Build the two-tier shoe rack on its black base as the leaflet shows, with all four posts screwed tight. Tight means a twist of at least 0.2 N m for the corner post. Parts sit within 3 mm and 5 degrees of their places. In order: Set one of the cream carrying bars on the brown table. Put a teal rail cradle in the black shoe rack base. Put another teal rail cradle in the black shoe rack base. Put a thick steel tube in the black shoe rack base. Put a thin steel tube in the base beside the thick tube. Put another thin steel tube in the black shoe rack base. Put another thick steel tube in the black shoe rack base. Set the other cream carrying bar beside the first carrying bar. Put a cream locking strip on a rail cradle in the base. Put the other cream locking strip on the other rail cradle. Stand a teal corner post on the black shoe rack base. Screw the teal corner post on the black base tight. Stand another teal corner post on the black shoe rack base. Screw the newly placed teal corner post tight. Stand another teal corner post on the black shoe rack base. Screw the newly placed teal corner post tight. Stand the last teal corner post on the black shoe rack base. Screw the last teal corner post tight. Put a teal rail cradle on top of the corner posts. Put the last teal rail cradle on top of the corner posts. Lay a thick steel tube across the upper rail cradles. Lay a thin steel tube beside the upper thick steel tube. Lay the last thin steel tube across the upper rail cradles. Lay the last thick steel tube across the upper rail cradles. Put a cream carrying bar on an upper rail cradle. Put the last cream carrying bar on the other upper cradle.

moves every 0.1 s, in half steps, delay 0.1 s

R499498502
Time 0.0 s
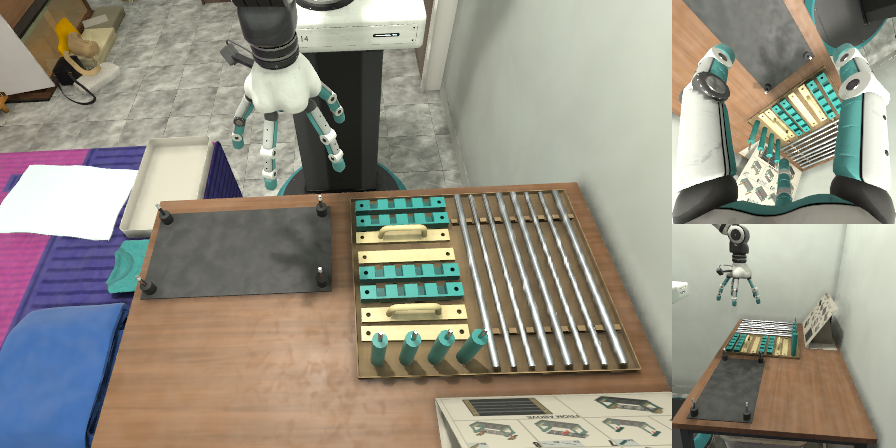C556 R478614365500600500600500499158t500410647i585472647m553573647r447573647l415472647e486503454

Ri502499499l498499499
Ri510497495l490497495
Ri519494489l481494489
Ri518494489l482494489
Ri516495489l484495489
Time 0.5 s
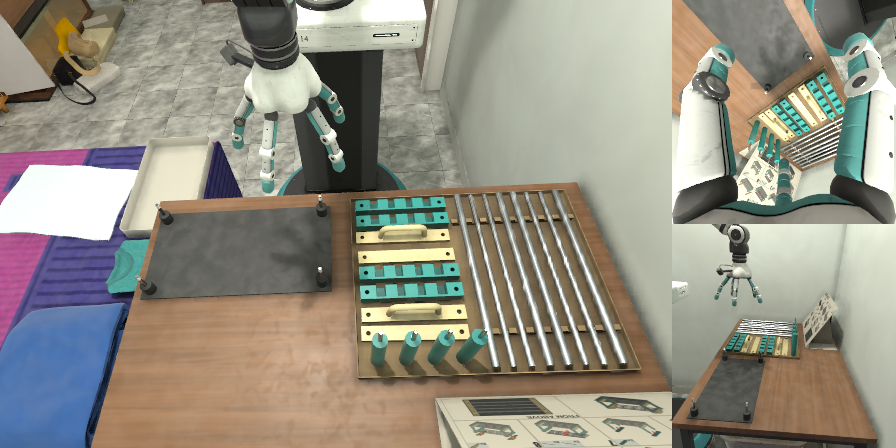C556 R478614365500600500600500499158t500410647i598468640m553573647r447573647l402468640e486503454

Ri512496491l488496491
hold
hold
hold
B504498500
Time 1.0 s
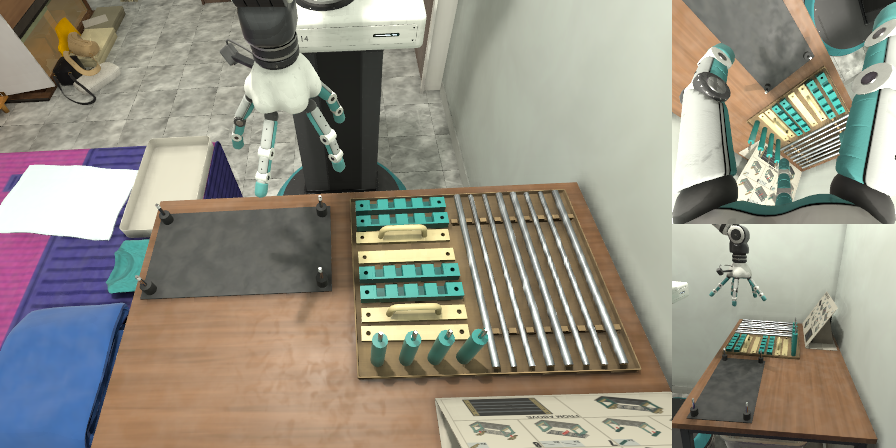C556 R478614365500600500600500499158t500410647i613463629m553573647r447573647l387463629e486503454

B513494500
B523491500
B526490500
B519492500
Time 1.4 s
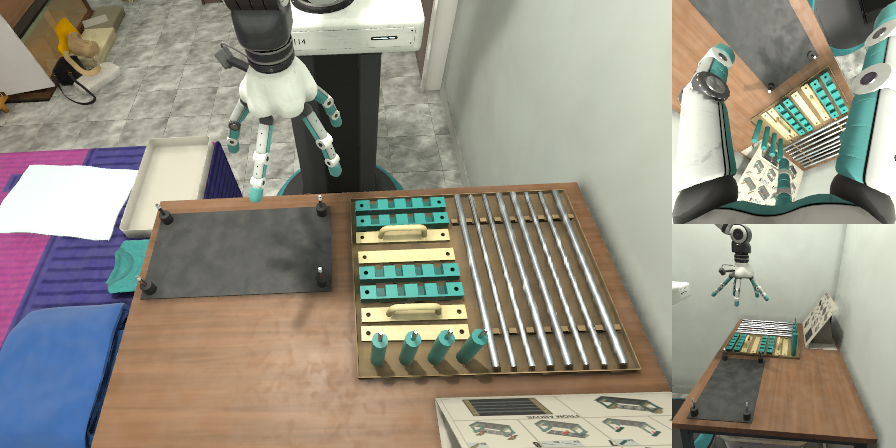C556 R476613360500600500600500499158t500410647i613463629m553573647r447573647l387463629e484503449

hold
hold
hold
hold
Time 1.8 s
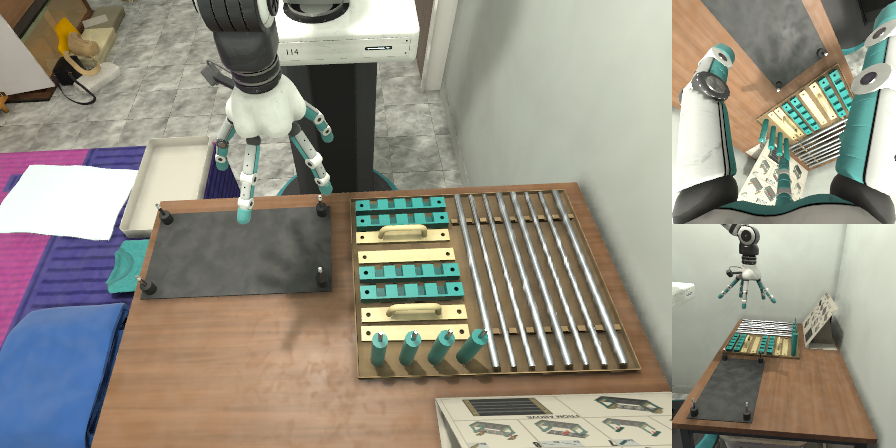C556 R473613355500600500600500499158t500410647i613463629m553573647r447573647l387463629e482503445

hold
hold
hold
hold
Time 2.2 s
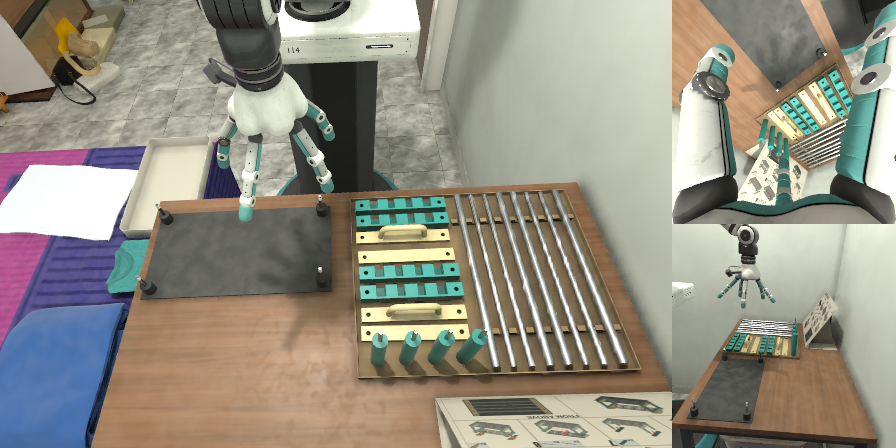C556 R473614355500600500600500499158t500410647i613463629m553573647r447573647l387463629e482503444

R499500502
R499512502e500514498
R499528502e500530500
R499536502e500540502
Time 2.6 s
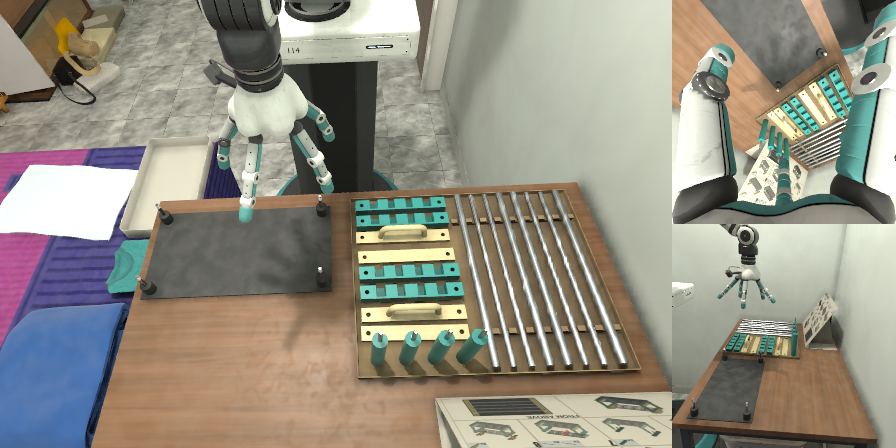C556 R473616355500600500600500499158t500410647i613463629m553573647r447573647l387463629e482506444

R499532502e500536502
R499520502e500524502
hold
hold
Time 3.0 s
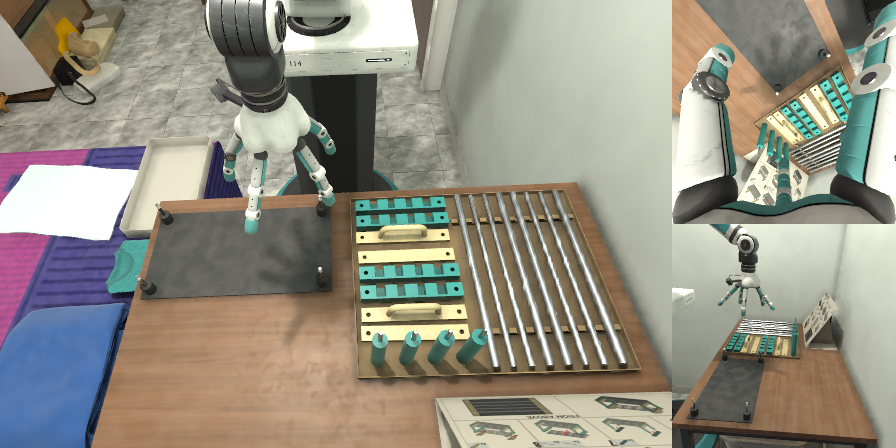C556 R473622355500600500600500499158t500410647i613463629m553573647r447573647l387463629e482512444

hold
hold
R499500502
R506502507500506500500t500503500m498498500r502498500
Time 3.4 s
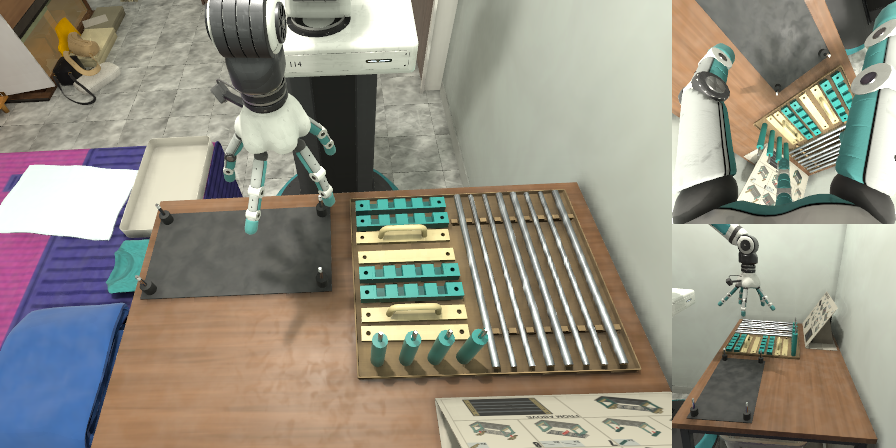C556 R473622355500600500600500499158t500410647i613463629m553573647r447573647l387463629e482511444

R526506514500520500500t500506500m496495500r504495500
R549510523500536500500t500509500m495493500r505493500
R570514532500552500500t500510500m494492500r506492500
R582516537500562500500t500509500m494492500r506492500
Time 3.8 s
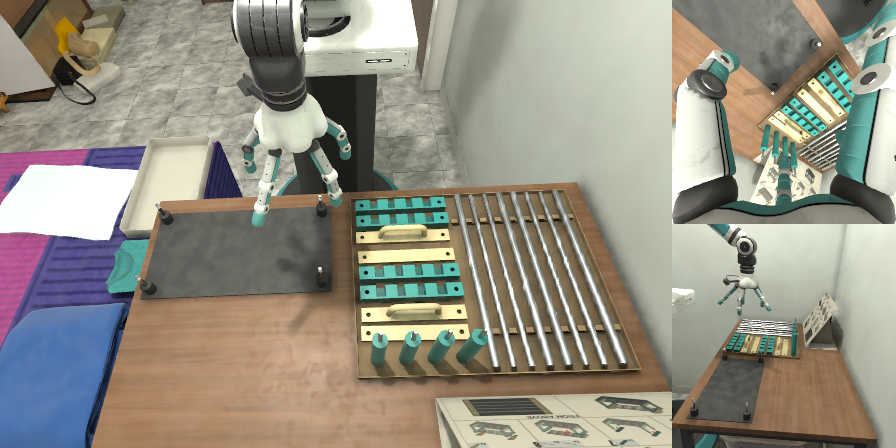C556 R484625359500600500596501473145t500420647i613463629m547565647r453565647l387463629e484511447

R588518538500566498500t500507500m494491500r506491500
R588520540500568498500t500506500m494491500r506491500
R588520538500568498500t500505500m494491500r506491500
R588520538500566498500t500506500m494491500r506491500
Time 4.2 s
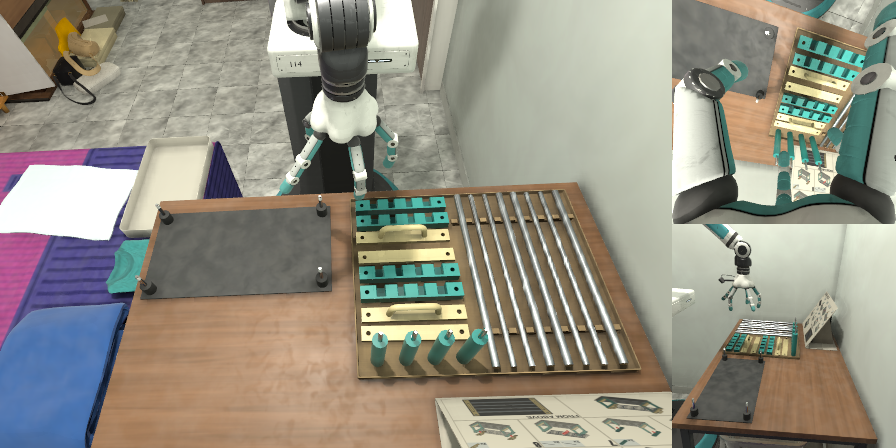C556 R504629368500600500570500429122t500428647i613463629m540555647r460555647l387463629e488510451

R588518538500566498500t500507500m493491500r507491500
R584518539500566498500t500508500m493491500r507491500
R577518536500560498500t500508500m493491500r507491500
R567514530501552498500t500508500m497496500r503496500
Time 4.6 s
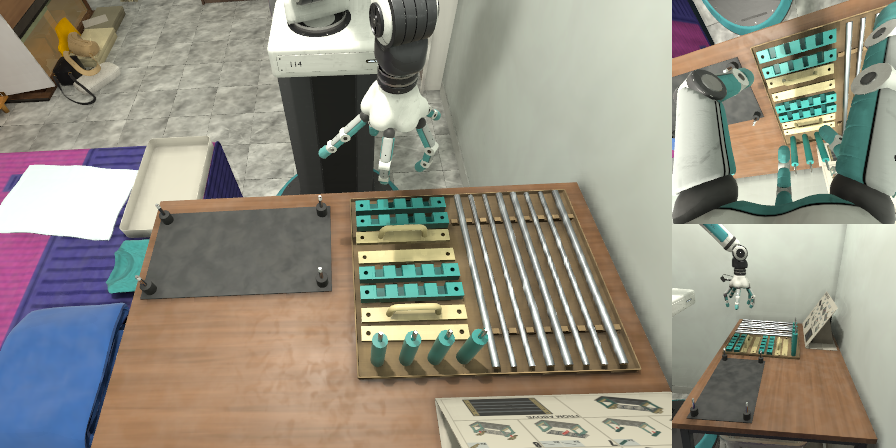C556 R523634376499600499528500404098t500437647i613463629m532544647r468544647l387463629e492510452

R551510522501540498500t500508500m497496500r503496500
R533508515500526498500t500508500m498496500r502497500
R519504510500516498500t500509500
R508500506501508498500t500505500
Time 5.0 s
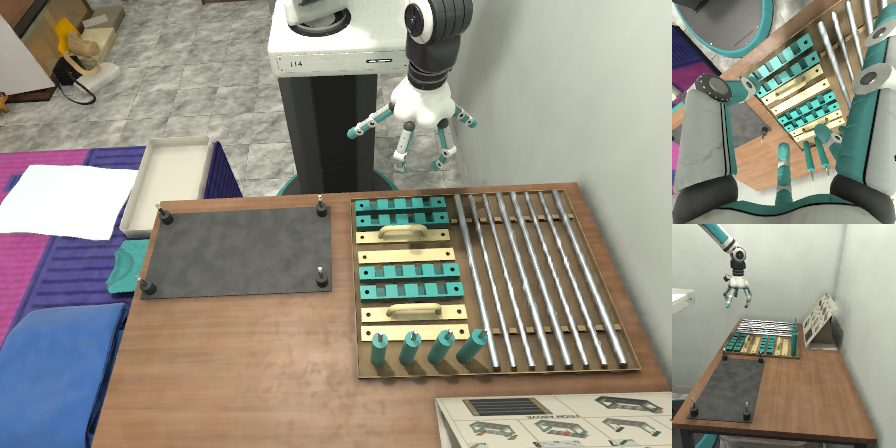C556 R531636380500600500507500400087t500446647i613463629m529540647r471541647l387463629e494510451

Rt500501499m499499499
R499498502500500500500t500502500
Rt500502500
hold
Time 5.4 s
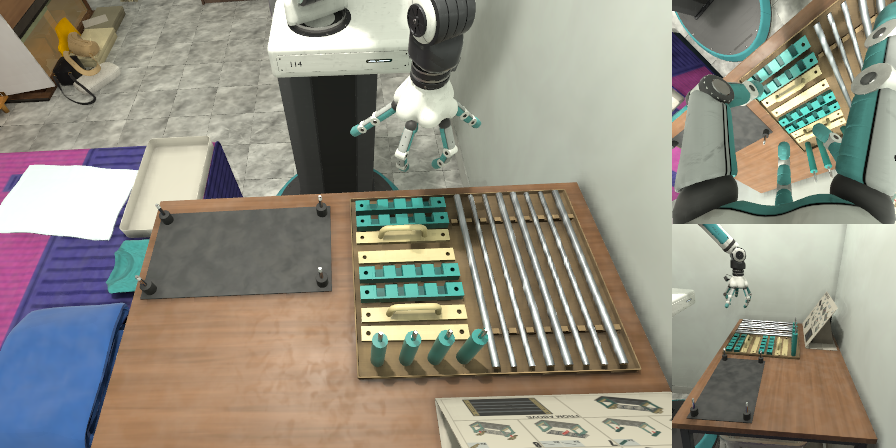C556 R532636380500600500504500400081t500451647i613463629m528538646r471540647l387463629e494510451

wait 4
R497498503
hold
hold
R497512480t500501500r501499500
R497528455t500505500m498497501r503496500
R495544431500502500500t500508500m495494501r505493500
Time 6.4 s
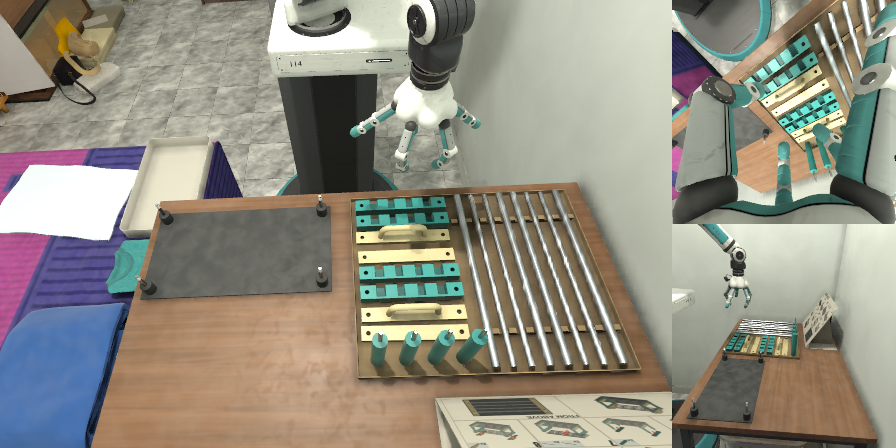C556 R531637379500600500504500400081t500452647i613463629m528538646r471540647l387463629e495511449

R494554417t500511500m494492501r506491500
R494558411t500511500m493491500r507490500
R494558411t500511500m493490500r507490500
R494556411498502499500t500511500m493490500r507490500
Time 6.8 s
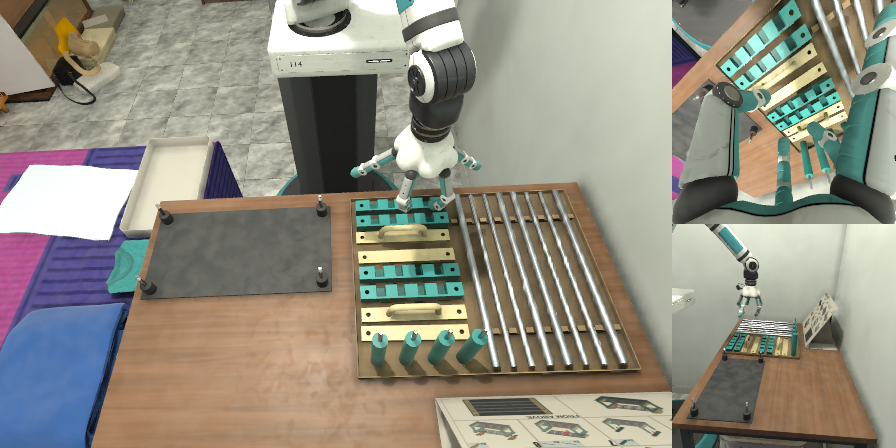C556 R531648361500600501504501400060t500463647i613463629m523531647r477531647l387463629e501518431

R494556411t500511500m493490500r507490500
R494558411t500502499m498497499r502498499
R495558413498502500500t500507497i499501501m495494497r505494497l501501501
R496554417t500502500i500501500m498498499r502498499l500501500
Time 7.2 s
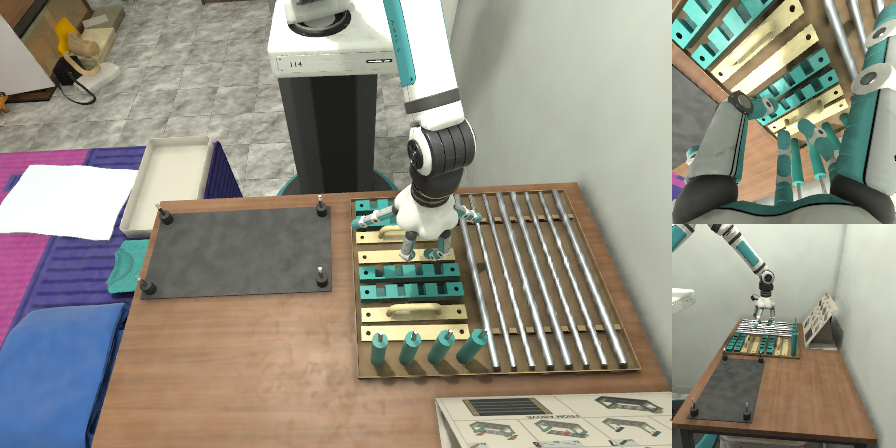C556 R531663338500600501503501400036t500474646i613463629m515521647r485521647l387463629e505535408

R495548423t500503500i500500499m497497500r502496500l500500499
R496542443t500502501i501499499m499498501r501498501l499499499
R497534464t500507497i499500501m497495498r504495498l501500501
R498522482t500500501i501500500m500499500r501500500l499500500
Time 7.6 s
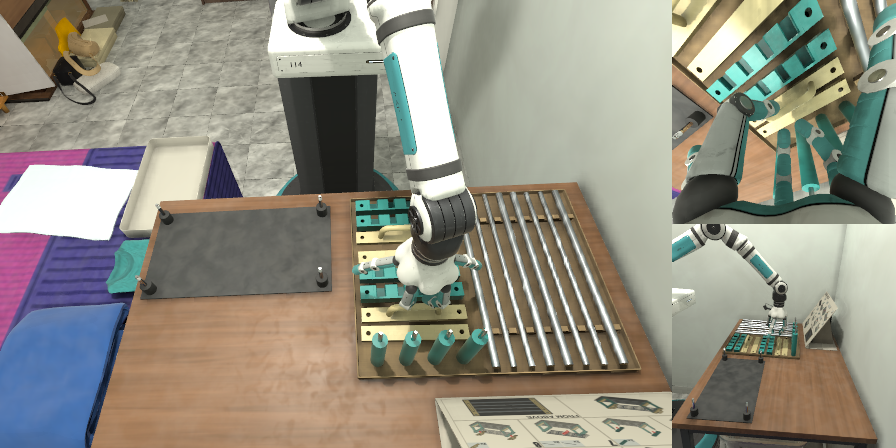C556 R530674323500600501502501400027t500479646i613463629m513518646r487517646l387463629e506548398

R499512494t500501499i499500501m499498499r501498499l501500501
Rt500505498i497501502m496495498r503495498l503501502
Rt500500501i499500500m500501500r499500500l501500500
R499498502t500503499i499500500m499498499r501498499l501500500
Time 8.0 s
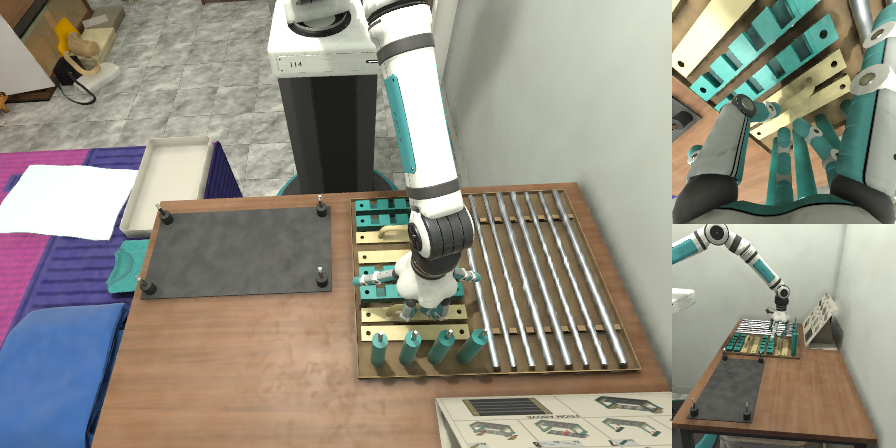C556 R530677321500600500502500400018t500483644i610464632m510514645r490514645l390464632e507550397

Rt500496502m502503502r498503502
Ri505498495l498499498
hold
hold
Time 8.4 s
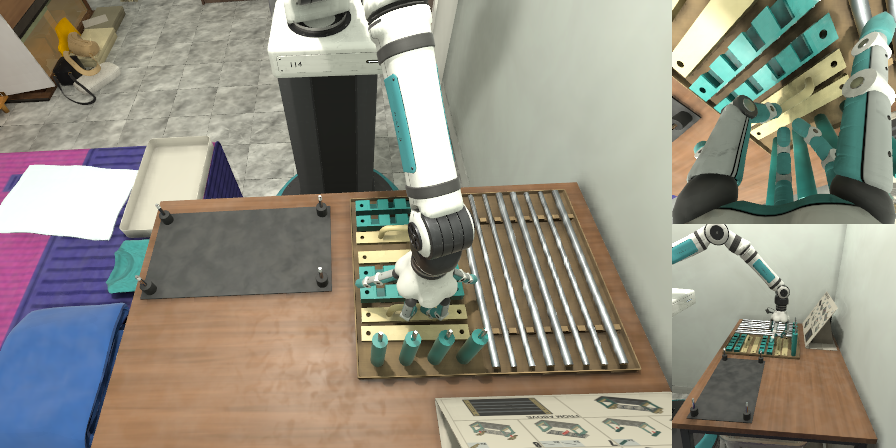C556 R530677321500600500502500400023t500480646i608465634m511516646r488516646l393465635e507550397

R498516500
R498534500i502500498
R498534500i502500498
R498524500t500501500i504499496m499499500r501499500l494498494
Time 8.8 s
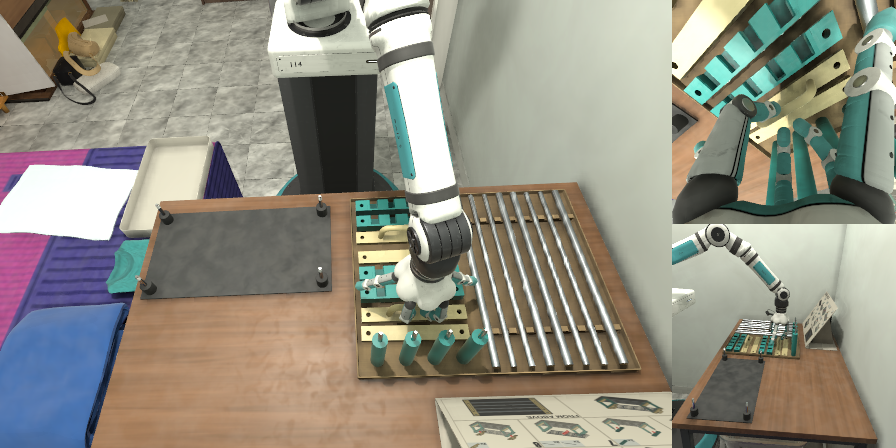C556 R530682321500600500502500400024t500480646i608465633m512516646r488516646l393465635e507553395

R499512502t500505500m497496500r503496500
Rt500508500
Rt500504500m497496500r503496500
Rt500505500m497496500r503496500
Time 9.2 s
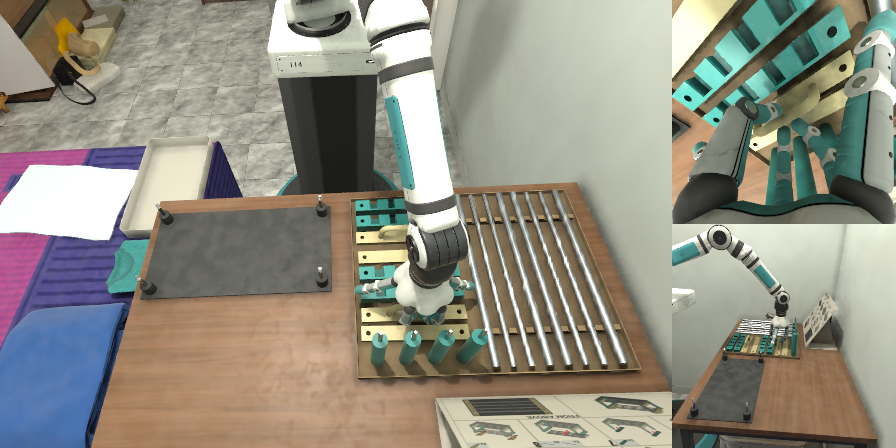C556 R530685321500600500502500400016t500485647i608465633m509513647r490513647l392465633e507554394

Rt500499500m497496500r503496500
Rt500503498i504499496m499498498r502498498l496499496
Rt500508495i502499498m497496496r503496496l498500498
Rt500513493i498500501m496494494r504494494l501501501
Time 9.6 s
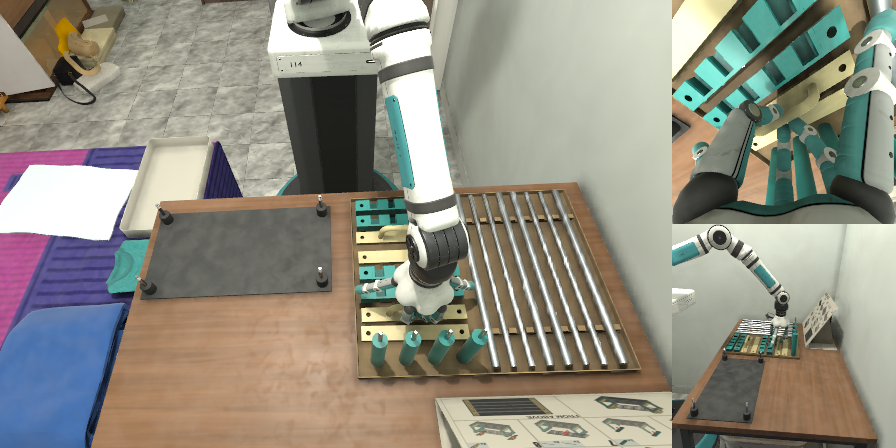C556 R530685321500600500502500400012t500485647i609465633m508511647r492511647l392465633e507555394

Rt500511494i495501504m496493495r504493495l504501503
Ri495502504l504501503
R496494501i497501502l504501503
R487474499i498501501
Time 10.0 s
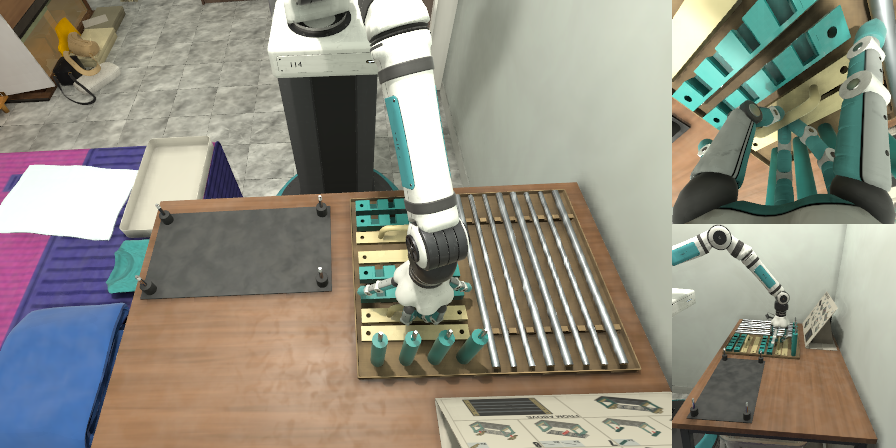C556 R530685321500600500502500400011t500487646i601467639m507511645r493511646l399467639e507554395

R473456499
R439456495
R407464490
R394474489i504499498m497492496r503492496l500500499
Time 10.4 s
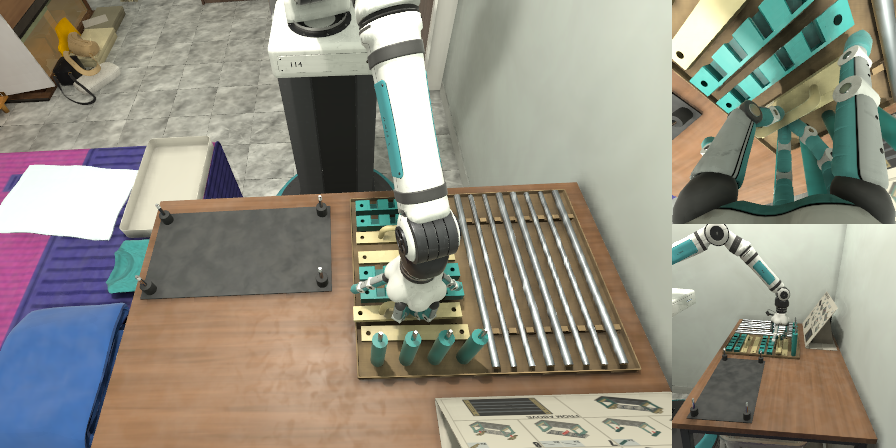C556 R523678320500600500502500400011t500487646i596469643m507511645r493511646l401468640e503550396

R394482488
R393490486
R391498484
R393510484i499500500m498492496r502492496
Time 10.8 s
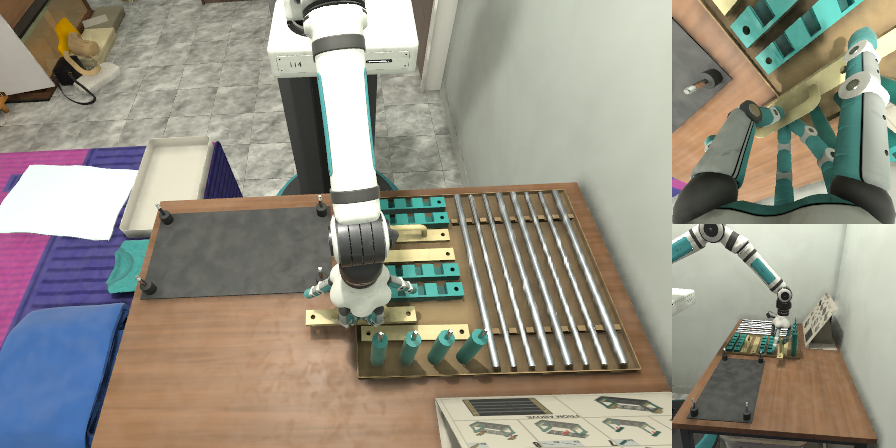C556 R500674316500600500502500400011t500487646i599468641m507511646r492511646l404469643e492547396

R394516481500500500500
R400522480i498501501
R412524479i496501502
R441532486500500502500i495502503
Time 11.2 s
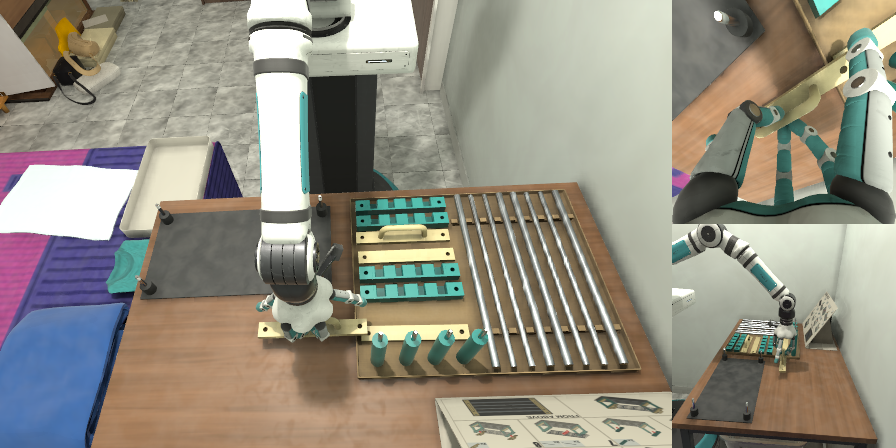C556 R477678311501600500502500400011t500487646i597468641m508511646r492511646l405469643e480553392

R469536493
R489528499i496501502
R498514499
R500504500
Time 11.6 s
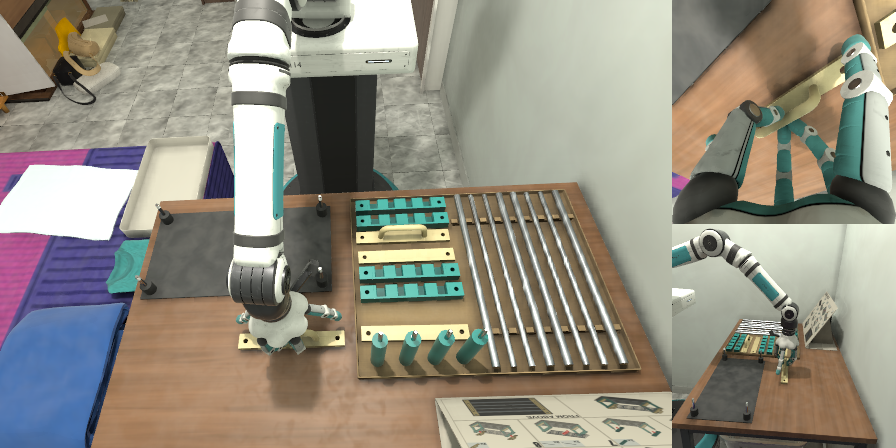C556 R468685309500600501502501400011t500487646i593470644m508511646r492511646l405469643e476560389

hold
R499498502i498501501
hold
Rt500508496m499494497r501494497l496499498
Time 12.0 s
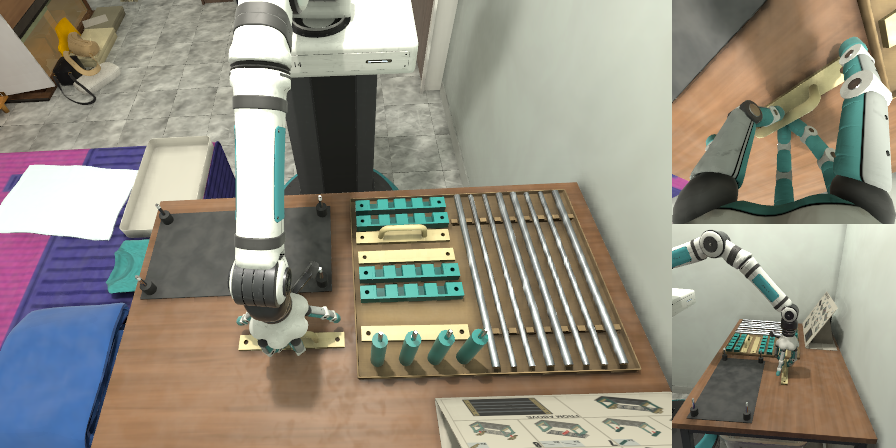C556 R468686309500600501502501400011t500487646i590471645m508511646r492511646l405469643e476561388

Rt500503499i501500500m500498499r500498499l499500499
R500498502500498500500t500499500m500501500r500501500l501500500
Rl501500501
Rm501500500r499500500
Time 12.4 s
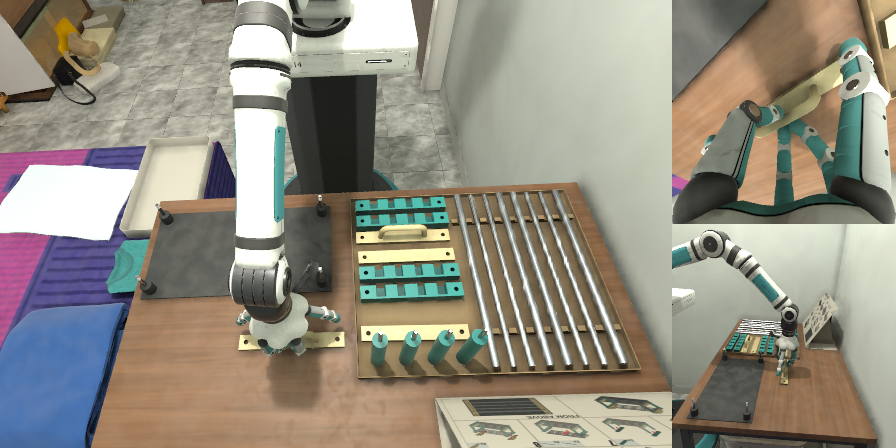C556 R468686309500600501503501400013t500486646i591471645m508512646r492512646l405469643e476560388

R499498502500502500500t500499500m501500500r499500500
R499496502t500496500i504498497m503502500r497502500l498499499
R499484502t500493500i509497494m505505500r496505500l493498495
R499472502i512496493m504504500l492498494
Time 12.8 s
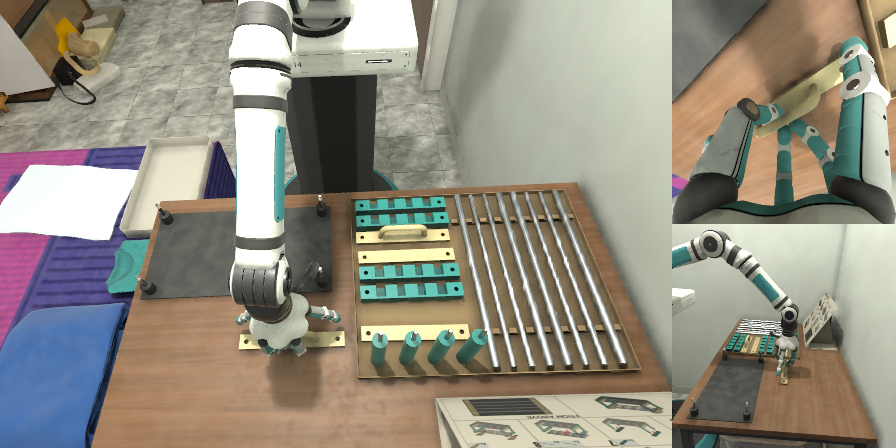C556 R468686309500600501502501400017t500483646i593470644m509513646r490513646l403468642e476560388

R499468502t500497500i513496491l488496491
R499474502i512496491m501501501
R499484502i505498496l491497493
Ri505498496l496499497
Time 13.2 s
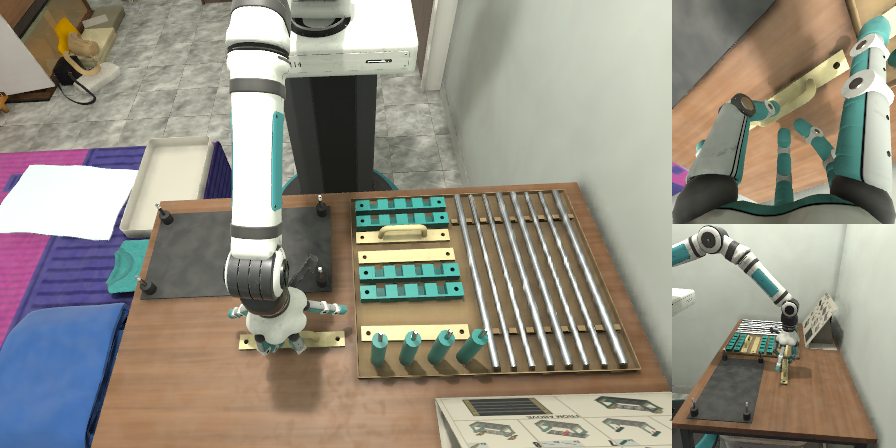C556 R468680309500600501502501400027t500478646i608465634m513517647r488517646l393465635e476556390

Ri504499496l496499497
R500498500i504499496l496499496
R504496501500500498500t500498500m501502499r499502500
R522486505499500496500t500494500i502499498m503505499r496504500l496499496
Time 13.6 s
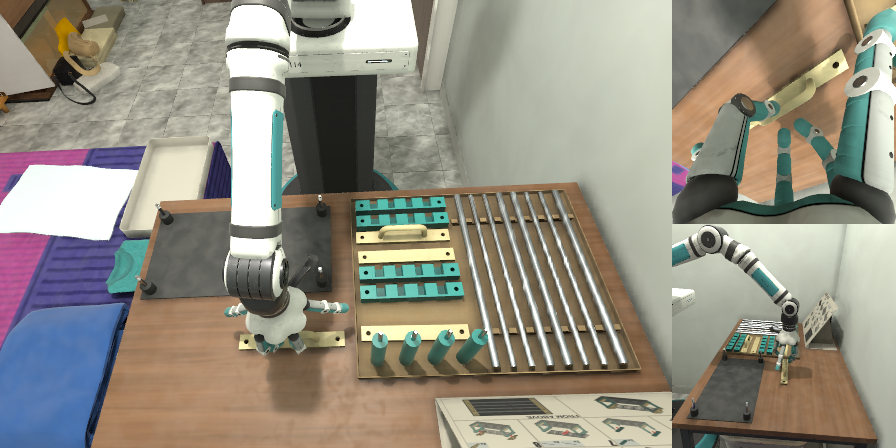C556 R469680309500600501502501400027t500478646i609465633m513517647r488518646l391465633e476557390

R544474510499500496500t500493500m504506500r495506500
R567464514500500494500l496499496
R587456517500500490500i504499496
R593452518499500488500
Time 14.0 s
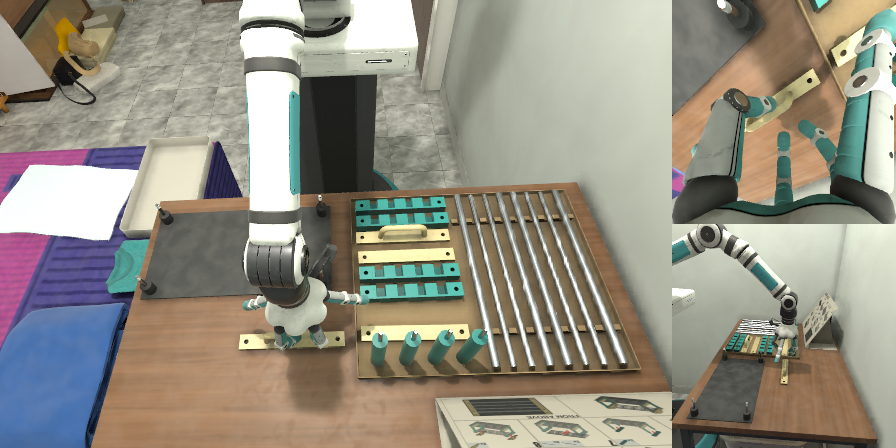C556 R480674311504600501502501400040t500472646i608465633m516522646r483523646l391465633e480552393

R595454517501500489500m501501500
R596464519501500489500
R598478519499500488500
R599500518499498488500
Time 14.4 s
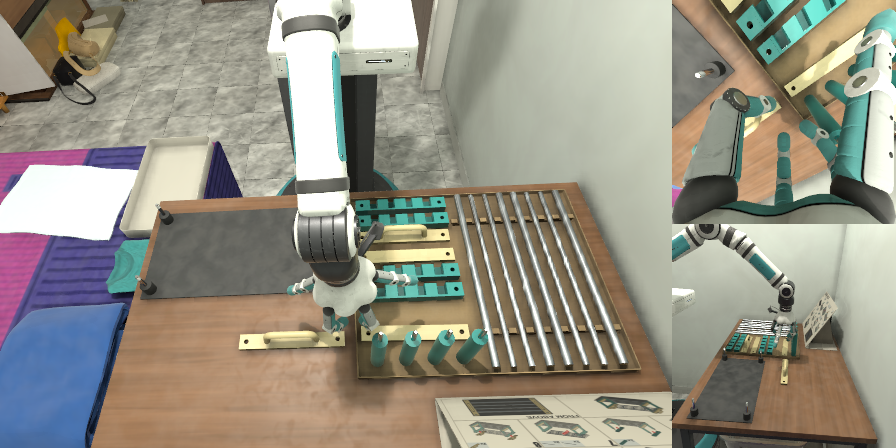C556 R505665316513599500502500400042t500471646i608465633m517524646r483524646l391465633e490543398

R599518518501498487500
R598526519501500487500
R598526519499500488500
R600526520499500488500
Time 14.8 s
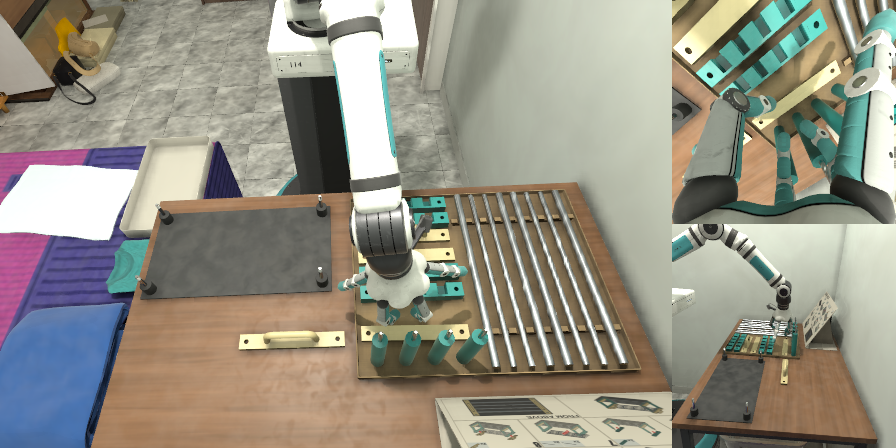C556 R528670320522598501503500400042t500471646i608465633m517524646r483524646l391465633e499546398

R599524518499500488500
R593522518499500488500
R584522516499500488500
R567516514500500490500
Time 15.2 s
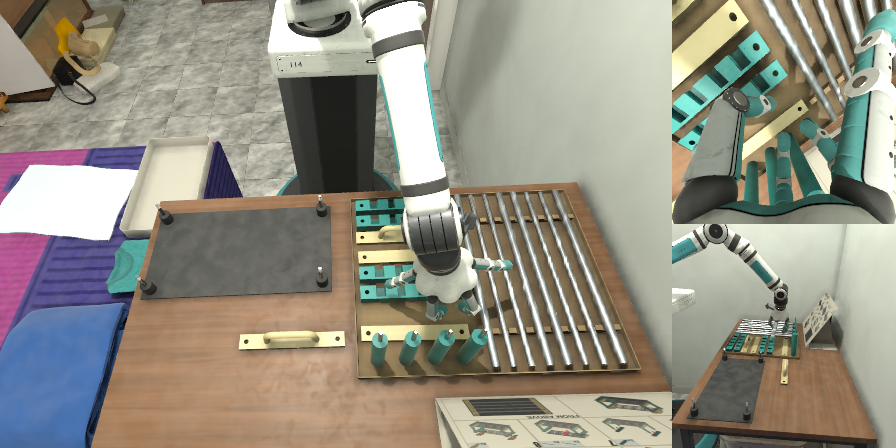C556 R550676324530596501503500400042t500471646i608465633m517524646r483524646l391465633e507550397

R550512510500500494500
R529504507499500496500
R514502505499500496500
R505500503
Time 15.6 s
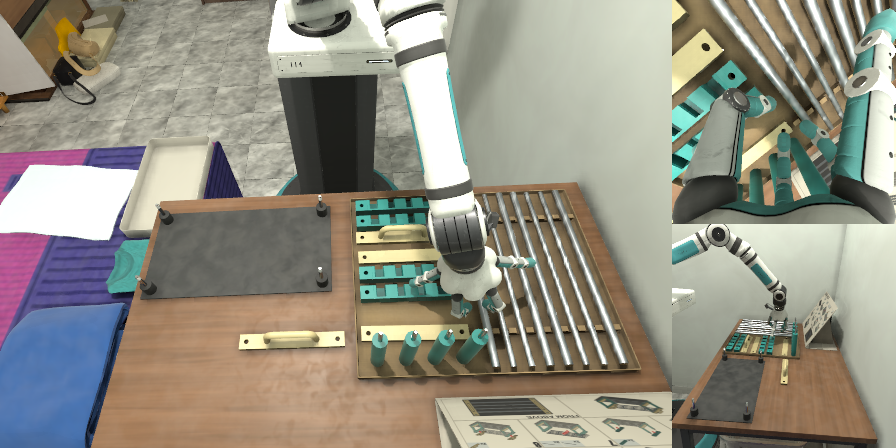C556 R557678325532595501502500400042t500471646i608465633m517524646r483524646l391465633e510551397

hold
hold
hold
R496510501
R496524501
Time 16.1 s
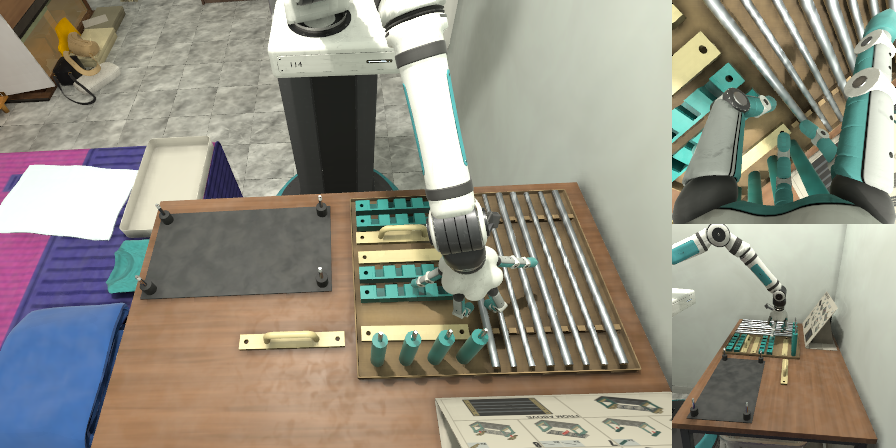C556 R558678325533594501502500400042t500471646i608465633m517524646r483524646l391465633e511552397

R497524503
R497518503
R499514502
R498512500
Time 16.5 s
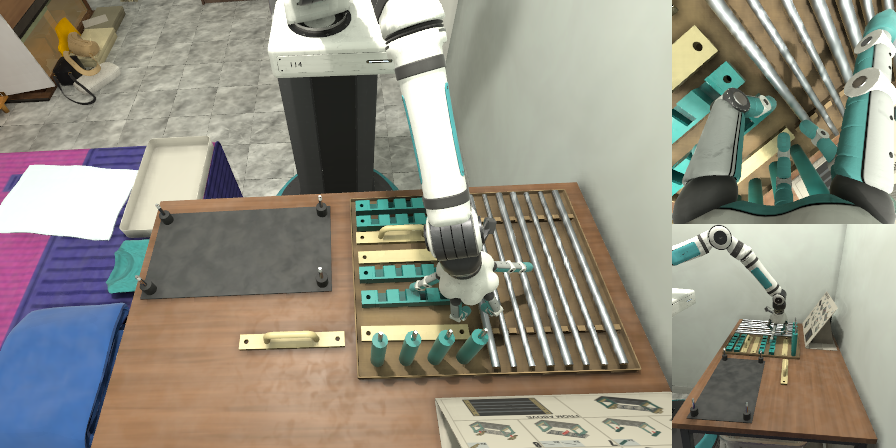C556 R558683325533594501502500400042t500471646i608465633m517524646r483524646l391465633e511555395

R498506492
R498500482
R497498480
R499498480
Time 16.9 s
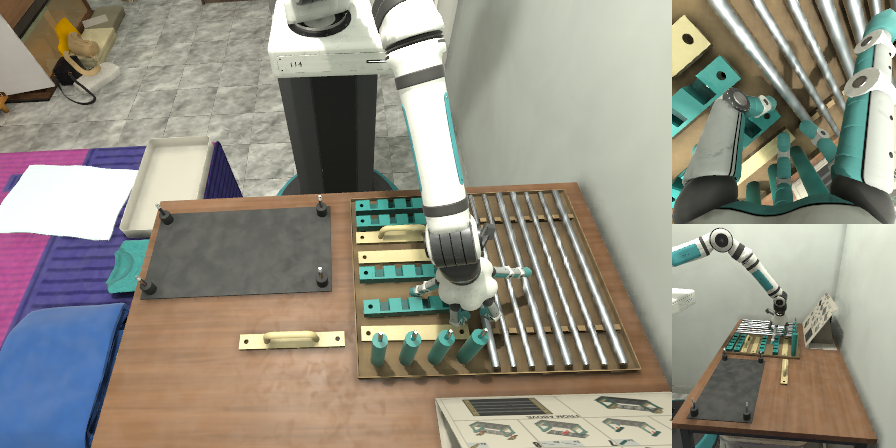C556 R558685323533594501503500400042t500471646i608465633m517524646r483524646l391465633e511558394

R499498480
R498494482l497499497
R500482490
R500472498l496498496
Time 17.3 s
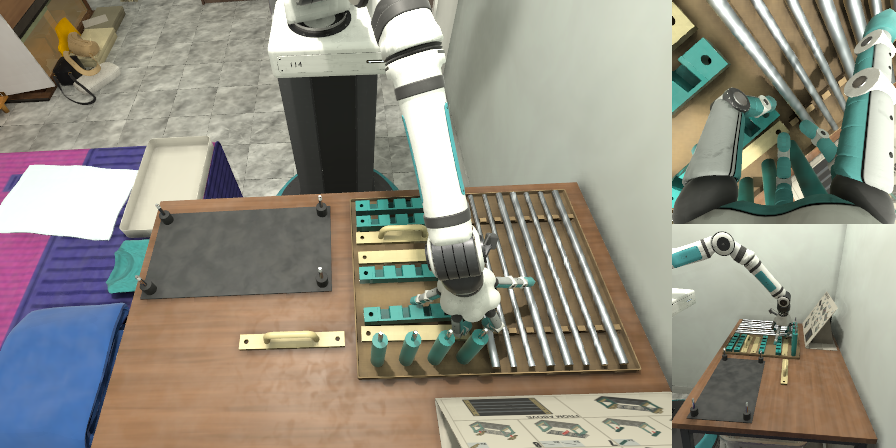C556 R558685318533594501502500400042t500471646i608465633m517524646r483524646l391465633e511561392

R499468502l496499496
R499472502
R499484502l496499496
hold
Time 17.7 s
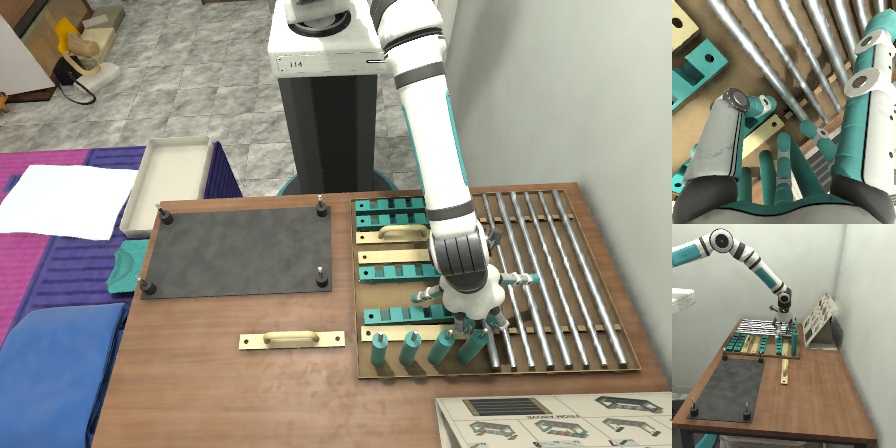C556 R558680318533594501502500400042t500471646i608465633m517524646r483524646l390465632e510558394

Rl496499496
hold
R499492502l496499496
R497470503
R492452508500500502500
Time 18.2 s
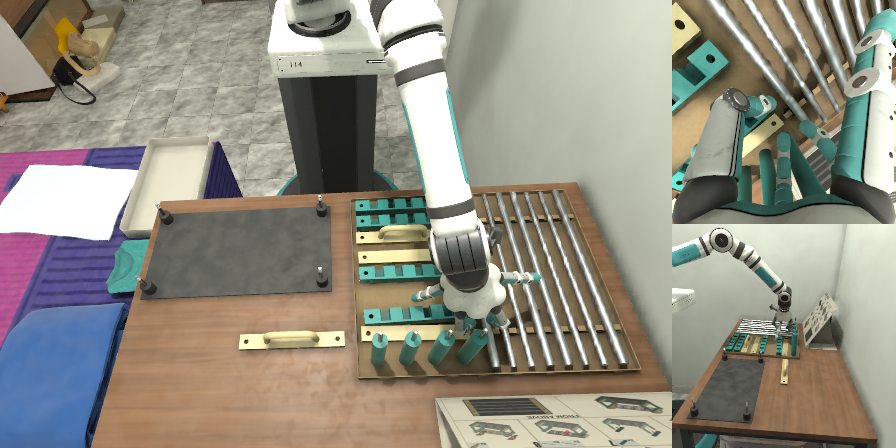C556 R558679318533594501502500400042t500471646i608465633m517524646r483524646l390465632e510557394

R469466531500500510500
R445490553501500520500l496498496
R434514564500500525500
R430530567500500525500l497499497
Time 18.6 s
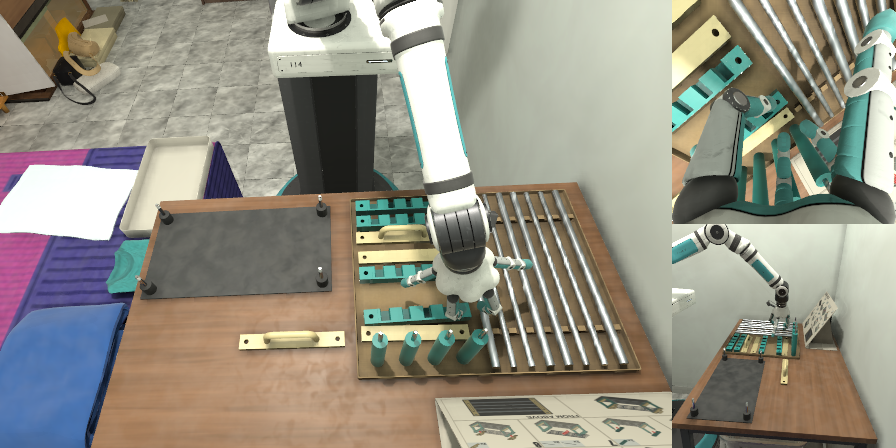C556 R551673324526597501502500400042t500471646i608465633m517524646r483524646l389464631e509548399

R432536565500500525500l500500499
R437534559500500525500
R448526548501500518500l499500499
R464518536500500515500l498499498
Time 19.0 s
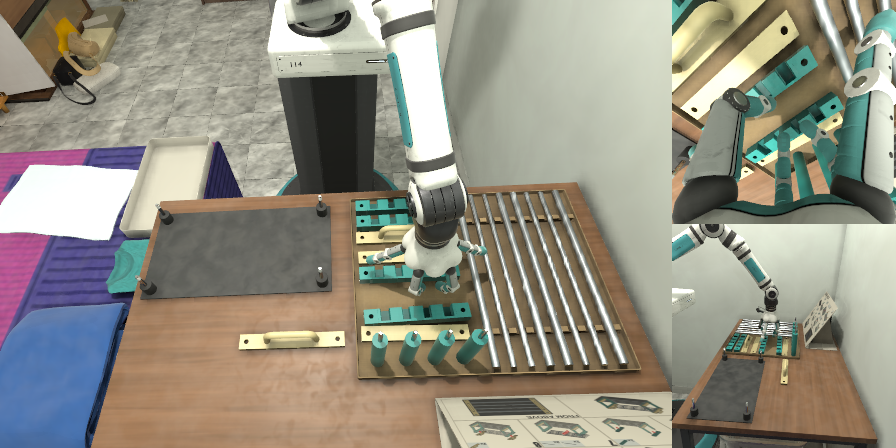C556 R534681339506600500502500400042t500471646i608465633m517524646r483524646l390464632e508542403

R477512522l498499498
R487506514501500504500l496499496
hold
R497498503500500502500
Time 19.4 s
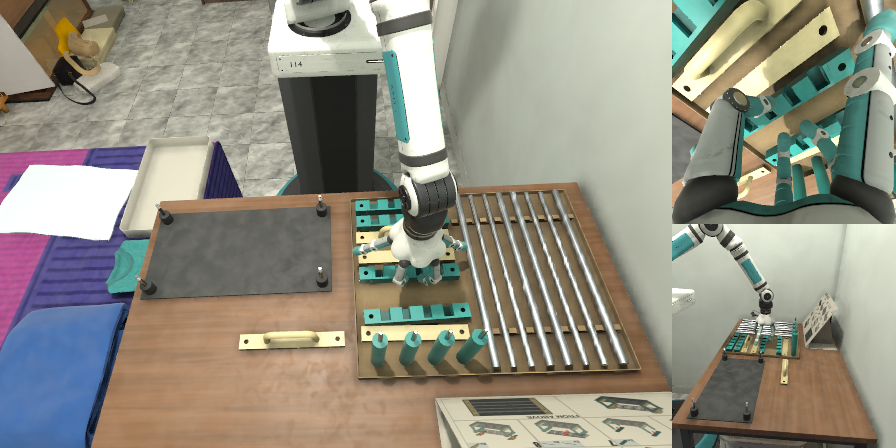C556 R530684343501600500502500400042t500471646i608465633m517524646r483524646l390464632e508542403

hold
R499498502
hold
hold
R499512502
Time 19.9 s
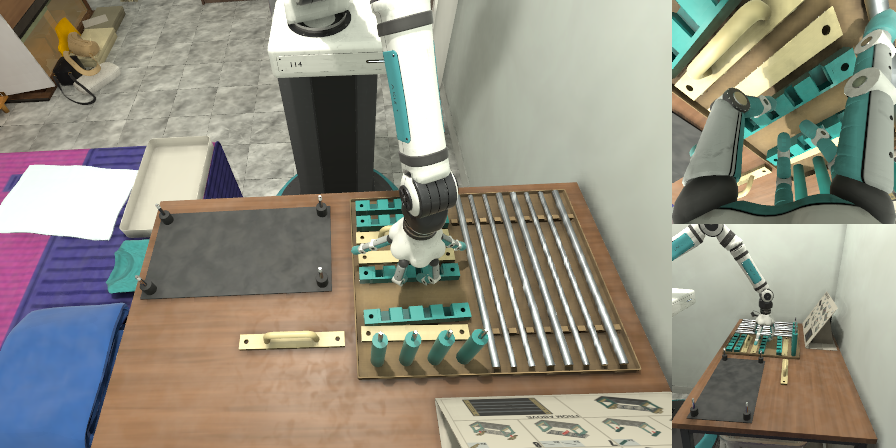C556 R530683343500600500502500400042t500471646i608465633m517524646r483524646l389464631e508542403

R499524502
R499526502
R500520502
R499518502
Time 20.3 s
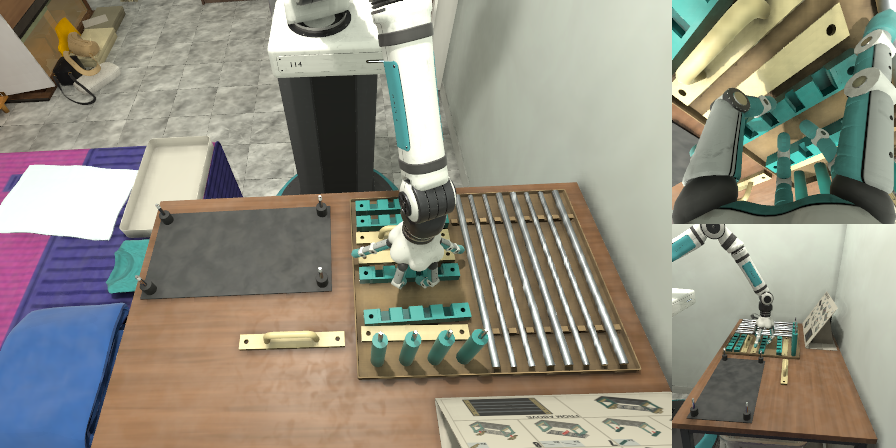C556 R530688343500600500502500400042t500471646i608465633m517524646r483524646l389464631e508544401

R498514500t500501500m499499500r501499500l498499498
R498508500t500504500m497496500r503497500
hold
Rt500504500m497496500r502497500
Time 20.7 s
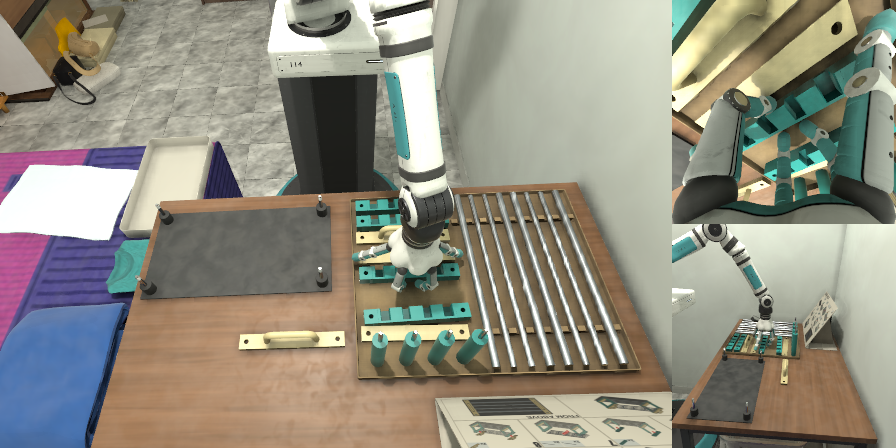C556 R530692343500600500502500400038t500473646i608465633m516522647r484522646l389464631e509547400

Rt500499500m497496500r502496500
Rr502496500
Rt500501500m499499500r500500499
Rt500506498i503499497m498497498r501499499l500500499
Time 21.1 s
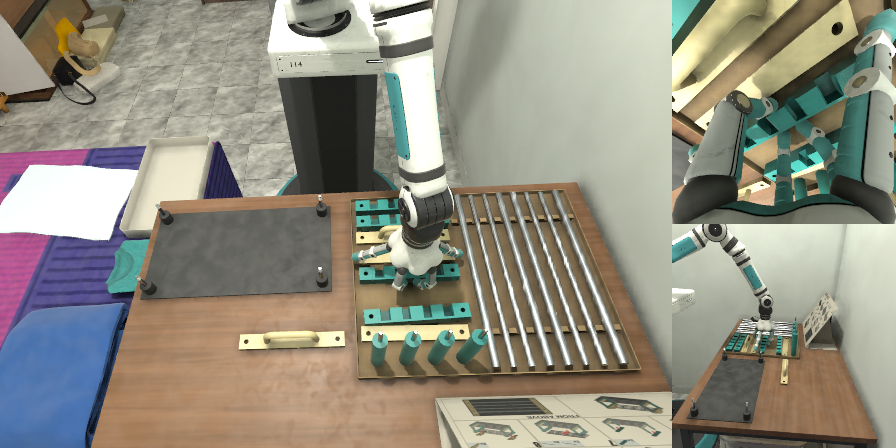C556 R530691343500600500502500400032t500473647i608465633m513518647r486519646l389464631e509547400

Rt500509497i500500499m497495497r503497498l503501503
Rt500509496i497501503m496494496r503495497l506502505
Ri495502504m496493496r504495497l507502505
R497492503i496501503l506502505
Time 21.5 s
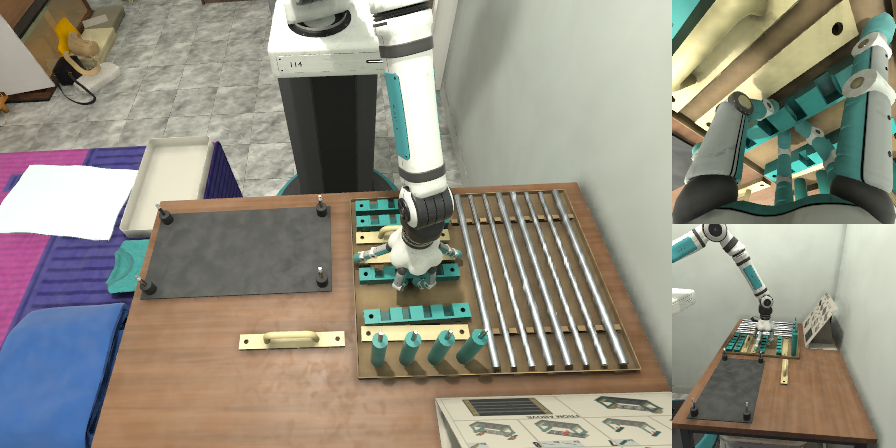C556 R530692343500600500502500400030t500476646i606466635m513518646r487519645l392465634e509547400

R493472504500502500500t500508497i496501503r503495498l506502504
R481454505500506500500i495501503l506502504
R448452507500516500500
R413460514500526500500i498501501l505502503
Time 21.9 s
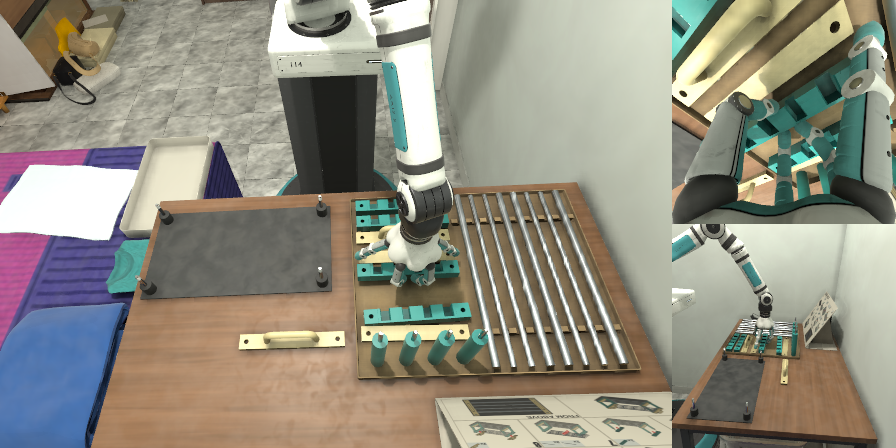C556 R528686343500600500500500400029t500476646i601467639m512518646r487518645l400468640e507543402

R397466516500530500500i496501502l505502503
R395468516500532500500t500508496i495502503l505501503
R397470518500532500500
R397470518500530500500i496502502m497494497l503501501
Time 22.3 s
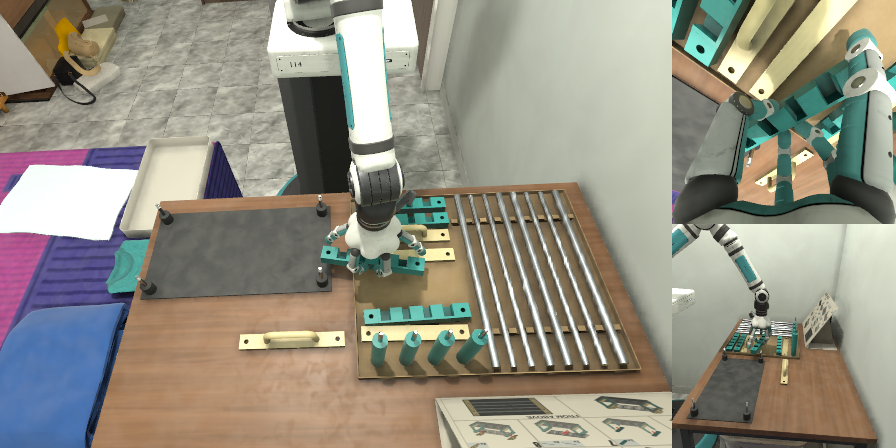C556 R507679346501600500478500402029t500476646i596469642m512518646r487518645l406470643e496535406

R397470516500530502500
R395470516500532502500
R395476516500532502500i497501501l502501501
R393482517500532502500
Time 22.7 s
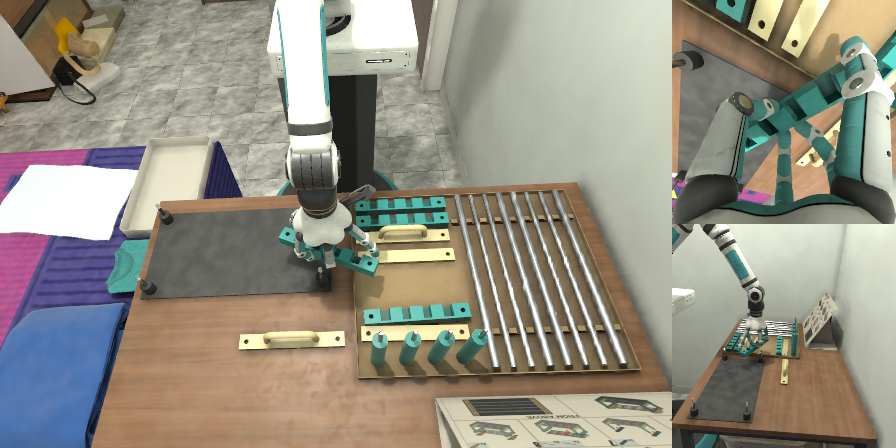C556 R481672349501600500453500412029t500477646i592470644m512518646r487518645l409471644e481528412

R393488517500532500500
R393490517500532500500
R393492517500532502500
R393494519500532502500
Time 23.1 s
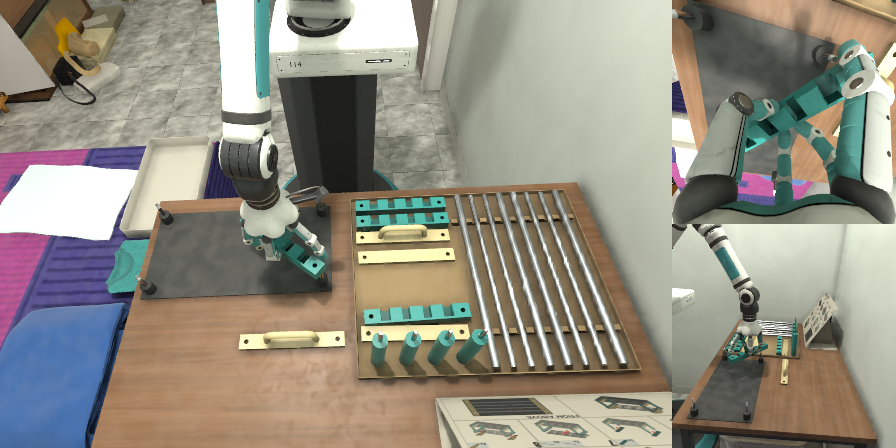C556 R457670352501600500432500426029t500477646i589471645m512518646r487518645l411471645e470528415

R393494519500532502500
R393494517500532502500
R393494517500532500500
R395494516500532500500
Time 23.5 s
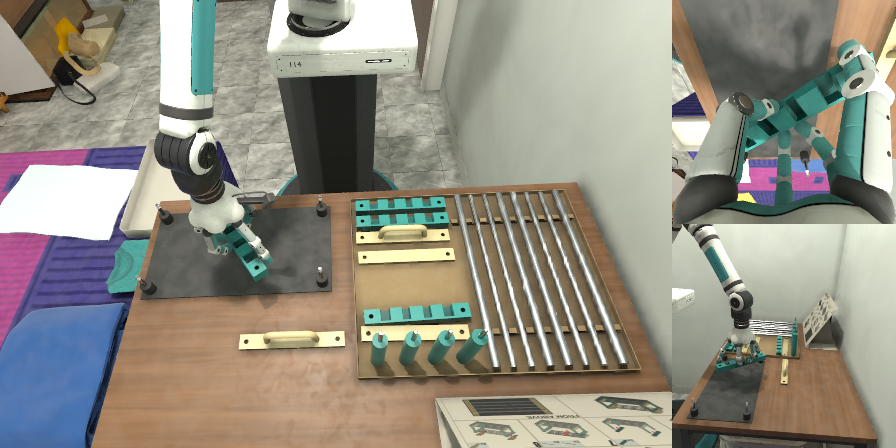C556 R433669355500600500416500445029t500477646i589471645m512518646r487518645l411471645e459530417

R395494516500532502500
R393494517500532502500
R393494517500532502500
R395494518500532502500
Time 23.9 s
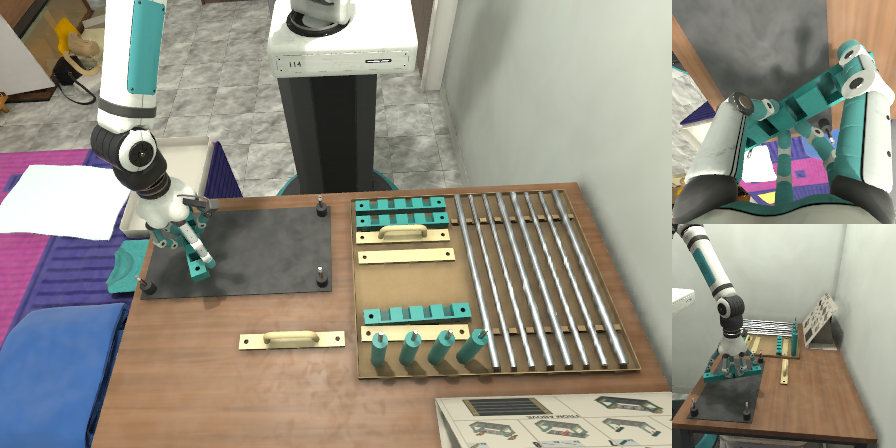C556 R409668358501600500405501468029t500477646i589471645m512518646r487518645l411471645e448534418

R401494517500530502500
R409494515499528502500
R429494512498522500500
R449496509500516500500
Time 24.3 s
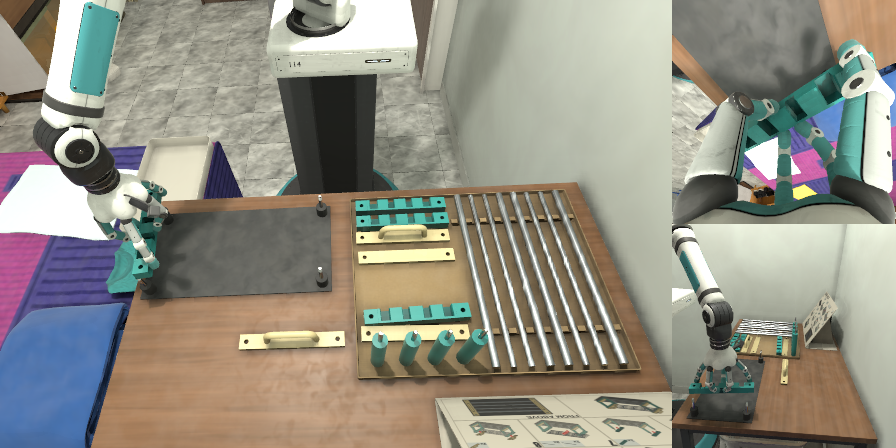C556 R390667360500600500401500488029t500477646i589471645m512518646r487518645l411471645e441538419

R468496506500510502500
R484496504500506502500
R494496501
hold
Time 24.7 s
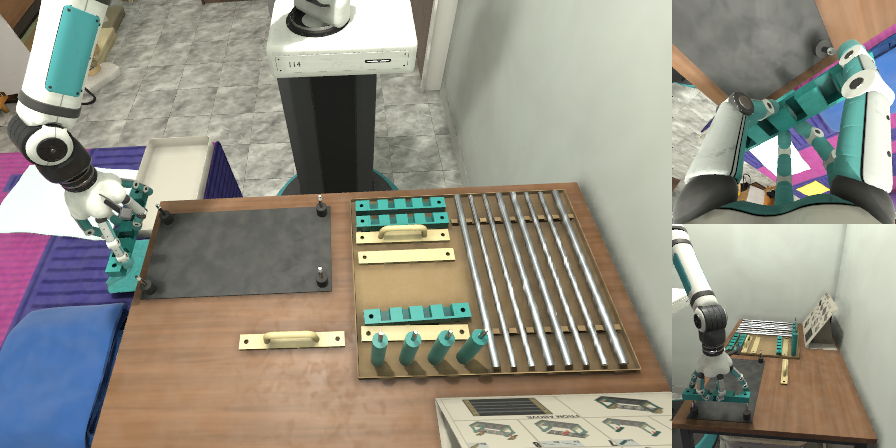C556 R381667361500600500400500497029t500477646i589471645m512518646r487518645l411471645e437541419

Rm498494498r504495497
hold
hold
hold
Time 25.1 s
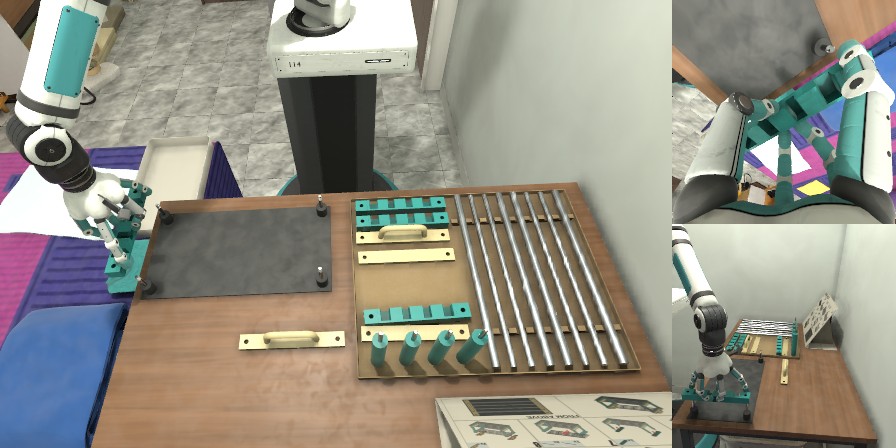C556 R381667361500600500400500497029t500477646i589471645m513518646r488519645l411471645e437541419

hold
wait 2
R505496503
hold
hold
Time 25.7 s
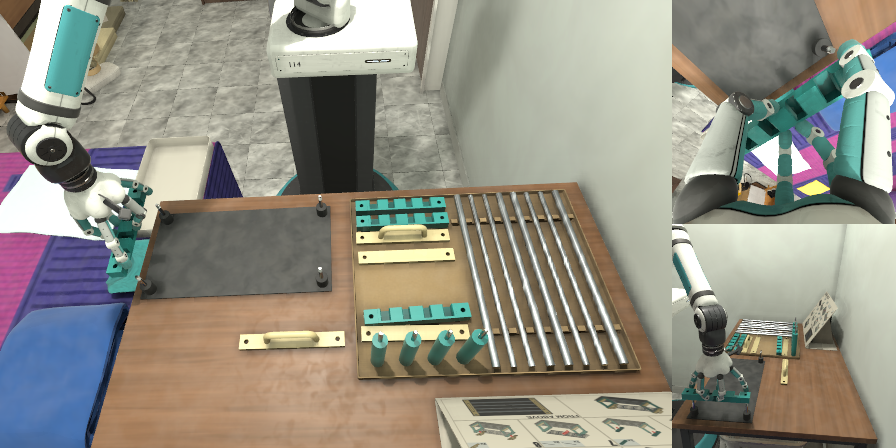C556 R382667361500600500400500497029t500477646i589471645m513518647r488519645l411471645e437541419

R502498501
Rt501508496m496494497r502494497
R504500501
R515508502498502500500
R528516503498506499500
R527520501498506499500
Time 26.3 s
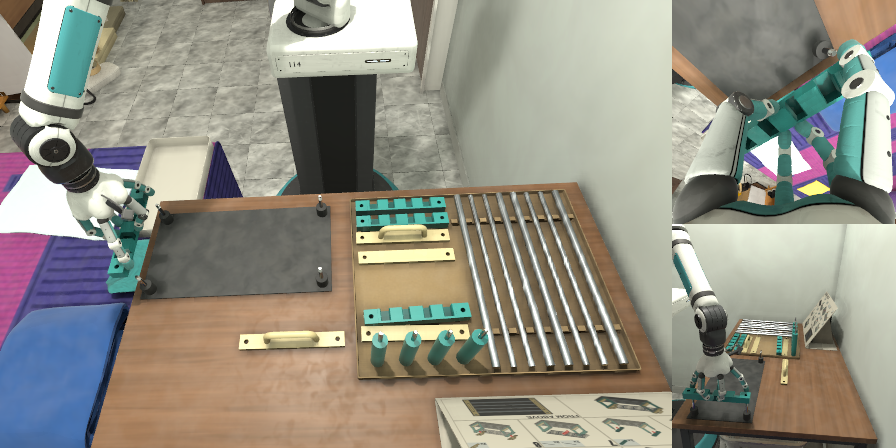C556 R384668361500600500400500498029t500477646i589471645m513518647r488519645l411471645e438540419

R517520502
R509518502
R504516501
R502514501
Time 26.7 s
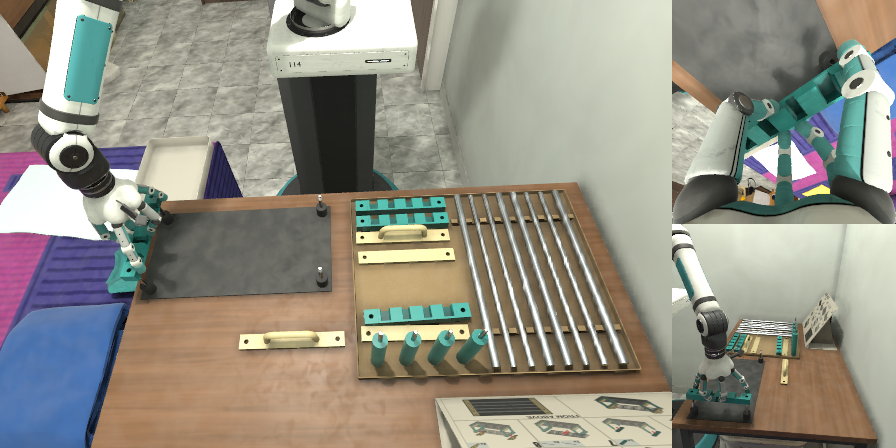C556 R387673361501600499400501500029t500477646i589471645m513518647r488518645l411471645e437542418

R500512502
R500506502
hold
hold
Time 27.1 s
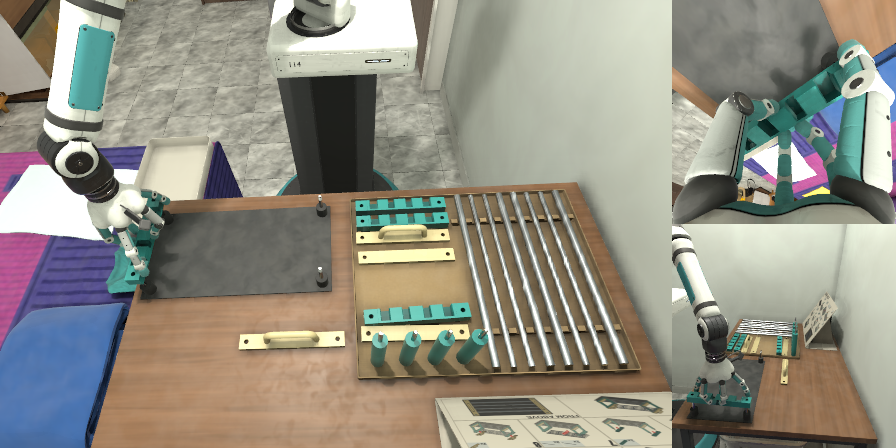C556 R387676361501600499400501500029t500477646i589471645m513518646r488518645l411471645e437543417

R505492503
R505488503t501508496r502495498
R502492500
R501496498
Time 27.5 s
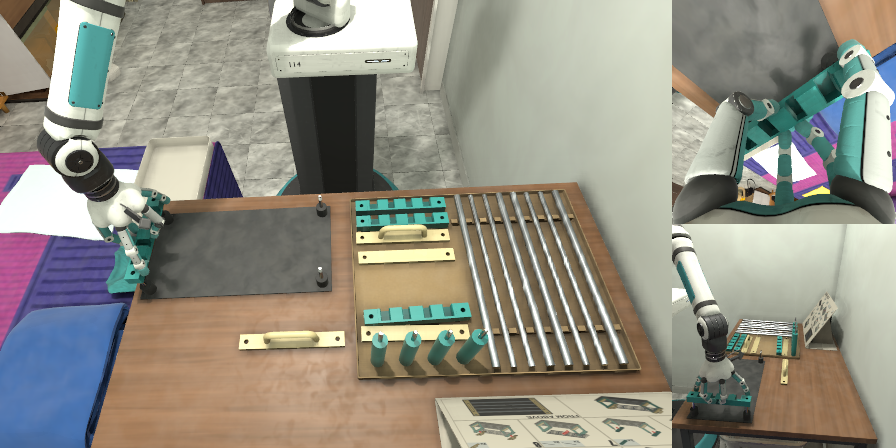C556 R387674361501600499400501500029t500477646i589471645m513518646r488519645l411471645e437542417

R498498500
R497498503
R499498504
R500498506
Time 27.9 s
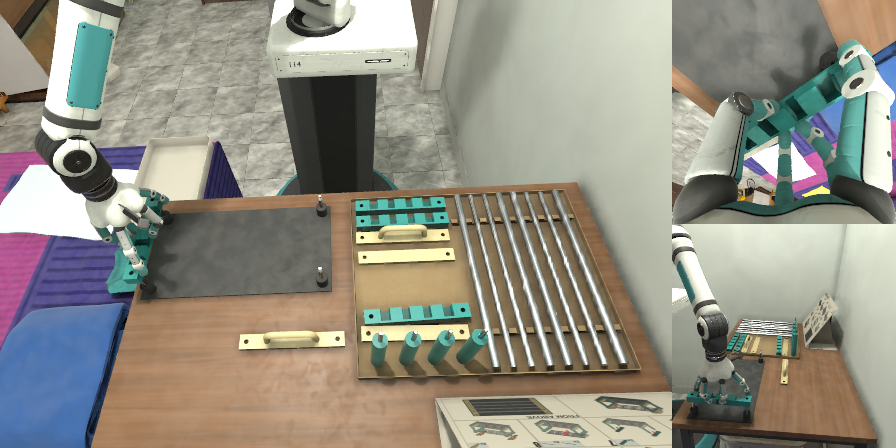C556 R387675361501600499400501500029t500477646i589471645m513518646r488519645l411471645e437543417

R501498506
R505498505
R507498502
R506498500
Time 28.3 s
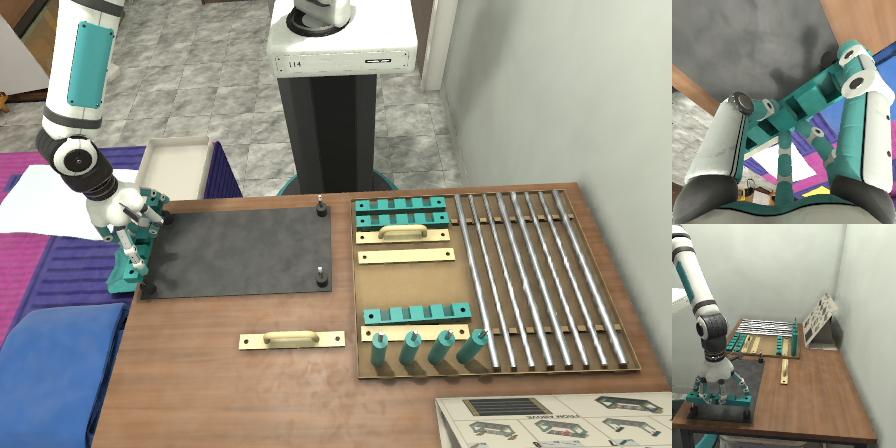C556 R387675362501600499400501500029t500477646i589471645m513518647r488519645l411471645e437542417

R503498497
R499498496
R498498499
R497498503
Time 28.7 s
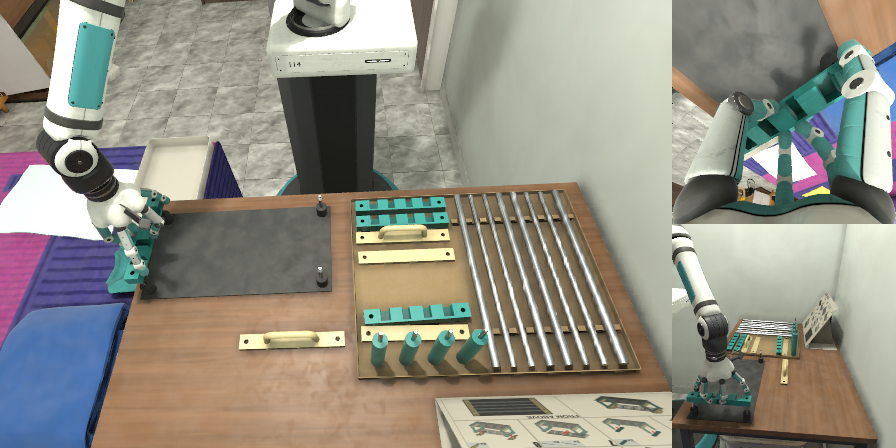C556 R387675361501600499400501500029t500477646i589471645m513518646r488519645l411471645e437543417

R499500504
R503502503
hold
R503498503
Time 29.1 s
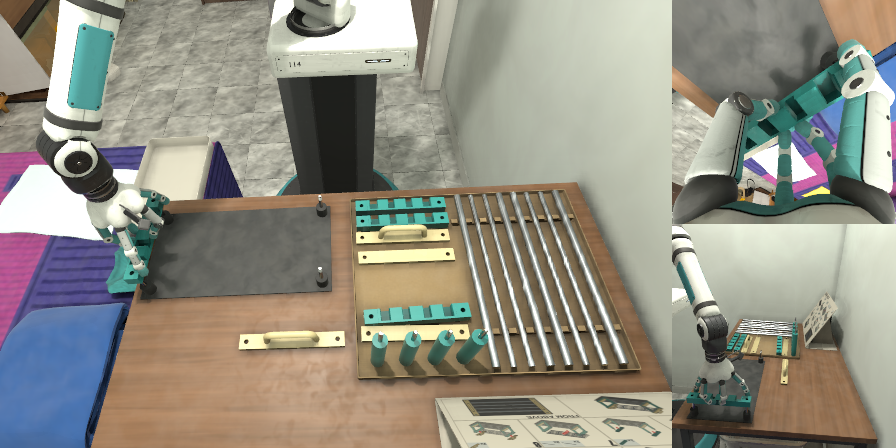C556 R387675361501600499400501500029t500477646i589471645m513518646r488519645l411471645e437543417

hold
hold
R502504501
R502510500
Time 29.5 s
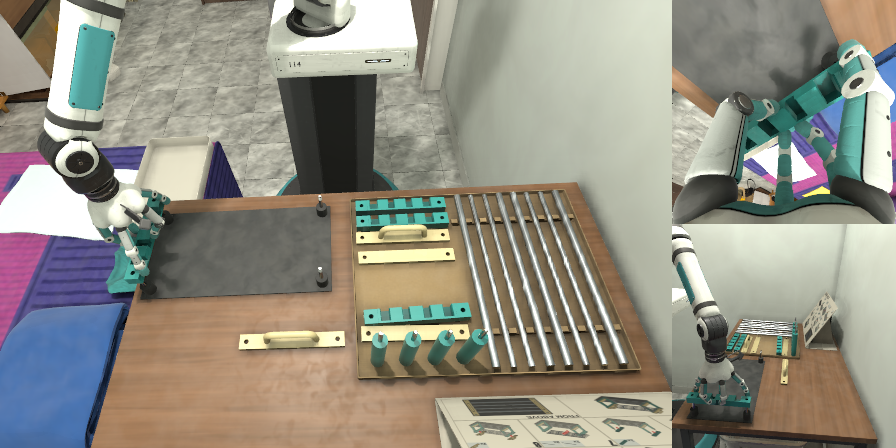C556 R387675362501600499400501500029t500477646i589471645m513518646r488519645l411471645e437543417

R502512500499498502500
R500510502
R501506504
hold
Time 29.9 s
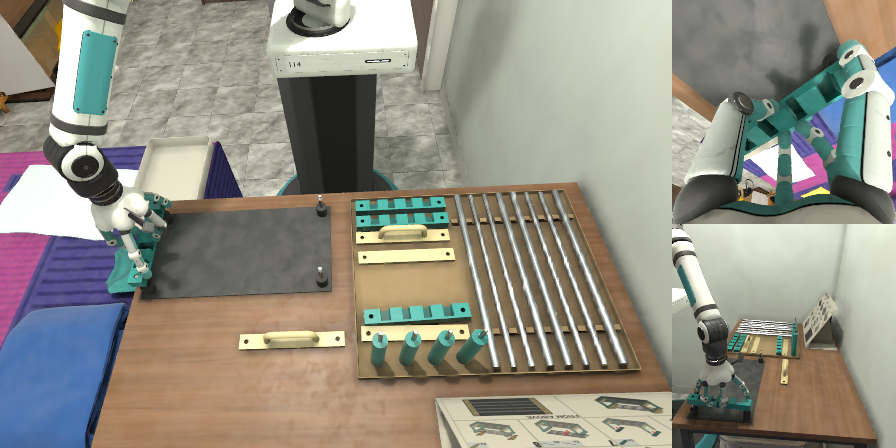C556 R387678361500600498400500499029t500477646i589471645m513518646r488519645l411471645e436544416

hold
hold
R502512501
R502528501
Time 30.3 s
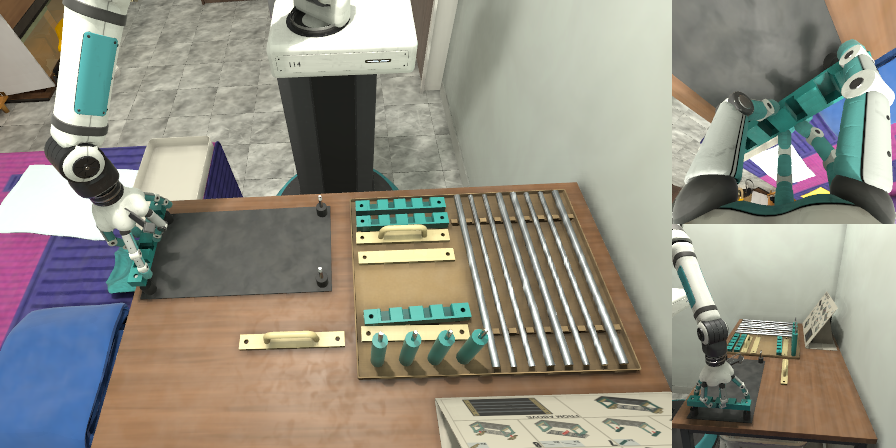C556 R387679361500600498400500499029t500477646i589471645m513518646r488519645l411471645e436544416

R502526500t501508497m496494497r501494498
R500516500
hold
hold
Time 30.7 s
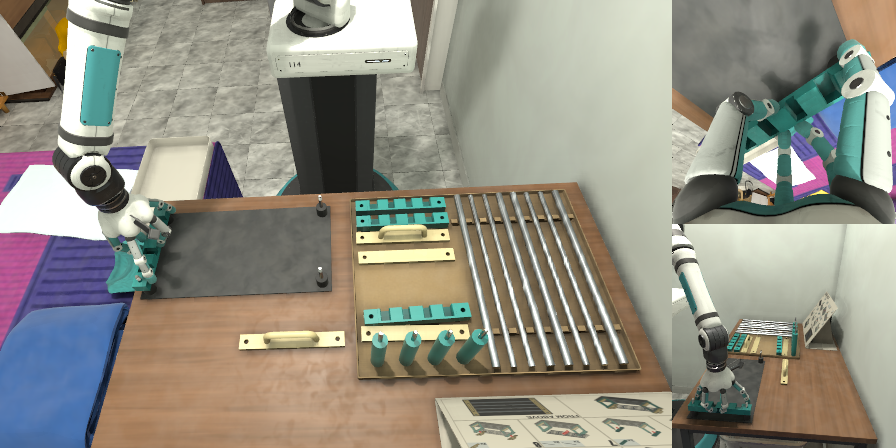C556 R387684361500600498400500499029t500477646i589471645m512518646r487518645l411471645e434548414

hold
Rt501506497m498495497r501496498
R503500503500498500500t500502499m499498499r500499499
Rt500499500m500501500r500501500
hold
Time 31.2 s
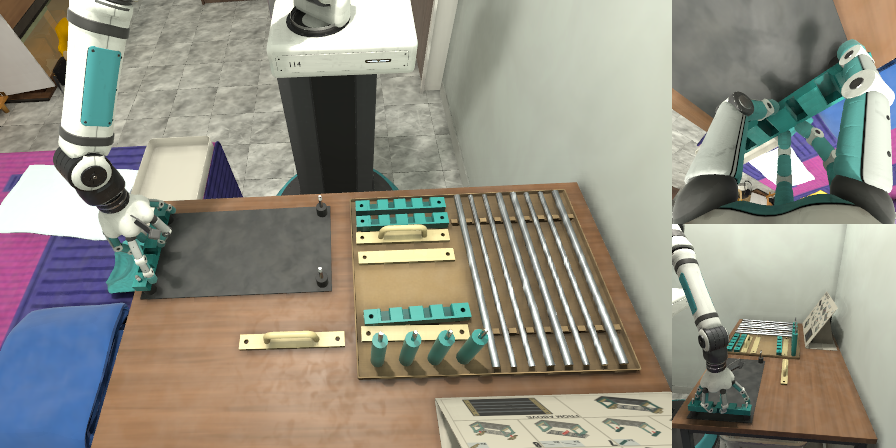C556 R387684361500600498400500498030t500476646i589471645m512519646r487519645l411471645e434548414

R500500502500502500500t500499500m501501500r499501500
R500498502t500499500
R500486502t500497500m502502500r497502500
R502474501t500495500m503503500r497503500
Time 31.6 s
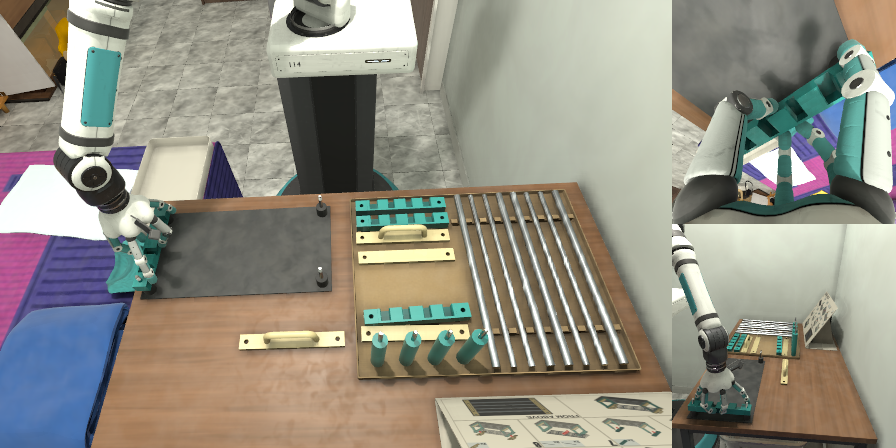C556 R387684361500600498400500499034t500474646i589471645m513520646r486520645l411471645e435547415

R502470501t500497500i504499498m503503500l496499498
R502474501t500498500i514495492m503503500r498502501l487496492
R500484502i516495491l485495491
R500494502i515495490r499501501l485495490
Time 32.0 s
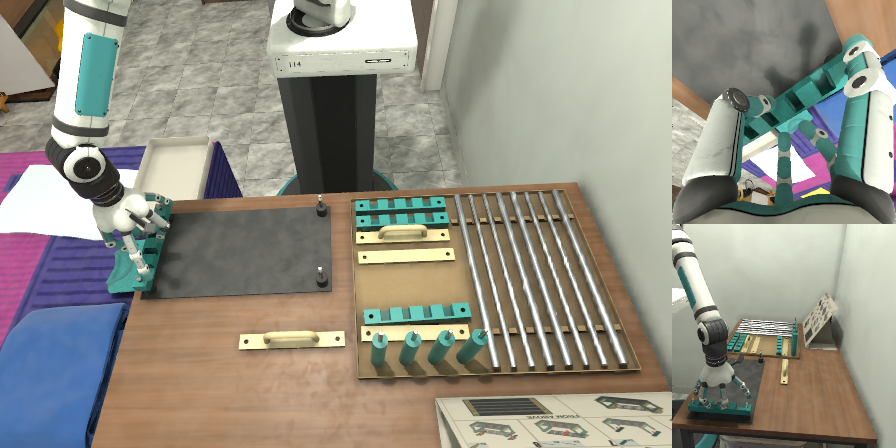C556 R387679361500600498400500499042t500471646i600468639m516524646r483523646l401468640e436544416

Ri511496491l488496491
Ri508497493m501500500l491497493
R506498500500498500500t500501500m500499500r500499500l494498495
R527496493500492502500t500503499m499498499r501498499l498499498
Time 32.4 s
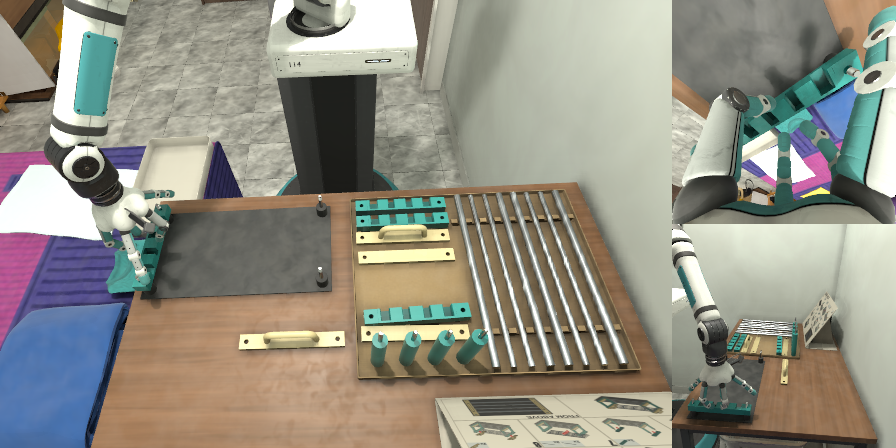C556 R387679361500600498400500499043t500471646i611464631m517524646r483524646l389464631e436544416

R552494485500484502500t500501500m500499500r500499500l499499499
R579492478500476500500t500502500m499498500r501499500
R596492472500468500500t500504499i496501503m498496499r502497499l503501502
R604494470500466500500t500499500i501500499m500500501r500500501l500501500
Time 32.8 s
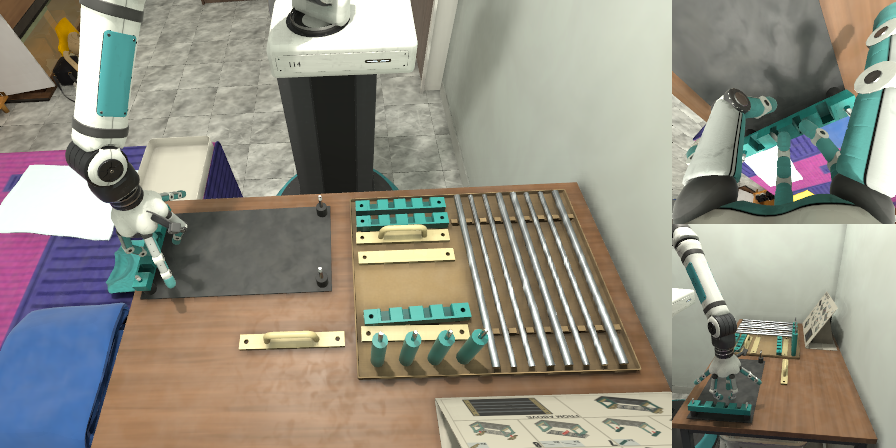C556 R401678357500600499401499484039t500473646i612463630m517522646r484522646l387463629e442541415

R606492469500466498500t500498501l499500499
R606492471500466498500m501502501r499502501
R606492469500466500500
R606494469500466500500
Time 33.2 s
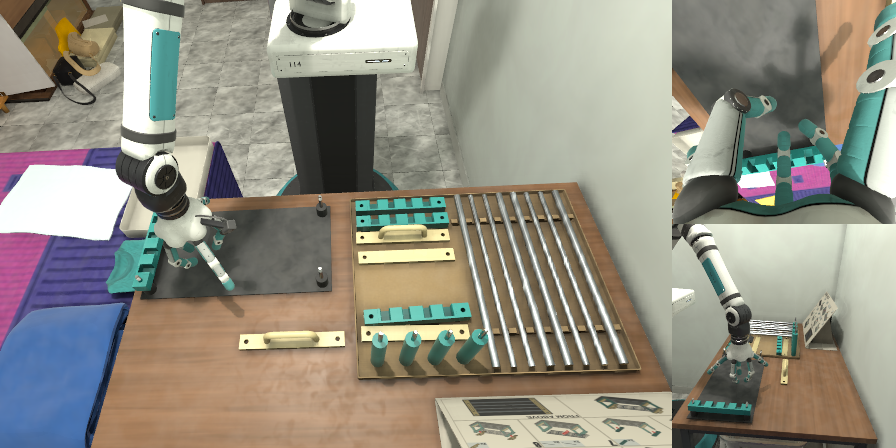C556 R424677351500600499409499459040t500472647i613464629m517522647r484523647l387464629e453537411

R604492470500466498500
R604492470501468498500
R604492470502468500500
R603494468500466500500
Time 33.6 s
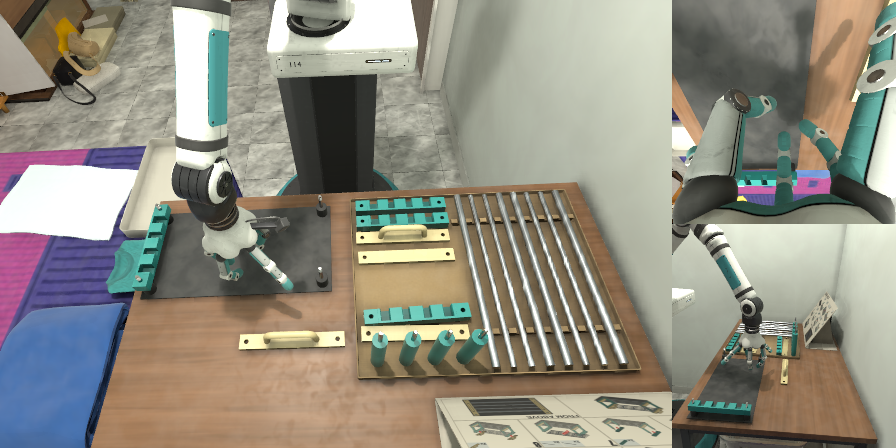C556 R448675344500600500422500437041t500472647i613463629m517523647r483523647l387463629e465535408

R604494470500466498500
R604492470500466498500
R604492470500466498500
R604494470500466498500
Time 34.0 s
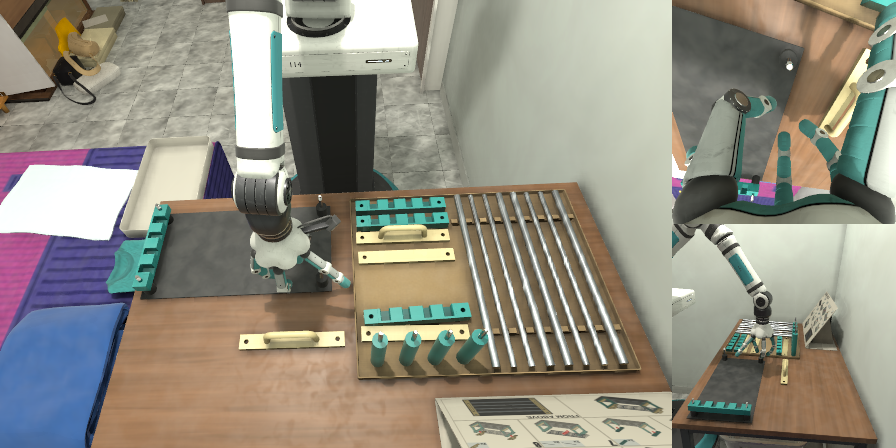C556 R471674337500600500442500419041t500472647i613463629m517523647r483523647l387463629e477535405

R602496470500466500500
R601496468500466500500
R601496468500466498500
R602496470500468498500
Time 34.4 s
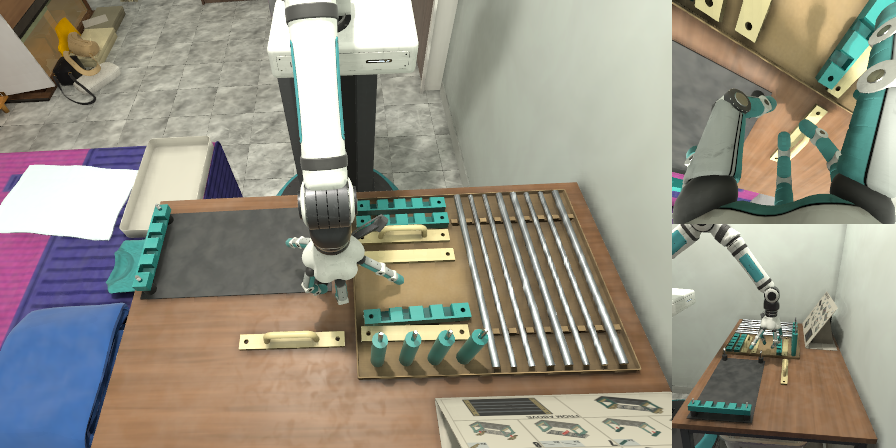C556 R498673329500600500469500405041t500472647i613463629m517523647r483523647l387463629e491539402

R604496470500468498500
R604496470500466498500
R600498471500466500500
R588512474500470500500
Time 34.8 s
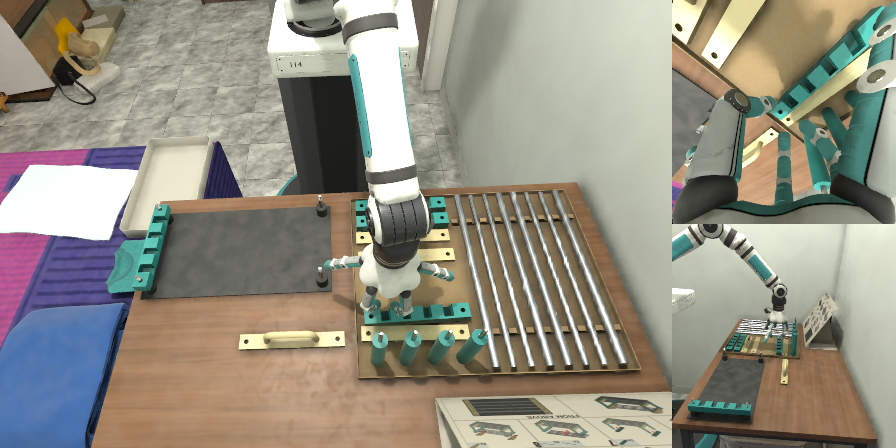C556 R521673323499600500494500400041t500472647i613463629m517523647r483523647l387463629e502545399

R573530480500476498500
R543542489500486498500
R514542497
R500530500
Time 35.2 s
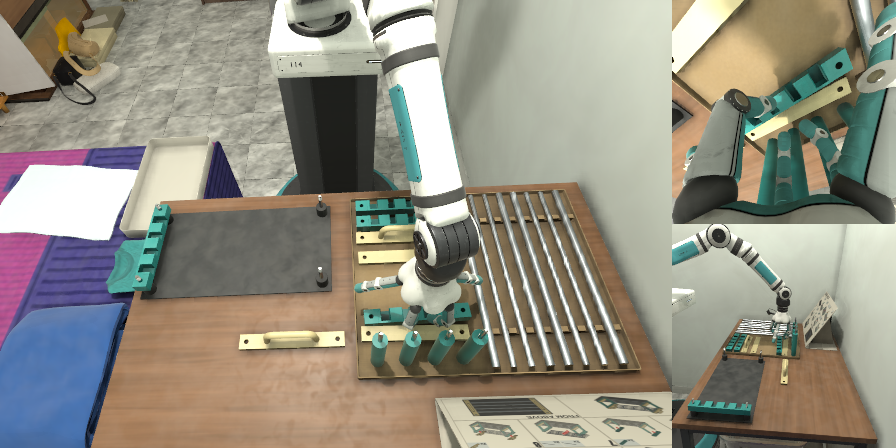C556 R532681320499600501506501400041t500472647i613463629m517523647r484523647l387463629e508553396

R497516503
R499506502
R499500502
hold
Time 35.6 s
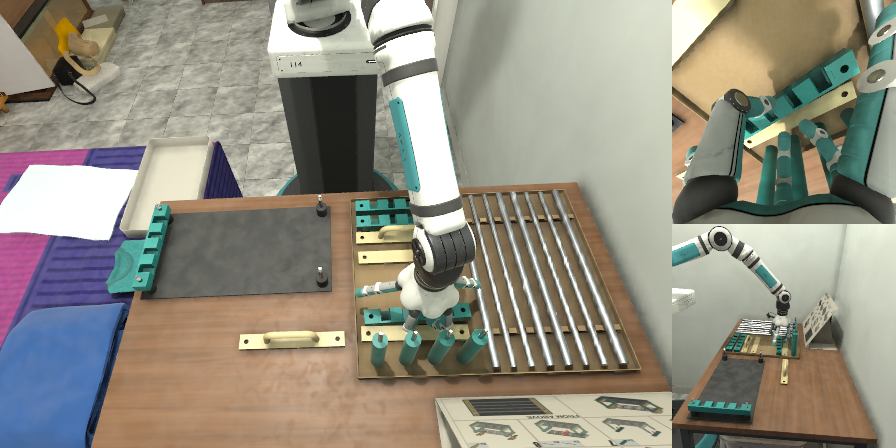C556 R532684319500600500505500400041t500472647i613463629m517523647r484523647l387463629e508556394

hold
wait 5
R494498501
hold
hold
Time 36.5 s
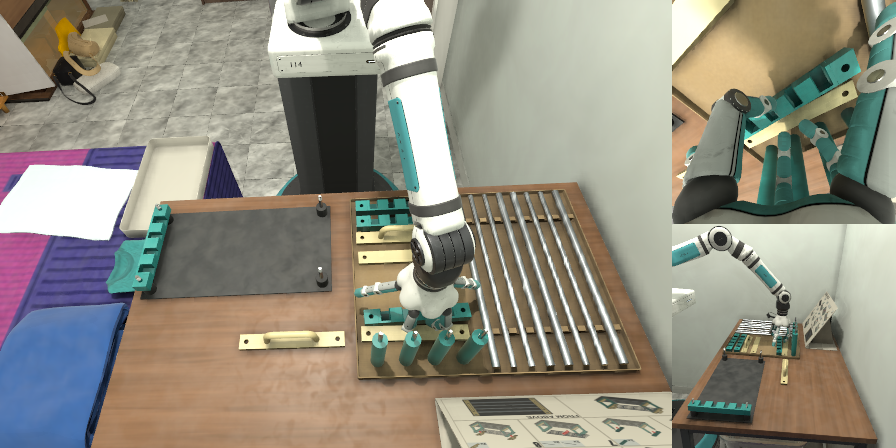C556 R531684319500600500505500400041t500472647i613463629m517523647r484523647l387463629e508556394

hold
R497510503t500498500m501502500r499501500
R497522505
R497522505
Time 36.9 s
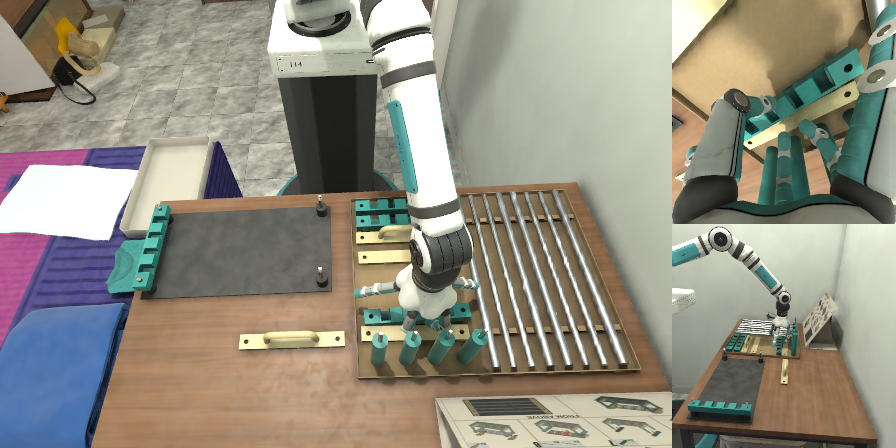C556 R531687320500600501505501400043t500470647i613463629m517524647r483524647l387463629e508557393

R499518502
R498516500
R499514502t500503500m499498500r501498500
R499508502498498500500t500506500m497495500r503495500
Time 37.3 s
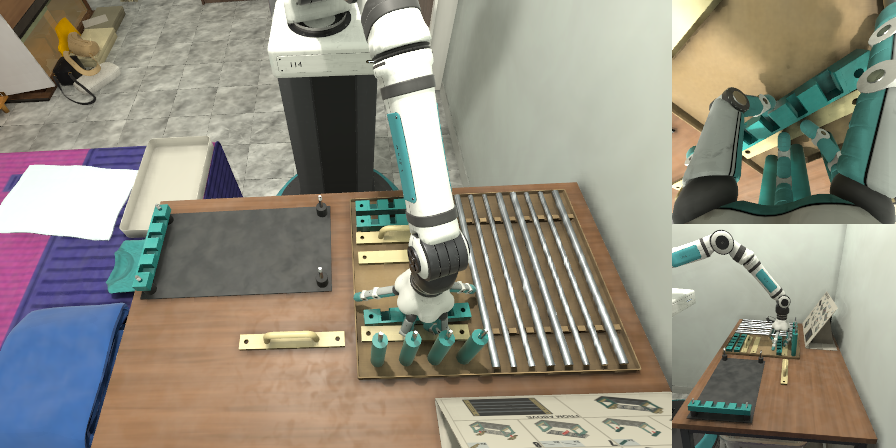C556 R531691320500600500505500400044t500470647i613463629m518524647r483524647l387463629e508560392

hold
Rt500506500m497495500r503495500
Rt500502499m499498499r501499499
Rt500505498i498501502m497497498r503497498l502501502
Rt500508496i494502505m496495497r504495497l506502505
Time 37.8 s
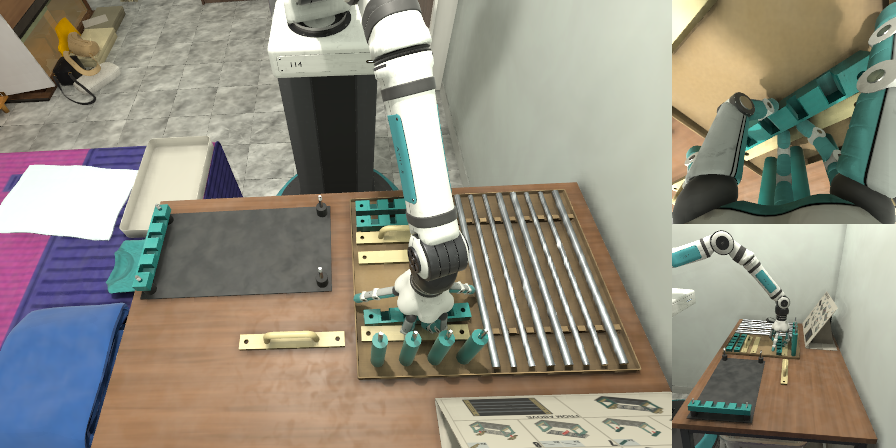C556 R531691320500600500506500400033t500476647i613463629m515520647r486519647l387463629e509560392

Rt500509496m495494497r505493497
Ri494502505m496494497l506502505
Ri494502505m496493497l506502505
Ri494502505l506502505
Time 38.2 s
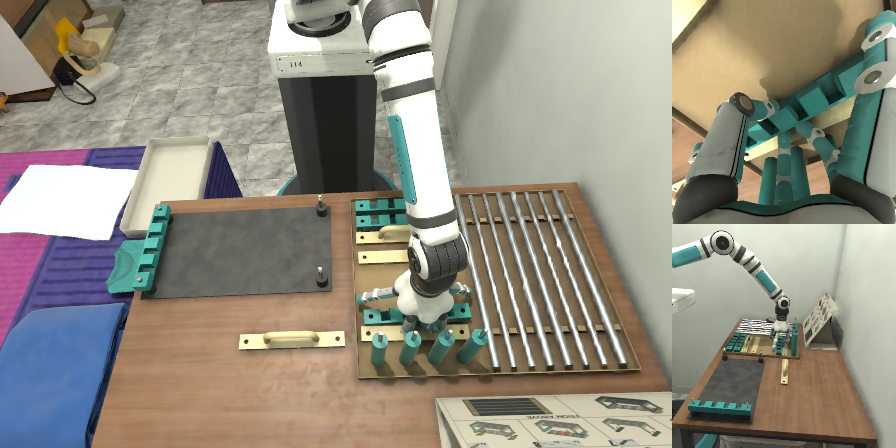C556 R531692320499600500506500400030t500477646i607466634m513519646r487519646l393466634e509560392

R498492500i494502504m497494497l506502504
R498470500i494502504r503494497l506502504
R497446503i493502504l507502504
R491422513500492498500i493502504l507502504
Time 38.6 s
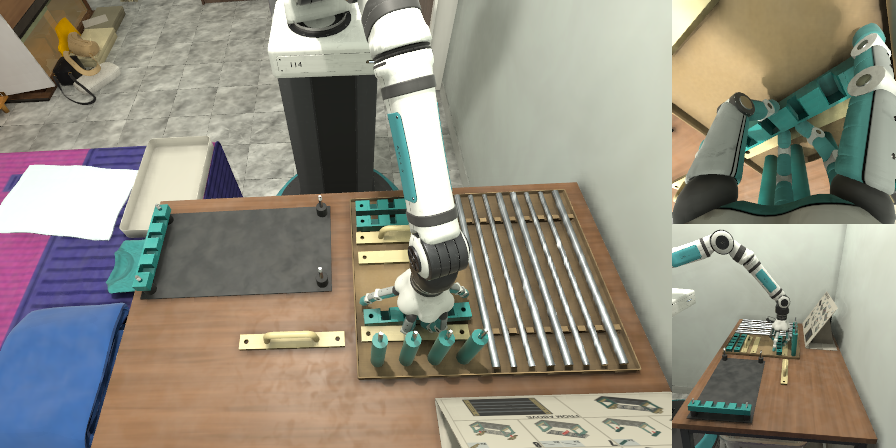C556 R531687320500600499506499400030t500477646i599468640m513519646r487519646l401468640e508556394

R479412524502480500500i493502504l507502504
R459434543500460500500i493502504r503493497l507502504
R441468562500440500500
R431484571500430500500
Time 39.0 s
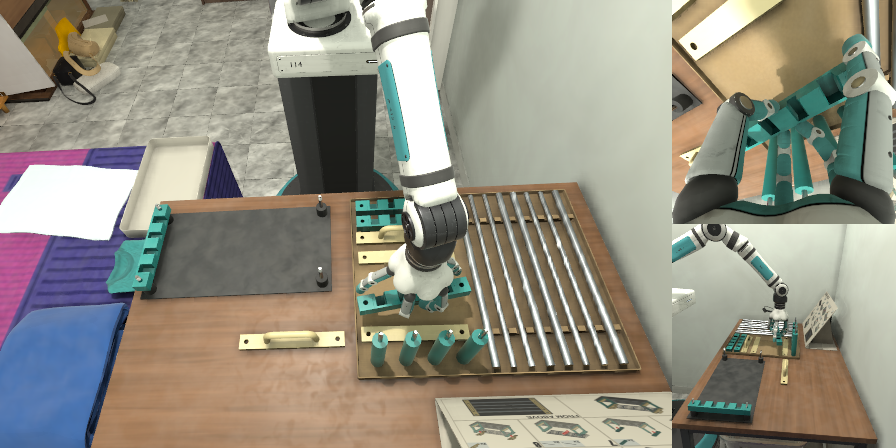C556 R526673325500600499523499403030t500477646i592470644m513519646r487518646l408470644e504544400

R431486571500430500500
R431486571500430500500
R431486571500430502500
R431488571500428502500
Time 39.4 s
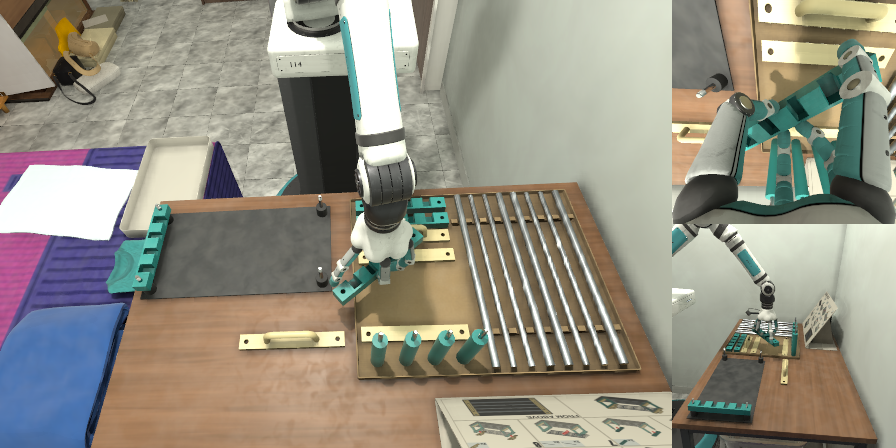C556 R509670342501600499574498433030t500477646i589471645m513519646r487518646l411471645e495530411

R433488570500430500500
R437488567502434500500
R441488562502438501500
R454490549500452502500
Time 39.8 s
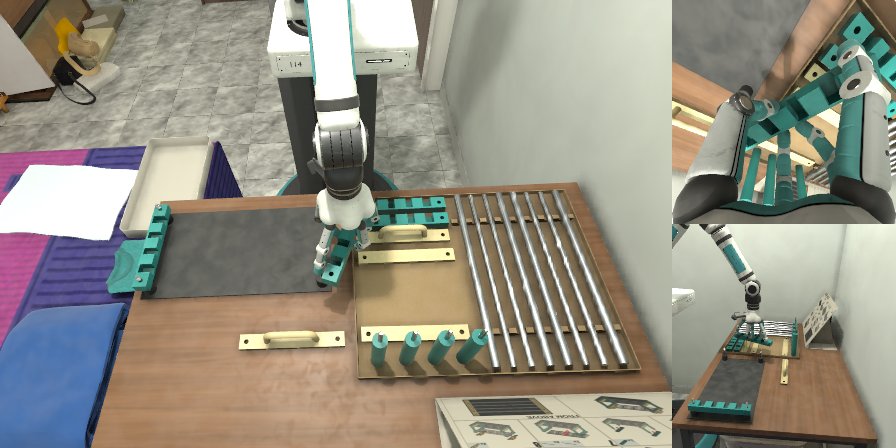C556 R496668355501600499596498474030t500477646i589471645m513519646r487518646l411471645e489525418

R468492535500466500500m498494498
R479494524500478500500
R487496514500488500500
R493498506
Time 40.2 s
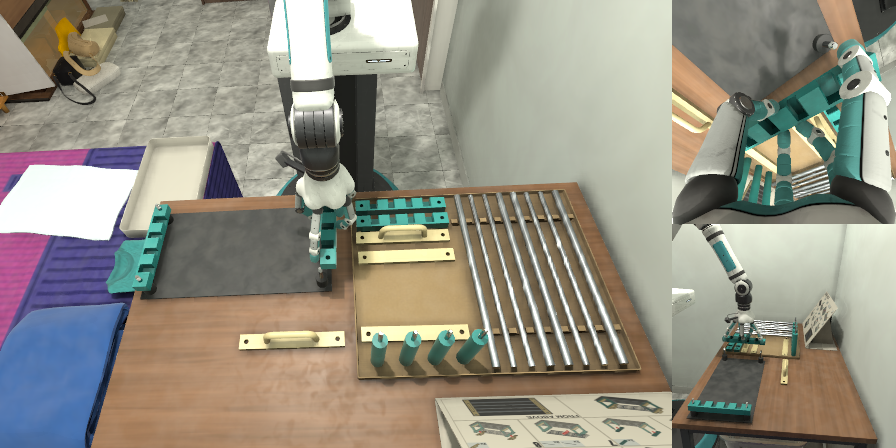C556 R488667363501600499600499503030t500477646i589471645m514519646r487518646l411471645e485521423

hold
R498498500500500502500
hold
hold
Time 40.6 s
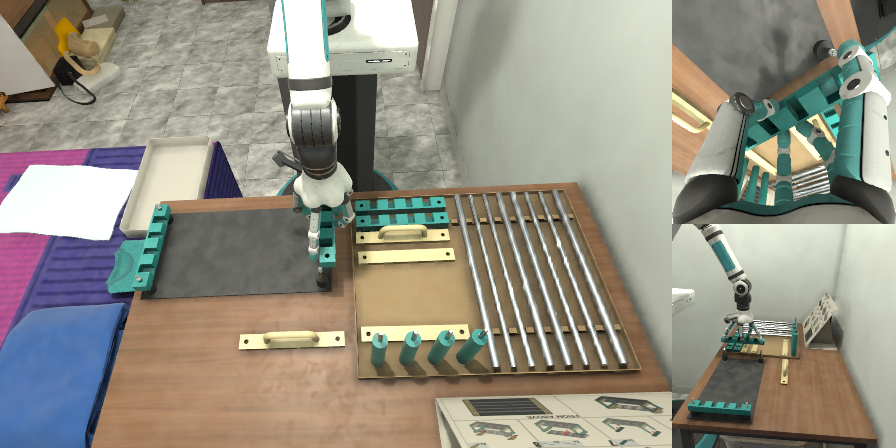C556 R488667363501600500600499504030t500477646i589471645m514519646r487518646l411471645e486521423

R486508501
R473520501
R473522501500502498500
R482520502
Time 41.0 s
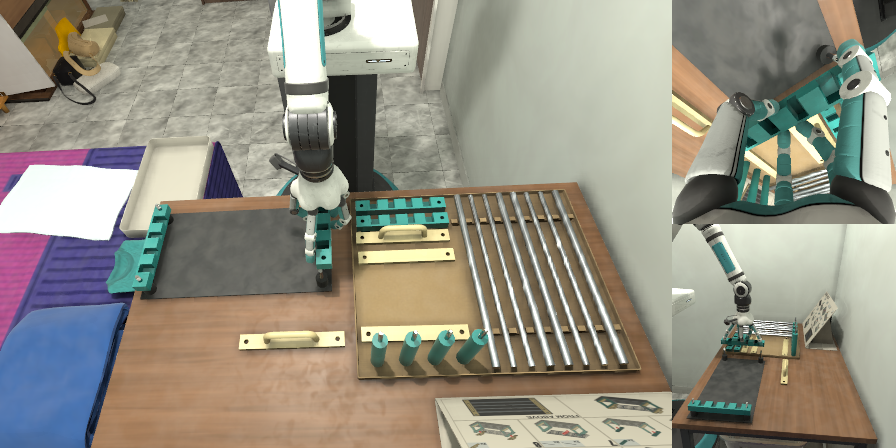C556 R484670363501600500600499504030t500477646i589471645m514519646r487518646l411471645e484523420

R492518502
R499518502
R499514502
R499512502m498493497r502493497
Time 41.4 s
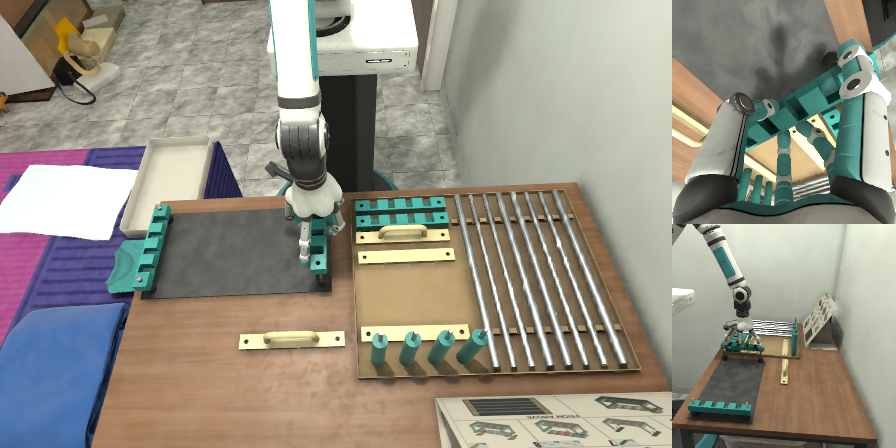C556 R483674363501600500600499504030t500477646i589471645m514519646r487518646l411471645e483525417

hold
hold
hold
hold
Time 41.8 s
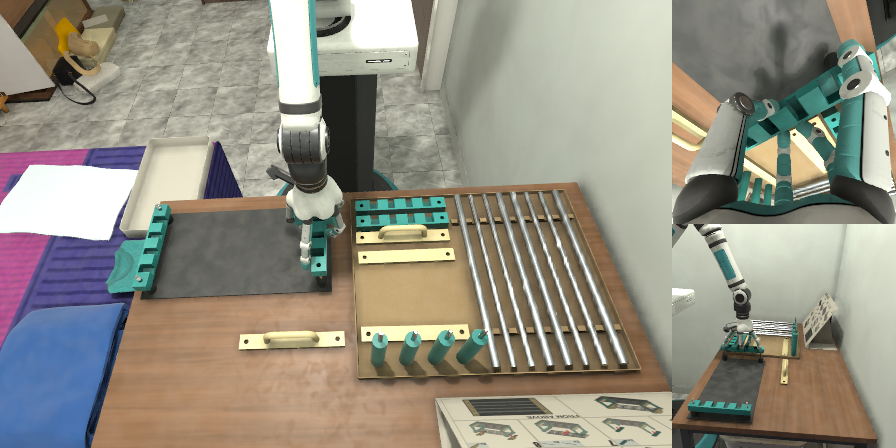C556 R483675363501600500600499503030t500477646i589471645m514519646r487518646l411471645e483525416

R498504500
R498510500
R499512502
R499512502500500502500
hold
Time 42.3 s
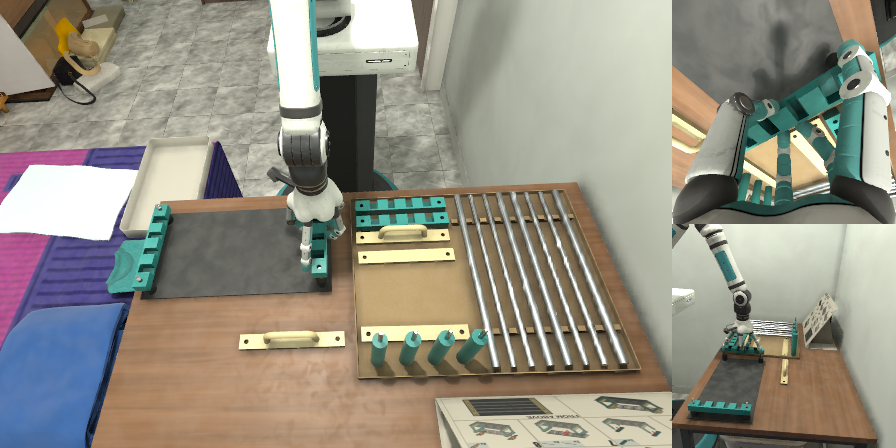C556 R483677363501600500600499503030t500477646i589471645m514518646r487518646l411471645e483527415

R499508502
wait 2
R500502502
R500500502
R500500502
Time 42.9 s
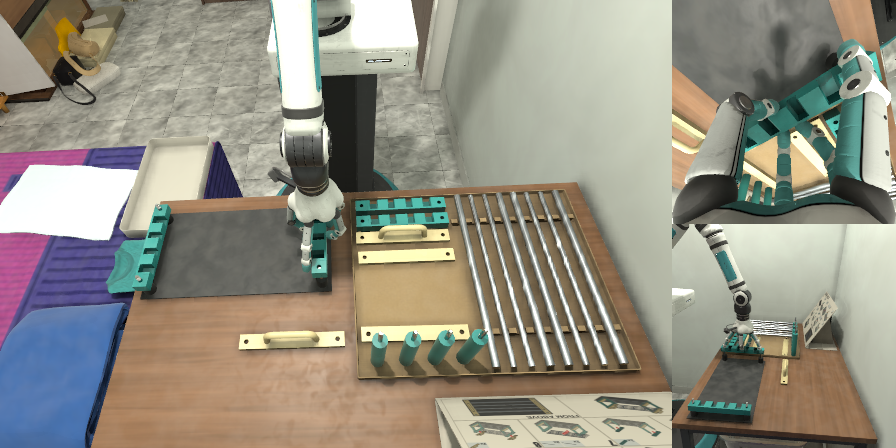C556 R483677363500600500600500503029t500477646i589471645m514518646r487518646l411471645e484527414

R498500500
R496500499
R494500501t500509496m499494498r500493498
R495502503
R497502505
R498502507
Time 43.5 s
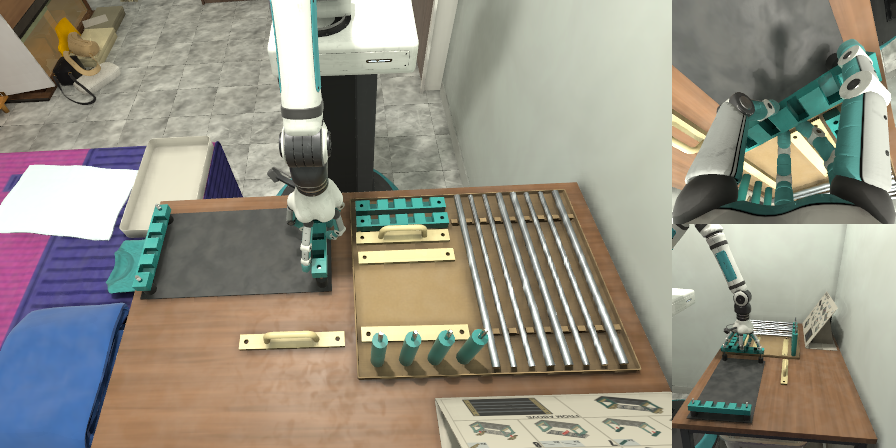C556 R483677363500600500600500503030t500477646i589471645m514519646r487518646l411471645e483527414

R500502506
R501502504
R502502501
R500500498
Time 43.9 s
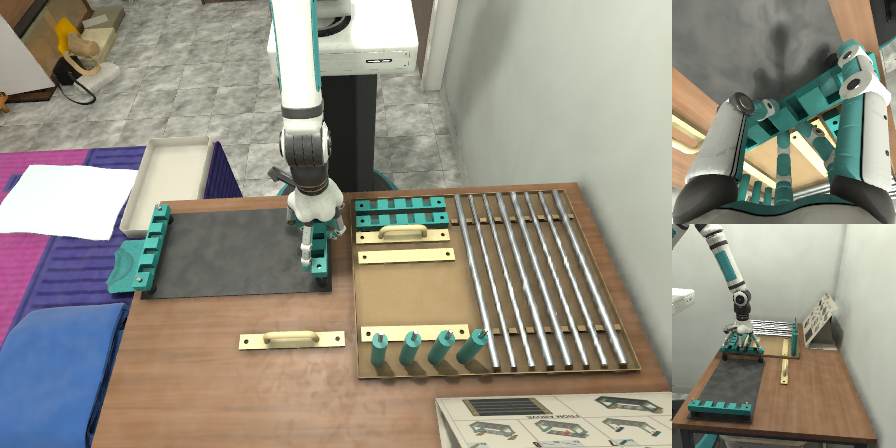C556 R483678363500600500600500503030t500477646i589471645m514519646r486518646l411471645e483527414

R497498497
R496498499
R494498501
R496500501
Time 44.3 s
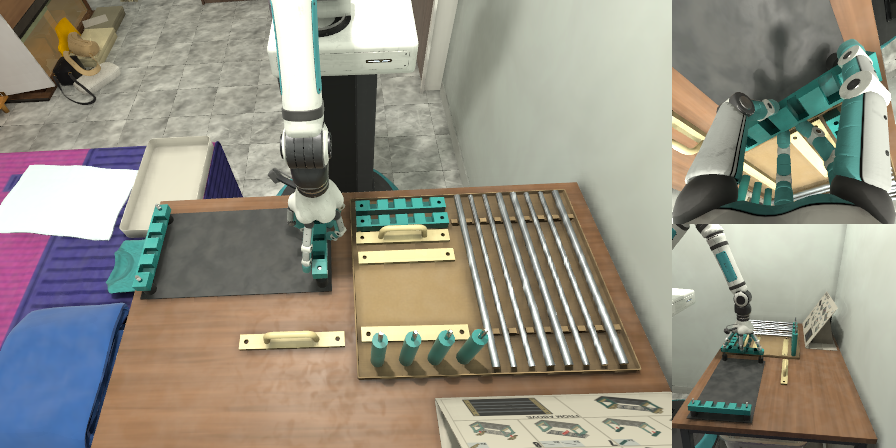C556 R483678363500600500600500503030t500477646i589471645m514518646r486518646l411471645e483527414

R499502502
hold
R499500502
hold
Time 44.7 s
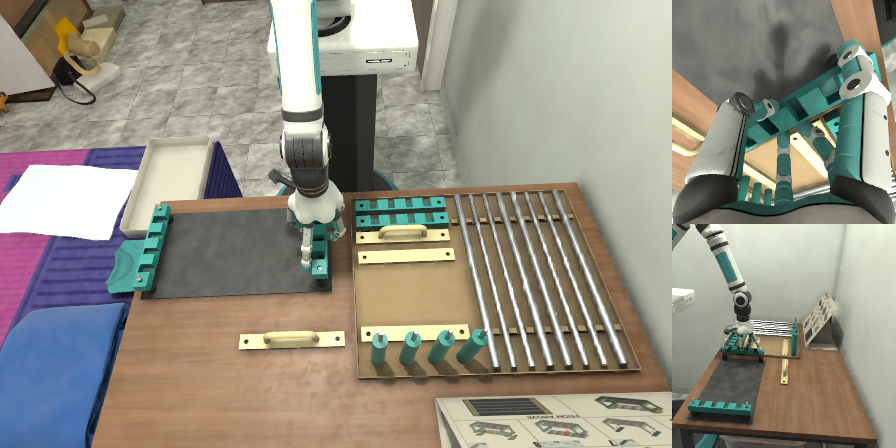C556 R483679363500600500600500503030t500477646i589471645m514519646r486518646l411471645e483527414

hold
R499514502498500500500
R499530502497500503500
R499528502
R499518502
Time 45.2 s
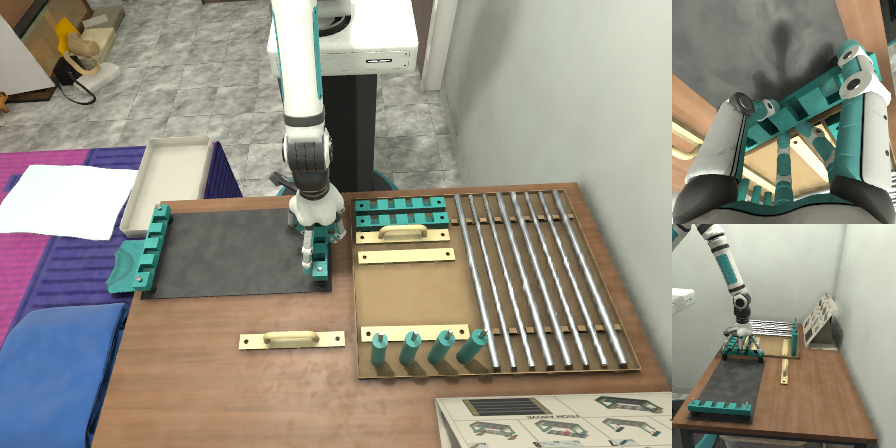C556 R483683363499600499600501504030t500477646i589471645m514519646r486518646l411471645e484530410

R499508502
hold
hold
Rt500506497m500495498r501494498
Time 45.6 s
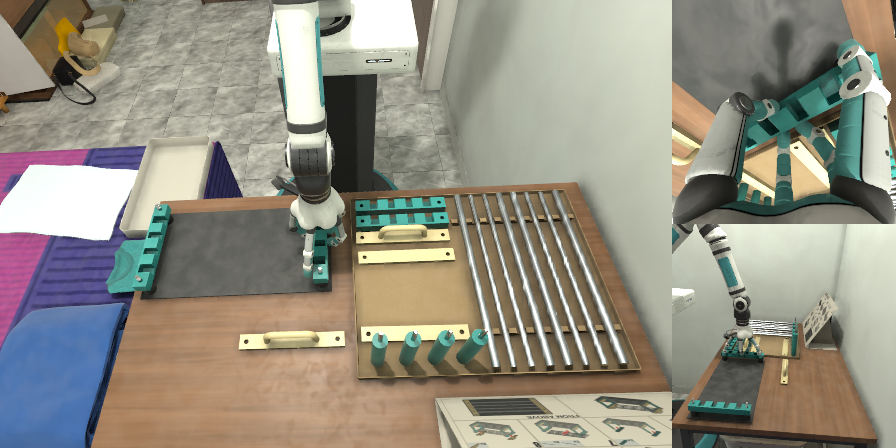C556 R483684363499600499600501504031t500476646i589471645m514519646r487518646l411471645e484531410

Rt500502499m500498499r500498499
Rt500499500m500501500r500501500
Rr499501500
Rt500499500m501501500
R499498502t500499500r499501500
R499486502t500497500m503502500r497502500
R499474502t500496500i508497496m504504500r496505500l492497496
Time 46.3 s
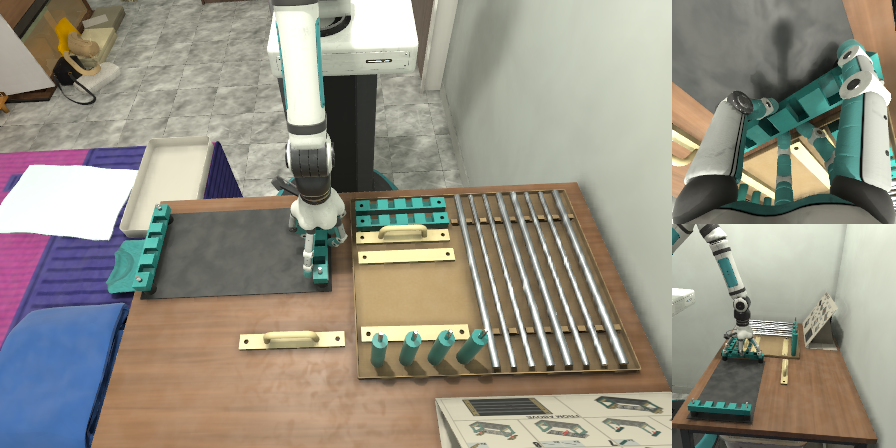C556 R483684363499600499600501503034t500474647i589471645m514520646r486520646l411471645e484530410

R499470502i513496492r497504500l487496492
R499474502t500498500i517494489l484495489
R499486502i515495489l485495489
Ri511497491
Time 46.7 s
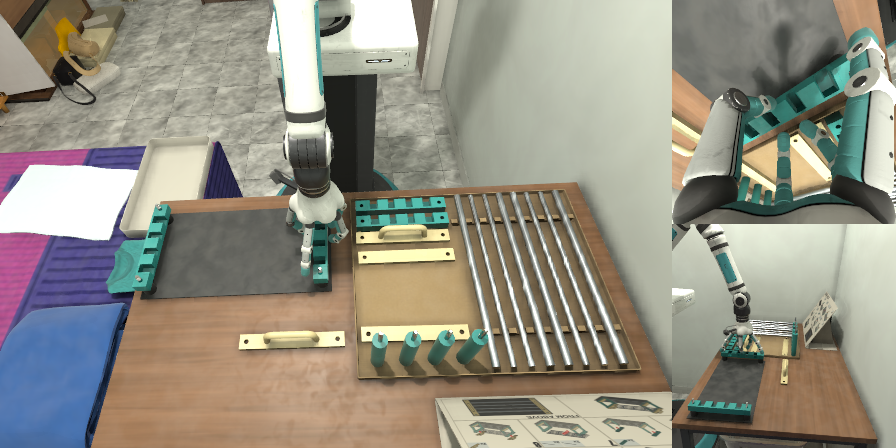C556 R483679363499600498600501503043t500471647i601467639m517524646r482524646l400467639e484527414

R498498500i506498494l493498494
Ri504499497
R502498501t500502500i503499498m499500500r501499500l497499498
R524494496500500498500t500505500m497497500r503496500
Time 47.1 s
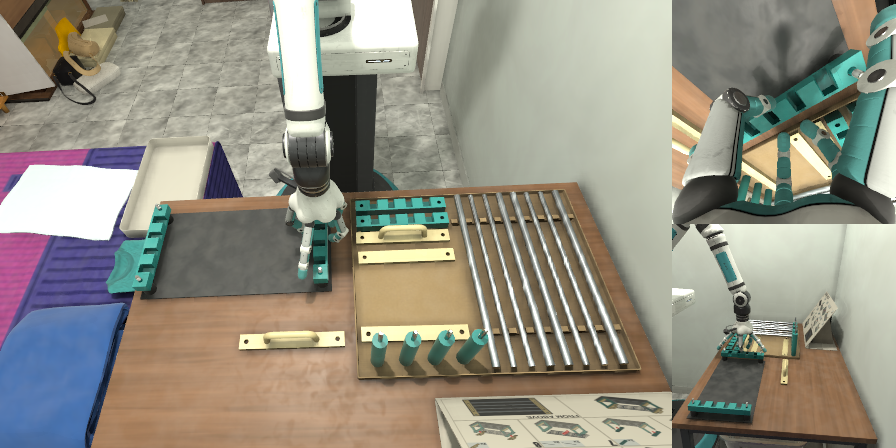C556 R483679363499600499600501503043t500471647i611464630m518524646r482524646l389464631e484527414

R547490488499500496500m495494500
R574492481499502494500t500505500m498497500r503496500
R593500477500502492500t500505500m498496500r503496500
R601506477502500491500t500502500m499499500r501498500
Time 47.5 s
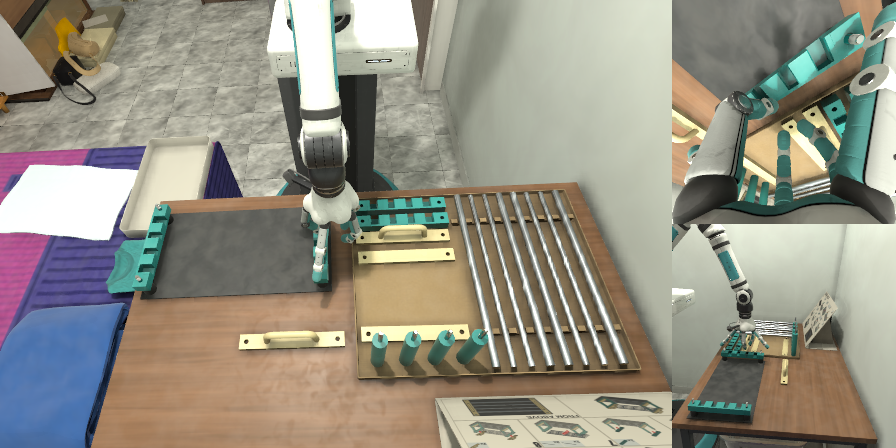C556 R496678360502600498600498503033t500476647i612464630m514520646r485520647l388464630e491528413

R603508474501500489500t500503499i500500499m498497499r502498499l500500499
R603506474500500490500t500501500i501500499m500499500r501499500l499500499
R601506475500500490500m501500500r501500500
R601508475500500490500t500503499i502499498m499498499r502498499l498499498
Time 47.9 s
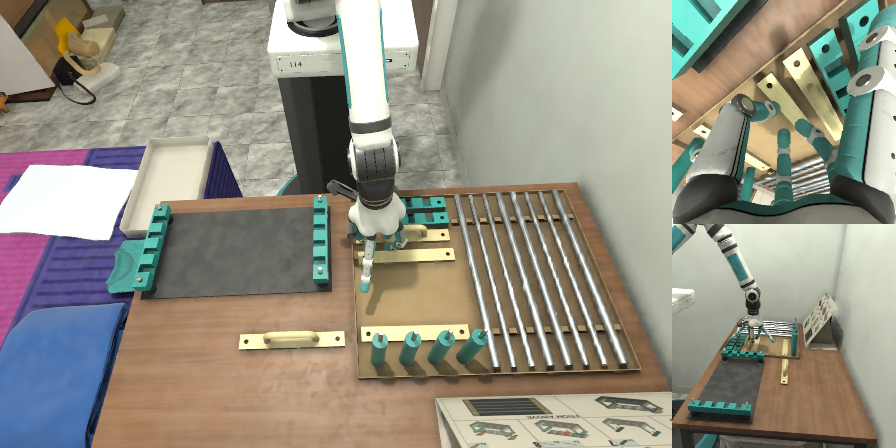C556 R517679355507600499600493503027t500479646i610464632m513518646r487518646l390464632e499532410

R601508475500500490500t500500501m500500501r500499500l497499497
R601508475500502490500t500501500i502499498m500501500
R601506477500502490500t500503498i501500499m498498499r501498499l499500499
R597506478500500492500t500499500i503499497m499499500r500500501l497499497
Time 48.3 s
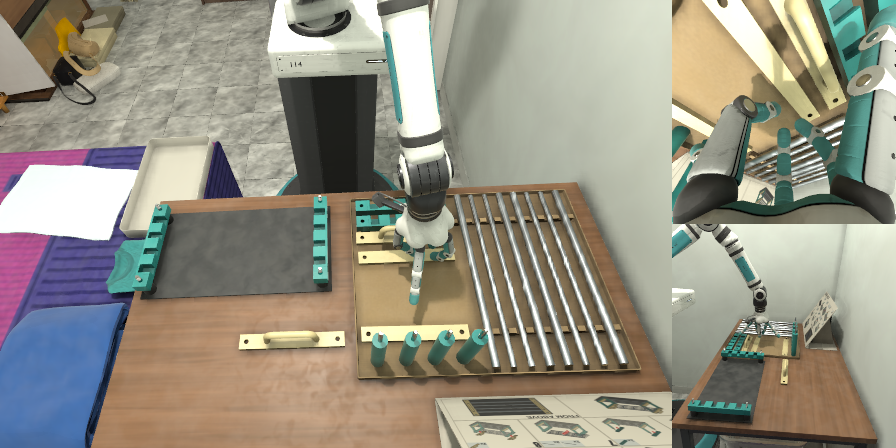C556 R543682349515599499599485502026t500480647i611464631m513518646r487517646l390464631e511540407

R587506478500500492500
R570504482500500492500
R550502487500500494500
R529500493
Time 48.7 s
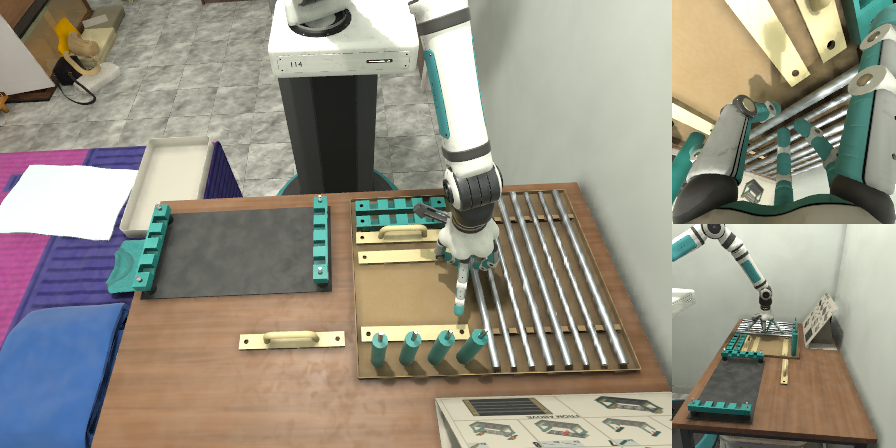C556 R561683345520598500598480502026t500480647i611464630m513517646r487517647l389464631e518546405

R514498497499500496500
R504498501
hold
hold
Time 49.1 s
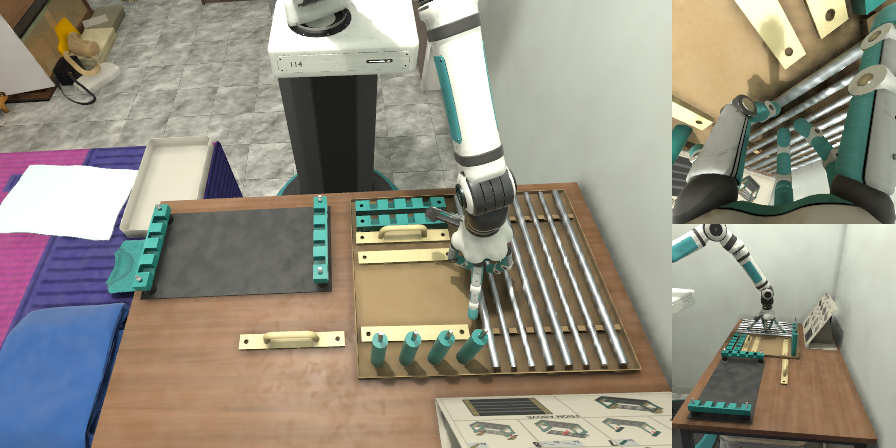C556 R565683344521598500598479502026t500479647i612464630m513517646r487517647l389464631e519546404

hold
hold
R499510502
R500524502
R500526502
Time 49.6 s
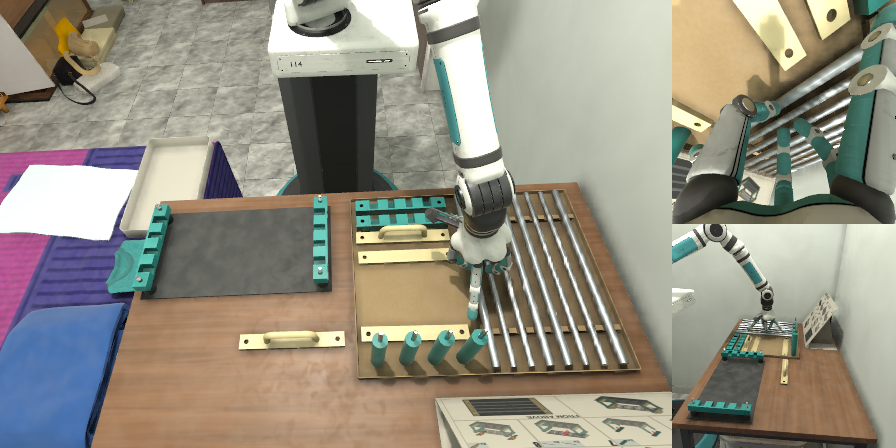C556 R565686344521598500598479502026t500479647i612464630m513517646r487517647l389464631e519548403

R498522500
R499522502500500500500
R499518502t500502500i501500499m499499500r502498499l498499498
R499510502t500505500m497497500r504495499
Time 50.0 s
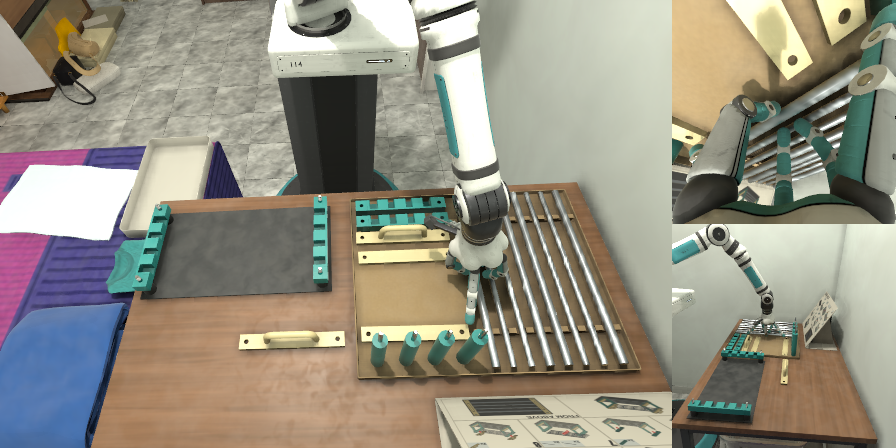C556 R565692344521598500598479502026t500480647i612464630m512517646r488517647l389464631e521552402

Rt500505500
Rt500503500m497496500r503496500
Rt500499499m497496500r503496500
Rt500499499m497496500
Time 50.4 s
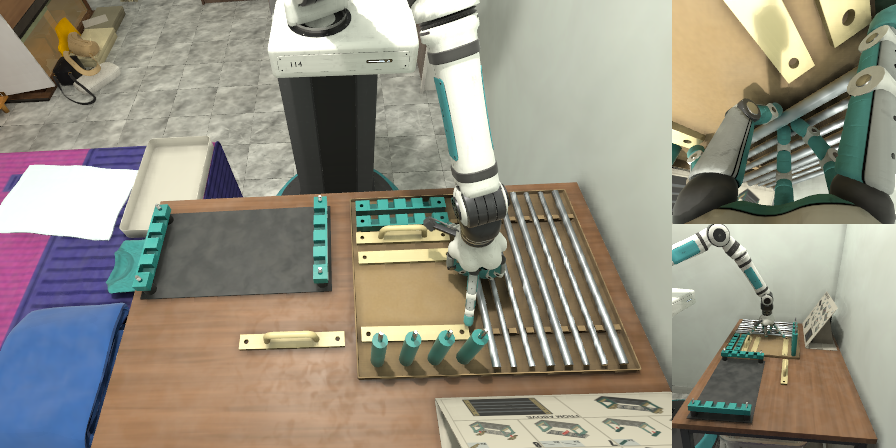C556 R565692344521598500598479502017t500483647i610464631m510514647r491513647l387463629e521552401

Rt500504498m499499499r501498499
Rt500510497i500500499m498497497r502497497l502501502
Rt500513494i497501503m497494495r504494495l505502505
Rt500512494i494502505m496493496r505493495l508503507
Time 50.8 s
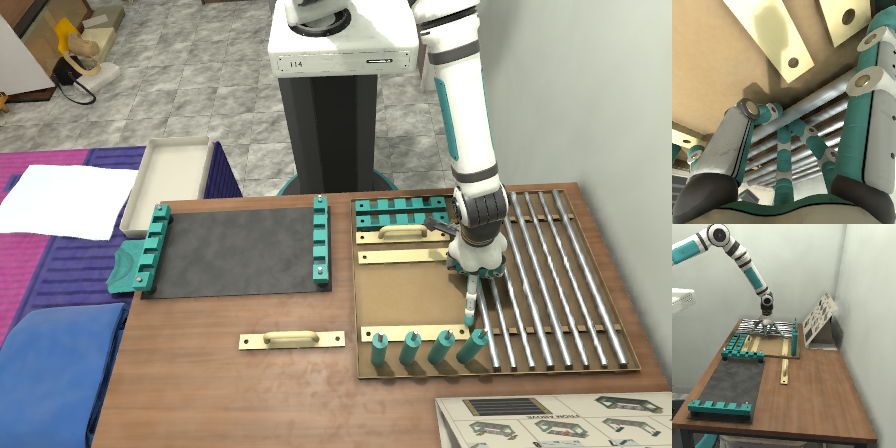C556 R565692344521598500598479502013t500484647i608465633m508512646r492512646l389464631e521552401

Ri494502505r504492495l508502506
R498492500i495502504m497493496l507502505
R498470500i495501503l506502505
R494444501l506502504
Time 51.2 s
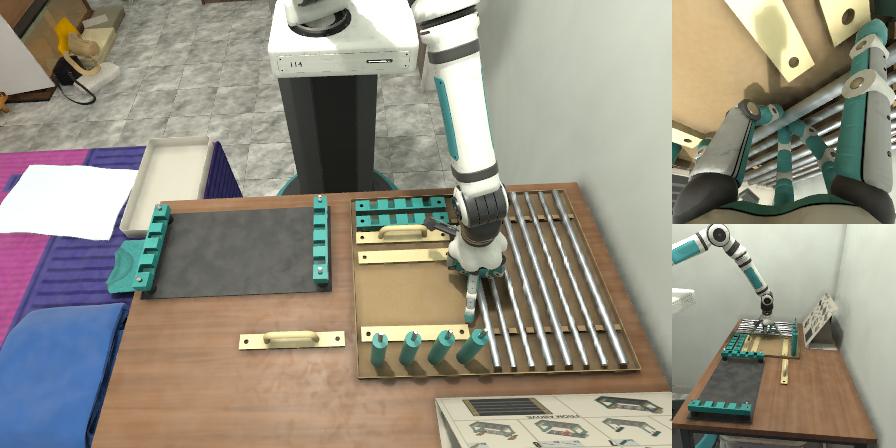C556 R565690344521598500598479502013t500485646i602467639m507512646r493512646l398467638e520551402

R488418503500504500500i497501502l506502504
R484400504500506500500i495502503l504501502
R483392504500506500500i494502504l504501502
R480392503500506500500
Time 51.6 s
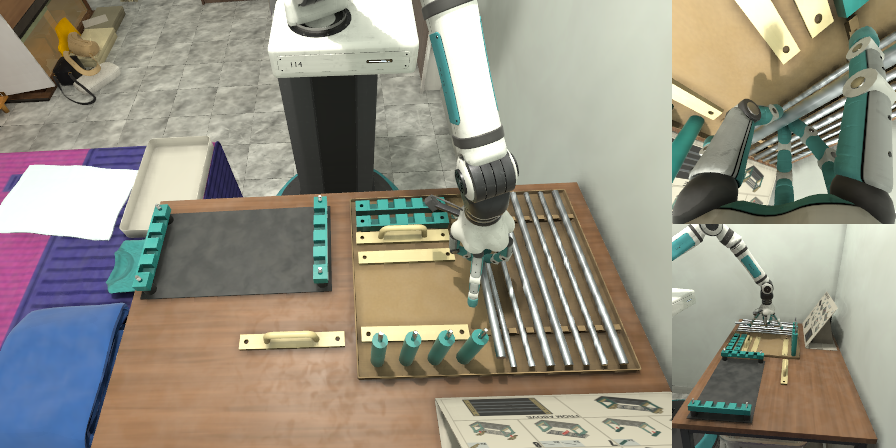C556 R563672344521598499598479499013t500485646i597468641m507512645r493512646l404469642e516541408

R476392502500506500500m498493496l504502502
R466400504500510502500
R436436508502522501500r503491495l504501502
R408474511502532500500
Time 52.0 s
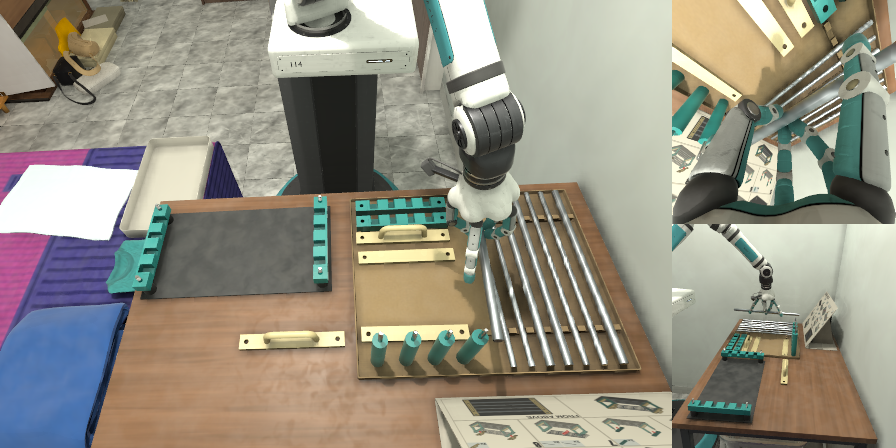C556 R553650345521598497597479488013t500485646i594469644m508511645r493512646l408470644e507526420

R393494510500536500500
R391500511500536500500
R391508511500536500500
R393512510500538500500
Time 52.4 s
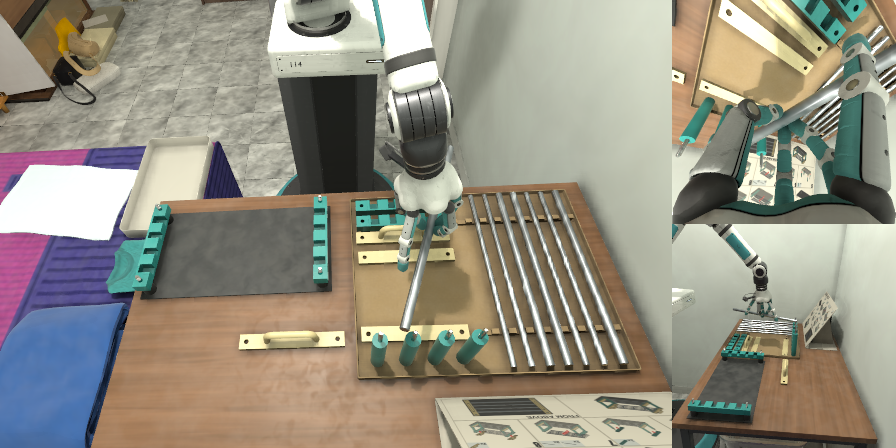C556 R530650346520598492590478462013t500485646i594469644m508511645r493511646l410470645e497521424

R394518512500538502500
R394522512500536502500
R396524512500536500500t500511494m498493497l501501500
R395524510500536500500
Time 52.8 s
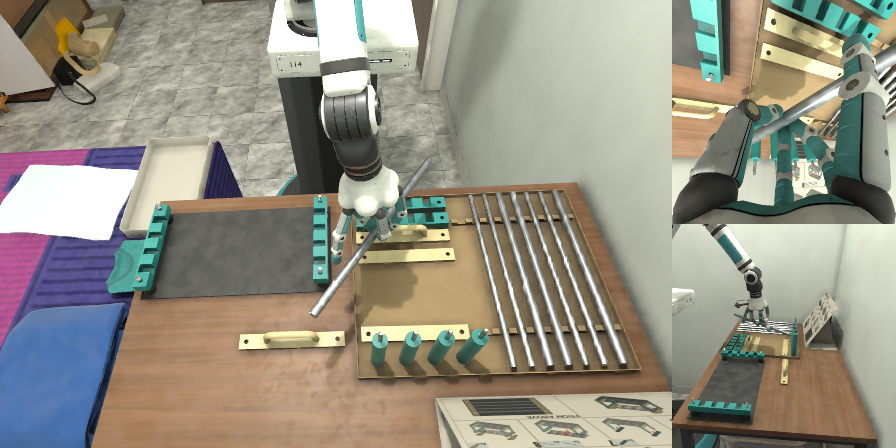C556 R506655348517598487575478438013t500485646i594469644m508511645r493511646l410470645e489520425

R395524510500536502500
R396526512500536502500
R396526512500536502500
R394526512500536502500
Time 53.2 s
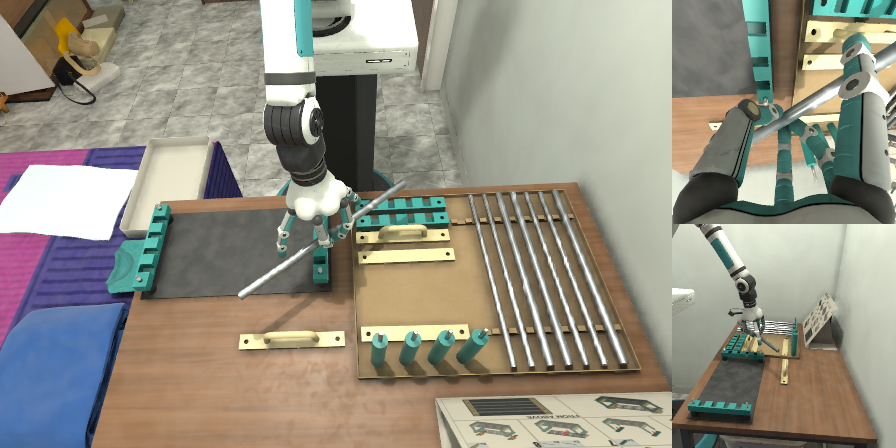C556 R483662349512598483555479419013t500485646i594469644m508511646r493511646l411471645e480521423

R395524510499536502500
R395524510498536500500
R396526512500536500500
R398524511500536502500
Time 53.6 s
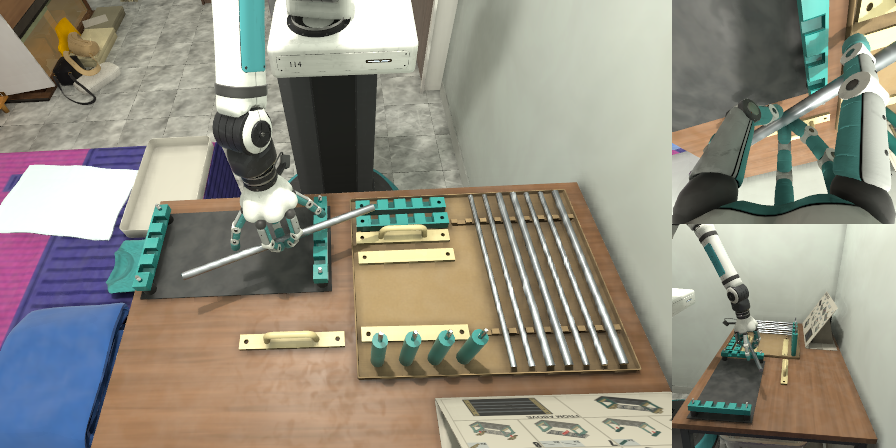C556 R459668350507598480530479407013t500485646i594469644m508511646r493511646l411471645e471524421

R403524510500534502500
R409522508500532502500
R428516508500526502500
R448512507500518500500m499493497
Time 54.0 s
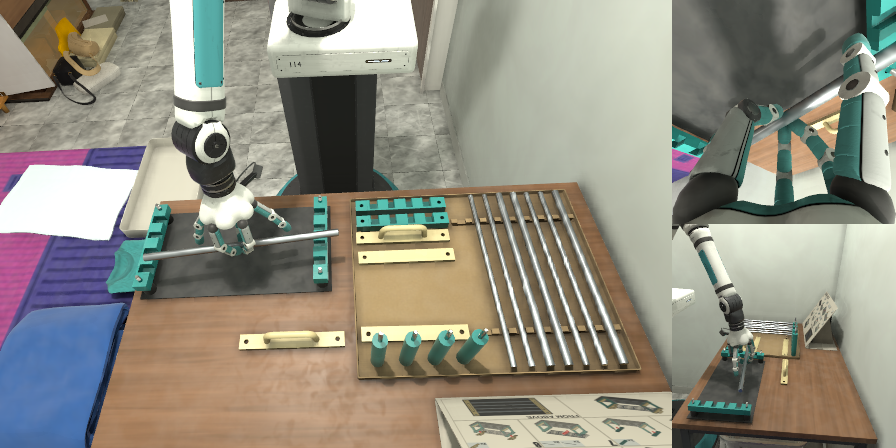C556 R441672352503598479510479403013t500485646i594469644m508511646r493511646l411471645e463527418

R468506504498512500500
R484502504500506502500
R495498503500502502500
hold
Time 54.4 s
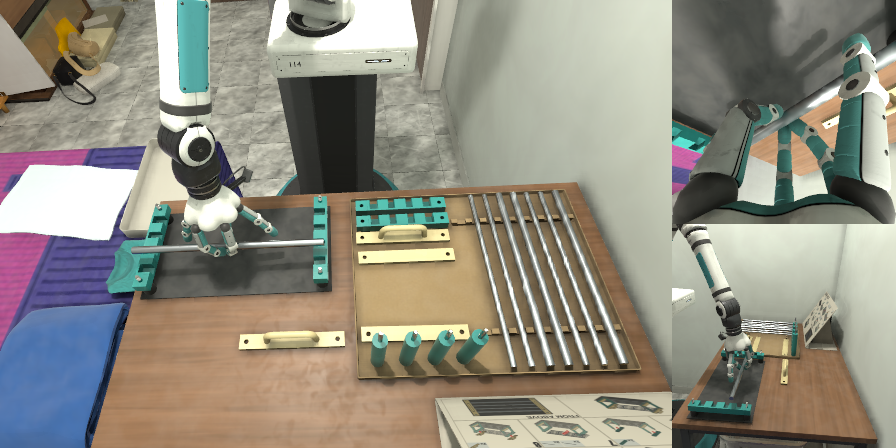C556 R435674352501598479502479402013t500485646i594469644m508511646r493512646l411471645e460529418

R500498502
hold
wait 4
R502498501
hold
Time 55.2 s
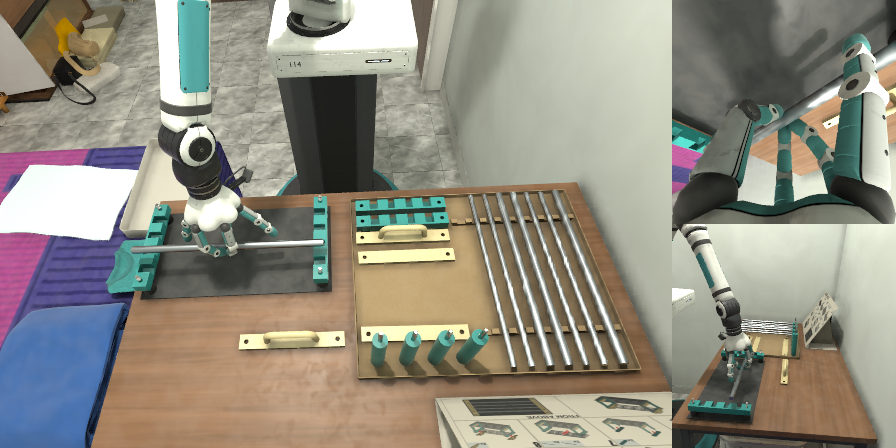C556 R435674352500598479502479402013t500485646i594469644m508511646r493512646l411471645e460529418

hold
hold
R503508487500502494500t501512494m499493497r502490495
R507518471500504490500
R506524474500504492500
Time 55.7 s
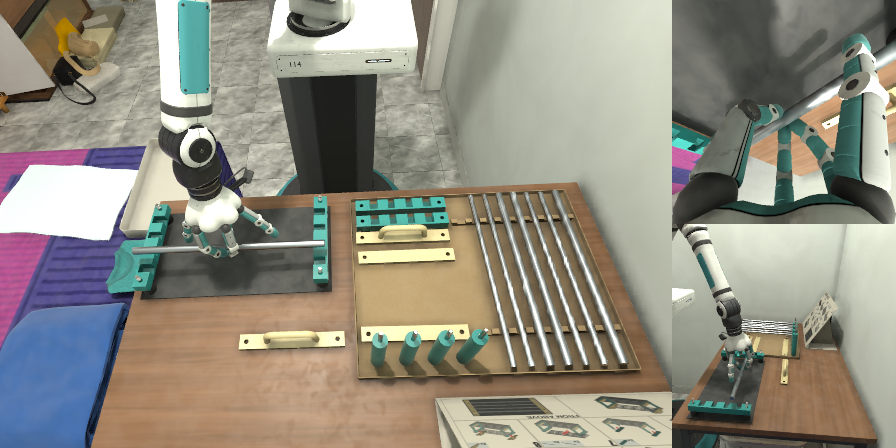C556 R436676350503598479501479402013t500484647i594469644m508511646r492511646l411471645e459531415

R502522485500502494500
R501520496
R499518502
R492512502
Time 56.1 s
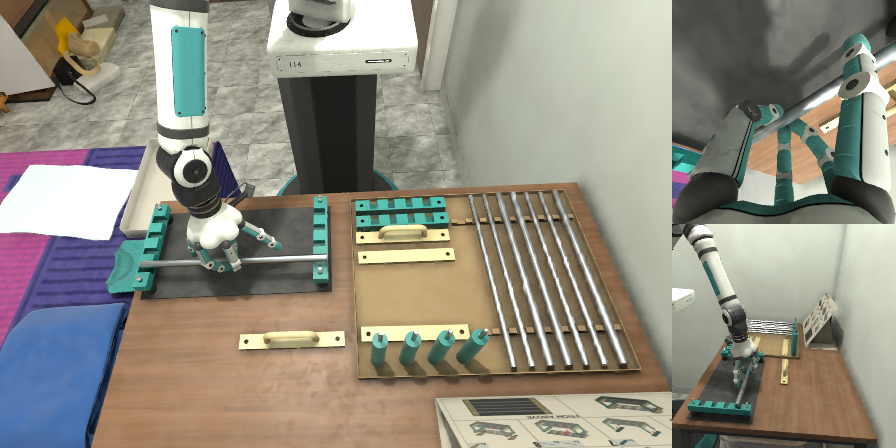C556 R437680347507598480499480402013t500485647i594469644m508511646r492511646l411471645e457535411

R488504501
R490504502499500502500
R494508501499500504500
R500512502500500506500
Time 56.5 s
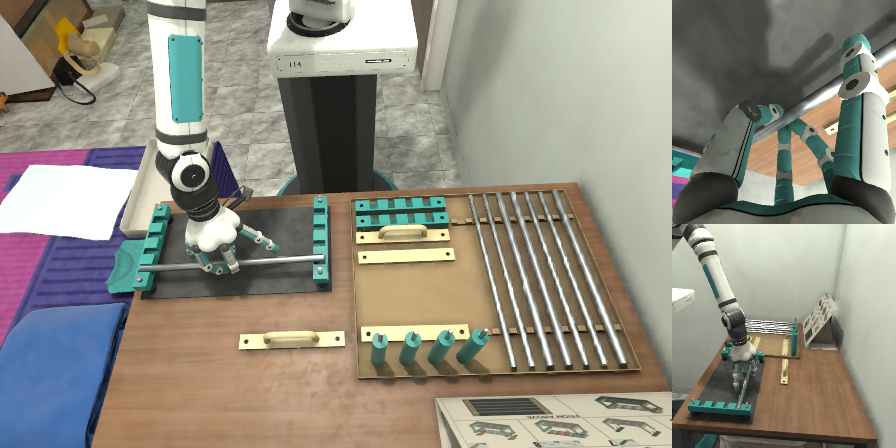C556 R435683347506598479499479402013t500484647i594469644m508511646r493511646l411471645e456537410

R502512501500500508500t501512493
R500506502
hold
hold
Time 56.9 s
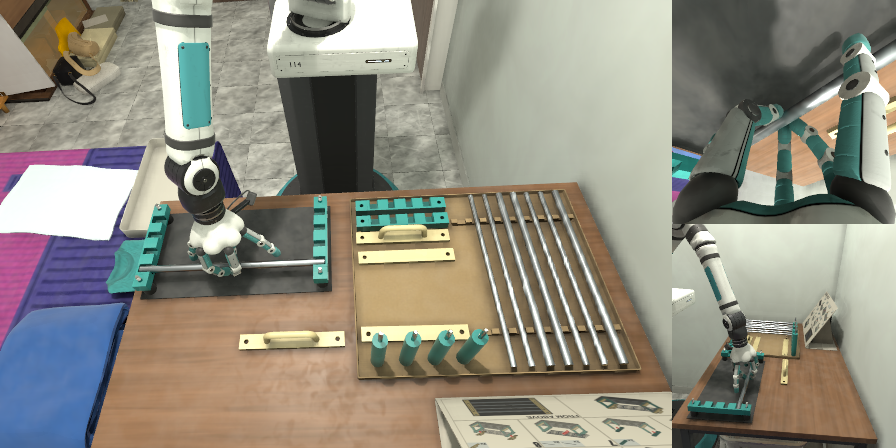C556 R435685347502598479500479402013t500485647i594469644m508511646r493512646l411471645e456538409

Rt501512493m499494497
R500500502t501509495m499495498r501493497
Rt500503498m500498499r500498499
Rt500499500m501500500r500501500
Rm501501500
Rt500499500r499500500
Rm501501500r499501500
R500496502t500497500m502502500r497502500
R500484502t500495500i506498496m504505500r495505500l492497496
R500472502i510497493l487496493
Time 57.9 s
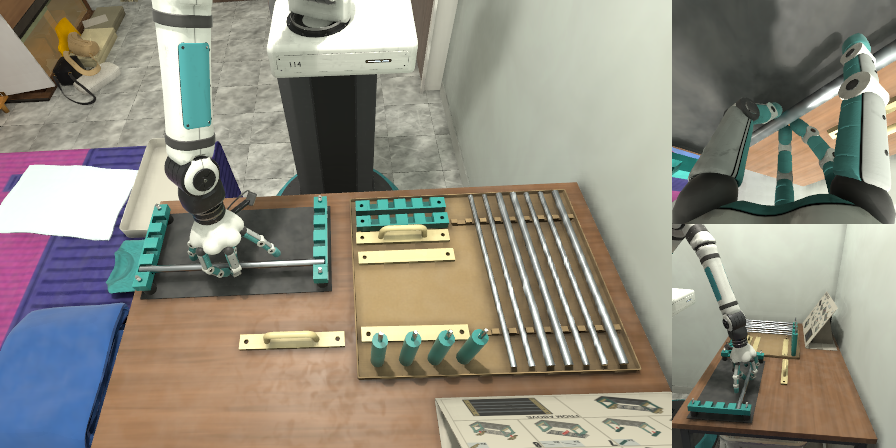C556 R435685347502598479500479402018t500482647i594469644m509513646r492514646l411471645e457538409

R500468502t500498500i511497493r497503501l487496492
R499474502i511496492m501501501l487496491
R499484502i510497492l489496492
Rl492497494
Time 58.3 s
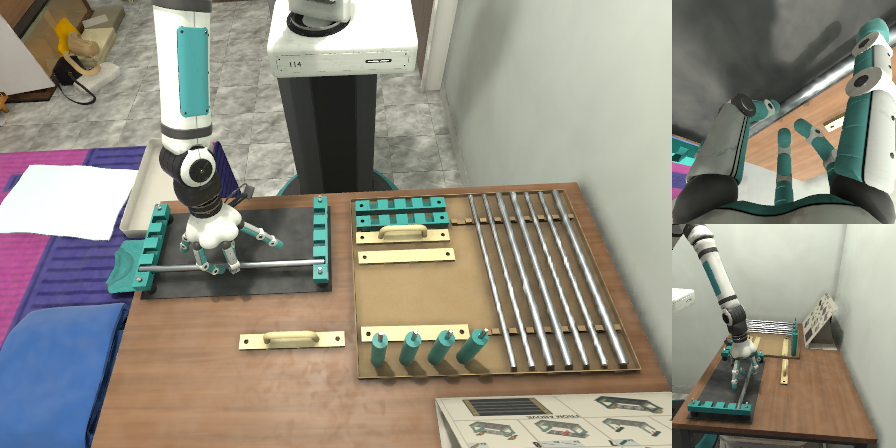C556 R435680347502598479500479402028t500478647i605466636m513518646r487518647l397467637e458534412

Ri504499496l495498495
hold
R504498501t500503500i502499498m499498500r501498500
R525496500498492500500t500503499m499498499r501498499
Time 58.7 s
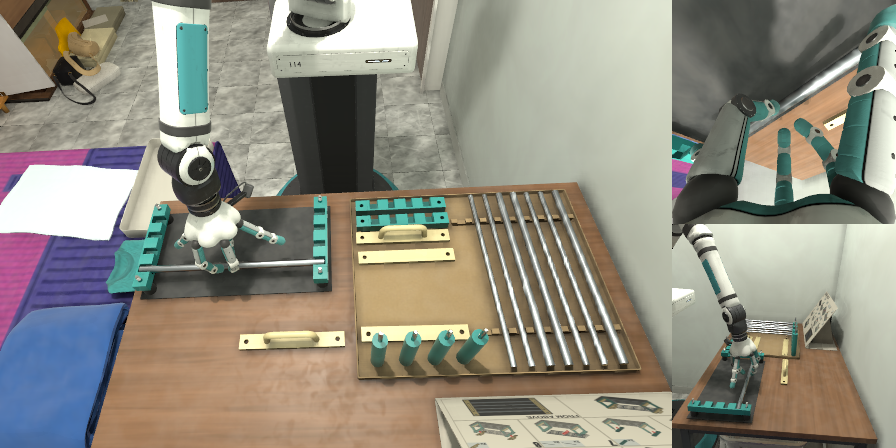C556 R435679347502598479500479402028t500478647i610465632m513517647r487518647l391464633e458534412

R549492500498484500500t500507497i501499499m497495497r504495497l498499498
R576490497500476500500t500501500i502499498m499499500r501499500l496499496
R594488497500468500500t500503499i500501500m498498499r502497499l496499497
R600488497500466500500t500505497i497501502m497497498r503496498l499500499
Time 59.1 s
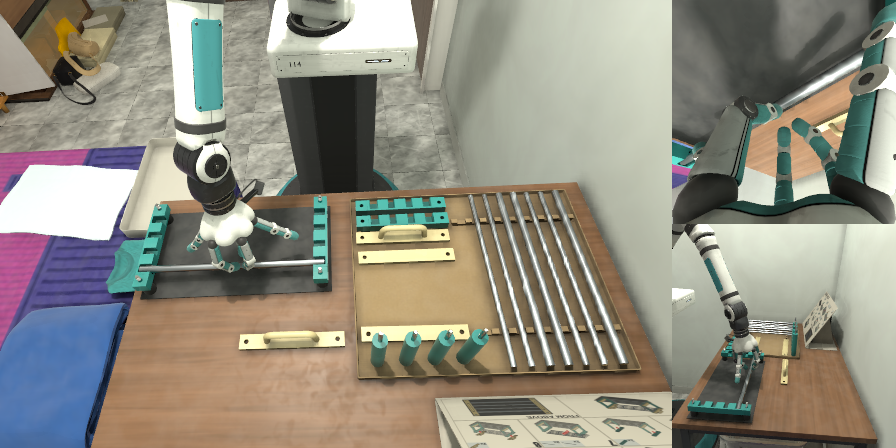C556 R448678346504598479514479403020t500483646i612463630m511514646r489515646l392465633e465531412

R603488499500466500500t500499500i501500499m500501500r499500500l496499496
R602488497500466500500t500497502m501502502l497499497
R602488497500466500500r498503502
R602490497500464498500m501501501
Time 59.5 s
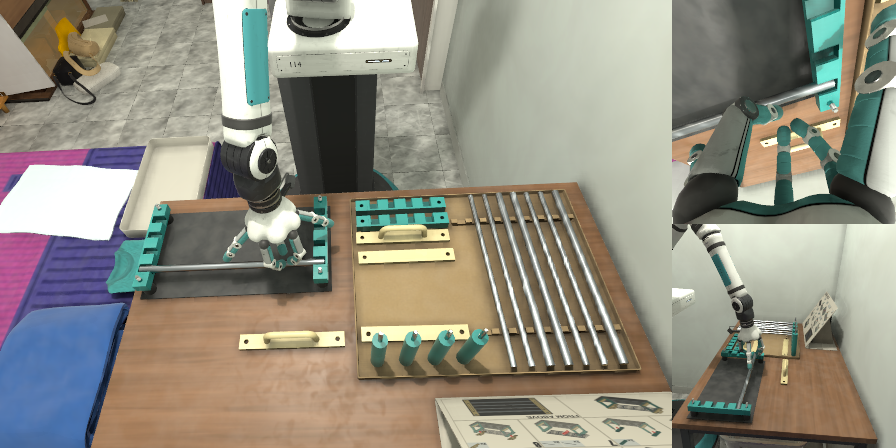C556 R468676346508598481536479409018t500483645i612464630m510514645r490514645l389464631e474529413

R602496497500464498500
R602502497500466500500
R602506497500466500500
R602508497500466498500
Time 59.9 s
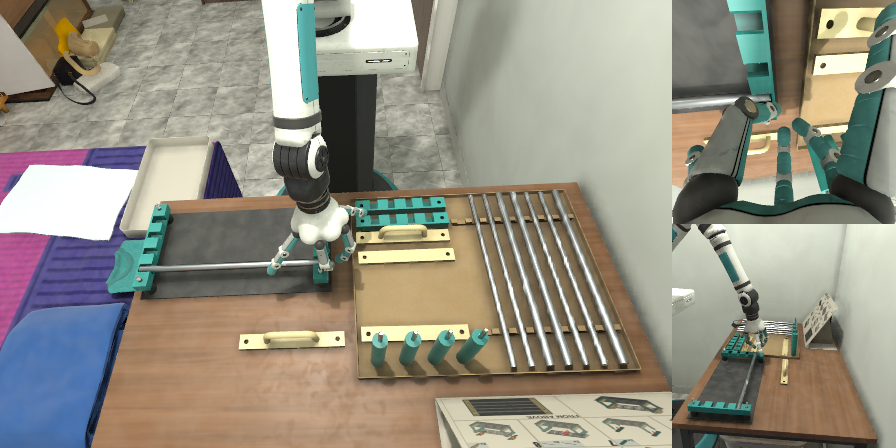C556 R494675345513598484562480424022t500481647i613463629m511515646r489515647l387464629e487529411

R600510497500466498500
R600510497500466498500
R600510497500466498500
R600510497500466498500
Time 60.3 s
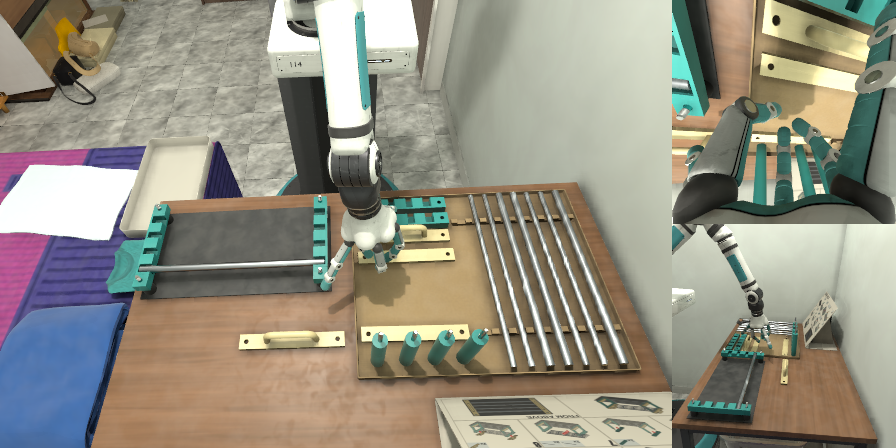C556 R518678345517598488580480443022t500481647i613463629m511515646r489515647l387464629e497533409

R600508495500466498500
R600508497500466498500
R600510497500466498500
R602510497500466498500
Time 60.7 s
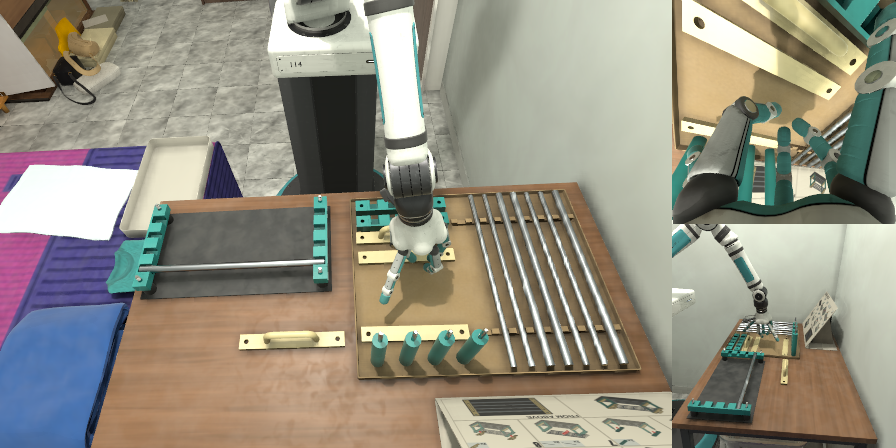C556 R541681344519598493592480466022t500481647i613463629m511515646r489515647l387464629e509539406

R600510497500466500500
R594508497498468500500
R586506497500472498500
R566504500500476498500
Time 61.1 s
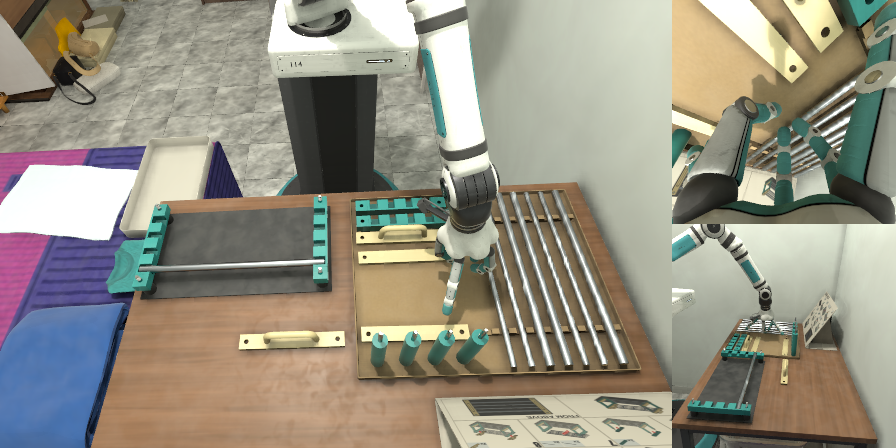C556 R560683344520598497597480487022t500481647i613463629m511515646r489515647l387464629e517544405

R547504498500482498500
R529502499500490498500
R515498500500496498500
hold
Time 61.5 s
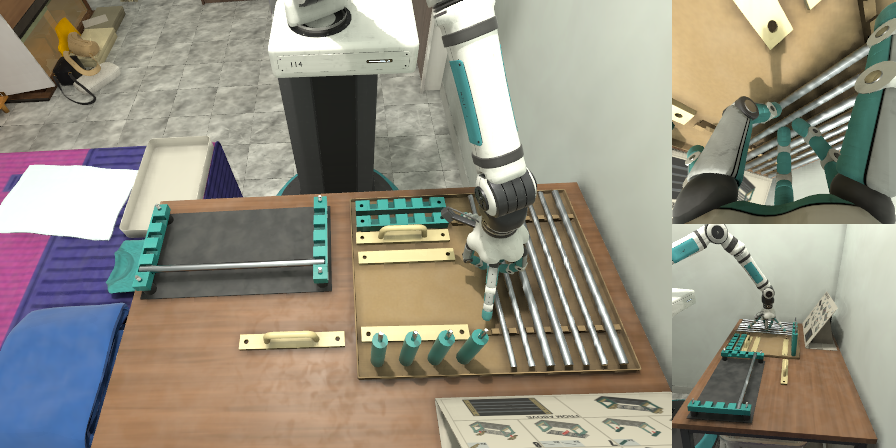C556 R573684344520598500598480501022t500481647i613463629m511515646r489515647l387464629e523550405

R499498502
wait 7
R498496500
hold
hold
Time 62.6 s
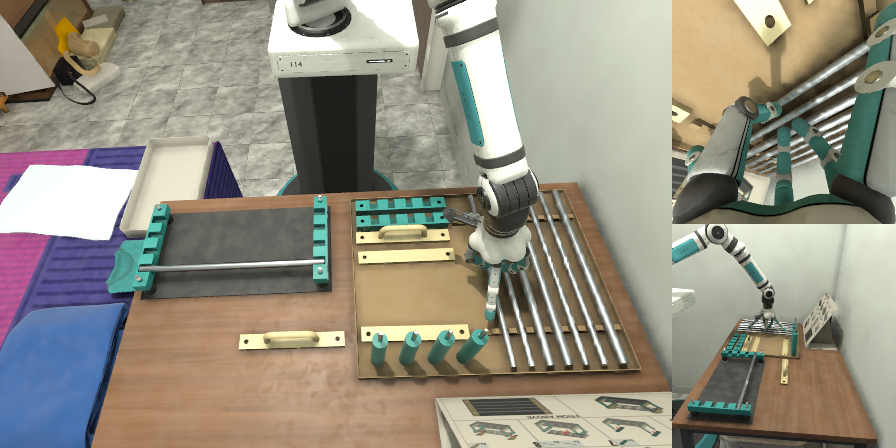C556 R573684344521598500598479501022t500481647i613463629m511515646r489515647l387464629e523550404

hold
R497510503
R497522505
R499526504
R499522502
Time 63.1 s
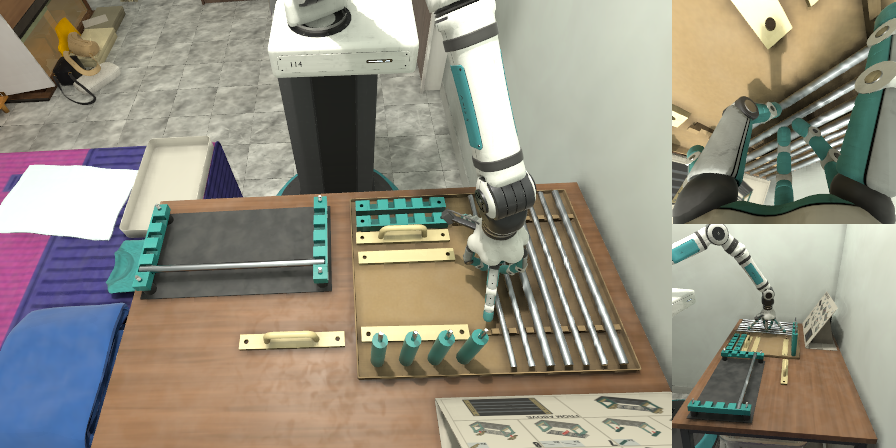C556 R573687344521598501598479501022t500481647i613463629m511515646r489515647l387464629e523551404

R499520502
R499518502498498500500t500502500m499499500r501499500
R499512502t500505500m497496500r503496500
Rt500505500
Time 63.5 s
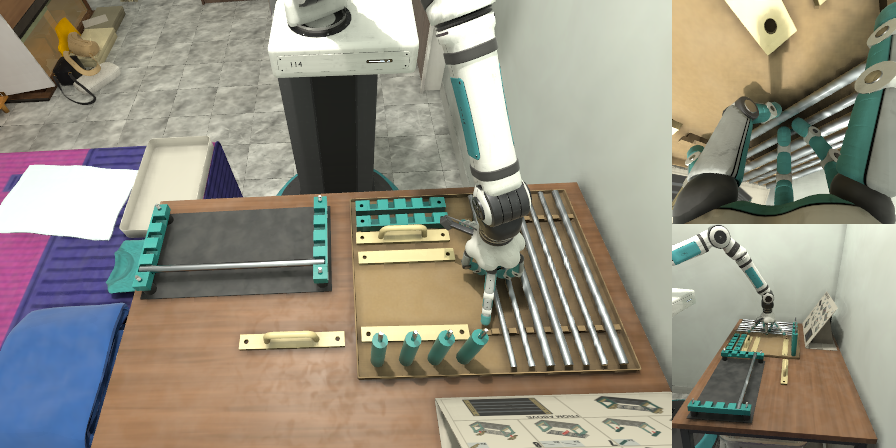C556 R573692344521598500598479502021t500482647i613463629m511515646r489515647l387464629e525554402

Rt500505500m497496500r503496500
Rt500505500m497496500r503496500
Rt500503499m499498499r501498499
Rt500506496i497501503m497495497r503495497l503501503
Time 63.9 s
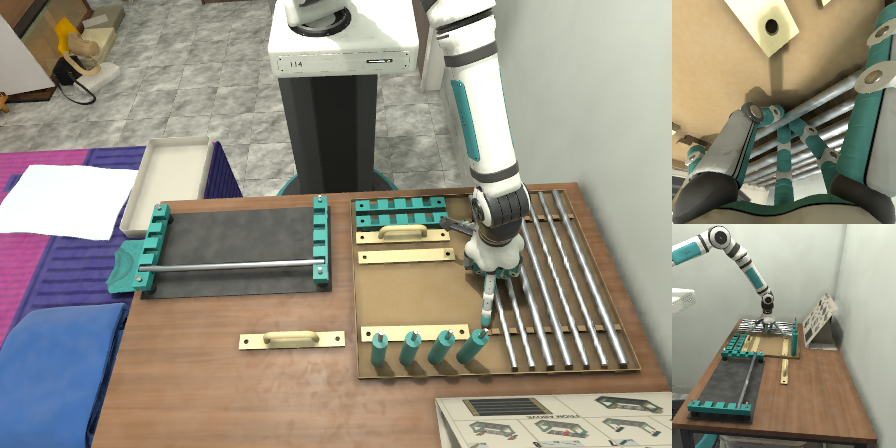C556 R573693344520598500598480503012t500487648i613463629m508512647r492512647l387464629e525555402

Rt500510493i494502505m495493494r505493494l506502505
Rt500511493m495492494
Ri494502505r505493495l506502505
Ri494502505l506502505
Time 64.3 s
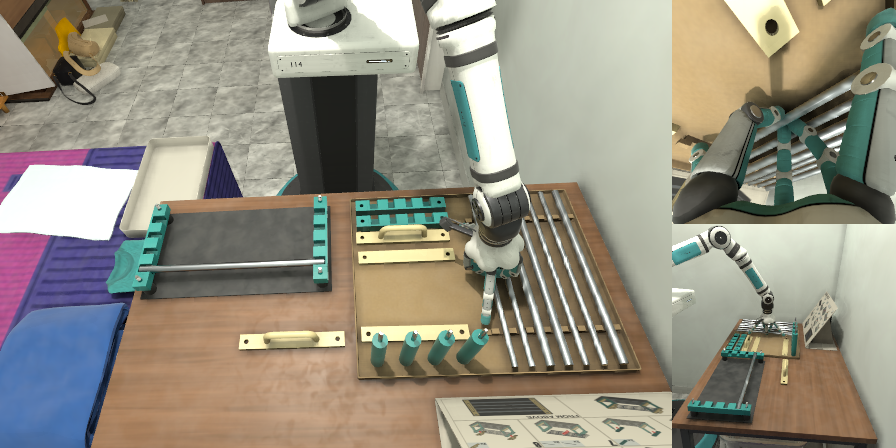C556 R573693344520598500598480502010t500488646i608465634m507511646r493511646l392465634e525555402

R497492503i494502505r504493496l506502505
R495470503i494502504l506502504
R488444503i494502504l506502504
R474420504i495502503l505502503
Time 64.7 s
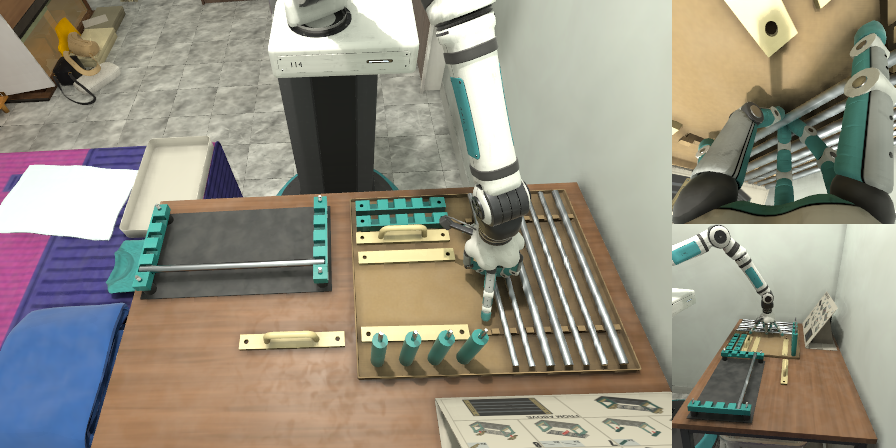C556 R572689344521598500598479503010t500488646i600468639m507511646r493511646l400468639e523550404

R459406508i494502503l506502503
R452400508
R451400510i495501503m496493496l505501503
R449402511i495501502l505501502
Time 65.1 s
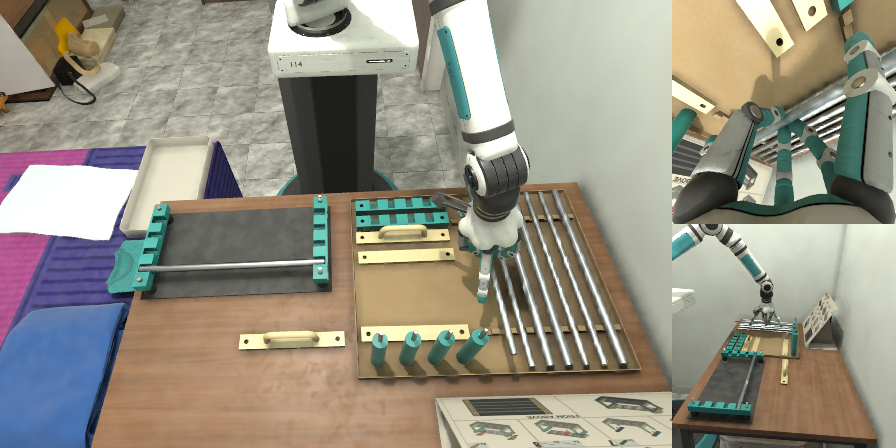C556 R565671345521598499598479502010t500488646i594470643m507511646r493511646l406470643e517539410

R447406509
R431428511
R413456516502502500500
R399480517502510500500
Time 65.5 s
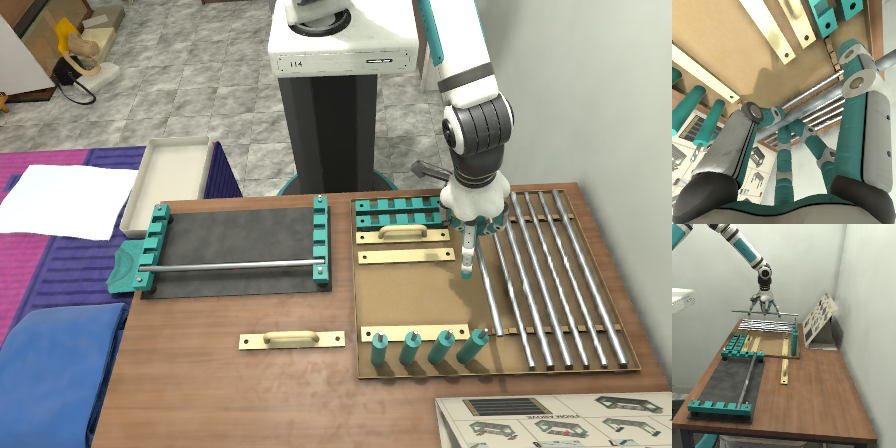C556 R550651347521598500598479502010t500488646i589471645m507511646r493511646l411471645e504524421

R393494517500518500500
R391504519500530500500
R393512519500540502500
R393518519500544502500
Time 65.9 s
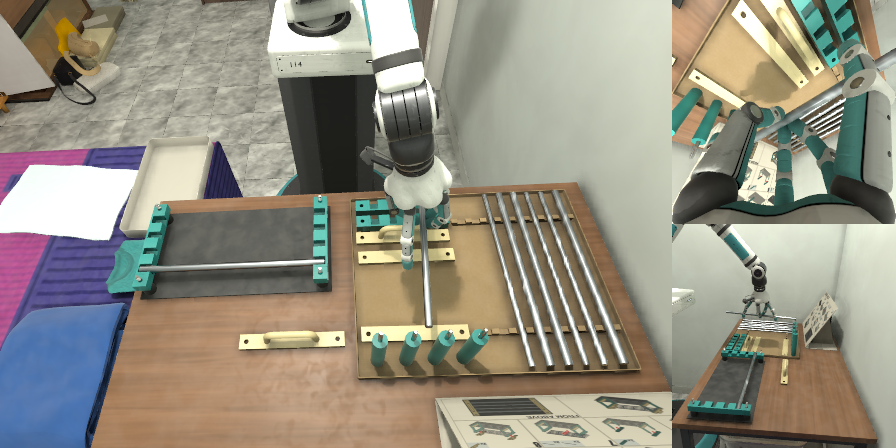C556 R529650350522598497597478488010t500488646i589471645m507511646r493511646l411471645e496521425

R393522519500544502500
R395522518500544500500
R396524520500546500500
R396526520500546502500m496492495r503492495
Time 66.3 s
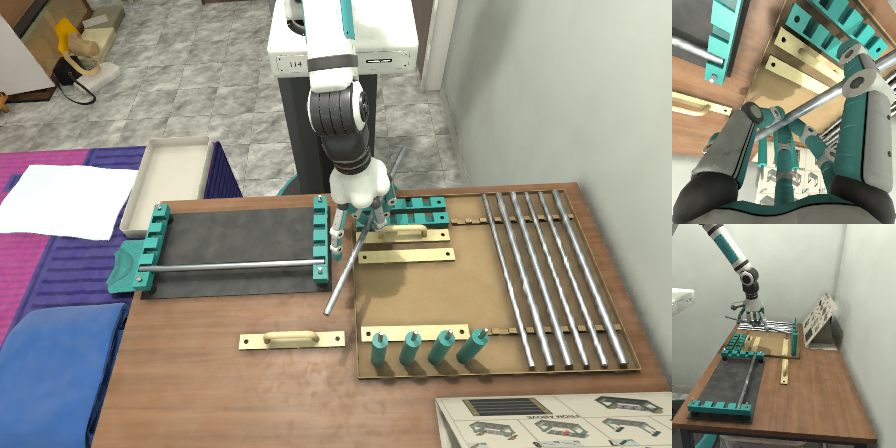C556 R506655353519598490587478457010t500488646i589471645m507511646r493511646l411471645e488518427

R395524518500546502500
R395524518500546502500
R395526518500544502500
R395526518500544502500
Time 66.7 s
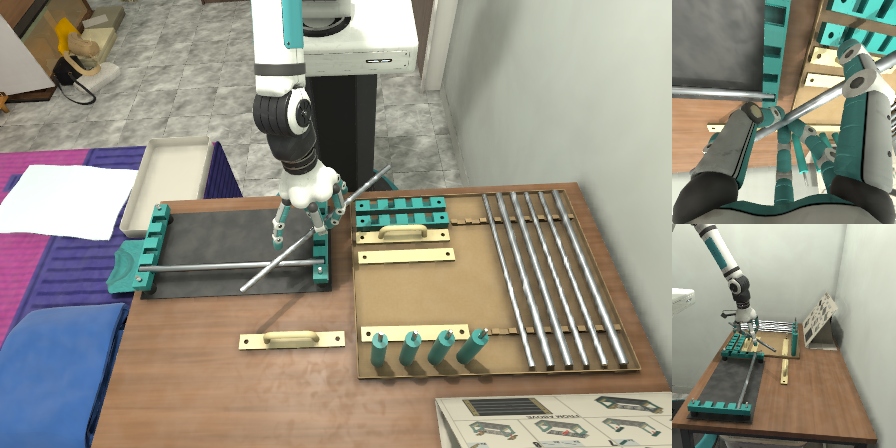C556 R483661356515598485567479429010t500488646i589471645m507511646r492511646l411471645e480519427

R395524518499546502500
R395524518498546500500
R397526518500544500500
R401524515500542502500
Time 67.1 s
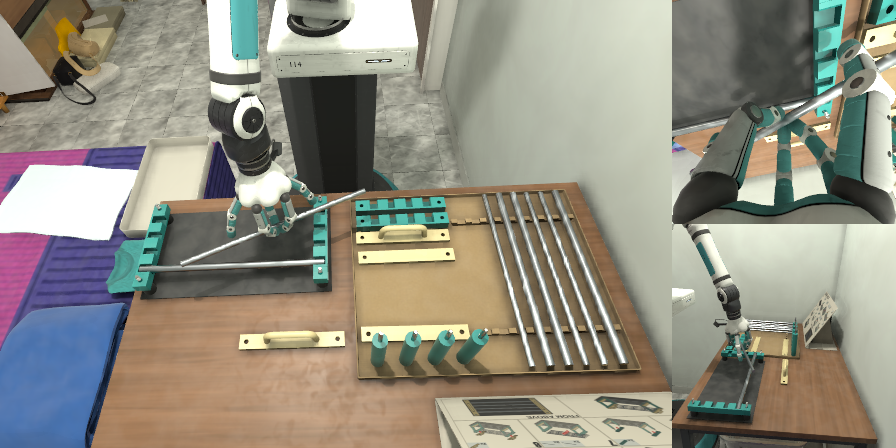C556 R456668360508598480534478409010t500488646i589471645m507511646r492511646l411471645e468522424

R411522514500540502500
R429516512500532502500
R449512509500524502500
R468506506500514502500m497492496r503493497
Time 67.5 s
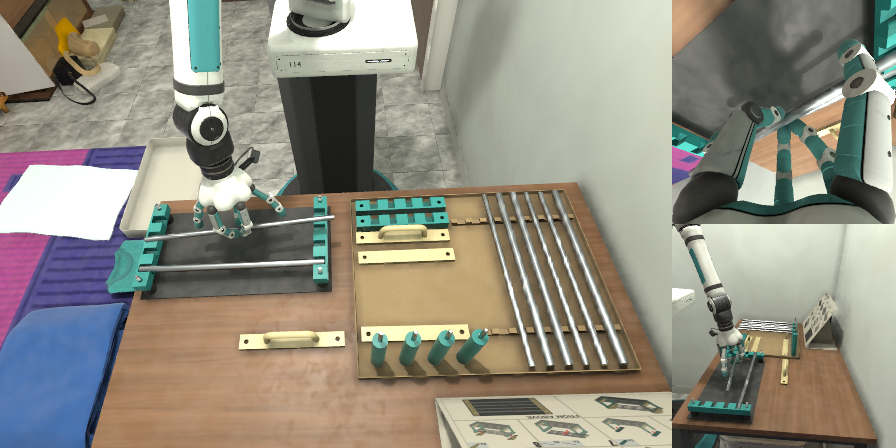C556 R439672362502598479510479403010t500488646i589471645m507511646r492511646l411471645e462524423

R483502504500506502500
hold
R499498502498502500500
hold
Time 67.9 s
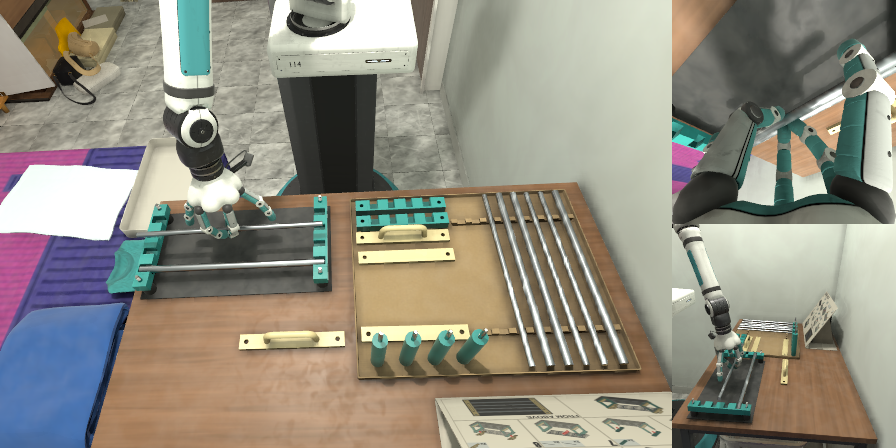C556 R435673362500598479503479402010t500488646i589471645m507511646r492511646l411471645e459525423

R500498502500500500500
hold
hold
hold
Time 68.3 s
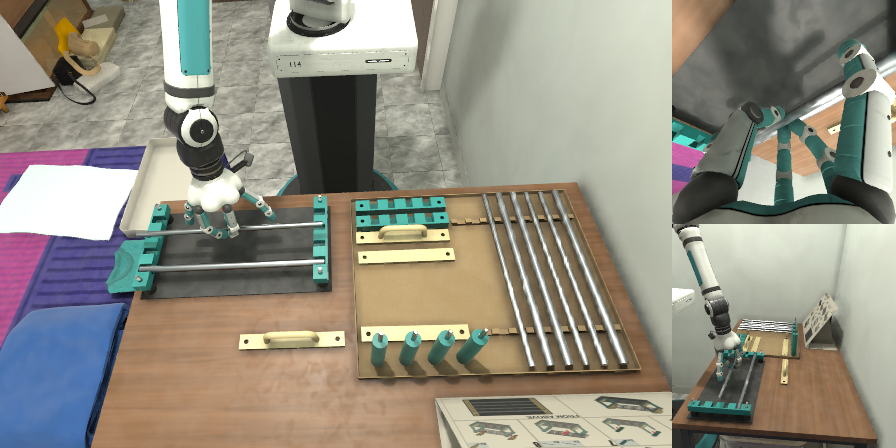C556 R435673362500598479503479402010t500488646i589471645m507511646r492511646l411471645e459525423

hold
R500498502
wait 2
R507510488501498496500
R512520474500498492500
R508526475500500492500
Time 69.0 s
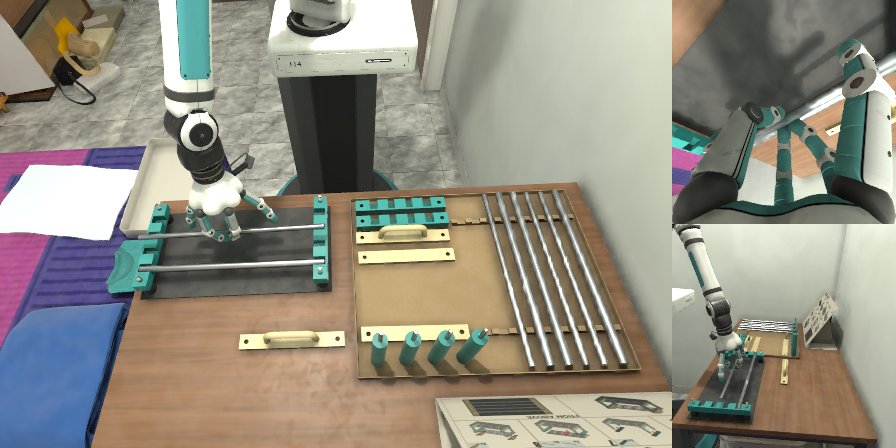C556 R436675360502598479503479402010t500488646i589471645m507511646r492511646l411471645e459526421

R504524484
R501522496500498498500
R499520502
R492512502
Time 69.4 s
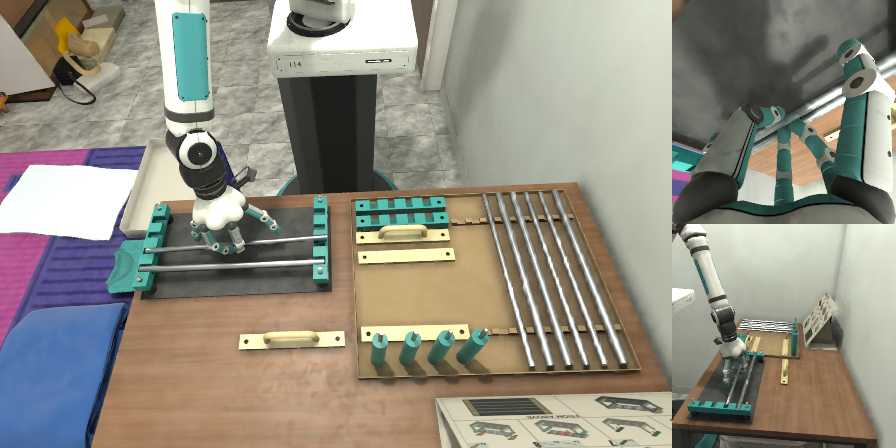C556 R437682357506598480503479402010t500488646i589471645m507511646r492511646l411471645e456532415

R488504501
R490504502499500502500
R494508501499500504500
R500510500500500506500
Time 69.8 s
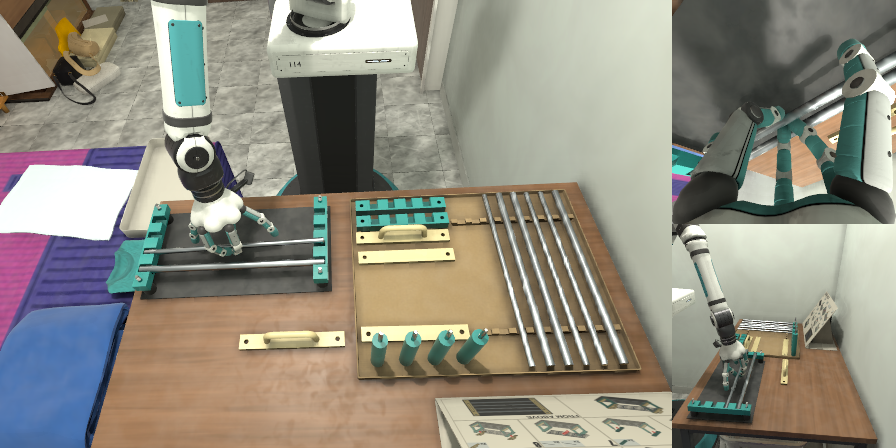C556 R435683357505598479504479402010t500488646i589471645m507511646r492511646l411471645e455533415

R502512501500500508500
R500508502
R500502502
hold
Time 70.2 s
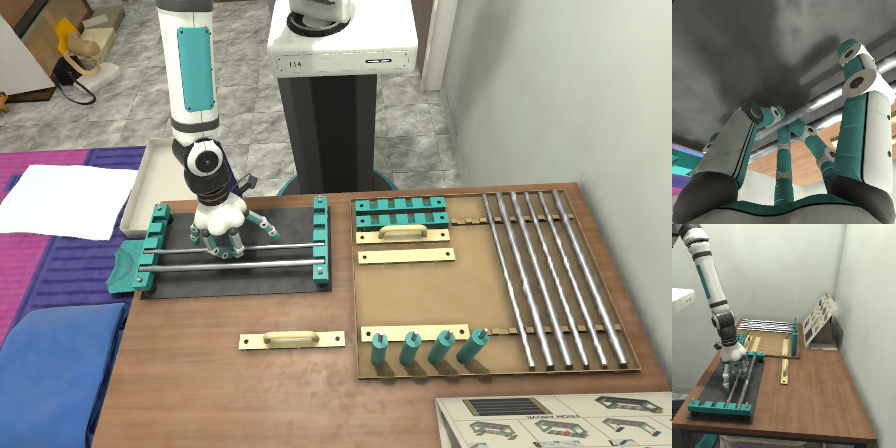C556 R435685357501598479504479402010t500488646i589471645m507511646r492511646l411471645e456534413

hold
Rt500505497m499496498r502496498
Rt500499500m500499500r500499500
Rm500501500r500501500
Rm501501500r499501500
Rt500500499
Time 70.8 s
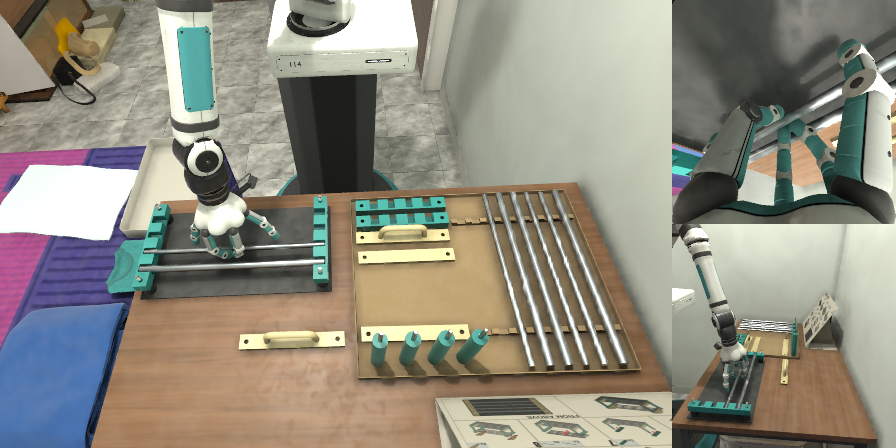C556 R435685357501598479504479402012t500486647i589471645m508511646r492511647l411471645e456534413

R499496502t500499500i502500499m501501500r499501500l498500499
R499484502t500495500i503499499m504504500r497504500l497499499
R500472502t500494500i513496493l487496493
R500470502t500496500i516495490l484495490
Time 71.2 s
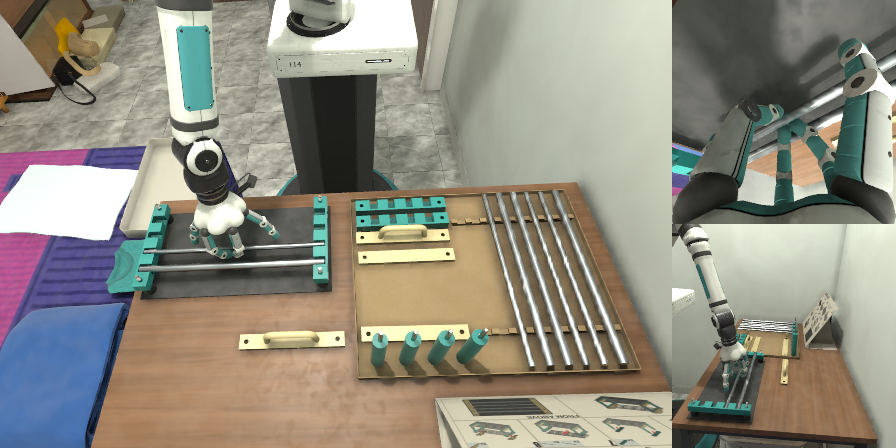C556 R435683357501598479504479402018t500483646i592470644m510514646r491514646l409470644e457532415

R500474502i515495490l485495490
R500484502i511496491l489496492
Ri508498494r499500500l492498494
Rl495499496
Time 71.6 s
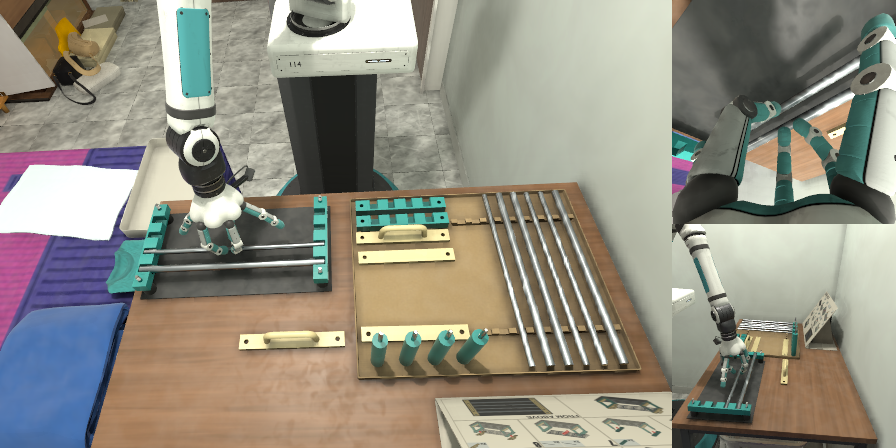C556 R435679357501598479504479402023t500480647i607465634m512516646r489516646l392465634e458530417

Ri503499498
R502498501t500501500m499499500r500499500
R523496500500494500500t500503499m499498499r502498499
R549494496500486500500t500501500m500499500r501500500
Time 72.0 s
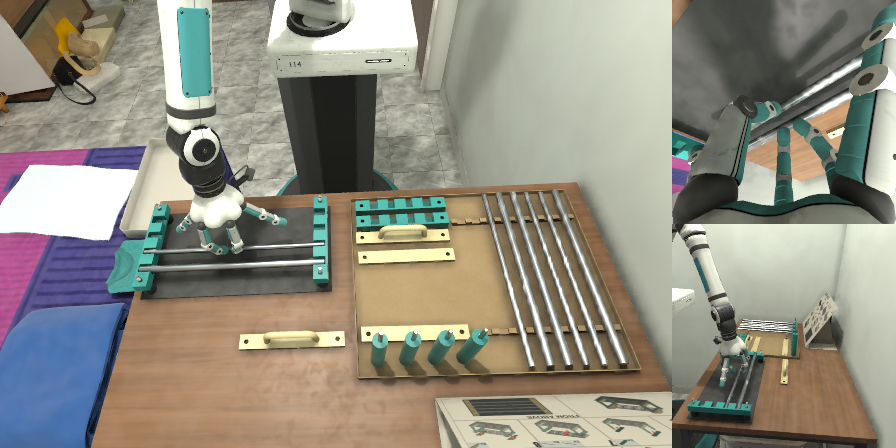C556 R435679357501598479505479402023t500481647i612464630m511516646r488515646l388464630e458530417

R574492492500478500500i502499498
R593492491500472500500m500500501
R599492492500468500500
R601494491500468498500
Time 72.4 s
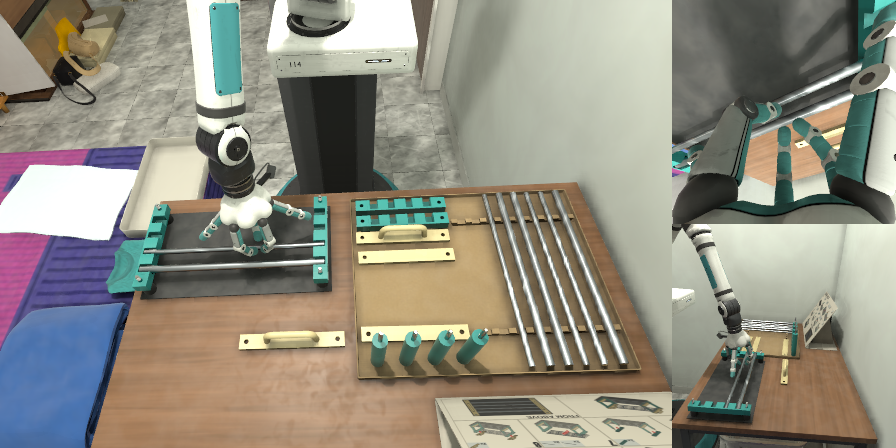C556 R453678355504598480523480405022t500481646i613463629m512515647r489515646l388464630e465528416

R601494491500470498500
R600494489498470499500
R600496489500468498500
R599498492500468500500
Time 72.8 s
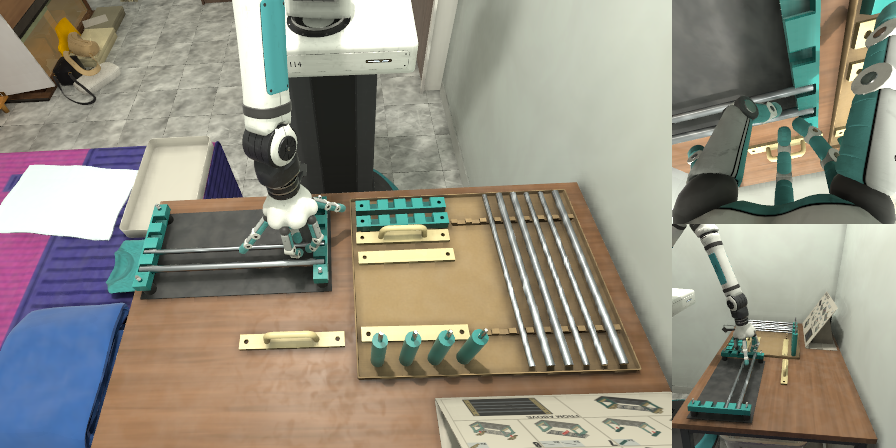C556 R476677353509598481545479413021t500481646i613463629m511515647r489515646l388464630e476527415

R598498490500470500500
R600496489500470498500
R600498489500468498500
R601500491500468498500
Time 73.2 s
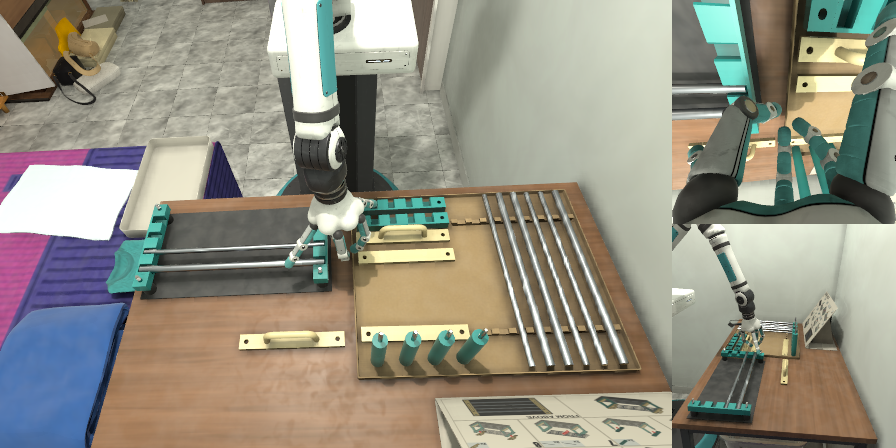C556 R502677351513598485567480428021t500481646i613463629m511515647r489515646l388464630e489528413

R598502490500468498500
R599504492500470498500
R598506490500470498500
R598508490500468498500
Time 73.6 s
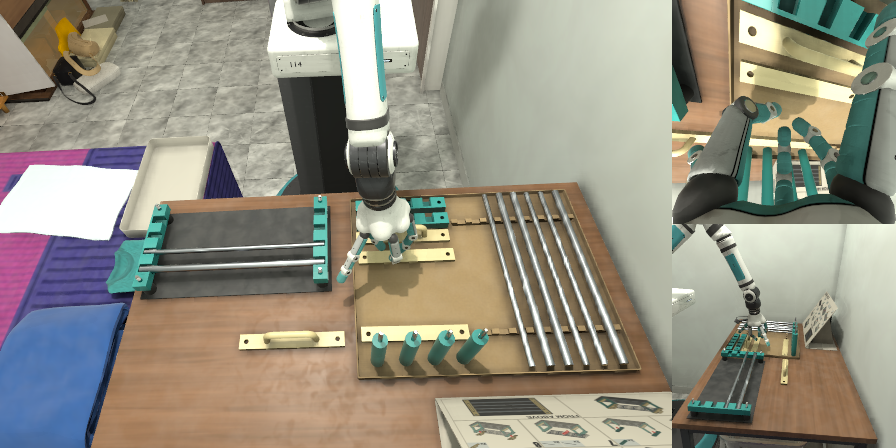C556 R524678349517598488582480446021t500481646i613463629m511515647r489515646l388464630e500532411

R598508490500468498500
R598508490500470498500
R598508490500470498500
R598508490500470498500
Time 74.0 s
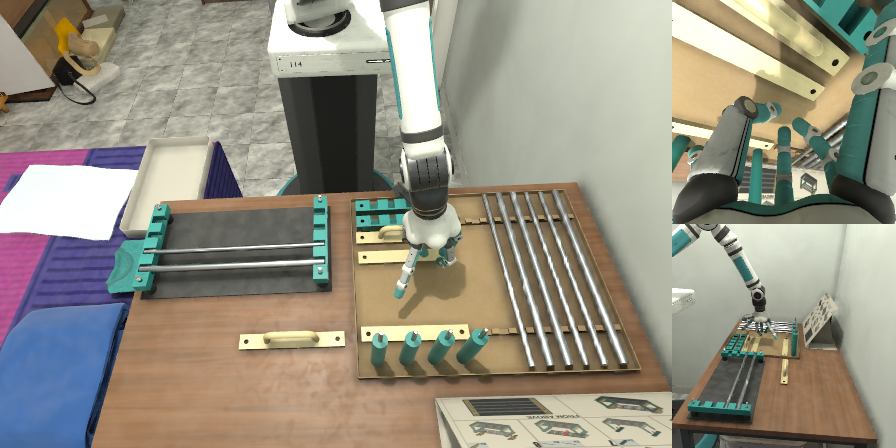C556 R547681347519598493592479467021t500481646i613463629m511515647r489515646l388464630e511538408

R598508490500470500500
R599508492500470500500
R593506491500470498500
R581506492500474498500
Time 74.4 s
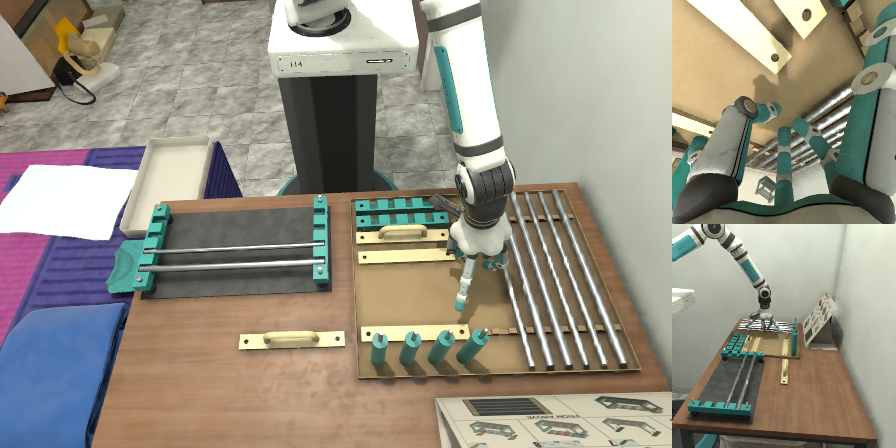C556 R567683345520598497597480487021t500481646i613463629m511515647r489515646l388464630e519544407

R563504495500480498500
R545502497500486498500
R526500498500492498500
R515498500500496498500
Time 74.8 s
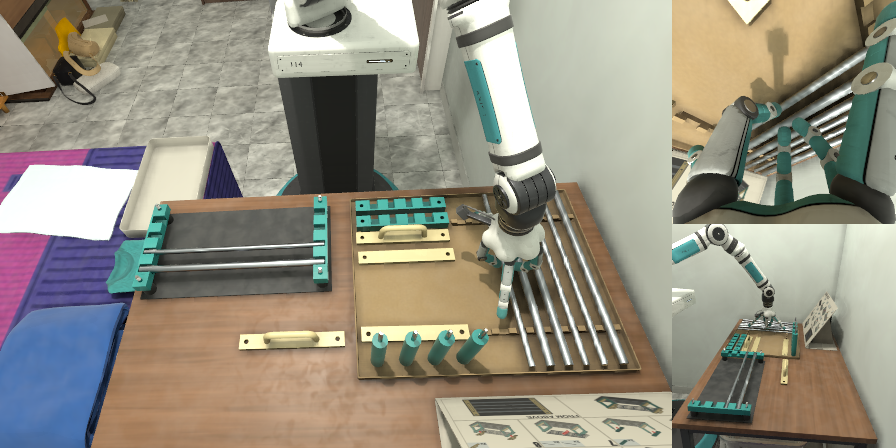C556 R580684344521598500598479501021t500481646i613463629m511515647r489515646l388464630e527552405

hold
R500498502
R498498500500500500500
hold
hold
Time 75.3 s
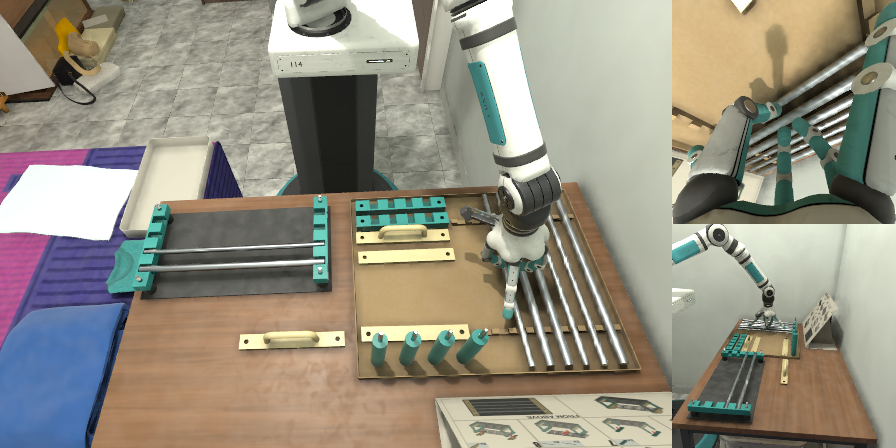C556 R581684344521598500598479502021t500481646i613463629m511515647r489515646l388464630e527552405

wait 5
R496496501
hold
hold
hold
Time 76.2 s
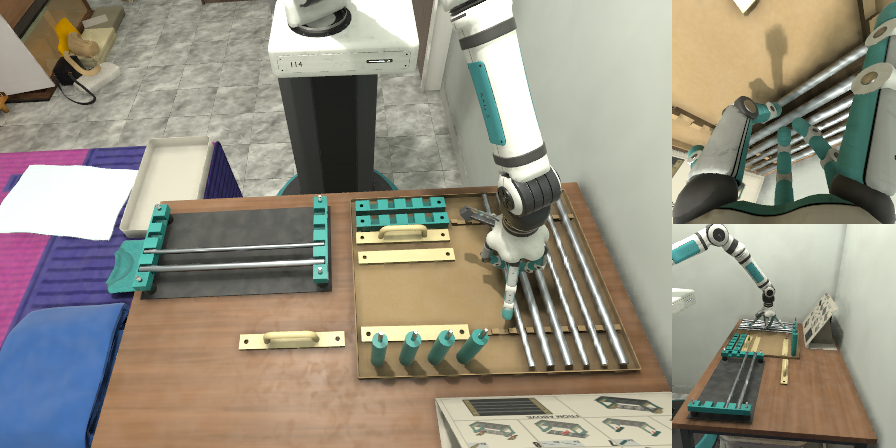C556 R581684344521598500598479501021t500481646i613463629m511515647r489515646l388464630e527552405

R499510504
R499524504
R499526502
R499522502
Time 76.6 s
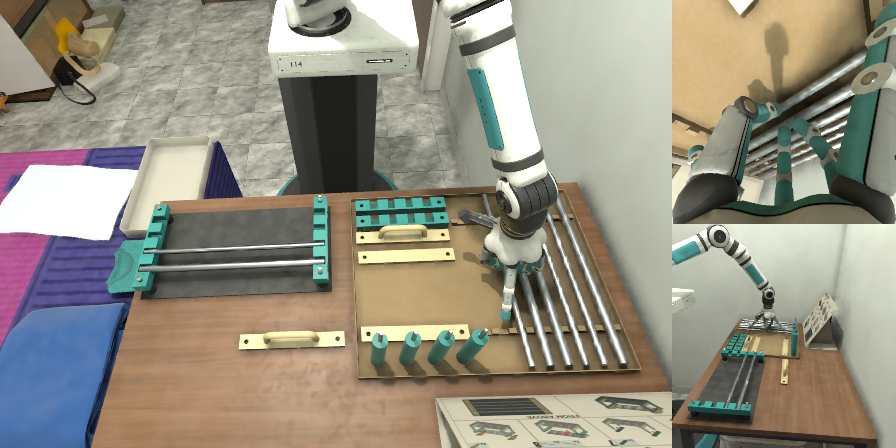C556 R581688344521598500598479502021t500481646i613463629m511515647r489515646l388464630e528555404

R497522503
R499520502t500501500m498498500r500499500
R499510502500498500500t500505500m496496500r502496500
Rm496495499
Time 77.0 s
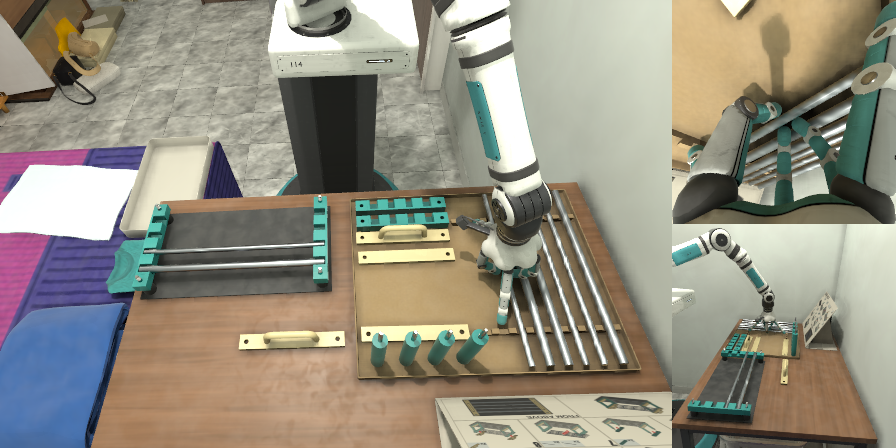C556 R581693344521598501598479502020t500482647i613463629m511514647r489515646l388464630e528557403

Rt500505500m496495499r503496500
R498498500t500505500m497496500r503496500
Rt500500499m500499500r503496500
Rt500504497i499501501m498496497r502498498
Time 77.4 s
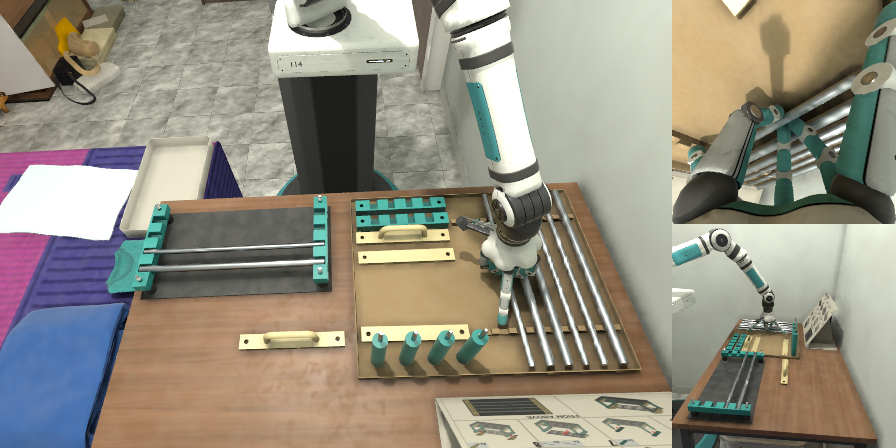C556 R581693344521598501598479502011t500486648i613463629m507511648r492511647l388464630e529558403

Rt500508495i496502504m496493495r503495496l503501503
Rt500512493i493502506m494492494r504493494l507502506
Ri494502505m495492495l508502506
Rt500511494i494502505l507502506
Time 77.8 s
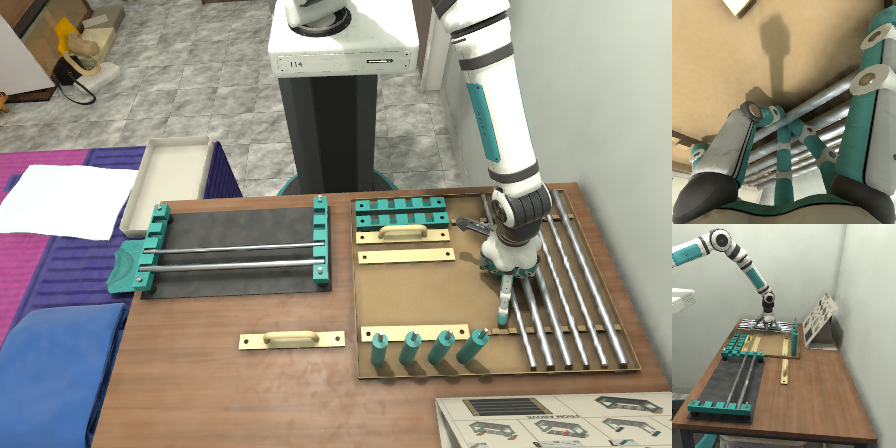C556 R581693344521598501598479502009t500487646i609465633m507510646r493510646l392465633e529558403

R499492502i494502505l506502505
R497470503500502498500i494502505l506502504
R491444504i494502504l504501503
R477420506500506500500
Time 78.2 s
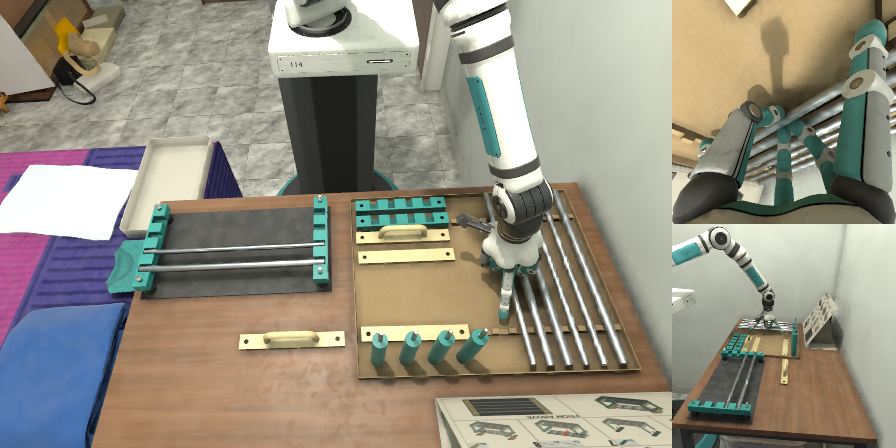C556 R580687344521598500598479502009t500487646i601467639m506510646r493510646l400468640e527553405

R465404509500510502500i499500501l503501502
R457398511500512500500i496501502l501500500
R453400512500514500500
R453402512500514500500i497501502m496491495l501500501
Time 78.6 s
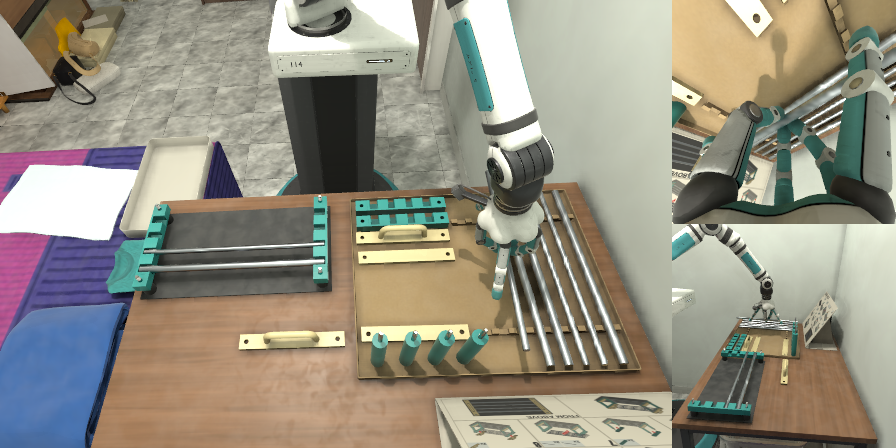C556 R572666346521598498597479493009t500487646i596469642m506510646r493510646l402468641e518537413

R452406512500514500500i497501502l504502503
R434428517502520501500
R414456520502526501500i499501501l499500499
R403486522500530500500
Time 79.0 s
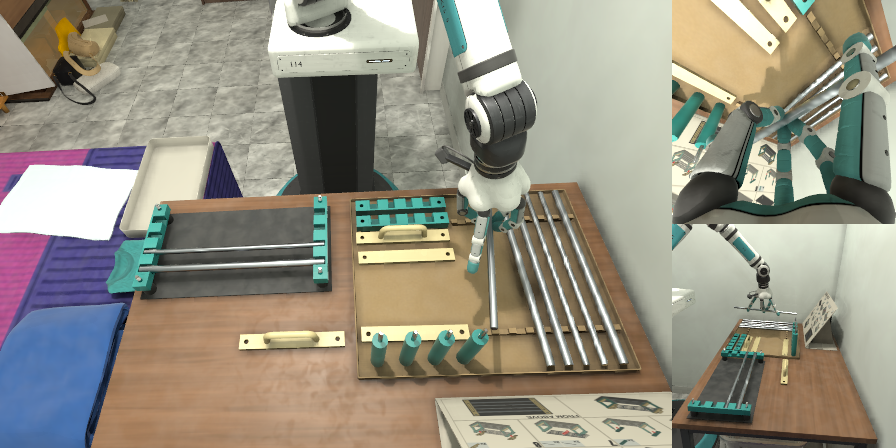C556 R557650349521598495595479477009t500487646i594469644m507510646r493510646l407470644e508525423

R397506524500530500500
R395516524502532501500i502499499r503493496
R397518524500532502500
R397520526500532500500i503499498
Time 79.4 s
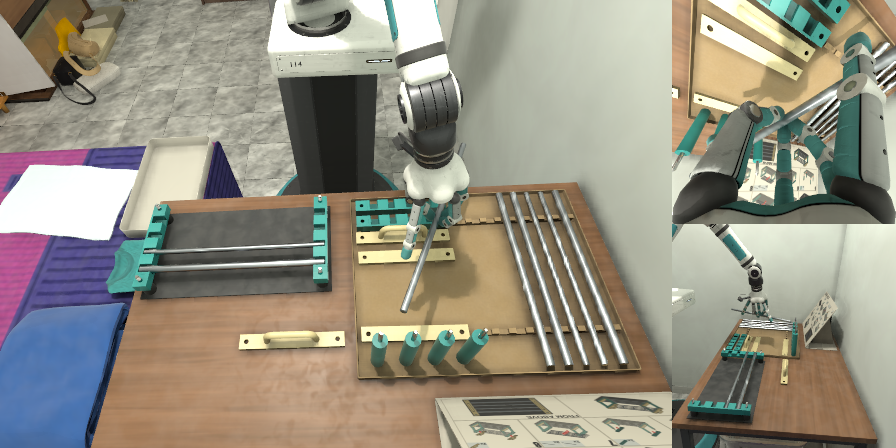C556 R534653353519598490587479455009t500487646i596469642m507510646r493510646l405469643e499520427

R395520526500532500500i503499498
R395520524500532502500
R397518524500532502500
R397518524500532502500
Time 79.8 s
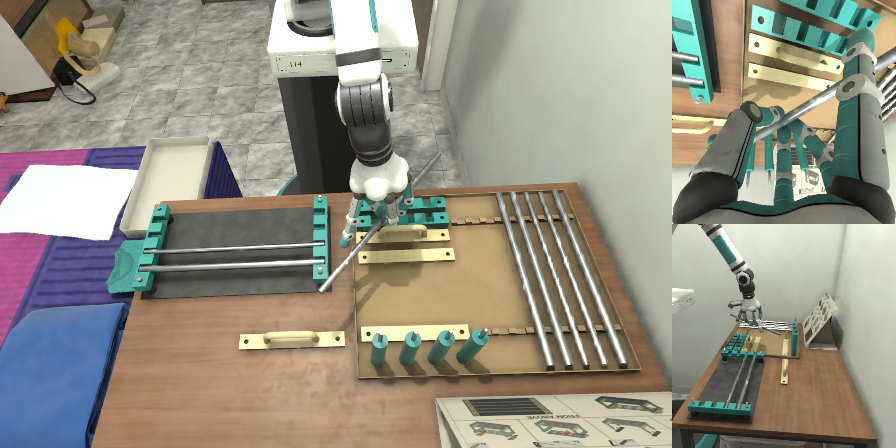C556 R511658358516598486573479435009t500487646i598468641m507510646r493510645l405469643e491517430

R395520524500532500500
R395520524500532500500
R397520524500530502500
R397520524500530502500
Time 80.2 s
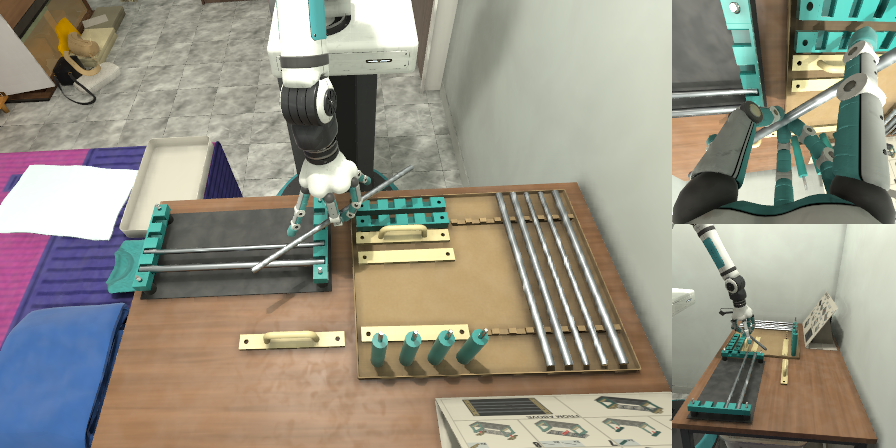C556 R488663362513598483555479419009t500487646i599468641m507510646r493510646l405469643e483517430

R395518524500532502500
R395518526500532502500
R397520524500532502500
R397522524500532502500
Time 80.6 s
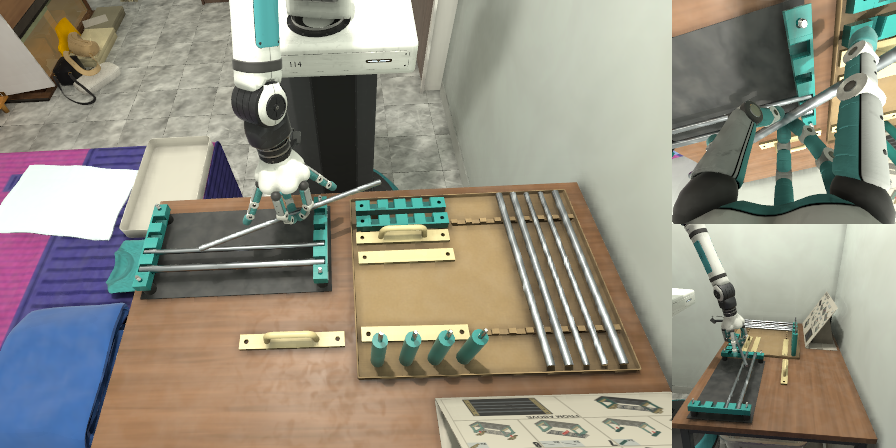C556 R465668367508598481534479408009t500487646i599468641m507510646r493510645l405469643e473518429

R397520524500532502500
R403518522500530500500
R410516520498528500500
R428514518500522502500m497491495
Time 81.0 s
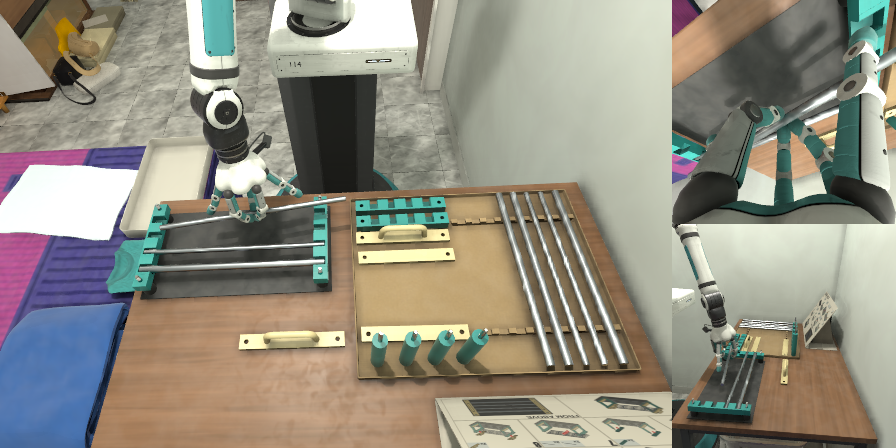C556 R443672371504598479512479403009t500487646i599468641m507510646r493510646l405469643e463521428

R448510513500516502500
R469506508500510502500
R483502504500506502500
hold
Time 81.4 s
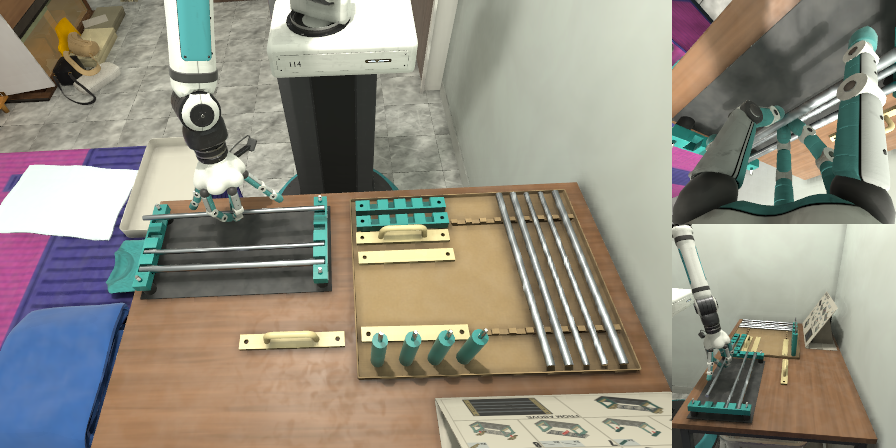C556 R435674373501598479503479402009t500487646i599468641m507510646r493510645l405469643e459523427

hold
hold
hold
hold
R503498503
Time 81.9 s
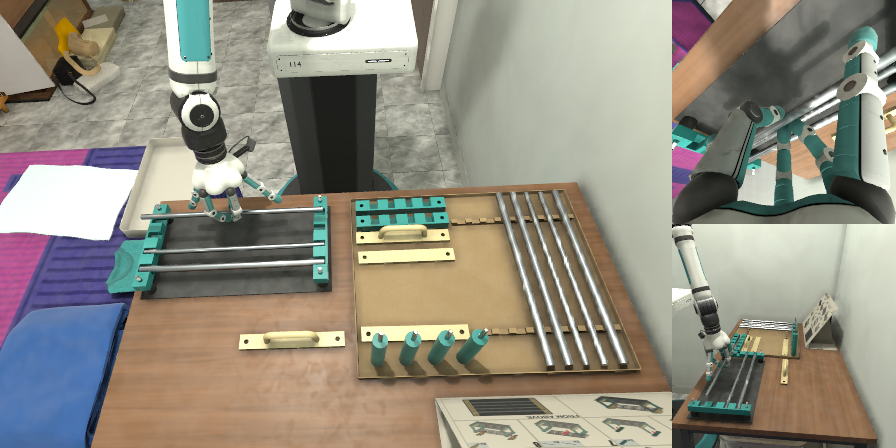C556 R435674373501598479503479402009t500487646i599468641m507510646r493510645l405469643e459523427

hold
Rr502493497
hold
hold
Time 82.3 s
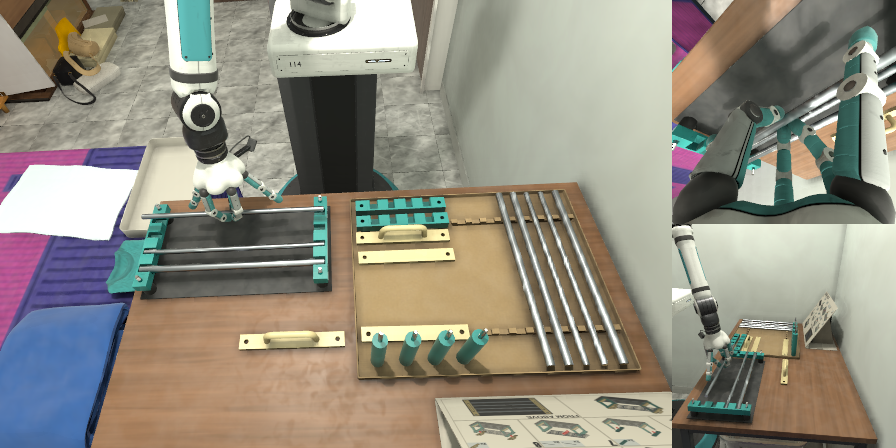C556 R435674373501598479503479402009t500487646i599468641m507510646r493510646l405469643e459523427

R503510487499502496500
R507520471500502492500
R506524474500502492500
R502522485499502494500
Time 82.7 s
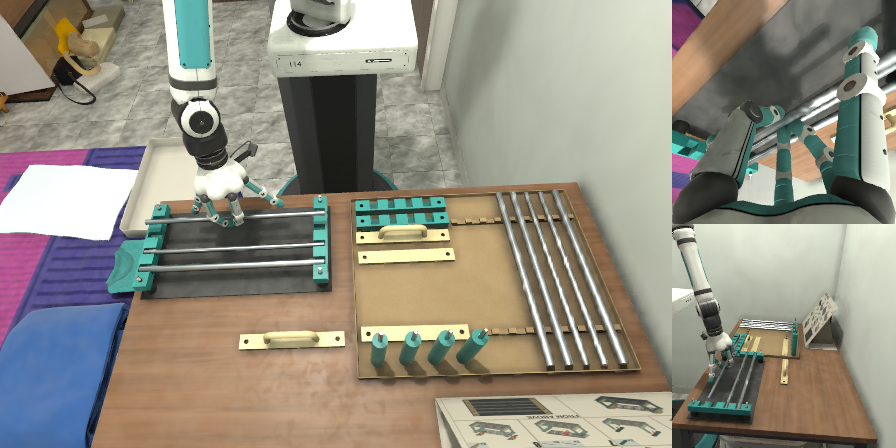C556 R436677369505598480501480402009t500487646i599468641m507510646r492510646l405469643e457526422

R501522496
R498518500
R492510502
R488504501
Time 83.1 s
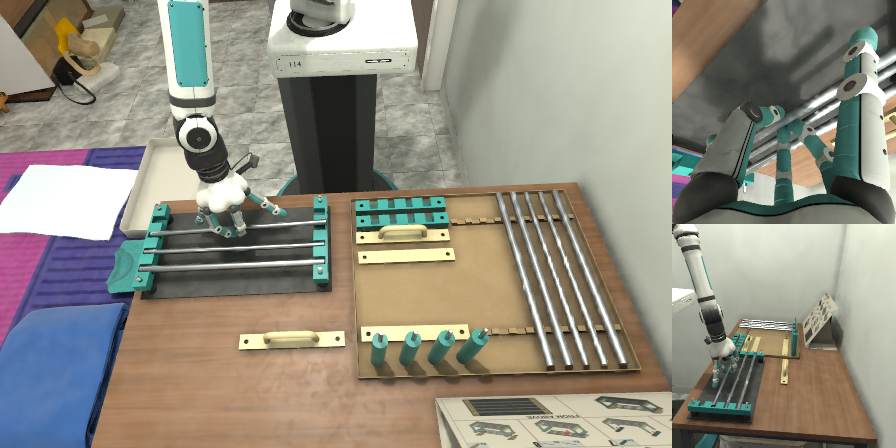C556 R436682368506598479500479402009t500487646i599468641m507510646r492510646l405469643e455529419

R490504502500500502500
R497508503499500504500
R500512502500500506500
R500514502500500508500
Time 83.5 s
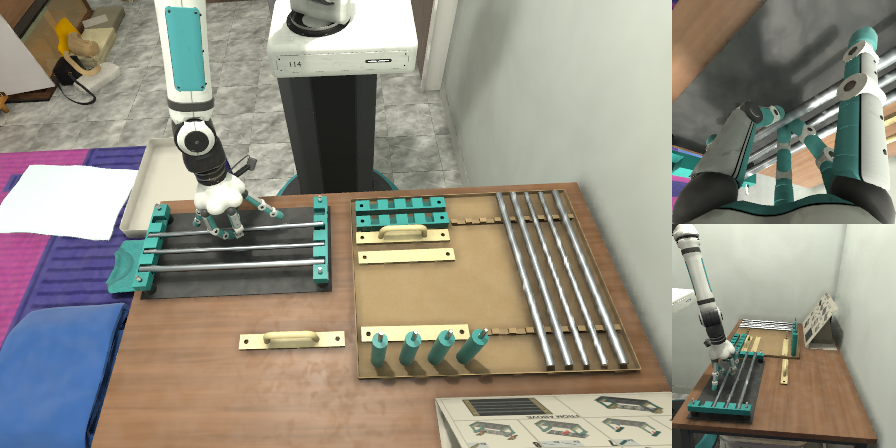C556 R435683367505598479500479402009t500487646i599468641m507509646r493510646l405469643e454530419

hold
hold
hold
R499500502t500508495m498493496r501495497l496499497
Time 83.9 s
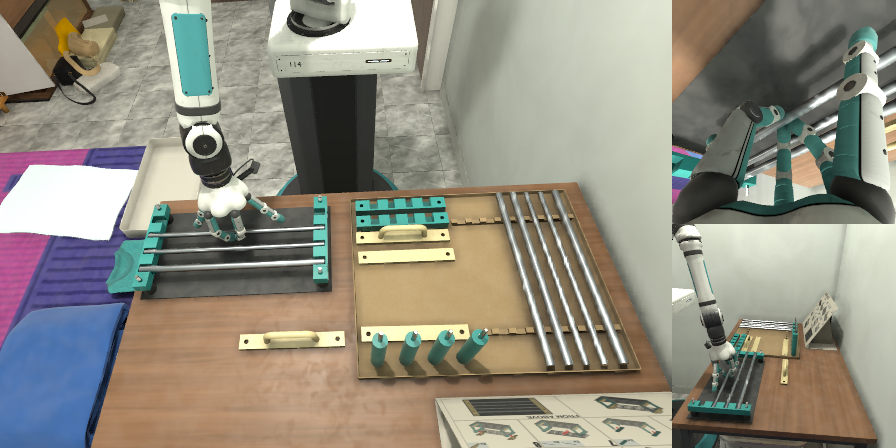C556 R435685368501598479501479402009t500487646i599468641m507509646r493510646l405469643e454531417

Rt500503499m499498499r500498499l499499499
Rt500499500m500501500r499500500l499500500
Rr499500500
Rt500499500m501500500r499501500
R500498500t500499500m501500500
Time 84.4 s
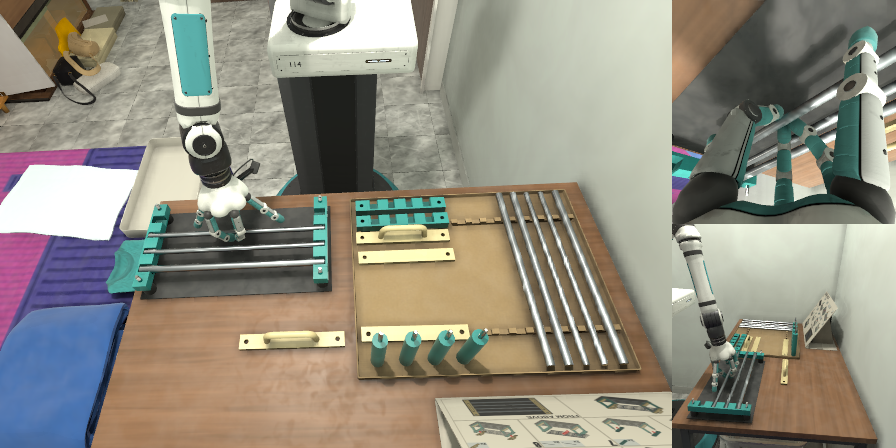C556 R434686368501598479501479402012t500485647i599468641m508511647r492511646l405470643e454531417

R500486502t500497500i503499498m503503500r498503500l497499498
R500472502t500495499i506498495m504505499r497504500l492497495
R500468502t500495500m503504500l491497493
R500474502t500498500i510497492l492497494
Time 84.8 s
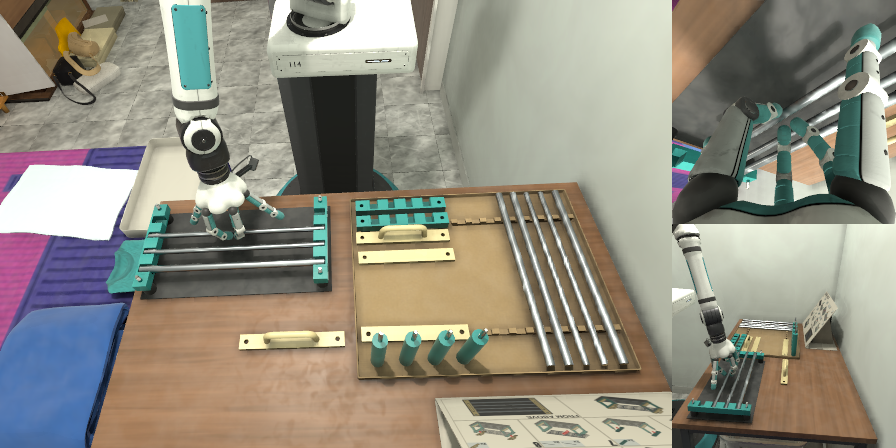C556 R434681368501598479501479402021t500481646i601467639m511515646r490514646l399467639e456528420

R500484502i510497491l490496492
Rl490496491
Ri507498494l493498494
Ri507498494l493498494
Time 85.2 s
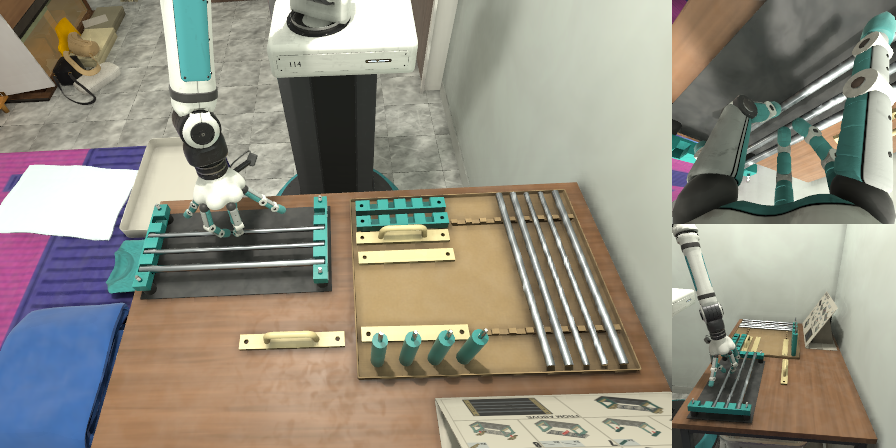C556 R434679368501598479501479402023t500480646i608465634m511515646r489515646l393465634e457527421

R504498501i506498494l493498494
R526496498500492500500i502499497l496499496
R552492493500484500500l498499498
R578490489500478500500
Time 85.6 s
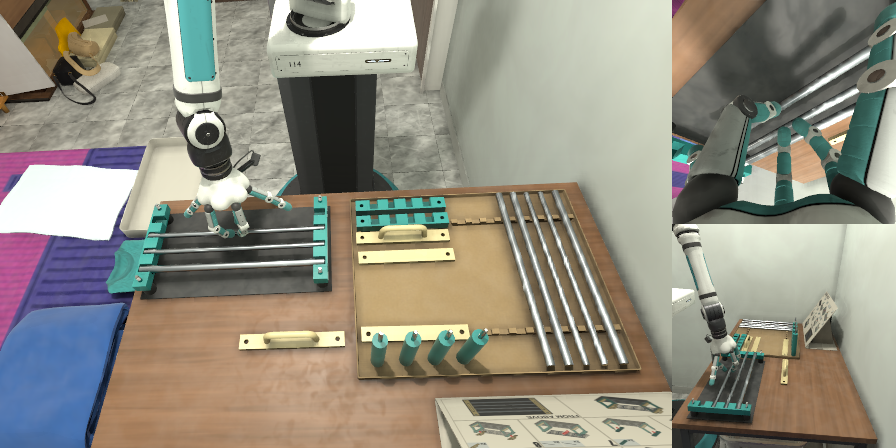C556 R440679367502598479507479402023t500480646i612464629m511515646r489515646l388464630e460526421

R595490484500472500500
R605490484500468500500i500500501
R607492483500468500500
R605494484500468498500i500500501
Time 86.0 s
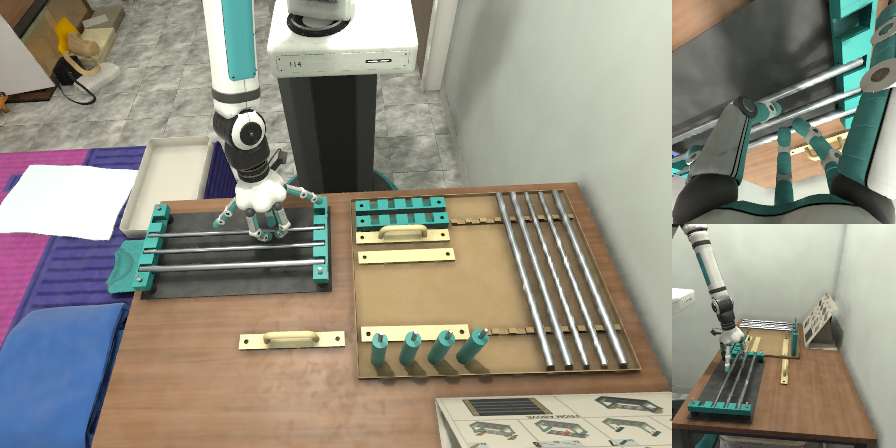C556 R460677364506598480526480406023t500480646i613463629m511515646r489515646l387463629e468525420

R605496484500470498500
R605496484500470498500
R605494482500468498500i501500499
R605494482500468498500
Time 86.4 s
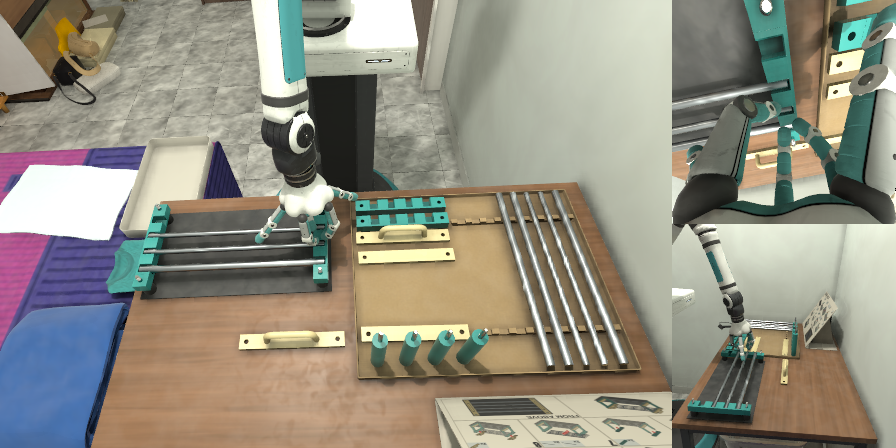C556 R487676360511598483551480416023t500480646i612464630m511515646r489515646l387463629e482525417

R605496482500468498500
R603498484500468498500i502499498
R603498482500468498500
R605500482500468498500
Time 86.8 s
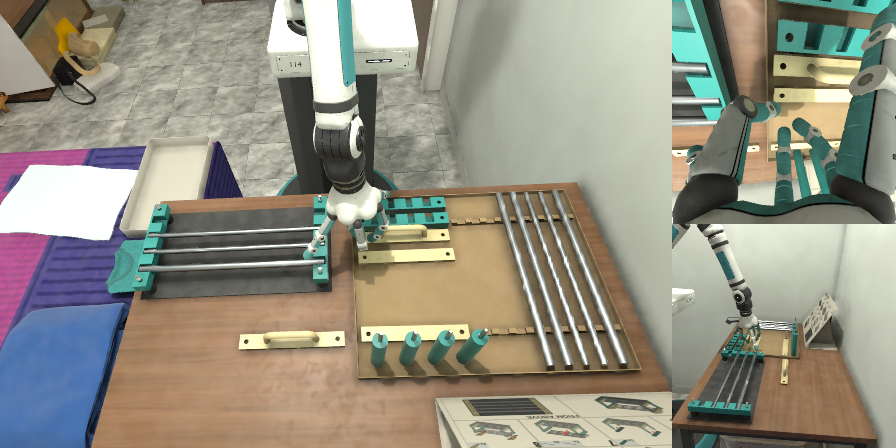C556 R508676357514598485567480429023t500480646i612464630m511515646r489515646l387463629e490526416

R605504482500468498500i500500499
R603506482500470498500
R603508484500470498500
R603508482500470498500
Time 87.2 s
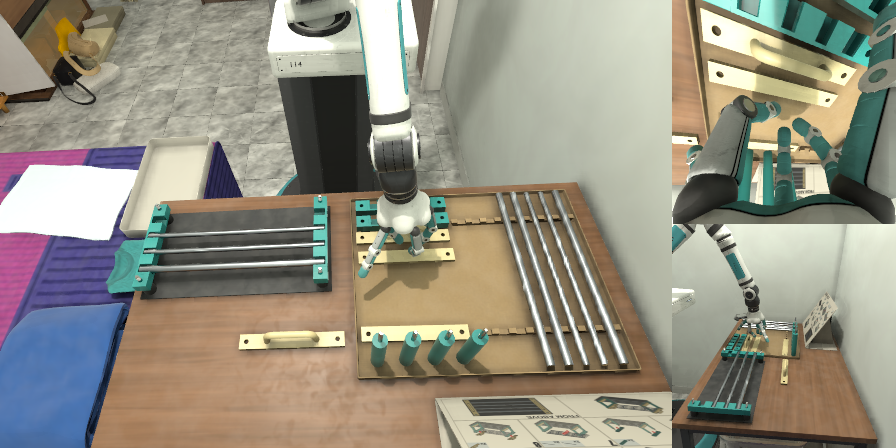C556 R532678353517598489582480447023t500480646i612464629m511515646r489515646l387463629e502530413

R603508482498468499500i500500501
R603508484498468499500
R603508482500470500500i500500501
R603508482500470500500
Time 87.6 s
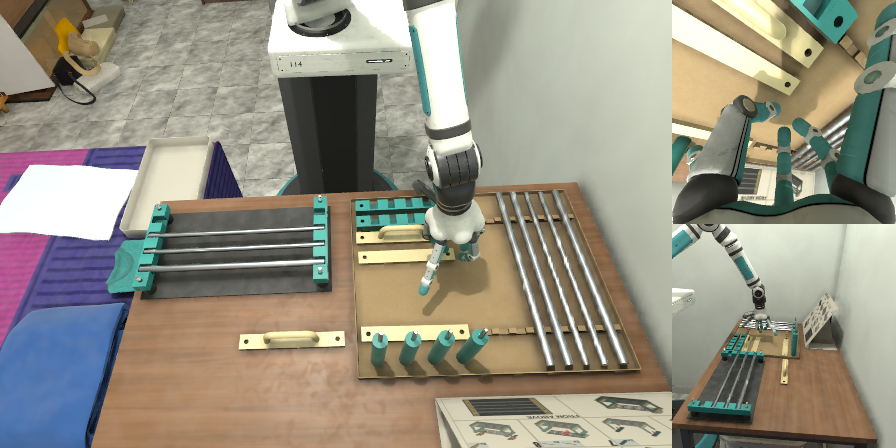C556 R555680349519598493593480469023t500480646i613463629m511515646r489515646l387463629e513537410

R603508482500468498500
R599508483500470498500i501500499
R589508486500474498500
R572504490500478498500
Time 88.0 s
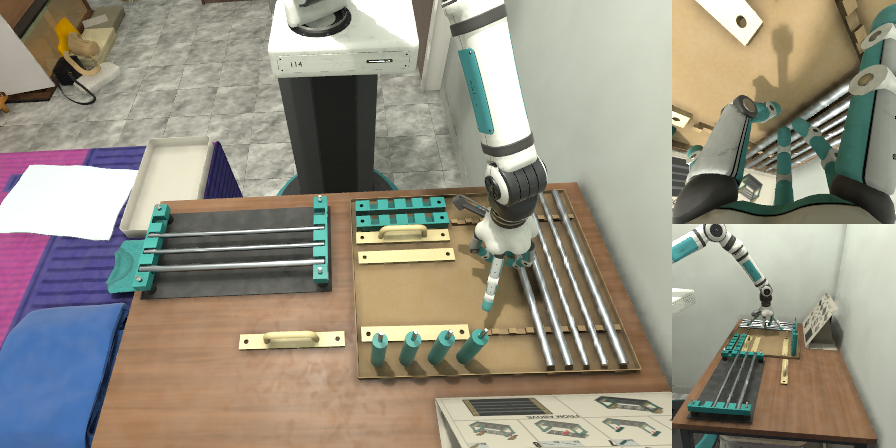C556 R578683346520598499598480491023t500480646i612464630m511515646r489515646l387463629e524547407

R552502493500484498500i502499498
R530500497500490498500
R514500499
R504498499i500500499
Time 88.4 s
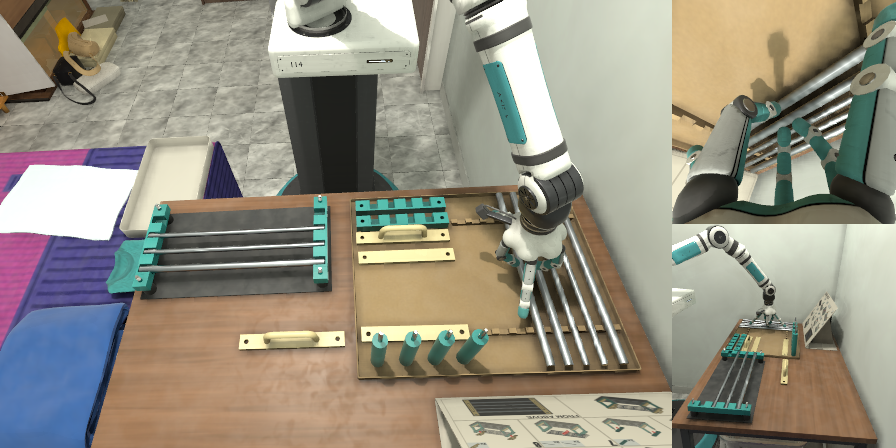C556 R589684344521598501598479502023t500480646i613463629m511515646r489515646l387463629e531555406

hold
hold
Ri504499497
Ri504499496
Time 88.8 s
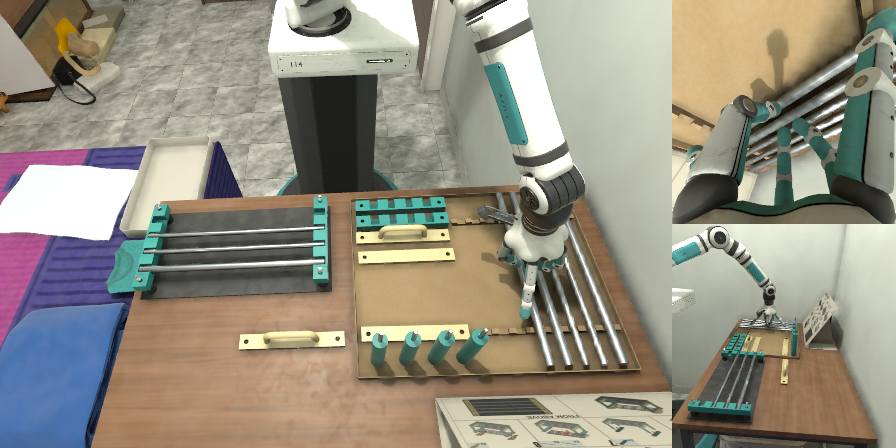C556 R589684344521598501598479501023t500480646i609465633m511515646r489515646l387463629e531555406

hold
hold
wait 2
R497496503
hold
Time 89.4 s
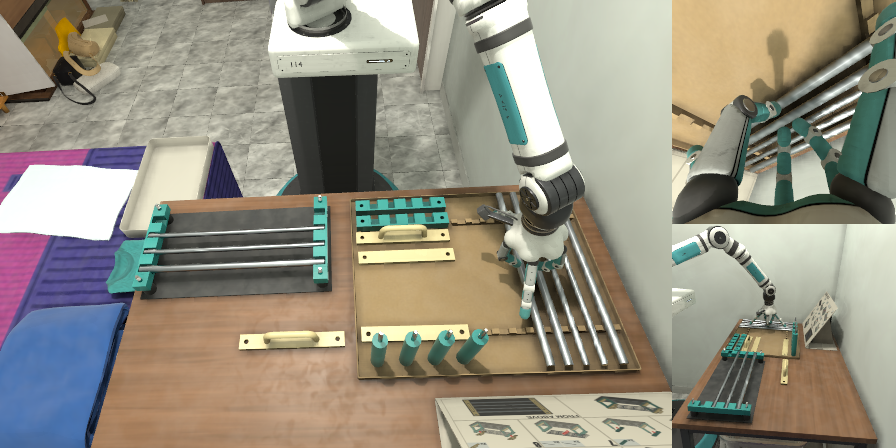C556 R589684344521598501598479501023t500480646i613463629m511515646r489515646l387463629e530555406

hold
R498498500
hold
R499500502
R499510502
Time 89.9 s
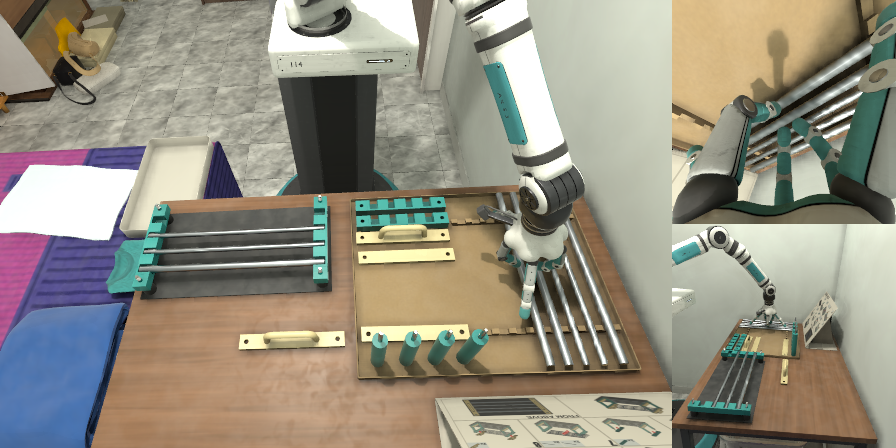C556 R589684344521598501598479501023t500480646i613463629m511515646r489515646l387463629e530555406

R500522502498498500500
R500524502i500500501
R499522502
R499520502
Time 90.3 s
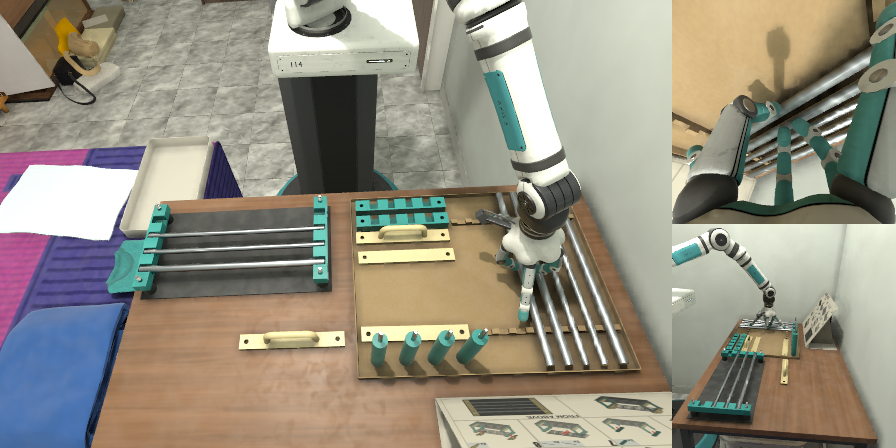C556 R589688344520598500598480502023t500480646i614463628m511515646r489515646l387463629e531558405

R499520502t500502500m499499500
R499512502t500505500m497497500r502497500
Rm497496500
Rt500505500m497496500r502497501
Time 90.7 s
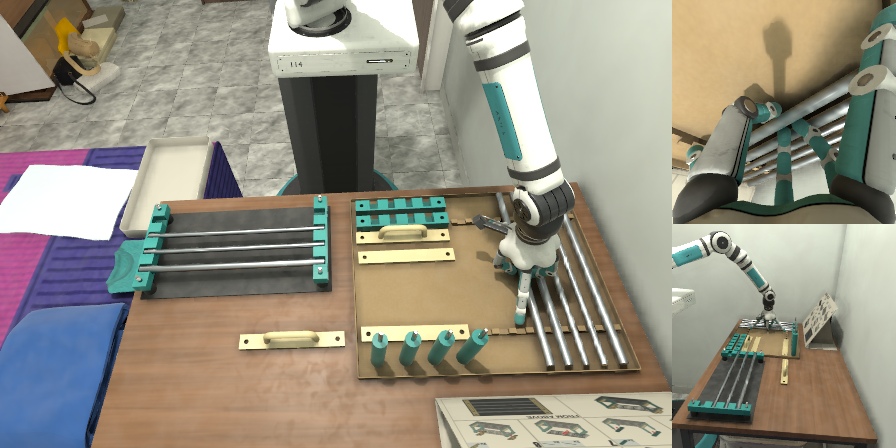C556 R589692344520598500598480502020t500482647i611464631m511515647r489515646l387463629e532560404

Rt500500499m500500499r502496500
Rt500503498m498497498r501498499
Rt500507496i499500501m496494496r503495496l502501502
Rt500512494i496501504m494492495r505493495l506502505
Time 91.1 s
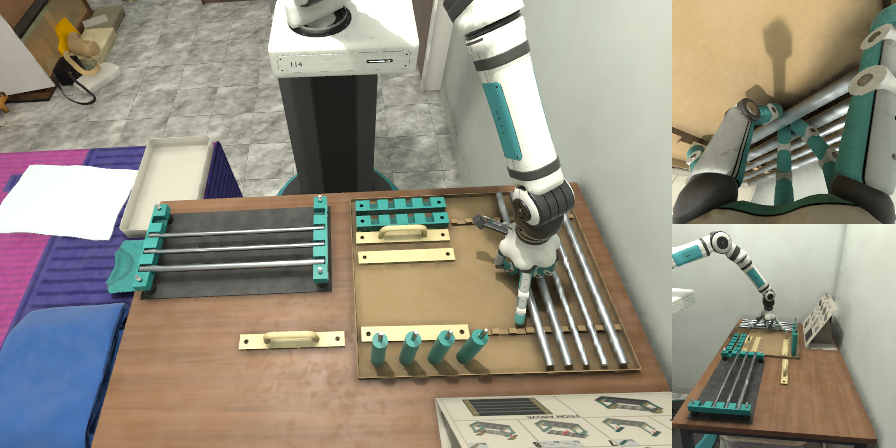C556 R589692344521598500598479502015t500484646i611464631m509513646r491513646l388463629e532560404

Ri493502506l507503506
Ri493502506m496492496l506502505
Ri493502505l506502505
R497492503i495502504l506502505
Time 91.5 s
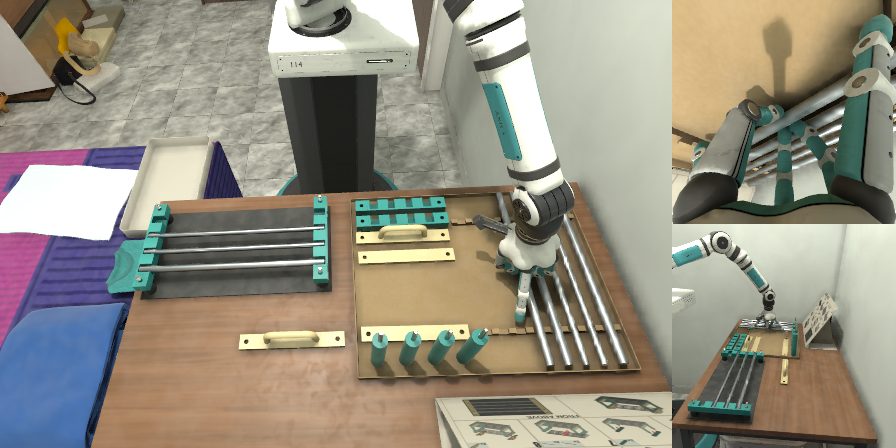C556 R589692344521598500598479502014t500485646i604466637m508513646r492513646l395466636e532560404

R489474507500504500500r503492496l506502504
R474458513500508500500i496501503l505502503
R445458528500516500500i498500501l503501502
R419468545500524502500l505501503
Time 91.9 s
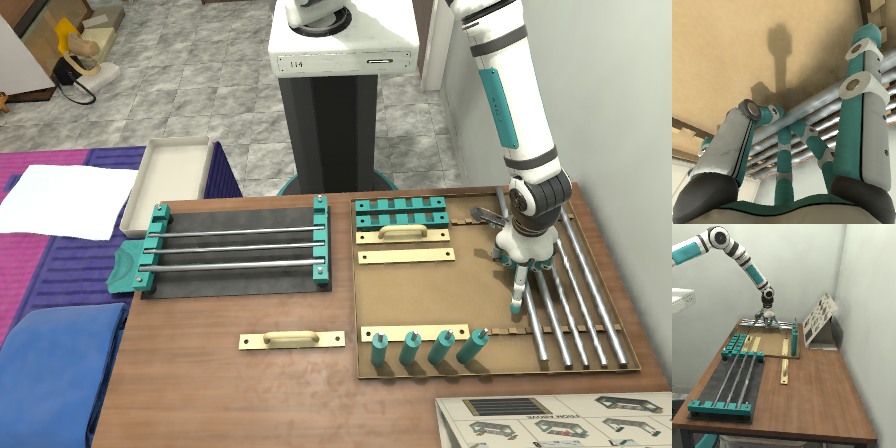C556 R583686347520598499598480495014t500485646i599468641m508512646r492512646l401468640e528551407

R407472550500528502500
R405476551500530502500
R405478551501530504500m497491495l502501501
R405478549501528504500
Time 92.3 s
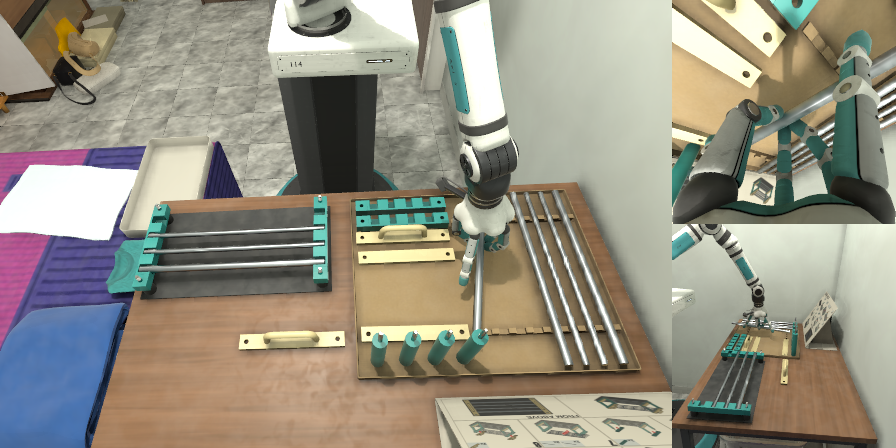C556 R565681356519598495595480476014t500485646i596468643m508512646r492512646l405469643e521540411

R404478545503528503500
R401480541503530503500m498492496l502501501
R400480537501530504500
R398482536501528504500
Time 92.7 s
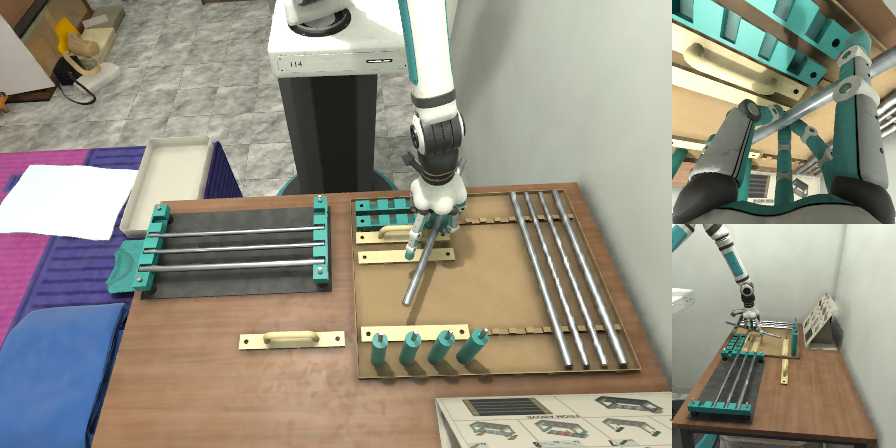C556 R543677365515599492588483455013t500485646i596468643m508512646r492512646l407470644e511529417

R397484534503528503500
R396486530503530503500r502492496l502500501
R396488528503530503500
R396490530502530501500
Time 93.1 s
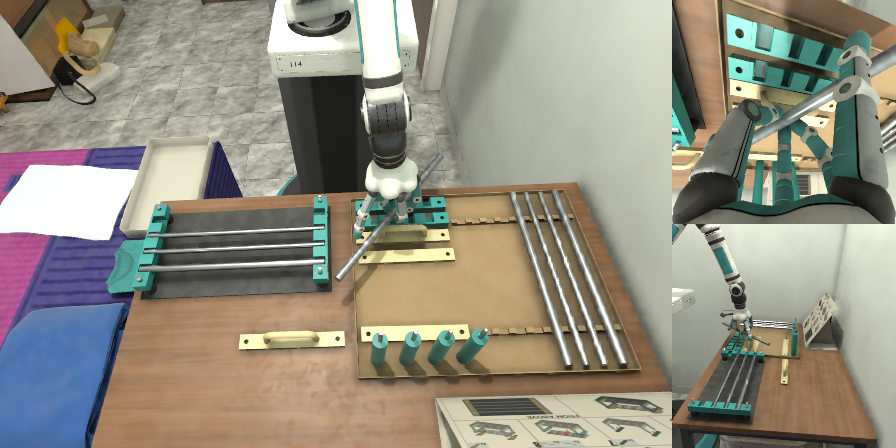C556 R520674372511599490576485436013t500485646i596468643m508512646r492512646l409470644e500522423

R396494528502530501500
R396496528503530503500
R393498527503530503500
R393498527503530503500
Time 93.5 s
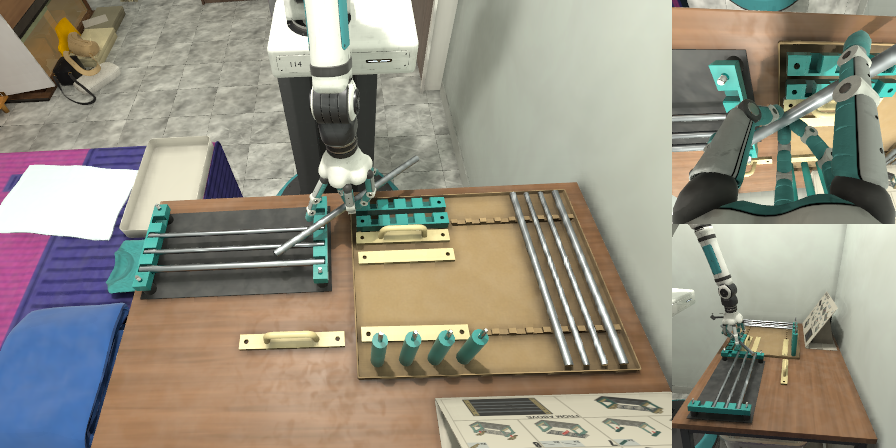C556 R497673378508599490559487420013t500485646i596468643m508512646r492512646l409470645e489519427

R392498523503530503500
R393498517503530503500
R392500513503530503500
R391502511502530501500m499491496r502492495
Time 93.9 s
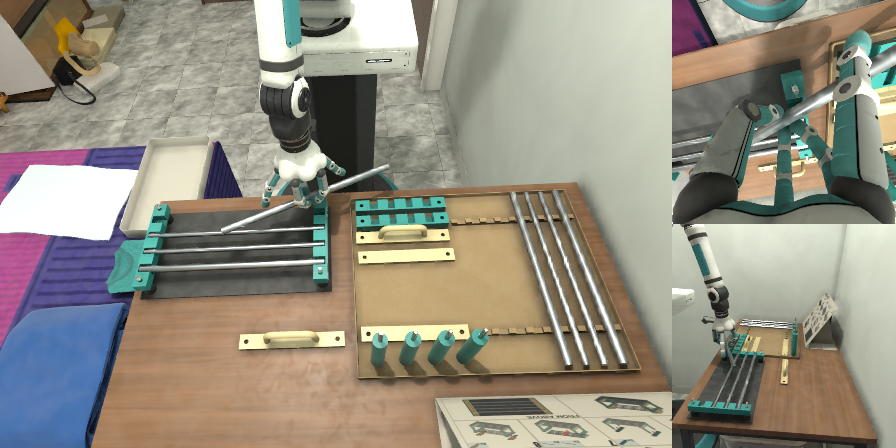C556 R471673382504599490537489408013t500485646i596468643m508512646r492512646l409470645e476518429

R391502509502530501500
R390500505503530503500
R396500504503528503500
R406500505502526501500
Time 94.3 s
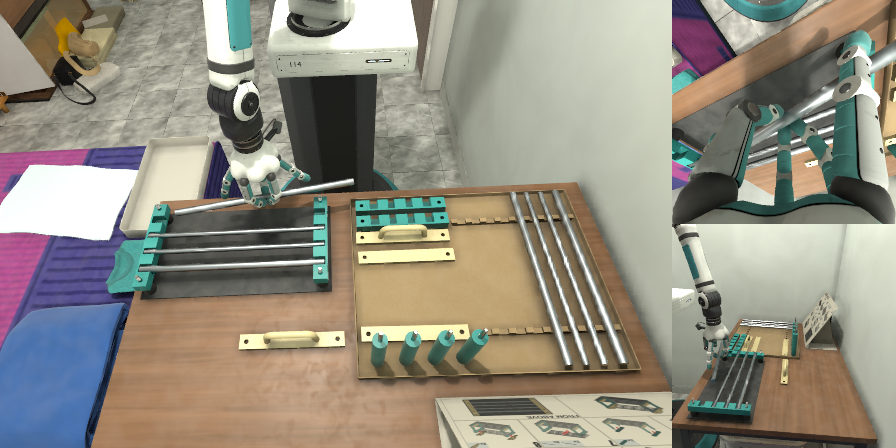C556 R447673383502600492515491402013t500485646i596468643m509512646r492512645l409470645e465520429

R426500502502520501500
R447502501502514501500
R468502502500508502500
R484502502r501492496
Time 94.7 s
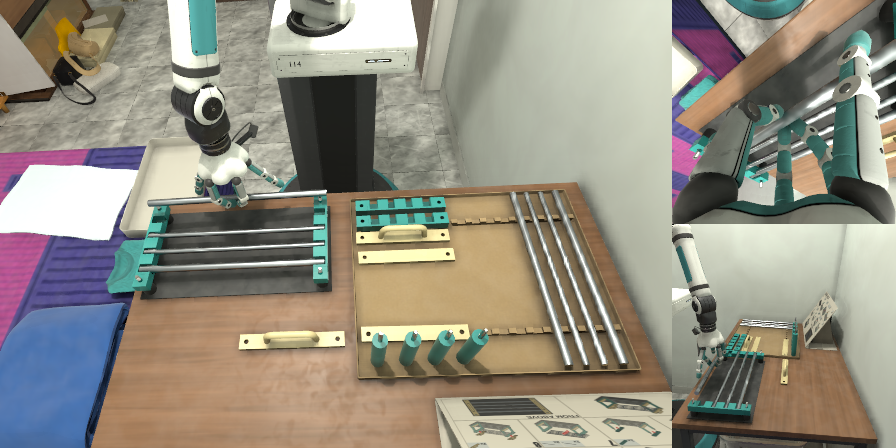C556 R435674383501600493503493400013t500485646i596468643m509512646r492512645l409470645e459522429

hold
hold
hold
hold
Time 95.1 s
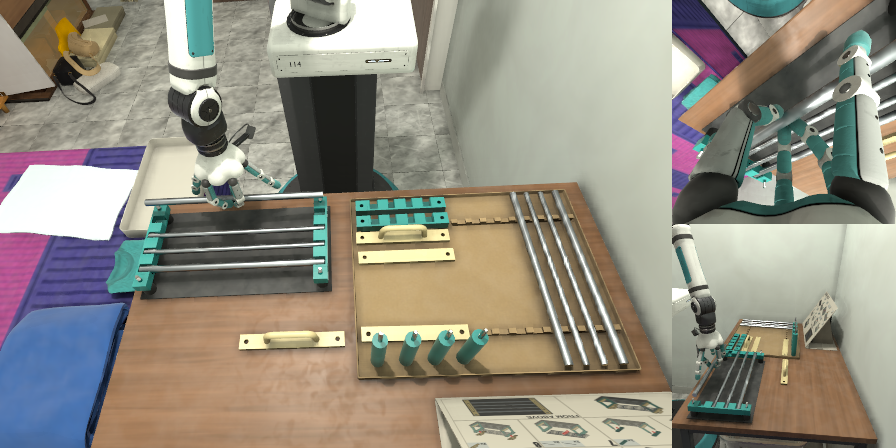C556 R434674383500600493503493400013t500485646i596468643m509512646r492512645l409470645e459522428

hold
R500500502
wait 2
Rr500492497
hold
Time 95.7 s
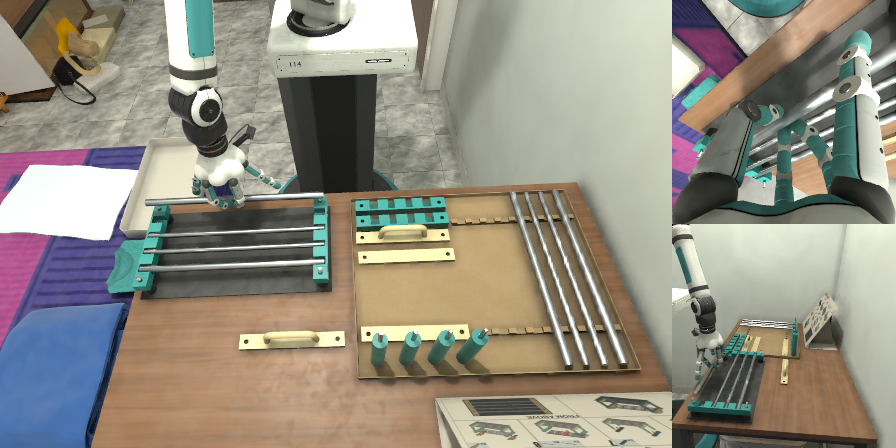C556 R434675383500600493503493400013t500485646i596468643m509512646r492512645l409470645e459522428

R502498500500502500500
R505506486500504494500
R508516475501506489500
R507522478502506491500
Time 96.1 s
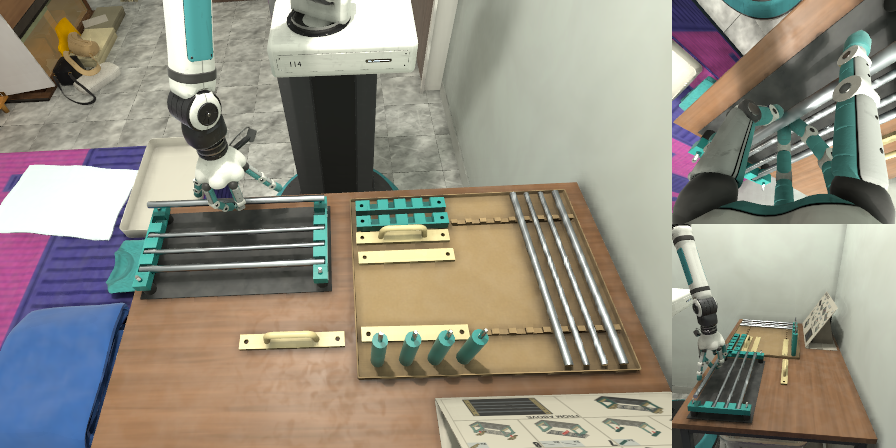C556 R435676380504600493500493400014t500485646i596468643m509512646r491512646l409470645e458524425

R505522486500504494500
R501522496
R498520500
R492512502
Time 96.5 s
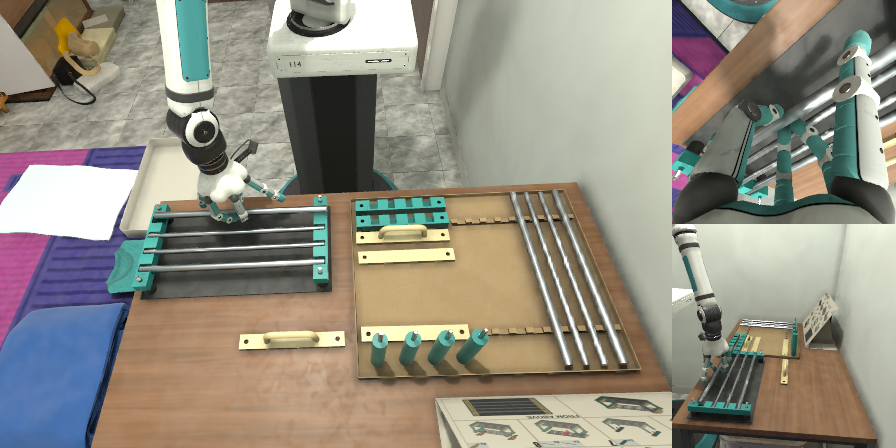C556 R436682378507600494498494400014t500485646i596468643m509512646r492512646l409470645e455528421

R488504501
R490504500499500502500
R494506501499500504500
R500510502500500506500
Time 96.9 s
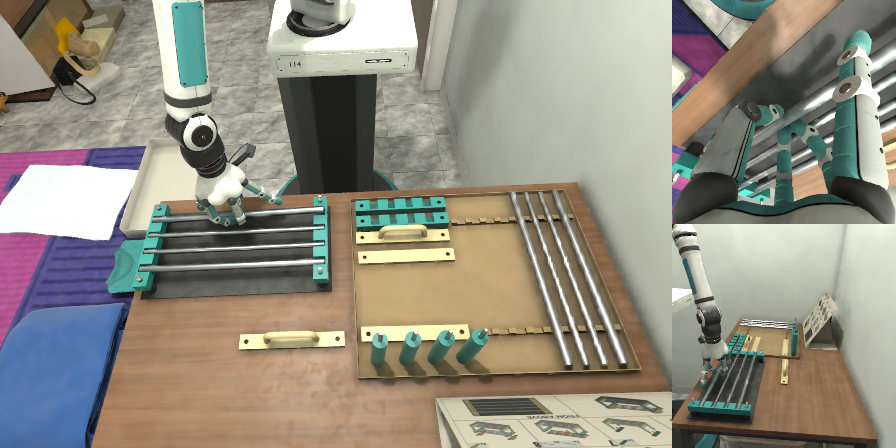C556 R434683378506600493499493400014t500485646i596468643m509512646r492512646l409470645e454529420

R500512502500500508500
R500508502
R500502502
hold
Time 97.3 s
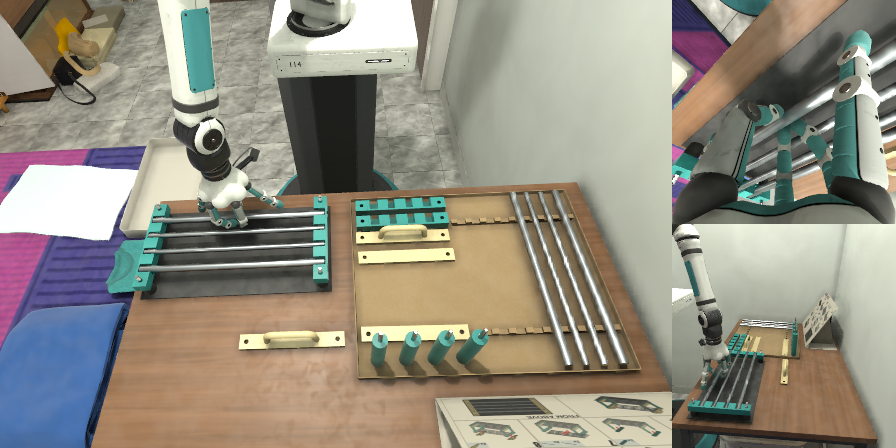C556 R434686378502600493499493400014t500485646i596468643m509512646r492512646l409470645e454530418

hold
Rt500506497i502500499m499496498r500495498
Rt500500499i501500500m500499500r500499500
Rt500499500m501500500r500501500
Rm501501500r499501500
Rt500499500
R500498502m501502500r498501500l499500499
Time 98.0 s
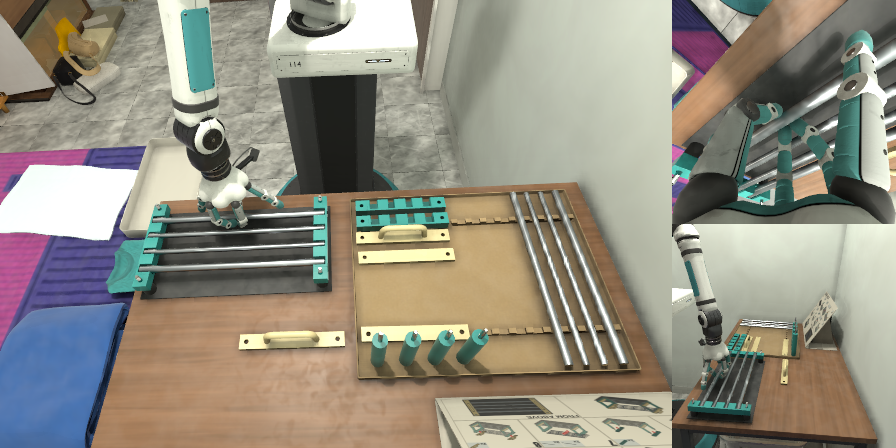C556 R434686378502600493499493400017t500483647i596469642m509513646r492514646l409470645e454530418

R500486502t500495500i501499499m504504500r496504500l497499499
R500472502m503504500
R500468502t500497500i506498496r498503500l493498496
R500472502i511497492l488496492
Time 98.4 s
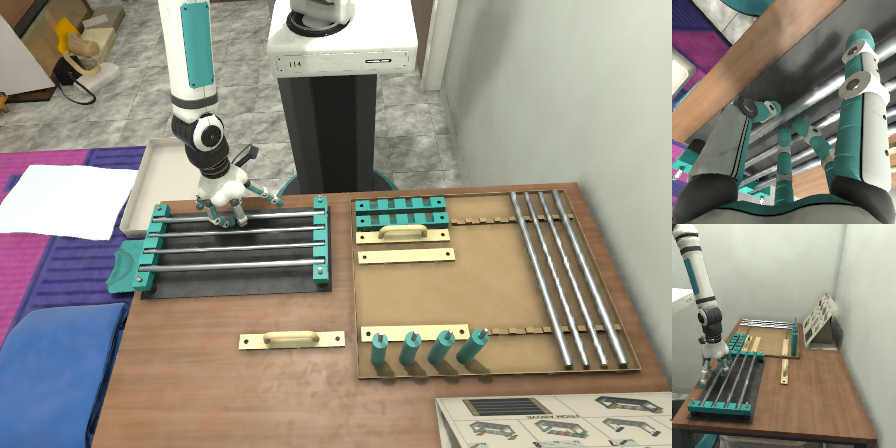C556 R434682378502600493499493400026t500478647i597468642m512516646r488517646l406469644e456527421

R500484502r499500501l488496491
Ri509497493r499500501l491497493
Ri507498494l495499496
Ri507498494l495499496
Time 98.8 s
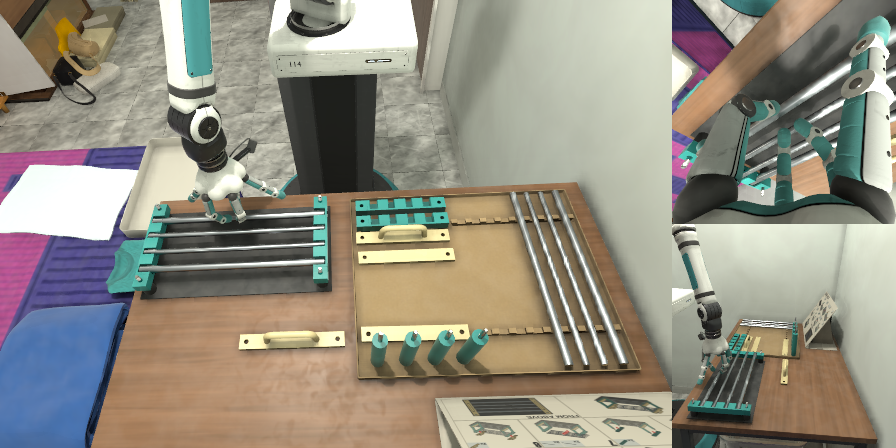C556 R434679378502600493499493400027t500478647i607465634m513517646r487517647l397466637e457526423

R502498501t500501500l491497492
R524496498m499500500r501499500l496499496
R552496495l496499497
R578494491500500502500l496499496
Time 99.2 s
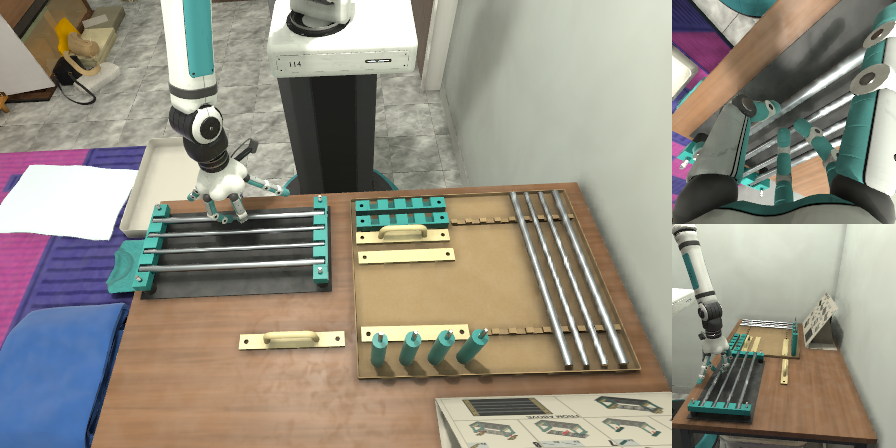C556 R438679377502600494499494400026t500479647i612464630m512517646r487517647l392465634e460525422

R596494488502500501500l493498494
R606494488502498500500l496499496
R607496490l496499496
R606496488502500500500l496499496
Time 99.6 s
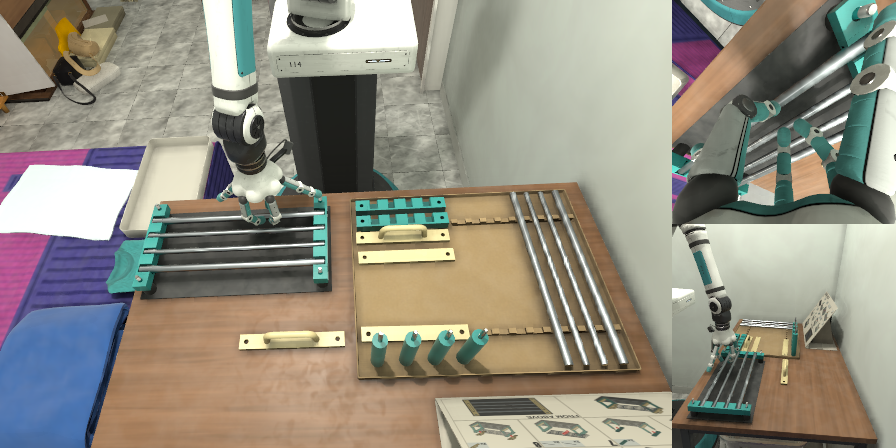C556 R456678375501600495499495400025t500479647i612464630m512517646r488516647l390464632e469524421

R606496488l496498496
R606498486501498498500
R604498488501498498500
R604498488502500500500
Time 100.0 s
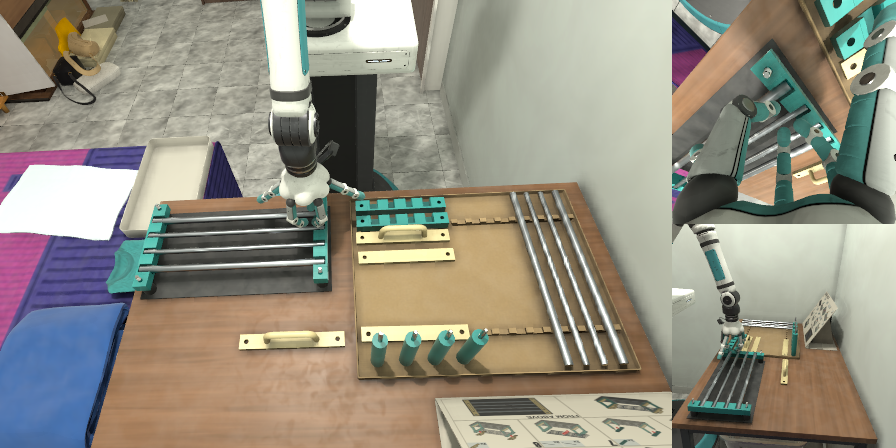C556 R480678372500600496500496400025t500479647i612464630m512517646r488516647l389464631e482523419

R606498486502500500500
R606498486
R604498486501498498500
R598498488503498497500
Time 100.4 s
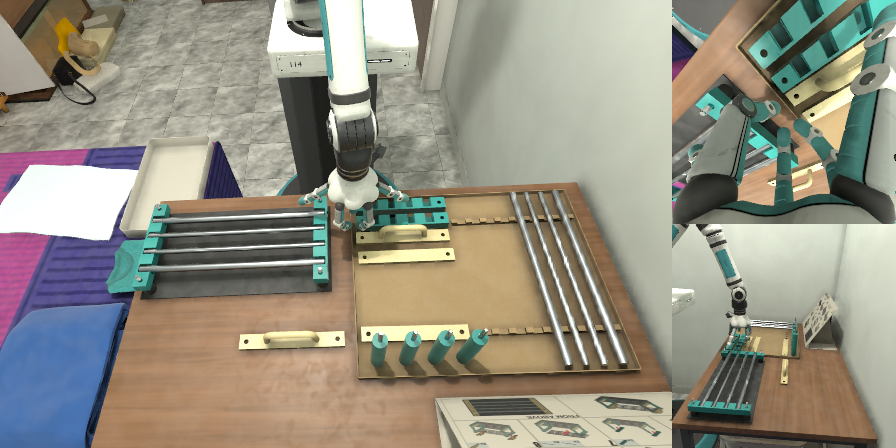C556 R504678370499600498500498400025t500479647i612464630m512517646r488516647l388463630e495525418

R590498490
R572498492
R552496493
R530496497502500500500
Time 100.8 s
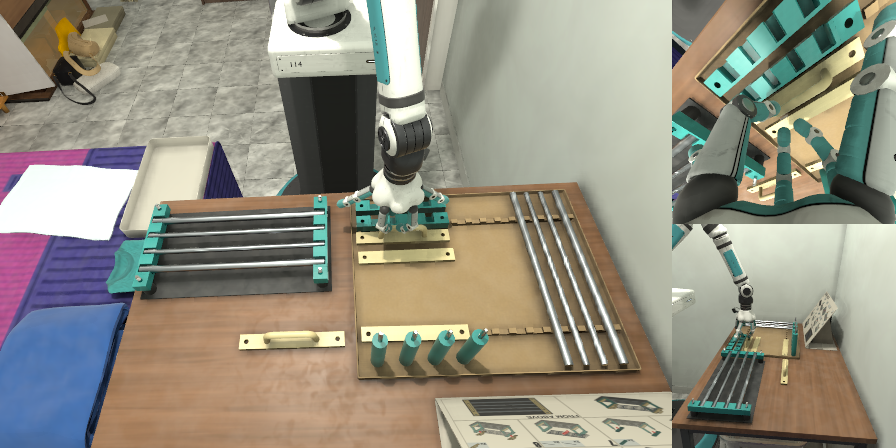C556 R526678367500600499501499400025t500479647i612464630m512517646r488516647l388463630e506528417

R514498499
hold
R500498502
R499498502
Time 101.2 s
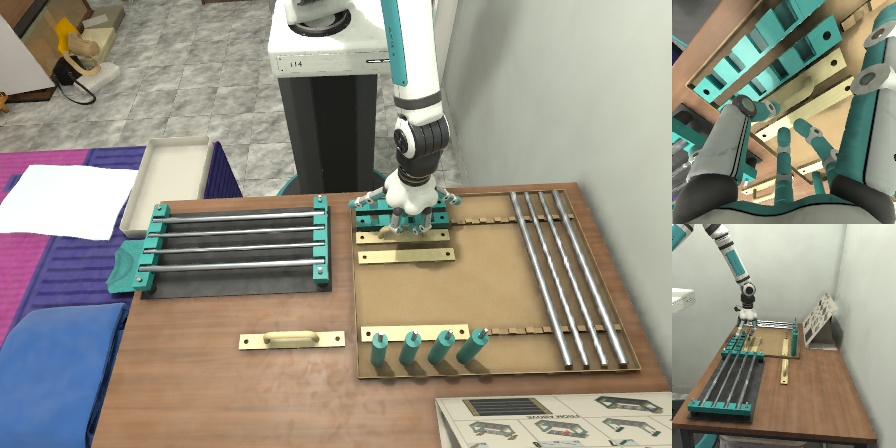C556 R529677367500600500501500400025t500479647i612464630m512517646r488516647l388463630e507529417

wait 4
R496498501
hold
hold
R499498502
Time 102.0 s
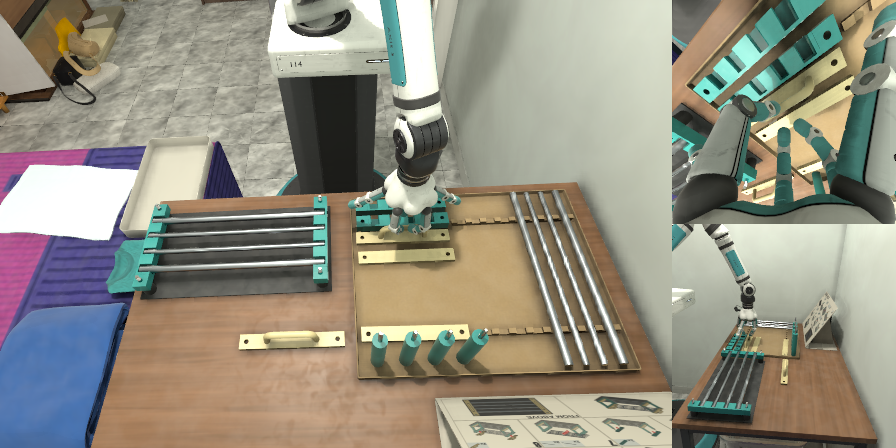C556 R529677367500600500501500400025t500479647i612464630m512517646r488516647l388463630e507529417

hold
R499500502
R499516502
R499532504
R500532502498500499500
R499524502t500502500m500499500r501498500l499500499
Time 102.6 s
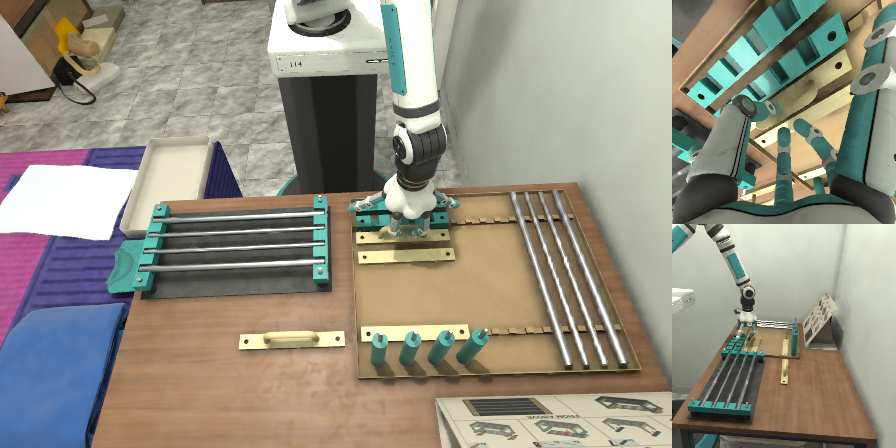C556 R529683367500600500501500400025t500479647i612464630m512517646r488516647l388463630e508532414

R497512503t500506500m498496500r503496500
R499504502500498500500m496493500r503496500
Rt500506500m494492500r503496500
R499498502500500500500t500506500m497496500r503495500
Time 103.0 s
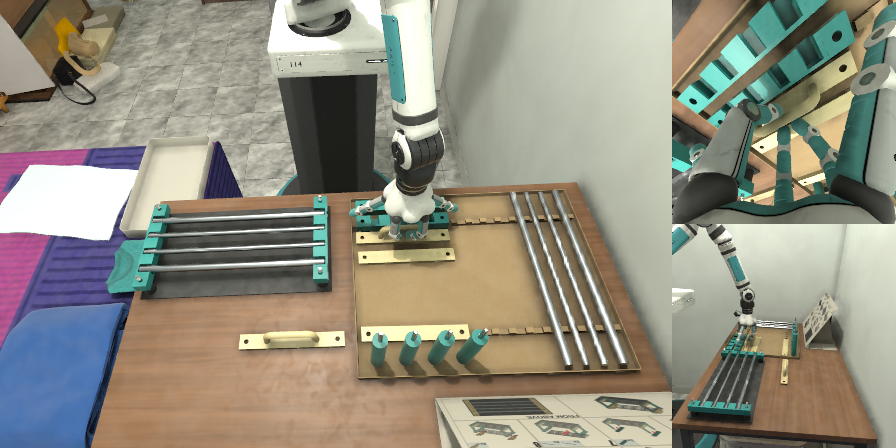C556 R529685367500600500502500400016t500484647i612464630m510513647r490513647l389464631e509533412

Rt500501499m499499499r501499499
Rt500505496i499500500m498497497r503497497l499500499
Rt500509494i496501503m495493495r504494495l502501501
Rt500511493i493502506m494492494r505492495l505502504
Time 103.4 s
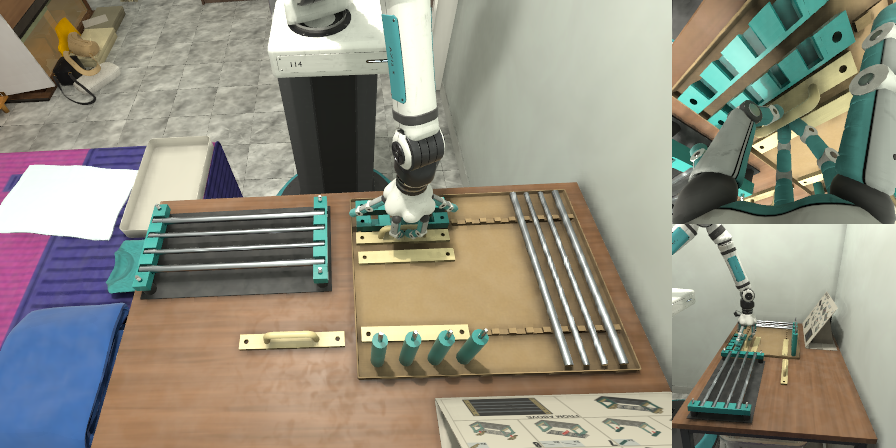C556 R529685367500600500502500400012t500486646i609464632m508511646r492511646l391465633e509533412

Ri494502505m495492495l506502505
Rt500510495i496502503l504501503
R498494500i497501502l502500501
R496474499l501500501
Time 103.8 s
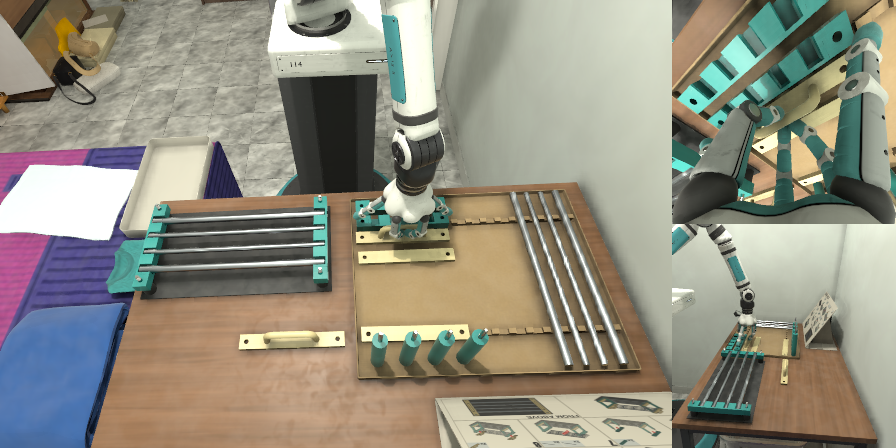C556 R529685367500600500502500400011t500487646i599468640m507511646r492511646l400468640e509533413

R490454492
R470444472
R452442450
R443448436t500510494i503499498m497492495r504493496
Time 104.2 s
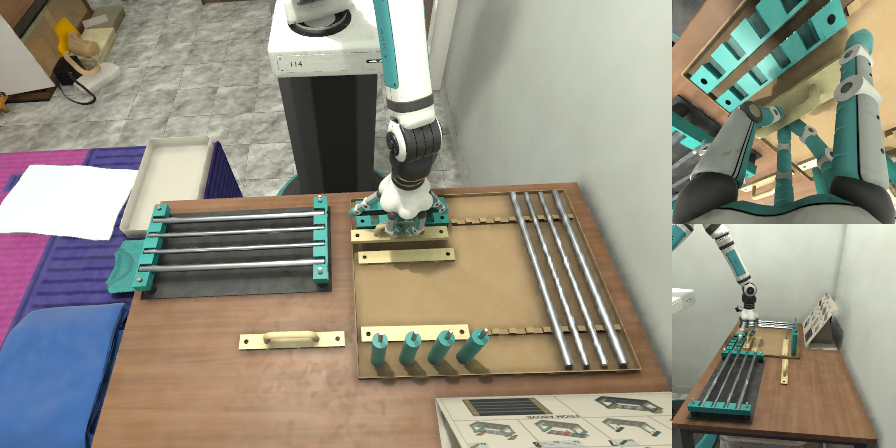C556 R525675362500600499502499400011t500487646i597468642m507511646r492511646l400467640e505529416

R440456433
R437460431
R437464429
R434478428
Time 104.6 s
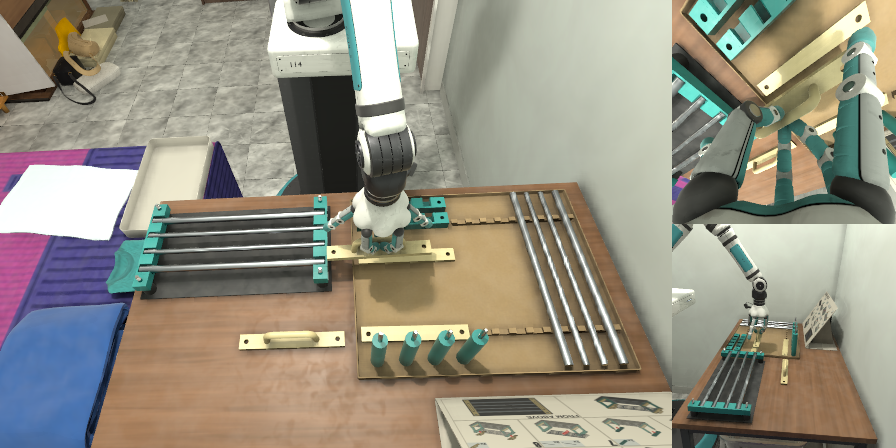C556 R510665345500600500502500400011t500487646i599468641m508511646r493511646l400467640e495528414

R432494428
R432504426
R434508426
R434510426i501500499r503492496l501500501
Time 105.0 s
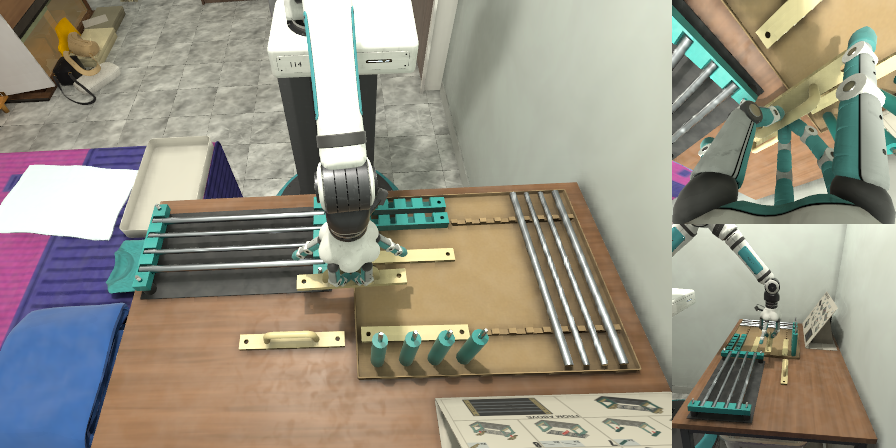C556 R497665330500600500502500400011t500487646i599468641m508511646r493511646l400467640e491534407

R432512426
R432512428
R432514428
R435522430
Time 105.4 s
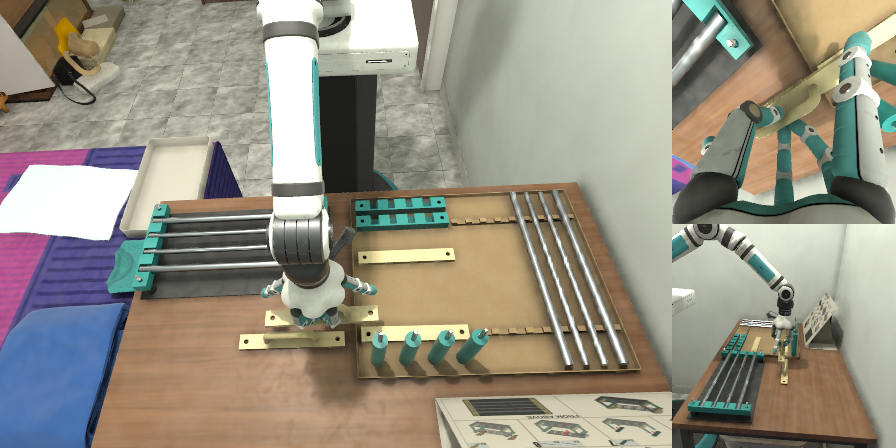C556 R483668313500600500502500400011t500487646i596469643m508511646r493511646l402468641e484545397

R440534435
R451548446
R463558460
R478552477
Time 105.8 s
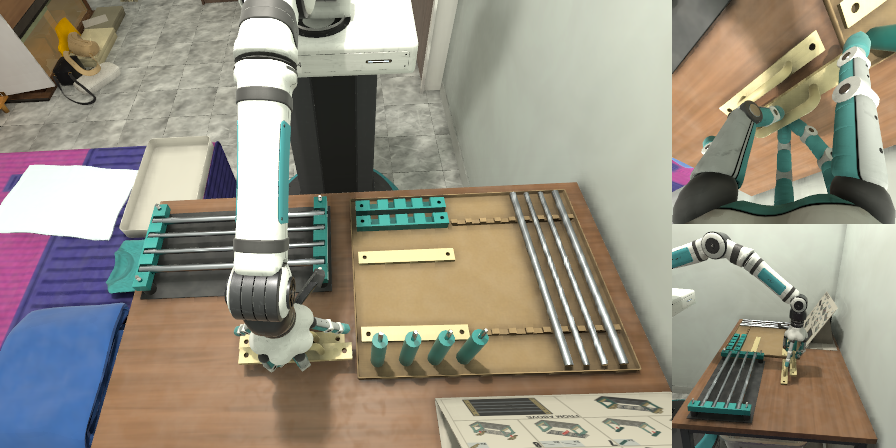C556 R471678299500600500502500400011t500487646i595469643m508511646r493511646l402468641e478562388

R489540490
R495524497
R498512500m497491496r502492496
hold
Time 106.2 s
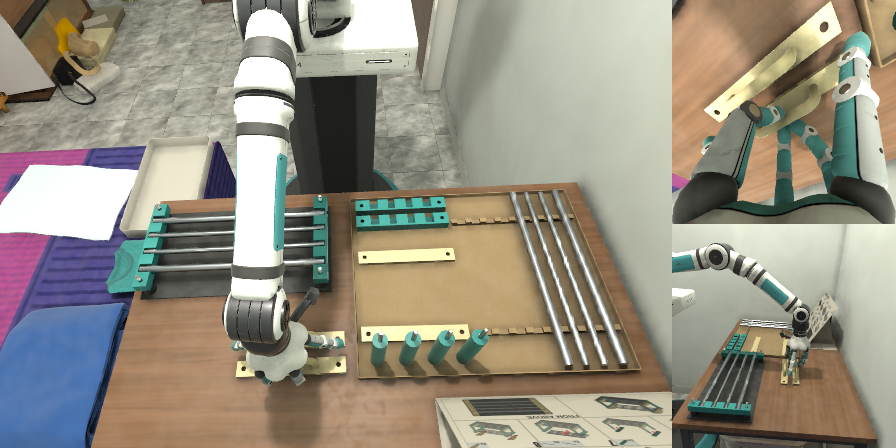C556 R469686296500600500502500400011t500487646i595469643m508511646r493511646l402468641e477572384

R500500502
hold
hold
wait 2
R499498502t500505497i502499499m499496498r501496498
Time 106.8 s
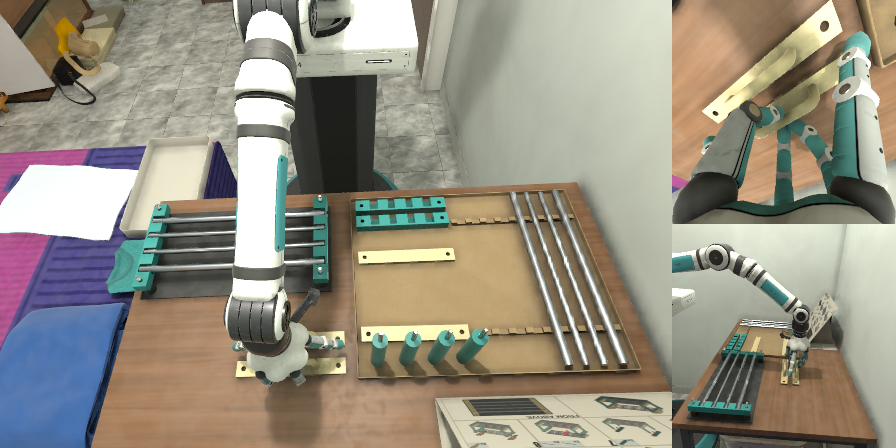C556 R469686296500600500502500400011t500487646i595469643m508511646r492511646l402468641e477572384

Rt500501500i501500500m500499500r500499500l499500500
Rt500499500m500501500r500501500
Rm501501500r499501500
Rt500499499
R499496502i502499499m501501500r499501500
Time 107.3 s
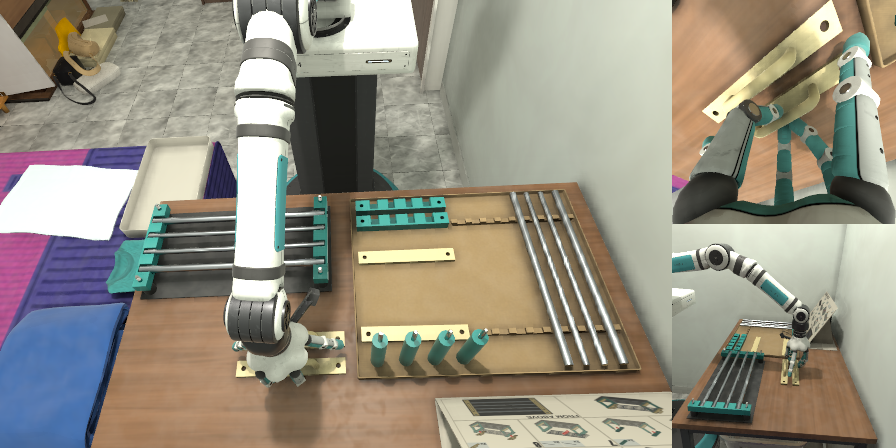C556 R469686296500600500502500400014t500485647i594470644m508512647r492512646l402468641e477572384

R499484502t500495500i505498497m504504500r497504500l497499498
R499472502t500495500i510496493m504505500r496505500l492497494
R499468502i513495490l490497492
R499472502i510497492l492497493
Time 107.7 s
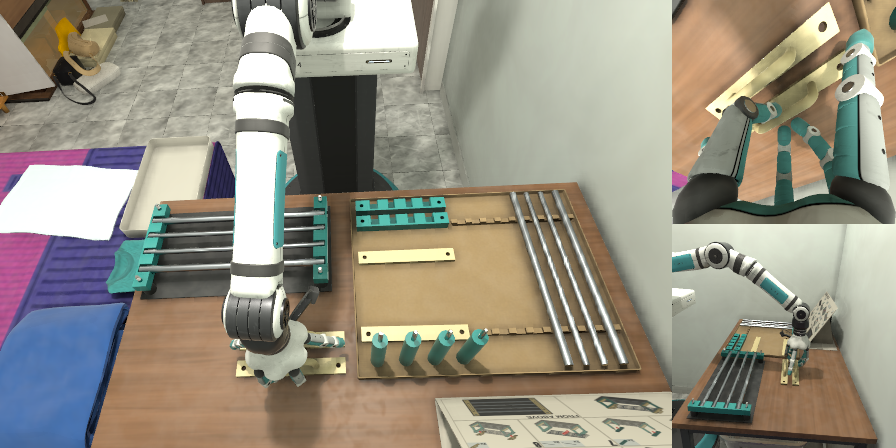C556 R469683296500600500502500400021t500481646i598468641m511515646r490515646l399467639e477570385

R500482502i505499496l493498494
Ri505499495l495498495
Ri505498495l496499497
Ri505498495
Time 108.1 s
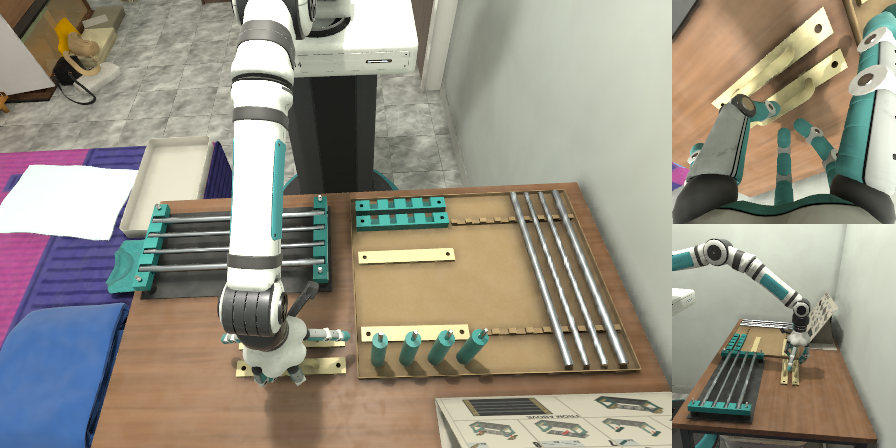C556 R469680296500600500502500400026t500479646i609465633m513517646r488517646l389464631e477568386

R501498504t500497500m501502500r499502500
R515498517t500494500m503505500r497505500
R533496533t500491500m505507500r495507500
R553494548t500492500m505507500r495506500
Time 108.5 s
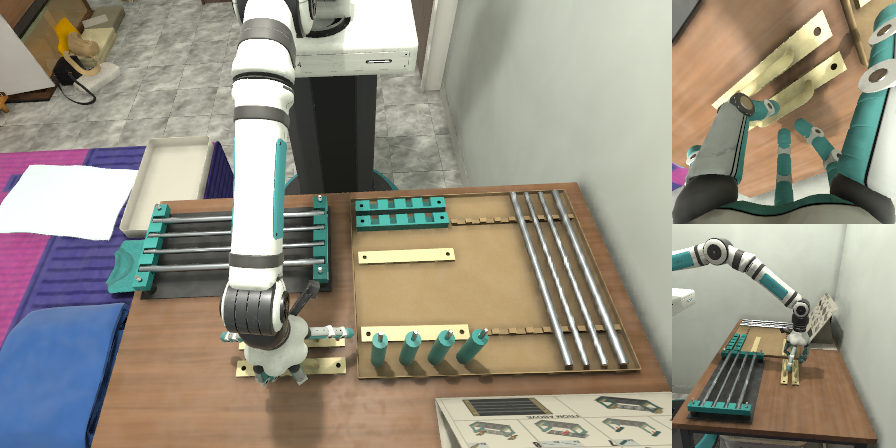C556 R471680298500600500501500400033t500475646i612463629m514520646r486520646l387463629e479564387

R567494562
R572496566
R572496566
R573494568
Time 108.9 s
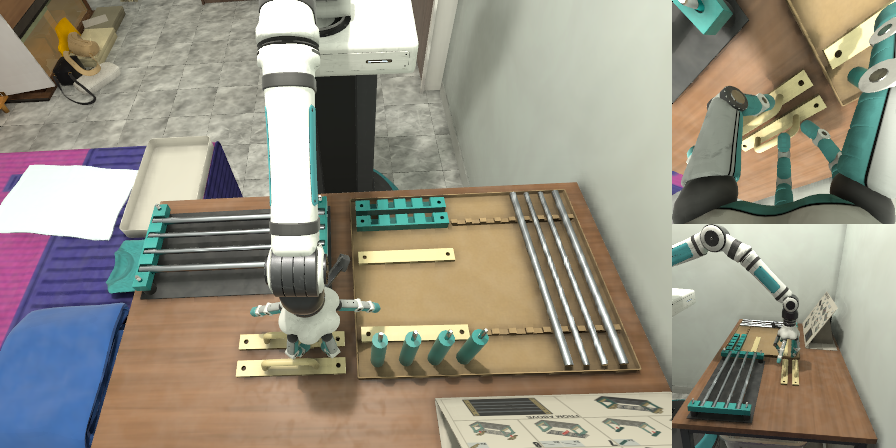C556 R484679310500600499502499400046t500469646i612463629m518525646r482525646l387463629e484554391

R573494568
R573496568
R570498567
R570500567
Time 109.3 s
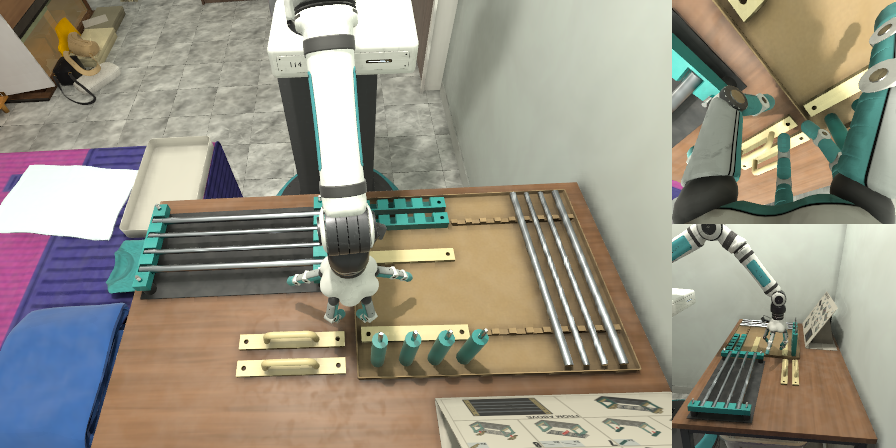C556 R502679327500600499502499400047t500468646i612463629m518526646r482525646l387463629e494543399

R572504566
R572510566
R570516565
R565516560
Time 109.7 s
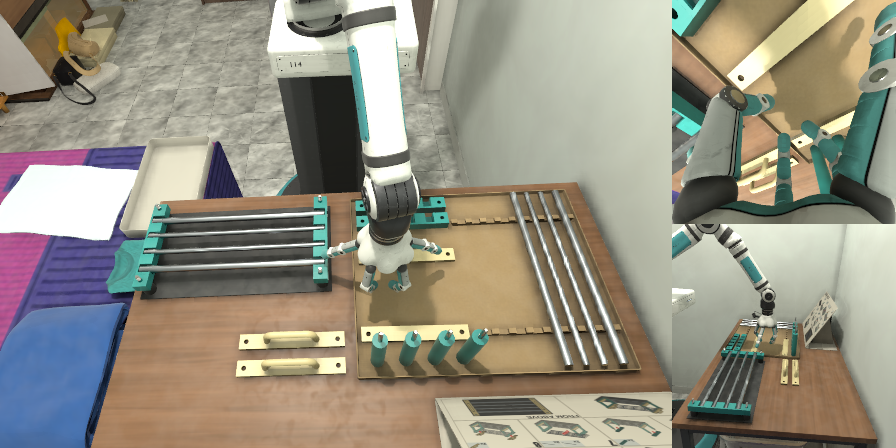C556 R519681342500600499502499400047t500468646i612463629m518526646r482525646l387463629e503538405

R557514554501498498500
R544510543
R531506531
R517504520
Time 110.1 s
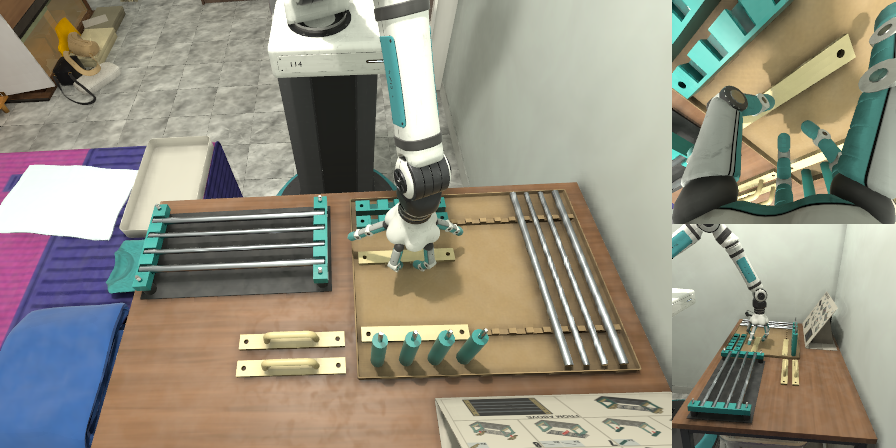C556 R529684351500600500502500400047t500468646i612463629m518526646r482525646l387463629e508538407

R509502512
hold
hold
hold
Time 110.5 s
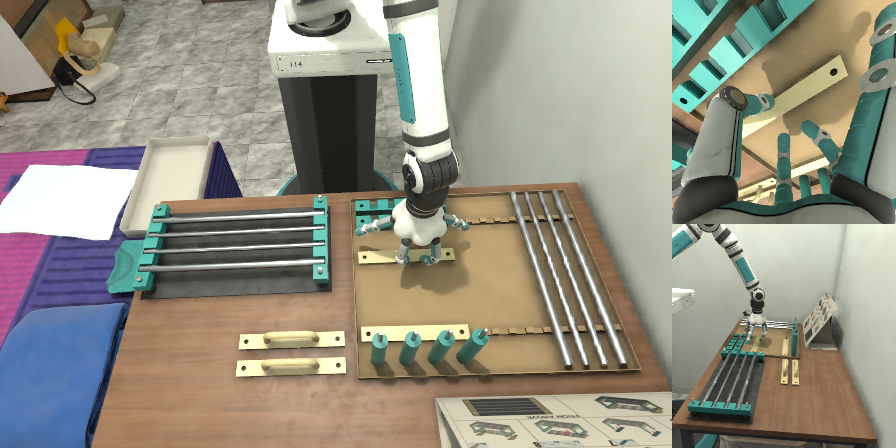C556 R532684354500600500502500400047t500468646i612463629m518526646r482525646l387463629e510538408

R499498502
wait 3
R499512502
R499526502
R499530502
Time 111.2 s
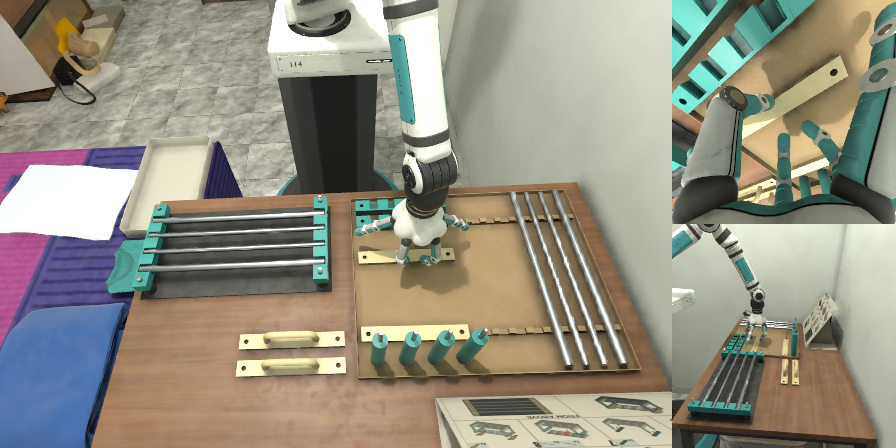C556 R532686354501600500502500400047t500468646i612463629m518526646r482525646l387463629e510538407

R498526500
R499524502
R499520502t500501500m499499500r501499500
R498512500t500504500m497496500r503497500
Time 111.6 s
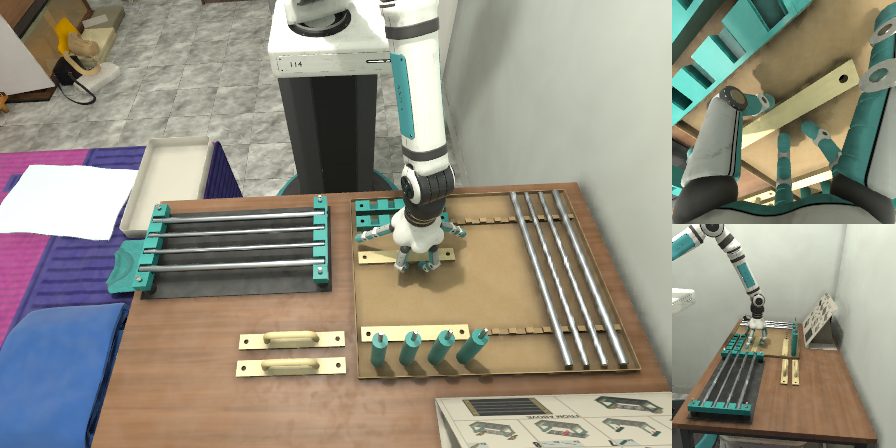C556 R532692354500600500502500400047t500468646i612463629m518526646r482525646l387463629e511543404

R498502500t500508500m495493500r505494500
Rt500509500m497496500r502497500
Rt500504500m497496500r502496500
Rt500499500m500499500r500499500
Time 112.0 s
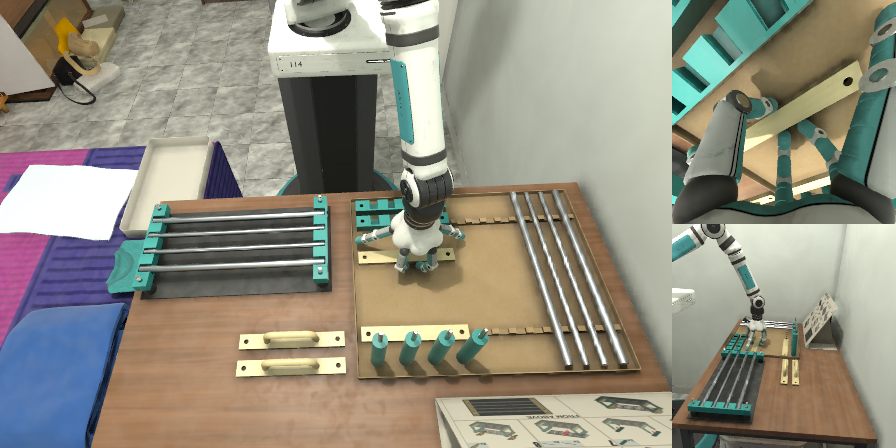C556 R532694354501600500502500400034t500476647i612463629m515521647r485521646l387463629e512544403

Rt500502499i499500501m498497499r502497499
Rt500506497i497501503m497495497r503496498l503501503
Rt500508496i494502505m496494496r504494497l507502506
Ri494502505
Rt500508497i494502505m496494498r504494497l507502505
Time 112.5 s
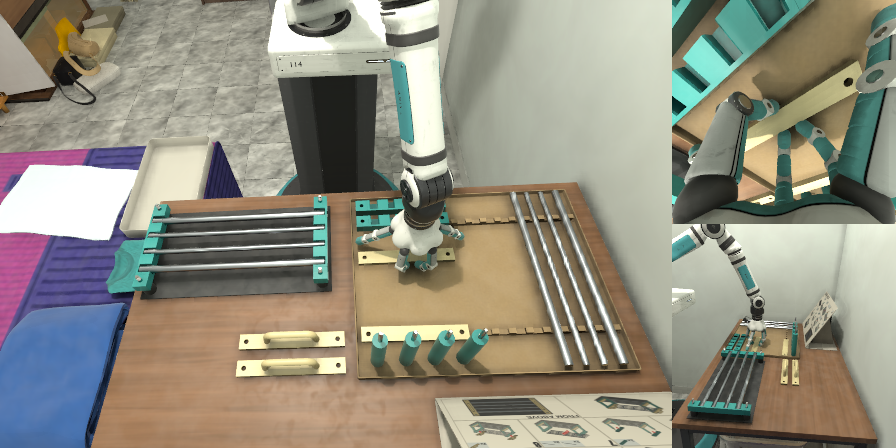C556 R532694354501600500502500400031t500477646i610464631m514519646r486519646l390464632e512544403

R496494501500502500500t500507497i494502505l506502505
R490474502500508500500i494502504l506502504
R479452505500518500500i494502504l506502504
R455444509498540500500i494502504l505502503
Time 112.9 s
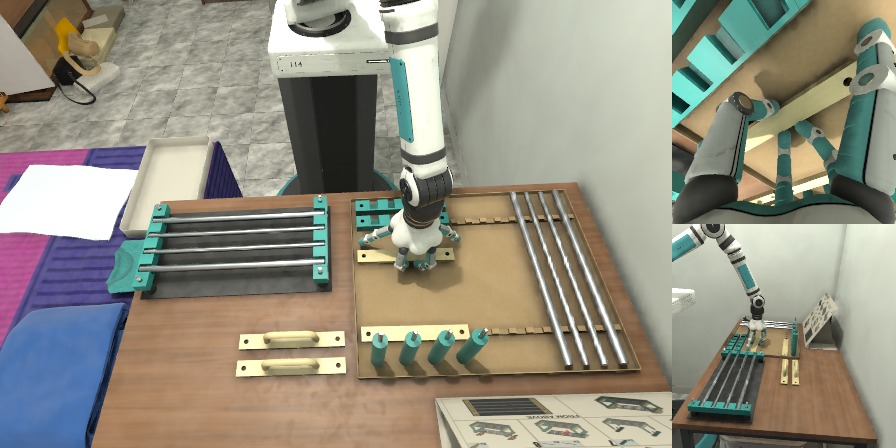C556 R531690354500600500498500400030t500477646i602467638m513519646r487519646l399467639e509540406

R431448511500562500500i493502504l506502504
R421456514500570500500i493502504l506502503
R419462514500570502500i493502504m497494497r503495498
R419466514500572502500
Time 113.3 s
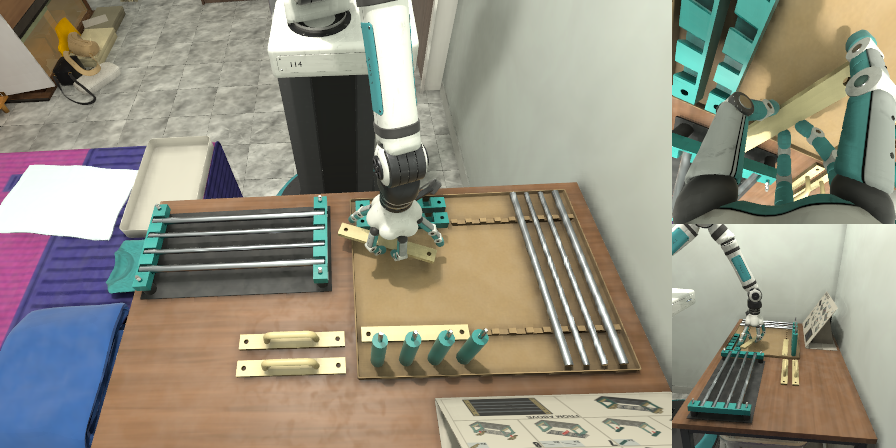C556 R516680357500600499453500412030t500477646i594469642m513519646r487519646l406469643e499531411

R421470514500572502500i496502502l504501502
R421472514500570502500
R421474514500570502500
R423476513500568502500
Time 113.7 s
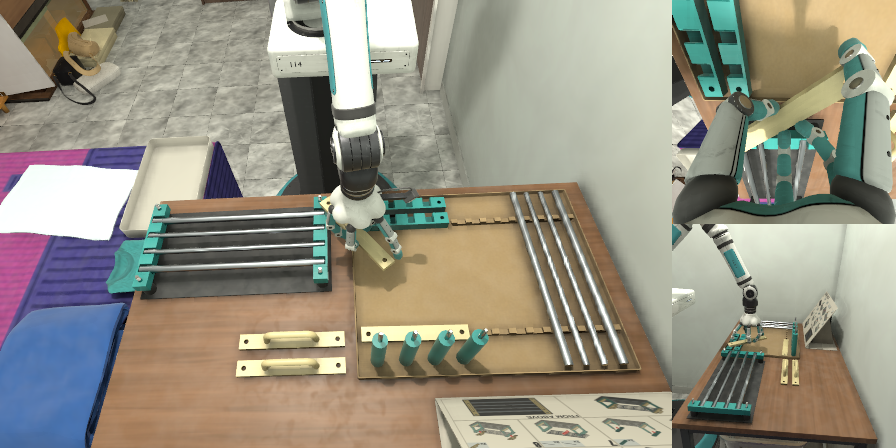C556 R501674359499600500417499444030t500477646i590471645m513519646r487519646l410470645e492527415

R429478512500562502500
R445482510500550500500
R459486508500536500500
R475490506500522502500
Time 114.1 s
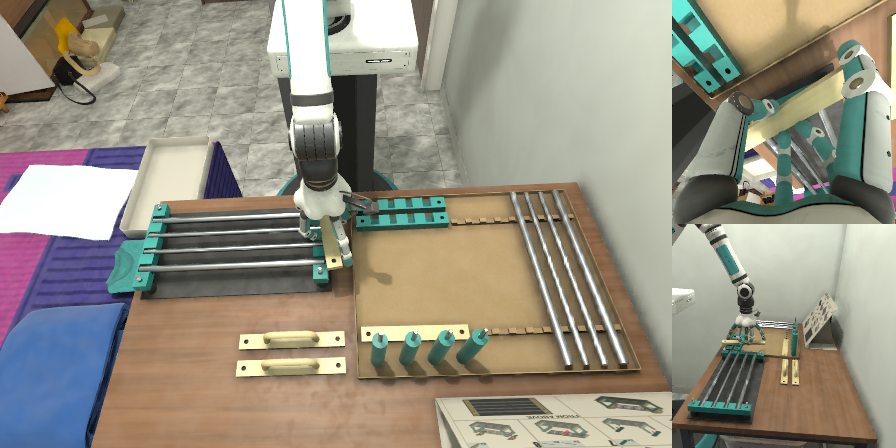C556 R485670361499600500400499491030t500477646i589471645m513519646r487519646l411471645e484523419

R486494503500512502500
Rr502494497
hold
R499498502
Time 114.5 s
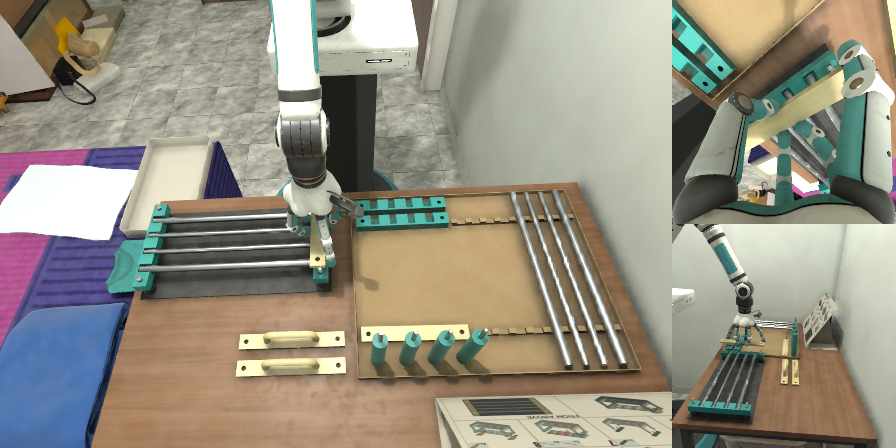C556 R482669361499600501400499499030t500477646i589471645m513519646r487519646l411471645e484523420

hold
hold
R499512502
R499524502498498500500
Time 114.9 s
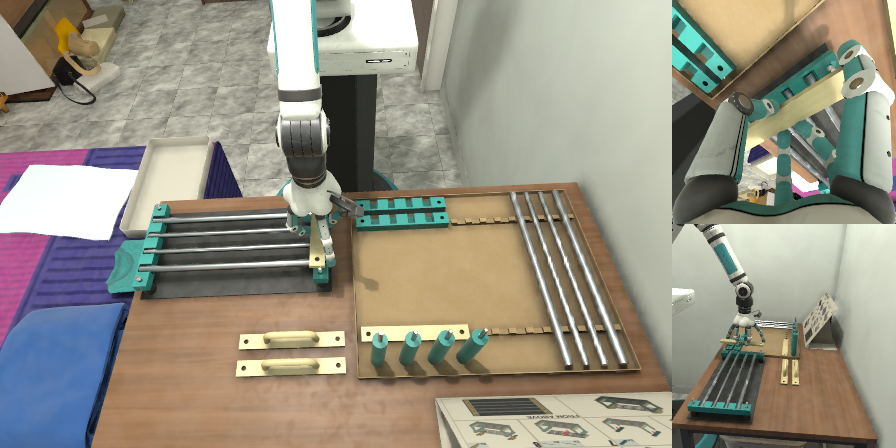C556 R482669361498600501400499499030t500477646i589471645m513518646r486518646l411471645e484523420

R500526500
R500520502
R499518502
R499514502
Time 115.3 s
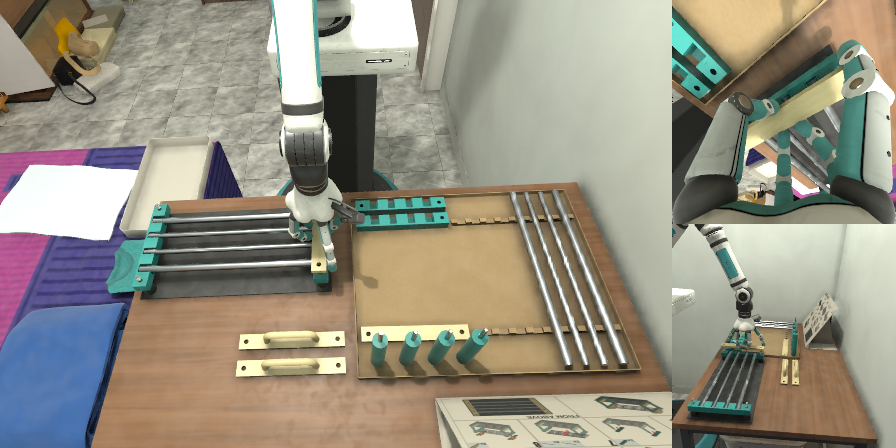C556 R482675361498600500400498498030t500477646i589471645m513518646r486518646l411471645e484526415

R499512502
R499510502
R498506500
hold
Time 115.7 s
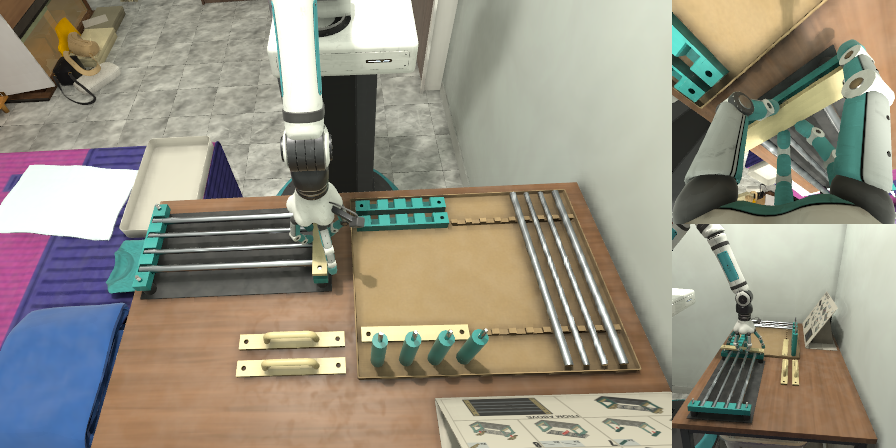C556 R482678361498600500400498498030t500477646i589471645m513518646r486518646l411471645e484527414

hold
hold
R500492502
R502488501
R500492500
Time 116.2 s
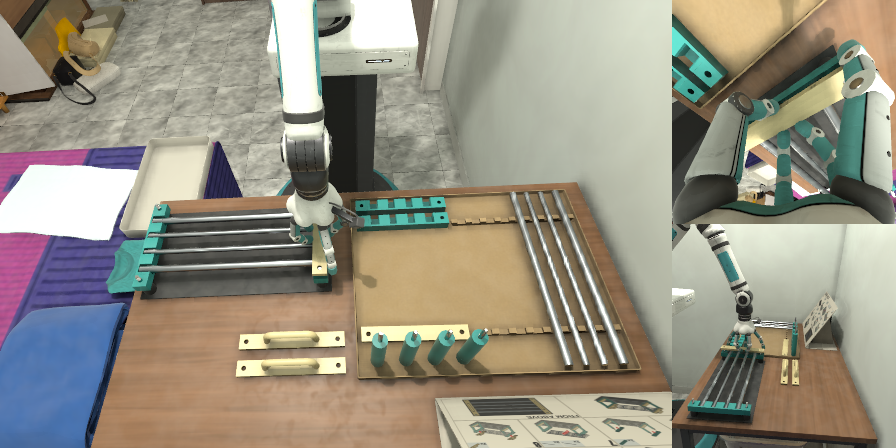C556 R482677361498600500400498498030t500477646i589471645m513518646r486518646l411471645e484527414

R498498499
R496498499
R494498501
R495498505
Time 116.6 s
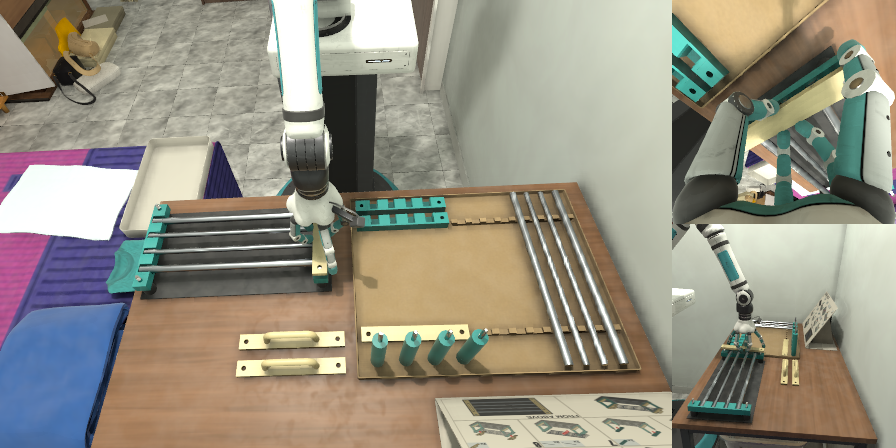C556 R482677361498600500400498498030t500477646i589471645m513518646r486518646l411471645e484527414

R498498507
R500498506
R503500503
hold
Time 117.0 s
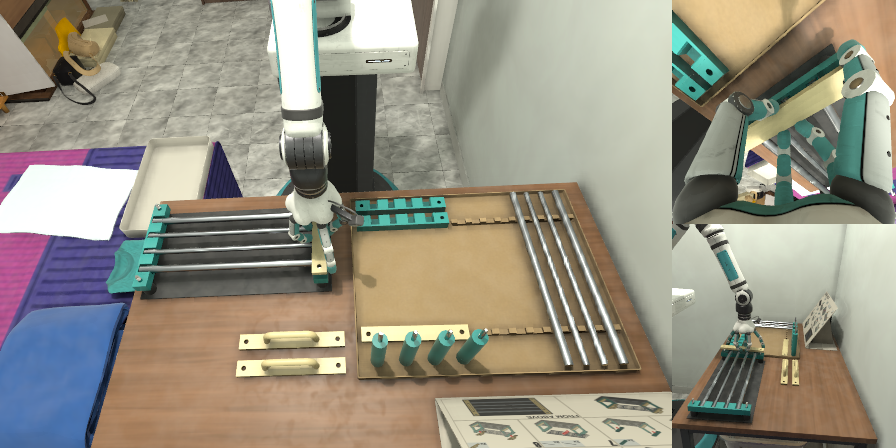C556 R482677361498600500400498498030t500477646i589471645m513518646r487518646l411471645e484527414

R502498500
R500498498
R497498497
R494498500
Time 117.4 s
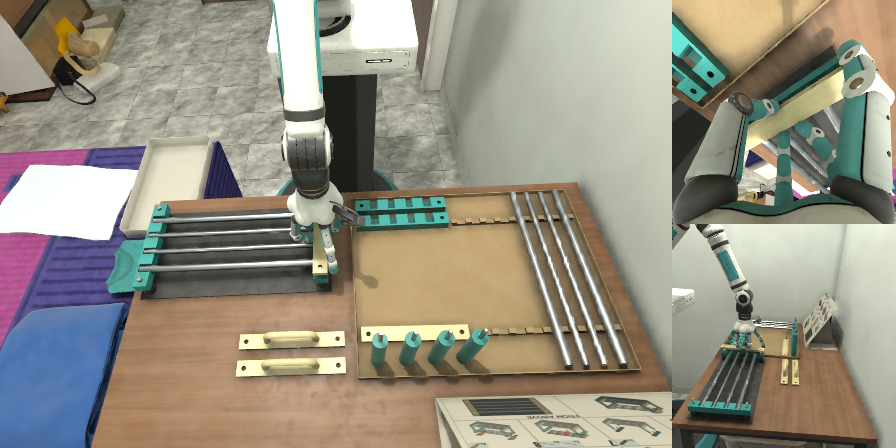C556 R482677361498600500400498498030t500477646i589471645m513518646r486518646l411471645e484527414

R494500501
R497502503
R501504504
hold
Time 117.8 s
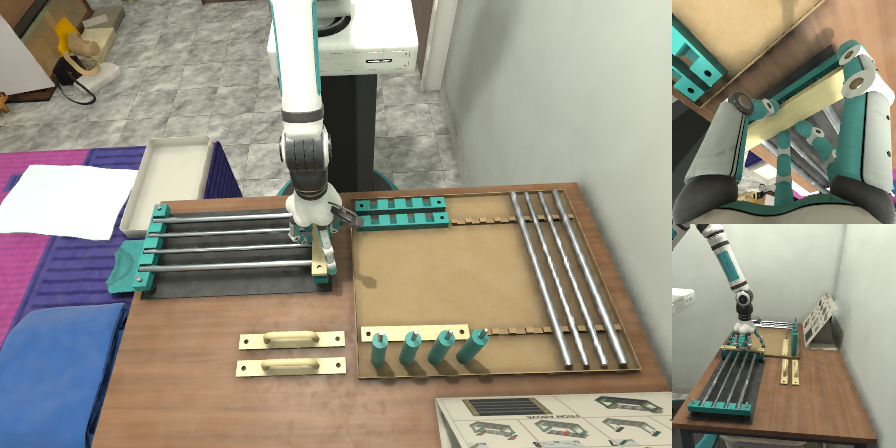C556 R482677361498600500400498498030t500477646i589471645m513518646r486518646l411471645e484528413

hold
hold
R499504502
R499510502500500498500t500508496m498494497r502495498
R499514502499500496500
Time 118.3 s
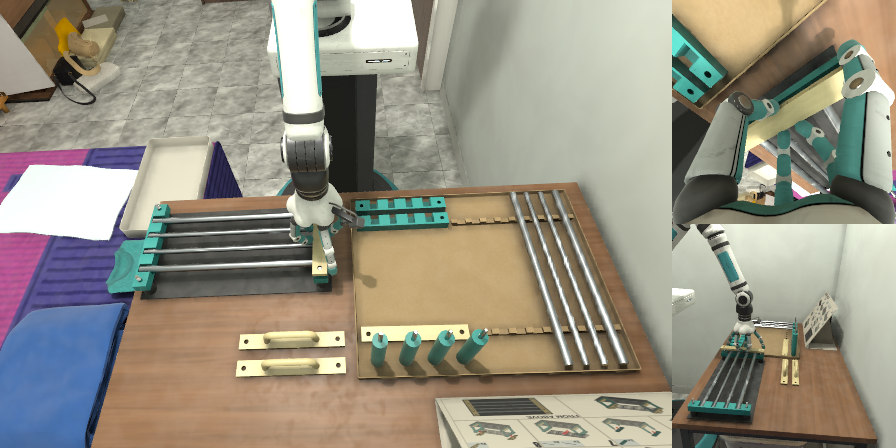C556 R482679361498600500400498498030t500477646i589471645m513518646r486518646l411471645e484528412

R497512503
R496506501498500499500
hold
hold
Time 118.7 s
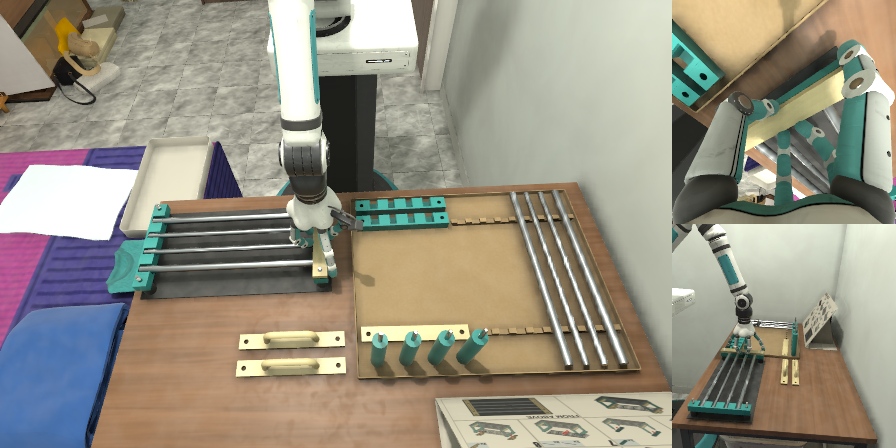C556 R482681361500600499400500498030t500477646i589471645m513518646r486518646l411471645e483529411

R500498502500498500500t500506497m499495498r502496498
Rt500502499m500498499r501499499
Rt500499500m500501500r500501500
Rr499501500
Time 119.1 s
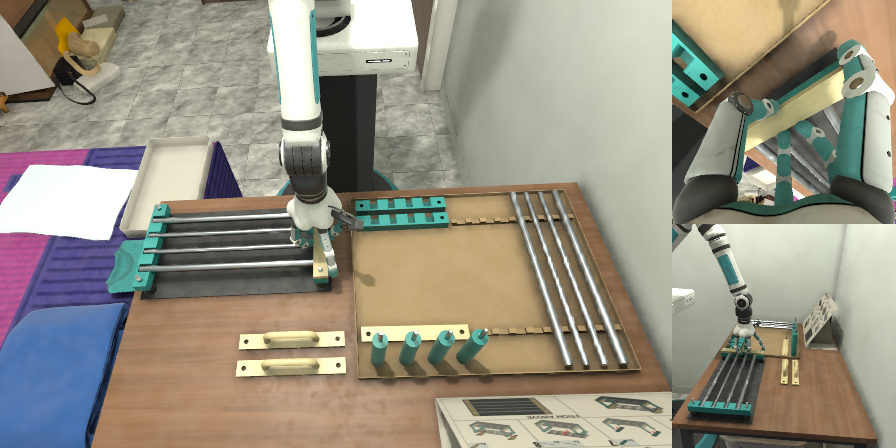C556 R482681361500600499400500497032t500475646i589471645m514519646r486520646l411471645e483529411

Rt500499500m501501500
R499496502r499501500
R499486502t500497500m502502500r498502500
R499474502m502502500r498502500
R499470502i507498497m502503500r498502500l493498496
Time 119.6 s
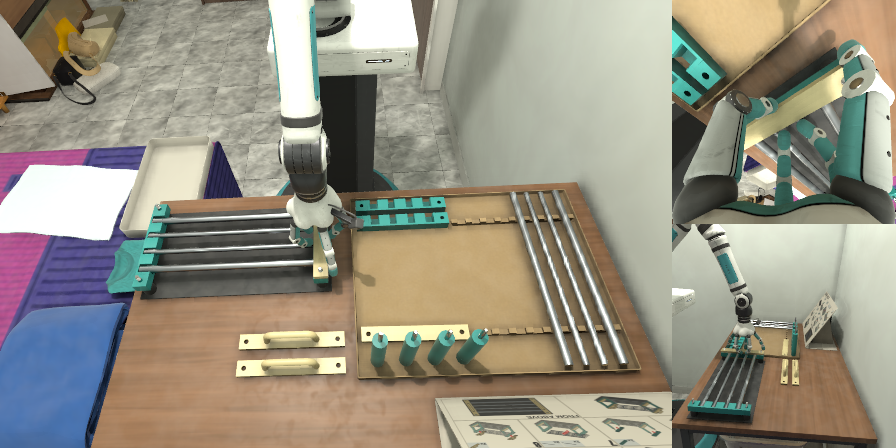C556 R482678361500600499400500497037t500473646i589471645m515521646r485521646l411471645e483528413

R499476502t500498500i515495491r498502500l487496492
R499486502i516495491m502502500l484495490
Ri514495490l487496491
R498498500i510496492r499501501l490497493
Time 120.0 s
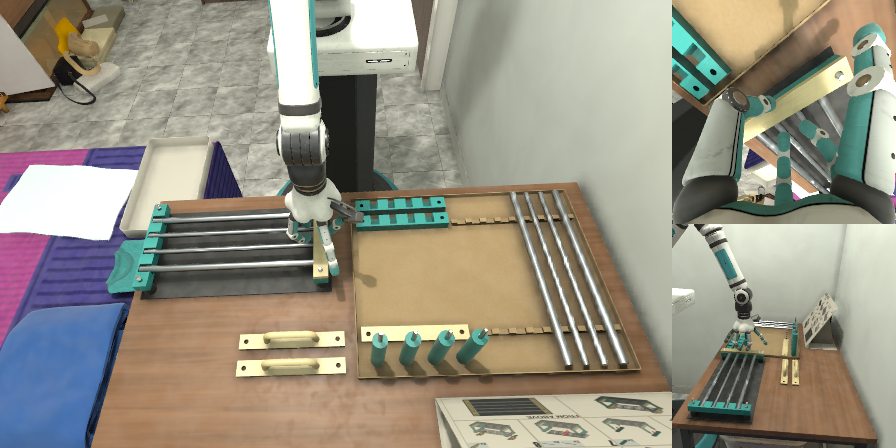C556 R482675361500600499400500497042t500471646i605466636m517524646r483523646l396466636e483526416

Ri507497494l492498494
R500498498502500500500t500501500m499499500r500500501l494498495
R510496483506490500500t500502499r502499499
R525496461513480501500t500505498i498501501m497496499r503496498l502500501
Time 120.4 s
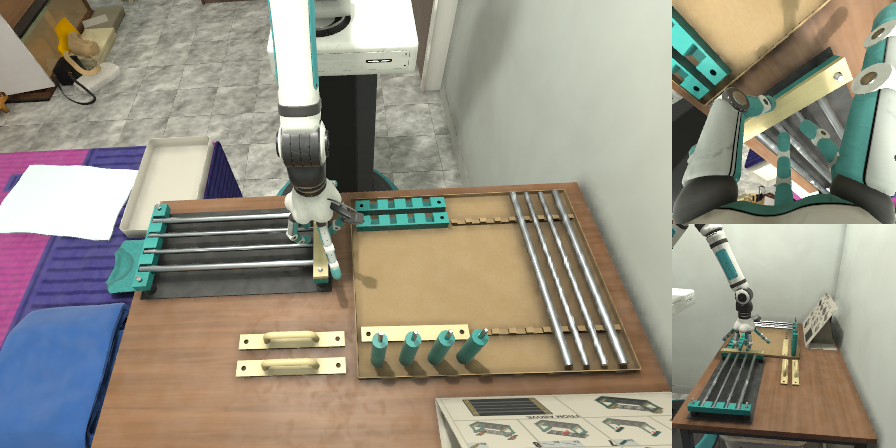C556 R482675360500600500400500496042t500471646i612463630m517523646r482524647l388464630e483526415

R538498437519468501500t500499500i500500499m500501500r501499499l499500499
R546502422524460504500t500501500i500501500m499499499r501498499l500500501
R553508417527458508500t500504499i497501503m498497499r503496499l504501504
R554512418527458508500t500506498i495502504m497495498r503495498l506502505
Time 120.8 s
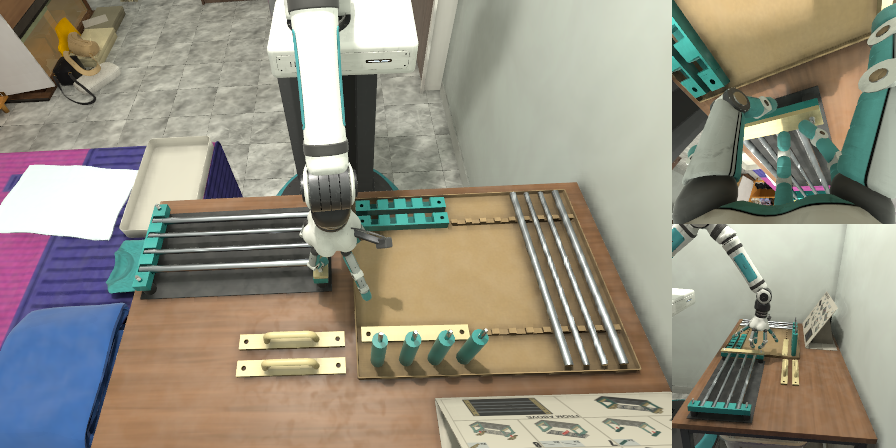C556 R493676343493598518406500466036t500474645i611464630m516522645r485521645l389464631e491539402

R549514426523460509500i494502505l507502506
R541514434517464510500t500495502i504499496m502503502r497504502l496499496
R532510449513472509500i506498495
R522508464510482506500
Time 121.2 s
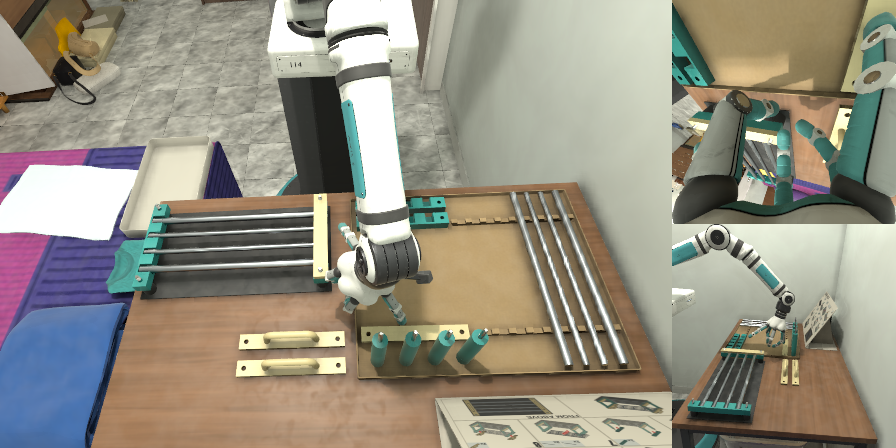C556 R503679329479593529418500442036t500474646i610464631m515521646r485521646l390464632e500558391

R513504478505488503500t500498501l497499497
R506502490500494502500
R501498498500498502500
hold
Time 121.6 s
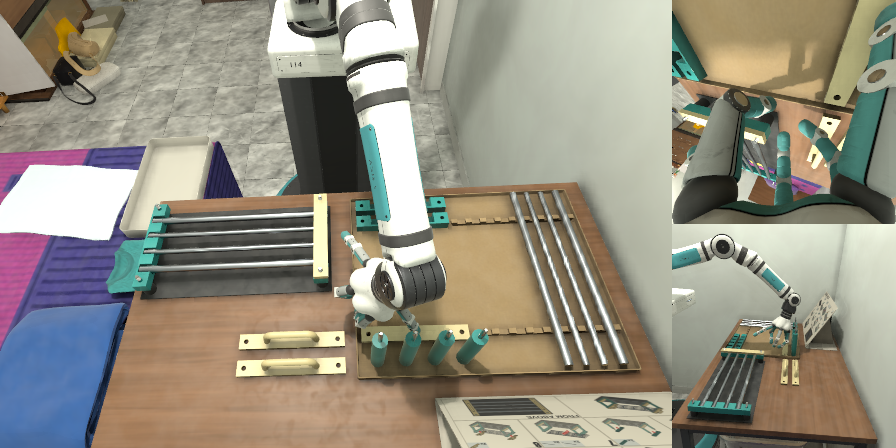C556 R505679326476592531422500438040t500472646i613464629m516523647r483523647l388463629e502564389

hold
R500512502
R502526501
R502526501
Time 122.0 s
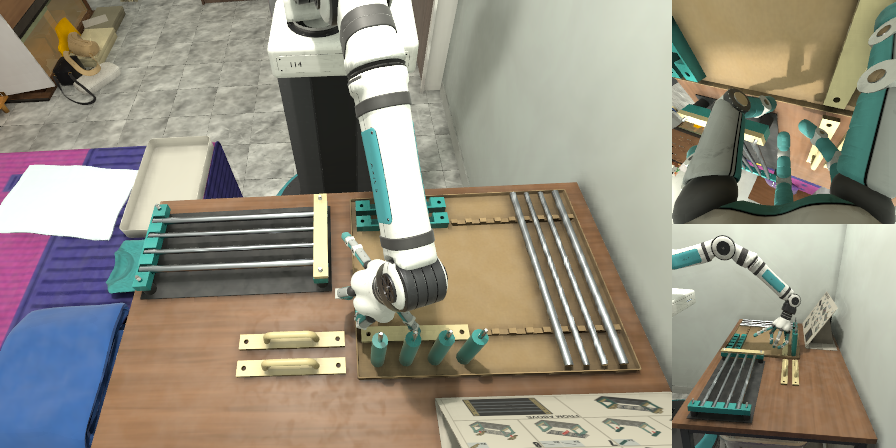C556 R506683326475592531422500438040t500472646i613464629m516523647r483523647l388463629e503566388

R500516500
R499514502
R497512505
R498508515
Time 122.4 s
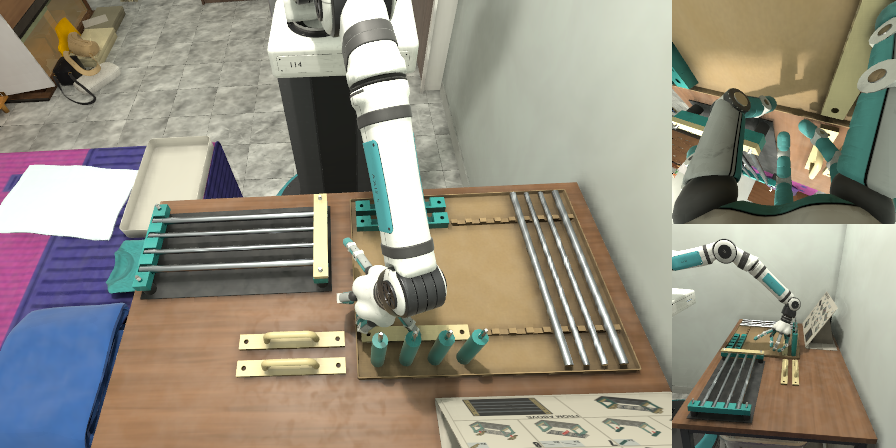C556 R506686326476592531422500438040t500472646i613463629m516523647r483523647l388463629e503568387

R499506527
R499504535
R499502537
R499502537i496499503
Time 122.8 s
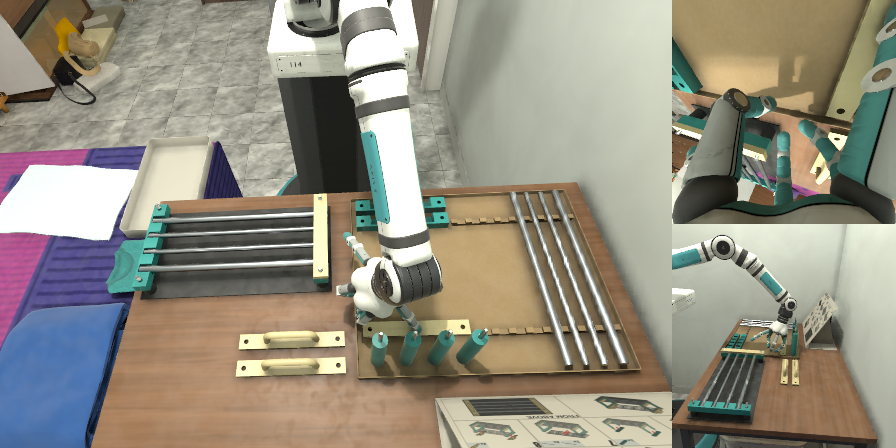C556 R506686331477593530421500438040t500472646i617463625m516523647r483523647l388463629e503563389

R498500533i496499504
R497488521
R497474511502498501500i493501507
R497468505
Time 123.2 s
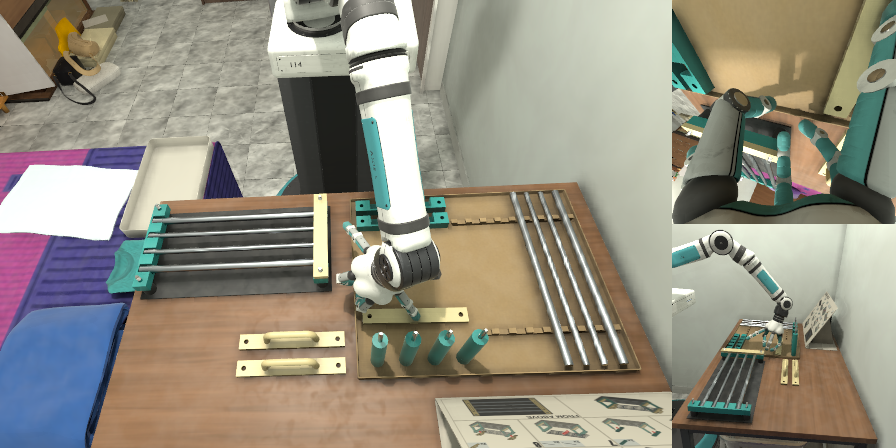C556 R506685336476592530422500438040t500472647i614462627m516523647r483523647l388463629e503559391

R499472502i499501501
R498482500
Ri502500498
R499498502i503499497
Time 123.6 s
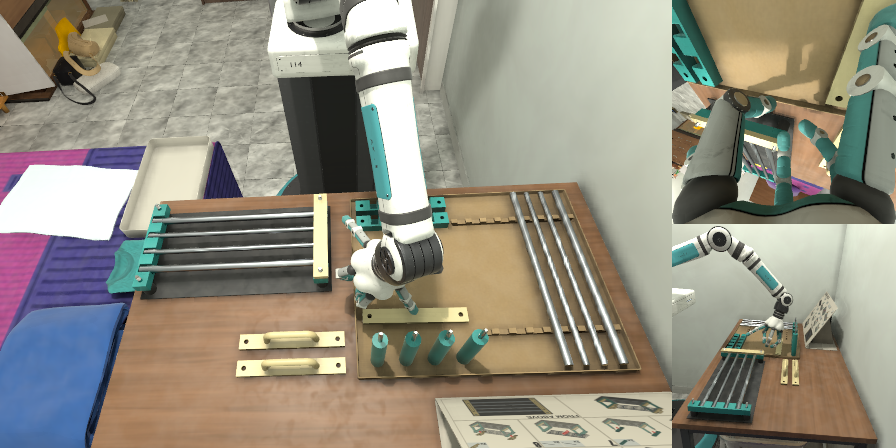C556 R506680336476592531422500437040t500472647i610464632m516523647r483523647l388463629e503556392

hold
R500498502500498500500t500498500m501502500r499502500
R511496495495488497500t500497500m502503500r498503500
R526492487490474492500
R540486480486460487500
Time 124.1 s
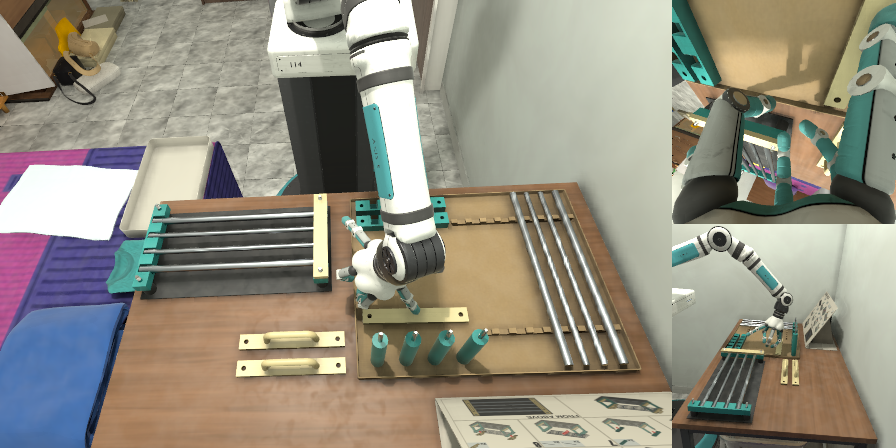C556 R508680335476593527426500432045t500469647i611463631m517524647r482524647l388463629e504554394

R550484471485450483500
R554484468486446479500
R554484468488444476500
R554484468490444476500
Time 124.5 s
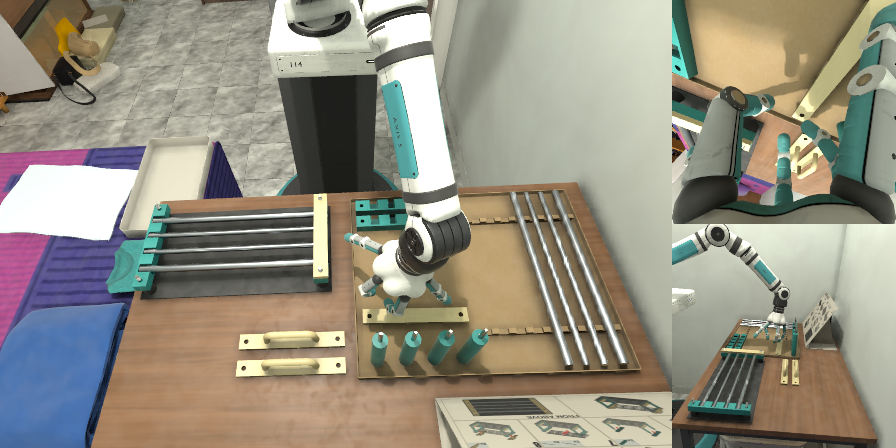C556 R518678328481598511453500412047t500469647i611463631m518525647r481525647l387463629e507551397

R554488468492446475500
R545506472495454479500
R534526479496464483500
R518534489498480490500
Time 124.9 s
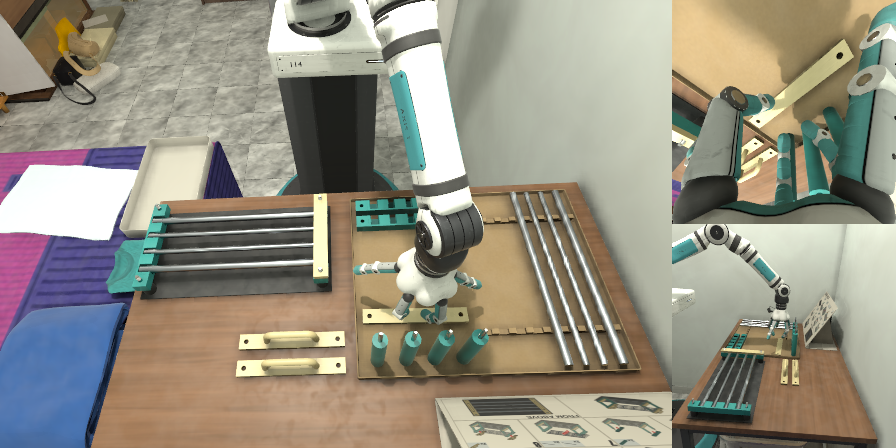C556 R531678321497600500495500400047t500469647i611463631m518525647r481525647l387463629e508552396

R504532499
R499522502500500498500
R499512502
hold
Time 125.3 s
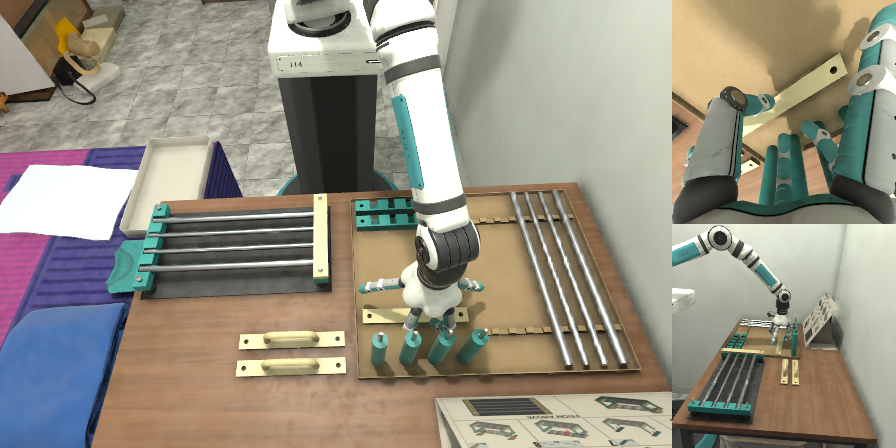C556 R533684320500600500500500400047t500469647i611463631m518525647r481525647l387463629e509555394

hold
R497498503
hold
hold
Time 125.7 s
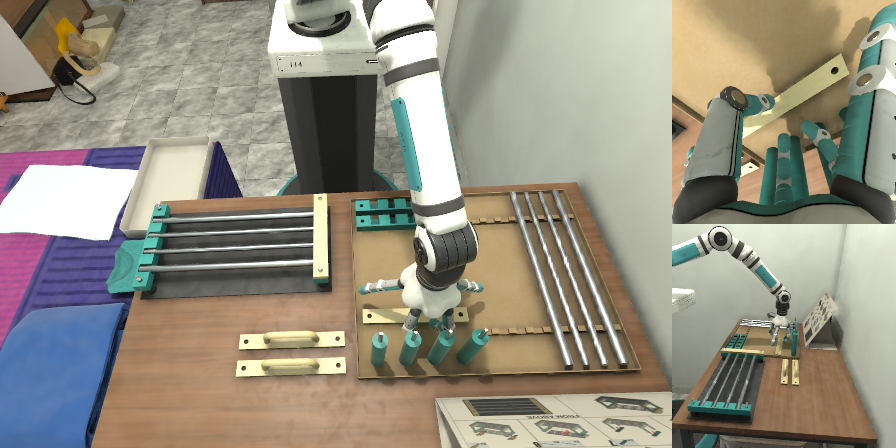C556 R533684320500600500500500400047t500469647i611463631m518525647r481525647l387463629e509556394

hold
R500512502
R501528504
R501530504
R498524500
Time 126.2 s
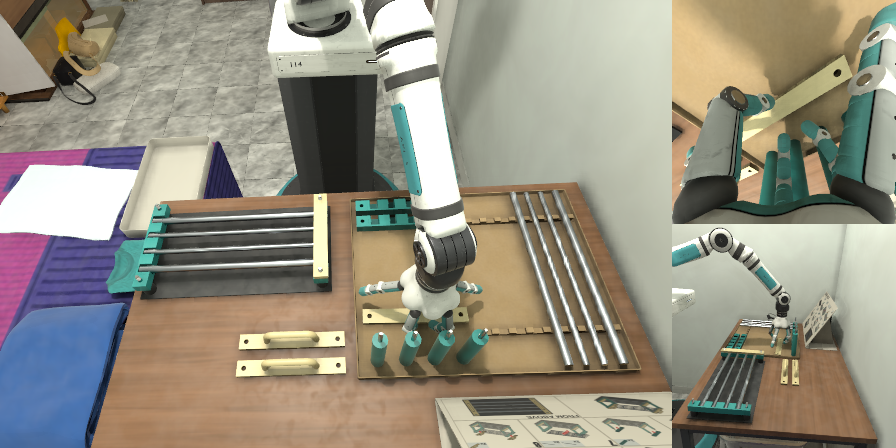C556 R533688320500600500500500400047t500469647i611463631m518525647r481525647l387463629e509558393

R499522502
R499522502t500502500i502500498m499498500r501499500
R499512502t500505500m497495500r503496500
R499502502500498500500t500508500r505493500
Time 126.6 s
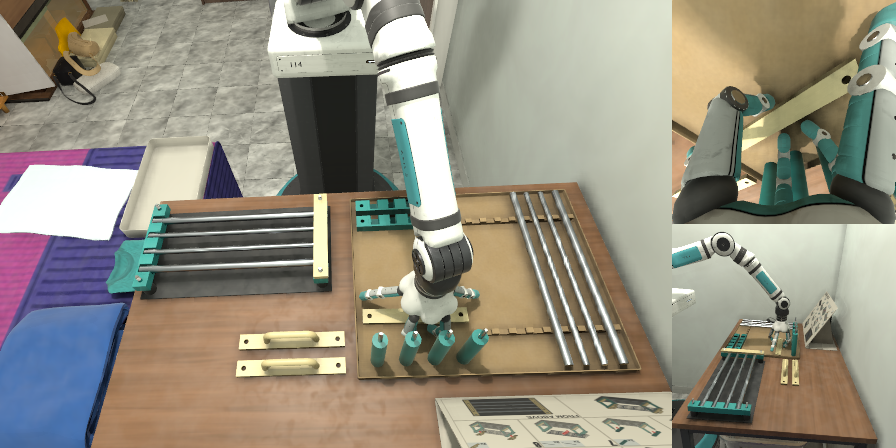C556 R533693320500600500500500400046t500469647i611463631m518525647r481525647l387463629e510562392

Rt500505500m497496500r503496500
R497500503500502500500t500505500m497495500r503496500
Rt500501499m499498499r501499499
Rt500505498i501500499m497497498r503496498l502501502
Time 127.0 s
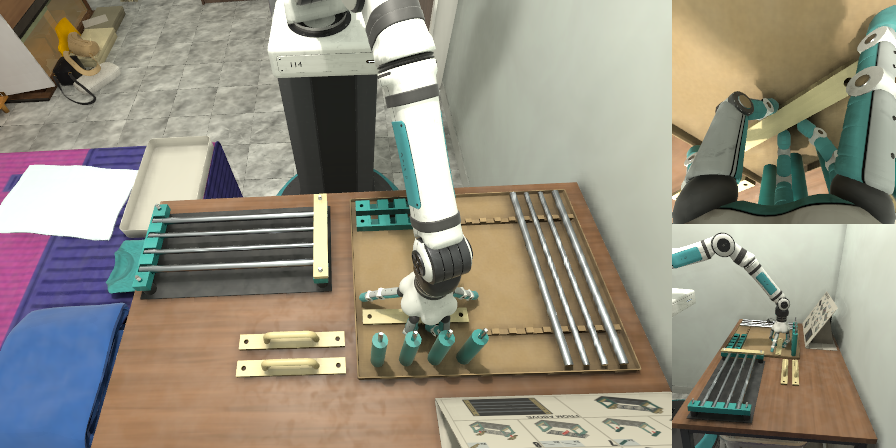C556 R533694320500600500500500400033t500476647i610464632m515520647r485520647l387463629e510562392

R499500502t500508496i498501501m496495497r504494497l505502504
Rt500509496i495502504m495494497r504494497l506502505
R498498500i494502504m496494497r504494497l506502505
Ri496501503l506502505
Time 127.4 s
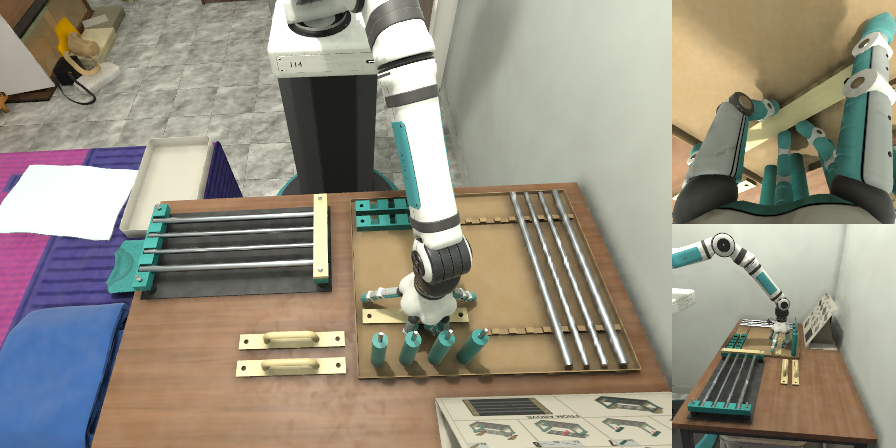C556 R533694320500600500500500400031t500477646i604467637m513519646r486519646l392465633e510562391

R498494500i499500501l506502505
R499474502l506502504
R499448502i501500499l506502504
R493422504l507502504
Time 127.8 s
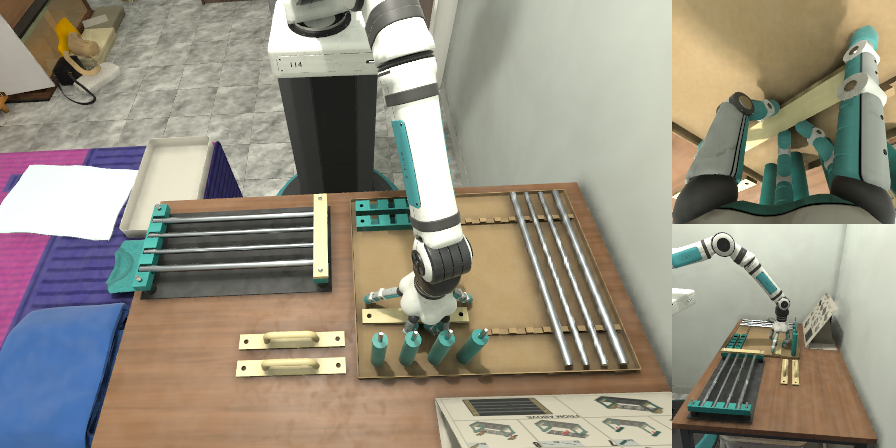C556 R533692320500600500500500400030t500477646i600468640m513519646r487519646l398467638e509561392

R481410507500504500500m497494497r503494497l507502504
R448432515500514500500i497501502l507502504
R417464523500524500500i496501503l506502503
R402484527500530500500
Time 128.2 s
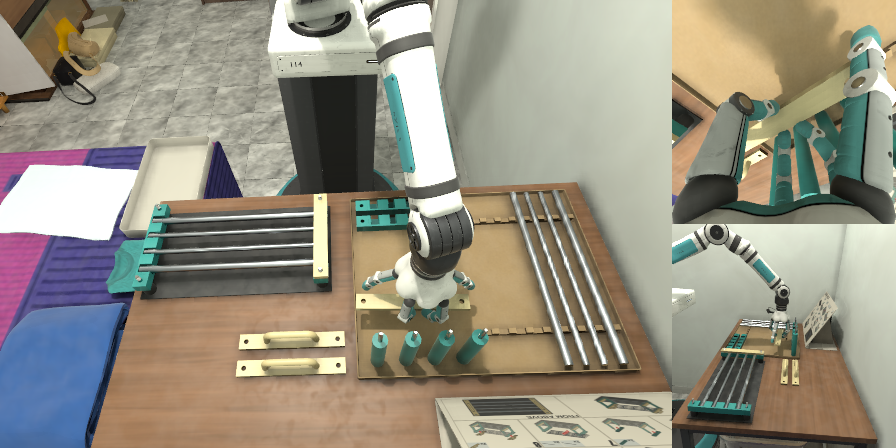C556 R525675322500600499492499400030t500477646i599468641m513519646r487519646l407470643e503546399

R400490529500530500500i499500501m498495498l503501502
R401492531502530500500i502499498
R400492529500530502500
R398492528500530502500
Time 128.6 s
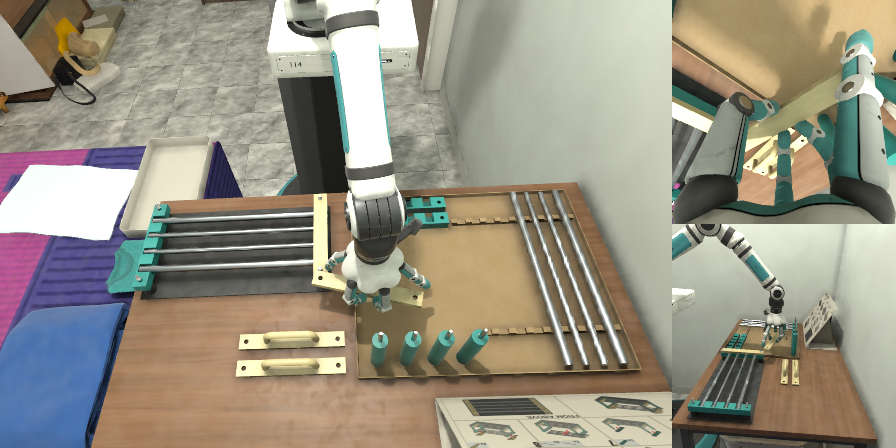C556 R503674328501600500469500405030t500477646i596469642m514519646r487519646l410471645e492539402

R398494530500530500500
R398494530500528500500
R398494530500528502500
R400494529500530502500
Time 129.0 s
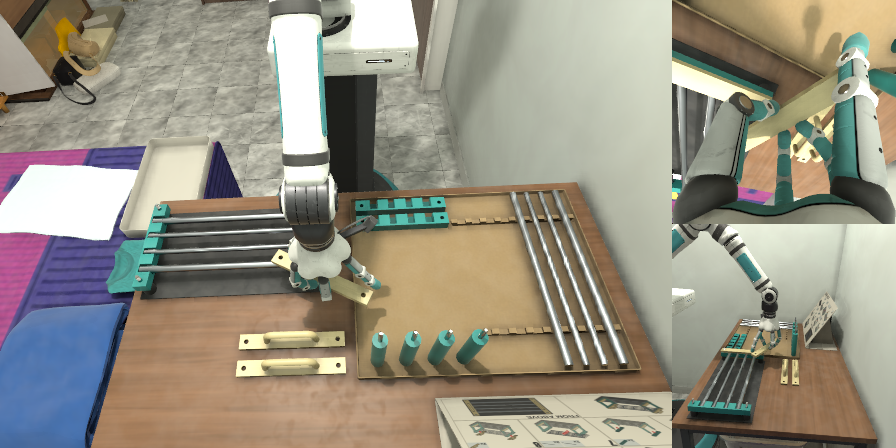C556 R481673333500600499449500414030t500477646i595469643m514519646r487519646l411471645e481536405

R400496529500530502500
R400494529500530500500
R400494529500530500500
R398494528500530502500
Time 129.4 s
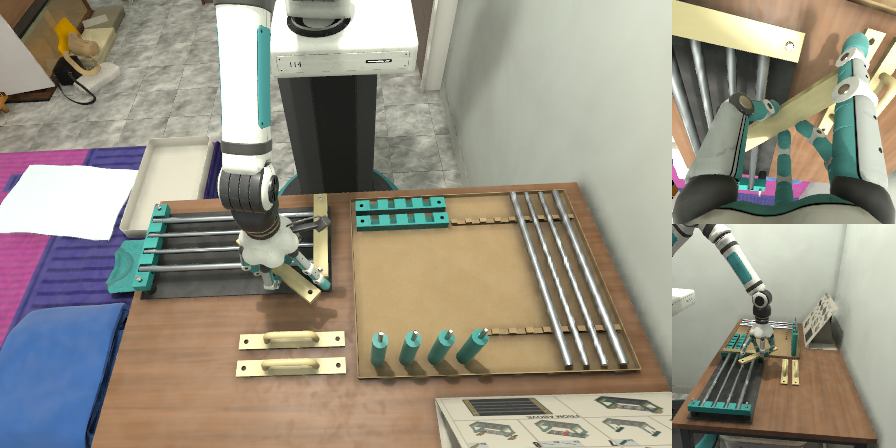C556 R461672338500600499432500426030t500477646i595469643m514519646r487519646l411471645e473534407

R398496530500528502500
R400496529500530502500m498494498r502493498
R402496529500530502500
R400494529500530500500
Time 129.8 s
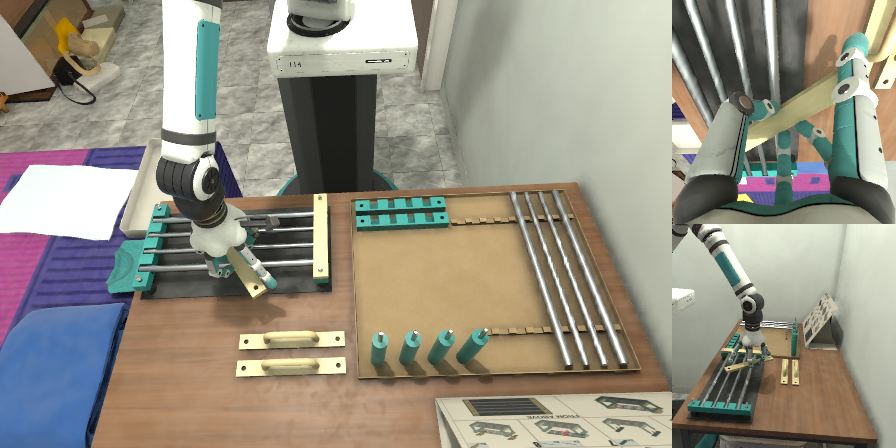C556 R438671344500600500417499444030t500477646i594469643m514519646r487519646l411471645e463534410

R400494529500530500500
R400494529500530502500
R402496529500528502500
R402496529500528502500
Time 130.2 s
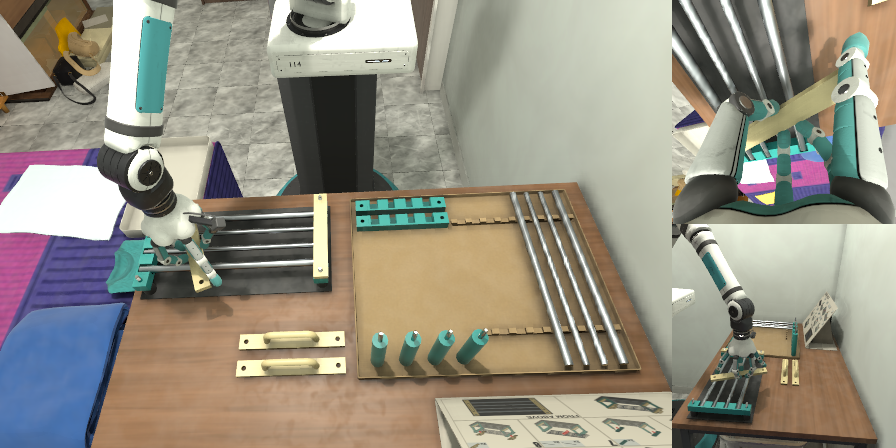C556 R413670351500600500406500467030t500477646i594469643m514519646r486519647l411471645e449537414

R402494529500530502500
R408494527500528502500
R418496525500524502500
R435496520500520500500
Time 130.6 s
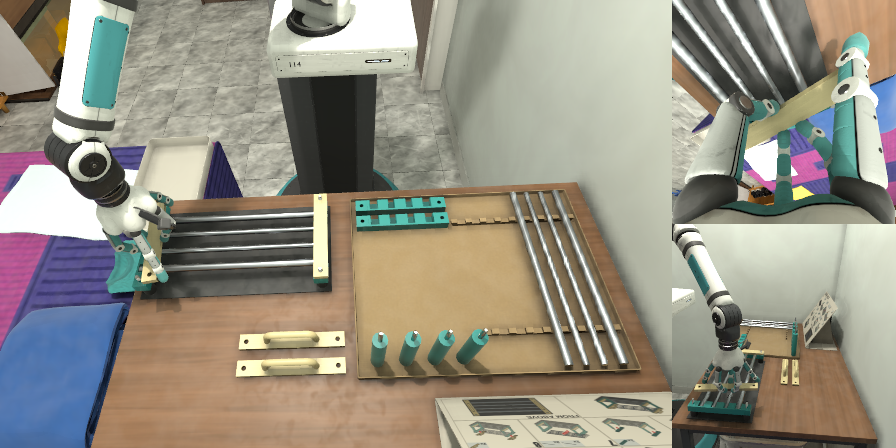C556 R394670355499600500401499486030t500477646i594469643m514519646r486519647l411471645e442540416

R452496516500514500500
R471496509500508502500
R487498505500504502500
R497496503
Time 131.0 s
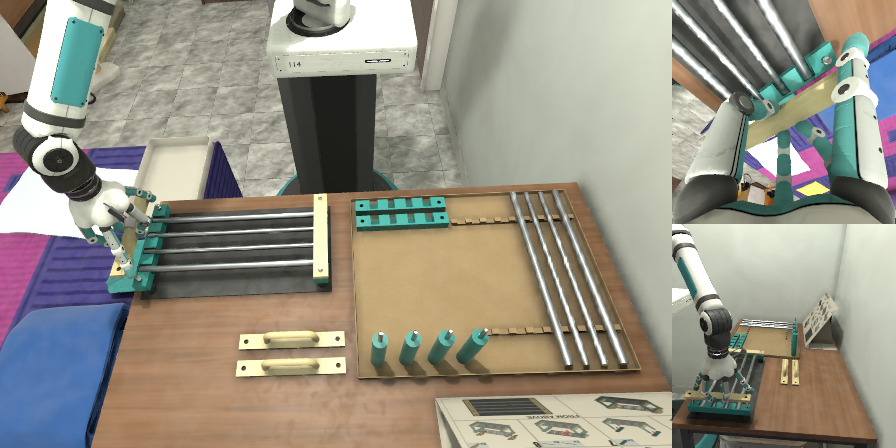C556 R382670359500600501400500497030t500477646i594469643m514519646r486519647l411471645e437543417

hold
hold
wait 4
Rr503493496
hold
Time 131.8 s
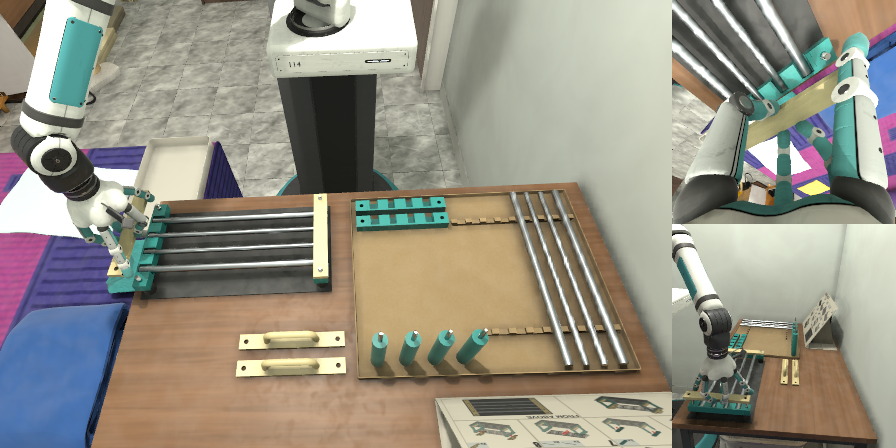C556 R382669359499600501400499498030t500477646i594469643m514519646r486519646l411471645e436543417

R504498501
hold
hold
hold
R515506502
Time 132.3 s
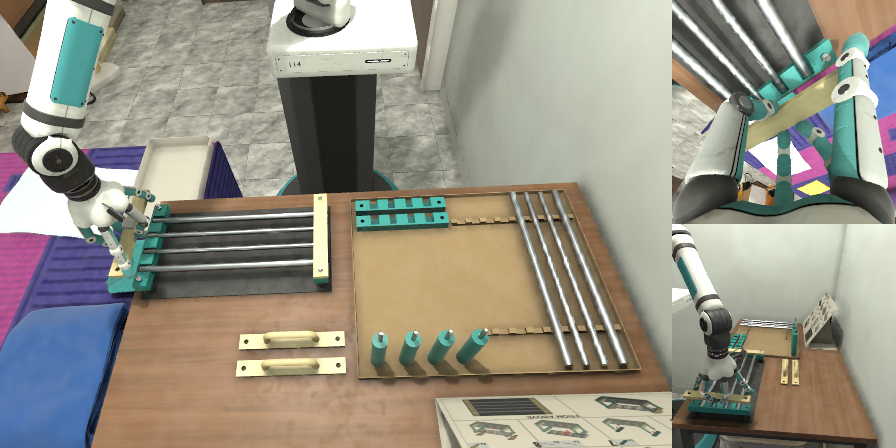C556 R382669359499600501400499498030t500477646i594469643m514519646r486518646l411471645e437543417

R530516503499500502500
R529518501
R519518501
R509520502
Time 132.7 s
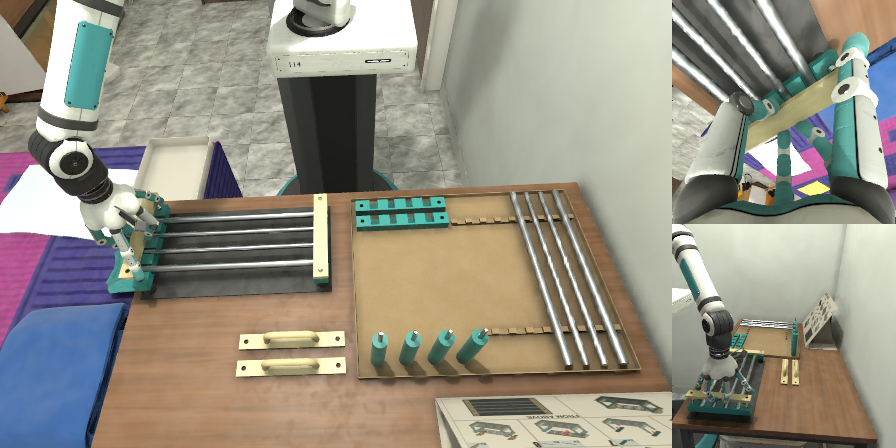C556 R387673359498600500400498498030t500477646i594469643m514519646r486518646l411471645e438543416

R502518501
R500514502
R500510502
R500504502
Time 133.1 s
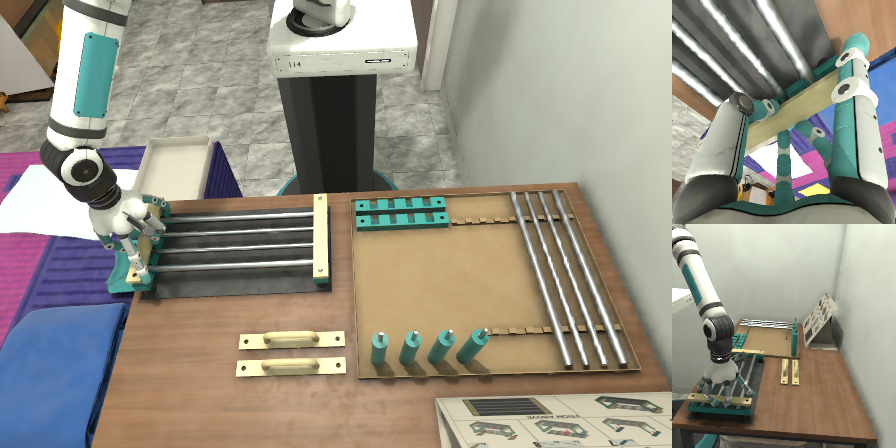C556 R387677359498600500400498498030t500477646i594469643m514519646r486518646l411471645e437544415

hold
hold
R500504502
R500510502498500499500m499493497r502494497
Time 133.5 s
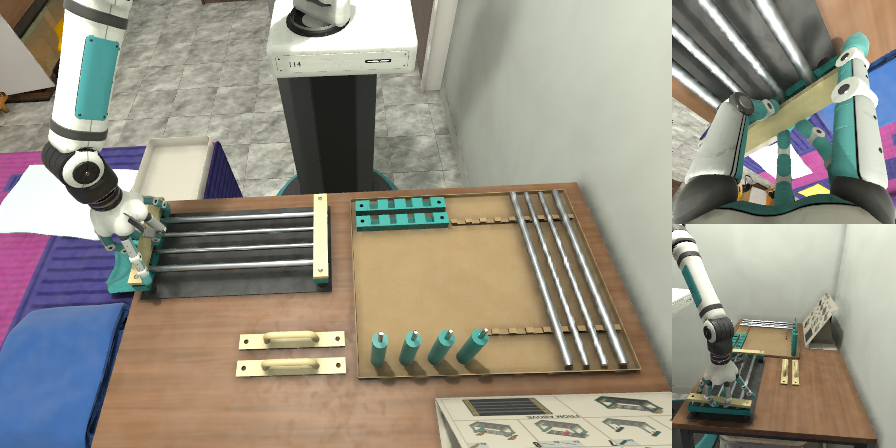C556 R387678359498600500400498498030t500477646i594469643m514519646r487518646l411471645e437545415

R503514503496500499500
R501512504496498499500
R503508503
hold
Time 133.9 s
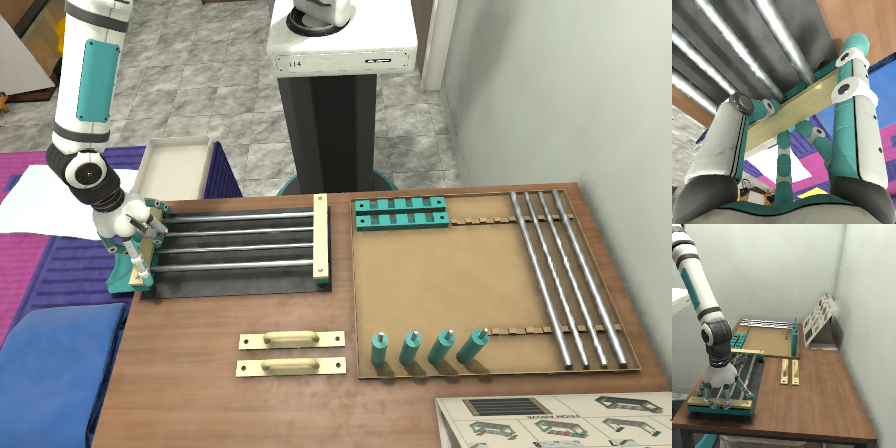C556 R387680359499600498400499497030t500477646i594469643m514518646r487518645l411471645e436546415

hold
R505500503
R505496503
R504498501
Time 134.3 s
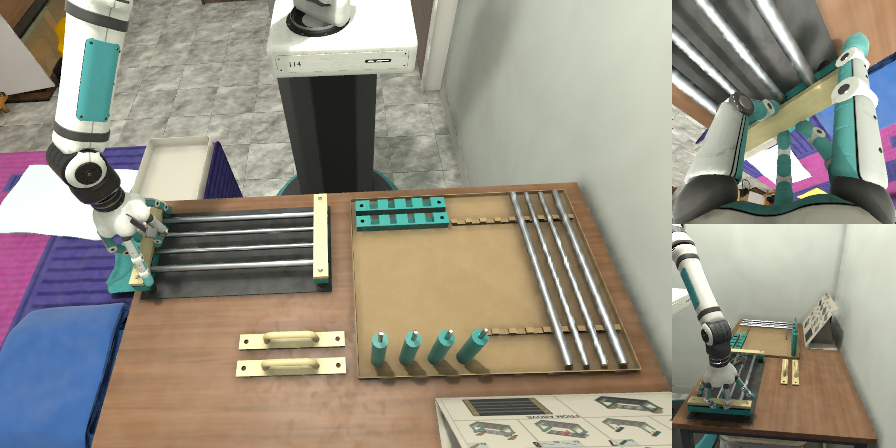C556 R387680359499600498400499497030t500477646i594469643m514519646r487519645l411471645e436546415

R502498500
R500498500
R498498500
R499498502
R500498506
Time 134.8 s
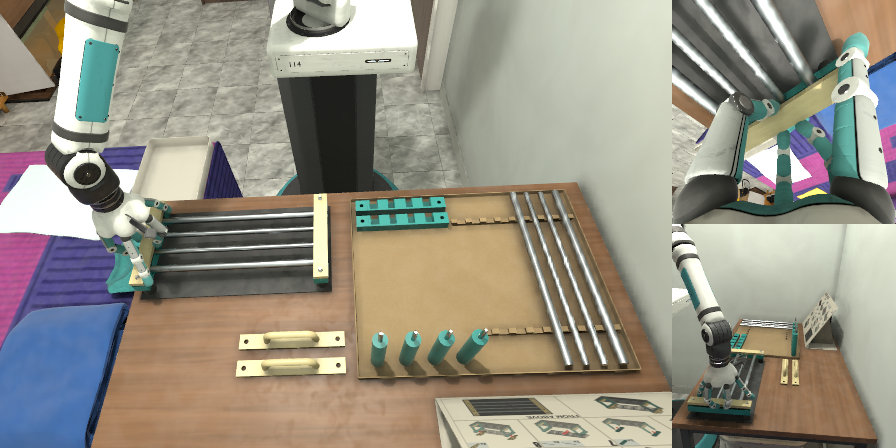C556 R387680359499600498400499497030t500477646i594469643m514518646r486518645l411471645e436546415

R501500506
R505500505
R506498500
R506496499
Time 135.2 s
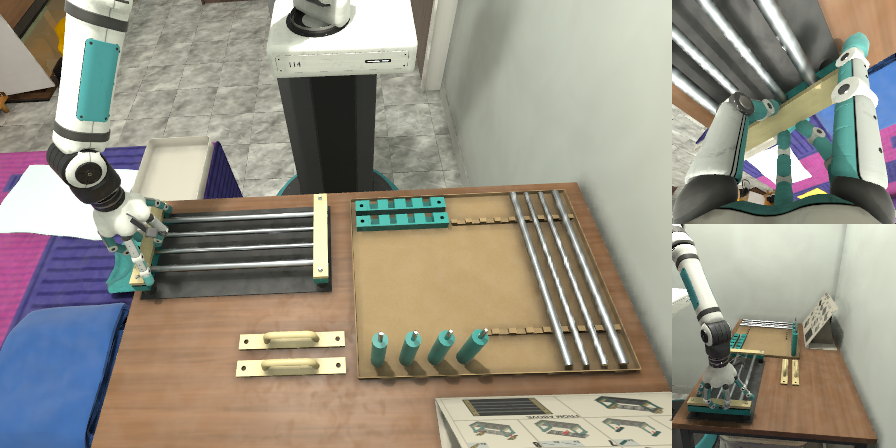C556 R387680359499600498400499497030t500477646i594469643m514519646r486519645l411471645e436546415

R503498497
R501498498
R500498500r501493498
R498498500
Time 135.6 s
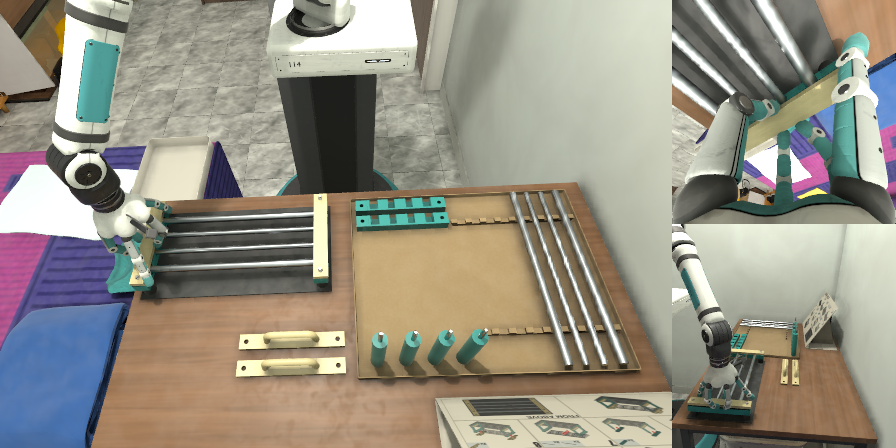C556 R387680359499600498400499497030t500477646i594469643m514519646r486519645l411471645e436546414

R500502502
R503504503
R503504503
hold
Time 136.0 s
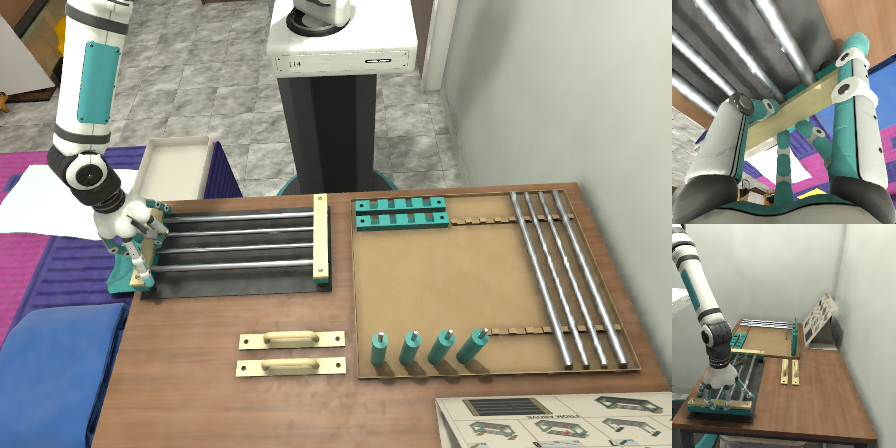C556 R387681359499600498400499497030t500477646i594469643m514518646r486518646l411471645e436546414

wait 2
R502498501t500504498i503499498m500497499r501497499
Rt500499500i501500500m500499500r500499500
Rm500501500r499500500
Rm501501500r499501500
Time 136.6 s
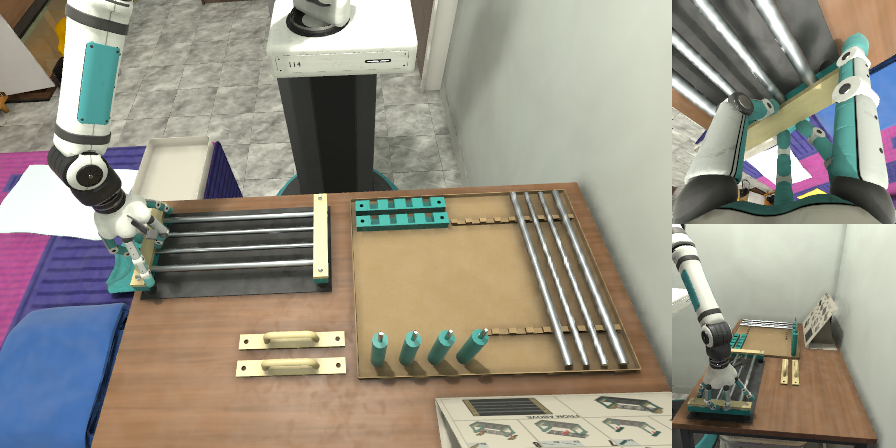C556 R387681359499600498400499497032t500476646i594469644m514519646r486519646l411471645e436546414

Rt500499500
R502496501m501501500r499501500l498499499
R500486502t500496500i503499498m503503500r497503500l496499498
R500474502r496503500
R500470502i505498497r498502500l494498496
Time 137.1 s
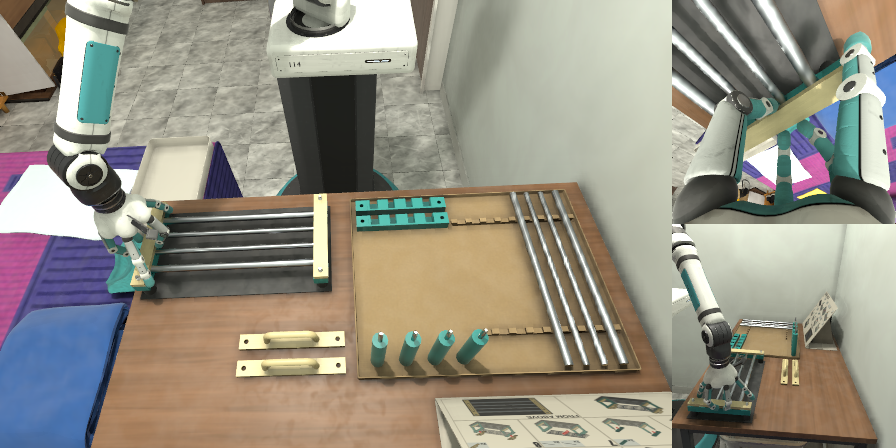C556 R387680359499600498400499497036t500474646i596469643m515521646r485521646l409471645e436546415

R502472501i510497493l487496492
R502484501t500499500i511496491r500501500l487496492
R500494502i508497493m500501500l486495490
Ri504499496l491497493
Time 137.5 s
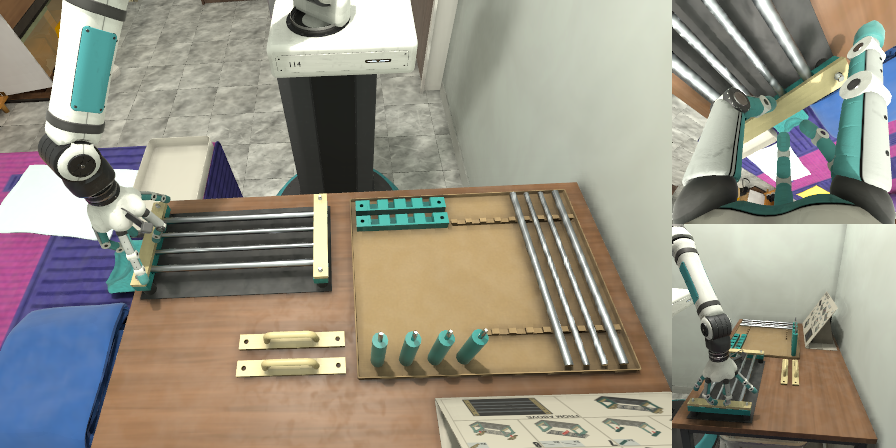C556 R388675359499600498400499497042t500471646i605466636m517523646r483523646l395466636e437543416

Ri504499497
Rt500499500i506498494m501501500r500501500l497499497
Rt500491503i503499497m505507503r495507503l501500501
Rt500475506i493502505m517523506r484523506l510503507
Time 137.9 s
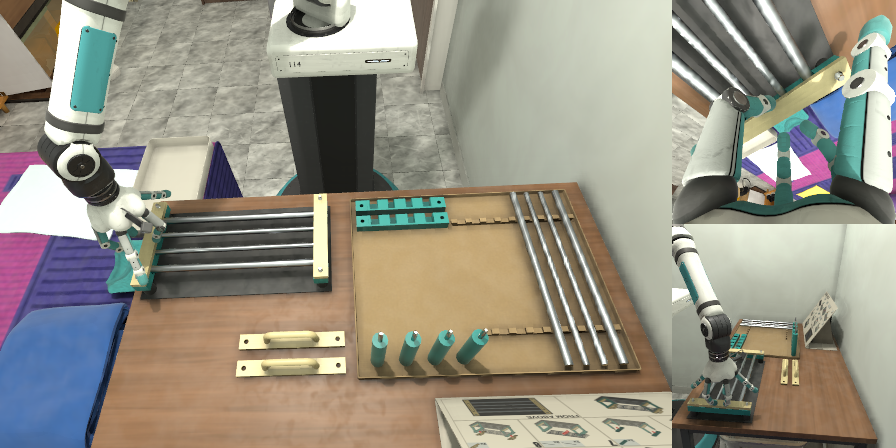C556 R387675359499600498400499497044t500470646i607465635m517524646r482524646l390464632e437543416

Rt500455504i486505509m527537503r473537503l518506512
Rt500452498i486505508m528538498r472538498l521507512
Ri491503504m521529494r479530494l515505508
Rt500481495i497501500l509503504
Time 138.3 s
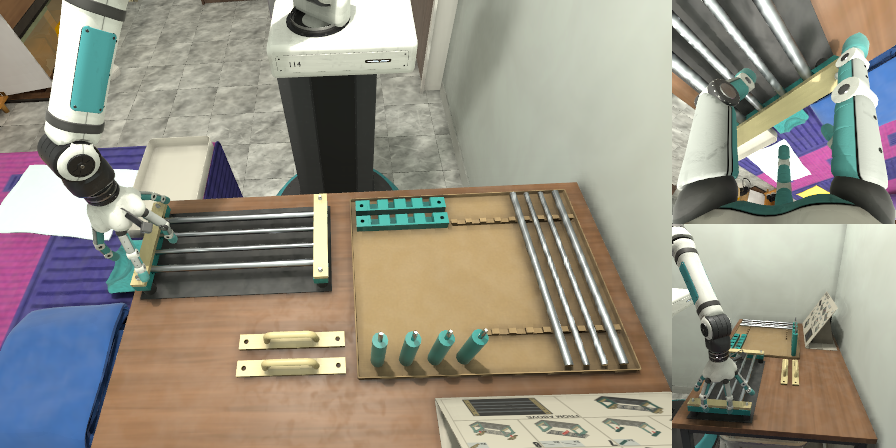C556 R387675359499600498400499497125t500428652i591471645m541557652r459556651l406469643e437543416

Rt500491497i501499498
Ri503499497
Ri503499497
R514494497500492500500t500508500i498500497m498497500r502497500l504501500
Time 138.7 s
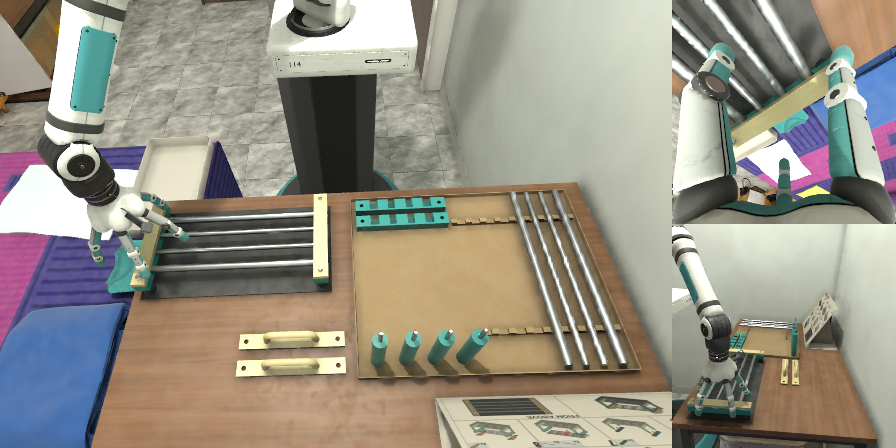C556 R387675359499600498400499497158t500409646i584473649m552572647r448573646l414472646e437543416

R533490485500476500500t500512500i495501497m496494500r504494500l507502500
R557486473500460500500t500512500i492502497m494492500r506491500l509503500
R579482462500444500500t500510500i494502498m494491500r506491500l509503500
R590478457500434500500t500507500i494503499m494491500r506491500l510503500
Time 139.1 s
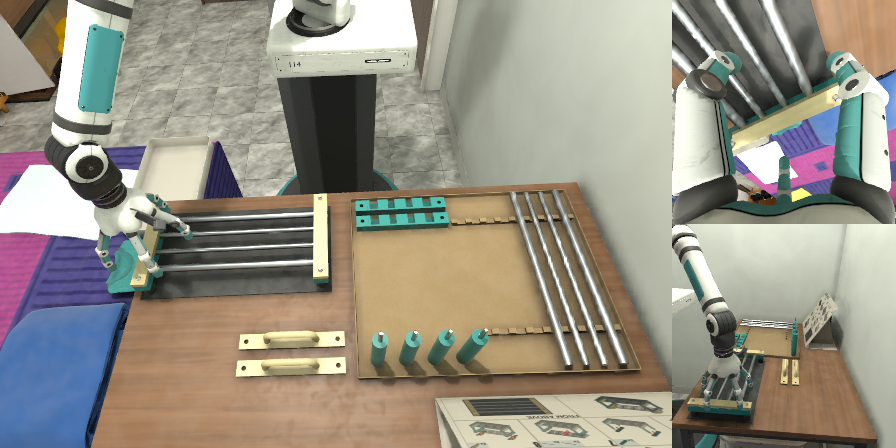C556 R394674355500600498402499480147t500420647i577474648m548566647r452567647l421474647e441541415

R592476456500432500500t500506500i492503500m494491500r506491500l510503500
R592476454500434500500t500505500i491503500m493491500r506491500l511504500
R592478454500434500500t500505500i490503500m493491500r507491500l511504500
R592478454500432498500t500506500i489503500m493491500r507491500l511504500
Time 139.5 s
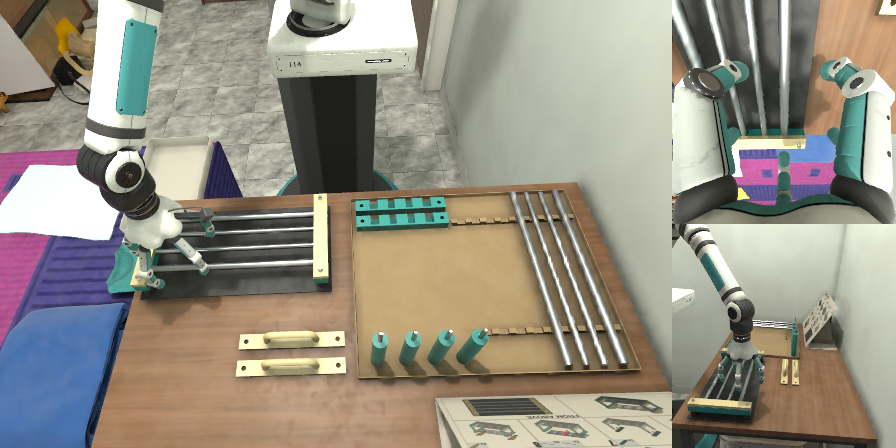C556 R417668344500600498429499430121t500429647i567478647m540554647r460554647l435479647e454536411

R592478456501432498500t500507500i489503500m493491500r507491500l511503500
R592478456500434500500t500508500i489504500m493491500r507490500l511503500
R592478454500434500500t500508500i489504500m493490500r507490500l511503500
R592478454500432500500t500508500i489504500m493490500r507490500l511504500
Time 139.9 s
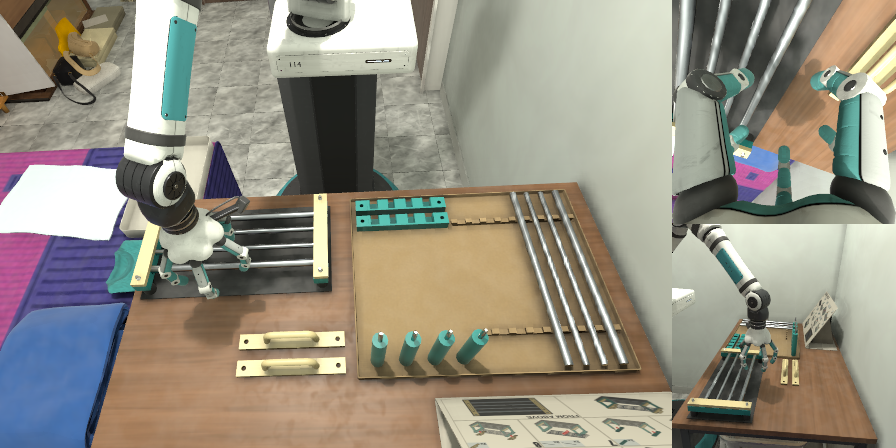C556 R435664335501600499468499405101t500437647i556482647m532545647r467545647l446482647e462535409

R590478457500432500500t500508500i489504500m493490500r507490500l511504500
R590478457500434500500t500509500i489504500m493490500r507490500l512504500
R590478455500434498500t500510500i489504500m493490500r507490500l512504500
R592478454500432498500t500511500i489503500m493490500r507491500l512504500
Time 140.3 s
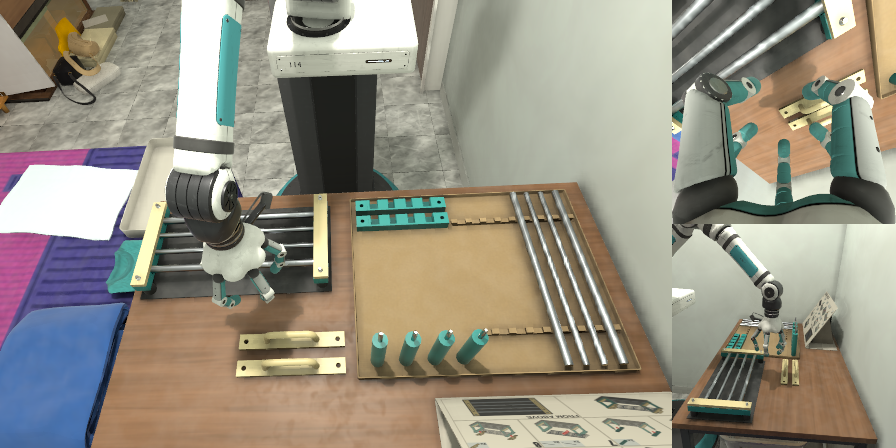C556 R456660325500600500520500402075t500447647i543486647m524534647r476533647l459487647e472536406

R592478456500432500500t500511500i488503500m497495500r503496500l511503500
R590478457500434500500t500511500i494502500m497495500r503495500l506502500
R590478455500434500500t500511500i494502500m497497500r503496500l504501500
R590478455498432499500t500511500i496502500
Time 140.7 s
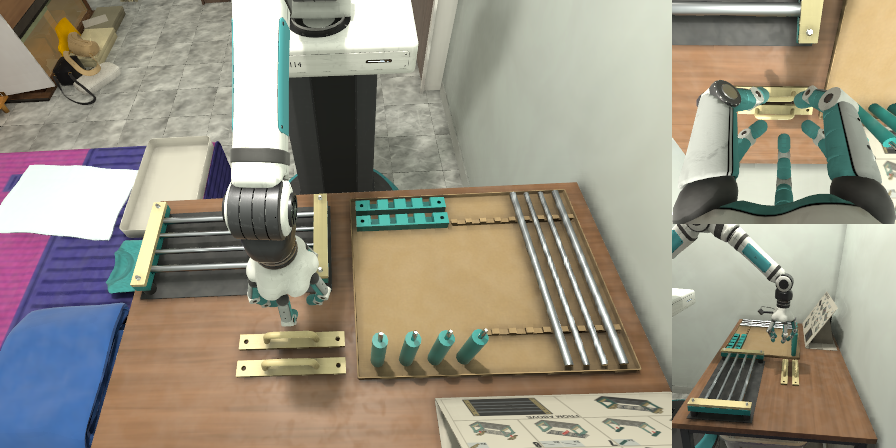C556 R477655315500600501566500425053t500460647i531490647m519525647r481526647l472491647e481539402

R590478455498432499500t500502499i494502498m497496498r503497498l505502498
R586478458500436500500t500505497i490503496m495492496r505493496l509503496
R581480461500440500500t500503500i499500500m501500500r499500500l499500500
R568488466498448499500t500503500i499500500m499499500r501499500l501500500
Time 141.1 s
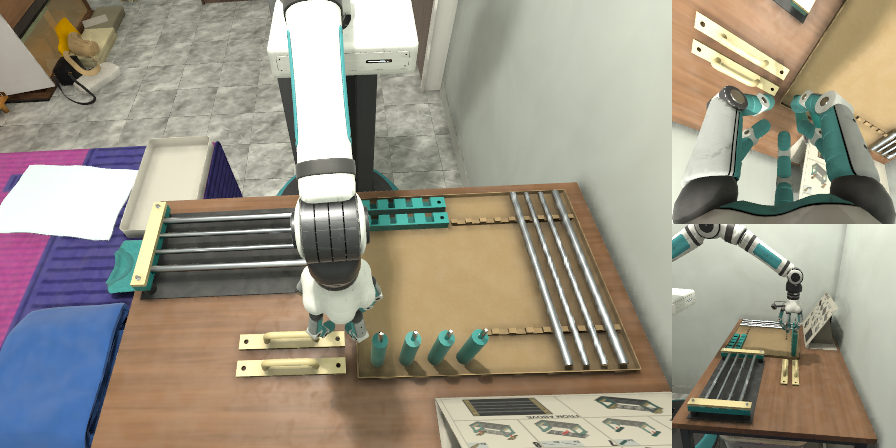C556 R500650304500600501596501473036t500470645i523493645m514519645r486519645l478493645e492546396

R549498475498460499500t500504500i496501499m497497499r502497499l503501499
R533502483500474500500t500500501i503499501m501502501r499502501l497499501
R518502491500486500500t500500501
R508500498500494498500
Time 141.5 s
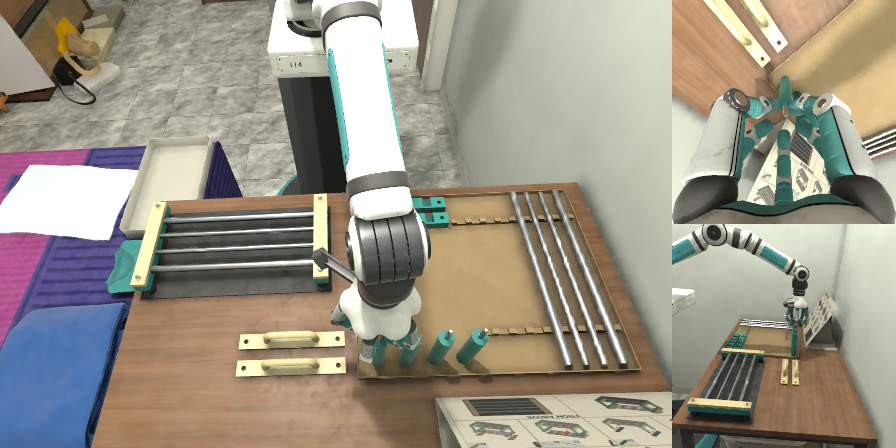C556 R510650299500600500600500500034t500472646i523492645m514519645r486520645l477492645e496552394

R500498502500498498500
hold
hold
hold
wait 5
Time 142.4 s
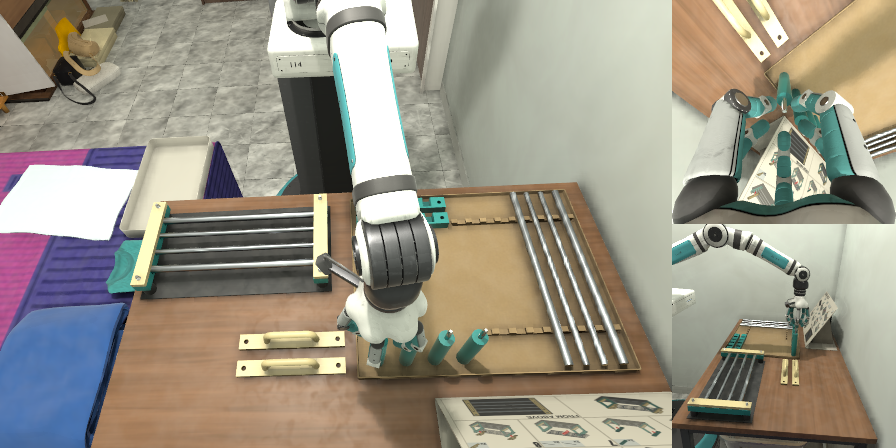C556 R511650299500600500600500502039t500472647i526491647m516522646r484522646l474491646e496552393

R495498503
hold
hold
hold
R497516503
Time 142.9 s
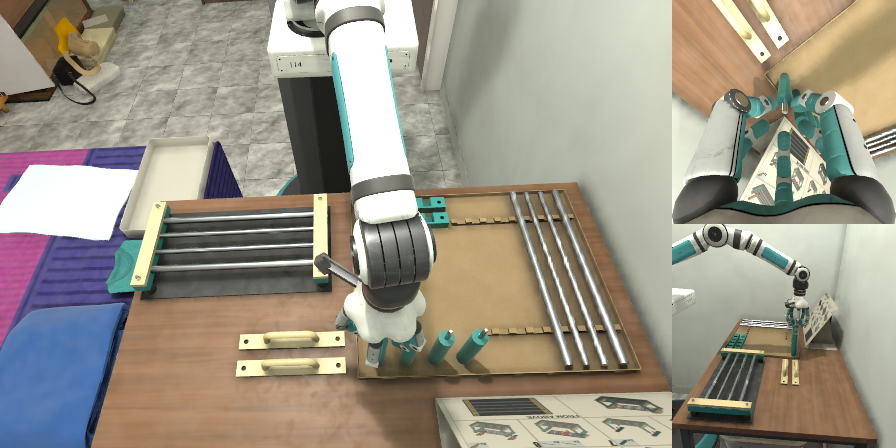C556 R510650299500600500600500502039t500472647i526491647m516522646r484522646l474491646e496551394

R497536505
R497554505
R497562505
R497566503
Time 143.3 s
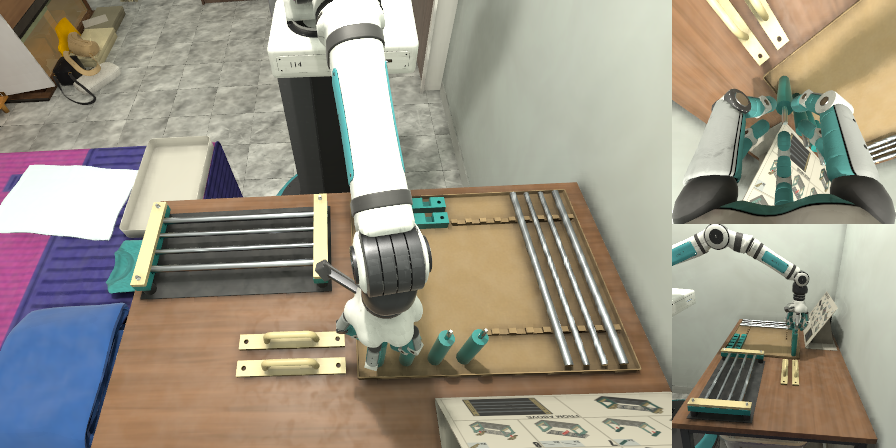C556 R510660299500600500600500502039t500472647i526491647m516522646r484522646l474491647e496556391

R498560500
R499546502
R499532502t500502500i498501500m499499500r501499500l501501500
R499516502t500506500i495502500m497496500r503496500l505502500
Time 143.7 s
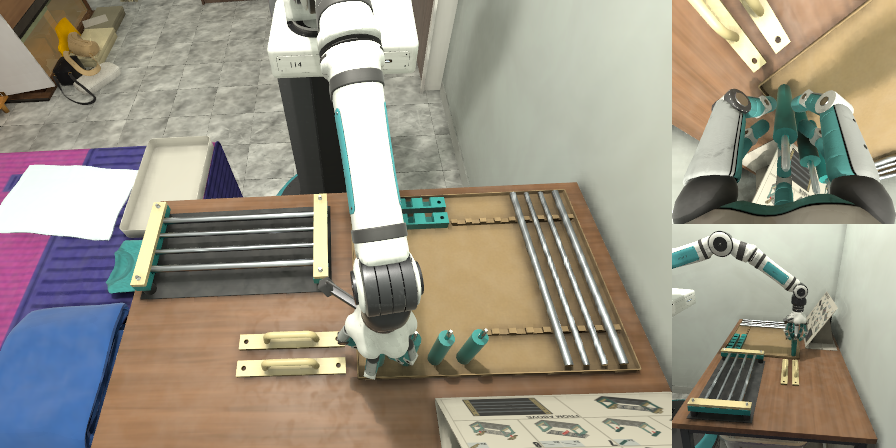C556 R510671299500600500600500502039t500472647i526491647m516522646r484522646l474491647e496561389

R499504502498498500500t500509500i492503500m495493500r505493500l508503500
Rt500506500i495502500m497496500r503496500l505501500
R499496502500502500500t500506500i495502500m497496500r503496500l505501500
Rt500503498i495501498m497496498r503496498l504501498
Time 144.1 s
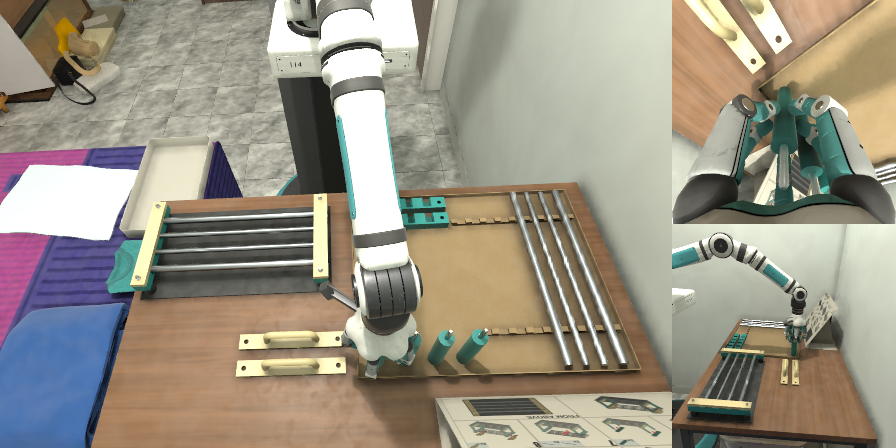C556 R510674299500600500600500503026t500480647i520494647m512517647r487517647l479493647e497562388

Rt500510494i486504492m491487492r509488492l514505492
Rt500516490i478507486m486481485r514481486l522507486
Rt500515492i480507488m487482487r513482487l520507488
Rt500515491i480507487m486481486r514481486l521507487
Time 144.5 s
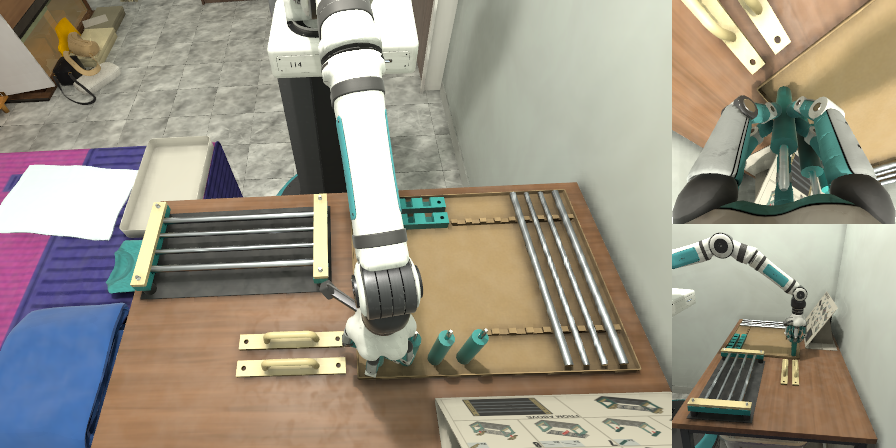C556 R510674299500600500600500502022t500482646i517494645m511515646r489516646l482494645e497562388

Rt500516491i479507486m486481485r514480485l521508486
R499492502
R499470502
R495446503500498500500
R472432511500496500500
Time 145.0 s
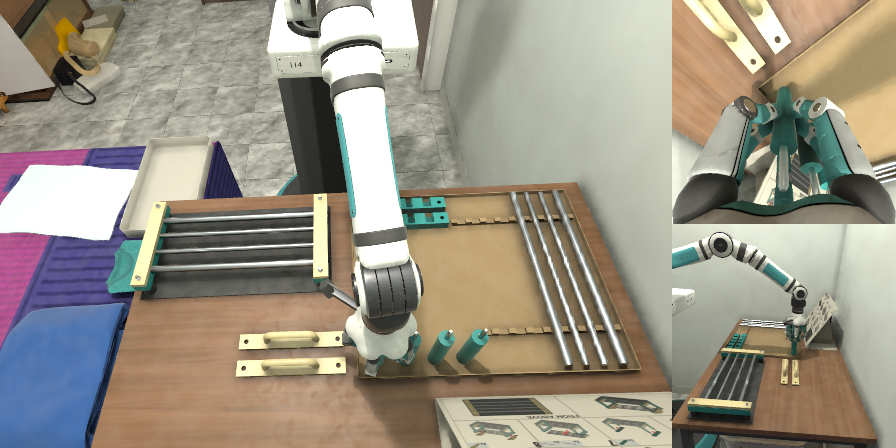C556 R510669299500600500600500502021t500482646i517494645m511515646r489516646l482494645e496559390

R446432522500492500500
R421454530500488500500
R404478535500486500500
R396490537500486500500
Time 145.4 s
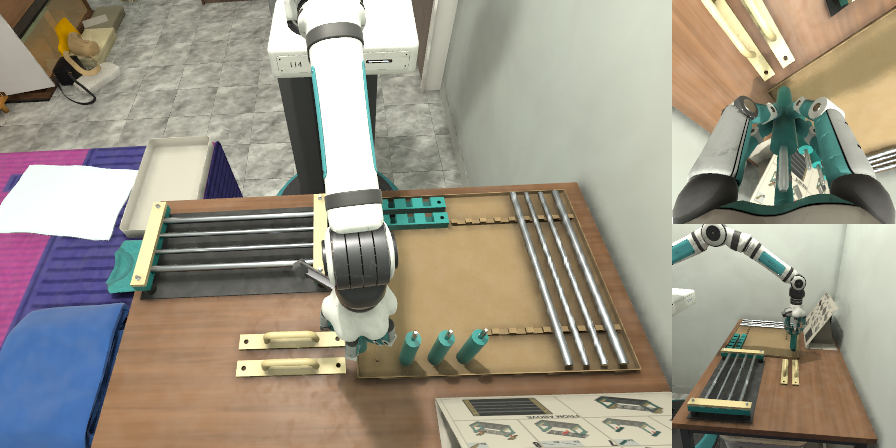C556 R500658303500600499600500508021t500482646i517494645m511515646r489516646l482494645e491550394

R396490538500486500500
R396490538502486500500
R396488538500486500500
R396488538500486502500
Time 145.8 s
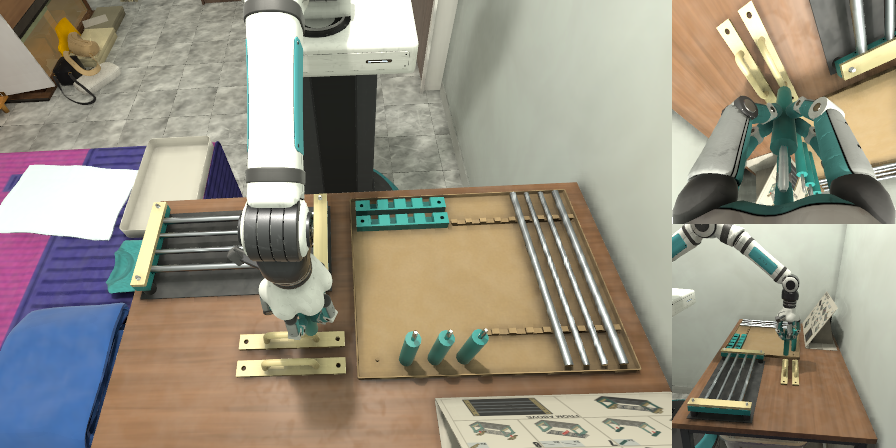C556 R474656311501600500598499520021t500482646i517494645m511515646r489516646l482494645e478541400

R396490538500486502500
R396490537500486500500
R396490538500486500500i480508487m485481485r515480485
R396488538500484502500
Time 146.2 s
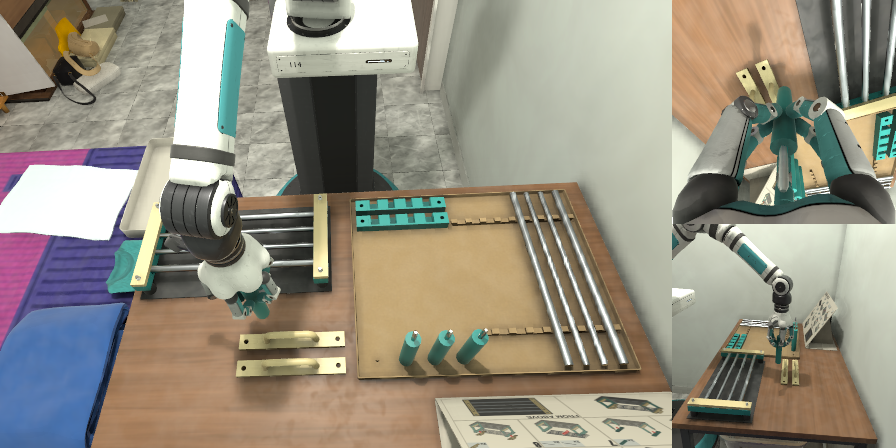C556 R450655319501600499595500531021t500482646i517494645m511515646r489516646l482494645e468538405

R398490538500484502500
R398490538500486500500
R398490538500486500500
R398488538500486502500
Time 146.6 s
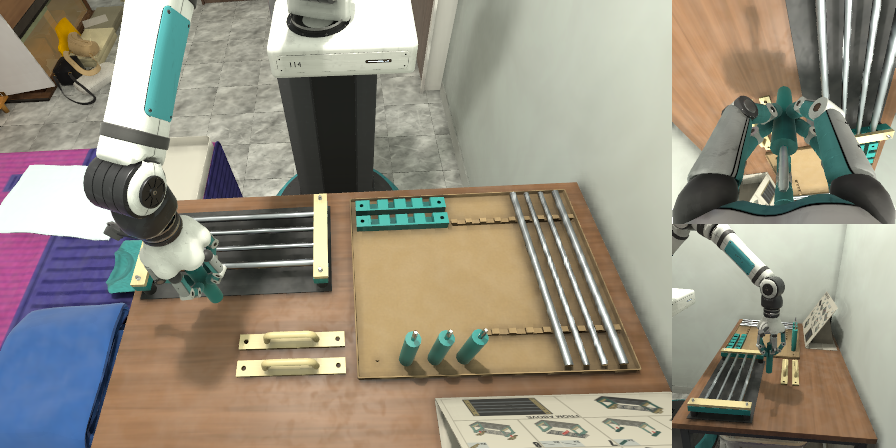C556 R427653327501600500591500542021t500482646i517495645m511515646r489516646l482494645e458537409

R398488538500486502500
R402490537500486500500
R411492533500488500500
R428492526500490502500
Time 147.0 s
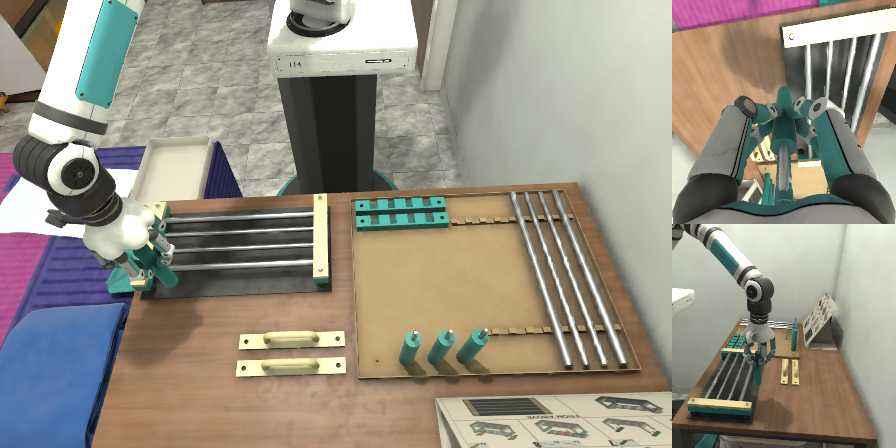C556 R407651333501600500586500550021t500482646i517495645m511515646r489516646l482494645e451538411

R450492521500492502500
R470494514
R485498508500498500500
R493498504
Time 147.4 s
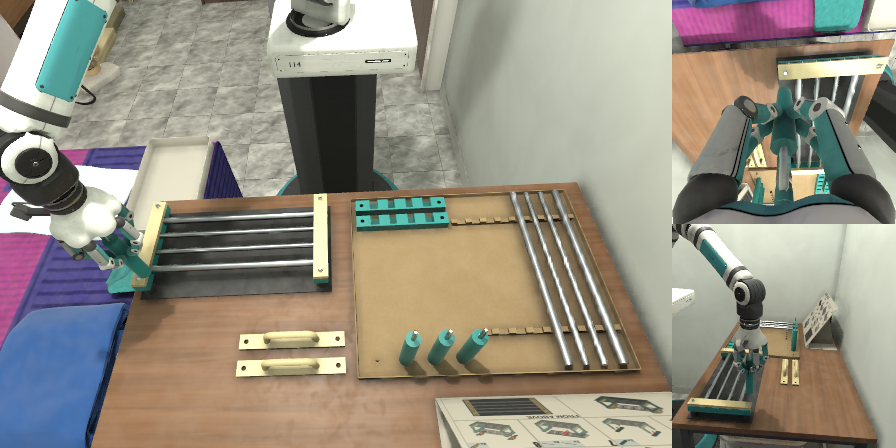C556 R395650338500600500583500555021t500482646i517495645m511515646r489516646l482494645e446540413

hold
hold
Rr515480484l520509487
R502496501
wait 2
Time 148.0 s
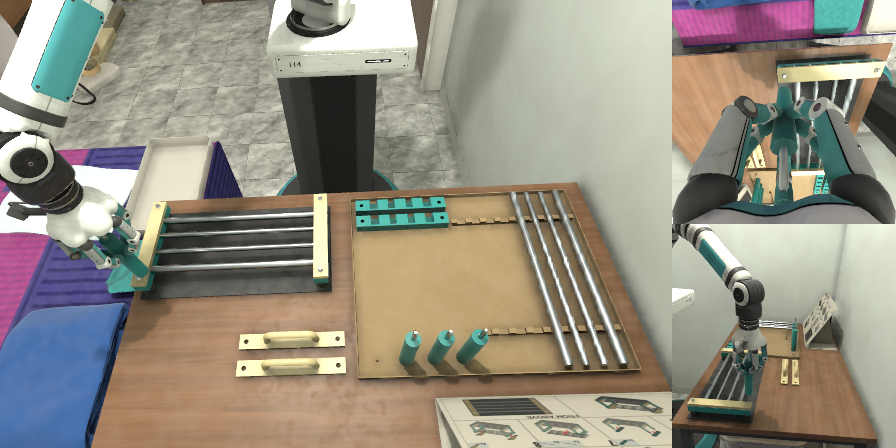C556 R394650338500600500583500556021t500482645i517495645m511515646r489516646l482494645e445540413

hold
hold
hold
R505498503
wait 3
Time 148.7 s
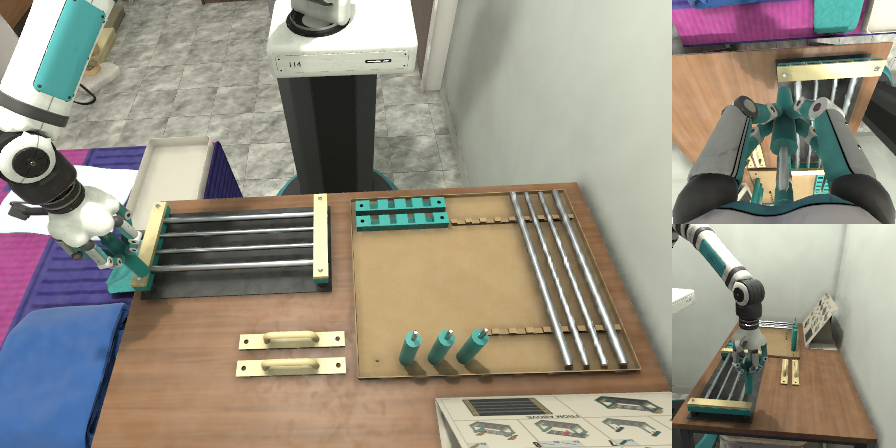C556 R395650338500600500583500556021t500482645i517495645m511515646r489516646l482494645e446540413

R484504502
R470510503498500500500
R470514505
R481514505
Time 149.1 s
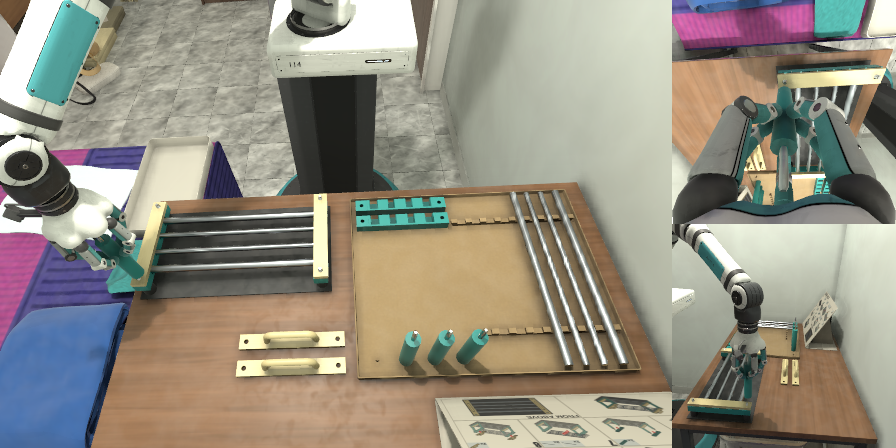C556 R390652338500600499583500556021t500482645i517495645m511515646r489516646l482494645e443543412

R490516502
R499516502
R500514502
R500510502
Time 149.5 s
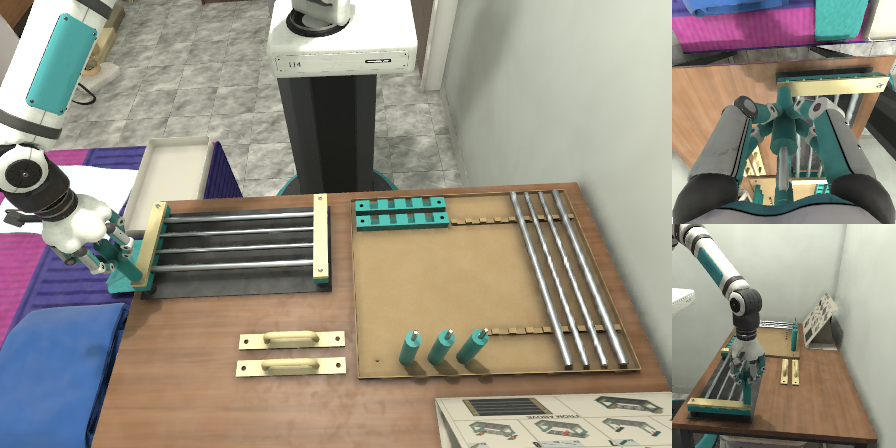C556 R388656338500600499583500556021t500482645i517495645m511515646r489516646l482494645e441545411

R502504501i481508487m485480484r516480483
hold
hold
R502498501500542500500t500513493i483508490m486483487r514482486l517508489
R502498501498584500500t500511494i486507492m488485489r512484488l515507491
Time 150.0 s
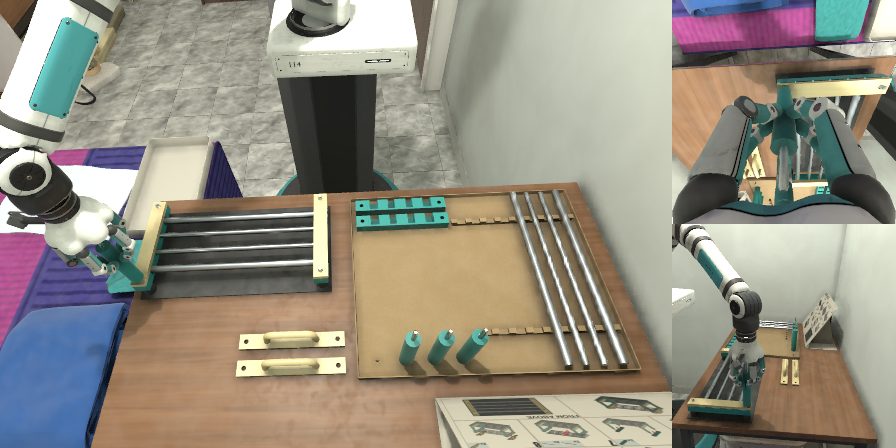C556 R388657338500600499583500556021t500482645i517495645m511515646r489516645l482494645e441545411

R502498501498598500500i487506492m488486489r511485489l514507492
R502498500500600500500t500510495i488506493m489487490r511486490l513506493
R502498500500600500500m489487491l512506493
R502498500500600500500t500509495i489506493m489488491r510486490
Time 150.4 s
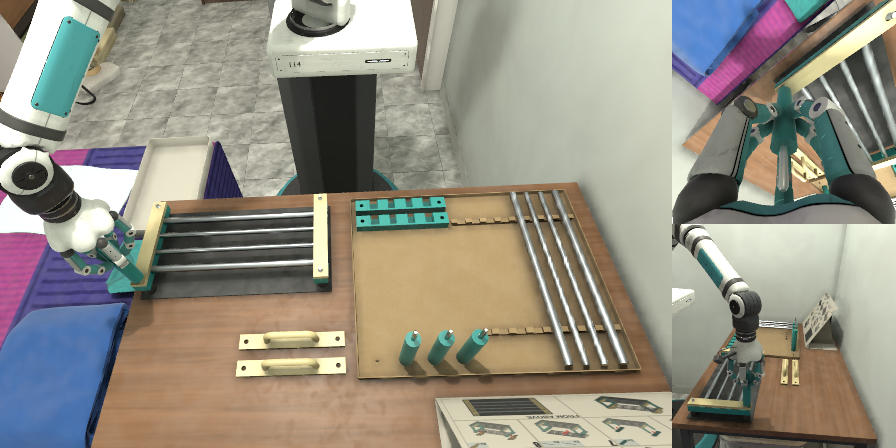C556 R388657338499600499598501480022t500482646i518495646m512515646r489516646l482495645e442545411

R502500500498600499500i489506494r510487491l511505494
R502500500498600500500
R502498500500600500500t500509496r509487491
R502498500500600500500
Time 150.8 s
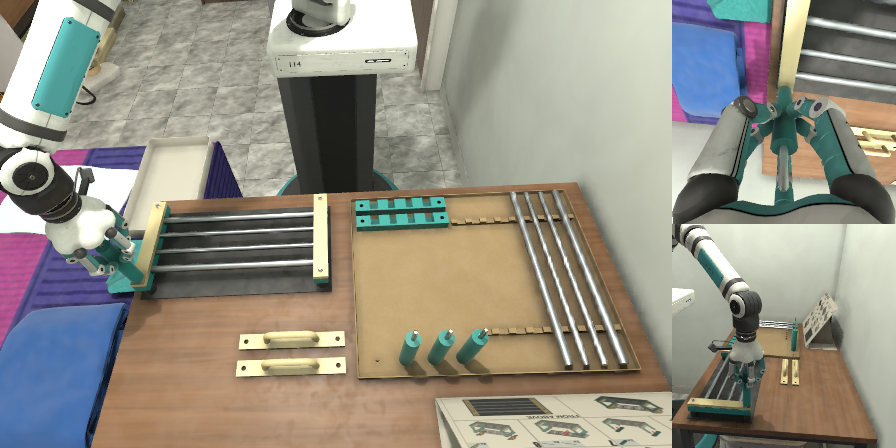C556 R388657338499600499564500423022t500482646i518494646m512515646r489516645l482494645e442545411

R500498500498600500500
R500500500498600500500
R500500500498602500500
R500498500498604500500
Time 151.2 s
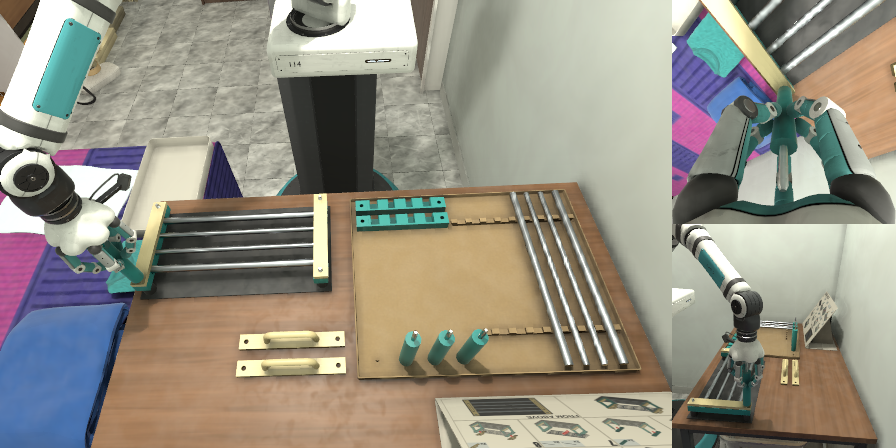C556 R388657338499600500483500401022t500481646i518494646m511515646r489515645l482494646e442546410

R500498500498604499500
R500500500498604499500
R500500500500604500500
R500498500500604500500
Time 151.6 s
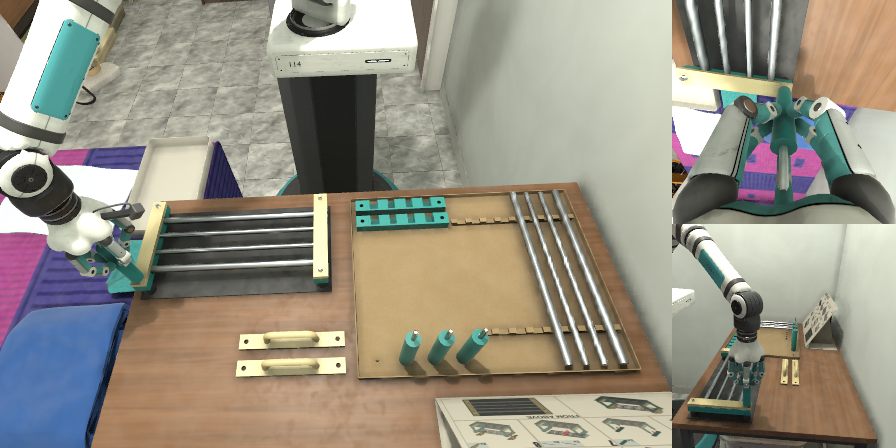C556 R388657338500600500423500436022t500481646i518495646m511515646r489516646l482494646e441546410

R500500500498604500500
R500500502498604500500t500509495i490505495m490489492
R500498502500606500500
R500500502500606500500
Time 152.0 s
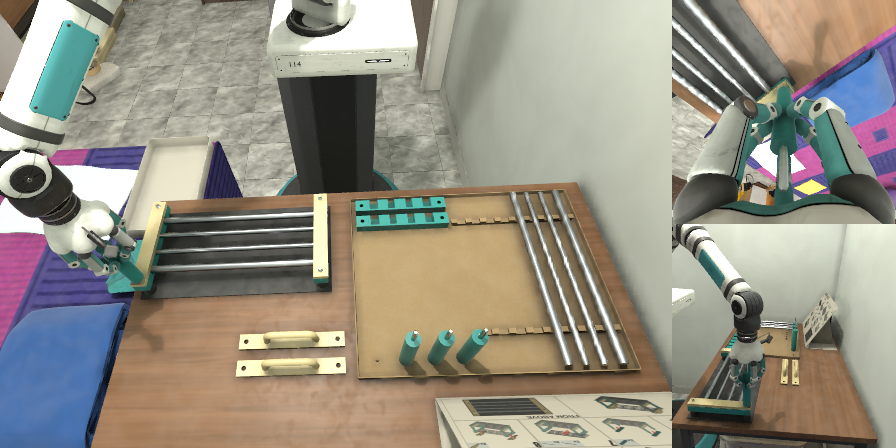C556 R388657338500600501402500520022t500482646i518495646m511516646r489516646l482494646e441546410

R500500502500604500500
R500498502500604500500
R500500502500604500500
R500500502500604500500
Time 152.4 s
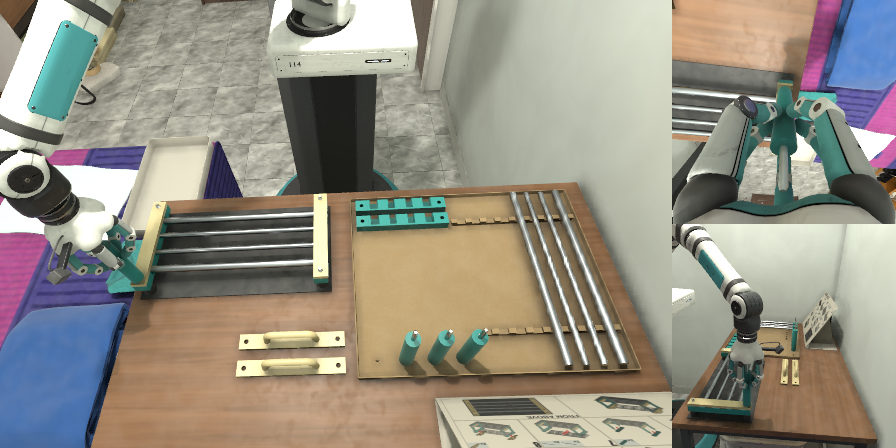C556 R388657338501600500439500579022t500482646i518495646m511516646r489516646l482494646e441546410

R500500502500604500500
R500500502500604502500
R502500501500600502500
R502498501500564500500
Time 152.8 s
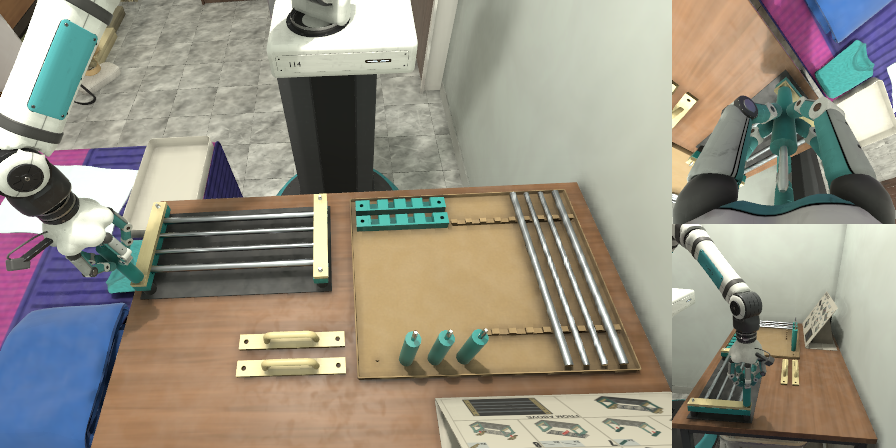C556 R388657338501600500523500597022t500482646i518495646m511516646r489516646l482494646e441546411

R502498501500522500500
hold
hold
R502500501500500500500t500505498i494503497m494494496r506493496l506503497
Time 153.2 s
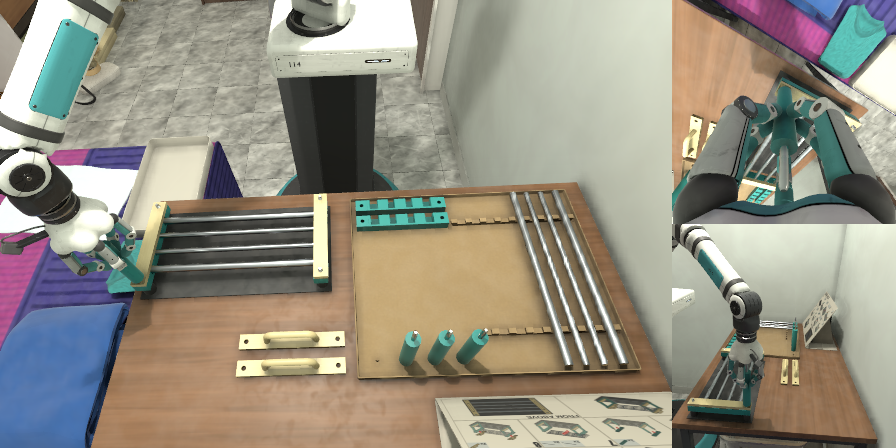C556 R388657338500600499541500591022t500482646i518495646m511516646r489516646l482494646e441546411

Rt500501500i499500500m499499500r501499500l501500500
Rt500499500i501500500m500501500r499500500l499500500
R505500503500492500500r499500500
R505500503500456502500t500499499i501500499m500500499r499500499l499500499
R503500503500416502500t500499500m500501500r499501500l499500500
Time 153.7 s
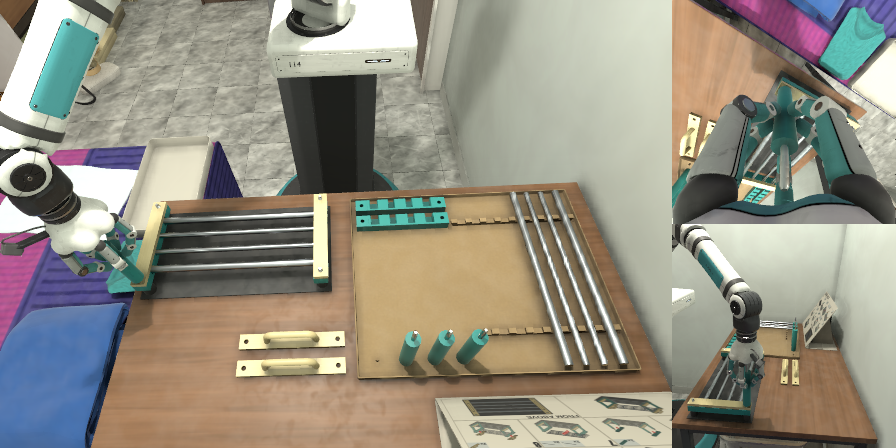C556 R388657338500600499535500594025t500480646i520494646m512517646r488517646l481494646e441546411

R502498501500398500500t500496500i503498500m503503500r498504500l496499500
R500498502500396500500t500496500i503498500m503503500r499503500l497499500
R500498502500396500500t500497500
R501498504500396500500t500498500i502499500m501501500r499501500l498499500
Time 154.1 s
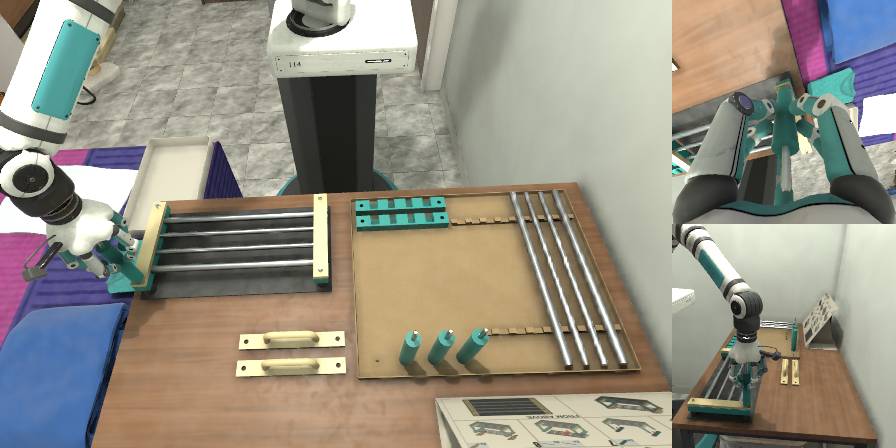C556 R389658338500600500451500587033t500476646i523493646m514520646r486520646l478493645e441546411

R500498502500396500500l498499501
R500496502500396500500r499501501
R502498501500396500500t500499501i501499501
R502498501500396500500
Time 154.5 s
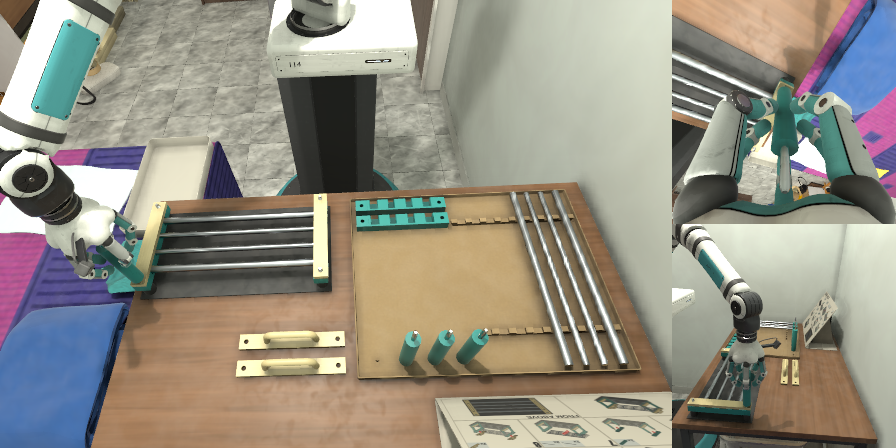C556 R388658338500600500403500526035t500475646i524492646m515520646r485521647l476492646e441546411

R500498502500396500500
R500498502500396500500
R500498502500396500500m501501501
R502498501500396500500
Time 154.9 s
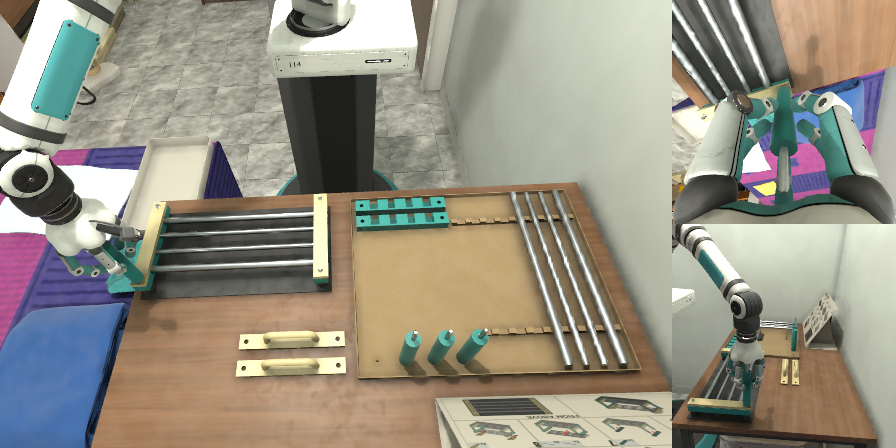C556 R388658338500600500410500457035t500474647i525492647m515520646r485521647l476492646e441546411

R502498501500396500500
R500498502500396500500
R500496502500396500500
R501496504500396500500
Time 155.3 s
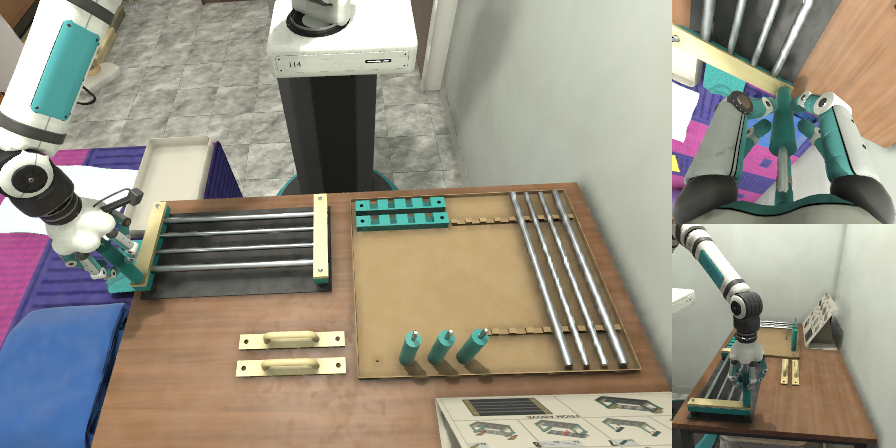C556 R388658338500600500478500403036t500474647i525492647m516521647r485521647l476492646e441546410

R502498501500396500500
R502498501498396500500
R502498501498396500500
R500498502500396502500
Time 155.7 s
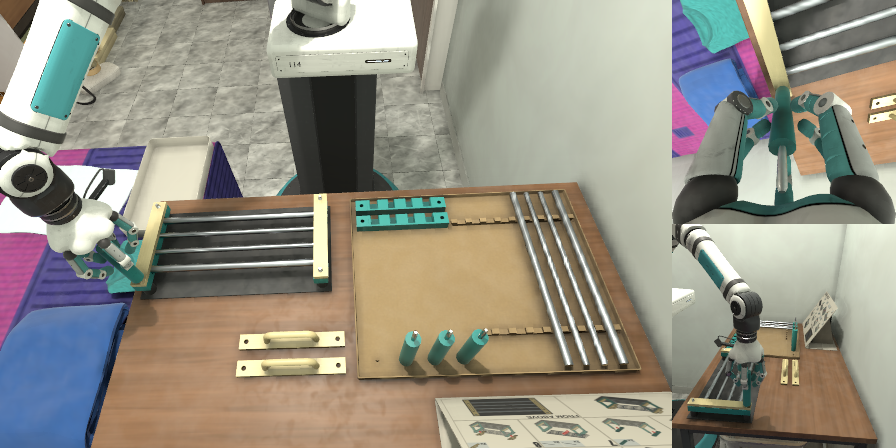C556 R389658338500600499554499416036t500474647i525492647m516521647r485521647l476492646e441546411

R500498502500396502500
R500498502500396500500
R501498504500396500500
R502498501500396500500
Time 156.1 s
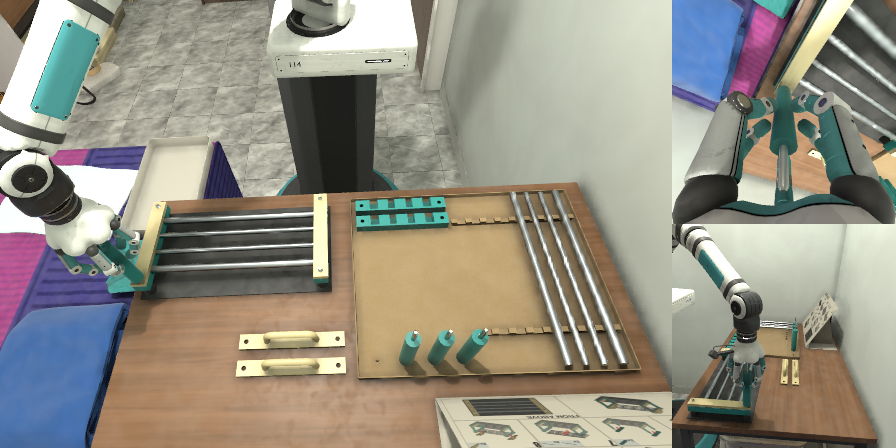C556 R388658338500600500596500471036t500474647i525492647m516521647r485521647l476492646e441546410

R502496501500396500500
R500498502500396500500
R500498502498416500500t500504500i496501500m498497500r502497500l503501500
R500498502498458500500t500506500i495502500m497495500r503496500l504501500
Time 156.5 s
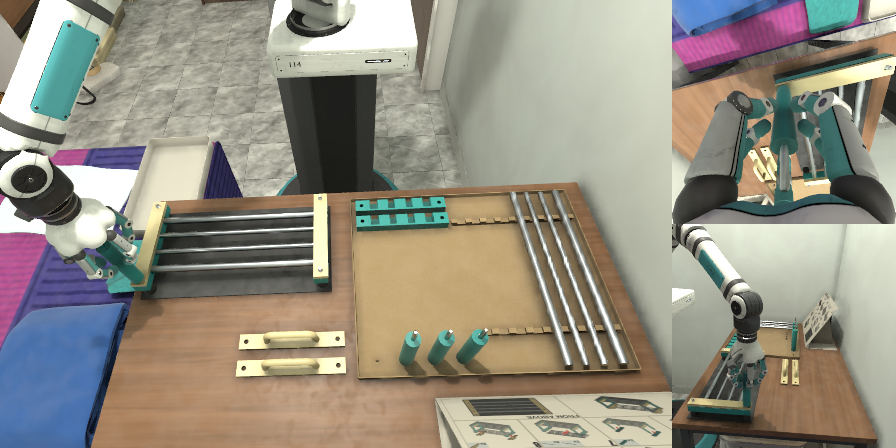C556 R388658338500600500585500552035t500475647i524492647m515521647r485521647l476492646e441546410

Rt500506500i495502500m496495500r503495500l504501500
Ri495502500m497496500r503496500l505501500
R502498501500520500500t500504498i495502498m497496498r503496498l504501498
R502498501500562500500t500506496i491503495m495493495r505493495l508503496
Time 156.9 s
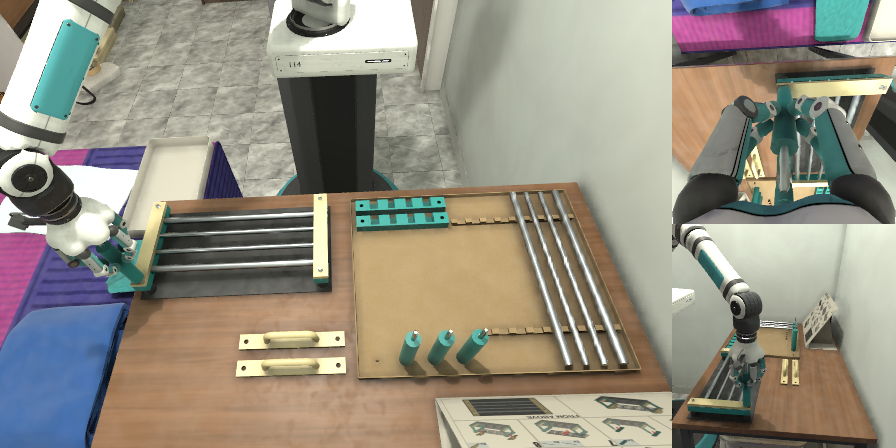C556 R388658338500600500586500551025t500480647i520493647m512516647r488516647l481494646e441546411

R502498501500594500500t500505497i494502496m496495496r503495496l505502497
R502496501500604500500i494502496
R502496501500604500500t500507497i490504495m494493495r505493496l508502496
R503496503500604500500t500510495i486505493m492489493r507489494l512504494
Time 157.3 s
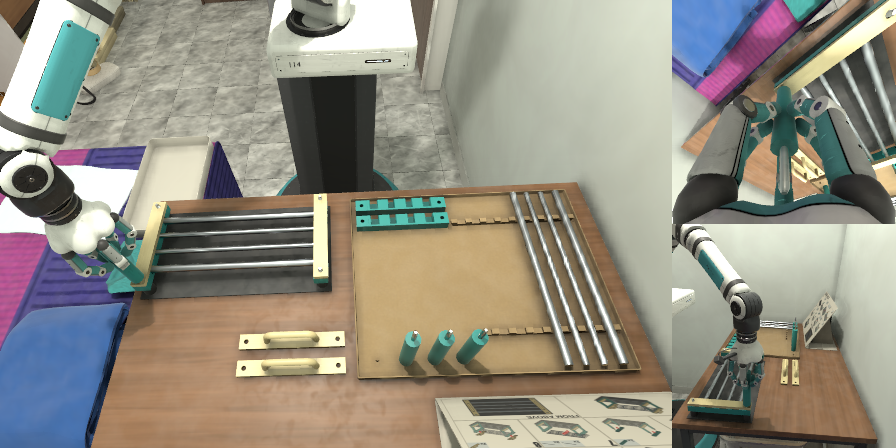C556 R388658338500600500599500488023t500480646i519493646m512516646r489516646l482494646e441546411

R503496503500604500500
R502496501500604500500t500510495i487505493
R502496501500604500500r508490493
R502496501500604500500
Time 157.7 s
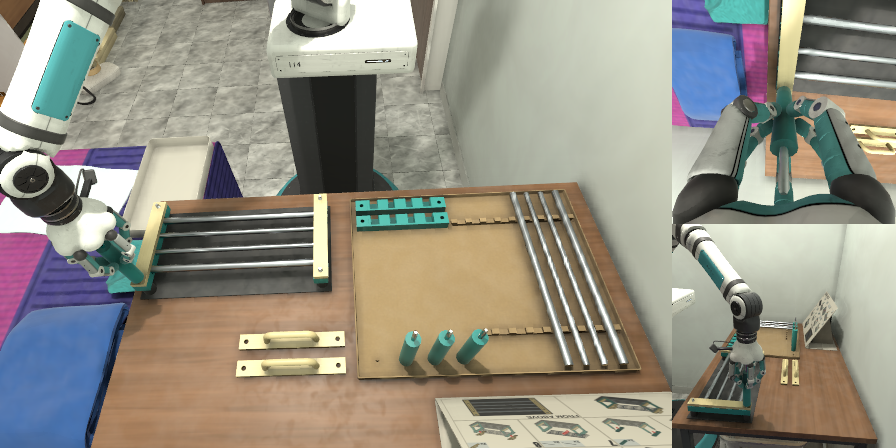C556 R388658338500600500552500415022t500481646i518494646m511515646r489515646l482494645e441546410

R502496501500604500500
R502496501500604498500
R502496501498606499500
R502496501498606500500
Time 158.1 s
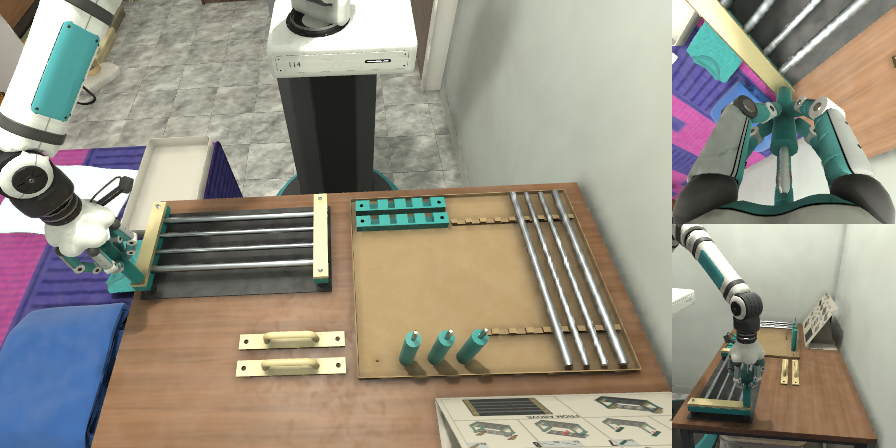C556 R388658338500600500485500401022t500481646i518494646m511515646r489515646l482494645e441546410

R504496501500604500500
R504496501500604500500
R502496501500604500500
R502496501500604500500
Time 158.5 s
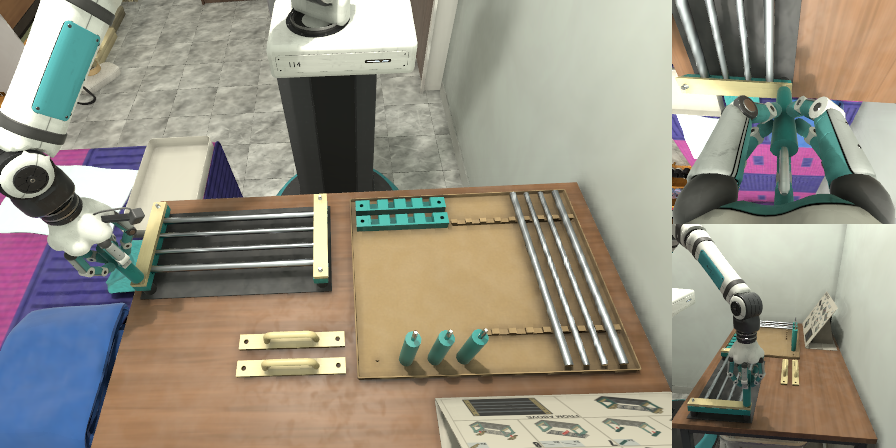C556 R388658338500600500418500442022t500481646i518494646m511516646r489515646l482494645e441546410

R502496501498604500500i488504493m493490494r507490494l511502494
R502496501498604500500
R502496501500604500500
R502496501500604500500
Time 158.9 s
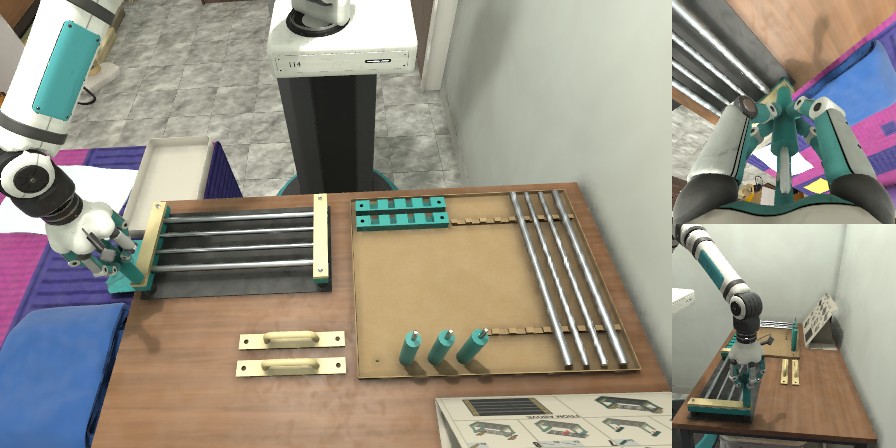C556 R388658338500600500404500528022t500481646i518494646m511516646r489515646l482494645e441546410

R502496501498604500500
R502496501498604500500
R502496501500604500500
R502496501500604500500
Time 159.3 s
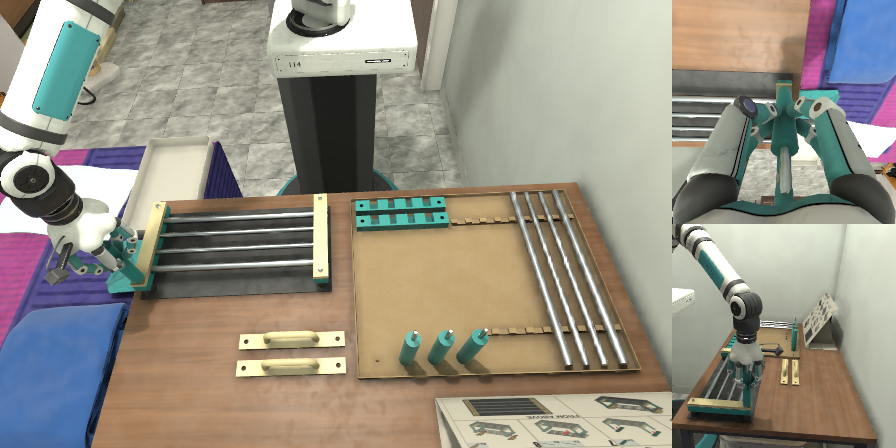C556 R388658338500600500445500583022t500481646i518494646m511516646r489515646l482494645e441546410

R502496501500604500500
R502496501498604500500
R502496501498602500500
R502496501500570500500
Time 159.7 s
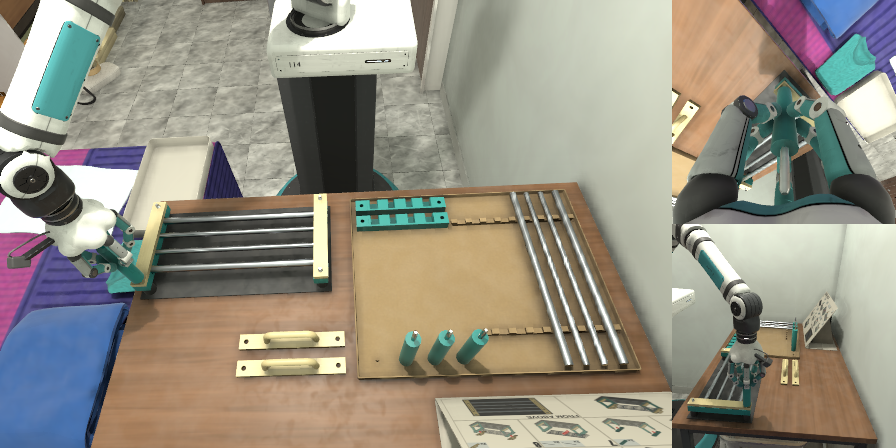C556 R388658338500600500530500595022t500481646i518494646m511516646r489515646l482494645e441546411

hold
R502496501500504500500t500508496i489503494m494491495r505491495l509502495
Rt500506497i491503495m496493496r504493496l506501497
Rt500505497i493502496m496494496r503494496
Rt500502499i497501499m498498499r501497499l503501499
Rt500501500i499500500m499500500r501500500l501500500
Rt500499500i501500500m500501500r500501500l499500500
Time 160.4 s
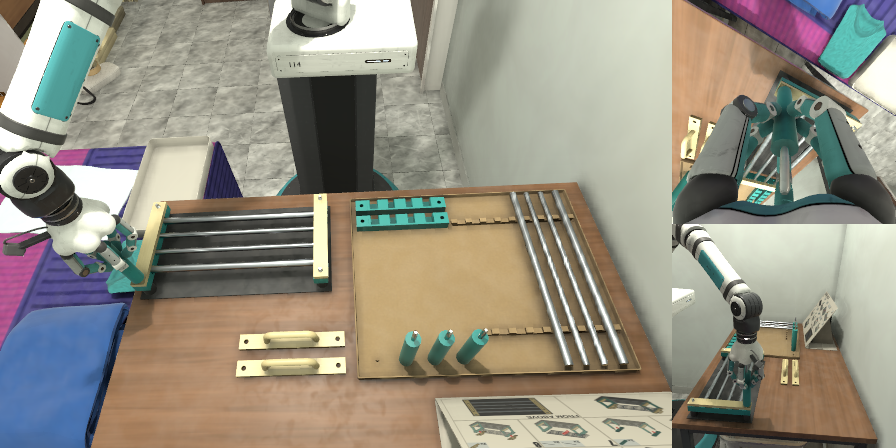C556 R388658338500600500541500591023t500480646i519494646m512516646r489516646l482494646e441546410

R502496501500498500500
R502498501500464500500t500499499m500501499r499501499l499500499
R503498503500422500500t500498500i502499500m501501500r498502500l498499500
R501498504500400500500t500496500i503498499m503503499r497503500l496499500
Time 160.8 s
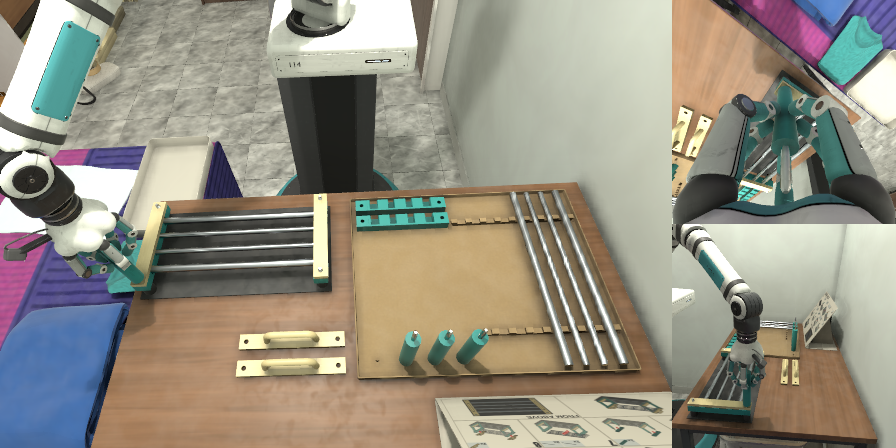C556 R389658338500600500522500597026t500479646i521494647m512518646r488517646l481494645e441546410

R500496502500396500500t500497500i503498499l497499500
R500498502500396500500t500497500i502499500m501502500l498499500
R500498502498396500500m501501501l498499501
R500498502498396500500i501500501r499501501
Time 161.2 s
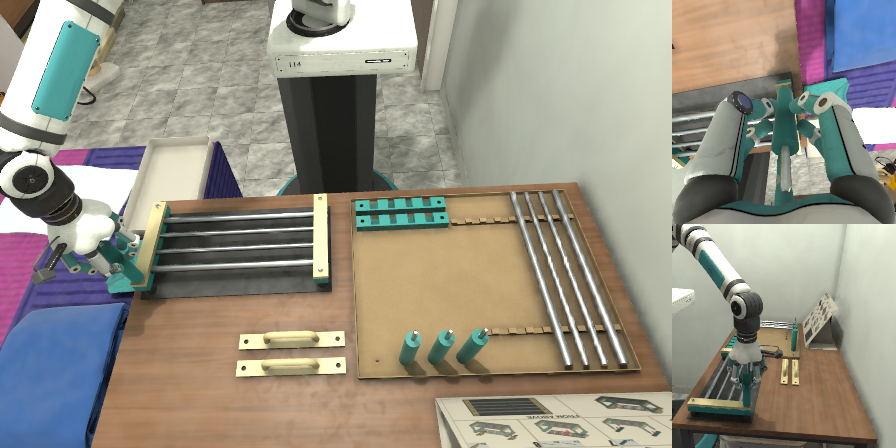C556 R389658338500600500438500578034t500475646i524492646m515521646r486520646l478492646e441546410

R500498502500396500500l498500501
R502498501500396500500
R502498501500396500500
R500496502500396500500
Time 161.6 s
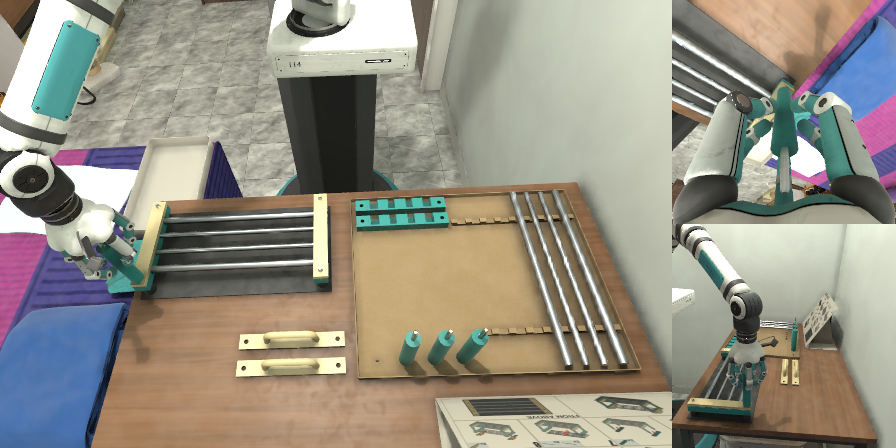C556 R389658338500600500402500520035t500475646i525492647m515521646r485521647l476492646e441546410

R500498502500396500500t500499500
R501498504500396500500
R503498503500396500500
R502498501500396500500
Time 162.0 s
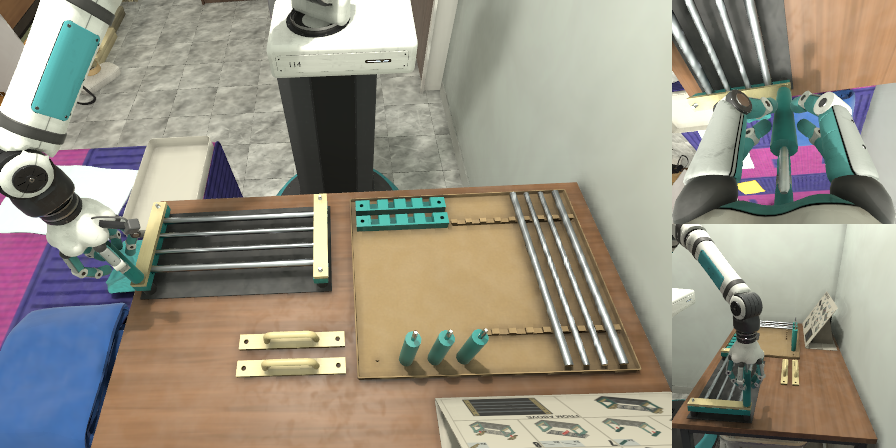C556 R389658338500600500424500435036t500474646i525492647m515521646r485521647l476493646e441546411

R502498501500396502500
R500498502500396502500
R500496502500396500500
R500498502500396500500
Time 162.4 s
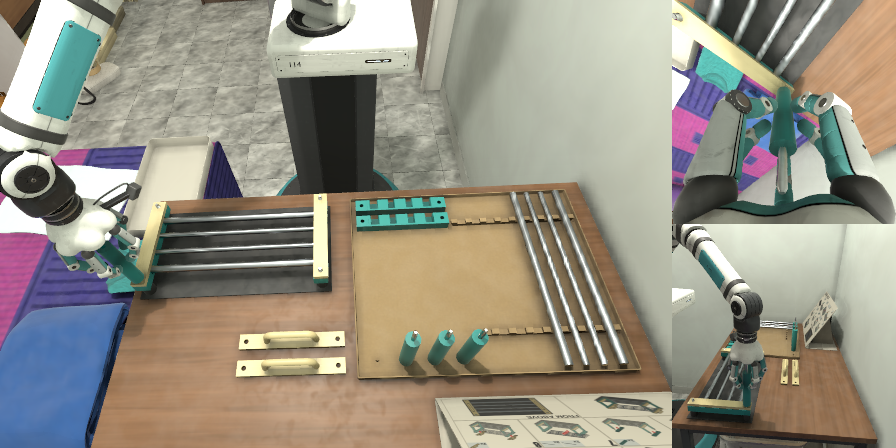C556 R389658338500600500494500400036t500474646i525492647m515521646r485521647l476493646e441546410

R500498502500396500500
R502498501500396500500
R502498501500396500500
R502498501500396500500
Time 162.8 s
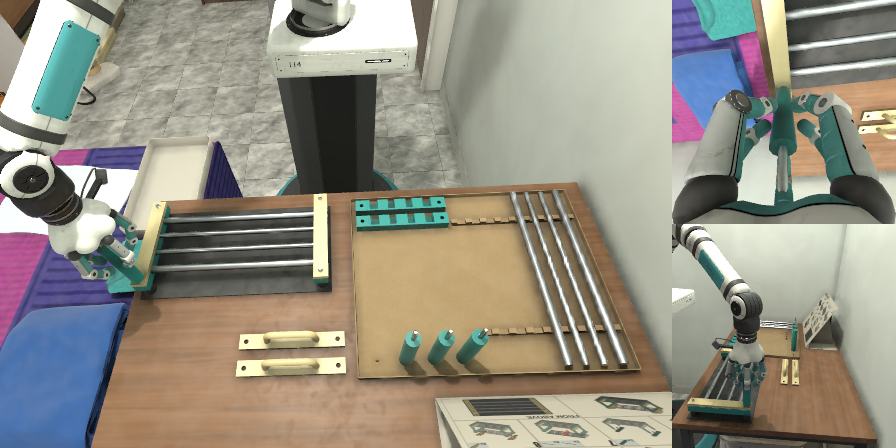C556 R389658338500600500567500426036t500474646i525492647m515521646r485521647l476493646e441546410

R500498502500396500500
R500496502500396500500
R500496502500396500500
R500498502498396500500
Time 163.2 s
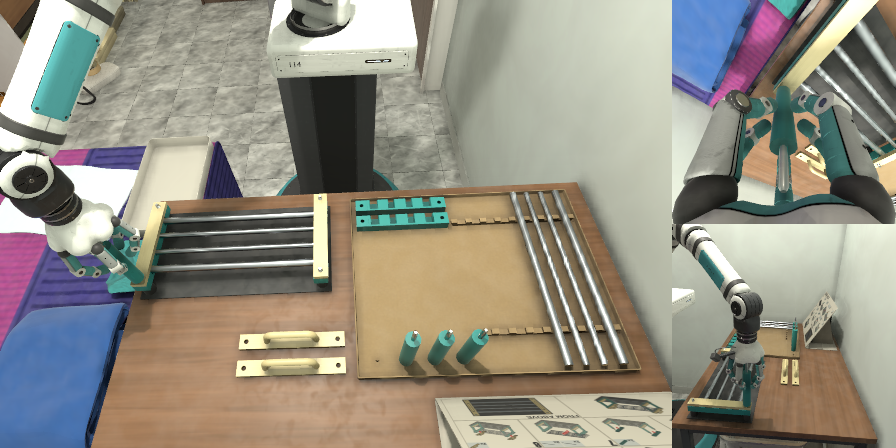C556 R388658338500600500600500497036t500474646i525492647m515521646r485521647l476493646e441546410

R502498501498396500500
R503498503500410500500t500502500i497501500m498498500r502498500l502500500
R502498501500448500500t500504500i495502500m497496500r503496500l504501500
R500498502t500504500i495502500r503496500
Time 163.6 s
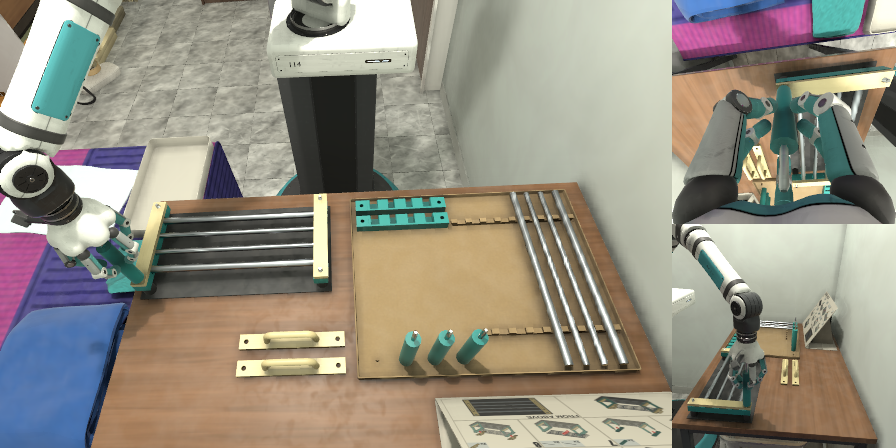C556 R389658338500600500584500554034t500475646i524492647m515520647r485520647l477493646e441546410

Rt500504500i495502500m497496500r503496500l504501500
R500498502500516500500t500504500l504501500
R502498501500554500500t500501499i496501498m498498498r502497498l503501498
R502498501500588500500t500504498i492503495m495494496r505493496l507502496
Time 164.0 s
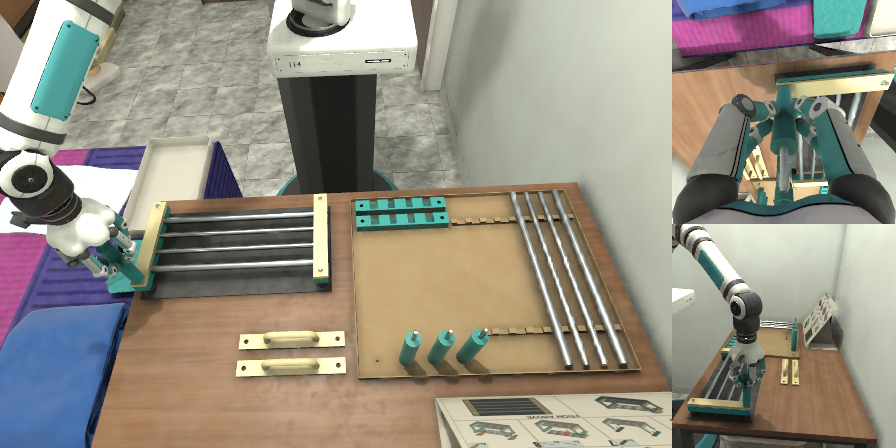C556 R388658338500600500592500540025t500479646i520493647m512516647r489516647l481494647e441546410

R502498501500602500500t500506496i489504493m493492494r506491494l509503494
R502496501500604500500t500508496i487505493m493491494r507490494l511503494
R502496501500604500500t500508496i486506493m492490494r507489493l512504494
R502496501500606500500
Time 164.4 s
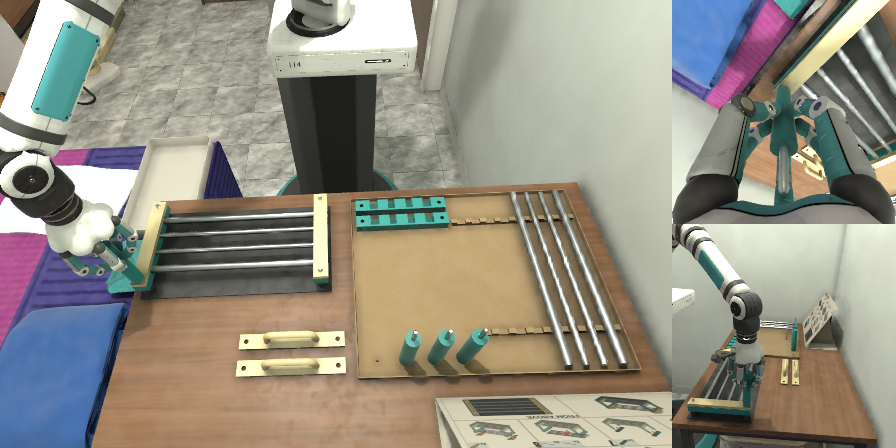C556 R388658338500600500596500473022t500480645i518493646m511515645r489515646l482494645e441546410

R502496501500606500500i487506492
R502496501500604500500m493491494r508490493
R503496503500604500500l512504493
R503496503500604500500
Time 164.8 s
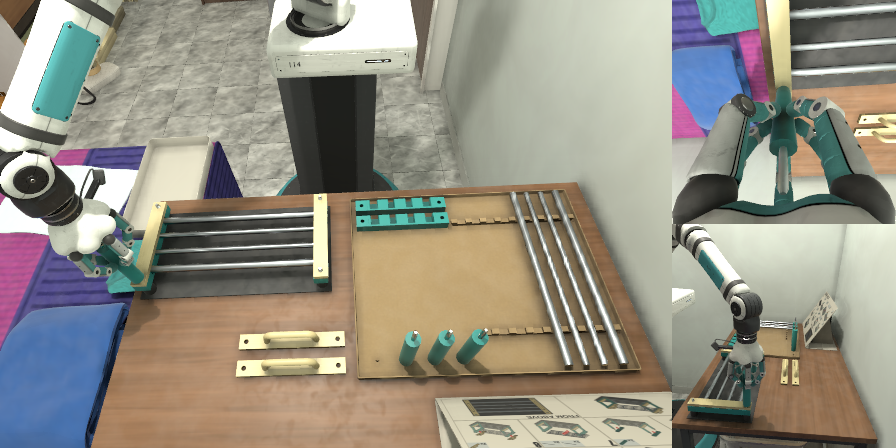C556 R388658338500600500547500412022t500480645i518494646m511515645r489514646l482494645e441546410

R503496503500604500500
R503496503500604500500
R503496503500604500500
R502496501500604498500
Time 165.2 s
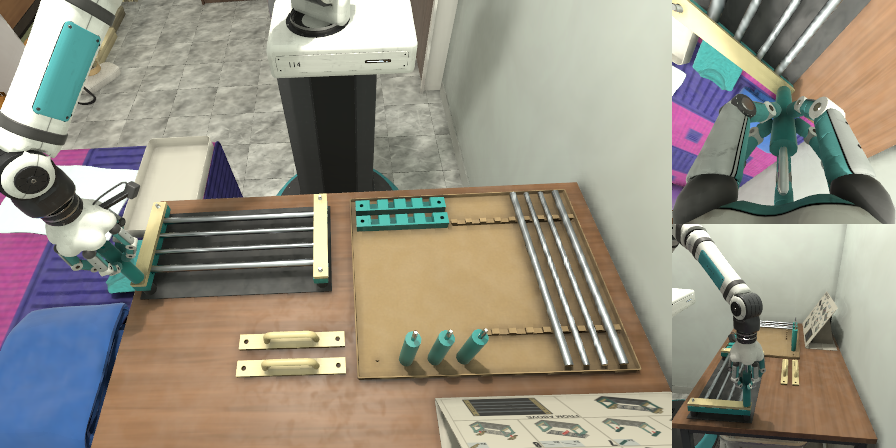C556 R388658338499600500460500408022t500480645i518494646m511515646r489515646l482494645e441546410

R502496501500604498500
R503496503500604500500i488505493m494490494
R505496503500604500500
R504496501500604500500
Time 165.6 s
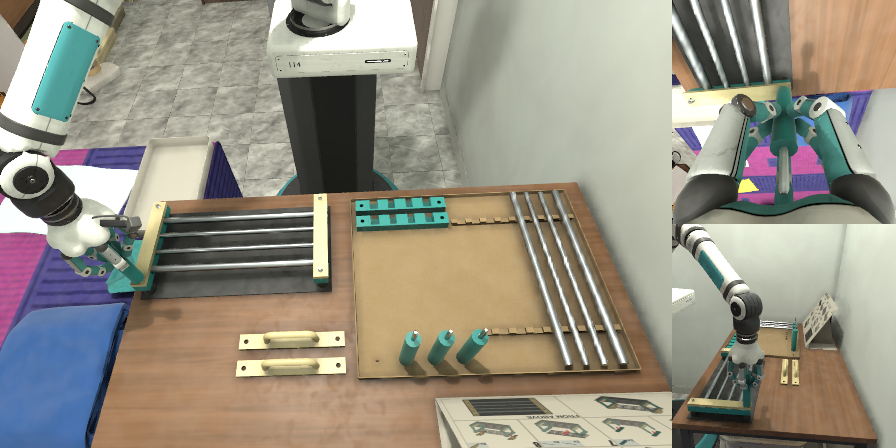C556 R388659338500600500406500465022t500481645i518494646m511515646r489515646l482495645e441546410

R504496501500604500500
R504496501500604500500
R504496501498606500500
R504496501498606500500
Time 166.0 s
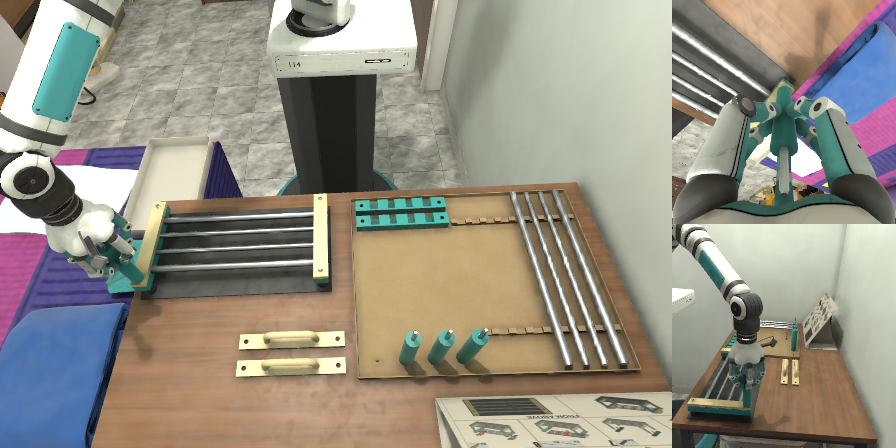C556 R388659338500600500410500543022t500481645i518494646m511515646r489515646l482495645e441546410

R502496501500604498500
R502496501500604498500m493489493r507489493l512502494
R502496501500604500500
R504496501500604500500
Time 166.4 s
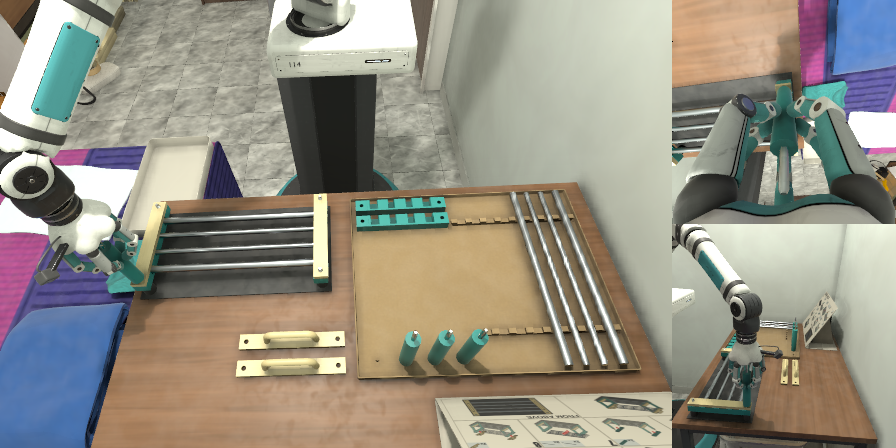C556 R388659338500600500468500595022t500481645i518494646m511515646r489515646l482494645e441546410

R504496501500604500500
R502496501500604500500
R502496501498576500500
R502496501498534500500
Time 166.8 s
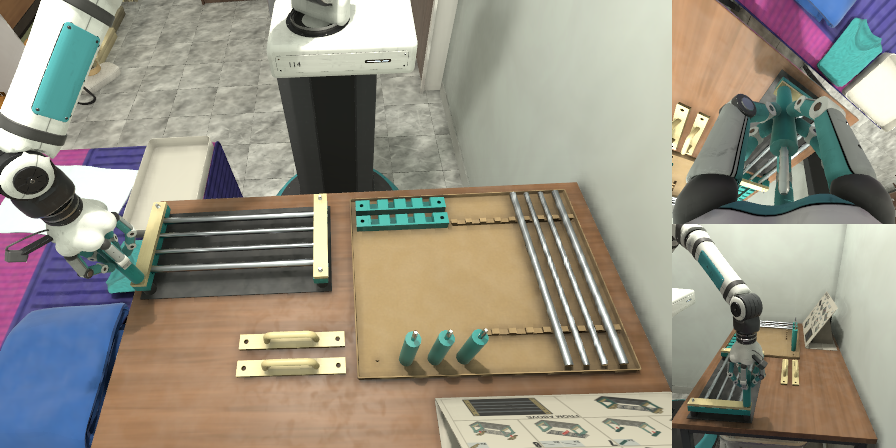C556 R388659338500600500534500594022t500481645i518494646m511515645r489515646l482494645e441546410

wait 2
Rt500504498i492503496m496494497r504494496l506502497
R502496500500500500500t500501499i498501499m499498499r501498499l502500499
Rt500499500i501500500m500501500r500501500l499500500
R502496501500492500500
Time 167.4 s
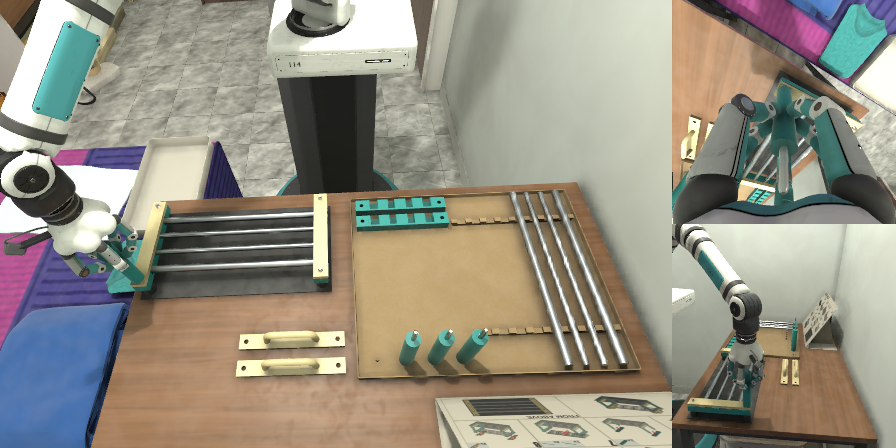C556 R388659338500600500542500591023t500480645i519494646m512516646r489516646l482494645e441546410

R502496501500454502500t500499500m500500499r499500500
R502498501500416502500t500499500i500499500r499500500l499499500
R500498502500400500500t500497500i502498500m502501500r498502500l497499500
R500498502500396500500t500498500i502498499m502501499
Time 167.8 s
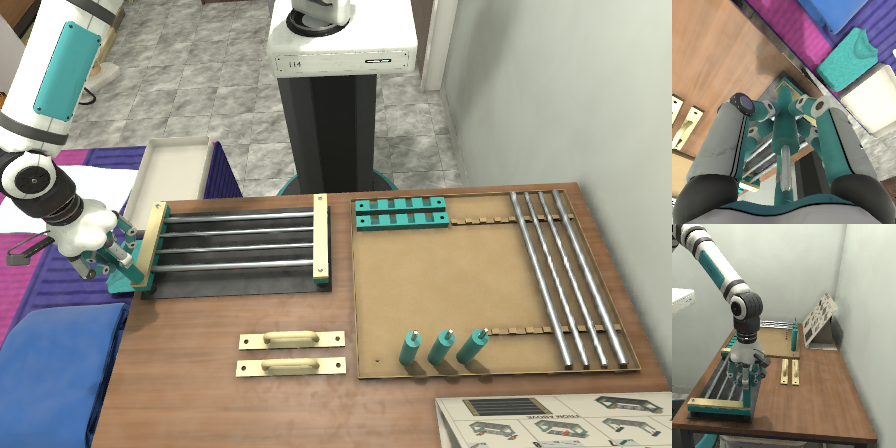C556 R389658338500600500509500600026t500478645i521494647m512518646r488516646l481494645e441546410

R500498502500396500500t500499500m502501499
R500498502500396500500m501501500
R501498504500396500500i501500500r499502500
R503498503500396500500t500499501i501500501m501502501r499502500l498500501
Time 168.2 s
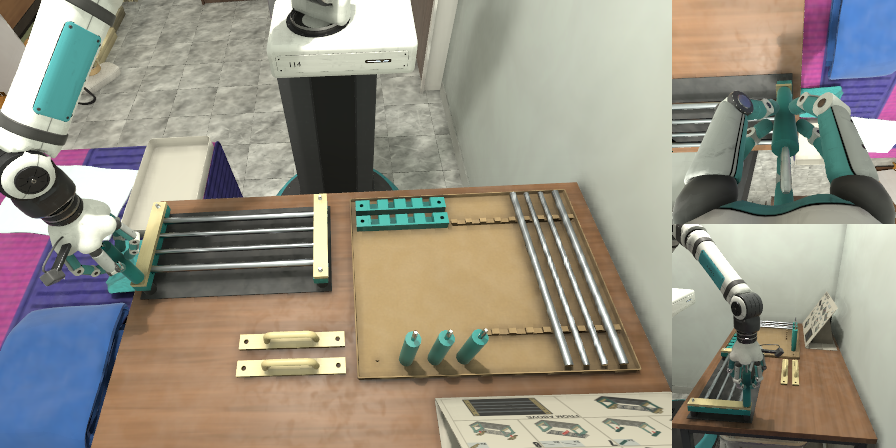C556 R388658338500600500435500576030t500477646i523492646m514519645r487518646l478493645e441546410

R502496501500396500500t500498501i501500501r499502500l498499501
R500498502500396500500i501500501l498499501
R500498502500396500500i501500500r499501500
R500498502500396500500t500499500l499500500
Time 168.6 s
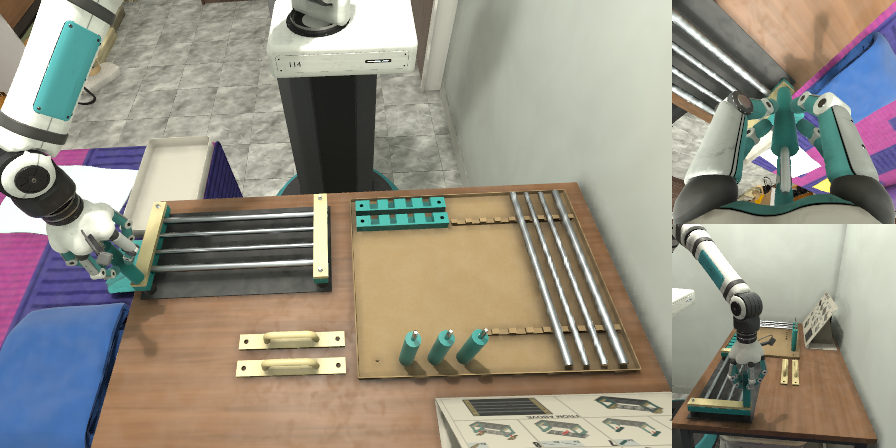C556 R388658338500600500400500496034t500475646i524492647m515520646r485520646l476492646e441546410

R500498502500396500500
R502498501500396500500l499500500
R502498501500396500500
R500498502500396500500
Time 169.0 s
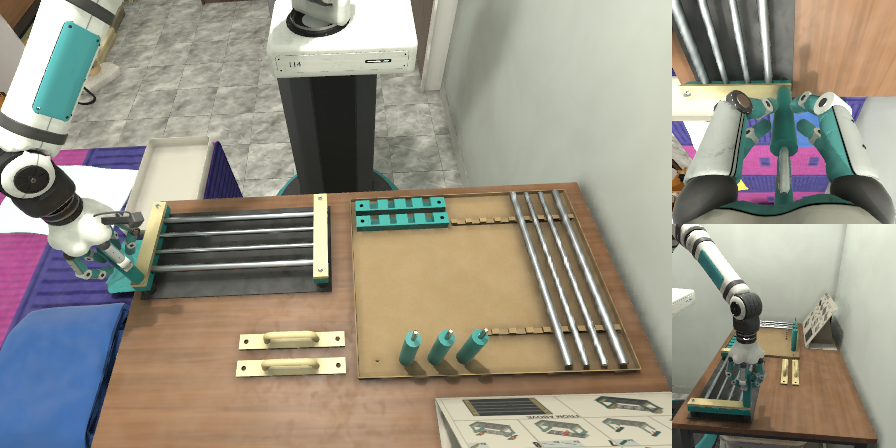C556 R388658338500600500426500432035t500474646i525492647m515520646r485520646l476492646e441546410

R500498502500396500500
R502496501500396500500
R502496501500396502500
R500498502500396502500
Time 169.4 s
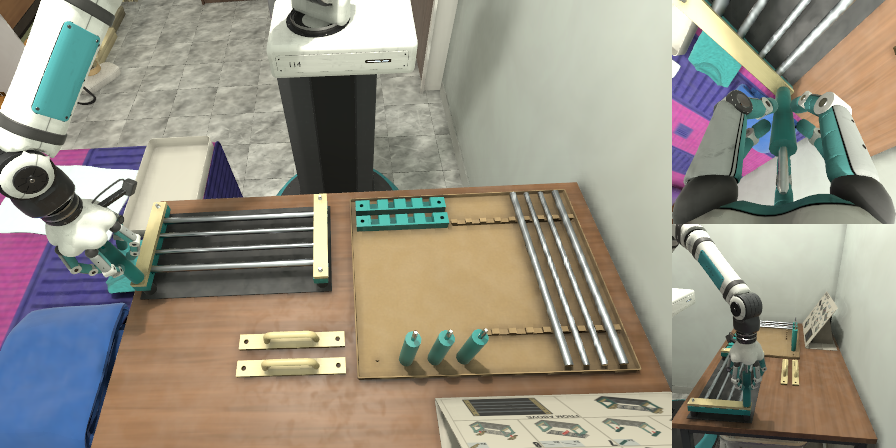C556 R389658338500600500507500400035t500474646i525492647m515520646r485521646l475492646e441546410

R500498502500396500500
R500498502500396500500
R503498503500396500500
R503498503500396500500
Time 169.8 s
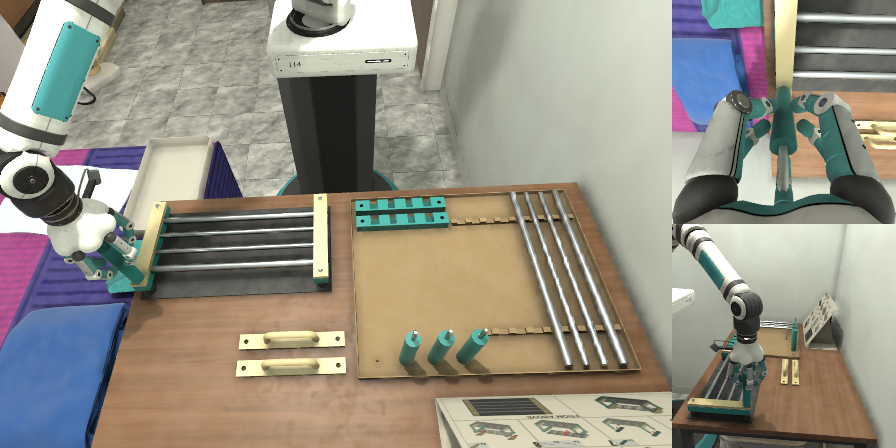C556 R388658338500600500577500436035t500474646i525492647m515520646r485521646l475492646e441546410

R500498502500396500500
R500498502500396500500
R502498501498396500500
R502496501498396500500
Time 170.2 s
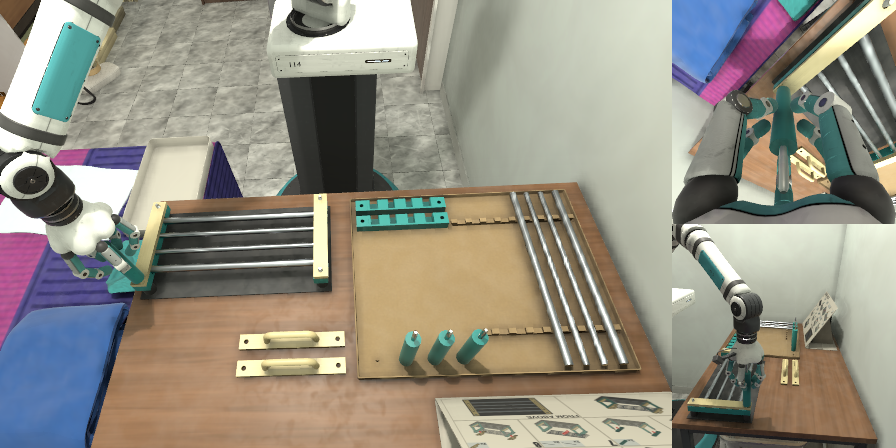C556 R389658338500600500599500511035t500474646i525492647m515520646r485521646l475492646e441546410

R500496502500416500500t500503500i497501500m499499500r501498500l503501500
R500498502500458500500t500505500i495501500m498497500r503497500l504501500
R500498502500488500500l504501500
Rt500505500i495502500m498497500r503497500l505502500
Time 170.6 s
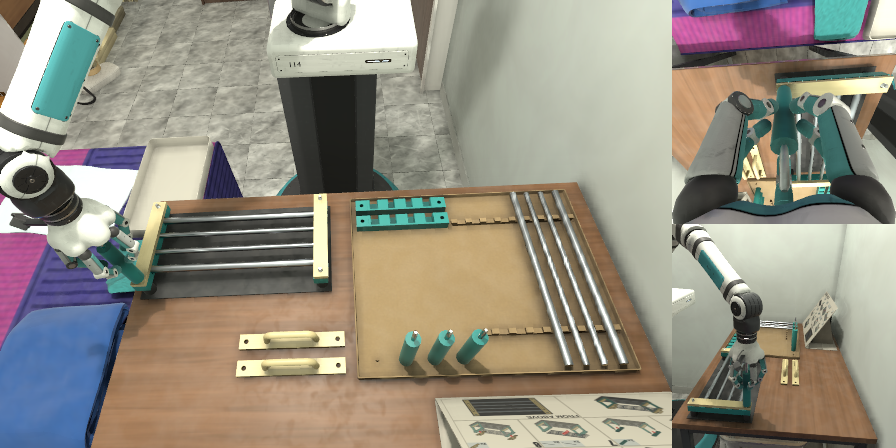C556 R389658338500600500583500556032t500477646i523493647m514519646r486519646l477493647e441546410

R502498501500522500500m498497500r502497500
R502498501500564500500t500501499i498501499m499499500r501499499l502501499
R503500503500594500500t500504497i493502496m497496497r503496497l505501497
R503500503500604500500t500506496i490504494m495494495r504493495l508502495
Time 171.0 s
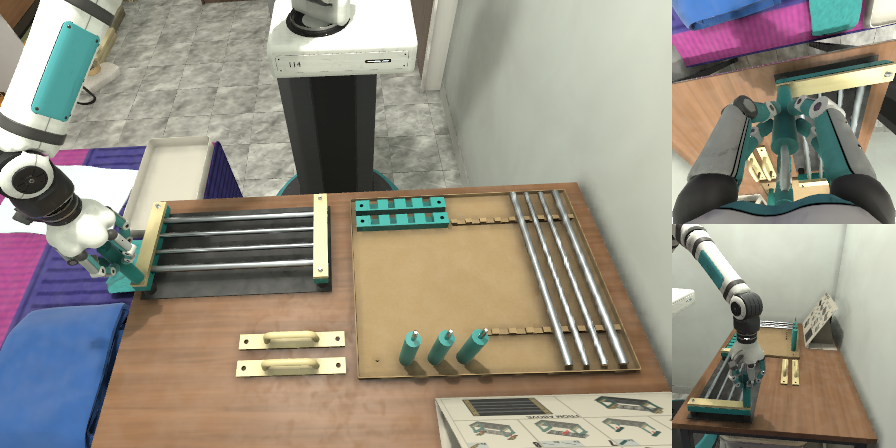C556 R388658338500600500596500528025t500480647i520493647m513517646r488516646l481494646e441546410

R502498501500604500500t500508496i489505494m494493495r505492495l509503495
R502496501500604500500t500508496i488505493m494492495r506492495l510503494
R502496501500604500500t500509496i487505493m494491495r507491495l512504494
R502496501500604500500
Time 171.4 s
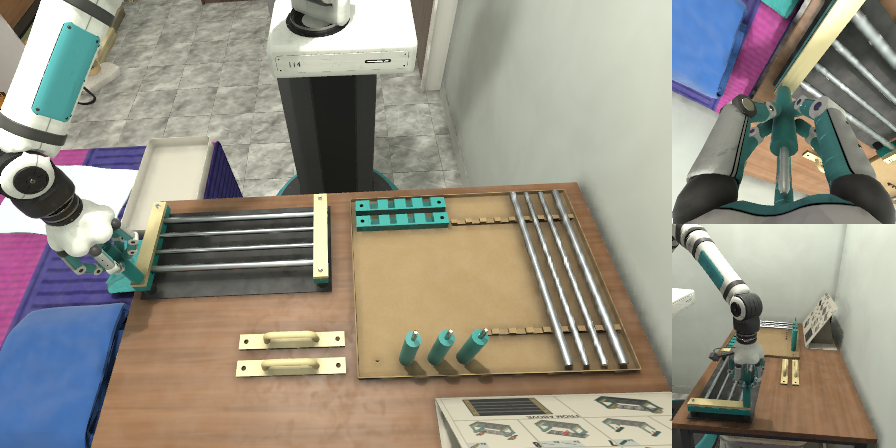C556 R388659338500600500587500450022t500481646i518494646m511516645r489515645l482494645e441546410

R502496501500604500500
R502496501500604500500r507491494
R502496501500604500500
R504496501500604500500
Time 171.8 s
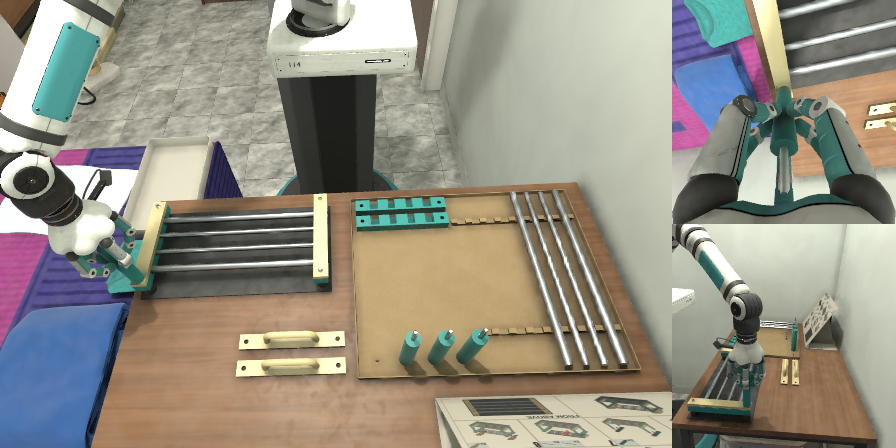C556 R388659338500600500534500406022t500481646i518494646m511515645r489515645l482495645e441546410

R504496501500604500500
R502496501500604500500
R502496501498604500500
R504496501498606500500
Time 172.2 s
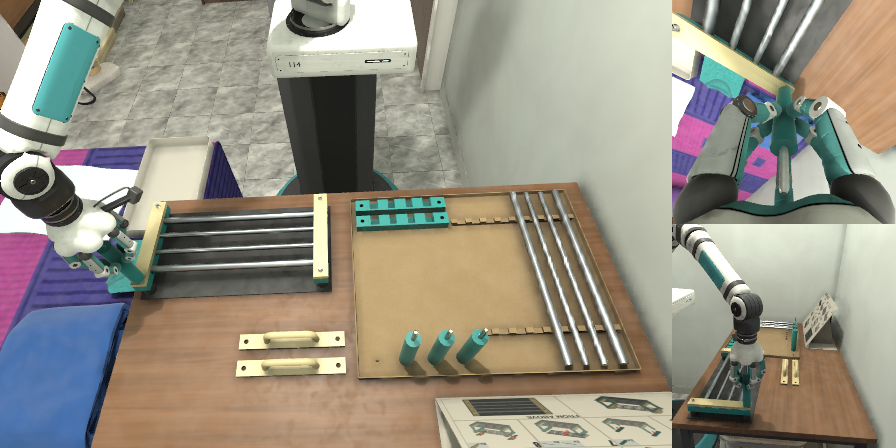C556 R388659338500600500456500410022t500481646i518494646m511515645r489515645l482495646e441546410

R504496501500606500500
R502496501500604500500
R502496501498604500500
R502496501498604500500
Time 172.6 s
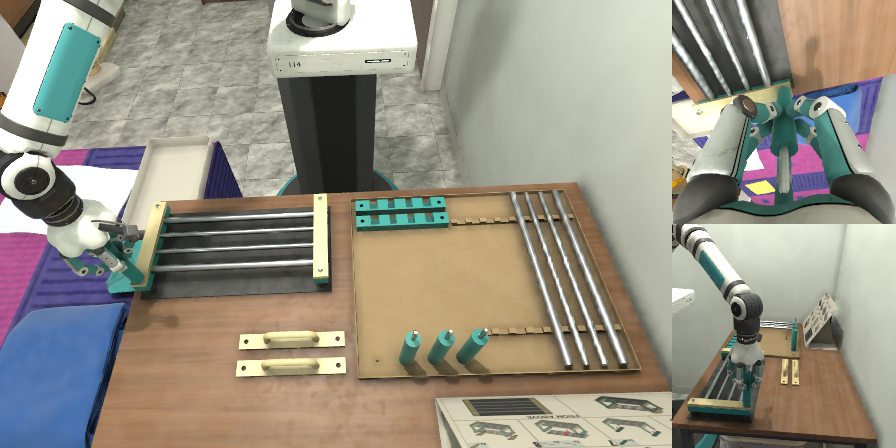C556 R388659338500600500402500479022t500481646i518494646m511516645r489516645l482495645e441546410

R502496501500604498500r507490494l512502494
R502496501500604498500
R502496501498604500500
R502496501499604502500
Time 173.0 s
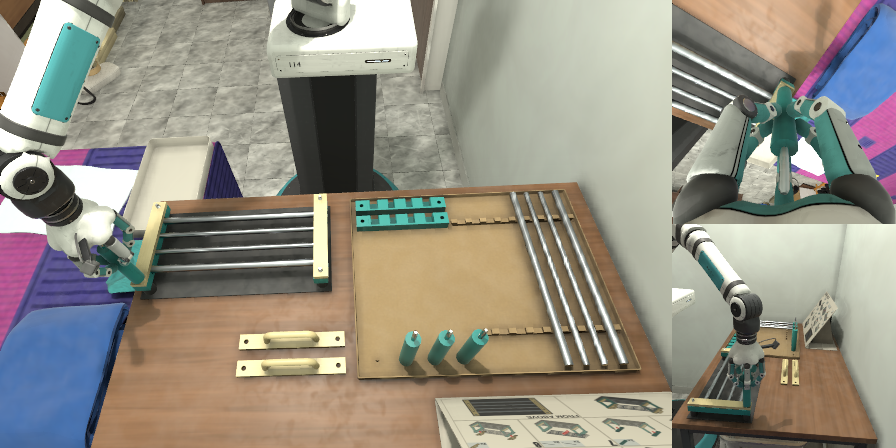C556 R388659338500600500412500547022t500481646i518494646m511516645r489516645l482495645e441546410

R502496501500604500500
R502496501500604500500
R502496501500604500500
R502496501500604500500
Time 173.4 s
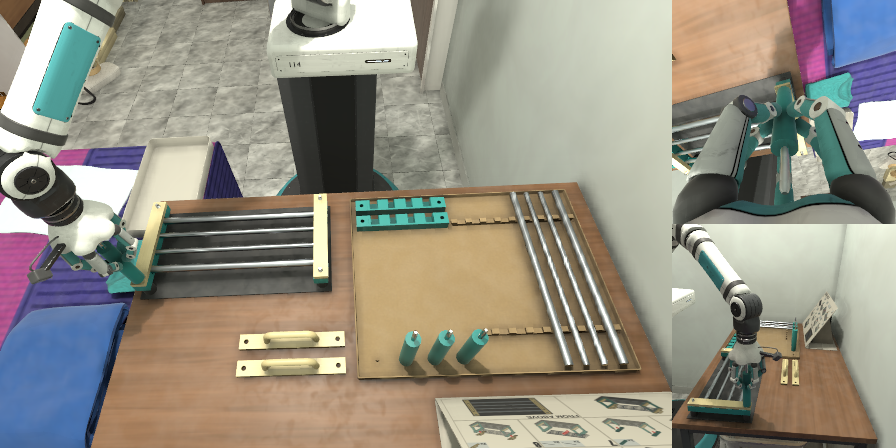C556 R388659338500600500472500596022t500481646i518494646m511516645r489515645l482495645e441546410

R502496501500602500500
R502496501500568500500
R502496501498526500500
hold
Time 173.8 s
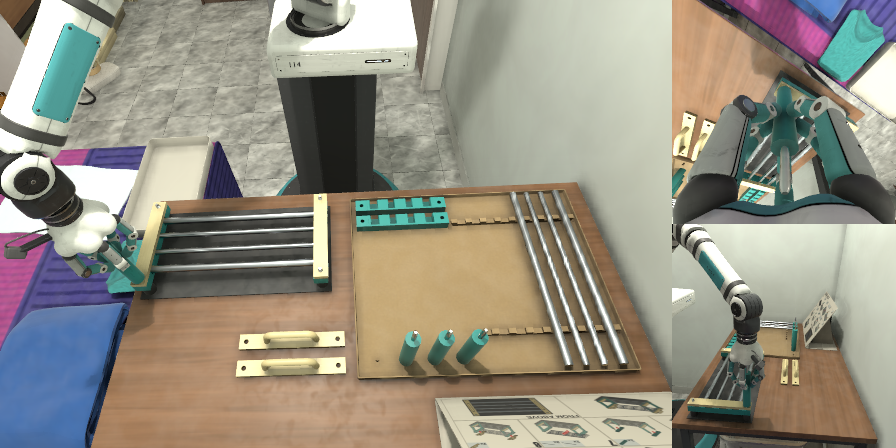C556 R388659338500600500539500592022t500481646i518494646m512516645r489515645l482495645e441546410

R502496501500500500500t500506497i491503495m496494496r504493496l507501496
Rt500505497m496494497r503494497l506501497
Ri492502496m497495497r503495497
Rt500502499i496501498m498498499r501498499l503500499
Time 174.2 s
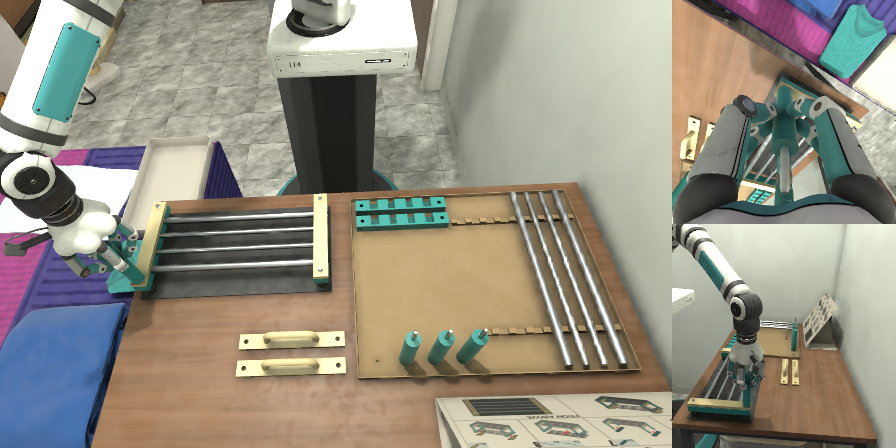C556 R388659338500600500541500591023t500481646i519494646m512516645r489516645l482494645e441546410

R502496501500502500500t500501500i499500500m499500500r501500500l501500500
Rt500499500i501500500m500501500r500501500l499500500
R502498501500496500500
R502498501500462500500t500499499i501500499m500501499r499501499l499500499
R500498502500422500500t500498500i502499500m501502500r498502500l498499500
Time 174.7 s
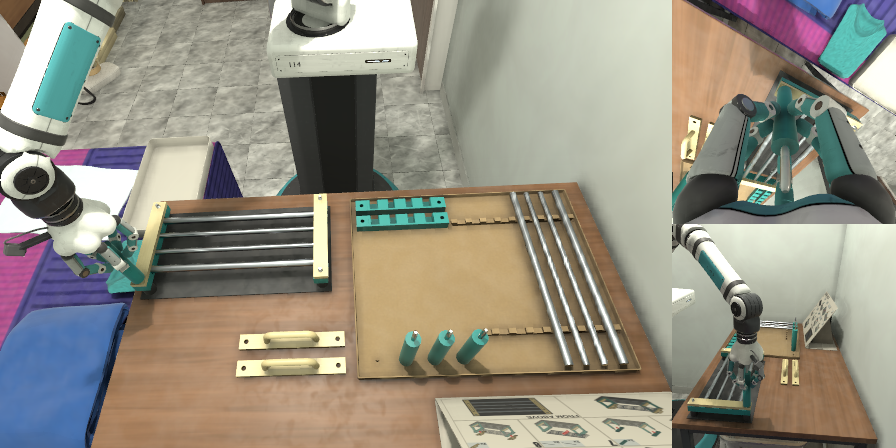C556 R389659338500600500537500593026t500479646i521493647m513517646r489517645l481494646e441546410

R500498502500402500500t500497500i503499500m502502500l497499500
R501498504498398500500i502499500m503502500
R501498504498396500500t500498500i502499500m502501500r499501500l497499500
R500498502500396500500t500498501m501501501r498502501l497499501
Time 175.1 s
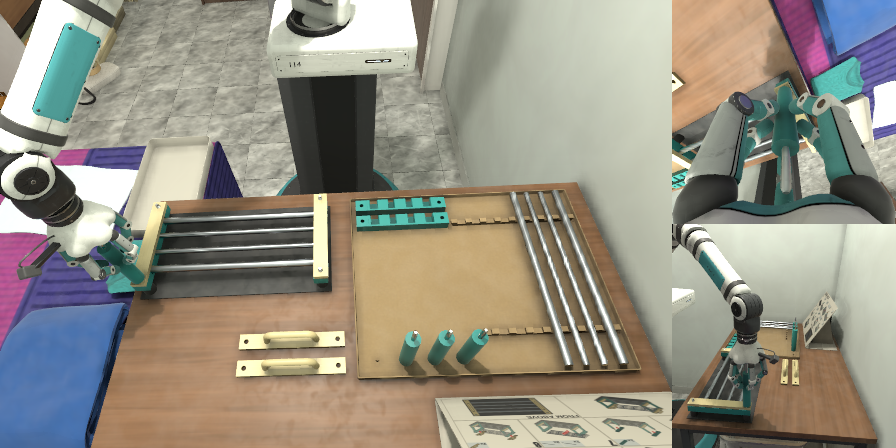C556 R389659338500600500465500594031t500476646i523493646m515520645r487519645l479493646e441546410

R502498501500396500500
R502498501500396500500i501500500m500501501l498499501
R500496502500396500500t500499500
R500498502500396500500
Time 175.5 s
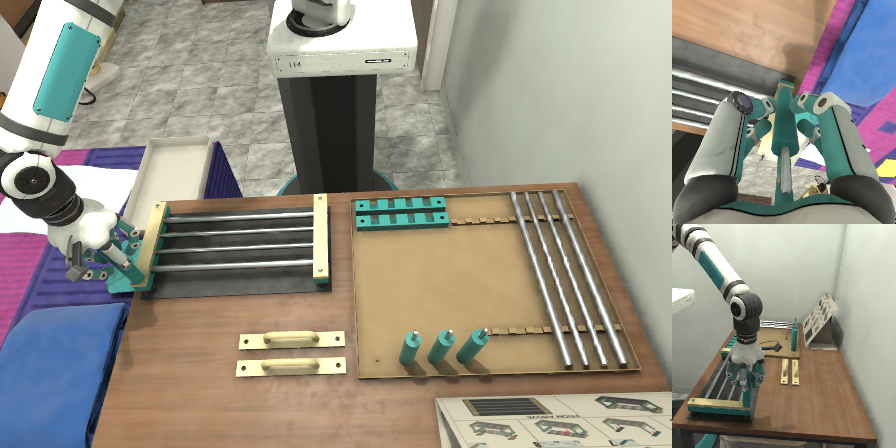C556 R389659338500600500408500539035t500475647i524492646m515521647r486520646l476492646e441546410

R500498502500398500500
R502498501500398500500r499501500
R502498501500396500500
R500498502500396500500
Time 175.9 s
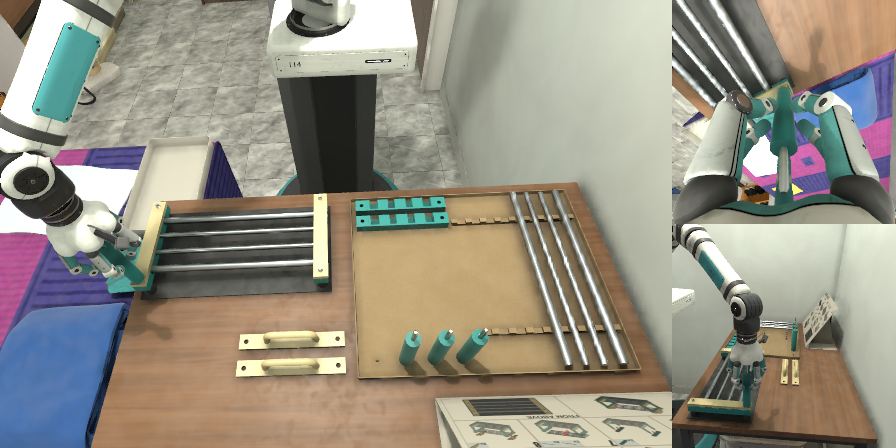C556 R389659338500600500407500462036t500474647i525492646m515521647r485521646l476492647e441546410

R500498502500396500500
R501498504498396500500
R503498503498396500500
R500496502500398502500
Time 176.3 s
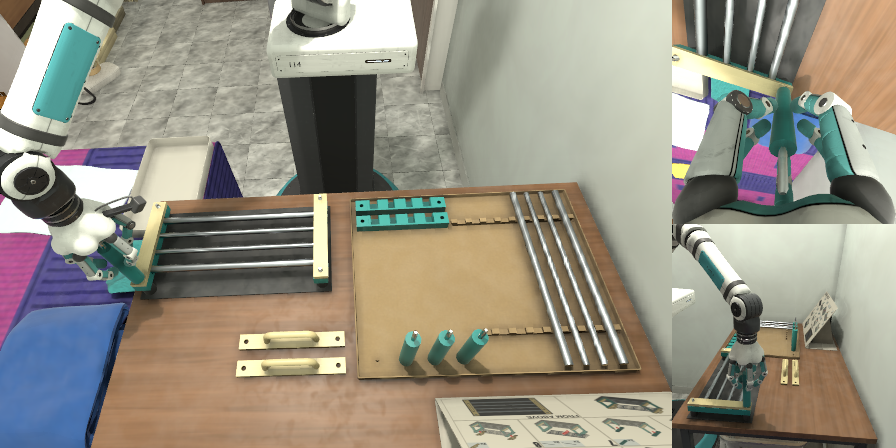C556 R388659338500600499463500407036t500474647i525492646m515521647r485521646l476492647e441546411

R500498500500398502500
R502498501500396500500
R502498501500396500500
R500496502500396500500
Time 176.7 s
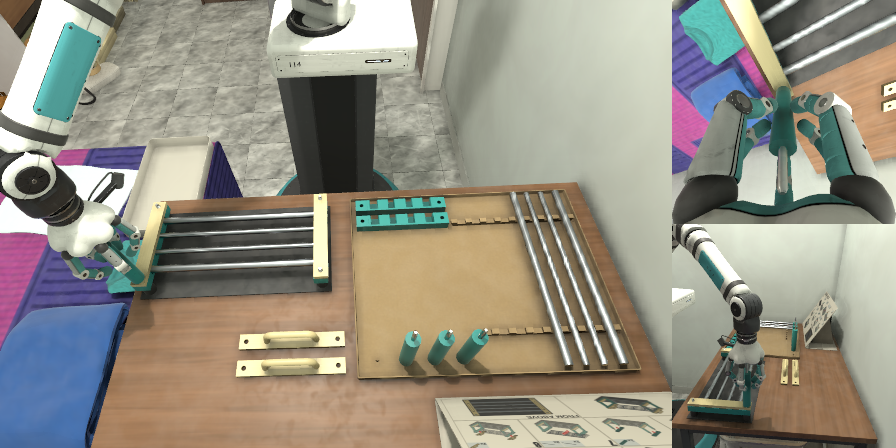C556 R389659338500600500540500409036t500474647i525492646m515521647r485521646l476492647e441546410

R500498502500396500500
R501498504500396500500
R503498503500398502500
R502498501500398502500
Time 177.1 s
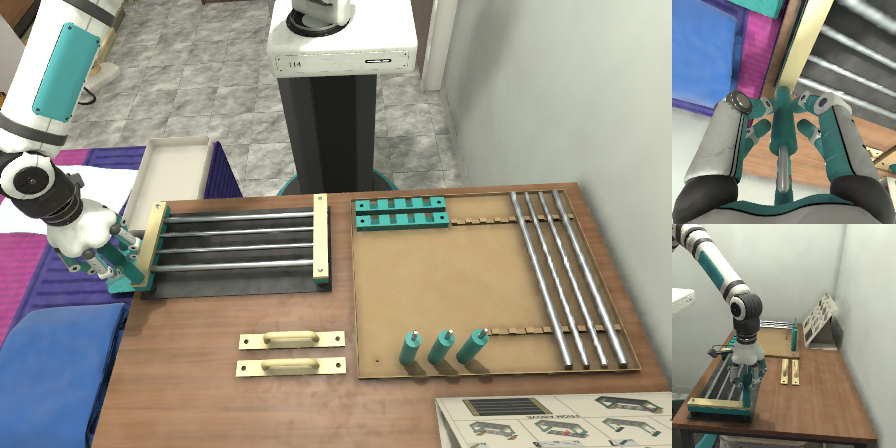C556 R388659338500600500590500456036t500474647i525492646m515521647r485521646l476492647e441546410

R502498501500396500500
R500498502500396500500
R500498502500396500500
R500498502500416500500t500503500i497501500m498497500r501498500l503501500
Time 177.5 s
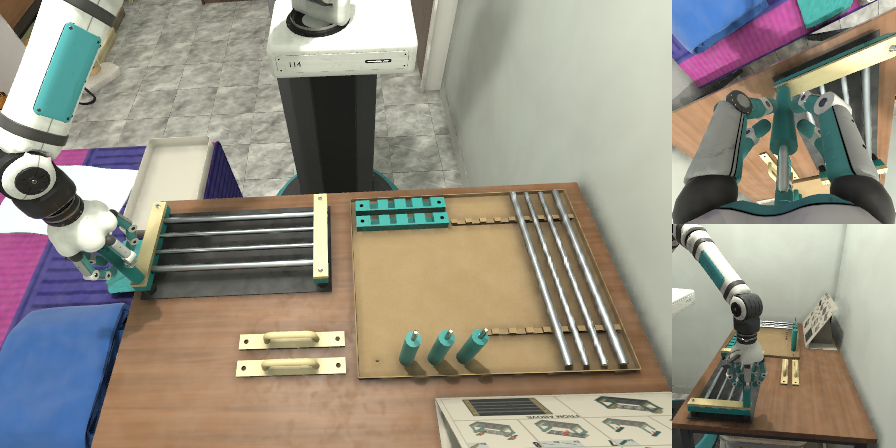C556 R388659338500600500590500543036t500474647i525492646m515521647r485521646l476492647e441546410

R500498502498458500500t500505500i496501500m497496500r503495500l505501500
Rt500505500i496501500m497496500r505493500l505502500
R502496501500500500500t500505500i495501500m497496500r503496500l505502500
R502496501500520500500t500505500i495502500m497496500r503496500l505502500
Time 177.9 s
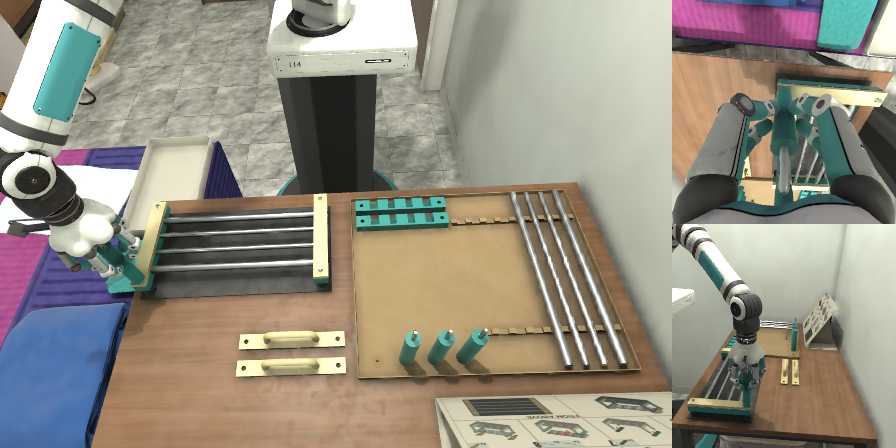C556 R388659338500600500574501567028t500478647i522493647m513518647r487518647l479493647e441546410

R502498501500562500500t500500499i498501500
R502498501500592500500t500507496i490504495m493491494r506491495l510503495
R503498503500600500500t500514492i481507488m487484487r512483488l519505488
R500498502500602500500t500517491i478508486m486482485r513482486l522506485
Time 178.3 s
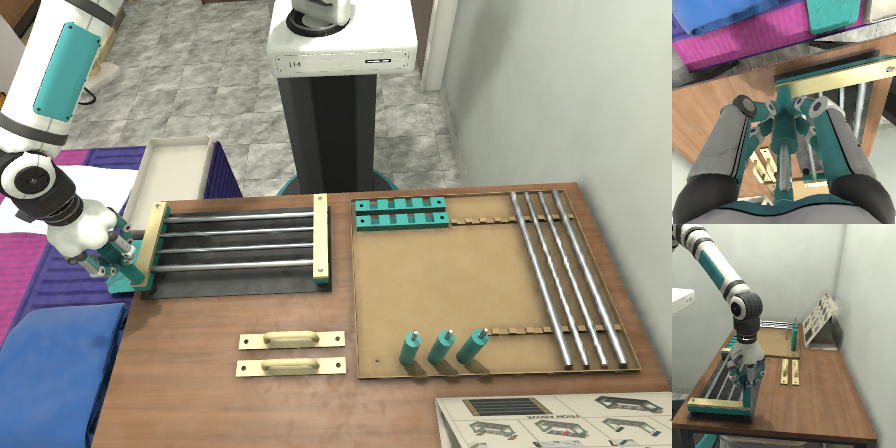C556 R389659338500600500597500522022t500480646i519493647m512515647r489515647l482495647e441546410

R500496502500602500500
R503496503500602500500t500516491i479508486m486483486r512482486
R503496503500602500500
R503496503500602500500i479509486l522506486
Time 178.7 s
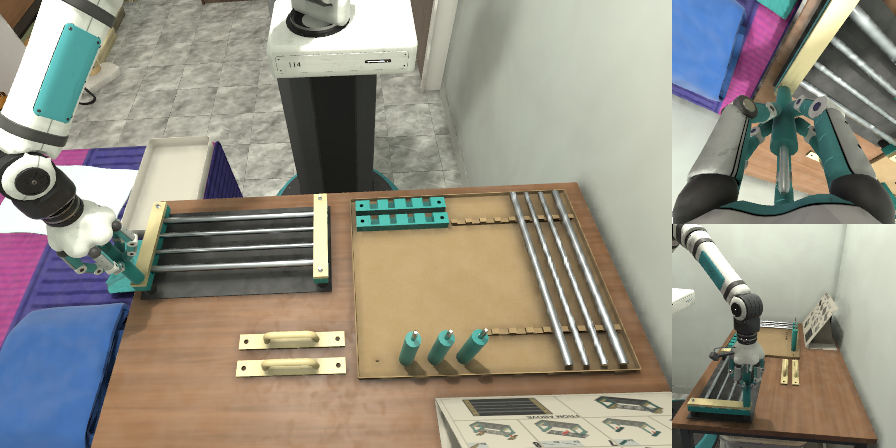C556 R388659338500600500585500447021t500481646i518493646m511514646r490514646l483495646e441546410

R503496503500602500500
R503496503500602500500t500517490m486482485r513481485l523506484
R503496503498602499500
R505496503498602499500i478508485
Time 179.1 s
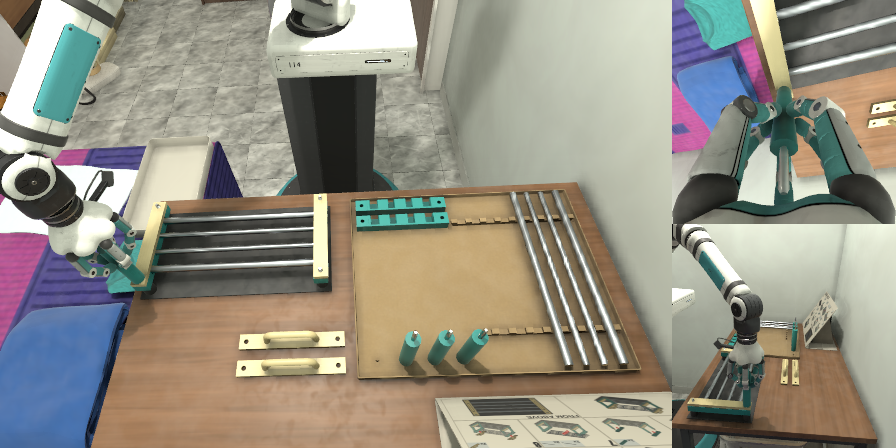C556 R388659338500600500532500405021t500481646i518494646m511515646r489514646l483495646e441546410

R505494503500602500500m485481484r514480484l524506484
R504494501500602500500t500517490i477509484m485480484r515479484l525506484
R504494501500602500500r515479483l525506483
R504494501500602500500
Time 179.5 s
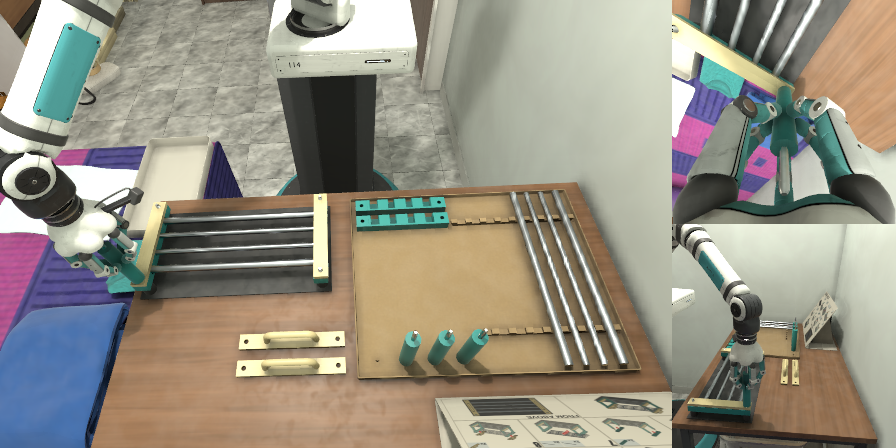C556 R388659338500600500447500415021t500481646i518494646m511515646r490514646l483495646e441546410

R504494501500602498500
R504494501498602499500
R504494501498602500500m483480483r513478483l525504483
R504494501500604500500
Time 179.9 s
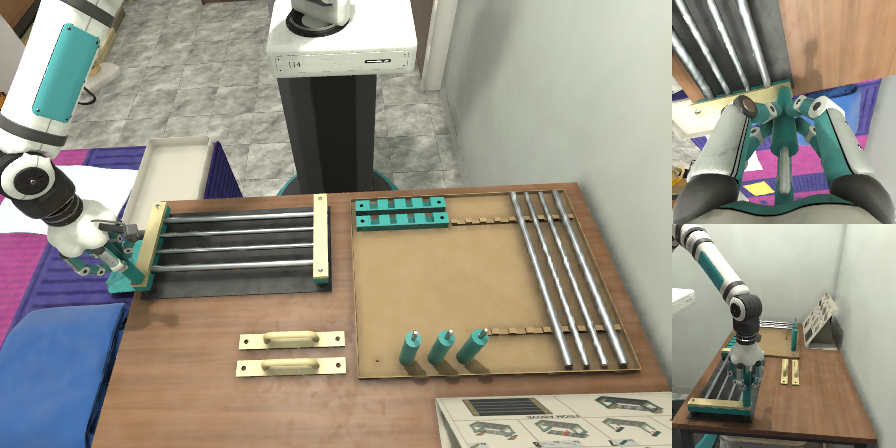C556 R388659339500600500403500477021t500482646i518492646m513514646r491515646l483497645e441546410

R504494499500584500500t500518490i476512483m480481483r511477484l525501484
R504494499500542500500i476514482r509476483l525500484
Ri477516483m477483483r508475484l525498485
hold
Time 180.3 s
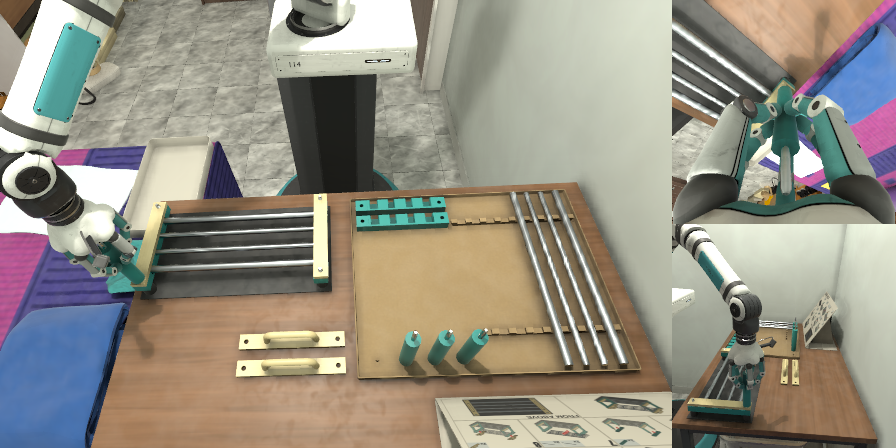C556 R388659339500600500403500524021t500482646i517490646m515512646r494516645l484498645e441546410

Ri478517483m476484483r506474484l525496485
R504494499500522500500
R504494499500562500500t500517490i479518483m476486483r505474484l525494485
R504494499498572500500
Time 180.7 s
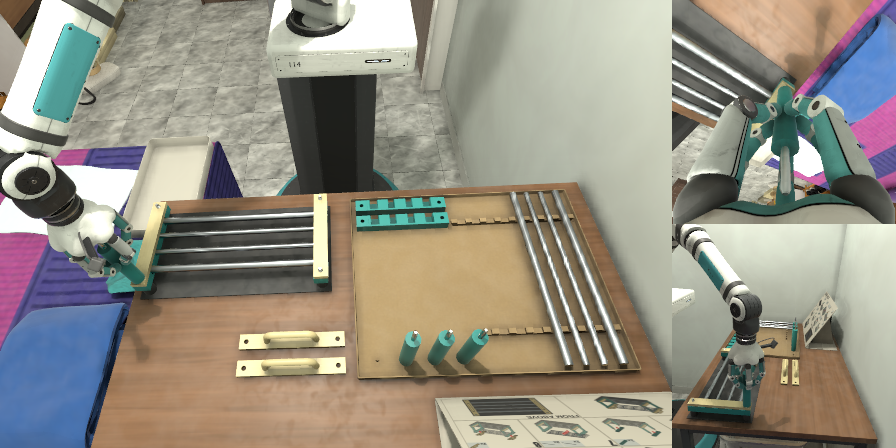C556 R388659339500600500407500536021t500482646i517490646m515512646r494516645l483498645e441546410

R504494499498542500500i480520483m475487483r504473484l526492485
Rt501517490i481522484m473488483r503472484l527489485
hold
R502494500500504500500t501518489i482524483m472488483r502471483l527487484
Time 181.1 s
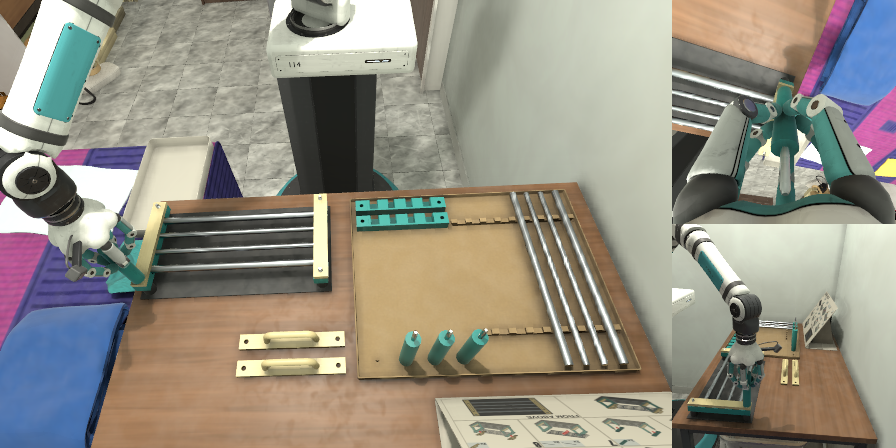C556 R388659339500600500418500558021t500482646i516489645m515512646r494517645l483500645e441546410

Rt501518490m472489483r501470484l528486484
Rt501518490i482525483m471489483r501470483
Rt501510495i487512491m485490491r504484491l517496491
Rt500501499i499501499m499499499r501498499l502500499
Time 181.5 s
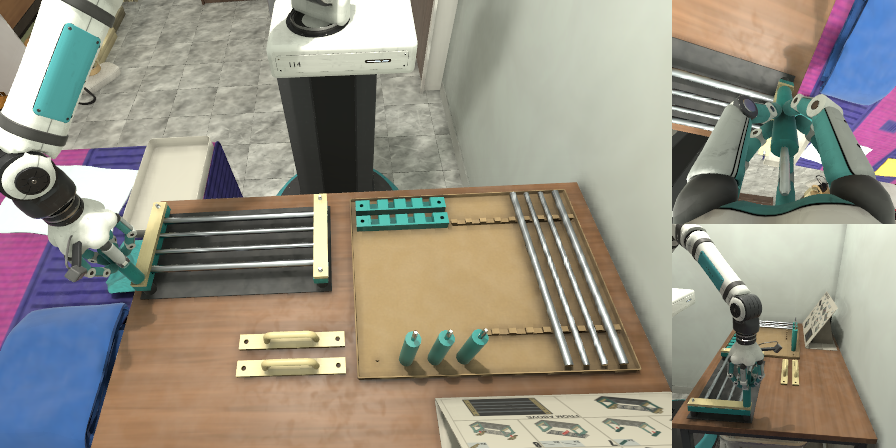C556 R388659339500600500418500558021t500481646i516489645m515512646r494516645l483499645e441546410

Rt500499500i501500500m501500500r500501500l499500500
Rm500501500r499500500
Rt500499500i501501500m499501500l500498500
Ri501500500m499501500r499499500l500498500
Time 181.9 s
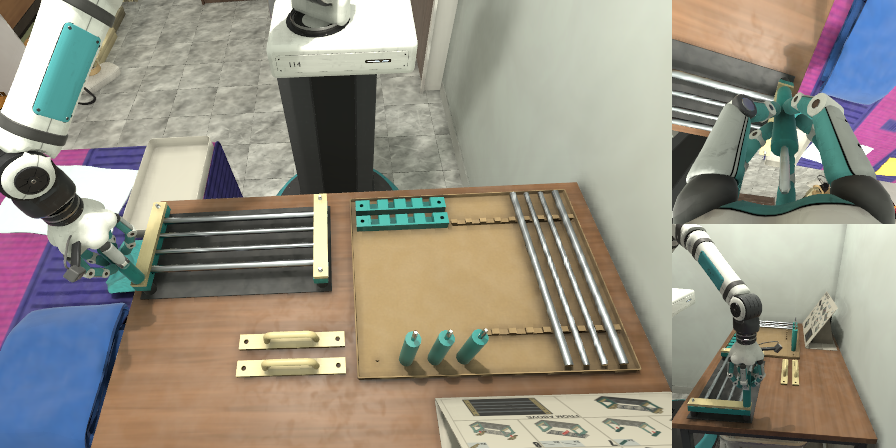C556 R388659338500600500419500559026t500479646i518488646m517513646r494520646l480500646e441546410

R502484501t500496499i505499499m501504499r496502499l497497499
R502462501t500493500i508500501m502509500r491505500l492493500
R502438501i508502501m501509500r490506500l491492500
R502422501t500496501m500507501r492503501l495494501
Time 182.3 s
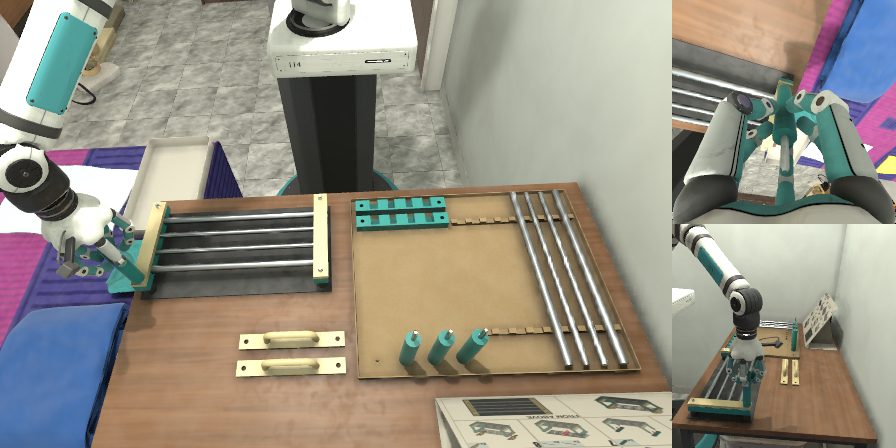C556 R389653338500600500419500559034t500474646i523488646m518518646r489522646l476495645e442544411

R501422504r496501501
R501438504t500499500i501501500
R500460502t500499500i501501500r500499500
R500480500
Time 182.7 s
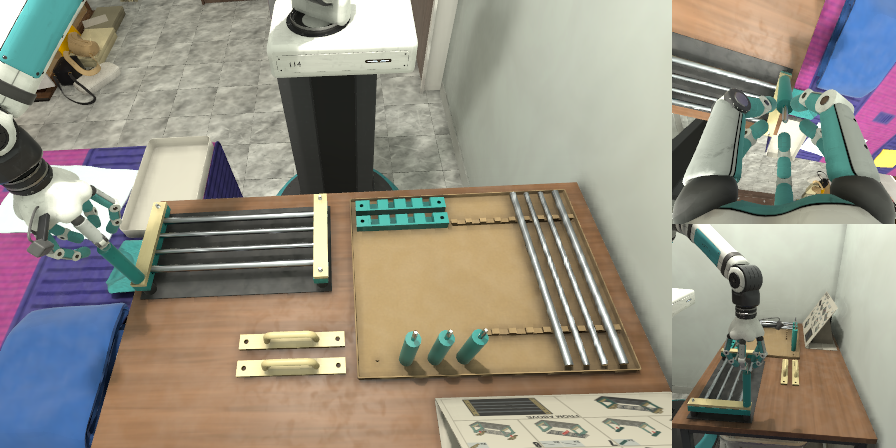C556 R389638338500600499420500559042t500472646i527491646m517523646r483524647l472491646e445538415

hold
hold
R524486496500494500500t500501500i499500500m499500500
R548476488500488500500t500502499i497501499m498498499r502498499l502501499
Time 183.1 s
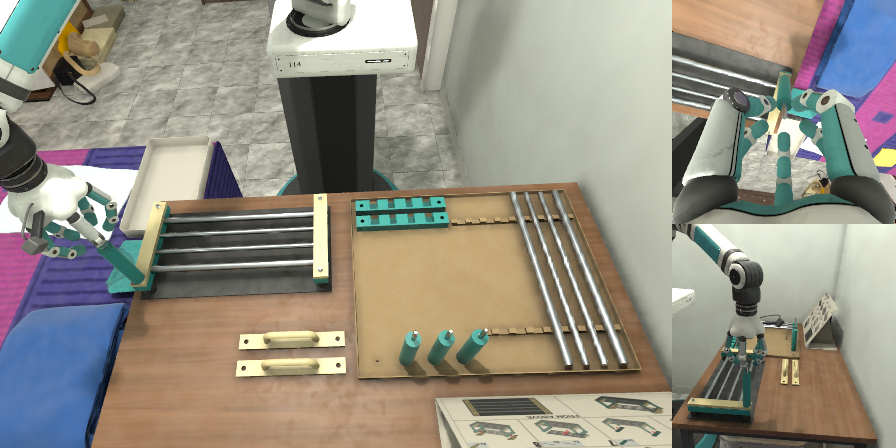C556 R390637338500600500418500558041t500471646i527491646m517523646r483523646l473491646e446537415

R574486481500480502500t500505498i493503497m495494497r505494497l507502497
R593500475500474500500t500500501i500501500m499500500r500499500l500500501
R602508470500472500500t500502499i497501499m498498499r502498499l503501499
R604510470500474500500t500498501i503499502m502503502r498502502l497499502
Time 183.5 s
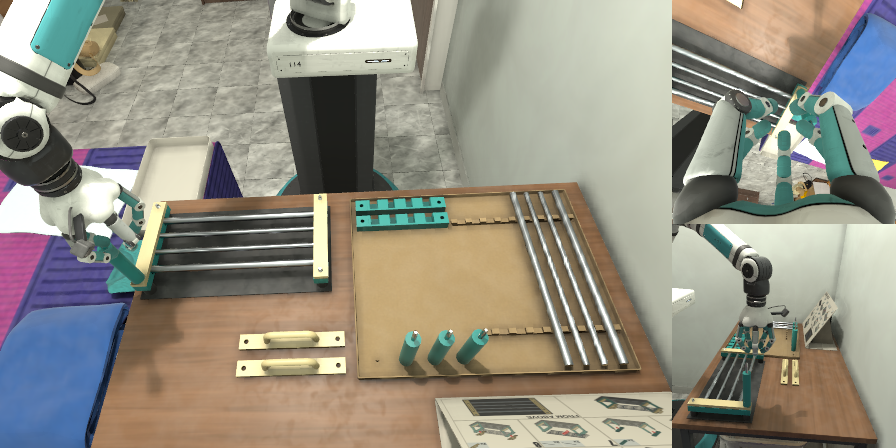C556 R409636332500600500409500542035t500474646i524493645m514520645r485521645l475492646e455533415

R604512472500474500500
R602510472500472498500
R600510471500472498500
R600512471500472500500
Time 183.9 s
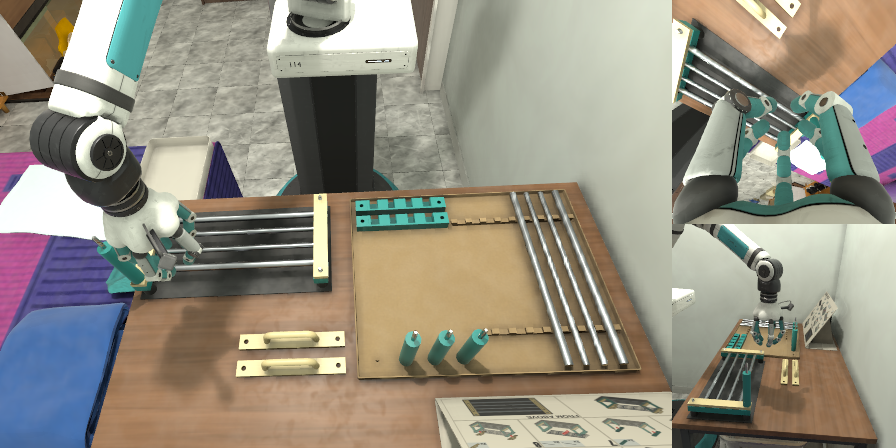C556 R429639327500600500403500525038t500473646i525492646m516522647r484522647l474491647e462532413

R602512470500472500500
R602512470500472498500
R600512473500472498500
R600510473500472498500
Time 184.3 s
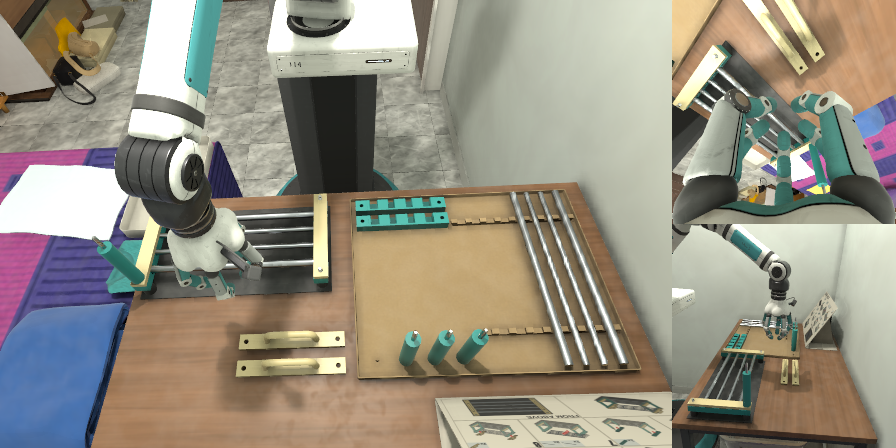C556 R455642319500600500400500501039t500473646i526492647m516522647r484522647l474491647e473533408

R602510470500472498500
R602512470500474500500
R600512471498474500500
R600510471498472499500
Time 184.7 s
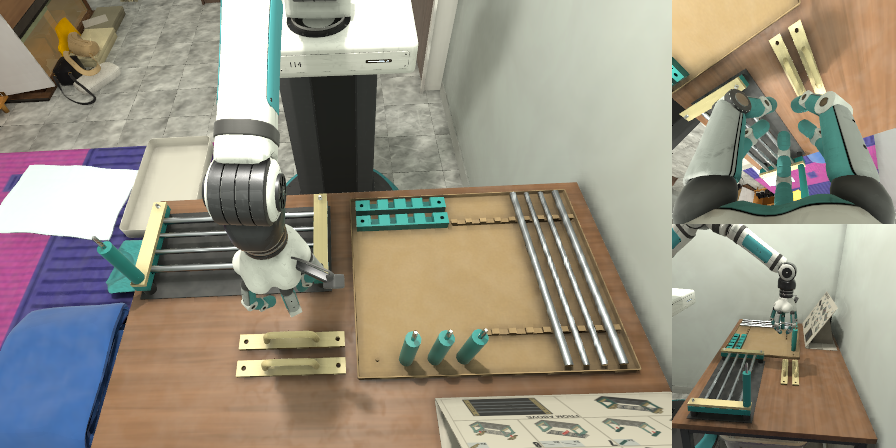C556 R475645314499600501402499482039t500473646i526492647m516522647r484522647l474491647e480535405

R600510473500472498500
R600510471500472498500
R600512471500472500500
R598512471500472500500
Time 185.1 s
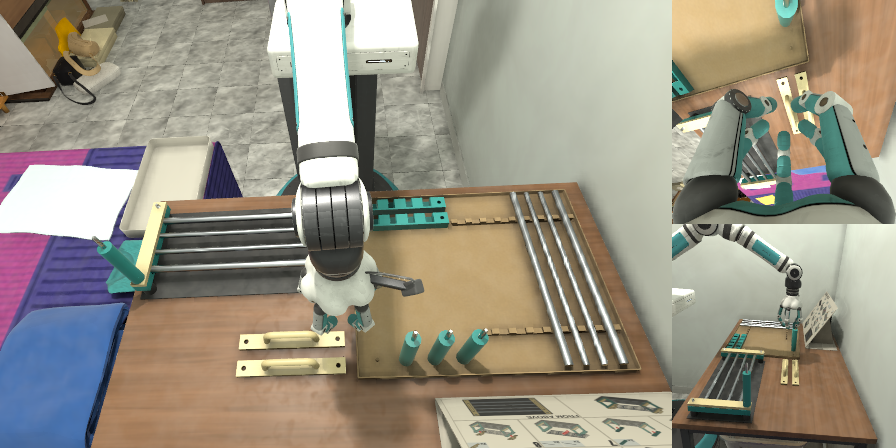C556 R501648306499600500409499459039t500473646i526492647m516522647r484522647l474491647e492543399

R592510473500474498500
R584508475500476498500
R567506481500482498500
R548506488498486499500
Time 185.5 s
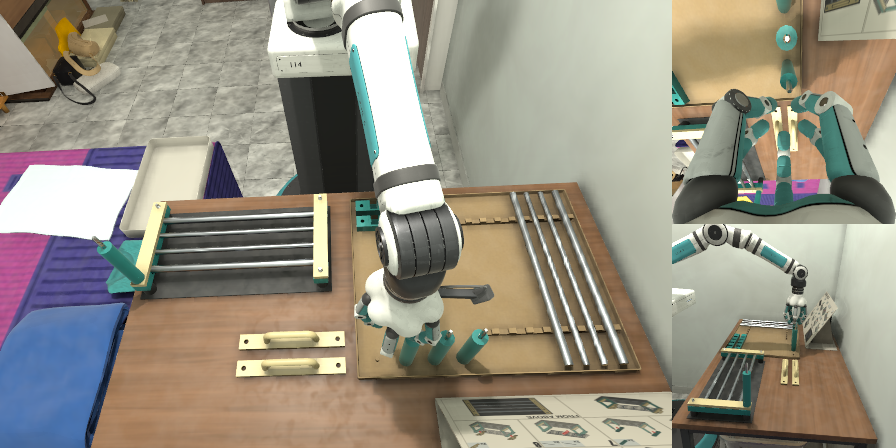C556 R520650301500600501418500443039t500473646i526492647m516522647r484522647l474491647e500552394

R529502493498492499500
R514498497500496500500
R504498501500498500500
hold
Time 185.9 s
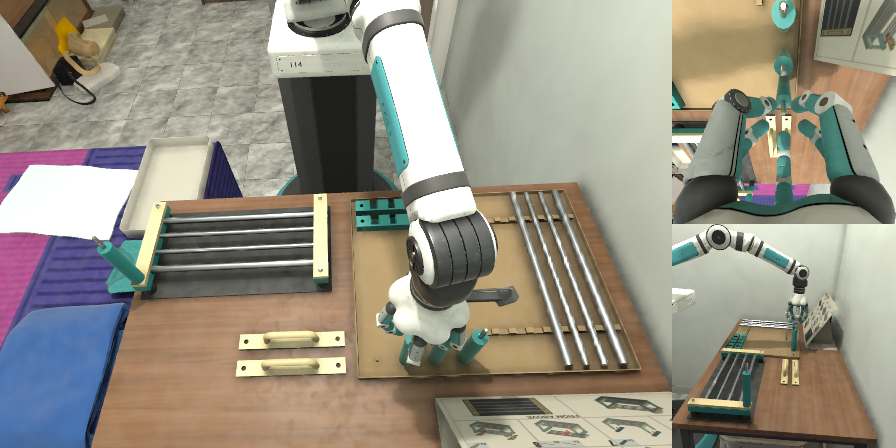C556 R525651299499600500420500440039t500473646i526492647m516522647r484522647l474491647e502554393

hold
hold
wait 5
R495498503
hold
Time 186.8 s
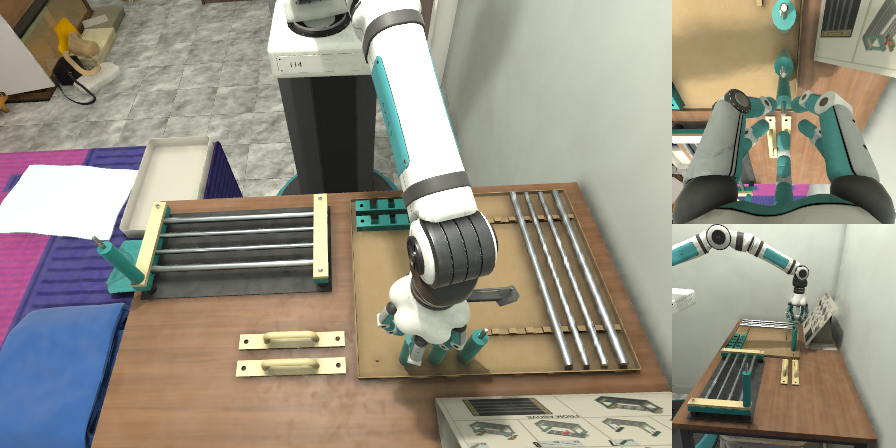C556 R525651299500600500420500439039t500473646i526492647m516522647r484522647l474491647e502554393

hold
hold
R496516501
R494536501
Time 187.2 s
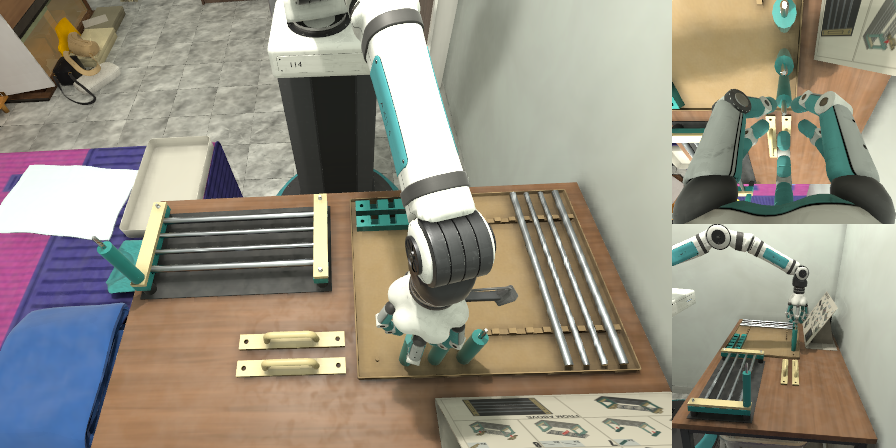C556 R524652299500600500420500439039t500473646i526492647m516522647r484522647l474491647e502555393

R494552501
R496560501
R497564503
R497558503
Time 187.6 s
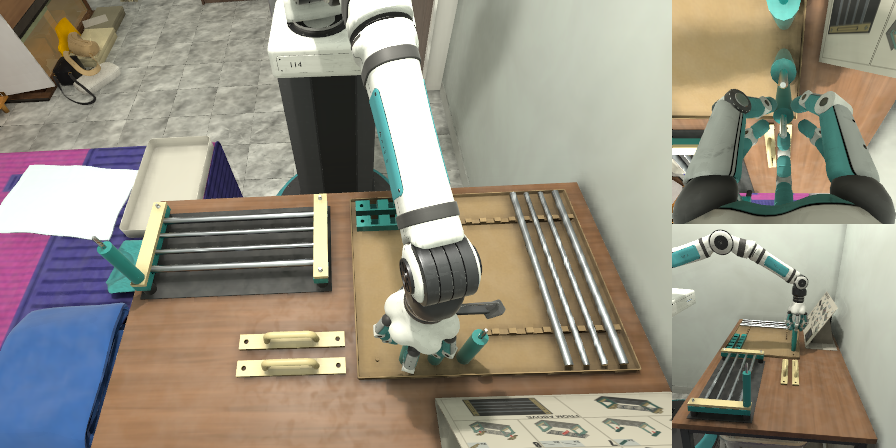C556 R524666299500600500420500439039t500473646i526492647m516522647r484522647l474491647e503561390

R499546502
R499532502t500501500i498500500m499498500r501499500l502501500
R499516502t500505500i495501500m497495500r503496500l505502500
Rt500508500l508503500
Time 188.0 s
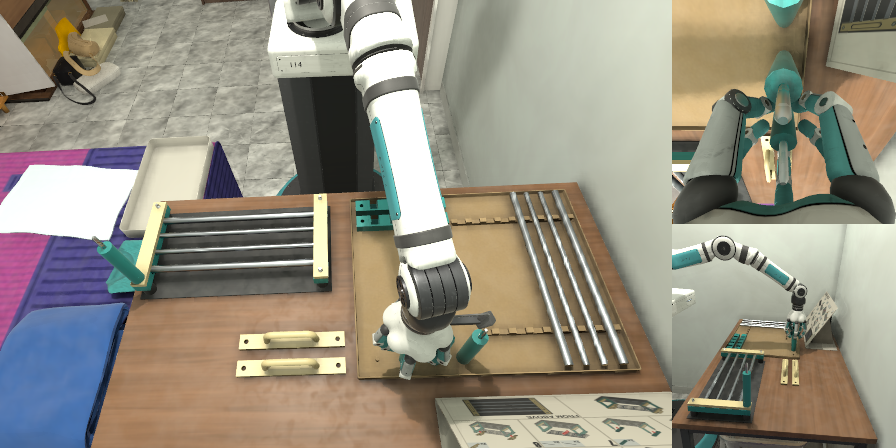C556 R524674299500600500420500439037t500473646i525492647m516522647r484522647l474492647e503565388

Rt500505500i495502500m497495500r503496500l505502500
Rt500505500i495502500m497495500r503496500l506502500
Rt500504500i495502500m497496500r503496500
Rt500504498i495502497m496495497r503495497l506502497
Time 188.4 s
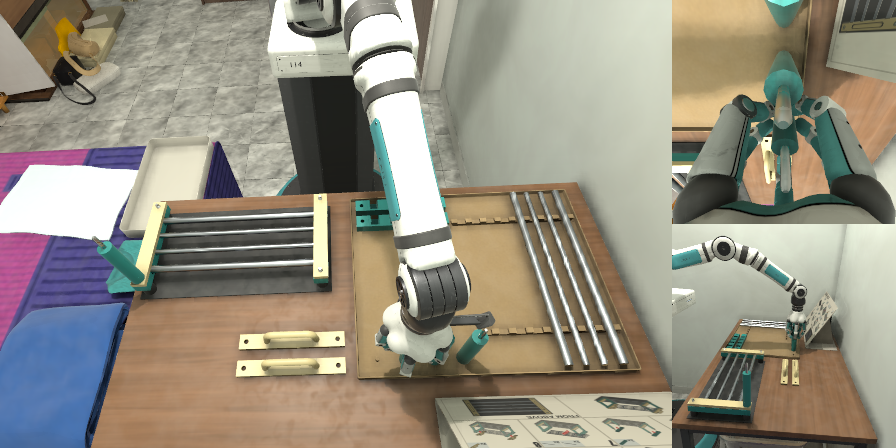C556 R524674299500600500420500439025t500480647i520494647m512517647r488517647l481494647e503565388

Rt500510494i486505491m491487491r509488492l515504491
Rt500511493i485505490m490486489r509487490l516505490
Rt500509495i487504493m492488492r508490493l513504492
Rt500509495i487504493m492488492r508490493l514505492
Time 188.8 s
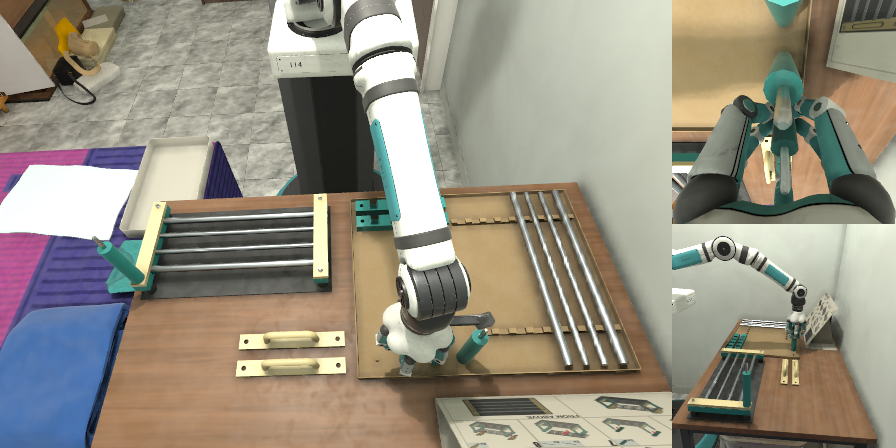C556 R524674299500600500420500439022t500481646i518494646m511515646r488515646l482494646e503565388

R499492502t500511494i485505491m491486490r510488491l516505490
R499472502i484505491m490486490
R497450503500496500500
R490434511500480500500l516506490
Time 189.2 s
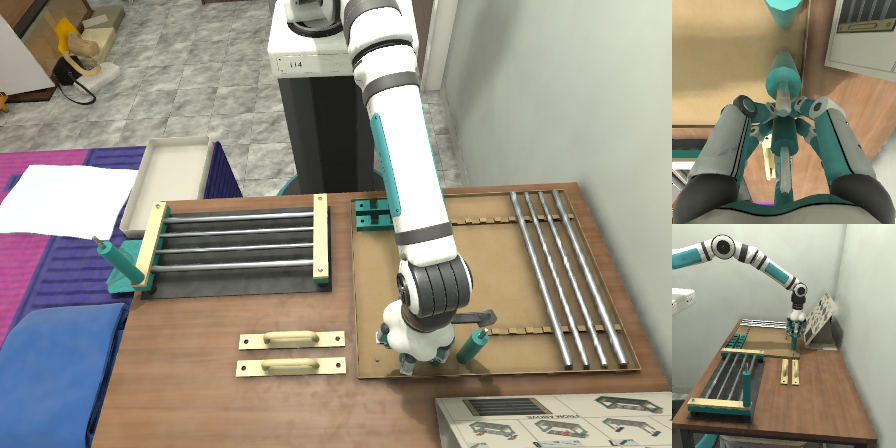C556 R524670299500600500421500439022t500481646i518494646m511515646r489515645l483494646e503564389

R485432520500462500500t500512493i482505489m489484489r511487490l518506489
R480452526500446500500t500514492i480506487m488482487r512485488l520507487
R478478528500436500500t500516490i477507485m486480485r514483486l523508485
R477490531502432500500t500517490i476507485m485479484r515482486l524508484
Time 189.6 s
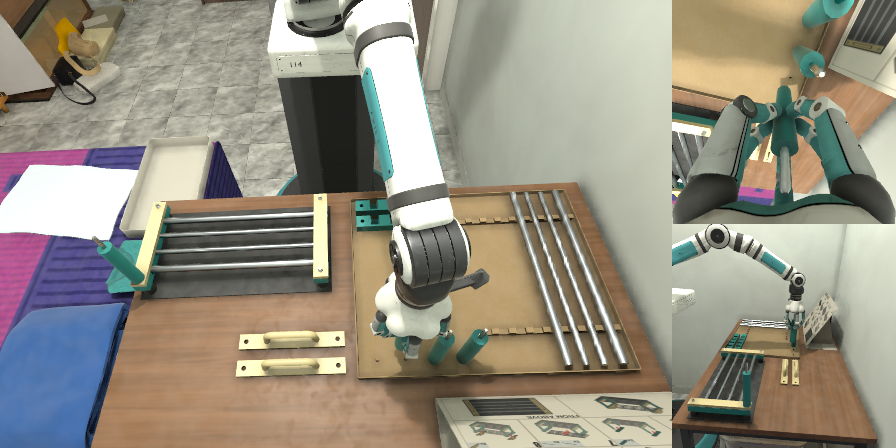C556 R520659304500600499450499413021t500482645i518494645m511515646r489515645l483495646e500551395

R477490531502432500500i476507484m485479483r515481485
R477490531500432500500t500517490m485478483
R477492531500432500500
R475492531500432500500l524508483
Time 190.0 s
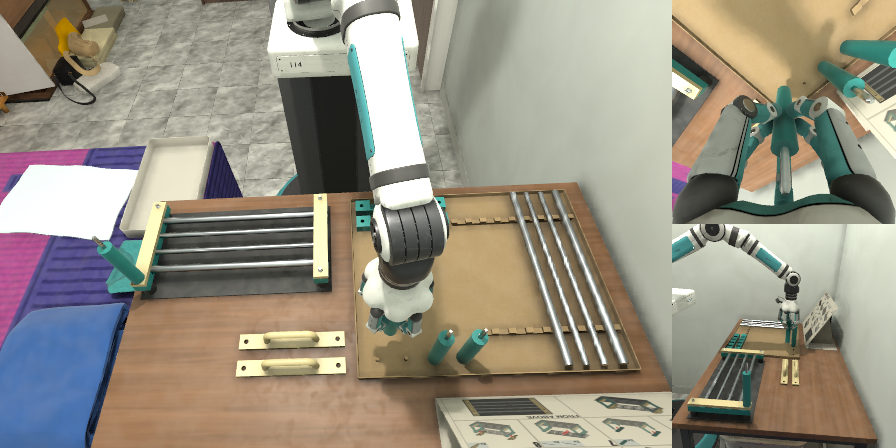C556 R516657310500600500494500400021t500482645i518494645m511515646r489515645l483495646e499546397

R475492531500432500500
R477490531500432500500
R477490531502432500500
R477492531500432500500
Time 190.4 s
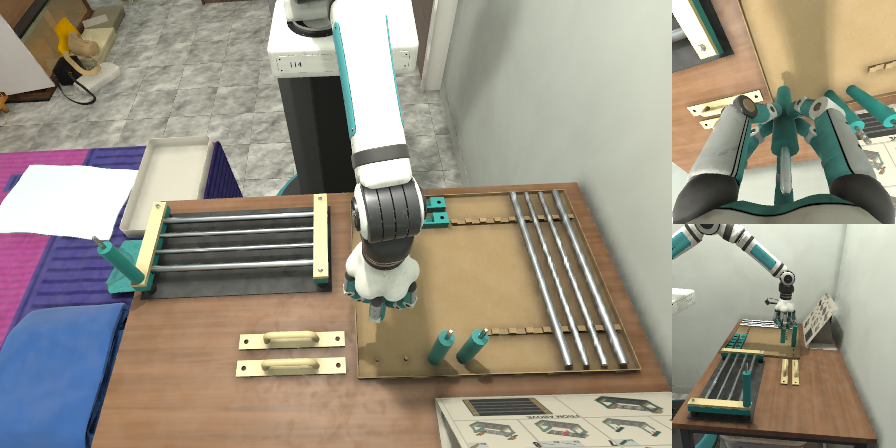C556 R510656316500600500545499411021t500482645i518494645m511515646r489515645l483495645e496540402

R477492531500432500500
R475490531500432502500
R474492529500432500500
R477492531500432500500
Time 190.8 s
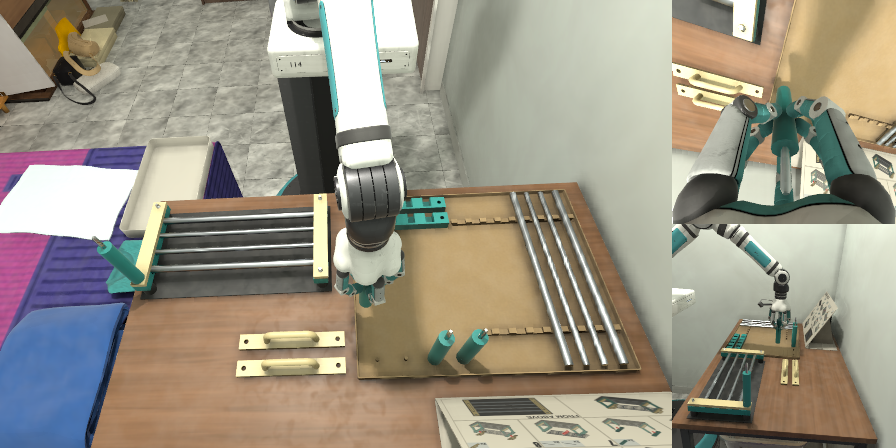C556 R505655322500600500584500446021t500482645i518494645m511515646r489515645l483495645e494535406

R477492531500432500500
R477492531500432500500
R477492531500432500500
R477490531500432502500
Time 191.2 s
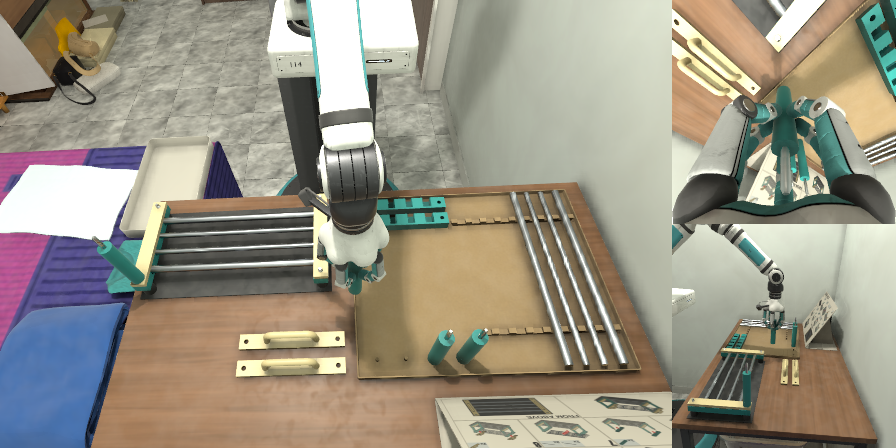C556 R500653329500600500600500502021t500482645i518494645m511515646r489515645l483495645e491530411

R475490531500432502500
R475492531500432500500
R475492531502432500500
R477492531500432500500
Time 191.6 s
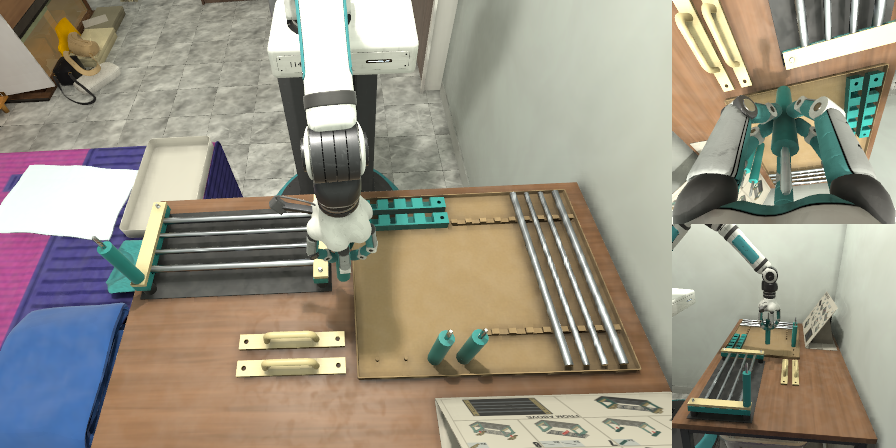C556 R495652335500600500589500546021t500482645i518494645m511515646r489515645l483495645e489527415

R477492531500434500500
R478492528500438500500
R480492526500442500500t500518489i475508483r515482486l524507484
R485494520500454500500
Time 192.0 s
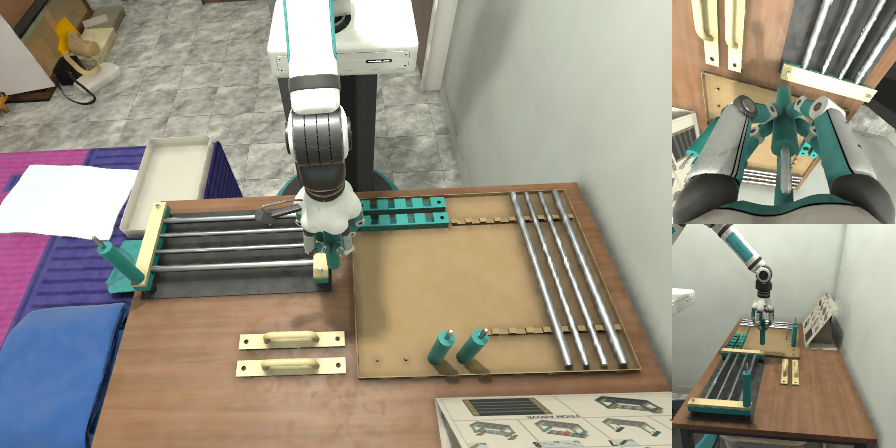C556 R490651341500600500556500583021t500482645i518494645m511515646r489515645l483495645e487523419

R487494516500468500500
R492496510500480500500
R495496505500488500500
R497498505
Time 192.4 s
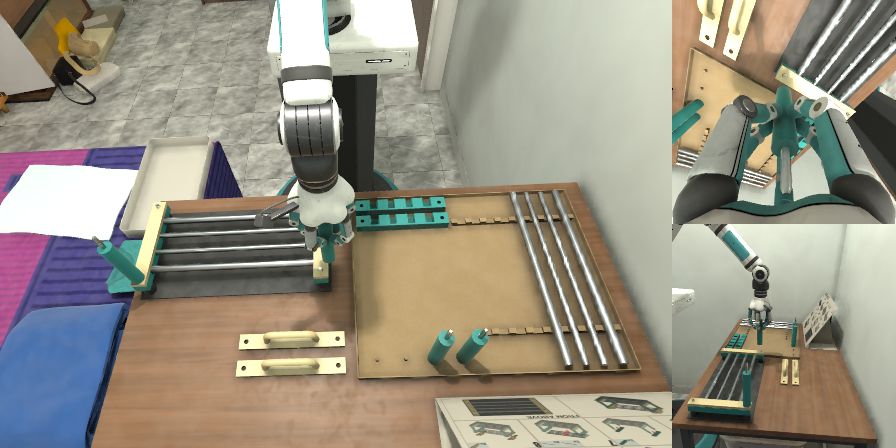C556 R488650344500600500535500594021t500482645i518494645m511515646r489515645l483495645e486522422

hold
hold
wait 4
R484504494
R471512485501500498500
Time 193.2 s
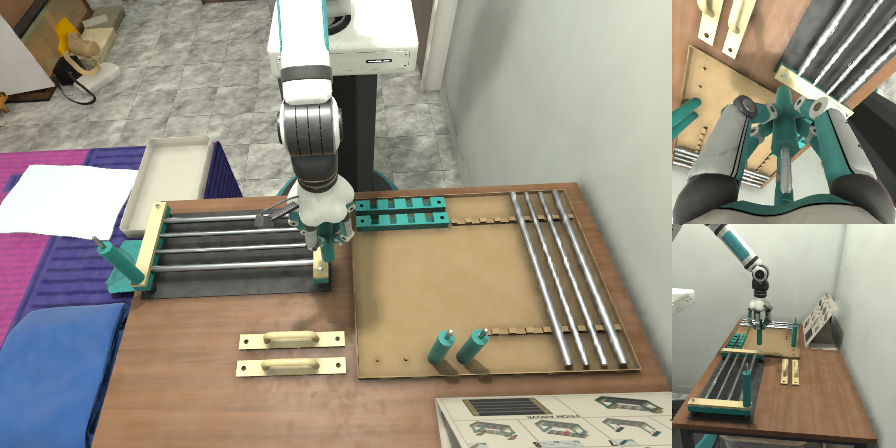C556 R488650344500600500535500594021t500482645i518494645m511515646r489515645l483495645e485522421

R473516484
R481518490502500500500
R491516496
R496516501
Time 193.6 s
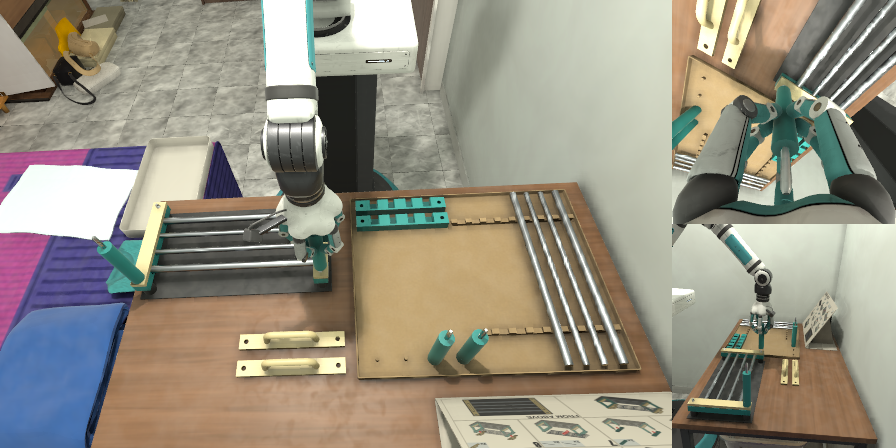C556 R483654340501600501535498594021t500482645i518494645m511515646r489515645l483495645e484525417

R499514502
R499510502
R499506502
hold
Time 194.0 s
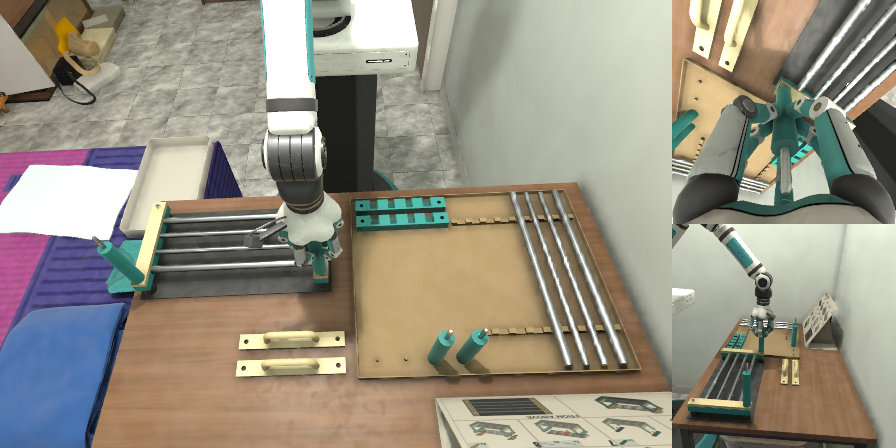C556 R483658340501600502535498594021t500482645i518494645m511515646r489515645l483495645e484526415

hold
R498500500500544500500t500515491i478506486m487480486r513485489l521506487
R498500500500588500500t500513493i482505489m489483488r511488491l518505490
R498500500500604500500t500512494i483504490m490484490r510489493l516504491
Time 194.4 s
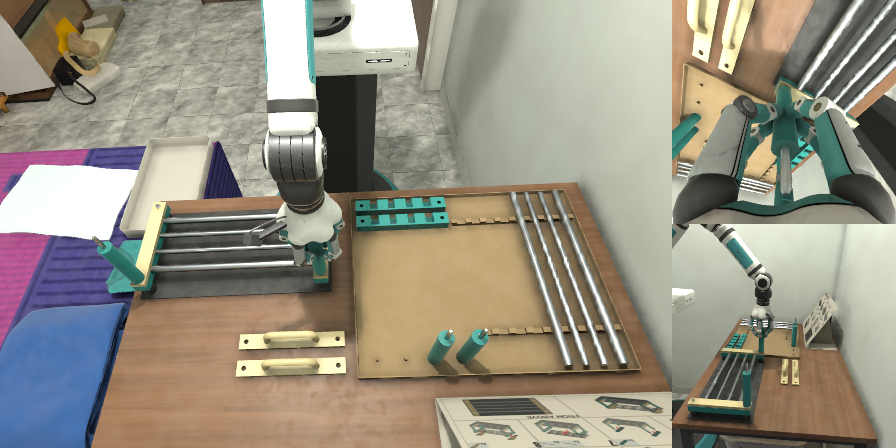C556 R483658340501600502555498583021t500482645i518494645m512515646r489515645l483495645e483526415

R498500500500606500500t500511494i484504491m490485490r509490493l515504492
R499500502500604500500i485504491m490486491r508491494l514503492
R499500502498602500500t500510494m490487491
R498500500498602500500i486504492m491487491l513503493
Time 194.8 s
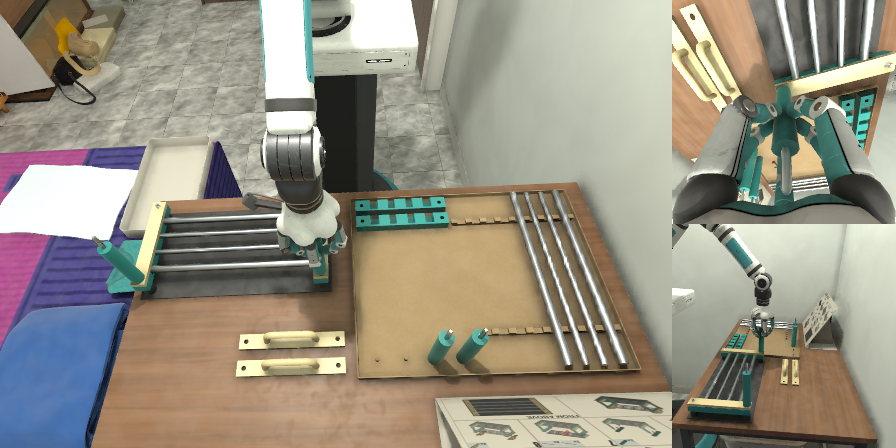C556 R483658340502600500598498519022t500482645i518494646m512515646r489516645l483495646e483526416

R498500500500600500500t500510495m491487492r507492495
R498500500500600500500
R498500500500602500500m491488492
R498500500500602500500i486505493r506492495l512502494
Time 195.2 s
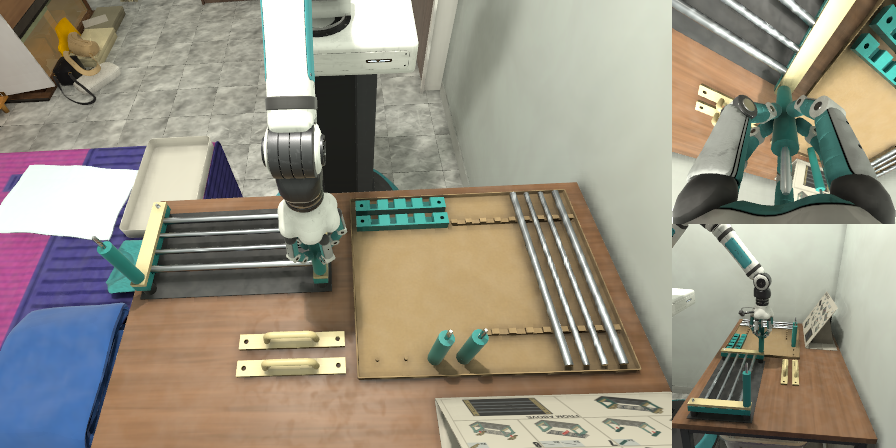C556 R483658340501600499589499454022t500481645i518493646m512515646r490516645l483495646e483526416

R498500500500600500500
R500500500500600500500
R500500500498602499500
R498500500498602499500
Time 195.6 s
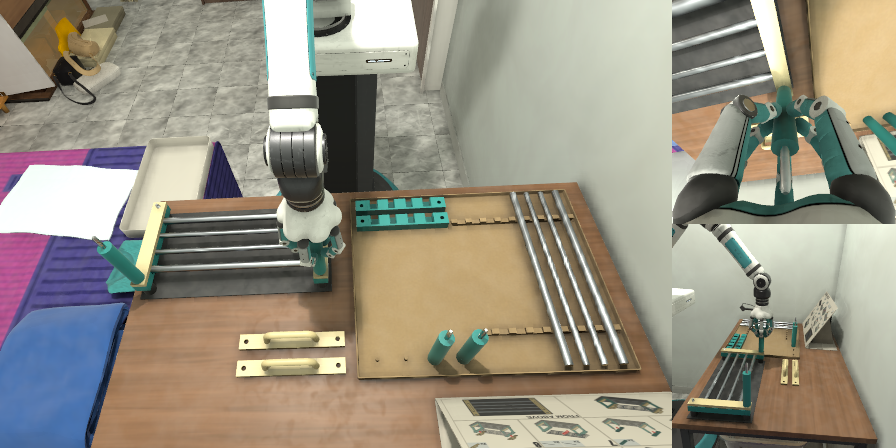C556 R483658341500600499523499403022t500481646i518493646m512515646r489515645l483494646e484526416

R498500500500600500500
R500500500500600500500
R500500500500602500500
R498500499500602500500
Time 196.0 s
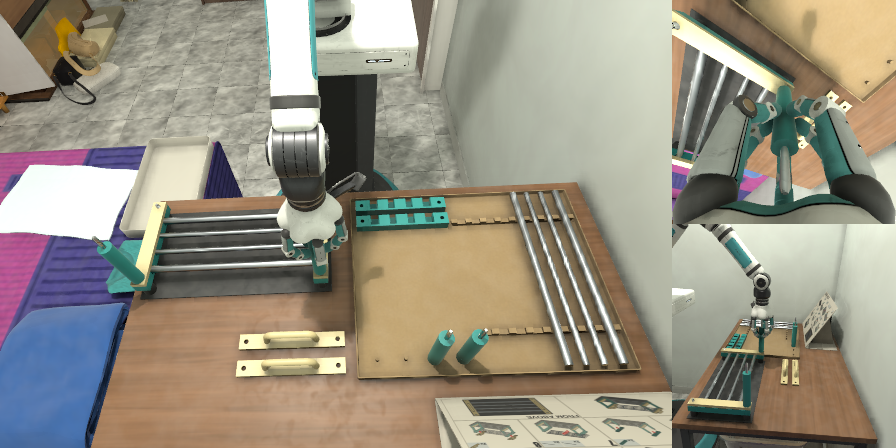C556 R483658341499600499449499414022t500481646i518494646m512515646r489515645l482494646e484526416

R498500499498600500500
R498500499498600500500
R498500499498602500500
R498500499500602500500
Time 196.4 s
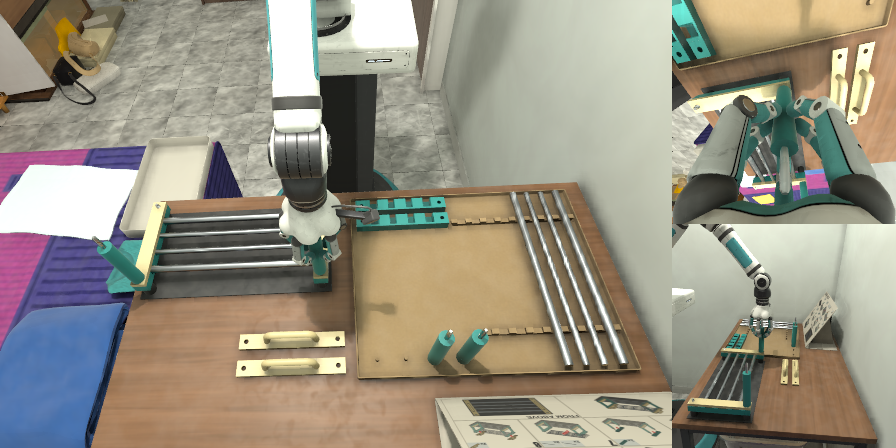C556 R483658341498600500407498464022t500481646i518494646m512515646r489515645l482494646e484526415

R498500499500604500500
R498500499498606500500
R498500500498606500500
R496500501498604500500
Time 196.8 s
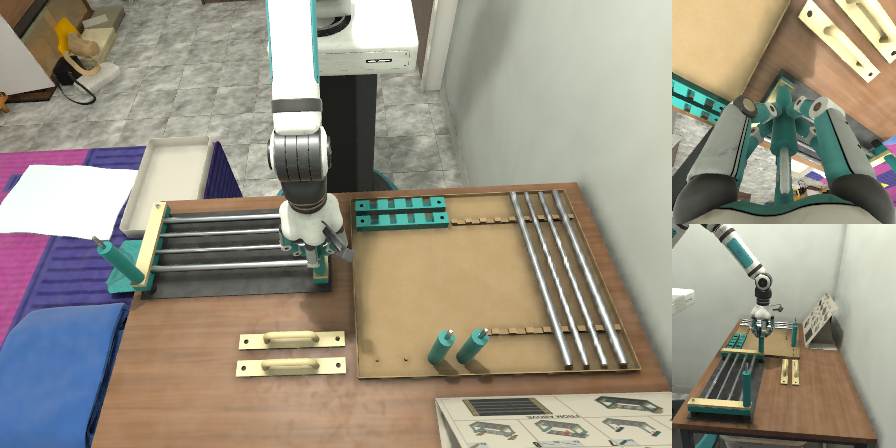C556 R483658341499600501413498550022t500482646i518494646m511516646r488516646l482494646e484526415

R496500501500604500500
R496500501500606500500
R498500500500578500500
R498500500498534500500
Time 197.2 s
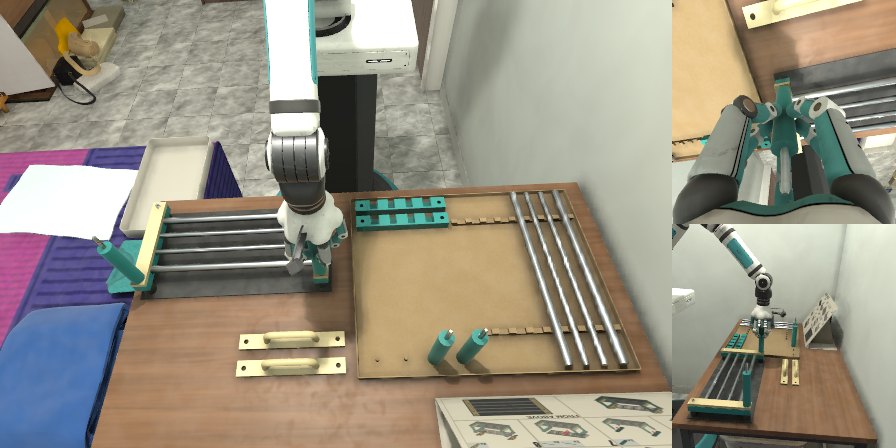C556 R483658340500600502472498596022t500482646i518494646m511516646r488516646l482495646e484527415

R498500500498510500500
R498500500500502500500
hold
Rt501509495i488504493m492488493r506492496l513503493
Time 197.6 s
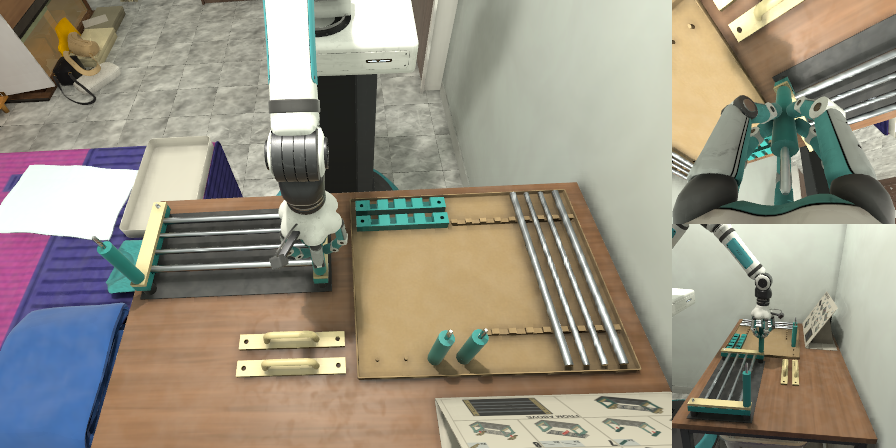C556 R483658340500600502481498598022t500482645i518494646m511516646r488516646l482495646e484526415

Rt500504498i494502497m496494497r503496498l506501497
Rt500499500i500499500m500499500r501500500l500500501
R497502503m501500500r500501500l499500500
R497502503496500499500t500499500i501500500
R497502505496472499500t500499500i501500500m501501500r500501500l499499500
R497500505498428500500t500498500i502500500r499501500l499499500
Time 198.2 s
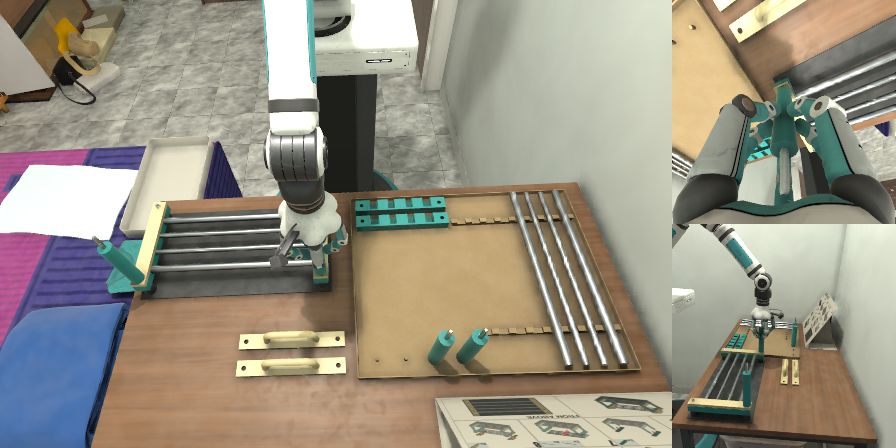C556 R483658341500600500472500596026t500480646i519494646m512517646r487517646l480494646e484526415

R499498502500404500500t500496500i504499500m502503500r498503500l497499500
R499498502500398500500i503499500l497500499
R499498502500396500500r499501500
R499498502500396500500t500498500i502499500r499501500l498499500
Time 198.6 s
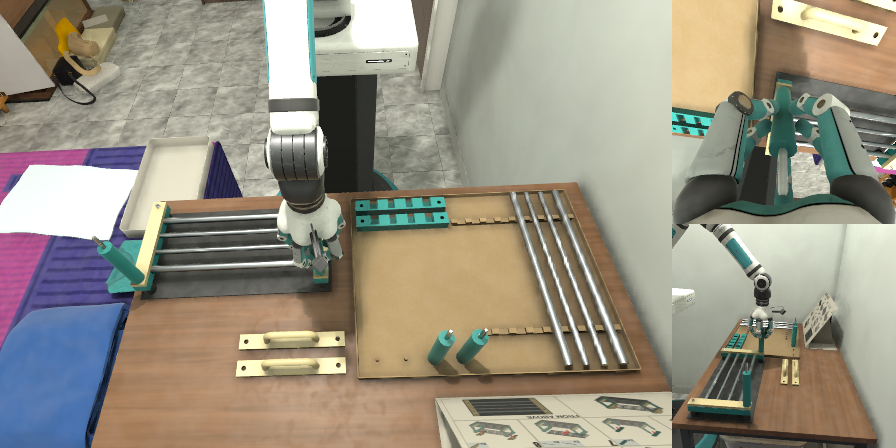C556 R483658341500600500413500550032t500476646i522493646m514519646r486520646l477493646e484526415

R498498500500396498500m501501500
R498498500500396498500m501501500r499501500
R499498502500396500500t500499501i501499501l499499501
R499498502500396500500
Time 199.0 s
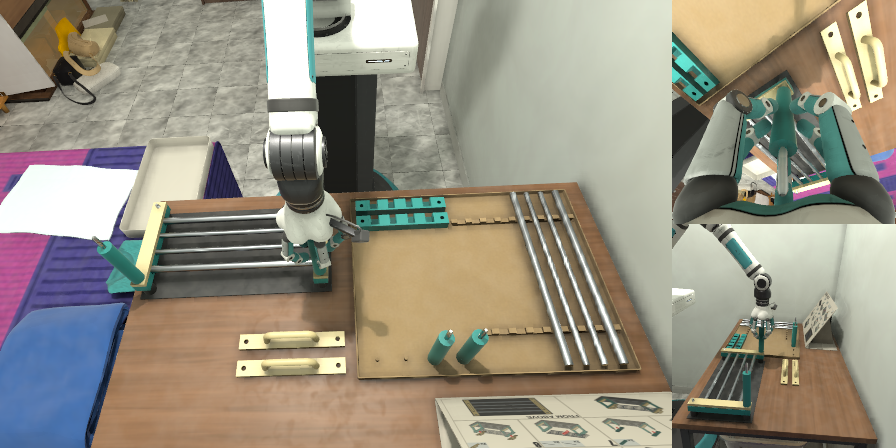C556 R483658341500600500402500482035t500475646i524493646m515520646r485520646l476492646e484526415

R499498502500396500500
R499498502500396500500
R499498502500396500500
R498498500500396498500
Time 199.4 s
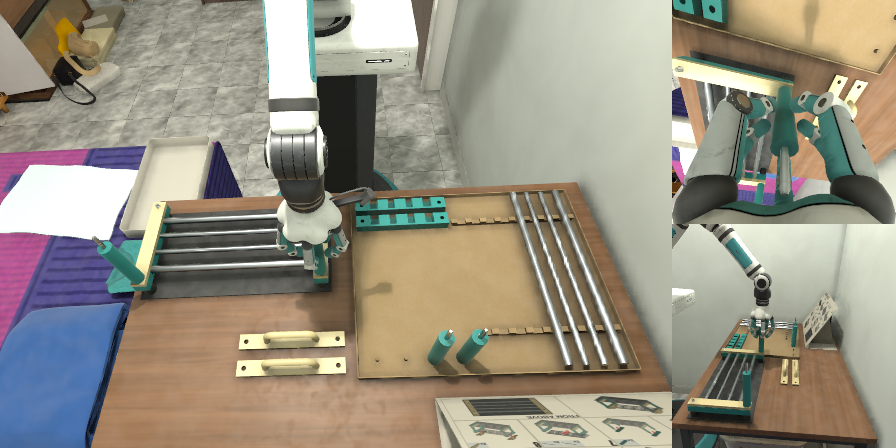C556 R483658341500600500453500412036t500474647i524492647m515521646r485521646l475492647e484526415

R498498500500396498500
R499498502500396500500
R499498502498396500500
R499498502498396500500
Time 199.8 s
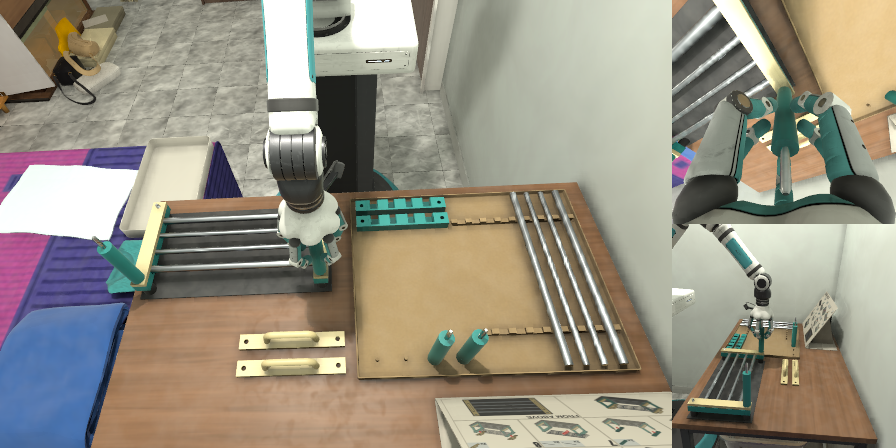C556 R483658341500600500521500402036t500474647i524492647m515521646r485521646l475492647e484526415

R499498502500396500500
R500500502500396500500
R499500502500396500500
R499498502500396500500
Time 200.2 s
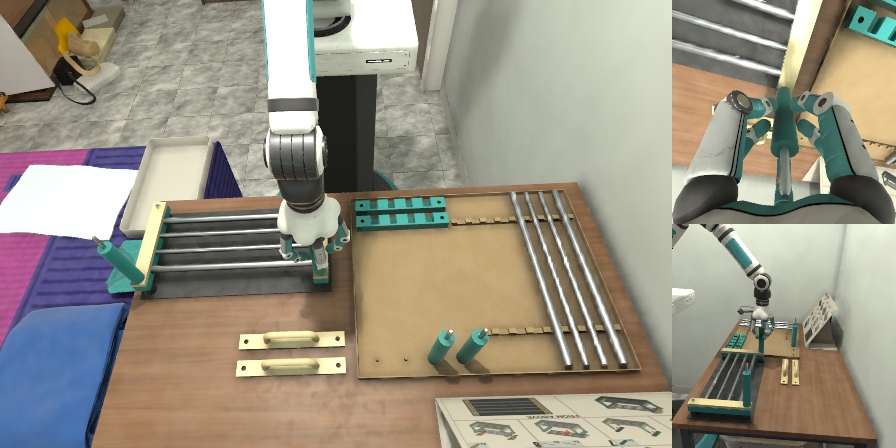C556 R483658341500600500590500456036t500474647i524492647m515521646r485521646l475492647e484526415

R498498500500396500500
R498498500500396500500
R499498502498396500500
R499498502498396500500
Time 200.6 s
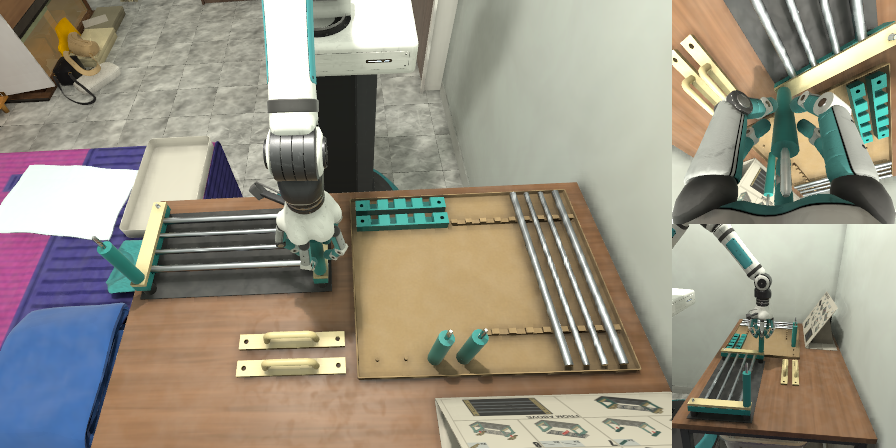C556 R483658340500600500597500524036t500474647i524492647m515521646r485521646l475492647e484526415

R499498502500396500500
R499498502500396500500
R499498502500402500500t500502500i498501500m499499501r501499501l502501500
R499498502500440500500t500505500i495502500m497496501r503497501l505502500
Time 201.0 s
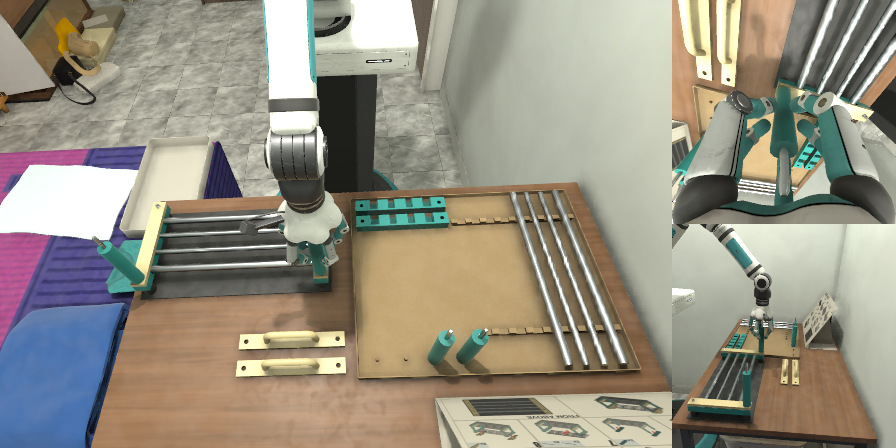C556 R483658341500600500550500586036t500474647i524492647m515521646r485521646l475492647e484526415

R499498502500480498500t500505500i495502500m497496500r503496500l506502500
Rt500505500i495502500m496495500r504495500l505502500
R498498500500508500500t500504499i495502498m496495498r503495498l505502498
R498498500500546500500t500506497i491503495m494492495r506492495l510503495
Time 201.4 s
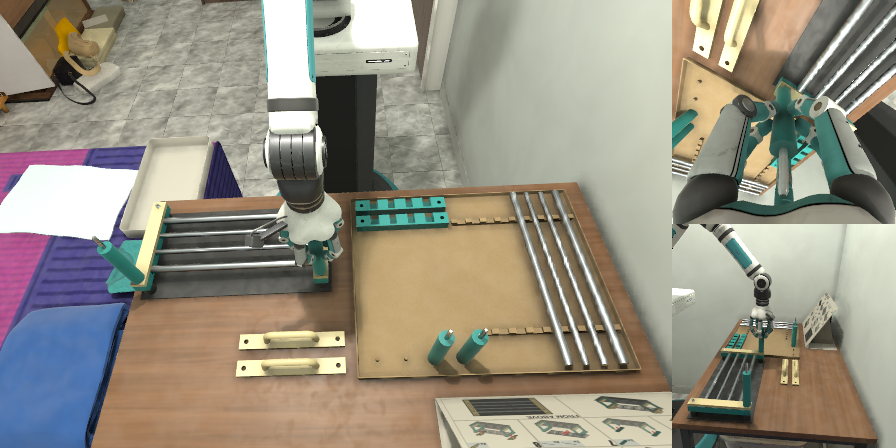C556 R483658341501600500535500594025t500480647i519494647m512517647r488517647l480494647e484526415

R499500502500584500500
R499498502500602500500i493502496r504493496l508502496
R499498502500604500500t500505497i493503496l509502495
R498498500500604500500t500507496i490504495m493491494r506490494l512503494
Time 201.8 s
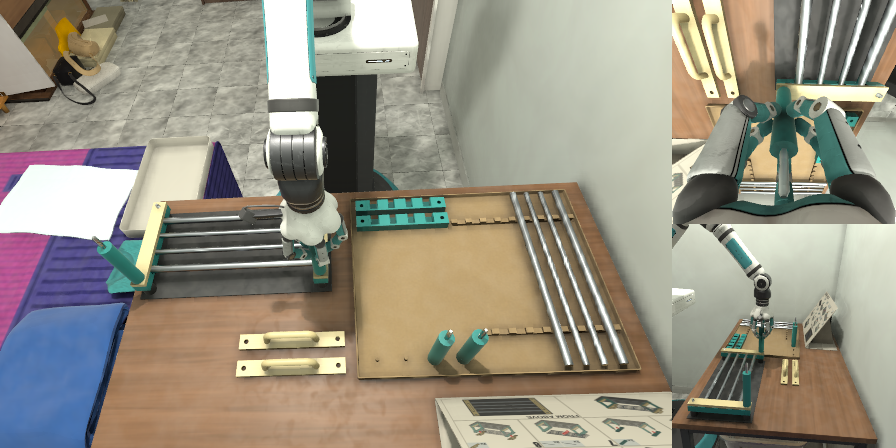C556 R483658341500600500589500546023t500481646i518494646m511515646r489516646l481494646e484526415

R498496500500604500500t500508496i488504494m492490493r507489493l513503493
R499496502500604500500t500509495i487504493m491489492r508488492l514504492
R499496502500604500500
R498496500500604500500i487505493r507488493
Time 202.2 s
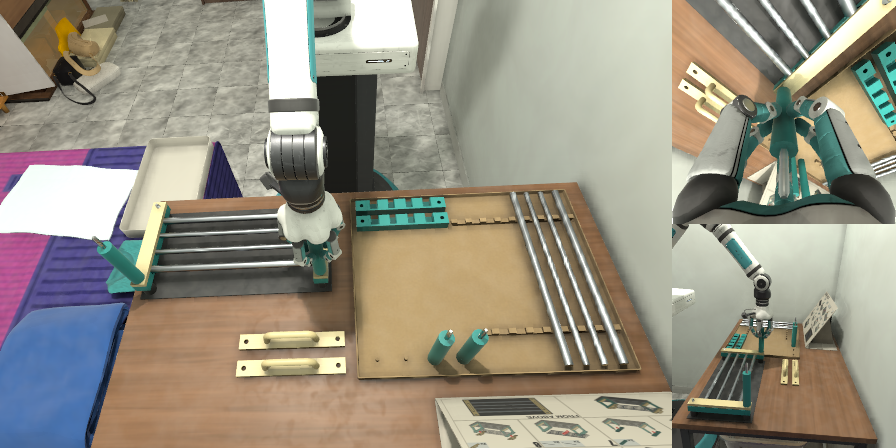C556 R483659341500600500595500469022t500481646i518494646m511515646r489516646l482494646e484526415

R498496500500604500500t500509496
R496496501500604500500
R496496501500604500500
R499496502500606500500
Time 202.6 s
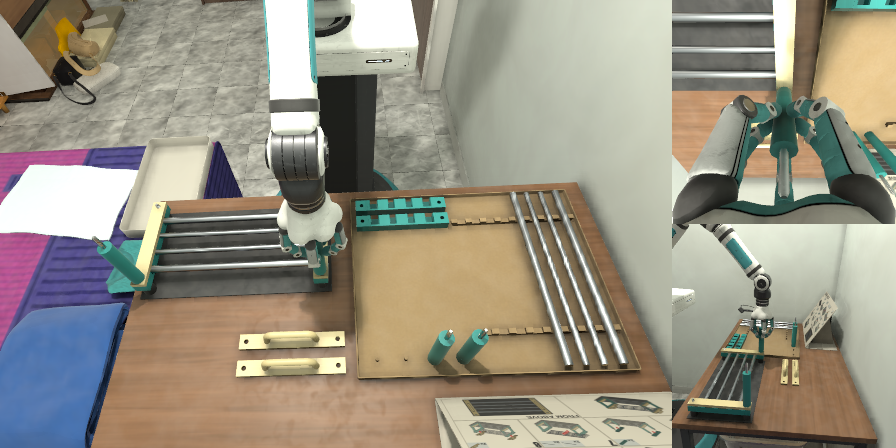C556 R483659341500600500553500415022t500481646i518494646m511515646r489516646l482494646e484526415

R499496502500606500500
R496496501500604498500
R496496501500604498500i488505493m491490493l513503493
R497496503500604500500
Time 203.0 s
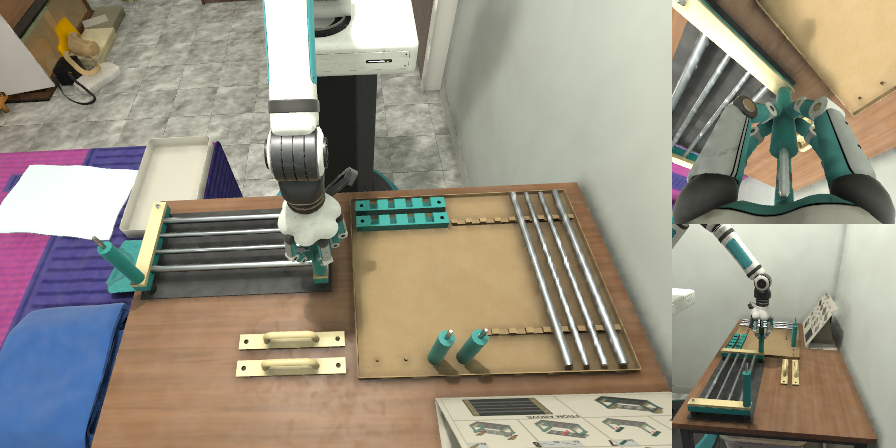C556 R483659341500600500475500403022t500481646i518494646m511515646r489515646l482494646e484526415

R497496503500604500500
R499496502500604500500t500508495r506489493
R499496502500604500500
R497496503500604500500
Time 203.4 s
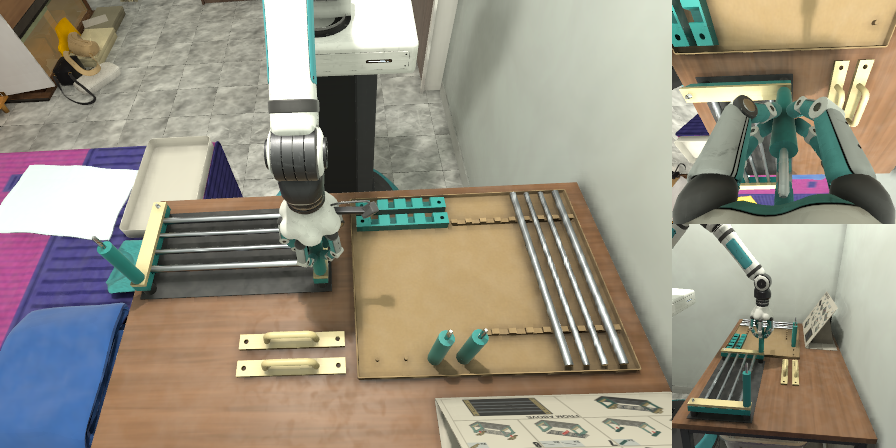C556 R483659341500600500413500451022t500481646i518494646m511515646r489515646l482494646e484526415

R497496503500604500500
R499496502500604500500
R499496502500604500500
R499496502500604500500
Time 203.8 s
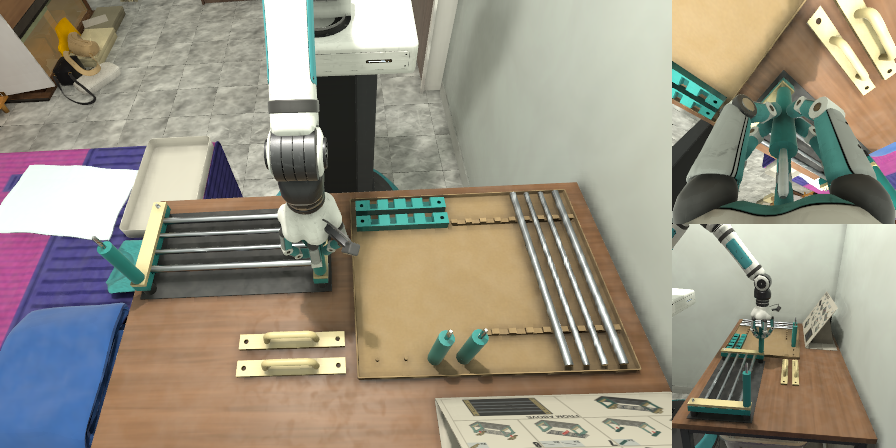C556 R483659341500600500407500537022t500481645i518494646m511515646r489515646l482494646e484526415

R499496502500604500500
R499496502500604500500
R499496502500604500500
R499496502500584500500
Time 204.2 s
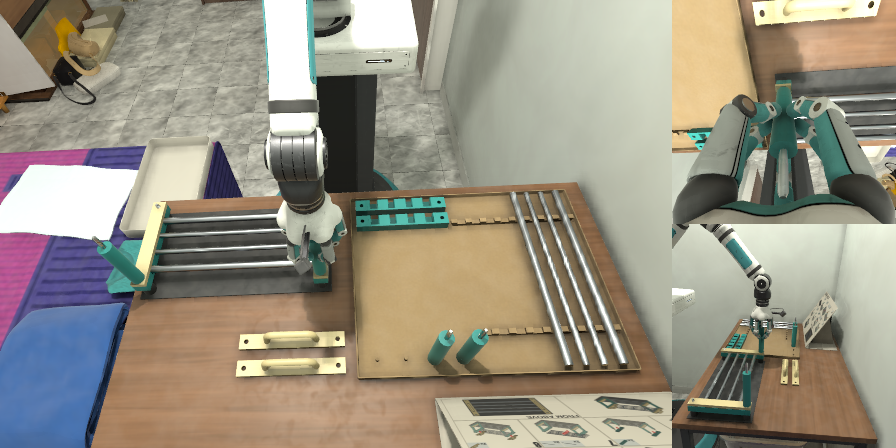C556 R483659341500600500462500593022t500481645i518494646m511515646r489515646l482494646e484526415

R499496502500544500500
hold
Rt500506498i492503496m494493496r505493496l509503496
hold
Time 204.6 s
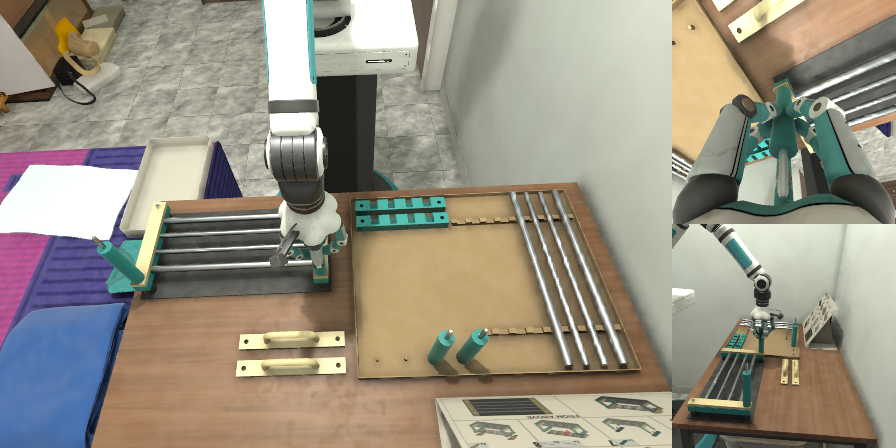C556 R483659341500600500481500598023t500480646i518494646m511515646r488516646l481494646e484526415

Rl509503495
Rt500505497i493502496m495494496r504494496l508502496
Rt500502499i497501499m498498499r502498499l503501499
Rt500499500i501500500m501500500r500500499l499500500
Rm500501500r500501500
R499498502500496500500t500499500m500501500r500501500
R498498500500460500500i501500500m500501500r499501500l499500500
R498498500500418500500t500497500i502499500m502502500r498502500l498499500
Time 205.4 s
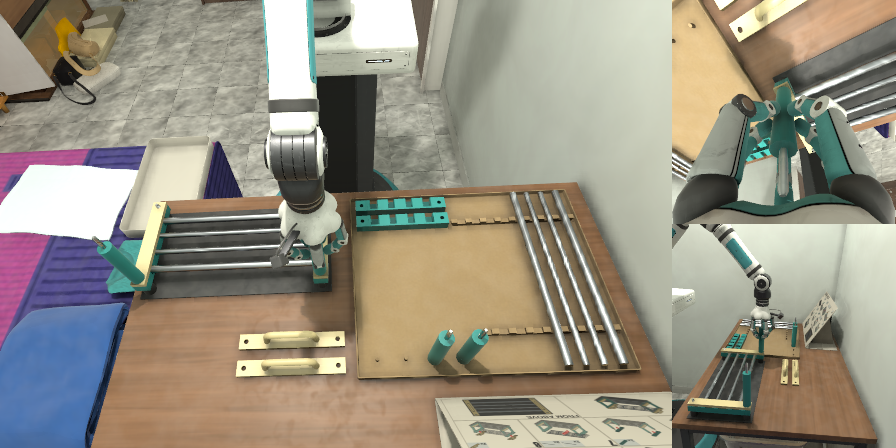C556 R483659341500600500468500595026t500479646i520494646m512517647r487517646l480493647e484526415

R499498502500400500500t500496500i504498500m503503500r497503500l496499500
R499498502500396500500t500497500r498502500
R499498502500396498500t500498500i503499500r499502500
R499498502500396498500m501502500
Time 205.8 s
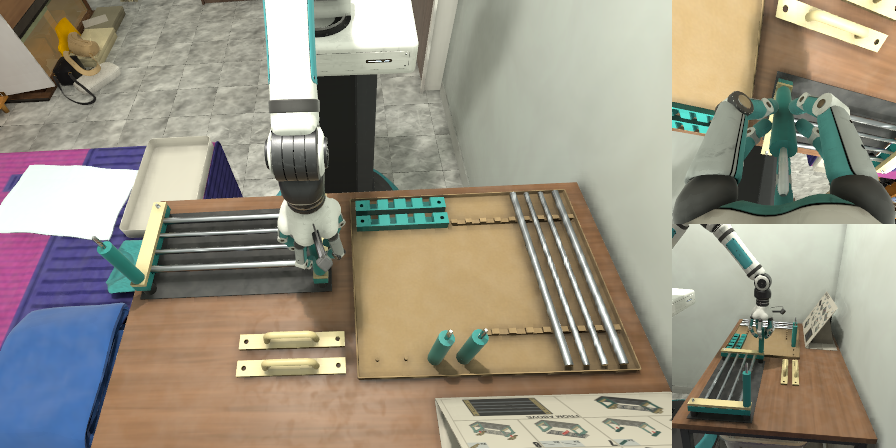C556 R483658341500600500415500553033t500475646i523492646m514520647r485519646l477492647e484526415

R499500502498396500500t500499500l499500500
R499498502498396500500i501500500m501501500
R499498502500396500500
R498498500500396500500r500501500
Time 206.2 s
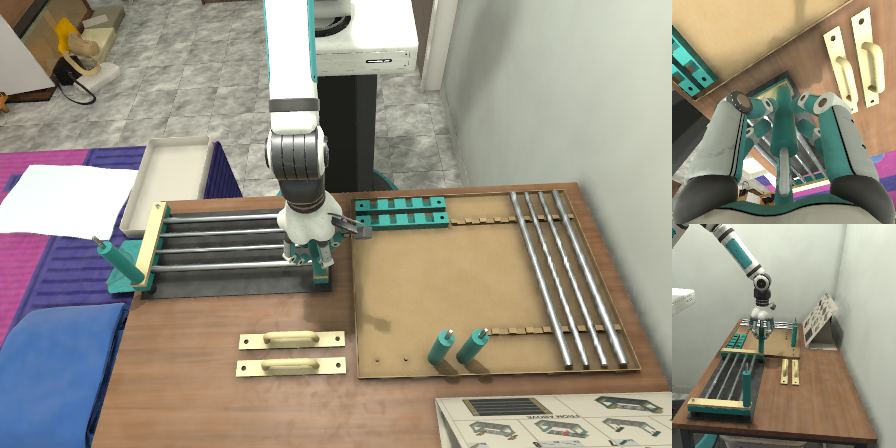C556 R483659341500600500406500466035t500474646i524492646m515521647r485520646l476492647e484526415

R498498500500396500500
R499498502500396500500
R499498502500396500500
R499498502500396500500
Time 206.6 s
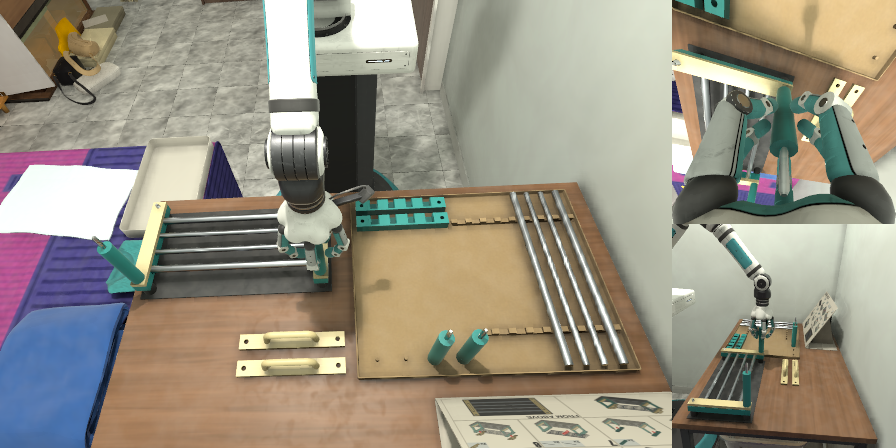C556 R483659341500600500450500414036t500474646i524492646m515521647r485521646l475492647e484526415

R499498502500396500500
R499498502500396500500
R499498502500396500500
R499498502500396500500
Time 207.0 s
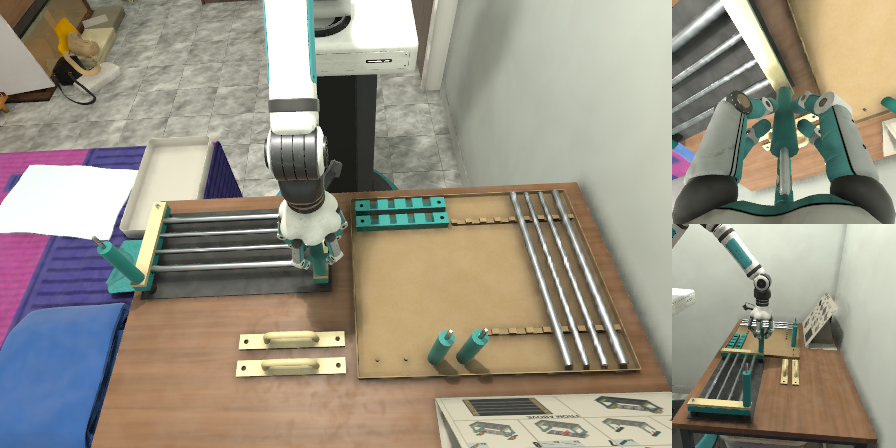C556 R483659341500600500527500404036t500474646i524492646m515521647r485521646l475492647e484526415

R498498500500396500500
R498498500500396500500
R499500502500396500500
R499500502500396500500
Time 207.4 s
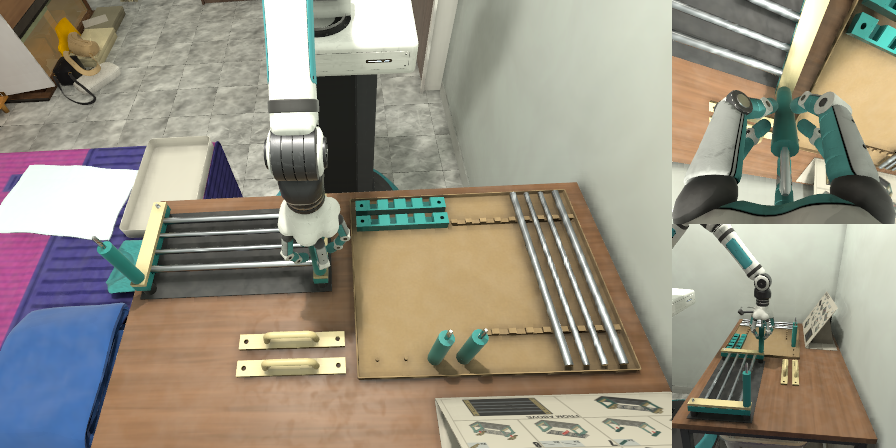C556 R483659341500600500592500462036t500474646i524492646m515521647r485521646l475492647e484526415

R499498502500396500500
R499498502500396500500
R499498502498396500500
R499498502498396499500
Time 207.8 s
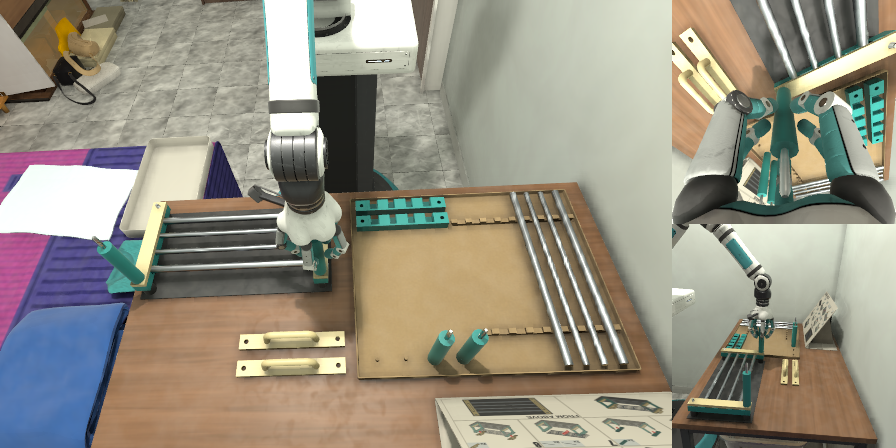C556 R483659341500600500592500540036t500474646i524492646m515521647r485521646l475492647e484526415

R499498502500396500500
R499498502500396500500
R499498502500412500500t500502500i498501500m498498500r501498500l503501500
R498498500500452500500t500505500i496501500m497496500r502497500l505502500
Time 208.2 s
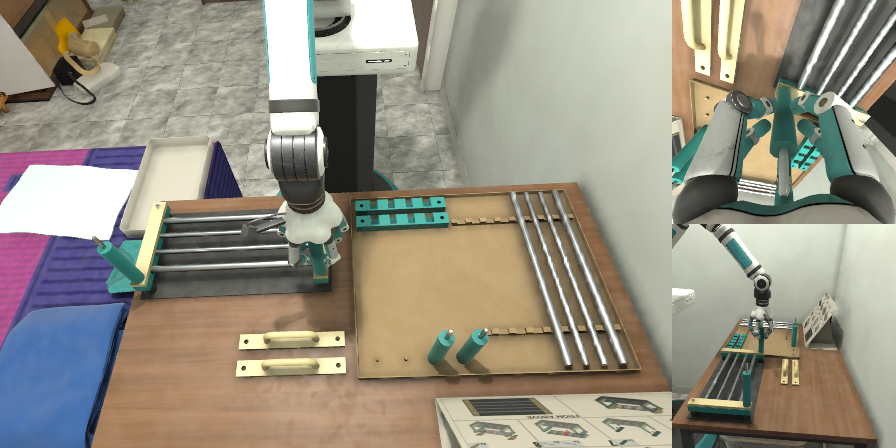C556 R483659341500600500546500589036t500474646i524492646m515521647r485521646l475492647e484526415

Rm497496500r502497500
R499498502t500505500i496501500m497495500r502496500l505502500
R499498502500518500500i496501500r502496500
R499498502500560500500t500501499i499501499m498498498r501499499l503501498
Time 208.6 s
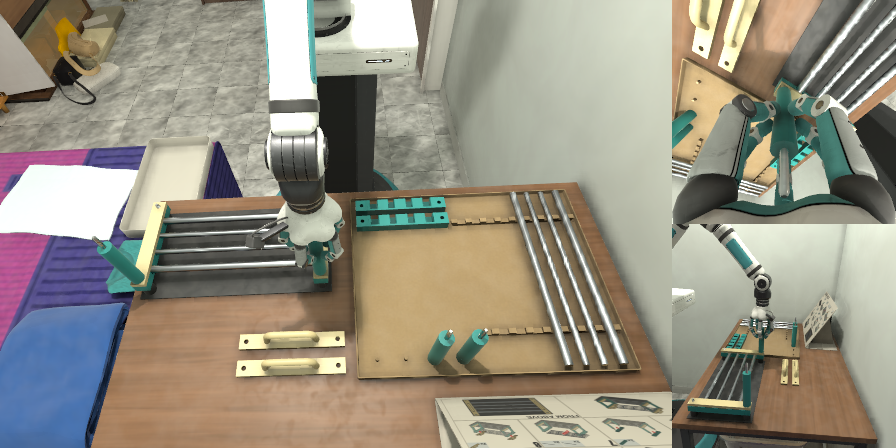C556 R483659341500600500536500593026t500480647i520493646m512517647r487518646l480494647e484526415

R499498502500592500500t500504498i495502497m495495496r503496497l507502496
R499498502500602500500t500506496i492503495m493492494r505493495l511502494
R499498502500604500500t500508495i489504494m492490493r506491494l513503493
R499498502500604500500t500509495i488504494m491489493r507490494l514503492
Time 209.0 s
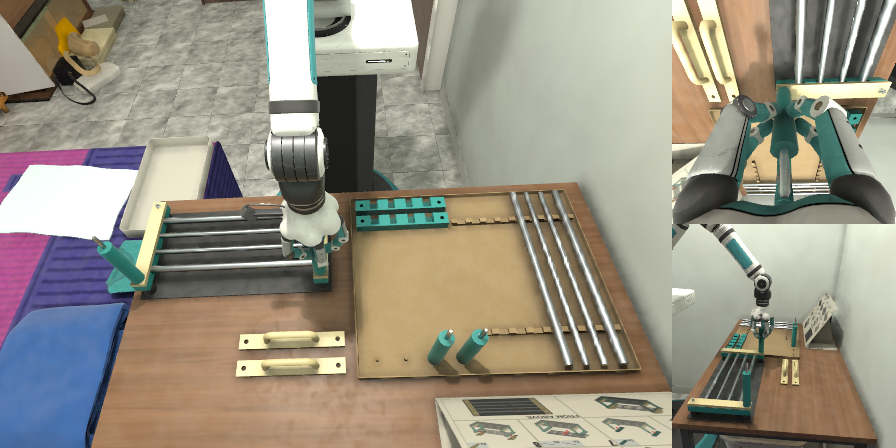C556 R483659341500600500587500550023t500481646i518494645m512515646r489516645l482495646e484526415

R499496502500604500500i489504494
R499496502500604500500m491490493
R498496500500604500500r506491495
R498496500500606500500l514503493
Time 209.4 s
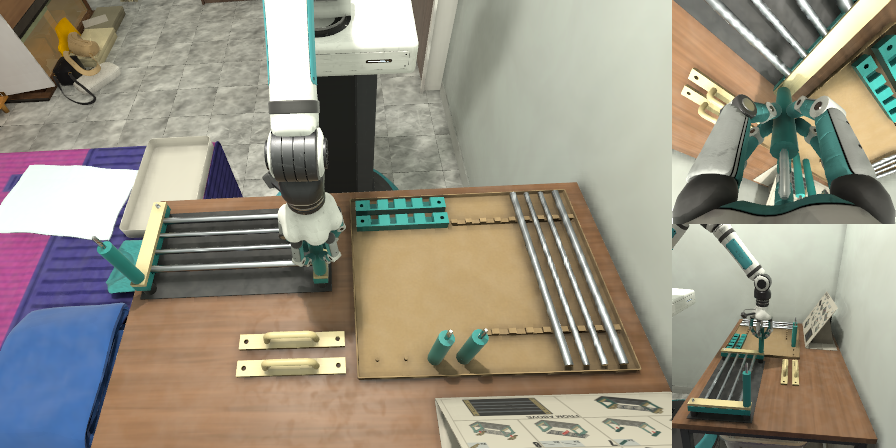C556 R483659341500600500596500473022t500481645i518494645m512515646r489516645l482495646e484526415

R499496502500606500500
R499496502500604500500
R498496500500604500500
R496496501500604500500
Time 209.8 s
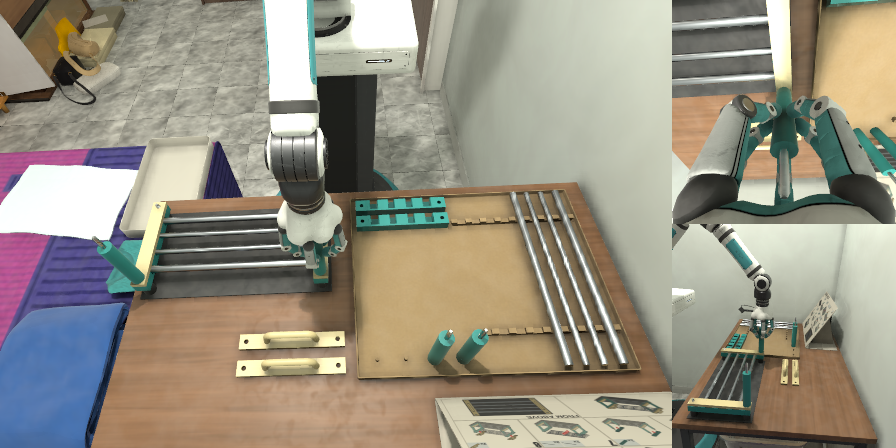C556 R483659341500600500547500412022t500481645i518494645m512515646r489516645l482495646e484526415

R497496503500604500500
R499496502500604500500
R499496502500604500500
R499496502500604500500
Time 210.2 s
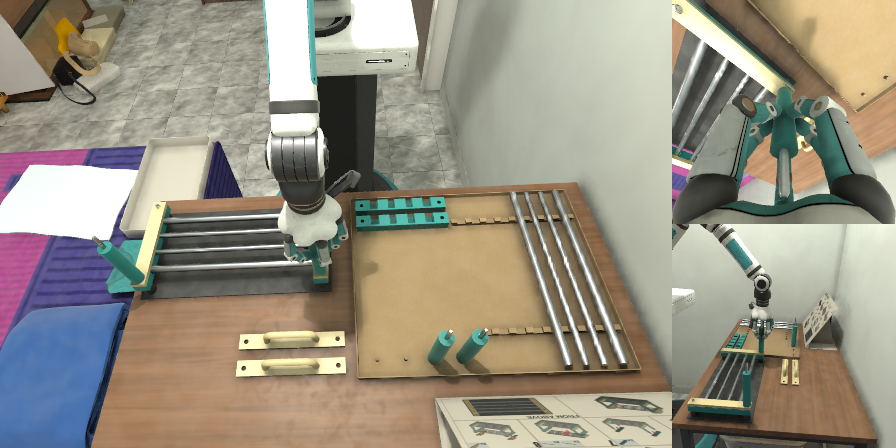C556 R483659341500600500460500408022t500481645i518494645m512515646r489516645l482495646e484526415

R496496501500604500500
R496496501500604500500
R499496502500604500500
R499496502500604500500
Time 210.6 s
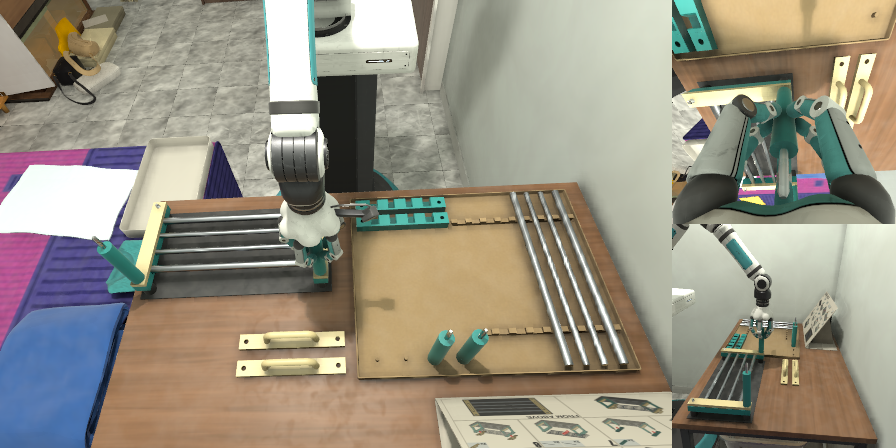C556 R483659341500600500406500465022t500481645i518494645m512515646r489515645l482494646e484526415

R497496503500604500500
R497496503500604500500m490491493r505491495l514502492
R499496502498604500500
R499496502498606500500
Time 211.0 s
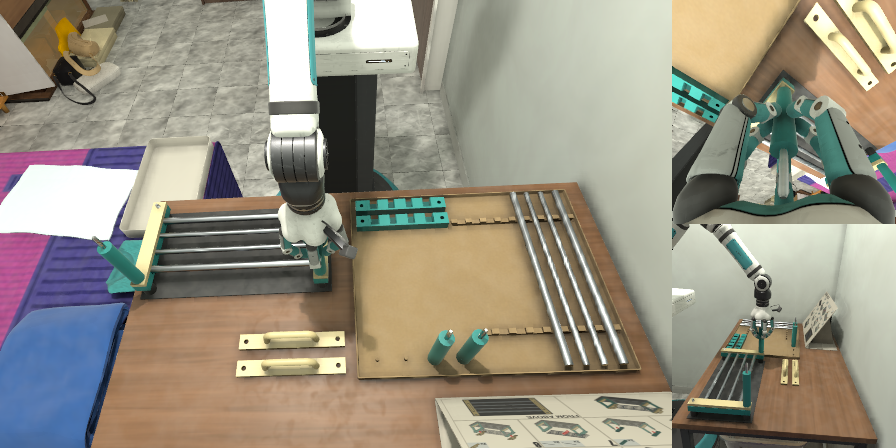C556 R483659341500600500410500543022t500481645i518494645m511515646r489515645l482494646e484526415

R499496502500604500500
R499496502500604500500
R499496502500604500500
R499496502500572500500
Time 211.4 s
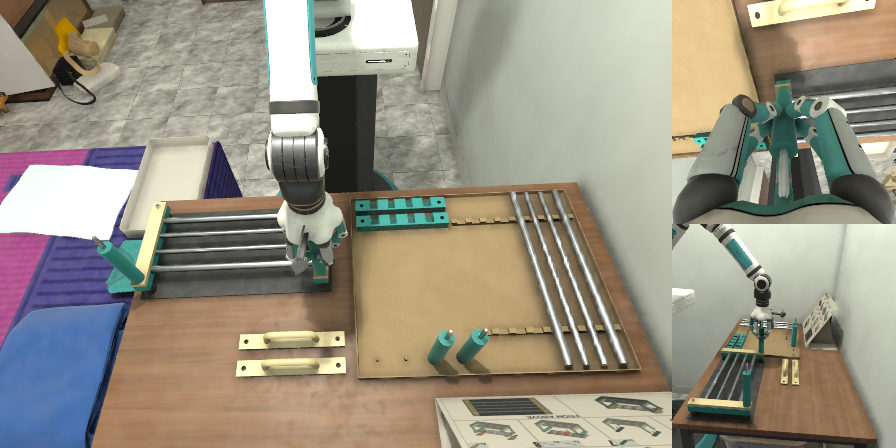C556 R483659341500600500459500591022t500481645i518494645m511515646r488515645l482494646e484526415

R498496500500530500500
Rt500507497i492501496m493493495r504494496l511502494
Rt500506497i494501497m494494496r503495497l510502495
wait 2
Rr504494497
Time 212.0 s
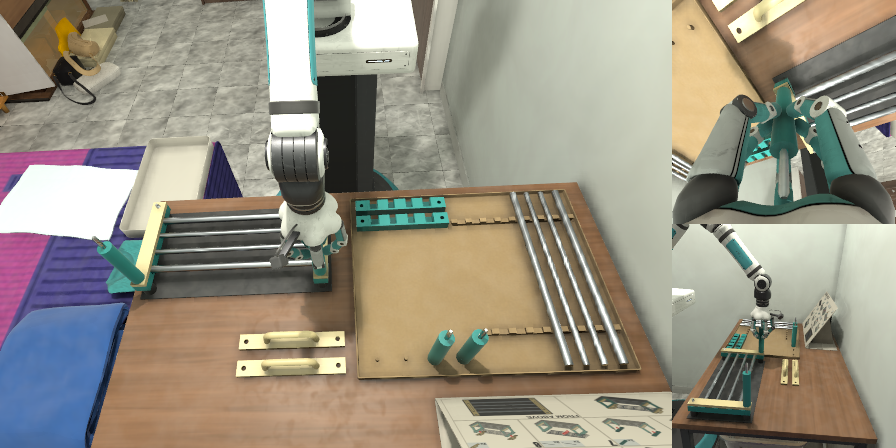C556 R483659341500600500481500598023t500481646i518494645m511516646r488516645l481494646e484526415

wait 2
Rt500504498i496500498m496496497r503496498l507501497
Rt500501500i499500500m499499500r501499500l502500500
Rt500499500i501500500m500501500r500501500l499500500
R498496500500492500500r499501500
R499496502500456500500t500499499m500501499l499500499
R499498502500416498500i501499499m501500499r499500499l499499499
R499498502500398498500t500497500i503499500m502502499r499502499l497499499
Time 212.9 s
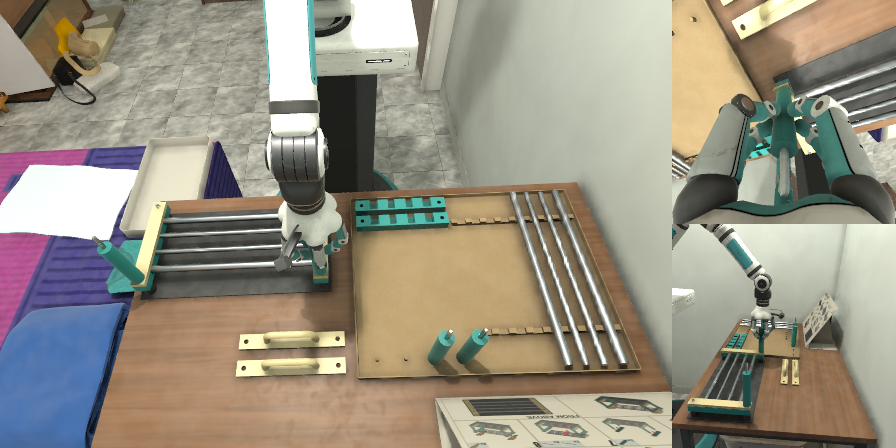C556 R483659340500600500458500591026t500479645i519494645m512518646r487517646l480494646e484526415

R499498502500396500500
R499498502500396500500m502502500r499502500l498499500
R499500502500396500500t500498501i502499501m502502501r499501501l498499501
R499500502498396500500t500498501i502499501r499502501
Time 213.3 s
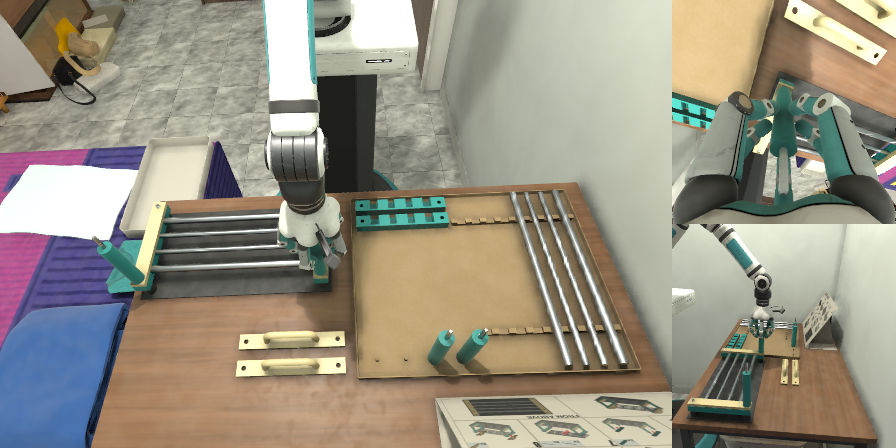C556 R483659340500600500406500533031t500477646i522493645m514519645r486519645l477492646e484526415

R499498502500396498500t500498501i502499501l498500501
R499496502500396500500r500501501
R498498500500396500500t500499500
R499498502500396500500
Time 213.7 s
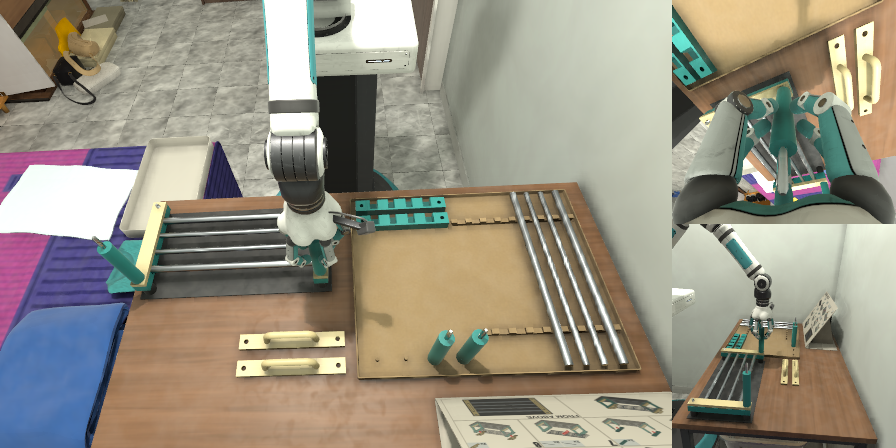C556 R483659340500600500407500464034t500475647i524492646m515520646r485520646l476492646e484526415

R499498502500396500500
R499498502500396500500
R499498502500396500500
R499500502500396500500
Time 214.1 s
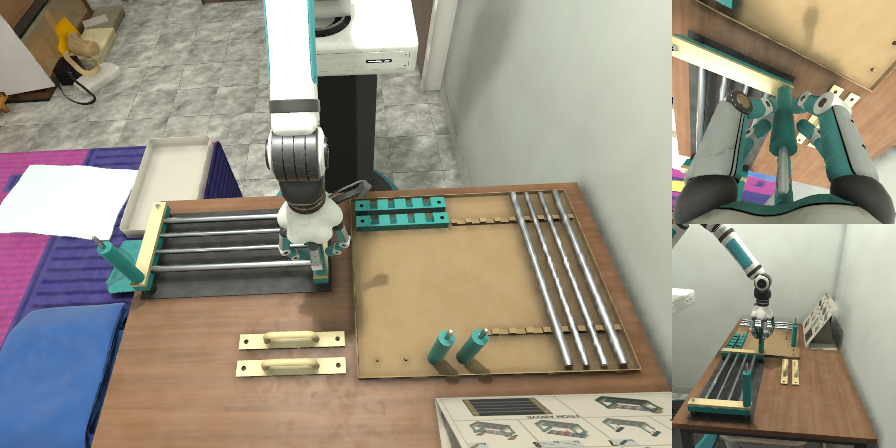C556 R483659340500600500470500405035t500474646i524492646m515520646r485521647l476492647e484526415

R498498500500396500500
R498498500500396500500
R499498502500396500500
R499498502500396500500
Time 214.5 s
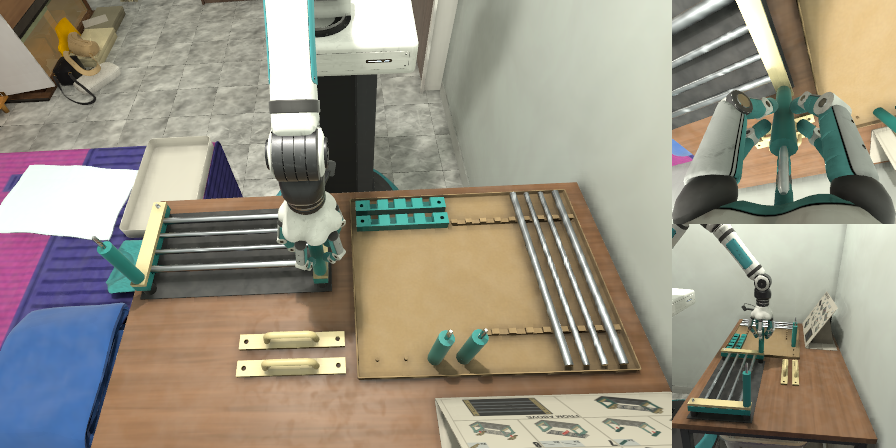C556 R483659340500600500539500408035t500474646i524492646m515520646r485521647l476492647e484526415

R499498502500396500500
R499498502500396500500
R499498502500396500500
R499498502500396500500
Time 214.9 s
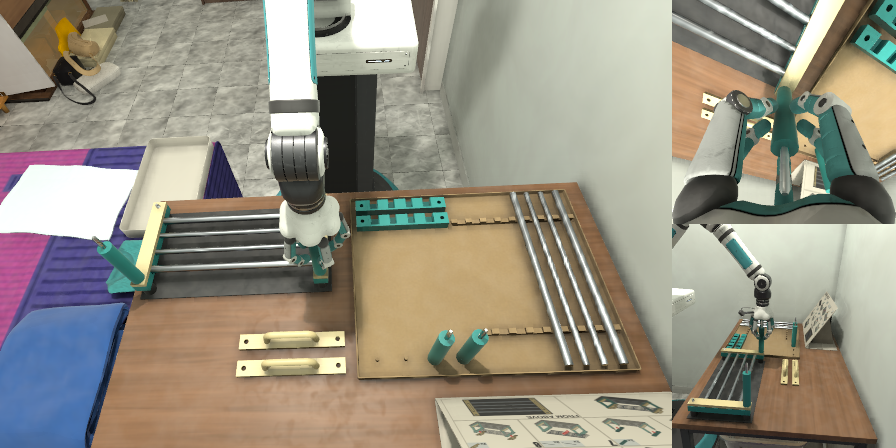C556 R483659340500600500596500473035t500474646i524492646m515520646r485521647l476492647e484526415

R499498502500396500500
R499498502500396500500
R498498500500396498500
R498498500500396498500
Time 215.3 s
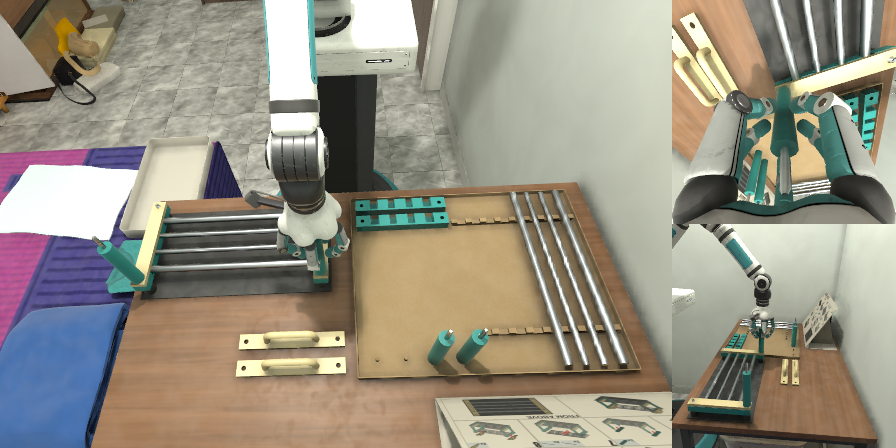C556 R483659341500600500591500542035t500474646i524492646m515520646r485521647l476492647e484526415

R499498502498396500500
R499498502498416500500t500503500i498501500m499498500r502497500l503501500
R499498502500458500500t500505500i496501500m498497500r503496500l505501500
Rr503496500
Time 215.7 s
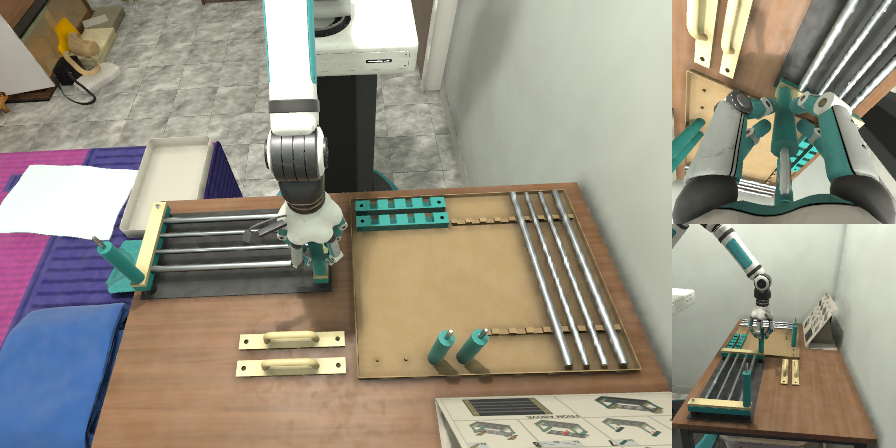C556 R483659340500600500536500593033t500476646i523492646m514520646r486520647l477493647e484526415

Rt500505500i496501500m497497500r503496500l505501500
R499498502500522500500t500501500i499500500m500499500r501499499l501500499
R499498502500562500500t500503498i496501498m497496498r504495497l505502497
R499500502500592500500t500505497i492503496m495493496r506491495l509503495
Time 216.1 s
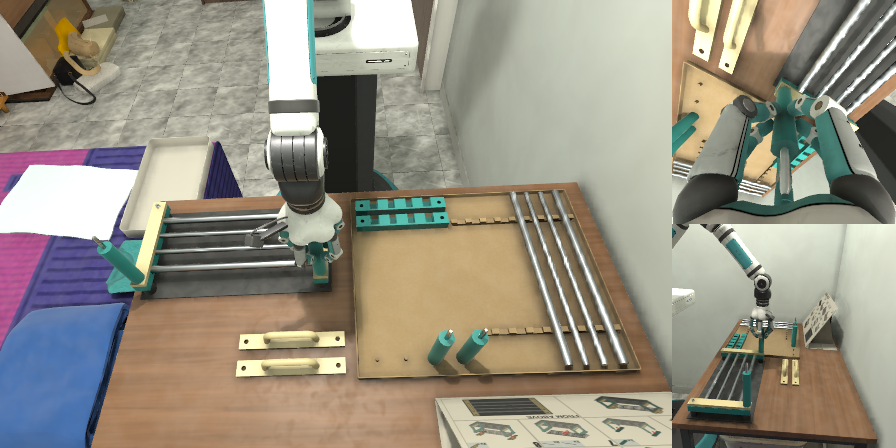C556 R483659340500600500541500591026t500480647i520493646m513517646r488517647l481494647e484526415

R498500500500604500500t500507496i490504495m493492495r506490494l510503495
R498498500500604500500t500508496i489504494m493491494r506489493l511503494
R499498502500604500500t500508496i488505494m492490494r507488493l512503494
R499498502500604500500i488505493m492490493
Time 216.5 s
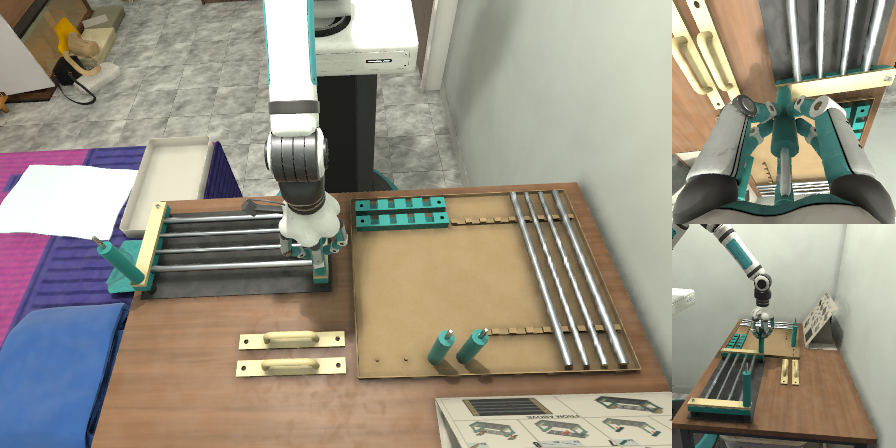C556 R483659340500600500592500539022t500481645i518493645m512516646r489516646l482494645e484526415

R498498500500604500500t500508496
R498498500500604500500m493491494
R498496500500604500500r506489494
R498496500500606500500
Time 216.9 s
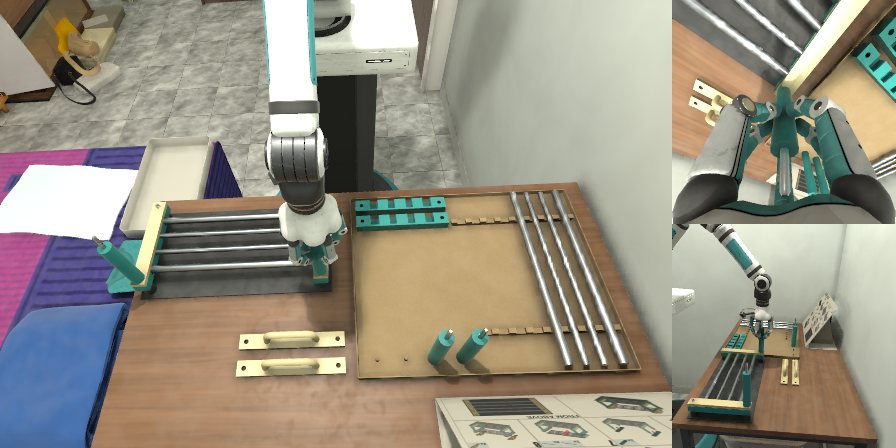C556 R483659341500600500588500452022t500481645i518494645m512515645r489515646l482494645e484526415

R498498500500606500500
R498498500500604500500
R498496500500604500500
R498498500500604500500
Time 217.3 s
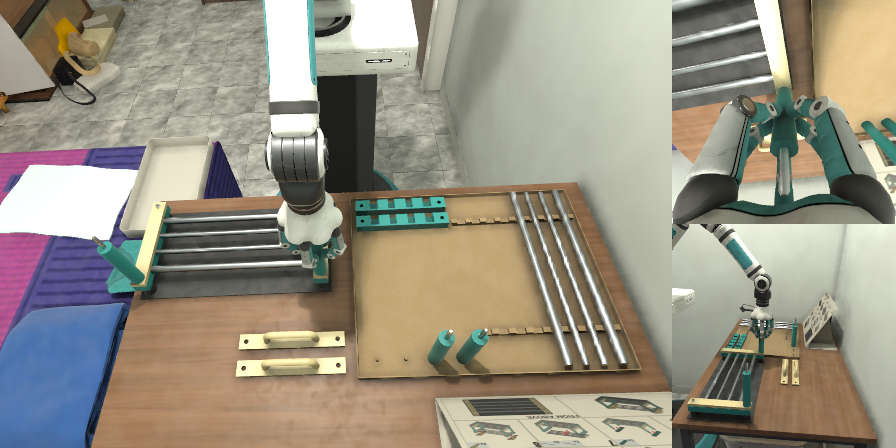C556 R483659341500600500526500404022t500481645i518493645m512515645r489515646l482494645e484526415

R498498500498604500500
R498496500498604500500
R498498500500604498500
R498498500500604498500
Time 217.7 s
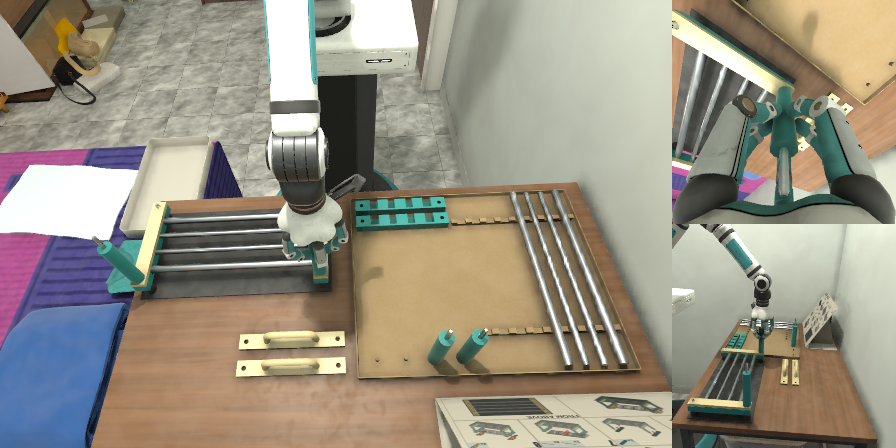C556 R483659341500600500449500414022t500481645i518493645m511515645r489515646l482494645e484526415

R498498500500604500500
R498498500500604500500
R498498500500604500500
R498498500500604500500
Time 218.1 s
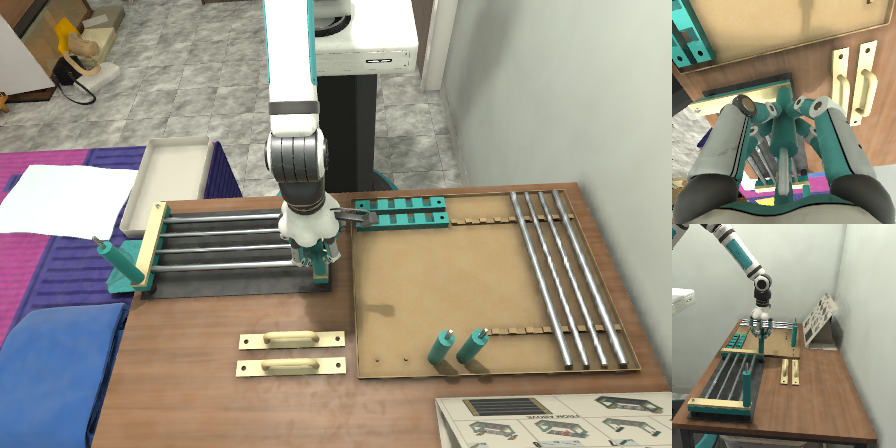C556 R483659341500600500406500467022t500481645i518494645m511515645r489515646l482494645e484527415

R498498500498604500500
R498498500498604500500
R498498500500604500500
R498498500500606500500
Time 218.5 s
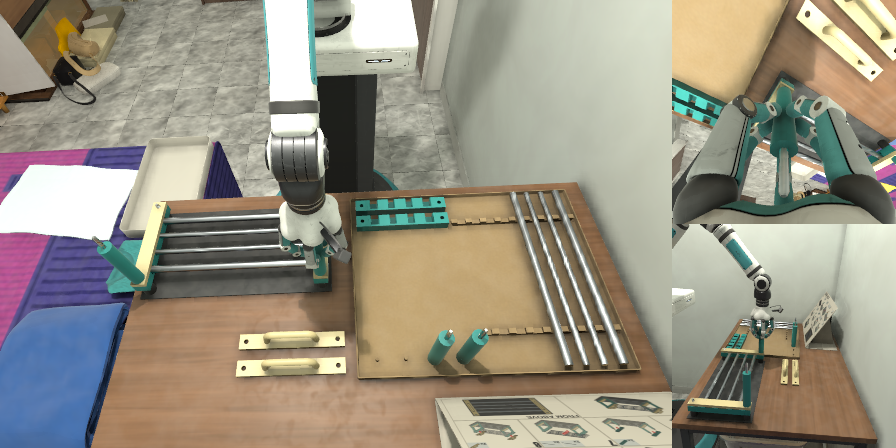C556 R483659341500600500415500553022t500481645i518494645m511515645r489515646l482494645e484527415

R498498500500606500500
R498498500500600500500i489503494m494490494r506488493
R498498500500568500500
R498498500498526500500
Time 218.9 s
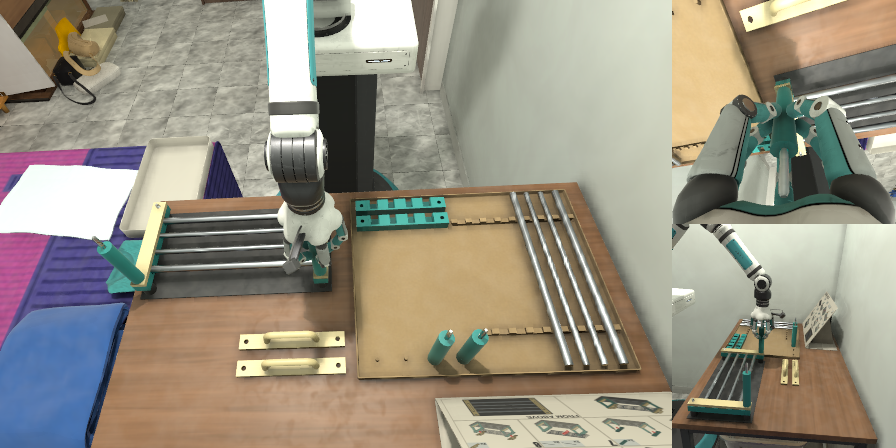C556 R483659341500600501469500595022t500481645i518494645m511515645r489515646l482494645e484527415

hold
hold
R498498500500500500500t500505497i493502496m496494496r504493496l507502496
Rt500501500i499500500m499499500r501499500l501500500
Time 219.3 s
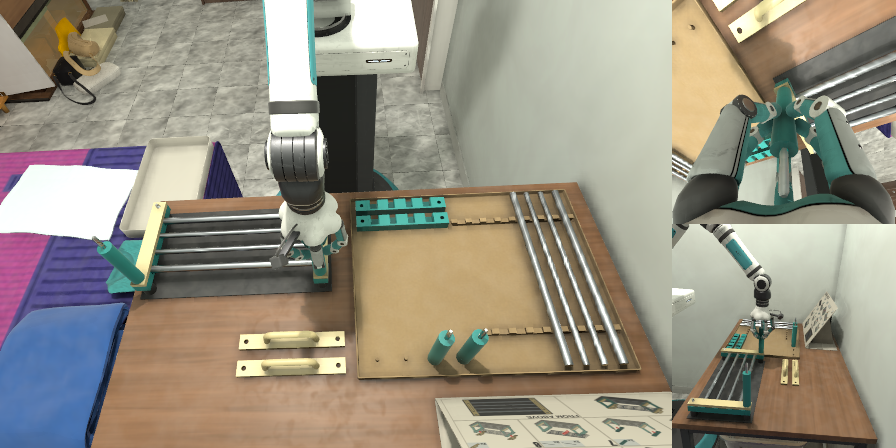C556 R483659341500600500481500598022t500481645i518494645m511515645r489515646l482494645e484526415

Rt500499500i501500500m500501500r499500500l499500500
R498498500500490500500r499500500
R498498500500454500500t500499499m501500499r499500499
R499498502500416500500t500499500i501499500m501500500l499499500
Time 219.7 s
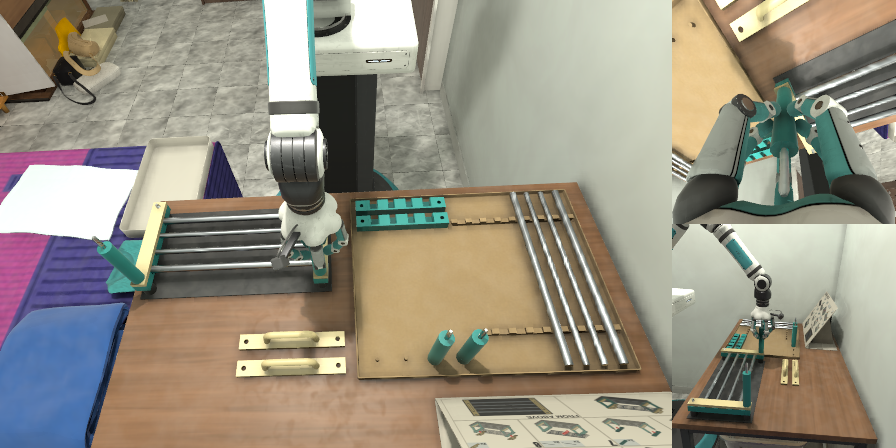C556 R483659340500600500474500597026t500480646i519494645m512517646r487517647l481494646e484526415

R499498502500400500500t500497500i503499500m502502500r499502499l497499500
R497498503500396500500m502502500r500503500
R499498502498396500500i502499500r500503500
R499498502500396498500t500498500r499503500l498500500
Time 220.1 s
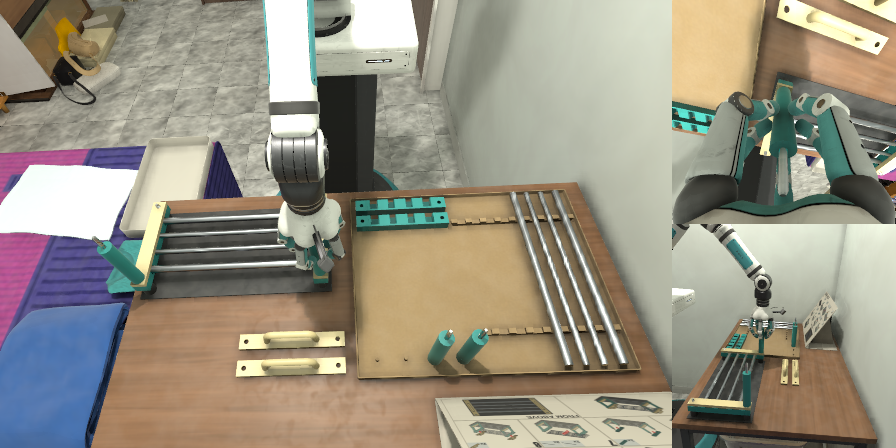C556 R483659340500600500410500543031t500477645i522493645m514519646r486519646l478492646e484526415

R499498502500396500500t500498501i502500501
R499500502500396500500t500498501i502500501m501501501l498500501
R499498502500396500500t500498501i502500501r499501501
R499498502500398500500m501501501
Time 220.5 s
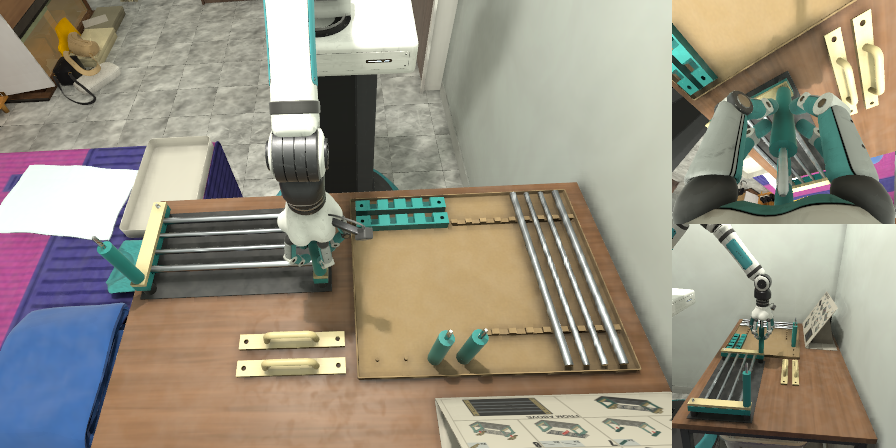C556 R483659340500600500403500474034t500475646i523492646m515520646r485521646l476492646e484526415

R499498502500398498500i501500500
R499498502500396498500m500501500
R498498500500396500500
R498498500500396500500
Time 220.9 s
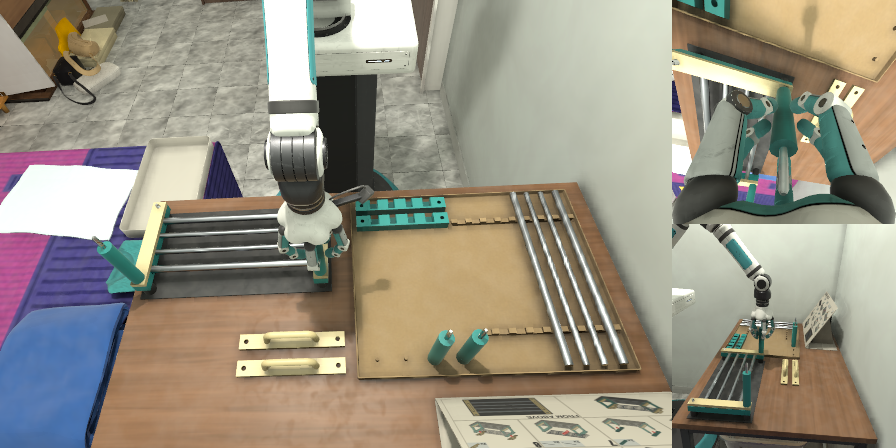C556 R483659340500600500459500409036t500474647i524492646m515521646r485522647l476492647e484526415

R499500502500396500500
R499500502500398500500
R499498502500398500500
R499498502500396500500
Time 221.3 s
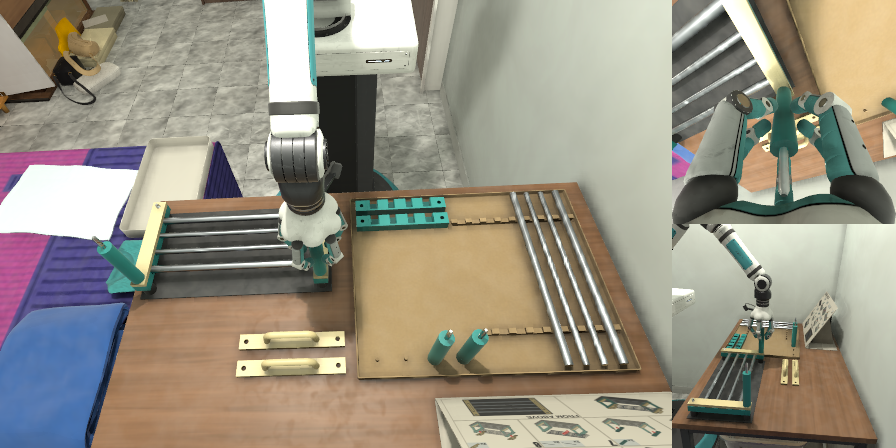C556 R483659340500600500527500404036t500474647i524492646m515521646r485522647l476492647e484527415

R499498502498396500500
R499498502498396500500
R499498502500396500500
R499498502500396500500
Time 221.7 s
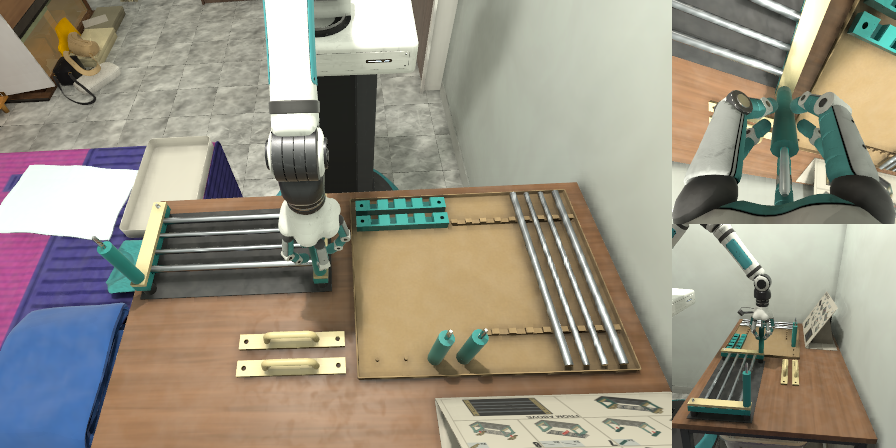C556 R483659341500600500588500453036t500474647i524492646m515521646r485522647l476492647e484526415

R498498500500396500500
R499498502500398500500
R499498502500398500500
R499498502500396500500
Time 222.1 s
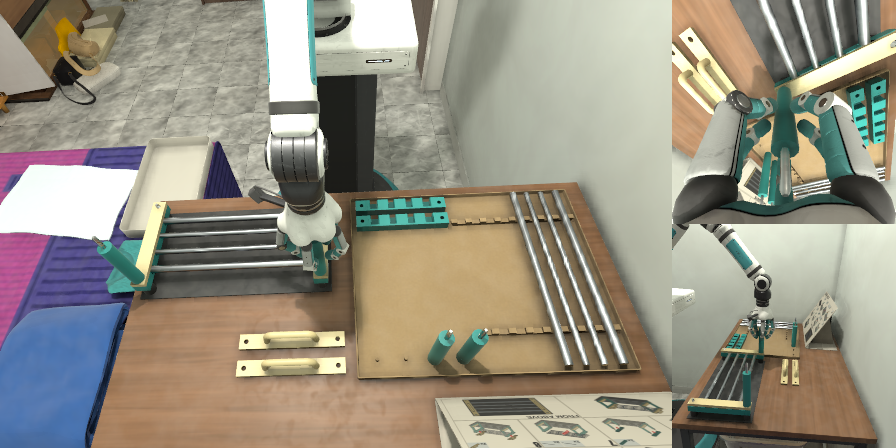C556 R483659341500600500595500530036t500474647i524492646m515521646r485522647l476492647e484526415

R499498502500396500500
R499498502500396500500
R498498500500398498500r500499500l501500500
R498498500500424498500t500504500i497501500m498497500r502496500l504501500
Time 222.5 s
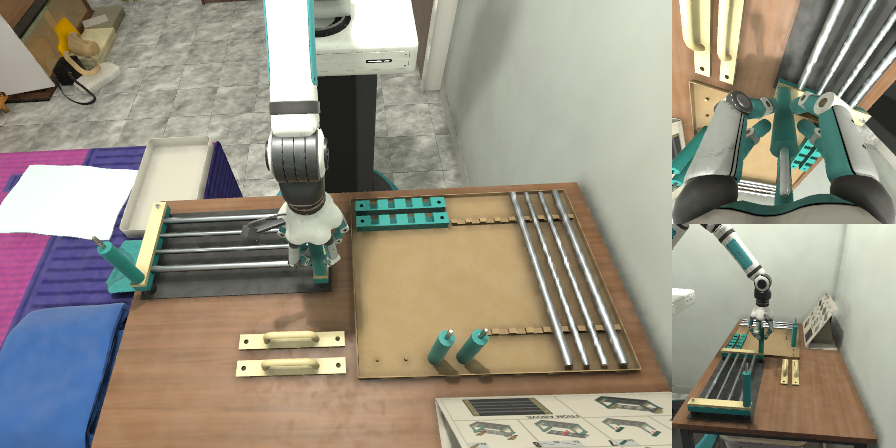C556 R483659341500600500545500589036t500474647i524492646m515521646r485521647l476492647e484526415

R499498502498466500500t500505500i496501500m497496500r503496500l505502500
Rt500505500r504496500l505502500
Rt500505500i496501500m497496500r504495500l506502500
R499498502500528500500t500505500i496501500m497496500r503495500
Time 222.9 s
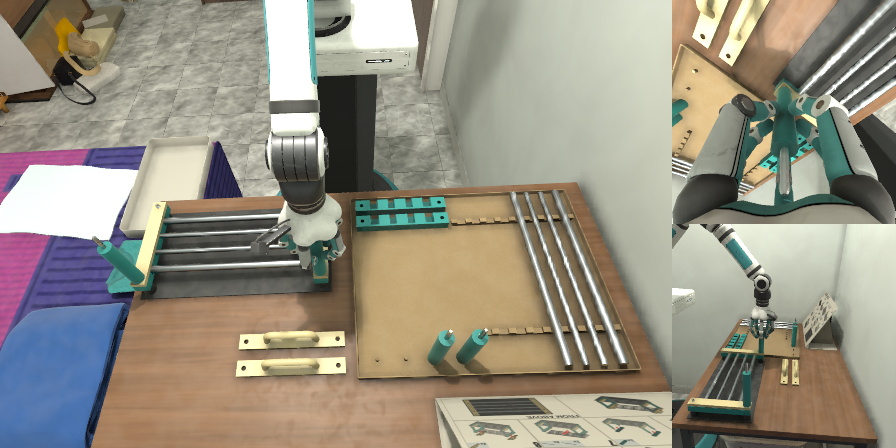C556 R483659340500600500522500598027t500479647i521493646m513518647r487518647l480494647e484526415

R499498502500570500500i496501500m499498500r501499499l501500499
R498500500500596500500t500504498i495502498m496495497r504494496l508502496
R498500500500602500500t500511493i486505491m490487491r510485490l518505490
R499500502500602498500t500514492i482507489m487484488r512481488l521506488
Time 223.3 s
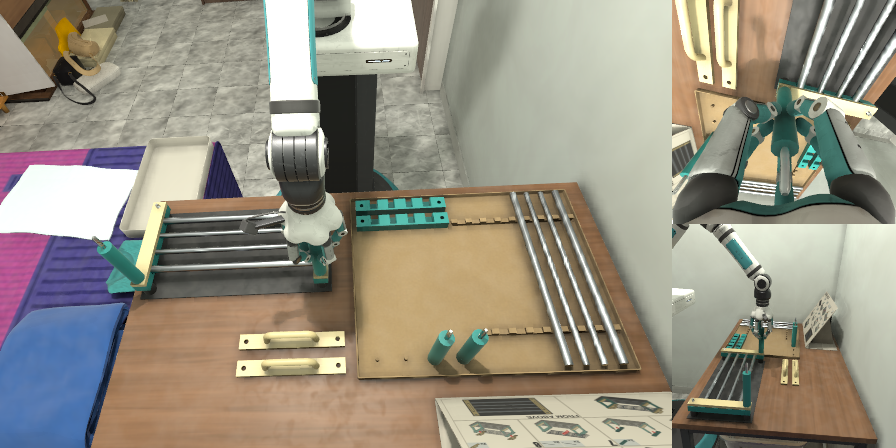C556 R483659340500600500569500572023t500481647i519494647m512516647r489517647l482495647e484526415

R499498502500602498500t500512493i484506490m488485489r510483489l519505489
R499498502500602500500t500513493i483506490m487485489r510483489l519505489
R499498502500602500500i483507490
R499496502500602500500
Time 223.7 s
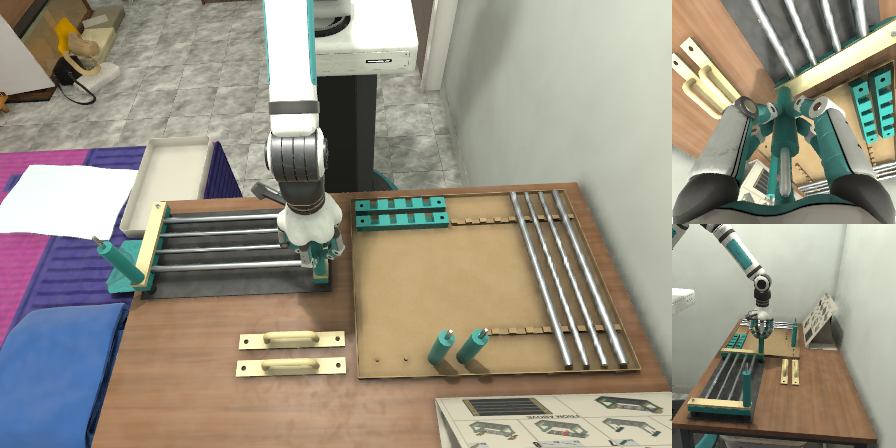C556 R483659340500600500600500502021t500482646i518494646m512515646r490516646l483495647e484526415

R499498502502602500500
R499498502500602500500
R499496502500602500500
R500496500500602498500
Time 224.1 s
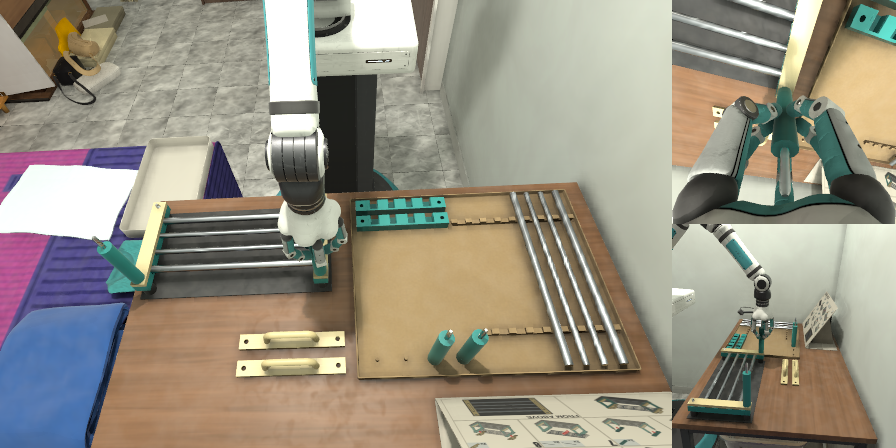C556 R483659341500600500572500431021t500482646i518494646m512515646r490516646l483495647e484526415

R500496500500602498500
R500496500500602500500
R500496500500602500500
R500496500500602500500m486486489r510483489l519505489
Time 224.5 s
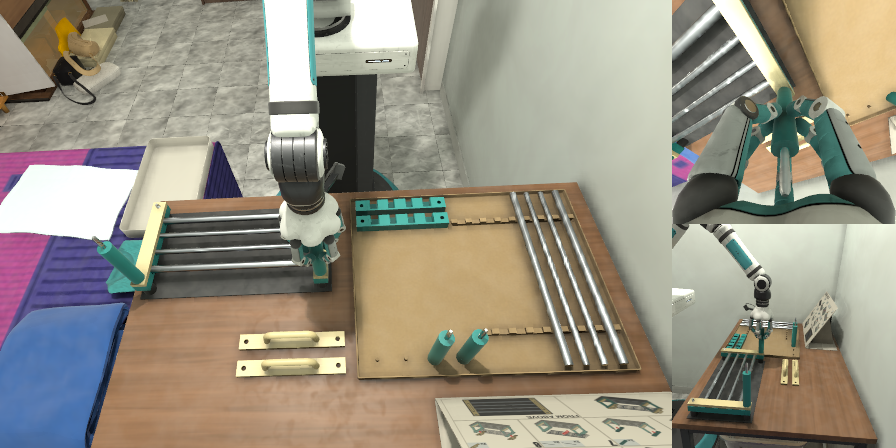C556 R483659341500600500492500400021t500482646i518494646m512515646r490515646l483495647e484526415

R498496500500602500500
R498496500500602500500
R498496500498602500500
R498496500498602500500
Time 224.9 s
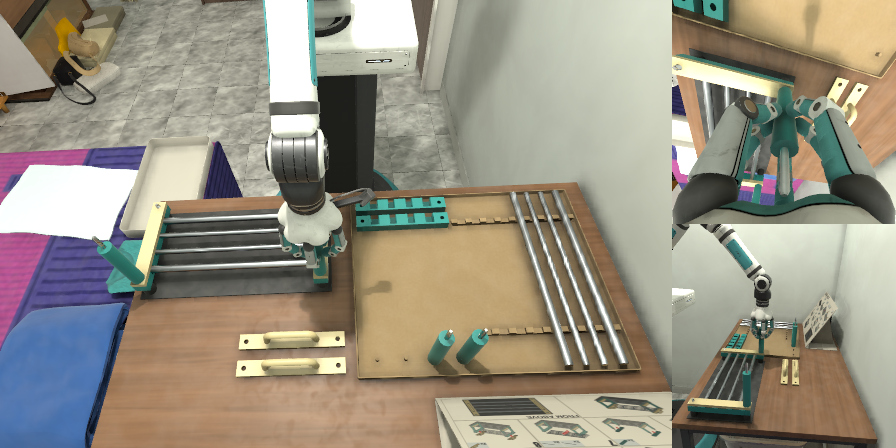C556 R483659341500600501431500428021t500482646i518493646m512515646r490516646l483495647e484527415

R498496499500576498500i484509490m485487489r508482490l519503489
R498496499500534498500
Ri484512490m482489489r505481490l519500490
hold
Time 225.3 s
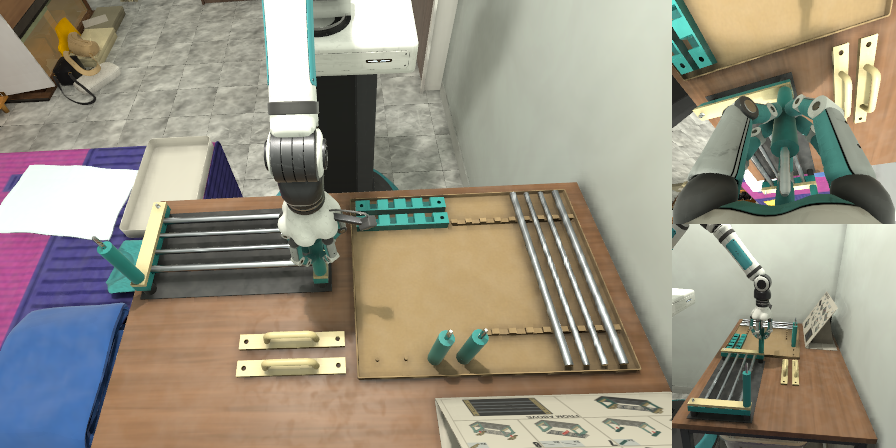C556 R483659341501600501407501464021t500482646i518492646m514514646r492516646l483497646e484527415

Ri485512489m482490489r504481490l519499490
R500496498498528500500
R498496499498568500500
R498496499500568500500i485513490m481490489r503480490l520498490
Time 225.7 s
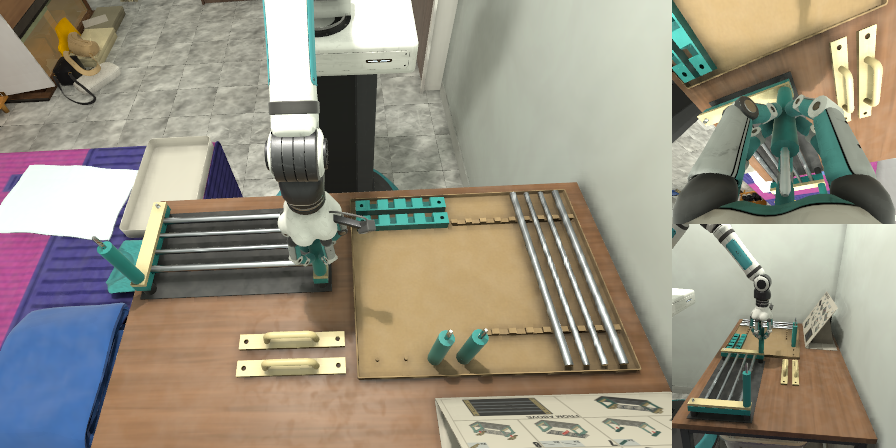C556 R483659341500600500401500486021t500482646i518492646m514514646r492516646l483497646e484526415

R498496499500534500500
Rt501513493i486516490m480491489l521495490
Rt501513493i487517490m480492489r501478489l522493489
hold
R498496500498530500500t501513493i488518490m479493489r500478489l522492489
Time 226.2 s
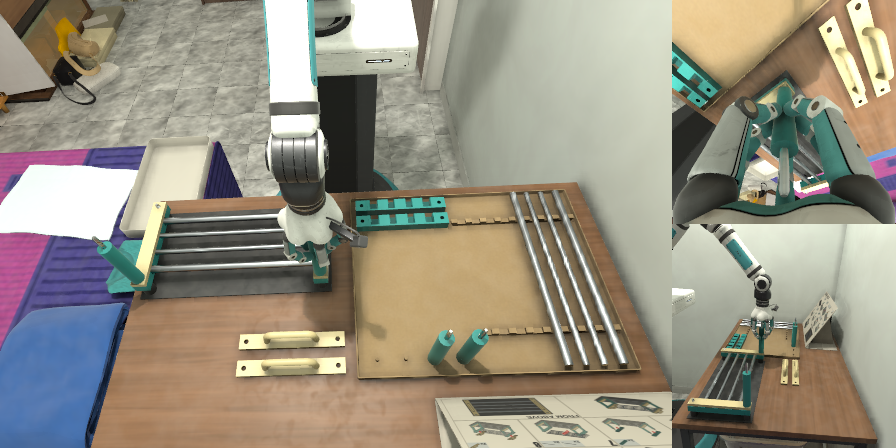C556 R483659341500600501400500500021t500482646i516491646m514513646r492517647l482498647e484527415

R498496500498570500500
R498496500500570500500
R496496501500536500500
hold
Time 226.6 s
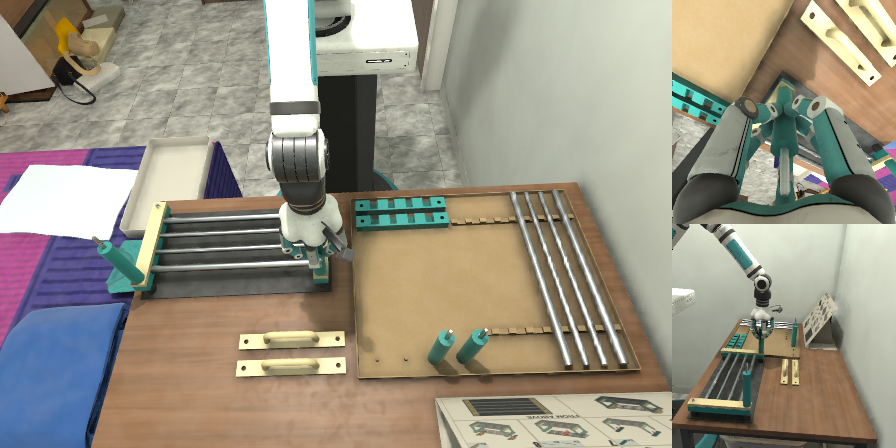C556 R483659341500600501407500536021t500482646i516492646m513513646r492517646l482498647e484527415

hold
Rt501509495i491511493m486495493r501483493l517495492
Rt500503498i498504498m496499498r500495498l505498498
Rt500499500i501500500m500501500r500501500l499500500
Rm500501500r499500500
Ri501500500m500501500r499500500l500499500
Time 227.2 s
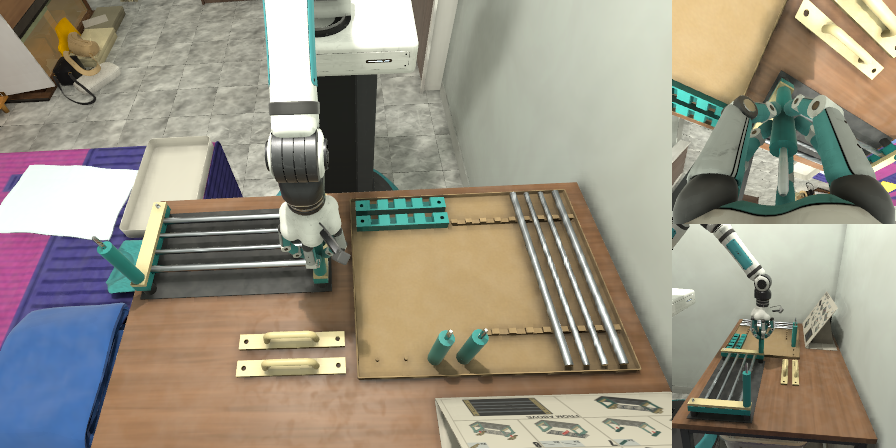C556 R483659341500600500407500538023t500480647i517491646m514514646r492518647l480498647e484526415

R499494502t500500499m501501500r499500500
R499474502t500497500i503500500m502503500r497502500l498498500
R499448502t500493499i507499500m503506500r494505499l493495499
R499426502t500492500i509500501m503507501r493505500l491493499
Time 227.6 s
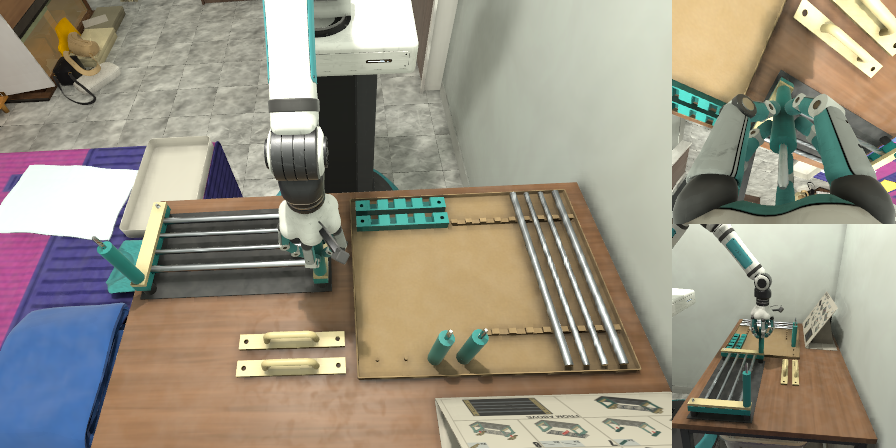C556 R483657340500600500408500538027t500478647i519490646m515515646r491519647l479497648e484526416

R499420502t500495500i507500501l494495499
R498432500m500504500r496501500l498498500
R498452500i501501500m500502500r498500500
R499474502l501500500
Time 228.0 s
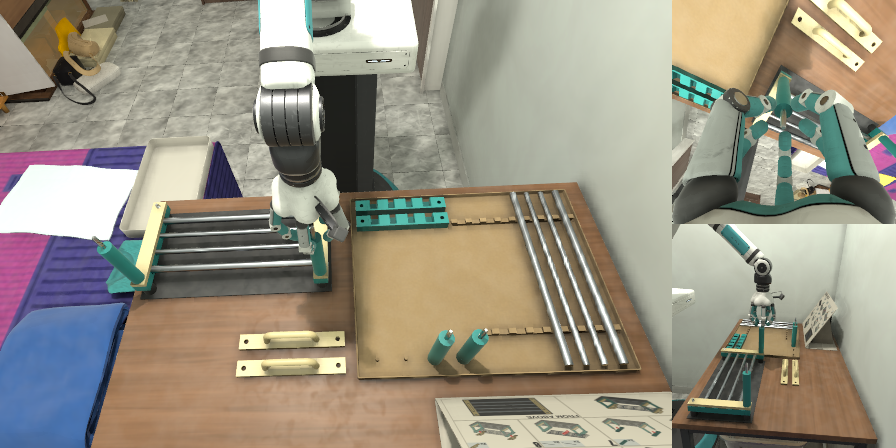C556 R483640340500600500408500538041t500471647i527490647m517522646r484523647l472491647e484519425

Rm500501500
hold
hold
hold
hold
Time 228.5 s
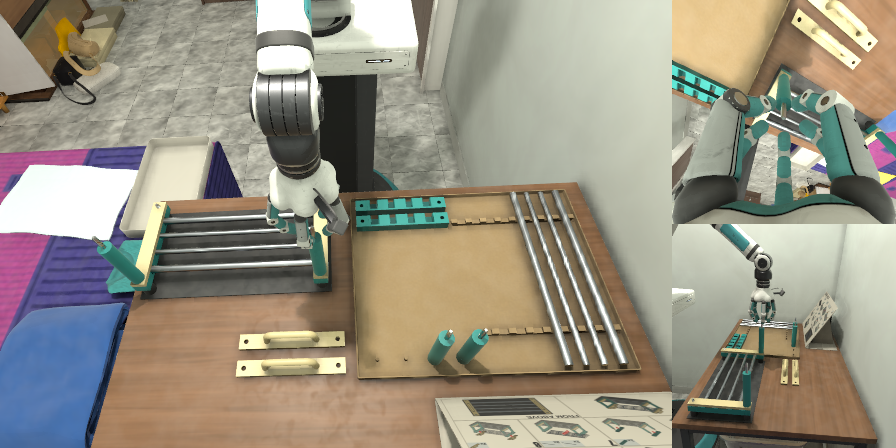C556 R483638341500600500408500538041t500471647i527491647m517523646r483523647l472491647e484519426

R499500502
hold
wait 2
R514482490500492498500t500502499i498501499m499498499r501498499l502501499
R535472475500480498500t500505498i493502497m496495497r504494497l507502497
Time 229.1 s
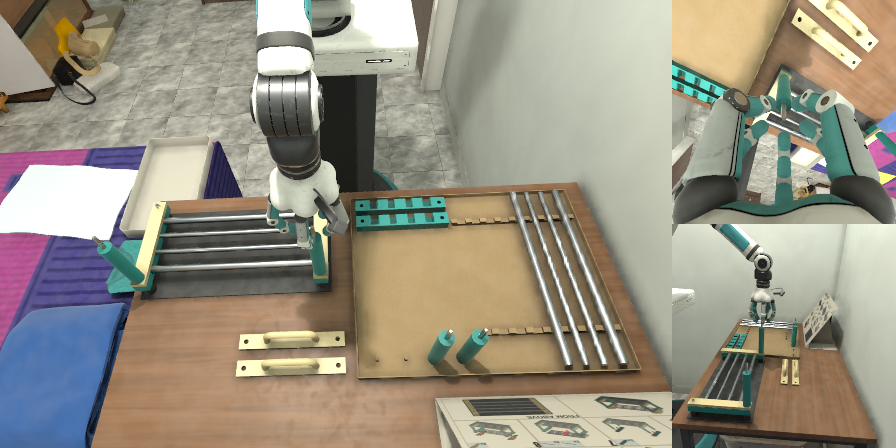C556 R483638341500600500408500538041t500471647i527491647m517523646r483523647l472491647e484519426

R557486457500468500500t500501500i499500500m499499500r501498500l502500500
R572508443498460500500t500503499i496501498m497497498r503496498l504501498
R579522439500456500500t500498501i503499502m502502502r498503502l497499502
R581524438500454500500
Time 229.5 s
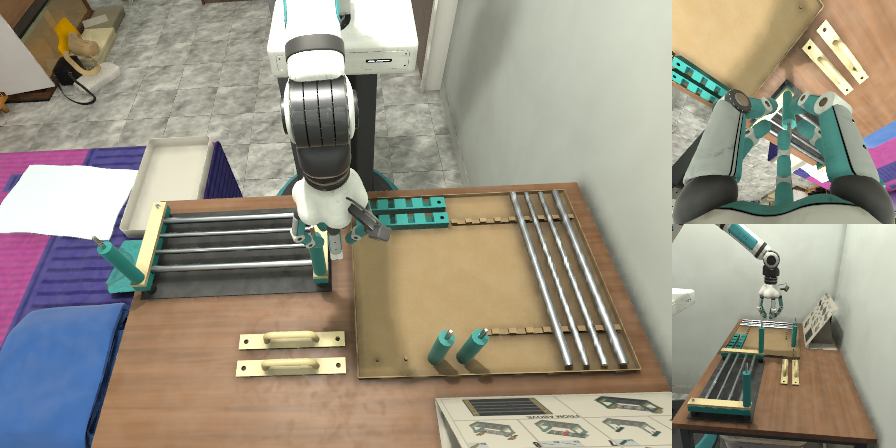C556 R498637330500600500401500512034t500474645i523492645m514520645r486519645l476492645e490525416

R581526438498454499500
R579526439498454499500
R580526441500454498500
R579526439498454499500
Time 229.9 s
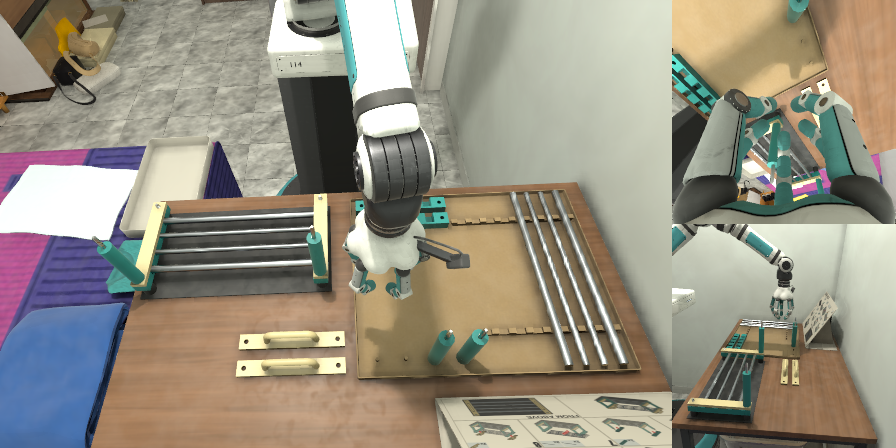C556 R516643316500600500403500477039t500473646i526492647m516522647r484522647l474491647e499538404

R576526442498458499500
R569522448500462498500
R554518460498468499500
R538512472498476499500
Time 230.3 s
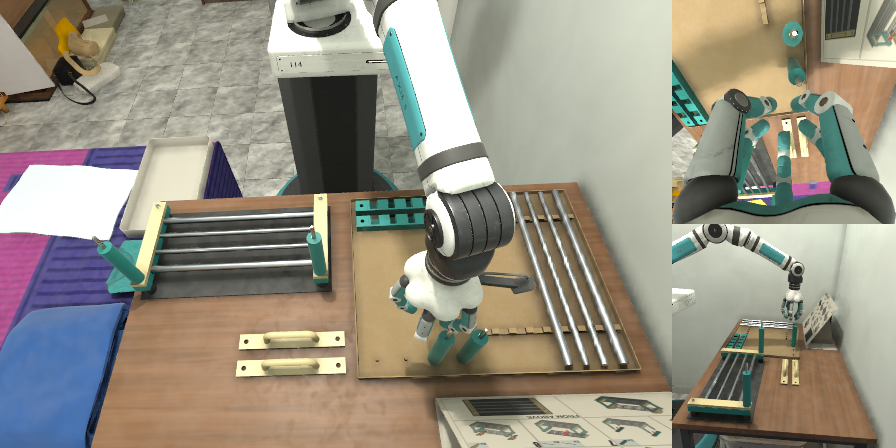C556 R533649303500600501415500448039t500473646i526492647m516522647r484522647l474491647e506553395

R522504482498486500500
R510502491500494500500
R504500499500498498500
hold
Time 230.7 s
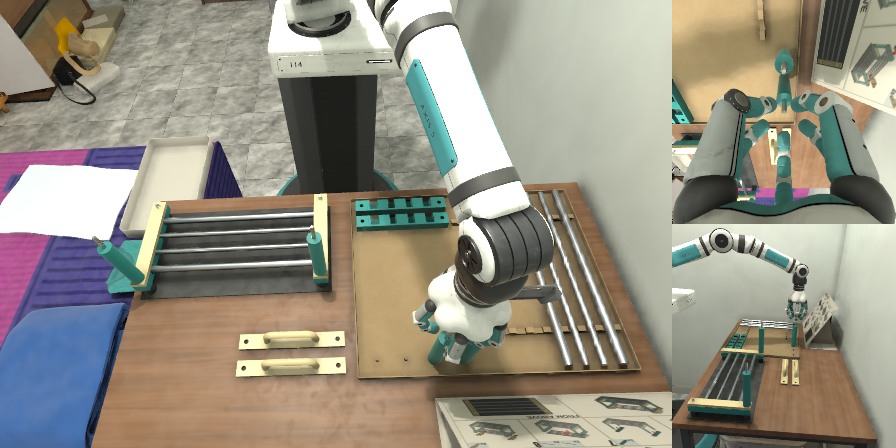C556 R538650300500600500420500440039t500473646i526492647m516522647r484522647l474491647e508558393

hold
hold
hold
R496516501
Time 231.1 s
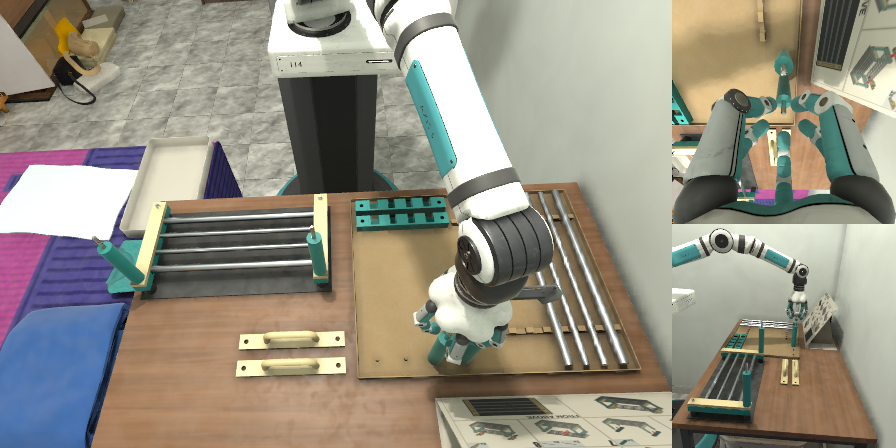C556 R538650300501600500420500440039t500473646i526492647m516522647r484522647l474491647e508558393

R496536501
R497554503
R499562502
R499564502
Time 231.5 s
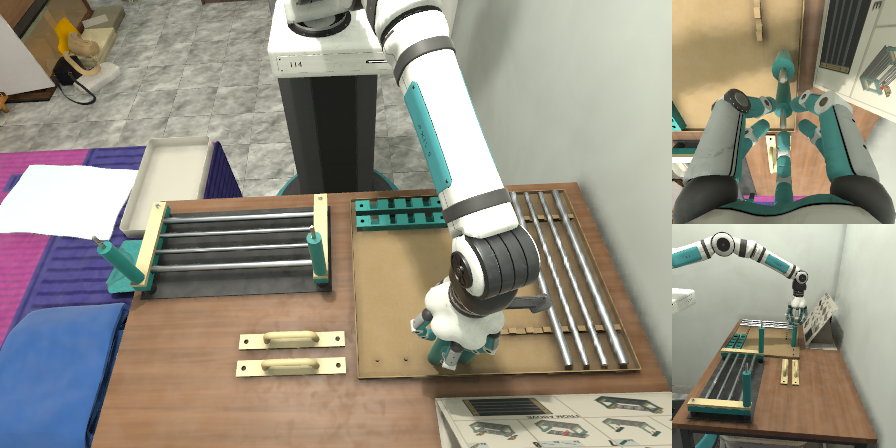C556 R538660299500600500420500440039t500473646i526492647m516522647r484522647l474491647e509561391

R499558502
R497546503
R499532502t500501500i498501500m499499500r501498500l502501500
R499516502498498500500t500505500i495502500m497496500r503495500l505502500
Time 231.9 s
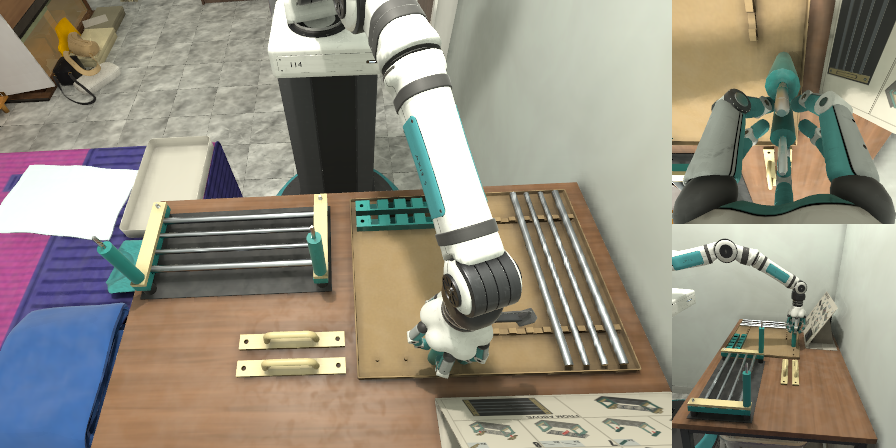C556 R538673299500600500420500440039t500473646i526492647m516522647r484522647l474492647e510569389

Rt500508500m495493500l506502500
Rt500505501i495502500m497496500r504495500l505502500
Rt500504501i494502500m496496500r504495500l506502500
Rt500502499i496501498m498497498r503497498l504501498
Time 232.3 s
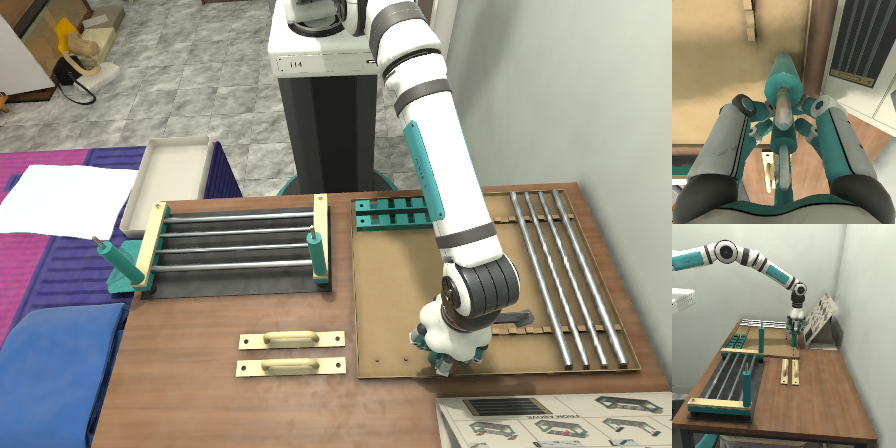C556 R538674299500600500421500439027t500479647i521494647m513517647r487517647l479493647e510569389

Rt500509495i487504493m492489493r508489493l513504493
Rt500515491i481506487m487483487r512483487l520506487
Rt500511494i485505491m490487491r509487491l516505491
Rt500511494i485505491r510486491l516505491
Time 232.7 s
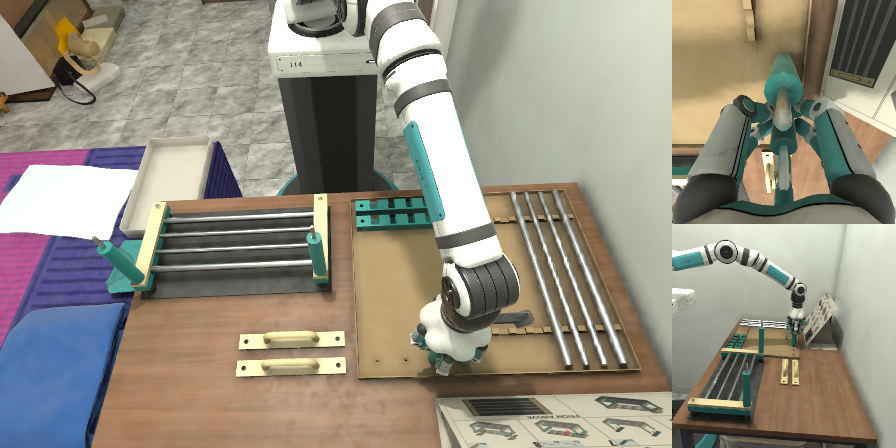C556 R538674299500600500421500439021t500481646i518494645m511515646r489515646l482494646e510569389

Rt500512494i484505491m489486491r510485490l517506490
Rl518506490
hold
hold
R499496502
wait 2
R497470503
R493442504
R476424512500492500500
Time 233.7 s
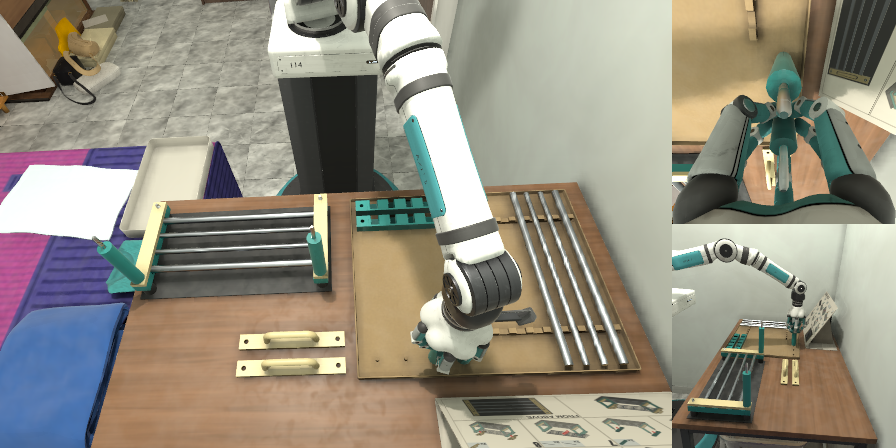C556 R538668299500600499421500439021t500481646i518494645m511515646r489515646l482494646e509565390

R454424524502480500500
R428438535500468500500t500514492i481506489m488484488r512483488l520506488
R410460543500460500500t500516491i479506487m486482486r513481486l523507486
R405470549502456500500t500517490i478507486m486481485r514480485l524507484
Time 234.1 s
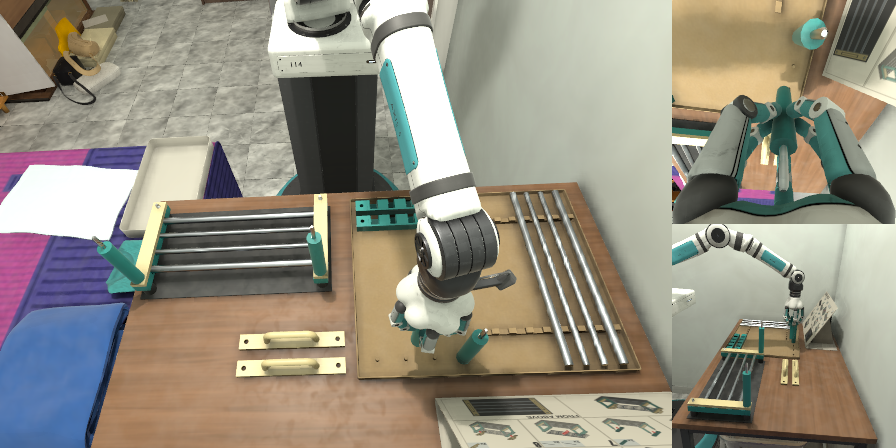C556 R526656305500600499433500426021t500481646i517494645m511514646r489515646l482494646e504552395

R405470547502456500500
R405470547500456502500
R403470549500456502500
R403470549500454500500
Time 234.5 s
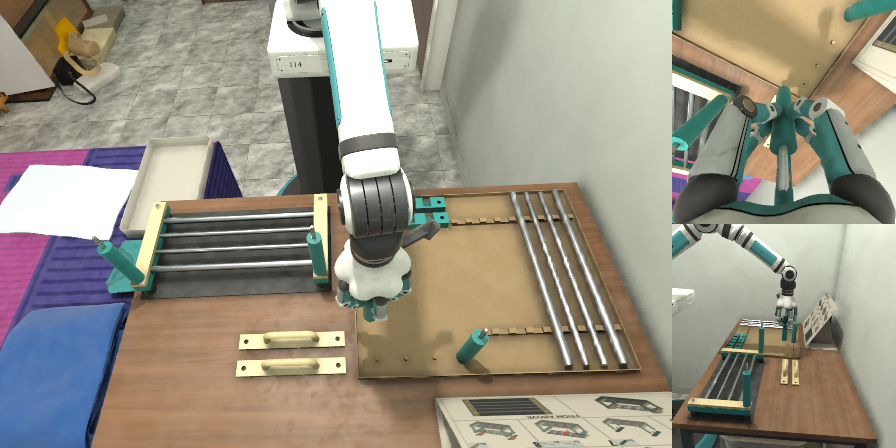C556 R505650315500600500462500407021t500481646i517495645m511514645r489515646l482494646e494539403

R405470549500454500500
R405474551500454502500
R404480553500452502500
R405490555502448501500
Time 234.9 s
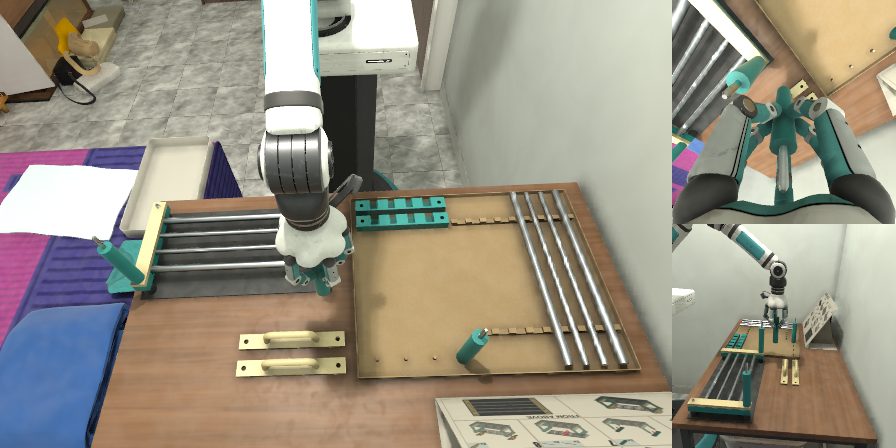C556 R481644327500600499502499400021t500481646i517495645m511514645r489515646l482494646e483527414

R405496555502448501500
R407502556500448500500
R407504556500446500500
R405504559500446502500
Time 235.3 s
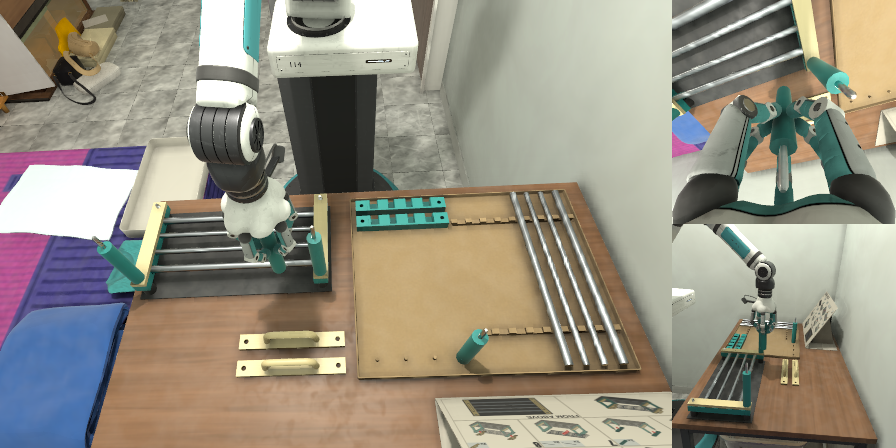C556 R460644338501600500542499409021t500481646i517495645m511514645r489515646l482494646e475523421

R405506557500446502500
R407506556500446502500
R407506558500446502500
R408504560500444500500
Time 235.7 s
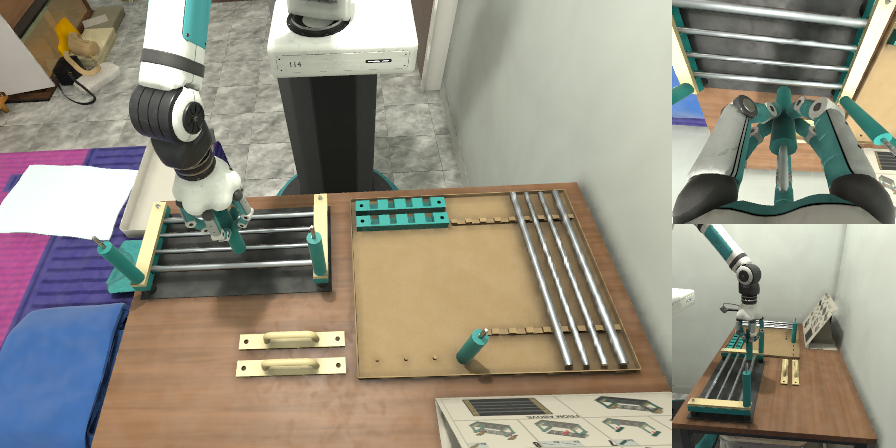C556 R438646351500600500575500434021t500481646i517495645m511514645r489515646l482494646e467521426

R410504560500444500500i478506486m485481485r513480485
R410506562500442502500
R413506563500438502500
R413506565500438502500
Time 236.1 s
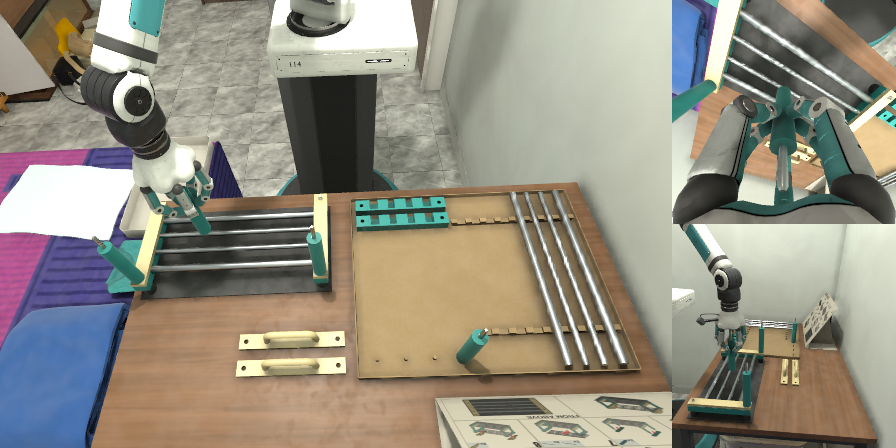C556 R421648362501600500594499467021t500481646i517494645m511514645r489515646l482494646e462520429

R416508567500438502500
R420506566500438502500
R427504562500442502500
R442504548500454500500
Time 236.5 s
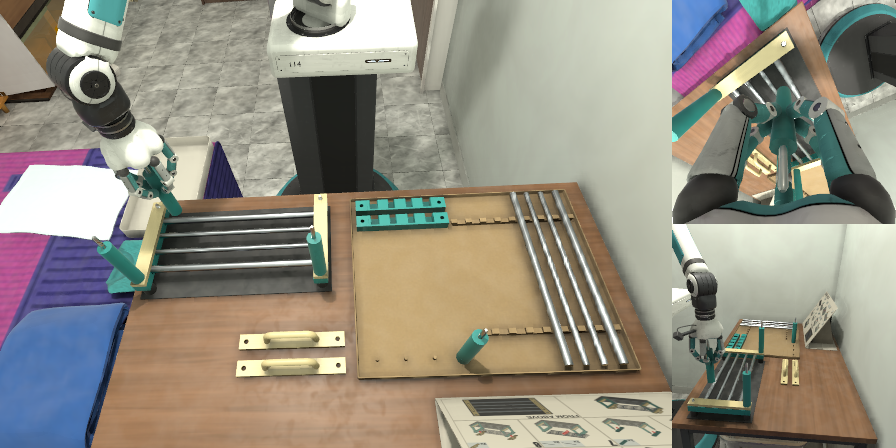C556 R400650377500600500598500519021t500481646i517494645m511514645r489515646l482494646e453521435

R459502535500468500500
R477500522500480502500
R489498513500488502500
hold
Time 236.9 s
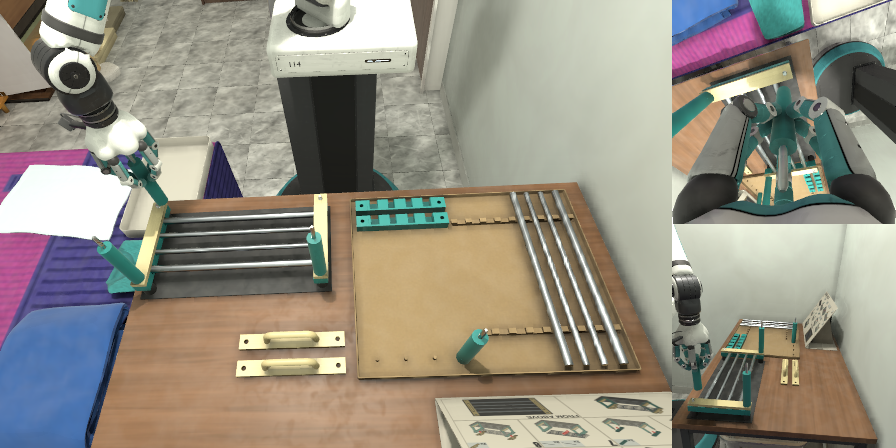C556 R393650382500600500593500536021t500481646i517494645m511514645r489515646l482494646e450522436

hold
hold
R500498502
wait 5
R504498501
hold
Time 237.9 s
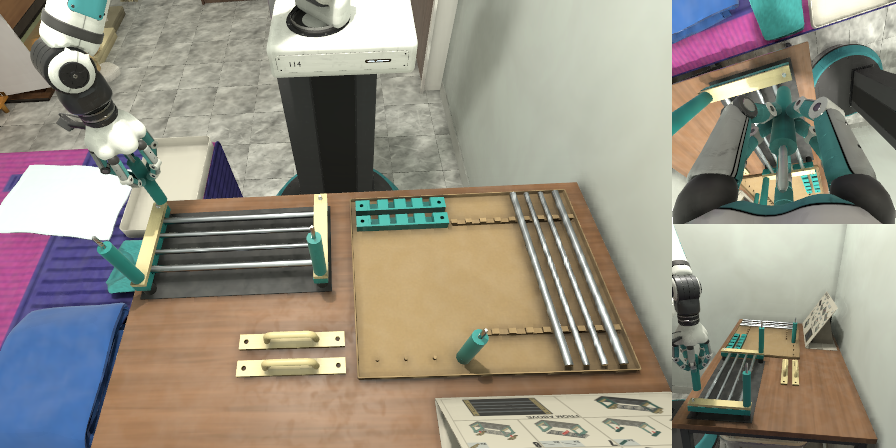C556 R393650383500600500593500536021t500481646i517494645m511514645r489515646l482494646e450522436

hold
R500498502
hold
R499500502
R485504506
R472508511
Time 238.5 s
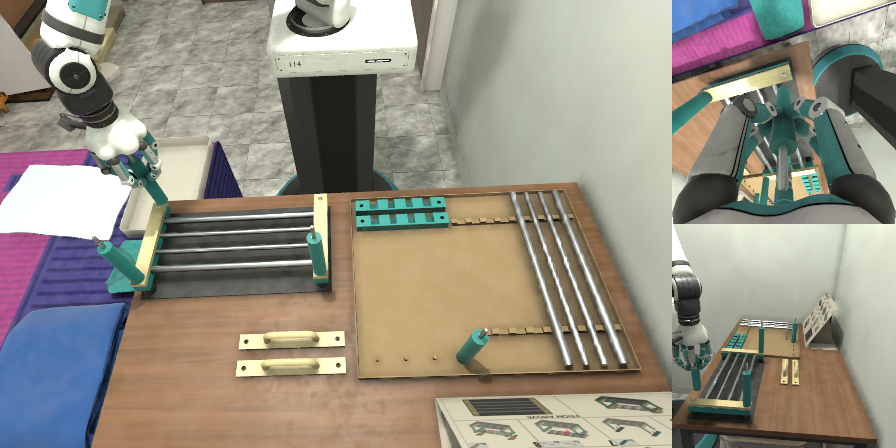C556 R393651383500600500593500536021t500481646i517494645m511514645r489515646l482494646e450522436

R470512512
R480516509500500498500
R489516505
R497516503
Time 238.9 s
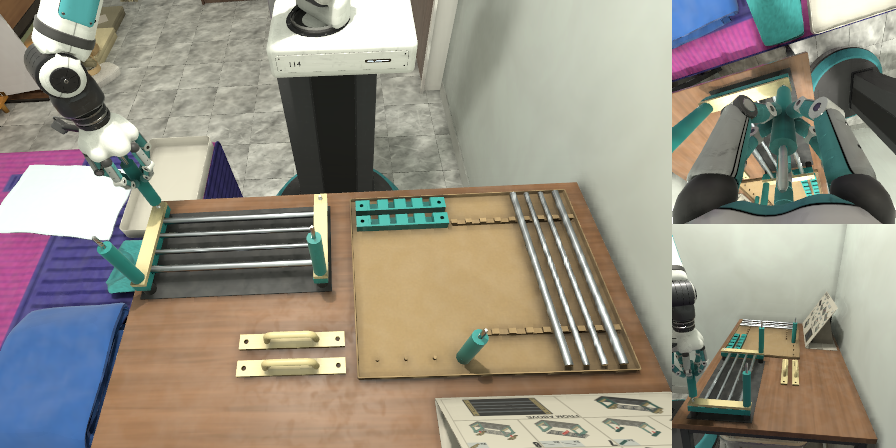C556 R387654384501600500593499536021t500481646i517494645m511514645r489515646l482494646e444525435

R502514501t500518490i478506487r513479485l525508484
R502510501499500502500
hold
R503500503m484482486
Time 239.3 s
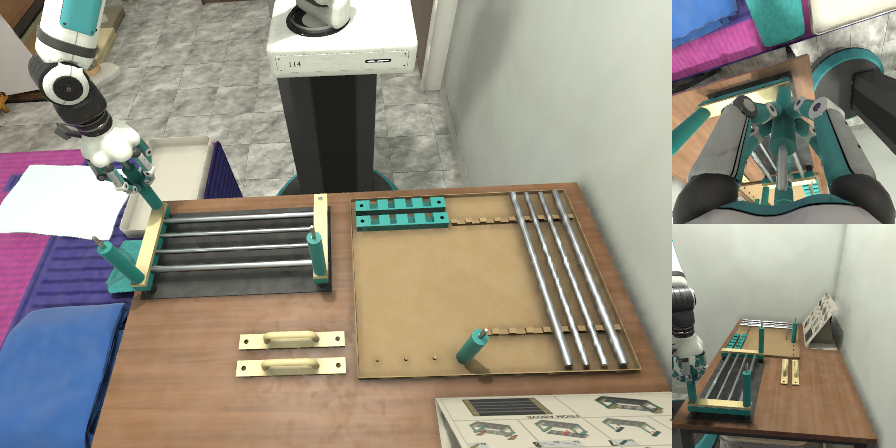C556 R387657384501600500593499536021t500482646i517494646m511514645r489515646l482494646e444526434

hold
Rt500517490i479505487m485482486r513480485l524507484
R500500500500508500500t500515491i481505489m486483487r512481487l523506486
R500500500500544500500t500514492i483504490m487485489r510483489l521506487
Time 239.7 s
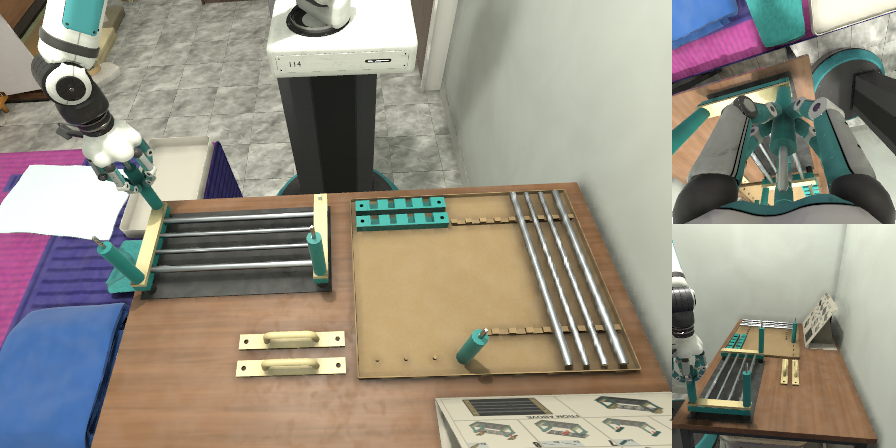C556 R387657384500600500593500536021t500481646i517494646m511515646r489515646l482494646e444526434

R500500502500584500500t500512493i485503492m489487490r509485490l518505489
R500500502500602500500t500511494i486503493m489488491r508486491l517505490
R500500500500604500500i487503493m490489492
R500500500500602500500i488503494r508487492l516504491
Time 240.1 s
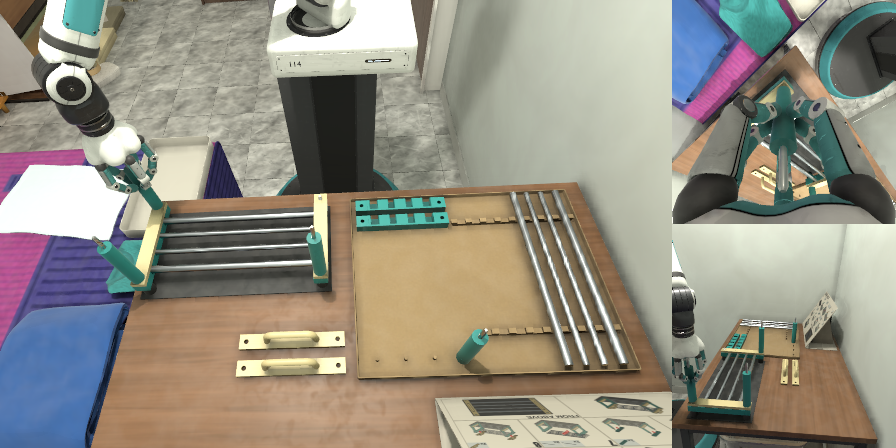C556 R387657384500600500599500484021t500481646i517494646m511515646r489515646l482494646e444526434

R500500502498602500500
R500500502498600500500t500510495m490489493r507487493
R499500502500600498500i488503494
R499500502500600498500m491490493
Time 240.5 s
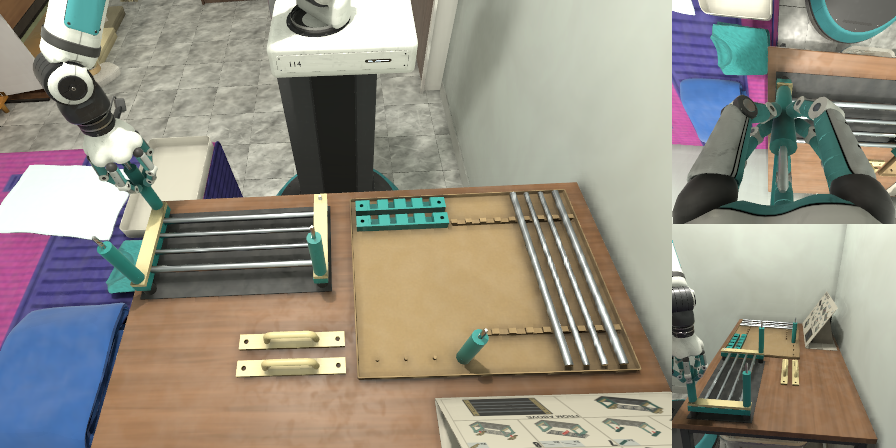C556 R387657384500600499559499419022t500481646i517494646m511515646r489515646l482494646e444526434

R500500502500600500500r507487492l515504491
R500500502500600500500
R500500502500600500500
R499500502500600500500
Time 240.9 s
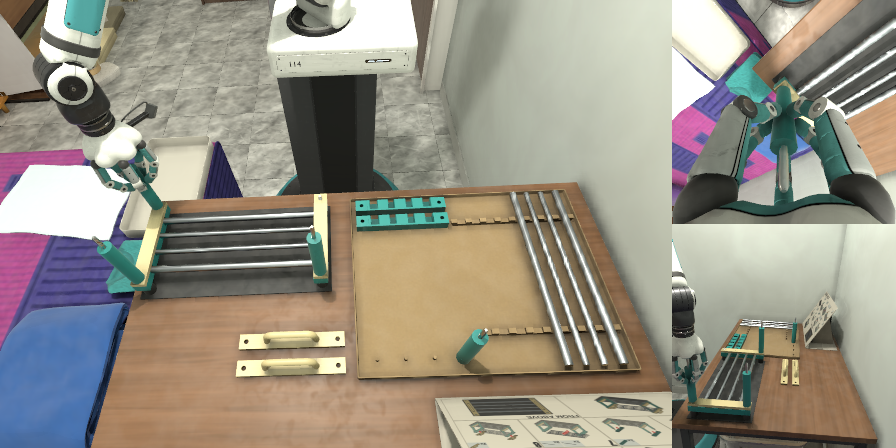C556 R387657384500600499486499401022t500481646i518494646m511515646r489515646l482494646e444526434

R499500502500600500500
R500500502500600500500
R500500502500600500500
R500500502500600500500
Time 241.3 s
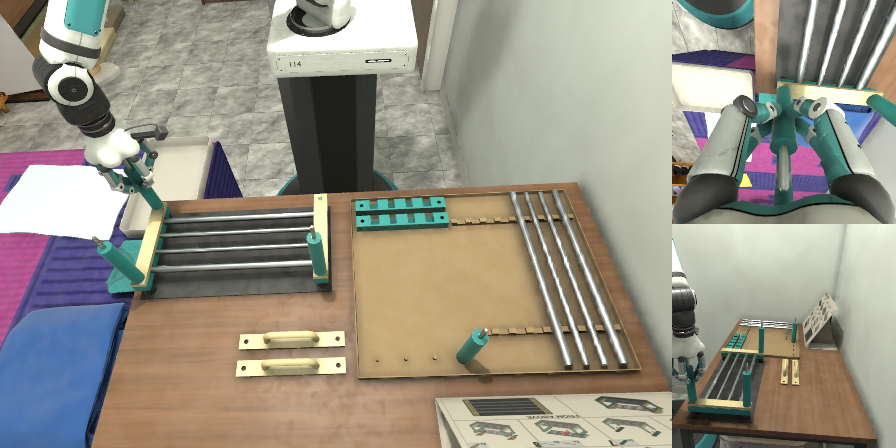C556 R387657384499600500421499439022t500481646i518494646m511515646r489515646l482494646e444526434

R500500502500598500500
R500500502500600500500
R501500504500604500500
R501500504500604500500
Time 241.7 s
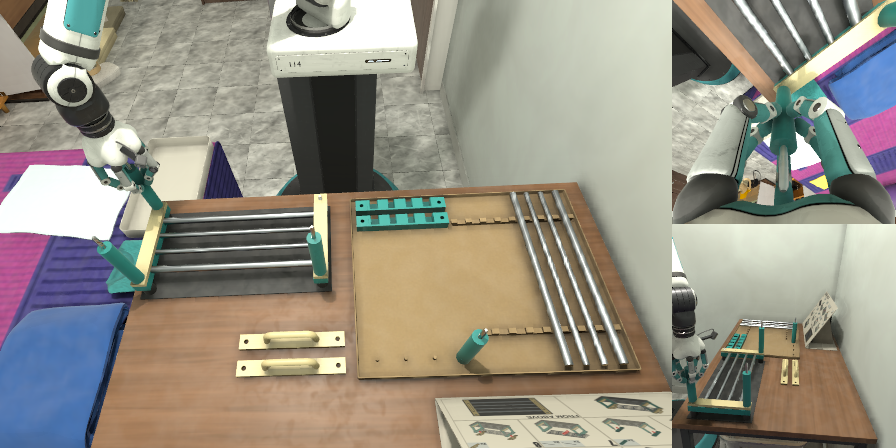C556 R387657384500600500402499520022t500481646i518494646m511515646r488515646l482494646e444526434

R500500502500604500500
R500500502500604500500
R500500502500604500500
R500500502500604500500
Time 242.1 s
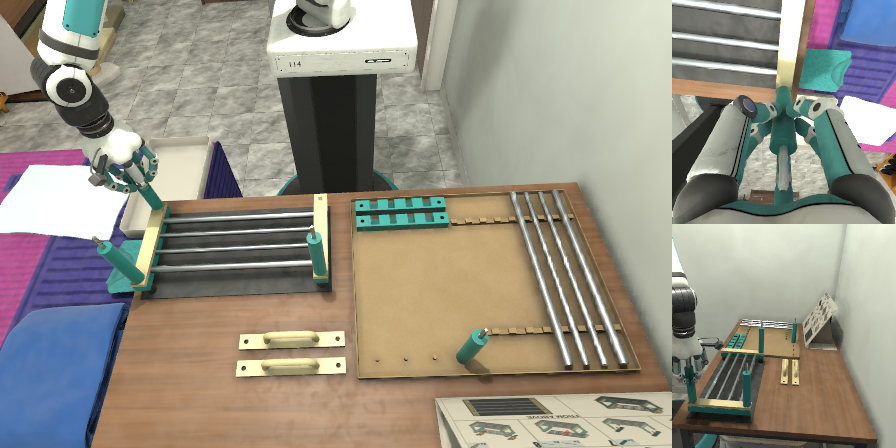C556 R387658384500600501447500585022t500481646i518494646m511515646r488515646l482494646e444526434

R500500502500604500500
R500500502500604500500
R500500502500604500500
R500500502500602500500
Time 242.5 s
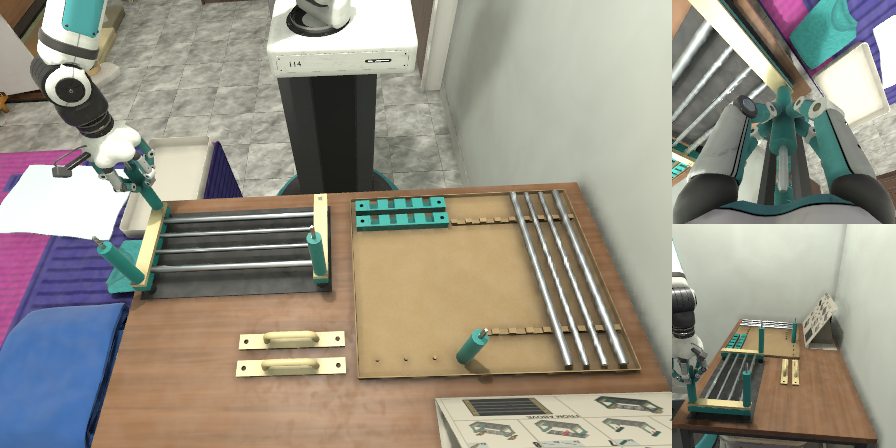C556 R387658384501600500514500599022t500481646i517494646m511515646r488515646l481494646e443526434

R500500502500570500500
hold
R500500502500504500500
hold
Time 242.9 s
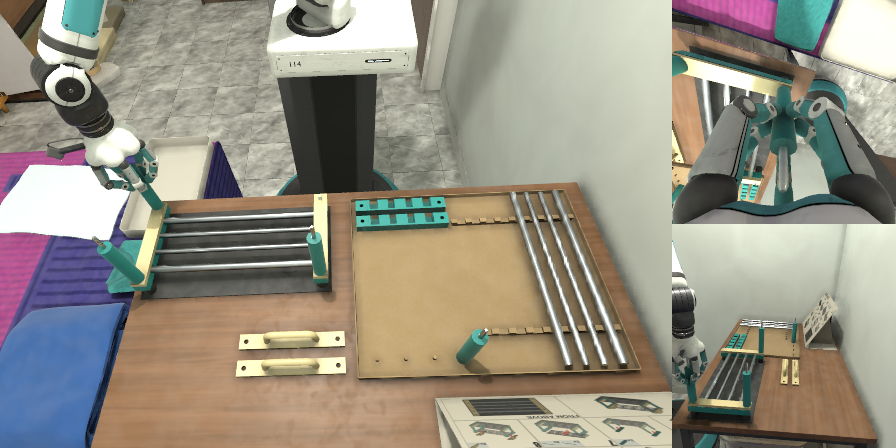C556 R387658384501600500561499580022t500481646i517494646m511515646r488515646l481494646e443526434

Rt500509495i491503495m492491494r506490494l513503493
Rt500504498i496501498m497496498r503496498l506501498
R500500502500500500500t500499500i500499500m500501500r500500501l499500500
R502500500i501500500r500501500
R504500499498496500500t500499500i501500500m500501500
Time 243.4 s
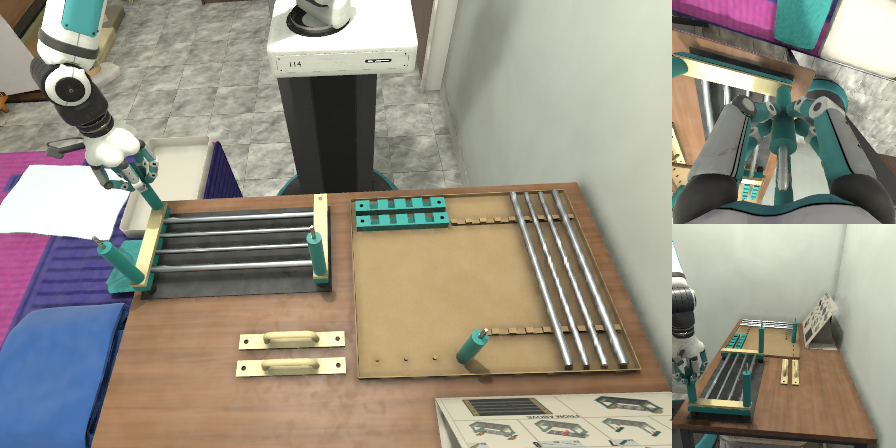C556 R387657384501600500561499579024t500480646i518494646m511516646r488516647l480494646e443526434

R504500501499462502500t500499500i501500500m500501500r499500499l500500499
R502500501500420502500t500498500i502499500m501501500r498501500l498499500
R502500500500400500500t500496500i504498500m503503500r497503500l496498500
R500498500500396500500i503498499r498503500l497499500
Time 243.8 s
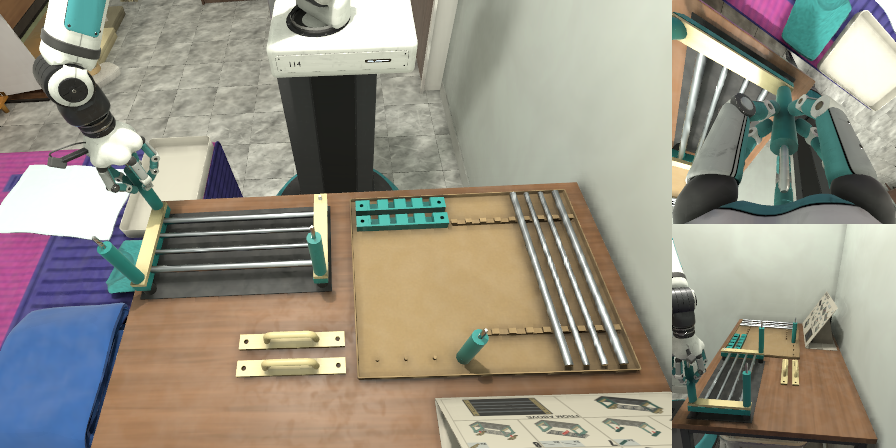C556 R387658384500600500525500597027t500478646i521494646m512517646r487517646l479493646e444526434

R500498502500396500500t500498500m501502500
R500498502500394500500i501499500m501501500r499502500l499500500
R500498502498396500500t500499500i501500501m501501500
R500498502498396500500i501500501m501501500l499500501
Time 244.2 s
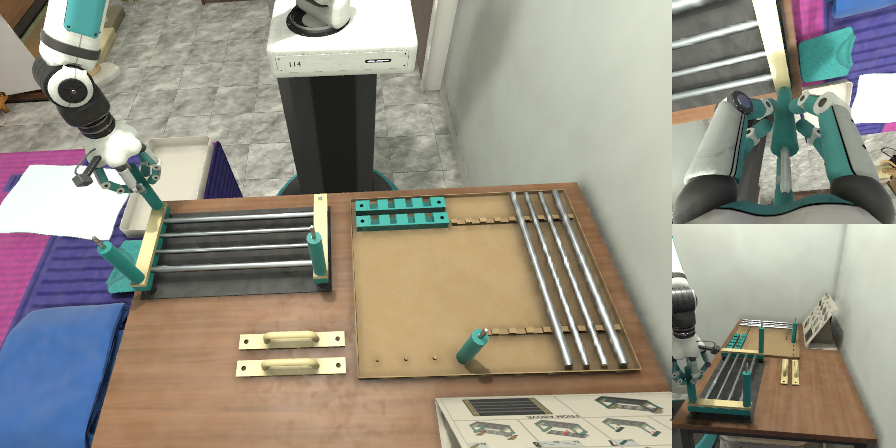C556 R387658384500600500448500585033t500475646i523492646m514520646r485520646l477492646e444526434

R502498501500396500500r500501500
R502498501500396500500
R500498502500396500500m500501500
R500498502500396500500
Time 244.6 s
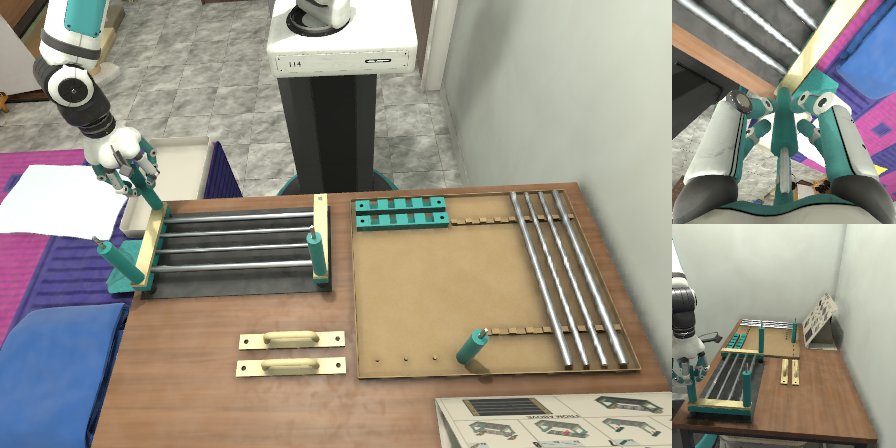C556 R387658384500600500401500512035t500474646i524492647m515520646r485521646l476492647e444526434

R500498502500396500500
R500498502500396500500
R500498502500396500500
R502498501500396500500
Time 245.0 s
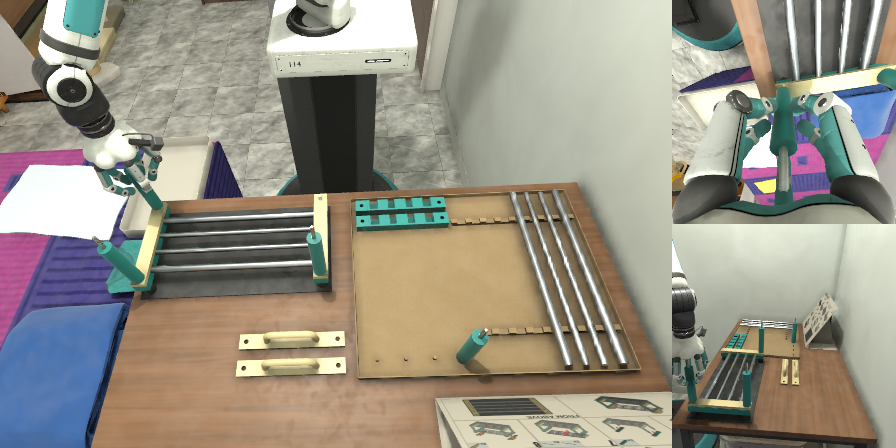C556 R387658384500600500422500437036t500474646i524492647m515521646r485521646l476492647e444526434

R502498501500396500500
R502498501500396500500
R500498502498396500500
R500498502498396500500
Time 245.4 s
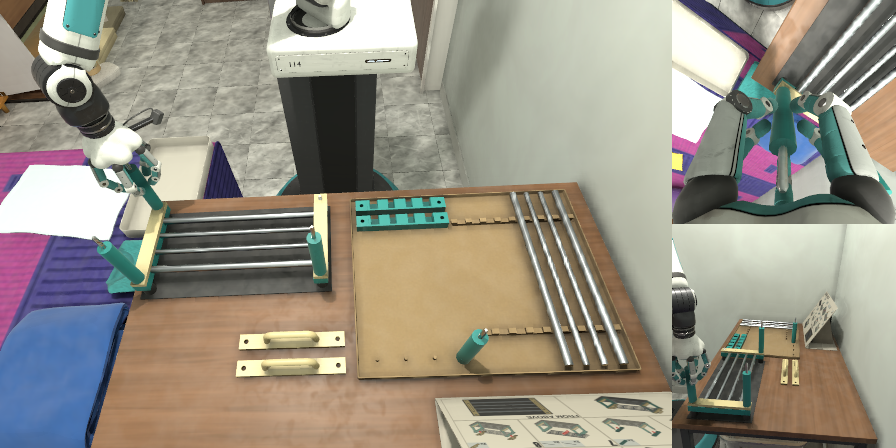C556 R387658384501600500491500400036t500474646i524492647m515521646r485521646l476492647e444526434

R500498502500396502500
R502498501500396502500
R502498501500396500500
R500498502500396500500
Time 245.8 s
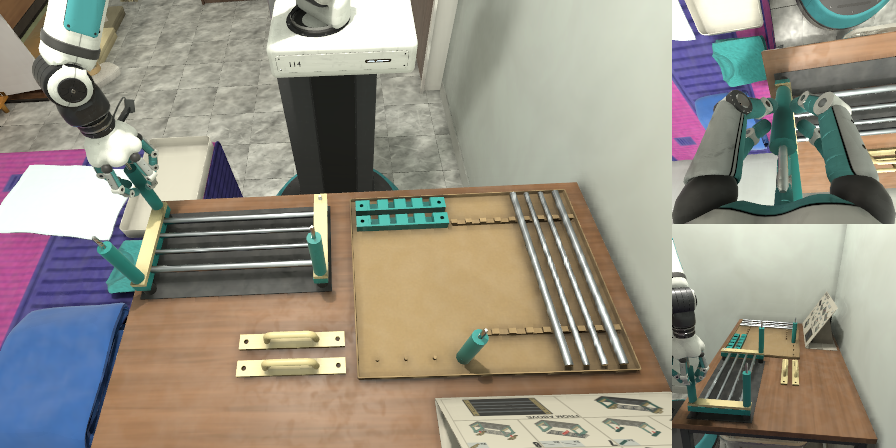C556 R387658384500600500558500418036t500474646i524492647m515521646r485521646l476492647e444526434

R500500502500396500500
R500500502500396500500
R502498501498396500500
R502498501498396500500
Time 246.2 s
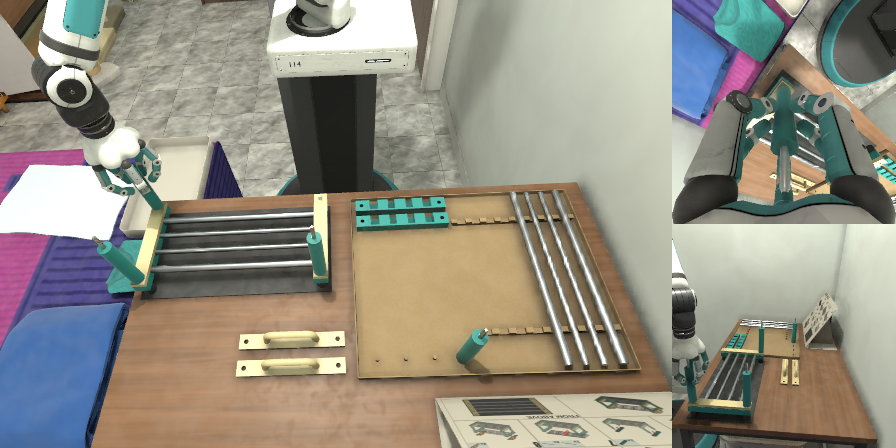C556 R387658384500600500599500485036t500474646i524492647m515521646r485521646l476492647e444526433

R501498504500410500500t500502500i498501500m499498500r501499500l503501500
R500498502500448500500t500505500i496502500m498496500r503497500l505501500
Ri495502500l505501500
Rt500505500i495502500m497496500r503496500l505501500
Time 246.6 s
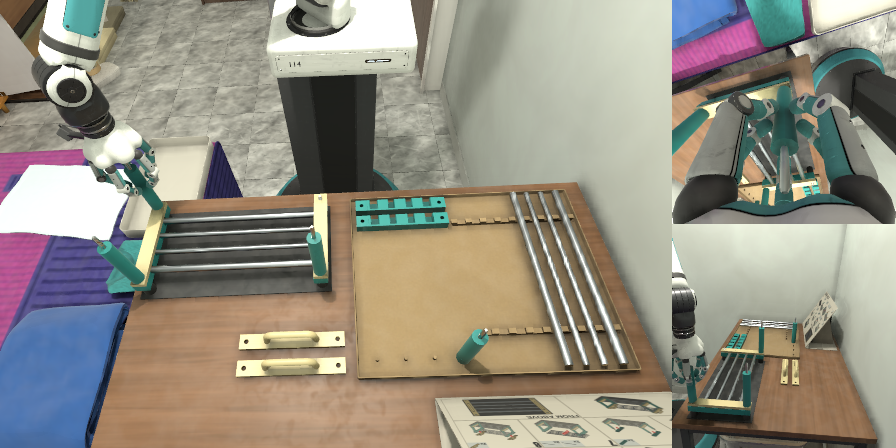C556 R387658384501600500593500537029t500478646i521493647m514518646r487519646l479493647e444526434

R501498504500514500500m497497500r502496500
R501498504500554500500t500502498i496501497m498497498r502497498l505502497
R502498501500590500500t500505497i492503495m495494496r504494496l509503495
R502498501500602500500t500506496i491503494m495493495r505493495l510503494
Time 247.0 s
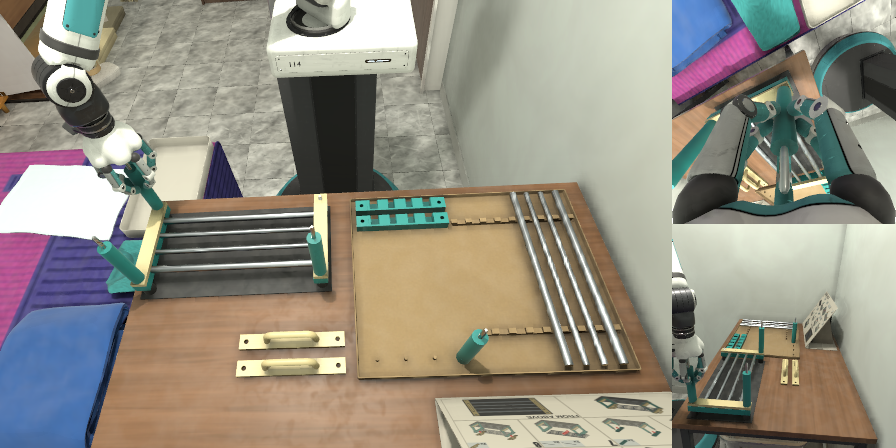C556 R387658384500600500600500510025t500480646i519493646m512516646r488516646l481494647e444526434

R502498501500604500500t500508496i488505494m493491494r506492495l512503493
R502496501500604500500t500509496i487505493m493490493r506491494l514504492
R502496501500604500500
R502496501500604500500
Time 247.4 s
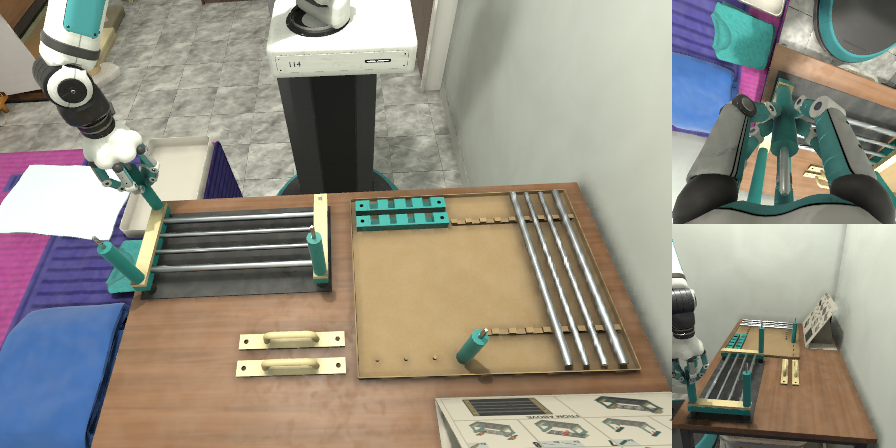C556 R387658384500600500577500436022t500481645i518494646m511515645r489515645l482494646e444526434

R502496501500604500500l513503493
R502496501500606500500
R502496501500606500500
R502496501500604500500
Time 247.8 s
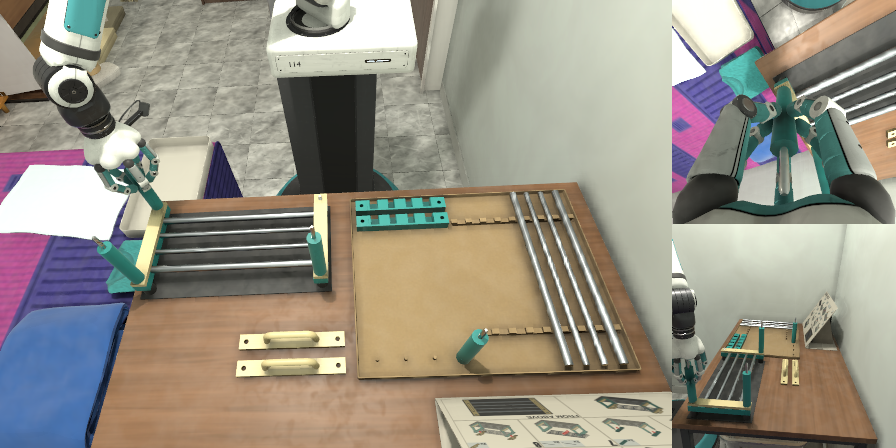C556 R387658384500600500496500400022t500481646i518494646m511515645r489515645l482494646e444526434

R502496501500604500500
R502496501500604500500
R502496501498604500500
R502496501498604500500
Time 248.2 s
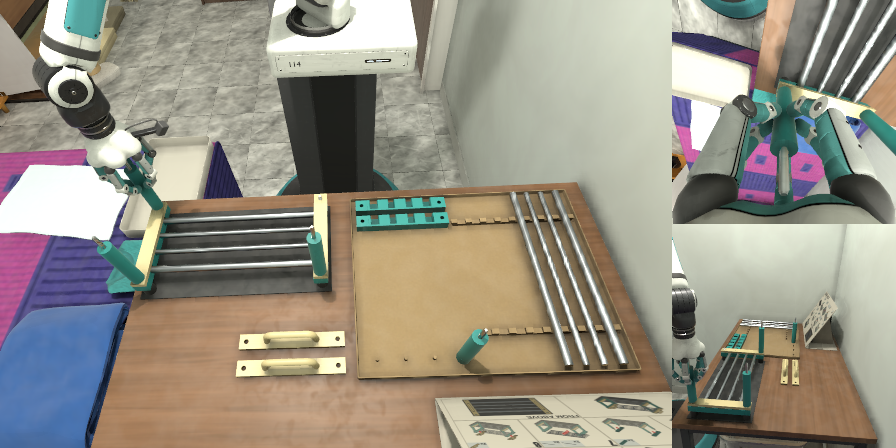C556 R387658384500600500426500433022t500481646i518494646m511516645r489515645l482494646e444526434

R502496501500604498500
R502496501500604498500
R502496501500604500500
R502496501500604502500
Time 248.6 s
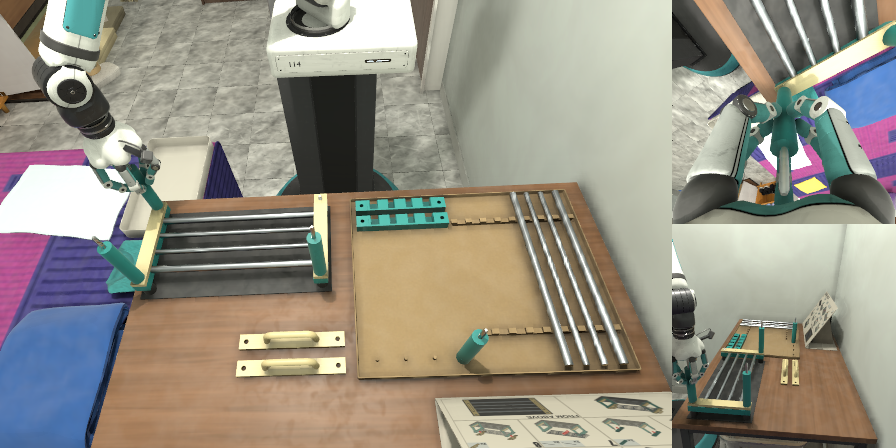C556 R387658384501600500400501497022t500481646i518494646m511516645r489515645l482494646e443526434

R502496500500604500500
R502496500498604500500
R502496501500604500500
R502496501500604500500
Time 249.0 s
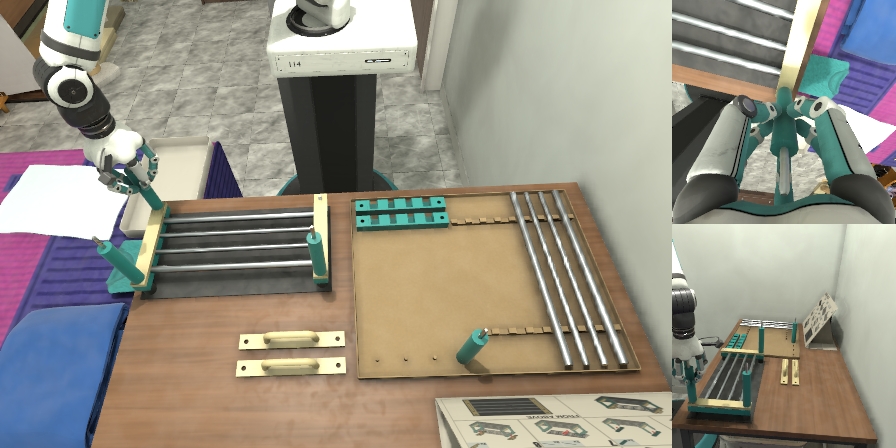C556 R387658384501600500435500576022t500481645i518494646m511516645r489516645l482495646e443526433

R502496501500606500500
R502496501500606500500m494489494l514502493
R502496501500604500500
R502496501500604502500
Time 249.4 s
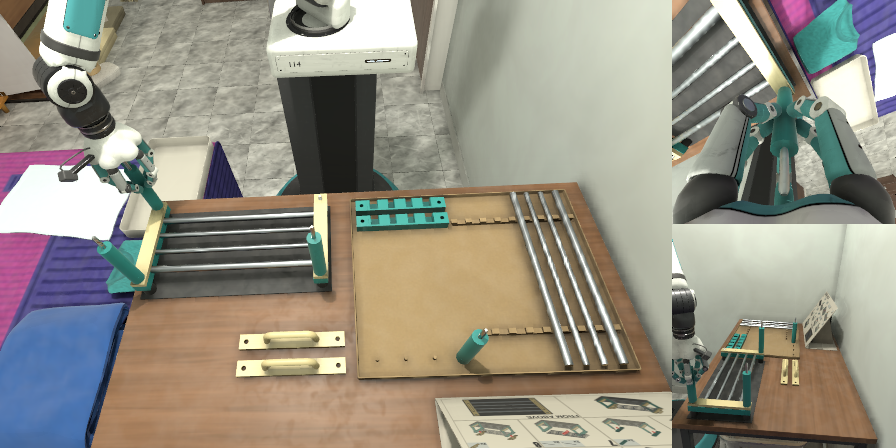C556 R387658384501600500510500599022t500481645i518494646m512516645r489516645l483494646e443526434

R502496501500604500500
R502496501500576500500
R500496502500534500500
Rt500507496i490504495m495492495r505494496l511501494
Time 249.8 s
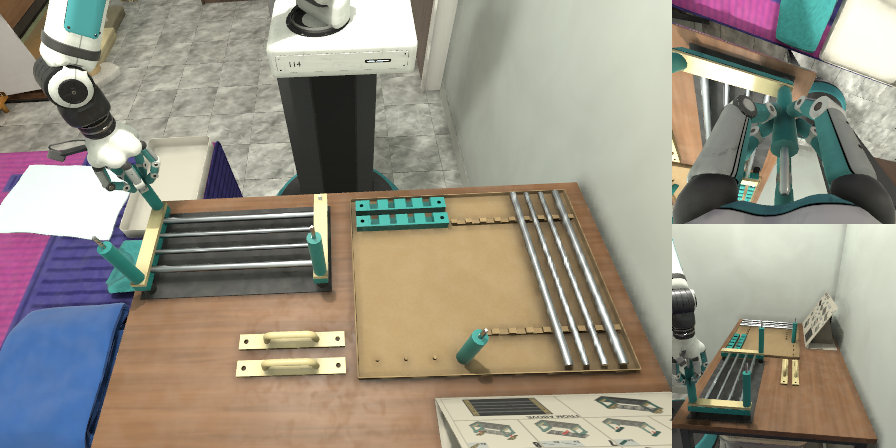C556 R387658384500600500561500580022t500481646i518494646m512516645r489515645l483494646e443526433

Rt500505497i492503496m496493496r503495497l509501495
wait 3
R502494501
hold
hold
Rt500504498i494502497m497495497r503497498l507500497
Rt500501499i498501499m499499499r501499499l502500499
Rt500499500i501500500m500501500r499500500l499500500
R500494502500492500500r499500500
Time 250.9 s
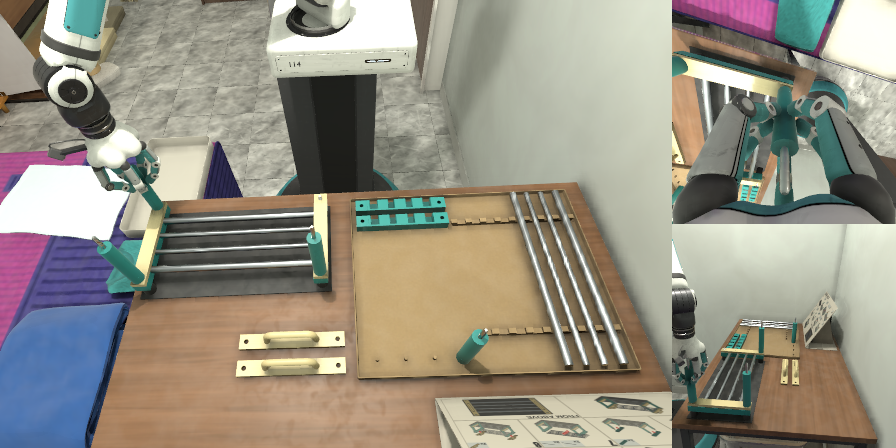C556 R387658384500600500560500580025t500480646i520494646m512517646r488516645l481494646e444526434

R500496502500456500500t500499500i501500500m501500500r499501500l499500500
R502498501500416500500t500499500m501500500
R503498503500398500500t500497500i502499500m502502500r499503500l498499500
R501498504500396500500r499502500
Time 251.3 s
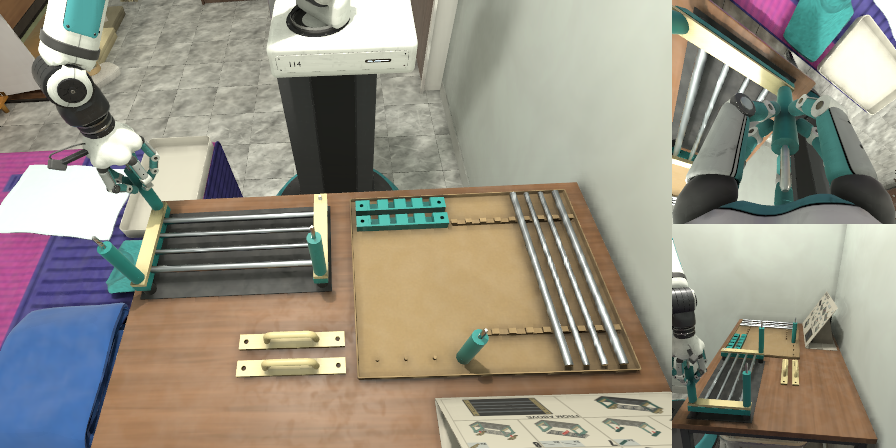C556 R387658384500600500511500599028t500478646i521494646m513518646r487518645l480494646e444526434

R500498502498396500500
R500500502498396500500t500498500i502499500l497499500
R502498501500396500500i502499500m501501500r499501500l497499500
R502498501500396500500t500498501i502499500m501501501r499502501l497499500
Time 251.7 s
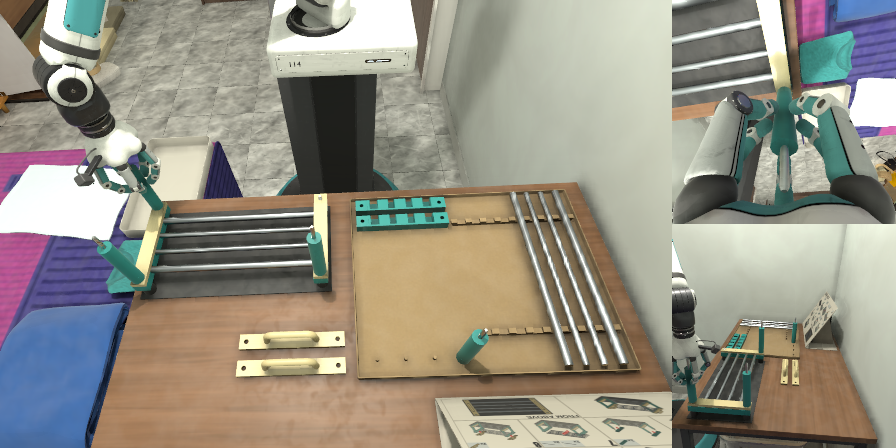C556 R387658384500600500436500577032t500476646i523493646m515519646r486519645l478492646e444526434

R500498502500396500500m501501501
R500498502500396500500r499501501
R500498502500396500500m500501500
R502498501500396500500
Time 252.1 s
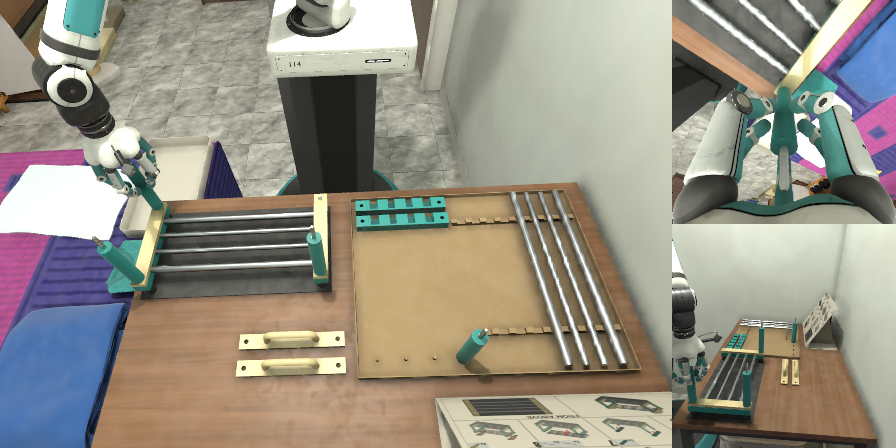C556 R387658384500600500402500518035t500474647i524492646m515521647r485521646l476492646e444526434

R502498501500396500500
R500498502498396500500
R500498502498396500500
R500498502500396500500
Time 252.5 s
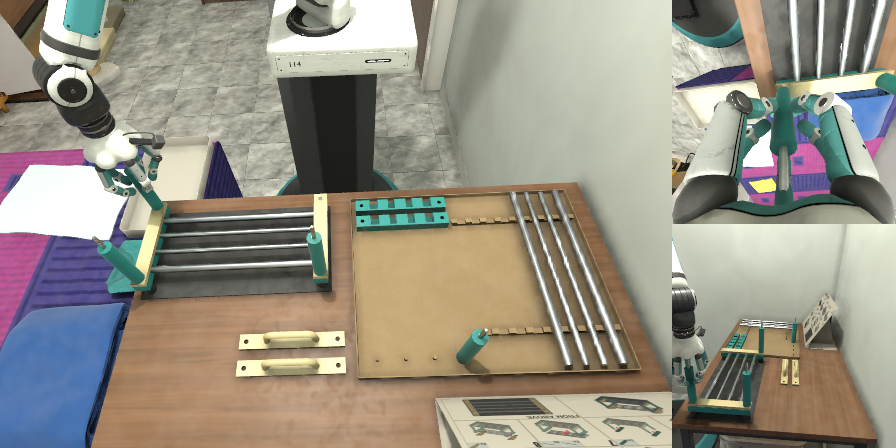C556 R387658384500600499419500442036t500474647i524492646m515521647r485521646l476492646e444526434

R502498501500396500500
R502498501500396500500
R500498502500396502500
R500498502500396502500
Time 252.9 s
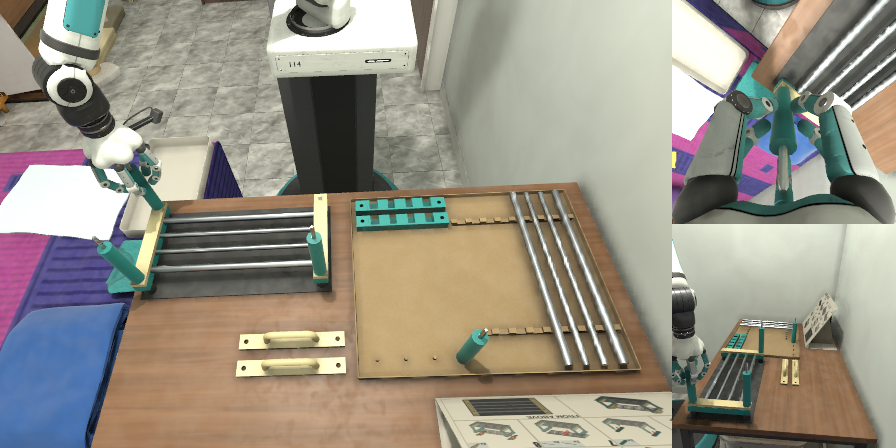C556 R387658384500600500486500401036t500474647i524492646m515521647r485521646l476492646e444526434

R502498501500396500500
R500498502500396500500
R500498502500396500500
R500498502500396500500
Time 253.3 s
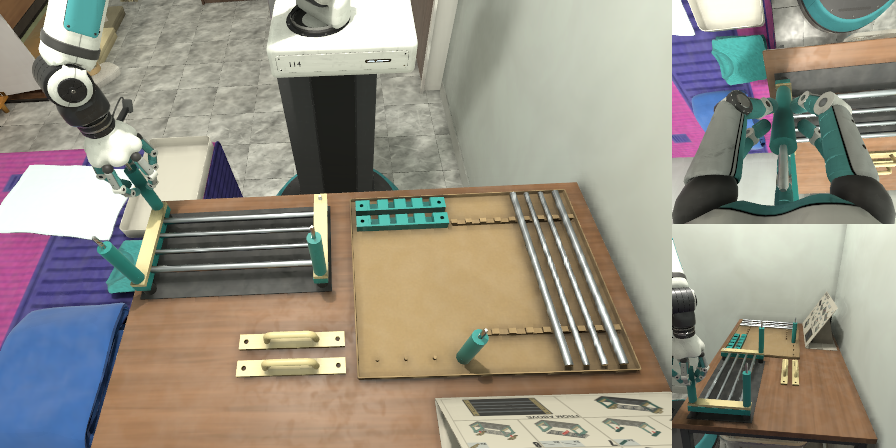C556 R387658384500600500569500427036t500474647i524492646m515521647r485521646l476492646e444526434

R502498501500396500500
R502498501498396500500
R500498502498396500500
R501498504500396500500
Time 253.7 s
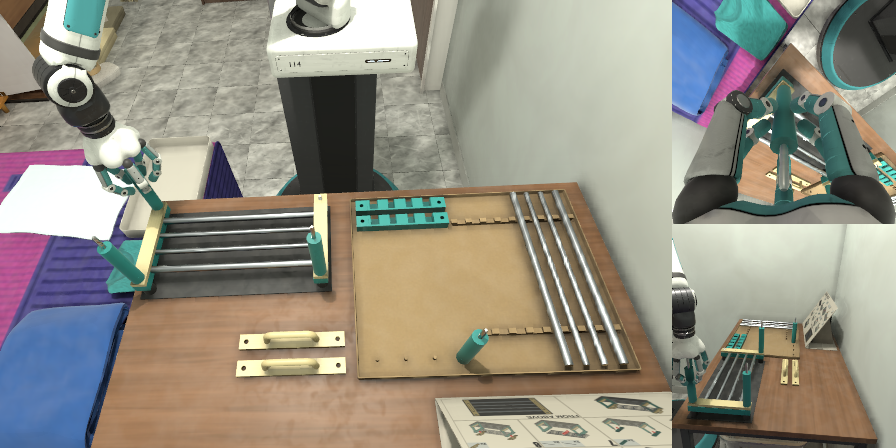C556 R387658384500600500599500489036t500474647i524492646m515521647r485521646l476492646e444526434

R500498502500416500500t500503500i498501500m498497500r502498500l502501500
R502498501500458500500t500505500i496501500m497496500r503496500l504502500
Rt500505500m497496500
Rt500505500i496501500m497496500r503496500l504501500
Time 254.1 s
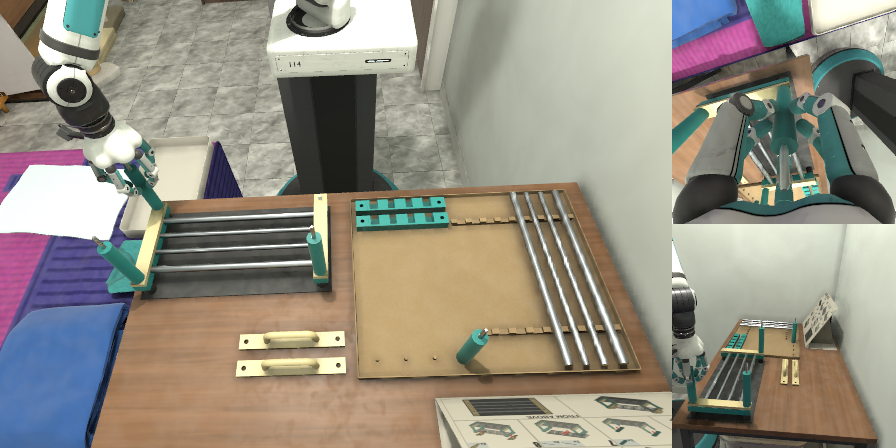C556 R387658384500600500593500537028t500478647i522493646m513518647r487518647l479493646e444526434

R500498502500522500500t500501500i500501500m499499500r500499500l501500500
R500498502500562500500t500504498i496502498m497496498r503496498l504501498
R500500502500594500500t500507496i491503495m494492494r505492495l509503495
R502500501500604500500t500510494i487504493m492489492r508489492l512504493
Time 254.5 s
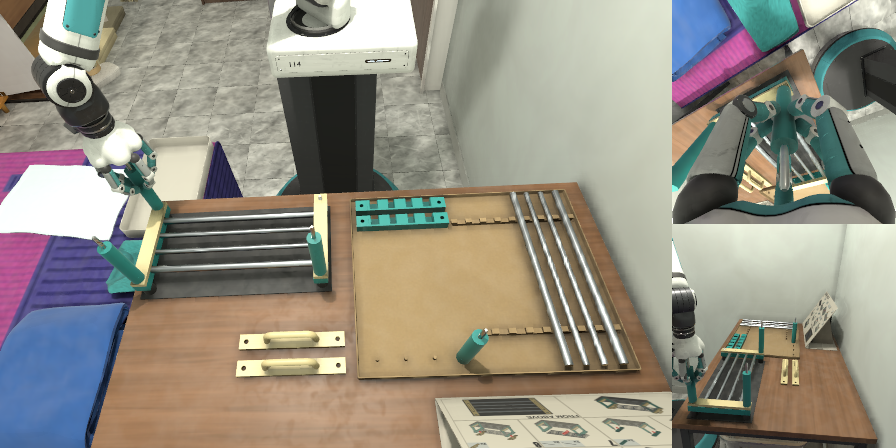C556 R387658384500600500600500496023t500480646i519494645m512516646r489516646l481494645e443526434

R502498501500604500500r507489493
R502496501500604500500l511503494
R502496501500604500500
R502496501500604500500
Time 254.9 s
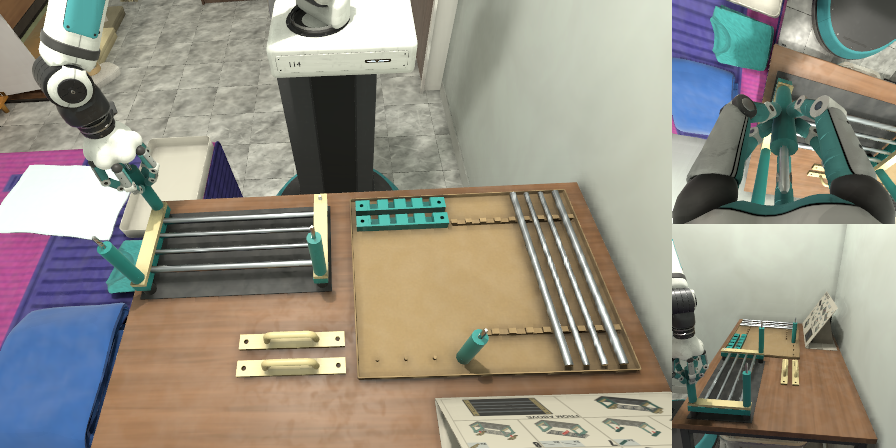C556 R387658384500600500574500432022t500481646i518494645m511515645r489515645l482494645e444526434

R502496501500604500500
R502496501500604500500
R503496503500604500500
R503496503500604500500
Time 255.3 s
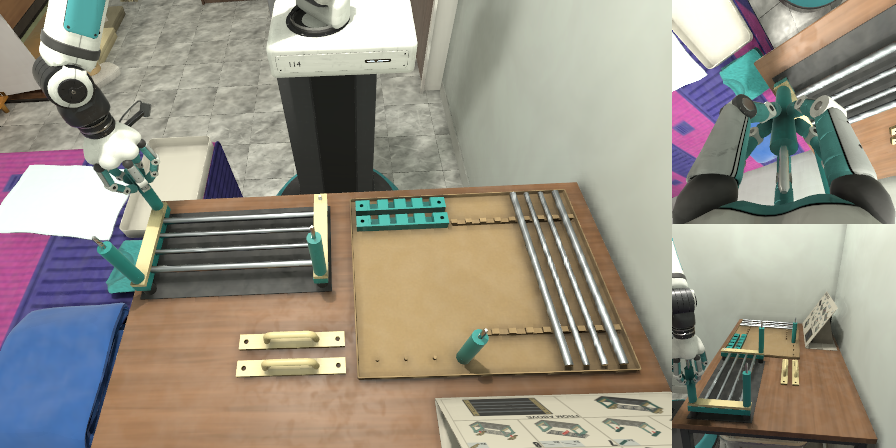C556 R387658384500600500503500400022t500481646i518494645m511515645r489515645l482494645e444526434

R502496501500604500500
R502496501500604500500
R502496501500604500500
R502496501500606500500
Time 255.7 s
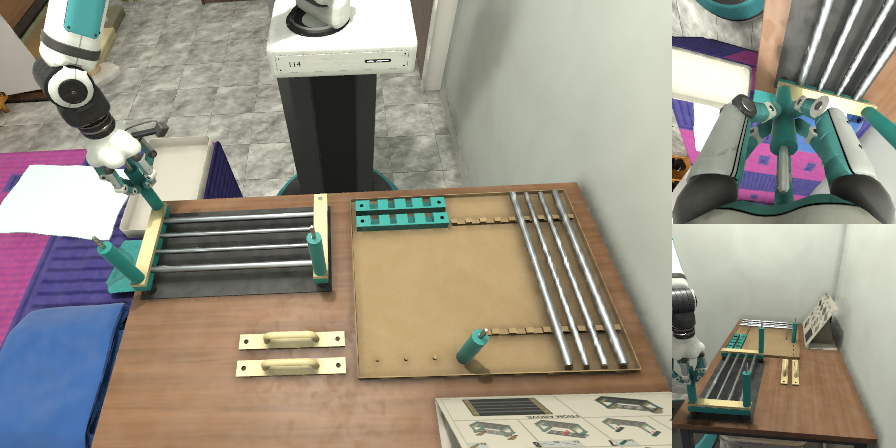C556 R387658384500600500423500436022t500481646i518494645m511515645r489515645l482494645e444526433

R502496501500606500500
R502496501498604500500
R502496501498604500500
R502496501500604500500
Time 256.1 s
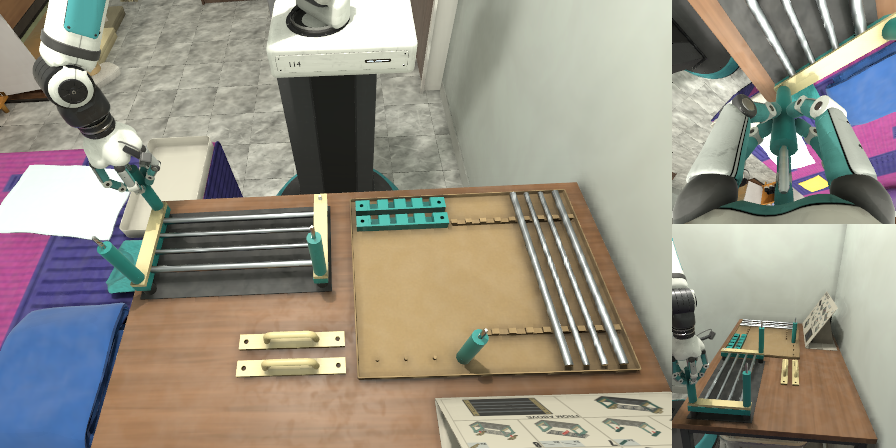C556 R387658384500600500401500511022t500481645i518494645m511515645r489515645l482494645e444526434

R502496501500604500500
R502496501500604500500
R502496501498604500500i489504494m492491494l511502494
R502496501498604500500
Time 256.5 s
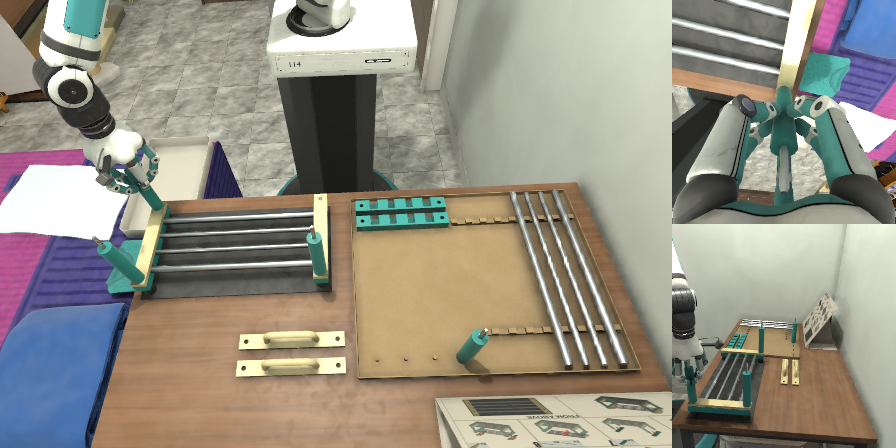C556 R387658384500600500438500579022t500481645i518494645m511515645r489515645l482494645e444526434

R502496500500604500500
R502496500500604500500
R502496501500604500500
R502496501500604500500
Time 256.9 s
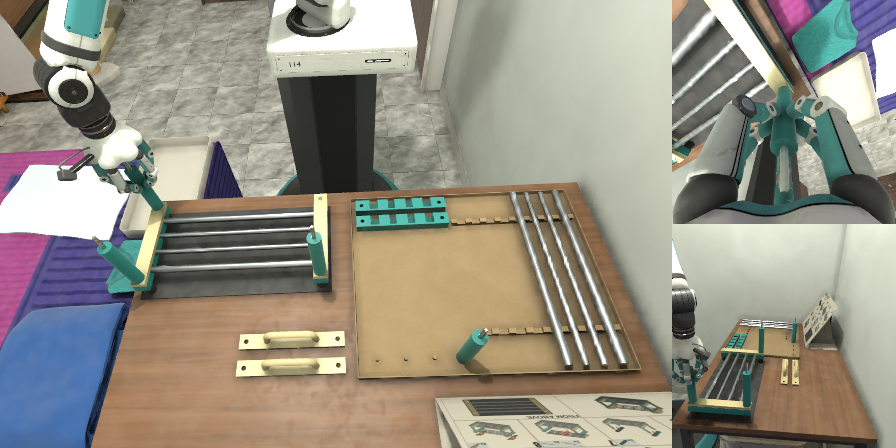C556 R387658384500600500514500599022t500481645i518494645m511515645r489515645l482494645e443526434

R502496500500602500500
R502496501500570500500
hold
Rt500507497i490503495m493493495r505491495l509502495
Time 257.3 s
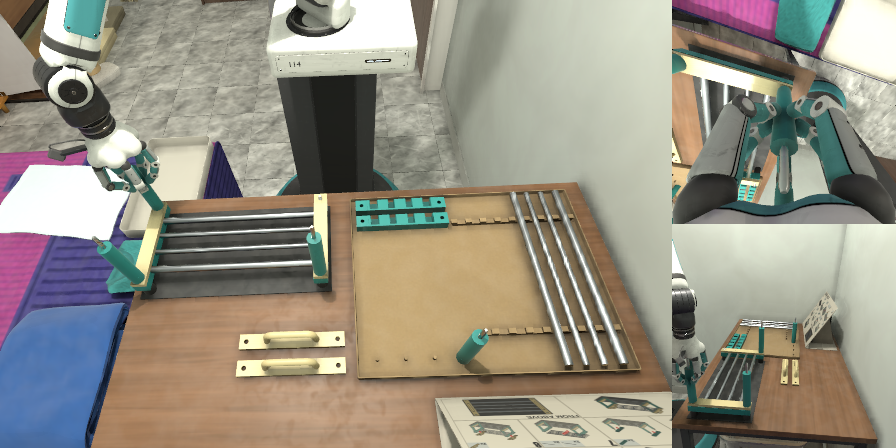C556 R387658384500600500560500580022t500481645i518494645m511515645r489515645l482494645e443526433

Rt500505498i493503497m495495497r503494497l507501497
Rt500504498i494502497m496496497l506501497
R502498501498502500500t500502499i497501499m498498499r501498499l503501499
Rt500500499i500500499m500500499r501500500l500500499
R500498502500500500500m500500499r500501500l499500500
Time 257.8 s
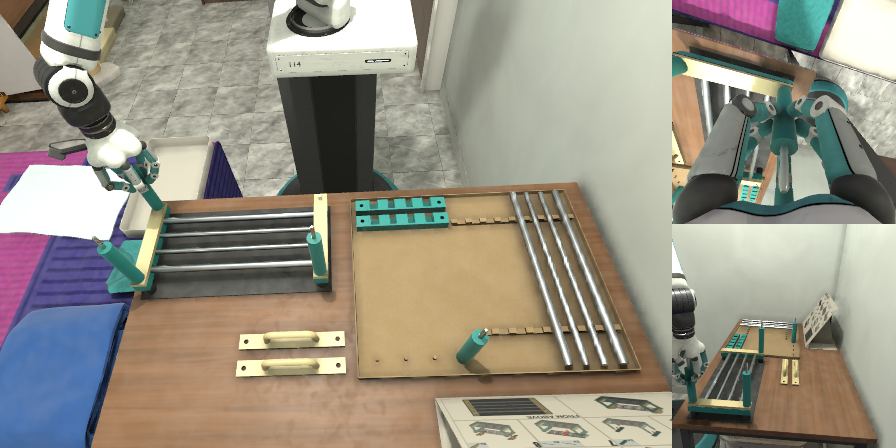C556 R387658384500600499561500579023t500480646i519494646m512516646r489516646l482494645e444526434

R500498502500496500500t500499500i500500499m500501500
R502498501500464500500t500499500i501500500m500501500r499501500l499500500
R502498501500422500500t500498500i502499500m501502500r498502500l498499500
R500498500500400500500t500497500i502499500m502502500
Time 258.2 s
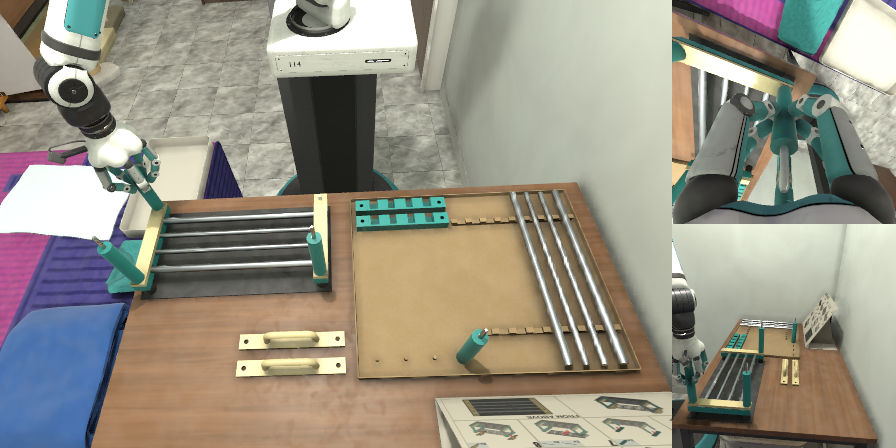C556 R387658384500600500535500594027t500478646i521494645m512518646r488517646l480493645e444526434

R500498502500396500500t500498500
R500498502500396500500r499501500
R502498501498396500500t500499501i501499501m501501501r499502501l498500501
R502498501498396500500i502499501m501502501r498502501l497499501
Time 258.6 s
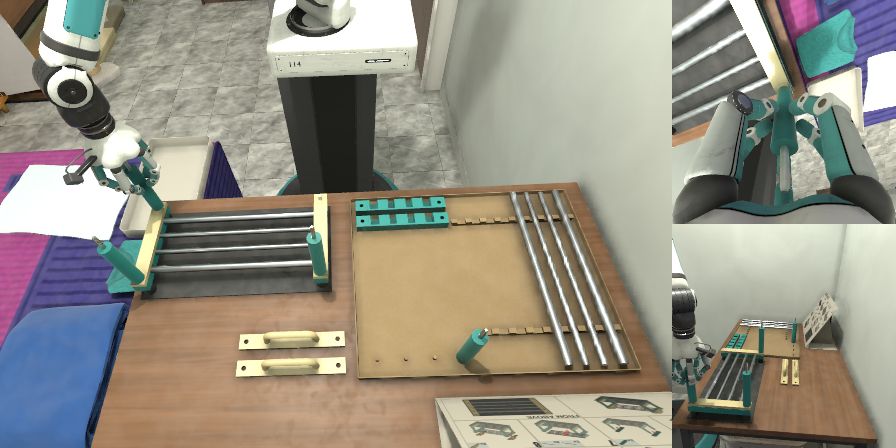C556 R387658384500600500457500590031t500476646i522493645m514519646r487519646l479493645e443526433

R501498504500396500500t500498500
R500498502500396500500t500499500m501501500
R500498502500396500500r499501500l499500501
R500498502500396500500
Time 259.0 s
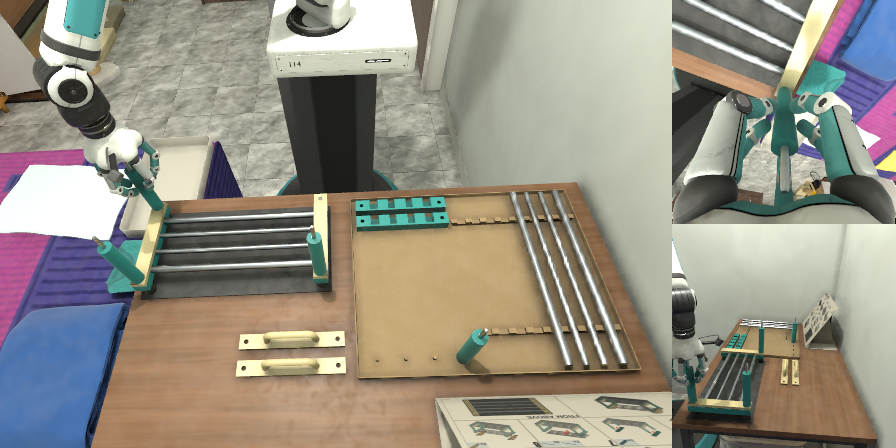C556 R387658384500600500405500532035t500474646i524492646m515521646r485520647l476492646e443526433

R502498501500396500500
R502498501498396500500
R500498502498396500500
R500498502500396500500
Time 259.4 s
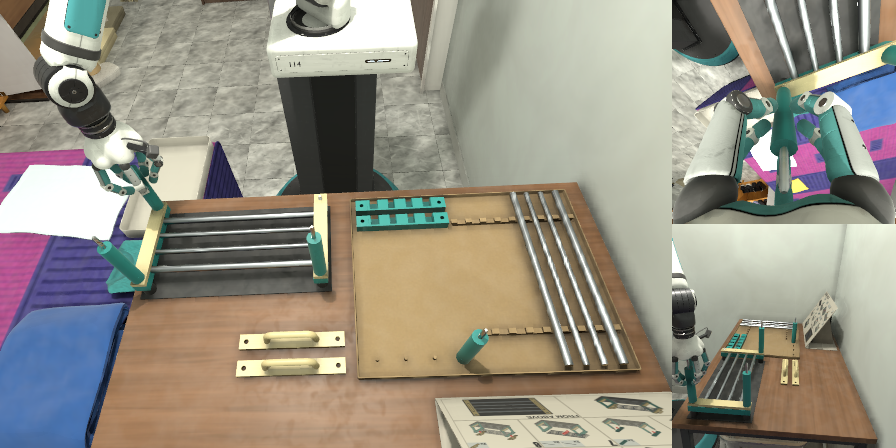C556 R387658384500600499411500454035t500474646i524492646m515521646r485521647l475492647e444526434

R500498502500396500500
R500498502500396500500
R500498502500396502500
R502498501500396502500
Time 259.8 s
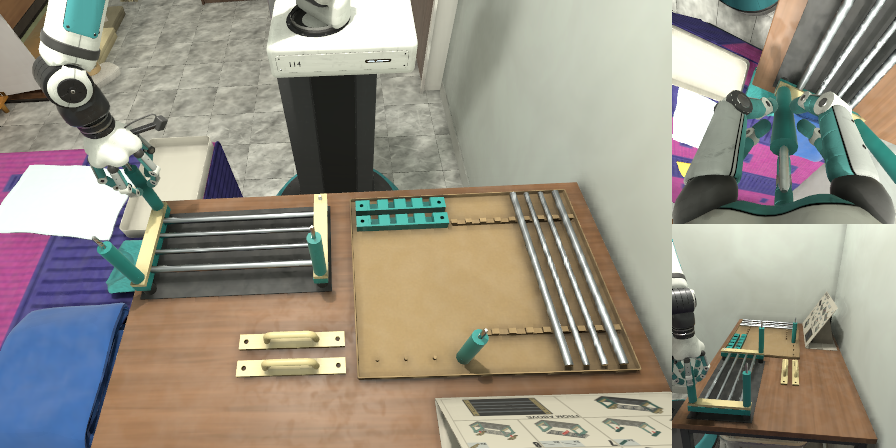C556 R387658384500600500462500407035t500474646i524492646m515521646r485521647l475492647e443526434

R502498501500396500500
R500498502500396500500
R500498502500396500500
R502498501500396500500
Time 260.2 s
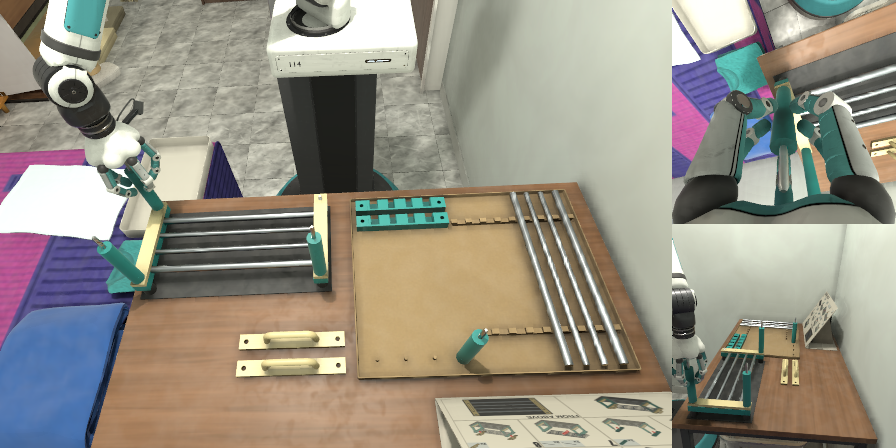C556 R387658384500600500549500413035t500474646i524492646m515521646r485521647l476492647e444526434

R502498501500396500500
R500498502500396500500
R500498502498396500500
R500498502498396500500
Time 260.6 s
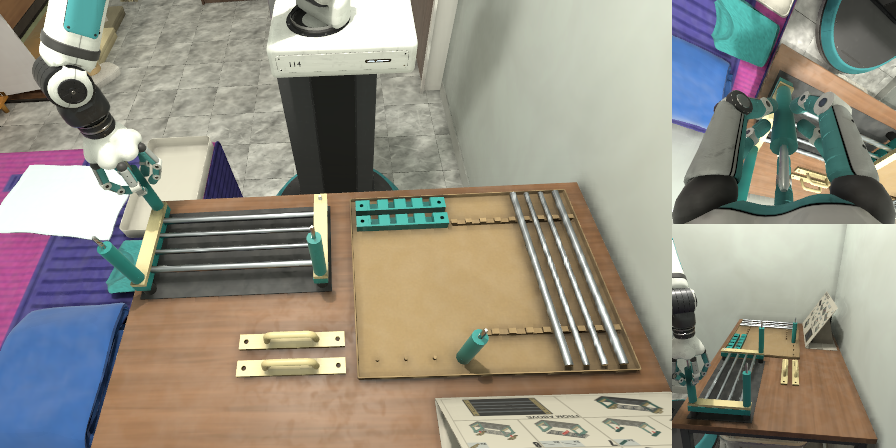C556 R387658384500600500597500475035t500474646i524492646m515521646r485521647l476492647e443526434

R502498501500396500500
R502498501500410500500t500502500i499500501m499499501r502498500l503501500
R500498502500448500500t500505500i496501501m498497501r503496500l505502500
Rm497496500r503496500l505502500
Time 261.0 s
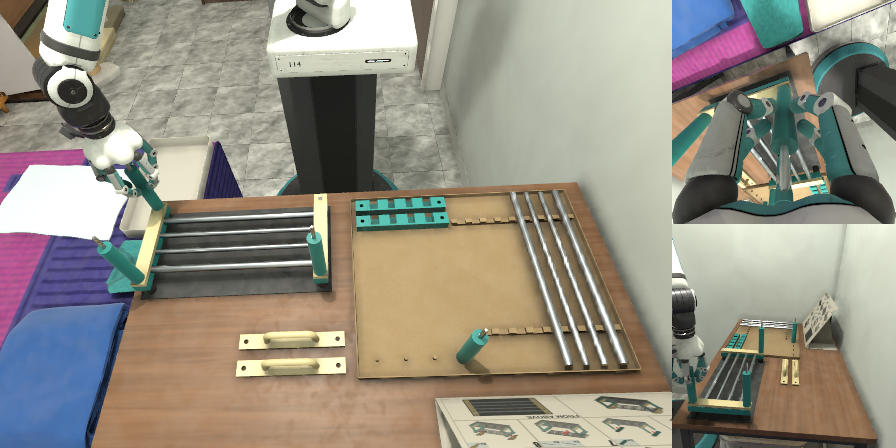C556 R387658384501600500594500534034t500475646i524492647m515520647r485520647l477493647e443526433

Rt500505500i495502500m496495500r503496500l505501500
R502498501498514500500t500502499i496502498m497496498r502497498l504501498
R502498501500554500500t500506498i491503496m495492496r505493496l509503496
R502500501500590500500t500509495i486505492m492489492r508489493l513504492
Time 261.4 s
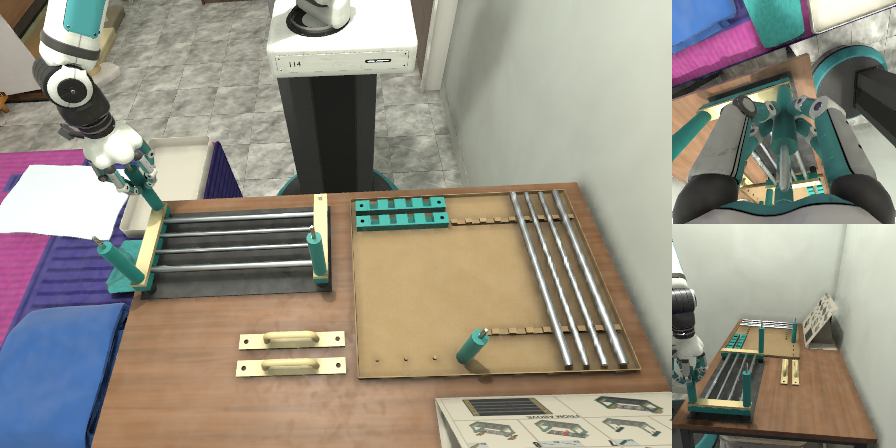C556 R387658384500600499596500527025t500479646i520493647m512516647r488516646l481494647e443526434

R502498501500602500500t500510495i486505492m491489492r508489493l514504492
R503498503500604500500
R502498501500604500500
R502496501500604500500i487506493m491490493
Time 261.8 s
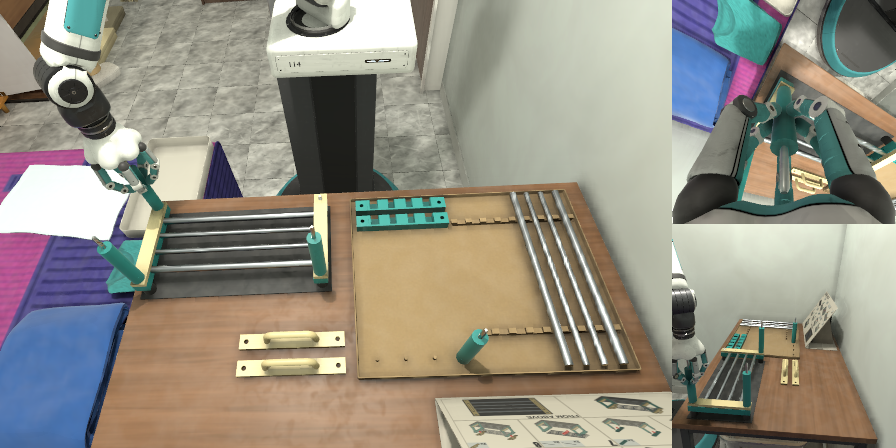C556 R387658384500600500583500444022t500481646i518493646m512515646r489515645l482495646e443526434

R502496501500604500500
R502496501500606500500
R502496501500606500500
R502498501500604498500
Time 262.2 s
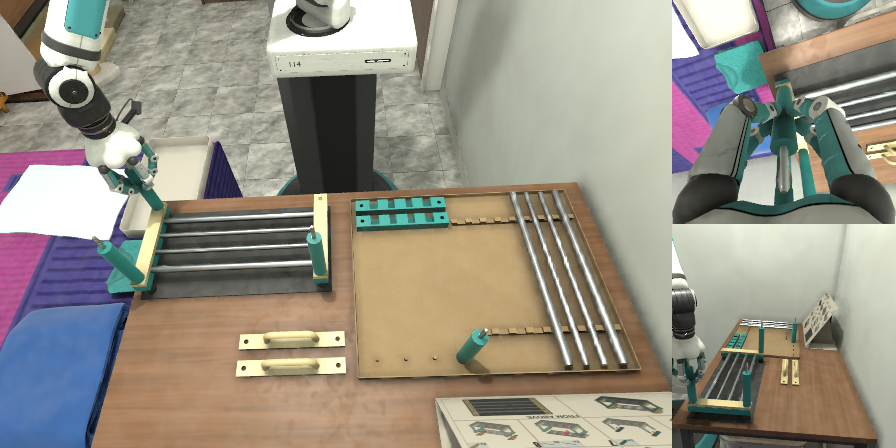C556 R387659384500600500516500401022t500481646i518493646m511515646r489515645l482495646e444526433

R502496501500604498500
R502496501500604500500
R502498501500604500500m491490493l514503493
R502496501500604500500
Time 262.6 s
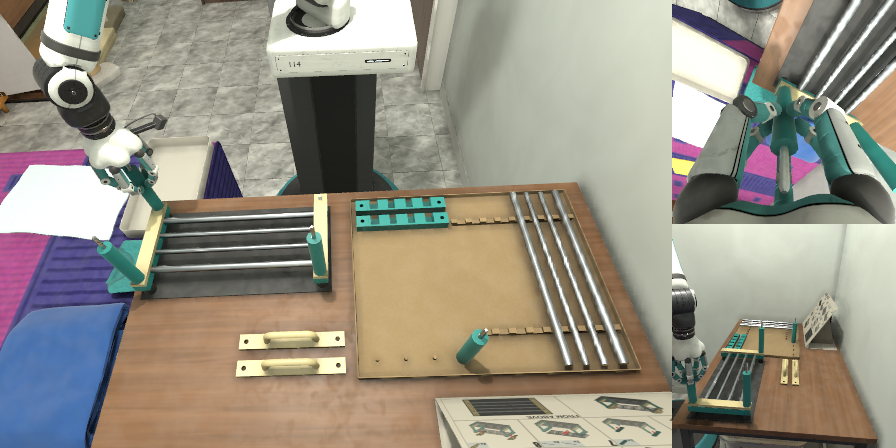C556 R387659384500600500449500414022t500481646i518493646m511515646r489515645l482495646e443526433

R502496501500604500500
R502498501500604500500
R502498501498604500500
R502496501498604500500
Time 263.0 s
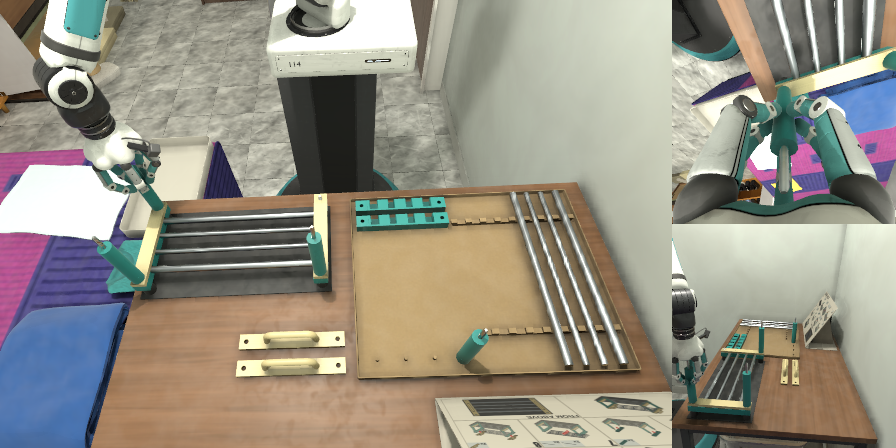C556 R387659384500600500401500486022t500481646i518494646m511515646r489515645l482495646e443526433

R502496501500604500500
R502498500500604500500
R502498500500606500500
R502496501500606500500
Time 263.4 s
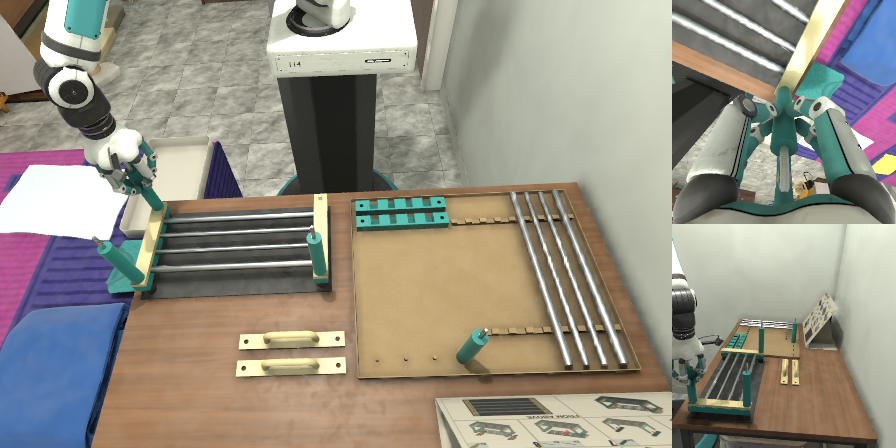C556 R387659384500600500416500554022t500481646i518494646m511515646r489515645l482495646e443526433

R502498501500604500500
R502498501498604500500
R502496501498604500500
R502498501500604500500
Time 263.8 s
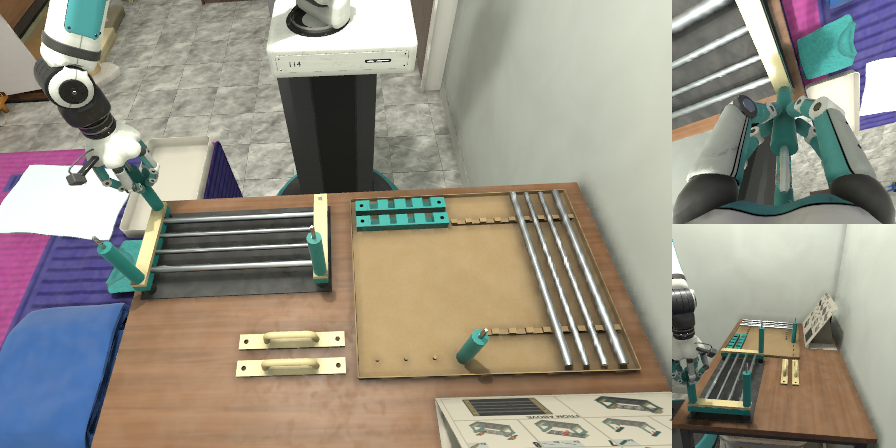C556 R387659384500600499480501598022t500481646i518494646m511515646r489515645l482495646e443526433

R502498501500604500500
R502496501500604500500t500510495l514502493
R500498502500576500500
R500498502500534500500
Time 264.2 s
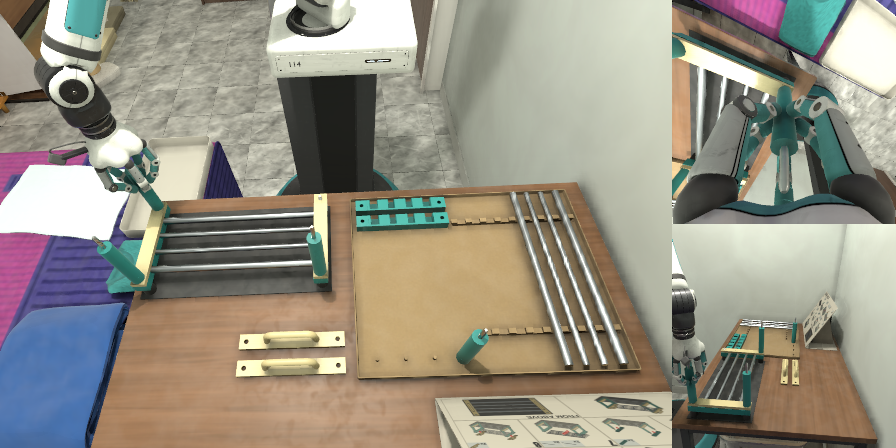C556 R387659384500600500554500584022t500481646i518494646m511515646r489515645l483494646e443526434

Rt500508496i489504494m492492494r505491495l512501494
Rt500506497i491504496m493493496r504493497l509500496
hold
Ri491504495l510501495
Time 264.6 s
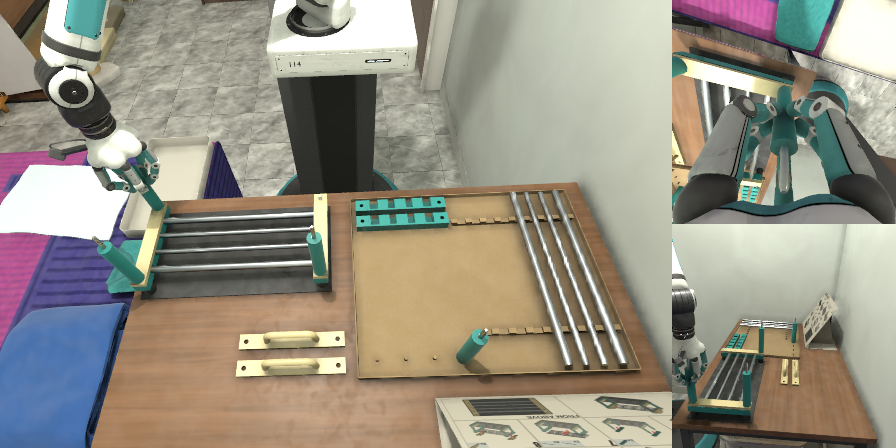C556 R387659384500600500561500580022t500481646i518494646m511516646r489515646l482494646e443526433

R502498501i491503495
R502500501
hold
Rm494493496r505494497l509501496
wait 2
Rt500505497i493502496m495494496r504495497l507501496
Rt500502499i498501499m499498499r501499499l502500499
Rt500499500i501500500m500501500r500501500l499500500
R500500502500492500500m500501500r499501500
R500500502500456500500t500499500i501500500m500501500l499500500
R500500502500416500500t500499500m501501500r499501500
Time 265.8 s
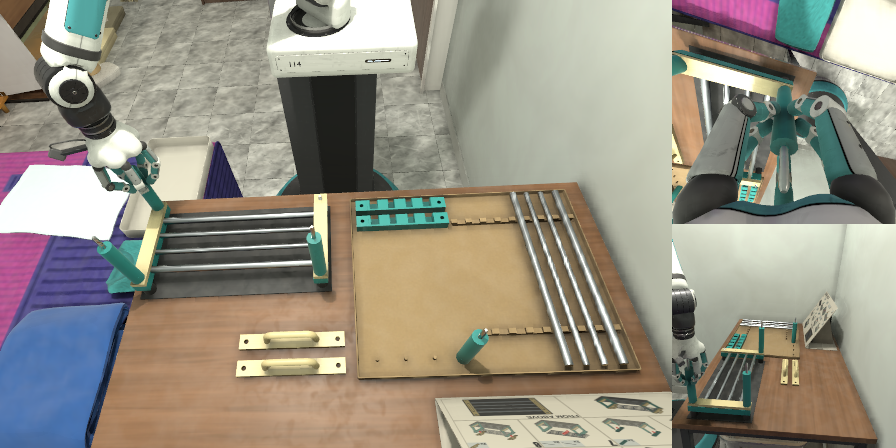C556 R387659384500600500555500584025t500479646i520493646m512517646r488516646l481493646e443527433

R502498501500400500500t500497500i503498500m503503500r498503500l497499500
R502498501500396500500t500496500i503498500l496499500
R500498502498396500500t500498500i503499500r498503500
R500498502498396500500t500498500m501502500r499503500l497499500
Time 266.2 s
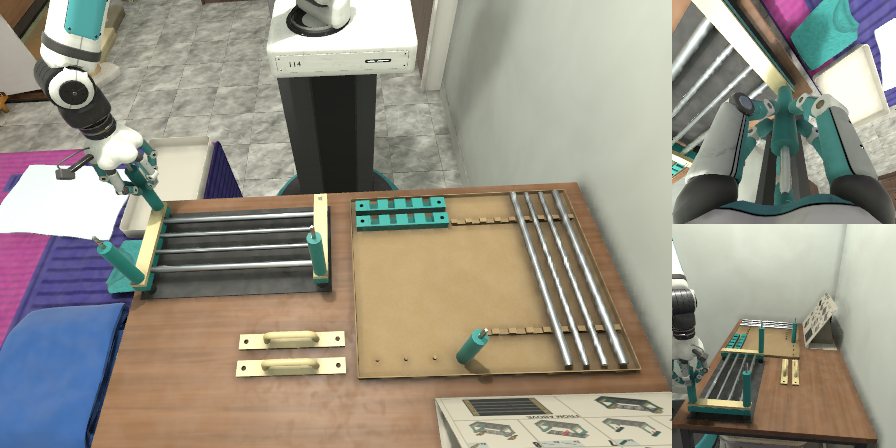C556 R387659384500600500491500600031t500476646i522492646m514519646r486518646l479493646e443527433

R500496502500396500500m501501500
R500498502500396500500i501500500m501501500
R500498500500398500500l499500500
R502498501500398500500
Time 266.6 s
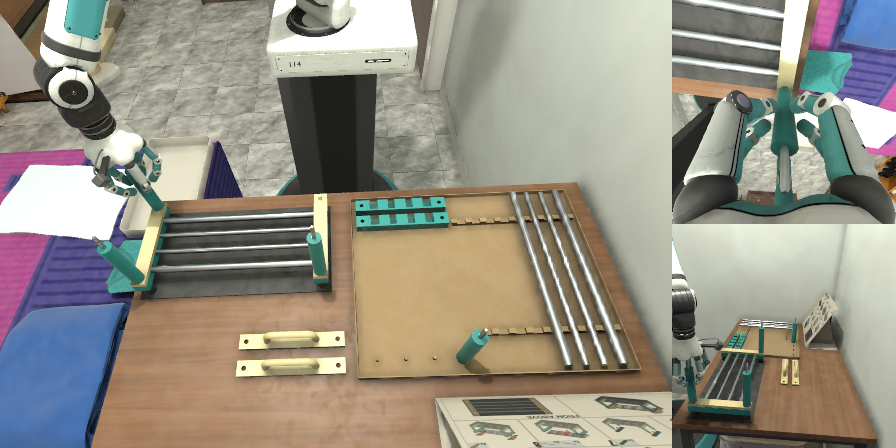C556 R387659384500600500423500563035t500474646i524492647m515521646r485520646l476492646e443527433

R502498501498396500500
R500498502498396500500
R500498502500396500500
R500498502500396500500
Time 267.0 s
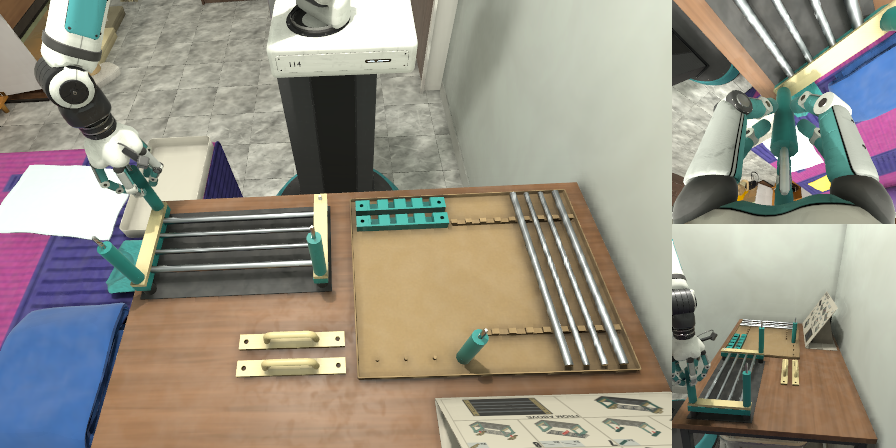C556 R387659384500600500402500479035t500474646i524492647m515521647r485521646l475492646e443526433

R500498502500396500500
R500498502500398500500
R502498501500398500500
R502498501500396500500
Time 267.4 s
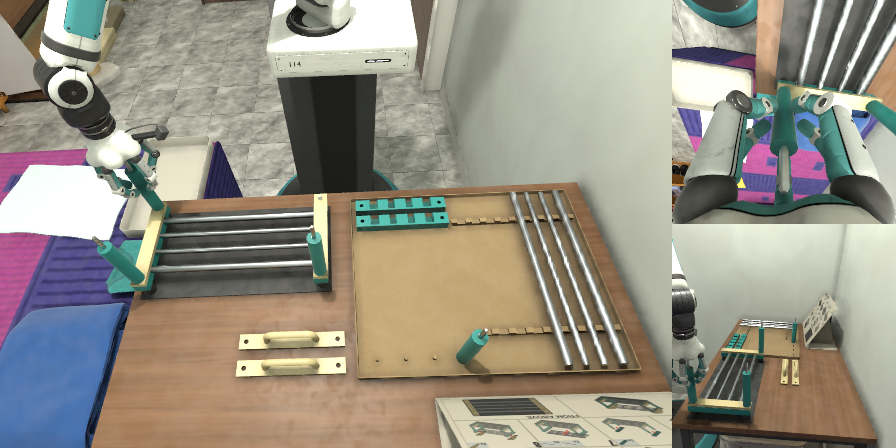C556 R387659384500600500438500421035t500474646i524492647m515521647r485521646l475492646e443527433

R502498501498396500500
R500498502498396500500
R500498502500396502500
R500498502500396502500
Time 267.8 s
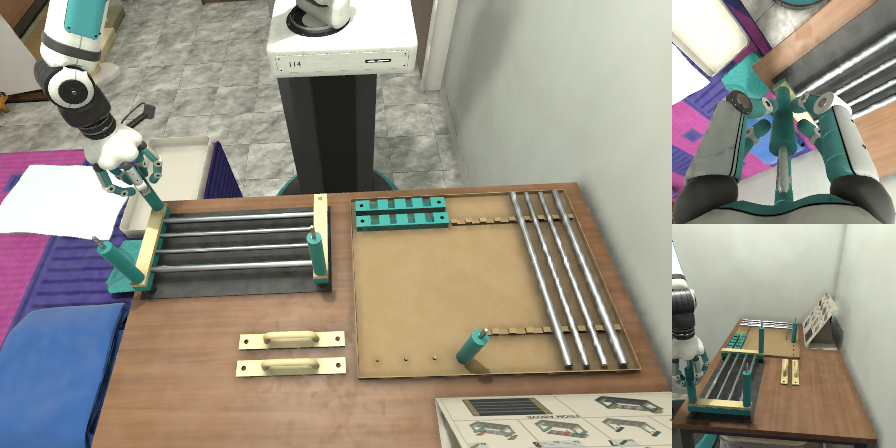C556 R387659384500600500523499403035t500474646i524492647m515521647r485521646l475492646e443526433

R502500501500398500500
R502498501500398500500
R500498502500396500500
R500498502500396500500
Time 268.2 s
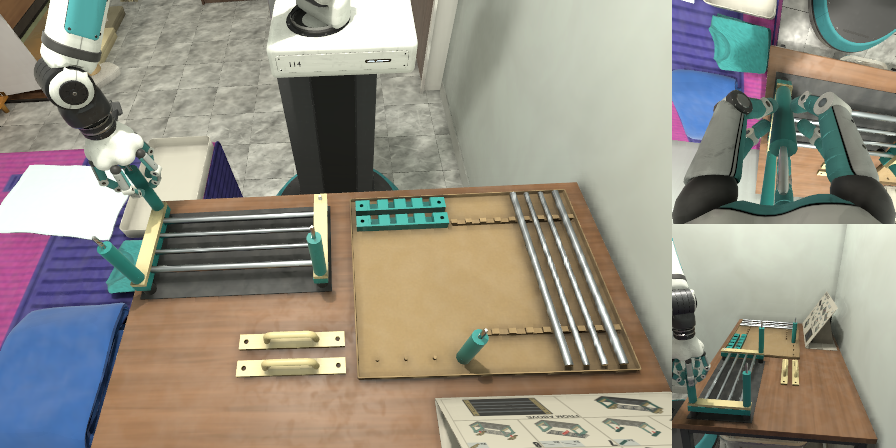C556 R387659384500600500586500449035t500474646i524492647m515521647r485521646l475492646e443527433

R500498502498396500500
R502498501498396500500
R503498503500398500500
R500498502500424500500t500503500i496501500m498497500r502498500l503501500
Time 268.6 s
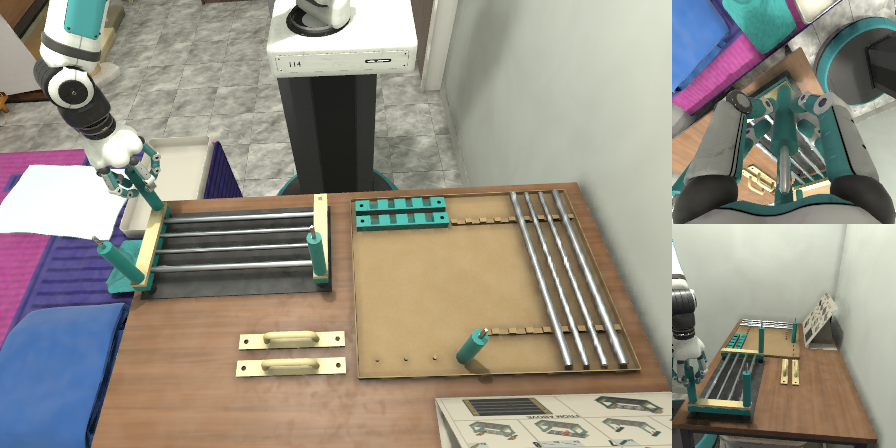C556 R387659384500600500599500516035t500474646i524492647m515521647r485521646l475492646e443527433

R500498502500466500500t500504500i495502500m497496500r502497500l504501500
Rt500504500l504501500
Rt500504500i495502500m497496500r502496500l505501500
R500498502498528500500t500504500i495502500m497496500r502497500l505502500
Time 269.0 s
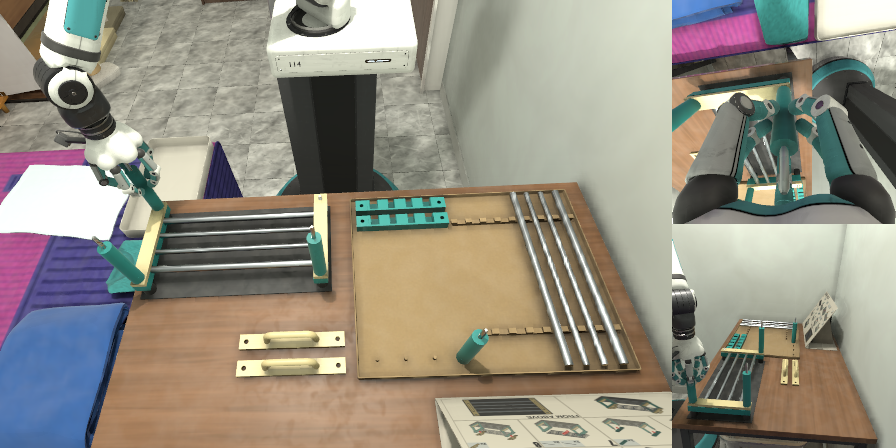C556 R387659384501600500587499549028t500478646i520494647m513518647r487518646l479493647e443527433

R500498502500570500500t500502500i499500500m497496500r502497500l505502500
R502498501500596500500i498501499m499498499r501500500l501500499
R502500501500602500500t500508496i487504493m492490493r507491494l512503493
R502500501500602500500t500515491i477508486m486482486r512483488l521506487
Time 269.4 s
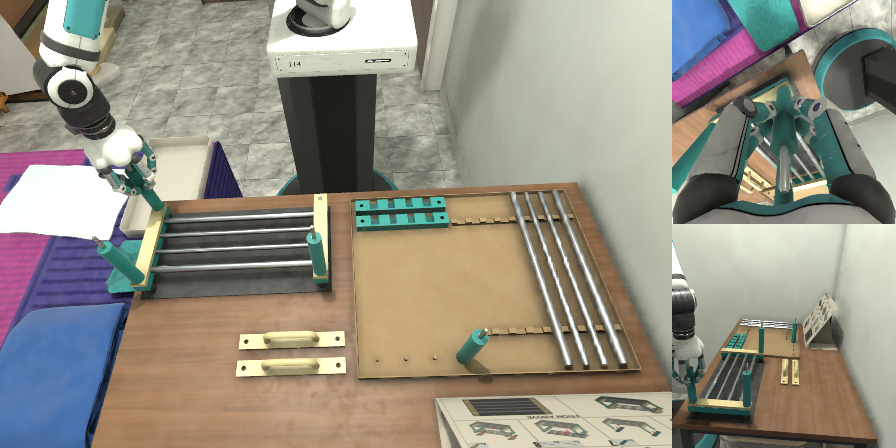C556 R387659384500600500600500496024t500480647i519493647m512516647r488517647l481494647e443526433

R502498501500602500500t500517490i475509484m485480485r513481486l524507485
R502496501500602500500m485481485
R502496501500602500500t500517490i476509483m485480484r514481485l524507484
R502496501500602500500
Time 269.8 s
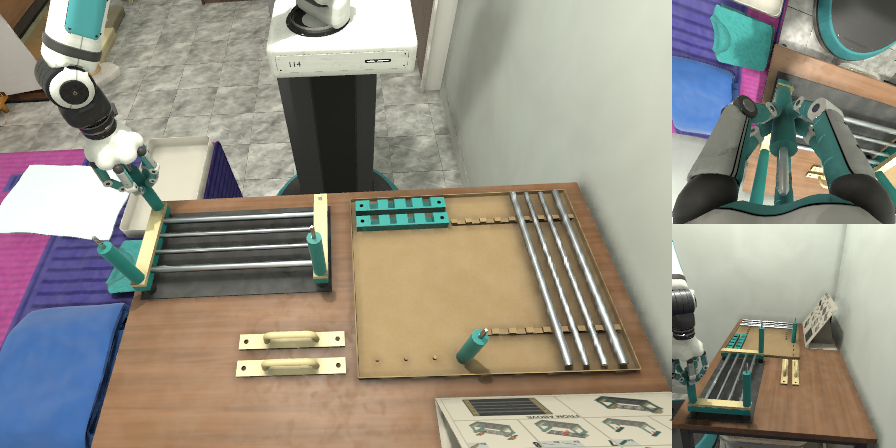C556 R387659384500600500575500434021t500481646i517494646m511515646r489515645l482494646e443526433

R500496502500602500500
R500496502500602500500
R502496501500602500500
R502496501500602500500
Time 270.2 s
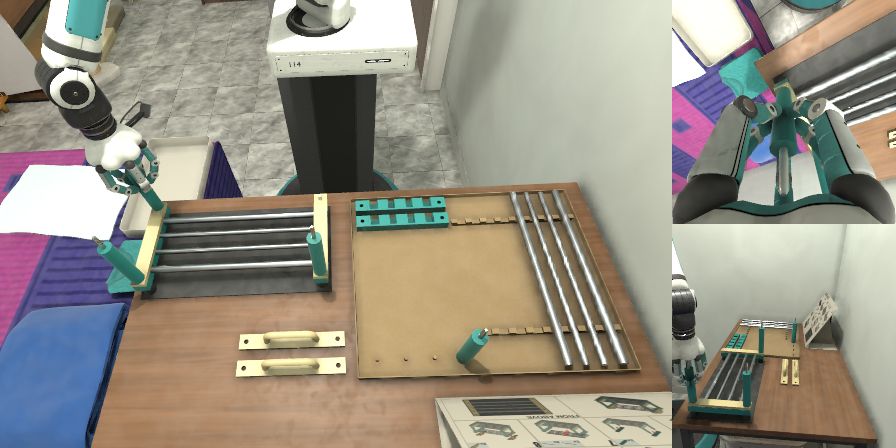C556 R387659384500600500506500400021t500481646i517495646m510515646r489515645l482494646e443527433

R502496501500602500500
R502496501500602500500
R502496501500602498500
R502496501498602500500t500517490i475508484m486479484l525508484
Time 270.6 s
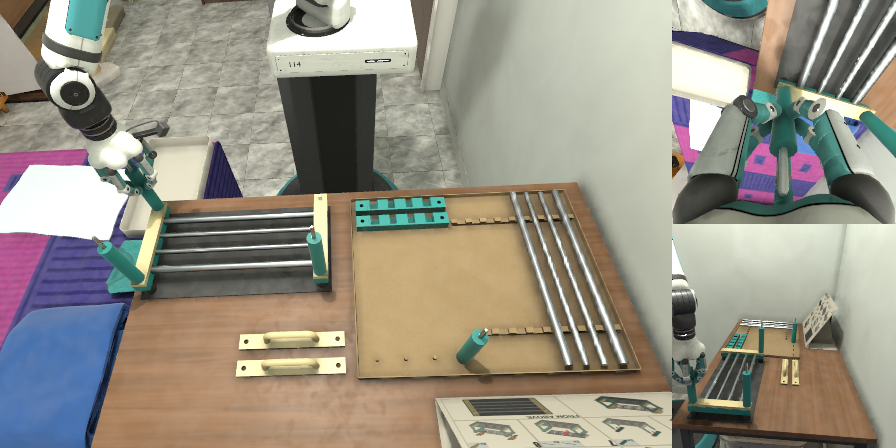C556 R387659384500600500434500425021t500481646i517495646m510515646r489515645l482494646e443527433

R502496501500602500500
R502496501500602500500t500516491i477508485m487480485r513482487l523507485
R502496501500602500500t500517490i476508483m485479484r514481485l525507484
R502496501500602500500t500515491i478509485m486482486r511482487l523505486
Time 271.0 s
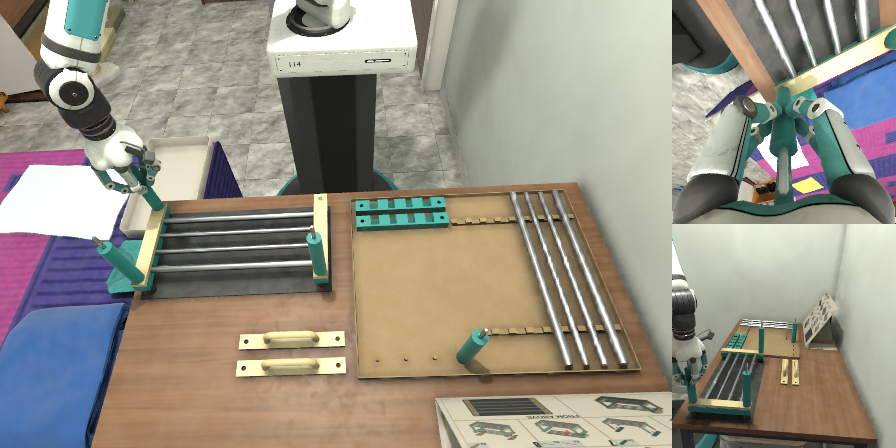C556 R387659384500600500400500494021t500481646i517493646m511514646r490515645l482495646e443527433

R502496501498576500500t500517490i476511483m483481483r511479485l525503484
R502496501498534500500i477514483m480483484r508478486l525500485
Rm479483483r507477486l526498485
Ri477516483m478484483r506476486l526497485
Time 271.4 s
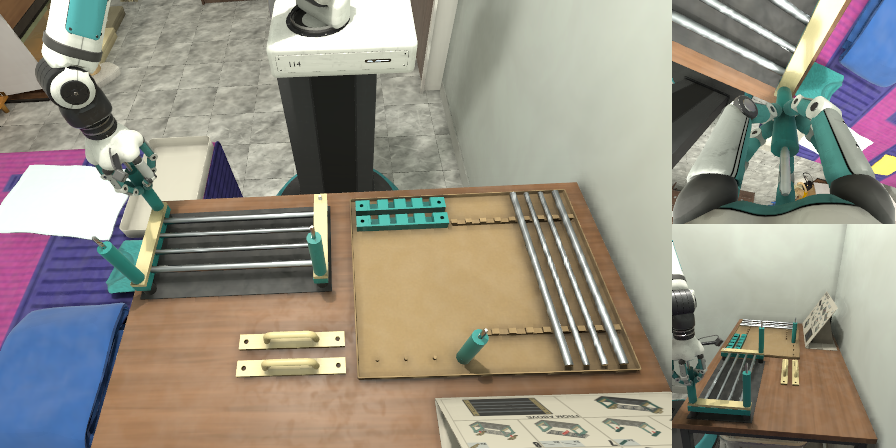C556 R387659384500600500411500545021t500482645i516491646m515512646r493517645l482498645e443527433

hold
R502494500500520500500i477517483m477484483r505476486l526496485
R502494500500560500500
R502496500500572500500i478518483m477485483r505475486l526495484
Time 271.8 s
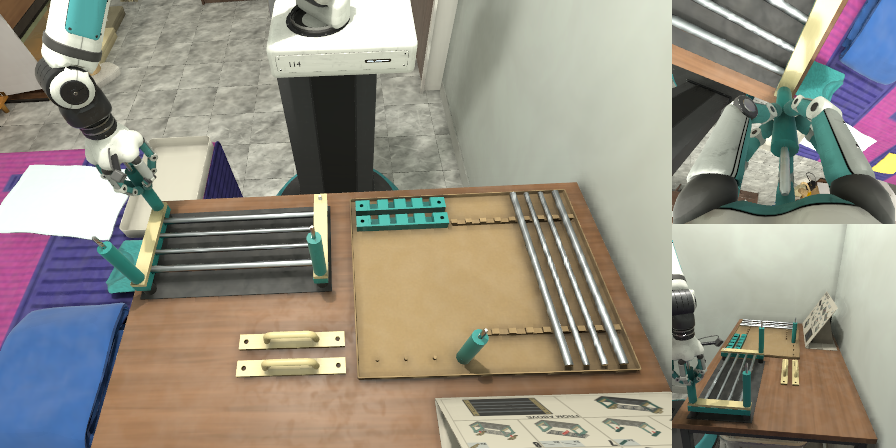C556 R387659384500600500413500550021t500482646i516491646m514512646r493517645l482498646e443527433

R502496500500542500500r504475486l527494484
Ri478519483m476486483r503475486l527493484
Ri479520482m475486483l527492484
hold
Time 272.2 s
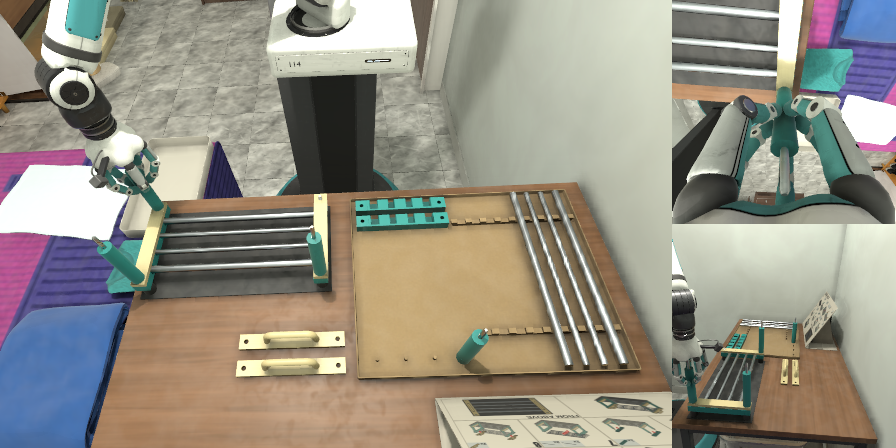C556 R387659384500600500433500575021t500482646i516491646m514512646r493517645l482498645e443527433

Rt500510495i487512491m486491492r502485493l516495492
Rt500501500i499501500m499499500r500498500l502500500
Rt500499500i501500500m500501500r499500500l499500500
R502496501m500501500r499500500
Rt500499499i501500499r499500499
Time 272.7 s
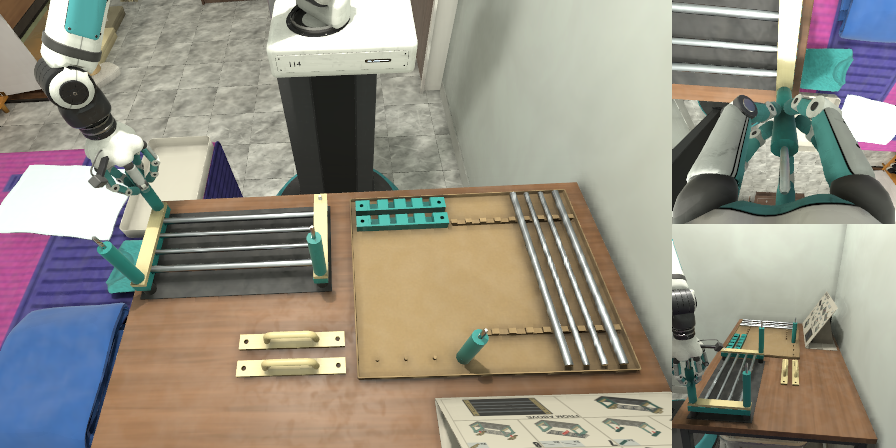C556 R387659384500600500434500575025t500480646i518490647m516513647r492519646l480499646e443527433

Rm500501499l500498499
R500486502t500496500i504499500m502503499r497502499l497497499
R500462502t500492500i509500500m503509499r492505500l492494500
R500438502t500493501m502509500r492505501
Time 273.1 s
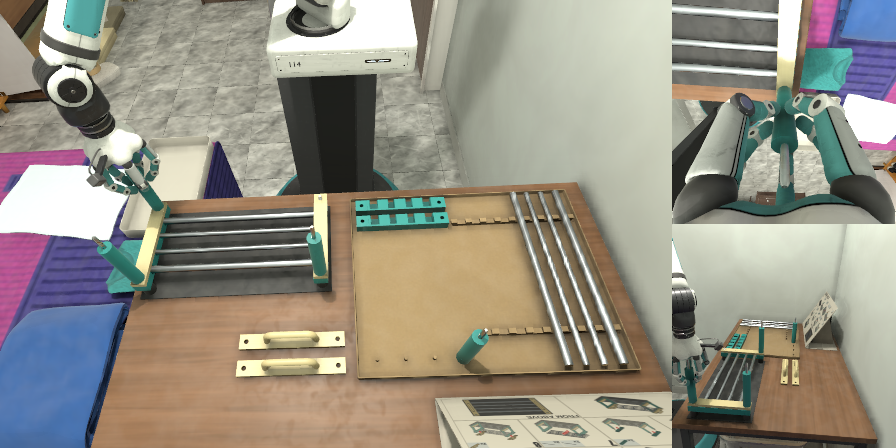C556 R387655384500600500434500575032t500476646i521490646m517516646r489521645l478496645e445525435

R503422503i506501500m500507501r494503501l495496501
R503422503m499503501
R500438502
R500460502
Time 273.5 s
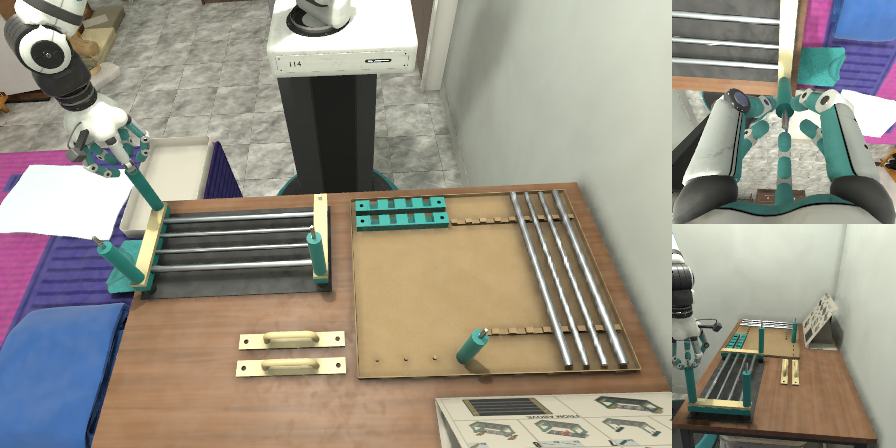C556 R387641384500600499434500575041t500472646i527490646m517523647r484524646l473492646e450521439

Ri500501500
R500494500
R500498500
hold
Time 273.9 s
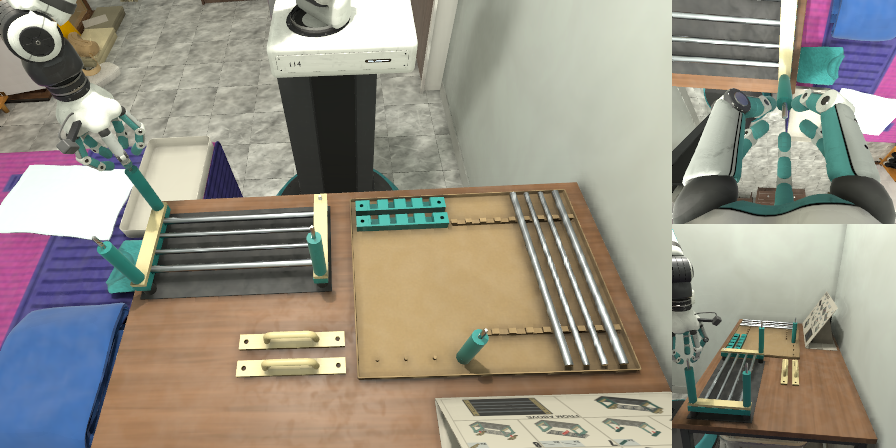C556 R387638384500600500434500575041t500472647i527491646m517523647r484524646l473492646e452519441

R510494498500494500500r499500500l500499500
R528482487500480500500t500504499i496501499m497496498r502496499l504501499
R549478475500462500500t500501500i500500501m499499500r499500501l500500501
R572484465500446500500t500501500i499500500m499498500r500499500l501500500
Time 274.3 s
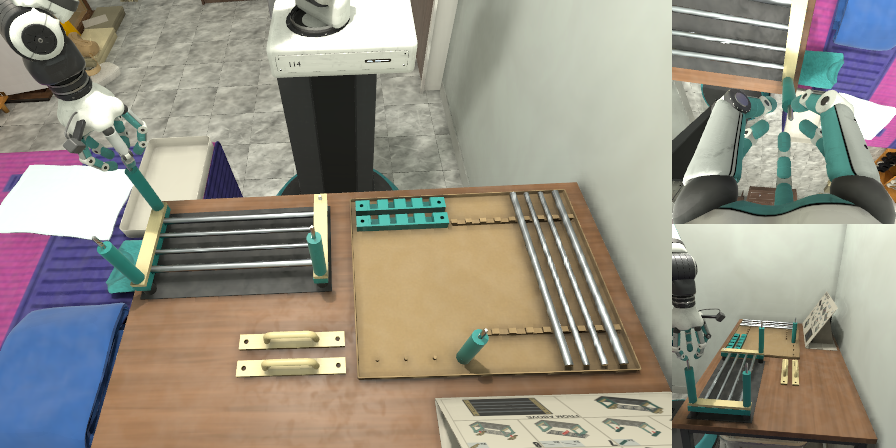C556 R391635382500600500426500568038t500473646i526492646m516522646r484522646l474492646e453518441

R582492459500434500500t500498501i501500501m501501501r500500501l499500501
R586498456500430500500t500499500
R588498455500432498500t500499500
R588498455500432498500
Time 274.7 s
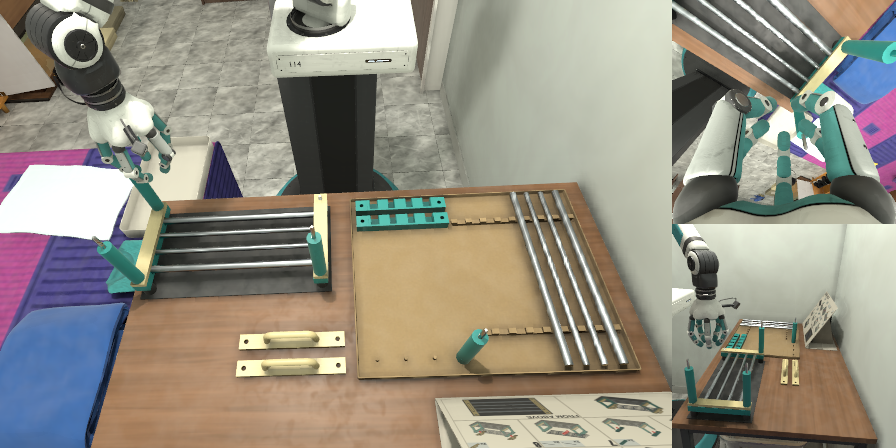C556 R412634372500600500402500518039t500472647i526492647m516522647r484522647l473492647e463516440

R586498456500430498500
R586498456500430498500
R586498456498432499500
R586498456498432499500
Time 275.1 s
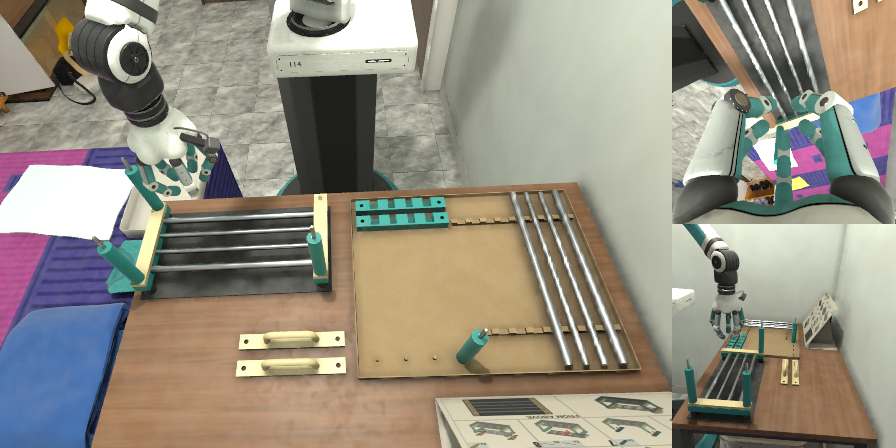C556 R432634361500600500407500464039t500472647i526492647m516522647r484522647l473492647e469515438

R586498458500432500500
R586498456500432500500
R586498456500430498500
R586498456500430498500
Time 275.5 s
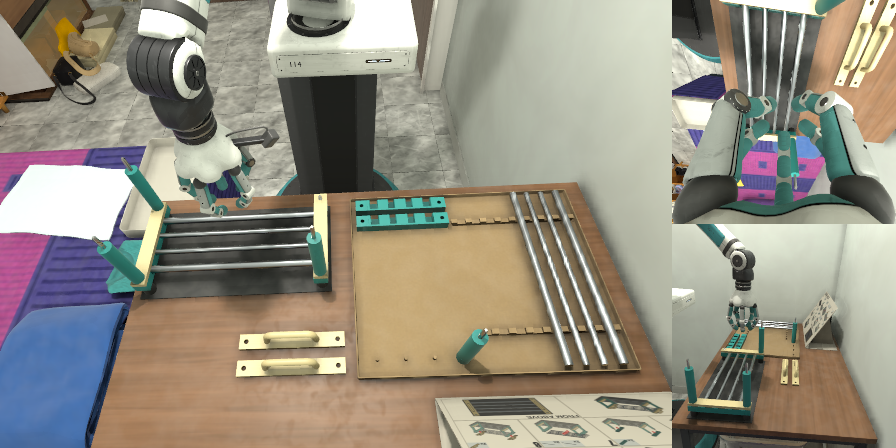C556 R451634351500600500438500421039t500472647i526492647m516522647r484522647l473492647e474516434

R586498456500432498500
R584498456500432498500
R584498456500432498500
R586498456498432499500
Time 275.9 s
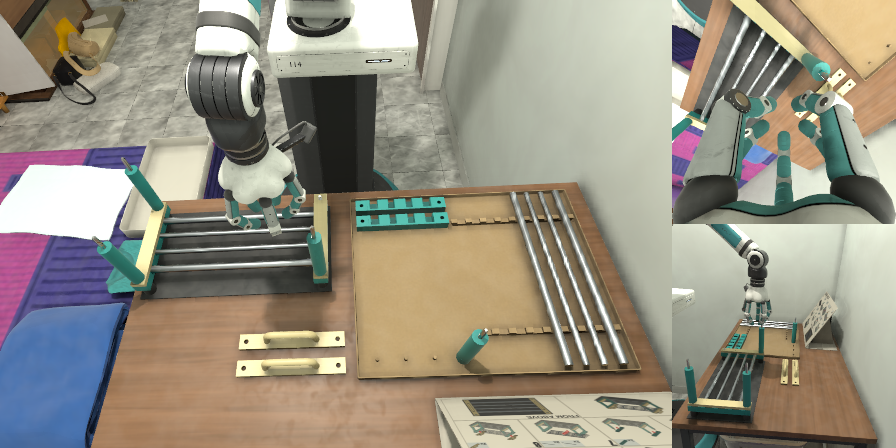C556 R471634341500600501487501401039t500472647i526492647m516522647r484522647l473492647e480518428

R586500456498430499500
R584504456500430500500
R584510456500432500500
R586514456500432498500
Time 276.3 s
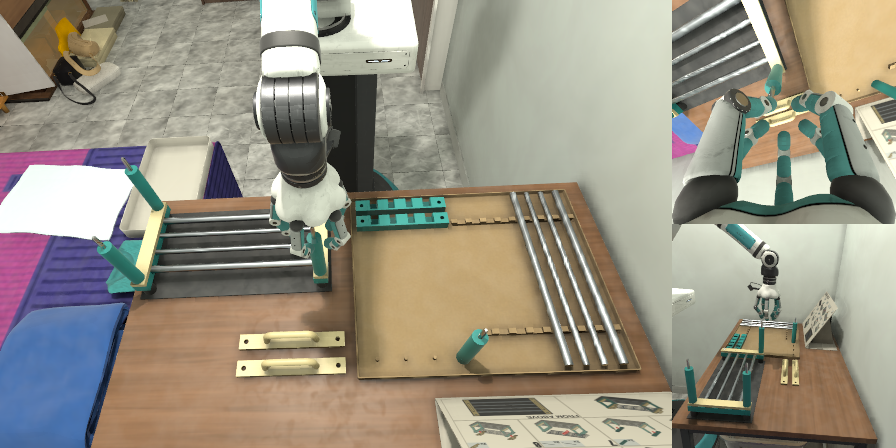C556 R488635333499600500533501406039t500472647i526492647m516522647r484522647l473492647e485521422

R584516456500430498500
R584518456498430499500
R584520456498432499500
R584520456500432498500
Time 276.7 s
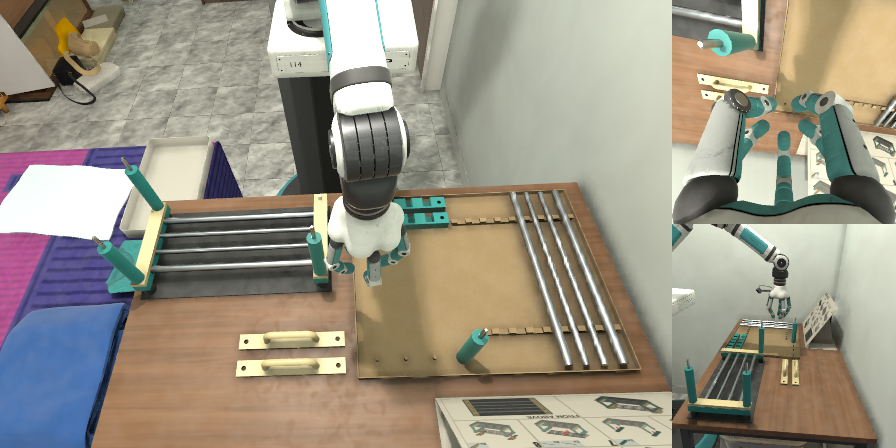C556 R510640321500600500581500441039t500472647i526492647m516522647r484522647l473492647e494530411

R584520456500430498500
R583520454498430499500
R584520456498432500500
R584520456500432500500
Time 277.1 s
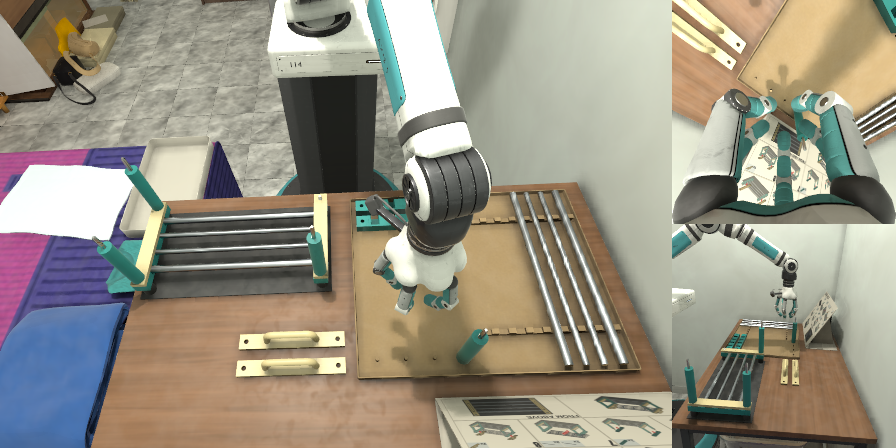C556 R527644312500600500599500485039t500472647i526492647m516522647r484522647l473492647e501539404

R582520457500432498500
R577518460498436499500
R564514467498446499500
R548510476500460498500
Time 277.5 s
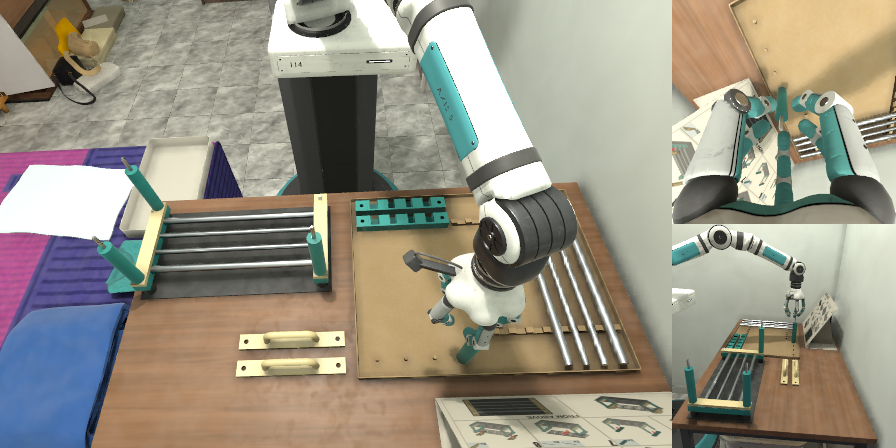C556 R547649302499600500592500539039t500472647i526492647m516522647r484522647l473492647e512558394

R531506484500472498500
R518504491498484499500
R507500496498492499500
hold
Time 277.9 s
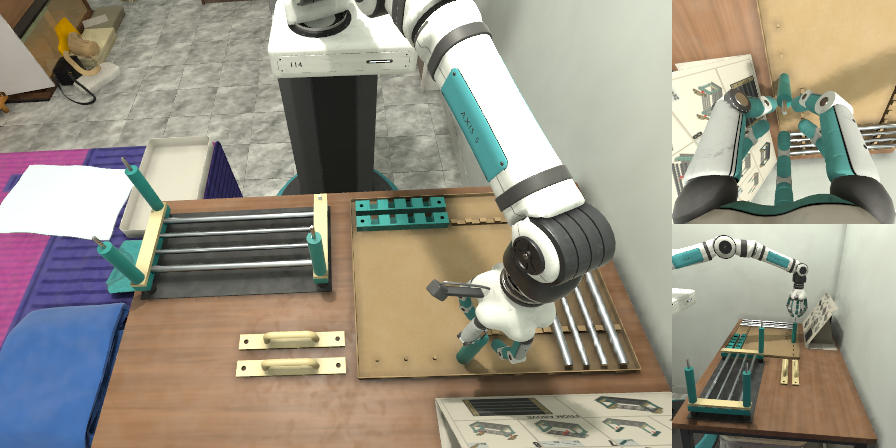C556 R552651300500600500585500552039t500472647i526492647m516522647r484522647l473492647e515564392

hold
R499498502
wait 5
R497496503
R495496503
hold
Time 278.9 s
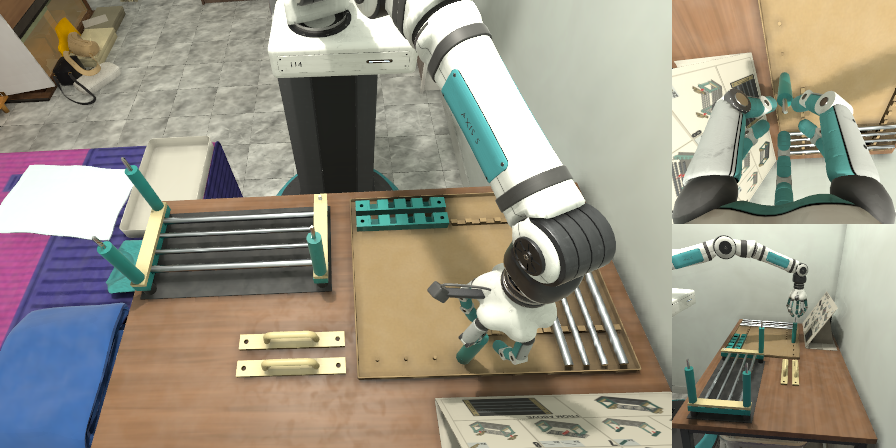C556 R552651300500600500585500552039t500472647i526492647m516522647r484522647l473492647e515564392

hold
hold
R497516503
R495536505
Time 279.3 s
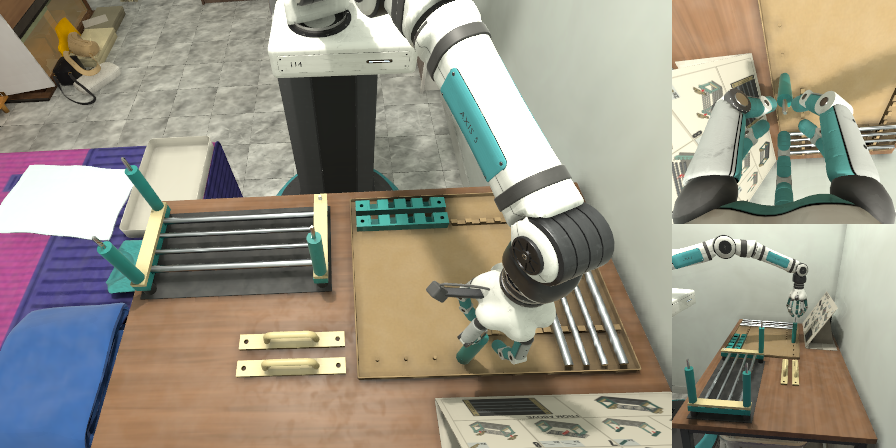C556 R552652300500600500585500552039t500472647i526492647m516522647r484522647l473492647e515565392

R495552505
R497560503
R499564502
R499558502
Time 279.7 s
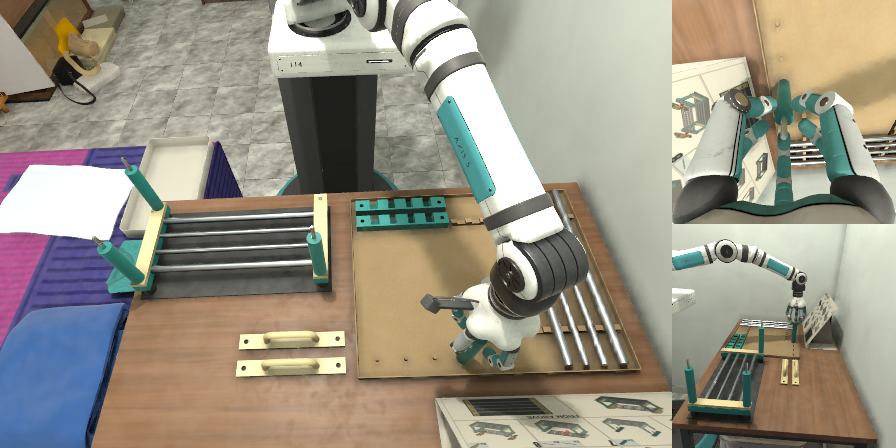C556 R551664300500600500585500552039t500472647i526492647m516522647r484522647l473492647e515568391

R499546502
R499532502t500502500i497501500m499499500r501498500l502500500
R499516502t500505500i494502500m497496500r503496500l506501500
Rt500508500m495493500r503496500
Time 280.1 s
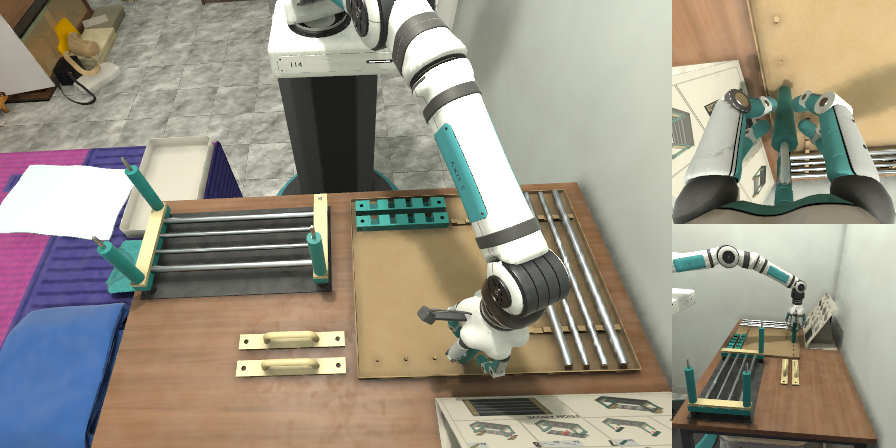C556 R552673300500600500585500552038t500473647i525492647m516522647r484521647l474492647e516574389

Rt500505500i494502500m497496500r503496500l506502500
Rt500505500i494502500m496496500r503496500l506502500
Rt500504500m497497500r503496500
Rt500505498i492502496m495493496r505493496l508503496
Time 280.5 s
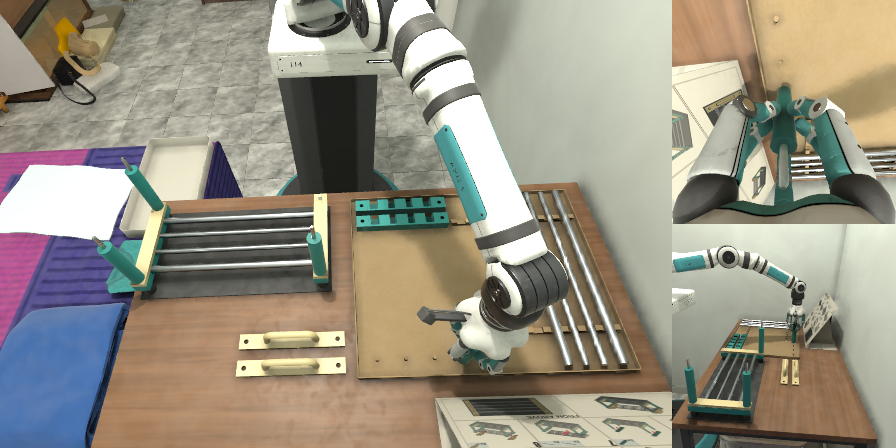C556 R552673300500600500585500552025t500480647i519494648m512517647r487517647l481493648e516575389

Rt500511493i483505489m489485489r510486489l516506489
Rt500513492i481506487m488483487r512484487l519506487
Rt500511494i484506490m490487491r509487491l516505490
Rt500512493i482506489m489485489r511485490l518506489
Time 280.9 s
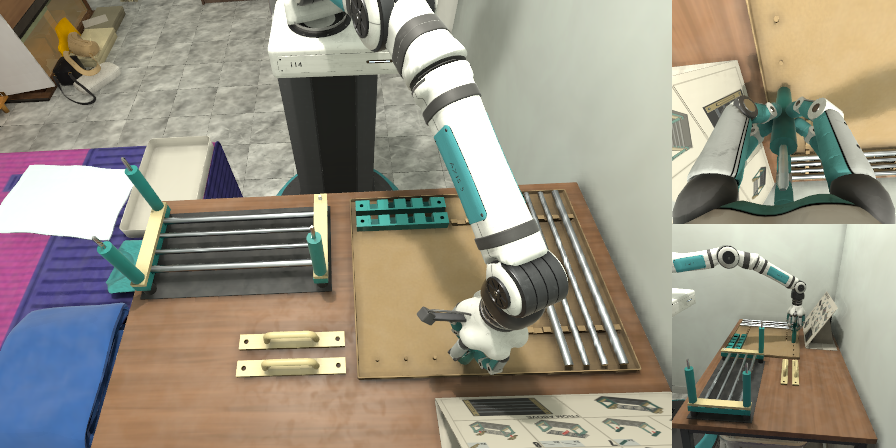C556 R552674300500600500585500552021t500482646i517494646m511515646r489515646l482494646e516575389

R497492503t500514492i479507487m487483487r512483488l521507487
R497474503
R495450505t500515492
R486432520500498500500
R472428536500494500500
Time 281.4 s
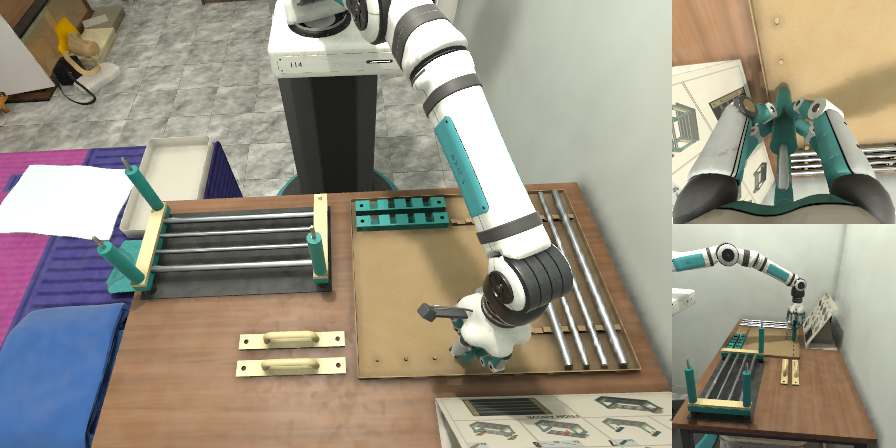C556 R551668300500600500585500552021t500482646i517494646m511515646r489515646l482494646e515571390

R456450556500488500500
R444476572500484500500
R439488579502484501500
R438488582502484501500
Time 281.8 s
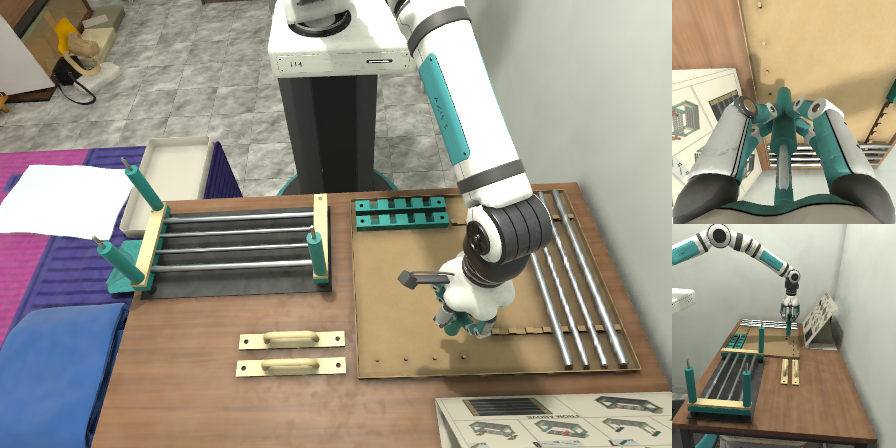C556 R542658311500600499581500559021t500482646i517494646m511515646r489515646l482494646e510550398

R436488582500482500500
R436488582500482500500
R436488582502484501500t500514492i480507487r512484488l520506488
R436490582502484501500
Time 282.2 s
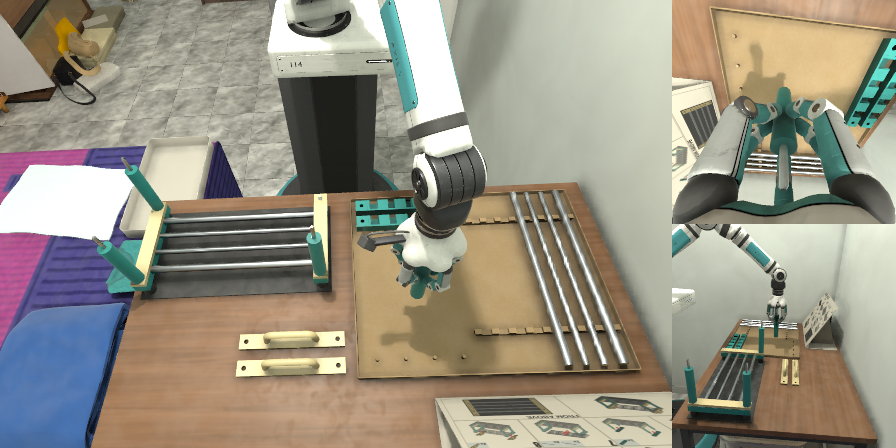C556 R527656331500600499571500570021t500482646i517494646m511515646r489515646l482494646e501531412

R438490582500482500500
R438488582500482500500
R436488582502484500500
R436490582502484501500
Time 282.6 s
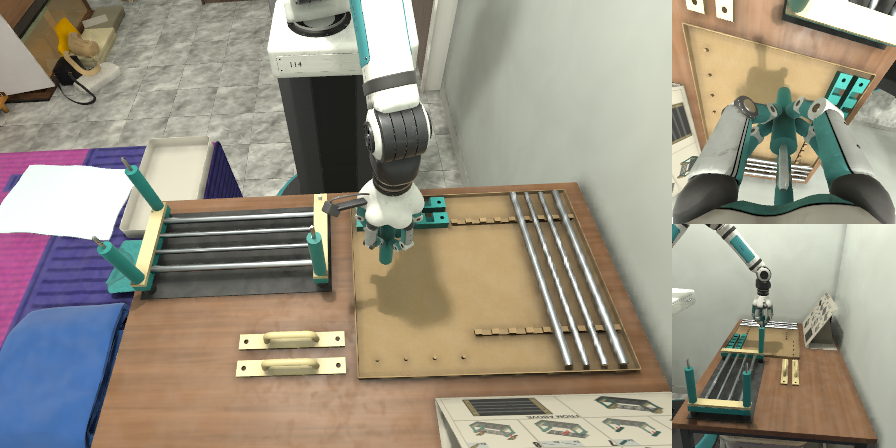C556 R513654349500600499561500579021t500482646i517494646m511515646r489515646l482494646e494521424

R436490580500484502500
R438488580500484500500
R438488582502482500500
R436490582502482501500
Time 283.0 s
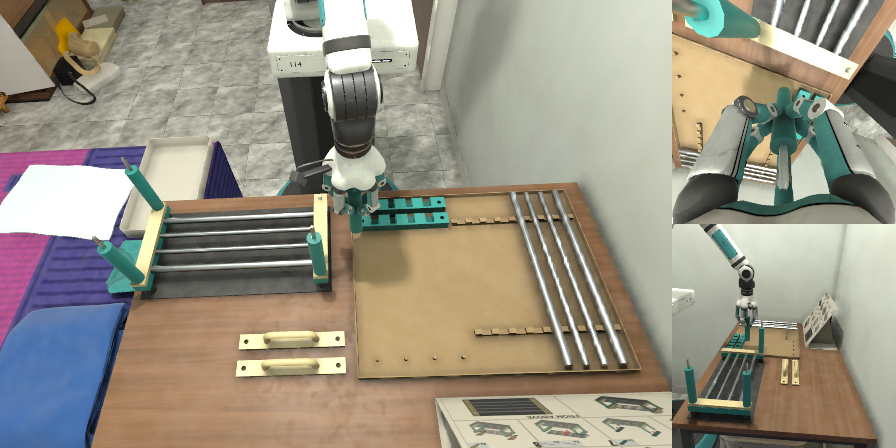C556 R498652366501600499551500586021t500482646i517494646m511515646r489515646l482494646e488514437

R441490577500484502500
R447490569500486500500
R458492556500490500500
R469494539500492502500
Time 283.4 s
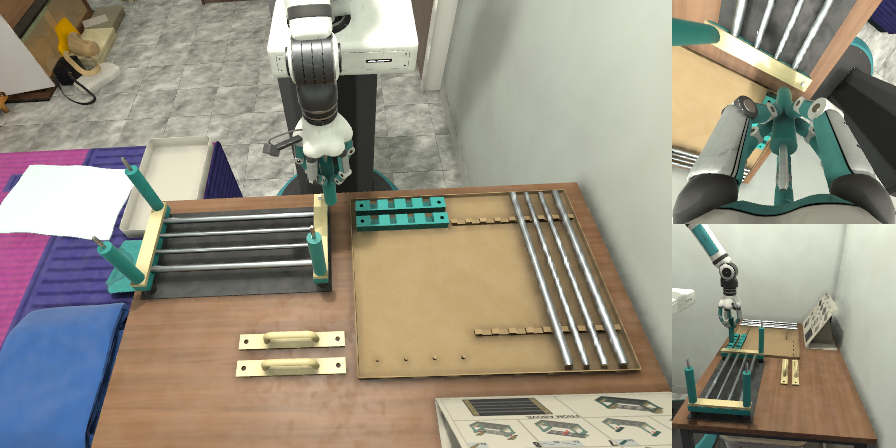C556 R486650382501600499540500591021t500482646i517494646m511515646r489515645l482494646e484510450

R479496524
R489498513502498500500
R494498508502498500500
hold
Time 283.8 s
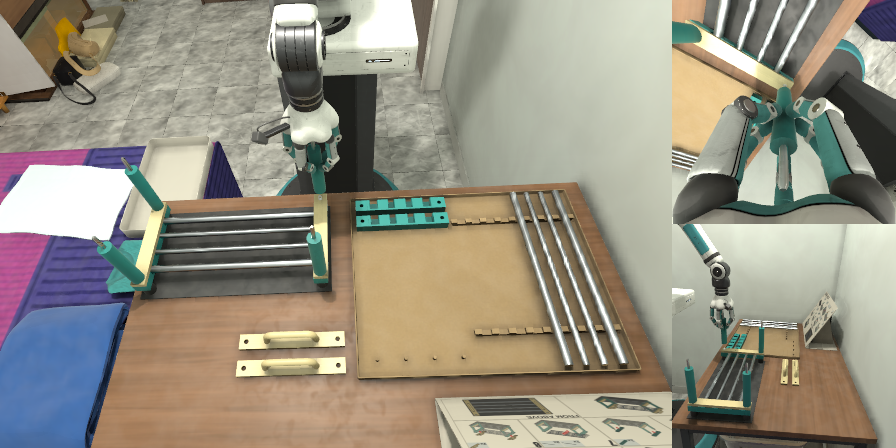C556 R482650387501600500537500593021t500482646i517494646m511515646r489515646l482494646e484509452

hold
hold
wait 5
R500500500
hold
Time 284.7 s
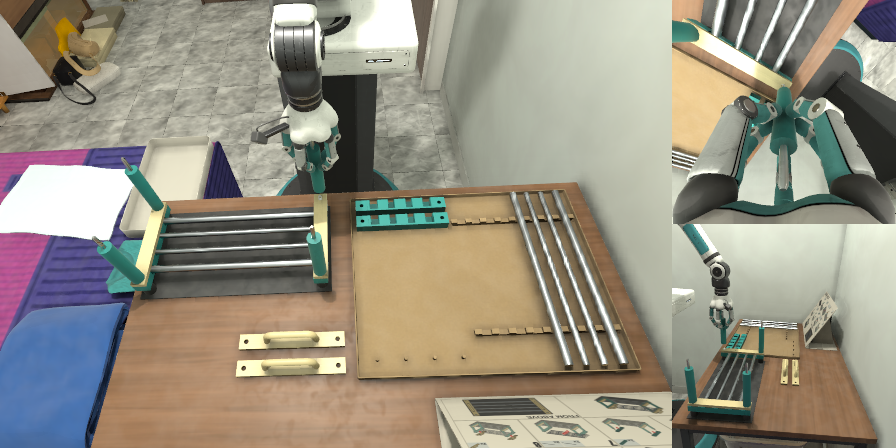C556 R482650387500600500537500593021t500482646i517494646m511515646r489515645l482494646e484509452

hold
Rt500515491i480508487r511484489
hold
R498500500
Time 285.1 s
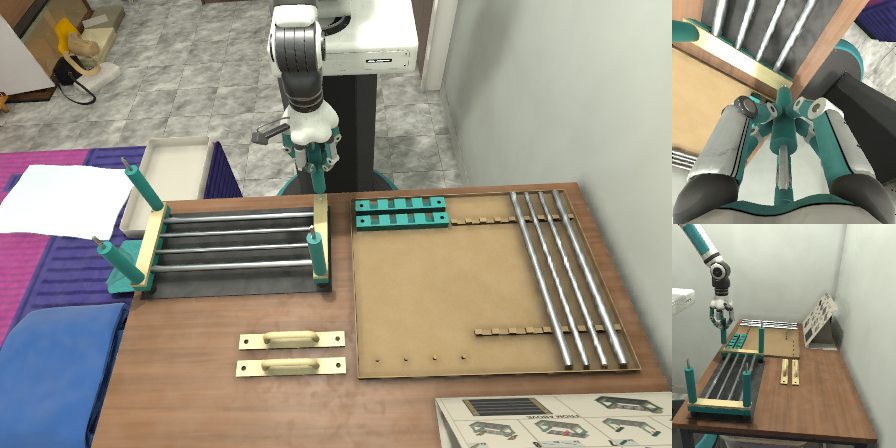C556 R482650387500600500537500593021t500482646i517494646m511515646r489515646l482494646e484509452

R498510500498500500500
R498520500497500503500m487482486r512483488
R499524502
R499522502
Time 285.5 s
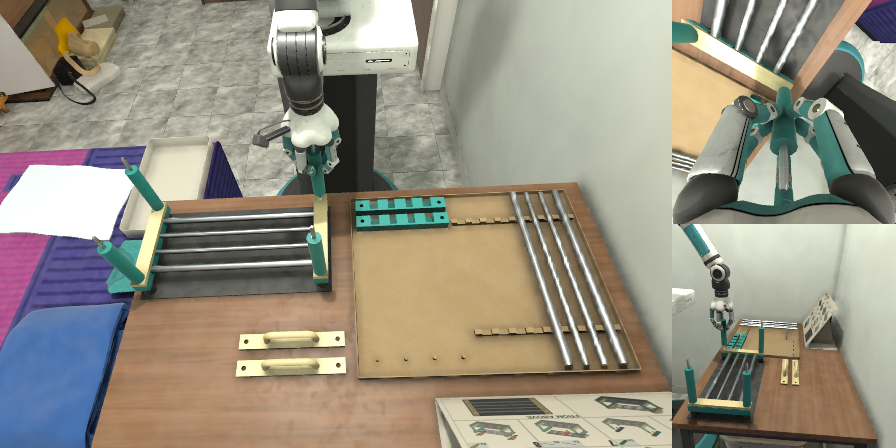C556 R482653386499600499537501593021t500482645i517495646m511515646r488515646l482494646e484510449

R498518500
R499514502
hold
R498500500
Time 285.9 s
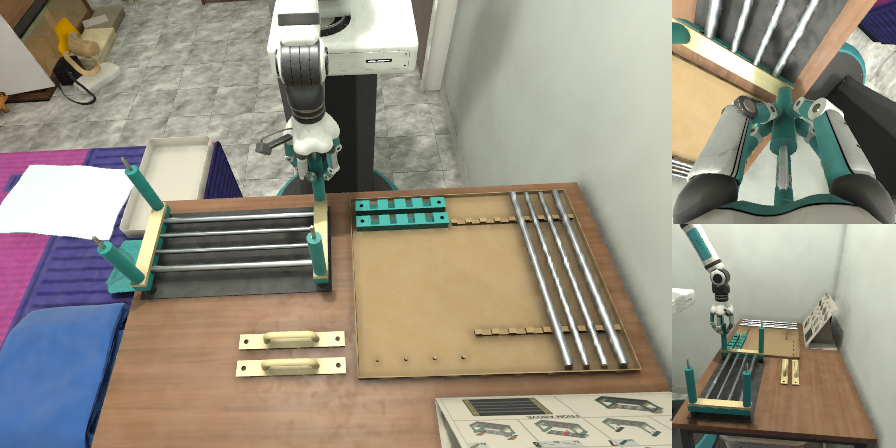C556 R482657387499600499537501593021t500482645i517495646m511515646r489515645l482494646e484511446

hold
hold
R498500500500542500500i481507487m487482487r511484489l519506488
R498500500500586500500t500513492i483506489m489485489r509486491l517505490
R498500500500598500500t500512493i485505491m489486490r509487492l516504491
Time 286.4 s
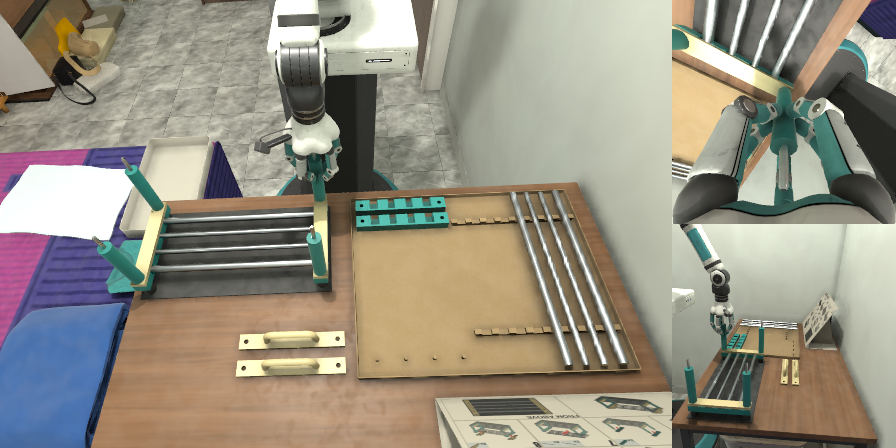C556 R482657387499600499557501582021t500482645i517495646m511515646r489515646l482494646e484511445

R498500500500598500500t500511494m490486491r508488493l515504492
R498500500500600500500i486505492m490487491l514504492
R498500500498604500500t500510494r507489493l514504493
R498500500498604500500i487505492l513503493
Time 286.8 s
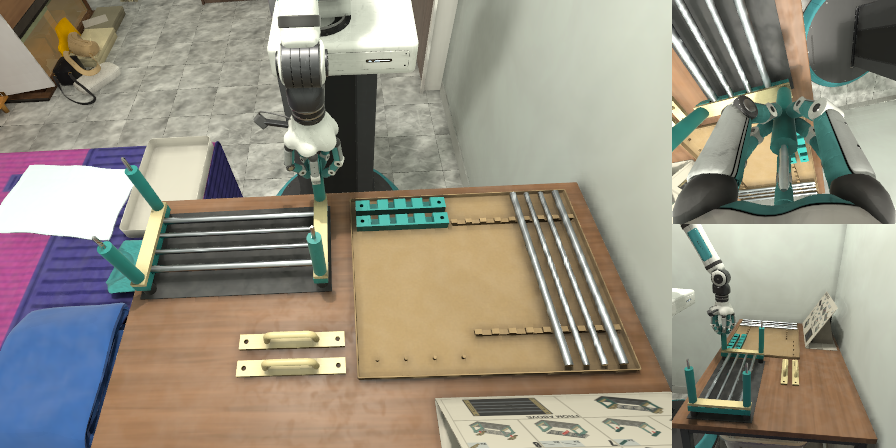C556 R482657387499600500598501520022t500482645i517494646m511515646r489516646l482494646e484511445

R498500500500604500500
R498500500500604498500t500510495m491488492r507489494
R498500500500604500500i487505493
R498500500500604500500r506490494
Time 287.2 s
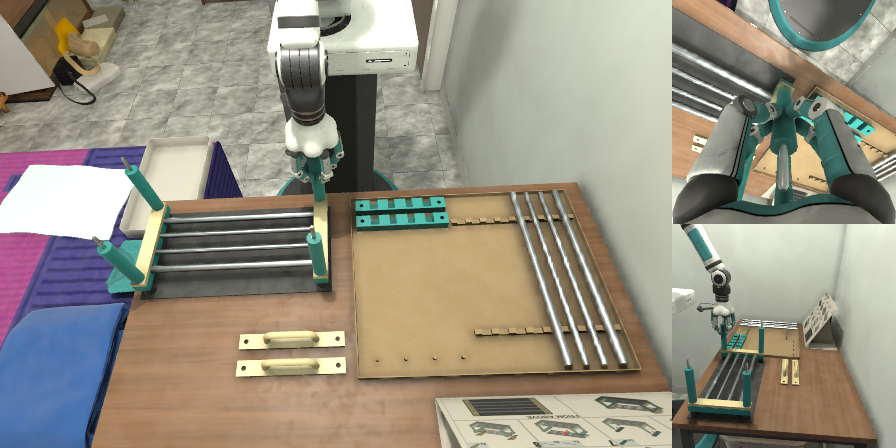C556 R482657387499600501588501452022t500482645i517494646m511515646r489515646l482494646e484511445

R498500500500604500500
R498500500500604500500
R498500500500604498500
R496500501500604498500
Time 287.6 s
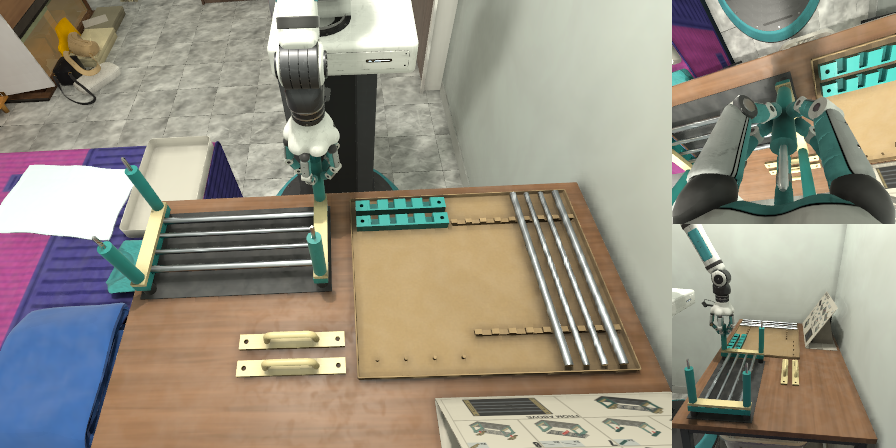C556 R482657387500600501526501404022t500481646i518494646m511515646r489515646l482494646e484511444

R496500501500606500500
R498500500500604500500
R498500500500604500500
R496500501500604500500
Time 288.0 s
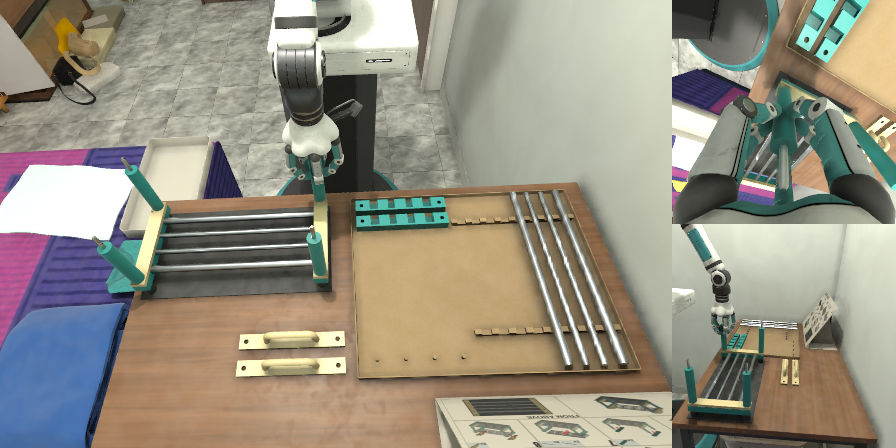C556 R482657387501600501440501420022t500481646i517494646m511515646r489515646l482493646e483511444

R498500500500604500500
R498500500500602500500
R499500502498600500500
R499500502498600500500
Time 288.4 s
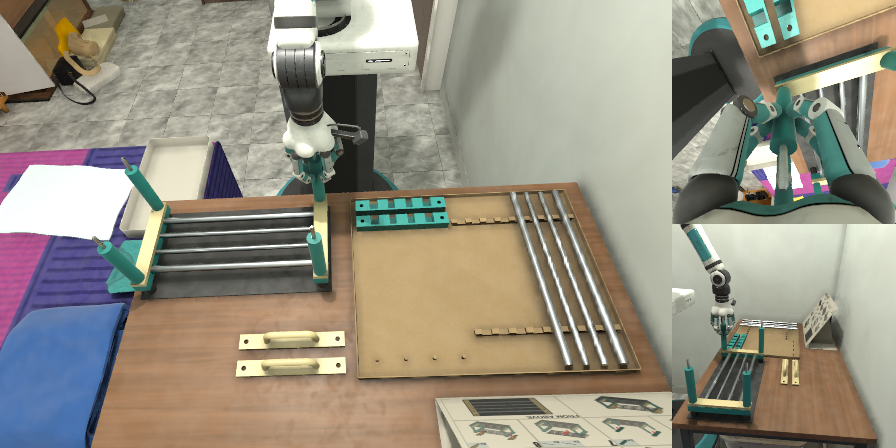C556 R482657386501600500403501477022t500481646i517494646m511515646r488515646l482493646e483511445

R498500500500600498500
R498500500500600498500
R499500502500600500500
R499500502500598500500
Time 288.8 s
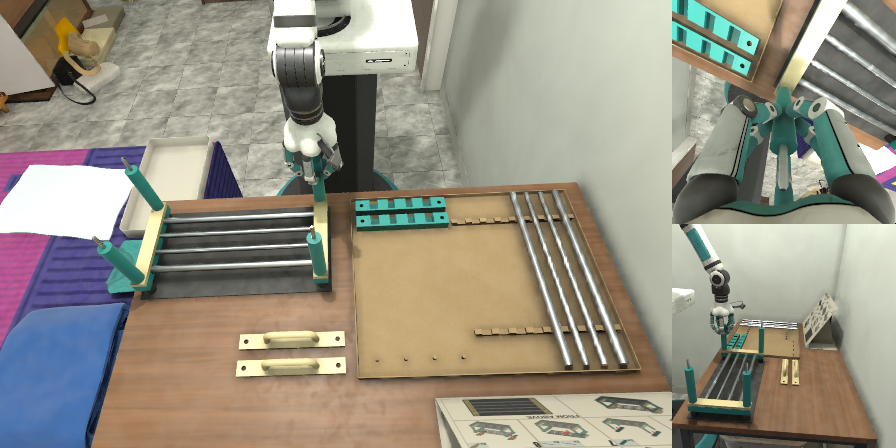C556 R482657386501600499419501559022t500481646i517494646m511515646r488515646l482494646e483511445

R498500500500598500500
R498500500500598500500
R499500502500566500500
R499500502500526500500
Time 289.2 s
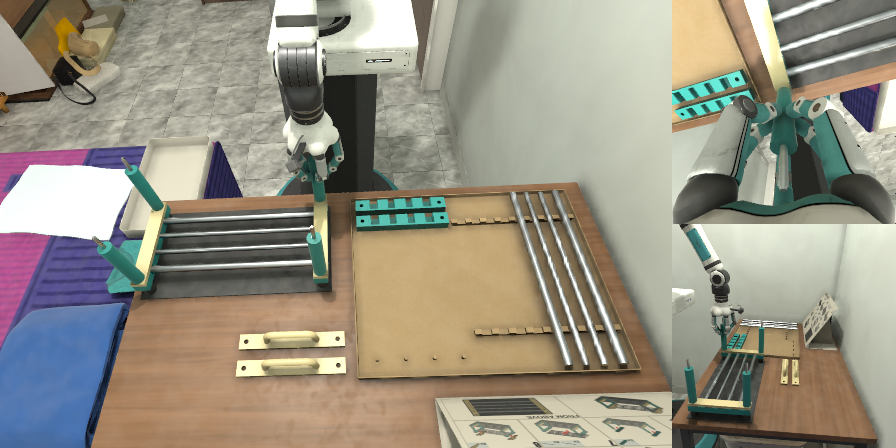C556 R482658387500600499472501596022t500482646i517494646m511515646r488515646l482494646e484511445

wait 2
Rt500509495i489504494m492490493r505492495l511503494
Rt500504498i495502498m497496498r502496498l505501498
Rt500499500i501500500m501500500r500501500l499500500
R499500502502492500500
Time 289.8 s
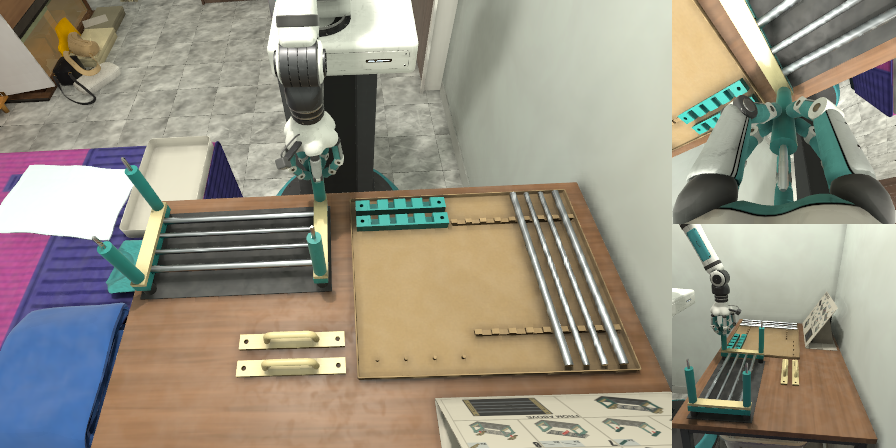C556 R482658387500600499483501599022t500481646i517494646m511515646r488516646l482493646e484511445

R500500502502454500500t500499500m500501500r500501500
R499502502502416500500i501500500m500501500r499501500l499500500
R499500502500400500500t500498500i502499500m501502500r499502500l498499500
R498500500500396500500t500496500i503498500m503503500r498503500l496499500
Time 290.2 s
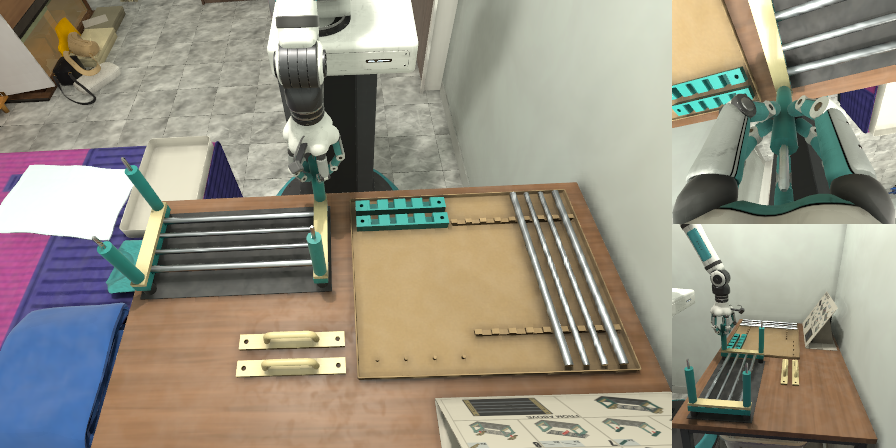C556 R482658387500600500443500582026t500479646i520494647m512517646r487517646l480493646e484511445

R499498502500396500500r499502500
R499498502500396500500i503499500r499502500
R498500500500396500500t500499500m501502500l498500500
R498500500500396500500t500499500i502499500
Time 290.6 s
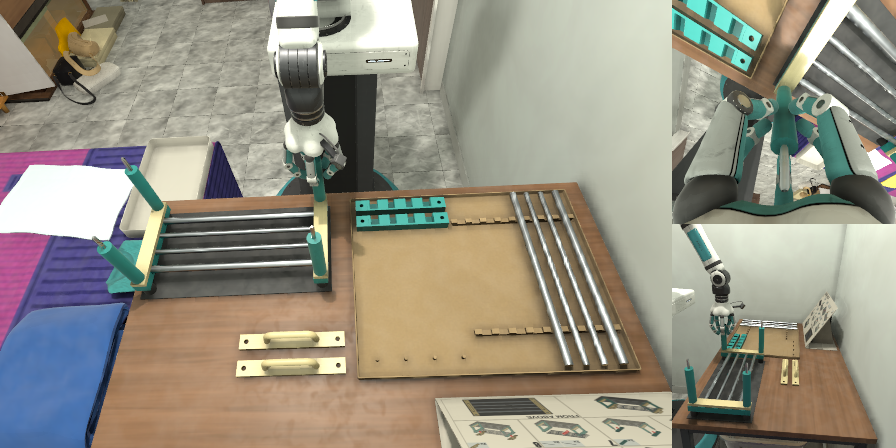C556 R482658387500600500403500526033t500475646i523493647m515519646r486519646l477492646e484511445

R498498500500396500500
R499498502500396500500r499501500
R499498502500396498500
R498498500500396500500
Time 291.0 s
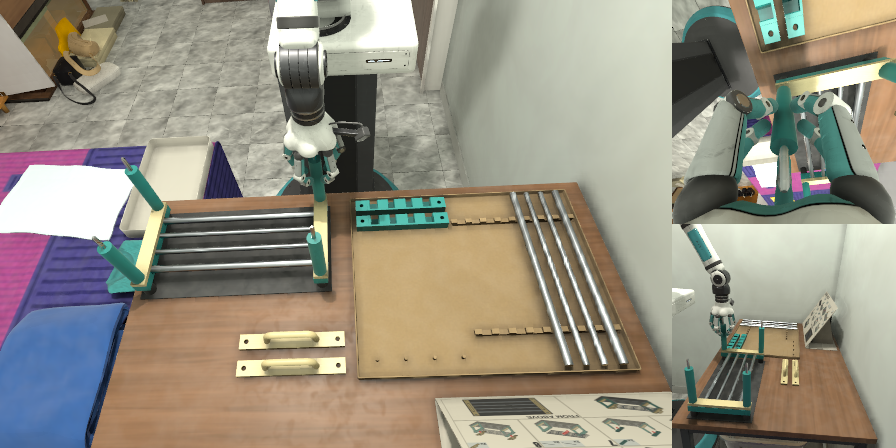C556 R482658387499600500414499449035t500475646i524492647m515521646r485520646l476492646e484511445

R498500500500396500500
R500500502500396500500
R499498502500396500500
R498498500500396500500
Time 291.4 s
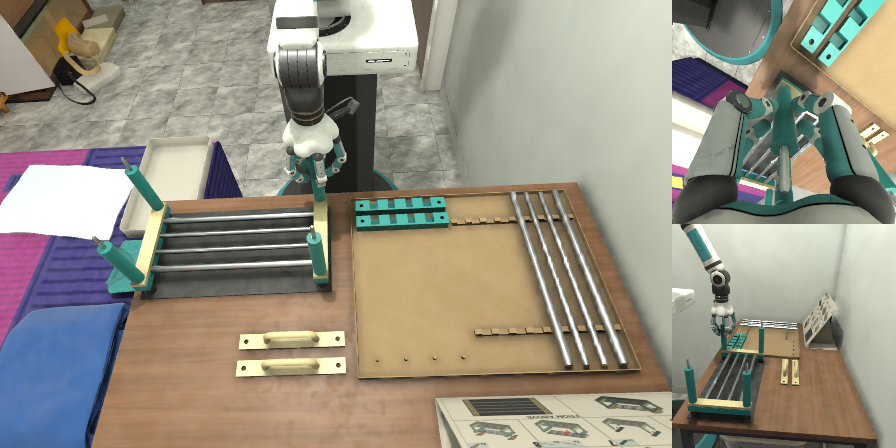C556 R482658387500600500487500401035t500475646i524492647m515521646r485521646l476492646e484511445

R498498500500396500500
R499500502500396500500
R499500502500396500500
R499498502500396500500
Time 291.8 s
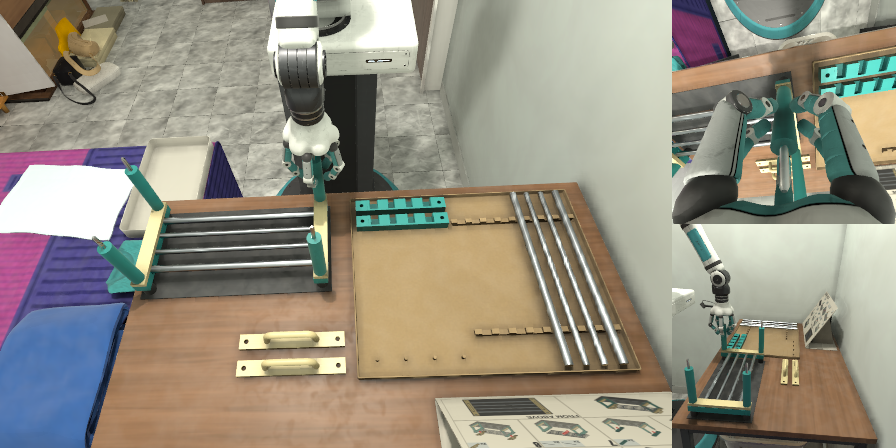C556 R482658387500600500554500416035t500475646i524492647m515521646r485521646l476492646e484511445

R498498500500396500500
R498500500500396500500
R499500502500396500500
R499498502500396500500
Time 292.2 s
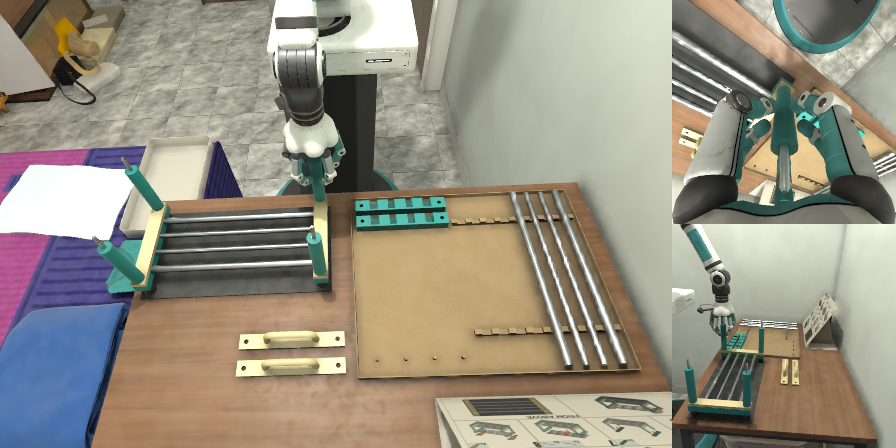C556 R482658387500600500600500490035t500475646i524492647m515521646r485521646l476492646e484511444

R499498502498396500500
R498498500498396500500
R498498500500396500500
R500500502500396500500
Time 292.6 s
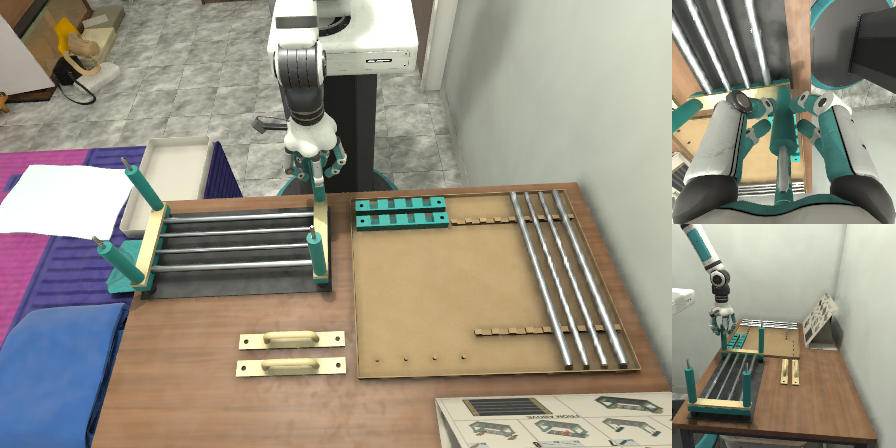C556 R482658387500600500576500565035t500475646i524492647m515521646r485521646l476492646e484511445

R499500502500416500500t500502500i497501500m499498500r501499500l502501500
R499498502500456500500t500504500i495502500m498496500r502497500l504501500
hold
Rt500504501i495502500m497496500r502497501l504501500
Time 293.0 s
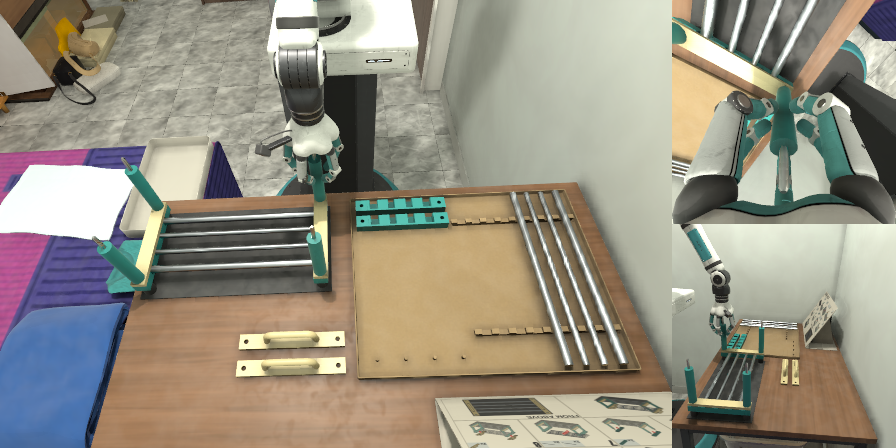C556 R482658387500600500537500593033t500476646i522492647m514519646r485520646l477493646e484511445

R498500500500522500500t500504501m497497500r502497501l504501500
R498500500500564500500t500503500r503497500l503501500
R499500502500594500500t500502498i495502497m498497498r502497498l503501498
R499500502500604500500t500505496i491503495m494493495r504494495l507502495
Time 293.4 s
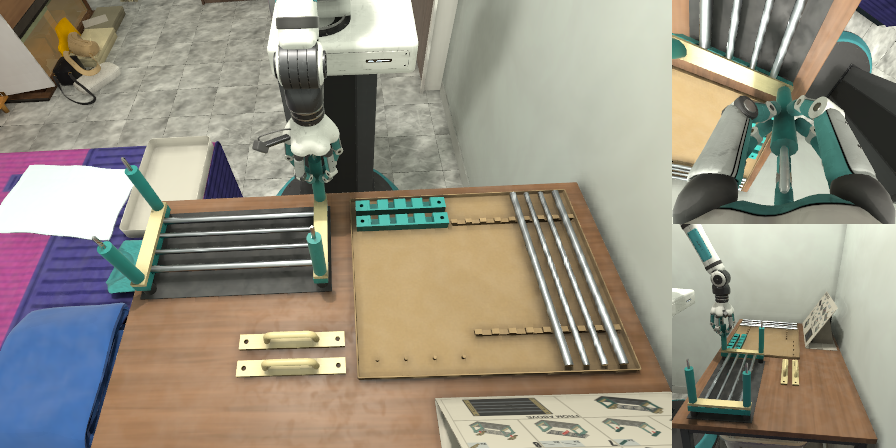C556 R482658387500600500556500583025t500480647i519493647m512516647r488517647l481494647e484511444

R499500502500604500500i491504495l508502496
R499498502500604500500t500507497i490505495m493492495r506493496l510503495
R500496500500604500500t500509496i487506493m492490493r507490494l513504494
R500498500500604500500m492489493r508490494l513504493
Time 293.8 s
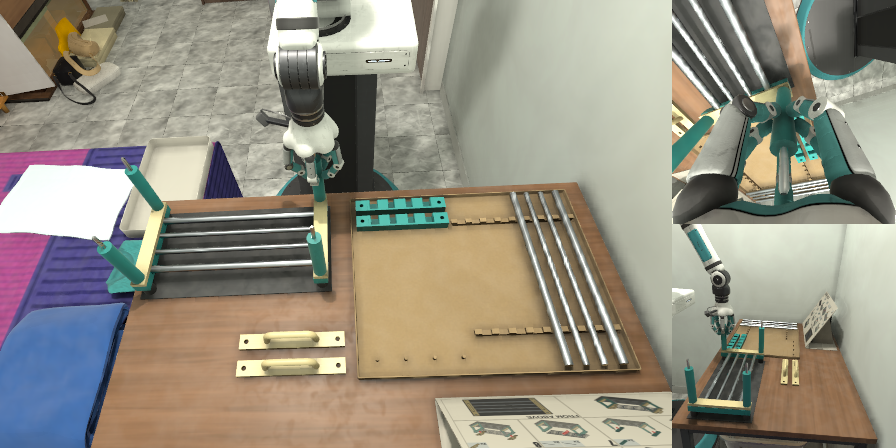C556 R482658387500600500598500518023t500481646i517494646m511515646r488516645l481494646e484511444

R498498500498604500500
R498496500498604500500i487505492
R498498500500604500500m491489493
R498498500500604498500r507490494
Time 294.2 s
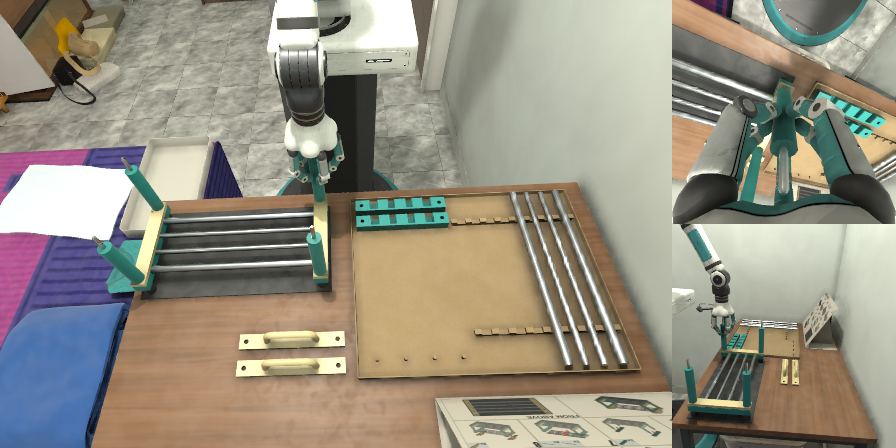C556 R482658387500600500581500442022t500481646i517494646m512515646r489516646l482494646e484511444

R498496500500604498500
R498496500500606500500
R498498500500606500500
R498498500500604500500
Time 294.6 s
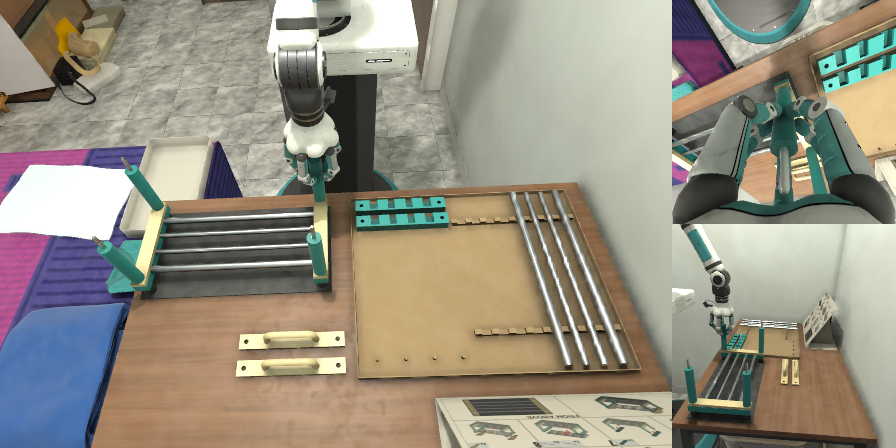C556 R482658387500600500504500400022t500481646i517494646m512515646r488516646l482494646e484511444

R498496500500604500500
R499498502500604500500
R499498502498604500500
R499496502500604500500
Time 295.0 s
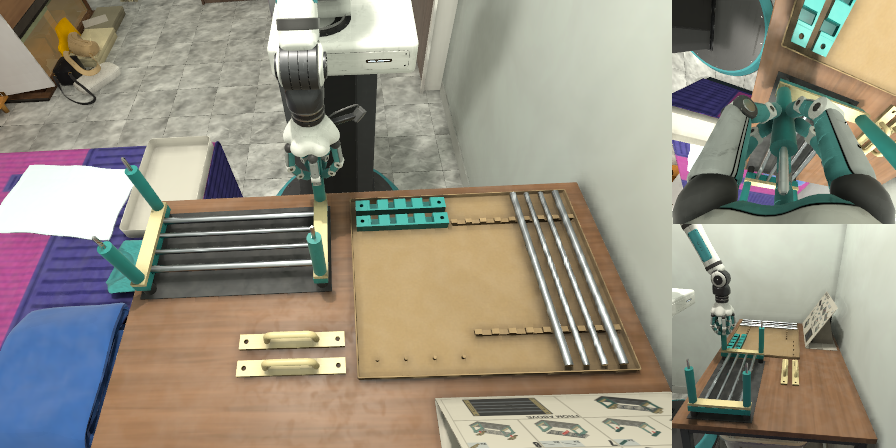C556 R482658387500600500439500421022t500481646i517494646m512515646r488516646l482494646e484511444

R499498502500604500500i487506493r507491494l513503493
R497498503500604500500
R497496503500604500500
R499498502500604500500
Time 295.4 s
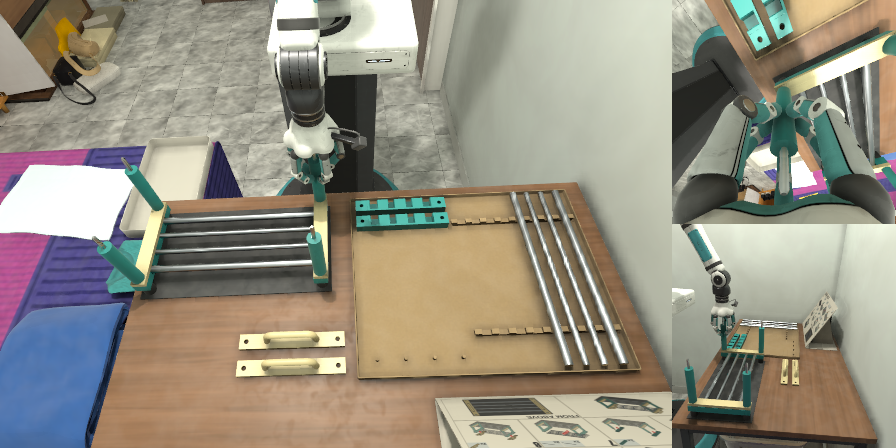C556 R482658387500600500400500499022t500481646i517494646m512515646r488516646l482494646e484511444

R499498502498604500500
R499498502498604500500
R499498502500604500500
R499498502500604498500
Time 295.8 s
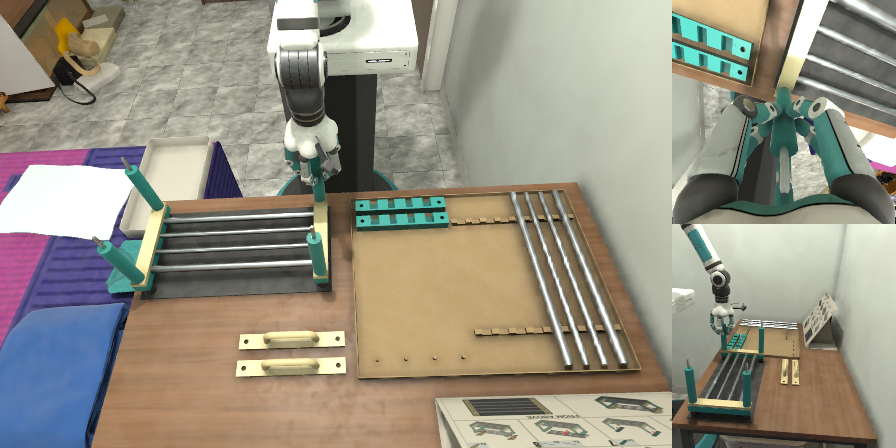C556 R482658386500600500430500571022t500481646i517494646m512515646r488516646l482494646e484511444

R499498502500602500500
R499498502500568500500
R499498502500526500500
Rt500507496i489506493m492491493r505493495l511503494
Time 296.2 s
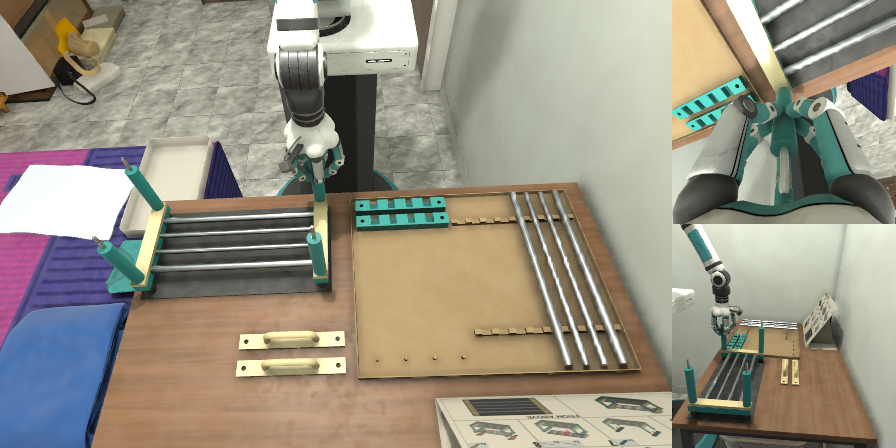C556 R482658386500600500481500598022t500481646i517494646m512515646r488516646l482494646e484511444

Rt500505497i492505495m493493495r504495497l509502496
Rt500504498i493504496m494494496r503496498l507502497
Rt500502499i497502498m498497498r502498499l503501498
R499498502500502500500t500500501i500499500m500499500r501500500l500500499
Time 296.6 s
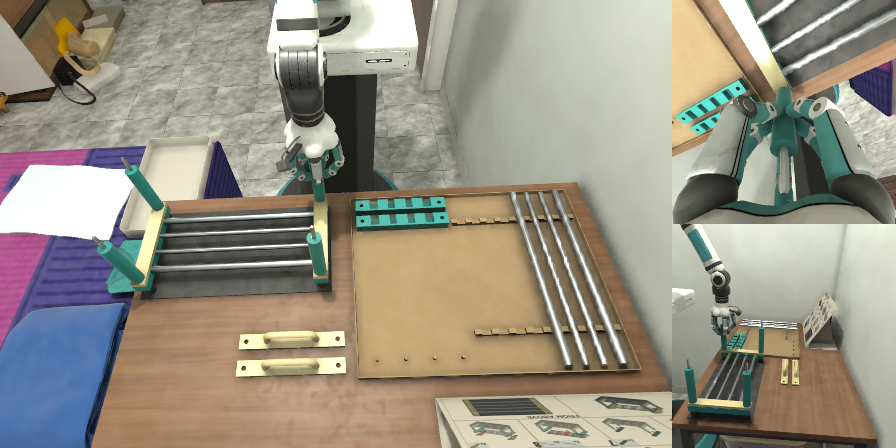C556 R482658386500600500483500599023t500481646i518494646m511515646r488516646l481494646e484511444

Rt500499500m501500500r500500499l500500499
R499498502500496500500i501500500m500501500r500501500l499500500
R499498502500462500500t500499499m500501500r499501500
R499498502500422500500t500498500i502500500m501502500r499502500l498499500
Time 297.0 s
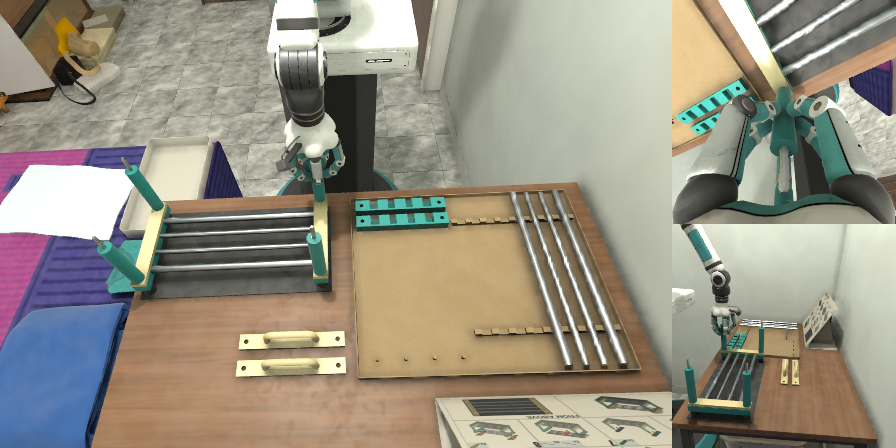C556 R482658387500600500478500598026t500479646i519493646m512517646r487517646l480493646e484511444

R499498502500402500500t500496500i503499500m502503500r498503500l497499500
R499498502500396500500t500497500r499502500
R498498500500396498500i503499500m502502500r499501500
R498500500500396498500t500499500r499501500l498500500
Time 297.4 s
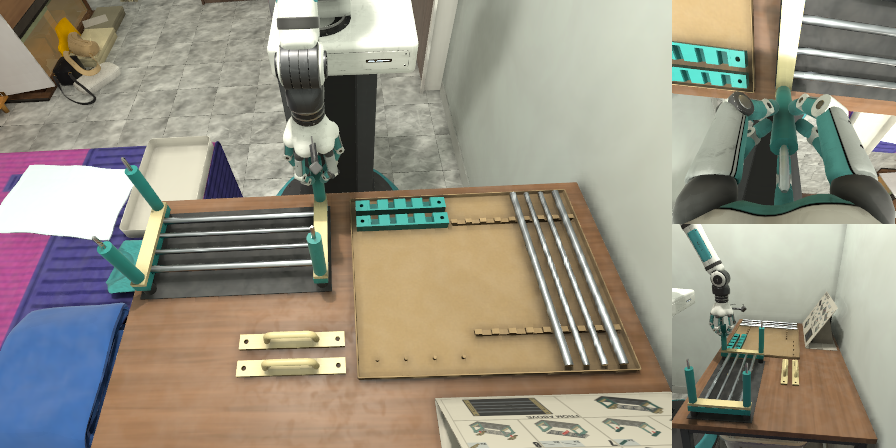C556 R482658387500600500418500557032t500476646i522493646m514519646r486519646l477492646e484511444

R498500500500396500500t500499500i502499500m501501500
R499498502500396500500r499501501l499500501
R500498502500396500500l499500501
R499498502500396500500
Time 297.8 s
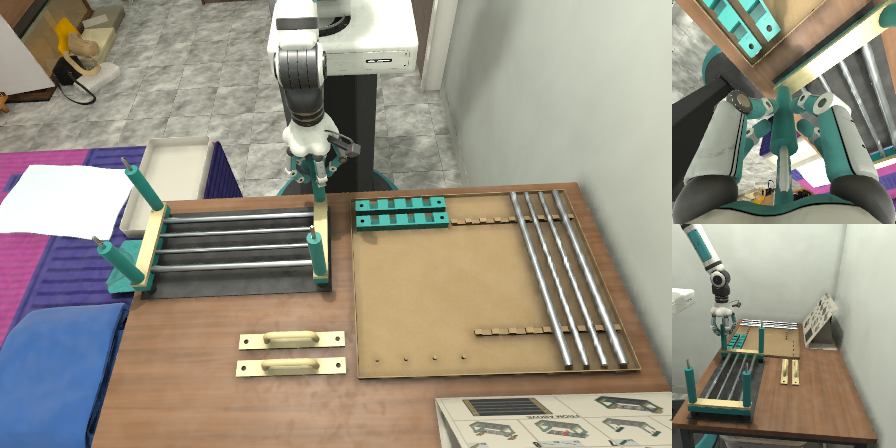C556 R482658387500600500402500481035t500475646i524492646m515520646r485520646l476492646e484511444

R498500500500396500500m500501500
R498500500500396500500
R498498500500396500500
R499498502500396500500
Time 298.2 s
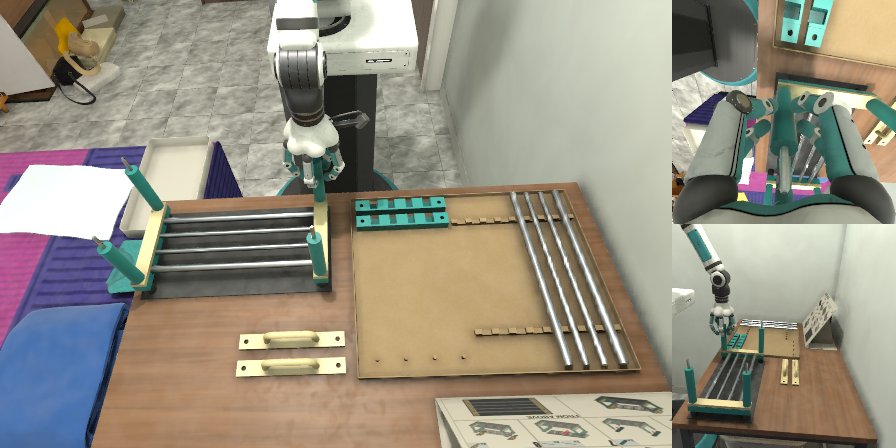C556 R482658387500600500446500416035t500475646i524492646m515521646r485521647l475492647e484511444

R499498502500396500500
R499498502500396500500
R498498500500396500500
R498500500500396500500
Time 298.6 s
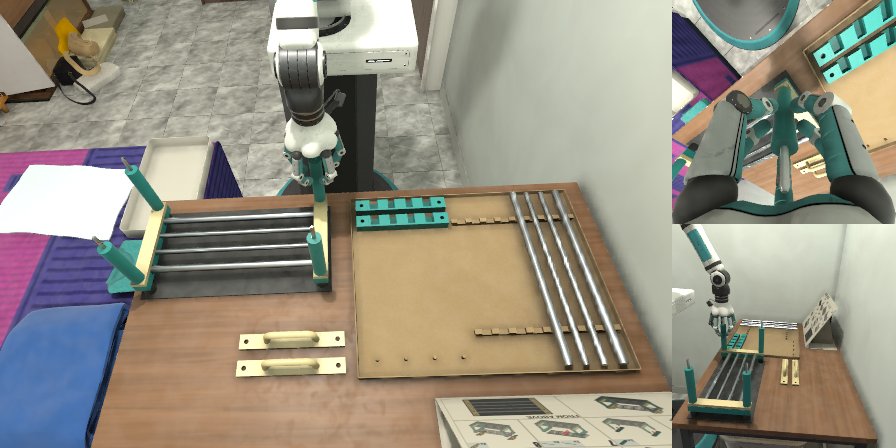C556 R482658387500600500523500403035t500475646i524492646m515521646r485521647l475492647e484511444

R498500500500396500500
R499498502500396500500
R499498502500396500500
R499500502500396500500
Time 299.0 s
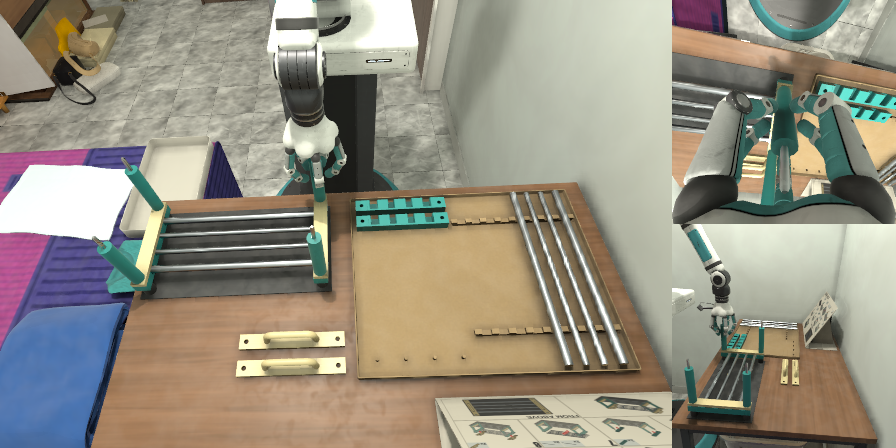C556 R482658387500600500580500440035t500475646i524492646m515521646r485521647l475492647e484511444

R498500500500396500500
R500498500500396500500
R499498502498396500500
R499498502498396500500
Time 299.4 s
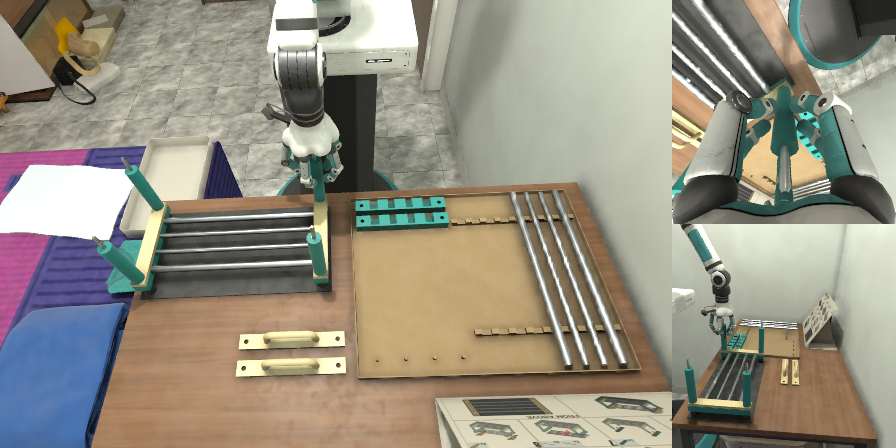C556 R482658387500600500599500516035t500475646i524492646m515521646r485521647l475492647e484511444

R499498502500396500500
R498498500500396500500
R498500500500410500500t500501500i498501500m499499500r502498500l502501500
R499500502500448500500t500504500i496502500m498497500r503496500l505501500
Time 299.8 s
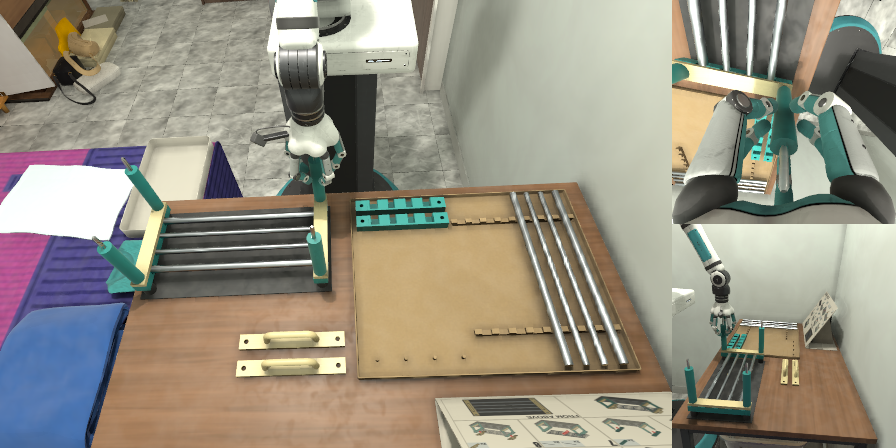C556 R482658387500600500550500587035t500475646i524492646m515521646r485521647l475492647e484511444

Rr503496500
Rt500504501i495502500m498497501r503496500l505501500
R498498500500514500500t500504501m498496500l504501500
R498498500500554500500t500501500i499500499m499499499r501498499l502501499
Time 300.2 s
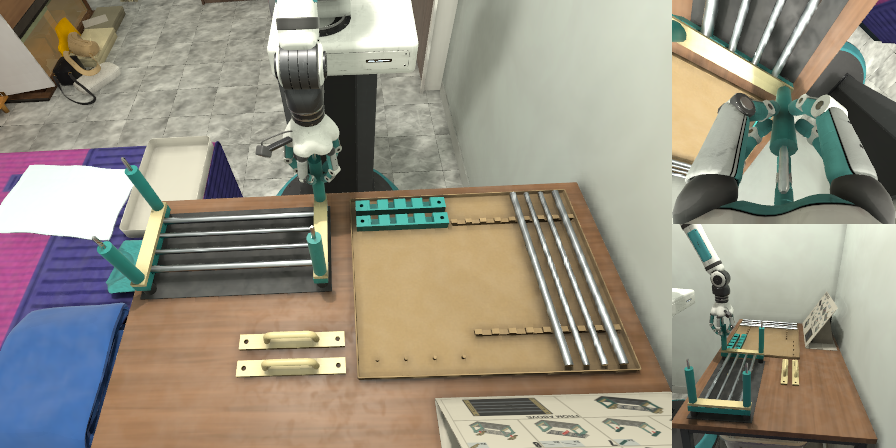C556 R482658387500600500538500593027t500479647i520494647m513518647r488517647l480493647e484511444

R499500502500590500500t500503498i495502497m497496497r504494497l506502497
R499500502500602500500t500505496i491503495m495493495r506490494l510503494
R499498502500604500500t500507496i489504494m494492495r506489493l511503494
R499498502500604500500t500509495i487505493m493491494r508487492l514504492
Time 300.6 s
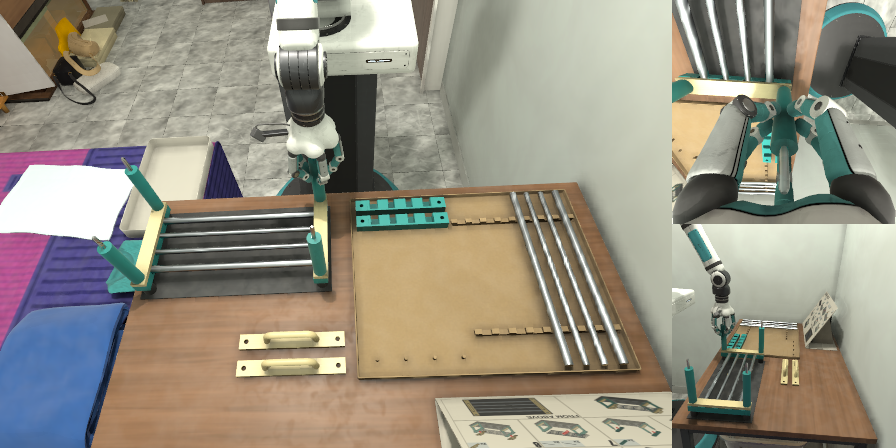C556 R482658387500600500587500550023t500480646i519494646m512516645r489516646l482494646e484511444

R499498502500604500500i487505493
R499496502500604500500
R499496502500604500500
R499496502500606500500
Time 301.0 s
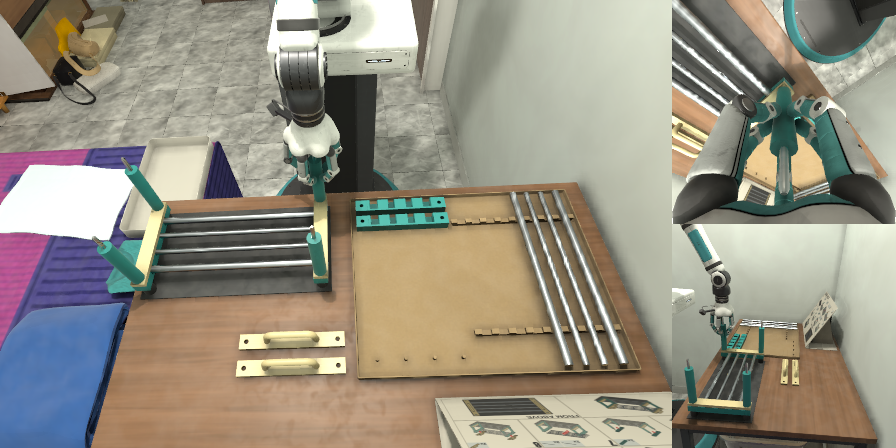C556 R482658387500600500596500472022t500481645i518494646m511515645r489515646l482494646e484512444

R499496502498606500500
R499496502498604500500
R499496502500604498500
R499496502500604498500
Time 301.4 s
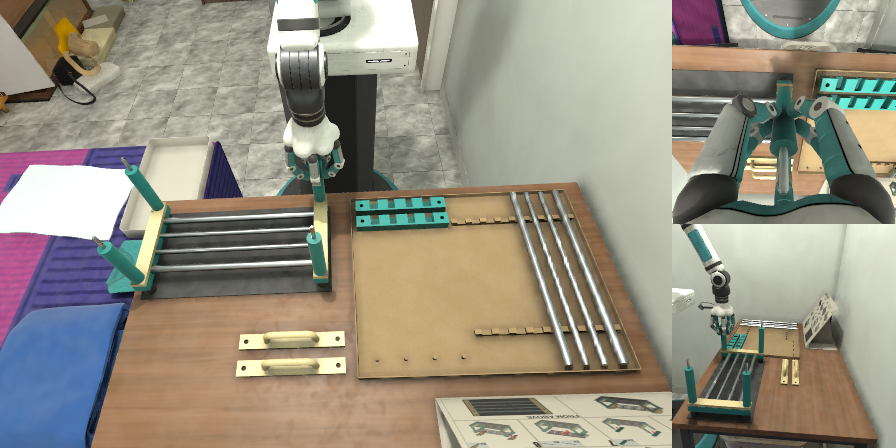C556 R482658387500600500546500411022t500481645i518494646m511515645r489515646l482494646e484511444

R499496502500604500500
R499496502500604500500
R499496502500604500500
R499496502500604500500
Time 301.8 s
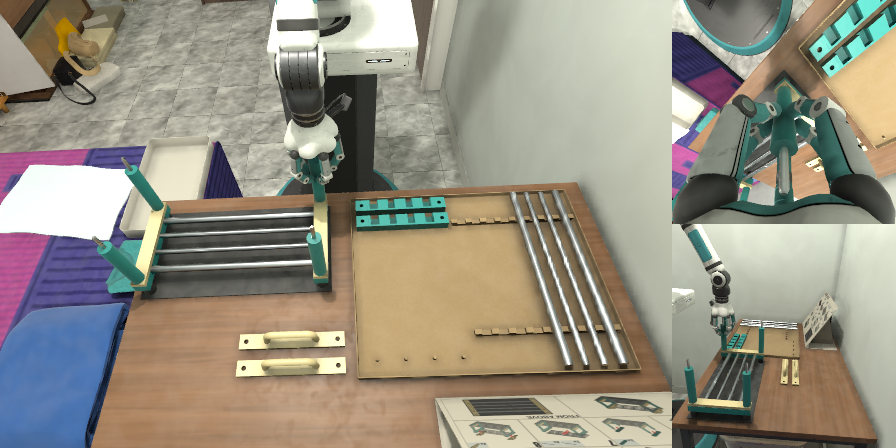C556 R482658387500600500469500405022t500481645i518494646m511515645r489515646l482494646e484511444

R499496502500604500500
R499496502500604498500m494492495r508487492l514503493
R499498502498604499500
R499496502498604500500
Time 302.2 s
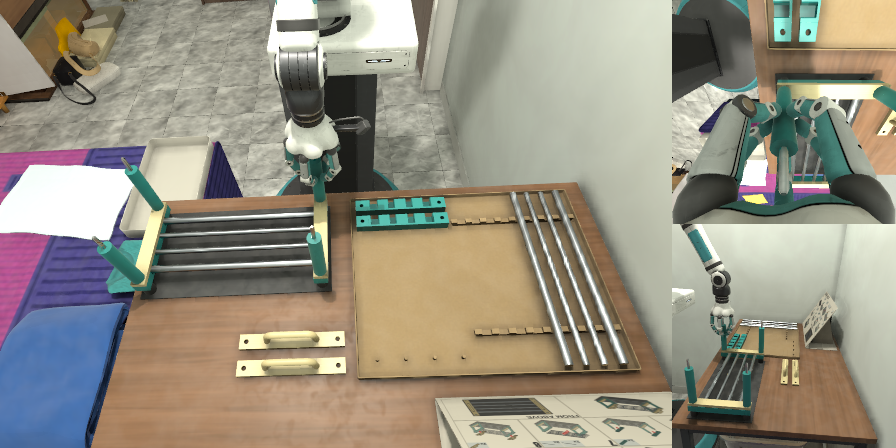C556 R482659387500600500410500456022t500481645i518494646m511515645r489515646l482494646e484511444

R499496502500604500500
R498498500500604500500
R498498500500604500500
R499496502500604500500
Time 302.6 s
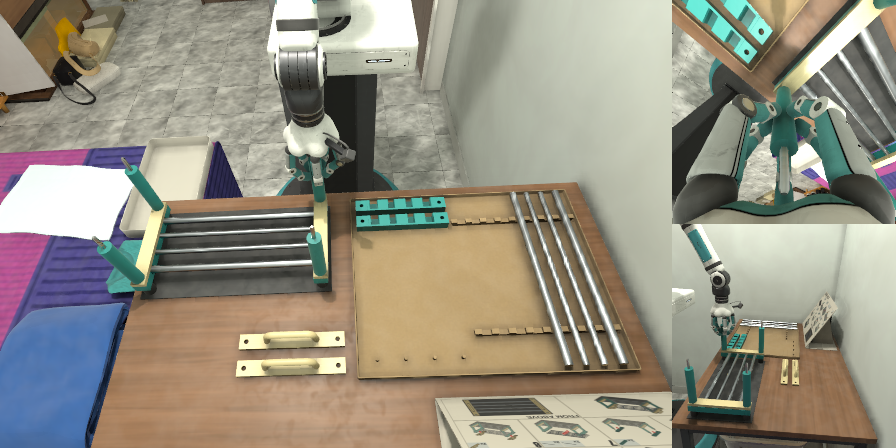C556 R482659387500600500406500534022t500481645i518494646m511515645r489515646l482494646e484512444

R499496502500606500500
R498498500500606500500
R498498500500604500500
R499496502498576500500
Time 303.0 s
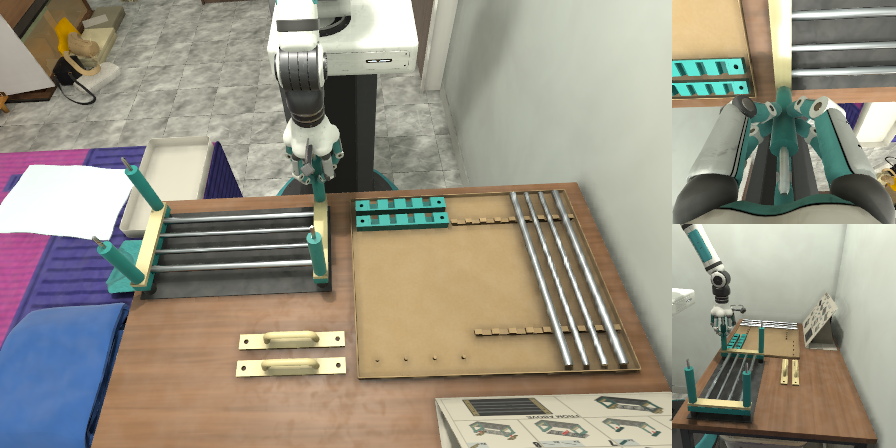C556 R482659387500600500451500587022t500481645i518494646m511515645r489515646l482494646e484512444

R499496502498532500500
R498498500500506500500i487505493m495492496
hold
Rt500508496i487504493r507487492l513503493
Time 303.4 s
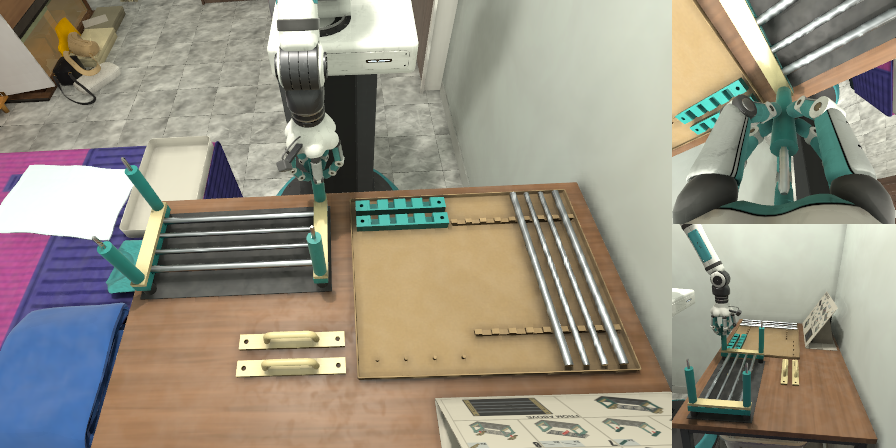C556 R482659387500600500483500599022t500481645i518494646m511515645r489515646l482494646e484512444

Rt500504498i494502497m498496498r504494497l506502497
R499496502500502500500t500499500i499500500m500500499r501500500l501500500
Ri501500500m500501500r500501500l499500500
R498498500m500501500
R498498500500470500500t500500499i501500499r499500499l499500499
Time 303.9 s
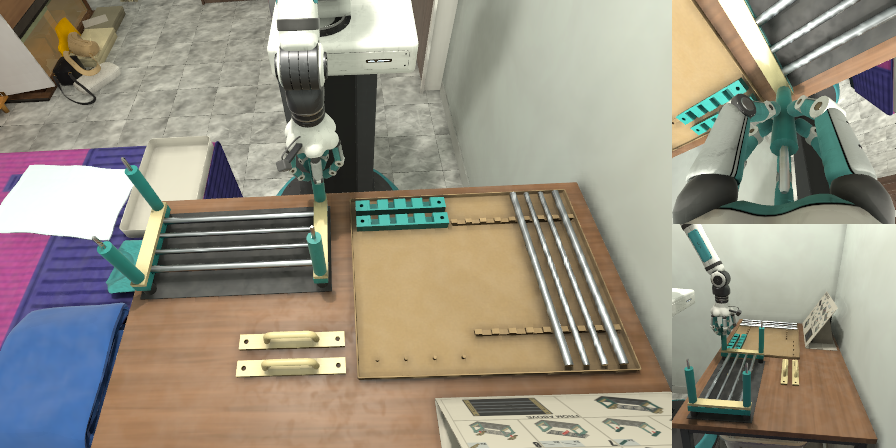C556 R482658387500600500484500599025t500479646i520494646m512517645r488517647l481494647e484511444

R499498502500428500500t500498499i501500499m501501499r499501499l499499499
R499498502500404500500t500497500i503499500m503502500r498502500l497499500
R499500502500396500500
R499500502500396498500t500498501r498503501l497499501
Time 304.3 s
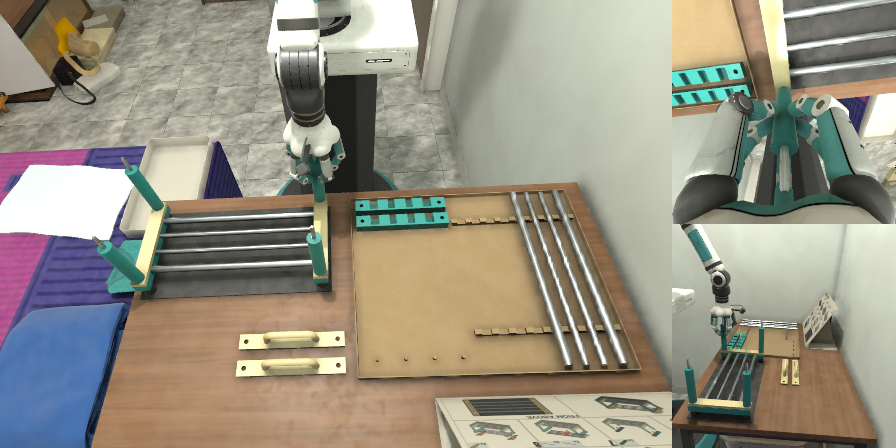C556 R482658387499600500434500575029t500477645i521494646m513518645r487518646l479493646e484511444

R499498502500396498500t500498501i502499501m501502501r498503500l497499500
R498498500500396500500t500498501
R498500500500396500500
R499500502500396500500i501499500
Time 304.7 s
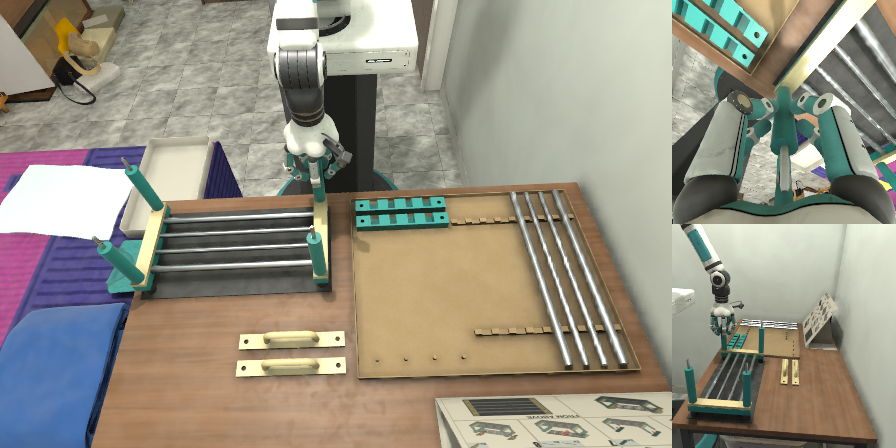C556 R482658387500600500401500514034t500475646i523493646m515520646r485520646l476492646e484511444

R499498502500396500500t500499500
R498498500500396500500
R498498500500396500500i501500500
R499498502500396500500
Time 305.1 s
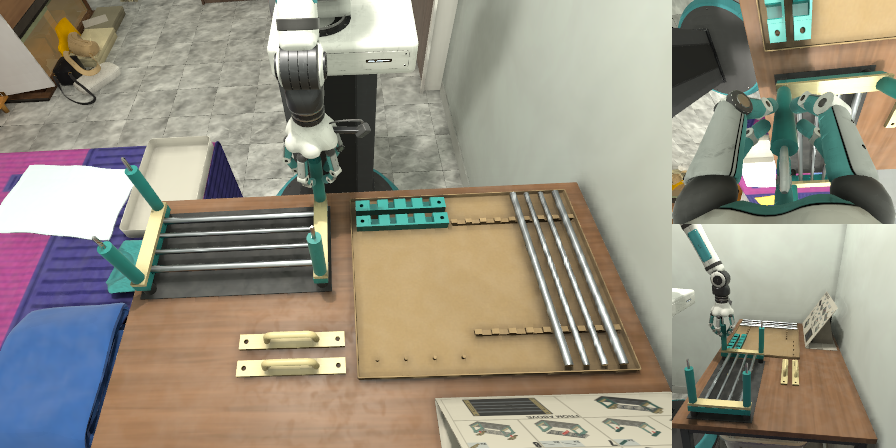C556 R482658387500600500427500431035t500474646i524492646m515520646r485521646l475492646e484511444

R499498502500396500500
R499500502500396500500
R498500500500396500500
R498498500500396500500
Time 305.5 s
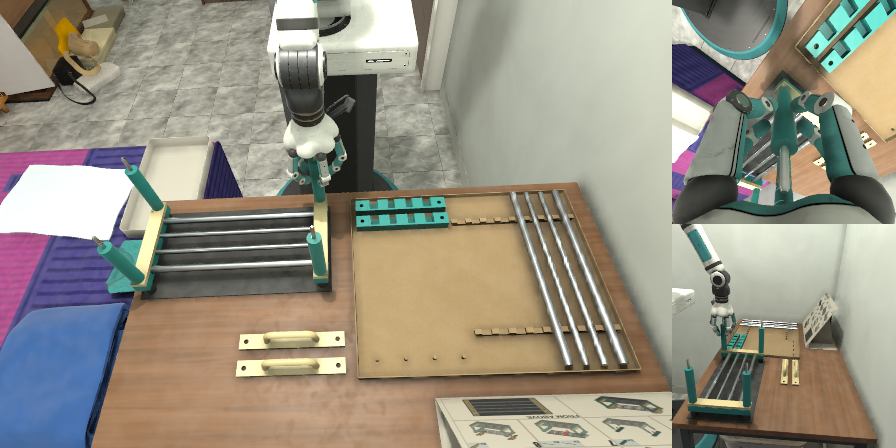C556 R482658387500600500489500401036t500474646i525492646m515520646r484521646l475492646e484511444

R499498502500396500500
R499498502500396500500
R498500500500396500500
R498500500500396500500
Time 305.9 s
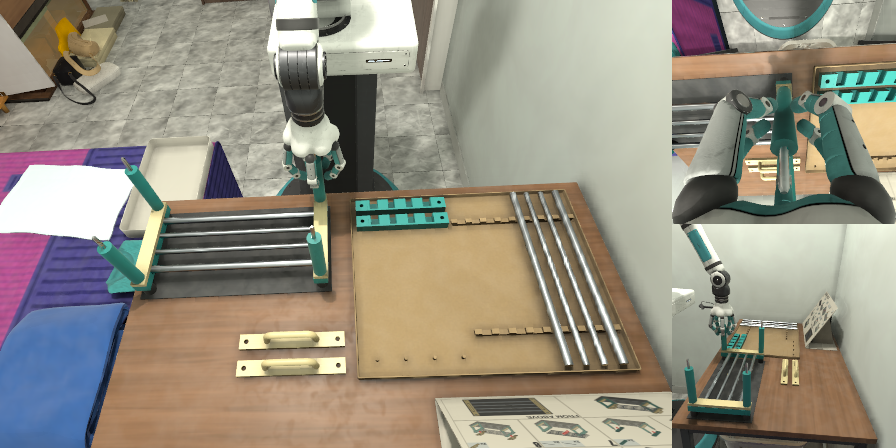C556 R482658387500600500571500430036t500474646i525492646m515520646r484521646l475492646e484512444

R499498502500396500500
R499498502500396500500
R499498502500396500500
R498498500498396500500
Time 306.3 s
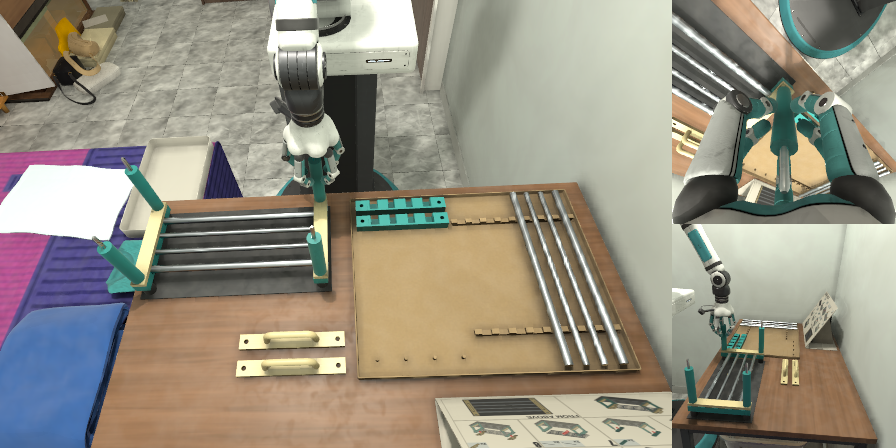C556 R482658387500600500600500502036t500474646i525492646m515520646r484521646l475492646e484512444

R498498500498396500500
R499500502500396500500
R500500502500396500500
R499498502500404500500t500501500i499500500m499499500r501499500
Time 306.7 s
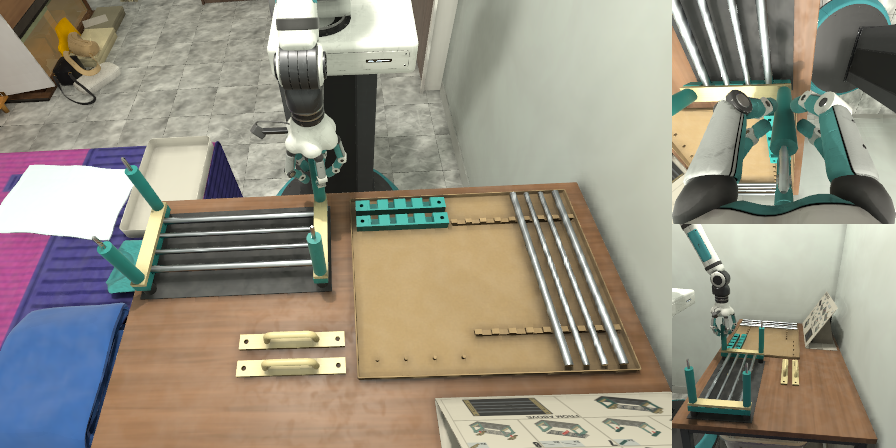C556 R482658387500600500568500574036t500474646i525492646m515520646r484521646l475492646e484511444

R499498502500440500500t500504500i496501500m498497500r503497500l503501500
R498498500500478500500
Rt500504500i495502500m497497500r503496500l504501500
R499500502500510500500t500504500i495502500m497497500r503496500l504501500
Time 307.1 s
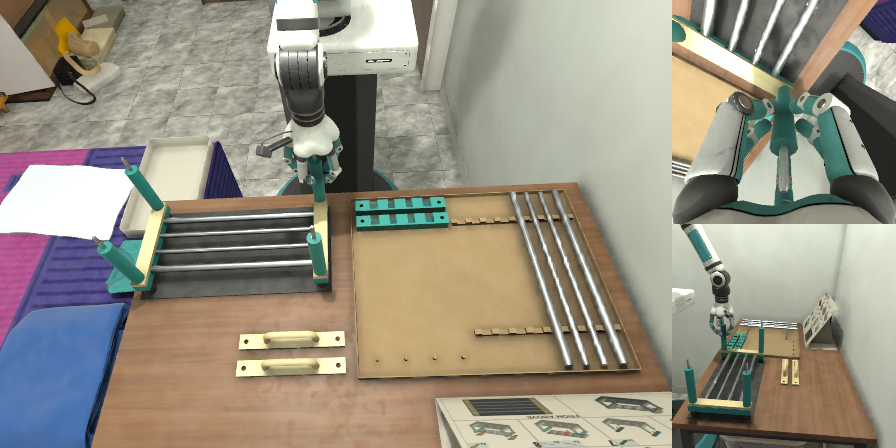C556 R482658387500600500536500593030t500477646i522493647m513518646r486519646l477492646e484511444

R499500502500548500500l504501500
R499498502500584500500t500500499i498500499m499499499r501499499l501501499
R499498502500600500500t500504497i494502496m496495496r503495496l505502497
R499500502500604500500t500508496i489504494m493491494r506490494l510503495
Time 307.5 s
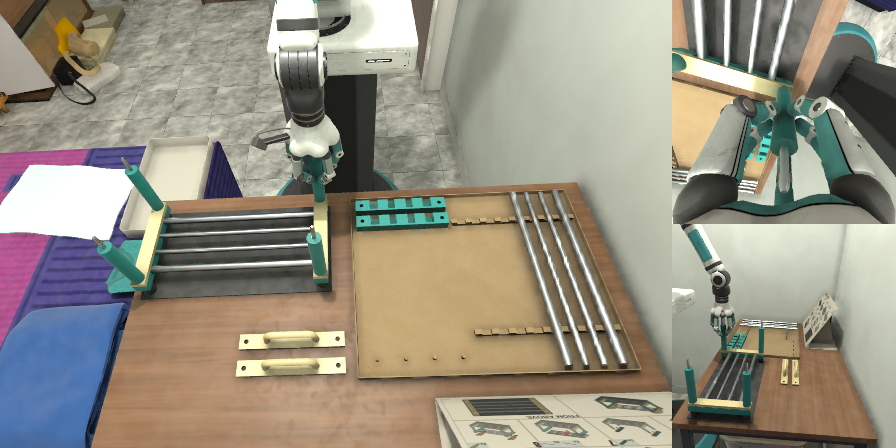C556 R482658387500600500565500576025t500479647i519493647m512516647r489517647l480493646e484511444

R498500500500604500500t500510495i487506492m492489493r508488492l513504493
R498498500500604500500t500509496
R498498500498604500500r507488493l512503494
R498498500498604500500
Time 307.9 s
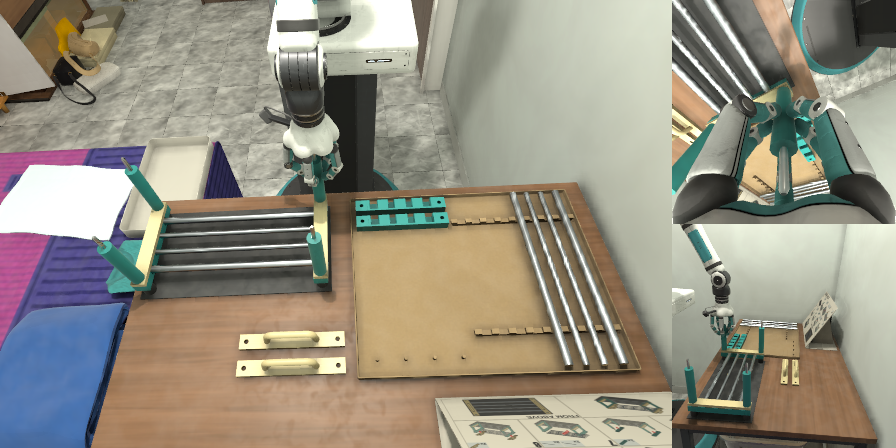C556 R482659387500600500600500496022t500481645i517494645m511515645r489516645l481494645e484512444

R498498500500606498500
R498498500500606498500
R498498500500604500500
R498498500500604500500
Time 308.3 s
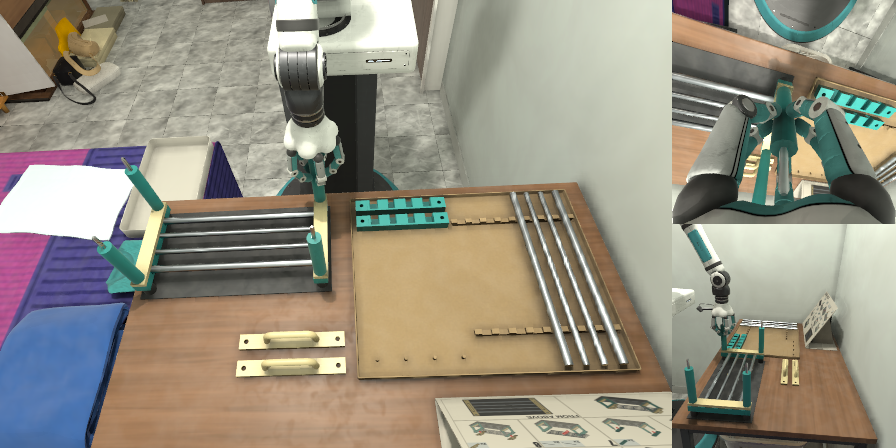C556 R482659387500600500566500425022t500481645i517494645m511515645r489516645l482494645e484512444

R498498500500604500500
R498498500500604500500
R499498502500604500500
R499498502500604500500
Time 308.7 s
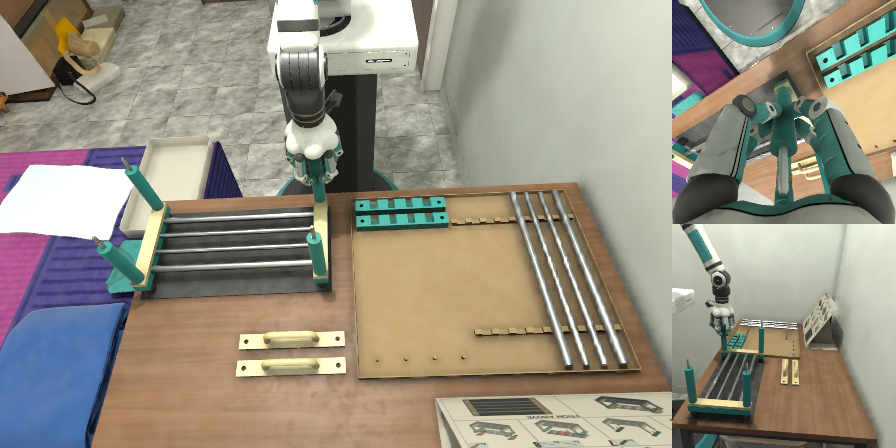C556 R482659387500600500502500400022t500481645i517494645m511515645r489516645l481494645e484512443

R497498503500604498500
R497498503498604499500
R499498502500604500500
R499498502500604500500
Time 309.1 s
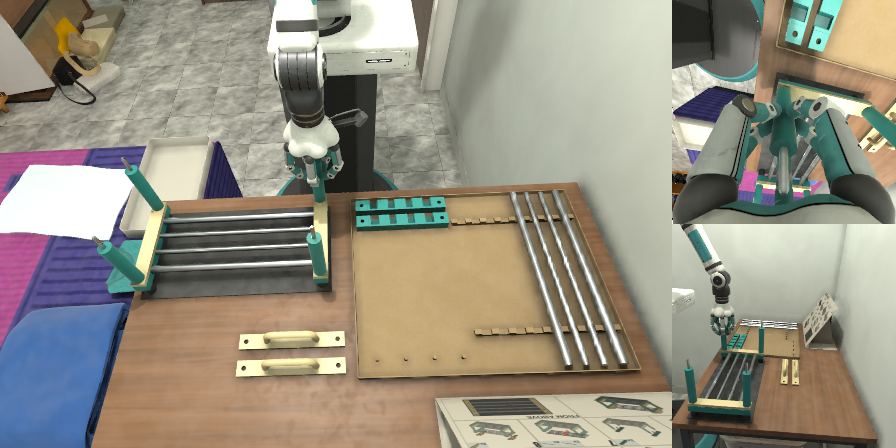C556 R482659387500600500430500429022t500481645i518494645m511515645r489516645l482494645e484512444

R499498502500604500500
R499498502500604500500i489506494m492490494l512502494
R499498502500604500500
R499498502500604500500
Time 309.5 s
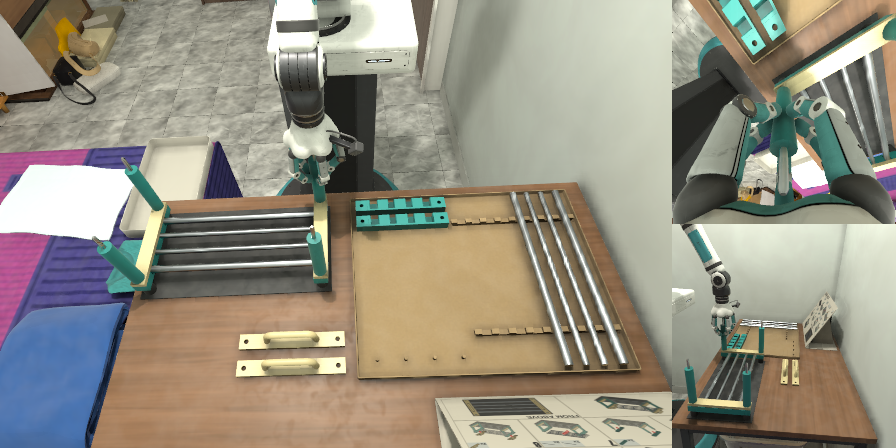C556 R482659386500600500400500501022t500481645i518494645m511515645r489516646l482494645e484512443

R499498502500604500500
R499498502500604500500
R499498502500606500500
R499498502500606500500
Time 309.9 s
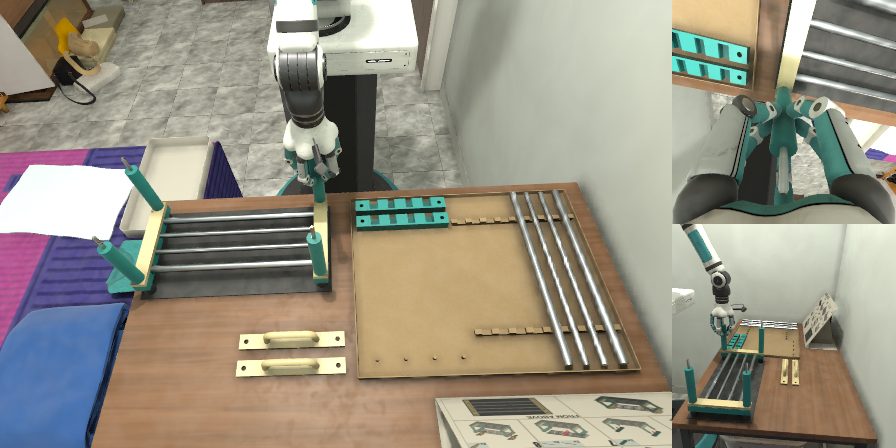C556 R482659387500600500431500572022t500481645i518494646m511515645r489515646l482493645e484512443

R499498502500584500500
R500498502498542500500
hold
R499498502500500500500t500507496i490505494m494491494r506490494l510503494
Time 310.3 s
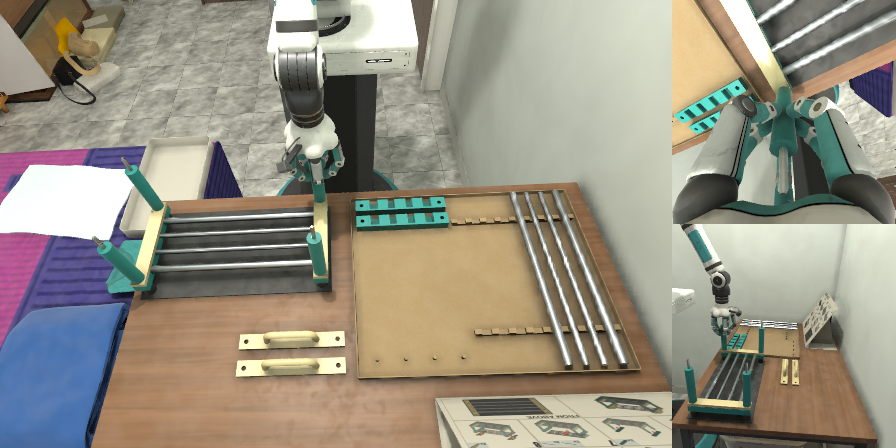C556 R482659387500600500483500599022t500481646i518494646m511515645r489515645l482493645e484512444

Rt500509495i488506493m493490493r507489493l511503493
Rt500505498i493503497m496494497r504494497l507502497
Rt500501500i499500500m500499500r501499500l501500500
Rt500499500i501500500m500501500r500501500l500500501
Rm500501500l499500500
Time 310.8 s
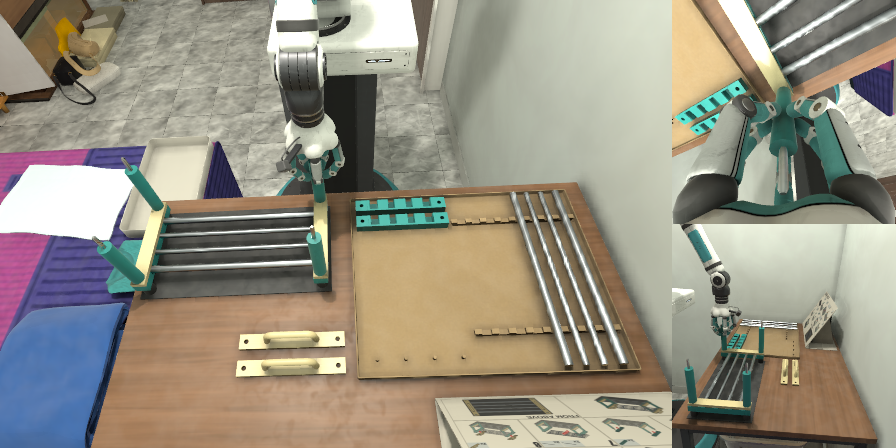C556 R482659387500600500483500599023t500480646i518494646m511516646r488516646l481493646e484512444

R500498500500480500500t500499499i501500499m500501499r500501499
R500498500500438500500m501501500r499501500
R499498502500408500500t500497500i503499500m502502500r498503500l497499500
R499500502500398500500l498499500
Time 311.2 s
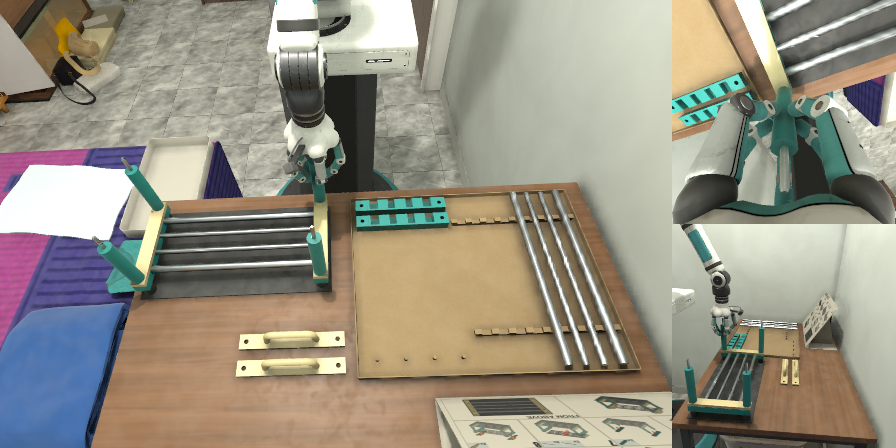C556 R482659387500600500462500593026t500479645i520494646m511518646r488517646l480493646e484512444

R499500502500396500500m502502500
R498498500500396500500t500498500i502499500m502502500r499501500l498500500
R498498500500396500500t500498501r499501501
R498498500500396500500i502499501m501501501l498500501
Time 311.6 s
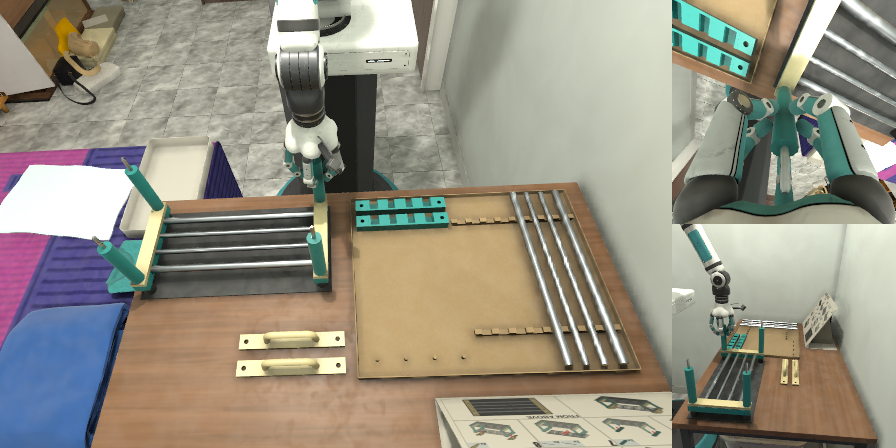C556 R482659387500600500407500538032t500476646i523493646m514519646r486520646l478492646e484512444

R499498502500396500500m501501501l498500501
R499498502500396500500r499501500
R499500502500398500500
R498500500500398500500
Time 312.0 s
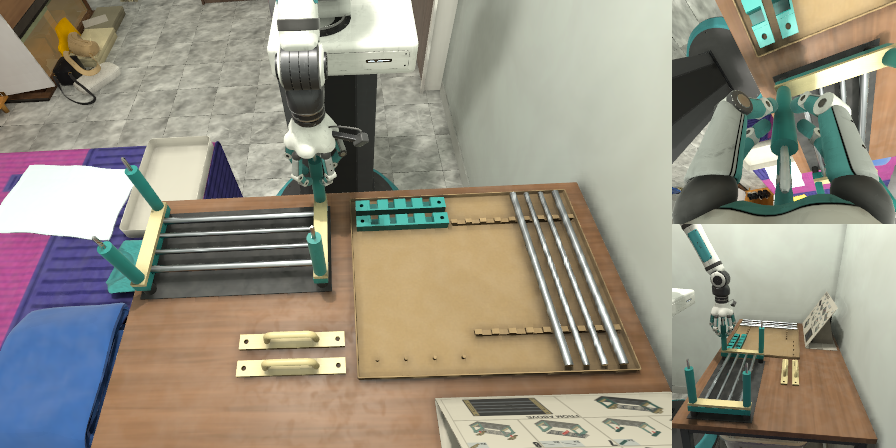C556 R482659387500600500413499451035t500474647i524492647m515521647r485521647l476492647e484511444

R498500500502396500500
R498498500500396500500
R499498502500396500500
R499498502500396500500
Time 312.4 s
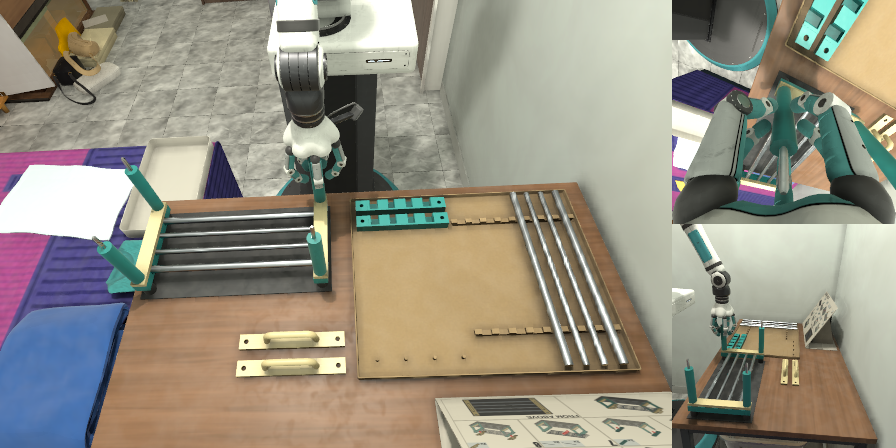C556 R482659387500600500474500403036t500474647i525492647m515521647r484521647l476492647e484512444

R498498500500396500500
R498498500500398500500
R499500502500398500500
R499500502500396500500
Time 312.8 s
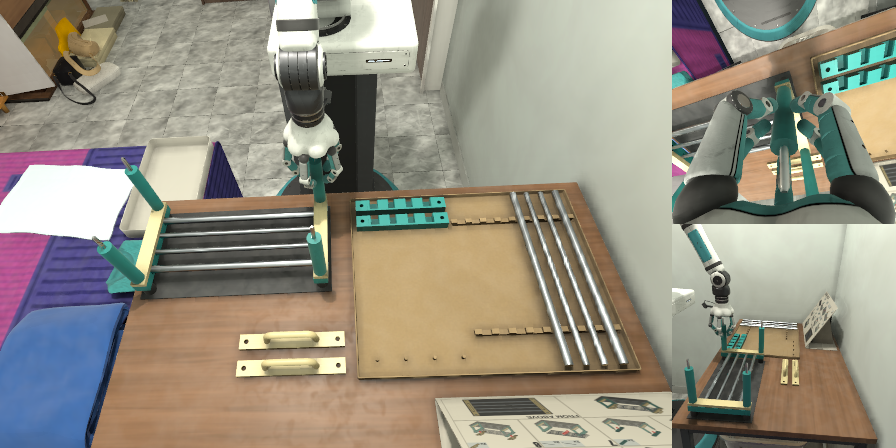C556 R482659387500600500551500414036t500474647i525492647m515521647r484521647l476492647e484512444

R499498502500396500500
R498498500500396500500
R499500502500396500500
R499500502500396500500
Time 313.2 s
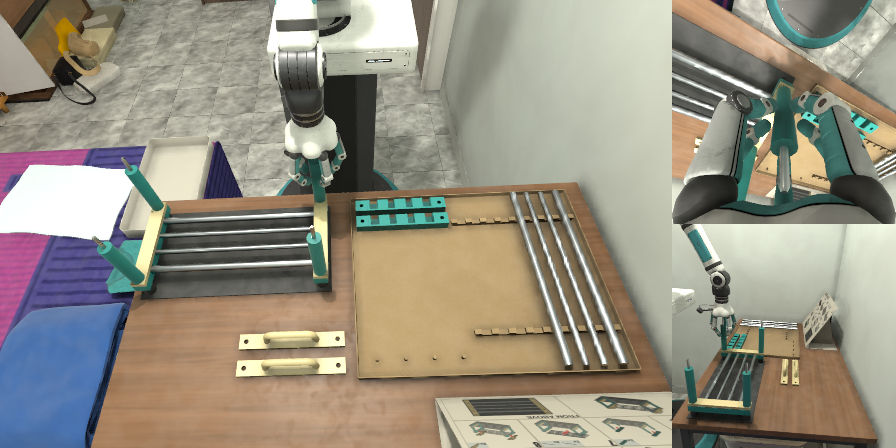C556 R482659387500600500597500477036t500474647i525492647m515521647r484521647l476492647e484512443

R499498502500398500500
R498498500500398500500
R498498500498396500500
R499498502498396500500
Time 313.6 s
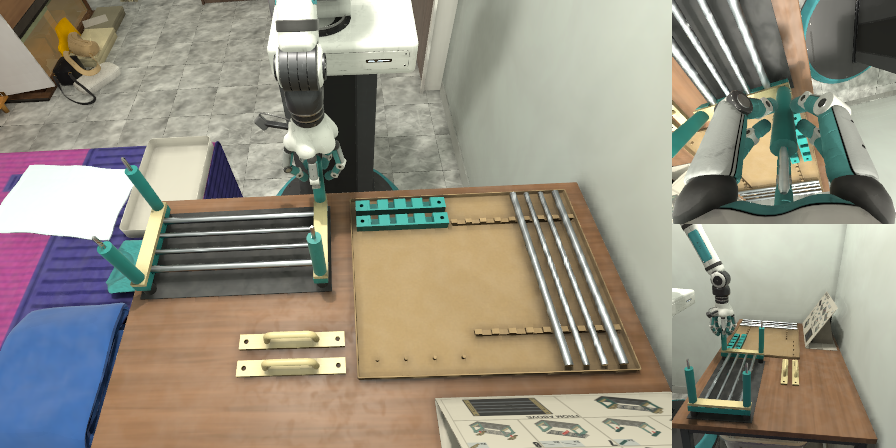C556 R482659387500600500590500544036t500474647i525492647m515521647r484521647l476492647e484512443

R499498502500396500500
R500500502500404500500t500502500i498501500m499498500r501499500l502500500
R498500500500440500500t500505500i495502500m497496500r503496500l505501500
Rt500505500i494502500m497496500
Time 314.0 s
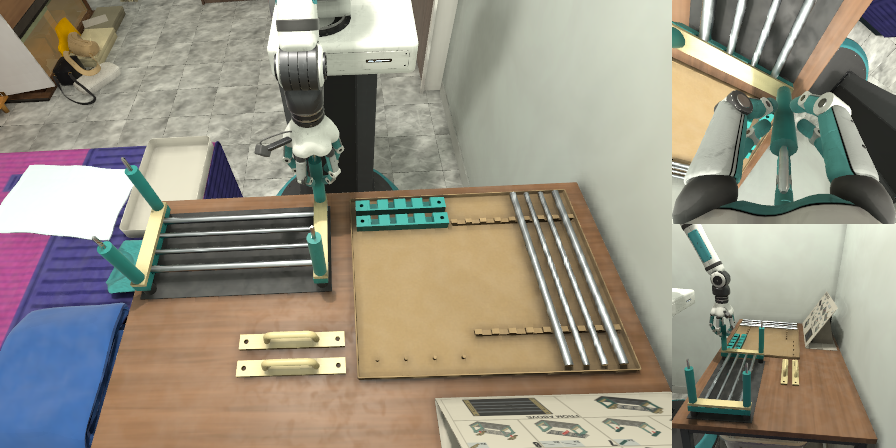C556 R482659387500600500533500594035t500475647i524492647m515521647r485521647l476492647e484512444

R499498502t500505500i494502500m497496500r503496500l505502500
R499498502500508500500t500505500i495502500m497496500r503496500l505502500
R499498502500544500500t500501500i498500500m497496500r503496500
R499500502500582500500t500507496i488504493m493491494r506492494l510503494
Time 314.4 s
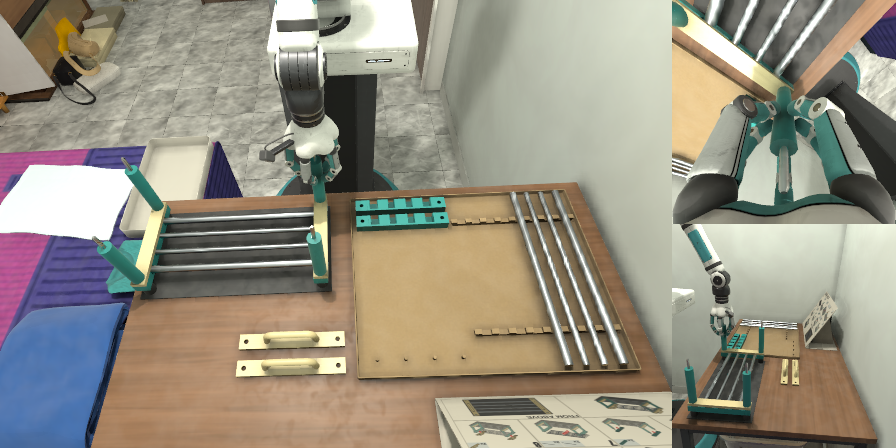C556 R482659387500600500531500595025t500480647i519494648m512516647r488517647l481494647e484512444

R499500502500600500500t500512493i482506488m489486489r510486490l517505489
R498500500500602500500t500513493i482507489m489486489r509486490l518505489
R498498500500602500500t500513493i481507488m488485489r510485490l519505489
R499496502500602500500t500515491i478508486m486483486r512482487l522505486
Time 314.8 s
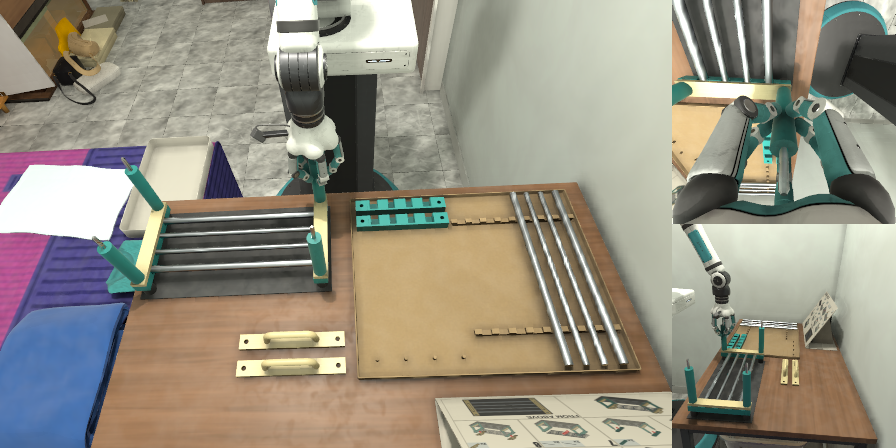C556 R482659387500600500587500549021t500482646i517494646m511515646r489516646l482495646e484512443

R499496502498602500500
R498496500498602500500
R498496500500602498500i478508485m486482486
R498496500500602498500
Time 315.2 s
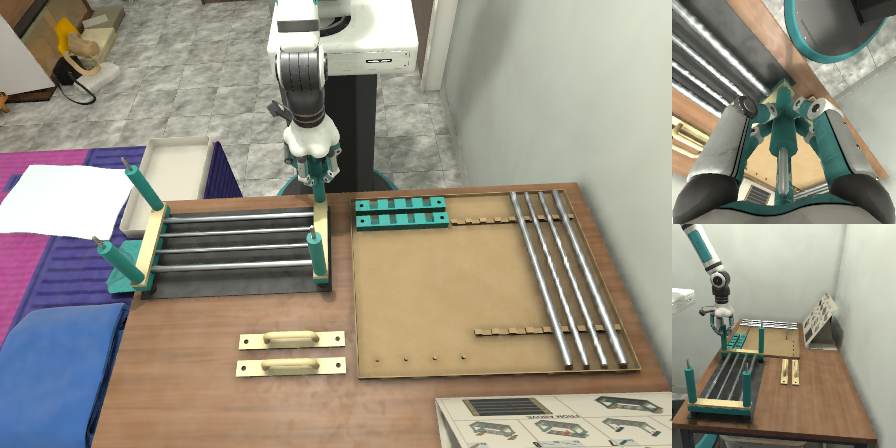C556 R482659387500600500596500473021t500482646i517494646m511515646r489516646l482495646e484512443

R498496500500602500500t500515491i477509485r512481486l523505485
R498496500500602500500
R498496500500602500500m486482485
R498496500500602500500t500516491
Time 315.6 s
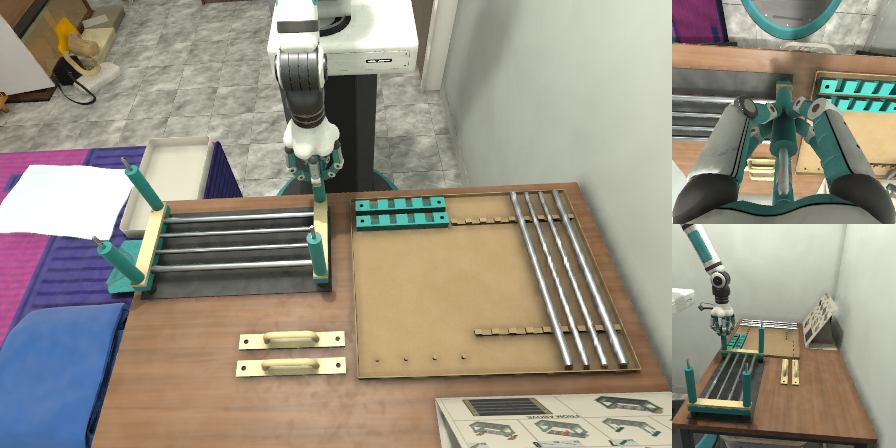C556 R482659387500600500549500413021t500482646i517494646m511515646r489515646l482494646e484512443

R498496500500602500500
R499496502500602500500i477509484l524505485
R499496502498602500500
R499496502498602500500
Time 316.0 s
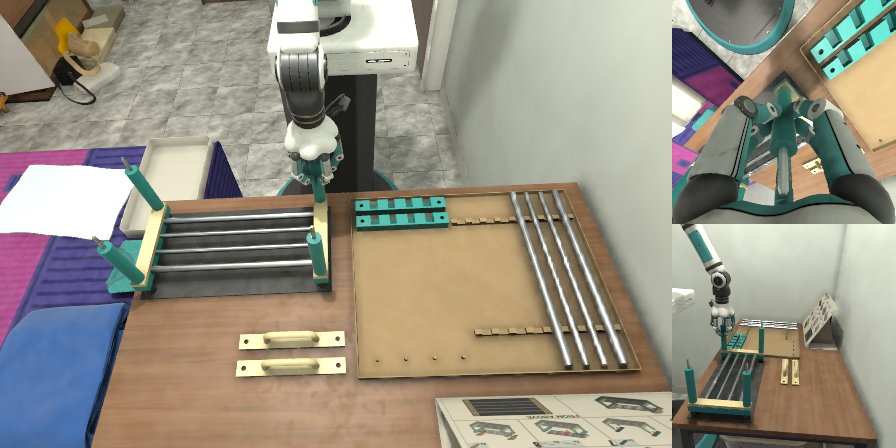C556 R482659387500600500473500404021t500482646i517494646m511515646r489515646l482494646e484512443

R499496502500602498500
R497494503500602498500
R499494502500594500500t500511494i484507490m489488491r508486491l517502490
R499496502500558500500i483509489m488487490r507485491l518502490
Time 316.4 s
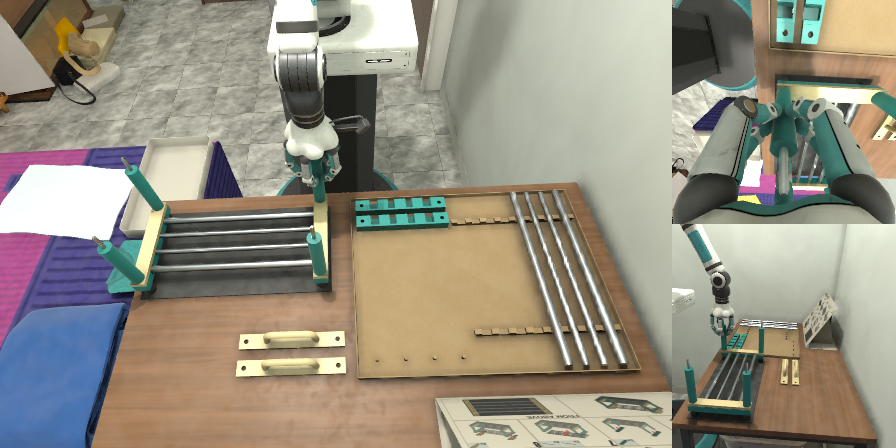C556 R482659387500600500413500450021t500482646i517493646m512514646r490516646l482495646e484512443

R499496502500522500500t500513492i481510487m485485488r508482489l521501488
Rt500516491i478512485m483484486r509480487l523501486
Ri477512484m482483485r509479486l525501485
Rt500517490i476513483m482483484r509478485l525501484
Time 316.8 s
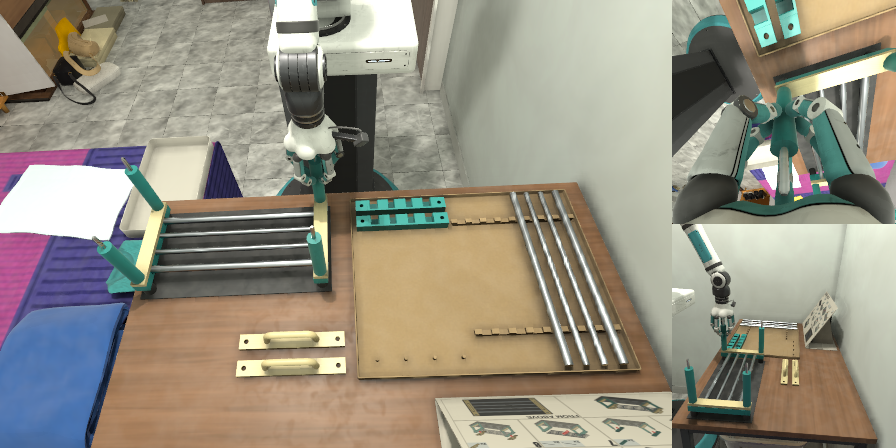C556 R482659387500600500406500466021t500482646i517493646m512514646r491516646l482496646e484512443

hold
R499494502
R499492502
Ri477514483m481483484l525500484
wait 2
R499492502500544500500
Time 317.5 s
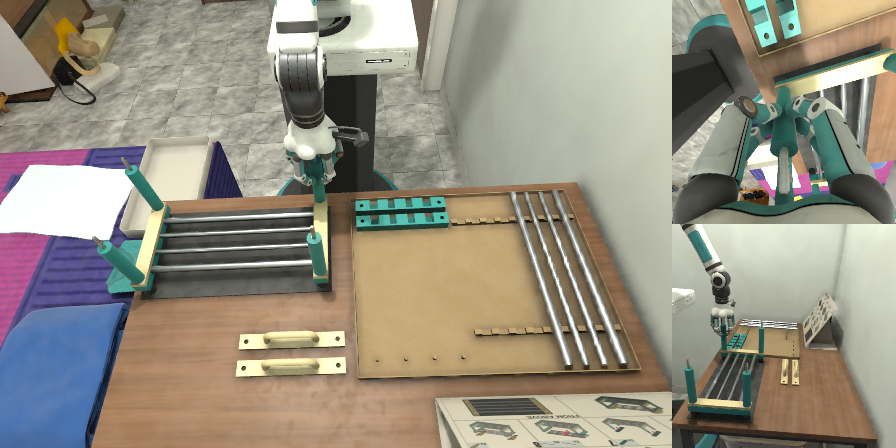C556 R482659387500600500406500466021t500482646i517493646m512514646r490516645l482495646e484512443

R499492502500580500500m481483484r508477486l526499484
R499492502500558500500
hold
Ri477516483m479485484r506477486l526497484
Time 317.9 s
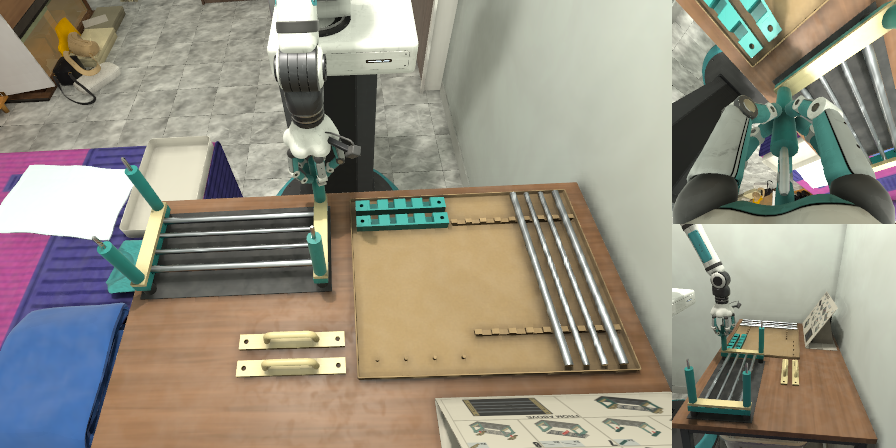C556 R482659387500600500400500502021t500482646i517493646m513513646r491516645l483496646e484512443

hold
R499492502500510500500
R499492502500546500500t501517490i478517483m478485484r505477486l526496484
R499492502500578500500
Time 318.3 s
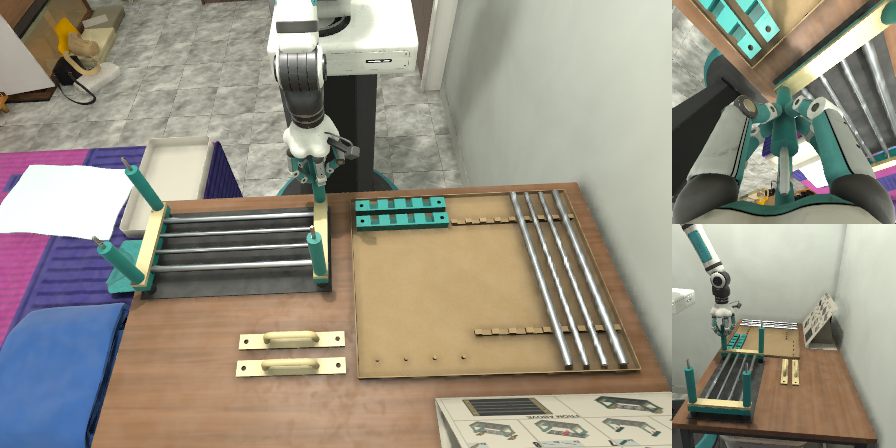C556 R482659387500600500400500509021t500482646i517493646m513513646r491516645l483496646e484512443

R499492502500558500500
R499492502t501517490i479520482m477487484r503475486l526493484
Rt501517490m475488484r501474486l527491484
Rt501516490i480522482m475489484l527490484
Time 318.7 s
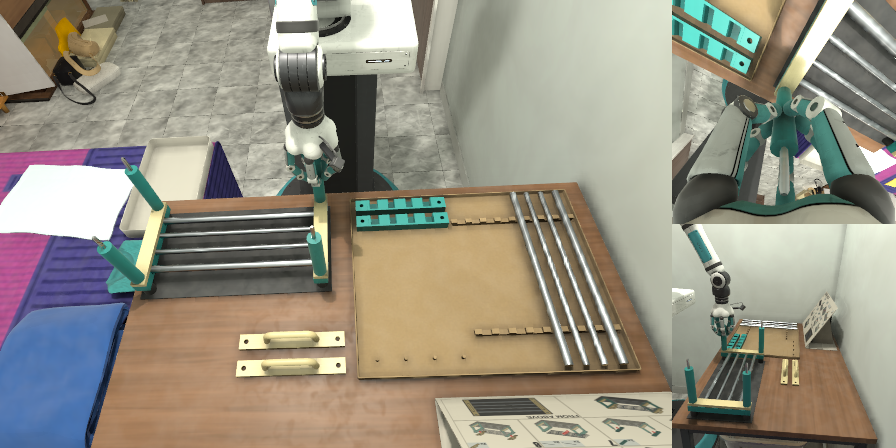C556 R482659387500600500408500539021t500482646i516491646m514512646r493517645l482497646e484512443

Rt501513493i482515487m482488488r504480489l522496488
Rt500504498i494505497m493497497r501493497l507501497
Rt500499500i501500500m500501500r499500500l499503500
Rr499500500l498503500
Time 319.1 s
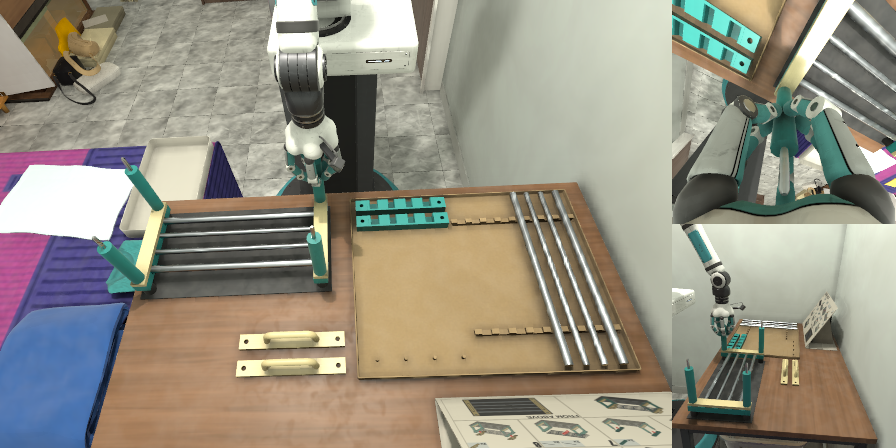C556 R482659387500600500408500539023t500481646i516490647m515512646r493518646l482494646e484512443

R499494502500504500500t500499499m500501499
Ri501501499r499500499l499501499
R499494502t500497499i502500499m501502499r498501499l498500499
R499474502t500493501i508499500m502507500r494504500l493497500
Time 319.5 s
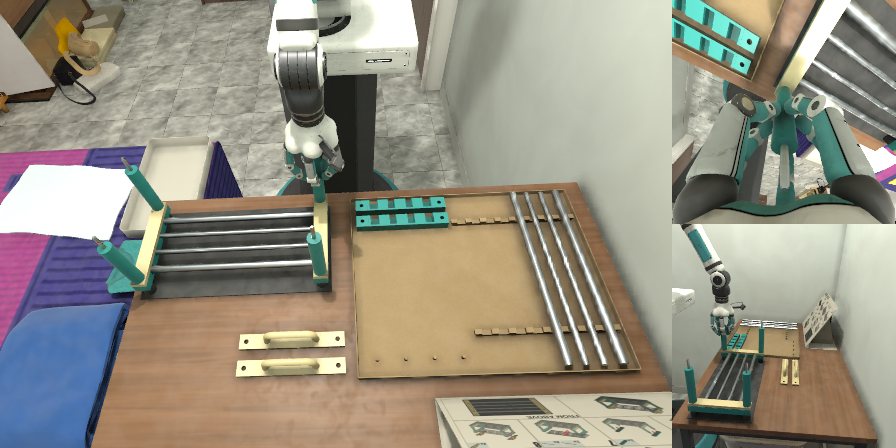C556 R482658387500600500409500541026t500480645i518490646m516514646r492520646l480496646e484511444

R499448502t500493501i509500500m502509500r492505500l493496500
R499428502t500495501m501507501r494503501l495496501
R499420502i504501501m500504501r496501501
R499432502
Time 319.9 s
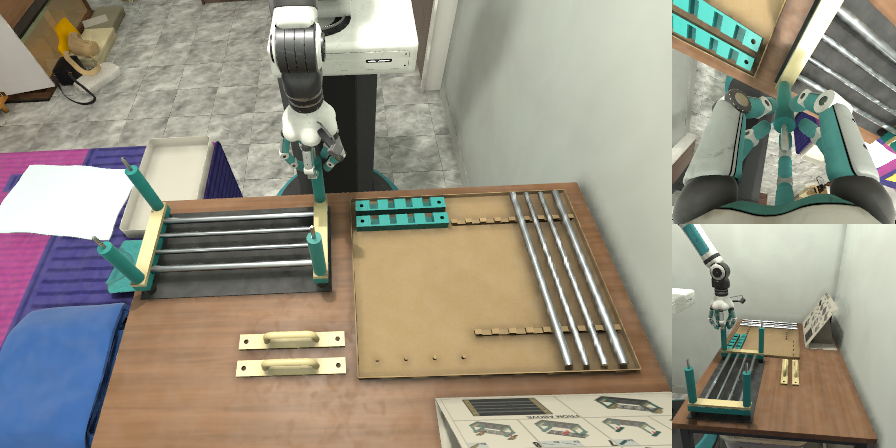C556 R482648387500600500409500541039t500473646i526490646m518521646r485523646l474493646e484509454

R499452502t500499500i500501500
R498474500
hold
hold
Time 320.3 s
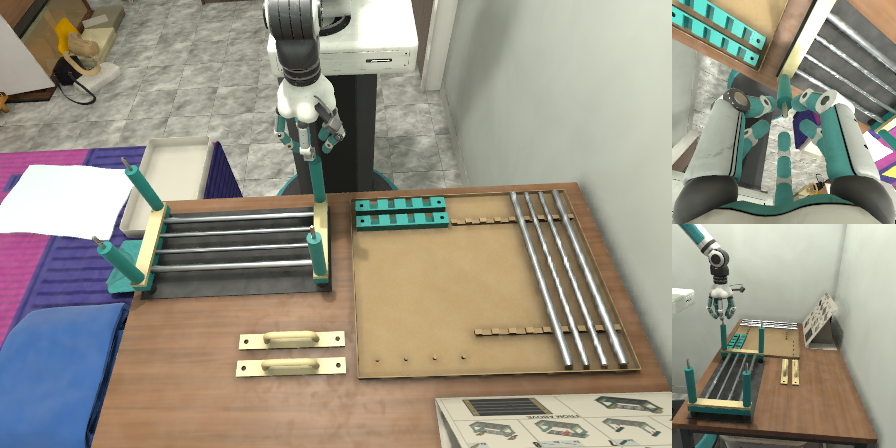C556 R482637387500600500409500541041t500472646i527491647m517523646r483523647l473492646e484508464

Rl499499500
hold
hold
R498502500
hold
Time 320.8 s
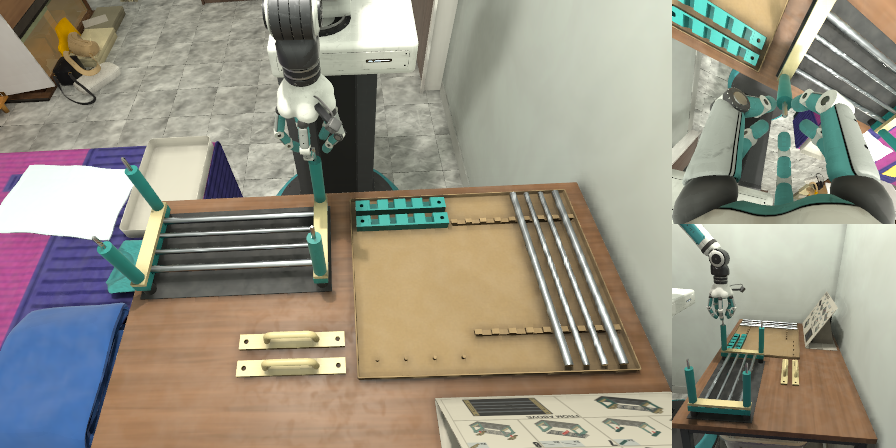C556 R482637387500600500409500541042t500471646i527491646m517523646r483523647l472491646e484508464

hold
R498500500
hold
hold
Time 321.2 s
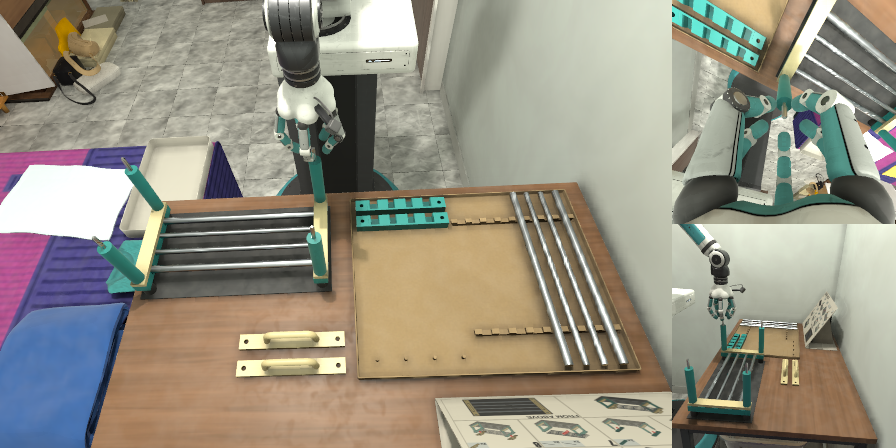C556 R482638387500600500409500541042t500471646i527491646m517523646r483523647l472491646e484508463

Rt500497501i505499502m501503501r498502501l496499502
Rt500482505i519494505m510514505r489514505l483494505
Rt500465506i558481500m520528505r479528505l443481500
Rt500449500i575476485m530541500r472539501l425476485
Rt500459496i563480479m524534496r476534496l436479479
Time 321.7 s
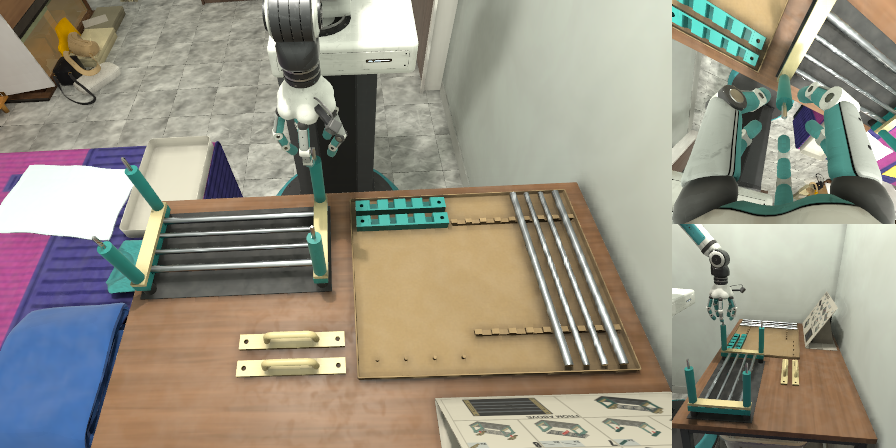C556 R482638387500600500409500541089t500446652i562480653m530541652r470541652l439480653e484508463

Rt500475495i535489481m518525494r482525494
Rt500488497i514495489l485495488
Rt500493498i506498494
hold
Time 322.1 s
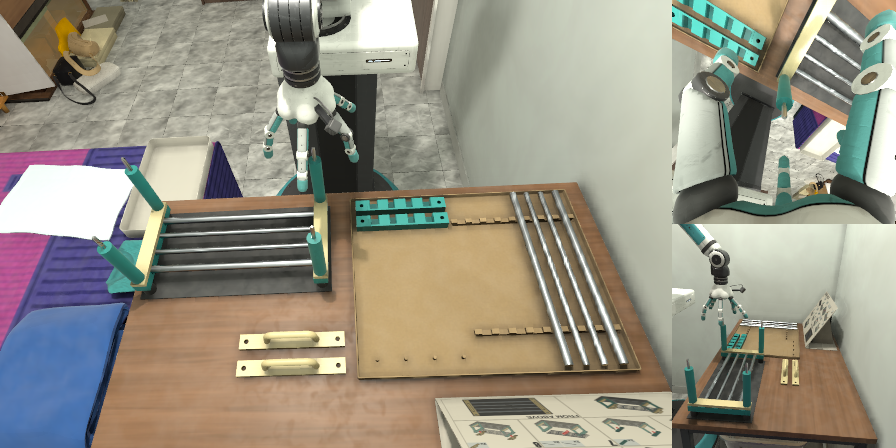C556 R482638387500600500409500541158t500412648i609465632m552571647r449571647l390464632e484508463

R500498500500496500500t500507500m499498500r501498500
R514492497500482500500t500512500m496495500r503495500
R530488495500464500500t500513500m494492500r505493500
R543488491500446500500t500510500m494492500r506492500
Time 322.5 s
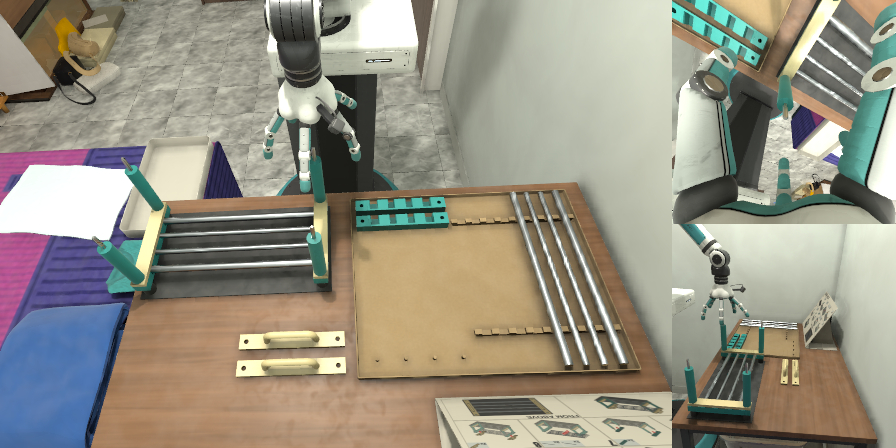C556 R485637386500600500405500532152t500418647i612464629m550569647r450569647l388463629e484508463

R552490487500434500500t500507500m494492500r506492500
R556492486500430500500t500505500m494492500r507491500
R556496486500428498500t500504500m494491500r507491500
R554502486500428498500t500505500m493491500r507491500
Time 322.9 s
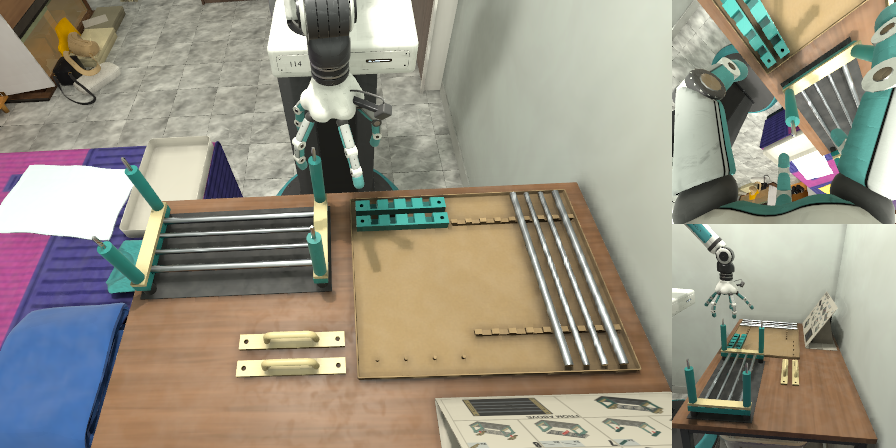C556 R495635384499600500401499488132t500427647i612464629m544560647r456560647l388463629e485508462

R554514486500432498500t500506500m493491500r506491500
R552548487500434498500t500507500m493491500r506491500
R548580488500438500500t500507500m493490500r507491500
R545596489500440500500t500508500m493490500r507491500
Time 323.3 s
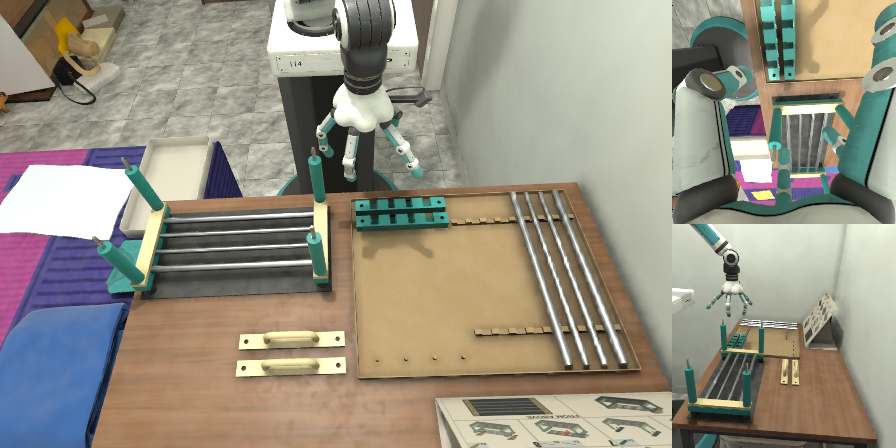C556 R509643380499600500425500434106t500435647i612464629m535548647r465548647l388463629e490510449

R545596489500442498500t500508500m493490500r507491500
R545594489500442498500t500508500m493490500r507490500
R545594491500442498500t500508500m493490500r507490500
R543590489500444498500t500509500m493490500r507490500
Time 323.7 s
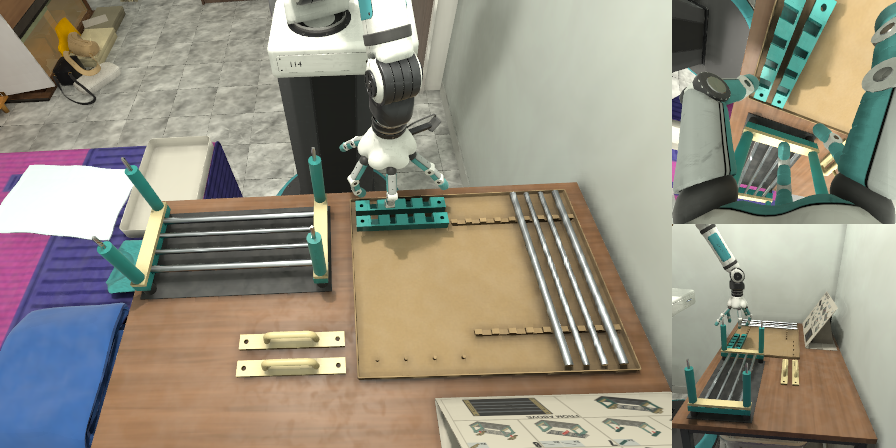C556 R518662378499600501456500410085t500443647i612464629m527538647r472539647l388463629e498516434

R537580491498450499500t500510500m493491500r507490500
R530562495498462499500t500511500m493491500r507490500
R520544497500472498500t500511500m497495500r504495500
R512526499500482498500t500511500m497496500r503496500
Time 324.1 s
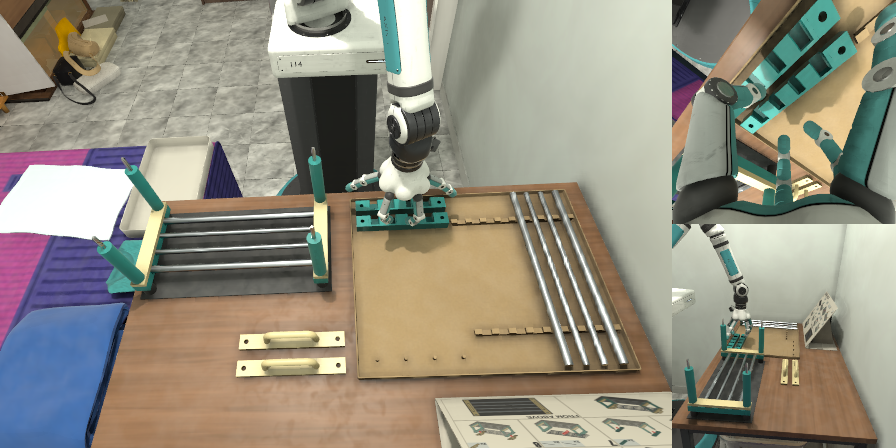C556 R527680376499600500493500400058t500455647i612464629m519527647r480527647l388463629e507527419

R506512499500492498500t500511500
R500504502t500502499m498498499r502498499
Rt500507497i499500501m496494497r504494497l502501502
R499498502498500500500t500503500i501500500m500499500r500500499l499500500
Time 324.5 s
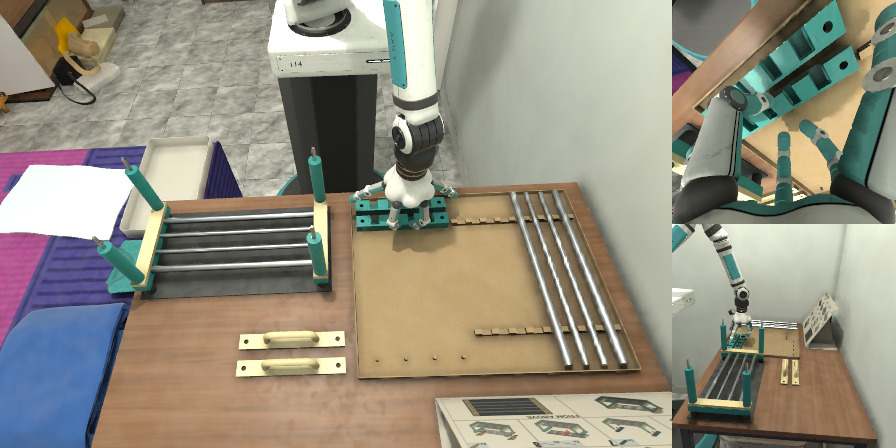C556 R529684375500600500502500400044t500467647i612464629m516523647r484523647l388463629e509530416

Rt500502500m500499500r501499500l499500500
R499498502500500500500t500505498i498500502m497496498r503496498l503501503
Rt500511495i494502505m494492496r506492496l506502505
Rt500509496i494502505m495494497r504494497l508503507
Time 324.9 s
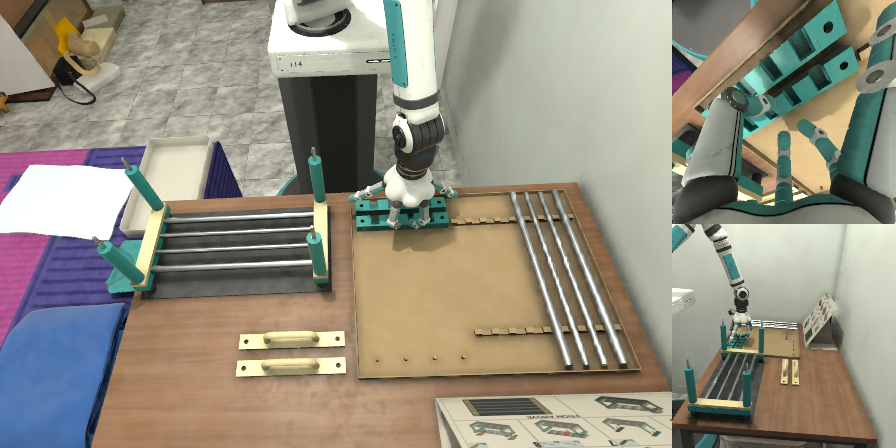C556 R529684375500600500502500400034t500473645i612464630m514519645r486519645l389464631e510530416

Rt500504499i494502505m498498499r502498499l506502505
R498500500t500493505i504499497m506508504r494508504l495498496
R498512500t500492505m506508504r494508504l492497493
R496524501t500494503l493498494
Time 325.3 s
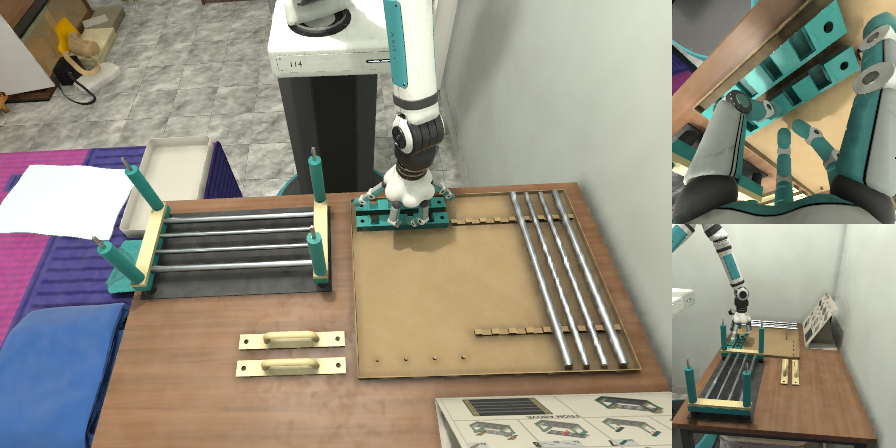C556 R529684375500600500502500400031t500475645i610465632m513518645r487519645l395466636e510531416

R498526500
R498520500l496499497
R498514500
R498508500
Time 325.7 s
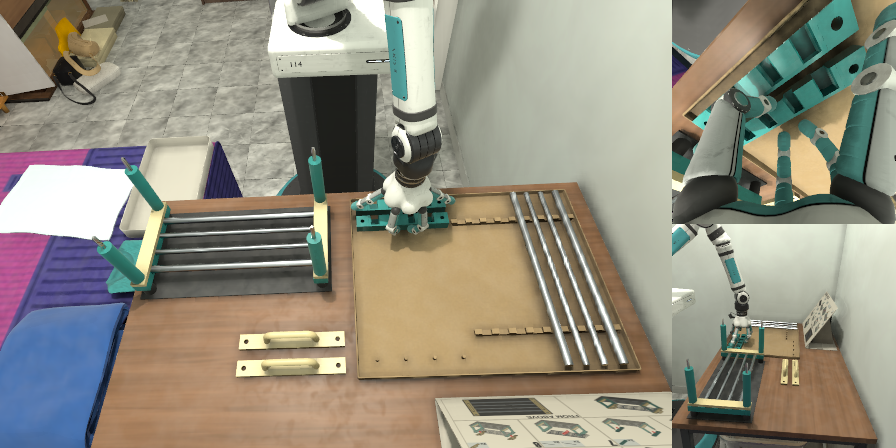C556 R529689375500600500502500400040t500472647i613464629m516522647r484523647l392465634e511534413

R500508498l497499497
R499506496
R497504497
R498502499m499498500r501498500
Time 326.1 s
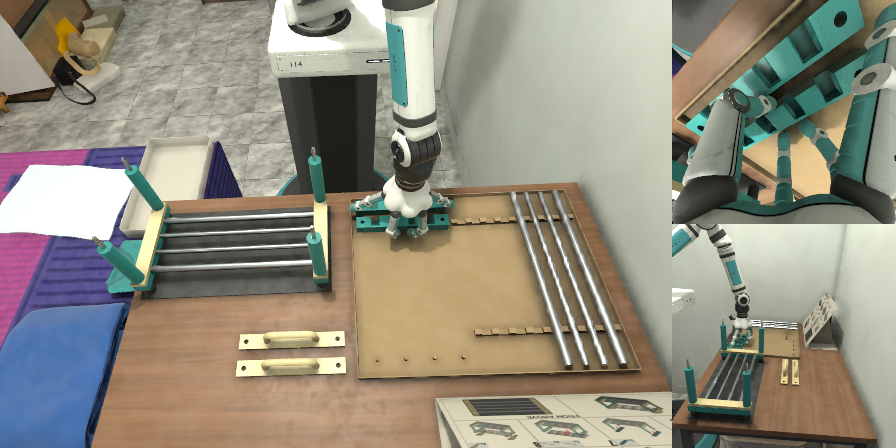C556 R529692374500600500502500400040t500471647i613464629m516523647r483523647l388464630e512536411

R498502500500498498500m497496500r503496500
R498500500
R498498500500500500500m497496500r503496500
Rt500503499m499499499r501499499
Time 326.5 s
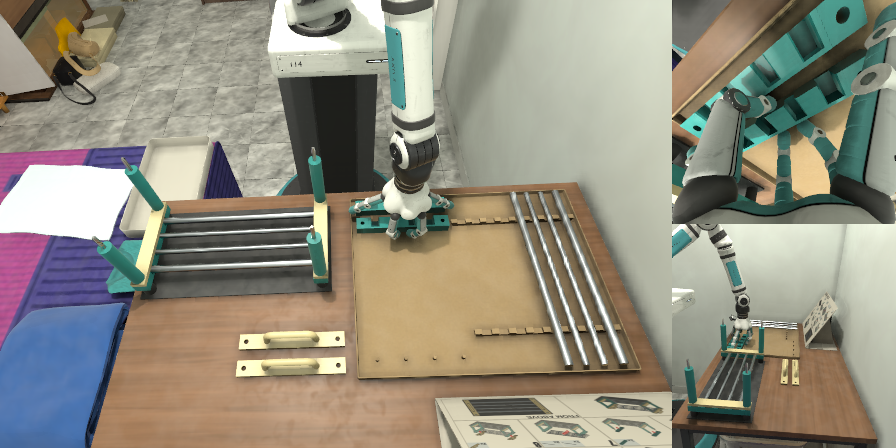C556 R529692374500600500503500400036t500471647i613464629m514520647r485520647l387464629e512536410

Rt500507498i498500502m497496498r502497498l504501503
Rt500510496i494502505m496494496r504495496l506502505
Ri493502506l506502505
Rt500507497i494502505r503495498l506502505
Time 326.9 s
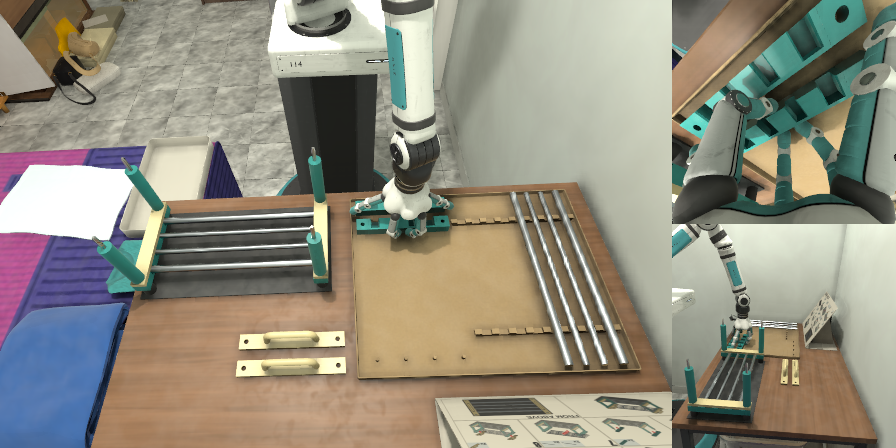C556 R529692374500600500502500400029t500475646i609465633m512517646r488518645l391465633e512536410

Ri494502505l506502505
Ri494502505l506502504
Ri494502504l506502504
Rl506502504
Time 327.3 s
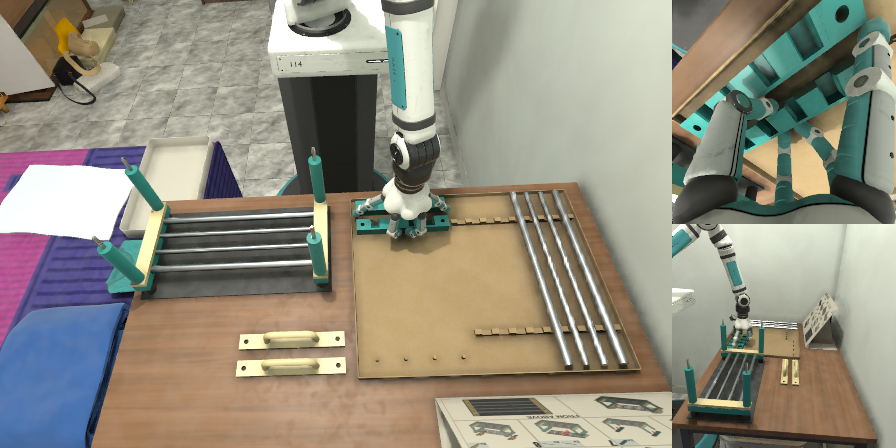C556 R529692374500600500502500400029t500475646i603467637m512517645r488517645l397467637e512536410

R499496502l507502504
Ri495501503l507502504
Ri494502503l507502504
Ri494502503l506502503
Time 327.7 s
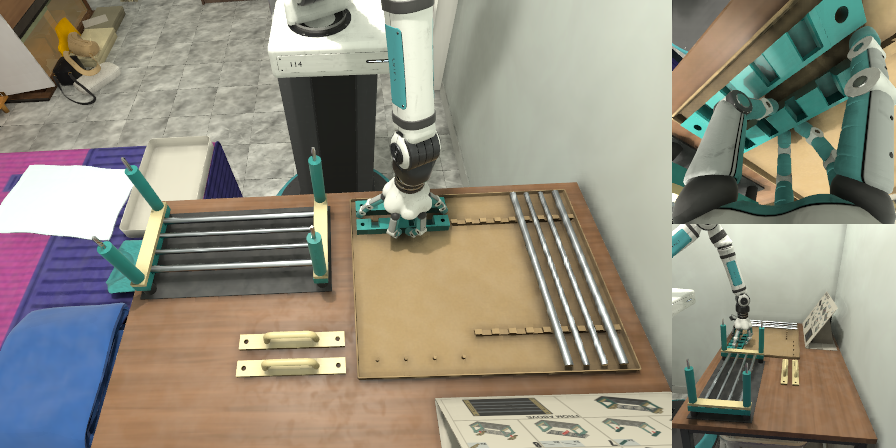C556 R529692374500600500502500400029t500475646i597468641m512517645r488517645l406469643e512536411

hold
Ri496501502
R497482503
R494456501500502500500
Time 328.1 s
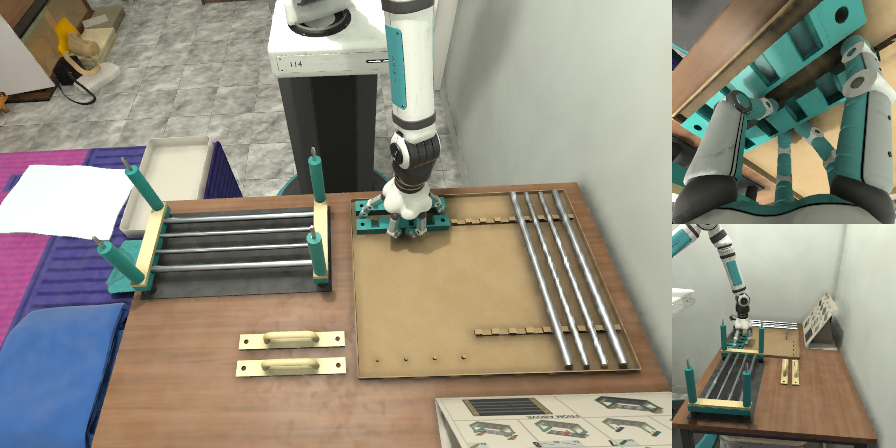C556 R529692374500600500502500400029t500475646i591470644m512517645r488517645l411471645e511535411

R486428501500506500500
R473406501500508500500
R467396498500510500500
R465394499500510500500
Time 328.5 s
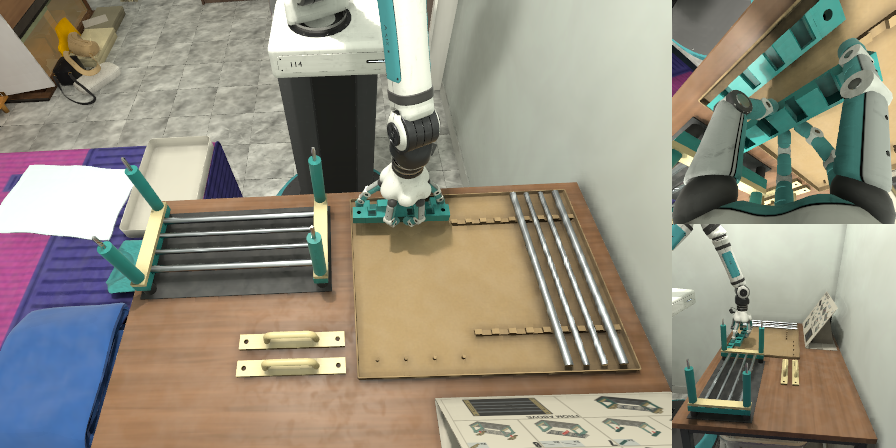C556 R526678374500600500499500400029t500475646i590471645m512517645r488517645l411471645e506526420

R465396501500510500500
R465396501500510500500
R463398499502512501500
R454400497502514501500
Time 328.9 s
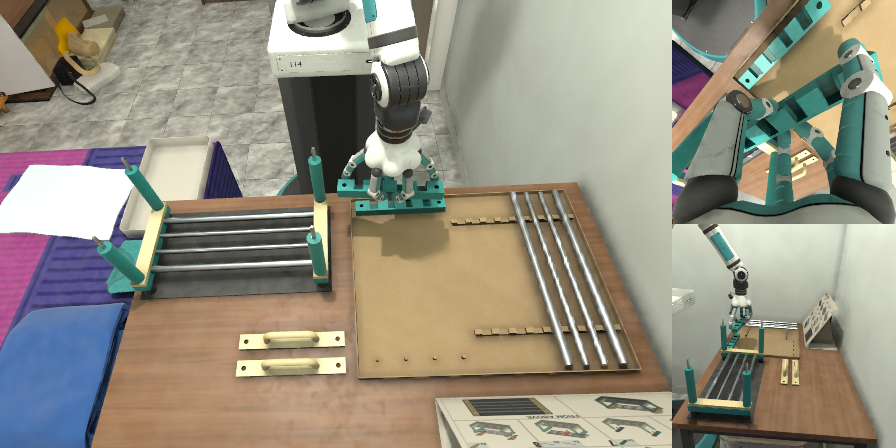C556 R519654373501600499491499400029t500475646i590471645m512517645r488517645l411471645e496515437

R437414495500520500500
R417436496500526500500
R402460496500530502500
R395478493500532502500
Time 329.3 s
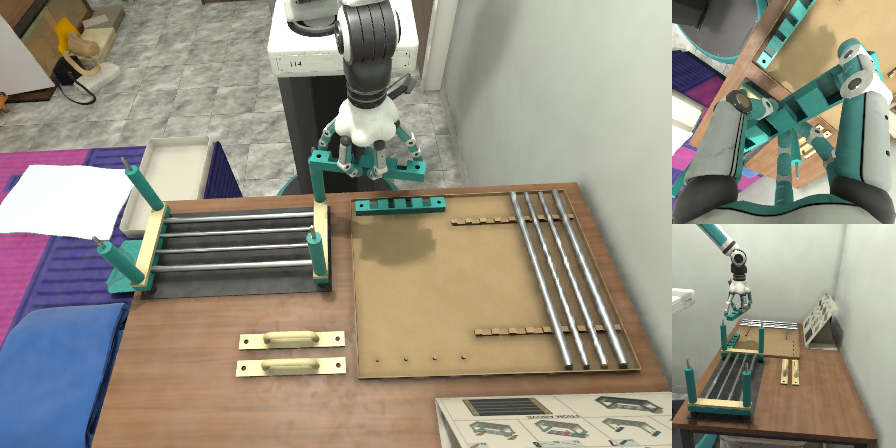C556 R502635372501600499473500404029t500475646i590471645m512517645r488517645l411471645e487510452

R391488492500534502500
R389494493500534502500
R389494493500534502500
R389494493500534502500
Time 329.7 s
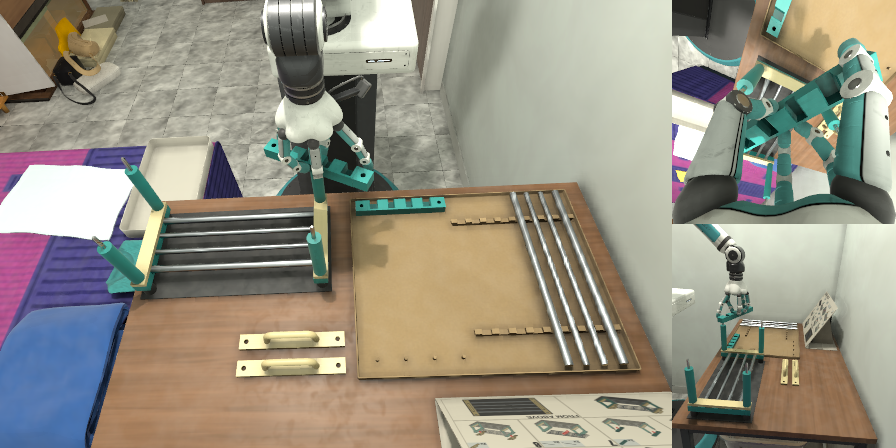C556 R482633370501600500452500412029t500475646i590471645m512517645r488517645l411471645e484509452

R387494493500534502500
R387494493500534502500
R389496493500534502500
R389496493499536502500
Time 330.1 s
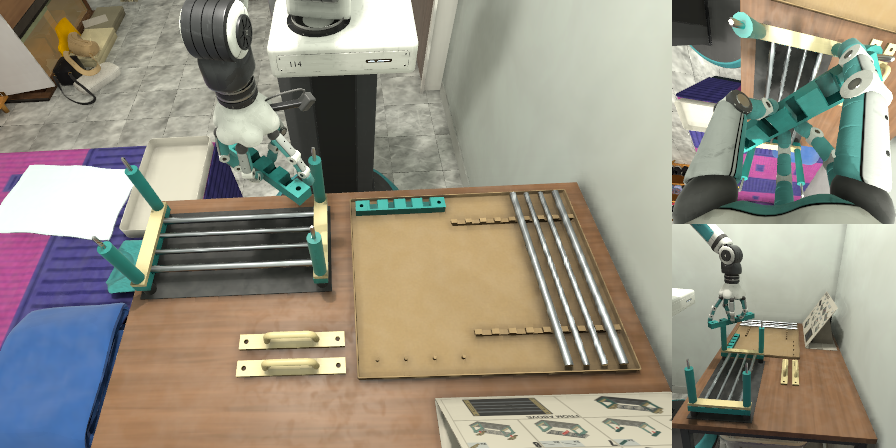C556 R454631368501600500429500430029t500475646i590471645m512517645r488517645l411471645e477511447

R389494493499536502500
R389494493500534502500
R389494493500534502500
R391494492500534500500
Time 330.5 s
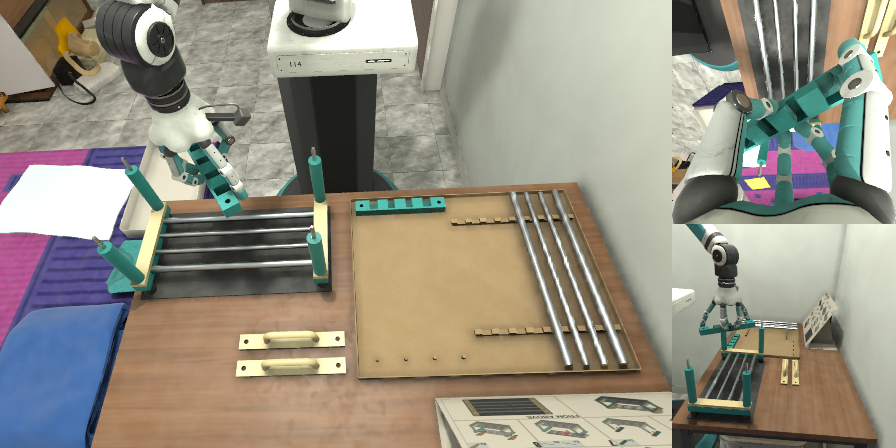C556 R430630366500600500413500451029t500475646i590471645m512517645r488517645l411471645e469514441

R391494492500534500500
R391494494500534502500
R396494495499532502500m498495498r502495497
R400492496499530502500
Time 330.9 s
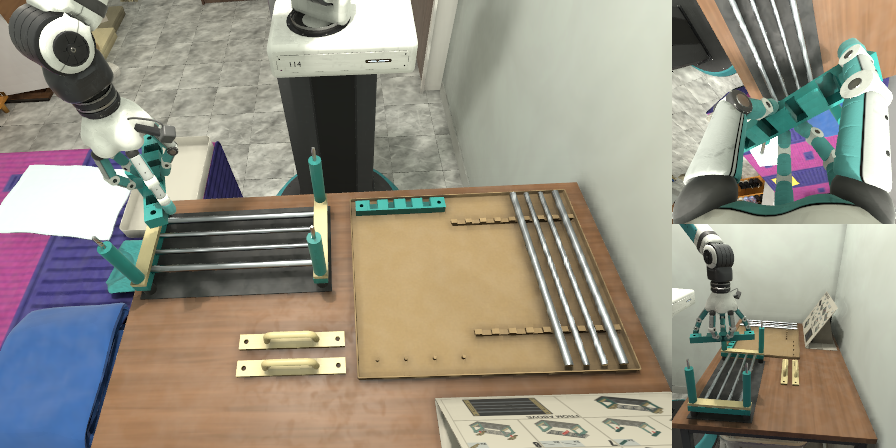C556 R406629363501600500403501476029t500475646i590471645m512517645r488517645l411471645e458519435

R417494496500526502500
R437496497500520502500
R460496498500514502500
R478496501499508502500
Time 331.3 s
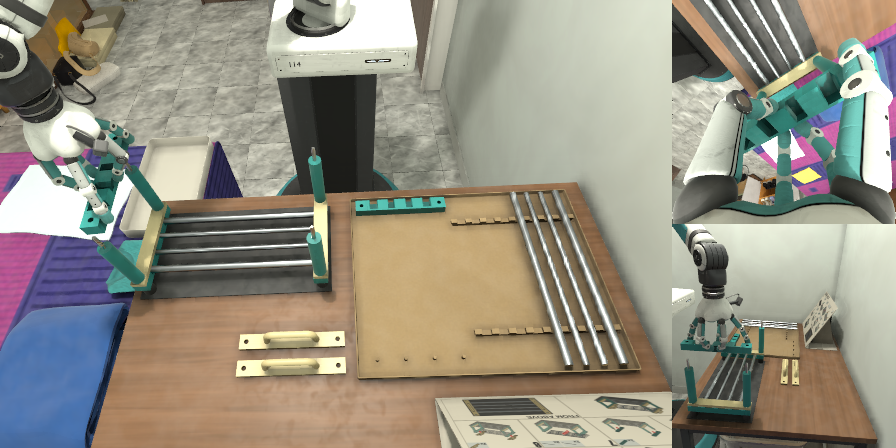C556 R389628362500600500400500494029t500475646i590471645m512517646r488517645l411471645e450524431

R492496502
hold
R502498501500500500500
hold
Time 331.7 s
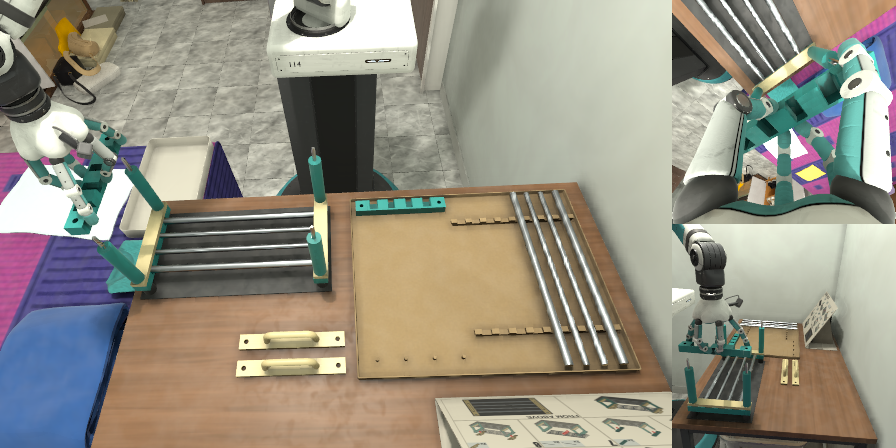C556 R387628362500600500400500496029t500475646i590471645m512517646r488517645l411471645e450524431

R500498502
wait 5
R504498501
hold
hold
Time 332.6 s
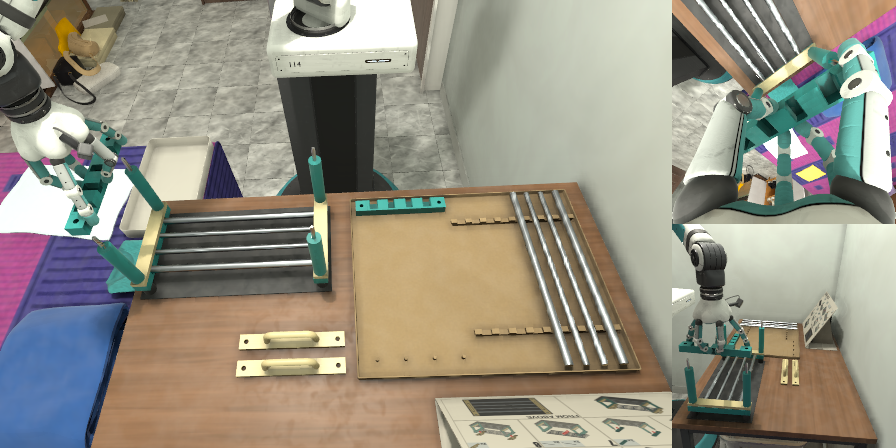C556 R387628361500600500400500496029t500475646i590471645m512517646r488517645l411471645e450525431

hold
R502510501
R502524501498502499500
R500528502
R501522504r502496499
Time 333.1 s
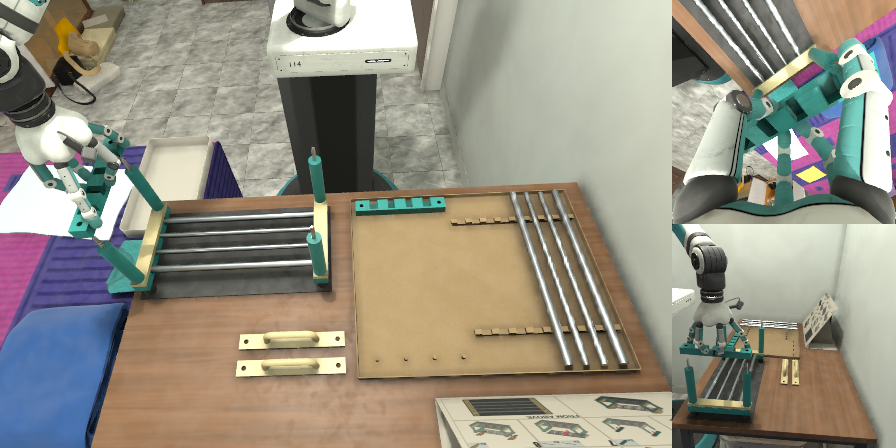C556 R387632361501600499400501497029t500475646i590471645m512517646r488517645l411471645e448526430

R501518504
R500514502
R502512501
R502510501
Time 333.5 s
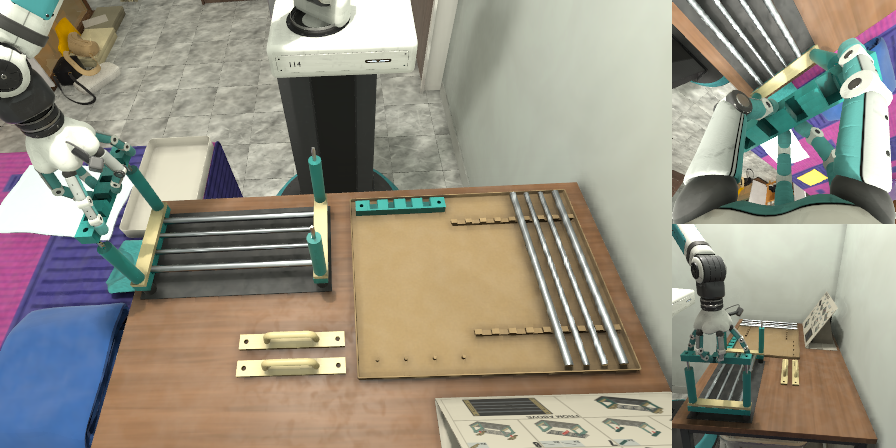C556 R387636361501600499400501497029t500475646i590471645m512517646r488517646l411471645e448527429

R500506502
hold
hold
R502496501
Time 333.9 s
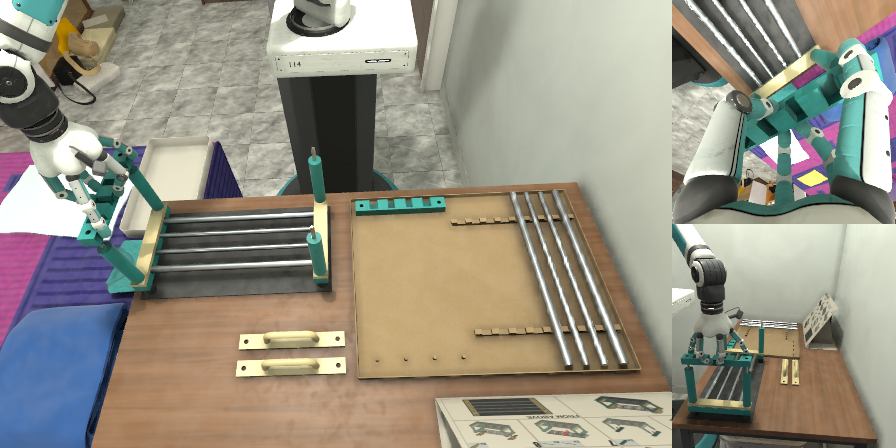C556 R387638361501600499400501497029t500475646i590471645m512517646r488517646l411471645e447527428

hold
Rt500507497m498494498r502495497
R502494501
R505490503
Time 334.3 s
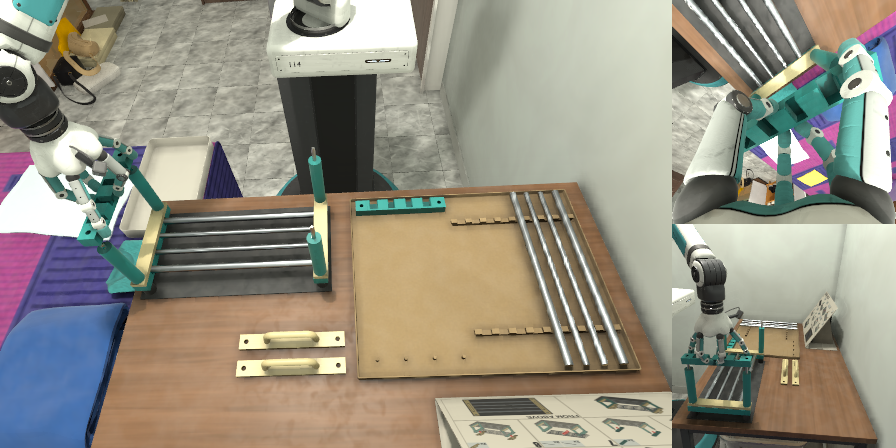C556 R387638361501600499400501497029t500475646i590471645m512517646r488517646l411471645e447527429

R504490501
R502496500
hold
R498498500
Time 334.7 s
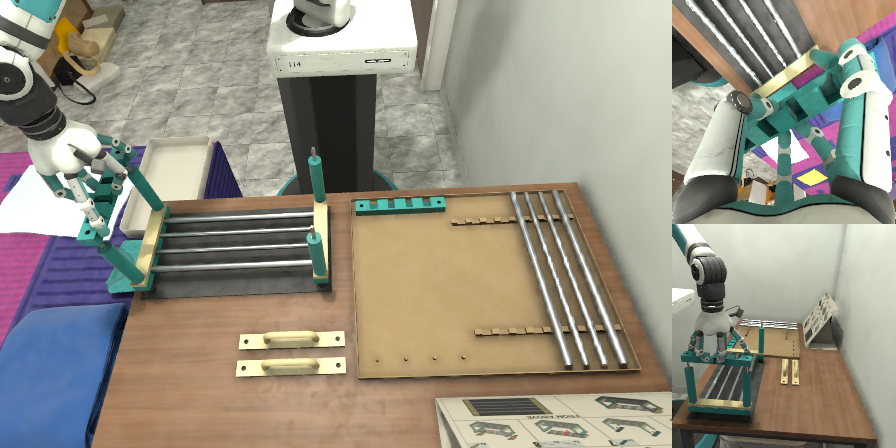C556 R387637361500600499400500497029t500476646i590471645m512517646r488517645l411471645e448527429

R499498502
R499498504
R501498506
R504498507
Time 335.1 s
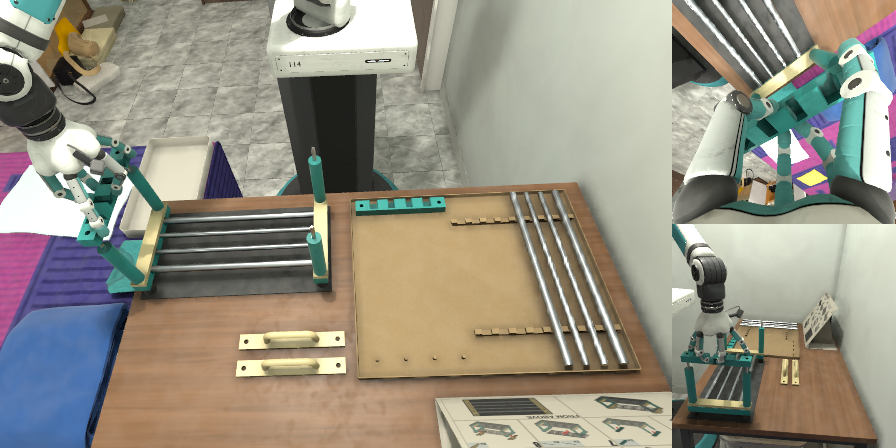C556 R387637361501600499400501497029t500475646i590471645m512517646r488517645l411471645e447527429

R505496505
R506498500
R504498499
R501498498
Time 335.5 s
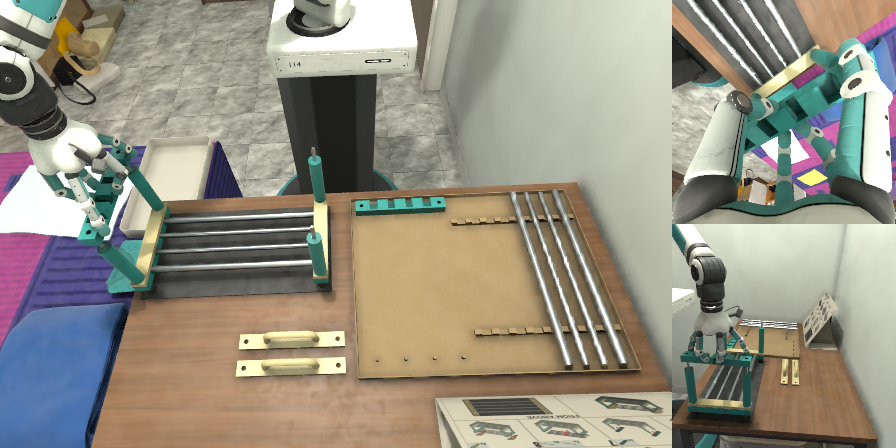C556 R387637362500600499400500497029t500476646i590471645m512517646r488517645l411471645e448527429

hold
R500498500
R499500502
R501502504
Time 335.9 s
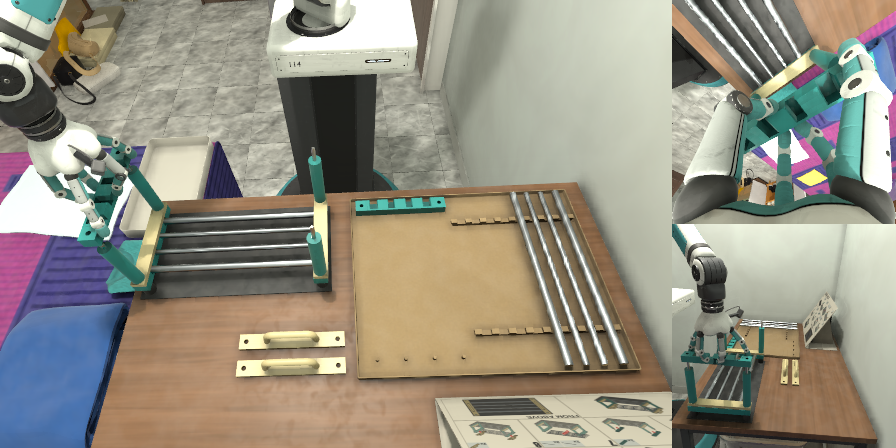C556 R387637361501600499400501497029t500476646i590471645m512517646r488517645l411471645e447527428

R503502503
hold
hold
hold
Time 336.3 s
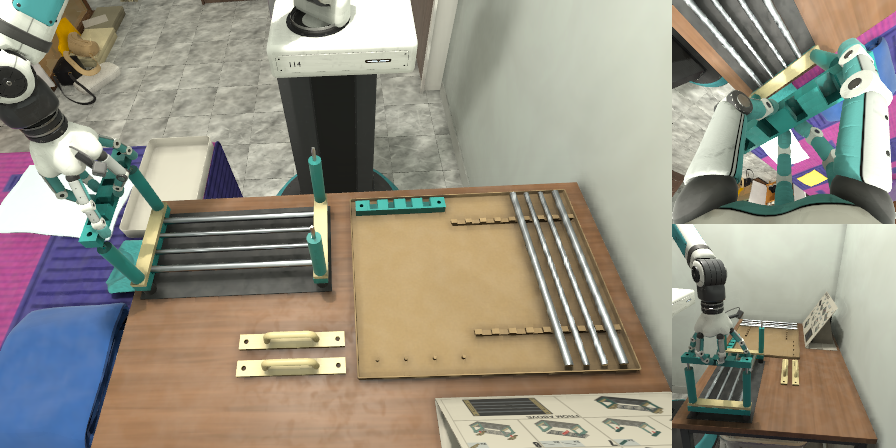C556 R387638361501600499400501497029t500476646i590471645m512517646r488517645l411471645e447527428

R503510503
R503524503
R502526501499500502500
R502520501m497493497r502495499
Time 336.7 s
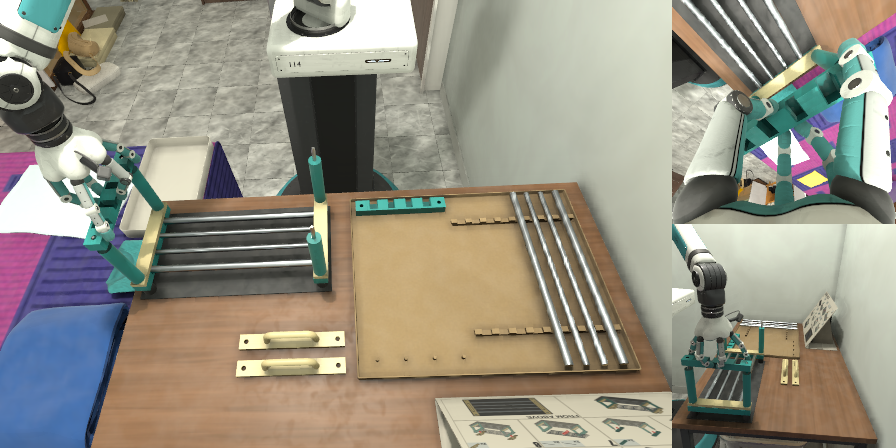C556 R387641361500600499400500497029t500476646i590471645m512517646r488517645l411471645e447528428

R503514503
R502510501
R502504501
hold
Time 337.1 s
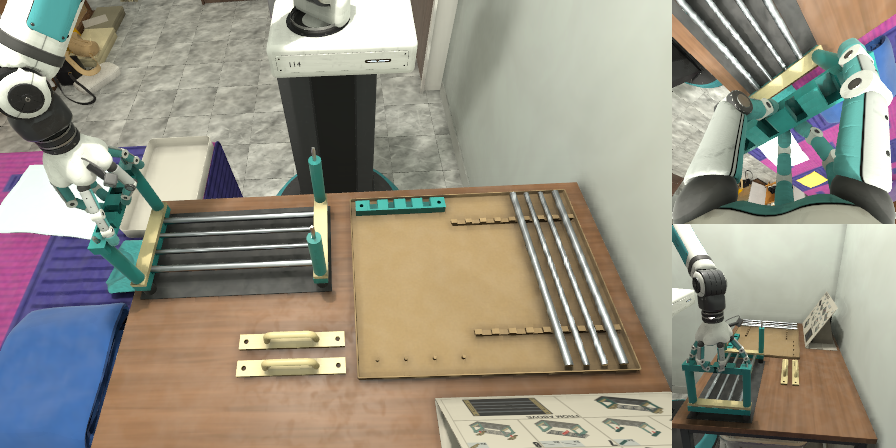C556 R387644361499600498400499497030t500475646i590471645m512518647r488518646l411471645e446529427

hold
Rt500504499m499497499r501498499
Rt500499500m500499500r500499500
Rm500501500r500501500
Rm501501500r499501500
Rt500499500
Rm501501500r499501500
R500486502t500496500m503503500r497503500
R500472502t500497500r497503500
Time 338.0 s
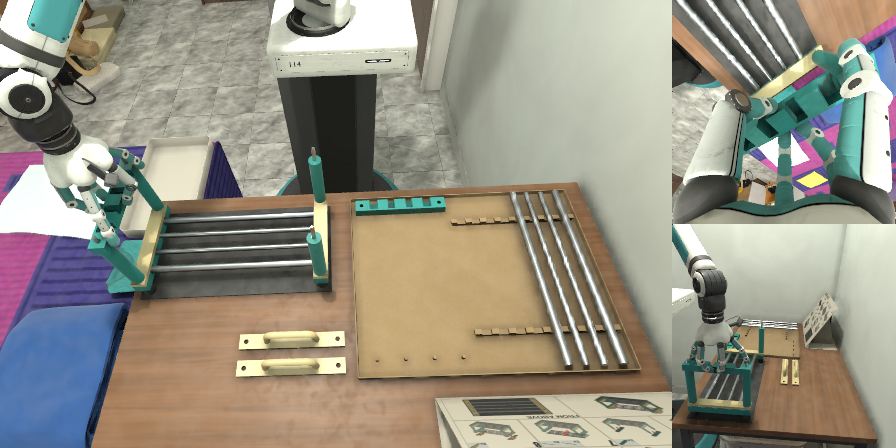C556 R387644361500600499400499497033t500473646i590471645m513520647r487519646l411471645e446528427

R500468502t500499500i503499499m503503500r497503500l497499499
R503474503i513496493m503503500r497503500l488496493
R500484502t500500501i517495489l484495491
R500494502i515495489l483494488
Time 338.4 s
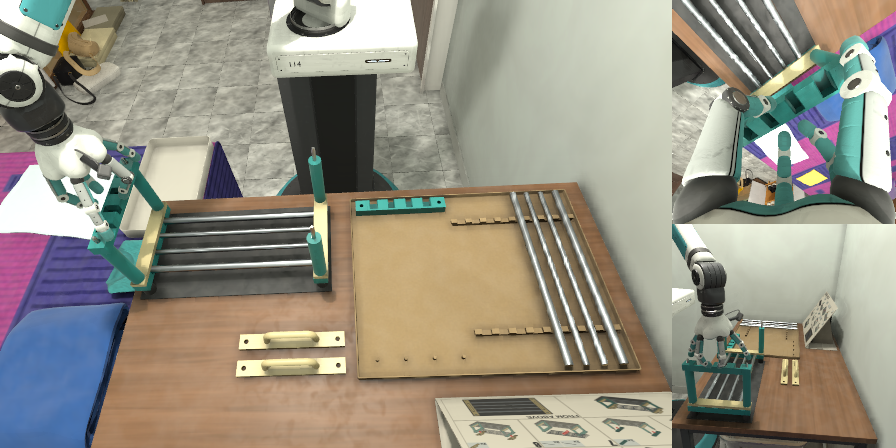C556 R387639361499600498400499497040t500471646i594469643m516523647r484523646l407470643e447527429

Ri511497491l488496491
Rt500499500i507498494
R505496503t500501500i505498496m500499500r500499501l494498495
R524492506500494500500l496499496
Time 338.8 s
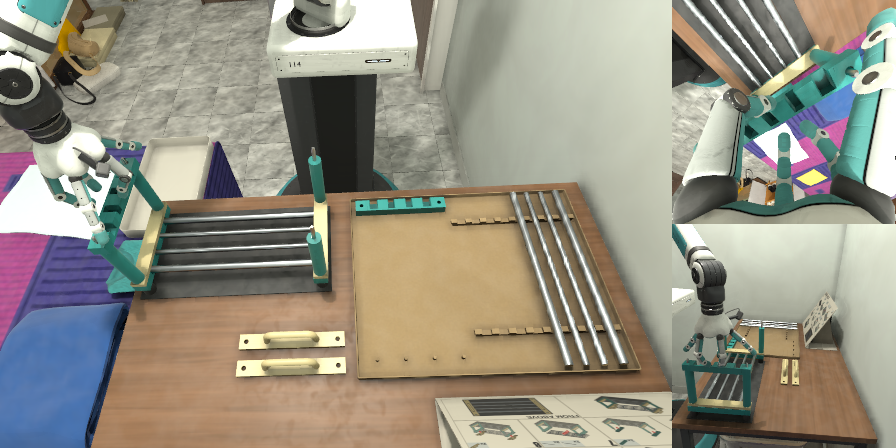C556 R387639361499600498400499497043t500471647i611464631m517524647r483524646l391464633e448527429

R548486509500484500500r501499500l497499497
R576486514500476500500
R597490517500470500500i501500499
R606494519500468500500
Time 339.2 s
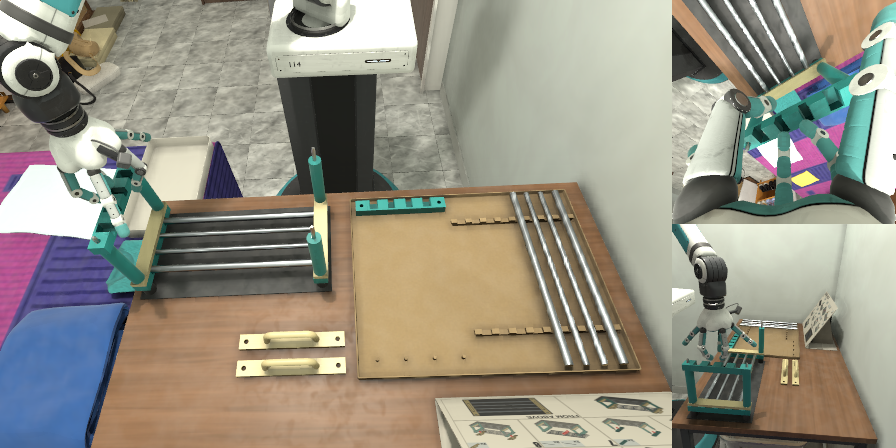C556 R400637364500600498401499483041t500472647i612463630m517523647r483523646l388463630e457520434

R606494519502468500500
R606494519502466500500
R606494519500466498500
R606494519500468498500
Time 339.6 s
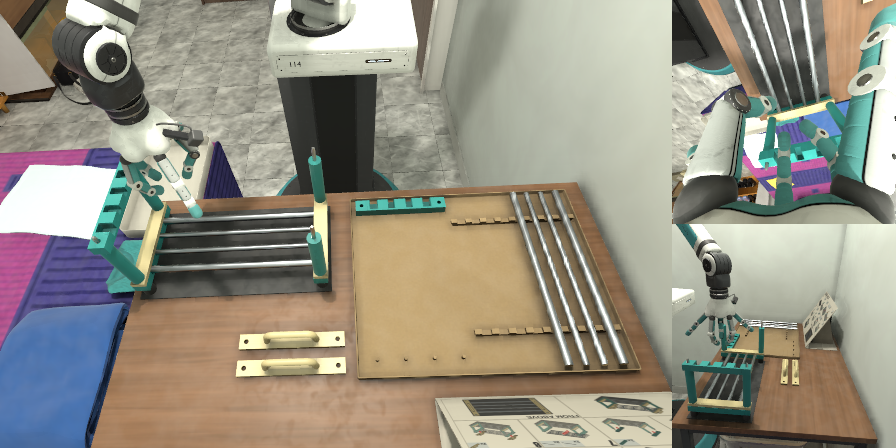C556 R423636368499600499409499458041t500472647i611464631m517523647r484523646l388463629e468514441

R604494519501468498500
R604494519501466498500
R603494517500466498500
R603494517500468498500
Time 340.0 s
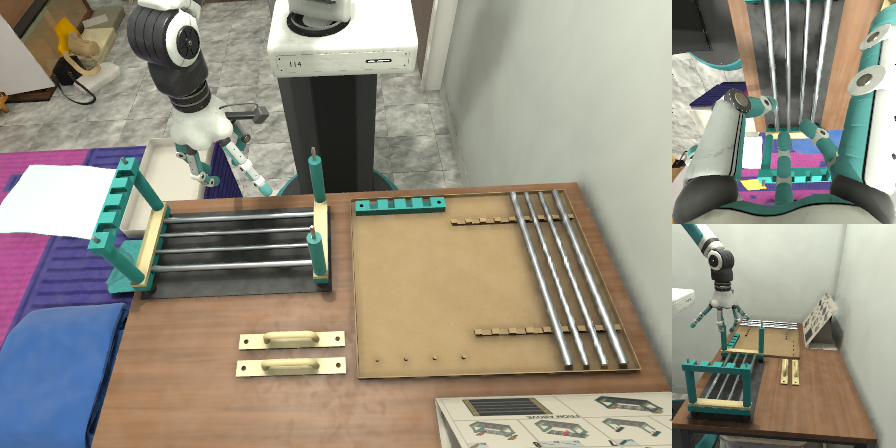C556 R447635372500600499423499437041t500472647i611464631m517523647r484523646l388463629e477510450

R604496519501468498500
R604496519501468498500
R603496517501468498500
R601506516500468498500
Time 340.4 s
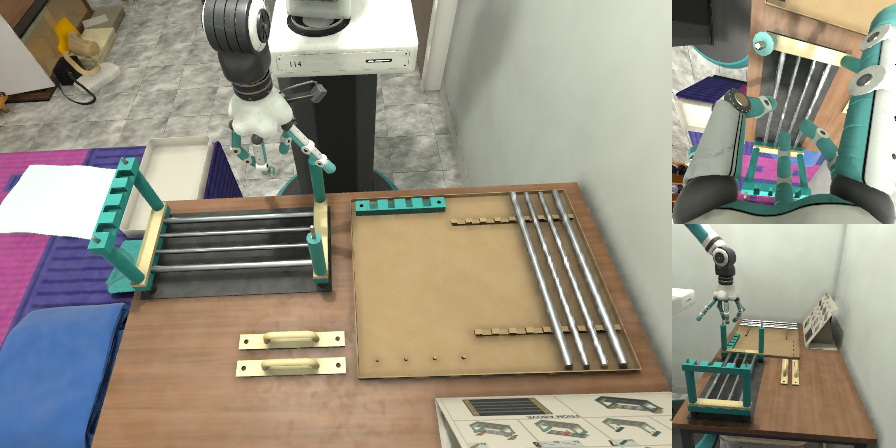C556 R470634376500600499441499419041t500472647i611464631m517523647r484523646l388463629e483509457

R597520517500468498500
R588542515501472498500
R580564513501474498500
R575572510500476498500
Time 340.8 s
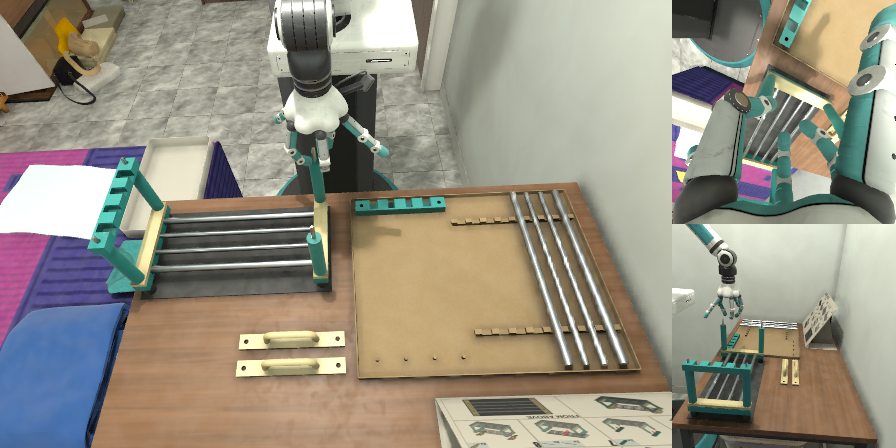C556 R489639380500600500459500409041t500472647i611464631m517523647r484523646l388463629e485509456

R575574512500476498500
R573574513500476498500
R569578512500478498500
R567580512500480498500
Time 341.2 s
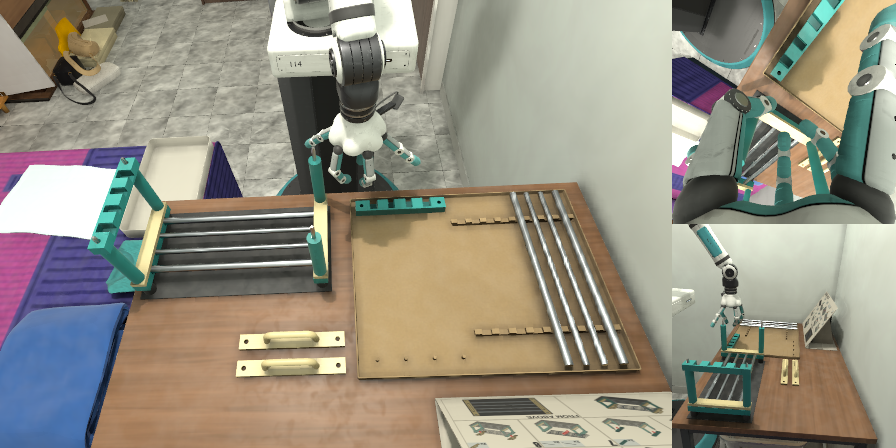C556 R506655383500600500477500403041t500472647i611464631m517523647r484523646l388463629e491512443

R566580510500480498500
R564576509500480498500
R556570511500482498500
R543556508500486498500
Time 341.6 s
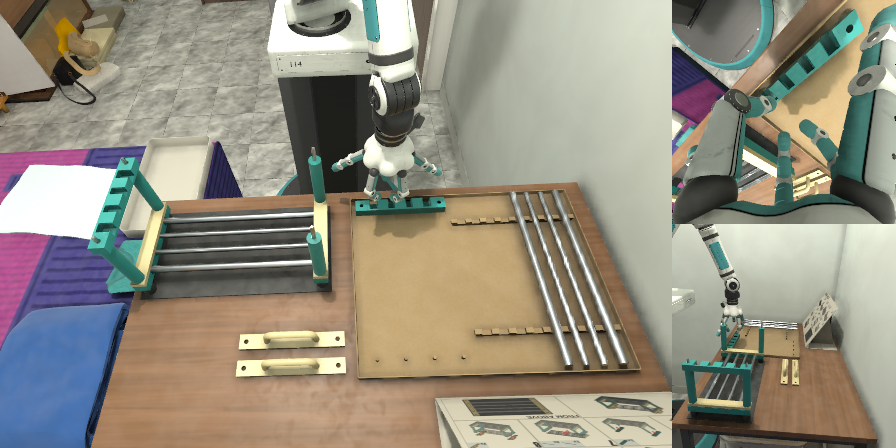C556 R521673385499600500493500400041t500472647i611464631m517523647r484523646l388463629e502520428

R532540504500490498500
R519524503500494498500
R509512504500496498500
hold
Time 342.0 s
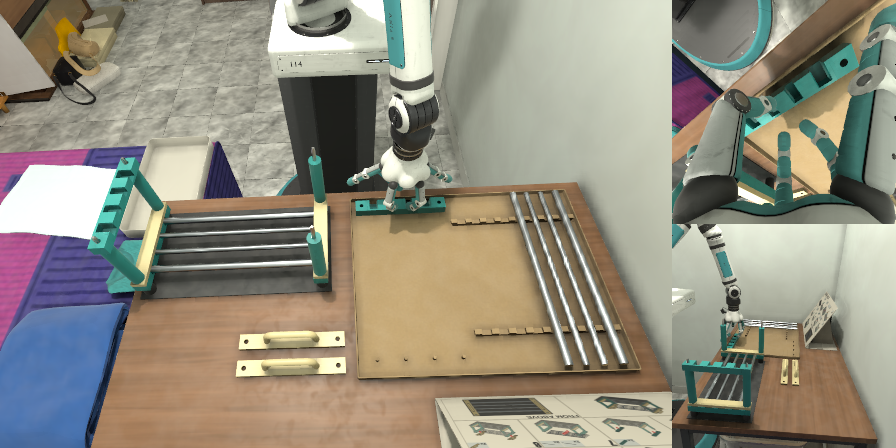C556 R529683387500600500501500400041t500472647i611464631m517523647r484523646l388463629e510526422

hold
hold
hold
hold
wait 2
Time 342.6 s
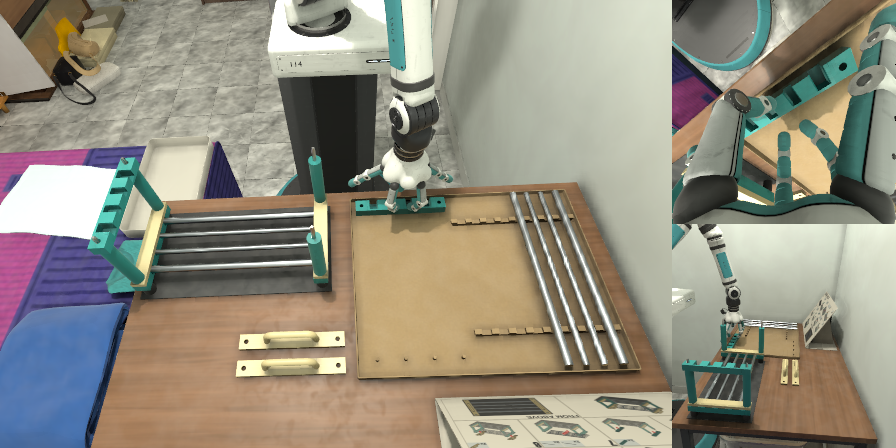C556 R529683387500600500502500400041t500472647i611464631m517523647r484523646l388463629e510526421

hold
hold
R496500501
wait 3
R499512502
R497526503
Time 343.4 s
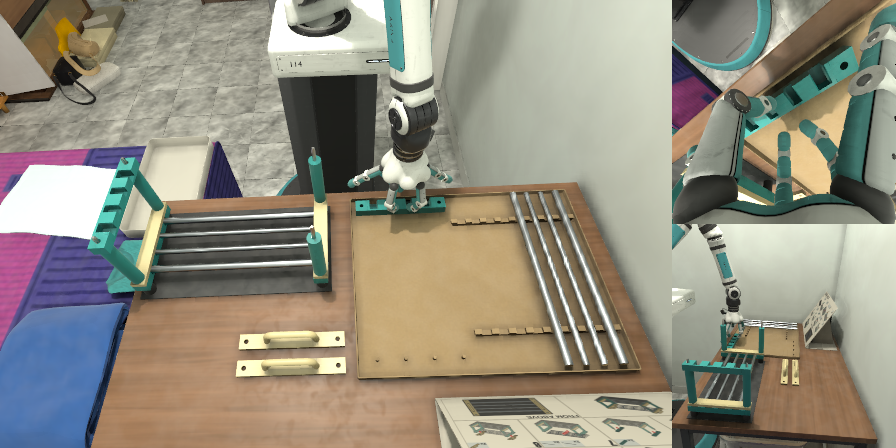C556 R529684387500600500502500400041t500472647i611464631m517523647r484523646l388463629e510527421

R498528500
R498524500
R498516500
R498510499
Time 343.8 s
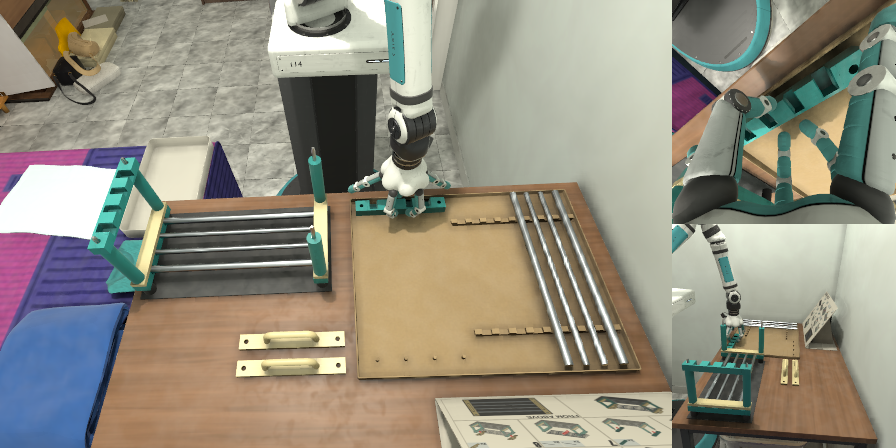C556 R529690387500600500502500400041t500472647i611464631m517523647r484523646l388463629e513531416

R499506494
R499506494
R499504496
R499504496t500501500m499499500r501499500
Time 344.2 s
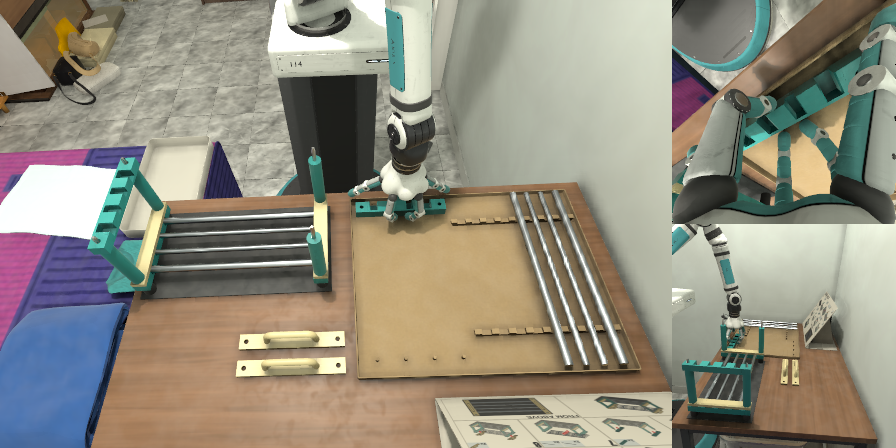C556 R529692385500600500502500400041t500472647i611464631m517523647r484523646l388463629e513533414

Rm497496500r502496500
hold
Rm497496500r503496500
Rt500502500m499499500r501500500
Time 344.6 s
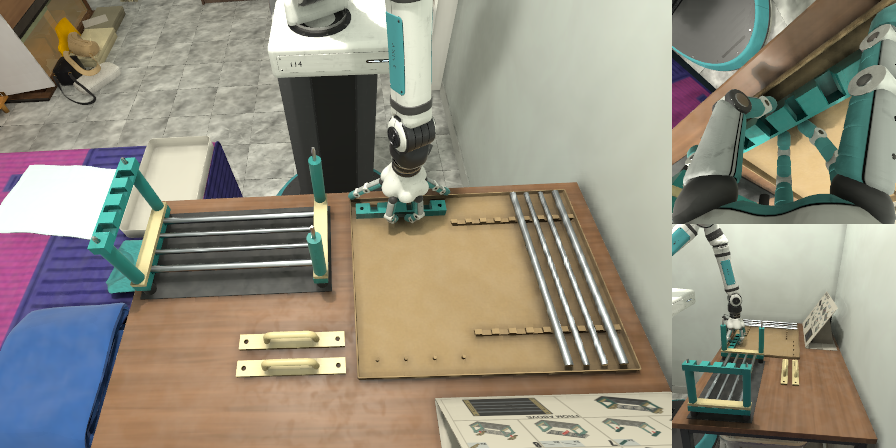C556 R529692385500600500502500400036t500472647i611464631m515520647r485520646l388463629e513533414

Rt500506498i501500499m498497499r502498499l502501502
Rt500509496i498501502m496495497r503495497l506502505
Rt500510496i494502505m495494497r504494497
Rt500508497i493502506m496494497l506502505
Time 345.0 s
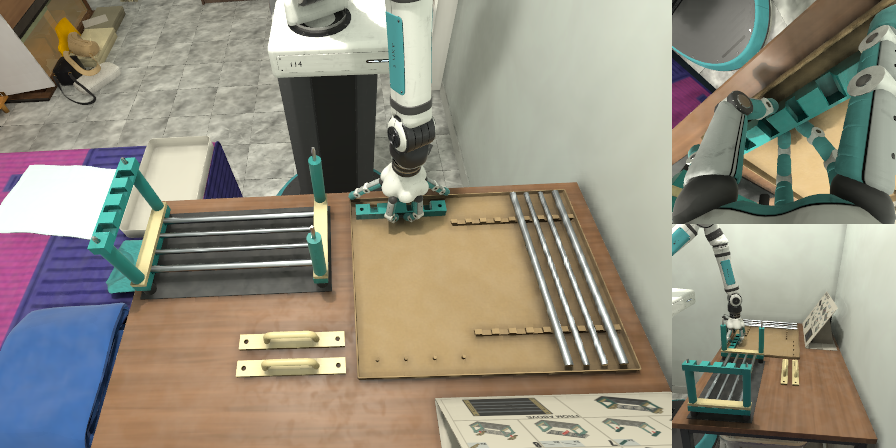C556 R529692385500600500502500400031t500476646i610464632m513518646r487519646l389464631e513533414

Ri493502505l506502505
Ri494502505m497494497l506502505
R496494501l506502504
R494474500500496500500i495502503l506502504
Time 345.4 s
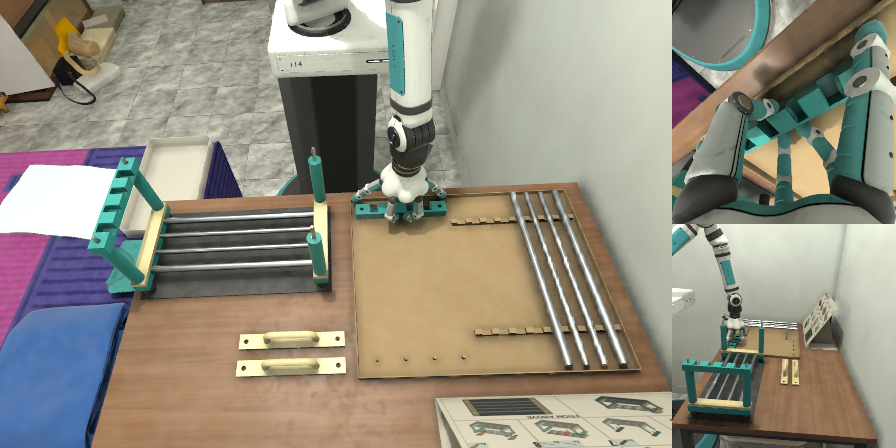C556 R529692385500600500502500400029t500476646i602467639m513518646r487518646l398467638e513533414

R487450499500488500500i497501502l506502504
R471430493500470500500l507502504
R454420489500452500500i497501502
R445416485498440500500
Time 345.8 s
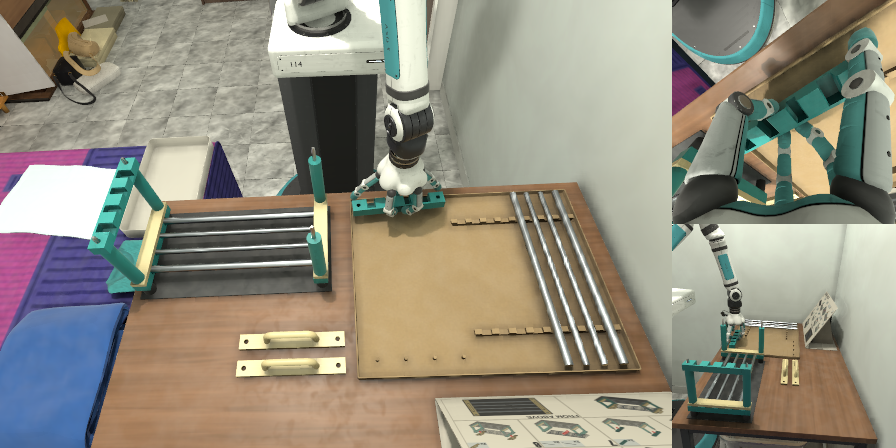C556 R526683384500600500514500401029t500476646i598468641m513518646r487518646l404469642e508527420

R442416484498436500500i498500501l503501501
R442416482500436502500
R440416484500438502500l503501501
R440416484500436500500i499501500
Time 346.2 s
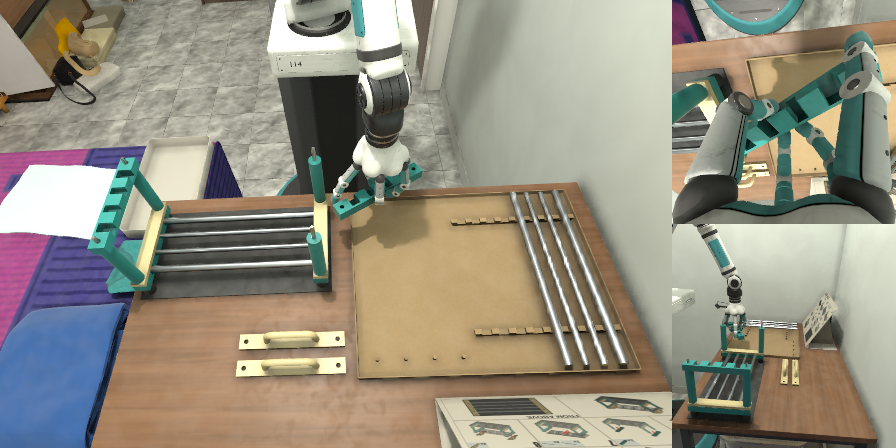C556 R513664380501600499558499418029t500476646i595469643m513518646r487518646l409470644e496516433

R440418484500436500500
R440418482500436502500i498501501
R442418482500438502500i496501502
R446422483500442502500
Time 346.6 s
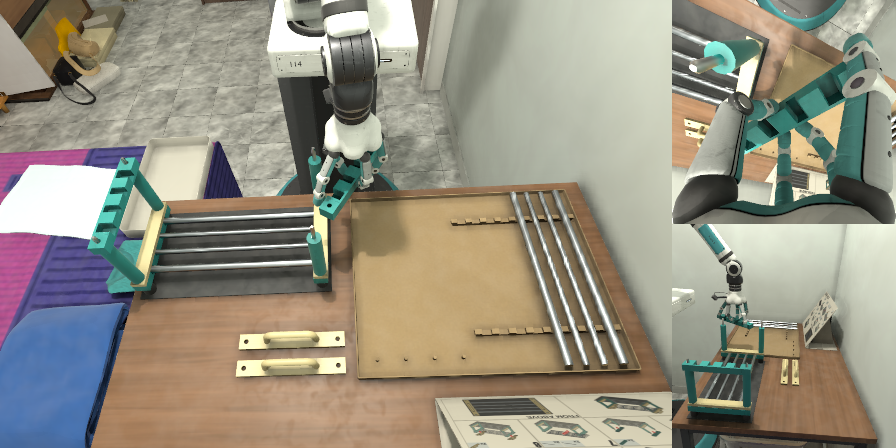C556 R501646375501600499589499455029t500476646i594470643m513518646r487518646l410471645e488511446

R451430486500448500500
R460446489500458500500
R471460493500470502500i498501501m498494497
R483476496500482502500
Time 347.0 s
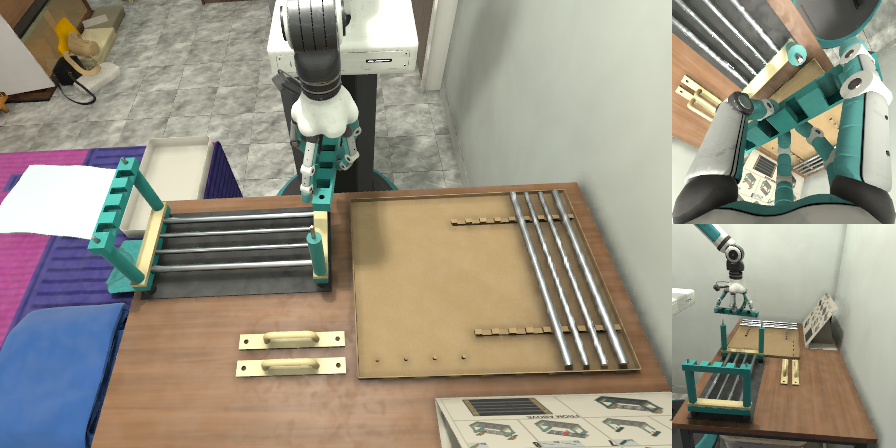C556 R490630372501600500600499496029t500476646i591470645m513518646r488518646l410471645e485509455

R491486498500490500500
hold
hold
hold
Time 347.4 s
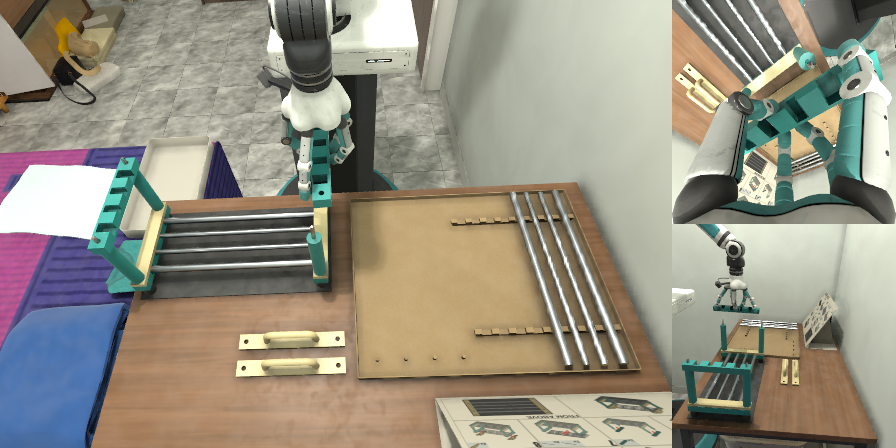C556 R488628371501600500600499503029t500476646i589471645m513518646r488518646l410471645e485509456

hold
hold
R486506487
R479514472499502502500
R478518468
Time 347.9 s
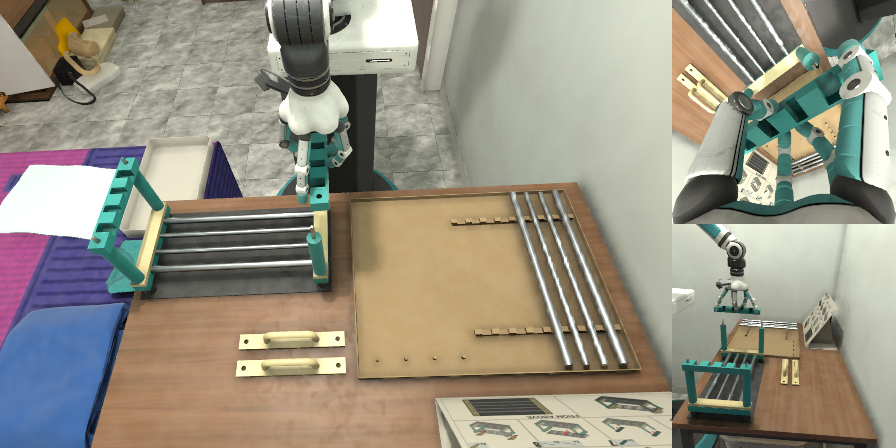C556 R486630368500600500600500502029t500476646i589471645m513518646r488518646l410471645e485509452

R481518472
R488518484
R495518495
R496516501500500502500
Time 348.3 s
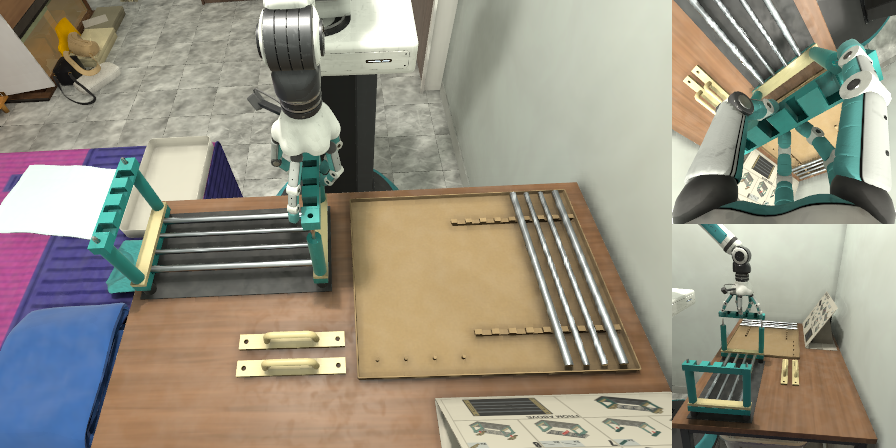C556 R483634363500600500600500502029t500476646i589471645m513518646r488518646l410471645e484511446

R497514503
R499512502498500500500
R499510502
R499504502
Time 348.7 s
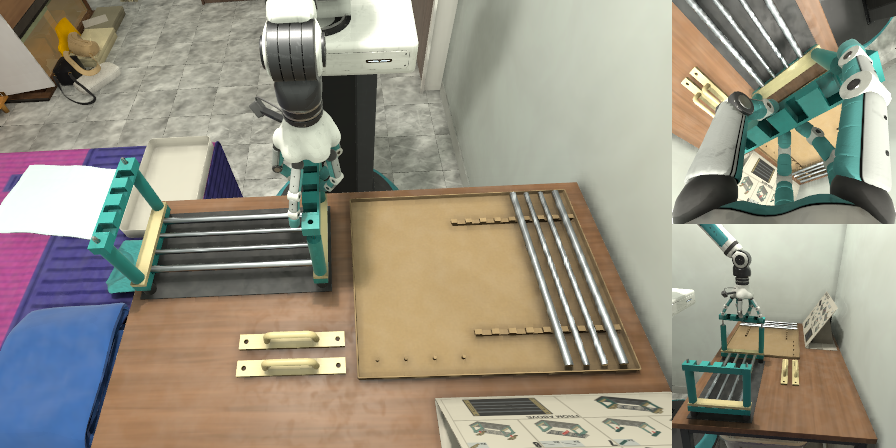C556 R483637363499600500600501502029t500476646i589471645m513518646r488518646l410471645e484512444

hold
hold
R499512502
R499524502498500500500
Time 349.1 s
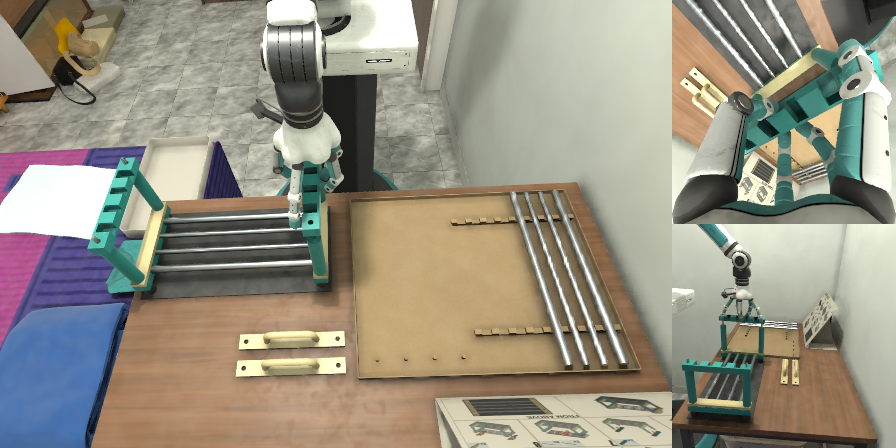C556 R483639363499600499600501502029t500476646i589471645m513518646r488518646l410471645e484512443

R499526502496500501500
R499520502
R499514502
R499510502
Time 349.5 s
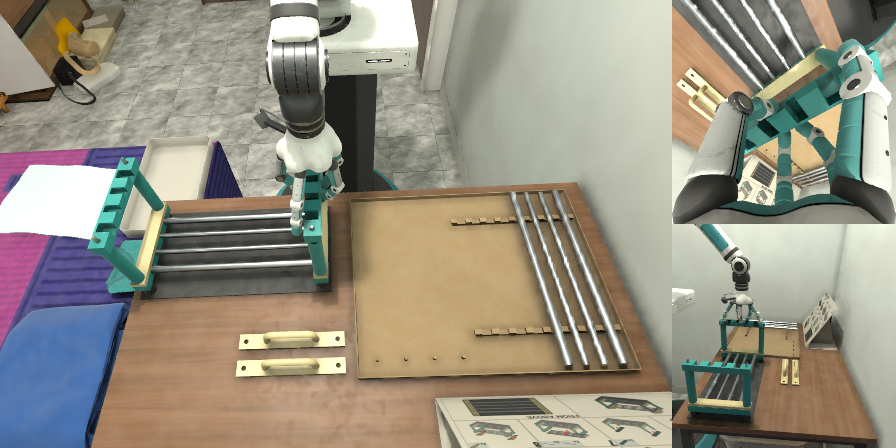C556 R483644363499600498600501502029t500476646i589471645m513518646r488518646l410471645e484513441

hold
R499500502
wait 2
Rt500506497m498496498r502496498
Rt500502499m499499499r501499499
Rt500499500m500501500r500501500
hold
Rt500499500m501501500r499501500
R499498502t500499500
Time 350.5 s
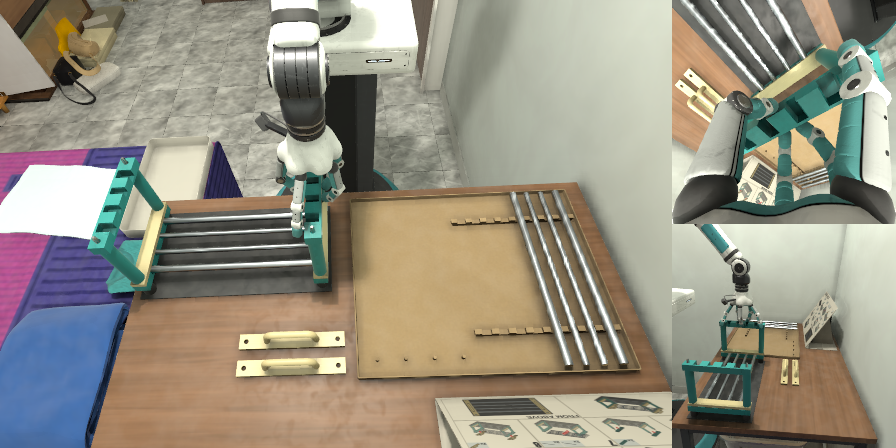C556 R483645363499600498600501502032t500474646i589471645m513519646r487519646l410471645e484513440

R499486502t500497500m502502500r498502500
R499474502t500496500m503503500r497503500
R497470503t500497500i507498496r497503500l493498497
R497474503i513496492m502503501r497503501l485495492
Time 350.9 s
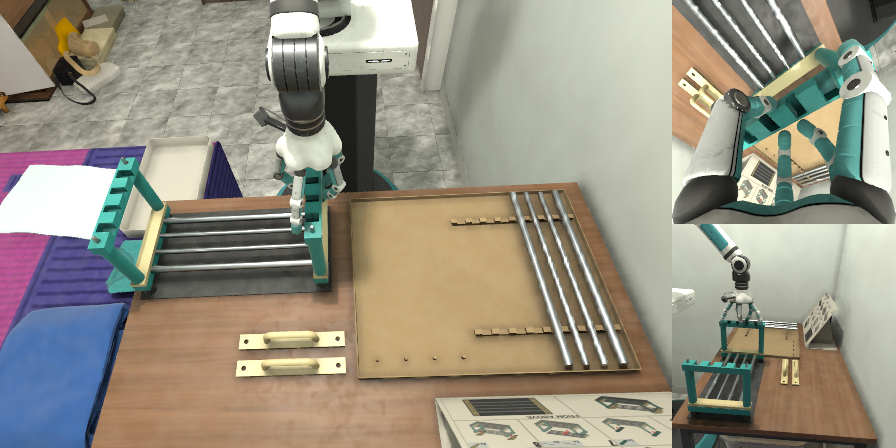C556 R483641363499600498600501502039t500471647i590471645m516521646r485522646l409470644e484512443

R499486502i513496492l484495490
Ri513496491l488496492
Ri510496492
Ri509497493l495499496
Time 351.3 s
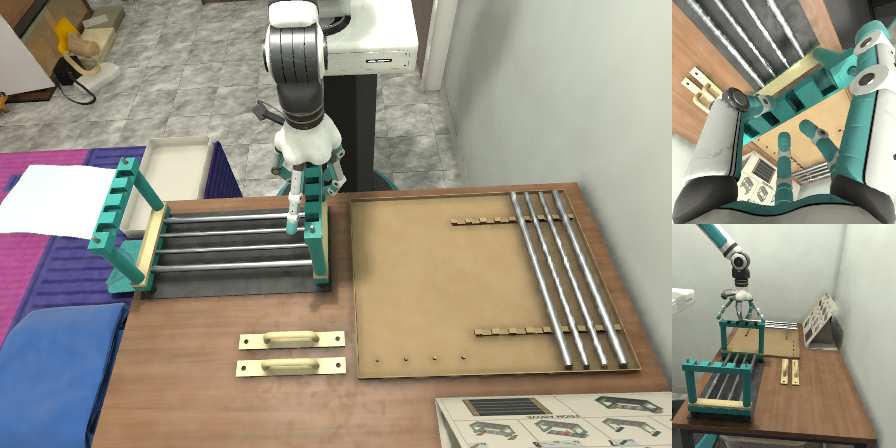C556 R483639363499600498600501502042t500470647i606466635m517523647r483524647l395466636e484512444

R502496501t500502500i507497494m499499500r501498500l492498493
R520492497500500498500t500505500m497496500r503496500
R542488494
R567500489499500496500t500505500i501500499m497496500r503496500
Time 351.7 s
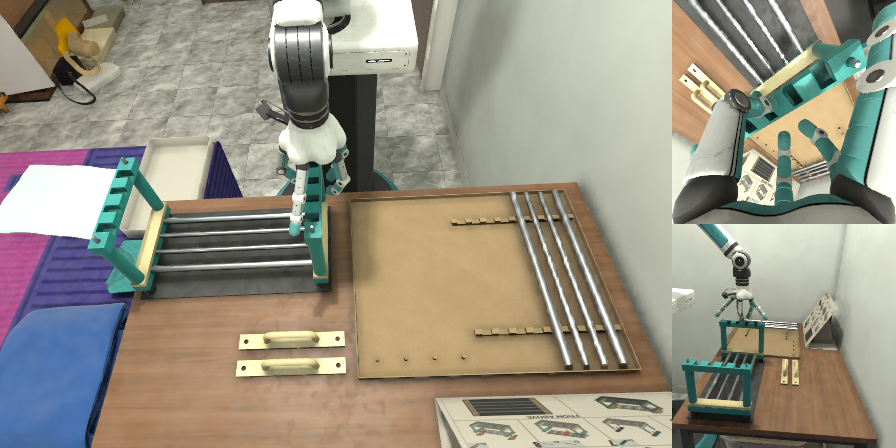C556 R488638363499600498600501502035t500474647i612463629m515521647r485521647l388464630e485512444

R587514486500500494500t500505500m497496500r503496500
R593528485500500494500t500503499i499501501m498498499r501497499l500500499
R593536483500500494500t500501500i501500500m499499500r500499500l499499499
R591538483500500494500t500501499m499499499r501499499
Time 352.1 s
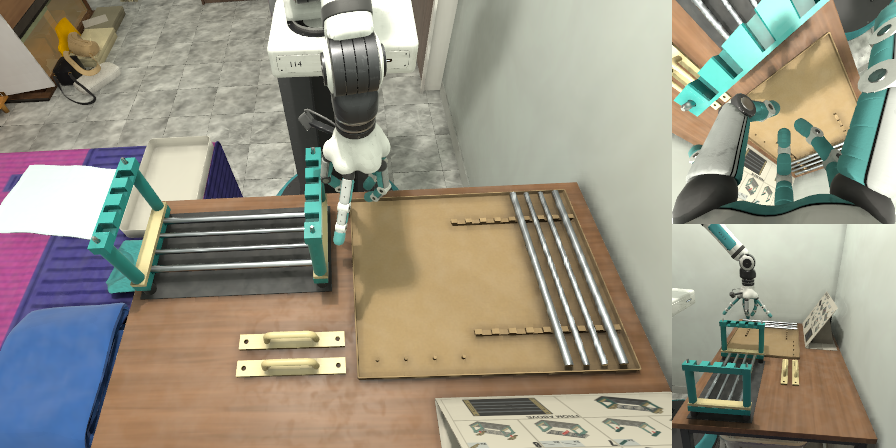C556 R509643359503600498600497502027t500479646i612464629m512517646r487517646l389464631e491514436

R591540485500500494500t500504498i498501502m498496498r503497498l499499499
R591540485500500492500t500499500i499500500m500499500r500501500l499500498
R589540486500500492500t500502499i498500501m499498499r501498499l500501500
R589540484498500492500t500504499i495501504m498497499r502497499l503501502
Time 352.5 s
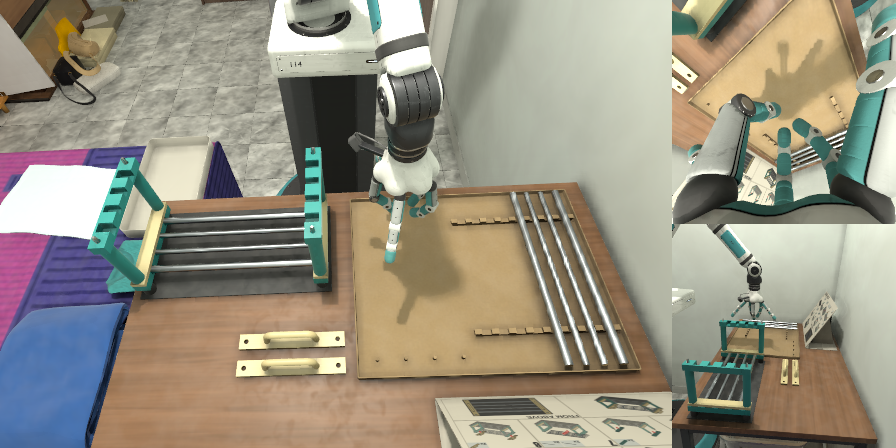C556 R530653356507600499600493502024t500480645i611464630m512516646r488517645l390464632e500520426

R591540483498500492500t500507497m496495497r503495497l505501504
R591540485500500494500i494502505r503496498l506501504
R591540485500500494500t500496503i504499497m502504502r498503502l497499497
R589540484498500492500t500494504
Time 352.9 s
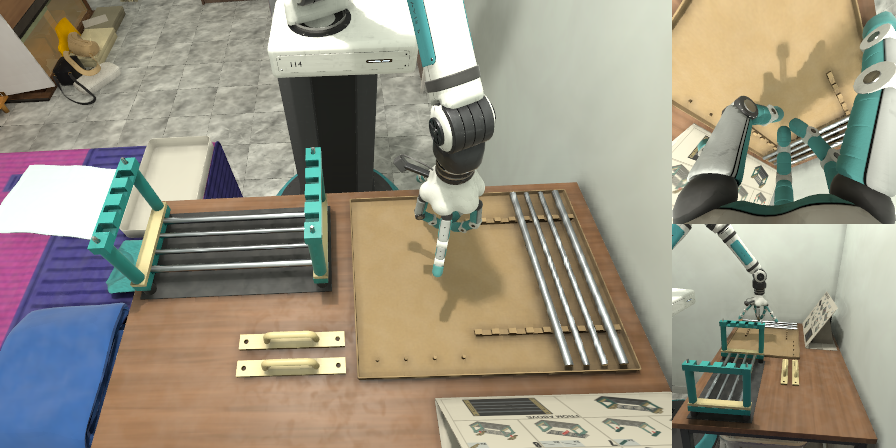C556 R551662352511599500599489502015t500485643i607465634m509512644r491513644l399467639e510529418

R589540484498500492500i506498495l491498493
R589540486500500494500m502502501l493498494
R591540485500500494500
R591540483500500492500l495498496
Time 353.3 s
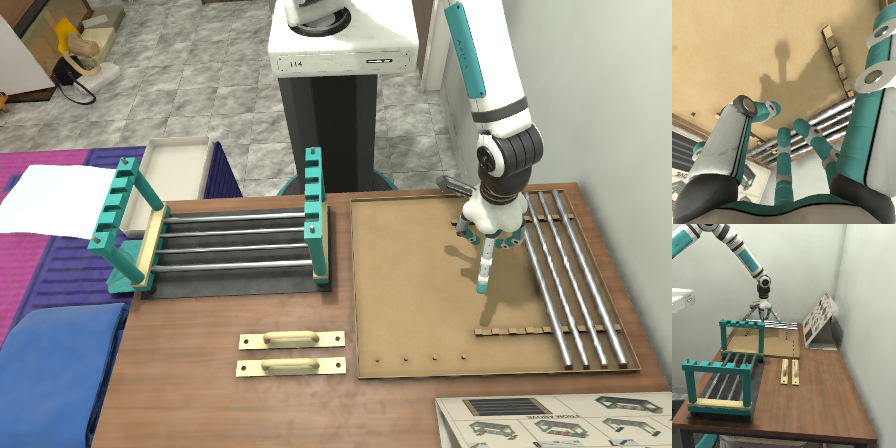C556 R571672349515599500599485502025t500480647i613463629m512517646r488516646l391465633e521540412

R589538484l496498496
R583536485499500494500l497499497
R575532487499500494500
R557524490499500494500l497499497
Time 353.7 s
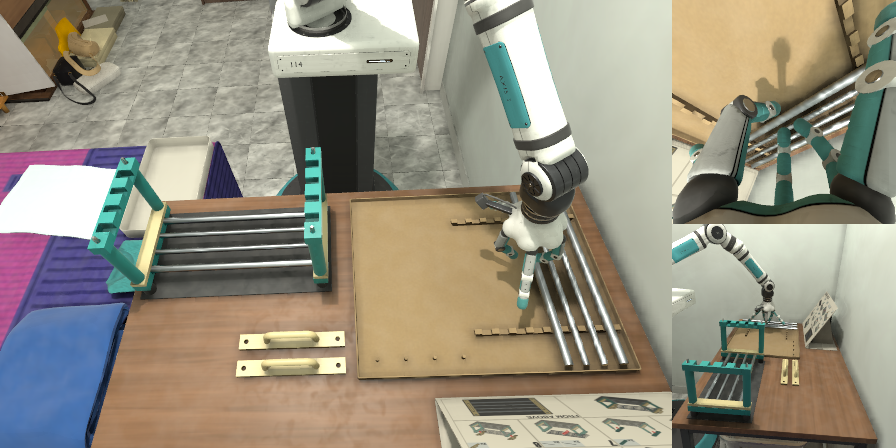C556 R589679346518598500598482502025t500480647i613463629m512517646r488517646l390464631e529550408

R542518494
R524510496499500496500
R512504499
R504498499
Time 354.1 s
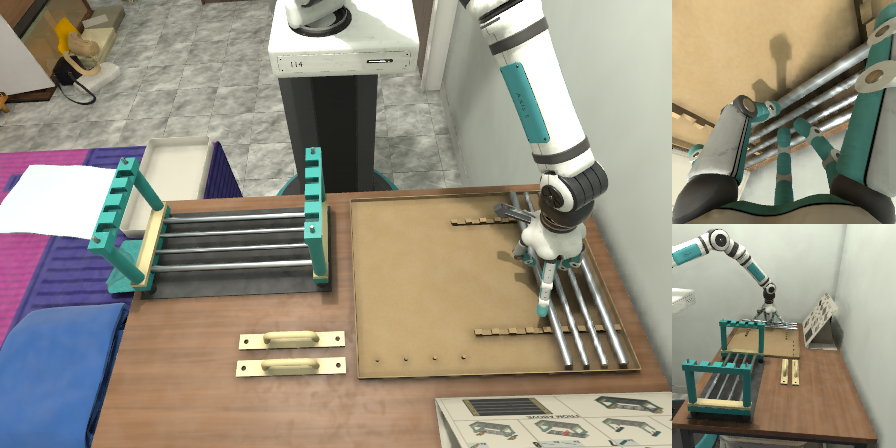C556 R597683344520598500598480502025t500480647i613463629m512517646r488517646l388464630e534558407

R500498502
hold
hold
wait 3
R498510500
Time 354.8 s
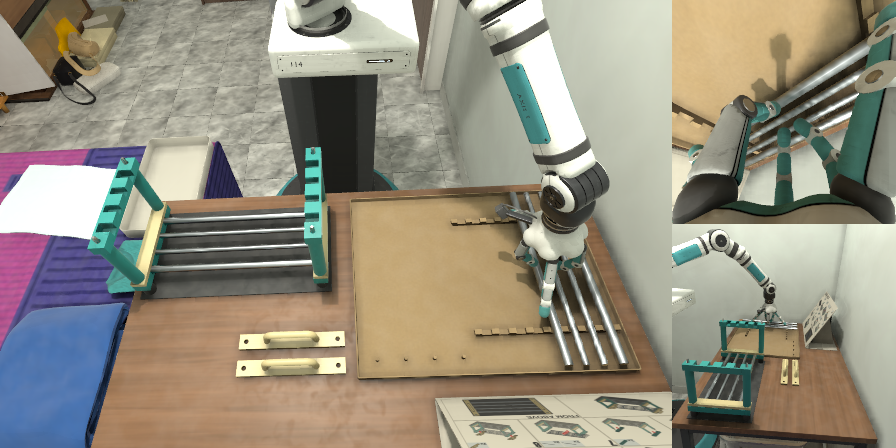C556 R598684344521598500598479502025t500480647i613463629m512517646r488517646l388464630e534558407

R496522501
R497526503
R499522502
R499520502
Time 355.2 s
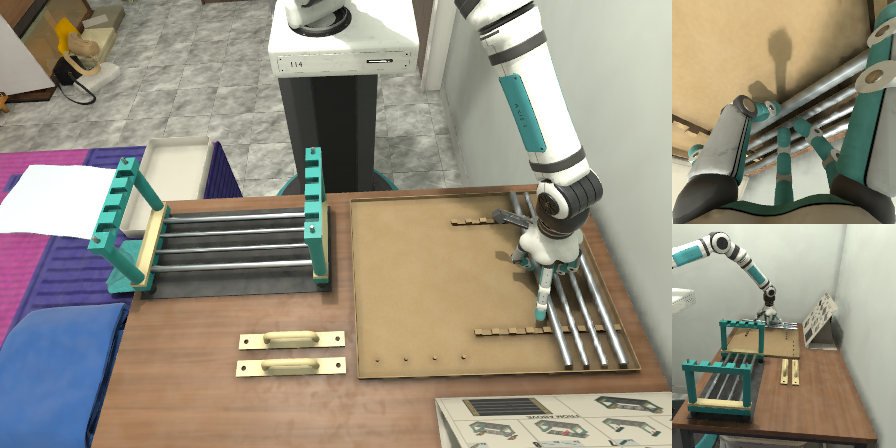C556 R598689344521598500598479502025t500480647i613463629m512517646r488517646l388464630e535562405

R499518502t500502499m499499500r500499500l499500499
R498510500t500506499m497496500r502497500
Rt500505500
R499498502t500504500m497496500r503497500
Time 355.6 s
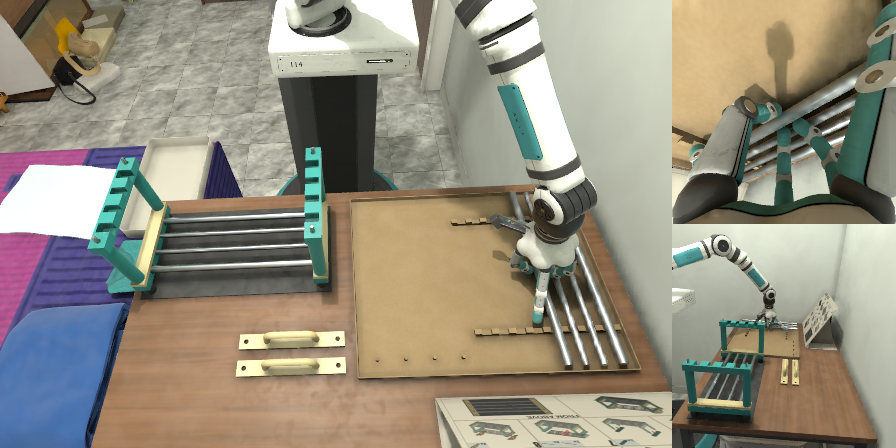C556 R598692344521598500598479502019t500484646i613463629m511514647r489515646l389464631e536564405

Rt500499500m497496500r503496500
Rt500498500m500500499
Rt500502499m499499499r500499499
Rt500508497i498501502m498497498r501498498l499500499
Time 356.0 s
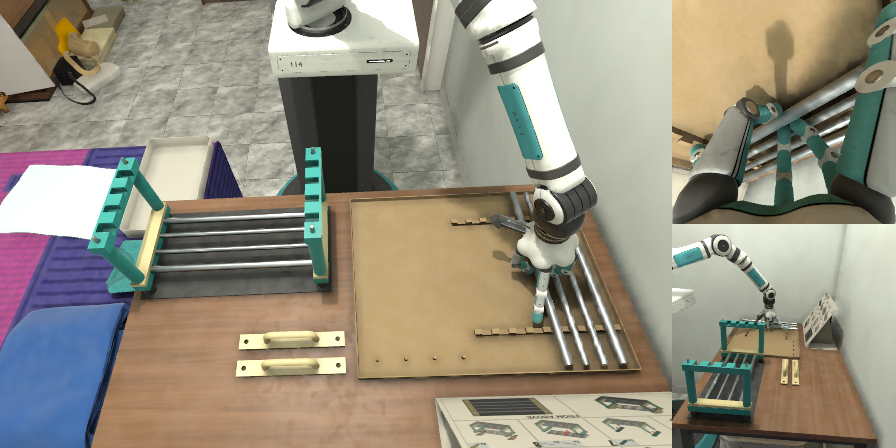C556 R598692344521598500598479502017t500482647i613463629m509513646r491512647l389464631e536564405

Rt500512494i494502505m495493496r503495496l502501502
Rt500512494m494491495r505493495l505502504
Ri494502505m495491495l507502505
Ri494502505l506502505
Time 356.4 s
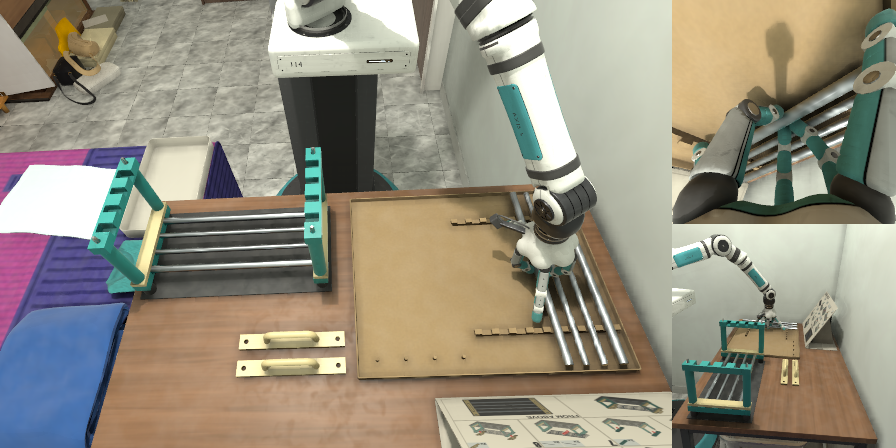C556 R598692344521598500598479502014t500485646i607465634m508512646r492513645l395466636e536564405

Ri494502505r503493496l506502504
Ri494502504l506502504
R498494500i494502504m496491495
Ri494502504r502493497l506502503
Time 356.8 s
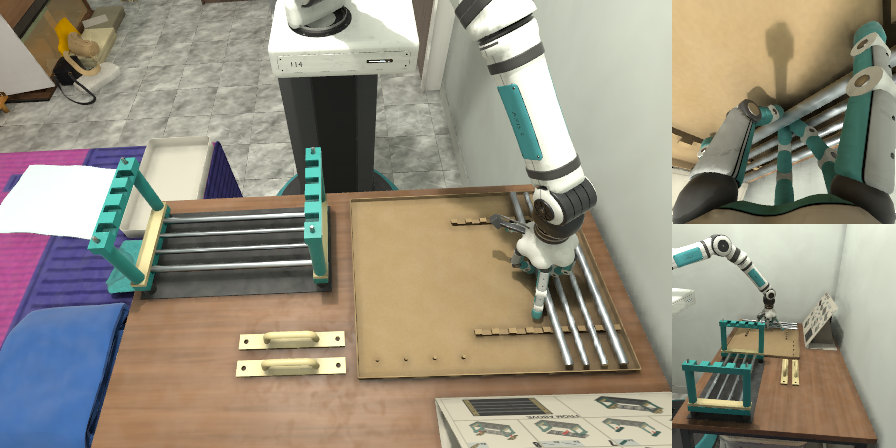C556 R598692344521598500598479502014t500485646i600467639m508512646r492513645l401468640e536564405

Ri493502504l506502503
Ri494502504l506502503
Rl506502503
R495484503i496501502m497491495
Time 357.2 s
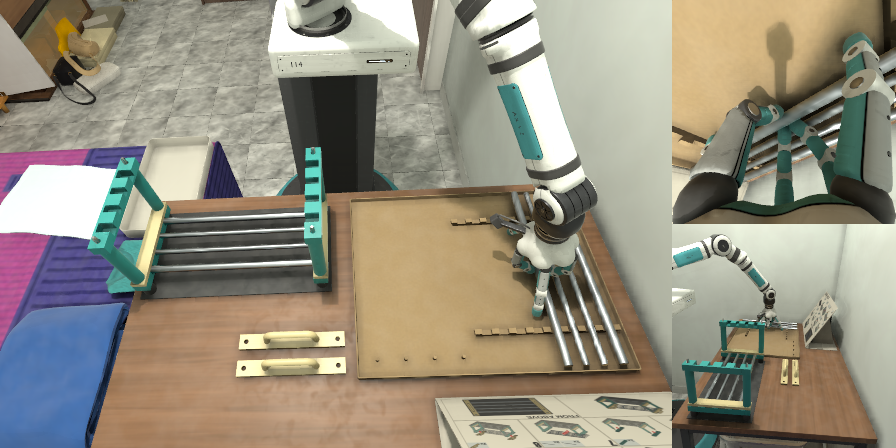C556 R598692344521598500598479502014t500485646i594469643m508512646r492512646l407470643e536564405

R486460503500504500500i499500500
R464442503500510500500
R432438507500518500500i499501500
R411440508502524500500
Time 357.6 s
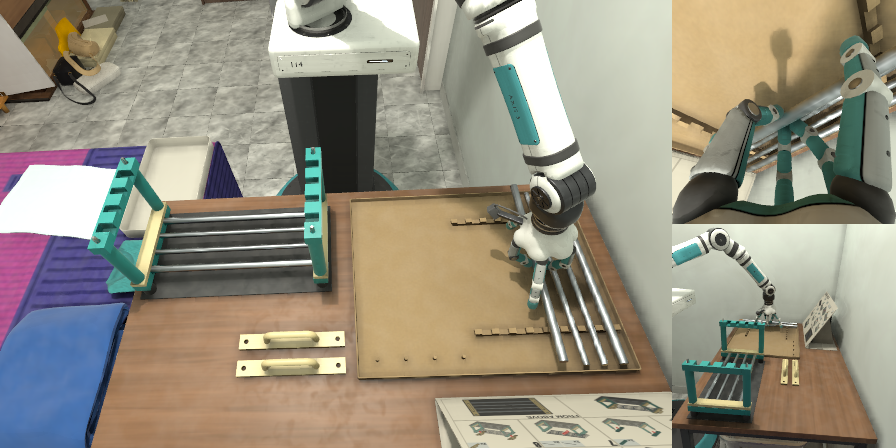C556 R589682345521598498598479494013t500485646i592470644m508512646r492512646l411471645e530552407

R405440509502526500500
R405442507500526500500
R405442509500526500500
R405442509500526502500
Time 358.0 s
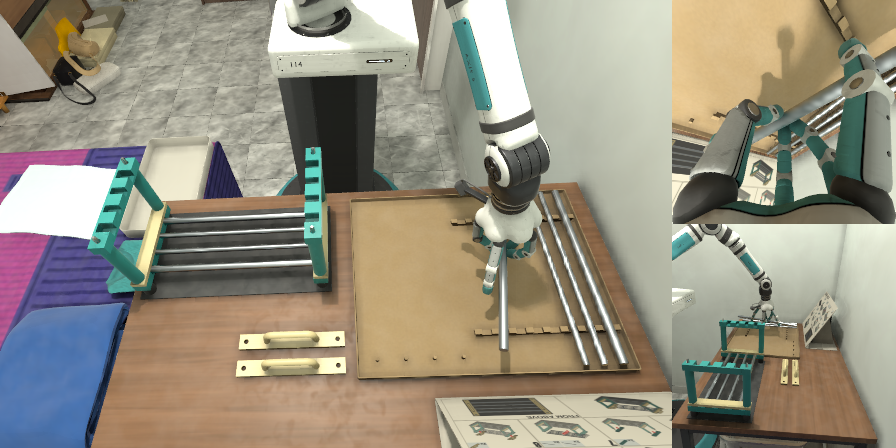C556 R571671346521598495595478477013t500485646i590471645m508512646r492512646l411471645e521540411

R407442507500526502500
R407444507500526500500i499500500m497490495r501493497
R405444509500526500500
R405442509500524502500
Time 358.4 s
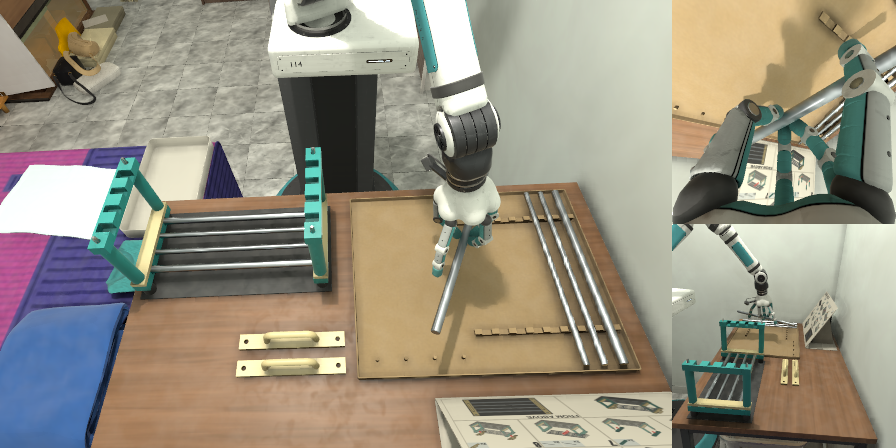C556 R548657347520598490587478456013t500485646i589471645m508512646r492512646l411471645e506525421

R405442507502524501500
R405444507502526501500
R405444507500526502500
R407442509500526502500
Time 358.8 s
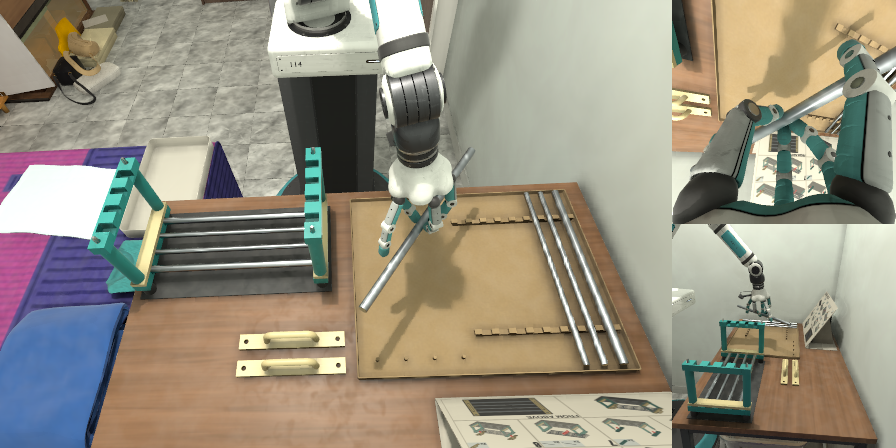C556 R527645348517598487577479440013t500485646i589471645m508512646r492512646l411471645e495517431

R407442507500526500500
R403448508500526500500
R399458507500528502500
R397472507500528502500m498490495r501493497
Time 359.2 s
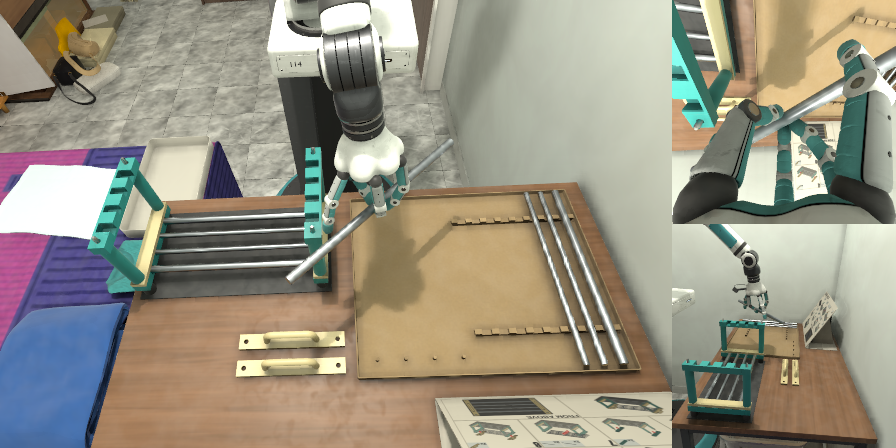C556 R509635349515598484565478428013t500485646i589471645m508512646r492512646l411471645e489513439

R393488508500530502500
R391496509500530502500
R391498509500530500500
R391500509500530500500
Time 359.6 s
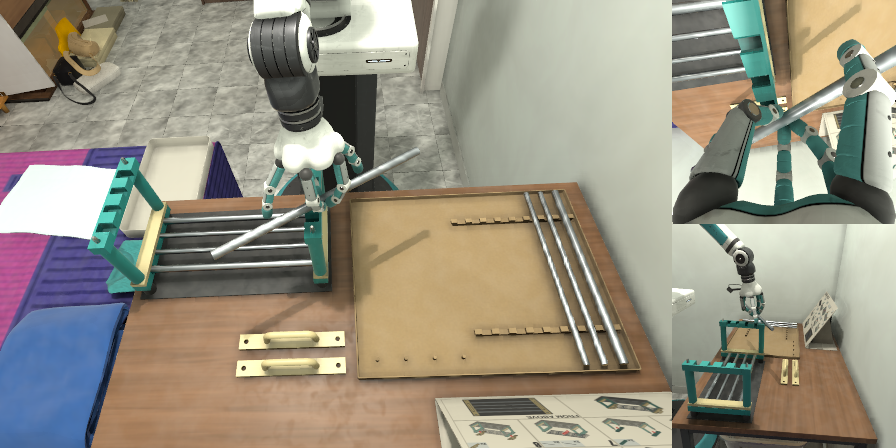C556 R482633350510598481545479413013t500485647i589471645m508512646r492512646l411471645e482511444

R391500509500530502500
R390498507500530502500
R390498507500530502500
R395498508500530502500
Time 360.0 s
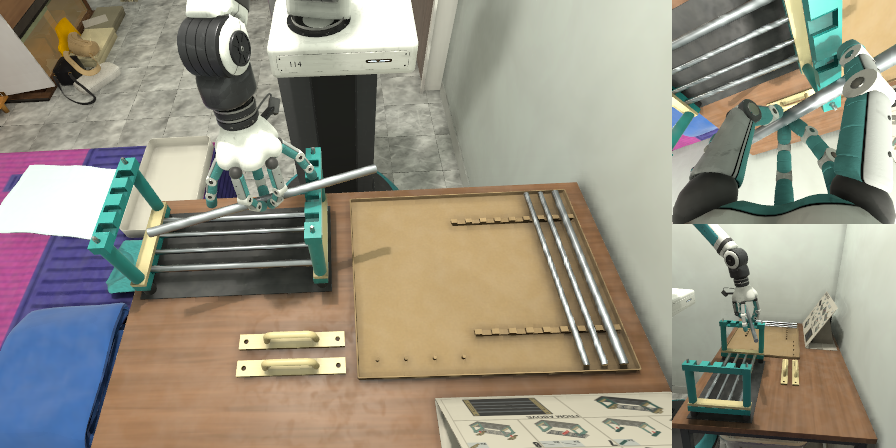C556 R458633351506598480524479405013t500485647i589471645m508512646r492512646l411471645e477512443

R401498508500528502500
R414500509500524502500m498489495r500493498
R434498506499518502500
R456498505498512500500
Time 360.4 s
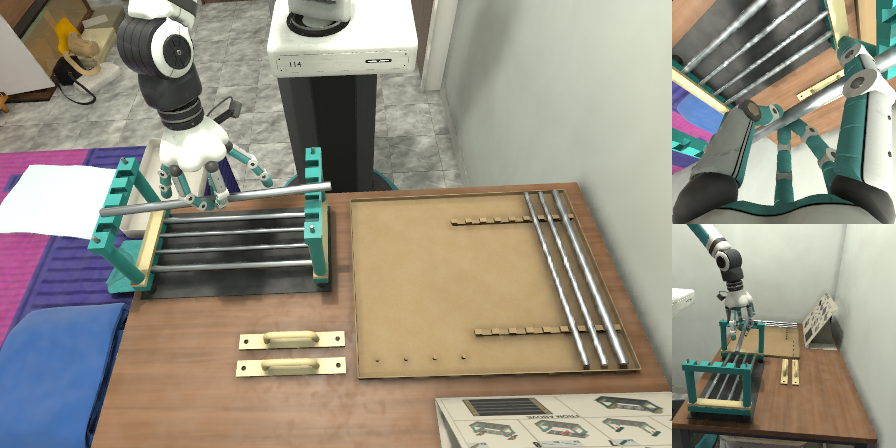C556 R440633352502598479508479402013t500485647i589471645m508511646r492512646l411471645e473513442

R476498502500508500500
R488498501
hold
hold
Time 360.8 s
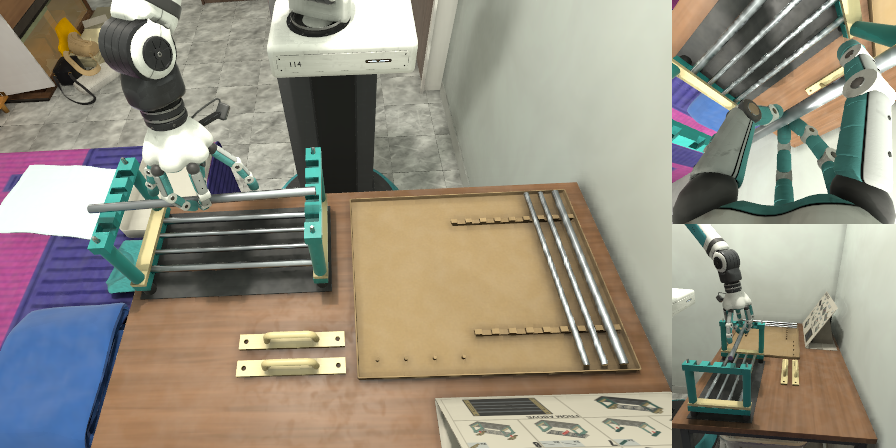C556 R435633352501598479503479402013t500485647i589471645m508511646r492512646l411471645e471514440

hold
hold
hold
R501498504
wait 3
R505508486500500498500
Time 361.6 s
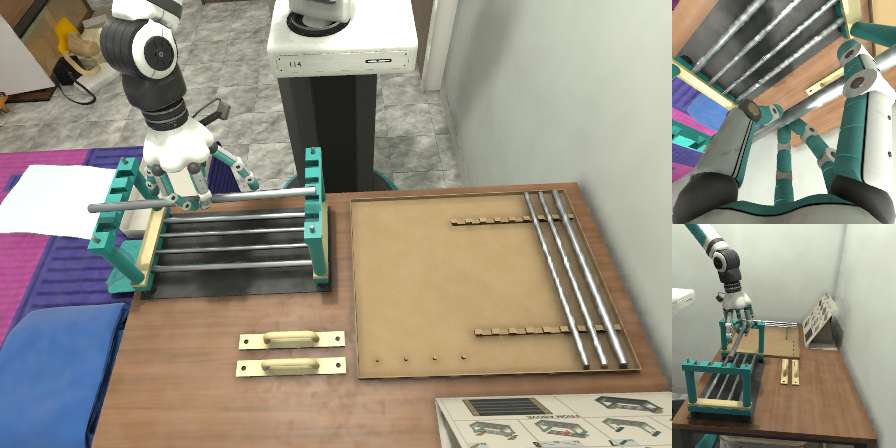C556 R435633352501598479503479402013t500485647i589471645m508511646r492512646l411471645e471514441

R508520473500500494500
R506526476500500494500
R504524484499500496500
R502522493r499493497
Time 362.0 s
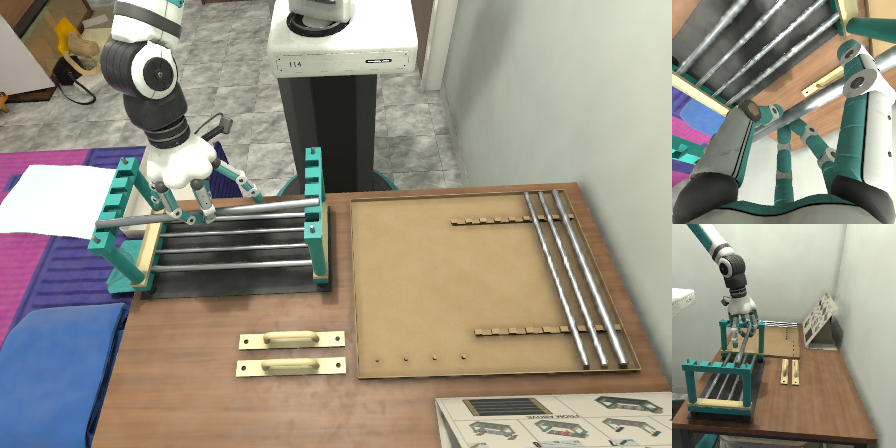C556 R437638347504598480502480402013t500485647i589471645m508511646r492512646l411471645e469516435

R498518500
R492510502
R488504503
R488504503499500502500
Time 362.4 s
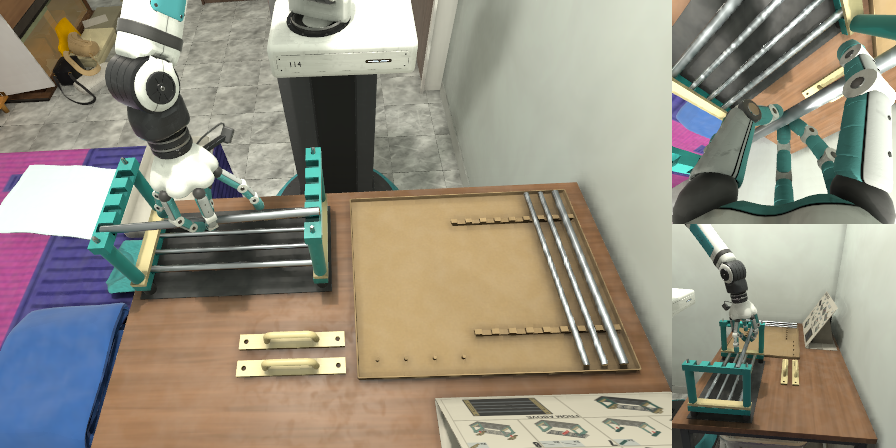C556 R436642346504598479502479402013t500484647i589471645m508511646r491511646l411471645e467518432

R494508501499500504500
R499512502500500506500
R500512502500500506500
R500506502499500504500
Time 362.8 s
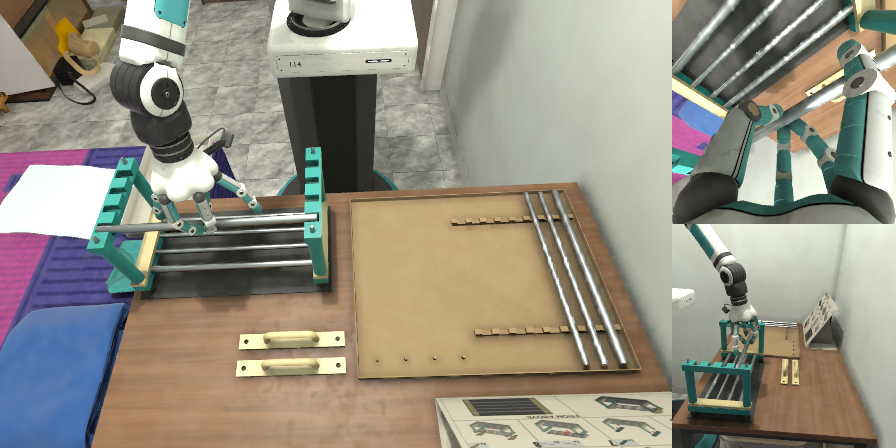C556 R435645346501598479503479402013t500484647i589471645m508511646r491511646l411471645e467518431

hold
R500498502
hold
Rt500509495m498492496r499496498
Rt500503499m500497499r500499500
R500500502t500499500m501500500r500501500
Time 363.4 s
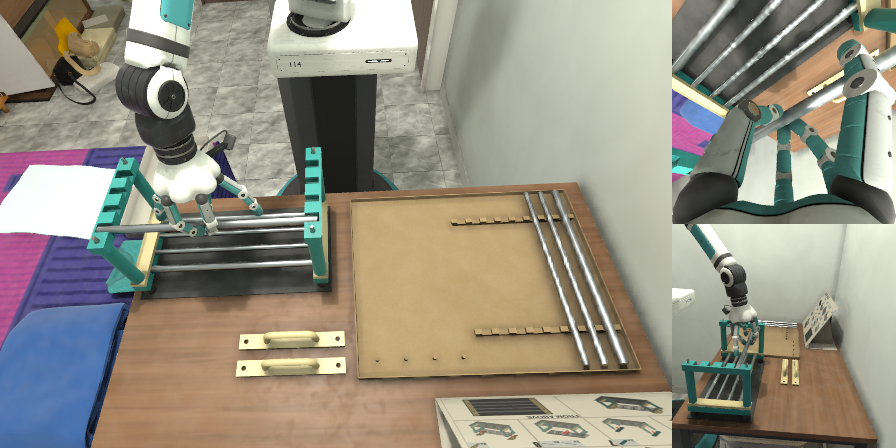C556 R435645346500598479503479402014t500484647i589471645m508511646r491512646l411471645e467518431

Rm501501500
Rr499500500
Rt500499500m501501500r498501500
R499496504t500497500i502499499m503503500r497503500l498499499
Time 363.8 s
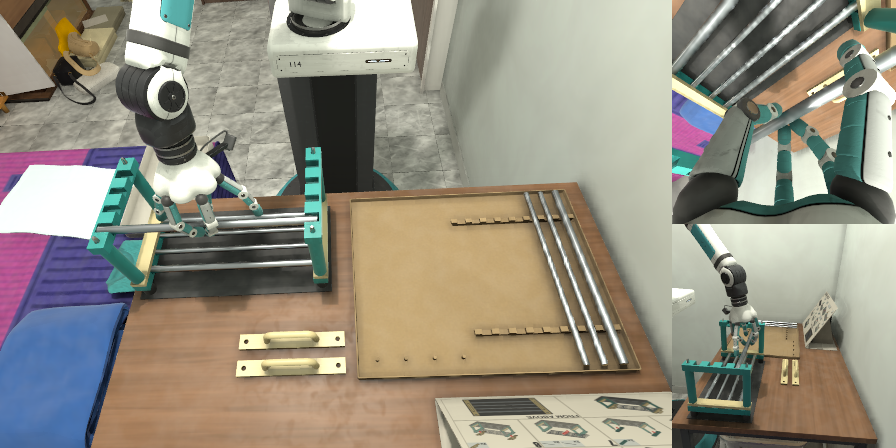C556 R435645346500598479503479402017t500482647i589471645m509513646r491513646l411471645e467518431

R499484504t500495499i509497496m504505500r496505500l491497495
R500472502i516495491l485495491
R500468502i513496492l484495490
R500474502t500500501i512496491l486495490
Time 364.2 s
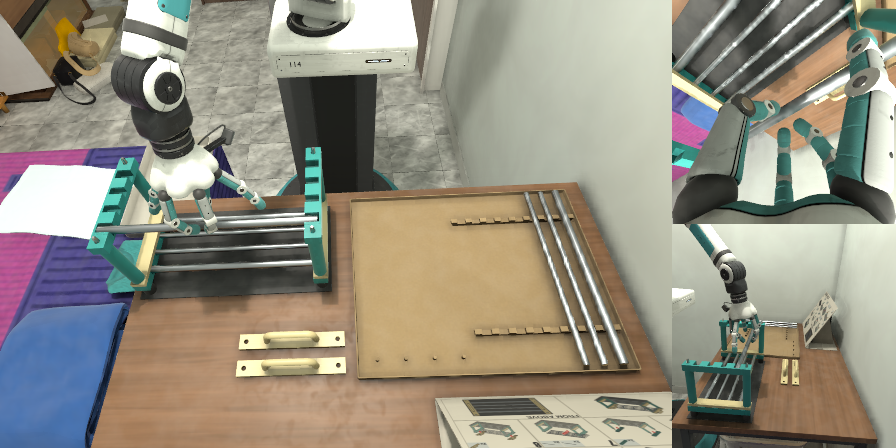C556 R435640347500598479503479402027t500478646i602467638m513517646r487517646l398467638e468517434

R499484502t500501500i510497492l490497492
Rl494498495
Ri505498496l497499497
hold
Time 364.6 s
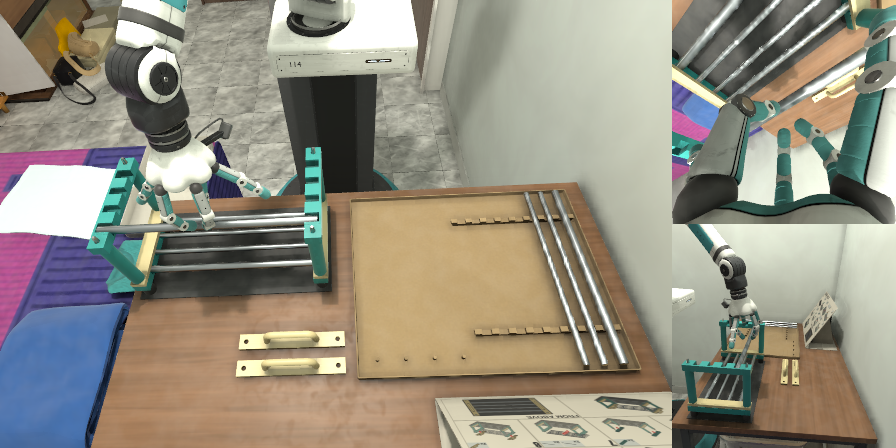C556 R435639347500598479503479402028t500479646i612464630m513518646r487518646l387464629e469516435

R504498501t500501500m499499500r500499500
R525496502500494500500t500500501m500500501r500501500l498499498
R552494501500486500500t500503499m498498499r502498499l498499498
R580492498500478500500t500501500m499499500r501500500l496499496
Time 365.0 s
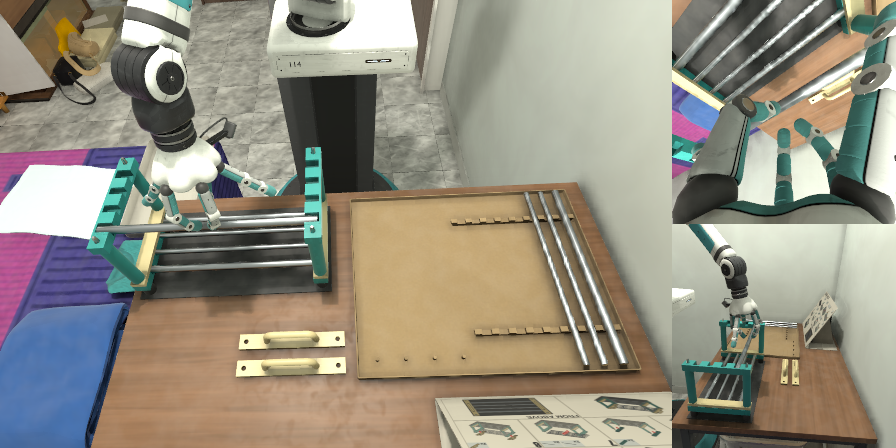C556 R439638347500598479506479402027t500479647i613463629m513518647r487518646l390464632e470516435

R598490498500474500500r499500500l497499497
R605490500502472500500t500504498i499501501m498497498r501498499l498499498
R605490498500472500500t500501500i500500499m500499500r500500501l497499497
R607492498500472498500i501500499
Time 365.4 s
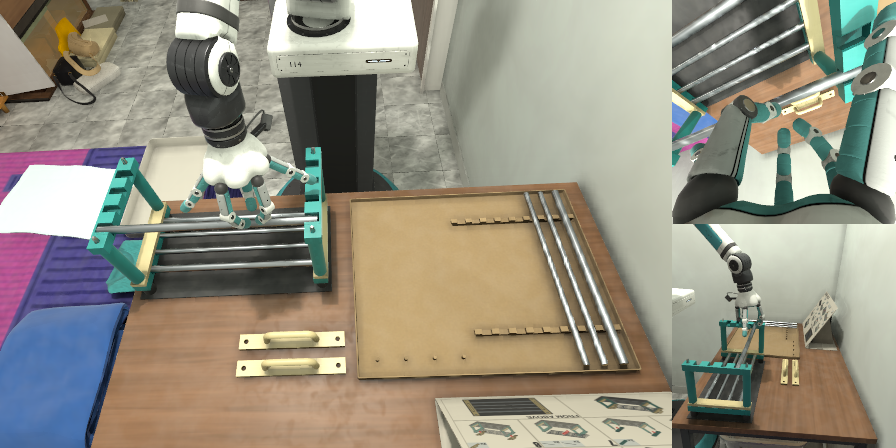C556 R461636346504598480526480406022t500482645i612464630m511515646r488517646l390464632e476514438

R607492498500472498500t500502499i499500501m498498499r501498499l498500498
R605498498500470498500t500499501i501500499m500500501r500499500l497499497
R605504500501470498500t500501500i500500501m499499500r501498500
R605512500501472498500t500504499i497501502m498498499r503497499l499499499
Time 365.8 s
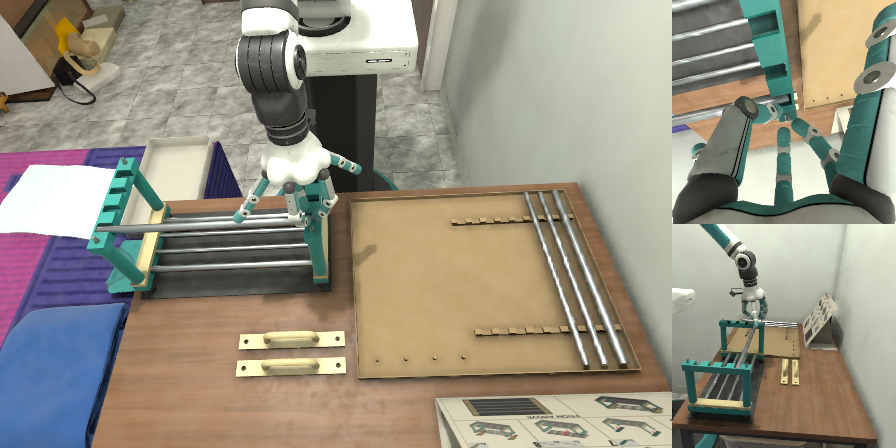C556 R488636346509598482548480415022t500482646i612464630m511515646r488516646l390464632e484513439

R605518498500472498500t500499500i501500500m500500501r501499500l496499496
R602522497500472498500t500498501m501501501l497499497
R600526497500474498500r499501501
R601530499500474498500i503499497
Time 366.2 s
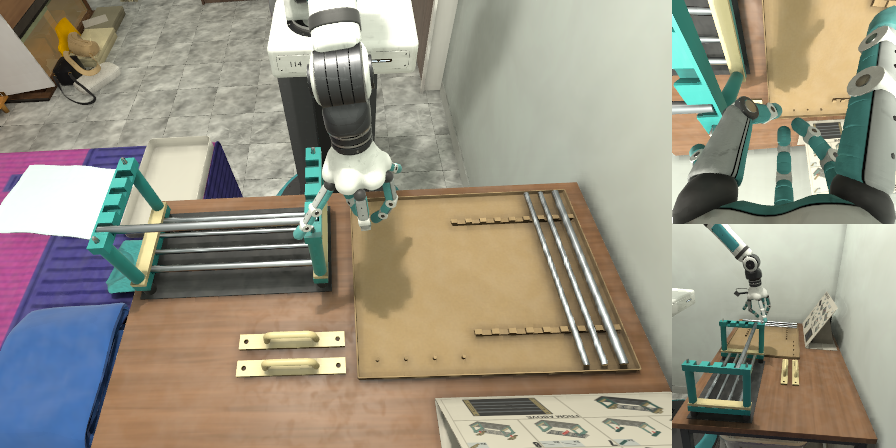C556 R512642345513598484565480427021t500482647i611464631m511515647r489515646l389464631e490516433

R599536500500472498500
R597540498500474498500
R595542499500474498500
R595542499500474498500
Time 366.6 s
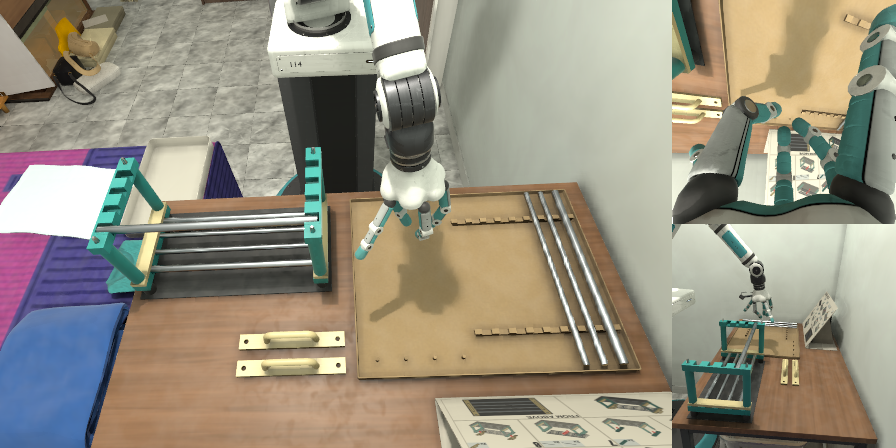C556 R531649345515598487577480439022t500481647i611464631m511515647r489515647l389464631e497519427

R595542499500474498500
R595544499500474498500
R595544499500474498500
R595542499500474498500
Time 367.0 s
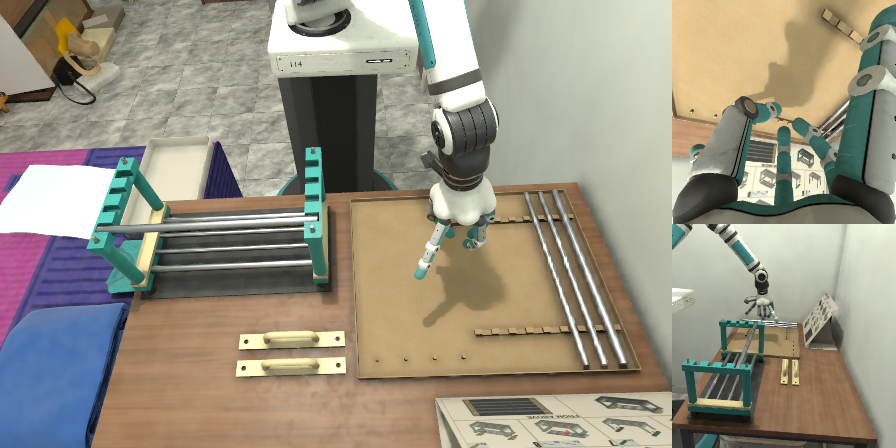C556 R556661345518598491589480458022t500481647i611464631m511515647r489515647l389464631e511530417

R595542499500476498500
R595544499500476498500
R595544499500474498500
R597542498500474498500
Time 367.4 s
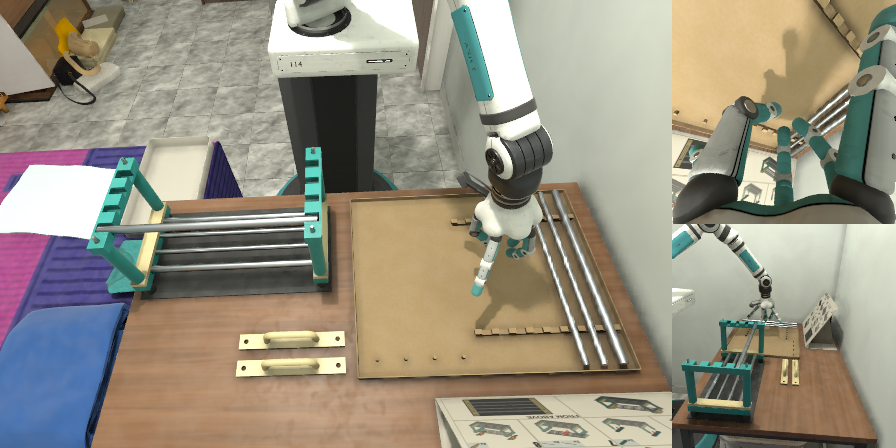C556 R578671345519598495595480477022t500481647i611464631m511515647r489515647l389464631e523541411

R594542497500474498500
R590540498500476498500
R582536498500478498500
R564528500500482498500
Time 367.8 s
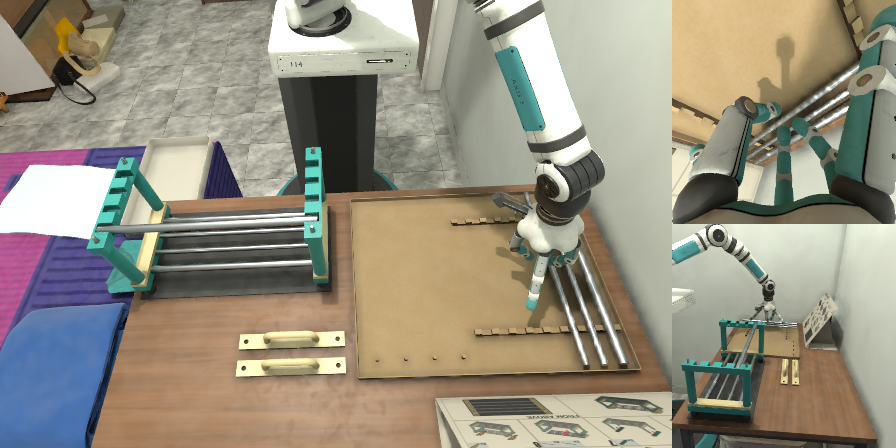C556 R598681345520598499598480495022t500481647i611464631m511515647r489515647l389464631e534556408

R546520501500488498500
R529510501500492498500
R515504502
R504500501
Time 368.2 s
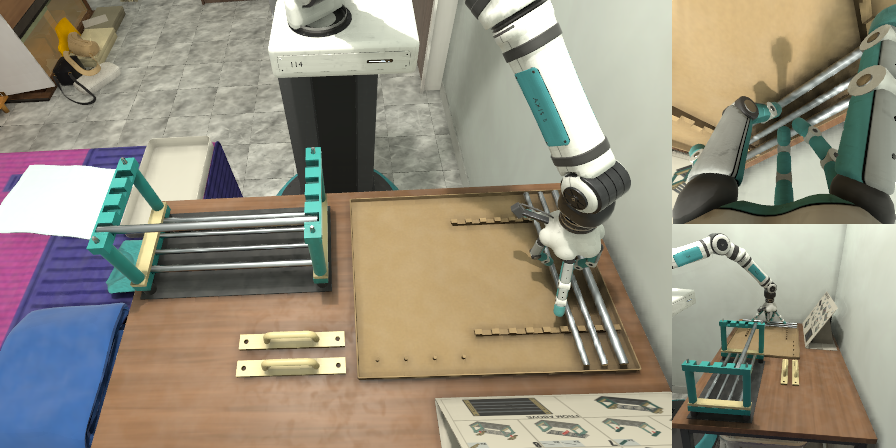C556 R606684345520598501598480501022t500481647i611464631m511515647r489515647l389464631e538563407

hold
hold
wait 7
R496496501
hold
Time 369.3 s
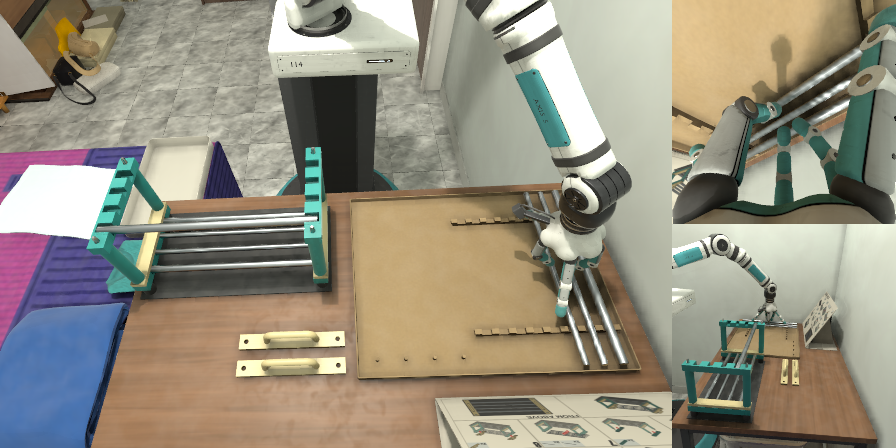C556 R606684345521598501598479501022t500481647i611464631m511515647r489515647l389464631e538563407

hold
hold
R499510502498498500500
R499522502
R499526502
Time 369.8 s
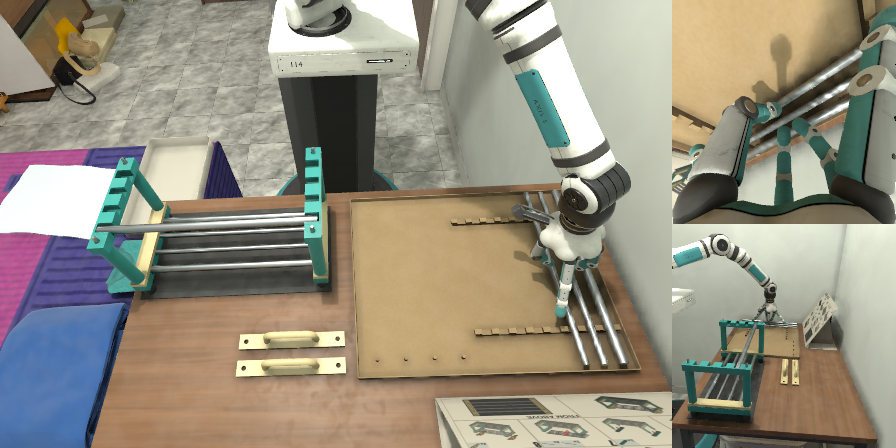C556 R606685345521598500598479502022t500481647i611464631m511515647r489515647l389464631e538564407

R499522502
R499520502
R497520503t500502500m499498500r501499500
R499510502t500505500m497495500r503496500
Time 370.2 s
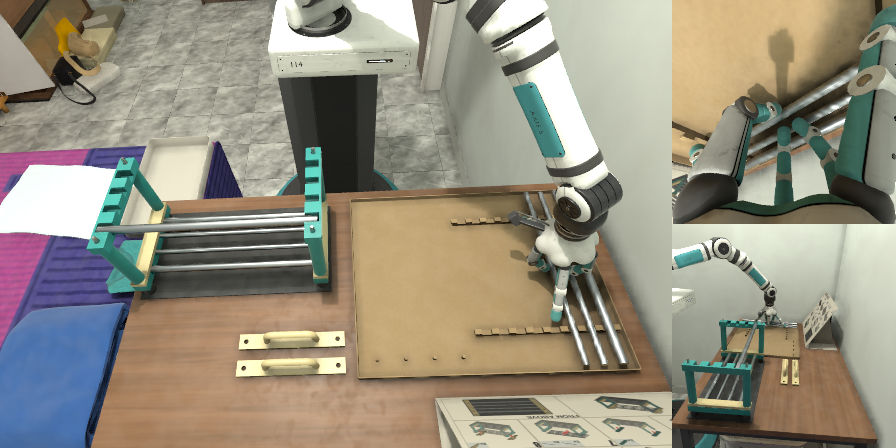C556 R606692345520598500598480502022t500481647i611464631m511515647r489515647l389464631e540568406

Rt500505500
Rt500505500m496495500r503496500
Rt500505500m497496500r503496500
Rt500504497i501499499m497496497r502497498l499500499
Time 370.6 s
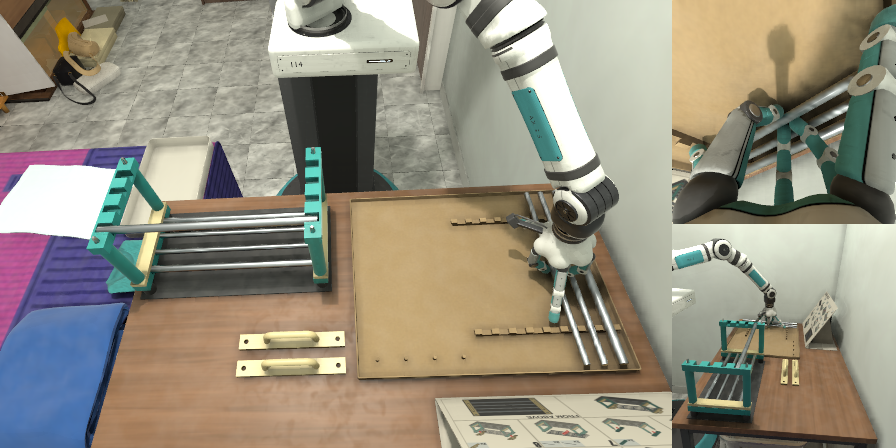C556 R606693345521598500598479502012t500486647i611464631m508511648r492512647l389464631e540569406

Rt500508494i498500501m496493494r504494495l502500501
Rt500510493i495502504m495492493r504493494l505502504
Ri494502505m495493495l506502505
Ri494502505l505502504
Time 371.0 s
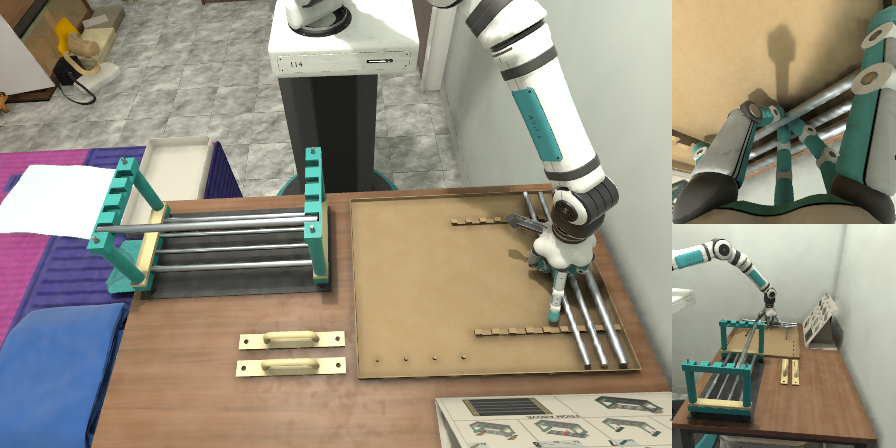C556 R606693345520598500598480502009t500487646i608465633m507510646r493510646l395466636e540569406

Rt500510494i494502505l503501502
R496494501i494502504
R488474503500502500500i494502504
R476452504500506500500i494502504m496492495l498499499
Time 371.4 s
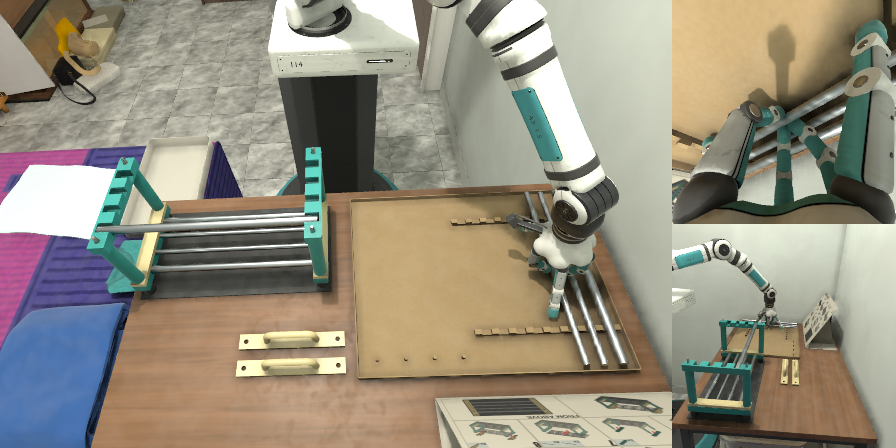C556 R606693345521598500598479502010t500487646i602467638m507510646r493510646l402468641e540568406

R451442508500514500500i494502504
R423442513500520500500
R408444513500522500500
R406446513500524500500
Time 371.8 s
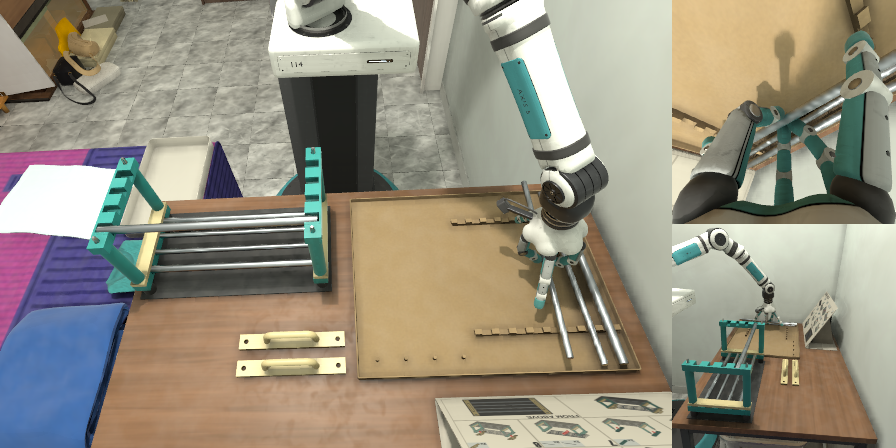C556 R593680346521598497597479491009t500487646i595469643m507510646r493510645l401468640e530550409

R406448513500524500500
R406446513502524500500
R406446513502524501500
R406448513500524502500
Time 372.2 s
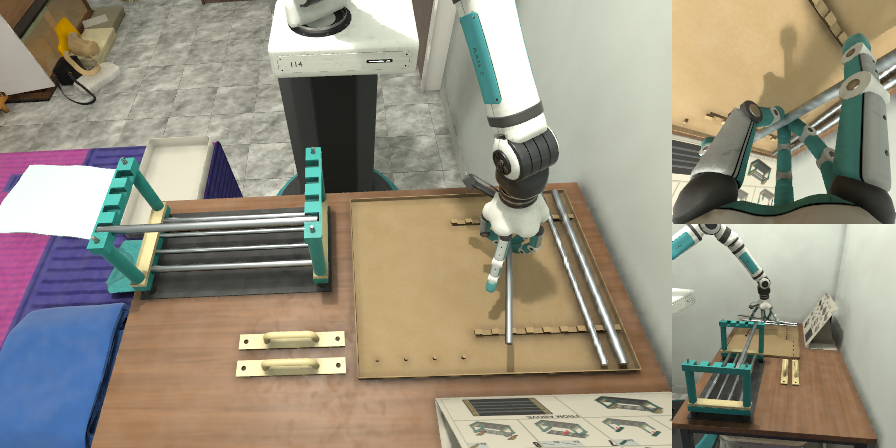C556 R575670348521598494594478475009t500487646i594470644m507510646r493510645l400467640e521538413

R406448513500524502500m497492496l501500500
R406448513500524502500
R406448513500524500500l502501501
R406446513500524500500l504502502
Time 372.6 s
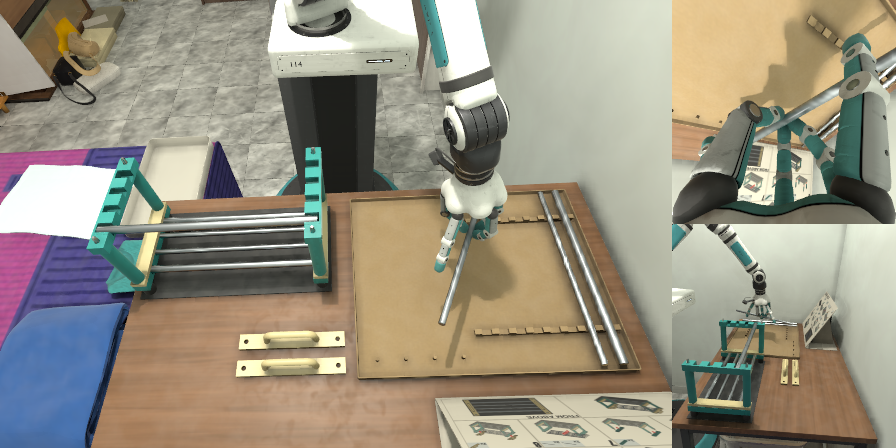C556 R554659350519598491588479458009t500487646i594470644m507510646r493510645l402468641e509526421

R406446513500524502500r502493496l505502503
R406448513500526502500
R406448513500526502500l505501502
R406448513502524501500
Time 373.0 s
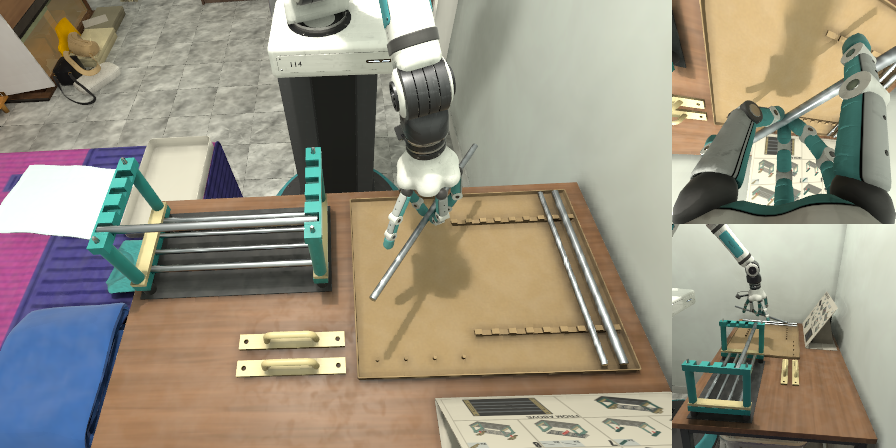C556 R533648352517598487578478441009t500487646i594470644m507510646r493510645l406470643e498517431

R404450512502524500500
R402454512500524500500r502493497l502501501
R400466513500526502500
R398478513500528502500
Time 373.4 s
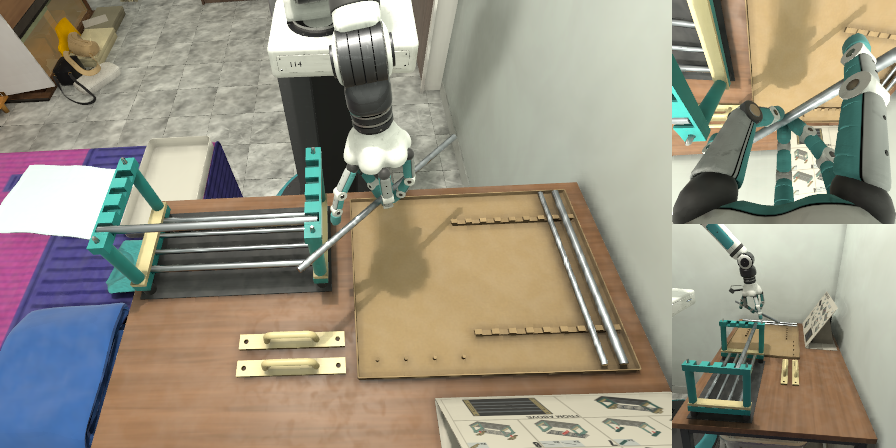C556 R509636355514598484564478426010t500487646i594470644m507510646r492510646l410471645e488511445

R396486512500528502500
R392492515500528502500
R392496515500528502500
R394496514500528502500
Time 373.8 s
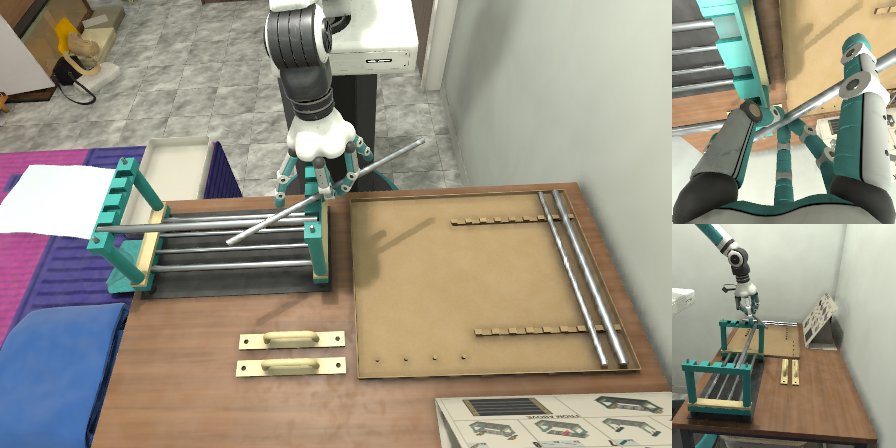C556 R486634357510598482547479414010t500487646i594470644m507510646r492510646l411471645e483510449

R394496512500528502500
R392496513500528500500
R392496513500528500500
R394498514500526502500m498491495
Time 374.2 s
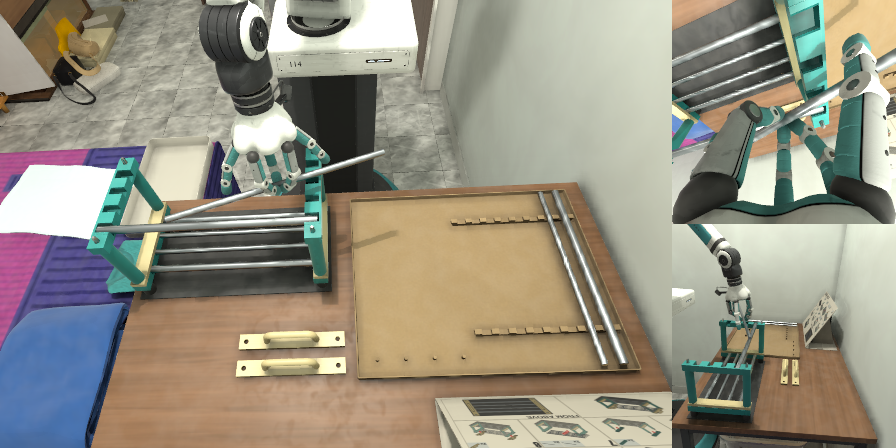C556 R466633359507598480529479407010t500487646i594470644m507510646r492510646l411471645e480510450

R400498513500526502500
R410496510500524502500
R428496508500518502500
R446498507500514502500
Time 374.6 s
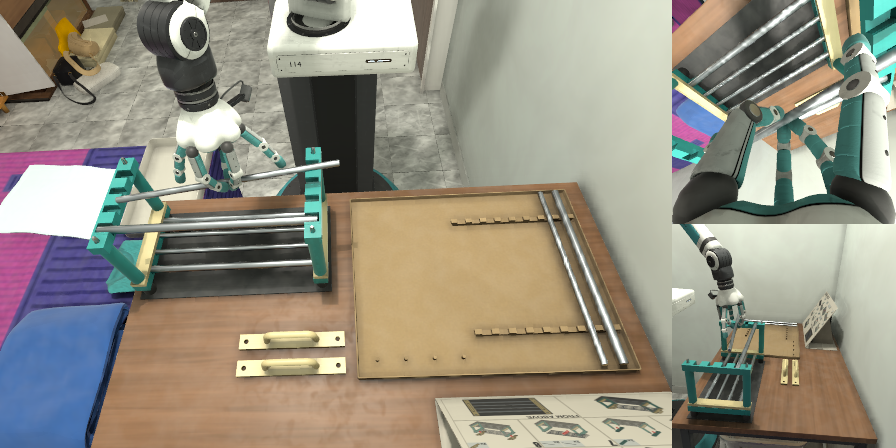C556 R442633362503598479509479403009t500487646i594470644m508510646r493510646l411471645e474511448

R466498504500510502500
R483498504
hold
hold
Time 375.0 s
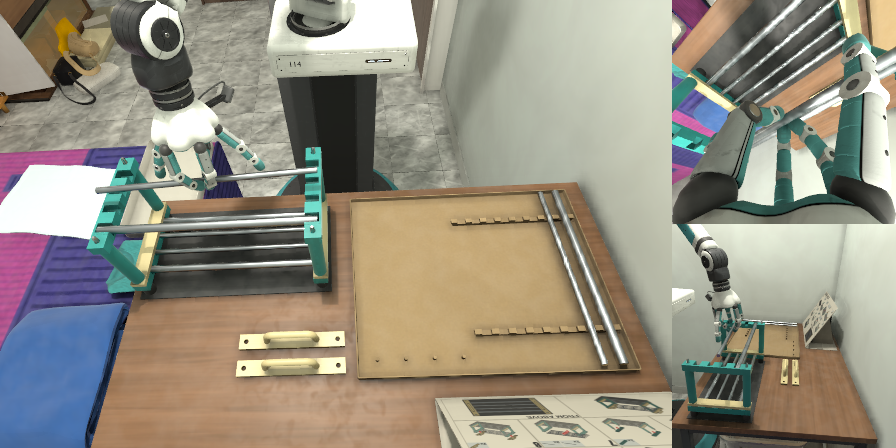C556 R435633362501598479504479402009t500487646i594470644m508510646r493510646l411471645e473511448

hold
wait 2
R500500502
hold
hold
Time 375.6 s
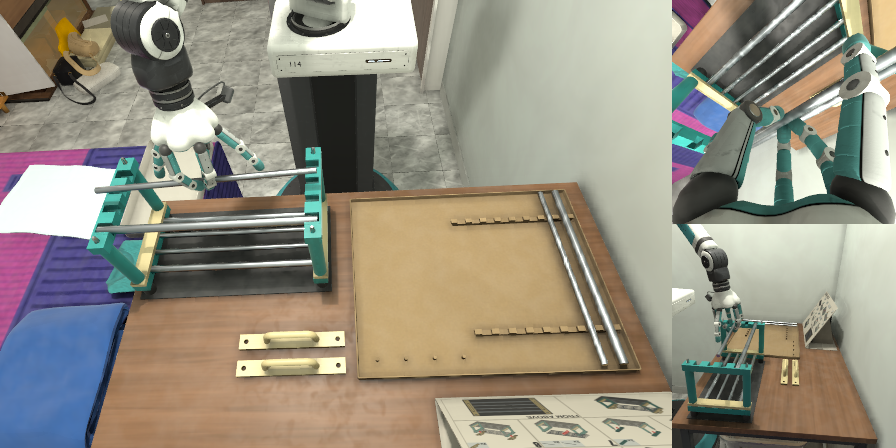C556 R435633362501598480504480402009t500487646i594470644m508510646r493510646l411471645e473511448

hold
R505508486499502496500
R508518473498504492500
R506524474500504494500
R502524485501502496500
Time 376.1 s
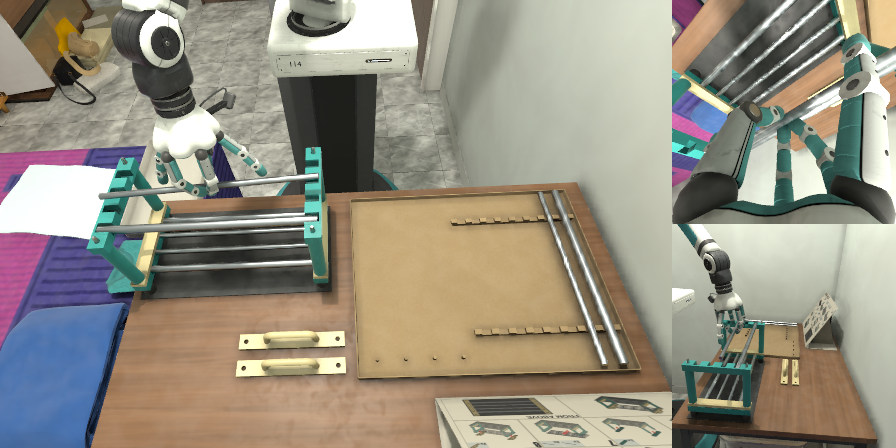C556 R437635359503598479502479402009t500487646i594470644m508510646r493510646l411471645e472512444

R501522496
R499520502
R493512504
R488504501
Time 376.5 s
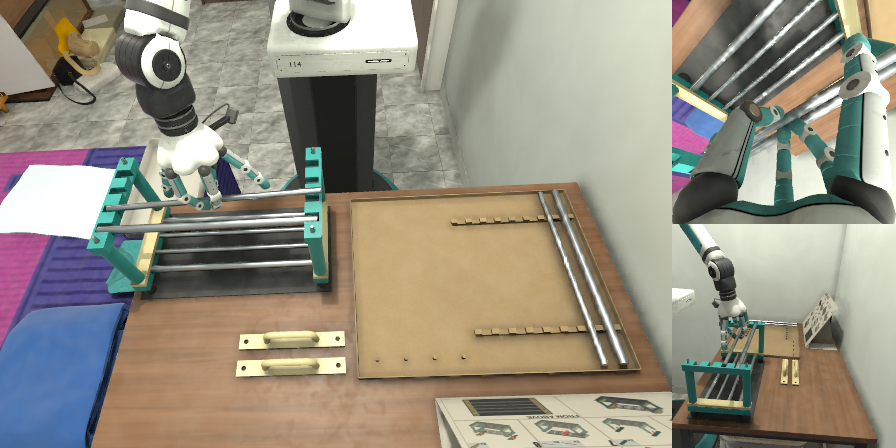C556 R437641357505598480500480402009t500487646i594470644m508510646r493510646l411471645e469515439

R490504500499500502500
R494508501499500504500
R499512502500500506500
R502512501500500506500
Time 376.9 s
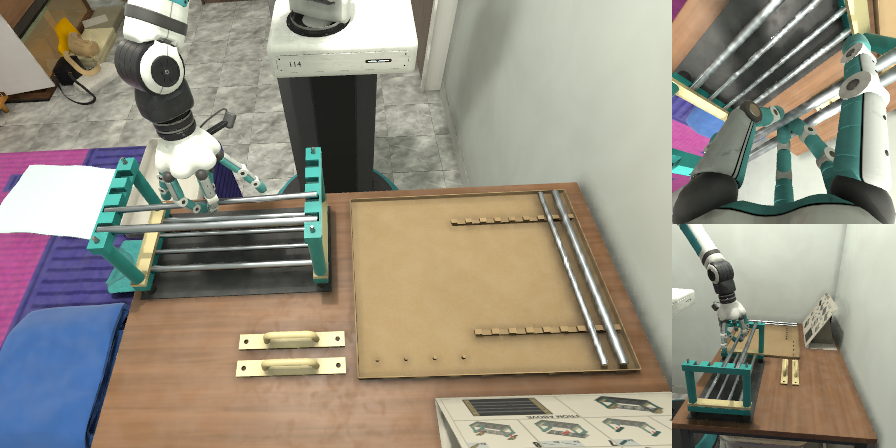C556 R435643357503598479501479402009t500487646i594470644m508510646r493510646l411471645e468515438

R503506503499500504500
R500500502
hold
hold
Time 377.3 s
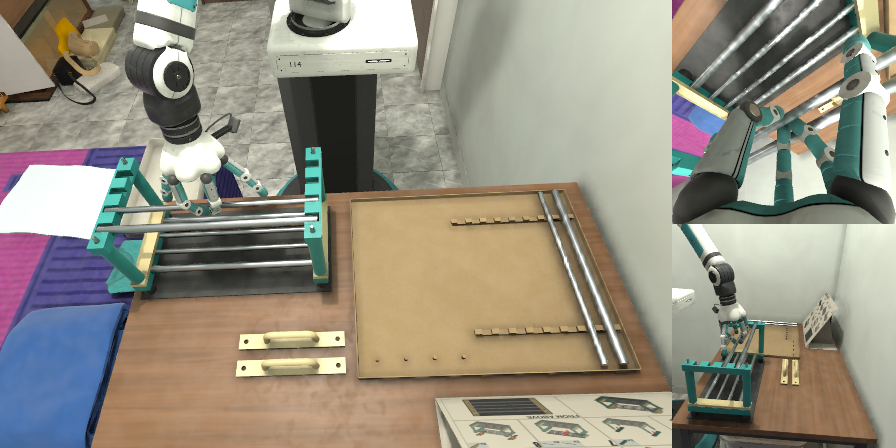C556 R435645357500598479501479402009t500487646i594470644m508509646r493510646l411471645e469515438

R499500502500498500500t500508495m499494497r501495497
Rt500503498m499498499r500498499
Rt500499500m500501500r500501500
R500498502500502500500
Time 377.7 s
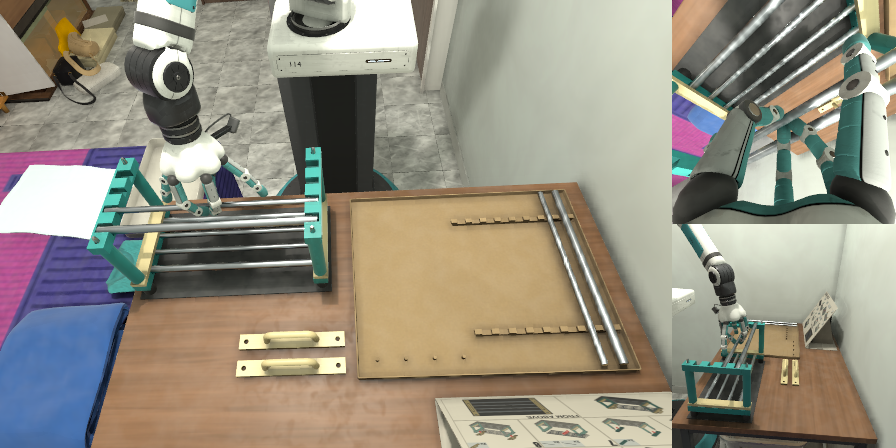C556 R435645357500598479502479402011t500486646i594470644m508510646r492510646l411471645e469515438

Rt500499500m501501500r499501500
R499496502t500499500
R499486504t500497500m503502500r497502500
R500472502t500496500m503503500r497503500
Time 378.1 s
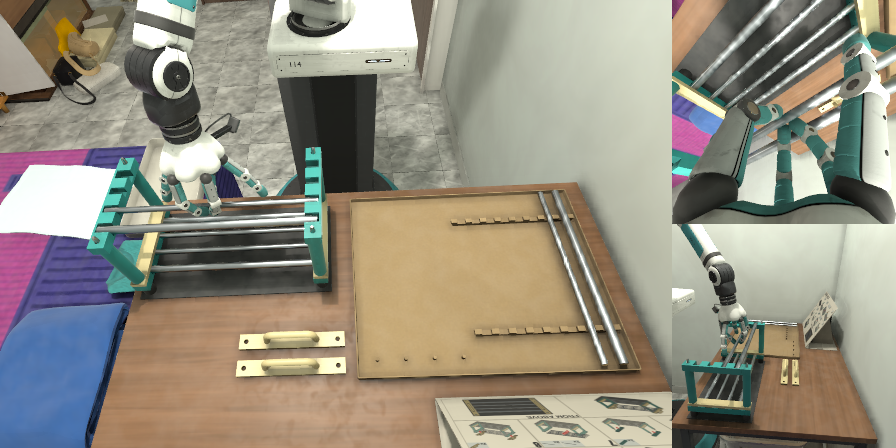C556 R435644357500598479501479402014t500484646i594470644m508511646r492512646l411471645e469515438

R500468502t500497500i502499499l497499499
R499472502i510497493m501503500r499503501l488496493
R499484502i514496490m501502500r499502501l485495491
Ri513496491l483494488
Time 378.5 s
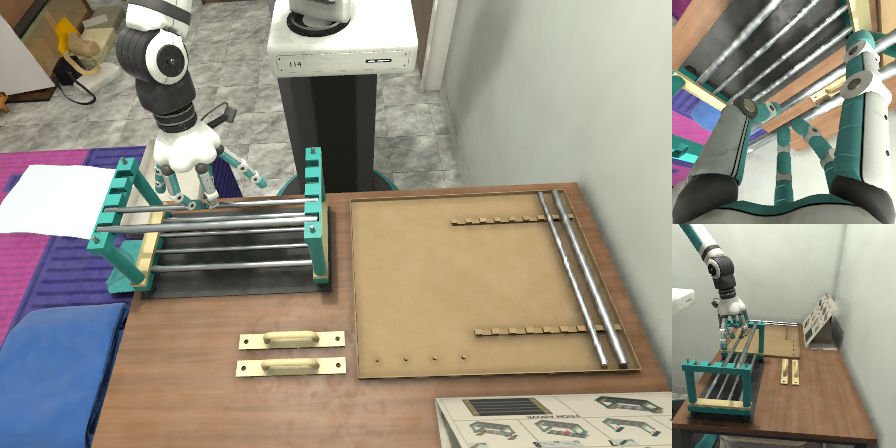C556 R435639357500598479501479402021t500481646i599468640m511514646r489515646l405469642e470514441

Ri510497492l487496490
Ri506498495l491497493
R505498503500498500500t500501500i504499496l495498495
R525498500500494500500t500503499i502499498m499499499r502498499l499500499
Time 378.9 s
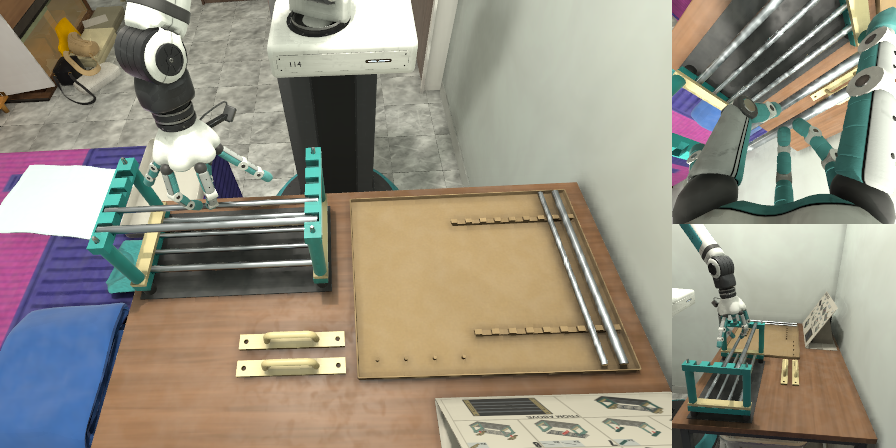C556 R435638357500598479502479402022t500481646i611464631m512515646r489515646l387463629e471513441

R551496498500488500500t500501500i502499498m500500501r500500501l500500499
R577494495500480500500i503499497r500500501l496499497
R596494495500474500500t500499501i503499497m500500501l496499496
R603494493500474500500
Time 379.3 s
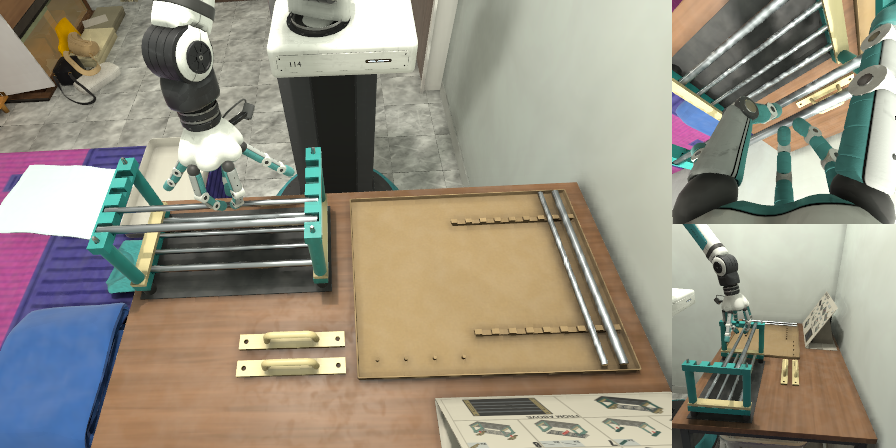C556 R451638356502598479516479403022t500482646i612464631m512515647r489515647l388464630e476512444

R605494492500474498500r500500499
R605494492500472498500
R604494495500472498500
R603496493500474498500
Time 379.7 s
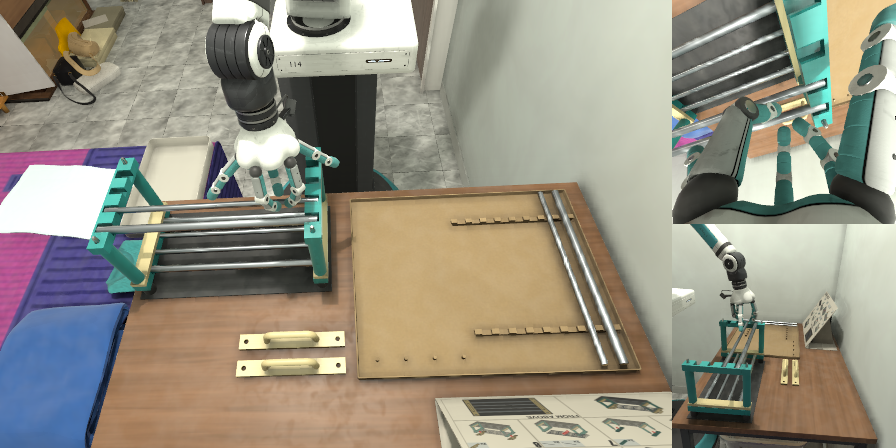C556 R475637354507598480535479409021t500482647i612464630m511515647r489515646l387464629e481511445

R605496492500474498500
R605498492500472498500
R603500493500472498500
R603504493500472498500
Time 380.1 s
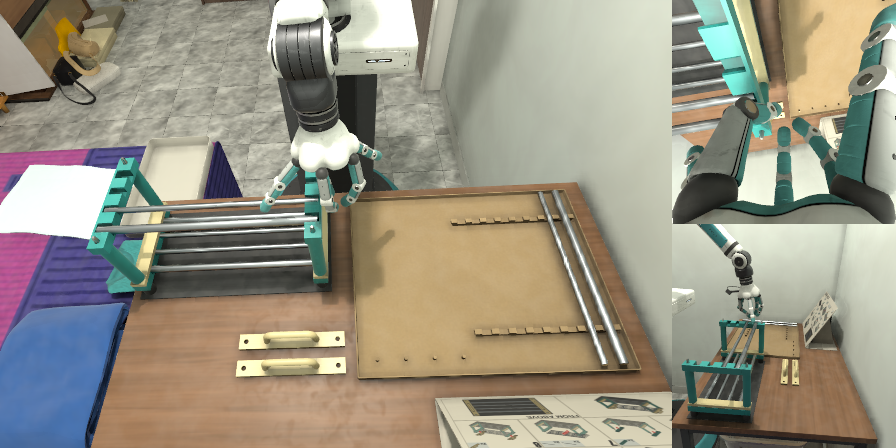C556 R499637353510598482553479418021t500482647i612464630m511515647r489515646l387464629e486512443

R603508491500474498500
R601518491501474498500
R597528492501474498500
R595536493500474498500
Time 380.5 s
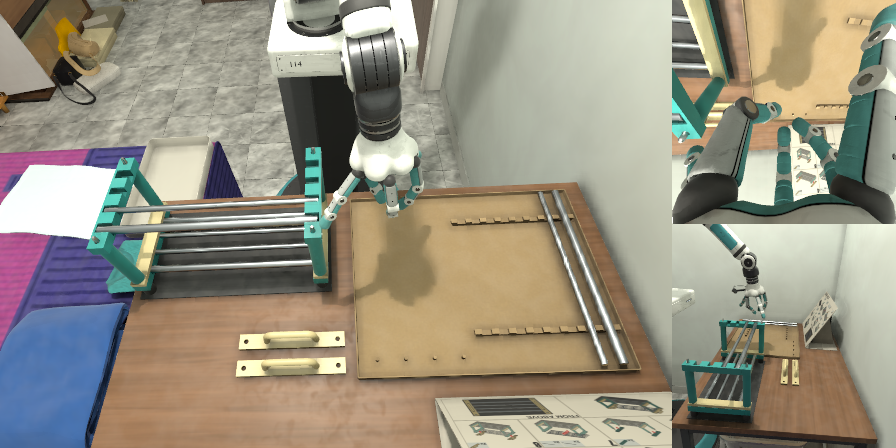C556 R519640351513598485567480429021t500482647i612464630m511515647r489515646l387464629e491514438

R593542493500476498500
R593544493500476498500
R593544493500476498500
R593542493500476498500
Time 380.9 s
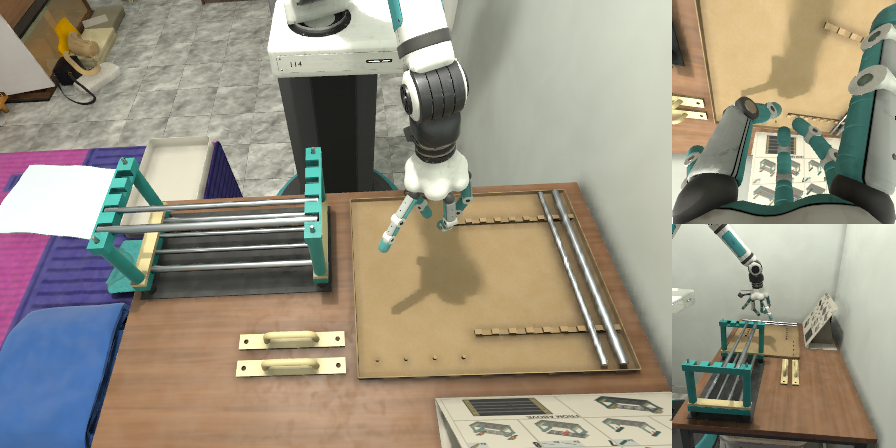C556 R541650350516598488579480443021t500482647i612464630m511515647r489515646l387464629e500519429

R593542493500476498500
R591544494500476498500
R591544494498476499500
R593542491498476499500
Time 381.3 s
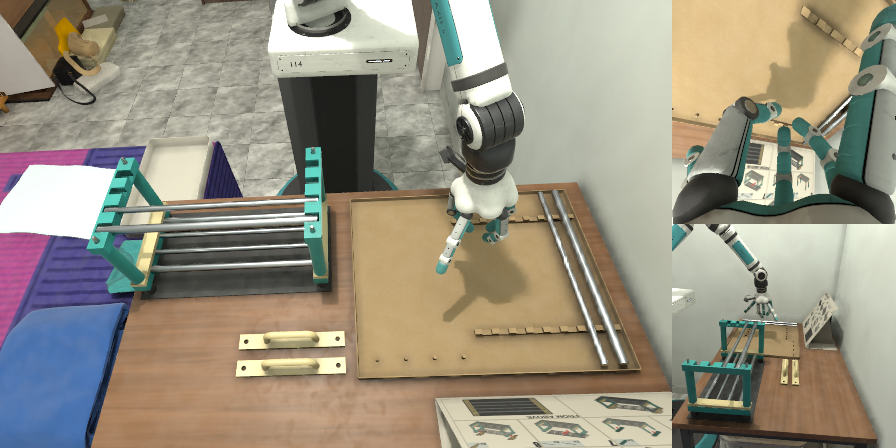C556 R562660348518598492589480458021t500482647i612464630m511515647r489515646l387464629e512528420

R593542493500476498500
R593544493500476498500
R593544493500476498500
R593542493500476498500
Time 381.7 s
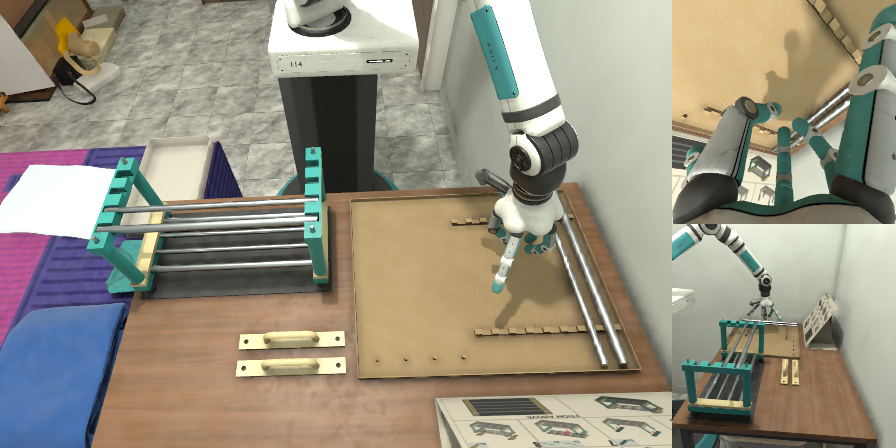C556 R587671346520598495595480478021t500482647i612464630m511515647r489515646l387464629e527544412

R591542494500476498500
R587540493500476498500
R581536494500478498500
R563528497500484498500
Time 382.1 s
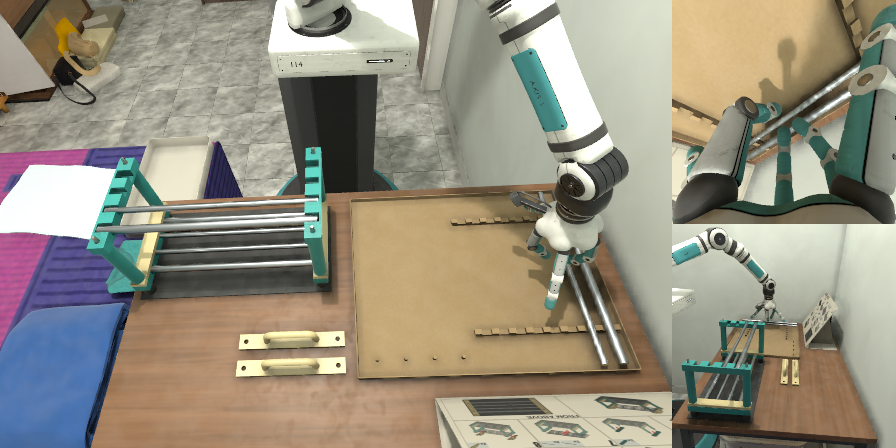C556 R607681345520598500598480496021t500482647i612464630m511515647r489515646l387464629e538561408

R545520497498490499500
R526510498498492499500
R513504501
R504500501
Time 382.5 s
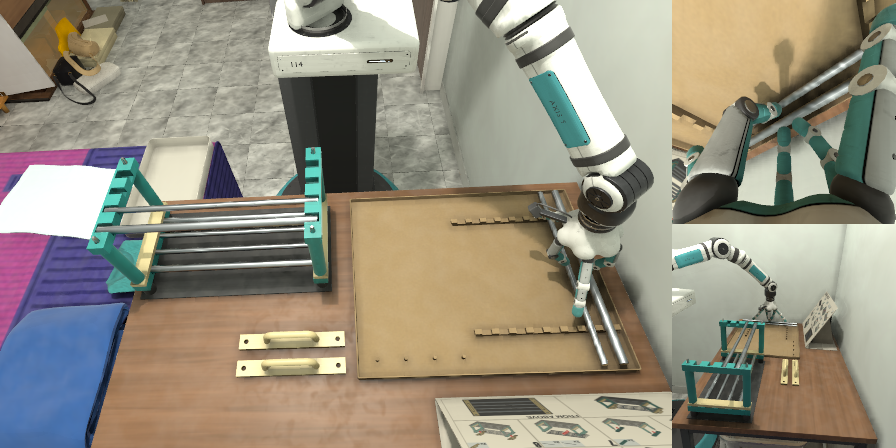C556 R614684345520598500598480502021t500482647i612464630m511515647r489515646l387464629e541568408

hold
hold
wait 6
R497496503
hold
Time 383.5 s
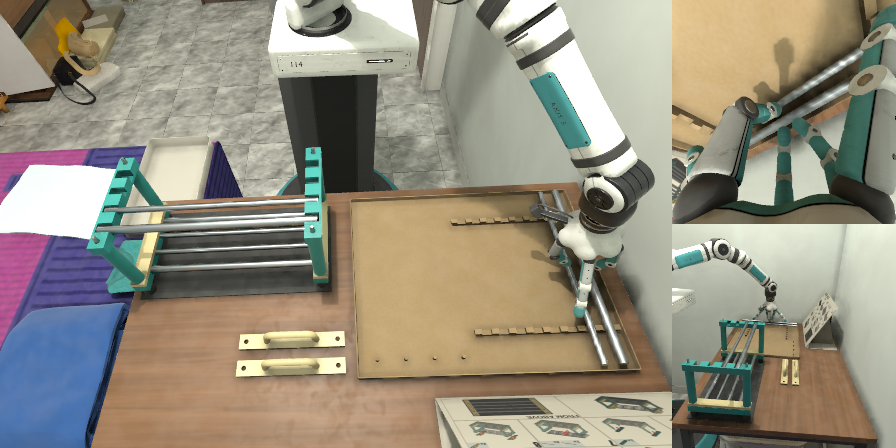C556 R614684344521598500598479502021t500482647i612464630m511515647r489515646l387464629e542568408

R496496501
hold
hold
R499510504
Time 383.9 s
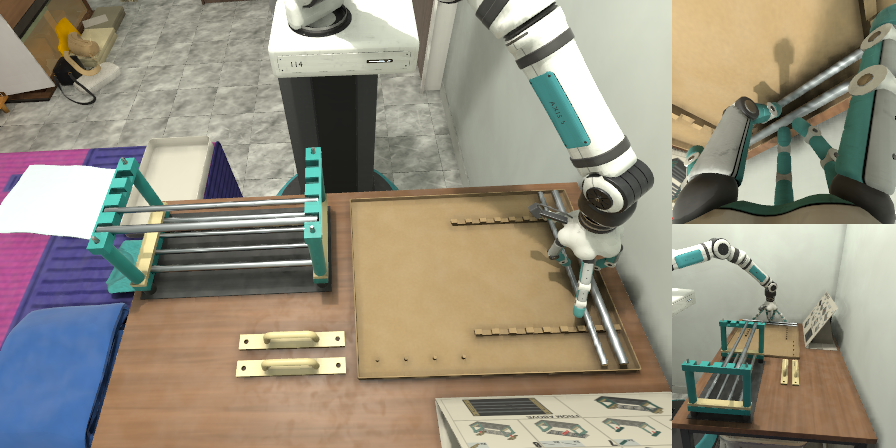C556 R614684344521598500598479502021t500482647i612464630m511515647r489515646l387464629e542568408

R499522504
R499524502
R499522502
R499520502
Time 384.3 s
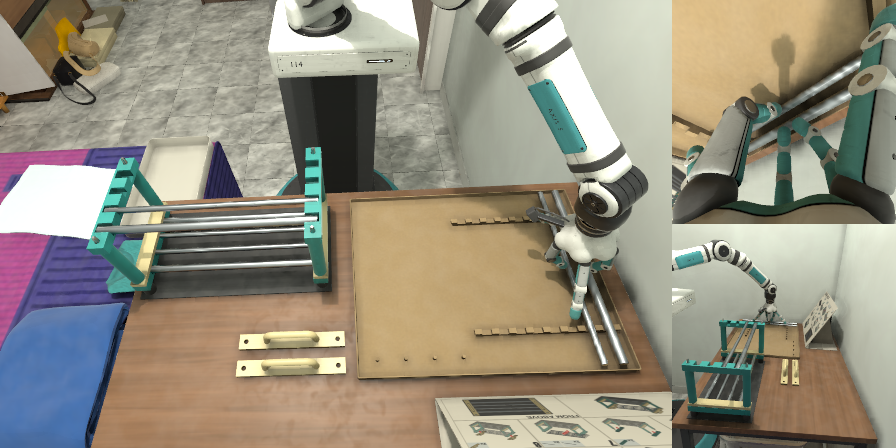C556 R614689345520598500598480502021t500482647i612464630m511515647r489515646l387464629e542572407

R499520502t500502500i501499499m498498500r501499501
Rt500505500m497496500r502496501
R498500500500498498500t500506500m496496500r503496500
Rt500506500i501500499m496495500r504495500
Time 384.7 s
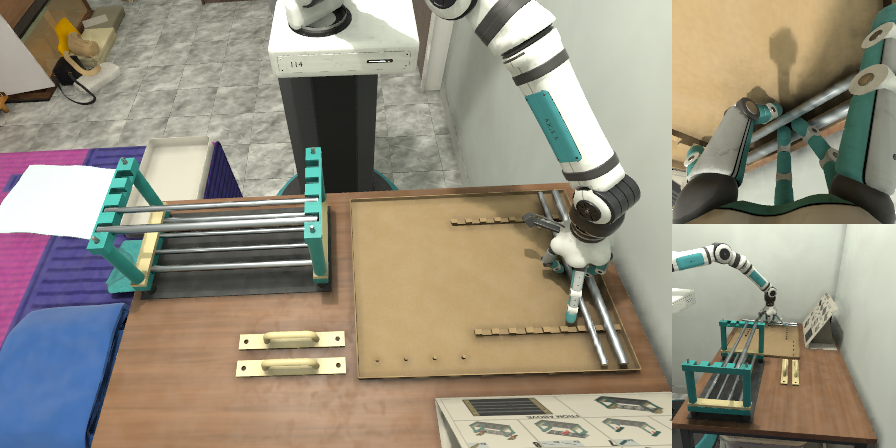C556 R614693345521598500598479502018t500483647i612463630m510514647r490514647l387464629e543574407

R497498503500500500500t500502499m499498499r502498499
Rt500505497i499501501m497495497r503495497l502501502
Rt500509494i497501503m495492494r505493494l505501504
Rt500511493i494502505m495492494r505492494l506502505
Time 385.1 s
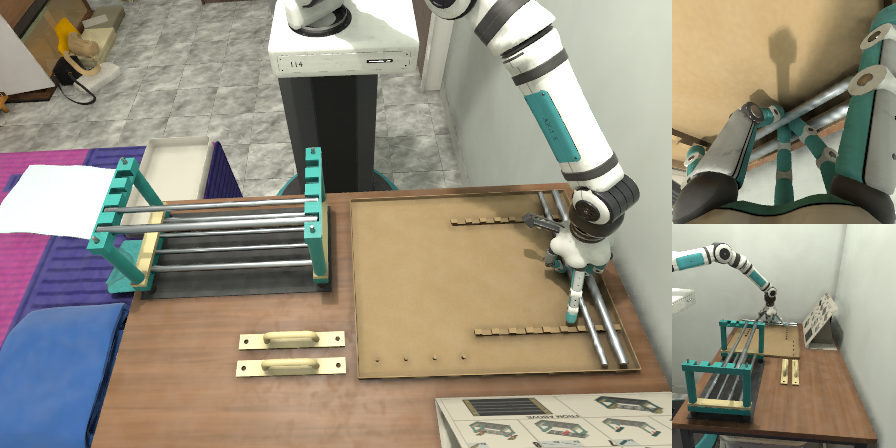C556 R614693345521598500598479502012t500486647i611464631m508511647r492511647l388464629e543574406

Rt500511493i493502506m495491494r505492495l506502505
Rt500511494i493502505m495492495l506502505
Ri494502504r504492496l506502505
R496492501i495502503l506502504
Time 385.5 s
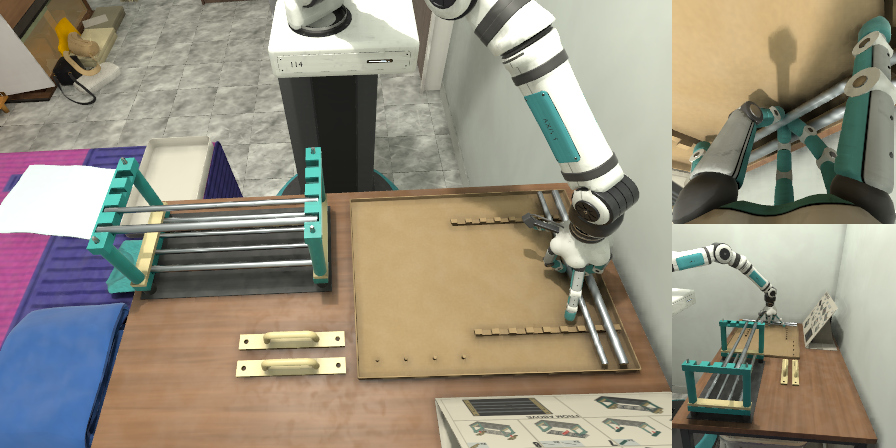C556 R614693345521598500598479502009t500487646i602467638m507511646r493511646l395466636e543574406

R490474502500502500500i494502504l506502504
R479454505500506500500i493502504m496491495l506502504
R449442511500512500500l507502504
R421444516500518500500l507502504
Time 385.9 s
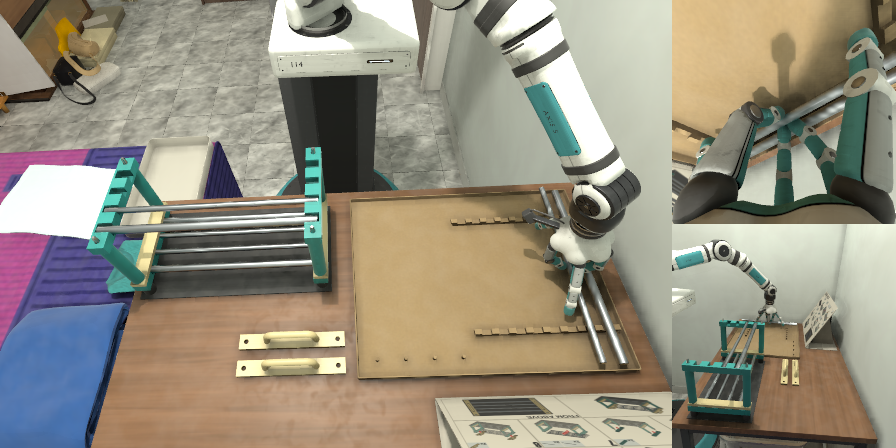C556 R610686345521598500598479499010t500488646i595469642m507511646r493511646l402468641e539563408

R410446519500522500500i497501502l507502504
R408450519502524500500
R408450519502524500500
R407450517500522502500
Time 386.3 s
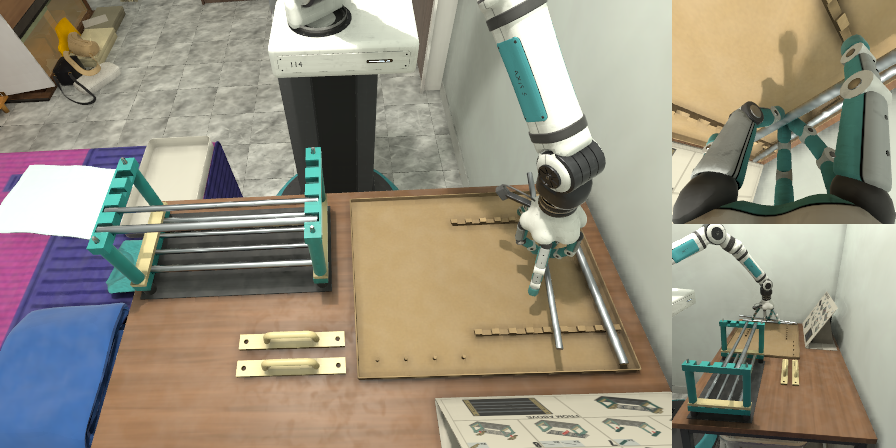C556 R591675348521598496596478482009t500487646i592470644m507510646r493511646l410470645e528544412

R405450518500522502500
R406450520500524502500i501500499m496491495r503492495l501500500
R408450519500524502500
R407450517500522500500
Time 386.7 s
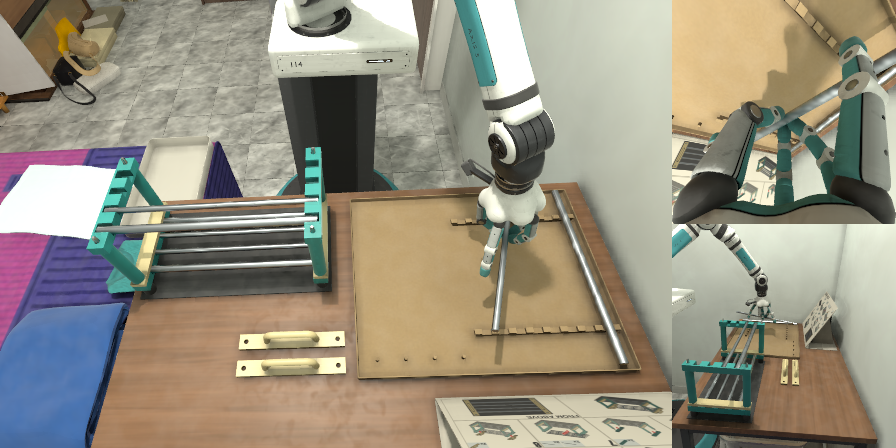C556 R570664352520598492591479465009t500487646i591470645m507510646r493510646l411471645e516530419

R407450517502522500500i498500500r503492496
R407450517502524501500
R407452517500524502500i497501501m497491495
R408452519500522502500
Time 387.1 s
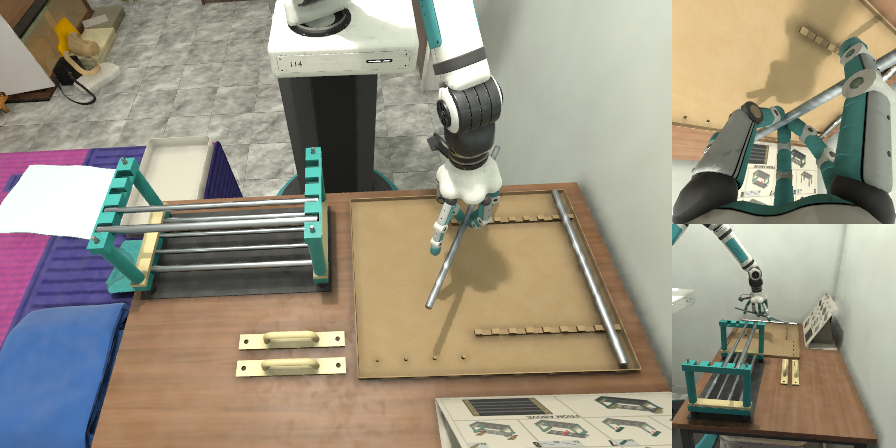C556 R552655354519598490585478451009t500487646i590470644m507510646r493510646l411471645e507522426

R408450519500522502500
R407450517500524502500
R407450517500524500500
R405452518500522500500
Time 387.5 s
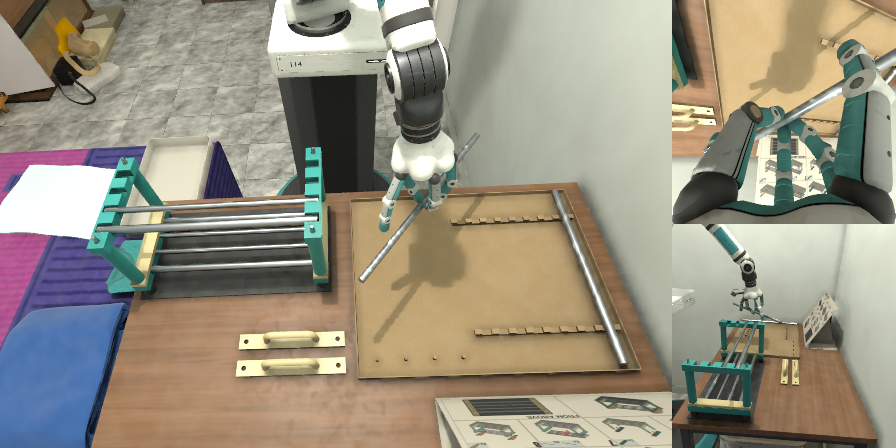C556 R529643358516598486573479435009t500487646i589471645m508510646r493510646l411471645e493513440

R403456518500522502500
R403462518500524502500
R402476519502526501500
R397488518502526501500
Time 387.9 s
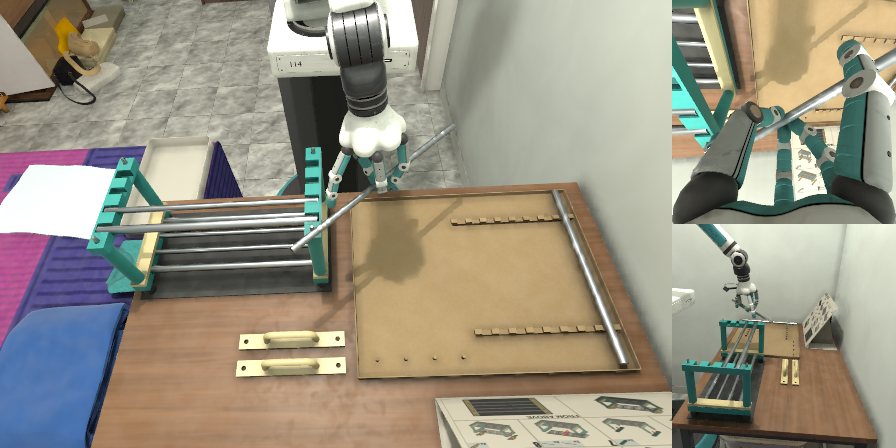C556 R508635362514598483560478423009t500487646i589471645m508510646r493510646l411471645e487510452

R395494516500526502500
R395496518500526502500
R395496518500526502500
R394498521500526502500
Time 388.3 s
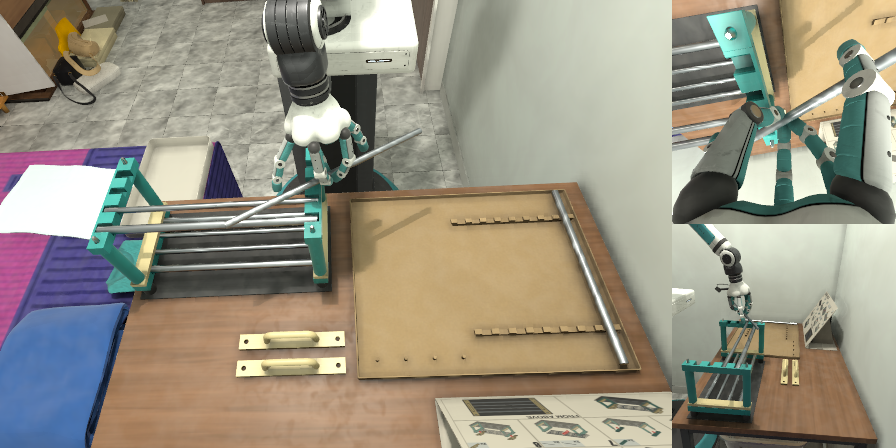C556 R485634365510598482544479413009t500487646i589471645m508510646r493510646l411471645e483509456

R393498519500526502500
R395496518500526502500r502491496
R395496518500526502500
R395496518500526502500
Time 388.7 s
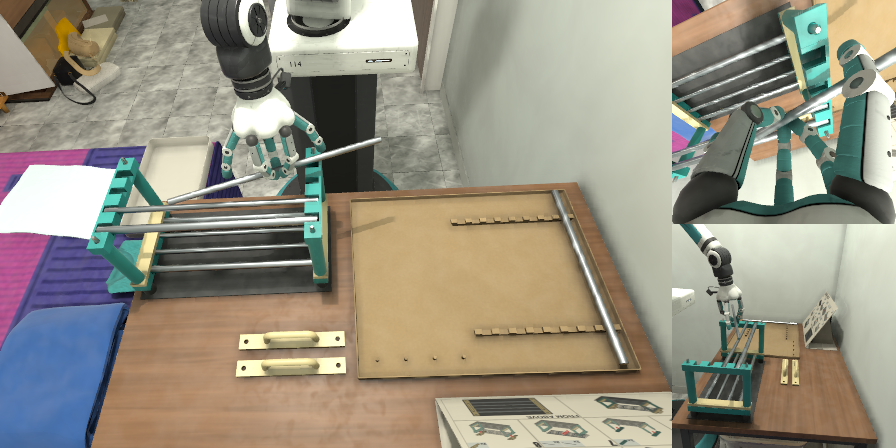C556 R462634369506598480525479406009t500487646i589471645m508510646r493510646l411471645e480509457

R401498515500524502500
R411498514500522502500
R429498512500518502500
R447496509500514502500
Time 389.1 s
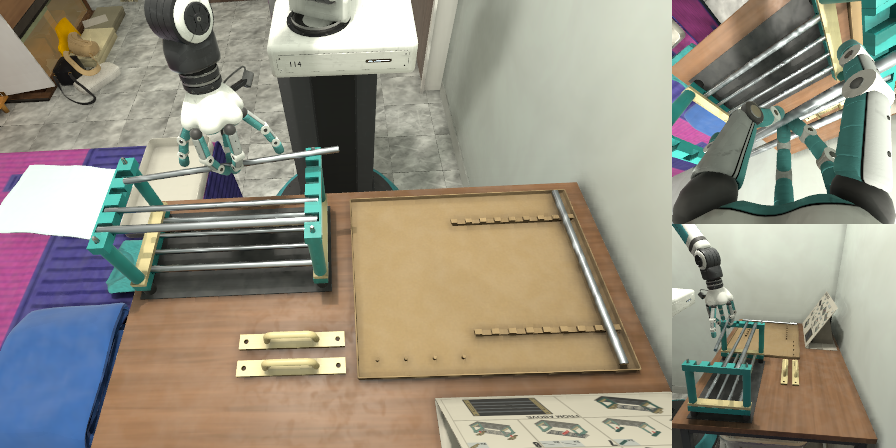C556 R441633372503598480508479403009t500487646i589471645m508510646r492510646l411471645e477509455

R467498506500508502500
R482498502m498491495
R492498502500502500500
R498498500
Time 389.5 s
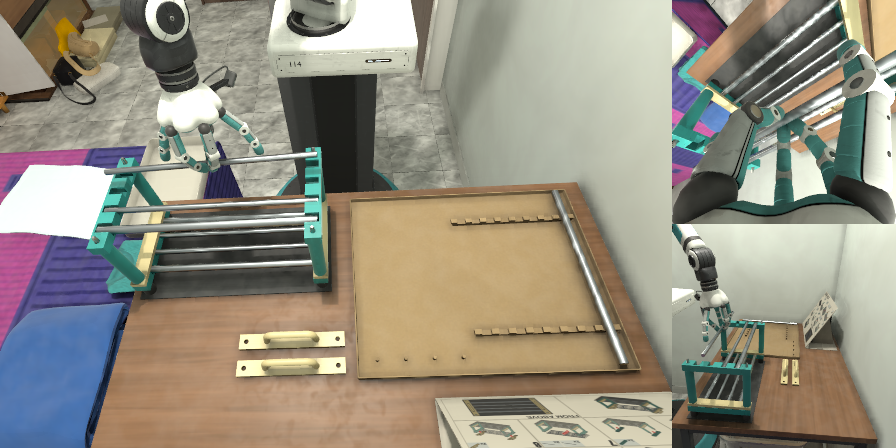C556 R435633373501598480504480402009t500487647i589471645m508510646r492510646l411471645e476509455

hold
hold
hold
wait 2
R502500501
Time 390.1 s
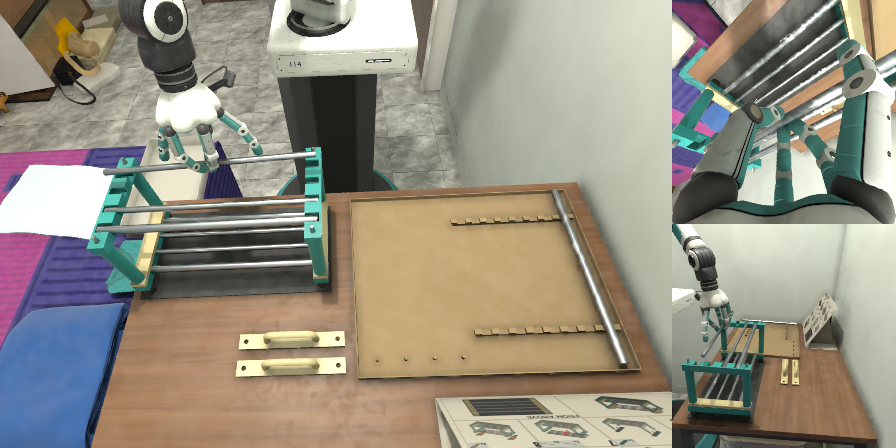C556 R435633373501598480503480402009t500487647i589471645m508510646r493510646l411471645e476509455

hold
hold
hold
R503508487499500496500t501512493m499491496
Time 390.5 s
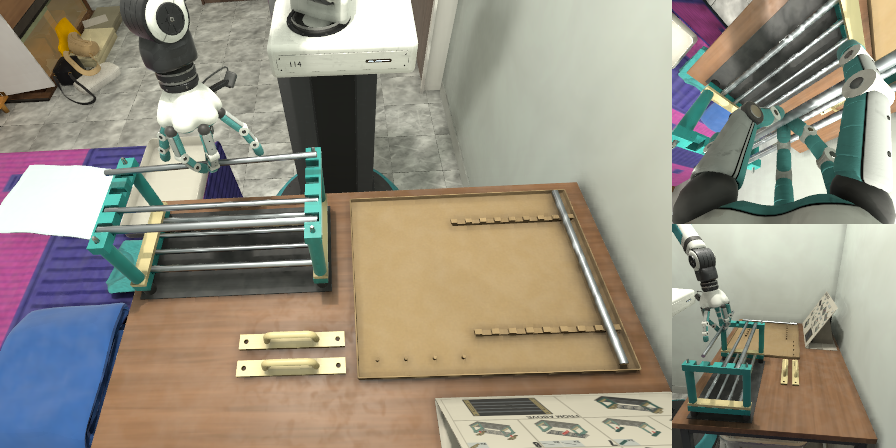C556 R435633373501598480503480402009t500487647i589471645m508510646r493510646l411471645e476509454

R508518473499498494500
R506524474499498494500
R502524485
R499522496500500498500
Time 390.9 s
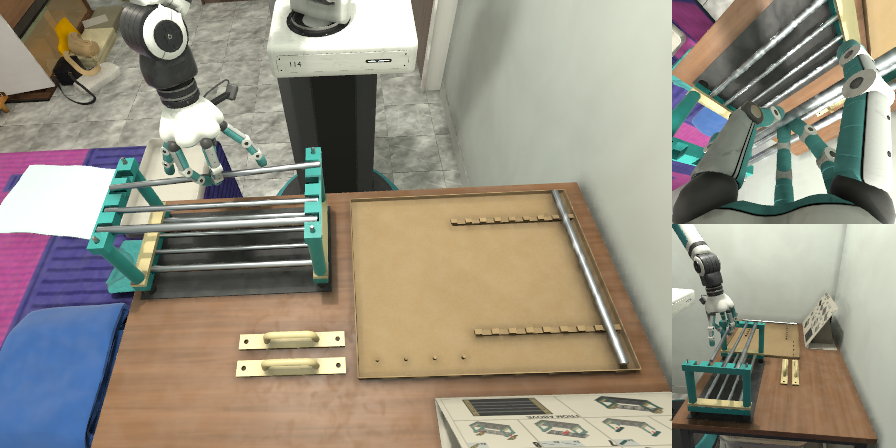C556 R436638368505598479503479402010t500487646i589471645m508510646r493510646l411471645e473511449

R498520500
R492512502
R488504503
R490504502499498502500
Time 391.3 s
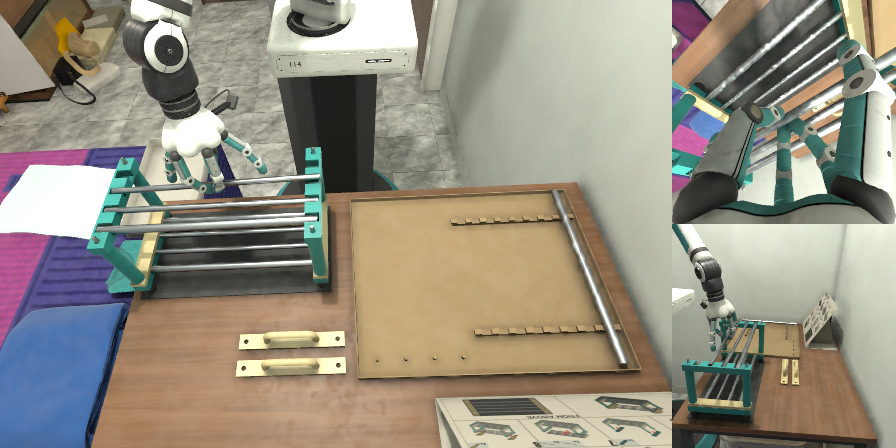C556 R435642368505598479503479402010t500487647i589471645m508510646r493510646l411471645e470512445

R494508501499498504500
R500512502500500506500
R502512501500500508500
R502508501
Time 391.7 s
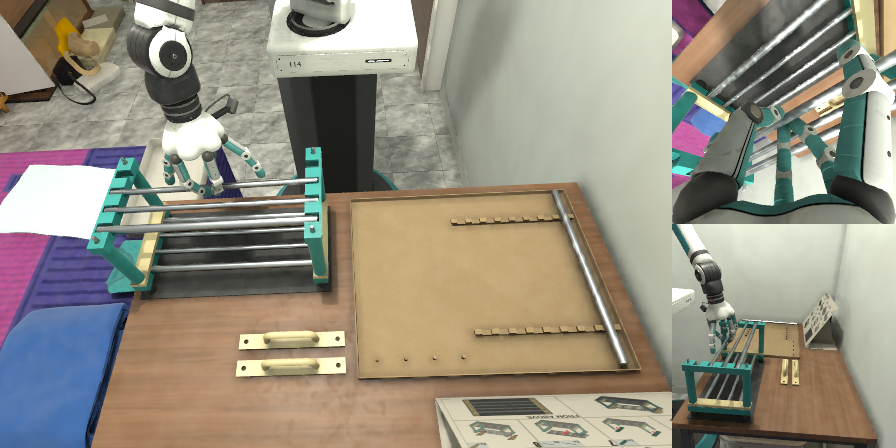C556 R435644367502598479504479402010t500487647i589471645m508510646r493510646l411471645e470512445

hold
hold
Rt500506497m499496498r501495498
Rt500499500m500499500r500499500
Rm501500500r500501500
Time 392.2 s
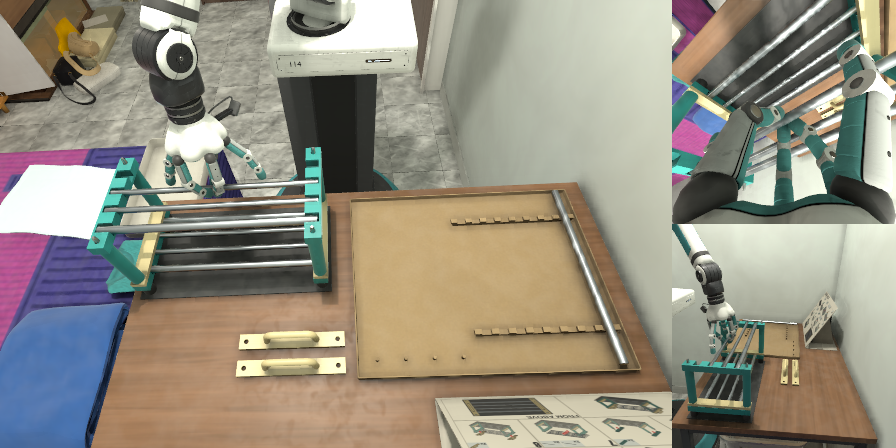C556 R435645367500598479505479402010t500487647i589471645m508510646r493510647l411471645e470513444

Rm501501500r499501500
Rt500500499
R499498502t500499500i502499499m501501500r498501500l498500499
R499484502t500495500i503499499m504504500r497504500l497499499
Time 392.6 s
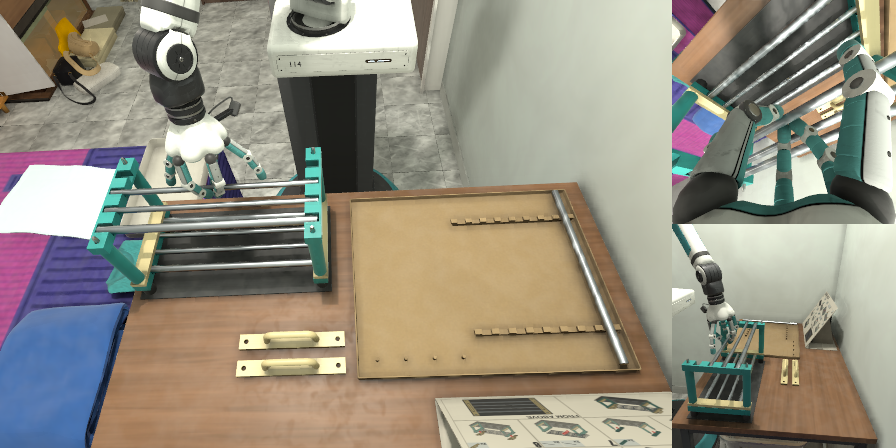C556 R435645367501598479505479402013t500485647i589471645m509512647r492512647l411471645e470513444

R500472502t500495500i513496493m504505500r497504500l488496493
R500468502i516495490m502503500l484495491
R500474502t500499500i515495490l485495490
R498484500i511496491l488496491
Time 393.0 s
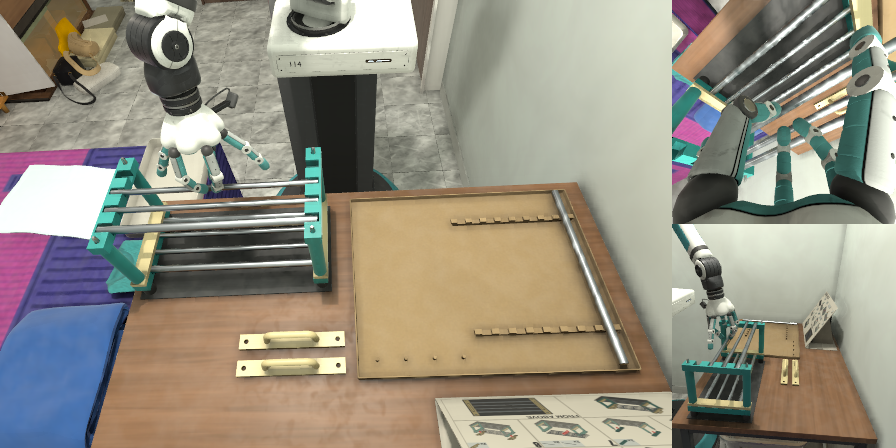C556 R435640368500598479505479402023t500480647i602467638m512516646r489515647l397466638e472511447

Ri508497494l496499496
Ri505498495l496499497
Ri503499497l496499496
R504498501t500499500m501501500r499502500
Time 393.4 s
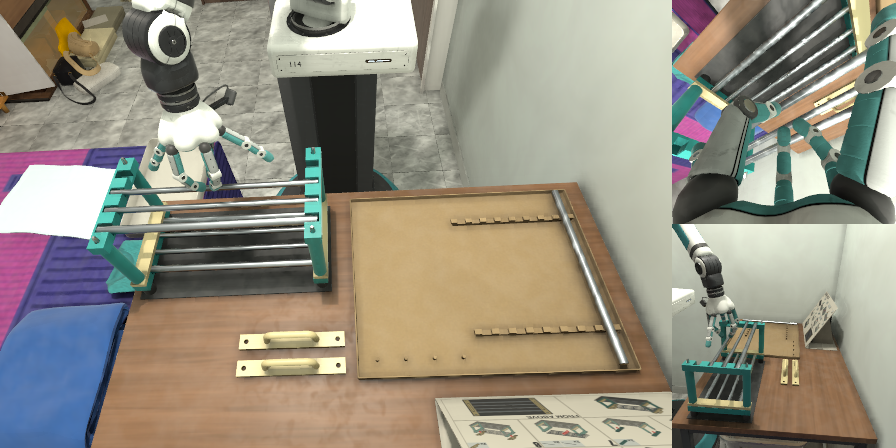C556 R434638367500598479505479402023t500480647i611463630m512516647r489515647l390464632e472511448

R524494498500496500500t500498500m501502500l497499497
R549492496500488500500i501500500
R574492492500482500500r499501500
R594492489500478500500
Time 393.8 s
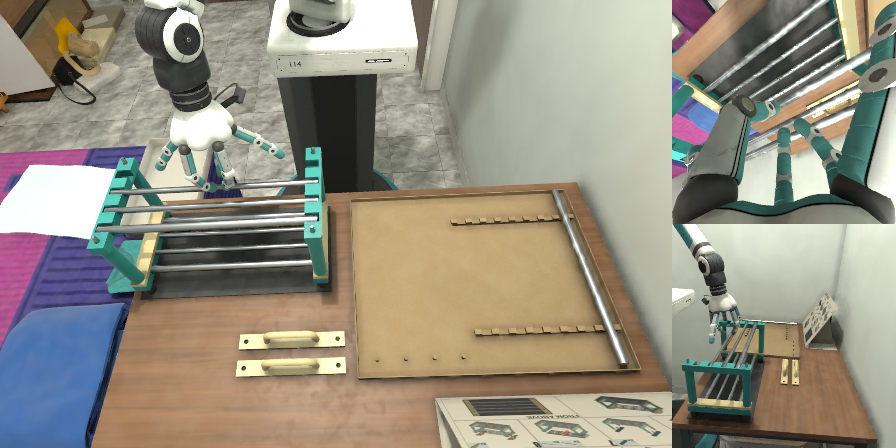C556 R445637366502598479513479403027t500479647i613463629m512517647r488517647l387463629e476510450

R602494487500476500500
R602496487500476498500
R602498487500474498500
R602498487500474498500
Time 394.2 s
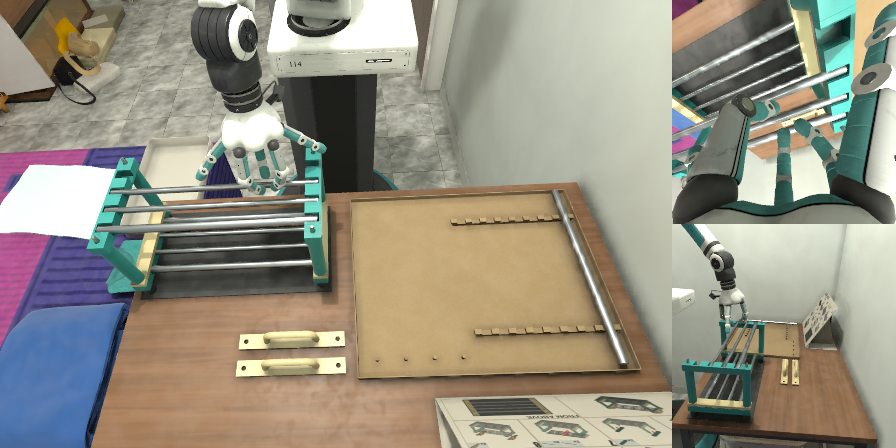C556 R465637364505598480528479406027t500479647i613463629m513517647r487517647l387463629e480510452

R602498487500476498500
R602500487500476498500
R602504487500474498500
R602506487500474498500
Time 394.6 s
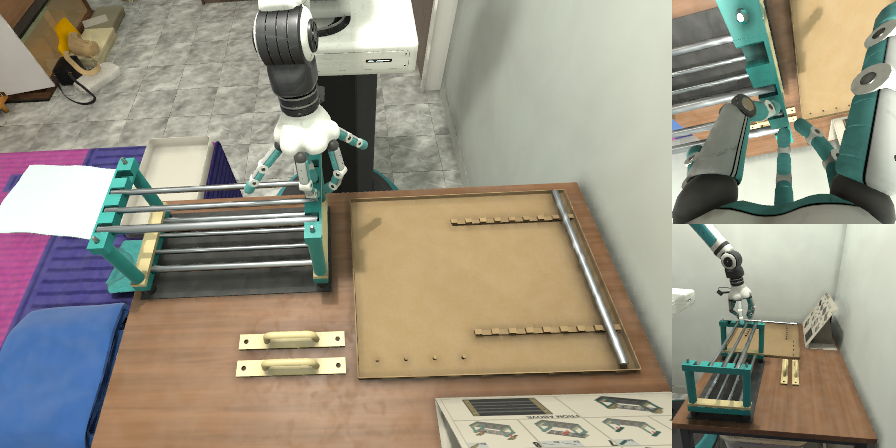C556 R491637361509598481548479415027t500478647i613463629m513517647r487517647l387463629e485510450

R602510487500476498500
R601514485500476498500
R599520485500476498500
R597524486500476498500
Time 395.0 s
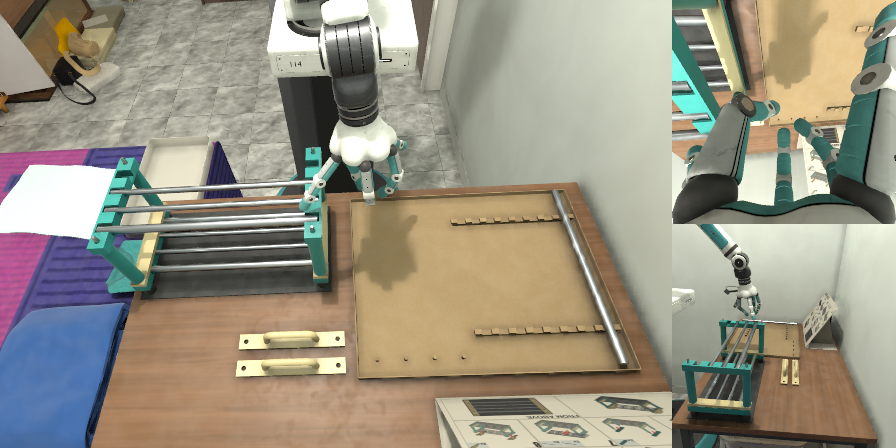C556 R511640358511598483561480423027t500478647i613463629m513517647r487517647l387463629e488511445

R596530486500476498500
R596534486499476496500
R596536486499476496500
R594538487500476498500
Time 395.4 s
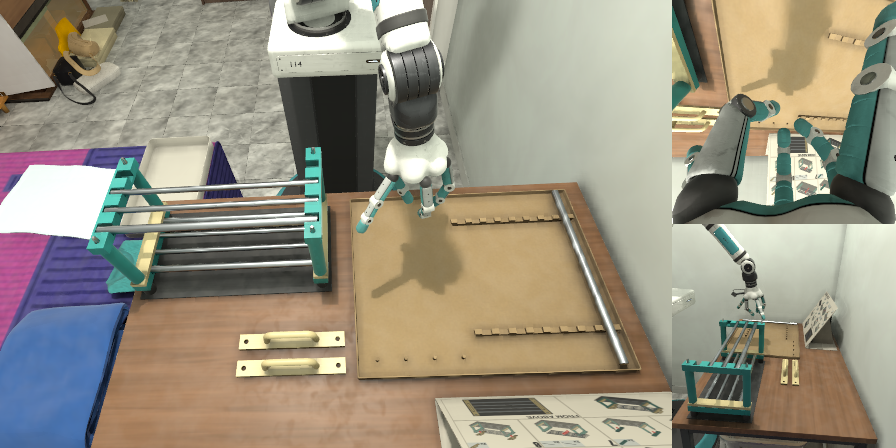C556 R536648355515598486575479437027t500478647i613463629m513517647r487517647l387463629e499517433

R594538487500478498500
R594538487500478498500
R594538489500476498500
R594536489500476498500
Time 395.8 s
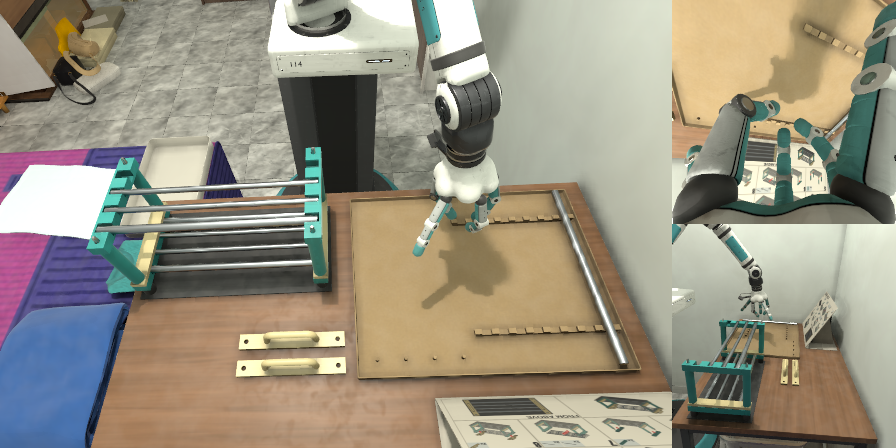C556 R558657353518598489585480452027t500478647i613463629m513517647r487517647l387463629e510525423

R592536487500478498500
R592538487500478498500
R594538487500478498500
R594536487500478498500
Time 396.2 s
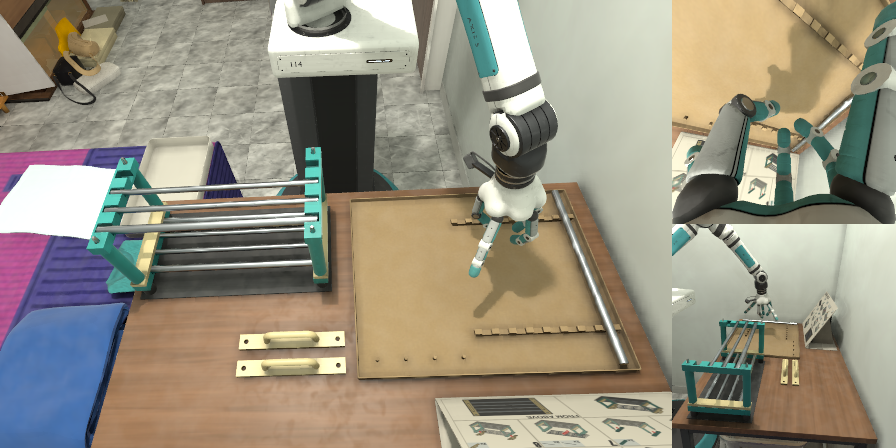C556 R576665350519598493592480465027t500478647i613463629m513517647r487517647l387463629e519533418

R594536487500476498500
R592536489500476498500
R592538489500478498500
R592536487498478499500
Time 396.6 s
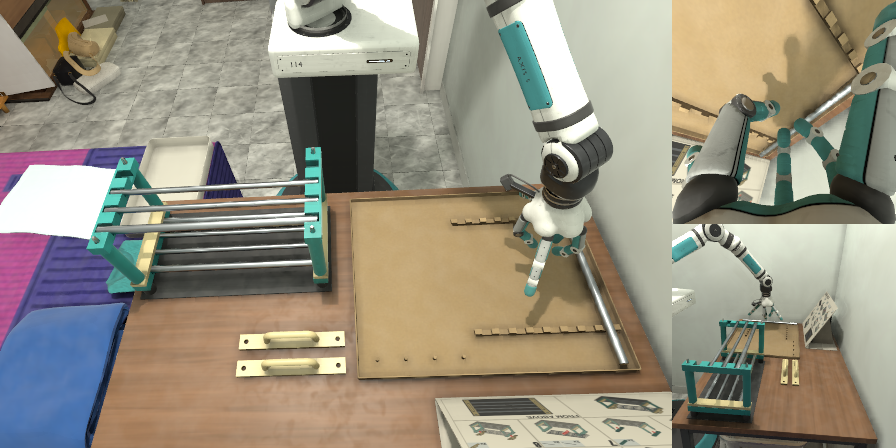C556 R600675347520598497597480484027t500478647i613463629m513517647r487517647l387463629e534552411

R588534488498480499500
R580530490500482498500
R562524493500484498500
R542516494500488498500
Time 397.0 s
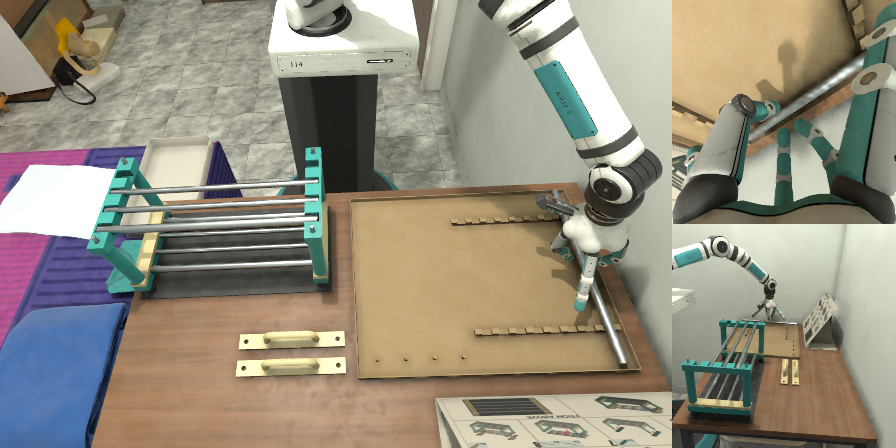C556 R617682345520598500598480497027t500478647i613463629m513517647r487517647l387463629e542566409

R526508498
R515502500498498499500
R504498501
R498498500500500500500
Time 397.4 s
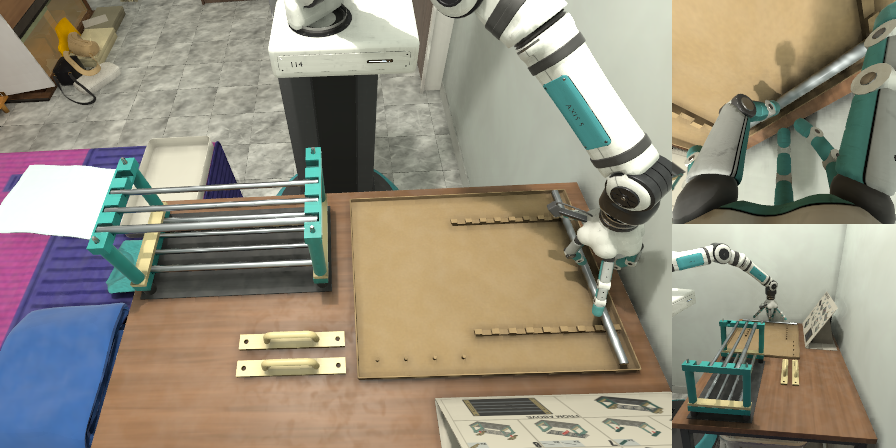C556 R623684345521598500598479502027t500478647i613463629m513517647r487517647l387463629e545574409

hold
hold
hold
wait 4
R497496503
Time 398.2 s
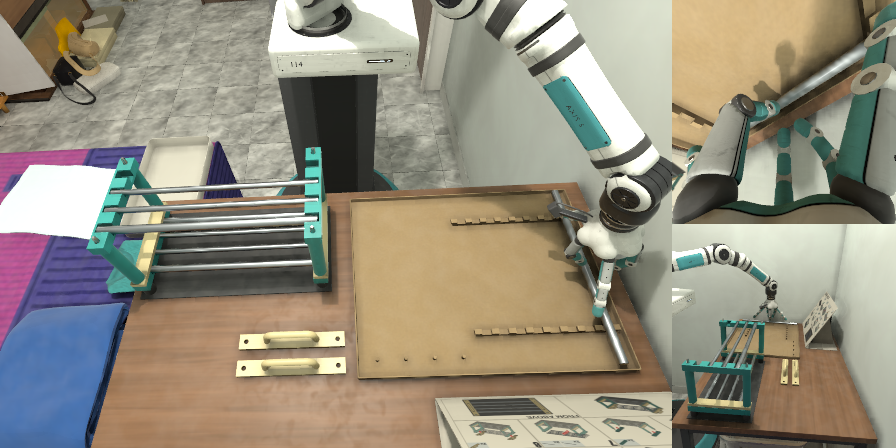C556 R622684344521598500598479501027t500478647i613463629m513517647r487517647l387463629e545574408

hold
hold
hold
R497510505500498500500
R497522505
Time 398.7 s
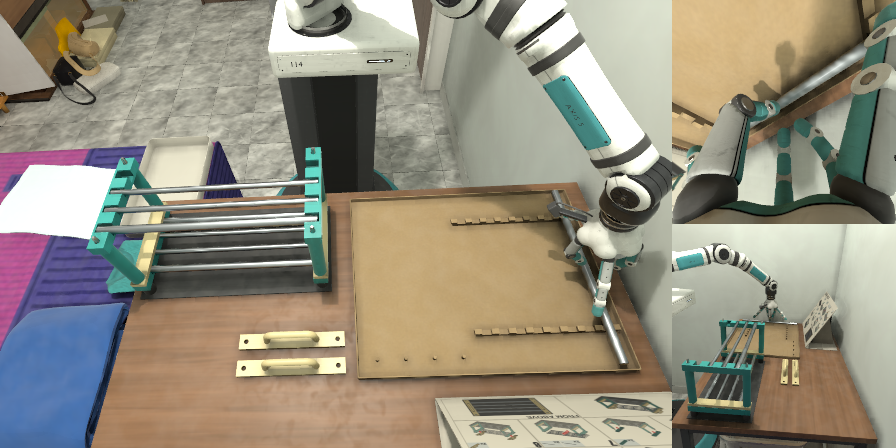C556 R622684344521598500598479501027t500478647i613463629m513517647r487517647l387463629e545574408

R499526504
R499522502
R499520502
R498518500t500502500m499499500r501498500
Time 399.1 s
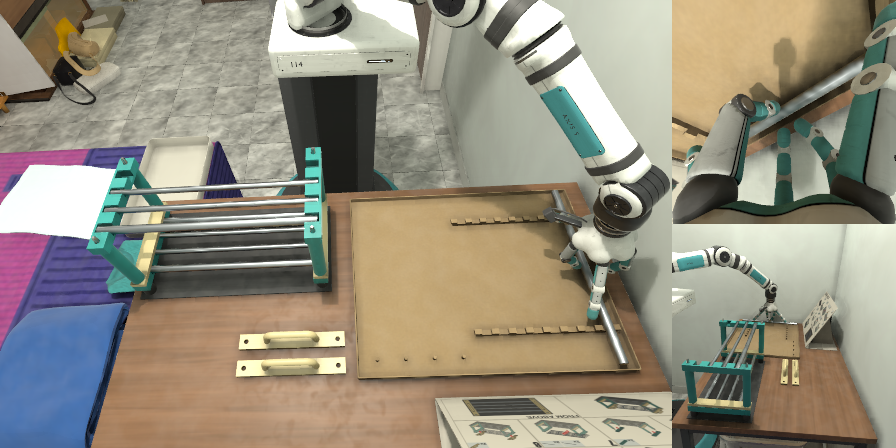C556 R622690345520598501598480502027t500478647i613463629m513517647r487517647l387463629e546579408

R498510500t500505500m497496500r503496500
Rt500505500r503496500
Rt500505500m497496500r504496500
Rt500505500m497496500r504495500
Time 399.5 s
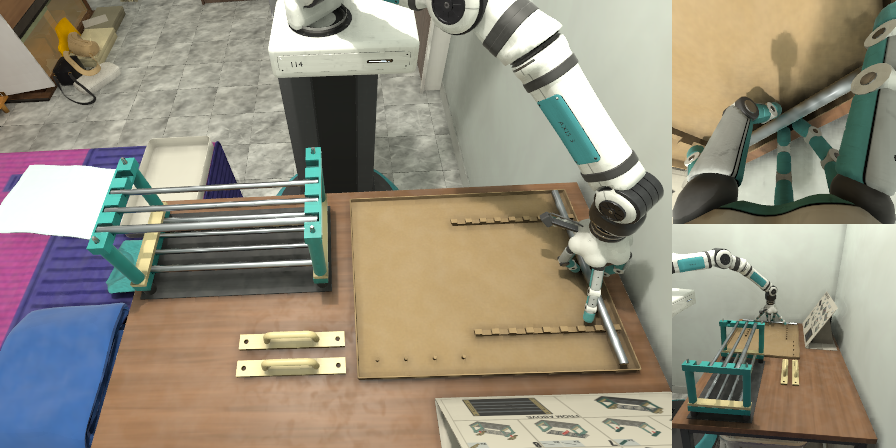C556 R622692345521598500598479502020t500482647i613463629m511515647r489515647l387463629e546580407

Rt500502499m499499499r501499499
Rt500504497i499500501m498496497r502496497l501501502
Rt500508494i496501503m496493495r504493494l505502505
Rt500511494i493502506m495492495r505492495l506502505
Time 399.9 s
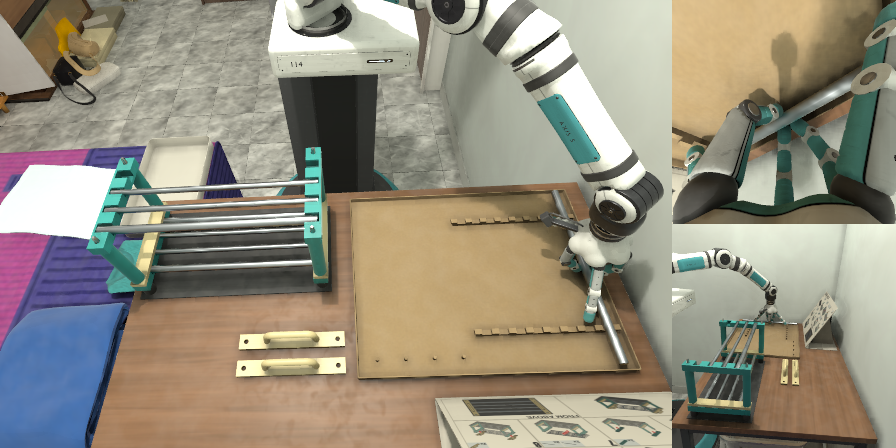C556 R622692345521598500598479502016t500484647i613463629m509513647r491513647l387463629e546580407

Ri494502505l508502507
Ri494502505r504493496l507502505
R497492503i494502505l505501503
R489472505500502498500i494502505l503501502
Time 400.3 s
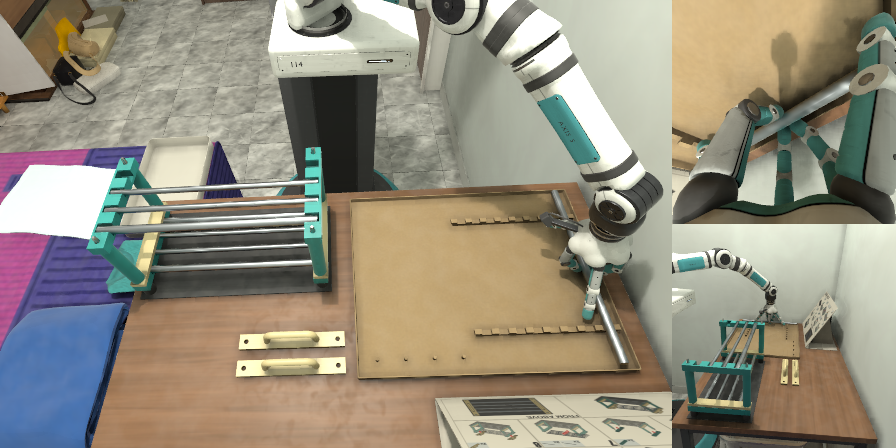C556 R622692345521598500598479502014t500485646i606465635m509512646r492512646l397466637e546580407

R475452508500506498500i494502504l506502504
R446442514500512500500i497501502m497493496r503492496l506502504
R417444521500518500500
R405444524500522500500i497501502
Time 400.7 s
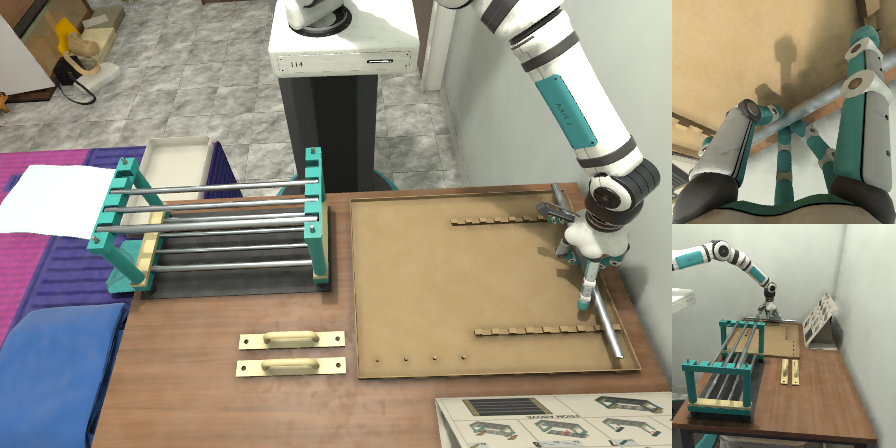C556 R614683347521598499598479496014t500485646i599468641m509513646r492512646l404469642e540561410

R403446522500524502500
R403450522502524501500
R403450522502522501500
R403450524500522502500
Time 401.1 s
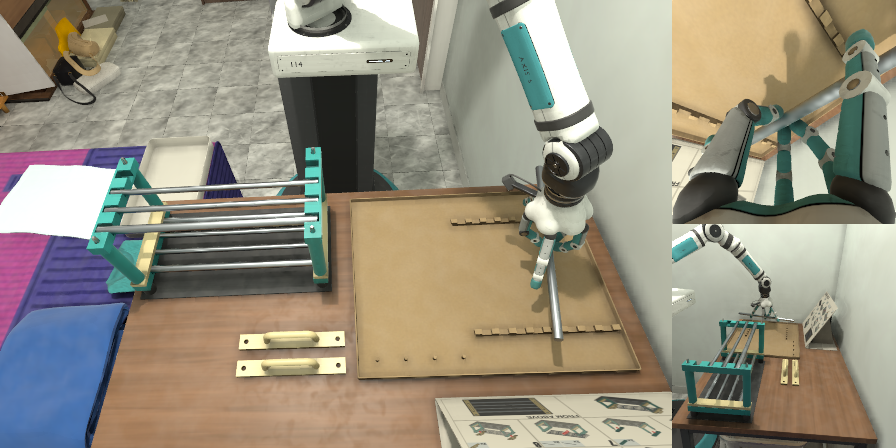C556 R592672351521598495595478478014t500485646i596468642m508512646r491512646l405469643e528542415

R403450524500524502500
R403450522500524500500
R403448522500522500500
R403448522500522502500
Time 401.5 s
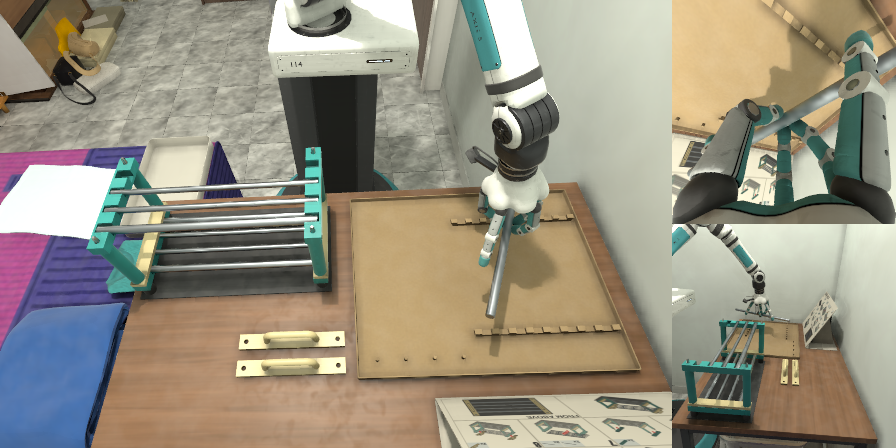C556 R571661355520598491590478461014t500485646i596469642m508512646r491512646l405469643e515527423

R403450522502522501500
R403450522502524501500
R403450522500524502500
R403450524500522502500
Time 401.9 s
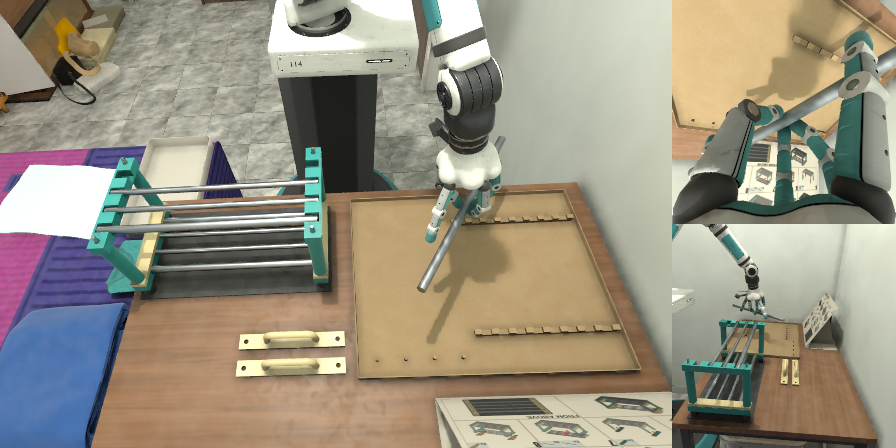C556 R552652359518598489583478448014t500485646i596469643m508512646r491512646l405469643e505519431

R403450522500522502500t500510494m498492497r503492496l501501501
R403450522500524500500
R403450522500524500500
R401456523502524501500r502492496l499499499
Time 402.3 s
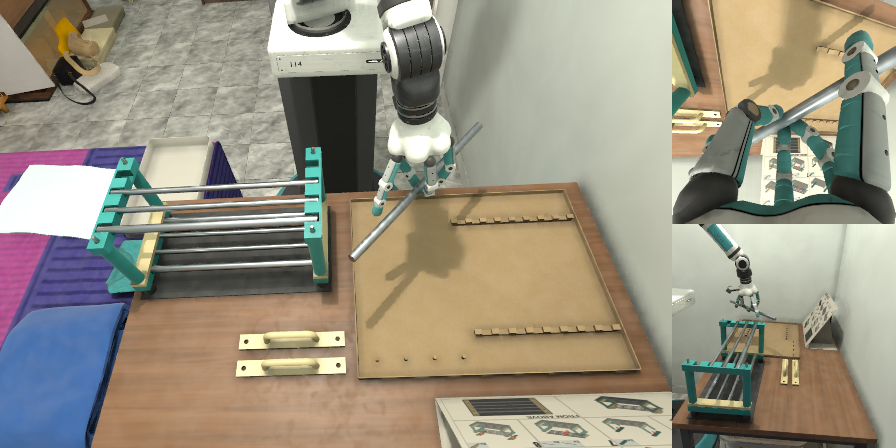C556 R527640364516598485570478432014t500485646i596469643m509512646r492512646l406470643e491511448

R398466521502524501500
R396480522500524502500
R392492523500524502500t500511494m498493496l501500500
R390498523500526502500
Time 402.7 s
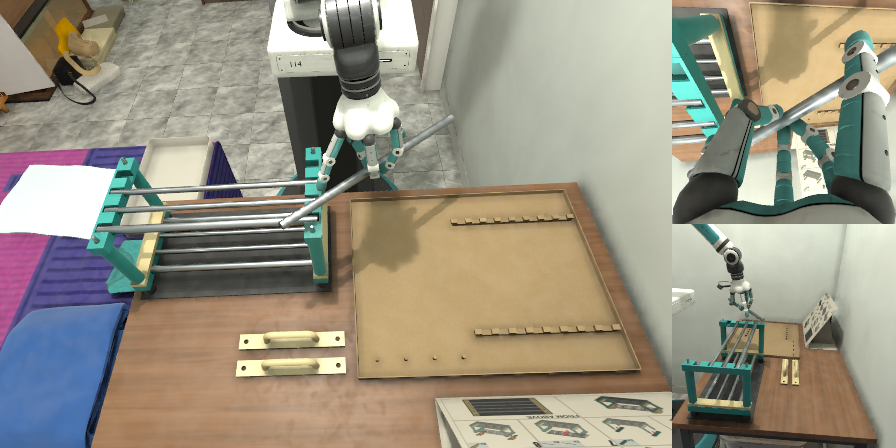C556 R505634369513598483557478421014t500485646i596469643m509512646r491512646l405469643e485508459

R390498523500526502500l502501501
R390498523500526502500l503501501
R390498523500526502500
R390498523500526502500l503501501
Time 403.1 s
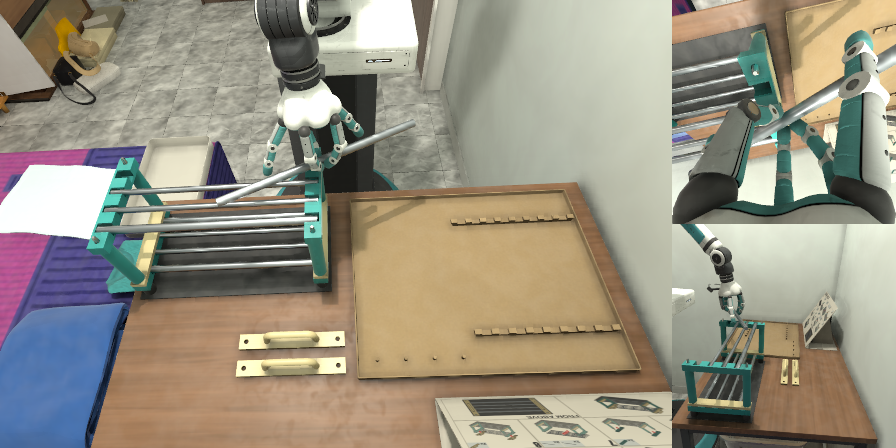C556 R484634373510598481542479412014t500485646i596469643m509512646r491512646l407470644e484508463

R390498521500526502500
R390498523500526502500
R392498523500526502500
R396496522500526502500
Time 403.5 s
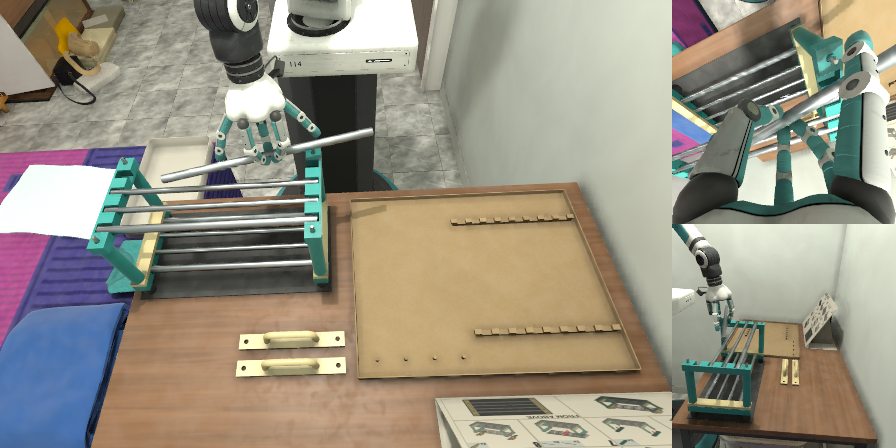C556 R457634379506598479521478405014t500485646i596469643m509512646r491512646l410471644e482508464

R403498518502524501500
R421498516502518501500
R441498511500512502500
R463498507500508502500
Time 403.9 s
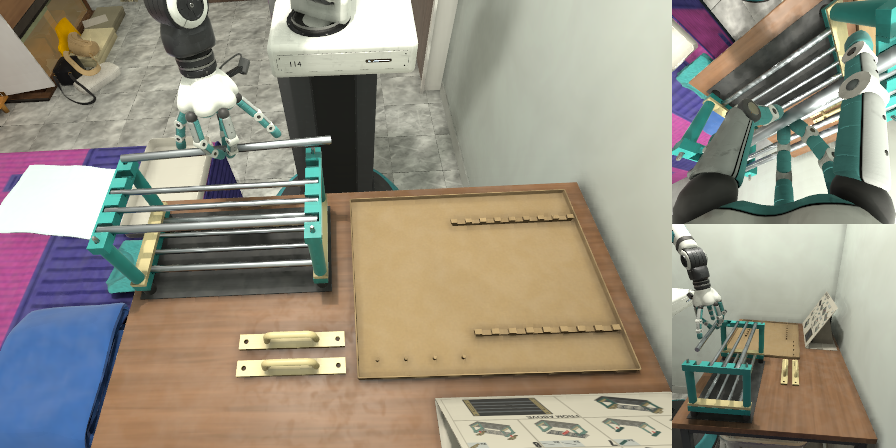C556 R440634382503598479507479402014t500485646i596469643m509512646r491512646l410471644e480508462

R480498503500506502500
R492498500
hold
hold
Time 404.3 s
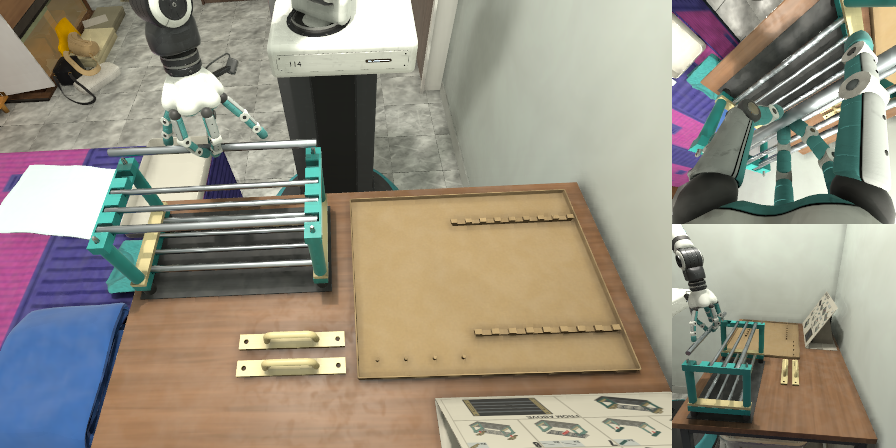C556 R434634383501598479503479402014t500485646i596469643m509512646r491512646l410471644e479508461

hold
R499498502
R500504494500500498500
R507514480500500492500
R510522475500500490500r501492497l501501501
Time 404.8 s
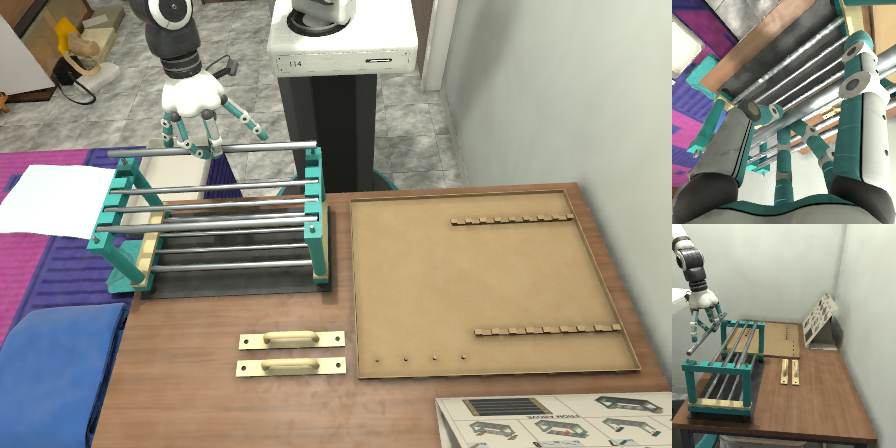C556 R435635381504598479502479402014t500485646i596469643m509512646r491512646l410471644e477509458

R506524482
R502522491500500498500
R500520498
R494516501m499492496
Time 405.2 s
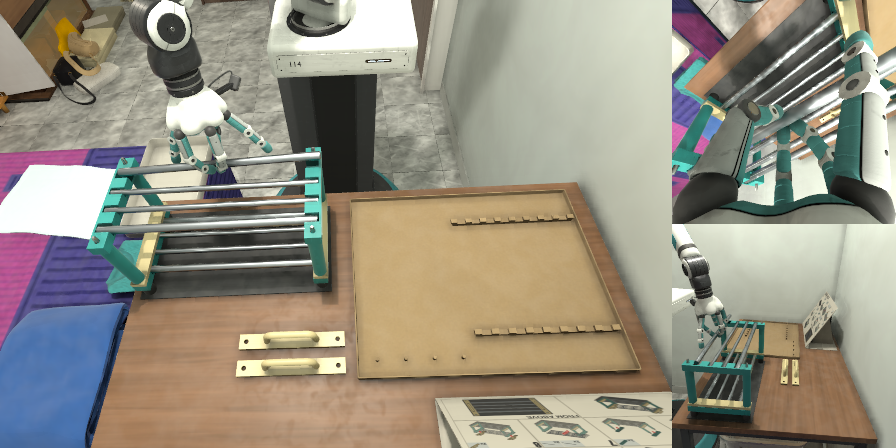C556 R436640378506598479502479402014t500485646i596469643m509512646r491512646l411471645e474510454

R490508502
R490502502
R492506502499500502500
R496510501500500506500
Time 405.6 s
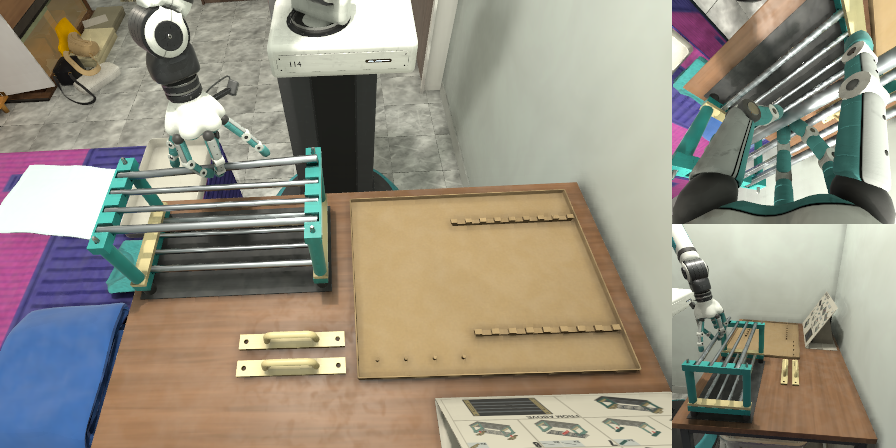C556 R434643378506598479502479402014t500485646i596469643m509512646r491512646l411471645e472511451

R500514502500500508500
R502510501
R500504502
hold
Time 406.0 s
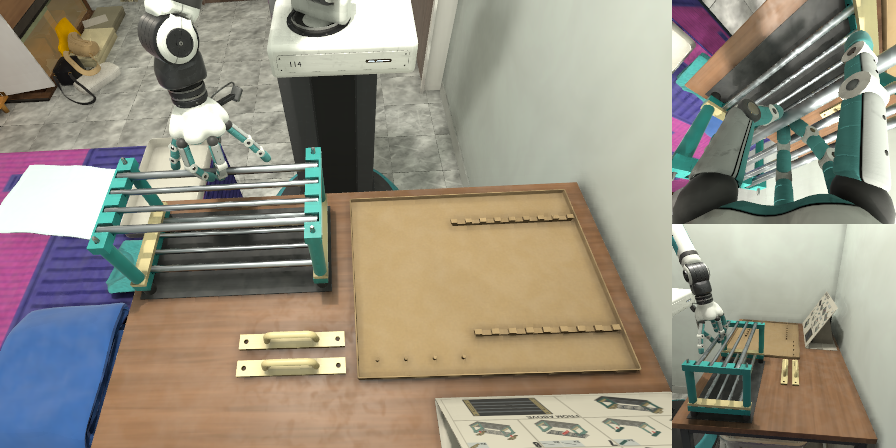C556 R434645378502598479503479402014t500485646i596469643m509512646r491512646l411471645e472511450

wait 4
R500500502
hold
hold
R500502502t500508495m499494497r501494497
Rt500503498m500498499r500498499
Rt500499500m501500500r499500500
Rm501500500r499500500
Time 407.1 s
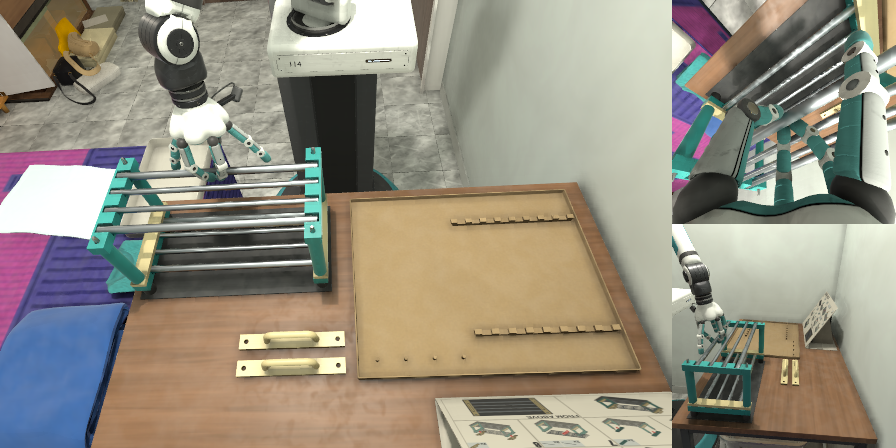C556 R434645378502598479503479402014t500485646i596469643m509512646r491512646l411471645e472511450

Rt500499500m501501500r499501500
R500496500t500499500
R500484500t500497500m502502500r498502500
R500472502t500495500m503503500r497503500
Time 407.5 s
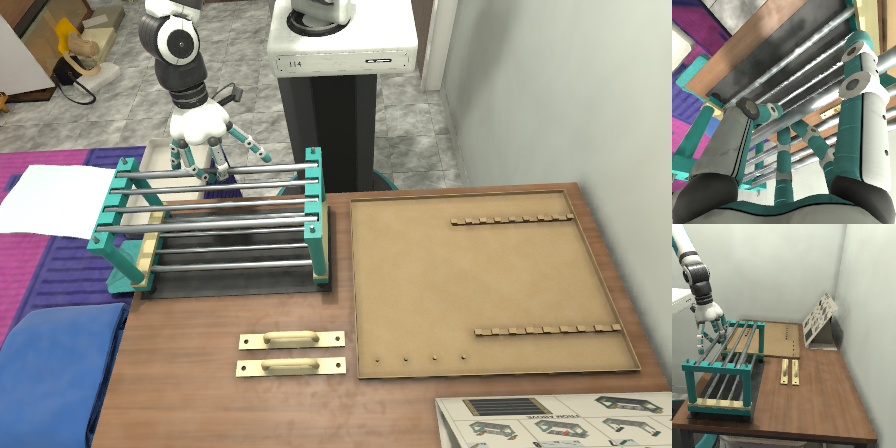C556 R434645378502598479503479402018t500482646i596469643m510514646r490514647l411471645e472511451

R500470502t500497500m502502500r498503500
R499474502i508498495m501502500r498503500l489496494
R499484502i509497494l487495492
Rm501501500l487495492
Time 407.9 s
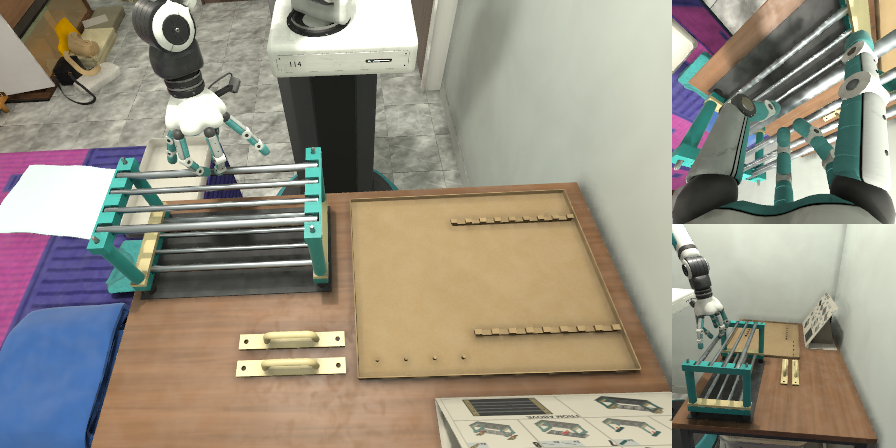C556 R434640378502598479503479402025t500479646i597468642m512516646r488516646l409471645e474510454

Ri510497492m501501501l488496491
Rl489497491
R501496498500500502500i508498493r501499500l491497492
R508486482502500501500t500503499i504499496m498498499r502498499l495499496
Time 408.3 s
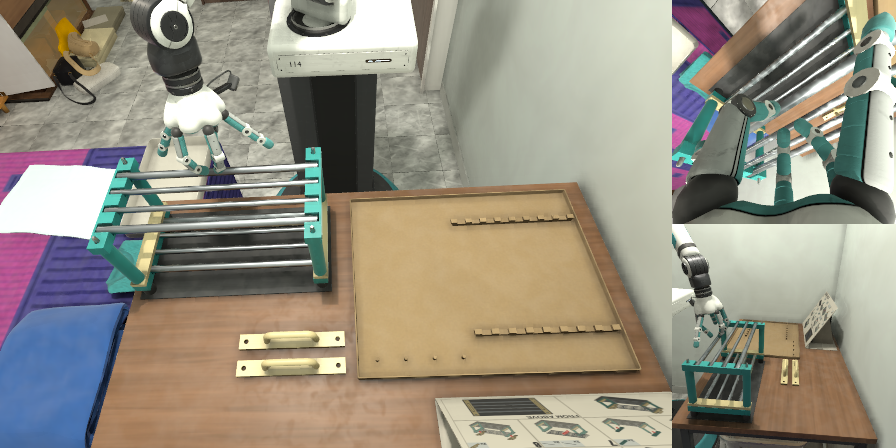C556 R434639378502598479503479402027t500479646i609465633m513517647r487517646l392465633e475510454

R517478461t500501500i503499497m499499500r501499500l497499498
R527484434504500499500
R535494409506500500500i503499497
R538502398508500500500
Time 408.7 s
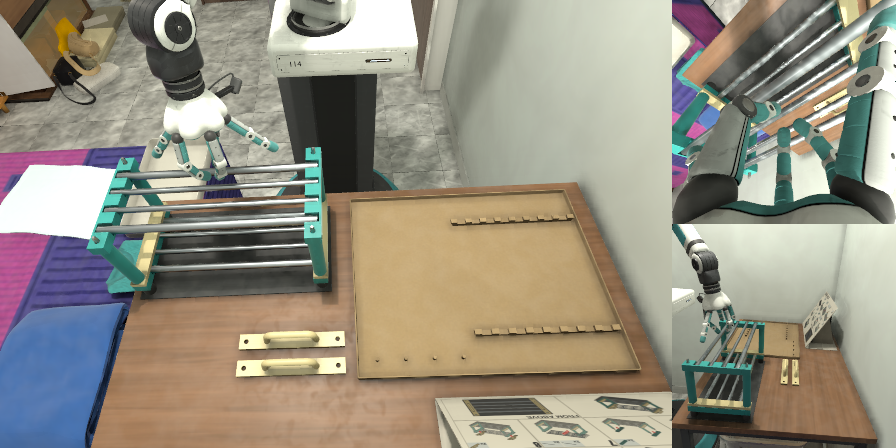C556 R438636369501598481503481402024t500480646i610464632m512516647r488516646l387463629e475510451

R541502399508500500500
R541502401506500500500
R541502401506500499500
R539504401506500499500
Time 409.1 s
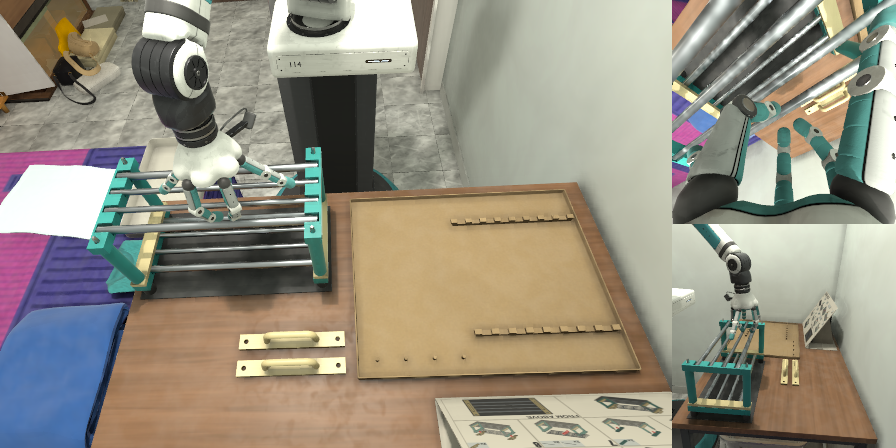C556 R447636347500599488503488401025t500480646i611464631m512516647r488516646l387463629e473516434

R538512404504500501500
R536536413504500501500
R530560424504500499500
R526574432504500499500
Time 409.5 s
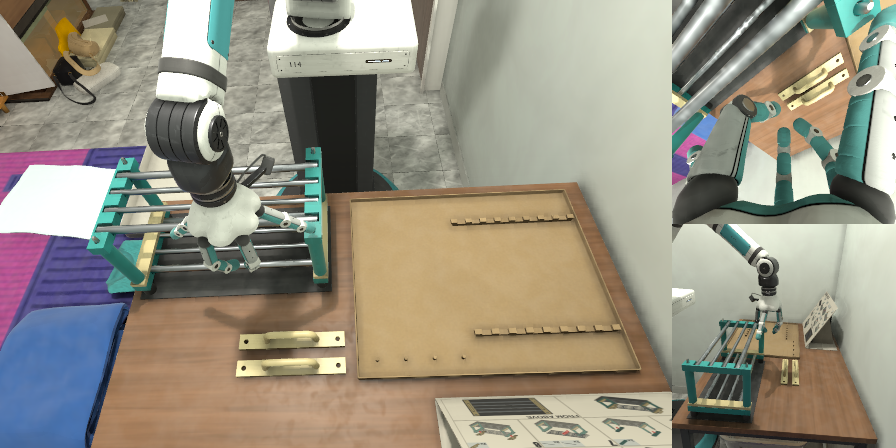C556 R457641325500600493503493400025t500480646i611464631m512516647r488516646l387463629e474526416

R523580436502500500500
R524584440502500500500
R524584440502500501500
R522580441502500501500
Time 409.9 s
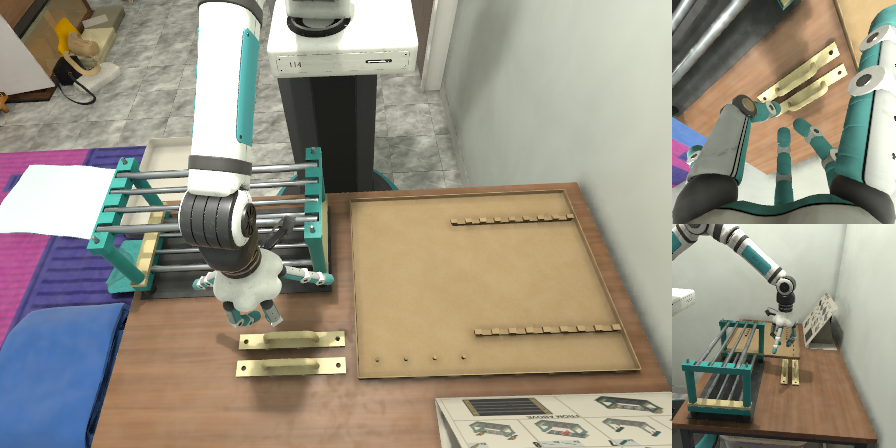C556 R463659311500600497502497400025t500480646i611464631m512516647r488516646l387463629e474543399

R519572446502500500500
R516558459
R513542470500500500500
R506524482
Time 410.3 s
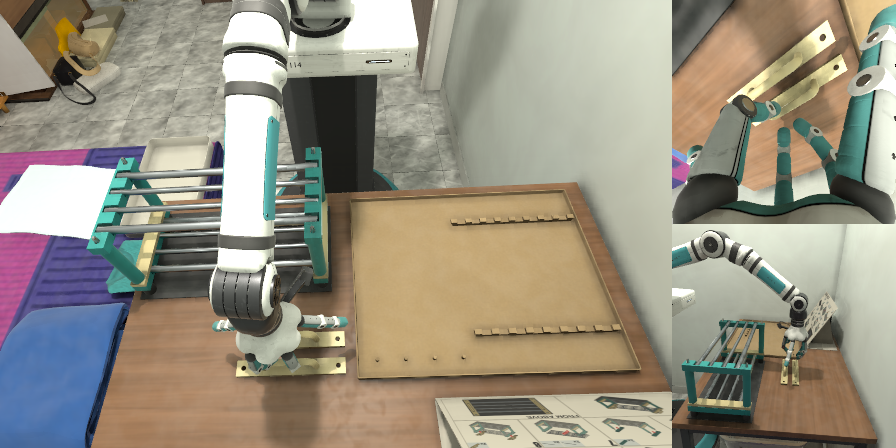C556 R468675299500600500502500400025t500480646i611464631m512516647r488516646l387463629e476562388

R502512491
R500504498
hold
hold
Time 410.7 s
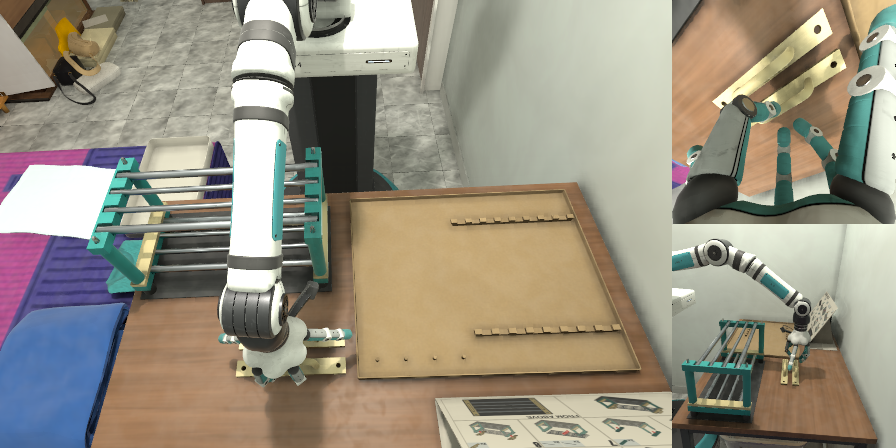C556 R469679296500600500502500400025t500480646i611464631m512516647r488516646l387463629e477568385

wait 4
R499496502
hold
hold
hold
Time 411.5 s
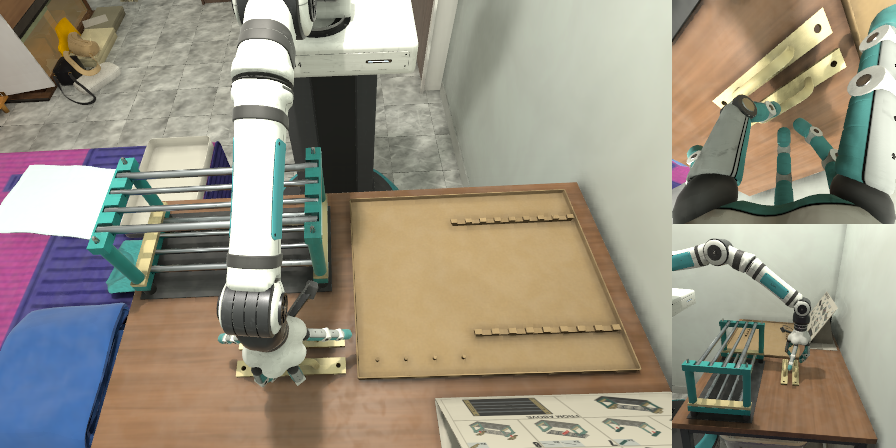C556 R469679296500600500502500400025t500480646i611464631m512516647r488516646l387463629e477568386

R499514502
R499532502
R499534502
R499526502t500501500i502499498m499498500r501499500
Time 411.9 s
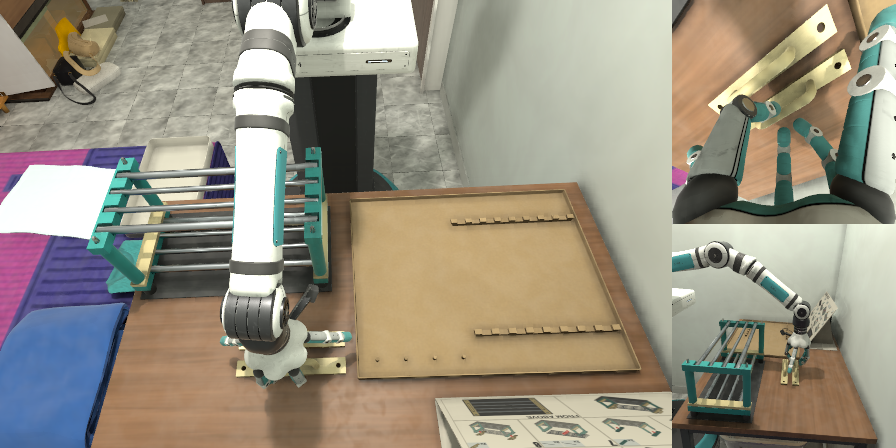C556 R469684296500600500502500400025t500480646i611464631m512516647r488516646l387463629e477571384

R500512502t500505500m497496500r503496500
Rt500508500m497496500r505493500
Rt500505500m497495500r503496500
Rt500505500m496495500r503496500
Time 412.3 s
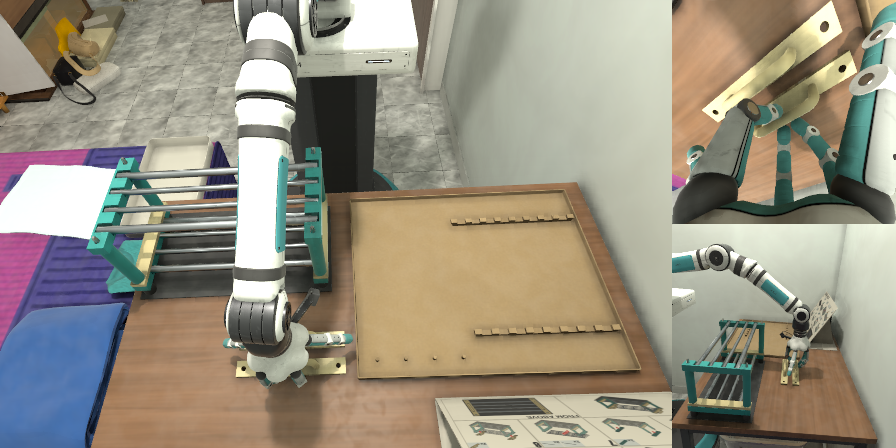C556 R469686296500600500502500400015t500485647i612464630m509513647r491512647l387463629e477572384

R499498502t500501499m499499499r501498499
Rt500505497i499500500m497497497r503495497l501500501
Rt500509494i497501503m496494494r505492494l504501504
Rt500512493i494502506m495492494r506492494l507502506
Rt500511494i494502505m496493496l507502506
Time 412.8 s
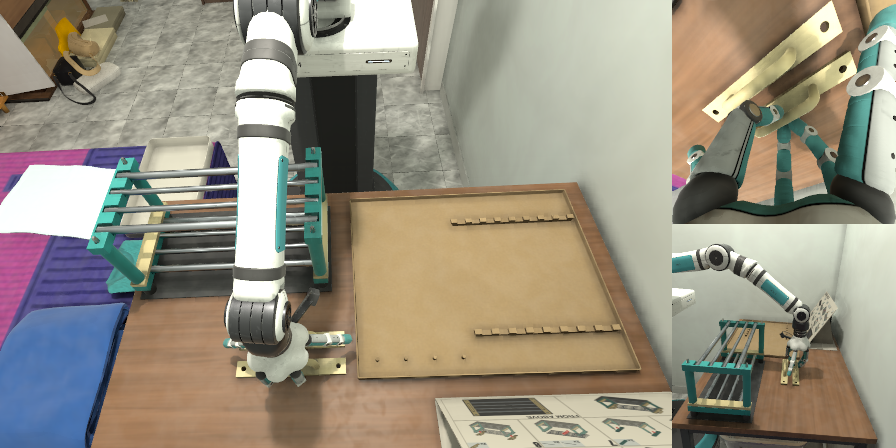C556 R469686296500600500502500400011t500486646i609464633m508511646r492511646l389464631e477572384

Ri494502505l506502505
R499494502i494502505r504492495l506502505
R500474506500504500500l506502505
R501450512500508500500
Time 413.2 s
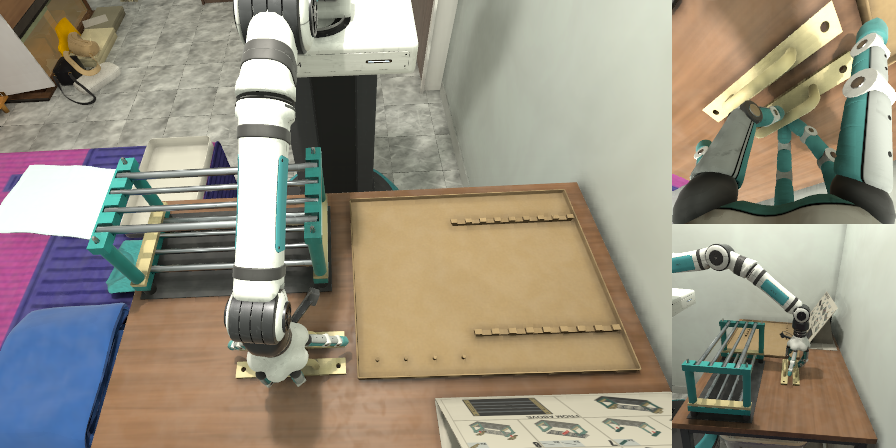C556 R469686296500600500502500400011t500487646i603466638m508511646r493511646l396466637e477572384

R502428526500518500500
R505414538500526500500
R507408546500532500500
R506410550502536500500
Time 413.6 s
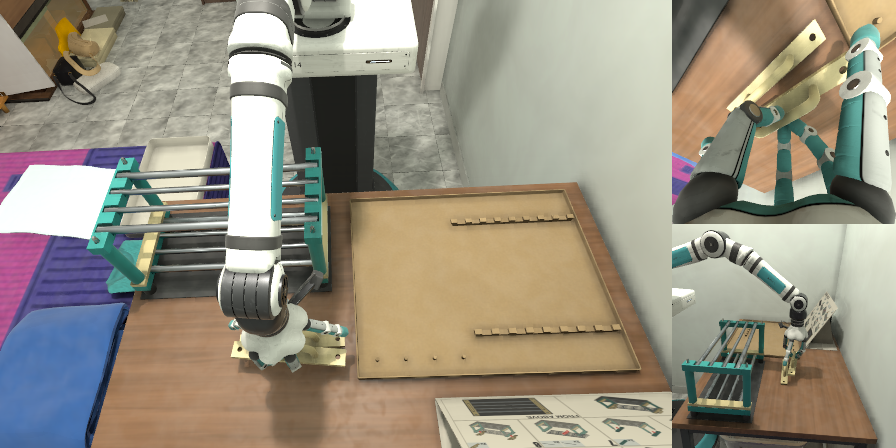C556 R470672301500600500489500401011t500487646i600467640m507511646r492511646l400467640e477558389

R506410550502538500500m498493496
R506410550502538500500
R507410552502536500500
R507412552502536500500r503491496
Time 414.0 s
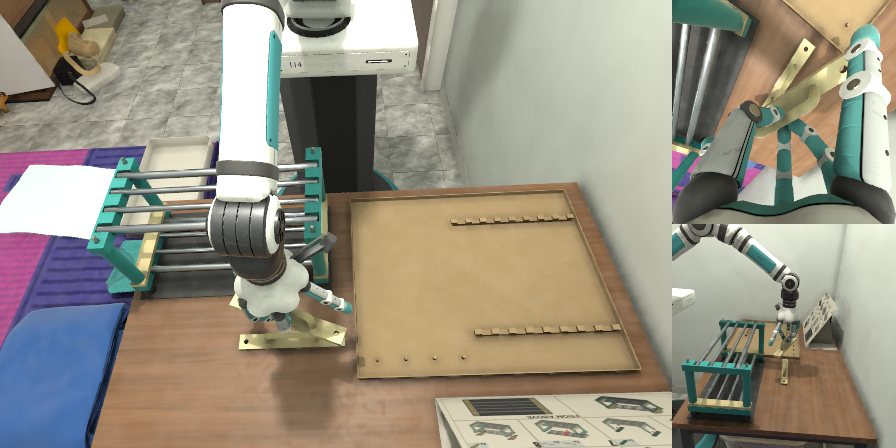C556 R471652311500600500462500408011t500487646i600467640m508511646r493511646l400468640e479540401

R507412552500538500500
R508414556500540500500
R511430567501548498500
R512452580501558498500
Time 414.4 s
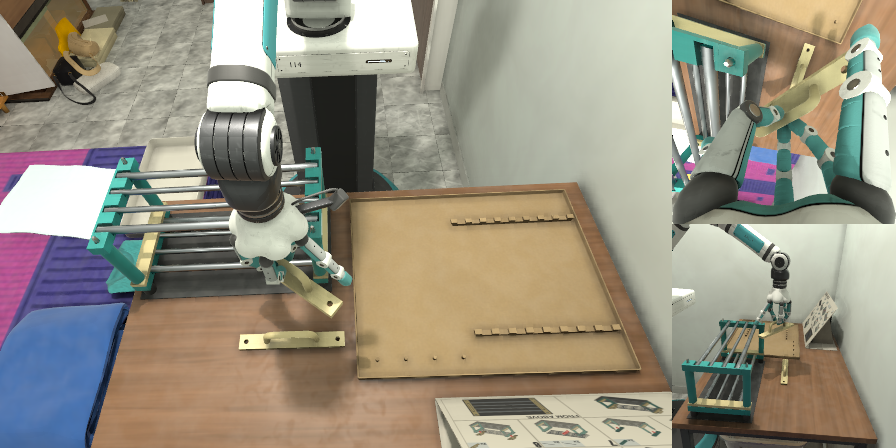C556 R473633323499600499437499423011t500487646i600467640m508511646r492511646l400468640e480526415

R512466588502564500500
R514472587502564500500
R512476581502560500500
R510480574502554500500
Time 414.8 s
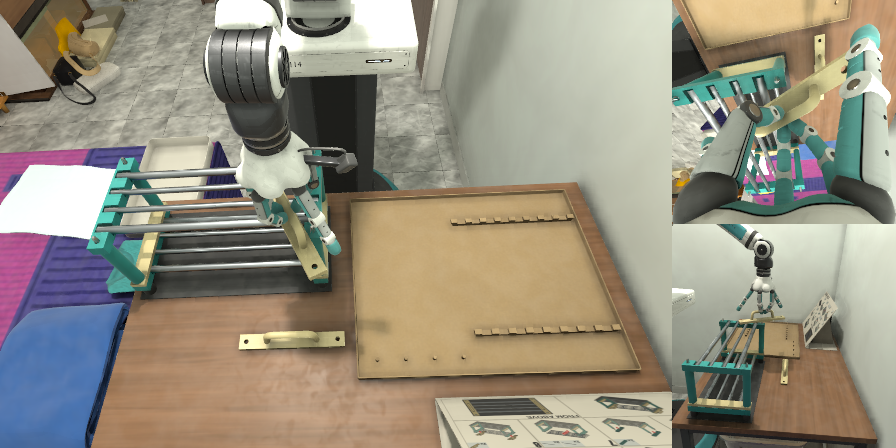C556 R476624341500600500408500460011t500487646i600467640m508511646r492511647l400468640e482516433

R508484558502542500500
R504488540502530500500
R502492524502518500500
R500494515500510500500t500511494m499493497r503491495
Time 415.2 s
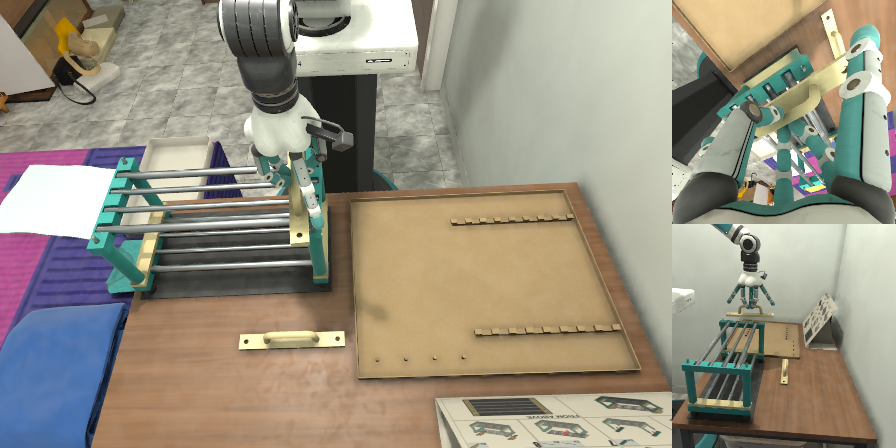C556 R478621355500600500400500494011t500487646i600467640m508511646r492511647l400468640e483511445

R500498508
R499498504
hold
hold
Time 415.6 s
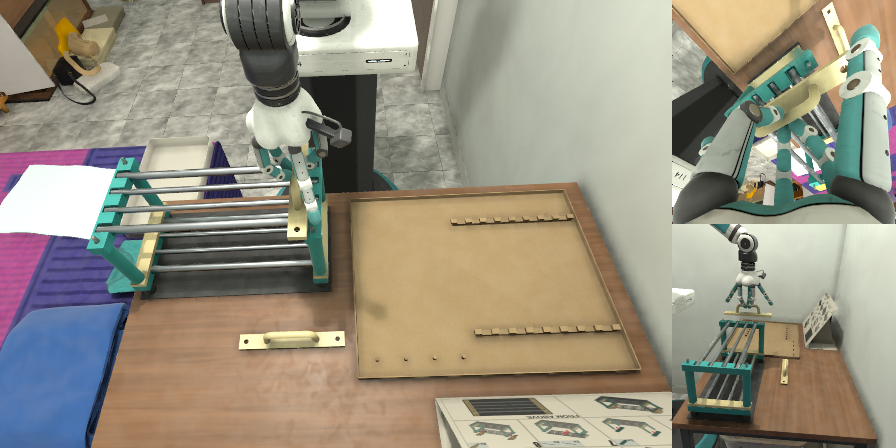C556 R478621356500600500400500497011t500487646i600467640m508511646r492511646l400468640e483511446

hold
R509506520501500498500
R518516537501500496500
R518518539501500496500
R514518530501500496500r502490495
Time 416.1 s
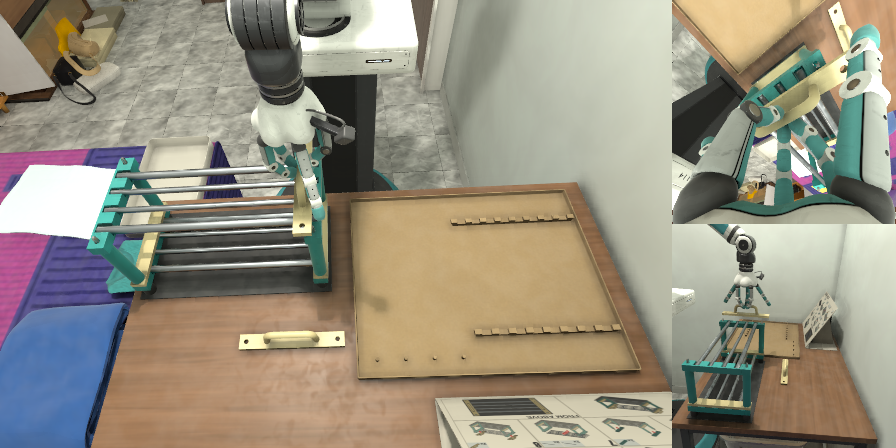C556 R480623360502600501400502497011t500487646i600467640m508511646r492511646l400468640e483510448

R508520516
R502522508
R499518502
R499512502
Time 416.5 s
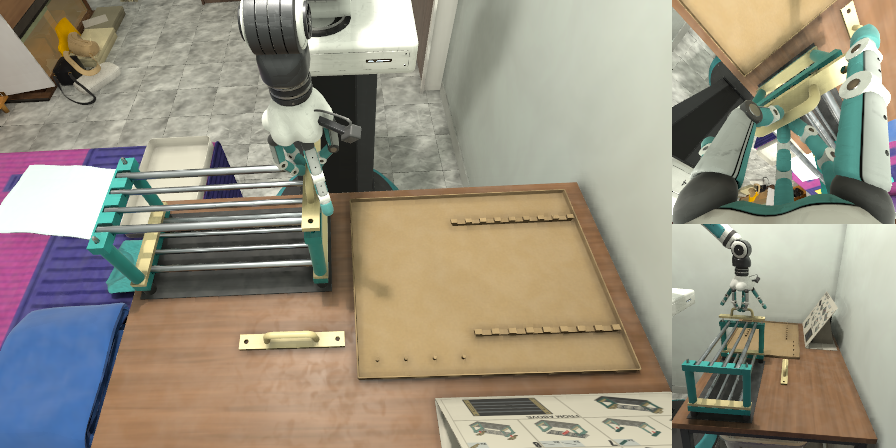C556 R482628364504600501400504497011t500486646i600467640m508511646r492510646l400468640e483510448

R499506502
hold
hold
hold
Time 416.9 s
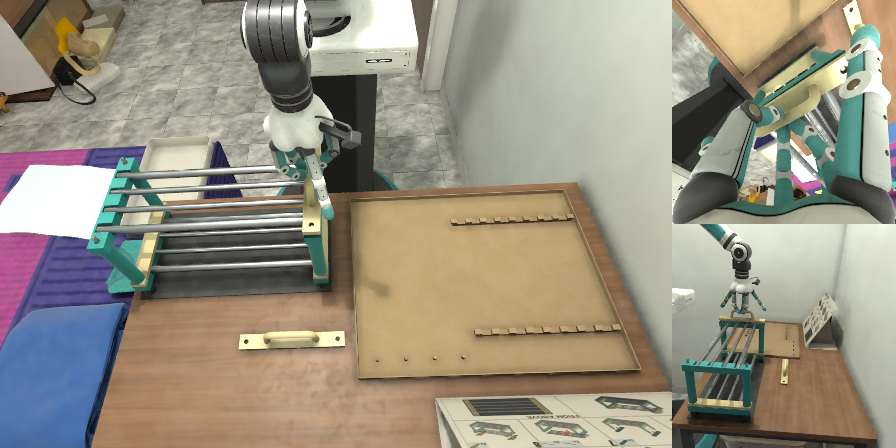C556 R482629364504600501400504497011t500486646i600467640m508511646r492510646l400468640e483510448

R499502502
R499508502t500512493m500494498
R499510502500498500500
R498508500
hold
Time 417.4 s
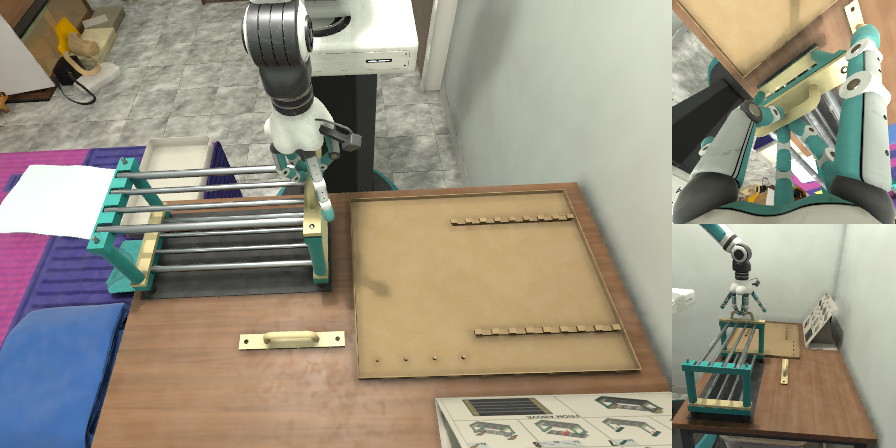C556 R482631364504600502400504496011t500486646i600467640m508511646r492510646l400468640e483511446

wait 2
Rt500509495m500495498r502493496
Rt500503499m500498500r501497499
Rt500499500m500501500r500501500
Rm501501500r499501500
R499500502
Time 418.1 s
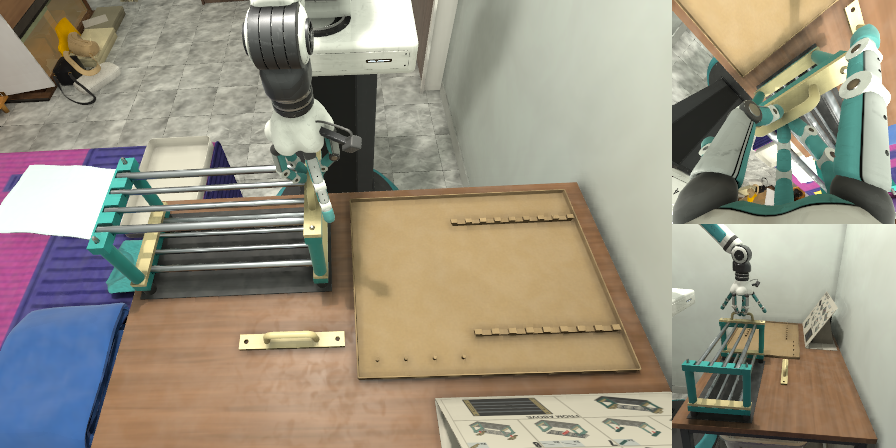C556 R482632364503600501400504496014t500485647i600467640m508512646r492512647l400468640e483511446

R499498502t500499500m501501500r499501500
R499486502t500497500m503503500r498502500
R499474502t500493500i504499497m504505500r495506500l496499497
R499472502t500495500i507498495r496505500l493498494
R499476502l490497492
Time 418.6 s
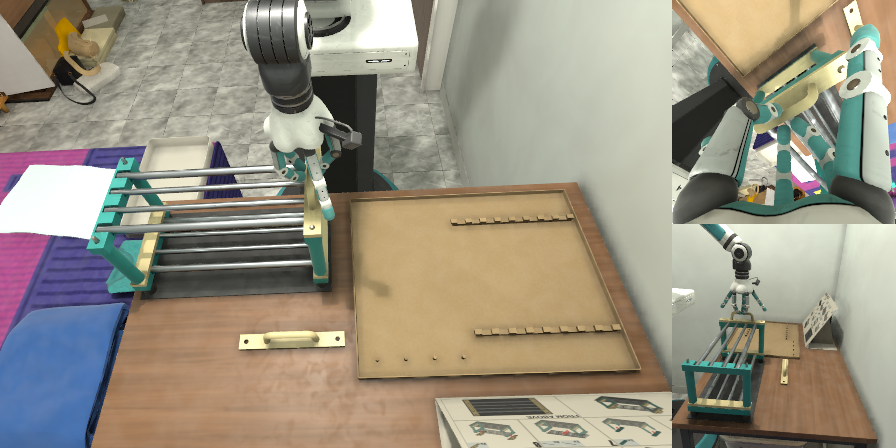C556 R482629363503600501400504496020t500482647i600467640m510514646r490514646l400467640e483510448

R499484502i506498495l491497493
Rl493498494
Ri504499497
Ri504499497l498499498
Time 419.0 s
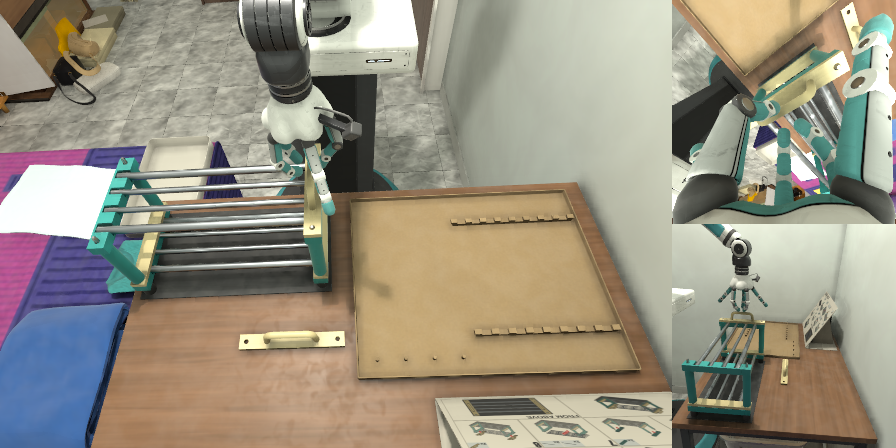C556 R482626364503600501400504496027t500479647i606465635m513517646r487517647l389464631e484510450

Ri504499497l496499496
Ri504499496
R496498491500492498500t500501500r501499500l498499498
R491496473500478500500i503499497l497499497
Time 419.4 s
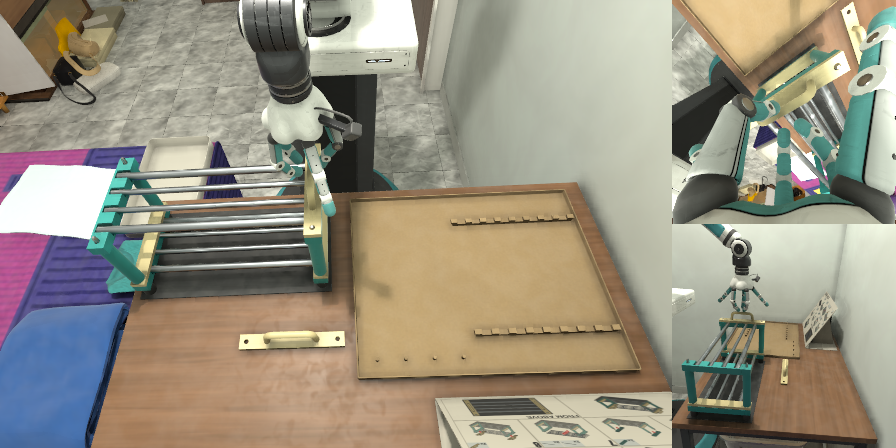C556 R482626364503600501400504496027t500479647i610464632m513517646r487517647l389464631e484510450

R484496452500460500500l498499498
R479498433498444500500
R477506423498438500500
R476524421499434502500
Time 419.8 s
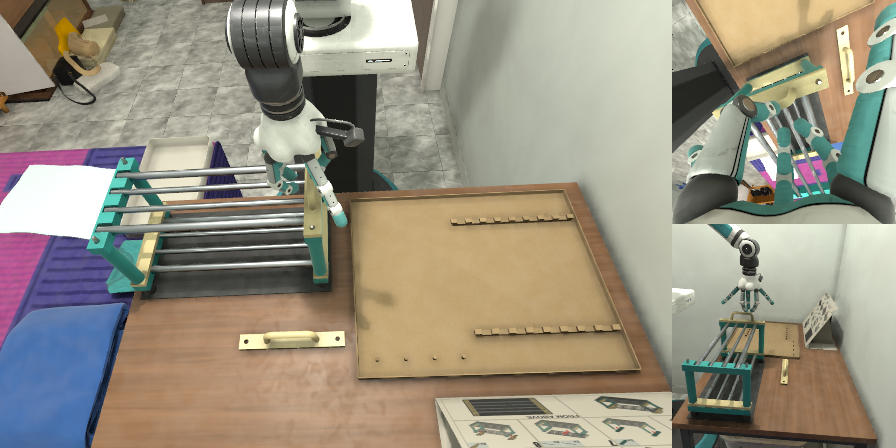C556 R480625353503600502405504468026t500479647i613464629m513517646r488517647l388463630e483513441

R476540421498434500500
R477550423496436501500m500499500
R478558427496438501500
R481566433496440501500
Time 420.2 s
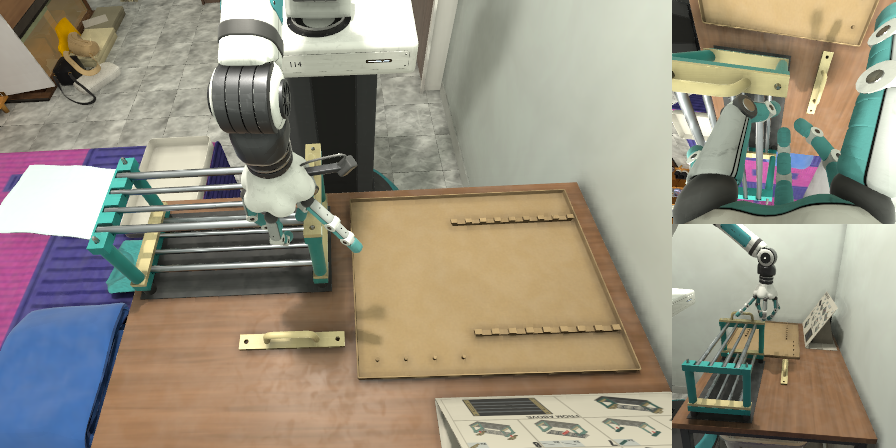C556 R474635333501600503437503422026t500480647i613464629m513517646r488517647l387463629e480524418

R482574438496446501500
R482580447498454499500
R484584454498462499500
R487588458496466501500
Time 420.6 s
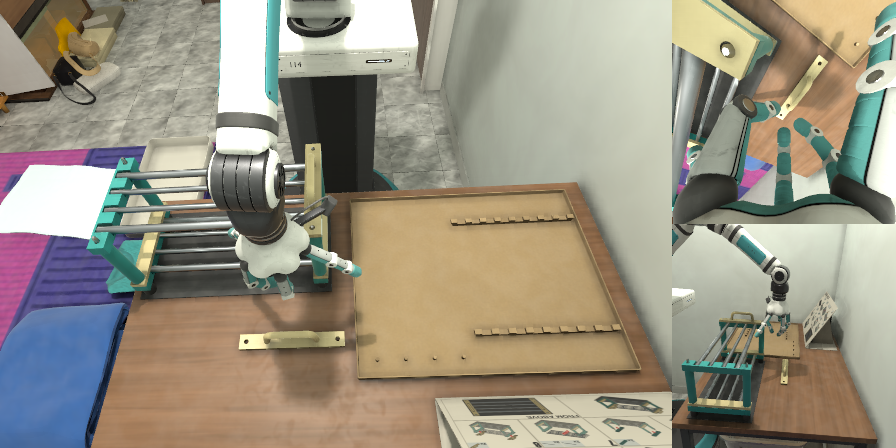C556 R471653319501600502472502404025t500480647i613464629m513516646r488517647l387463629e478538403

R489586464496468501500
R490582469496472499500
R492568477498478499500
R494550485498486500500
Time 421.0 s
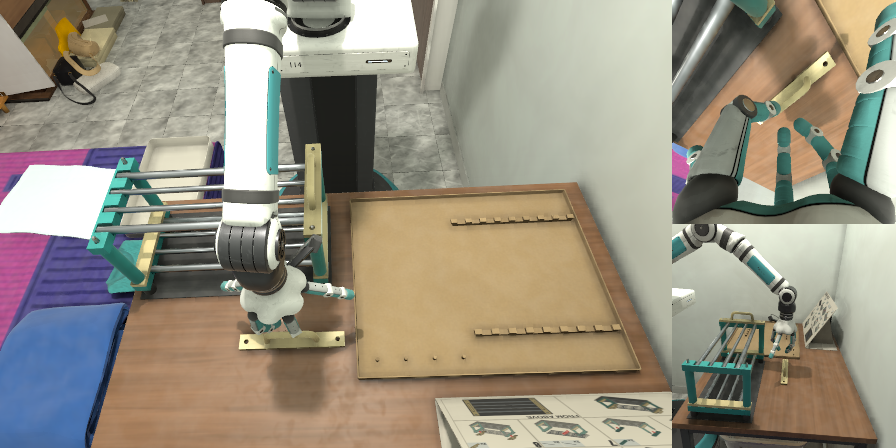C556 R469672311501600501495501400025t500479647i613464629m513516646r488517647l387463629e477551393

R498532490498490500500
R499518494
R498508499498498500500
R498500500
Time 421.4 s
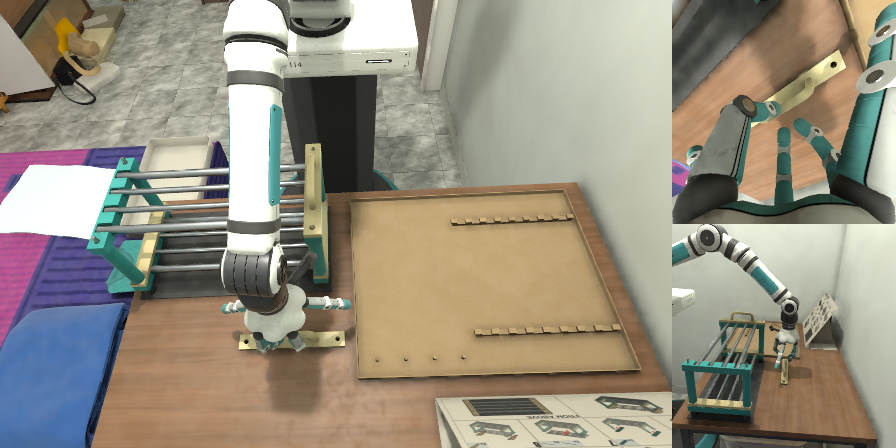C556 R468679309500600501502501400025t500479647i613464629m513516646r488517647l387463629e476556391

hold
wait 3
R500498502
R502498501
hold
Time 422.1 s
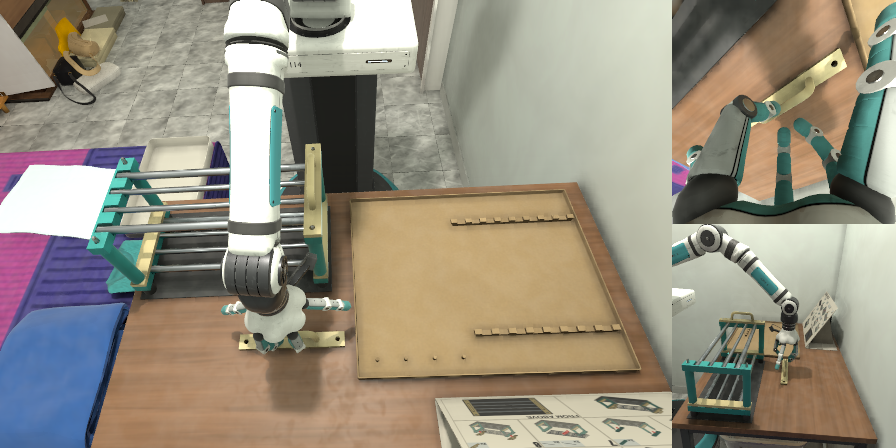C556 R468679309500600500502500400025t500479647i613464629m513516646r488517647l387463629e476556391

hold
hold
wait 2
R499516502
R499532502
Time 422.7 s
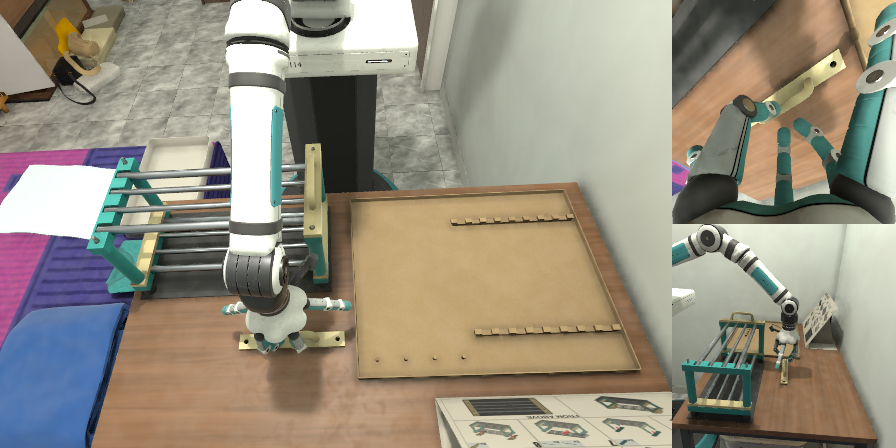C556 R469680309500600500502500400025t500479647i613464629m513516646r488517647l387463629e476556390

R499534502
R498524500t500502500m499499500r501499500
R499512502t500505500m497496500r503496500
Rt500505500m495494500r504495500
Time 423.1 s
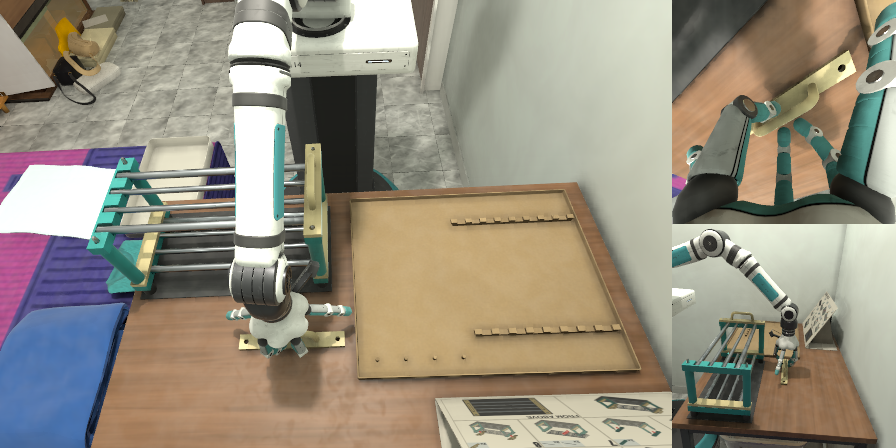C556 R469686309500600500502500400022t500481647i613464629m512515647r489516647l387463629e476560389

Rt500506500m497496500
Rt500506500m497496500r503495500
Rt500501499m499499499r501499499
Rt500504497i498500502m497496497r503496497l501500501
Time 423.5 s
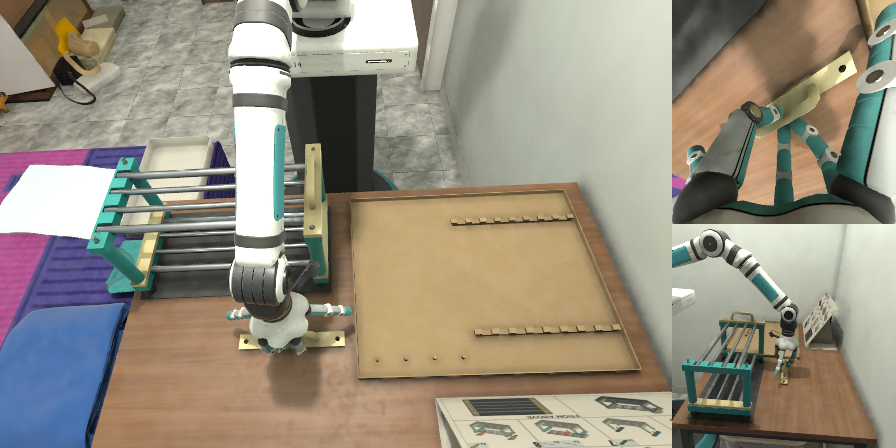C556 R469686309500600500502500400013t500486648i613464629m509512647r491512648l387463629e476560389

Rt500509494i494502505m495493495r505493495l504501504
Rt500511494m494492495r505492495l508503507
Ri494502505
Ri494502505l506502505
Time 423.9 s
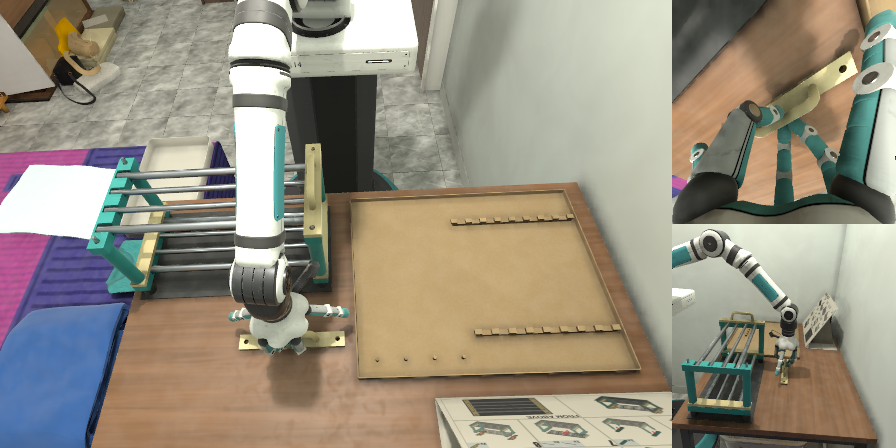C556 R469686309500600500502500400011t500486646i607465634m508511646r493511646l392465634e476560389

R499494502t500510494i494502505l506502505
R495472503500502500500i494502504l506502505
R491446506500504500500i494502504m496492495
R481422513500510500500i493502504l502501501
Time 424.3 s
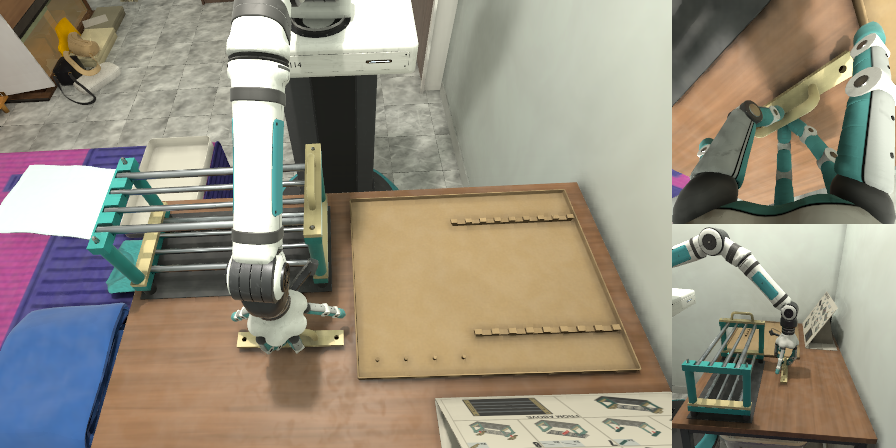C556 R468680309500600500500500400011t500487646i600468639m507511646r492511646l400467640e476556391

R468408522500516500500i493502504
R460406529500522500500i494502504l501500501
R454408532502526500500i495502503m496493496l504501502
R449410534502528500500
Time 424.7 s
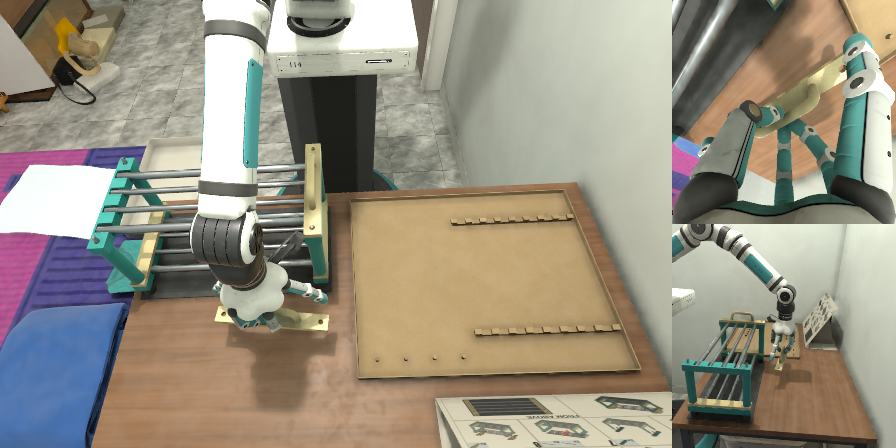C556 R461663314500600500487500401011t500487646i594470643m508511646r493511646l401468640e474545397

R445412536502530500500i499500500l502501501
R448414538502530500500i499500500l503501502
R447414536500530500500i499500500l504501502
R445416536500530500500i498501501m496492495l503501502
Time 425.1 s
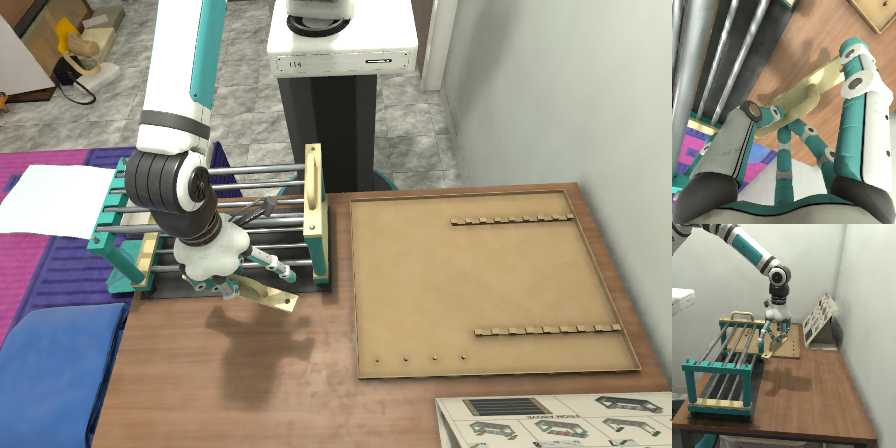C556 R448641322501600500462500407011t500487646i591471644m508511646r493511646l406470643e469532410

R442420539502532500500
R432440548502538500500
R421462555502544500500
R416476558502546500500m497492496l499500499
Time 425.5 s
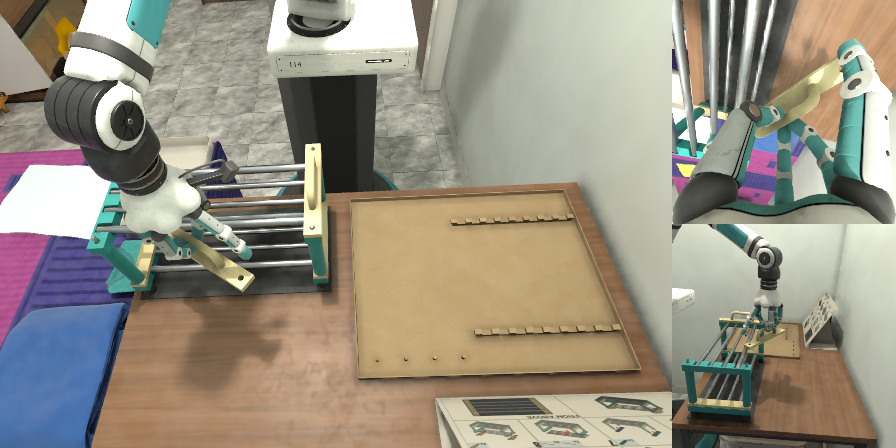C556 R432628332501600500437501422011t500487646i589471645m508511646r493511646l407470644e465525420

R412482559500548502500
R412486561500548502500
R414484561500548500500l502500501
R414484561502550500500
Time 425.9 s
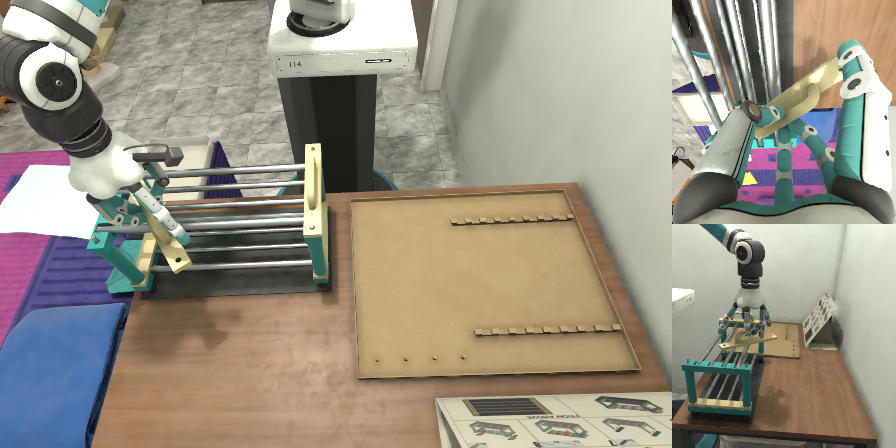C556 R413625345501600500413501451011t500487646i589471645m508511646r493511646l407470643e459523426

R414486561502548500500
R417486556500546500500r503492495
R426486552500542502500
R442488541500532502500
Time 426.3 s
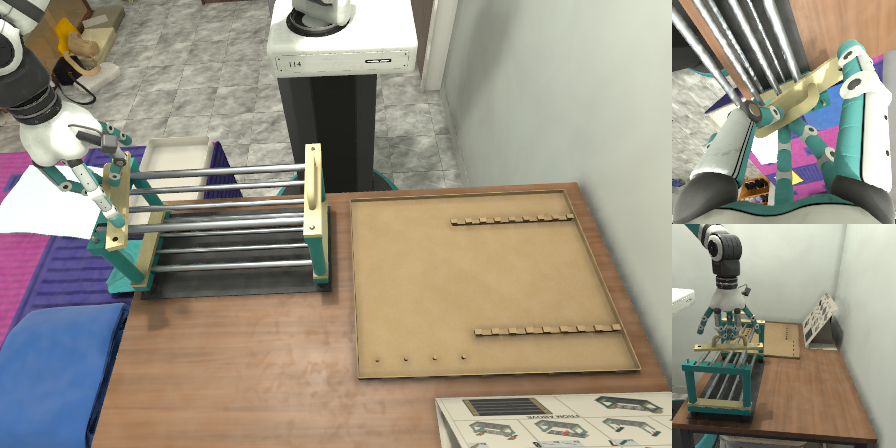C556 R396622355502600500402502481011t500486646i589471645m508511646r493511646l409470645e454523430

R460492531500524500500
R476494518502516500500
R486496512
R495496505500502502500
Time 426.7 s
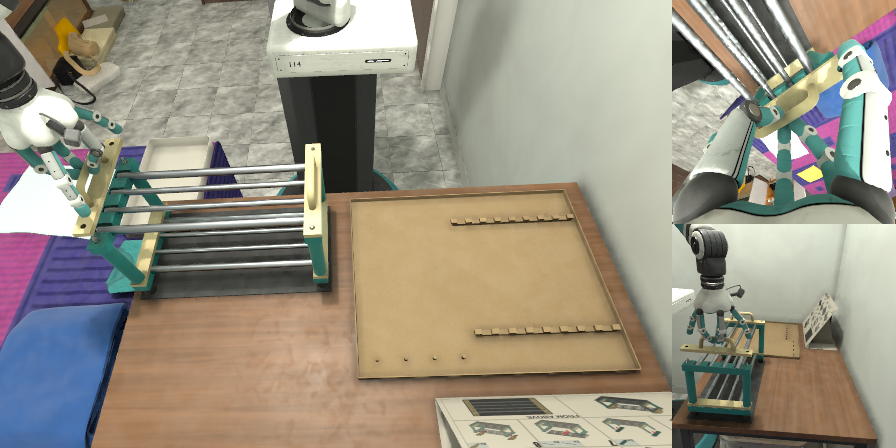C556 R388621361502600500400502497011t500486646i589471645m508510646r493511646l409470645e451523432

hold
hold
hold
Rr502492496
hold
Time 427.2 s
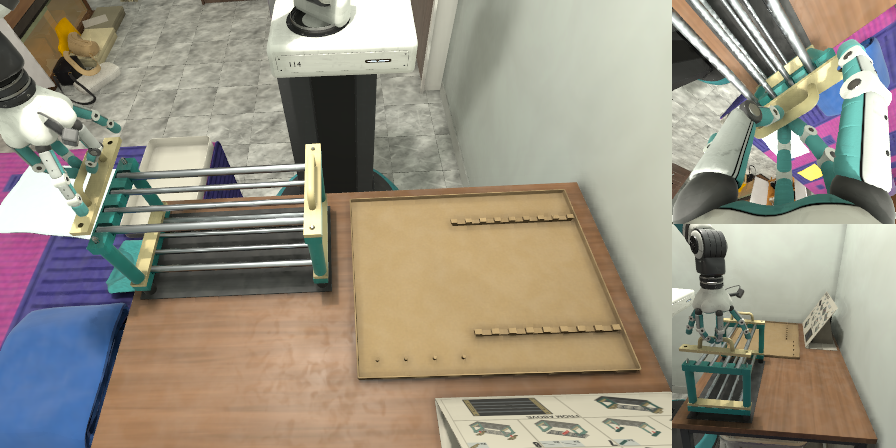C556 R387621361501600500400501498011t500486646i589471645m508510646r493511646l409470645e451523432

hold
hold
hold
R505498503
hold
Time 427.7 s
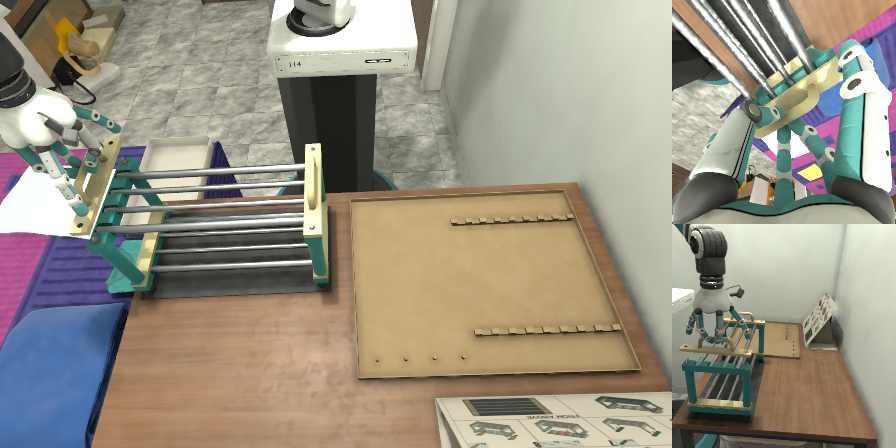C556 R387621361501600500400501498011t500486646i589471645m508510646r492510646l409470645e451523432

hold
R500498502
hold
R500500502
R500510502
R500522502498502500500
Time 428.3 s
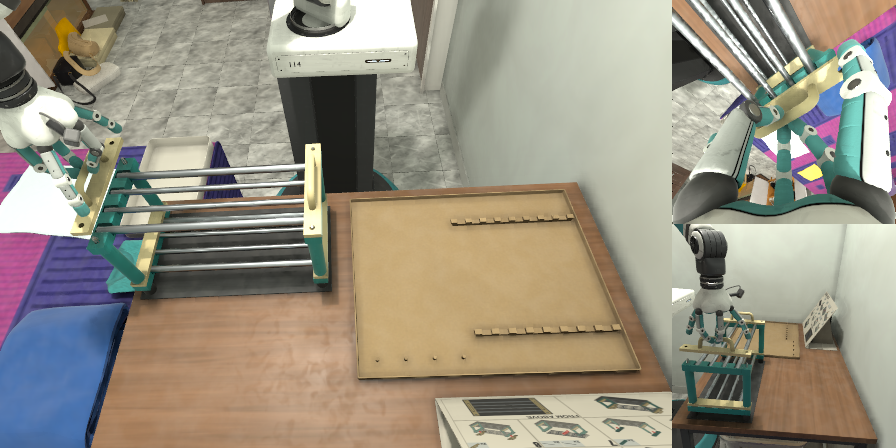C556 R387621361501600500400501498011t500486646i589471645m508510646r492510646l409470645e451524432

R500524502
R500518502
R501514504
R501514504
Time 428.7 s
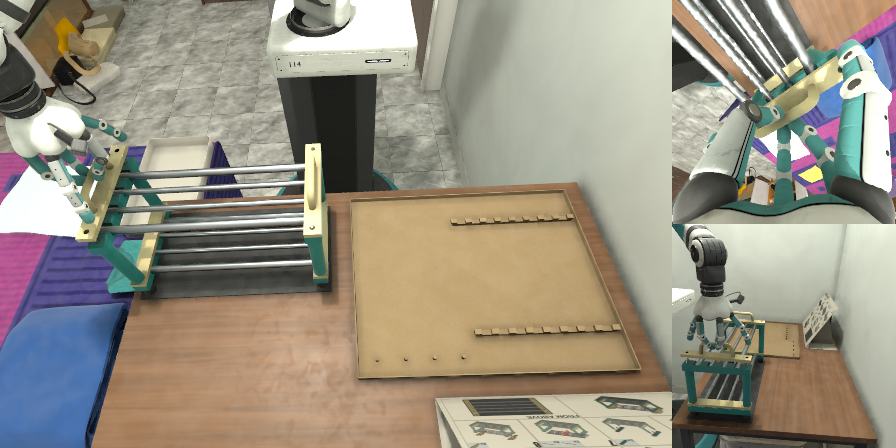C556 R387627361501600500400501498011t500486646i589471645m508510646r492510646l409470645e450524431

R500512502
R502510501
R502504501t500511494r502493497
hold
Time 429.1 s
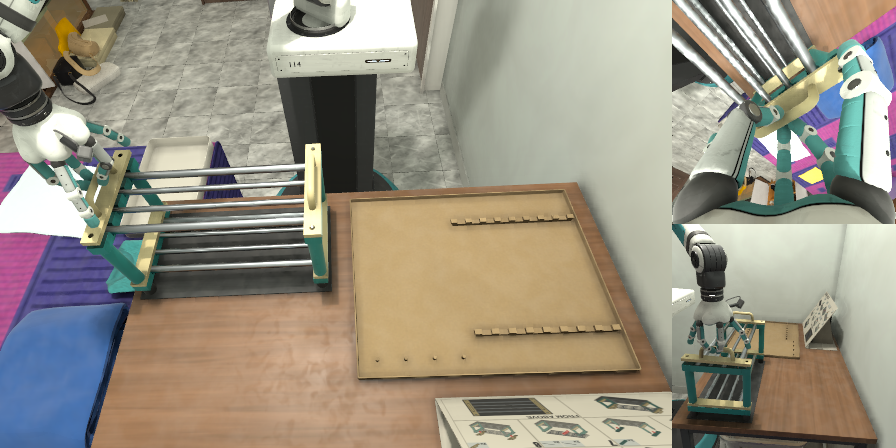C556 R387630361501600500400501498011t500486646i589471645m508510646r492510646l409470645e449525430

hold
R500502502
R500508502
R502510501
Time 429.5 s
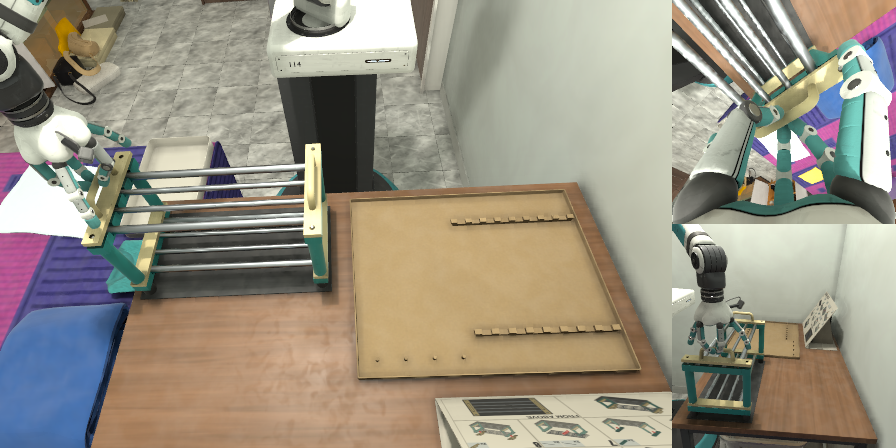C556 R387630361501600500400501498011t500486646i589471645m508510646r492511646l409470645e449525430

R502506501
R500502502
hold
Rm498491495
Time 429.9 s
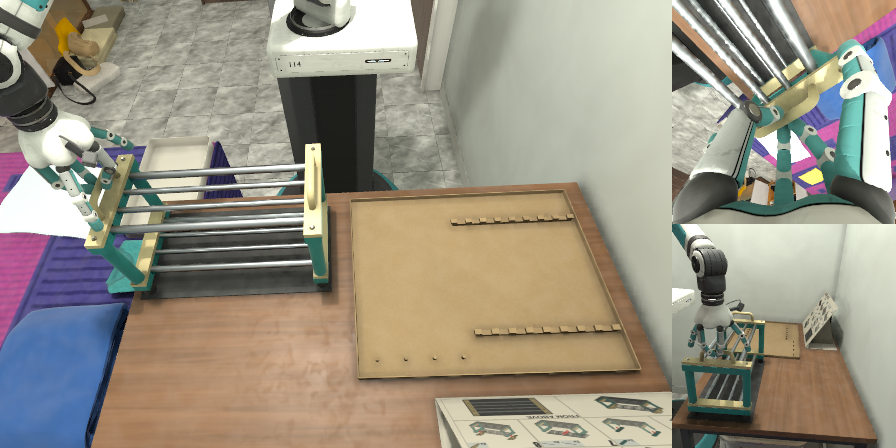C556 R387632361501600500400501498011t500486646i589471645m508510646r492511646l409470645e448526430

hold
Rt500508495m498494496r502495497
Rt500503498m499498499r501498499
R502498501500498498500t500499500m500501500r500501500
Rr499501500
R500500502500500500500m501501500r499501500
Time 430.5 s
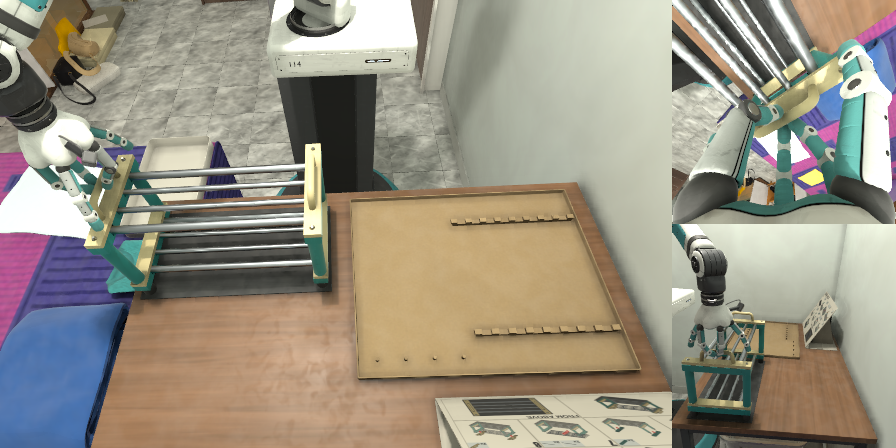C556 R387632361502600500400502498013t500485647i589471645m508512646r492512646l409470645e448526430

Rt500499500r499501500
R502496501t500497500m503502500r498502500
R501484504t500493499i508497496m505505500r496505500l493498496
R501474504t500495500i513496492l488496492
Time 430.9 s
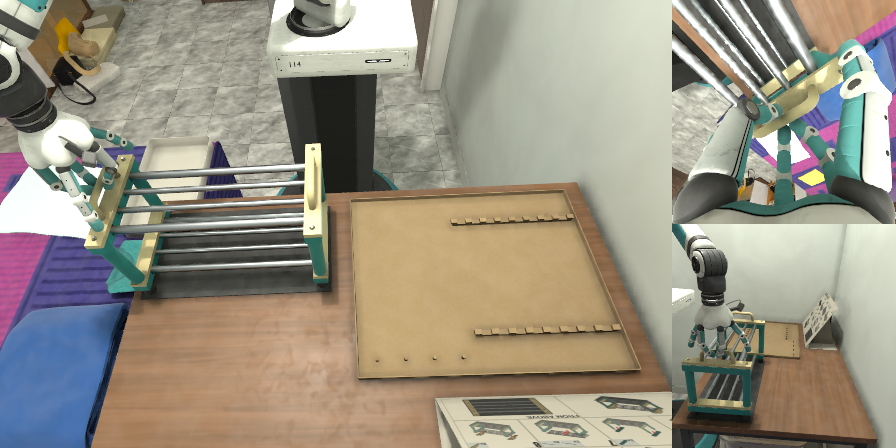C556 R387631361502600500400502498019t500481646i591471645m510514646r490514646l408470644e449526430

R500470502i515495491l487496492
R502474501i513496491m501502501l487496491
R502484501i511496491l489497491
Ri505498495l494498494
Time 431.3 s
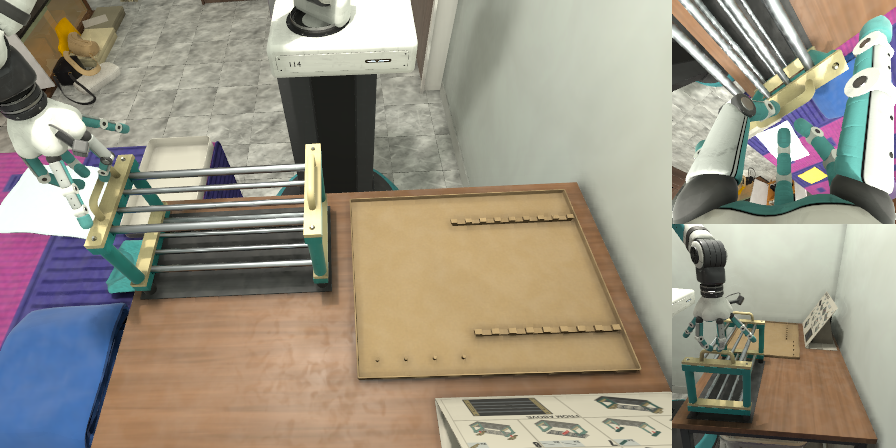C556 R387626361502600499400502498027t500478647i607466635m513517646r488517646l393465635e450524431

hold
Ri504499496l496499496
R501496506i504499496l493498494
R501486520
R501472537l496499496
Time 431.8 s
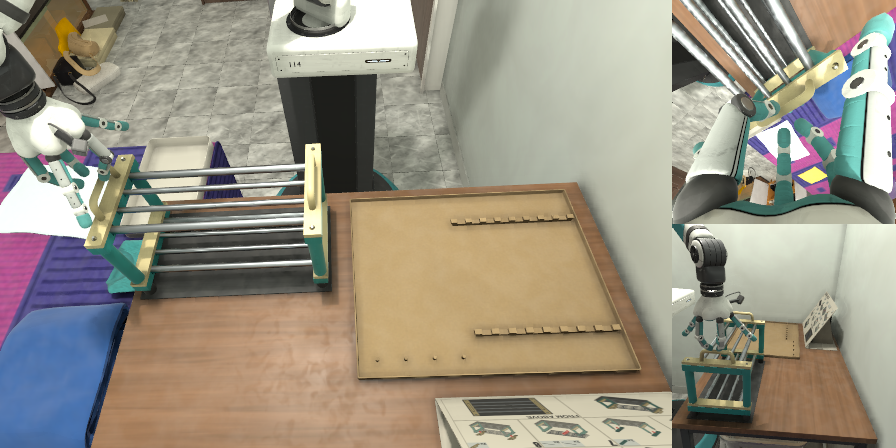C556 R387625362502600500400502498027t500478647i606466635m513517647r488517646l390464632e450523432

R501456553499502502500l498499497
R501448568l498499498
R501448568500500502500l498499498
R501454560
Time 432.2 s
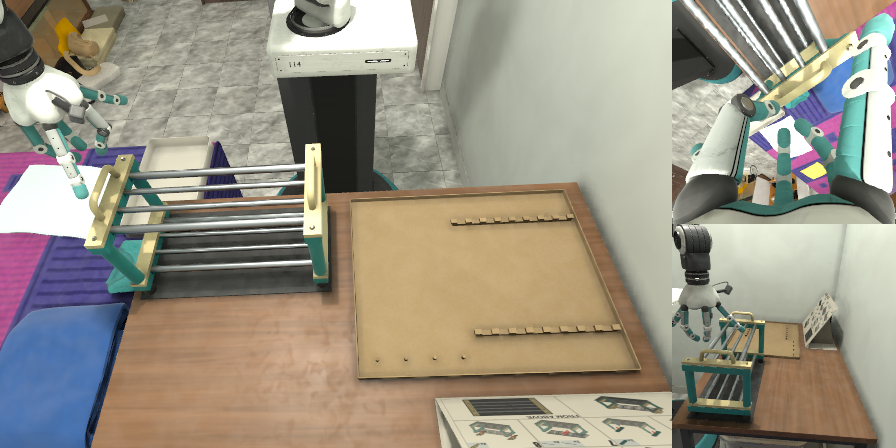C556 R387616374501600499400501499027t500478647i606466635m513517647r488517646l389464631e456517442

R501464545
R502474532502500500500l499500499
R501486520
R500490510
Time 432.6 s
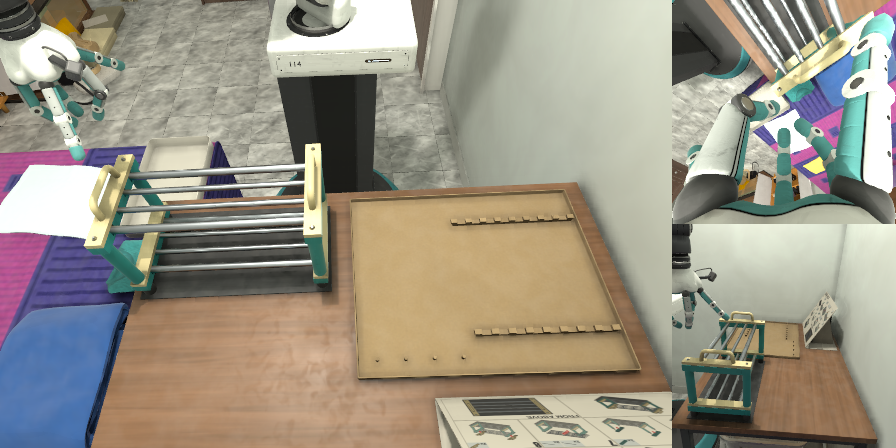C556 R387609383500600499400500498027t500478647i606466635m513517647r488517646l388463629e459514447

hold
R500498502
hold
hold
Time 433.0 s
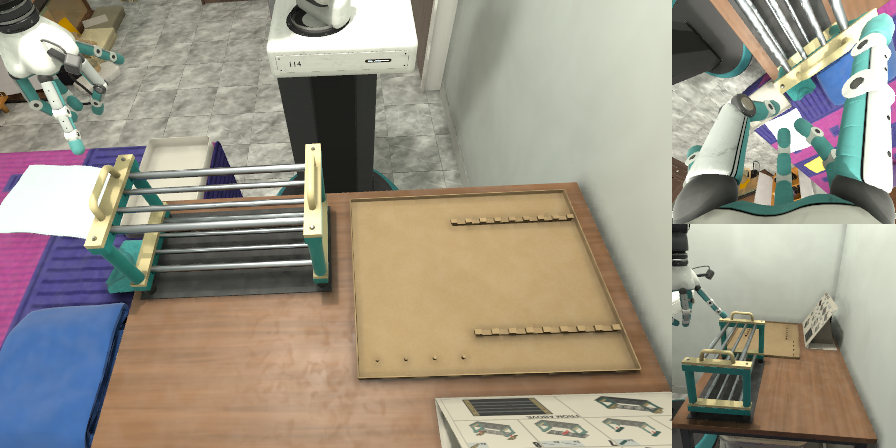C556 R387608383500600500400500498027t500478647i606466635m513517647r488517646l387464629e460514447

hold
hold
hold
hold
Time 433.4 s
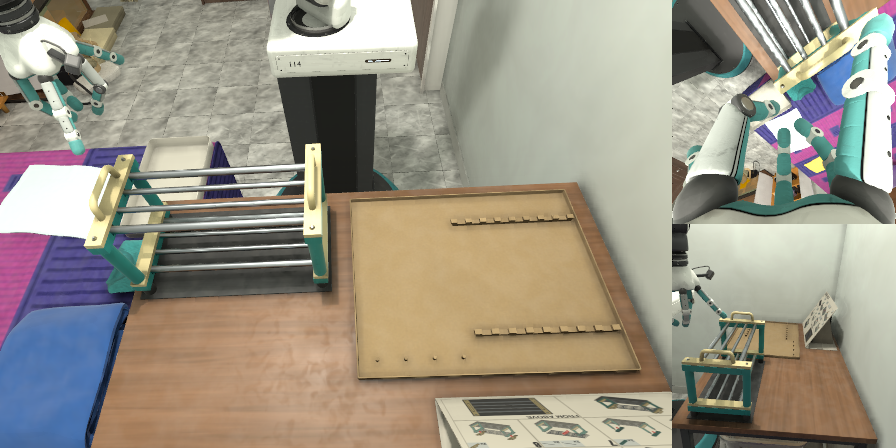C556 R387608383500600500400500498027t500478647i606466635m513517647r488517646l387464629e460514447

hold
hold
hold
hold
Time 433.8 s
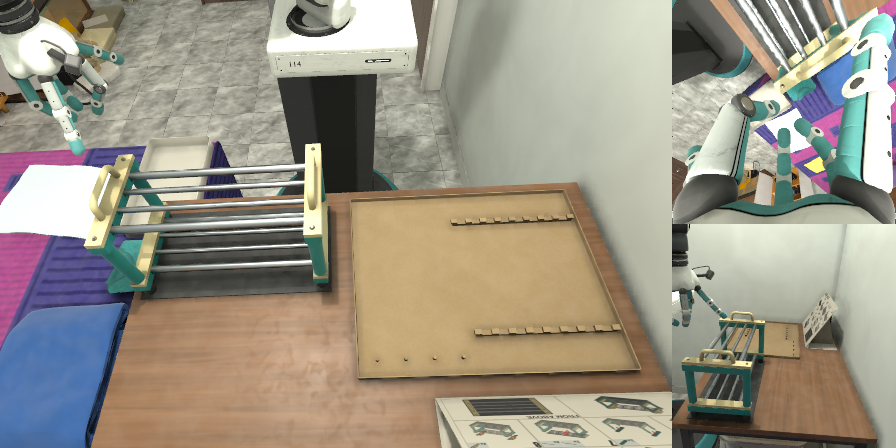C556 R387608383500600500400500498027t500478647i606466635m513517647r488517646l387464629e460514447

done
